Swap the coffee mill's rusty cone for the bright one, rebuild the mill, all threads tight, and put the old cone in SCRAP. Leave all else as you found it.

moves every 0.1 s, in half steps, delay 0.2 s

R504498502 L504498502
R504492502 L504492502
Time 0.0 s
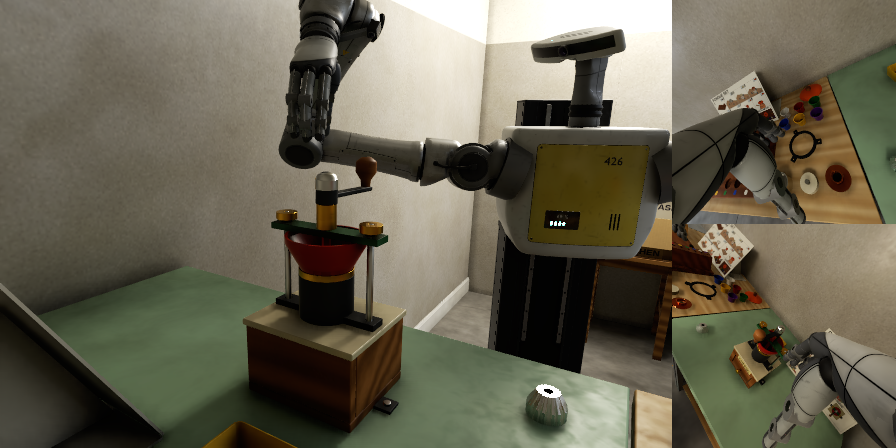C513 R492504431500600500484500401104t509490633i525612635m507613635r489613631e480513519 L605518353500600500516500599104t509510633i525388635m506387635r489387631e693472404

R504478502e500478500 L504478502e496484498
R503460504e500462500 L504462502e496466498
R503450504e500452500 L503450504e495456497
R503452504e500452500 L503452504e494458499
R504458502e500458500 L502458501e495462497
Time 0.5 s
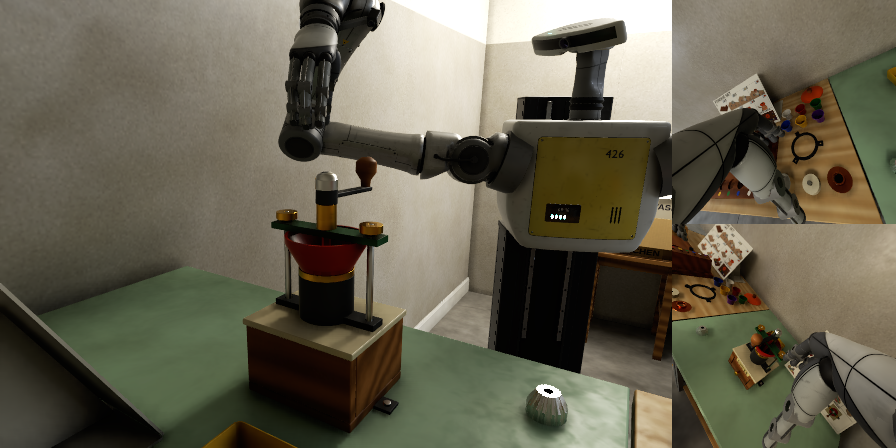C513 R492499431500600500484500401104t509490633i525612635m507613635r489613631e480509519 L605513353500600500516500599104t509510633i525388635m506387635r489387631e693468404

R502472501e500472500 L502474501e495474497
R502488501
hold
R504498502
hold
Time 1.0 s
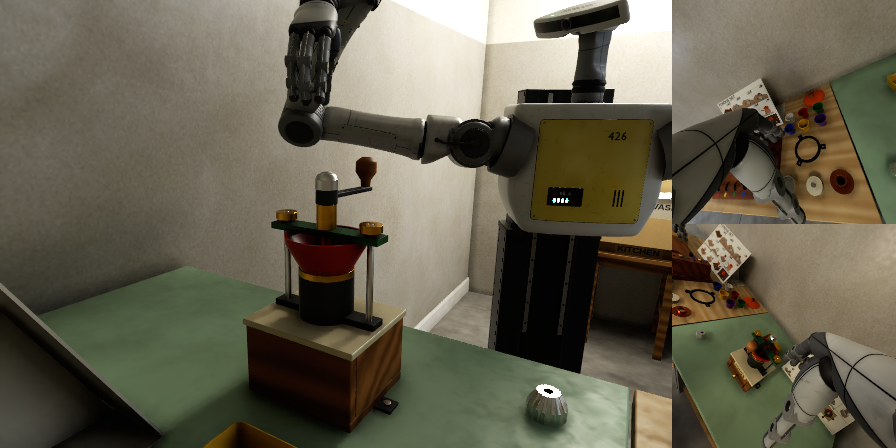C513 R492492431500600500484500401104t509490633i525612635m507613635r489613631e480500519 L605506353500600500516500599104t509510633i525388635m506387635r489387631e693459404

hold
B502500497
B507499486
B516498471
B525497455
B532496443
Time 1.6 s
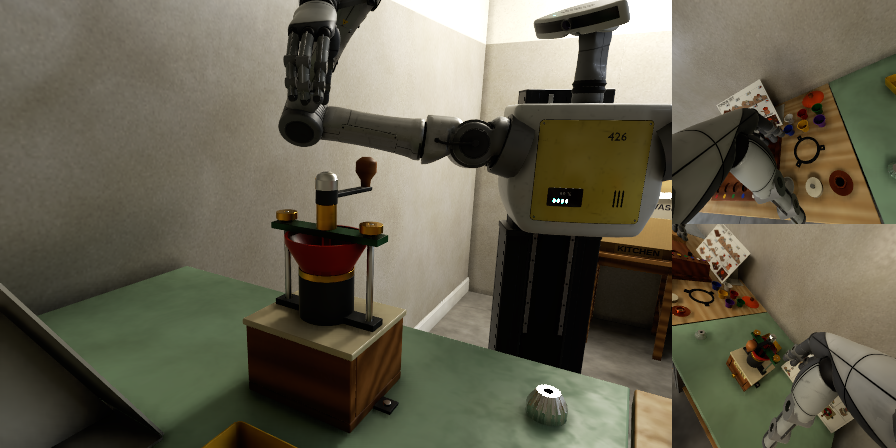C513 R491491432500600500482500402104t509490633i525612635m507613635r489613631e479500520 L603505353500600500518500598104t509510633i525388635m506387635r489387631e691459402

B537495434
B539494430
B538494430
B535494434
B531495442
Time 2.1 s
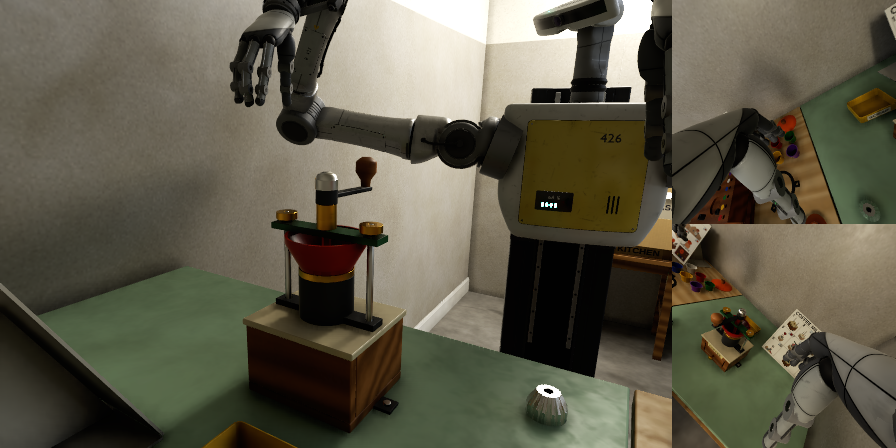C513 R470492448500600500462500408104t509490633i525612635m507613635r489613631e477501537 L562506347500600500538500593104t509510633i525388635m506387635r489387631e659459377

B525497455
B517498470
B507499486
hold
hold
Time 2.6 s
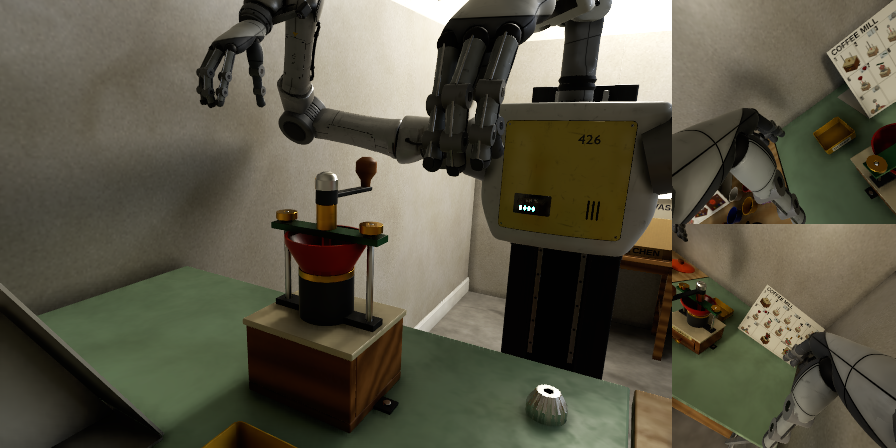C513 R454492467500600500445500416104t509490633i525612635m507613635r489613631e478501553 L525506351501600500555500584104t509510633i525388635m506387635r489387631e627459361

hold
hold
hold
hold
hold
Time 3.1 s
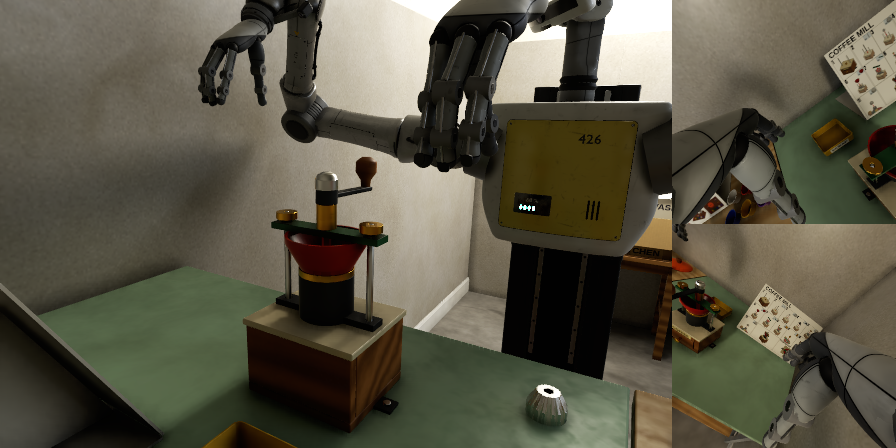C513 R454491468500600500445500417104t509490633i525612635m507613635r489613631e479500554 L525505351500600500555500583104t509510633i525388635m506387635r489387631e626459361

hold
hold
hold
hold
Rr500493501
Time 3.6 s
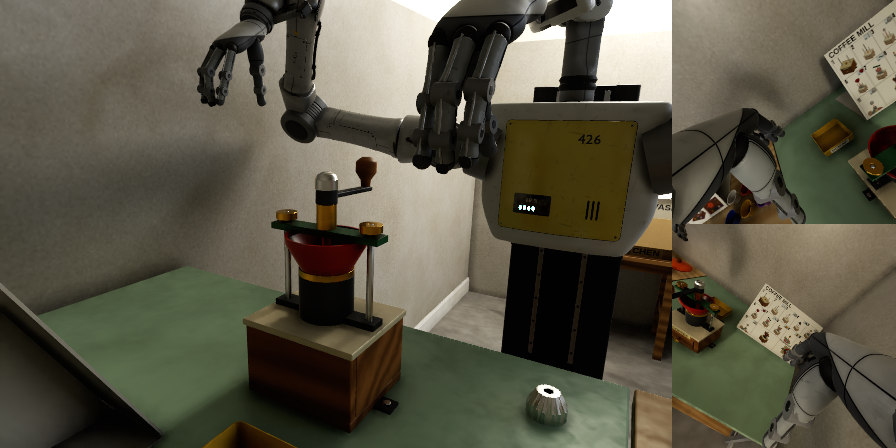C513 R454492468500600500445500417104t509490633i525612635m507613635r489613631e479500553 L525505351500600500555500583104t509510633i525388635m506387635r489387631e626459361

Rr499465497
Ri501500500r500435471
Rr500442448
Rr503468446
Rr501493467
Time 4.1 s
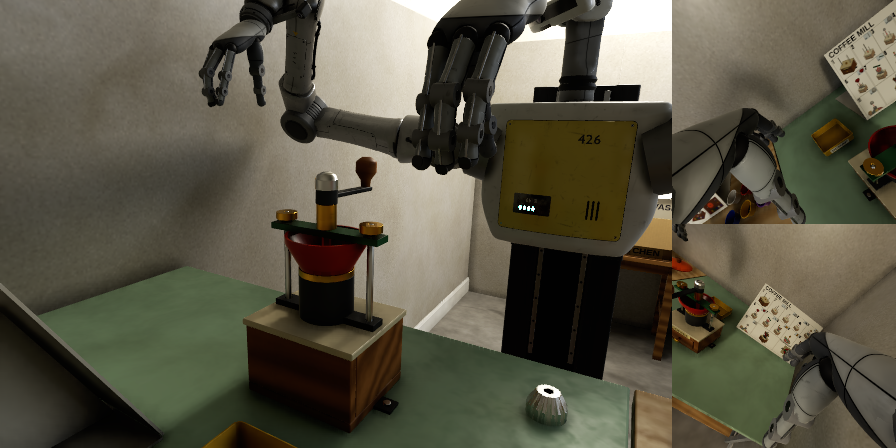C513 R454492468500600500445500417104t509490633i525612635m507613635r487576627e479500553 L525505351500600500555500583104t509510633i525388635m506387635r489387631e626459361

hold
Rr500500496
L504498502
L502500505503500504500
L497502514510498507500
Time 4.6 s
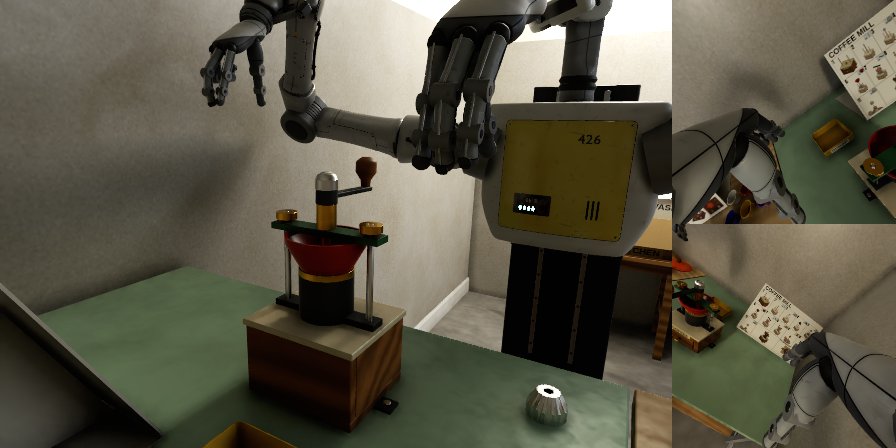C513 R454492468500600500445500417104t509490633i526612635m507613635r489543572e479500553 L525505351500600500555500583104t509510633i525388635m506387635r489387631e626459361

L490502522516494513500e499504497
L485504533522492518500e501502498
L481502544530488525500e503506495
L477500556540484528500e505512491
L473496563548480533500e507512490
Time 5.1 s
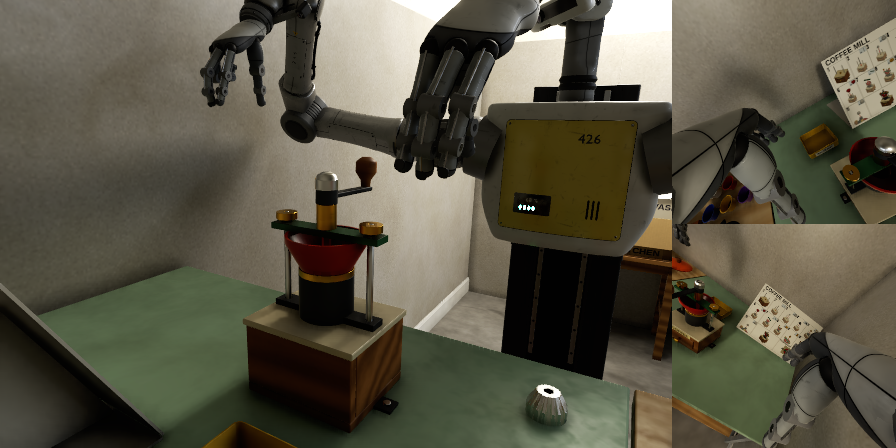C513 R454492468500600500445500417104t509490633i526612635m507613635r489544571e479500553 L521506357489599513552495585104t509510633i525388635m506387635r489387631e627460361

L472490569556476535500e510512490
L473480572565472535500e511514488
L472468574577466534500e514516487
L475458568589460534500e515518485
L477446560598456529500e517520484
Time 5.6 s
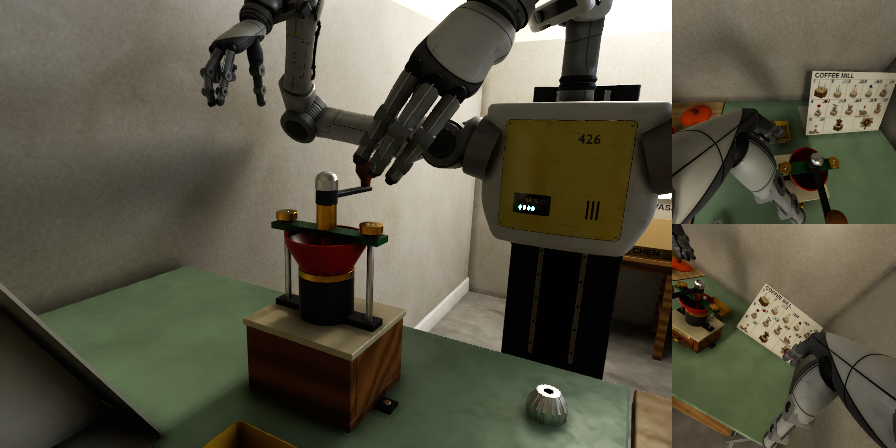C513 R454492468500600500445500417104t509490633i526612635m507613635r489544571e479500553 L511503376455574550538465585104t509510633i525388635m506387635r489387631e630462358

L480436546608452526500e517520484
L485432528616446521500e520522484
L487432507623444516500e521524482
L492432485632442511500e523524483
L496436464641440507500e523524483
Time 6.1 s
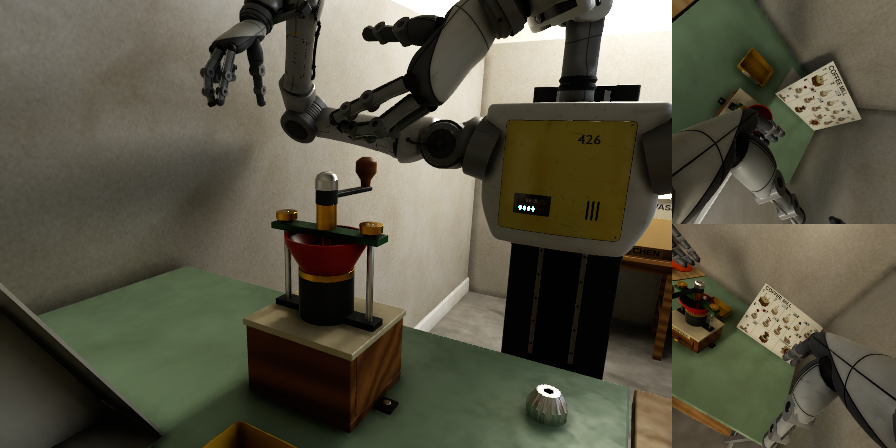C513 R454492468500600500445500417104t509490633i526612635m507613635r489544571e479500553 L503485389418502557523410536104t509510633i525388635m506387635r489387631e635465355

L501438444650440507500e522524484
L506436426657438511500
L515440413661438513500
L524448408657438516500
L533462413649440518500e513512493
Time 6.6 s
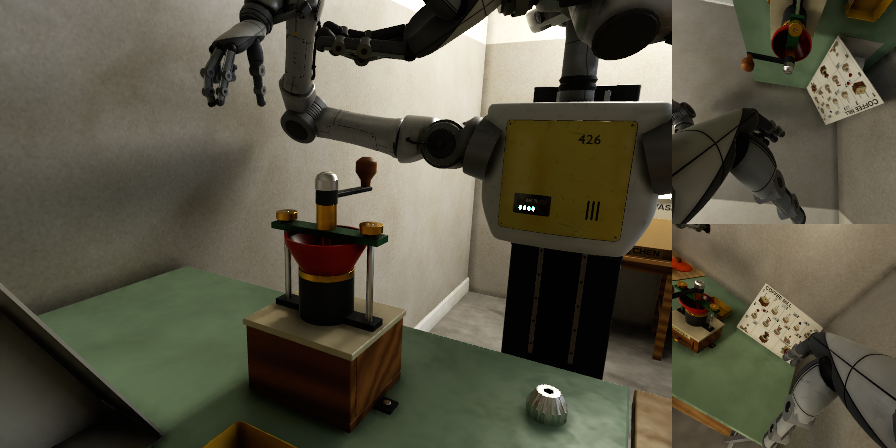C513 R454492468500600500445500417104t509490633i526612635m507613635r489544571e479501553 L502467372409469473541439432104t509510633i525388635m506387635r489387631e642468352

L543474428638444517500e510510494
L551488448628448514500e511504497
L558500468618450508500e507498499
L561516487607452503500e506498501
L564528503599454496500e506496501
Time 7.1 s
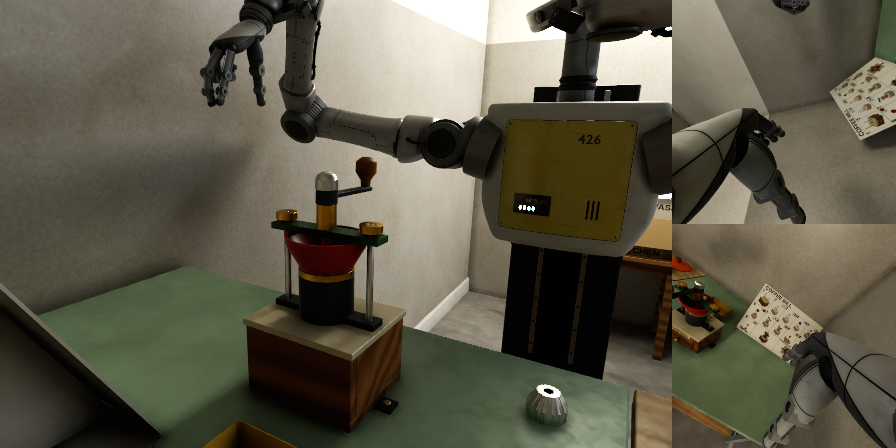C513 R454492468500600500445500417104t509490633i526612635m507613635r489544571e479500553 L512463351439533428578538451104t509510633i525388635m506387635r489387631e647469351

L568538516591456492500e505494503
L573544530579458488500e505492503
L574546540568460482500e505492503
L575542542559464479500e503492504
L572536543548468478500e503494504
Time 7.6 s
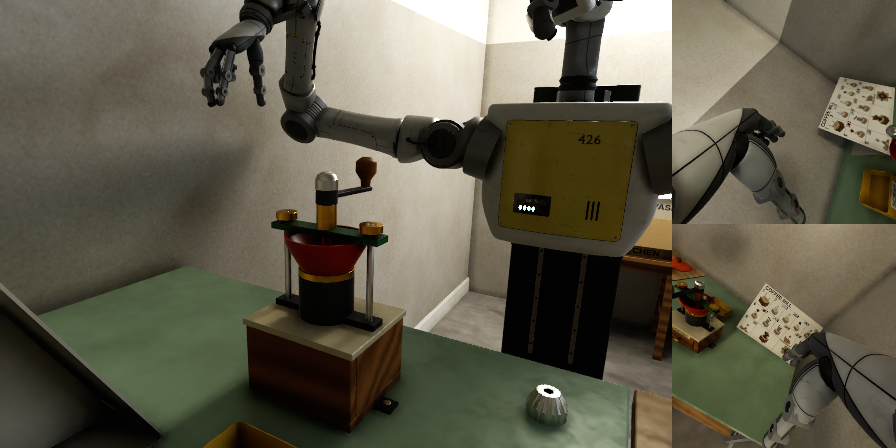C513 R454492468500600500445500417104t509490633i526612635m507613635r489544571e479501553 L531475355466585460586545524104t509510633i525388635m506387635r489387631e650468351

L569532541540472476500e501494503
L565526539533476477500e501494503
L558522536526478480500e501494503
L550516529518482483500e499496502
L541510522512488486500e497498501
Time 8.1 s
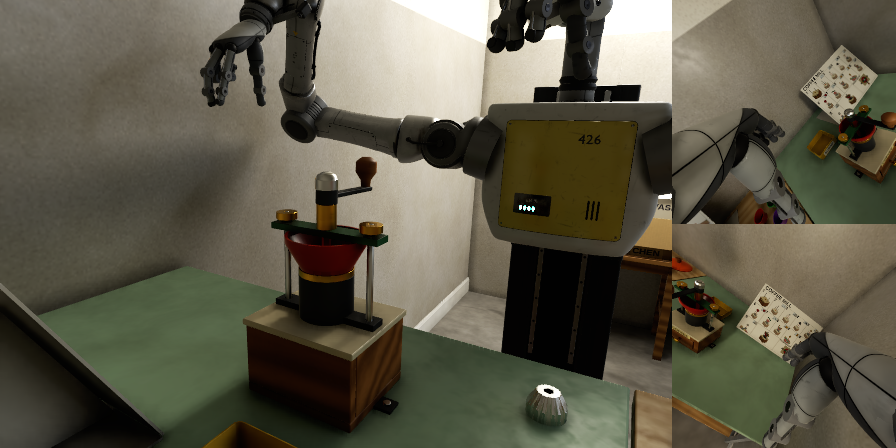C513 R454492468500600500445500417104t509490633i526612635m507613635r489544571e479500553 L549485367490599491580513559104t509510633i525388635m506387635r489387631e652467352

L529506518510492490500e497498501
L519504510e496500500
L509500505502498496500
hold
hold
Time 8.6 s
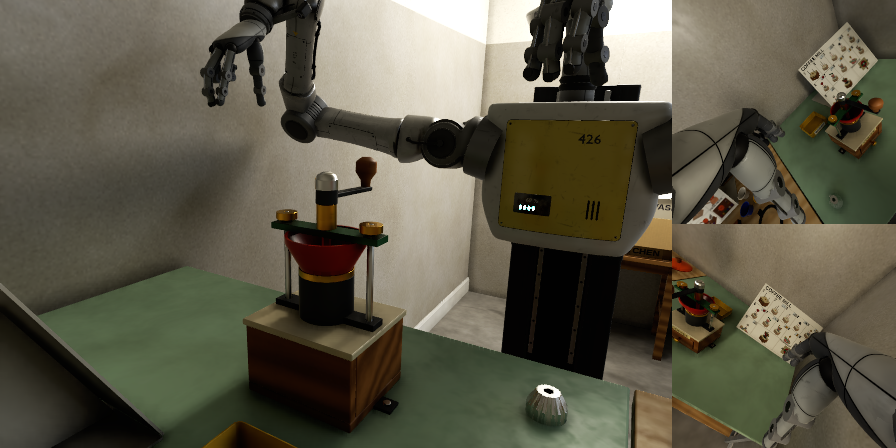C513 R454492468500600500445500417104t509490633i526612635m507613635r489544571e479500553 L557487372500600500575500567104t509510633i525388635m506387635r489387631e653467352

hold
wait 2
L506498501
L508496502
hold
L504498500
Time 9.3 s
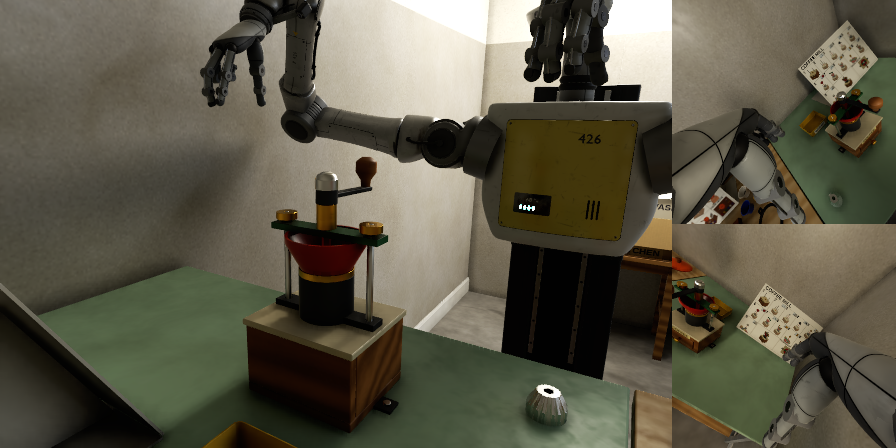C513 R454492468500600500445500417104t509490633i526612635m507613635r489544571e479500553 L557487372500600500575500567104t509510633i525388635m506387635r489387631e653466352

hold
hold
hold
R504498497
R504500493498498499500
R503502486496494498500e494504490
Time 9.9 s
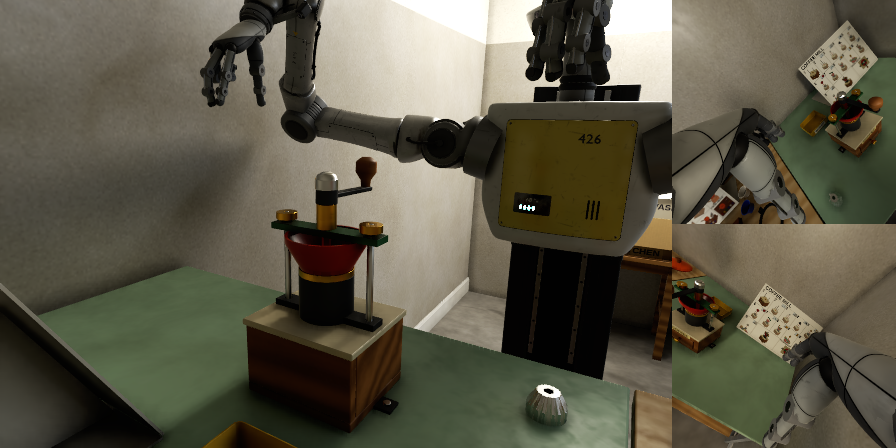C513 R454492468500600500445500417104t509490633i526612635m507613635r489544571e479500553 L557487372500600500575500567104t509510633i525388635m506387635r489387631e653466352

R503504477496492498500e489510483
R504508468496492498500e486512479
R505508462495490497500e485512476
R507508456493490496500e484512471
R508508450491490495500e480518465
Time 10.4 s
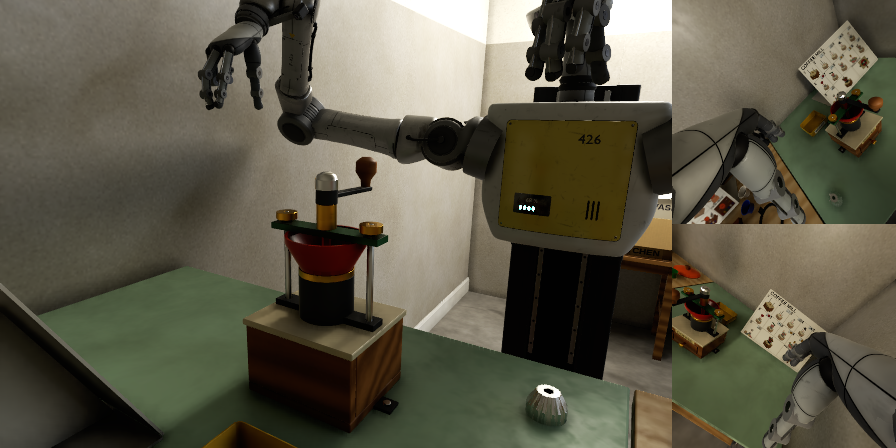C513 R454493462502600497450499414104t509490633i526612635m507613635r489544571e477502550 L557487372500600500575500567104t509510633i525388635m506387635r489387631e653466352

R511508440491488495500e478514456
R514508431493486496500e477508449
R521506423493484496500e476504442
R525502418493486496500e476504435
R528502413495492493500e474508425
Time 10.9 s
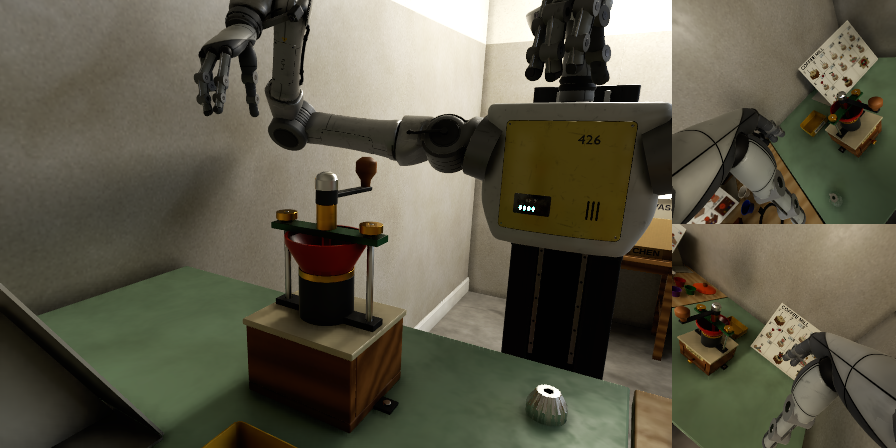C513 R457496446507599492460496409104t509490633i526612635m507613635r489544571e472504541 L557487372500600500575500567104t509510633i525388635m506387635r489387631e653466352

R529506407499500488500e475506414
R535506401502506488500e478500405
R544502396505508491500e483492396
R553492397505508496500e490476395
R559488402504508500500e497468399
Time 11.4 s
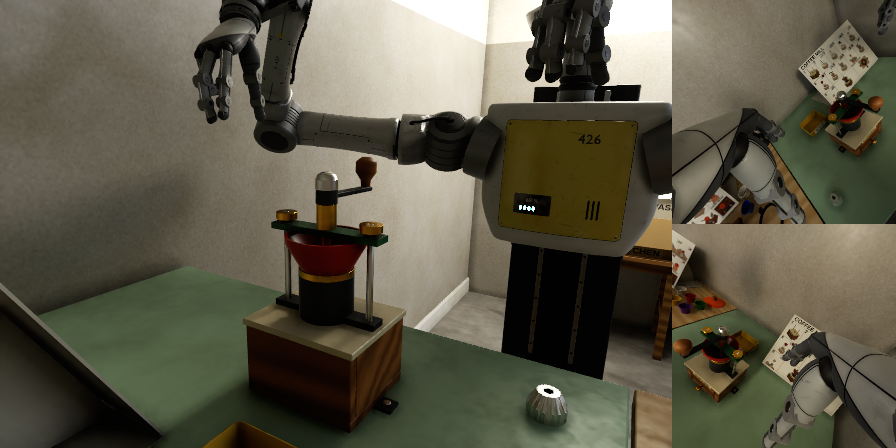C513 R464498421516598493462499408104t509490633i526612635m507613635r489544571e466504520 L557487372500600500575500567104t509510633i525388635m506387635r489387631e653466352

R562482409505508503500e503464404
R563480416505508507500e510452408
R563478425504508509500e515450420
R561476433503508511500e520450424
R555476443502508513500e522452433
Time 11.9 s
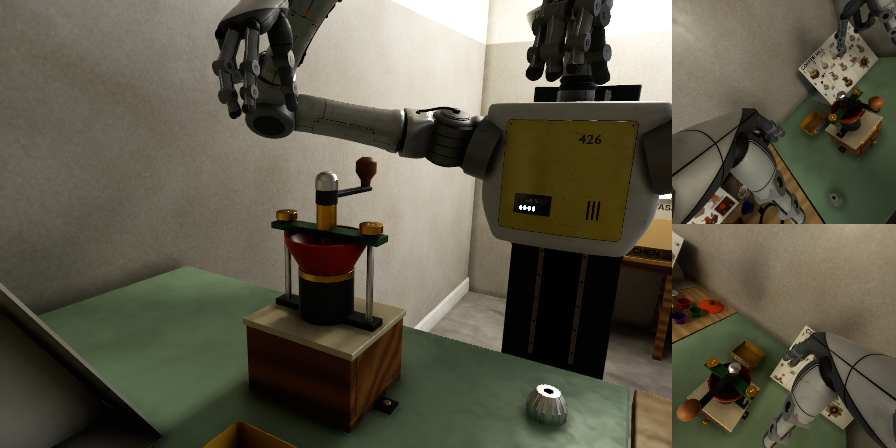C513 R479494396513599498456504410104t509490633i526612635m507613635r489544571e466495494 L557487372500600500575500567104t509510633i525388635m506387635r489387631e653466352

R550478454502508513500e523456444
R542480464501510512500e523460453
R534482470500510509500e520466463
R526486477499508506500e516476470
R516490486499504506500
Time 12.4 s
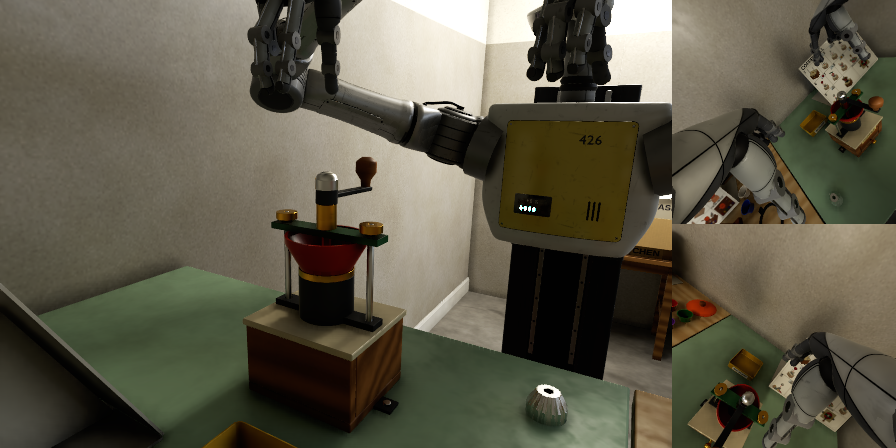C513 R491489383503600501448502415104t509490633i526612635m507613635r489544571e472482479 L557487372500600500575500567104t509510633i525388635m506387635r489387631e653466352

R509494496498502504500
hold
hold
hold
hold
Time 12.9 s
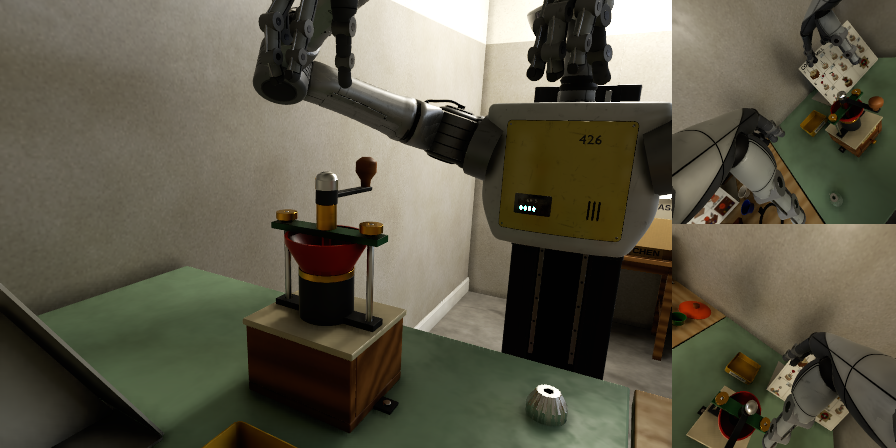C513 R494487380500600500445500416104t509490633i526612635m507613635r489544571e474478474 L557487372500600500575500567104t509510633i525388635m506387635r489387631e653466352

hold
hold
R504498502
R505496503
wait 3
R501506503500524500500t501505501i500496501m500497500 L490522515500508500500t500497501i500503501m500504500r500504500
R499516502500550500500t501509501i500493501m500493500e515478481 L476546528498518499500t501493501i500507501m500507500r500507500
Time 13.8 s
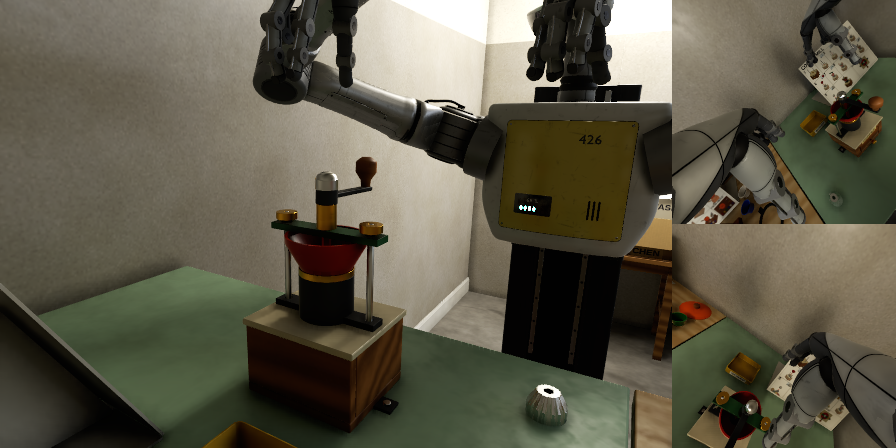C513 R494487381500600500445500416104t509490633i526612635m507613635r489544571e474478475 L557487372500600500575500567104t509510633i525388635m506387635r489387631e653466352

R500520500502564501500t502511500i500490500m500490500e525452484 L463560544493530496500t502490500i500510500m500510500r500510500
R503520499502568501500t502510500i500490500m500489500e534436484 L456564558486540492500t502489500i500510500m500510500r500510500
R504520502499568502500t502509500i500491499m500489500e541432479 L448558572474548489500t502491499i500509499m500511500r500511500
R503522504499568502500t502510500i500491500m500489500e545434474 L445544582466552487500t501491500i500509500m500511500r500511500
R502520505500568500500t502511500i500490500m500489500e553434469 L448528585457554486500t502491500i500510500m500511500r500511500
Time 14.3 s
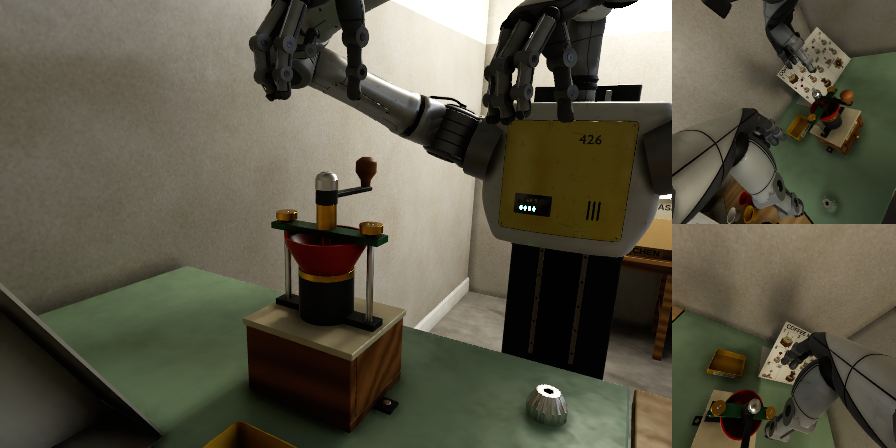C513 R494491380500600500416501446084t511502634i526601636m506603635r489544571e479469472 L550499380503600494586500550086t510500634i525398636m506397635r489397631e645471350

R503520504502568501500t502511500i500489500m500489500e558438463 L454518582453552491500t502490500i500510500m500510500r500505500
R504520502502568501500t502510500i500489500m500489500e564442457 L461508577450550496500t501488500i500506500m500502500r500504500
R504522500499568502500t502509500i500489500m500489500e569446455 L468500573450550500500t500501500i500500499m500501500r500501500
R504524500499568502500t500502500i500498500m500498500e573452453 L469496572448550504500t500501500i500501500m500502500r500504500
R504526500502562501500t501517497i499491499m500491498r500500498e572462450 L470496570448548508500t500494500i500505500
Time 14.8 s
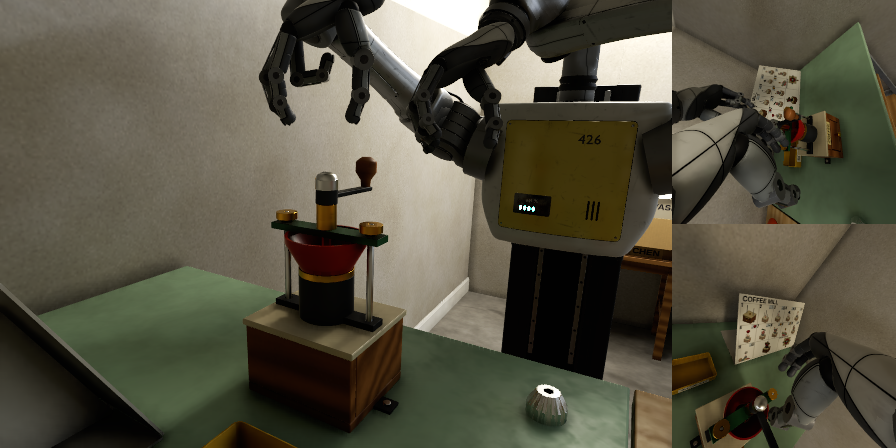C513 R494498381501600501400501506052t513517634i526585636m506586635r489544571e493452465 L536506399502589454600500505056t513485634i525413635m506412635r489410631e622468358

R503532499502538501500t500499500i500498500m500498500r500499500e552476462 L469498567450548514500t502475496i499514499m500507499
R502536501t500501500i500496500m500496500e529490479 L464504558452548518500t500499500i500501500m500501500
R501524503t500504500i500496500m500497500r500500501e512498490 L454514530460544520500
Rt502523494i499488497m500490496r500501497 L448526500468536517500
Rt500500501i500501500m500501500r500501500 L458528473483520511500
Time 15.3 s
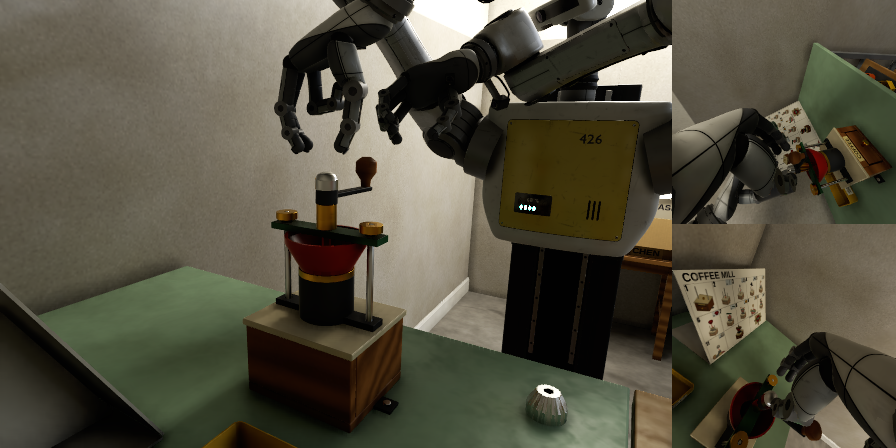C513 R494506381500600501412500547036t514524633i525577635m506577635r489543571e507442456 L525505415468557425592500461036t515471632i524421635m506417635r489413631e608464368

R505498498500500500500r500500501 L471524464493508505500
L486512475
Rm500502501
R503496504
hold
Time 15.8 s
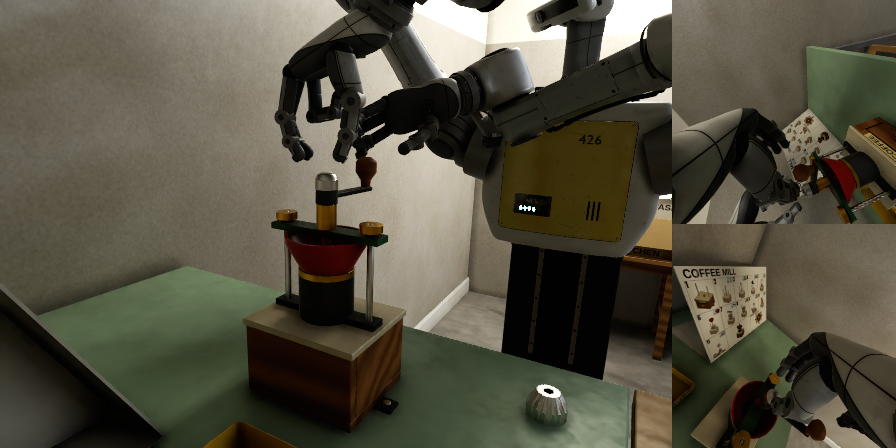C513 R494508381500600501412500547033t515527634i525576635m506577635r489543571e508442456 L514510411450542424584500445053t513484634i525415635m506415635r489414631e607474363

hold
hold
R503500499 L501498498
hold
R502498501
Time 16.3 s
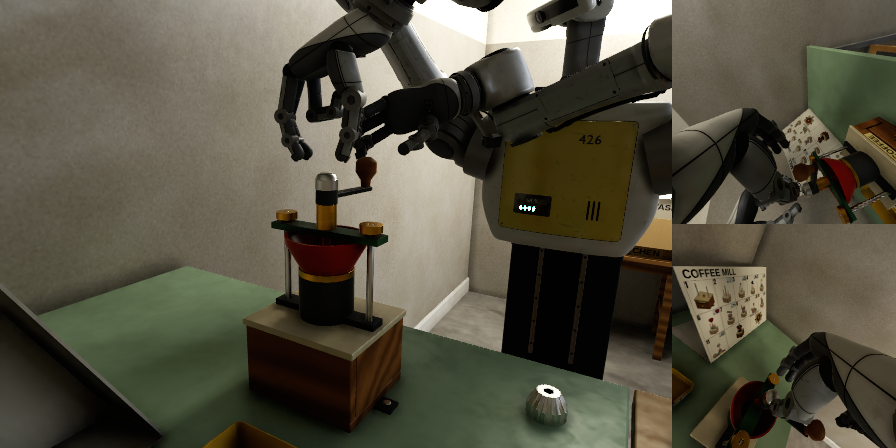C513 R494507381500600501412500547035t514525635i525577635m506577635r489543571e508442456 L514510411450542424584500445053t513484634i525415635m506415635r489414631e608474363

hold
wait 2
R506520506 L494506490t500499500i500501500r500502500
R509538509 L487512477t500495500i500503500m500502500r500504500
R506542506 L484516471t500499500i500501500m500501500r500501500e509518487
R504532502 L485514469t500497500i500504500m500505500r500503500
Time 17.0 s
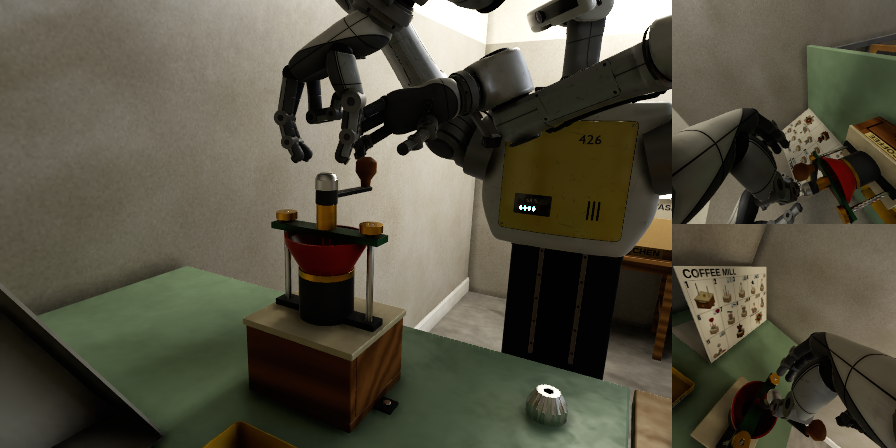C513 R494509381500600501412500547035t514525635i525577635m506577635r489543571e507442456 L514510410451542424584500445053t513484634i525415635m506415635r489414631e608475363

R504518502 L485512474502498501500t500498500i500501500m500501500r500503500
L487512477t500492499i500504499m500502499r500504500
L493506487500500500500t500499500i500502500m500502500r500502500
Lt500498500m500502500
R504498502 Lt500493499i500505500m500503500
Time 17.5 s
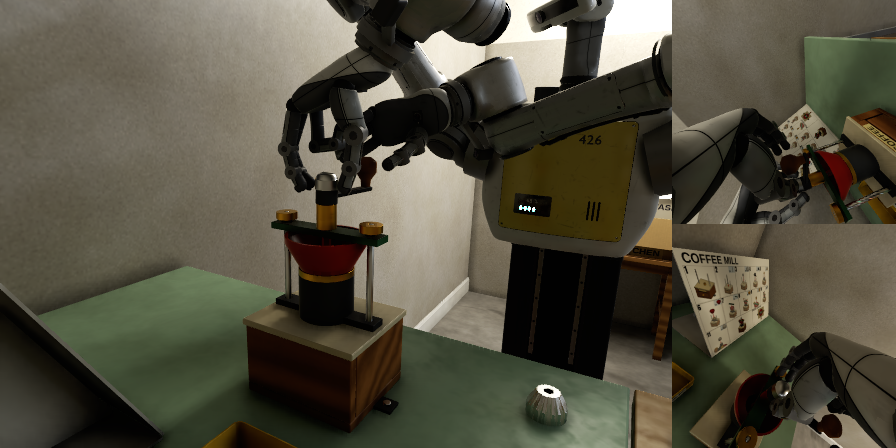C513 R495516382500600501412500547035t514525635i525577635m506577635r489543571e506444455 L509515402451543424584500446044t514479634i525419635m506418635r489419631e609479360

Rt501504500i500498500m500498500 Lt500499500i500502500r500502500
Rt501507500i500495500m500495500 Lt500497500i500504500m500504500r500505500
Lt500499501i500504500m500504500r500505500
Rt500501500i500495500m500495500 Lm500504500r500505500
Ri500495500m500495500 Lt500497500i500504500m500504500r500505500
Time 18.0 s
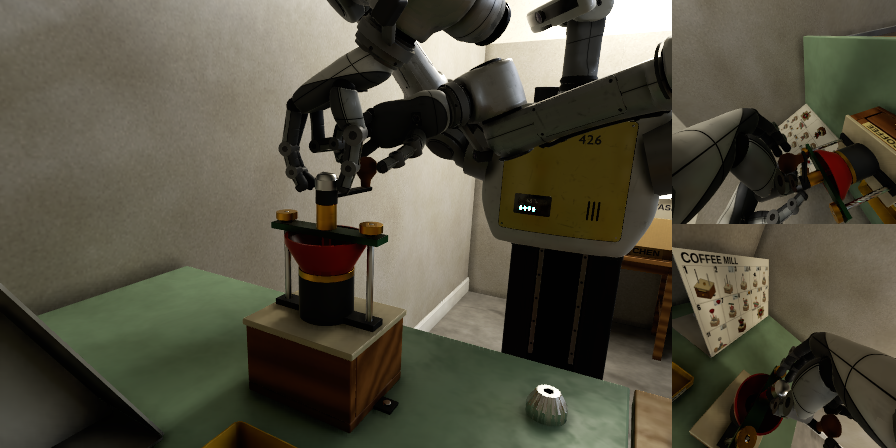C513 R495516382500600501412500547031t515528635i525575635m506575635r489543571e506444455 L508515402451542424584500446036t515474634i525423635m506422635r489421631e609479360

Ri500495500m500495500 Lt501496500i500504500m500504500r500505500
Ri500495500m500495500 Lm500504500r500505500
Ri500495500m500495500 Lt501497500i500504500m500504500r500505500
Ri500495500m500495500 Lt500501500i500499500m500504500r500505500
Rt501506498i500499499m500499499 Lm500504500r500505500
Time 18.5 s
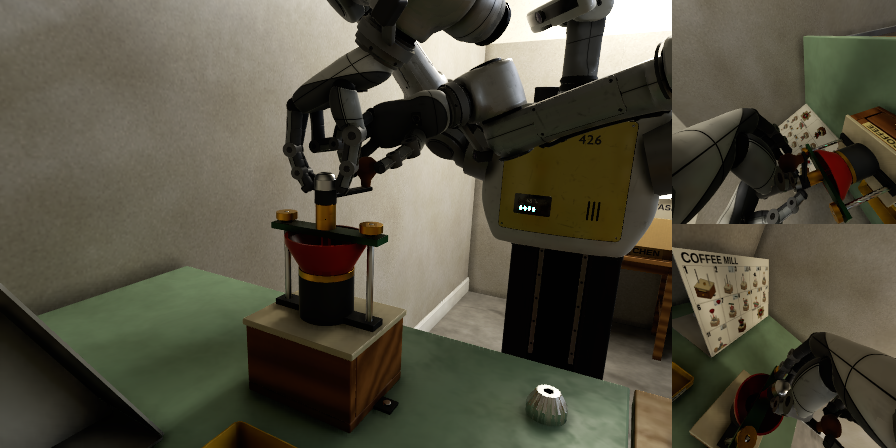C513 R495516382500600501412500547023t515528635i526567636m506568635r489543571e506444455 L508515402451543424584500446026t515470634i525429635m506428635r489429631e609479360

Rt501513497i499497499m500497498r500500498 Lm500504500r500505500
Rt502520495i499494498m500495497r500500497 Lt500497500i500501500m500499500r500501500
Rt502519495i499492497m500492496r500500497 Lt501490498i500505499m500500499
Rt502518495i499491497m500491496r500500497 Lt501490498
Rt501518495r500500497 Lt500492498m500503499
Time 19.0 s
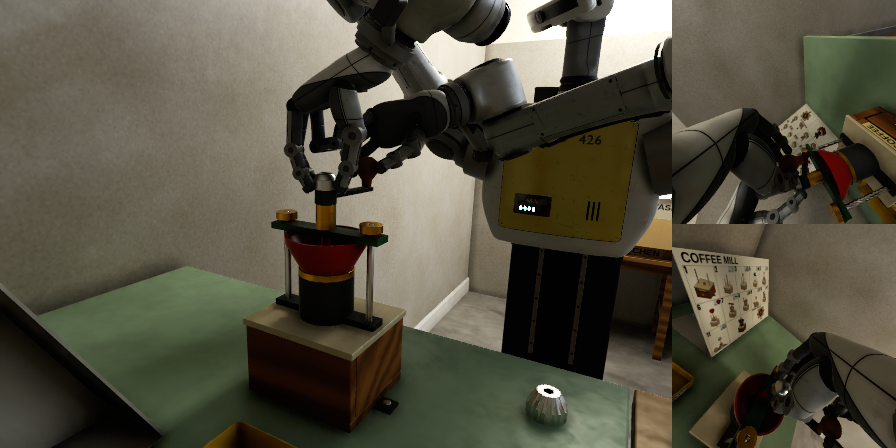C513 R495516382500600501412500547019t515530634i526566636m507566635r489543570e506444455 L508515402451543424584500446026t515472634i525428635m506432635r489436631e609479360

Rt501518495i498491497r500500497 Lt500492498i499506499m500504499
Rt502518495r500500497 Lt500490498
Rt502518495r500501497 Lt500490497i499507498
Rt502518495r500501497 Lt501488497i499508498m500505499r500501500
Rt502518495r500501497 Lt501488497
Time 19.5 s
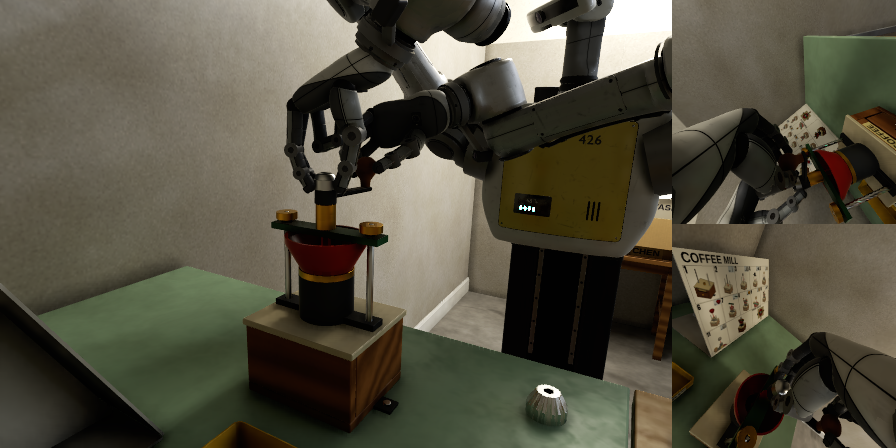C513 R495516382500600501412500547018t515531634i526565635m507566635r489544565e506444455 L508515402451543424584500446022t515469634i525430635m506431635r489435631e609479360

Rt502518495 Lt501488497
Rt502518495r500501498 Lt501487497i499508498m500505498
R503496504t502518495 L504498505t501487497
Rt502518495r500502499 Lt501487497
Rt502518495 Lt501486496i499509498
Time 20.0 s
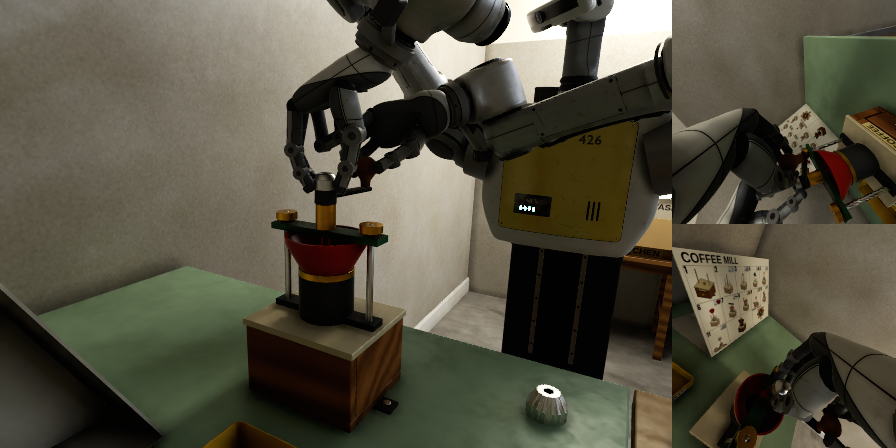C513 R495516382500600501412500547018t515531634i526565635m507566635r489545561e506444455 L508515402451543424584500446021t515468634i525430635m506432635r489436631e609479360

Rt502518495 Lt501486496m500506498
Rt502518495 Lt501485496
Rt503530489i497486495m499486494r500499501 Lt501485496i499509497
R502496501499498502500t506544479i496478490m498479489 Lt501485496
R502496501499490502500t506547476i496476489m498478488 Lt501484495
R502496501499482502500t506546476r500501500 Lt501484495
R502496501500472500500t506545476i493476489m504482490r500501499 Lt501484495
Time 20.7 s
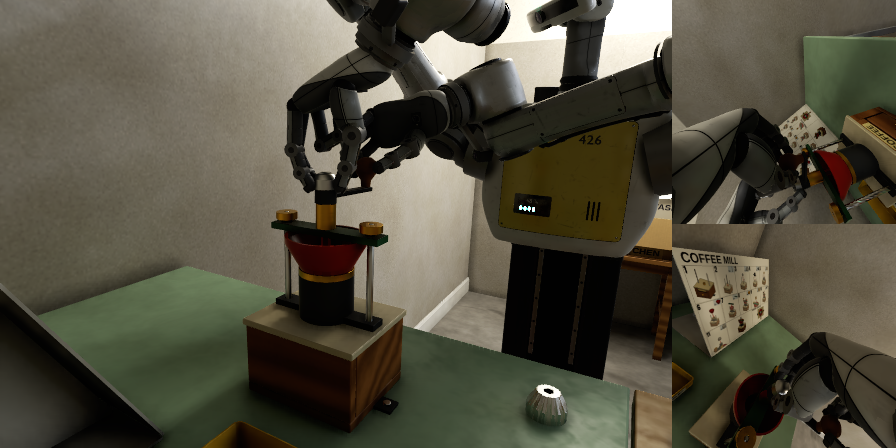C513 R495516382500600501411500546017t515532634i526565635m504564635r489546561e506444456 L508515402451543424584500446021t515468634i525431635m507432635r489436631e609479360

R497496496498460499500t506546476i488480491 Lt501485496i498510497m500508497
R498496495498452499500t506545477i489479491m498480489 Lt501485496
R500496500498444499500t506545477i495474488m504484491e470502543 Lt501485495
R499496502498434499500t505544477 Lt501484495
R499496502498424499500t504544477i496472487 Lt501484495
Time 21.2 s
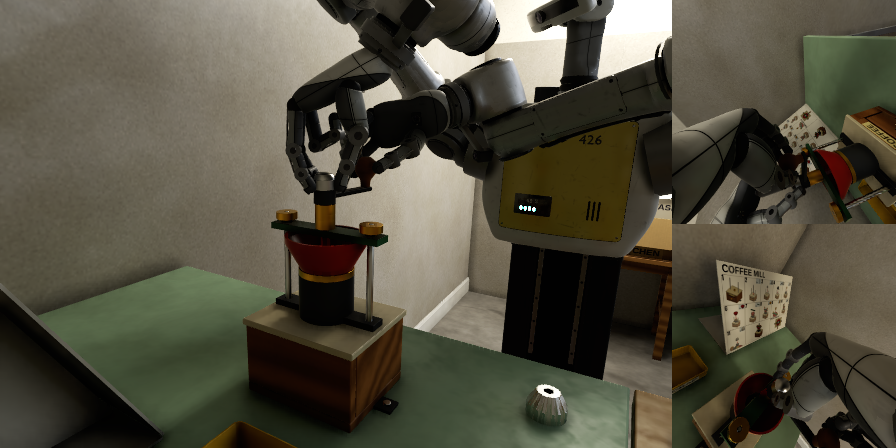C513 R495516382500600501402500519012t516534634i528566636m501559633r489547560e501444462 L508515402451542424584500446021t515468634i525430635m507431636r489436631e609479360

R500496500498408499500t503543477i498470486e443526574 Lt501485496
R498496499498392499500t502543477 Lt501485495
R500496500498382499500t502544477i496472487e437546589 Lt501485495
R502496501498376499500t501544477i496473488 Lt501485495
R503496499498380499500t501544477 Lt501485496
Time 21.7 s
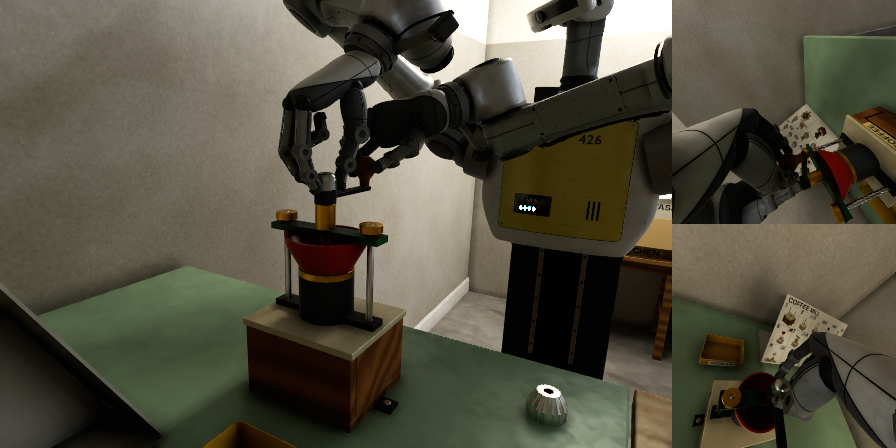C513 R495516381500600501415500447013t516534634i525567636m501559633r489547560e489448480 L508515402451542424584500446021t516468634i525430635m507431636r489436631e609479360

R503496499498390499500t500543477i493476489 Lt501485496
R501496498498396499500t499543477i496472487e471548512 Lt501485496
R504494497499396497500t499543478i495473488e460578486 Lt501485496
R505494498499394497500t498541478i489477490m503489494e460594460 Lt501485496
R504496500499388497500t498541478i492473488 Lt501485496
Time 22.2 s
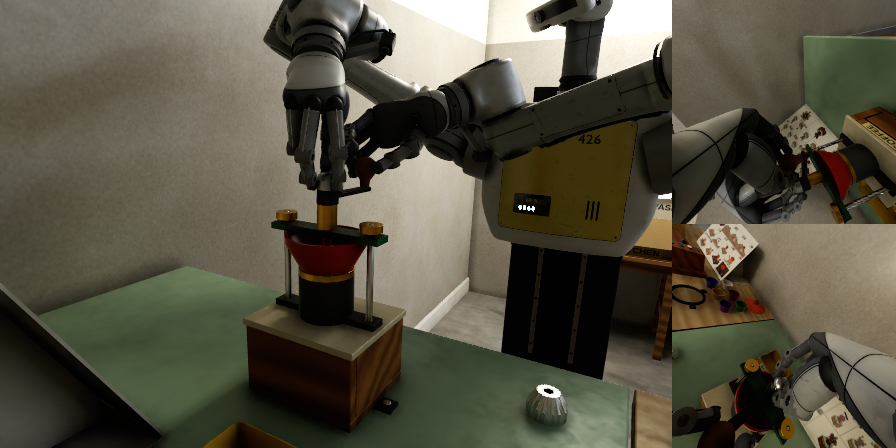C513 R495516382499600501502501400009t516535633i532565635m502556631r489547560e478460494 L508515402451543424584500446021t516468634i525430635m507432636r489436631e609479360

R504494500499380497500t497539479i494467485 Lt501485496m500507497
R507494499500376500500t495537481i496463484m504490494 Lt501485496
R509496500500376500500t494537481i496462483e526536375 Lt501485496
R510496503503386499500t494537481i492467485m503489493e540520378 Lt501485496
R510494507503396499500t495532485i492473489m501490494e549508388 Lt501485496
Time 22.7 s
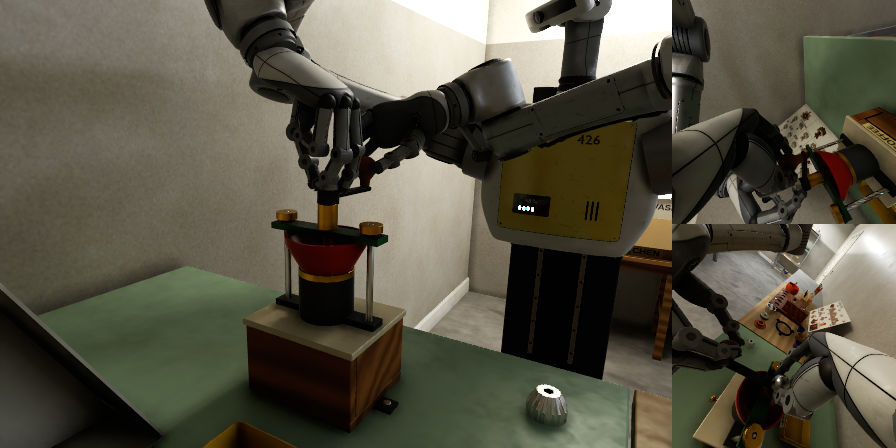C513 R495516381499600499587500450009t517538632i529571636m502556632r489547560e473479477 L508515402451543424584500446021t516468634i525430635m507432636r489436631e609479360

R508494511502430501500t497514495i496488497m501496498e537502427 Lt501485496
R506494510502470501500t500501500i501500500m501500500 Lt501484496
Rt500500499i500501500m500501500 Lt501484496
R505496512t500501499i499502500m500501500 Lt501484496
Rt500502499i499502500m500501500 L502498501t501484496
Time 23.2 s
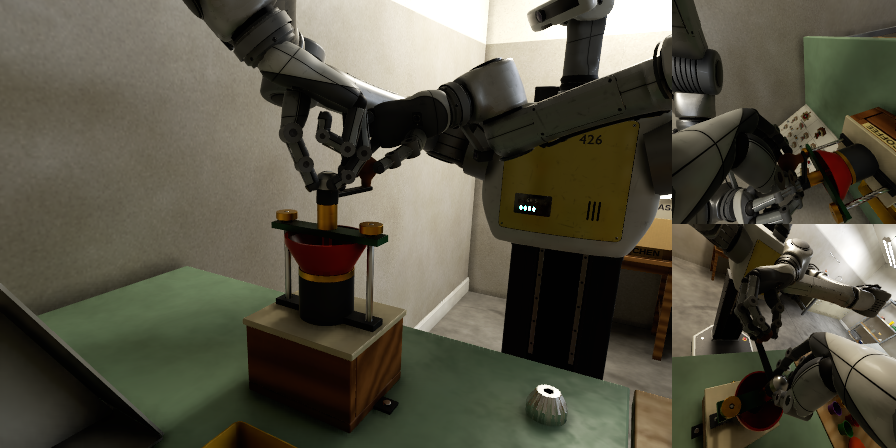C513 R495516380500600500598500520012t516536633i530570636m504558633r489547560e481481457 L509515402451543424584500446021t515468634i525431635m507432635r489436631e609479360

Rt500502499i500503500m500503500 Lt501484496
Rt500499500i499505500m500510501r500499502 Lt501484496
Rt499495500i498505499m500517501r500498506 Lt501484495
Rt499494500i497502499m503518501r500497507 Lt501484495
Rt499495500i498499499m503510501r500498507 Lt501484495m499507497
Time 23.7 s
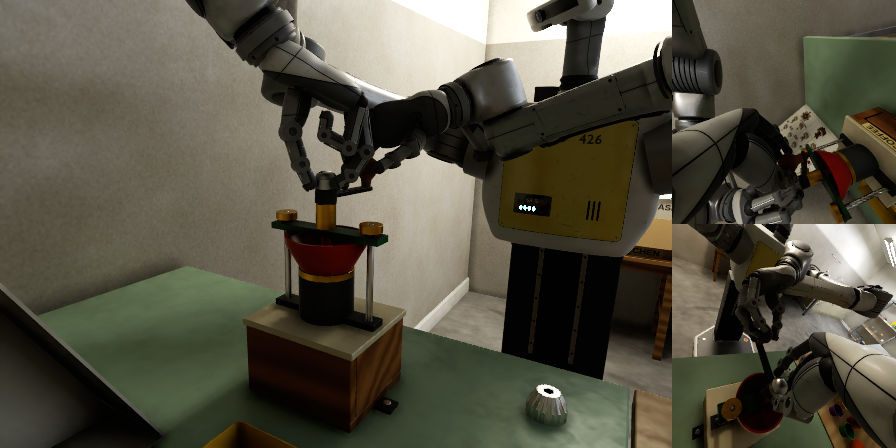C513 R495516381500600500598500521020t515531633i529574636m504561633r489547560e481481456 L509515402451543424584500446021t515468634i525431635m507432635r489436631e609479360

Rt500498501i498498500m502501501r500499505 Lt501484496
Rt500501501r500500504 Lt501484496
Lt500484496
R504498502500502500500 Lt500484495
R502498501499532502500 Lt500484495
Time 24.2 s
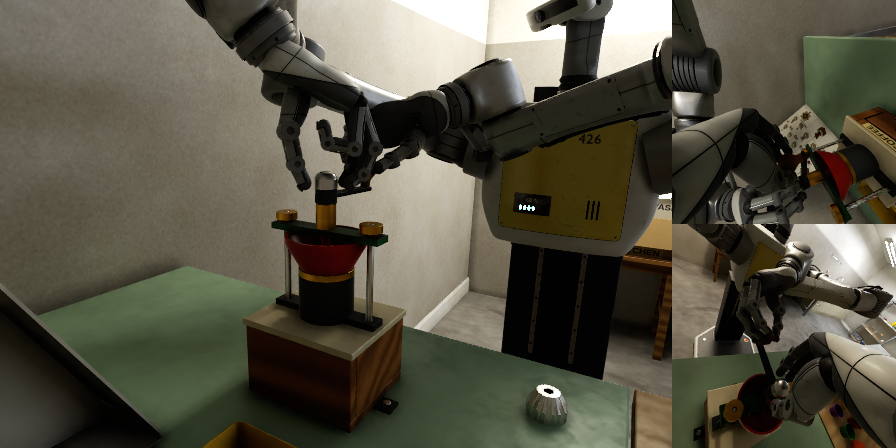C513 R495516382500600500598500521033t514525634i526575636m506576635r489544570e481481457 L508515402451543424584500446021t515468634i525431635m506432635r489436631e609479360

R500498500499570502500 Lt500484495
R499498502500600500500e466482593 Lt500484496
R501496503498616499500 Lt500484496
R504496502497622501500 Lt500484496
R505496503497622501500e494454601 Lt500484495
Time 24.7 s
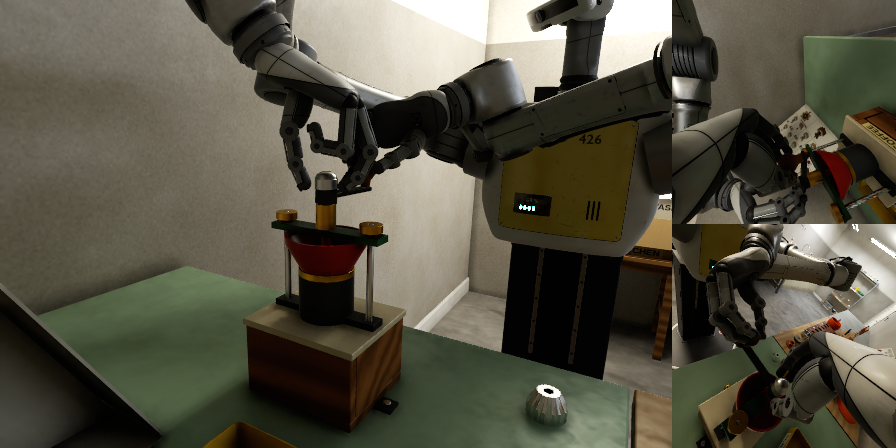C513 R495516381499600501597501477032t515527634i526575636m506575635r489544571e476479468 L508515402451543424584500446021t515468634i525431635m506432635r489436631e609479360

R506496501497616501500 Lt500484495
R506496501496608500500 Lt500484495
R504498500496604500500 Lt500484496
R504498500497604501500e519460508 Lt500484496
R506498501497606501500 Lt500484496
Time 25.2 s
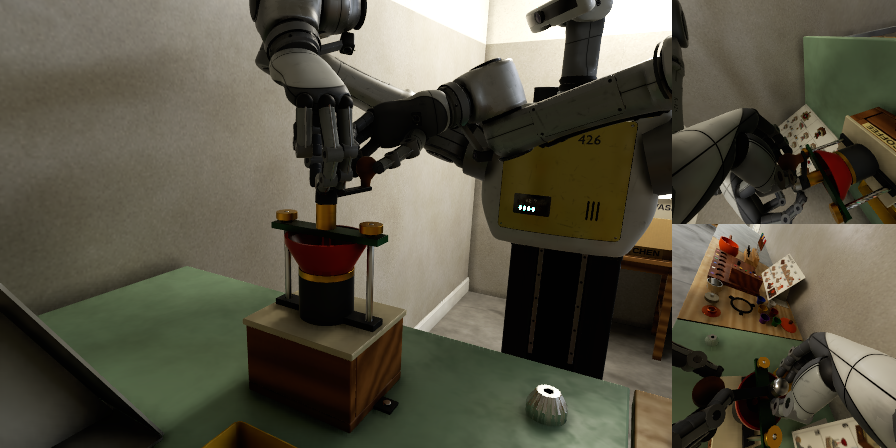C513 R495516382499600502527502404031t515527634i526575636m506575635r489544571e475467492 L509515402451543424584500446021t515468634i525431635m506432635r489436631e610479360

R507496499499614502500 Lt500484495i499509498
R505498498499620502500e537460427 Lt500484495
R504496497500622504500 Lt500484495
R503496499500624504500e560458396 Lt500484495
R504496500501622503500 Lt499484495
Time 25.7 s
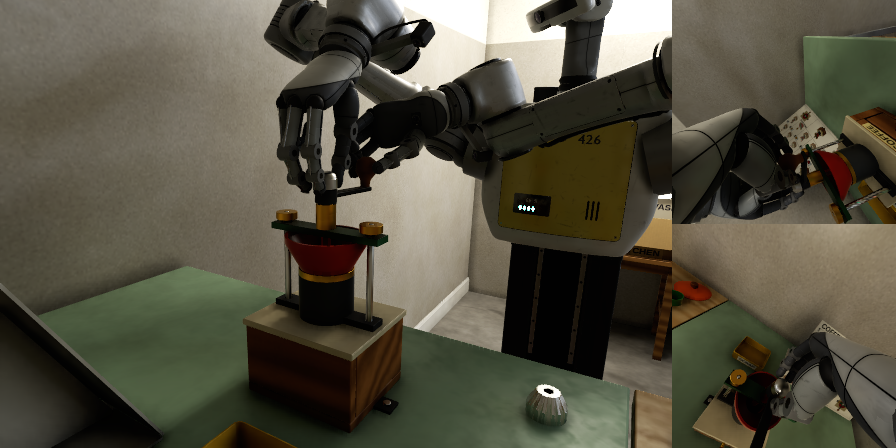C513 R495516382502600501433501425031t515527634i526575636m506575635r489544571e481457486 L508515402451543424584500446021t515468634i525431635m506432635r489436631e609479360

R504496502503620504500e569474392 Lt499485495
R504496502503612504500e572478403 Lt499485495
R504496502503596504500t500502500i500497500m500499501e582470419 Lt499484495
R504496502502556501500t500501500i500494500m500496501 Lt499484496
R504494502501520503500t500500499e526492477 Lt499484496
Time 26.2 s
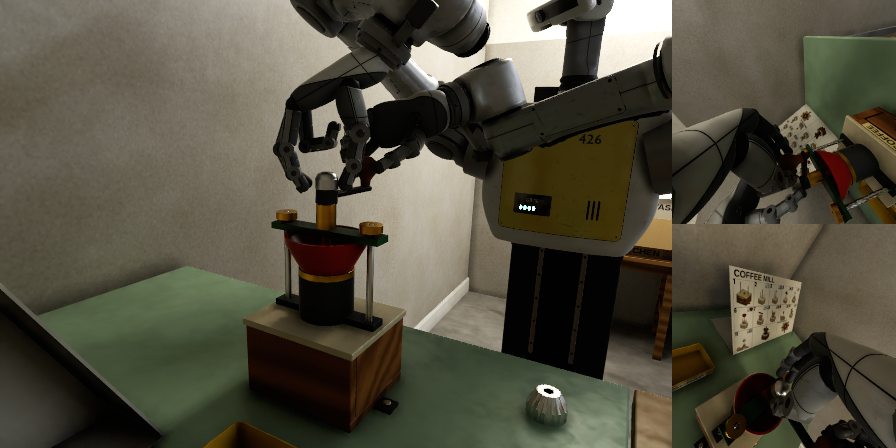C513 R495516382501600499403501524032t515527634i526575636m506575635r489544571e497448461 L508515402451543424584500446021t515468634i525431635m506432635r489436631e609479360

Rt500499500i500494500m500494500 Lt499484496
Ri500494500m501494500 Lt499484495
Ri500494500m501494500 Lt499484495
Rt500499500i500494499m500494499 Lt499484495
Ri500496500m500494500 Lt499485495
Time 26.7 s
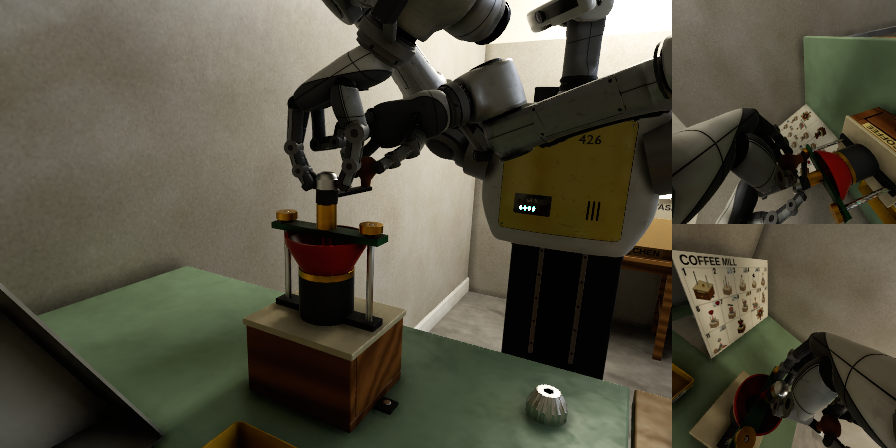C513 R495516382500600500412500547024t515527634i526567636m507568636r489544571e504445456 L509515402451543424584500446021t515468634i525431635m506432635r489436631e609479360

Ri500499500m500494500 Lt499485496
Rt501512498i499495498m500496498 Lt499485496
Rt503531491i497487494m499489493r500500497 Lt499485496
Rt504538487i497484493m498485491 Lt499484496
Rt504535487i497484493r500500497 Lt499484496
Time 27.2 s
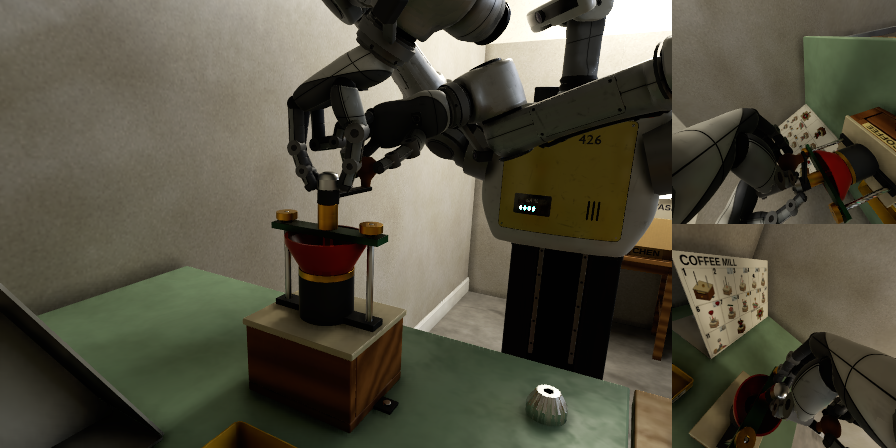C513 R495516382499600500412500547020t514525634i526562636m507562636r489544571e505445456 L509515402451543424584500446021t515468634i525431635m506432635r489436631e609479360

Rt504536486i496481492m499483491r500500497 Lt499484496
Rt504536486m500482491r500500497 Lt499484495
Rt504536486i495480492r500500497 Lt499484495
Rt504537484i496479491r500501497 Lt499484495
Rt504539484i496478490m504483491r500501497 Lt499485495
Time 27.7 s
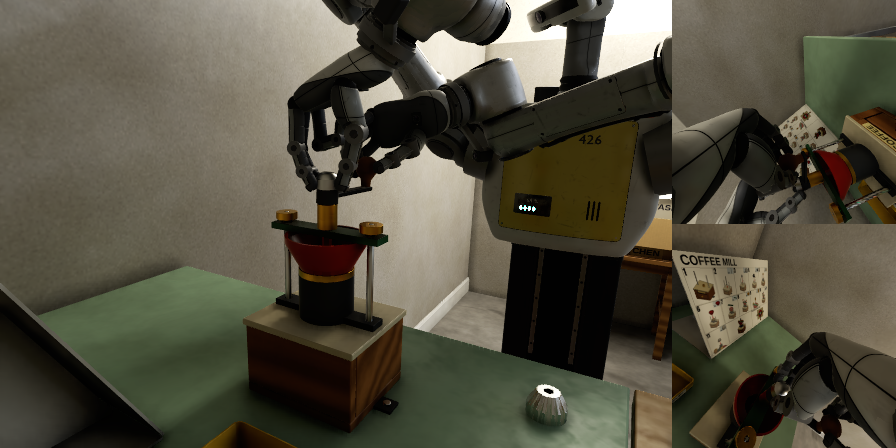C513 R495516382499600500412500547016t515529634i526562635m504562635r489544566e504445456 L509515402451543424584500446021t515468634i525431635m506432635r489436631e609479360

R502498501500492500500t503536485m505486492r500501497 Lt499485495
R500498500500456500500t502533487i492480491m504488493r500501497 Lt498485495
R501498498500420500500t502534486m501487493 Lt498484496m501507497
R498498495498394499500t502532488i493481492m499490495r500501499e443510578 Lt498485496
R498498495498382499500t502530489i496480492m500492496r500501499 Lt498485496
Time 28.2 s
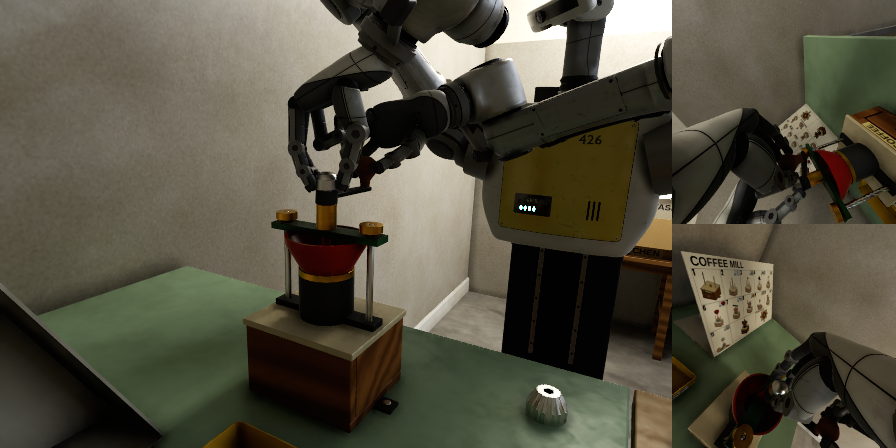C513 R495516382500600501407499536015t515530634i529562636m507559634r489545562e503445459 L508515402451542424584500446021t516468634i525431636m506432635r489436631e609479360

R502496496498376499500t501529490i496481493m500497498e429534600 Lt498485496
R505496496499376497500t501528490i494479491 Lt498485495
R508496498499376497500t501527491m500497499e440548591 Lt498485496
R507496499496378498500t501525492i496479492 Lt498485496
R508496502496386498500t500525492i496481493 Lt498485496
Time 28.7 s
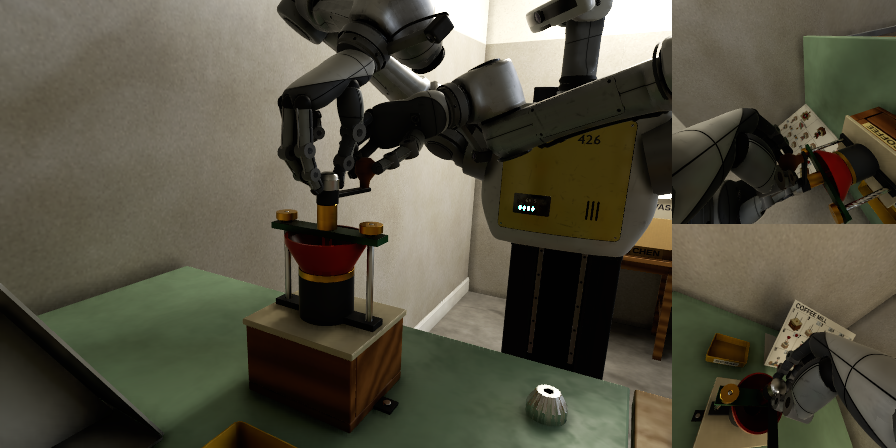C513 R494516381500600501422501437014t515531634i526565637m506557633r489546560e486451482 L508515402451543424584500446021t515468634i525431636m507432635r489436631e609480360

R508498502498394499500t500524492i495480492m500497498 Lt498485496
R507498499501396498500t500523492i494478491e471554498 Lt498485496
R508498502501396498500t500522492i495478491e461586470 Lt498485496
R507498504501392498500t500522492m500496498e466592445 Lt499485496
R505498507501384498500t499522492i497479492 Lt499485496
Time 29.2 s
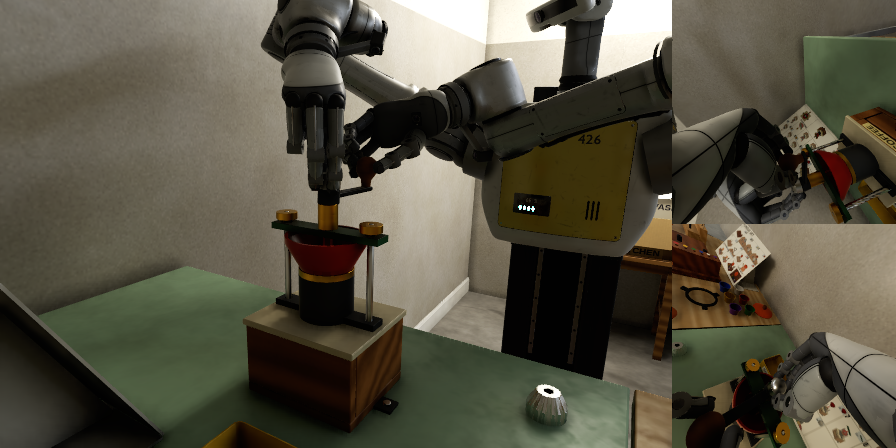C513 R495516381499600500513501401014t516532634i526566637m506558634r489546560e476463493 L509515402451543424584500446021t515468634i525431636m507432635r489436631e609479360

R506496506501378498500t499521493 Lt499485496
R508496506503376499500t499521493i496477491e520542382 Lt499485496
R507498508504384500500t499512497i496487496m500498499e535528376 Lt499485496
R505498507504400500500t500501500i498499500m500499500e541518388 Lt499484496m499507497
R502496508504424500500t500500499i499501500m500501500e539510414 Lt499484496
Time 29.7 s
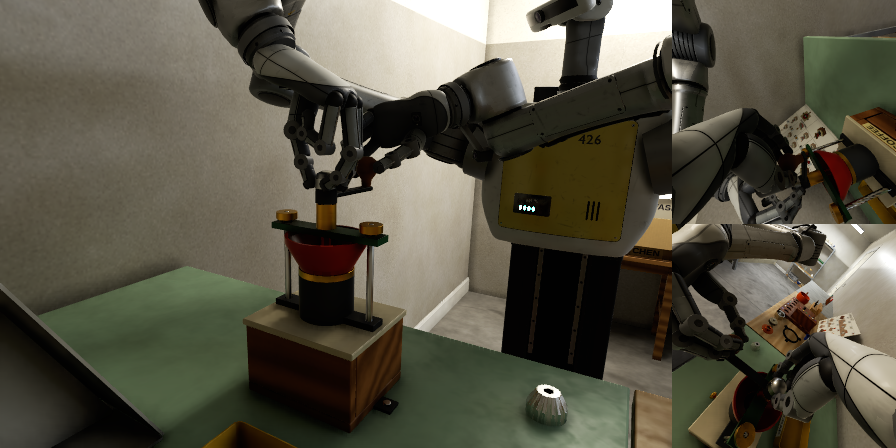C513 R495516381500600498593500463014t516532634i528566637m506559634r489546560e473481473 L509515402451543424584500446021t515469634i525431635m507432635r489436631e609479360

R502498508504454502500i500501500 Lt499484495
R501498507503496504500t500500499i500501500m500501500 Lt499484495
R499498506503548504500i499501500m500501500 Lt499484495
R496498507502590501500t499497500i499505499m500505500e466488581 Lt499485496
R498498508502612501500t499493501i499510498m501514500r500498505e464478606 Lt499485496
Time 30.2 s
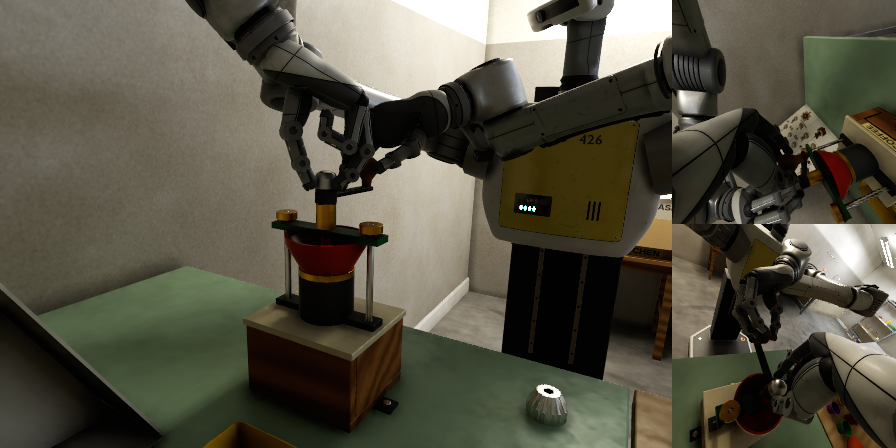C513 R496516381501600499598499518018t515530633i527568637m506560634r489546560e479483458 L509515402451543424584500446021t515469634i525431635m506432635r489436631e609479360

R500498504502620501500t499493501i499507499m501515500e474470613 Lt499485496
R502498501499622502500t499497500i499503499m501513499r500499507 Lt499484496
R504498500497620501500t500501500i500498500m500503500r500499506 Lt499484496
R506496501497616501500t500503500m500498500r500499506 Lt499484496
R508496502497610501500m500496501e514454542 Lt499484495
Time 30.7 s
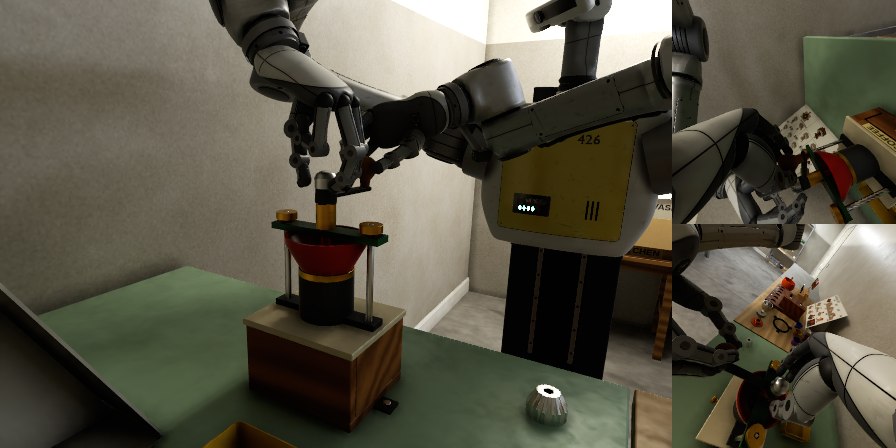C513 R494516382499600502570502428037t514523634i526577636m507577635r489545565e472476483 L508515402451543424584500446021t515469634i525431635m506432635r489436631e609479360

R506498501497608501500e517460516 Lt499484495
R506498501497608501500t500501500 Lt499484495
R505498498497612501500 Lt499485496
R505498498499618502500e530462435 Lt499485496
R505498498499622502500 Lt499485496
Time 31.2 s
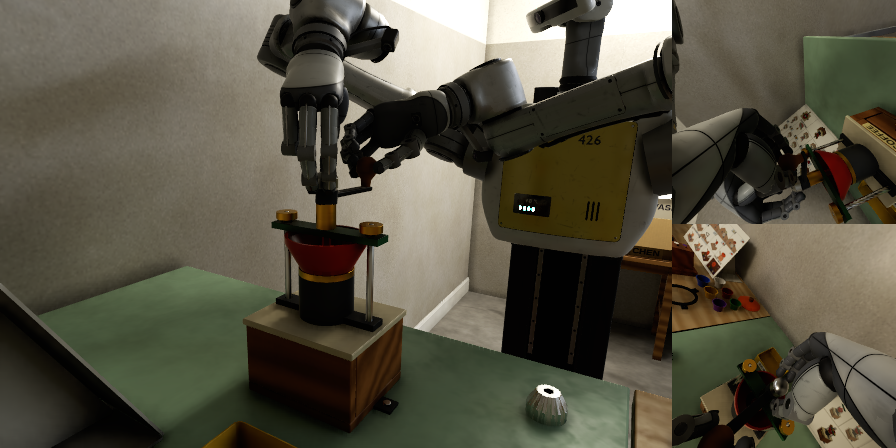C513 R495516382500600501477501403032t515526634i526575636m507575635r489544571e475466492 L509515402451543424584500446021t515468634i525431635m506432635r489436631e609480360

R505496498500624504500e552456398 Lt499484495
R504496500500624504500 Lt499484495
R502496501500624504500e567470391 Lt499484496
R502498501503616504500e579464402 Lt499485496
R504496502503604504500i500498500m500499500e597448416 Lt499485496
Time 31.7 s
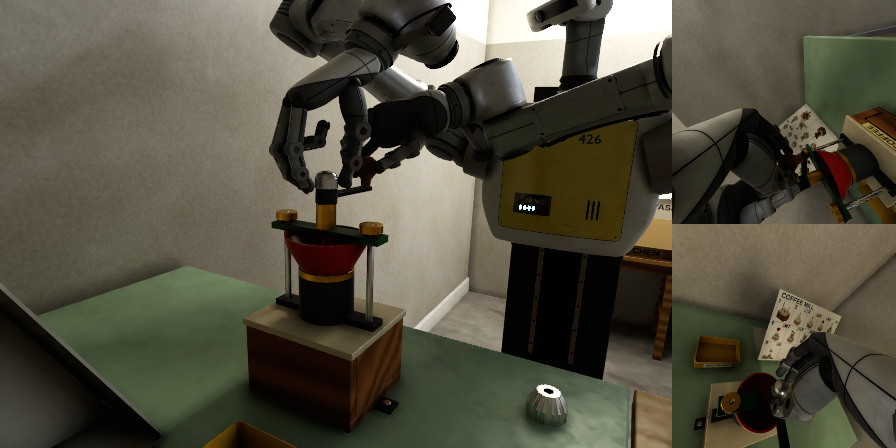C513 R495516382502600500403501476032t515526634i526575636m507575635r489544571e486456472 L509515402451543424584500446021t515469634i525431635m506432635r489436631e609479360

R504494502503568504500t501504500i500494500m500495500e578456444 Lt499484495
R504492502500530504500 Lt499484495
Rt501504500i500494500m500495500 Lt499484495
Rt501504500i500494500m500495500 Lt499485496
Rt500499500i500494500m500495500 Lt499485496
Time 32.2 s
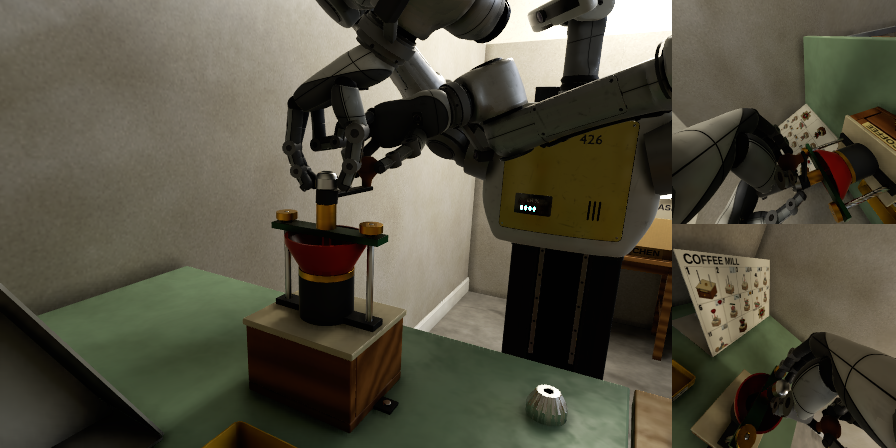C513 R495516381500600500411500546025t515529634i526570636m507571635r489544571e503446456 L509515402451543424584500446021t515469634i525431635m506432635r489436631e609479360

Ri500493500m500499500 Lt499485496
Rt501508498i499496498m500497498 Lt499484496
Rt502520495i498494497m500494497r500500497 Lt499484496
Rt503524493i498493496m500491496 Lt499484496i498509497
R501498503500498500500t502519495m499492497r500500497 Lt499484495
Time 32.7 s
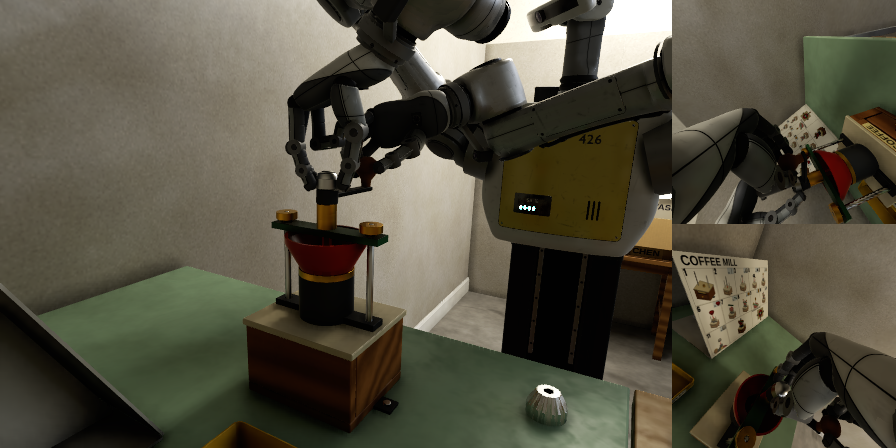C513 R495516382500600500412500547021t515528634i526564636m507567635r489544571e503446456 L509515402451543424584500446021t515469634i525431635m506433635r489436631e609479360

R501498503500468500500t502518495i498490497m499491497r500500497 Lt499484495
R502496501500430500500t502518495r500500497 Lt499484495i499509497m500506497
R501496503500400500500t502520494i498490497m500491496r500500497e448506572 Lt498485495
R501498503498384499500t502523493i498488496m500490496r500501497 Lt498484495
R502498501498378499500t502526491m500489495r500501497 Lt498485495
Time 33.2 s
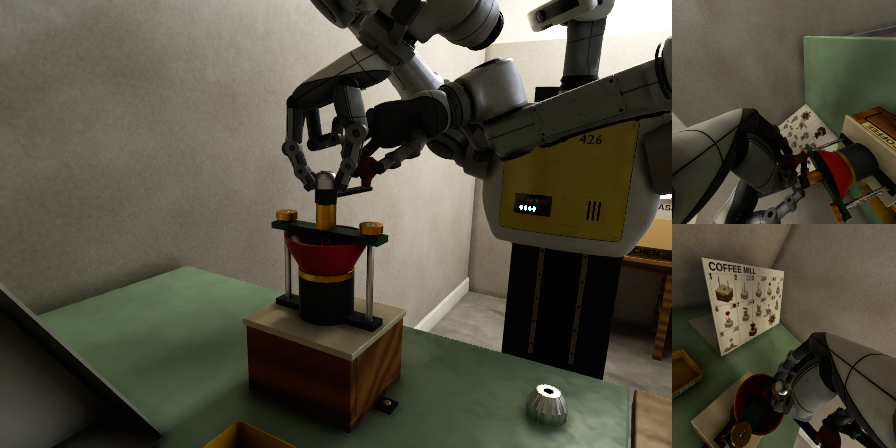C513 R495516381500600500403500525018t515531634i526565635m506566635r489544566e500446461 L509515402451543424584500446021t515469634i525431635m506433635r489436631e609479360

R502498501498378499500t502526491r500501497e434542598 Lt498484496
R502498501498378499500t502526491r500501497 Lt498484496
R502498501498378499500t502526491 Lt498484496
R502498501498384499500t502526491r500501499e463542557 Lt498484496
R502496501498392499500t502526491r500501499 Lt498484495
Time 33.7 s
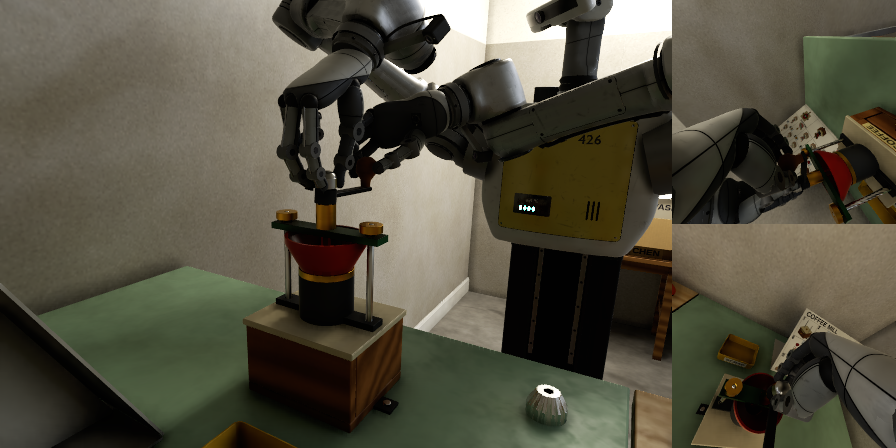C513 R495516381500600501433501426017t515531634i526564635m507566635r489545562e483454485 L508515402451543424584500446021t515469634i525431635m506432635r489436631e609480360

R503496499499396497500t502526491i497488495e472548506 Lt498484495
R501496498499396497500t502526491e461584479 Lt498484495
R500496500499392497500t502526491e464596453 Lt498485495
R502496501499386497500t502526491 Lt498485495
R504496502499378497500t502525491 Lt498485496
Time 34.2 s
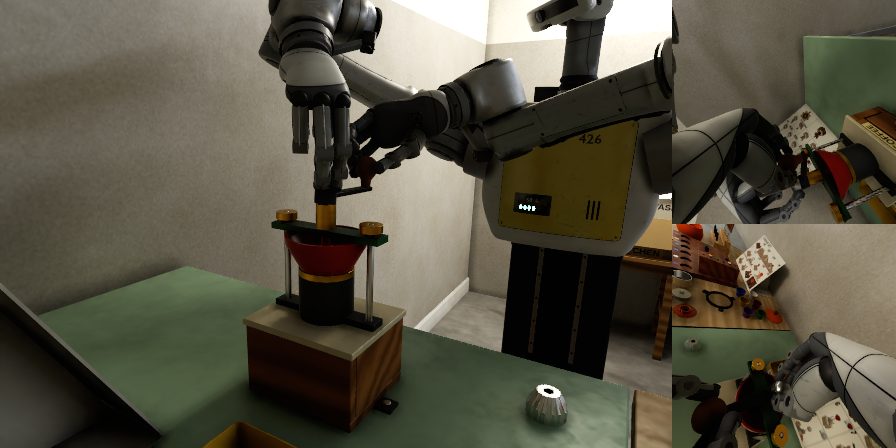C513 R495516381499600501526501403018t515531634i525564635m507566635r489546560e474467492 L508515402451543424584500446021t515469634i525431635m506432635r489436631e609479360

R504496500501376498500t502525491i498486495 Lt498485496
R504496500501380498500t501518495i499490497m500492497e531532374 Lt498485496
R504496500501394498500t500505499i499497499m500497499 Lt498484496
R504496500501414498500t500499500i499500500m500499500 Lt498484496
R504496502502444501500i499501500m500500499 Lt498484496
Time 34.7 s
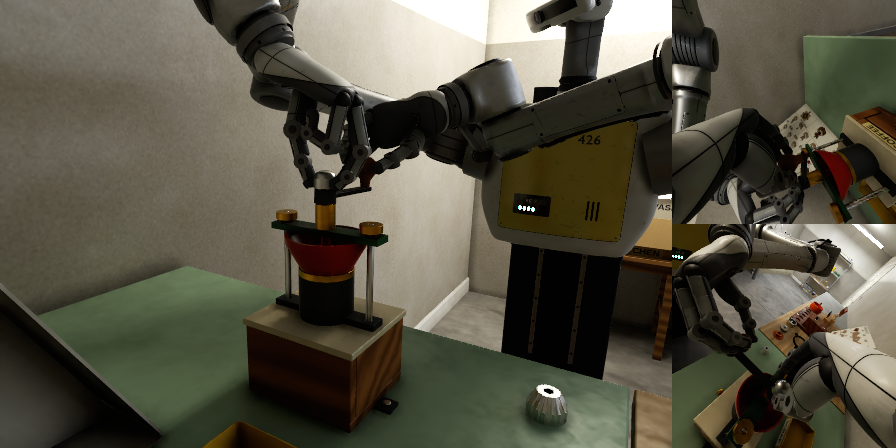C513 R495516382499600499597500476017t516532634i526565635m507567635r489546560e474482469 L508515402451543424584500446021t515469634i525431635m506432635r489436631e609479360

R504498502502480501500t500499500m500500499 Lt498484495
R504498502502532501500t500499500i500500499m500501500e491494520 Lt498485495
R501498503502578501500t500497500i500502499m500503500 Lt498485495
R501496503502606501500t499495500i499507499m500507500r500499504e464482597 Lt498485496
R501498503500618500500t499496500i499508500m500508500r500497506 Lt498485496
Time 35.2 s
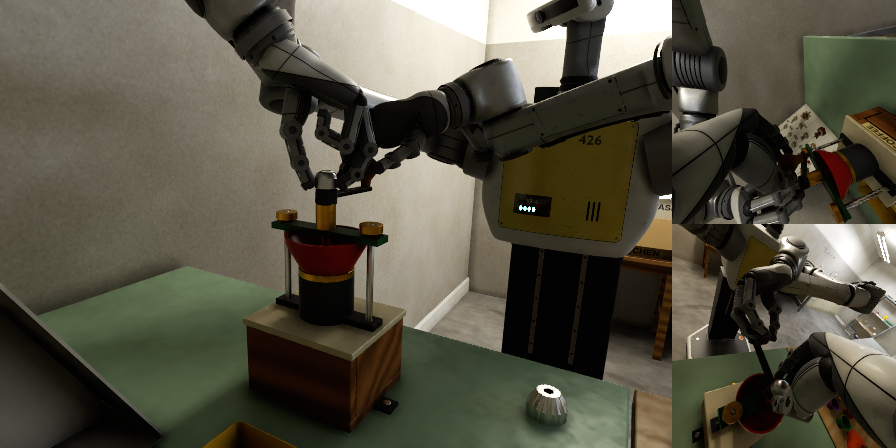C513 R495516381500600500600500508022t515530634i526568636m507568635r489546560e478483460 L508515402451543424584500446021t515469634i525431635m506432635r489436631e609479360

R504496502497622501500t500499500m500504500r500497507e479466611 Lt498485496
R504498500497622501500i500501500r500499506 Lt498484496
R506496501496616500500r500500505 Lt498484496m500506498
R506498501496610500500m500499500r500500504e511456551 Lt498484496
R506498501497608501500 Lt498484496
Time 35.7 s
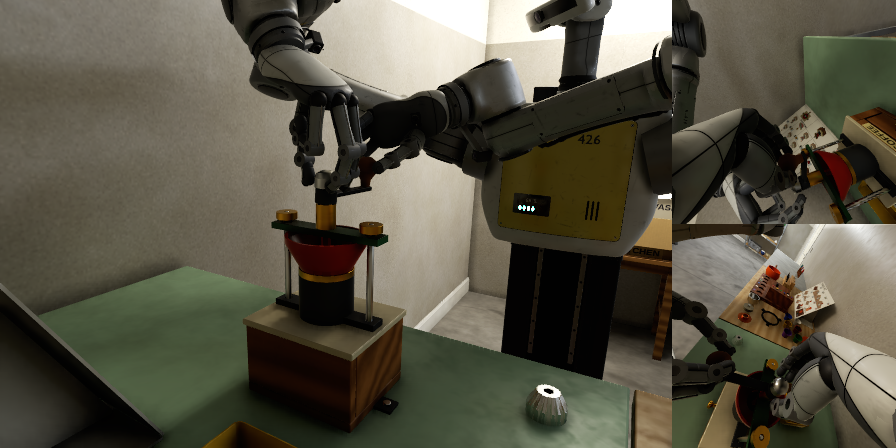C513 R495516382499600502557502418034t515526634i525576635m507576635r489543567e472475486 L508515402451543424584500446021t515469634i525431635m506432635r489436631e609479360

R506498501497610501500 Lt498484495
R504498500497614501500 Lt498484495
R505498498499618502500e527464437 Lt498484495
R505498498499622502500 Lt498485495
R505496498500624504500e549458399 Lt498485495
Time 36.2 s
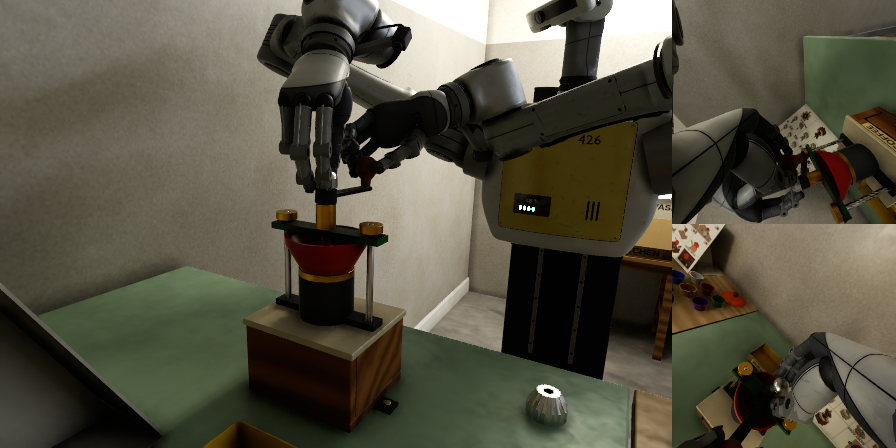C513 R495516382500600501471501404032t515526634i525575635m507575635r489543571e476465491 L508515402451543424584500446021t515469634i525431635m506432635r489436631e609479360

R504496500501624503500 Lt498485496
R504496500503622504500e565470390 Lt498485496
R504498502503616504500e580458400 Lt498485496
R504498502503606504500i500501500e603438412 Lt498484496
R504494502503576504500t501503500i500497500m500496500e589448439 Lt498484496
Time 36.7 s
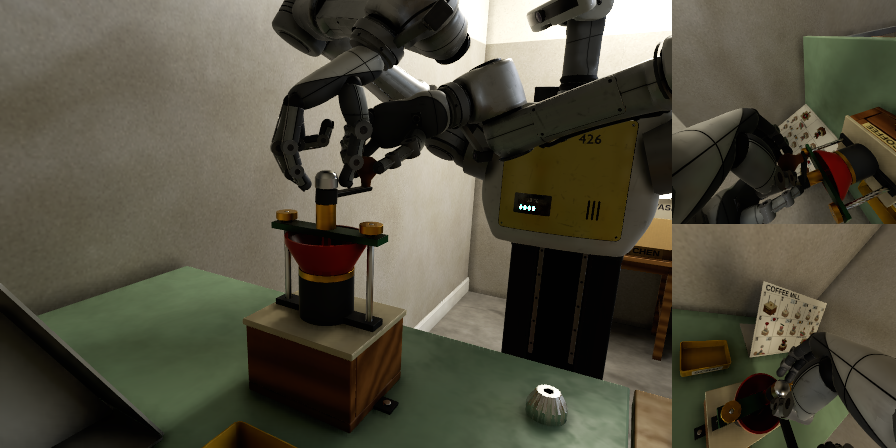C513 R495516382501600499400501494032t515526634i525575635m507575635r489543571e488456468 L509515402451543424584500446021t515469634i525431635m506432635r489436631e609479360

R504492502501536503500t501504500i500496500m500495500 Lt498484496
Rt501504500m500495500 Lt498484495
Rt501504500i500496500m500495500 Lt498484495
Rt500499500i500496500m500495500 Lt498484495
Ri500496500m500495500 Lt497485495
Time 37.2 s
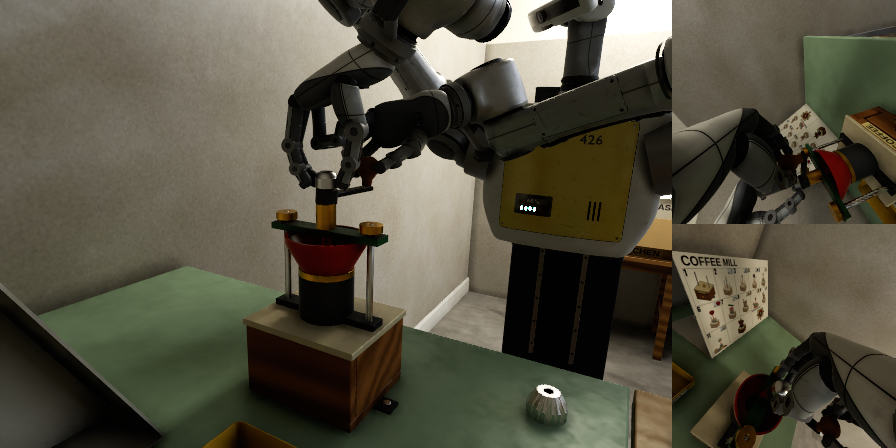C513 R495515382500600500412500547025t515529634i525572635m507570635r489543571e503446456 L509515402451543424584500446021t515469634i525431635m506432635r489436631e609479360

Ri500496500m500499500 Lt497485496
Ri500496500m500501500 Lt497485496
Ri500496500 Lt497484496
Ri500496500 Lt497484496
Rt500503500i500499500m500498500 Lt497484496
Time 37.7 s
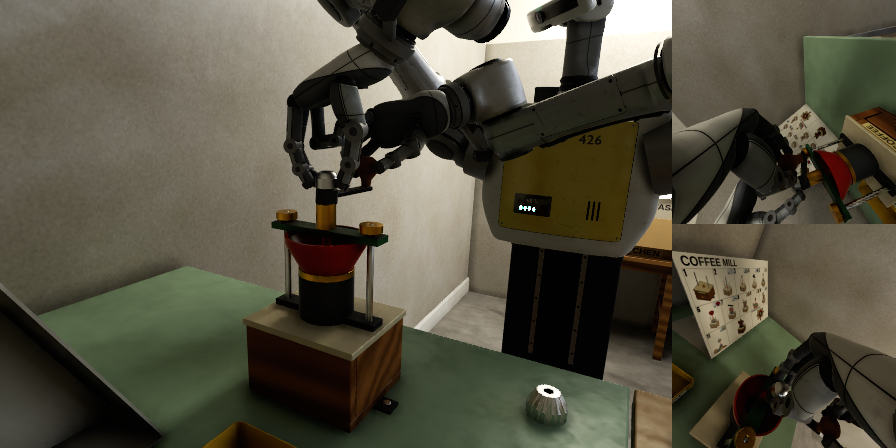C513 R495515382500600500412500547023t515528634i525566635m507567636r489543571e503446456 L509515402451543424584500446021t515469634i525431635m506432635r489436631e609479360

Rt501511498i499497499m500495498r500500498 Lt497484495
Rt501514497i499496498m500493497r500500497 Lt497484495
Rt501514496i499494497r500500497 Lt497484495
Rt501515496i499493497m499493497r500500497 Lt497485495
Rt501517495i499492497m499492497r500500497 Lt497485495
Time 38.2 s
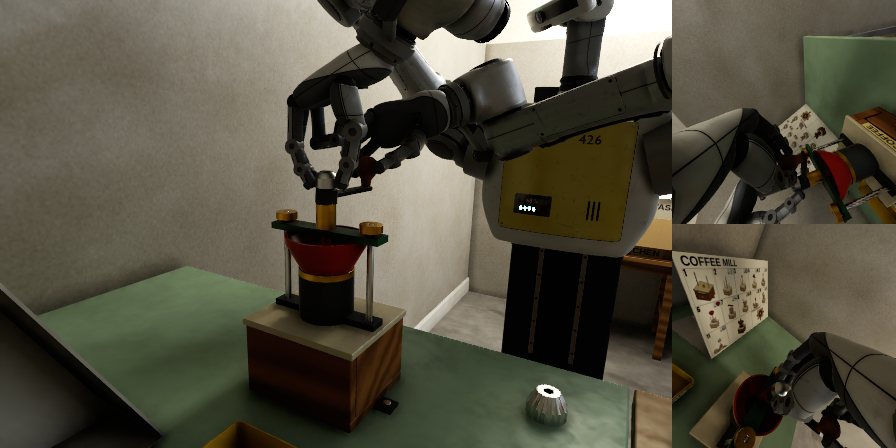C513 R495515382500600500412500547020t515530634i525565635m507566635r489543570e503446456 L509515402451543424584500446021t515469634i525431635m506432635r489436631e609479360

Rt501517495r500500497 Lt497485496
Rt501517496r500500497 Lt497484496
Rt501517496r500501497 Lt497484496
R502496501500476500500t501517495r500501497 Lt497484496
R502496501500438500500t501517495e471498541 Lt497484495
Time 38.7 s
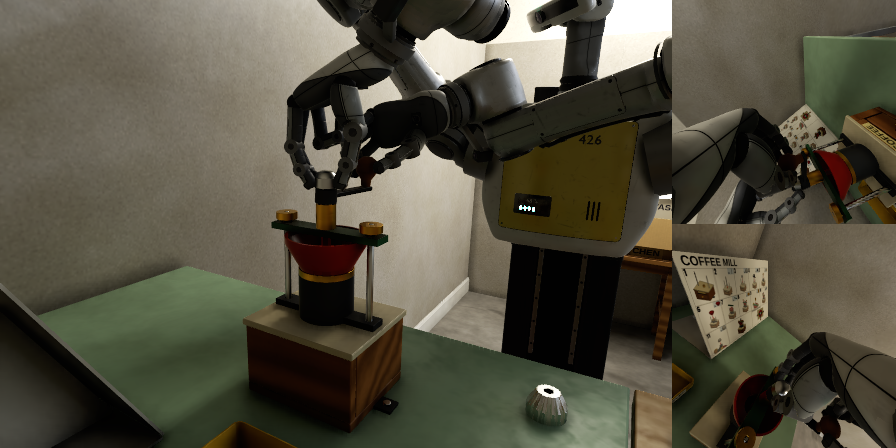C513 R495516382500600500412500547018t515531634i526565635m506566635r489543564e503446456 L508515402451543424584500446021t515469634i525431635m506432635r489436631e609479360

R502498501500406500500t501517495r500501498 Lt497484495
R502498501498388499500t501518494i498491497m500491496 Lt497484495
R502498501498380499500t501520494i498490497m500490496r500501499e430528597 Lt497484495
R502498501498376499500t501523492i498489496m500489495r500502499 Lt497484495
R504498502498376499500t502525492i498489496 Lt497485495
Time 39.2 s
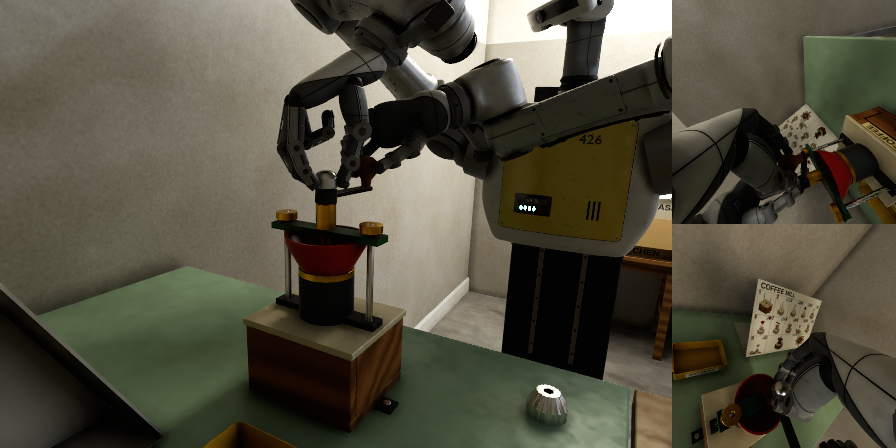C513 R495515381500600500403500477018t515530634i525564635m506566635r489545561e494447469 L509515402451543424584500446021t515469634i525431635m506432635r489436631e609479360

R502496501498378499500t501525492e449550584 Lt497485495
R502496501498382499500t501525492 Lt497485496
R502496501498390499500t501525491 Lt497484496
R502496501499396497500t501525491 Lt497484496
R501496498499396497500t501524492e463572485 Lt497484496
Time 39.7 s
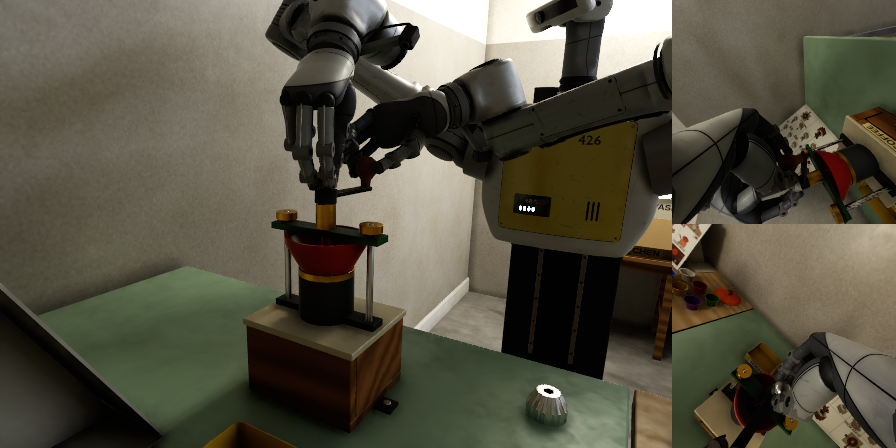C513 R495515381499600501476501403018t515531634i525564635m507565635r489547560e480457491 L508515402451542424584500446021t515469634i525431635m507432635r489436631e609480360

R503496499499394497500t501524492i498488496e459596458 Lt497484495
R500498500499388497500t501524492 Lt497484495
R502496501499382497500t501524492 Lt497484495
R504496502501378498500t501523492 Lt497484495
R504496500501378498500t500519494i498490496m500491496e528536375 Lt497484495
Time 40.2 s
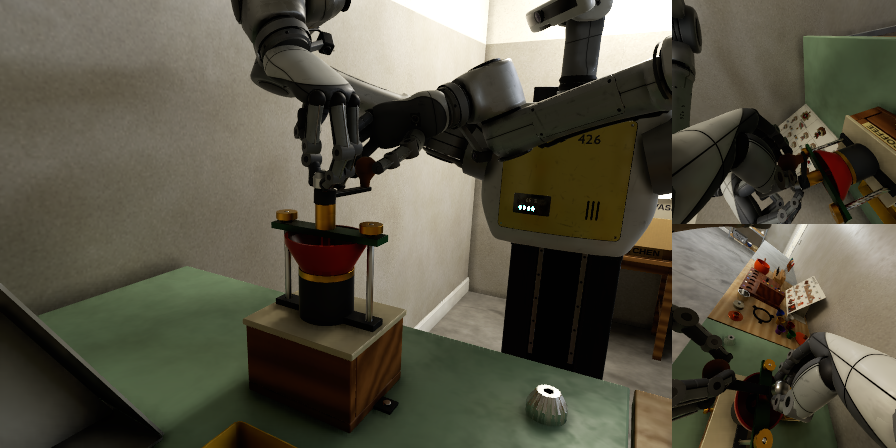C513 R495515381499600500559501419018t515531634i525565635m507566635r489547560e472475487 L508515402451543424584500446021t515469634i525431635m507432635r489436631e609479360

R504496500503390499500t500507499i499496499m500496499 Lt497485495
R504496500503408499500t500499500i500501500m500499500 Lt497485495
R504496502503440499500m499500500 Lt497485495
R504498502502472501500t500499499m500500499 Lt497484496
R503498504502522501500i500500499m500501499e495494513 Lt497484496
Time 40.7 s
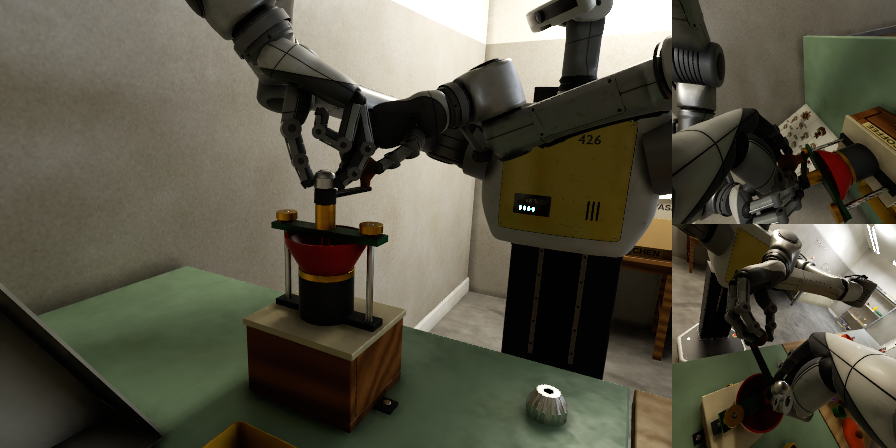C513 R495515382500600499599500512021t515530634i526567636m507567636r489547560e478483461 L508515402451543424584500446021t515469634i525431635m507432635r489436631e609479360

R501498503502570501500t500498500i500501500m500502500 Lt497484496
R501498503502602501500t499495501i500507500m500507500r500499503 Lt497484495
R501498503500616500500t499496501i499508500m500508500r500499505e468476607 Lt497484495
R502496501497622501500t500498500m500505499r500499506 Lt497484495
R504496500497622501500t500501500i500502500m500501500r500499506 Lt497485495
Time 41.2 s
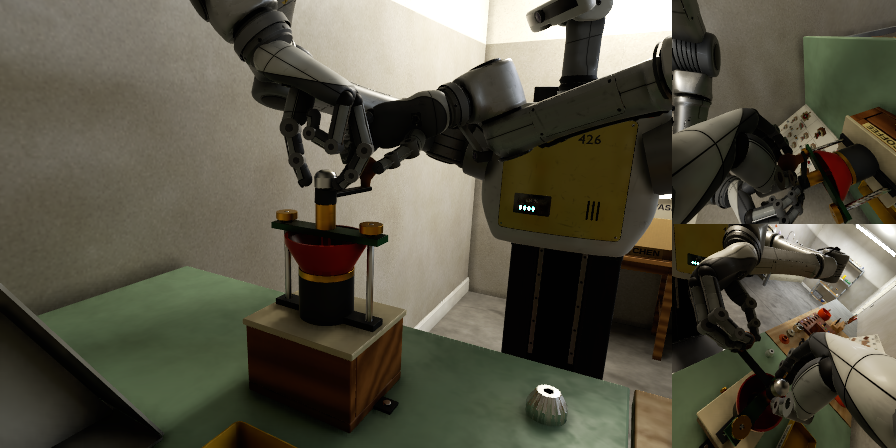C513 R495515382499600501594501465029t515527634i526572636m507572635r489546562e475482469 L508515402451543424584500446021t515469634i525431635m507432635r489436631e609479360

R506496501496616498500i500499500r500499505e503456579 Lt497485496
R506498501496612498500r500498504 Lt497485496
R506498501497608501500i500499500 Lt497485496
R507498499497606501500r500499502 Lt497484496
R507498499497610501500 Lt497484496
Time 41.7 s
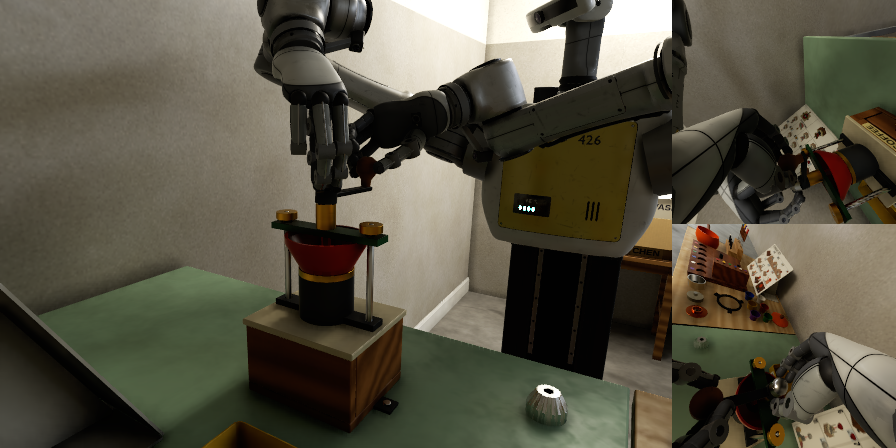C513 R495515382500600502515501401032t515527634i525575635m507575635r489544570e473470492 L509515402451543424584500446021t515469634i525431635m507432635r489436631e610480360

R506498501499616502500 Lt497484495
R504498500499620502500e535460421 Lt497484495
R504498497501622503500 Lt497484495
R504496497501624503500e557458392 Lt497485495
R504496500501624503500 Lt497485495
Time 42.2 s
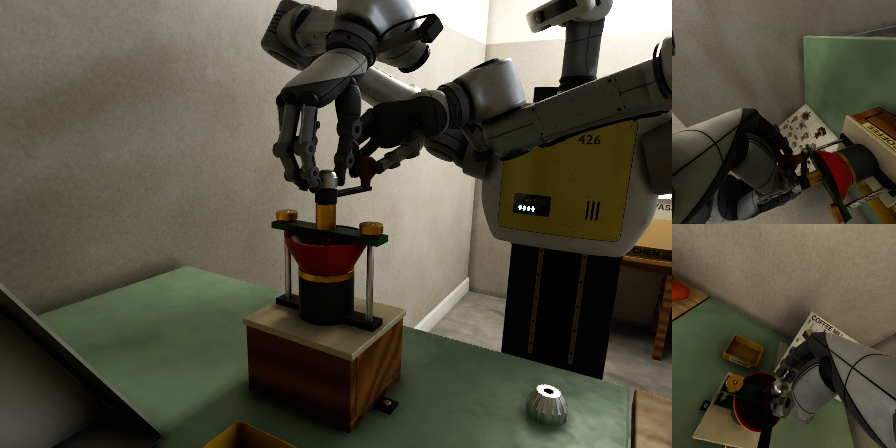C513 R495515382502600500423501436032t515527634i525575635m507575635r489543572e479462484 L508515402451543424584500446021t515469634i525431635m507432635r489436631e609479360

R504496502503620504500e575464397 Lt497485496
R504500502504608505500e596444409 Lt497484496
R504496502503586504500t500503500i500497500m500497500e599442428 Lt497485496
R505492503501548503500t501505500i500495500m500495500 Lt497484496i499508498
Rt501505500i500495500m500495500 Lt497484496
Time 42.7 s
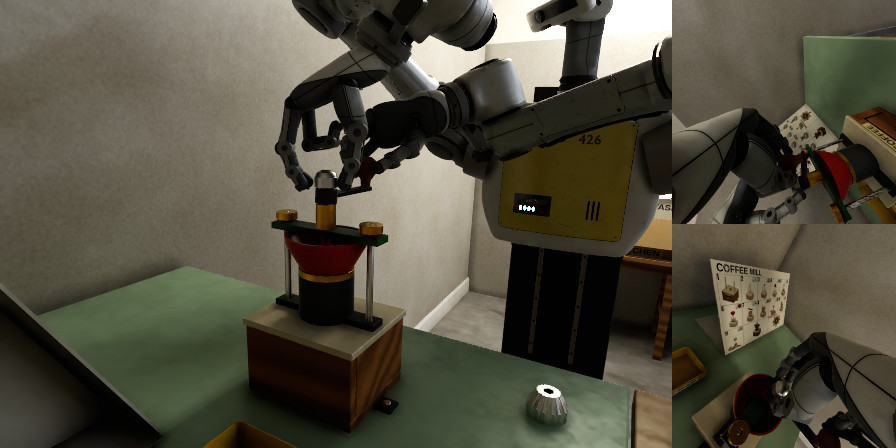C513 R495516382501600500406501535032t515527634i525575635m507575635r489543572e496450460 L508515402451543424584500446021t515469634i525431635m507432635r489436631e609479360

Rt501505500i500495500m500495500 Lt497484495
Rt500499500i500495500m500495500 Lt497485495
R502498501i500495500m500495500 Lt497485495
Ri500495500m500499500 Lt497485495
Ri500494500m500501500 Lt497485496
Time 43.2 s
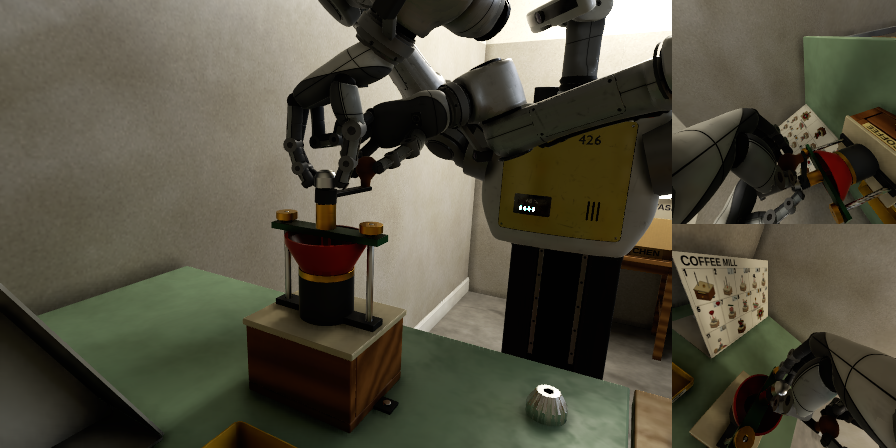C513 R495515382500600500412500547022t515529635i525567636m507568636r489543572e504446456 L508515402451543424584500446021t515468634i525431635m507432635r489436631e609479360

Rt501504499i500498499m500498499 Lt497485496
Rt501514497i499495498m500493498r500500498 Lt497485496
Rt502518495i499494497m500491497r500500497 Lt497485495
Rt502519495i498492497r500500497 Lt497485495
Rt502519495i498491497m499491496r500500497 Lt497485495
Rt502519495r500500497 Lt497485496
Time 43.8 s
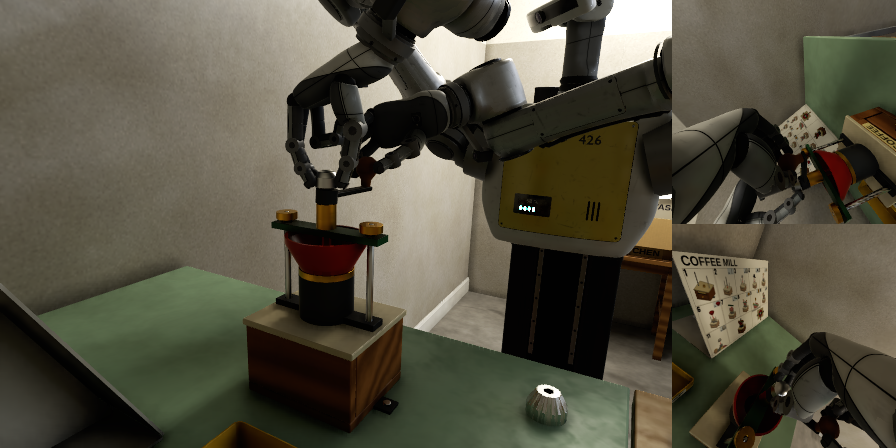C513 R495515382500600500412500547019t515530634i526564635m507566635r489544570e504446456 L509515402451543424584500446021t515469634i525431635m507432635r489436631e609479360

Rt502519494r500500497 Lt496485496
Rt502519494r500500497 Lt496485496
Rt501519494r500501497 Lt497485496
R502498501500486500500t501519495r500501497 Lt497485496
R502498501500450500500t501519495r500501497e477498531 Lt497485496
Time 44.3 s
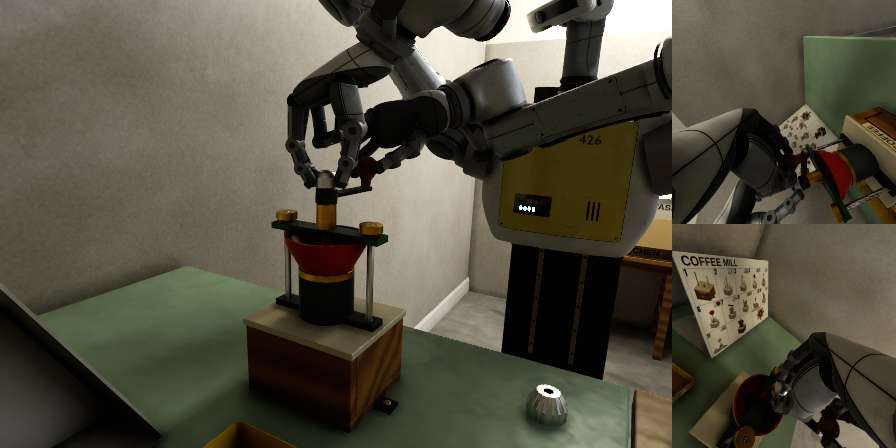C513 R495515382500600500411500547018t515531634i525564635m506565635r489544565e504446456 L508515402451543424584500446021t515469634i525431635m507432635r489436631e609479360

R502498501500414500500t501519495 Lt497485496
R501498503498392499500t501521493i499489496m500490495r500501498 Lt497485496
R501498503498382499500t502524492i498488495m500489495e431524595 Lt497485495
R502498501498378499500t502526491i498488495m500488495r500502499 Lt497485495
R503498499498378499500t502526491 Lt497485495
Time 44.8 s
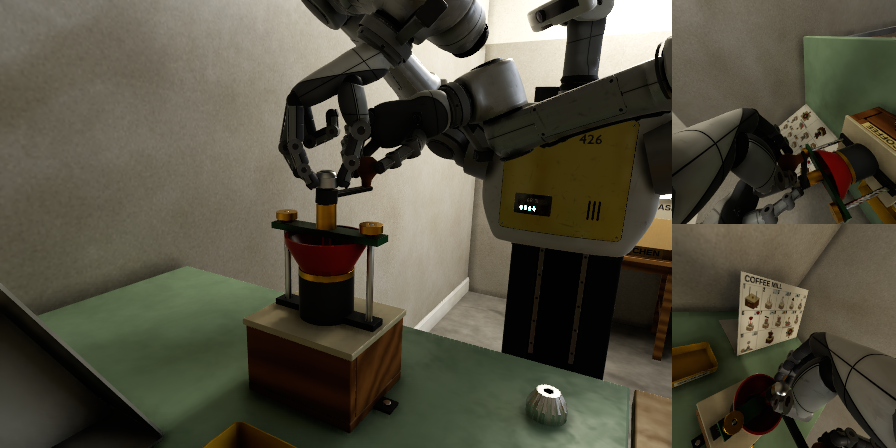C513 R495515381500600501400500494018t515530634i525564635m506565635r489545561e495446468 L509515402451543424584500446021t515469634i525431635m507432635r489436631e609479360

R503498499498376499500t502526491e444550588 Lt496485496i499509497
R502498501498380499500t502526491 Lt496485496
R504496502496388498500t502526491i498488496 Lt496485496
R502496501497394496500t502526491 Lt497484496
R501498498499396497500t502526492e467564494 Lt497484496
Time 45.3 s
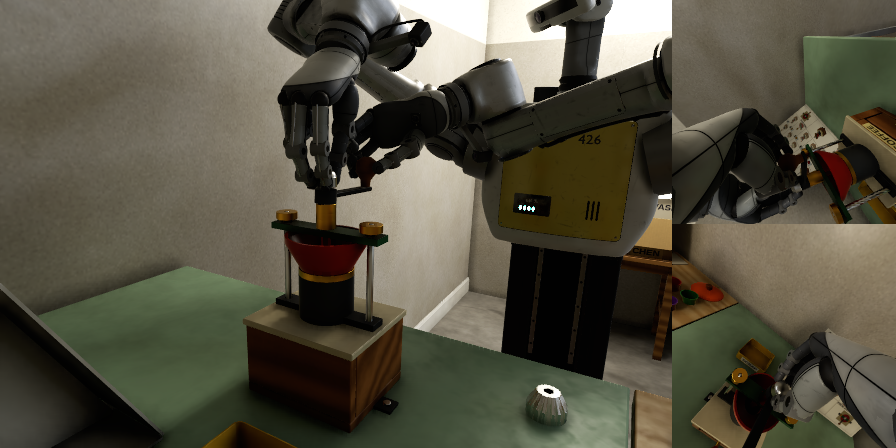C513 R495515381499600502461501408017t515531634i526564635m507565635r489547560e481456491 L508515402451543424584500446021t515469634i525432635m507432635r489436631e609480360

R503498499498396499500t501525492e460592465 Lt497484496
R502498501499390497500t501526491 Lt497484495
R502498501501382498500t501526491 Lt497484495
R504496500501378498500t501525491 Lt497485495
R504496502501376498500t501524492 Lt497485495
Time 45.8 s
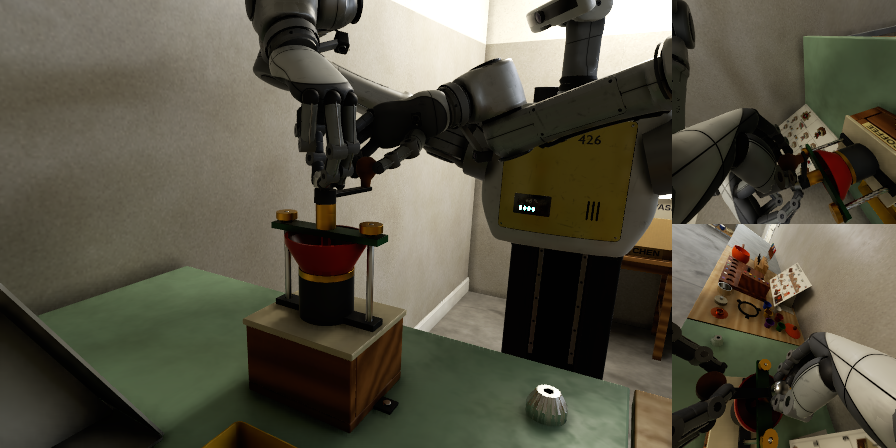C513 R495515382499600500553501415017t515531634i526564635m507565635r489547560e472473488 L508515402451543424584500446021t515469634i526432635m507432635r489436631e610479360

R504498502501386498500t500512497i499494498m500494498 Lt497485495
R504498502503402499500t500499500i500499500m500499500e542516391 Lt497485496
R504496500503430499500i500501500m500501500 Lt497485496
R504498500502460501500t500499500 Lt497485496
R502498501502506501500i499500499m500501499 Lt497484496
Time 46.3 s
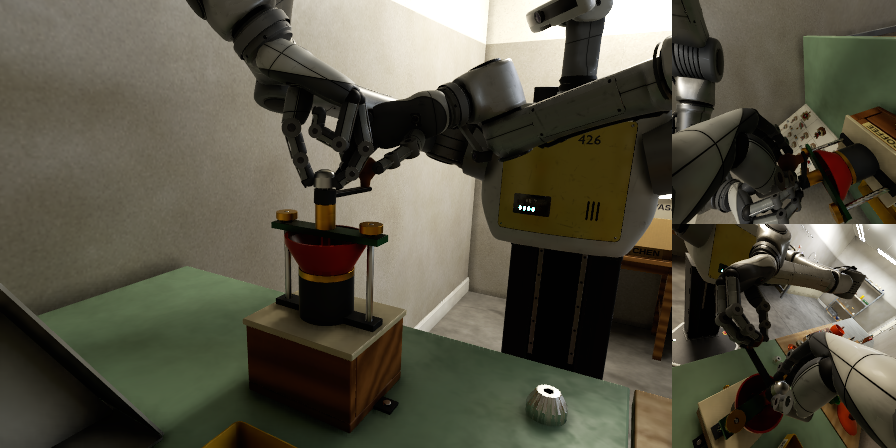C513 R495515382500600499600500502019t515531634i527565636m507566636r489547560e477483462 L508515402451543424584500446021t515469634i526431635m507432635r489436631e609479360

R501498503502554501500t500499500i499500500 Lt497484496
R498498504502590501500t499495499i499505499m500506499r500499501e467486580 Lt497484495
R501498503502608501500t499495500i499509500m500509500r500498505 Lt497484495
R504496502500616500500t500497500i499509499m500509500r500497507 Lt497484495
R504498500498618499500t500501500i500505499m500503500r500497507e486464603 Lt497485495
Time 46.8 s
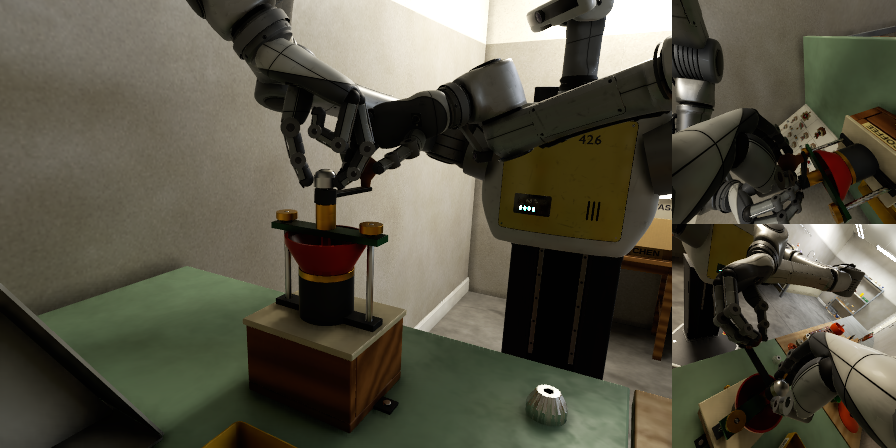C513 R495515382499600500599501483025t515528634i526569636m507569635r489547560e476482467 L508515402451543424584500446021t515469634i526432635m507432635r489436631e609479360

R504496500497616501500i500500499m500499500r500499506 Lt497485495
R505496503497610501500i500498500r500500504 Lt497485496
R506498501496608500500i500498501 Lt497485496
R506498501496606500500 Lt497485496
R506498501497606501500e516466491 Lt497484496
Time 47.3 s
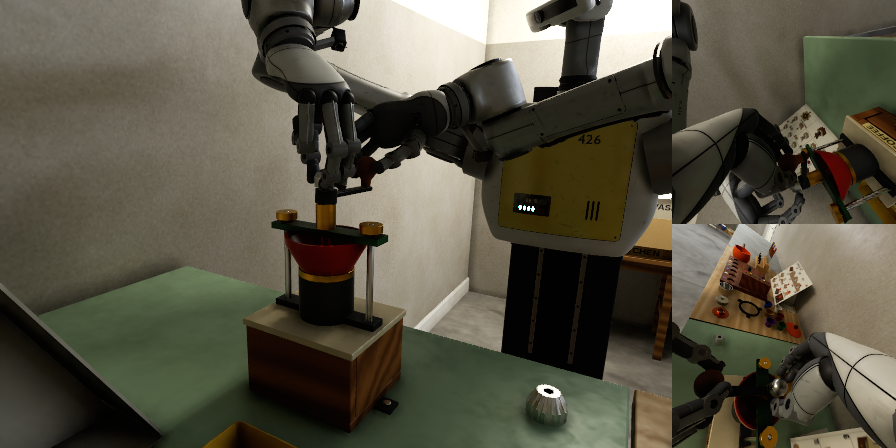C513 R495515382499600502536502407033t515526634i526576635m507575635r489543570e473472490 L508515402451543424584500446021t515469634i526432635m507432635r489436631e609479360

R507498499499612502500 Lt497484496
R505498498499616502500 Lt497484496
R505498498499616502500e539462419 Lt497485495
R503498499501618503500 Lt497485495
R504496500501618503500 Lt497485495
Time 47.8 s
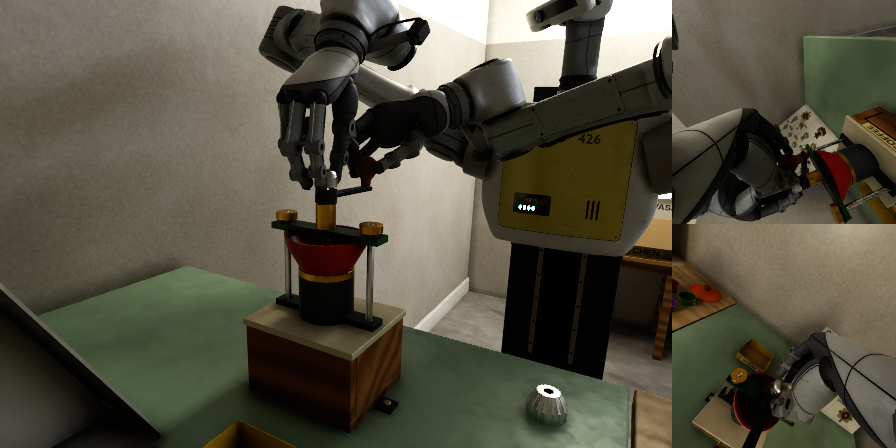C513 R495515382501600501441501419032t515526634i526575636m507575635r489544571e477463487 L508515402451543424584500446021t515469634i526432635m507432635r489436631e609479360

R504496500501618503500e563470395 Lt497485496
R504500500503618504500e579460399 Lt497485496
R506498501504616502500e605440404 Lt497485496
R505496503504606502500e618438415 Lt497484496
R503492504503586504500t500501500i500497500m500498500e605456431 Lt497484496
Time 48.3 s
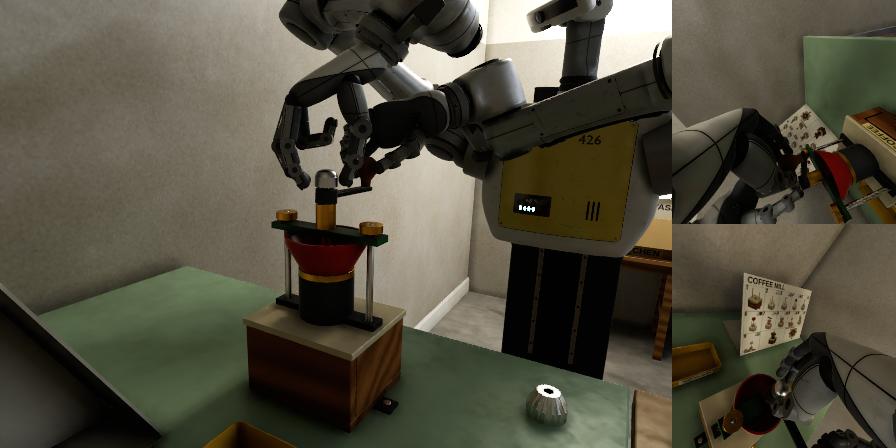C513 R495515382501600499401501513032t515527634i526575636m507575635r489544571e492453464 L508515402451543424584500446021t515469634i526432635m507433635r489436631e609479360

R501492503501550503500t500503500i500495500m500495500e562482456 Lt497484496
Ri500494500 Lt497484495
R501498503t500503500i500494500m500495500 Lt497484495
Rt500503501i500494500m500495500 Lt497484495
Rt500498500i500494500m500495500 Lt497485495
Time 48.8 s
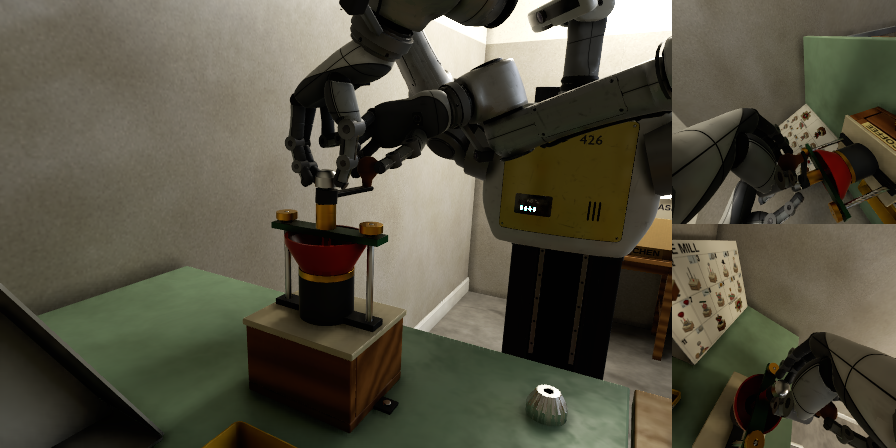C513 R495515382501600500426500568026t515529634i526570636m507571635r489544571e512443451 L509515402451543424584500446021t515469634i526432635m507432635r489436631e609479360

Rt500501500i500498500m500499500 Lt497485495
Rt501512497i499495498m500496498r500500499 Lt497485495
Rt502523494i498492497m500493497r500500497 Lt497485496
Rt503527491i498489496m499489495 Lt497485496
Rt502525492i498489496r500500497 Lt497485496
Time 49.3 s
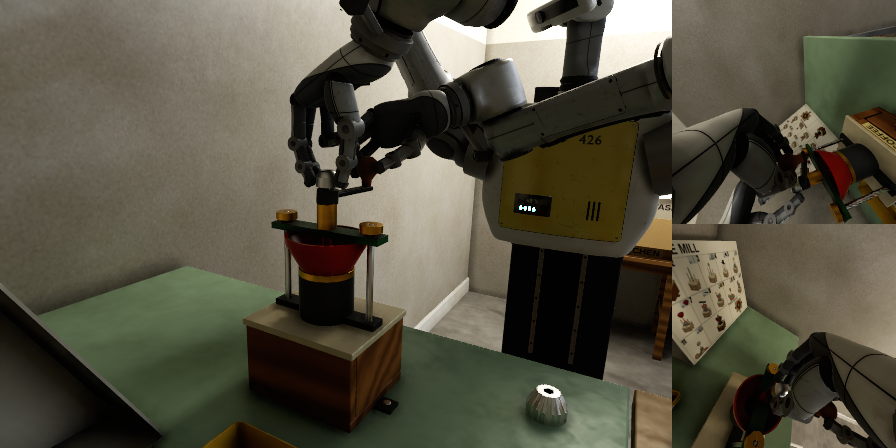C513 R495515382500600500426500567021t515529634i526565636m507567635r489544571e512443451 L509515402451543424584500446021t515469634i526432635m507433635r489436631e609479360

Rt502525491i498487495m499487494r500500497 Lt498484496i498508498
Rt502524492r500500497 Lt498484496
Rt502525492r500500497 Lt498484496
Rt502525492i498488496m500487495r500501497 Lt497485496
R504498502499490502500t502525491r500501497 Lt497485496i499509497
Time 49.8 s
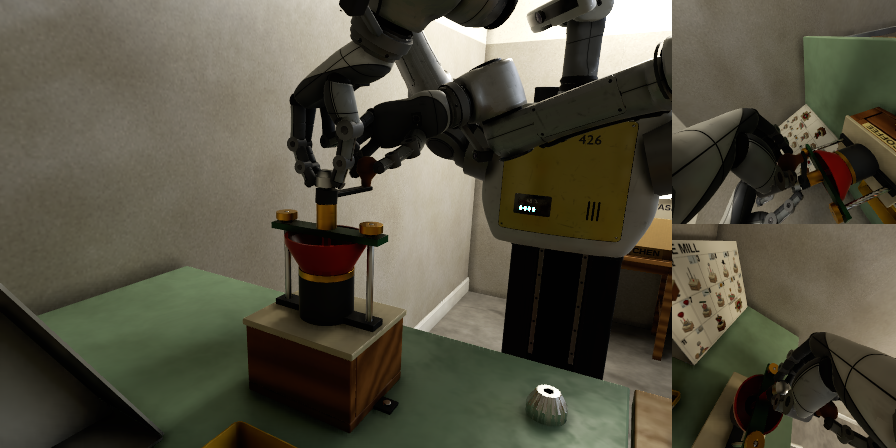C513 R495515382500600500426500567018t515532634i526564635m506567635r489544566e512443451 L509515402451543424584500446021t515469634i525431635m507432635r489436631e609479360

R502498501499456502500t502525491r500501497 Lt497485496
R501498503500420500500t502525491r500501498 Lt497485495
R501498503500398500500t502525491 Lt498484495
R499498502498388499500t502525491r500502499e436502586 Lt498484495
R500498500498384499500t502525491 Lt498485495
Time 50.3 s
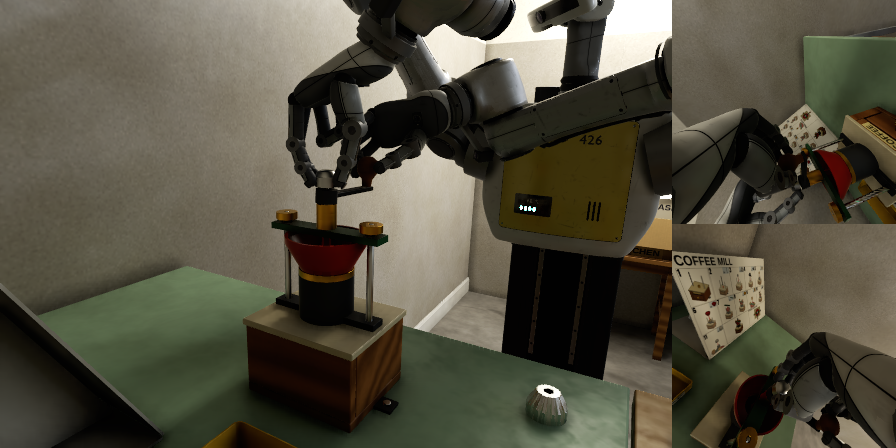C513 R495515381500600500413500550017t516532634i526564635m507567635r489545562e508441457 L509515402451543424584500446021t515469634i525432635m507433635r489436631e609479360

R502498501498382499500t502525491 Lt497485496
R502498501498382499500t502525491i497490496e429542596 Lt498485496
R501498503498384499500t502525491 Lt498485496
R501498503498384499500t502526491 Lt498484496
R500498500499386497500t502526491e456546556 Lt498484496
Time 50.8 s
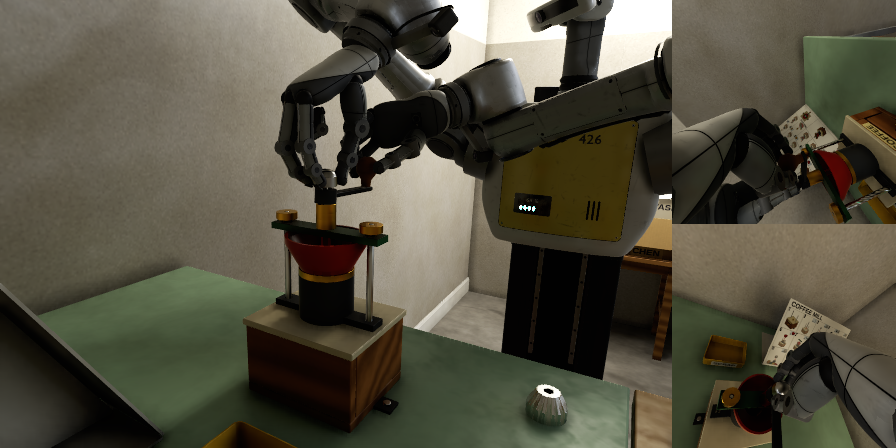C513 R495515381500600501418500443017t515531634i526563635m507567635r489547560e491446481 L508515402451543424584500446021t515469634i525432635m507432635r489436631e609480360

R500498500499390497500t502525491 Lt498484496
R500498500498396499500t502526491e457568509 Lt498484495
R498498499498396499500t502526491e446600482 Lt498484495
R497498501499392497500t502526491 Lt498484495m500507497
R500498500500386496500t502526491 Lt498485496
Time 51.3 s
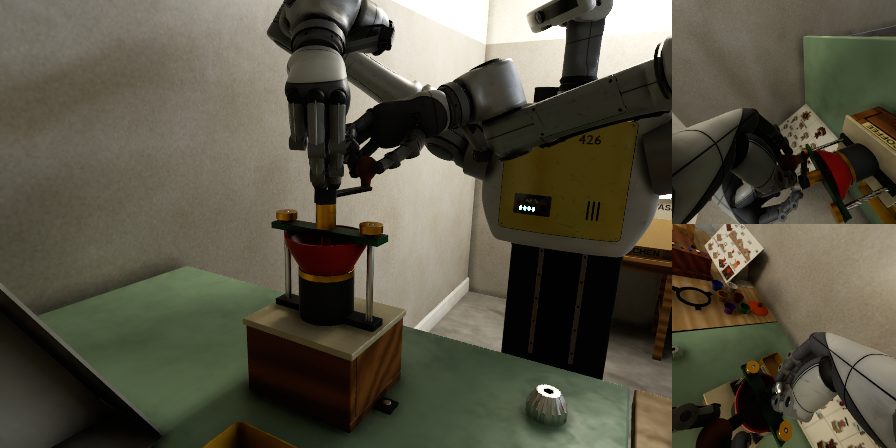C513 R496515381499600501506501400018t515531634i525563635m507566635r489547560e479459494 L509515402451542424584500446021t515469634i525431635m507432635r489436631e609480360

R501498498501384498500t502525491 Lt498485496
R501498498501384498500t502525491 Lt498485496
R503498499501384498500t501522493i498490497m499489495e525538377 Lt498484495
R503498499501394498500t500509498i499496499m500495498 Lt498484495
R504496497503410499500t500499500i500500499m500499500 Lt498484495
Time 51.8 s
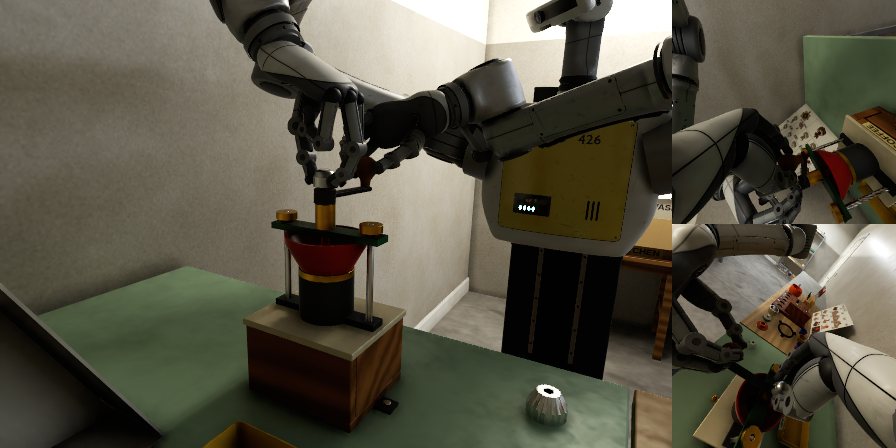C513 R495515382499600499588501453018t515531634i525564635m507567635r489547560e474477477 L508515402451542424584500446021t515469634i525431635m507432635r489436631e609480360

R504498500503438499500i500500499m501500500 Lt498485496
R504498500502470501500t500499500 Lt498485496
R502498501502518501500t500499500i499500500m500501500e499494506 Lt498485496
R501498503502562501500t500498500i499501500m500503500 Lt498484495
R500498504502594501500t499495500i499506500m499507499r500499502 Lt498484495
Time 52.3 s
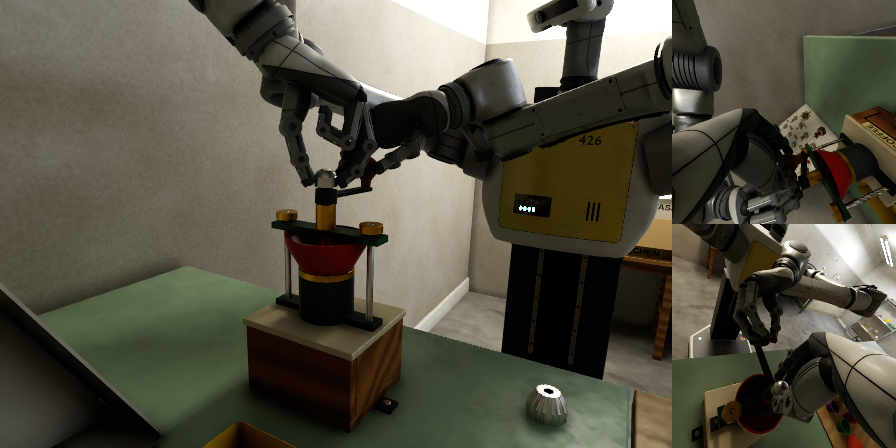C513 R495515382500600499598500518021t515530634i526567635m507568636r489547560e480481458 L508515402451543424584500446021t515469634i525431635m507432635r489436631e609479360

R501498503500610500500t499496500i500508500m500507499r500498506e470476604 Lt498484495
R502496501498618499500t500499500i500508499m500504499r500497507 Lt498485496
R504496500497618501500i500503500m500501500r500498507 Lt498485496
R504496500497614501500r500499505e504452582 Lt498485496
R506498501496610498500i500498500 Lt498484495
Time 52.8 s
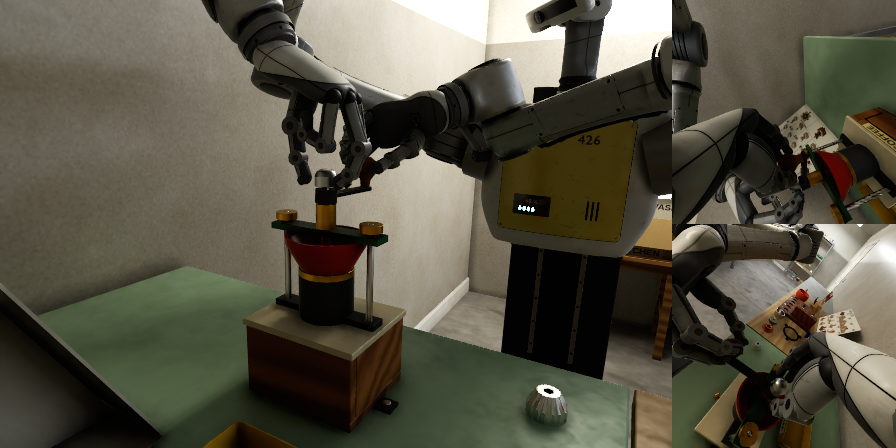C513 R495515382499600501581502441033t514526634i525575635m507576635r489545565e474475480 L508515402451543424584500446021t515469634i525431635m507432635r489436631e609479360

R505498503496606498500m500499500r500500502 Lt498484495m500506497
R505498503497606501500i500499500 Lt498484496
R504498500499608502500 Lt498485496
R505498498499612502500e526460460 Lt498485496
R505498498499616502500 Lt498484496
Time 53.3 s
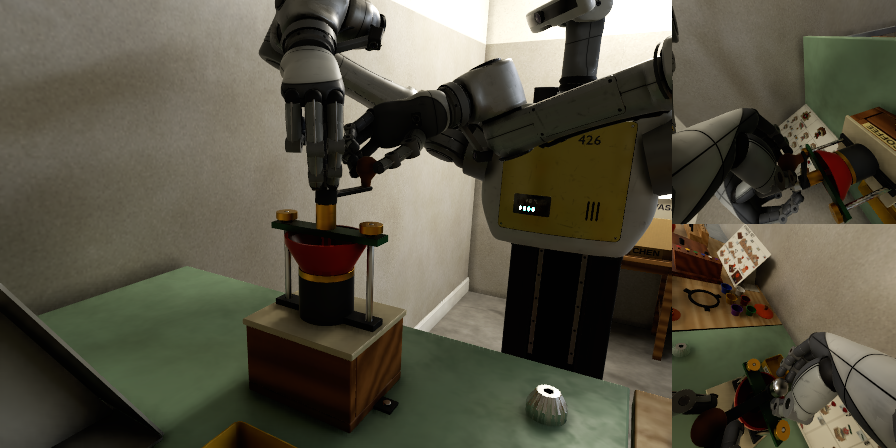C513 R495515382500600501494501400032t515527634i525575635m507575635r489544571e476463494 L508515402451543424584500446021t515469634i525431635m507432635r489436631e609480360

R505496498498618504500 Lt498484496
R504496497500618504500e554458402 Lt498484496
R503496499501618503500 Lt498484496
R504496500501618503500e568472394 Lt498484496
R504498502504618502500 Lt498484496
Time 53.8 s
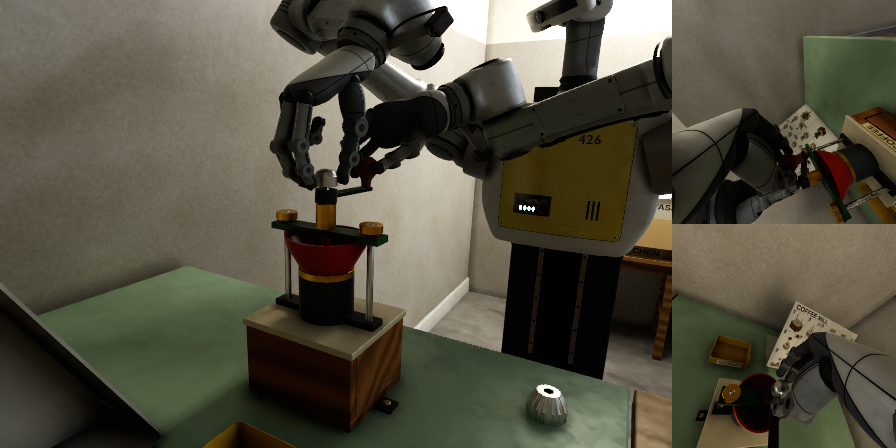C513 R495515382501600500416501445031t515527634i525575635m507575635r489544571e486453478 L508515402451543424584500446021t515469634i525431635m507432635r489436631e609479360

R504498502504614502500e587474401 Lt498484495
R503500504504604502500e603462412 Lt498484495
R504494502503580504500t500502500i500497500m500498500e593468432 Lt498484495
R504492502501542503500t501504500i500495500m500496500 Lt498484496
Lt498484496
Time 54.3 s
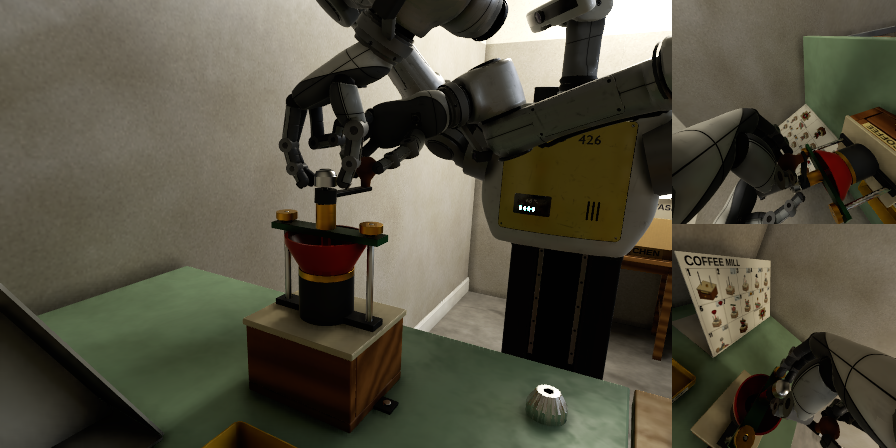C513 R495515382501600500415501553031t515527634i525575635m507574635r489544571e506445455 L508515402451543424584500446021t515469634i525431635m507432635r489436631e609479360

Rt501504500i500495500m500496500 Lt498484496
Rt501503500i500495500m500496500 Lt498484496
Rt500499500i500495500m500496500 Lt498484495
Ri500495500m500501500 Lt498484495
Rt501509498i500497499m500497499 Lt499484495
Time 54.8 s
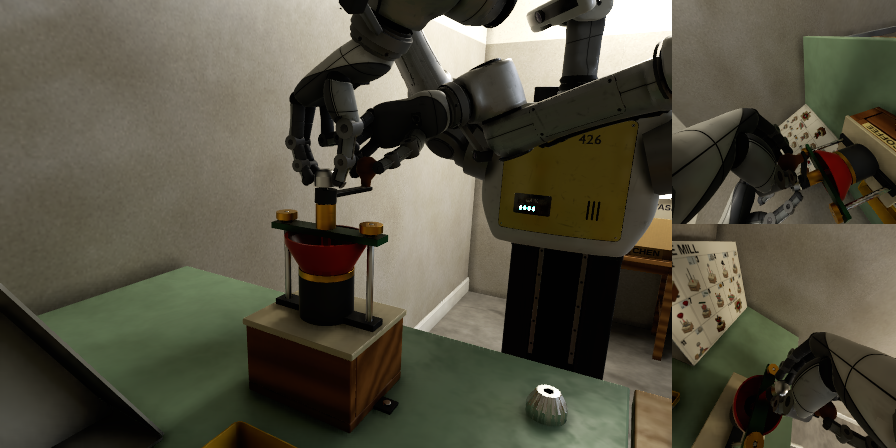C513 R495515382500600500426500567023t515530634i525569635m507570635r489544571e512443451 L508515402451543424584500446021t515469634i525431635m507432635r489436631e609479360

Rt502520494i499494497m500493497r500500497 Lt499484496
Rt502522494i499493497m500492497 Lt499484496
R502498501500484500500t501517495r500500497 Lt499484496
R502498501500448500500t501517496i498491498m500492497r500500497 Lt499484495
R501498503500414500500t501516496r500500497e464486558 Lt499484495
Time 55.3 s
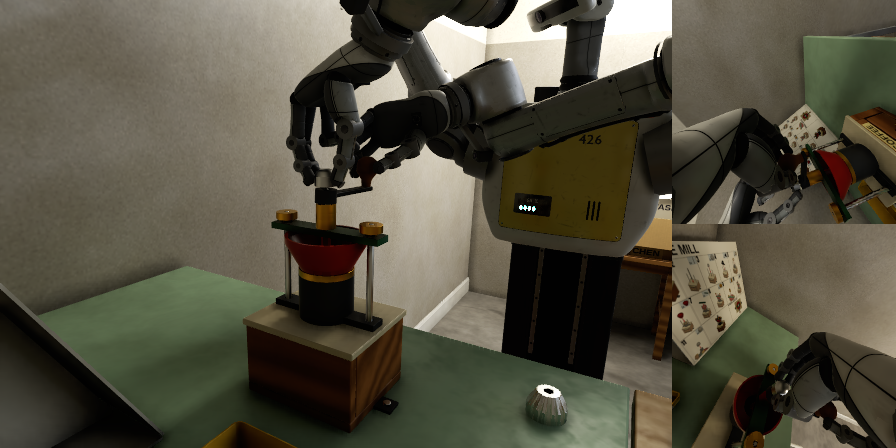C513 R495515382500600500426500567019t516532634i526566635m507568635r489544569e512443451 L509515402451543424584500446021t515469634i525431635m507432635r489436631e609479360

R501498503498396499500t501518495i498491497m499491497r500500497 Lt499484495
R501498503498388499500t502521493i498490496m499490496r500501497 Lt499484496
R500498500498384499500t502524492i498489496m499489496r500501497e427520595 Lt499484496
R500498500498382499500t502525491m500489495r500501497 Lt499484496
R502498501498382499500t502526491e430542594 Lt499484495
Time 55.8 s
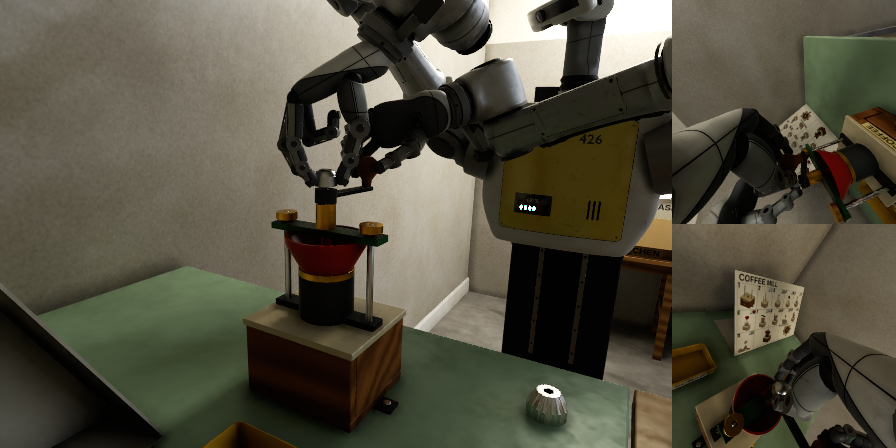C513 R495515382500600501400500499018t515532634i525565635m506568635r489544564e501441467 L509515402451543424584500446021t515468634i525431635m507432635r489436631e609479360

R502498501498384499500t502525491r500501498 Lt499484495
R502498501499384497500t502525491 Lt499484495
R500498500499386497500t502525491m500490496r500501499e457546552 Lt499484496
R500498500496392498500t502525491 Lt499484496
R501498498496396498500t502525491e455574503 Lt499484496
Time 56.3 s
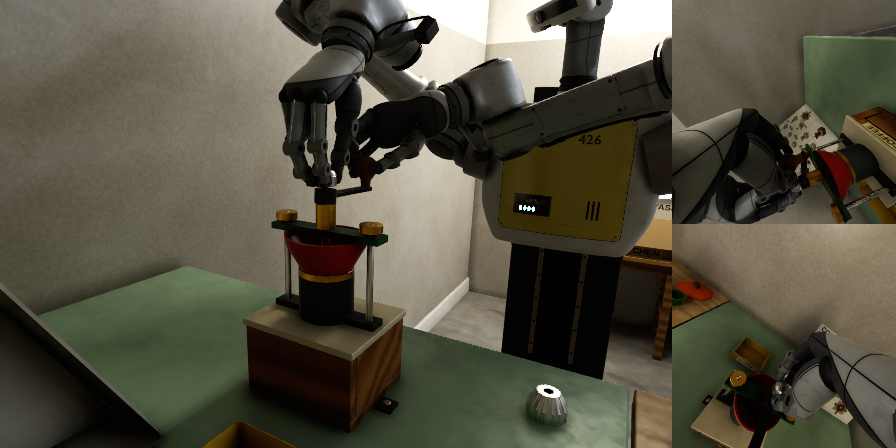C513 R496515382499600502453501412018t515532634i525565635m506567635r489546561e484451490 L508515402451543424584500446021t515468634i525431635m507432635r489436631e609479360

R501498498499394497500t502525491e447604476 Lt499484495
R498498499501390498500t502525491 Lt499484495
R500498500501386498500t502525491 Lt499484495
R503496499502384496500t502525491 Lt499484495
R504498500502384496500t502524492 Lt499484495
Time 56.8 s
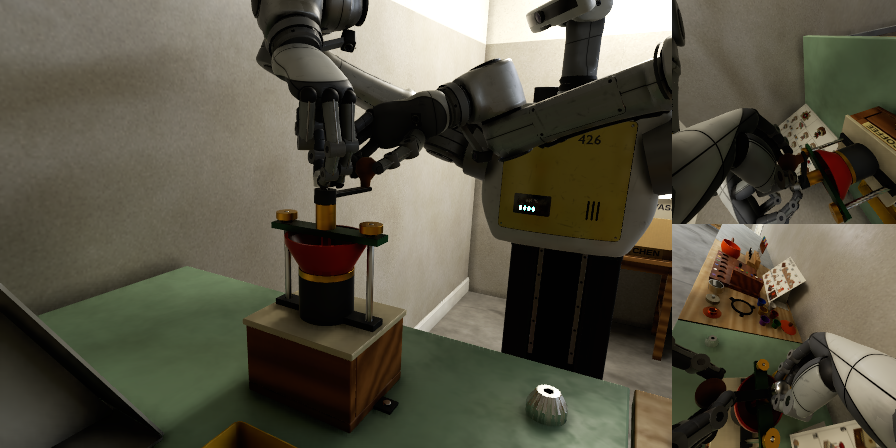C513 R495515382498600500547501412018t516532634i525566635m507567635r489546560e474469490 L508515402451542424584500446021t515468634i525431635m507432635r489436631e609480360

R504498500502384496500t502524492m499489495e527536376 Lt499484496
R504498500501392498500t502524492 Lt499484496
R504498500503406499500t502524492e547508396 Lt499484496
R506498501503442499500t501523492i498487495 Lt499484495
R506496501t501523492 Lt499484495
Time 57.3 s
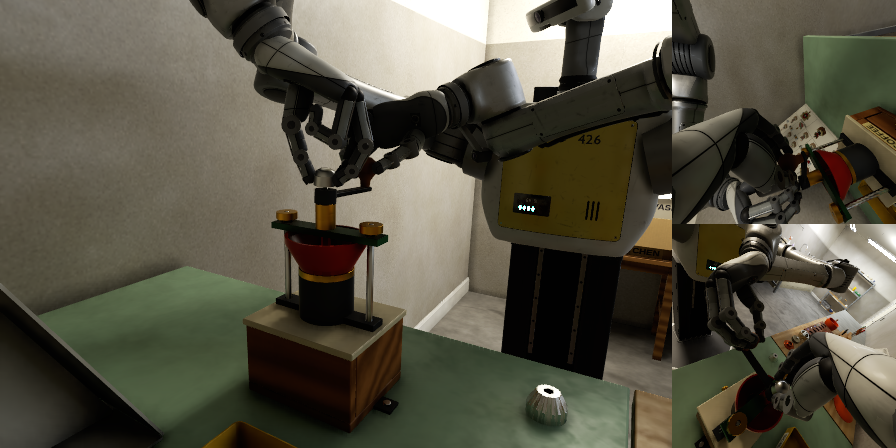C513 R495514382499600499599500486018t516533634i526566635m506568635r489546560e477479464 L508515402451543424584500446021t515469634i525431635m507432635r489436631e609479360

R504490502t501523492 Lt499484495
R504484502t501523492i498488496 Lt499484495
R504480500t501523492 Lt499484496
R504480500t501523492 Lt499484496
R504486502t501523492 Lt499484496
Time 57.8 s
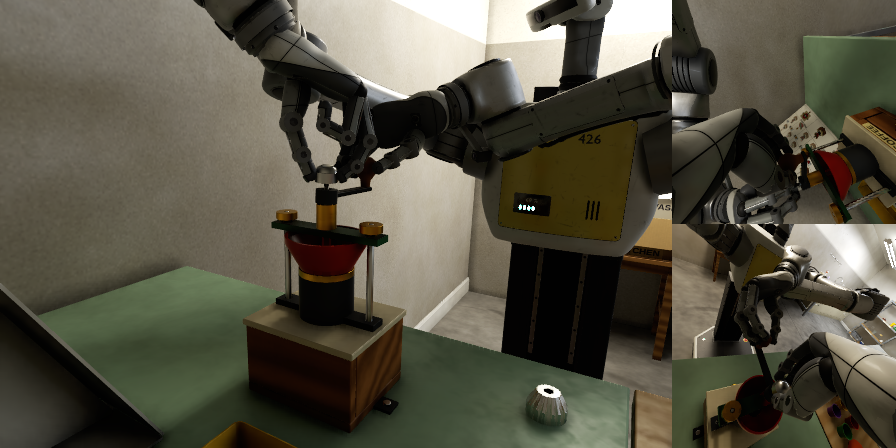C513 R495513382500600500598500521017t516533634i526566635m506568635r489546560e482479457 L508515402451543424584500446021t515468634i525431635m507432635r489436631e609479360

R504492502t501523492m500488495 Lt499484495m499506498
R504496502t501523492 Lt500484495
Rt501523492 Lt500484495
Rt501523492 Lt499484496
Rt501523492 Lt499484496
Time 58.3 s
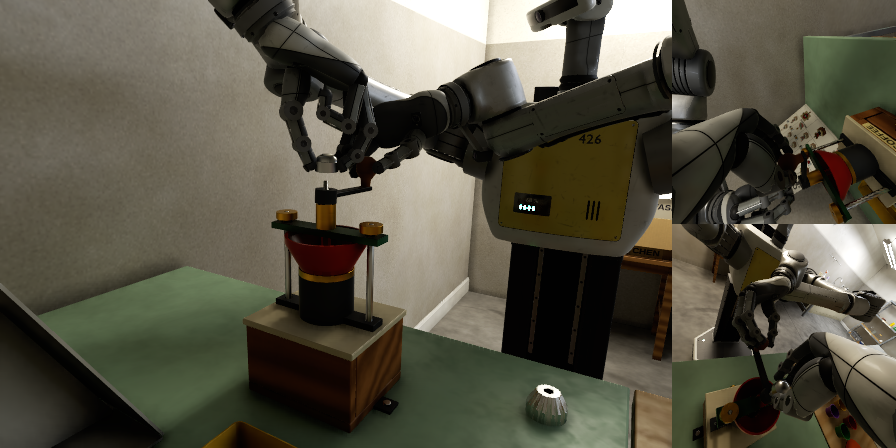C513 R495510382500600500598500520017t516533634i526566635m506568635r489546560e482478456 L508515402451543424584500446021t515468634i525431635m506432635r489436631e609479360

Rt501523492 Lt499484495
R506498501t501523492 Lt499484495
Rt501523492 Lt499484495
Rt501523492 Lt499484495
Rt501523492 Lt499484495
Rt501523492 Lt499484495
R491498509500508500500t500520494i497490497m501490496 Lt500492498i499504499m500503499
R469498524500522500500t500517495i498491497m501491496 Lt500500501i500501500m500501500
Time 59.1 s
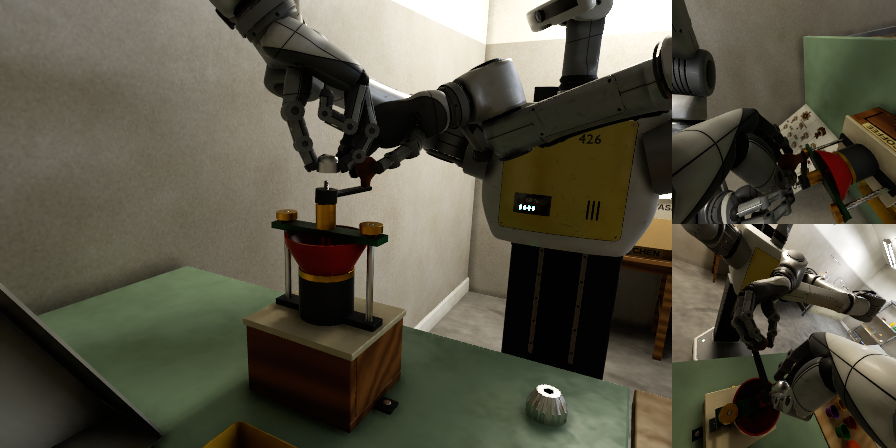C513 R496510382500600500598500520017t516533634i526566635m506568635r489546560e482478456 L508515402451543424584500446021t515468634i525431635m506432635r489436631e609479360

R442500541500540500500t499515495i498492497m500492496e471498564 Lt500501500i500499500m500499500r500499500
R421504555500556500500t499515496m500493497e463498587
R411512561499566502500t499514496i498493498e461504604 L509492514
R413524560499570502500t499513496i499494498e465508608 L523480533
R423538554500572500500t499513496m500494498 L540468553t500502500i500497500m500497500r500497500
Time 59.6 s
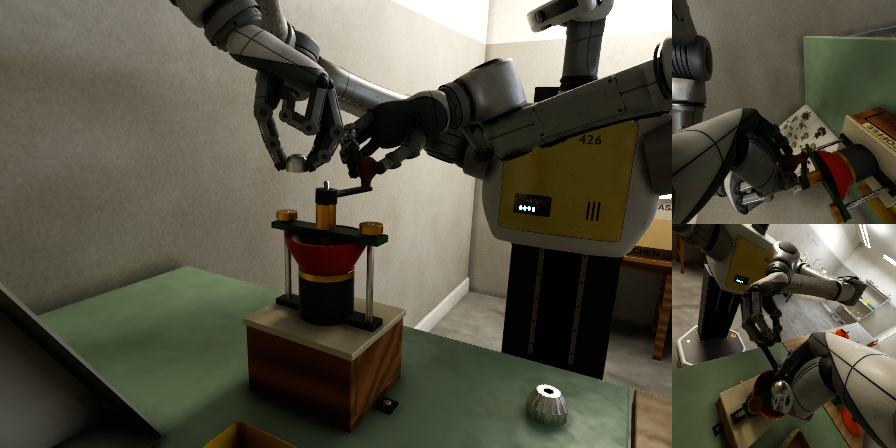C513 R484511389500600500600500493018t516532634i526566635m507568635r489546560e476477469 L508515402451543424584500446024t515470635i525430635m506431635r489435631e609479360

R431550549500572500500t499513496i499494498 L549458569t499506500i500493500m500493500r500491500
R441564543499570502500t499513497 L556458561506488497500t500503500i500496500m500496500r500491500e485444537
R446578537499572502500t499513497 L559464534519468490500t499504500i500495500m500495500r500490500
R455590533499572502500t499512497 L555474500530454486500t500501500i500498500m500498500r500495500
R464602526499570502500t499513497e500514568 L544488469536446488500t499504500i499495500m500495500r500494500
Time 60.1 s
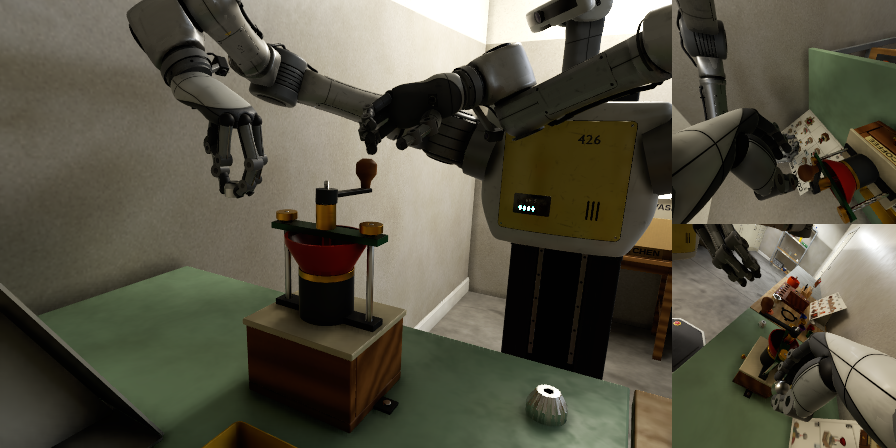C513 R463523402500600501575500434019t515532634i526566635m507568635r489546560e469480498 L518507415453544423585500448033t515474634i525424635m506425635r489428631e607470366

R469610520499568502500t499512497e501514553 L537496447540440489500t500502500i499498500m500498500r500498500
R474614515499568502500t499512497e500518538 L535498439540438492500t499505500i500495500m500495500r500495500
R477616517499568502500t499513497e498520529 L535498439540440497500t500502500i500498500m500498500r500498500e524500485
R478612520498566504500t500513497 L536500437542440502500t499505500i500495500m500495500r500495500e540482485
R485602515498554504500t500513497i499495499 L537502436542440506500t500502500i500498500m500498500r500498500e549488476
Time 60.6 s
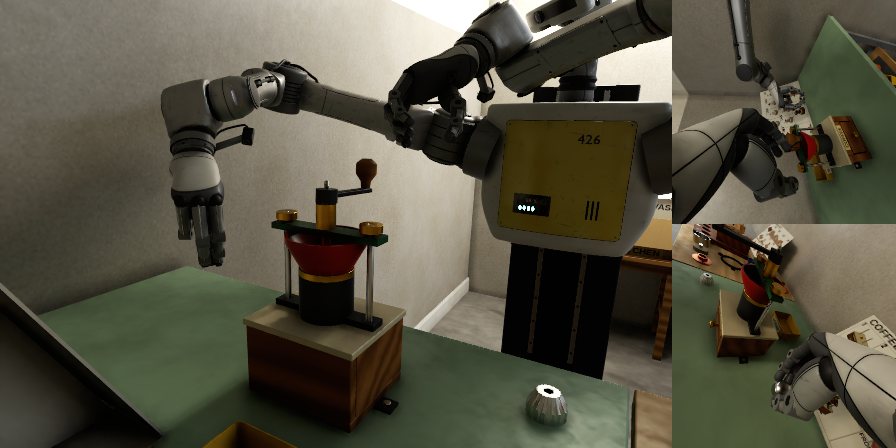C513 R452551409500600501520501402019t515531634i526566635m507568635r489546560e469484516 L531505408495571430600501494041t514477634i525420635m506421635r489420632e608464368

R494586508497536501500t500512496 L537502436543442514500t499505500i500495500m500495500r500495500e550510466
R498568504497518501500t500512496 L535510430542446518500t500502500i500498500m500498500r500498500e556532455
R503544499499506502500t500512497 L532514427543450521500t499505500i500495500m500495500r500495500
R504524500t500512497 L531520426544454528500t500502500i500498500m500498500r500498500
Rt500512497 L529524425545456535500t499505500i500495500m500495500r500495500
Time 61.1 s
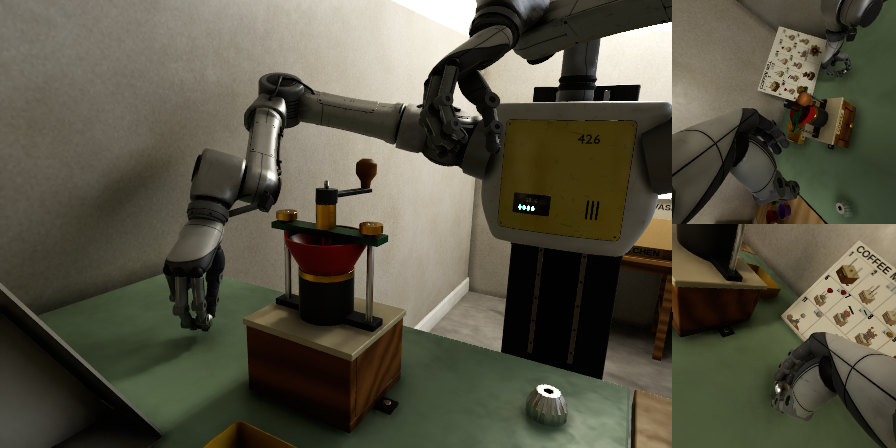C513 R447576412501600500478500402019t515532634i526566636m507568635r489546560e467491518 L540508392516593467589501545052t513483634i525414635m506415635r489415632e622465360

Rt500512497 L526530426545462540500t500502500i500498500m500499500r500498500
Rt500512497 L523538424544468544500t499505500i500496500m500496500r500495500
Rt500512497 L515546422542472549500t500502500i500498500m500498500r500498500
Rt500512497 L509552423542478552500t499505499i500495500m500495500r500495500
Rt500512497 L507550431537484549500t500502500i500498500m500498500r500498500
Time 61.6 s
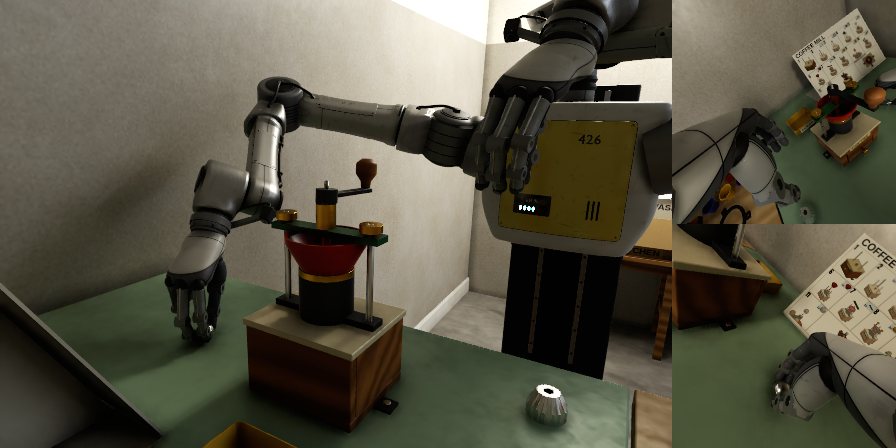C513 R448579412500600500478500402019t515532634i526566636m507568635r489546560e467493518 L545515374488599511566500575061t512487634i525409635m506411635r489410632e646484346

Rt500512497 L507542445528488542500t499505500i500495500m500495500r500495500
Rt500506499i499497499m500497499 L503528465518492530500t499505500i500496500m500495500r500496500e550566500
Rt500501500i500501500m500499500 L500514487i500497500e520532501
Rt500499500m500501500 L500502500e501508498
Ri500501500
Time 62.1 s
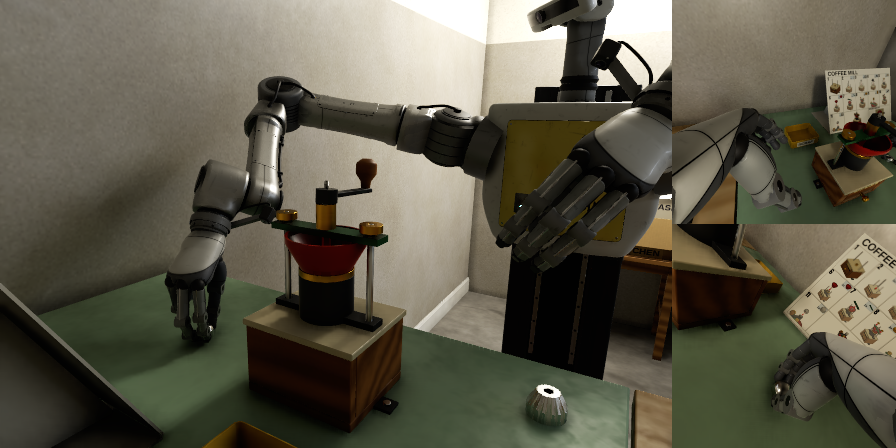C513 R448579412500600500478500402019t515531634i526566636m507568635r489546560e467493518 L545526359450580533555499584074t511493634i525403635m506404635r489404632e669510342

Rt500499500i500501500m500501500
Rt500499500i500502500m500501500
Rt499495500i500506500m500505500r500500501
Rt499491500i500512500m500508500r500498505
Rt499491500i499512500r500497507
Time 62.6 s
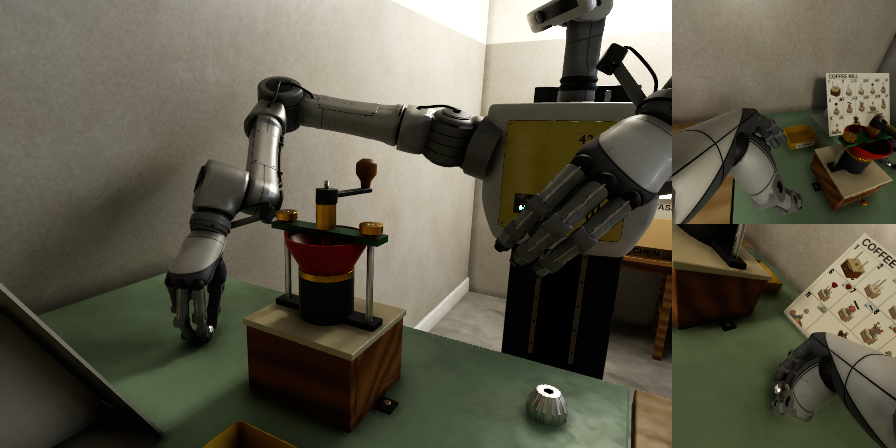C513 R448579412500600500478500402023t515530634i526568635m507570635r489546560e467493518 L545527358448579534554500584077t511496634i525402635m506402635r489402632e669511342

R502498501t499493499i499510499r500498507
Rt500497499i499506499m499501500r500499506
Rt500502500i500501500r500500504
R503500499t501504501i501497501
R502502501i501495501
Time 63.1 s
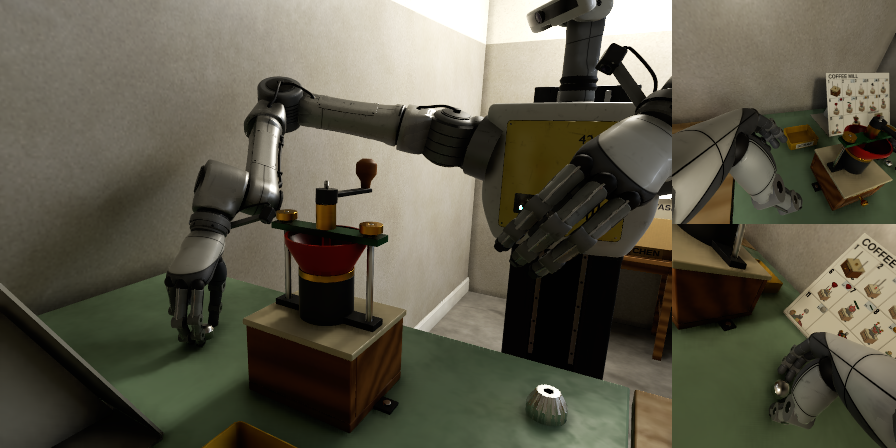C513 R448579412500600500478500402043t514520634i525582635m507577635r489543569e467493518 L545527359448579534555500584077t511496634i525402635m506402635r489402632e669511342

R502504501t500501500i501500500
Rt500502500i500498500
Rt500505500i500498500m500499500
Rt501510498i499495499m500496499r500500498
Rt501515497i499493499m500494498r500500497
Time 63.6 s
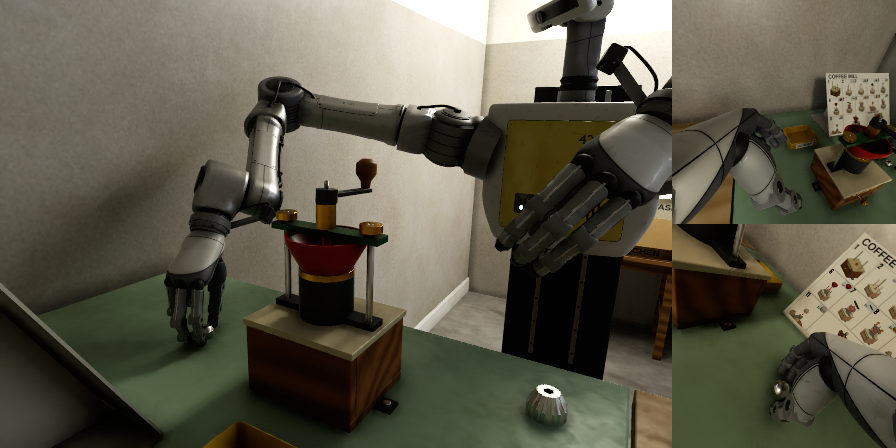C513 R447579412500600500478500402040t514522634i526579635m506577635r489543571e467493517 L545527359448579534555500584077t511496634i525402635m506402635r489402632e669511342

Rt501513498m500496499r500500497
Rt500504499i500498500r500500497
Rt498490502i501503501m500505502r500500503 L500498500
Rt498487502i501504501m500505502
Rt498490501i501504501
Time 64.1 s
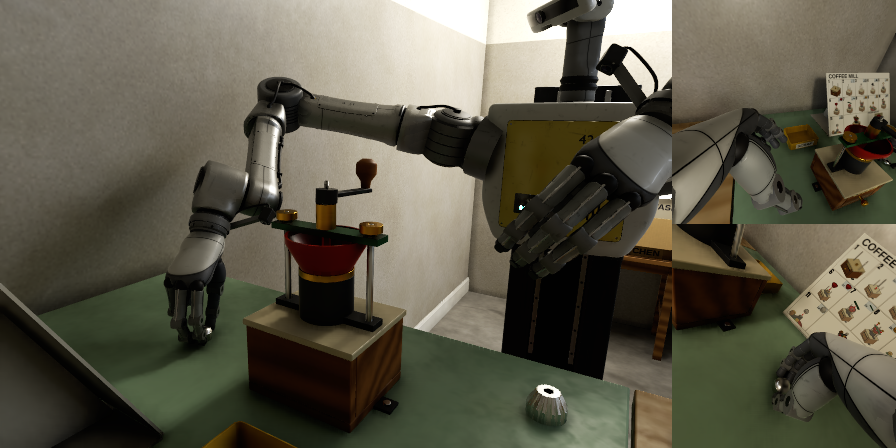C513 R447579412500600500478500402024t516534633i525574635m506573634r489543567e467493517 L545527358448579534555500584077t511496634i525402635m506402635r489402632e669511342

Rt499492501i500504501
Rm501503500
R504500502t499495500i500504500m501504500
R504478502i500505500m501504500
R504448500500496500500m500501500
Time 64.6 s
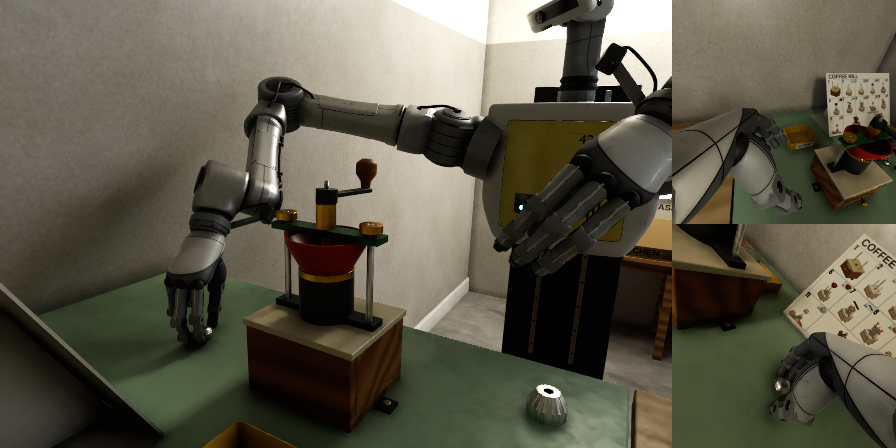C513 R447579412500600500478500402038t514523634i526577636m507577635r489543571e467493517 L545527358448579534555500584077t511496634i525402635m506402635r489402632e669511342

R513414493500484500500t500501500i500501500
R522394489502472501500t500503500i500498500
R526382485502466501500
R529380484500464500500i500498500m500499500
R529380484500462500500t500501500e506466480
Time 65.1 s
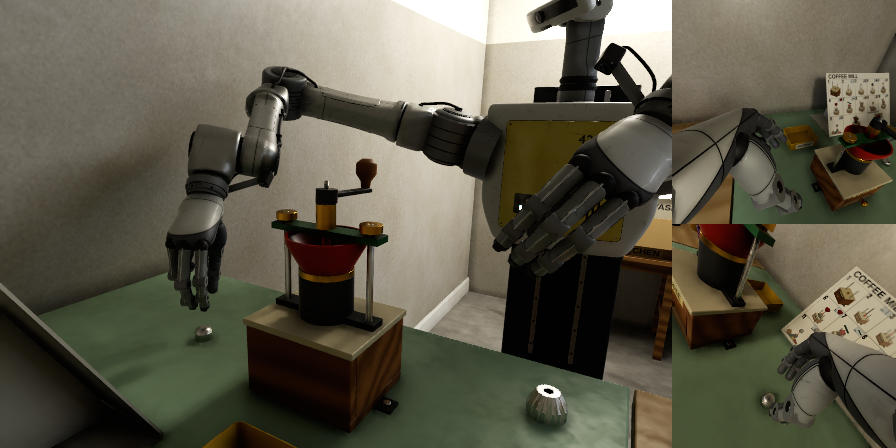C513 R450561411500600500491500400042t514521634i526580635m507579635r489543571e469487519 L544527358448579534555500584077t511496634i525402635m506402635r489402632e669511342

R527378483501462498500
R528378481501462498500
R530378482501460498500
R535382480500460500500
R544388473500458500500e506468438
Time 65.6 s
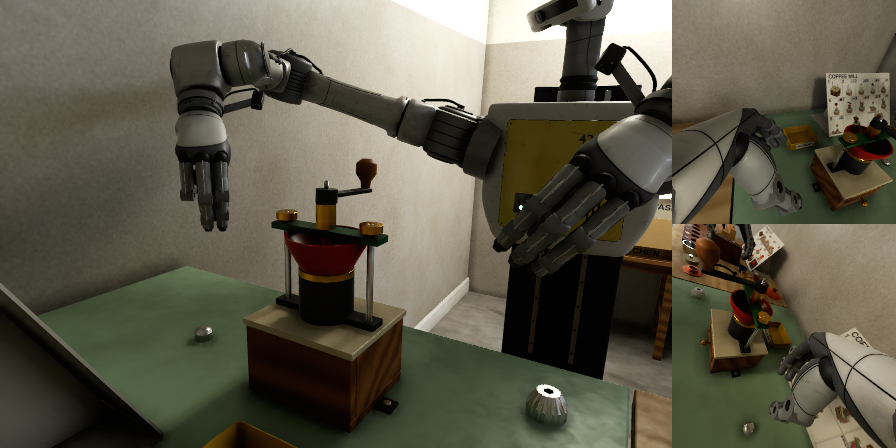C513 R456530406500600500525500403040t514522634i526579635m507579635r489543571e470479516 L544527358449579534555500584077t511496634i525402635m506402635r489402632e669511342

R562406460501456498500
R579426449503454499500
R593454441502456501500
R599478437500460500500
R601494438500462500500e512496414
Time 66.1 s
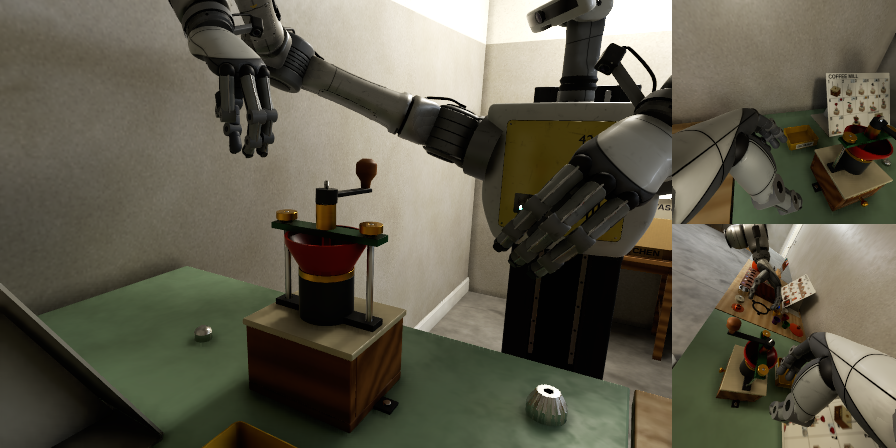C513 R471506397500600500560500420040t514522634i526579635m507579635r489543571e472472501 L544527358449579534554500584077t511496634i525402635m506402635r489402632e669511342

R594504443500464500500e516496415
R573518457501470498500e512506431
R549530472499478497500e506516451
R522522489498488499500
R507508499
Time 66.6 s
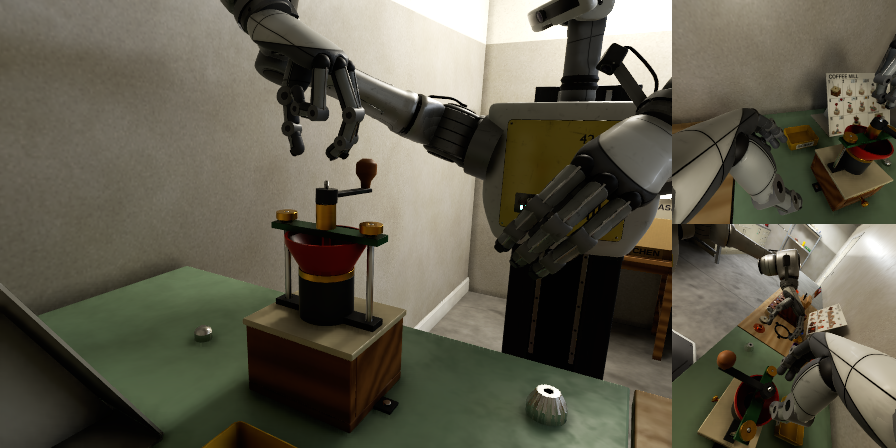C513 R494508383500600501582501443040t514522634i526579635m507579635r489543571e475471481 L545527358448579534555500584077t511496634i525402635m506402635r489402632e669511342

hold
hold
hold
hold
hold
R499498502
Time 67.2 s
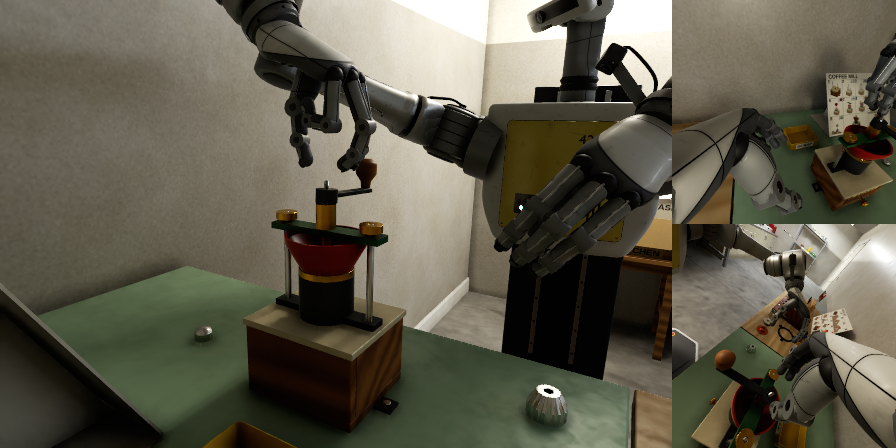C513 R496510381500600500584500446040t514522634i526579635m507579635r489543571e475472478 L545527358448579534554500584077t511496634i525402635m506402635r489402632e669511342

hold
hold
hold
R503522506t500501500i500499500m500499500
R506544510t500507499i500496499m500496499r500500499
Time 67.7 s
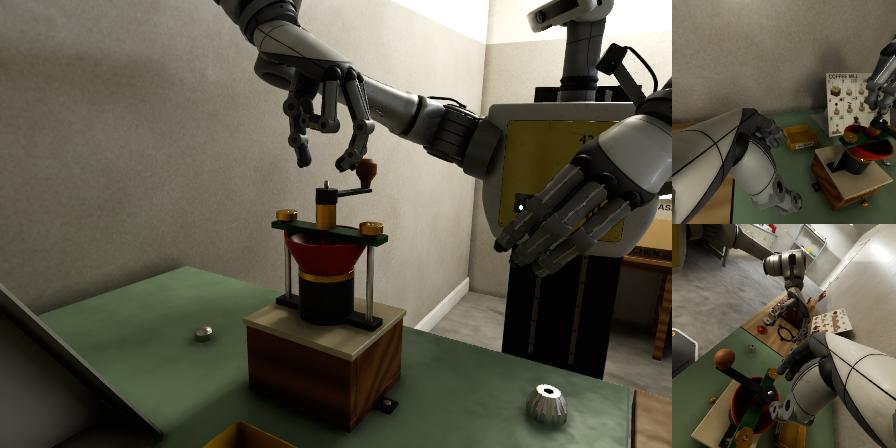C513 R495510381500600500584500446040t514522634i526579635m507579635r489543571e475472478 L545527358448579534555500584077t511496634i525402635m506402635r489402632e669511342

R504548509500502500500t500503500i500497500m500497500r500500501
R502536505t501504500i500495500m500495500r500500501
R503520504t500503501m500496501r500500501
Ri500495500m500495500
Rt501504500i500495500m500495500
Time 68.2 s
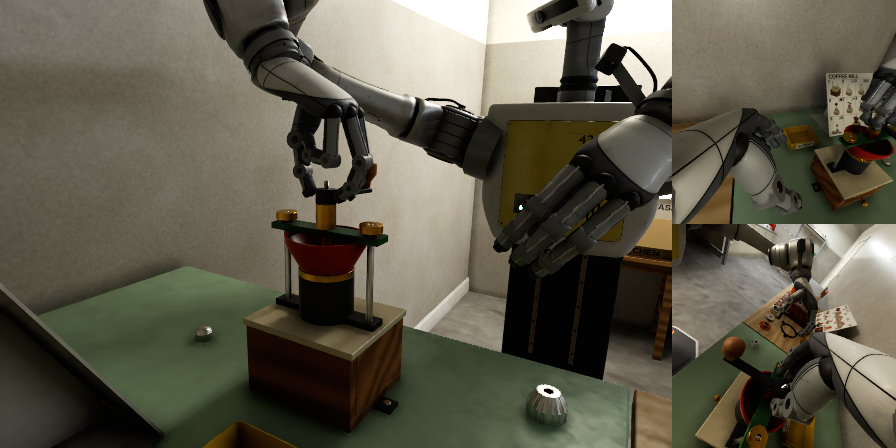C513 R496519383500600500584500445031t515527634i526574635m507574635r489543572e473476480 L544527358448579534555500584077t511496634i525402635m506402635r489402632e669511342

Rt501505500i500495500m500494500
Rt501505500i500495500m500495500
R502498501t501504500i500495500m499500500
Rt500499500i500495500m500501499
Ri500495500
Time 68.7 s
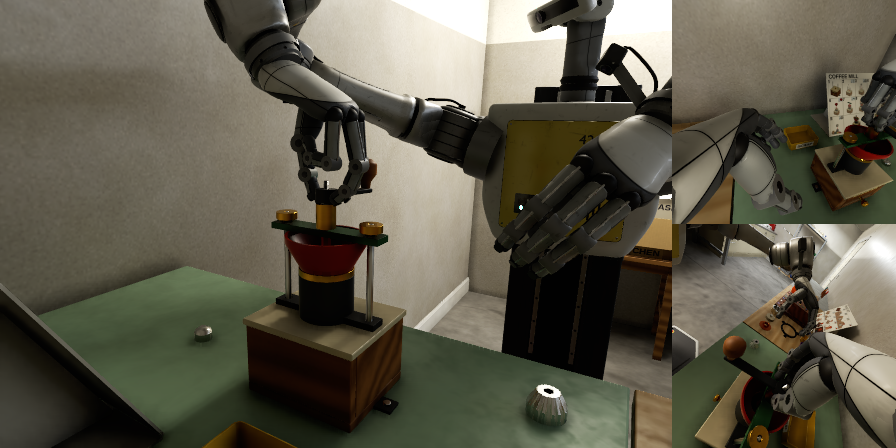C513 R496520383500600500584500445020t515532635i526568635m507568636r489543572e473476481 L545527358448579534555500584077t511496634i525402635m506402635r489402632e669511342

Rt501507498i499497499m500496498r500500499
R502488501t502522493i498493497m499490497r500500497
R501478503t504533488i497488495m499485495
R504468502t504533487i498485494m499485494r500500497
R504464502t503532486i498484493m499484492r500500497e507484490
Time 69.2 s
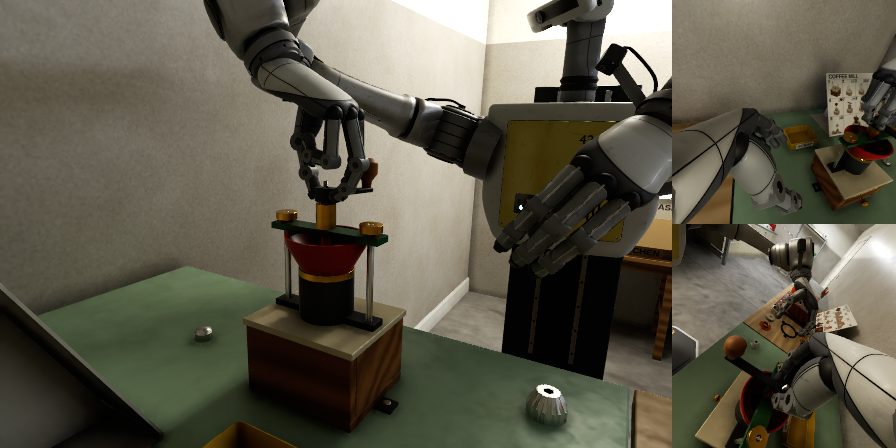C513 R496518382500600500584500445015t516534634i525564635m507568635r489543570e473476480 L544527358448579534555500584077t511496634i525402635m506402635r489402632e669511342

R504460502t504533486i497483493m499483492r500500497e510482490
R502460501t503533485r500500497e509486487
R502472501t503533485r500500497
Rt503533485i498483493r500501497 L502498501
Rt503533486r500501497
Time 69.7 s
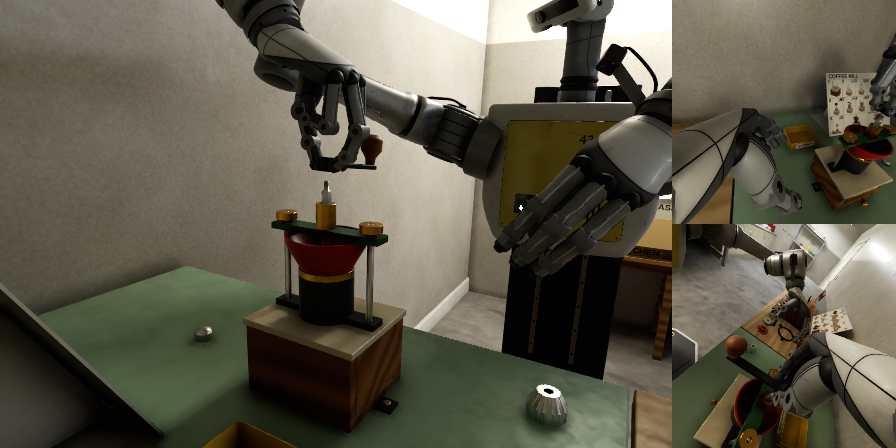C513 R496509382500600500584500445014t516535634i524564635m506567635r489543566e475472480 L545527358448579534555500584077t511496634i525402635m506402635r489402632e669511342

Rt503533486m500483492r500501497
Rt503533486r500501498
Rt503533485
Rt503533485r500502499
R503498504t503533486
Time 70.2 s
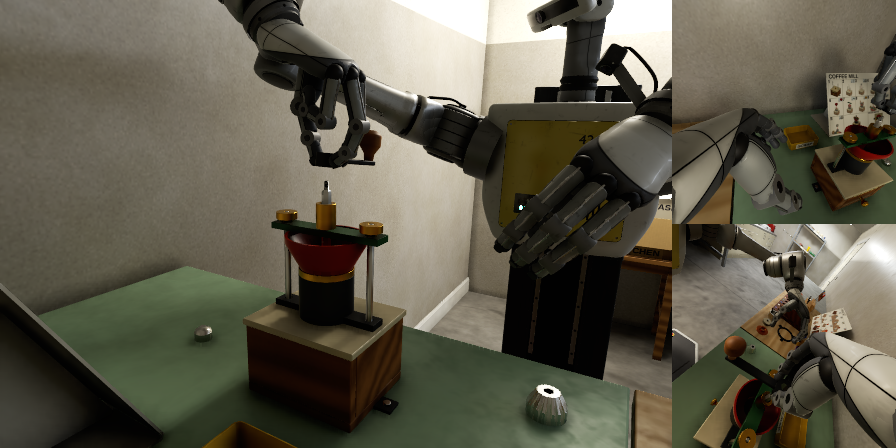C513 R496509383500600500584500445014t516535634i525564635m507568635r489545561e475472480 L545527358448579534555500584077t511496634i525402635m506402635r489402632e669511342

Rt502533486
Rt502533486
Rt502533486
Rt502533486
R490496506t501527489i498487495m499486494
R467496514t500523492i498489496m499488495
R438498526t500520493i498491496m499489495
R415500536t500517494i498491497m499490496e492512511
R402506539t499516495i499492497m500491496e493514510
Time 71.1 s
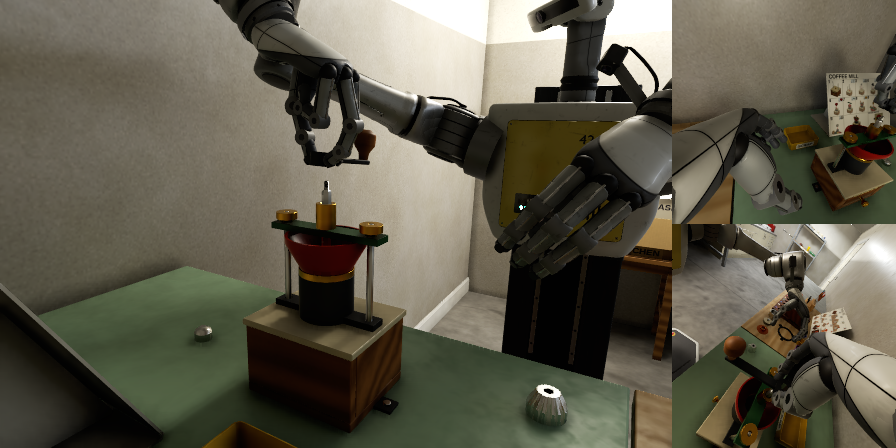C513 R494509383500600500584500445014t516535634i526564635m507568635r489547560e474472481 L545527358448579534555500584077t511496634i525402635m506402635r489402632e669511342

R399518541t499515496i499493498e491520504
R405538538t499514496m500492497e489528503
R416558535t499514496i499494498e487534500
R433580528t499514495m499493497e487540500
R453596520t499514496e487544500
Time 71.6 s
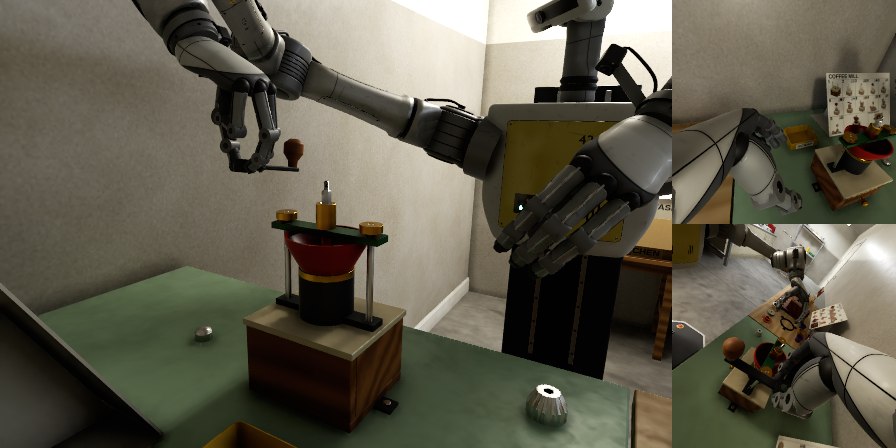C513 R468513393500600499584499445015t516534634i525564635m507567635r489547560e471477485 L545527358448579534554500584077t511496634i525402635m506402635r489402632e669511342

R473606513t499514496i499495498e488546498
R490610506t499513496e488546496
R501610503t499513496
R504610502t498513496
R504610502t498513497
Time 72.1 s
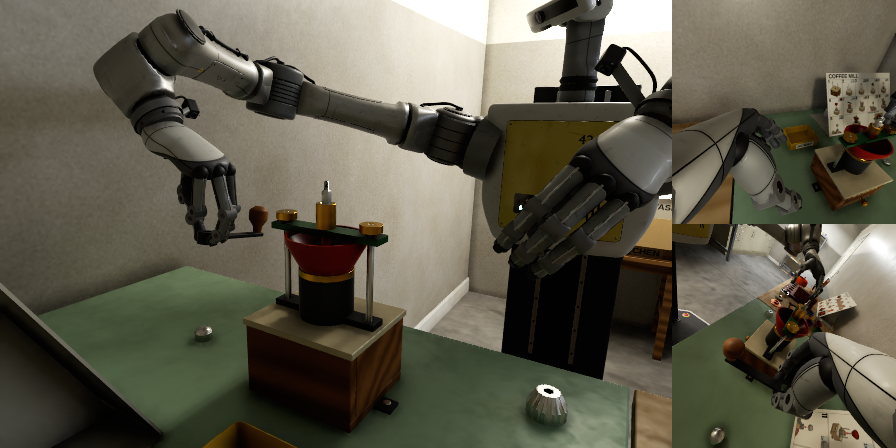C513 R456540397500600500584500445016t516534634i525564635m506567635r489547560e468488488 L544527358449579534555500584077t511496634i525402635m506402635r489402632e669511342

R504610502t498513497e493552483
R504598502t498513497m500494498e498540483
R504578502t498513496
R504556502t498514496
R502536501t498513496
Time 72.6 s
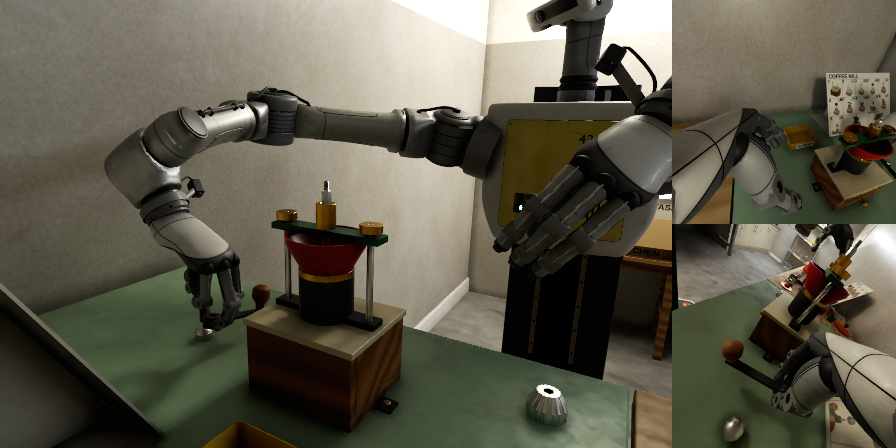C513 R456569397500600500584500445016t516533635i525564635m506567635r489547560e466501487 L544527358449579534554500584077t511496634i525402635m506402635r489402632e669511342

R504520502t498513496m500493497
Rt498513496
Rt499507498i500498499m500496498
R502498501t500501500i500501500m499500500
Rt500499500m500501500
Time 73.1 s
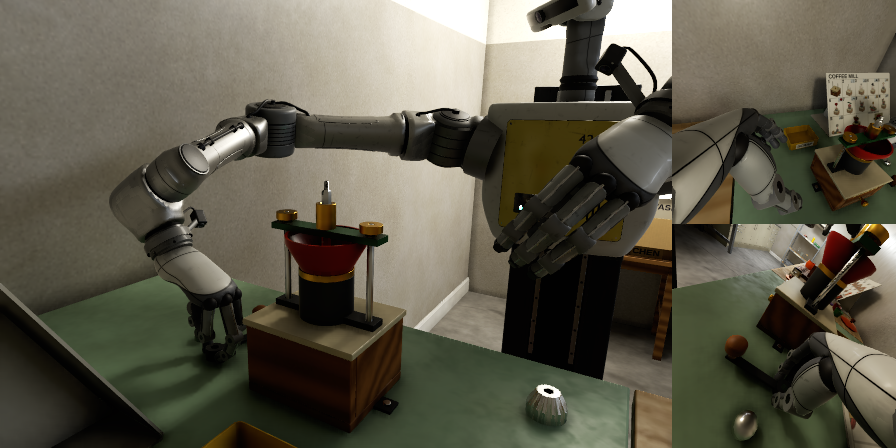C513 R456579398500600500584500445016t516534635i525564635m507567635r489547560e466506486 L544527358449579534555500584077t511496634i525402635m506402635r489402632e669511342

Ri500501500m500501500
Rt500499500i500501500m500501500
Rt500499500i500501500m500501500
Rt499495500i500505500m500505500
Rt499491499i500509500m500508500r500498505
Rt498490499i500510501r500497507
Rt499494499r500497507
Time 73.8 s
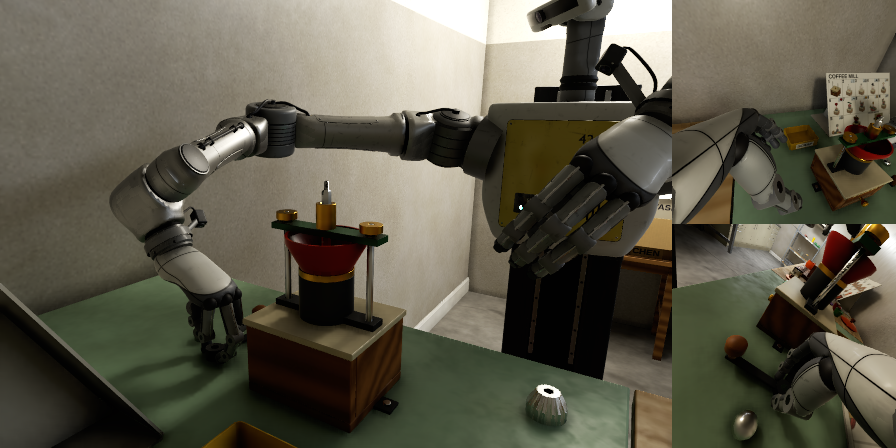C513 R456579398500600500584500445021t515531635i526567635m506571635r489547560e466506486 L544527358448579534555500584077t511496634i525402635m506402635r489402632e669511342

Rt500499500r500499506
Rt500502500i500501500
Rr500500503
R502502501
hold
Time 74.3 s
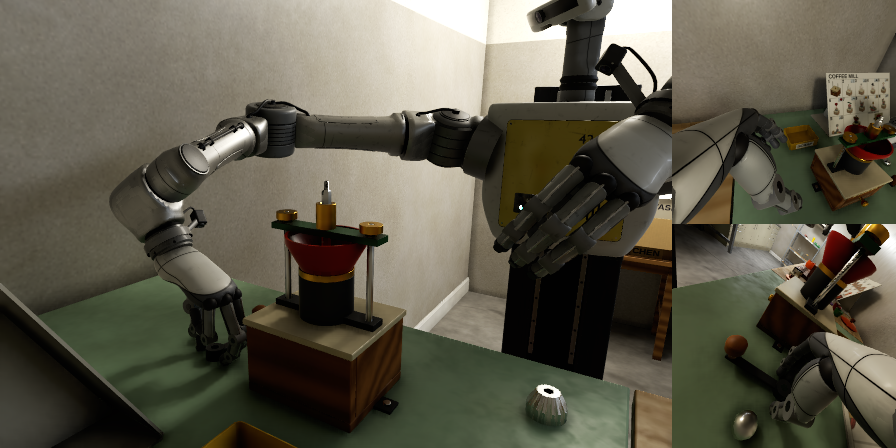C513 R456579398500600500584500445038t514523634i526577636m506577635r489544570e466506486 L544527358448579534555500584077t511496634i525402635m506402635r489402632e669511342

R504502502
hold
Ri500501500
R502502501
R502488501500502500500i501500500
R504460500500506500500t501509499i500496499m500496499r500500499
R510430498500522500500t501518496i499490498m500491497r500500497e500456521
R516410495500548500500t502525493i498487497m500488496
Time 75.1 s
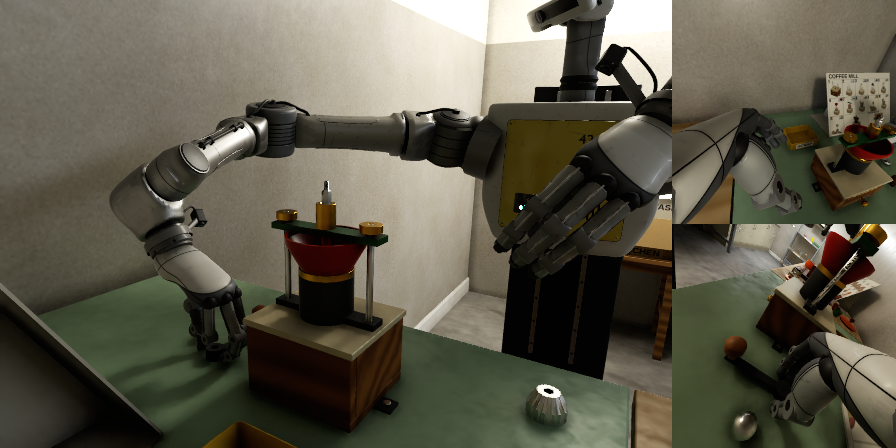C513 R456578397500600500583500444037t514524634i526577635m506577635r489543571e466506486 L544527358449579534555500584077t511496634i525402635m506402635r489402632e669511342

R523400492498566499500t499494501i500503501m500502501r500500501
R524400493498572499500
R524402493498574499500
R525404491498574499500e519428542
R525404491497572501500
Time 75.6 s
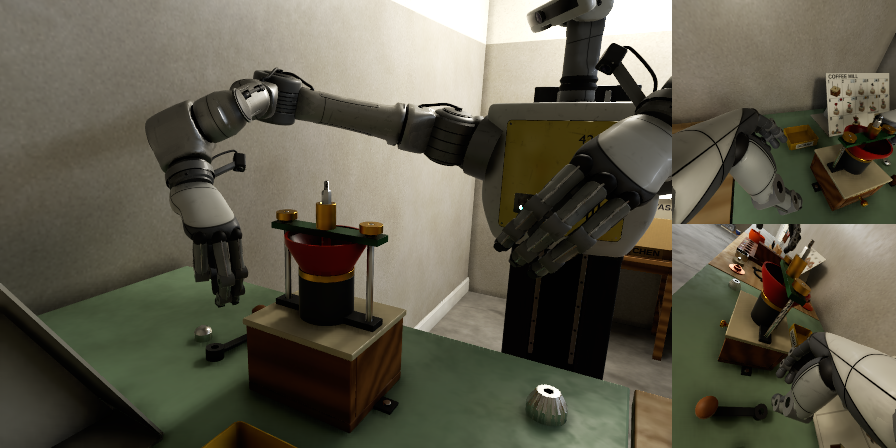C513 R460554396500600500546500411029t515529633i525574635m506574635r489543571e466490499 L545527358448579534555500584077t511496634i525402635m506402635r489402632e669511342

R525402491497574501500
R525402491496574500500
R525402491496574500500
R526406489498574499500
R530412486500574500500e520452458
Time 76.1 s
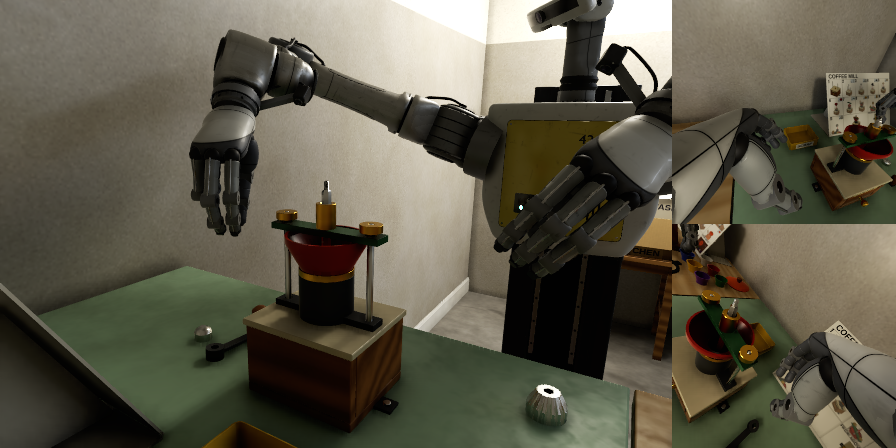C513 R466529393499600497481497402034t514525634i526575635m506575635r489543571e471474508 L545527358448579534555500584077t511496634i525402635m506402635r489402632e669511342

R539422482499574502500e523448440
R548432478499574502500e530446423
R559448475499574502500e537446404
R569464469501574503500e546446388
R578478464501574503500e558450374
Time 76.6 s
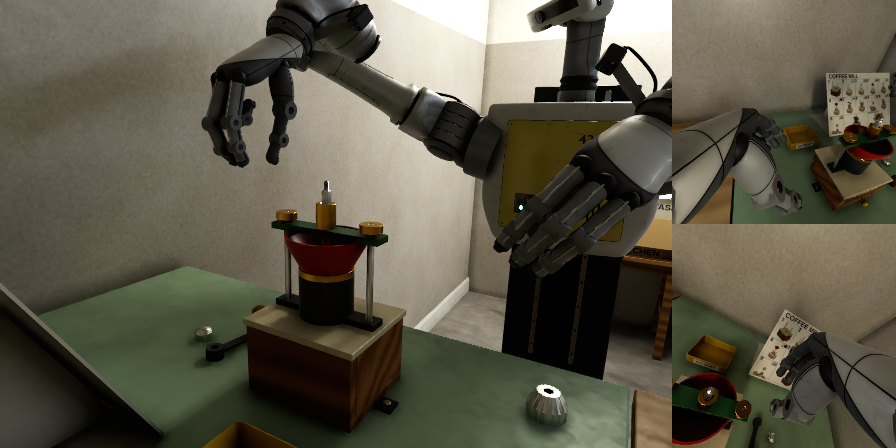C513 R475508389497600496424495435034t514525634i525575635m506575635r489543571e477461499 L545527358449579534555500584077t511496634i525402635m506402635r489402632e669511342

R587490460502574501500e570458365
R590500459504574502500e581468362
R590508459504574502500e598466367
R581528466504574502500e616464376
R566554474502574501500e623474389
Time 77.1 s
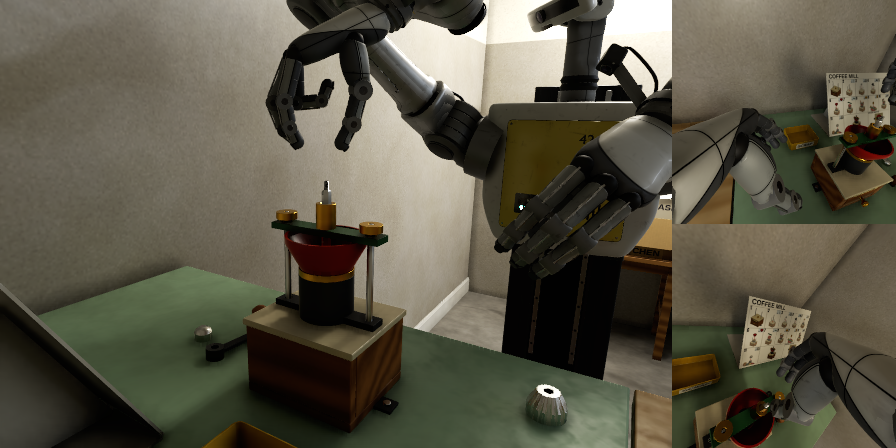C513 R496504379494600499400494497034t514525634i525575635m506575635r489543571e493449469 L545527358448579534555500584077t511496634i525402635m506402635r489402632e669511342

R543572482502560501500e594500409
R523580492500538500500e546524434
R506572501500518500500e511530458
R498552504
R500528504t500503500i500497500m500497500
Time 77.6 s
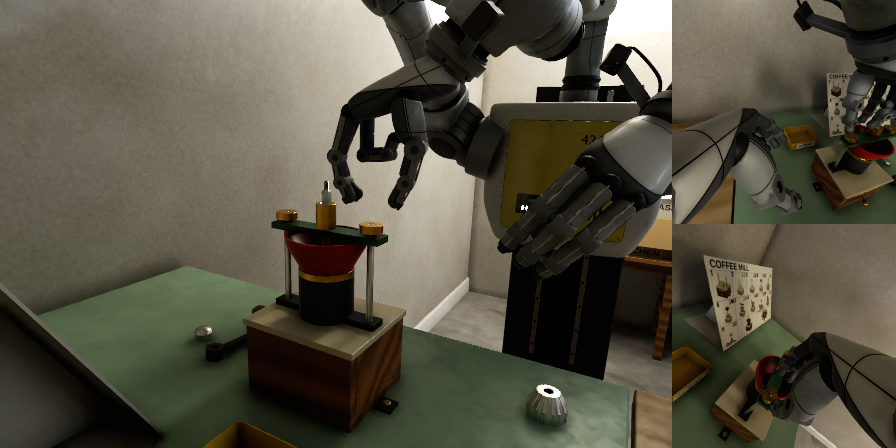C513 R508521373493600503412492546034t514525634i525575635m506575635r489543571e517444444 L545527358448579534554500584077t511496634i525402635m506402635r489402632e669511342

R502510505t501504500i500495500m500495500
R500502504t501504500
Rt501504500i500495500m500495500
Ri500495500m500495500
Rt500499500i500495500
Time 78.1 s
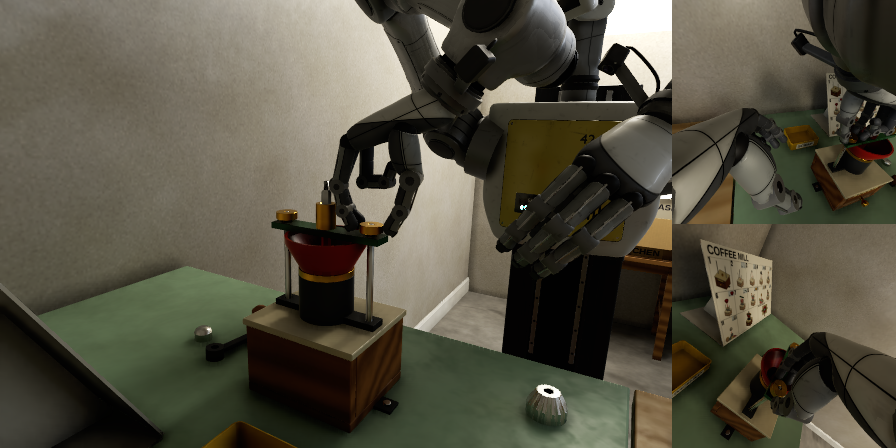C513 R508527374493600503412492547025t515529634i525571635m506571635r489543571e516447442 L545527358448579534555500584077t511496634i525402635m506402635r489402632e669511342

Rt500498500i500495500m500495500
Ri500500499m500495500
Rm500498500
R499500502t502518495i498491497m500493496r500500499
Rt503532489i497483495m499487493r500500497
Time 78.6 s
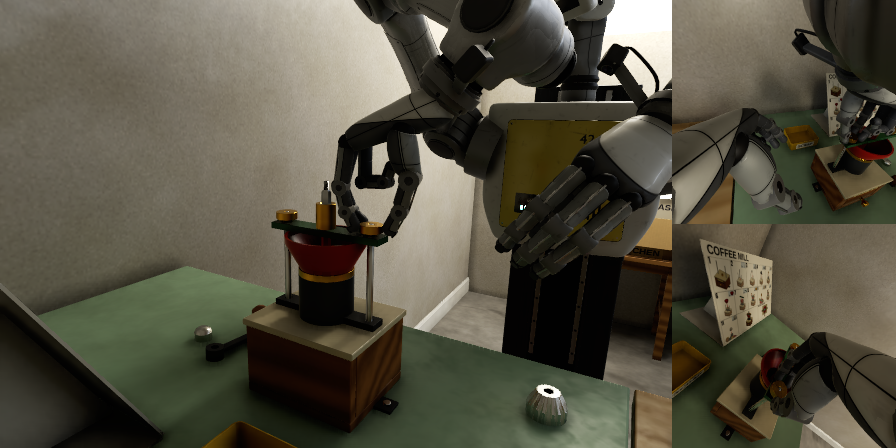C513 R508527374493600503412493547022t515528634i526567636m506565636r489543571e516447442 L545527358448579534555500584077t511496634i525402635m506402635r489402632e669511342

Rt503530490
R500498504t503533488i498483494m499486493r500500497
Rt503532488m500486493r500500497
R498498504500498500500t503532487r500500497
R498498504500490500500t503533487i496483493r500500497
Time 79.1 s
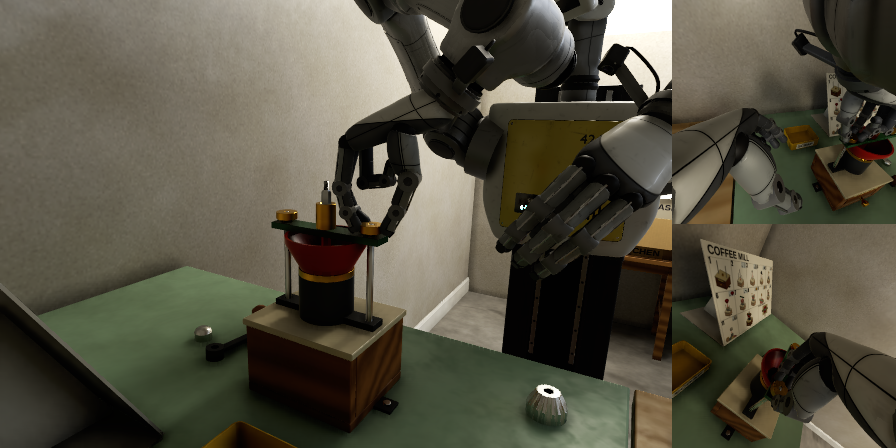C513 R508527374493600503412493547017t515531634i526565635m505564634r489543568e516447442 L545527358448579534555500584077t511496634i525402635m506402635r489402632e669511342

R498498504500480500500t503533487m500486493r500501497
R498498504500466500500t503535485i496481492m500485492r500501497
R498498504500456500500t503535485r500501497
R498498504500448500500t504539482i496479491m500483491
R498498504498440499500t504541480i495478490m499482490r500501498
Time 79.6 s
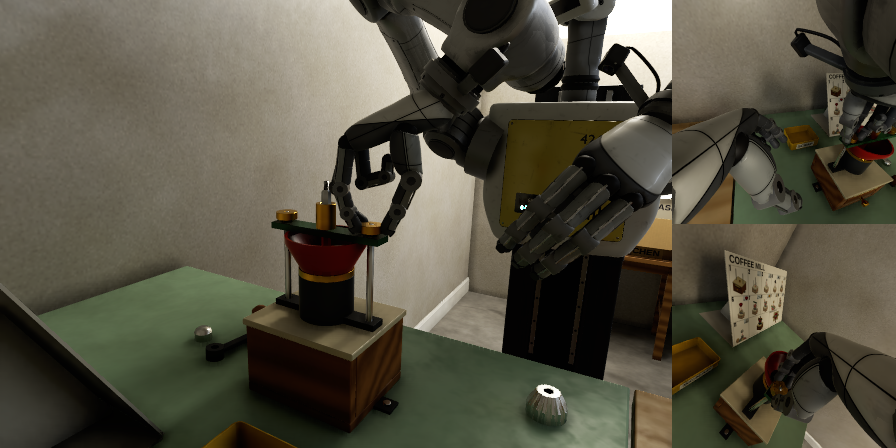C513 R508527374493600502405492530017t515531634i526565635m506564635r489544563e514446445 L545527358448579534555500584077t511496634i525402635m506402635r489402632e669511342

R498498504498430499500t505544478i495477489m498480489e453496554
R498500504500418500500t505544478r499502499
R499498502500400500500t505544478i493478490
R500498500499386497500t505544478i489481492e413532599
R500500500499380497500t506544478i490480491
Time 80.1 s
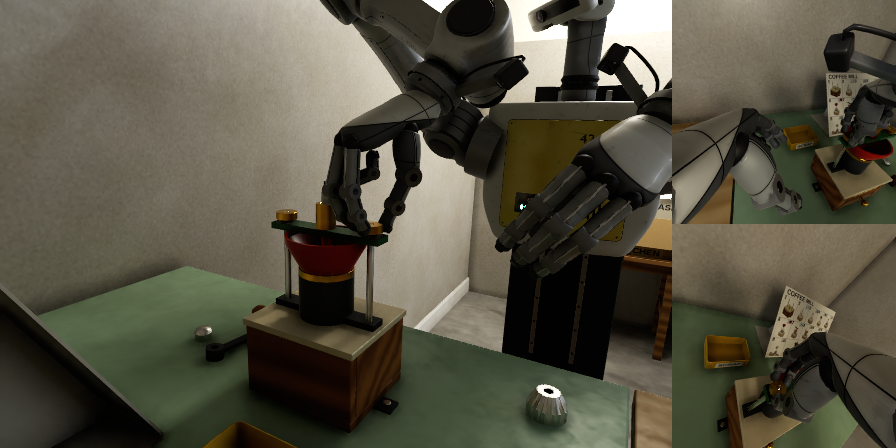C513 R508527374492600498406492467015t516532634i533561634m511565635r489546560e503445458 L545527358448579534555500584077t511496634i525402635m506402635r489402632e669511342

R501500503498380499500t506544478i496476489e428548593
R501500503498394499500t506544478
R502500505499408497500t506544478
R500500504499416497500t506544478i500474488
R500500504499422497500t506543478
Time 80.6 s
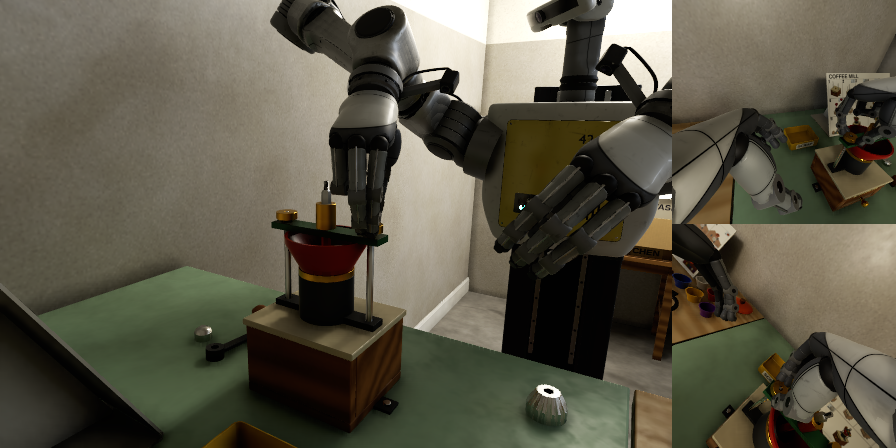C513 R508527373497600494480494402018t515531634i521566635m509565635r488547560e484454481 L545527358448579534554500584077t511496634i525402635m506402635r489402632e669511342

R500500504499426497500t506544478e468556492
R501500503501426498500t505544478e452598479
R500500504501418498500t505544478e455612460
R500500504502408496500t505544478
R502500505502396496500t505543478i501473487
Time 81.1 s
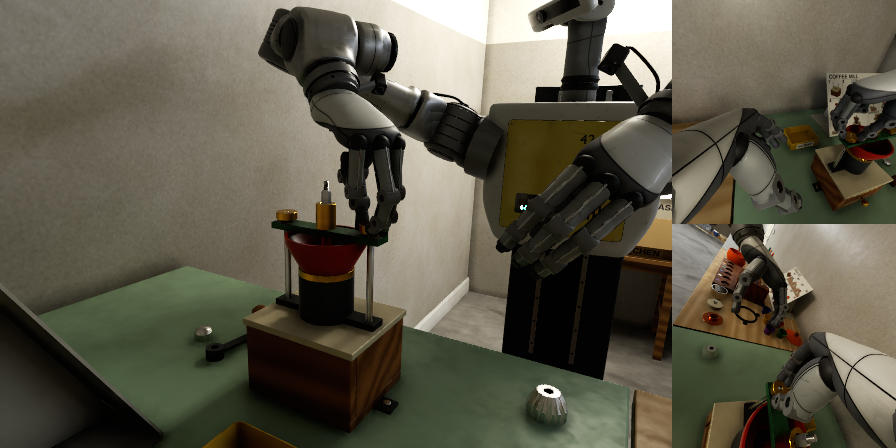C513 R508527373502600494549494413018t515531634i521567635m509565635r488547560e477466484 L545527358448579534554500584077t511496634i525402635m506402635r489402632e669511342

R502500505502386496500t505543478e518568385
R502500505504384497500t505543479
R502500508504390497500t504542479i498473488m496478488e554536373
R502498510503414499500t502525491i499485495m496487494
R501498507503456499500t500502500i499499500m501499500
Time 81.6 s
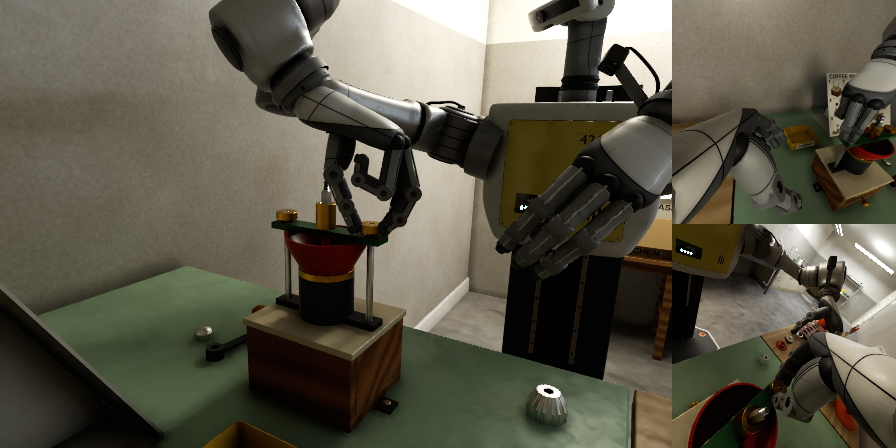C513 R508527373506600498599494492018t516532633i524567635m510565635r488547560e477485462 L545527358448579534554500584077t511496634i525402635m506402635r489402632e669511342

Rt500499500i497502500m505501500
Rt500499500i499502500m503501500
R501500507t500500499i499501500m502500500
Rt500500499i499501500m501500500
Rt499496499i499505500m502503499
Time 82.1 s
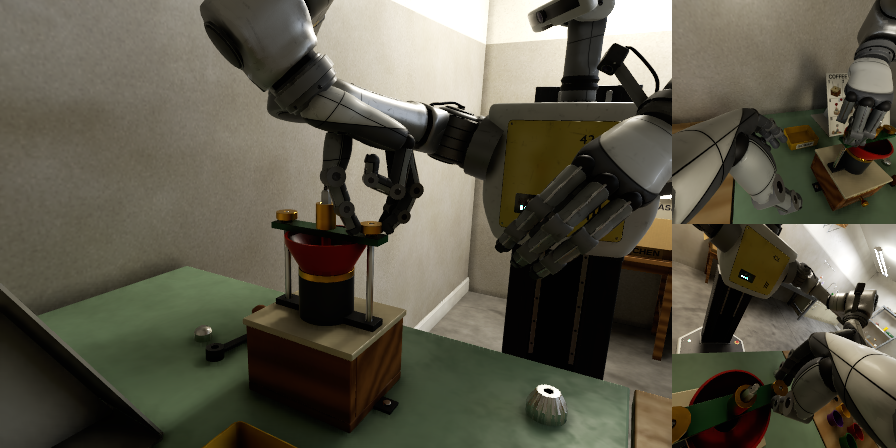C513 R508527373507600501598493521022t515530634i525568636m509567635r488547560e483488450 L545527358448579534555500584077t511496634i525402635m506402635r489402632e669511342

Rt499495500i500508500m500508499r500498505
Rt499496501i501505500m498509499r501497507
Rt500500501m498505500r501497507
R501496503500518500500i501500500m499500501r500499506
R499494502500556500500m499498501r500500504e471490550
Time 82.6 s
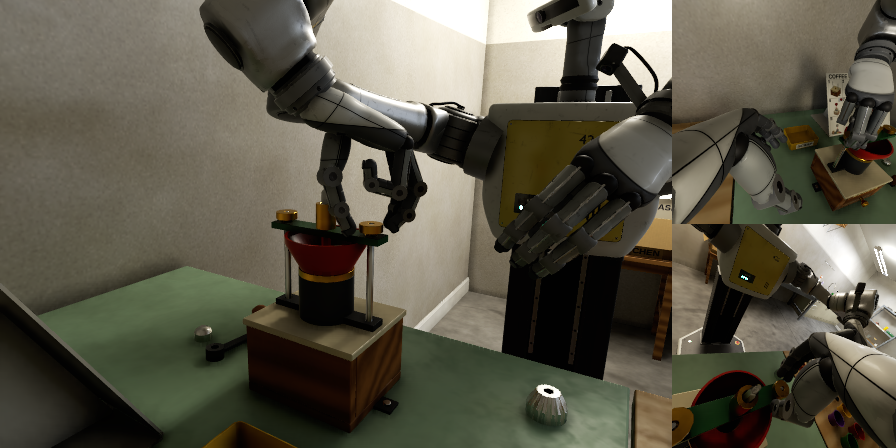C513 R508527374507600501598493521034t514525634i524575636m509576635r489544566e483488450 L545527358448579534555500584077t511496634i525402635m506402635r489402632e669511342

R498494504500590500500r500500503
R499494506500610500500e458462613
R501496507498616499500
R503496506498612499500
R505498503497604501500e504434577
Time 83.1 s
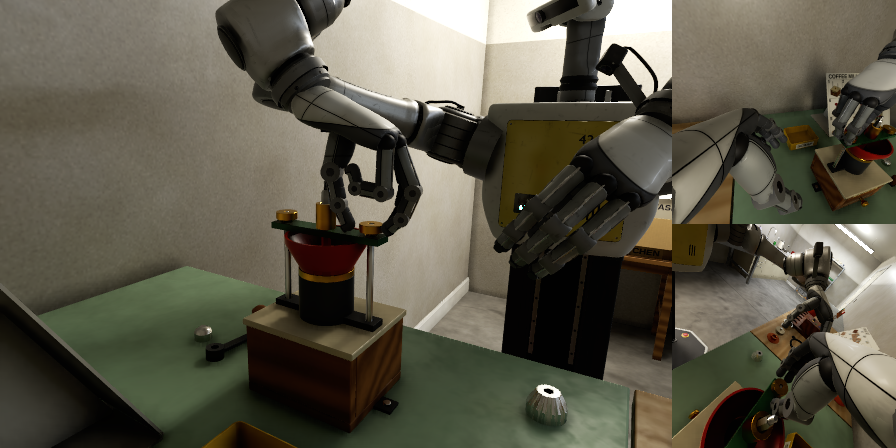C513 R507526373505600498589495455032t515526634i525575636m507575636r489543571e475483466 L544527358448579534555500584077t511496634i525402635m506402635r489402632e669511342

R504498500496594500500e519422553
R505496503496584500500
R507496504498582499500e525446513
R505498503498584499500e526458494
R504500502497588501500
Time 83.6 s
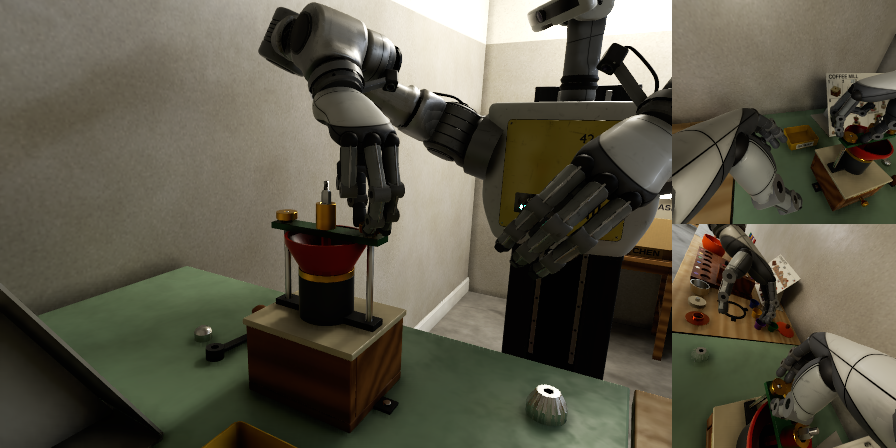C513 R507526374501600494529494405032t515526634i525575636m507575636r489543571e477465485 L545527358448579534555500584077t511496634i525402635m506402635r489402632e669511342

R504498502499596502500e527472453
R504498500499608502500
R505498498499618502500e563458400
R505500498501622503500
R503500499503624504500e593466380
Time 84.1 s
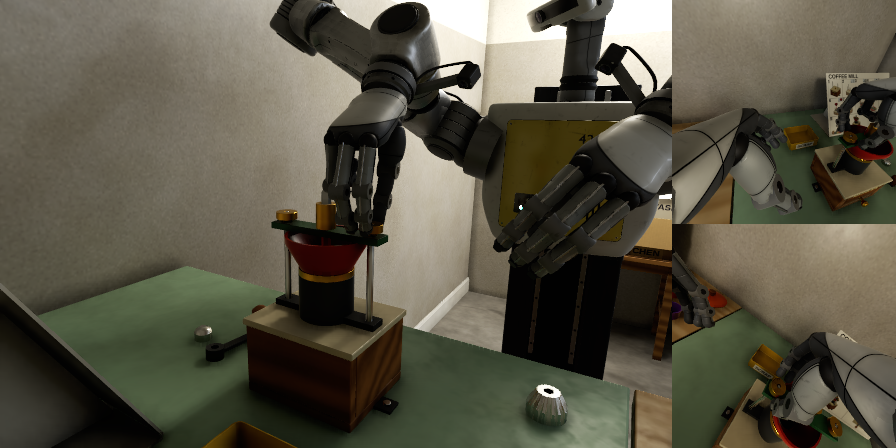C513 R508526374497600495439494421032t515526634i525575636m507575636r489543571e484456478 L544527358449579534555500584077t511496634i525402635m506402635r489402632e669511342

R503502499503624504500
R504500502503620504500
R503500504503610504500e582506405
R500498504503586504500t500502500i500496500m500497500e580498427
R500496504501546503500t501504500i500494500m499495500
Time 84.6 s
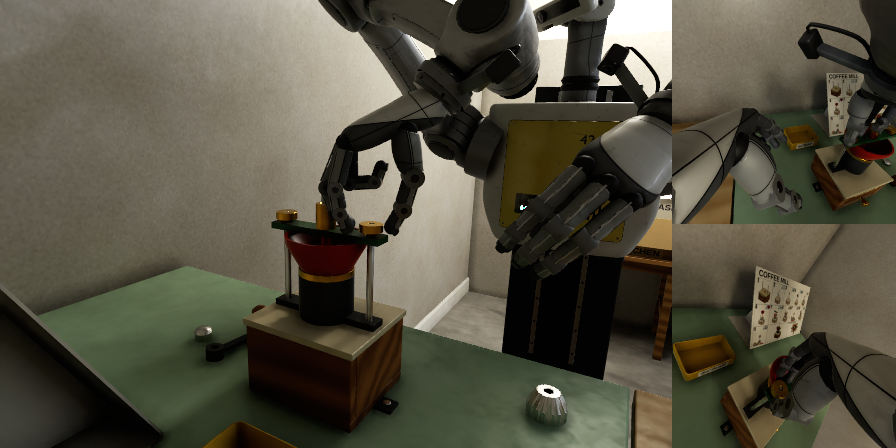C513 R508527373494600501402494519032t515526634i525575636m507574636r489543571e505449451 L545527358448579534554500584077t511496634i525402635m506402635r489402632e669511342

R502498505502516501500i500494500m499495500
R499498506t501504501i500494500m500495500
Rt500499500i500494500m500495500
Ri500494500m500495500
Ri500499500m500495500
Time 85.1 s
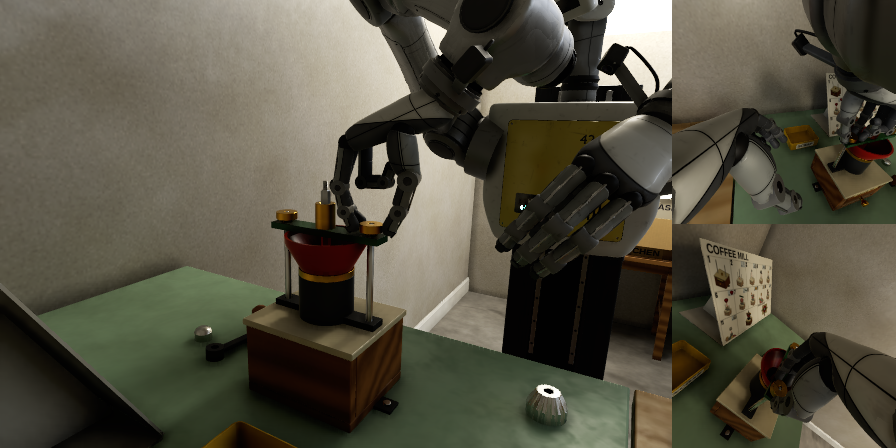C513 R508527374494600504412493547023t515529635i525568636m507568635r489543571e515448442 L545527358448579534555500584077t511496634i525402635m506402635r489402632e669511342

Rt501507499i500495499m500498499
Rt503526493i498487495m499490495r500500498
Rt504537486i497481492m499485491r500500497
Rt504535486m499485492r500500497
Rt504535486i496480492m500485493r500500497
Rt504538484i495478491m499483492r500500497
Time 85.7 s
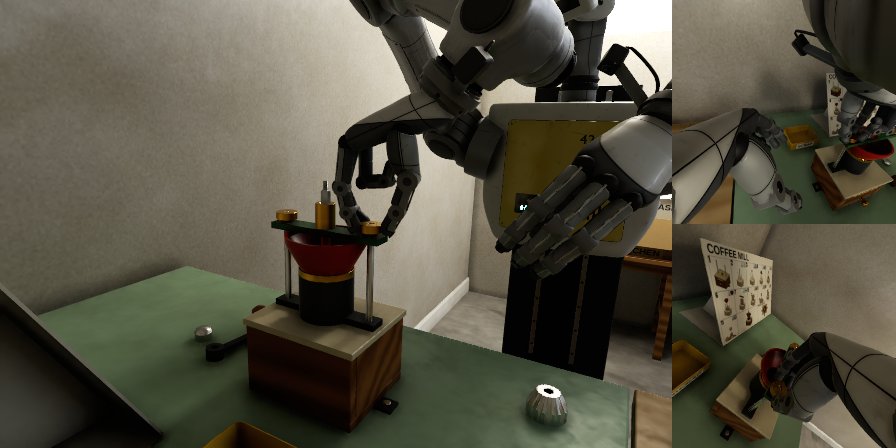C513 R508527374493600504412492547017t515530634i526565636m506563635r489543569e515448442 L545527358448579534555500584077t511496634i525402635m506402635r489402632e669511342

Rt505542480i494476489m499481490r500500497
Rt506546477i494473488m499479489r500501497
R498498504500484500500t505542480i497474489m500483491r500501497
R498498504498448499500t503535486i503478492m502488494r500501497e476488532
R495498502498414499500t502527490i497483494m503494497r500501497
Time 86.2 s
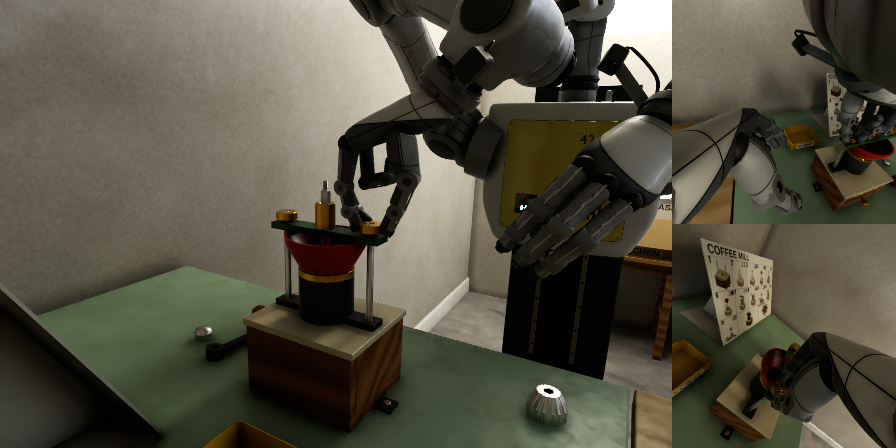C513 R508527374494600504412493546016t515531634i521566636m503560634r489544564e515448442 L545527358448579534555500584077t511496634i525402635m506402635r489402632e669511342

R494498499498392499500t502527490i491484494m503494497
R496498500498382499500t502529489i495482493m501491496r500501498e416504594
R497500501498378499500t502529490m501491496r500502499
R500500500498376499500t502528490m500492496e407536607
R502500501499374497500t502528490
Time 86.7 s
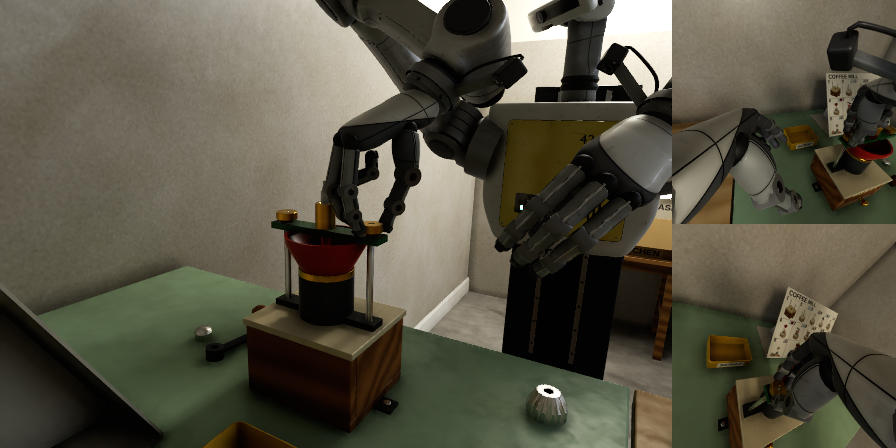C513 R507527374493600498407493463016t515531634i526565636m506561634r489546560e502446459 L545527358448579534555500584077t511496634i525402635m506402635r489402632e669511342

R504500502499382497500t502527490i496483493e434546590
R504498502498396499500t501526491
R505498503498408499500t501526491m500492497
R505498503499416497500t501525492i495481493
R505498503499420497500t501525492e481530501
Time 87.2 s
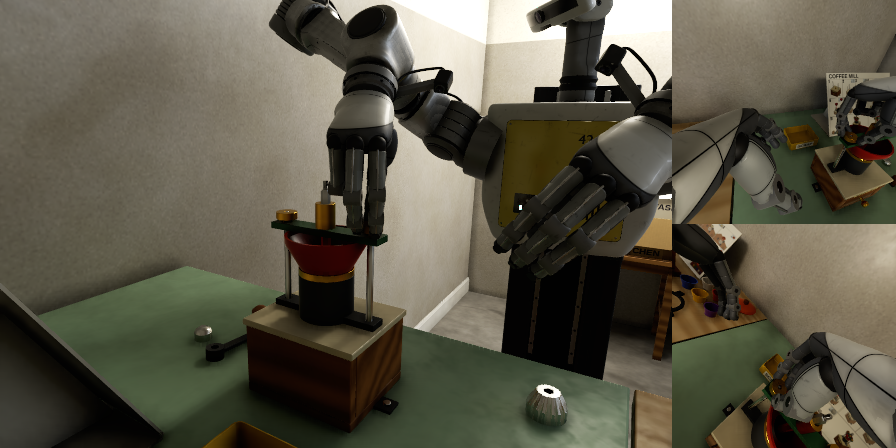C513 R507527373498600494484494401016t516532634i527566636m506562634r489547560e483455482 L544527358448579534554500584077t511496634i525402635m506402635r489402632e669511342

R505500503498424499500t501524492e463570489
R505500503498422499500t501524492e452604475
R504500505501412498500t501525491i497481493
R503500506501398498500t501525492m500492496
R505498507501388498500t501524492
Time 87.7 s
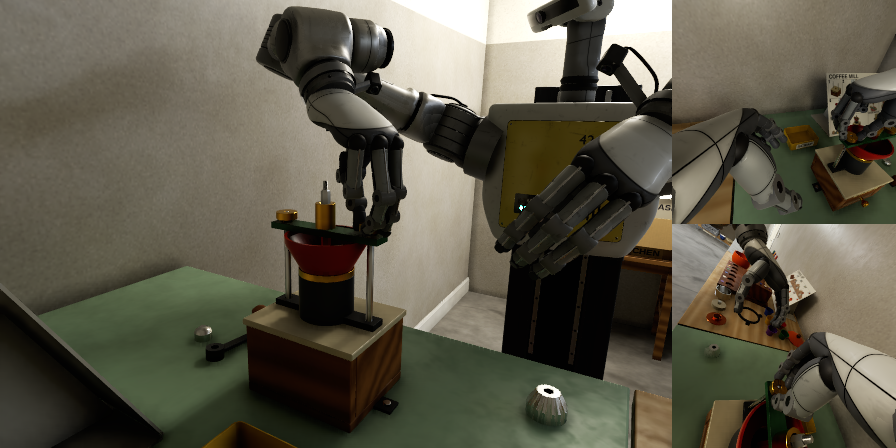C513 R507527373502600494553494416016t516532634i526567636m506563635r489547560e476468483 L545527358448579534554500584077t511496634i525402635m506402635r489402632e669511342

R505498507502382496500t500520494i497483494m500492497
R505500507504390497500t500509498i499493498m500496499e543542376
R502500508503406499500t500500499i500501500m500499500
R502498510502436501500t500500499m500501500
R500500509502468501500i499501500
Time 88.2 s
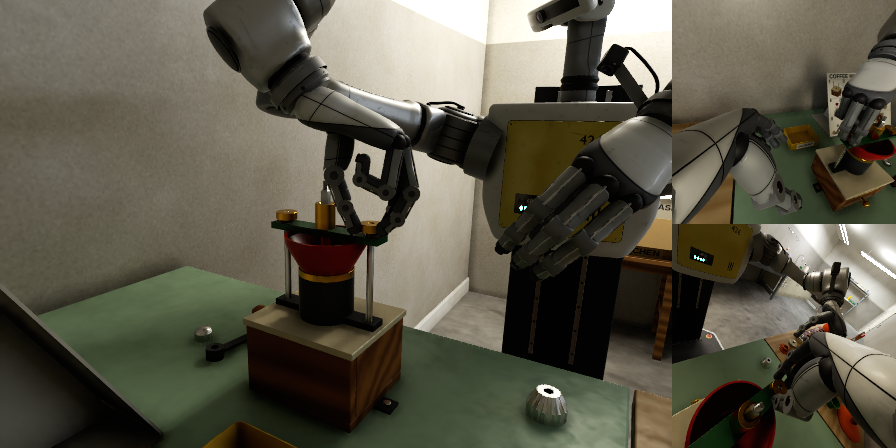C513 R508526373507600499600493497018t515531634i527567636m506563635r489547560e478486460 L545527358448579534554500584077t511496634i525402635m506402635r489402632e669511342

R497498510502518501500t500501500i500502500m500501500
R496494507502566501500t500499500i500503500m500502500e468486560
R495494509501600503500t499497500i500507500m500507500r500499502e456470599
R496496507501616503500t499495500i499507499m501510499r500497506e461458615
R500496504498616499500t499497500i499505499m501509498r500497507e475450611
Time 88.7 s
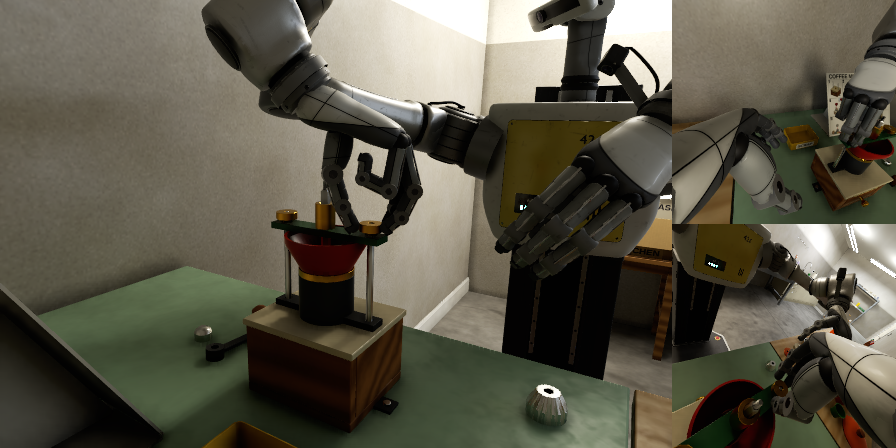C513 R508526373507600500600493497023t515529634i526569637m506567636r489547560e479486457 L545527358448579534555500584077t511496634i525402635m506402635r489402632e669511342

R501496503496610498500t500499500i500501499r500498507
R502498501497602501500t500502500m500501500r500499505
R504496500497592501500m500498501r500500504e522424544
R505496503496584500500m500497501
R507496504496582500500
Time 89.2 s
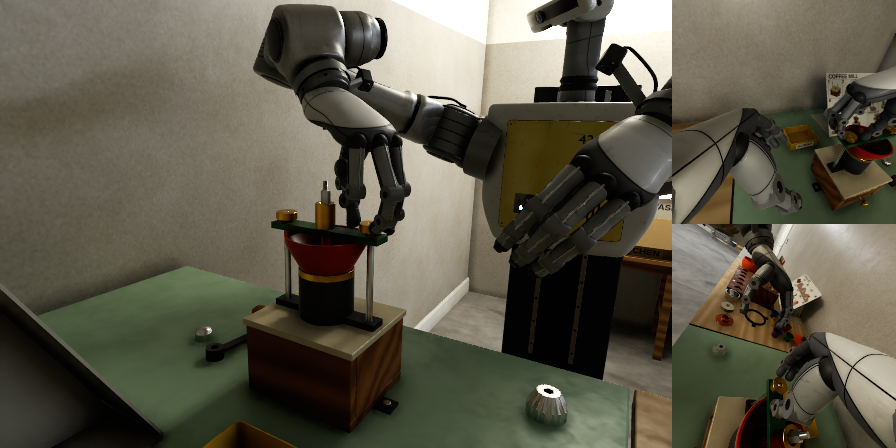C513 R507526374502600496545495411034t514526634i526575635m507577635r489543569e474472482 L545527358448579534555500584077t511496634i525402635m506402635r489402632e669511342

R505500503497586501500e503500486
R504500502497590501500
R503498499497600501500
R505496498499612502500
R507498499499620502500e563464391
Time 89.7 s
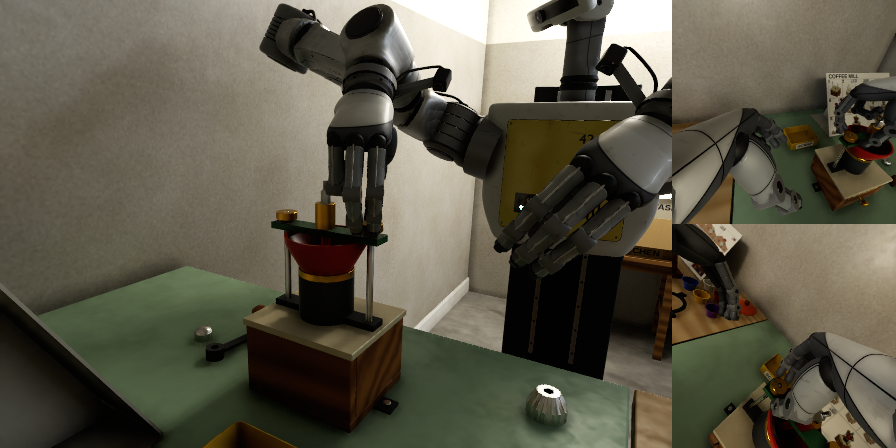C513 R507526374498600494468494405032t515527634i526575635m507575635r489544571e478464483 L544527358449579534555500584077t511496634i525402635m506402635r489402632e669511342

R505498498501624503500
R503500499501624503500e593462382
R503500499501624503500
R504498502502616505500e601476400
R501500503503604504500m500499500e618464415
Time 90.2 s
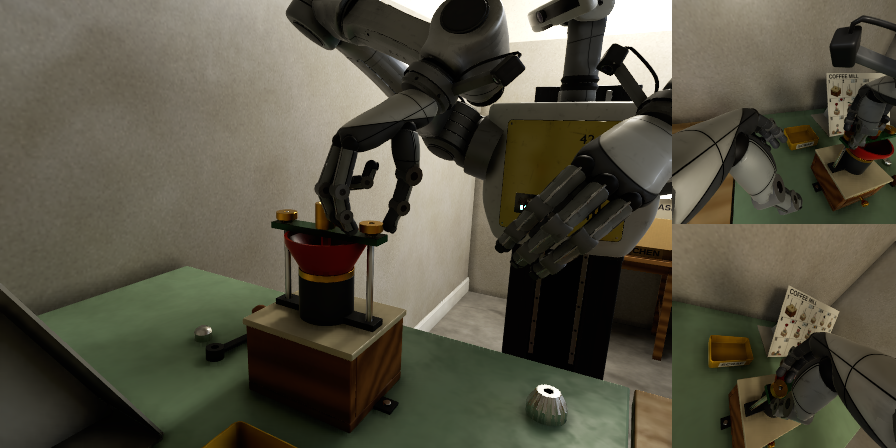C513 R508527374495600498401495485032t515527634i526575635m507575635r489544571e493455459 L545527358448579534555500584077t511496634i525402635m506402635r489402632e669511342

R501494503501572503500t500503500i500496500m500496500e596468443
R500492504501532503500t501504500i500495500m499495500
Ri500495500
Rt501504500i500495500m500495500
Rt500499500i500495500m500495500
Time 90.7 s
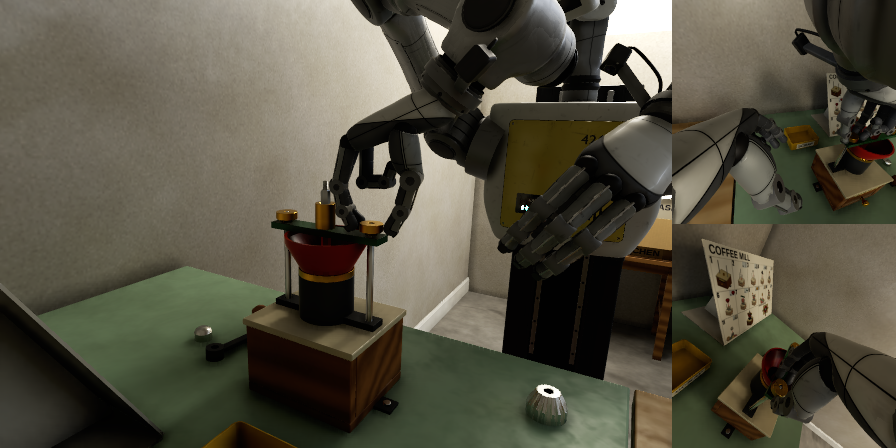C513 R508526374494600504412493547025t515529634i526571635m507570635r489544571e515448442 L545527358448579534555500584077t511496634i525402635m506402635r489402632e669511342

Ri500495500m500495500
Ri500495500m500495500
Rt500504499i499499499m500499499
Rt501515497i499495498m500495497r500500498
Rt503524493i498491496m499492495r500500497
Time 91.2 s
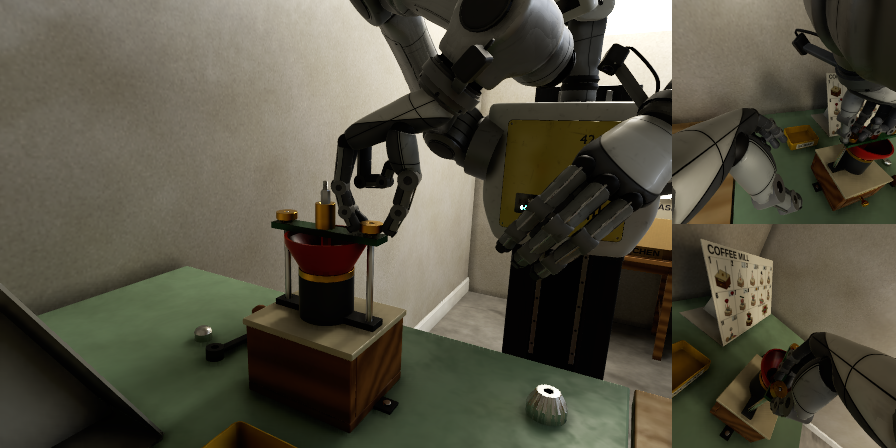C513 R508526374493600504412492547021t515527634i526565636m507564636r489544571e515448442 L545527358448579534555500584077t511496634i525402635m506402635r489402632e669511342

Rt503528491i498489496m499489495r500500497
Rt502526492i498488496r500500497
R498498504500472500500t502521494i498490497m500491496r500500497
R498498504498434499500t501518495i498491497m500492497r500500497
R497498505498402499500t501520494i498490497m500491496r500500497e443484569
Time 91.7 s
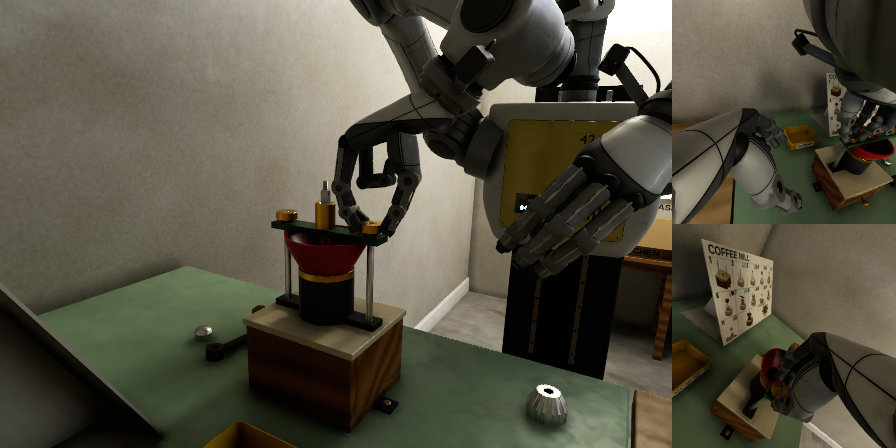C513 R508527373493600504411492545018t515531634i526565635m506564635r489544567e515448442 L545527358448579534555500584077t511496634i525402635m506402635r489402632e669511342

R498498504498386499500t502523493i498489496m500490496r500501497
R498500504498380499500t502526492i498488496m500489495r500501497
R498500504499378497500t502526492r500501497e408530605
R501498503499378497500t502526492r500501498
R501500503498378499500t502525492e422548599
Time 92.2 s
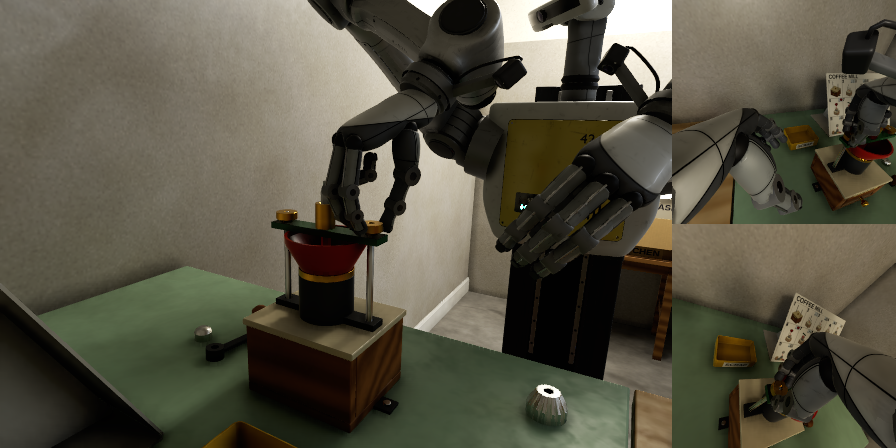C513 R508527373493600497411493454018t515531634i525566635m507564635r489545562e499447461 L545527358448579534555500584077t511496634i525402635m506402635r489402632e669511342

R500500504498388499500t502525491i498487495r500501499
R500498504498402499500t501524491
R501500503499412497500t501524492i498486495m499488494
R501500503499418497500t501523492m499487494
R502498501499424497500t501523492e475544496
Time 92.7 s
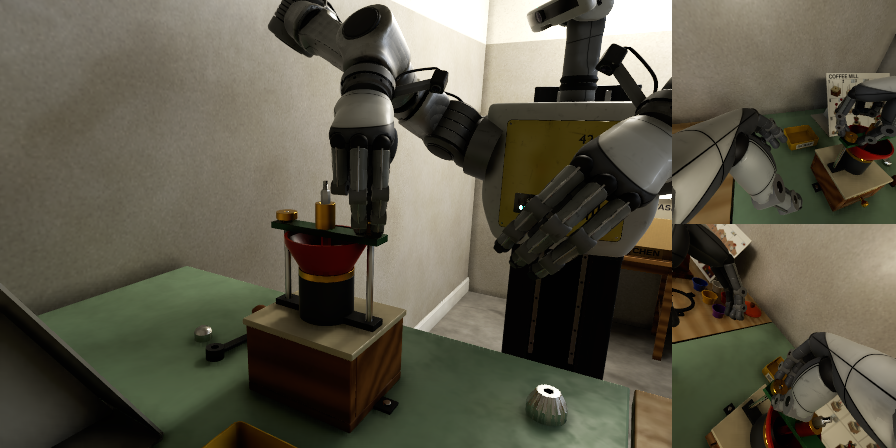C513 R508526373498600494491494401018t516532634i526567635m507565635r489546560e482456483 L545527358448579534554500584077t511496634i525402635m506402635r489402632e669511342

R502498501499426497500t501523492e459582483
R501500503501420498500t501523492e455608465
R501500503501406498500t501523492
R503498504501394498500t501523492
R503498504501386498500t501523492
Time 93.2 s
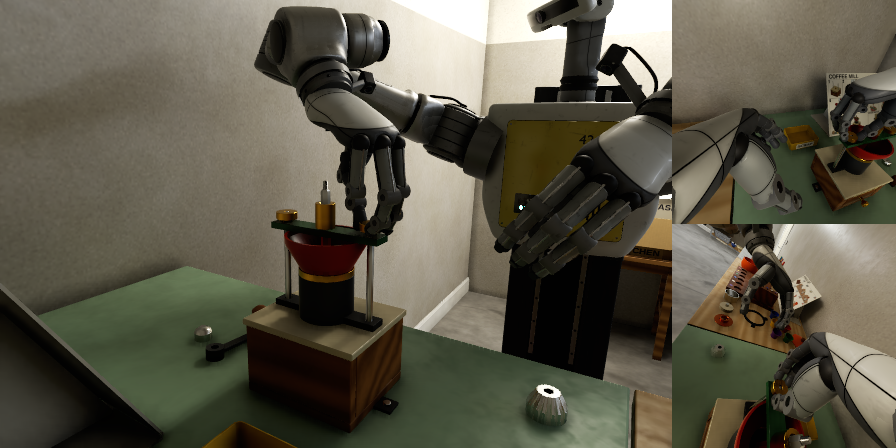C513 R508526373503600495559494420017t516532634i526566635m507565635r489546560e475470482 L545527358448579534554500584077t511496634i525402635m506402635r489402632e669511342

R503498504501386498500t500515495i498491497m499491496e535550374
R502498505501396498500t500504499i500498499m500498499
R502498505502416501500t500499500i500501500m500501500
R502498505501448503500
R501498507501488503500i500501500m500501500e513498480
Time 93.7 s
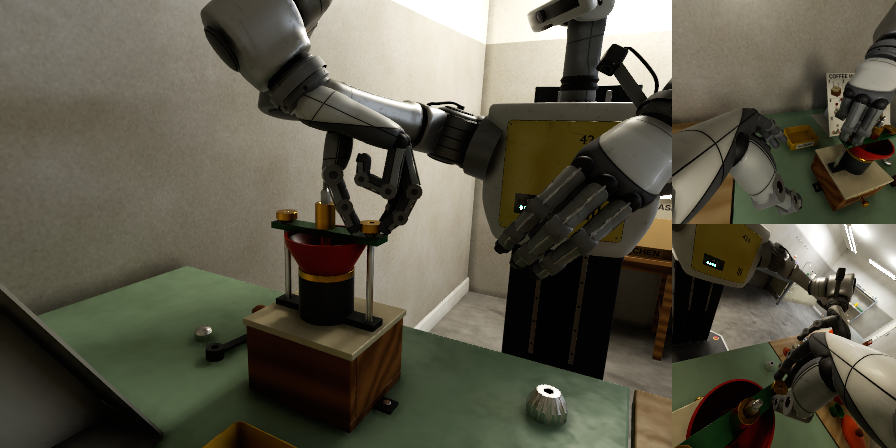C513 R508526373508600500600492504019t515530634i526566635m506566635r489546560e479487457 L545527358448579534554500584077t511496634i525402635m506402635r489402632e669511342

R499496506501540503500t500501500i500502500m500501500
R497494505502582501500t500498500i500504500m500504500e461480577
R494494506500608500500t499495499i500507500m500509499r500498504
R497496505497618501500t499496500m500509499r500497507e464454619
R501496503497614501500t500499500i499504500r500497507
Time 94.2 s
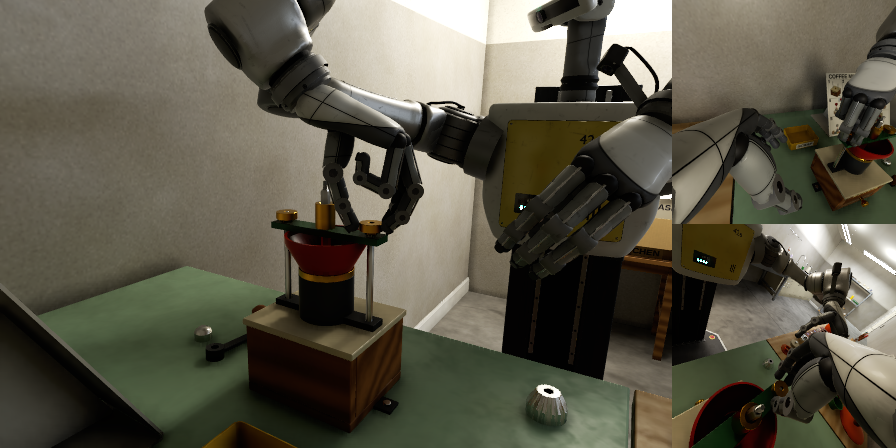C513 R508526374506600500598494480025t515528634i526570635m507570636r489546560e478485459 L545527358448579534555500584077t511496634i525402635m506402635r489402632e669511342

R503498504497608501500i499501500m500501500r500499506
R504498502496598500500t500502500m500498500r500500504e515428560
R505496503496588500500m500498501r500501503
R507496504496582498500e525442518
R507498504496584498500r500500501e512476499
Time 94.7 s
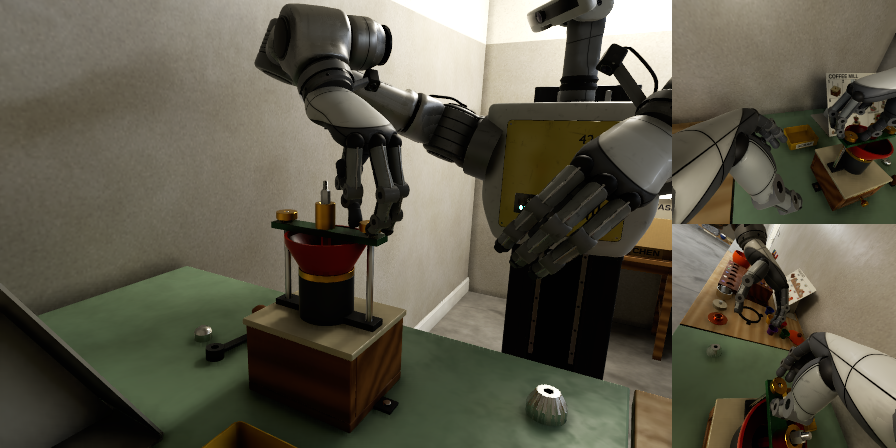C513 R507526374502600495539495408033t515526634i526575635m507576635r489543570e475470483 L545527358448579534555500584077t511496634i525402635m506402635r489402632e669511342

R507498504497588501500e500508479
R504498500497594501500
R504498500497604501500
R507498499499616502500e551466405
R507498499498622504500
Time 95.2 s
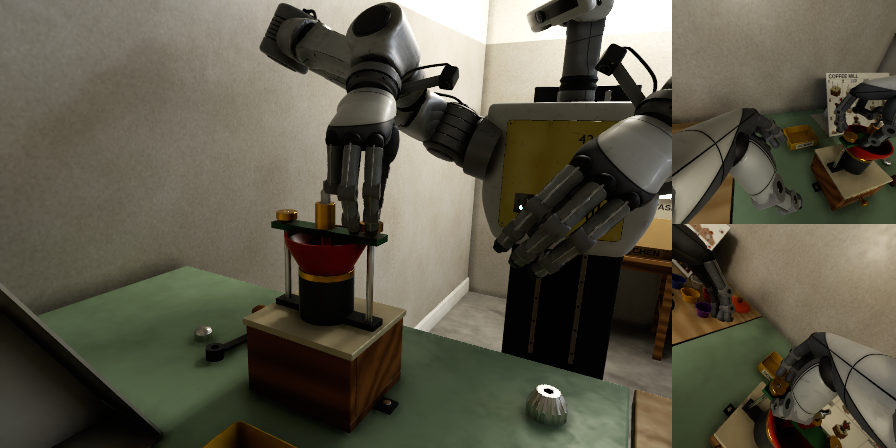C513 R507526374498600495460494408032t515527634i526575635m507575636r489543571e478464482 L544527358449579534555500584077t511496634i525402635m506402635r489402632e669511342

R505498498500622504500e583462383
R504500500501622503500e595464385
R504500502501620503500e596476392
R501500503503612504500e604474406
R500500504503594504500t500501500i500498500m500497500e610466425
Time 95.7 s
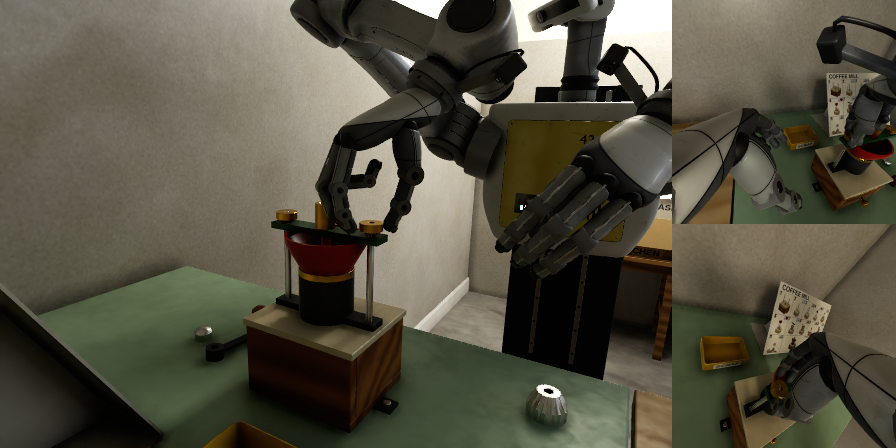C513 R508526373494600499400494494032t515527634i526575635m507575636r489543571e495455456 L545527358448579534555500584077t511496634i525402635m506402635r489402632e669511342

R501494503501556503500t501504500i500495500m500495500e577476457
R500494504499520502500m500495500
Rt501504500i500495500m500494500
Rt500503500i500495500m500495500
Rt500499500i500495500m500495500
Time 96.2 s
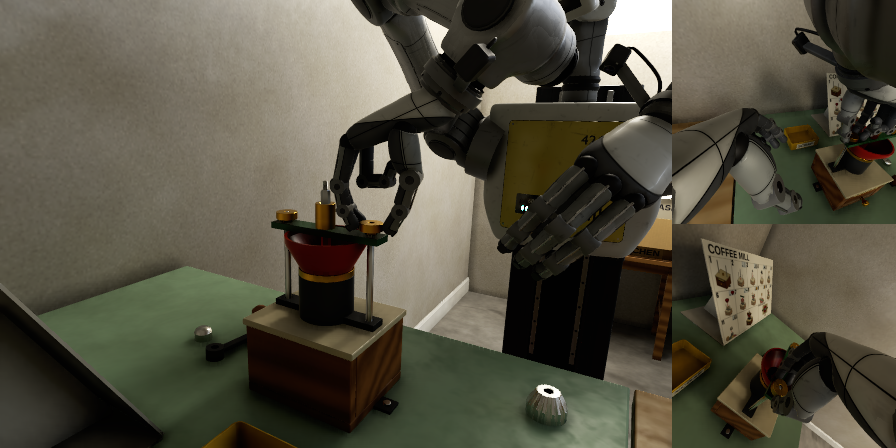C513 R508526374494600504412493547024t515530634i526570635m507569635r489543571e515448442 L545527358448579534555500584077t511496634i525402635m506402635r489402632e669511342

Ri500495500m500494500
Rt500502500i500499500m500499500
Rt501513497i499495498m500495497r500500499
Rt502523494i498491497m500492495r500500497
Rt503528491i498488496m499489494
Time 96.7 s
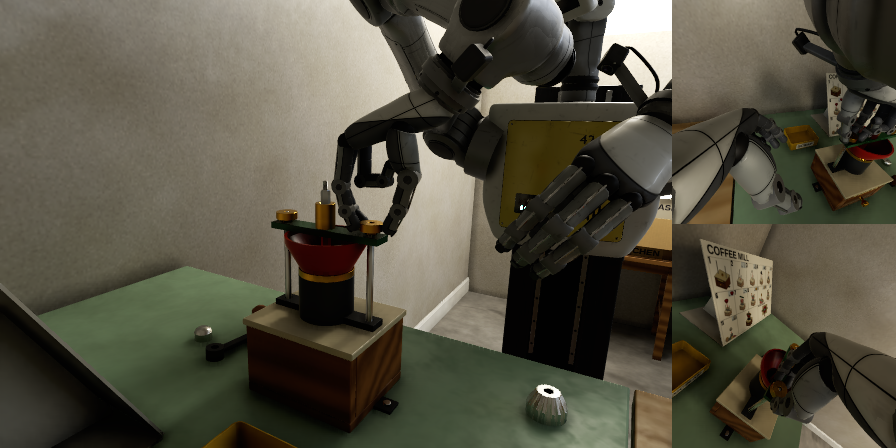C513 R508526374494600504412493547021t515528634i526566636m507565636r489543571e515448442 L545527358448579534555500584077t511496634i525402635m506402635r489402632e669511342

Rt503526492i498488496r500500497
Rt503526491i498487495m499488494r500500497
Rt502526491r500500497
Rt502526491m500488495r500500497
Rt502526491r500501497
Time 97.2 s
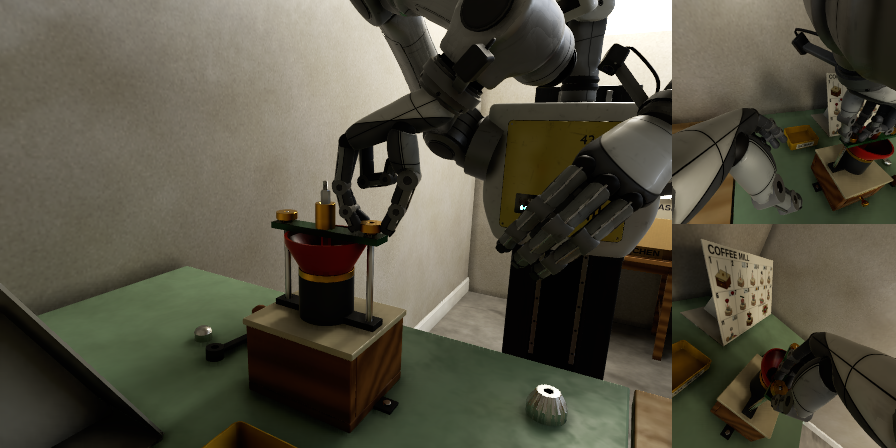C513 R508526374494600504412493547017t515531634i526566635m506564635r489543567e515448442 L545527358448579534555500584077t511496634i525402635m506402635r489402632e669511342

Rt502526491r500501497
R496498503t502526491r500501497
Rt502526491
Rt502526491r500501498
Rt502526491
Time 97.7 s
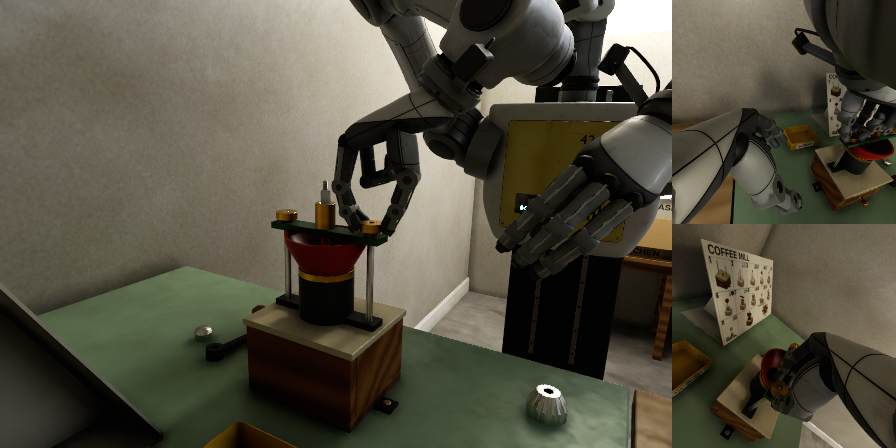C513 R508526374494600504412493547017t515531634i526565635m507564635r489545562e515448442 L545527358448579534555500584077t511496634i525402635m506402635r489402632e669511342

Rt502526491r500502499
Rt502526491
R496498503500476500500t502526491
R496498503500438500500t502526491
R495498504498404499500t502526491e444484567
R495498504498386499500t502526491
R496498503498378499500t502527491
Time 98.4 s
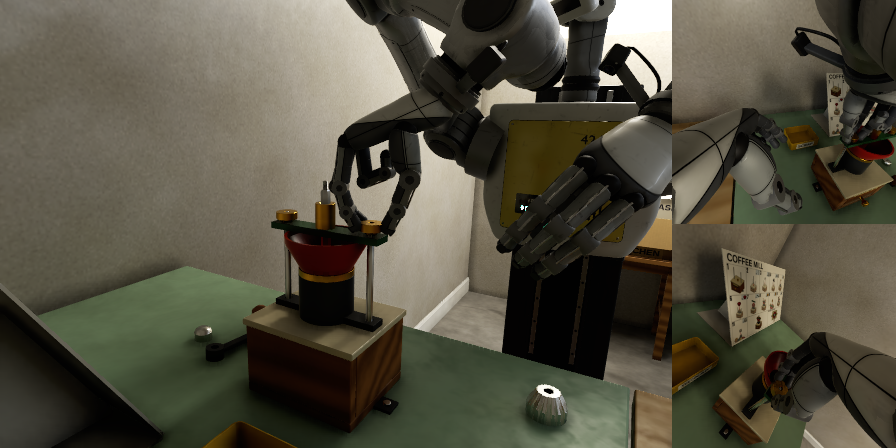C513 R508526374493600503404493528017t515531634i526565635m507564635r489547560e512447446 L545527358448579534555500584077t511496634i525402635m506402635r489402632e669511342

R498500504498376499500t502527491e408528605
R498498504498376499500t502527491
R500498504498376499500t502527491e421548601
R500498504498386499500t502527491
R500498504496400498500t502526491
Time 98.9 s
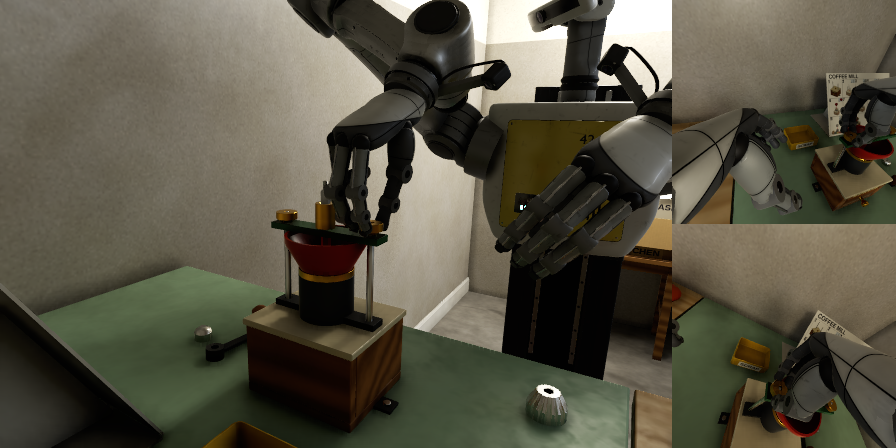C513 R508526373495600496430494429017t515531634i526565635m507564635r489547560e491450471 L545527358448579534555500584077t511496634i525402635m506402635r489402632e669511342

R500500504499412497500t502526491
R500498504499418497500t502525491
R499498502498422499500t502524491i497486495e476540498
R501498503498426499500t502524492e460580486
R501498503501420498500t502524491e454608467
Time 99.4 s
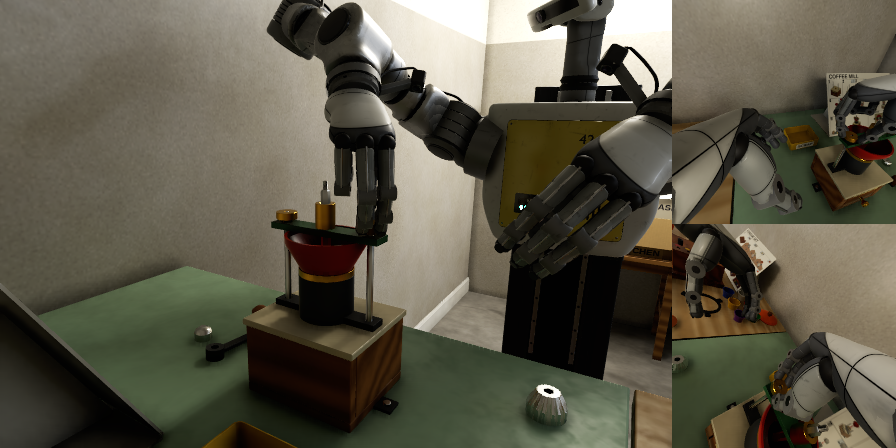C513 R508526373500600494511494401017t516532634i526567635m507565635r489547560e481457485 L545527358448579534554500584077t511496634i525402635m506402635r489402632e669511342

R500498504501406498500t502524492
R500498504499394497500t502524492
R503498504499386497500t501523492i497485495m499486494
R502498505502382496500t501517495i498489497m500490496e534554373
R502498505504392497500t500505499i500497499m500497499
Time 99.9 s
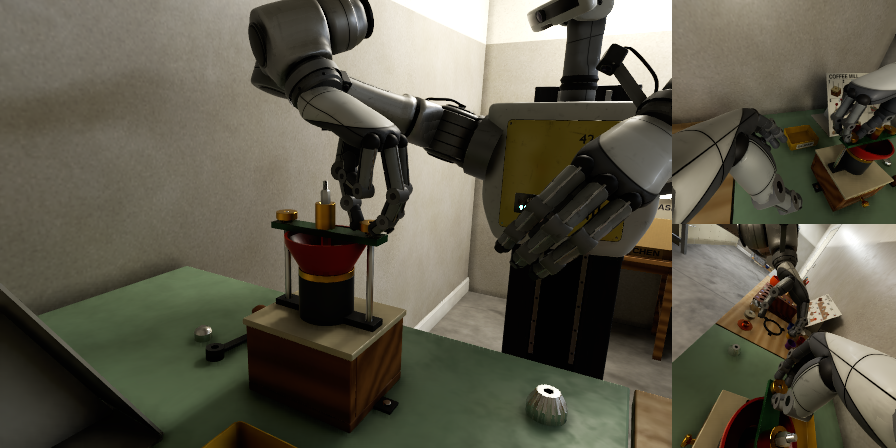C513 R508526373504600496578494438017t516533634i526567635m507565636r489547560e473479476 L545527358448579534554500584077t511496634i525402635m506402635r489402632e669511342

R502498505503414499500t500499500i501500500m501500500
R501498507500446500500i500501500m500501500
R501498507502482501500i500501500
R497496505502534501500t500500499i500502500m500501500e488490527
R497494505501578503500t500498499i500504499m500503499
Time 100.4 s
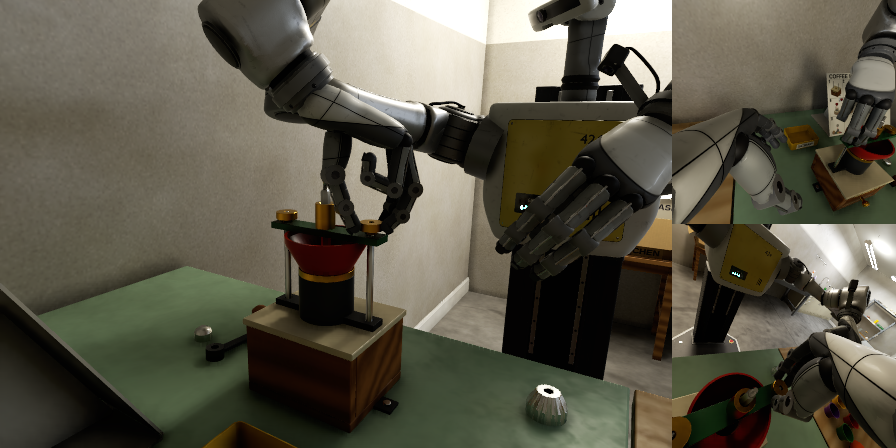C513 R508526373507600500598493517021t515530634i526568636m507567636r489547560e482488451 L545527358448579534555500584077t511496634i525402635m506402635r489402632e669511342

R496494507499608502500t499495500i500506500m500508499r500498504e453468609
R499494506498618499500t499496501m500507498r500497507e463456616
R501496503496616498500t500498501m500506499r500497507
R504498502497608501500m500501500r500499506
R506498501496598500500m500498500r500500504e512430563
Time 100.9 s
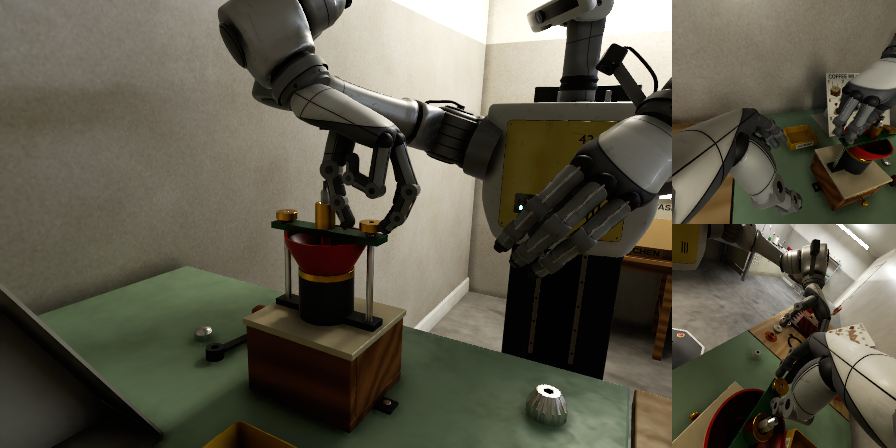C513 R507526374505600498587495451032t515526634i526574635m507575635r489545564e474481471 L545527358448579534555500584077t511496634i525402635m506402635r489402632e669511342

R506496501496588500500r500500503e524424540
R507494504496582498500r500500502
R507496504496584498500e523456503
R507498504496588500500e522468484
R508498502497592501500e524474463
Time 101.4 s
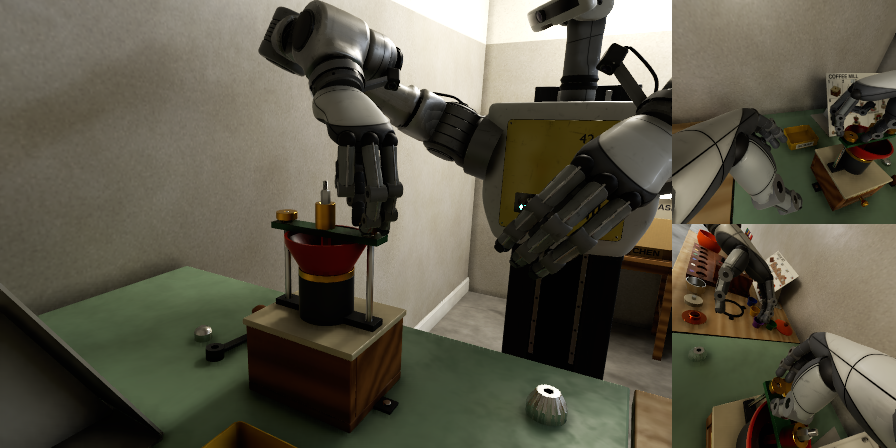C513 R507526374500600495520495402032t515526634i526575636m507575635r489543571e477464486 L545527358448579534555500584077t511496634i525402635m506402635r489402632e669511342

R507498499497604501500e536470433
R505498498497616501500
R507498499499622502500e573458392
R507500499499622502500
R506500501501624503500e594476383
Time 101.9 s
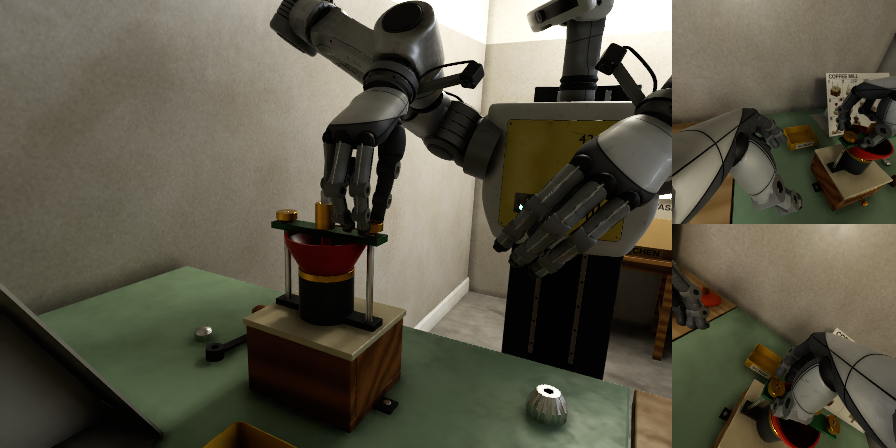C513 R507526374496600495435494424032t515526634i526575636m507575635r489544571e486455474 L544527358449579534555500584077t511496634i525402635m506402635r489402632e669511342

R504502502501622503500
R504500502501612503500e579504402
R501500503502596501500t500502500i499497500m500499500e581500421
R500498504502560501500t501505500i499494500m500496500
R502498505t501505500m500496501
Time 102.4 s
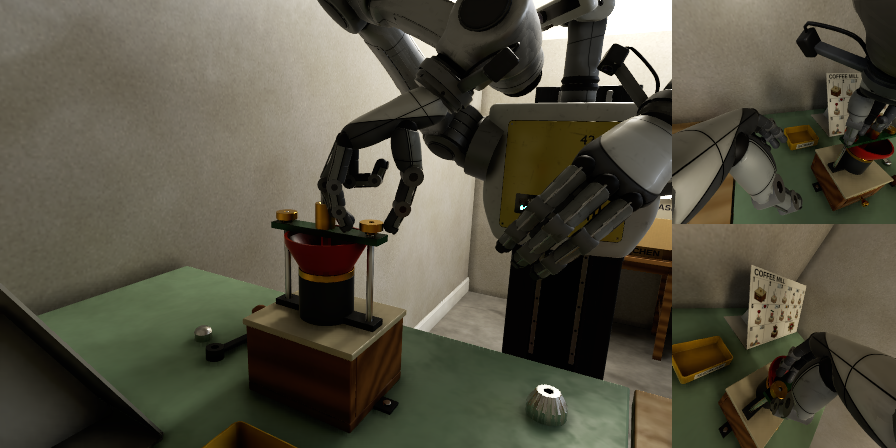C513 R507526373493600501403493522032t515526634i526575636m507575635r489544571e507450448 L545527358448579534554500584077t511496634i525402635m506402635r489402632e669511342

R499498506499504502500t501505500i500494500e509500491
Rt500499500i500494500m500495500
Ri500494500m500494500
Ri500494500m500494500
Ri500499499m500495500
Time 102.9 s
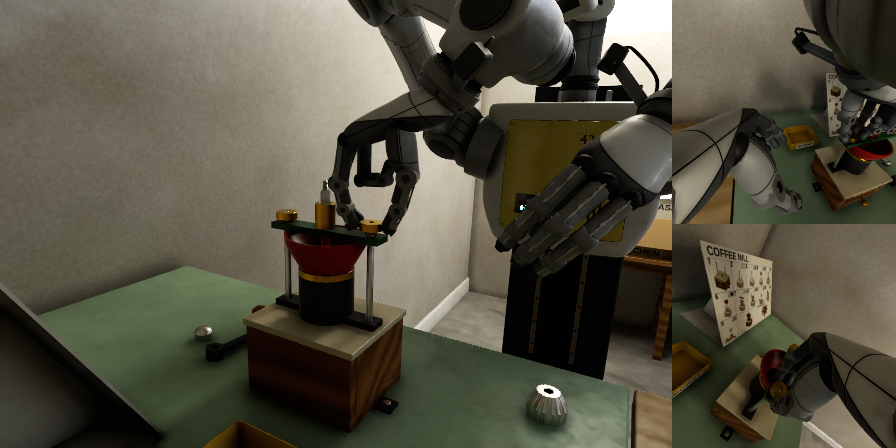C513 R508526374493600503412492547023t515528635i525567636m507569636r489544571e515448442 L545527358448579534555500584077t511496634i525402635m506402635r489402632e669511342

Rt501504499i500497499m500499499
Rt501514497i499493498m500496498r500500499
Rt502523494i498488497m499492496r500500497
Rt502521494i498489496
R500500504500494500500t502520495i498488496m499491496r500500497
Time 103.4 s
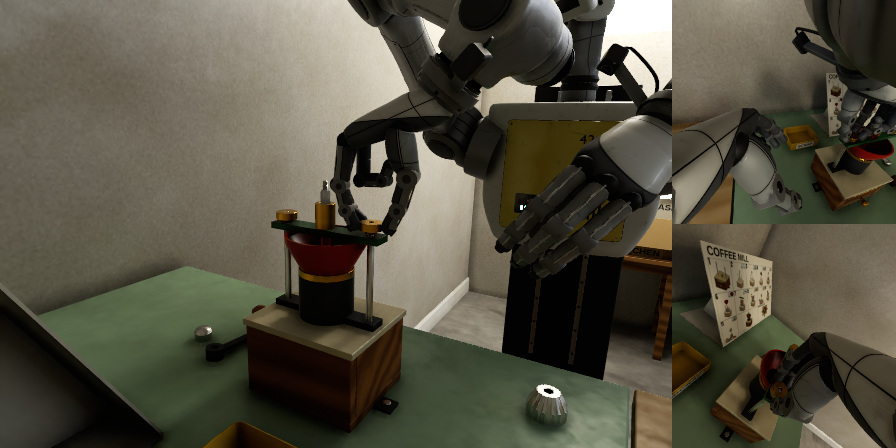C513 R507526374493600503412492547020t515528634i526564636m507564635r489544571e515448442 L545527358448579534555500584077t511496634i525402635m506402635r489402632e669511342

R498500504500460500500t502520495r500500497
R498498504501424498500t502520495r500500497
R498498504499396497500t502523494i497488496m500490496r500500497
R498500504498384499500t502525492i496486495m500489495r500501497e419500593
R498500504498378499500t503528490i496485494m500488494r500501497
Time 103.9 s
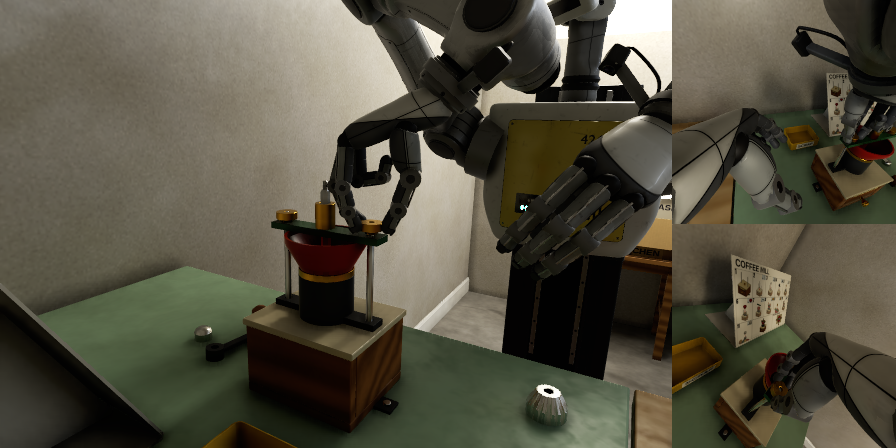C513 R508526374493600502403492521018t515529634i527563636m506564635r489544566e510447448 L545527358448579534555500584077t511496634i525402635m506402635r489402632e669511342

R500500504498376499500t503528491m499489495r500501497e409532608
R500500504499378497500t503527491
R500500504499380497500t502527491r500501498e429548596
R499500506498392499500t502526491m500488494
R499500506498404499500t502526491r500502499
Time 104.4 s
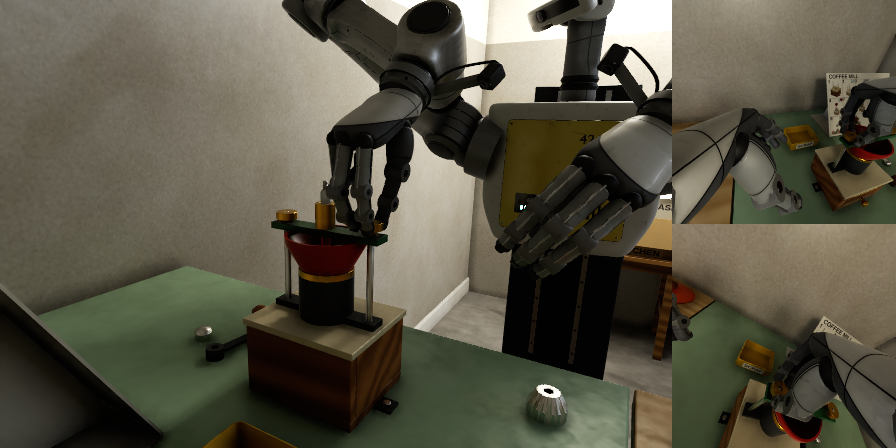C513 R508526373495600496436493423017t515530634i526564636m506564635r489545562e488451473 L545527358448579534555500584077t511496634i525402635m506402635r489402632e669511342

R498500504499412497500t502525491i497482493m500487494
R498500504499418497500t502524492e471546507
R498500504499422497500t502525492e459578492
R498500504501422498500t501525492e455604474
R498500504501410498500t501525492e460624452
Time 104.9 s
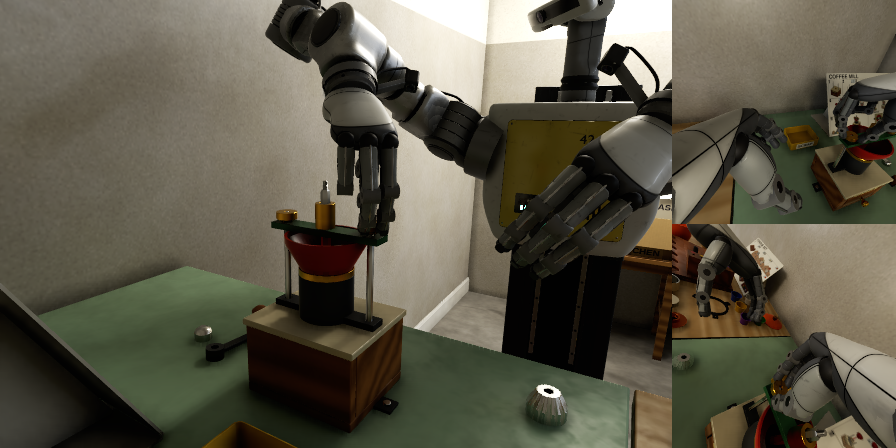C513 R508526373500600494518494402017t515531634i527565636m506565635r489547560e479460485 L545527358448579534554500584077t511496634i525402635m506402635r489402632e669511342

R498500504501396498500t501525492
R497500505502386496500t501525491
R500498504504382497500t501521493i496485494m500488495
R500500504504390497500t500509498i498494498m500495498
R499500506501406498500t500499500i501500500m500499500e552518390
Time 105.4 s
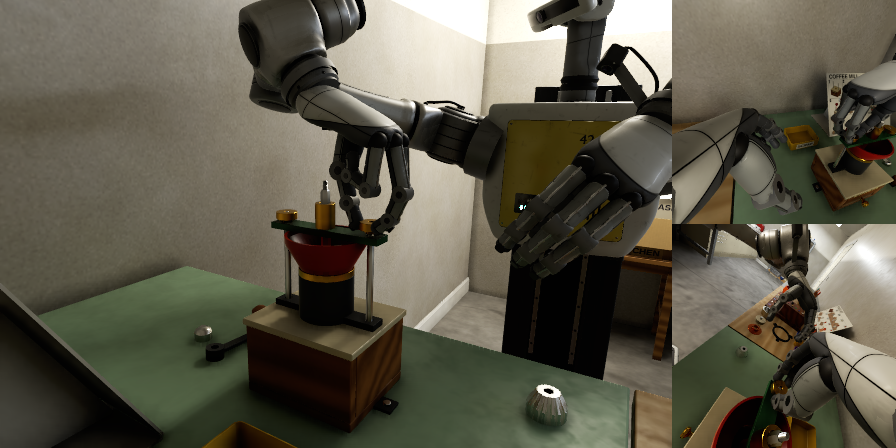C513 R508526373504600496586494450017t515532634i527565636m506565636r489547560e473485471 L545527358448579534554500584077t511496634i525402635m506402635r489402632e669511342

R499498506501434498500i501500500m499500500
R499498506502468501500t500499500i500501500m500500499
R497498505502518501500m500501499
R497494505502566501500t500498500i499502500m500502500
R496494507502600501500t499495499i499506499m500506499r500499502e453480597
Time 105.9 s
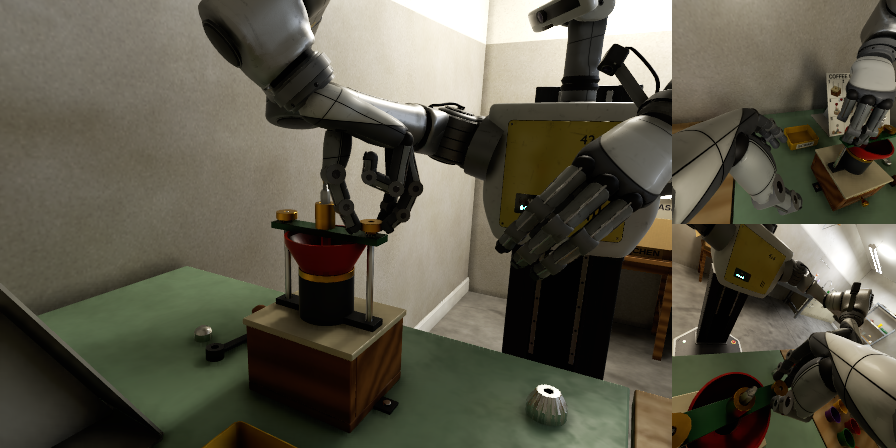C513 R508526373507600500598493518021t515529634i527566637m506567636r489547560e482490450 L545527358448579534555500584077t511496634i525402635m506402635r489402632e669511342

R497496505500616500500t499494500i499510498m500508499r500497506e456466617
R500496504498616499500t500497500i499510498m501507498r500497507
R503496504496608498500t500501501i499506499m501504500r500498507
R505498503496602500500t500502500i500499500m500499500r500499505e500442572
R506498501496598500500
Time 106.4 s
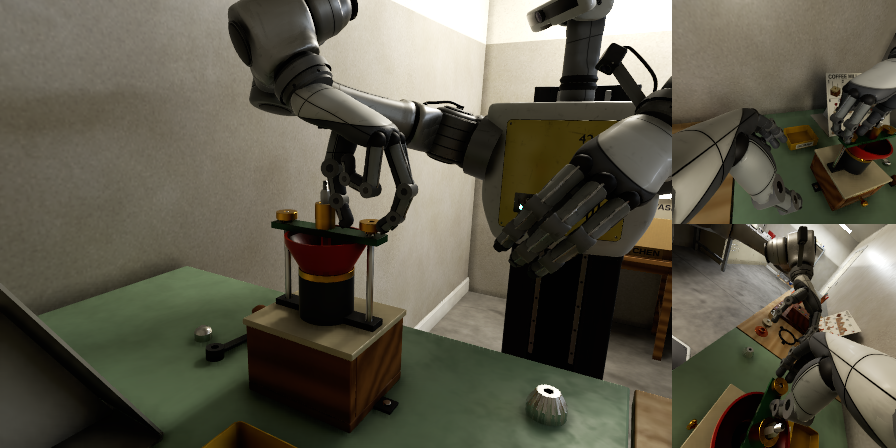C513 R507526374504600497579495439035t514524634i526576635m506576635r489544565e472483474 L545527358448579534555500584077t511496634i525402635m506402635r489402632e669511342

R508496502496592498500r500500502
R507498504498594499500i500498501e505488498
R505500503497598501500e505504473
R504500500497604501500i500499500
R505498498497614501500
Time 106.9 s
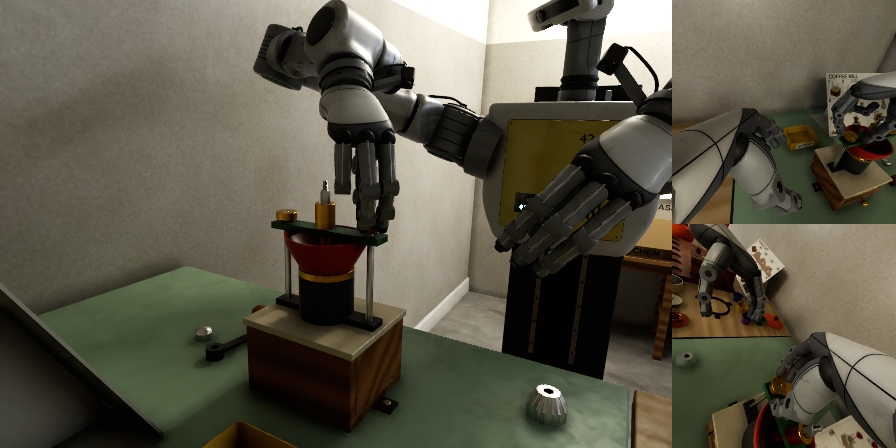C513 R507525374500600495504495400033t515526634i526575635m506575635r489543571e473472485 L545527358448579534555500584077t511496634i525402635m506402635r489402632e669511342

R505496498499620502500e549466395
R505498498499622502500e568454385
R505500498501624503500e581456382
R504502500503624504500e600450385
R504502500503620504500e626428399
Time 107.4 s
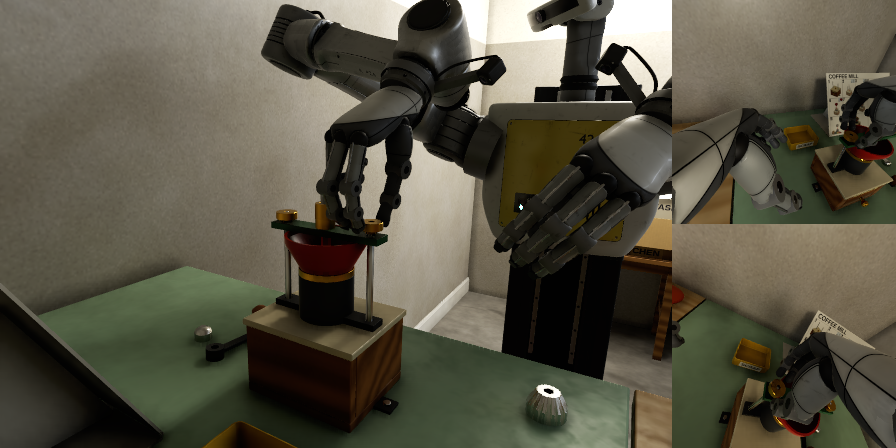C513 R507526374496600496416494445032t515526634i526574635m506575635r489543571e483466466 L545527358448579534555500584077t511496634i525402635m506402635r489402632e669511342

R502498501503610504500e640420416
R501492503500588504500t500502500i500498500m500498500e623442434
R500492504499550502500t501505500i500496500m500496500e572474463
hold
Rt501504500i500496500m500496500
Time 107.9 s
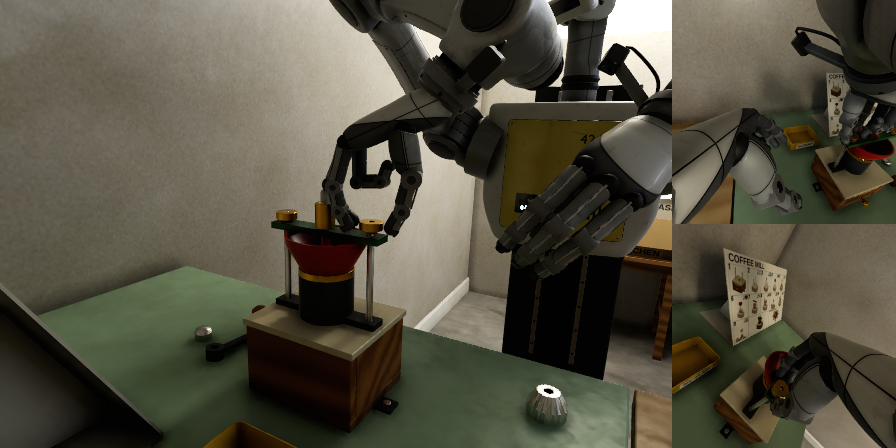C513 R508526373494600503409493541031t515527634i526574635m507574635r489543571e512449443 L545527358448579534555500584077t511496634i525402635m506402635r489402632e669511342

Rt500499500i500496500m500496500
Ri500496500m500496500
Ri500496500m500496500
Ri500496500m500496500
Rt500501500i499500500m500496500
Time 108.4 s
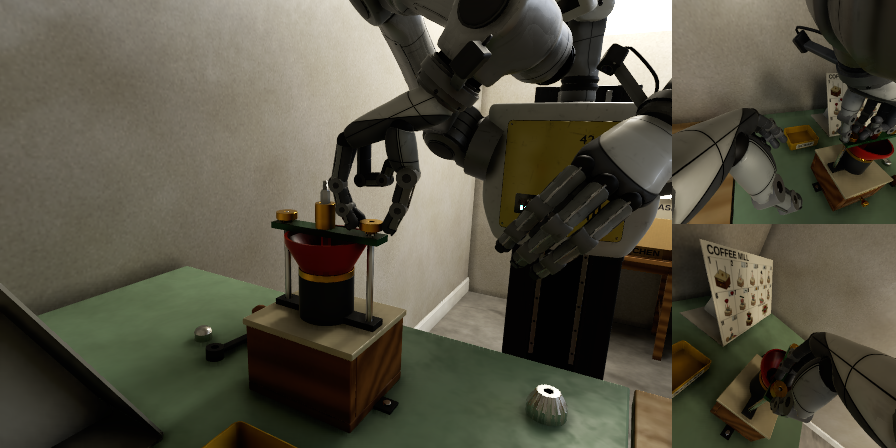C513 R508526374494600503412493547023t515528634i526568635m507567635r489543571e515448442 L545527358448579534555500584077t511496634i525402635m506402635r489402632e669511342

Rt501505499i499499500m500499500
Rt502516496i499495498m500496498r500500498
Rt502525493i499489497m500492496r500500497
Rt502519495i499491497m500493497r500500497
Rt501519495i498491497m499492497r500500497
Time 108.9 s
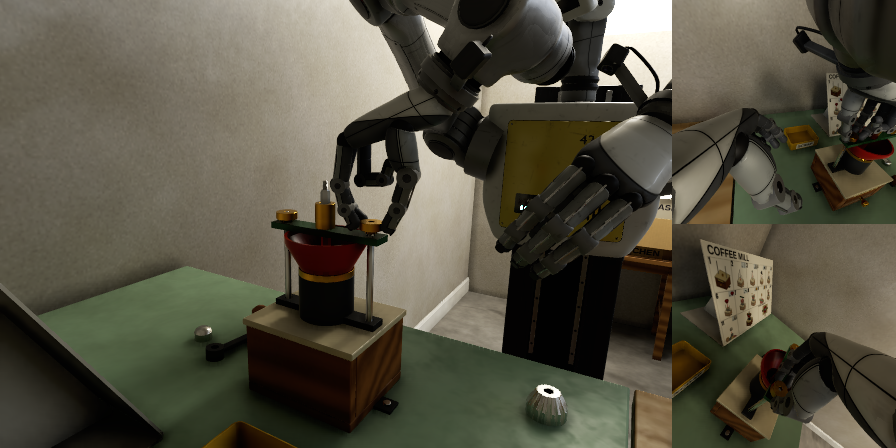C513 R508526374494600503412493547020t515529634i525566635m507565635r489544570e515448442 L545527358448579534555500584077t511496634i525402635m506402635r489402632e669511342

Rt501519495i498491497r500500497
Rt502520494m499492496r500500497
Rt502520494i498490497m500492496r500500497
R498498504499486502500t502521494r500501497
R498498504499450502500t501521493r500501497
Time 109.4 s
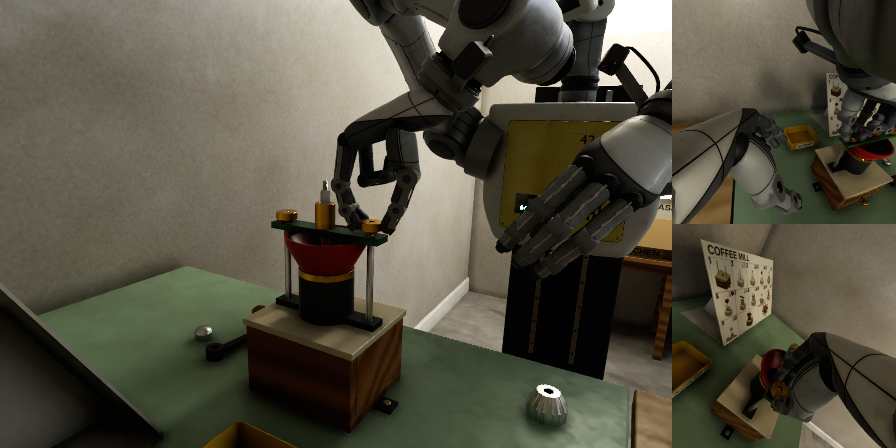C513 R508526374494600503412493547018t515530634i526565635m506564635r489544565e515448442 L545527358448579534555500584077t511496634i525402635m506402635r489402632e669511342

R498498504500414500500t502523493i499489496m500491496
R495500504501390498500t502526491i498488495m500490495r500501498e428492580
R496500503499380497500t502526491
R498498504498378499500t502526491i498489496r500501499
R498498504498376499500t502526491r500502499e409538608
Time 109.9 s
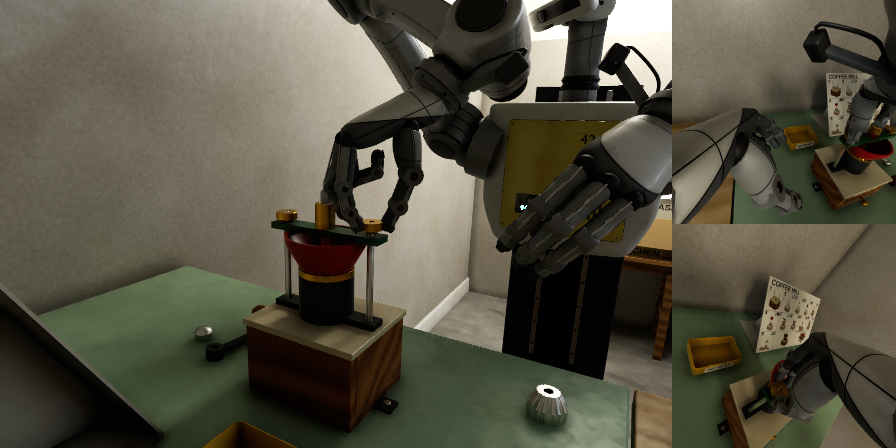C513 R508526373493600500402493484018t515530634i526565635m507564634r489545561e506446454 L545527358448579534555500584077t511496634i525402635m506402635r489402632e669511342

R500500504499376497500t502526492i498488496
R500498504499382497500t502526492e436546590
R498498504496394498500t501524492m499489495
R500500504496406498500t501524492i498486495
R498498504498414499500t501524492e478526520
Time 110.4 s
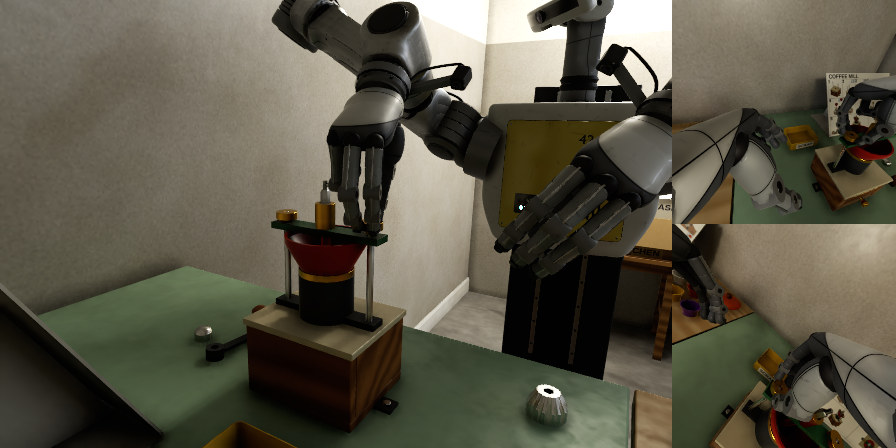C513 R508526373497600495469494405018t515532634i526566635m507565635r489547560e485454479 L545527358448579534555500584077t511496634i525402635m506402635r489402632e669511342

R499498502498420499500t501523492m500488495e468552501
R499500502499424497500t501523492e456586485
R499500502501420498500t501523492e456608468
R500498504501408498500t501523492
R500498504501396498500t501523492i496486495
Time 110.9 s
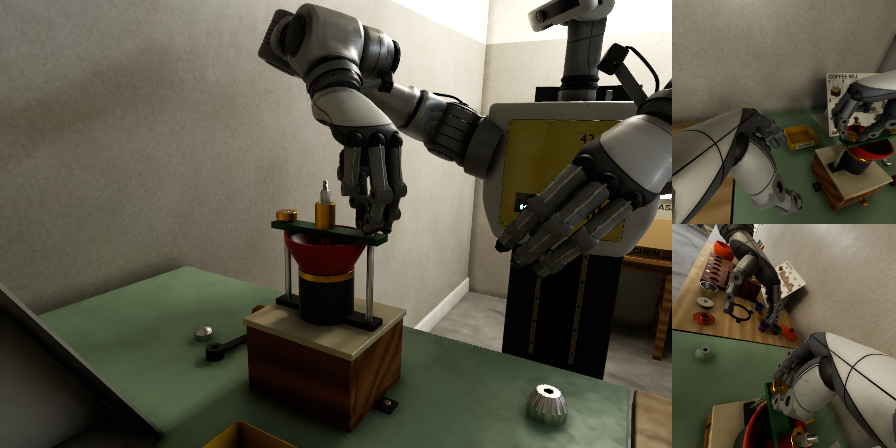C513 R508526373502600494542494409017t516532634i527566635m507565635r489547560e476466485 L545527358448579534554500584077t511496634i525402635m506402635r489402632e669511342

R501498503501386498500t500522492
R502498505501382498500t500517495i497489496m500490496
R502498505502392496500t500506499i500496499m500497499e547536378
R502498505503412499500t500500499i501500500m500501500
R502498505502442501500t500500499i501501500
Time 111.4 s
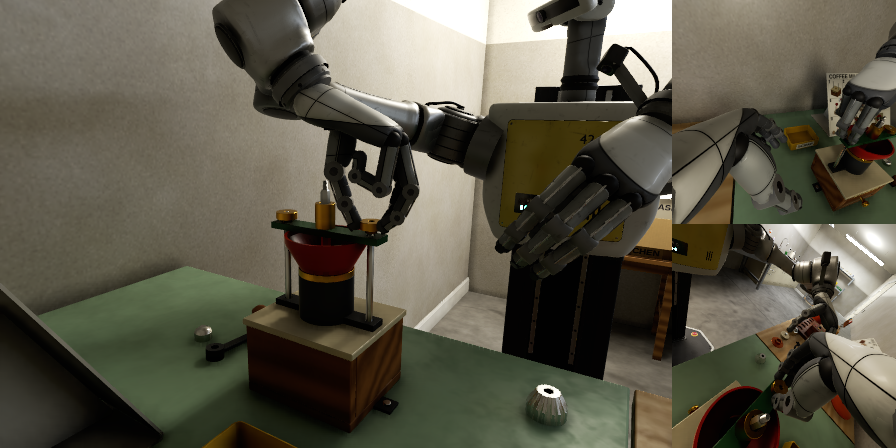C513 R508526373506600498599494484018t516532634i526567636m507566635r489547560e475486464 L545527358448579534554500584077t511496634i525402635m506402635r489402632e669511342

R499498506502476501500t500500499
R497496505502530501500t500501500i500502500m500501500
R498494504502574501500t500498500i500503500m500502499e464484572
R497494505500604500500t499494500i500507500m500507499r500498503
R499494506499618502500t499495501i499506500m500507499r500497507e460460617
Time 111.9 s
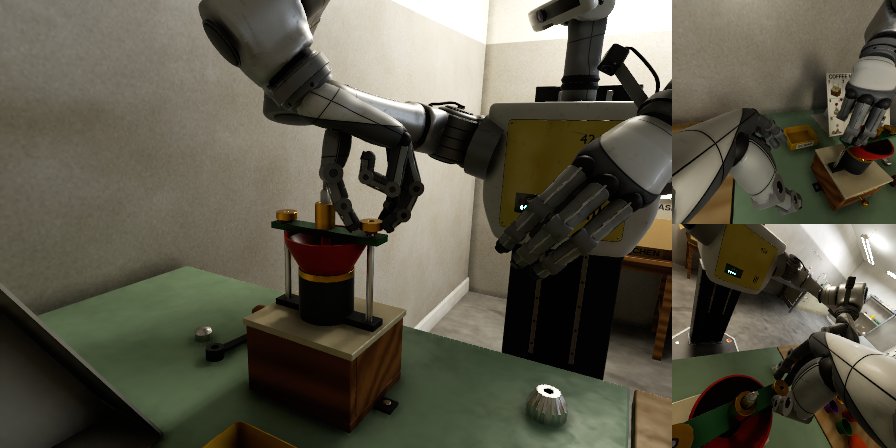C513 R508526373506600501600494502022t515530633i527568636m507569636r489547560e481489453 L545527358448579534555500584077t511496634i525402635m506402635r489402632e669511342

R502496505498614499500t500498501r500497507
R504496502496608500500m500501501r500498507e492440591
R504498502496600500500m500499500r500499505
R505498503496592500500m500498500
R505498503496588498500
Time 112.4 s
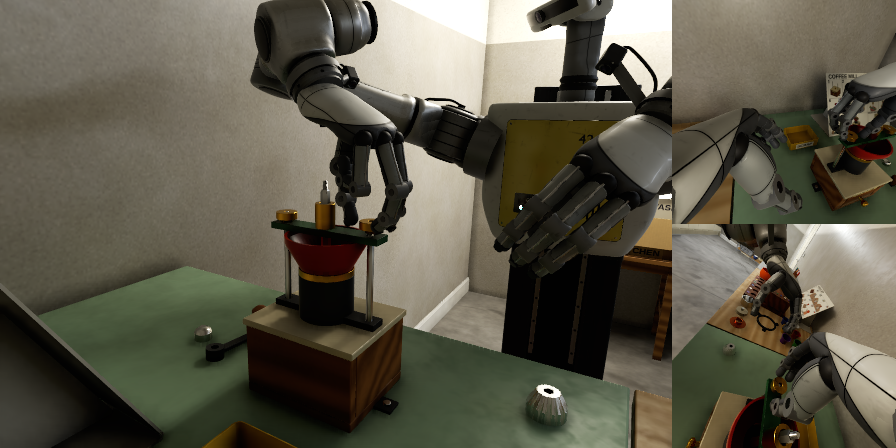C513 R507525374502600496557495418033t515526634i526575636m507576635r489543569e473477480 L545527358448579534555500584077t511496634i525402635m506402635r489402632e669511342

R508498502496590498500
R508498502497594501500e506500476
R507498499497600501500e513498450
R505498498497610501500
R505496498497618501500e550464402
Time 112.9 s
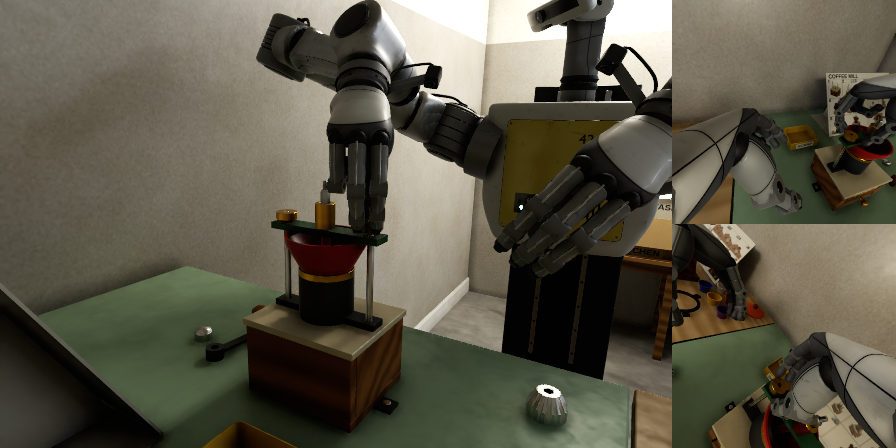C513 R507525374498600495477495403032t515526634i526575636m507575635r489543571e476468484 L545527358449579534555500584077t511496634i525402635m506402635r489402632e669511342

R507496499498622504500
R507498499500622504500e585456382
R504500500501622503500e592464386
R504500500501622503500e610456395
R504504502504622502500e639444402
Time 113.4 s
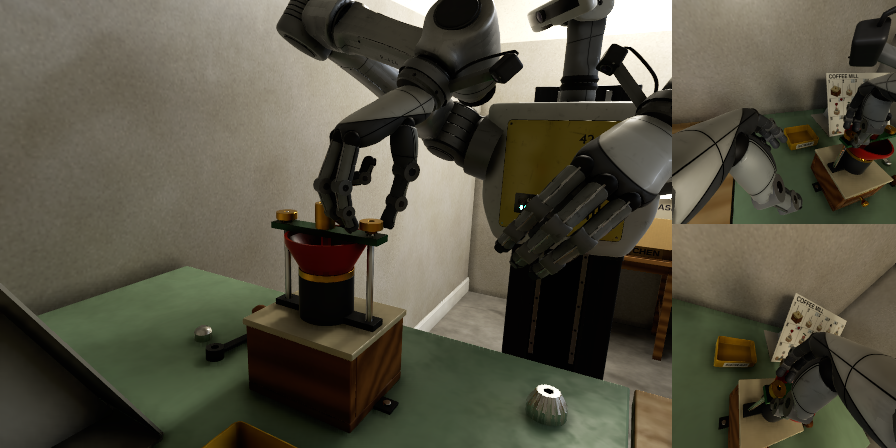C513 R507526374494600498404494474032t515526634i526575636m507575635r489543571e489459461 L545527358448579534555500584077t511496634i525402635m506402635r489402632e669511342

R504500502501620503500e653448409
R501494503500610504500e631478420
R498494504498586504500t501503500i500496500m500498501e580510439
R498496504499546502500t501506500i500494500m500496500
R495500504500514500500i500494500m500495500
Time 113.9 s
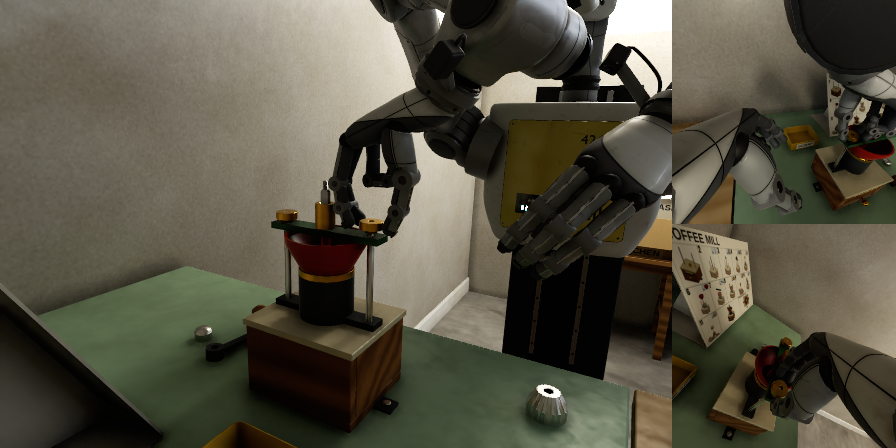C513 R508526374495600505424493565032t515526634i526575636m507574635r489543571e521448438 L545527358448579534554500584077t511496634i525402635m506402635r489402632e669511342

Rt500501500i500494500m500494500
Ri500494500m500495500
Rt500501499i500494500m500495500
Ri500493500m500495500
Ri499498500m500495500
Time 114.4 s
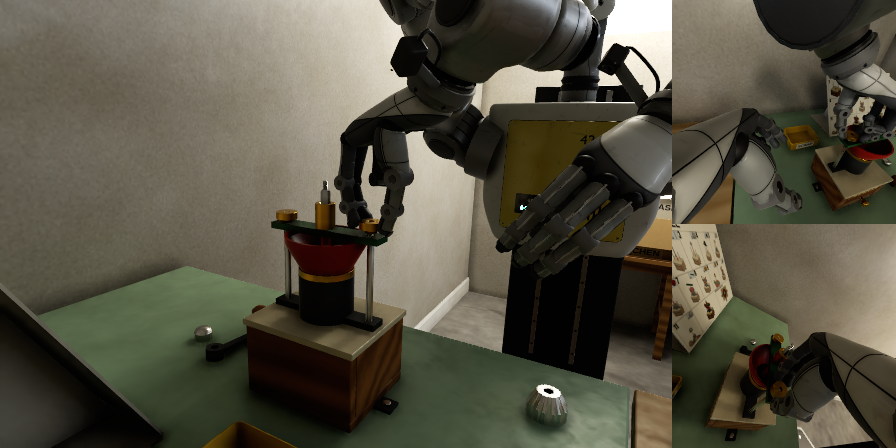C513 R508526374495600506439493579022t515528635i526566636m507566635r489543571e525449435 L545527358448579534555500584077t511496634i525402635m506402635r489402632e669511342

Rt501506499i499497499m500499499
Rt502517496i498493497m500495497r500501498
Rt503526492i498488495m499491495r500500497
R501498503t503528491i497486495m499489495r500500497
R500498504500486500500t503527491m499488494r500500497
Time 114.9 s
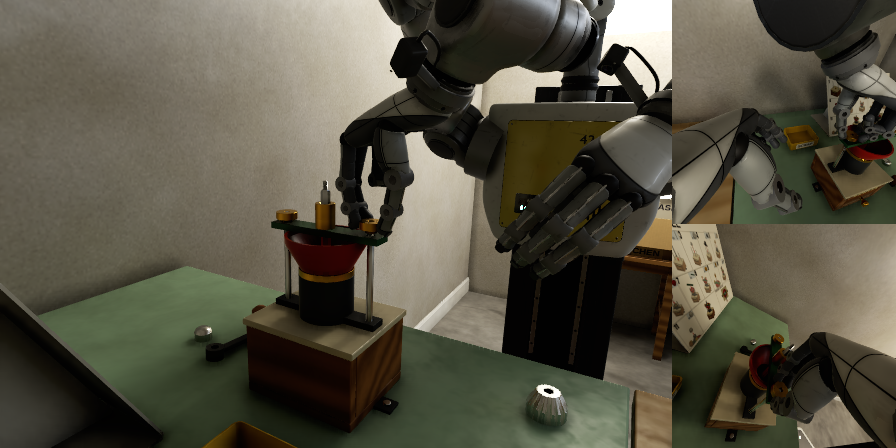C513 R508526374495600506438493578019t515529634i526563636m507564635r489544570e525449435 L545527358448579534555500584077t511496634i525402635m506402635r489402632e669511342

R498498504500450500500t502526492i497486495r500500497
R498498504500414500500t502526492r500500497
R497498505498392499500t502526492i498485494r500500497e459458569
R498498504498384499500t502527491m500489495r500501497
R498498504498380499500t502527491r500501497
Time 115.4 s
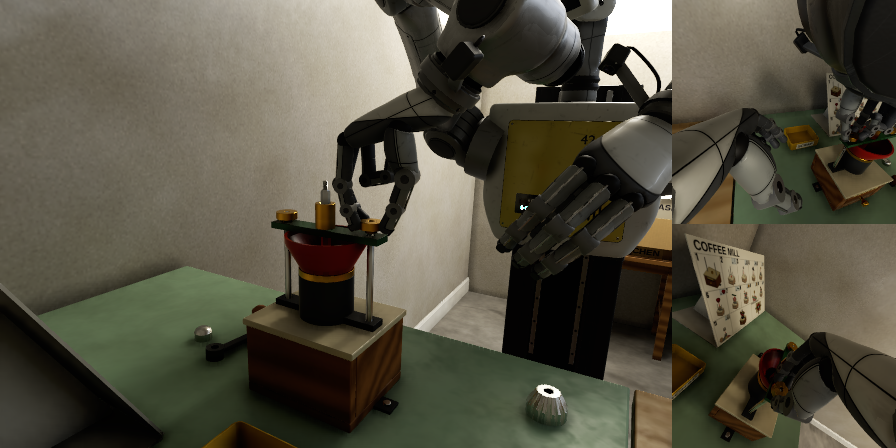C513 R507526373493600504411492545017t515530634i526563636m506564635r489543565e522445440 L545527358448579534555500584077t511496634i525402635m506402635r489402632e669511342

R498498504498378499500t502527491i496487495
R500498504499378497500t502527491i496487495r500501498e402518604
R500498504499380497500t502527491
R499498506498380499500t502526491i497485494r500501499e409546599
R499498506498386499500t502526492r499502499
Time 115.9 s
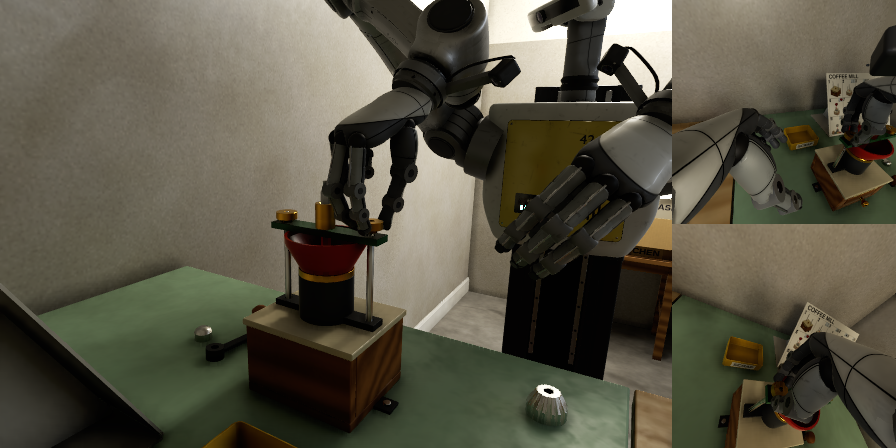C513 R508526373494600497420493441017t515530634i526564636m507564635r489545561e502441465 L545527358448579534555500584077t511496634i525402635m506402635r489402632e669511342

R499498506498404499500t502526492
R497498505499418497500t501525492e478518533
R497498505499426497500t501524492m499487494
R496498503499428497500t501524492e469542504
R496500503499430497500t501524492e444586495
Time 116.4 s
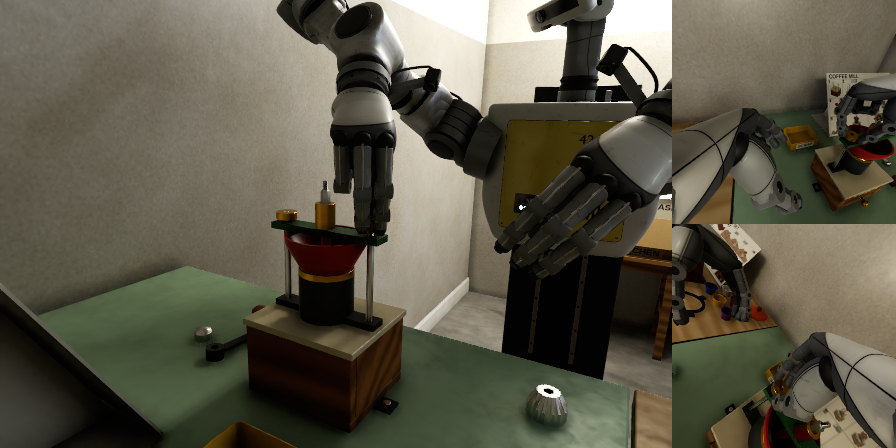C513 R508526373499600494498494400017t515531634i526565636m507565635r488547560e487449484 L545527358448579534554500584077t511496634i525402635m506402635r489402632e669511342

R496500503501430498500t501524492e440606484
R496500503501422498500t501524492
R498498504501410498500t501524492
R498498504501400498500t501524492
R498498504504388497500t501524492e513568391
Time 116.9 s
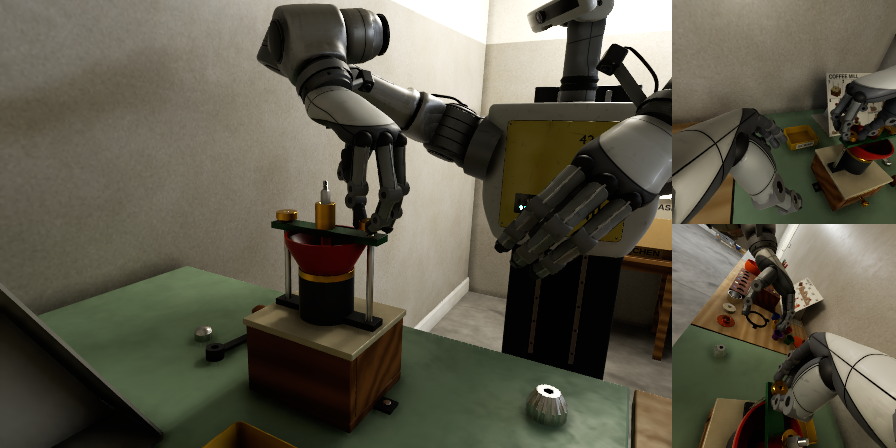C513 R508526373503600494561494421017t515531634i526565636m506565635r488547560e476468482 L545527358448579534554500584077t511496634i525402635m506402635r489402632e669511342

R498500504504384497500t500524492
R500500504504390497500t500523492i497483494
R500500504503410499500t500524492e553526392
R500500504503450499500t500524492
R500494504t500524492
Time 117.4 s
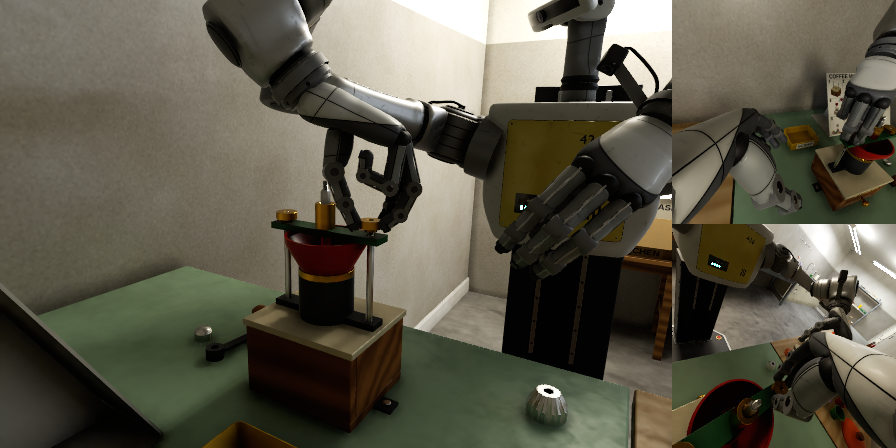C513 R508526373507600499600493507017t515531634i526564636m506565635r488547560e480484457 L545527358448579534554500584077t511496634i525402635m506402635r489402632e669511342

R499486506502498501500t500524492
R499478506t500524492
R500470504t500524492
R501470503t500524492
R502480501t500525492
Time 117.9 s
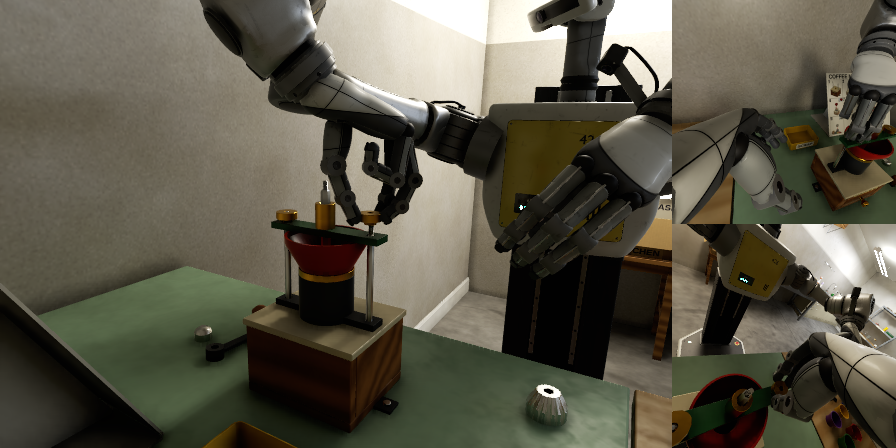C513 R508523374507600501598493521017t515531634i527564636m506564635r488547560e484484450 L545527358448579534555500584077t511496634i525402635m506402635r489402632e669511342

Rt500525492
R501498503t500525492
Rt500525492
Rt500525492
Rt500526492
R504498502t500526491
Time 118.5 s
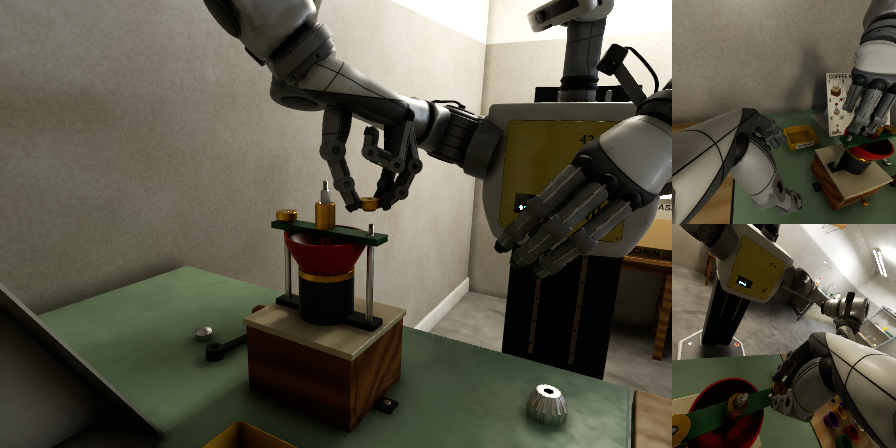C513 R508520374507600501598493521017t515530634i527563636m506564635r488547560e485482449 L545527358448579534555500584077t511496634i525402635m506402635r489402632e669511342

R505498503t500526491m500489495
Rt500526491
Rt500526491
Rt500526491
Rt499525492i496486494
R495476504500508500500t499521493i497487495m500491496
R487448507500520500500t498519495i497489496m500492497
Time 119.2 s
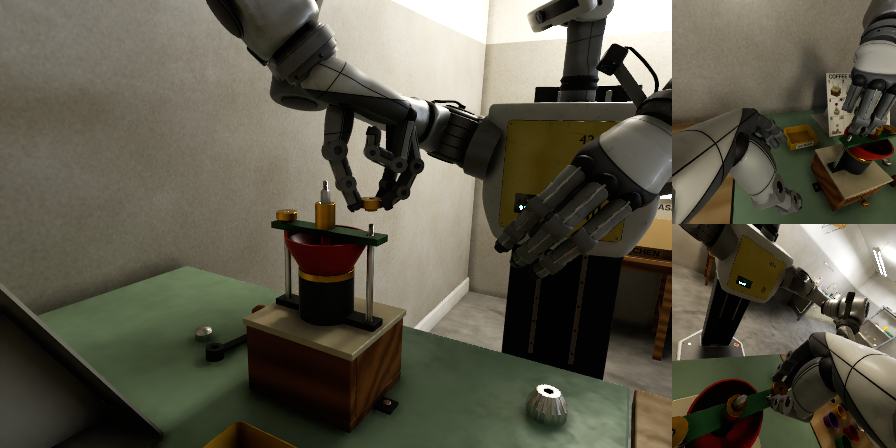C513 R508520374506600501598493521017t515530634i527563636m507564635r488547560e485482449 L545527358448579534555500584077t511496634i525402635m506402635r489402632e669511342

R458440514500532500500t498517495m500493497e494470528
R423452525500540500500t498517495i498490496m499494497e485476542
R397472531498542499500t498516496e477490547
R387490533498540499500t498516496i498491497m500494498e477502542
R386498532500538500500t498515496e481508535
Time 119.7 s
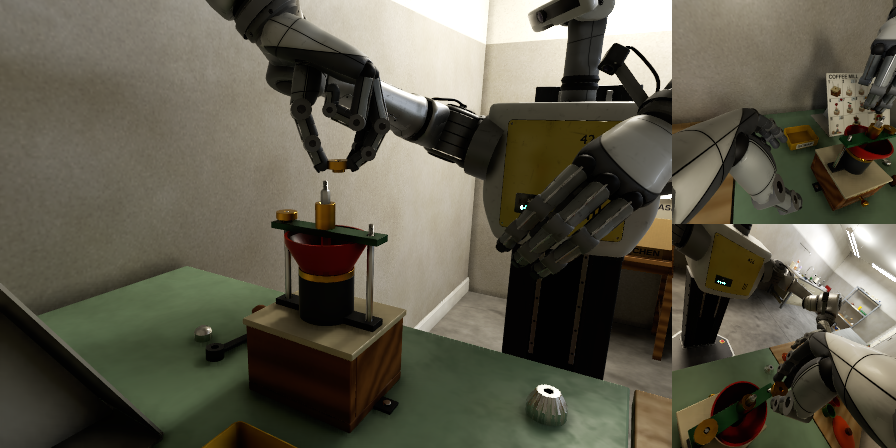C513 R497509377507600500600493496018t515529634i526563636m507564635r488547560e483477456 L545527358448579534555500584077t511496634i525402635m506402635r489402632e669511342

R386500532501538503500t498515496m500495498e486506526
R390506532501540503500t498515496e486510522
R392516533499544502500t498515496e484512526
R400536531499548502500t498515496e479518534
R406558527499550502500t498514496e477526542
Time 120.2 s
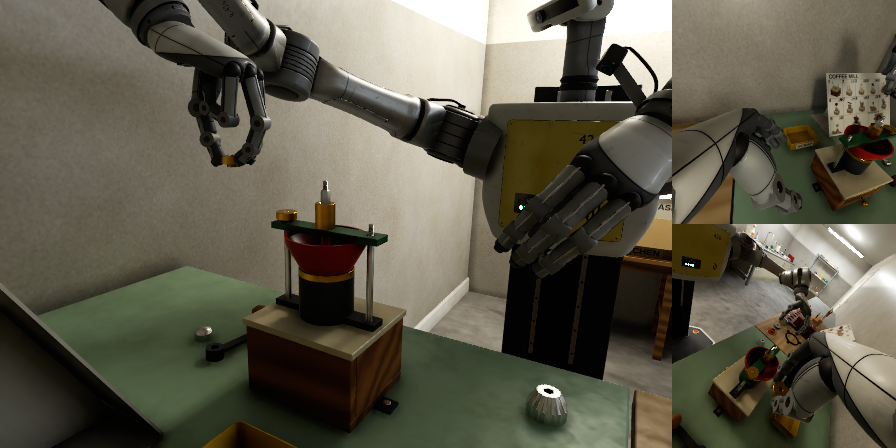C513 R466509384507600497591493460018t515529634i526563636m507564635r488547560e477477467 L545527358448579534555500584077t511496634i525402635m506402635r489402632e669511342

R425580521499550502500t498514496
R446598516499550502500t498514496i498492497
R469608511499548502500t498515496
R487614507499544502500t497515496e482532556
R500618504499540502500t497515496e486530547
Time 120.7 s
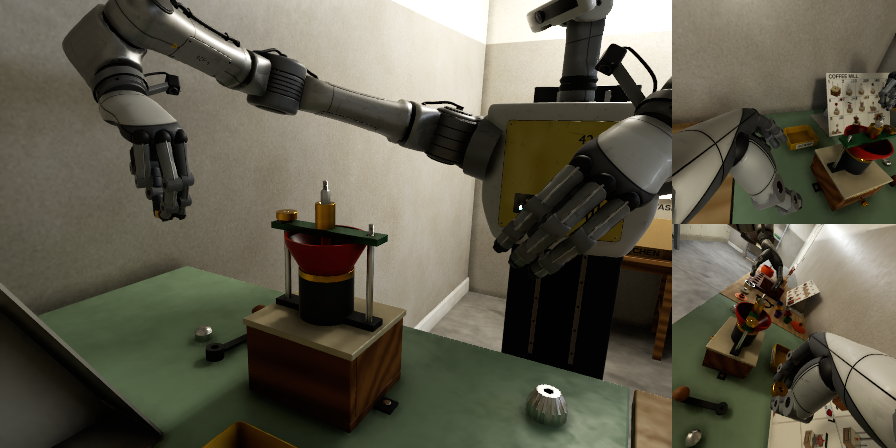C513 R445529390505600495564493424018t515529634i526563636m507564635r488547560e470484481 L544527358448579534555500584077t511496634i525402635m506402635r489402632e669511342

R506618501499538502500t497515496e489528533
R507618499499538502500t497515496e492528523
R506616501497538501500t497515496e492528511
R507602499497530501500t497515496e495526502
R509584500499518502500t497515496e496528491
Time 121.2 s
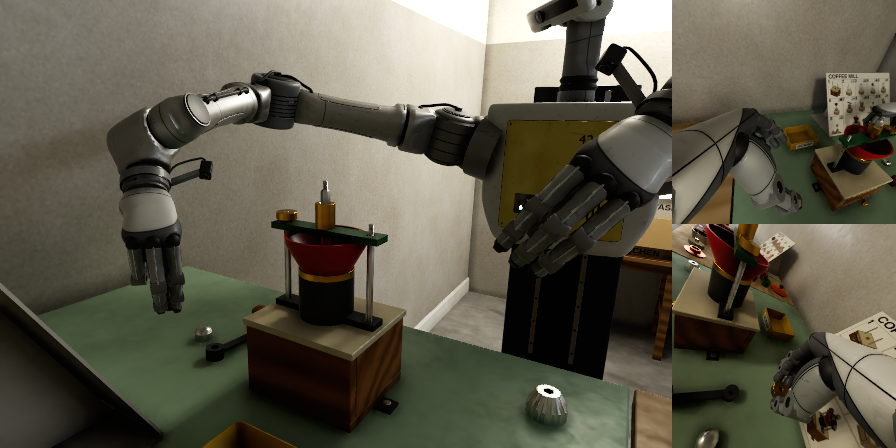C513 R443561390502600494532494406018t515529634i526563636m507564635r488547560e466492494 L544527358449579534555500584077t511496634i525402635m506402635r489402632e669511342

R509560500500508500500t497514496e498526487
R506540501t497514496e499520486
R504518500t497515496
R504506500499500502500t497513497i499493498m500496499
Rt499506499i499497499m500498499
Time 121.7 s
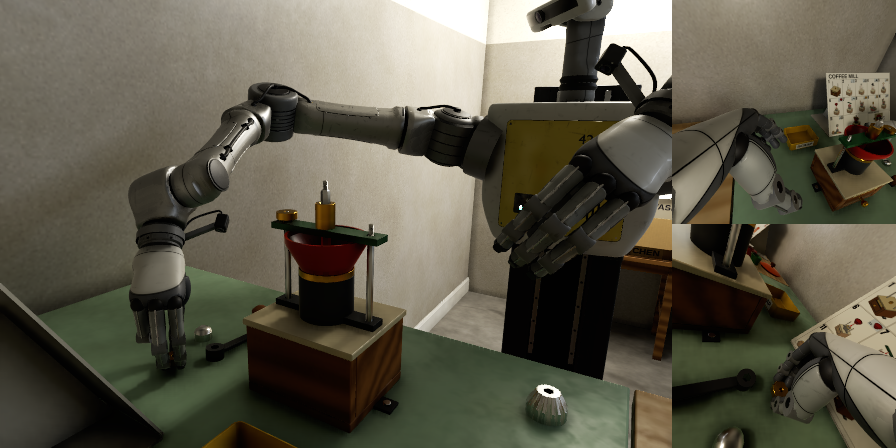C513 R443578390502600494521493402018t515529634i526563636m507564635r488547560e465497494 L544527358449579534555500584077t511496634i525402635m506402635r489402632e669511342

Rt500499500i499500500m500500499
Ri500501500m500500499
Rt500499500m500501500
R504498502t500499500i500501499m500501500
Rt500498500i500502499m500502500
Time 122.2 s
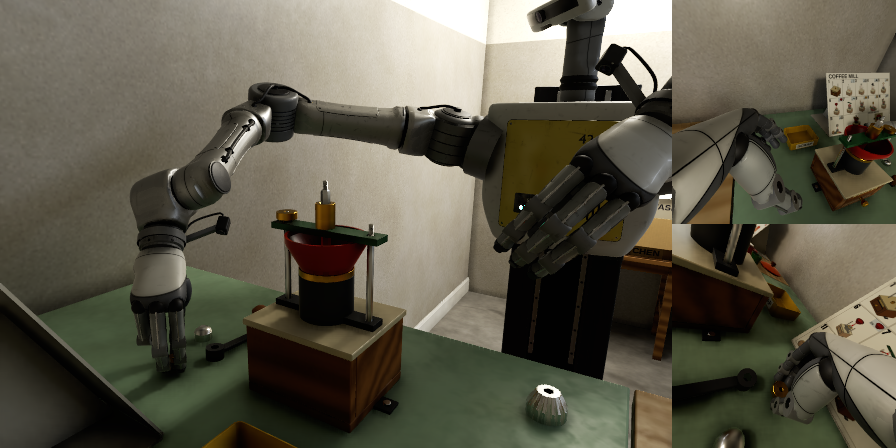C513 R443579390501600493521493402021t515528634i526565636m507565635r488547560e465497493 L545527358448579534555500584077t511496634i525402635m506402635r489402632e669511342

Rt499494500i499507500m500507500r500499502
Rt498490500i500514500m500512500r501498506
Rt498490500i500511500m500510500r501497507
Rt499492500i500505500m500505500r501498507
Rr500499505
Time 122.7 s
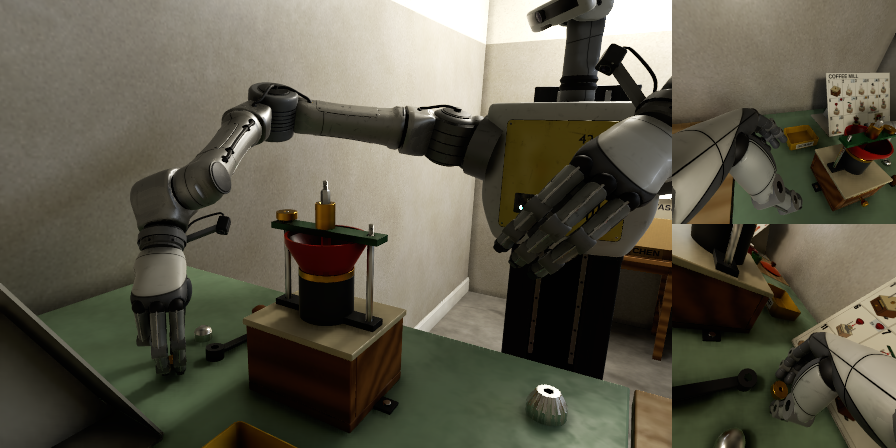C513 R444578390501600493521493402037t514522634i526575636m507575635r489545564e465497493 L544527358448579534555500584077t511496634i525402635m506402635r489402632e669511342

Rr500499504
Rt500499500
hold
Rt500501500
hold
Ri500499499
R504480502500502500500t501504500i500499499m500498500
R504452500500508500500t501506500i500499500
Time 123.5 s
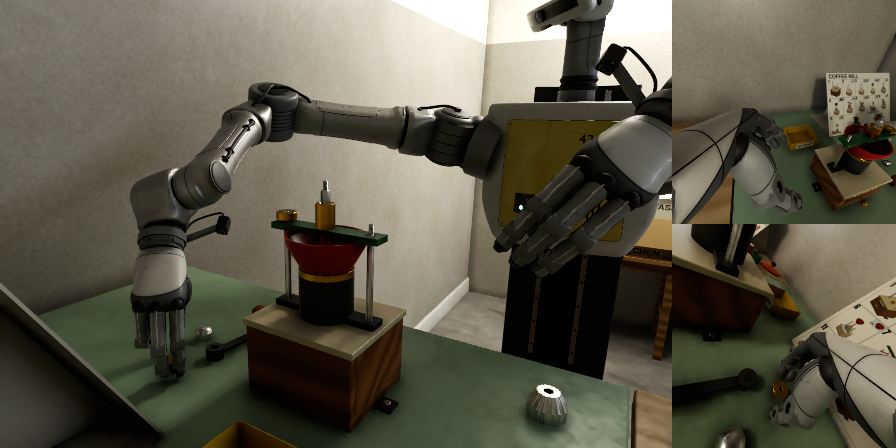C513 R444578390501600493521493402043t513518634i526577636m507577635r489543571e465497494 L544527358448579534555500584077t511496634i525402635m506402635r489402632e669511342

R509430500499524502500
R513424500499542502500t501505500
R518424500500552500500t500505499i500498499m500497499e525406504
R521428500500552500500t500500501i500499500m500500501e524422506
R521430500500552500500t500501500i500499500m500499500e512462516
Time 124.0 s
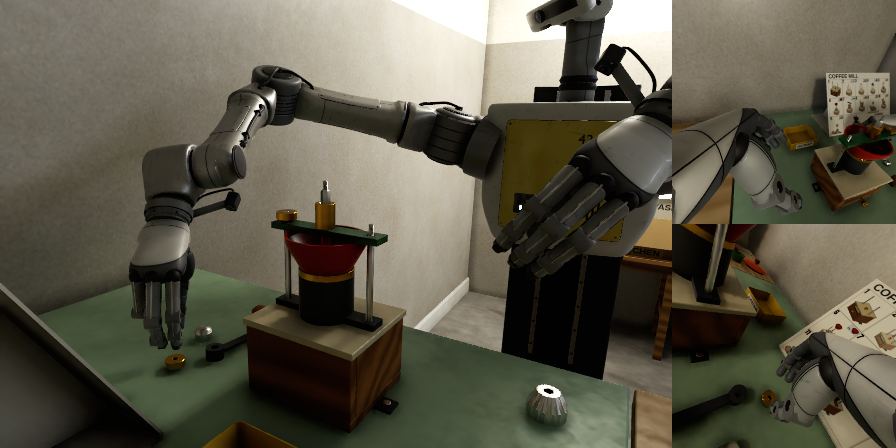C513 R444567390499600493504493400036t514524634i526576635m507575635r489543571e467486497 L544527358449579534555500584077t511496634i525402635m506402635r489402632e669511342

R520430501498556499500t500509498i499495499m500496499r500501498
R518418500498564499500t500501500i500501500m500501500r500500501
R521408500500570500500r500500501
R524402497499574502500
R527404496499574502500e524450456
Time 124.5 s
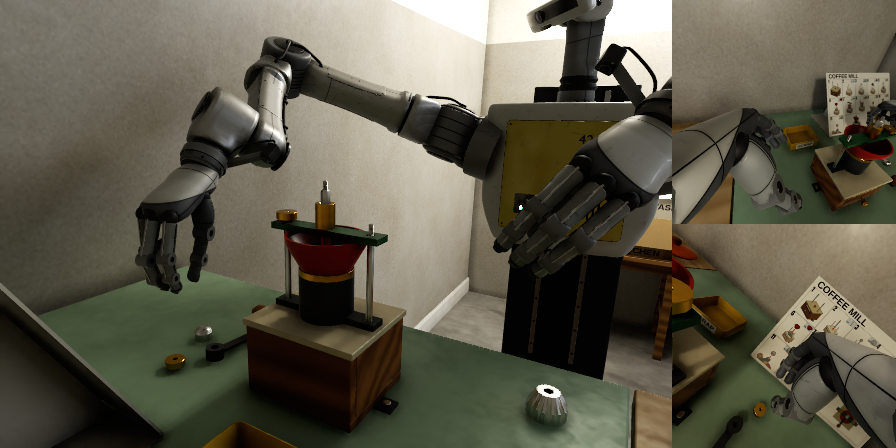C513 R449547390497600494454493411025t515530633i525572634m507572634r489544570e471474502 L544527358449579534555500584077t511496634i525402635m506402635r489402632e669511342

R529408497500574500500e531442442
R534418500503572499500e535444430
R546432499503572499500e540448421
R560448498503574499500e545452411
R573466498503574499500e552456403
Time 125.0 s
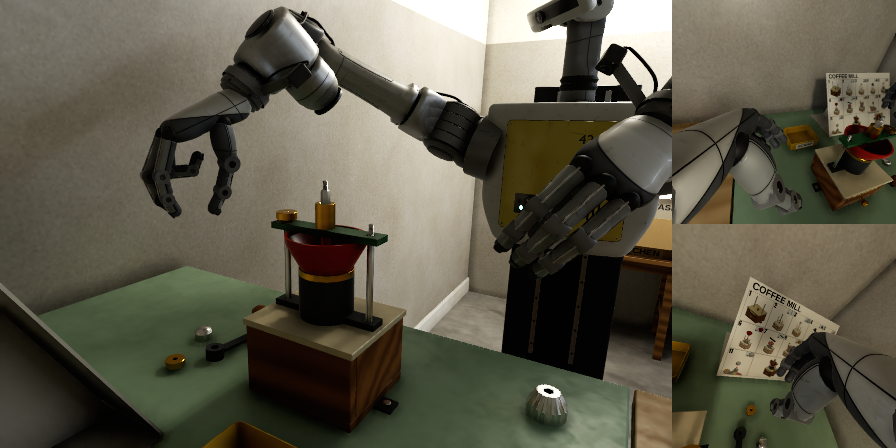C513 R455524390493600496409492459033t515526634i526576635m507575635r489543572e477461493 L545527358449579534555500584077t511496634i525402635m506402635r489402632e669511342

R585480498504574500500e563454400
R593492500504574500500e568462398
R589508500503566499500e559480407
R565538501503548499500
R538556502504528497500
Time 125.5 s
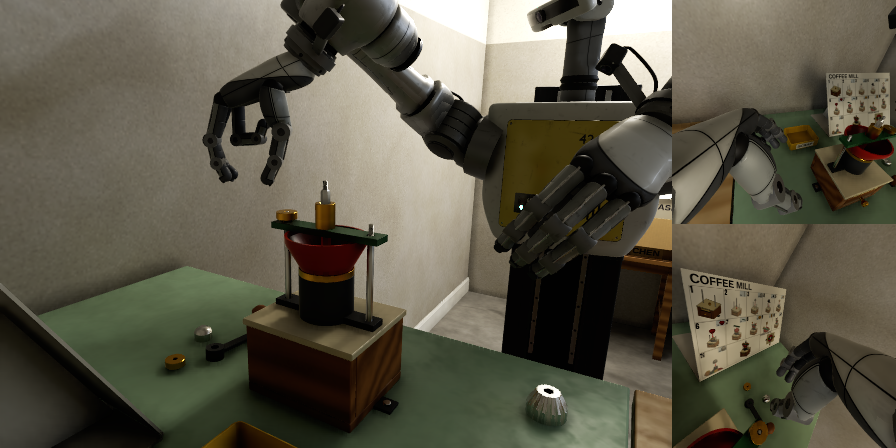C513 R474515390492600500403492525033t515526634i526576635m507575635r489543572e491449471 L545527358448579534555500584077t511496634i525402635m506402635r489402632e669511342

R514554503
R504534502t500503500i500498500m500497500
R500516504t501505500i500496500m500495500
Ri500496500m500495500
Rt500499500i500496500m500495500
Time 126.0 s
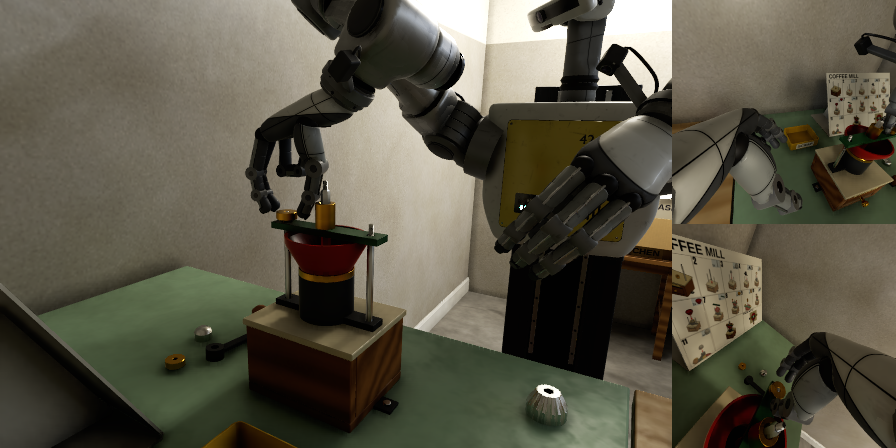C513 R483526390493600504412492547032t515526634i526575635m507575635r489543572e496451461 L545527358448579534555500584077t511496634i525402635m506402635r489402632e669511342

Rt500499500i500496500m500495500
Ri500496500m500495500
Ri500496500m500495500
Ri500496500m500495500
R501500503500496500500i500496500m500499500
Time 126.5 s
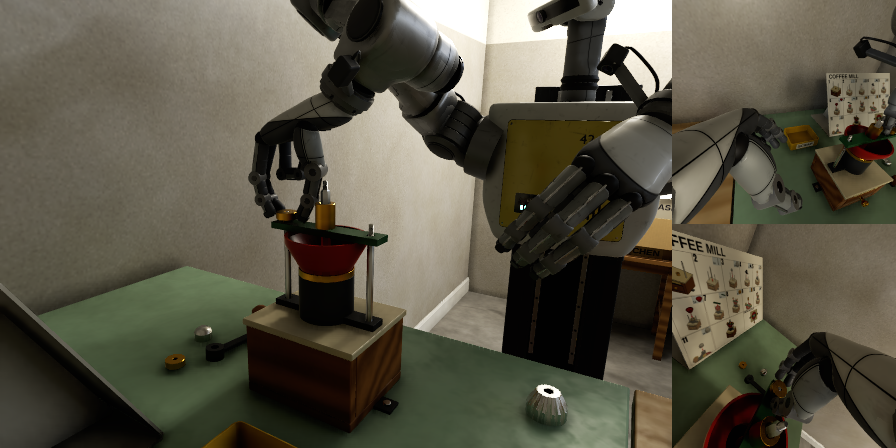C513 R483526390493600504412492547024t515528634i526569635m507567635r489543572e495451461 L545527358448579534554500584077t511496634i525402635m506402635r489402632e669511342

R501500503500488500500t500502500i500499500m500499499
R503500504500476500500t502517496i499494498m499493496r500500499
R503500504500464500500t504534488i497485494m499484492r500500497
R501500503500452500500t506547477i496477489m498477487
R499498502498444499500t506544478i496476489m499478488r500500497e476502546
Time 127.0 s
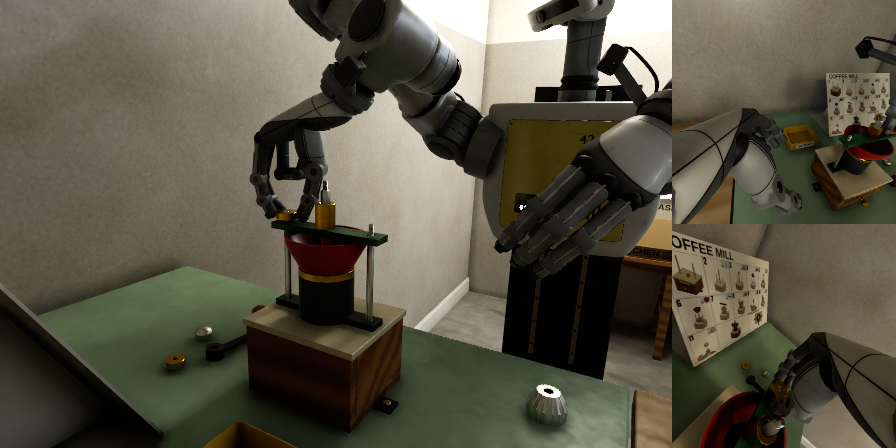C513 R483526390493600503408492539020t515529634i526566636m507564635r489543571e494451463 L545527358448579534555500584077t511496634i525402635m506402635r489402632e669511342

R499498502498438499500t506544478i496475489m498478488r500500497
R500498500498428499500t505544478r500500497
R500498500500414500500t505544478m499479489r500500497
R500498500500396500500t505544478r500500497e453534602
R502498501498384499500t505544478r500501497
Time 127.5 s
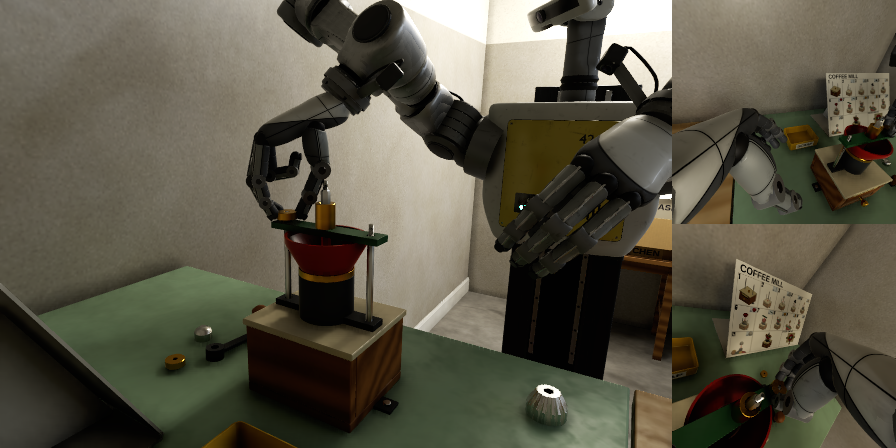C513 R483527390493600499401493487016t516532634i523567635m506562634r489543566e486452477 L545527358448579534555500584077t511496634i525402635m506402635r489402632e669511342

R504500502499378497500t505544478r500501497e464544606
R504500502499384497500t504544478i499473488
R504498502498400499500t504543478r500501498
R505498503498416499500t504543478
R509498500499422497500t504542478i491476489m500482490r500501499
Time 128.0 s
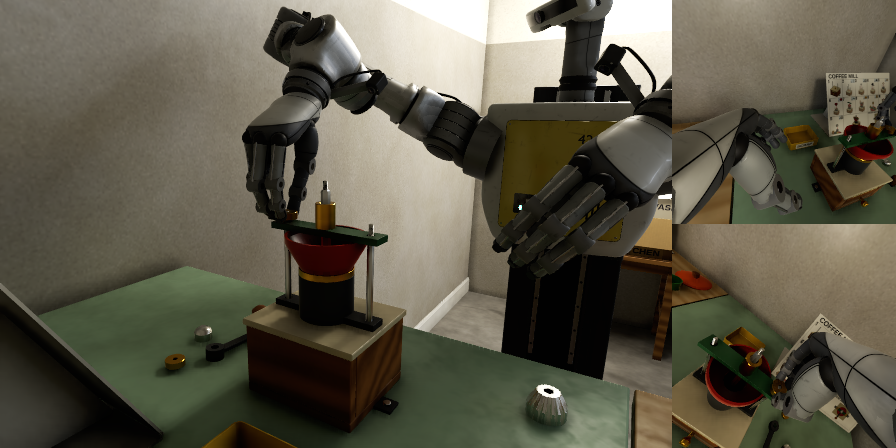C513 R482527390496600495460494408015t516533634i524567635m505562635r489544562e477462503 L544527358449579534555500584077t511496634i525402635m506402635r489402632e669511342

R512498499499422497500t503541479i488475489m500485491r499502499e481538481
R512498502501418498500t503541479i490473488m500486492e468568467
R511498501502414496500t503540480i491471487e469572447
R514498503504400497500t503540480
R518496505504388497500t503538480i494467484m499489493
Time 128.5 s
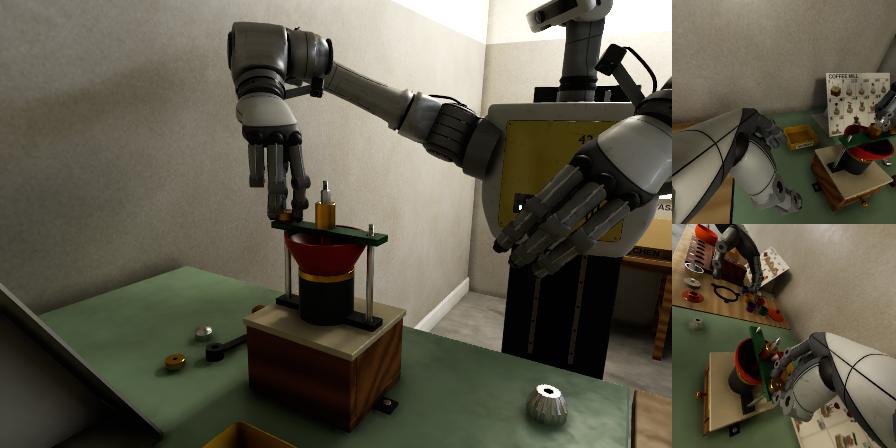C513 R481527389500600493533493406010t516535633i533566635m505557633r489547560e472471504 L544527358449579534554500584077t511496634i525402635m506402635r489402632e669511342

R519496508504380497500t503538480
R515496510504380497500t503539480e519540358
R513498509504386497500t503539480e534526360
R512498511504404497500t501528488i498475490m503492495e537516379
R510496512504442500500t500509497i500493498m501498499
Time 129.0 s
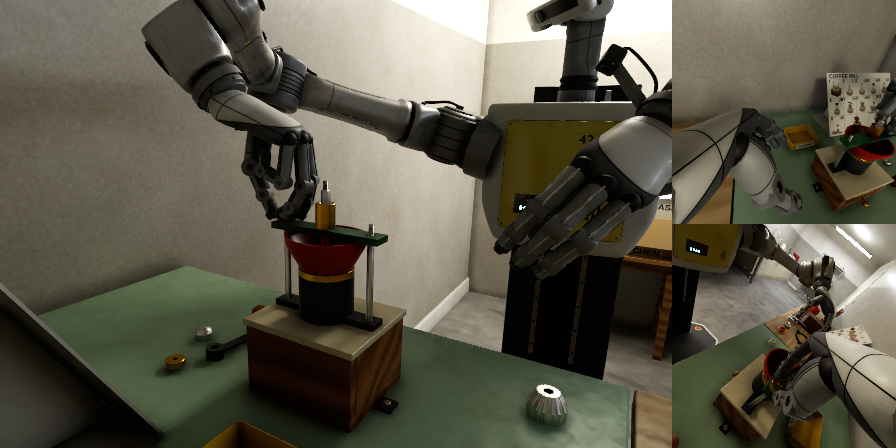C513 R482527389505600497597494476010t516536633i525570636m503554632r488547560e471484478 L544527358449579534554500584077t511496634i525402635m506402635r489402632e669511342

R506496514504478500500t500501499i500501500m500501500
Rt500501500i499503501m498501500
R503498515i499503501m499501500
Rt500502499i499502500m500501499
Rt500501499i499503499m500503499
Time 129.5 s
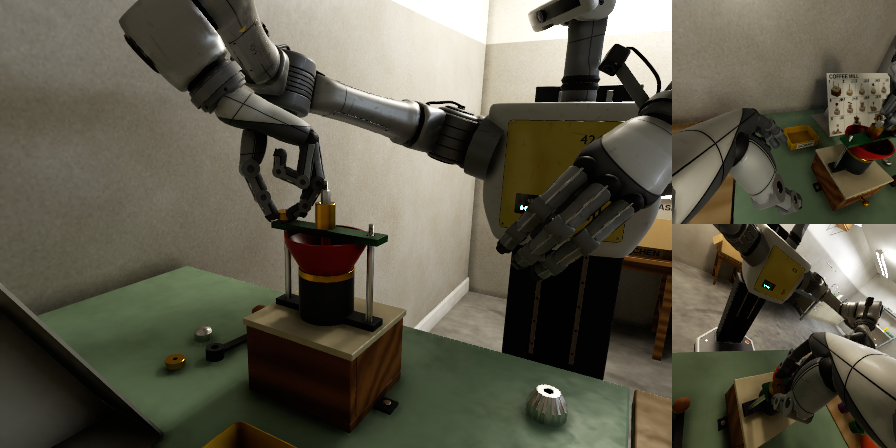C513 R483526389506600500598494521015t515531633i526570636m503556633r488547560e476485464 L545527358448579534555500584077t511496634i525402635m506402635r489402632e670511342

Rt500497499i500506499m501512500r500498504
Rt499496500m503517501r501497507
Rt499495501i501502500m506518501r501497507
R504498502503510499500t500498501i500498500m504510501r500499506
R501496498502544501500t500500501m502501501r500500504
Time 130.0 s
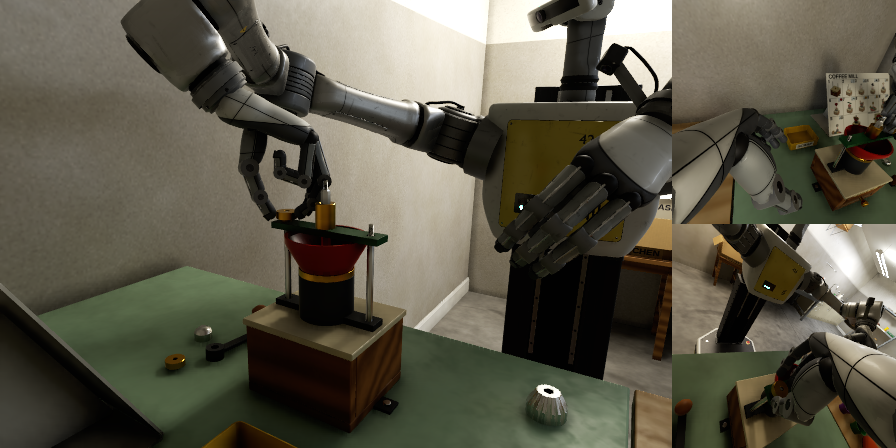C513 R483526390506600501598494521025t515529633i525575636m502565633r489546562e476485464 L545527358448579534555500584077t511496634i525402635m506402635r489402632e669511342

R499494502500580500500m500497501r500500503
R501494507498606499500m500497501r500500502e470478616
R502494508498618499500m500498500
R503496506497622501500e492460625
R504496502497620501500
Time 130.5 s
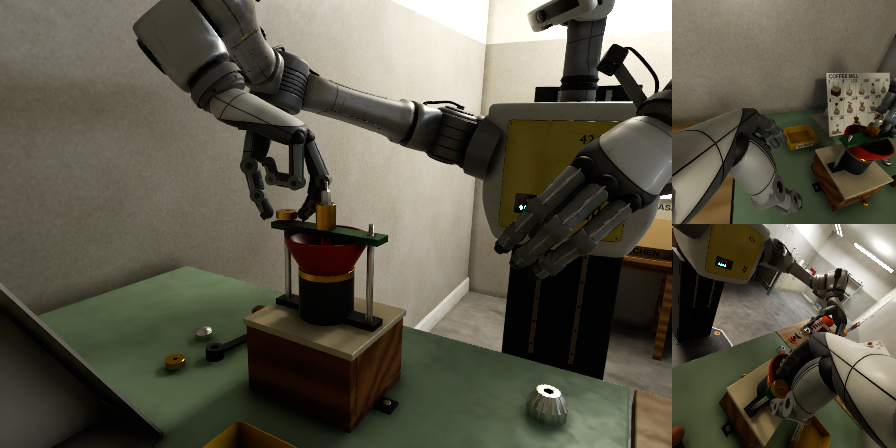C513 R483526390506600499596494471032t515526634i525574636m507575635r489544571e471483479 L544527358448579534555500584077t511496634i525402635m506402635r489402632e669511342

R504496500496606500500e513454582
R506496501496592500500e519452553
R508498502496586498500
R508498502498584499500
R506496501497584501500
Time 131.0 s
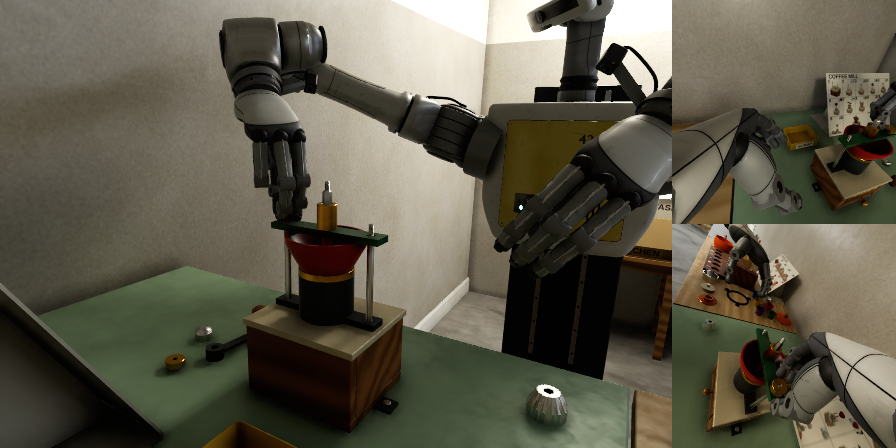C513 R482526390501600495527495404032t515526634i525574636m507575635r489544571e472471504 L545527358448579534555500584077t511496634i525402635m506402635r489402632e669511342

R506498501497590501500
R504500500499606502500e509478441
R505498498499618502500
R505496496500622504500e531460383
R504500497501622503500
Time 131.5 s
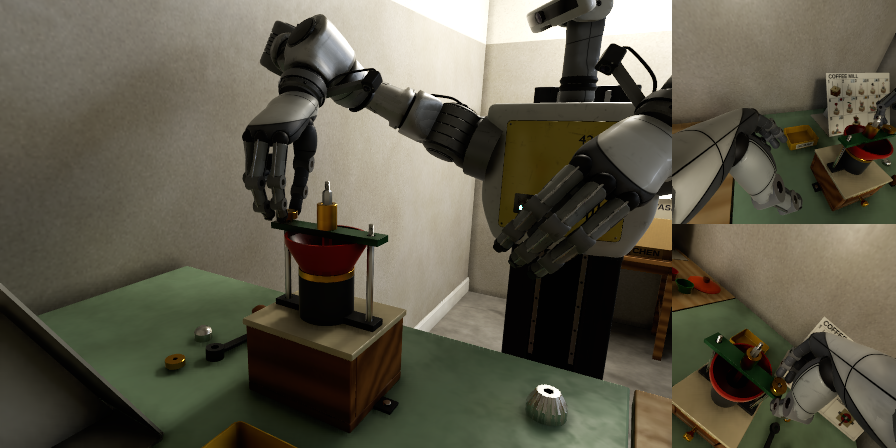C513 R483526391497600495447494415032t515526634i525574636m507575635r489544571e475466502 L544527358449579534555500584077t511496634i525402635m506402635r489402632e669511342

R505500498501624503500e559456364
R504498500503620504500e568462368
R502496501503610504500e566474385
R501498503504588502500t501504500i500497500m500498500e561478410
R499496497501548503500t501508499i500494500m500495500
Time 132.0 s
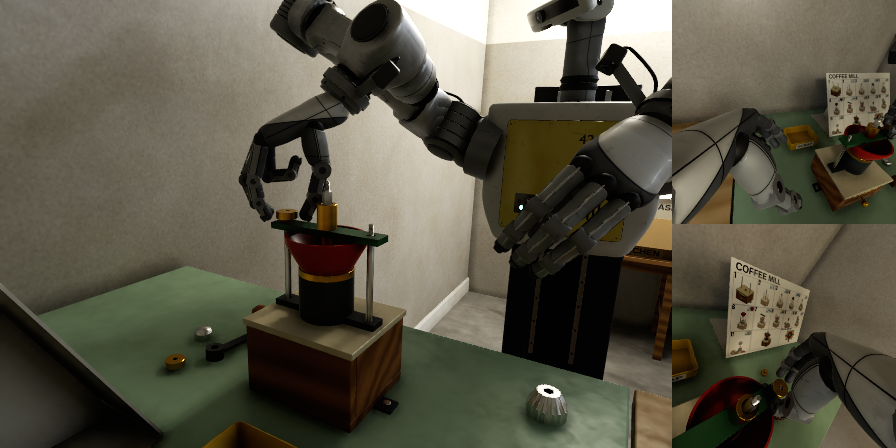C513 R483527390494600500401494509032t514526634i525574636m507575635r489544571e486456472 L545527358448579534555500584077t511496634i525402635m506402635r489402632e669511342

hold
R495496488499506502500t502510499i500494500m500495500
Ri500494500m500495500
Ri500494500m500495500
Rt502511499i500499499m500495500
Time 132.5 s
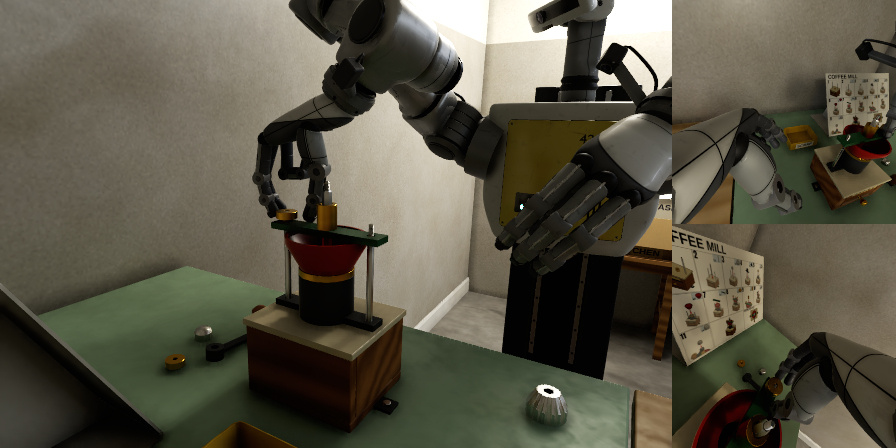C513 R483527392494600505411493545030t514523635i525569636m507570635r489544571e494453461 L545526359448579534555500584077t511496634i525402635m506402635r489402632e669511342

R497498489t502512499i500500499m500495500
Rm500495500
R495498488t502513499m500495500
Rt502514498m500495500
Rt502514498m500495500
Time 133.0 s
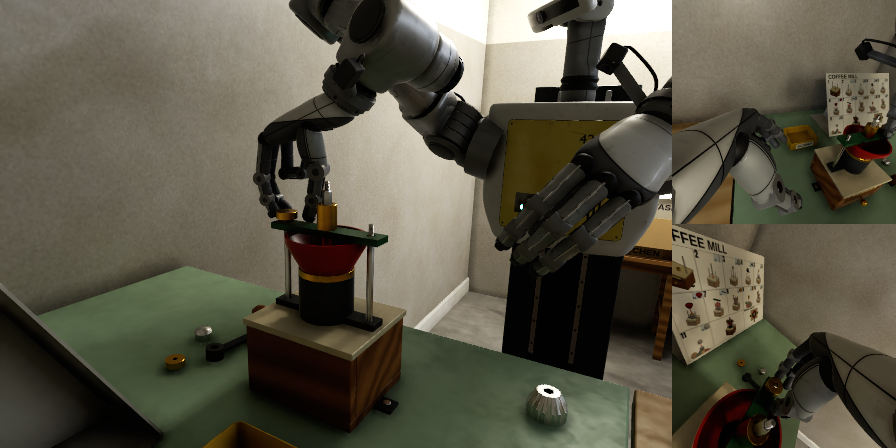C513 R484527392494600505411493545025t514524636i526569636m507562635r489544571e494453461 L545526359448579534555500584077t511496634i525402635m506402635r489402632e669511342

Rt503516498m500496500
hold
hold
Rt503517498
Rt503518498
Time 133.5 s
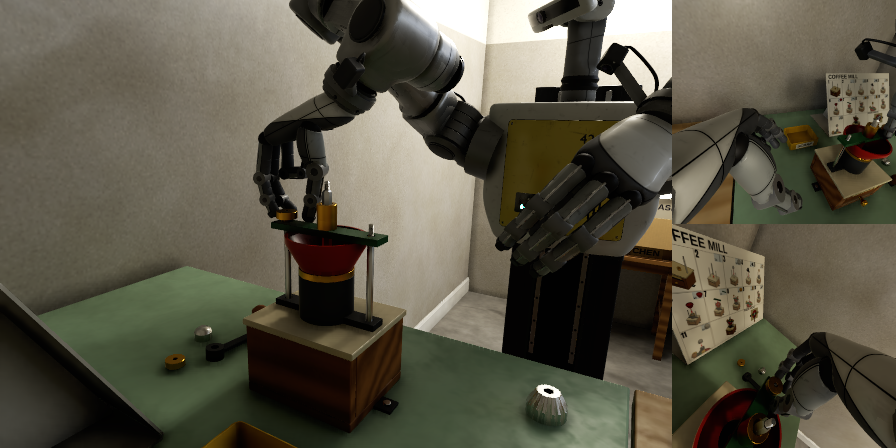C513 R484527392495600505411493545020t514526637i526569636m507555635r489544571e494453461 L545526359448579534555500584077t511496634i525402635m506402635r489402632e669511342

Rt503518498
Rt503518497
Rt503524494i499493498m500495498r500500499
Rt505540486i498485495m499488493r500500497
Rt508555474i496477491m498482488
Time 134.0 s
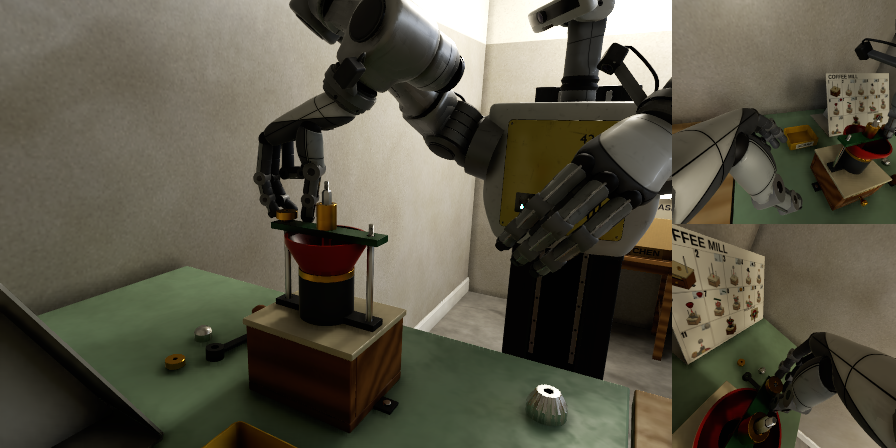C513 R484527392495600505411493545018t514528637i526570636m507555635r489544571e494453461 L545526359448579534555500584077t511496634i525402635m506402635r489402632e669511342

Rt509560468i496474489m497483488r500500497
Rt509556468i496473489m499490493r500500497
Rt508553469r500500497
R488496484495490504500t507548474i495477491m499494496r500500497
R489496483494452503500t506543479i493480493m500496498r500501497e483496536
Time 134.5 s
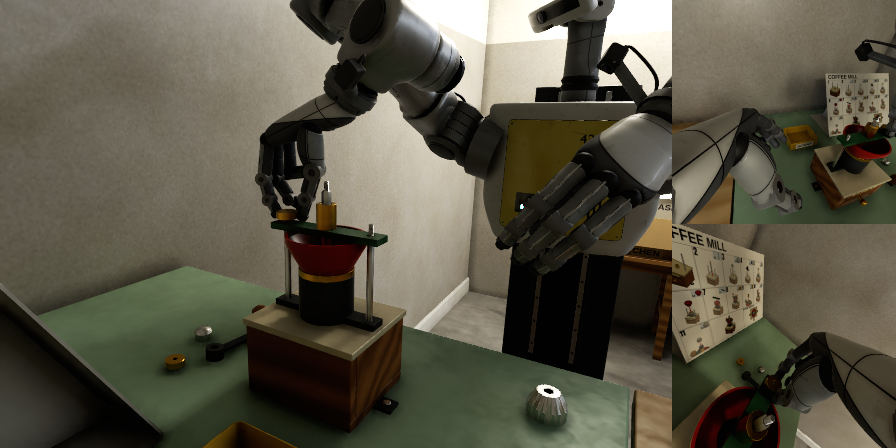C513 R484527392495600505411493545002t516537636i526568635m505542628r489544568e494453461 L545526359448579533555500584077t511496634i525402635m506402635r489402632e669511342

R488496484495416502500t505540482i494482494m500498500r500501497e464498572
R490498485496394500500t505538483i496481493r500501497e450510598
R492498489496384500500t505537484i497481493m500499500e442526614
R496498491496378498500t505537485i497482494m500501500r500501498e444540622
R501498489496376498500t505536485e452546620
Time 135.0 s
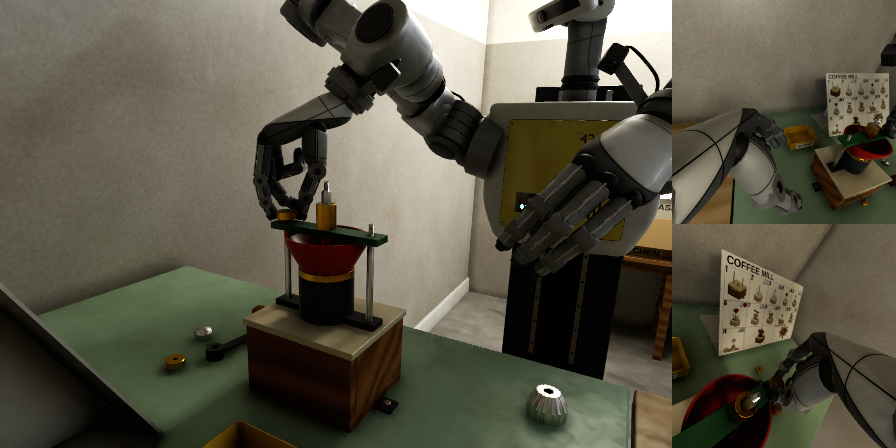C513 R483527391493600501400493494003t516536636i526570636m505541628r489545562e487453475 L545526358448579534555500584077t511496634i525402635m506402635r489402632e669511342

R506498489496376498500t504535486i498483494r500502499e464546606
R507496490496382500500t504534486e477536581
R511496492496400500500t504533487m500500501e488522548
R513496493496414498500t504532487
R514496494499418497500t504531488
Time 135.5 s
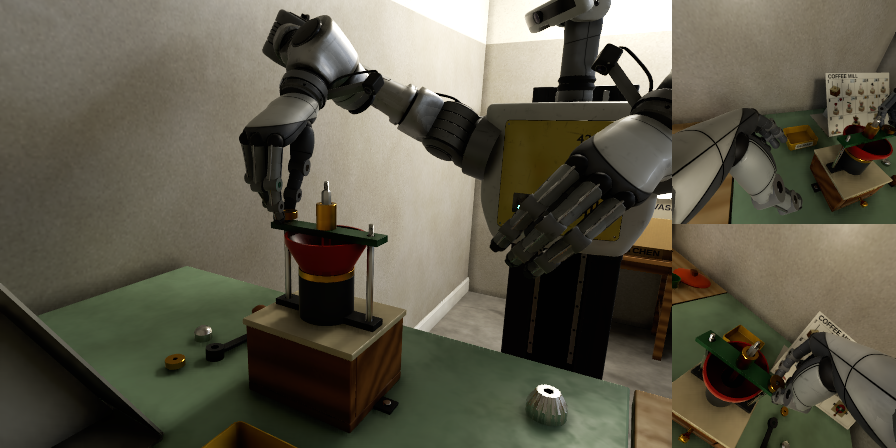C513 R481527391497600496459494409003t516537636i526571636m505543628r489547560e476462503 L544527359449579534555500584077t511496634i525402635m506402635r489402632e669511342

R516496495498418499500t504531488e478544482
R518496496498416499500t504531488e466576470
R518496500499408497500t504532487e465590447
R519496503502394496500t504531488e475578414
R519496503502380496500t504531488e490562383
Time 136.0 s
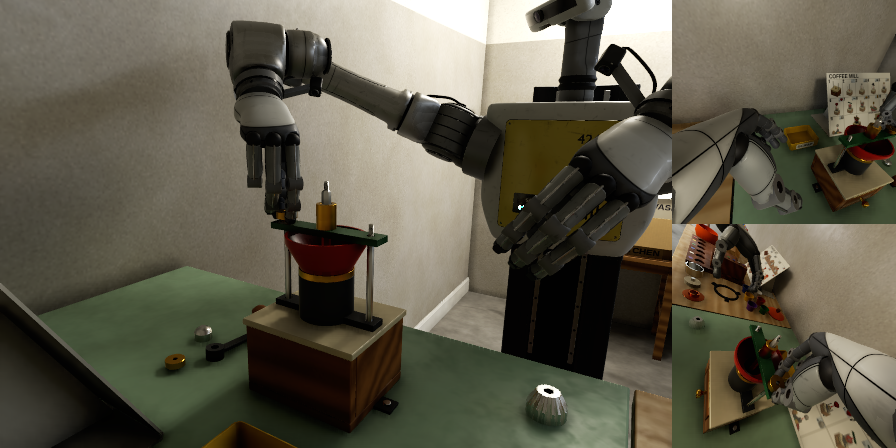C513 R481527389500600494533494406003t516537636i527571636m505542629r489547560e472472504 L544527358449579534554500584077t511496634i525402635m506402635r489402632e670511342

R520496506502374496500t503530488i497480494e506548361
R519496510504380497500t502519494i498488497e522536357
R516496513504394497500t500504499i500498500e532528372
R513496514504418497500t500501500i500501500m500502501e533514395
R512498511504450497500t500501500e525510432
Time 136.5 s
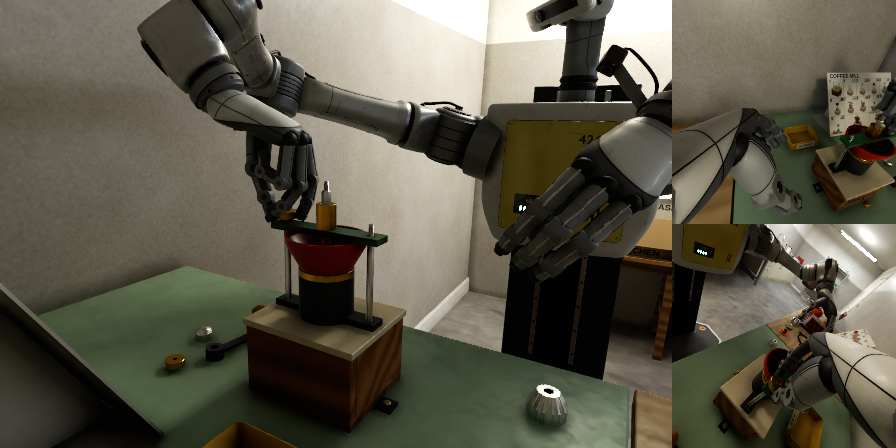C513 R482527388505600497598494479003t516537636i526572636m505541629r489547560e471486477 L544527357449579534554500584077t511496634i525402635m506402635r489402632e670511342

R510498510503490499500t500502499i500502500m500506502
R509494509502542501500t500502499i500502500m500507503
R507492508502582501500t500499499i500505500m500512504
R509492509501608498500t499496499i500506499m500525507r500498504e472482612
R510492507498618499500t499493499i499507499m500536508r500499505e482466627
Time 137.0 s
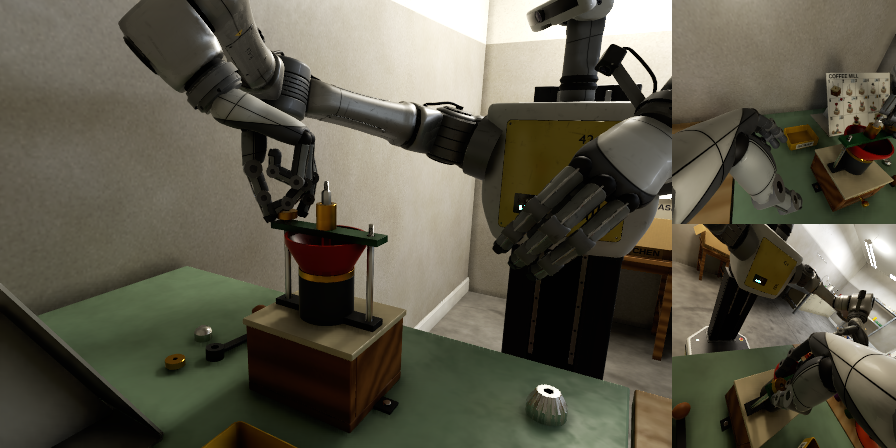C513 R482527389506600500600494504006t516534636i526573637m505539626r489547560e473487469 L544527358449579534555500584077t511496634i525402635m506402635r489402632e669511342

R512492507498622499500t499491499i499507499m501545509r500499506e494458622
R518492505498616499500t499495499i499504500m501545509r500499506e505458602
R521496502498604499500i500501500m502537507r500499505e513454573
R511496501496592498500i500499500m501505502r500498504e515460549
R504498500496588498500i500498500m501487501e513472527
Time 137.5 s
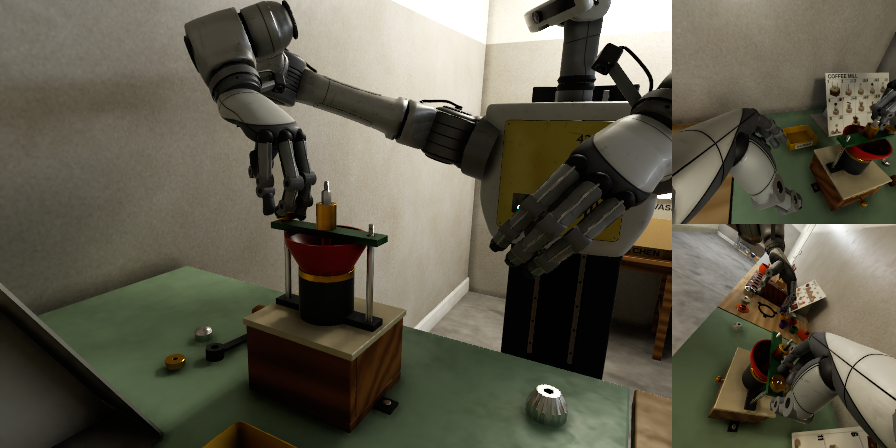C513 R481526390502600496554495416039t515527634i525583635m506580634r489545567e470478500 L544527359449579534555500584077t511496634i525402635m506402635r489402632e670511342

R502500501498588499500t500501500i500497500m500483500r500499502
R504500500497590501500t500501500i500497500m500488500
R507498499497600501500i500497500
R507496499499614502500i500497500m500498500e509478423
R505498498501622503500i500497500
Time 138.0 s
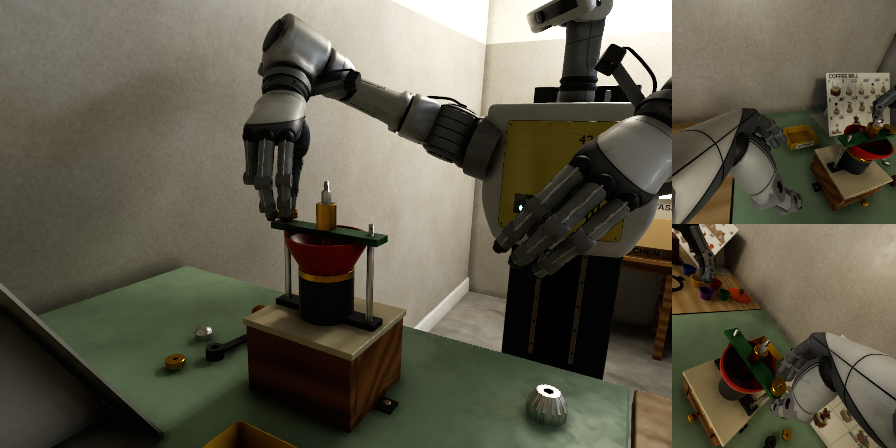C513 R482526390499600495475494403035t515527634i525580636m507577635r489543571e472471506 L544527358449579534555500584077t511496634i525402635m506402635r489402632e669511342

R506500497500624504500i500497500e532462372
R505500498501624503500i500497500e549456365
R503500499503622504500e560460366
R504498502503614504500e569460378
R504498502503602504500i500499500m500499500e586444394
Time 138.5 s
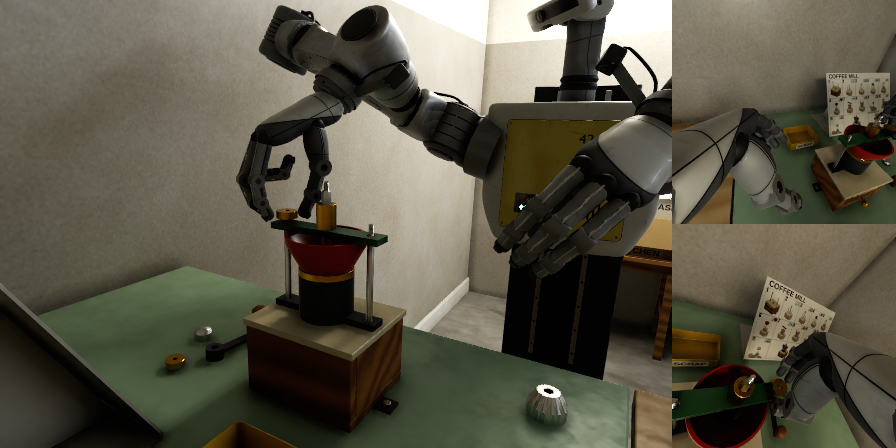C513 R483527390495600497403494477032t515527634i525576636m507574635r489543572e479463481 L544527358449579534554500584077t511496634i525402635m506402635r489402632e669511342

R500494500501570503500t500501500i500495500m500495500e571452427
Ri500495500
Ri500494500m500495500
Ri500494500m500494500
Ri500494500
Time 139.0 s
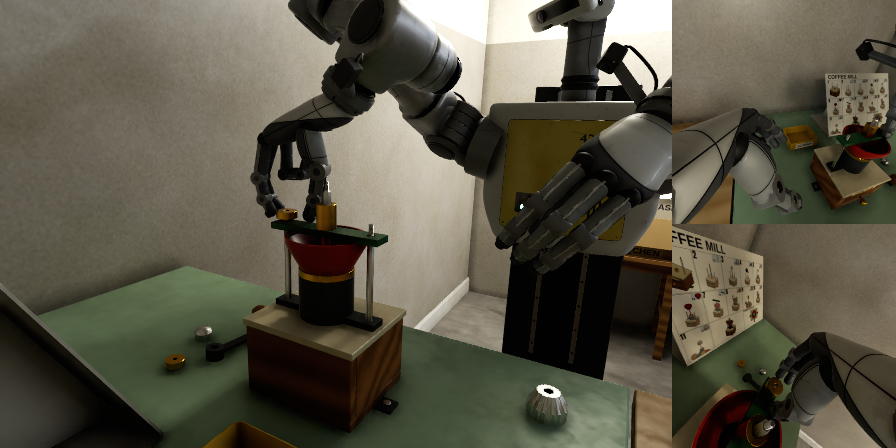C513 R483527392494600504411493545032t514522635i525571636m507571636r489543572e493453462 L545526359448579534555500584077t511496634i525402635m506402635r489402632e669511342

Ri500494500m500494500
Ri500499500m500494500
Rm500494499
Rm500494499
Ri500499499m500495500
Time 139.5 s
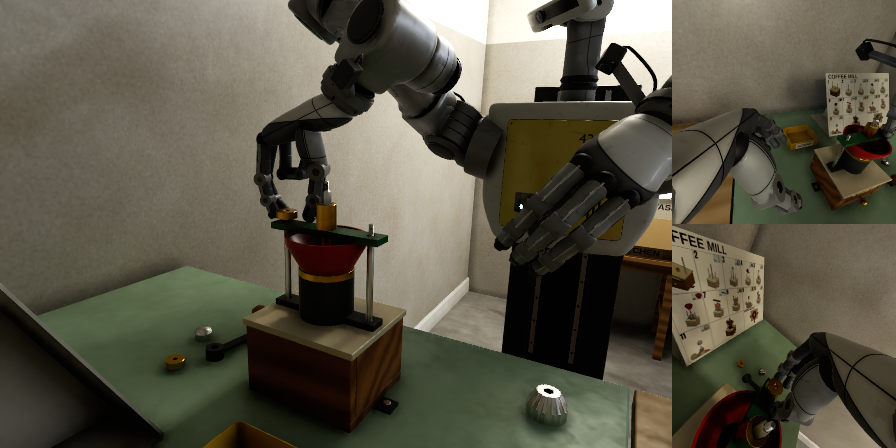C513 R483527392494600505411492544026t514521635i526565636m507563636r489543572e494453462 L545526359448579534555500584077t511496634i525402635m506402635r489402632e669511342

Rt501508499i500497499m499500500
Rt502515497i499493498m499498498r500500498
Rt503524495i498489497m499495496r500500497
R498496487t503532491i497485495m500491495r500500497
Rt503531491r500500497
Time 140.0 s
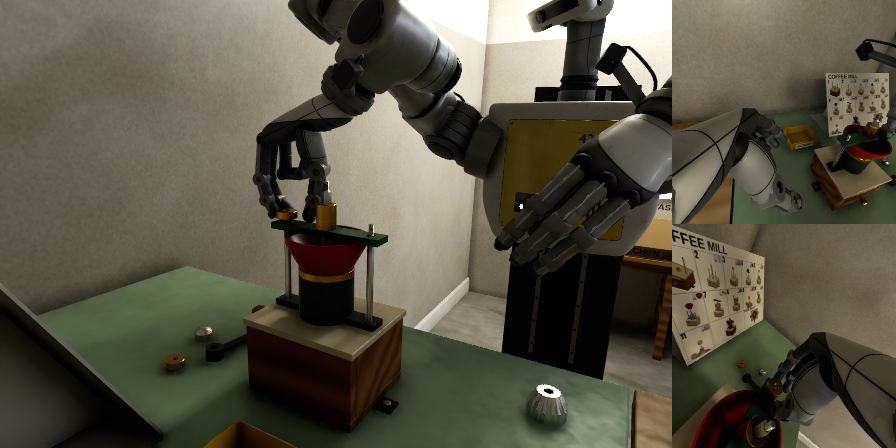C513 R483527392494600505411493544023t514522635i526566636m506557635r489543571e494453461 L545526359448579534555500584077t511496634i525402635m506402635r489402632e669511342

Rt504532490i497483494m500494497r500500497
Rt504532490m499496499r500500497
Rt503531491i498482494r500500497
R496496486496506503500t503530491r500501497
Rt503530491i497482494m500499500r500501497
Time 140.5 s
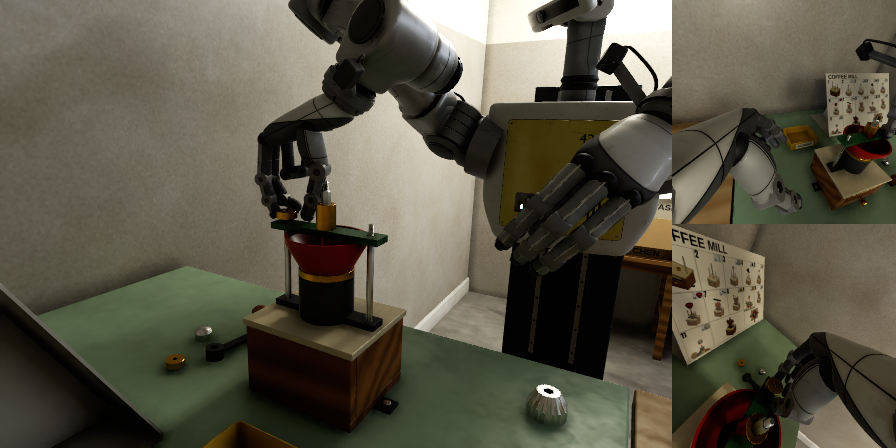C513 R483527392494600505411493544013t515527634i525566636m506547629r489544566e494453461 L545526359448579533555500584077t511496634i525402635m506402635r489402632e669511342

Rt503529491i496481494m500498500r500501497
R497496489497502501500t503526491
R496498491497472501500t503526491r500501498
R494498490497432501500t503526491
R496498491497400501500t503526491r500502499e455508585
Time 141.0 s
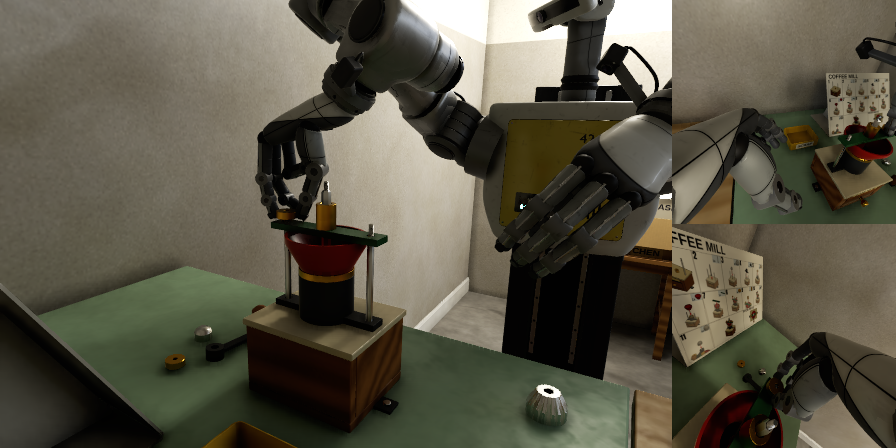C513 R483526392494600504411493546007t516532634i527566637m505545630r489545562e494452461 L545527358448579534555500584077t511496634i525402635m506402635r489402632e669511342

R498498492498386499500t503526491e447518608
R499498493498378499500t503526491
R502498492498376499500t503526490m500502501e447542621
R506498494498376499500t503526491e460542613
R509498496499378497500t503526491e473538594
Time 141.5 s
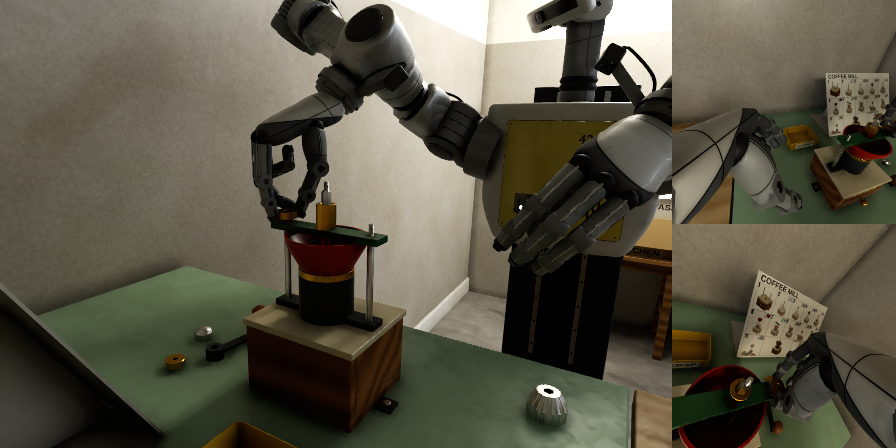C513 R482526391493600499408493463006t516532634i528566637m505543629r489547560e482456484 L544527359448579534555500584077t511496634i525402635m506402635r489402632e669511342

R511498497497390496500t503525491i494479492e484528564
R511498497496406498500t502524491
R513498498498418499500t502524491i494477491
R514498499500420500500t502524492e485530490
R513498500501418498500t502524492e472560476
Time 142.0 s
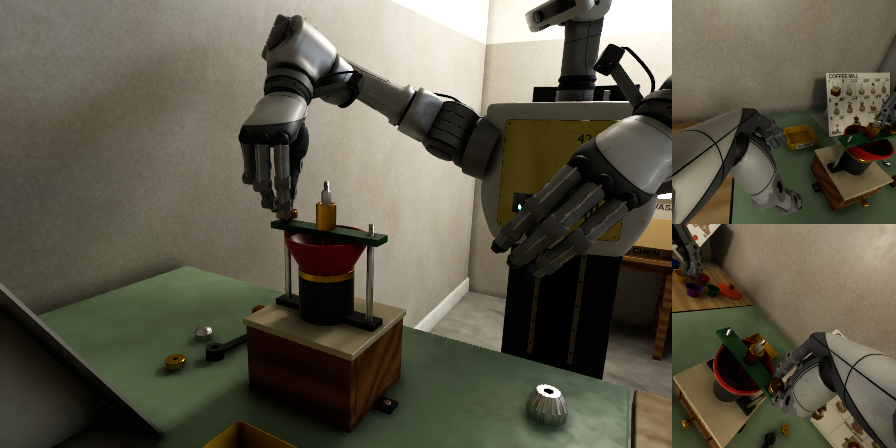C513 R481526390498600494483494402006t516534634i528568638m505544629r489547560e476464506 L544527358449579534554500584077t511496634i525402635m506402635r489402632e669511342

R514498503501412498500t502524492m500501502e465582459
R516498504501400498500t502524492e470584432
R515498506502386496500t502523491e483570400
R516500508502378496500t502523491e498554372
R515500510502376496500t502520493i495479493e515544361
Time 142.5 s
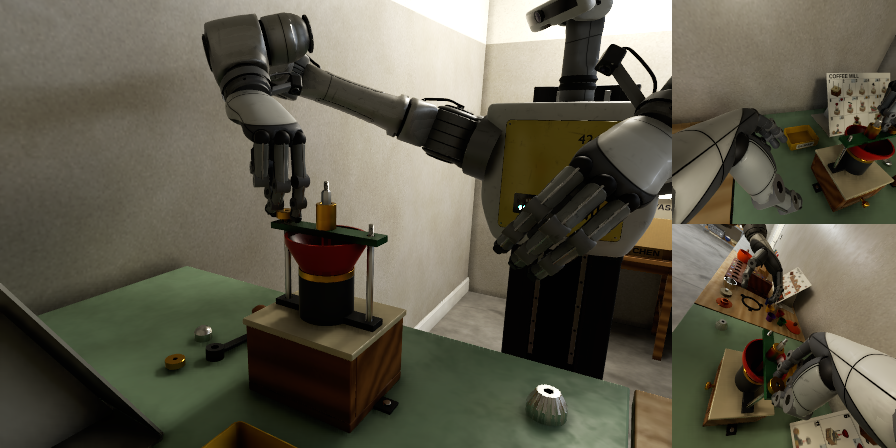C513 R481526389502600494557494418006t516534634i528569638m505544629r489547560e470478499 L544527358449579534554500584077t511496634i525402635m506402635r489402632e670511342

R513498514503386499500t501509498i498491498m500501501e528530363
R510498515503402499500t500501500i500501500m500501500e534520380
R508498515503434499500t500501500i501501500m500502501e529510416
R505500516503466499500t500501500i501501500m500504502e516508452
R502496517504518502500t500501499i500501499m500505502e495502509
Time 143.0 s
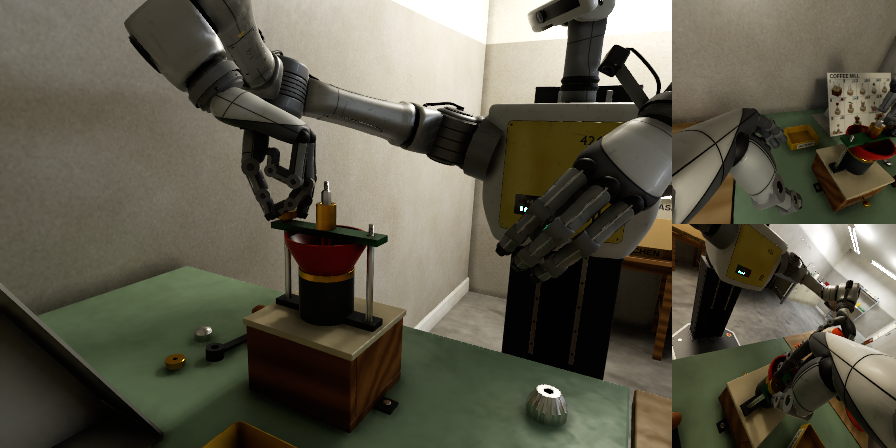C513 R483526388506600499600494505007t515532634i527569638m505542628r489547560e473487469 L545527357448579534554500584077t511496634i525402635m506402635r489402632e670511342

R500492516502566501500t500500499i500503500m500508503e476494562
R500492518500598500500t500497499i499505499m499517505r500499502e469486606
R502492517501614498500t499493500i499505499m500528507r500498505e475476627
R508492515499622497500t499492500i499504498m500537507r500499506e486468628
R514494512499622497500t499496500i498501498m501538507r500499506e499462617
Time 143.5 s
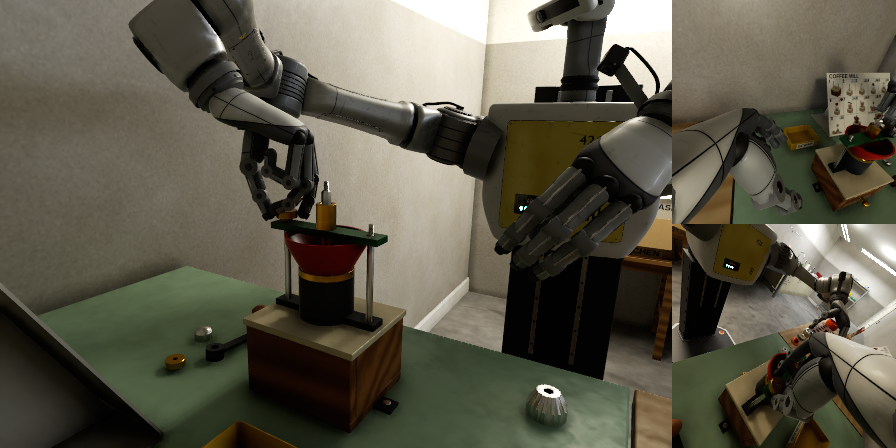C513 R482526388505600498597495477011t515531634i528573638m505544627r489547561e471485477 L544527358449579534555500584077t511496634i525402635m506402635r489402632e669511342

R518496509499610497500t500499500i498499498m503537506r500499505e509458589
R511498501498596499500t500502500i499498499m503513502r500498504e515456558
R504500497498590499500t500503500i500499500m501493501r500499503e514464537
R505500498496588500500m499485501
R506498501497588501500
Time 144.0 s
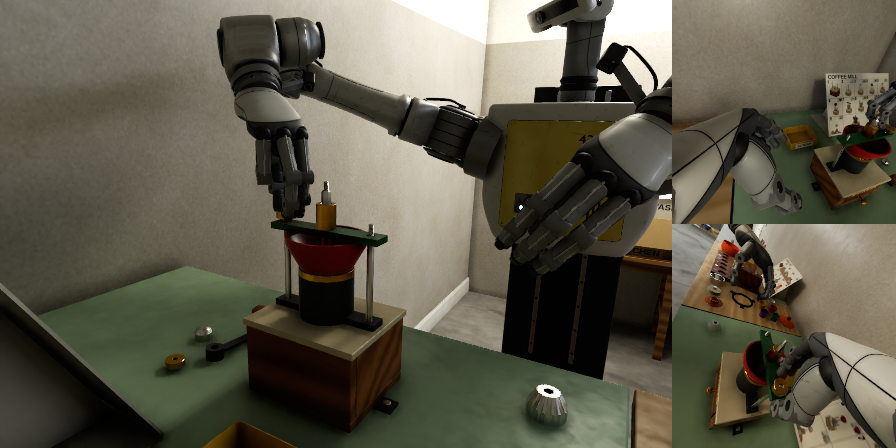C513 R483525391501600495530495405042t514524634i525576635m507590635r489544569e471475504 L545526359448579534555500584077t511496634i525402635m506402635r489402632e669511342

R508496502497594501500m500494500
R506498501499608502500
R504500497499618502500e514474406
R505500496499622502500
R504500497501622503500e541458368
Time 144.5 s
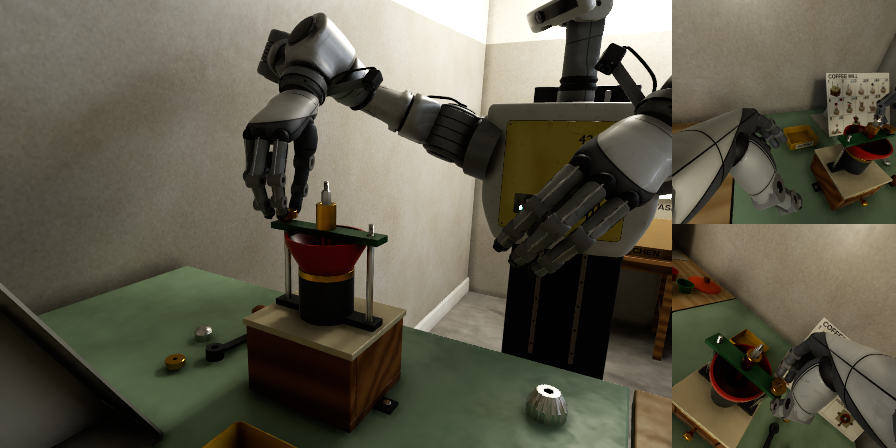C513 R483526391497600495447494415032t515527634i525575635m507575635r489544571e473470502 L544527359449579534555500584077t511496634i525402635m506402635r489402632e669511342

R504500500503624504500e555456364
R504498500503620504500e562462370
R504498502503610504500e579452386
R502496501504588502500t500502500i500499500m500497500e582444410
R501496503504548502500t500503500i500496500m500495500
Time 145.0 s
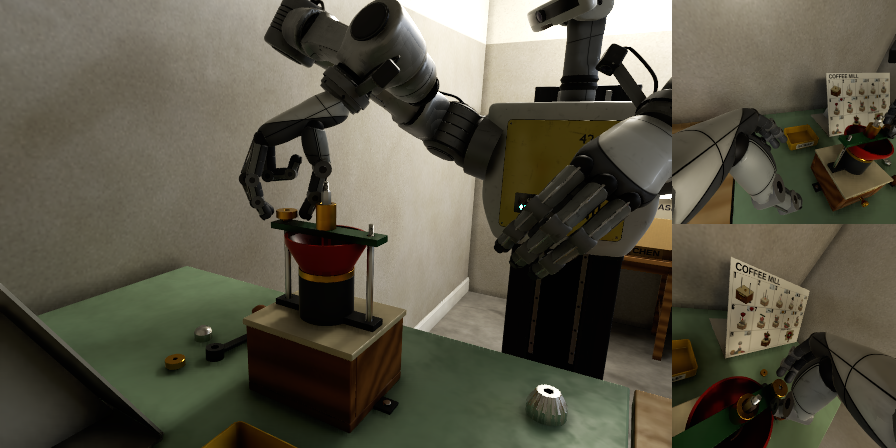C513 R483527390494600500401494509032t515526634i525575635m507575635r489544571e483460472 L545527358448579534555500584077t511496634i525402635m506402635r489402632e669511342

R501496503m500495500
Rt501504501i500496501m500495500
Ri500496500m500495500
Rt500499500i500495500m500495500
Ri500494500m500494500
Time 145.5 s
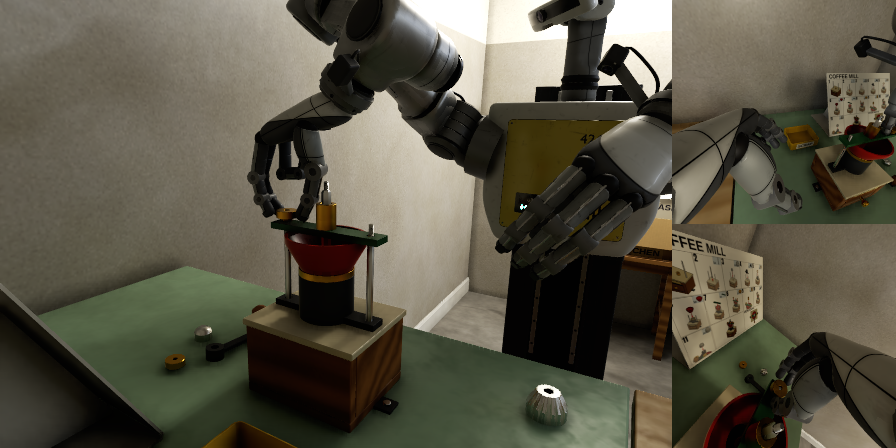C513 R483526390494600504412493547025t515528634i525571635m507569635r489544571e493453461 L545527358448579534555500584077t511496634i525402635m506402635r489402632e669511342

Ri500495500m500499500
Rt501507499i500499500m500498499
Rt502517497i499496498m499494497r500500498
Rt502522494i499494497m499491496r500500497
Rt502520494i499492497r500500497
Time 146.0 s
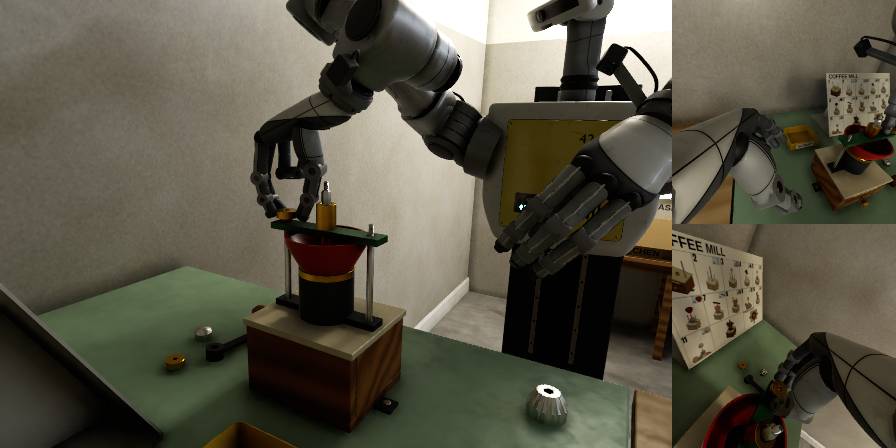C513 R482526390494600504412493547022t515527634i526566636m507565636r489544571e493453461 L545527358448579534555500584077t511496634i525402635m506402635r489402632e669511342

Rt502520495i498491497m500490496r500500497
Rt502520494i498490497r500500497
Rt502523493i498489496m499489495r500500497
Rt501519494i499491497m499491496r500501497
Rt501521494m499490496r500501497
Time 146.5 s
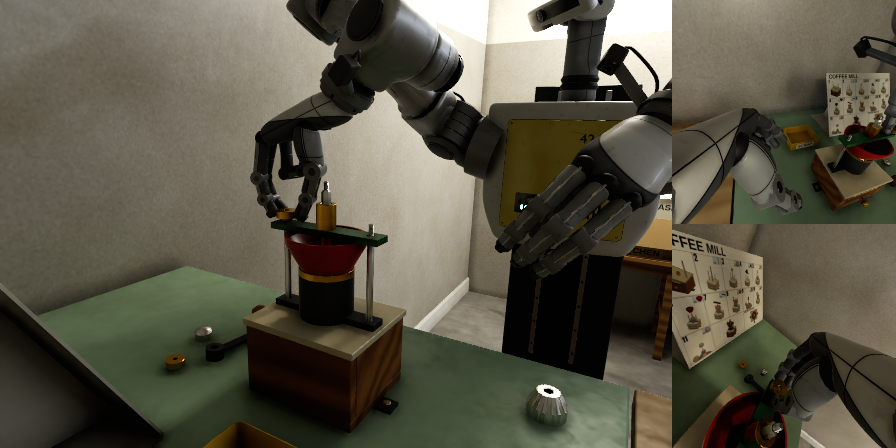C513 R483526390494600504412493547018t515531634i526566635m507564635r489544566e494453461 L545527358448579534555500584077t511496634i525402635m506402635r489402632e669511342

R499498502499486502500t501520494m500491496r500501497
R499498502499450502500t501521494i498491497r500501497e482498538
R498498504498414499500t502524492i498490496m500490495
R498498504499392497500t502526491i498488496m499488494r500501498
R499498502498380499500t502527491r500501499e442528614
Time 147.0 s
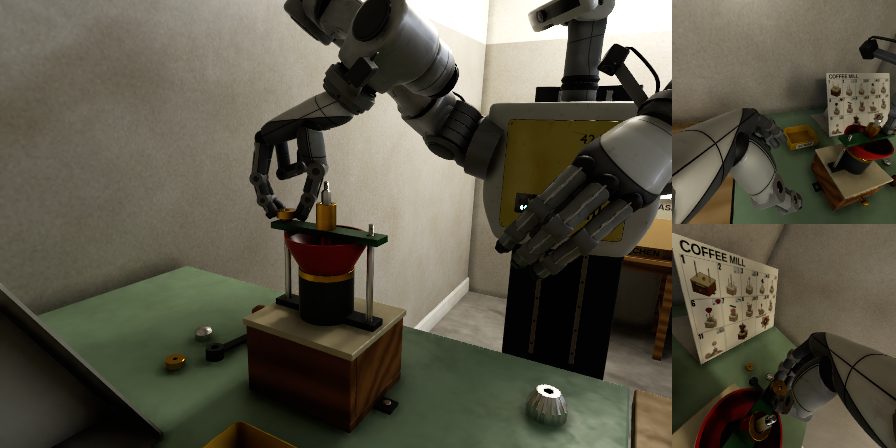C513 R483526390493600502403492525018t515531634i526566635m507564635r489545561e492452465 L545527358448579534555500584077t511496634i525402635m506402635r489402632e669511342

R500498500498376499500t502527491
R502498501498376499500t502527491m500489495e453544618
R504498502498376499500t501526491i497487495
R504498502498382499500t501526491
R504498502496400498500t501525491i497486495e492520550
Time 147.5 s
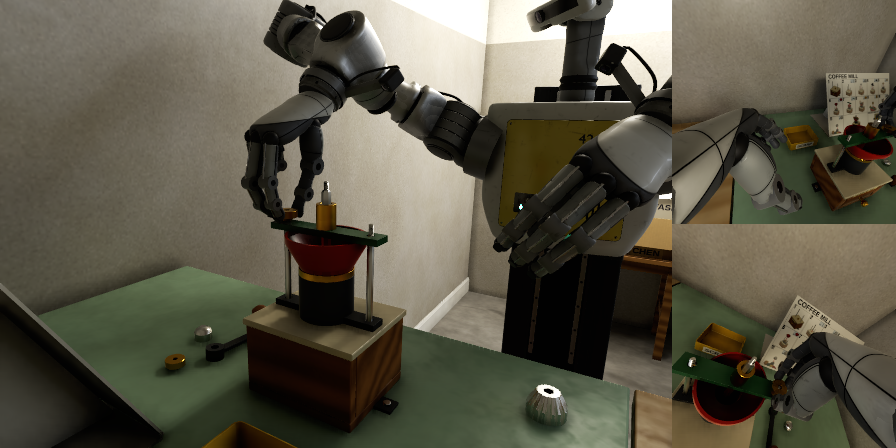C513 R482526390495600496433494426017t515532634i526567635m506563635r489546560e478459494 L544527358448579534555500584077t511496634i525402635m506402635r489402632e669511342

R505498503496412498500t501525492i498485495
R506498501498418499500t501524492e491518500
R504498500500418500500t500524492e476546481
R506498501501416498500t500524492e467572464
R507498504501408498500t500525492e467588444
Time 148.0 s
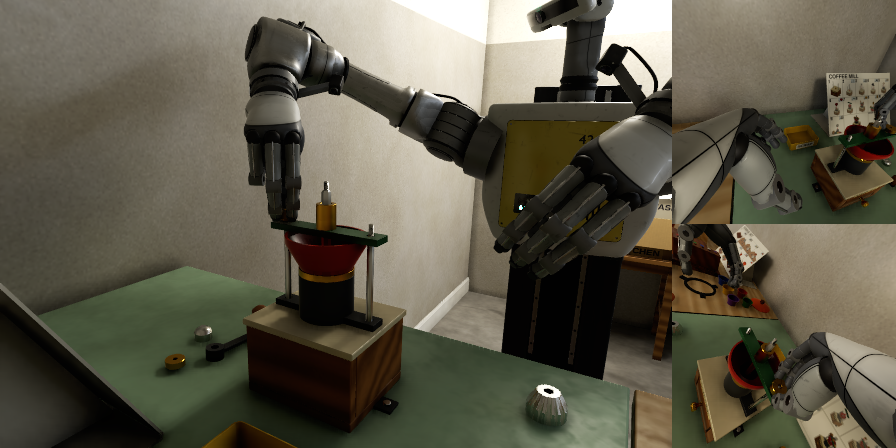C513 R482526389499600494513494401017t516532634i526567635m506564635r489546560e475465506 L544527358448579534554500584077t511496634i525402635m506402635r489402632e669511342

R507498504501394498500t500525492
R507498504502382496500t500525491
R508498506502376496500t500524491
R508498506501382498500t500514496i498492497m500493497e524530361
R505498507503398499500t500502500i500499500m500499500e535516371
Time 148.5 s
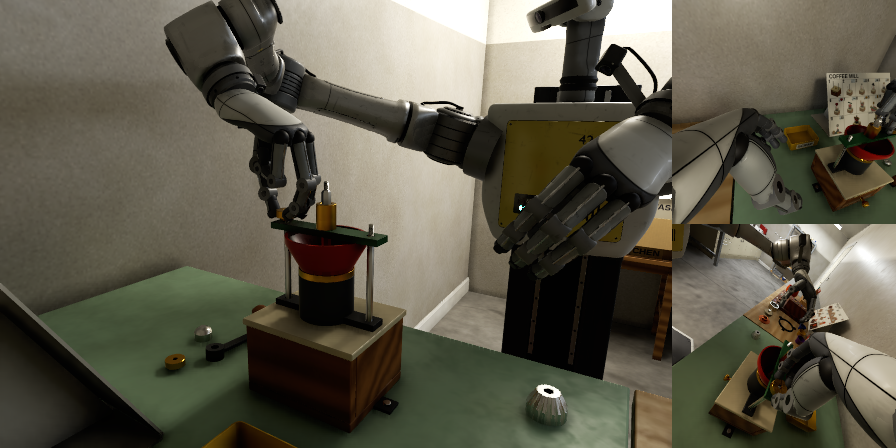C513 R483526389505600496587494452017t516532634i526567635m506564635r489546560e469483490 L544527358448579534554500584077t511496634i525402635m506402635r489402632e669511342

R504498509504424502500t500501500i500501500m500501500
R502498508504456502500t500501500i501502500m500501500
R501498507504498502500t500501499i500502500m500501500
R499496506504548502500i500502500m500501499
R497494505501588503500t500499499i500505500m500504499e473484590
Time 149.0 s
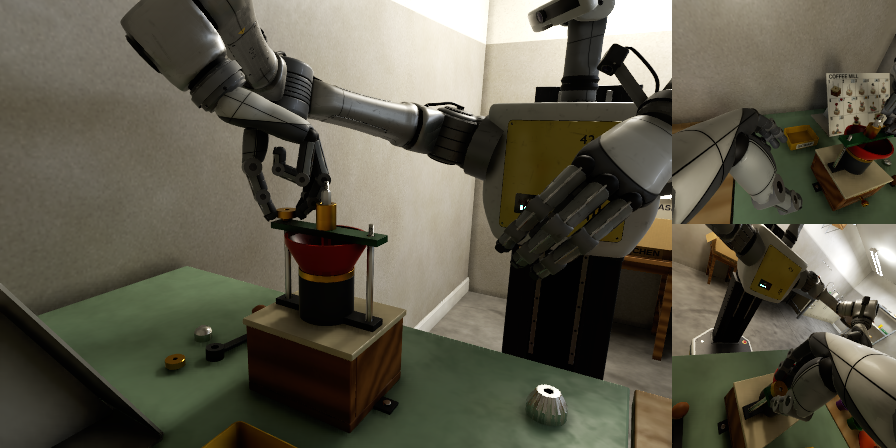C513 R483526390507600500598493518023t515528635i526568635m506566636r489546560e474488465 L545527358448579534555500584077t511496634i525402635m506402635r489402632e669511342

R497494505501612503500t499496499i500506500m500509499r500498505
R500496504500622500500t499496500m500509499e481466628
R503498504497624501500t500499500r500499506
R503498504497618501500m500501500r500499506
R504496502497606501500r500499506e515452574
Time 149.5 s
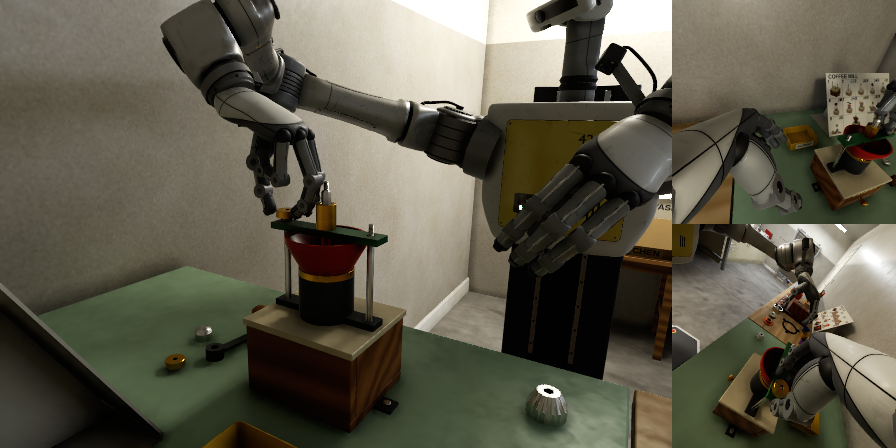C513 R483526390505600497584495445033t514526634i526574635m506575635r489545564e469483488 L544527359448579534555500584077t511496634i525402635m506402635r489402632e669511342

R504496500496596500500m500498501
R507496499496592500500
R506498501497590501500
R506498501497592501500
R507498499497604501500e507482449
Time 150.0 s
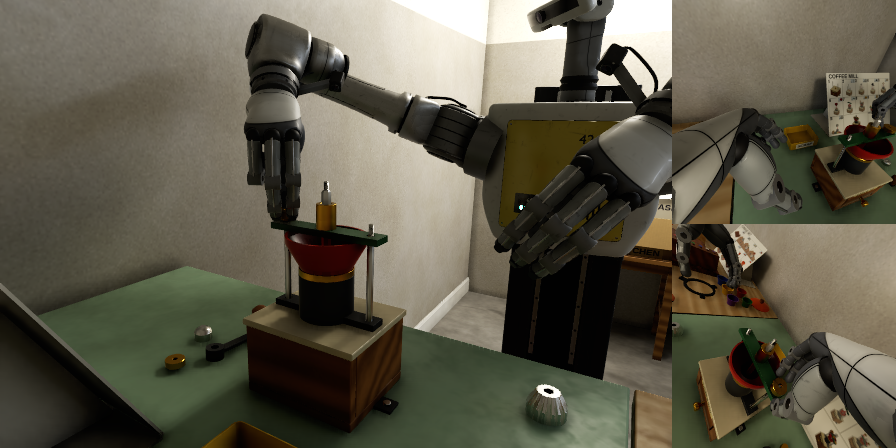C513 R483526390500600495496495400032t515526634i526575635m506575636r489543571e472473507 L545527358448579534555500584077t511496634i525402635m506402635r489402632e669511342

R506496497498616504500
R506496497498622504500e523466388
R506500497500624504500
R504500497501624503500e552456364
R503498499501622503500
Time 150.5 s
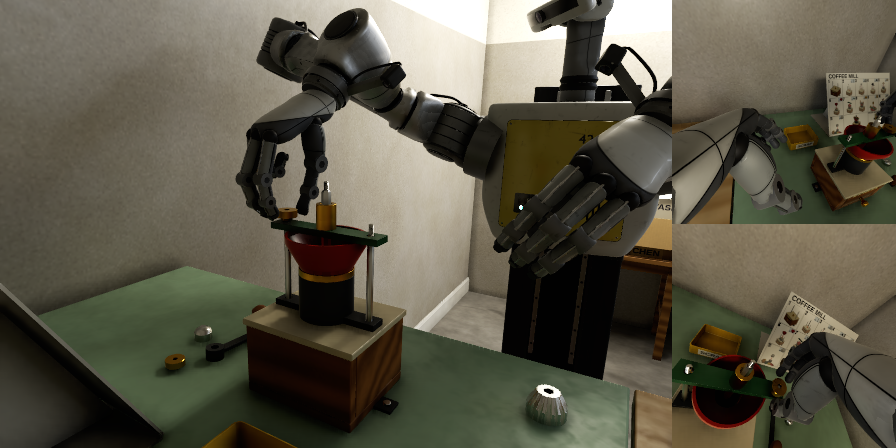C513 R483526390495600496414494449032t515526634i526575635m506575636r489543571e474468493 L544527358449579534555500584077t511496634i525402635m506402635r489402632e669511342

R502496501503614504500e574452383
R501498503503596504500t500501500i500498500m500498500e587438401
R499494502502560505500t501504500i500495500m500494499
R499494502500524504500e529484470
Rt501504500i500495500m500495500
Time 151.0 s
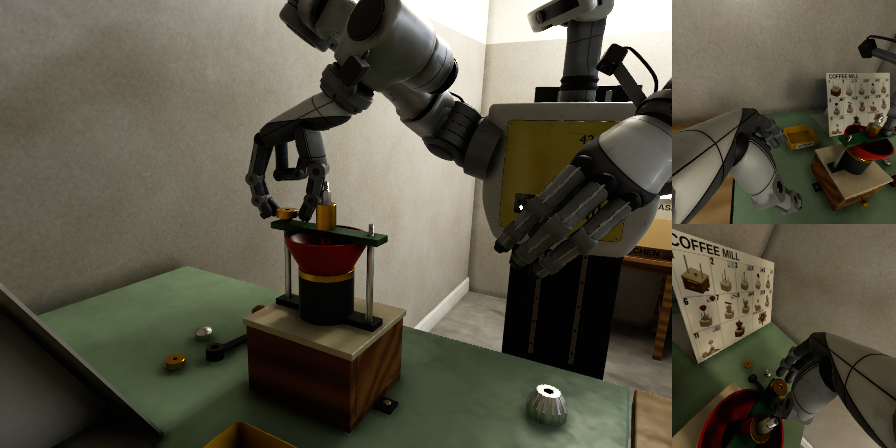C513 R483526390495600503410494543031t515527634i526574635m506574636r489543571e490455464 L545527358448579534555500584077t511496634i525402635m506402635r489402632e669511342

Rt500499500i500495500m500496500
Ri500495500m500496500
Ri499495500m501495500
Ri499499500m501496500
Rm500495500
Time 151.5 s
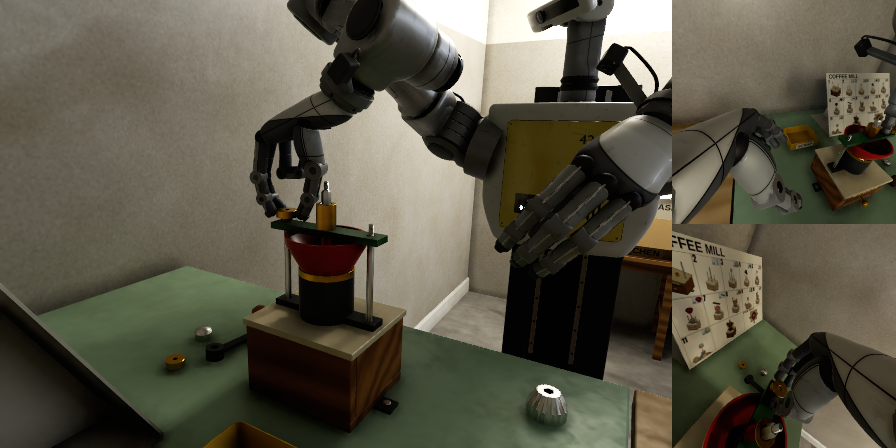C513 R483526390494600503412493547022t515528634i526567636m506566635r489543571e494453461 L545527358448579534555500584077t511496634i525402635m506402635r489402632e669511342

Rt501510498i499495498m499497498r500500499
Rt502518496i499491497m499494497r500500497
Rt502520495i499490497m500494496
Rt501519495i499490497m500493497r500500497
Rt501518495i498489497m500492497r500500497
Rt501518495r500500497
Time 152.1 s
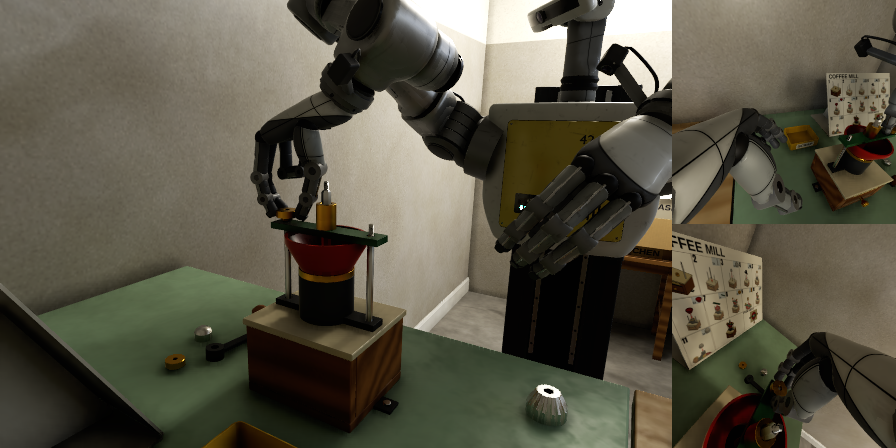C513 R483526390493600503412493547018t515530634i526566635m507564635r489543568e494453461 L545527358448579534555500584077t511496634i525402635m506402635r489402632e669511342

Rt501518495r500500497
Rt501518495r500501497
R502498501500494500500t501518495r500501497
R501498503500460500500t501518495r500501497
R499498502500422500500t501519494m499492496r500501498
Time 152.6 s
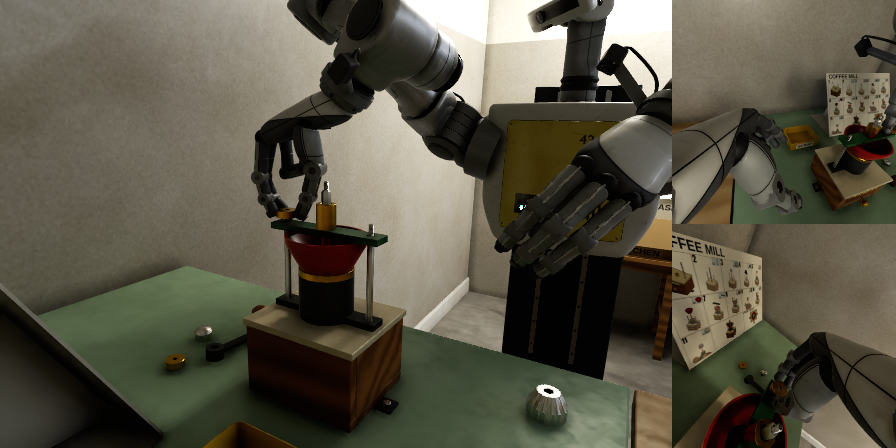C513 R483526390493600503412493547018t515530634i526565636m507563635r489544564e494453461 L545527358448579534555500584077t511496634i525402635m506402635r489402632e669511342

R499500502500396500500t502522494i498488496m499491496r500501498e450512589
R501500503498384499500t502524492i498487495m499490495r500502499
R502498501499380497500t502525492i498486495e443536619
R502500501499378497500t502525492
R504500502498378499500t501524492i497485495e461544611
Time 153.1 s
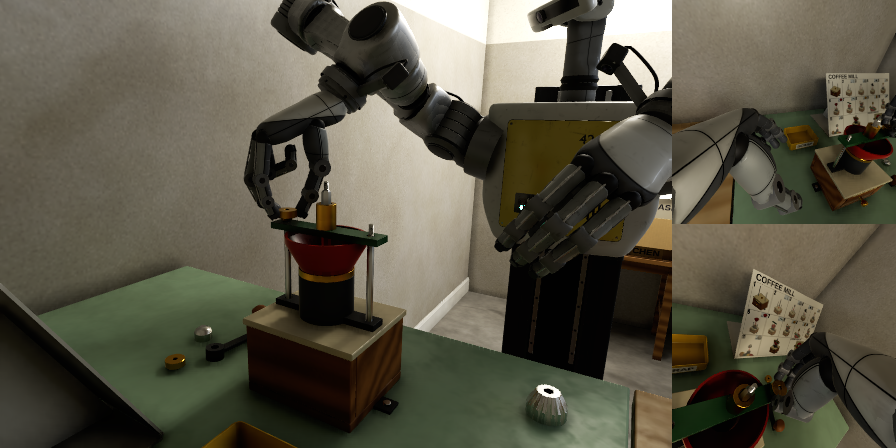C513 R482526390493600498405493468017t515531634i526566636m506563635r489546560e484455479 L545527358448579534555500584077t511496634i525402635m506402635r489402632e669511342

R504498502498380499500t501524492
R505498503498392499500t501524492
R504498502497410496500t501523492i497484494
R504498502499418497500t501523492e488526505
R504498502501416498500t501523492e477550488
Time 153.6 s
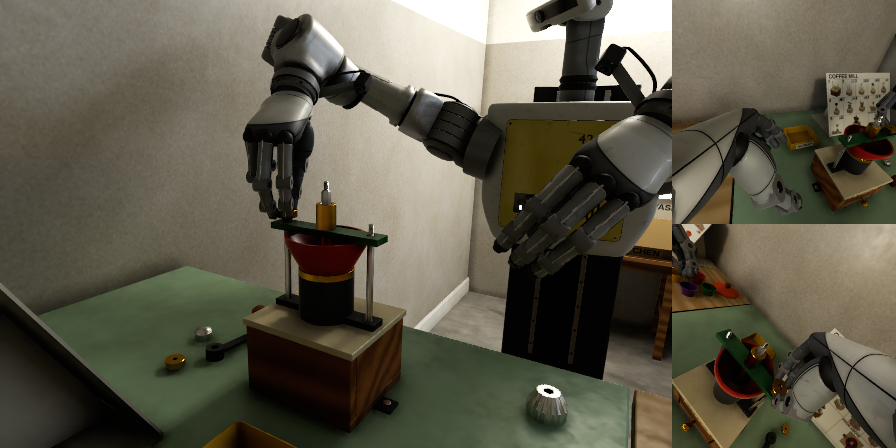C513 R482526390497600494480494402017t516532634i526567636m506563635r489547560e475464505 L544527358449579534554500584077t511496634i525402635m506402635r489402632e669511342

R505498503501414498500t501523492e469574470
R505498503501410498500t500523492e467586446
R504498505502396496500t500523492
R504498505502384496500t500523492
R506498506502378496500t500522493i497483494m500489495
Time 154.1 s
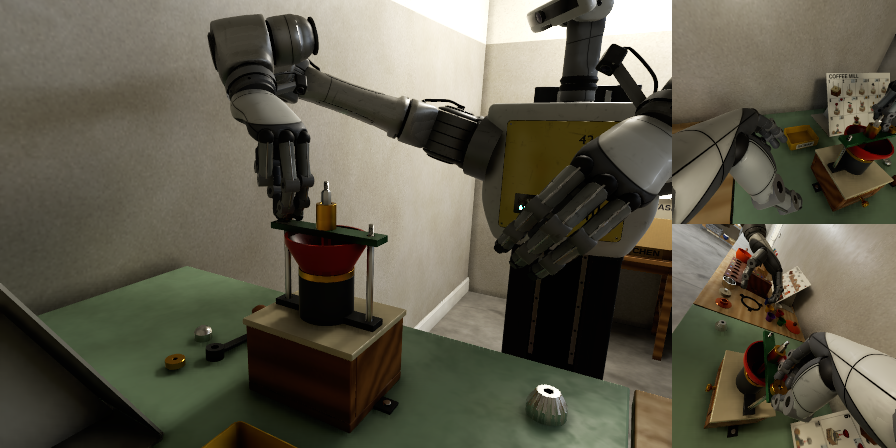C513 R482526389502600494555494417017t516532634i526567636m506564635r489547560e470478501 L544527358448579534554500584077t511496634i525402635m506402635r489402632e669511342

R506498506503382499500t500515496i498489497m500493497
R505498507503394499500t500504499i500498499m500498499e534518368
R505498507502416501500t500501500i500501500m500501500
R503498506502450501500t500501499i500502500
R501498507504488502500t500501499m500501500
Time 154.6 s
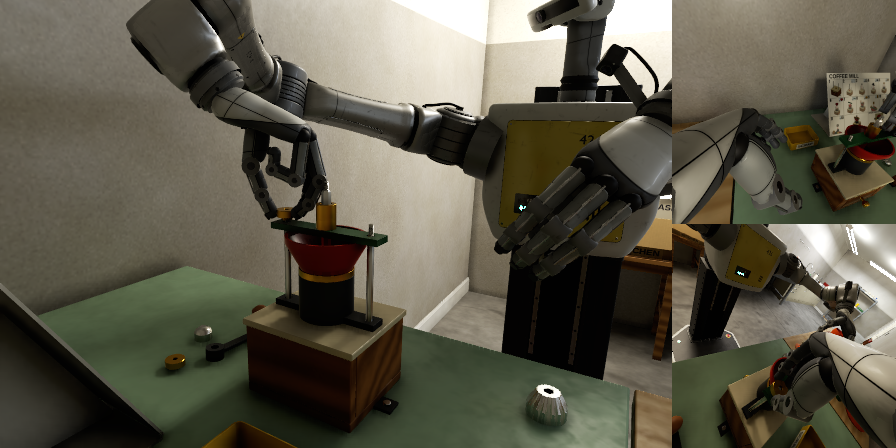C513 R483526389507600499600493504019t515530634i526567636m505564635r489547560e472489471 L545527358448579534554500584077t511496634i525402635m506402635r489402632e669511342

R499496506504538502500t500501499i500502500m500501500
R498494504501580503500t500499500i500504500m500503500e474490579
R497494505501606503500t499496500i500508500m501509500r500498504
R499496506500618500500i500506500m501510499r500499506e478472626
R501498503498624499500t500498500m502508499r500499506
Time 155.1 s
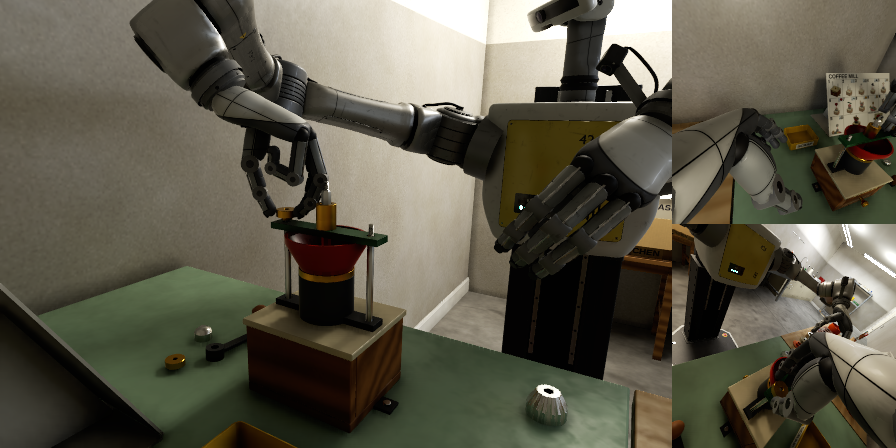C513 R483525390506600499598494481025t515528634i526571636m505569636r489547561e471488473 L545527358448579534555500584077t511496634i525402635m506402635r489402632e669511342

R504498502497620501500t500501500i500500499m501502499r500499506
R504496500497608501500m500498500r500498505e511452585
R506496501496598500500
R506496501496594500500
R508498502496594500500r500500501
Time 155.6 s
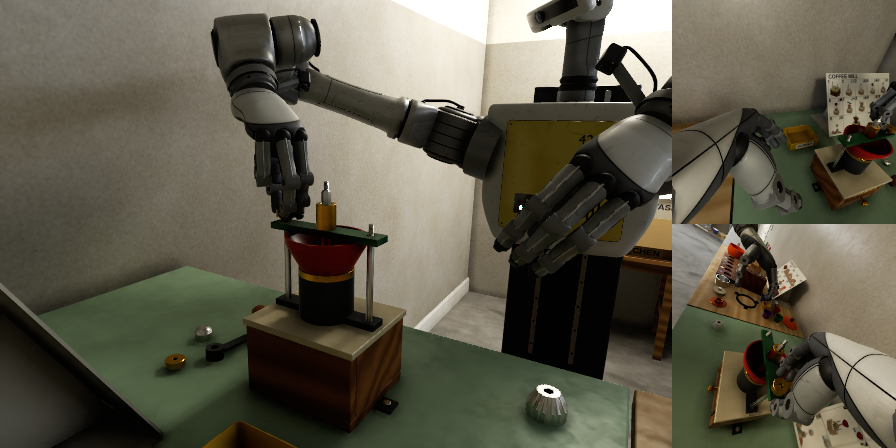C513 R482525390502600496534495406033t515526634i525575635m507576635r489544570e469479502 L545527358448579534555500584077t511496634i525402635m506402635r489402632e669511342

R507498499496596503500
R507498499497604501500e506484455
R508496498497612501500
R508496498498618504500
R506498497498622504500e530464376
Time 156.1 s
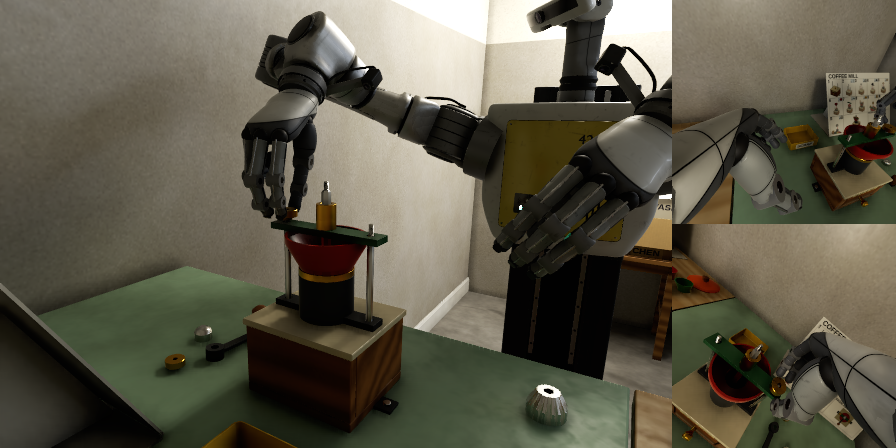C513 R482526391497600495447494415032t515526634i526575635m506575635r489544571e471473503 L544527358449579534555500584077t511496634i525402635m506402635r489402632e669511342

R504498497500622504500e546452371
R504498497501620503500e558454370
R505500498501620503500e580438375
R504502500503618504500e609416381
R501496503503612504500e618422393
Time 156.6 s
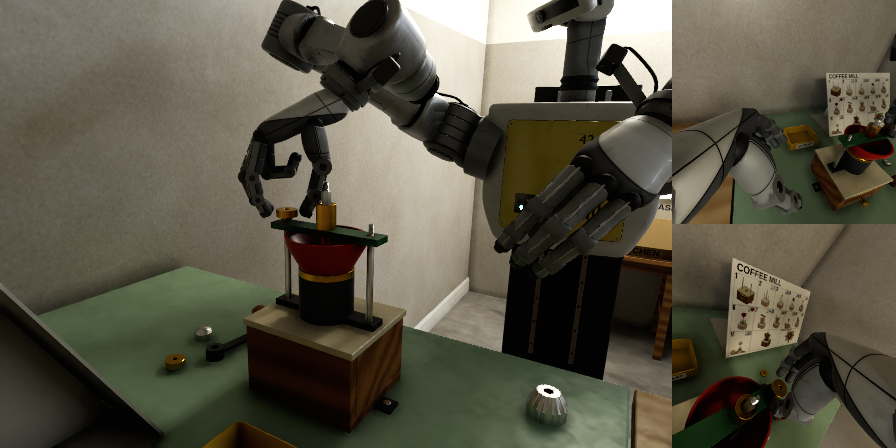C513 R483526390495600500400495508032t515526634i526575635m506575635r489544571e480464475 L545527358449579534554500584077t511496634i525402635m506402635r489402632e669511342

R498494504500598504500m500499500e605452409
R497494501500560504500t501503500i500496500m500496500
Re528496472
R497496505499504502500t501504500m500496500
Ri500496500m500496500
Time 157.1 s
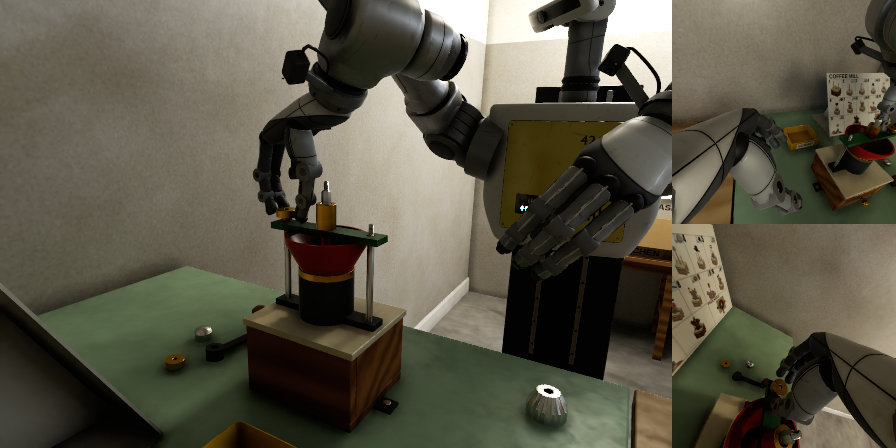C513 R483526390496600506434493575029t515528634i526573635m506572635r489544571e504449452 L545527358448579534554500584077t511496634i525402635m506402635r489402632e669511342

Rt500499500i500496500m500496500
Rm500496500
Ri500496500m500496500
Ri500496500m500496500
Ri500501500m500499500
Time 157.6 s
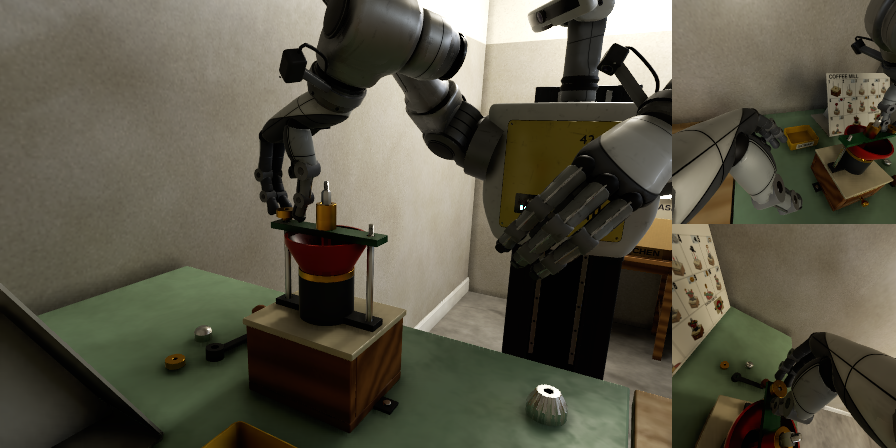C513 R483526390495600505435493576023t515528634i526568635m506566635r489544571e505448452 L545527358448579534554500584077t511496634i525402635m506402635r489402632e669511342

Rt501509499i499497499m500497499r500500499
Rt502519495i499493497m500493496r500500497
Rt501515496i499494498m500494497
Rt501515496i499493498m500493497r500500497
Rt501516495i498491497r500500497
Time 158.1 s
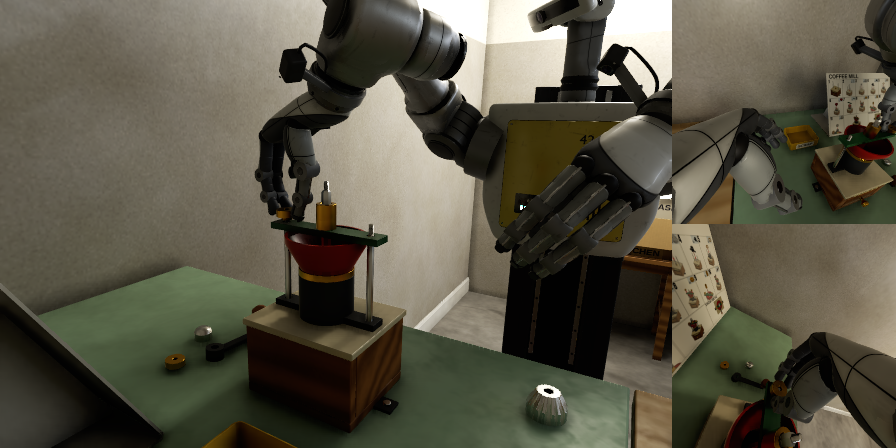C513 R483526390495600505435493576019t515530634i526566635m506564635r489544569e505448452 L545527358448579534555500584077t511496634i525402635m506402635r489402632e669511342

Rt501517495m500492496r500500497
Rt501520494i498489497m500490496r500500497
R501498503500494500500t502524493i498487496m499489495r500501497
R499498502500462500500t502524492r500501497
R498500504500424500500t502524492r500501497
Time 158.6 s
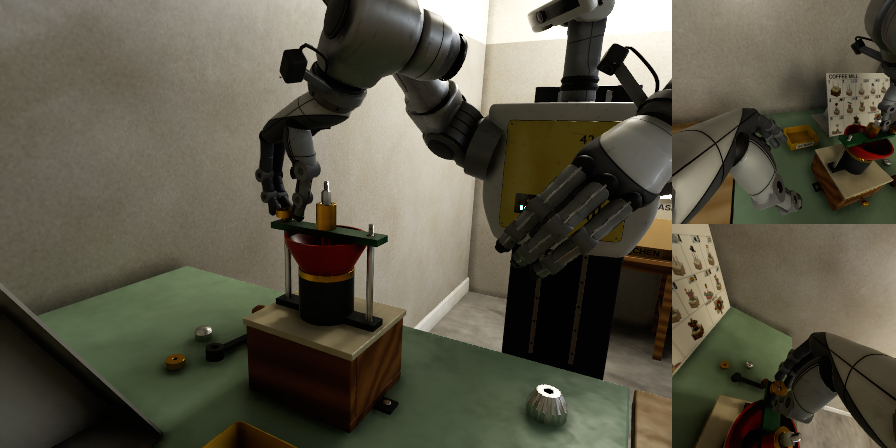C513 R483526390495600505435493575018t515530634i525566635m507564634r489544565e505448452 L545527358448579534555500584077t511496634i525402635m506402635r489402632e669511342

R498498504500398500500t502524492r500501497
R498498504498386499500t501524492e447494596
R498500504498382499500t501524492r500501499
R501500503498380499500t501524492r500501499
R501500503499380497500t501524492e434540619
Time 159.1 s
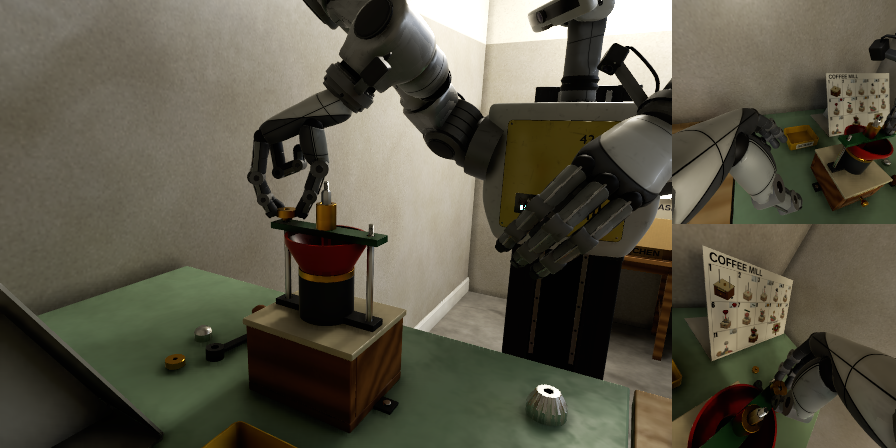C513 R483526390492600501400492506017t515531634i525566635m506563634r489545561e496445468 L545527358448579534555500584077t511496634i525402635m506402635r489402632e669511342

R501500503499380497500t501523492
R504500502498382499500t501523492e454548603
R503500504498386499500t501523493i498486495
R503500504499400497500t500523493
R503500504499414497500t500522493
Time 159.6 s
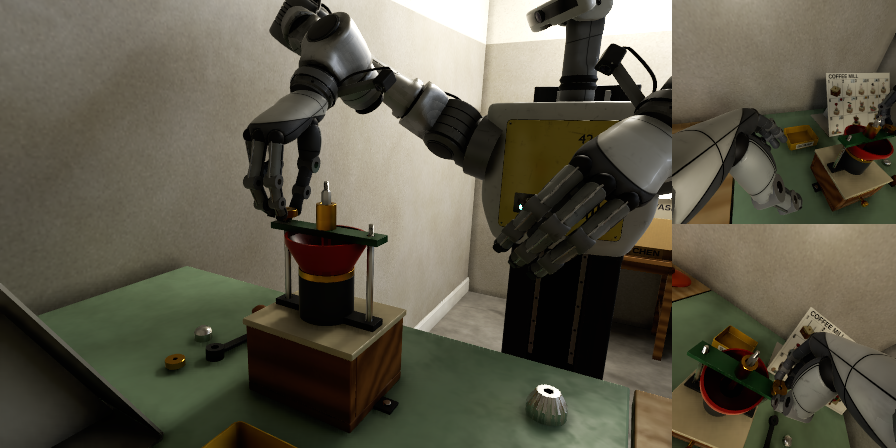C513 R482526390495600495449493414017t516532633i525567635m506564634r489546560e481454498 L544527358448579534555500584077t511496634i525402635m506402635r489402632e669511342

R504500502499422497500t500521493e485528503
R504500502499422497500t500521493e470558488
R504500502501420498500t500522493e459582476
R503500504501416498500t500522493e462584457
R504498505501404498500t500522493
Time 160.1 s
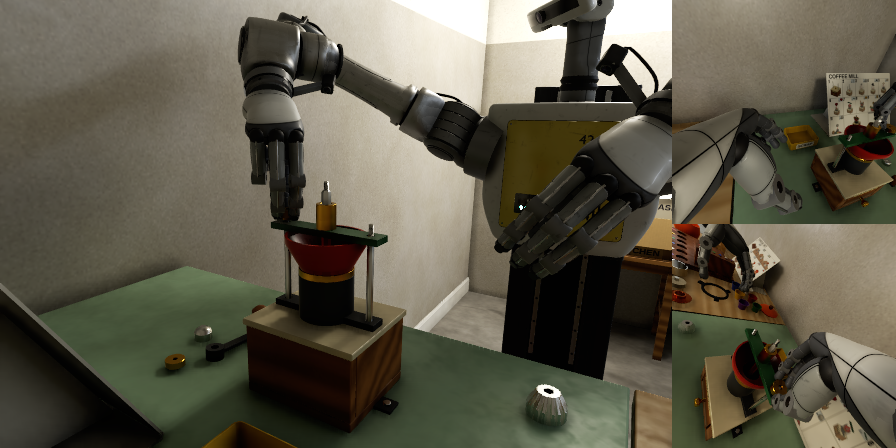C513 R482526389500600493524494403017t516532634i526567635m506564635r489546560e476463505 L545527358448579534554500584077t511496634i525402635m506402635r489402632e669511342

R504498505501388498500t499521493i498485495
R504498505501380498500t499521492
R504498505501380498500t499517494i498488496m500491496e516538359
R506498506503394499500t500507499i499496499m500496499
R504498505502412501500t500501500i499501500m500501500
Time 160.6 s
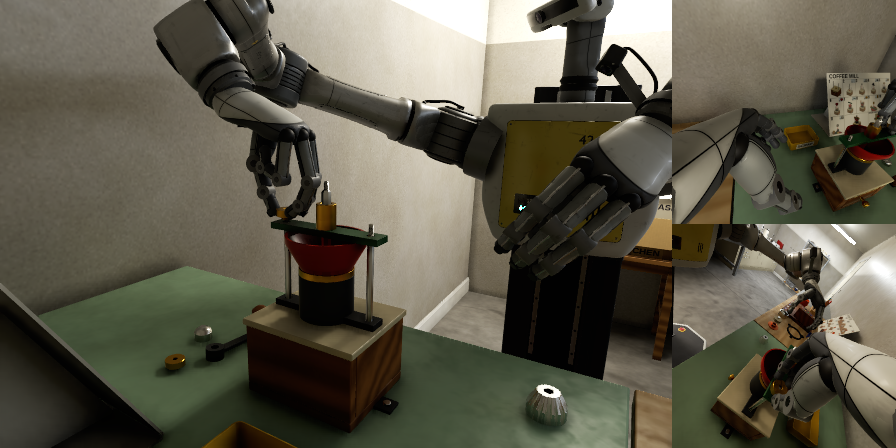C513 R483526389506600496593493463017t516532634i526566635m505564635r489546560e470481486 L544527358449579534554500584077t511496634i525402635m506402635r489402632e669511342

R503498506502440501500t500501500i500502500
Rt500501499i500503500
R500498504503524504500t500501499m500501499e497490510
R498494504503570504500t500500499i500504500m500503500
R497494505501600503500t500497500i500506500m500509500r500499503e474476604
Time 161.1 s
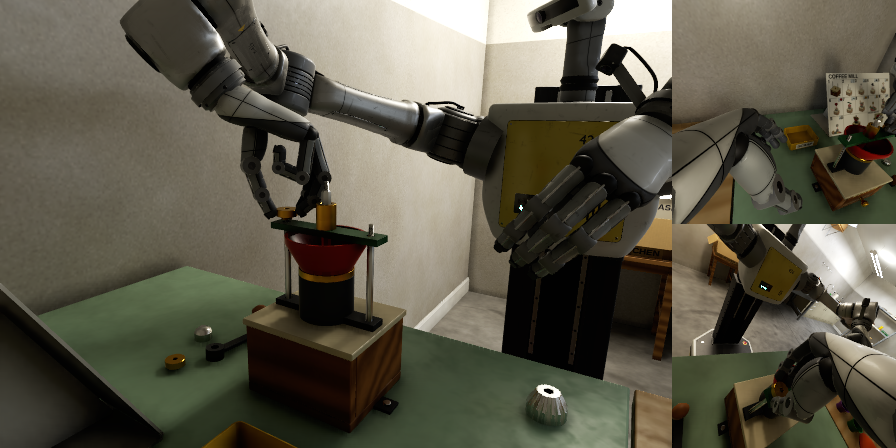C513 R483526390508600500598492518022t515528634i526568635m505566635r489546560e475485465 L545527358448579534555500584077t511496634i525402635m506402635r489402632e669511342

R498496504499616502500t499496500m501509500r500498506
R499496502499622502500t500498500r500497507e491462624
R501498503497622501500m501502500r500498507
R504498502497608501500t500501500m501499500r500499505
R504496502496594500500r500500504e518450560
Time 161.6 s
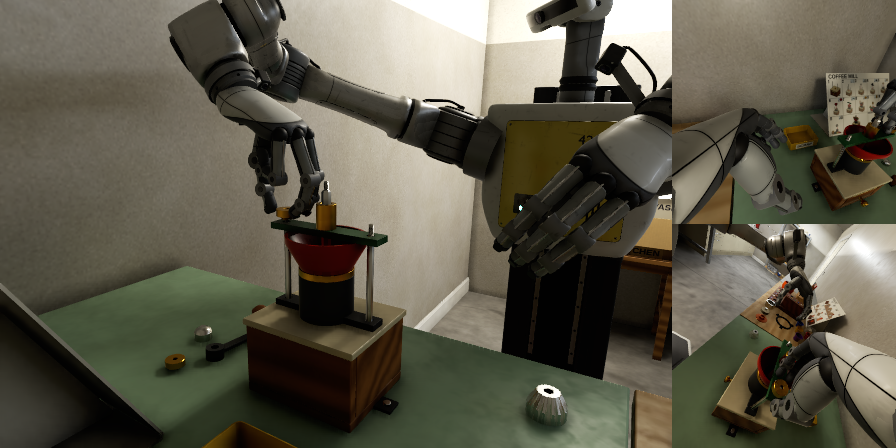C513 R482525390504600497571495430034t514525634i526575635m506576635r489544566e470478491 L544527358448579534555500584077t511496634i525402635m506402635r489402632e669511342

R504496500496586500500t500501501
R506496501496584500500
R508498502497584501500
R506498501496586503500e512476482
R507498499496598503500
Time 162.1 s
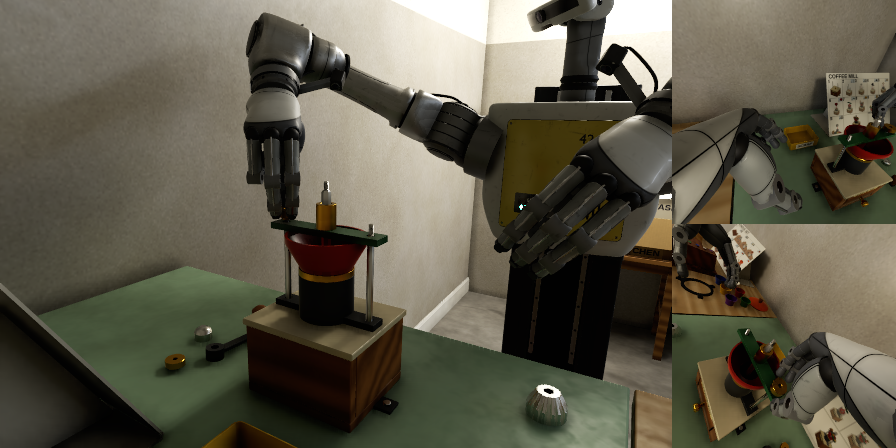C513 R482525390500600495495495400032t515526634i526575635m507575635r489543571e474467506 L545527358448579534555500584077t511496634i525402635m506402635r489402632e669511342

R508496498497612501500e521462423
R506496497499620502500
R505496498500620504500e545454377
R505498498500620504500
R503498499500620504500e561468369
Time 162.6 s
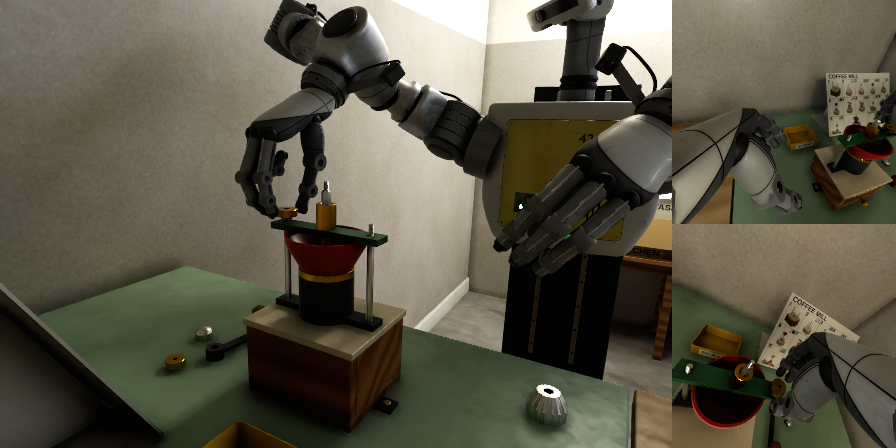C513 R483525390495600497415494448032t515527634i526575635m507575635r489543571e479459493 L545527358449579534555500584077t511496634i525402635m506402635r489402632e669511342

R503500499501620503500
R503500499501618503500e567488382
R502500501504610502500e586478394
R501496503501592503500t500503500i500498500m500499501e577482414
R501494503500554504500t501506500i500495500m500496501
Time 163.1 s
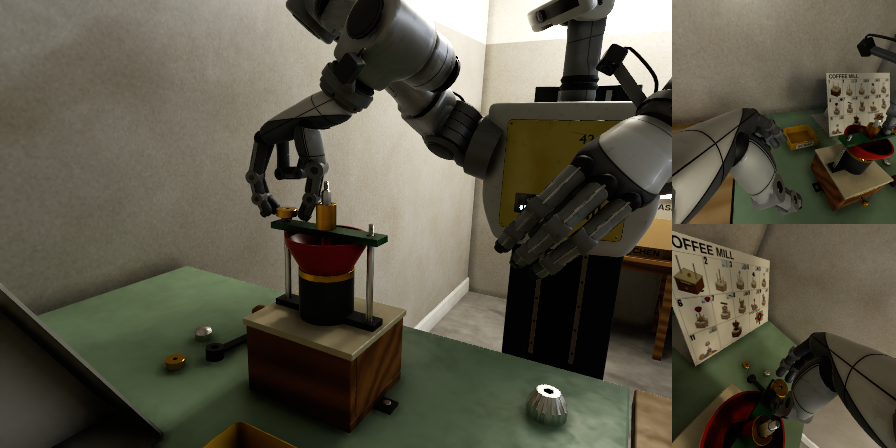C513 R483526390495600503414494550032t515527634i526575635m507575635r489543571e493452463 L545527358449579534554500584077t511496634i525402635m506402635r489402632e669511342

hold
Rt501505500i500495500m500494500
Rt500500499i500495500m500494500
Ri500495500m500494499
Rt500501499i500495500m500494499
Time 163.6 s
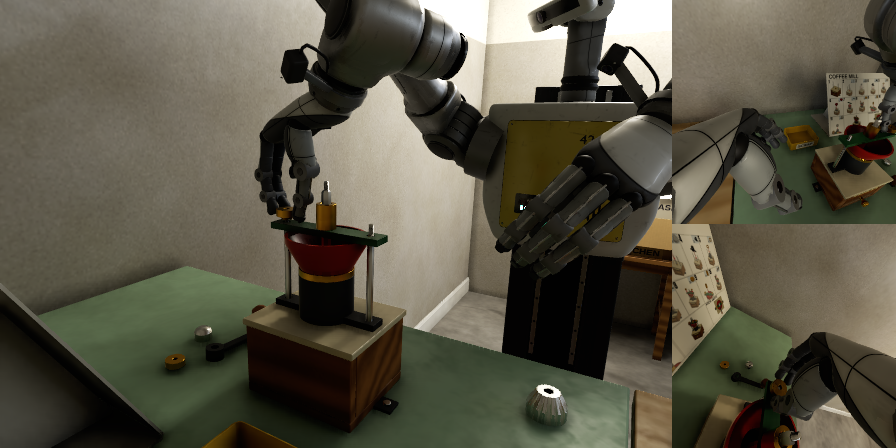C513 R483526390495600506435493575024t515530635i526570635m507571636r489543571e503449452 L545527358448579534555500584077t511496634i525402635m506402635r489402632e669511342

Rt500501500i499500500m500494500
Rt500502500i499498500m500499500
Rt501513497i499494498m500496498r500500499
Rt502522493i498489496m499493495r500500497
Rt502520494m499493496
R499498502500492500500t502520495i498489497m499491497r500500497
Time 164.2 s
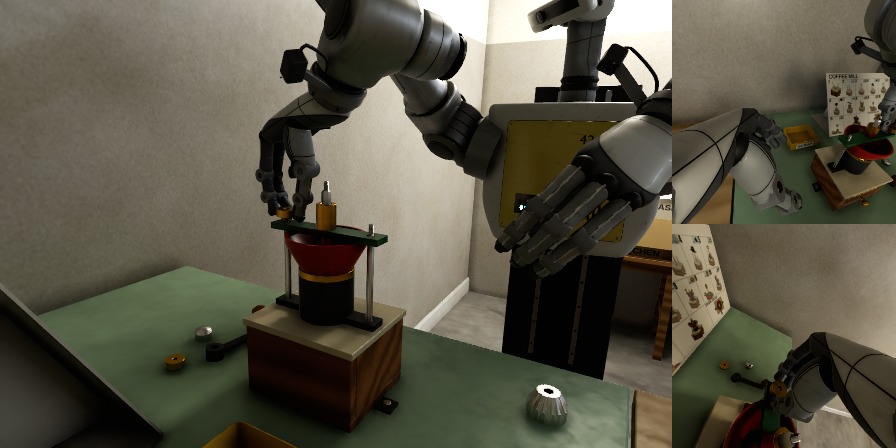C513 R483526390495600506435492575019t515529634i526566636m507564635r489543571e503449452 L545527358448579534555500584077t511496634i525402635m506402635r489402632e669511342

R498496504500458500500t502520495m500491497r500500497
R498496504498422499500t501520494r500500497
R498498504498398499500t502522493i498488496m500490495r500500497e460484579
R498498504498386499500t502524492i498487495m499489495r500501497
R501498503500382500500t502527491i498486495m499488494r500501497
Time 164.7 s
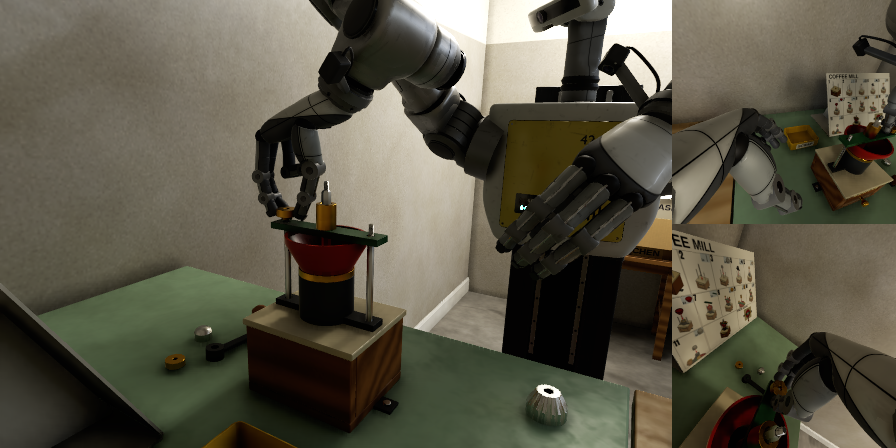C513 R483526390494600503411493545018t515530634i526565636m507564636r489543566e500448459 L545527358448579534555500584077t511496634i525402635m506402635r489402632e669511342

R501498503498380499500t502527491r500501497e433528616
R501498503498380499500t502526491i497486495r500501498
R503498504499382497500t502526491r500501498e445548616
R504498502499382497500t502526491r500501499
R504498502499386497500t502525491r500502499e474538579
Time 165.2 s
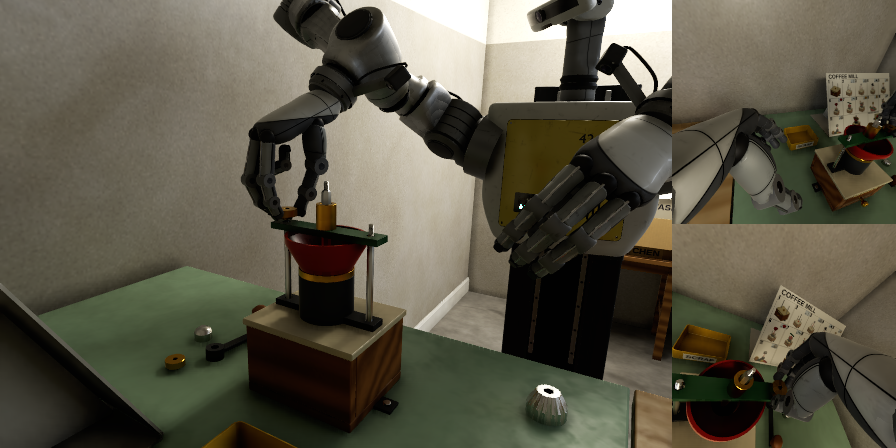C513 R482526390493600497419493442017t515531634i527565636m506564635r489545561e485451487 L544527358448579534555500584077t511496634i525402635m506402635r489402632e669511342

R503498504496402498500t501525491
R503498504496418498500t501524492
R501498503499424497500t501524492i497484494e484526500
R502498501501424498500t501524492e471552487
R504498502501420498500t501524492e460578472
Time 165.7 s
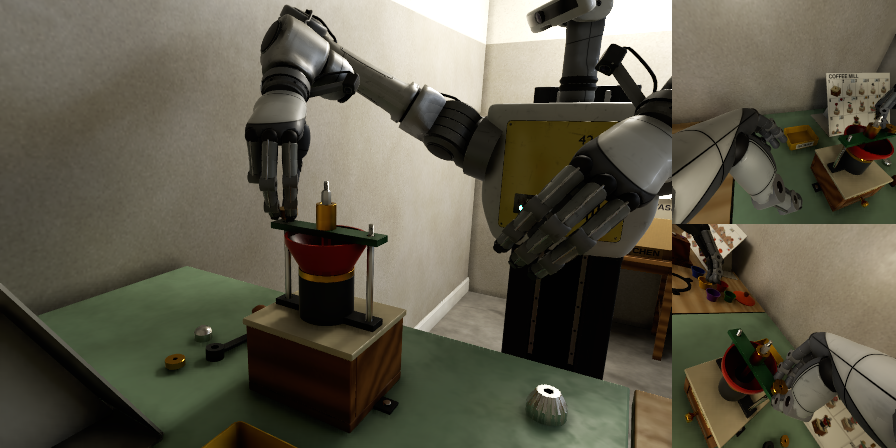C513 R482526390498600493496493400017t516532634i526566636m506564635r489547560e478459506 L544527358448579534554500584077t511496634i525402635m506402635r489402632e669511342

R503498504501416498500t501525492e464582456
R504498505502404496500t501524492
R504498505502390496500t501524492
R504498505502382496500t501524492
R504498505501380498500t501524492e515536356
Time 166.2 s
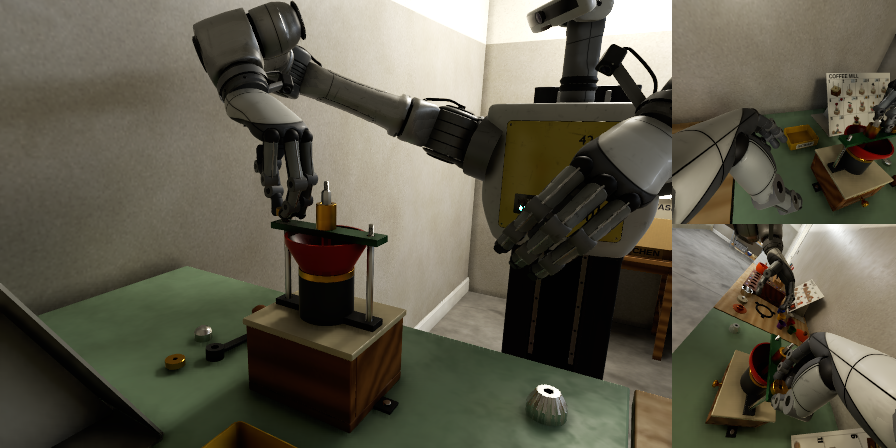C513 R483526389503600495568494427017t516532634i527566636m506565635r489547560e471476498 L545527358448579534554500584077t511496634i525402635m506402635r489402632e669511342

R504498505502388501500t500524492
R504498505502400501500t500524492e540512374
R503498506504438502500t500525491
R502496505504476502500t501525491i497486495
R501488507t501526491m500489495
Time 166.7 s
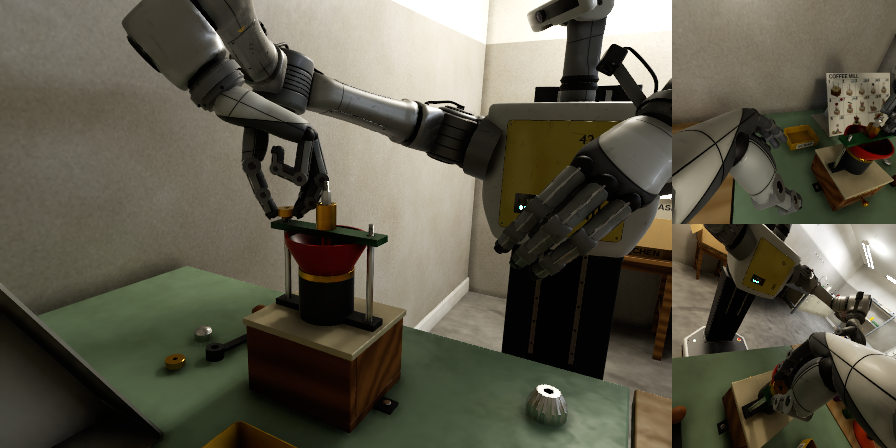C513 R483526389507600500598493517017t515531634i527565636m506563635r489547560e475484467 L545527358448579534555500584077t511496634i525402635m506402635r489402632e669511342

R501480507t501527491i497487495
R502472505t501527491
R502468505t501527491
R501476503t500527491
Rt500527491
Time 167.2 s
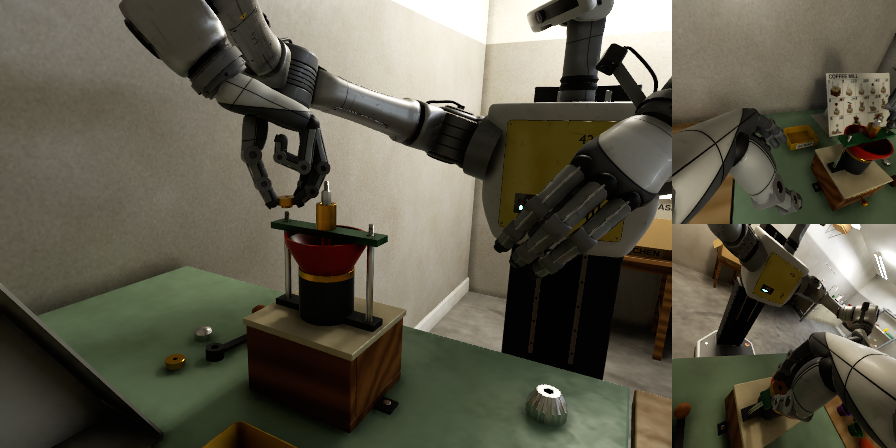C513 R483522390507600501598493521017t515530634i527565636m506563635r489547560e477483463 L545527358448579534555500584077t511496634i525402635m506402635r489402632e669511342

Rt500527491
Rt500527491
R499498502500502500500t500525492m500490496
R478498490500516500500t499522493i497489496m500492496
R450500478500534500500t499519494i497490497m500493497e510502476
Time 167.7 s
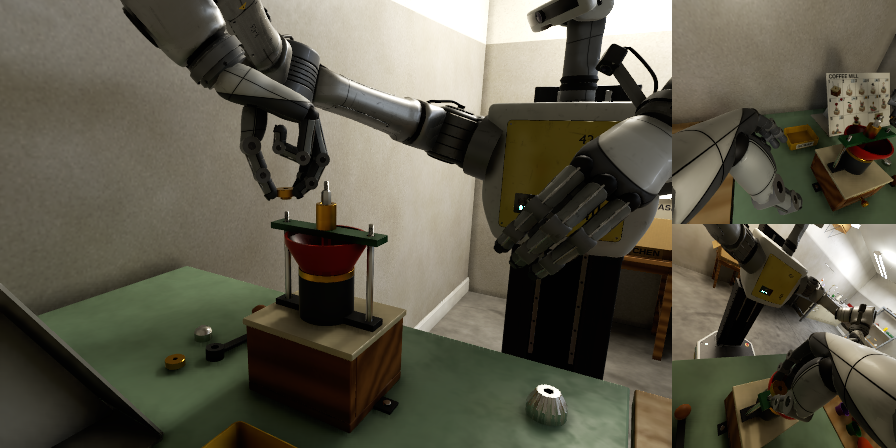C513 R483520390507600501598493520017t515530634i526565636m506563635r489547560e477482463 L545527358448579534555500584077t511496634i525402635m506402635r489402632e669511342

R428512469500552500500t499518495i498491497e510506478
R417524465499566502500t499517495m500494497e504514484
R424544469499572502500t498516496e491522504
R435558472499574502500t498515496i498491497e480526528
R453576482498576504500t498515496m500494498e465528556
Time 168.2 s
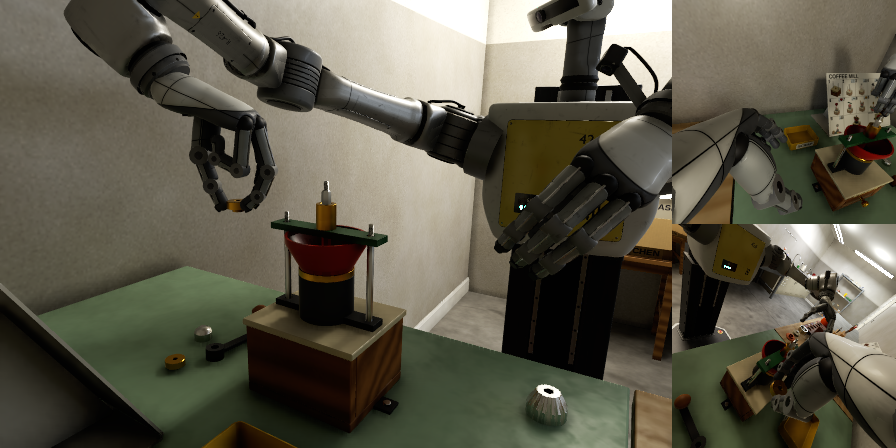C513 R467523382507600499598493479018t515530634i526565636m507564635r489547560e478483460 L545527358448579534554500584077t511496634i525402635m506402635r489402632e669511342

R467592489498576504500t498515496i498492497e464526576
R481608497497574501500t498515496e467526580
R496618500497572501500t498515496e475518573
R501624503497572501500t498514496e483510557
R504620502496568503500t498514496e493500535
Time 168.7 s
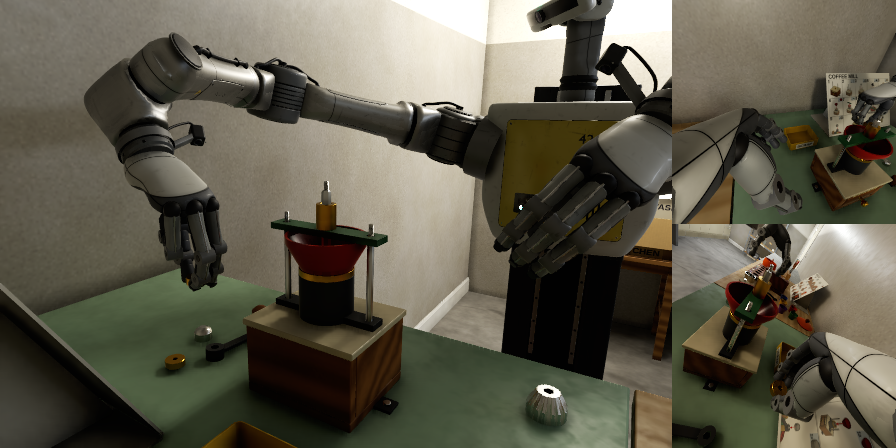C513 R457547378504600496563494423018t515530634i526565636m507564635r489547560e471489475 L545527358448579534555500584077t511496634i525402635m506402635r489402632e669511342

R505606503497552501500t498514496i498492498e498502508
R507584504497532501500t498514496m499495498
R505560503497516501500t498515496
R505538503499506502500t498514496
R503518504499502502500t498514496
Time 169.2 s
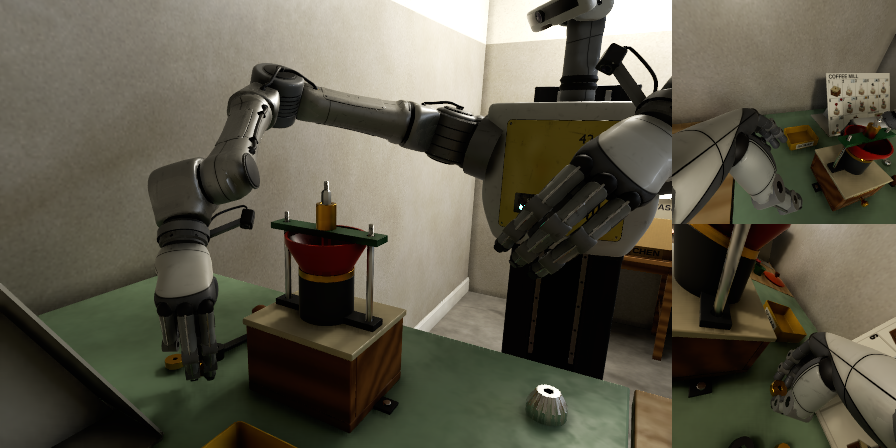C513 R457575377502600494522494403018t515530634i526565636m507564635r489547560e469489482 L545527358448579534555500584077t511496634i525402635m506402635r489402632e669511342

Rt498511497i499493498m500496498
Rt499504499i500497499m500498499
Rt500499500i500501500m500501500
hold
Rt500499500i499501500m500501500
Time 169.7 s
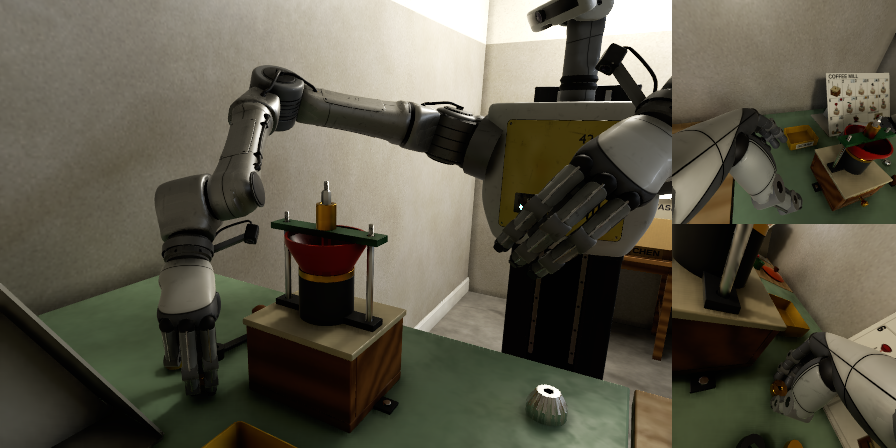C513 R457578378501600493521493402019t515530634i527566636m507564635r489547560e468491482 L545527358448579534555500584077t511496634i525402635m506402635r489402632e669511342

Rt500498500m500501500
Rt499497500i500502500m500502500
Rt499493500i500507499m500508499r500499503
Rt498490500i500511499m500512499r500499505
Rt498489500i500508499m500509500r500499506
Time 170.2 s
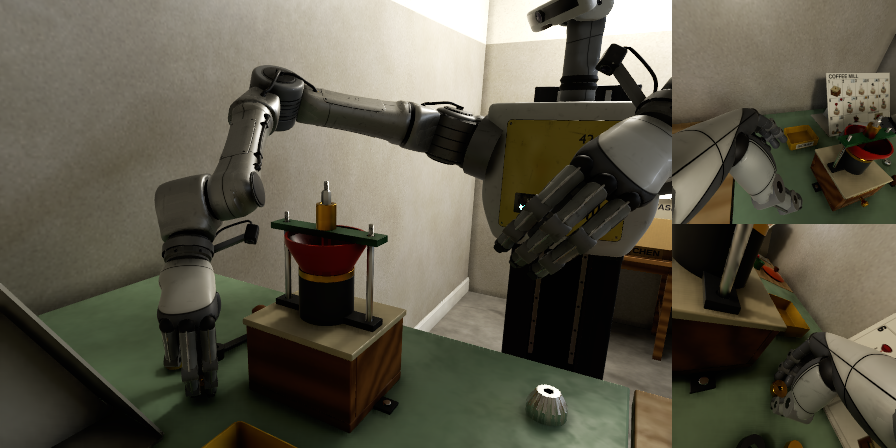C513 R457579378501600493521493402024t515528634i526569636m507567636r489547560e468491482 L545527358448579534555500584077t511496634i525402635m506402635r489402632e669511342

Rr500499506
Rt499494500r500499505
Rr500498504
Rt500498500
Rr500499502
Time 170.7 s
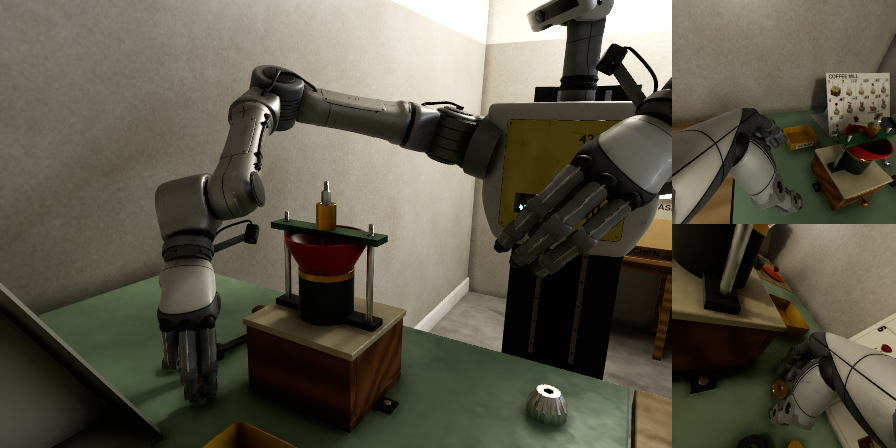C513 R457578378501600493521493402043t513518634i526578635m507578635r489545569e468491482 L545527358448579534555500584077t511496634i525402635m506402635r489402632e669511342

Rt500500501
Rt500501501
hold
Rt500502500
R504492502e501498494 L502490501e498498499
R504478502t500502500e501484494 L502476501e498482499
R502460501t500502500e500472496 L502460501e497466501
R502448501t500503500e499464497 L504450502e496458500
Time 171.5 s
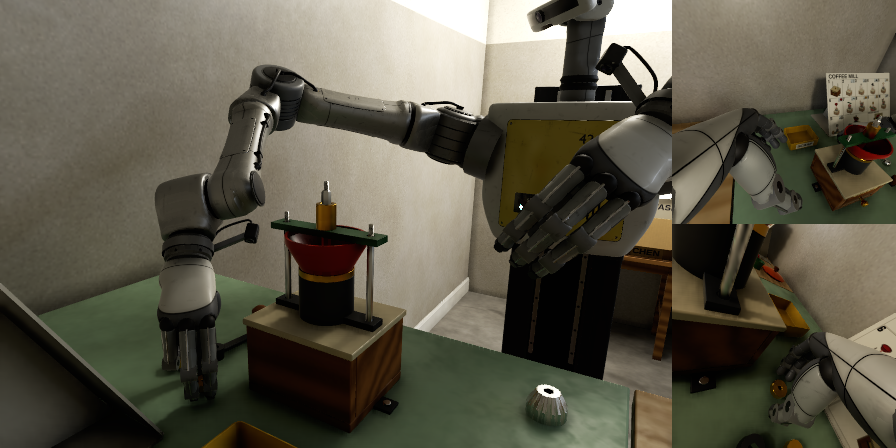C513 R457578378501600493521493402042t513519634i526578635m507578635r489544571e469490482 L545526358448579534555500584077t511496634i525402635m506402635r489402632e669511342

R504450502t501503500e500462496 L503450504e497458501
R504456502t501503500e499466493 L503456504e498462499
R502458501e499466493 L502460501e498464499
R502456501e499464493 L502458501e498460499
R504452502e499460493 L502452501e498456499
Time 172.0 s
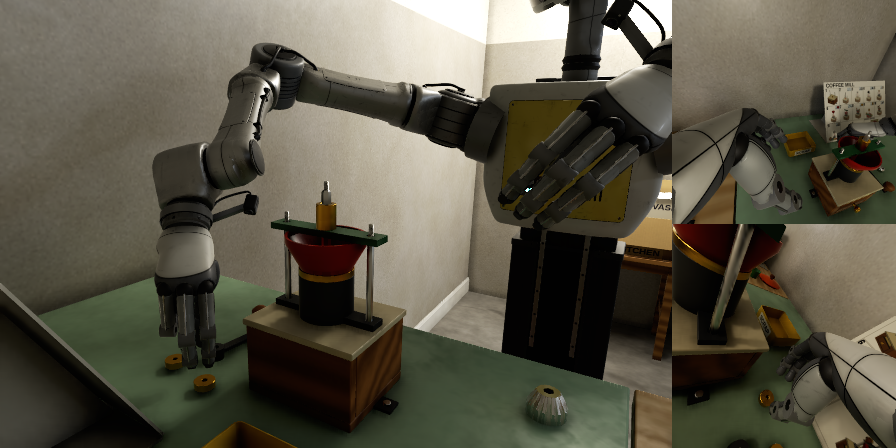C513 R457567378501600493521493402038t514523634i526578635m507578635r489544571e469479482 L545515358448579534554500584077t511496634i525402635m506402635r489402632e669500342

R504458502e500464491 L504456502e498460499
R502468501e499472488 L504470502e500470500
L502488501
hold
hold
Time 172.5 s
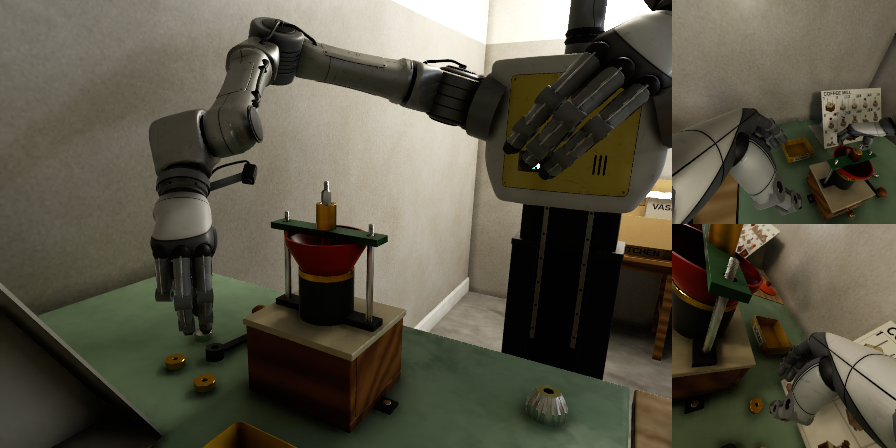C513 R457556378501600493521493402037t514524634i526578635m507578635r489544571e469468482 L545504358448579534555500584077t511496634i525402635m506402635r489402632e669489342

hold
hold
hold
Re494528508
R504498500e486554518
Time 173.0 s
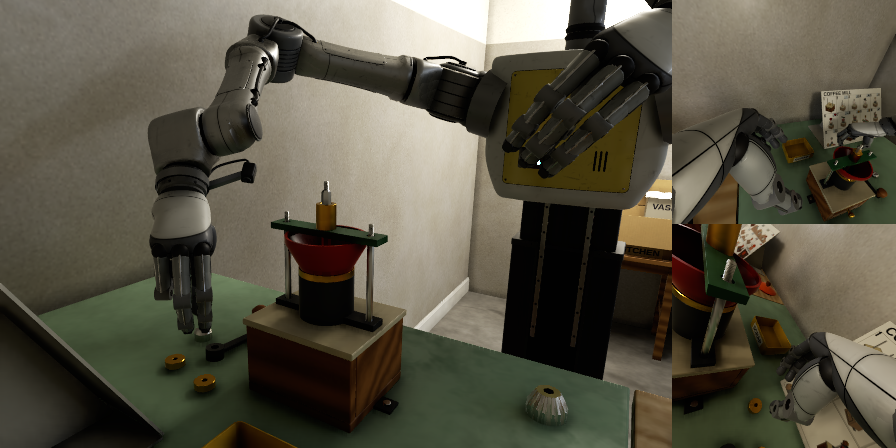C513 R457556378501600493521493402037t514524634i526578635m507578635r489544571e468468482 L544504358449579534555500584077t511496634i525402635m506402635r489402632e669489342

Re486562522
Re489564521
Re491570518
Re493574517 L504498502
Re497574510 Le496502498
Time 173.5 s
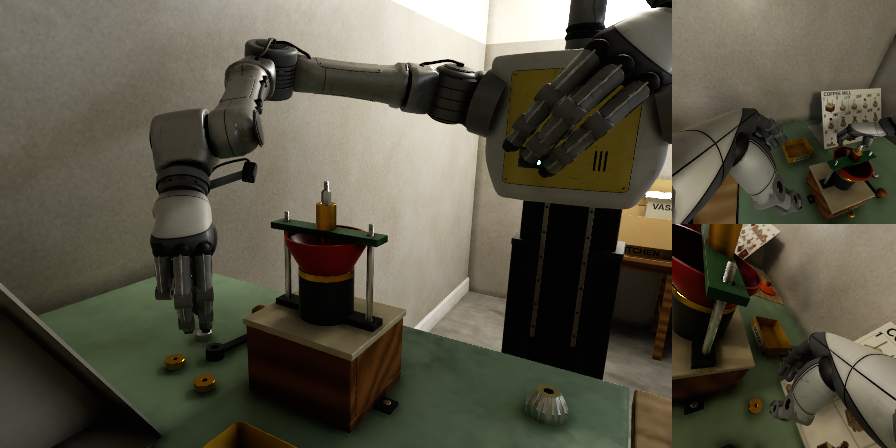C513 R457556377501600493521493402037t514524634i526578635m507578635r489544571e466479487 L544504358448579534555500584077t511496634i525402635m506402635r489402632e669489342

Re501574507
Re504576502
Re508582498
Re512582495
Re516580488
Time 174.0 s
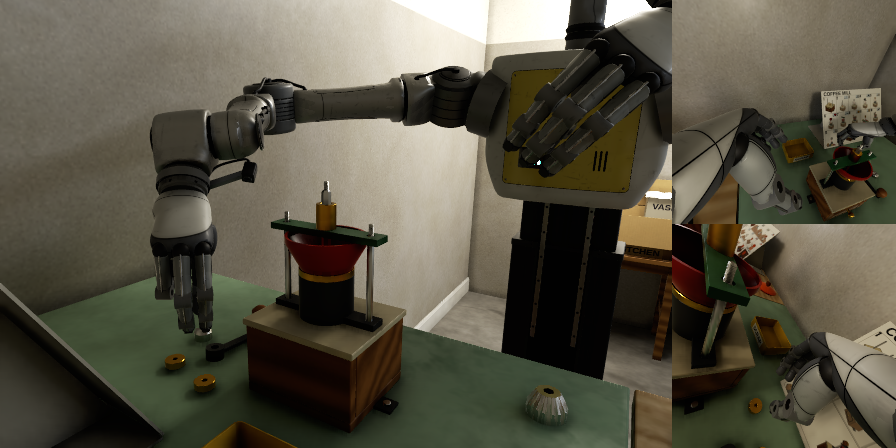C513 R457556378501600493521493402037t514524634i526578635m507578635r489544571e465497492 L544504358448579534555500584077t511496634i525402635m506402635r489402632e669488342

Re521584482
Re527584476
Re522560480
hold
R502496501
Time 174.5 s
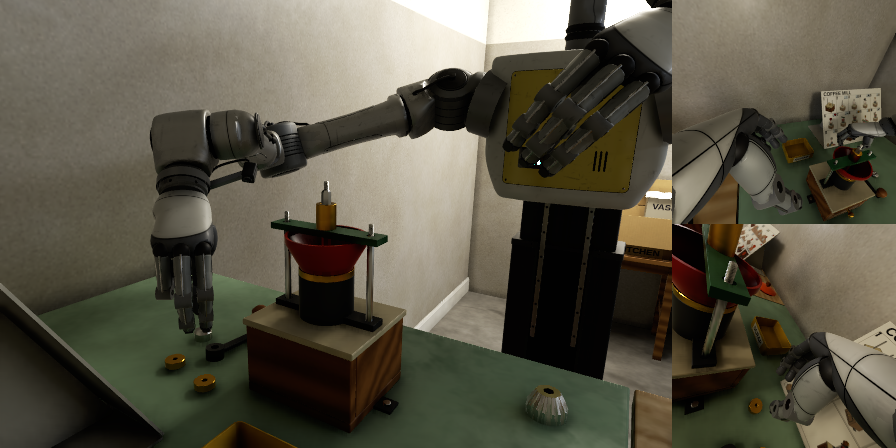C513 R457556378501600493521493402037t514524634i526578635m507578635r489544571e470519490 L544504358448579534555500584077t511496634i525402635m506402635r489402632e669488342

hold
hold
R507474508499492511500 L491522504506500510500
R511446517495482522500 L477548506512500520500
R517420527490472531500 L467572507519500528500
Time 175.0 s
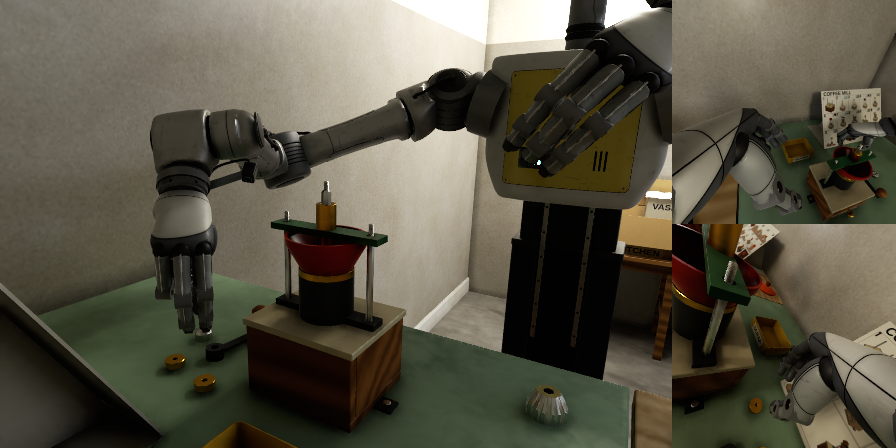C513 R457556378501600493521493402037t514524634i526578635m507578635r489544571e471522490 L544504358448579534555500584077t511496634i525402635m506402635r489402632e669489342

R521408536486466538500 L460584508522500535500
R525412552482462542500 L456592510523500537500
R528424567478460545500 L452594513523498537500
R533450588475460543500 L447590519522498535500
R536472603470458539500 L441580525519498528500
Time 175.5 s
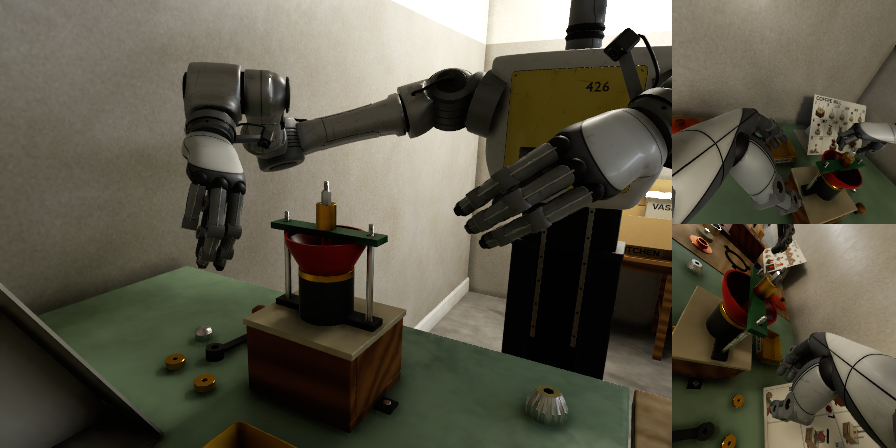C513 R460537385475595480546493412037t514524634i526578635m507578635r489544571e467513501 L534522360432557545555500583077t511496634i525402635m506402635r489402632e668518347

R535494609468460535500 L434564535512498520500e440598561
R535508605470462531500e539478648 L429550544508498511500e429572553
R528524579473468524500 L430536546
R518534548479474518500 L434528542501500503500
R507526522488486510500 L445522534
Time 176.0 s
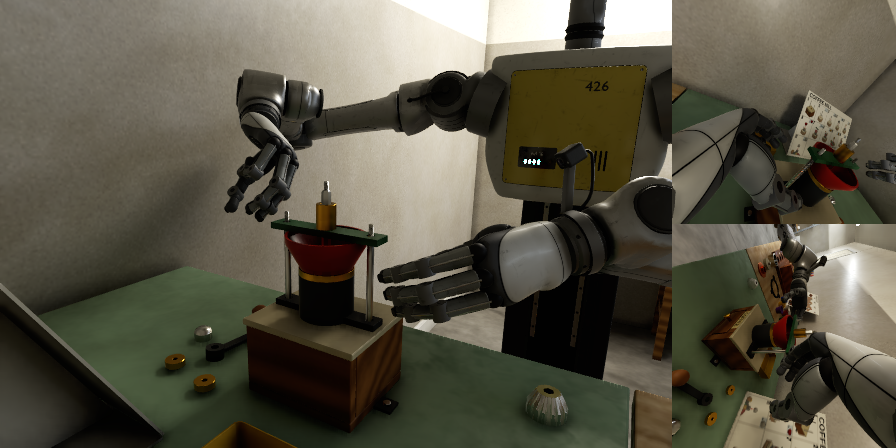C513 R467530409458571444576495436037t514524634i526578635m507578635r489544571e472507538 L517540368422535551555500584077t511496634i525402635m506402635r489402632e656549362

R503510506 L457518529
R504500500500500500500 L466514525500498500500
L469512524t500498500i500502500m500502500r500501500
L470512522t501495500i500506500m500505500r500504500
L471512521e467504514
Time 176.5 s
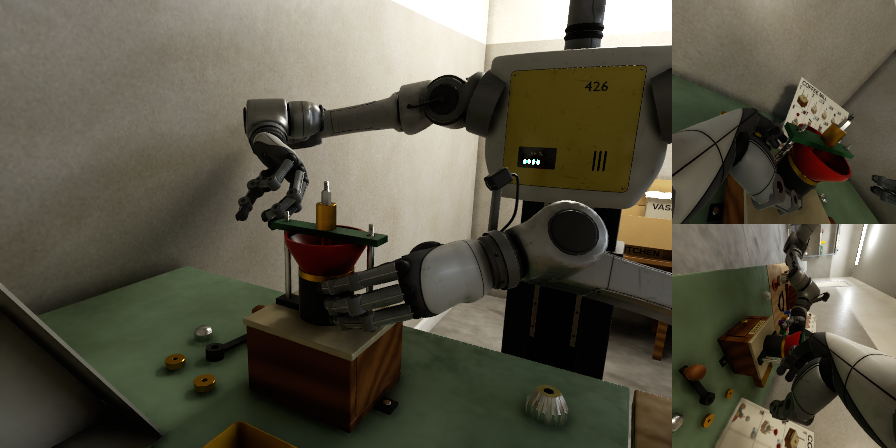C513 R469534415459561432584495445037t514524634i526578635m507578635r489544571e476507548 L503546377421534551555500584077t511496634i525402635m506402635r489402632e641557371

L484506514t501495500i500506500m500505500r500505500e480500508
Lt501495500i500505500m500505500r500505500
Li500501500m500505500r500505500
Lt500500501m500501500r500505500
R504498502 Lt501482498i499511499m500505499r500504500
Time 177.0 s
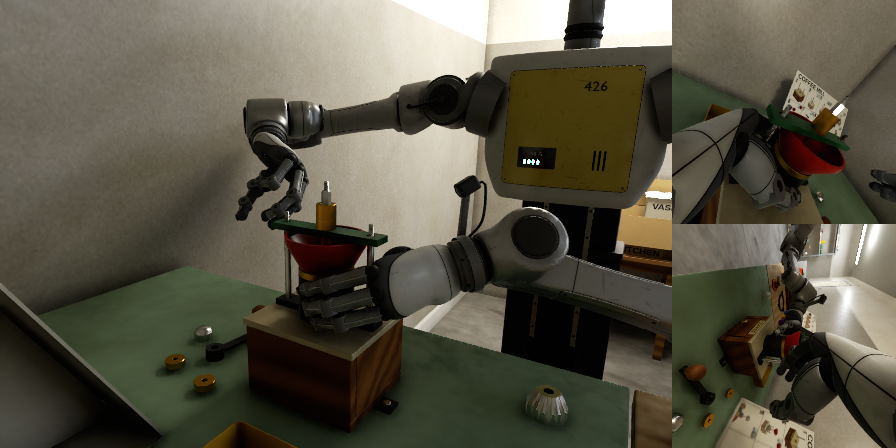C513 R469534415459561432584495445037t514524634i526578635m507578635r489544571e476507548 L496549381421534551554500584065t512490634i525409635m506408635r489408632e635558375

Lt503463493i499522498m500510498r500505499
Lt505450485i498530495m500515497r500507499
Lt505452485m500515497r500508499
R504496500 L504496500t505451484i498531494m500518497
R505496498 L505496498t505451484
Lt505451484
Lt505451484
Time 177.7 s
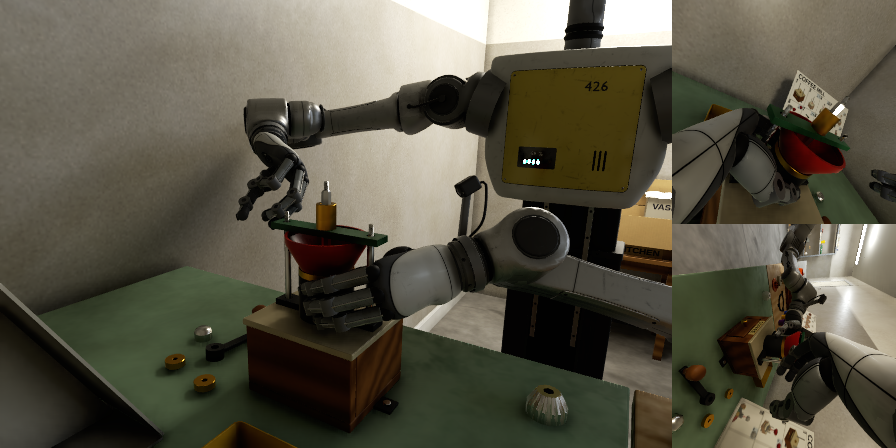C513 R469534415459561432584495445037t514524634i526578635m507578635r489544571e476507548 L497549381421534551554500584060t513486634i525410635m507410635r489411631e635559375

Lt505450484m499517496
Lt505450484
Rt500499500i499501501m500499499 Lt505450484
Rt499492501i498510502m499490494 Lt505450484
Rt497480501i496522502m499474475 Lt505450483
Rt495471500i493528500m499473459 Lt505450483
Rt496474498i494524497m500483458 Lt505450484
Ri494514497m501494474 Lt505451484
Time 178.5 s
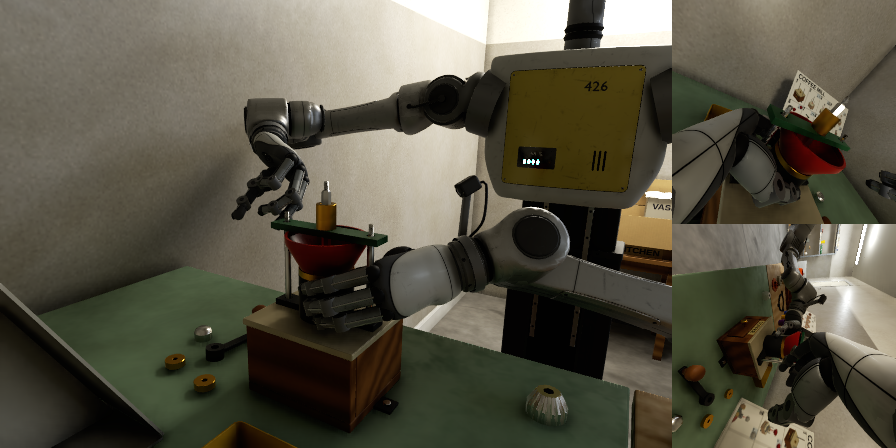C513 R470534415459561432584495445048t512511636i523594638m506558620r489544571e476507548 L497549381421534551554500584060t512486634i525410635m507410635r489411631e635558375

Rm501497489 Lt505451484
Rm501499493 Lt505450484
Lt504450484
Rt501505501i500497501 L505488498t504450484
Rt501508501i500493501 L505476498t504450484
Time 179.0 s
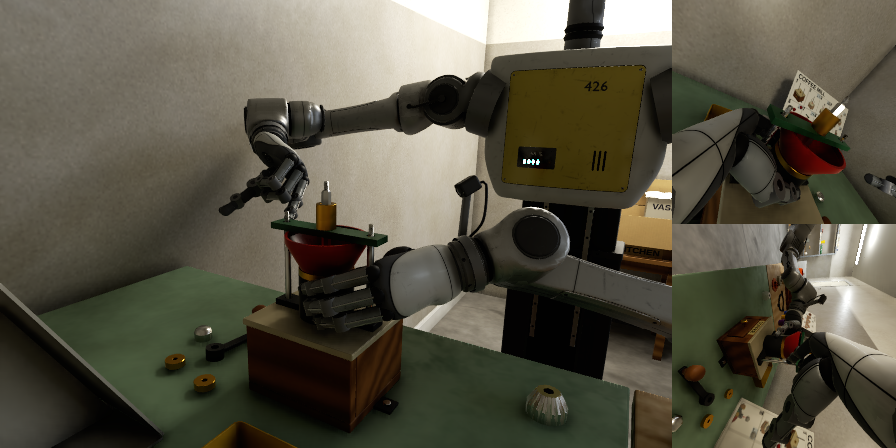C513 R470534415459561432584495445072t509490633i516611635m507547582r489544571e476507548 L497549381421534551554500584060t512486634i525410635m507410635r489411631e635558375

Rt502511500i500490500 L504464500t504450483
Rt502510500i500490500 L506454501t504450483
Rt502509500i500491500 L508444502t504450483
Rt502509500i500490500 L506432501t504450483
Rt502510500i500489500 L506422501t504450483
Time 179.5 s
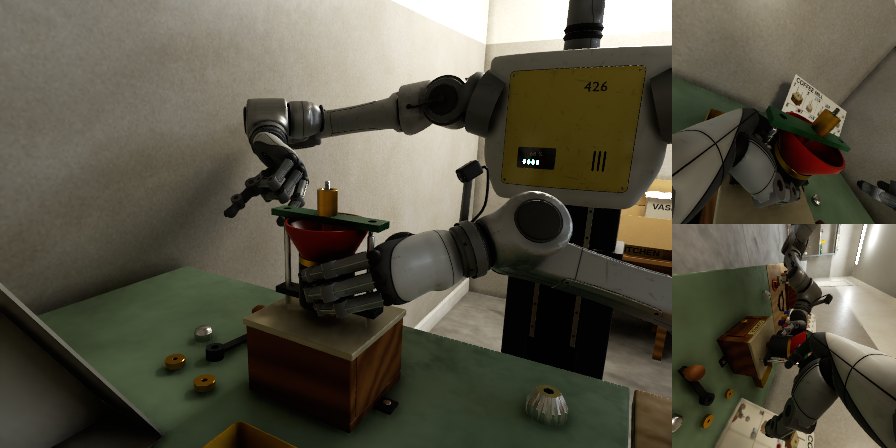C513 R469534415459561432584495445054t511503634i516599636m507547580r489544571e476507548 L497544381421534551554499584060t512487634i525411635m506410635r488412631e634557373

Rt502510500i500490500 L507420499t504450484e483456468
Rt501511499i501490499m500500499r500500499 L505418498t504450484e482452466
Rt500499500i500499500m500500499r500499500 L505416498t504450484e481450467
Rt500499500i499500500m499500500r500499500 L506416501t504450484e481452472
Rt500503500i500495500m499500500r500500501 L506416501t504450484e480450474
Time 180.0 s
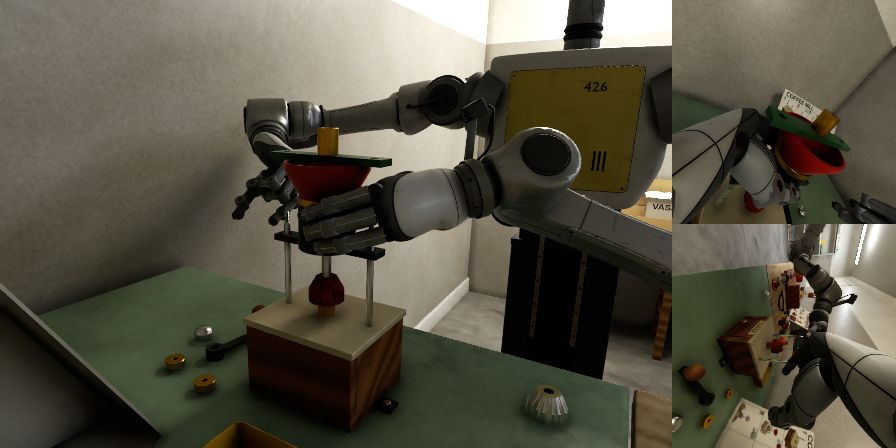C513 R469534415459561432584495445031t513518634i517583635m507547580r489544571e476507548 L497525381421534551554500584060t512487634i525411635m506410635r488412631e631548367

R516500495t501520497i502479496m500500498r500501498 L506420501t504450484e482450474
R535502480t500501500i500501500m501500500r500501500 L506420501t504450484e481448476
R556506467t499496501i499507501 L521430491t504450484e500456475
R568508457m500500502 L546452473t503450484e531470471
R575508454 L567476459t503450484e562484469
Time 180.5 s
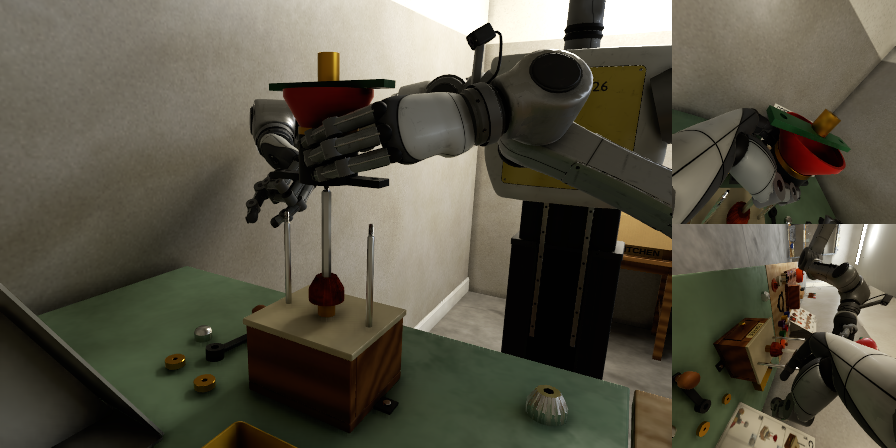C513 R474535412459562433584495445021t514524633i517576635m507547579r489544571e476510546 L497505381421534551554500584060t512487634i525411635m506410635r488412631e626535360

R577506453t500499500 L577488453t503450484e576490472
R577506453 L579492454t503450484e581490475
R576508455 L576492455t503450484e582490478
R565512455 L576492455t503450484e583486481
R547518455 L576494455t503450484e585482484
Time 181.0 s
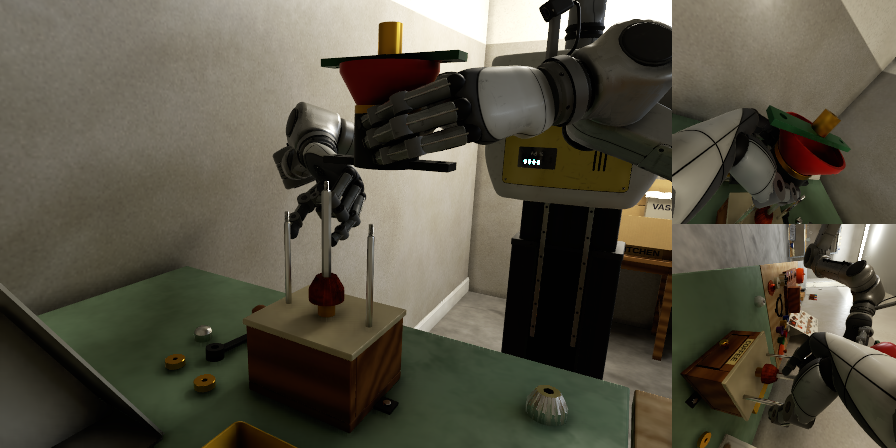C513 R493538399459562433584496445032t513517634i516584636m507547580r489544571e476528530 L514502369421534551554500584060t512487634i525411635m506410635r488412631e642531353

R524524459 L570494458t503450484e578480489
R504526466 L557494465t503450484e563482493
R494526474 L538492480t503450484e541486495
R487524477 L517494493t503450484e517492498
R484522478 Lt503450484e503496499
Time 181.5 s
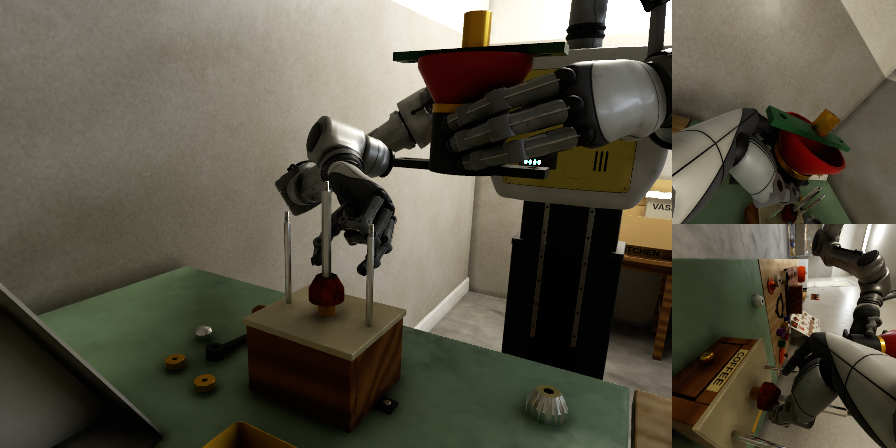C513 R500544388459562433584496445032t513517634i516584636m507547580r489544571e479541515 L531502358421534551554500584060t512487634i525411635m506410635r488412631e662527350

R485522481 Lt503450484
R491516486 Lt502450484
R498506495 Lt502450483
Lt502450483
Lt502450484
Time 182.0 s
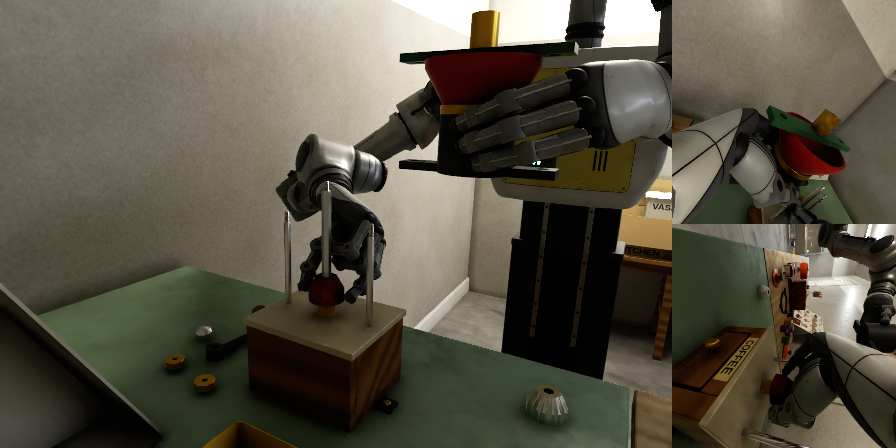C513 R496550382459562432584495445032t513517634i516584636m507547580r489544571e480543511 L532502358421534551554500584060t512487634i525411635m506410635r488412631e665526350

Lt502450484
Lt502450484
Lt502450484
R501498503 L503494504t502450484
Lt502450484
Lt502450484
Lt502450483r501507500
Lt502450483
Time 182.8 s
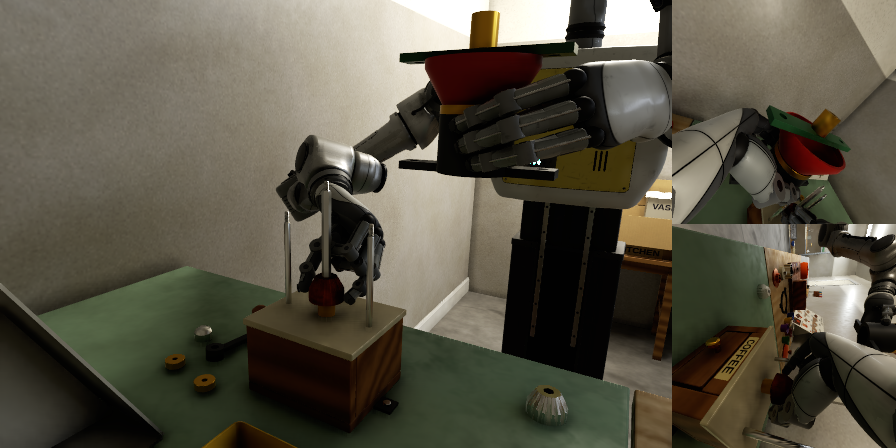C513 R496550382459561432584495445032t513517634i516584636m507547580r489544571e480543511 L532502358421534551554500584060t512487634i525411635m506410635r488412631e665527350

Rt500502500i500497500 Lt502450484
Rt501505500i500494500 Lt501450484r501507499
Rt501505500i500493500 Lt501450484
Rt501505500i500493500 Lt501450484
Rt501504500i500493500 Lt501450484
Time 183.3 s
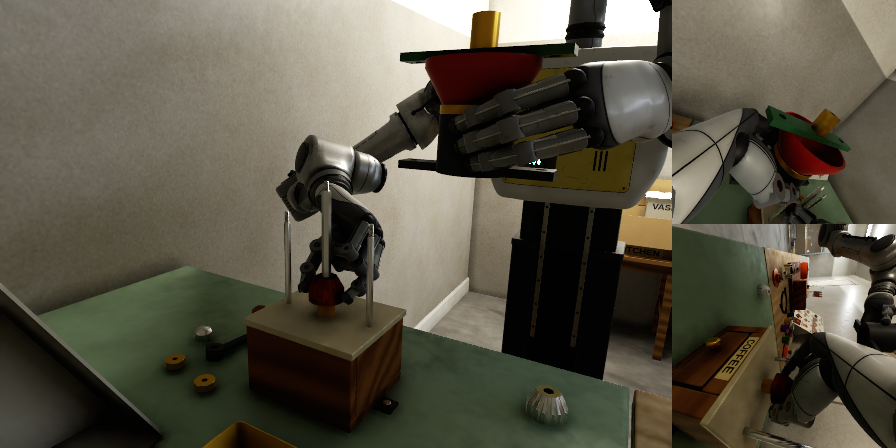C513 R496550383459561432584495445027t514520634i516581636m507547580r489544571e480543511 L532502358421534551554500584060t512487634i525411635m506410635r489412632e665527350

Rt500501499i500496499 Lt501450484
Rt500507499i501491498m500500499r500500499 Lt501450484
Rt501513497i502486496m500500496r500500497 Lt501450483
Rt501517497i502483496 Lt501450483
Rt501516497m500500496r500500497 Lt501450484
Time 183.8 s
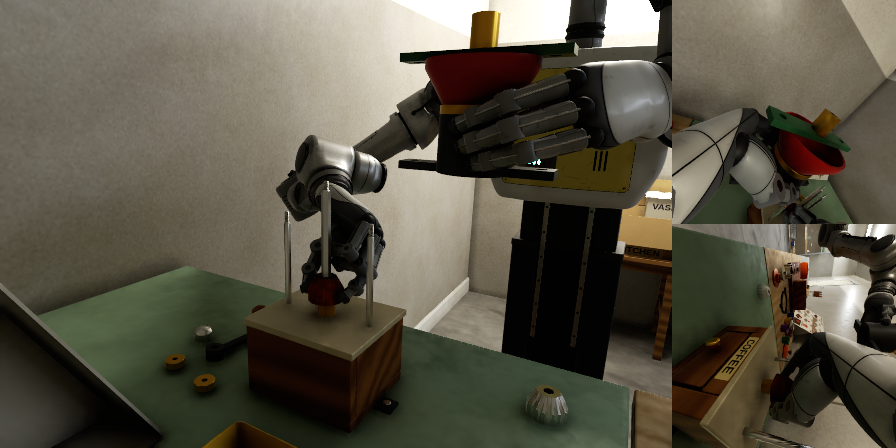C513 R496550382459561432584495445024t514522634i516577636m507547580r489544571e480543511 L532502358421534551554500584060t512487634i525411635m506410635r489412631e665527350

Rt501516497m500500497r500500497 Lt501450484
Rt501516497m500500497r500500497 Lt501450484
Rt501516496m500500497r500500497 Lt501450484
Rt501516496m500500497r500501497 Lt501450484
Rt501516497m500500497r500501497 Lt501450484
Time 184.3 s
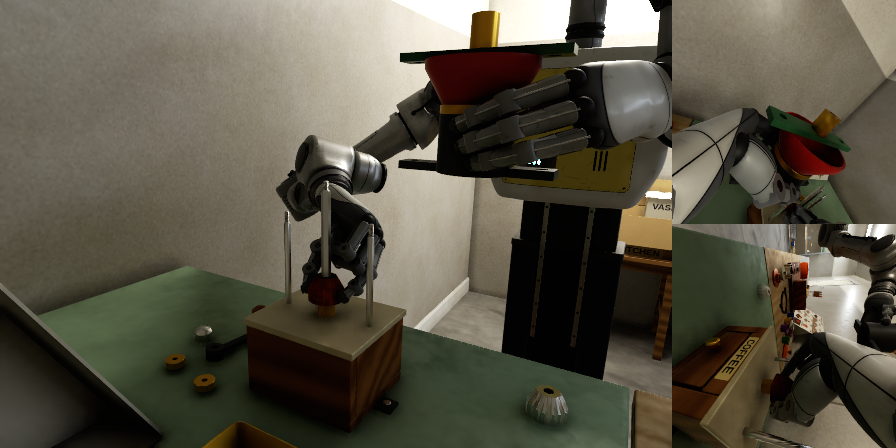C513 R496550382459561432584495445022t514523634i516576635m507547574r489544566e480543511 L532502358421534551554500584060t512487634i525411635m506410635r489412631e665527350

R503494504t501516497i502483496m500500497r500501497 Lt501450483
R503486504t501516497m500500497r500501497 Lt501450483
R504474502t501516497m500501498 Lt501450484
R504456502t501516497m500501498r500501499 Lt501450484
R504442502t501516497m500501499r500501499 Lt501450484
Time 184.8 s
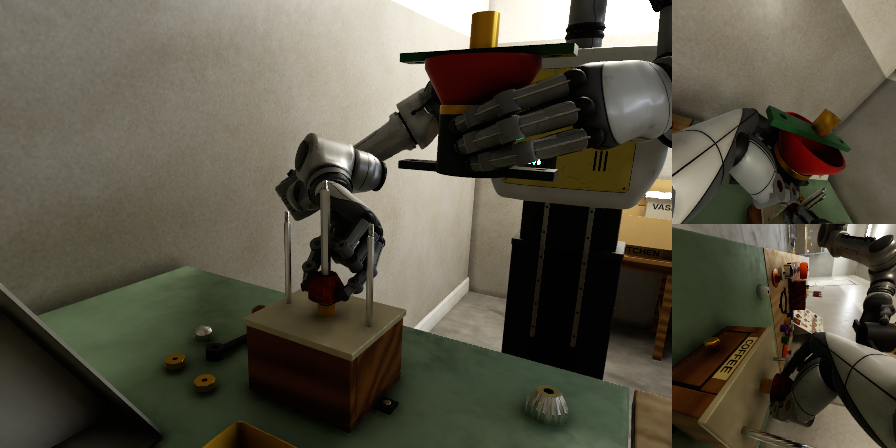C513 R496549383459562432584495445022t514523634i516576635m507547569r489545561e480543511 L532502358421534551554500584060t512487634i525411635m506410635r489412631e665527350

R504428502t501516497m500501499 Lt501450484
R504420502t501516497e476462476 Lt500450484
R504416502t501517496 Lt500450483m501516496
R504416502t501517496i502484496 Lt500450483
R504416502t501517496 Lt500450484
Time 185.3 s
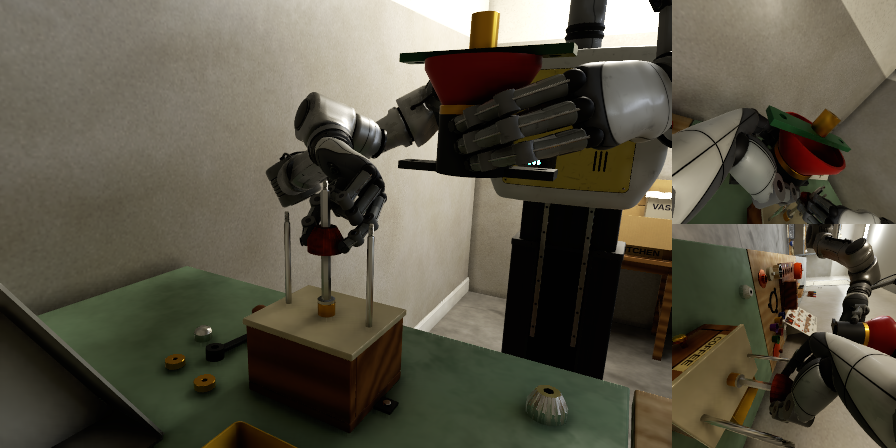C513 R496532383459561432584495445023t514523634i516576635m507549568r489547560e475535508 L532502358421534551554500584060t512487634i525411635m506410635r489412631e664527350

R504420505t501516497 Lt500450484
R504430505t501516497 Lt500450484
R503446504t501516497 Lt500450484
R502458510t501517497 Lt500450484
R498468524500498500500t501517496 Lt500450484
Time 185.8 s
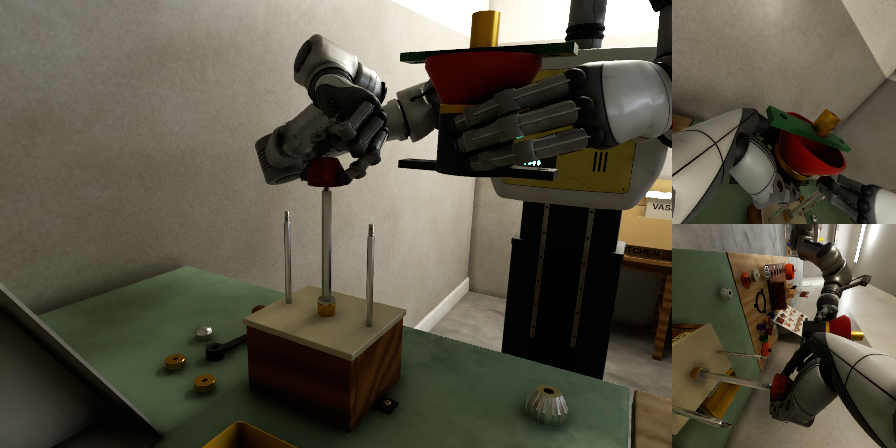C513 R496513383459562433584495445023t514523634i516576635m507549568r489547560e469522503 L532502358421534551554500584060t512487634i525411635m507410635r489412631e664527350

R492482557500494500500t501517496e497484557 Lt500450484
R483494591498492499500t501516496 Lt500450484
R478502613498492499500t501516497 Lt500450484
R477510619500492500500t501516497 Lt500450484
R479534611502490501500t501516497e535474639 Lt500450484
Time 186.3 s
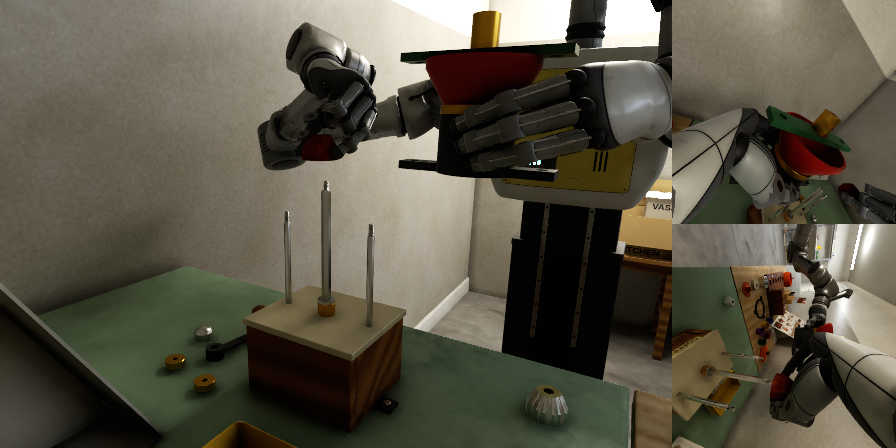C513 R494509396462561430586495449023t514523634i516576635m507549568r489547560e468515515 L532502358421534551554500584060t512487634i525411635m507410635r489412631e665527350

R482562597502488501500t501517497e546506618 Lt500450484
R486590574502488501500t501517496e547536586 Lt500450484i498529494
R490608553500490500500t501517496e545552560 Lt500450484
R493618539500490500500t501517496 Lt500450484
R496618534502492501500t501516497 Lt500450484
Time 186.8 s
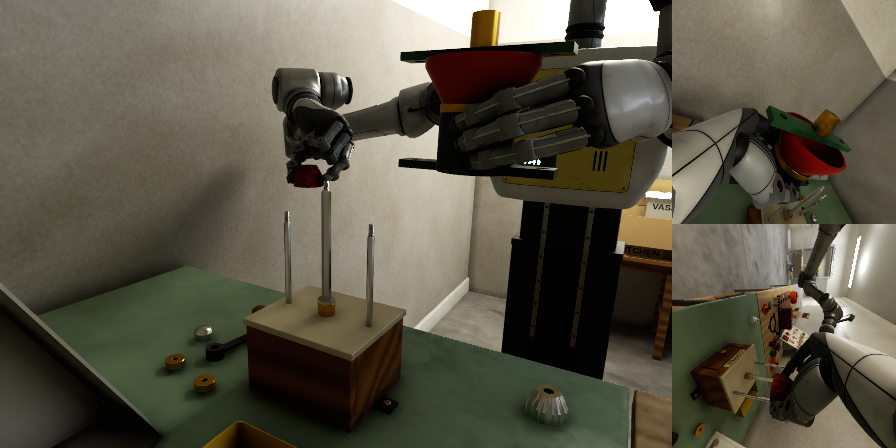C513 R488524421469561427591495458023t514523634i516576635m507549568r489547560e478513549 L532502358421534551554500584060t512487634i525411635m507410635r489412631e665527350

R496618534502492501500t501516497 Lt500450484
R496616532502490501500t501516497 Lt500450484
R496616532502490501500t501517497 Lt500450484
R496614529502492501500t501517496 Lt500450484
R498598521t501517496 Lt500450484
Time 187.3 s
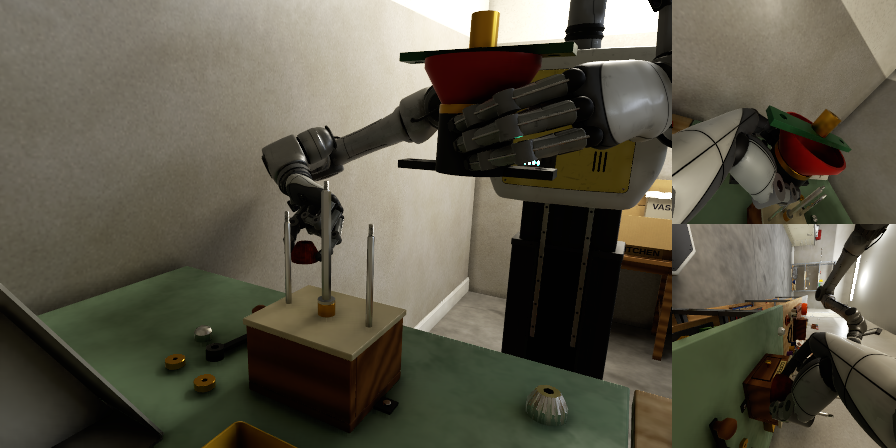C513 R486556429476561424594495466023t514523634i516576635m507549568r489547560e489528559 L532502358421534551554500584060t512487634i525411635m507410635r489412631e664527349

R502578513502498501500t501516496 Lt500450484
R503552506t501516497 Lt500450484
R503532504t501516497 Lt500450484
R504512502t501516497 Lt500450483m499516496
R504502502t500513498i501488498 Lt500450483
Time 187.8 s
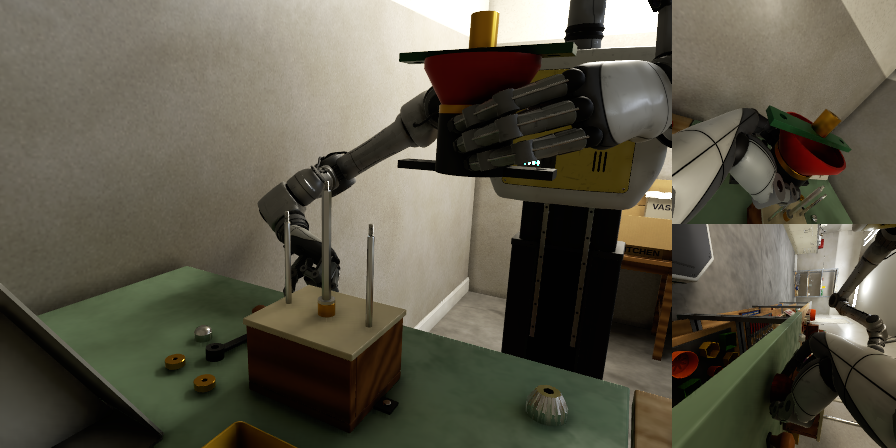C513 R485578432478561424595495469023t514523634i516576635m507549568r489547560e497539560 L531502358421534551554500584060t512487634i525411635m507410635r489412631e664527350

Rt500504499i500496499 Lt500450484
R502496501500500500500t500499500i500501500 Lt500450484
Lt500450484
Rt500499500i500501500 Lt500450484
R504496502 Lt500450484
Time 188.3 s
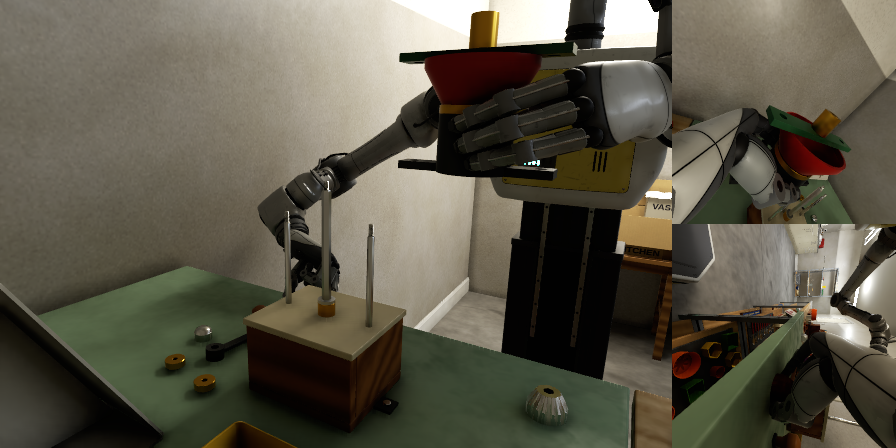C513 R485580432478561424595496469025t514521634i516577636m507549568r489547560e497540560 L532502358421534551554500584060t512487634i525411635m506410635r489412631e664527350

Rt499497500i500503500 Lt500450484
R504496502t499493500i500507500m500499504r500499503 Lt500450484
Rt499494500i500507500m500498507r500499506 Lt500450484r500507500
Rt499497500m500498508r500499507 Lt500450484
Rm500499508r500499506 Lt500450484
Rt500501500r500499505 Lt500450484r500507499
Rm500501504r500498504 Lt500450484
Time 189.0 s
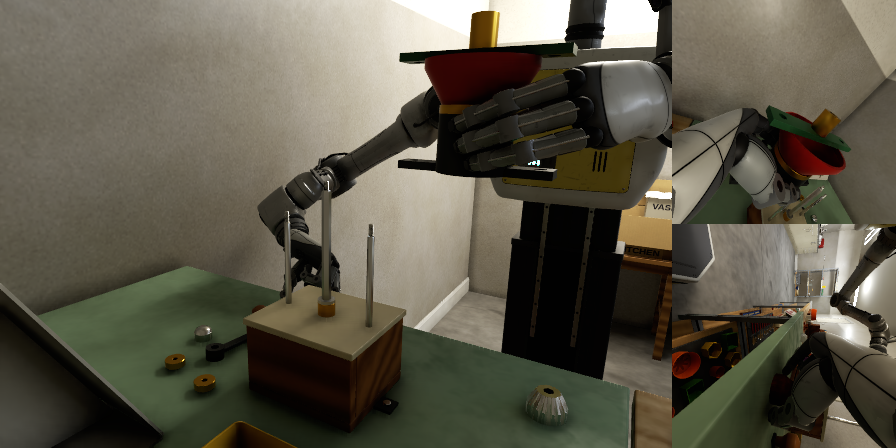C513 R485580432478561424595496469035t513515634i516585636m507547574r489545565e497540560 L531502358421534551554500584060t512487634i525411635m506410635r489412632e664527350

Lt500450484
Lt500450484
Lt500450484
Lt500450484
R504492502 Lt500450484
R504472502 Lt500450484
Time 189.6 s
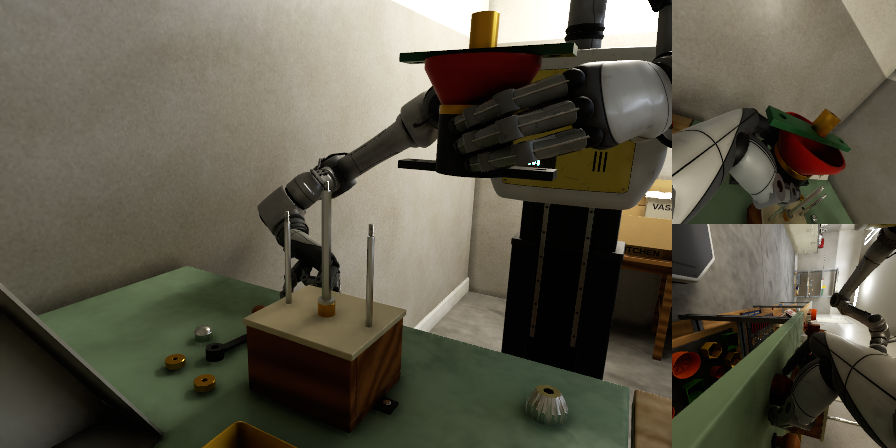C513 R485580432478561424595495469034t513516634i516585636m507547580r489543571e497540560 L531502358421534551554500584060t512487634i525411635m506411635r489412632e664527350

R505450498 Lt500450484
R523438483 Lt500450484
R546440465 Lt500450484
R568462445500502500500 Lt500450484
R584484431 Lt500450484
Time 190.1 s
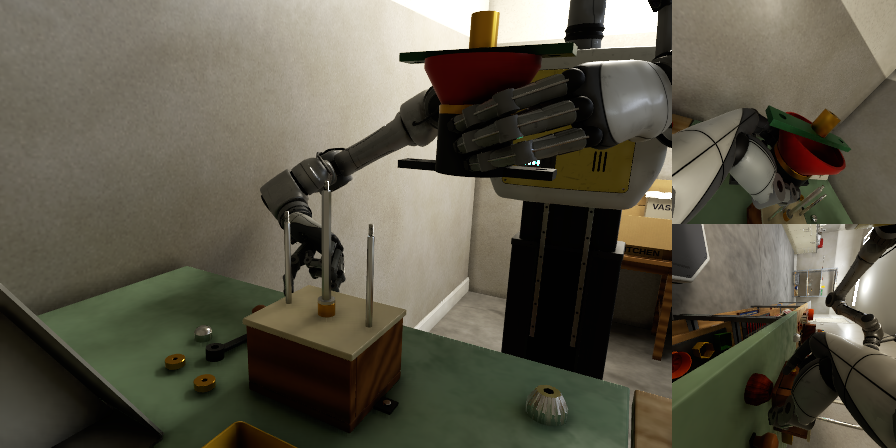C513 R488570430478562424595496469034t513516634i516585636m507547580r489543571e494537560 L531502358421534551554500584060t512487634i525411635m506411635r489412632e664527350

R592496425e506576421 Lt499450484
R593498423498502499500e521594409 Lt499450484
R595498424e532596402 Lt499450484
R594498425499502502500e538588395 Lt499450483
R594498425e545580390 Lt499450483
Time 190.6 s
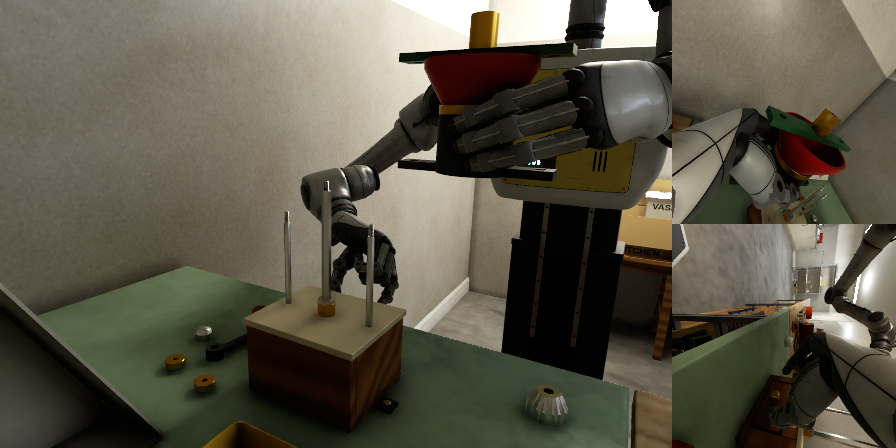C513 R510567411477562425594495467034t513516634i516586636m507547580r489543571e494550543 L531502358421534551554500584060t512487634i525411635m506411635r489412632e664527350

R592496425e550572389 Lt499450484
R591498426498502499500 Lt499450484
R591498426 Lt499450484
R591498426500502500500 Lt499450484
R591498426e567536395 Lt499450484
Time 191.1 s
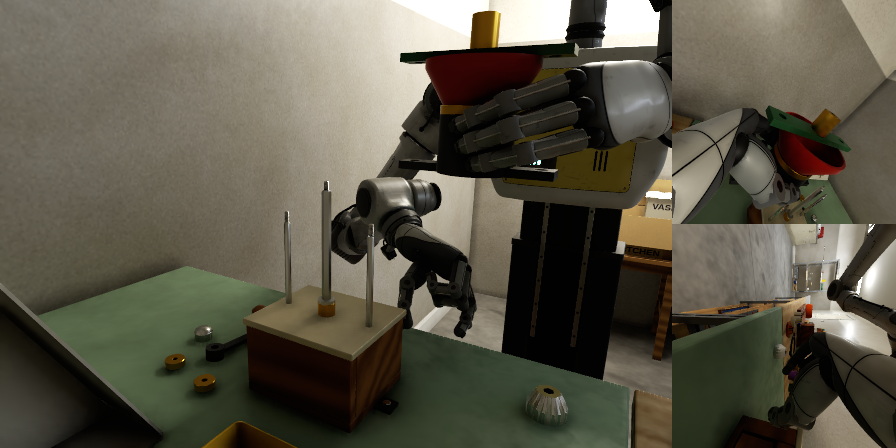C513 R534567391476562425594495466034t513516634i516586636m507547580r489543571e507570515 L532502358421534551554500584060t512487634i525411635m506411635r489412632e664527350

R587498431 Lt499450484
R580498436497502501500 Lt499450484
R562498452 Lt499450484
R545498467 Lt499450484
R522498484 Lt499450484
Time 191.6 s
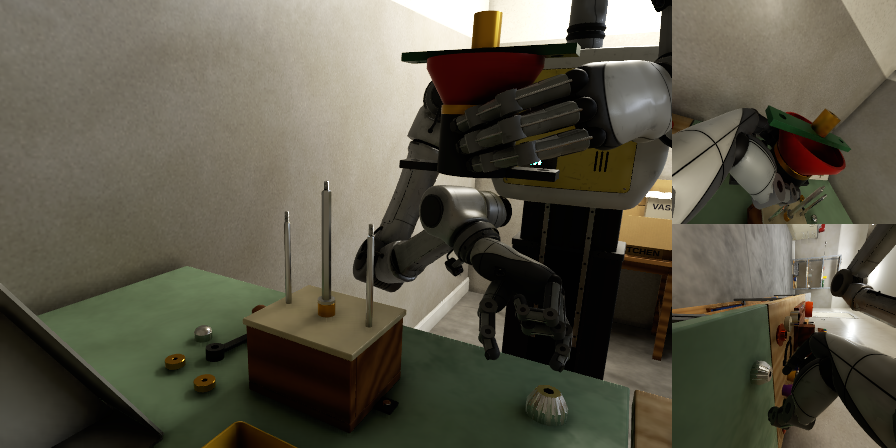C513 R556567371474561425593496464034t513516634i516586636m507547580r489543571e524579489 L532502358421534551554500584060t512487634i525411635m506411635r489412632e664527350

Lt499450484
Lt499450484
R499498506500500500500 Lt498450483
R500498504 Lt498450483
R501500503 Lt498450484
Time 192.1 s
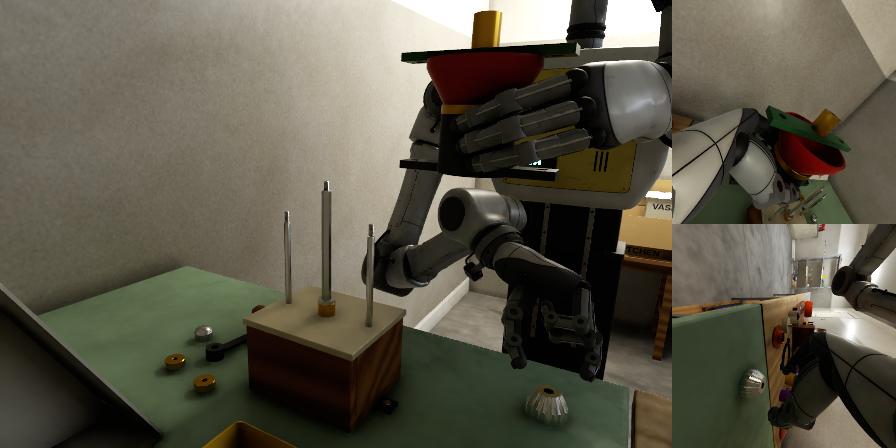C513 R560567368474561425593496464034t513516634i516586636m507547580r489543571e528579484 L532502358421534551554500584060t512487634i525411635m506411635r489412632e664527350

R500516500e506504506 Lt498450484
R501534498e511508513 Lt498450484
R503544499500498500500e508508518 Lt498450484
R502546501 Lt498450484
R501538503 Lt498450484
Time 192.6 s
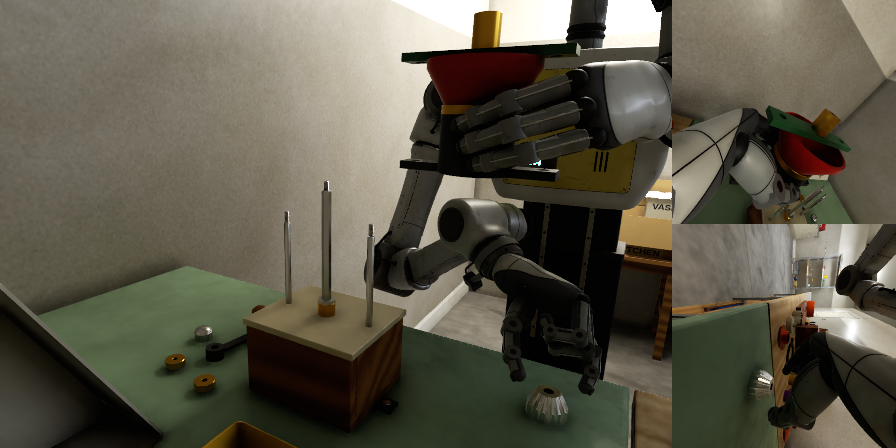C513 R560572367474561425593496464034t513516634i516586636m507547580r489543571e529580485 L532502358421534551554500584060t512487634i525411635m506411635r489412632e664527350

R500526504 Lt498450484
R502514505 Lt498450483
Lt498450483
Lt498450484
Rt500501500 Lt498450484
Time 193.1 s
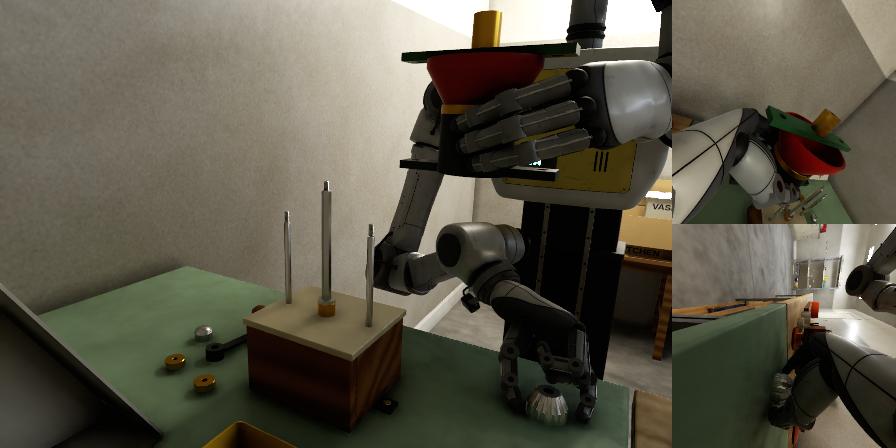C513 R561580367475561425593496465034t513516634i516586636m507547580r489543571e531581489 L532502358421534551554500584060t512487634i525411635m506411635r489412632e664527350

Ri500498500 Lt498450484
Rt500504500i500495500 Lt498450484
Ri500495500 Lt498450484
Ri500494500 Lt498450483r501507499
Rt500503500i500494500 Lt497450483
Rt501503500i500494500 Lt497450484
Rt501504500i500494500 Lt497450484
Rt501505500i500497500 Lt497450484
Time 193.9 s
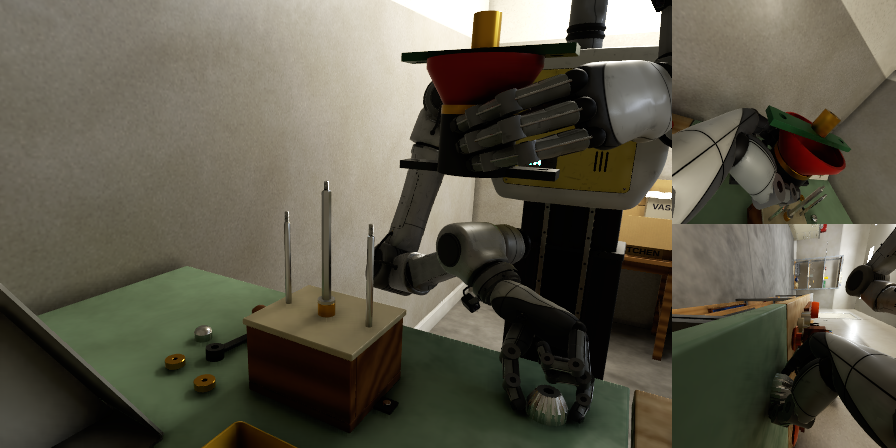C513 R561580367475561425593496465028t513518634i516579636m507547580r489543571e531581489 L532502358421534551554500584060t512487634i525411635m506411635r489412631e664527350

Rt500501500i500499500 Lt497450484
Rt501506499i501492498m500500499 Lt497450484
Rt501512498i502486497m500500496r500500497 Lt497450483
Rt501517497i502482495 Lt497450483
R501494503t501515497i501486496m500500497r500500497 Lt497450484
R501480503t501510498i501492498m500500497r500500497 Lt497450484
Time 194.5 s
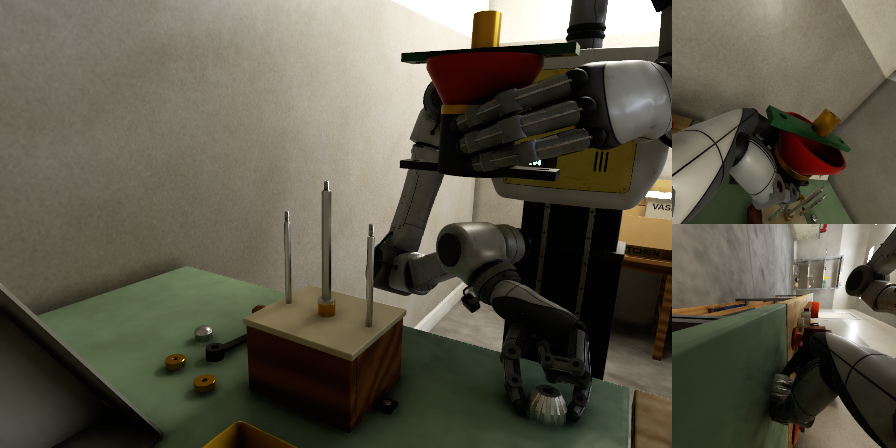C513 R561580367475561425593496465024t514520634i517574636m507547579r489543570e531581489 L532502358421534551554500584060t512487634i525411635m506411635r489412631e664527350

R499458502t501508499i501494499m500500497r500500497 Lt497450484
R492430502500502500500t500509499i501491499m500500497r500500497 Lt497450484
R485408508500504500500t500508499i500492498m500500497r500501497e480482457 Lt497450483m501516496
R476392510498504499500t501510499i501490498m500500497r500501497e476476451 Lt497450483
R472386510498506499500t501512498i502488497m500500497 Lt497450484
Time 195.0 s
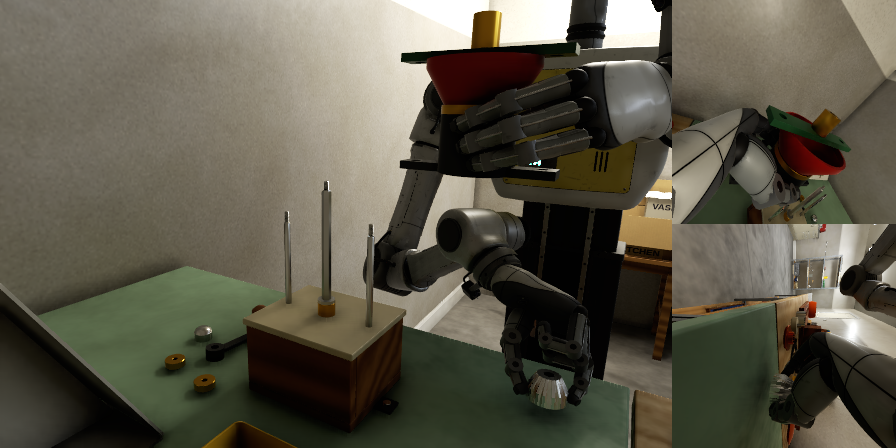C513 R560572367474562426593496464024t514521634i517575636m507548573r489543565e528580486 L532502358421534551554500584060t512487634i525411635m506411635r489412631e664527350

R468382510500508500500t501514498i502487497m500500497r500501498 Lt497450484
R468384510500508500500t501515497i502485496m500501497r500501498 Lt497450484
R469384511500506500500t501517497i501484496e461450429 Lt497450484
R469384511500506500500t501516497r500501499e463444428 Lt497450484
R462386512500506500500t501516497r500502499e458438434 Lt497450484
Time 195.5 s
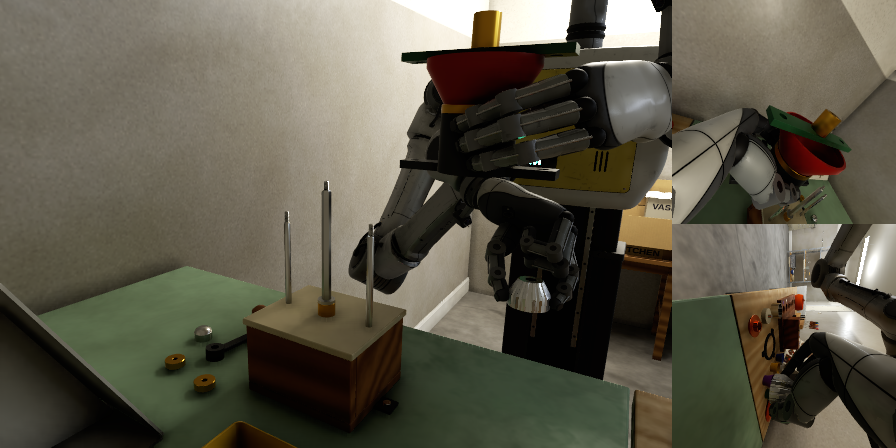C513 R552543369471562427591495459024t514521634i517574636m507548569r489545562e520571471 L532502358421534551554500584060t512487634i525411635m507411635r489412631e664527350

R452392513499508502500t501516497e452434445 Lt497450484
R436406518499508502500t501516497e447438467 Lt497450484
R420420523500508500500t501516497e445446489 Lt497450484
R404442528500508500500t501516497e445462514 Lt497450484
R395462530500508500500t501516497e448476534 Lt497450484
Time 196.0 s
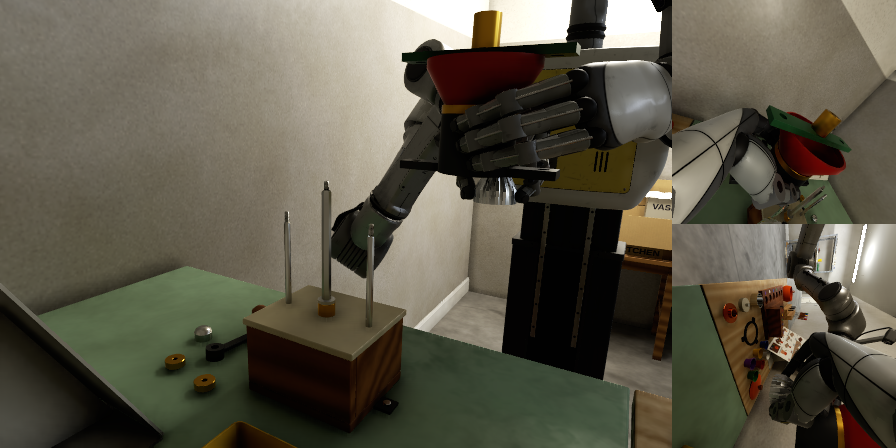C513 R540516372466561429589495454024t514521634i516574635m507549568r489547560e508555456 L532502358421534551554500584060t512487634i525411635m507411635r489412631e664527350

R391480530500508500500t501516497e453488550 Lt497450484
R388490531499508502500t501516497e459494555 Lt497450483
R394496529499506502500t501516497i503484496e465498554 Lt497450484
R406500527500506500500t501516497e473498547 Lt497450484
R438510519t501516497 Lt497450484
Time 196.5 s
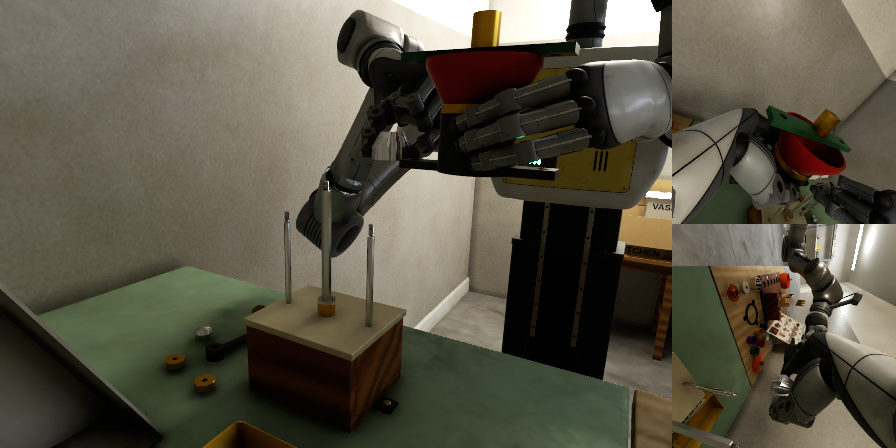C513 R512507379462562431585495448024t514521634i516574635m507549568r489547560e495549465 L532502358421534551554500584060t512487634i525411635m507411635r489412631e665527350

R469520511t501516497 Lt497450483
R492516507501502503500t501516497 Lt497450483
Rt501516497 Lt497450484
R504496502t501516497 Lt497450484
R504496502t501516497 Lt497450484
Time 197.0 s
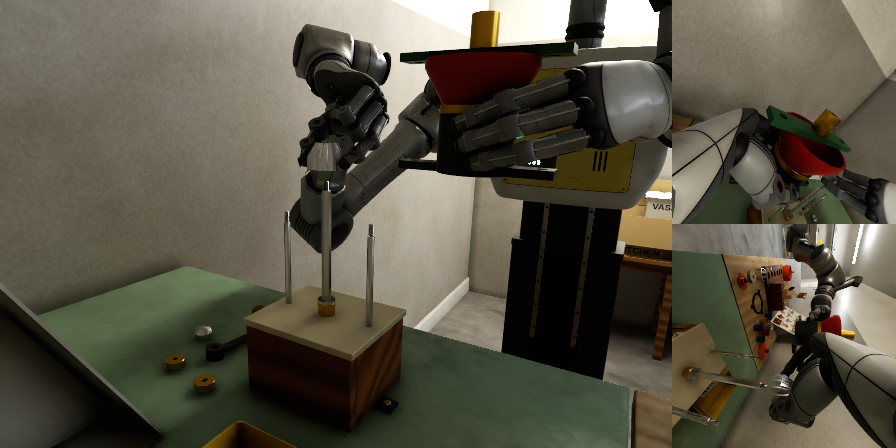C513 R496510383460562432584495446024t514521634i517574636m507549568r489547560e491551475 L532502358421534551554500584060t512487634i525411635m507411635r489412631e665527350

R504498502t501516497 Lt497450484
R504508500500502500500t501516497 Lt497450484
R505516496t501516497 Lt497450484m499516497
R504518497t501516497 Lt497450483
R504514502t501516497 Lt497450483
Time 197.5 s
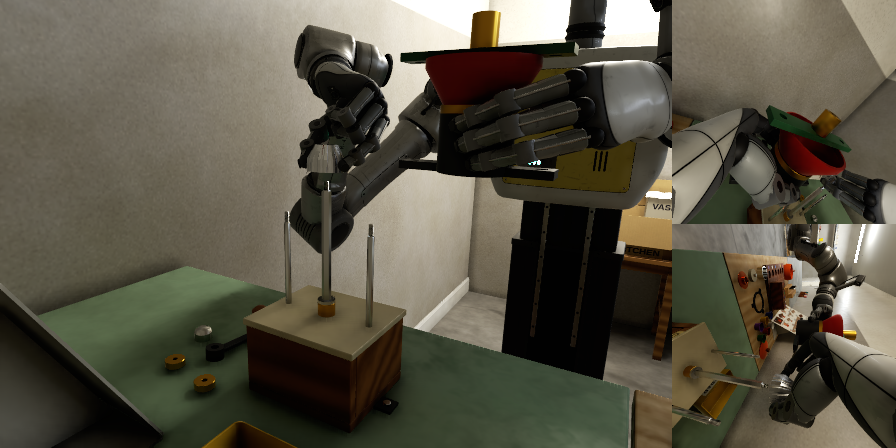C513 R496511382459562433583496445024t514521634i517574636m507549568r489547560e492551475 L532502358421534551554500584060t512487634i525411635m507411635r489412631e665527350

R503512504t501516497 Lt497450483m500516496
R503512504t501516497 Lt497450483
R503514504t501516497 Lt497450483
R503512504t501516497 Lt497450484
R504506502t501516497 Lt497450484
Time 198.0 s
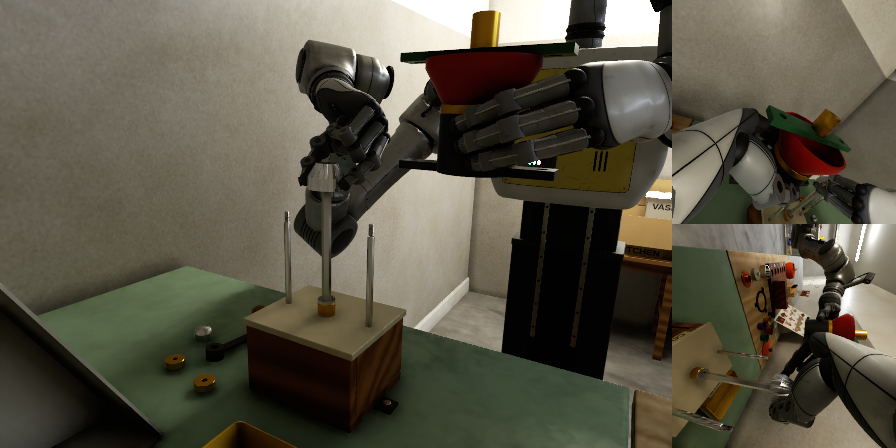C513 R496516381459562433583496445024t514521634i517574636m507549568r489547560e494554477 L532502358421534551554500584060t512487634i525411635m507411635r489412631e665527350

Rt501516497 Lt497450484
Rt501516497 Lt497450483
Rt501516497 Lt497450483
R503500504t501516497 Lt497450483
R503522504t501516497e517520507 Lt497450484
R503548504t501516497e528536520 Lt497450484
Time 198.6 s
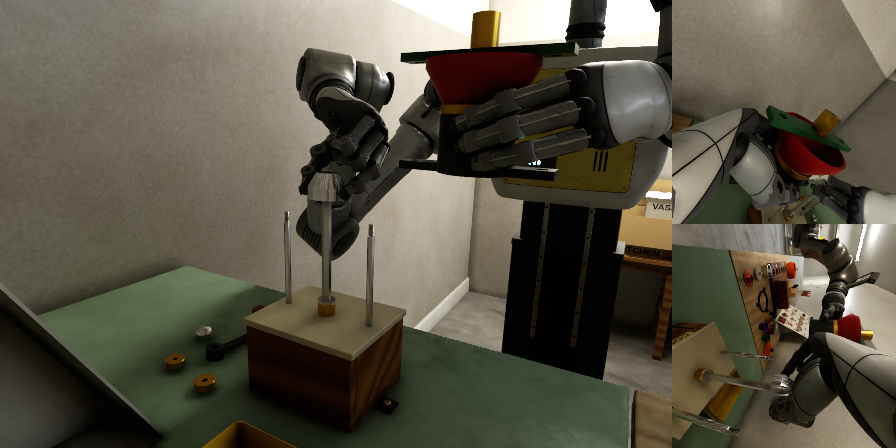C513 R497519381459562433583496445024t514521634i517574636m507549568r489547560e495555478 L532502358421534551554500584060t512487634i525411635m507411635r489412631e665527350

R503564504t501516497e533542531 Lt497450484
R503570504t501516497e533540536 Lt497450483i499529494
R503572504t501516497e535538537 Lt497450483
R503572504499498502500t501516497e534536534 Lt497450484
R503564504t501516497 Lt497450484
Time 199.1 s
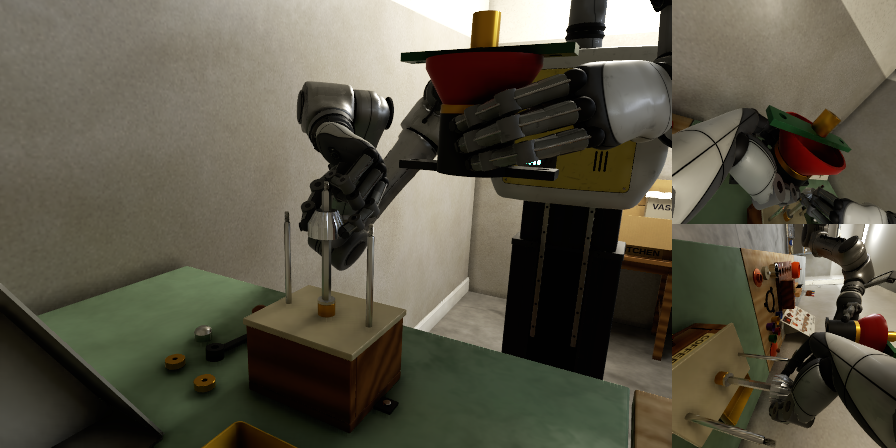C513 R496532381459562433583496445024t514521634i517574636m507549568r489547560e501564484 L532502358421534551554500584060t512487634i525411635m507411635r489412631e665527350

R503556504t502516497 Lt497450483
R503540504 Lt497450483
R503526504 Lt497450483
R503510504 Lt497450484
R501502503t501512498i501488497 Lt497450484
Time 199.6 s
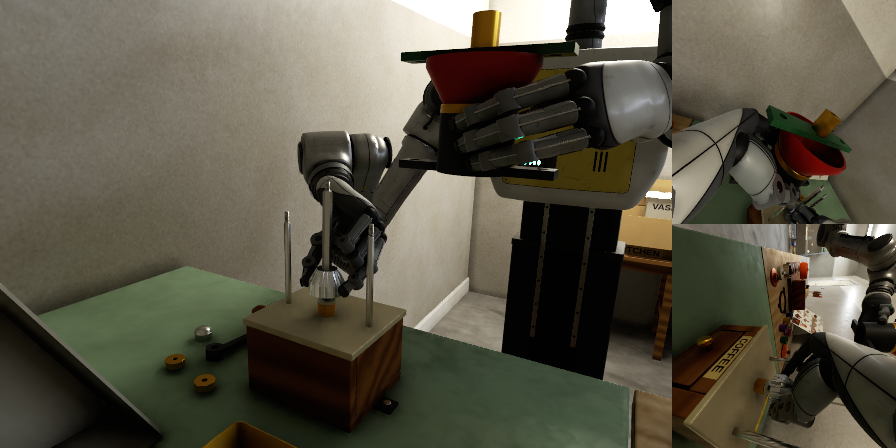C513 R496549381459561433584496445024t514521634i517574636m507549568r489547560e508571493 L532502358421534551554500584060t512487634i526412635m507411635r489412631e664527350

Rt500504499i500496499 Lt497450484
Rt500499500i500501500 Lt497450484
Lt497450484
Rt500499500 Lt497450484
Ri500501500 Lt497450484
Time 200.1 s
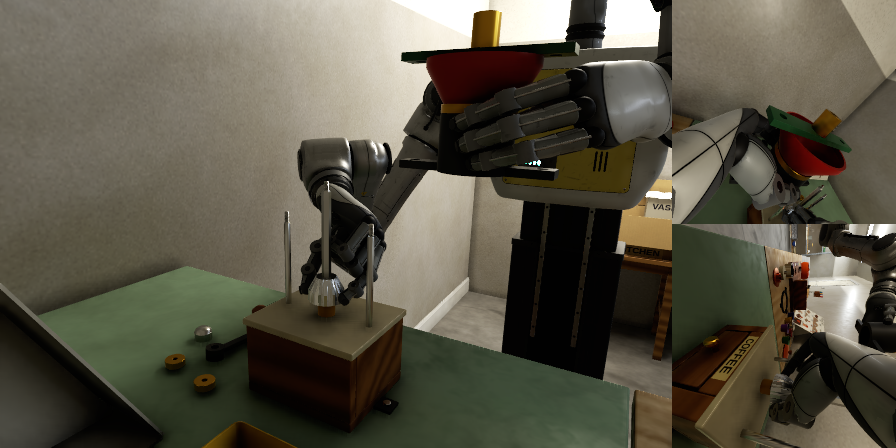C513 R496550381459561433584496445026t513520634i517576636m507549568r489547560e509572494 L532502358421534551554500584060t512487634i526412635m507411635r489412631e665527350

Rt499497500i500503500 Lt497450484
Rt499494500i500509500m500499504r500499503 Lt497450484
Ri500509500m500499506r500497506 Lt497450484
Rt500497500m500500506r500497507 Lt497450484
Rt500501500m500500507r500498507 Lt497450484
Rm500500506r500499505 Lt497450484
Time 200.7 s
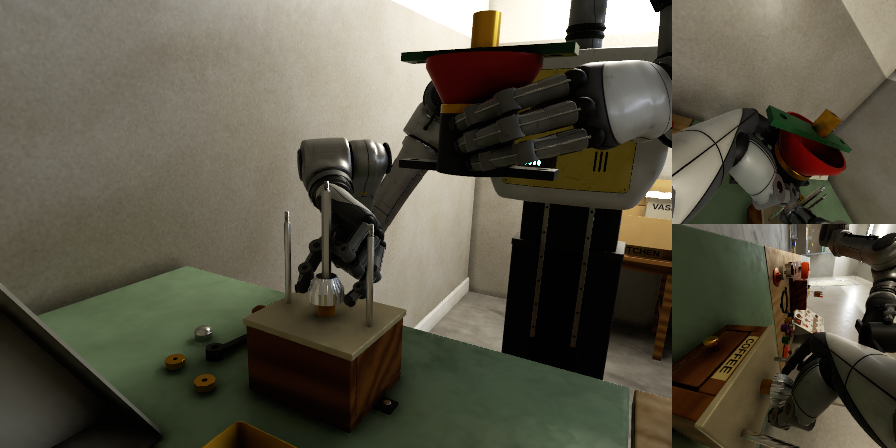C513 R496550381459561433584496445036t513514634i517585636m507547572r489545564e509572494 L532502358421534551554500584060t512487634i526412635m507411635r489412631e664527350

Rt500502500m500499505r500500504 Lt497450484
Lt497450484
Lt497450484
Rm500500501 Lt497450484
Lt498450484
R504494505 Lt498450484
R512484516 Lt498450484
R519472528 Lt498450484i497529494
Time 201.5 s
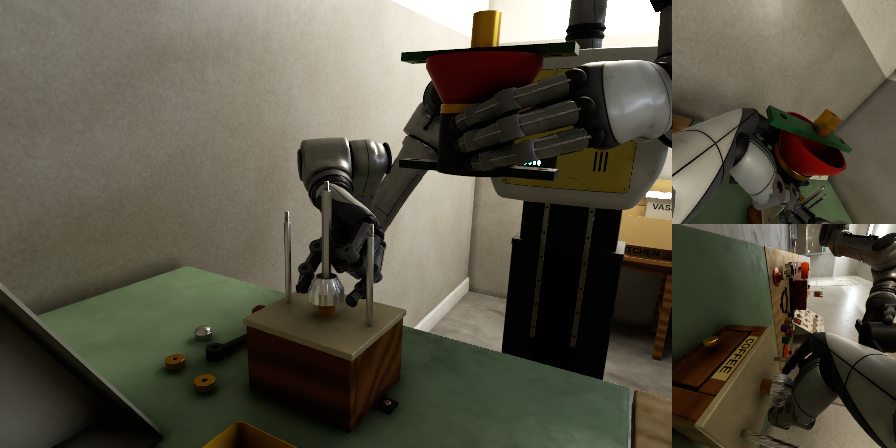C513 R496550381459561433584496445034t513516634i517586636m507547580r489544571e509572494 L532502358421534551554500584060t512487634i526412635m507411635r489412631e664527350

R521464536e497498505 Lt498450484
R520462540e495498504 L499492506t498450484
R507462547 L482492517t498450484
R487462554499500497500 L459494530t498450484
R457470559 L438494544t498450484
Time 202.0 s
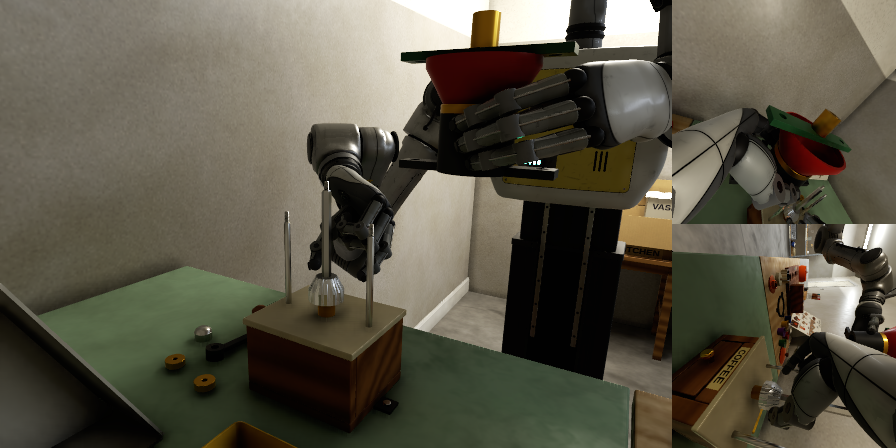C513 R500544388459561432584496445034t513516634i517586636m507547580r489544571e508571495 L532502358421534551554500584060t512487634i525411635m507411635r489412631e664527350

R432480559e467478548 L429494553t498450484e413510510
R421484560e469476549 L428492554500498500500t498450484r500506500e412506512
R420484557e472474548 L430492551t498450484
R423484554e474474545 L431492549t498450484
R430486551e477476540 L433494548500500500500t498450484
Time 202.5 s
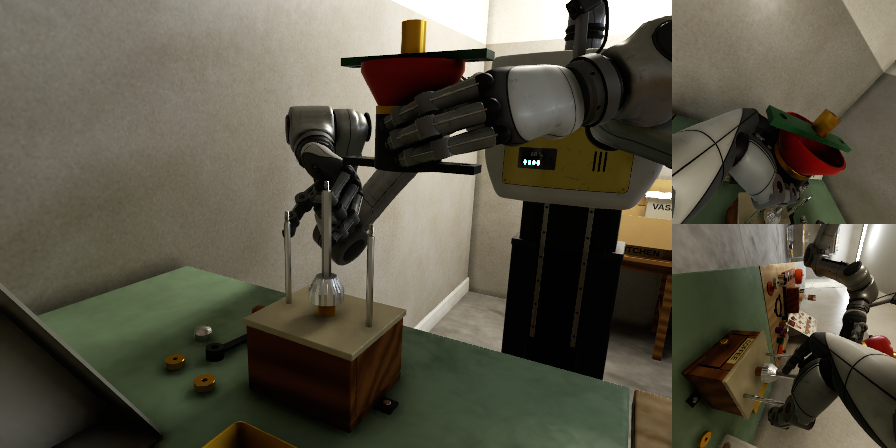C513 R488537403460561432584495446034t513516634i517586636m507547580r489544571e501567507 L515502369421534551554500584060t512487634i525411635m507411635r489412631e645530352

R445488543e482480529 L441504543t498450484r501507499
R461490531e486486518 L453514536500498500500t498450484
R483492516 L477530522t498450484
L496540507t498450484
R505496498 L507542499t498449484
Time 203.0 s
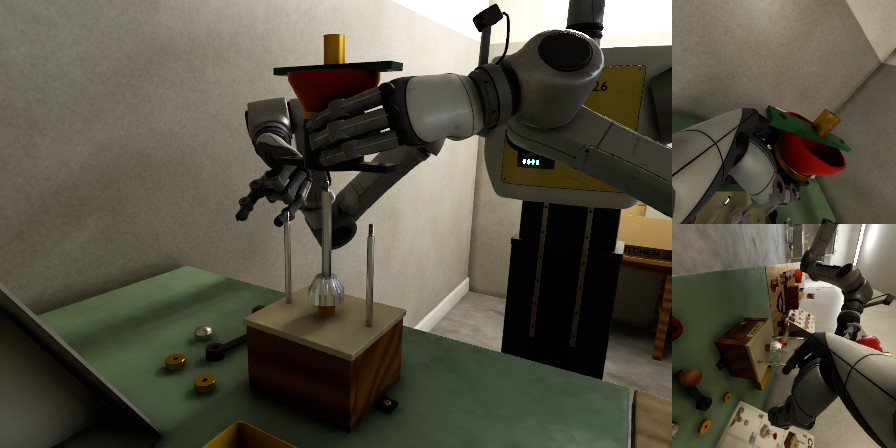C513 R470535414460561432584494446034t513516634i517586636m507547580r489544571e496561517 L497504380421535550554499584060t512487634i525411635m507411635r489412632e626532358

L507536499t498450484
L506520501t497450484
Lt497450484
Lt497450484
Lt497450484
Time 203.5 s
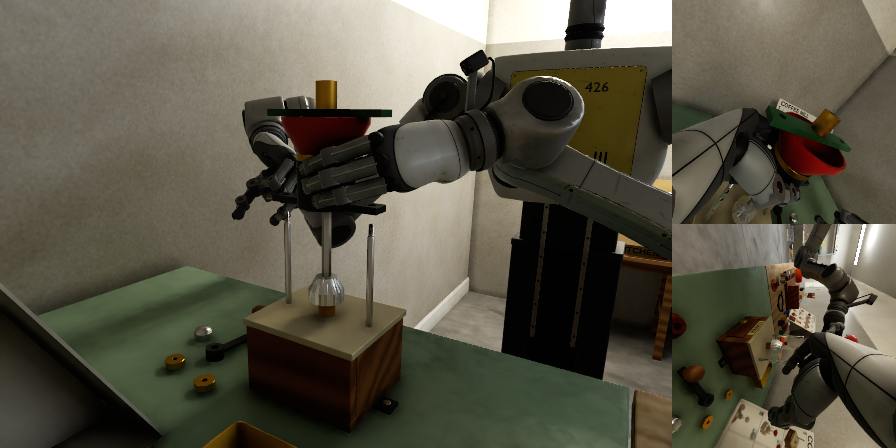C513 R469534415460562432584495445034t513516634i517586636m507547580r489544571e495561518 L496515381421535550553499585060t512487634i525411635m507411635r489412632e627540362

Lt497450484
Lt497450484
Lt497450484
R504496500 L506492501t497450484
Lt497450484
Lt497450484
Lt497450484
Lt497450484
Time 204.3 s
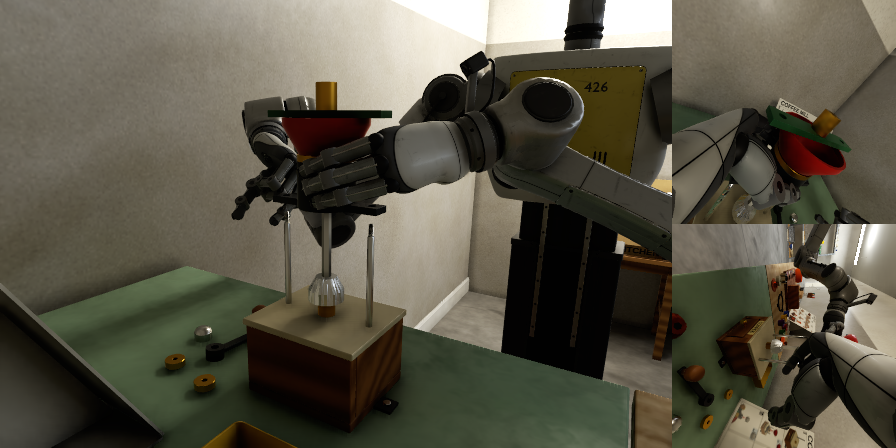C513 R469534415460562432584495445034t513516634i517586636m507547580r489544571e495561517 L496515381421535550553499585060t512487634i525411635m507411635r489412632e627540362

Ri500501500m500500501 Lt497450484
Rt499494501i501508501m499501512 Lt497450484
Rt497485501i505515501m498512534 Lt497450484
Rt496478500i506522500m499543550 Lt497450484
Rt497480498i506515499m500557541 Lt497450484
Ri505511498m502552520 Lt497450484
Rm502529504 Lt497450484
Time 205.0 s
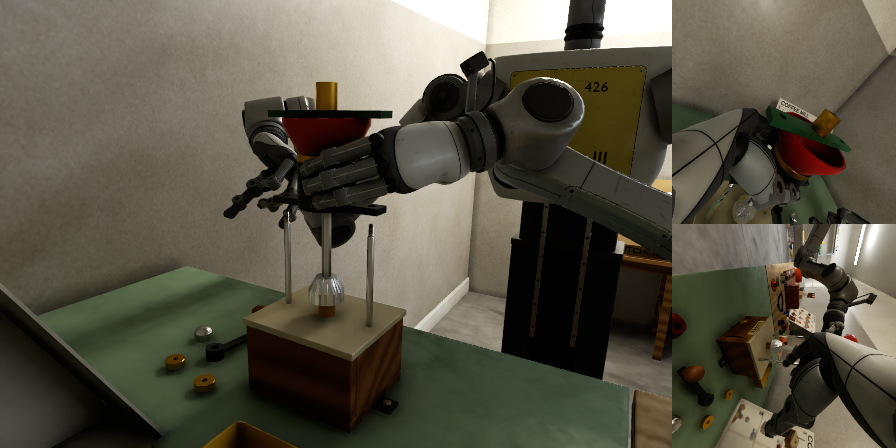C513 R469534415460562432584495445074t510498635i522606637m505570625r489544571e495561517 L496515381421535550553499585060t512487634i525411635m507411635r489412632e627540362

Rm501513500 Lt497450484
Lt497450484
L506498501t497450484i499529494
L506506501t497450484
L506514501500502500500t497450484
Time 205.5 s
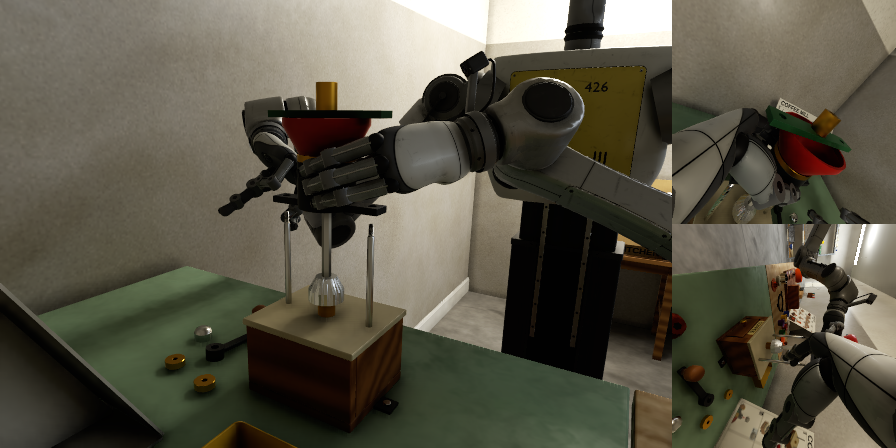C513 R469534415460562432584495445104t509490633i526612635m507612635r489544571e495561517 L496515381421535550553499585060t512487634i525411635m507411635r489412632e627540362

L506516501t497449484
L504512500t497449484
Lt497449484
Lt497450484
R505496503 Lt497450484
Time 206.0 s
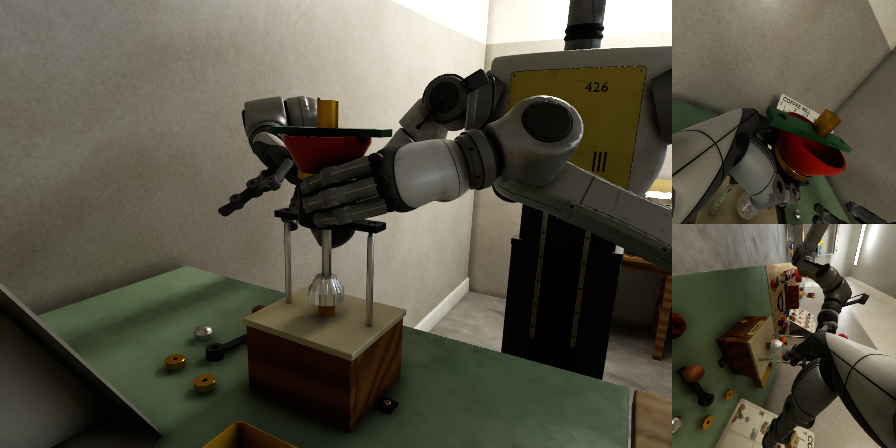C513 R469534415460562432584495445104t509490633i526612635m507613635r489544571e495561517 L497520381421535551554499584060t512487634i526412635m507411635r490412632e628543364

L506492501t497449484
R504482500503502499500t501506501i500497501m500496500 L506504501t498449484e502502501
R504456500506508497500t501509501i500493501m500493500 L504526500499498502500t498449484e507516508
R504426497514514491500t502511501i500490501m500490500 L504542500t498450484e509526516
R503402495518518487500t502510500i500490500m500489500 L506546501t498450484e510530519
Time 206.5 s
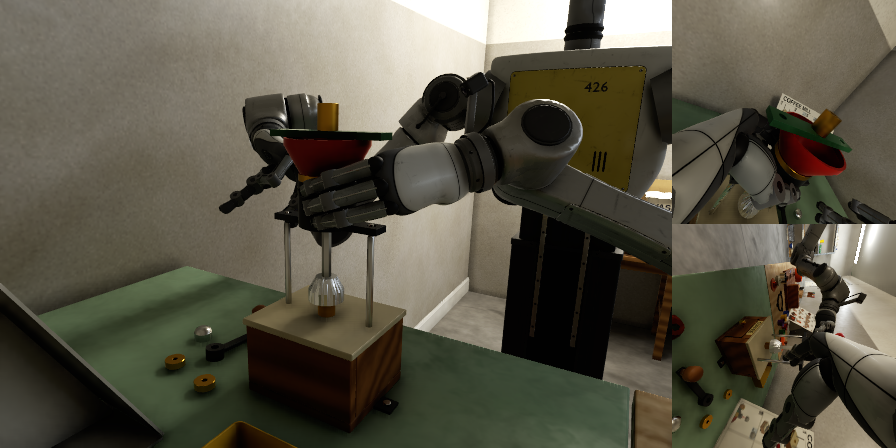C513 R470532415459563434583495444102t509493634i526611635m507611635r489544571e494560517 L497522381421535550554499584060t512487634i526412635m507411635r490412632e629543364

R499390481521522482500t502510500i500491499m500489500 L506540501500500500500t498449484e508526518
R490394459524526476500t502510500i500491499m500489500 L504534500t498449484e506520514
R480410431523528474500t502510500i500491500m500489500 L504526502t498449484e505514512
R472440408520528475500t502510500i500490500m500489500 L504526500t498449484e505514512
R469472397518528475500t502509500i500489500m500489500 L506526501t498450484e503514511
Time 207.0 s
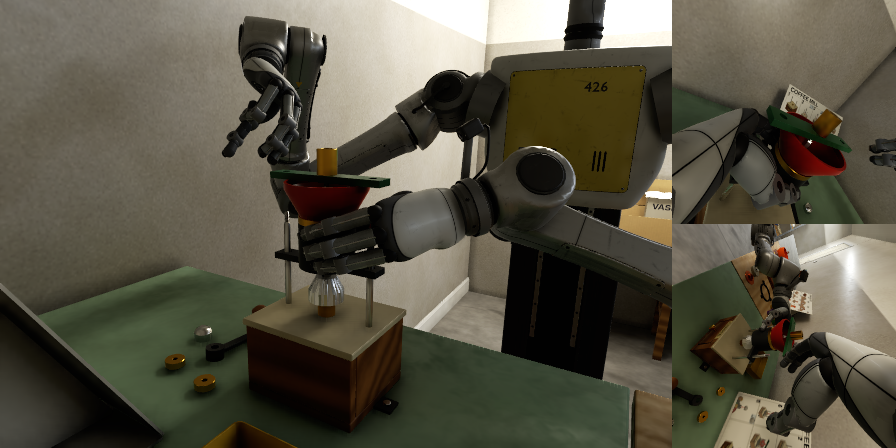C513 R468508409460580455569495428069t512509634i525594635m507594635r489544571e477539502 L496534381421535550553499585060t512487634i526412635m507411635r490412632e631550369

R467502392516528474500t502509500i500489500m500489500 L506526501t498450484e504514509
R470534403515526472500t500502500i500495500m500495500 L505516503t498449484e502510508
R474566421515528472500t500502500i500495500m500496500 L504504502t498449484e499502502
R483592448513528471500t500499500i500499500m500499500 Lt498449484e498496499
R492608473510526473500t500504499i500497499m500497499r500500499 Lt498450484
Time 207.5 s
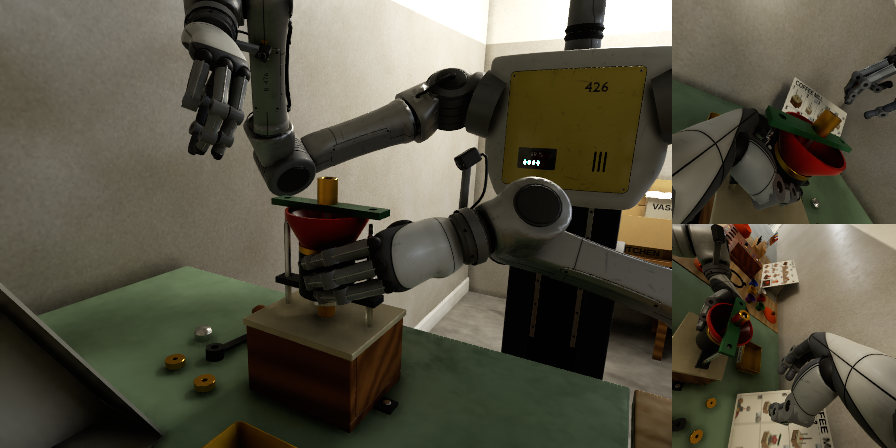C513 R459508383475595480548494412044t514520634i525581636m507580635r489544571e474521476 L497542381421535550553499585060t512487634i526412635m507411635r490412632e633555372

R498614492506522476500t500501500i500499500m500499500r500499500 Lt498449484
R500610500505520478500 Lt498449484
R502592501504518480500t500506500i500497500m500497500r500500499 Lt498449484
R503568499503514486500t500501500i501500500m500501500r500501500 Lt498449484
R504540502502508492500t500501500i500501500m500501500 Lt499449484
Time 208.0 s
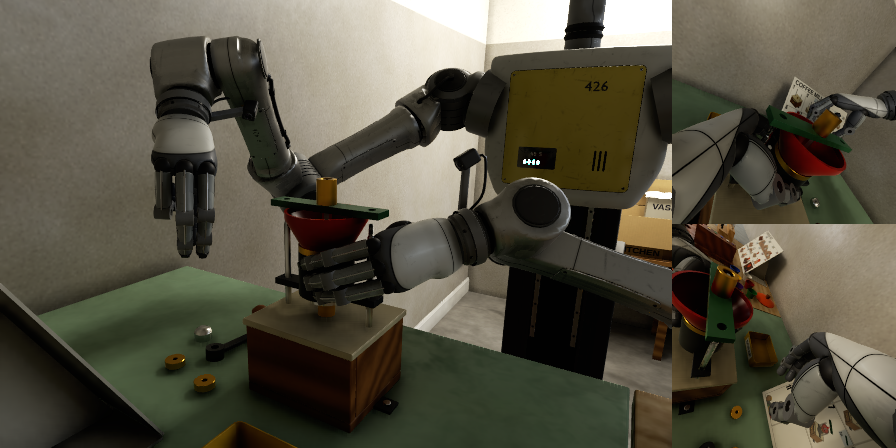C513 R457536378496600492526493404040t514521634i525578635m507578635r489543571e479532473 L496542381421536550553499585060t512487634i526412635m507411635r490412632e633555372

R505516503i500502500r500500501 Lt499449484
Lt499450484i497529494
Lt499450484
Lt499449484r500506500
Lt499449484
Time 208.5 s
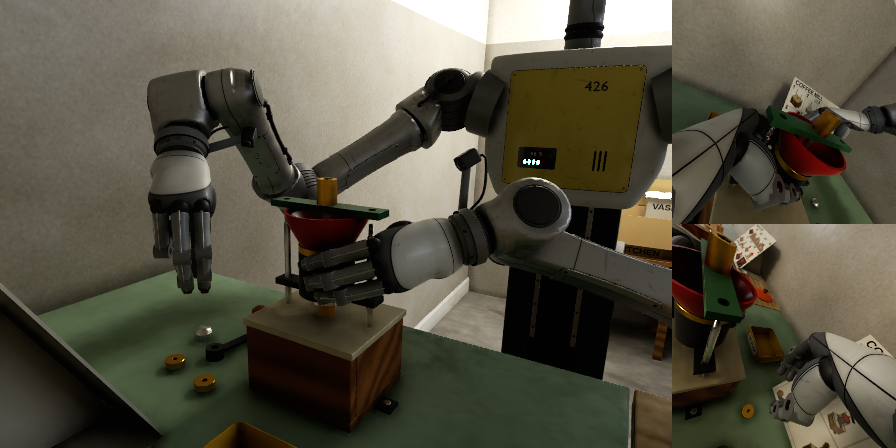C513 R457544378501600493521493402039t514523634i526578635m507578635r489544571e482537475 L496542381421536550553499585060t512487634i526412635m507411635r490412632e633555372

Lt499450484
Lt499450484r500507499
L504492502t499450484
Lt499450484
Lt499449484
Lt499449484
Lt499450484
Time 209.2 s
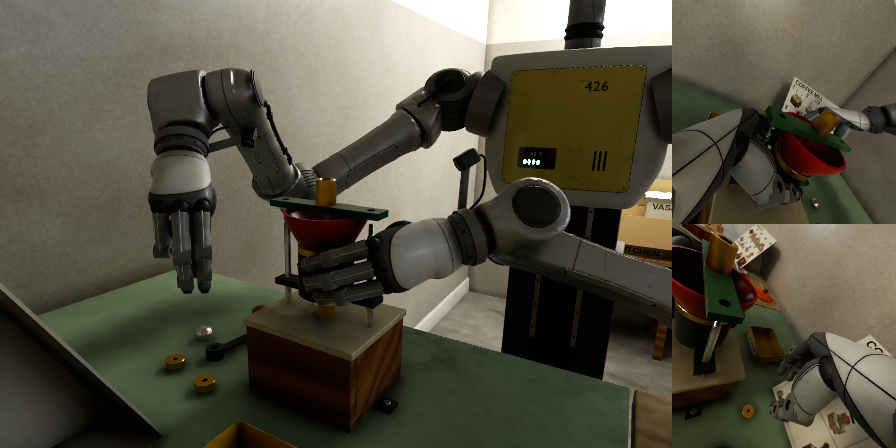C513 R457544378501600493521493402039t514523634i526578635m507578635r489544571e482537475 L496542381421536550553499585060t512487634i525411635m507411635r489412632e633555372

L506496501t499450484
L506500501t499450484
L506504501t499449484
L505506503t499449484
L505508503t499450484
L504508502t499450484
L504508500t499450484
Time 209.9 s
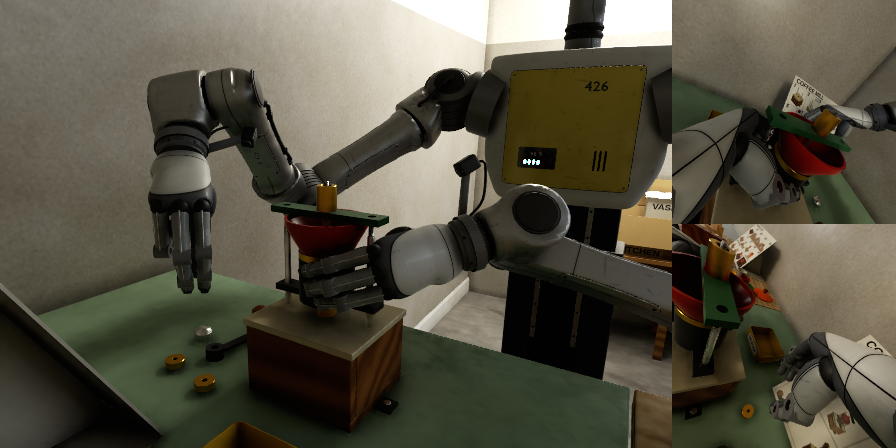C513 R457544378501600493521493402039t514523634i526578635m507578635r489544571e482537475 L496544381421535550553499585060t512487634i525411635m507411635r489412632e634556373

L504508500t499450484
L506508501t499450484
L506506501t499450484e501500498
L504500500t499450484e500498496
Lt499450484e497496496
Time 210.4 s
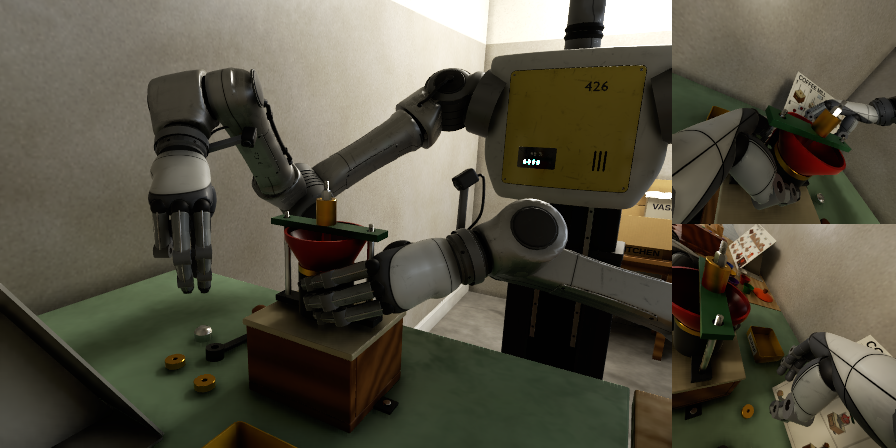C513 R457544378501600493521493402039t514523634i526578635m507578635r489544571e482537475 L496548381421535550553499585060t512487634i525411635m507411635r489412632e634558375

Lt499449484
Lt499449484
L504498502t498461490i499522496m500512497r500505500
Lt498486498i500508499m500504499r500502500
Lt500501500i500499500m500499500r500499500
hold
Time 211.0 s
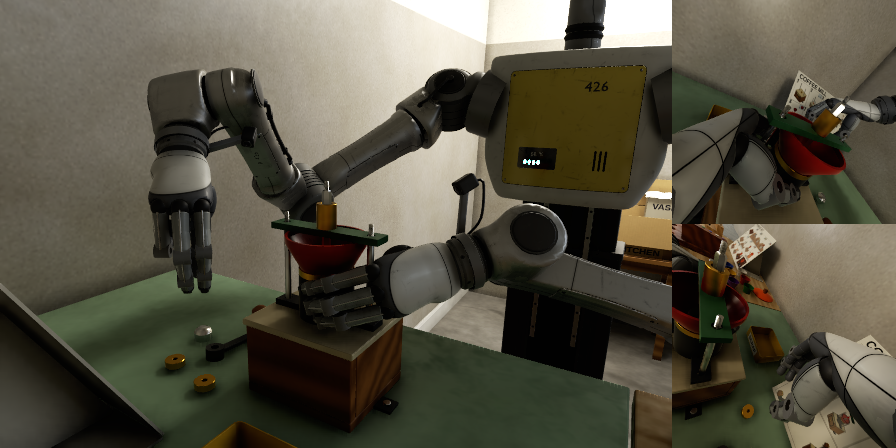C513 R457544378501600493521493402039t514523634i526578635m507578635r489544571e482537475 L496549381421535550553500585061t512487634i525411635m507410635r489412632e634558375

Lr500499500
Lt500500499i500499500m500499500r500499500
Lt500502500i500498500m500497500r500497500
Lt499505500i500494500m500493500r500493500
Lt499507500i500492500m500492500r500492500
Lt499503500i500494500m500496500r500495500
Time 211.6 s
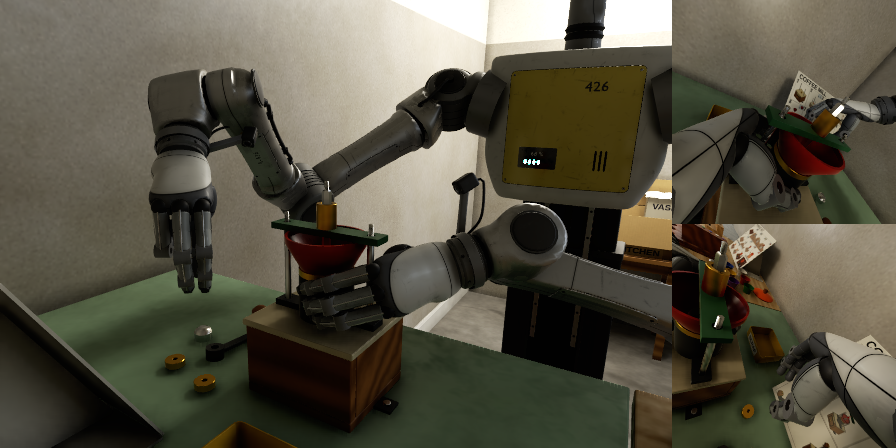C513 R457544378501600493521493402039t514523634i526578635m507578635r489544571e482537475 L496549381421535550553499585068t512491633i525408635m507407635r489409632e634558375

L505496498m500498500
L522490489i500501500m500501500r500501500
L540482476500502500500i500501500r500500499
L554476467501502503500
L561472462501502503500t500501501r500499500e557474460
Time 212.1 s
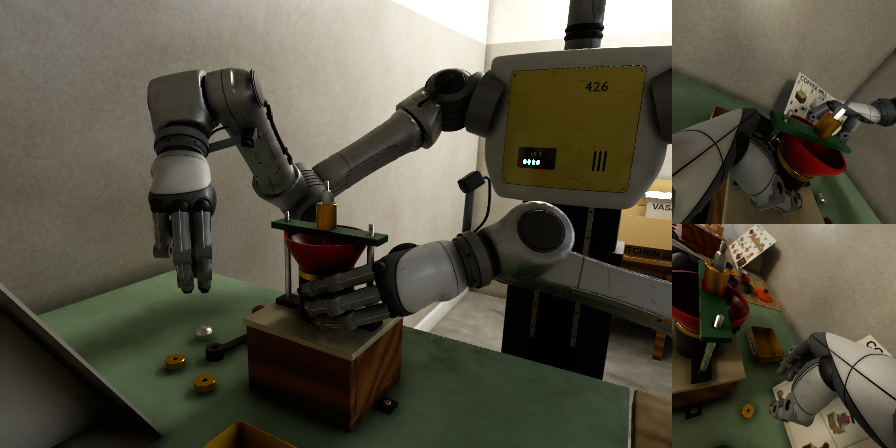C513 R457544378501600493521493402039t514523634i526578635m507578635r489544571e482537475 L499548380421535550553499585078t511495633i525401635m507401636r489403632e636558374

L569472460e567466454
L575468454e575458454
L580460452498502499500
L581450455495502493500
L575434465489502483500
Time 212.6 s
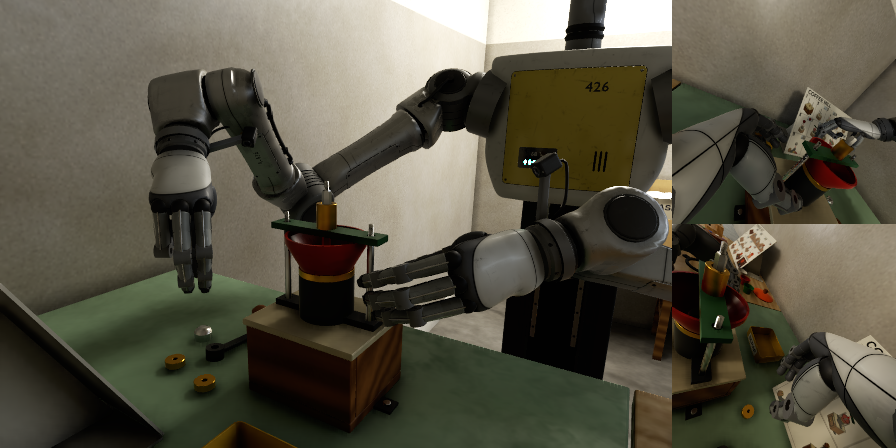C513 R457544378501600493521493402039t514523634i526578635m507578635r489544571e482537475 L516541368421535551554500584078t511496634i525402635m507402636r489402631e652551364

L567418477482500474500
L558406485478500468500e532342431
L553402490477502463500e519322440
L551404493477502463500e514328457
L548408494476500464500
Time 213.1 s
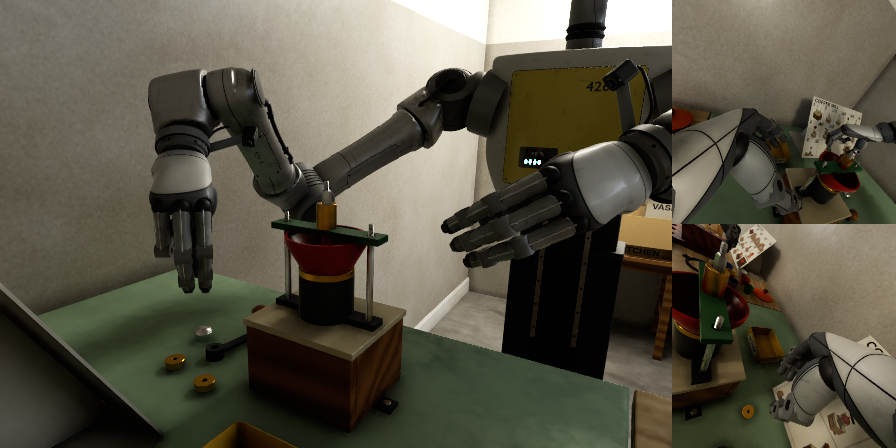C513 R457544378501600493521493402039t514523634i526578635m507578635r489544571e482537475 L534522361430556545554500584078t511496634i525402635m507402636r489402631e668524349

L540424497479500471500
L529444497487502477500
L514470499493502487500
L504488500
hold
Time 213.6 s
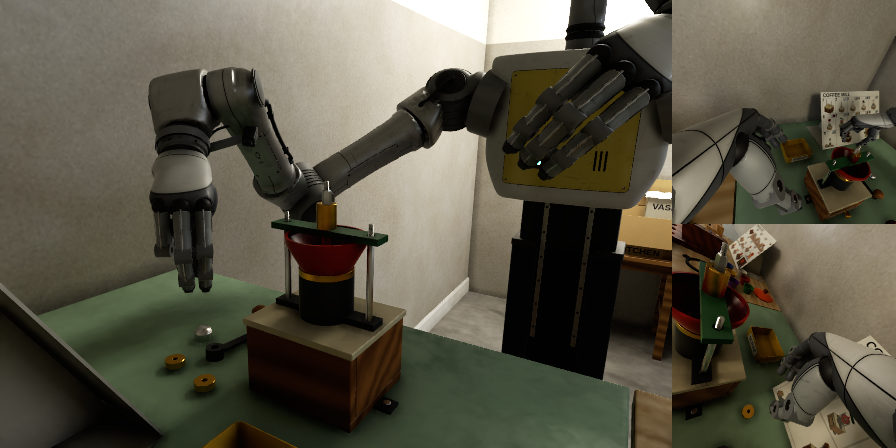C513 R457544378501600493521493402039t514523634i526578635m507578635r489544571e482537475 L545504359447578534554500584078t511496634i525402635m507402636r489402631e671489343

hold
hold
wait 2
L499500502
hold
hold
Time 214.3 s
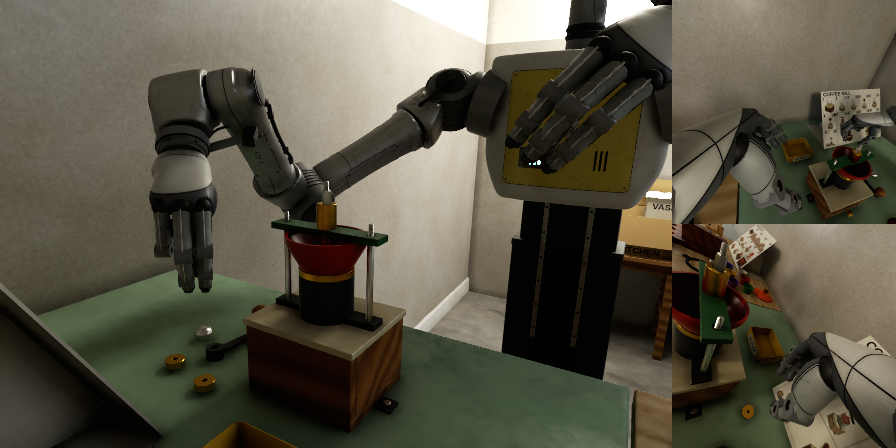C513 R457544378501600493521493402039t514523634i526578635m507578635r489544571e482537475 L545504359448579534555500584078t511496634i525402635m507402636r489402631e670487343

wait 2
R502506501e505510491 L504506502e498508499
R502522501e505526491 L504522502e498522499
R502538501e503540495 L502538501e498540499
R501548503e501546498 L500550500e496552500
R501552503e503548499 L502554501e498554499
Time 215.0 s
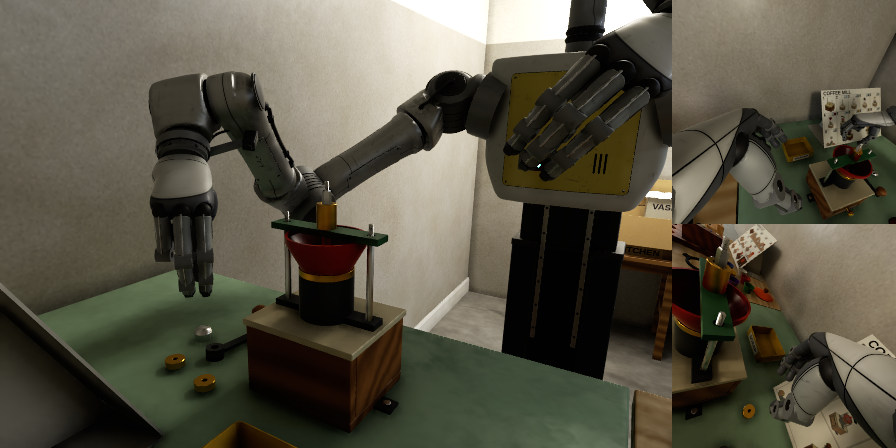C513 R458546378501600493521493402039t514523634i526578635m507578635r489544571e482540474 L545506359448579534555500584078t511496634i525402635m507402636r489402631e670489343

R502548501e502544496 L504548502e498550499
R502542501e502542496 L504540502e497546501
R504538502e500540496 L502538501e496544500
R501538503e500540496 L501540503e496544500
R501532503e498536495 L501534503e496538500
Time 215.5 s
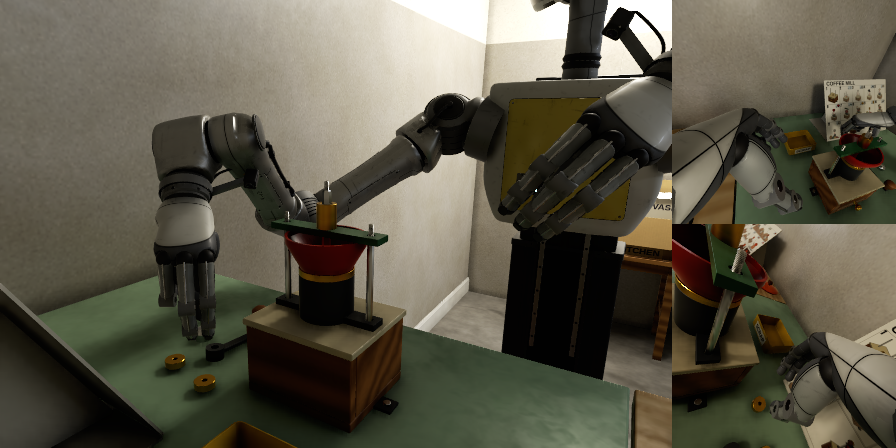C513 R457560378501600493521493402039t514523634i526578635m507578635r489544571e483552474 L545519359448579534555500584078t511496634i525402635m507402636r489402631e670502343

R502518501e498526492 L502518501e496526500
hold
hold
hold
hold
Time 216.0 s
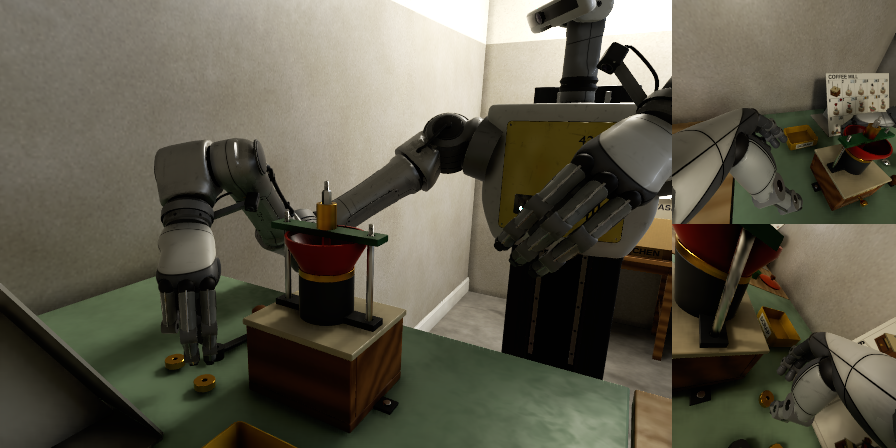C513 R457567378501600493521493402039t514523634i526578635m507578635r489544571e482561474 L545526358448579534555500584078t511496634i525402635m507402636r489402631e670509343

R502502501t500501500
R502516501t500502500i500499500m500499500
R503532499t500507499i500497500m500497499r500500499
R503542499t500501500i500499500m500499500r500499500
R502544501i500499500r500500501
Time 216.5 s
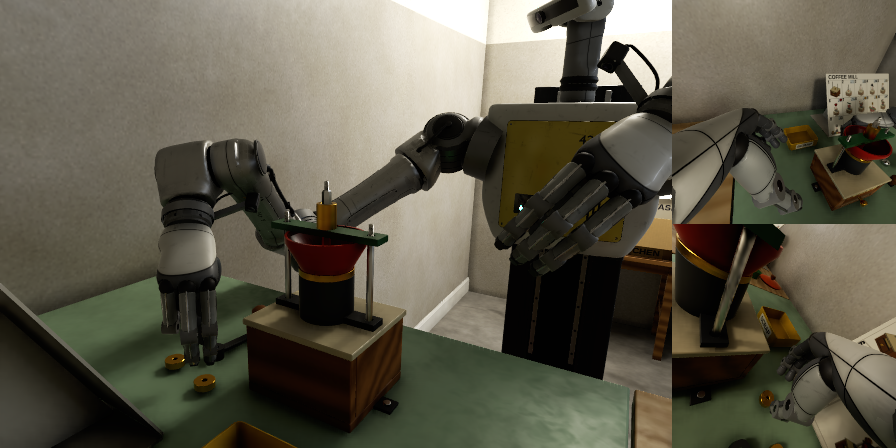C513 R457568378501600493521493402038t514524634i526578635m507578635r489544571e482561474 L545526358448579534555500584078t511496634i525402635m507402636r489402631e670509343

R504536502r500500501
R504526502
R504514502
hold
hold
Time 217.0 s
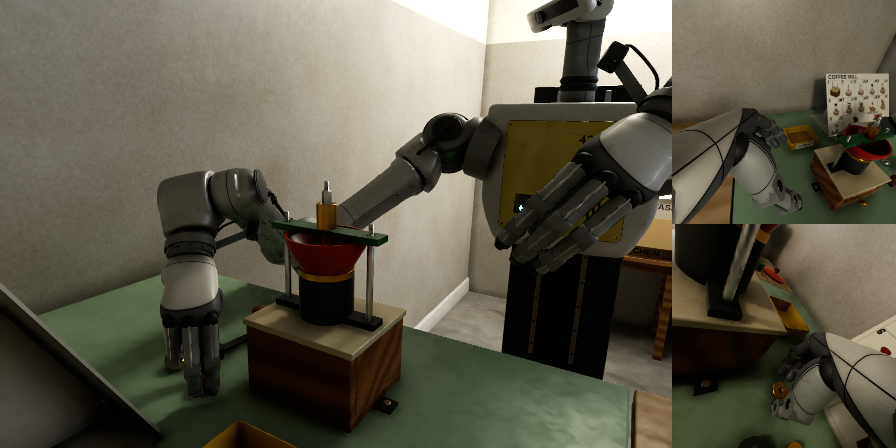C513 R458578378501600493521493402035t514525634i526577635m507577635r489543572e485566476 L545526358448579534555500584078t511496634i525402635m507402636r489402631e670509343

R502496501
R502494501t500501500i500499500m500498500
Rt501505500i500495500m500495500
L503498504
Rt501504500i500495500m500495500
Rt501504500i500495500m500495500
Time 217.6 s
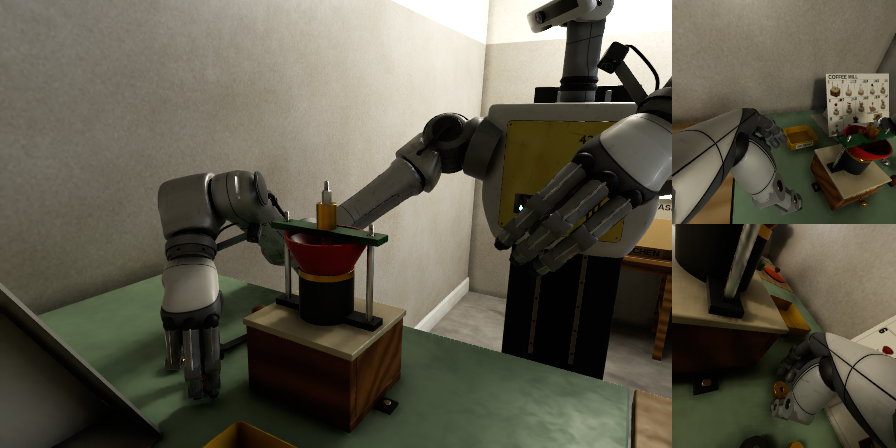C513 R458578378501600493521493402032t515526634i526575635m507575635r489543572e485566476 L545526358448579534555500584078t511496634i525402635m507402636r489402631e670509343

Ri500495500m500495500
Rt500499500i500495500m500495500
Ri500495500m500500499
Ri500495500m500501499
Ri500495500
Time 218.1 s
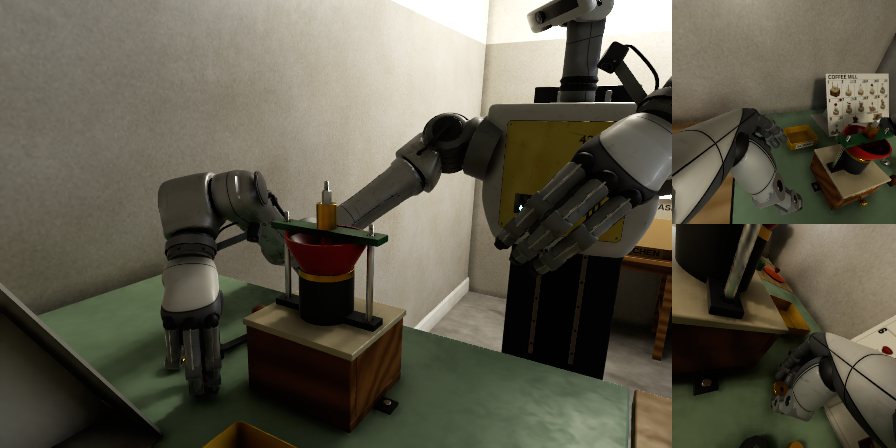C513 R458578378501600493521493402022t515530634i526567635m507569636r489543572e485566476 L545526359448579534555500584078t511496634i525402635m507402636r489402631e670509343

Rt500505499i500499499m500498500r500500499
Rt501511498i499497499m500495499r500500497
R502496501t501512497i499497498m500494498
R502480501t501511497i499495498r500500497
R502456501t501511497i499494498m499494498r500500497
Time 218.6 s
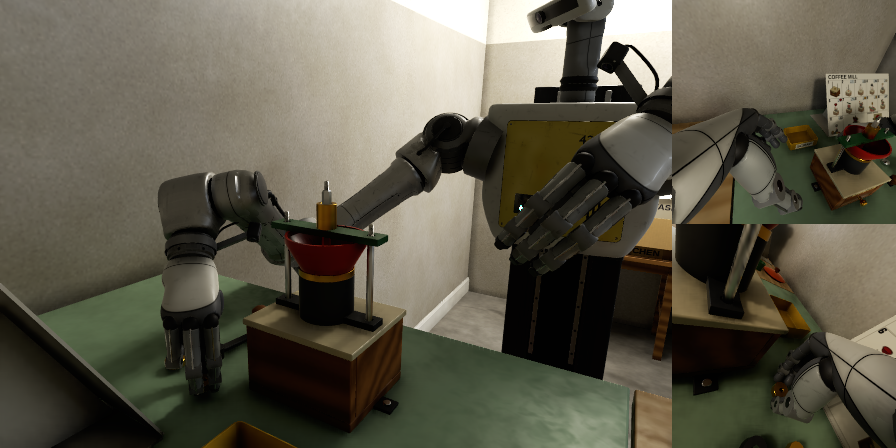C513 R458578378501600493521493402020t515530634i526565635m507568635r489543571e485566476 L545526359448579534555500584078t511496634i525402635m507402636r489402631e670509343

R507428504500496500500t501511497r500500497
R512408507500494500500t501511497r500500497
R514390508500492500500t501512497i498493498r500500497
R517382507500490500500t501513497m500494498r500501497
R519380508500488500500t501515496i498491497m500493497r500501497
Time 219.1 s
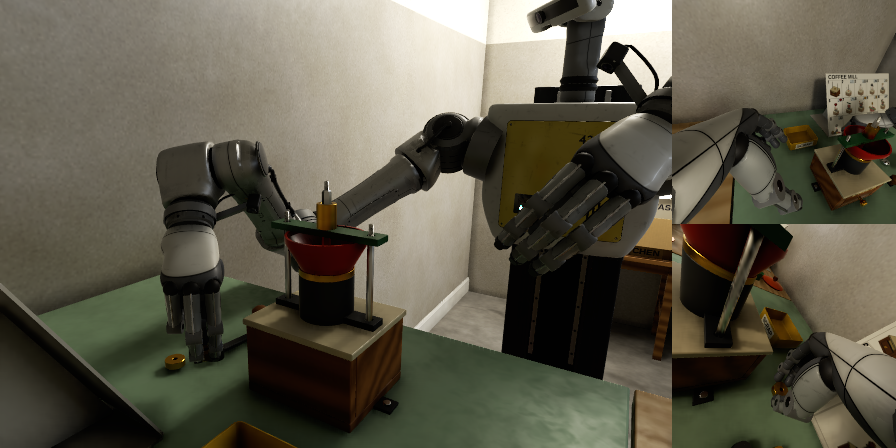C513 R459565378501600493523493403019t515531634i526565635m506567635r489543566e482560474 L545526359448579534555500584078t511496634i525402635m507402636r489402631e670509343

R519380508501488498500t501516496r500501497
R516380508501490498500t501515496r500501498e477416479
R519382510500490500500t500515496m500493497e470402497
R534388516498488499500t500515496r500502499e473410508
R552404526498488499500t500515496e475422521
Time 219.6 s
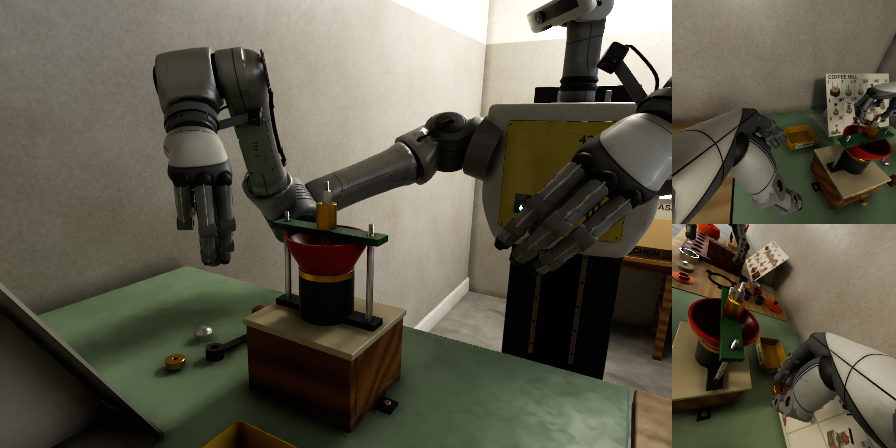C513 R463534380502600494532494406018t515531634i525565635m506567635r489545561e476541468 L545526359448579534555500584078t511496634i525402635m507402636r489402631e670509343

R573438532500488500500t500515496e484460526
R584476538501490498500t500515496e493500521
R570504530499492497500t500515496e499522515
R544514519t500515496
R520512509501498498500t500515496
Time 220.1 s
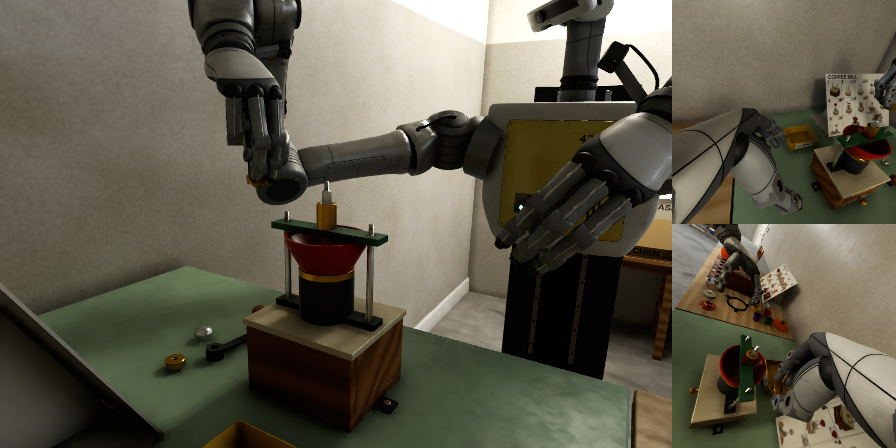C513 R478514387501600494542494409018t515531634i525565635m507567635r489547560e470526474 L545526359448579534555500584078t511496634i525402635m507402636r489402631e670509343

Rt499513497i499492498m500494498
R504500502t499510497i499494497m500495498
Rt499510497
Rt499511497i499494498
R502498501t499511497e489474526
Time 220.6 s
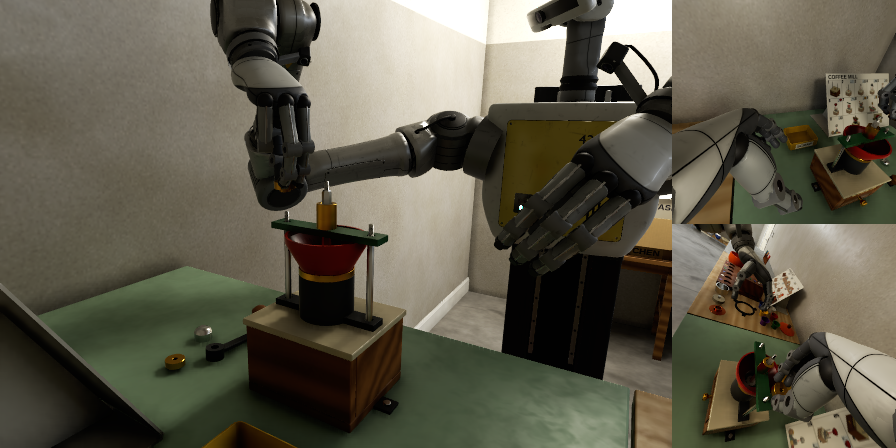C513 R483516389502600494544493410019t515531634i526564635m507567635r489547560e470529476 L545526359448579534555500584078t511496634i525402635m507402636r489402631e670509343

Rt499511497e479444548
Rt499512497e478426558
Rt499514497i499493498m500494498e483426557
Rt499515496i498492497m500493497e490424549 Le499502497
Rt499516496e495424543
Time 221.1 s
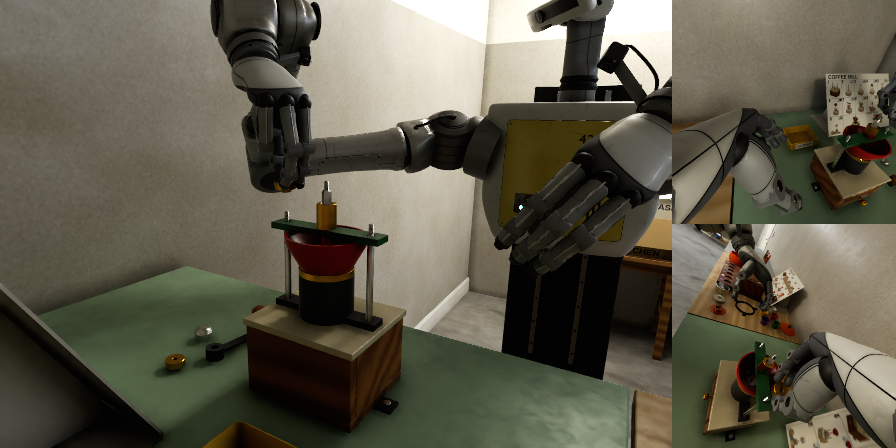C513 R483516389502600494544494410019t515531634i526564635m507567635r489547560e466519484 L545526359448579534555500584078t511496634i525402635m507402636r489402631e670509343

Rt499517495i498490497m500491497e499426536
R502496501498500499500t499517495e504430531
Rt499516496m499494498e506436523
R503498504t499516495
Rt499516495m499494497
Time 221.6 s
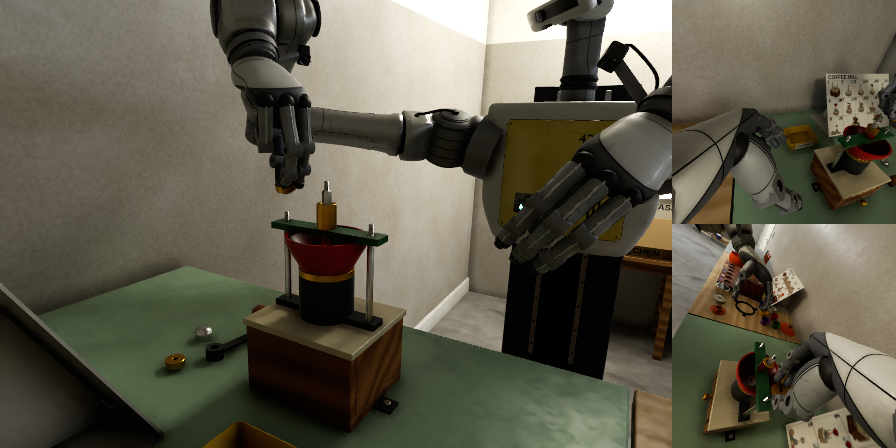C513 R483516389502600494544494410017t515532634i526564636m507566635r489547560e465499495 L545526359448579534555500584078t511496634i525402635m507402636r489402631e670509343

Rt498509497i499495498m500494497
Rt497507498m500492496
Rt497507498
R502504501t497508498m500493497
R502518501t497509498i500497499
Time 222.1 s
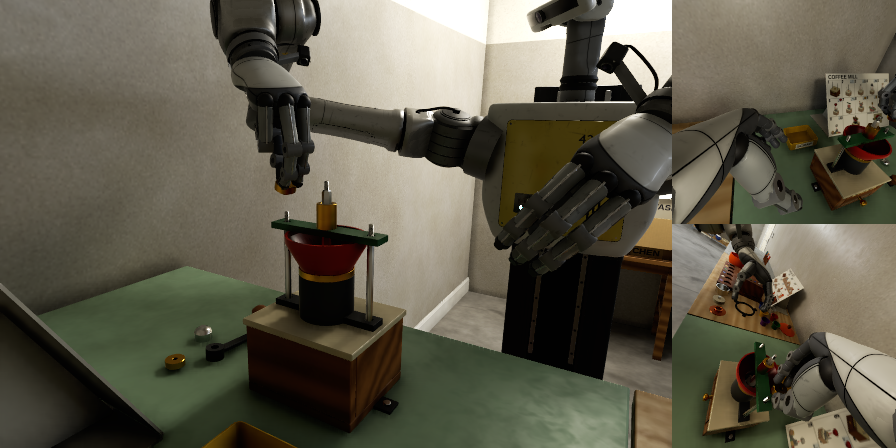C513 R483516389503600494544493410014t516534633i525561635m506567635r489547560e466495497 L545526359448579534555500584078t511496634i525402635m507402636r489402631e670509343

R502528501t497509498
R502526501t501510498i499497499m500494498
R504518502500478500500t501510497e500510484
R504510502500432500500
R502506501500396500500t501510497
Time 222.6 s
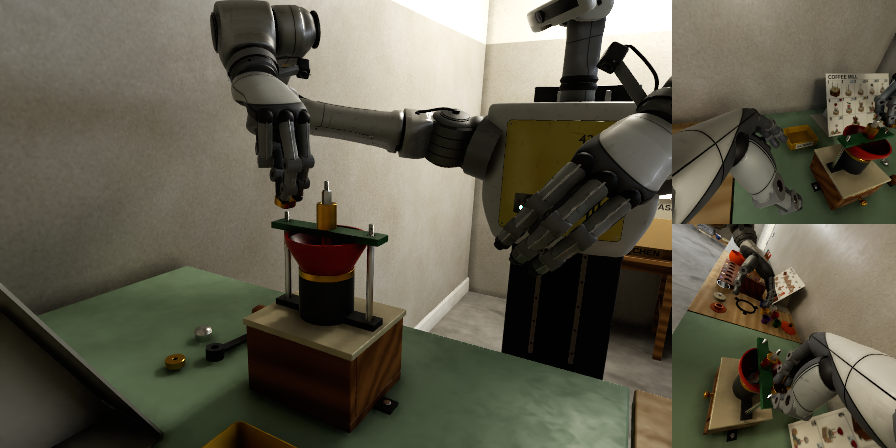C513 R483521389503600494544493410014t516533634i526561635m507567635r489547560e465497498 L545526359448579534555500584078t511496634i525402635m507402636r489402631e670509343

R501506498501380498500t501511497i499495498m500492496
R503504499500376500500t501513496i499494498
R505506498502378501500t501513496i499493498m499491496e548478363
R505504498502400501500t501513496e548454392
R505500498502446501500t501513496
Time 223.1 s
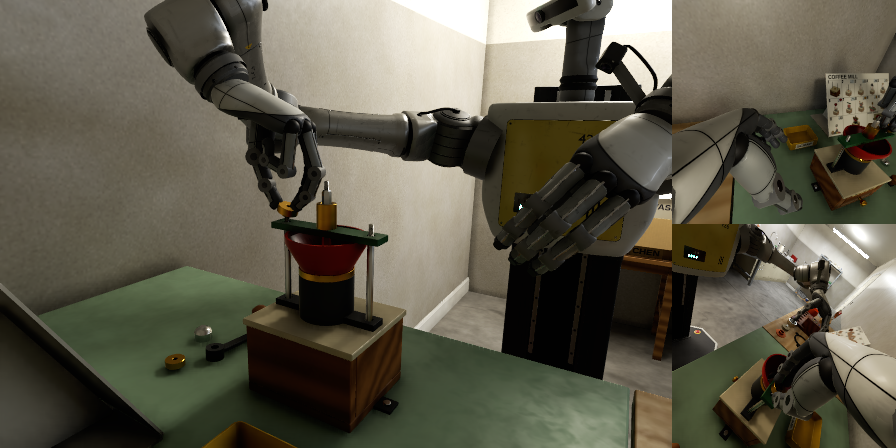C513 R483523390507600497597493476013t516535633i525562635m507568636r489547560e469502474 L545526359448579534555500584078t511496634i525402635m507402636r489402631e670509342

Rt501514496
Rt501514496m500492496
R504502500t501514496
R504496500502504501500t501514496
R504484500500512500500t501514496
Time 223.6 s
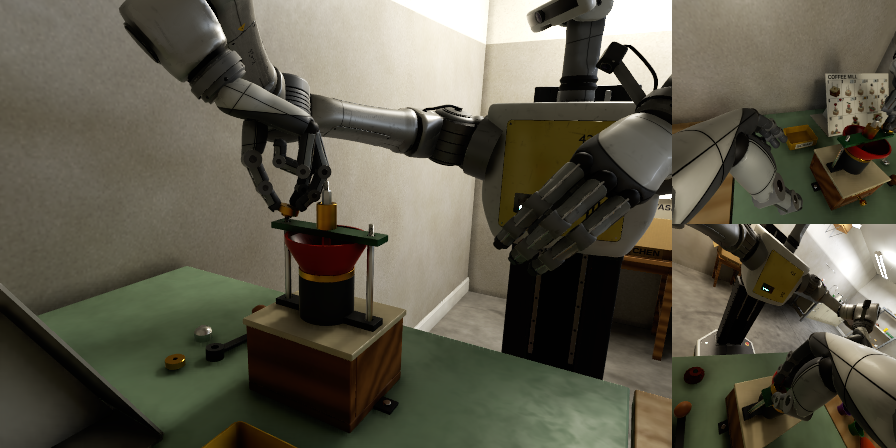C513 R483524390507600501598493521013t516535633i525561635m506567636r489547560e475496461 L545526359448579534555500584078t511496634i525402635m507402636r489402631e670509343

R504476500500528500500t501514496
R506476501499552502500t501515496i498492498m500493498e482488547
R505484503499566502500t500506498i500498499m500499500e476490566
R502488505498572499500t499503499m500499500e476490580
R500488504498574499500t498490503i501503501m500505503r500497509
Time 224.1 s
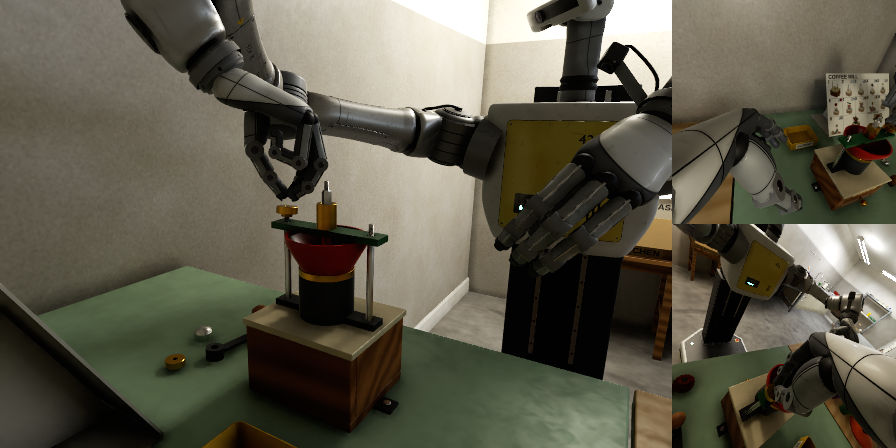C513 R484521389506600500600494500000t518545631i524556634m506559632r489547560e472494467 L545526358448579534555500584078t511496634i525402635m507402636r489402631e670509343

R499490502498574499500t499494504i501500502m500501503r500497511
R502492501498550499500t499496503
Rt500502502i500497501m500497501
Rt501505500i500497500m500495500
R503498499500500500500t501503500i500499500m500498500
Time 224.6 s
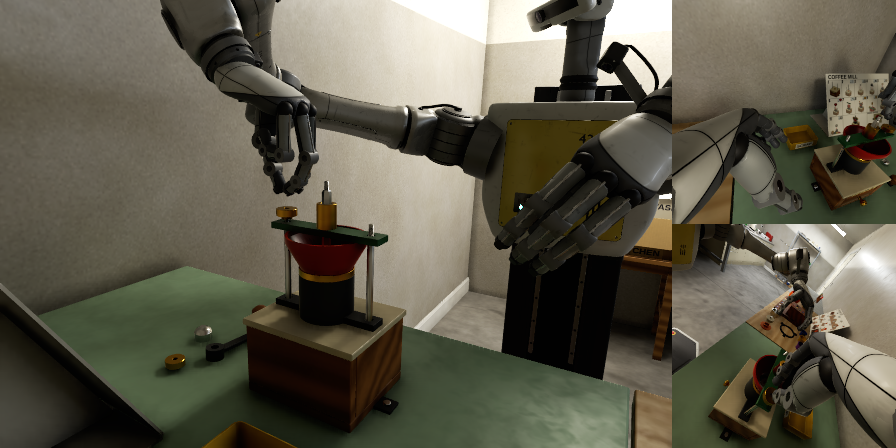C513 R483518390505600496583494444004t517539634i526558636m506560635r489543570e467491486 L545526359448579534555500584078t511496634i525402635m507402636r489402631e670509343

R502498501500486500500t500497500i500508500m500505500
R501500503500466500500t499492500i500514501m500510500
R502502501500448500500t498489500i500515501m500512500
R500504500500440500500t498489500i500512500m500512500
R500504500500436500500t498490500i500508499m500510500
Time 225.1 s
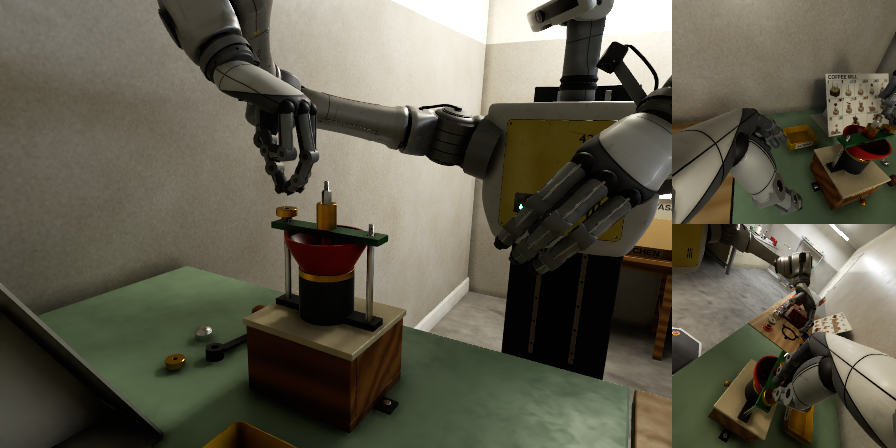C513 R483518390506600497588493453006t517539635i526562636m506562635r489544571e468492483 L545526359448579534555500584078t511496634i525402635m507402636r489402631e670509343

R502502501502436501500e530500418
R504502502502442501500
R504502502502450501500e529486436
R502502501502466501500e525476457
R501498503
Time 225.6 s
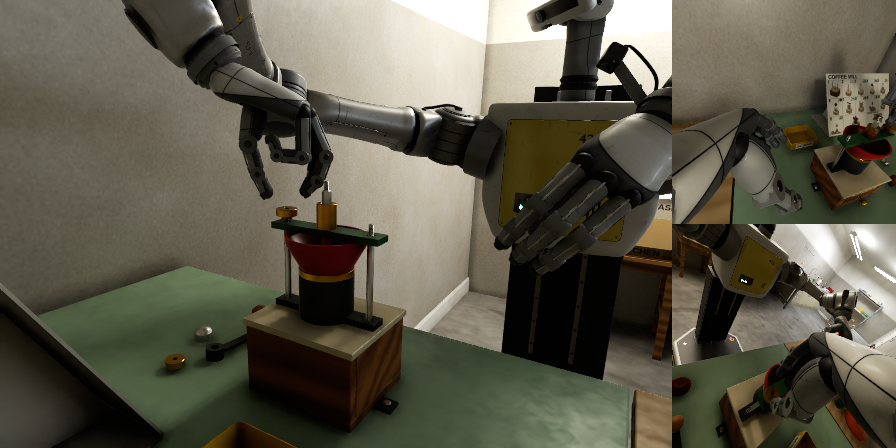C513 R483520389507600500600493506033t515526635i526575635m507575635r489544571e473494465 L545526359448579534555500584078t511496634i525402635m507402636r489402631e670509343

R501504503
R500516504
R503526504
R503528504
R502520501
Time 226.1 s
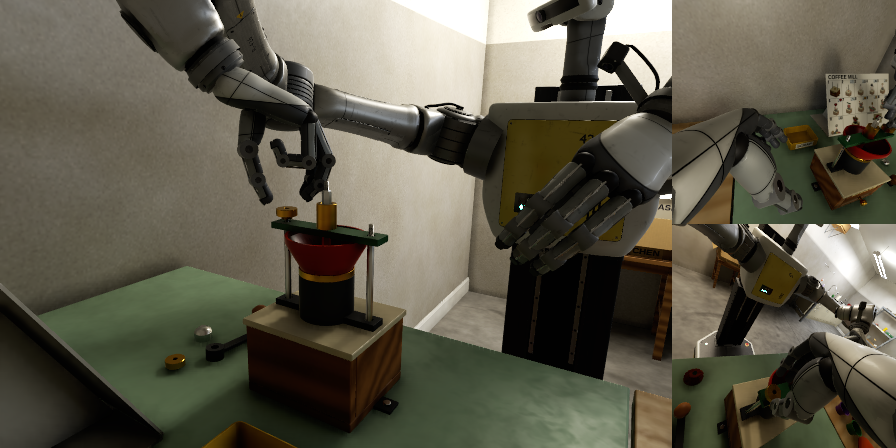C513 R483521389507600502598493521033t514526635i526575635m507575635r489544571e476491461 L545526359448579534555500584078t511496634i525402635m507402636r489402631e670509343

Rt500503500i500499500
R504498502t501506500i500496500m500496500
R505498503t501507500i500495500m500495500
Rt501506500i500495500m500495500
Rt500501499i500495500m500495500
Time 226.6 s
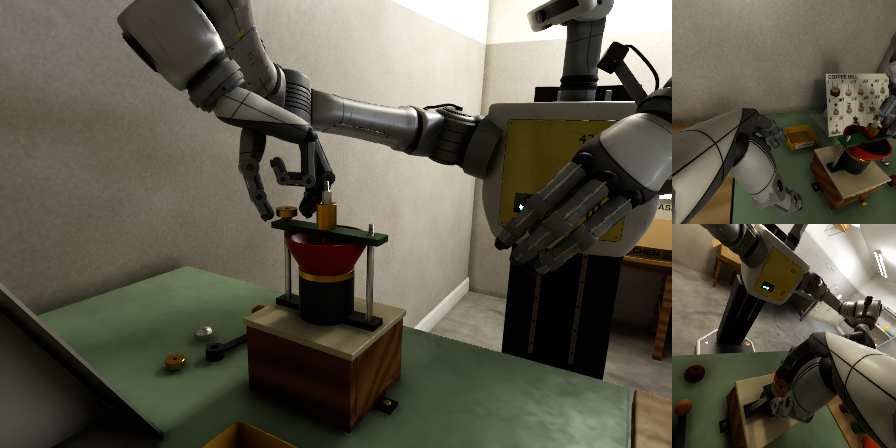C513 R483526389507600502598493520030t515528635i526574635m507575635r489544571e475494462 L545526359448579534555500584078t511496634i525402635m507402636r489402631e670509343

Ri500495500m500495500
Rt500500499i500494500m500495500
Ri500499500m500495500
Rt500503499i499498499m500499499
Rt501512497i499495498m500496498r500500498
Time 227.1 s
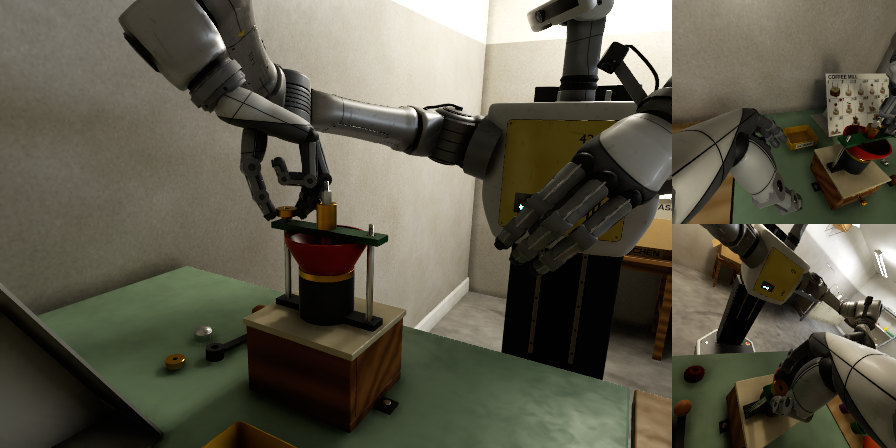C513 R483526389507600502598493520022t515529634i526567636m507567636r489544571e475494462 L545526359448579534555500584078t511496634i525402635m507402636r489402631e670509343

R498500504t502520495i498490497m500493496r500500497
Rt501517496i499491498m500493497r500500497
Rt501516496i498491497r500500497
Rt501517495i498489496m500492496r500500497
Rt502520494i498488496m499491496r500500497
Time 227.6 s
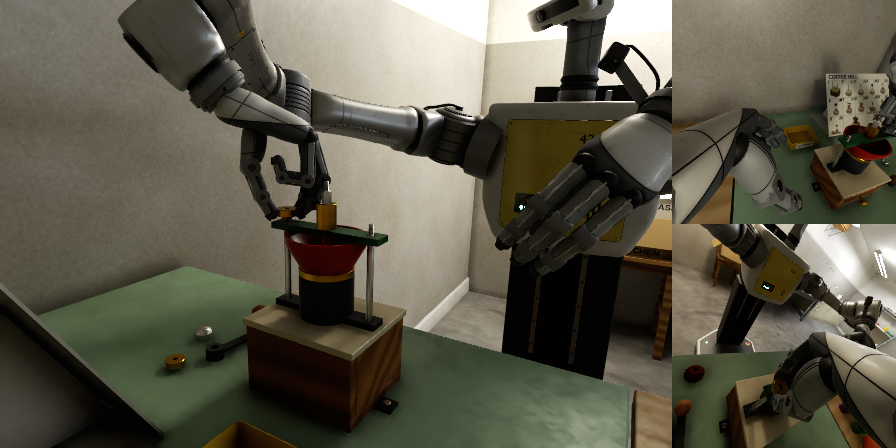C513 R483526389507600502598493520019t515531634i526567636m507566635r489544568e475494462 L545526359448579534555500584078t511496634i525402635m507402636r489402631e670509343

R500498504500508500500t502522493m499490496r500500497
R500498504500542500500t502522493i498488496r500501497
R500500504499580502500t502522493r500501497e468494585
R500498504499606502500t502521493i497487496r500501497
R500498504498618499500t501521493r500501498e472480630
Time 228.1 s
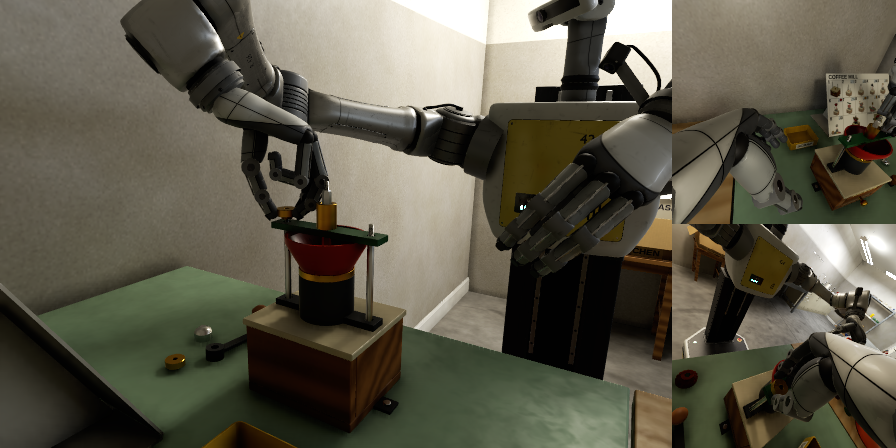C513 R483526389506600501600494500018t515532634i526567636m506565635r489544564e473494466 L545526358448579534555500584078t511496634i525402635m507402636r489402631e670509343

R500500504498624499500t501521493r500501498
R501500503497622501500t501521493r500501499
R501500503496612500500t501520493i498486495r500501499e507454590
R501500503496604500500t501520493
R504500502497600501500t501520493
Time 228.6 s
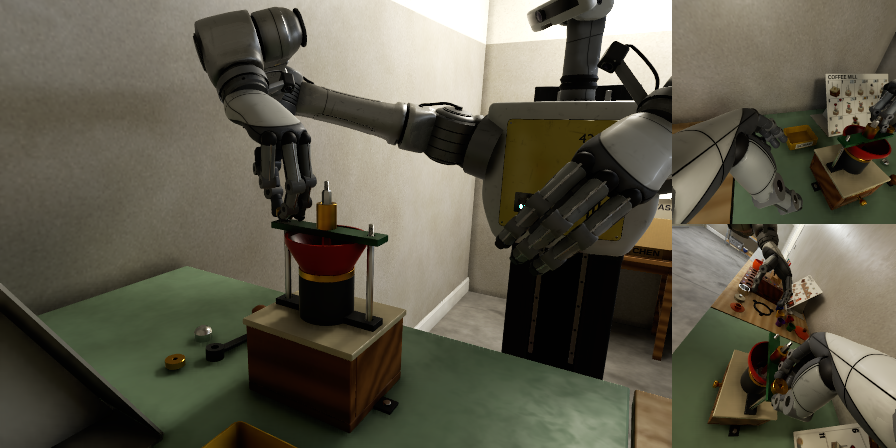C513 R482526389502600496549495413017t516532634i526567636m506565635r489546560e467487497 L545526359448579534555500584078t511496634i525402635m507402636r489402631e670509343

R504500502497598501500t501520493
R504500502497600501500t501521494m500493497
R504500500499608502500t501521494
R503500499499618502500t501521493e509484412
R503500499499622502500t501521493e520474386
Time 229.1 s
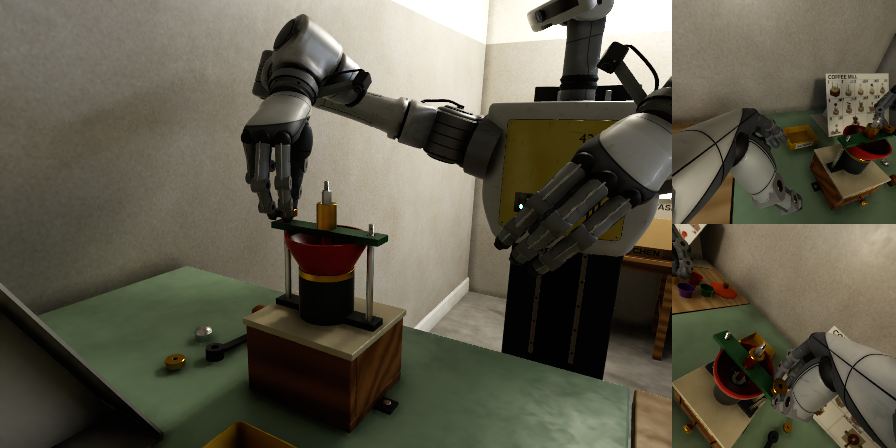C513 R482526390498600495461494408017t516532634i527567636m506564634r489546560e469481504 L545526359448579534555500584078t511496634i525402635m507402636r489402631e670509342

R503500499501624503500t501522493e531466374
R501500498503622504500t501522493e547454369
R501500498503620504500t501516495i498492497m500496498e570424377
R501500498503606504500t500505499i499498500m500499500e583412395
R500498500503586504500t500501500i500501500m500501500e581424416
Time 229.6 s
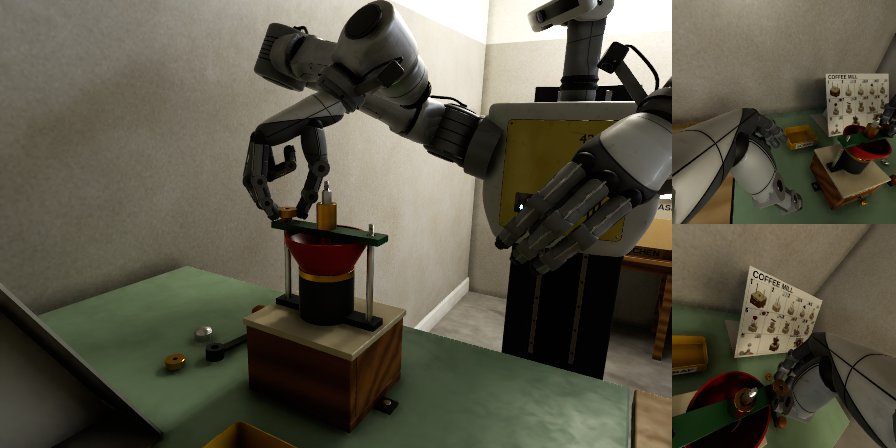C513 R482526390495600499400495493017t515531634i527565635m506563634r489546560e475473478 L545526359448579534555500584078t511496634i525402635m507402636r489402631e670509343

R500498500501556503500t500501500i500501500m500501500
R500498500501518503500t500500499i500502500m500501500
R499496502500468500500e492494519
R501492503500424500500t500498500i500504500m500503500
R502492505500394500500t499496500i500507500m500508500r500499504
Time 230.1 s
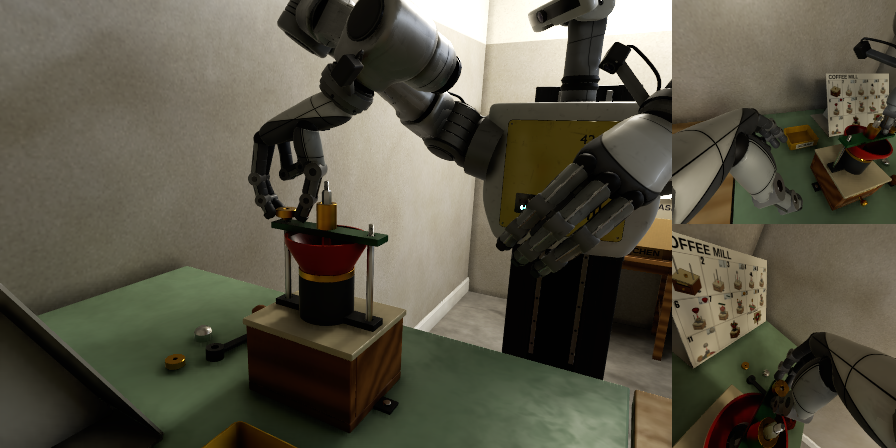C513 R482526389493600503409493541022t515528634i526567635m506566635r489546560e489458462 L545526358448579534555500584078t511496634i525402635m507402636r489402631e670509343

R503496506498382499500t499496500m501509500r500497507e447524612
R502500505498378499500t500498500m501506500r500498508
R500500504498378499500t500501500i499501500r500499506
R500500504499378497500t500503500r500500504e468542612
R501498503497380496500
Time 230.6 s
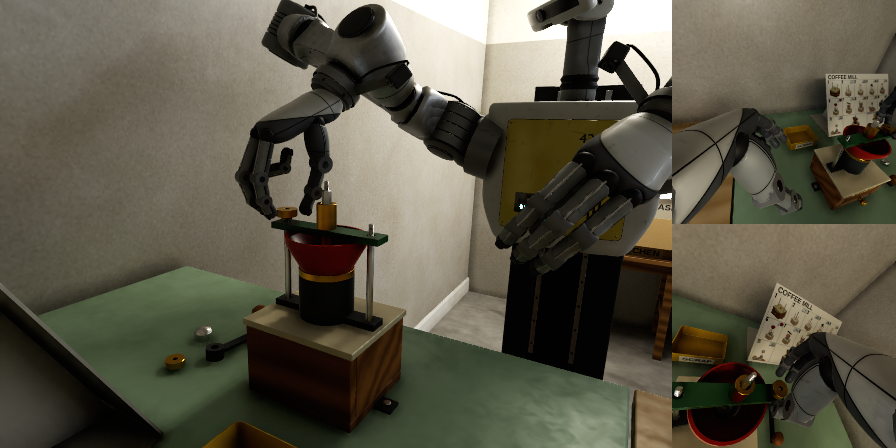C513 R483526390494600497416493446034t514524634i526574635m507575635r489544567e478461486 L545526359448579534555500584078t511496634i525402635m507402636r489402631e670509343

R499496502496394498500r500500502
R497496501496408498500
R500496500496414498500
R500496500498416499500e488526484
R501496498499418497500e478556465
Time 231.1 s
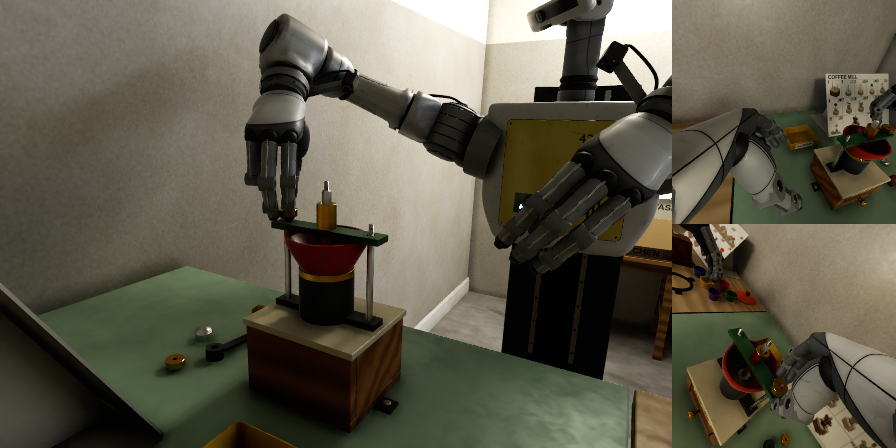C513 R482526390499600494497494400031t515527634i525574635m507575635r489544571e473469506 L545526359448579534555500584078t511496634i525402635m507402636r489402631e670509343

R503498499499410497500e471580444
R502500501502394496500
R502500501502382496500
R505500498502376496500
R508500498501382498500
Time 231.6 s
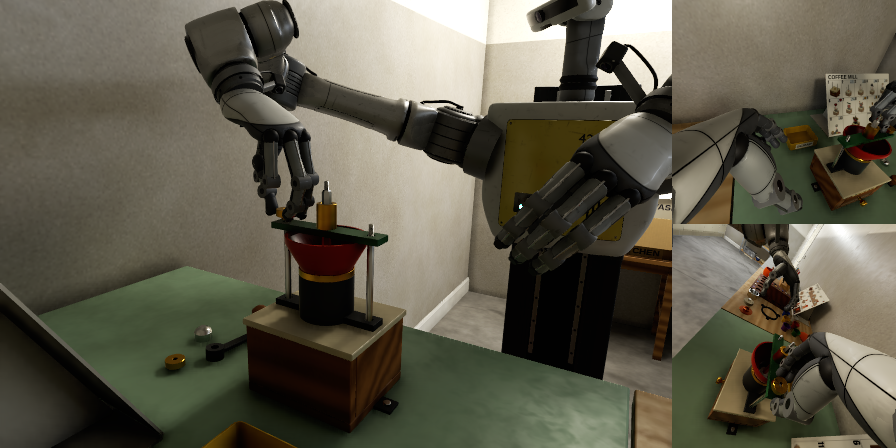C513 R482526390504600495574494433031t515527634i525574635m507575635r489544571e468482496 L545526359448579534554500584078t511496634i525402635m507402636r489402631e670509343

R510500498501390498500e539512360
R509498500503412499500t500501500i500497500m500498500e542498387
R506496501503452499500t501504500i500495500m500496500
Ri500495500
R502498505502498501500i500495500m500496500
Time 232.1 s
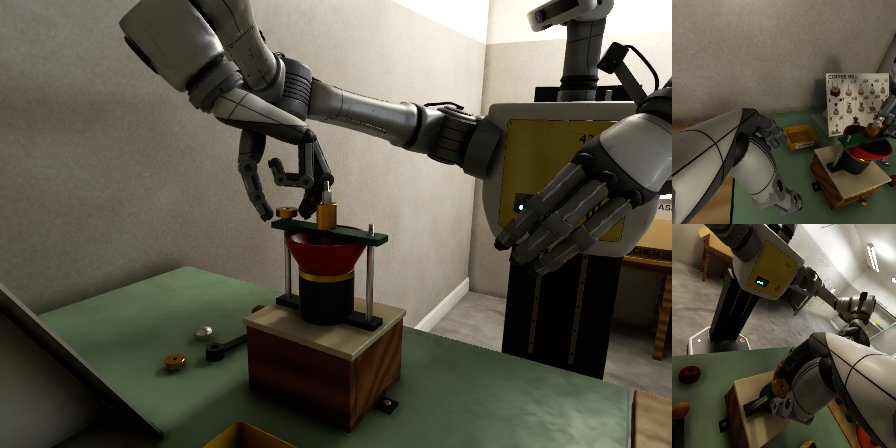C513 R483526389507600500598493518030t515527634i525573635m507574635r489544571e474488466 L545526359448579534555500584078t511496634i525402635m507402636r489402631e670509343

Rt500498500i500495500m500496500
Ri500495500m500496500
Ri500499499m500496500
Rt500506499i499497499m500499499
Rt501511498i499495498m500497498r500500497
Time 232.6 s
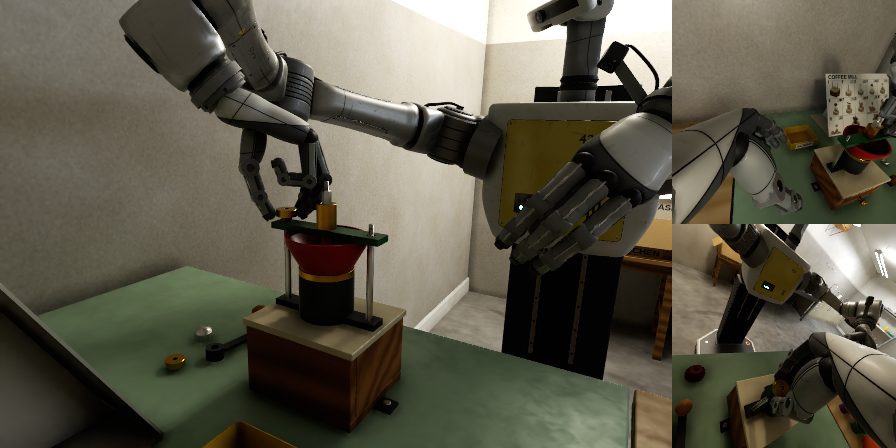C513 R483526390507600501598493521023t515528634i526567636m507569635r489544571e475488463 L545526359448579534555500584078t511496634i525402635m507402636r489402631e670509343

Rt501511498
R502498501500514500500t501511498i499493498m500495498r500500497
R502498501500550500500t501512497i499492498m500494498r500500497
R502498501500586500500t501513497r500500497e470490586
R501498503500608500500t501516496i498490497m499494498r500500497
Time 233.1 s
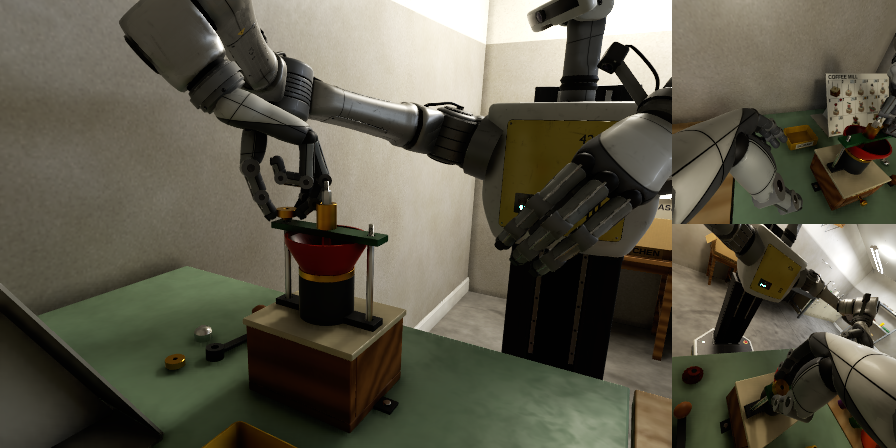C513 R483526389506600501599493512020t515531634i526567635m507568634r489544568e475488464 L545526359448579534555500584078t511496634i525402635m507402636r489402631e670509343

R501498503497620501500t501518494i498489496m499493497r500501497
R501498503497624501500t501520494i497488496m499491497r500501497e490462629
R499500502497618501500t501519494r500501497
R500500500496606500500t501518494m500492497r500501497e513450577
R500500500496596500500t501518494
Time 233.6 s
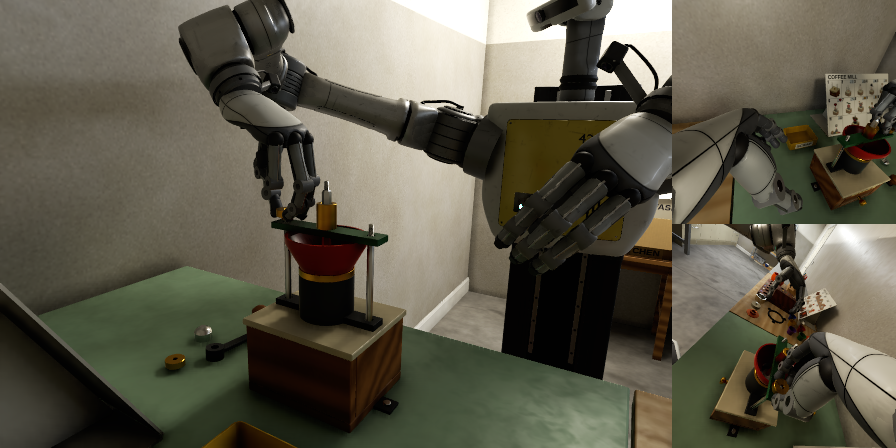C513 R483526390503600497562495422018t516533634i526567636m506567634r489545563e469482493 L545526359448579534555500584078t511496634i525402635m507402636r489402631e670509343

R500500500497590501500t501519494r500501498
R500498500497590501500t501519494m500493497
R500500500497592501500t501519494
R500500500499602502500t501520493
R498500499501614503500t501520494e511476420
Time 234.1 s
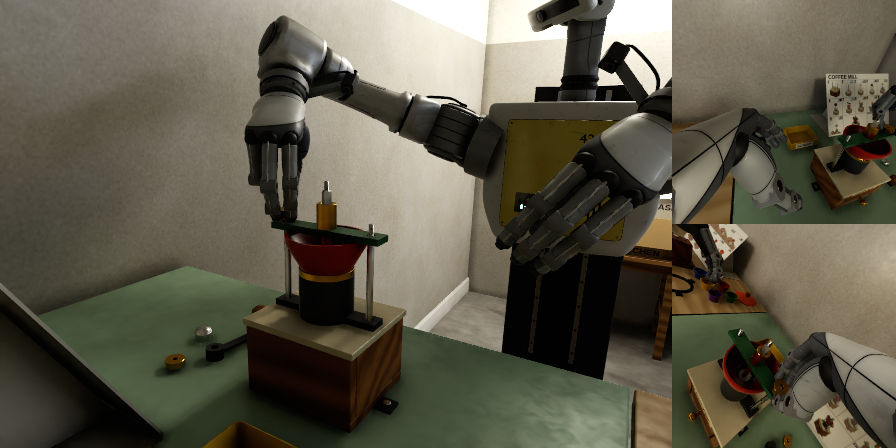C513 R483526390499600494481494402018t516532634i526566635m506566634r489546560e471473506 L545526359448579534555500584078t511496634i525402635m507402636r489402631e670509343

R498500499501622503500t501520494
R497498501501622503500t501520494m500494498e531468378
R497500501502622501500t501521493e548458372
R499498502504622502500t500517495i499492497m500496498
R501498503504610502500t500507498i500497499m500499499e563464386
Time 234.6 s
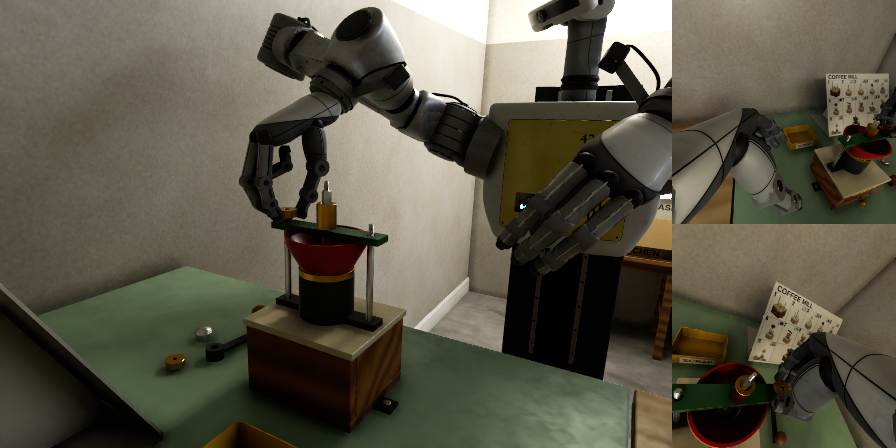C513 R483526389495600497406494467018t515531634i525565635m506566634r489546560e475467486 L545526359448579534555500584078t511496634i525402635m507402636r489402631e670509343

R501500503504592502500t500501500i500501500m500501500e565460408
R500498504504560502500t500499500i500502500
R500496504502528501500m500501500
R501496503502478501500i500502500m500501500
R503494504502430501500t500499500i500503501m500503500e477496551
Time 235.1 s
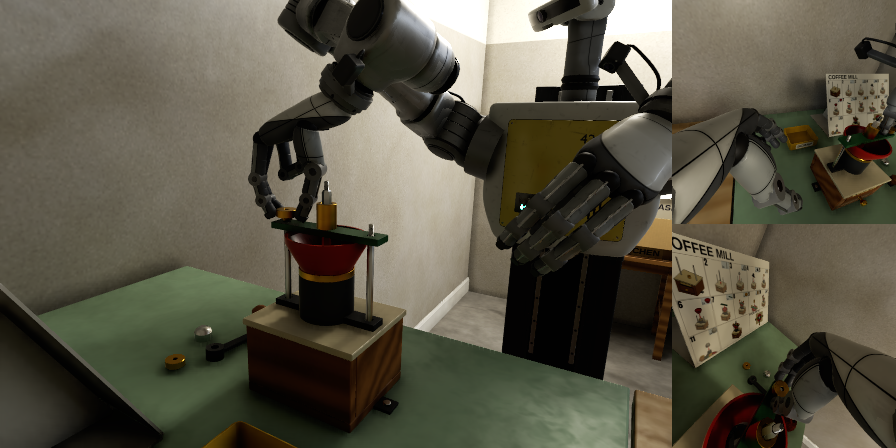C513 R482526389494600502410493544022t515528634i526566635m506567634r489546560e489457463 L545526358448579534555500584078t511496634i525402635m507402636r489402631e670509343

R503494506500398500500t499497499i500507500m500506500r500499503
R503496506499384497500t499496500m500506501r500499506
R500500504499378497500t500498500i500505500r500499506e445536620
R498500504498376499500t500501500r500499506
R500498504498376499500r500499505e466540615
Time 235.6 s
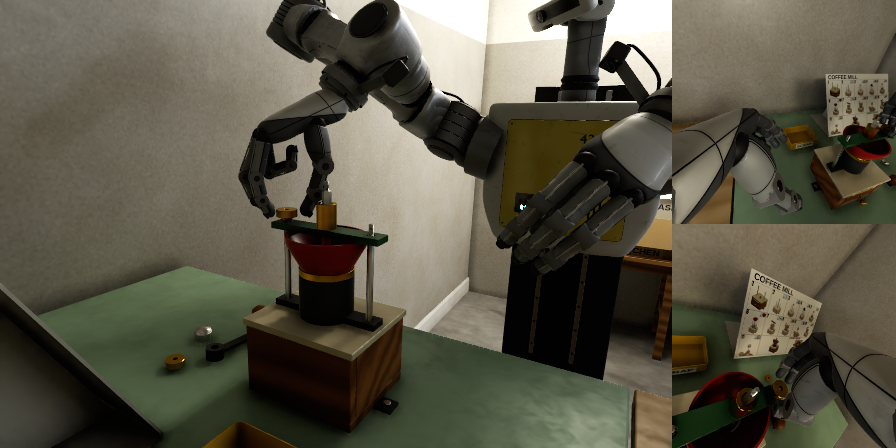C513 R483526389493600499405493471032t514525634i526573635m507573635r489545564e482459479 L545526359448579534555500584078t511496634i525402635m507402636r489402631e670509343

R500498504498380499500t500502500r500499504
R501496503496390498500r500499503
R499496502496406498500
R497496501499414497500
R498496499499414497500e486532488
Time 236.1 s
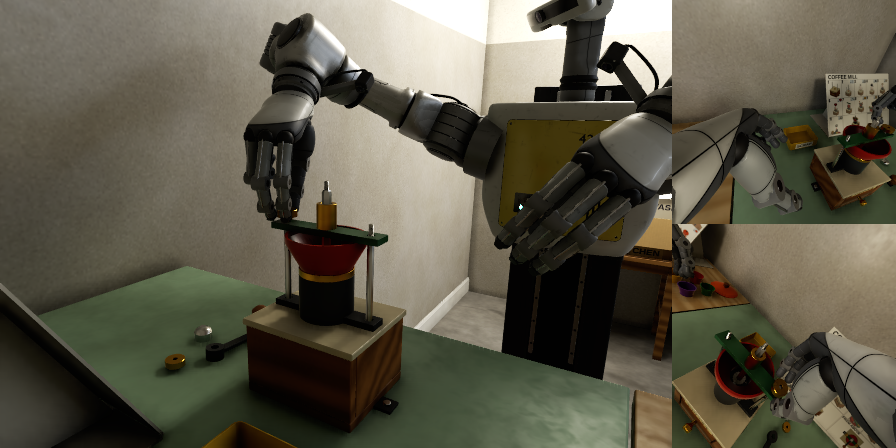C513 R483526390498600494478494403031t515527634i526574636m506574635r489544571e474467505 L545526359448579534555500584078t511496634i525402635m507402636r489402631e670509343

R501496498499414497500e474562468
R502498501499410497500e471580448
R502500501499398497500
R503500499499386497500
R505500498501380498500
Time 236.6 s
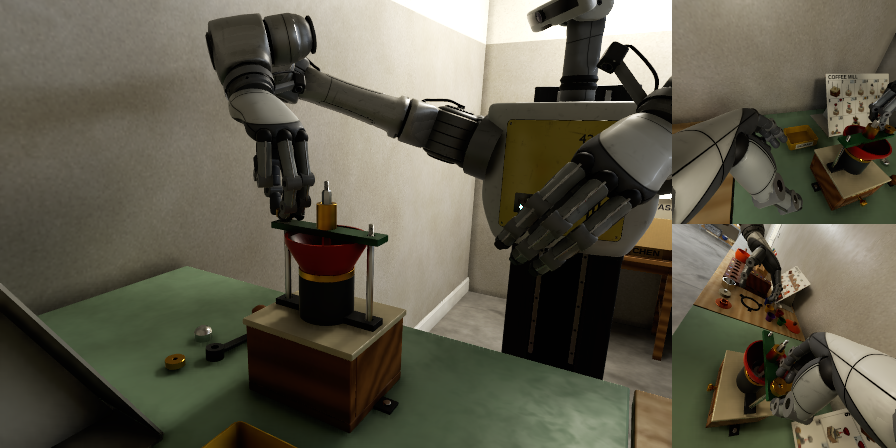C513 R482526390502600495555494417031t515527634i526574636m506574635r489543571e469478501 L545526359448579534554500584078t511496634i525402635m507402636r489402631e670509343

R508500498501380498500e522536353
R508500498502388496500e538516357
R509498500503404499500t500501500i500498500m500498500
R508496502503442499500t501504500i500495500m500495500e531500424
Ri500495500
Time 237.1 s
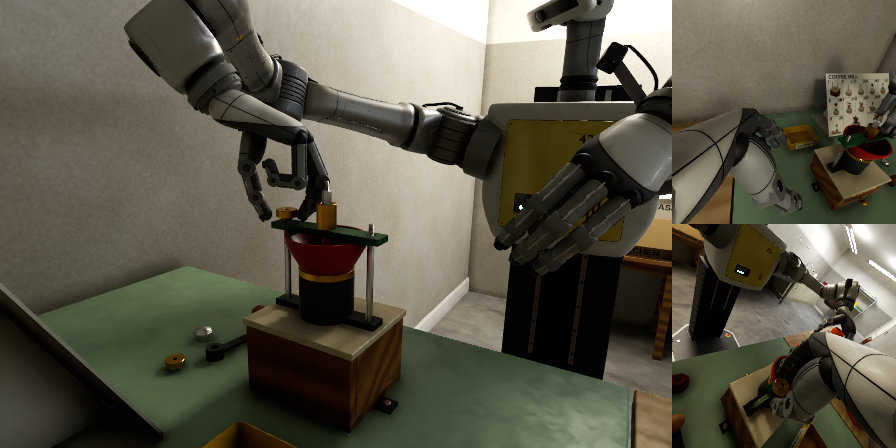C513 R482527389507600499600493504031t515527634i526574636m506574635r489543571e472488471 L545526359448579534555500584078t511496634i525402635m507402636r489402631e670509343

Rt501504500i500494500m500495500
Rt500499500i500494500m500495500
Ri500494500m500495500
Rt500501500i500499500m500499500
R501500503t501510498i499496498m500496498r500500499
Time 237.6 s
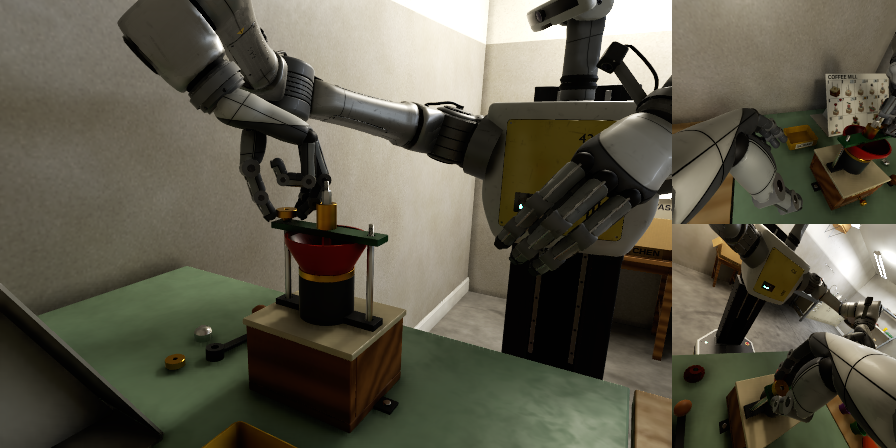C513 R483526390507600501598493521022t515529634i526567636m506568636r489543571e475488463 L545526359448579534555500584078t511496634i525402635m507402636r489402631e670509343

Rt502519495i498492497m500493496r500500497
Rt502520494i498490496m500491495
Rt501518495m500491496r500500497
Rt501518495i498489496r500500497
Rt501518495r500500497
Rt501518495i499490497r500500497
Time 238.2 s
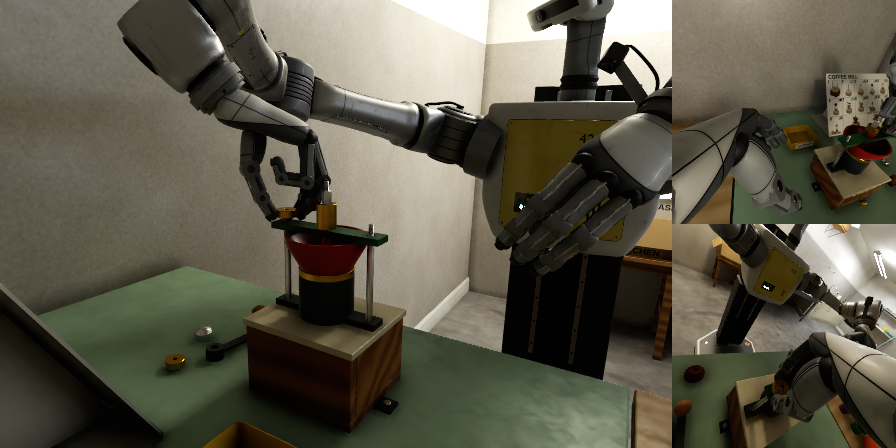C513 R483527390507600502598493520018t515531634i526566635m507566635r489543568e475488463 L545526359448579534555500584078t511496634i525402635m507402636r489402631e670509343

Rt501518495r500501497
R501498503499508502500t501518495r500501497
R501498503499542502500t501518495i498490497r500501497
R501498503500580500500t501518495
R501496503500606500500t501520494i497489497m499490496r500501498e470482611
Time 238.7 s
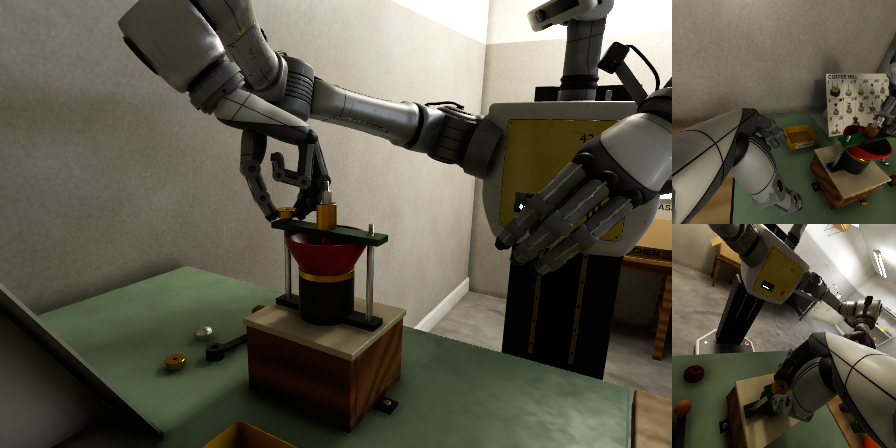C513 R483527390507600501598493518018t515532634i527566635m507566635r489544563e475488464 L545526359448579534555500584078t511496634i525402635m507402636r489402631e670509343

R501498503500618500500t501521493i497488496m499489496
R501498503497624501500t501521493r500502499e489462628
R499498502496622500500t501521493
R499498502496608500500t501521493e512450584
R500498500496594500500t501521493
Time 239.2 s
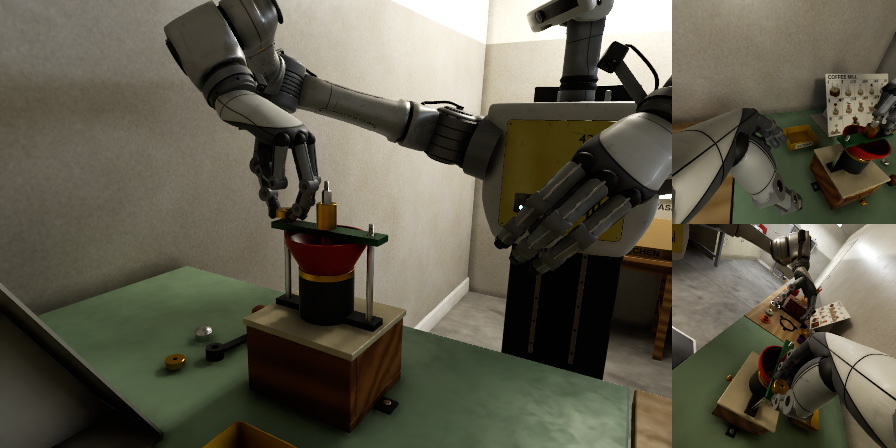C513 R483527389504600497574495433018t516532634i526566636m507566635r489546560e469482492 L545526359448579534555500584078t511496634i525402635m507402636r489402631e670509343

R500498500497590501500t501521493
R500498500497588501500t501521493m500490496
R500498500497590501500t501521493
R500500500497598501500t501522493e505486464
R500500500499612502500t501522493
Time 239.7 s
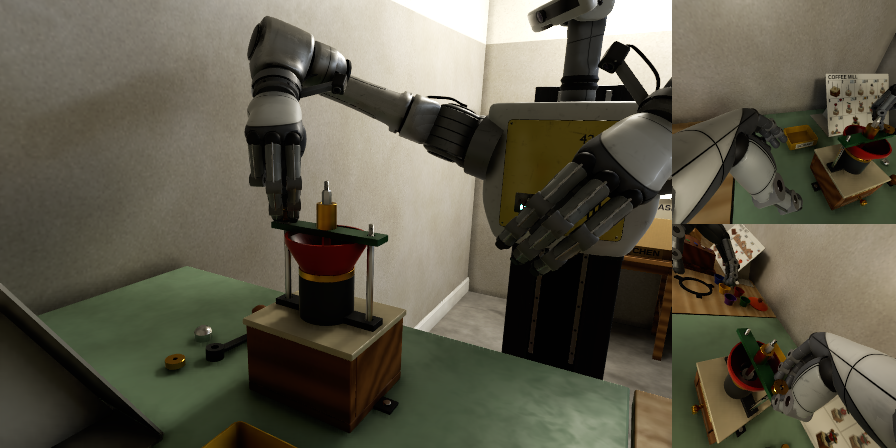C513 R483526389499600494495494400018t515532634i526566636m507566635r489547560e472472506 L545526359448579534555500584078t511496634i525402635m507402636r489402631e670509343

R500498500499620502500t501522493
R500498500499622502500t501522493i498489496e529466382
R500500500502622501500t501523493m499491496e545454372
R499498502504624502500t501522493i498491497m499492496
R499498502504612502500t500511497i499496498m500496498e559468382
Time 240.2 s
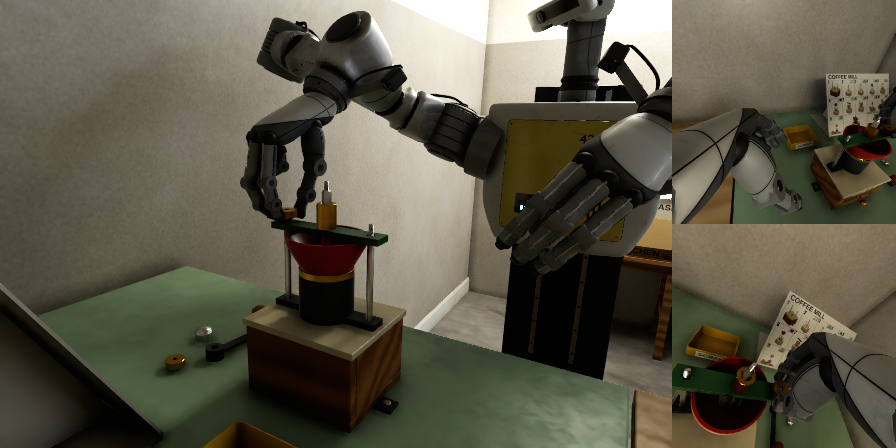C513 R483527389495600496413493451018t515531634i526565635m507565635r489547560e475467488 L545526359448579534555500584078t511496634i525402635m507402636r489402631e670509342

R501500503504598502500t500501500i500501500m501500500e569456401
R501498503502570501500t500500499m501501500
R501498503502540501500t500500499i500502500m500501500e532488458
R501498503503492499500t500500499m500501500
R504494502500442500500t500499500i500502500m500502500
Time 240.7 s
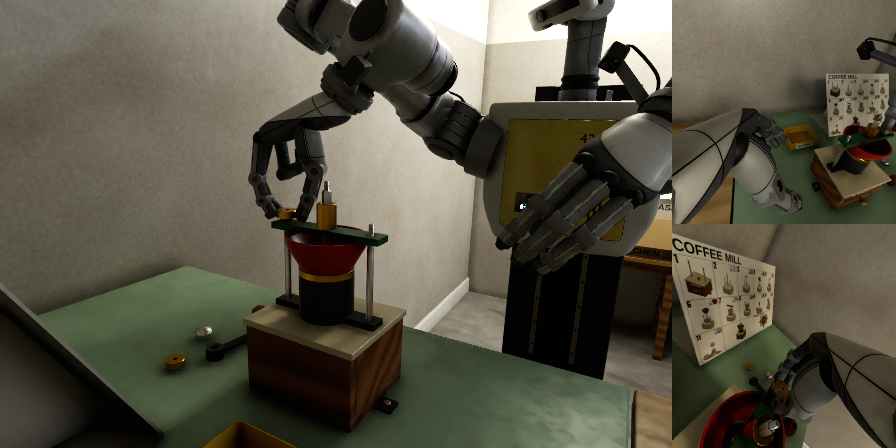C513 R482526390493600502409493540021t515528634i526566635m508566635r489547560e489457463 L545526359448579534555500584078t511496634i525402635m507402636r489402631e670509342

R503494504498406499500t499496501i500506501m500506500r500499501
R502496505499388497500i500508501m499509500r500498505e449516604
R502498505501380498500t500498500m499507500r500499506
R502500505498376499500t500501500m500503500r500499506
R500500504498376499500t500502500r500499506e459544619
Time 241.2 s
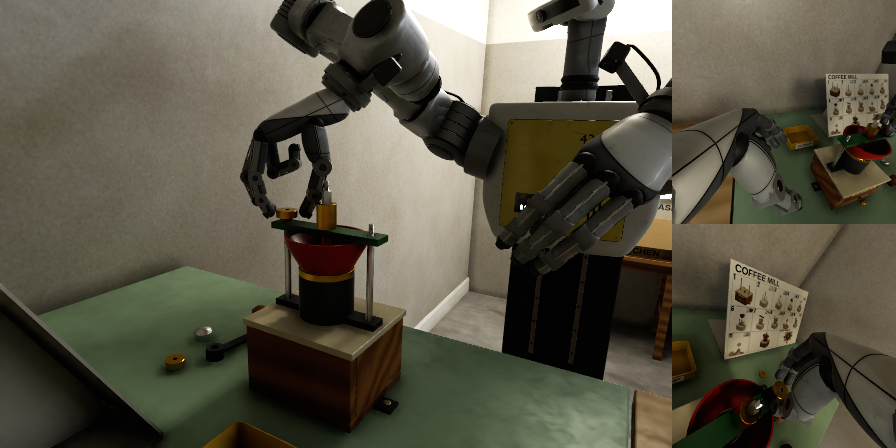C513 R482526389493600499401493488031t514525634i526571636m507572635r489546562e483457477 L545526359448579534555500584078t511496634i525402635m507402636r489402631e670509343

R500500504499378497500t500502500m500499500
R501496503496388498500r500499503
R499494502495402497500
R499496502497412496500
R500496500499414497500r500500501e489522492
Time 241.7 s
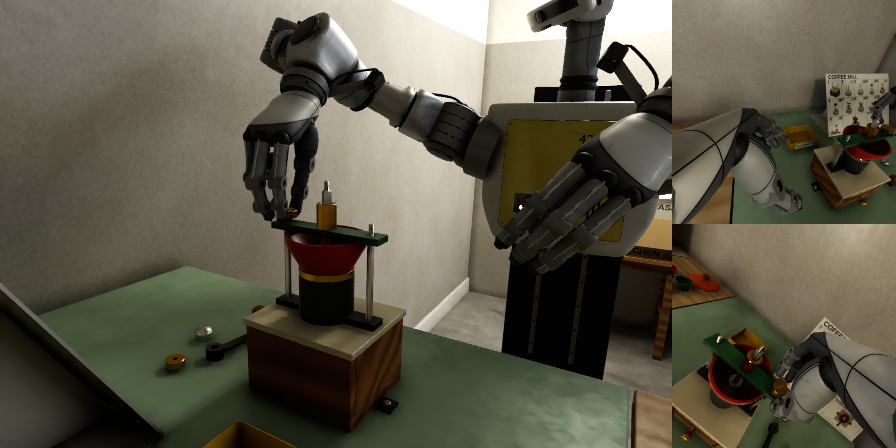C513 R483526390497600495465494406032t515526634i526575636m507575635r489544570e474466504 L545526359448579534555500584078t511496634i525402635m507402636r489402631e670509343

R501498498498414499500e477552472
R501498498499412497500e470576454
R500500500499402497500
R503498499499390497500
R505498498500382496500
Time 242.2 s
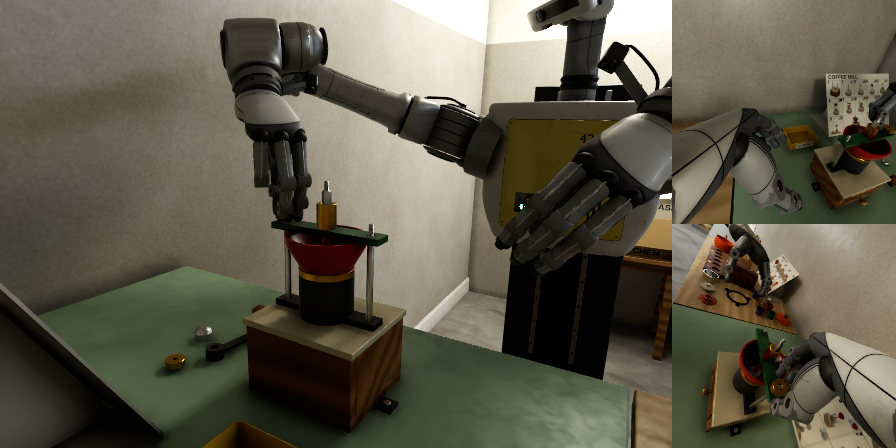C513 R482526390501600495542494410032t515526634i526575636m507575635r489544571e470476502 L545526359448579534555500584078t511496634i525402635m507402636r489402631e670509343

R508500498502378496500
R508500498501384498500e532526354
R509500500501396498500t500501500i500497500m500499500e543504369
R508496502503432499500t501505500i500494500m500496500
R506496501503470499500i500493500m500495500
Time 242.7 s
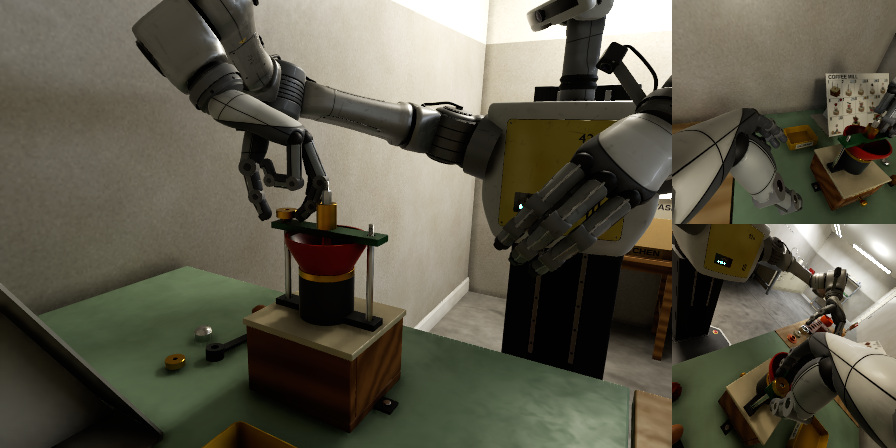C513 R482527390506600498599494490032t515526634i526575636m507575635r489544571e471488473 L545526359448579534554500584078t511496634i525402635m507402636r489402631e670509343

Rt501505500i500493500m500495500
Rt500499500i500493500m500495500
Rt500499500i500498499m500495500
Rm500495500
R501498503t501508498i499493498m500497498r500500499
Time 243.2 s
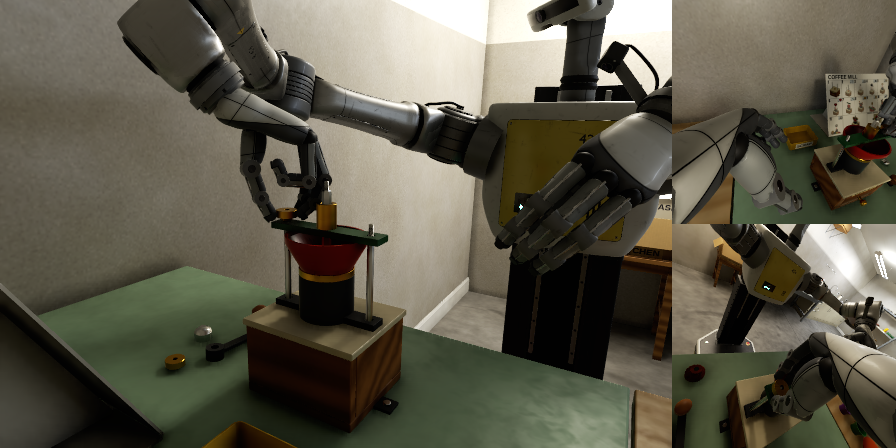C513 R483526390507600501597493521022t515530634i526567636m507569635r489544571e476488463 L545526359448579534555500584078t511496634i525402635m507402636r489402631e670509343

R501498503t502517496i498489498m500495497r500500497
Rt502519495i498488497m500493496
R501498503500504500500t501516495r500500497
R501498503499532502500t501515495r500500497
R501498503499570502500t501515495r500500497
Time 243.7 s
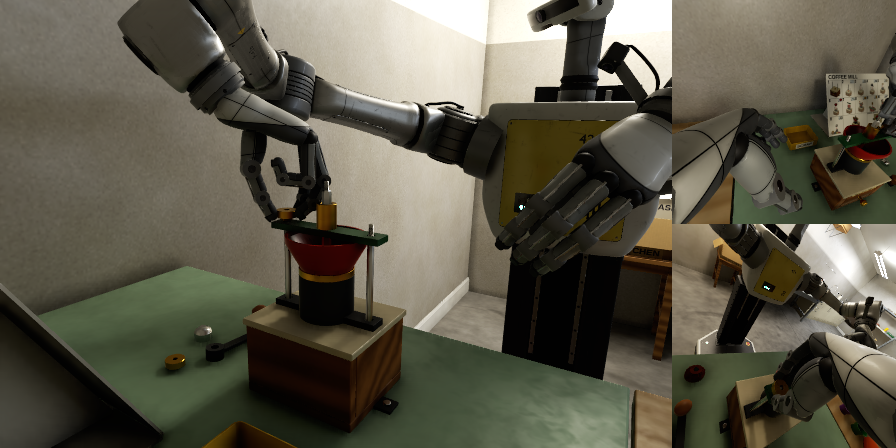C513 R483527390507600502598493521018t515531634i526566636m507567635r489544569e476488463 L545526359448579534555500584078t511496634i525402635m507402636r489402631e670509343

R501498503500600500500t501517495i497488496r500500497e469484606
R501498503498616499500t502520494i497487495m499492496r500500497
R501498503497622501500t502522493i497486495m499491496r500501497
R499498502497622501500t502522493r500501497e499458617
R499498502497612501500t502522493
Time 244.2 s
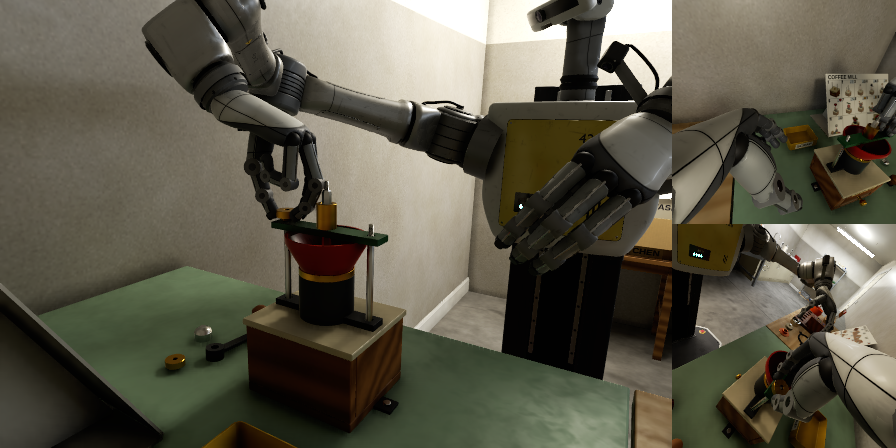C513 R483527389505600498590494457018t515531634i527565636m507566635r489544565e470484483 L545526359448579534555500584078t511496634i525402635m507402636r489402631e670509343

R499498502496598500500t502521493r500501498e516450563
R499498502496590500500t502521493
R502498501497588501500t502522493m500492497r500501499
R502498501497586501500t502521493r499501499
R502498501499590502500t502522493
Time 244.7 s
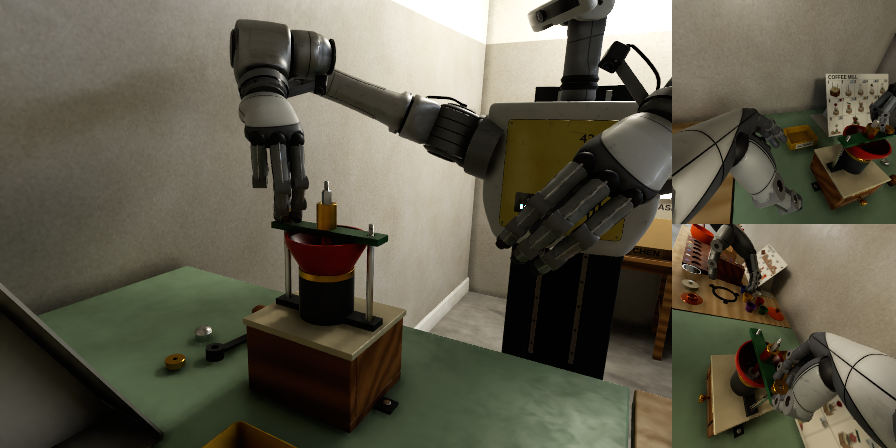C513 R483527389501600495515494401017t516532634i527565636m507566634r489545561e472472505 L545526359448579534555500584078t511496634i525402635m507402636r489402631e670509343

R500500500499604502500t502522493i496486495
R500500500499616502500t502522493e515474413
R500498500499622502500t502522493
R500500500501622503500t502522493m499493497e540460374
R500500500502622501500t502523493e554456368
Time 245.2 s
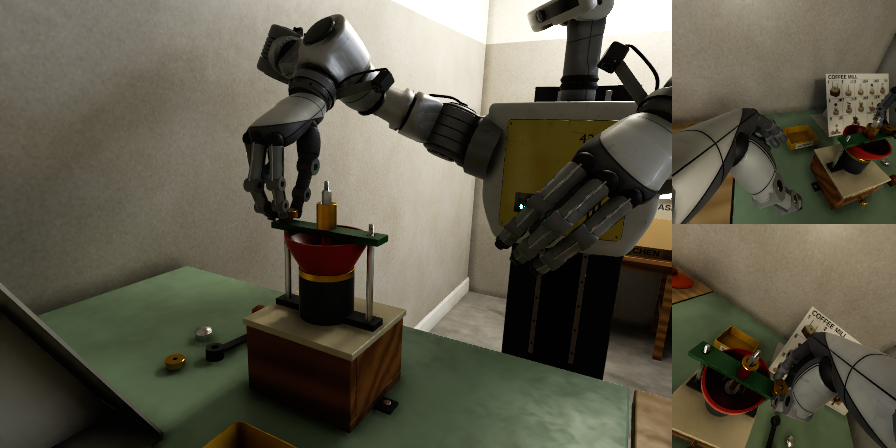C513 R483527390496600495432494427018t515531634i527565636m507566634r488546560e473468497 L545526359448579534555500584078t511496634i525402635m507402636r489402631e670509342

R499498502504618502500t501516496i498491497m500496498
R499498502504606502500t500504499i500498500m501499500e561470390
R502500496502584501500t500502499i500501500m501503501e568462411
R501500489499554502500e554466441
R501498485497516501500t501503499i500502500m500504501e528482474
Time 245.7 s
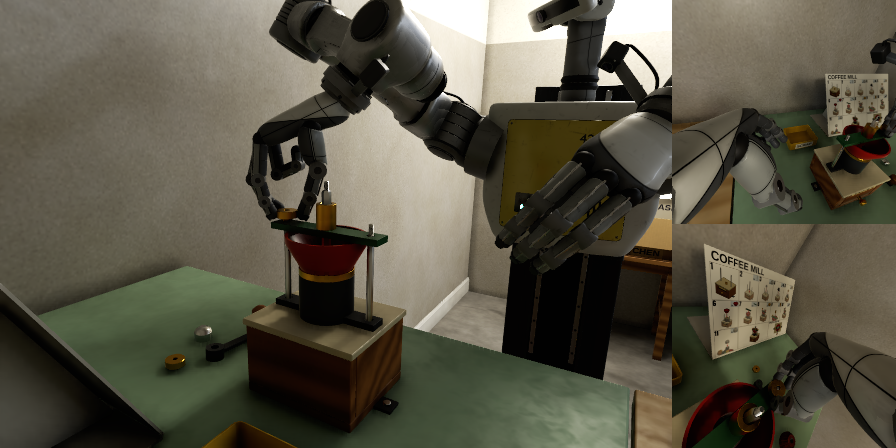C513 R482527391494600502403493523019t515527635i527564636m507562633r488546560e486459468 L545526359448579534555500584078t511496634i525402635m507402636r489402631e670509342

R499496481497466501500t500502499i500502500e496490520
R498494483496424498500t500499499i500504500m500505500e470500561
R500494487496396498500t500497499i500509499m500507500r500498504e446520593
R504498502496384498500i499508500r500499506e436536616
R504496509496378498500r501499506
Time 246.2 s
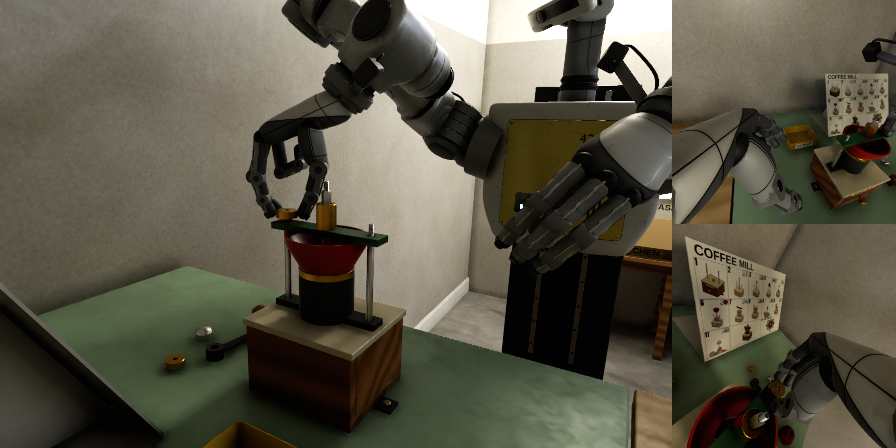C513 R482526390493600502402493516024t515527634i527567636m507568635r488546560e489453468 L545526358448579534555500584078t511496634i525402635m507402636r489402631e670509343

R503496511496376498500t500501501i499501500m500502501r501499506
R502498505499376497500t500502501r501499505e464544610
R501500503499382497500r500499504
R500498500496396498500
R500496500496410498500t500501500
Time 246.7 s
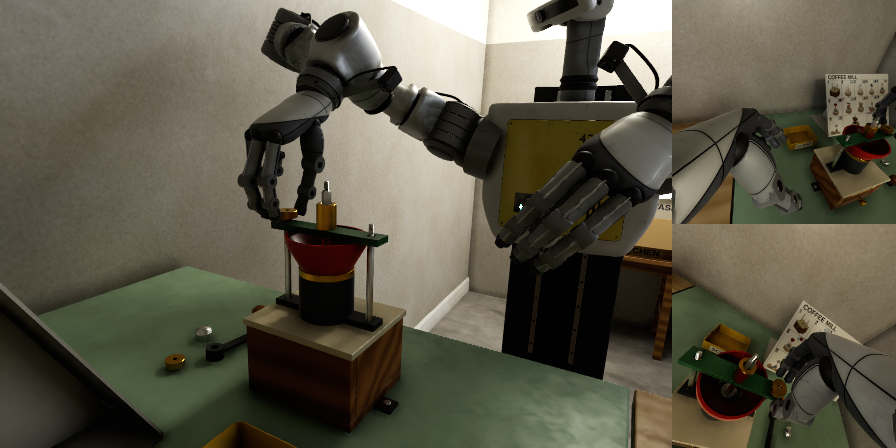C513 R483526390495600496440494421033t514525634i525575636m507575635r489544569e476463498 L545526359448579534555500584078t511496634i525402635m507402636r489402631e670509342

R500494500497416496500
R500494500497418496500e483536484
R501494498498416499500e472566467
R503498499498410499500e470580446
R503500499499398497500
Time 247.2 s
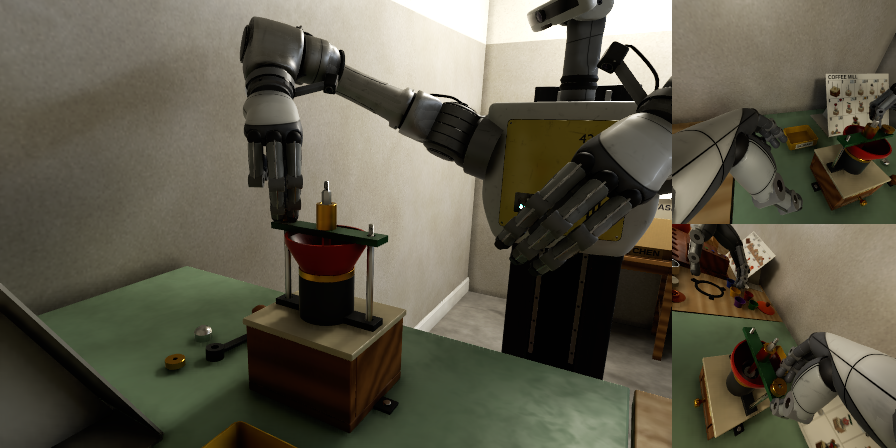C513 R482526390500600494519494402032t515526634i525574635m507575636r489544571e473469505 L545526359448579534555500584078t511496634i525402635m507402636r489402631e670509343

R503498499500386496500
R505498498500378496500
R506500497502380496500e524536352
R508500498501388498500e539514360
R510496498501408498500t500503500i500497500m500497500
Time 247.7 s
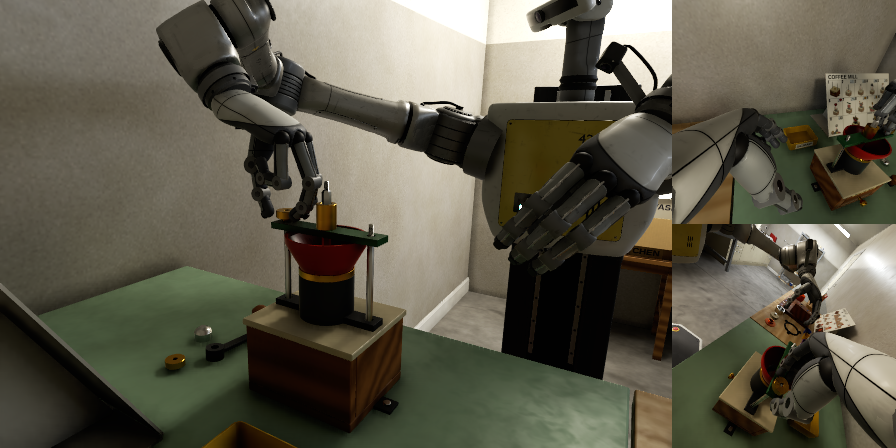C513 R482527390505600497591494458032t515527634i525575635m507575636r489544571e469486484 L545526359448579534554500584078t511496634i525402635m507402636r489402631e670509343

R508496502501448498500t501505500i500495500m500494500
Rt501505500i500495500
Rt501505500i500495500m500494500
Rt500500499i500495500m500494500
Rt500499500i500495500m500499500
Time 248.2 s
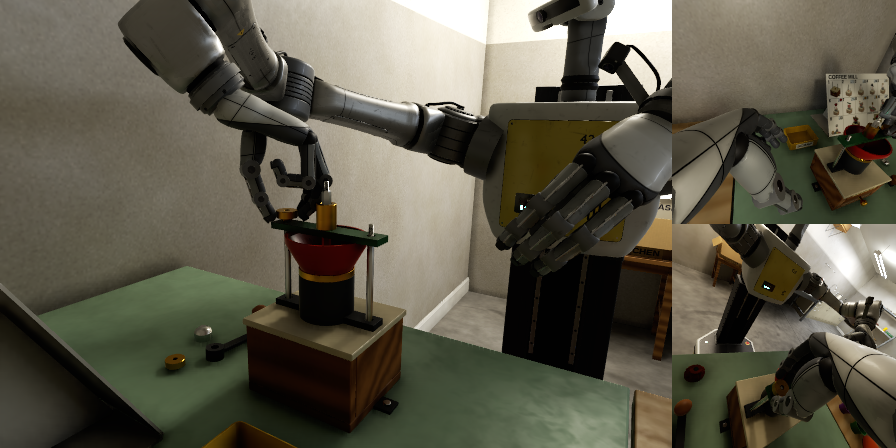C513 R483527390507600501598493521024t515530634i525570636m507570636r489544571e475488463 L545526359448579534555500584078t511496634i525402635m507402636r489402631e670509343

Rt500503500i500499500m499497499
R502498501t501513497i499496498m499494497r500500499
Rt502520494i499493497m499491496r500500497
Rt502519494
Rt502517495r500500497
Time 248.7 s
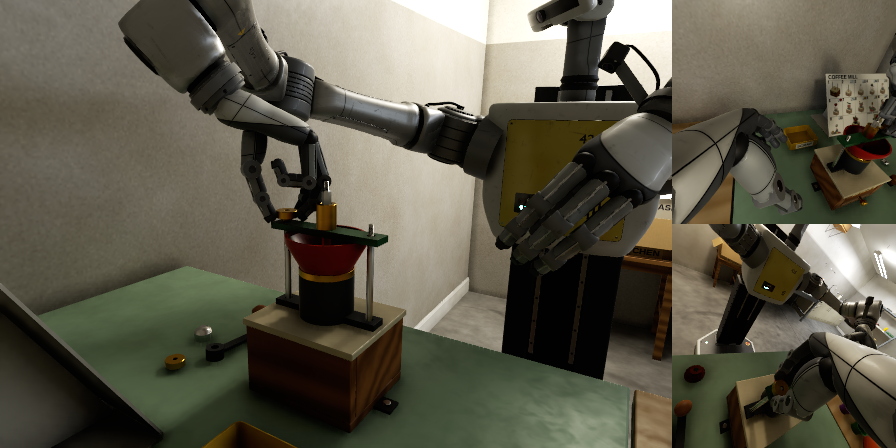C513 R483527390507600501598493521021t515530635i526567636m507568636r489544571e475488463 L545526359448579534555500584078t511496634i525402635m507402636r489402631e670509343

Rt501516496i498492498m500491497r500500497
Rt501516496r500500497
Rt501517496r500500497
Rt501517495r500501497
Rt501517495r500501497
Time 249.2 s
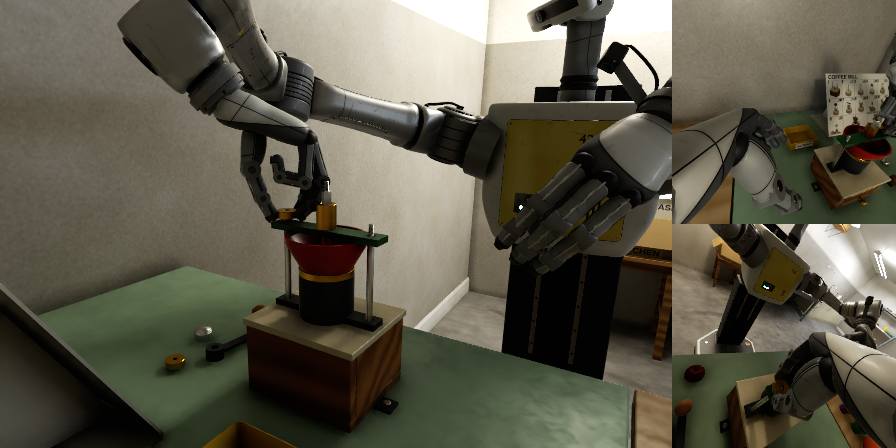C513 R483527390507600501598493521019t515532634i525567635m507567636r489544565e475488463 L545526359448579534555500584078t511496634i525402635m507402636r489402631e670509343

Rt501517495r500501497
Rt501517495r500501498
Rt501517495
Rt501517495r500502499
Rt501517495
Rt501517495
Rt501517495
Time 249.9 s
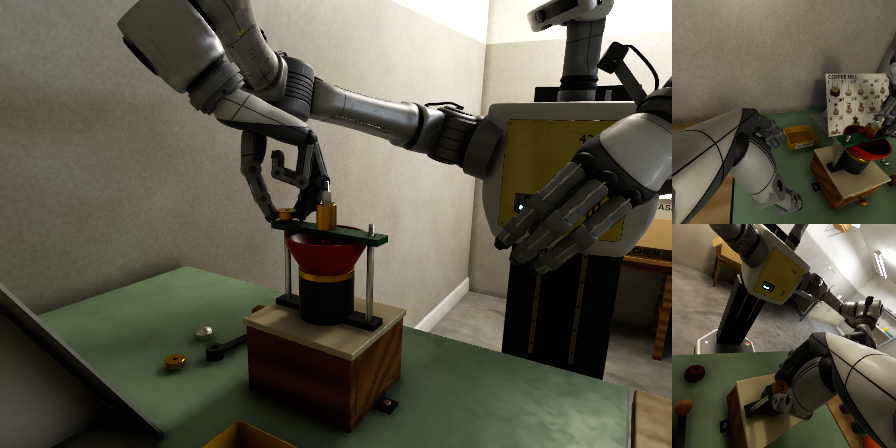C513 R483527390507600501598493521019t515532634i525567636m507567636r489546561e475488463 L545526359448579534555500584078t511496634i525402635m507402636r489402631e670509343

R504498502499528502500t501517495e491490520
R504498500501566503500t501517495
R504498502500598500500t501519494i499491497
R501498503498614499500t500517495i499492497m500492497e474474622
R502498501497620501500t501519494i499491497m500492496
R502498501497622501500t501521493i498490497m499490496
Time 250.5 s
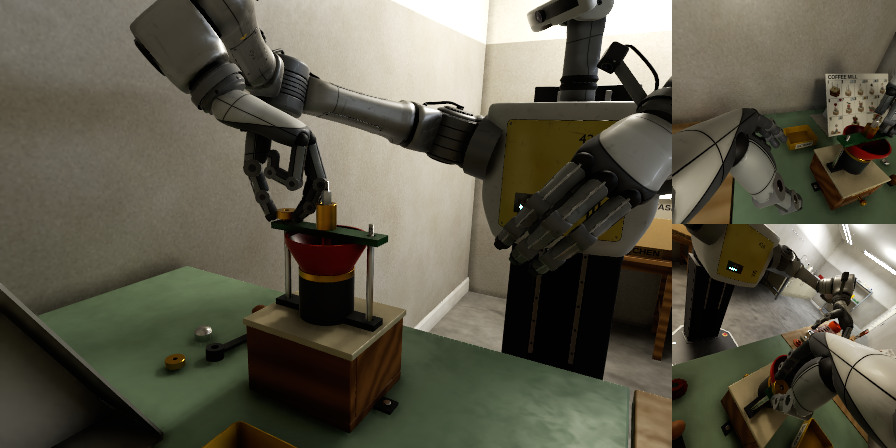C513 R483527390506600500598494479019t515532634i525566635m507567636r489547560e471486476 L545526359448579534555500584078t511496634i525402635m507402636r489402631e670509343

R500498500497614501500t501523492i498489496m499489495
R500498500496598500500t501524492e516450563
R500498500497588501500t501523492
R503498499497586501500t501523492
R503498499497586501500t501523492
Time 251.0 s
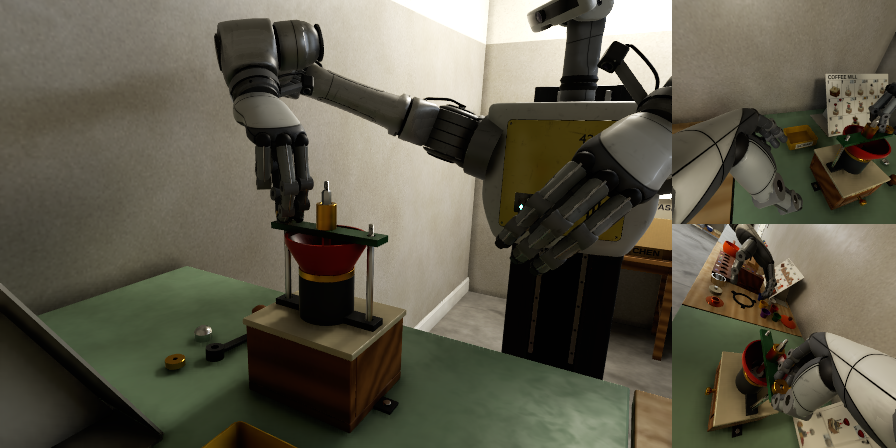C513 R483527389502600495532495405018t516532634i526566635m507566635r489547560e471474503 L545526359448579534555500584078t511496634i525402635m507402636r489402631e670509343

R500498500497590501500t501524492
R500498500499604502500t501524492e507482449
R501498498499616502500t501523492m500490496
R499498497499622502500t501523492
R498498499499622502500t501524492e537464375
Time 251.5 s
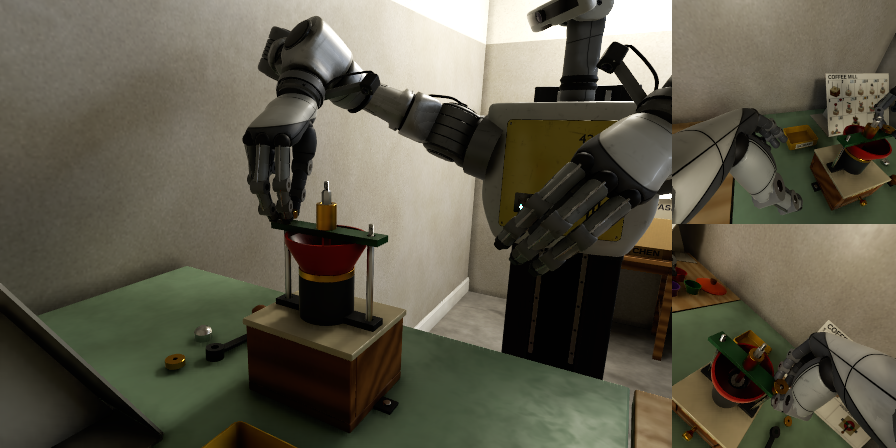C513 R483527390497600495452494413018t516532634i526566635m507566635r489547560e473469502 L545526359448579534555500584078t511496634i525402635m507402636r489402631e670509342

R500498500502624501500t501524492m499491496e554454368
R500496500504620502500t501518495i498493498m499494498
R500496500504606502500t500505499i500498500m500498500e562470388
R502498496501586503500t500501500i500501500m501502501e569460410
R500498491499558502500m501505501e559464436
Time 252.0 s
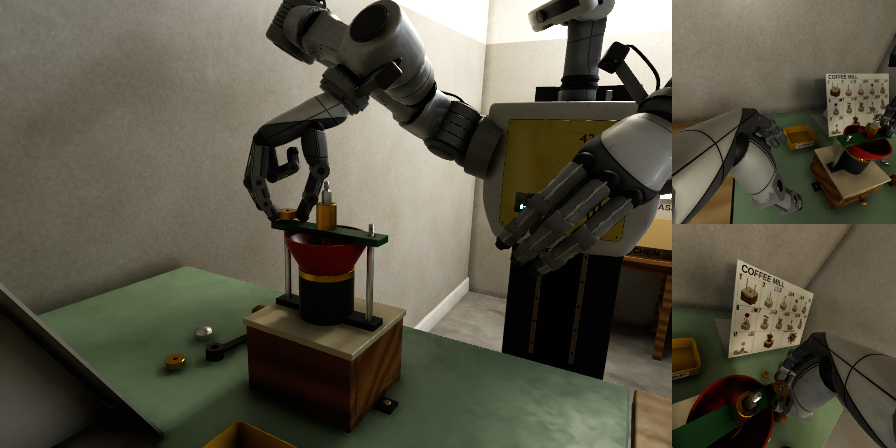C513 R482527390494600500400494503019t515530635i526566635m507564634r489547560e483460473 L545526359448579534555500584078t511496634i525402635m507402636r489402631e670509342

R500498484497522501500t500502499m500505500e532480470
R499496481497470501500t500501499i500502500m500503500e499492515
R499494481496426500500t500499499i500504500m500504500
R500494487496400498500t500498499i500507500m500507500r500498503
R502496496497386496500r500499505
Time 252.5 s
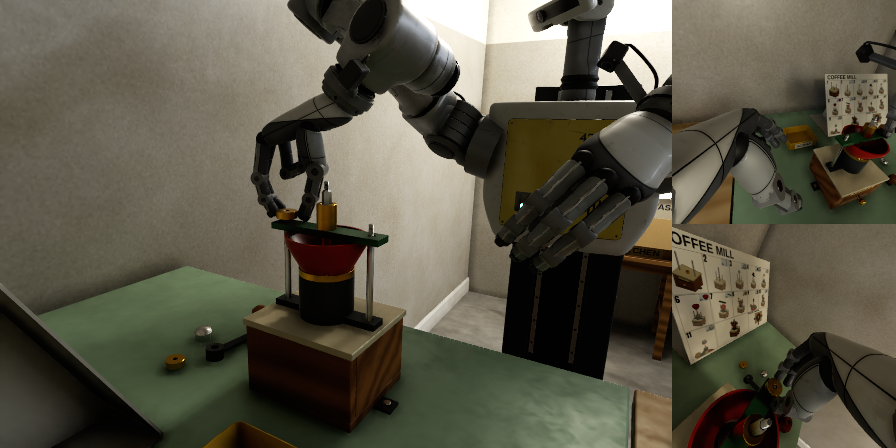C513 R483526392493600504406492533024t515527635i526567635m507568635r489547560e492452464 L545526359448579534555500584078t511496634i525402635m507402636r489402631e670509343

R503498506499380497500t500500499r500499506
R503496511496378498500t500501500i499502500r500499506
R502496508496376498500r500499505e460548613
R500498504499380497500r500498504
R498498499496396498500r500499503
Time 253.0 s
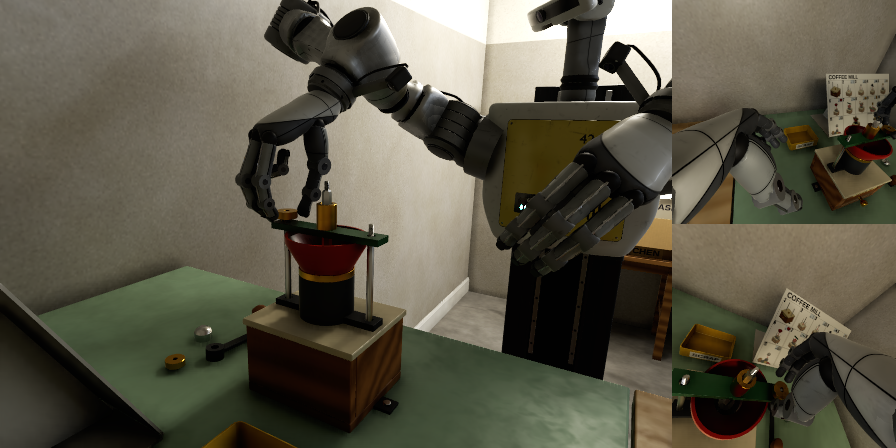C513 R483526389494600497422493438032t515526634i526574635m507574635r489545567e478460492 L545526359448579534554500584078t511496634i525402635m507402636r489402631e670509342

R498496499496410498500
R497496501497416496500
R500494500499416497500e483536484
R501494498498416499500e471566469
R501496498499412497500e468582449
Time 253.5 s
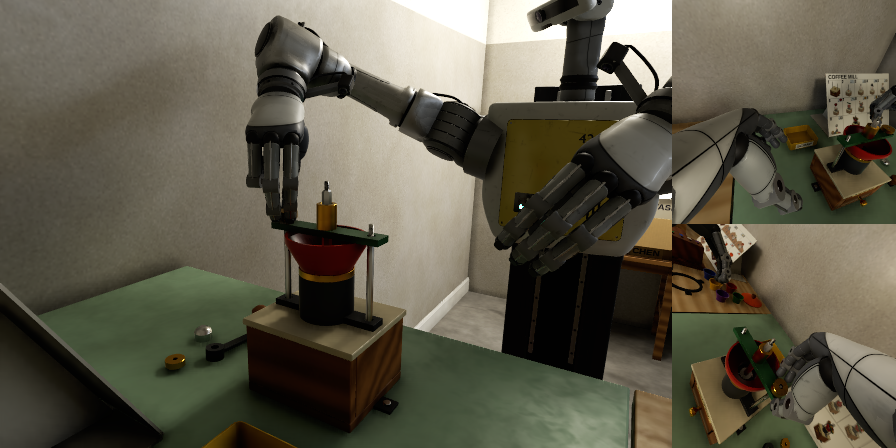C513 R482527390499600495503495400032t515526634i525575635m507575635r489543571e474466506 L545526359448579534555500584078t511496634i525402635m507402636r489402631e670509343

R501498498500400496500
R503500499500386496500
R505500498499380497500e505546367
R505500498499380497500
R507498499501388498500e534524360
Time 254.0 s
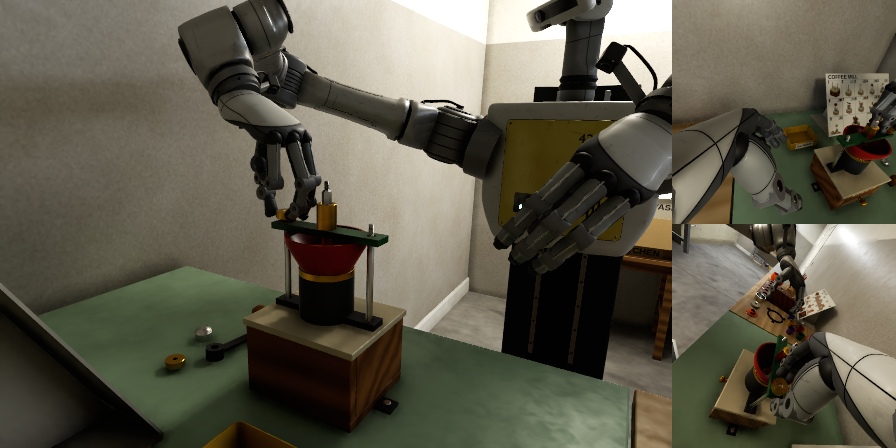C513 R482526390504600496578495438032t515526634i525575635m507575635r489544571e469482491 L545526359448579534554500584078t511496634i525402635m507402636r489402631e670509343

R509498500502404496500t500502500m499499500e543506378
R509496500501442498500t501504500i500497500m499496500
Rt501504500
Rt501504500i500497500m500496500
Rt500499500i500497500m500496500
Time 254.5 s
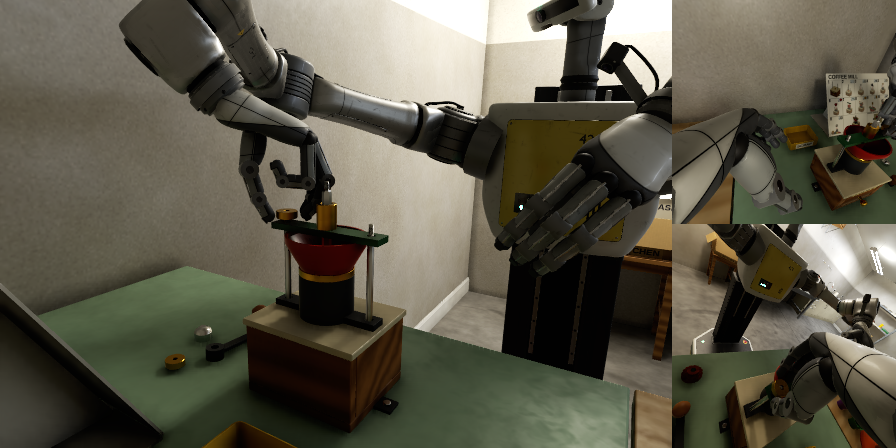C513 R483527389507600501598493519029t515528634i525574635m507573635r489544571e475487464 L545526358448579534555500584078t511496634i525402635m507402636r489402631e670509343

R502498501i500497500m500496500
Ri500497500m500496500
Ri500496500m500496500
Rm500495500
Ri500496500m500501500
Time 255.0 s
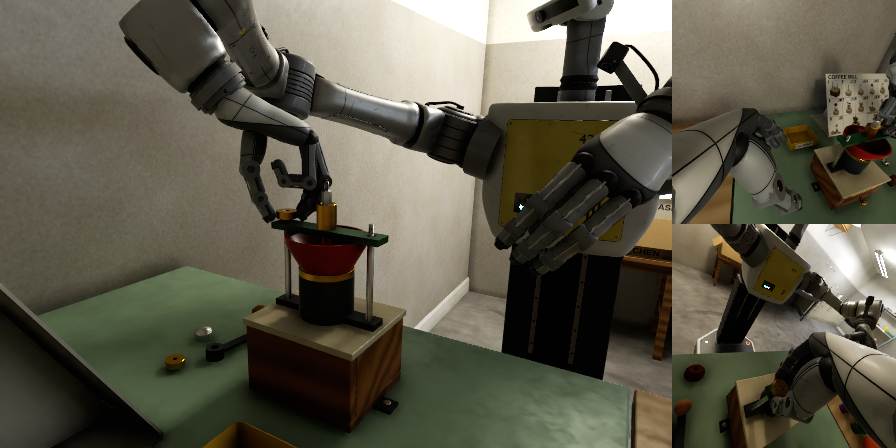C513 R483527389507600501598493521024t515528634i525569635m506568635r489544571e476487463 L545526359448579534555500584078t511496634i525402635m507402636r489402631e670509343

Rt500502500i500501500m500499499
Rt501510498i499497499m500496498r500500499
Rt501515496i499495498m500492497r500500497
Rt501511498m500494498
R503498504500508500500t501512497i499494498m500493497r500500497
R503498504500542500500t501514496i499493498m500492497r500500497
R501498503500580500500t501514496r500500497e472492582
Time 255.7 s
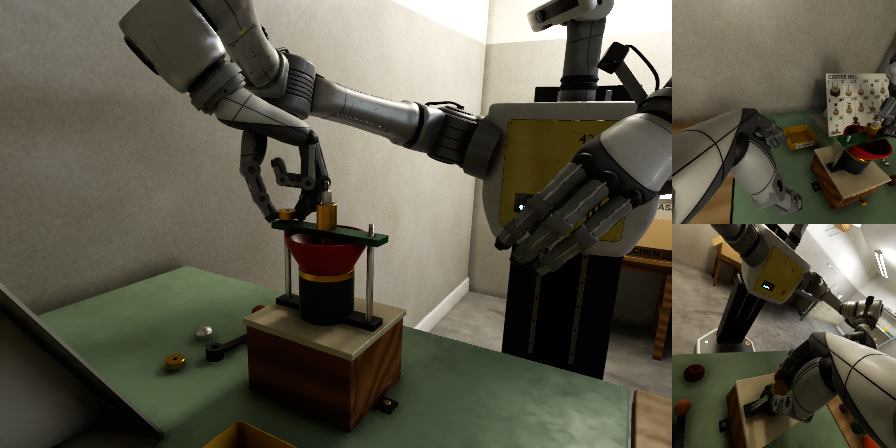C513 R483527389507600501598493520020t515530634i525567635m507566635r489544569e476487463 L545526359448579534555500584078t511496634i525402635m507402636r489402631e670509343

R500498504500606500500t501517495i499492498m499491497r500500497
R500498504500618500500t501518495i499491498m499490496r500501497e478470626
R501498503497622501500t501520494i498490497m499489495r500501497
R501498503497620501500t501521494m500488495r500501497
R501498503497606501500t501521493i498490496r500501497e511454581
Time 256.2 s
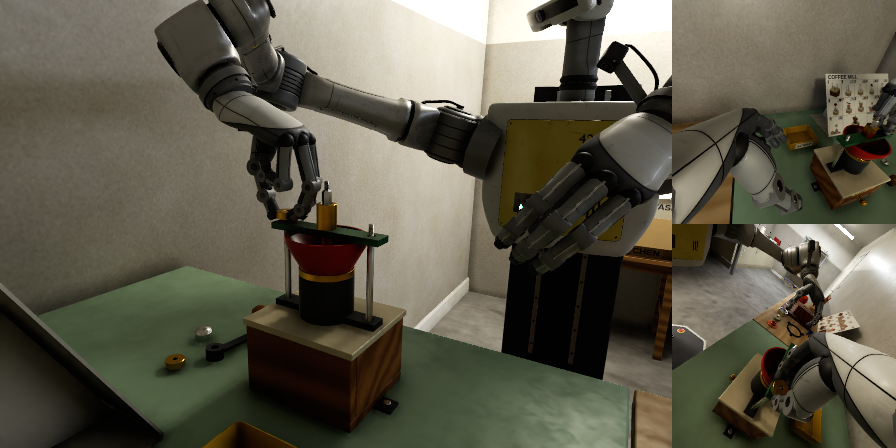C513 R483527389505600498581495441018t515531634i526566635m507565635r489544564e470482485 L545526359448579534555500584078t511496634i525402635m507402636r489402631e670509343

R501498503497592501500t501521493e519448553
R502500501497586501500t501521493r500501499
R504498502497586501500t501521493r500501499
R504498502497586501500t501521493i498490497e507482495
R504500502499592502500t501521493
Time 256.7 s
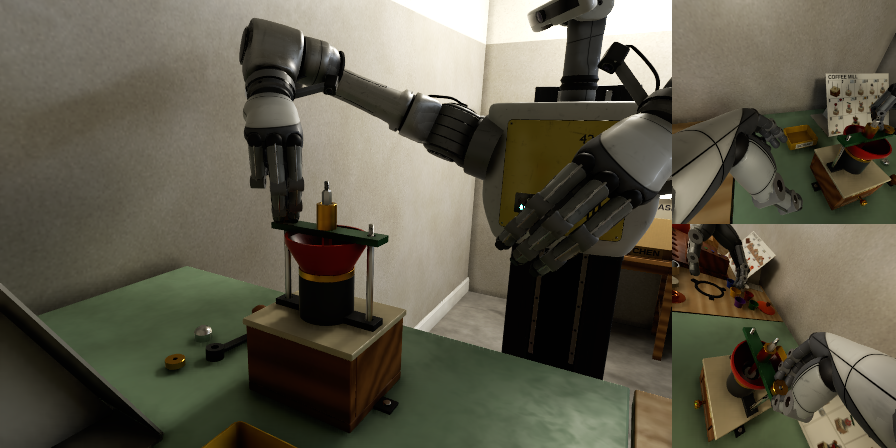C513 R483527389500600495504495400018t515531634i526566635m507565635r489546561e472470505 L545526359448579534555500584078t511496634i525402635m507402636r489402631e670509343

R504498502499606502500t501521493e512476439
R503498499499618502500t501521494
R503498499501622503500t501521494e531462383
R501498498503622504500t501521493
R501498498503624504500t501522493e555466364
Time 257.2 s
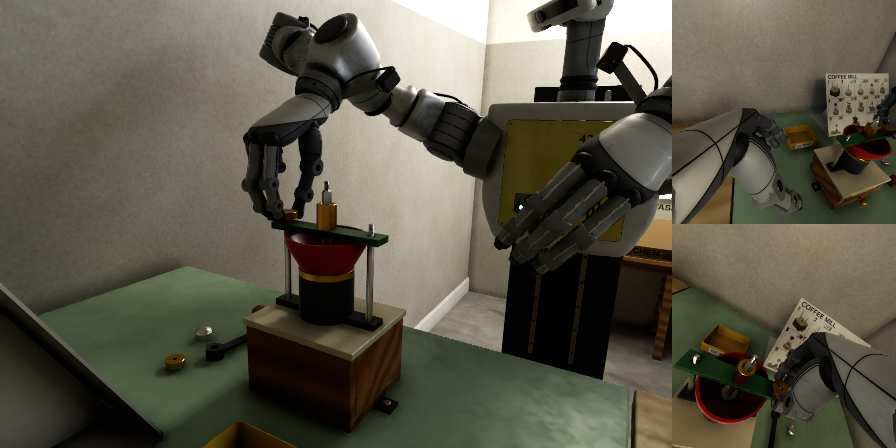C513 R483527390496600495421494438018t515531634i526566635m507565635r489546560e475465496 L545526359448579534555500584078t511496634i525402635m507402636r489402631e670509343

R502498501503616504500t501513497i499496499m499494498
R502498501503602504500t500502500i500501500m499500500e556482394
R503498495501578503500t500501500i500501500m500503501
R500498487501548503500m501506502e532494444
R498498483499506502500t500501499i500502500e512496482
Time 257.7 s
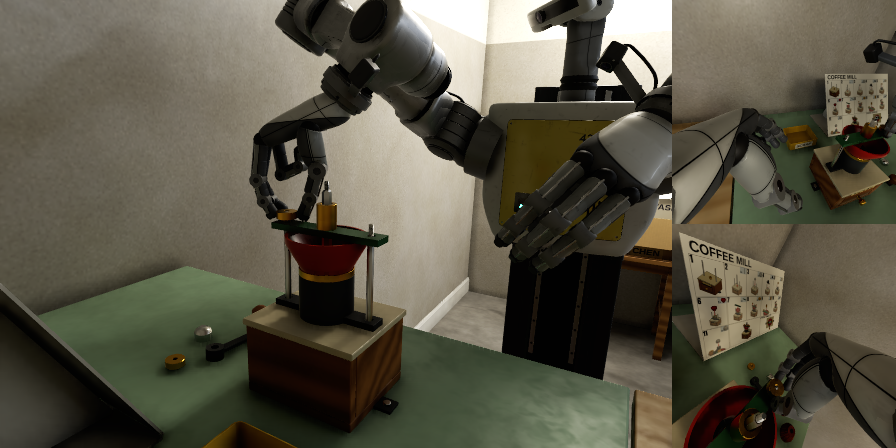C513 R483527392494600502406494533019t515528635i525566635m507561634r489546560e487457468 L545526360448579534555500584078t511496634i525402635m507402636r489402631e670509343

R499496481497454501500t500500499m500503500
R498494483496416500500t499496499i500505500m500505500
R498494490497394501500t500497499i500506500m500509500r500498505
R502494501497384501500i500506500r500497507e448524615
R505494507498378499500t500501500i500503500r500498509
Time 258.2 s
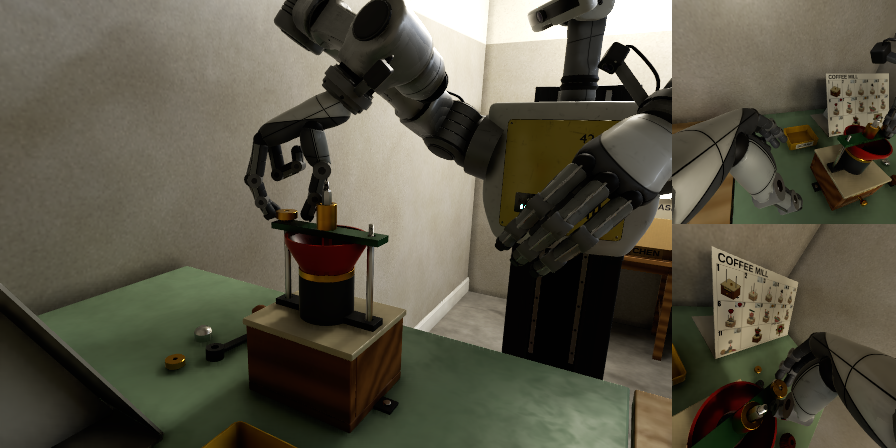C513 R483527389493600501400493502029t514524634i525570635m507569635r489546560e487456470 L545526358448579534554500584078t511496634i525402635m507402636r489402631e670509343

R504494509498376499500t500502501m499501500r500499506e458540621
R499498506498376499500t500503501r500500504e469540608
R498498504496384498500r500500502
R497498501496400498500
R497496501498410499500r500500501
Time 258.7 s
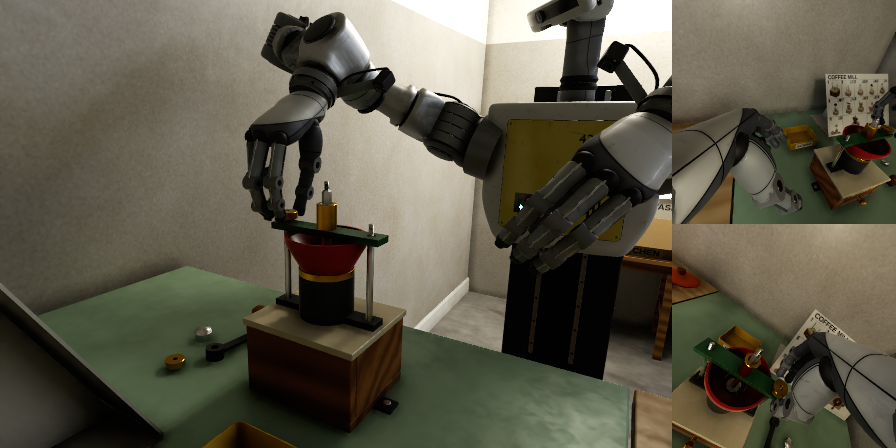C513 R483526390496600496453494412032t514526634i526574635m507575636r489543570e475464499 L545526359448579534555500584078t511496634i525402635m507402636r489402631e670509342

R500496500498414499500
R500494500498414499500e477550479
R500496500498412499500e467580460
R500500500499404497500
R503502499501392498500
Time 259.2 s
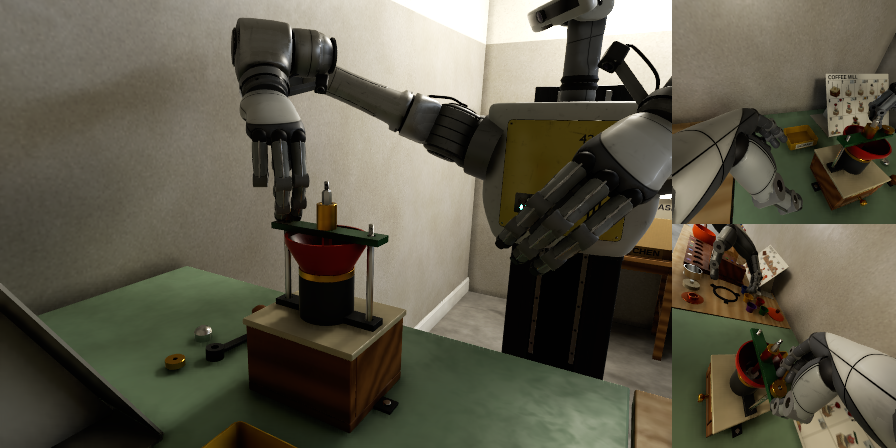C513 R483526390501600494532494405031t515527634i526574635m506575636r489543571e472471505 L545526359448579534555500584078t511496634i525402635m507402636r489402631e670509343

R505500498501382498500
R505500498501376498500
R505500498501382498500
R507500499503392499500t500501500i500501501m500499500e542514366
R508498502503422499500t501505500i500498501m500496500
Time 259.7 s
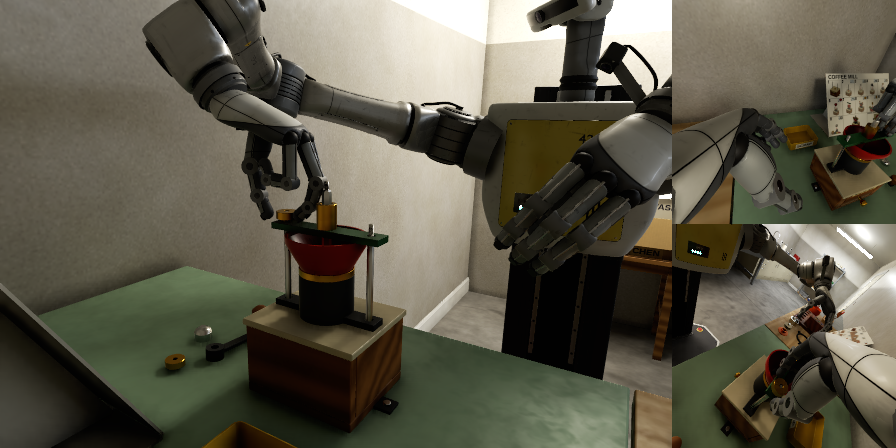C513 R482527389506600497597494476031t515527634i526574635m506575636r489543571e470486481 L545526359448579534554500584078t511496634i525402635m507402636r489402631e670509343

R507496504503462499500t501506500i500496500m500495500
Ri500494500m500495500
Rt500501500i500494500m500495500
Rt500500499i500495500m500495500
Ri500494500m500499500
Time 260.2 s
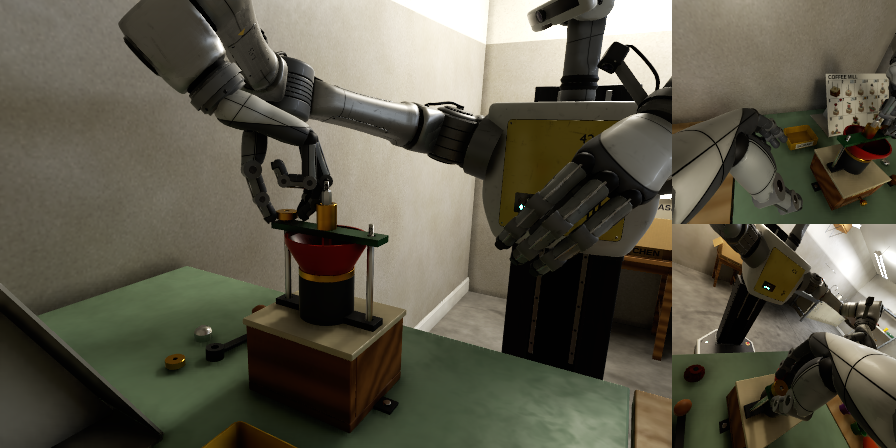C513 R483527390507600501598493521024t515529635i526570636m506569636r489543571e475488463 L545526359448579534555500584078t511496634i525402635m507402636r489402631e670509343

Ri500493499
Rt501508499i499497499m500497499
Rt502517496i499494497m500492497r500500497
Rt502516496m500493497
R502498501t501513497i499494498r500500497
Rt501515496i498493498r500500497
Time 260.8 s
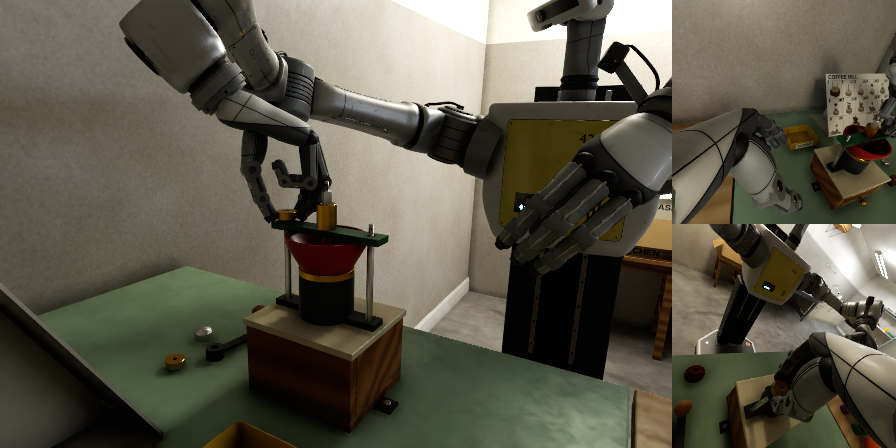C513 R483527390507600502598493521020t515530634i526566636m507567636r489543571e475488463 L545526359448579534555500584078t511496634i525402635m507402636r489402631e670509343

Rt501517496i498492498m500492497r500500497
Rt501517495r500500497
Rt501517495r500501497
R504498502500522500500t501517495i499491497r500501497e495494513
R503498504499556502500t501517496r500501497
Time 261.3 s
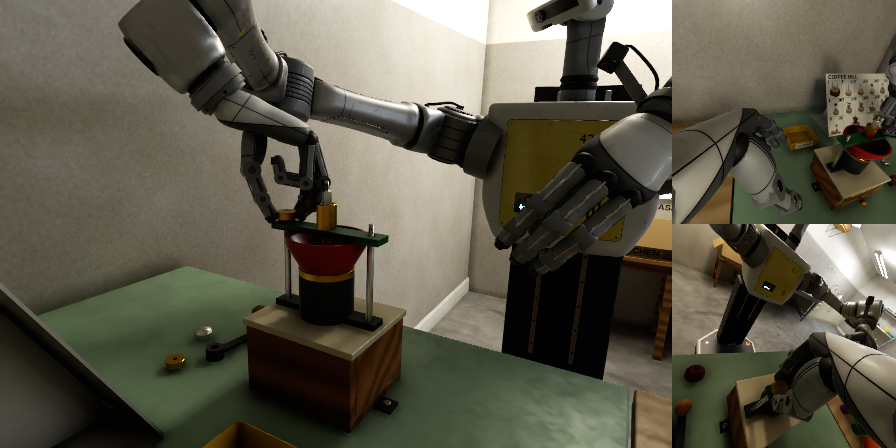C513 R483527389507600502598493521019t515531634i526566636m507566635r489543566e475488463 L545526359448579534555500584078t511496634i525402635m507402636r489402631e670509343

R503498504499584502500t502518495i498490497r500501497
R501498503498600499500t502519494m499491496e472482608
R501498503498608499500t502522493i498490496m499490495r500501499
R501498503498610499500t502523492i498489496m499489495r500502499
R502498501498606499500t502522493e502462594
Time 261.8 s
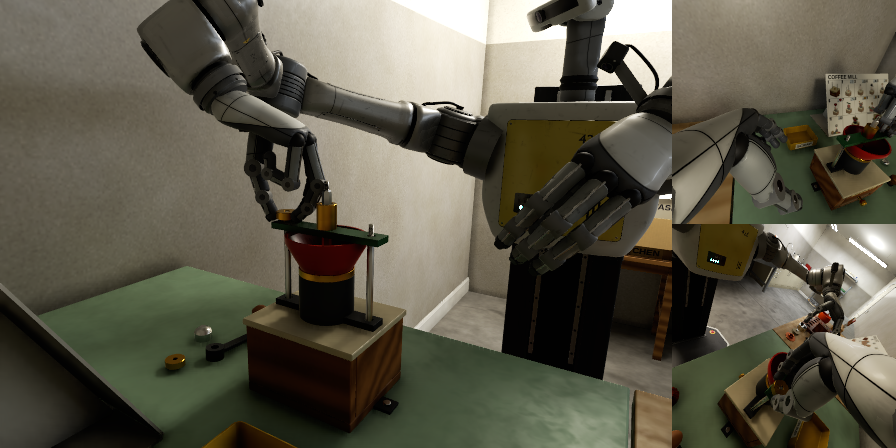C513 R483527389506600499597494477019t515531634i526566635m507566635r489545561e470485480 L545526359448579534555500584078t511496634i525402635m507402636r489402631e670509343

R500498500497600501500t502522493
R500498500497594501500t502522493m500490496e516452554
R502498501497588501500t502522493i497488496
R502498501497586501500t502522493
R502498501497590501500t502522493
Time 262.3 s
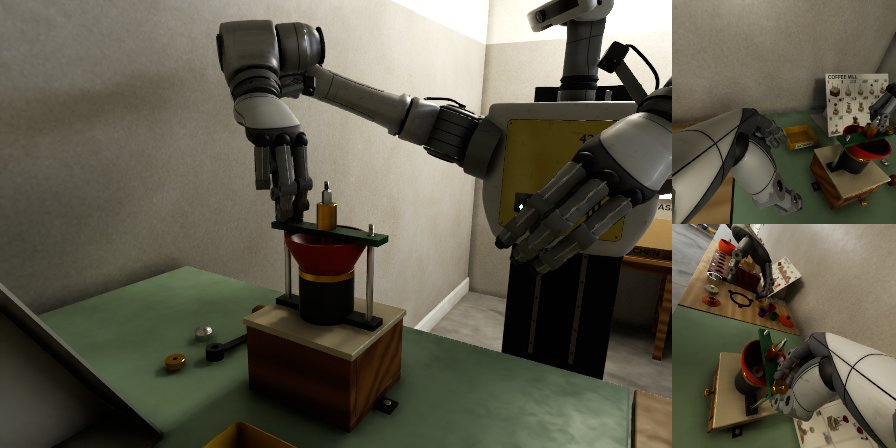C513 R483527389502600495529494404018t515532634i526566635m506565635r489547560e471474503 L545526359448579534555500584078t511496634i525402635m507402636r489402631e670509343

R502498501499596502500t502522493
R500498500499602502500t502522493e508482443
R501498498499606502500t502522493
R500498500499608502500t502522493
R500498500501608503500t502523493e531468387
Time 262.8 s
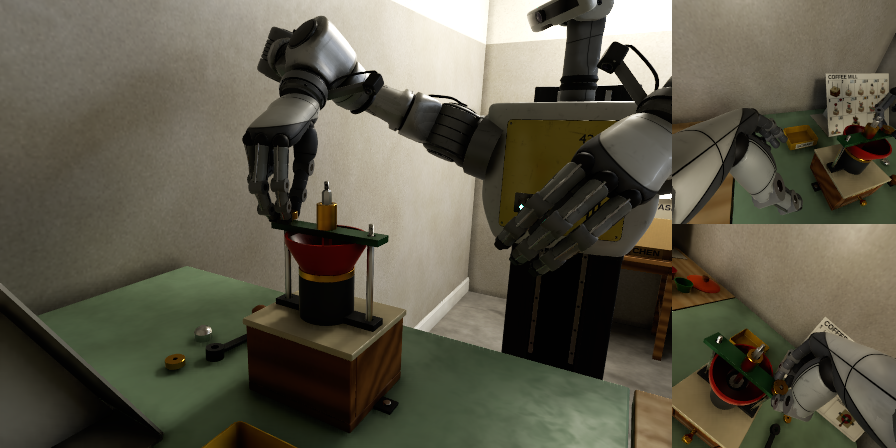C513 R483527389497600495448494415018t515531634i526566635m507566635r489547560e473469501 L545526359448579534555500584078t511496634i525402635m507402636r489402631e670509343

R500498500502604501500t502523493e544460388
R500498500502596501500t502522493i498490496m499491496
R501496503502568501500t501511497i499495498m500496498e536480424
R500496500502530501500t500501500i500501500m500501500
Rt500501500
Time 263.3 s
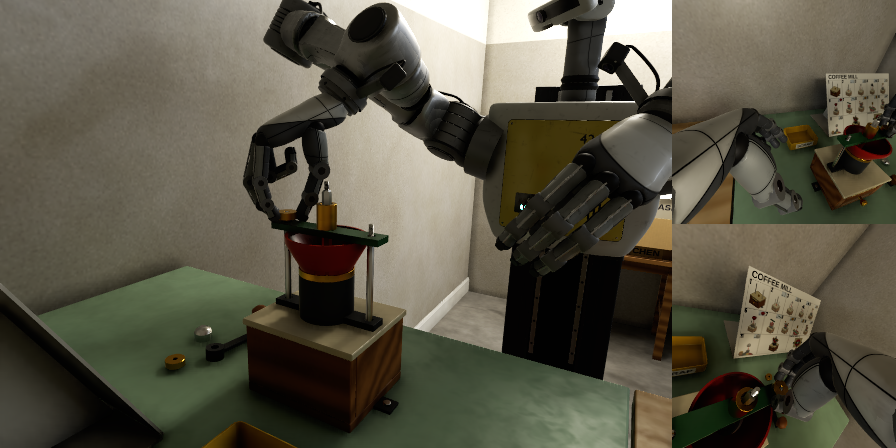C513 R483527390493600499401493492019t515530635i526565635m507565635r489547560e481461476 L545526359448579534555500584078t511496634i525402635m507402636r489402631e670509342

Rt500501500i500501500m500503501
Rt500501499i500501500m500502500
Rt500501499i500502500m500503500
R503500499t500498499i500506500m500506500r500499501
Rt500498499i500507500m500508500r500498505
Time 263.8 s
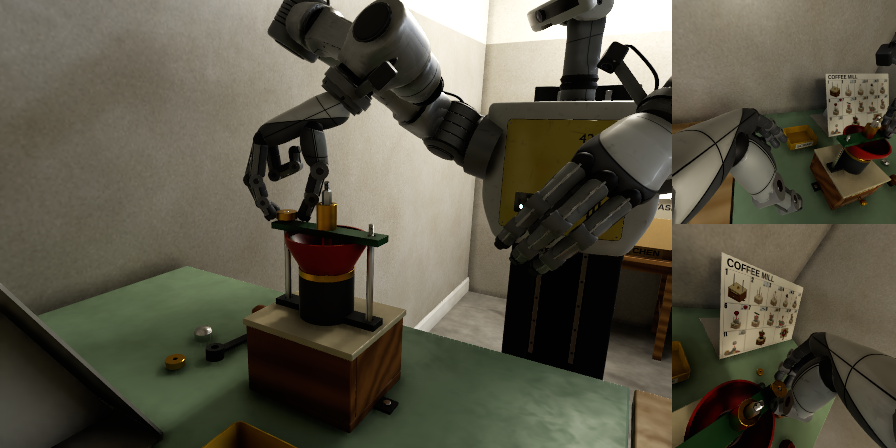C513 R482527390493600501400493505024t515527635i526567635m507566635r489547560e484459472 L545526359448579534555500584078t511496634i525402635m507402636r489402631e670509343

Rr500497507
R502498501r500497507
Rr500499506
Rt500501500
Rr500500503
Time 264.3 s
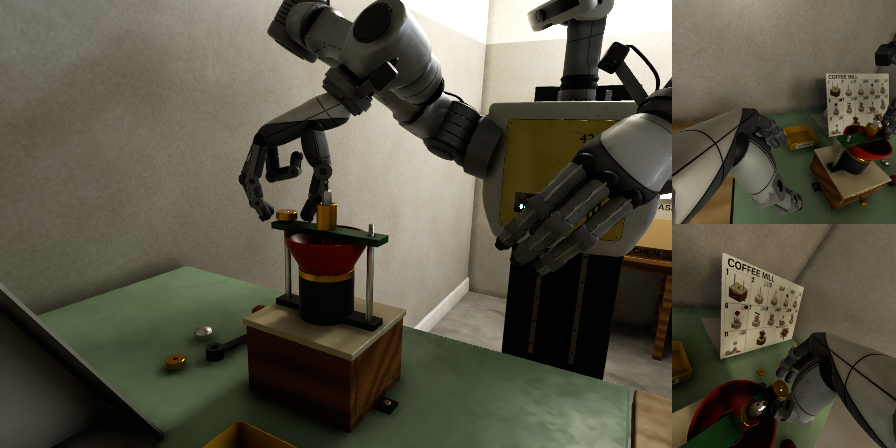C513 R482527389493600501400493505034t514524634i526574635m507575635r489544567e484459472 L545526359448579534555500584078t511496634i525402635m507402636r489402631e670509342

hold
Rt500501500
hold
Rt500502500
R499500502
hold
R499498502
Rt500503500
hold
R501492503
R501472503
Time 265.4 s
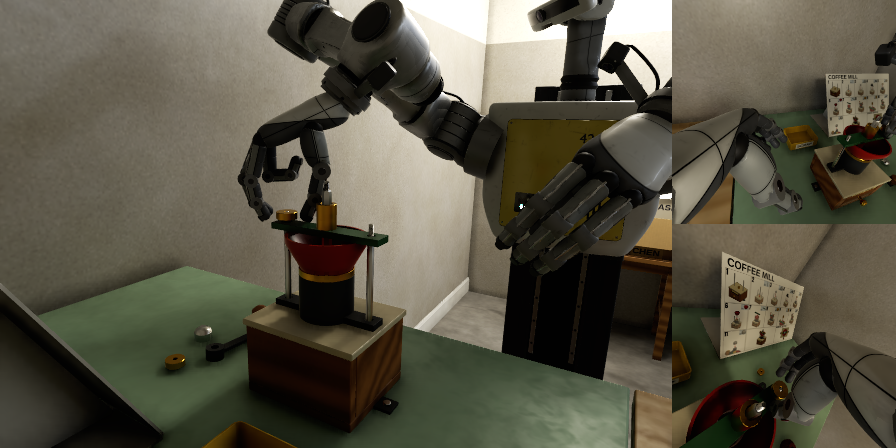C513 R482527390493600501400493505034t514524634i526574635m507575635r489543571e483459472 L545526359448579534555500584078t511496634i525402635m507402636r489402631e670509343

R494452503500496500500t500501500i500503500m500503501
R467450503500478500500t500497500i500504500
R436464505500456500500
R412484508498442499500m500501500
R404502510498434499500e462536588
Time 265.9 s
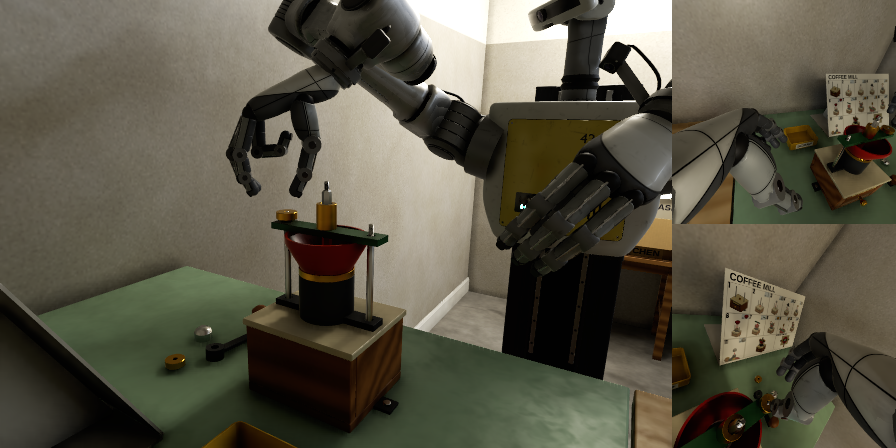C513 R478518389493600500400493494036t514525634i526577635m507577636r489543571e483458476 L545526358448578534555500584078t511496634i525402635m507402636r489402631e670509343

R412520508497430501500e467542584
R428536507497428501500e470548573
R444560507497428501500e473552563
R457576504497430501500e477550547
R469590504497430501500e481548531
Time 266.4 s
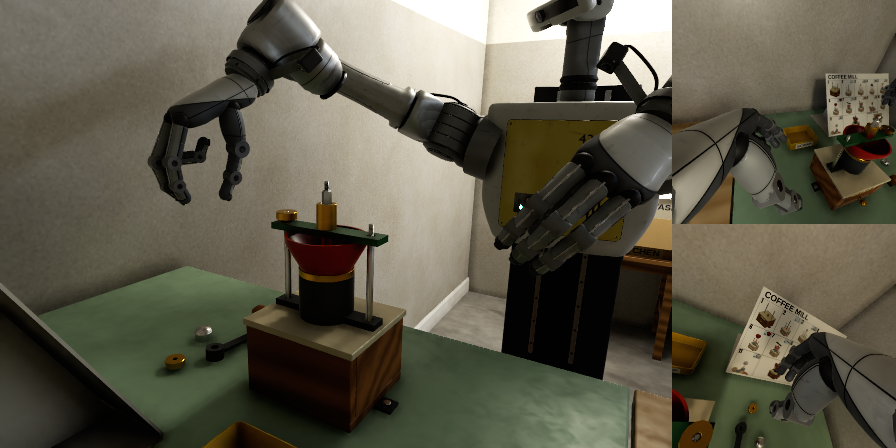C513 R456523390495600497422494438038t514523634i526578635m507578636r489543571e474467497 L545526359448579534555500584078t511496634i525402635m507402636r489402631e670509343

R476598503498430499500
R478602504498430499500
R478602504498430499500
R478598504498432499500
R479590500498438499500
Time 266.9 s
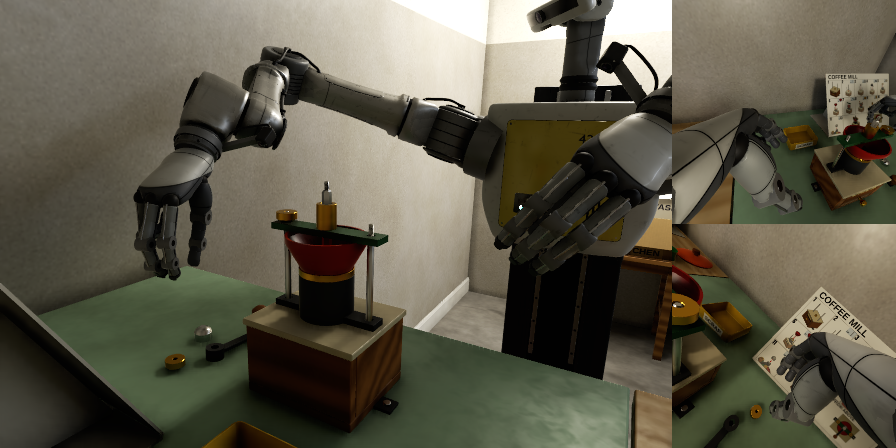C513 R448547391498600495475494403038t514523634i526578635m507578636r489543571e469478505 L545526359448579534555500584078t511496634i525402635m507402636r489402631e670509343

R486572501497450501500
R493550501497464501500
R499522502500480500500
hold
hold
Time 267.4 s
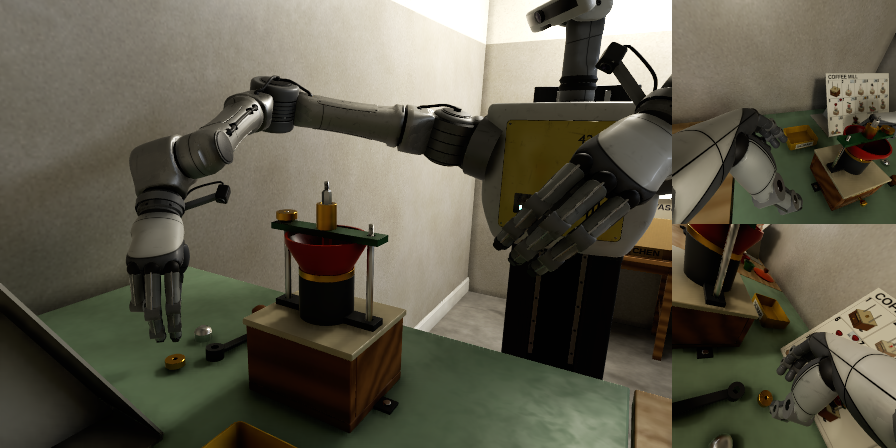C513 R443567391501600493519493402038t514523634i526578635m507578636r489543571e466493498 L545526359448579534555500584078t511496634i525402635m507402636r489402631e670509343

hold
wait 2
R503498499
hold
hold
R504500502t500501500m500499500
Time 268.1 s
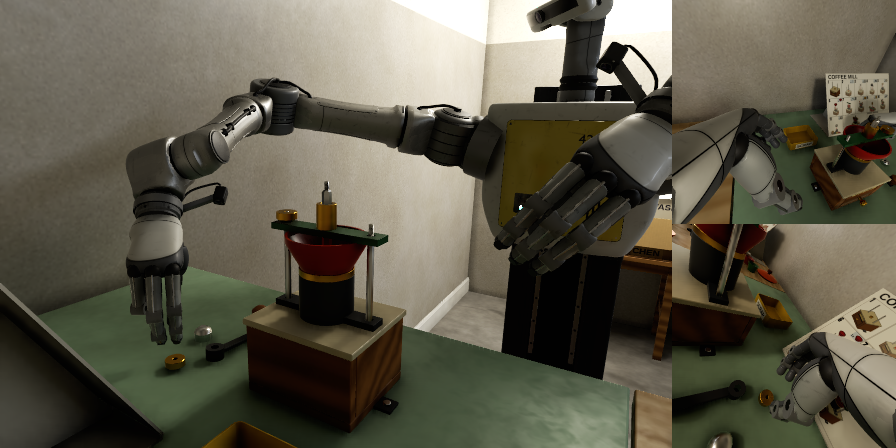C513 R443567391502600494521493402038t514523634i526578635m507578636r489543571e466494497 L545526359448579534555500584078t511496634i525402635m507402636r489402631e670509343

R506514501i500499500
R506530501i500498500e499512486
R506540501t500501500e499516486
R504542500e499520486
R504538502
R504526502
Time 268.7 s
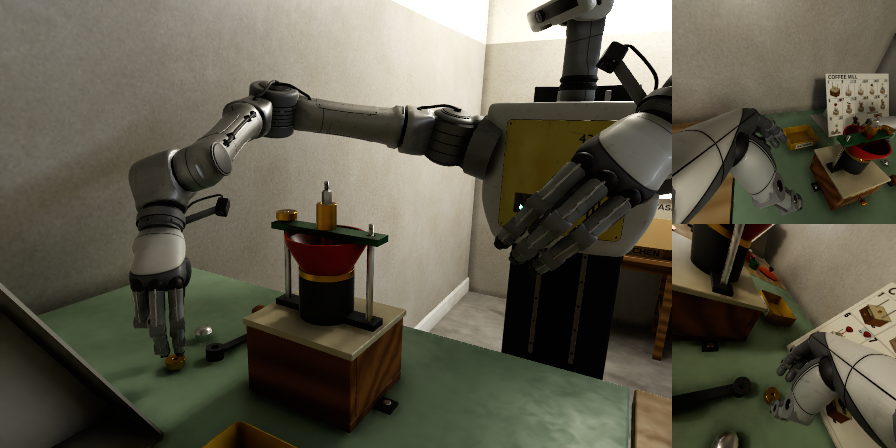C513 R444573391502600494520493402036t514524634i526577635m507577636r489543571e465496496 L545526359448579534555500584078t511496634i525402635m507402636r489402631e670509343

R504510500
hold
R502502501
R502502501
hold
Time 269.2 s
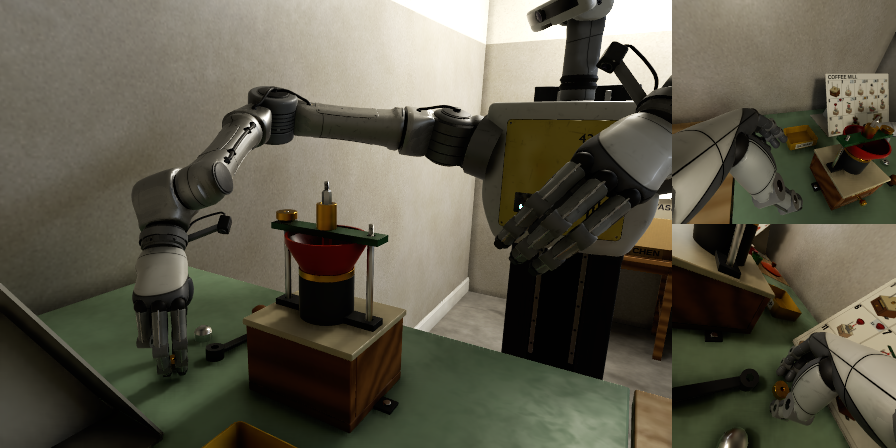C513 R444578391501600494521493402036t514525634i526576635m507577636r489543571e465499495 L545526359448579534555500584078t511496634i525402635m507402636r489402631e670509343

R502500501
R502498501t500502500i500498500m500498500
Rt501505500i500495500m500495500
R504496502m500495500
Rt501505500i500495500m500494500
Rt501504500i500495500m500494500
Rt501504500i500495500m500494500
R502498501t500499500i500495500m500499500
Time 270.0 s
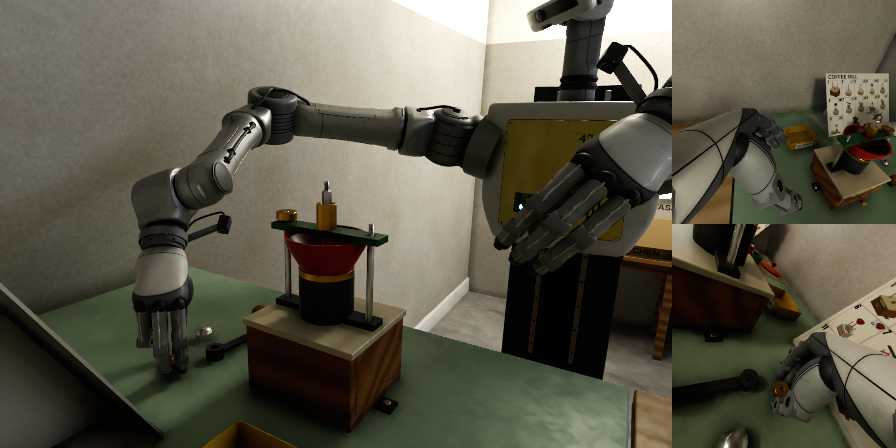C513 R444578391502600494520493402026t515529634i526571635m507572636r489543571e465499495 L545526359448579534555500584078t511496634i525402635m507402636r489402631e670509343

Rt500499500i500495500
Ri500495500
Rt500502500i500499500m500498500
Rt501509498i499498499m500496498r500500499
Rt501513497i499497498m500494498r500500497
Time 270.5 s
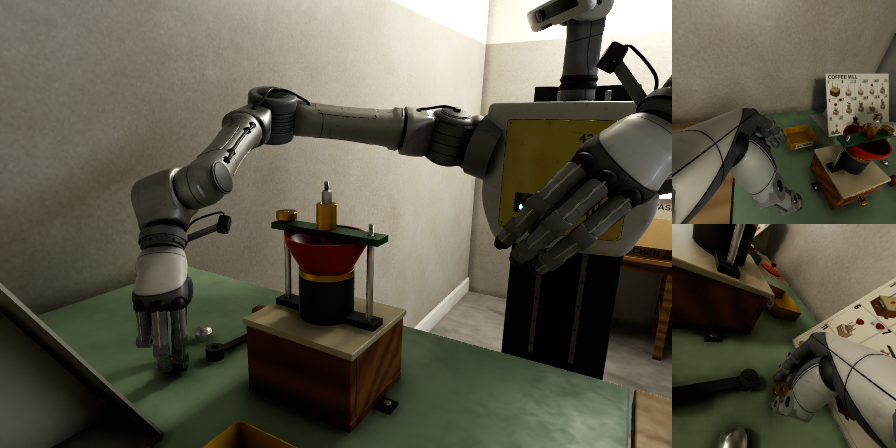C513 R444578390502600494521493402022t515529635i526565636m507569636r489543571e465499495 L545526359448579534555500584078t511496634i525402635m507402636r489402631e670509343

R504494502t501510498m500495498
R504478502t501511497i499495498m500495498r500500497
R504454500t501512497i499494498m500494497r500500497
R514424496499496502500t501512497r500500497
R526400494500494500500t501512497r500500497e507458504
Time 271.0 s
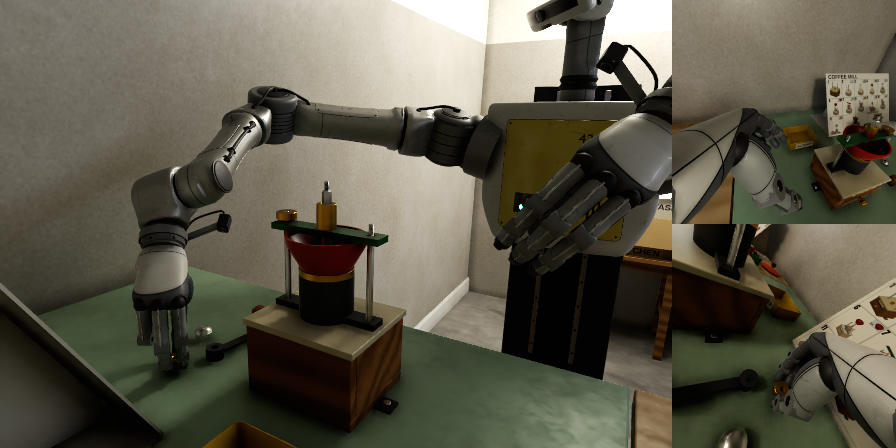C513 R444577391502600494520493402019t515531634i526565635m507568635r489543568e465498495 L545526359448579534555500584078t511496634i525402635m507402636r489402631e670509343

R533386493500494500500t501513497r500501497e508454502
R534380491500494500500t501514496i498493498m499493498r500501497e511452501
R534378491500492500500t501516495m499492497r500501497e511456497
R536378492500492500500t501517495i498492497e511458492
R536378492501492498500t501516495r500501498e513460489
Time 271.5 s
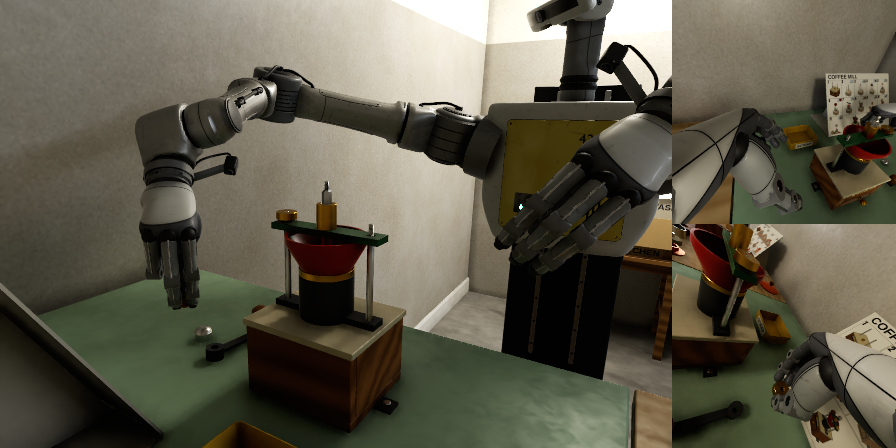C513 R450552389501600493525493403019t515531634i526565635m507568635r489544563e467487499 L545526359448579534555500584078t511496634i525402635m507402636r489402631e670509343

R537378490501494498500t501516495i499491497e513462484
R542382489500494500500t501516496r500502499e514462482
R553388485500492500500t501516496e515462476
R574404480500490500500t501516496e517462473
R593422475500490500500t501516495
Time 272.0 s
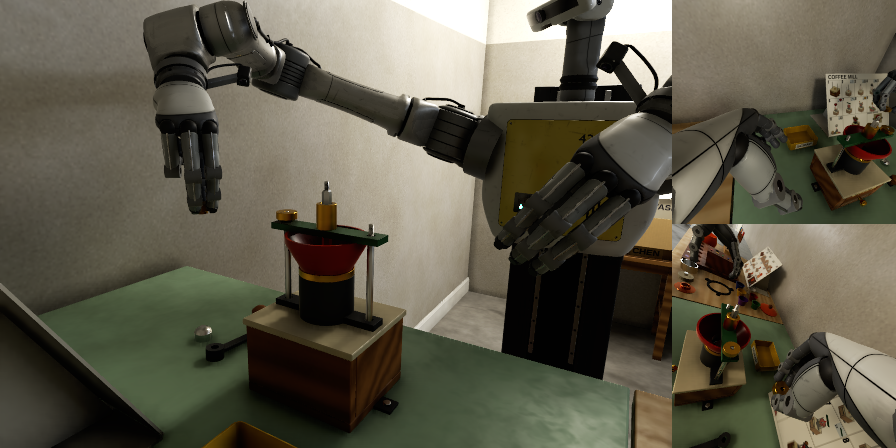C513 R459520387502600493531493405018t515532634i526565635m506568635r489546561e470476498 L545526359448579534555500584078t511496634i525402635m507402636r489402631e670509343

R608450471500492500500t500517495
R616474469500494500500t500517495
R619492468501494498500t500516495e514478465
R616502469501492498500t500516495e516478461
R603530473498492499500t500514496i498493498m500493498e510492464
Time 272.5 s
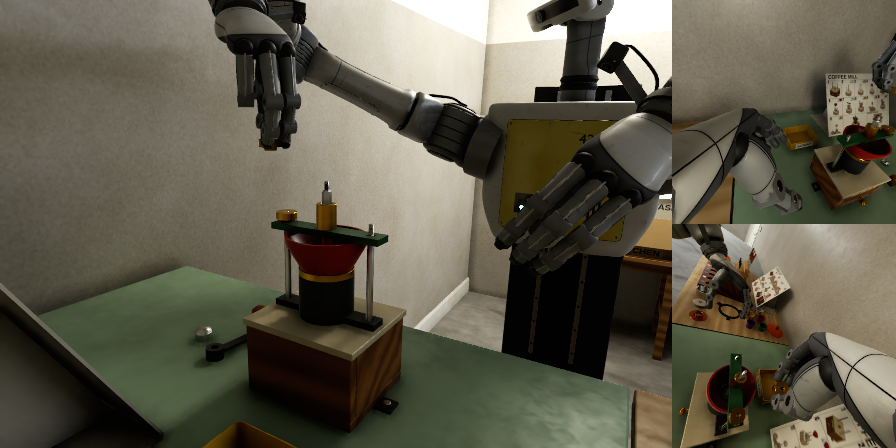C513 R483503380502600494538493408018t515532634i526565635m506568635r489547560e474467492 L545526359448579534555500584078t511496634i525402635m507402636r489402631e670509343

R581556480498494499500t500515495m500492497
R551562489498496499500t500516495i498492497
R527550496500496500500t500516495
R511528501t500516495
R504508502t499511497i499494498m500494498
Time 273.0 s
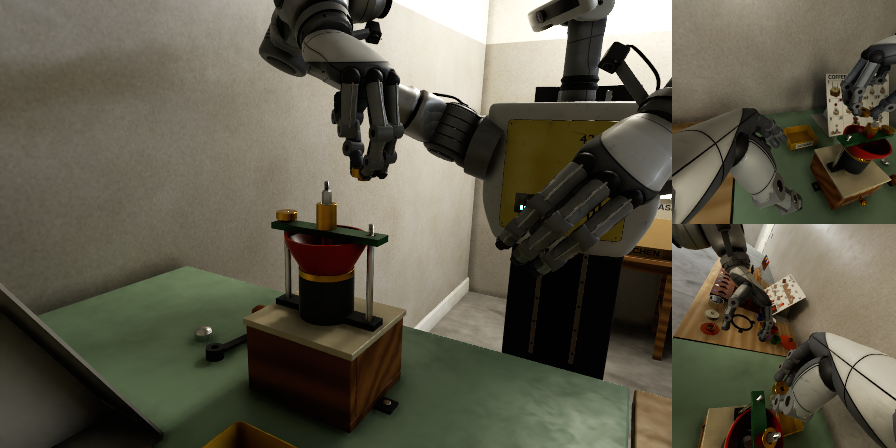C513 R507513373502600494543493410018t515532634i526565635m506568635r489547560e477465485 L545526359448579534555500584078t511496634i525402635m507402636r489402631e670509343

R501498503498500499500t499511497
R501498503t499511497
Rt499511497
Rt499511497
Rt499512497
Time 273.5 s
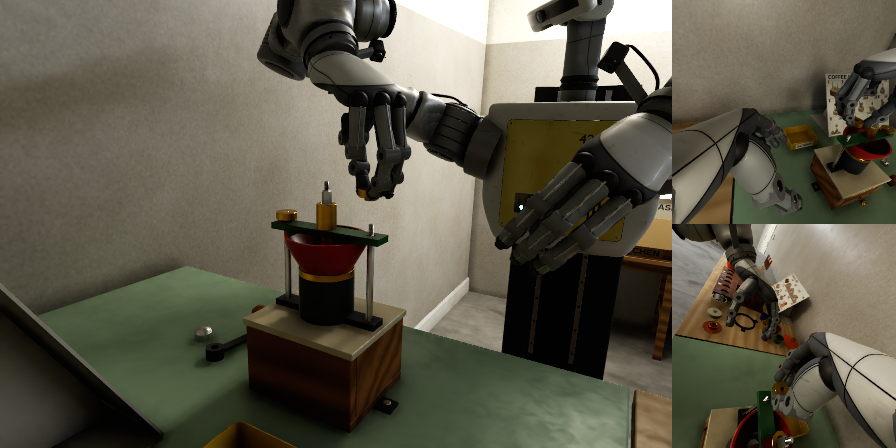C513 R508516373503600494544493411019t515531634i526565635m506568635r489547560e476467484 L545526359448579534555500584078t511496634i525402635m507402636r489402631e670509343

Rt499512497
R501498503t499512497
Rt499512497
Rt499512497
Rt499512497i499495499
Rt498512497
R503506504t498512497
R504518505t498512497i499494498
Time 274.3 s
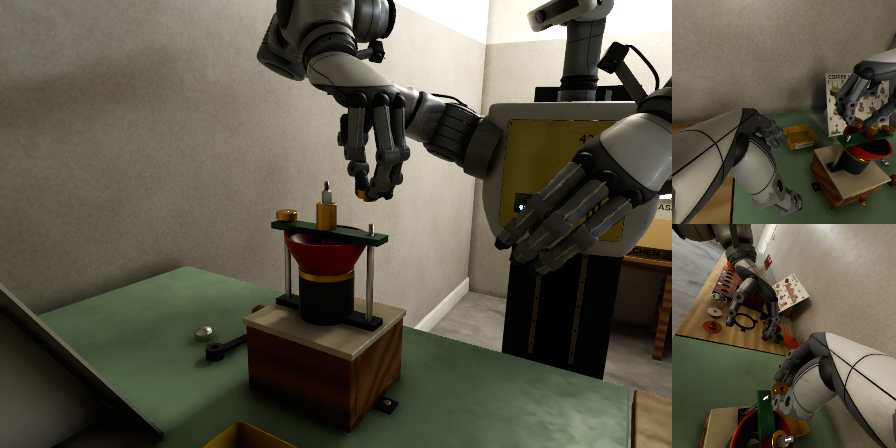C513 R508517373503600494544493410019t515531634i526565635m506568635r489547560e476467485 L545526359448579534555500584078t511496634i525402635m507402636r489402631e670509343

R505526503t498512497
R505526503t498512497
R504520502500478500500t498512497
R499510502500436500500t498512497e484564453
R498506504500404500500t498513496
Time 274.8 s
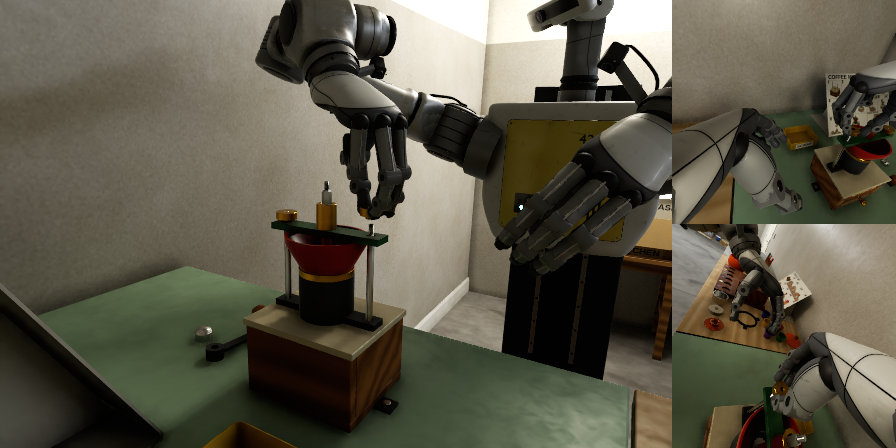C513 R509522374503600494546493411019t515531634i526564635m506567635r489547560e475469484 L545526359448579534555500584078t511496634i525402635m507402636r489402631e670509343

R498506504501388498500t498515496i499493498m500493497
R502504501501382498500t499517495m500492497e531556374
R502504501503378499500t498516495i498492497
R502504501502392501500t498516495
R503502504503436499500t498516495
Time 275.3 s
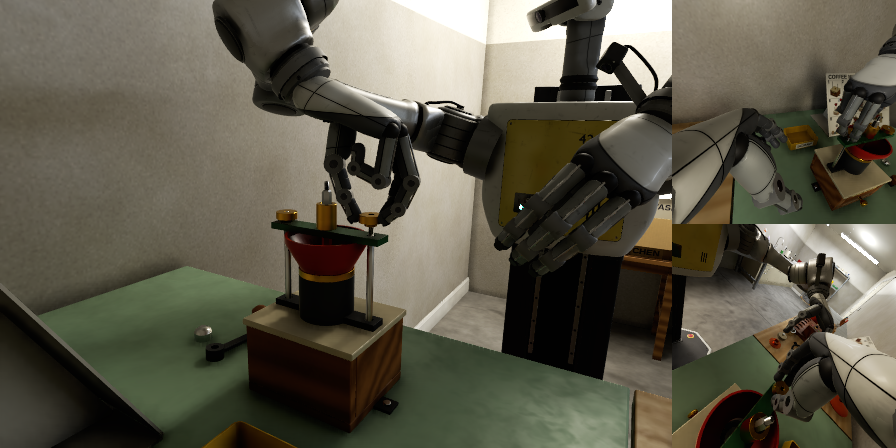C513 R508524374507600498598493482018t515532634i526565635m507568635r489547560e475484465 L545526359448579534554500584078t511496634i525402635m507402636r489402631e670509343

Rt498516495
Rt498516496i499493498
Rt497511497i499495499m500495498
R502498501499512502500t498514496i499494498m500493497e498494504
R503504499501548503500t498517495i499493498m500492497
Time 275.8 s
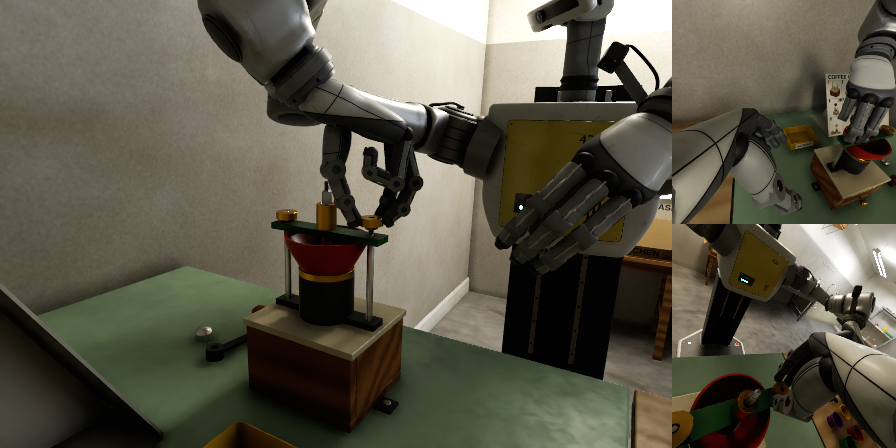C513 R508525374507600502598493521018t515531634i526564635m507567635r489547560e483489450 L545526359448579534555500584078t511496634i525402635m507402636r489402631e670509343

R502506501499584502500t498517495i499492497e456486583
R501504503498606499500t498520494i498491497m499491496
R500500500498614499500t498517495i498492497m499493497e465460613
R500502500498612499500t498519494i498491497m499491496
R498502499497606501500t499522493i498489496m500490496
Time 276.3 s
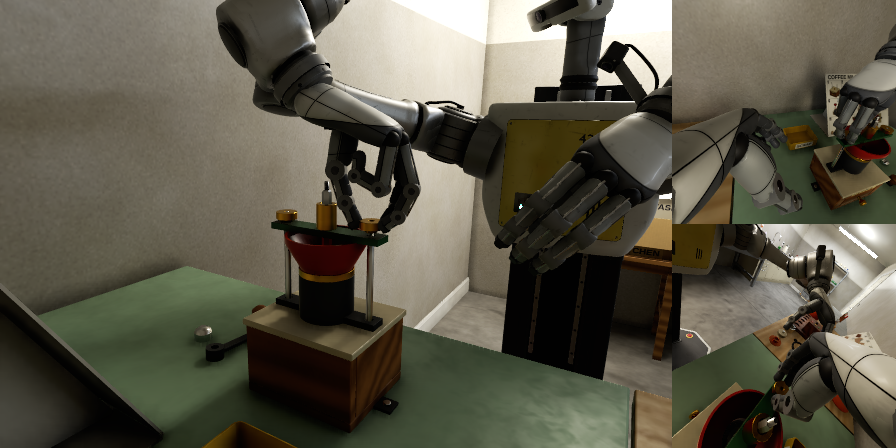C513 R508526374506600498591494459018t515532634i526565635m507567635r489547560e475485465 L545526359448579534555500584078t511496634i525402635m507402636r489402631e670509343

R498500499497596501500t498522493e512430558
R498500499497588501500t498521493
R499500502497586501500t498521493
R499500502497588501500t498522493e522460498
R499502502499592502500t498521493
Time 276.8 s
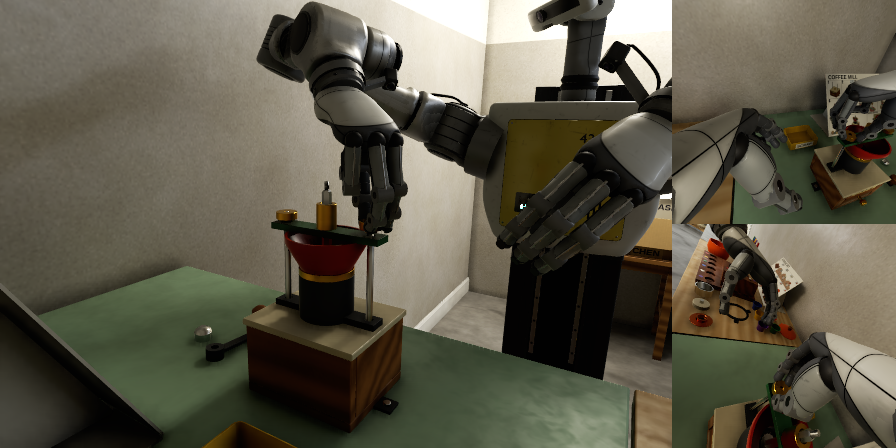C513 R508526373502600494525494403018t515532634i526564635m507567635r489547560e475468484 L545526359448579534555500584078t511496634i525402635m507402636r489402631e670509343

R499500502501598503500t498521493e526472451
R497500501501610503500t498521493
R497502501501618503500t498521493e557462401
R497500501501622503500t498521493
R496500503503624504500t498521493e586466385
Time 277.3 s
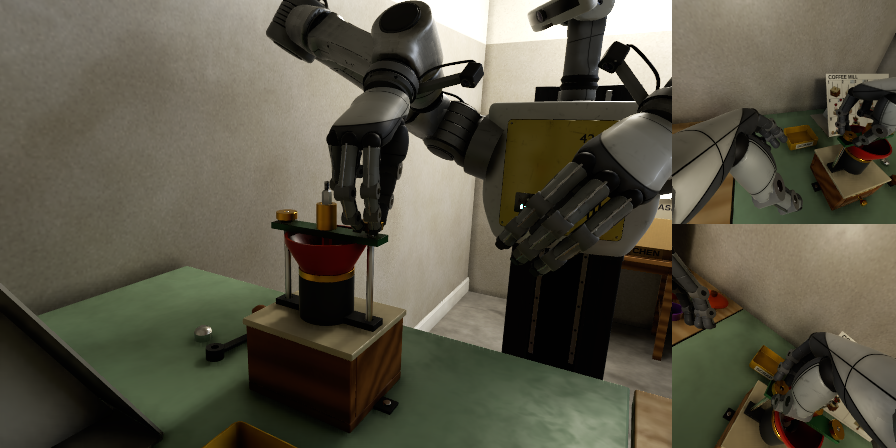C513 R508526373497600495439494421018t516532634i526565635m507567635r489547560e482459477 L545526359448579534555500584078t511496634i525402635m507402636r489402631e670509342

R498500504503624504500t498521493
R498500504503618504500t499514496i498494498m500494498
R499500506504602502500t500503500i500499500m500499500e585492414
R501500507504578502500t500501500i500501500m500501500e587480435
R502500505504546502500t500501500i500502500e566484458
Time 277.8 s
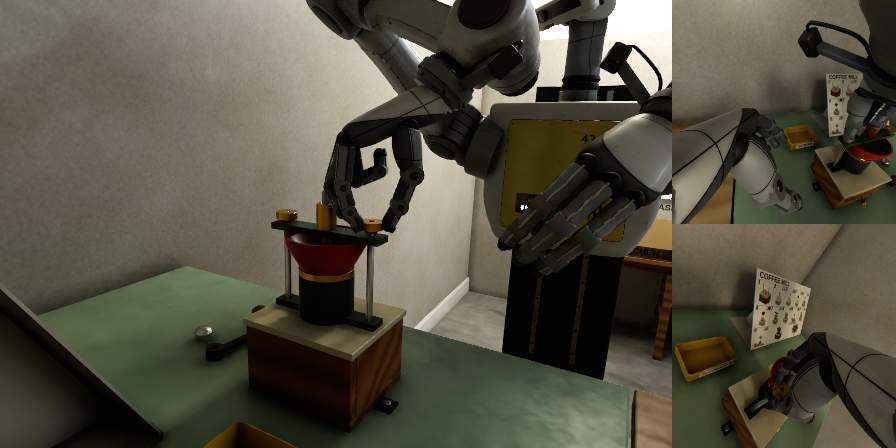C513 R508526373494600500402494518018t515531634i526564635m507567635r489547560e502452451 L545526358448579534555500584078t511496634i525402635m507402636r489402631e670509342

R502498505502508501500t500500499m500502500
R500494504500458500500i500501500e488486523
R500494504497416501500t499496500i500503500m500504500
R502494505498390499500t499495500i500508500m500506500r500498504e421500580
R502496505500378500500t499495500r500497507
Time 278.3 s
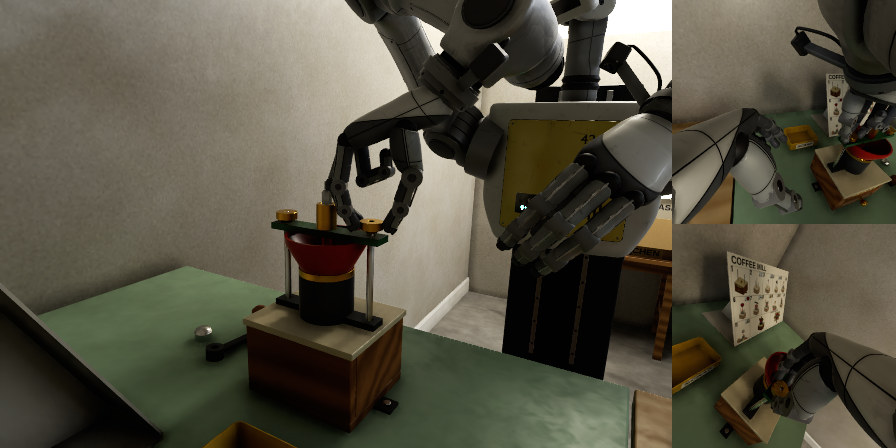C513 R508526373493600502403493525023t515529634i526567635m507569635r489547560e513447445 L545526358448578534555500584078t511496634i525402635m507402636r489402631e670509343

R500498504498376499500t500499500i499505500r500497507
R501498503498376499500t500502500r500499506e408540609
R501498503497376496500r500500504
R500496504497380496500r500500503e434548594
R498494504496392498500
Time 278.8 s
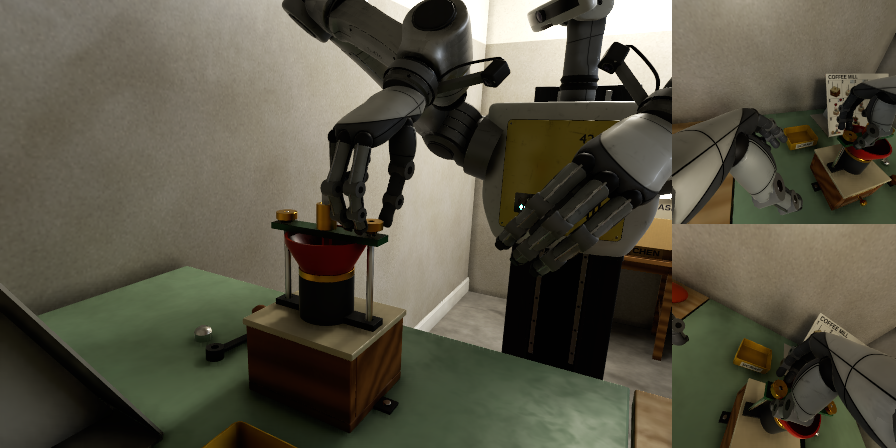C513 R508526373495600496432494426033t514526634i526575635m507575635r489543569e491450470 L545526359448579534555500584078t511496634i525402635m507402636r489402631e670509343

R498496504496402498500
R499496502496410498500
R498494499496418498500e477540501
R501494498496424498500e464574483
R500498500498418499500e455610465
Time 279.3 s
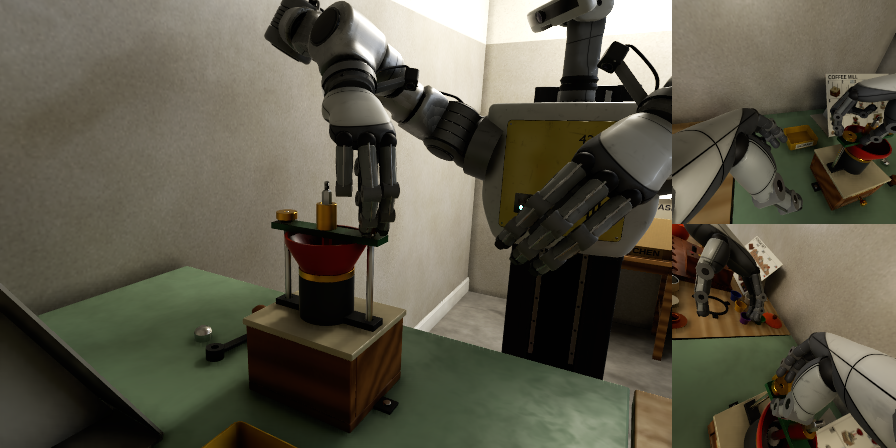C513 R508526374501600494517494402032t515527634i525575635m507575635r489543571e480459486 L545526359448579534555500584078t511496634i525402635m507402636r489402631e670509343

R499500502498406499500
R499502502501394498500
R503498499501384498500
R505500498501380498500
R507500499501388498500
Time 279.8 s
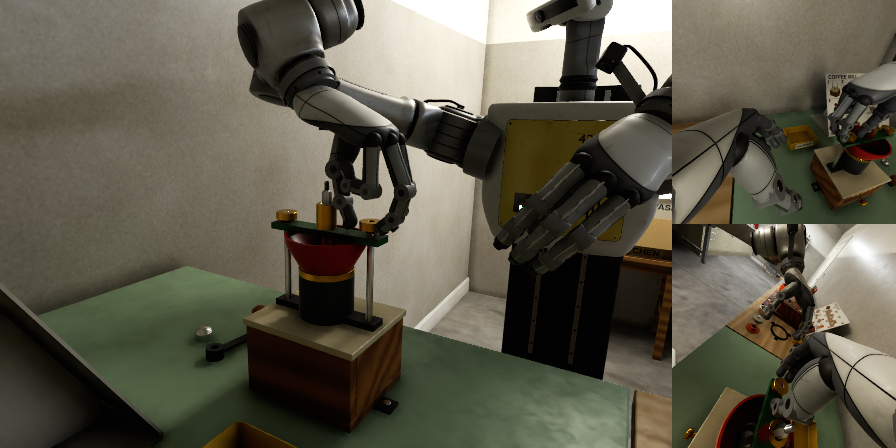C513 R507526374505600497585494447032t515527634i525575635m507575635r489543571e473480475 L545526359448579534554500584078t511496634i525402635m507402636r489402631e670509343

R506498501500406500500t500501500i500498500m500498500e557520390
R503498504500444500500t501504500i500495500m500495500
hold
Rt501504500i500495500m500495500
Rt500499500i500495500m500495500
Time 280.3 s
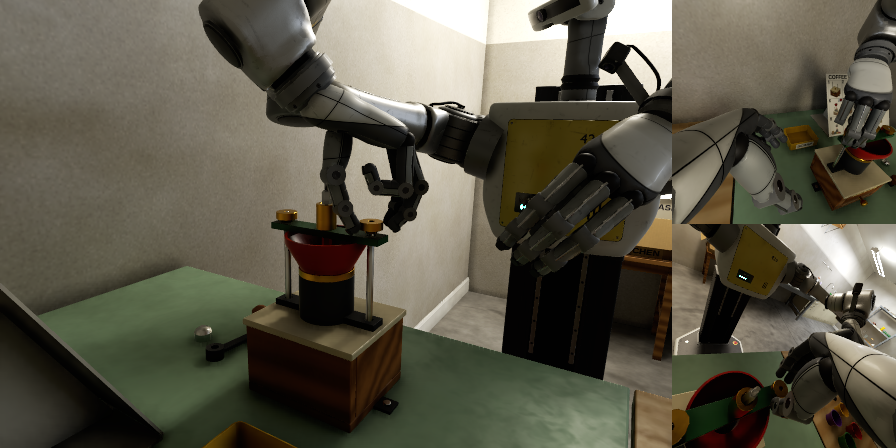C513 R508526373508600501598492521027t515528634i525572635m507572635r489543571e482489450 L545526358448579534555500584078t511496634i525402635m507402636r489402631e670509343

Ri500495500m500495500
Ri500495500m500499500
Ri500495500
R501498503t500506499i500498499m499497498
Rt501514497i499495498m499492497r500500497
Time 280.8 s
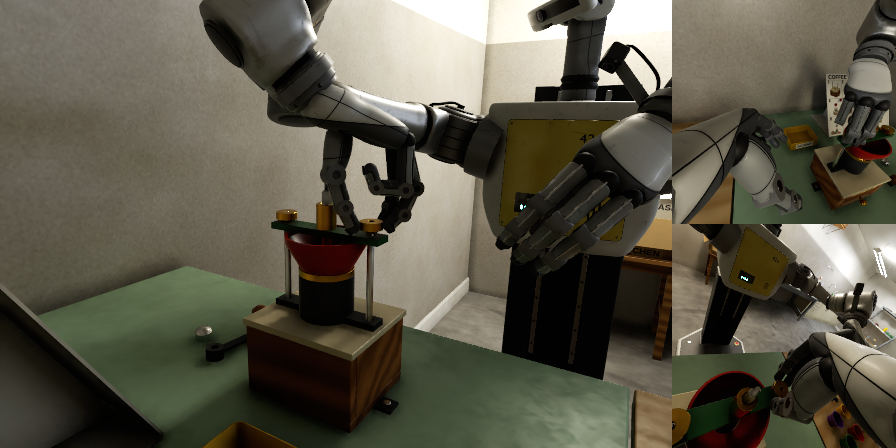C513 R508526373507600501598493521023t515527634i526565636m507567636r489543571e483489449 L545526359448579534555500584078t511496634i525402635m507402636r489402631e670509343

R501498503500508500500t501513497
R501498503500544500500t501514497i498493498r500500497
R501498503499580502500t501515496i498493497m500493497r500500497e458486579
R500498504499606502500t501516496i498492497r500500497
R498498504500616500500t501517495i499491497m500492497r500500497e462460614
R499498502498612499500t501519494i499489496m500490496r500501497
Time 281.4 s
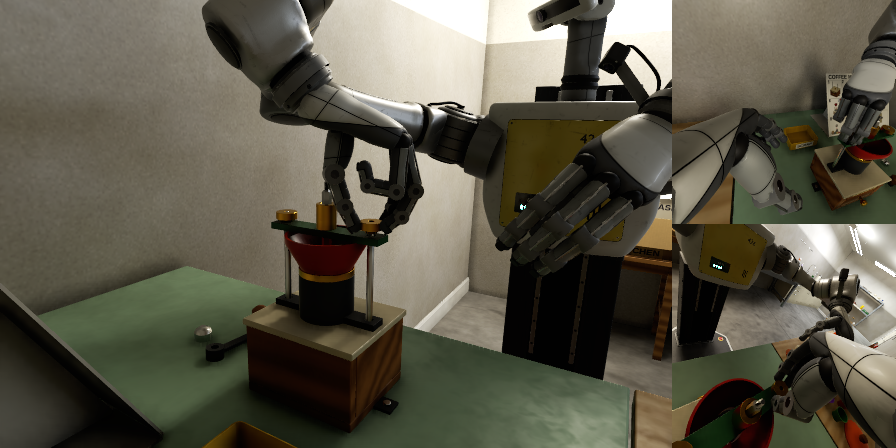C513 R508526373506600500599494491019t515530634i525565635m506565635r489543567e478488458 L545526359448579534555500584078t511496634i525402635m507402636r489402631e670509342

R499500502496606498500t501520494i498489496r500501497
R501500503496598500500t501520494r500501497e509430564
R501498503497590501500t501520494
R501498503498586499500t501520493r500501498
R501498503498590499500t501520493e519460499
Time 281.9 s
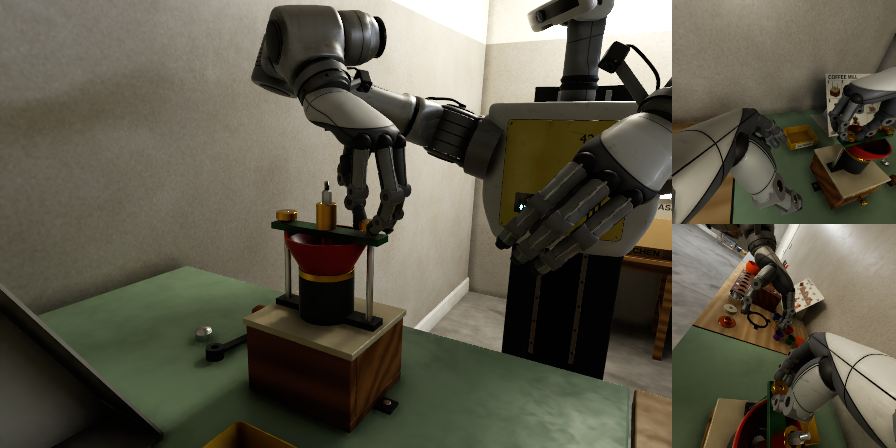C513 R508526373504600495555494417018t515531634i526565635m507566635r489544563e473473482 L545526359448579534555500584078t511496634i525402635m507402636r489402631e670509343

R501500503499594502500t501520493r500502499
R501500503499600502500t500519494e528472452
R501498503499610502500t500519494m499489495
R501498503499618502500t500519494e557462401
R502498501501622503500t500519494
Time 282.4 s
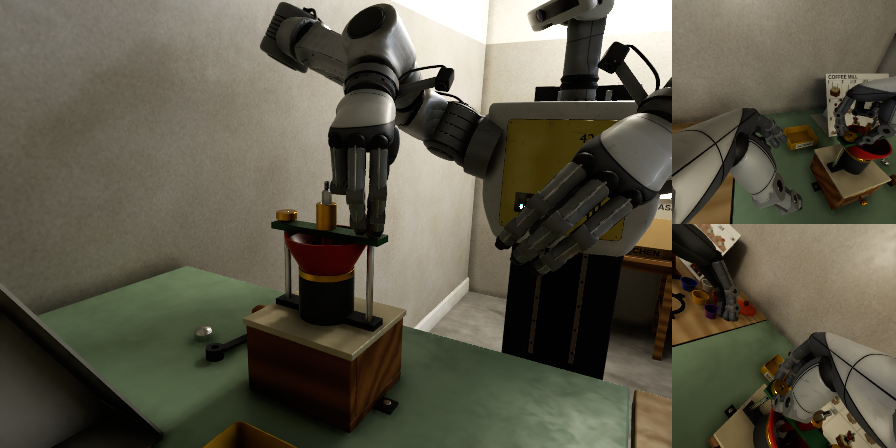C513 R508526373498600494466494406018t515531633i526566635m507566635r489546560e479462481 L545526359448579534555500584078t511496634i525402635m507402636r489402631e670509343

R499498502501624503500t500520494m499490496e583466383
R501498503502624501500t500520494
R501498503502616501500t500513497i499494498m500495498e586490398
R501500503504600502500t500503500i500499500m500499500e594480417
R503498504502580501500t500501500i500501500m501501500e584480436
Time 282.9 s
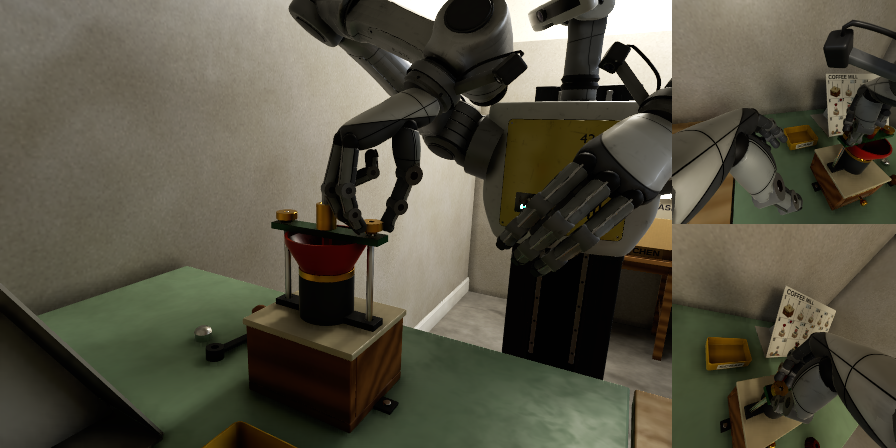C513 R508526373494600497403493477018t515530634i525565635m506564635r489547560e497454455 L545526359448579534555500584078t511496634i525402635m507402636r489402631e670509343

R503498504502548501500t500500499i500502500m500501500
R501498503500508500500t500500499m500501499
R500496504500456500500t500499500i500501500m500501500
R502492505500416500500t499496500i500504500m500504500
R502494505501390498500t499495500i500507500m500508500r500498504e433494580
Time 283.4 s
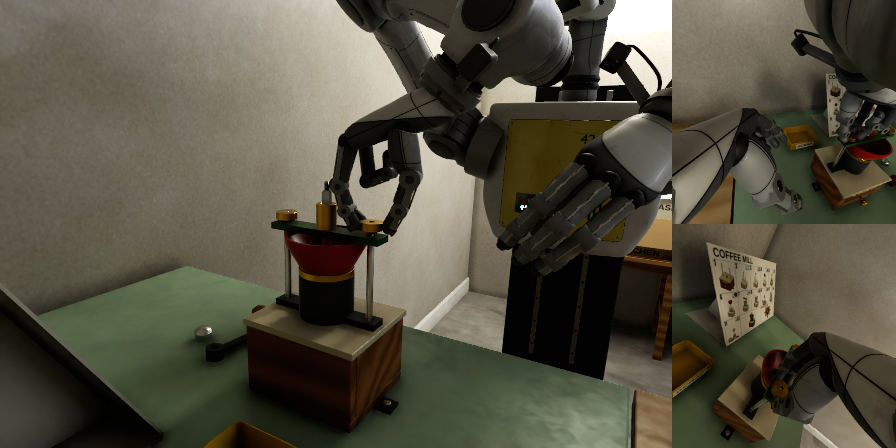C513 R508526373493600503410493543022t515529634i526567635m507567635r489547560e511450443 L545526358448579534555500584078t511496634i525402635m507402636r489402631e670509343

R501496503499380497500t499497500r500497507
R500500504499378497500t500500501m500504500r500497507e411524604
R500500504499376497500t500502500r500499506
R500500504497376496500i500501500r500500504e419548606
R499498506496382498500t500502500r500500503
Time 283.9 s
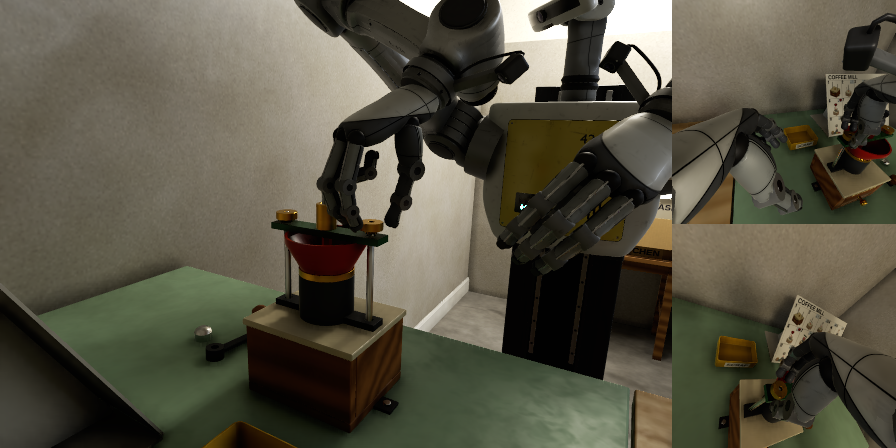C513 R508525373494600498412493452034t514524634i526574635m507575635r489544566e494450464 L545526359448579534555500584078t511496634i525402635m507402636r489402631e670509343

R498496504496394498500
R499496502497406496500e476522544
R500496500497414496500
R498496499496420498500e478536502
R498496499498424499500e465574486
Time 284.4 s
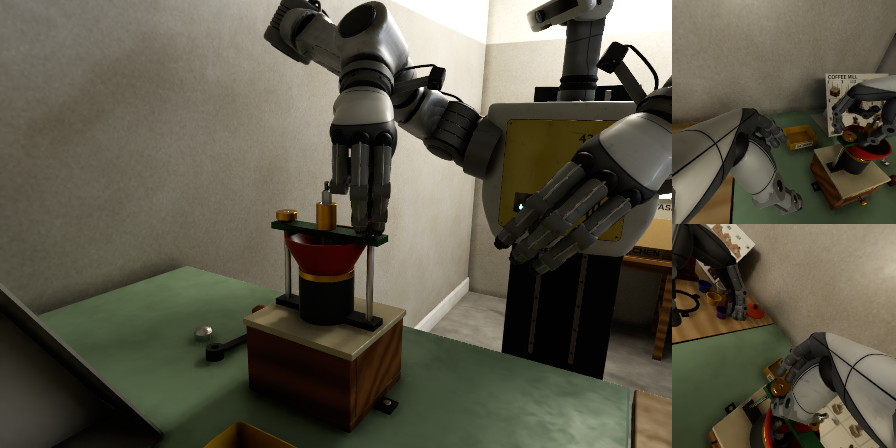C513 R508526374499600495494495400032t515527634i526575635m507575635r489543571e480459485 L545526359448579534555500584078t511496634i525402635m507402636r489402631e670509343

R500498500499420497500e459606467
R499502502501404498500e468614440
R499502502501392498500
R503500499501384498500
R507500499502382496500e539550371
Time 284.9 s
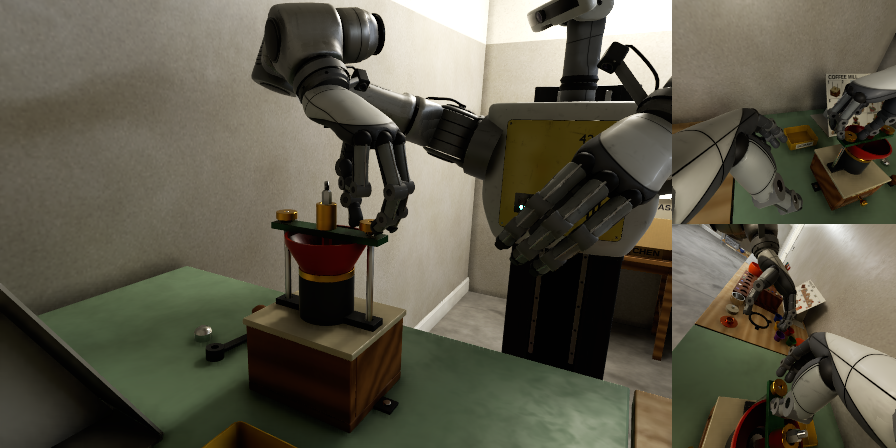C513 R507526373503600495565494424031t515527634i526575635m507575635r489543571e472478480 L545526359448579534554500584078t511496634i525402635m507402636r489402631e670509343

R507500499502388496500
R506498501501406498500t500502500i500499500m500498500
R505498503502444501500t501505500i500496500m500495500
hold
Rt500502500i500496500m500495500
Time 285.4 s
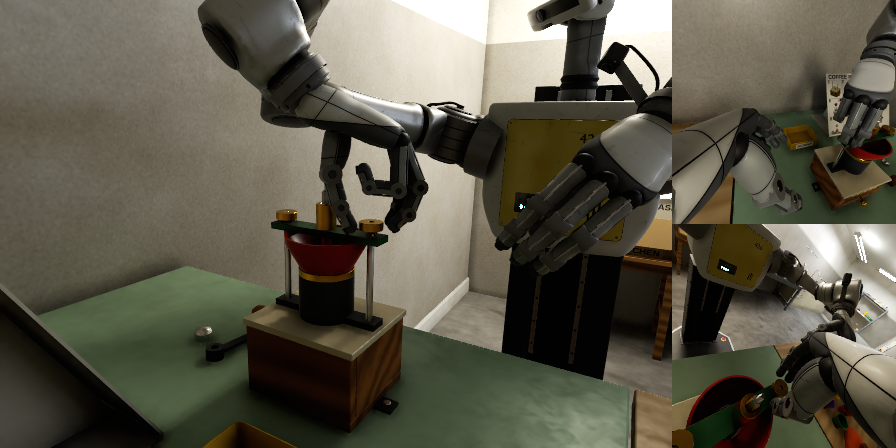C513 R508526373508600500599492512031t515527634i526575635m507575635r489543571e481490452 L545526358448579534555500584078t511496634i525402635m507402636r489402631e670509343

R500500504502500501500t500500499i500496500m500495500
Ri500496500m500495500
Rt500499500i500496500m500501500
Ri500496500m500501500
R501498503i500496500
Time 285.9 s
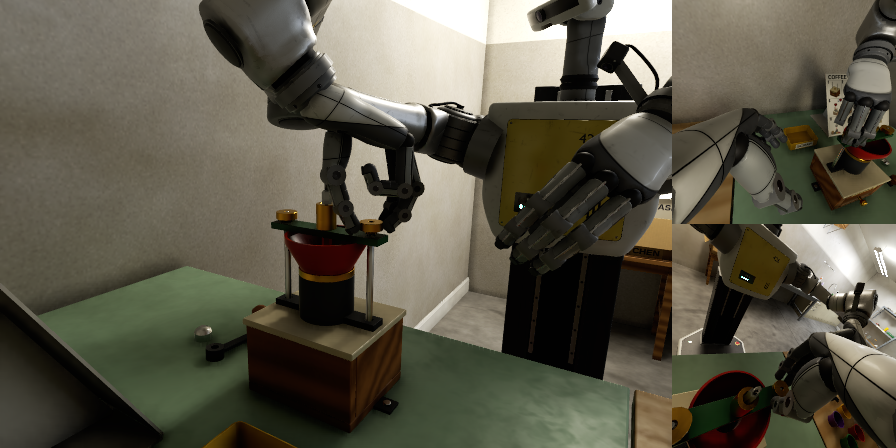C513 R508526373507600501597493521023t515529634i526568635m507568636r489543571e483490449 L545526359448579534555500584078t511496634i525402635m507402636r489402631e670509343

Rt500505499i499499499m500497499
Rt501512497i499496498m500494498r500500498
Rt501511497r500500497
Rt501510498i499495499r500500497
Rt501512497i499494498m499494498r500500497
Rt501514496i499493498m499493497r500500497
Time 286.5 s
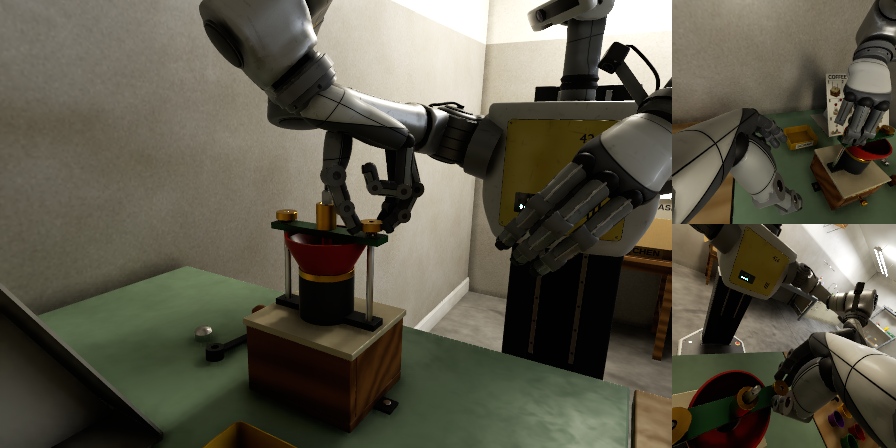C513 R508526373507600502598493521020t515531634i526566635m507567635r489543569e483490449 L545526359448579534555500584078t511496634i525402635m507402636r489402631e670509343

Rt501514496r500500497
Rt501515496i499492498m500492497r500500497
R501498503500510500500t501515496r500501497
R501498503500544500500t500515497r500501497e477492540
R501498503500580500500t500515496
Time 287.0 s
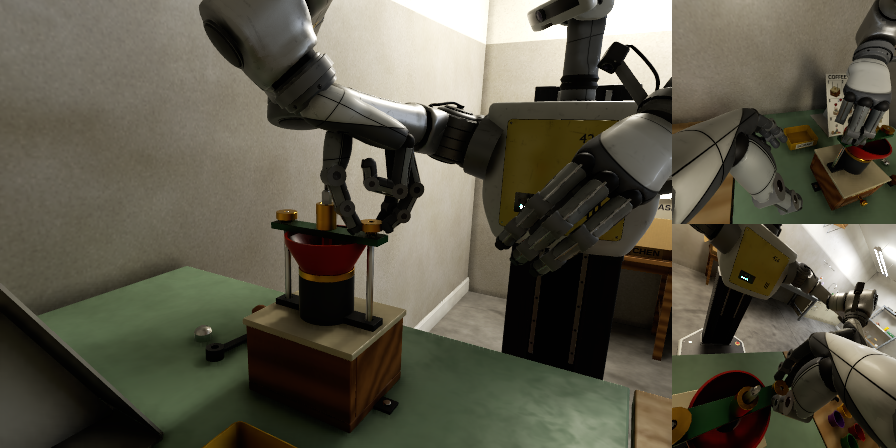C513 R508526373507600502598493520019t515531634i526565635m506566635r489544564e483490449 L545526359448579534555500584078t511496634i525402635m507402636r489402631e670509343

R500496504499604502500t501516495r500501498e452478608
R500498504497614501500t501518495i498491497m500492497e460462617
R501498503498614499500t501520494i498490496m500490496r499501499
R499498502498608499500t501521493i497489496r499502499
R499498502497598501500t501521493e509430564
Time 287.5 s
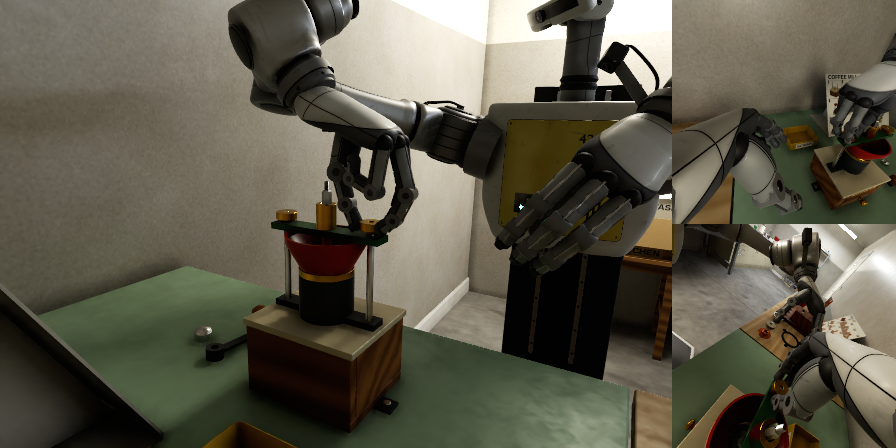C513 R508526373504600497582495443018t515532634i526566635m507566635r489545561e473484470 L545526359448579534555500584078t511496634i525402635m507402636r489402631e670509343

R501498503496592500500t501521493
R501498503496588500500t501521493
R501498503497590501500t501521493m499489495e518462496
R501498503499596502500t501520493
R502498501499602502500t501520493e526472448
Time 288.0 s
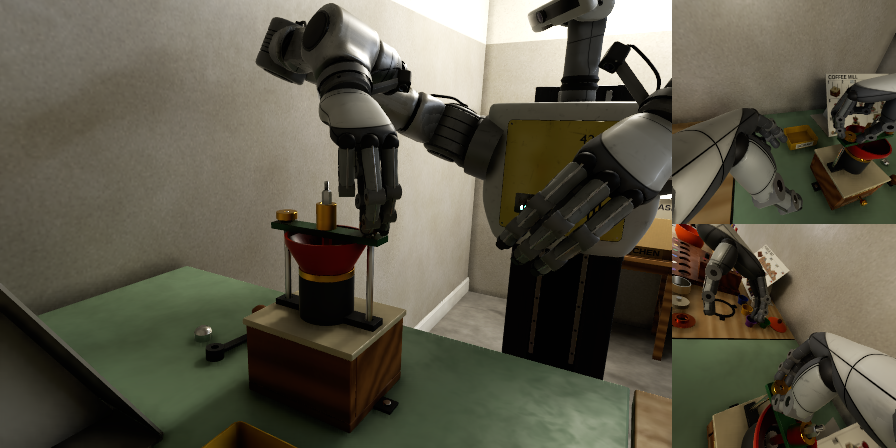C513 R508526373501600494509494401018t515532634i526566635m507566635r488547560e475469485 L545526359448579534555500584078t511496634i525402635m507402636r489402631e670509343

R502498501499612502500t500520494
R499498502499620502500t500520494e558462400
R499498502502622501500t500521494m499490496
R501498503502622501500t501522493e582468385
R501498503502622501500t501522493
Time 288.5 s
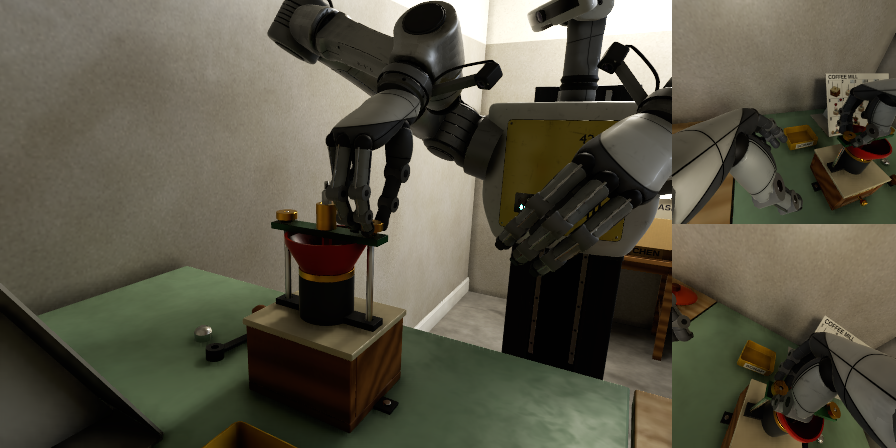C513 R508526373495600495421493439018t515531634i525565635m507565635r488547560e484460471 L545526359448579534555500584078t511496634i525402635m507402636r489402631e670509343

R501498503504616502500t500513497i499495498m500495498e593478398
R500498504504600502500t500501500i500499500m501500500e599472417
R502496505502576501500t500499500i500501500m500501500
R503498504502546501500i500501500m500501500
R501498503502504501500i500501500m500501500
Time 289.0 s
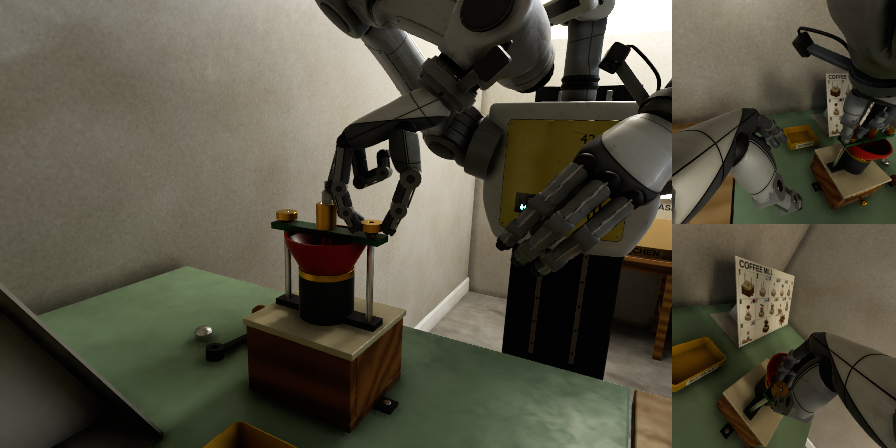C513 R508526373493600502406493533020t515529634i525565635m507566635r488547560e506452447 L545526358448579534555500584078t511496634i525402635m507402636r489402631e670509343

R503494504500452500500t500499500i500501500e481490526
R502492505498412499500t499496500i500505500m500504500
R502494505500390500500i500507500m500508499r500498505
R500498504500380500500t500497500i500506500m500508499r500499505e418512595
R500502504499376497500t500501500m500504500r500499506
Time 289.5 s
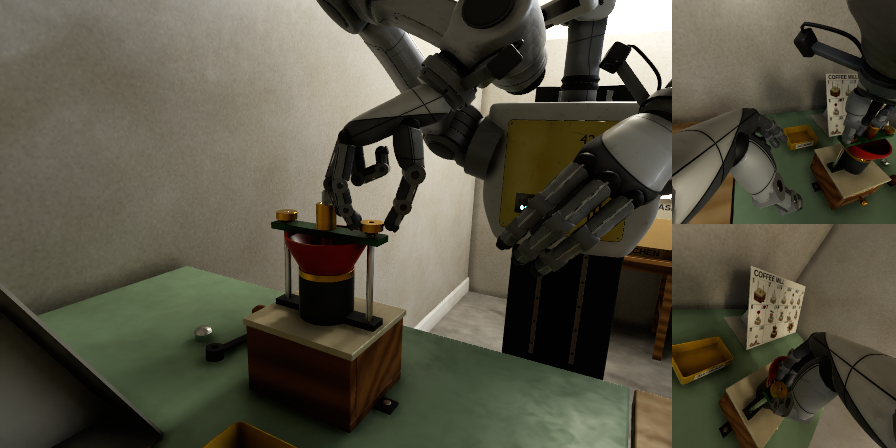C513 R508525373493600500400493503027t515526634i525569635m507569635r488547560e505450449 L545526359448578534555500584078t511496634i525402635m507402636r489402631e670509343

R500500504499378497500r501499506e412538610
R497500505499378497500
R499498506498384499500r501498504e440544591
R498498504496396498500
R499498502497408496500
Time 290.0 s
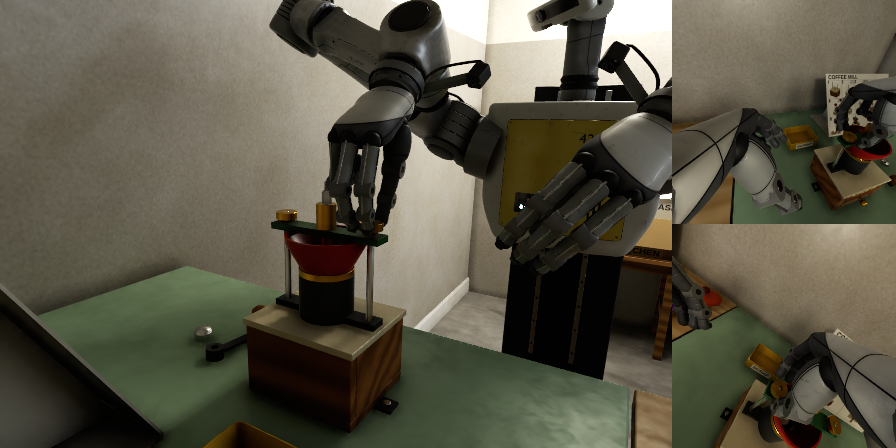C513 R508526374496600496453494412032t515526634i526574635m507575635r489545569e484456475 L545526359448579534555500584078t511496634i525402635m507402636r489402631e670509343

R498498499499414497500
R498498499499418497500e480536499
R498496499499422497500e468574483
R500498500499416497500e462610461
R499502502500402496500
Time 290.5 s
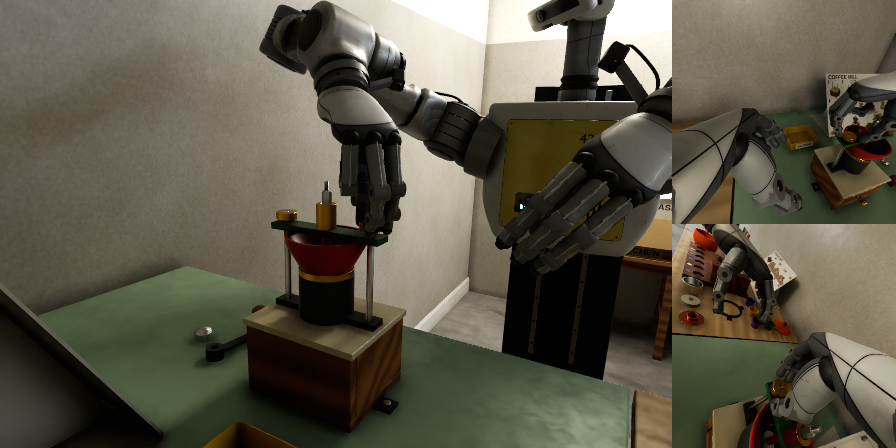C513 R508526373501600494532494405032t515526634i526574635m507575635r490543571e477464485 L545526359448579534555500584078t511496634i525402635m507402636r489402631e670509343

R499502502502390496500
R504500500501382498500
R507500499501382498500
R507500499504390497500e559528368
R506500501503412499500t501503500i500498500m500498500e559504393
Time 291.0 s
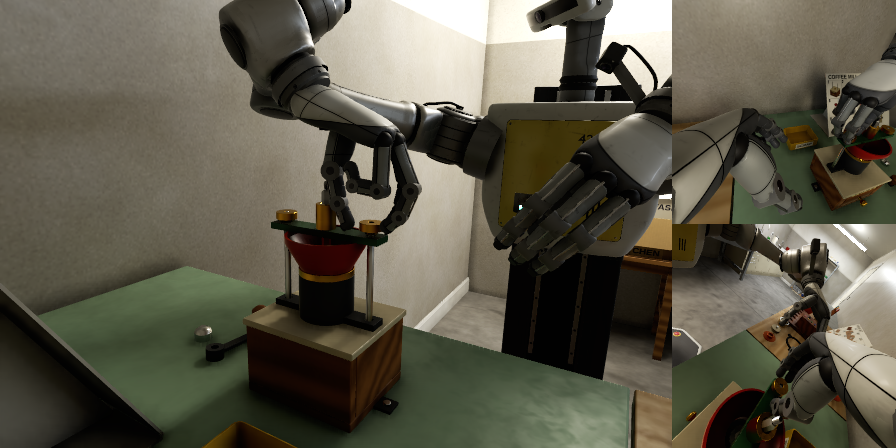C513 R507526373506600497595494471032t515526634i526574635m507575635r490543571e474486468 L545526359448579534554500584078t511496634i525402635m507402636r489402631e670509343

R507498504503452499500t501505500i500496500m500496500
Rt501505500i500496500m500496500
R500498504502498501500t500501500i500495500m500496500
Rt500500499i500495500m500496500
Ri500495500m500496500
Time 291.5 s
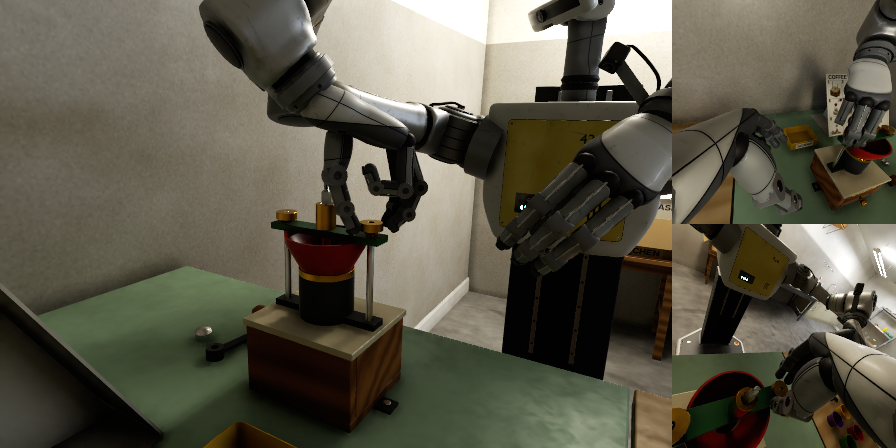C513 R508526373507600501597493521026t515529635i526570635m507571635r490543571e483489449 L545526359448579534555500584078t511496634i525402635m507402636r489402631e670509343

Ri500495500m500496500
Ri499500500m500495500
Rt500499500i500501500m500498500
Rt500507499i499496499m500498499
Rt501515497i499491498m499494497r500500497
Rt501514497i499492498
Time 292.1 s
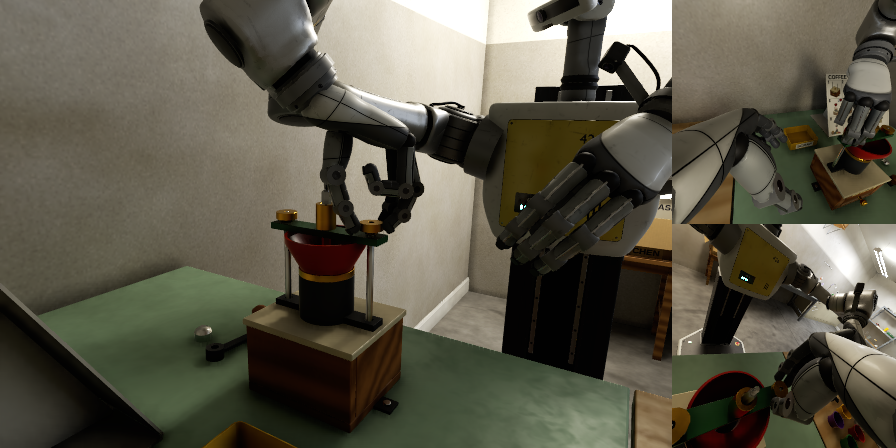C513 R508526373507600501597493521022t515528634i526567636m507567636r490543571e483489449 L545526359448579534555500584078t511496634i525402635m507402636r489402631e670509343

R501498503500516500500t501514496i499491497m499493497r500500497
R501498503500552500500t501513496r500500497
R501498503499586502500t501515496i498490497m500492497r500500497e455482589
R500498504499608502500t501518495i498489496m500492497r500500497
R500498504498616499500t501520495i498488496m500491497r500500497e464458614
R498498504496612498500t501522494i497487496m500490496r500501497
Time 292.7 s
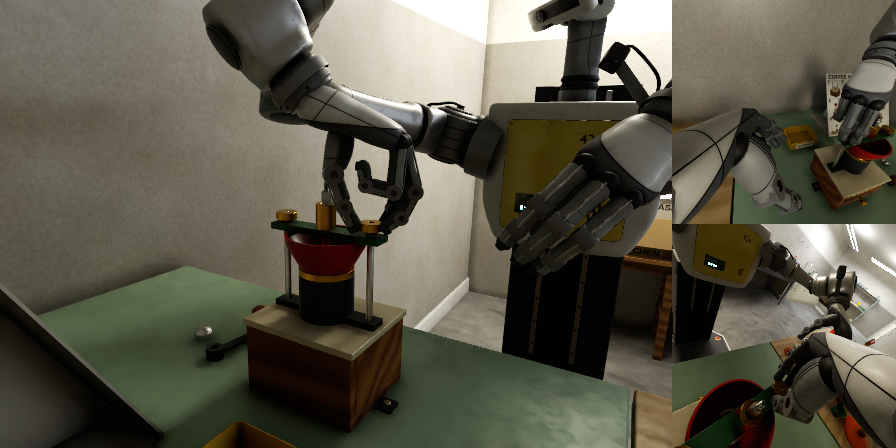C513 R508526373506600500599494487018t515530633i526565636m506565635r490543566e477487459 L545526359448579534555500584078t511496634i525402635m507402636r489402631e670509343

R498500504497606501500t501521494
R501500503497596501500t501521493i497486495r499501498e513428557
R501500503498588499500t501520493r499501498
R501500503498586499500t501521493
R501500503497588501500t501521493r500502499e521462495
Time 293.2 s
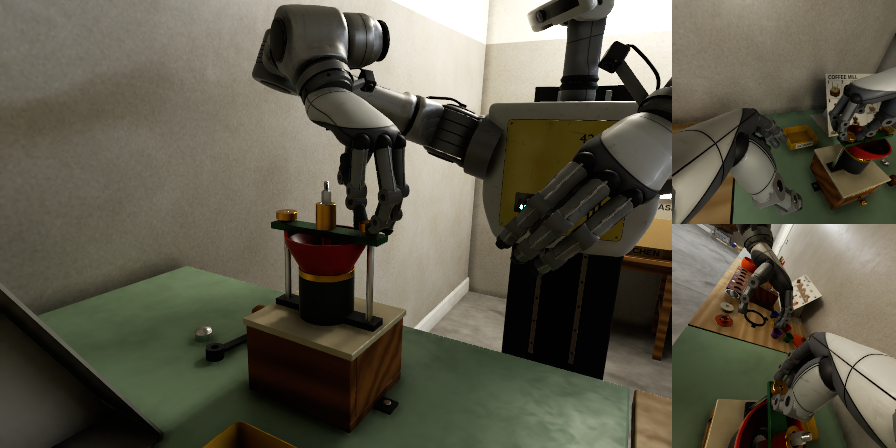C513 R508526373502600495545495411018t515531634i526565636m507565635r490544562e474472483 L545526359448579534555500584078t511496634i525402635m507402636r489402631e670509343

R503500504497592501500t501521493
R503500504499600502500t501521493
R502500501501610503500t501521494e540468421
R502500501501618503500t501520494
R502498501501622503500t501521493e575458388
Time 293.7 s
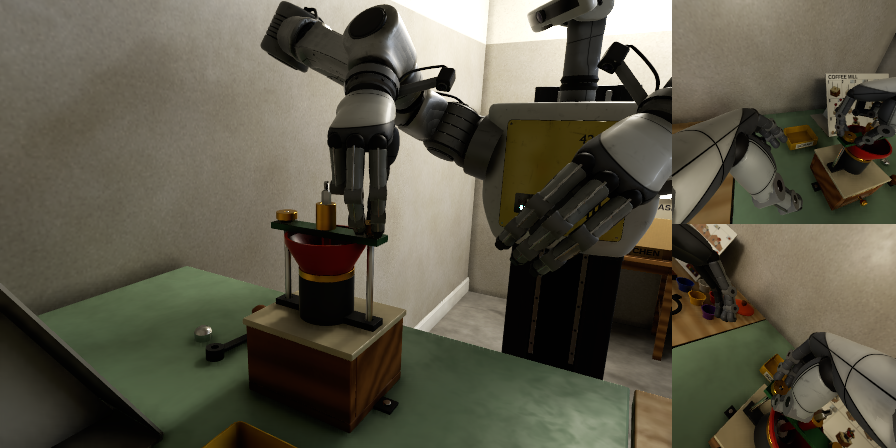C513 R508526373499600494464494407017t515532634i527565636m507565635r489547560e479462481 L545526359448579534555500584078t511496634i525402635m507402636r489402631e670509343

R501498503501624503500t501521493
R501498503503624504500t501522493e588480386
R501498503503616504500t501512497i498493498m500495498
R501500503503600504500t500501500i500499500m500499500e586488415
R503500504504576502500t500499500i500501500m500501500e586478437
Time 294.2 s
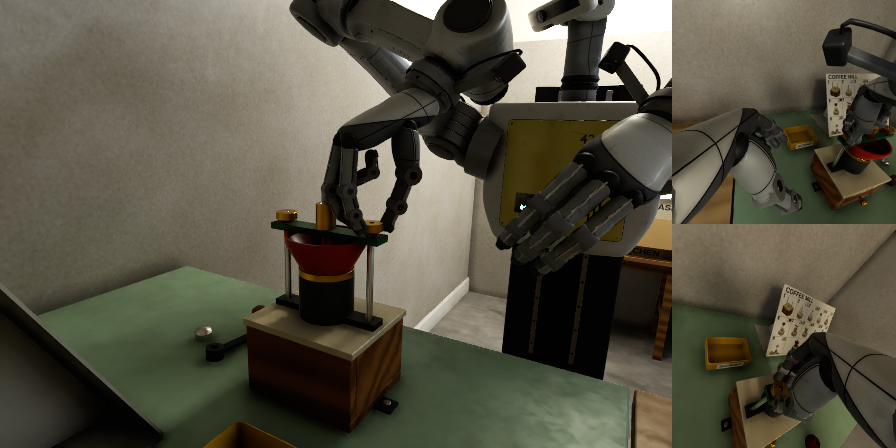C513 R508526373495600498401494489017t515530634i527564635m507564635r489547560e497453455 L545526359448579534555500584078t511496634i525402635m507402636r489402631e670509343

R503498504502546501500m500501500e564482461
R501496503502504501500i500501500m500501500
R501494503499452502500t500499500i500501500m500501500
R502494505500412500500t499496500i500504500m500504500
R502494505500390500500t499495500i500510499m500509499r500498505
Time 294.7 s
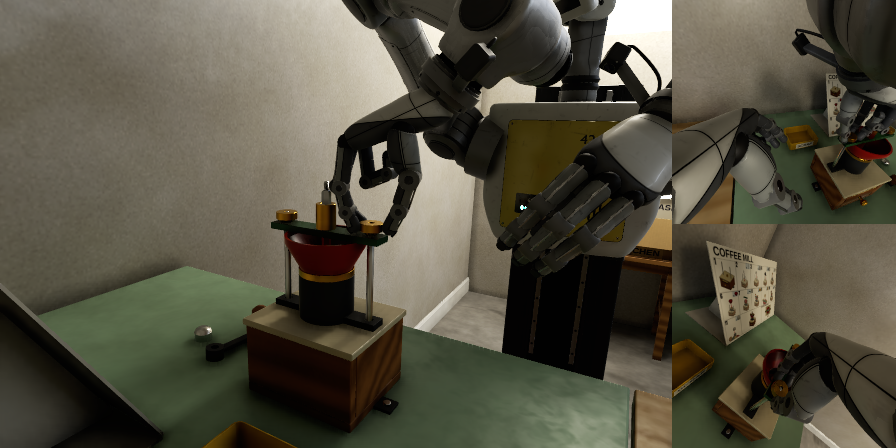C513 R508526373494600503411494544021t515529634i527566636m507567635r489547560e513449443 L545526358448579534555500584078t511496634i525402635m507402636r489402631e670509343

R500496504498382499500i499509499
R500498504498378499500t500499500i499505500m500504500r500499506
R498500504498378499500t500502500r500499506e409542608
R498500504499378497500i499499500r500499505
R497498505497384496500r500499504e439544590
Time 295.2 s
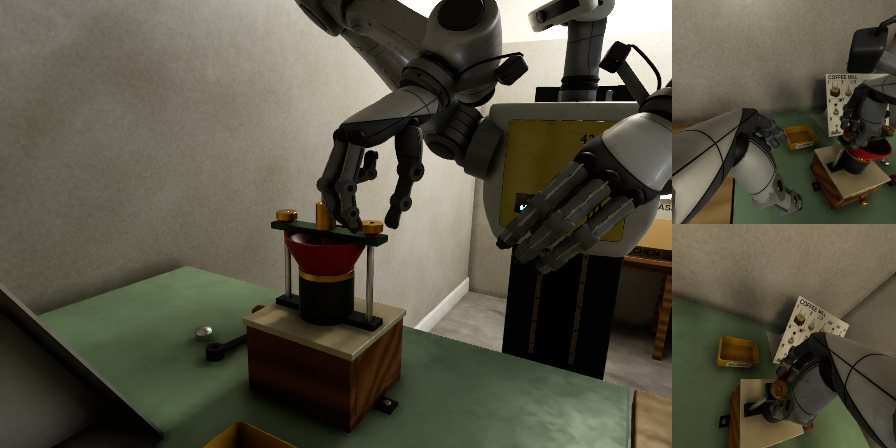C513 R508526373493600497414493450035t514524634i526576635m507576635r489545565e494450465 L545526359448579534555500584078t511496634i525402635m507402636r489402631e670509343

R497496505496400498500t500501500
R498496504496412498500
R498498499499418497500
R497498496499420497500e480536499
R499498497499424497500e466572484
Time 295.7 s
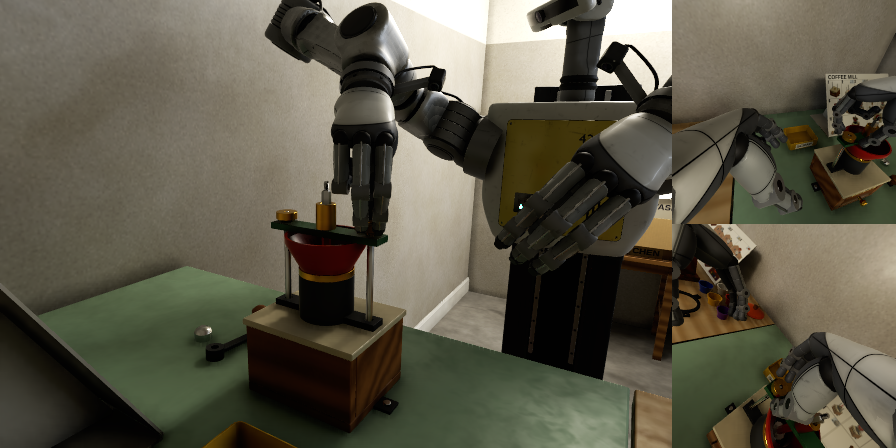C513 R508526374498600494494494400032t515526634i525575635m507575635r489544571e480459485 L545526359448579534555500584078t511496634i525402635m507402636r489402631e670509343

R500498500501420498500e457608466
R498500504501406498500
R499502502501392498500
R503500499501384498500
R504502500502382496500
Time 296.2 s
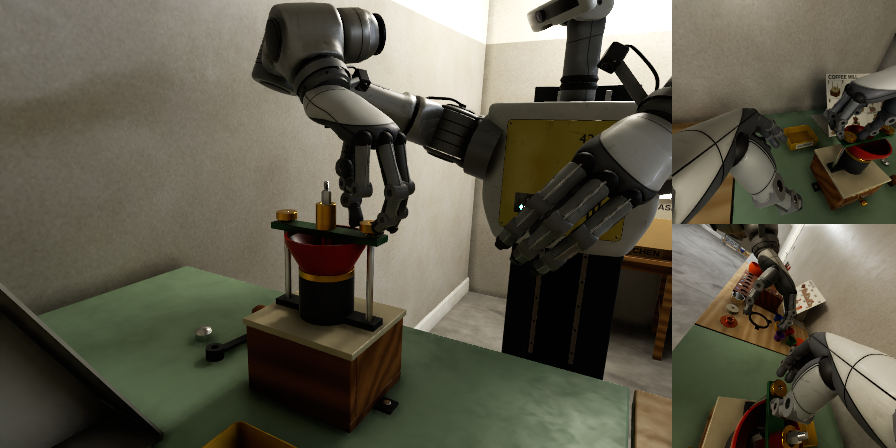C513 R508526373503600495564494424032t515527634i525575635m507575635r489544571e473477480 L545526359448579534554500584078t511496634i525402635m507402636r489402631e670509343

R506502501504388497500
R508500502503406499500t500502500i500499500m500498500e558520386
R507498504502444501500t501504500i500496500m500495500
Rt501504500
R499498506504496502500t500501500i500496500m500495500
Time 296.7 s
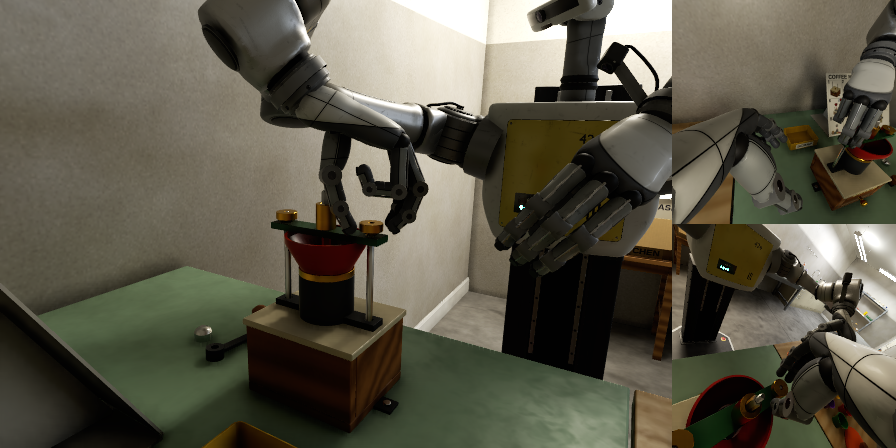C513 R508526373508600500599492512032t515527634i525575635m507575635r489544571e481490452 L545526358448579534555500584078t511496634i525402635m507402636r489402631e670509343

Rt500499500i500496500m500495500
Rt500499500i500496500m500495500
Ri500496500m500499500
Ri500496500m500501500
Ri500496500
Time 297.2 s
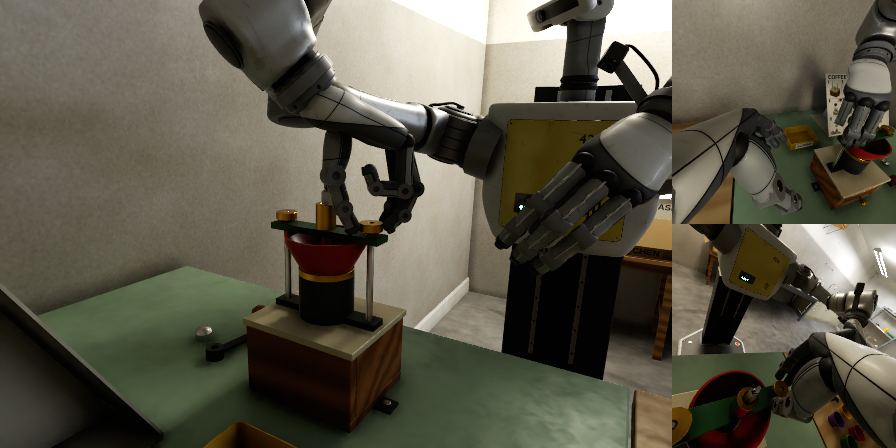C513 R508526374507600502597493521024t515528634i525568635m507568636r489544571e483490449 L545526359448579534555500584078t511496634i525402635m507402636r489402631e670509343

Rt500502500i501500500m500499500
Rt501510498i499496499m500494498r500500499
Rt501514497i499494498m500492497r500500497
Rt501511498i499495499m500495498
Rt501512497i499494498m499494498r500500497
Rt501514496i499493497m499493497r500500497
Rt501515496m499492497r500500497
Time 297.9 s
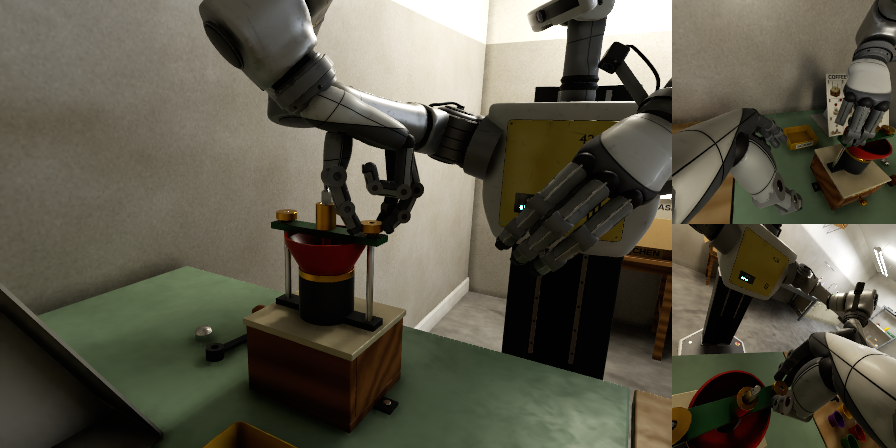C513 R508526373507600502598493521019t515530634i526566636m507567635r489544568e483490449 L545526359448579534555500584078t511496634i525402635m507402636r489402631e670509343

Rt501517495i499491497m500491496r500501497
R501498503500510500500t501517495r500501497
R501498503500544500500t501518495r500501497
R501498503499580502500t501518495i498491497m500490496r500501497e457486581
R500498504497604501500t501519494i497490497
R501498503498614499500t501521493i497489496m499489496r500501498e460464617
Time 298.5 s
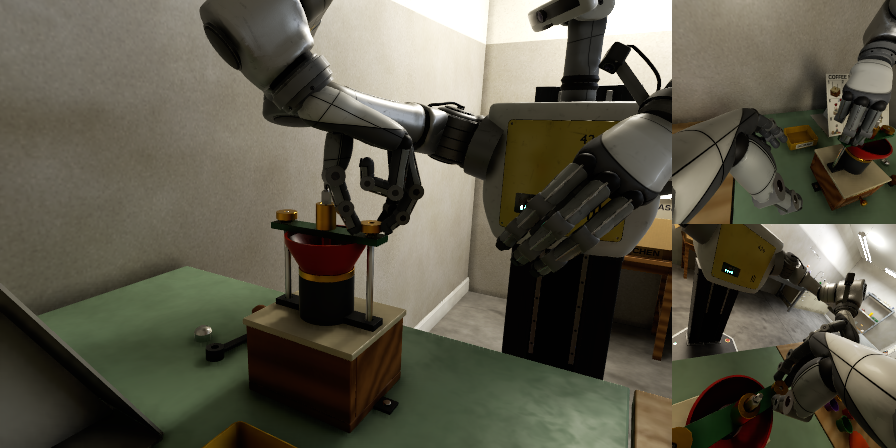C513 R508527373506600501600494500018t515531634i527565635m507566635r489545563e480489453 L545526358448579534555500584078t511496634i525402635m507402636r489402631e670509343

R501498503498612499500t501522493r500501499
R499498502498606499500t501522493i498488496
R499498502497598501500t501522493e509430564
R499498502497592501500t501522493m500489495
R501498503496588500500t501522493
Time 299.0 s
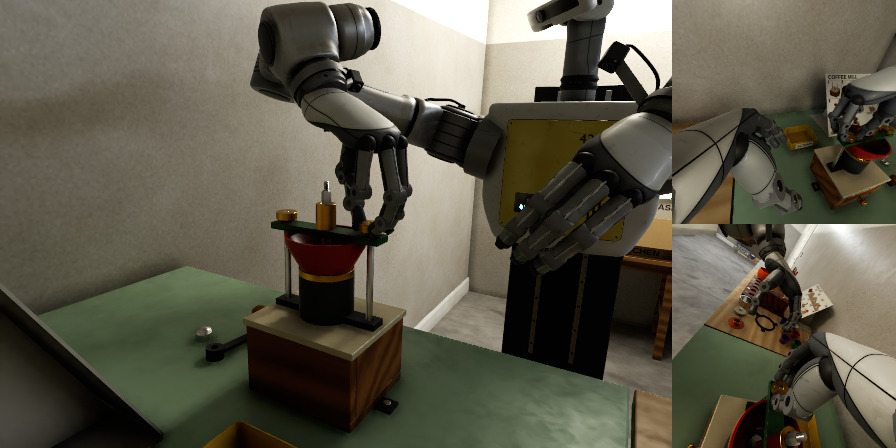C513 R508527373503600496555495417018t515532634i526566635m506566635r489546560e472478479 L545526359448579534555500584078t511496634i525402635m507402636r489402631e670509343

R501500503497590501500t501522493e518462500
R501500503497594501500t501522493
R501498503499602502500t501521493e525472450
R500500500500612500500t501522493
R500500500500618500500t501521493e557460401
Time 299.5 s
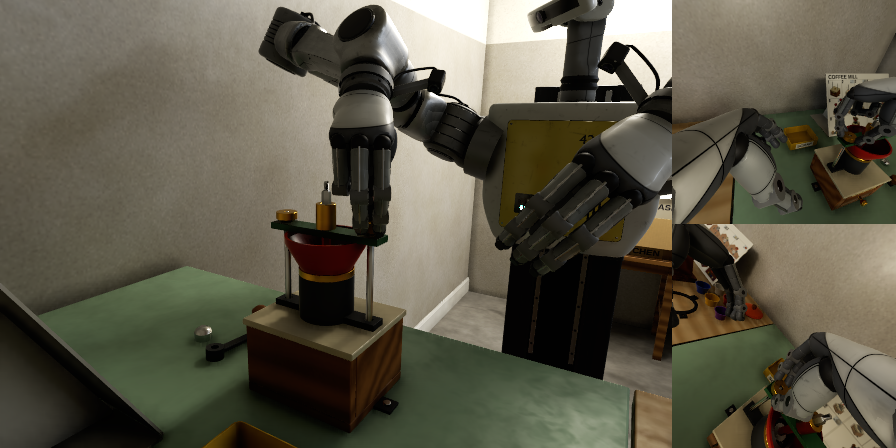C513 R508527373499600494475493403018t515532634i526565635m507566635r489546560e477465484 L545526359448579534555500584078t511496634i525402635m507402636r489402631e670509342

R499498502501620503500t501522493
R499498502503622504500t501522493
R499498502502622501500t501523493m499490496e585480387
R500500504502622501500t501523492i498490496e594480396
R502500505504622502500t501524492e622464402
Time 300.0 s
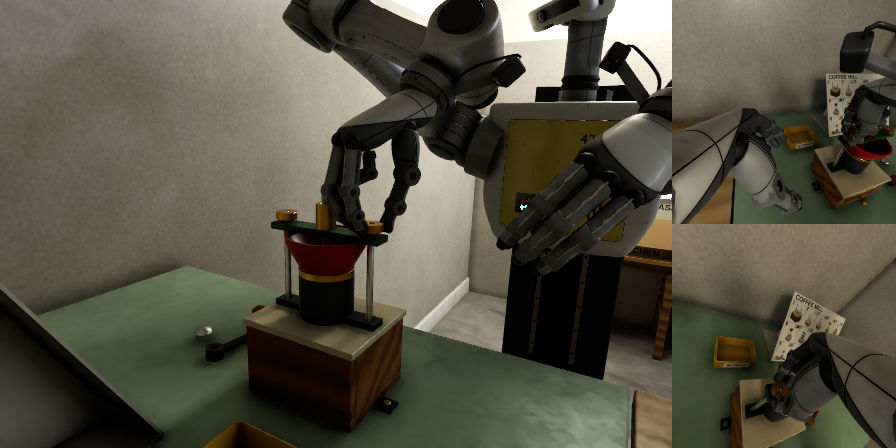C513 R508527373494600498403493477018t515531634i526564635m507565635r489546560e491456460 L545526358448579534555500584078t511496634i525402635m507402636r489402631e670509343

R502500505504614500500t500513496i499495498m500495498e640460411
R503496504502600501500t500501500i500499500m501500500e607490428
R503496504499574502500t500499500i500501500m500501500
R500498504500542500500
R500498504500502500500t500499500i499500500m500500499
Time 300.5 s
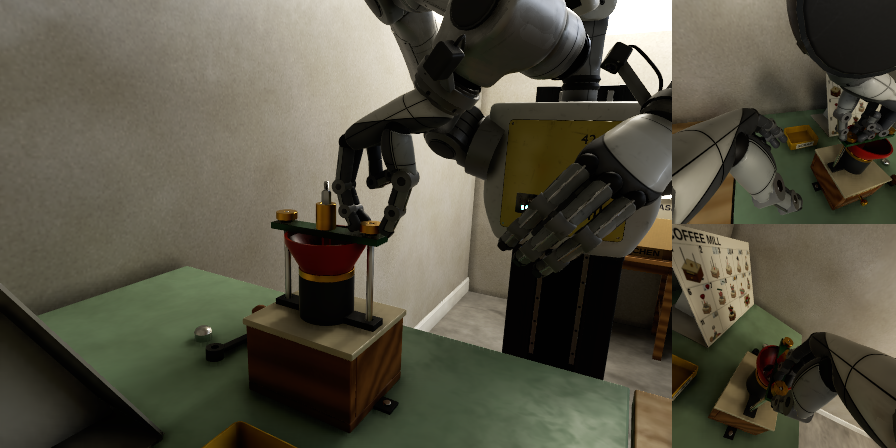C513 R508526373495600505428493569020t515530634i527566635m507567636r489546560e520449438 L545526358448578534555500584078t511496634i525402635m507402636r489402631e670509342

R504494502500452500500t500499500i500501500m500501500
R504492502500412500500t499496500i500505500m500505500
R501494503500390500500i499509500m500509500r500498505
R500498504500382500500t500498500i499509500m500509500r500497507e436474582
R499500506498378499500t500501500i499505500m500504500r500497507
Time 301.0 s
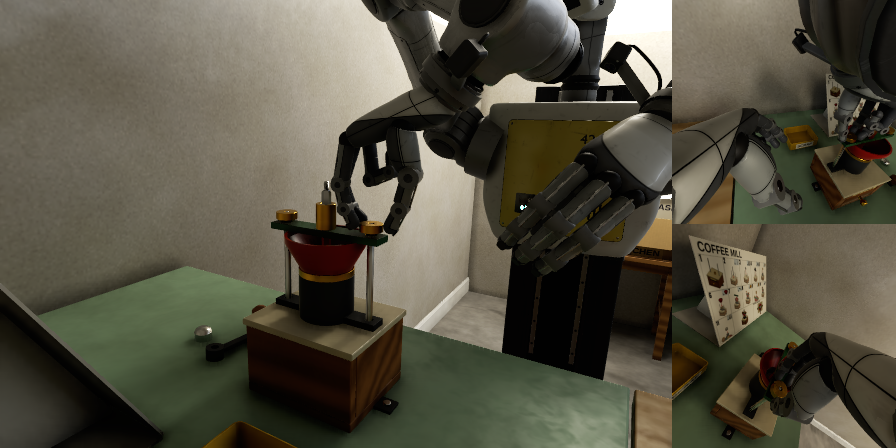C513 R508526373493600503410493543027t515526634i526569635m507570635r489546561e518447441 L545526359448578534555500584078t511496634i525402635m507402636r489402631e670509343

R499500506499378497500r500499506
R500500504499378497500i500499500m500498500e403524605
R498500504497380496500t500501500
R499500506497380496500r500500501e414548602
R497500505496386498500i500499500r500500501
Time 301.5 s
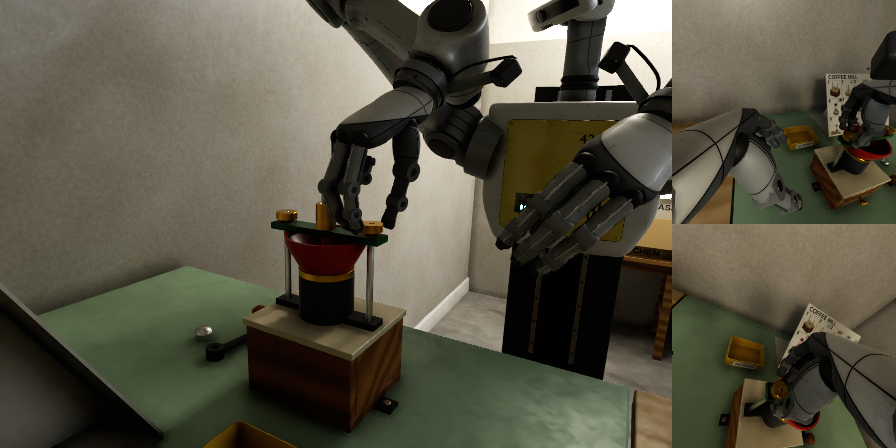C513 R508526373494600497421493439033t515526634i525575635m507575635r489543570e498445465 L545526359448579534555500584078t511496634i525402635m507402636r489402631e670509343

R498498504496400498500
R496498503499414497500
R497496501499422497500
R498496499496426498500e475542500
R498496499498428499500e456582488
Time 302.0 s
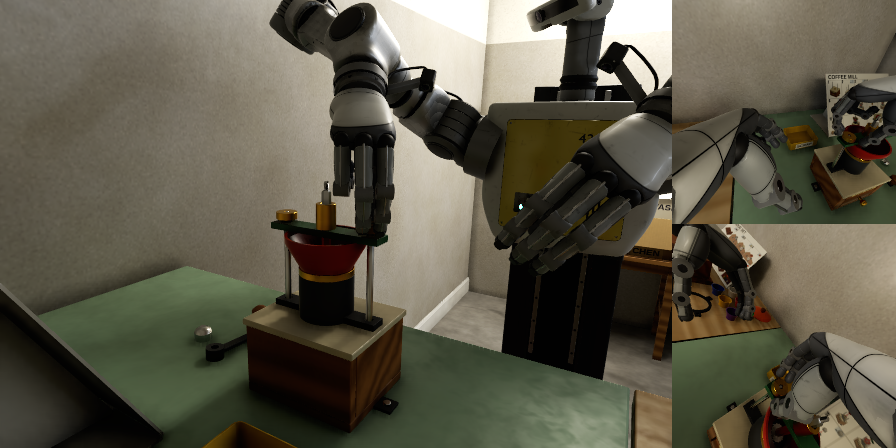C513 R508526374499600494502494400032t515527634i525574635m507575635r489543571e483454485 L545526359448579534555500584078t511496634i525402635m507402636r489402631e670509343

R497500501501424498500e450610471
R499502502501412498500
R501502503501400498500
R504500502501388498500
R504502500501382498500
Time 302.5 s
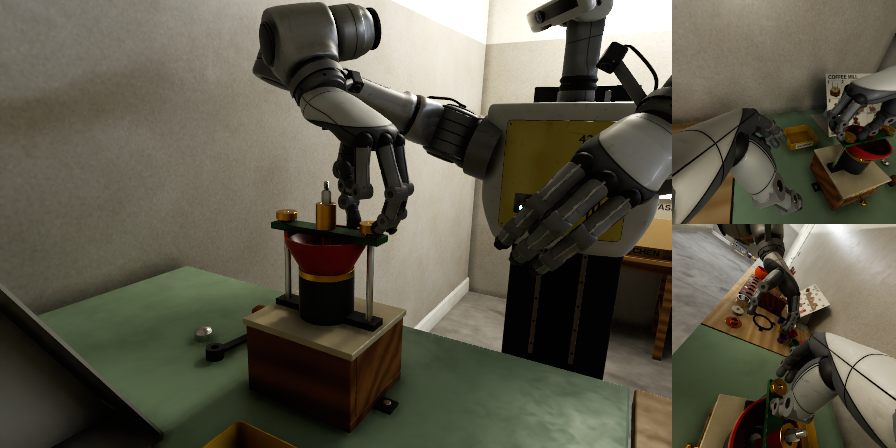C513 R507526373504600495568494427032t515527634i525574635m507575635r489543571e474473481 L545526359448579534554500584078t511496634i525402635m507402636r489402631e670509343

R504502500503386499500e545546368
R504500500503398499500t500501500i500499500m500499500
R505498503503432499500t501504500i500496500m500495500
R504502505504472502500t501505500i500495500
R500500504t501505500i500495500m500495500
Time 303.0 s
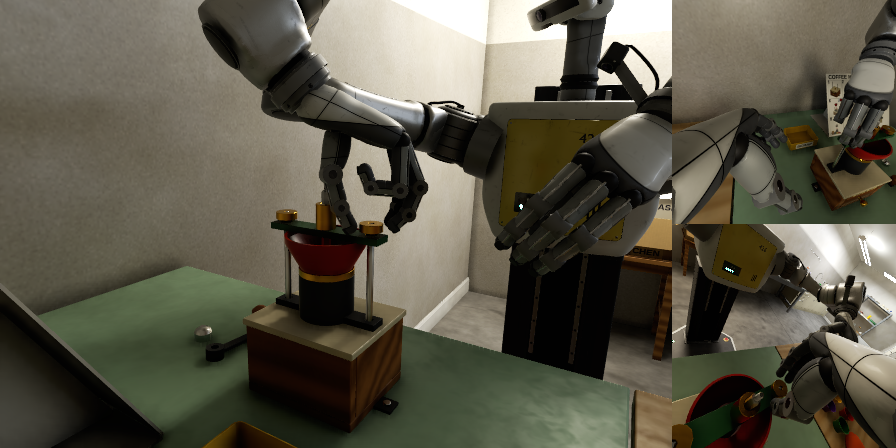C513 R508526373508600499599492515031t515527634i525574635m507574635r489543571e480487454 L545526358448579534555500584078t511496634i525402635m507402636r489402631e670509343

Rt500500499i500495500m500495500
R501500503502500501500t500499500i500495500m500495500
Ri500495500m500495500
R501498503i500495500m500500499
Rt501508498i500498499m500497498r500500499
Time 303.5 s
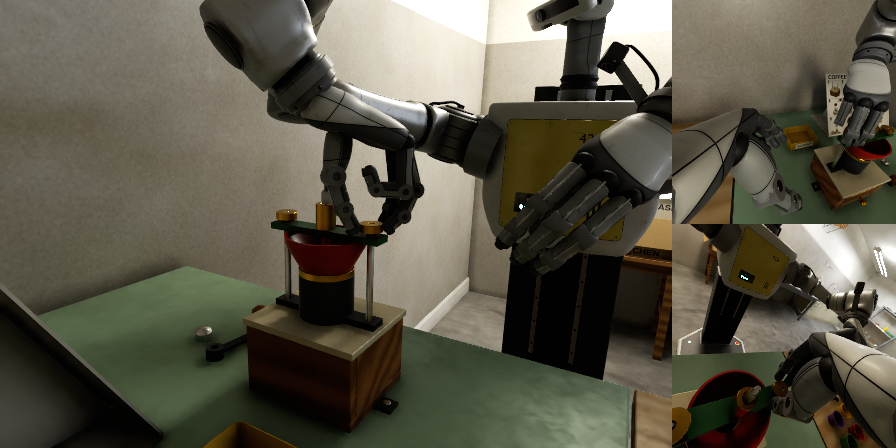C513 R508527373507600501598493521022t515528634i525566636m507567636r489543571e483488449 L545526359448579534555500584078t511496634i525402635m507402636r489402631e670509343

Rt502517496i499494498m500494497r500500497
Rt502520495i498493497m500492497
Rt501516496r500500497
Rt501516496i498491497m499491497r500500497
Rt501516495r500500497
Rt501517495m499491497r500500497
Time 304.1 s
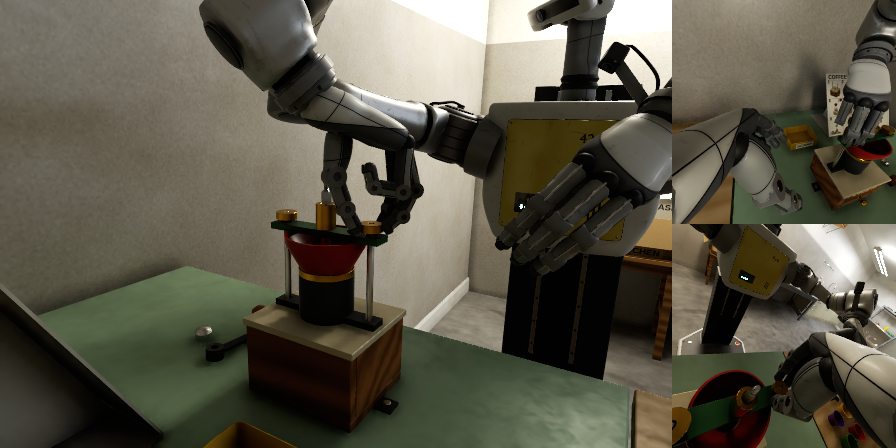C513 R508526373507600502598493521019t515531634i525566636m507566635r489543568e483488449 L545526359448579534555500584078t511496634i525402635m507402636r489402631e670509343

R501498503500502500500t501518495i499490497r500501497
R501498503500532500500t501518495r500501497e485494528
R501498503500570500500t501519494m500490496r500501497
R500498504499600502500t502521494i498489496e453476602
R500498504497614501500t502522493m500489495r500501498
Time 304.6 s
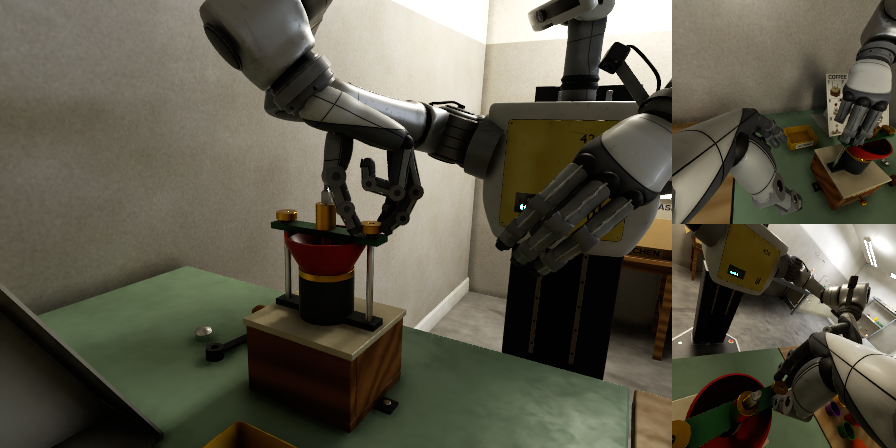C513 R508527373507600501600493505018t515531634i526565636m506565635r489544563e482487452 L545526358448579534555500584078t511496634i525402635m507402636r489402631e670509343

R500498504498614499500t502522493i497488496e474450608
R499500502498608499500t502522493r500502499
R499500502497600501500t501522493
R501498503496590500500t501522493e521424545
R501500503496582498500t501522493
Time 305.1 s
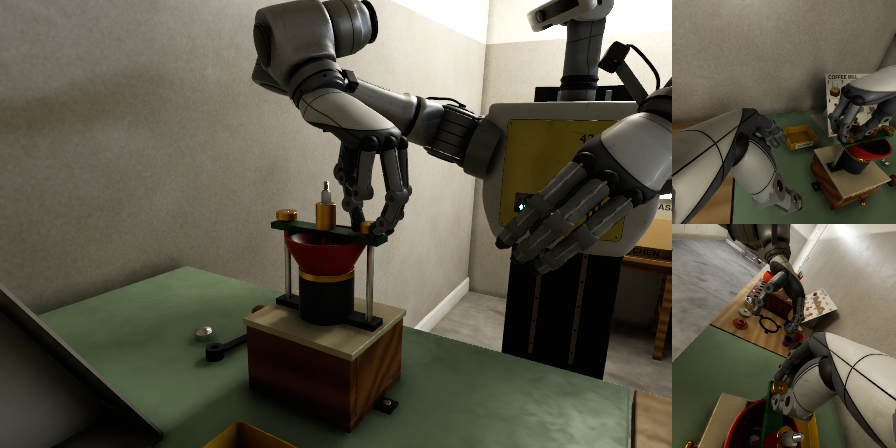C513 R508527373503600496560495420018t515531634i526565636m507565635r489546560e474476478 L545526359448579534555500584078t511496634i525402635m507402636r489402631e670509343

R501500503498582499500t501522493e526448507
R501498503499586502500t501522493
R501498503499590502500t501522493e523474469
R501500503499600502500t501522493
R501500503499612502500t501522493e549464417
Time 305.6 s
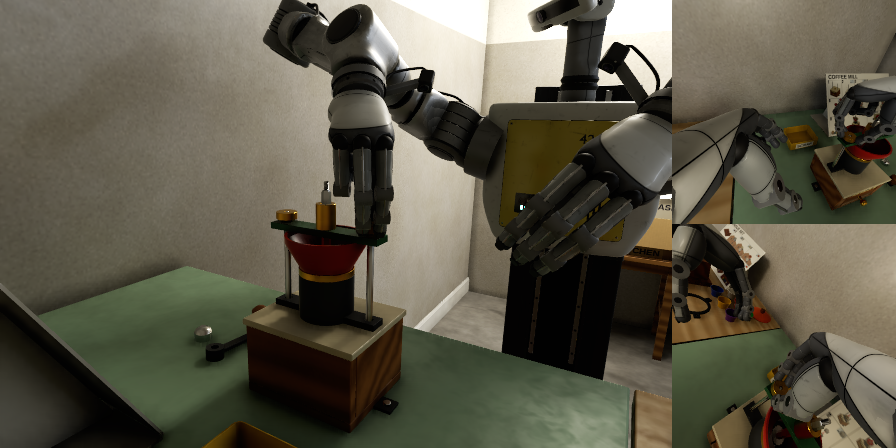C513 R508527373500600494486494401018t515531634i526565636m507565635r489547560e479461485 L545526359448579534555500584078t511496634i525402635m507402636r489402631e670509342

R501498503501620503500t501522493
R501498503501620503500t501522493e581460387
R499498502502620501500t501522493
R499498502502622501500t501522493m499490496e591486388
R501498503504622502500t501523493
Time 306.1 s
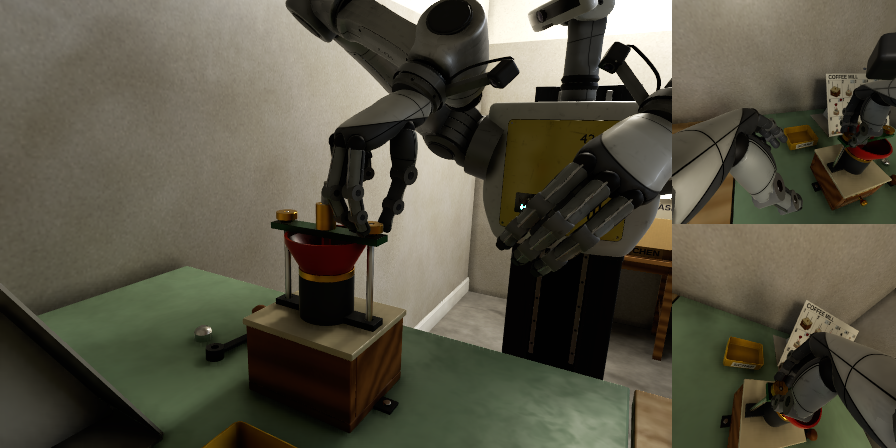C513 R508527373494600496408493461018t515531634i525565636m507565635r489547560e493451465 L545526358448579534555500584078t511496634i525402635m507402636r489402631e670509343

R503500504504622502500t501521493i498490496m500492496e603500401
R502500505502610501500t500510498i499496499m500496499e607496414
R503498504502594501500t500499500i500501500m501500500e590506430
R501498503500564500500m500501500
R501498503500534500500t500499500
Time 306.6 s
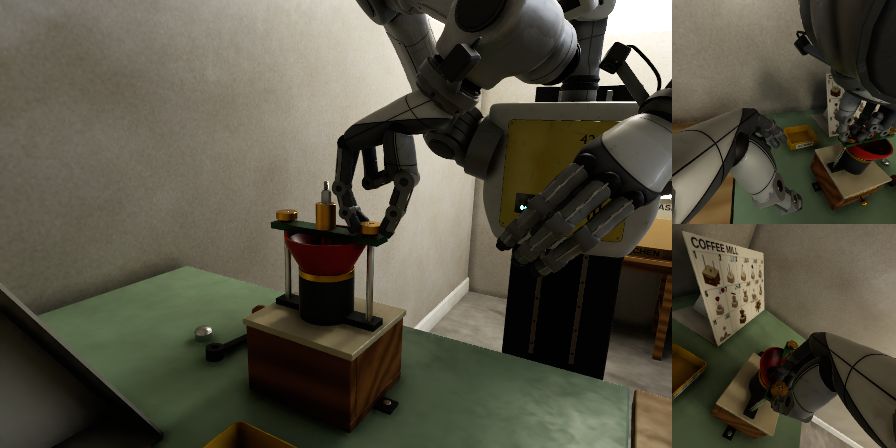C513 R508527374494600504421493561019t515530634i525565636m506565635r489547560e517448441 L545526358448579534555500584078t511496634i525402635m507402636r489402631e670509343

R500496504500486500500t500499500i500500499m500500499e488508501
R504494502500438500500t500498500i500502500m500501500
R503494504500404500500t499495500i500507500m500507500r500499502
R502494505500386500500t499496500i500510500m500509500r500498505
R500496504498380499500t500499500r500497507e433476584
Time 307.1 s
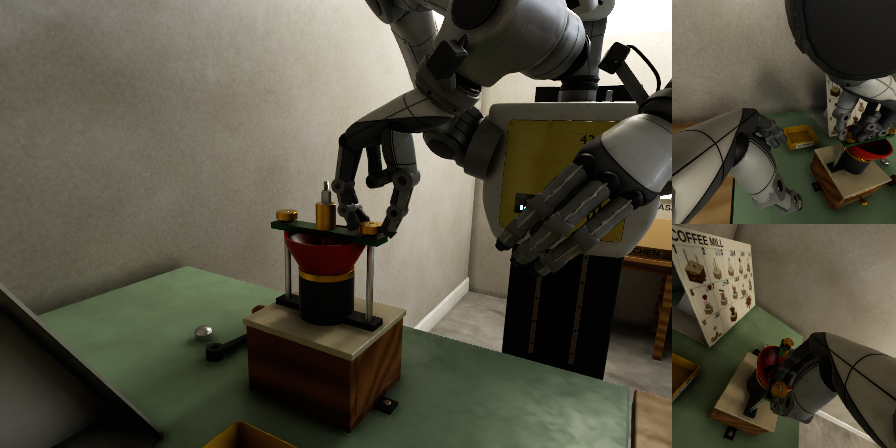C513 R508526373494600504417493556024t515527634i526568636m507568636r489547560e520448439 L545526358448579534555500584078t511496634i525402635m507402636r489402631e670509343

R498500504498378499500t500502500i500503500m500503500r500498507
R500500504498378499500i500499500r500499506
R500500504499378497500m500499500e403528605
R499500506499380497500
R497498505497380496500r500500501e418550599
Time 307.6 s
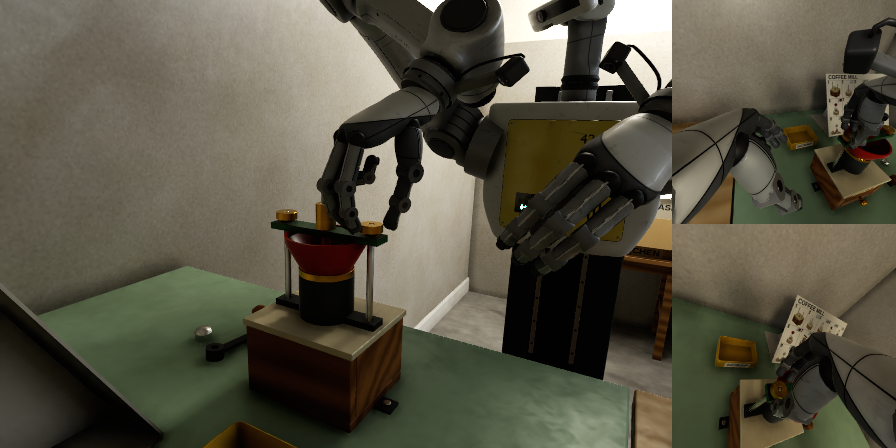C513 R508526373493600497413493452033t514526634i526575635m507575635r489543570e502444461 L545526359448579534555500584078t511496634i525402635m507402636r489402631e670509343

R498498504497390496500
R496498503496408498500
R497498501497418496500
R497498501499424497500
R498496499498426499500e470548497
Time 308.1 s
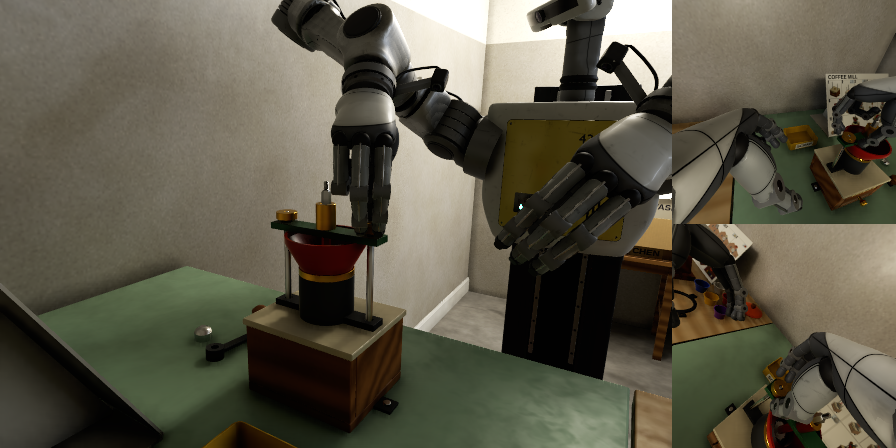C513 R508526374498600494491494401032t515526634i526575635m507575635r489543571e484453483 L545526359448579534555500584078t511496634i525402635m507402636r489402631e670509343

R498496499498428499500e451590485
R497500501501424498500
R498502504501412498500
R502500501501400498500
R503500499501390498500
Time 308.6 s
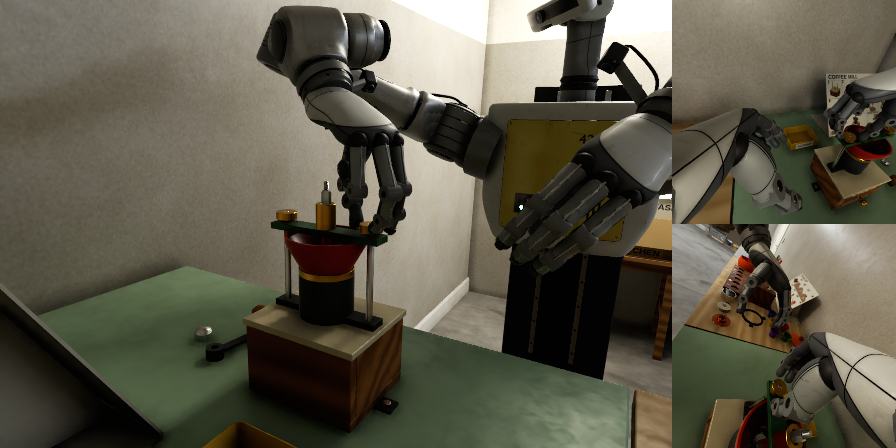C513 R508526373503600494557494418032t515526634i526575635m507575635r489543571e476467483 L545526359448579534554500584078t511496634i525402635m507402636r489402631e670509343

R504502500501384498500e527562376
R504502500503388499500
R506500501503400499500t500502500i500498500m500498500e558528379
R505500503503436499500t501506500i500495500m500495500
Ri500495500m500495500
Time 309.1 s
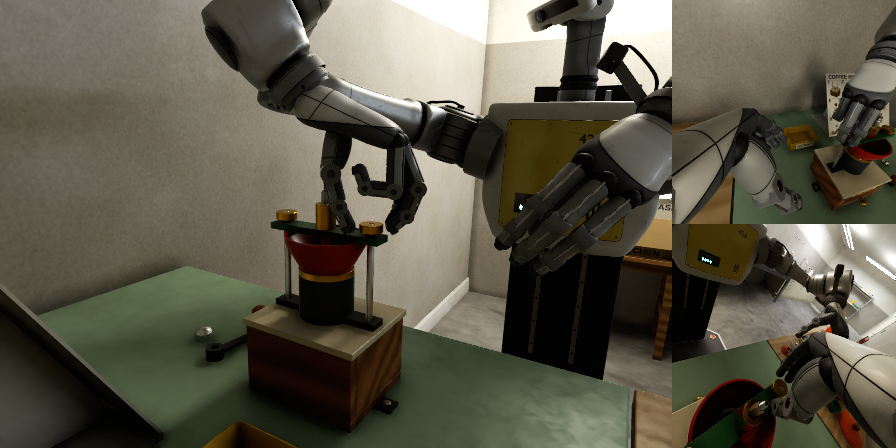C513 R508526373507600499600493502032t515526634i526575635m507575635r489543571e478484459 L545526359448579534554500584078t511496634i525402635m507402636r489402631e670509343

R499500506503496504500t501505500i500495500m500495500
Rt500500499i500495500m500495500
Ri500495500m500495500
Ri500495500m500498500
Rt500502500i500499500
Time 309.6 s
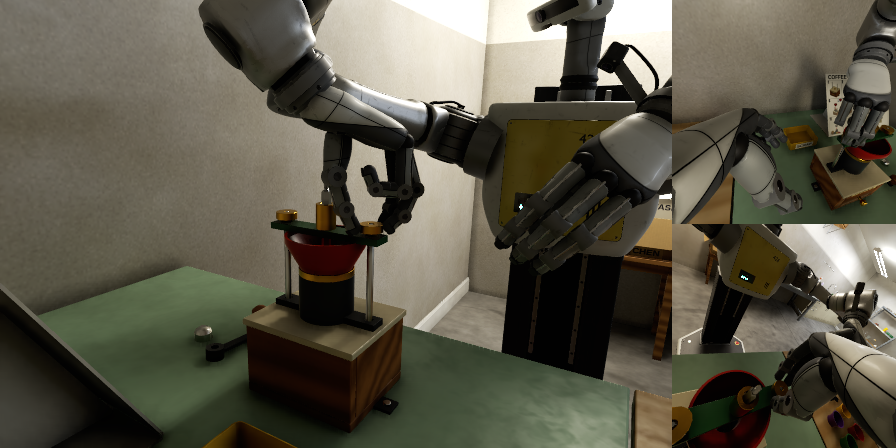C513 R508527373507600501598493521022t515529634i526567636m507568636r489543571e484486450 L545526359448579534555500584078t511496634i525402635m507402636r489402631e670509343

Rt501510498i499497498m500496498r500500499
Rt502519495i498493497m500492496r500500497
Rt502517495
Rt501516496i499492498r500500497
Rt501516496m499492497r500500497
Rt501516496r500500497
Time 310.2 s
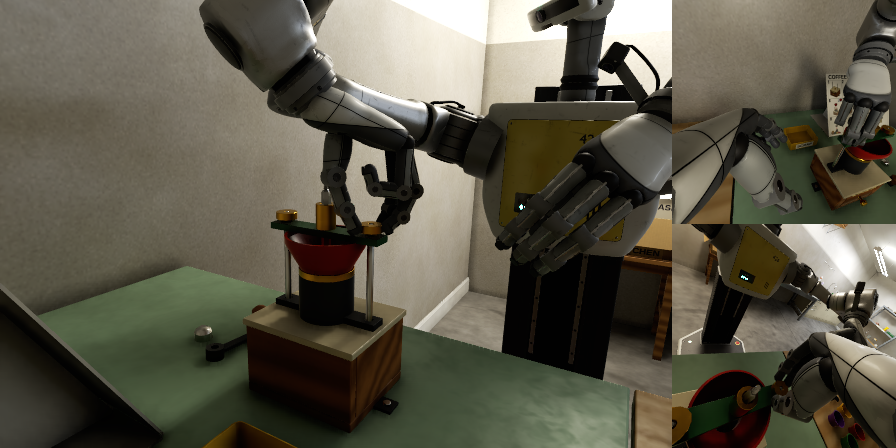C513 R508527373507600501598493521019t515531634i525566635m507566635r489543569e484486449 L545526359448579534555500584078t511496634i525402635m507402636r489402631e670509343

Rt501517495i498491497r500500497
R503498504500504500500t501518495m500491496r500501497
R501498503500536500500t501518495r500501497
R501498503500574500500t501519494r500501497e461486572
R500498504500602500500t501521493i498489496m499490496
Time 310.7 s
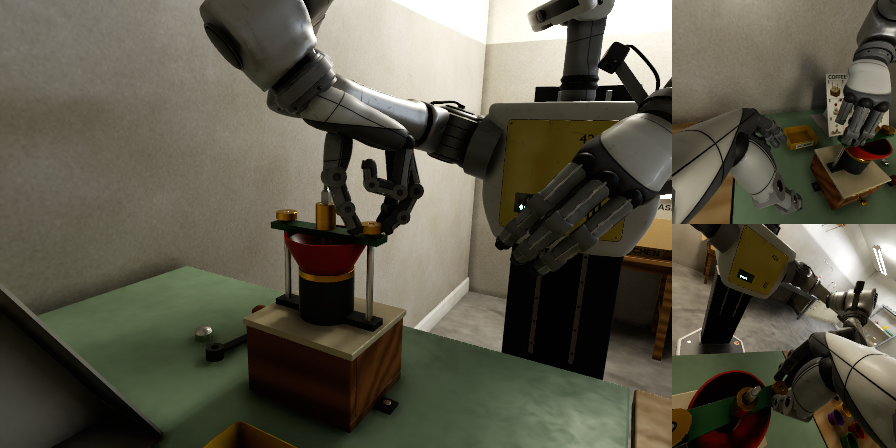C513 R508527373507600501598493517018t515531634i526565635m507566635r489544564e483486450 L545526359448579534555500584078t511496634i525402635m507402636r489402631e670509343

R501498503498614499500t502522493r500501498e463458612
R501498503498616499500t501522493
R499498502497610501500t501521493r500502499
R499498502497598501500t501521493e515424565
R499498502496588500500t501521493i498488496
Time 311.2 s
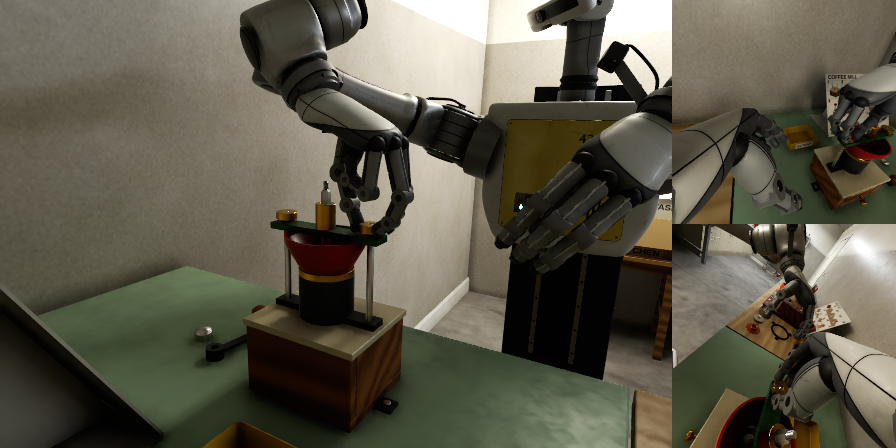C513 R508527373504600497572495431018t516532634i526566635m506566635r489545561e474476475 L545526359448579534555500584078t511496634i525402635m507402636r489402631e670509343

R499498502497580501500t501521493
R501498503497580501500t501521494e518464505
R502498501497584501500t501521494
R501498503497586501500t501521493
R499498502500596500500t501521493
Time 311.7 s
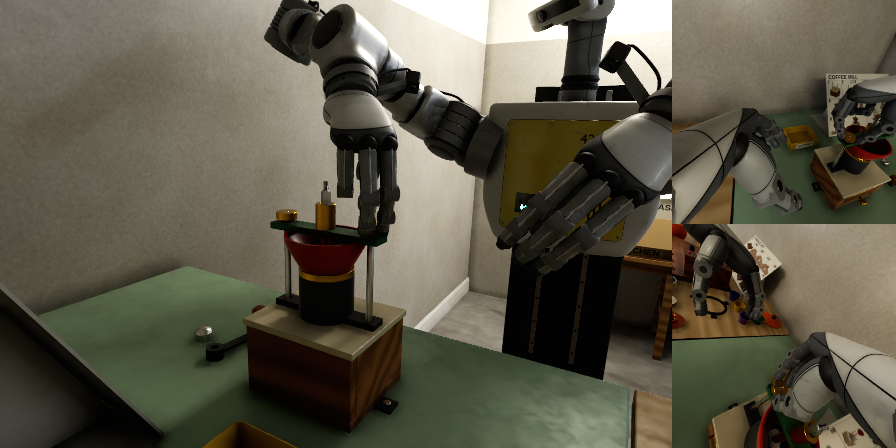C513 R508527373500600494501494400018t516532634i526566635m506566635r489547560e479460485 L545526358448579534555500584078t511496634i525402635m507402636r489402631e670509343

R500498500500610500500t501521493e545470420
R500498500499620502500t501521493
R499498502501622503500t501521493e582460389
R499498502502622501500t501522493
R499498502502622501500t501521493i498490496m500491496e591484388
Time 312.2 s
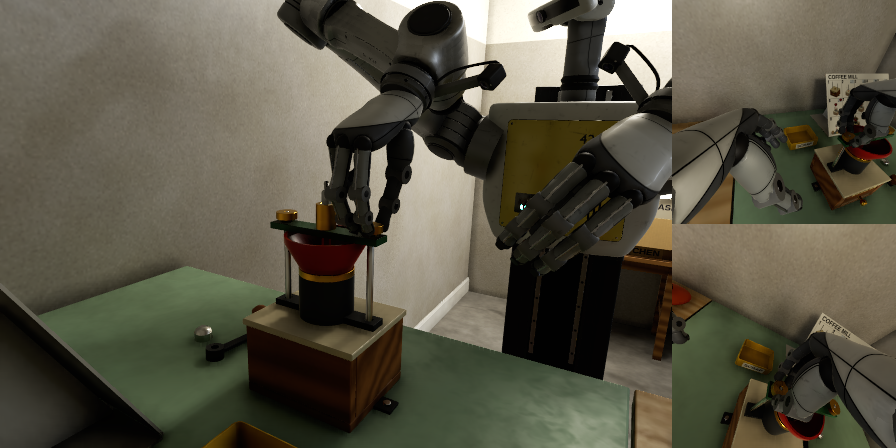C513 R508527373495600495419493442018t515531634i526565635m506565635r489547560e488454470 L545526359448579534555500584078t511496634i525402635m507402636r489402631e670509343

R500498504502614501500t500511497i499496498m500496498
R502498505502598501500t500501500i500501500m500501500e571508418
R502498505502570501500t500500499e561502442
R503496504502538501500t500500499i500501500m500501500e544498464
R503496504500492500500t500500499i500501500
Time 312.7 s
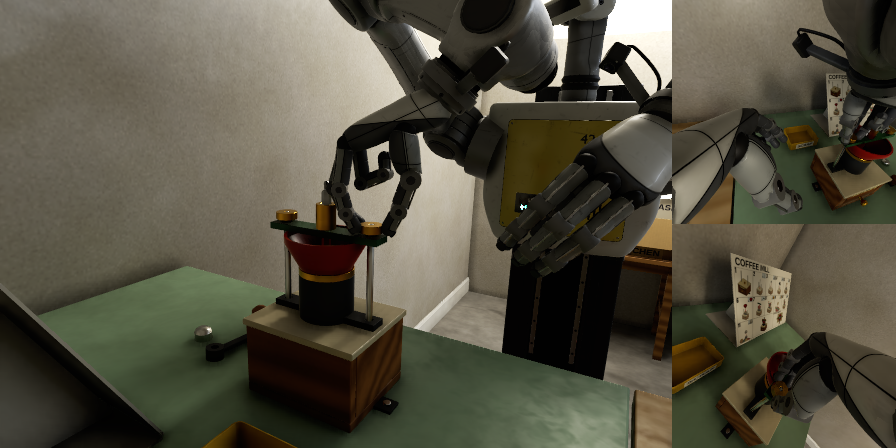C513 R508527373494600502407493536020t515529634i526565635m506566635r489547560e509450446 L545526358448579534555500584078t511496634i525402635m507402636r489402631e670509343

R503494504500442500500t500499500i500501500m500501500e478486533
R500494504500406500500t499495501i500506500m500506500r500499501
R500496504500388500500t499496501i499509500m500509500r500498505e416506585
R500500504499380497500t500498500i499507500m500506500r500499506
R500500504499378497500t500501500i500503500r500499506e402534607
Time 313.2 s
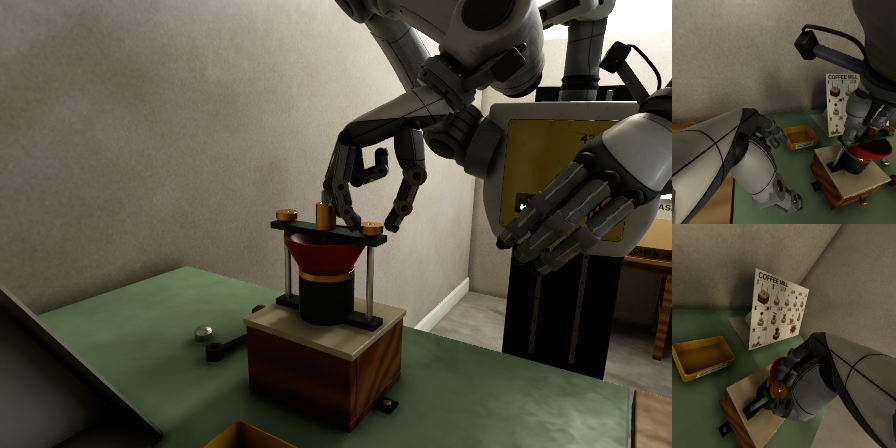C513 R508526373492600500400492499028t515526634i526570635m506570635r489546561e509446450 L545526359448578534555500584078t511496634i525402635m507402636r489402631e670509343

R500500504499376497500t500502500r500499506
R500498504498376499500e420548603
R499498506496384498500r500499503
R498496504497400496500
R499498502497410496500
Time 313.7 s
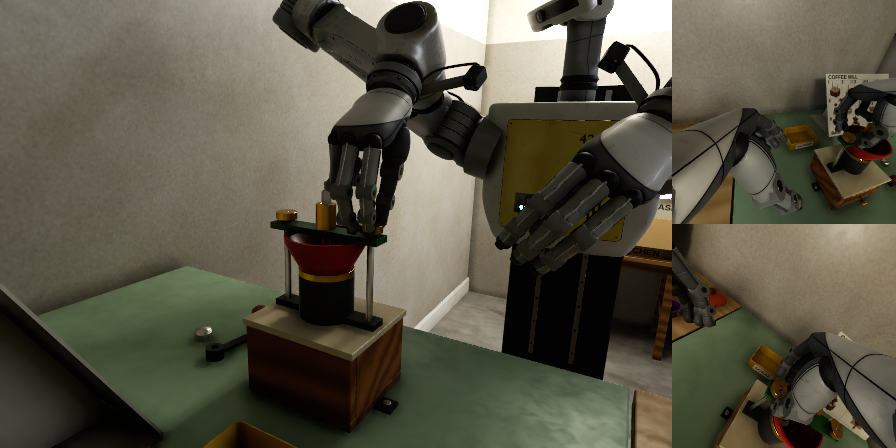C513 R508526373496600495457494410032t515526634i526575635m506575635r489544570e486454476 L545526359448579534555500584078t511496634i525402635m507402636r489402631e670509343

R498496499497416496500r500500501
R498496499498420499500e471552498
R500496500498424499500e458590480
R499500502499416497500e455622460
R499502502501402498500e472620429
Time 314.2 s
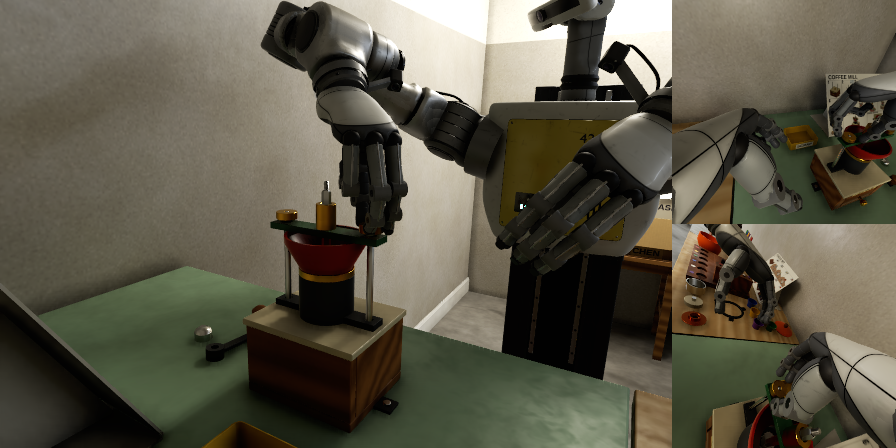C513 R508526373501600494534494406032t515527634i526575635m506575635r489544571e478462485 L545526359448579534555500584078t511496634i525402635m507402636r489402631e670509343

R500502500502388496500
R503502499502382496500
R506500501501384498500e544542371
R508500502501390498500
R506498501503416499500t500503500i500497500m501497500e558504400
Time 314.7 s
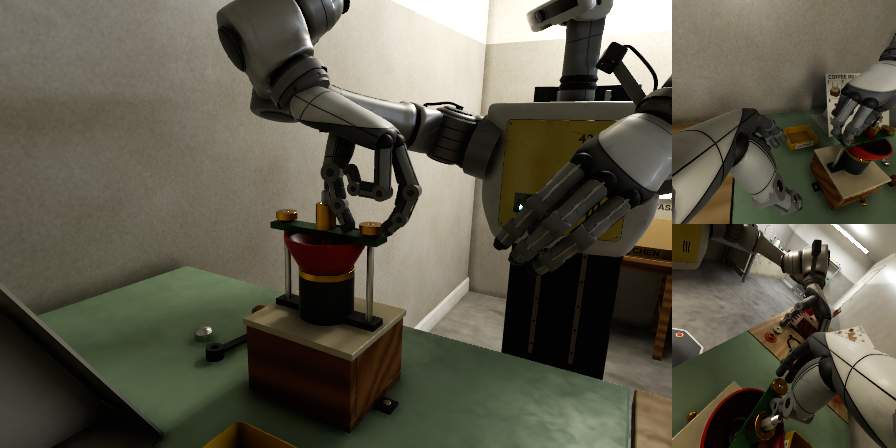C513 R507527373506600497596493472032t515527634i526575635m506575635r489544572e474488467 L545526359448579534554500584078t511496634i525402635m507402636r489402631e670509343

R504500502503456499500t501505500i500495500m501495500
Rm500495500
Rt500499500i500495500m500495500
Rt500499500i500495500m500495500
Ri500495500m500495500
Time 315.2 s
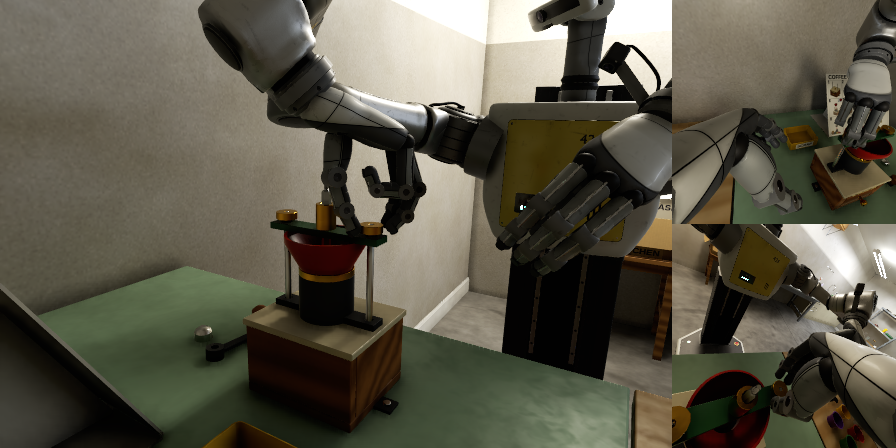C513 R508527373508600501597492521025t515529635i526571635m507570636r489544572e483490449 L545526359448579534555500584078t511496634i525402635m507402636r489402631e670509343

Ri500495500m500499500
Ri500495500
Rt500503500i499499500m500498499
Rt501510498i499496499m500494498r500500499
Rt502516496i498494497m499491497r500500497
Rt501517495i498492496m499491496
Rt501518495i498491497m499491496r500500497
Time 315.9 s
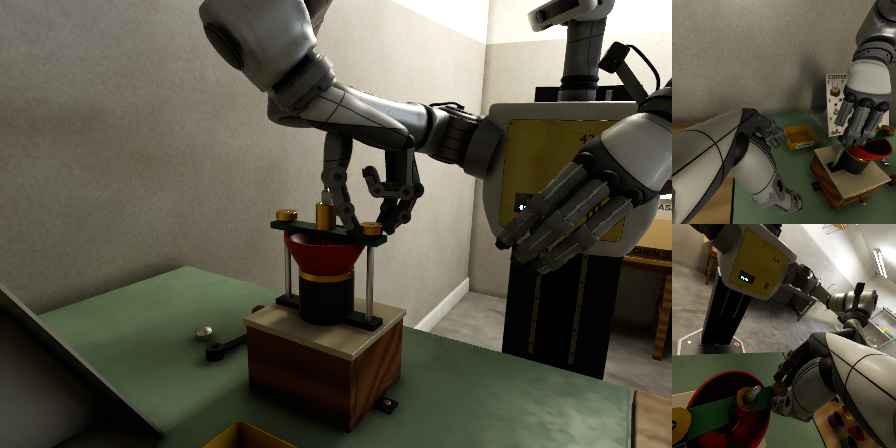C513 R508527373507600501597492521020t515529635i526565636m507566636r489544571e483490449 L545526359448579534555500584078t511496634i525402635m507402636r489402631e670509343

Rt502520494i498490497m500490496r500500497
Rt502522493i498489496m500489495r500500497
Rt502523493r500500497
Rt502523493r500501497
R501498503500516500500t502530489i498486495m499486494r500501497
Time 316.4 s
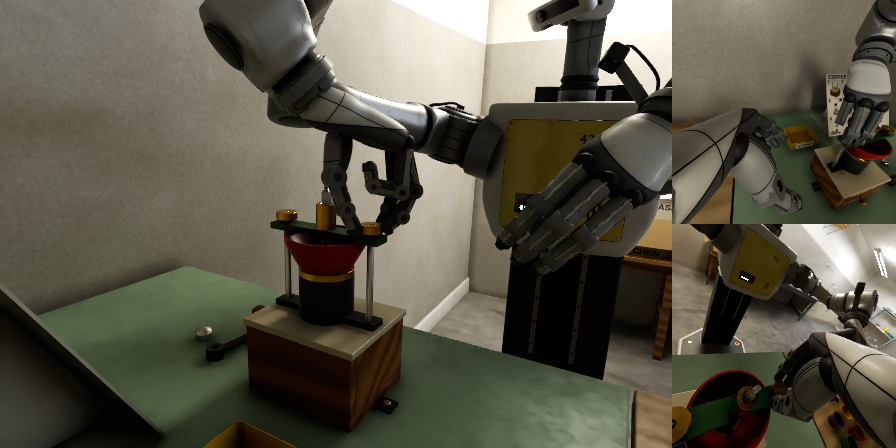C513 R508527373507600501597493521019t515530634i526565635m507565635r489544566e483490449 L545526359448579534555500584078t511496634i525402635m507402636r489402631e670509343

R501498503500550500500t503532488i497485494m499485493r500501497
R500498504500580500500t503532488r500501497e458484579
R499498506500598500500t503533487
R500498513501608498500t504533487r500501498
R501496519502612496500t504535487i497481494m499493498r500501499e475454607
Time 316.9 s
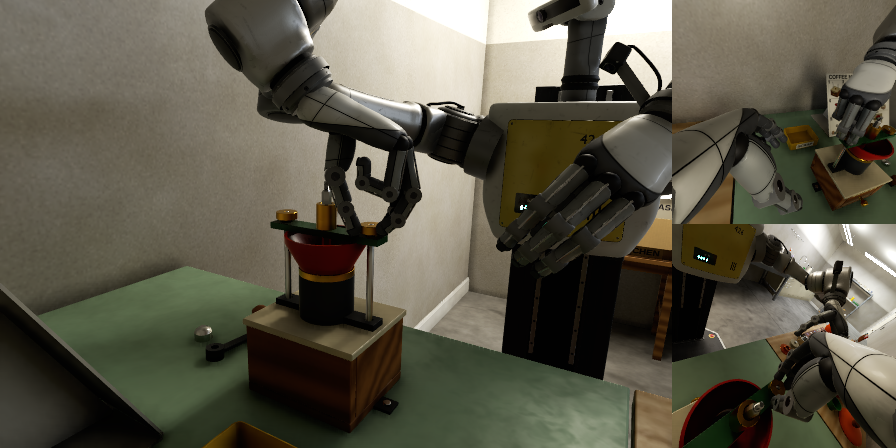C513 R508527371506600498598494482016t515530634i526566635m507559633r489545561e478488458 L545526358448578534555500584078t511496634i525402635m507402636r489402631e670509343

R510496524502608496500t504533487e492438591
R520494526502600496500t503529488i498481494e504436568
R524494522500576496500t502523490i498482493m501500500r500500501e509452539
R524496515499538497500t500511496i498489496m501510503r500499504e507476513
Rt498494501i499500498m501520506r500500507
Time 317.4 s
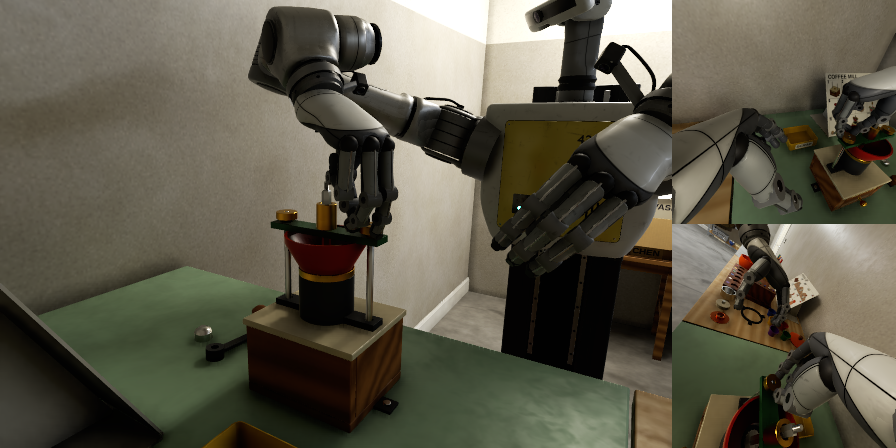C513 R505527372502600494545494411003t517540633i526569637m505549629r489546560e473474482 L544526359448579534555500584078t511496634i525402635m507402636r489402631e670509342

R527498510t498487501i499505498m500524505r500498509
R523496508501500498500t498487501i500505498m500517503r500498508
Rt498491500i500504499m500509501r500498504
R499502497t499497500i500502500r500499502
Rt500501500m500501500
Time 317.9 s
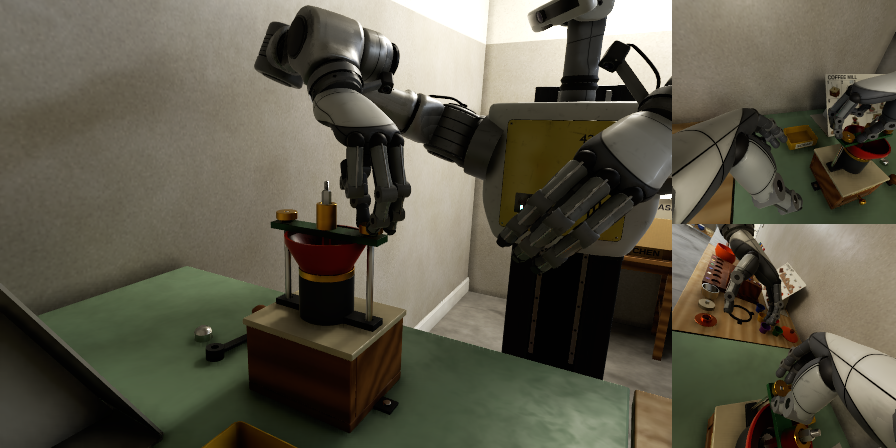C513 R509526374502600493536493407031t515527634i526574635m507574635r489544571e474471485 L546526359448579534555500584078t511496634i525402635m507402636r489402631e670509343

Ri500499500m500499500
Rm500499500
hold
hold
hold
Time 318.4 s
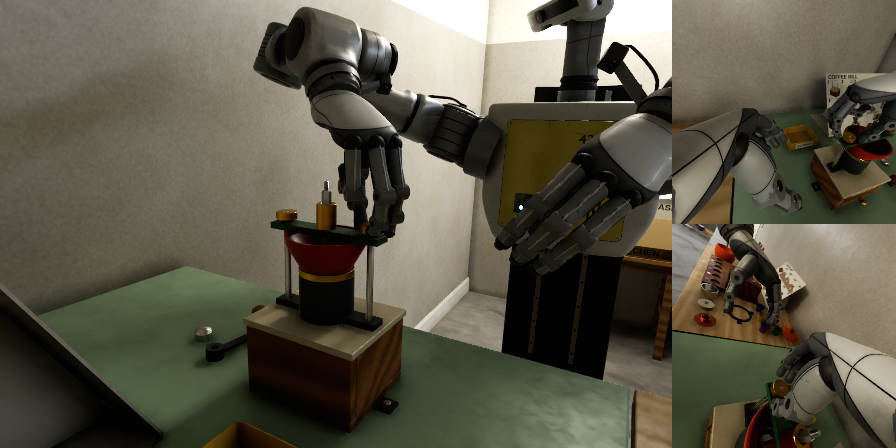C513 R508527373503600494536493407032t515526634i526575635m507575635r489543572e474471485 L545526359448579534555500584078t511496634i525402635m507402636r489402631e670509343

R502472501
R501444503500498500500t500499500i500501500m500501500
R494418506500484500500
R484408512499466502500
R460420528500448500500
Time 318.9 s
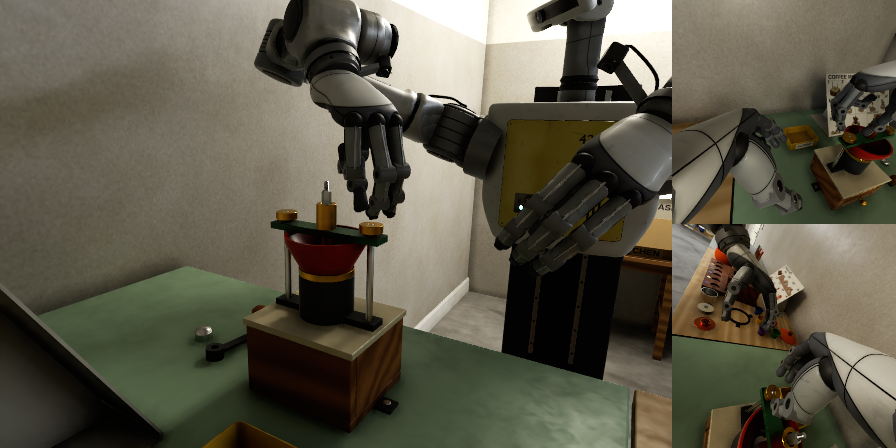C513 R508519373503600494538493408032t515526634i526575635m507575635r489543572e474470485 L545526359448579534555500584078t511496634i525402635m507402636r489402631e670509343

R435444545502436501500e493522483
R414472559501430498500e491530484
R410498563501432498500e490536476
R426540554501432498500e492544464
R449574536502436501500e494552452
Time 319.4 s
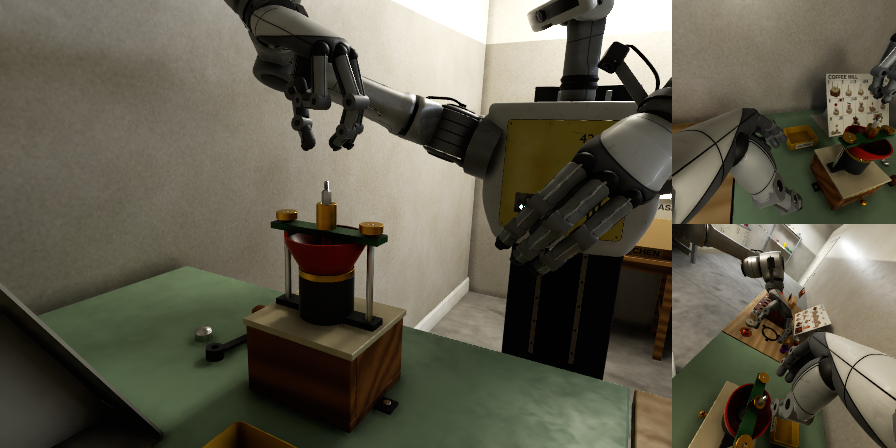C513 R495504382505600495574493434033t514526634i526576635m507576635r489543572e473473484 L545526359448579534555500584078t511496634i525402635m507402636r489402631e670509343

R474588518504456502500e494552460
R492580507504480502500e493542478
R500562504502492501500e494530490
R503540504t500501500m500498500
R504520502t501504500i500496500m500495500
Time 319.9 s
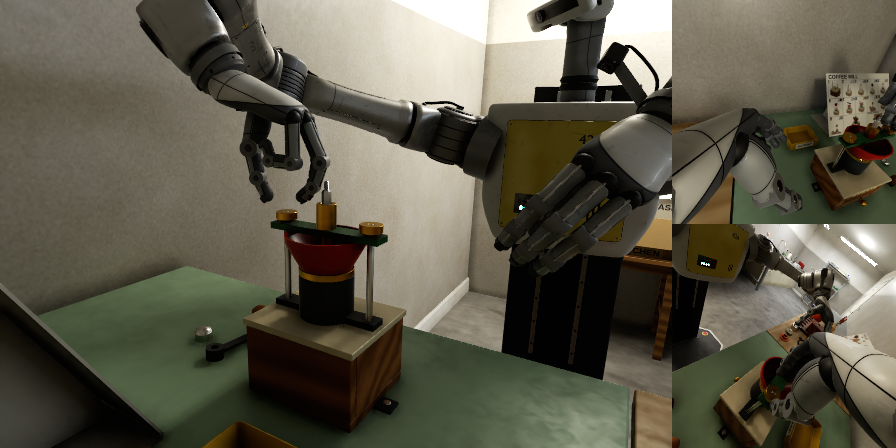C513 R483523390507600498596493472033t514526634i526576635m507576635r489543572e471484479 L545526358448579534555500584078t511496634i525402635m507402636r489402631e670509343

R504506500
Rt501504500m500495500
Rt500503500i500496500m500495500
Rt500503500m500495500
Rt500498500i500496500m500495500
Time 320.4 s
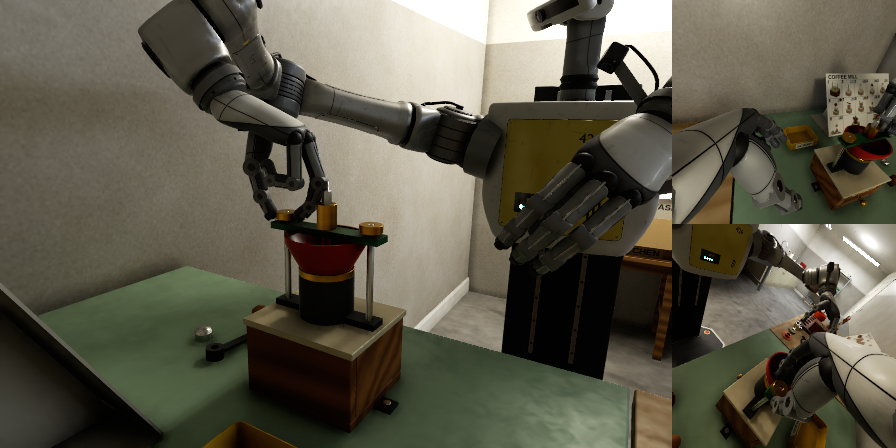C513 R483527390507600498596493473025t515529634i526572635m507570635r489543572e470487479 L545526359448579534555500584078t511496634i525402635m507402636r489402631e670509343

Ri500496500m500500499
Ri500496500m500500499
R501498503500522500500i500496500
R501498503500560500500t500506499i499498499m500497499
R500498504499590502500t502519495i498493497m500491497r500500497e491474593
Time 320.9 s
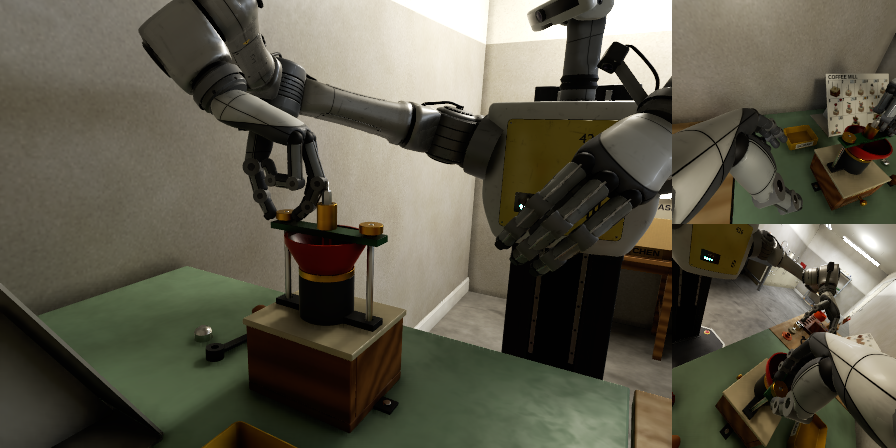C513 R483527389507600498596493472023t515528634i526566635m507568635r489543572e470487479 L545526359448579534555500584078t511496634i525402635m507402636r489402631e670509343

R500498504499608502500t503530490i497487495m499486494
R501498503500610500500t503531488i497484494m499484493r500500497
R501498503497602501500t503530489i497483494m499483493r500500497e515450565
R500498500497594501500t502529489r500500497
R502496501496590500500t502529489r500500497
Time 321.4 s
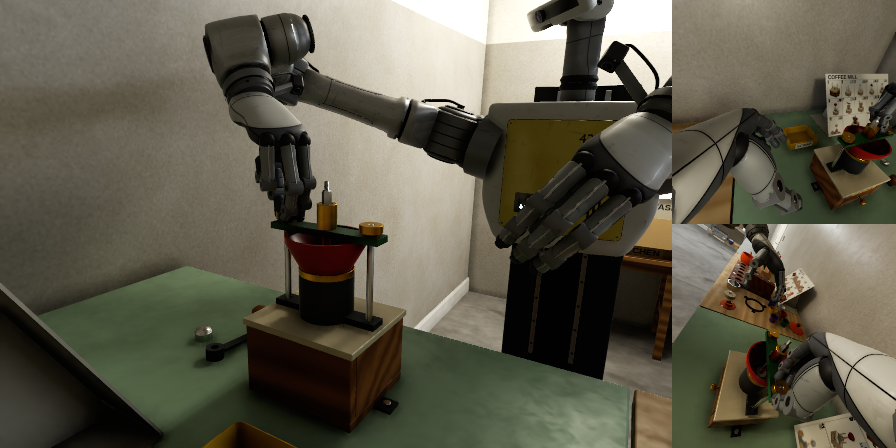C513 R483527390502600496542495409017t516533633i526566635m506566635r489543568e469480500 L545526359448579534555500584078t511496634i525402635m507402636r489402631e670509343

R501498503496590500500t502529489r500501497
R501498503497592501500t501522493i498489496m500489495r500501497
R502498501499604502500t501522492i498488495m500488494r500501497e506484446
R500498500499614502500t501525491i497486495m500486493r500501497
R500498500499612502500t502529489i497485495m499485493
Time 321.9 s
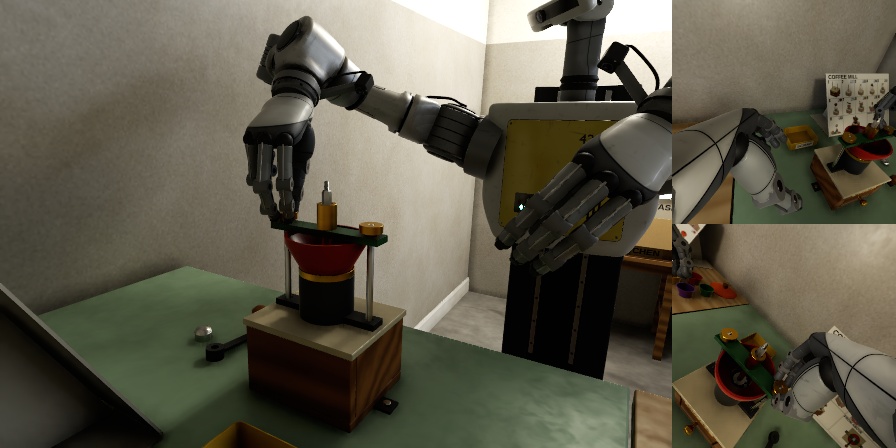C513 R483527390498600494461494408017t516532634i526566635m506566635r489544563e471473505 L545526359448579534555500584078t511496634i525402635m507402636r489402631e670509343

R502498501499598502500t501524492i497489496m499488494e523472401
R501496503502560501500t500509498i499497499m499496499r500500501
R501496503502524501500t500501500i500501500m500501500
Rt500500499i500501500
Rt500500499i500501499m500502500
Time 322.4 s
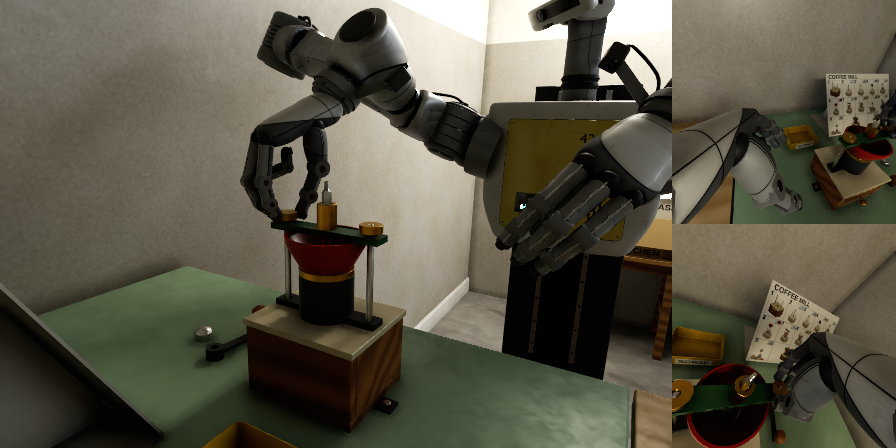C513 R482527390493600497408493461019t515530634i527566635m506565635r489545562e476467486 L545526358448579534555500584078t511496634i525402635m507402636r489402631e670509343

Rm500502500
Rt500499500i500503500m500504500
Rt499496500i500506500m500508500r500499503
Rr500499506
Ri499504500r500499506
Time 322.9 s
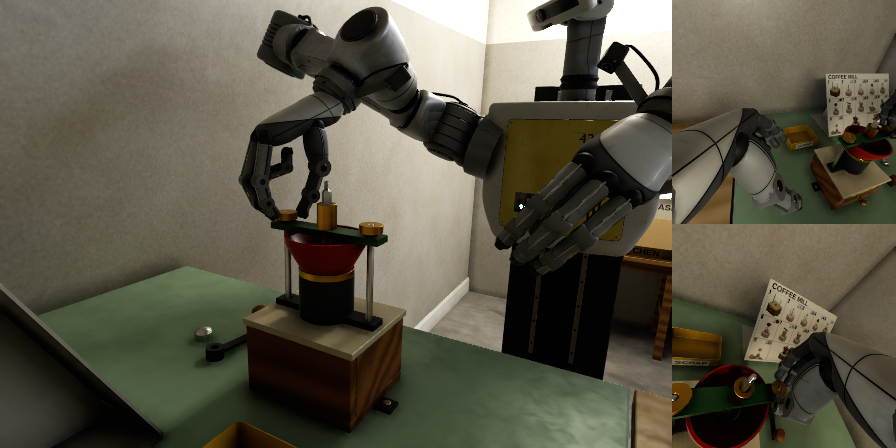C513 R483526390493600497408493462024t515528634i527569635m507569635r489545562e476466484 L545526359448579534555500584078t511496634i525402635m507402636r489402631e670509343

Rt500501501i499502501r500499505
Rr500500503
Rr500500502
Rt500501500
Rr500500501
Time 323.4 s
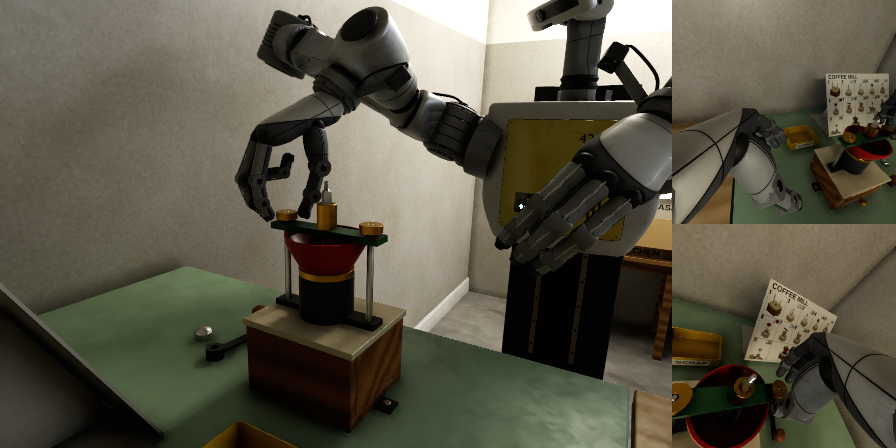C513 R483526390493600497408493462032t515526635i526574636m507575635r489544570e476466484 L545526359448579534555500584078t511496634i525402635m507402636r489402631e670509343

R501496503
R501474503
R496452503500496500500t500499500i500501500m500501500
R477448508500478500500t499496500i500504500m500503500
R456460515500458500500m500503500
R439482522498442499500
R432498525499432497500
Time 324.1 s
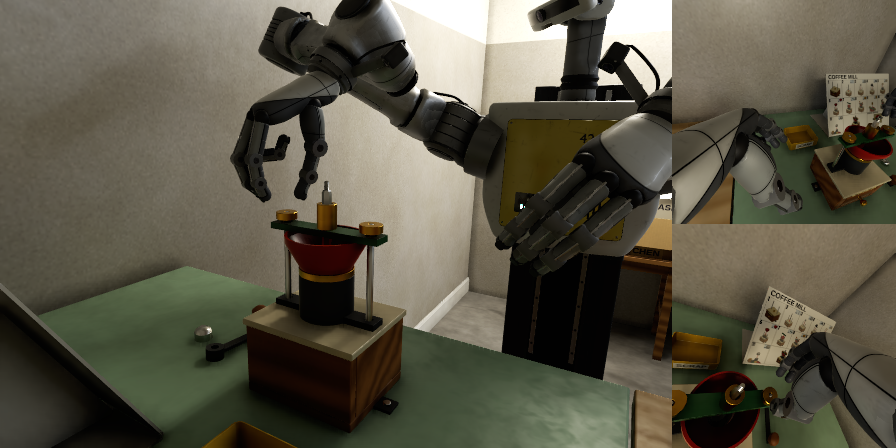C513 R481519390494600497410493456034t514526634i526576636m507576635r489544571e476465488 L545526358448579534555500584078t511496634i525402635m507402636r489402631e670509343

R439516522501430498500e488530578
R450530517500430500500e492526557
R465544511498430499500
R475556509498430499500
R483568507498432499500
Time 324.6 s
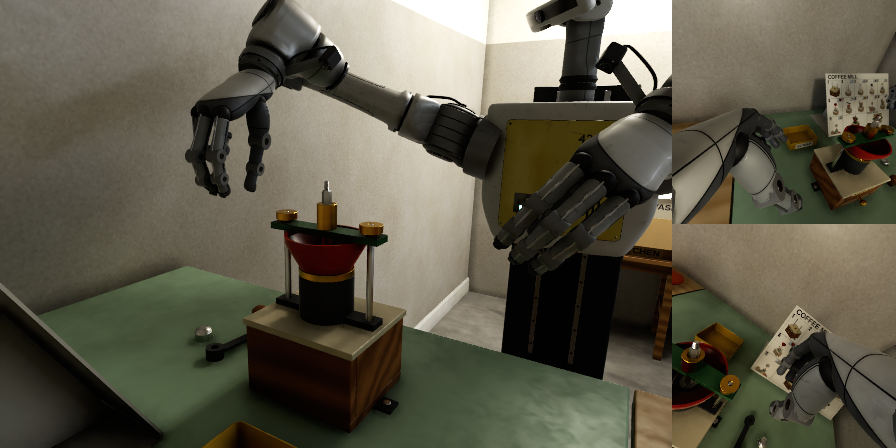C513 R465520395497600496450495414039t514523634i526578636m507578635r489544571e472471509 L545526359448579534555500584078t511496634i525402635m507402636r489402631e670509343

R486572506500432500500
R488574505500430500500
R489574503500430500500
R491572504500430500500
R491572504502430501500
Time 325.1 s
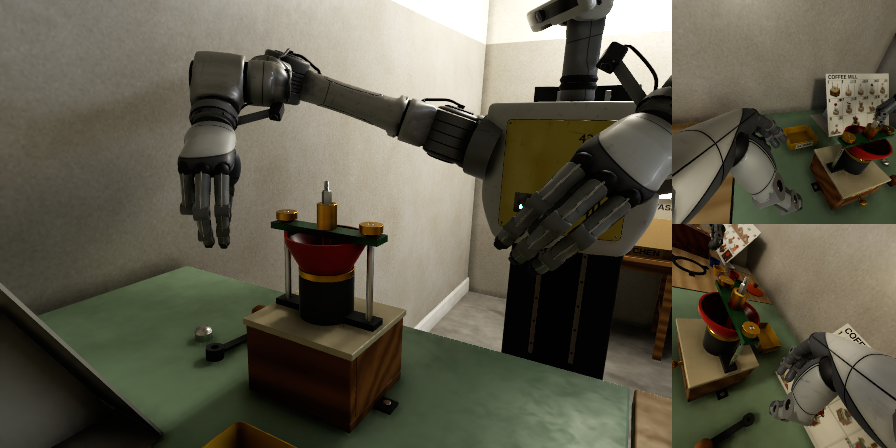C513 R460538396500600495511495401039t514523634i526578636m507578635r489544571e469480510 L545526359448579534555500584078t511496634i525402635m507402636r489402631e670509343

R491574504502430501500e488558428
R491572504502432501500e492558421
R492560502500442500500e497554428
R495546502500454500500e502544437
R498526504501472503500
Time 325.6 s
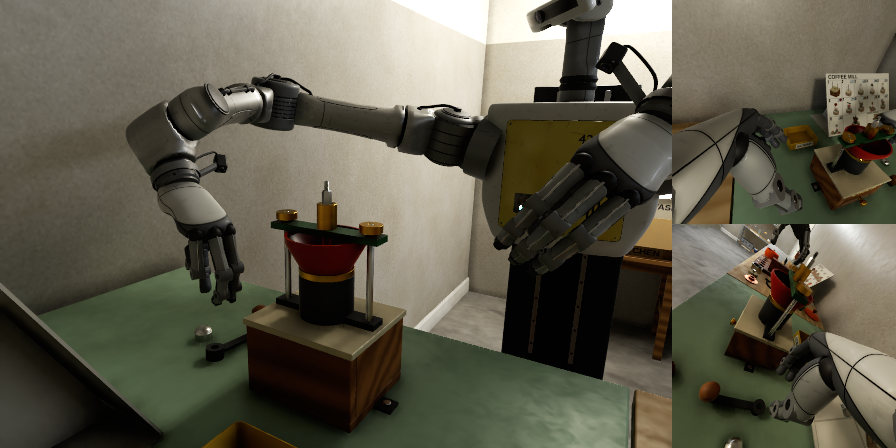C513 R456558397503600497568496427039t514523634i526578636m507578635r489544571e466494496 L545526359448579534554500584078t511496634i525402635m507402636r489402631e670509343

hold
hold
hold
hold
hold
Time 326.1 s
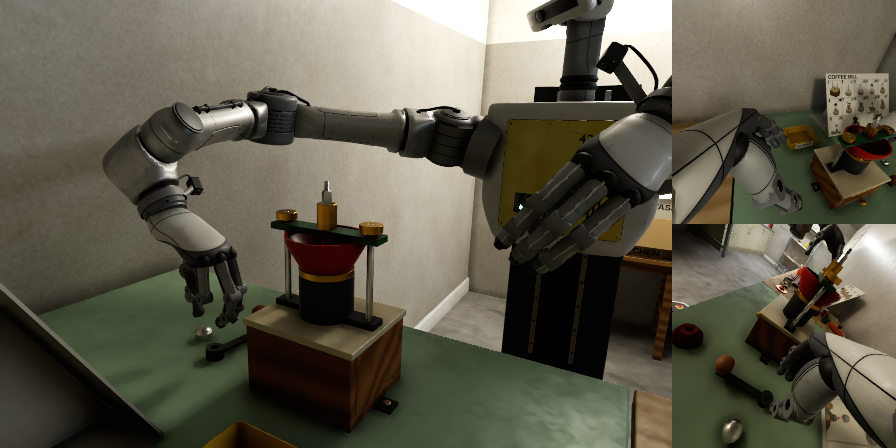C513 R455565397503600498582496443039t514523634i526578636m507578635r489544571e466500488 L545526359448579534555500584078t511496634i525402635m507402636r489402631e670509343

R503498499
hold
R504496500
hold
hold
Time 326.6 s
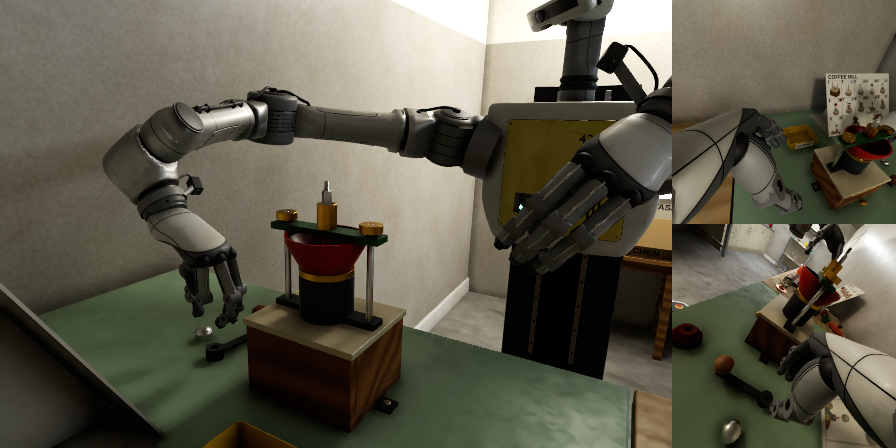C513 R455565397503600498582497443039t514523634i526578636m507578635r489544571e466500488 L545526359448579534555500584078t511496634i525402635m507402636r489402631e670509343

R502498501
R504508502
R505528503
R505544503
R504552505
R504548502
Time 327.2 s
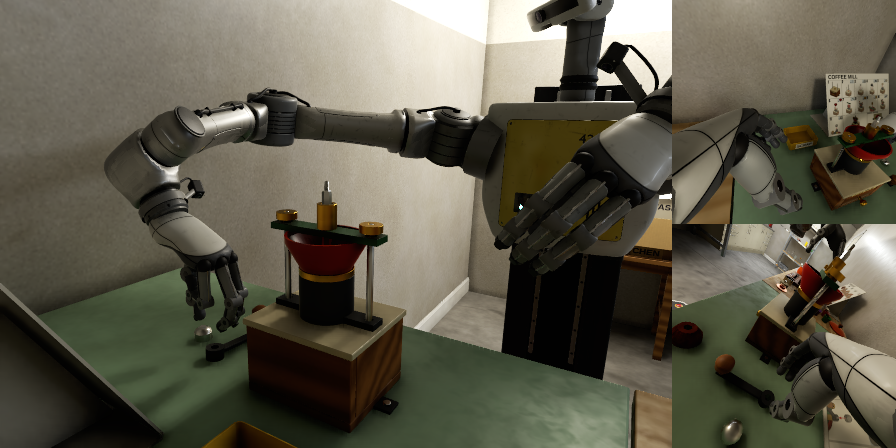C513 R456567397503600498582497443039t514523634i526578636m507578635r489544571e466501488 L545526359448579534555500584078t511496634i525402635m507402636r489402631e670509343

R504536502e500520484
R502520501e502508488
hold
hold
R504498502
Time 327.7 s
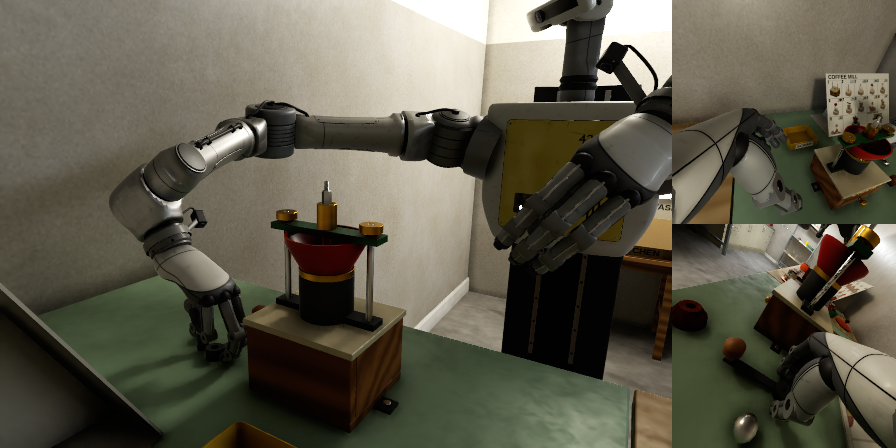C513 R456579397503600498582497443039t514523634i526578636m507578635r489544571e465506487 L545526359448579534555500584078t511496634i525402635m507402636r489402631e670509343

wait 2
Rt501504500i500498500m500499500
Rt501507500i500494500m500496500
hold
Rt501506500i500494500m500496500
Rt501505500i500494500m500496500
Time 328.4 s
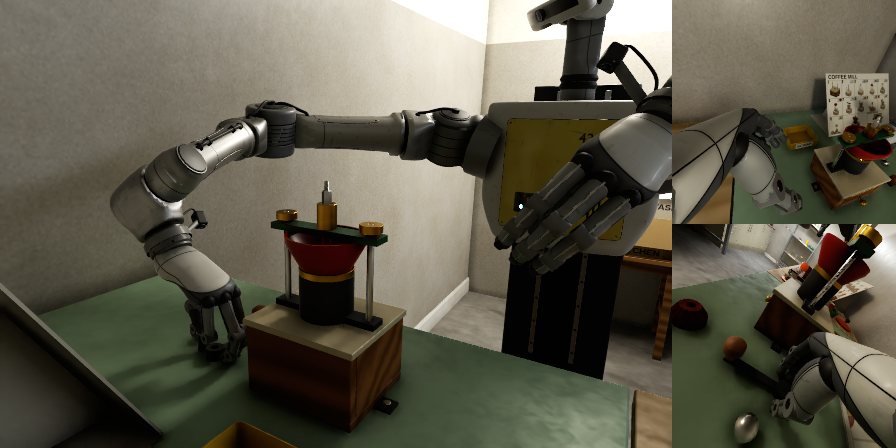C513 R456579397502600498582497443034t514526634i526576636m507577635r489544571e465506487 L545526359448579534555500584078t511496634i525402635m507402636r489402631e670509343

Rt501504500i500494500m500496500
Rt501505500i500494500m500496500
Rt501505500i500494500m500496500
Rt500500499i500494500m500498500
Rt500500499i500493499m500501500
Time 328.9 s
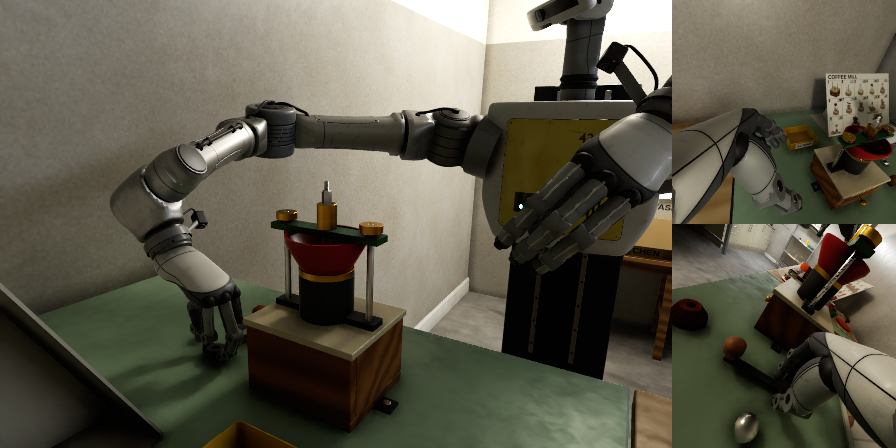C513 R456579397503600498582497443019t516533635i526567636m506570635r489544571e465506487 L545526359448579534555500584078t511496634i525402635m507402636r489402631e670509343

Rt502515496i498493498m500494498r500500499
Rt503529490i497489495m500488495r500500497
R502496501t505539484i496485493m499484493
R502480501t504536484i497483492r500500497
R504458500t504535485i497482493m499484493r500500497
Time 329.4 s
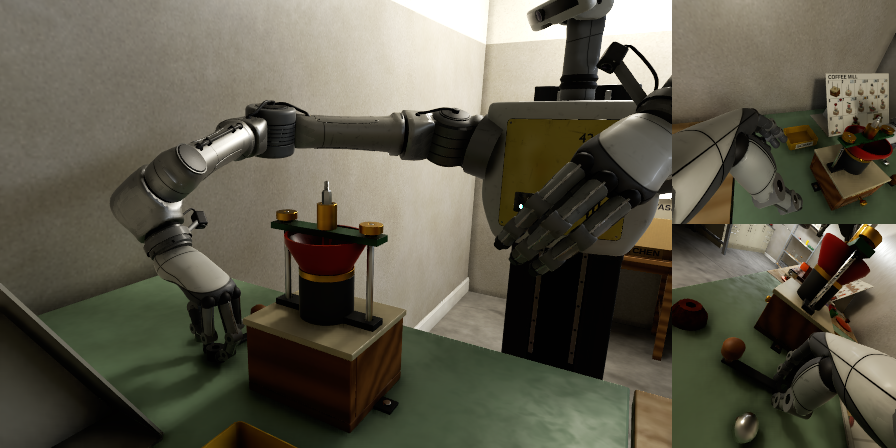C513 R456579397503600498582497443015t516534634i526564636m507569635r489544570e465506487 L545526359448579534555500584078t511496634i525402635m507402636r489402631e670509343

R509430500t504534485i497481492r500500497
R513408498t504534485r500500497
R519392494500498500500t503531486i496483493m500485493r500501497e506454494
R523384492t504534485i496482493m500484493r500501497e507450490
R524382493501496498500t504534485r500501497e509452487
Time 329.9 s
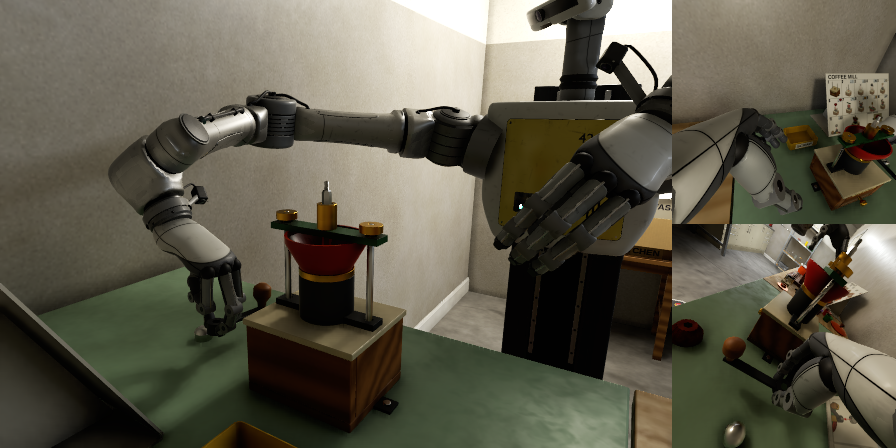C513 R457566397502600498582497443014t516536634i527564636m506569635r489544565e465501489 L545526359448579534555500584078t511496634i525402635m507402636r489402631e670509343

R524382493t504534485e510456485
R522382493t504534484i496482492r500501498e510458481
R522384493500498500500t504534484e512458477
R524384493500496500500t504534484r500502499e516456474
R531388489t504534485e518458471
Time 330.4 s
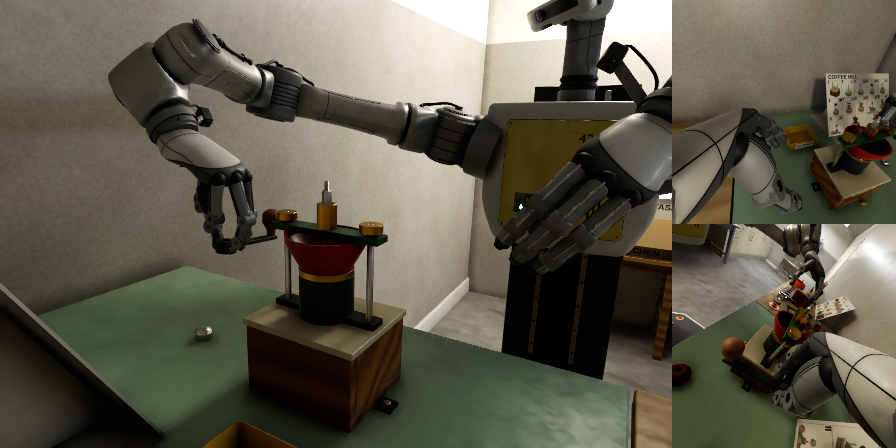C513 R462535395503600498583496445014t516536634i526564636m508569635r489545561e468487489 L545526359448579534555500584078t511496634i525402635m507402636r489402631e670509343

R548398482500496500500t504534485m498483492e519460469
R570414474t504534485e518464466
R590444467t504534485e515472467
R602474461500498500500t504534485e512484468
R602494461500496500500t503534485m500484493e512490468
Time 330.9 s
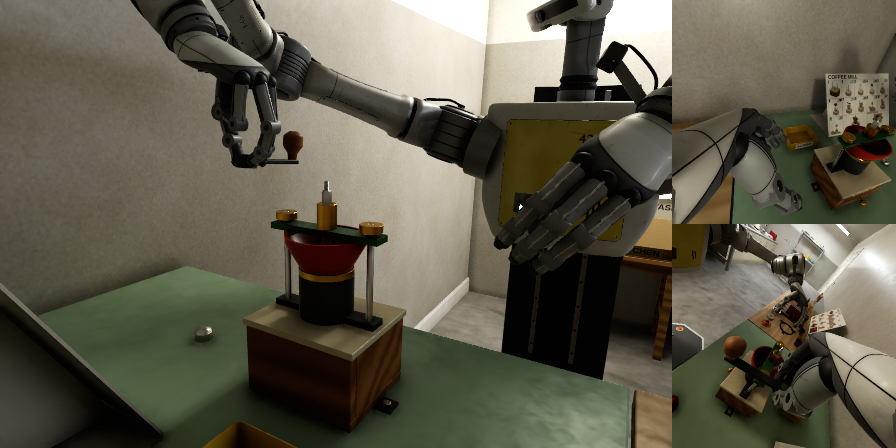C513 R473508391503600498585496448014t516536634i525564636m506568635r489547560e472476484 L545526359448579534555500584078t511496634i525402635m507402636r489402631e670509343

R589504468t503534485e510494469
R558520481t503534485
R522532496t503534485
R501526503t503534485
Rt503534485
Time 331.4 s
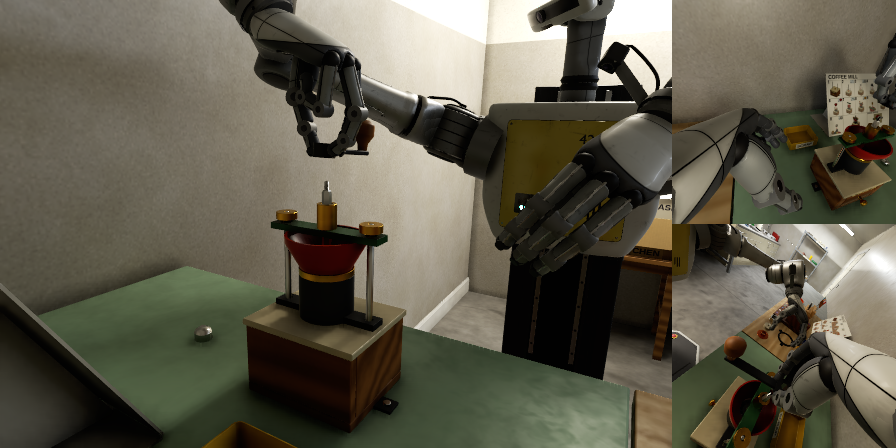C513 R496507382502600498586497449014t516536634i525564636m507568635r489547560e475472479 L545526359448579534555500584078t511496634i525402635m507402636r489402631e670509343

Rt503534485
R504496502t503534485
Rt503534485
Rt503534485
R501498503t503534485
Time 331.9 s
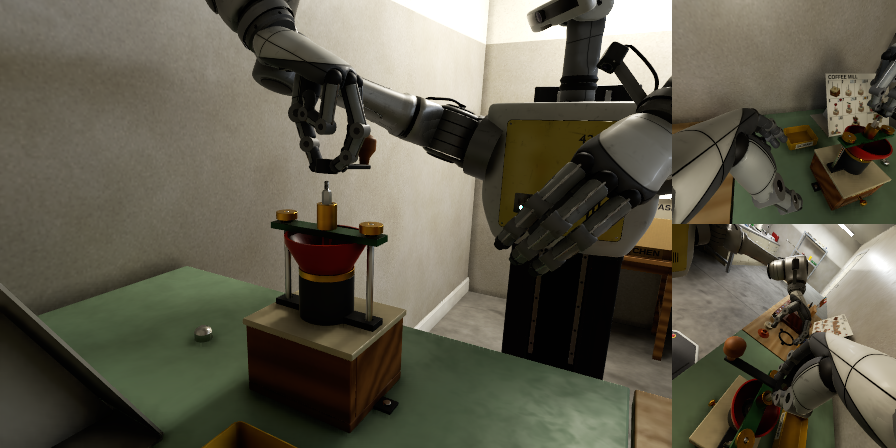C513 R496511382503600498586497449014t516536634i525564636m507568635r489547560e474474479 L545526359448579534555500584078t511496634i525402635m507402636r489402631e670509343

Rt503534485
R503498504t502534485
Rt502534485
Rt502534485
Rt502534485i497482493
R502500501505498496500t502534485
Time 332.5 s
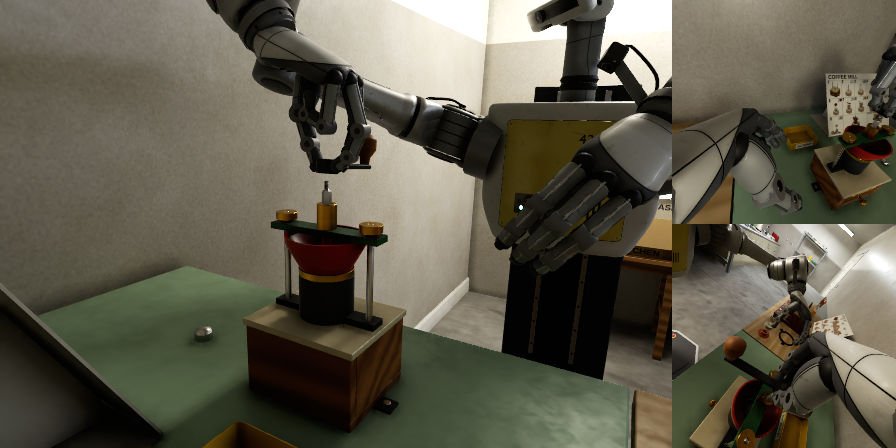C513 R496511382503600498586497449014t516536634i525564636m507568635r489547560e474474479 L545526359448579534555500584078t511496634i525402635m507402636r489402631e670509343

R500502500514498491500t502534485
R498508499516498491500t502533485
R498514499511498492500t502533485
R502518501506500497500t502533485
R503516504503500499500t502533485
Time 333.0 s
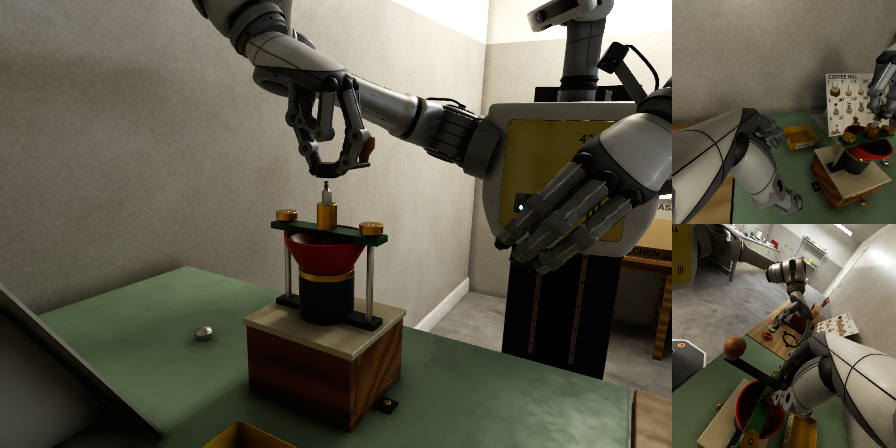C513 R495512382508599506587496450014t516536634i525564636m507569635r489547560e475475475 L545526359448579534555500584078t511496634i525402635m507402636r489402631e670509343

R503514504t502533485
R502512501t502533485
R502514501t502533485e501502494
R502516501t502533485
R503512504t501533485
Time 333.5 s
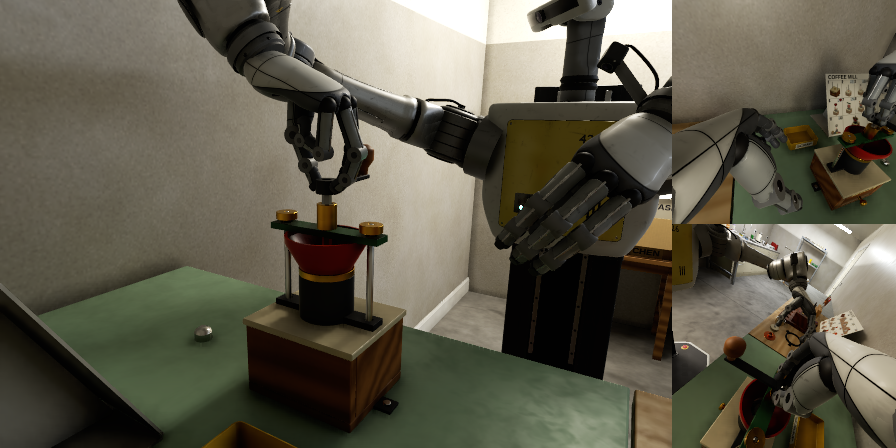C513 R495517382509599508587496450014t516536634i525564636m507568635r489547560e474478474 L545526359448579534555500584078t511496634i525402635m507402636r489402631e670509343

R503506504t501533485
Rt501533485
Rt501533485
Rt501533485
Rt500518494i499491497m500491497
Rt500501500i500499500m500499500
Rt500499500i500501500m500501500
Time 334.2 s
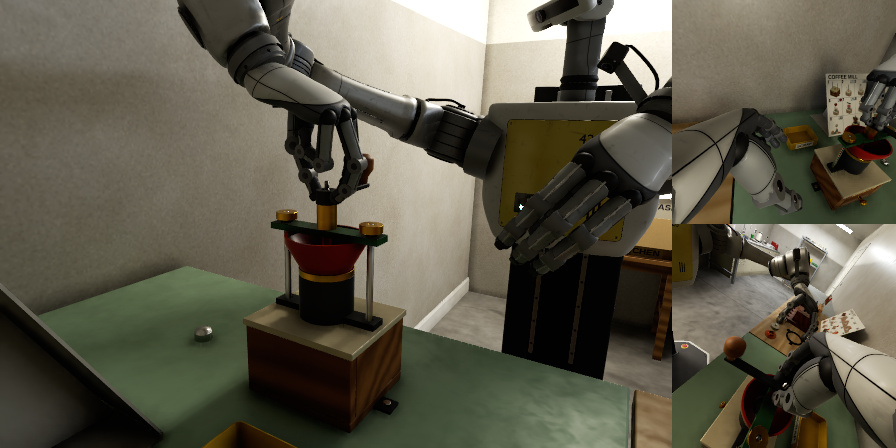C513 R495519382509599508587496450014t516536634i525564636m507568635r489547560e474478475 L545526359448579534555500584078t511496634i525402635m507402636r489402631e670509343

hold
Rt500500499i499501500m500501500
Ri500501500m500501500
Rt499496500i500505500m500505500
Rt499491500i500511499m500509500r500498505
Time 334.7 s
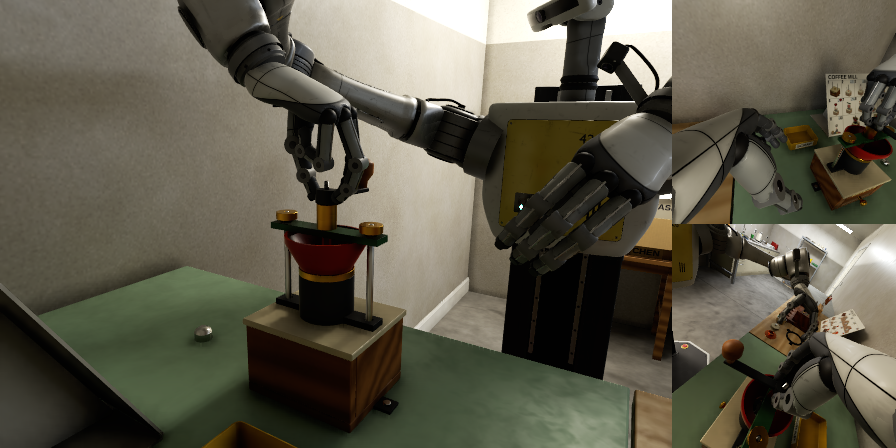C513 R496519382509599508587496450019t516533634i525566636m507570635r489547560e474478474 L545526359448579534555500584078t511496634i525402635m507402636r489402631e670509343

Rt498491500m500509500
Rt499494500m500505500r500499506
Rt500498500i500501500m500501500r500499506
Rm500498500r500499505
R501484503m500497500r500498504
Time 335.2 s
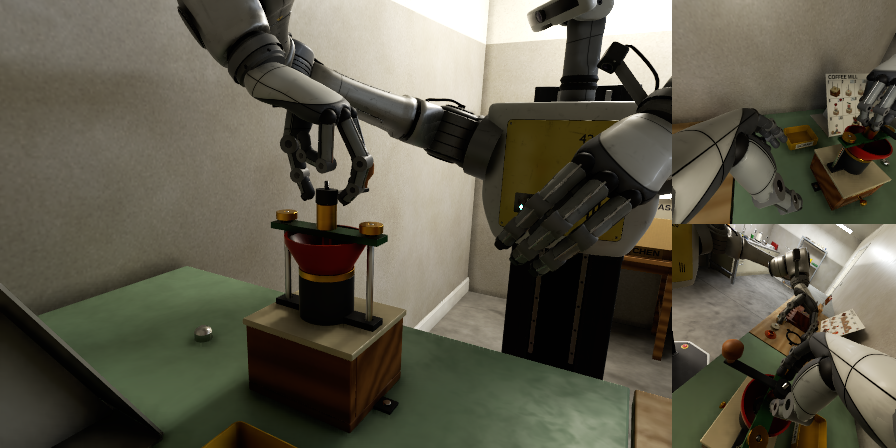C513 R496519382509599508587496450037t514525634i525576635m507579635r489545565e474478474 L545526359448579534555500584078t511496634i525402635m507402636r489402631e670509343

R501458503t500501500r500499502
R481448515499510502500t500499500i500502500m500500501
R446460537497524501500m500501500
R415480557497538501500e485490576
R402494565496544503500e485492587
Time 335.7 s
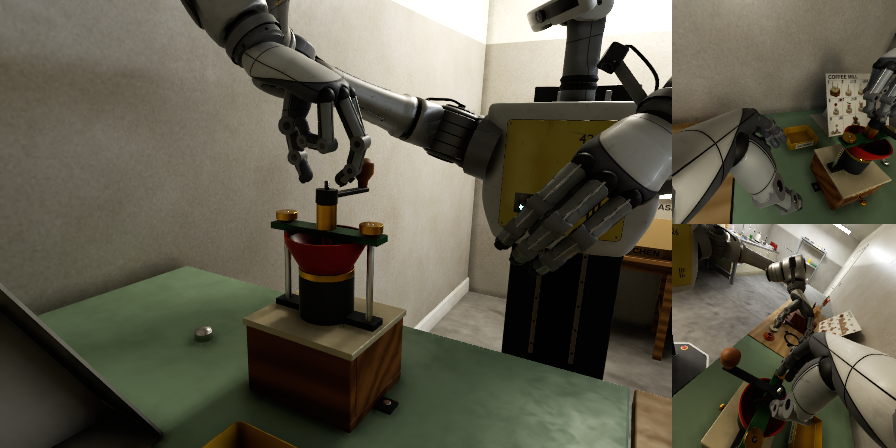C513 R495514383509599508586496450036t514524634i525576635m507577635r489543571e474476476 L545526359448579534555500584078t511496634i525402635m507402636r489402631e670509343

R401508567498548504500e489498589 L500488516493508492500t500499500i500504500m500503500r500503500
R405526563497550505500 L502470535484522478500t501495500i500507500m500507500r500507500
R415550557497552505500 L499454556472534467500t501492500i500510500m500510500r500510500
R429576548497554505500 L497444573463540462500t502491500i500505500m500506500r500505500
R444596538497552505500 L493444582457544461500t501492500i500505500m500505500r500505500
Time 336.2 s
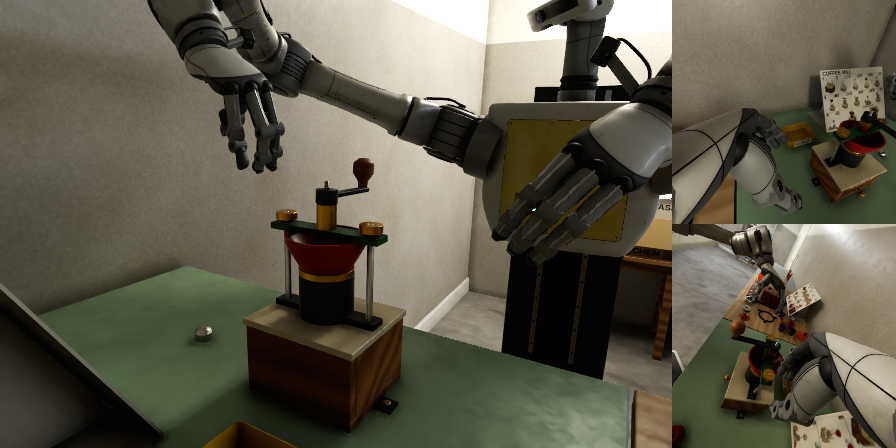C513 R469513398509600501558496419039t514523634i525578635m507578635r489543571e471475500 L545524362456584533560500580074t511495634i525405635m507405636r489405631e667504342

R461608527500548504500e499520549 L490448583454546462500t500498500i500504500m500504500
R471614521500546504500e501514537 L486456581450548466500t500497500
R477614517499546506500e499518527 L482464581449548473500t500492499i499505500m500503499
R479612518499546506500 L479470582447548476500t500500499i499500500m500501500
R479606518499542506500 L475476582446548482500t500498500i500501500
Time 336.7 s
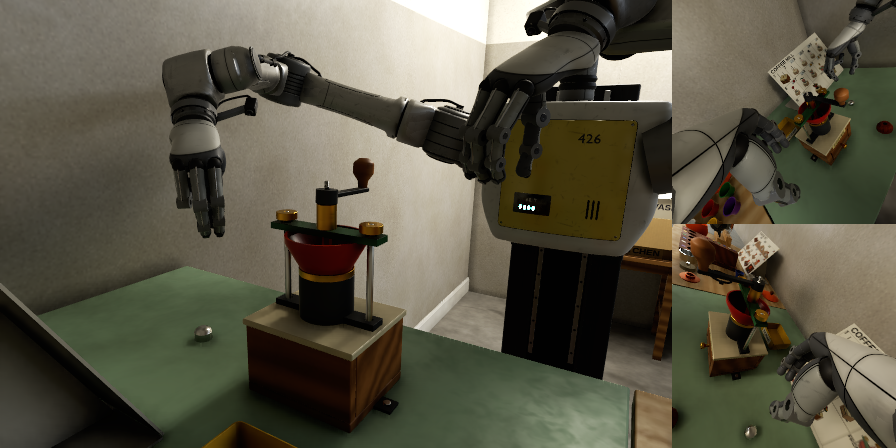C513 R454539407505600497516497401039t514523634i525578635m507578635r489543571e470480517 L544511381496600505587501549056t513486634i525414635m507414636r489413631e646478348

R484592514500536504500 L469482583445548489500t500503500i500498500m500499500
R489570508500526504500 L466488581445548493500
R495544504500516504500 L465492579445550498500i500499500
R502518501499508502500 L466496577444550502500
R504502500 L466498577445550509500e442480546
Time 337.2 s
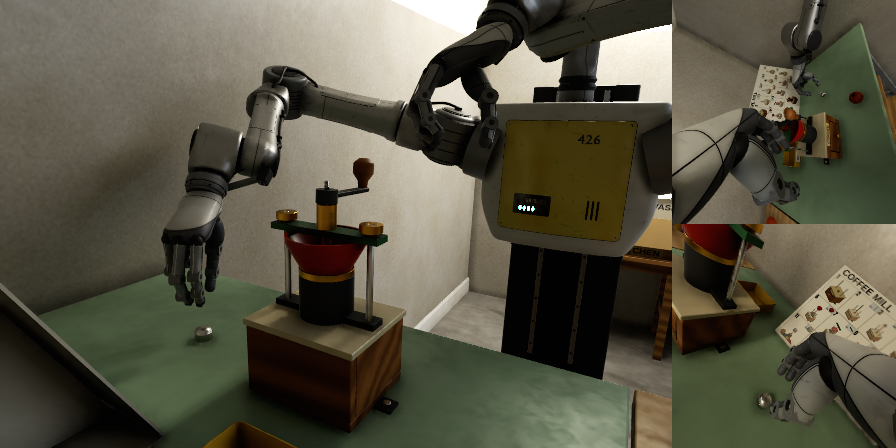C513 R448564411500600497481497402039t514523634i525578635m507578635r489543571e469487521 L536506401503589455600500506053t513484634i525415635m507414635r489413631e622463361

L465498574447550515500e449488541
L458506553452546518500e456508524
L447522519458542519500e469536499
L450530487471530516500
L463528467486516509500
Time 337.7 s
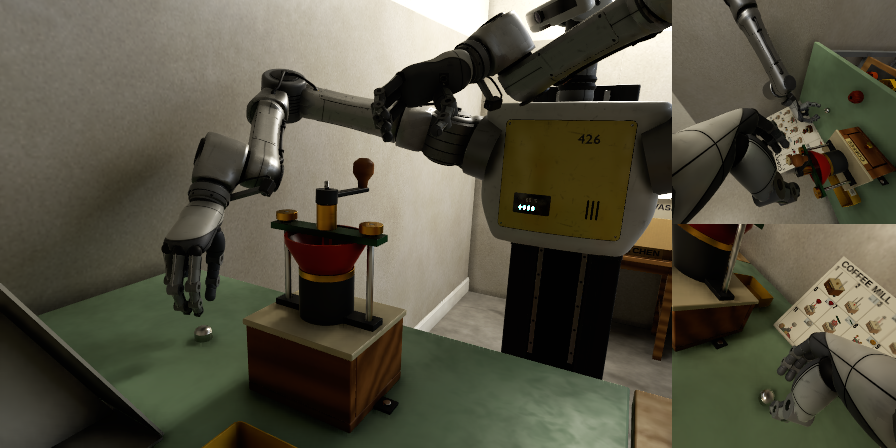C513 R447567412499600496477496403039t514523634i525578635m507578635r489543571e468488521 L524504418469556423593500462054t513484634i525414635m507414635r489413631e607458372

L479518466
L493508483
hold
hold
hold
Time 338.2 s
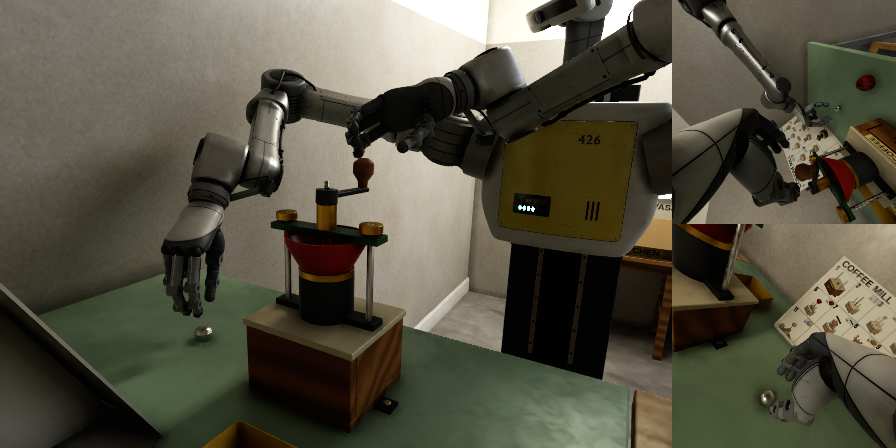C513 R447567411499600496477496403039t514523634i525578635m507578635r489543571e468488521 L514509413454542422586500449054t513484634i525414635m507414635r489413631e606467368

hold
L505498498
R504498497 L506498497
hold
hold
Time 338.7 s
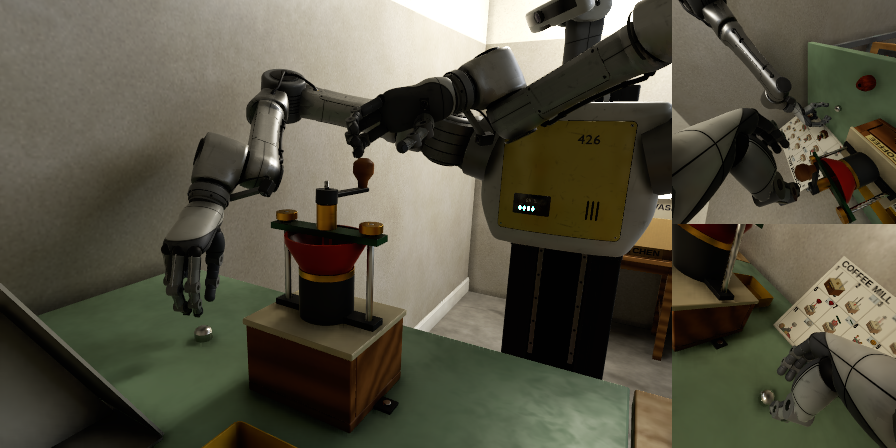C513 R447567411500600496477496403039t514523634i525578635m507578635r489543571e468488521 L514509413454542422586500449054t513484634i525414635m507414635r489413631e606467368

hold
R504514502t500502500 L495506488r500502500
R504532500t500506499i500498499m500497499r500500499 L488512476t500495500i500503500m500501500r500505500
R504544500t500501500i500499500m500499500r500500501 L484516466t500499500i500501500r500501500
R503544499t500503500i500499500m500498500r500501500 L482516466t501496500i500504500m500504500r500503500
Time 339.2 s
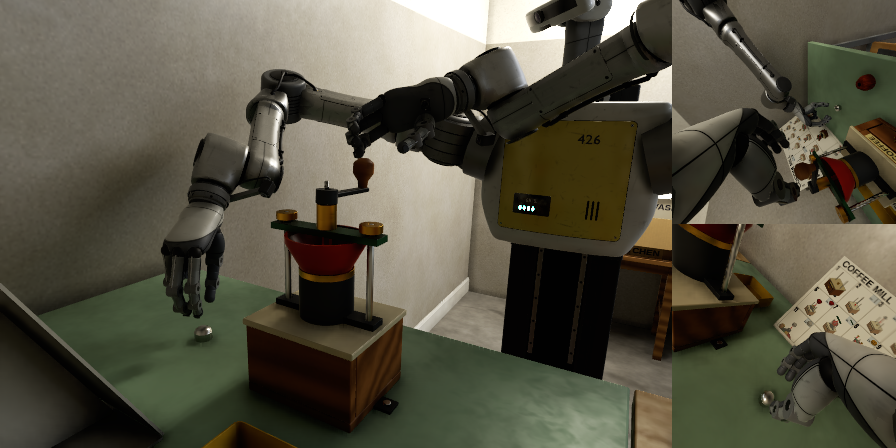C513 R448568411499600496477496403039t514523634i525578635m507578635r489543571e468489520 L514510412454542422586500449054t513484634i525414635m507414635r489414631e606468367

R502536501t500508499i500496500m500497500r500501498 L483516468t501496500i500505500m500505500r500505500e505518487
R504524502t500499500i500499500m500500501r500500501 L486512472
R505510503m500501500r500499501 L493506483t501496500i500505500m500505500r500505500
Lt500497500i500505500m500505500r500505500
Rt499496501 Lt500497500i500505500r500505500
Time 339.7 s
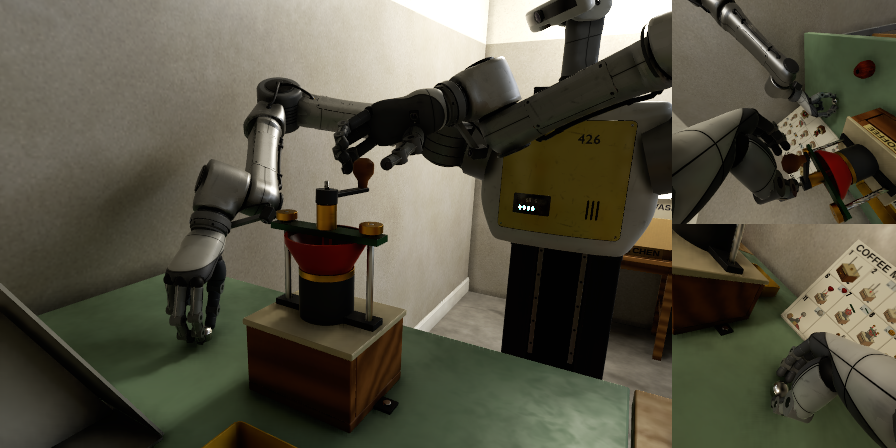C513 R448578411500600496477496403028t515530634i525575635m507575635r489544570e467494518 L508514403454542422586500449043t514479634i525420635m507419635r489420632e608473364

Lt500497500i500505500m500505500r500505500
Rt499497500 Lt501497500i500505500m500505500r500505500
R502500501 Lt501497500i500505500r500505500
Lt501496500i500505500m500505500r500505500
Li500506500m500505500r500505500
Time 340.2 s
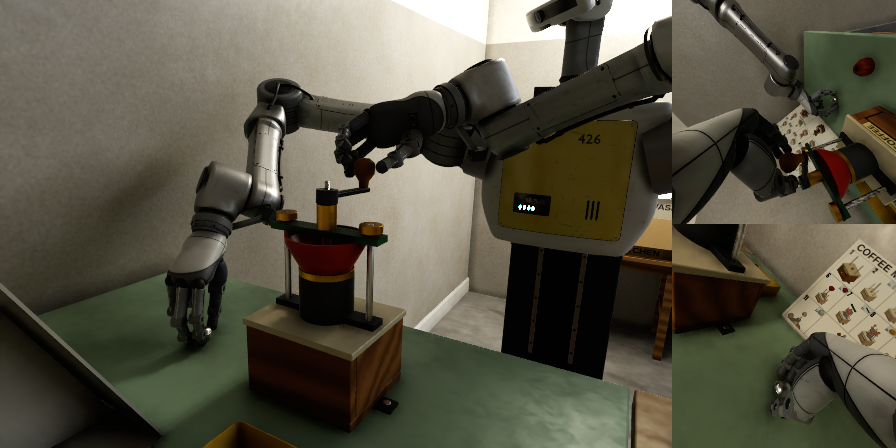C513 R448579411500600496477496403034t514526634i525576635m507577635r489543572e467494518 L508515402454542422586500449032t514474634i525427636m507426635r489428632e608473363

Rt500498501 L504498502t501496500i500506500r500505500
L503498504t500501500i500500499m500505500r500506500
Lm500505500r500506500
Lm500505500r500506500
Lm500502500r500506500
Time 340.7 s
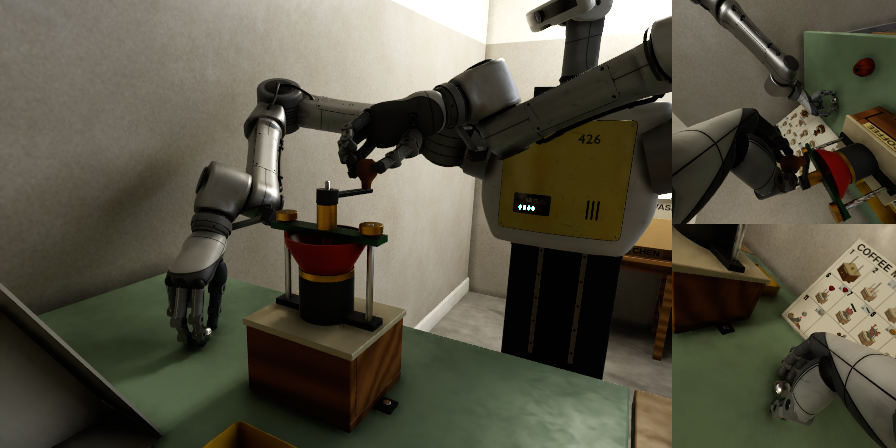C513 R448579411500600496477496403035t514525634i525576635m507577635r489543572e467494518 L508515403454542422586500449024t515473634i525432636m507433635r489436632e608473363

Lt501493499i500502500m500500499r500499500
Lt501489498i499504499m500500499
R502498501t499497500 Lt501490498m500501499
Rt500503500i500498500m500497500 Lt501491498i499505499m500504499
R502496501t501505500i500496500m500496500 Lt500490498i500506498
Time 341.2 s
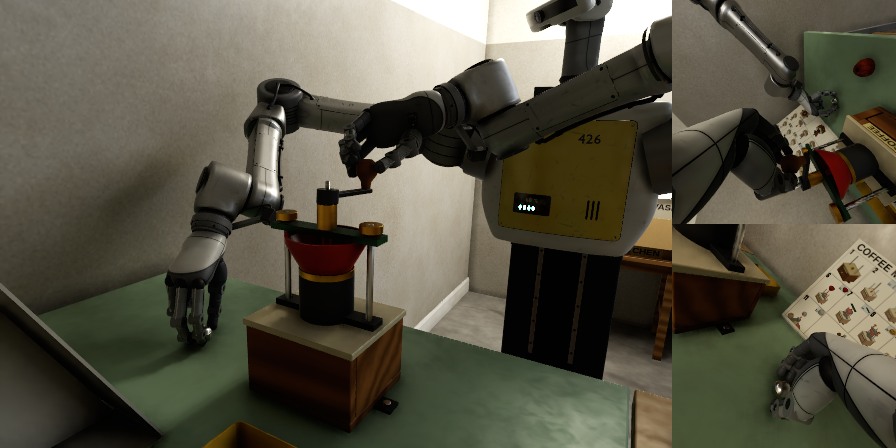C513 R448579411500600496477496403035t514525634i525576635m507577635r489543572e467494518 L508515403454542422586500449023t515472634i525432635m507435635r489440632e608473363

Rt501505500m500496500 Lt500490498i500507498m499505498
Rt501505500i500496500m500495500 Lt501488498i499508498m499505498r500501500
Rt501504500i500496500m500496500 Lt501488497
Rt501504500i500496500m500495500 Lt500488497
Rt500499500i500496500m500500501 Lt500489497
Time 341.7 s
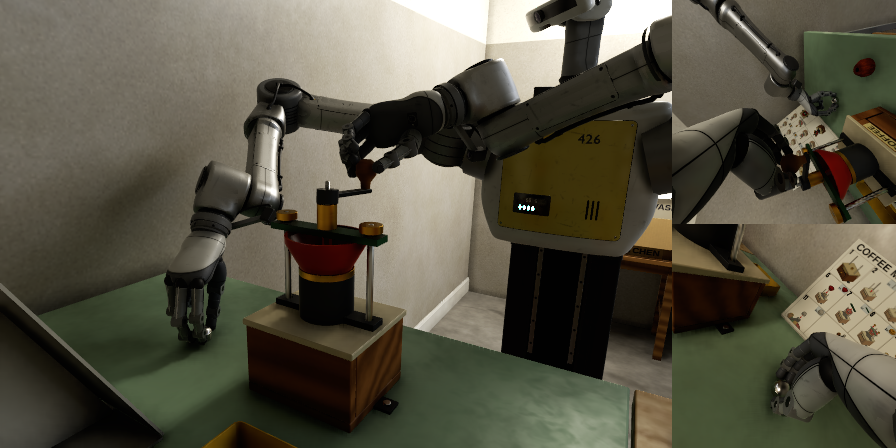C513 R448579411500600496477496403026t515529634i525572635m507572635r489543572e467494518 L508515403454542422586500449021t515471634i525432635m506436635r489439632e608473363

Rt500499500i500496500m500501500 Lt500489497
Ri500496500 Lt500489497
Rt501505499i500500499m500497499 Lt500488497
Rt501510497i500499499m500494498r500501497 Lt500488497
Rt501511497r500500497 Lt500487497i499508498
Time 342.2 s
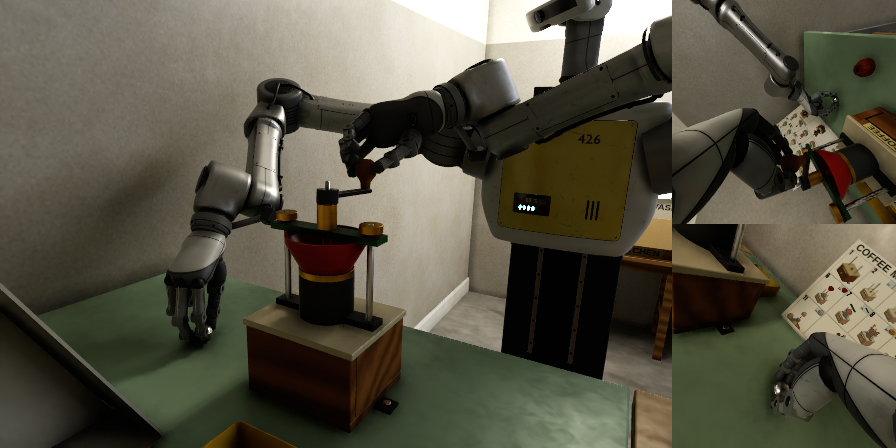C513 R448578411500600496477496403023t515529635i525567635m507571636r489543572e467494518 L508515403454542422586500449020t515471634i525432635m506436635r489439632e608473363

R504488500t501509498i499496499r500500497 Lt500487497
R504468500t500509498i499495499m499494498r500500497 Lt500487497i499509498
R508440498500496500500t501511498i499494499r500500497e507466499 Lt500487497
R515412492500488500500t501511498r500500497 Lt500486497i499509497
R523392487502484501500t501512497m500494498r500501497 Lt499486497
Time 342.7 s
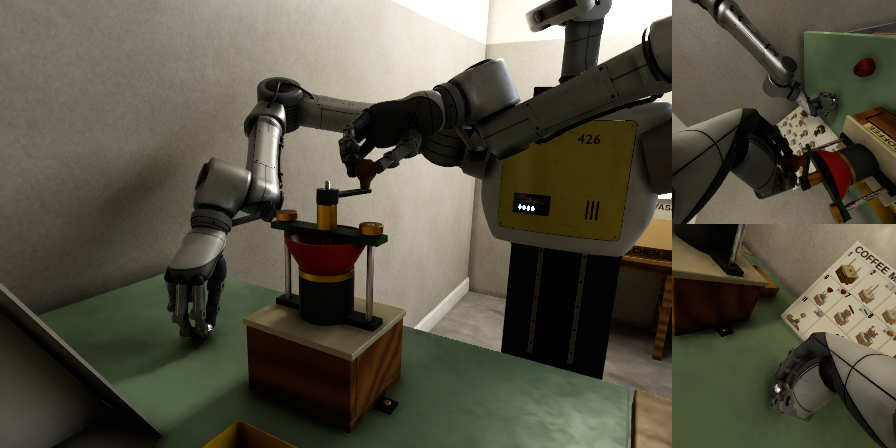C513 R448576411500600496477496403020t516532634i525568635m507569635r489543568e467493519 L508515403454542422586500449020t515470634i525432635m506436635r489439632e608473363

R526382485502480501500t501514496i499494498m500493497r500501497 Lt499486497
R529378484500478500500t501515495i499493497m500492497r500501497 Lt499486496
R529376484500476500500t501516495i499492497r500501497 Lt499486496
R527376483500478500500t501515495e508464484 Lt499486496
R527374483501478498500t501515495r500501498 Lt499486496
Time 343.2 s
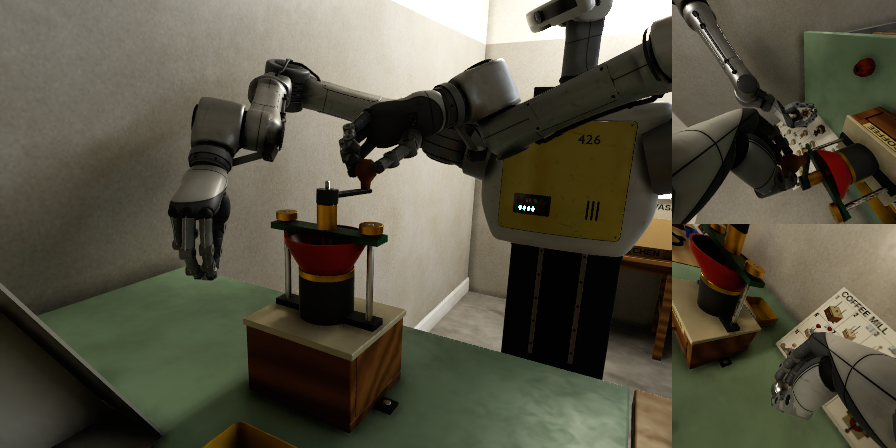C513 R453549408500600496492496400019t516533634i525567635m506569635r489545563e470482520 L508515403454542422586500449020t515470634i525432635m506436635r489439632e608473363

R533376481501476498500t501515496r500501499 Lt499486496
R539382478502476501500t501515496 Lt499486496i499510497
R553394469502476501500t500515496 Lt498486496
R571412456500474500500t500515495m500492497e506470442 Lt498486496
R588438445500474500500t500516495e506472433 Lt498485496
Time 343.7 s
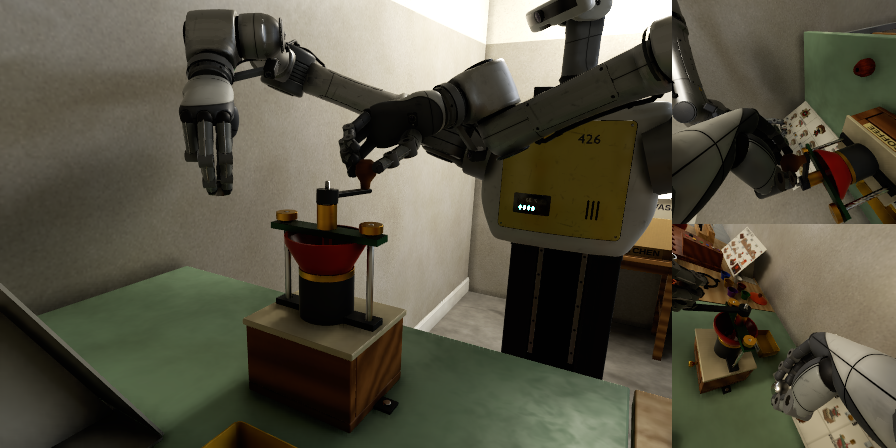C513 R460518403500600496513496401019t516533634i526567635m506569635r489546560e472473516 L508515403454542422586500449020t515470634i525432635m506436635r489439632e608473363

R599464437500476500500t500515495e506478429 Lt498484496i499511497
R604484437501476498500t500515496e505486428 Lt498484496
R600494440500478500500t500515496e506490429 Lt498484496
R584502449498484499500t500515496e507494440 Lt498484495i498511496
R556510467498490499500t500516495 Lt498484495
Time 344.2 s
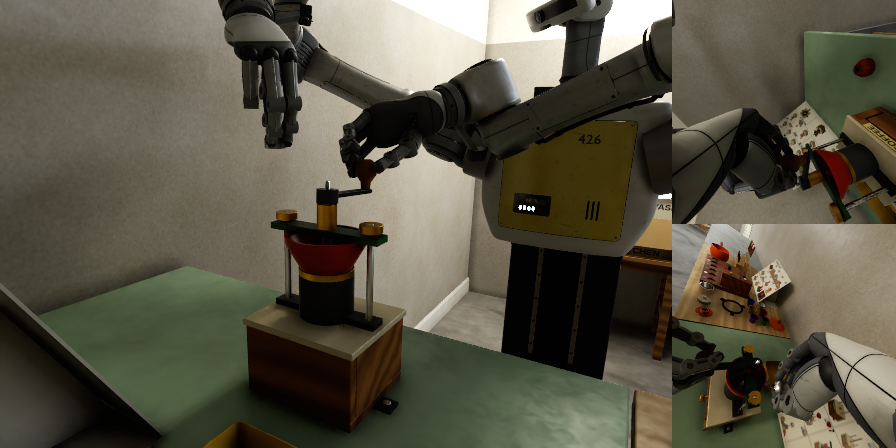C513 R483504389501600497535497406019t516533634i526567635m507569635r489546560e474467500 L508515403454542422586500449020t515470634i525432635m506436635r489439632e608473363

R532512483498494499500t500516495 Lt498484495
Rt500515495 Lt498484496
Rt500515496 Lt498484496
Rt500515496 Lt498485496
Rt500515496 Lt497484496m501504499
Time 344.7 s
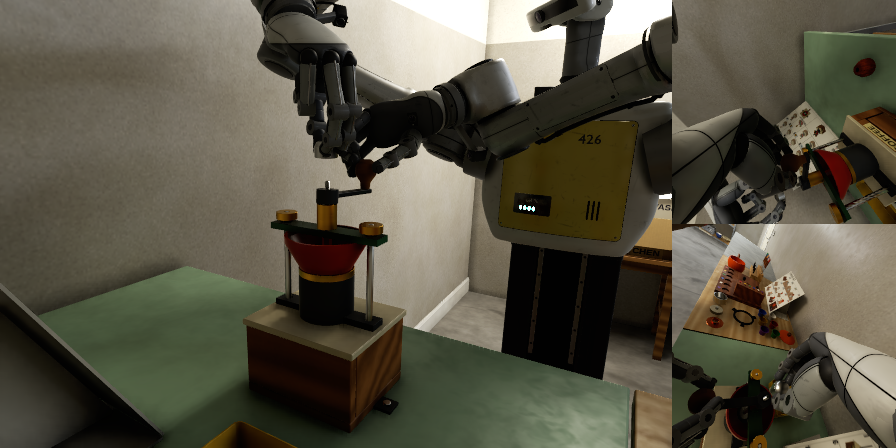C513 R496506381501600497544496410019t516533634i526567635m507569635r489546560e475466491 L508515403454542422586500449020t515470634i525432635m506436635r489439632e608473363

Rt500515495 Lt497484496
Rt500515495 Lt497484496
Rt500515495 Lt497484496
R504498502t500515496 Lt497484495
Rt500515496 Lt497484495
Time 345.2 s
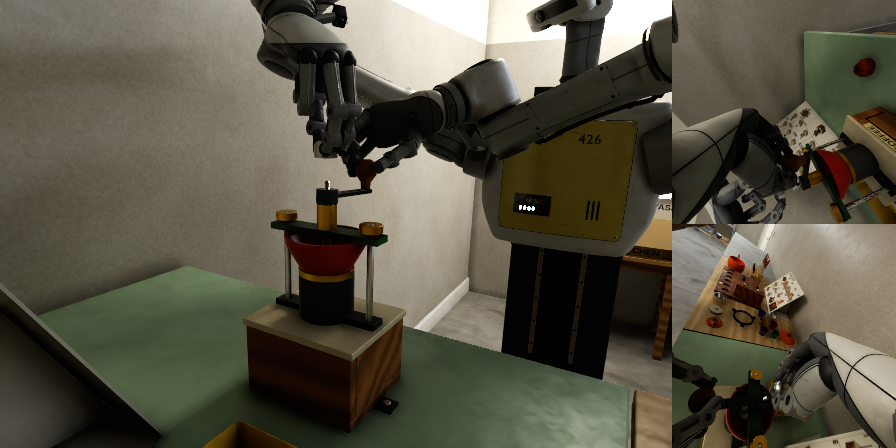C513 R496506381502600496544496410019t516533634i526567635m507569635r489546560e475466491 L508515403454542422586500449020t515470634i525432635m507436635r489439632e608473363

Rt500515496 Lt497484495
Rt500515496 Lt497484496
R504500502t500515496 Lt497484496
R504510505t500515496 Lt497484496
R507524508t500515495 Lt497484496
R506526506t500515495 Lt497484496
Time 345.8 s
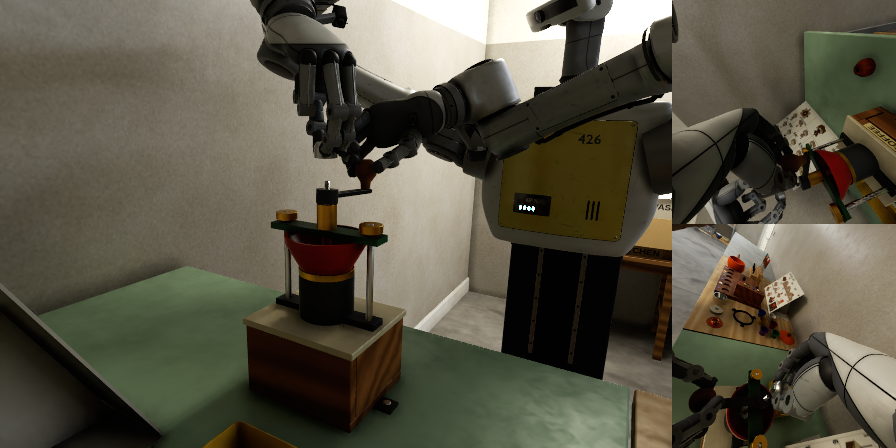C513 R496506381502600496544496410019t516533634i526567635m507569635r489546560e475466492 L508515403454542422586500449020t515470634i525432635m507436635r489439632e608473363

R505522503500492500500t500515495 Lt497484496
R502514501502454501500t500515496m500491497 Lt497484495
R502508501502412501500t499515496e494542426 Lt497484495
R501504498501386498500t499515496e505546394 Lt497484495
R501502498501378498500t500516495 Lt496484496
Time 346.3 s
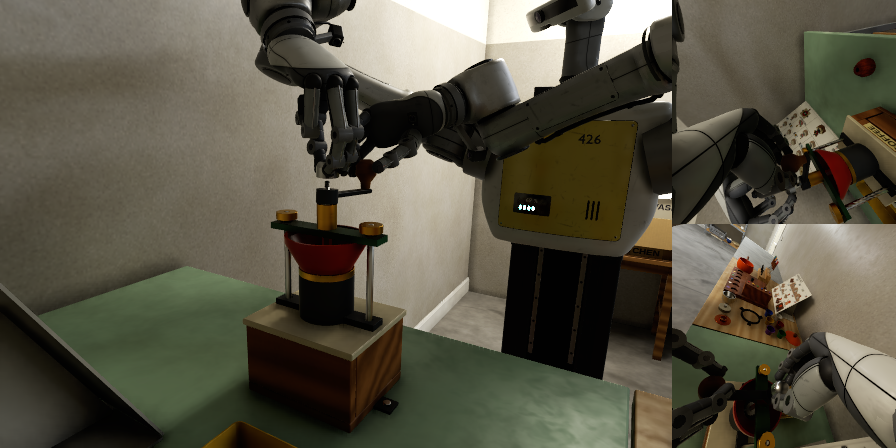C513 R496512382501600497555497417019t516533634i526567635m507569635r489546560e473470490 L508515403454542422586500449020t515470634i525432635m507436635r489439632e608473363

R503504499501376498500t500516495 Lt496484496
R504504500501382498500t500516495e549528365 Lt496484496
R504502500501422498500t499516495 Lt496484496
R504498502502468501500t499516495 Lt496484495
Rt499516495 Lt496484495
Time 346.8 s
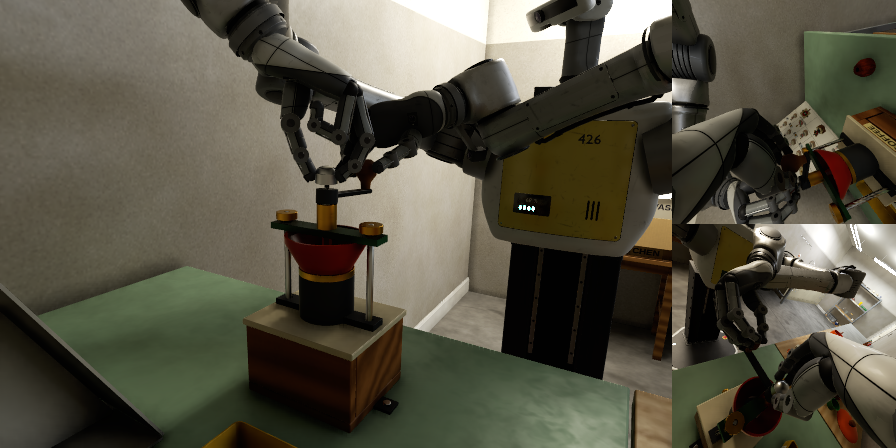C513 R495514382504600499600496507019t516533634i526567635m507569635r489546560e479480461 L508515403454542422586500449020t515470634i525432635m507436635r489439632e608473363

Rt499516495 Lt496484495
Rt499516495 Lt496484496
R504496500t499515495 Lt496484496
R504486500500508500500t499515495 Lt496484496
R504474500500520500500t499516495 Lt496484495m500503499
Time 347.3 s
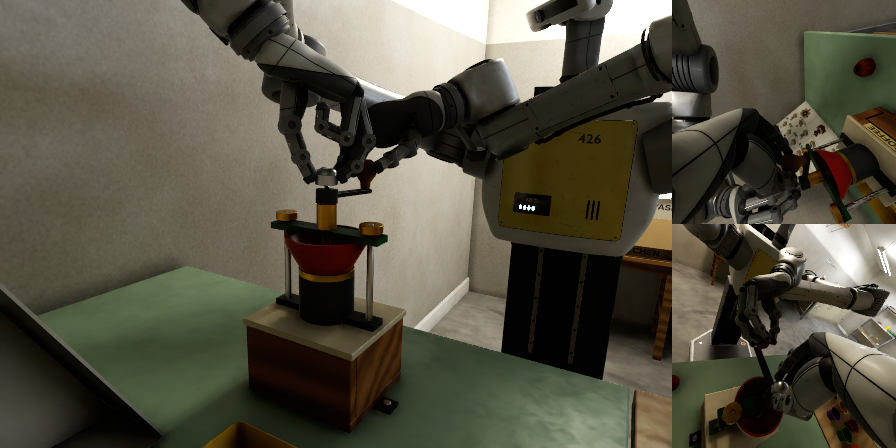C513 R495514382504600501598496521018t516533634i526567635m507569635r489546560e481480456 L508515403454542422586500449020t515470634i525432635m507436635r489439632e608473363

R504474502499540502500t499516495 Lt496484495
R504482502499560502500t499516496e478484554 Lt496484495
R502488501500570500500t499515496e476484566 Lt496484496
R503488499500572500500t499515496e479482568 Lt496484496
R504488500498572499500t499516495e483480570 Lt496484496
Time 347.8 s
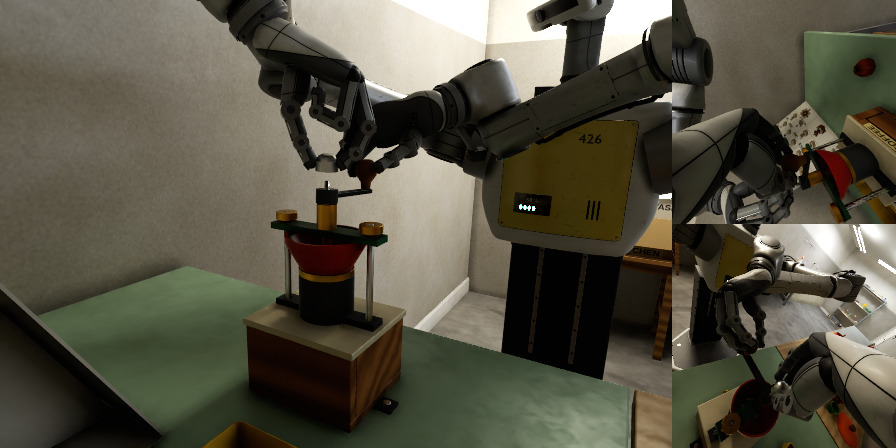C513 R495510382503600500600497493019t516533634i526567635m507568635r489546560e478477464 L508515403454542422586500449020t515470634i525432635m507436635r489439632e608473363

R504488500498572499500t499516495e487478570 Lt496484496
R504490500498572499500t499516495e494476567 Lt495484496
R505488498498572499500t499516495m500491496e499470561 Lt495484495
R504490500497566501500t499516495 Lt495484495
R504490500499554502500t499516495 Lt495484495
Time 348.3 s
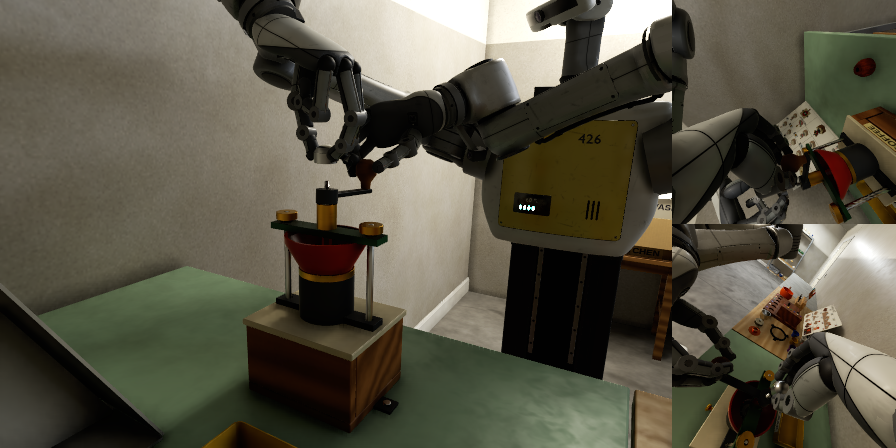C513 R495507381503600498575497434019t516533634i526567635m507568635r489546560e474471483 L508515403454542422586500449020t515470634i525432635m507436635r489439632e608473363

R504494500500534500500t499516495 Lt495484496
Rt499516495 Lt495484496
Rt499516495 Lt495484496
Rt499516495 Lt495484495
R504500502t499516495 Lt495484495
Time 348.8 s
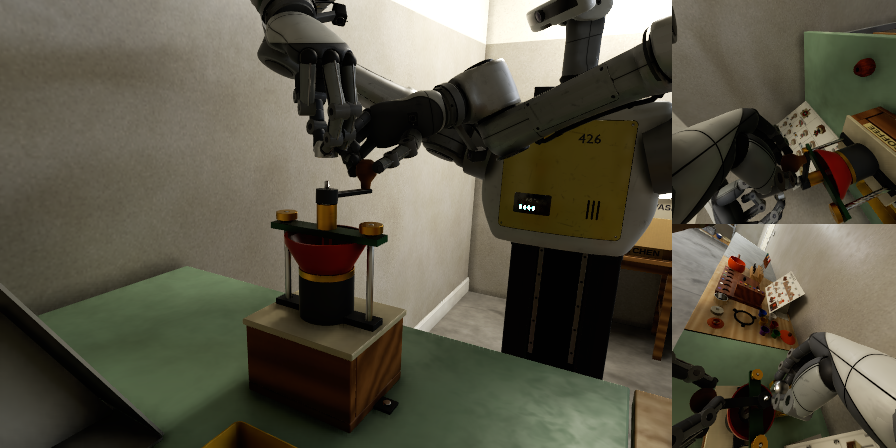C513 R496506381502600497544497410019t516533634i526567635m508568635r489546560e475465491 L508515403454542422586500449020t515470634i525432635m507436635r489439632e608473363

R504510505t499516495 Lt495484495
R506524506t499516495 Lt495484496
R504528505t499516495 Lt495484496
R503524504500496500500t499516495 Lt495484496
R504516502500458500500t500516495i498494498 Lt495484495
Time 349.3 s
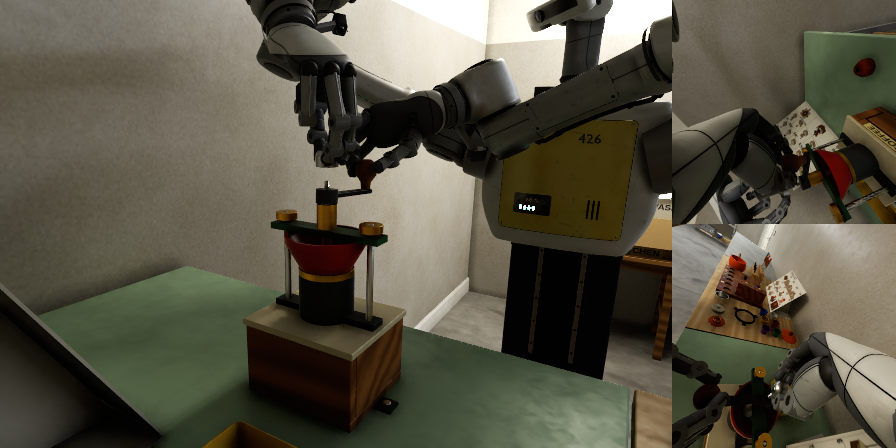C513 R496509382502600497544497410019t516533634i526567635m508568635r489546560e475466492 L508515403454542422586500449020t515470634i525432635m507436635r489439632e608473363

R502508501499414502500t500516495e495540429 Lt495484495
R501504498500388500500t500516495e503546397 Lt495484495
R504502497501380498500t500516495 Lt495484496
R504504500501378498500t500516495e533538361 Lt494484496
R504504500500380500500t499516495 Lt494484496
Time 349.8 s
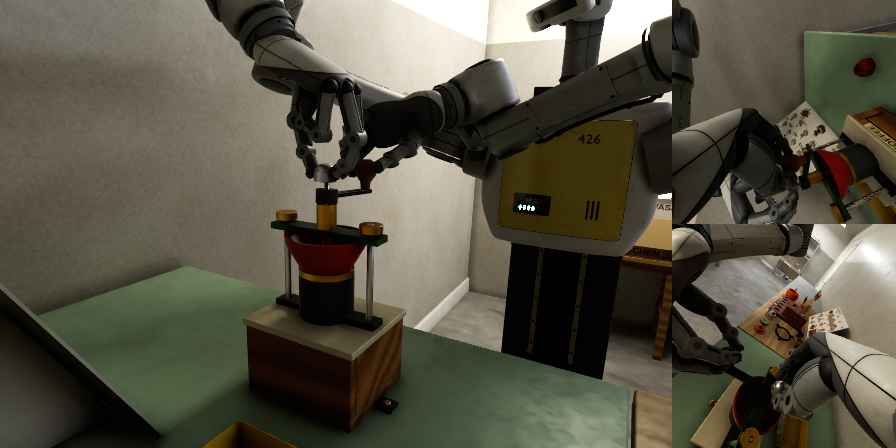C513 R495513382503600498588497452019t516533634i525567635m508568635r489546560e474474481 L508515403454542422586500449020t515470634i525432635m507436635r489439632e608473363

R504500500500416500500t499515495m499491496 Lt494484495
R504500500503464499500t499515495i499493498 Lt494484495
R503498504t499515495 Lt494484495
Rt499515496 Lt494484495
Rt499515496 Lt494484496
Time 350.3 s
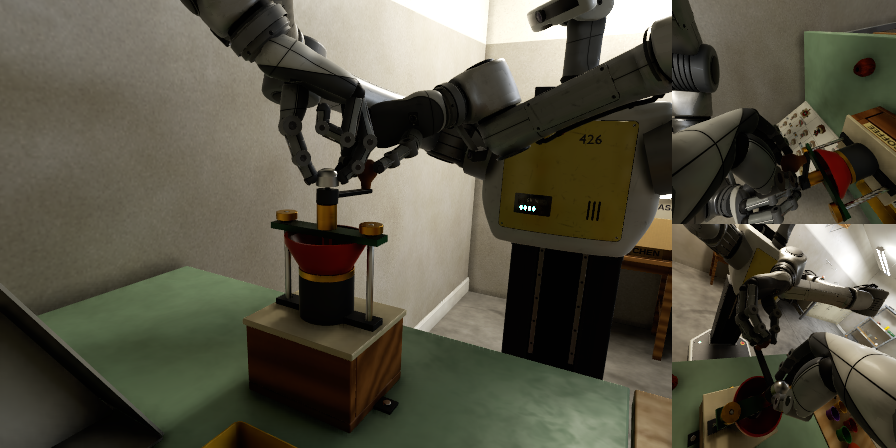C513 R495514382504600500598496521019t516533634i525567635m507568635r489546560e481481457 L508515403454542422586500449020t515470634i525432635m507436635r489439632e608473364

Rt499516495 Lt494484496
R504496500501514503500t500520494i499492498m500489496 Lt494484496
R507498499501552507500t500521493i499491497m500489495e481486544 Lt494484495
R507500499500588509500t500521493 Lt494484495
R504500500499608506500t500521493i498491497m499489495e468472607 Lt494484495
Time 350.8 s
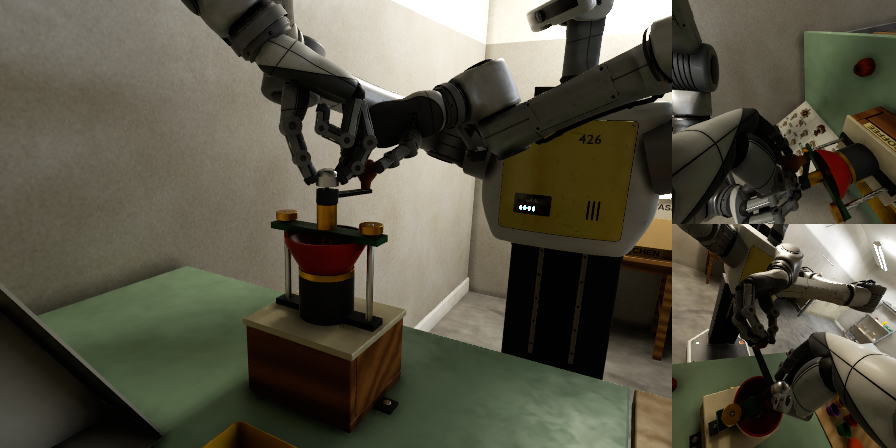C513 R496514382503600501599497513018t516533634i526566635m507568635r489546560e481480457 L508515403454542422586500449020t515470634i525432635m507436635r489439632e608473363

R503500499497618501500t500521493 Lt494484495
R501500498498622499500t500521493e488458607 Lt494484495
R501500498498620499500t500522493 Lt494484495
R501500498497612501500t500522493 Lt494484496
R503500499497606501500t500522493m499490496 Lt494484496
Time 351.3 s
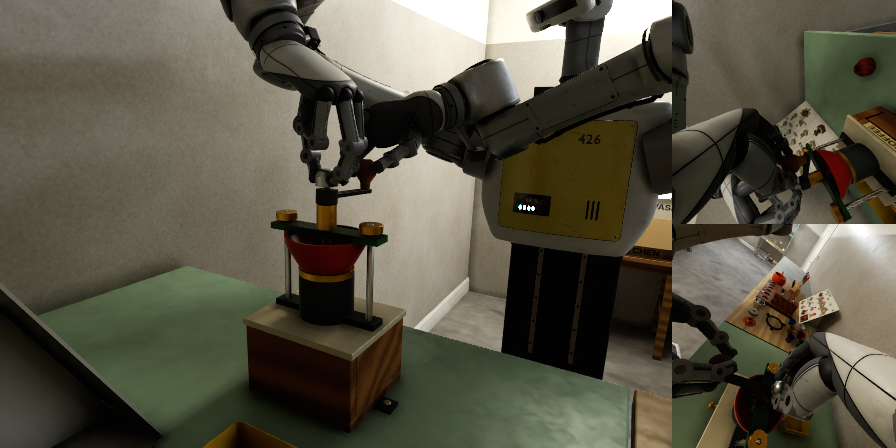C513 R496514382500600501563501422018t516532634i526566634m507567634r489546560e474471483 L508515403454542422586500449020t515470634i525432635m507436635r489439632e608473363

R502500501497602501500t500522493 Lt494484495
R502500501499600502500t500522493e522460496 Lt494484495
R503500499500606500500t500522493 Lt494484495
R503500499500616500500t500522493 Lt494484495
R500500500501622503500t500522493e545456420 Lt494484495
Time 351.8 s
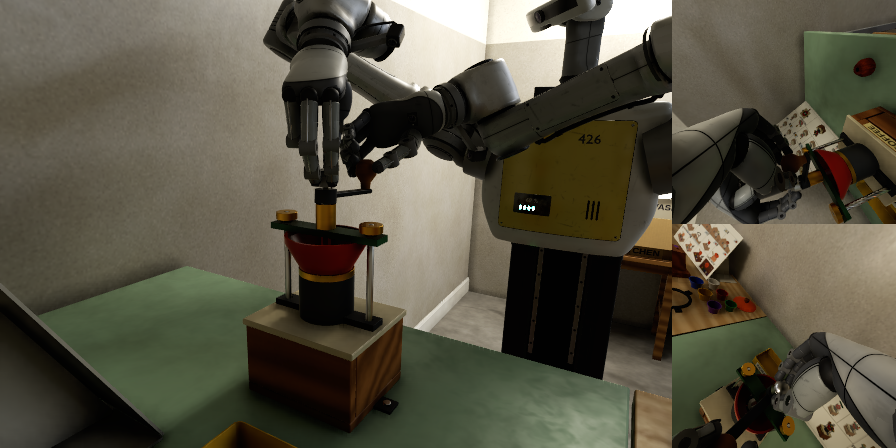C513 R496514382501600500473500404018t516532634i525566634m506567634r489546560e478460494 L508515403454542422586500449020t515470634i525432635m507436635r489439632e608473363

R500500500503624504500t500522493 Lt494484495
R502500501504624502500t500522493i499492498e566458393 Lt494484495i499510497
R502500501504622502500t500522493 Lt494484495
R504500502504614502500t500511497i499496499m500495498e569482396 Lt494484496
R505500503504600502500t500500501i499500500m500499500 Lt494484496
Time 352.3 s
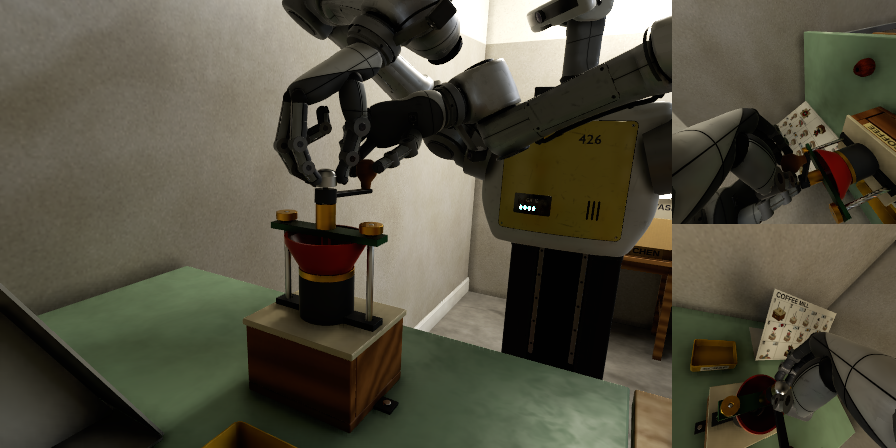C513 R495514382501600499402501481018t516532634i526566635m506567634r489546560e490448475 L508515403454542422586500449020t515470634i525432635m507436635r489439632e608473363

R505500503504574500500t500499500i500501500m500501500e546498434 Lt494484496
R505500503504542500500 Lt494484495
R505500503502496501500t500500499i500501499m500501499e518488492 Lt494484495
R506500501500446500500t500499500i500501500m500501500e492484532 Lt494484495
R505498503500410500500t499496500i500505500m500504500 Lt494484496
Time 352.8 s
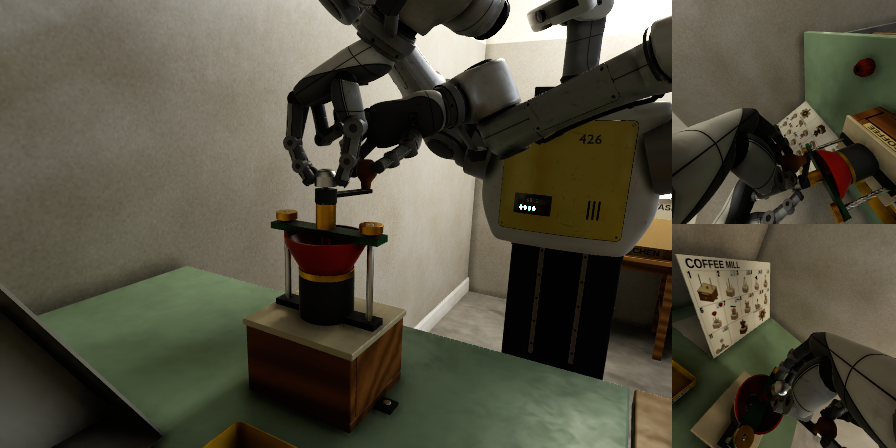C513 R495515382500600499410500545022t515530634i526567635m506569634r489546560e503445457 L508515403454542422586500449020t515470634i525432635m507436635r489439632e608473363

R504498502500390500500m500505500e428524584 Lt494484496
R502498501500380500500m500503500 Lt494484496
R501498503498376499500i500502500r500499504 Lt494484495
R503498504499376497500m500500501r500497507e432550598 Lt494484495
R503498504499378497500i500502501m500501501r500497507 Lt494484495
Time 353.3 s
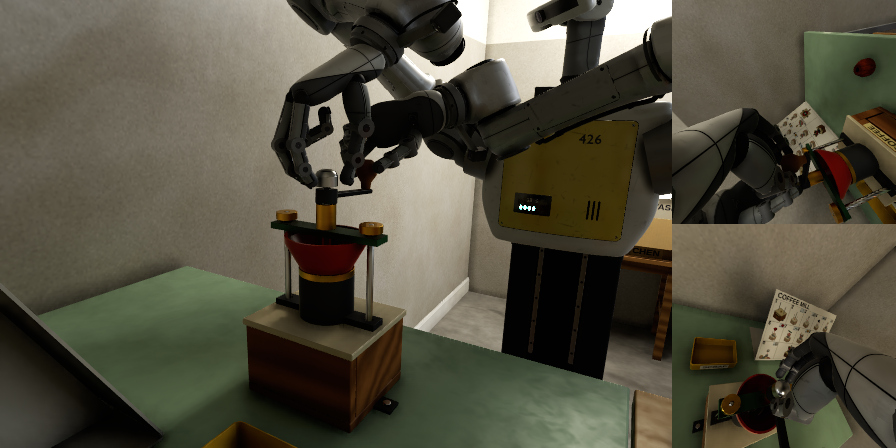C513 R496515382500600501409500458030t515526634i526572635m506574634r489546560e492446474 L508515403454542422586500449020t515470634i525432635m507436635r489439632e608473363

R502496501496382498500t500501500r500499506 Lt494484496
R502496501496390498500r500500504e468540542 Lt494484496
R500496500496396498500r500500503 Lt494484496
R502494496498396499500e464572487 Lt494484495
R502496496498394499500r500500501e455606458 Lt494484495
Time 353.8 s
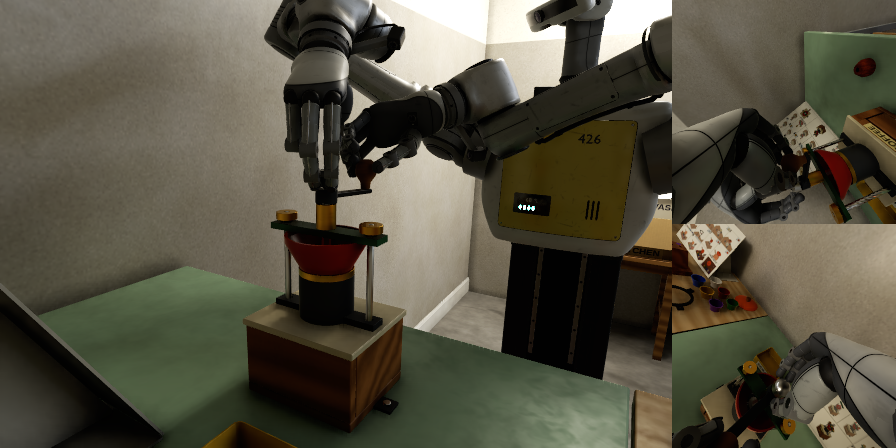C513 R496515382499600501492501400031t515527634i526574636m506574635r489543570e479458494 L508515403454542422586500449020t515470634i525432635m507436635r489439632e608473363

R500500500499388497500 Lt494484495
R501500503500382496500 Lt494485495
R506496501502378496500 Lt494485496
R507496499501378498500 Lt494484496
R506498501501384498500e539524376 Lt494484496
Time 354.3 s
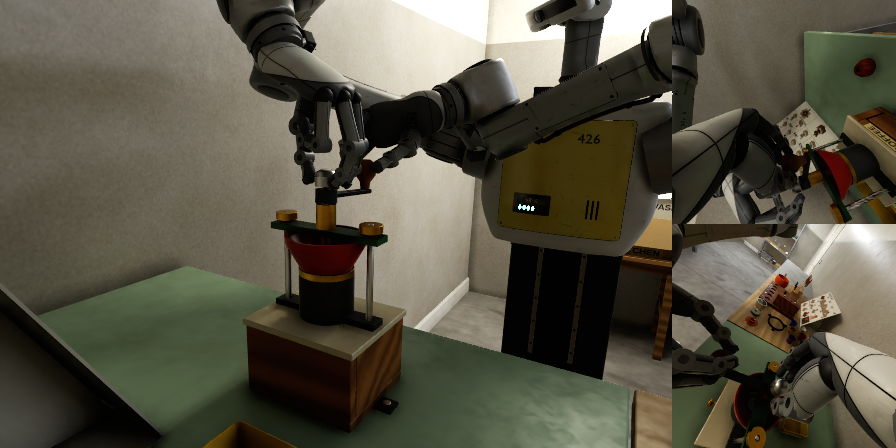C513 R495515382499600499580500440031t515527634i526574636m506575635r489543571e472477483 L508515403454542422586500449020t515470634i525432635m507436635r489439632e608473363

R507500504503394499500t500501500i500498500m500499500 Lt494484496
R507496504503430499500t501505500i500494500m500496500e538504425 Lt494484495
Rm500495500 Lt494484495
Rt501505500i500494500m500495500 Lt494484495
Rt500500499i500494500m500495500 Lt494485495
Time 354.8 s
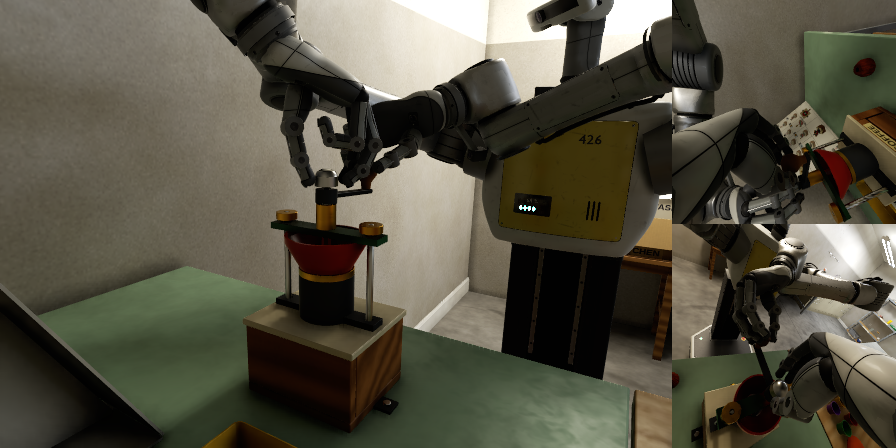C513 R496515382500600499598500520026t515529634i526571636m506572635r489543571e480482458 L508515403454542422586500449020t515470634i525432635m507436635r489439632e608473364

R504498500t500499500i500494500m500495500 Lt494484496
Ri500499499m500495500 Lt494484496
R504498500500498500500m500495500 Lt494484496
Rt501504499i499496499m500499499 Lt494484495
R502498501500500500500t501513497i499491498m500496498r500500498 Lt494484495
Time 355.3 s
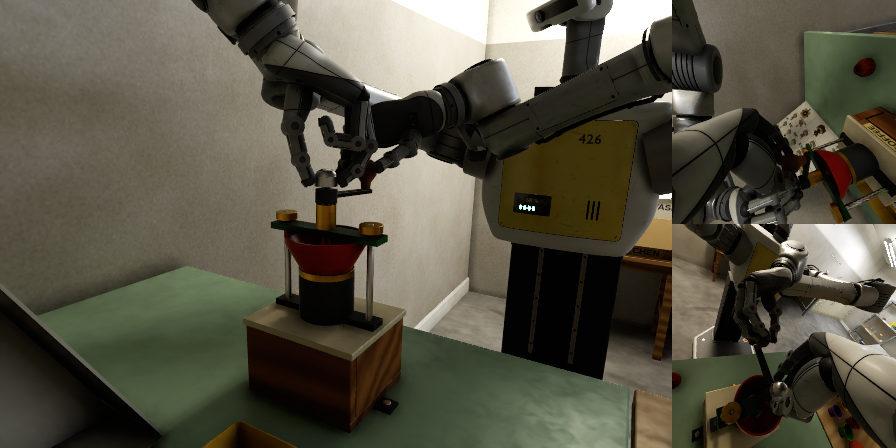C513 R496515382500600500598500520022t515528635i526566636m506566636r489543571e480482456 L508515403454542422586500449020t515470634i525432635m507436635r489439632e608473363

R502498501500504500500t502519495i498488497m500494496r500500497 Lt494484495
R504498500500532500500t502518496m500493497r500500497 Lt494485496i499511497
R504498500499570502500t501517496m500493497r500500497 Lt494485496
R502498501499600502500t502519495i498488497m499492497r500500497e464484594 Lt494484496
R501498503500614500500t502522493i497487496m499491496r500500497 Lt494484495
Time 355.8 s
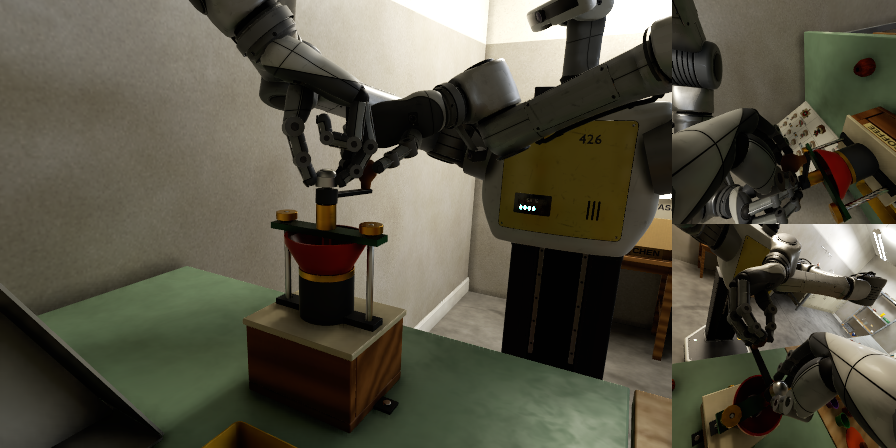C513 R496515382500600500600500505018t515530634i526564636m507565635r489543568e479482459 L508515403454542422586500449020t515470634i525432635m507436635r489439632e608473363

R502498501498622499500t502524492i497486495m499490496r500501497e477464610 Lt494484495i498510497
R503500499498622499500t502524492r500501497 Lt494484495
R502498501497616501500t502524492m500491496r500501497e504450582 Lt494484495
R502498501497610501500t502524492r500501497e516444559 Lt494484495
R504500502497608501500t502524492 Lt494484495
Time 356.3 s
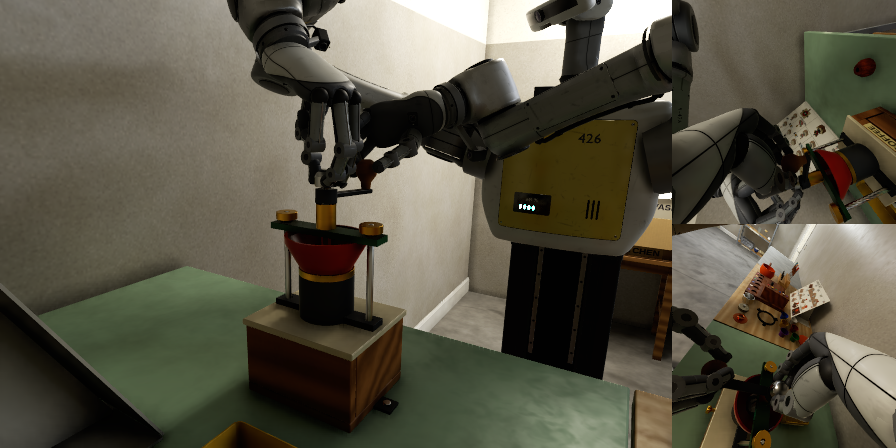C513 R496515381500600501554501416017t515530634i526564636m506564635r489544563e472474485 L508515403454542422586500449020t515471634i525433635m507436635r489439632e608473363

R504500502497608501500t502524492r500501498 Lt494484496
R504500502499608502500t502523492r500502499 Lt494484496
R504500502501614503500t502523492e527462449 Lt494484496
R504500500502620501500t502523493 Lt494484495
R504500500501624503500t502523493e550454406 Lt494484495
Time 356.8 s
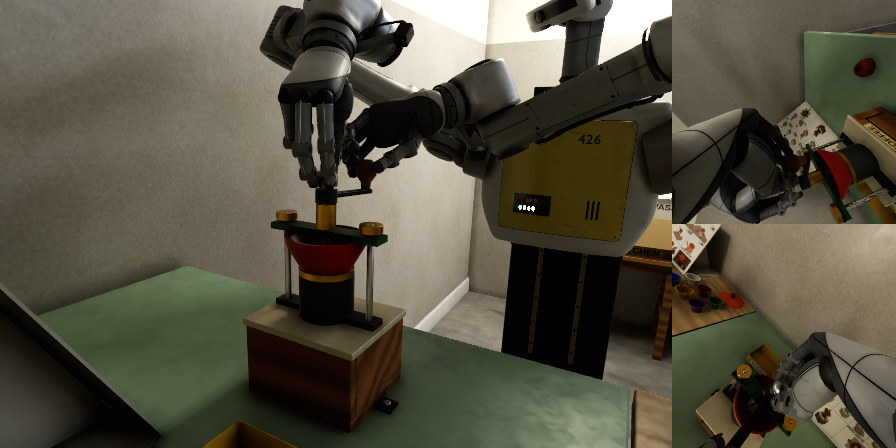C513 R495515382501600500460501408017t515531634i526564636m506564635r489546560e477463492 L508515403454542422586500449020t515471634i525433635m507436635r489439632e608473363

R504500500501624503500t502523493 Lt494484495
R505500503503622504500t502524492e573456392 Lt494484495
R504500502504618502500t501516496i498491498m500494498 Lt494484495
R504498500504604502500t500504499i500498499m500499499e569478408 Lt494484496
R504498500504582502500t500499500i500501500m500501500e560484426 Lt494484496
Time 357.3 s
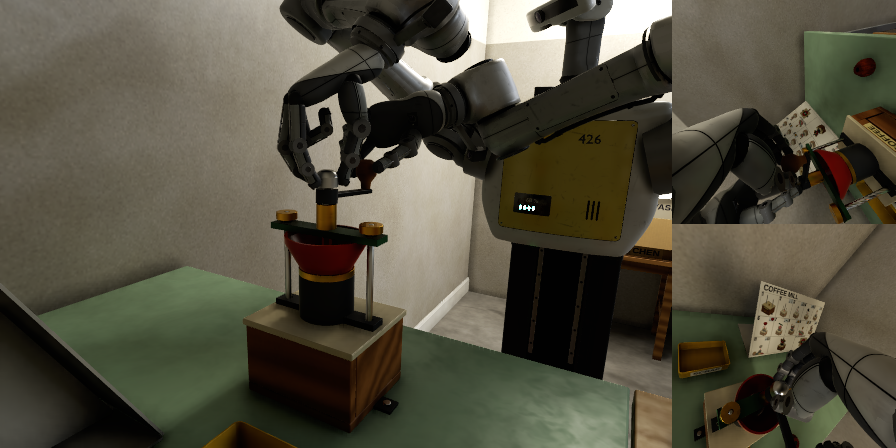C513 R495515382501600499400501495017t515530634i526564636m507564635r489547560e490451471 L508515403454542422586500449020t515471634i525433635m507436635r489439632e608473363

R504498502504552502500 Lt494484496
R504498502502514501500i500501500m500501500 Lt494484495i499511496
R504500502500462500500t500499500i500501500 Lt494484495
R505498503500420500500t499497500i500504500m500503500 Lt494484495
R504498502500394500500t499493500i500510500m500508500r500498504e445512577 Lt494484495i498510497
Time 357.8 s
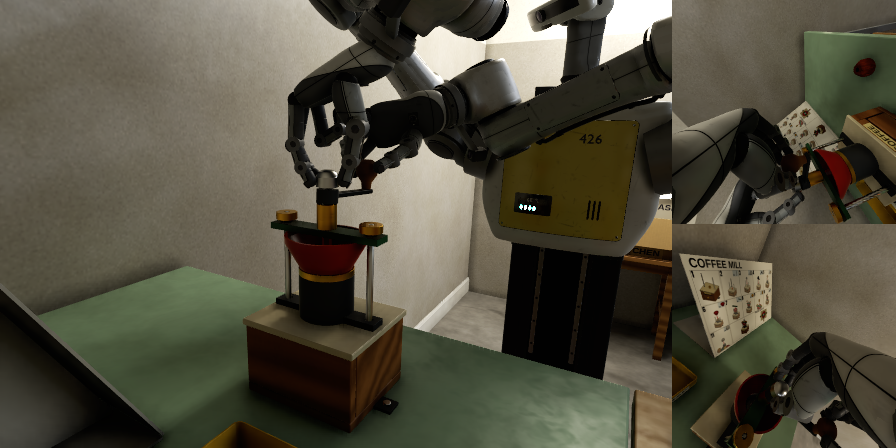C513 R495515382500600500408501540022t515528634i527566636m507567635r489547560e501447457 L508515403454542422586500449020t515471634i525433635m507437635r489439632e608473363

R502498501500382500500t499496500i499511499m500510500r500497507 Lt494484495
R504498502498378499500t500499500i499507499m500506500r500497507 Lt494484496
R504498502496378498500t500503500i499501500m500501500r500499506e437544598 Lt494484496
R502498501496378498500r500499504 Lt494484496
R502498501498380499500i500498500r500500503 Lt494484495
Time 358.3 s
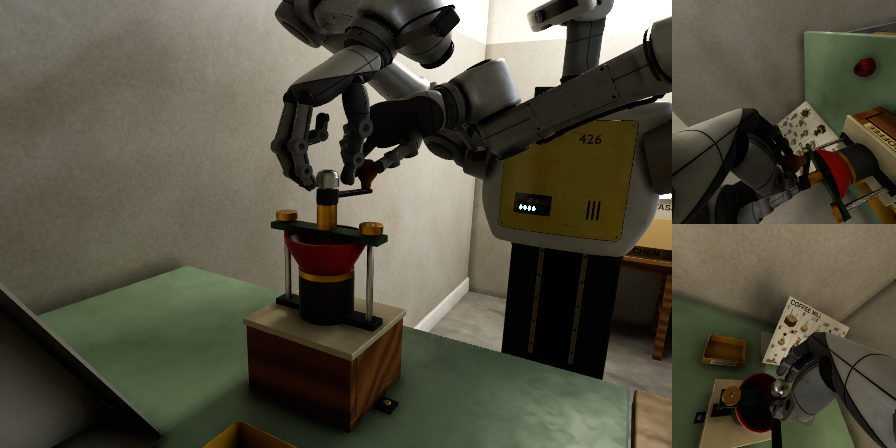C513 R496515382500600501417501444036t514524634i526577635m507576635r489544567e487452477 L508515403454542422586500449020t515471634i525433635m507437635r489439632e608473363

R502498501498388499500t500501500e469540549 Lt494484495
R500496500497396496500r500500501 Lt494484495i499511496
R503496499497398496500e471558498 Lt494484496
R503498499499396497500e464586470 Lt494484496
R500500500499390497500 Lt494484496
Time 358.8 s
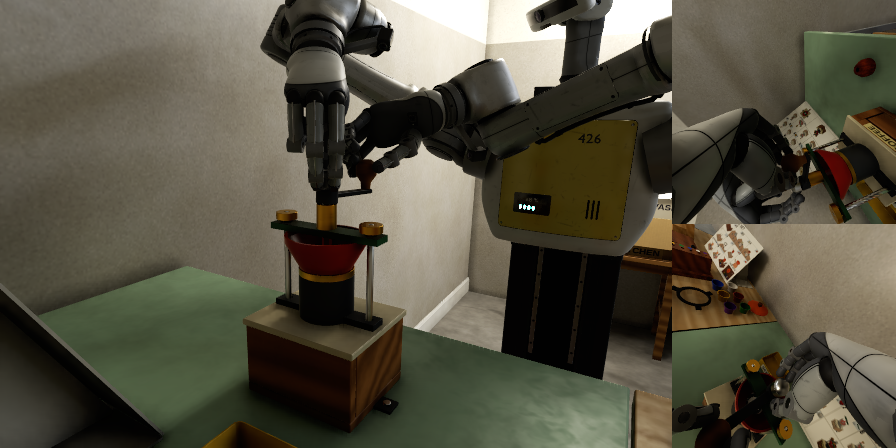C513 R496515382499600501497501400032t515526634i526575635m507575635r489544571e477462494 L508515403454542422586500449020t515470634i525433635m507436635r489439632e608473363

R503498499500384496500 Lt494484495
R507496499502380496500 Lt494484495
R507498499501378498500 Lt494484495i498510497
R507498499501382498500e536526372 Lt494484495
R508498502503392499500e548506380 Lt494484496
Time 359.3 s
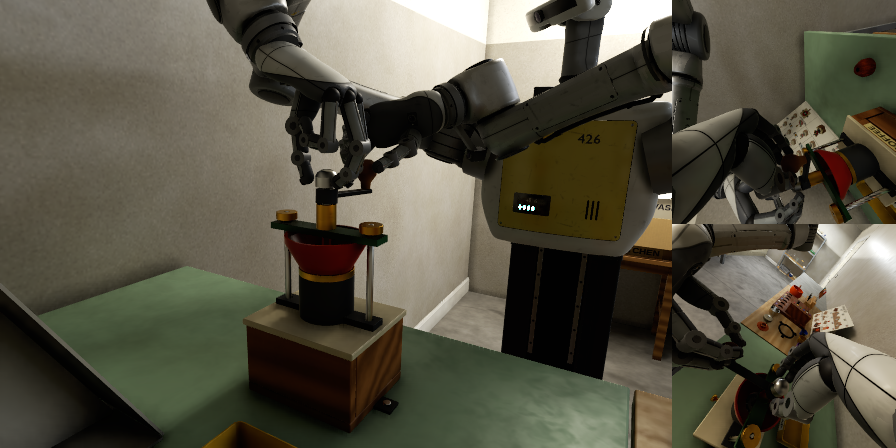C513 R495515382499600499589501454032t515526634i526575635m507575635r489543571e472479479 L508515403454542422586500449020t515471634i526433635m507437635r489439632e608473363

R510496503503420499500t501504500i500497500m500497500e543500412 Lt494484496
R508498502503460499500t501506500i500495500m500496500 Lt494484496
Rm500496500 Lt494484495
Rt500500499i500495500m500496500 Lt494484495
Rt500499499i500495500m500496500 Lt494484495
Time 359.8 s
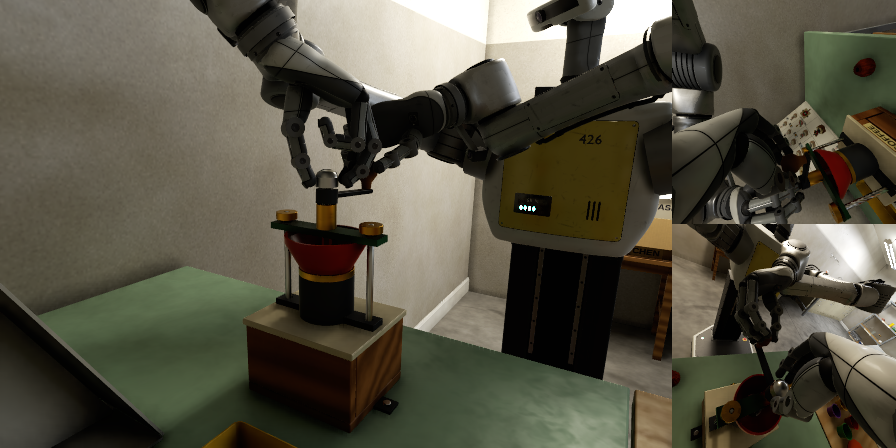C513 R496515382500600499598500521026t515529635i526571635m507572635r489543571e480482457 L508515403454542422586500449020t515471634i525433635m507437635r489439632e608473363

R506498501502500501500t500499500i500495500m500496500 Lt494484495
Ri500495500m500496500 Lt494484496
Ri499500500m500495500 Lt494484496
R502498501m500495500 Lt494484496
Rt501507499i499496499m500499499 Lt494484495
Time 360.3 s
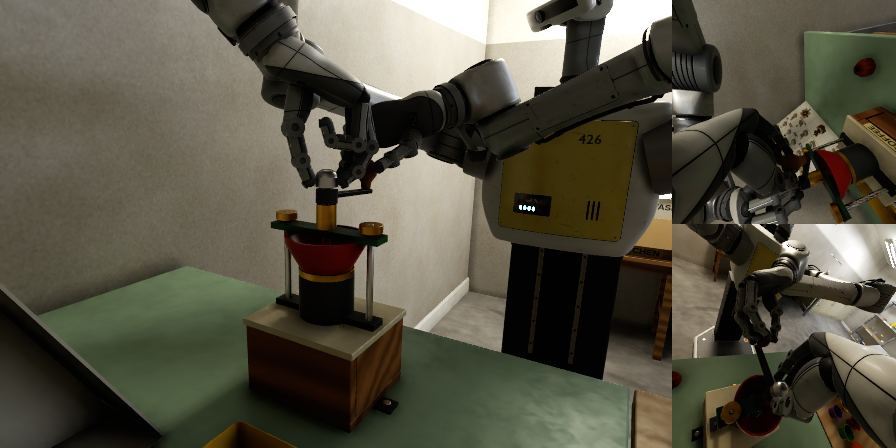C513 R496515382500600500598500521022t515528635i526566636m507566635r489543571e480482457 L508515403454542422586500449020t515471634i525433635m507437635r489439632e608473363

Rt501515496i499491497m500496497r500500498 Lt494484495
Rt502518495i499489497m500494496r500500497 Lt494484495
Rt501517495m500493497r500500497 Lt494484495
Rt501516496m499492497r500500497 Lt494484495
Rt501517496i498489497r500500497 Lt494484495i498511496
Rt501517495r500500497 Lt494484496
Rt501518495r500501497 Lt494484496
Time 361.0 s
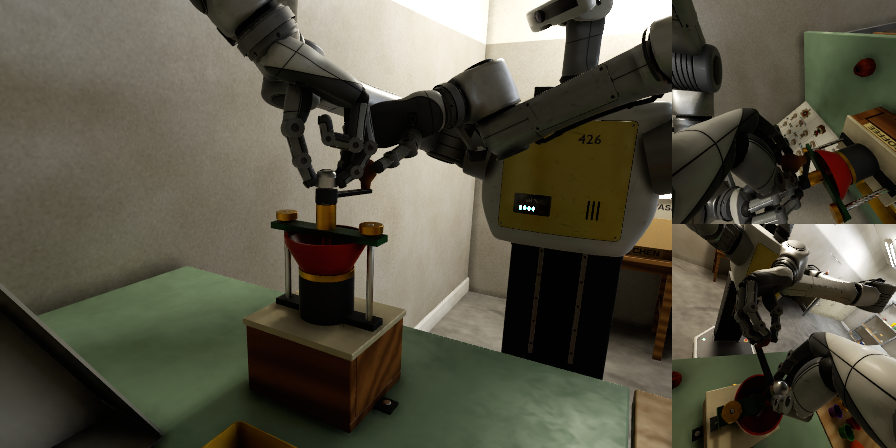C513 R496515382500600500598500521018t515531634i526565636m507565635r489543568e481482456 L508515403454542422586500449020t515470634i525433635m507436635r489439632e608473363

R504498500500522500500t501519495i498489496r500501497 Lt494484496
R504496500500560500500t501519494m500492497r500501497 Lt494484495
R502496501500592500500t501520494r500501497e466486586 Lt494484495
R501496503499610502500t501522493i497488496m500491496 Lt494484495
R502496501499620502500t501523493r500501498 Lt494484496
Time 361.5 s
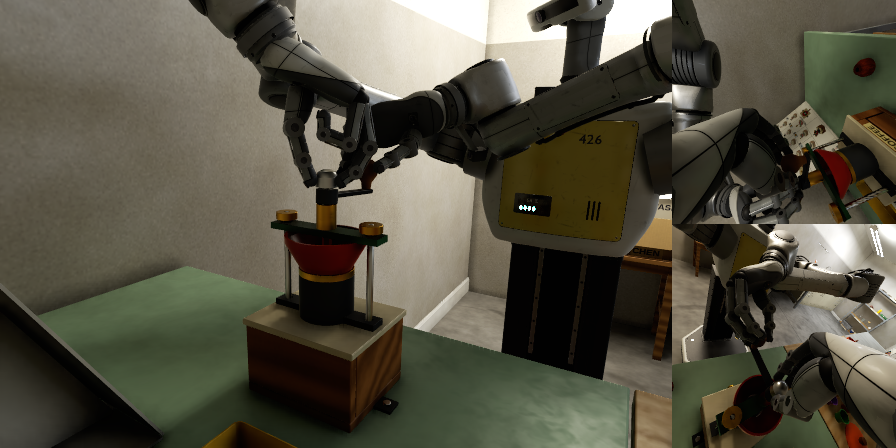C513 R496515382500600500600500509018t515530634i526565636m506565635r489544563e478482462 L508515403454542422586500449020t515471634i525433635m507437635r489439632e608473363

R503498499497624501500t501523492i497487495r500502499e487460606 Lt494484496
R502498501497620501500t501523492 Lt494484496
R502498501497612501500t501523492e513444566 Lt494484495
R504498500497606501500t501523493 Lt494484495
R504498502497606501500t501523492e520454513 Lt494484495
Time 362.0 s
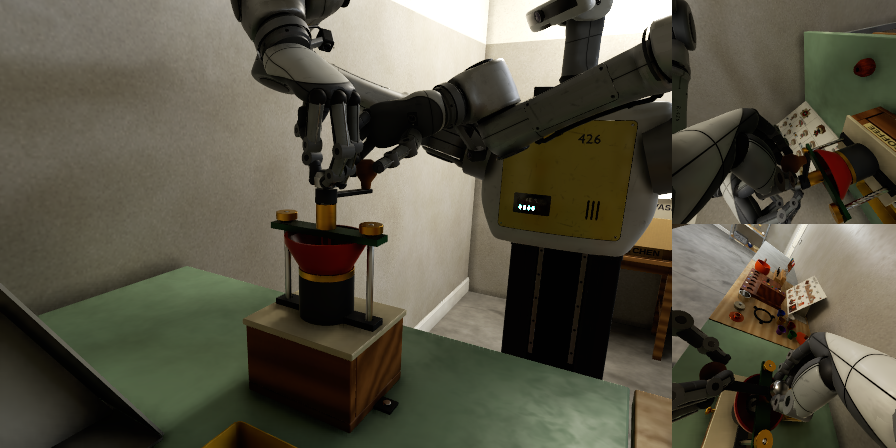C513 R495515381499600501559502419017t515531634i526565636m506564635r489546560e473472488 L508515403454542422586500449020t515471634i525433635m507437635r489439632e608473363

R504498502497608501500t501523492 Lt494484495
R504498502499612502500t501523492 Lt494484495
R504498500501618503500t501523493e535460430 Lt494484496
R504498500501622503500t501522493 Lt494484496i499510497
R504496500501622503500t501523493e559456398 Lt494484496
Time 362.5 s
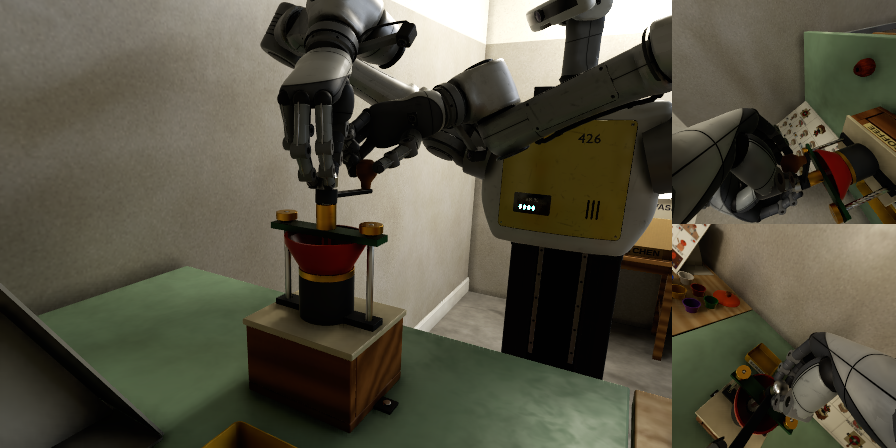C513 R495515382501600500455501410017t515531634i526565636m506565635r489547560e478460490 L508515403454542422586500449020t515471634i525433635m507437635r489439632e608473363

R504498500504624502500t501523493e573454392 Lt494484495
R504498502504622502500t500519495i498490497m500493497e579460390 Lt494484495
R504496502503610504500t500507498i499496499m500497499 Lt494484495
R504498502503590504500t500500499i500501500m500501500e561488419 Lt494484496
R504498500504560502500t500500499e552488444 Lt494484496
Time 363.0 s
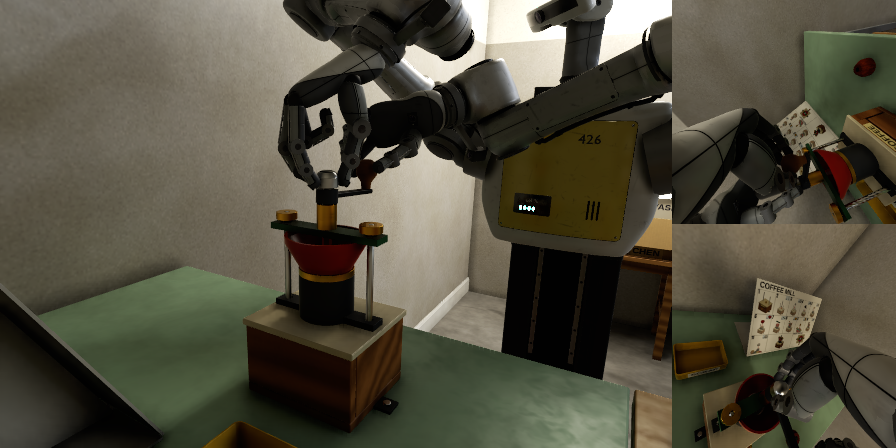C513 R495515382502600499400502500018t515530634i526564635m506564635r489547560e493449467 L508515403454542422586500449020t515471634i525433635m507437635r489439632e608473363

R504496500502528501500t500500499i500501500m500501500 Lt494484496
R504496500502478501500t500499500i500501500m500501500e501492507 Lt494484495
R504498502502430501500t500498501i500503500m500502500 Lt494484495
R504498502500398500500t499495500i500508499m500508499r500499503 Lt494484495
R503500504498384499500t499497500i499508499m500509499r500499505 Lt494484496
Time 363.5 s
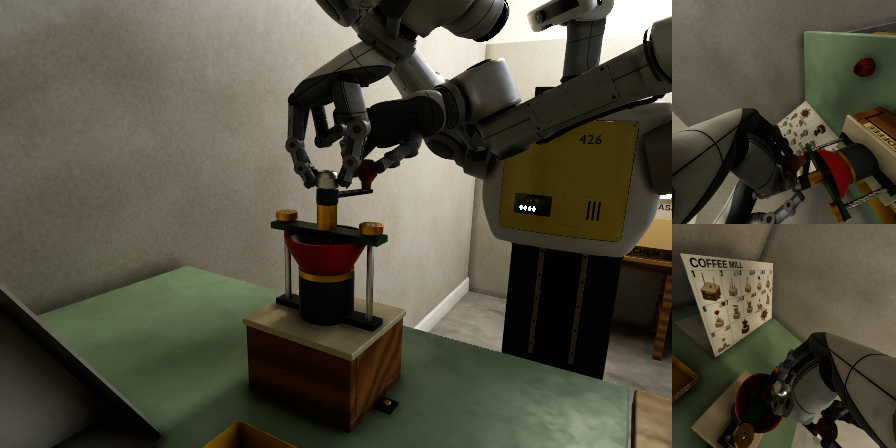C513 R495515382501600500407501538022t515528634i526567636m506567635r489547560e502445458 L508515403454542422586500449020t515471634i525433635m507437635r489439632e608473363

R501498503498380499500t500499500m500506500r500499506 Lt494484496
R501498503498378499500t500502501i500502501r500499506 Lt494484496
R504498502498378499500t500502500m500499501r500499505 Lt494484495
R504498502496378498500r500498504e453548579 Lt494484495
R502496501496384498500r500498503 Lt494484495
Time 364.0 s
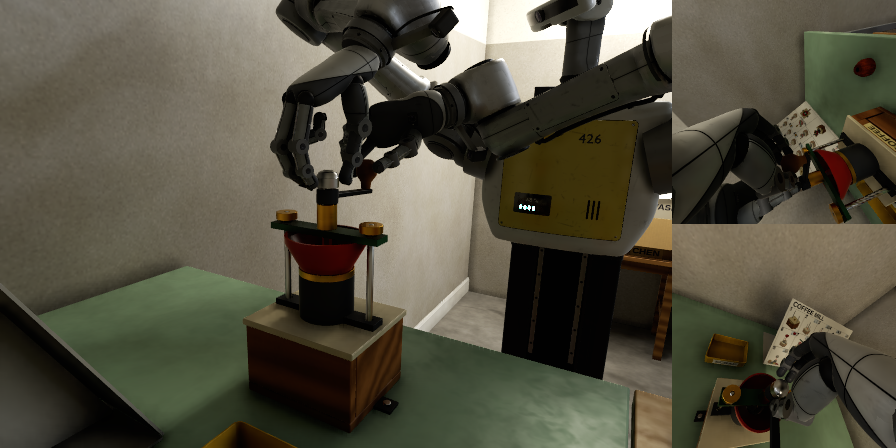C513 R496515382500600501420501440034t514525634i525575635m506576635r489546567e485452481 L508515403454542422586500449020t515471634i525433635m507437635r489439632e608473363

R500496500496392498500 Lt494484496
R501498498499398497500e470554505 Lt494484496
R501496498499398497500e463582476 Lt494484496
R503498499499392497500 Lt494484495
R502500501499384497500 Lt494484495
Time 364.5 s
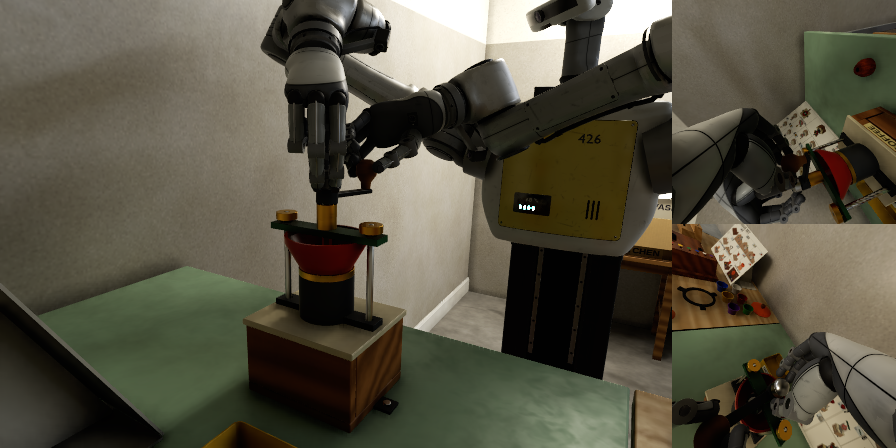C513 R496515382499600501509501400032t515527634i526575636m506575635r489543571e476464494 L508515403454542422586500449020t515471634i525433635m507437635r489439632e608473363

R504496500499380497500 Lt494484495
R505496498501378498500 Lt494484496
R507498499502380496500e532536372 Lt494484496
R508500502504388497500e544516379 Lt494484496
R508498502503408499500t500502500i500496499m500497500e546504400 Lt494484495
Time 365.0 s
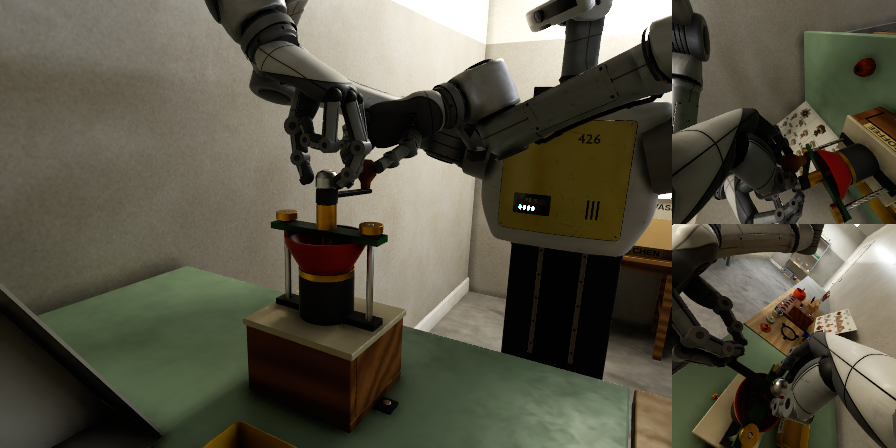C513 R495515382499600499591501458032t515527634i526575636m506574635r489543571e473480475 L508515403454542422586500449020t515471634i525433635m507437635r489439632e608473363

R506496501502448501500t501504500i500493499m501495500 Lt494484495
R505498503502482501500i500494500 Lt494484495
Rt501504500i500496500m500495500 Lt494484496
Rt500499500i500496500m500495500 Lt494484496
Ri500495500m500495500 Lt494484496
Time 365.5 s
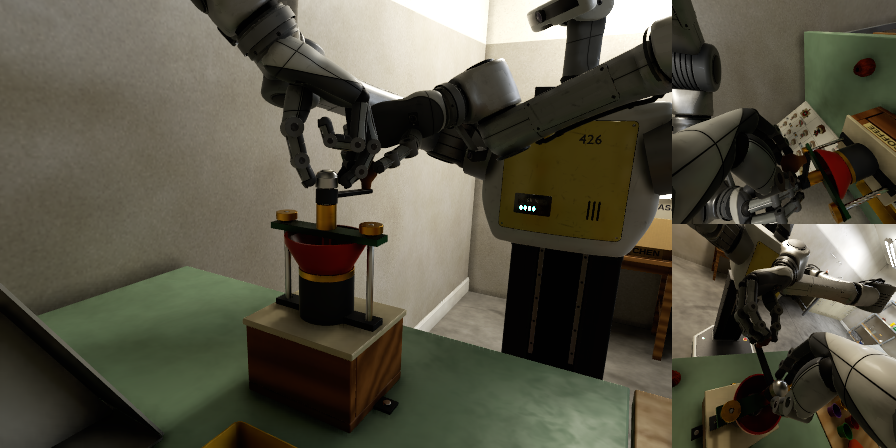C513 R496515382500600499598500521024t515529634i526569635m507570635r489543571e480482457 L508515403454542422586500449020t515471634i525433635m507437635r489439632e608473364

Ri500495500m500499500 Lt494484495
Rt501508498i499498499m500498498 Lt494484495
Rt502518496i498495498m499494497r500500497 Lt494484495
Rt502521494i498494497m499492496 Lt494484495
R504498500500512500500t501516496m499493497r500500497 Lt494484496
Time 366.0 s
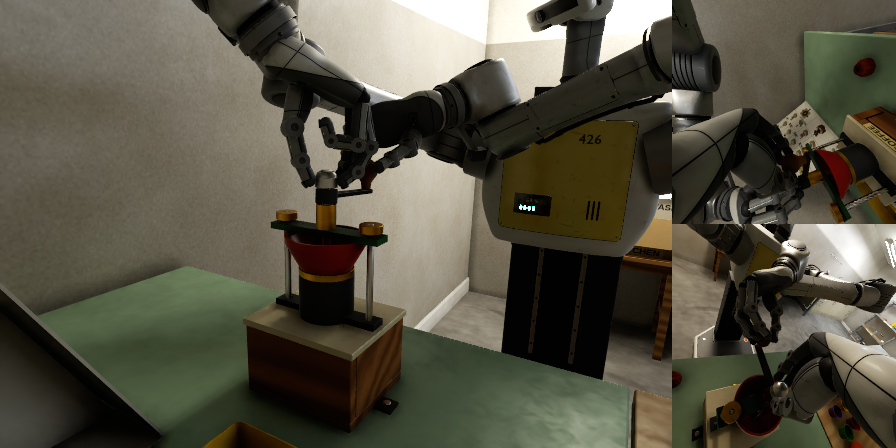C513 R496515382500600500598500521021t515528634i526565636m507567635r489543571e480482457 L508515403454542422586500449020t515470634i525433635m507436635r489439632e608473363

R504496500500548500500t501516496i499492497m500492497r500500497 Lt494484496
R504496500500584500500t501516496r500500497e468488573 Lt494484496
R502498501500608500500t501518495i498491497m500492497r500500497 Lt494484495
R502498501500618500500t501520494i498490497m500491497r500501497e473470610 Lt494484495
R502498501497622501500t502522493i498489497m499490496r500501497 Lt494484495
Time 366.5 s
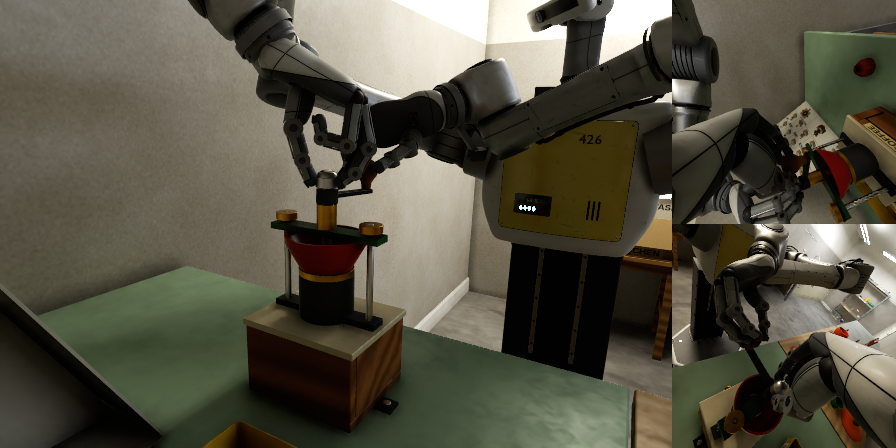C513 R496515382500600501599500489018t515531634i526566635m507566635r489543566e477480465 L508515403454542422586500449020t515471634i525433635m507437635r489439632e608473363

R503498499497620501500t502522493r500501497 Lt494484495
R503498499497614501500t501522493i498489496r500501497e507452572 Lt494484496
R503498499497608501500t501522493 Lt494484496
R504498500497606501500t501522493m500491496r500501499 Lt494484496
R504498500497606501500t501522493r500502499 Lt494484495
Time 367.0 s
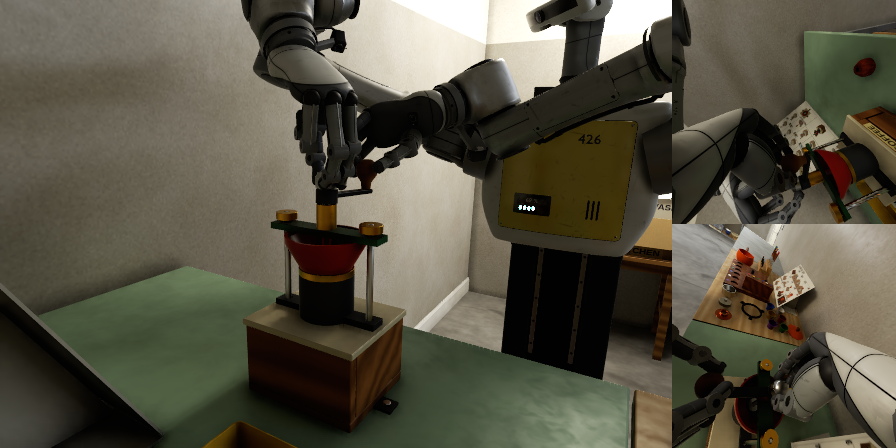C513 R495515382500600501538501407018t515531634i526566635m506565635r489545562e474470490 L508515403454542422586500449020t515471634i525433635m507436635r489439632e608473363

R502498501499610502500t501522493e522466467 Lt494484495
R502498501501618503500t501522493 Lt494484495
R504498500501622503500t501522493e541458418 Lt494484495
R504498500501622503500t501522493 Lt494484496
R502498501501622503500t501522493e561460394 Lt494484496
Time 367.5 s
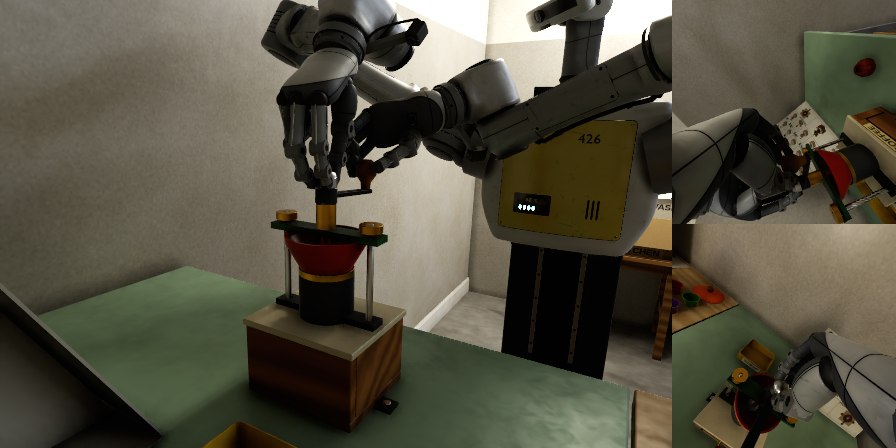C513 R495515382501600500442501418018t515531634i526565635m506565635r489547560e479460488 L508515403454542422586500449020t515471634i525433635m507436635r489439632e608473363

R502498501504622502500t501521493i498491497 Lt494484496
R504498500504612502500t500510498i499496499m500496499e568478398 Lt494484495
R506498501504598502500t500501500i500501500m500500501e577470414 Lt494484495
R505498503504570502500t500499500m500501500e572466437 Lt494484495
R504498500504540502500i500501500e550478461 Lt494484495
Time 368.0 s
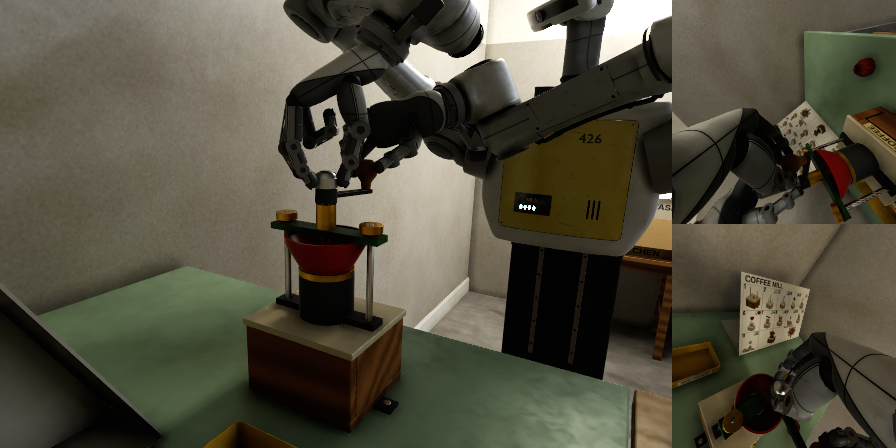C513 R495515382501600499401501513018t515531634i526566635m506565635r489547560e494451464 L508515403454542422586500449020t515471634i525433635m507436635r489439632e608473363

R504498500502492501500t500499500m500501499 Lt494484495
R504498500500442500500t500499500i500501500e478496536 Lt494484496
R504498502500406500500t499495500i500506500m500505500r500499501 Lt494484496
R503498504500388500500t499496500i500507500m500508500r500498505e427526586 Lt494484496
R503498504498380499500r500497507 Lt494484495
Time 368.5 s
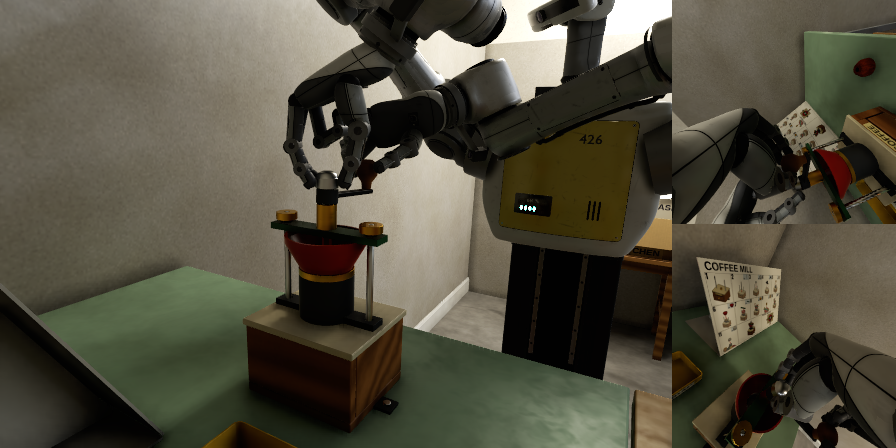C513 R495515381500600500404500528023t515529634i526568635m506568635r489547560e501445460 L508515403454542422586500449020t515471634i525433635m507437635r489439632e608473363

R501498503498378499500t500501500m501503500r500497507 Lt494484495
R504498502498378499500r500499506e439548594 Lt494484495
R504498502498378499500r500500504 Lt494484496
R502498501498382499500 Lt494484496
R500498500496390498500e471538541 Lt494484496
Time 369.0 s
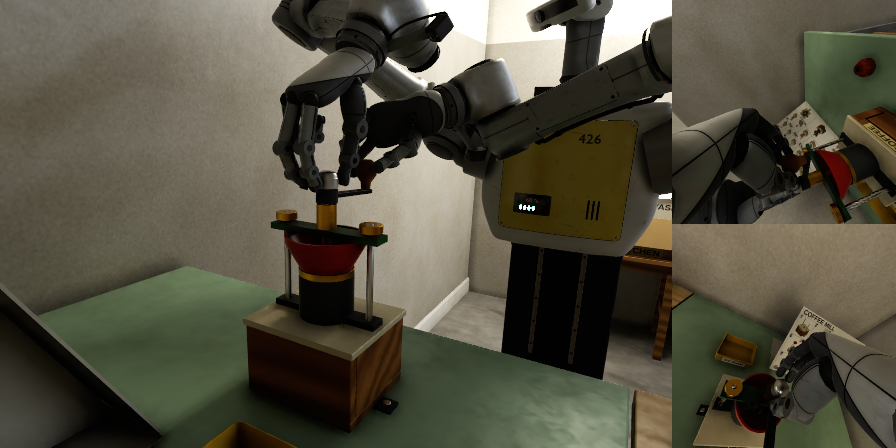C513 R496515382500600501430501429032t515526634i526574635m507575635r489543568e484453484 L508515403454542422586500449020t515471634i525433635m507436635r489439632e608473363

R500496500497396496500r500500501e475542514 Lt494484495
R503496499499396497500e465574486 Lt494484495
R501498498499394497500e464588456 Lt494484495
R500500500499388497500 Lt494484496
R504498502499382497500 Lt494484496
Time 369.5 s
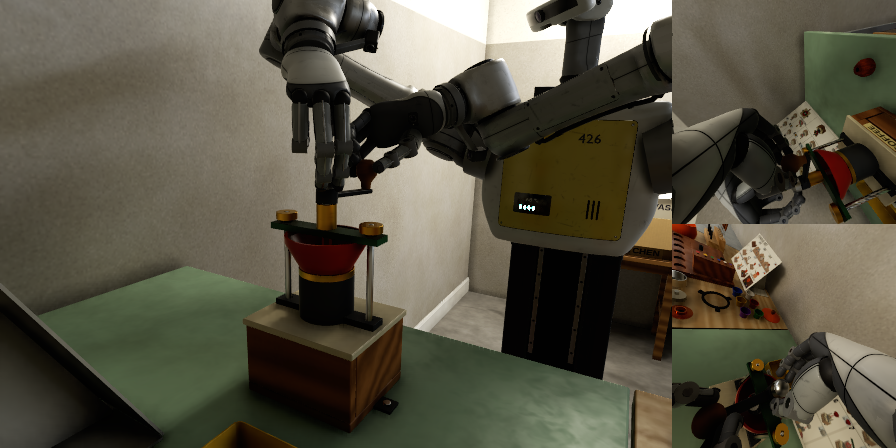C513 R496515382499600500523501403032t515527634i526575635m507575635r489544571e475466493 L508515403454542422586500449020t515471634i525433635m507436635r489439632e608473363

R506496501502378496500 Lt494484496
R507496499504378497500e528536370 Lt494484495
R507498499503386499500 Lt494484495
R509498500501398498500t500502500i500499500m500499500e548508389 Lt494484495
R508500502503436499500t501505500i500496500m500496500e537500427 Lt494484496
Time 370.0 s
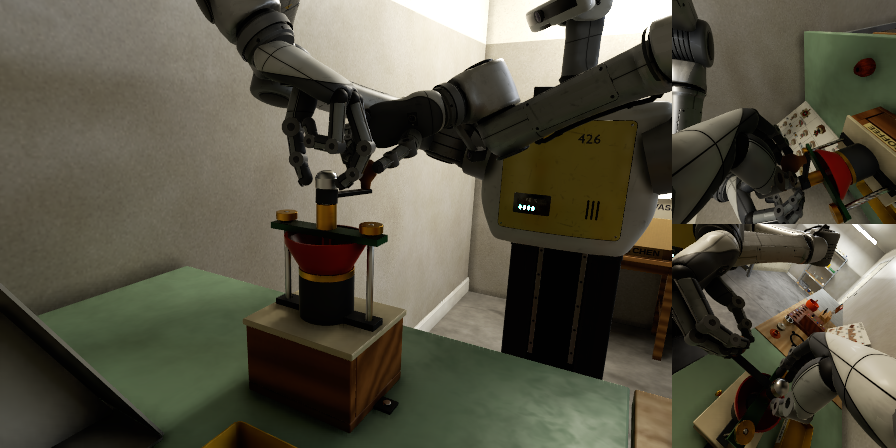C513 R495515382499600499596500472032t515527634i526575635m507575635r489544571e474481471 L508515403454542422586500449020t515471634i525433635m507436635r489439632e608473363

R505498503503474499500t501505500m500495500 Lt494484496
R504498505t501505500i500495500m500495500 Lt494484496
Rt500500499i500495500m500495500 Lt494484495
Ri500495500m500495500 Lt494484495
Rt500499500i500495500m500495500 Lt494484495
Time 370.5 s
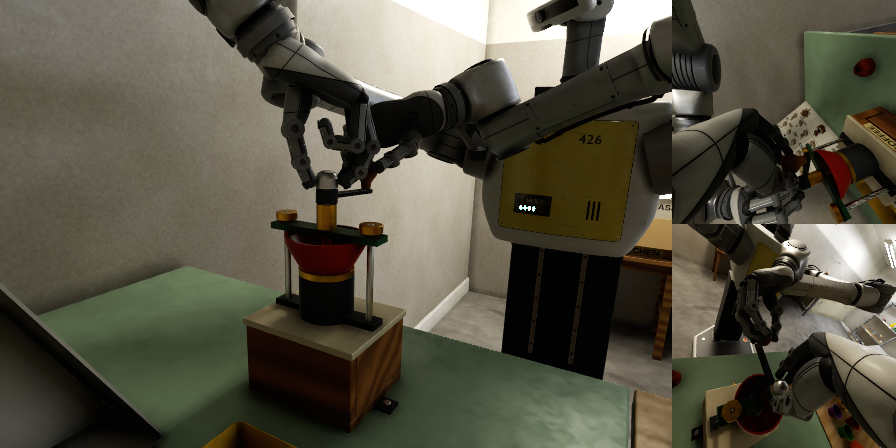C513 R496515382501600499598500521024t515530635i526570635m507570635r489544571e480481457 L508515403454542422586500449020t515471634i525433635m507436635r489439632e608473364

Ri499500500m499500500 Lt494484496
Rt501509498i499497499m499498499r500500499 Lt494484496
Rt502519495i498494498m499494497r500500497 Lt494484496
Rt502524492i498490496m500490495 Lt494484495
Rt502522493r500500497 Lt494484495
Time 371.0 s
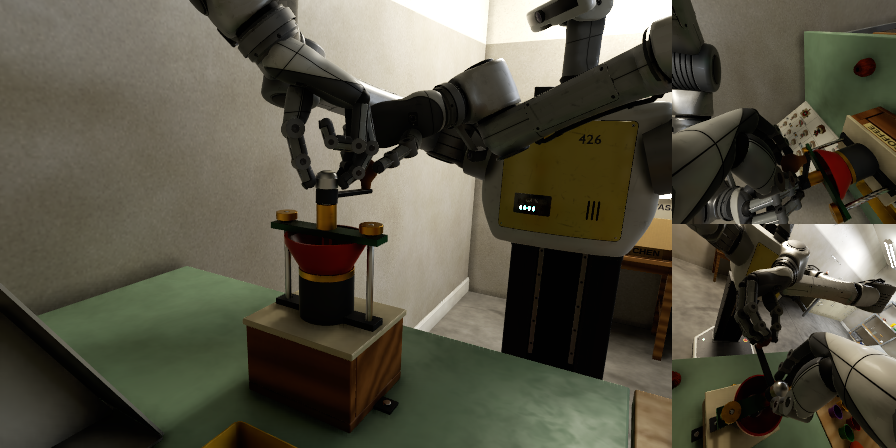C513 R496515382501600500598500521022t515529634i525567635m506567635r489544571e481481457 L508515403454542422586500449020t515471634i525433635m507436635r489439632e608473363

Rt502522493i499488496m500489496r500500497 Lt494484495
Rt502522493r500500497 Lt494484496
Rt502522493m499490496r500500497 Lt494484496
R504496502500504500500t502522493r500501497 Lt494484496
R504498502500536500500t502522493i498490497r500501497 Lt494484495
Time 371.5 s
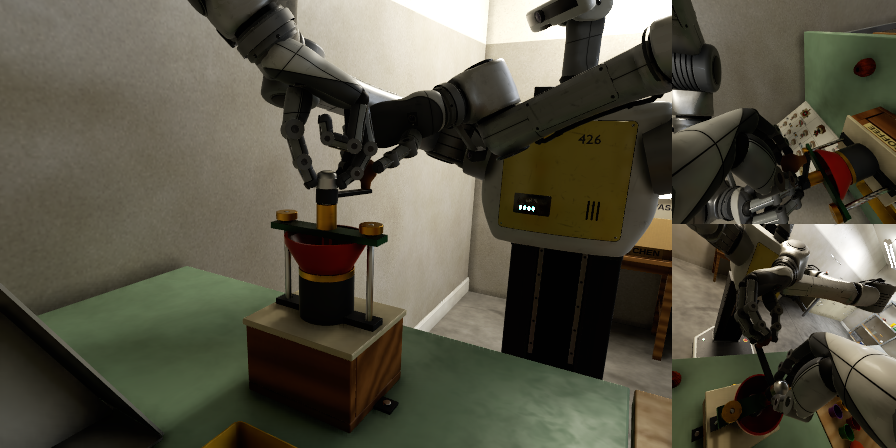C513 R496515382501600500598499521018t515531634i526565635m507565635r489544566e481481457 L508515403454542422586500449020t515471634i525433635m507436635r489439632e608473363

R504498500501574503500t502522493r500501497e471490564 Lt494484495
R502498501499602502500t502522493 Lt494484495
R502498501498614499500t501522493r500501498e469474608 Lt494484496
R502498501498622499500t501522493 Lt494484496
R503498499500622500500t501522493r500501499 Lt494484496
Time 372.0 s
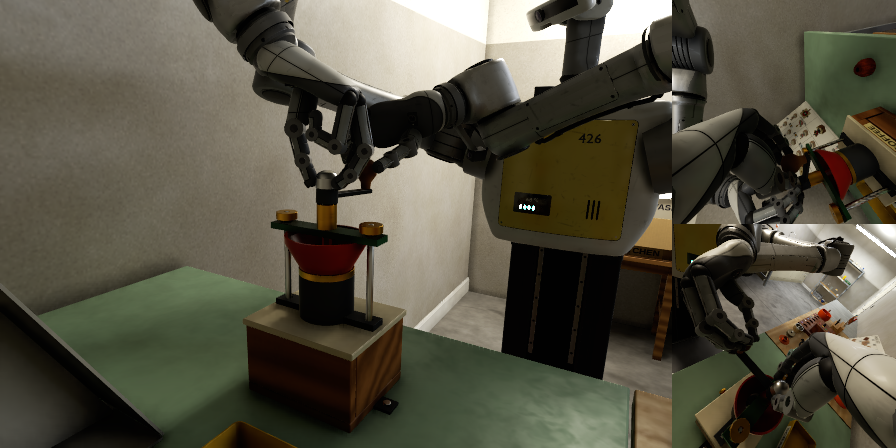C513 R496515382499600501594501465018t515531634i526565635m506565635r489545562e475479469 L508515403454542422586500449020t515471634i525433635m507436635r489439632e608473363

R503498499497616501500t501522493r500501499e506452578 Lt494484495
R502498501497610501500t501522493 Lt494484495
R504498502497606501500t501522493 Lt494484495
R504498500497604501500t501522493 Lt494484496
R504498500499608502500t501522493e519464476 Lt494484496
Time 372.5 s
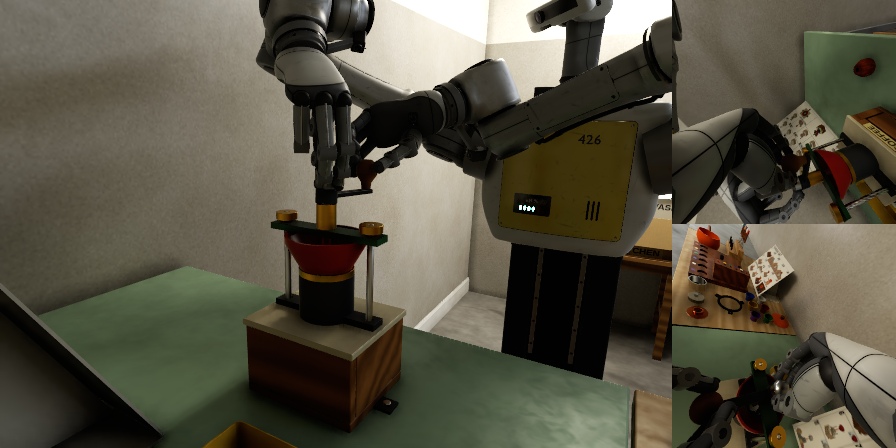C513 R495515382500600501516501401017t515531634i527565635m506565634r489546560e474468492 L508515403454542422586500449020t515471634i525433635m507436635r489439632e608473363

R503498499499614502500t501522493 Lt494484496
R503498499501620503500t501522493e538458425 Lt494484495
R503498499501622503500t501522493m500491497 Lt494484495
R504498500501622503500t501522493e560458396 Lt494484495
R504498502503622504500t501522493 Lt494484496
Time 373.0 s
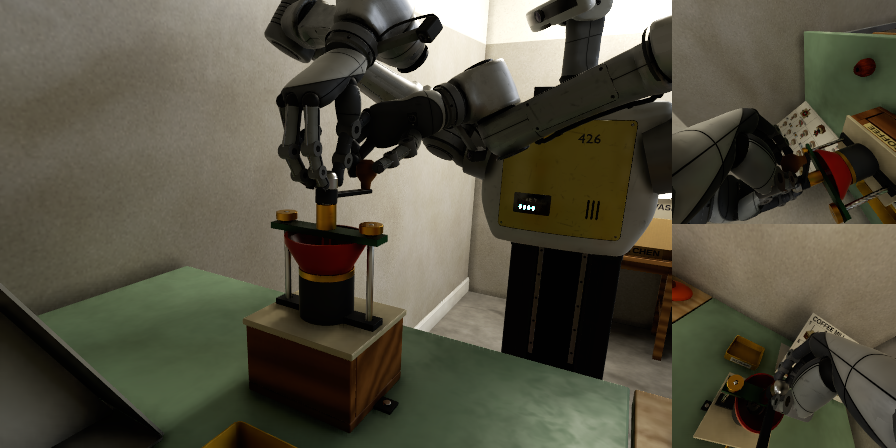C513 R495515382502600500424501435017t515531634i526565635m506565634r489546560e480458485 L508515403454542422586500449020t515471634i525433635m507436635r489439632e608473363

R502498501503622504500t501522492 Lt494484496
R504500500504622502500t501522493i497489496e586470394 Lt494484496
R504500500504616502500t500514496i498494498m500495498e613450402 Lt494484495
R506498501504602502500t500502500i500499500m500499500e613460415 Lt494484495
R504498500502580501500t500499500i501500500m500501500e588482433 Lt494484495
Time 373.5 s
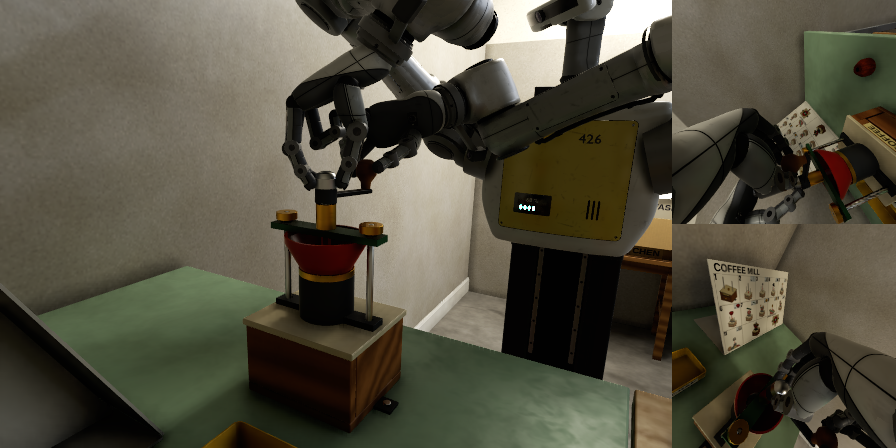C513 R495516382501600499408502539018t515531634i526565635m506565635r489546560e497449461 L508515403454542422586500449020t515471634i525433635m507436635r489439632e608473363

R504498502502548501500i501500500 Lt494484495
R504498502501508503500t500499500i500501500m500501500 Lt494484496
R502498501499458502500 Lt494484496
R504498500500416500500t499496500i499505500m500504500 Lt494484496
R504496502500392500500t499495500i499508500m500508500r500498504 Lt494484495
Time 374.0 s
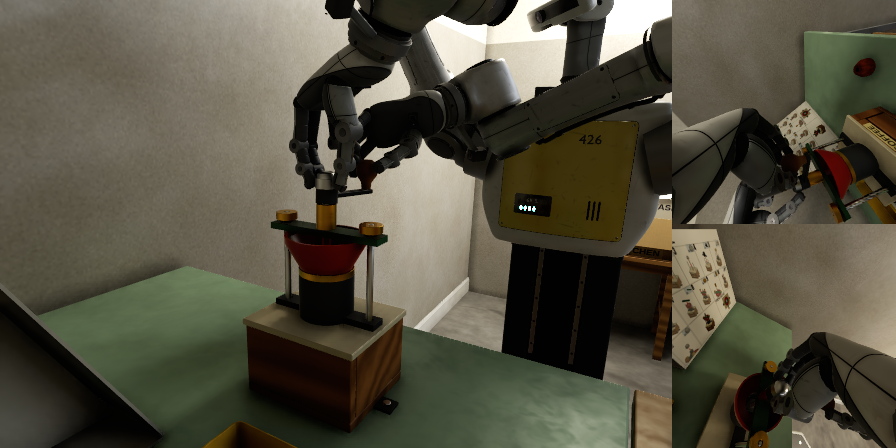C513 R495516382500600500432500573022t515529634i527567636m506568635r489546560e515442449 L508515403454542422586500449020t515471634i525433635m507437635r489439632e608473364

R502496501498382499500t499496500m500509499r500497507 Lt494484495
R502498501498380499500t500499500i500503500m500504500r500497507 Lt494484495
R502500501498380499500t500502500r500499506 Lt494484496
R502498501498378499500r500500505e421538601 Lt494484496
R501498503496380498500 Lt494484496
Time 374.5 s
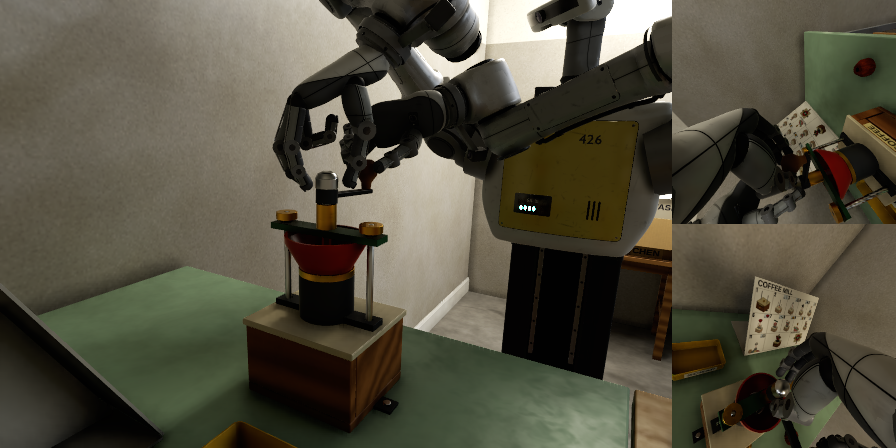C513 R496516382500600501402500481034t514525634i526575636m506576635r489543567e501441468 L508515403454542422586500449020t515470634i525433635m507436635r489439632e608473363

R503498504496380498500i499500500e436552586 Lt494484495
R501498503496382498500 Lt494484495
R500496500496392498500 Lt494484495
R501496498498400499500 Lt494484496
R501498498499402497500e457574491 Lt494484496
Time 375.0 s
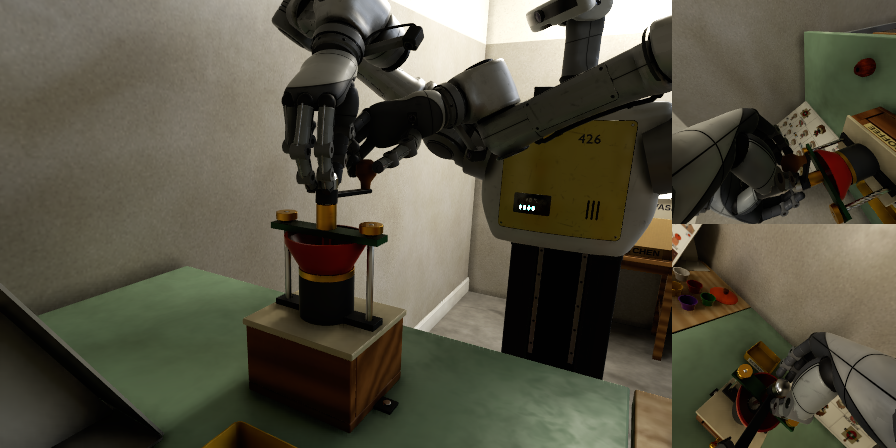C513 R496516382499600501463501407032t515527634i525575636m506575635r489543571e483452492 L508515403454542422586500449020t515470634i525433635m507436635r489439632e608473363

R501498498499398497500e448606470 Lt494484496
R499500502499392497500 Lt494484495
R501498503502384496500 Lt494484495
R504496500502380496500 Lt494484495
R508498498502378496500 Lt494484496
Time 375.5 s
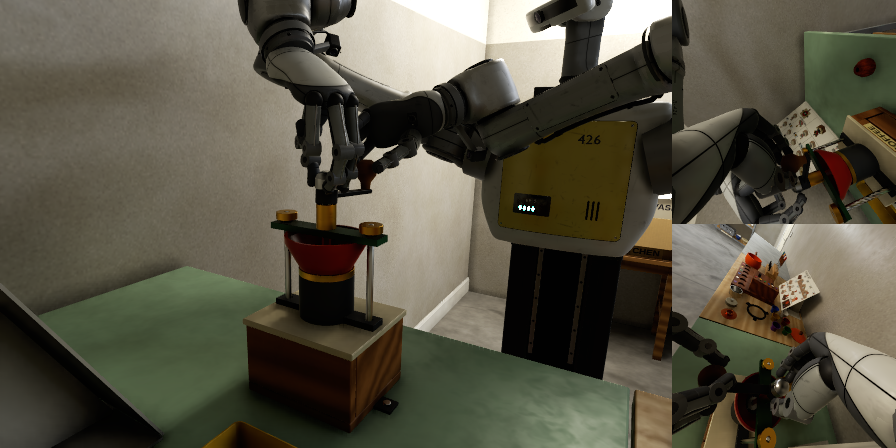C513 R495516382498600499561501421032t515527634i525575636m506575635r489543571e473470489 L508515403454542422586500449020t515470634i525433635m507436635r489439632e608473363

R507500499502384496500e531536374 Lt494484496
R506500501503392499500e544516383 Lt494484496
R508498502503420499500t501503500i500496500m500496500 Lt494484495
R508498502503462499500t501505500i500495500m500495500 Lt494484495
Ri500494500m500495500 Lt494484495
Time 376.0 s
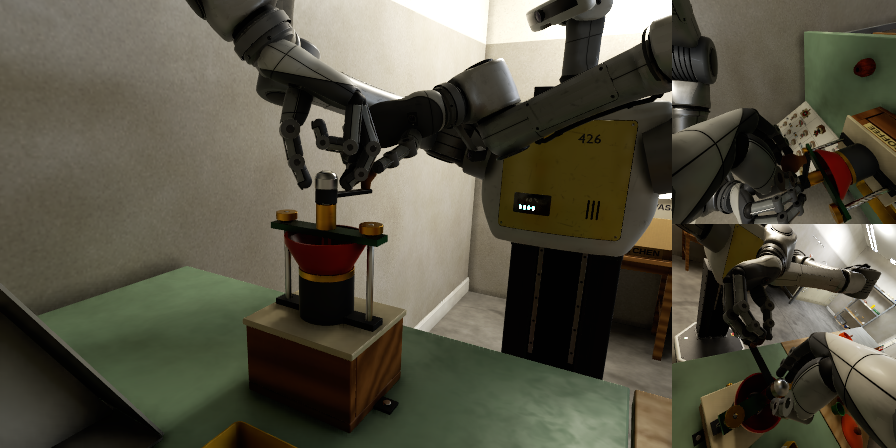C513 R495515382500600498599500512032t515527634i525574636m506575635r489543571e478480462 L508515403454542422586500449020t515471634i525433635m507436635r489439632e608473363

Rt500499500i500494500m500495500 Lt494484496
Rt500499500i500494500m500495500 Lt494484496
Ri500494500m500495500 Lt494484496
Ri500499500m500495500 Lt494484495
Rm500494500 Lt494484495
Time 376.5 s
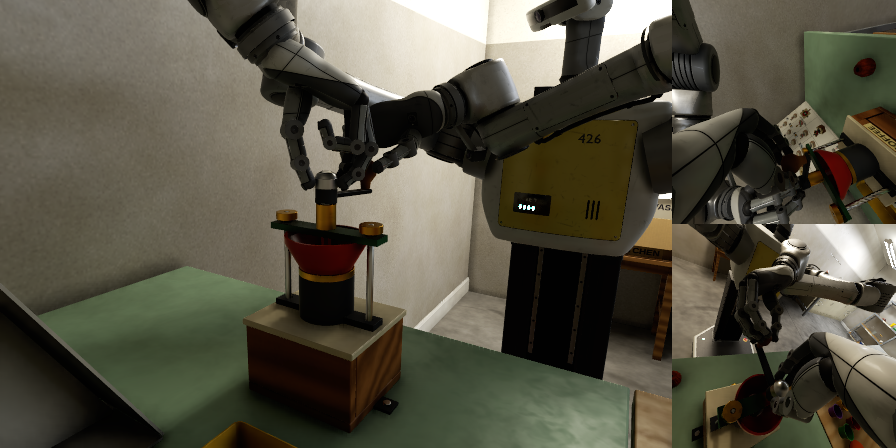C513 R496515382500600499598500521022t515528634i526567636m506567636r489543571e480481457 L508515403454542422586500449020t515471634i525433635m507436635r489439632e608473363

Rt500503499i500497499m500499499 Lt494484495
Rt501511498i499492498m500496498r500500499 Lt494484496
Rt502519495i498488496m500493495r500500497 Lt494484496
Rt502518495m500492496 Lt494484496
Rt501517495r500500497 Lt494484495
Rt501517496m500492497r500500497 Lt494484495
Rt501518496i498489497r500500497 Lt494484495
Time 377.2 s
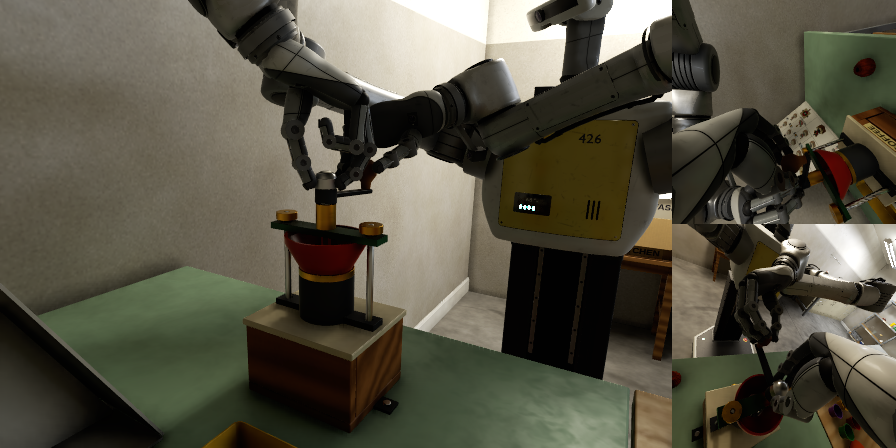C513 R496516382500600500598500521018t515530634i526565636m507564635r489544568e480481457 L508515403454542422586500449020t515471634i525433635m507436635r489439632e608473363

Rt501518495r500500497 Lt494484496
Rt502519494i498488496m499491496r500501497 Lt494484496
R504498502500520500500t503527491i497484494m499487494r500501497e495494513 Lt494484496
R503498499502558501500t503531489i497482493m499485493r500501497 Lt494484495
R502498501502592501500t504533487i496481492m499485492r500501498 Lt494484495
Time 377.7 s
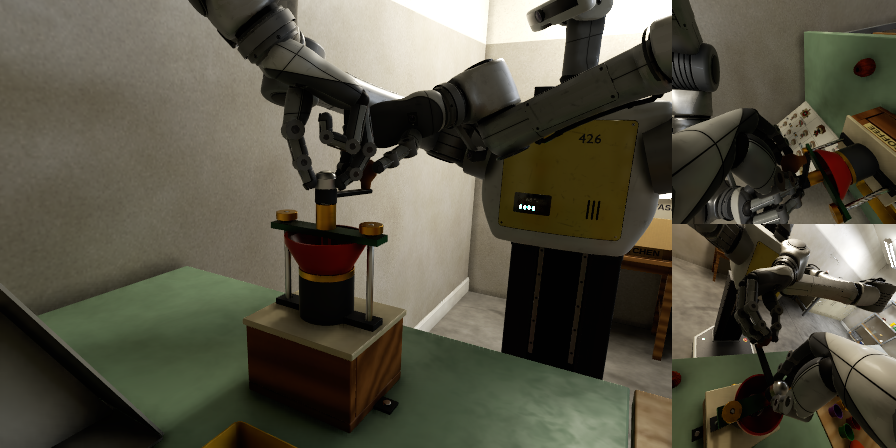C513 R496516382500600500598500519018t515530634i526564636m507564635r489544564e480481457 L508515403454542422586500449020t515471634i525433635m507436635r489439632e608473363

R502498501499612502500t504537484i496480491m499483491e468474607 Lt494484495
R502498501497620501500t505539483i495479491m498482491r500502499 Lt494484496
R502498501497622501500t505539483e491454606 Lt494484496
R504498502498618499500t505539483 Lt494484496
R504498500498610499500t505538483m501485492e516444563 Lt494484495
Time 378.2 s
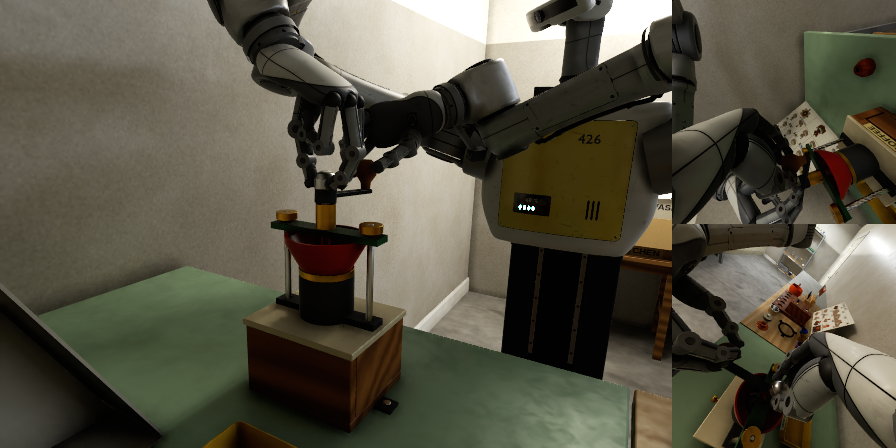C513 R495516381499600501576501435016t515531634i528563636m506563635r489546561e474475479 L508515403454542422586500449020t515471634i525433635m507436635r489439632e608473363

R504498500497604501500t504538483 Lt494484495
R505498503499602502500t504538483i494478490e524450515 Lt494484495
R508498502499602502500t504538483 Lt494484496
R508498502499608502500t504537484 Lt494484496
R506498501501616503500t504537484e537458438 Lt494484496
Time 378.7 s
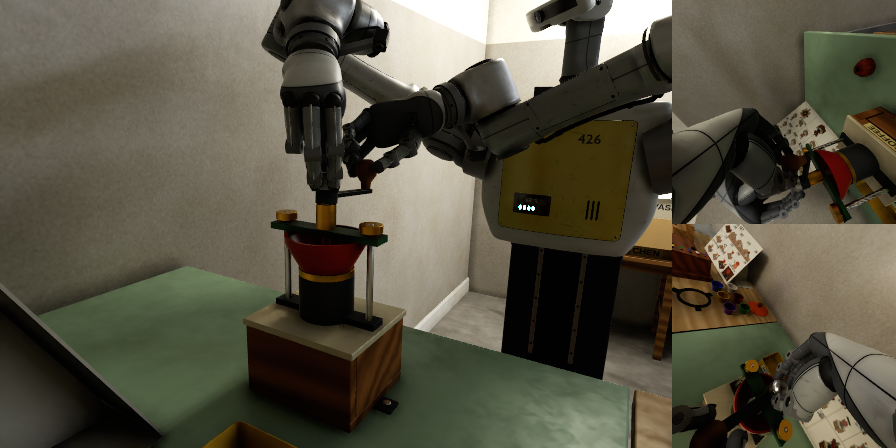C513 R495516382501600501488501401016t515532634i527565636m506562635r489547560e478461494 L508515403454542422586500449020t515470634i525433635m507436635r489439632e608473363

R504498500501622503500t504537484i495476490 Lt494484495
R504498500501624503500t504537483e561454399 Lt494484495
R504498500503624504500t504538483 Lt494484495
R504498500504622502500t503534486i497479491m499486493e581462387 Lt494484496
R504498500504612502500t501517495i499490497m500493497 Lt494484496
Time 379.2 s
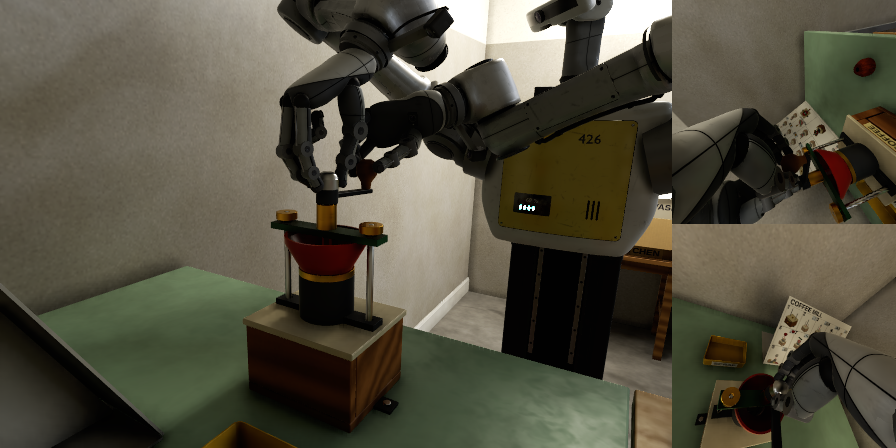C513 R495516382502600499407501463017t515531634i525565636m507563635r489547560e488450479 L508515403454542422586500449020t515471634i525433635m507436635r489439632e608473363

R504498500504596502500t500501500i500501500m501500500e565490412 Lt494484496
R504498500504566502500t500499500m501501500 Lt494484495
R504498500502536501500i499502500m500501500 Lt494484495
R503498499501488503500t500500499i499501500 Lt494484495
R503498499499440502500t500499500i499502500m500501500 Lt494484496
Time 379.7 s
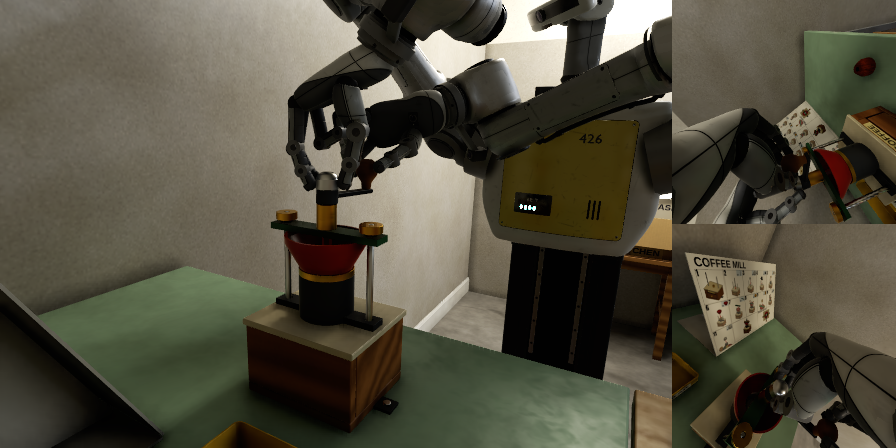C513 R495516382501600500410501543021t515528634i526567636m507564635r489547560e504444458 L508515402454542422586500449020t515471634i525433635m507436635r489439632e608473363

R504498500500404500500t499496500i499506500m500506500r500499502 Lt494484496
R504498502500386500500t499495500i500508499m500510499r500498505e438516587 Lt494484496
R504498502498380499500t500498500i500506499m500511499r500497507 Lt494484495
R504498502498378499500t500501500m500506500r500498507e431540599 Lt494484495
R501498503498378499500m500501501r500499505 Lt494484495
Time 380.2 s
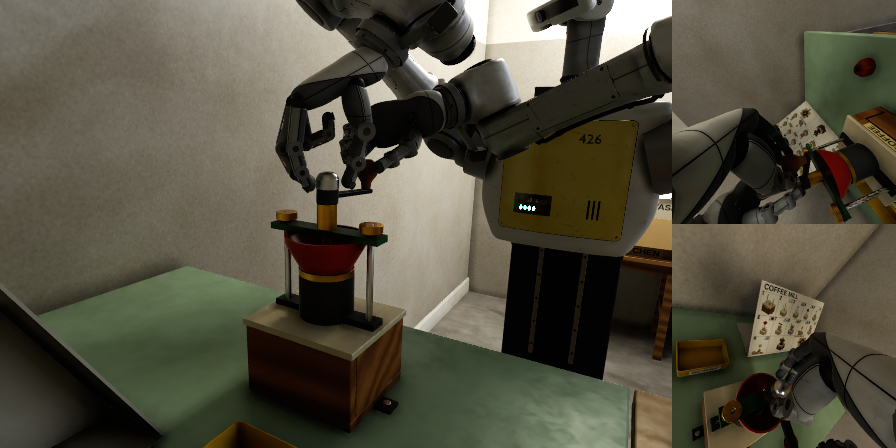C513 R496516382500600501403500474032t514524634i525573636m506573635r489545564e495445470 L508515403454542422586500449020t515471634i525433635m507436635r489439632e608473363

R501498503498378499500t500502500m500498501r500500504 Lt494484496
R501498503499386497500e459544560 Lt494484496
R502498501497392496500 Lt494484496
R503496499497396496500e472548510 Lt494484495
R502498496498398499500e461580484 Lt494484495
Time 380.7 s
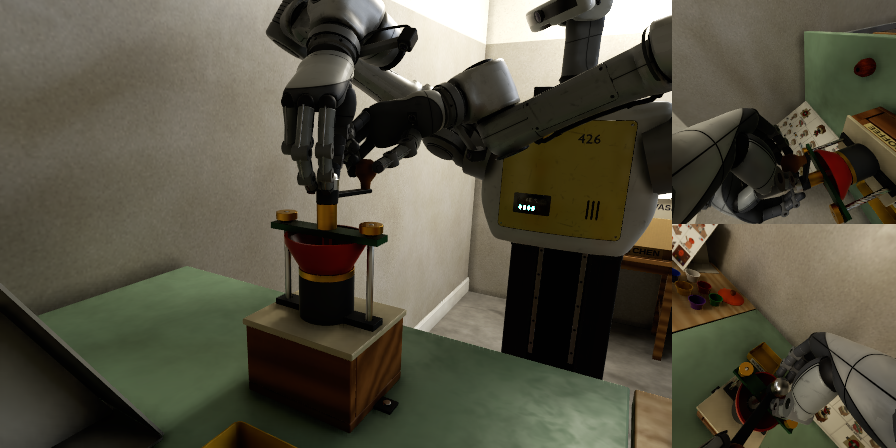C513 R496516382499600501478501402032t515526634i525575635m506575635r489544571e480456492 L508515403454542422586500449020t515471634i525433635m507436635r489439632e608473363

R501498498499396497500e459598458 Lt494484495
R502500501502388496500 Lt494484496
R504500502502380496500 Lt494484496
R507498499502376496500 Lt494484496
R507498499502378496500e528536375 Lt494484496
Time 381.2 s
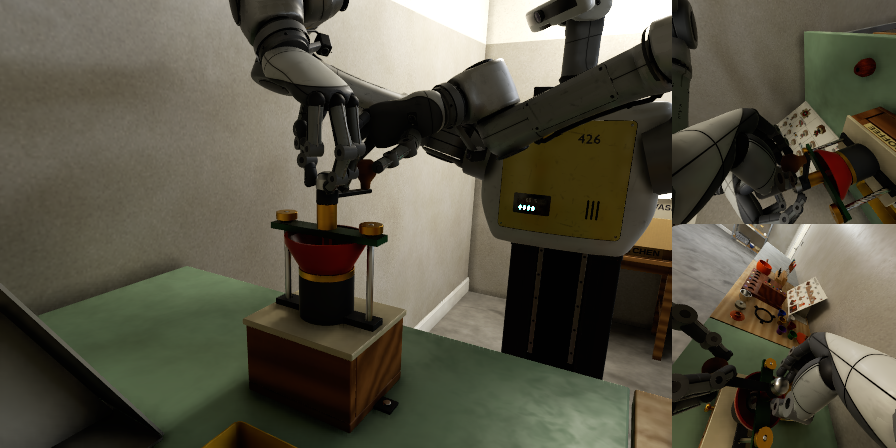C513 R495516382498600500569501427032t515526634i525575635m506575635r489544571e472474487 L508515403454542422586500449020t515471634i525433635m507437635r489439632e608473363

R509498500502386496500 Lt494484495
R511498501503402499500t500501500i500499500m500498500e547506394 Lt494484495
R508500502503440499500t501504500i500496500m500495500 Lt494484495
Rm500495500 Lt494484496
R504498505t501504500i500495500m500495500 Lt494484496
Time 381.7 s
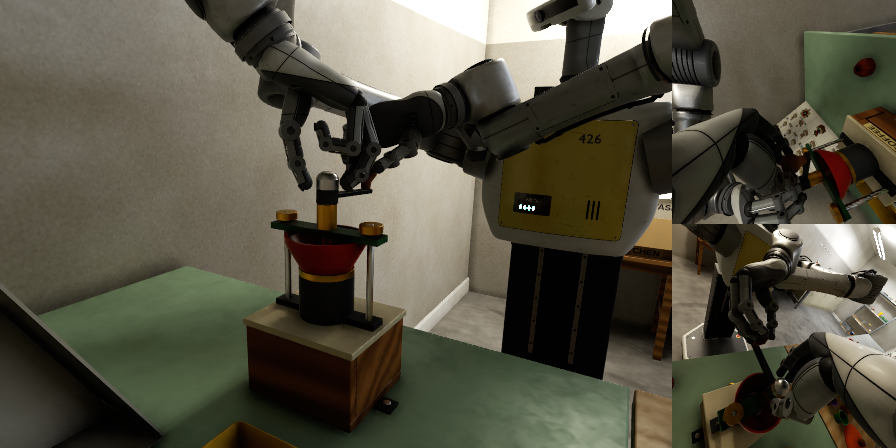C513 R496516382500600499599500517031t515527634i525575635m506574635r489544571e479482460 L508515403454542422586500449020t515471634i525433635m507436635r489439632e608473363

R503498504502500501500t501504500i500495500m500495500 Lt494484496
Rt500499500i500495500m500495500 Lt494484495
Ri500495500m500499500 Lt494484495
R504498500t501508498i500497499m500496498 Lt494484495
Rt503524493i499491497m500490495r500500497 Lt494484496
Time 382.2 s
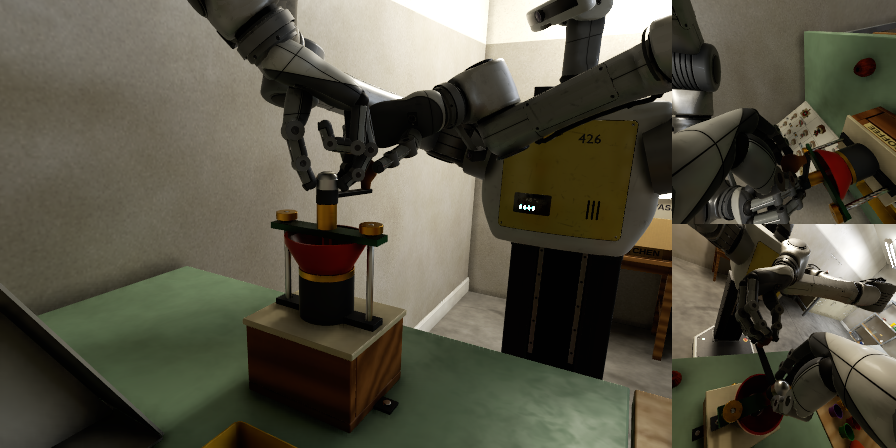C513 R496516382500600500598500521022t515529634i525568636m506568636r489544571e480481457 L508515403454542422586500449020t515471634i525433635m507436635r489439632e608473363

Rt503529490i498488495m500486493 Lt494484496
R504498502500506500500t503527491i498487495r500500497 Lt494484496
R504498502500538500500t503530489i497486495m499485493r500500497 Lt494484495
R504498502500576500500t503533486i497484494m498484492r500500497e470490568 Lt494484495
R504498502500604500500t504537484i497483493m498482491r500500497 Lt494484495
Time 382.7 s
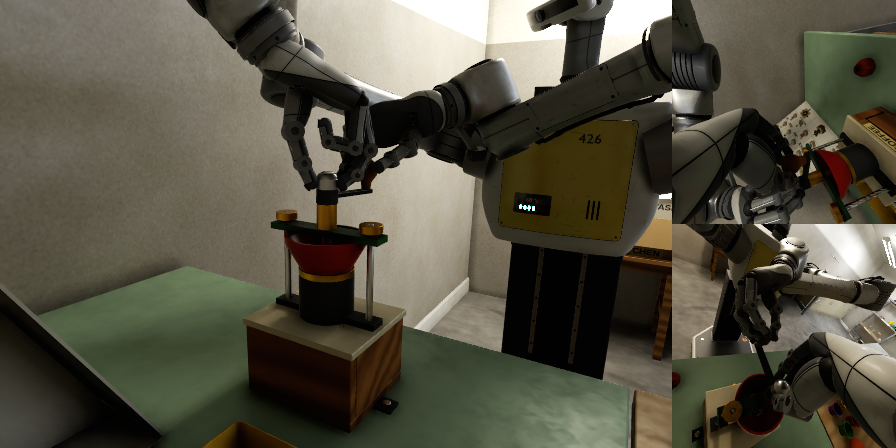C513 R496516382500600500599500516018t516532634i526566635m507566635r489544568e480481457 L508515403454542422586500449020t515471634i525433635m507437635r489439632e608473363

R502498501500618500500t504536484r500501497e471470609 Lt494484496
R503498499500622500500t504536484i497482493r500501497 Lt494484496
R503498499497622501500t504535484m501483492r500501497 Lt494484496
R503498499497616501500t503535485m501484493r500501497e506452578 Lt494484495
R503498499497608501500t503535484 Lt494484495
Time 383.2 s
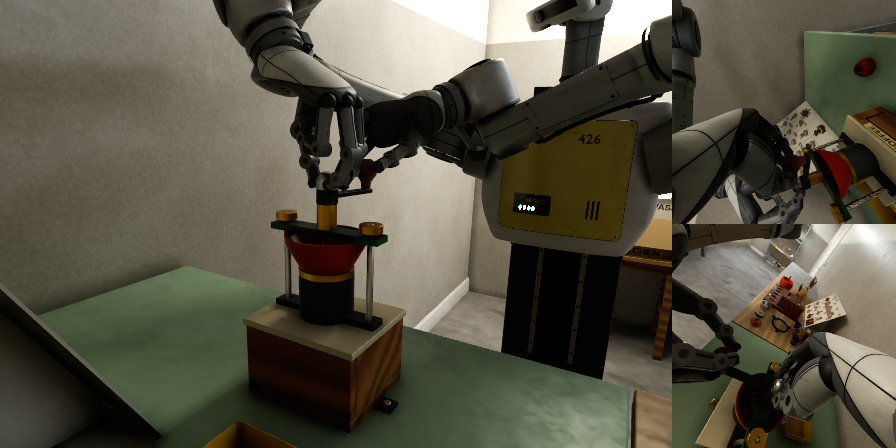C513 R495516382500600502568502427016t516533634i527567635m505565634r489545563e473475481 L508515403454542422586500449020t515471634i525433635m507437635r489439632e608473363

R504498500497606501500t503536484r500501498 Lt494484495
R504498500497606501500t503536484 Lt494484496
R503498499499608502500t503536484e521466473 Lt494484496
R503498499501614503500t503536484 Lt494484496
R503498499501620503500t503536484e540456421 Lt494483495
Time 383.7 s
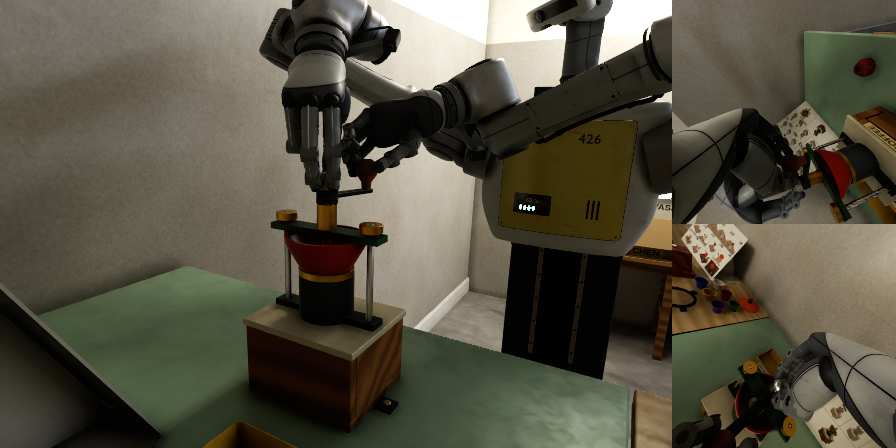C513 R495516382501600500476501403017t516533634i527567635m506565635r489546560e476463493 L508515403454542422586500449020t515471634i525433635m507437635r489439632e608473363

R503498499501622503500t503536484 Lt494483495
R501498498501622503500t503536484m499485493e561460394 Lt494483495
R501498498504624502500t504537484 Lt494483495
R502498501504624502500t504537483m500483492e570478390 Lt494483495
R504500505505622503500t503536484i496485494m500482491e589466396 Lt494483495
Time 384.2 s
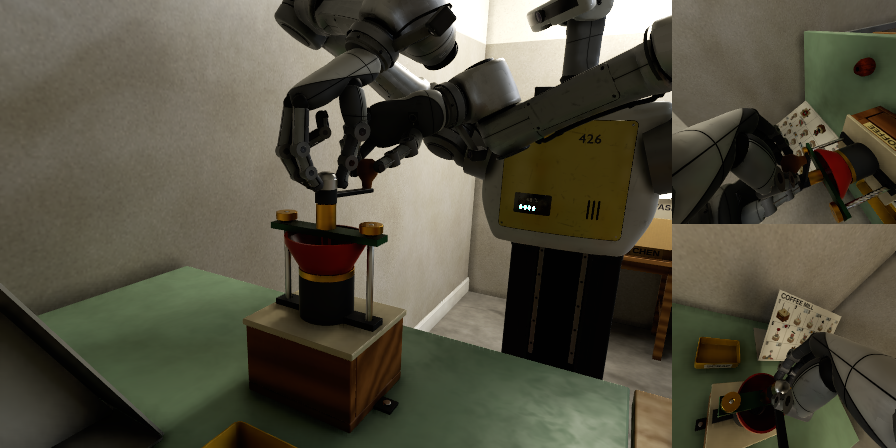C513 R495516382501600499403501476016t516533634i526564635m506566635r489546560e487453475 L508515403454542422586500449020t515471634i525433635m507437635r489439632e608473363

R504500505505618503500t503536483i497486494m500480490e616452401 Lt494482495m500502499
R507498508504610502500t503535484i497489495e612466413 Lt494482495
R509496509502584501500t503534485m499477489e584488431 Lt494482495
R511496513503544499500t504535484i497488495e546498461 Lt494482495
Rt504534485m496475490 Lt494482495m500501500
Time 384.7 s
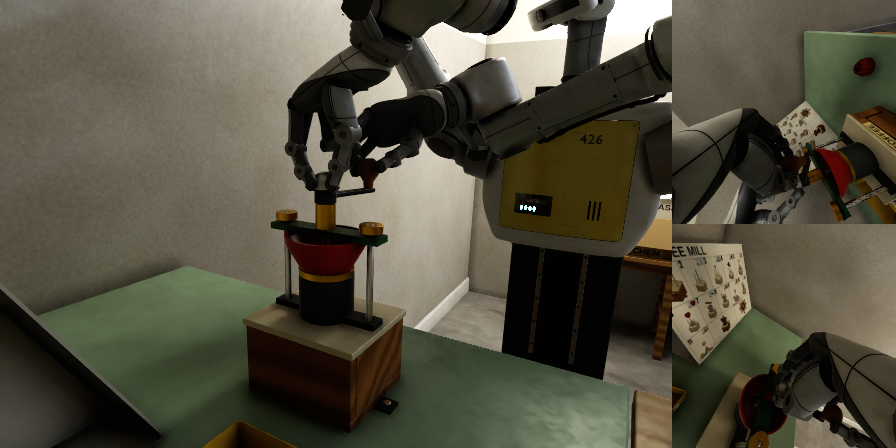C513 R494516380500600499430500571012t516537632i525559633m509571636r489546560e510443451 L508515402454542422586500449020t515472634i525434635m507437635r489439632e608473364

Rt504534485 Lt494482495
Rt504533485 Lt494482495
Rt504533484 Lt494482495
Rt502519493i499495498m496486495 Lt494482495
R515496515t500502500i500499500m499498500 Lt494482495
Rt500499500i500501500m501500500 Lt494482495
Rm501500500 Lt494482495
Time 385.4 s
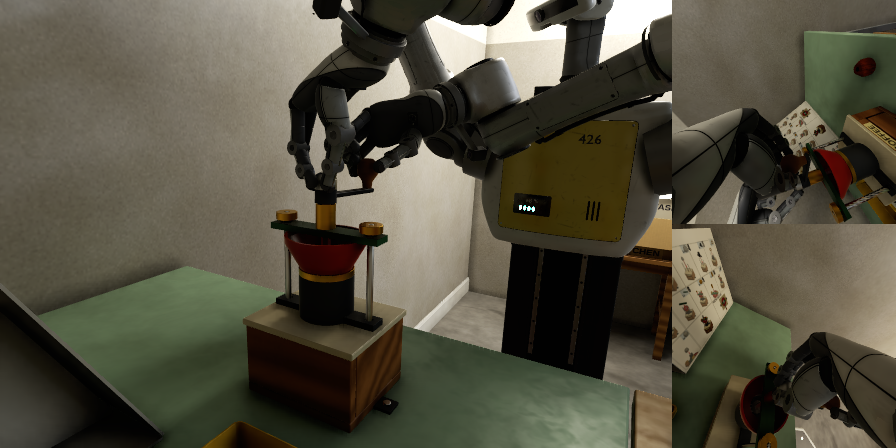C513 R494516380499600499438500579010t517537633i525557632m511571636r489546560e516442447 L508515402454543422586500449020t515472634i525434635m507437635r489439632e608473364

Rt500501499i499500499m500500499 Lt494482495
Rt500501499i499500499m499500499 Lt494482495
Rt500498499i499504499m500503499 Lt494482495
Rt499492500i501513501m499506499r500498505 Lt494482495
Rt498490501i499517502m496505499r500497507 Lt494482495
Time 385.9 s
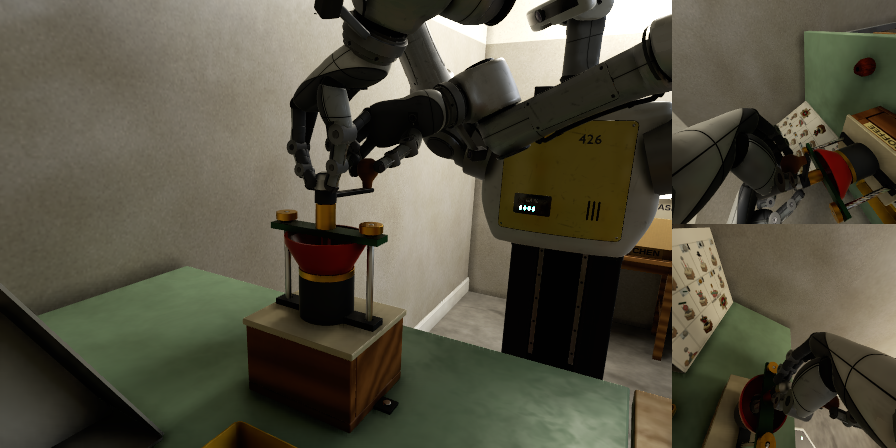C513 R494516381499600499438500578016t516534633i526560633m511574636r489546560e516442447 L508515402454542422586500449020t515472634i525434635m507437635r489439632e608473364

Rt498491501i499515502m496501500r500497507 Lt494482495i499509497
Rt499497501i499507501m497498500r500499506 Lt494483495
Rt500501501i500500501r500500505 Lt494483495
Lt494483495
Rt500502500 Lt494483495
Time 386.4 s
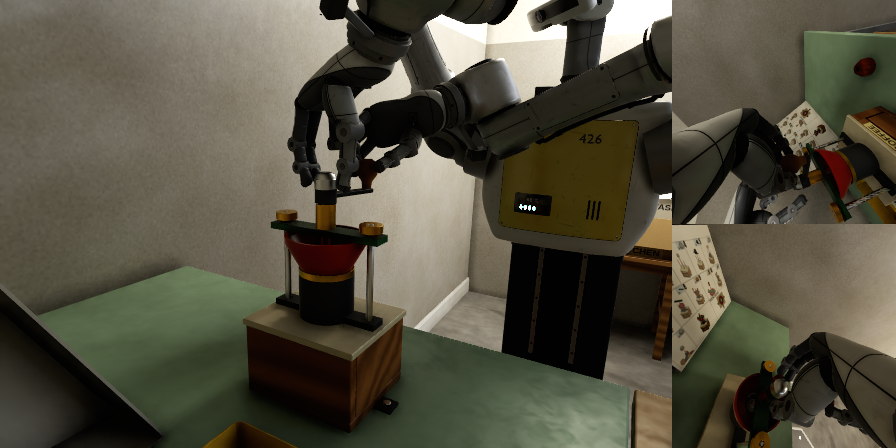C513 R495516382500600500438500579038t514523634i525579635m507577636r489543569e516442447 L508515403454542422586500449020t515471634i525433635m507437635r489439632e608473363

Ri500499500 Lt494483495
Lt494483495
Lt494483495
Lt494483495
L504494502t494483495
Lt494483495
L503494504t494483495m500503499
L503496504t494484495
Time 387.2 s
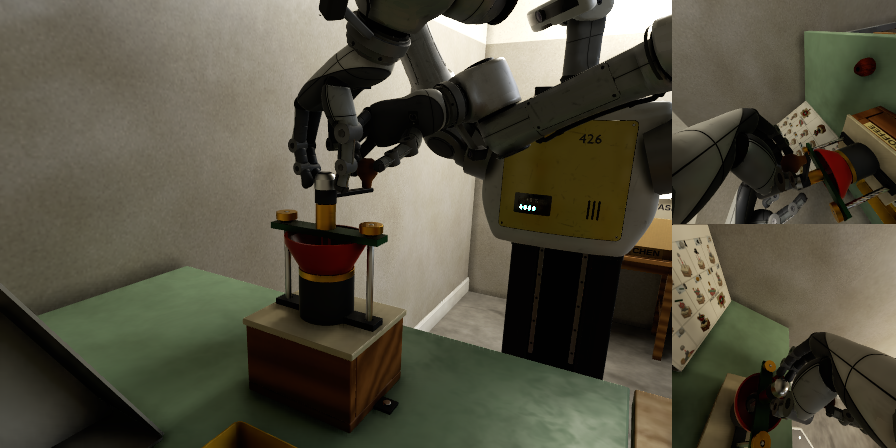C513 R495516382500600500438500579034t515526634i525576636m507576636r489543571e516442447 L508514402454542422586500449020t515471634i525433635m507436635r489439632e608473363

Lt494484495
Lt494484495
R504498502500486500500t500501500i500499500m499498500 Lt494484496
R504498502500454500500 Lt494484496
R502498501498424499500i500499500m500499500 Lt494484496
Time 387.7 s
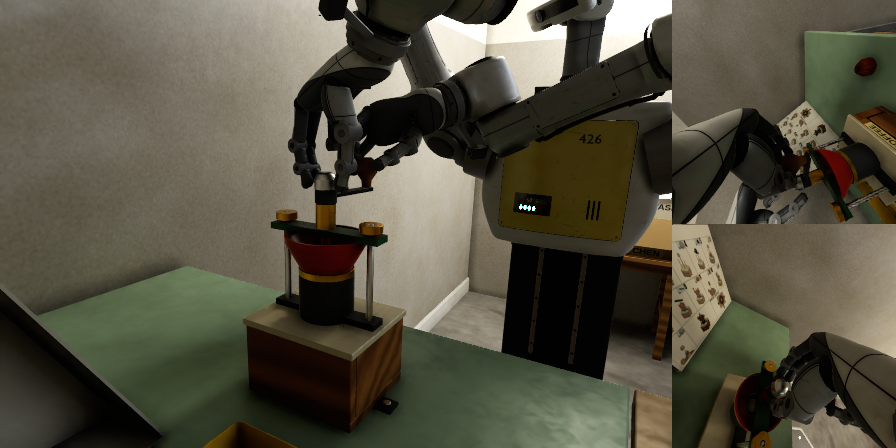C513 R495516382500600500437500578034t515526634i525576636m507576636r489543571e516442447 L508514402454542422586500449020t515471634i525433635m507436635r489439632e608473363

R504498502498406499500 Lt494484495
R503498504497398501500e452488574 Lt494484495
R504498502497396501500 Lt494484495
R504496502498396499500 Lt494484495
R504498502498396499500e431524588 Lt494484496
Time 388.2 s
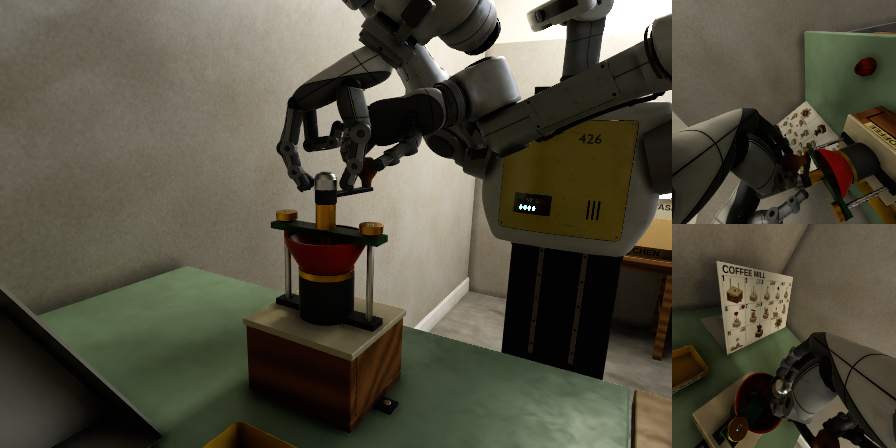C513 R495516382500600500401500514032t515527634i525575636m507575635r489543571e508438461 L508514402454542422586500449020t515470634i525433635m507436635r489439632e608473363

R501498503498396499500 Lt494484496
R504498502498394499500e435542583 Lt494484496
R502498501498396499500 Lt494484495
R502498501496396498500 Lt494484495
R502498501496400498500e459542546 Lt494484495
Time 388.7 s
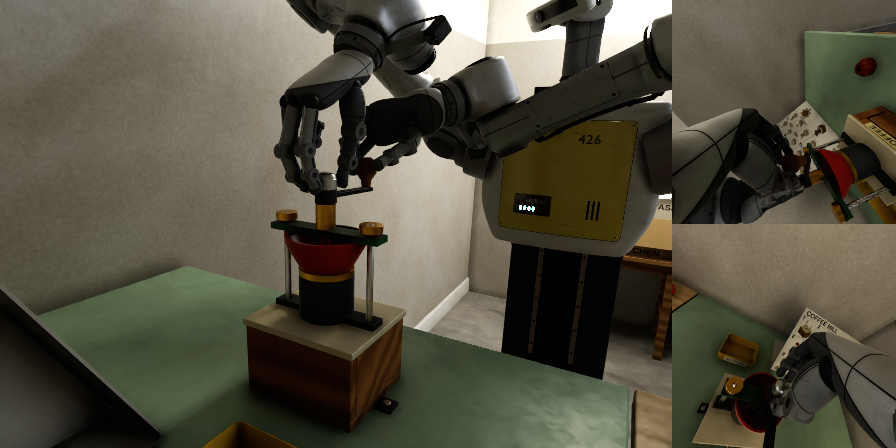C513 R496516382500600501432501427032t515527634i525575636m507575636r489543571e491444484 L508514403454542422586500449020t515470634i525433635m507436635r489439632e608473363

R502496501498408499500 Lt494484495
R504494497498430499500t501503500i500497500m500496500 Lt494484495
R504496497497464496500t501505500i500495500m500495500 Lt494484495
Ri500495500m500494500 Lt494484496
Rt500499500i500495500m500494500 Lt494484496
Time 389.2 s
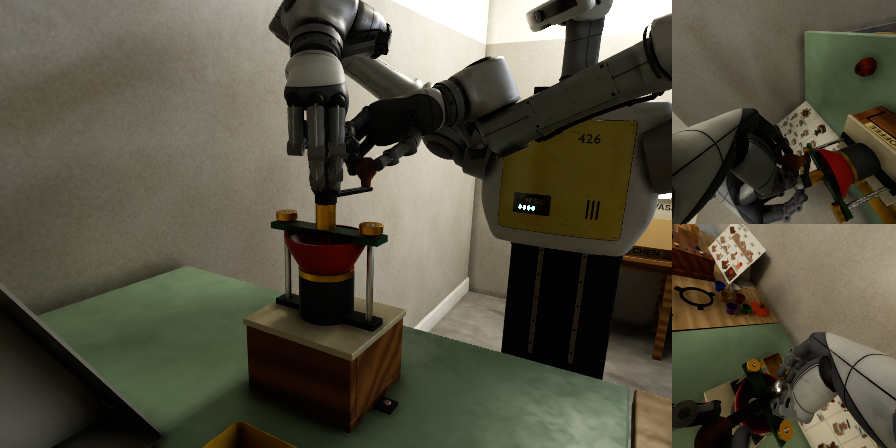C513 R495516382499600500502500400029t515528634i525573636m507573636r489543571e482454494 L508514403454542422586500449020t515470634i525433635m507436635r489439632e608473363

R502498501500500500500t500499500i500495500m500494500 Lt494484496
Ri500495500m500494500 Lt494484495
Ri500494500m500500499 Lt494484495
Ri500494500 Lt494484495
Rt501508498i499497499m499495498 Lt494484495
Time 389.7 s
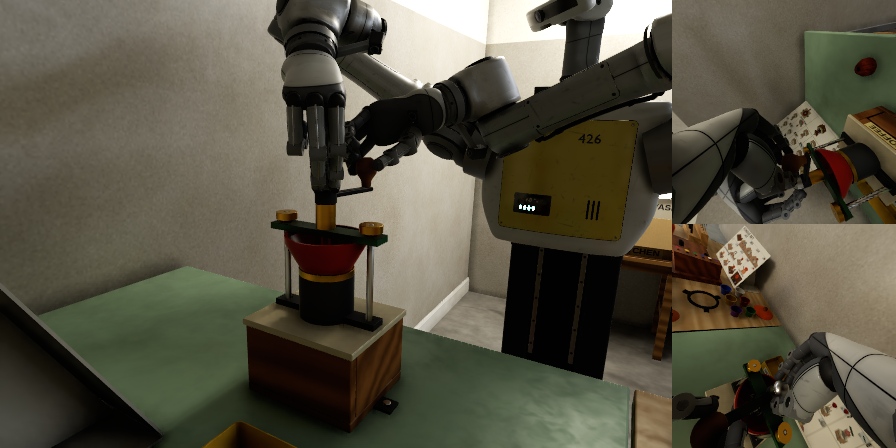C513 R495516381501600500504500400022t515527635i526566636m507566636r489543571e481455494 L508514403454542422586500449020t515470634i525433635m507436635r489439632e608473363

Rt502521494i498492496m499489496r500501497 Lt494484495
Rt503527492i498489495m499486495r500500497 Lt494484495
Rt503529490i498486494m499486494r500500497 Lt494484495
Rt503528490r500500497 Lt494484495
R504498500t503528490r500500497 Lt494484495
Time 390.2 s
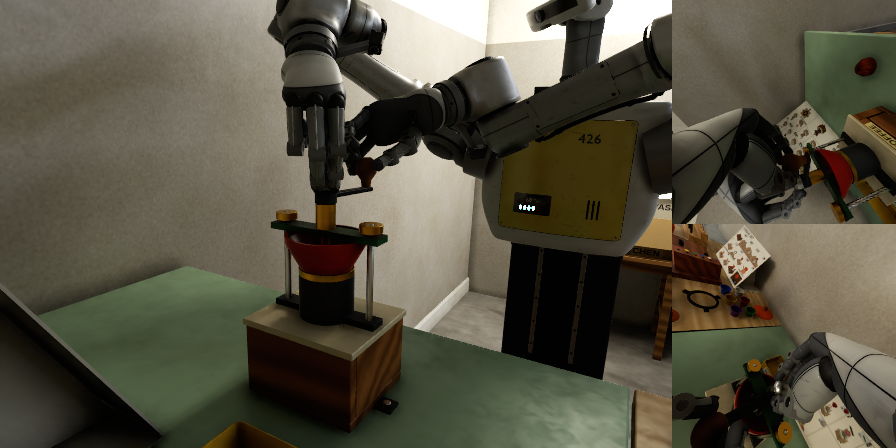C513 R495516382501600500504500400018t515530634i526564635m507564635r489544569e481455495 L508514403454542422586500449020t515470634i525433635m507436635r489439632e608473363

Rt502528490r500500497 Lt494484496
Rt502528490i497487495r500501497 Lt494484496
Rt502528490r500501497 Lt494484495
R504498502500516500500t502528490r500501497 Lt494484495
R504498502502546501500t502528490r500501497 Lt494484495
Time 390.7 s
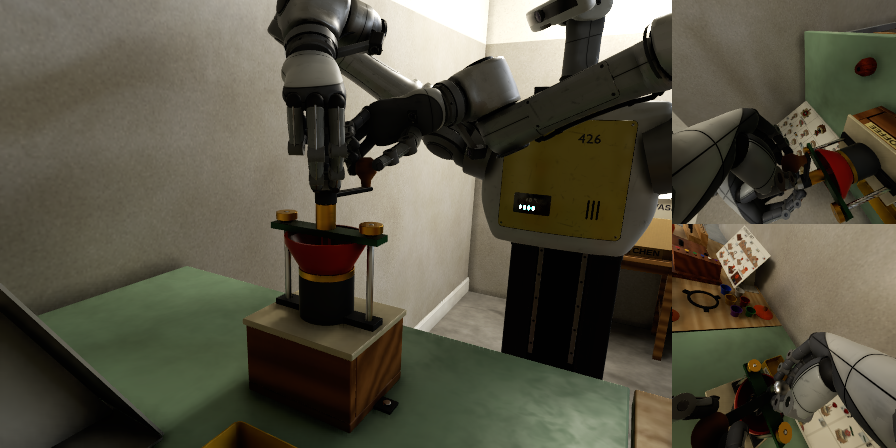C513 R495516382501600500504500400017t515530634i526564635m506564635r489544564e481455494 L508514403454542422586500449020t515470634i525433635m507436635r489439632e608473363

R504498502502574501500t502528490e527466478 Lt494484495
R504498502502592501500t502531488i497485494m500484492r500501499 Lt494484496
R504498502499602502500t503535486i496484493m500482491r500501499 Lt494483495
R502498501501604503500t503537484i496483493m500479489e550456427 Lt494483495
R501498503501604503500t503537484m499478489 Lt494483495
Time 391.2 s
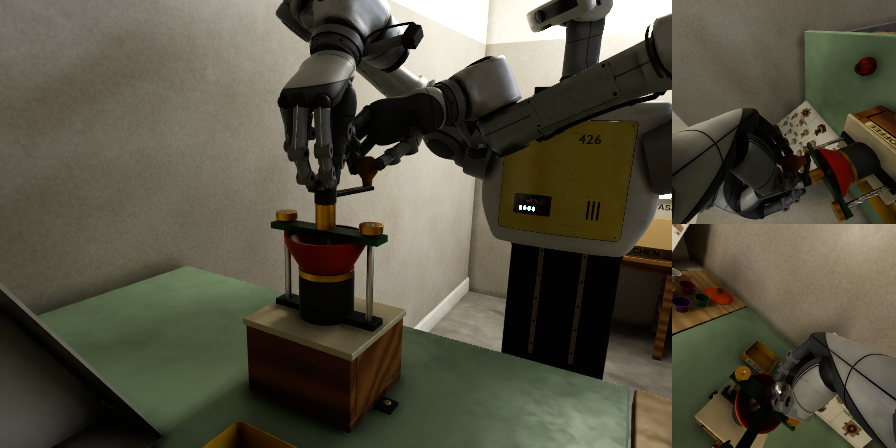C513 R496516382501600500450501413017t515531634i526562635m506566636r489546561e486449491 L508514402454542422586500449020t515471634i525433635m507437635r489439632e608473363

R500498504502604501500t503537484i497485494e567462409 Lt494483495
R501498507502604501500t503537484i497487495m493476488 Lt494483495
R499498511504604502500t503535484i498490495m493475487 Lt494483495
R500498513504600502500t503533485i498492496m493473486e564494410 Lt494483495
R501498519503592499500t503531486i498493496m497476489e557502419 Lt494483495
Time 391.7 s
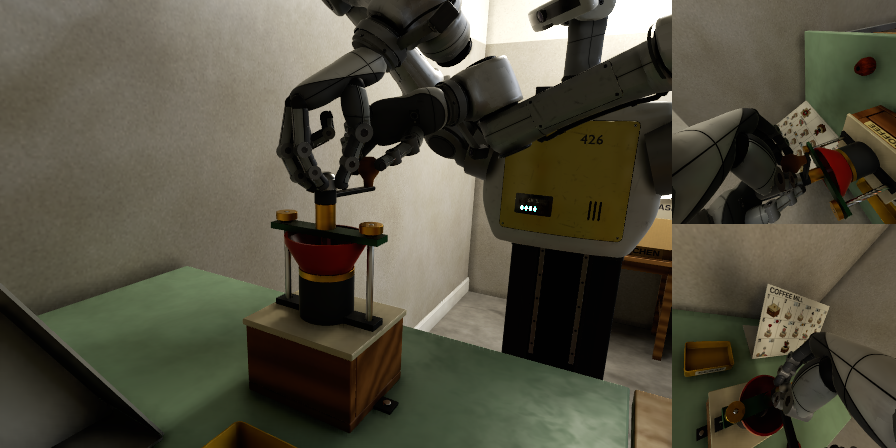C513 R496516380500600499401500489010t516536633i524556633m511569636r489546560e501439472 L508514402454543422586500449020t515471634i525434635m507437635r489439632e608473364

R503496520503570499500t503531486m499475488 Lt494483495
R505498521503538499500t503530486i499495498 Lt494483495
Rt503528486 Lt494483495
Rt503528486i500498499 Lt494483495
Rt503528486 Lt494483495m500502499
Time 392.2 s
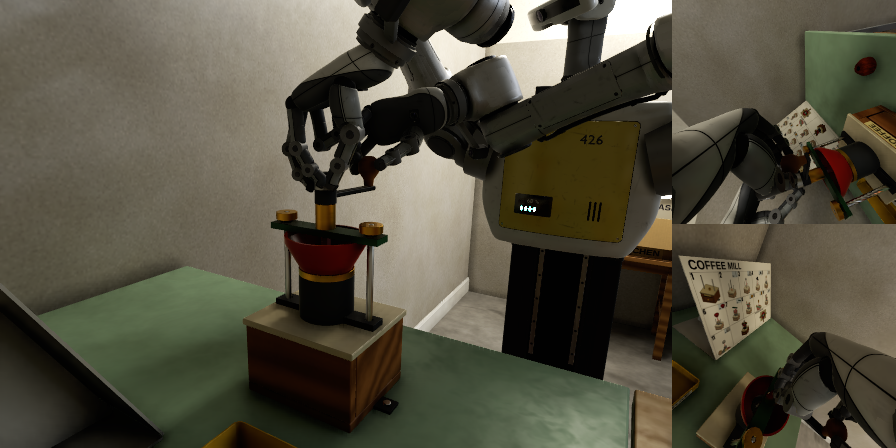C513 R494516380499600499411499546004t517540632i523549629m506571638r489546560e512438456 L508514402454543422586500449020t515471634i525434635m507437635r489439632e608472364

Rt501516493i500499499m501485494 Lt494483495
Rt500501500i500499500m501498500 Lt494483495
Rt500499500i500501500m500501500 Lt494483495
Lt494483495
R506498519t500500499i500502500m499500499 Lt494483495
Rt500499500 Lt494483495
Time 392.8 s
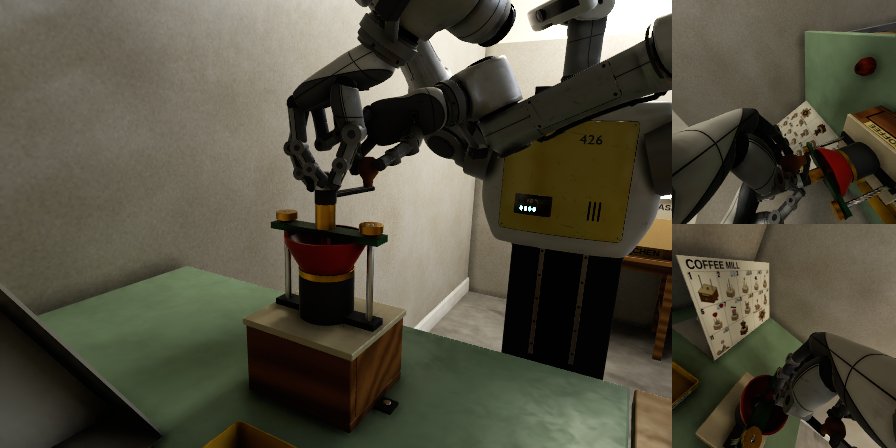C513 R495516380499600499412499547007t517538632i523549629m505573638r489546560e513438455 L508514402454543422586500449020t515471634i525434635m507437635r489439632e608472364

Rt499496500i500506501m499503499 Lt494483495
Rt498490501i501519504m501505498r500498505 Lt494483495
Rt498487502i501528506m502505498r500497507 Lt494483495
Rt499492501i501533506m502501498r500498509 Lt494483495
Rt499497501i501536506 Lt494483495
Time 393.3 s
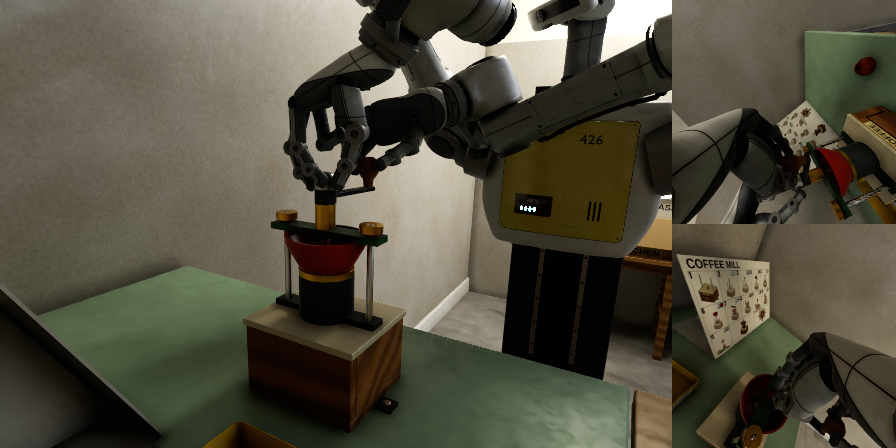C513 R495516379499600499412500547015t516533632i524552629m504577637r489546561e513439455 L508514402454543422586500449020t515471634i525434635m507437635r489439632e608472364

Ri500537505m501496499r500500504 Lt494483495
Ri499539505m501494499r500500502 Lt494483495
Ri500507501 Lt494483495
Ri501487500r500500501 Lt494483495
Ri501481500 Lt494484495
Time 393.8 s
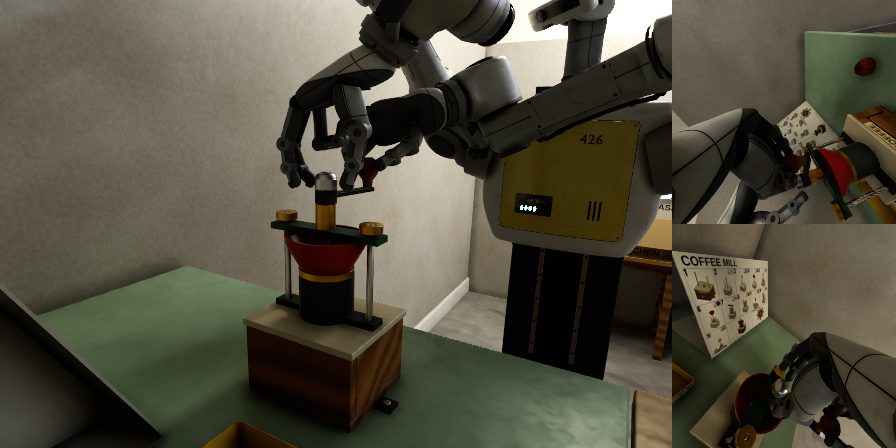C513 R495516383499600499412500547043t514525634i524593635m507577635r489543570e512438457 L508514403454542422586500449020t515471634i525433635m507437635r489439632e608473364

Lt494484495
Ri500494500 Lt494484495
R501494503t500497500i500501500m500503500 Lt495487496i499508497m500502499
R502474505500498500500t499494500i500506500m500507500 Lt498495499i500503499m500501500
R502448505500492500500t499491500i500509500m500510500 Lt500501500i500499500m500499500
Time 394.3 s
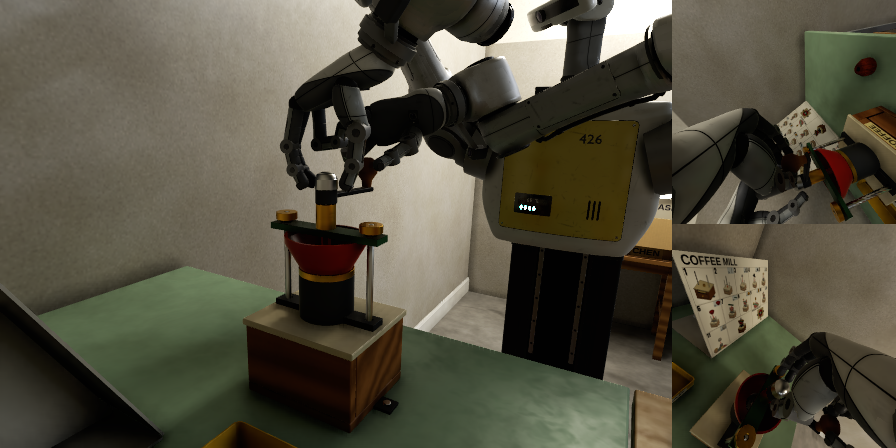C513 R495516382500600500412500547034t514525634i525577635m507576635r489543571e512439456 L508514402454542422586500449020t515471634i525433635m507437635r489439632e608473364

R500428516500470500500 Lr500499500
R497424530500446500500 L504496505
R492440553499432502500e459478607 L516488520500502500500
R487464570499430502500e448492624 L530478541500504500500t500501500i500499500m500499500r500498500
R486482581500430500500 L546468558500504500500t499504500i500495500m500495500r500494500
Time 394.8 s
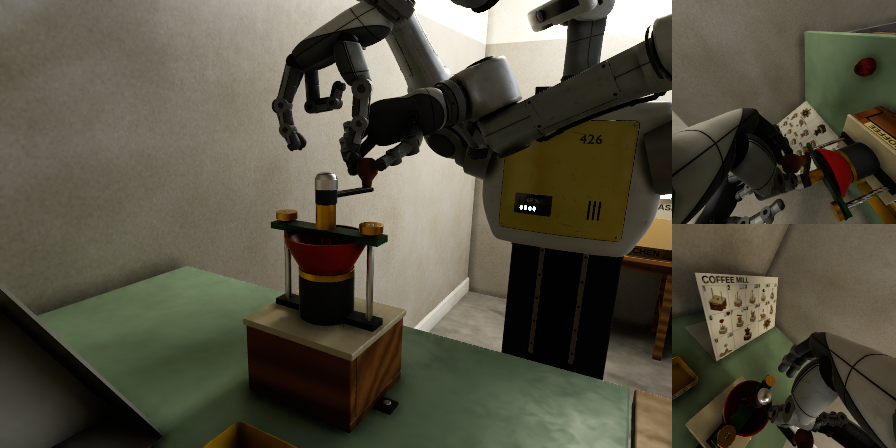C513 R495503385500600500404500527052t513517634i525585636m507586635r489543571e510434466 L508514403454542422586500449023t515472634i525431635m507436635r489439632e608473364

R486494586500430500500 L556460566t500501500i500498500m500494500r500495500
R485508583500430500500 L560464548510488494500t500503500i500496500m500491500r500490500e504448527
R489516576500428500500 L561470521523468487500t500501500i500499500m500495500r500492500e506444531
R490528565500430500500 L552480487533452486500t499504500i500495500m500493500r500490500e509458521
R491540554500430500500 L541490461537444486500t500501500i499498500m500498500r500495500e511476508
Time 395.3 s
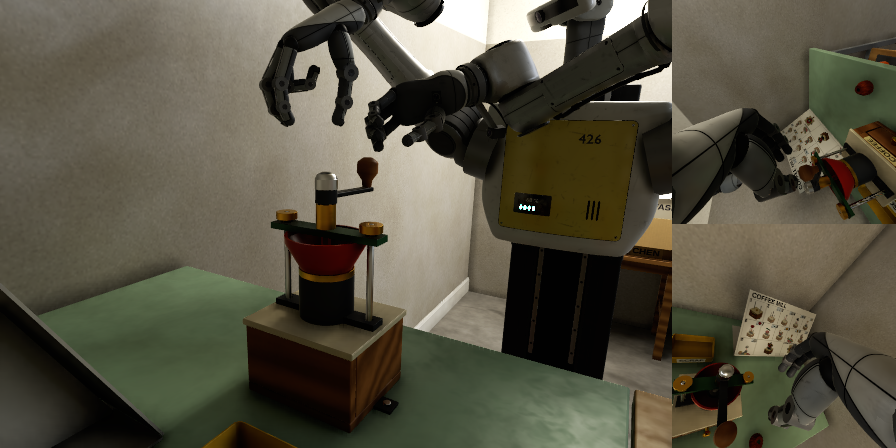C513 R490499405499600499407499463053t513516634i525585636m507586635r489543571e493439503 L520506416455545423586501449030t514474634i525428635m507429635r489432632e609463368

R494554542500430500500 L535496444540440489500t499504500i499495500m500495500r500494500e514490499
R496568534500428500500 L535498439540438494500t500502500i500498500m500498500r500498500
R497578528499428497500 L535498439539438498500t499505500i500495500m500495500r500495500
R498584524499430497500 L534498441539440503500t500502500i500498500m499498500r500498500
R499586520498430499500 L535500439539440507500t499505500i500495500m499495500r500495500
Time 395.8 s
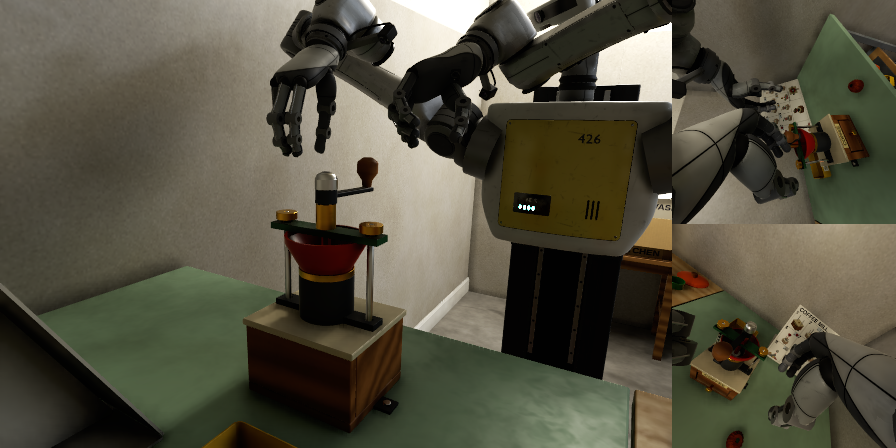C513 R487511419498600499450498414053t513516634i525585636m507586635r489543571e482460530 L532505407497573431600500495040t514478634i525423635m507422635r489421632e613457369

R499586520498430499500 L538500437539440512500t500502500i500498500m500498500r500498500
R499586520499430497500e494514499 L538500437536440517500t499505500i500495500m500495500r500495500
R499588520501430498500 L539502439533442520500t500502500i500498500m500498500r500498500
R497586519500428500500 L536500445528448520500t499505500i500495500m500496500r500496500e551514473
R497586519500428500500 L531500455522456518500t499507500i500493500m500494500r500494500
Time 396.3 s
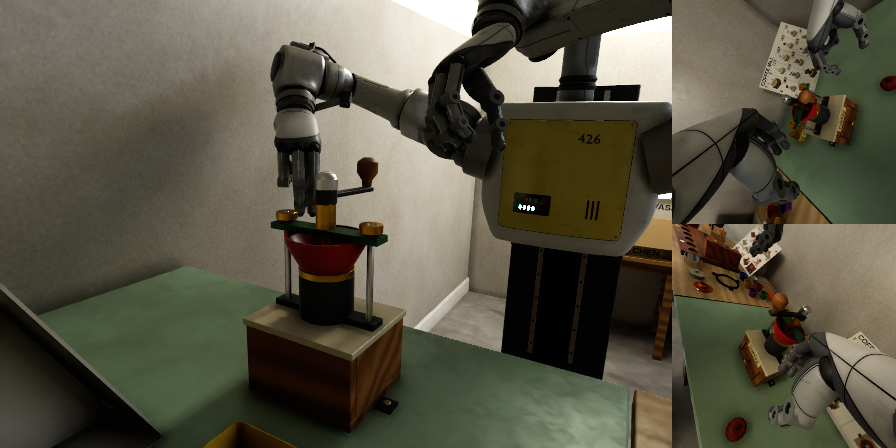C513 R487534425501600497512497401053t513516634i525585636m507586635r489543571e480471538 L542507392518593467588500548050t513483634i525418635m506417635r489417632e623461362

R498584521500428500500 L520500475512474511500i500493500m500493500r500493500
R499582520498430499500 Lt499503500
R499570515498440499500e476514435 L502498501500498500500
R500554513500454500500 Lt500499500
R502528508500472500500
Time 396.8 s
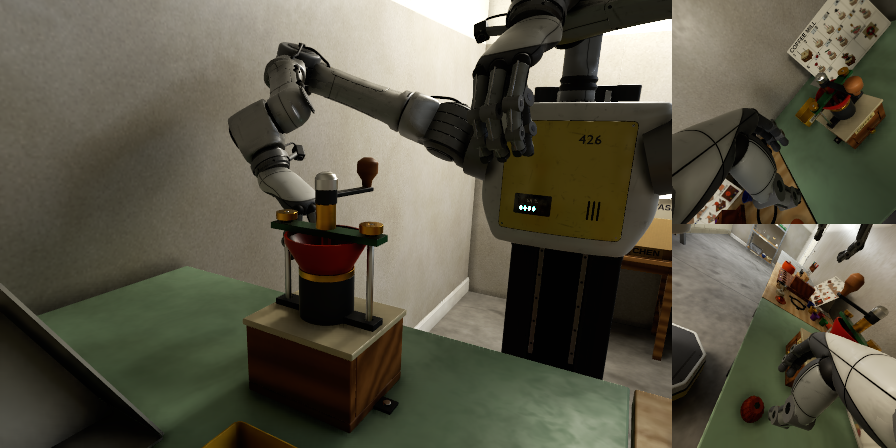C513 R485557430502600498570497428053t513516634i525585636m507586635r489543571e474474526 L547507383512599488568500573066t512491634i525409635m506409635r489408632e632464357

L506498501
R504498500
hold
hold
hold
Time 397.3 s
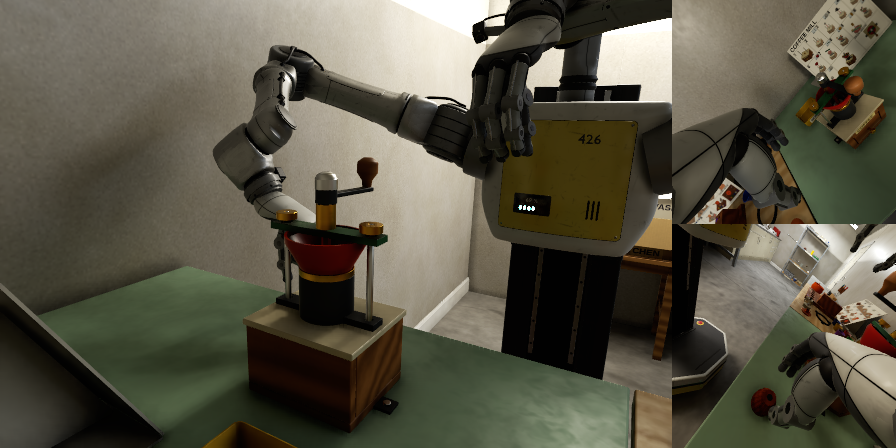C513 R485565431504600498584496446053t513516634i525585636m507586635r489543571e472476519 L547507384513598488568500573065t512490634i525409635m506408635r489408632e632463357

R500498500
hold
hold
L503500499
hold
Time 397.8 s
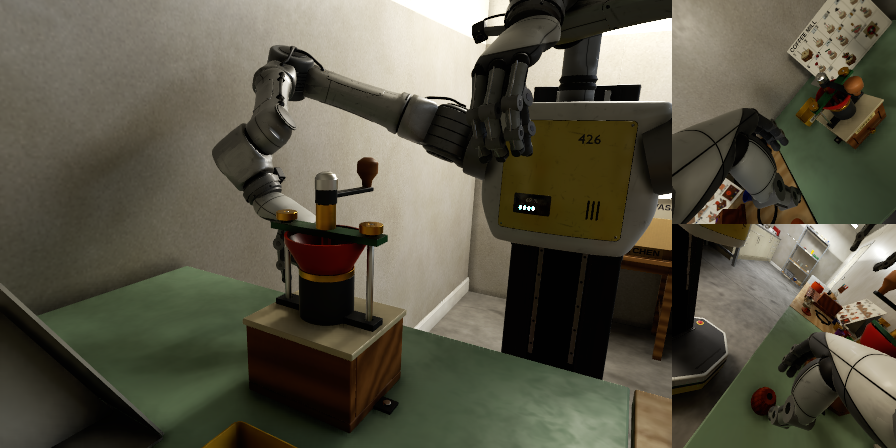C513 R485565431504600498584496446053t513516634i525585636m507586635r489543571e472476519 L547507384513598488568500573065t512490634i525409635m506408635r489408632e632463357

hold
R502518501m500499500 L504498502
R502538501t500501500i500499500
R503550499
R503552499
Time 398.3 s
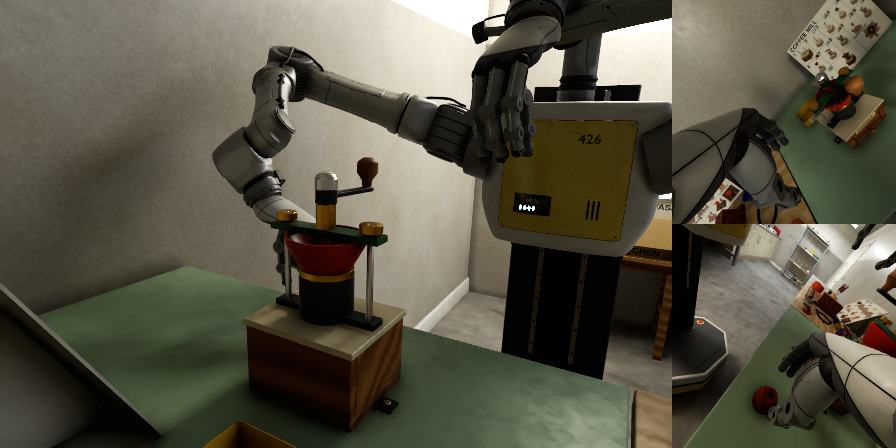C513 R485566431504600498584496446053t513516634i525585636m507586635r489543571e472476519 L547507383513598488568500573065t512490634i525409635m506408635r489408632e632464357

R504542500e493512476
R504528502
R504512502
hold
R502500501
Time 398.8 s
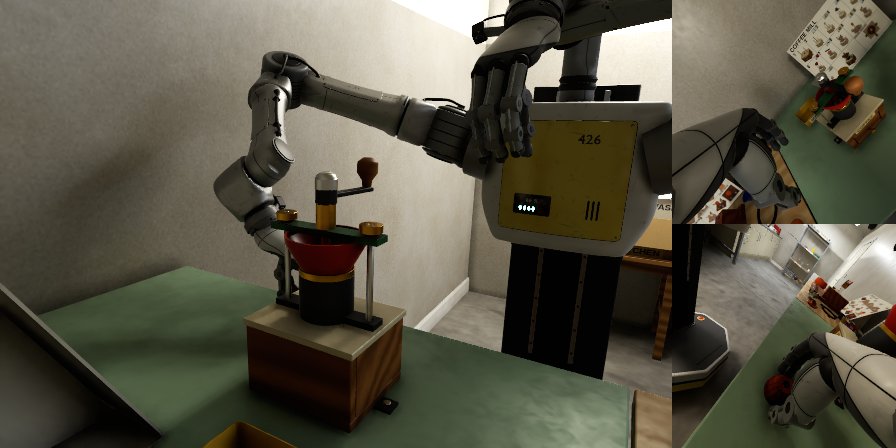C513 R485579431504600498584496446051t513517634i525585636m507585635r489543571e470480514 L547507383513598488568500573065t512490634i525409635m506408635r489408632e632464357

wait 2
Rt500499500
R503498499t500501500i500498500m500499500
Rt501504500i500495500m500495500
Ri500495500
Rt501504500i500495500m500495500
R504498502t501504500i500495500m500495500
Ri500495500
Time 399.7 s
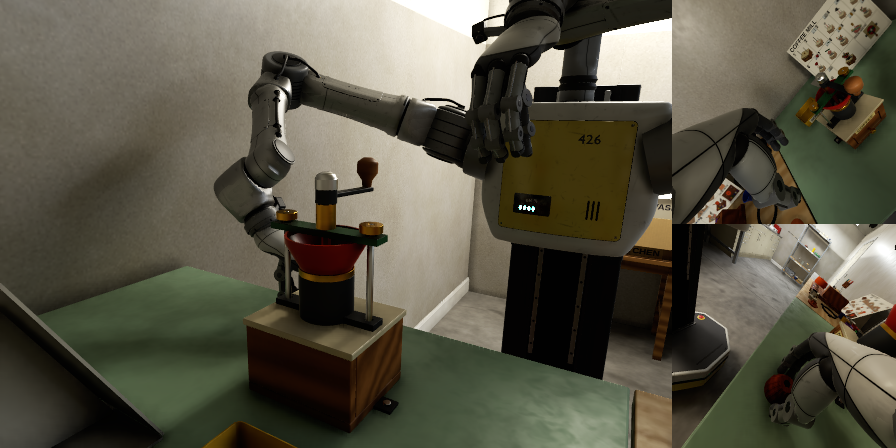C513 R485579431503600498584496446044t514520634i525580636m507581635r489543571e470480514 L547507383513598488568500573065t512490634i525409635m506408635r489408632e632464357

Rt500499500i500495500m500495500
Ri500499500m500495500
Rt500506499i500497499m500498499
Rt502519497i499493498m500495498r500500497
Rt503528494i499488497m499492497
Rt502521496i499491498m499493498r500500497
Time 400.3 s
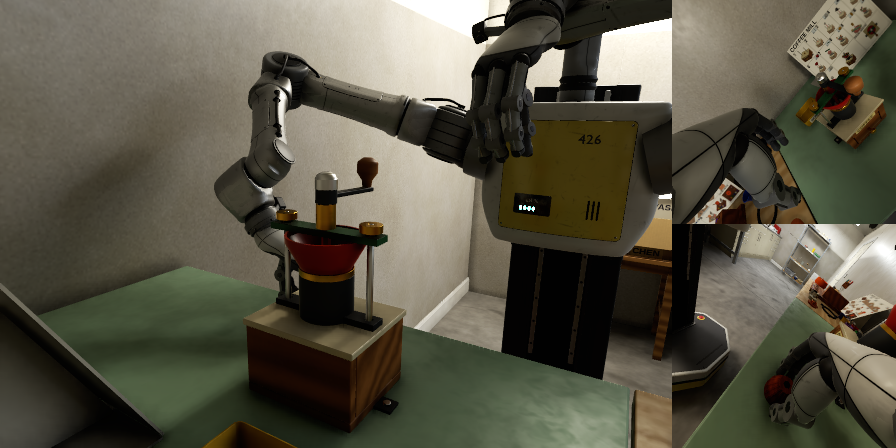C513 R485579431504600498584496446039t514520634i525575636m507575635r489543571e470480514 L547507383513598488568500573065t512490634i525409635m506408635r489408632e632464357

R504494500t502520495i499489497m500491497r500500497
R504482500t501520495m500491497r500500497
R503464499t501520495r500500497
R501442498t502523494i498487497m499490497r500501497
R496426491500502500500t501521495i498488497r500501497e509476509
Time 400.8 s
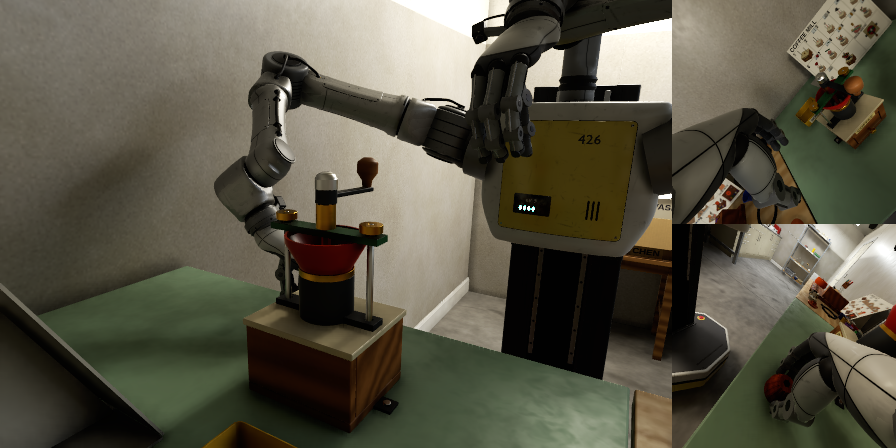C513 R485578431504600498584496446036t514523634i526575635m507575635r489544567e470480514 L547507383513598488568500573065t512490634i525409635m506408635r489408632e632464357

R480432469500506500500t502524494i498487497m500489497r500501497e504480484
R460448443502512501500t502527493i498485497m500488496r500501497e498486456
R448466423502516501500t502528492i498484496m500487496e495496434
R443474415500516500500t502528492r500501498e490510429
R441478414499516502500t502529492r500502499e489522431
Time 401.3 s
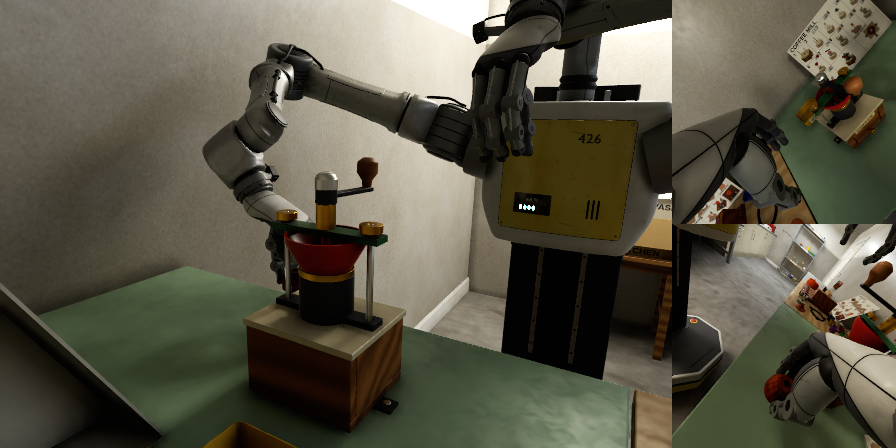C513 R482564426503600498582496443035t514523634i525575635m507575635r489545562e471475514 L547507384513598488568500573065t512490634i525409635m506408635r489408632e632464357

R442476417499518502500t502529492e488532433
R445478421499516502500t502529492e493532433
R448480427499514502500t502529492e495534434
R461484441499512502500t502529492e497530446
R474488459499510502500t502529492e499520459
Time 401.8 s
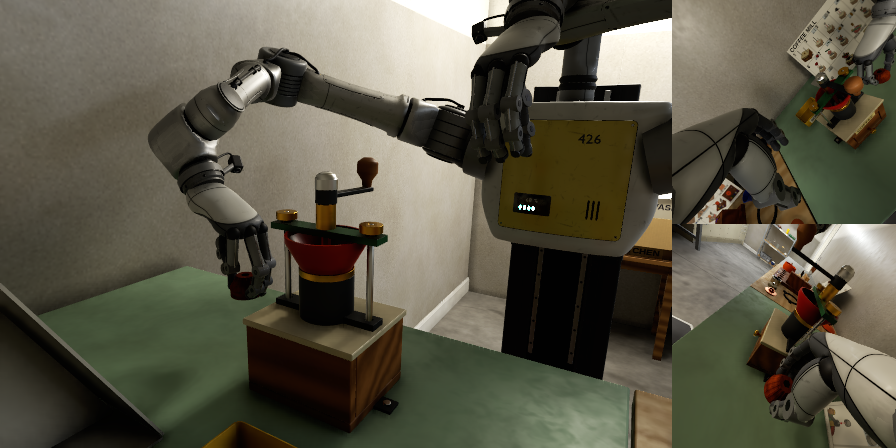C513 R464557402503600498572496431035t514523634i525575636m507575635r489547560e469480496 L547507384513598488568500573065t512490634i525409635m506408635r489408632e632463357

R488492480t502529492e502508476
R498494495t502529492e502502488
Rt502529492
Rt502529492
R502496501499500502500t502529492
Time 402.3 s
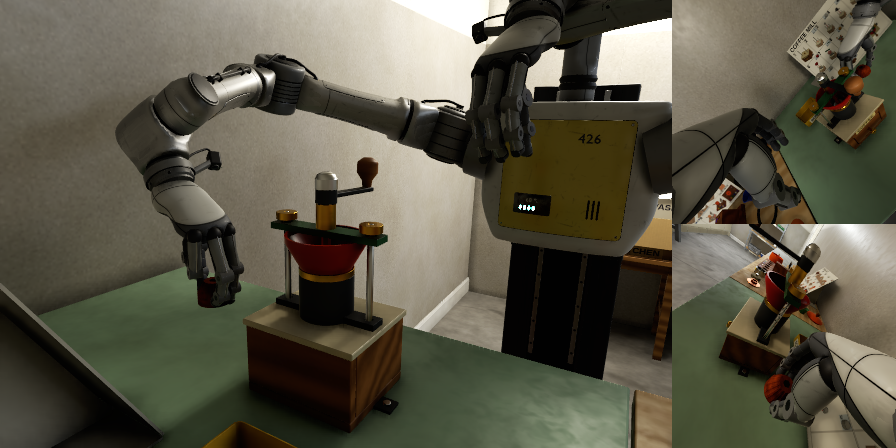C513 R458555392503600498567496426035t514523634i525575636m507575635r489547560e469484488 L547507383513598488568500573065t512490634i525409635m506408635r489408632e632463357

Rt502529492
Rt502529492 B503500500
Rt502529492 B513500500
Rt501529492 B525500500
Rt501529492 B534501500
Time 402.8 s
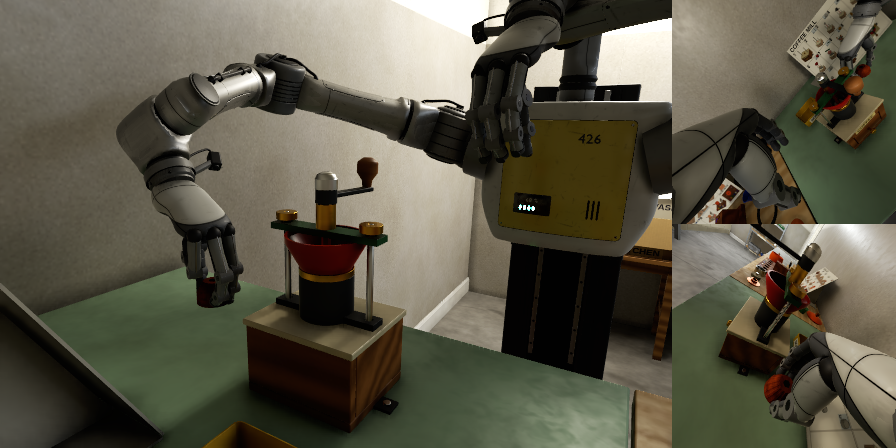C513 R457555392502600497567497426035t514523634i525575636m507575635r489547560e469483488 L547507383513598488568500573065t512490634i525409635m506408635r489408632e632463356

Rt501529492 B537501500
Rt501529492i499485496 B533500500
Rt501529492 B523500500
Rt501529491
Rt501529492
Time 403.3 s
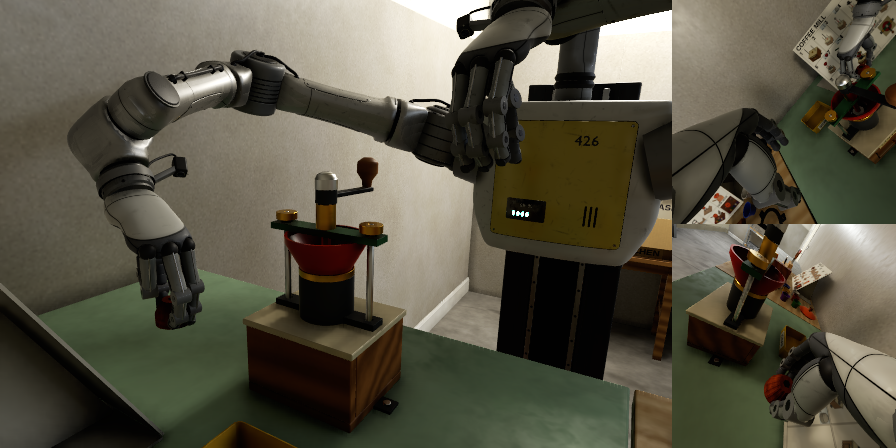C513 R448556377503600498567497426035t514523634i525575636m507575635r489547560e460484474 L537508368513598489568499573065t512490634i525409635m506408635r489408632e623464343

Rt501529492
Rt501528492
Rt501529492
R500502496t501529492
Rt501529492
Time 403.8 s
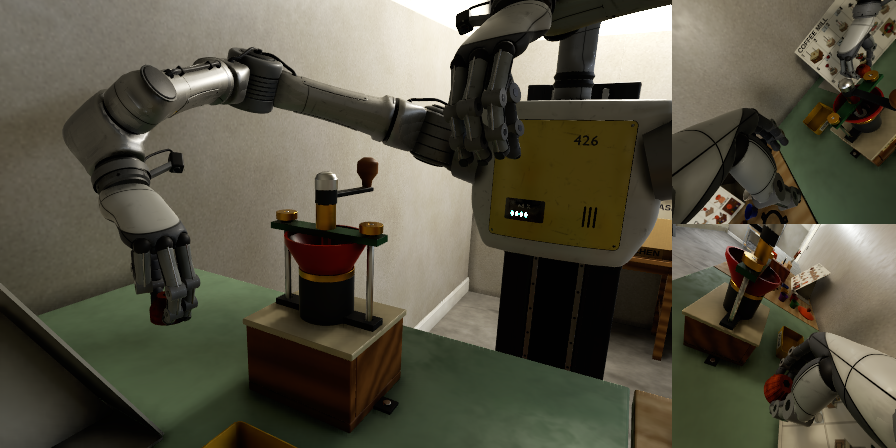C513 R448554377502600497567496426035t514523634i526575636m507575635r489547560e459483473 L538507369513598488568500573065t512490634i525409635m506408635r489408632e622463341

Rt501529492
Rt501529492
Rt501529492
Rt501529492
R509496487t501529492
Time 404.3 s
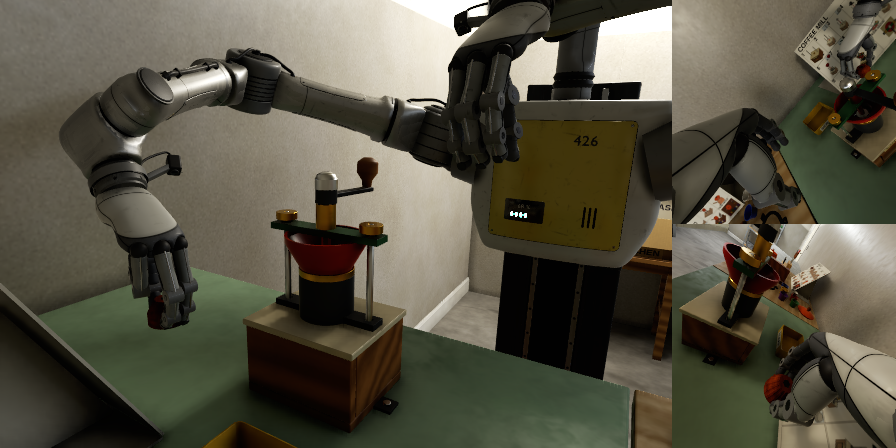C513 R447555377502600497567497426035t514523634i526575636m507575635r489547560e459483473 L537507368513598488568500573065t512490634i525409635m506408635r489408632e622463341

R521494466t501529492
R532494444t501529492
R540496429t501529492
R546498422t501529492e518506424
R550498423t501529492e523504424
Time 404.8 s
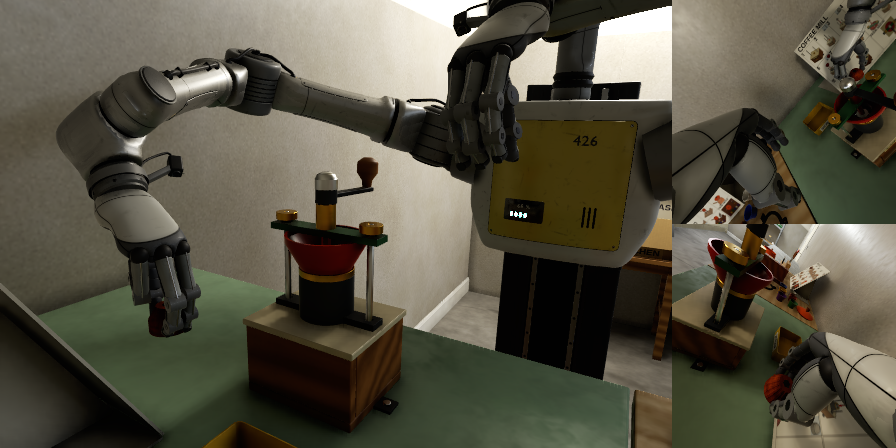C513 R451555370503600498567497426035t514523634i526575636m507575635r489547560e460484467 L537507368513598488568500573065t512490634i525409635m506408635r489408632e622463341

R555498427t501529492e523506431
R559502432t501529492e524508434
R563504434t501529492e527508433
R564508435t501529492e529510434
R563508436t501529492e529514436
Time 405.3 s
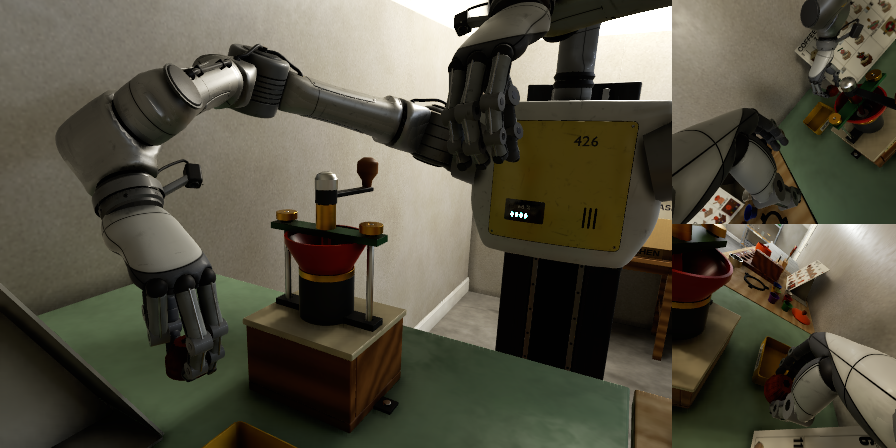C513 R463555350503600498567497426035t514523634i526575636m507575635r489547560e465485449 L537507368513598488568500573065t512490634i525409635m506408635r489408632e622463341

R563510441t501529492i497485496e531514437
R550518454t501529492
R529526475t501528492
R511524492t501528492m500488495
R504510500t501529492
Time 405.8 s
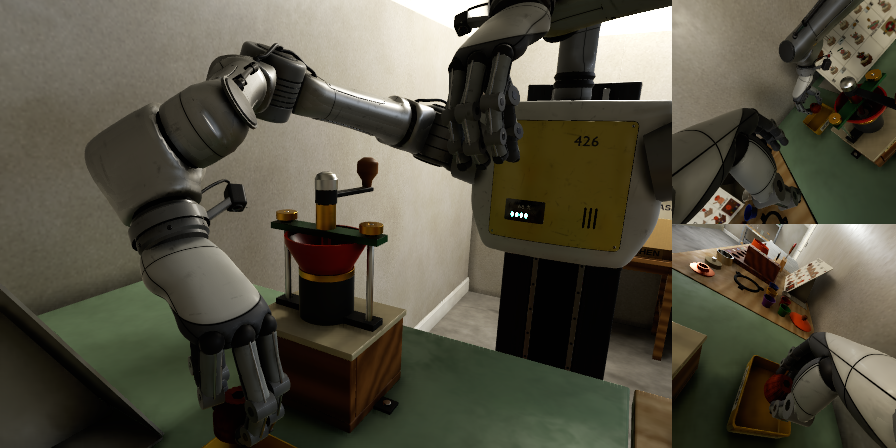C513 R479559334502600498567497426035t514523634i525575636m507575635r489547560e472487435 L537507367513598488568500573065t512490634i525409635m506408635r489408632e622463341

Rt501529492
Rt501529492
Rt501529492
Rt501529492
Rt501529492
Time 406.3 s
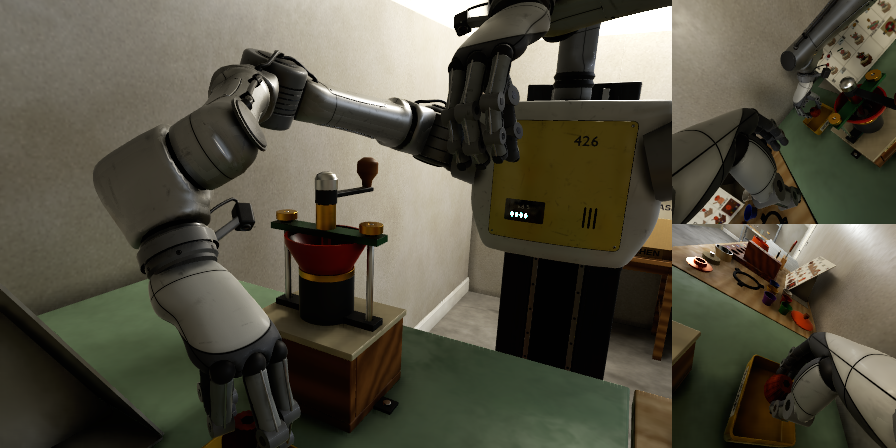C513 R480563333502600498567497426035t514523634i525575636m507575635r489547560e473489433 L537507368513598488568500573065t512490634i525409635m506408635r489408632e622463341

R503496504t501529492
Rt501529492
Rt501529492
Rt501529492
Rt501529492
R502502501t501529492
R502522501500498500500t501529492
R501542498t501529492
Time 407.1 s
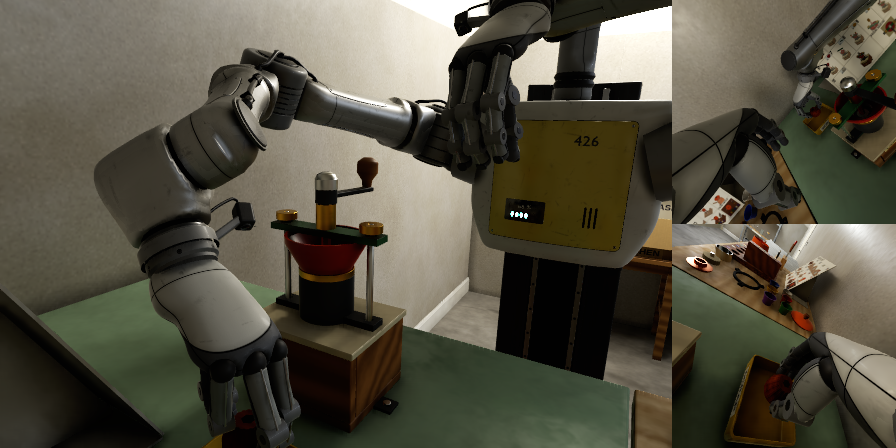C513 R480563333502600498567497426035t514523634i525575636m507575635r489547560e473489434 L537507368513598488568500573065t512490634i525409635m506408635r489408632e622463341

R501554498t501529492e505540482
R502552501t501529492e506534480
R504542502t501529492
R504524502t501529492
R503510504t501529492
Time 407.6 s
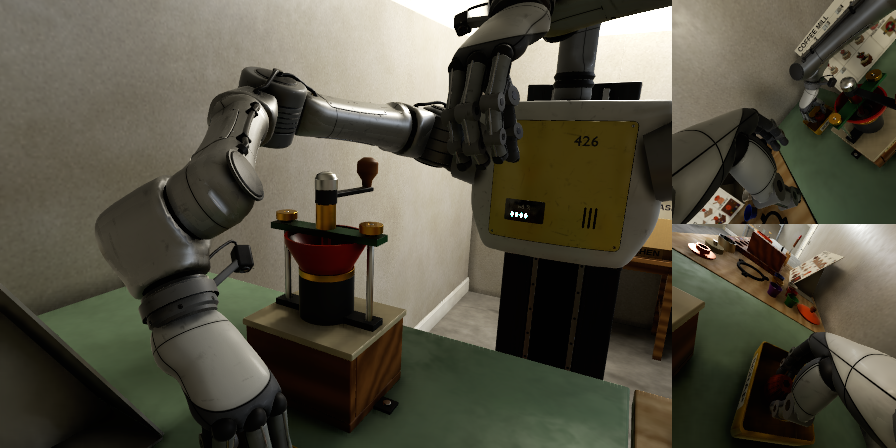C513 R480575332503600498568497427035t514523634i525575636m507575635r489547560e473495431 L537508367513598488568500573065t512490634i525409635m506408635r489408632e622463341

R503502504t500520495i499489497m499491497
Rt500506499i500497499m500497499
Rt500499500i500501500m500501500
hold
R502498501i500501500m500501500
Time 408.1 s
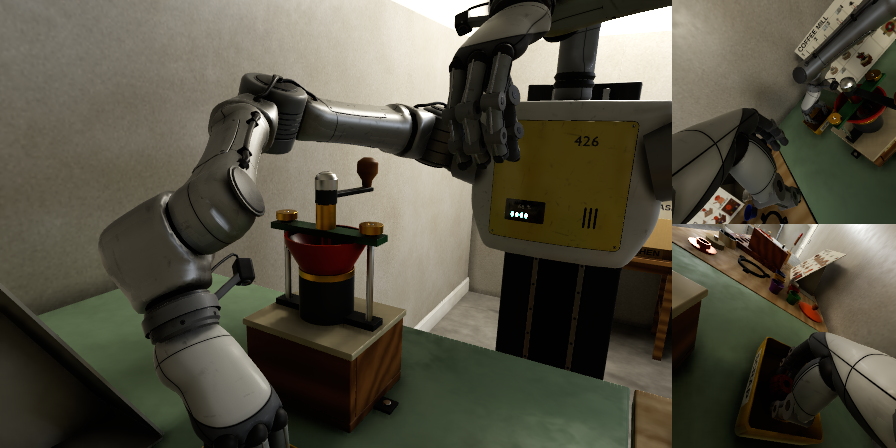C513 R480578332503600497568496427037t514522634i526575635m507575635r489547560e473498431 L537507368513598488568500573065t512490634i525409635m506408635r489408632e622463341

Rt500499500i500501500m500501500
Rt500497500i499503500m500503500
Rt499494500i499508500m500507500r500498504
Rt499494500i500507500r500499505
Rt499495500i501504500r500499506
Rr500499506
hold
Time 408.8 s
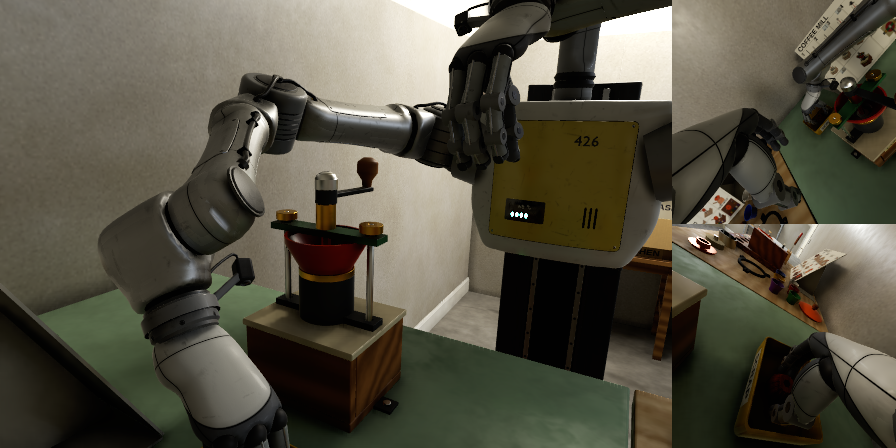C513 R480578332502600498568497427050t513517634i525584636m507583635r489546563e473498431 L537507368513598488568500573065t512490634i525409635m506408635r489408632e622463341

Rr500498504
Rt500500499
Rr500499502
Rt500501500
Rt500502501
R504492502
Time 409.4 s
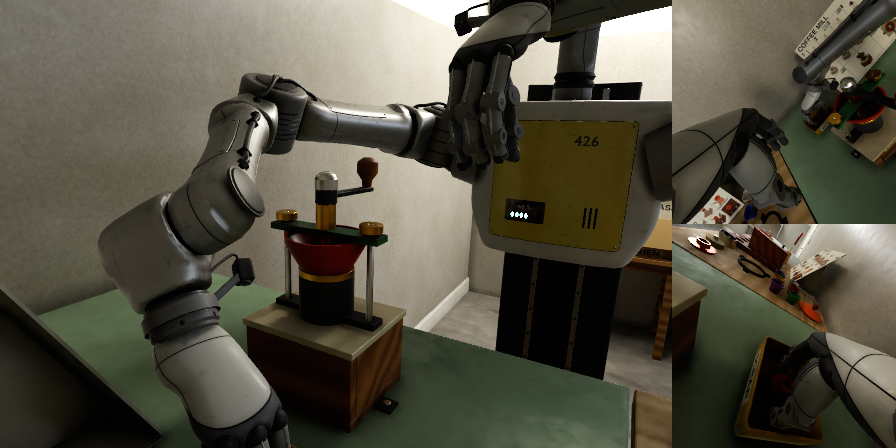C513 R480578332502600498568497427052t513515633i526584636m507584635r489543571e473498431 L537507368513598488568500573065t512490634i525409635m506408635r489408632e622463341

R504470502t500502500
R502446501
R502428501e506466501
R498424508t500498500i500502500m500502500e504462505
R482424525t499496500i500503500m500504500e494464520
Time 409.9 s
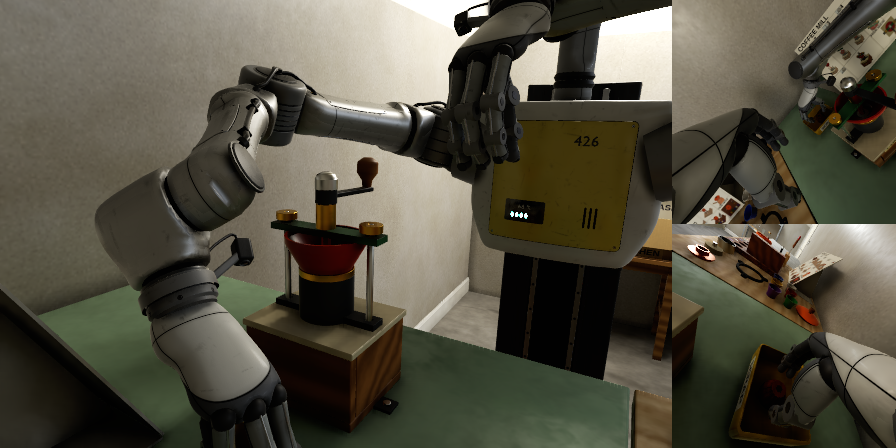C513 R480570332502600497568496426050t513518634i526584636m507584635r489543571e473495432 L537507368513598488568500573065t512490634i525409635m506408635r489408632e622463341

R463430544t500498500i500502500m500502500e484470539
R448436559t499496500i500504500m500504500e473486551
R441444568t500499500i500501500m500501500e469496558
R438450574t499495500i500504500m500504500
R441454577t499495500i500505500m499505500
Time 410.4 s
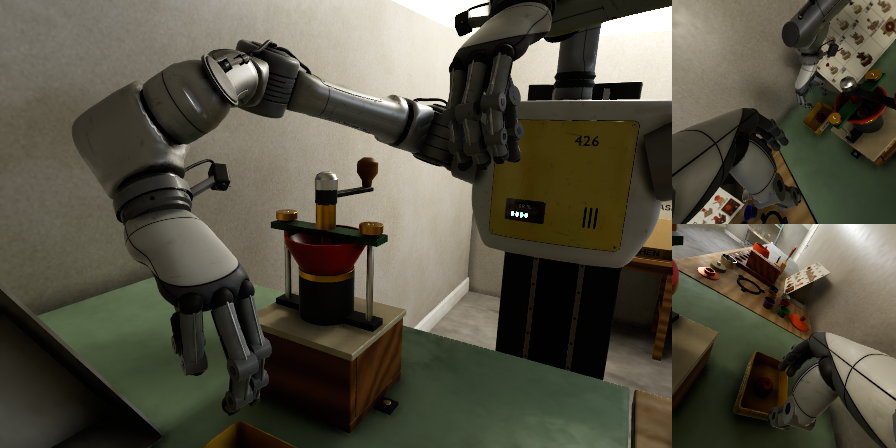C513 R471552342502600497568496426057t513514634i526588636m507588635r489543571e469485441 L537507368513598488568500573065t512490634i525409635m506408635r489408632e622463341

R443458576t499495500
R448462572m500503500e487490550
R457470559e493490535
R471478541
R487488520
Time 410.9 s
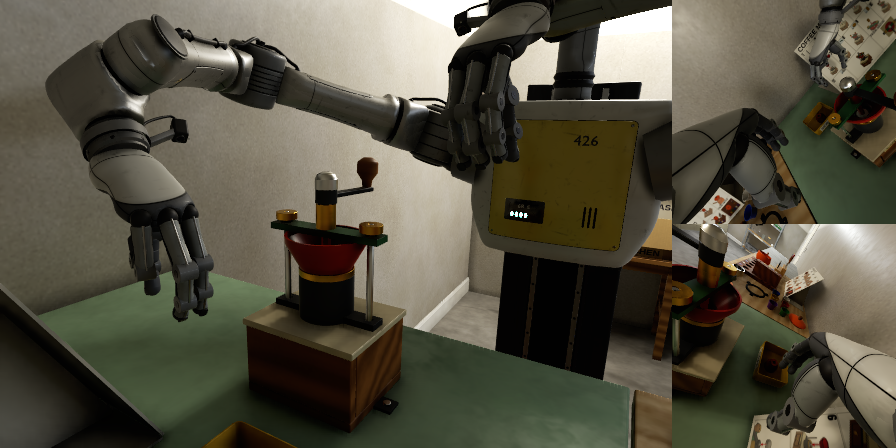C513 R455541361502600497568496426068t512509634i526593636m507593635r489543571e462481460 L537507368513598488568500573065t512490634i525409635m506408635r489408632e622463341

R499496506
hold
hold
hold
hold
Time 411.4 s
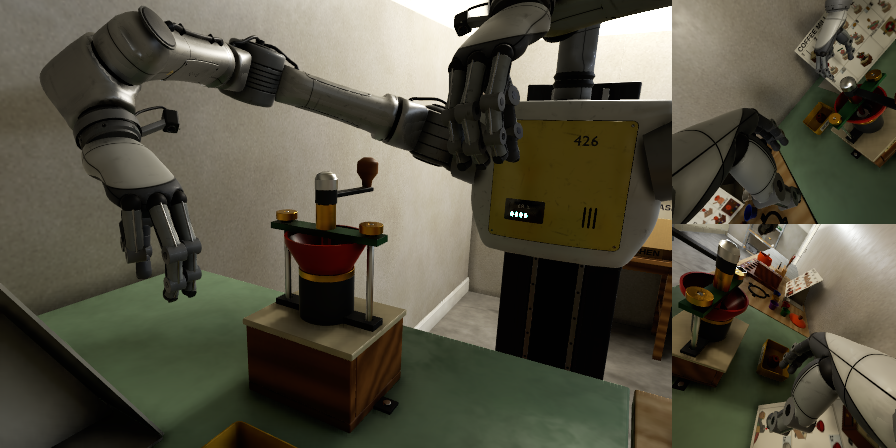C513 R452540365503600498568496426068t512508634i526593636m507593635r489543571e461480464 L537507368513598488568500573065t512490634i525409635m506408635r489408632e622463341

R502498501
hold
hold
hold
hold
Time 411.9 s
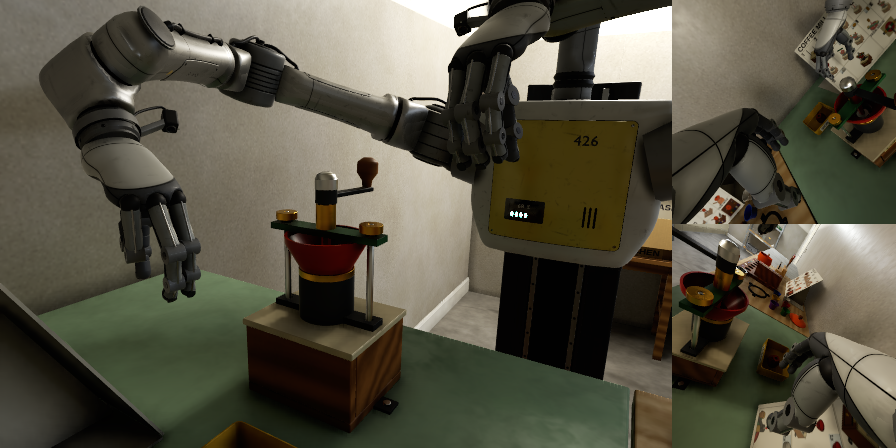C513 R452540365503600498568497427068t512508634i526593636m507593635r489543571e461481464 L537507368513598488568500573065t512490634i525409635m506408635r489408632e622463341

hold
hold
hold
hold
hold
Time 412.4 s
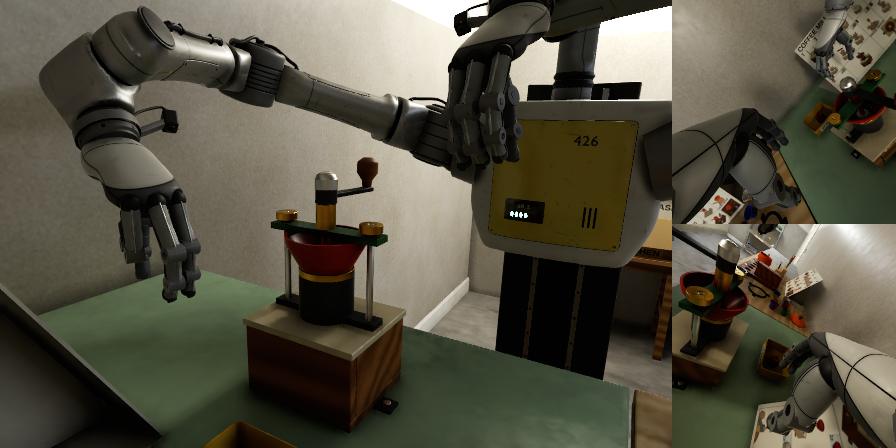C513 R452540365503600498568497427068t512508634i526593636m507593635r489543571e461481463 L537507368513598488568500573065t512490634i525409635m506408635r489408632e622463341

done
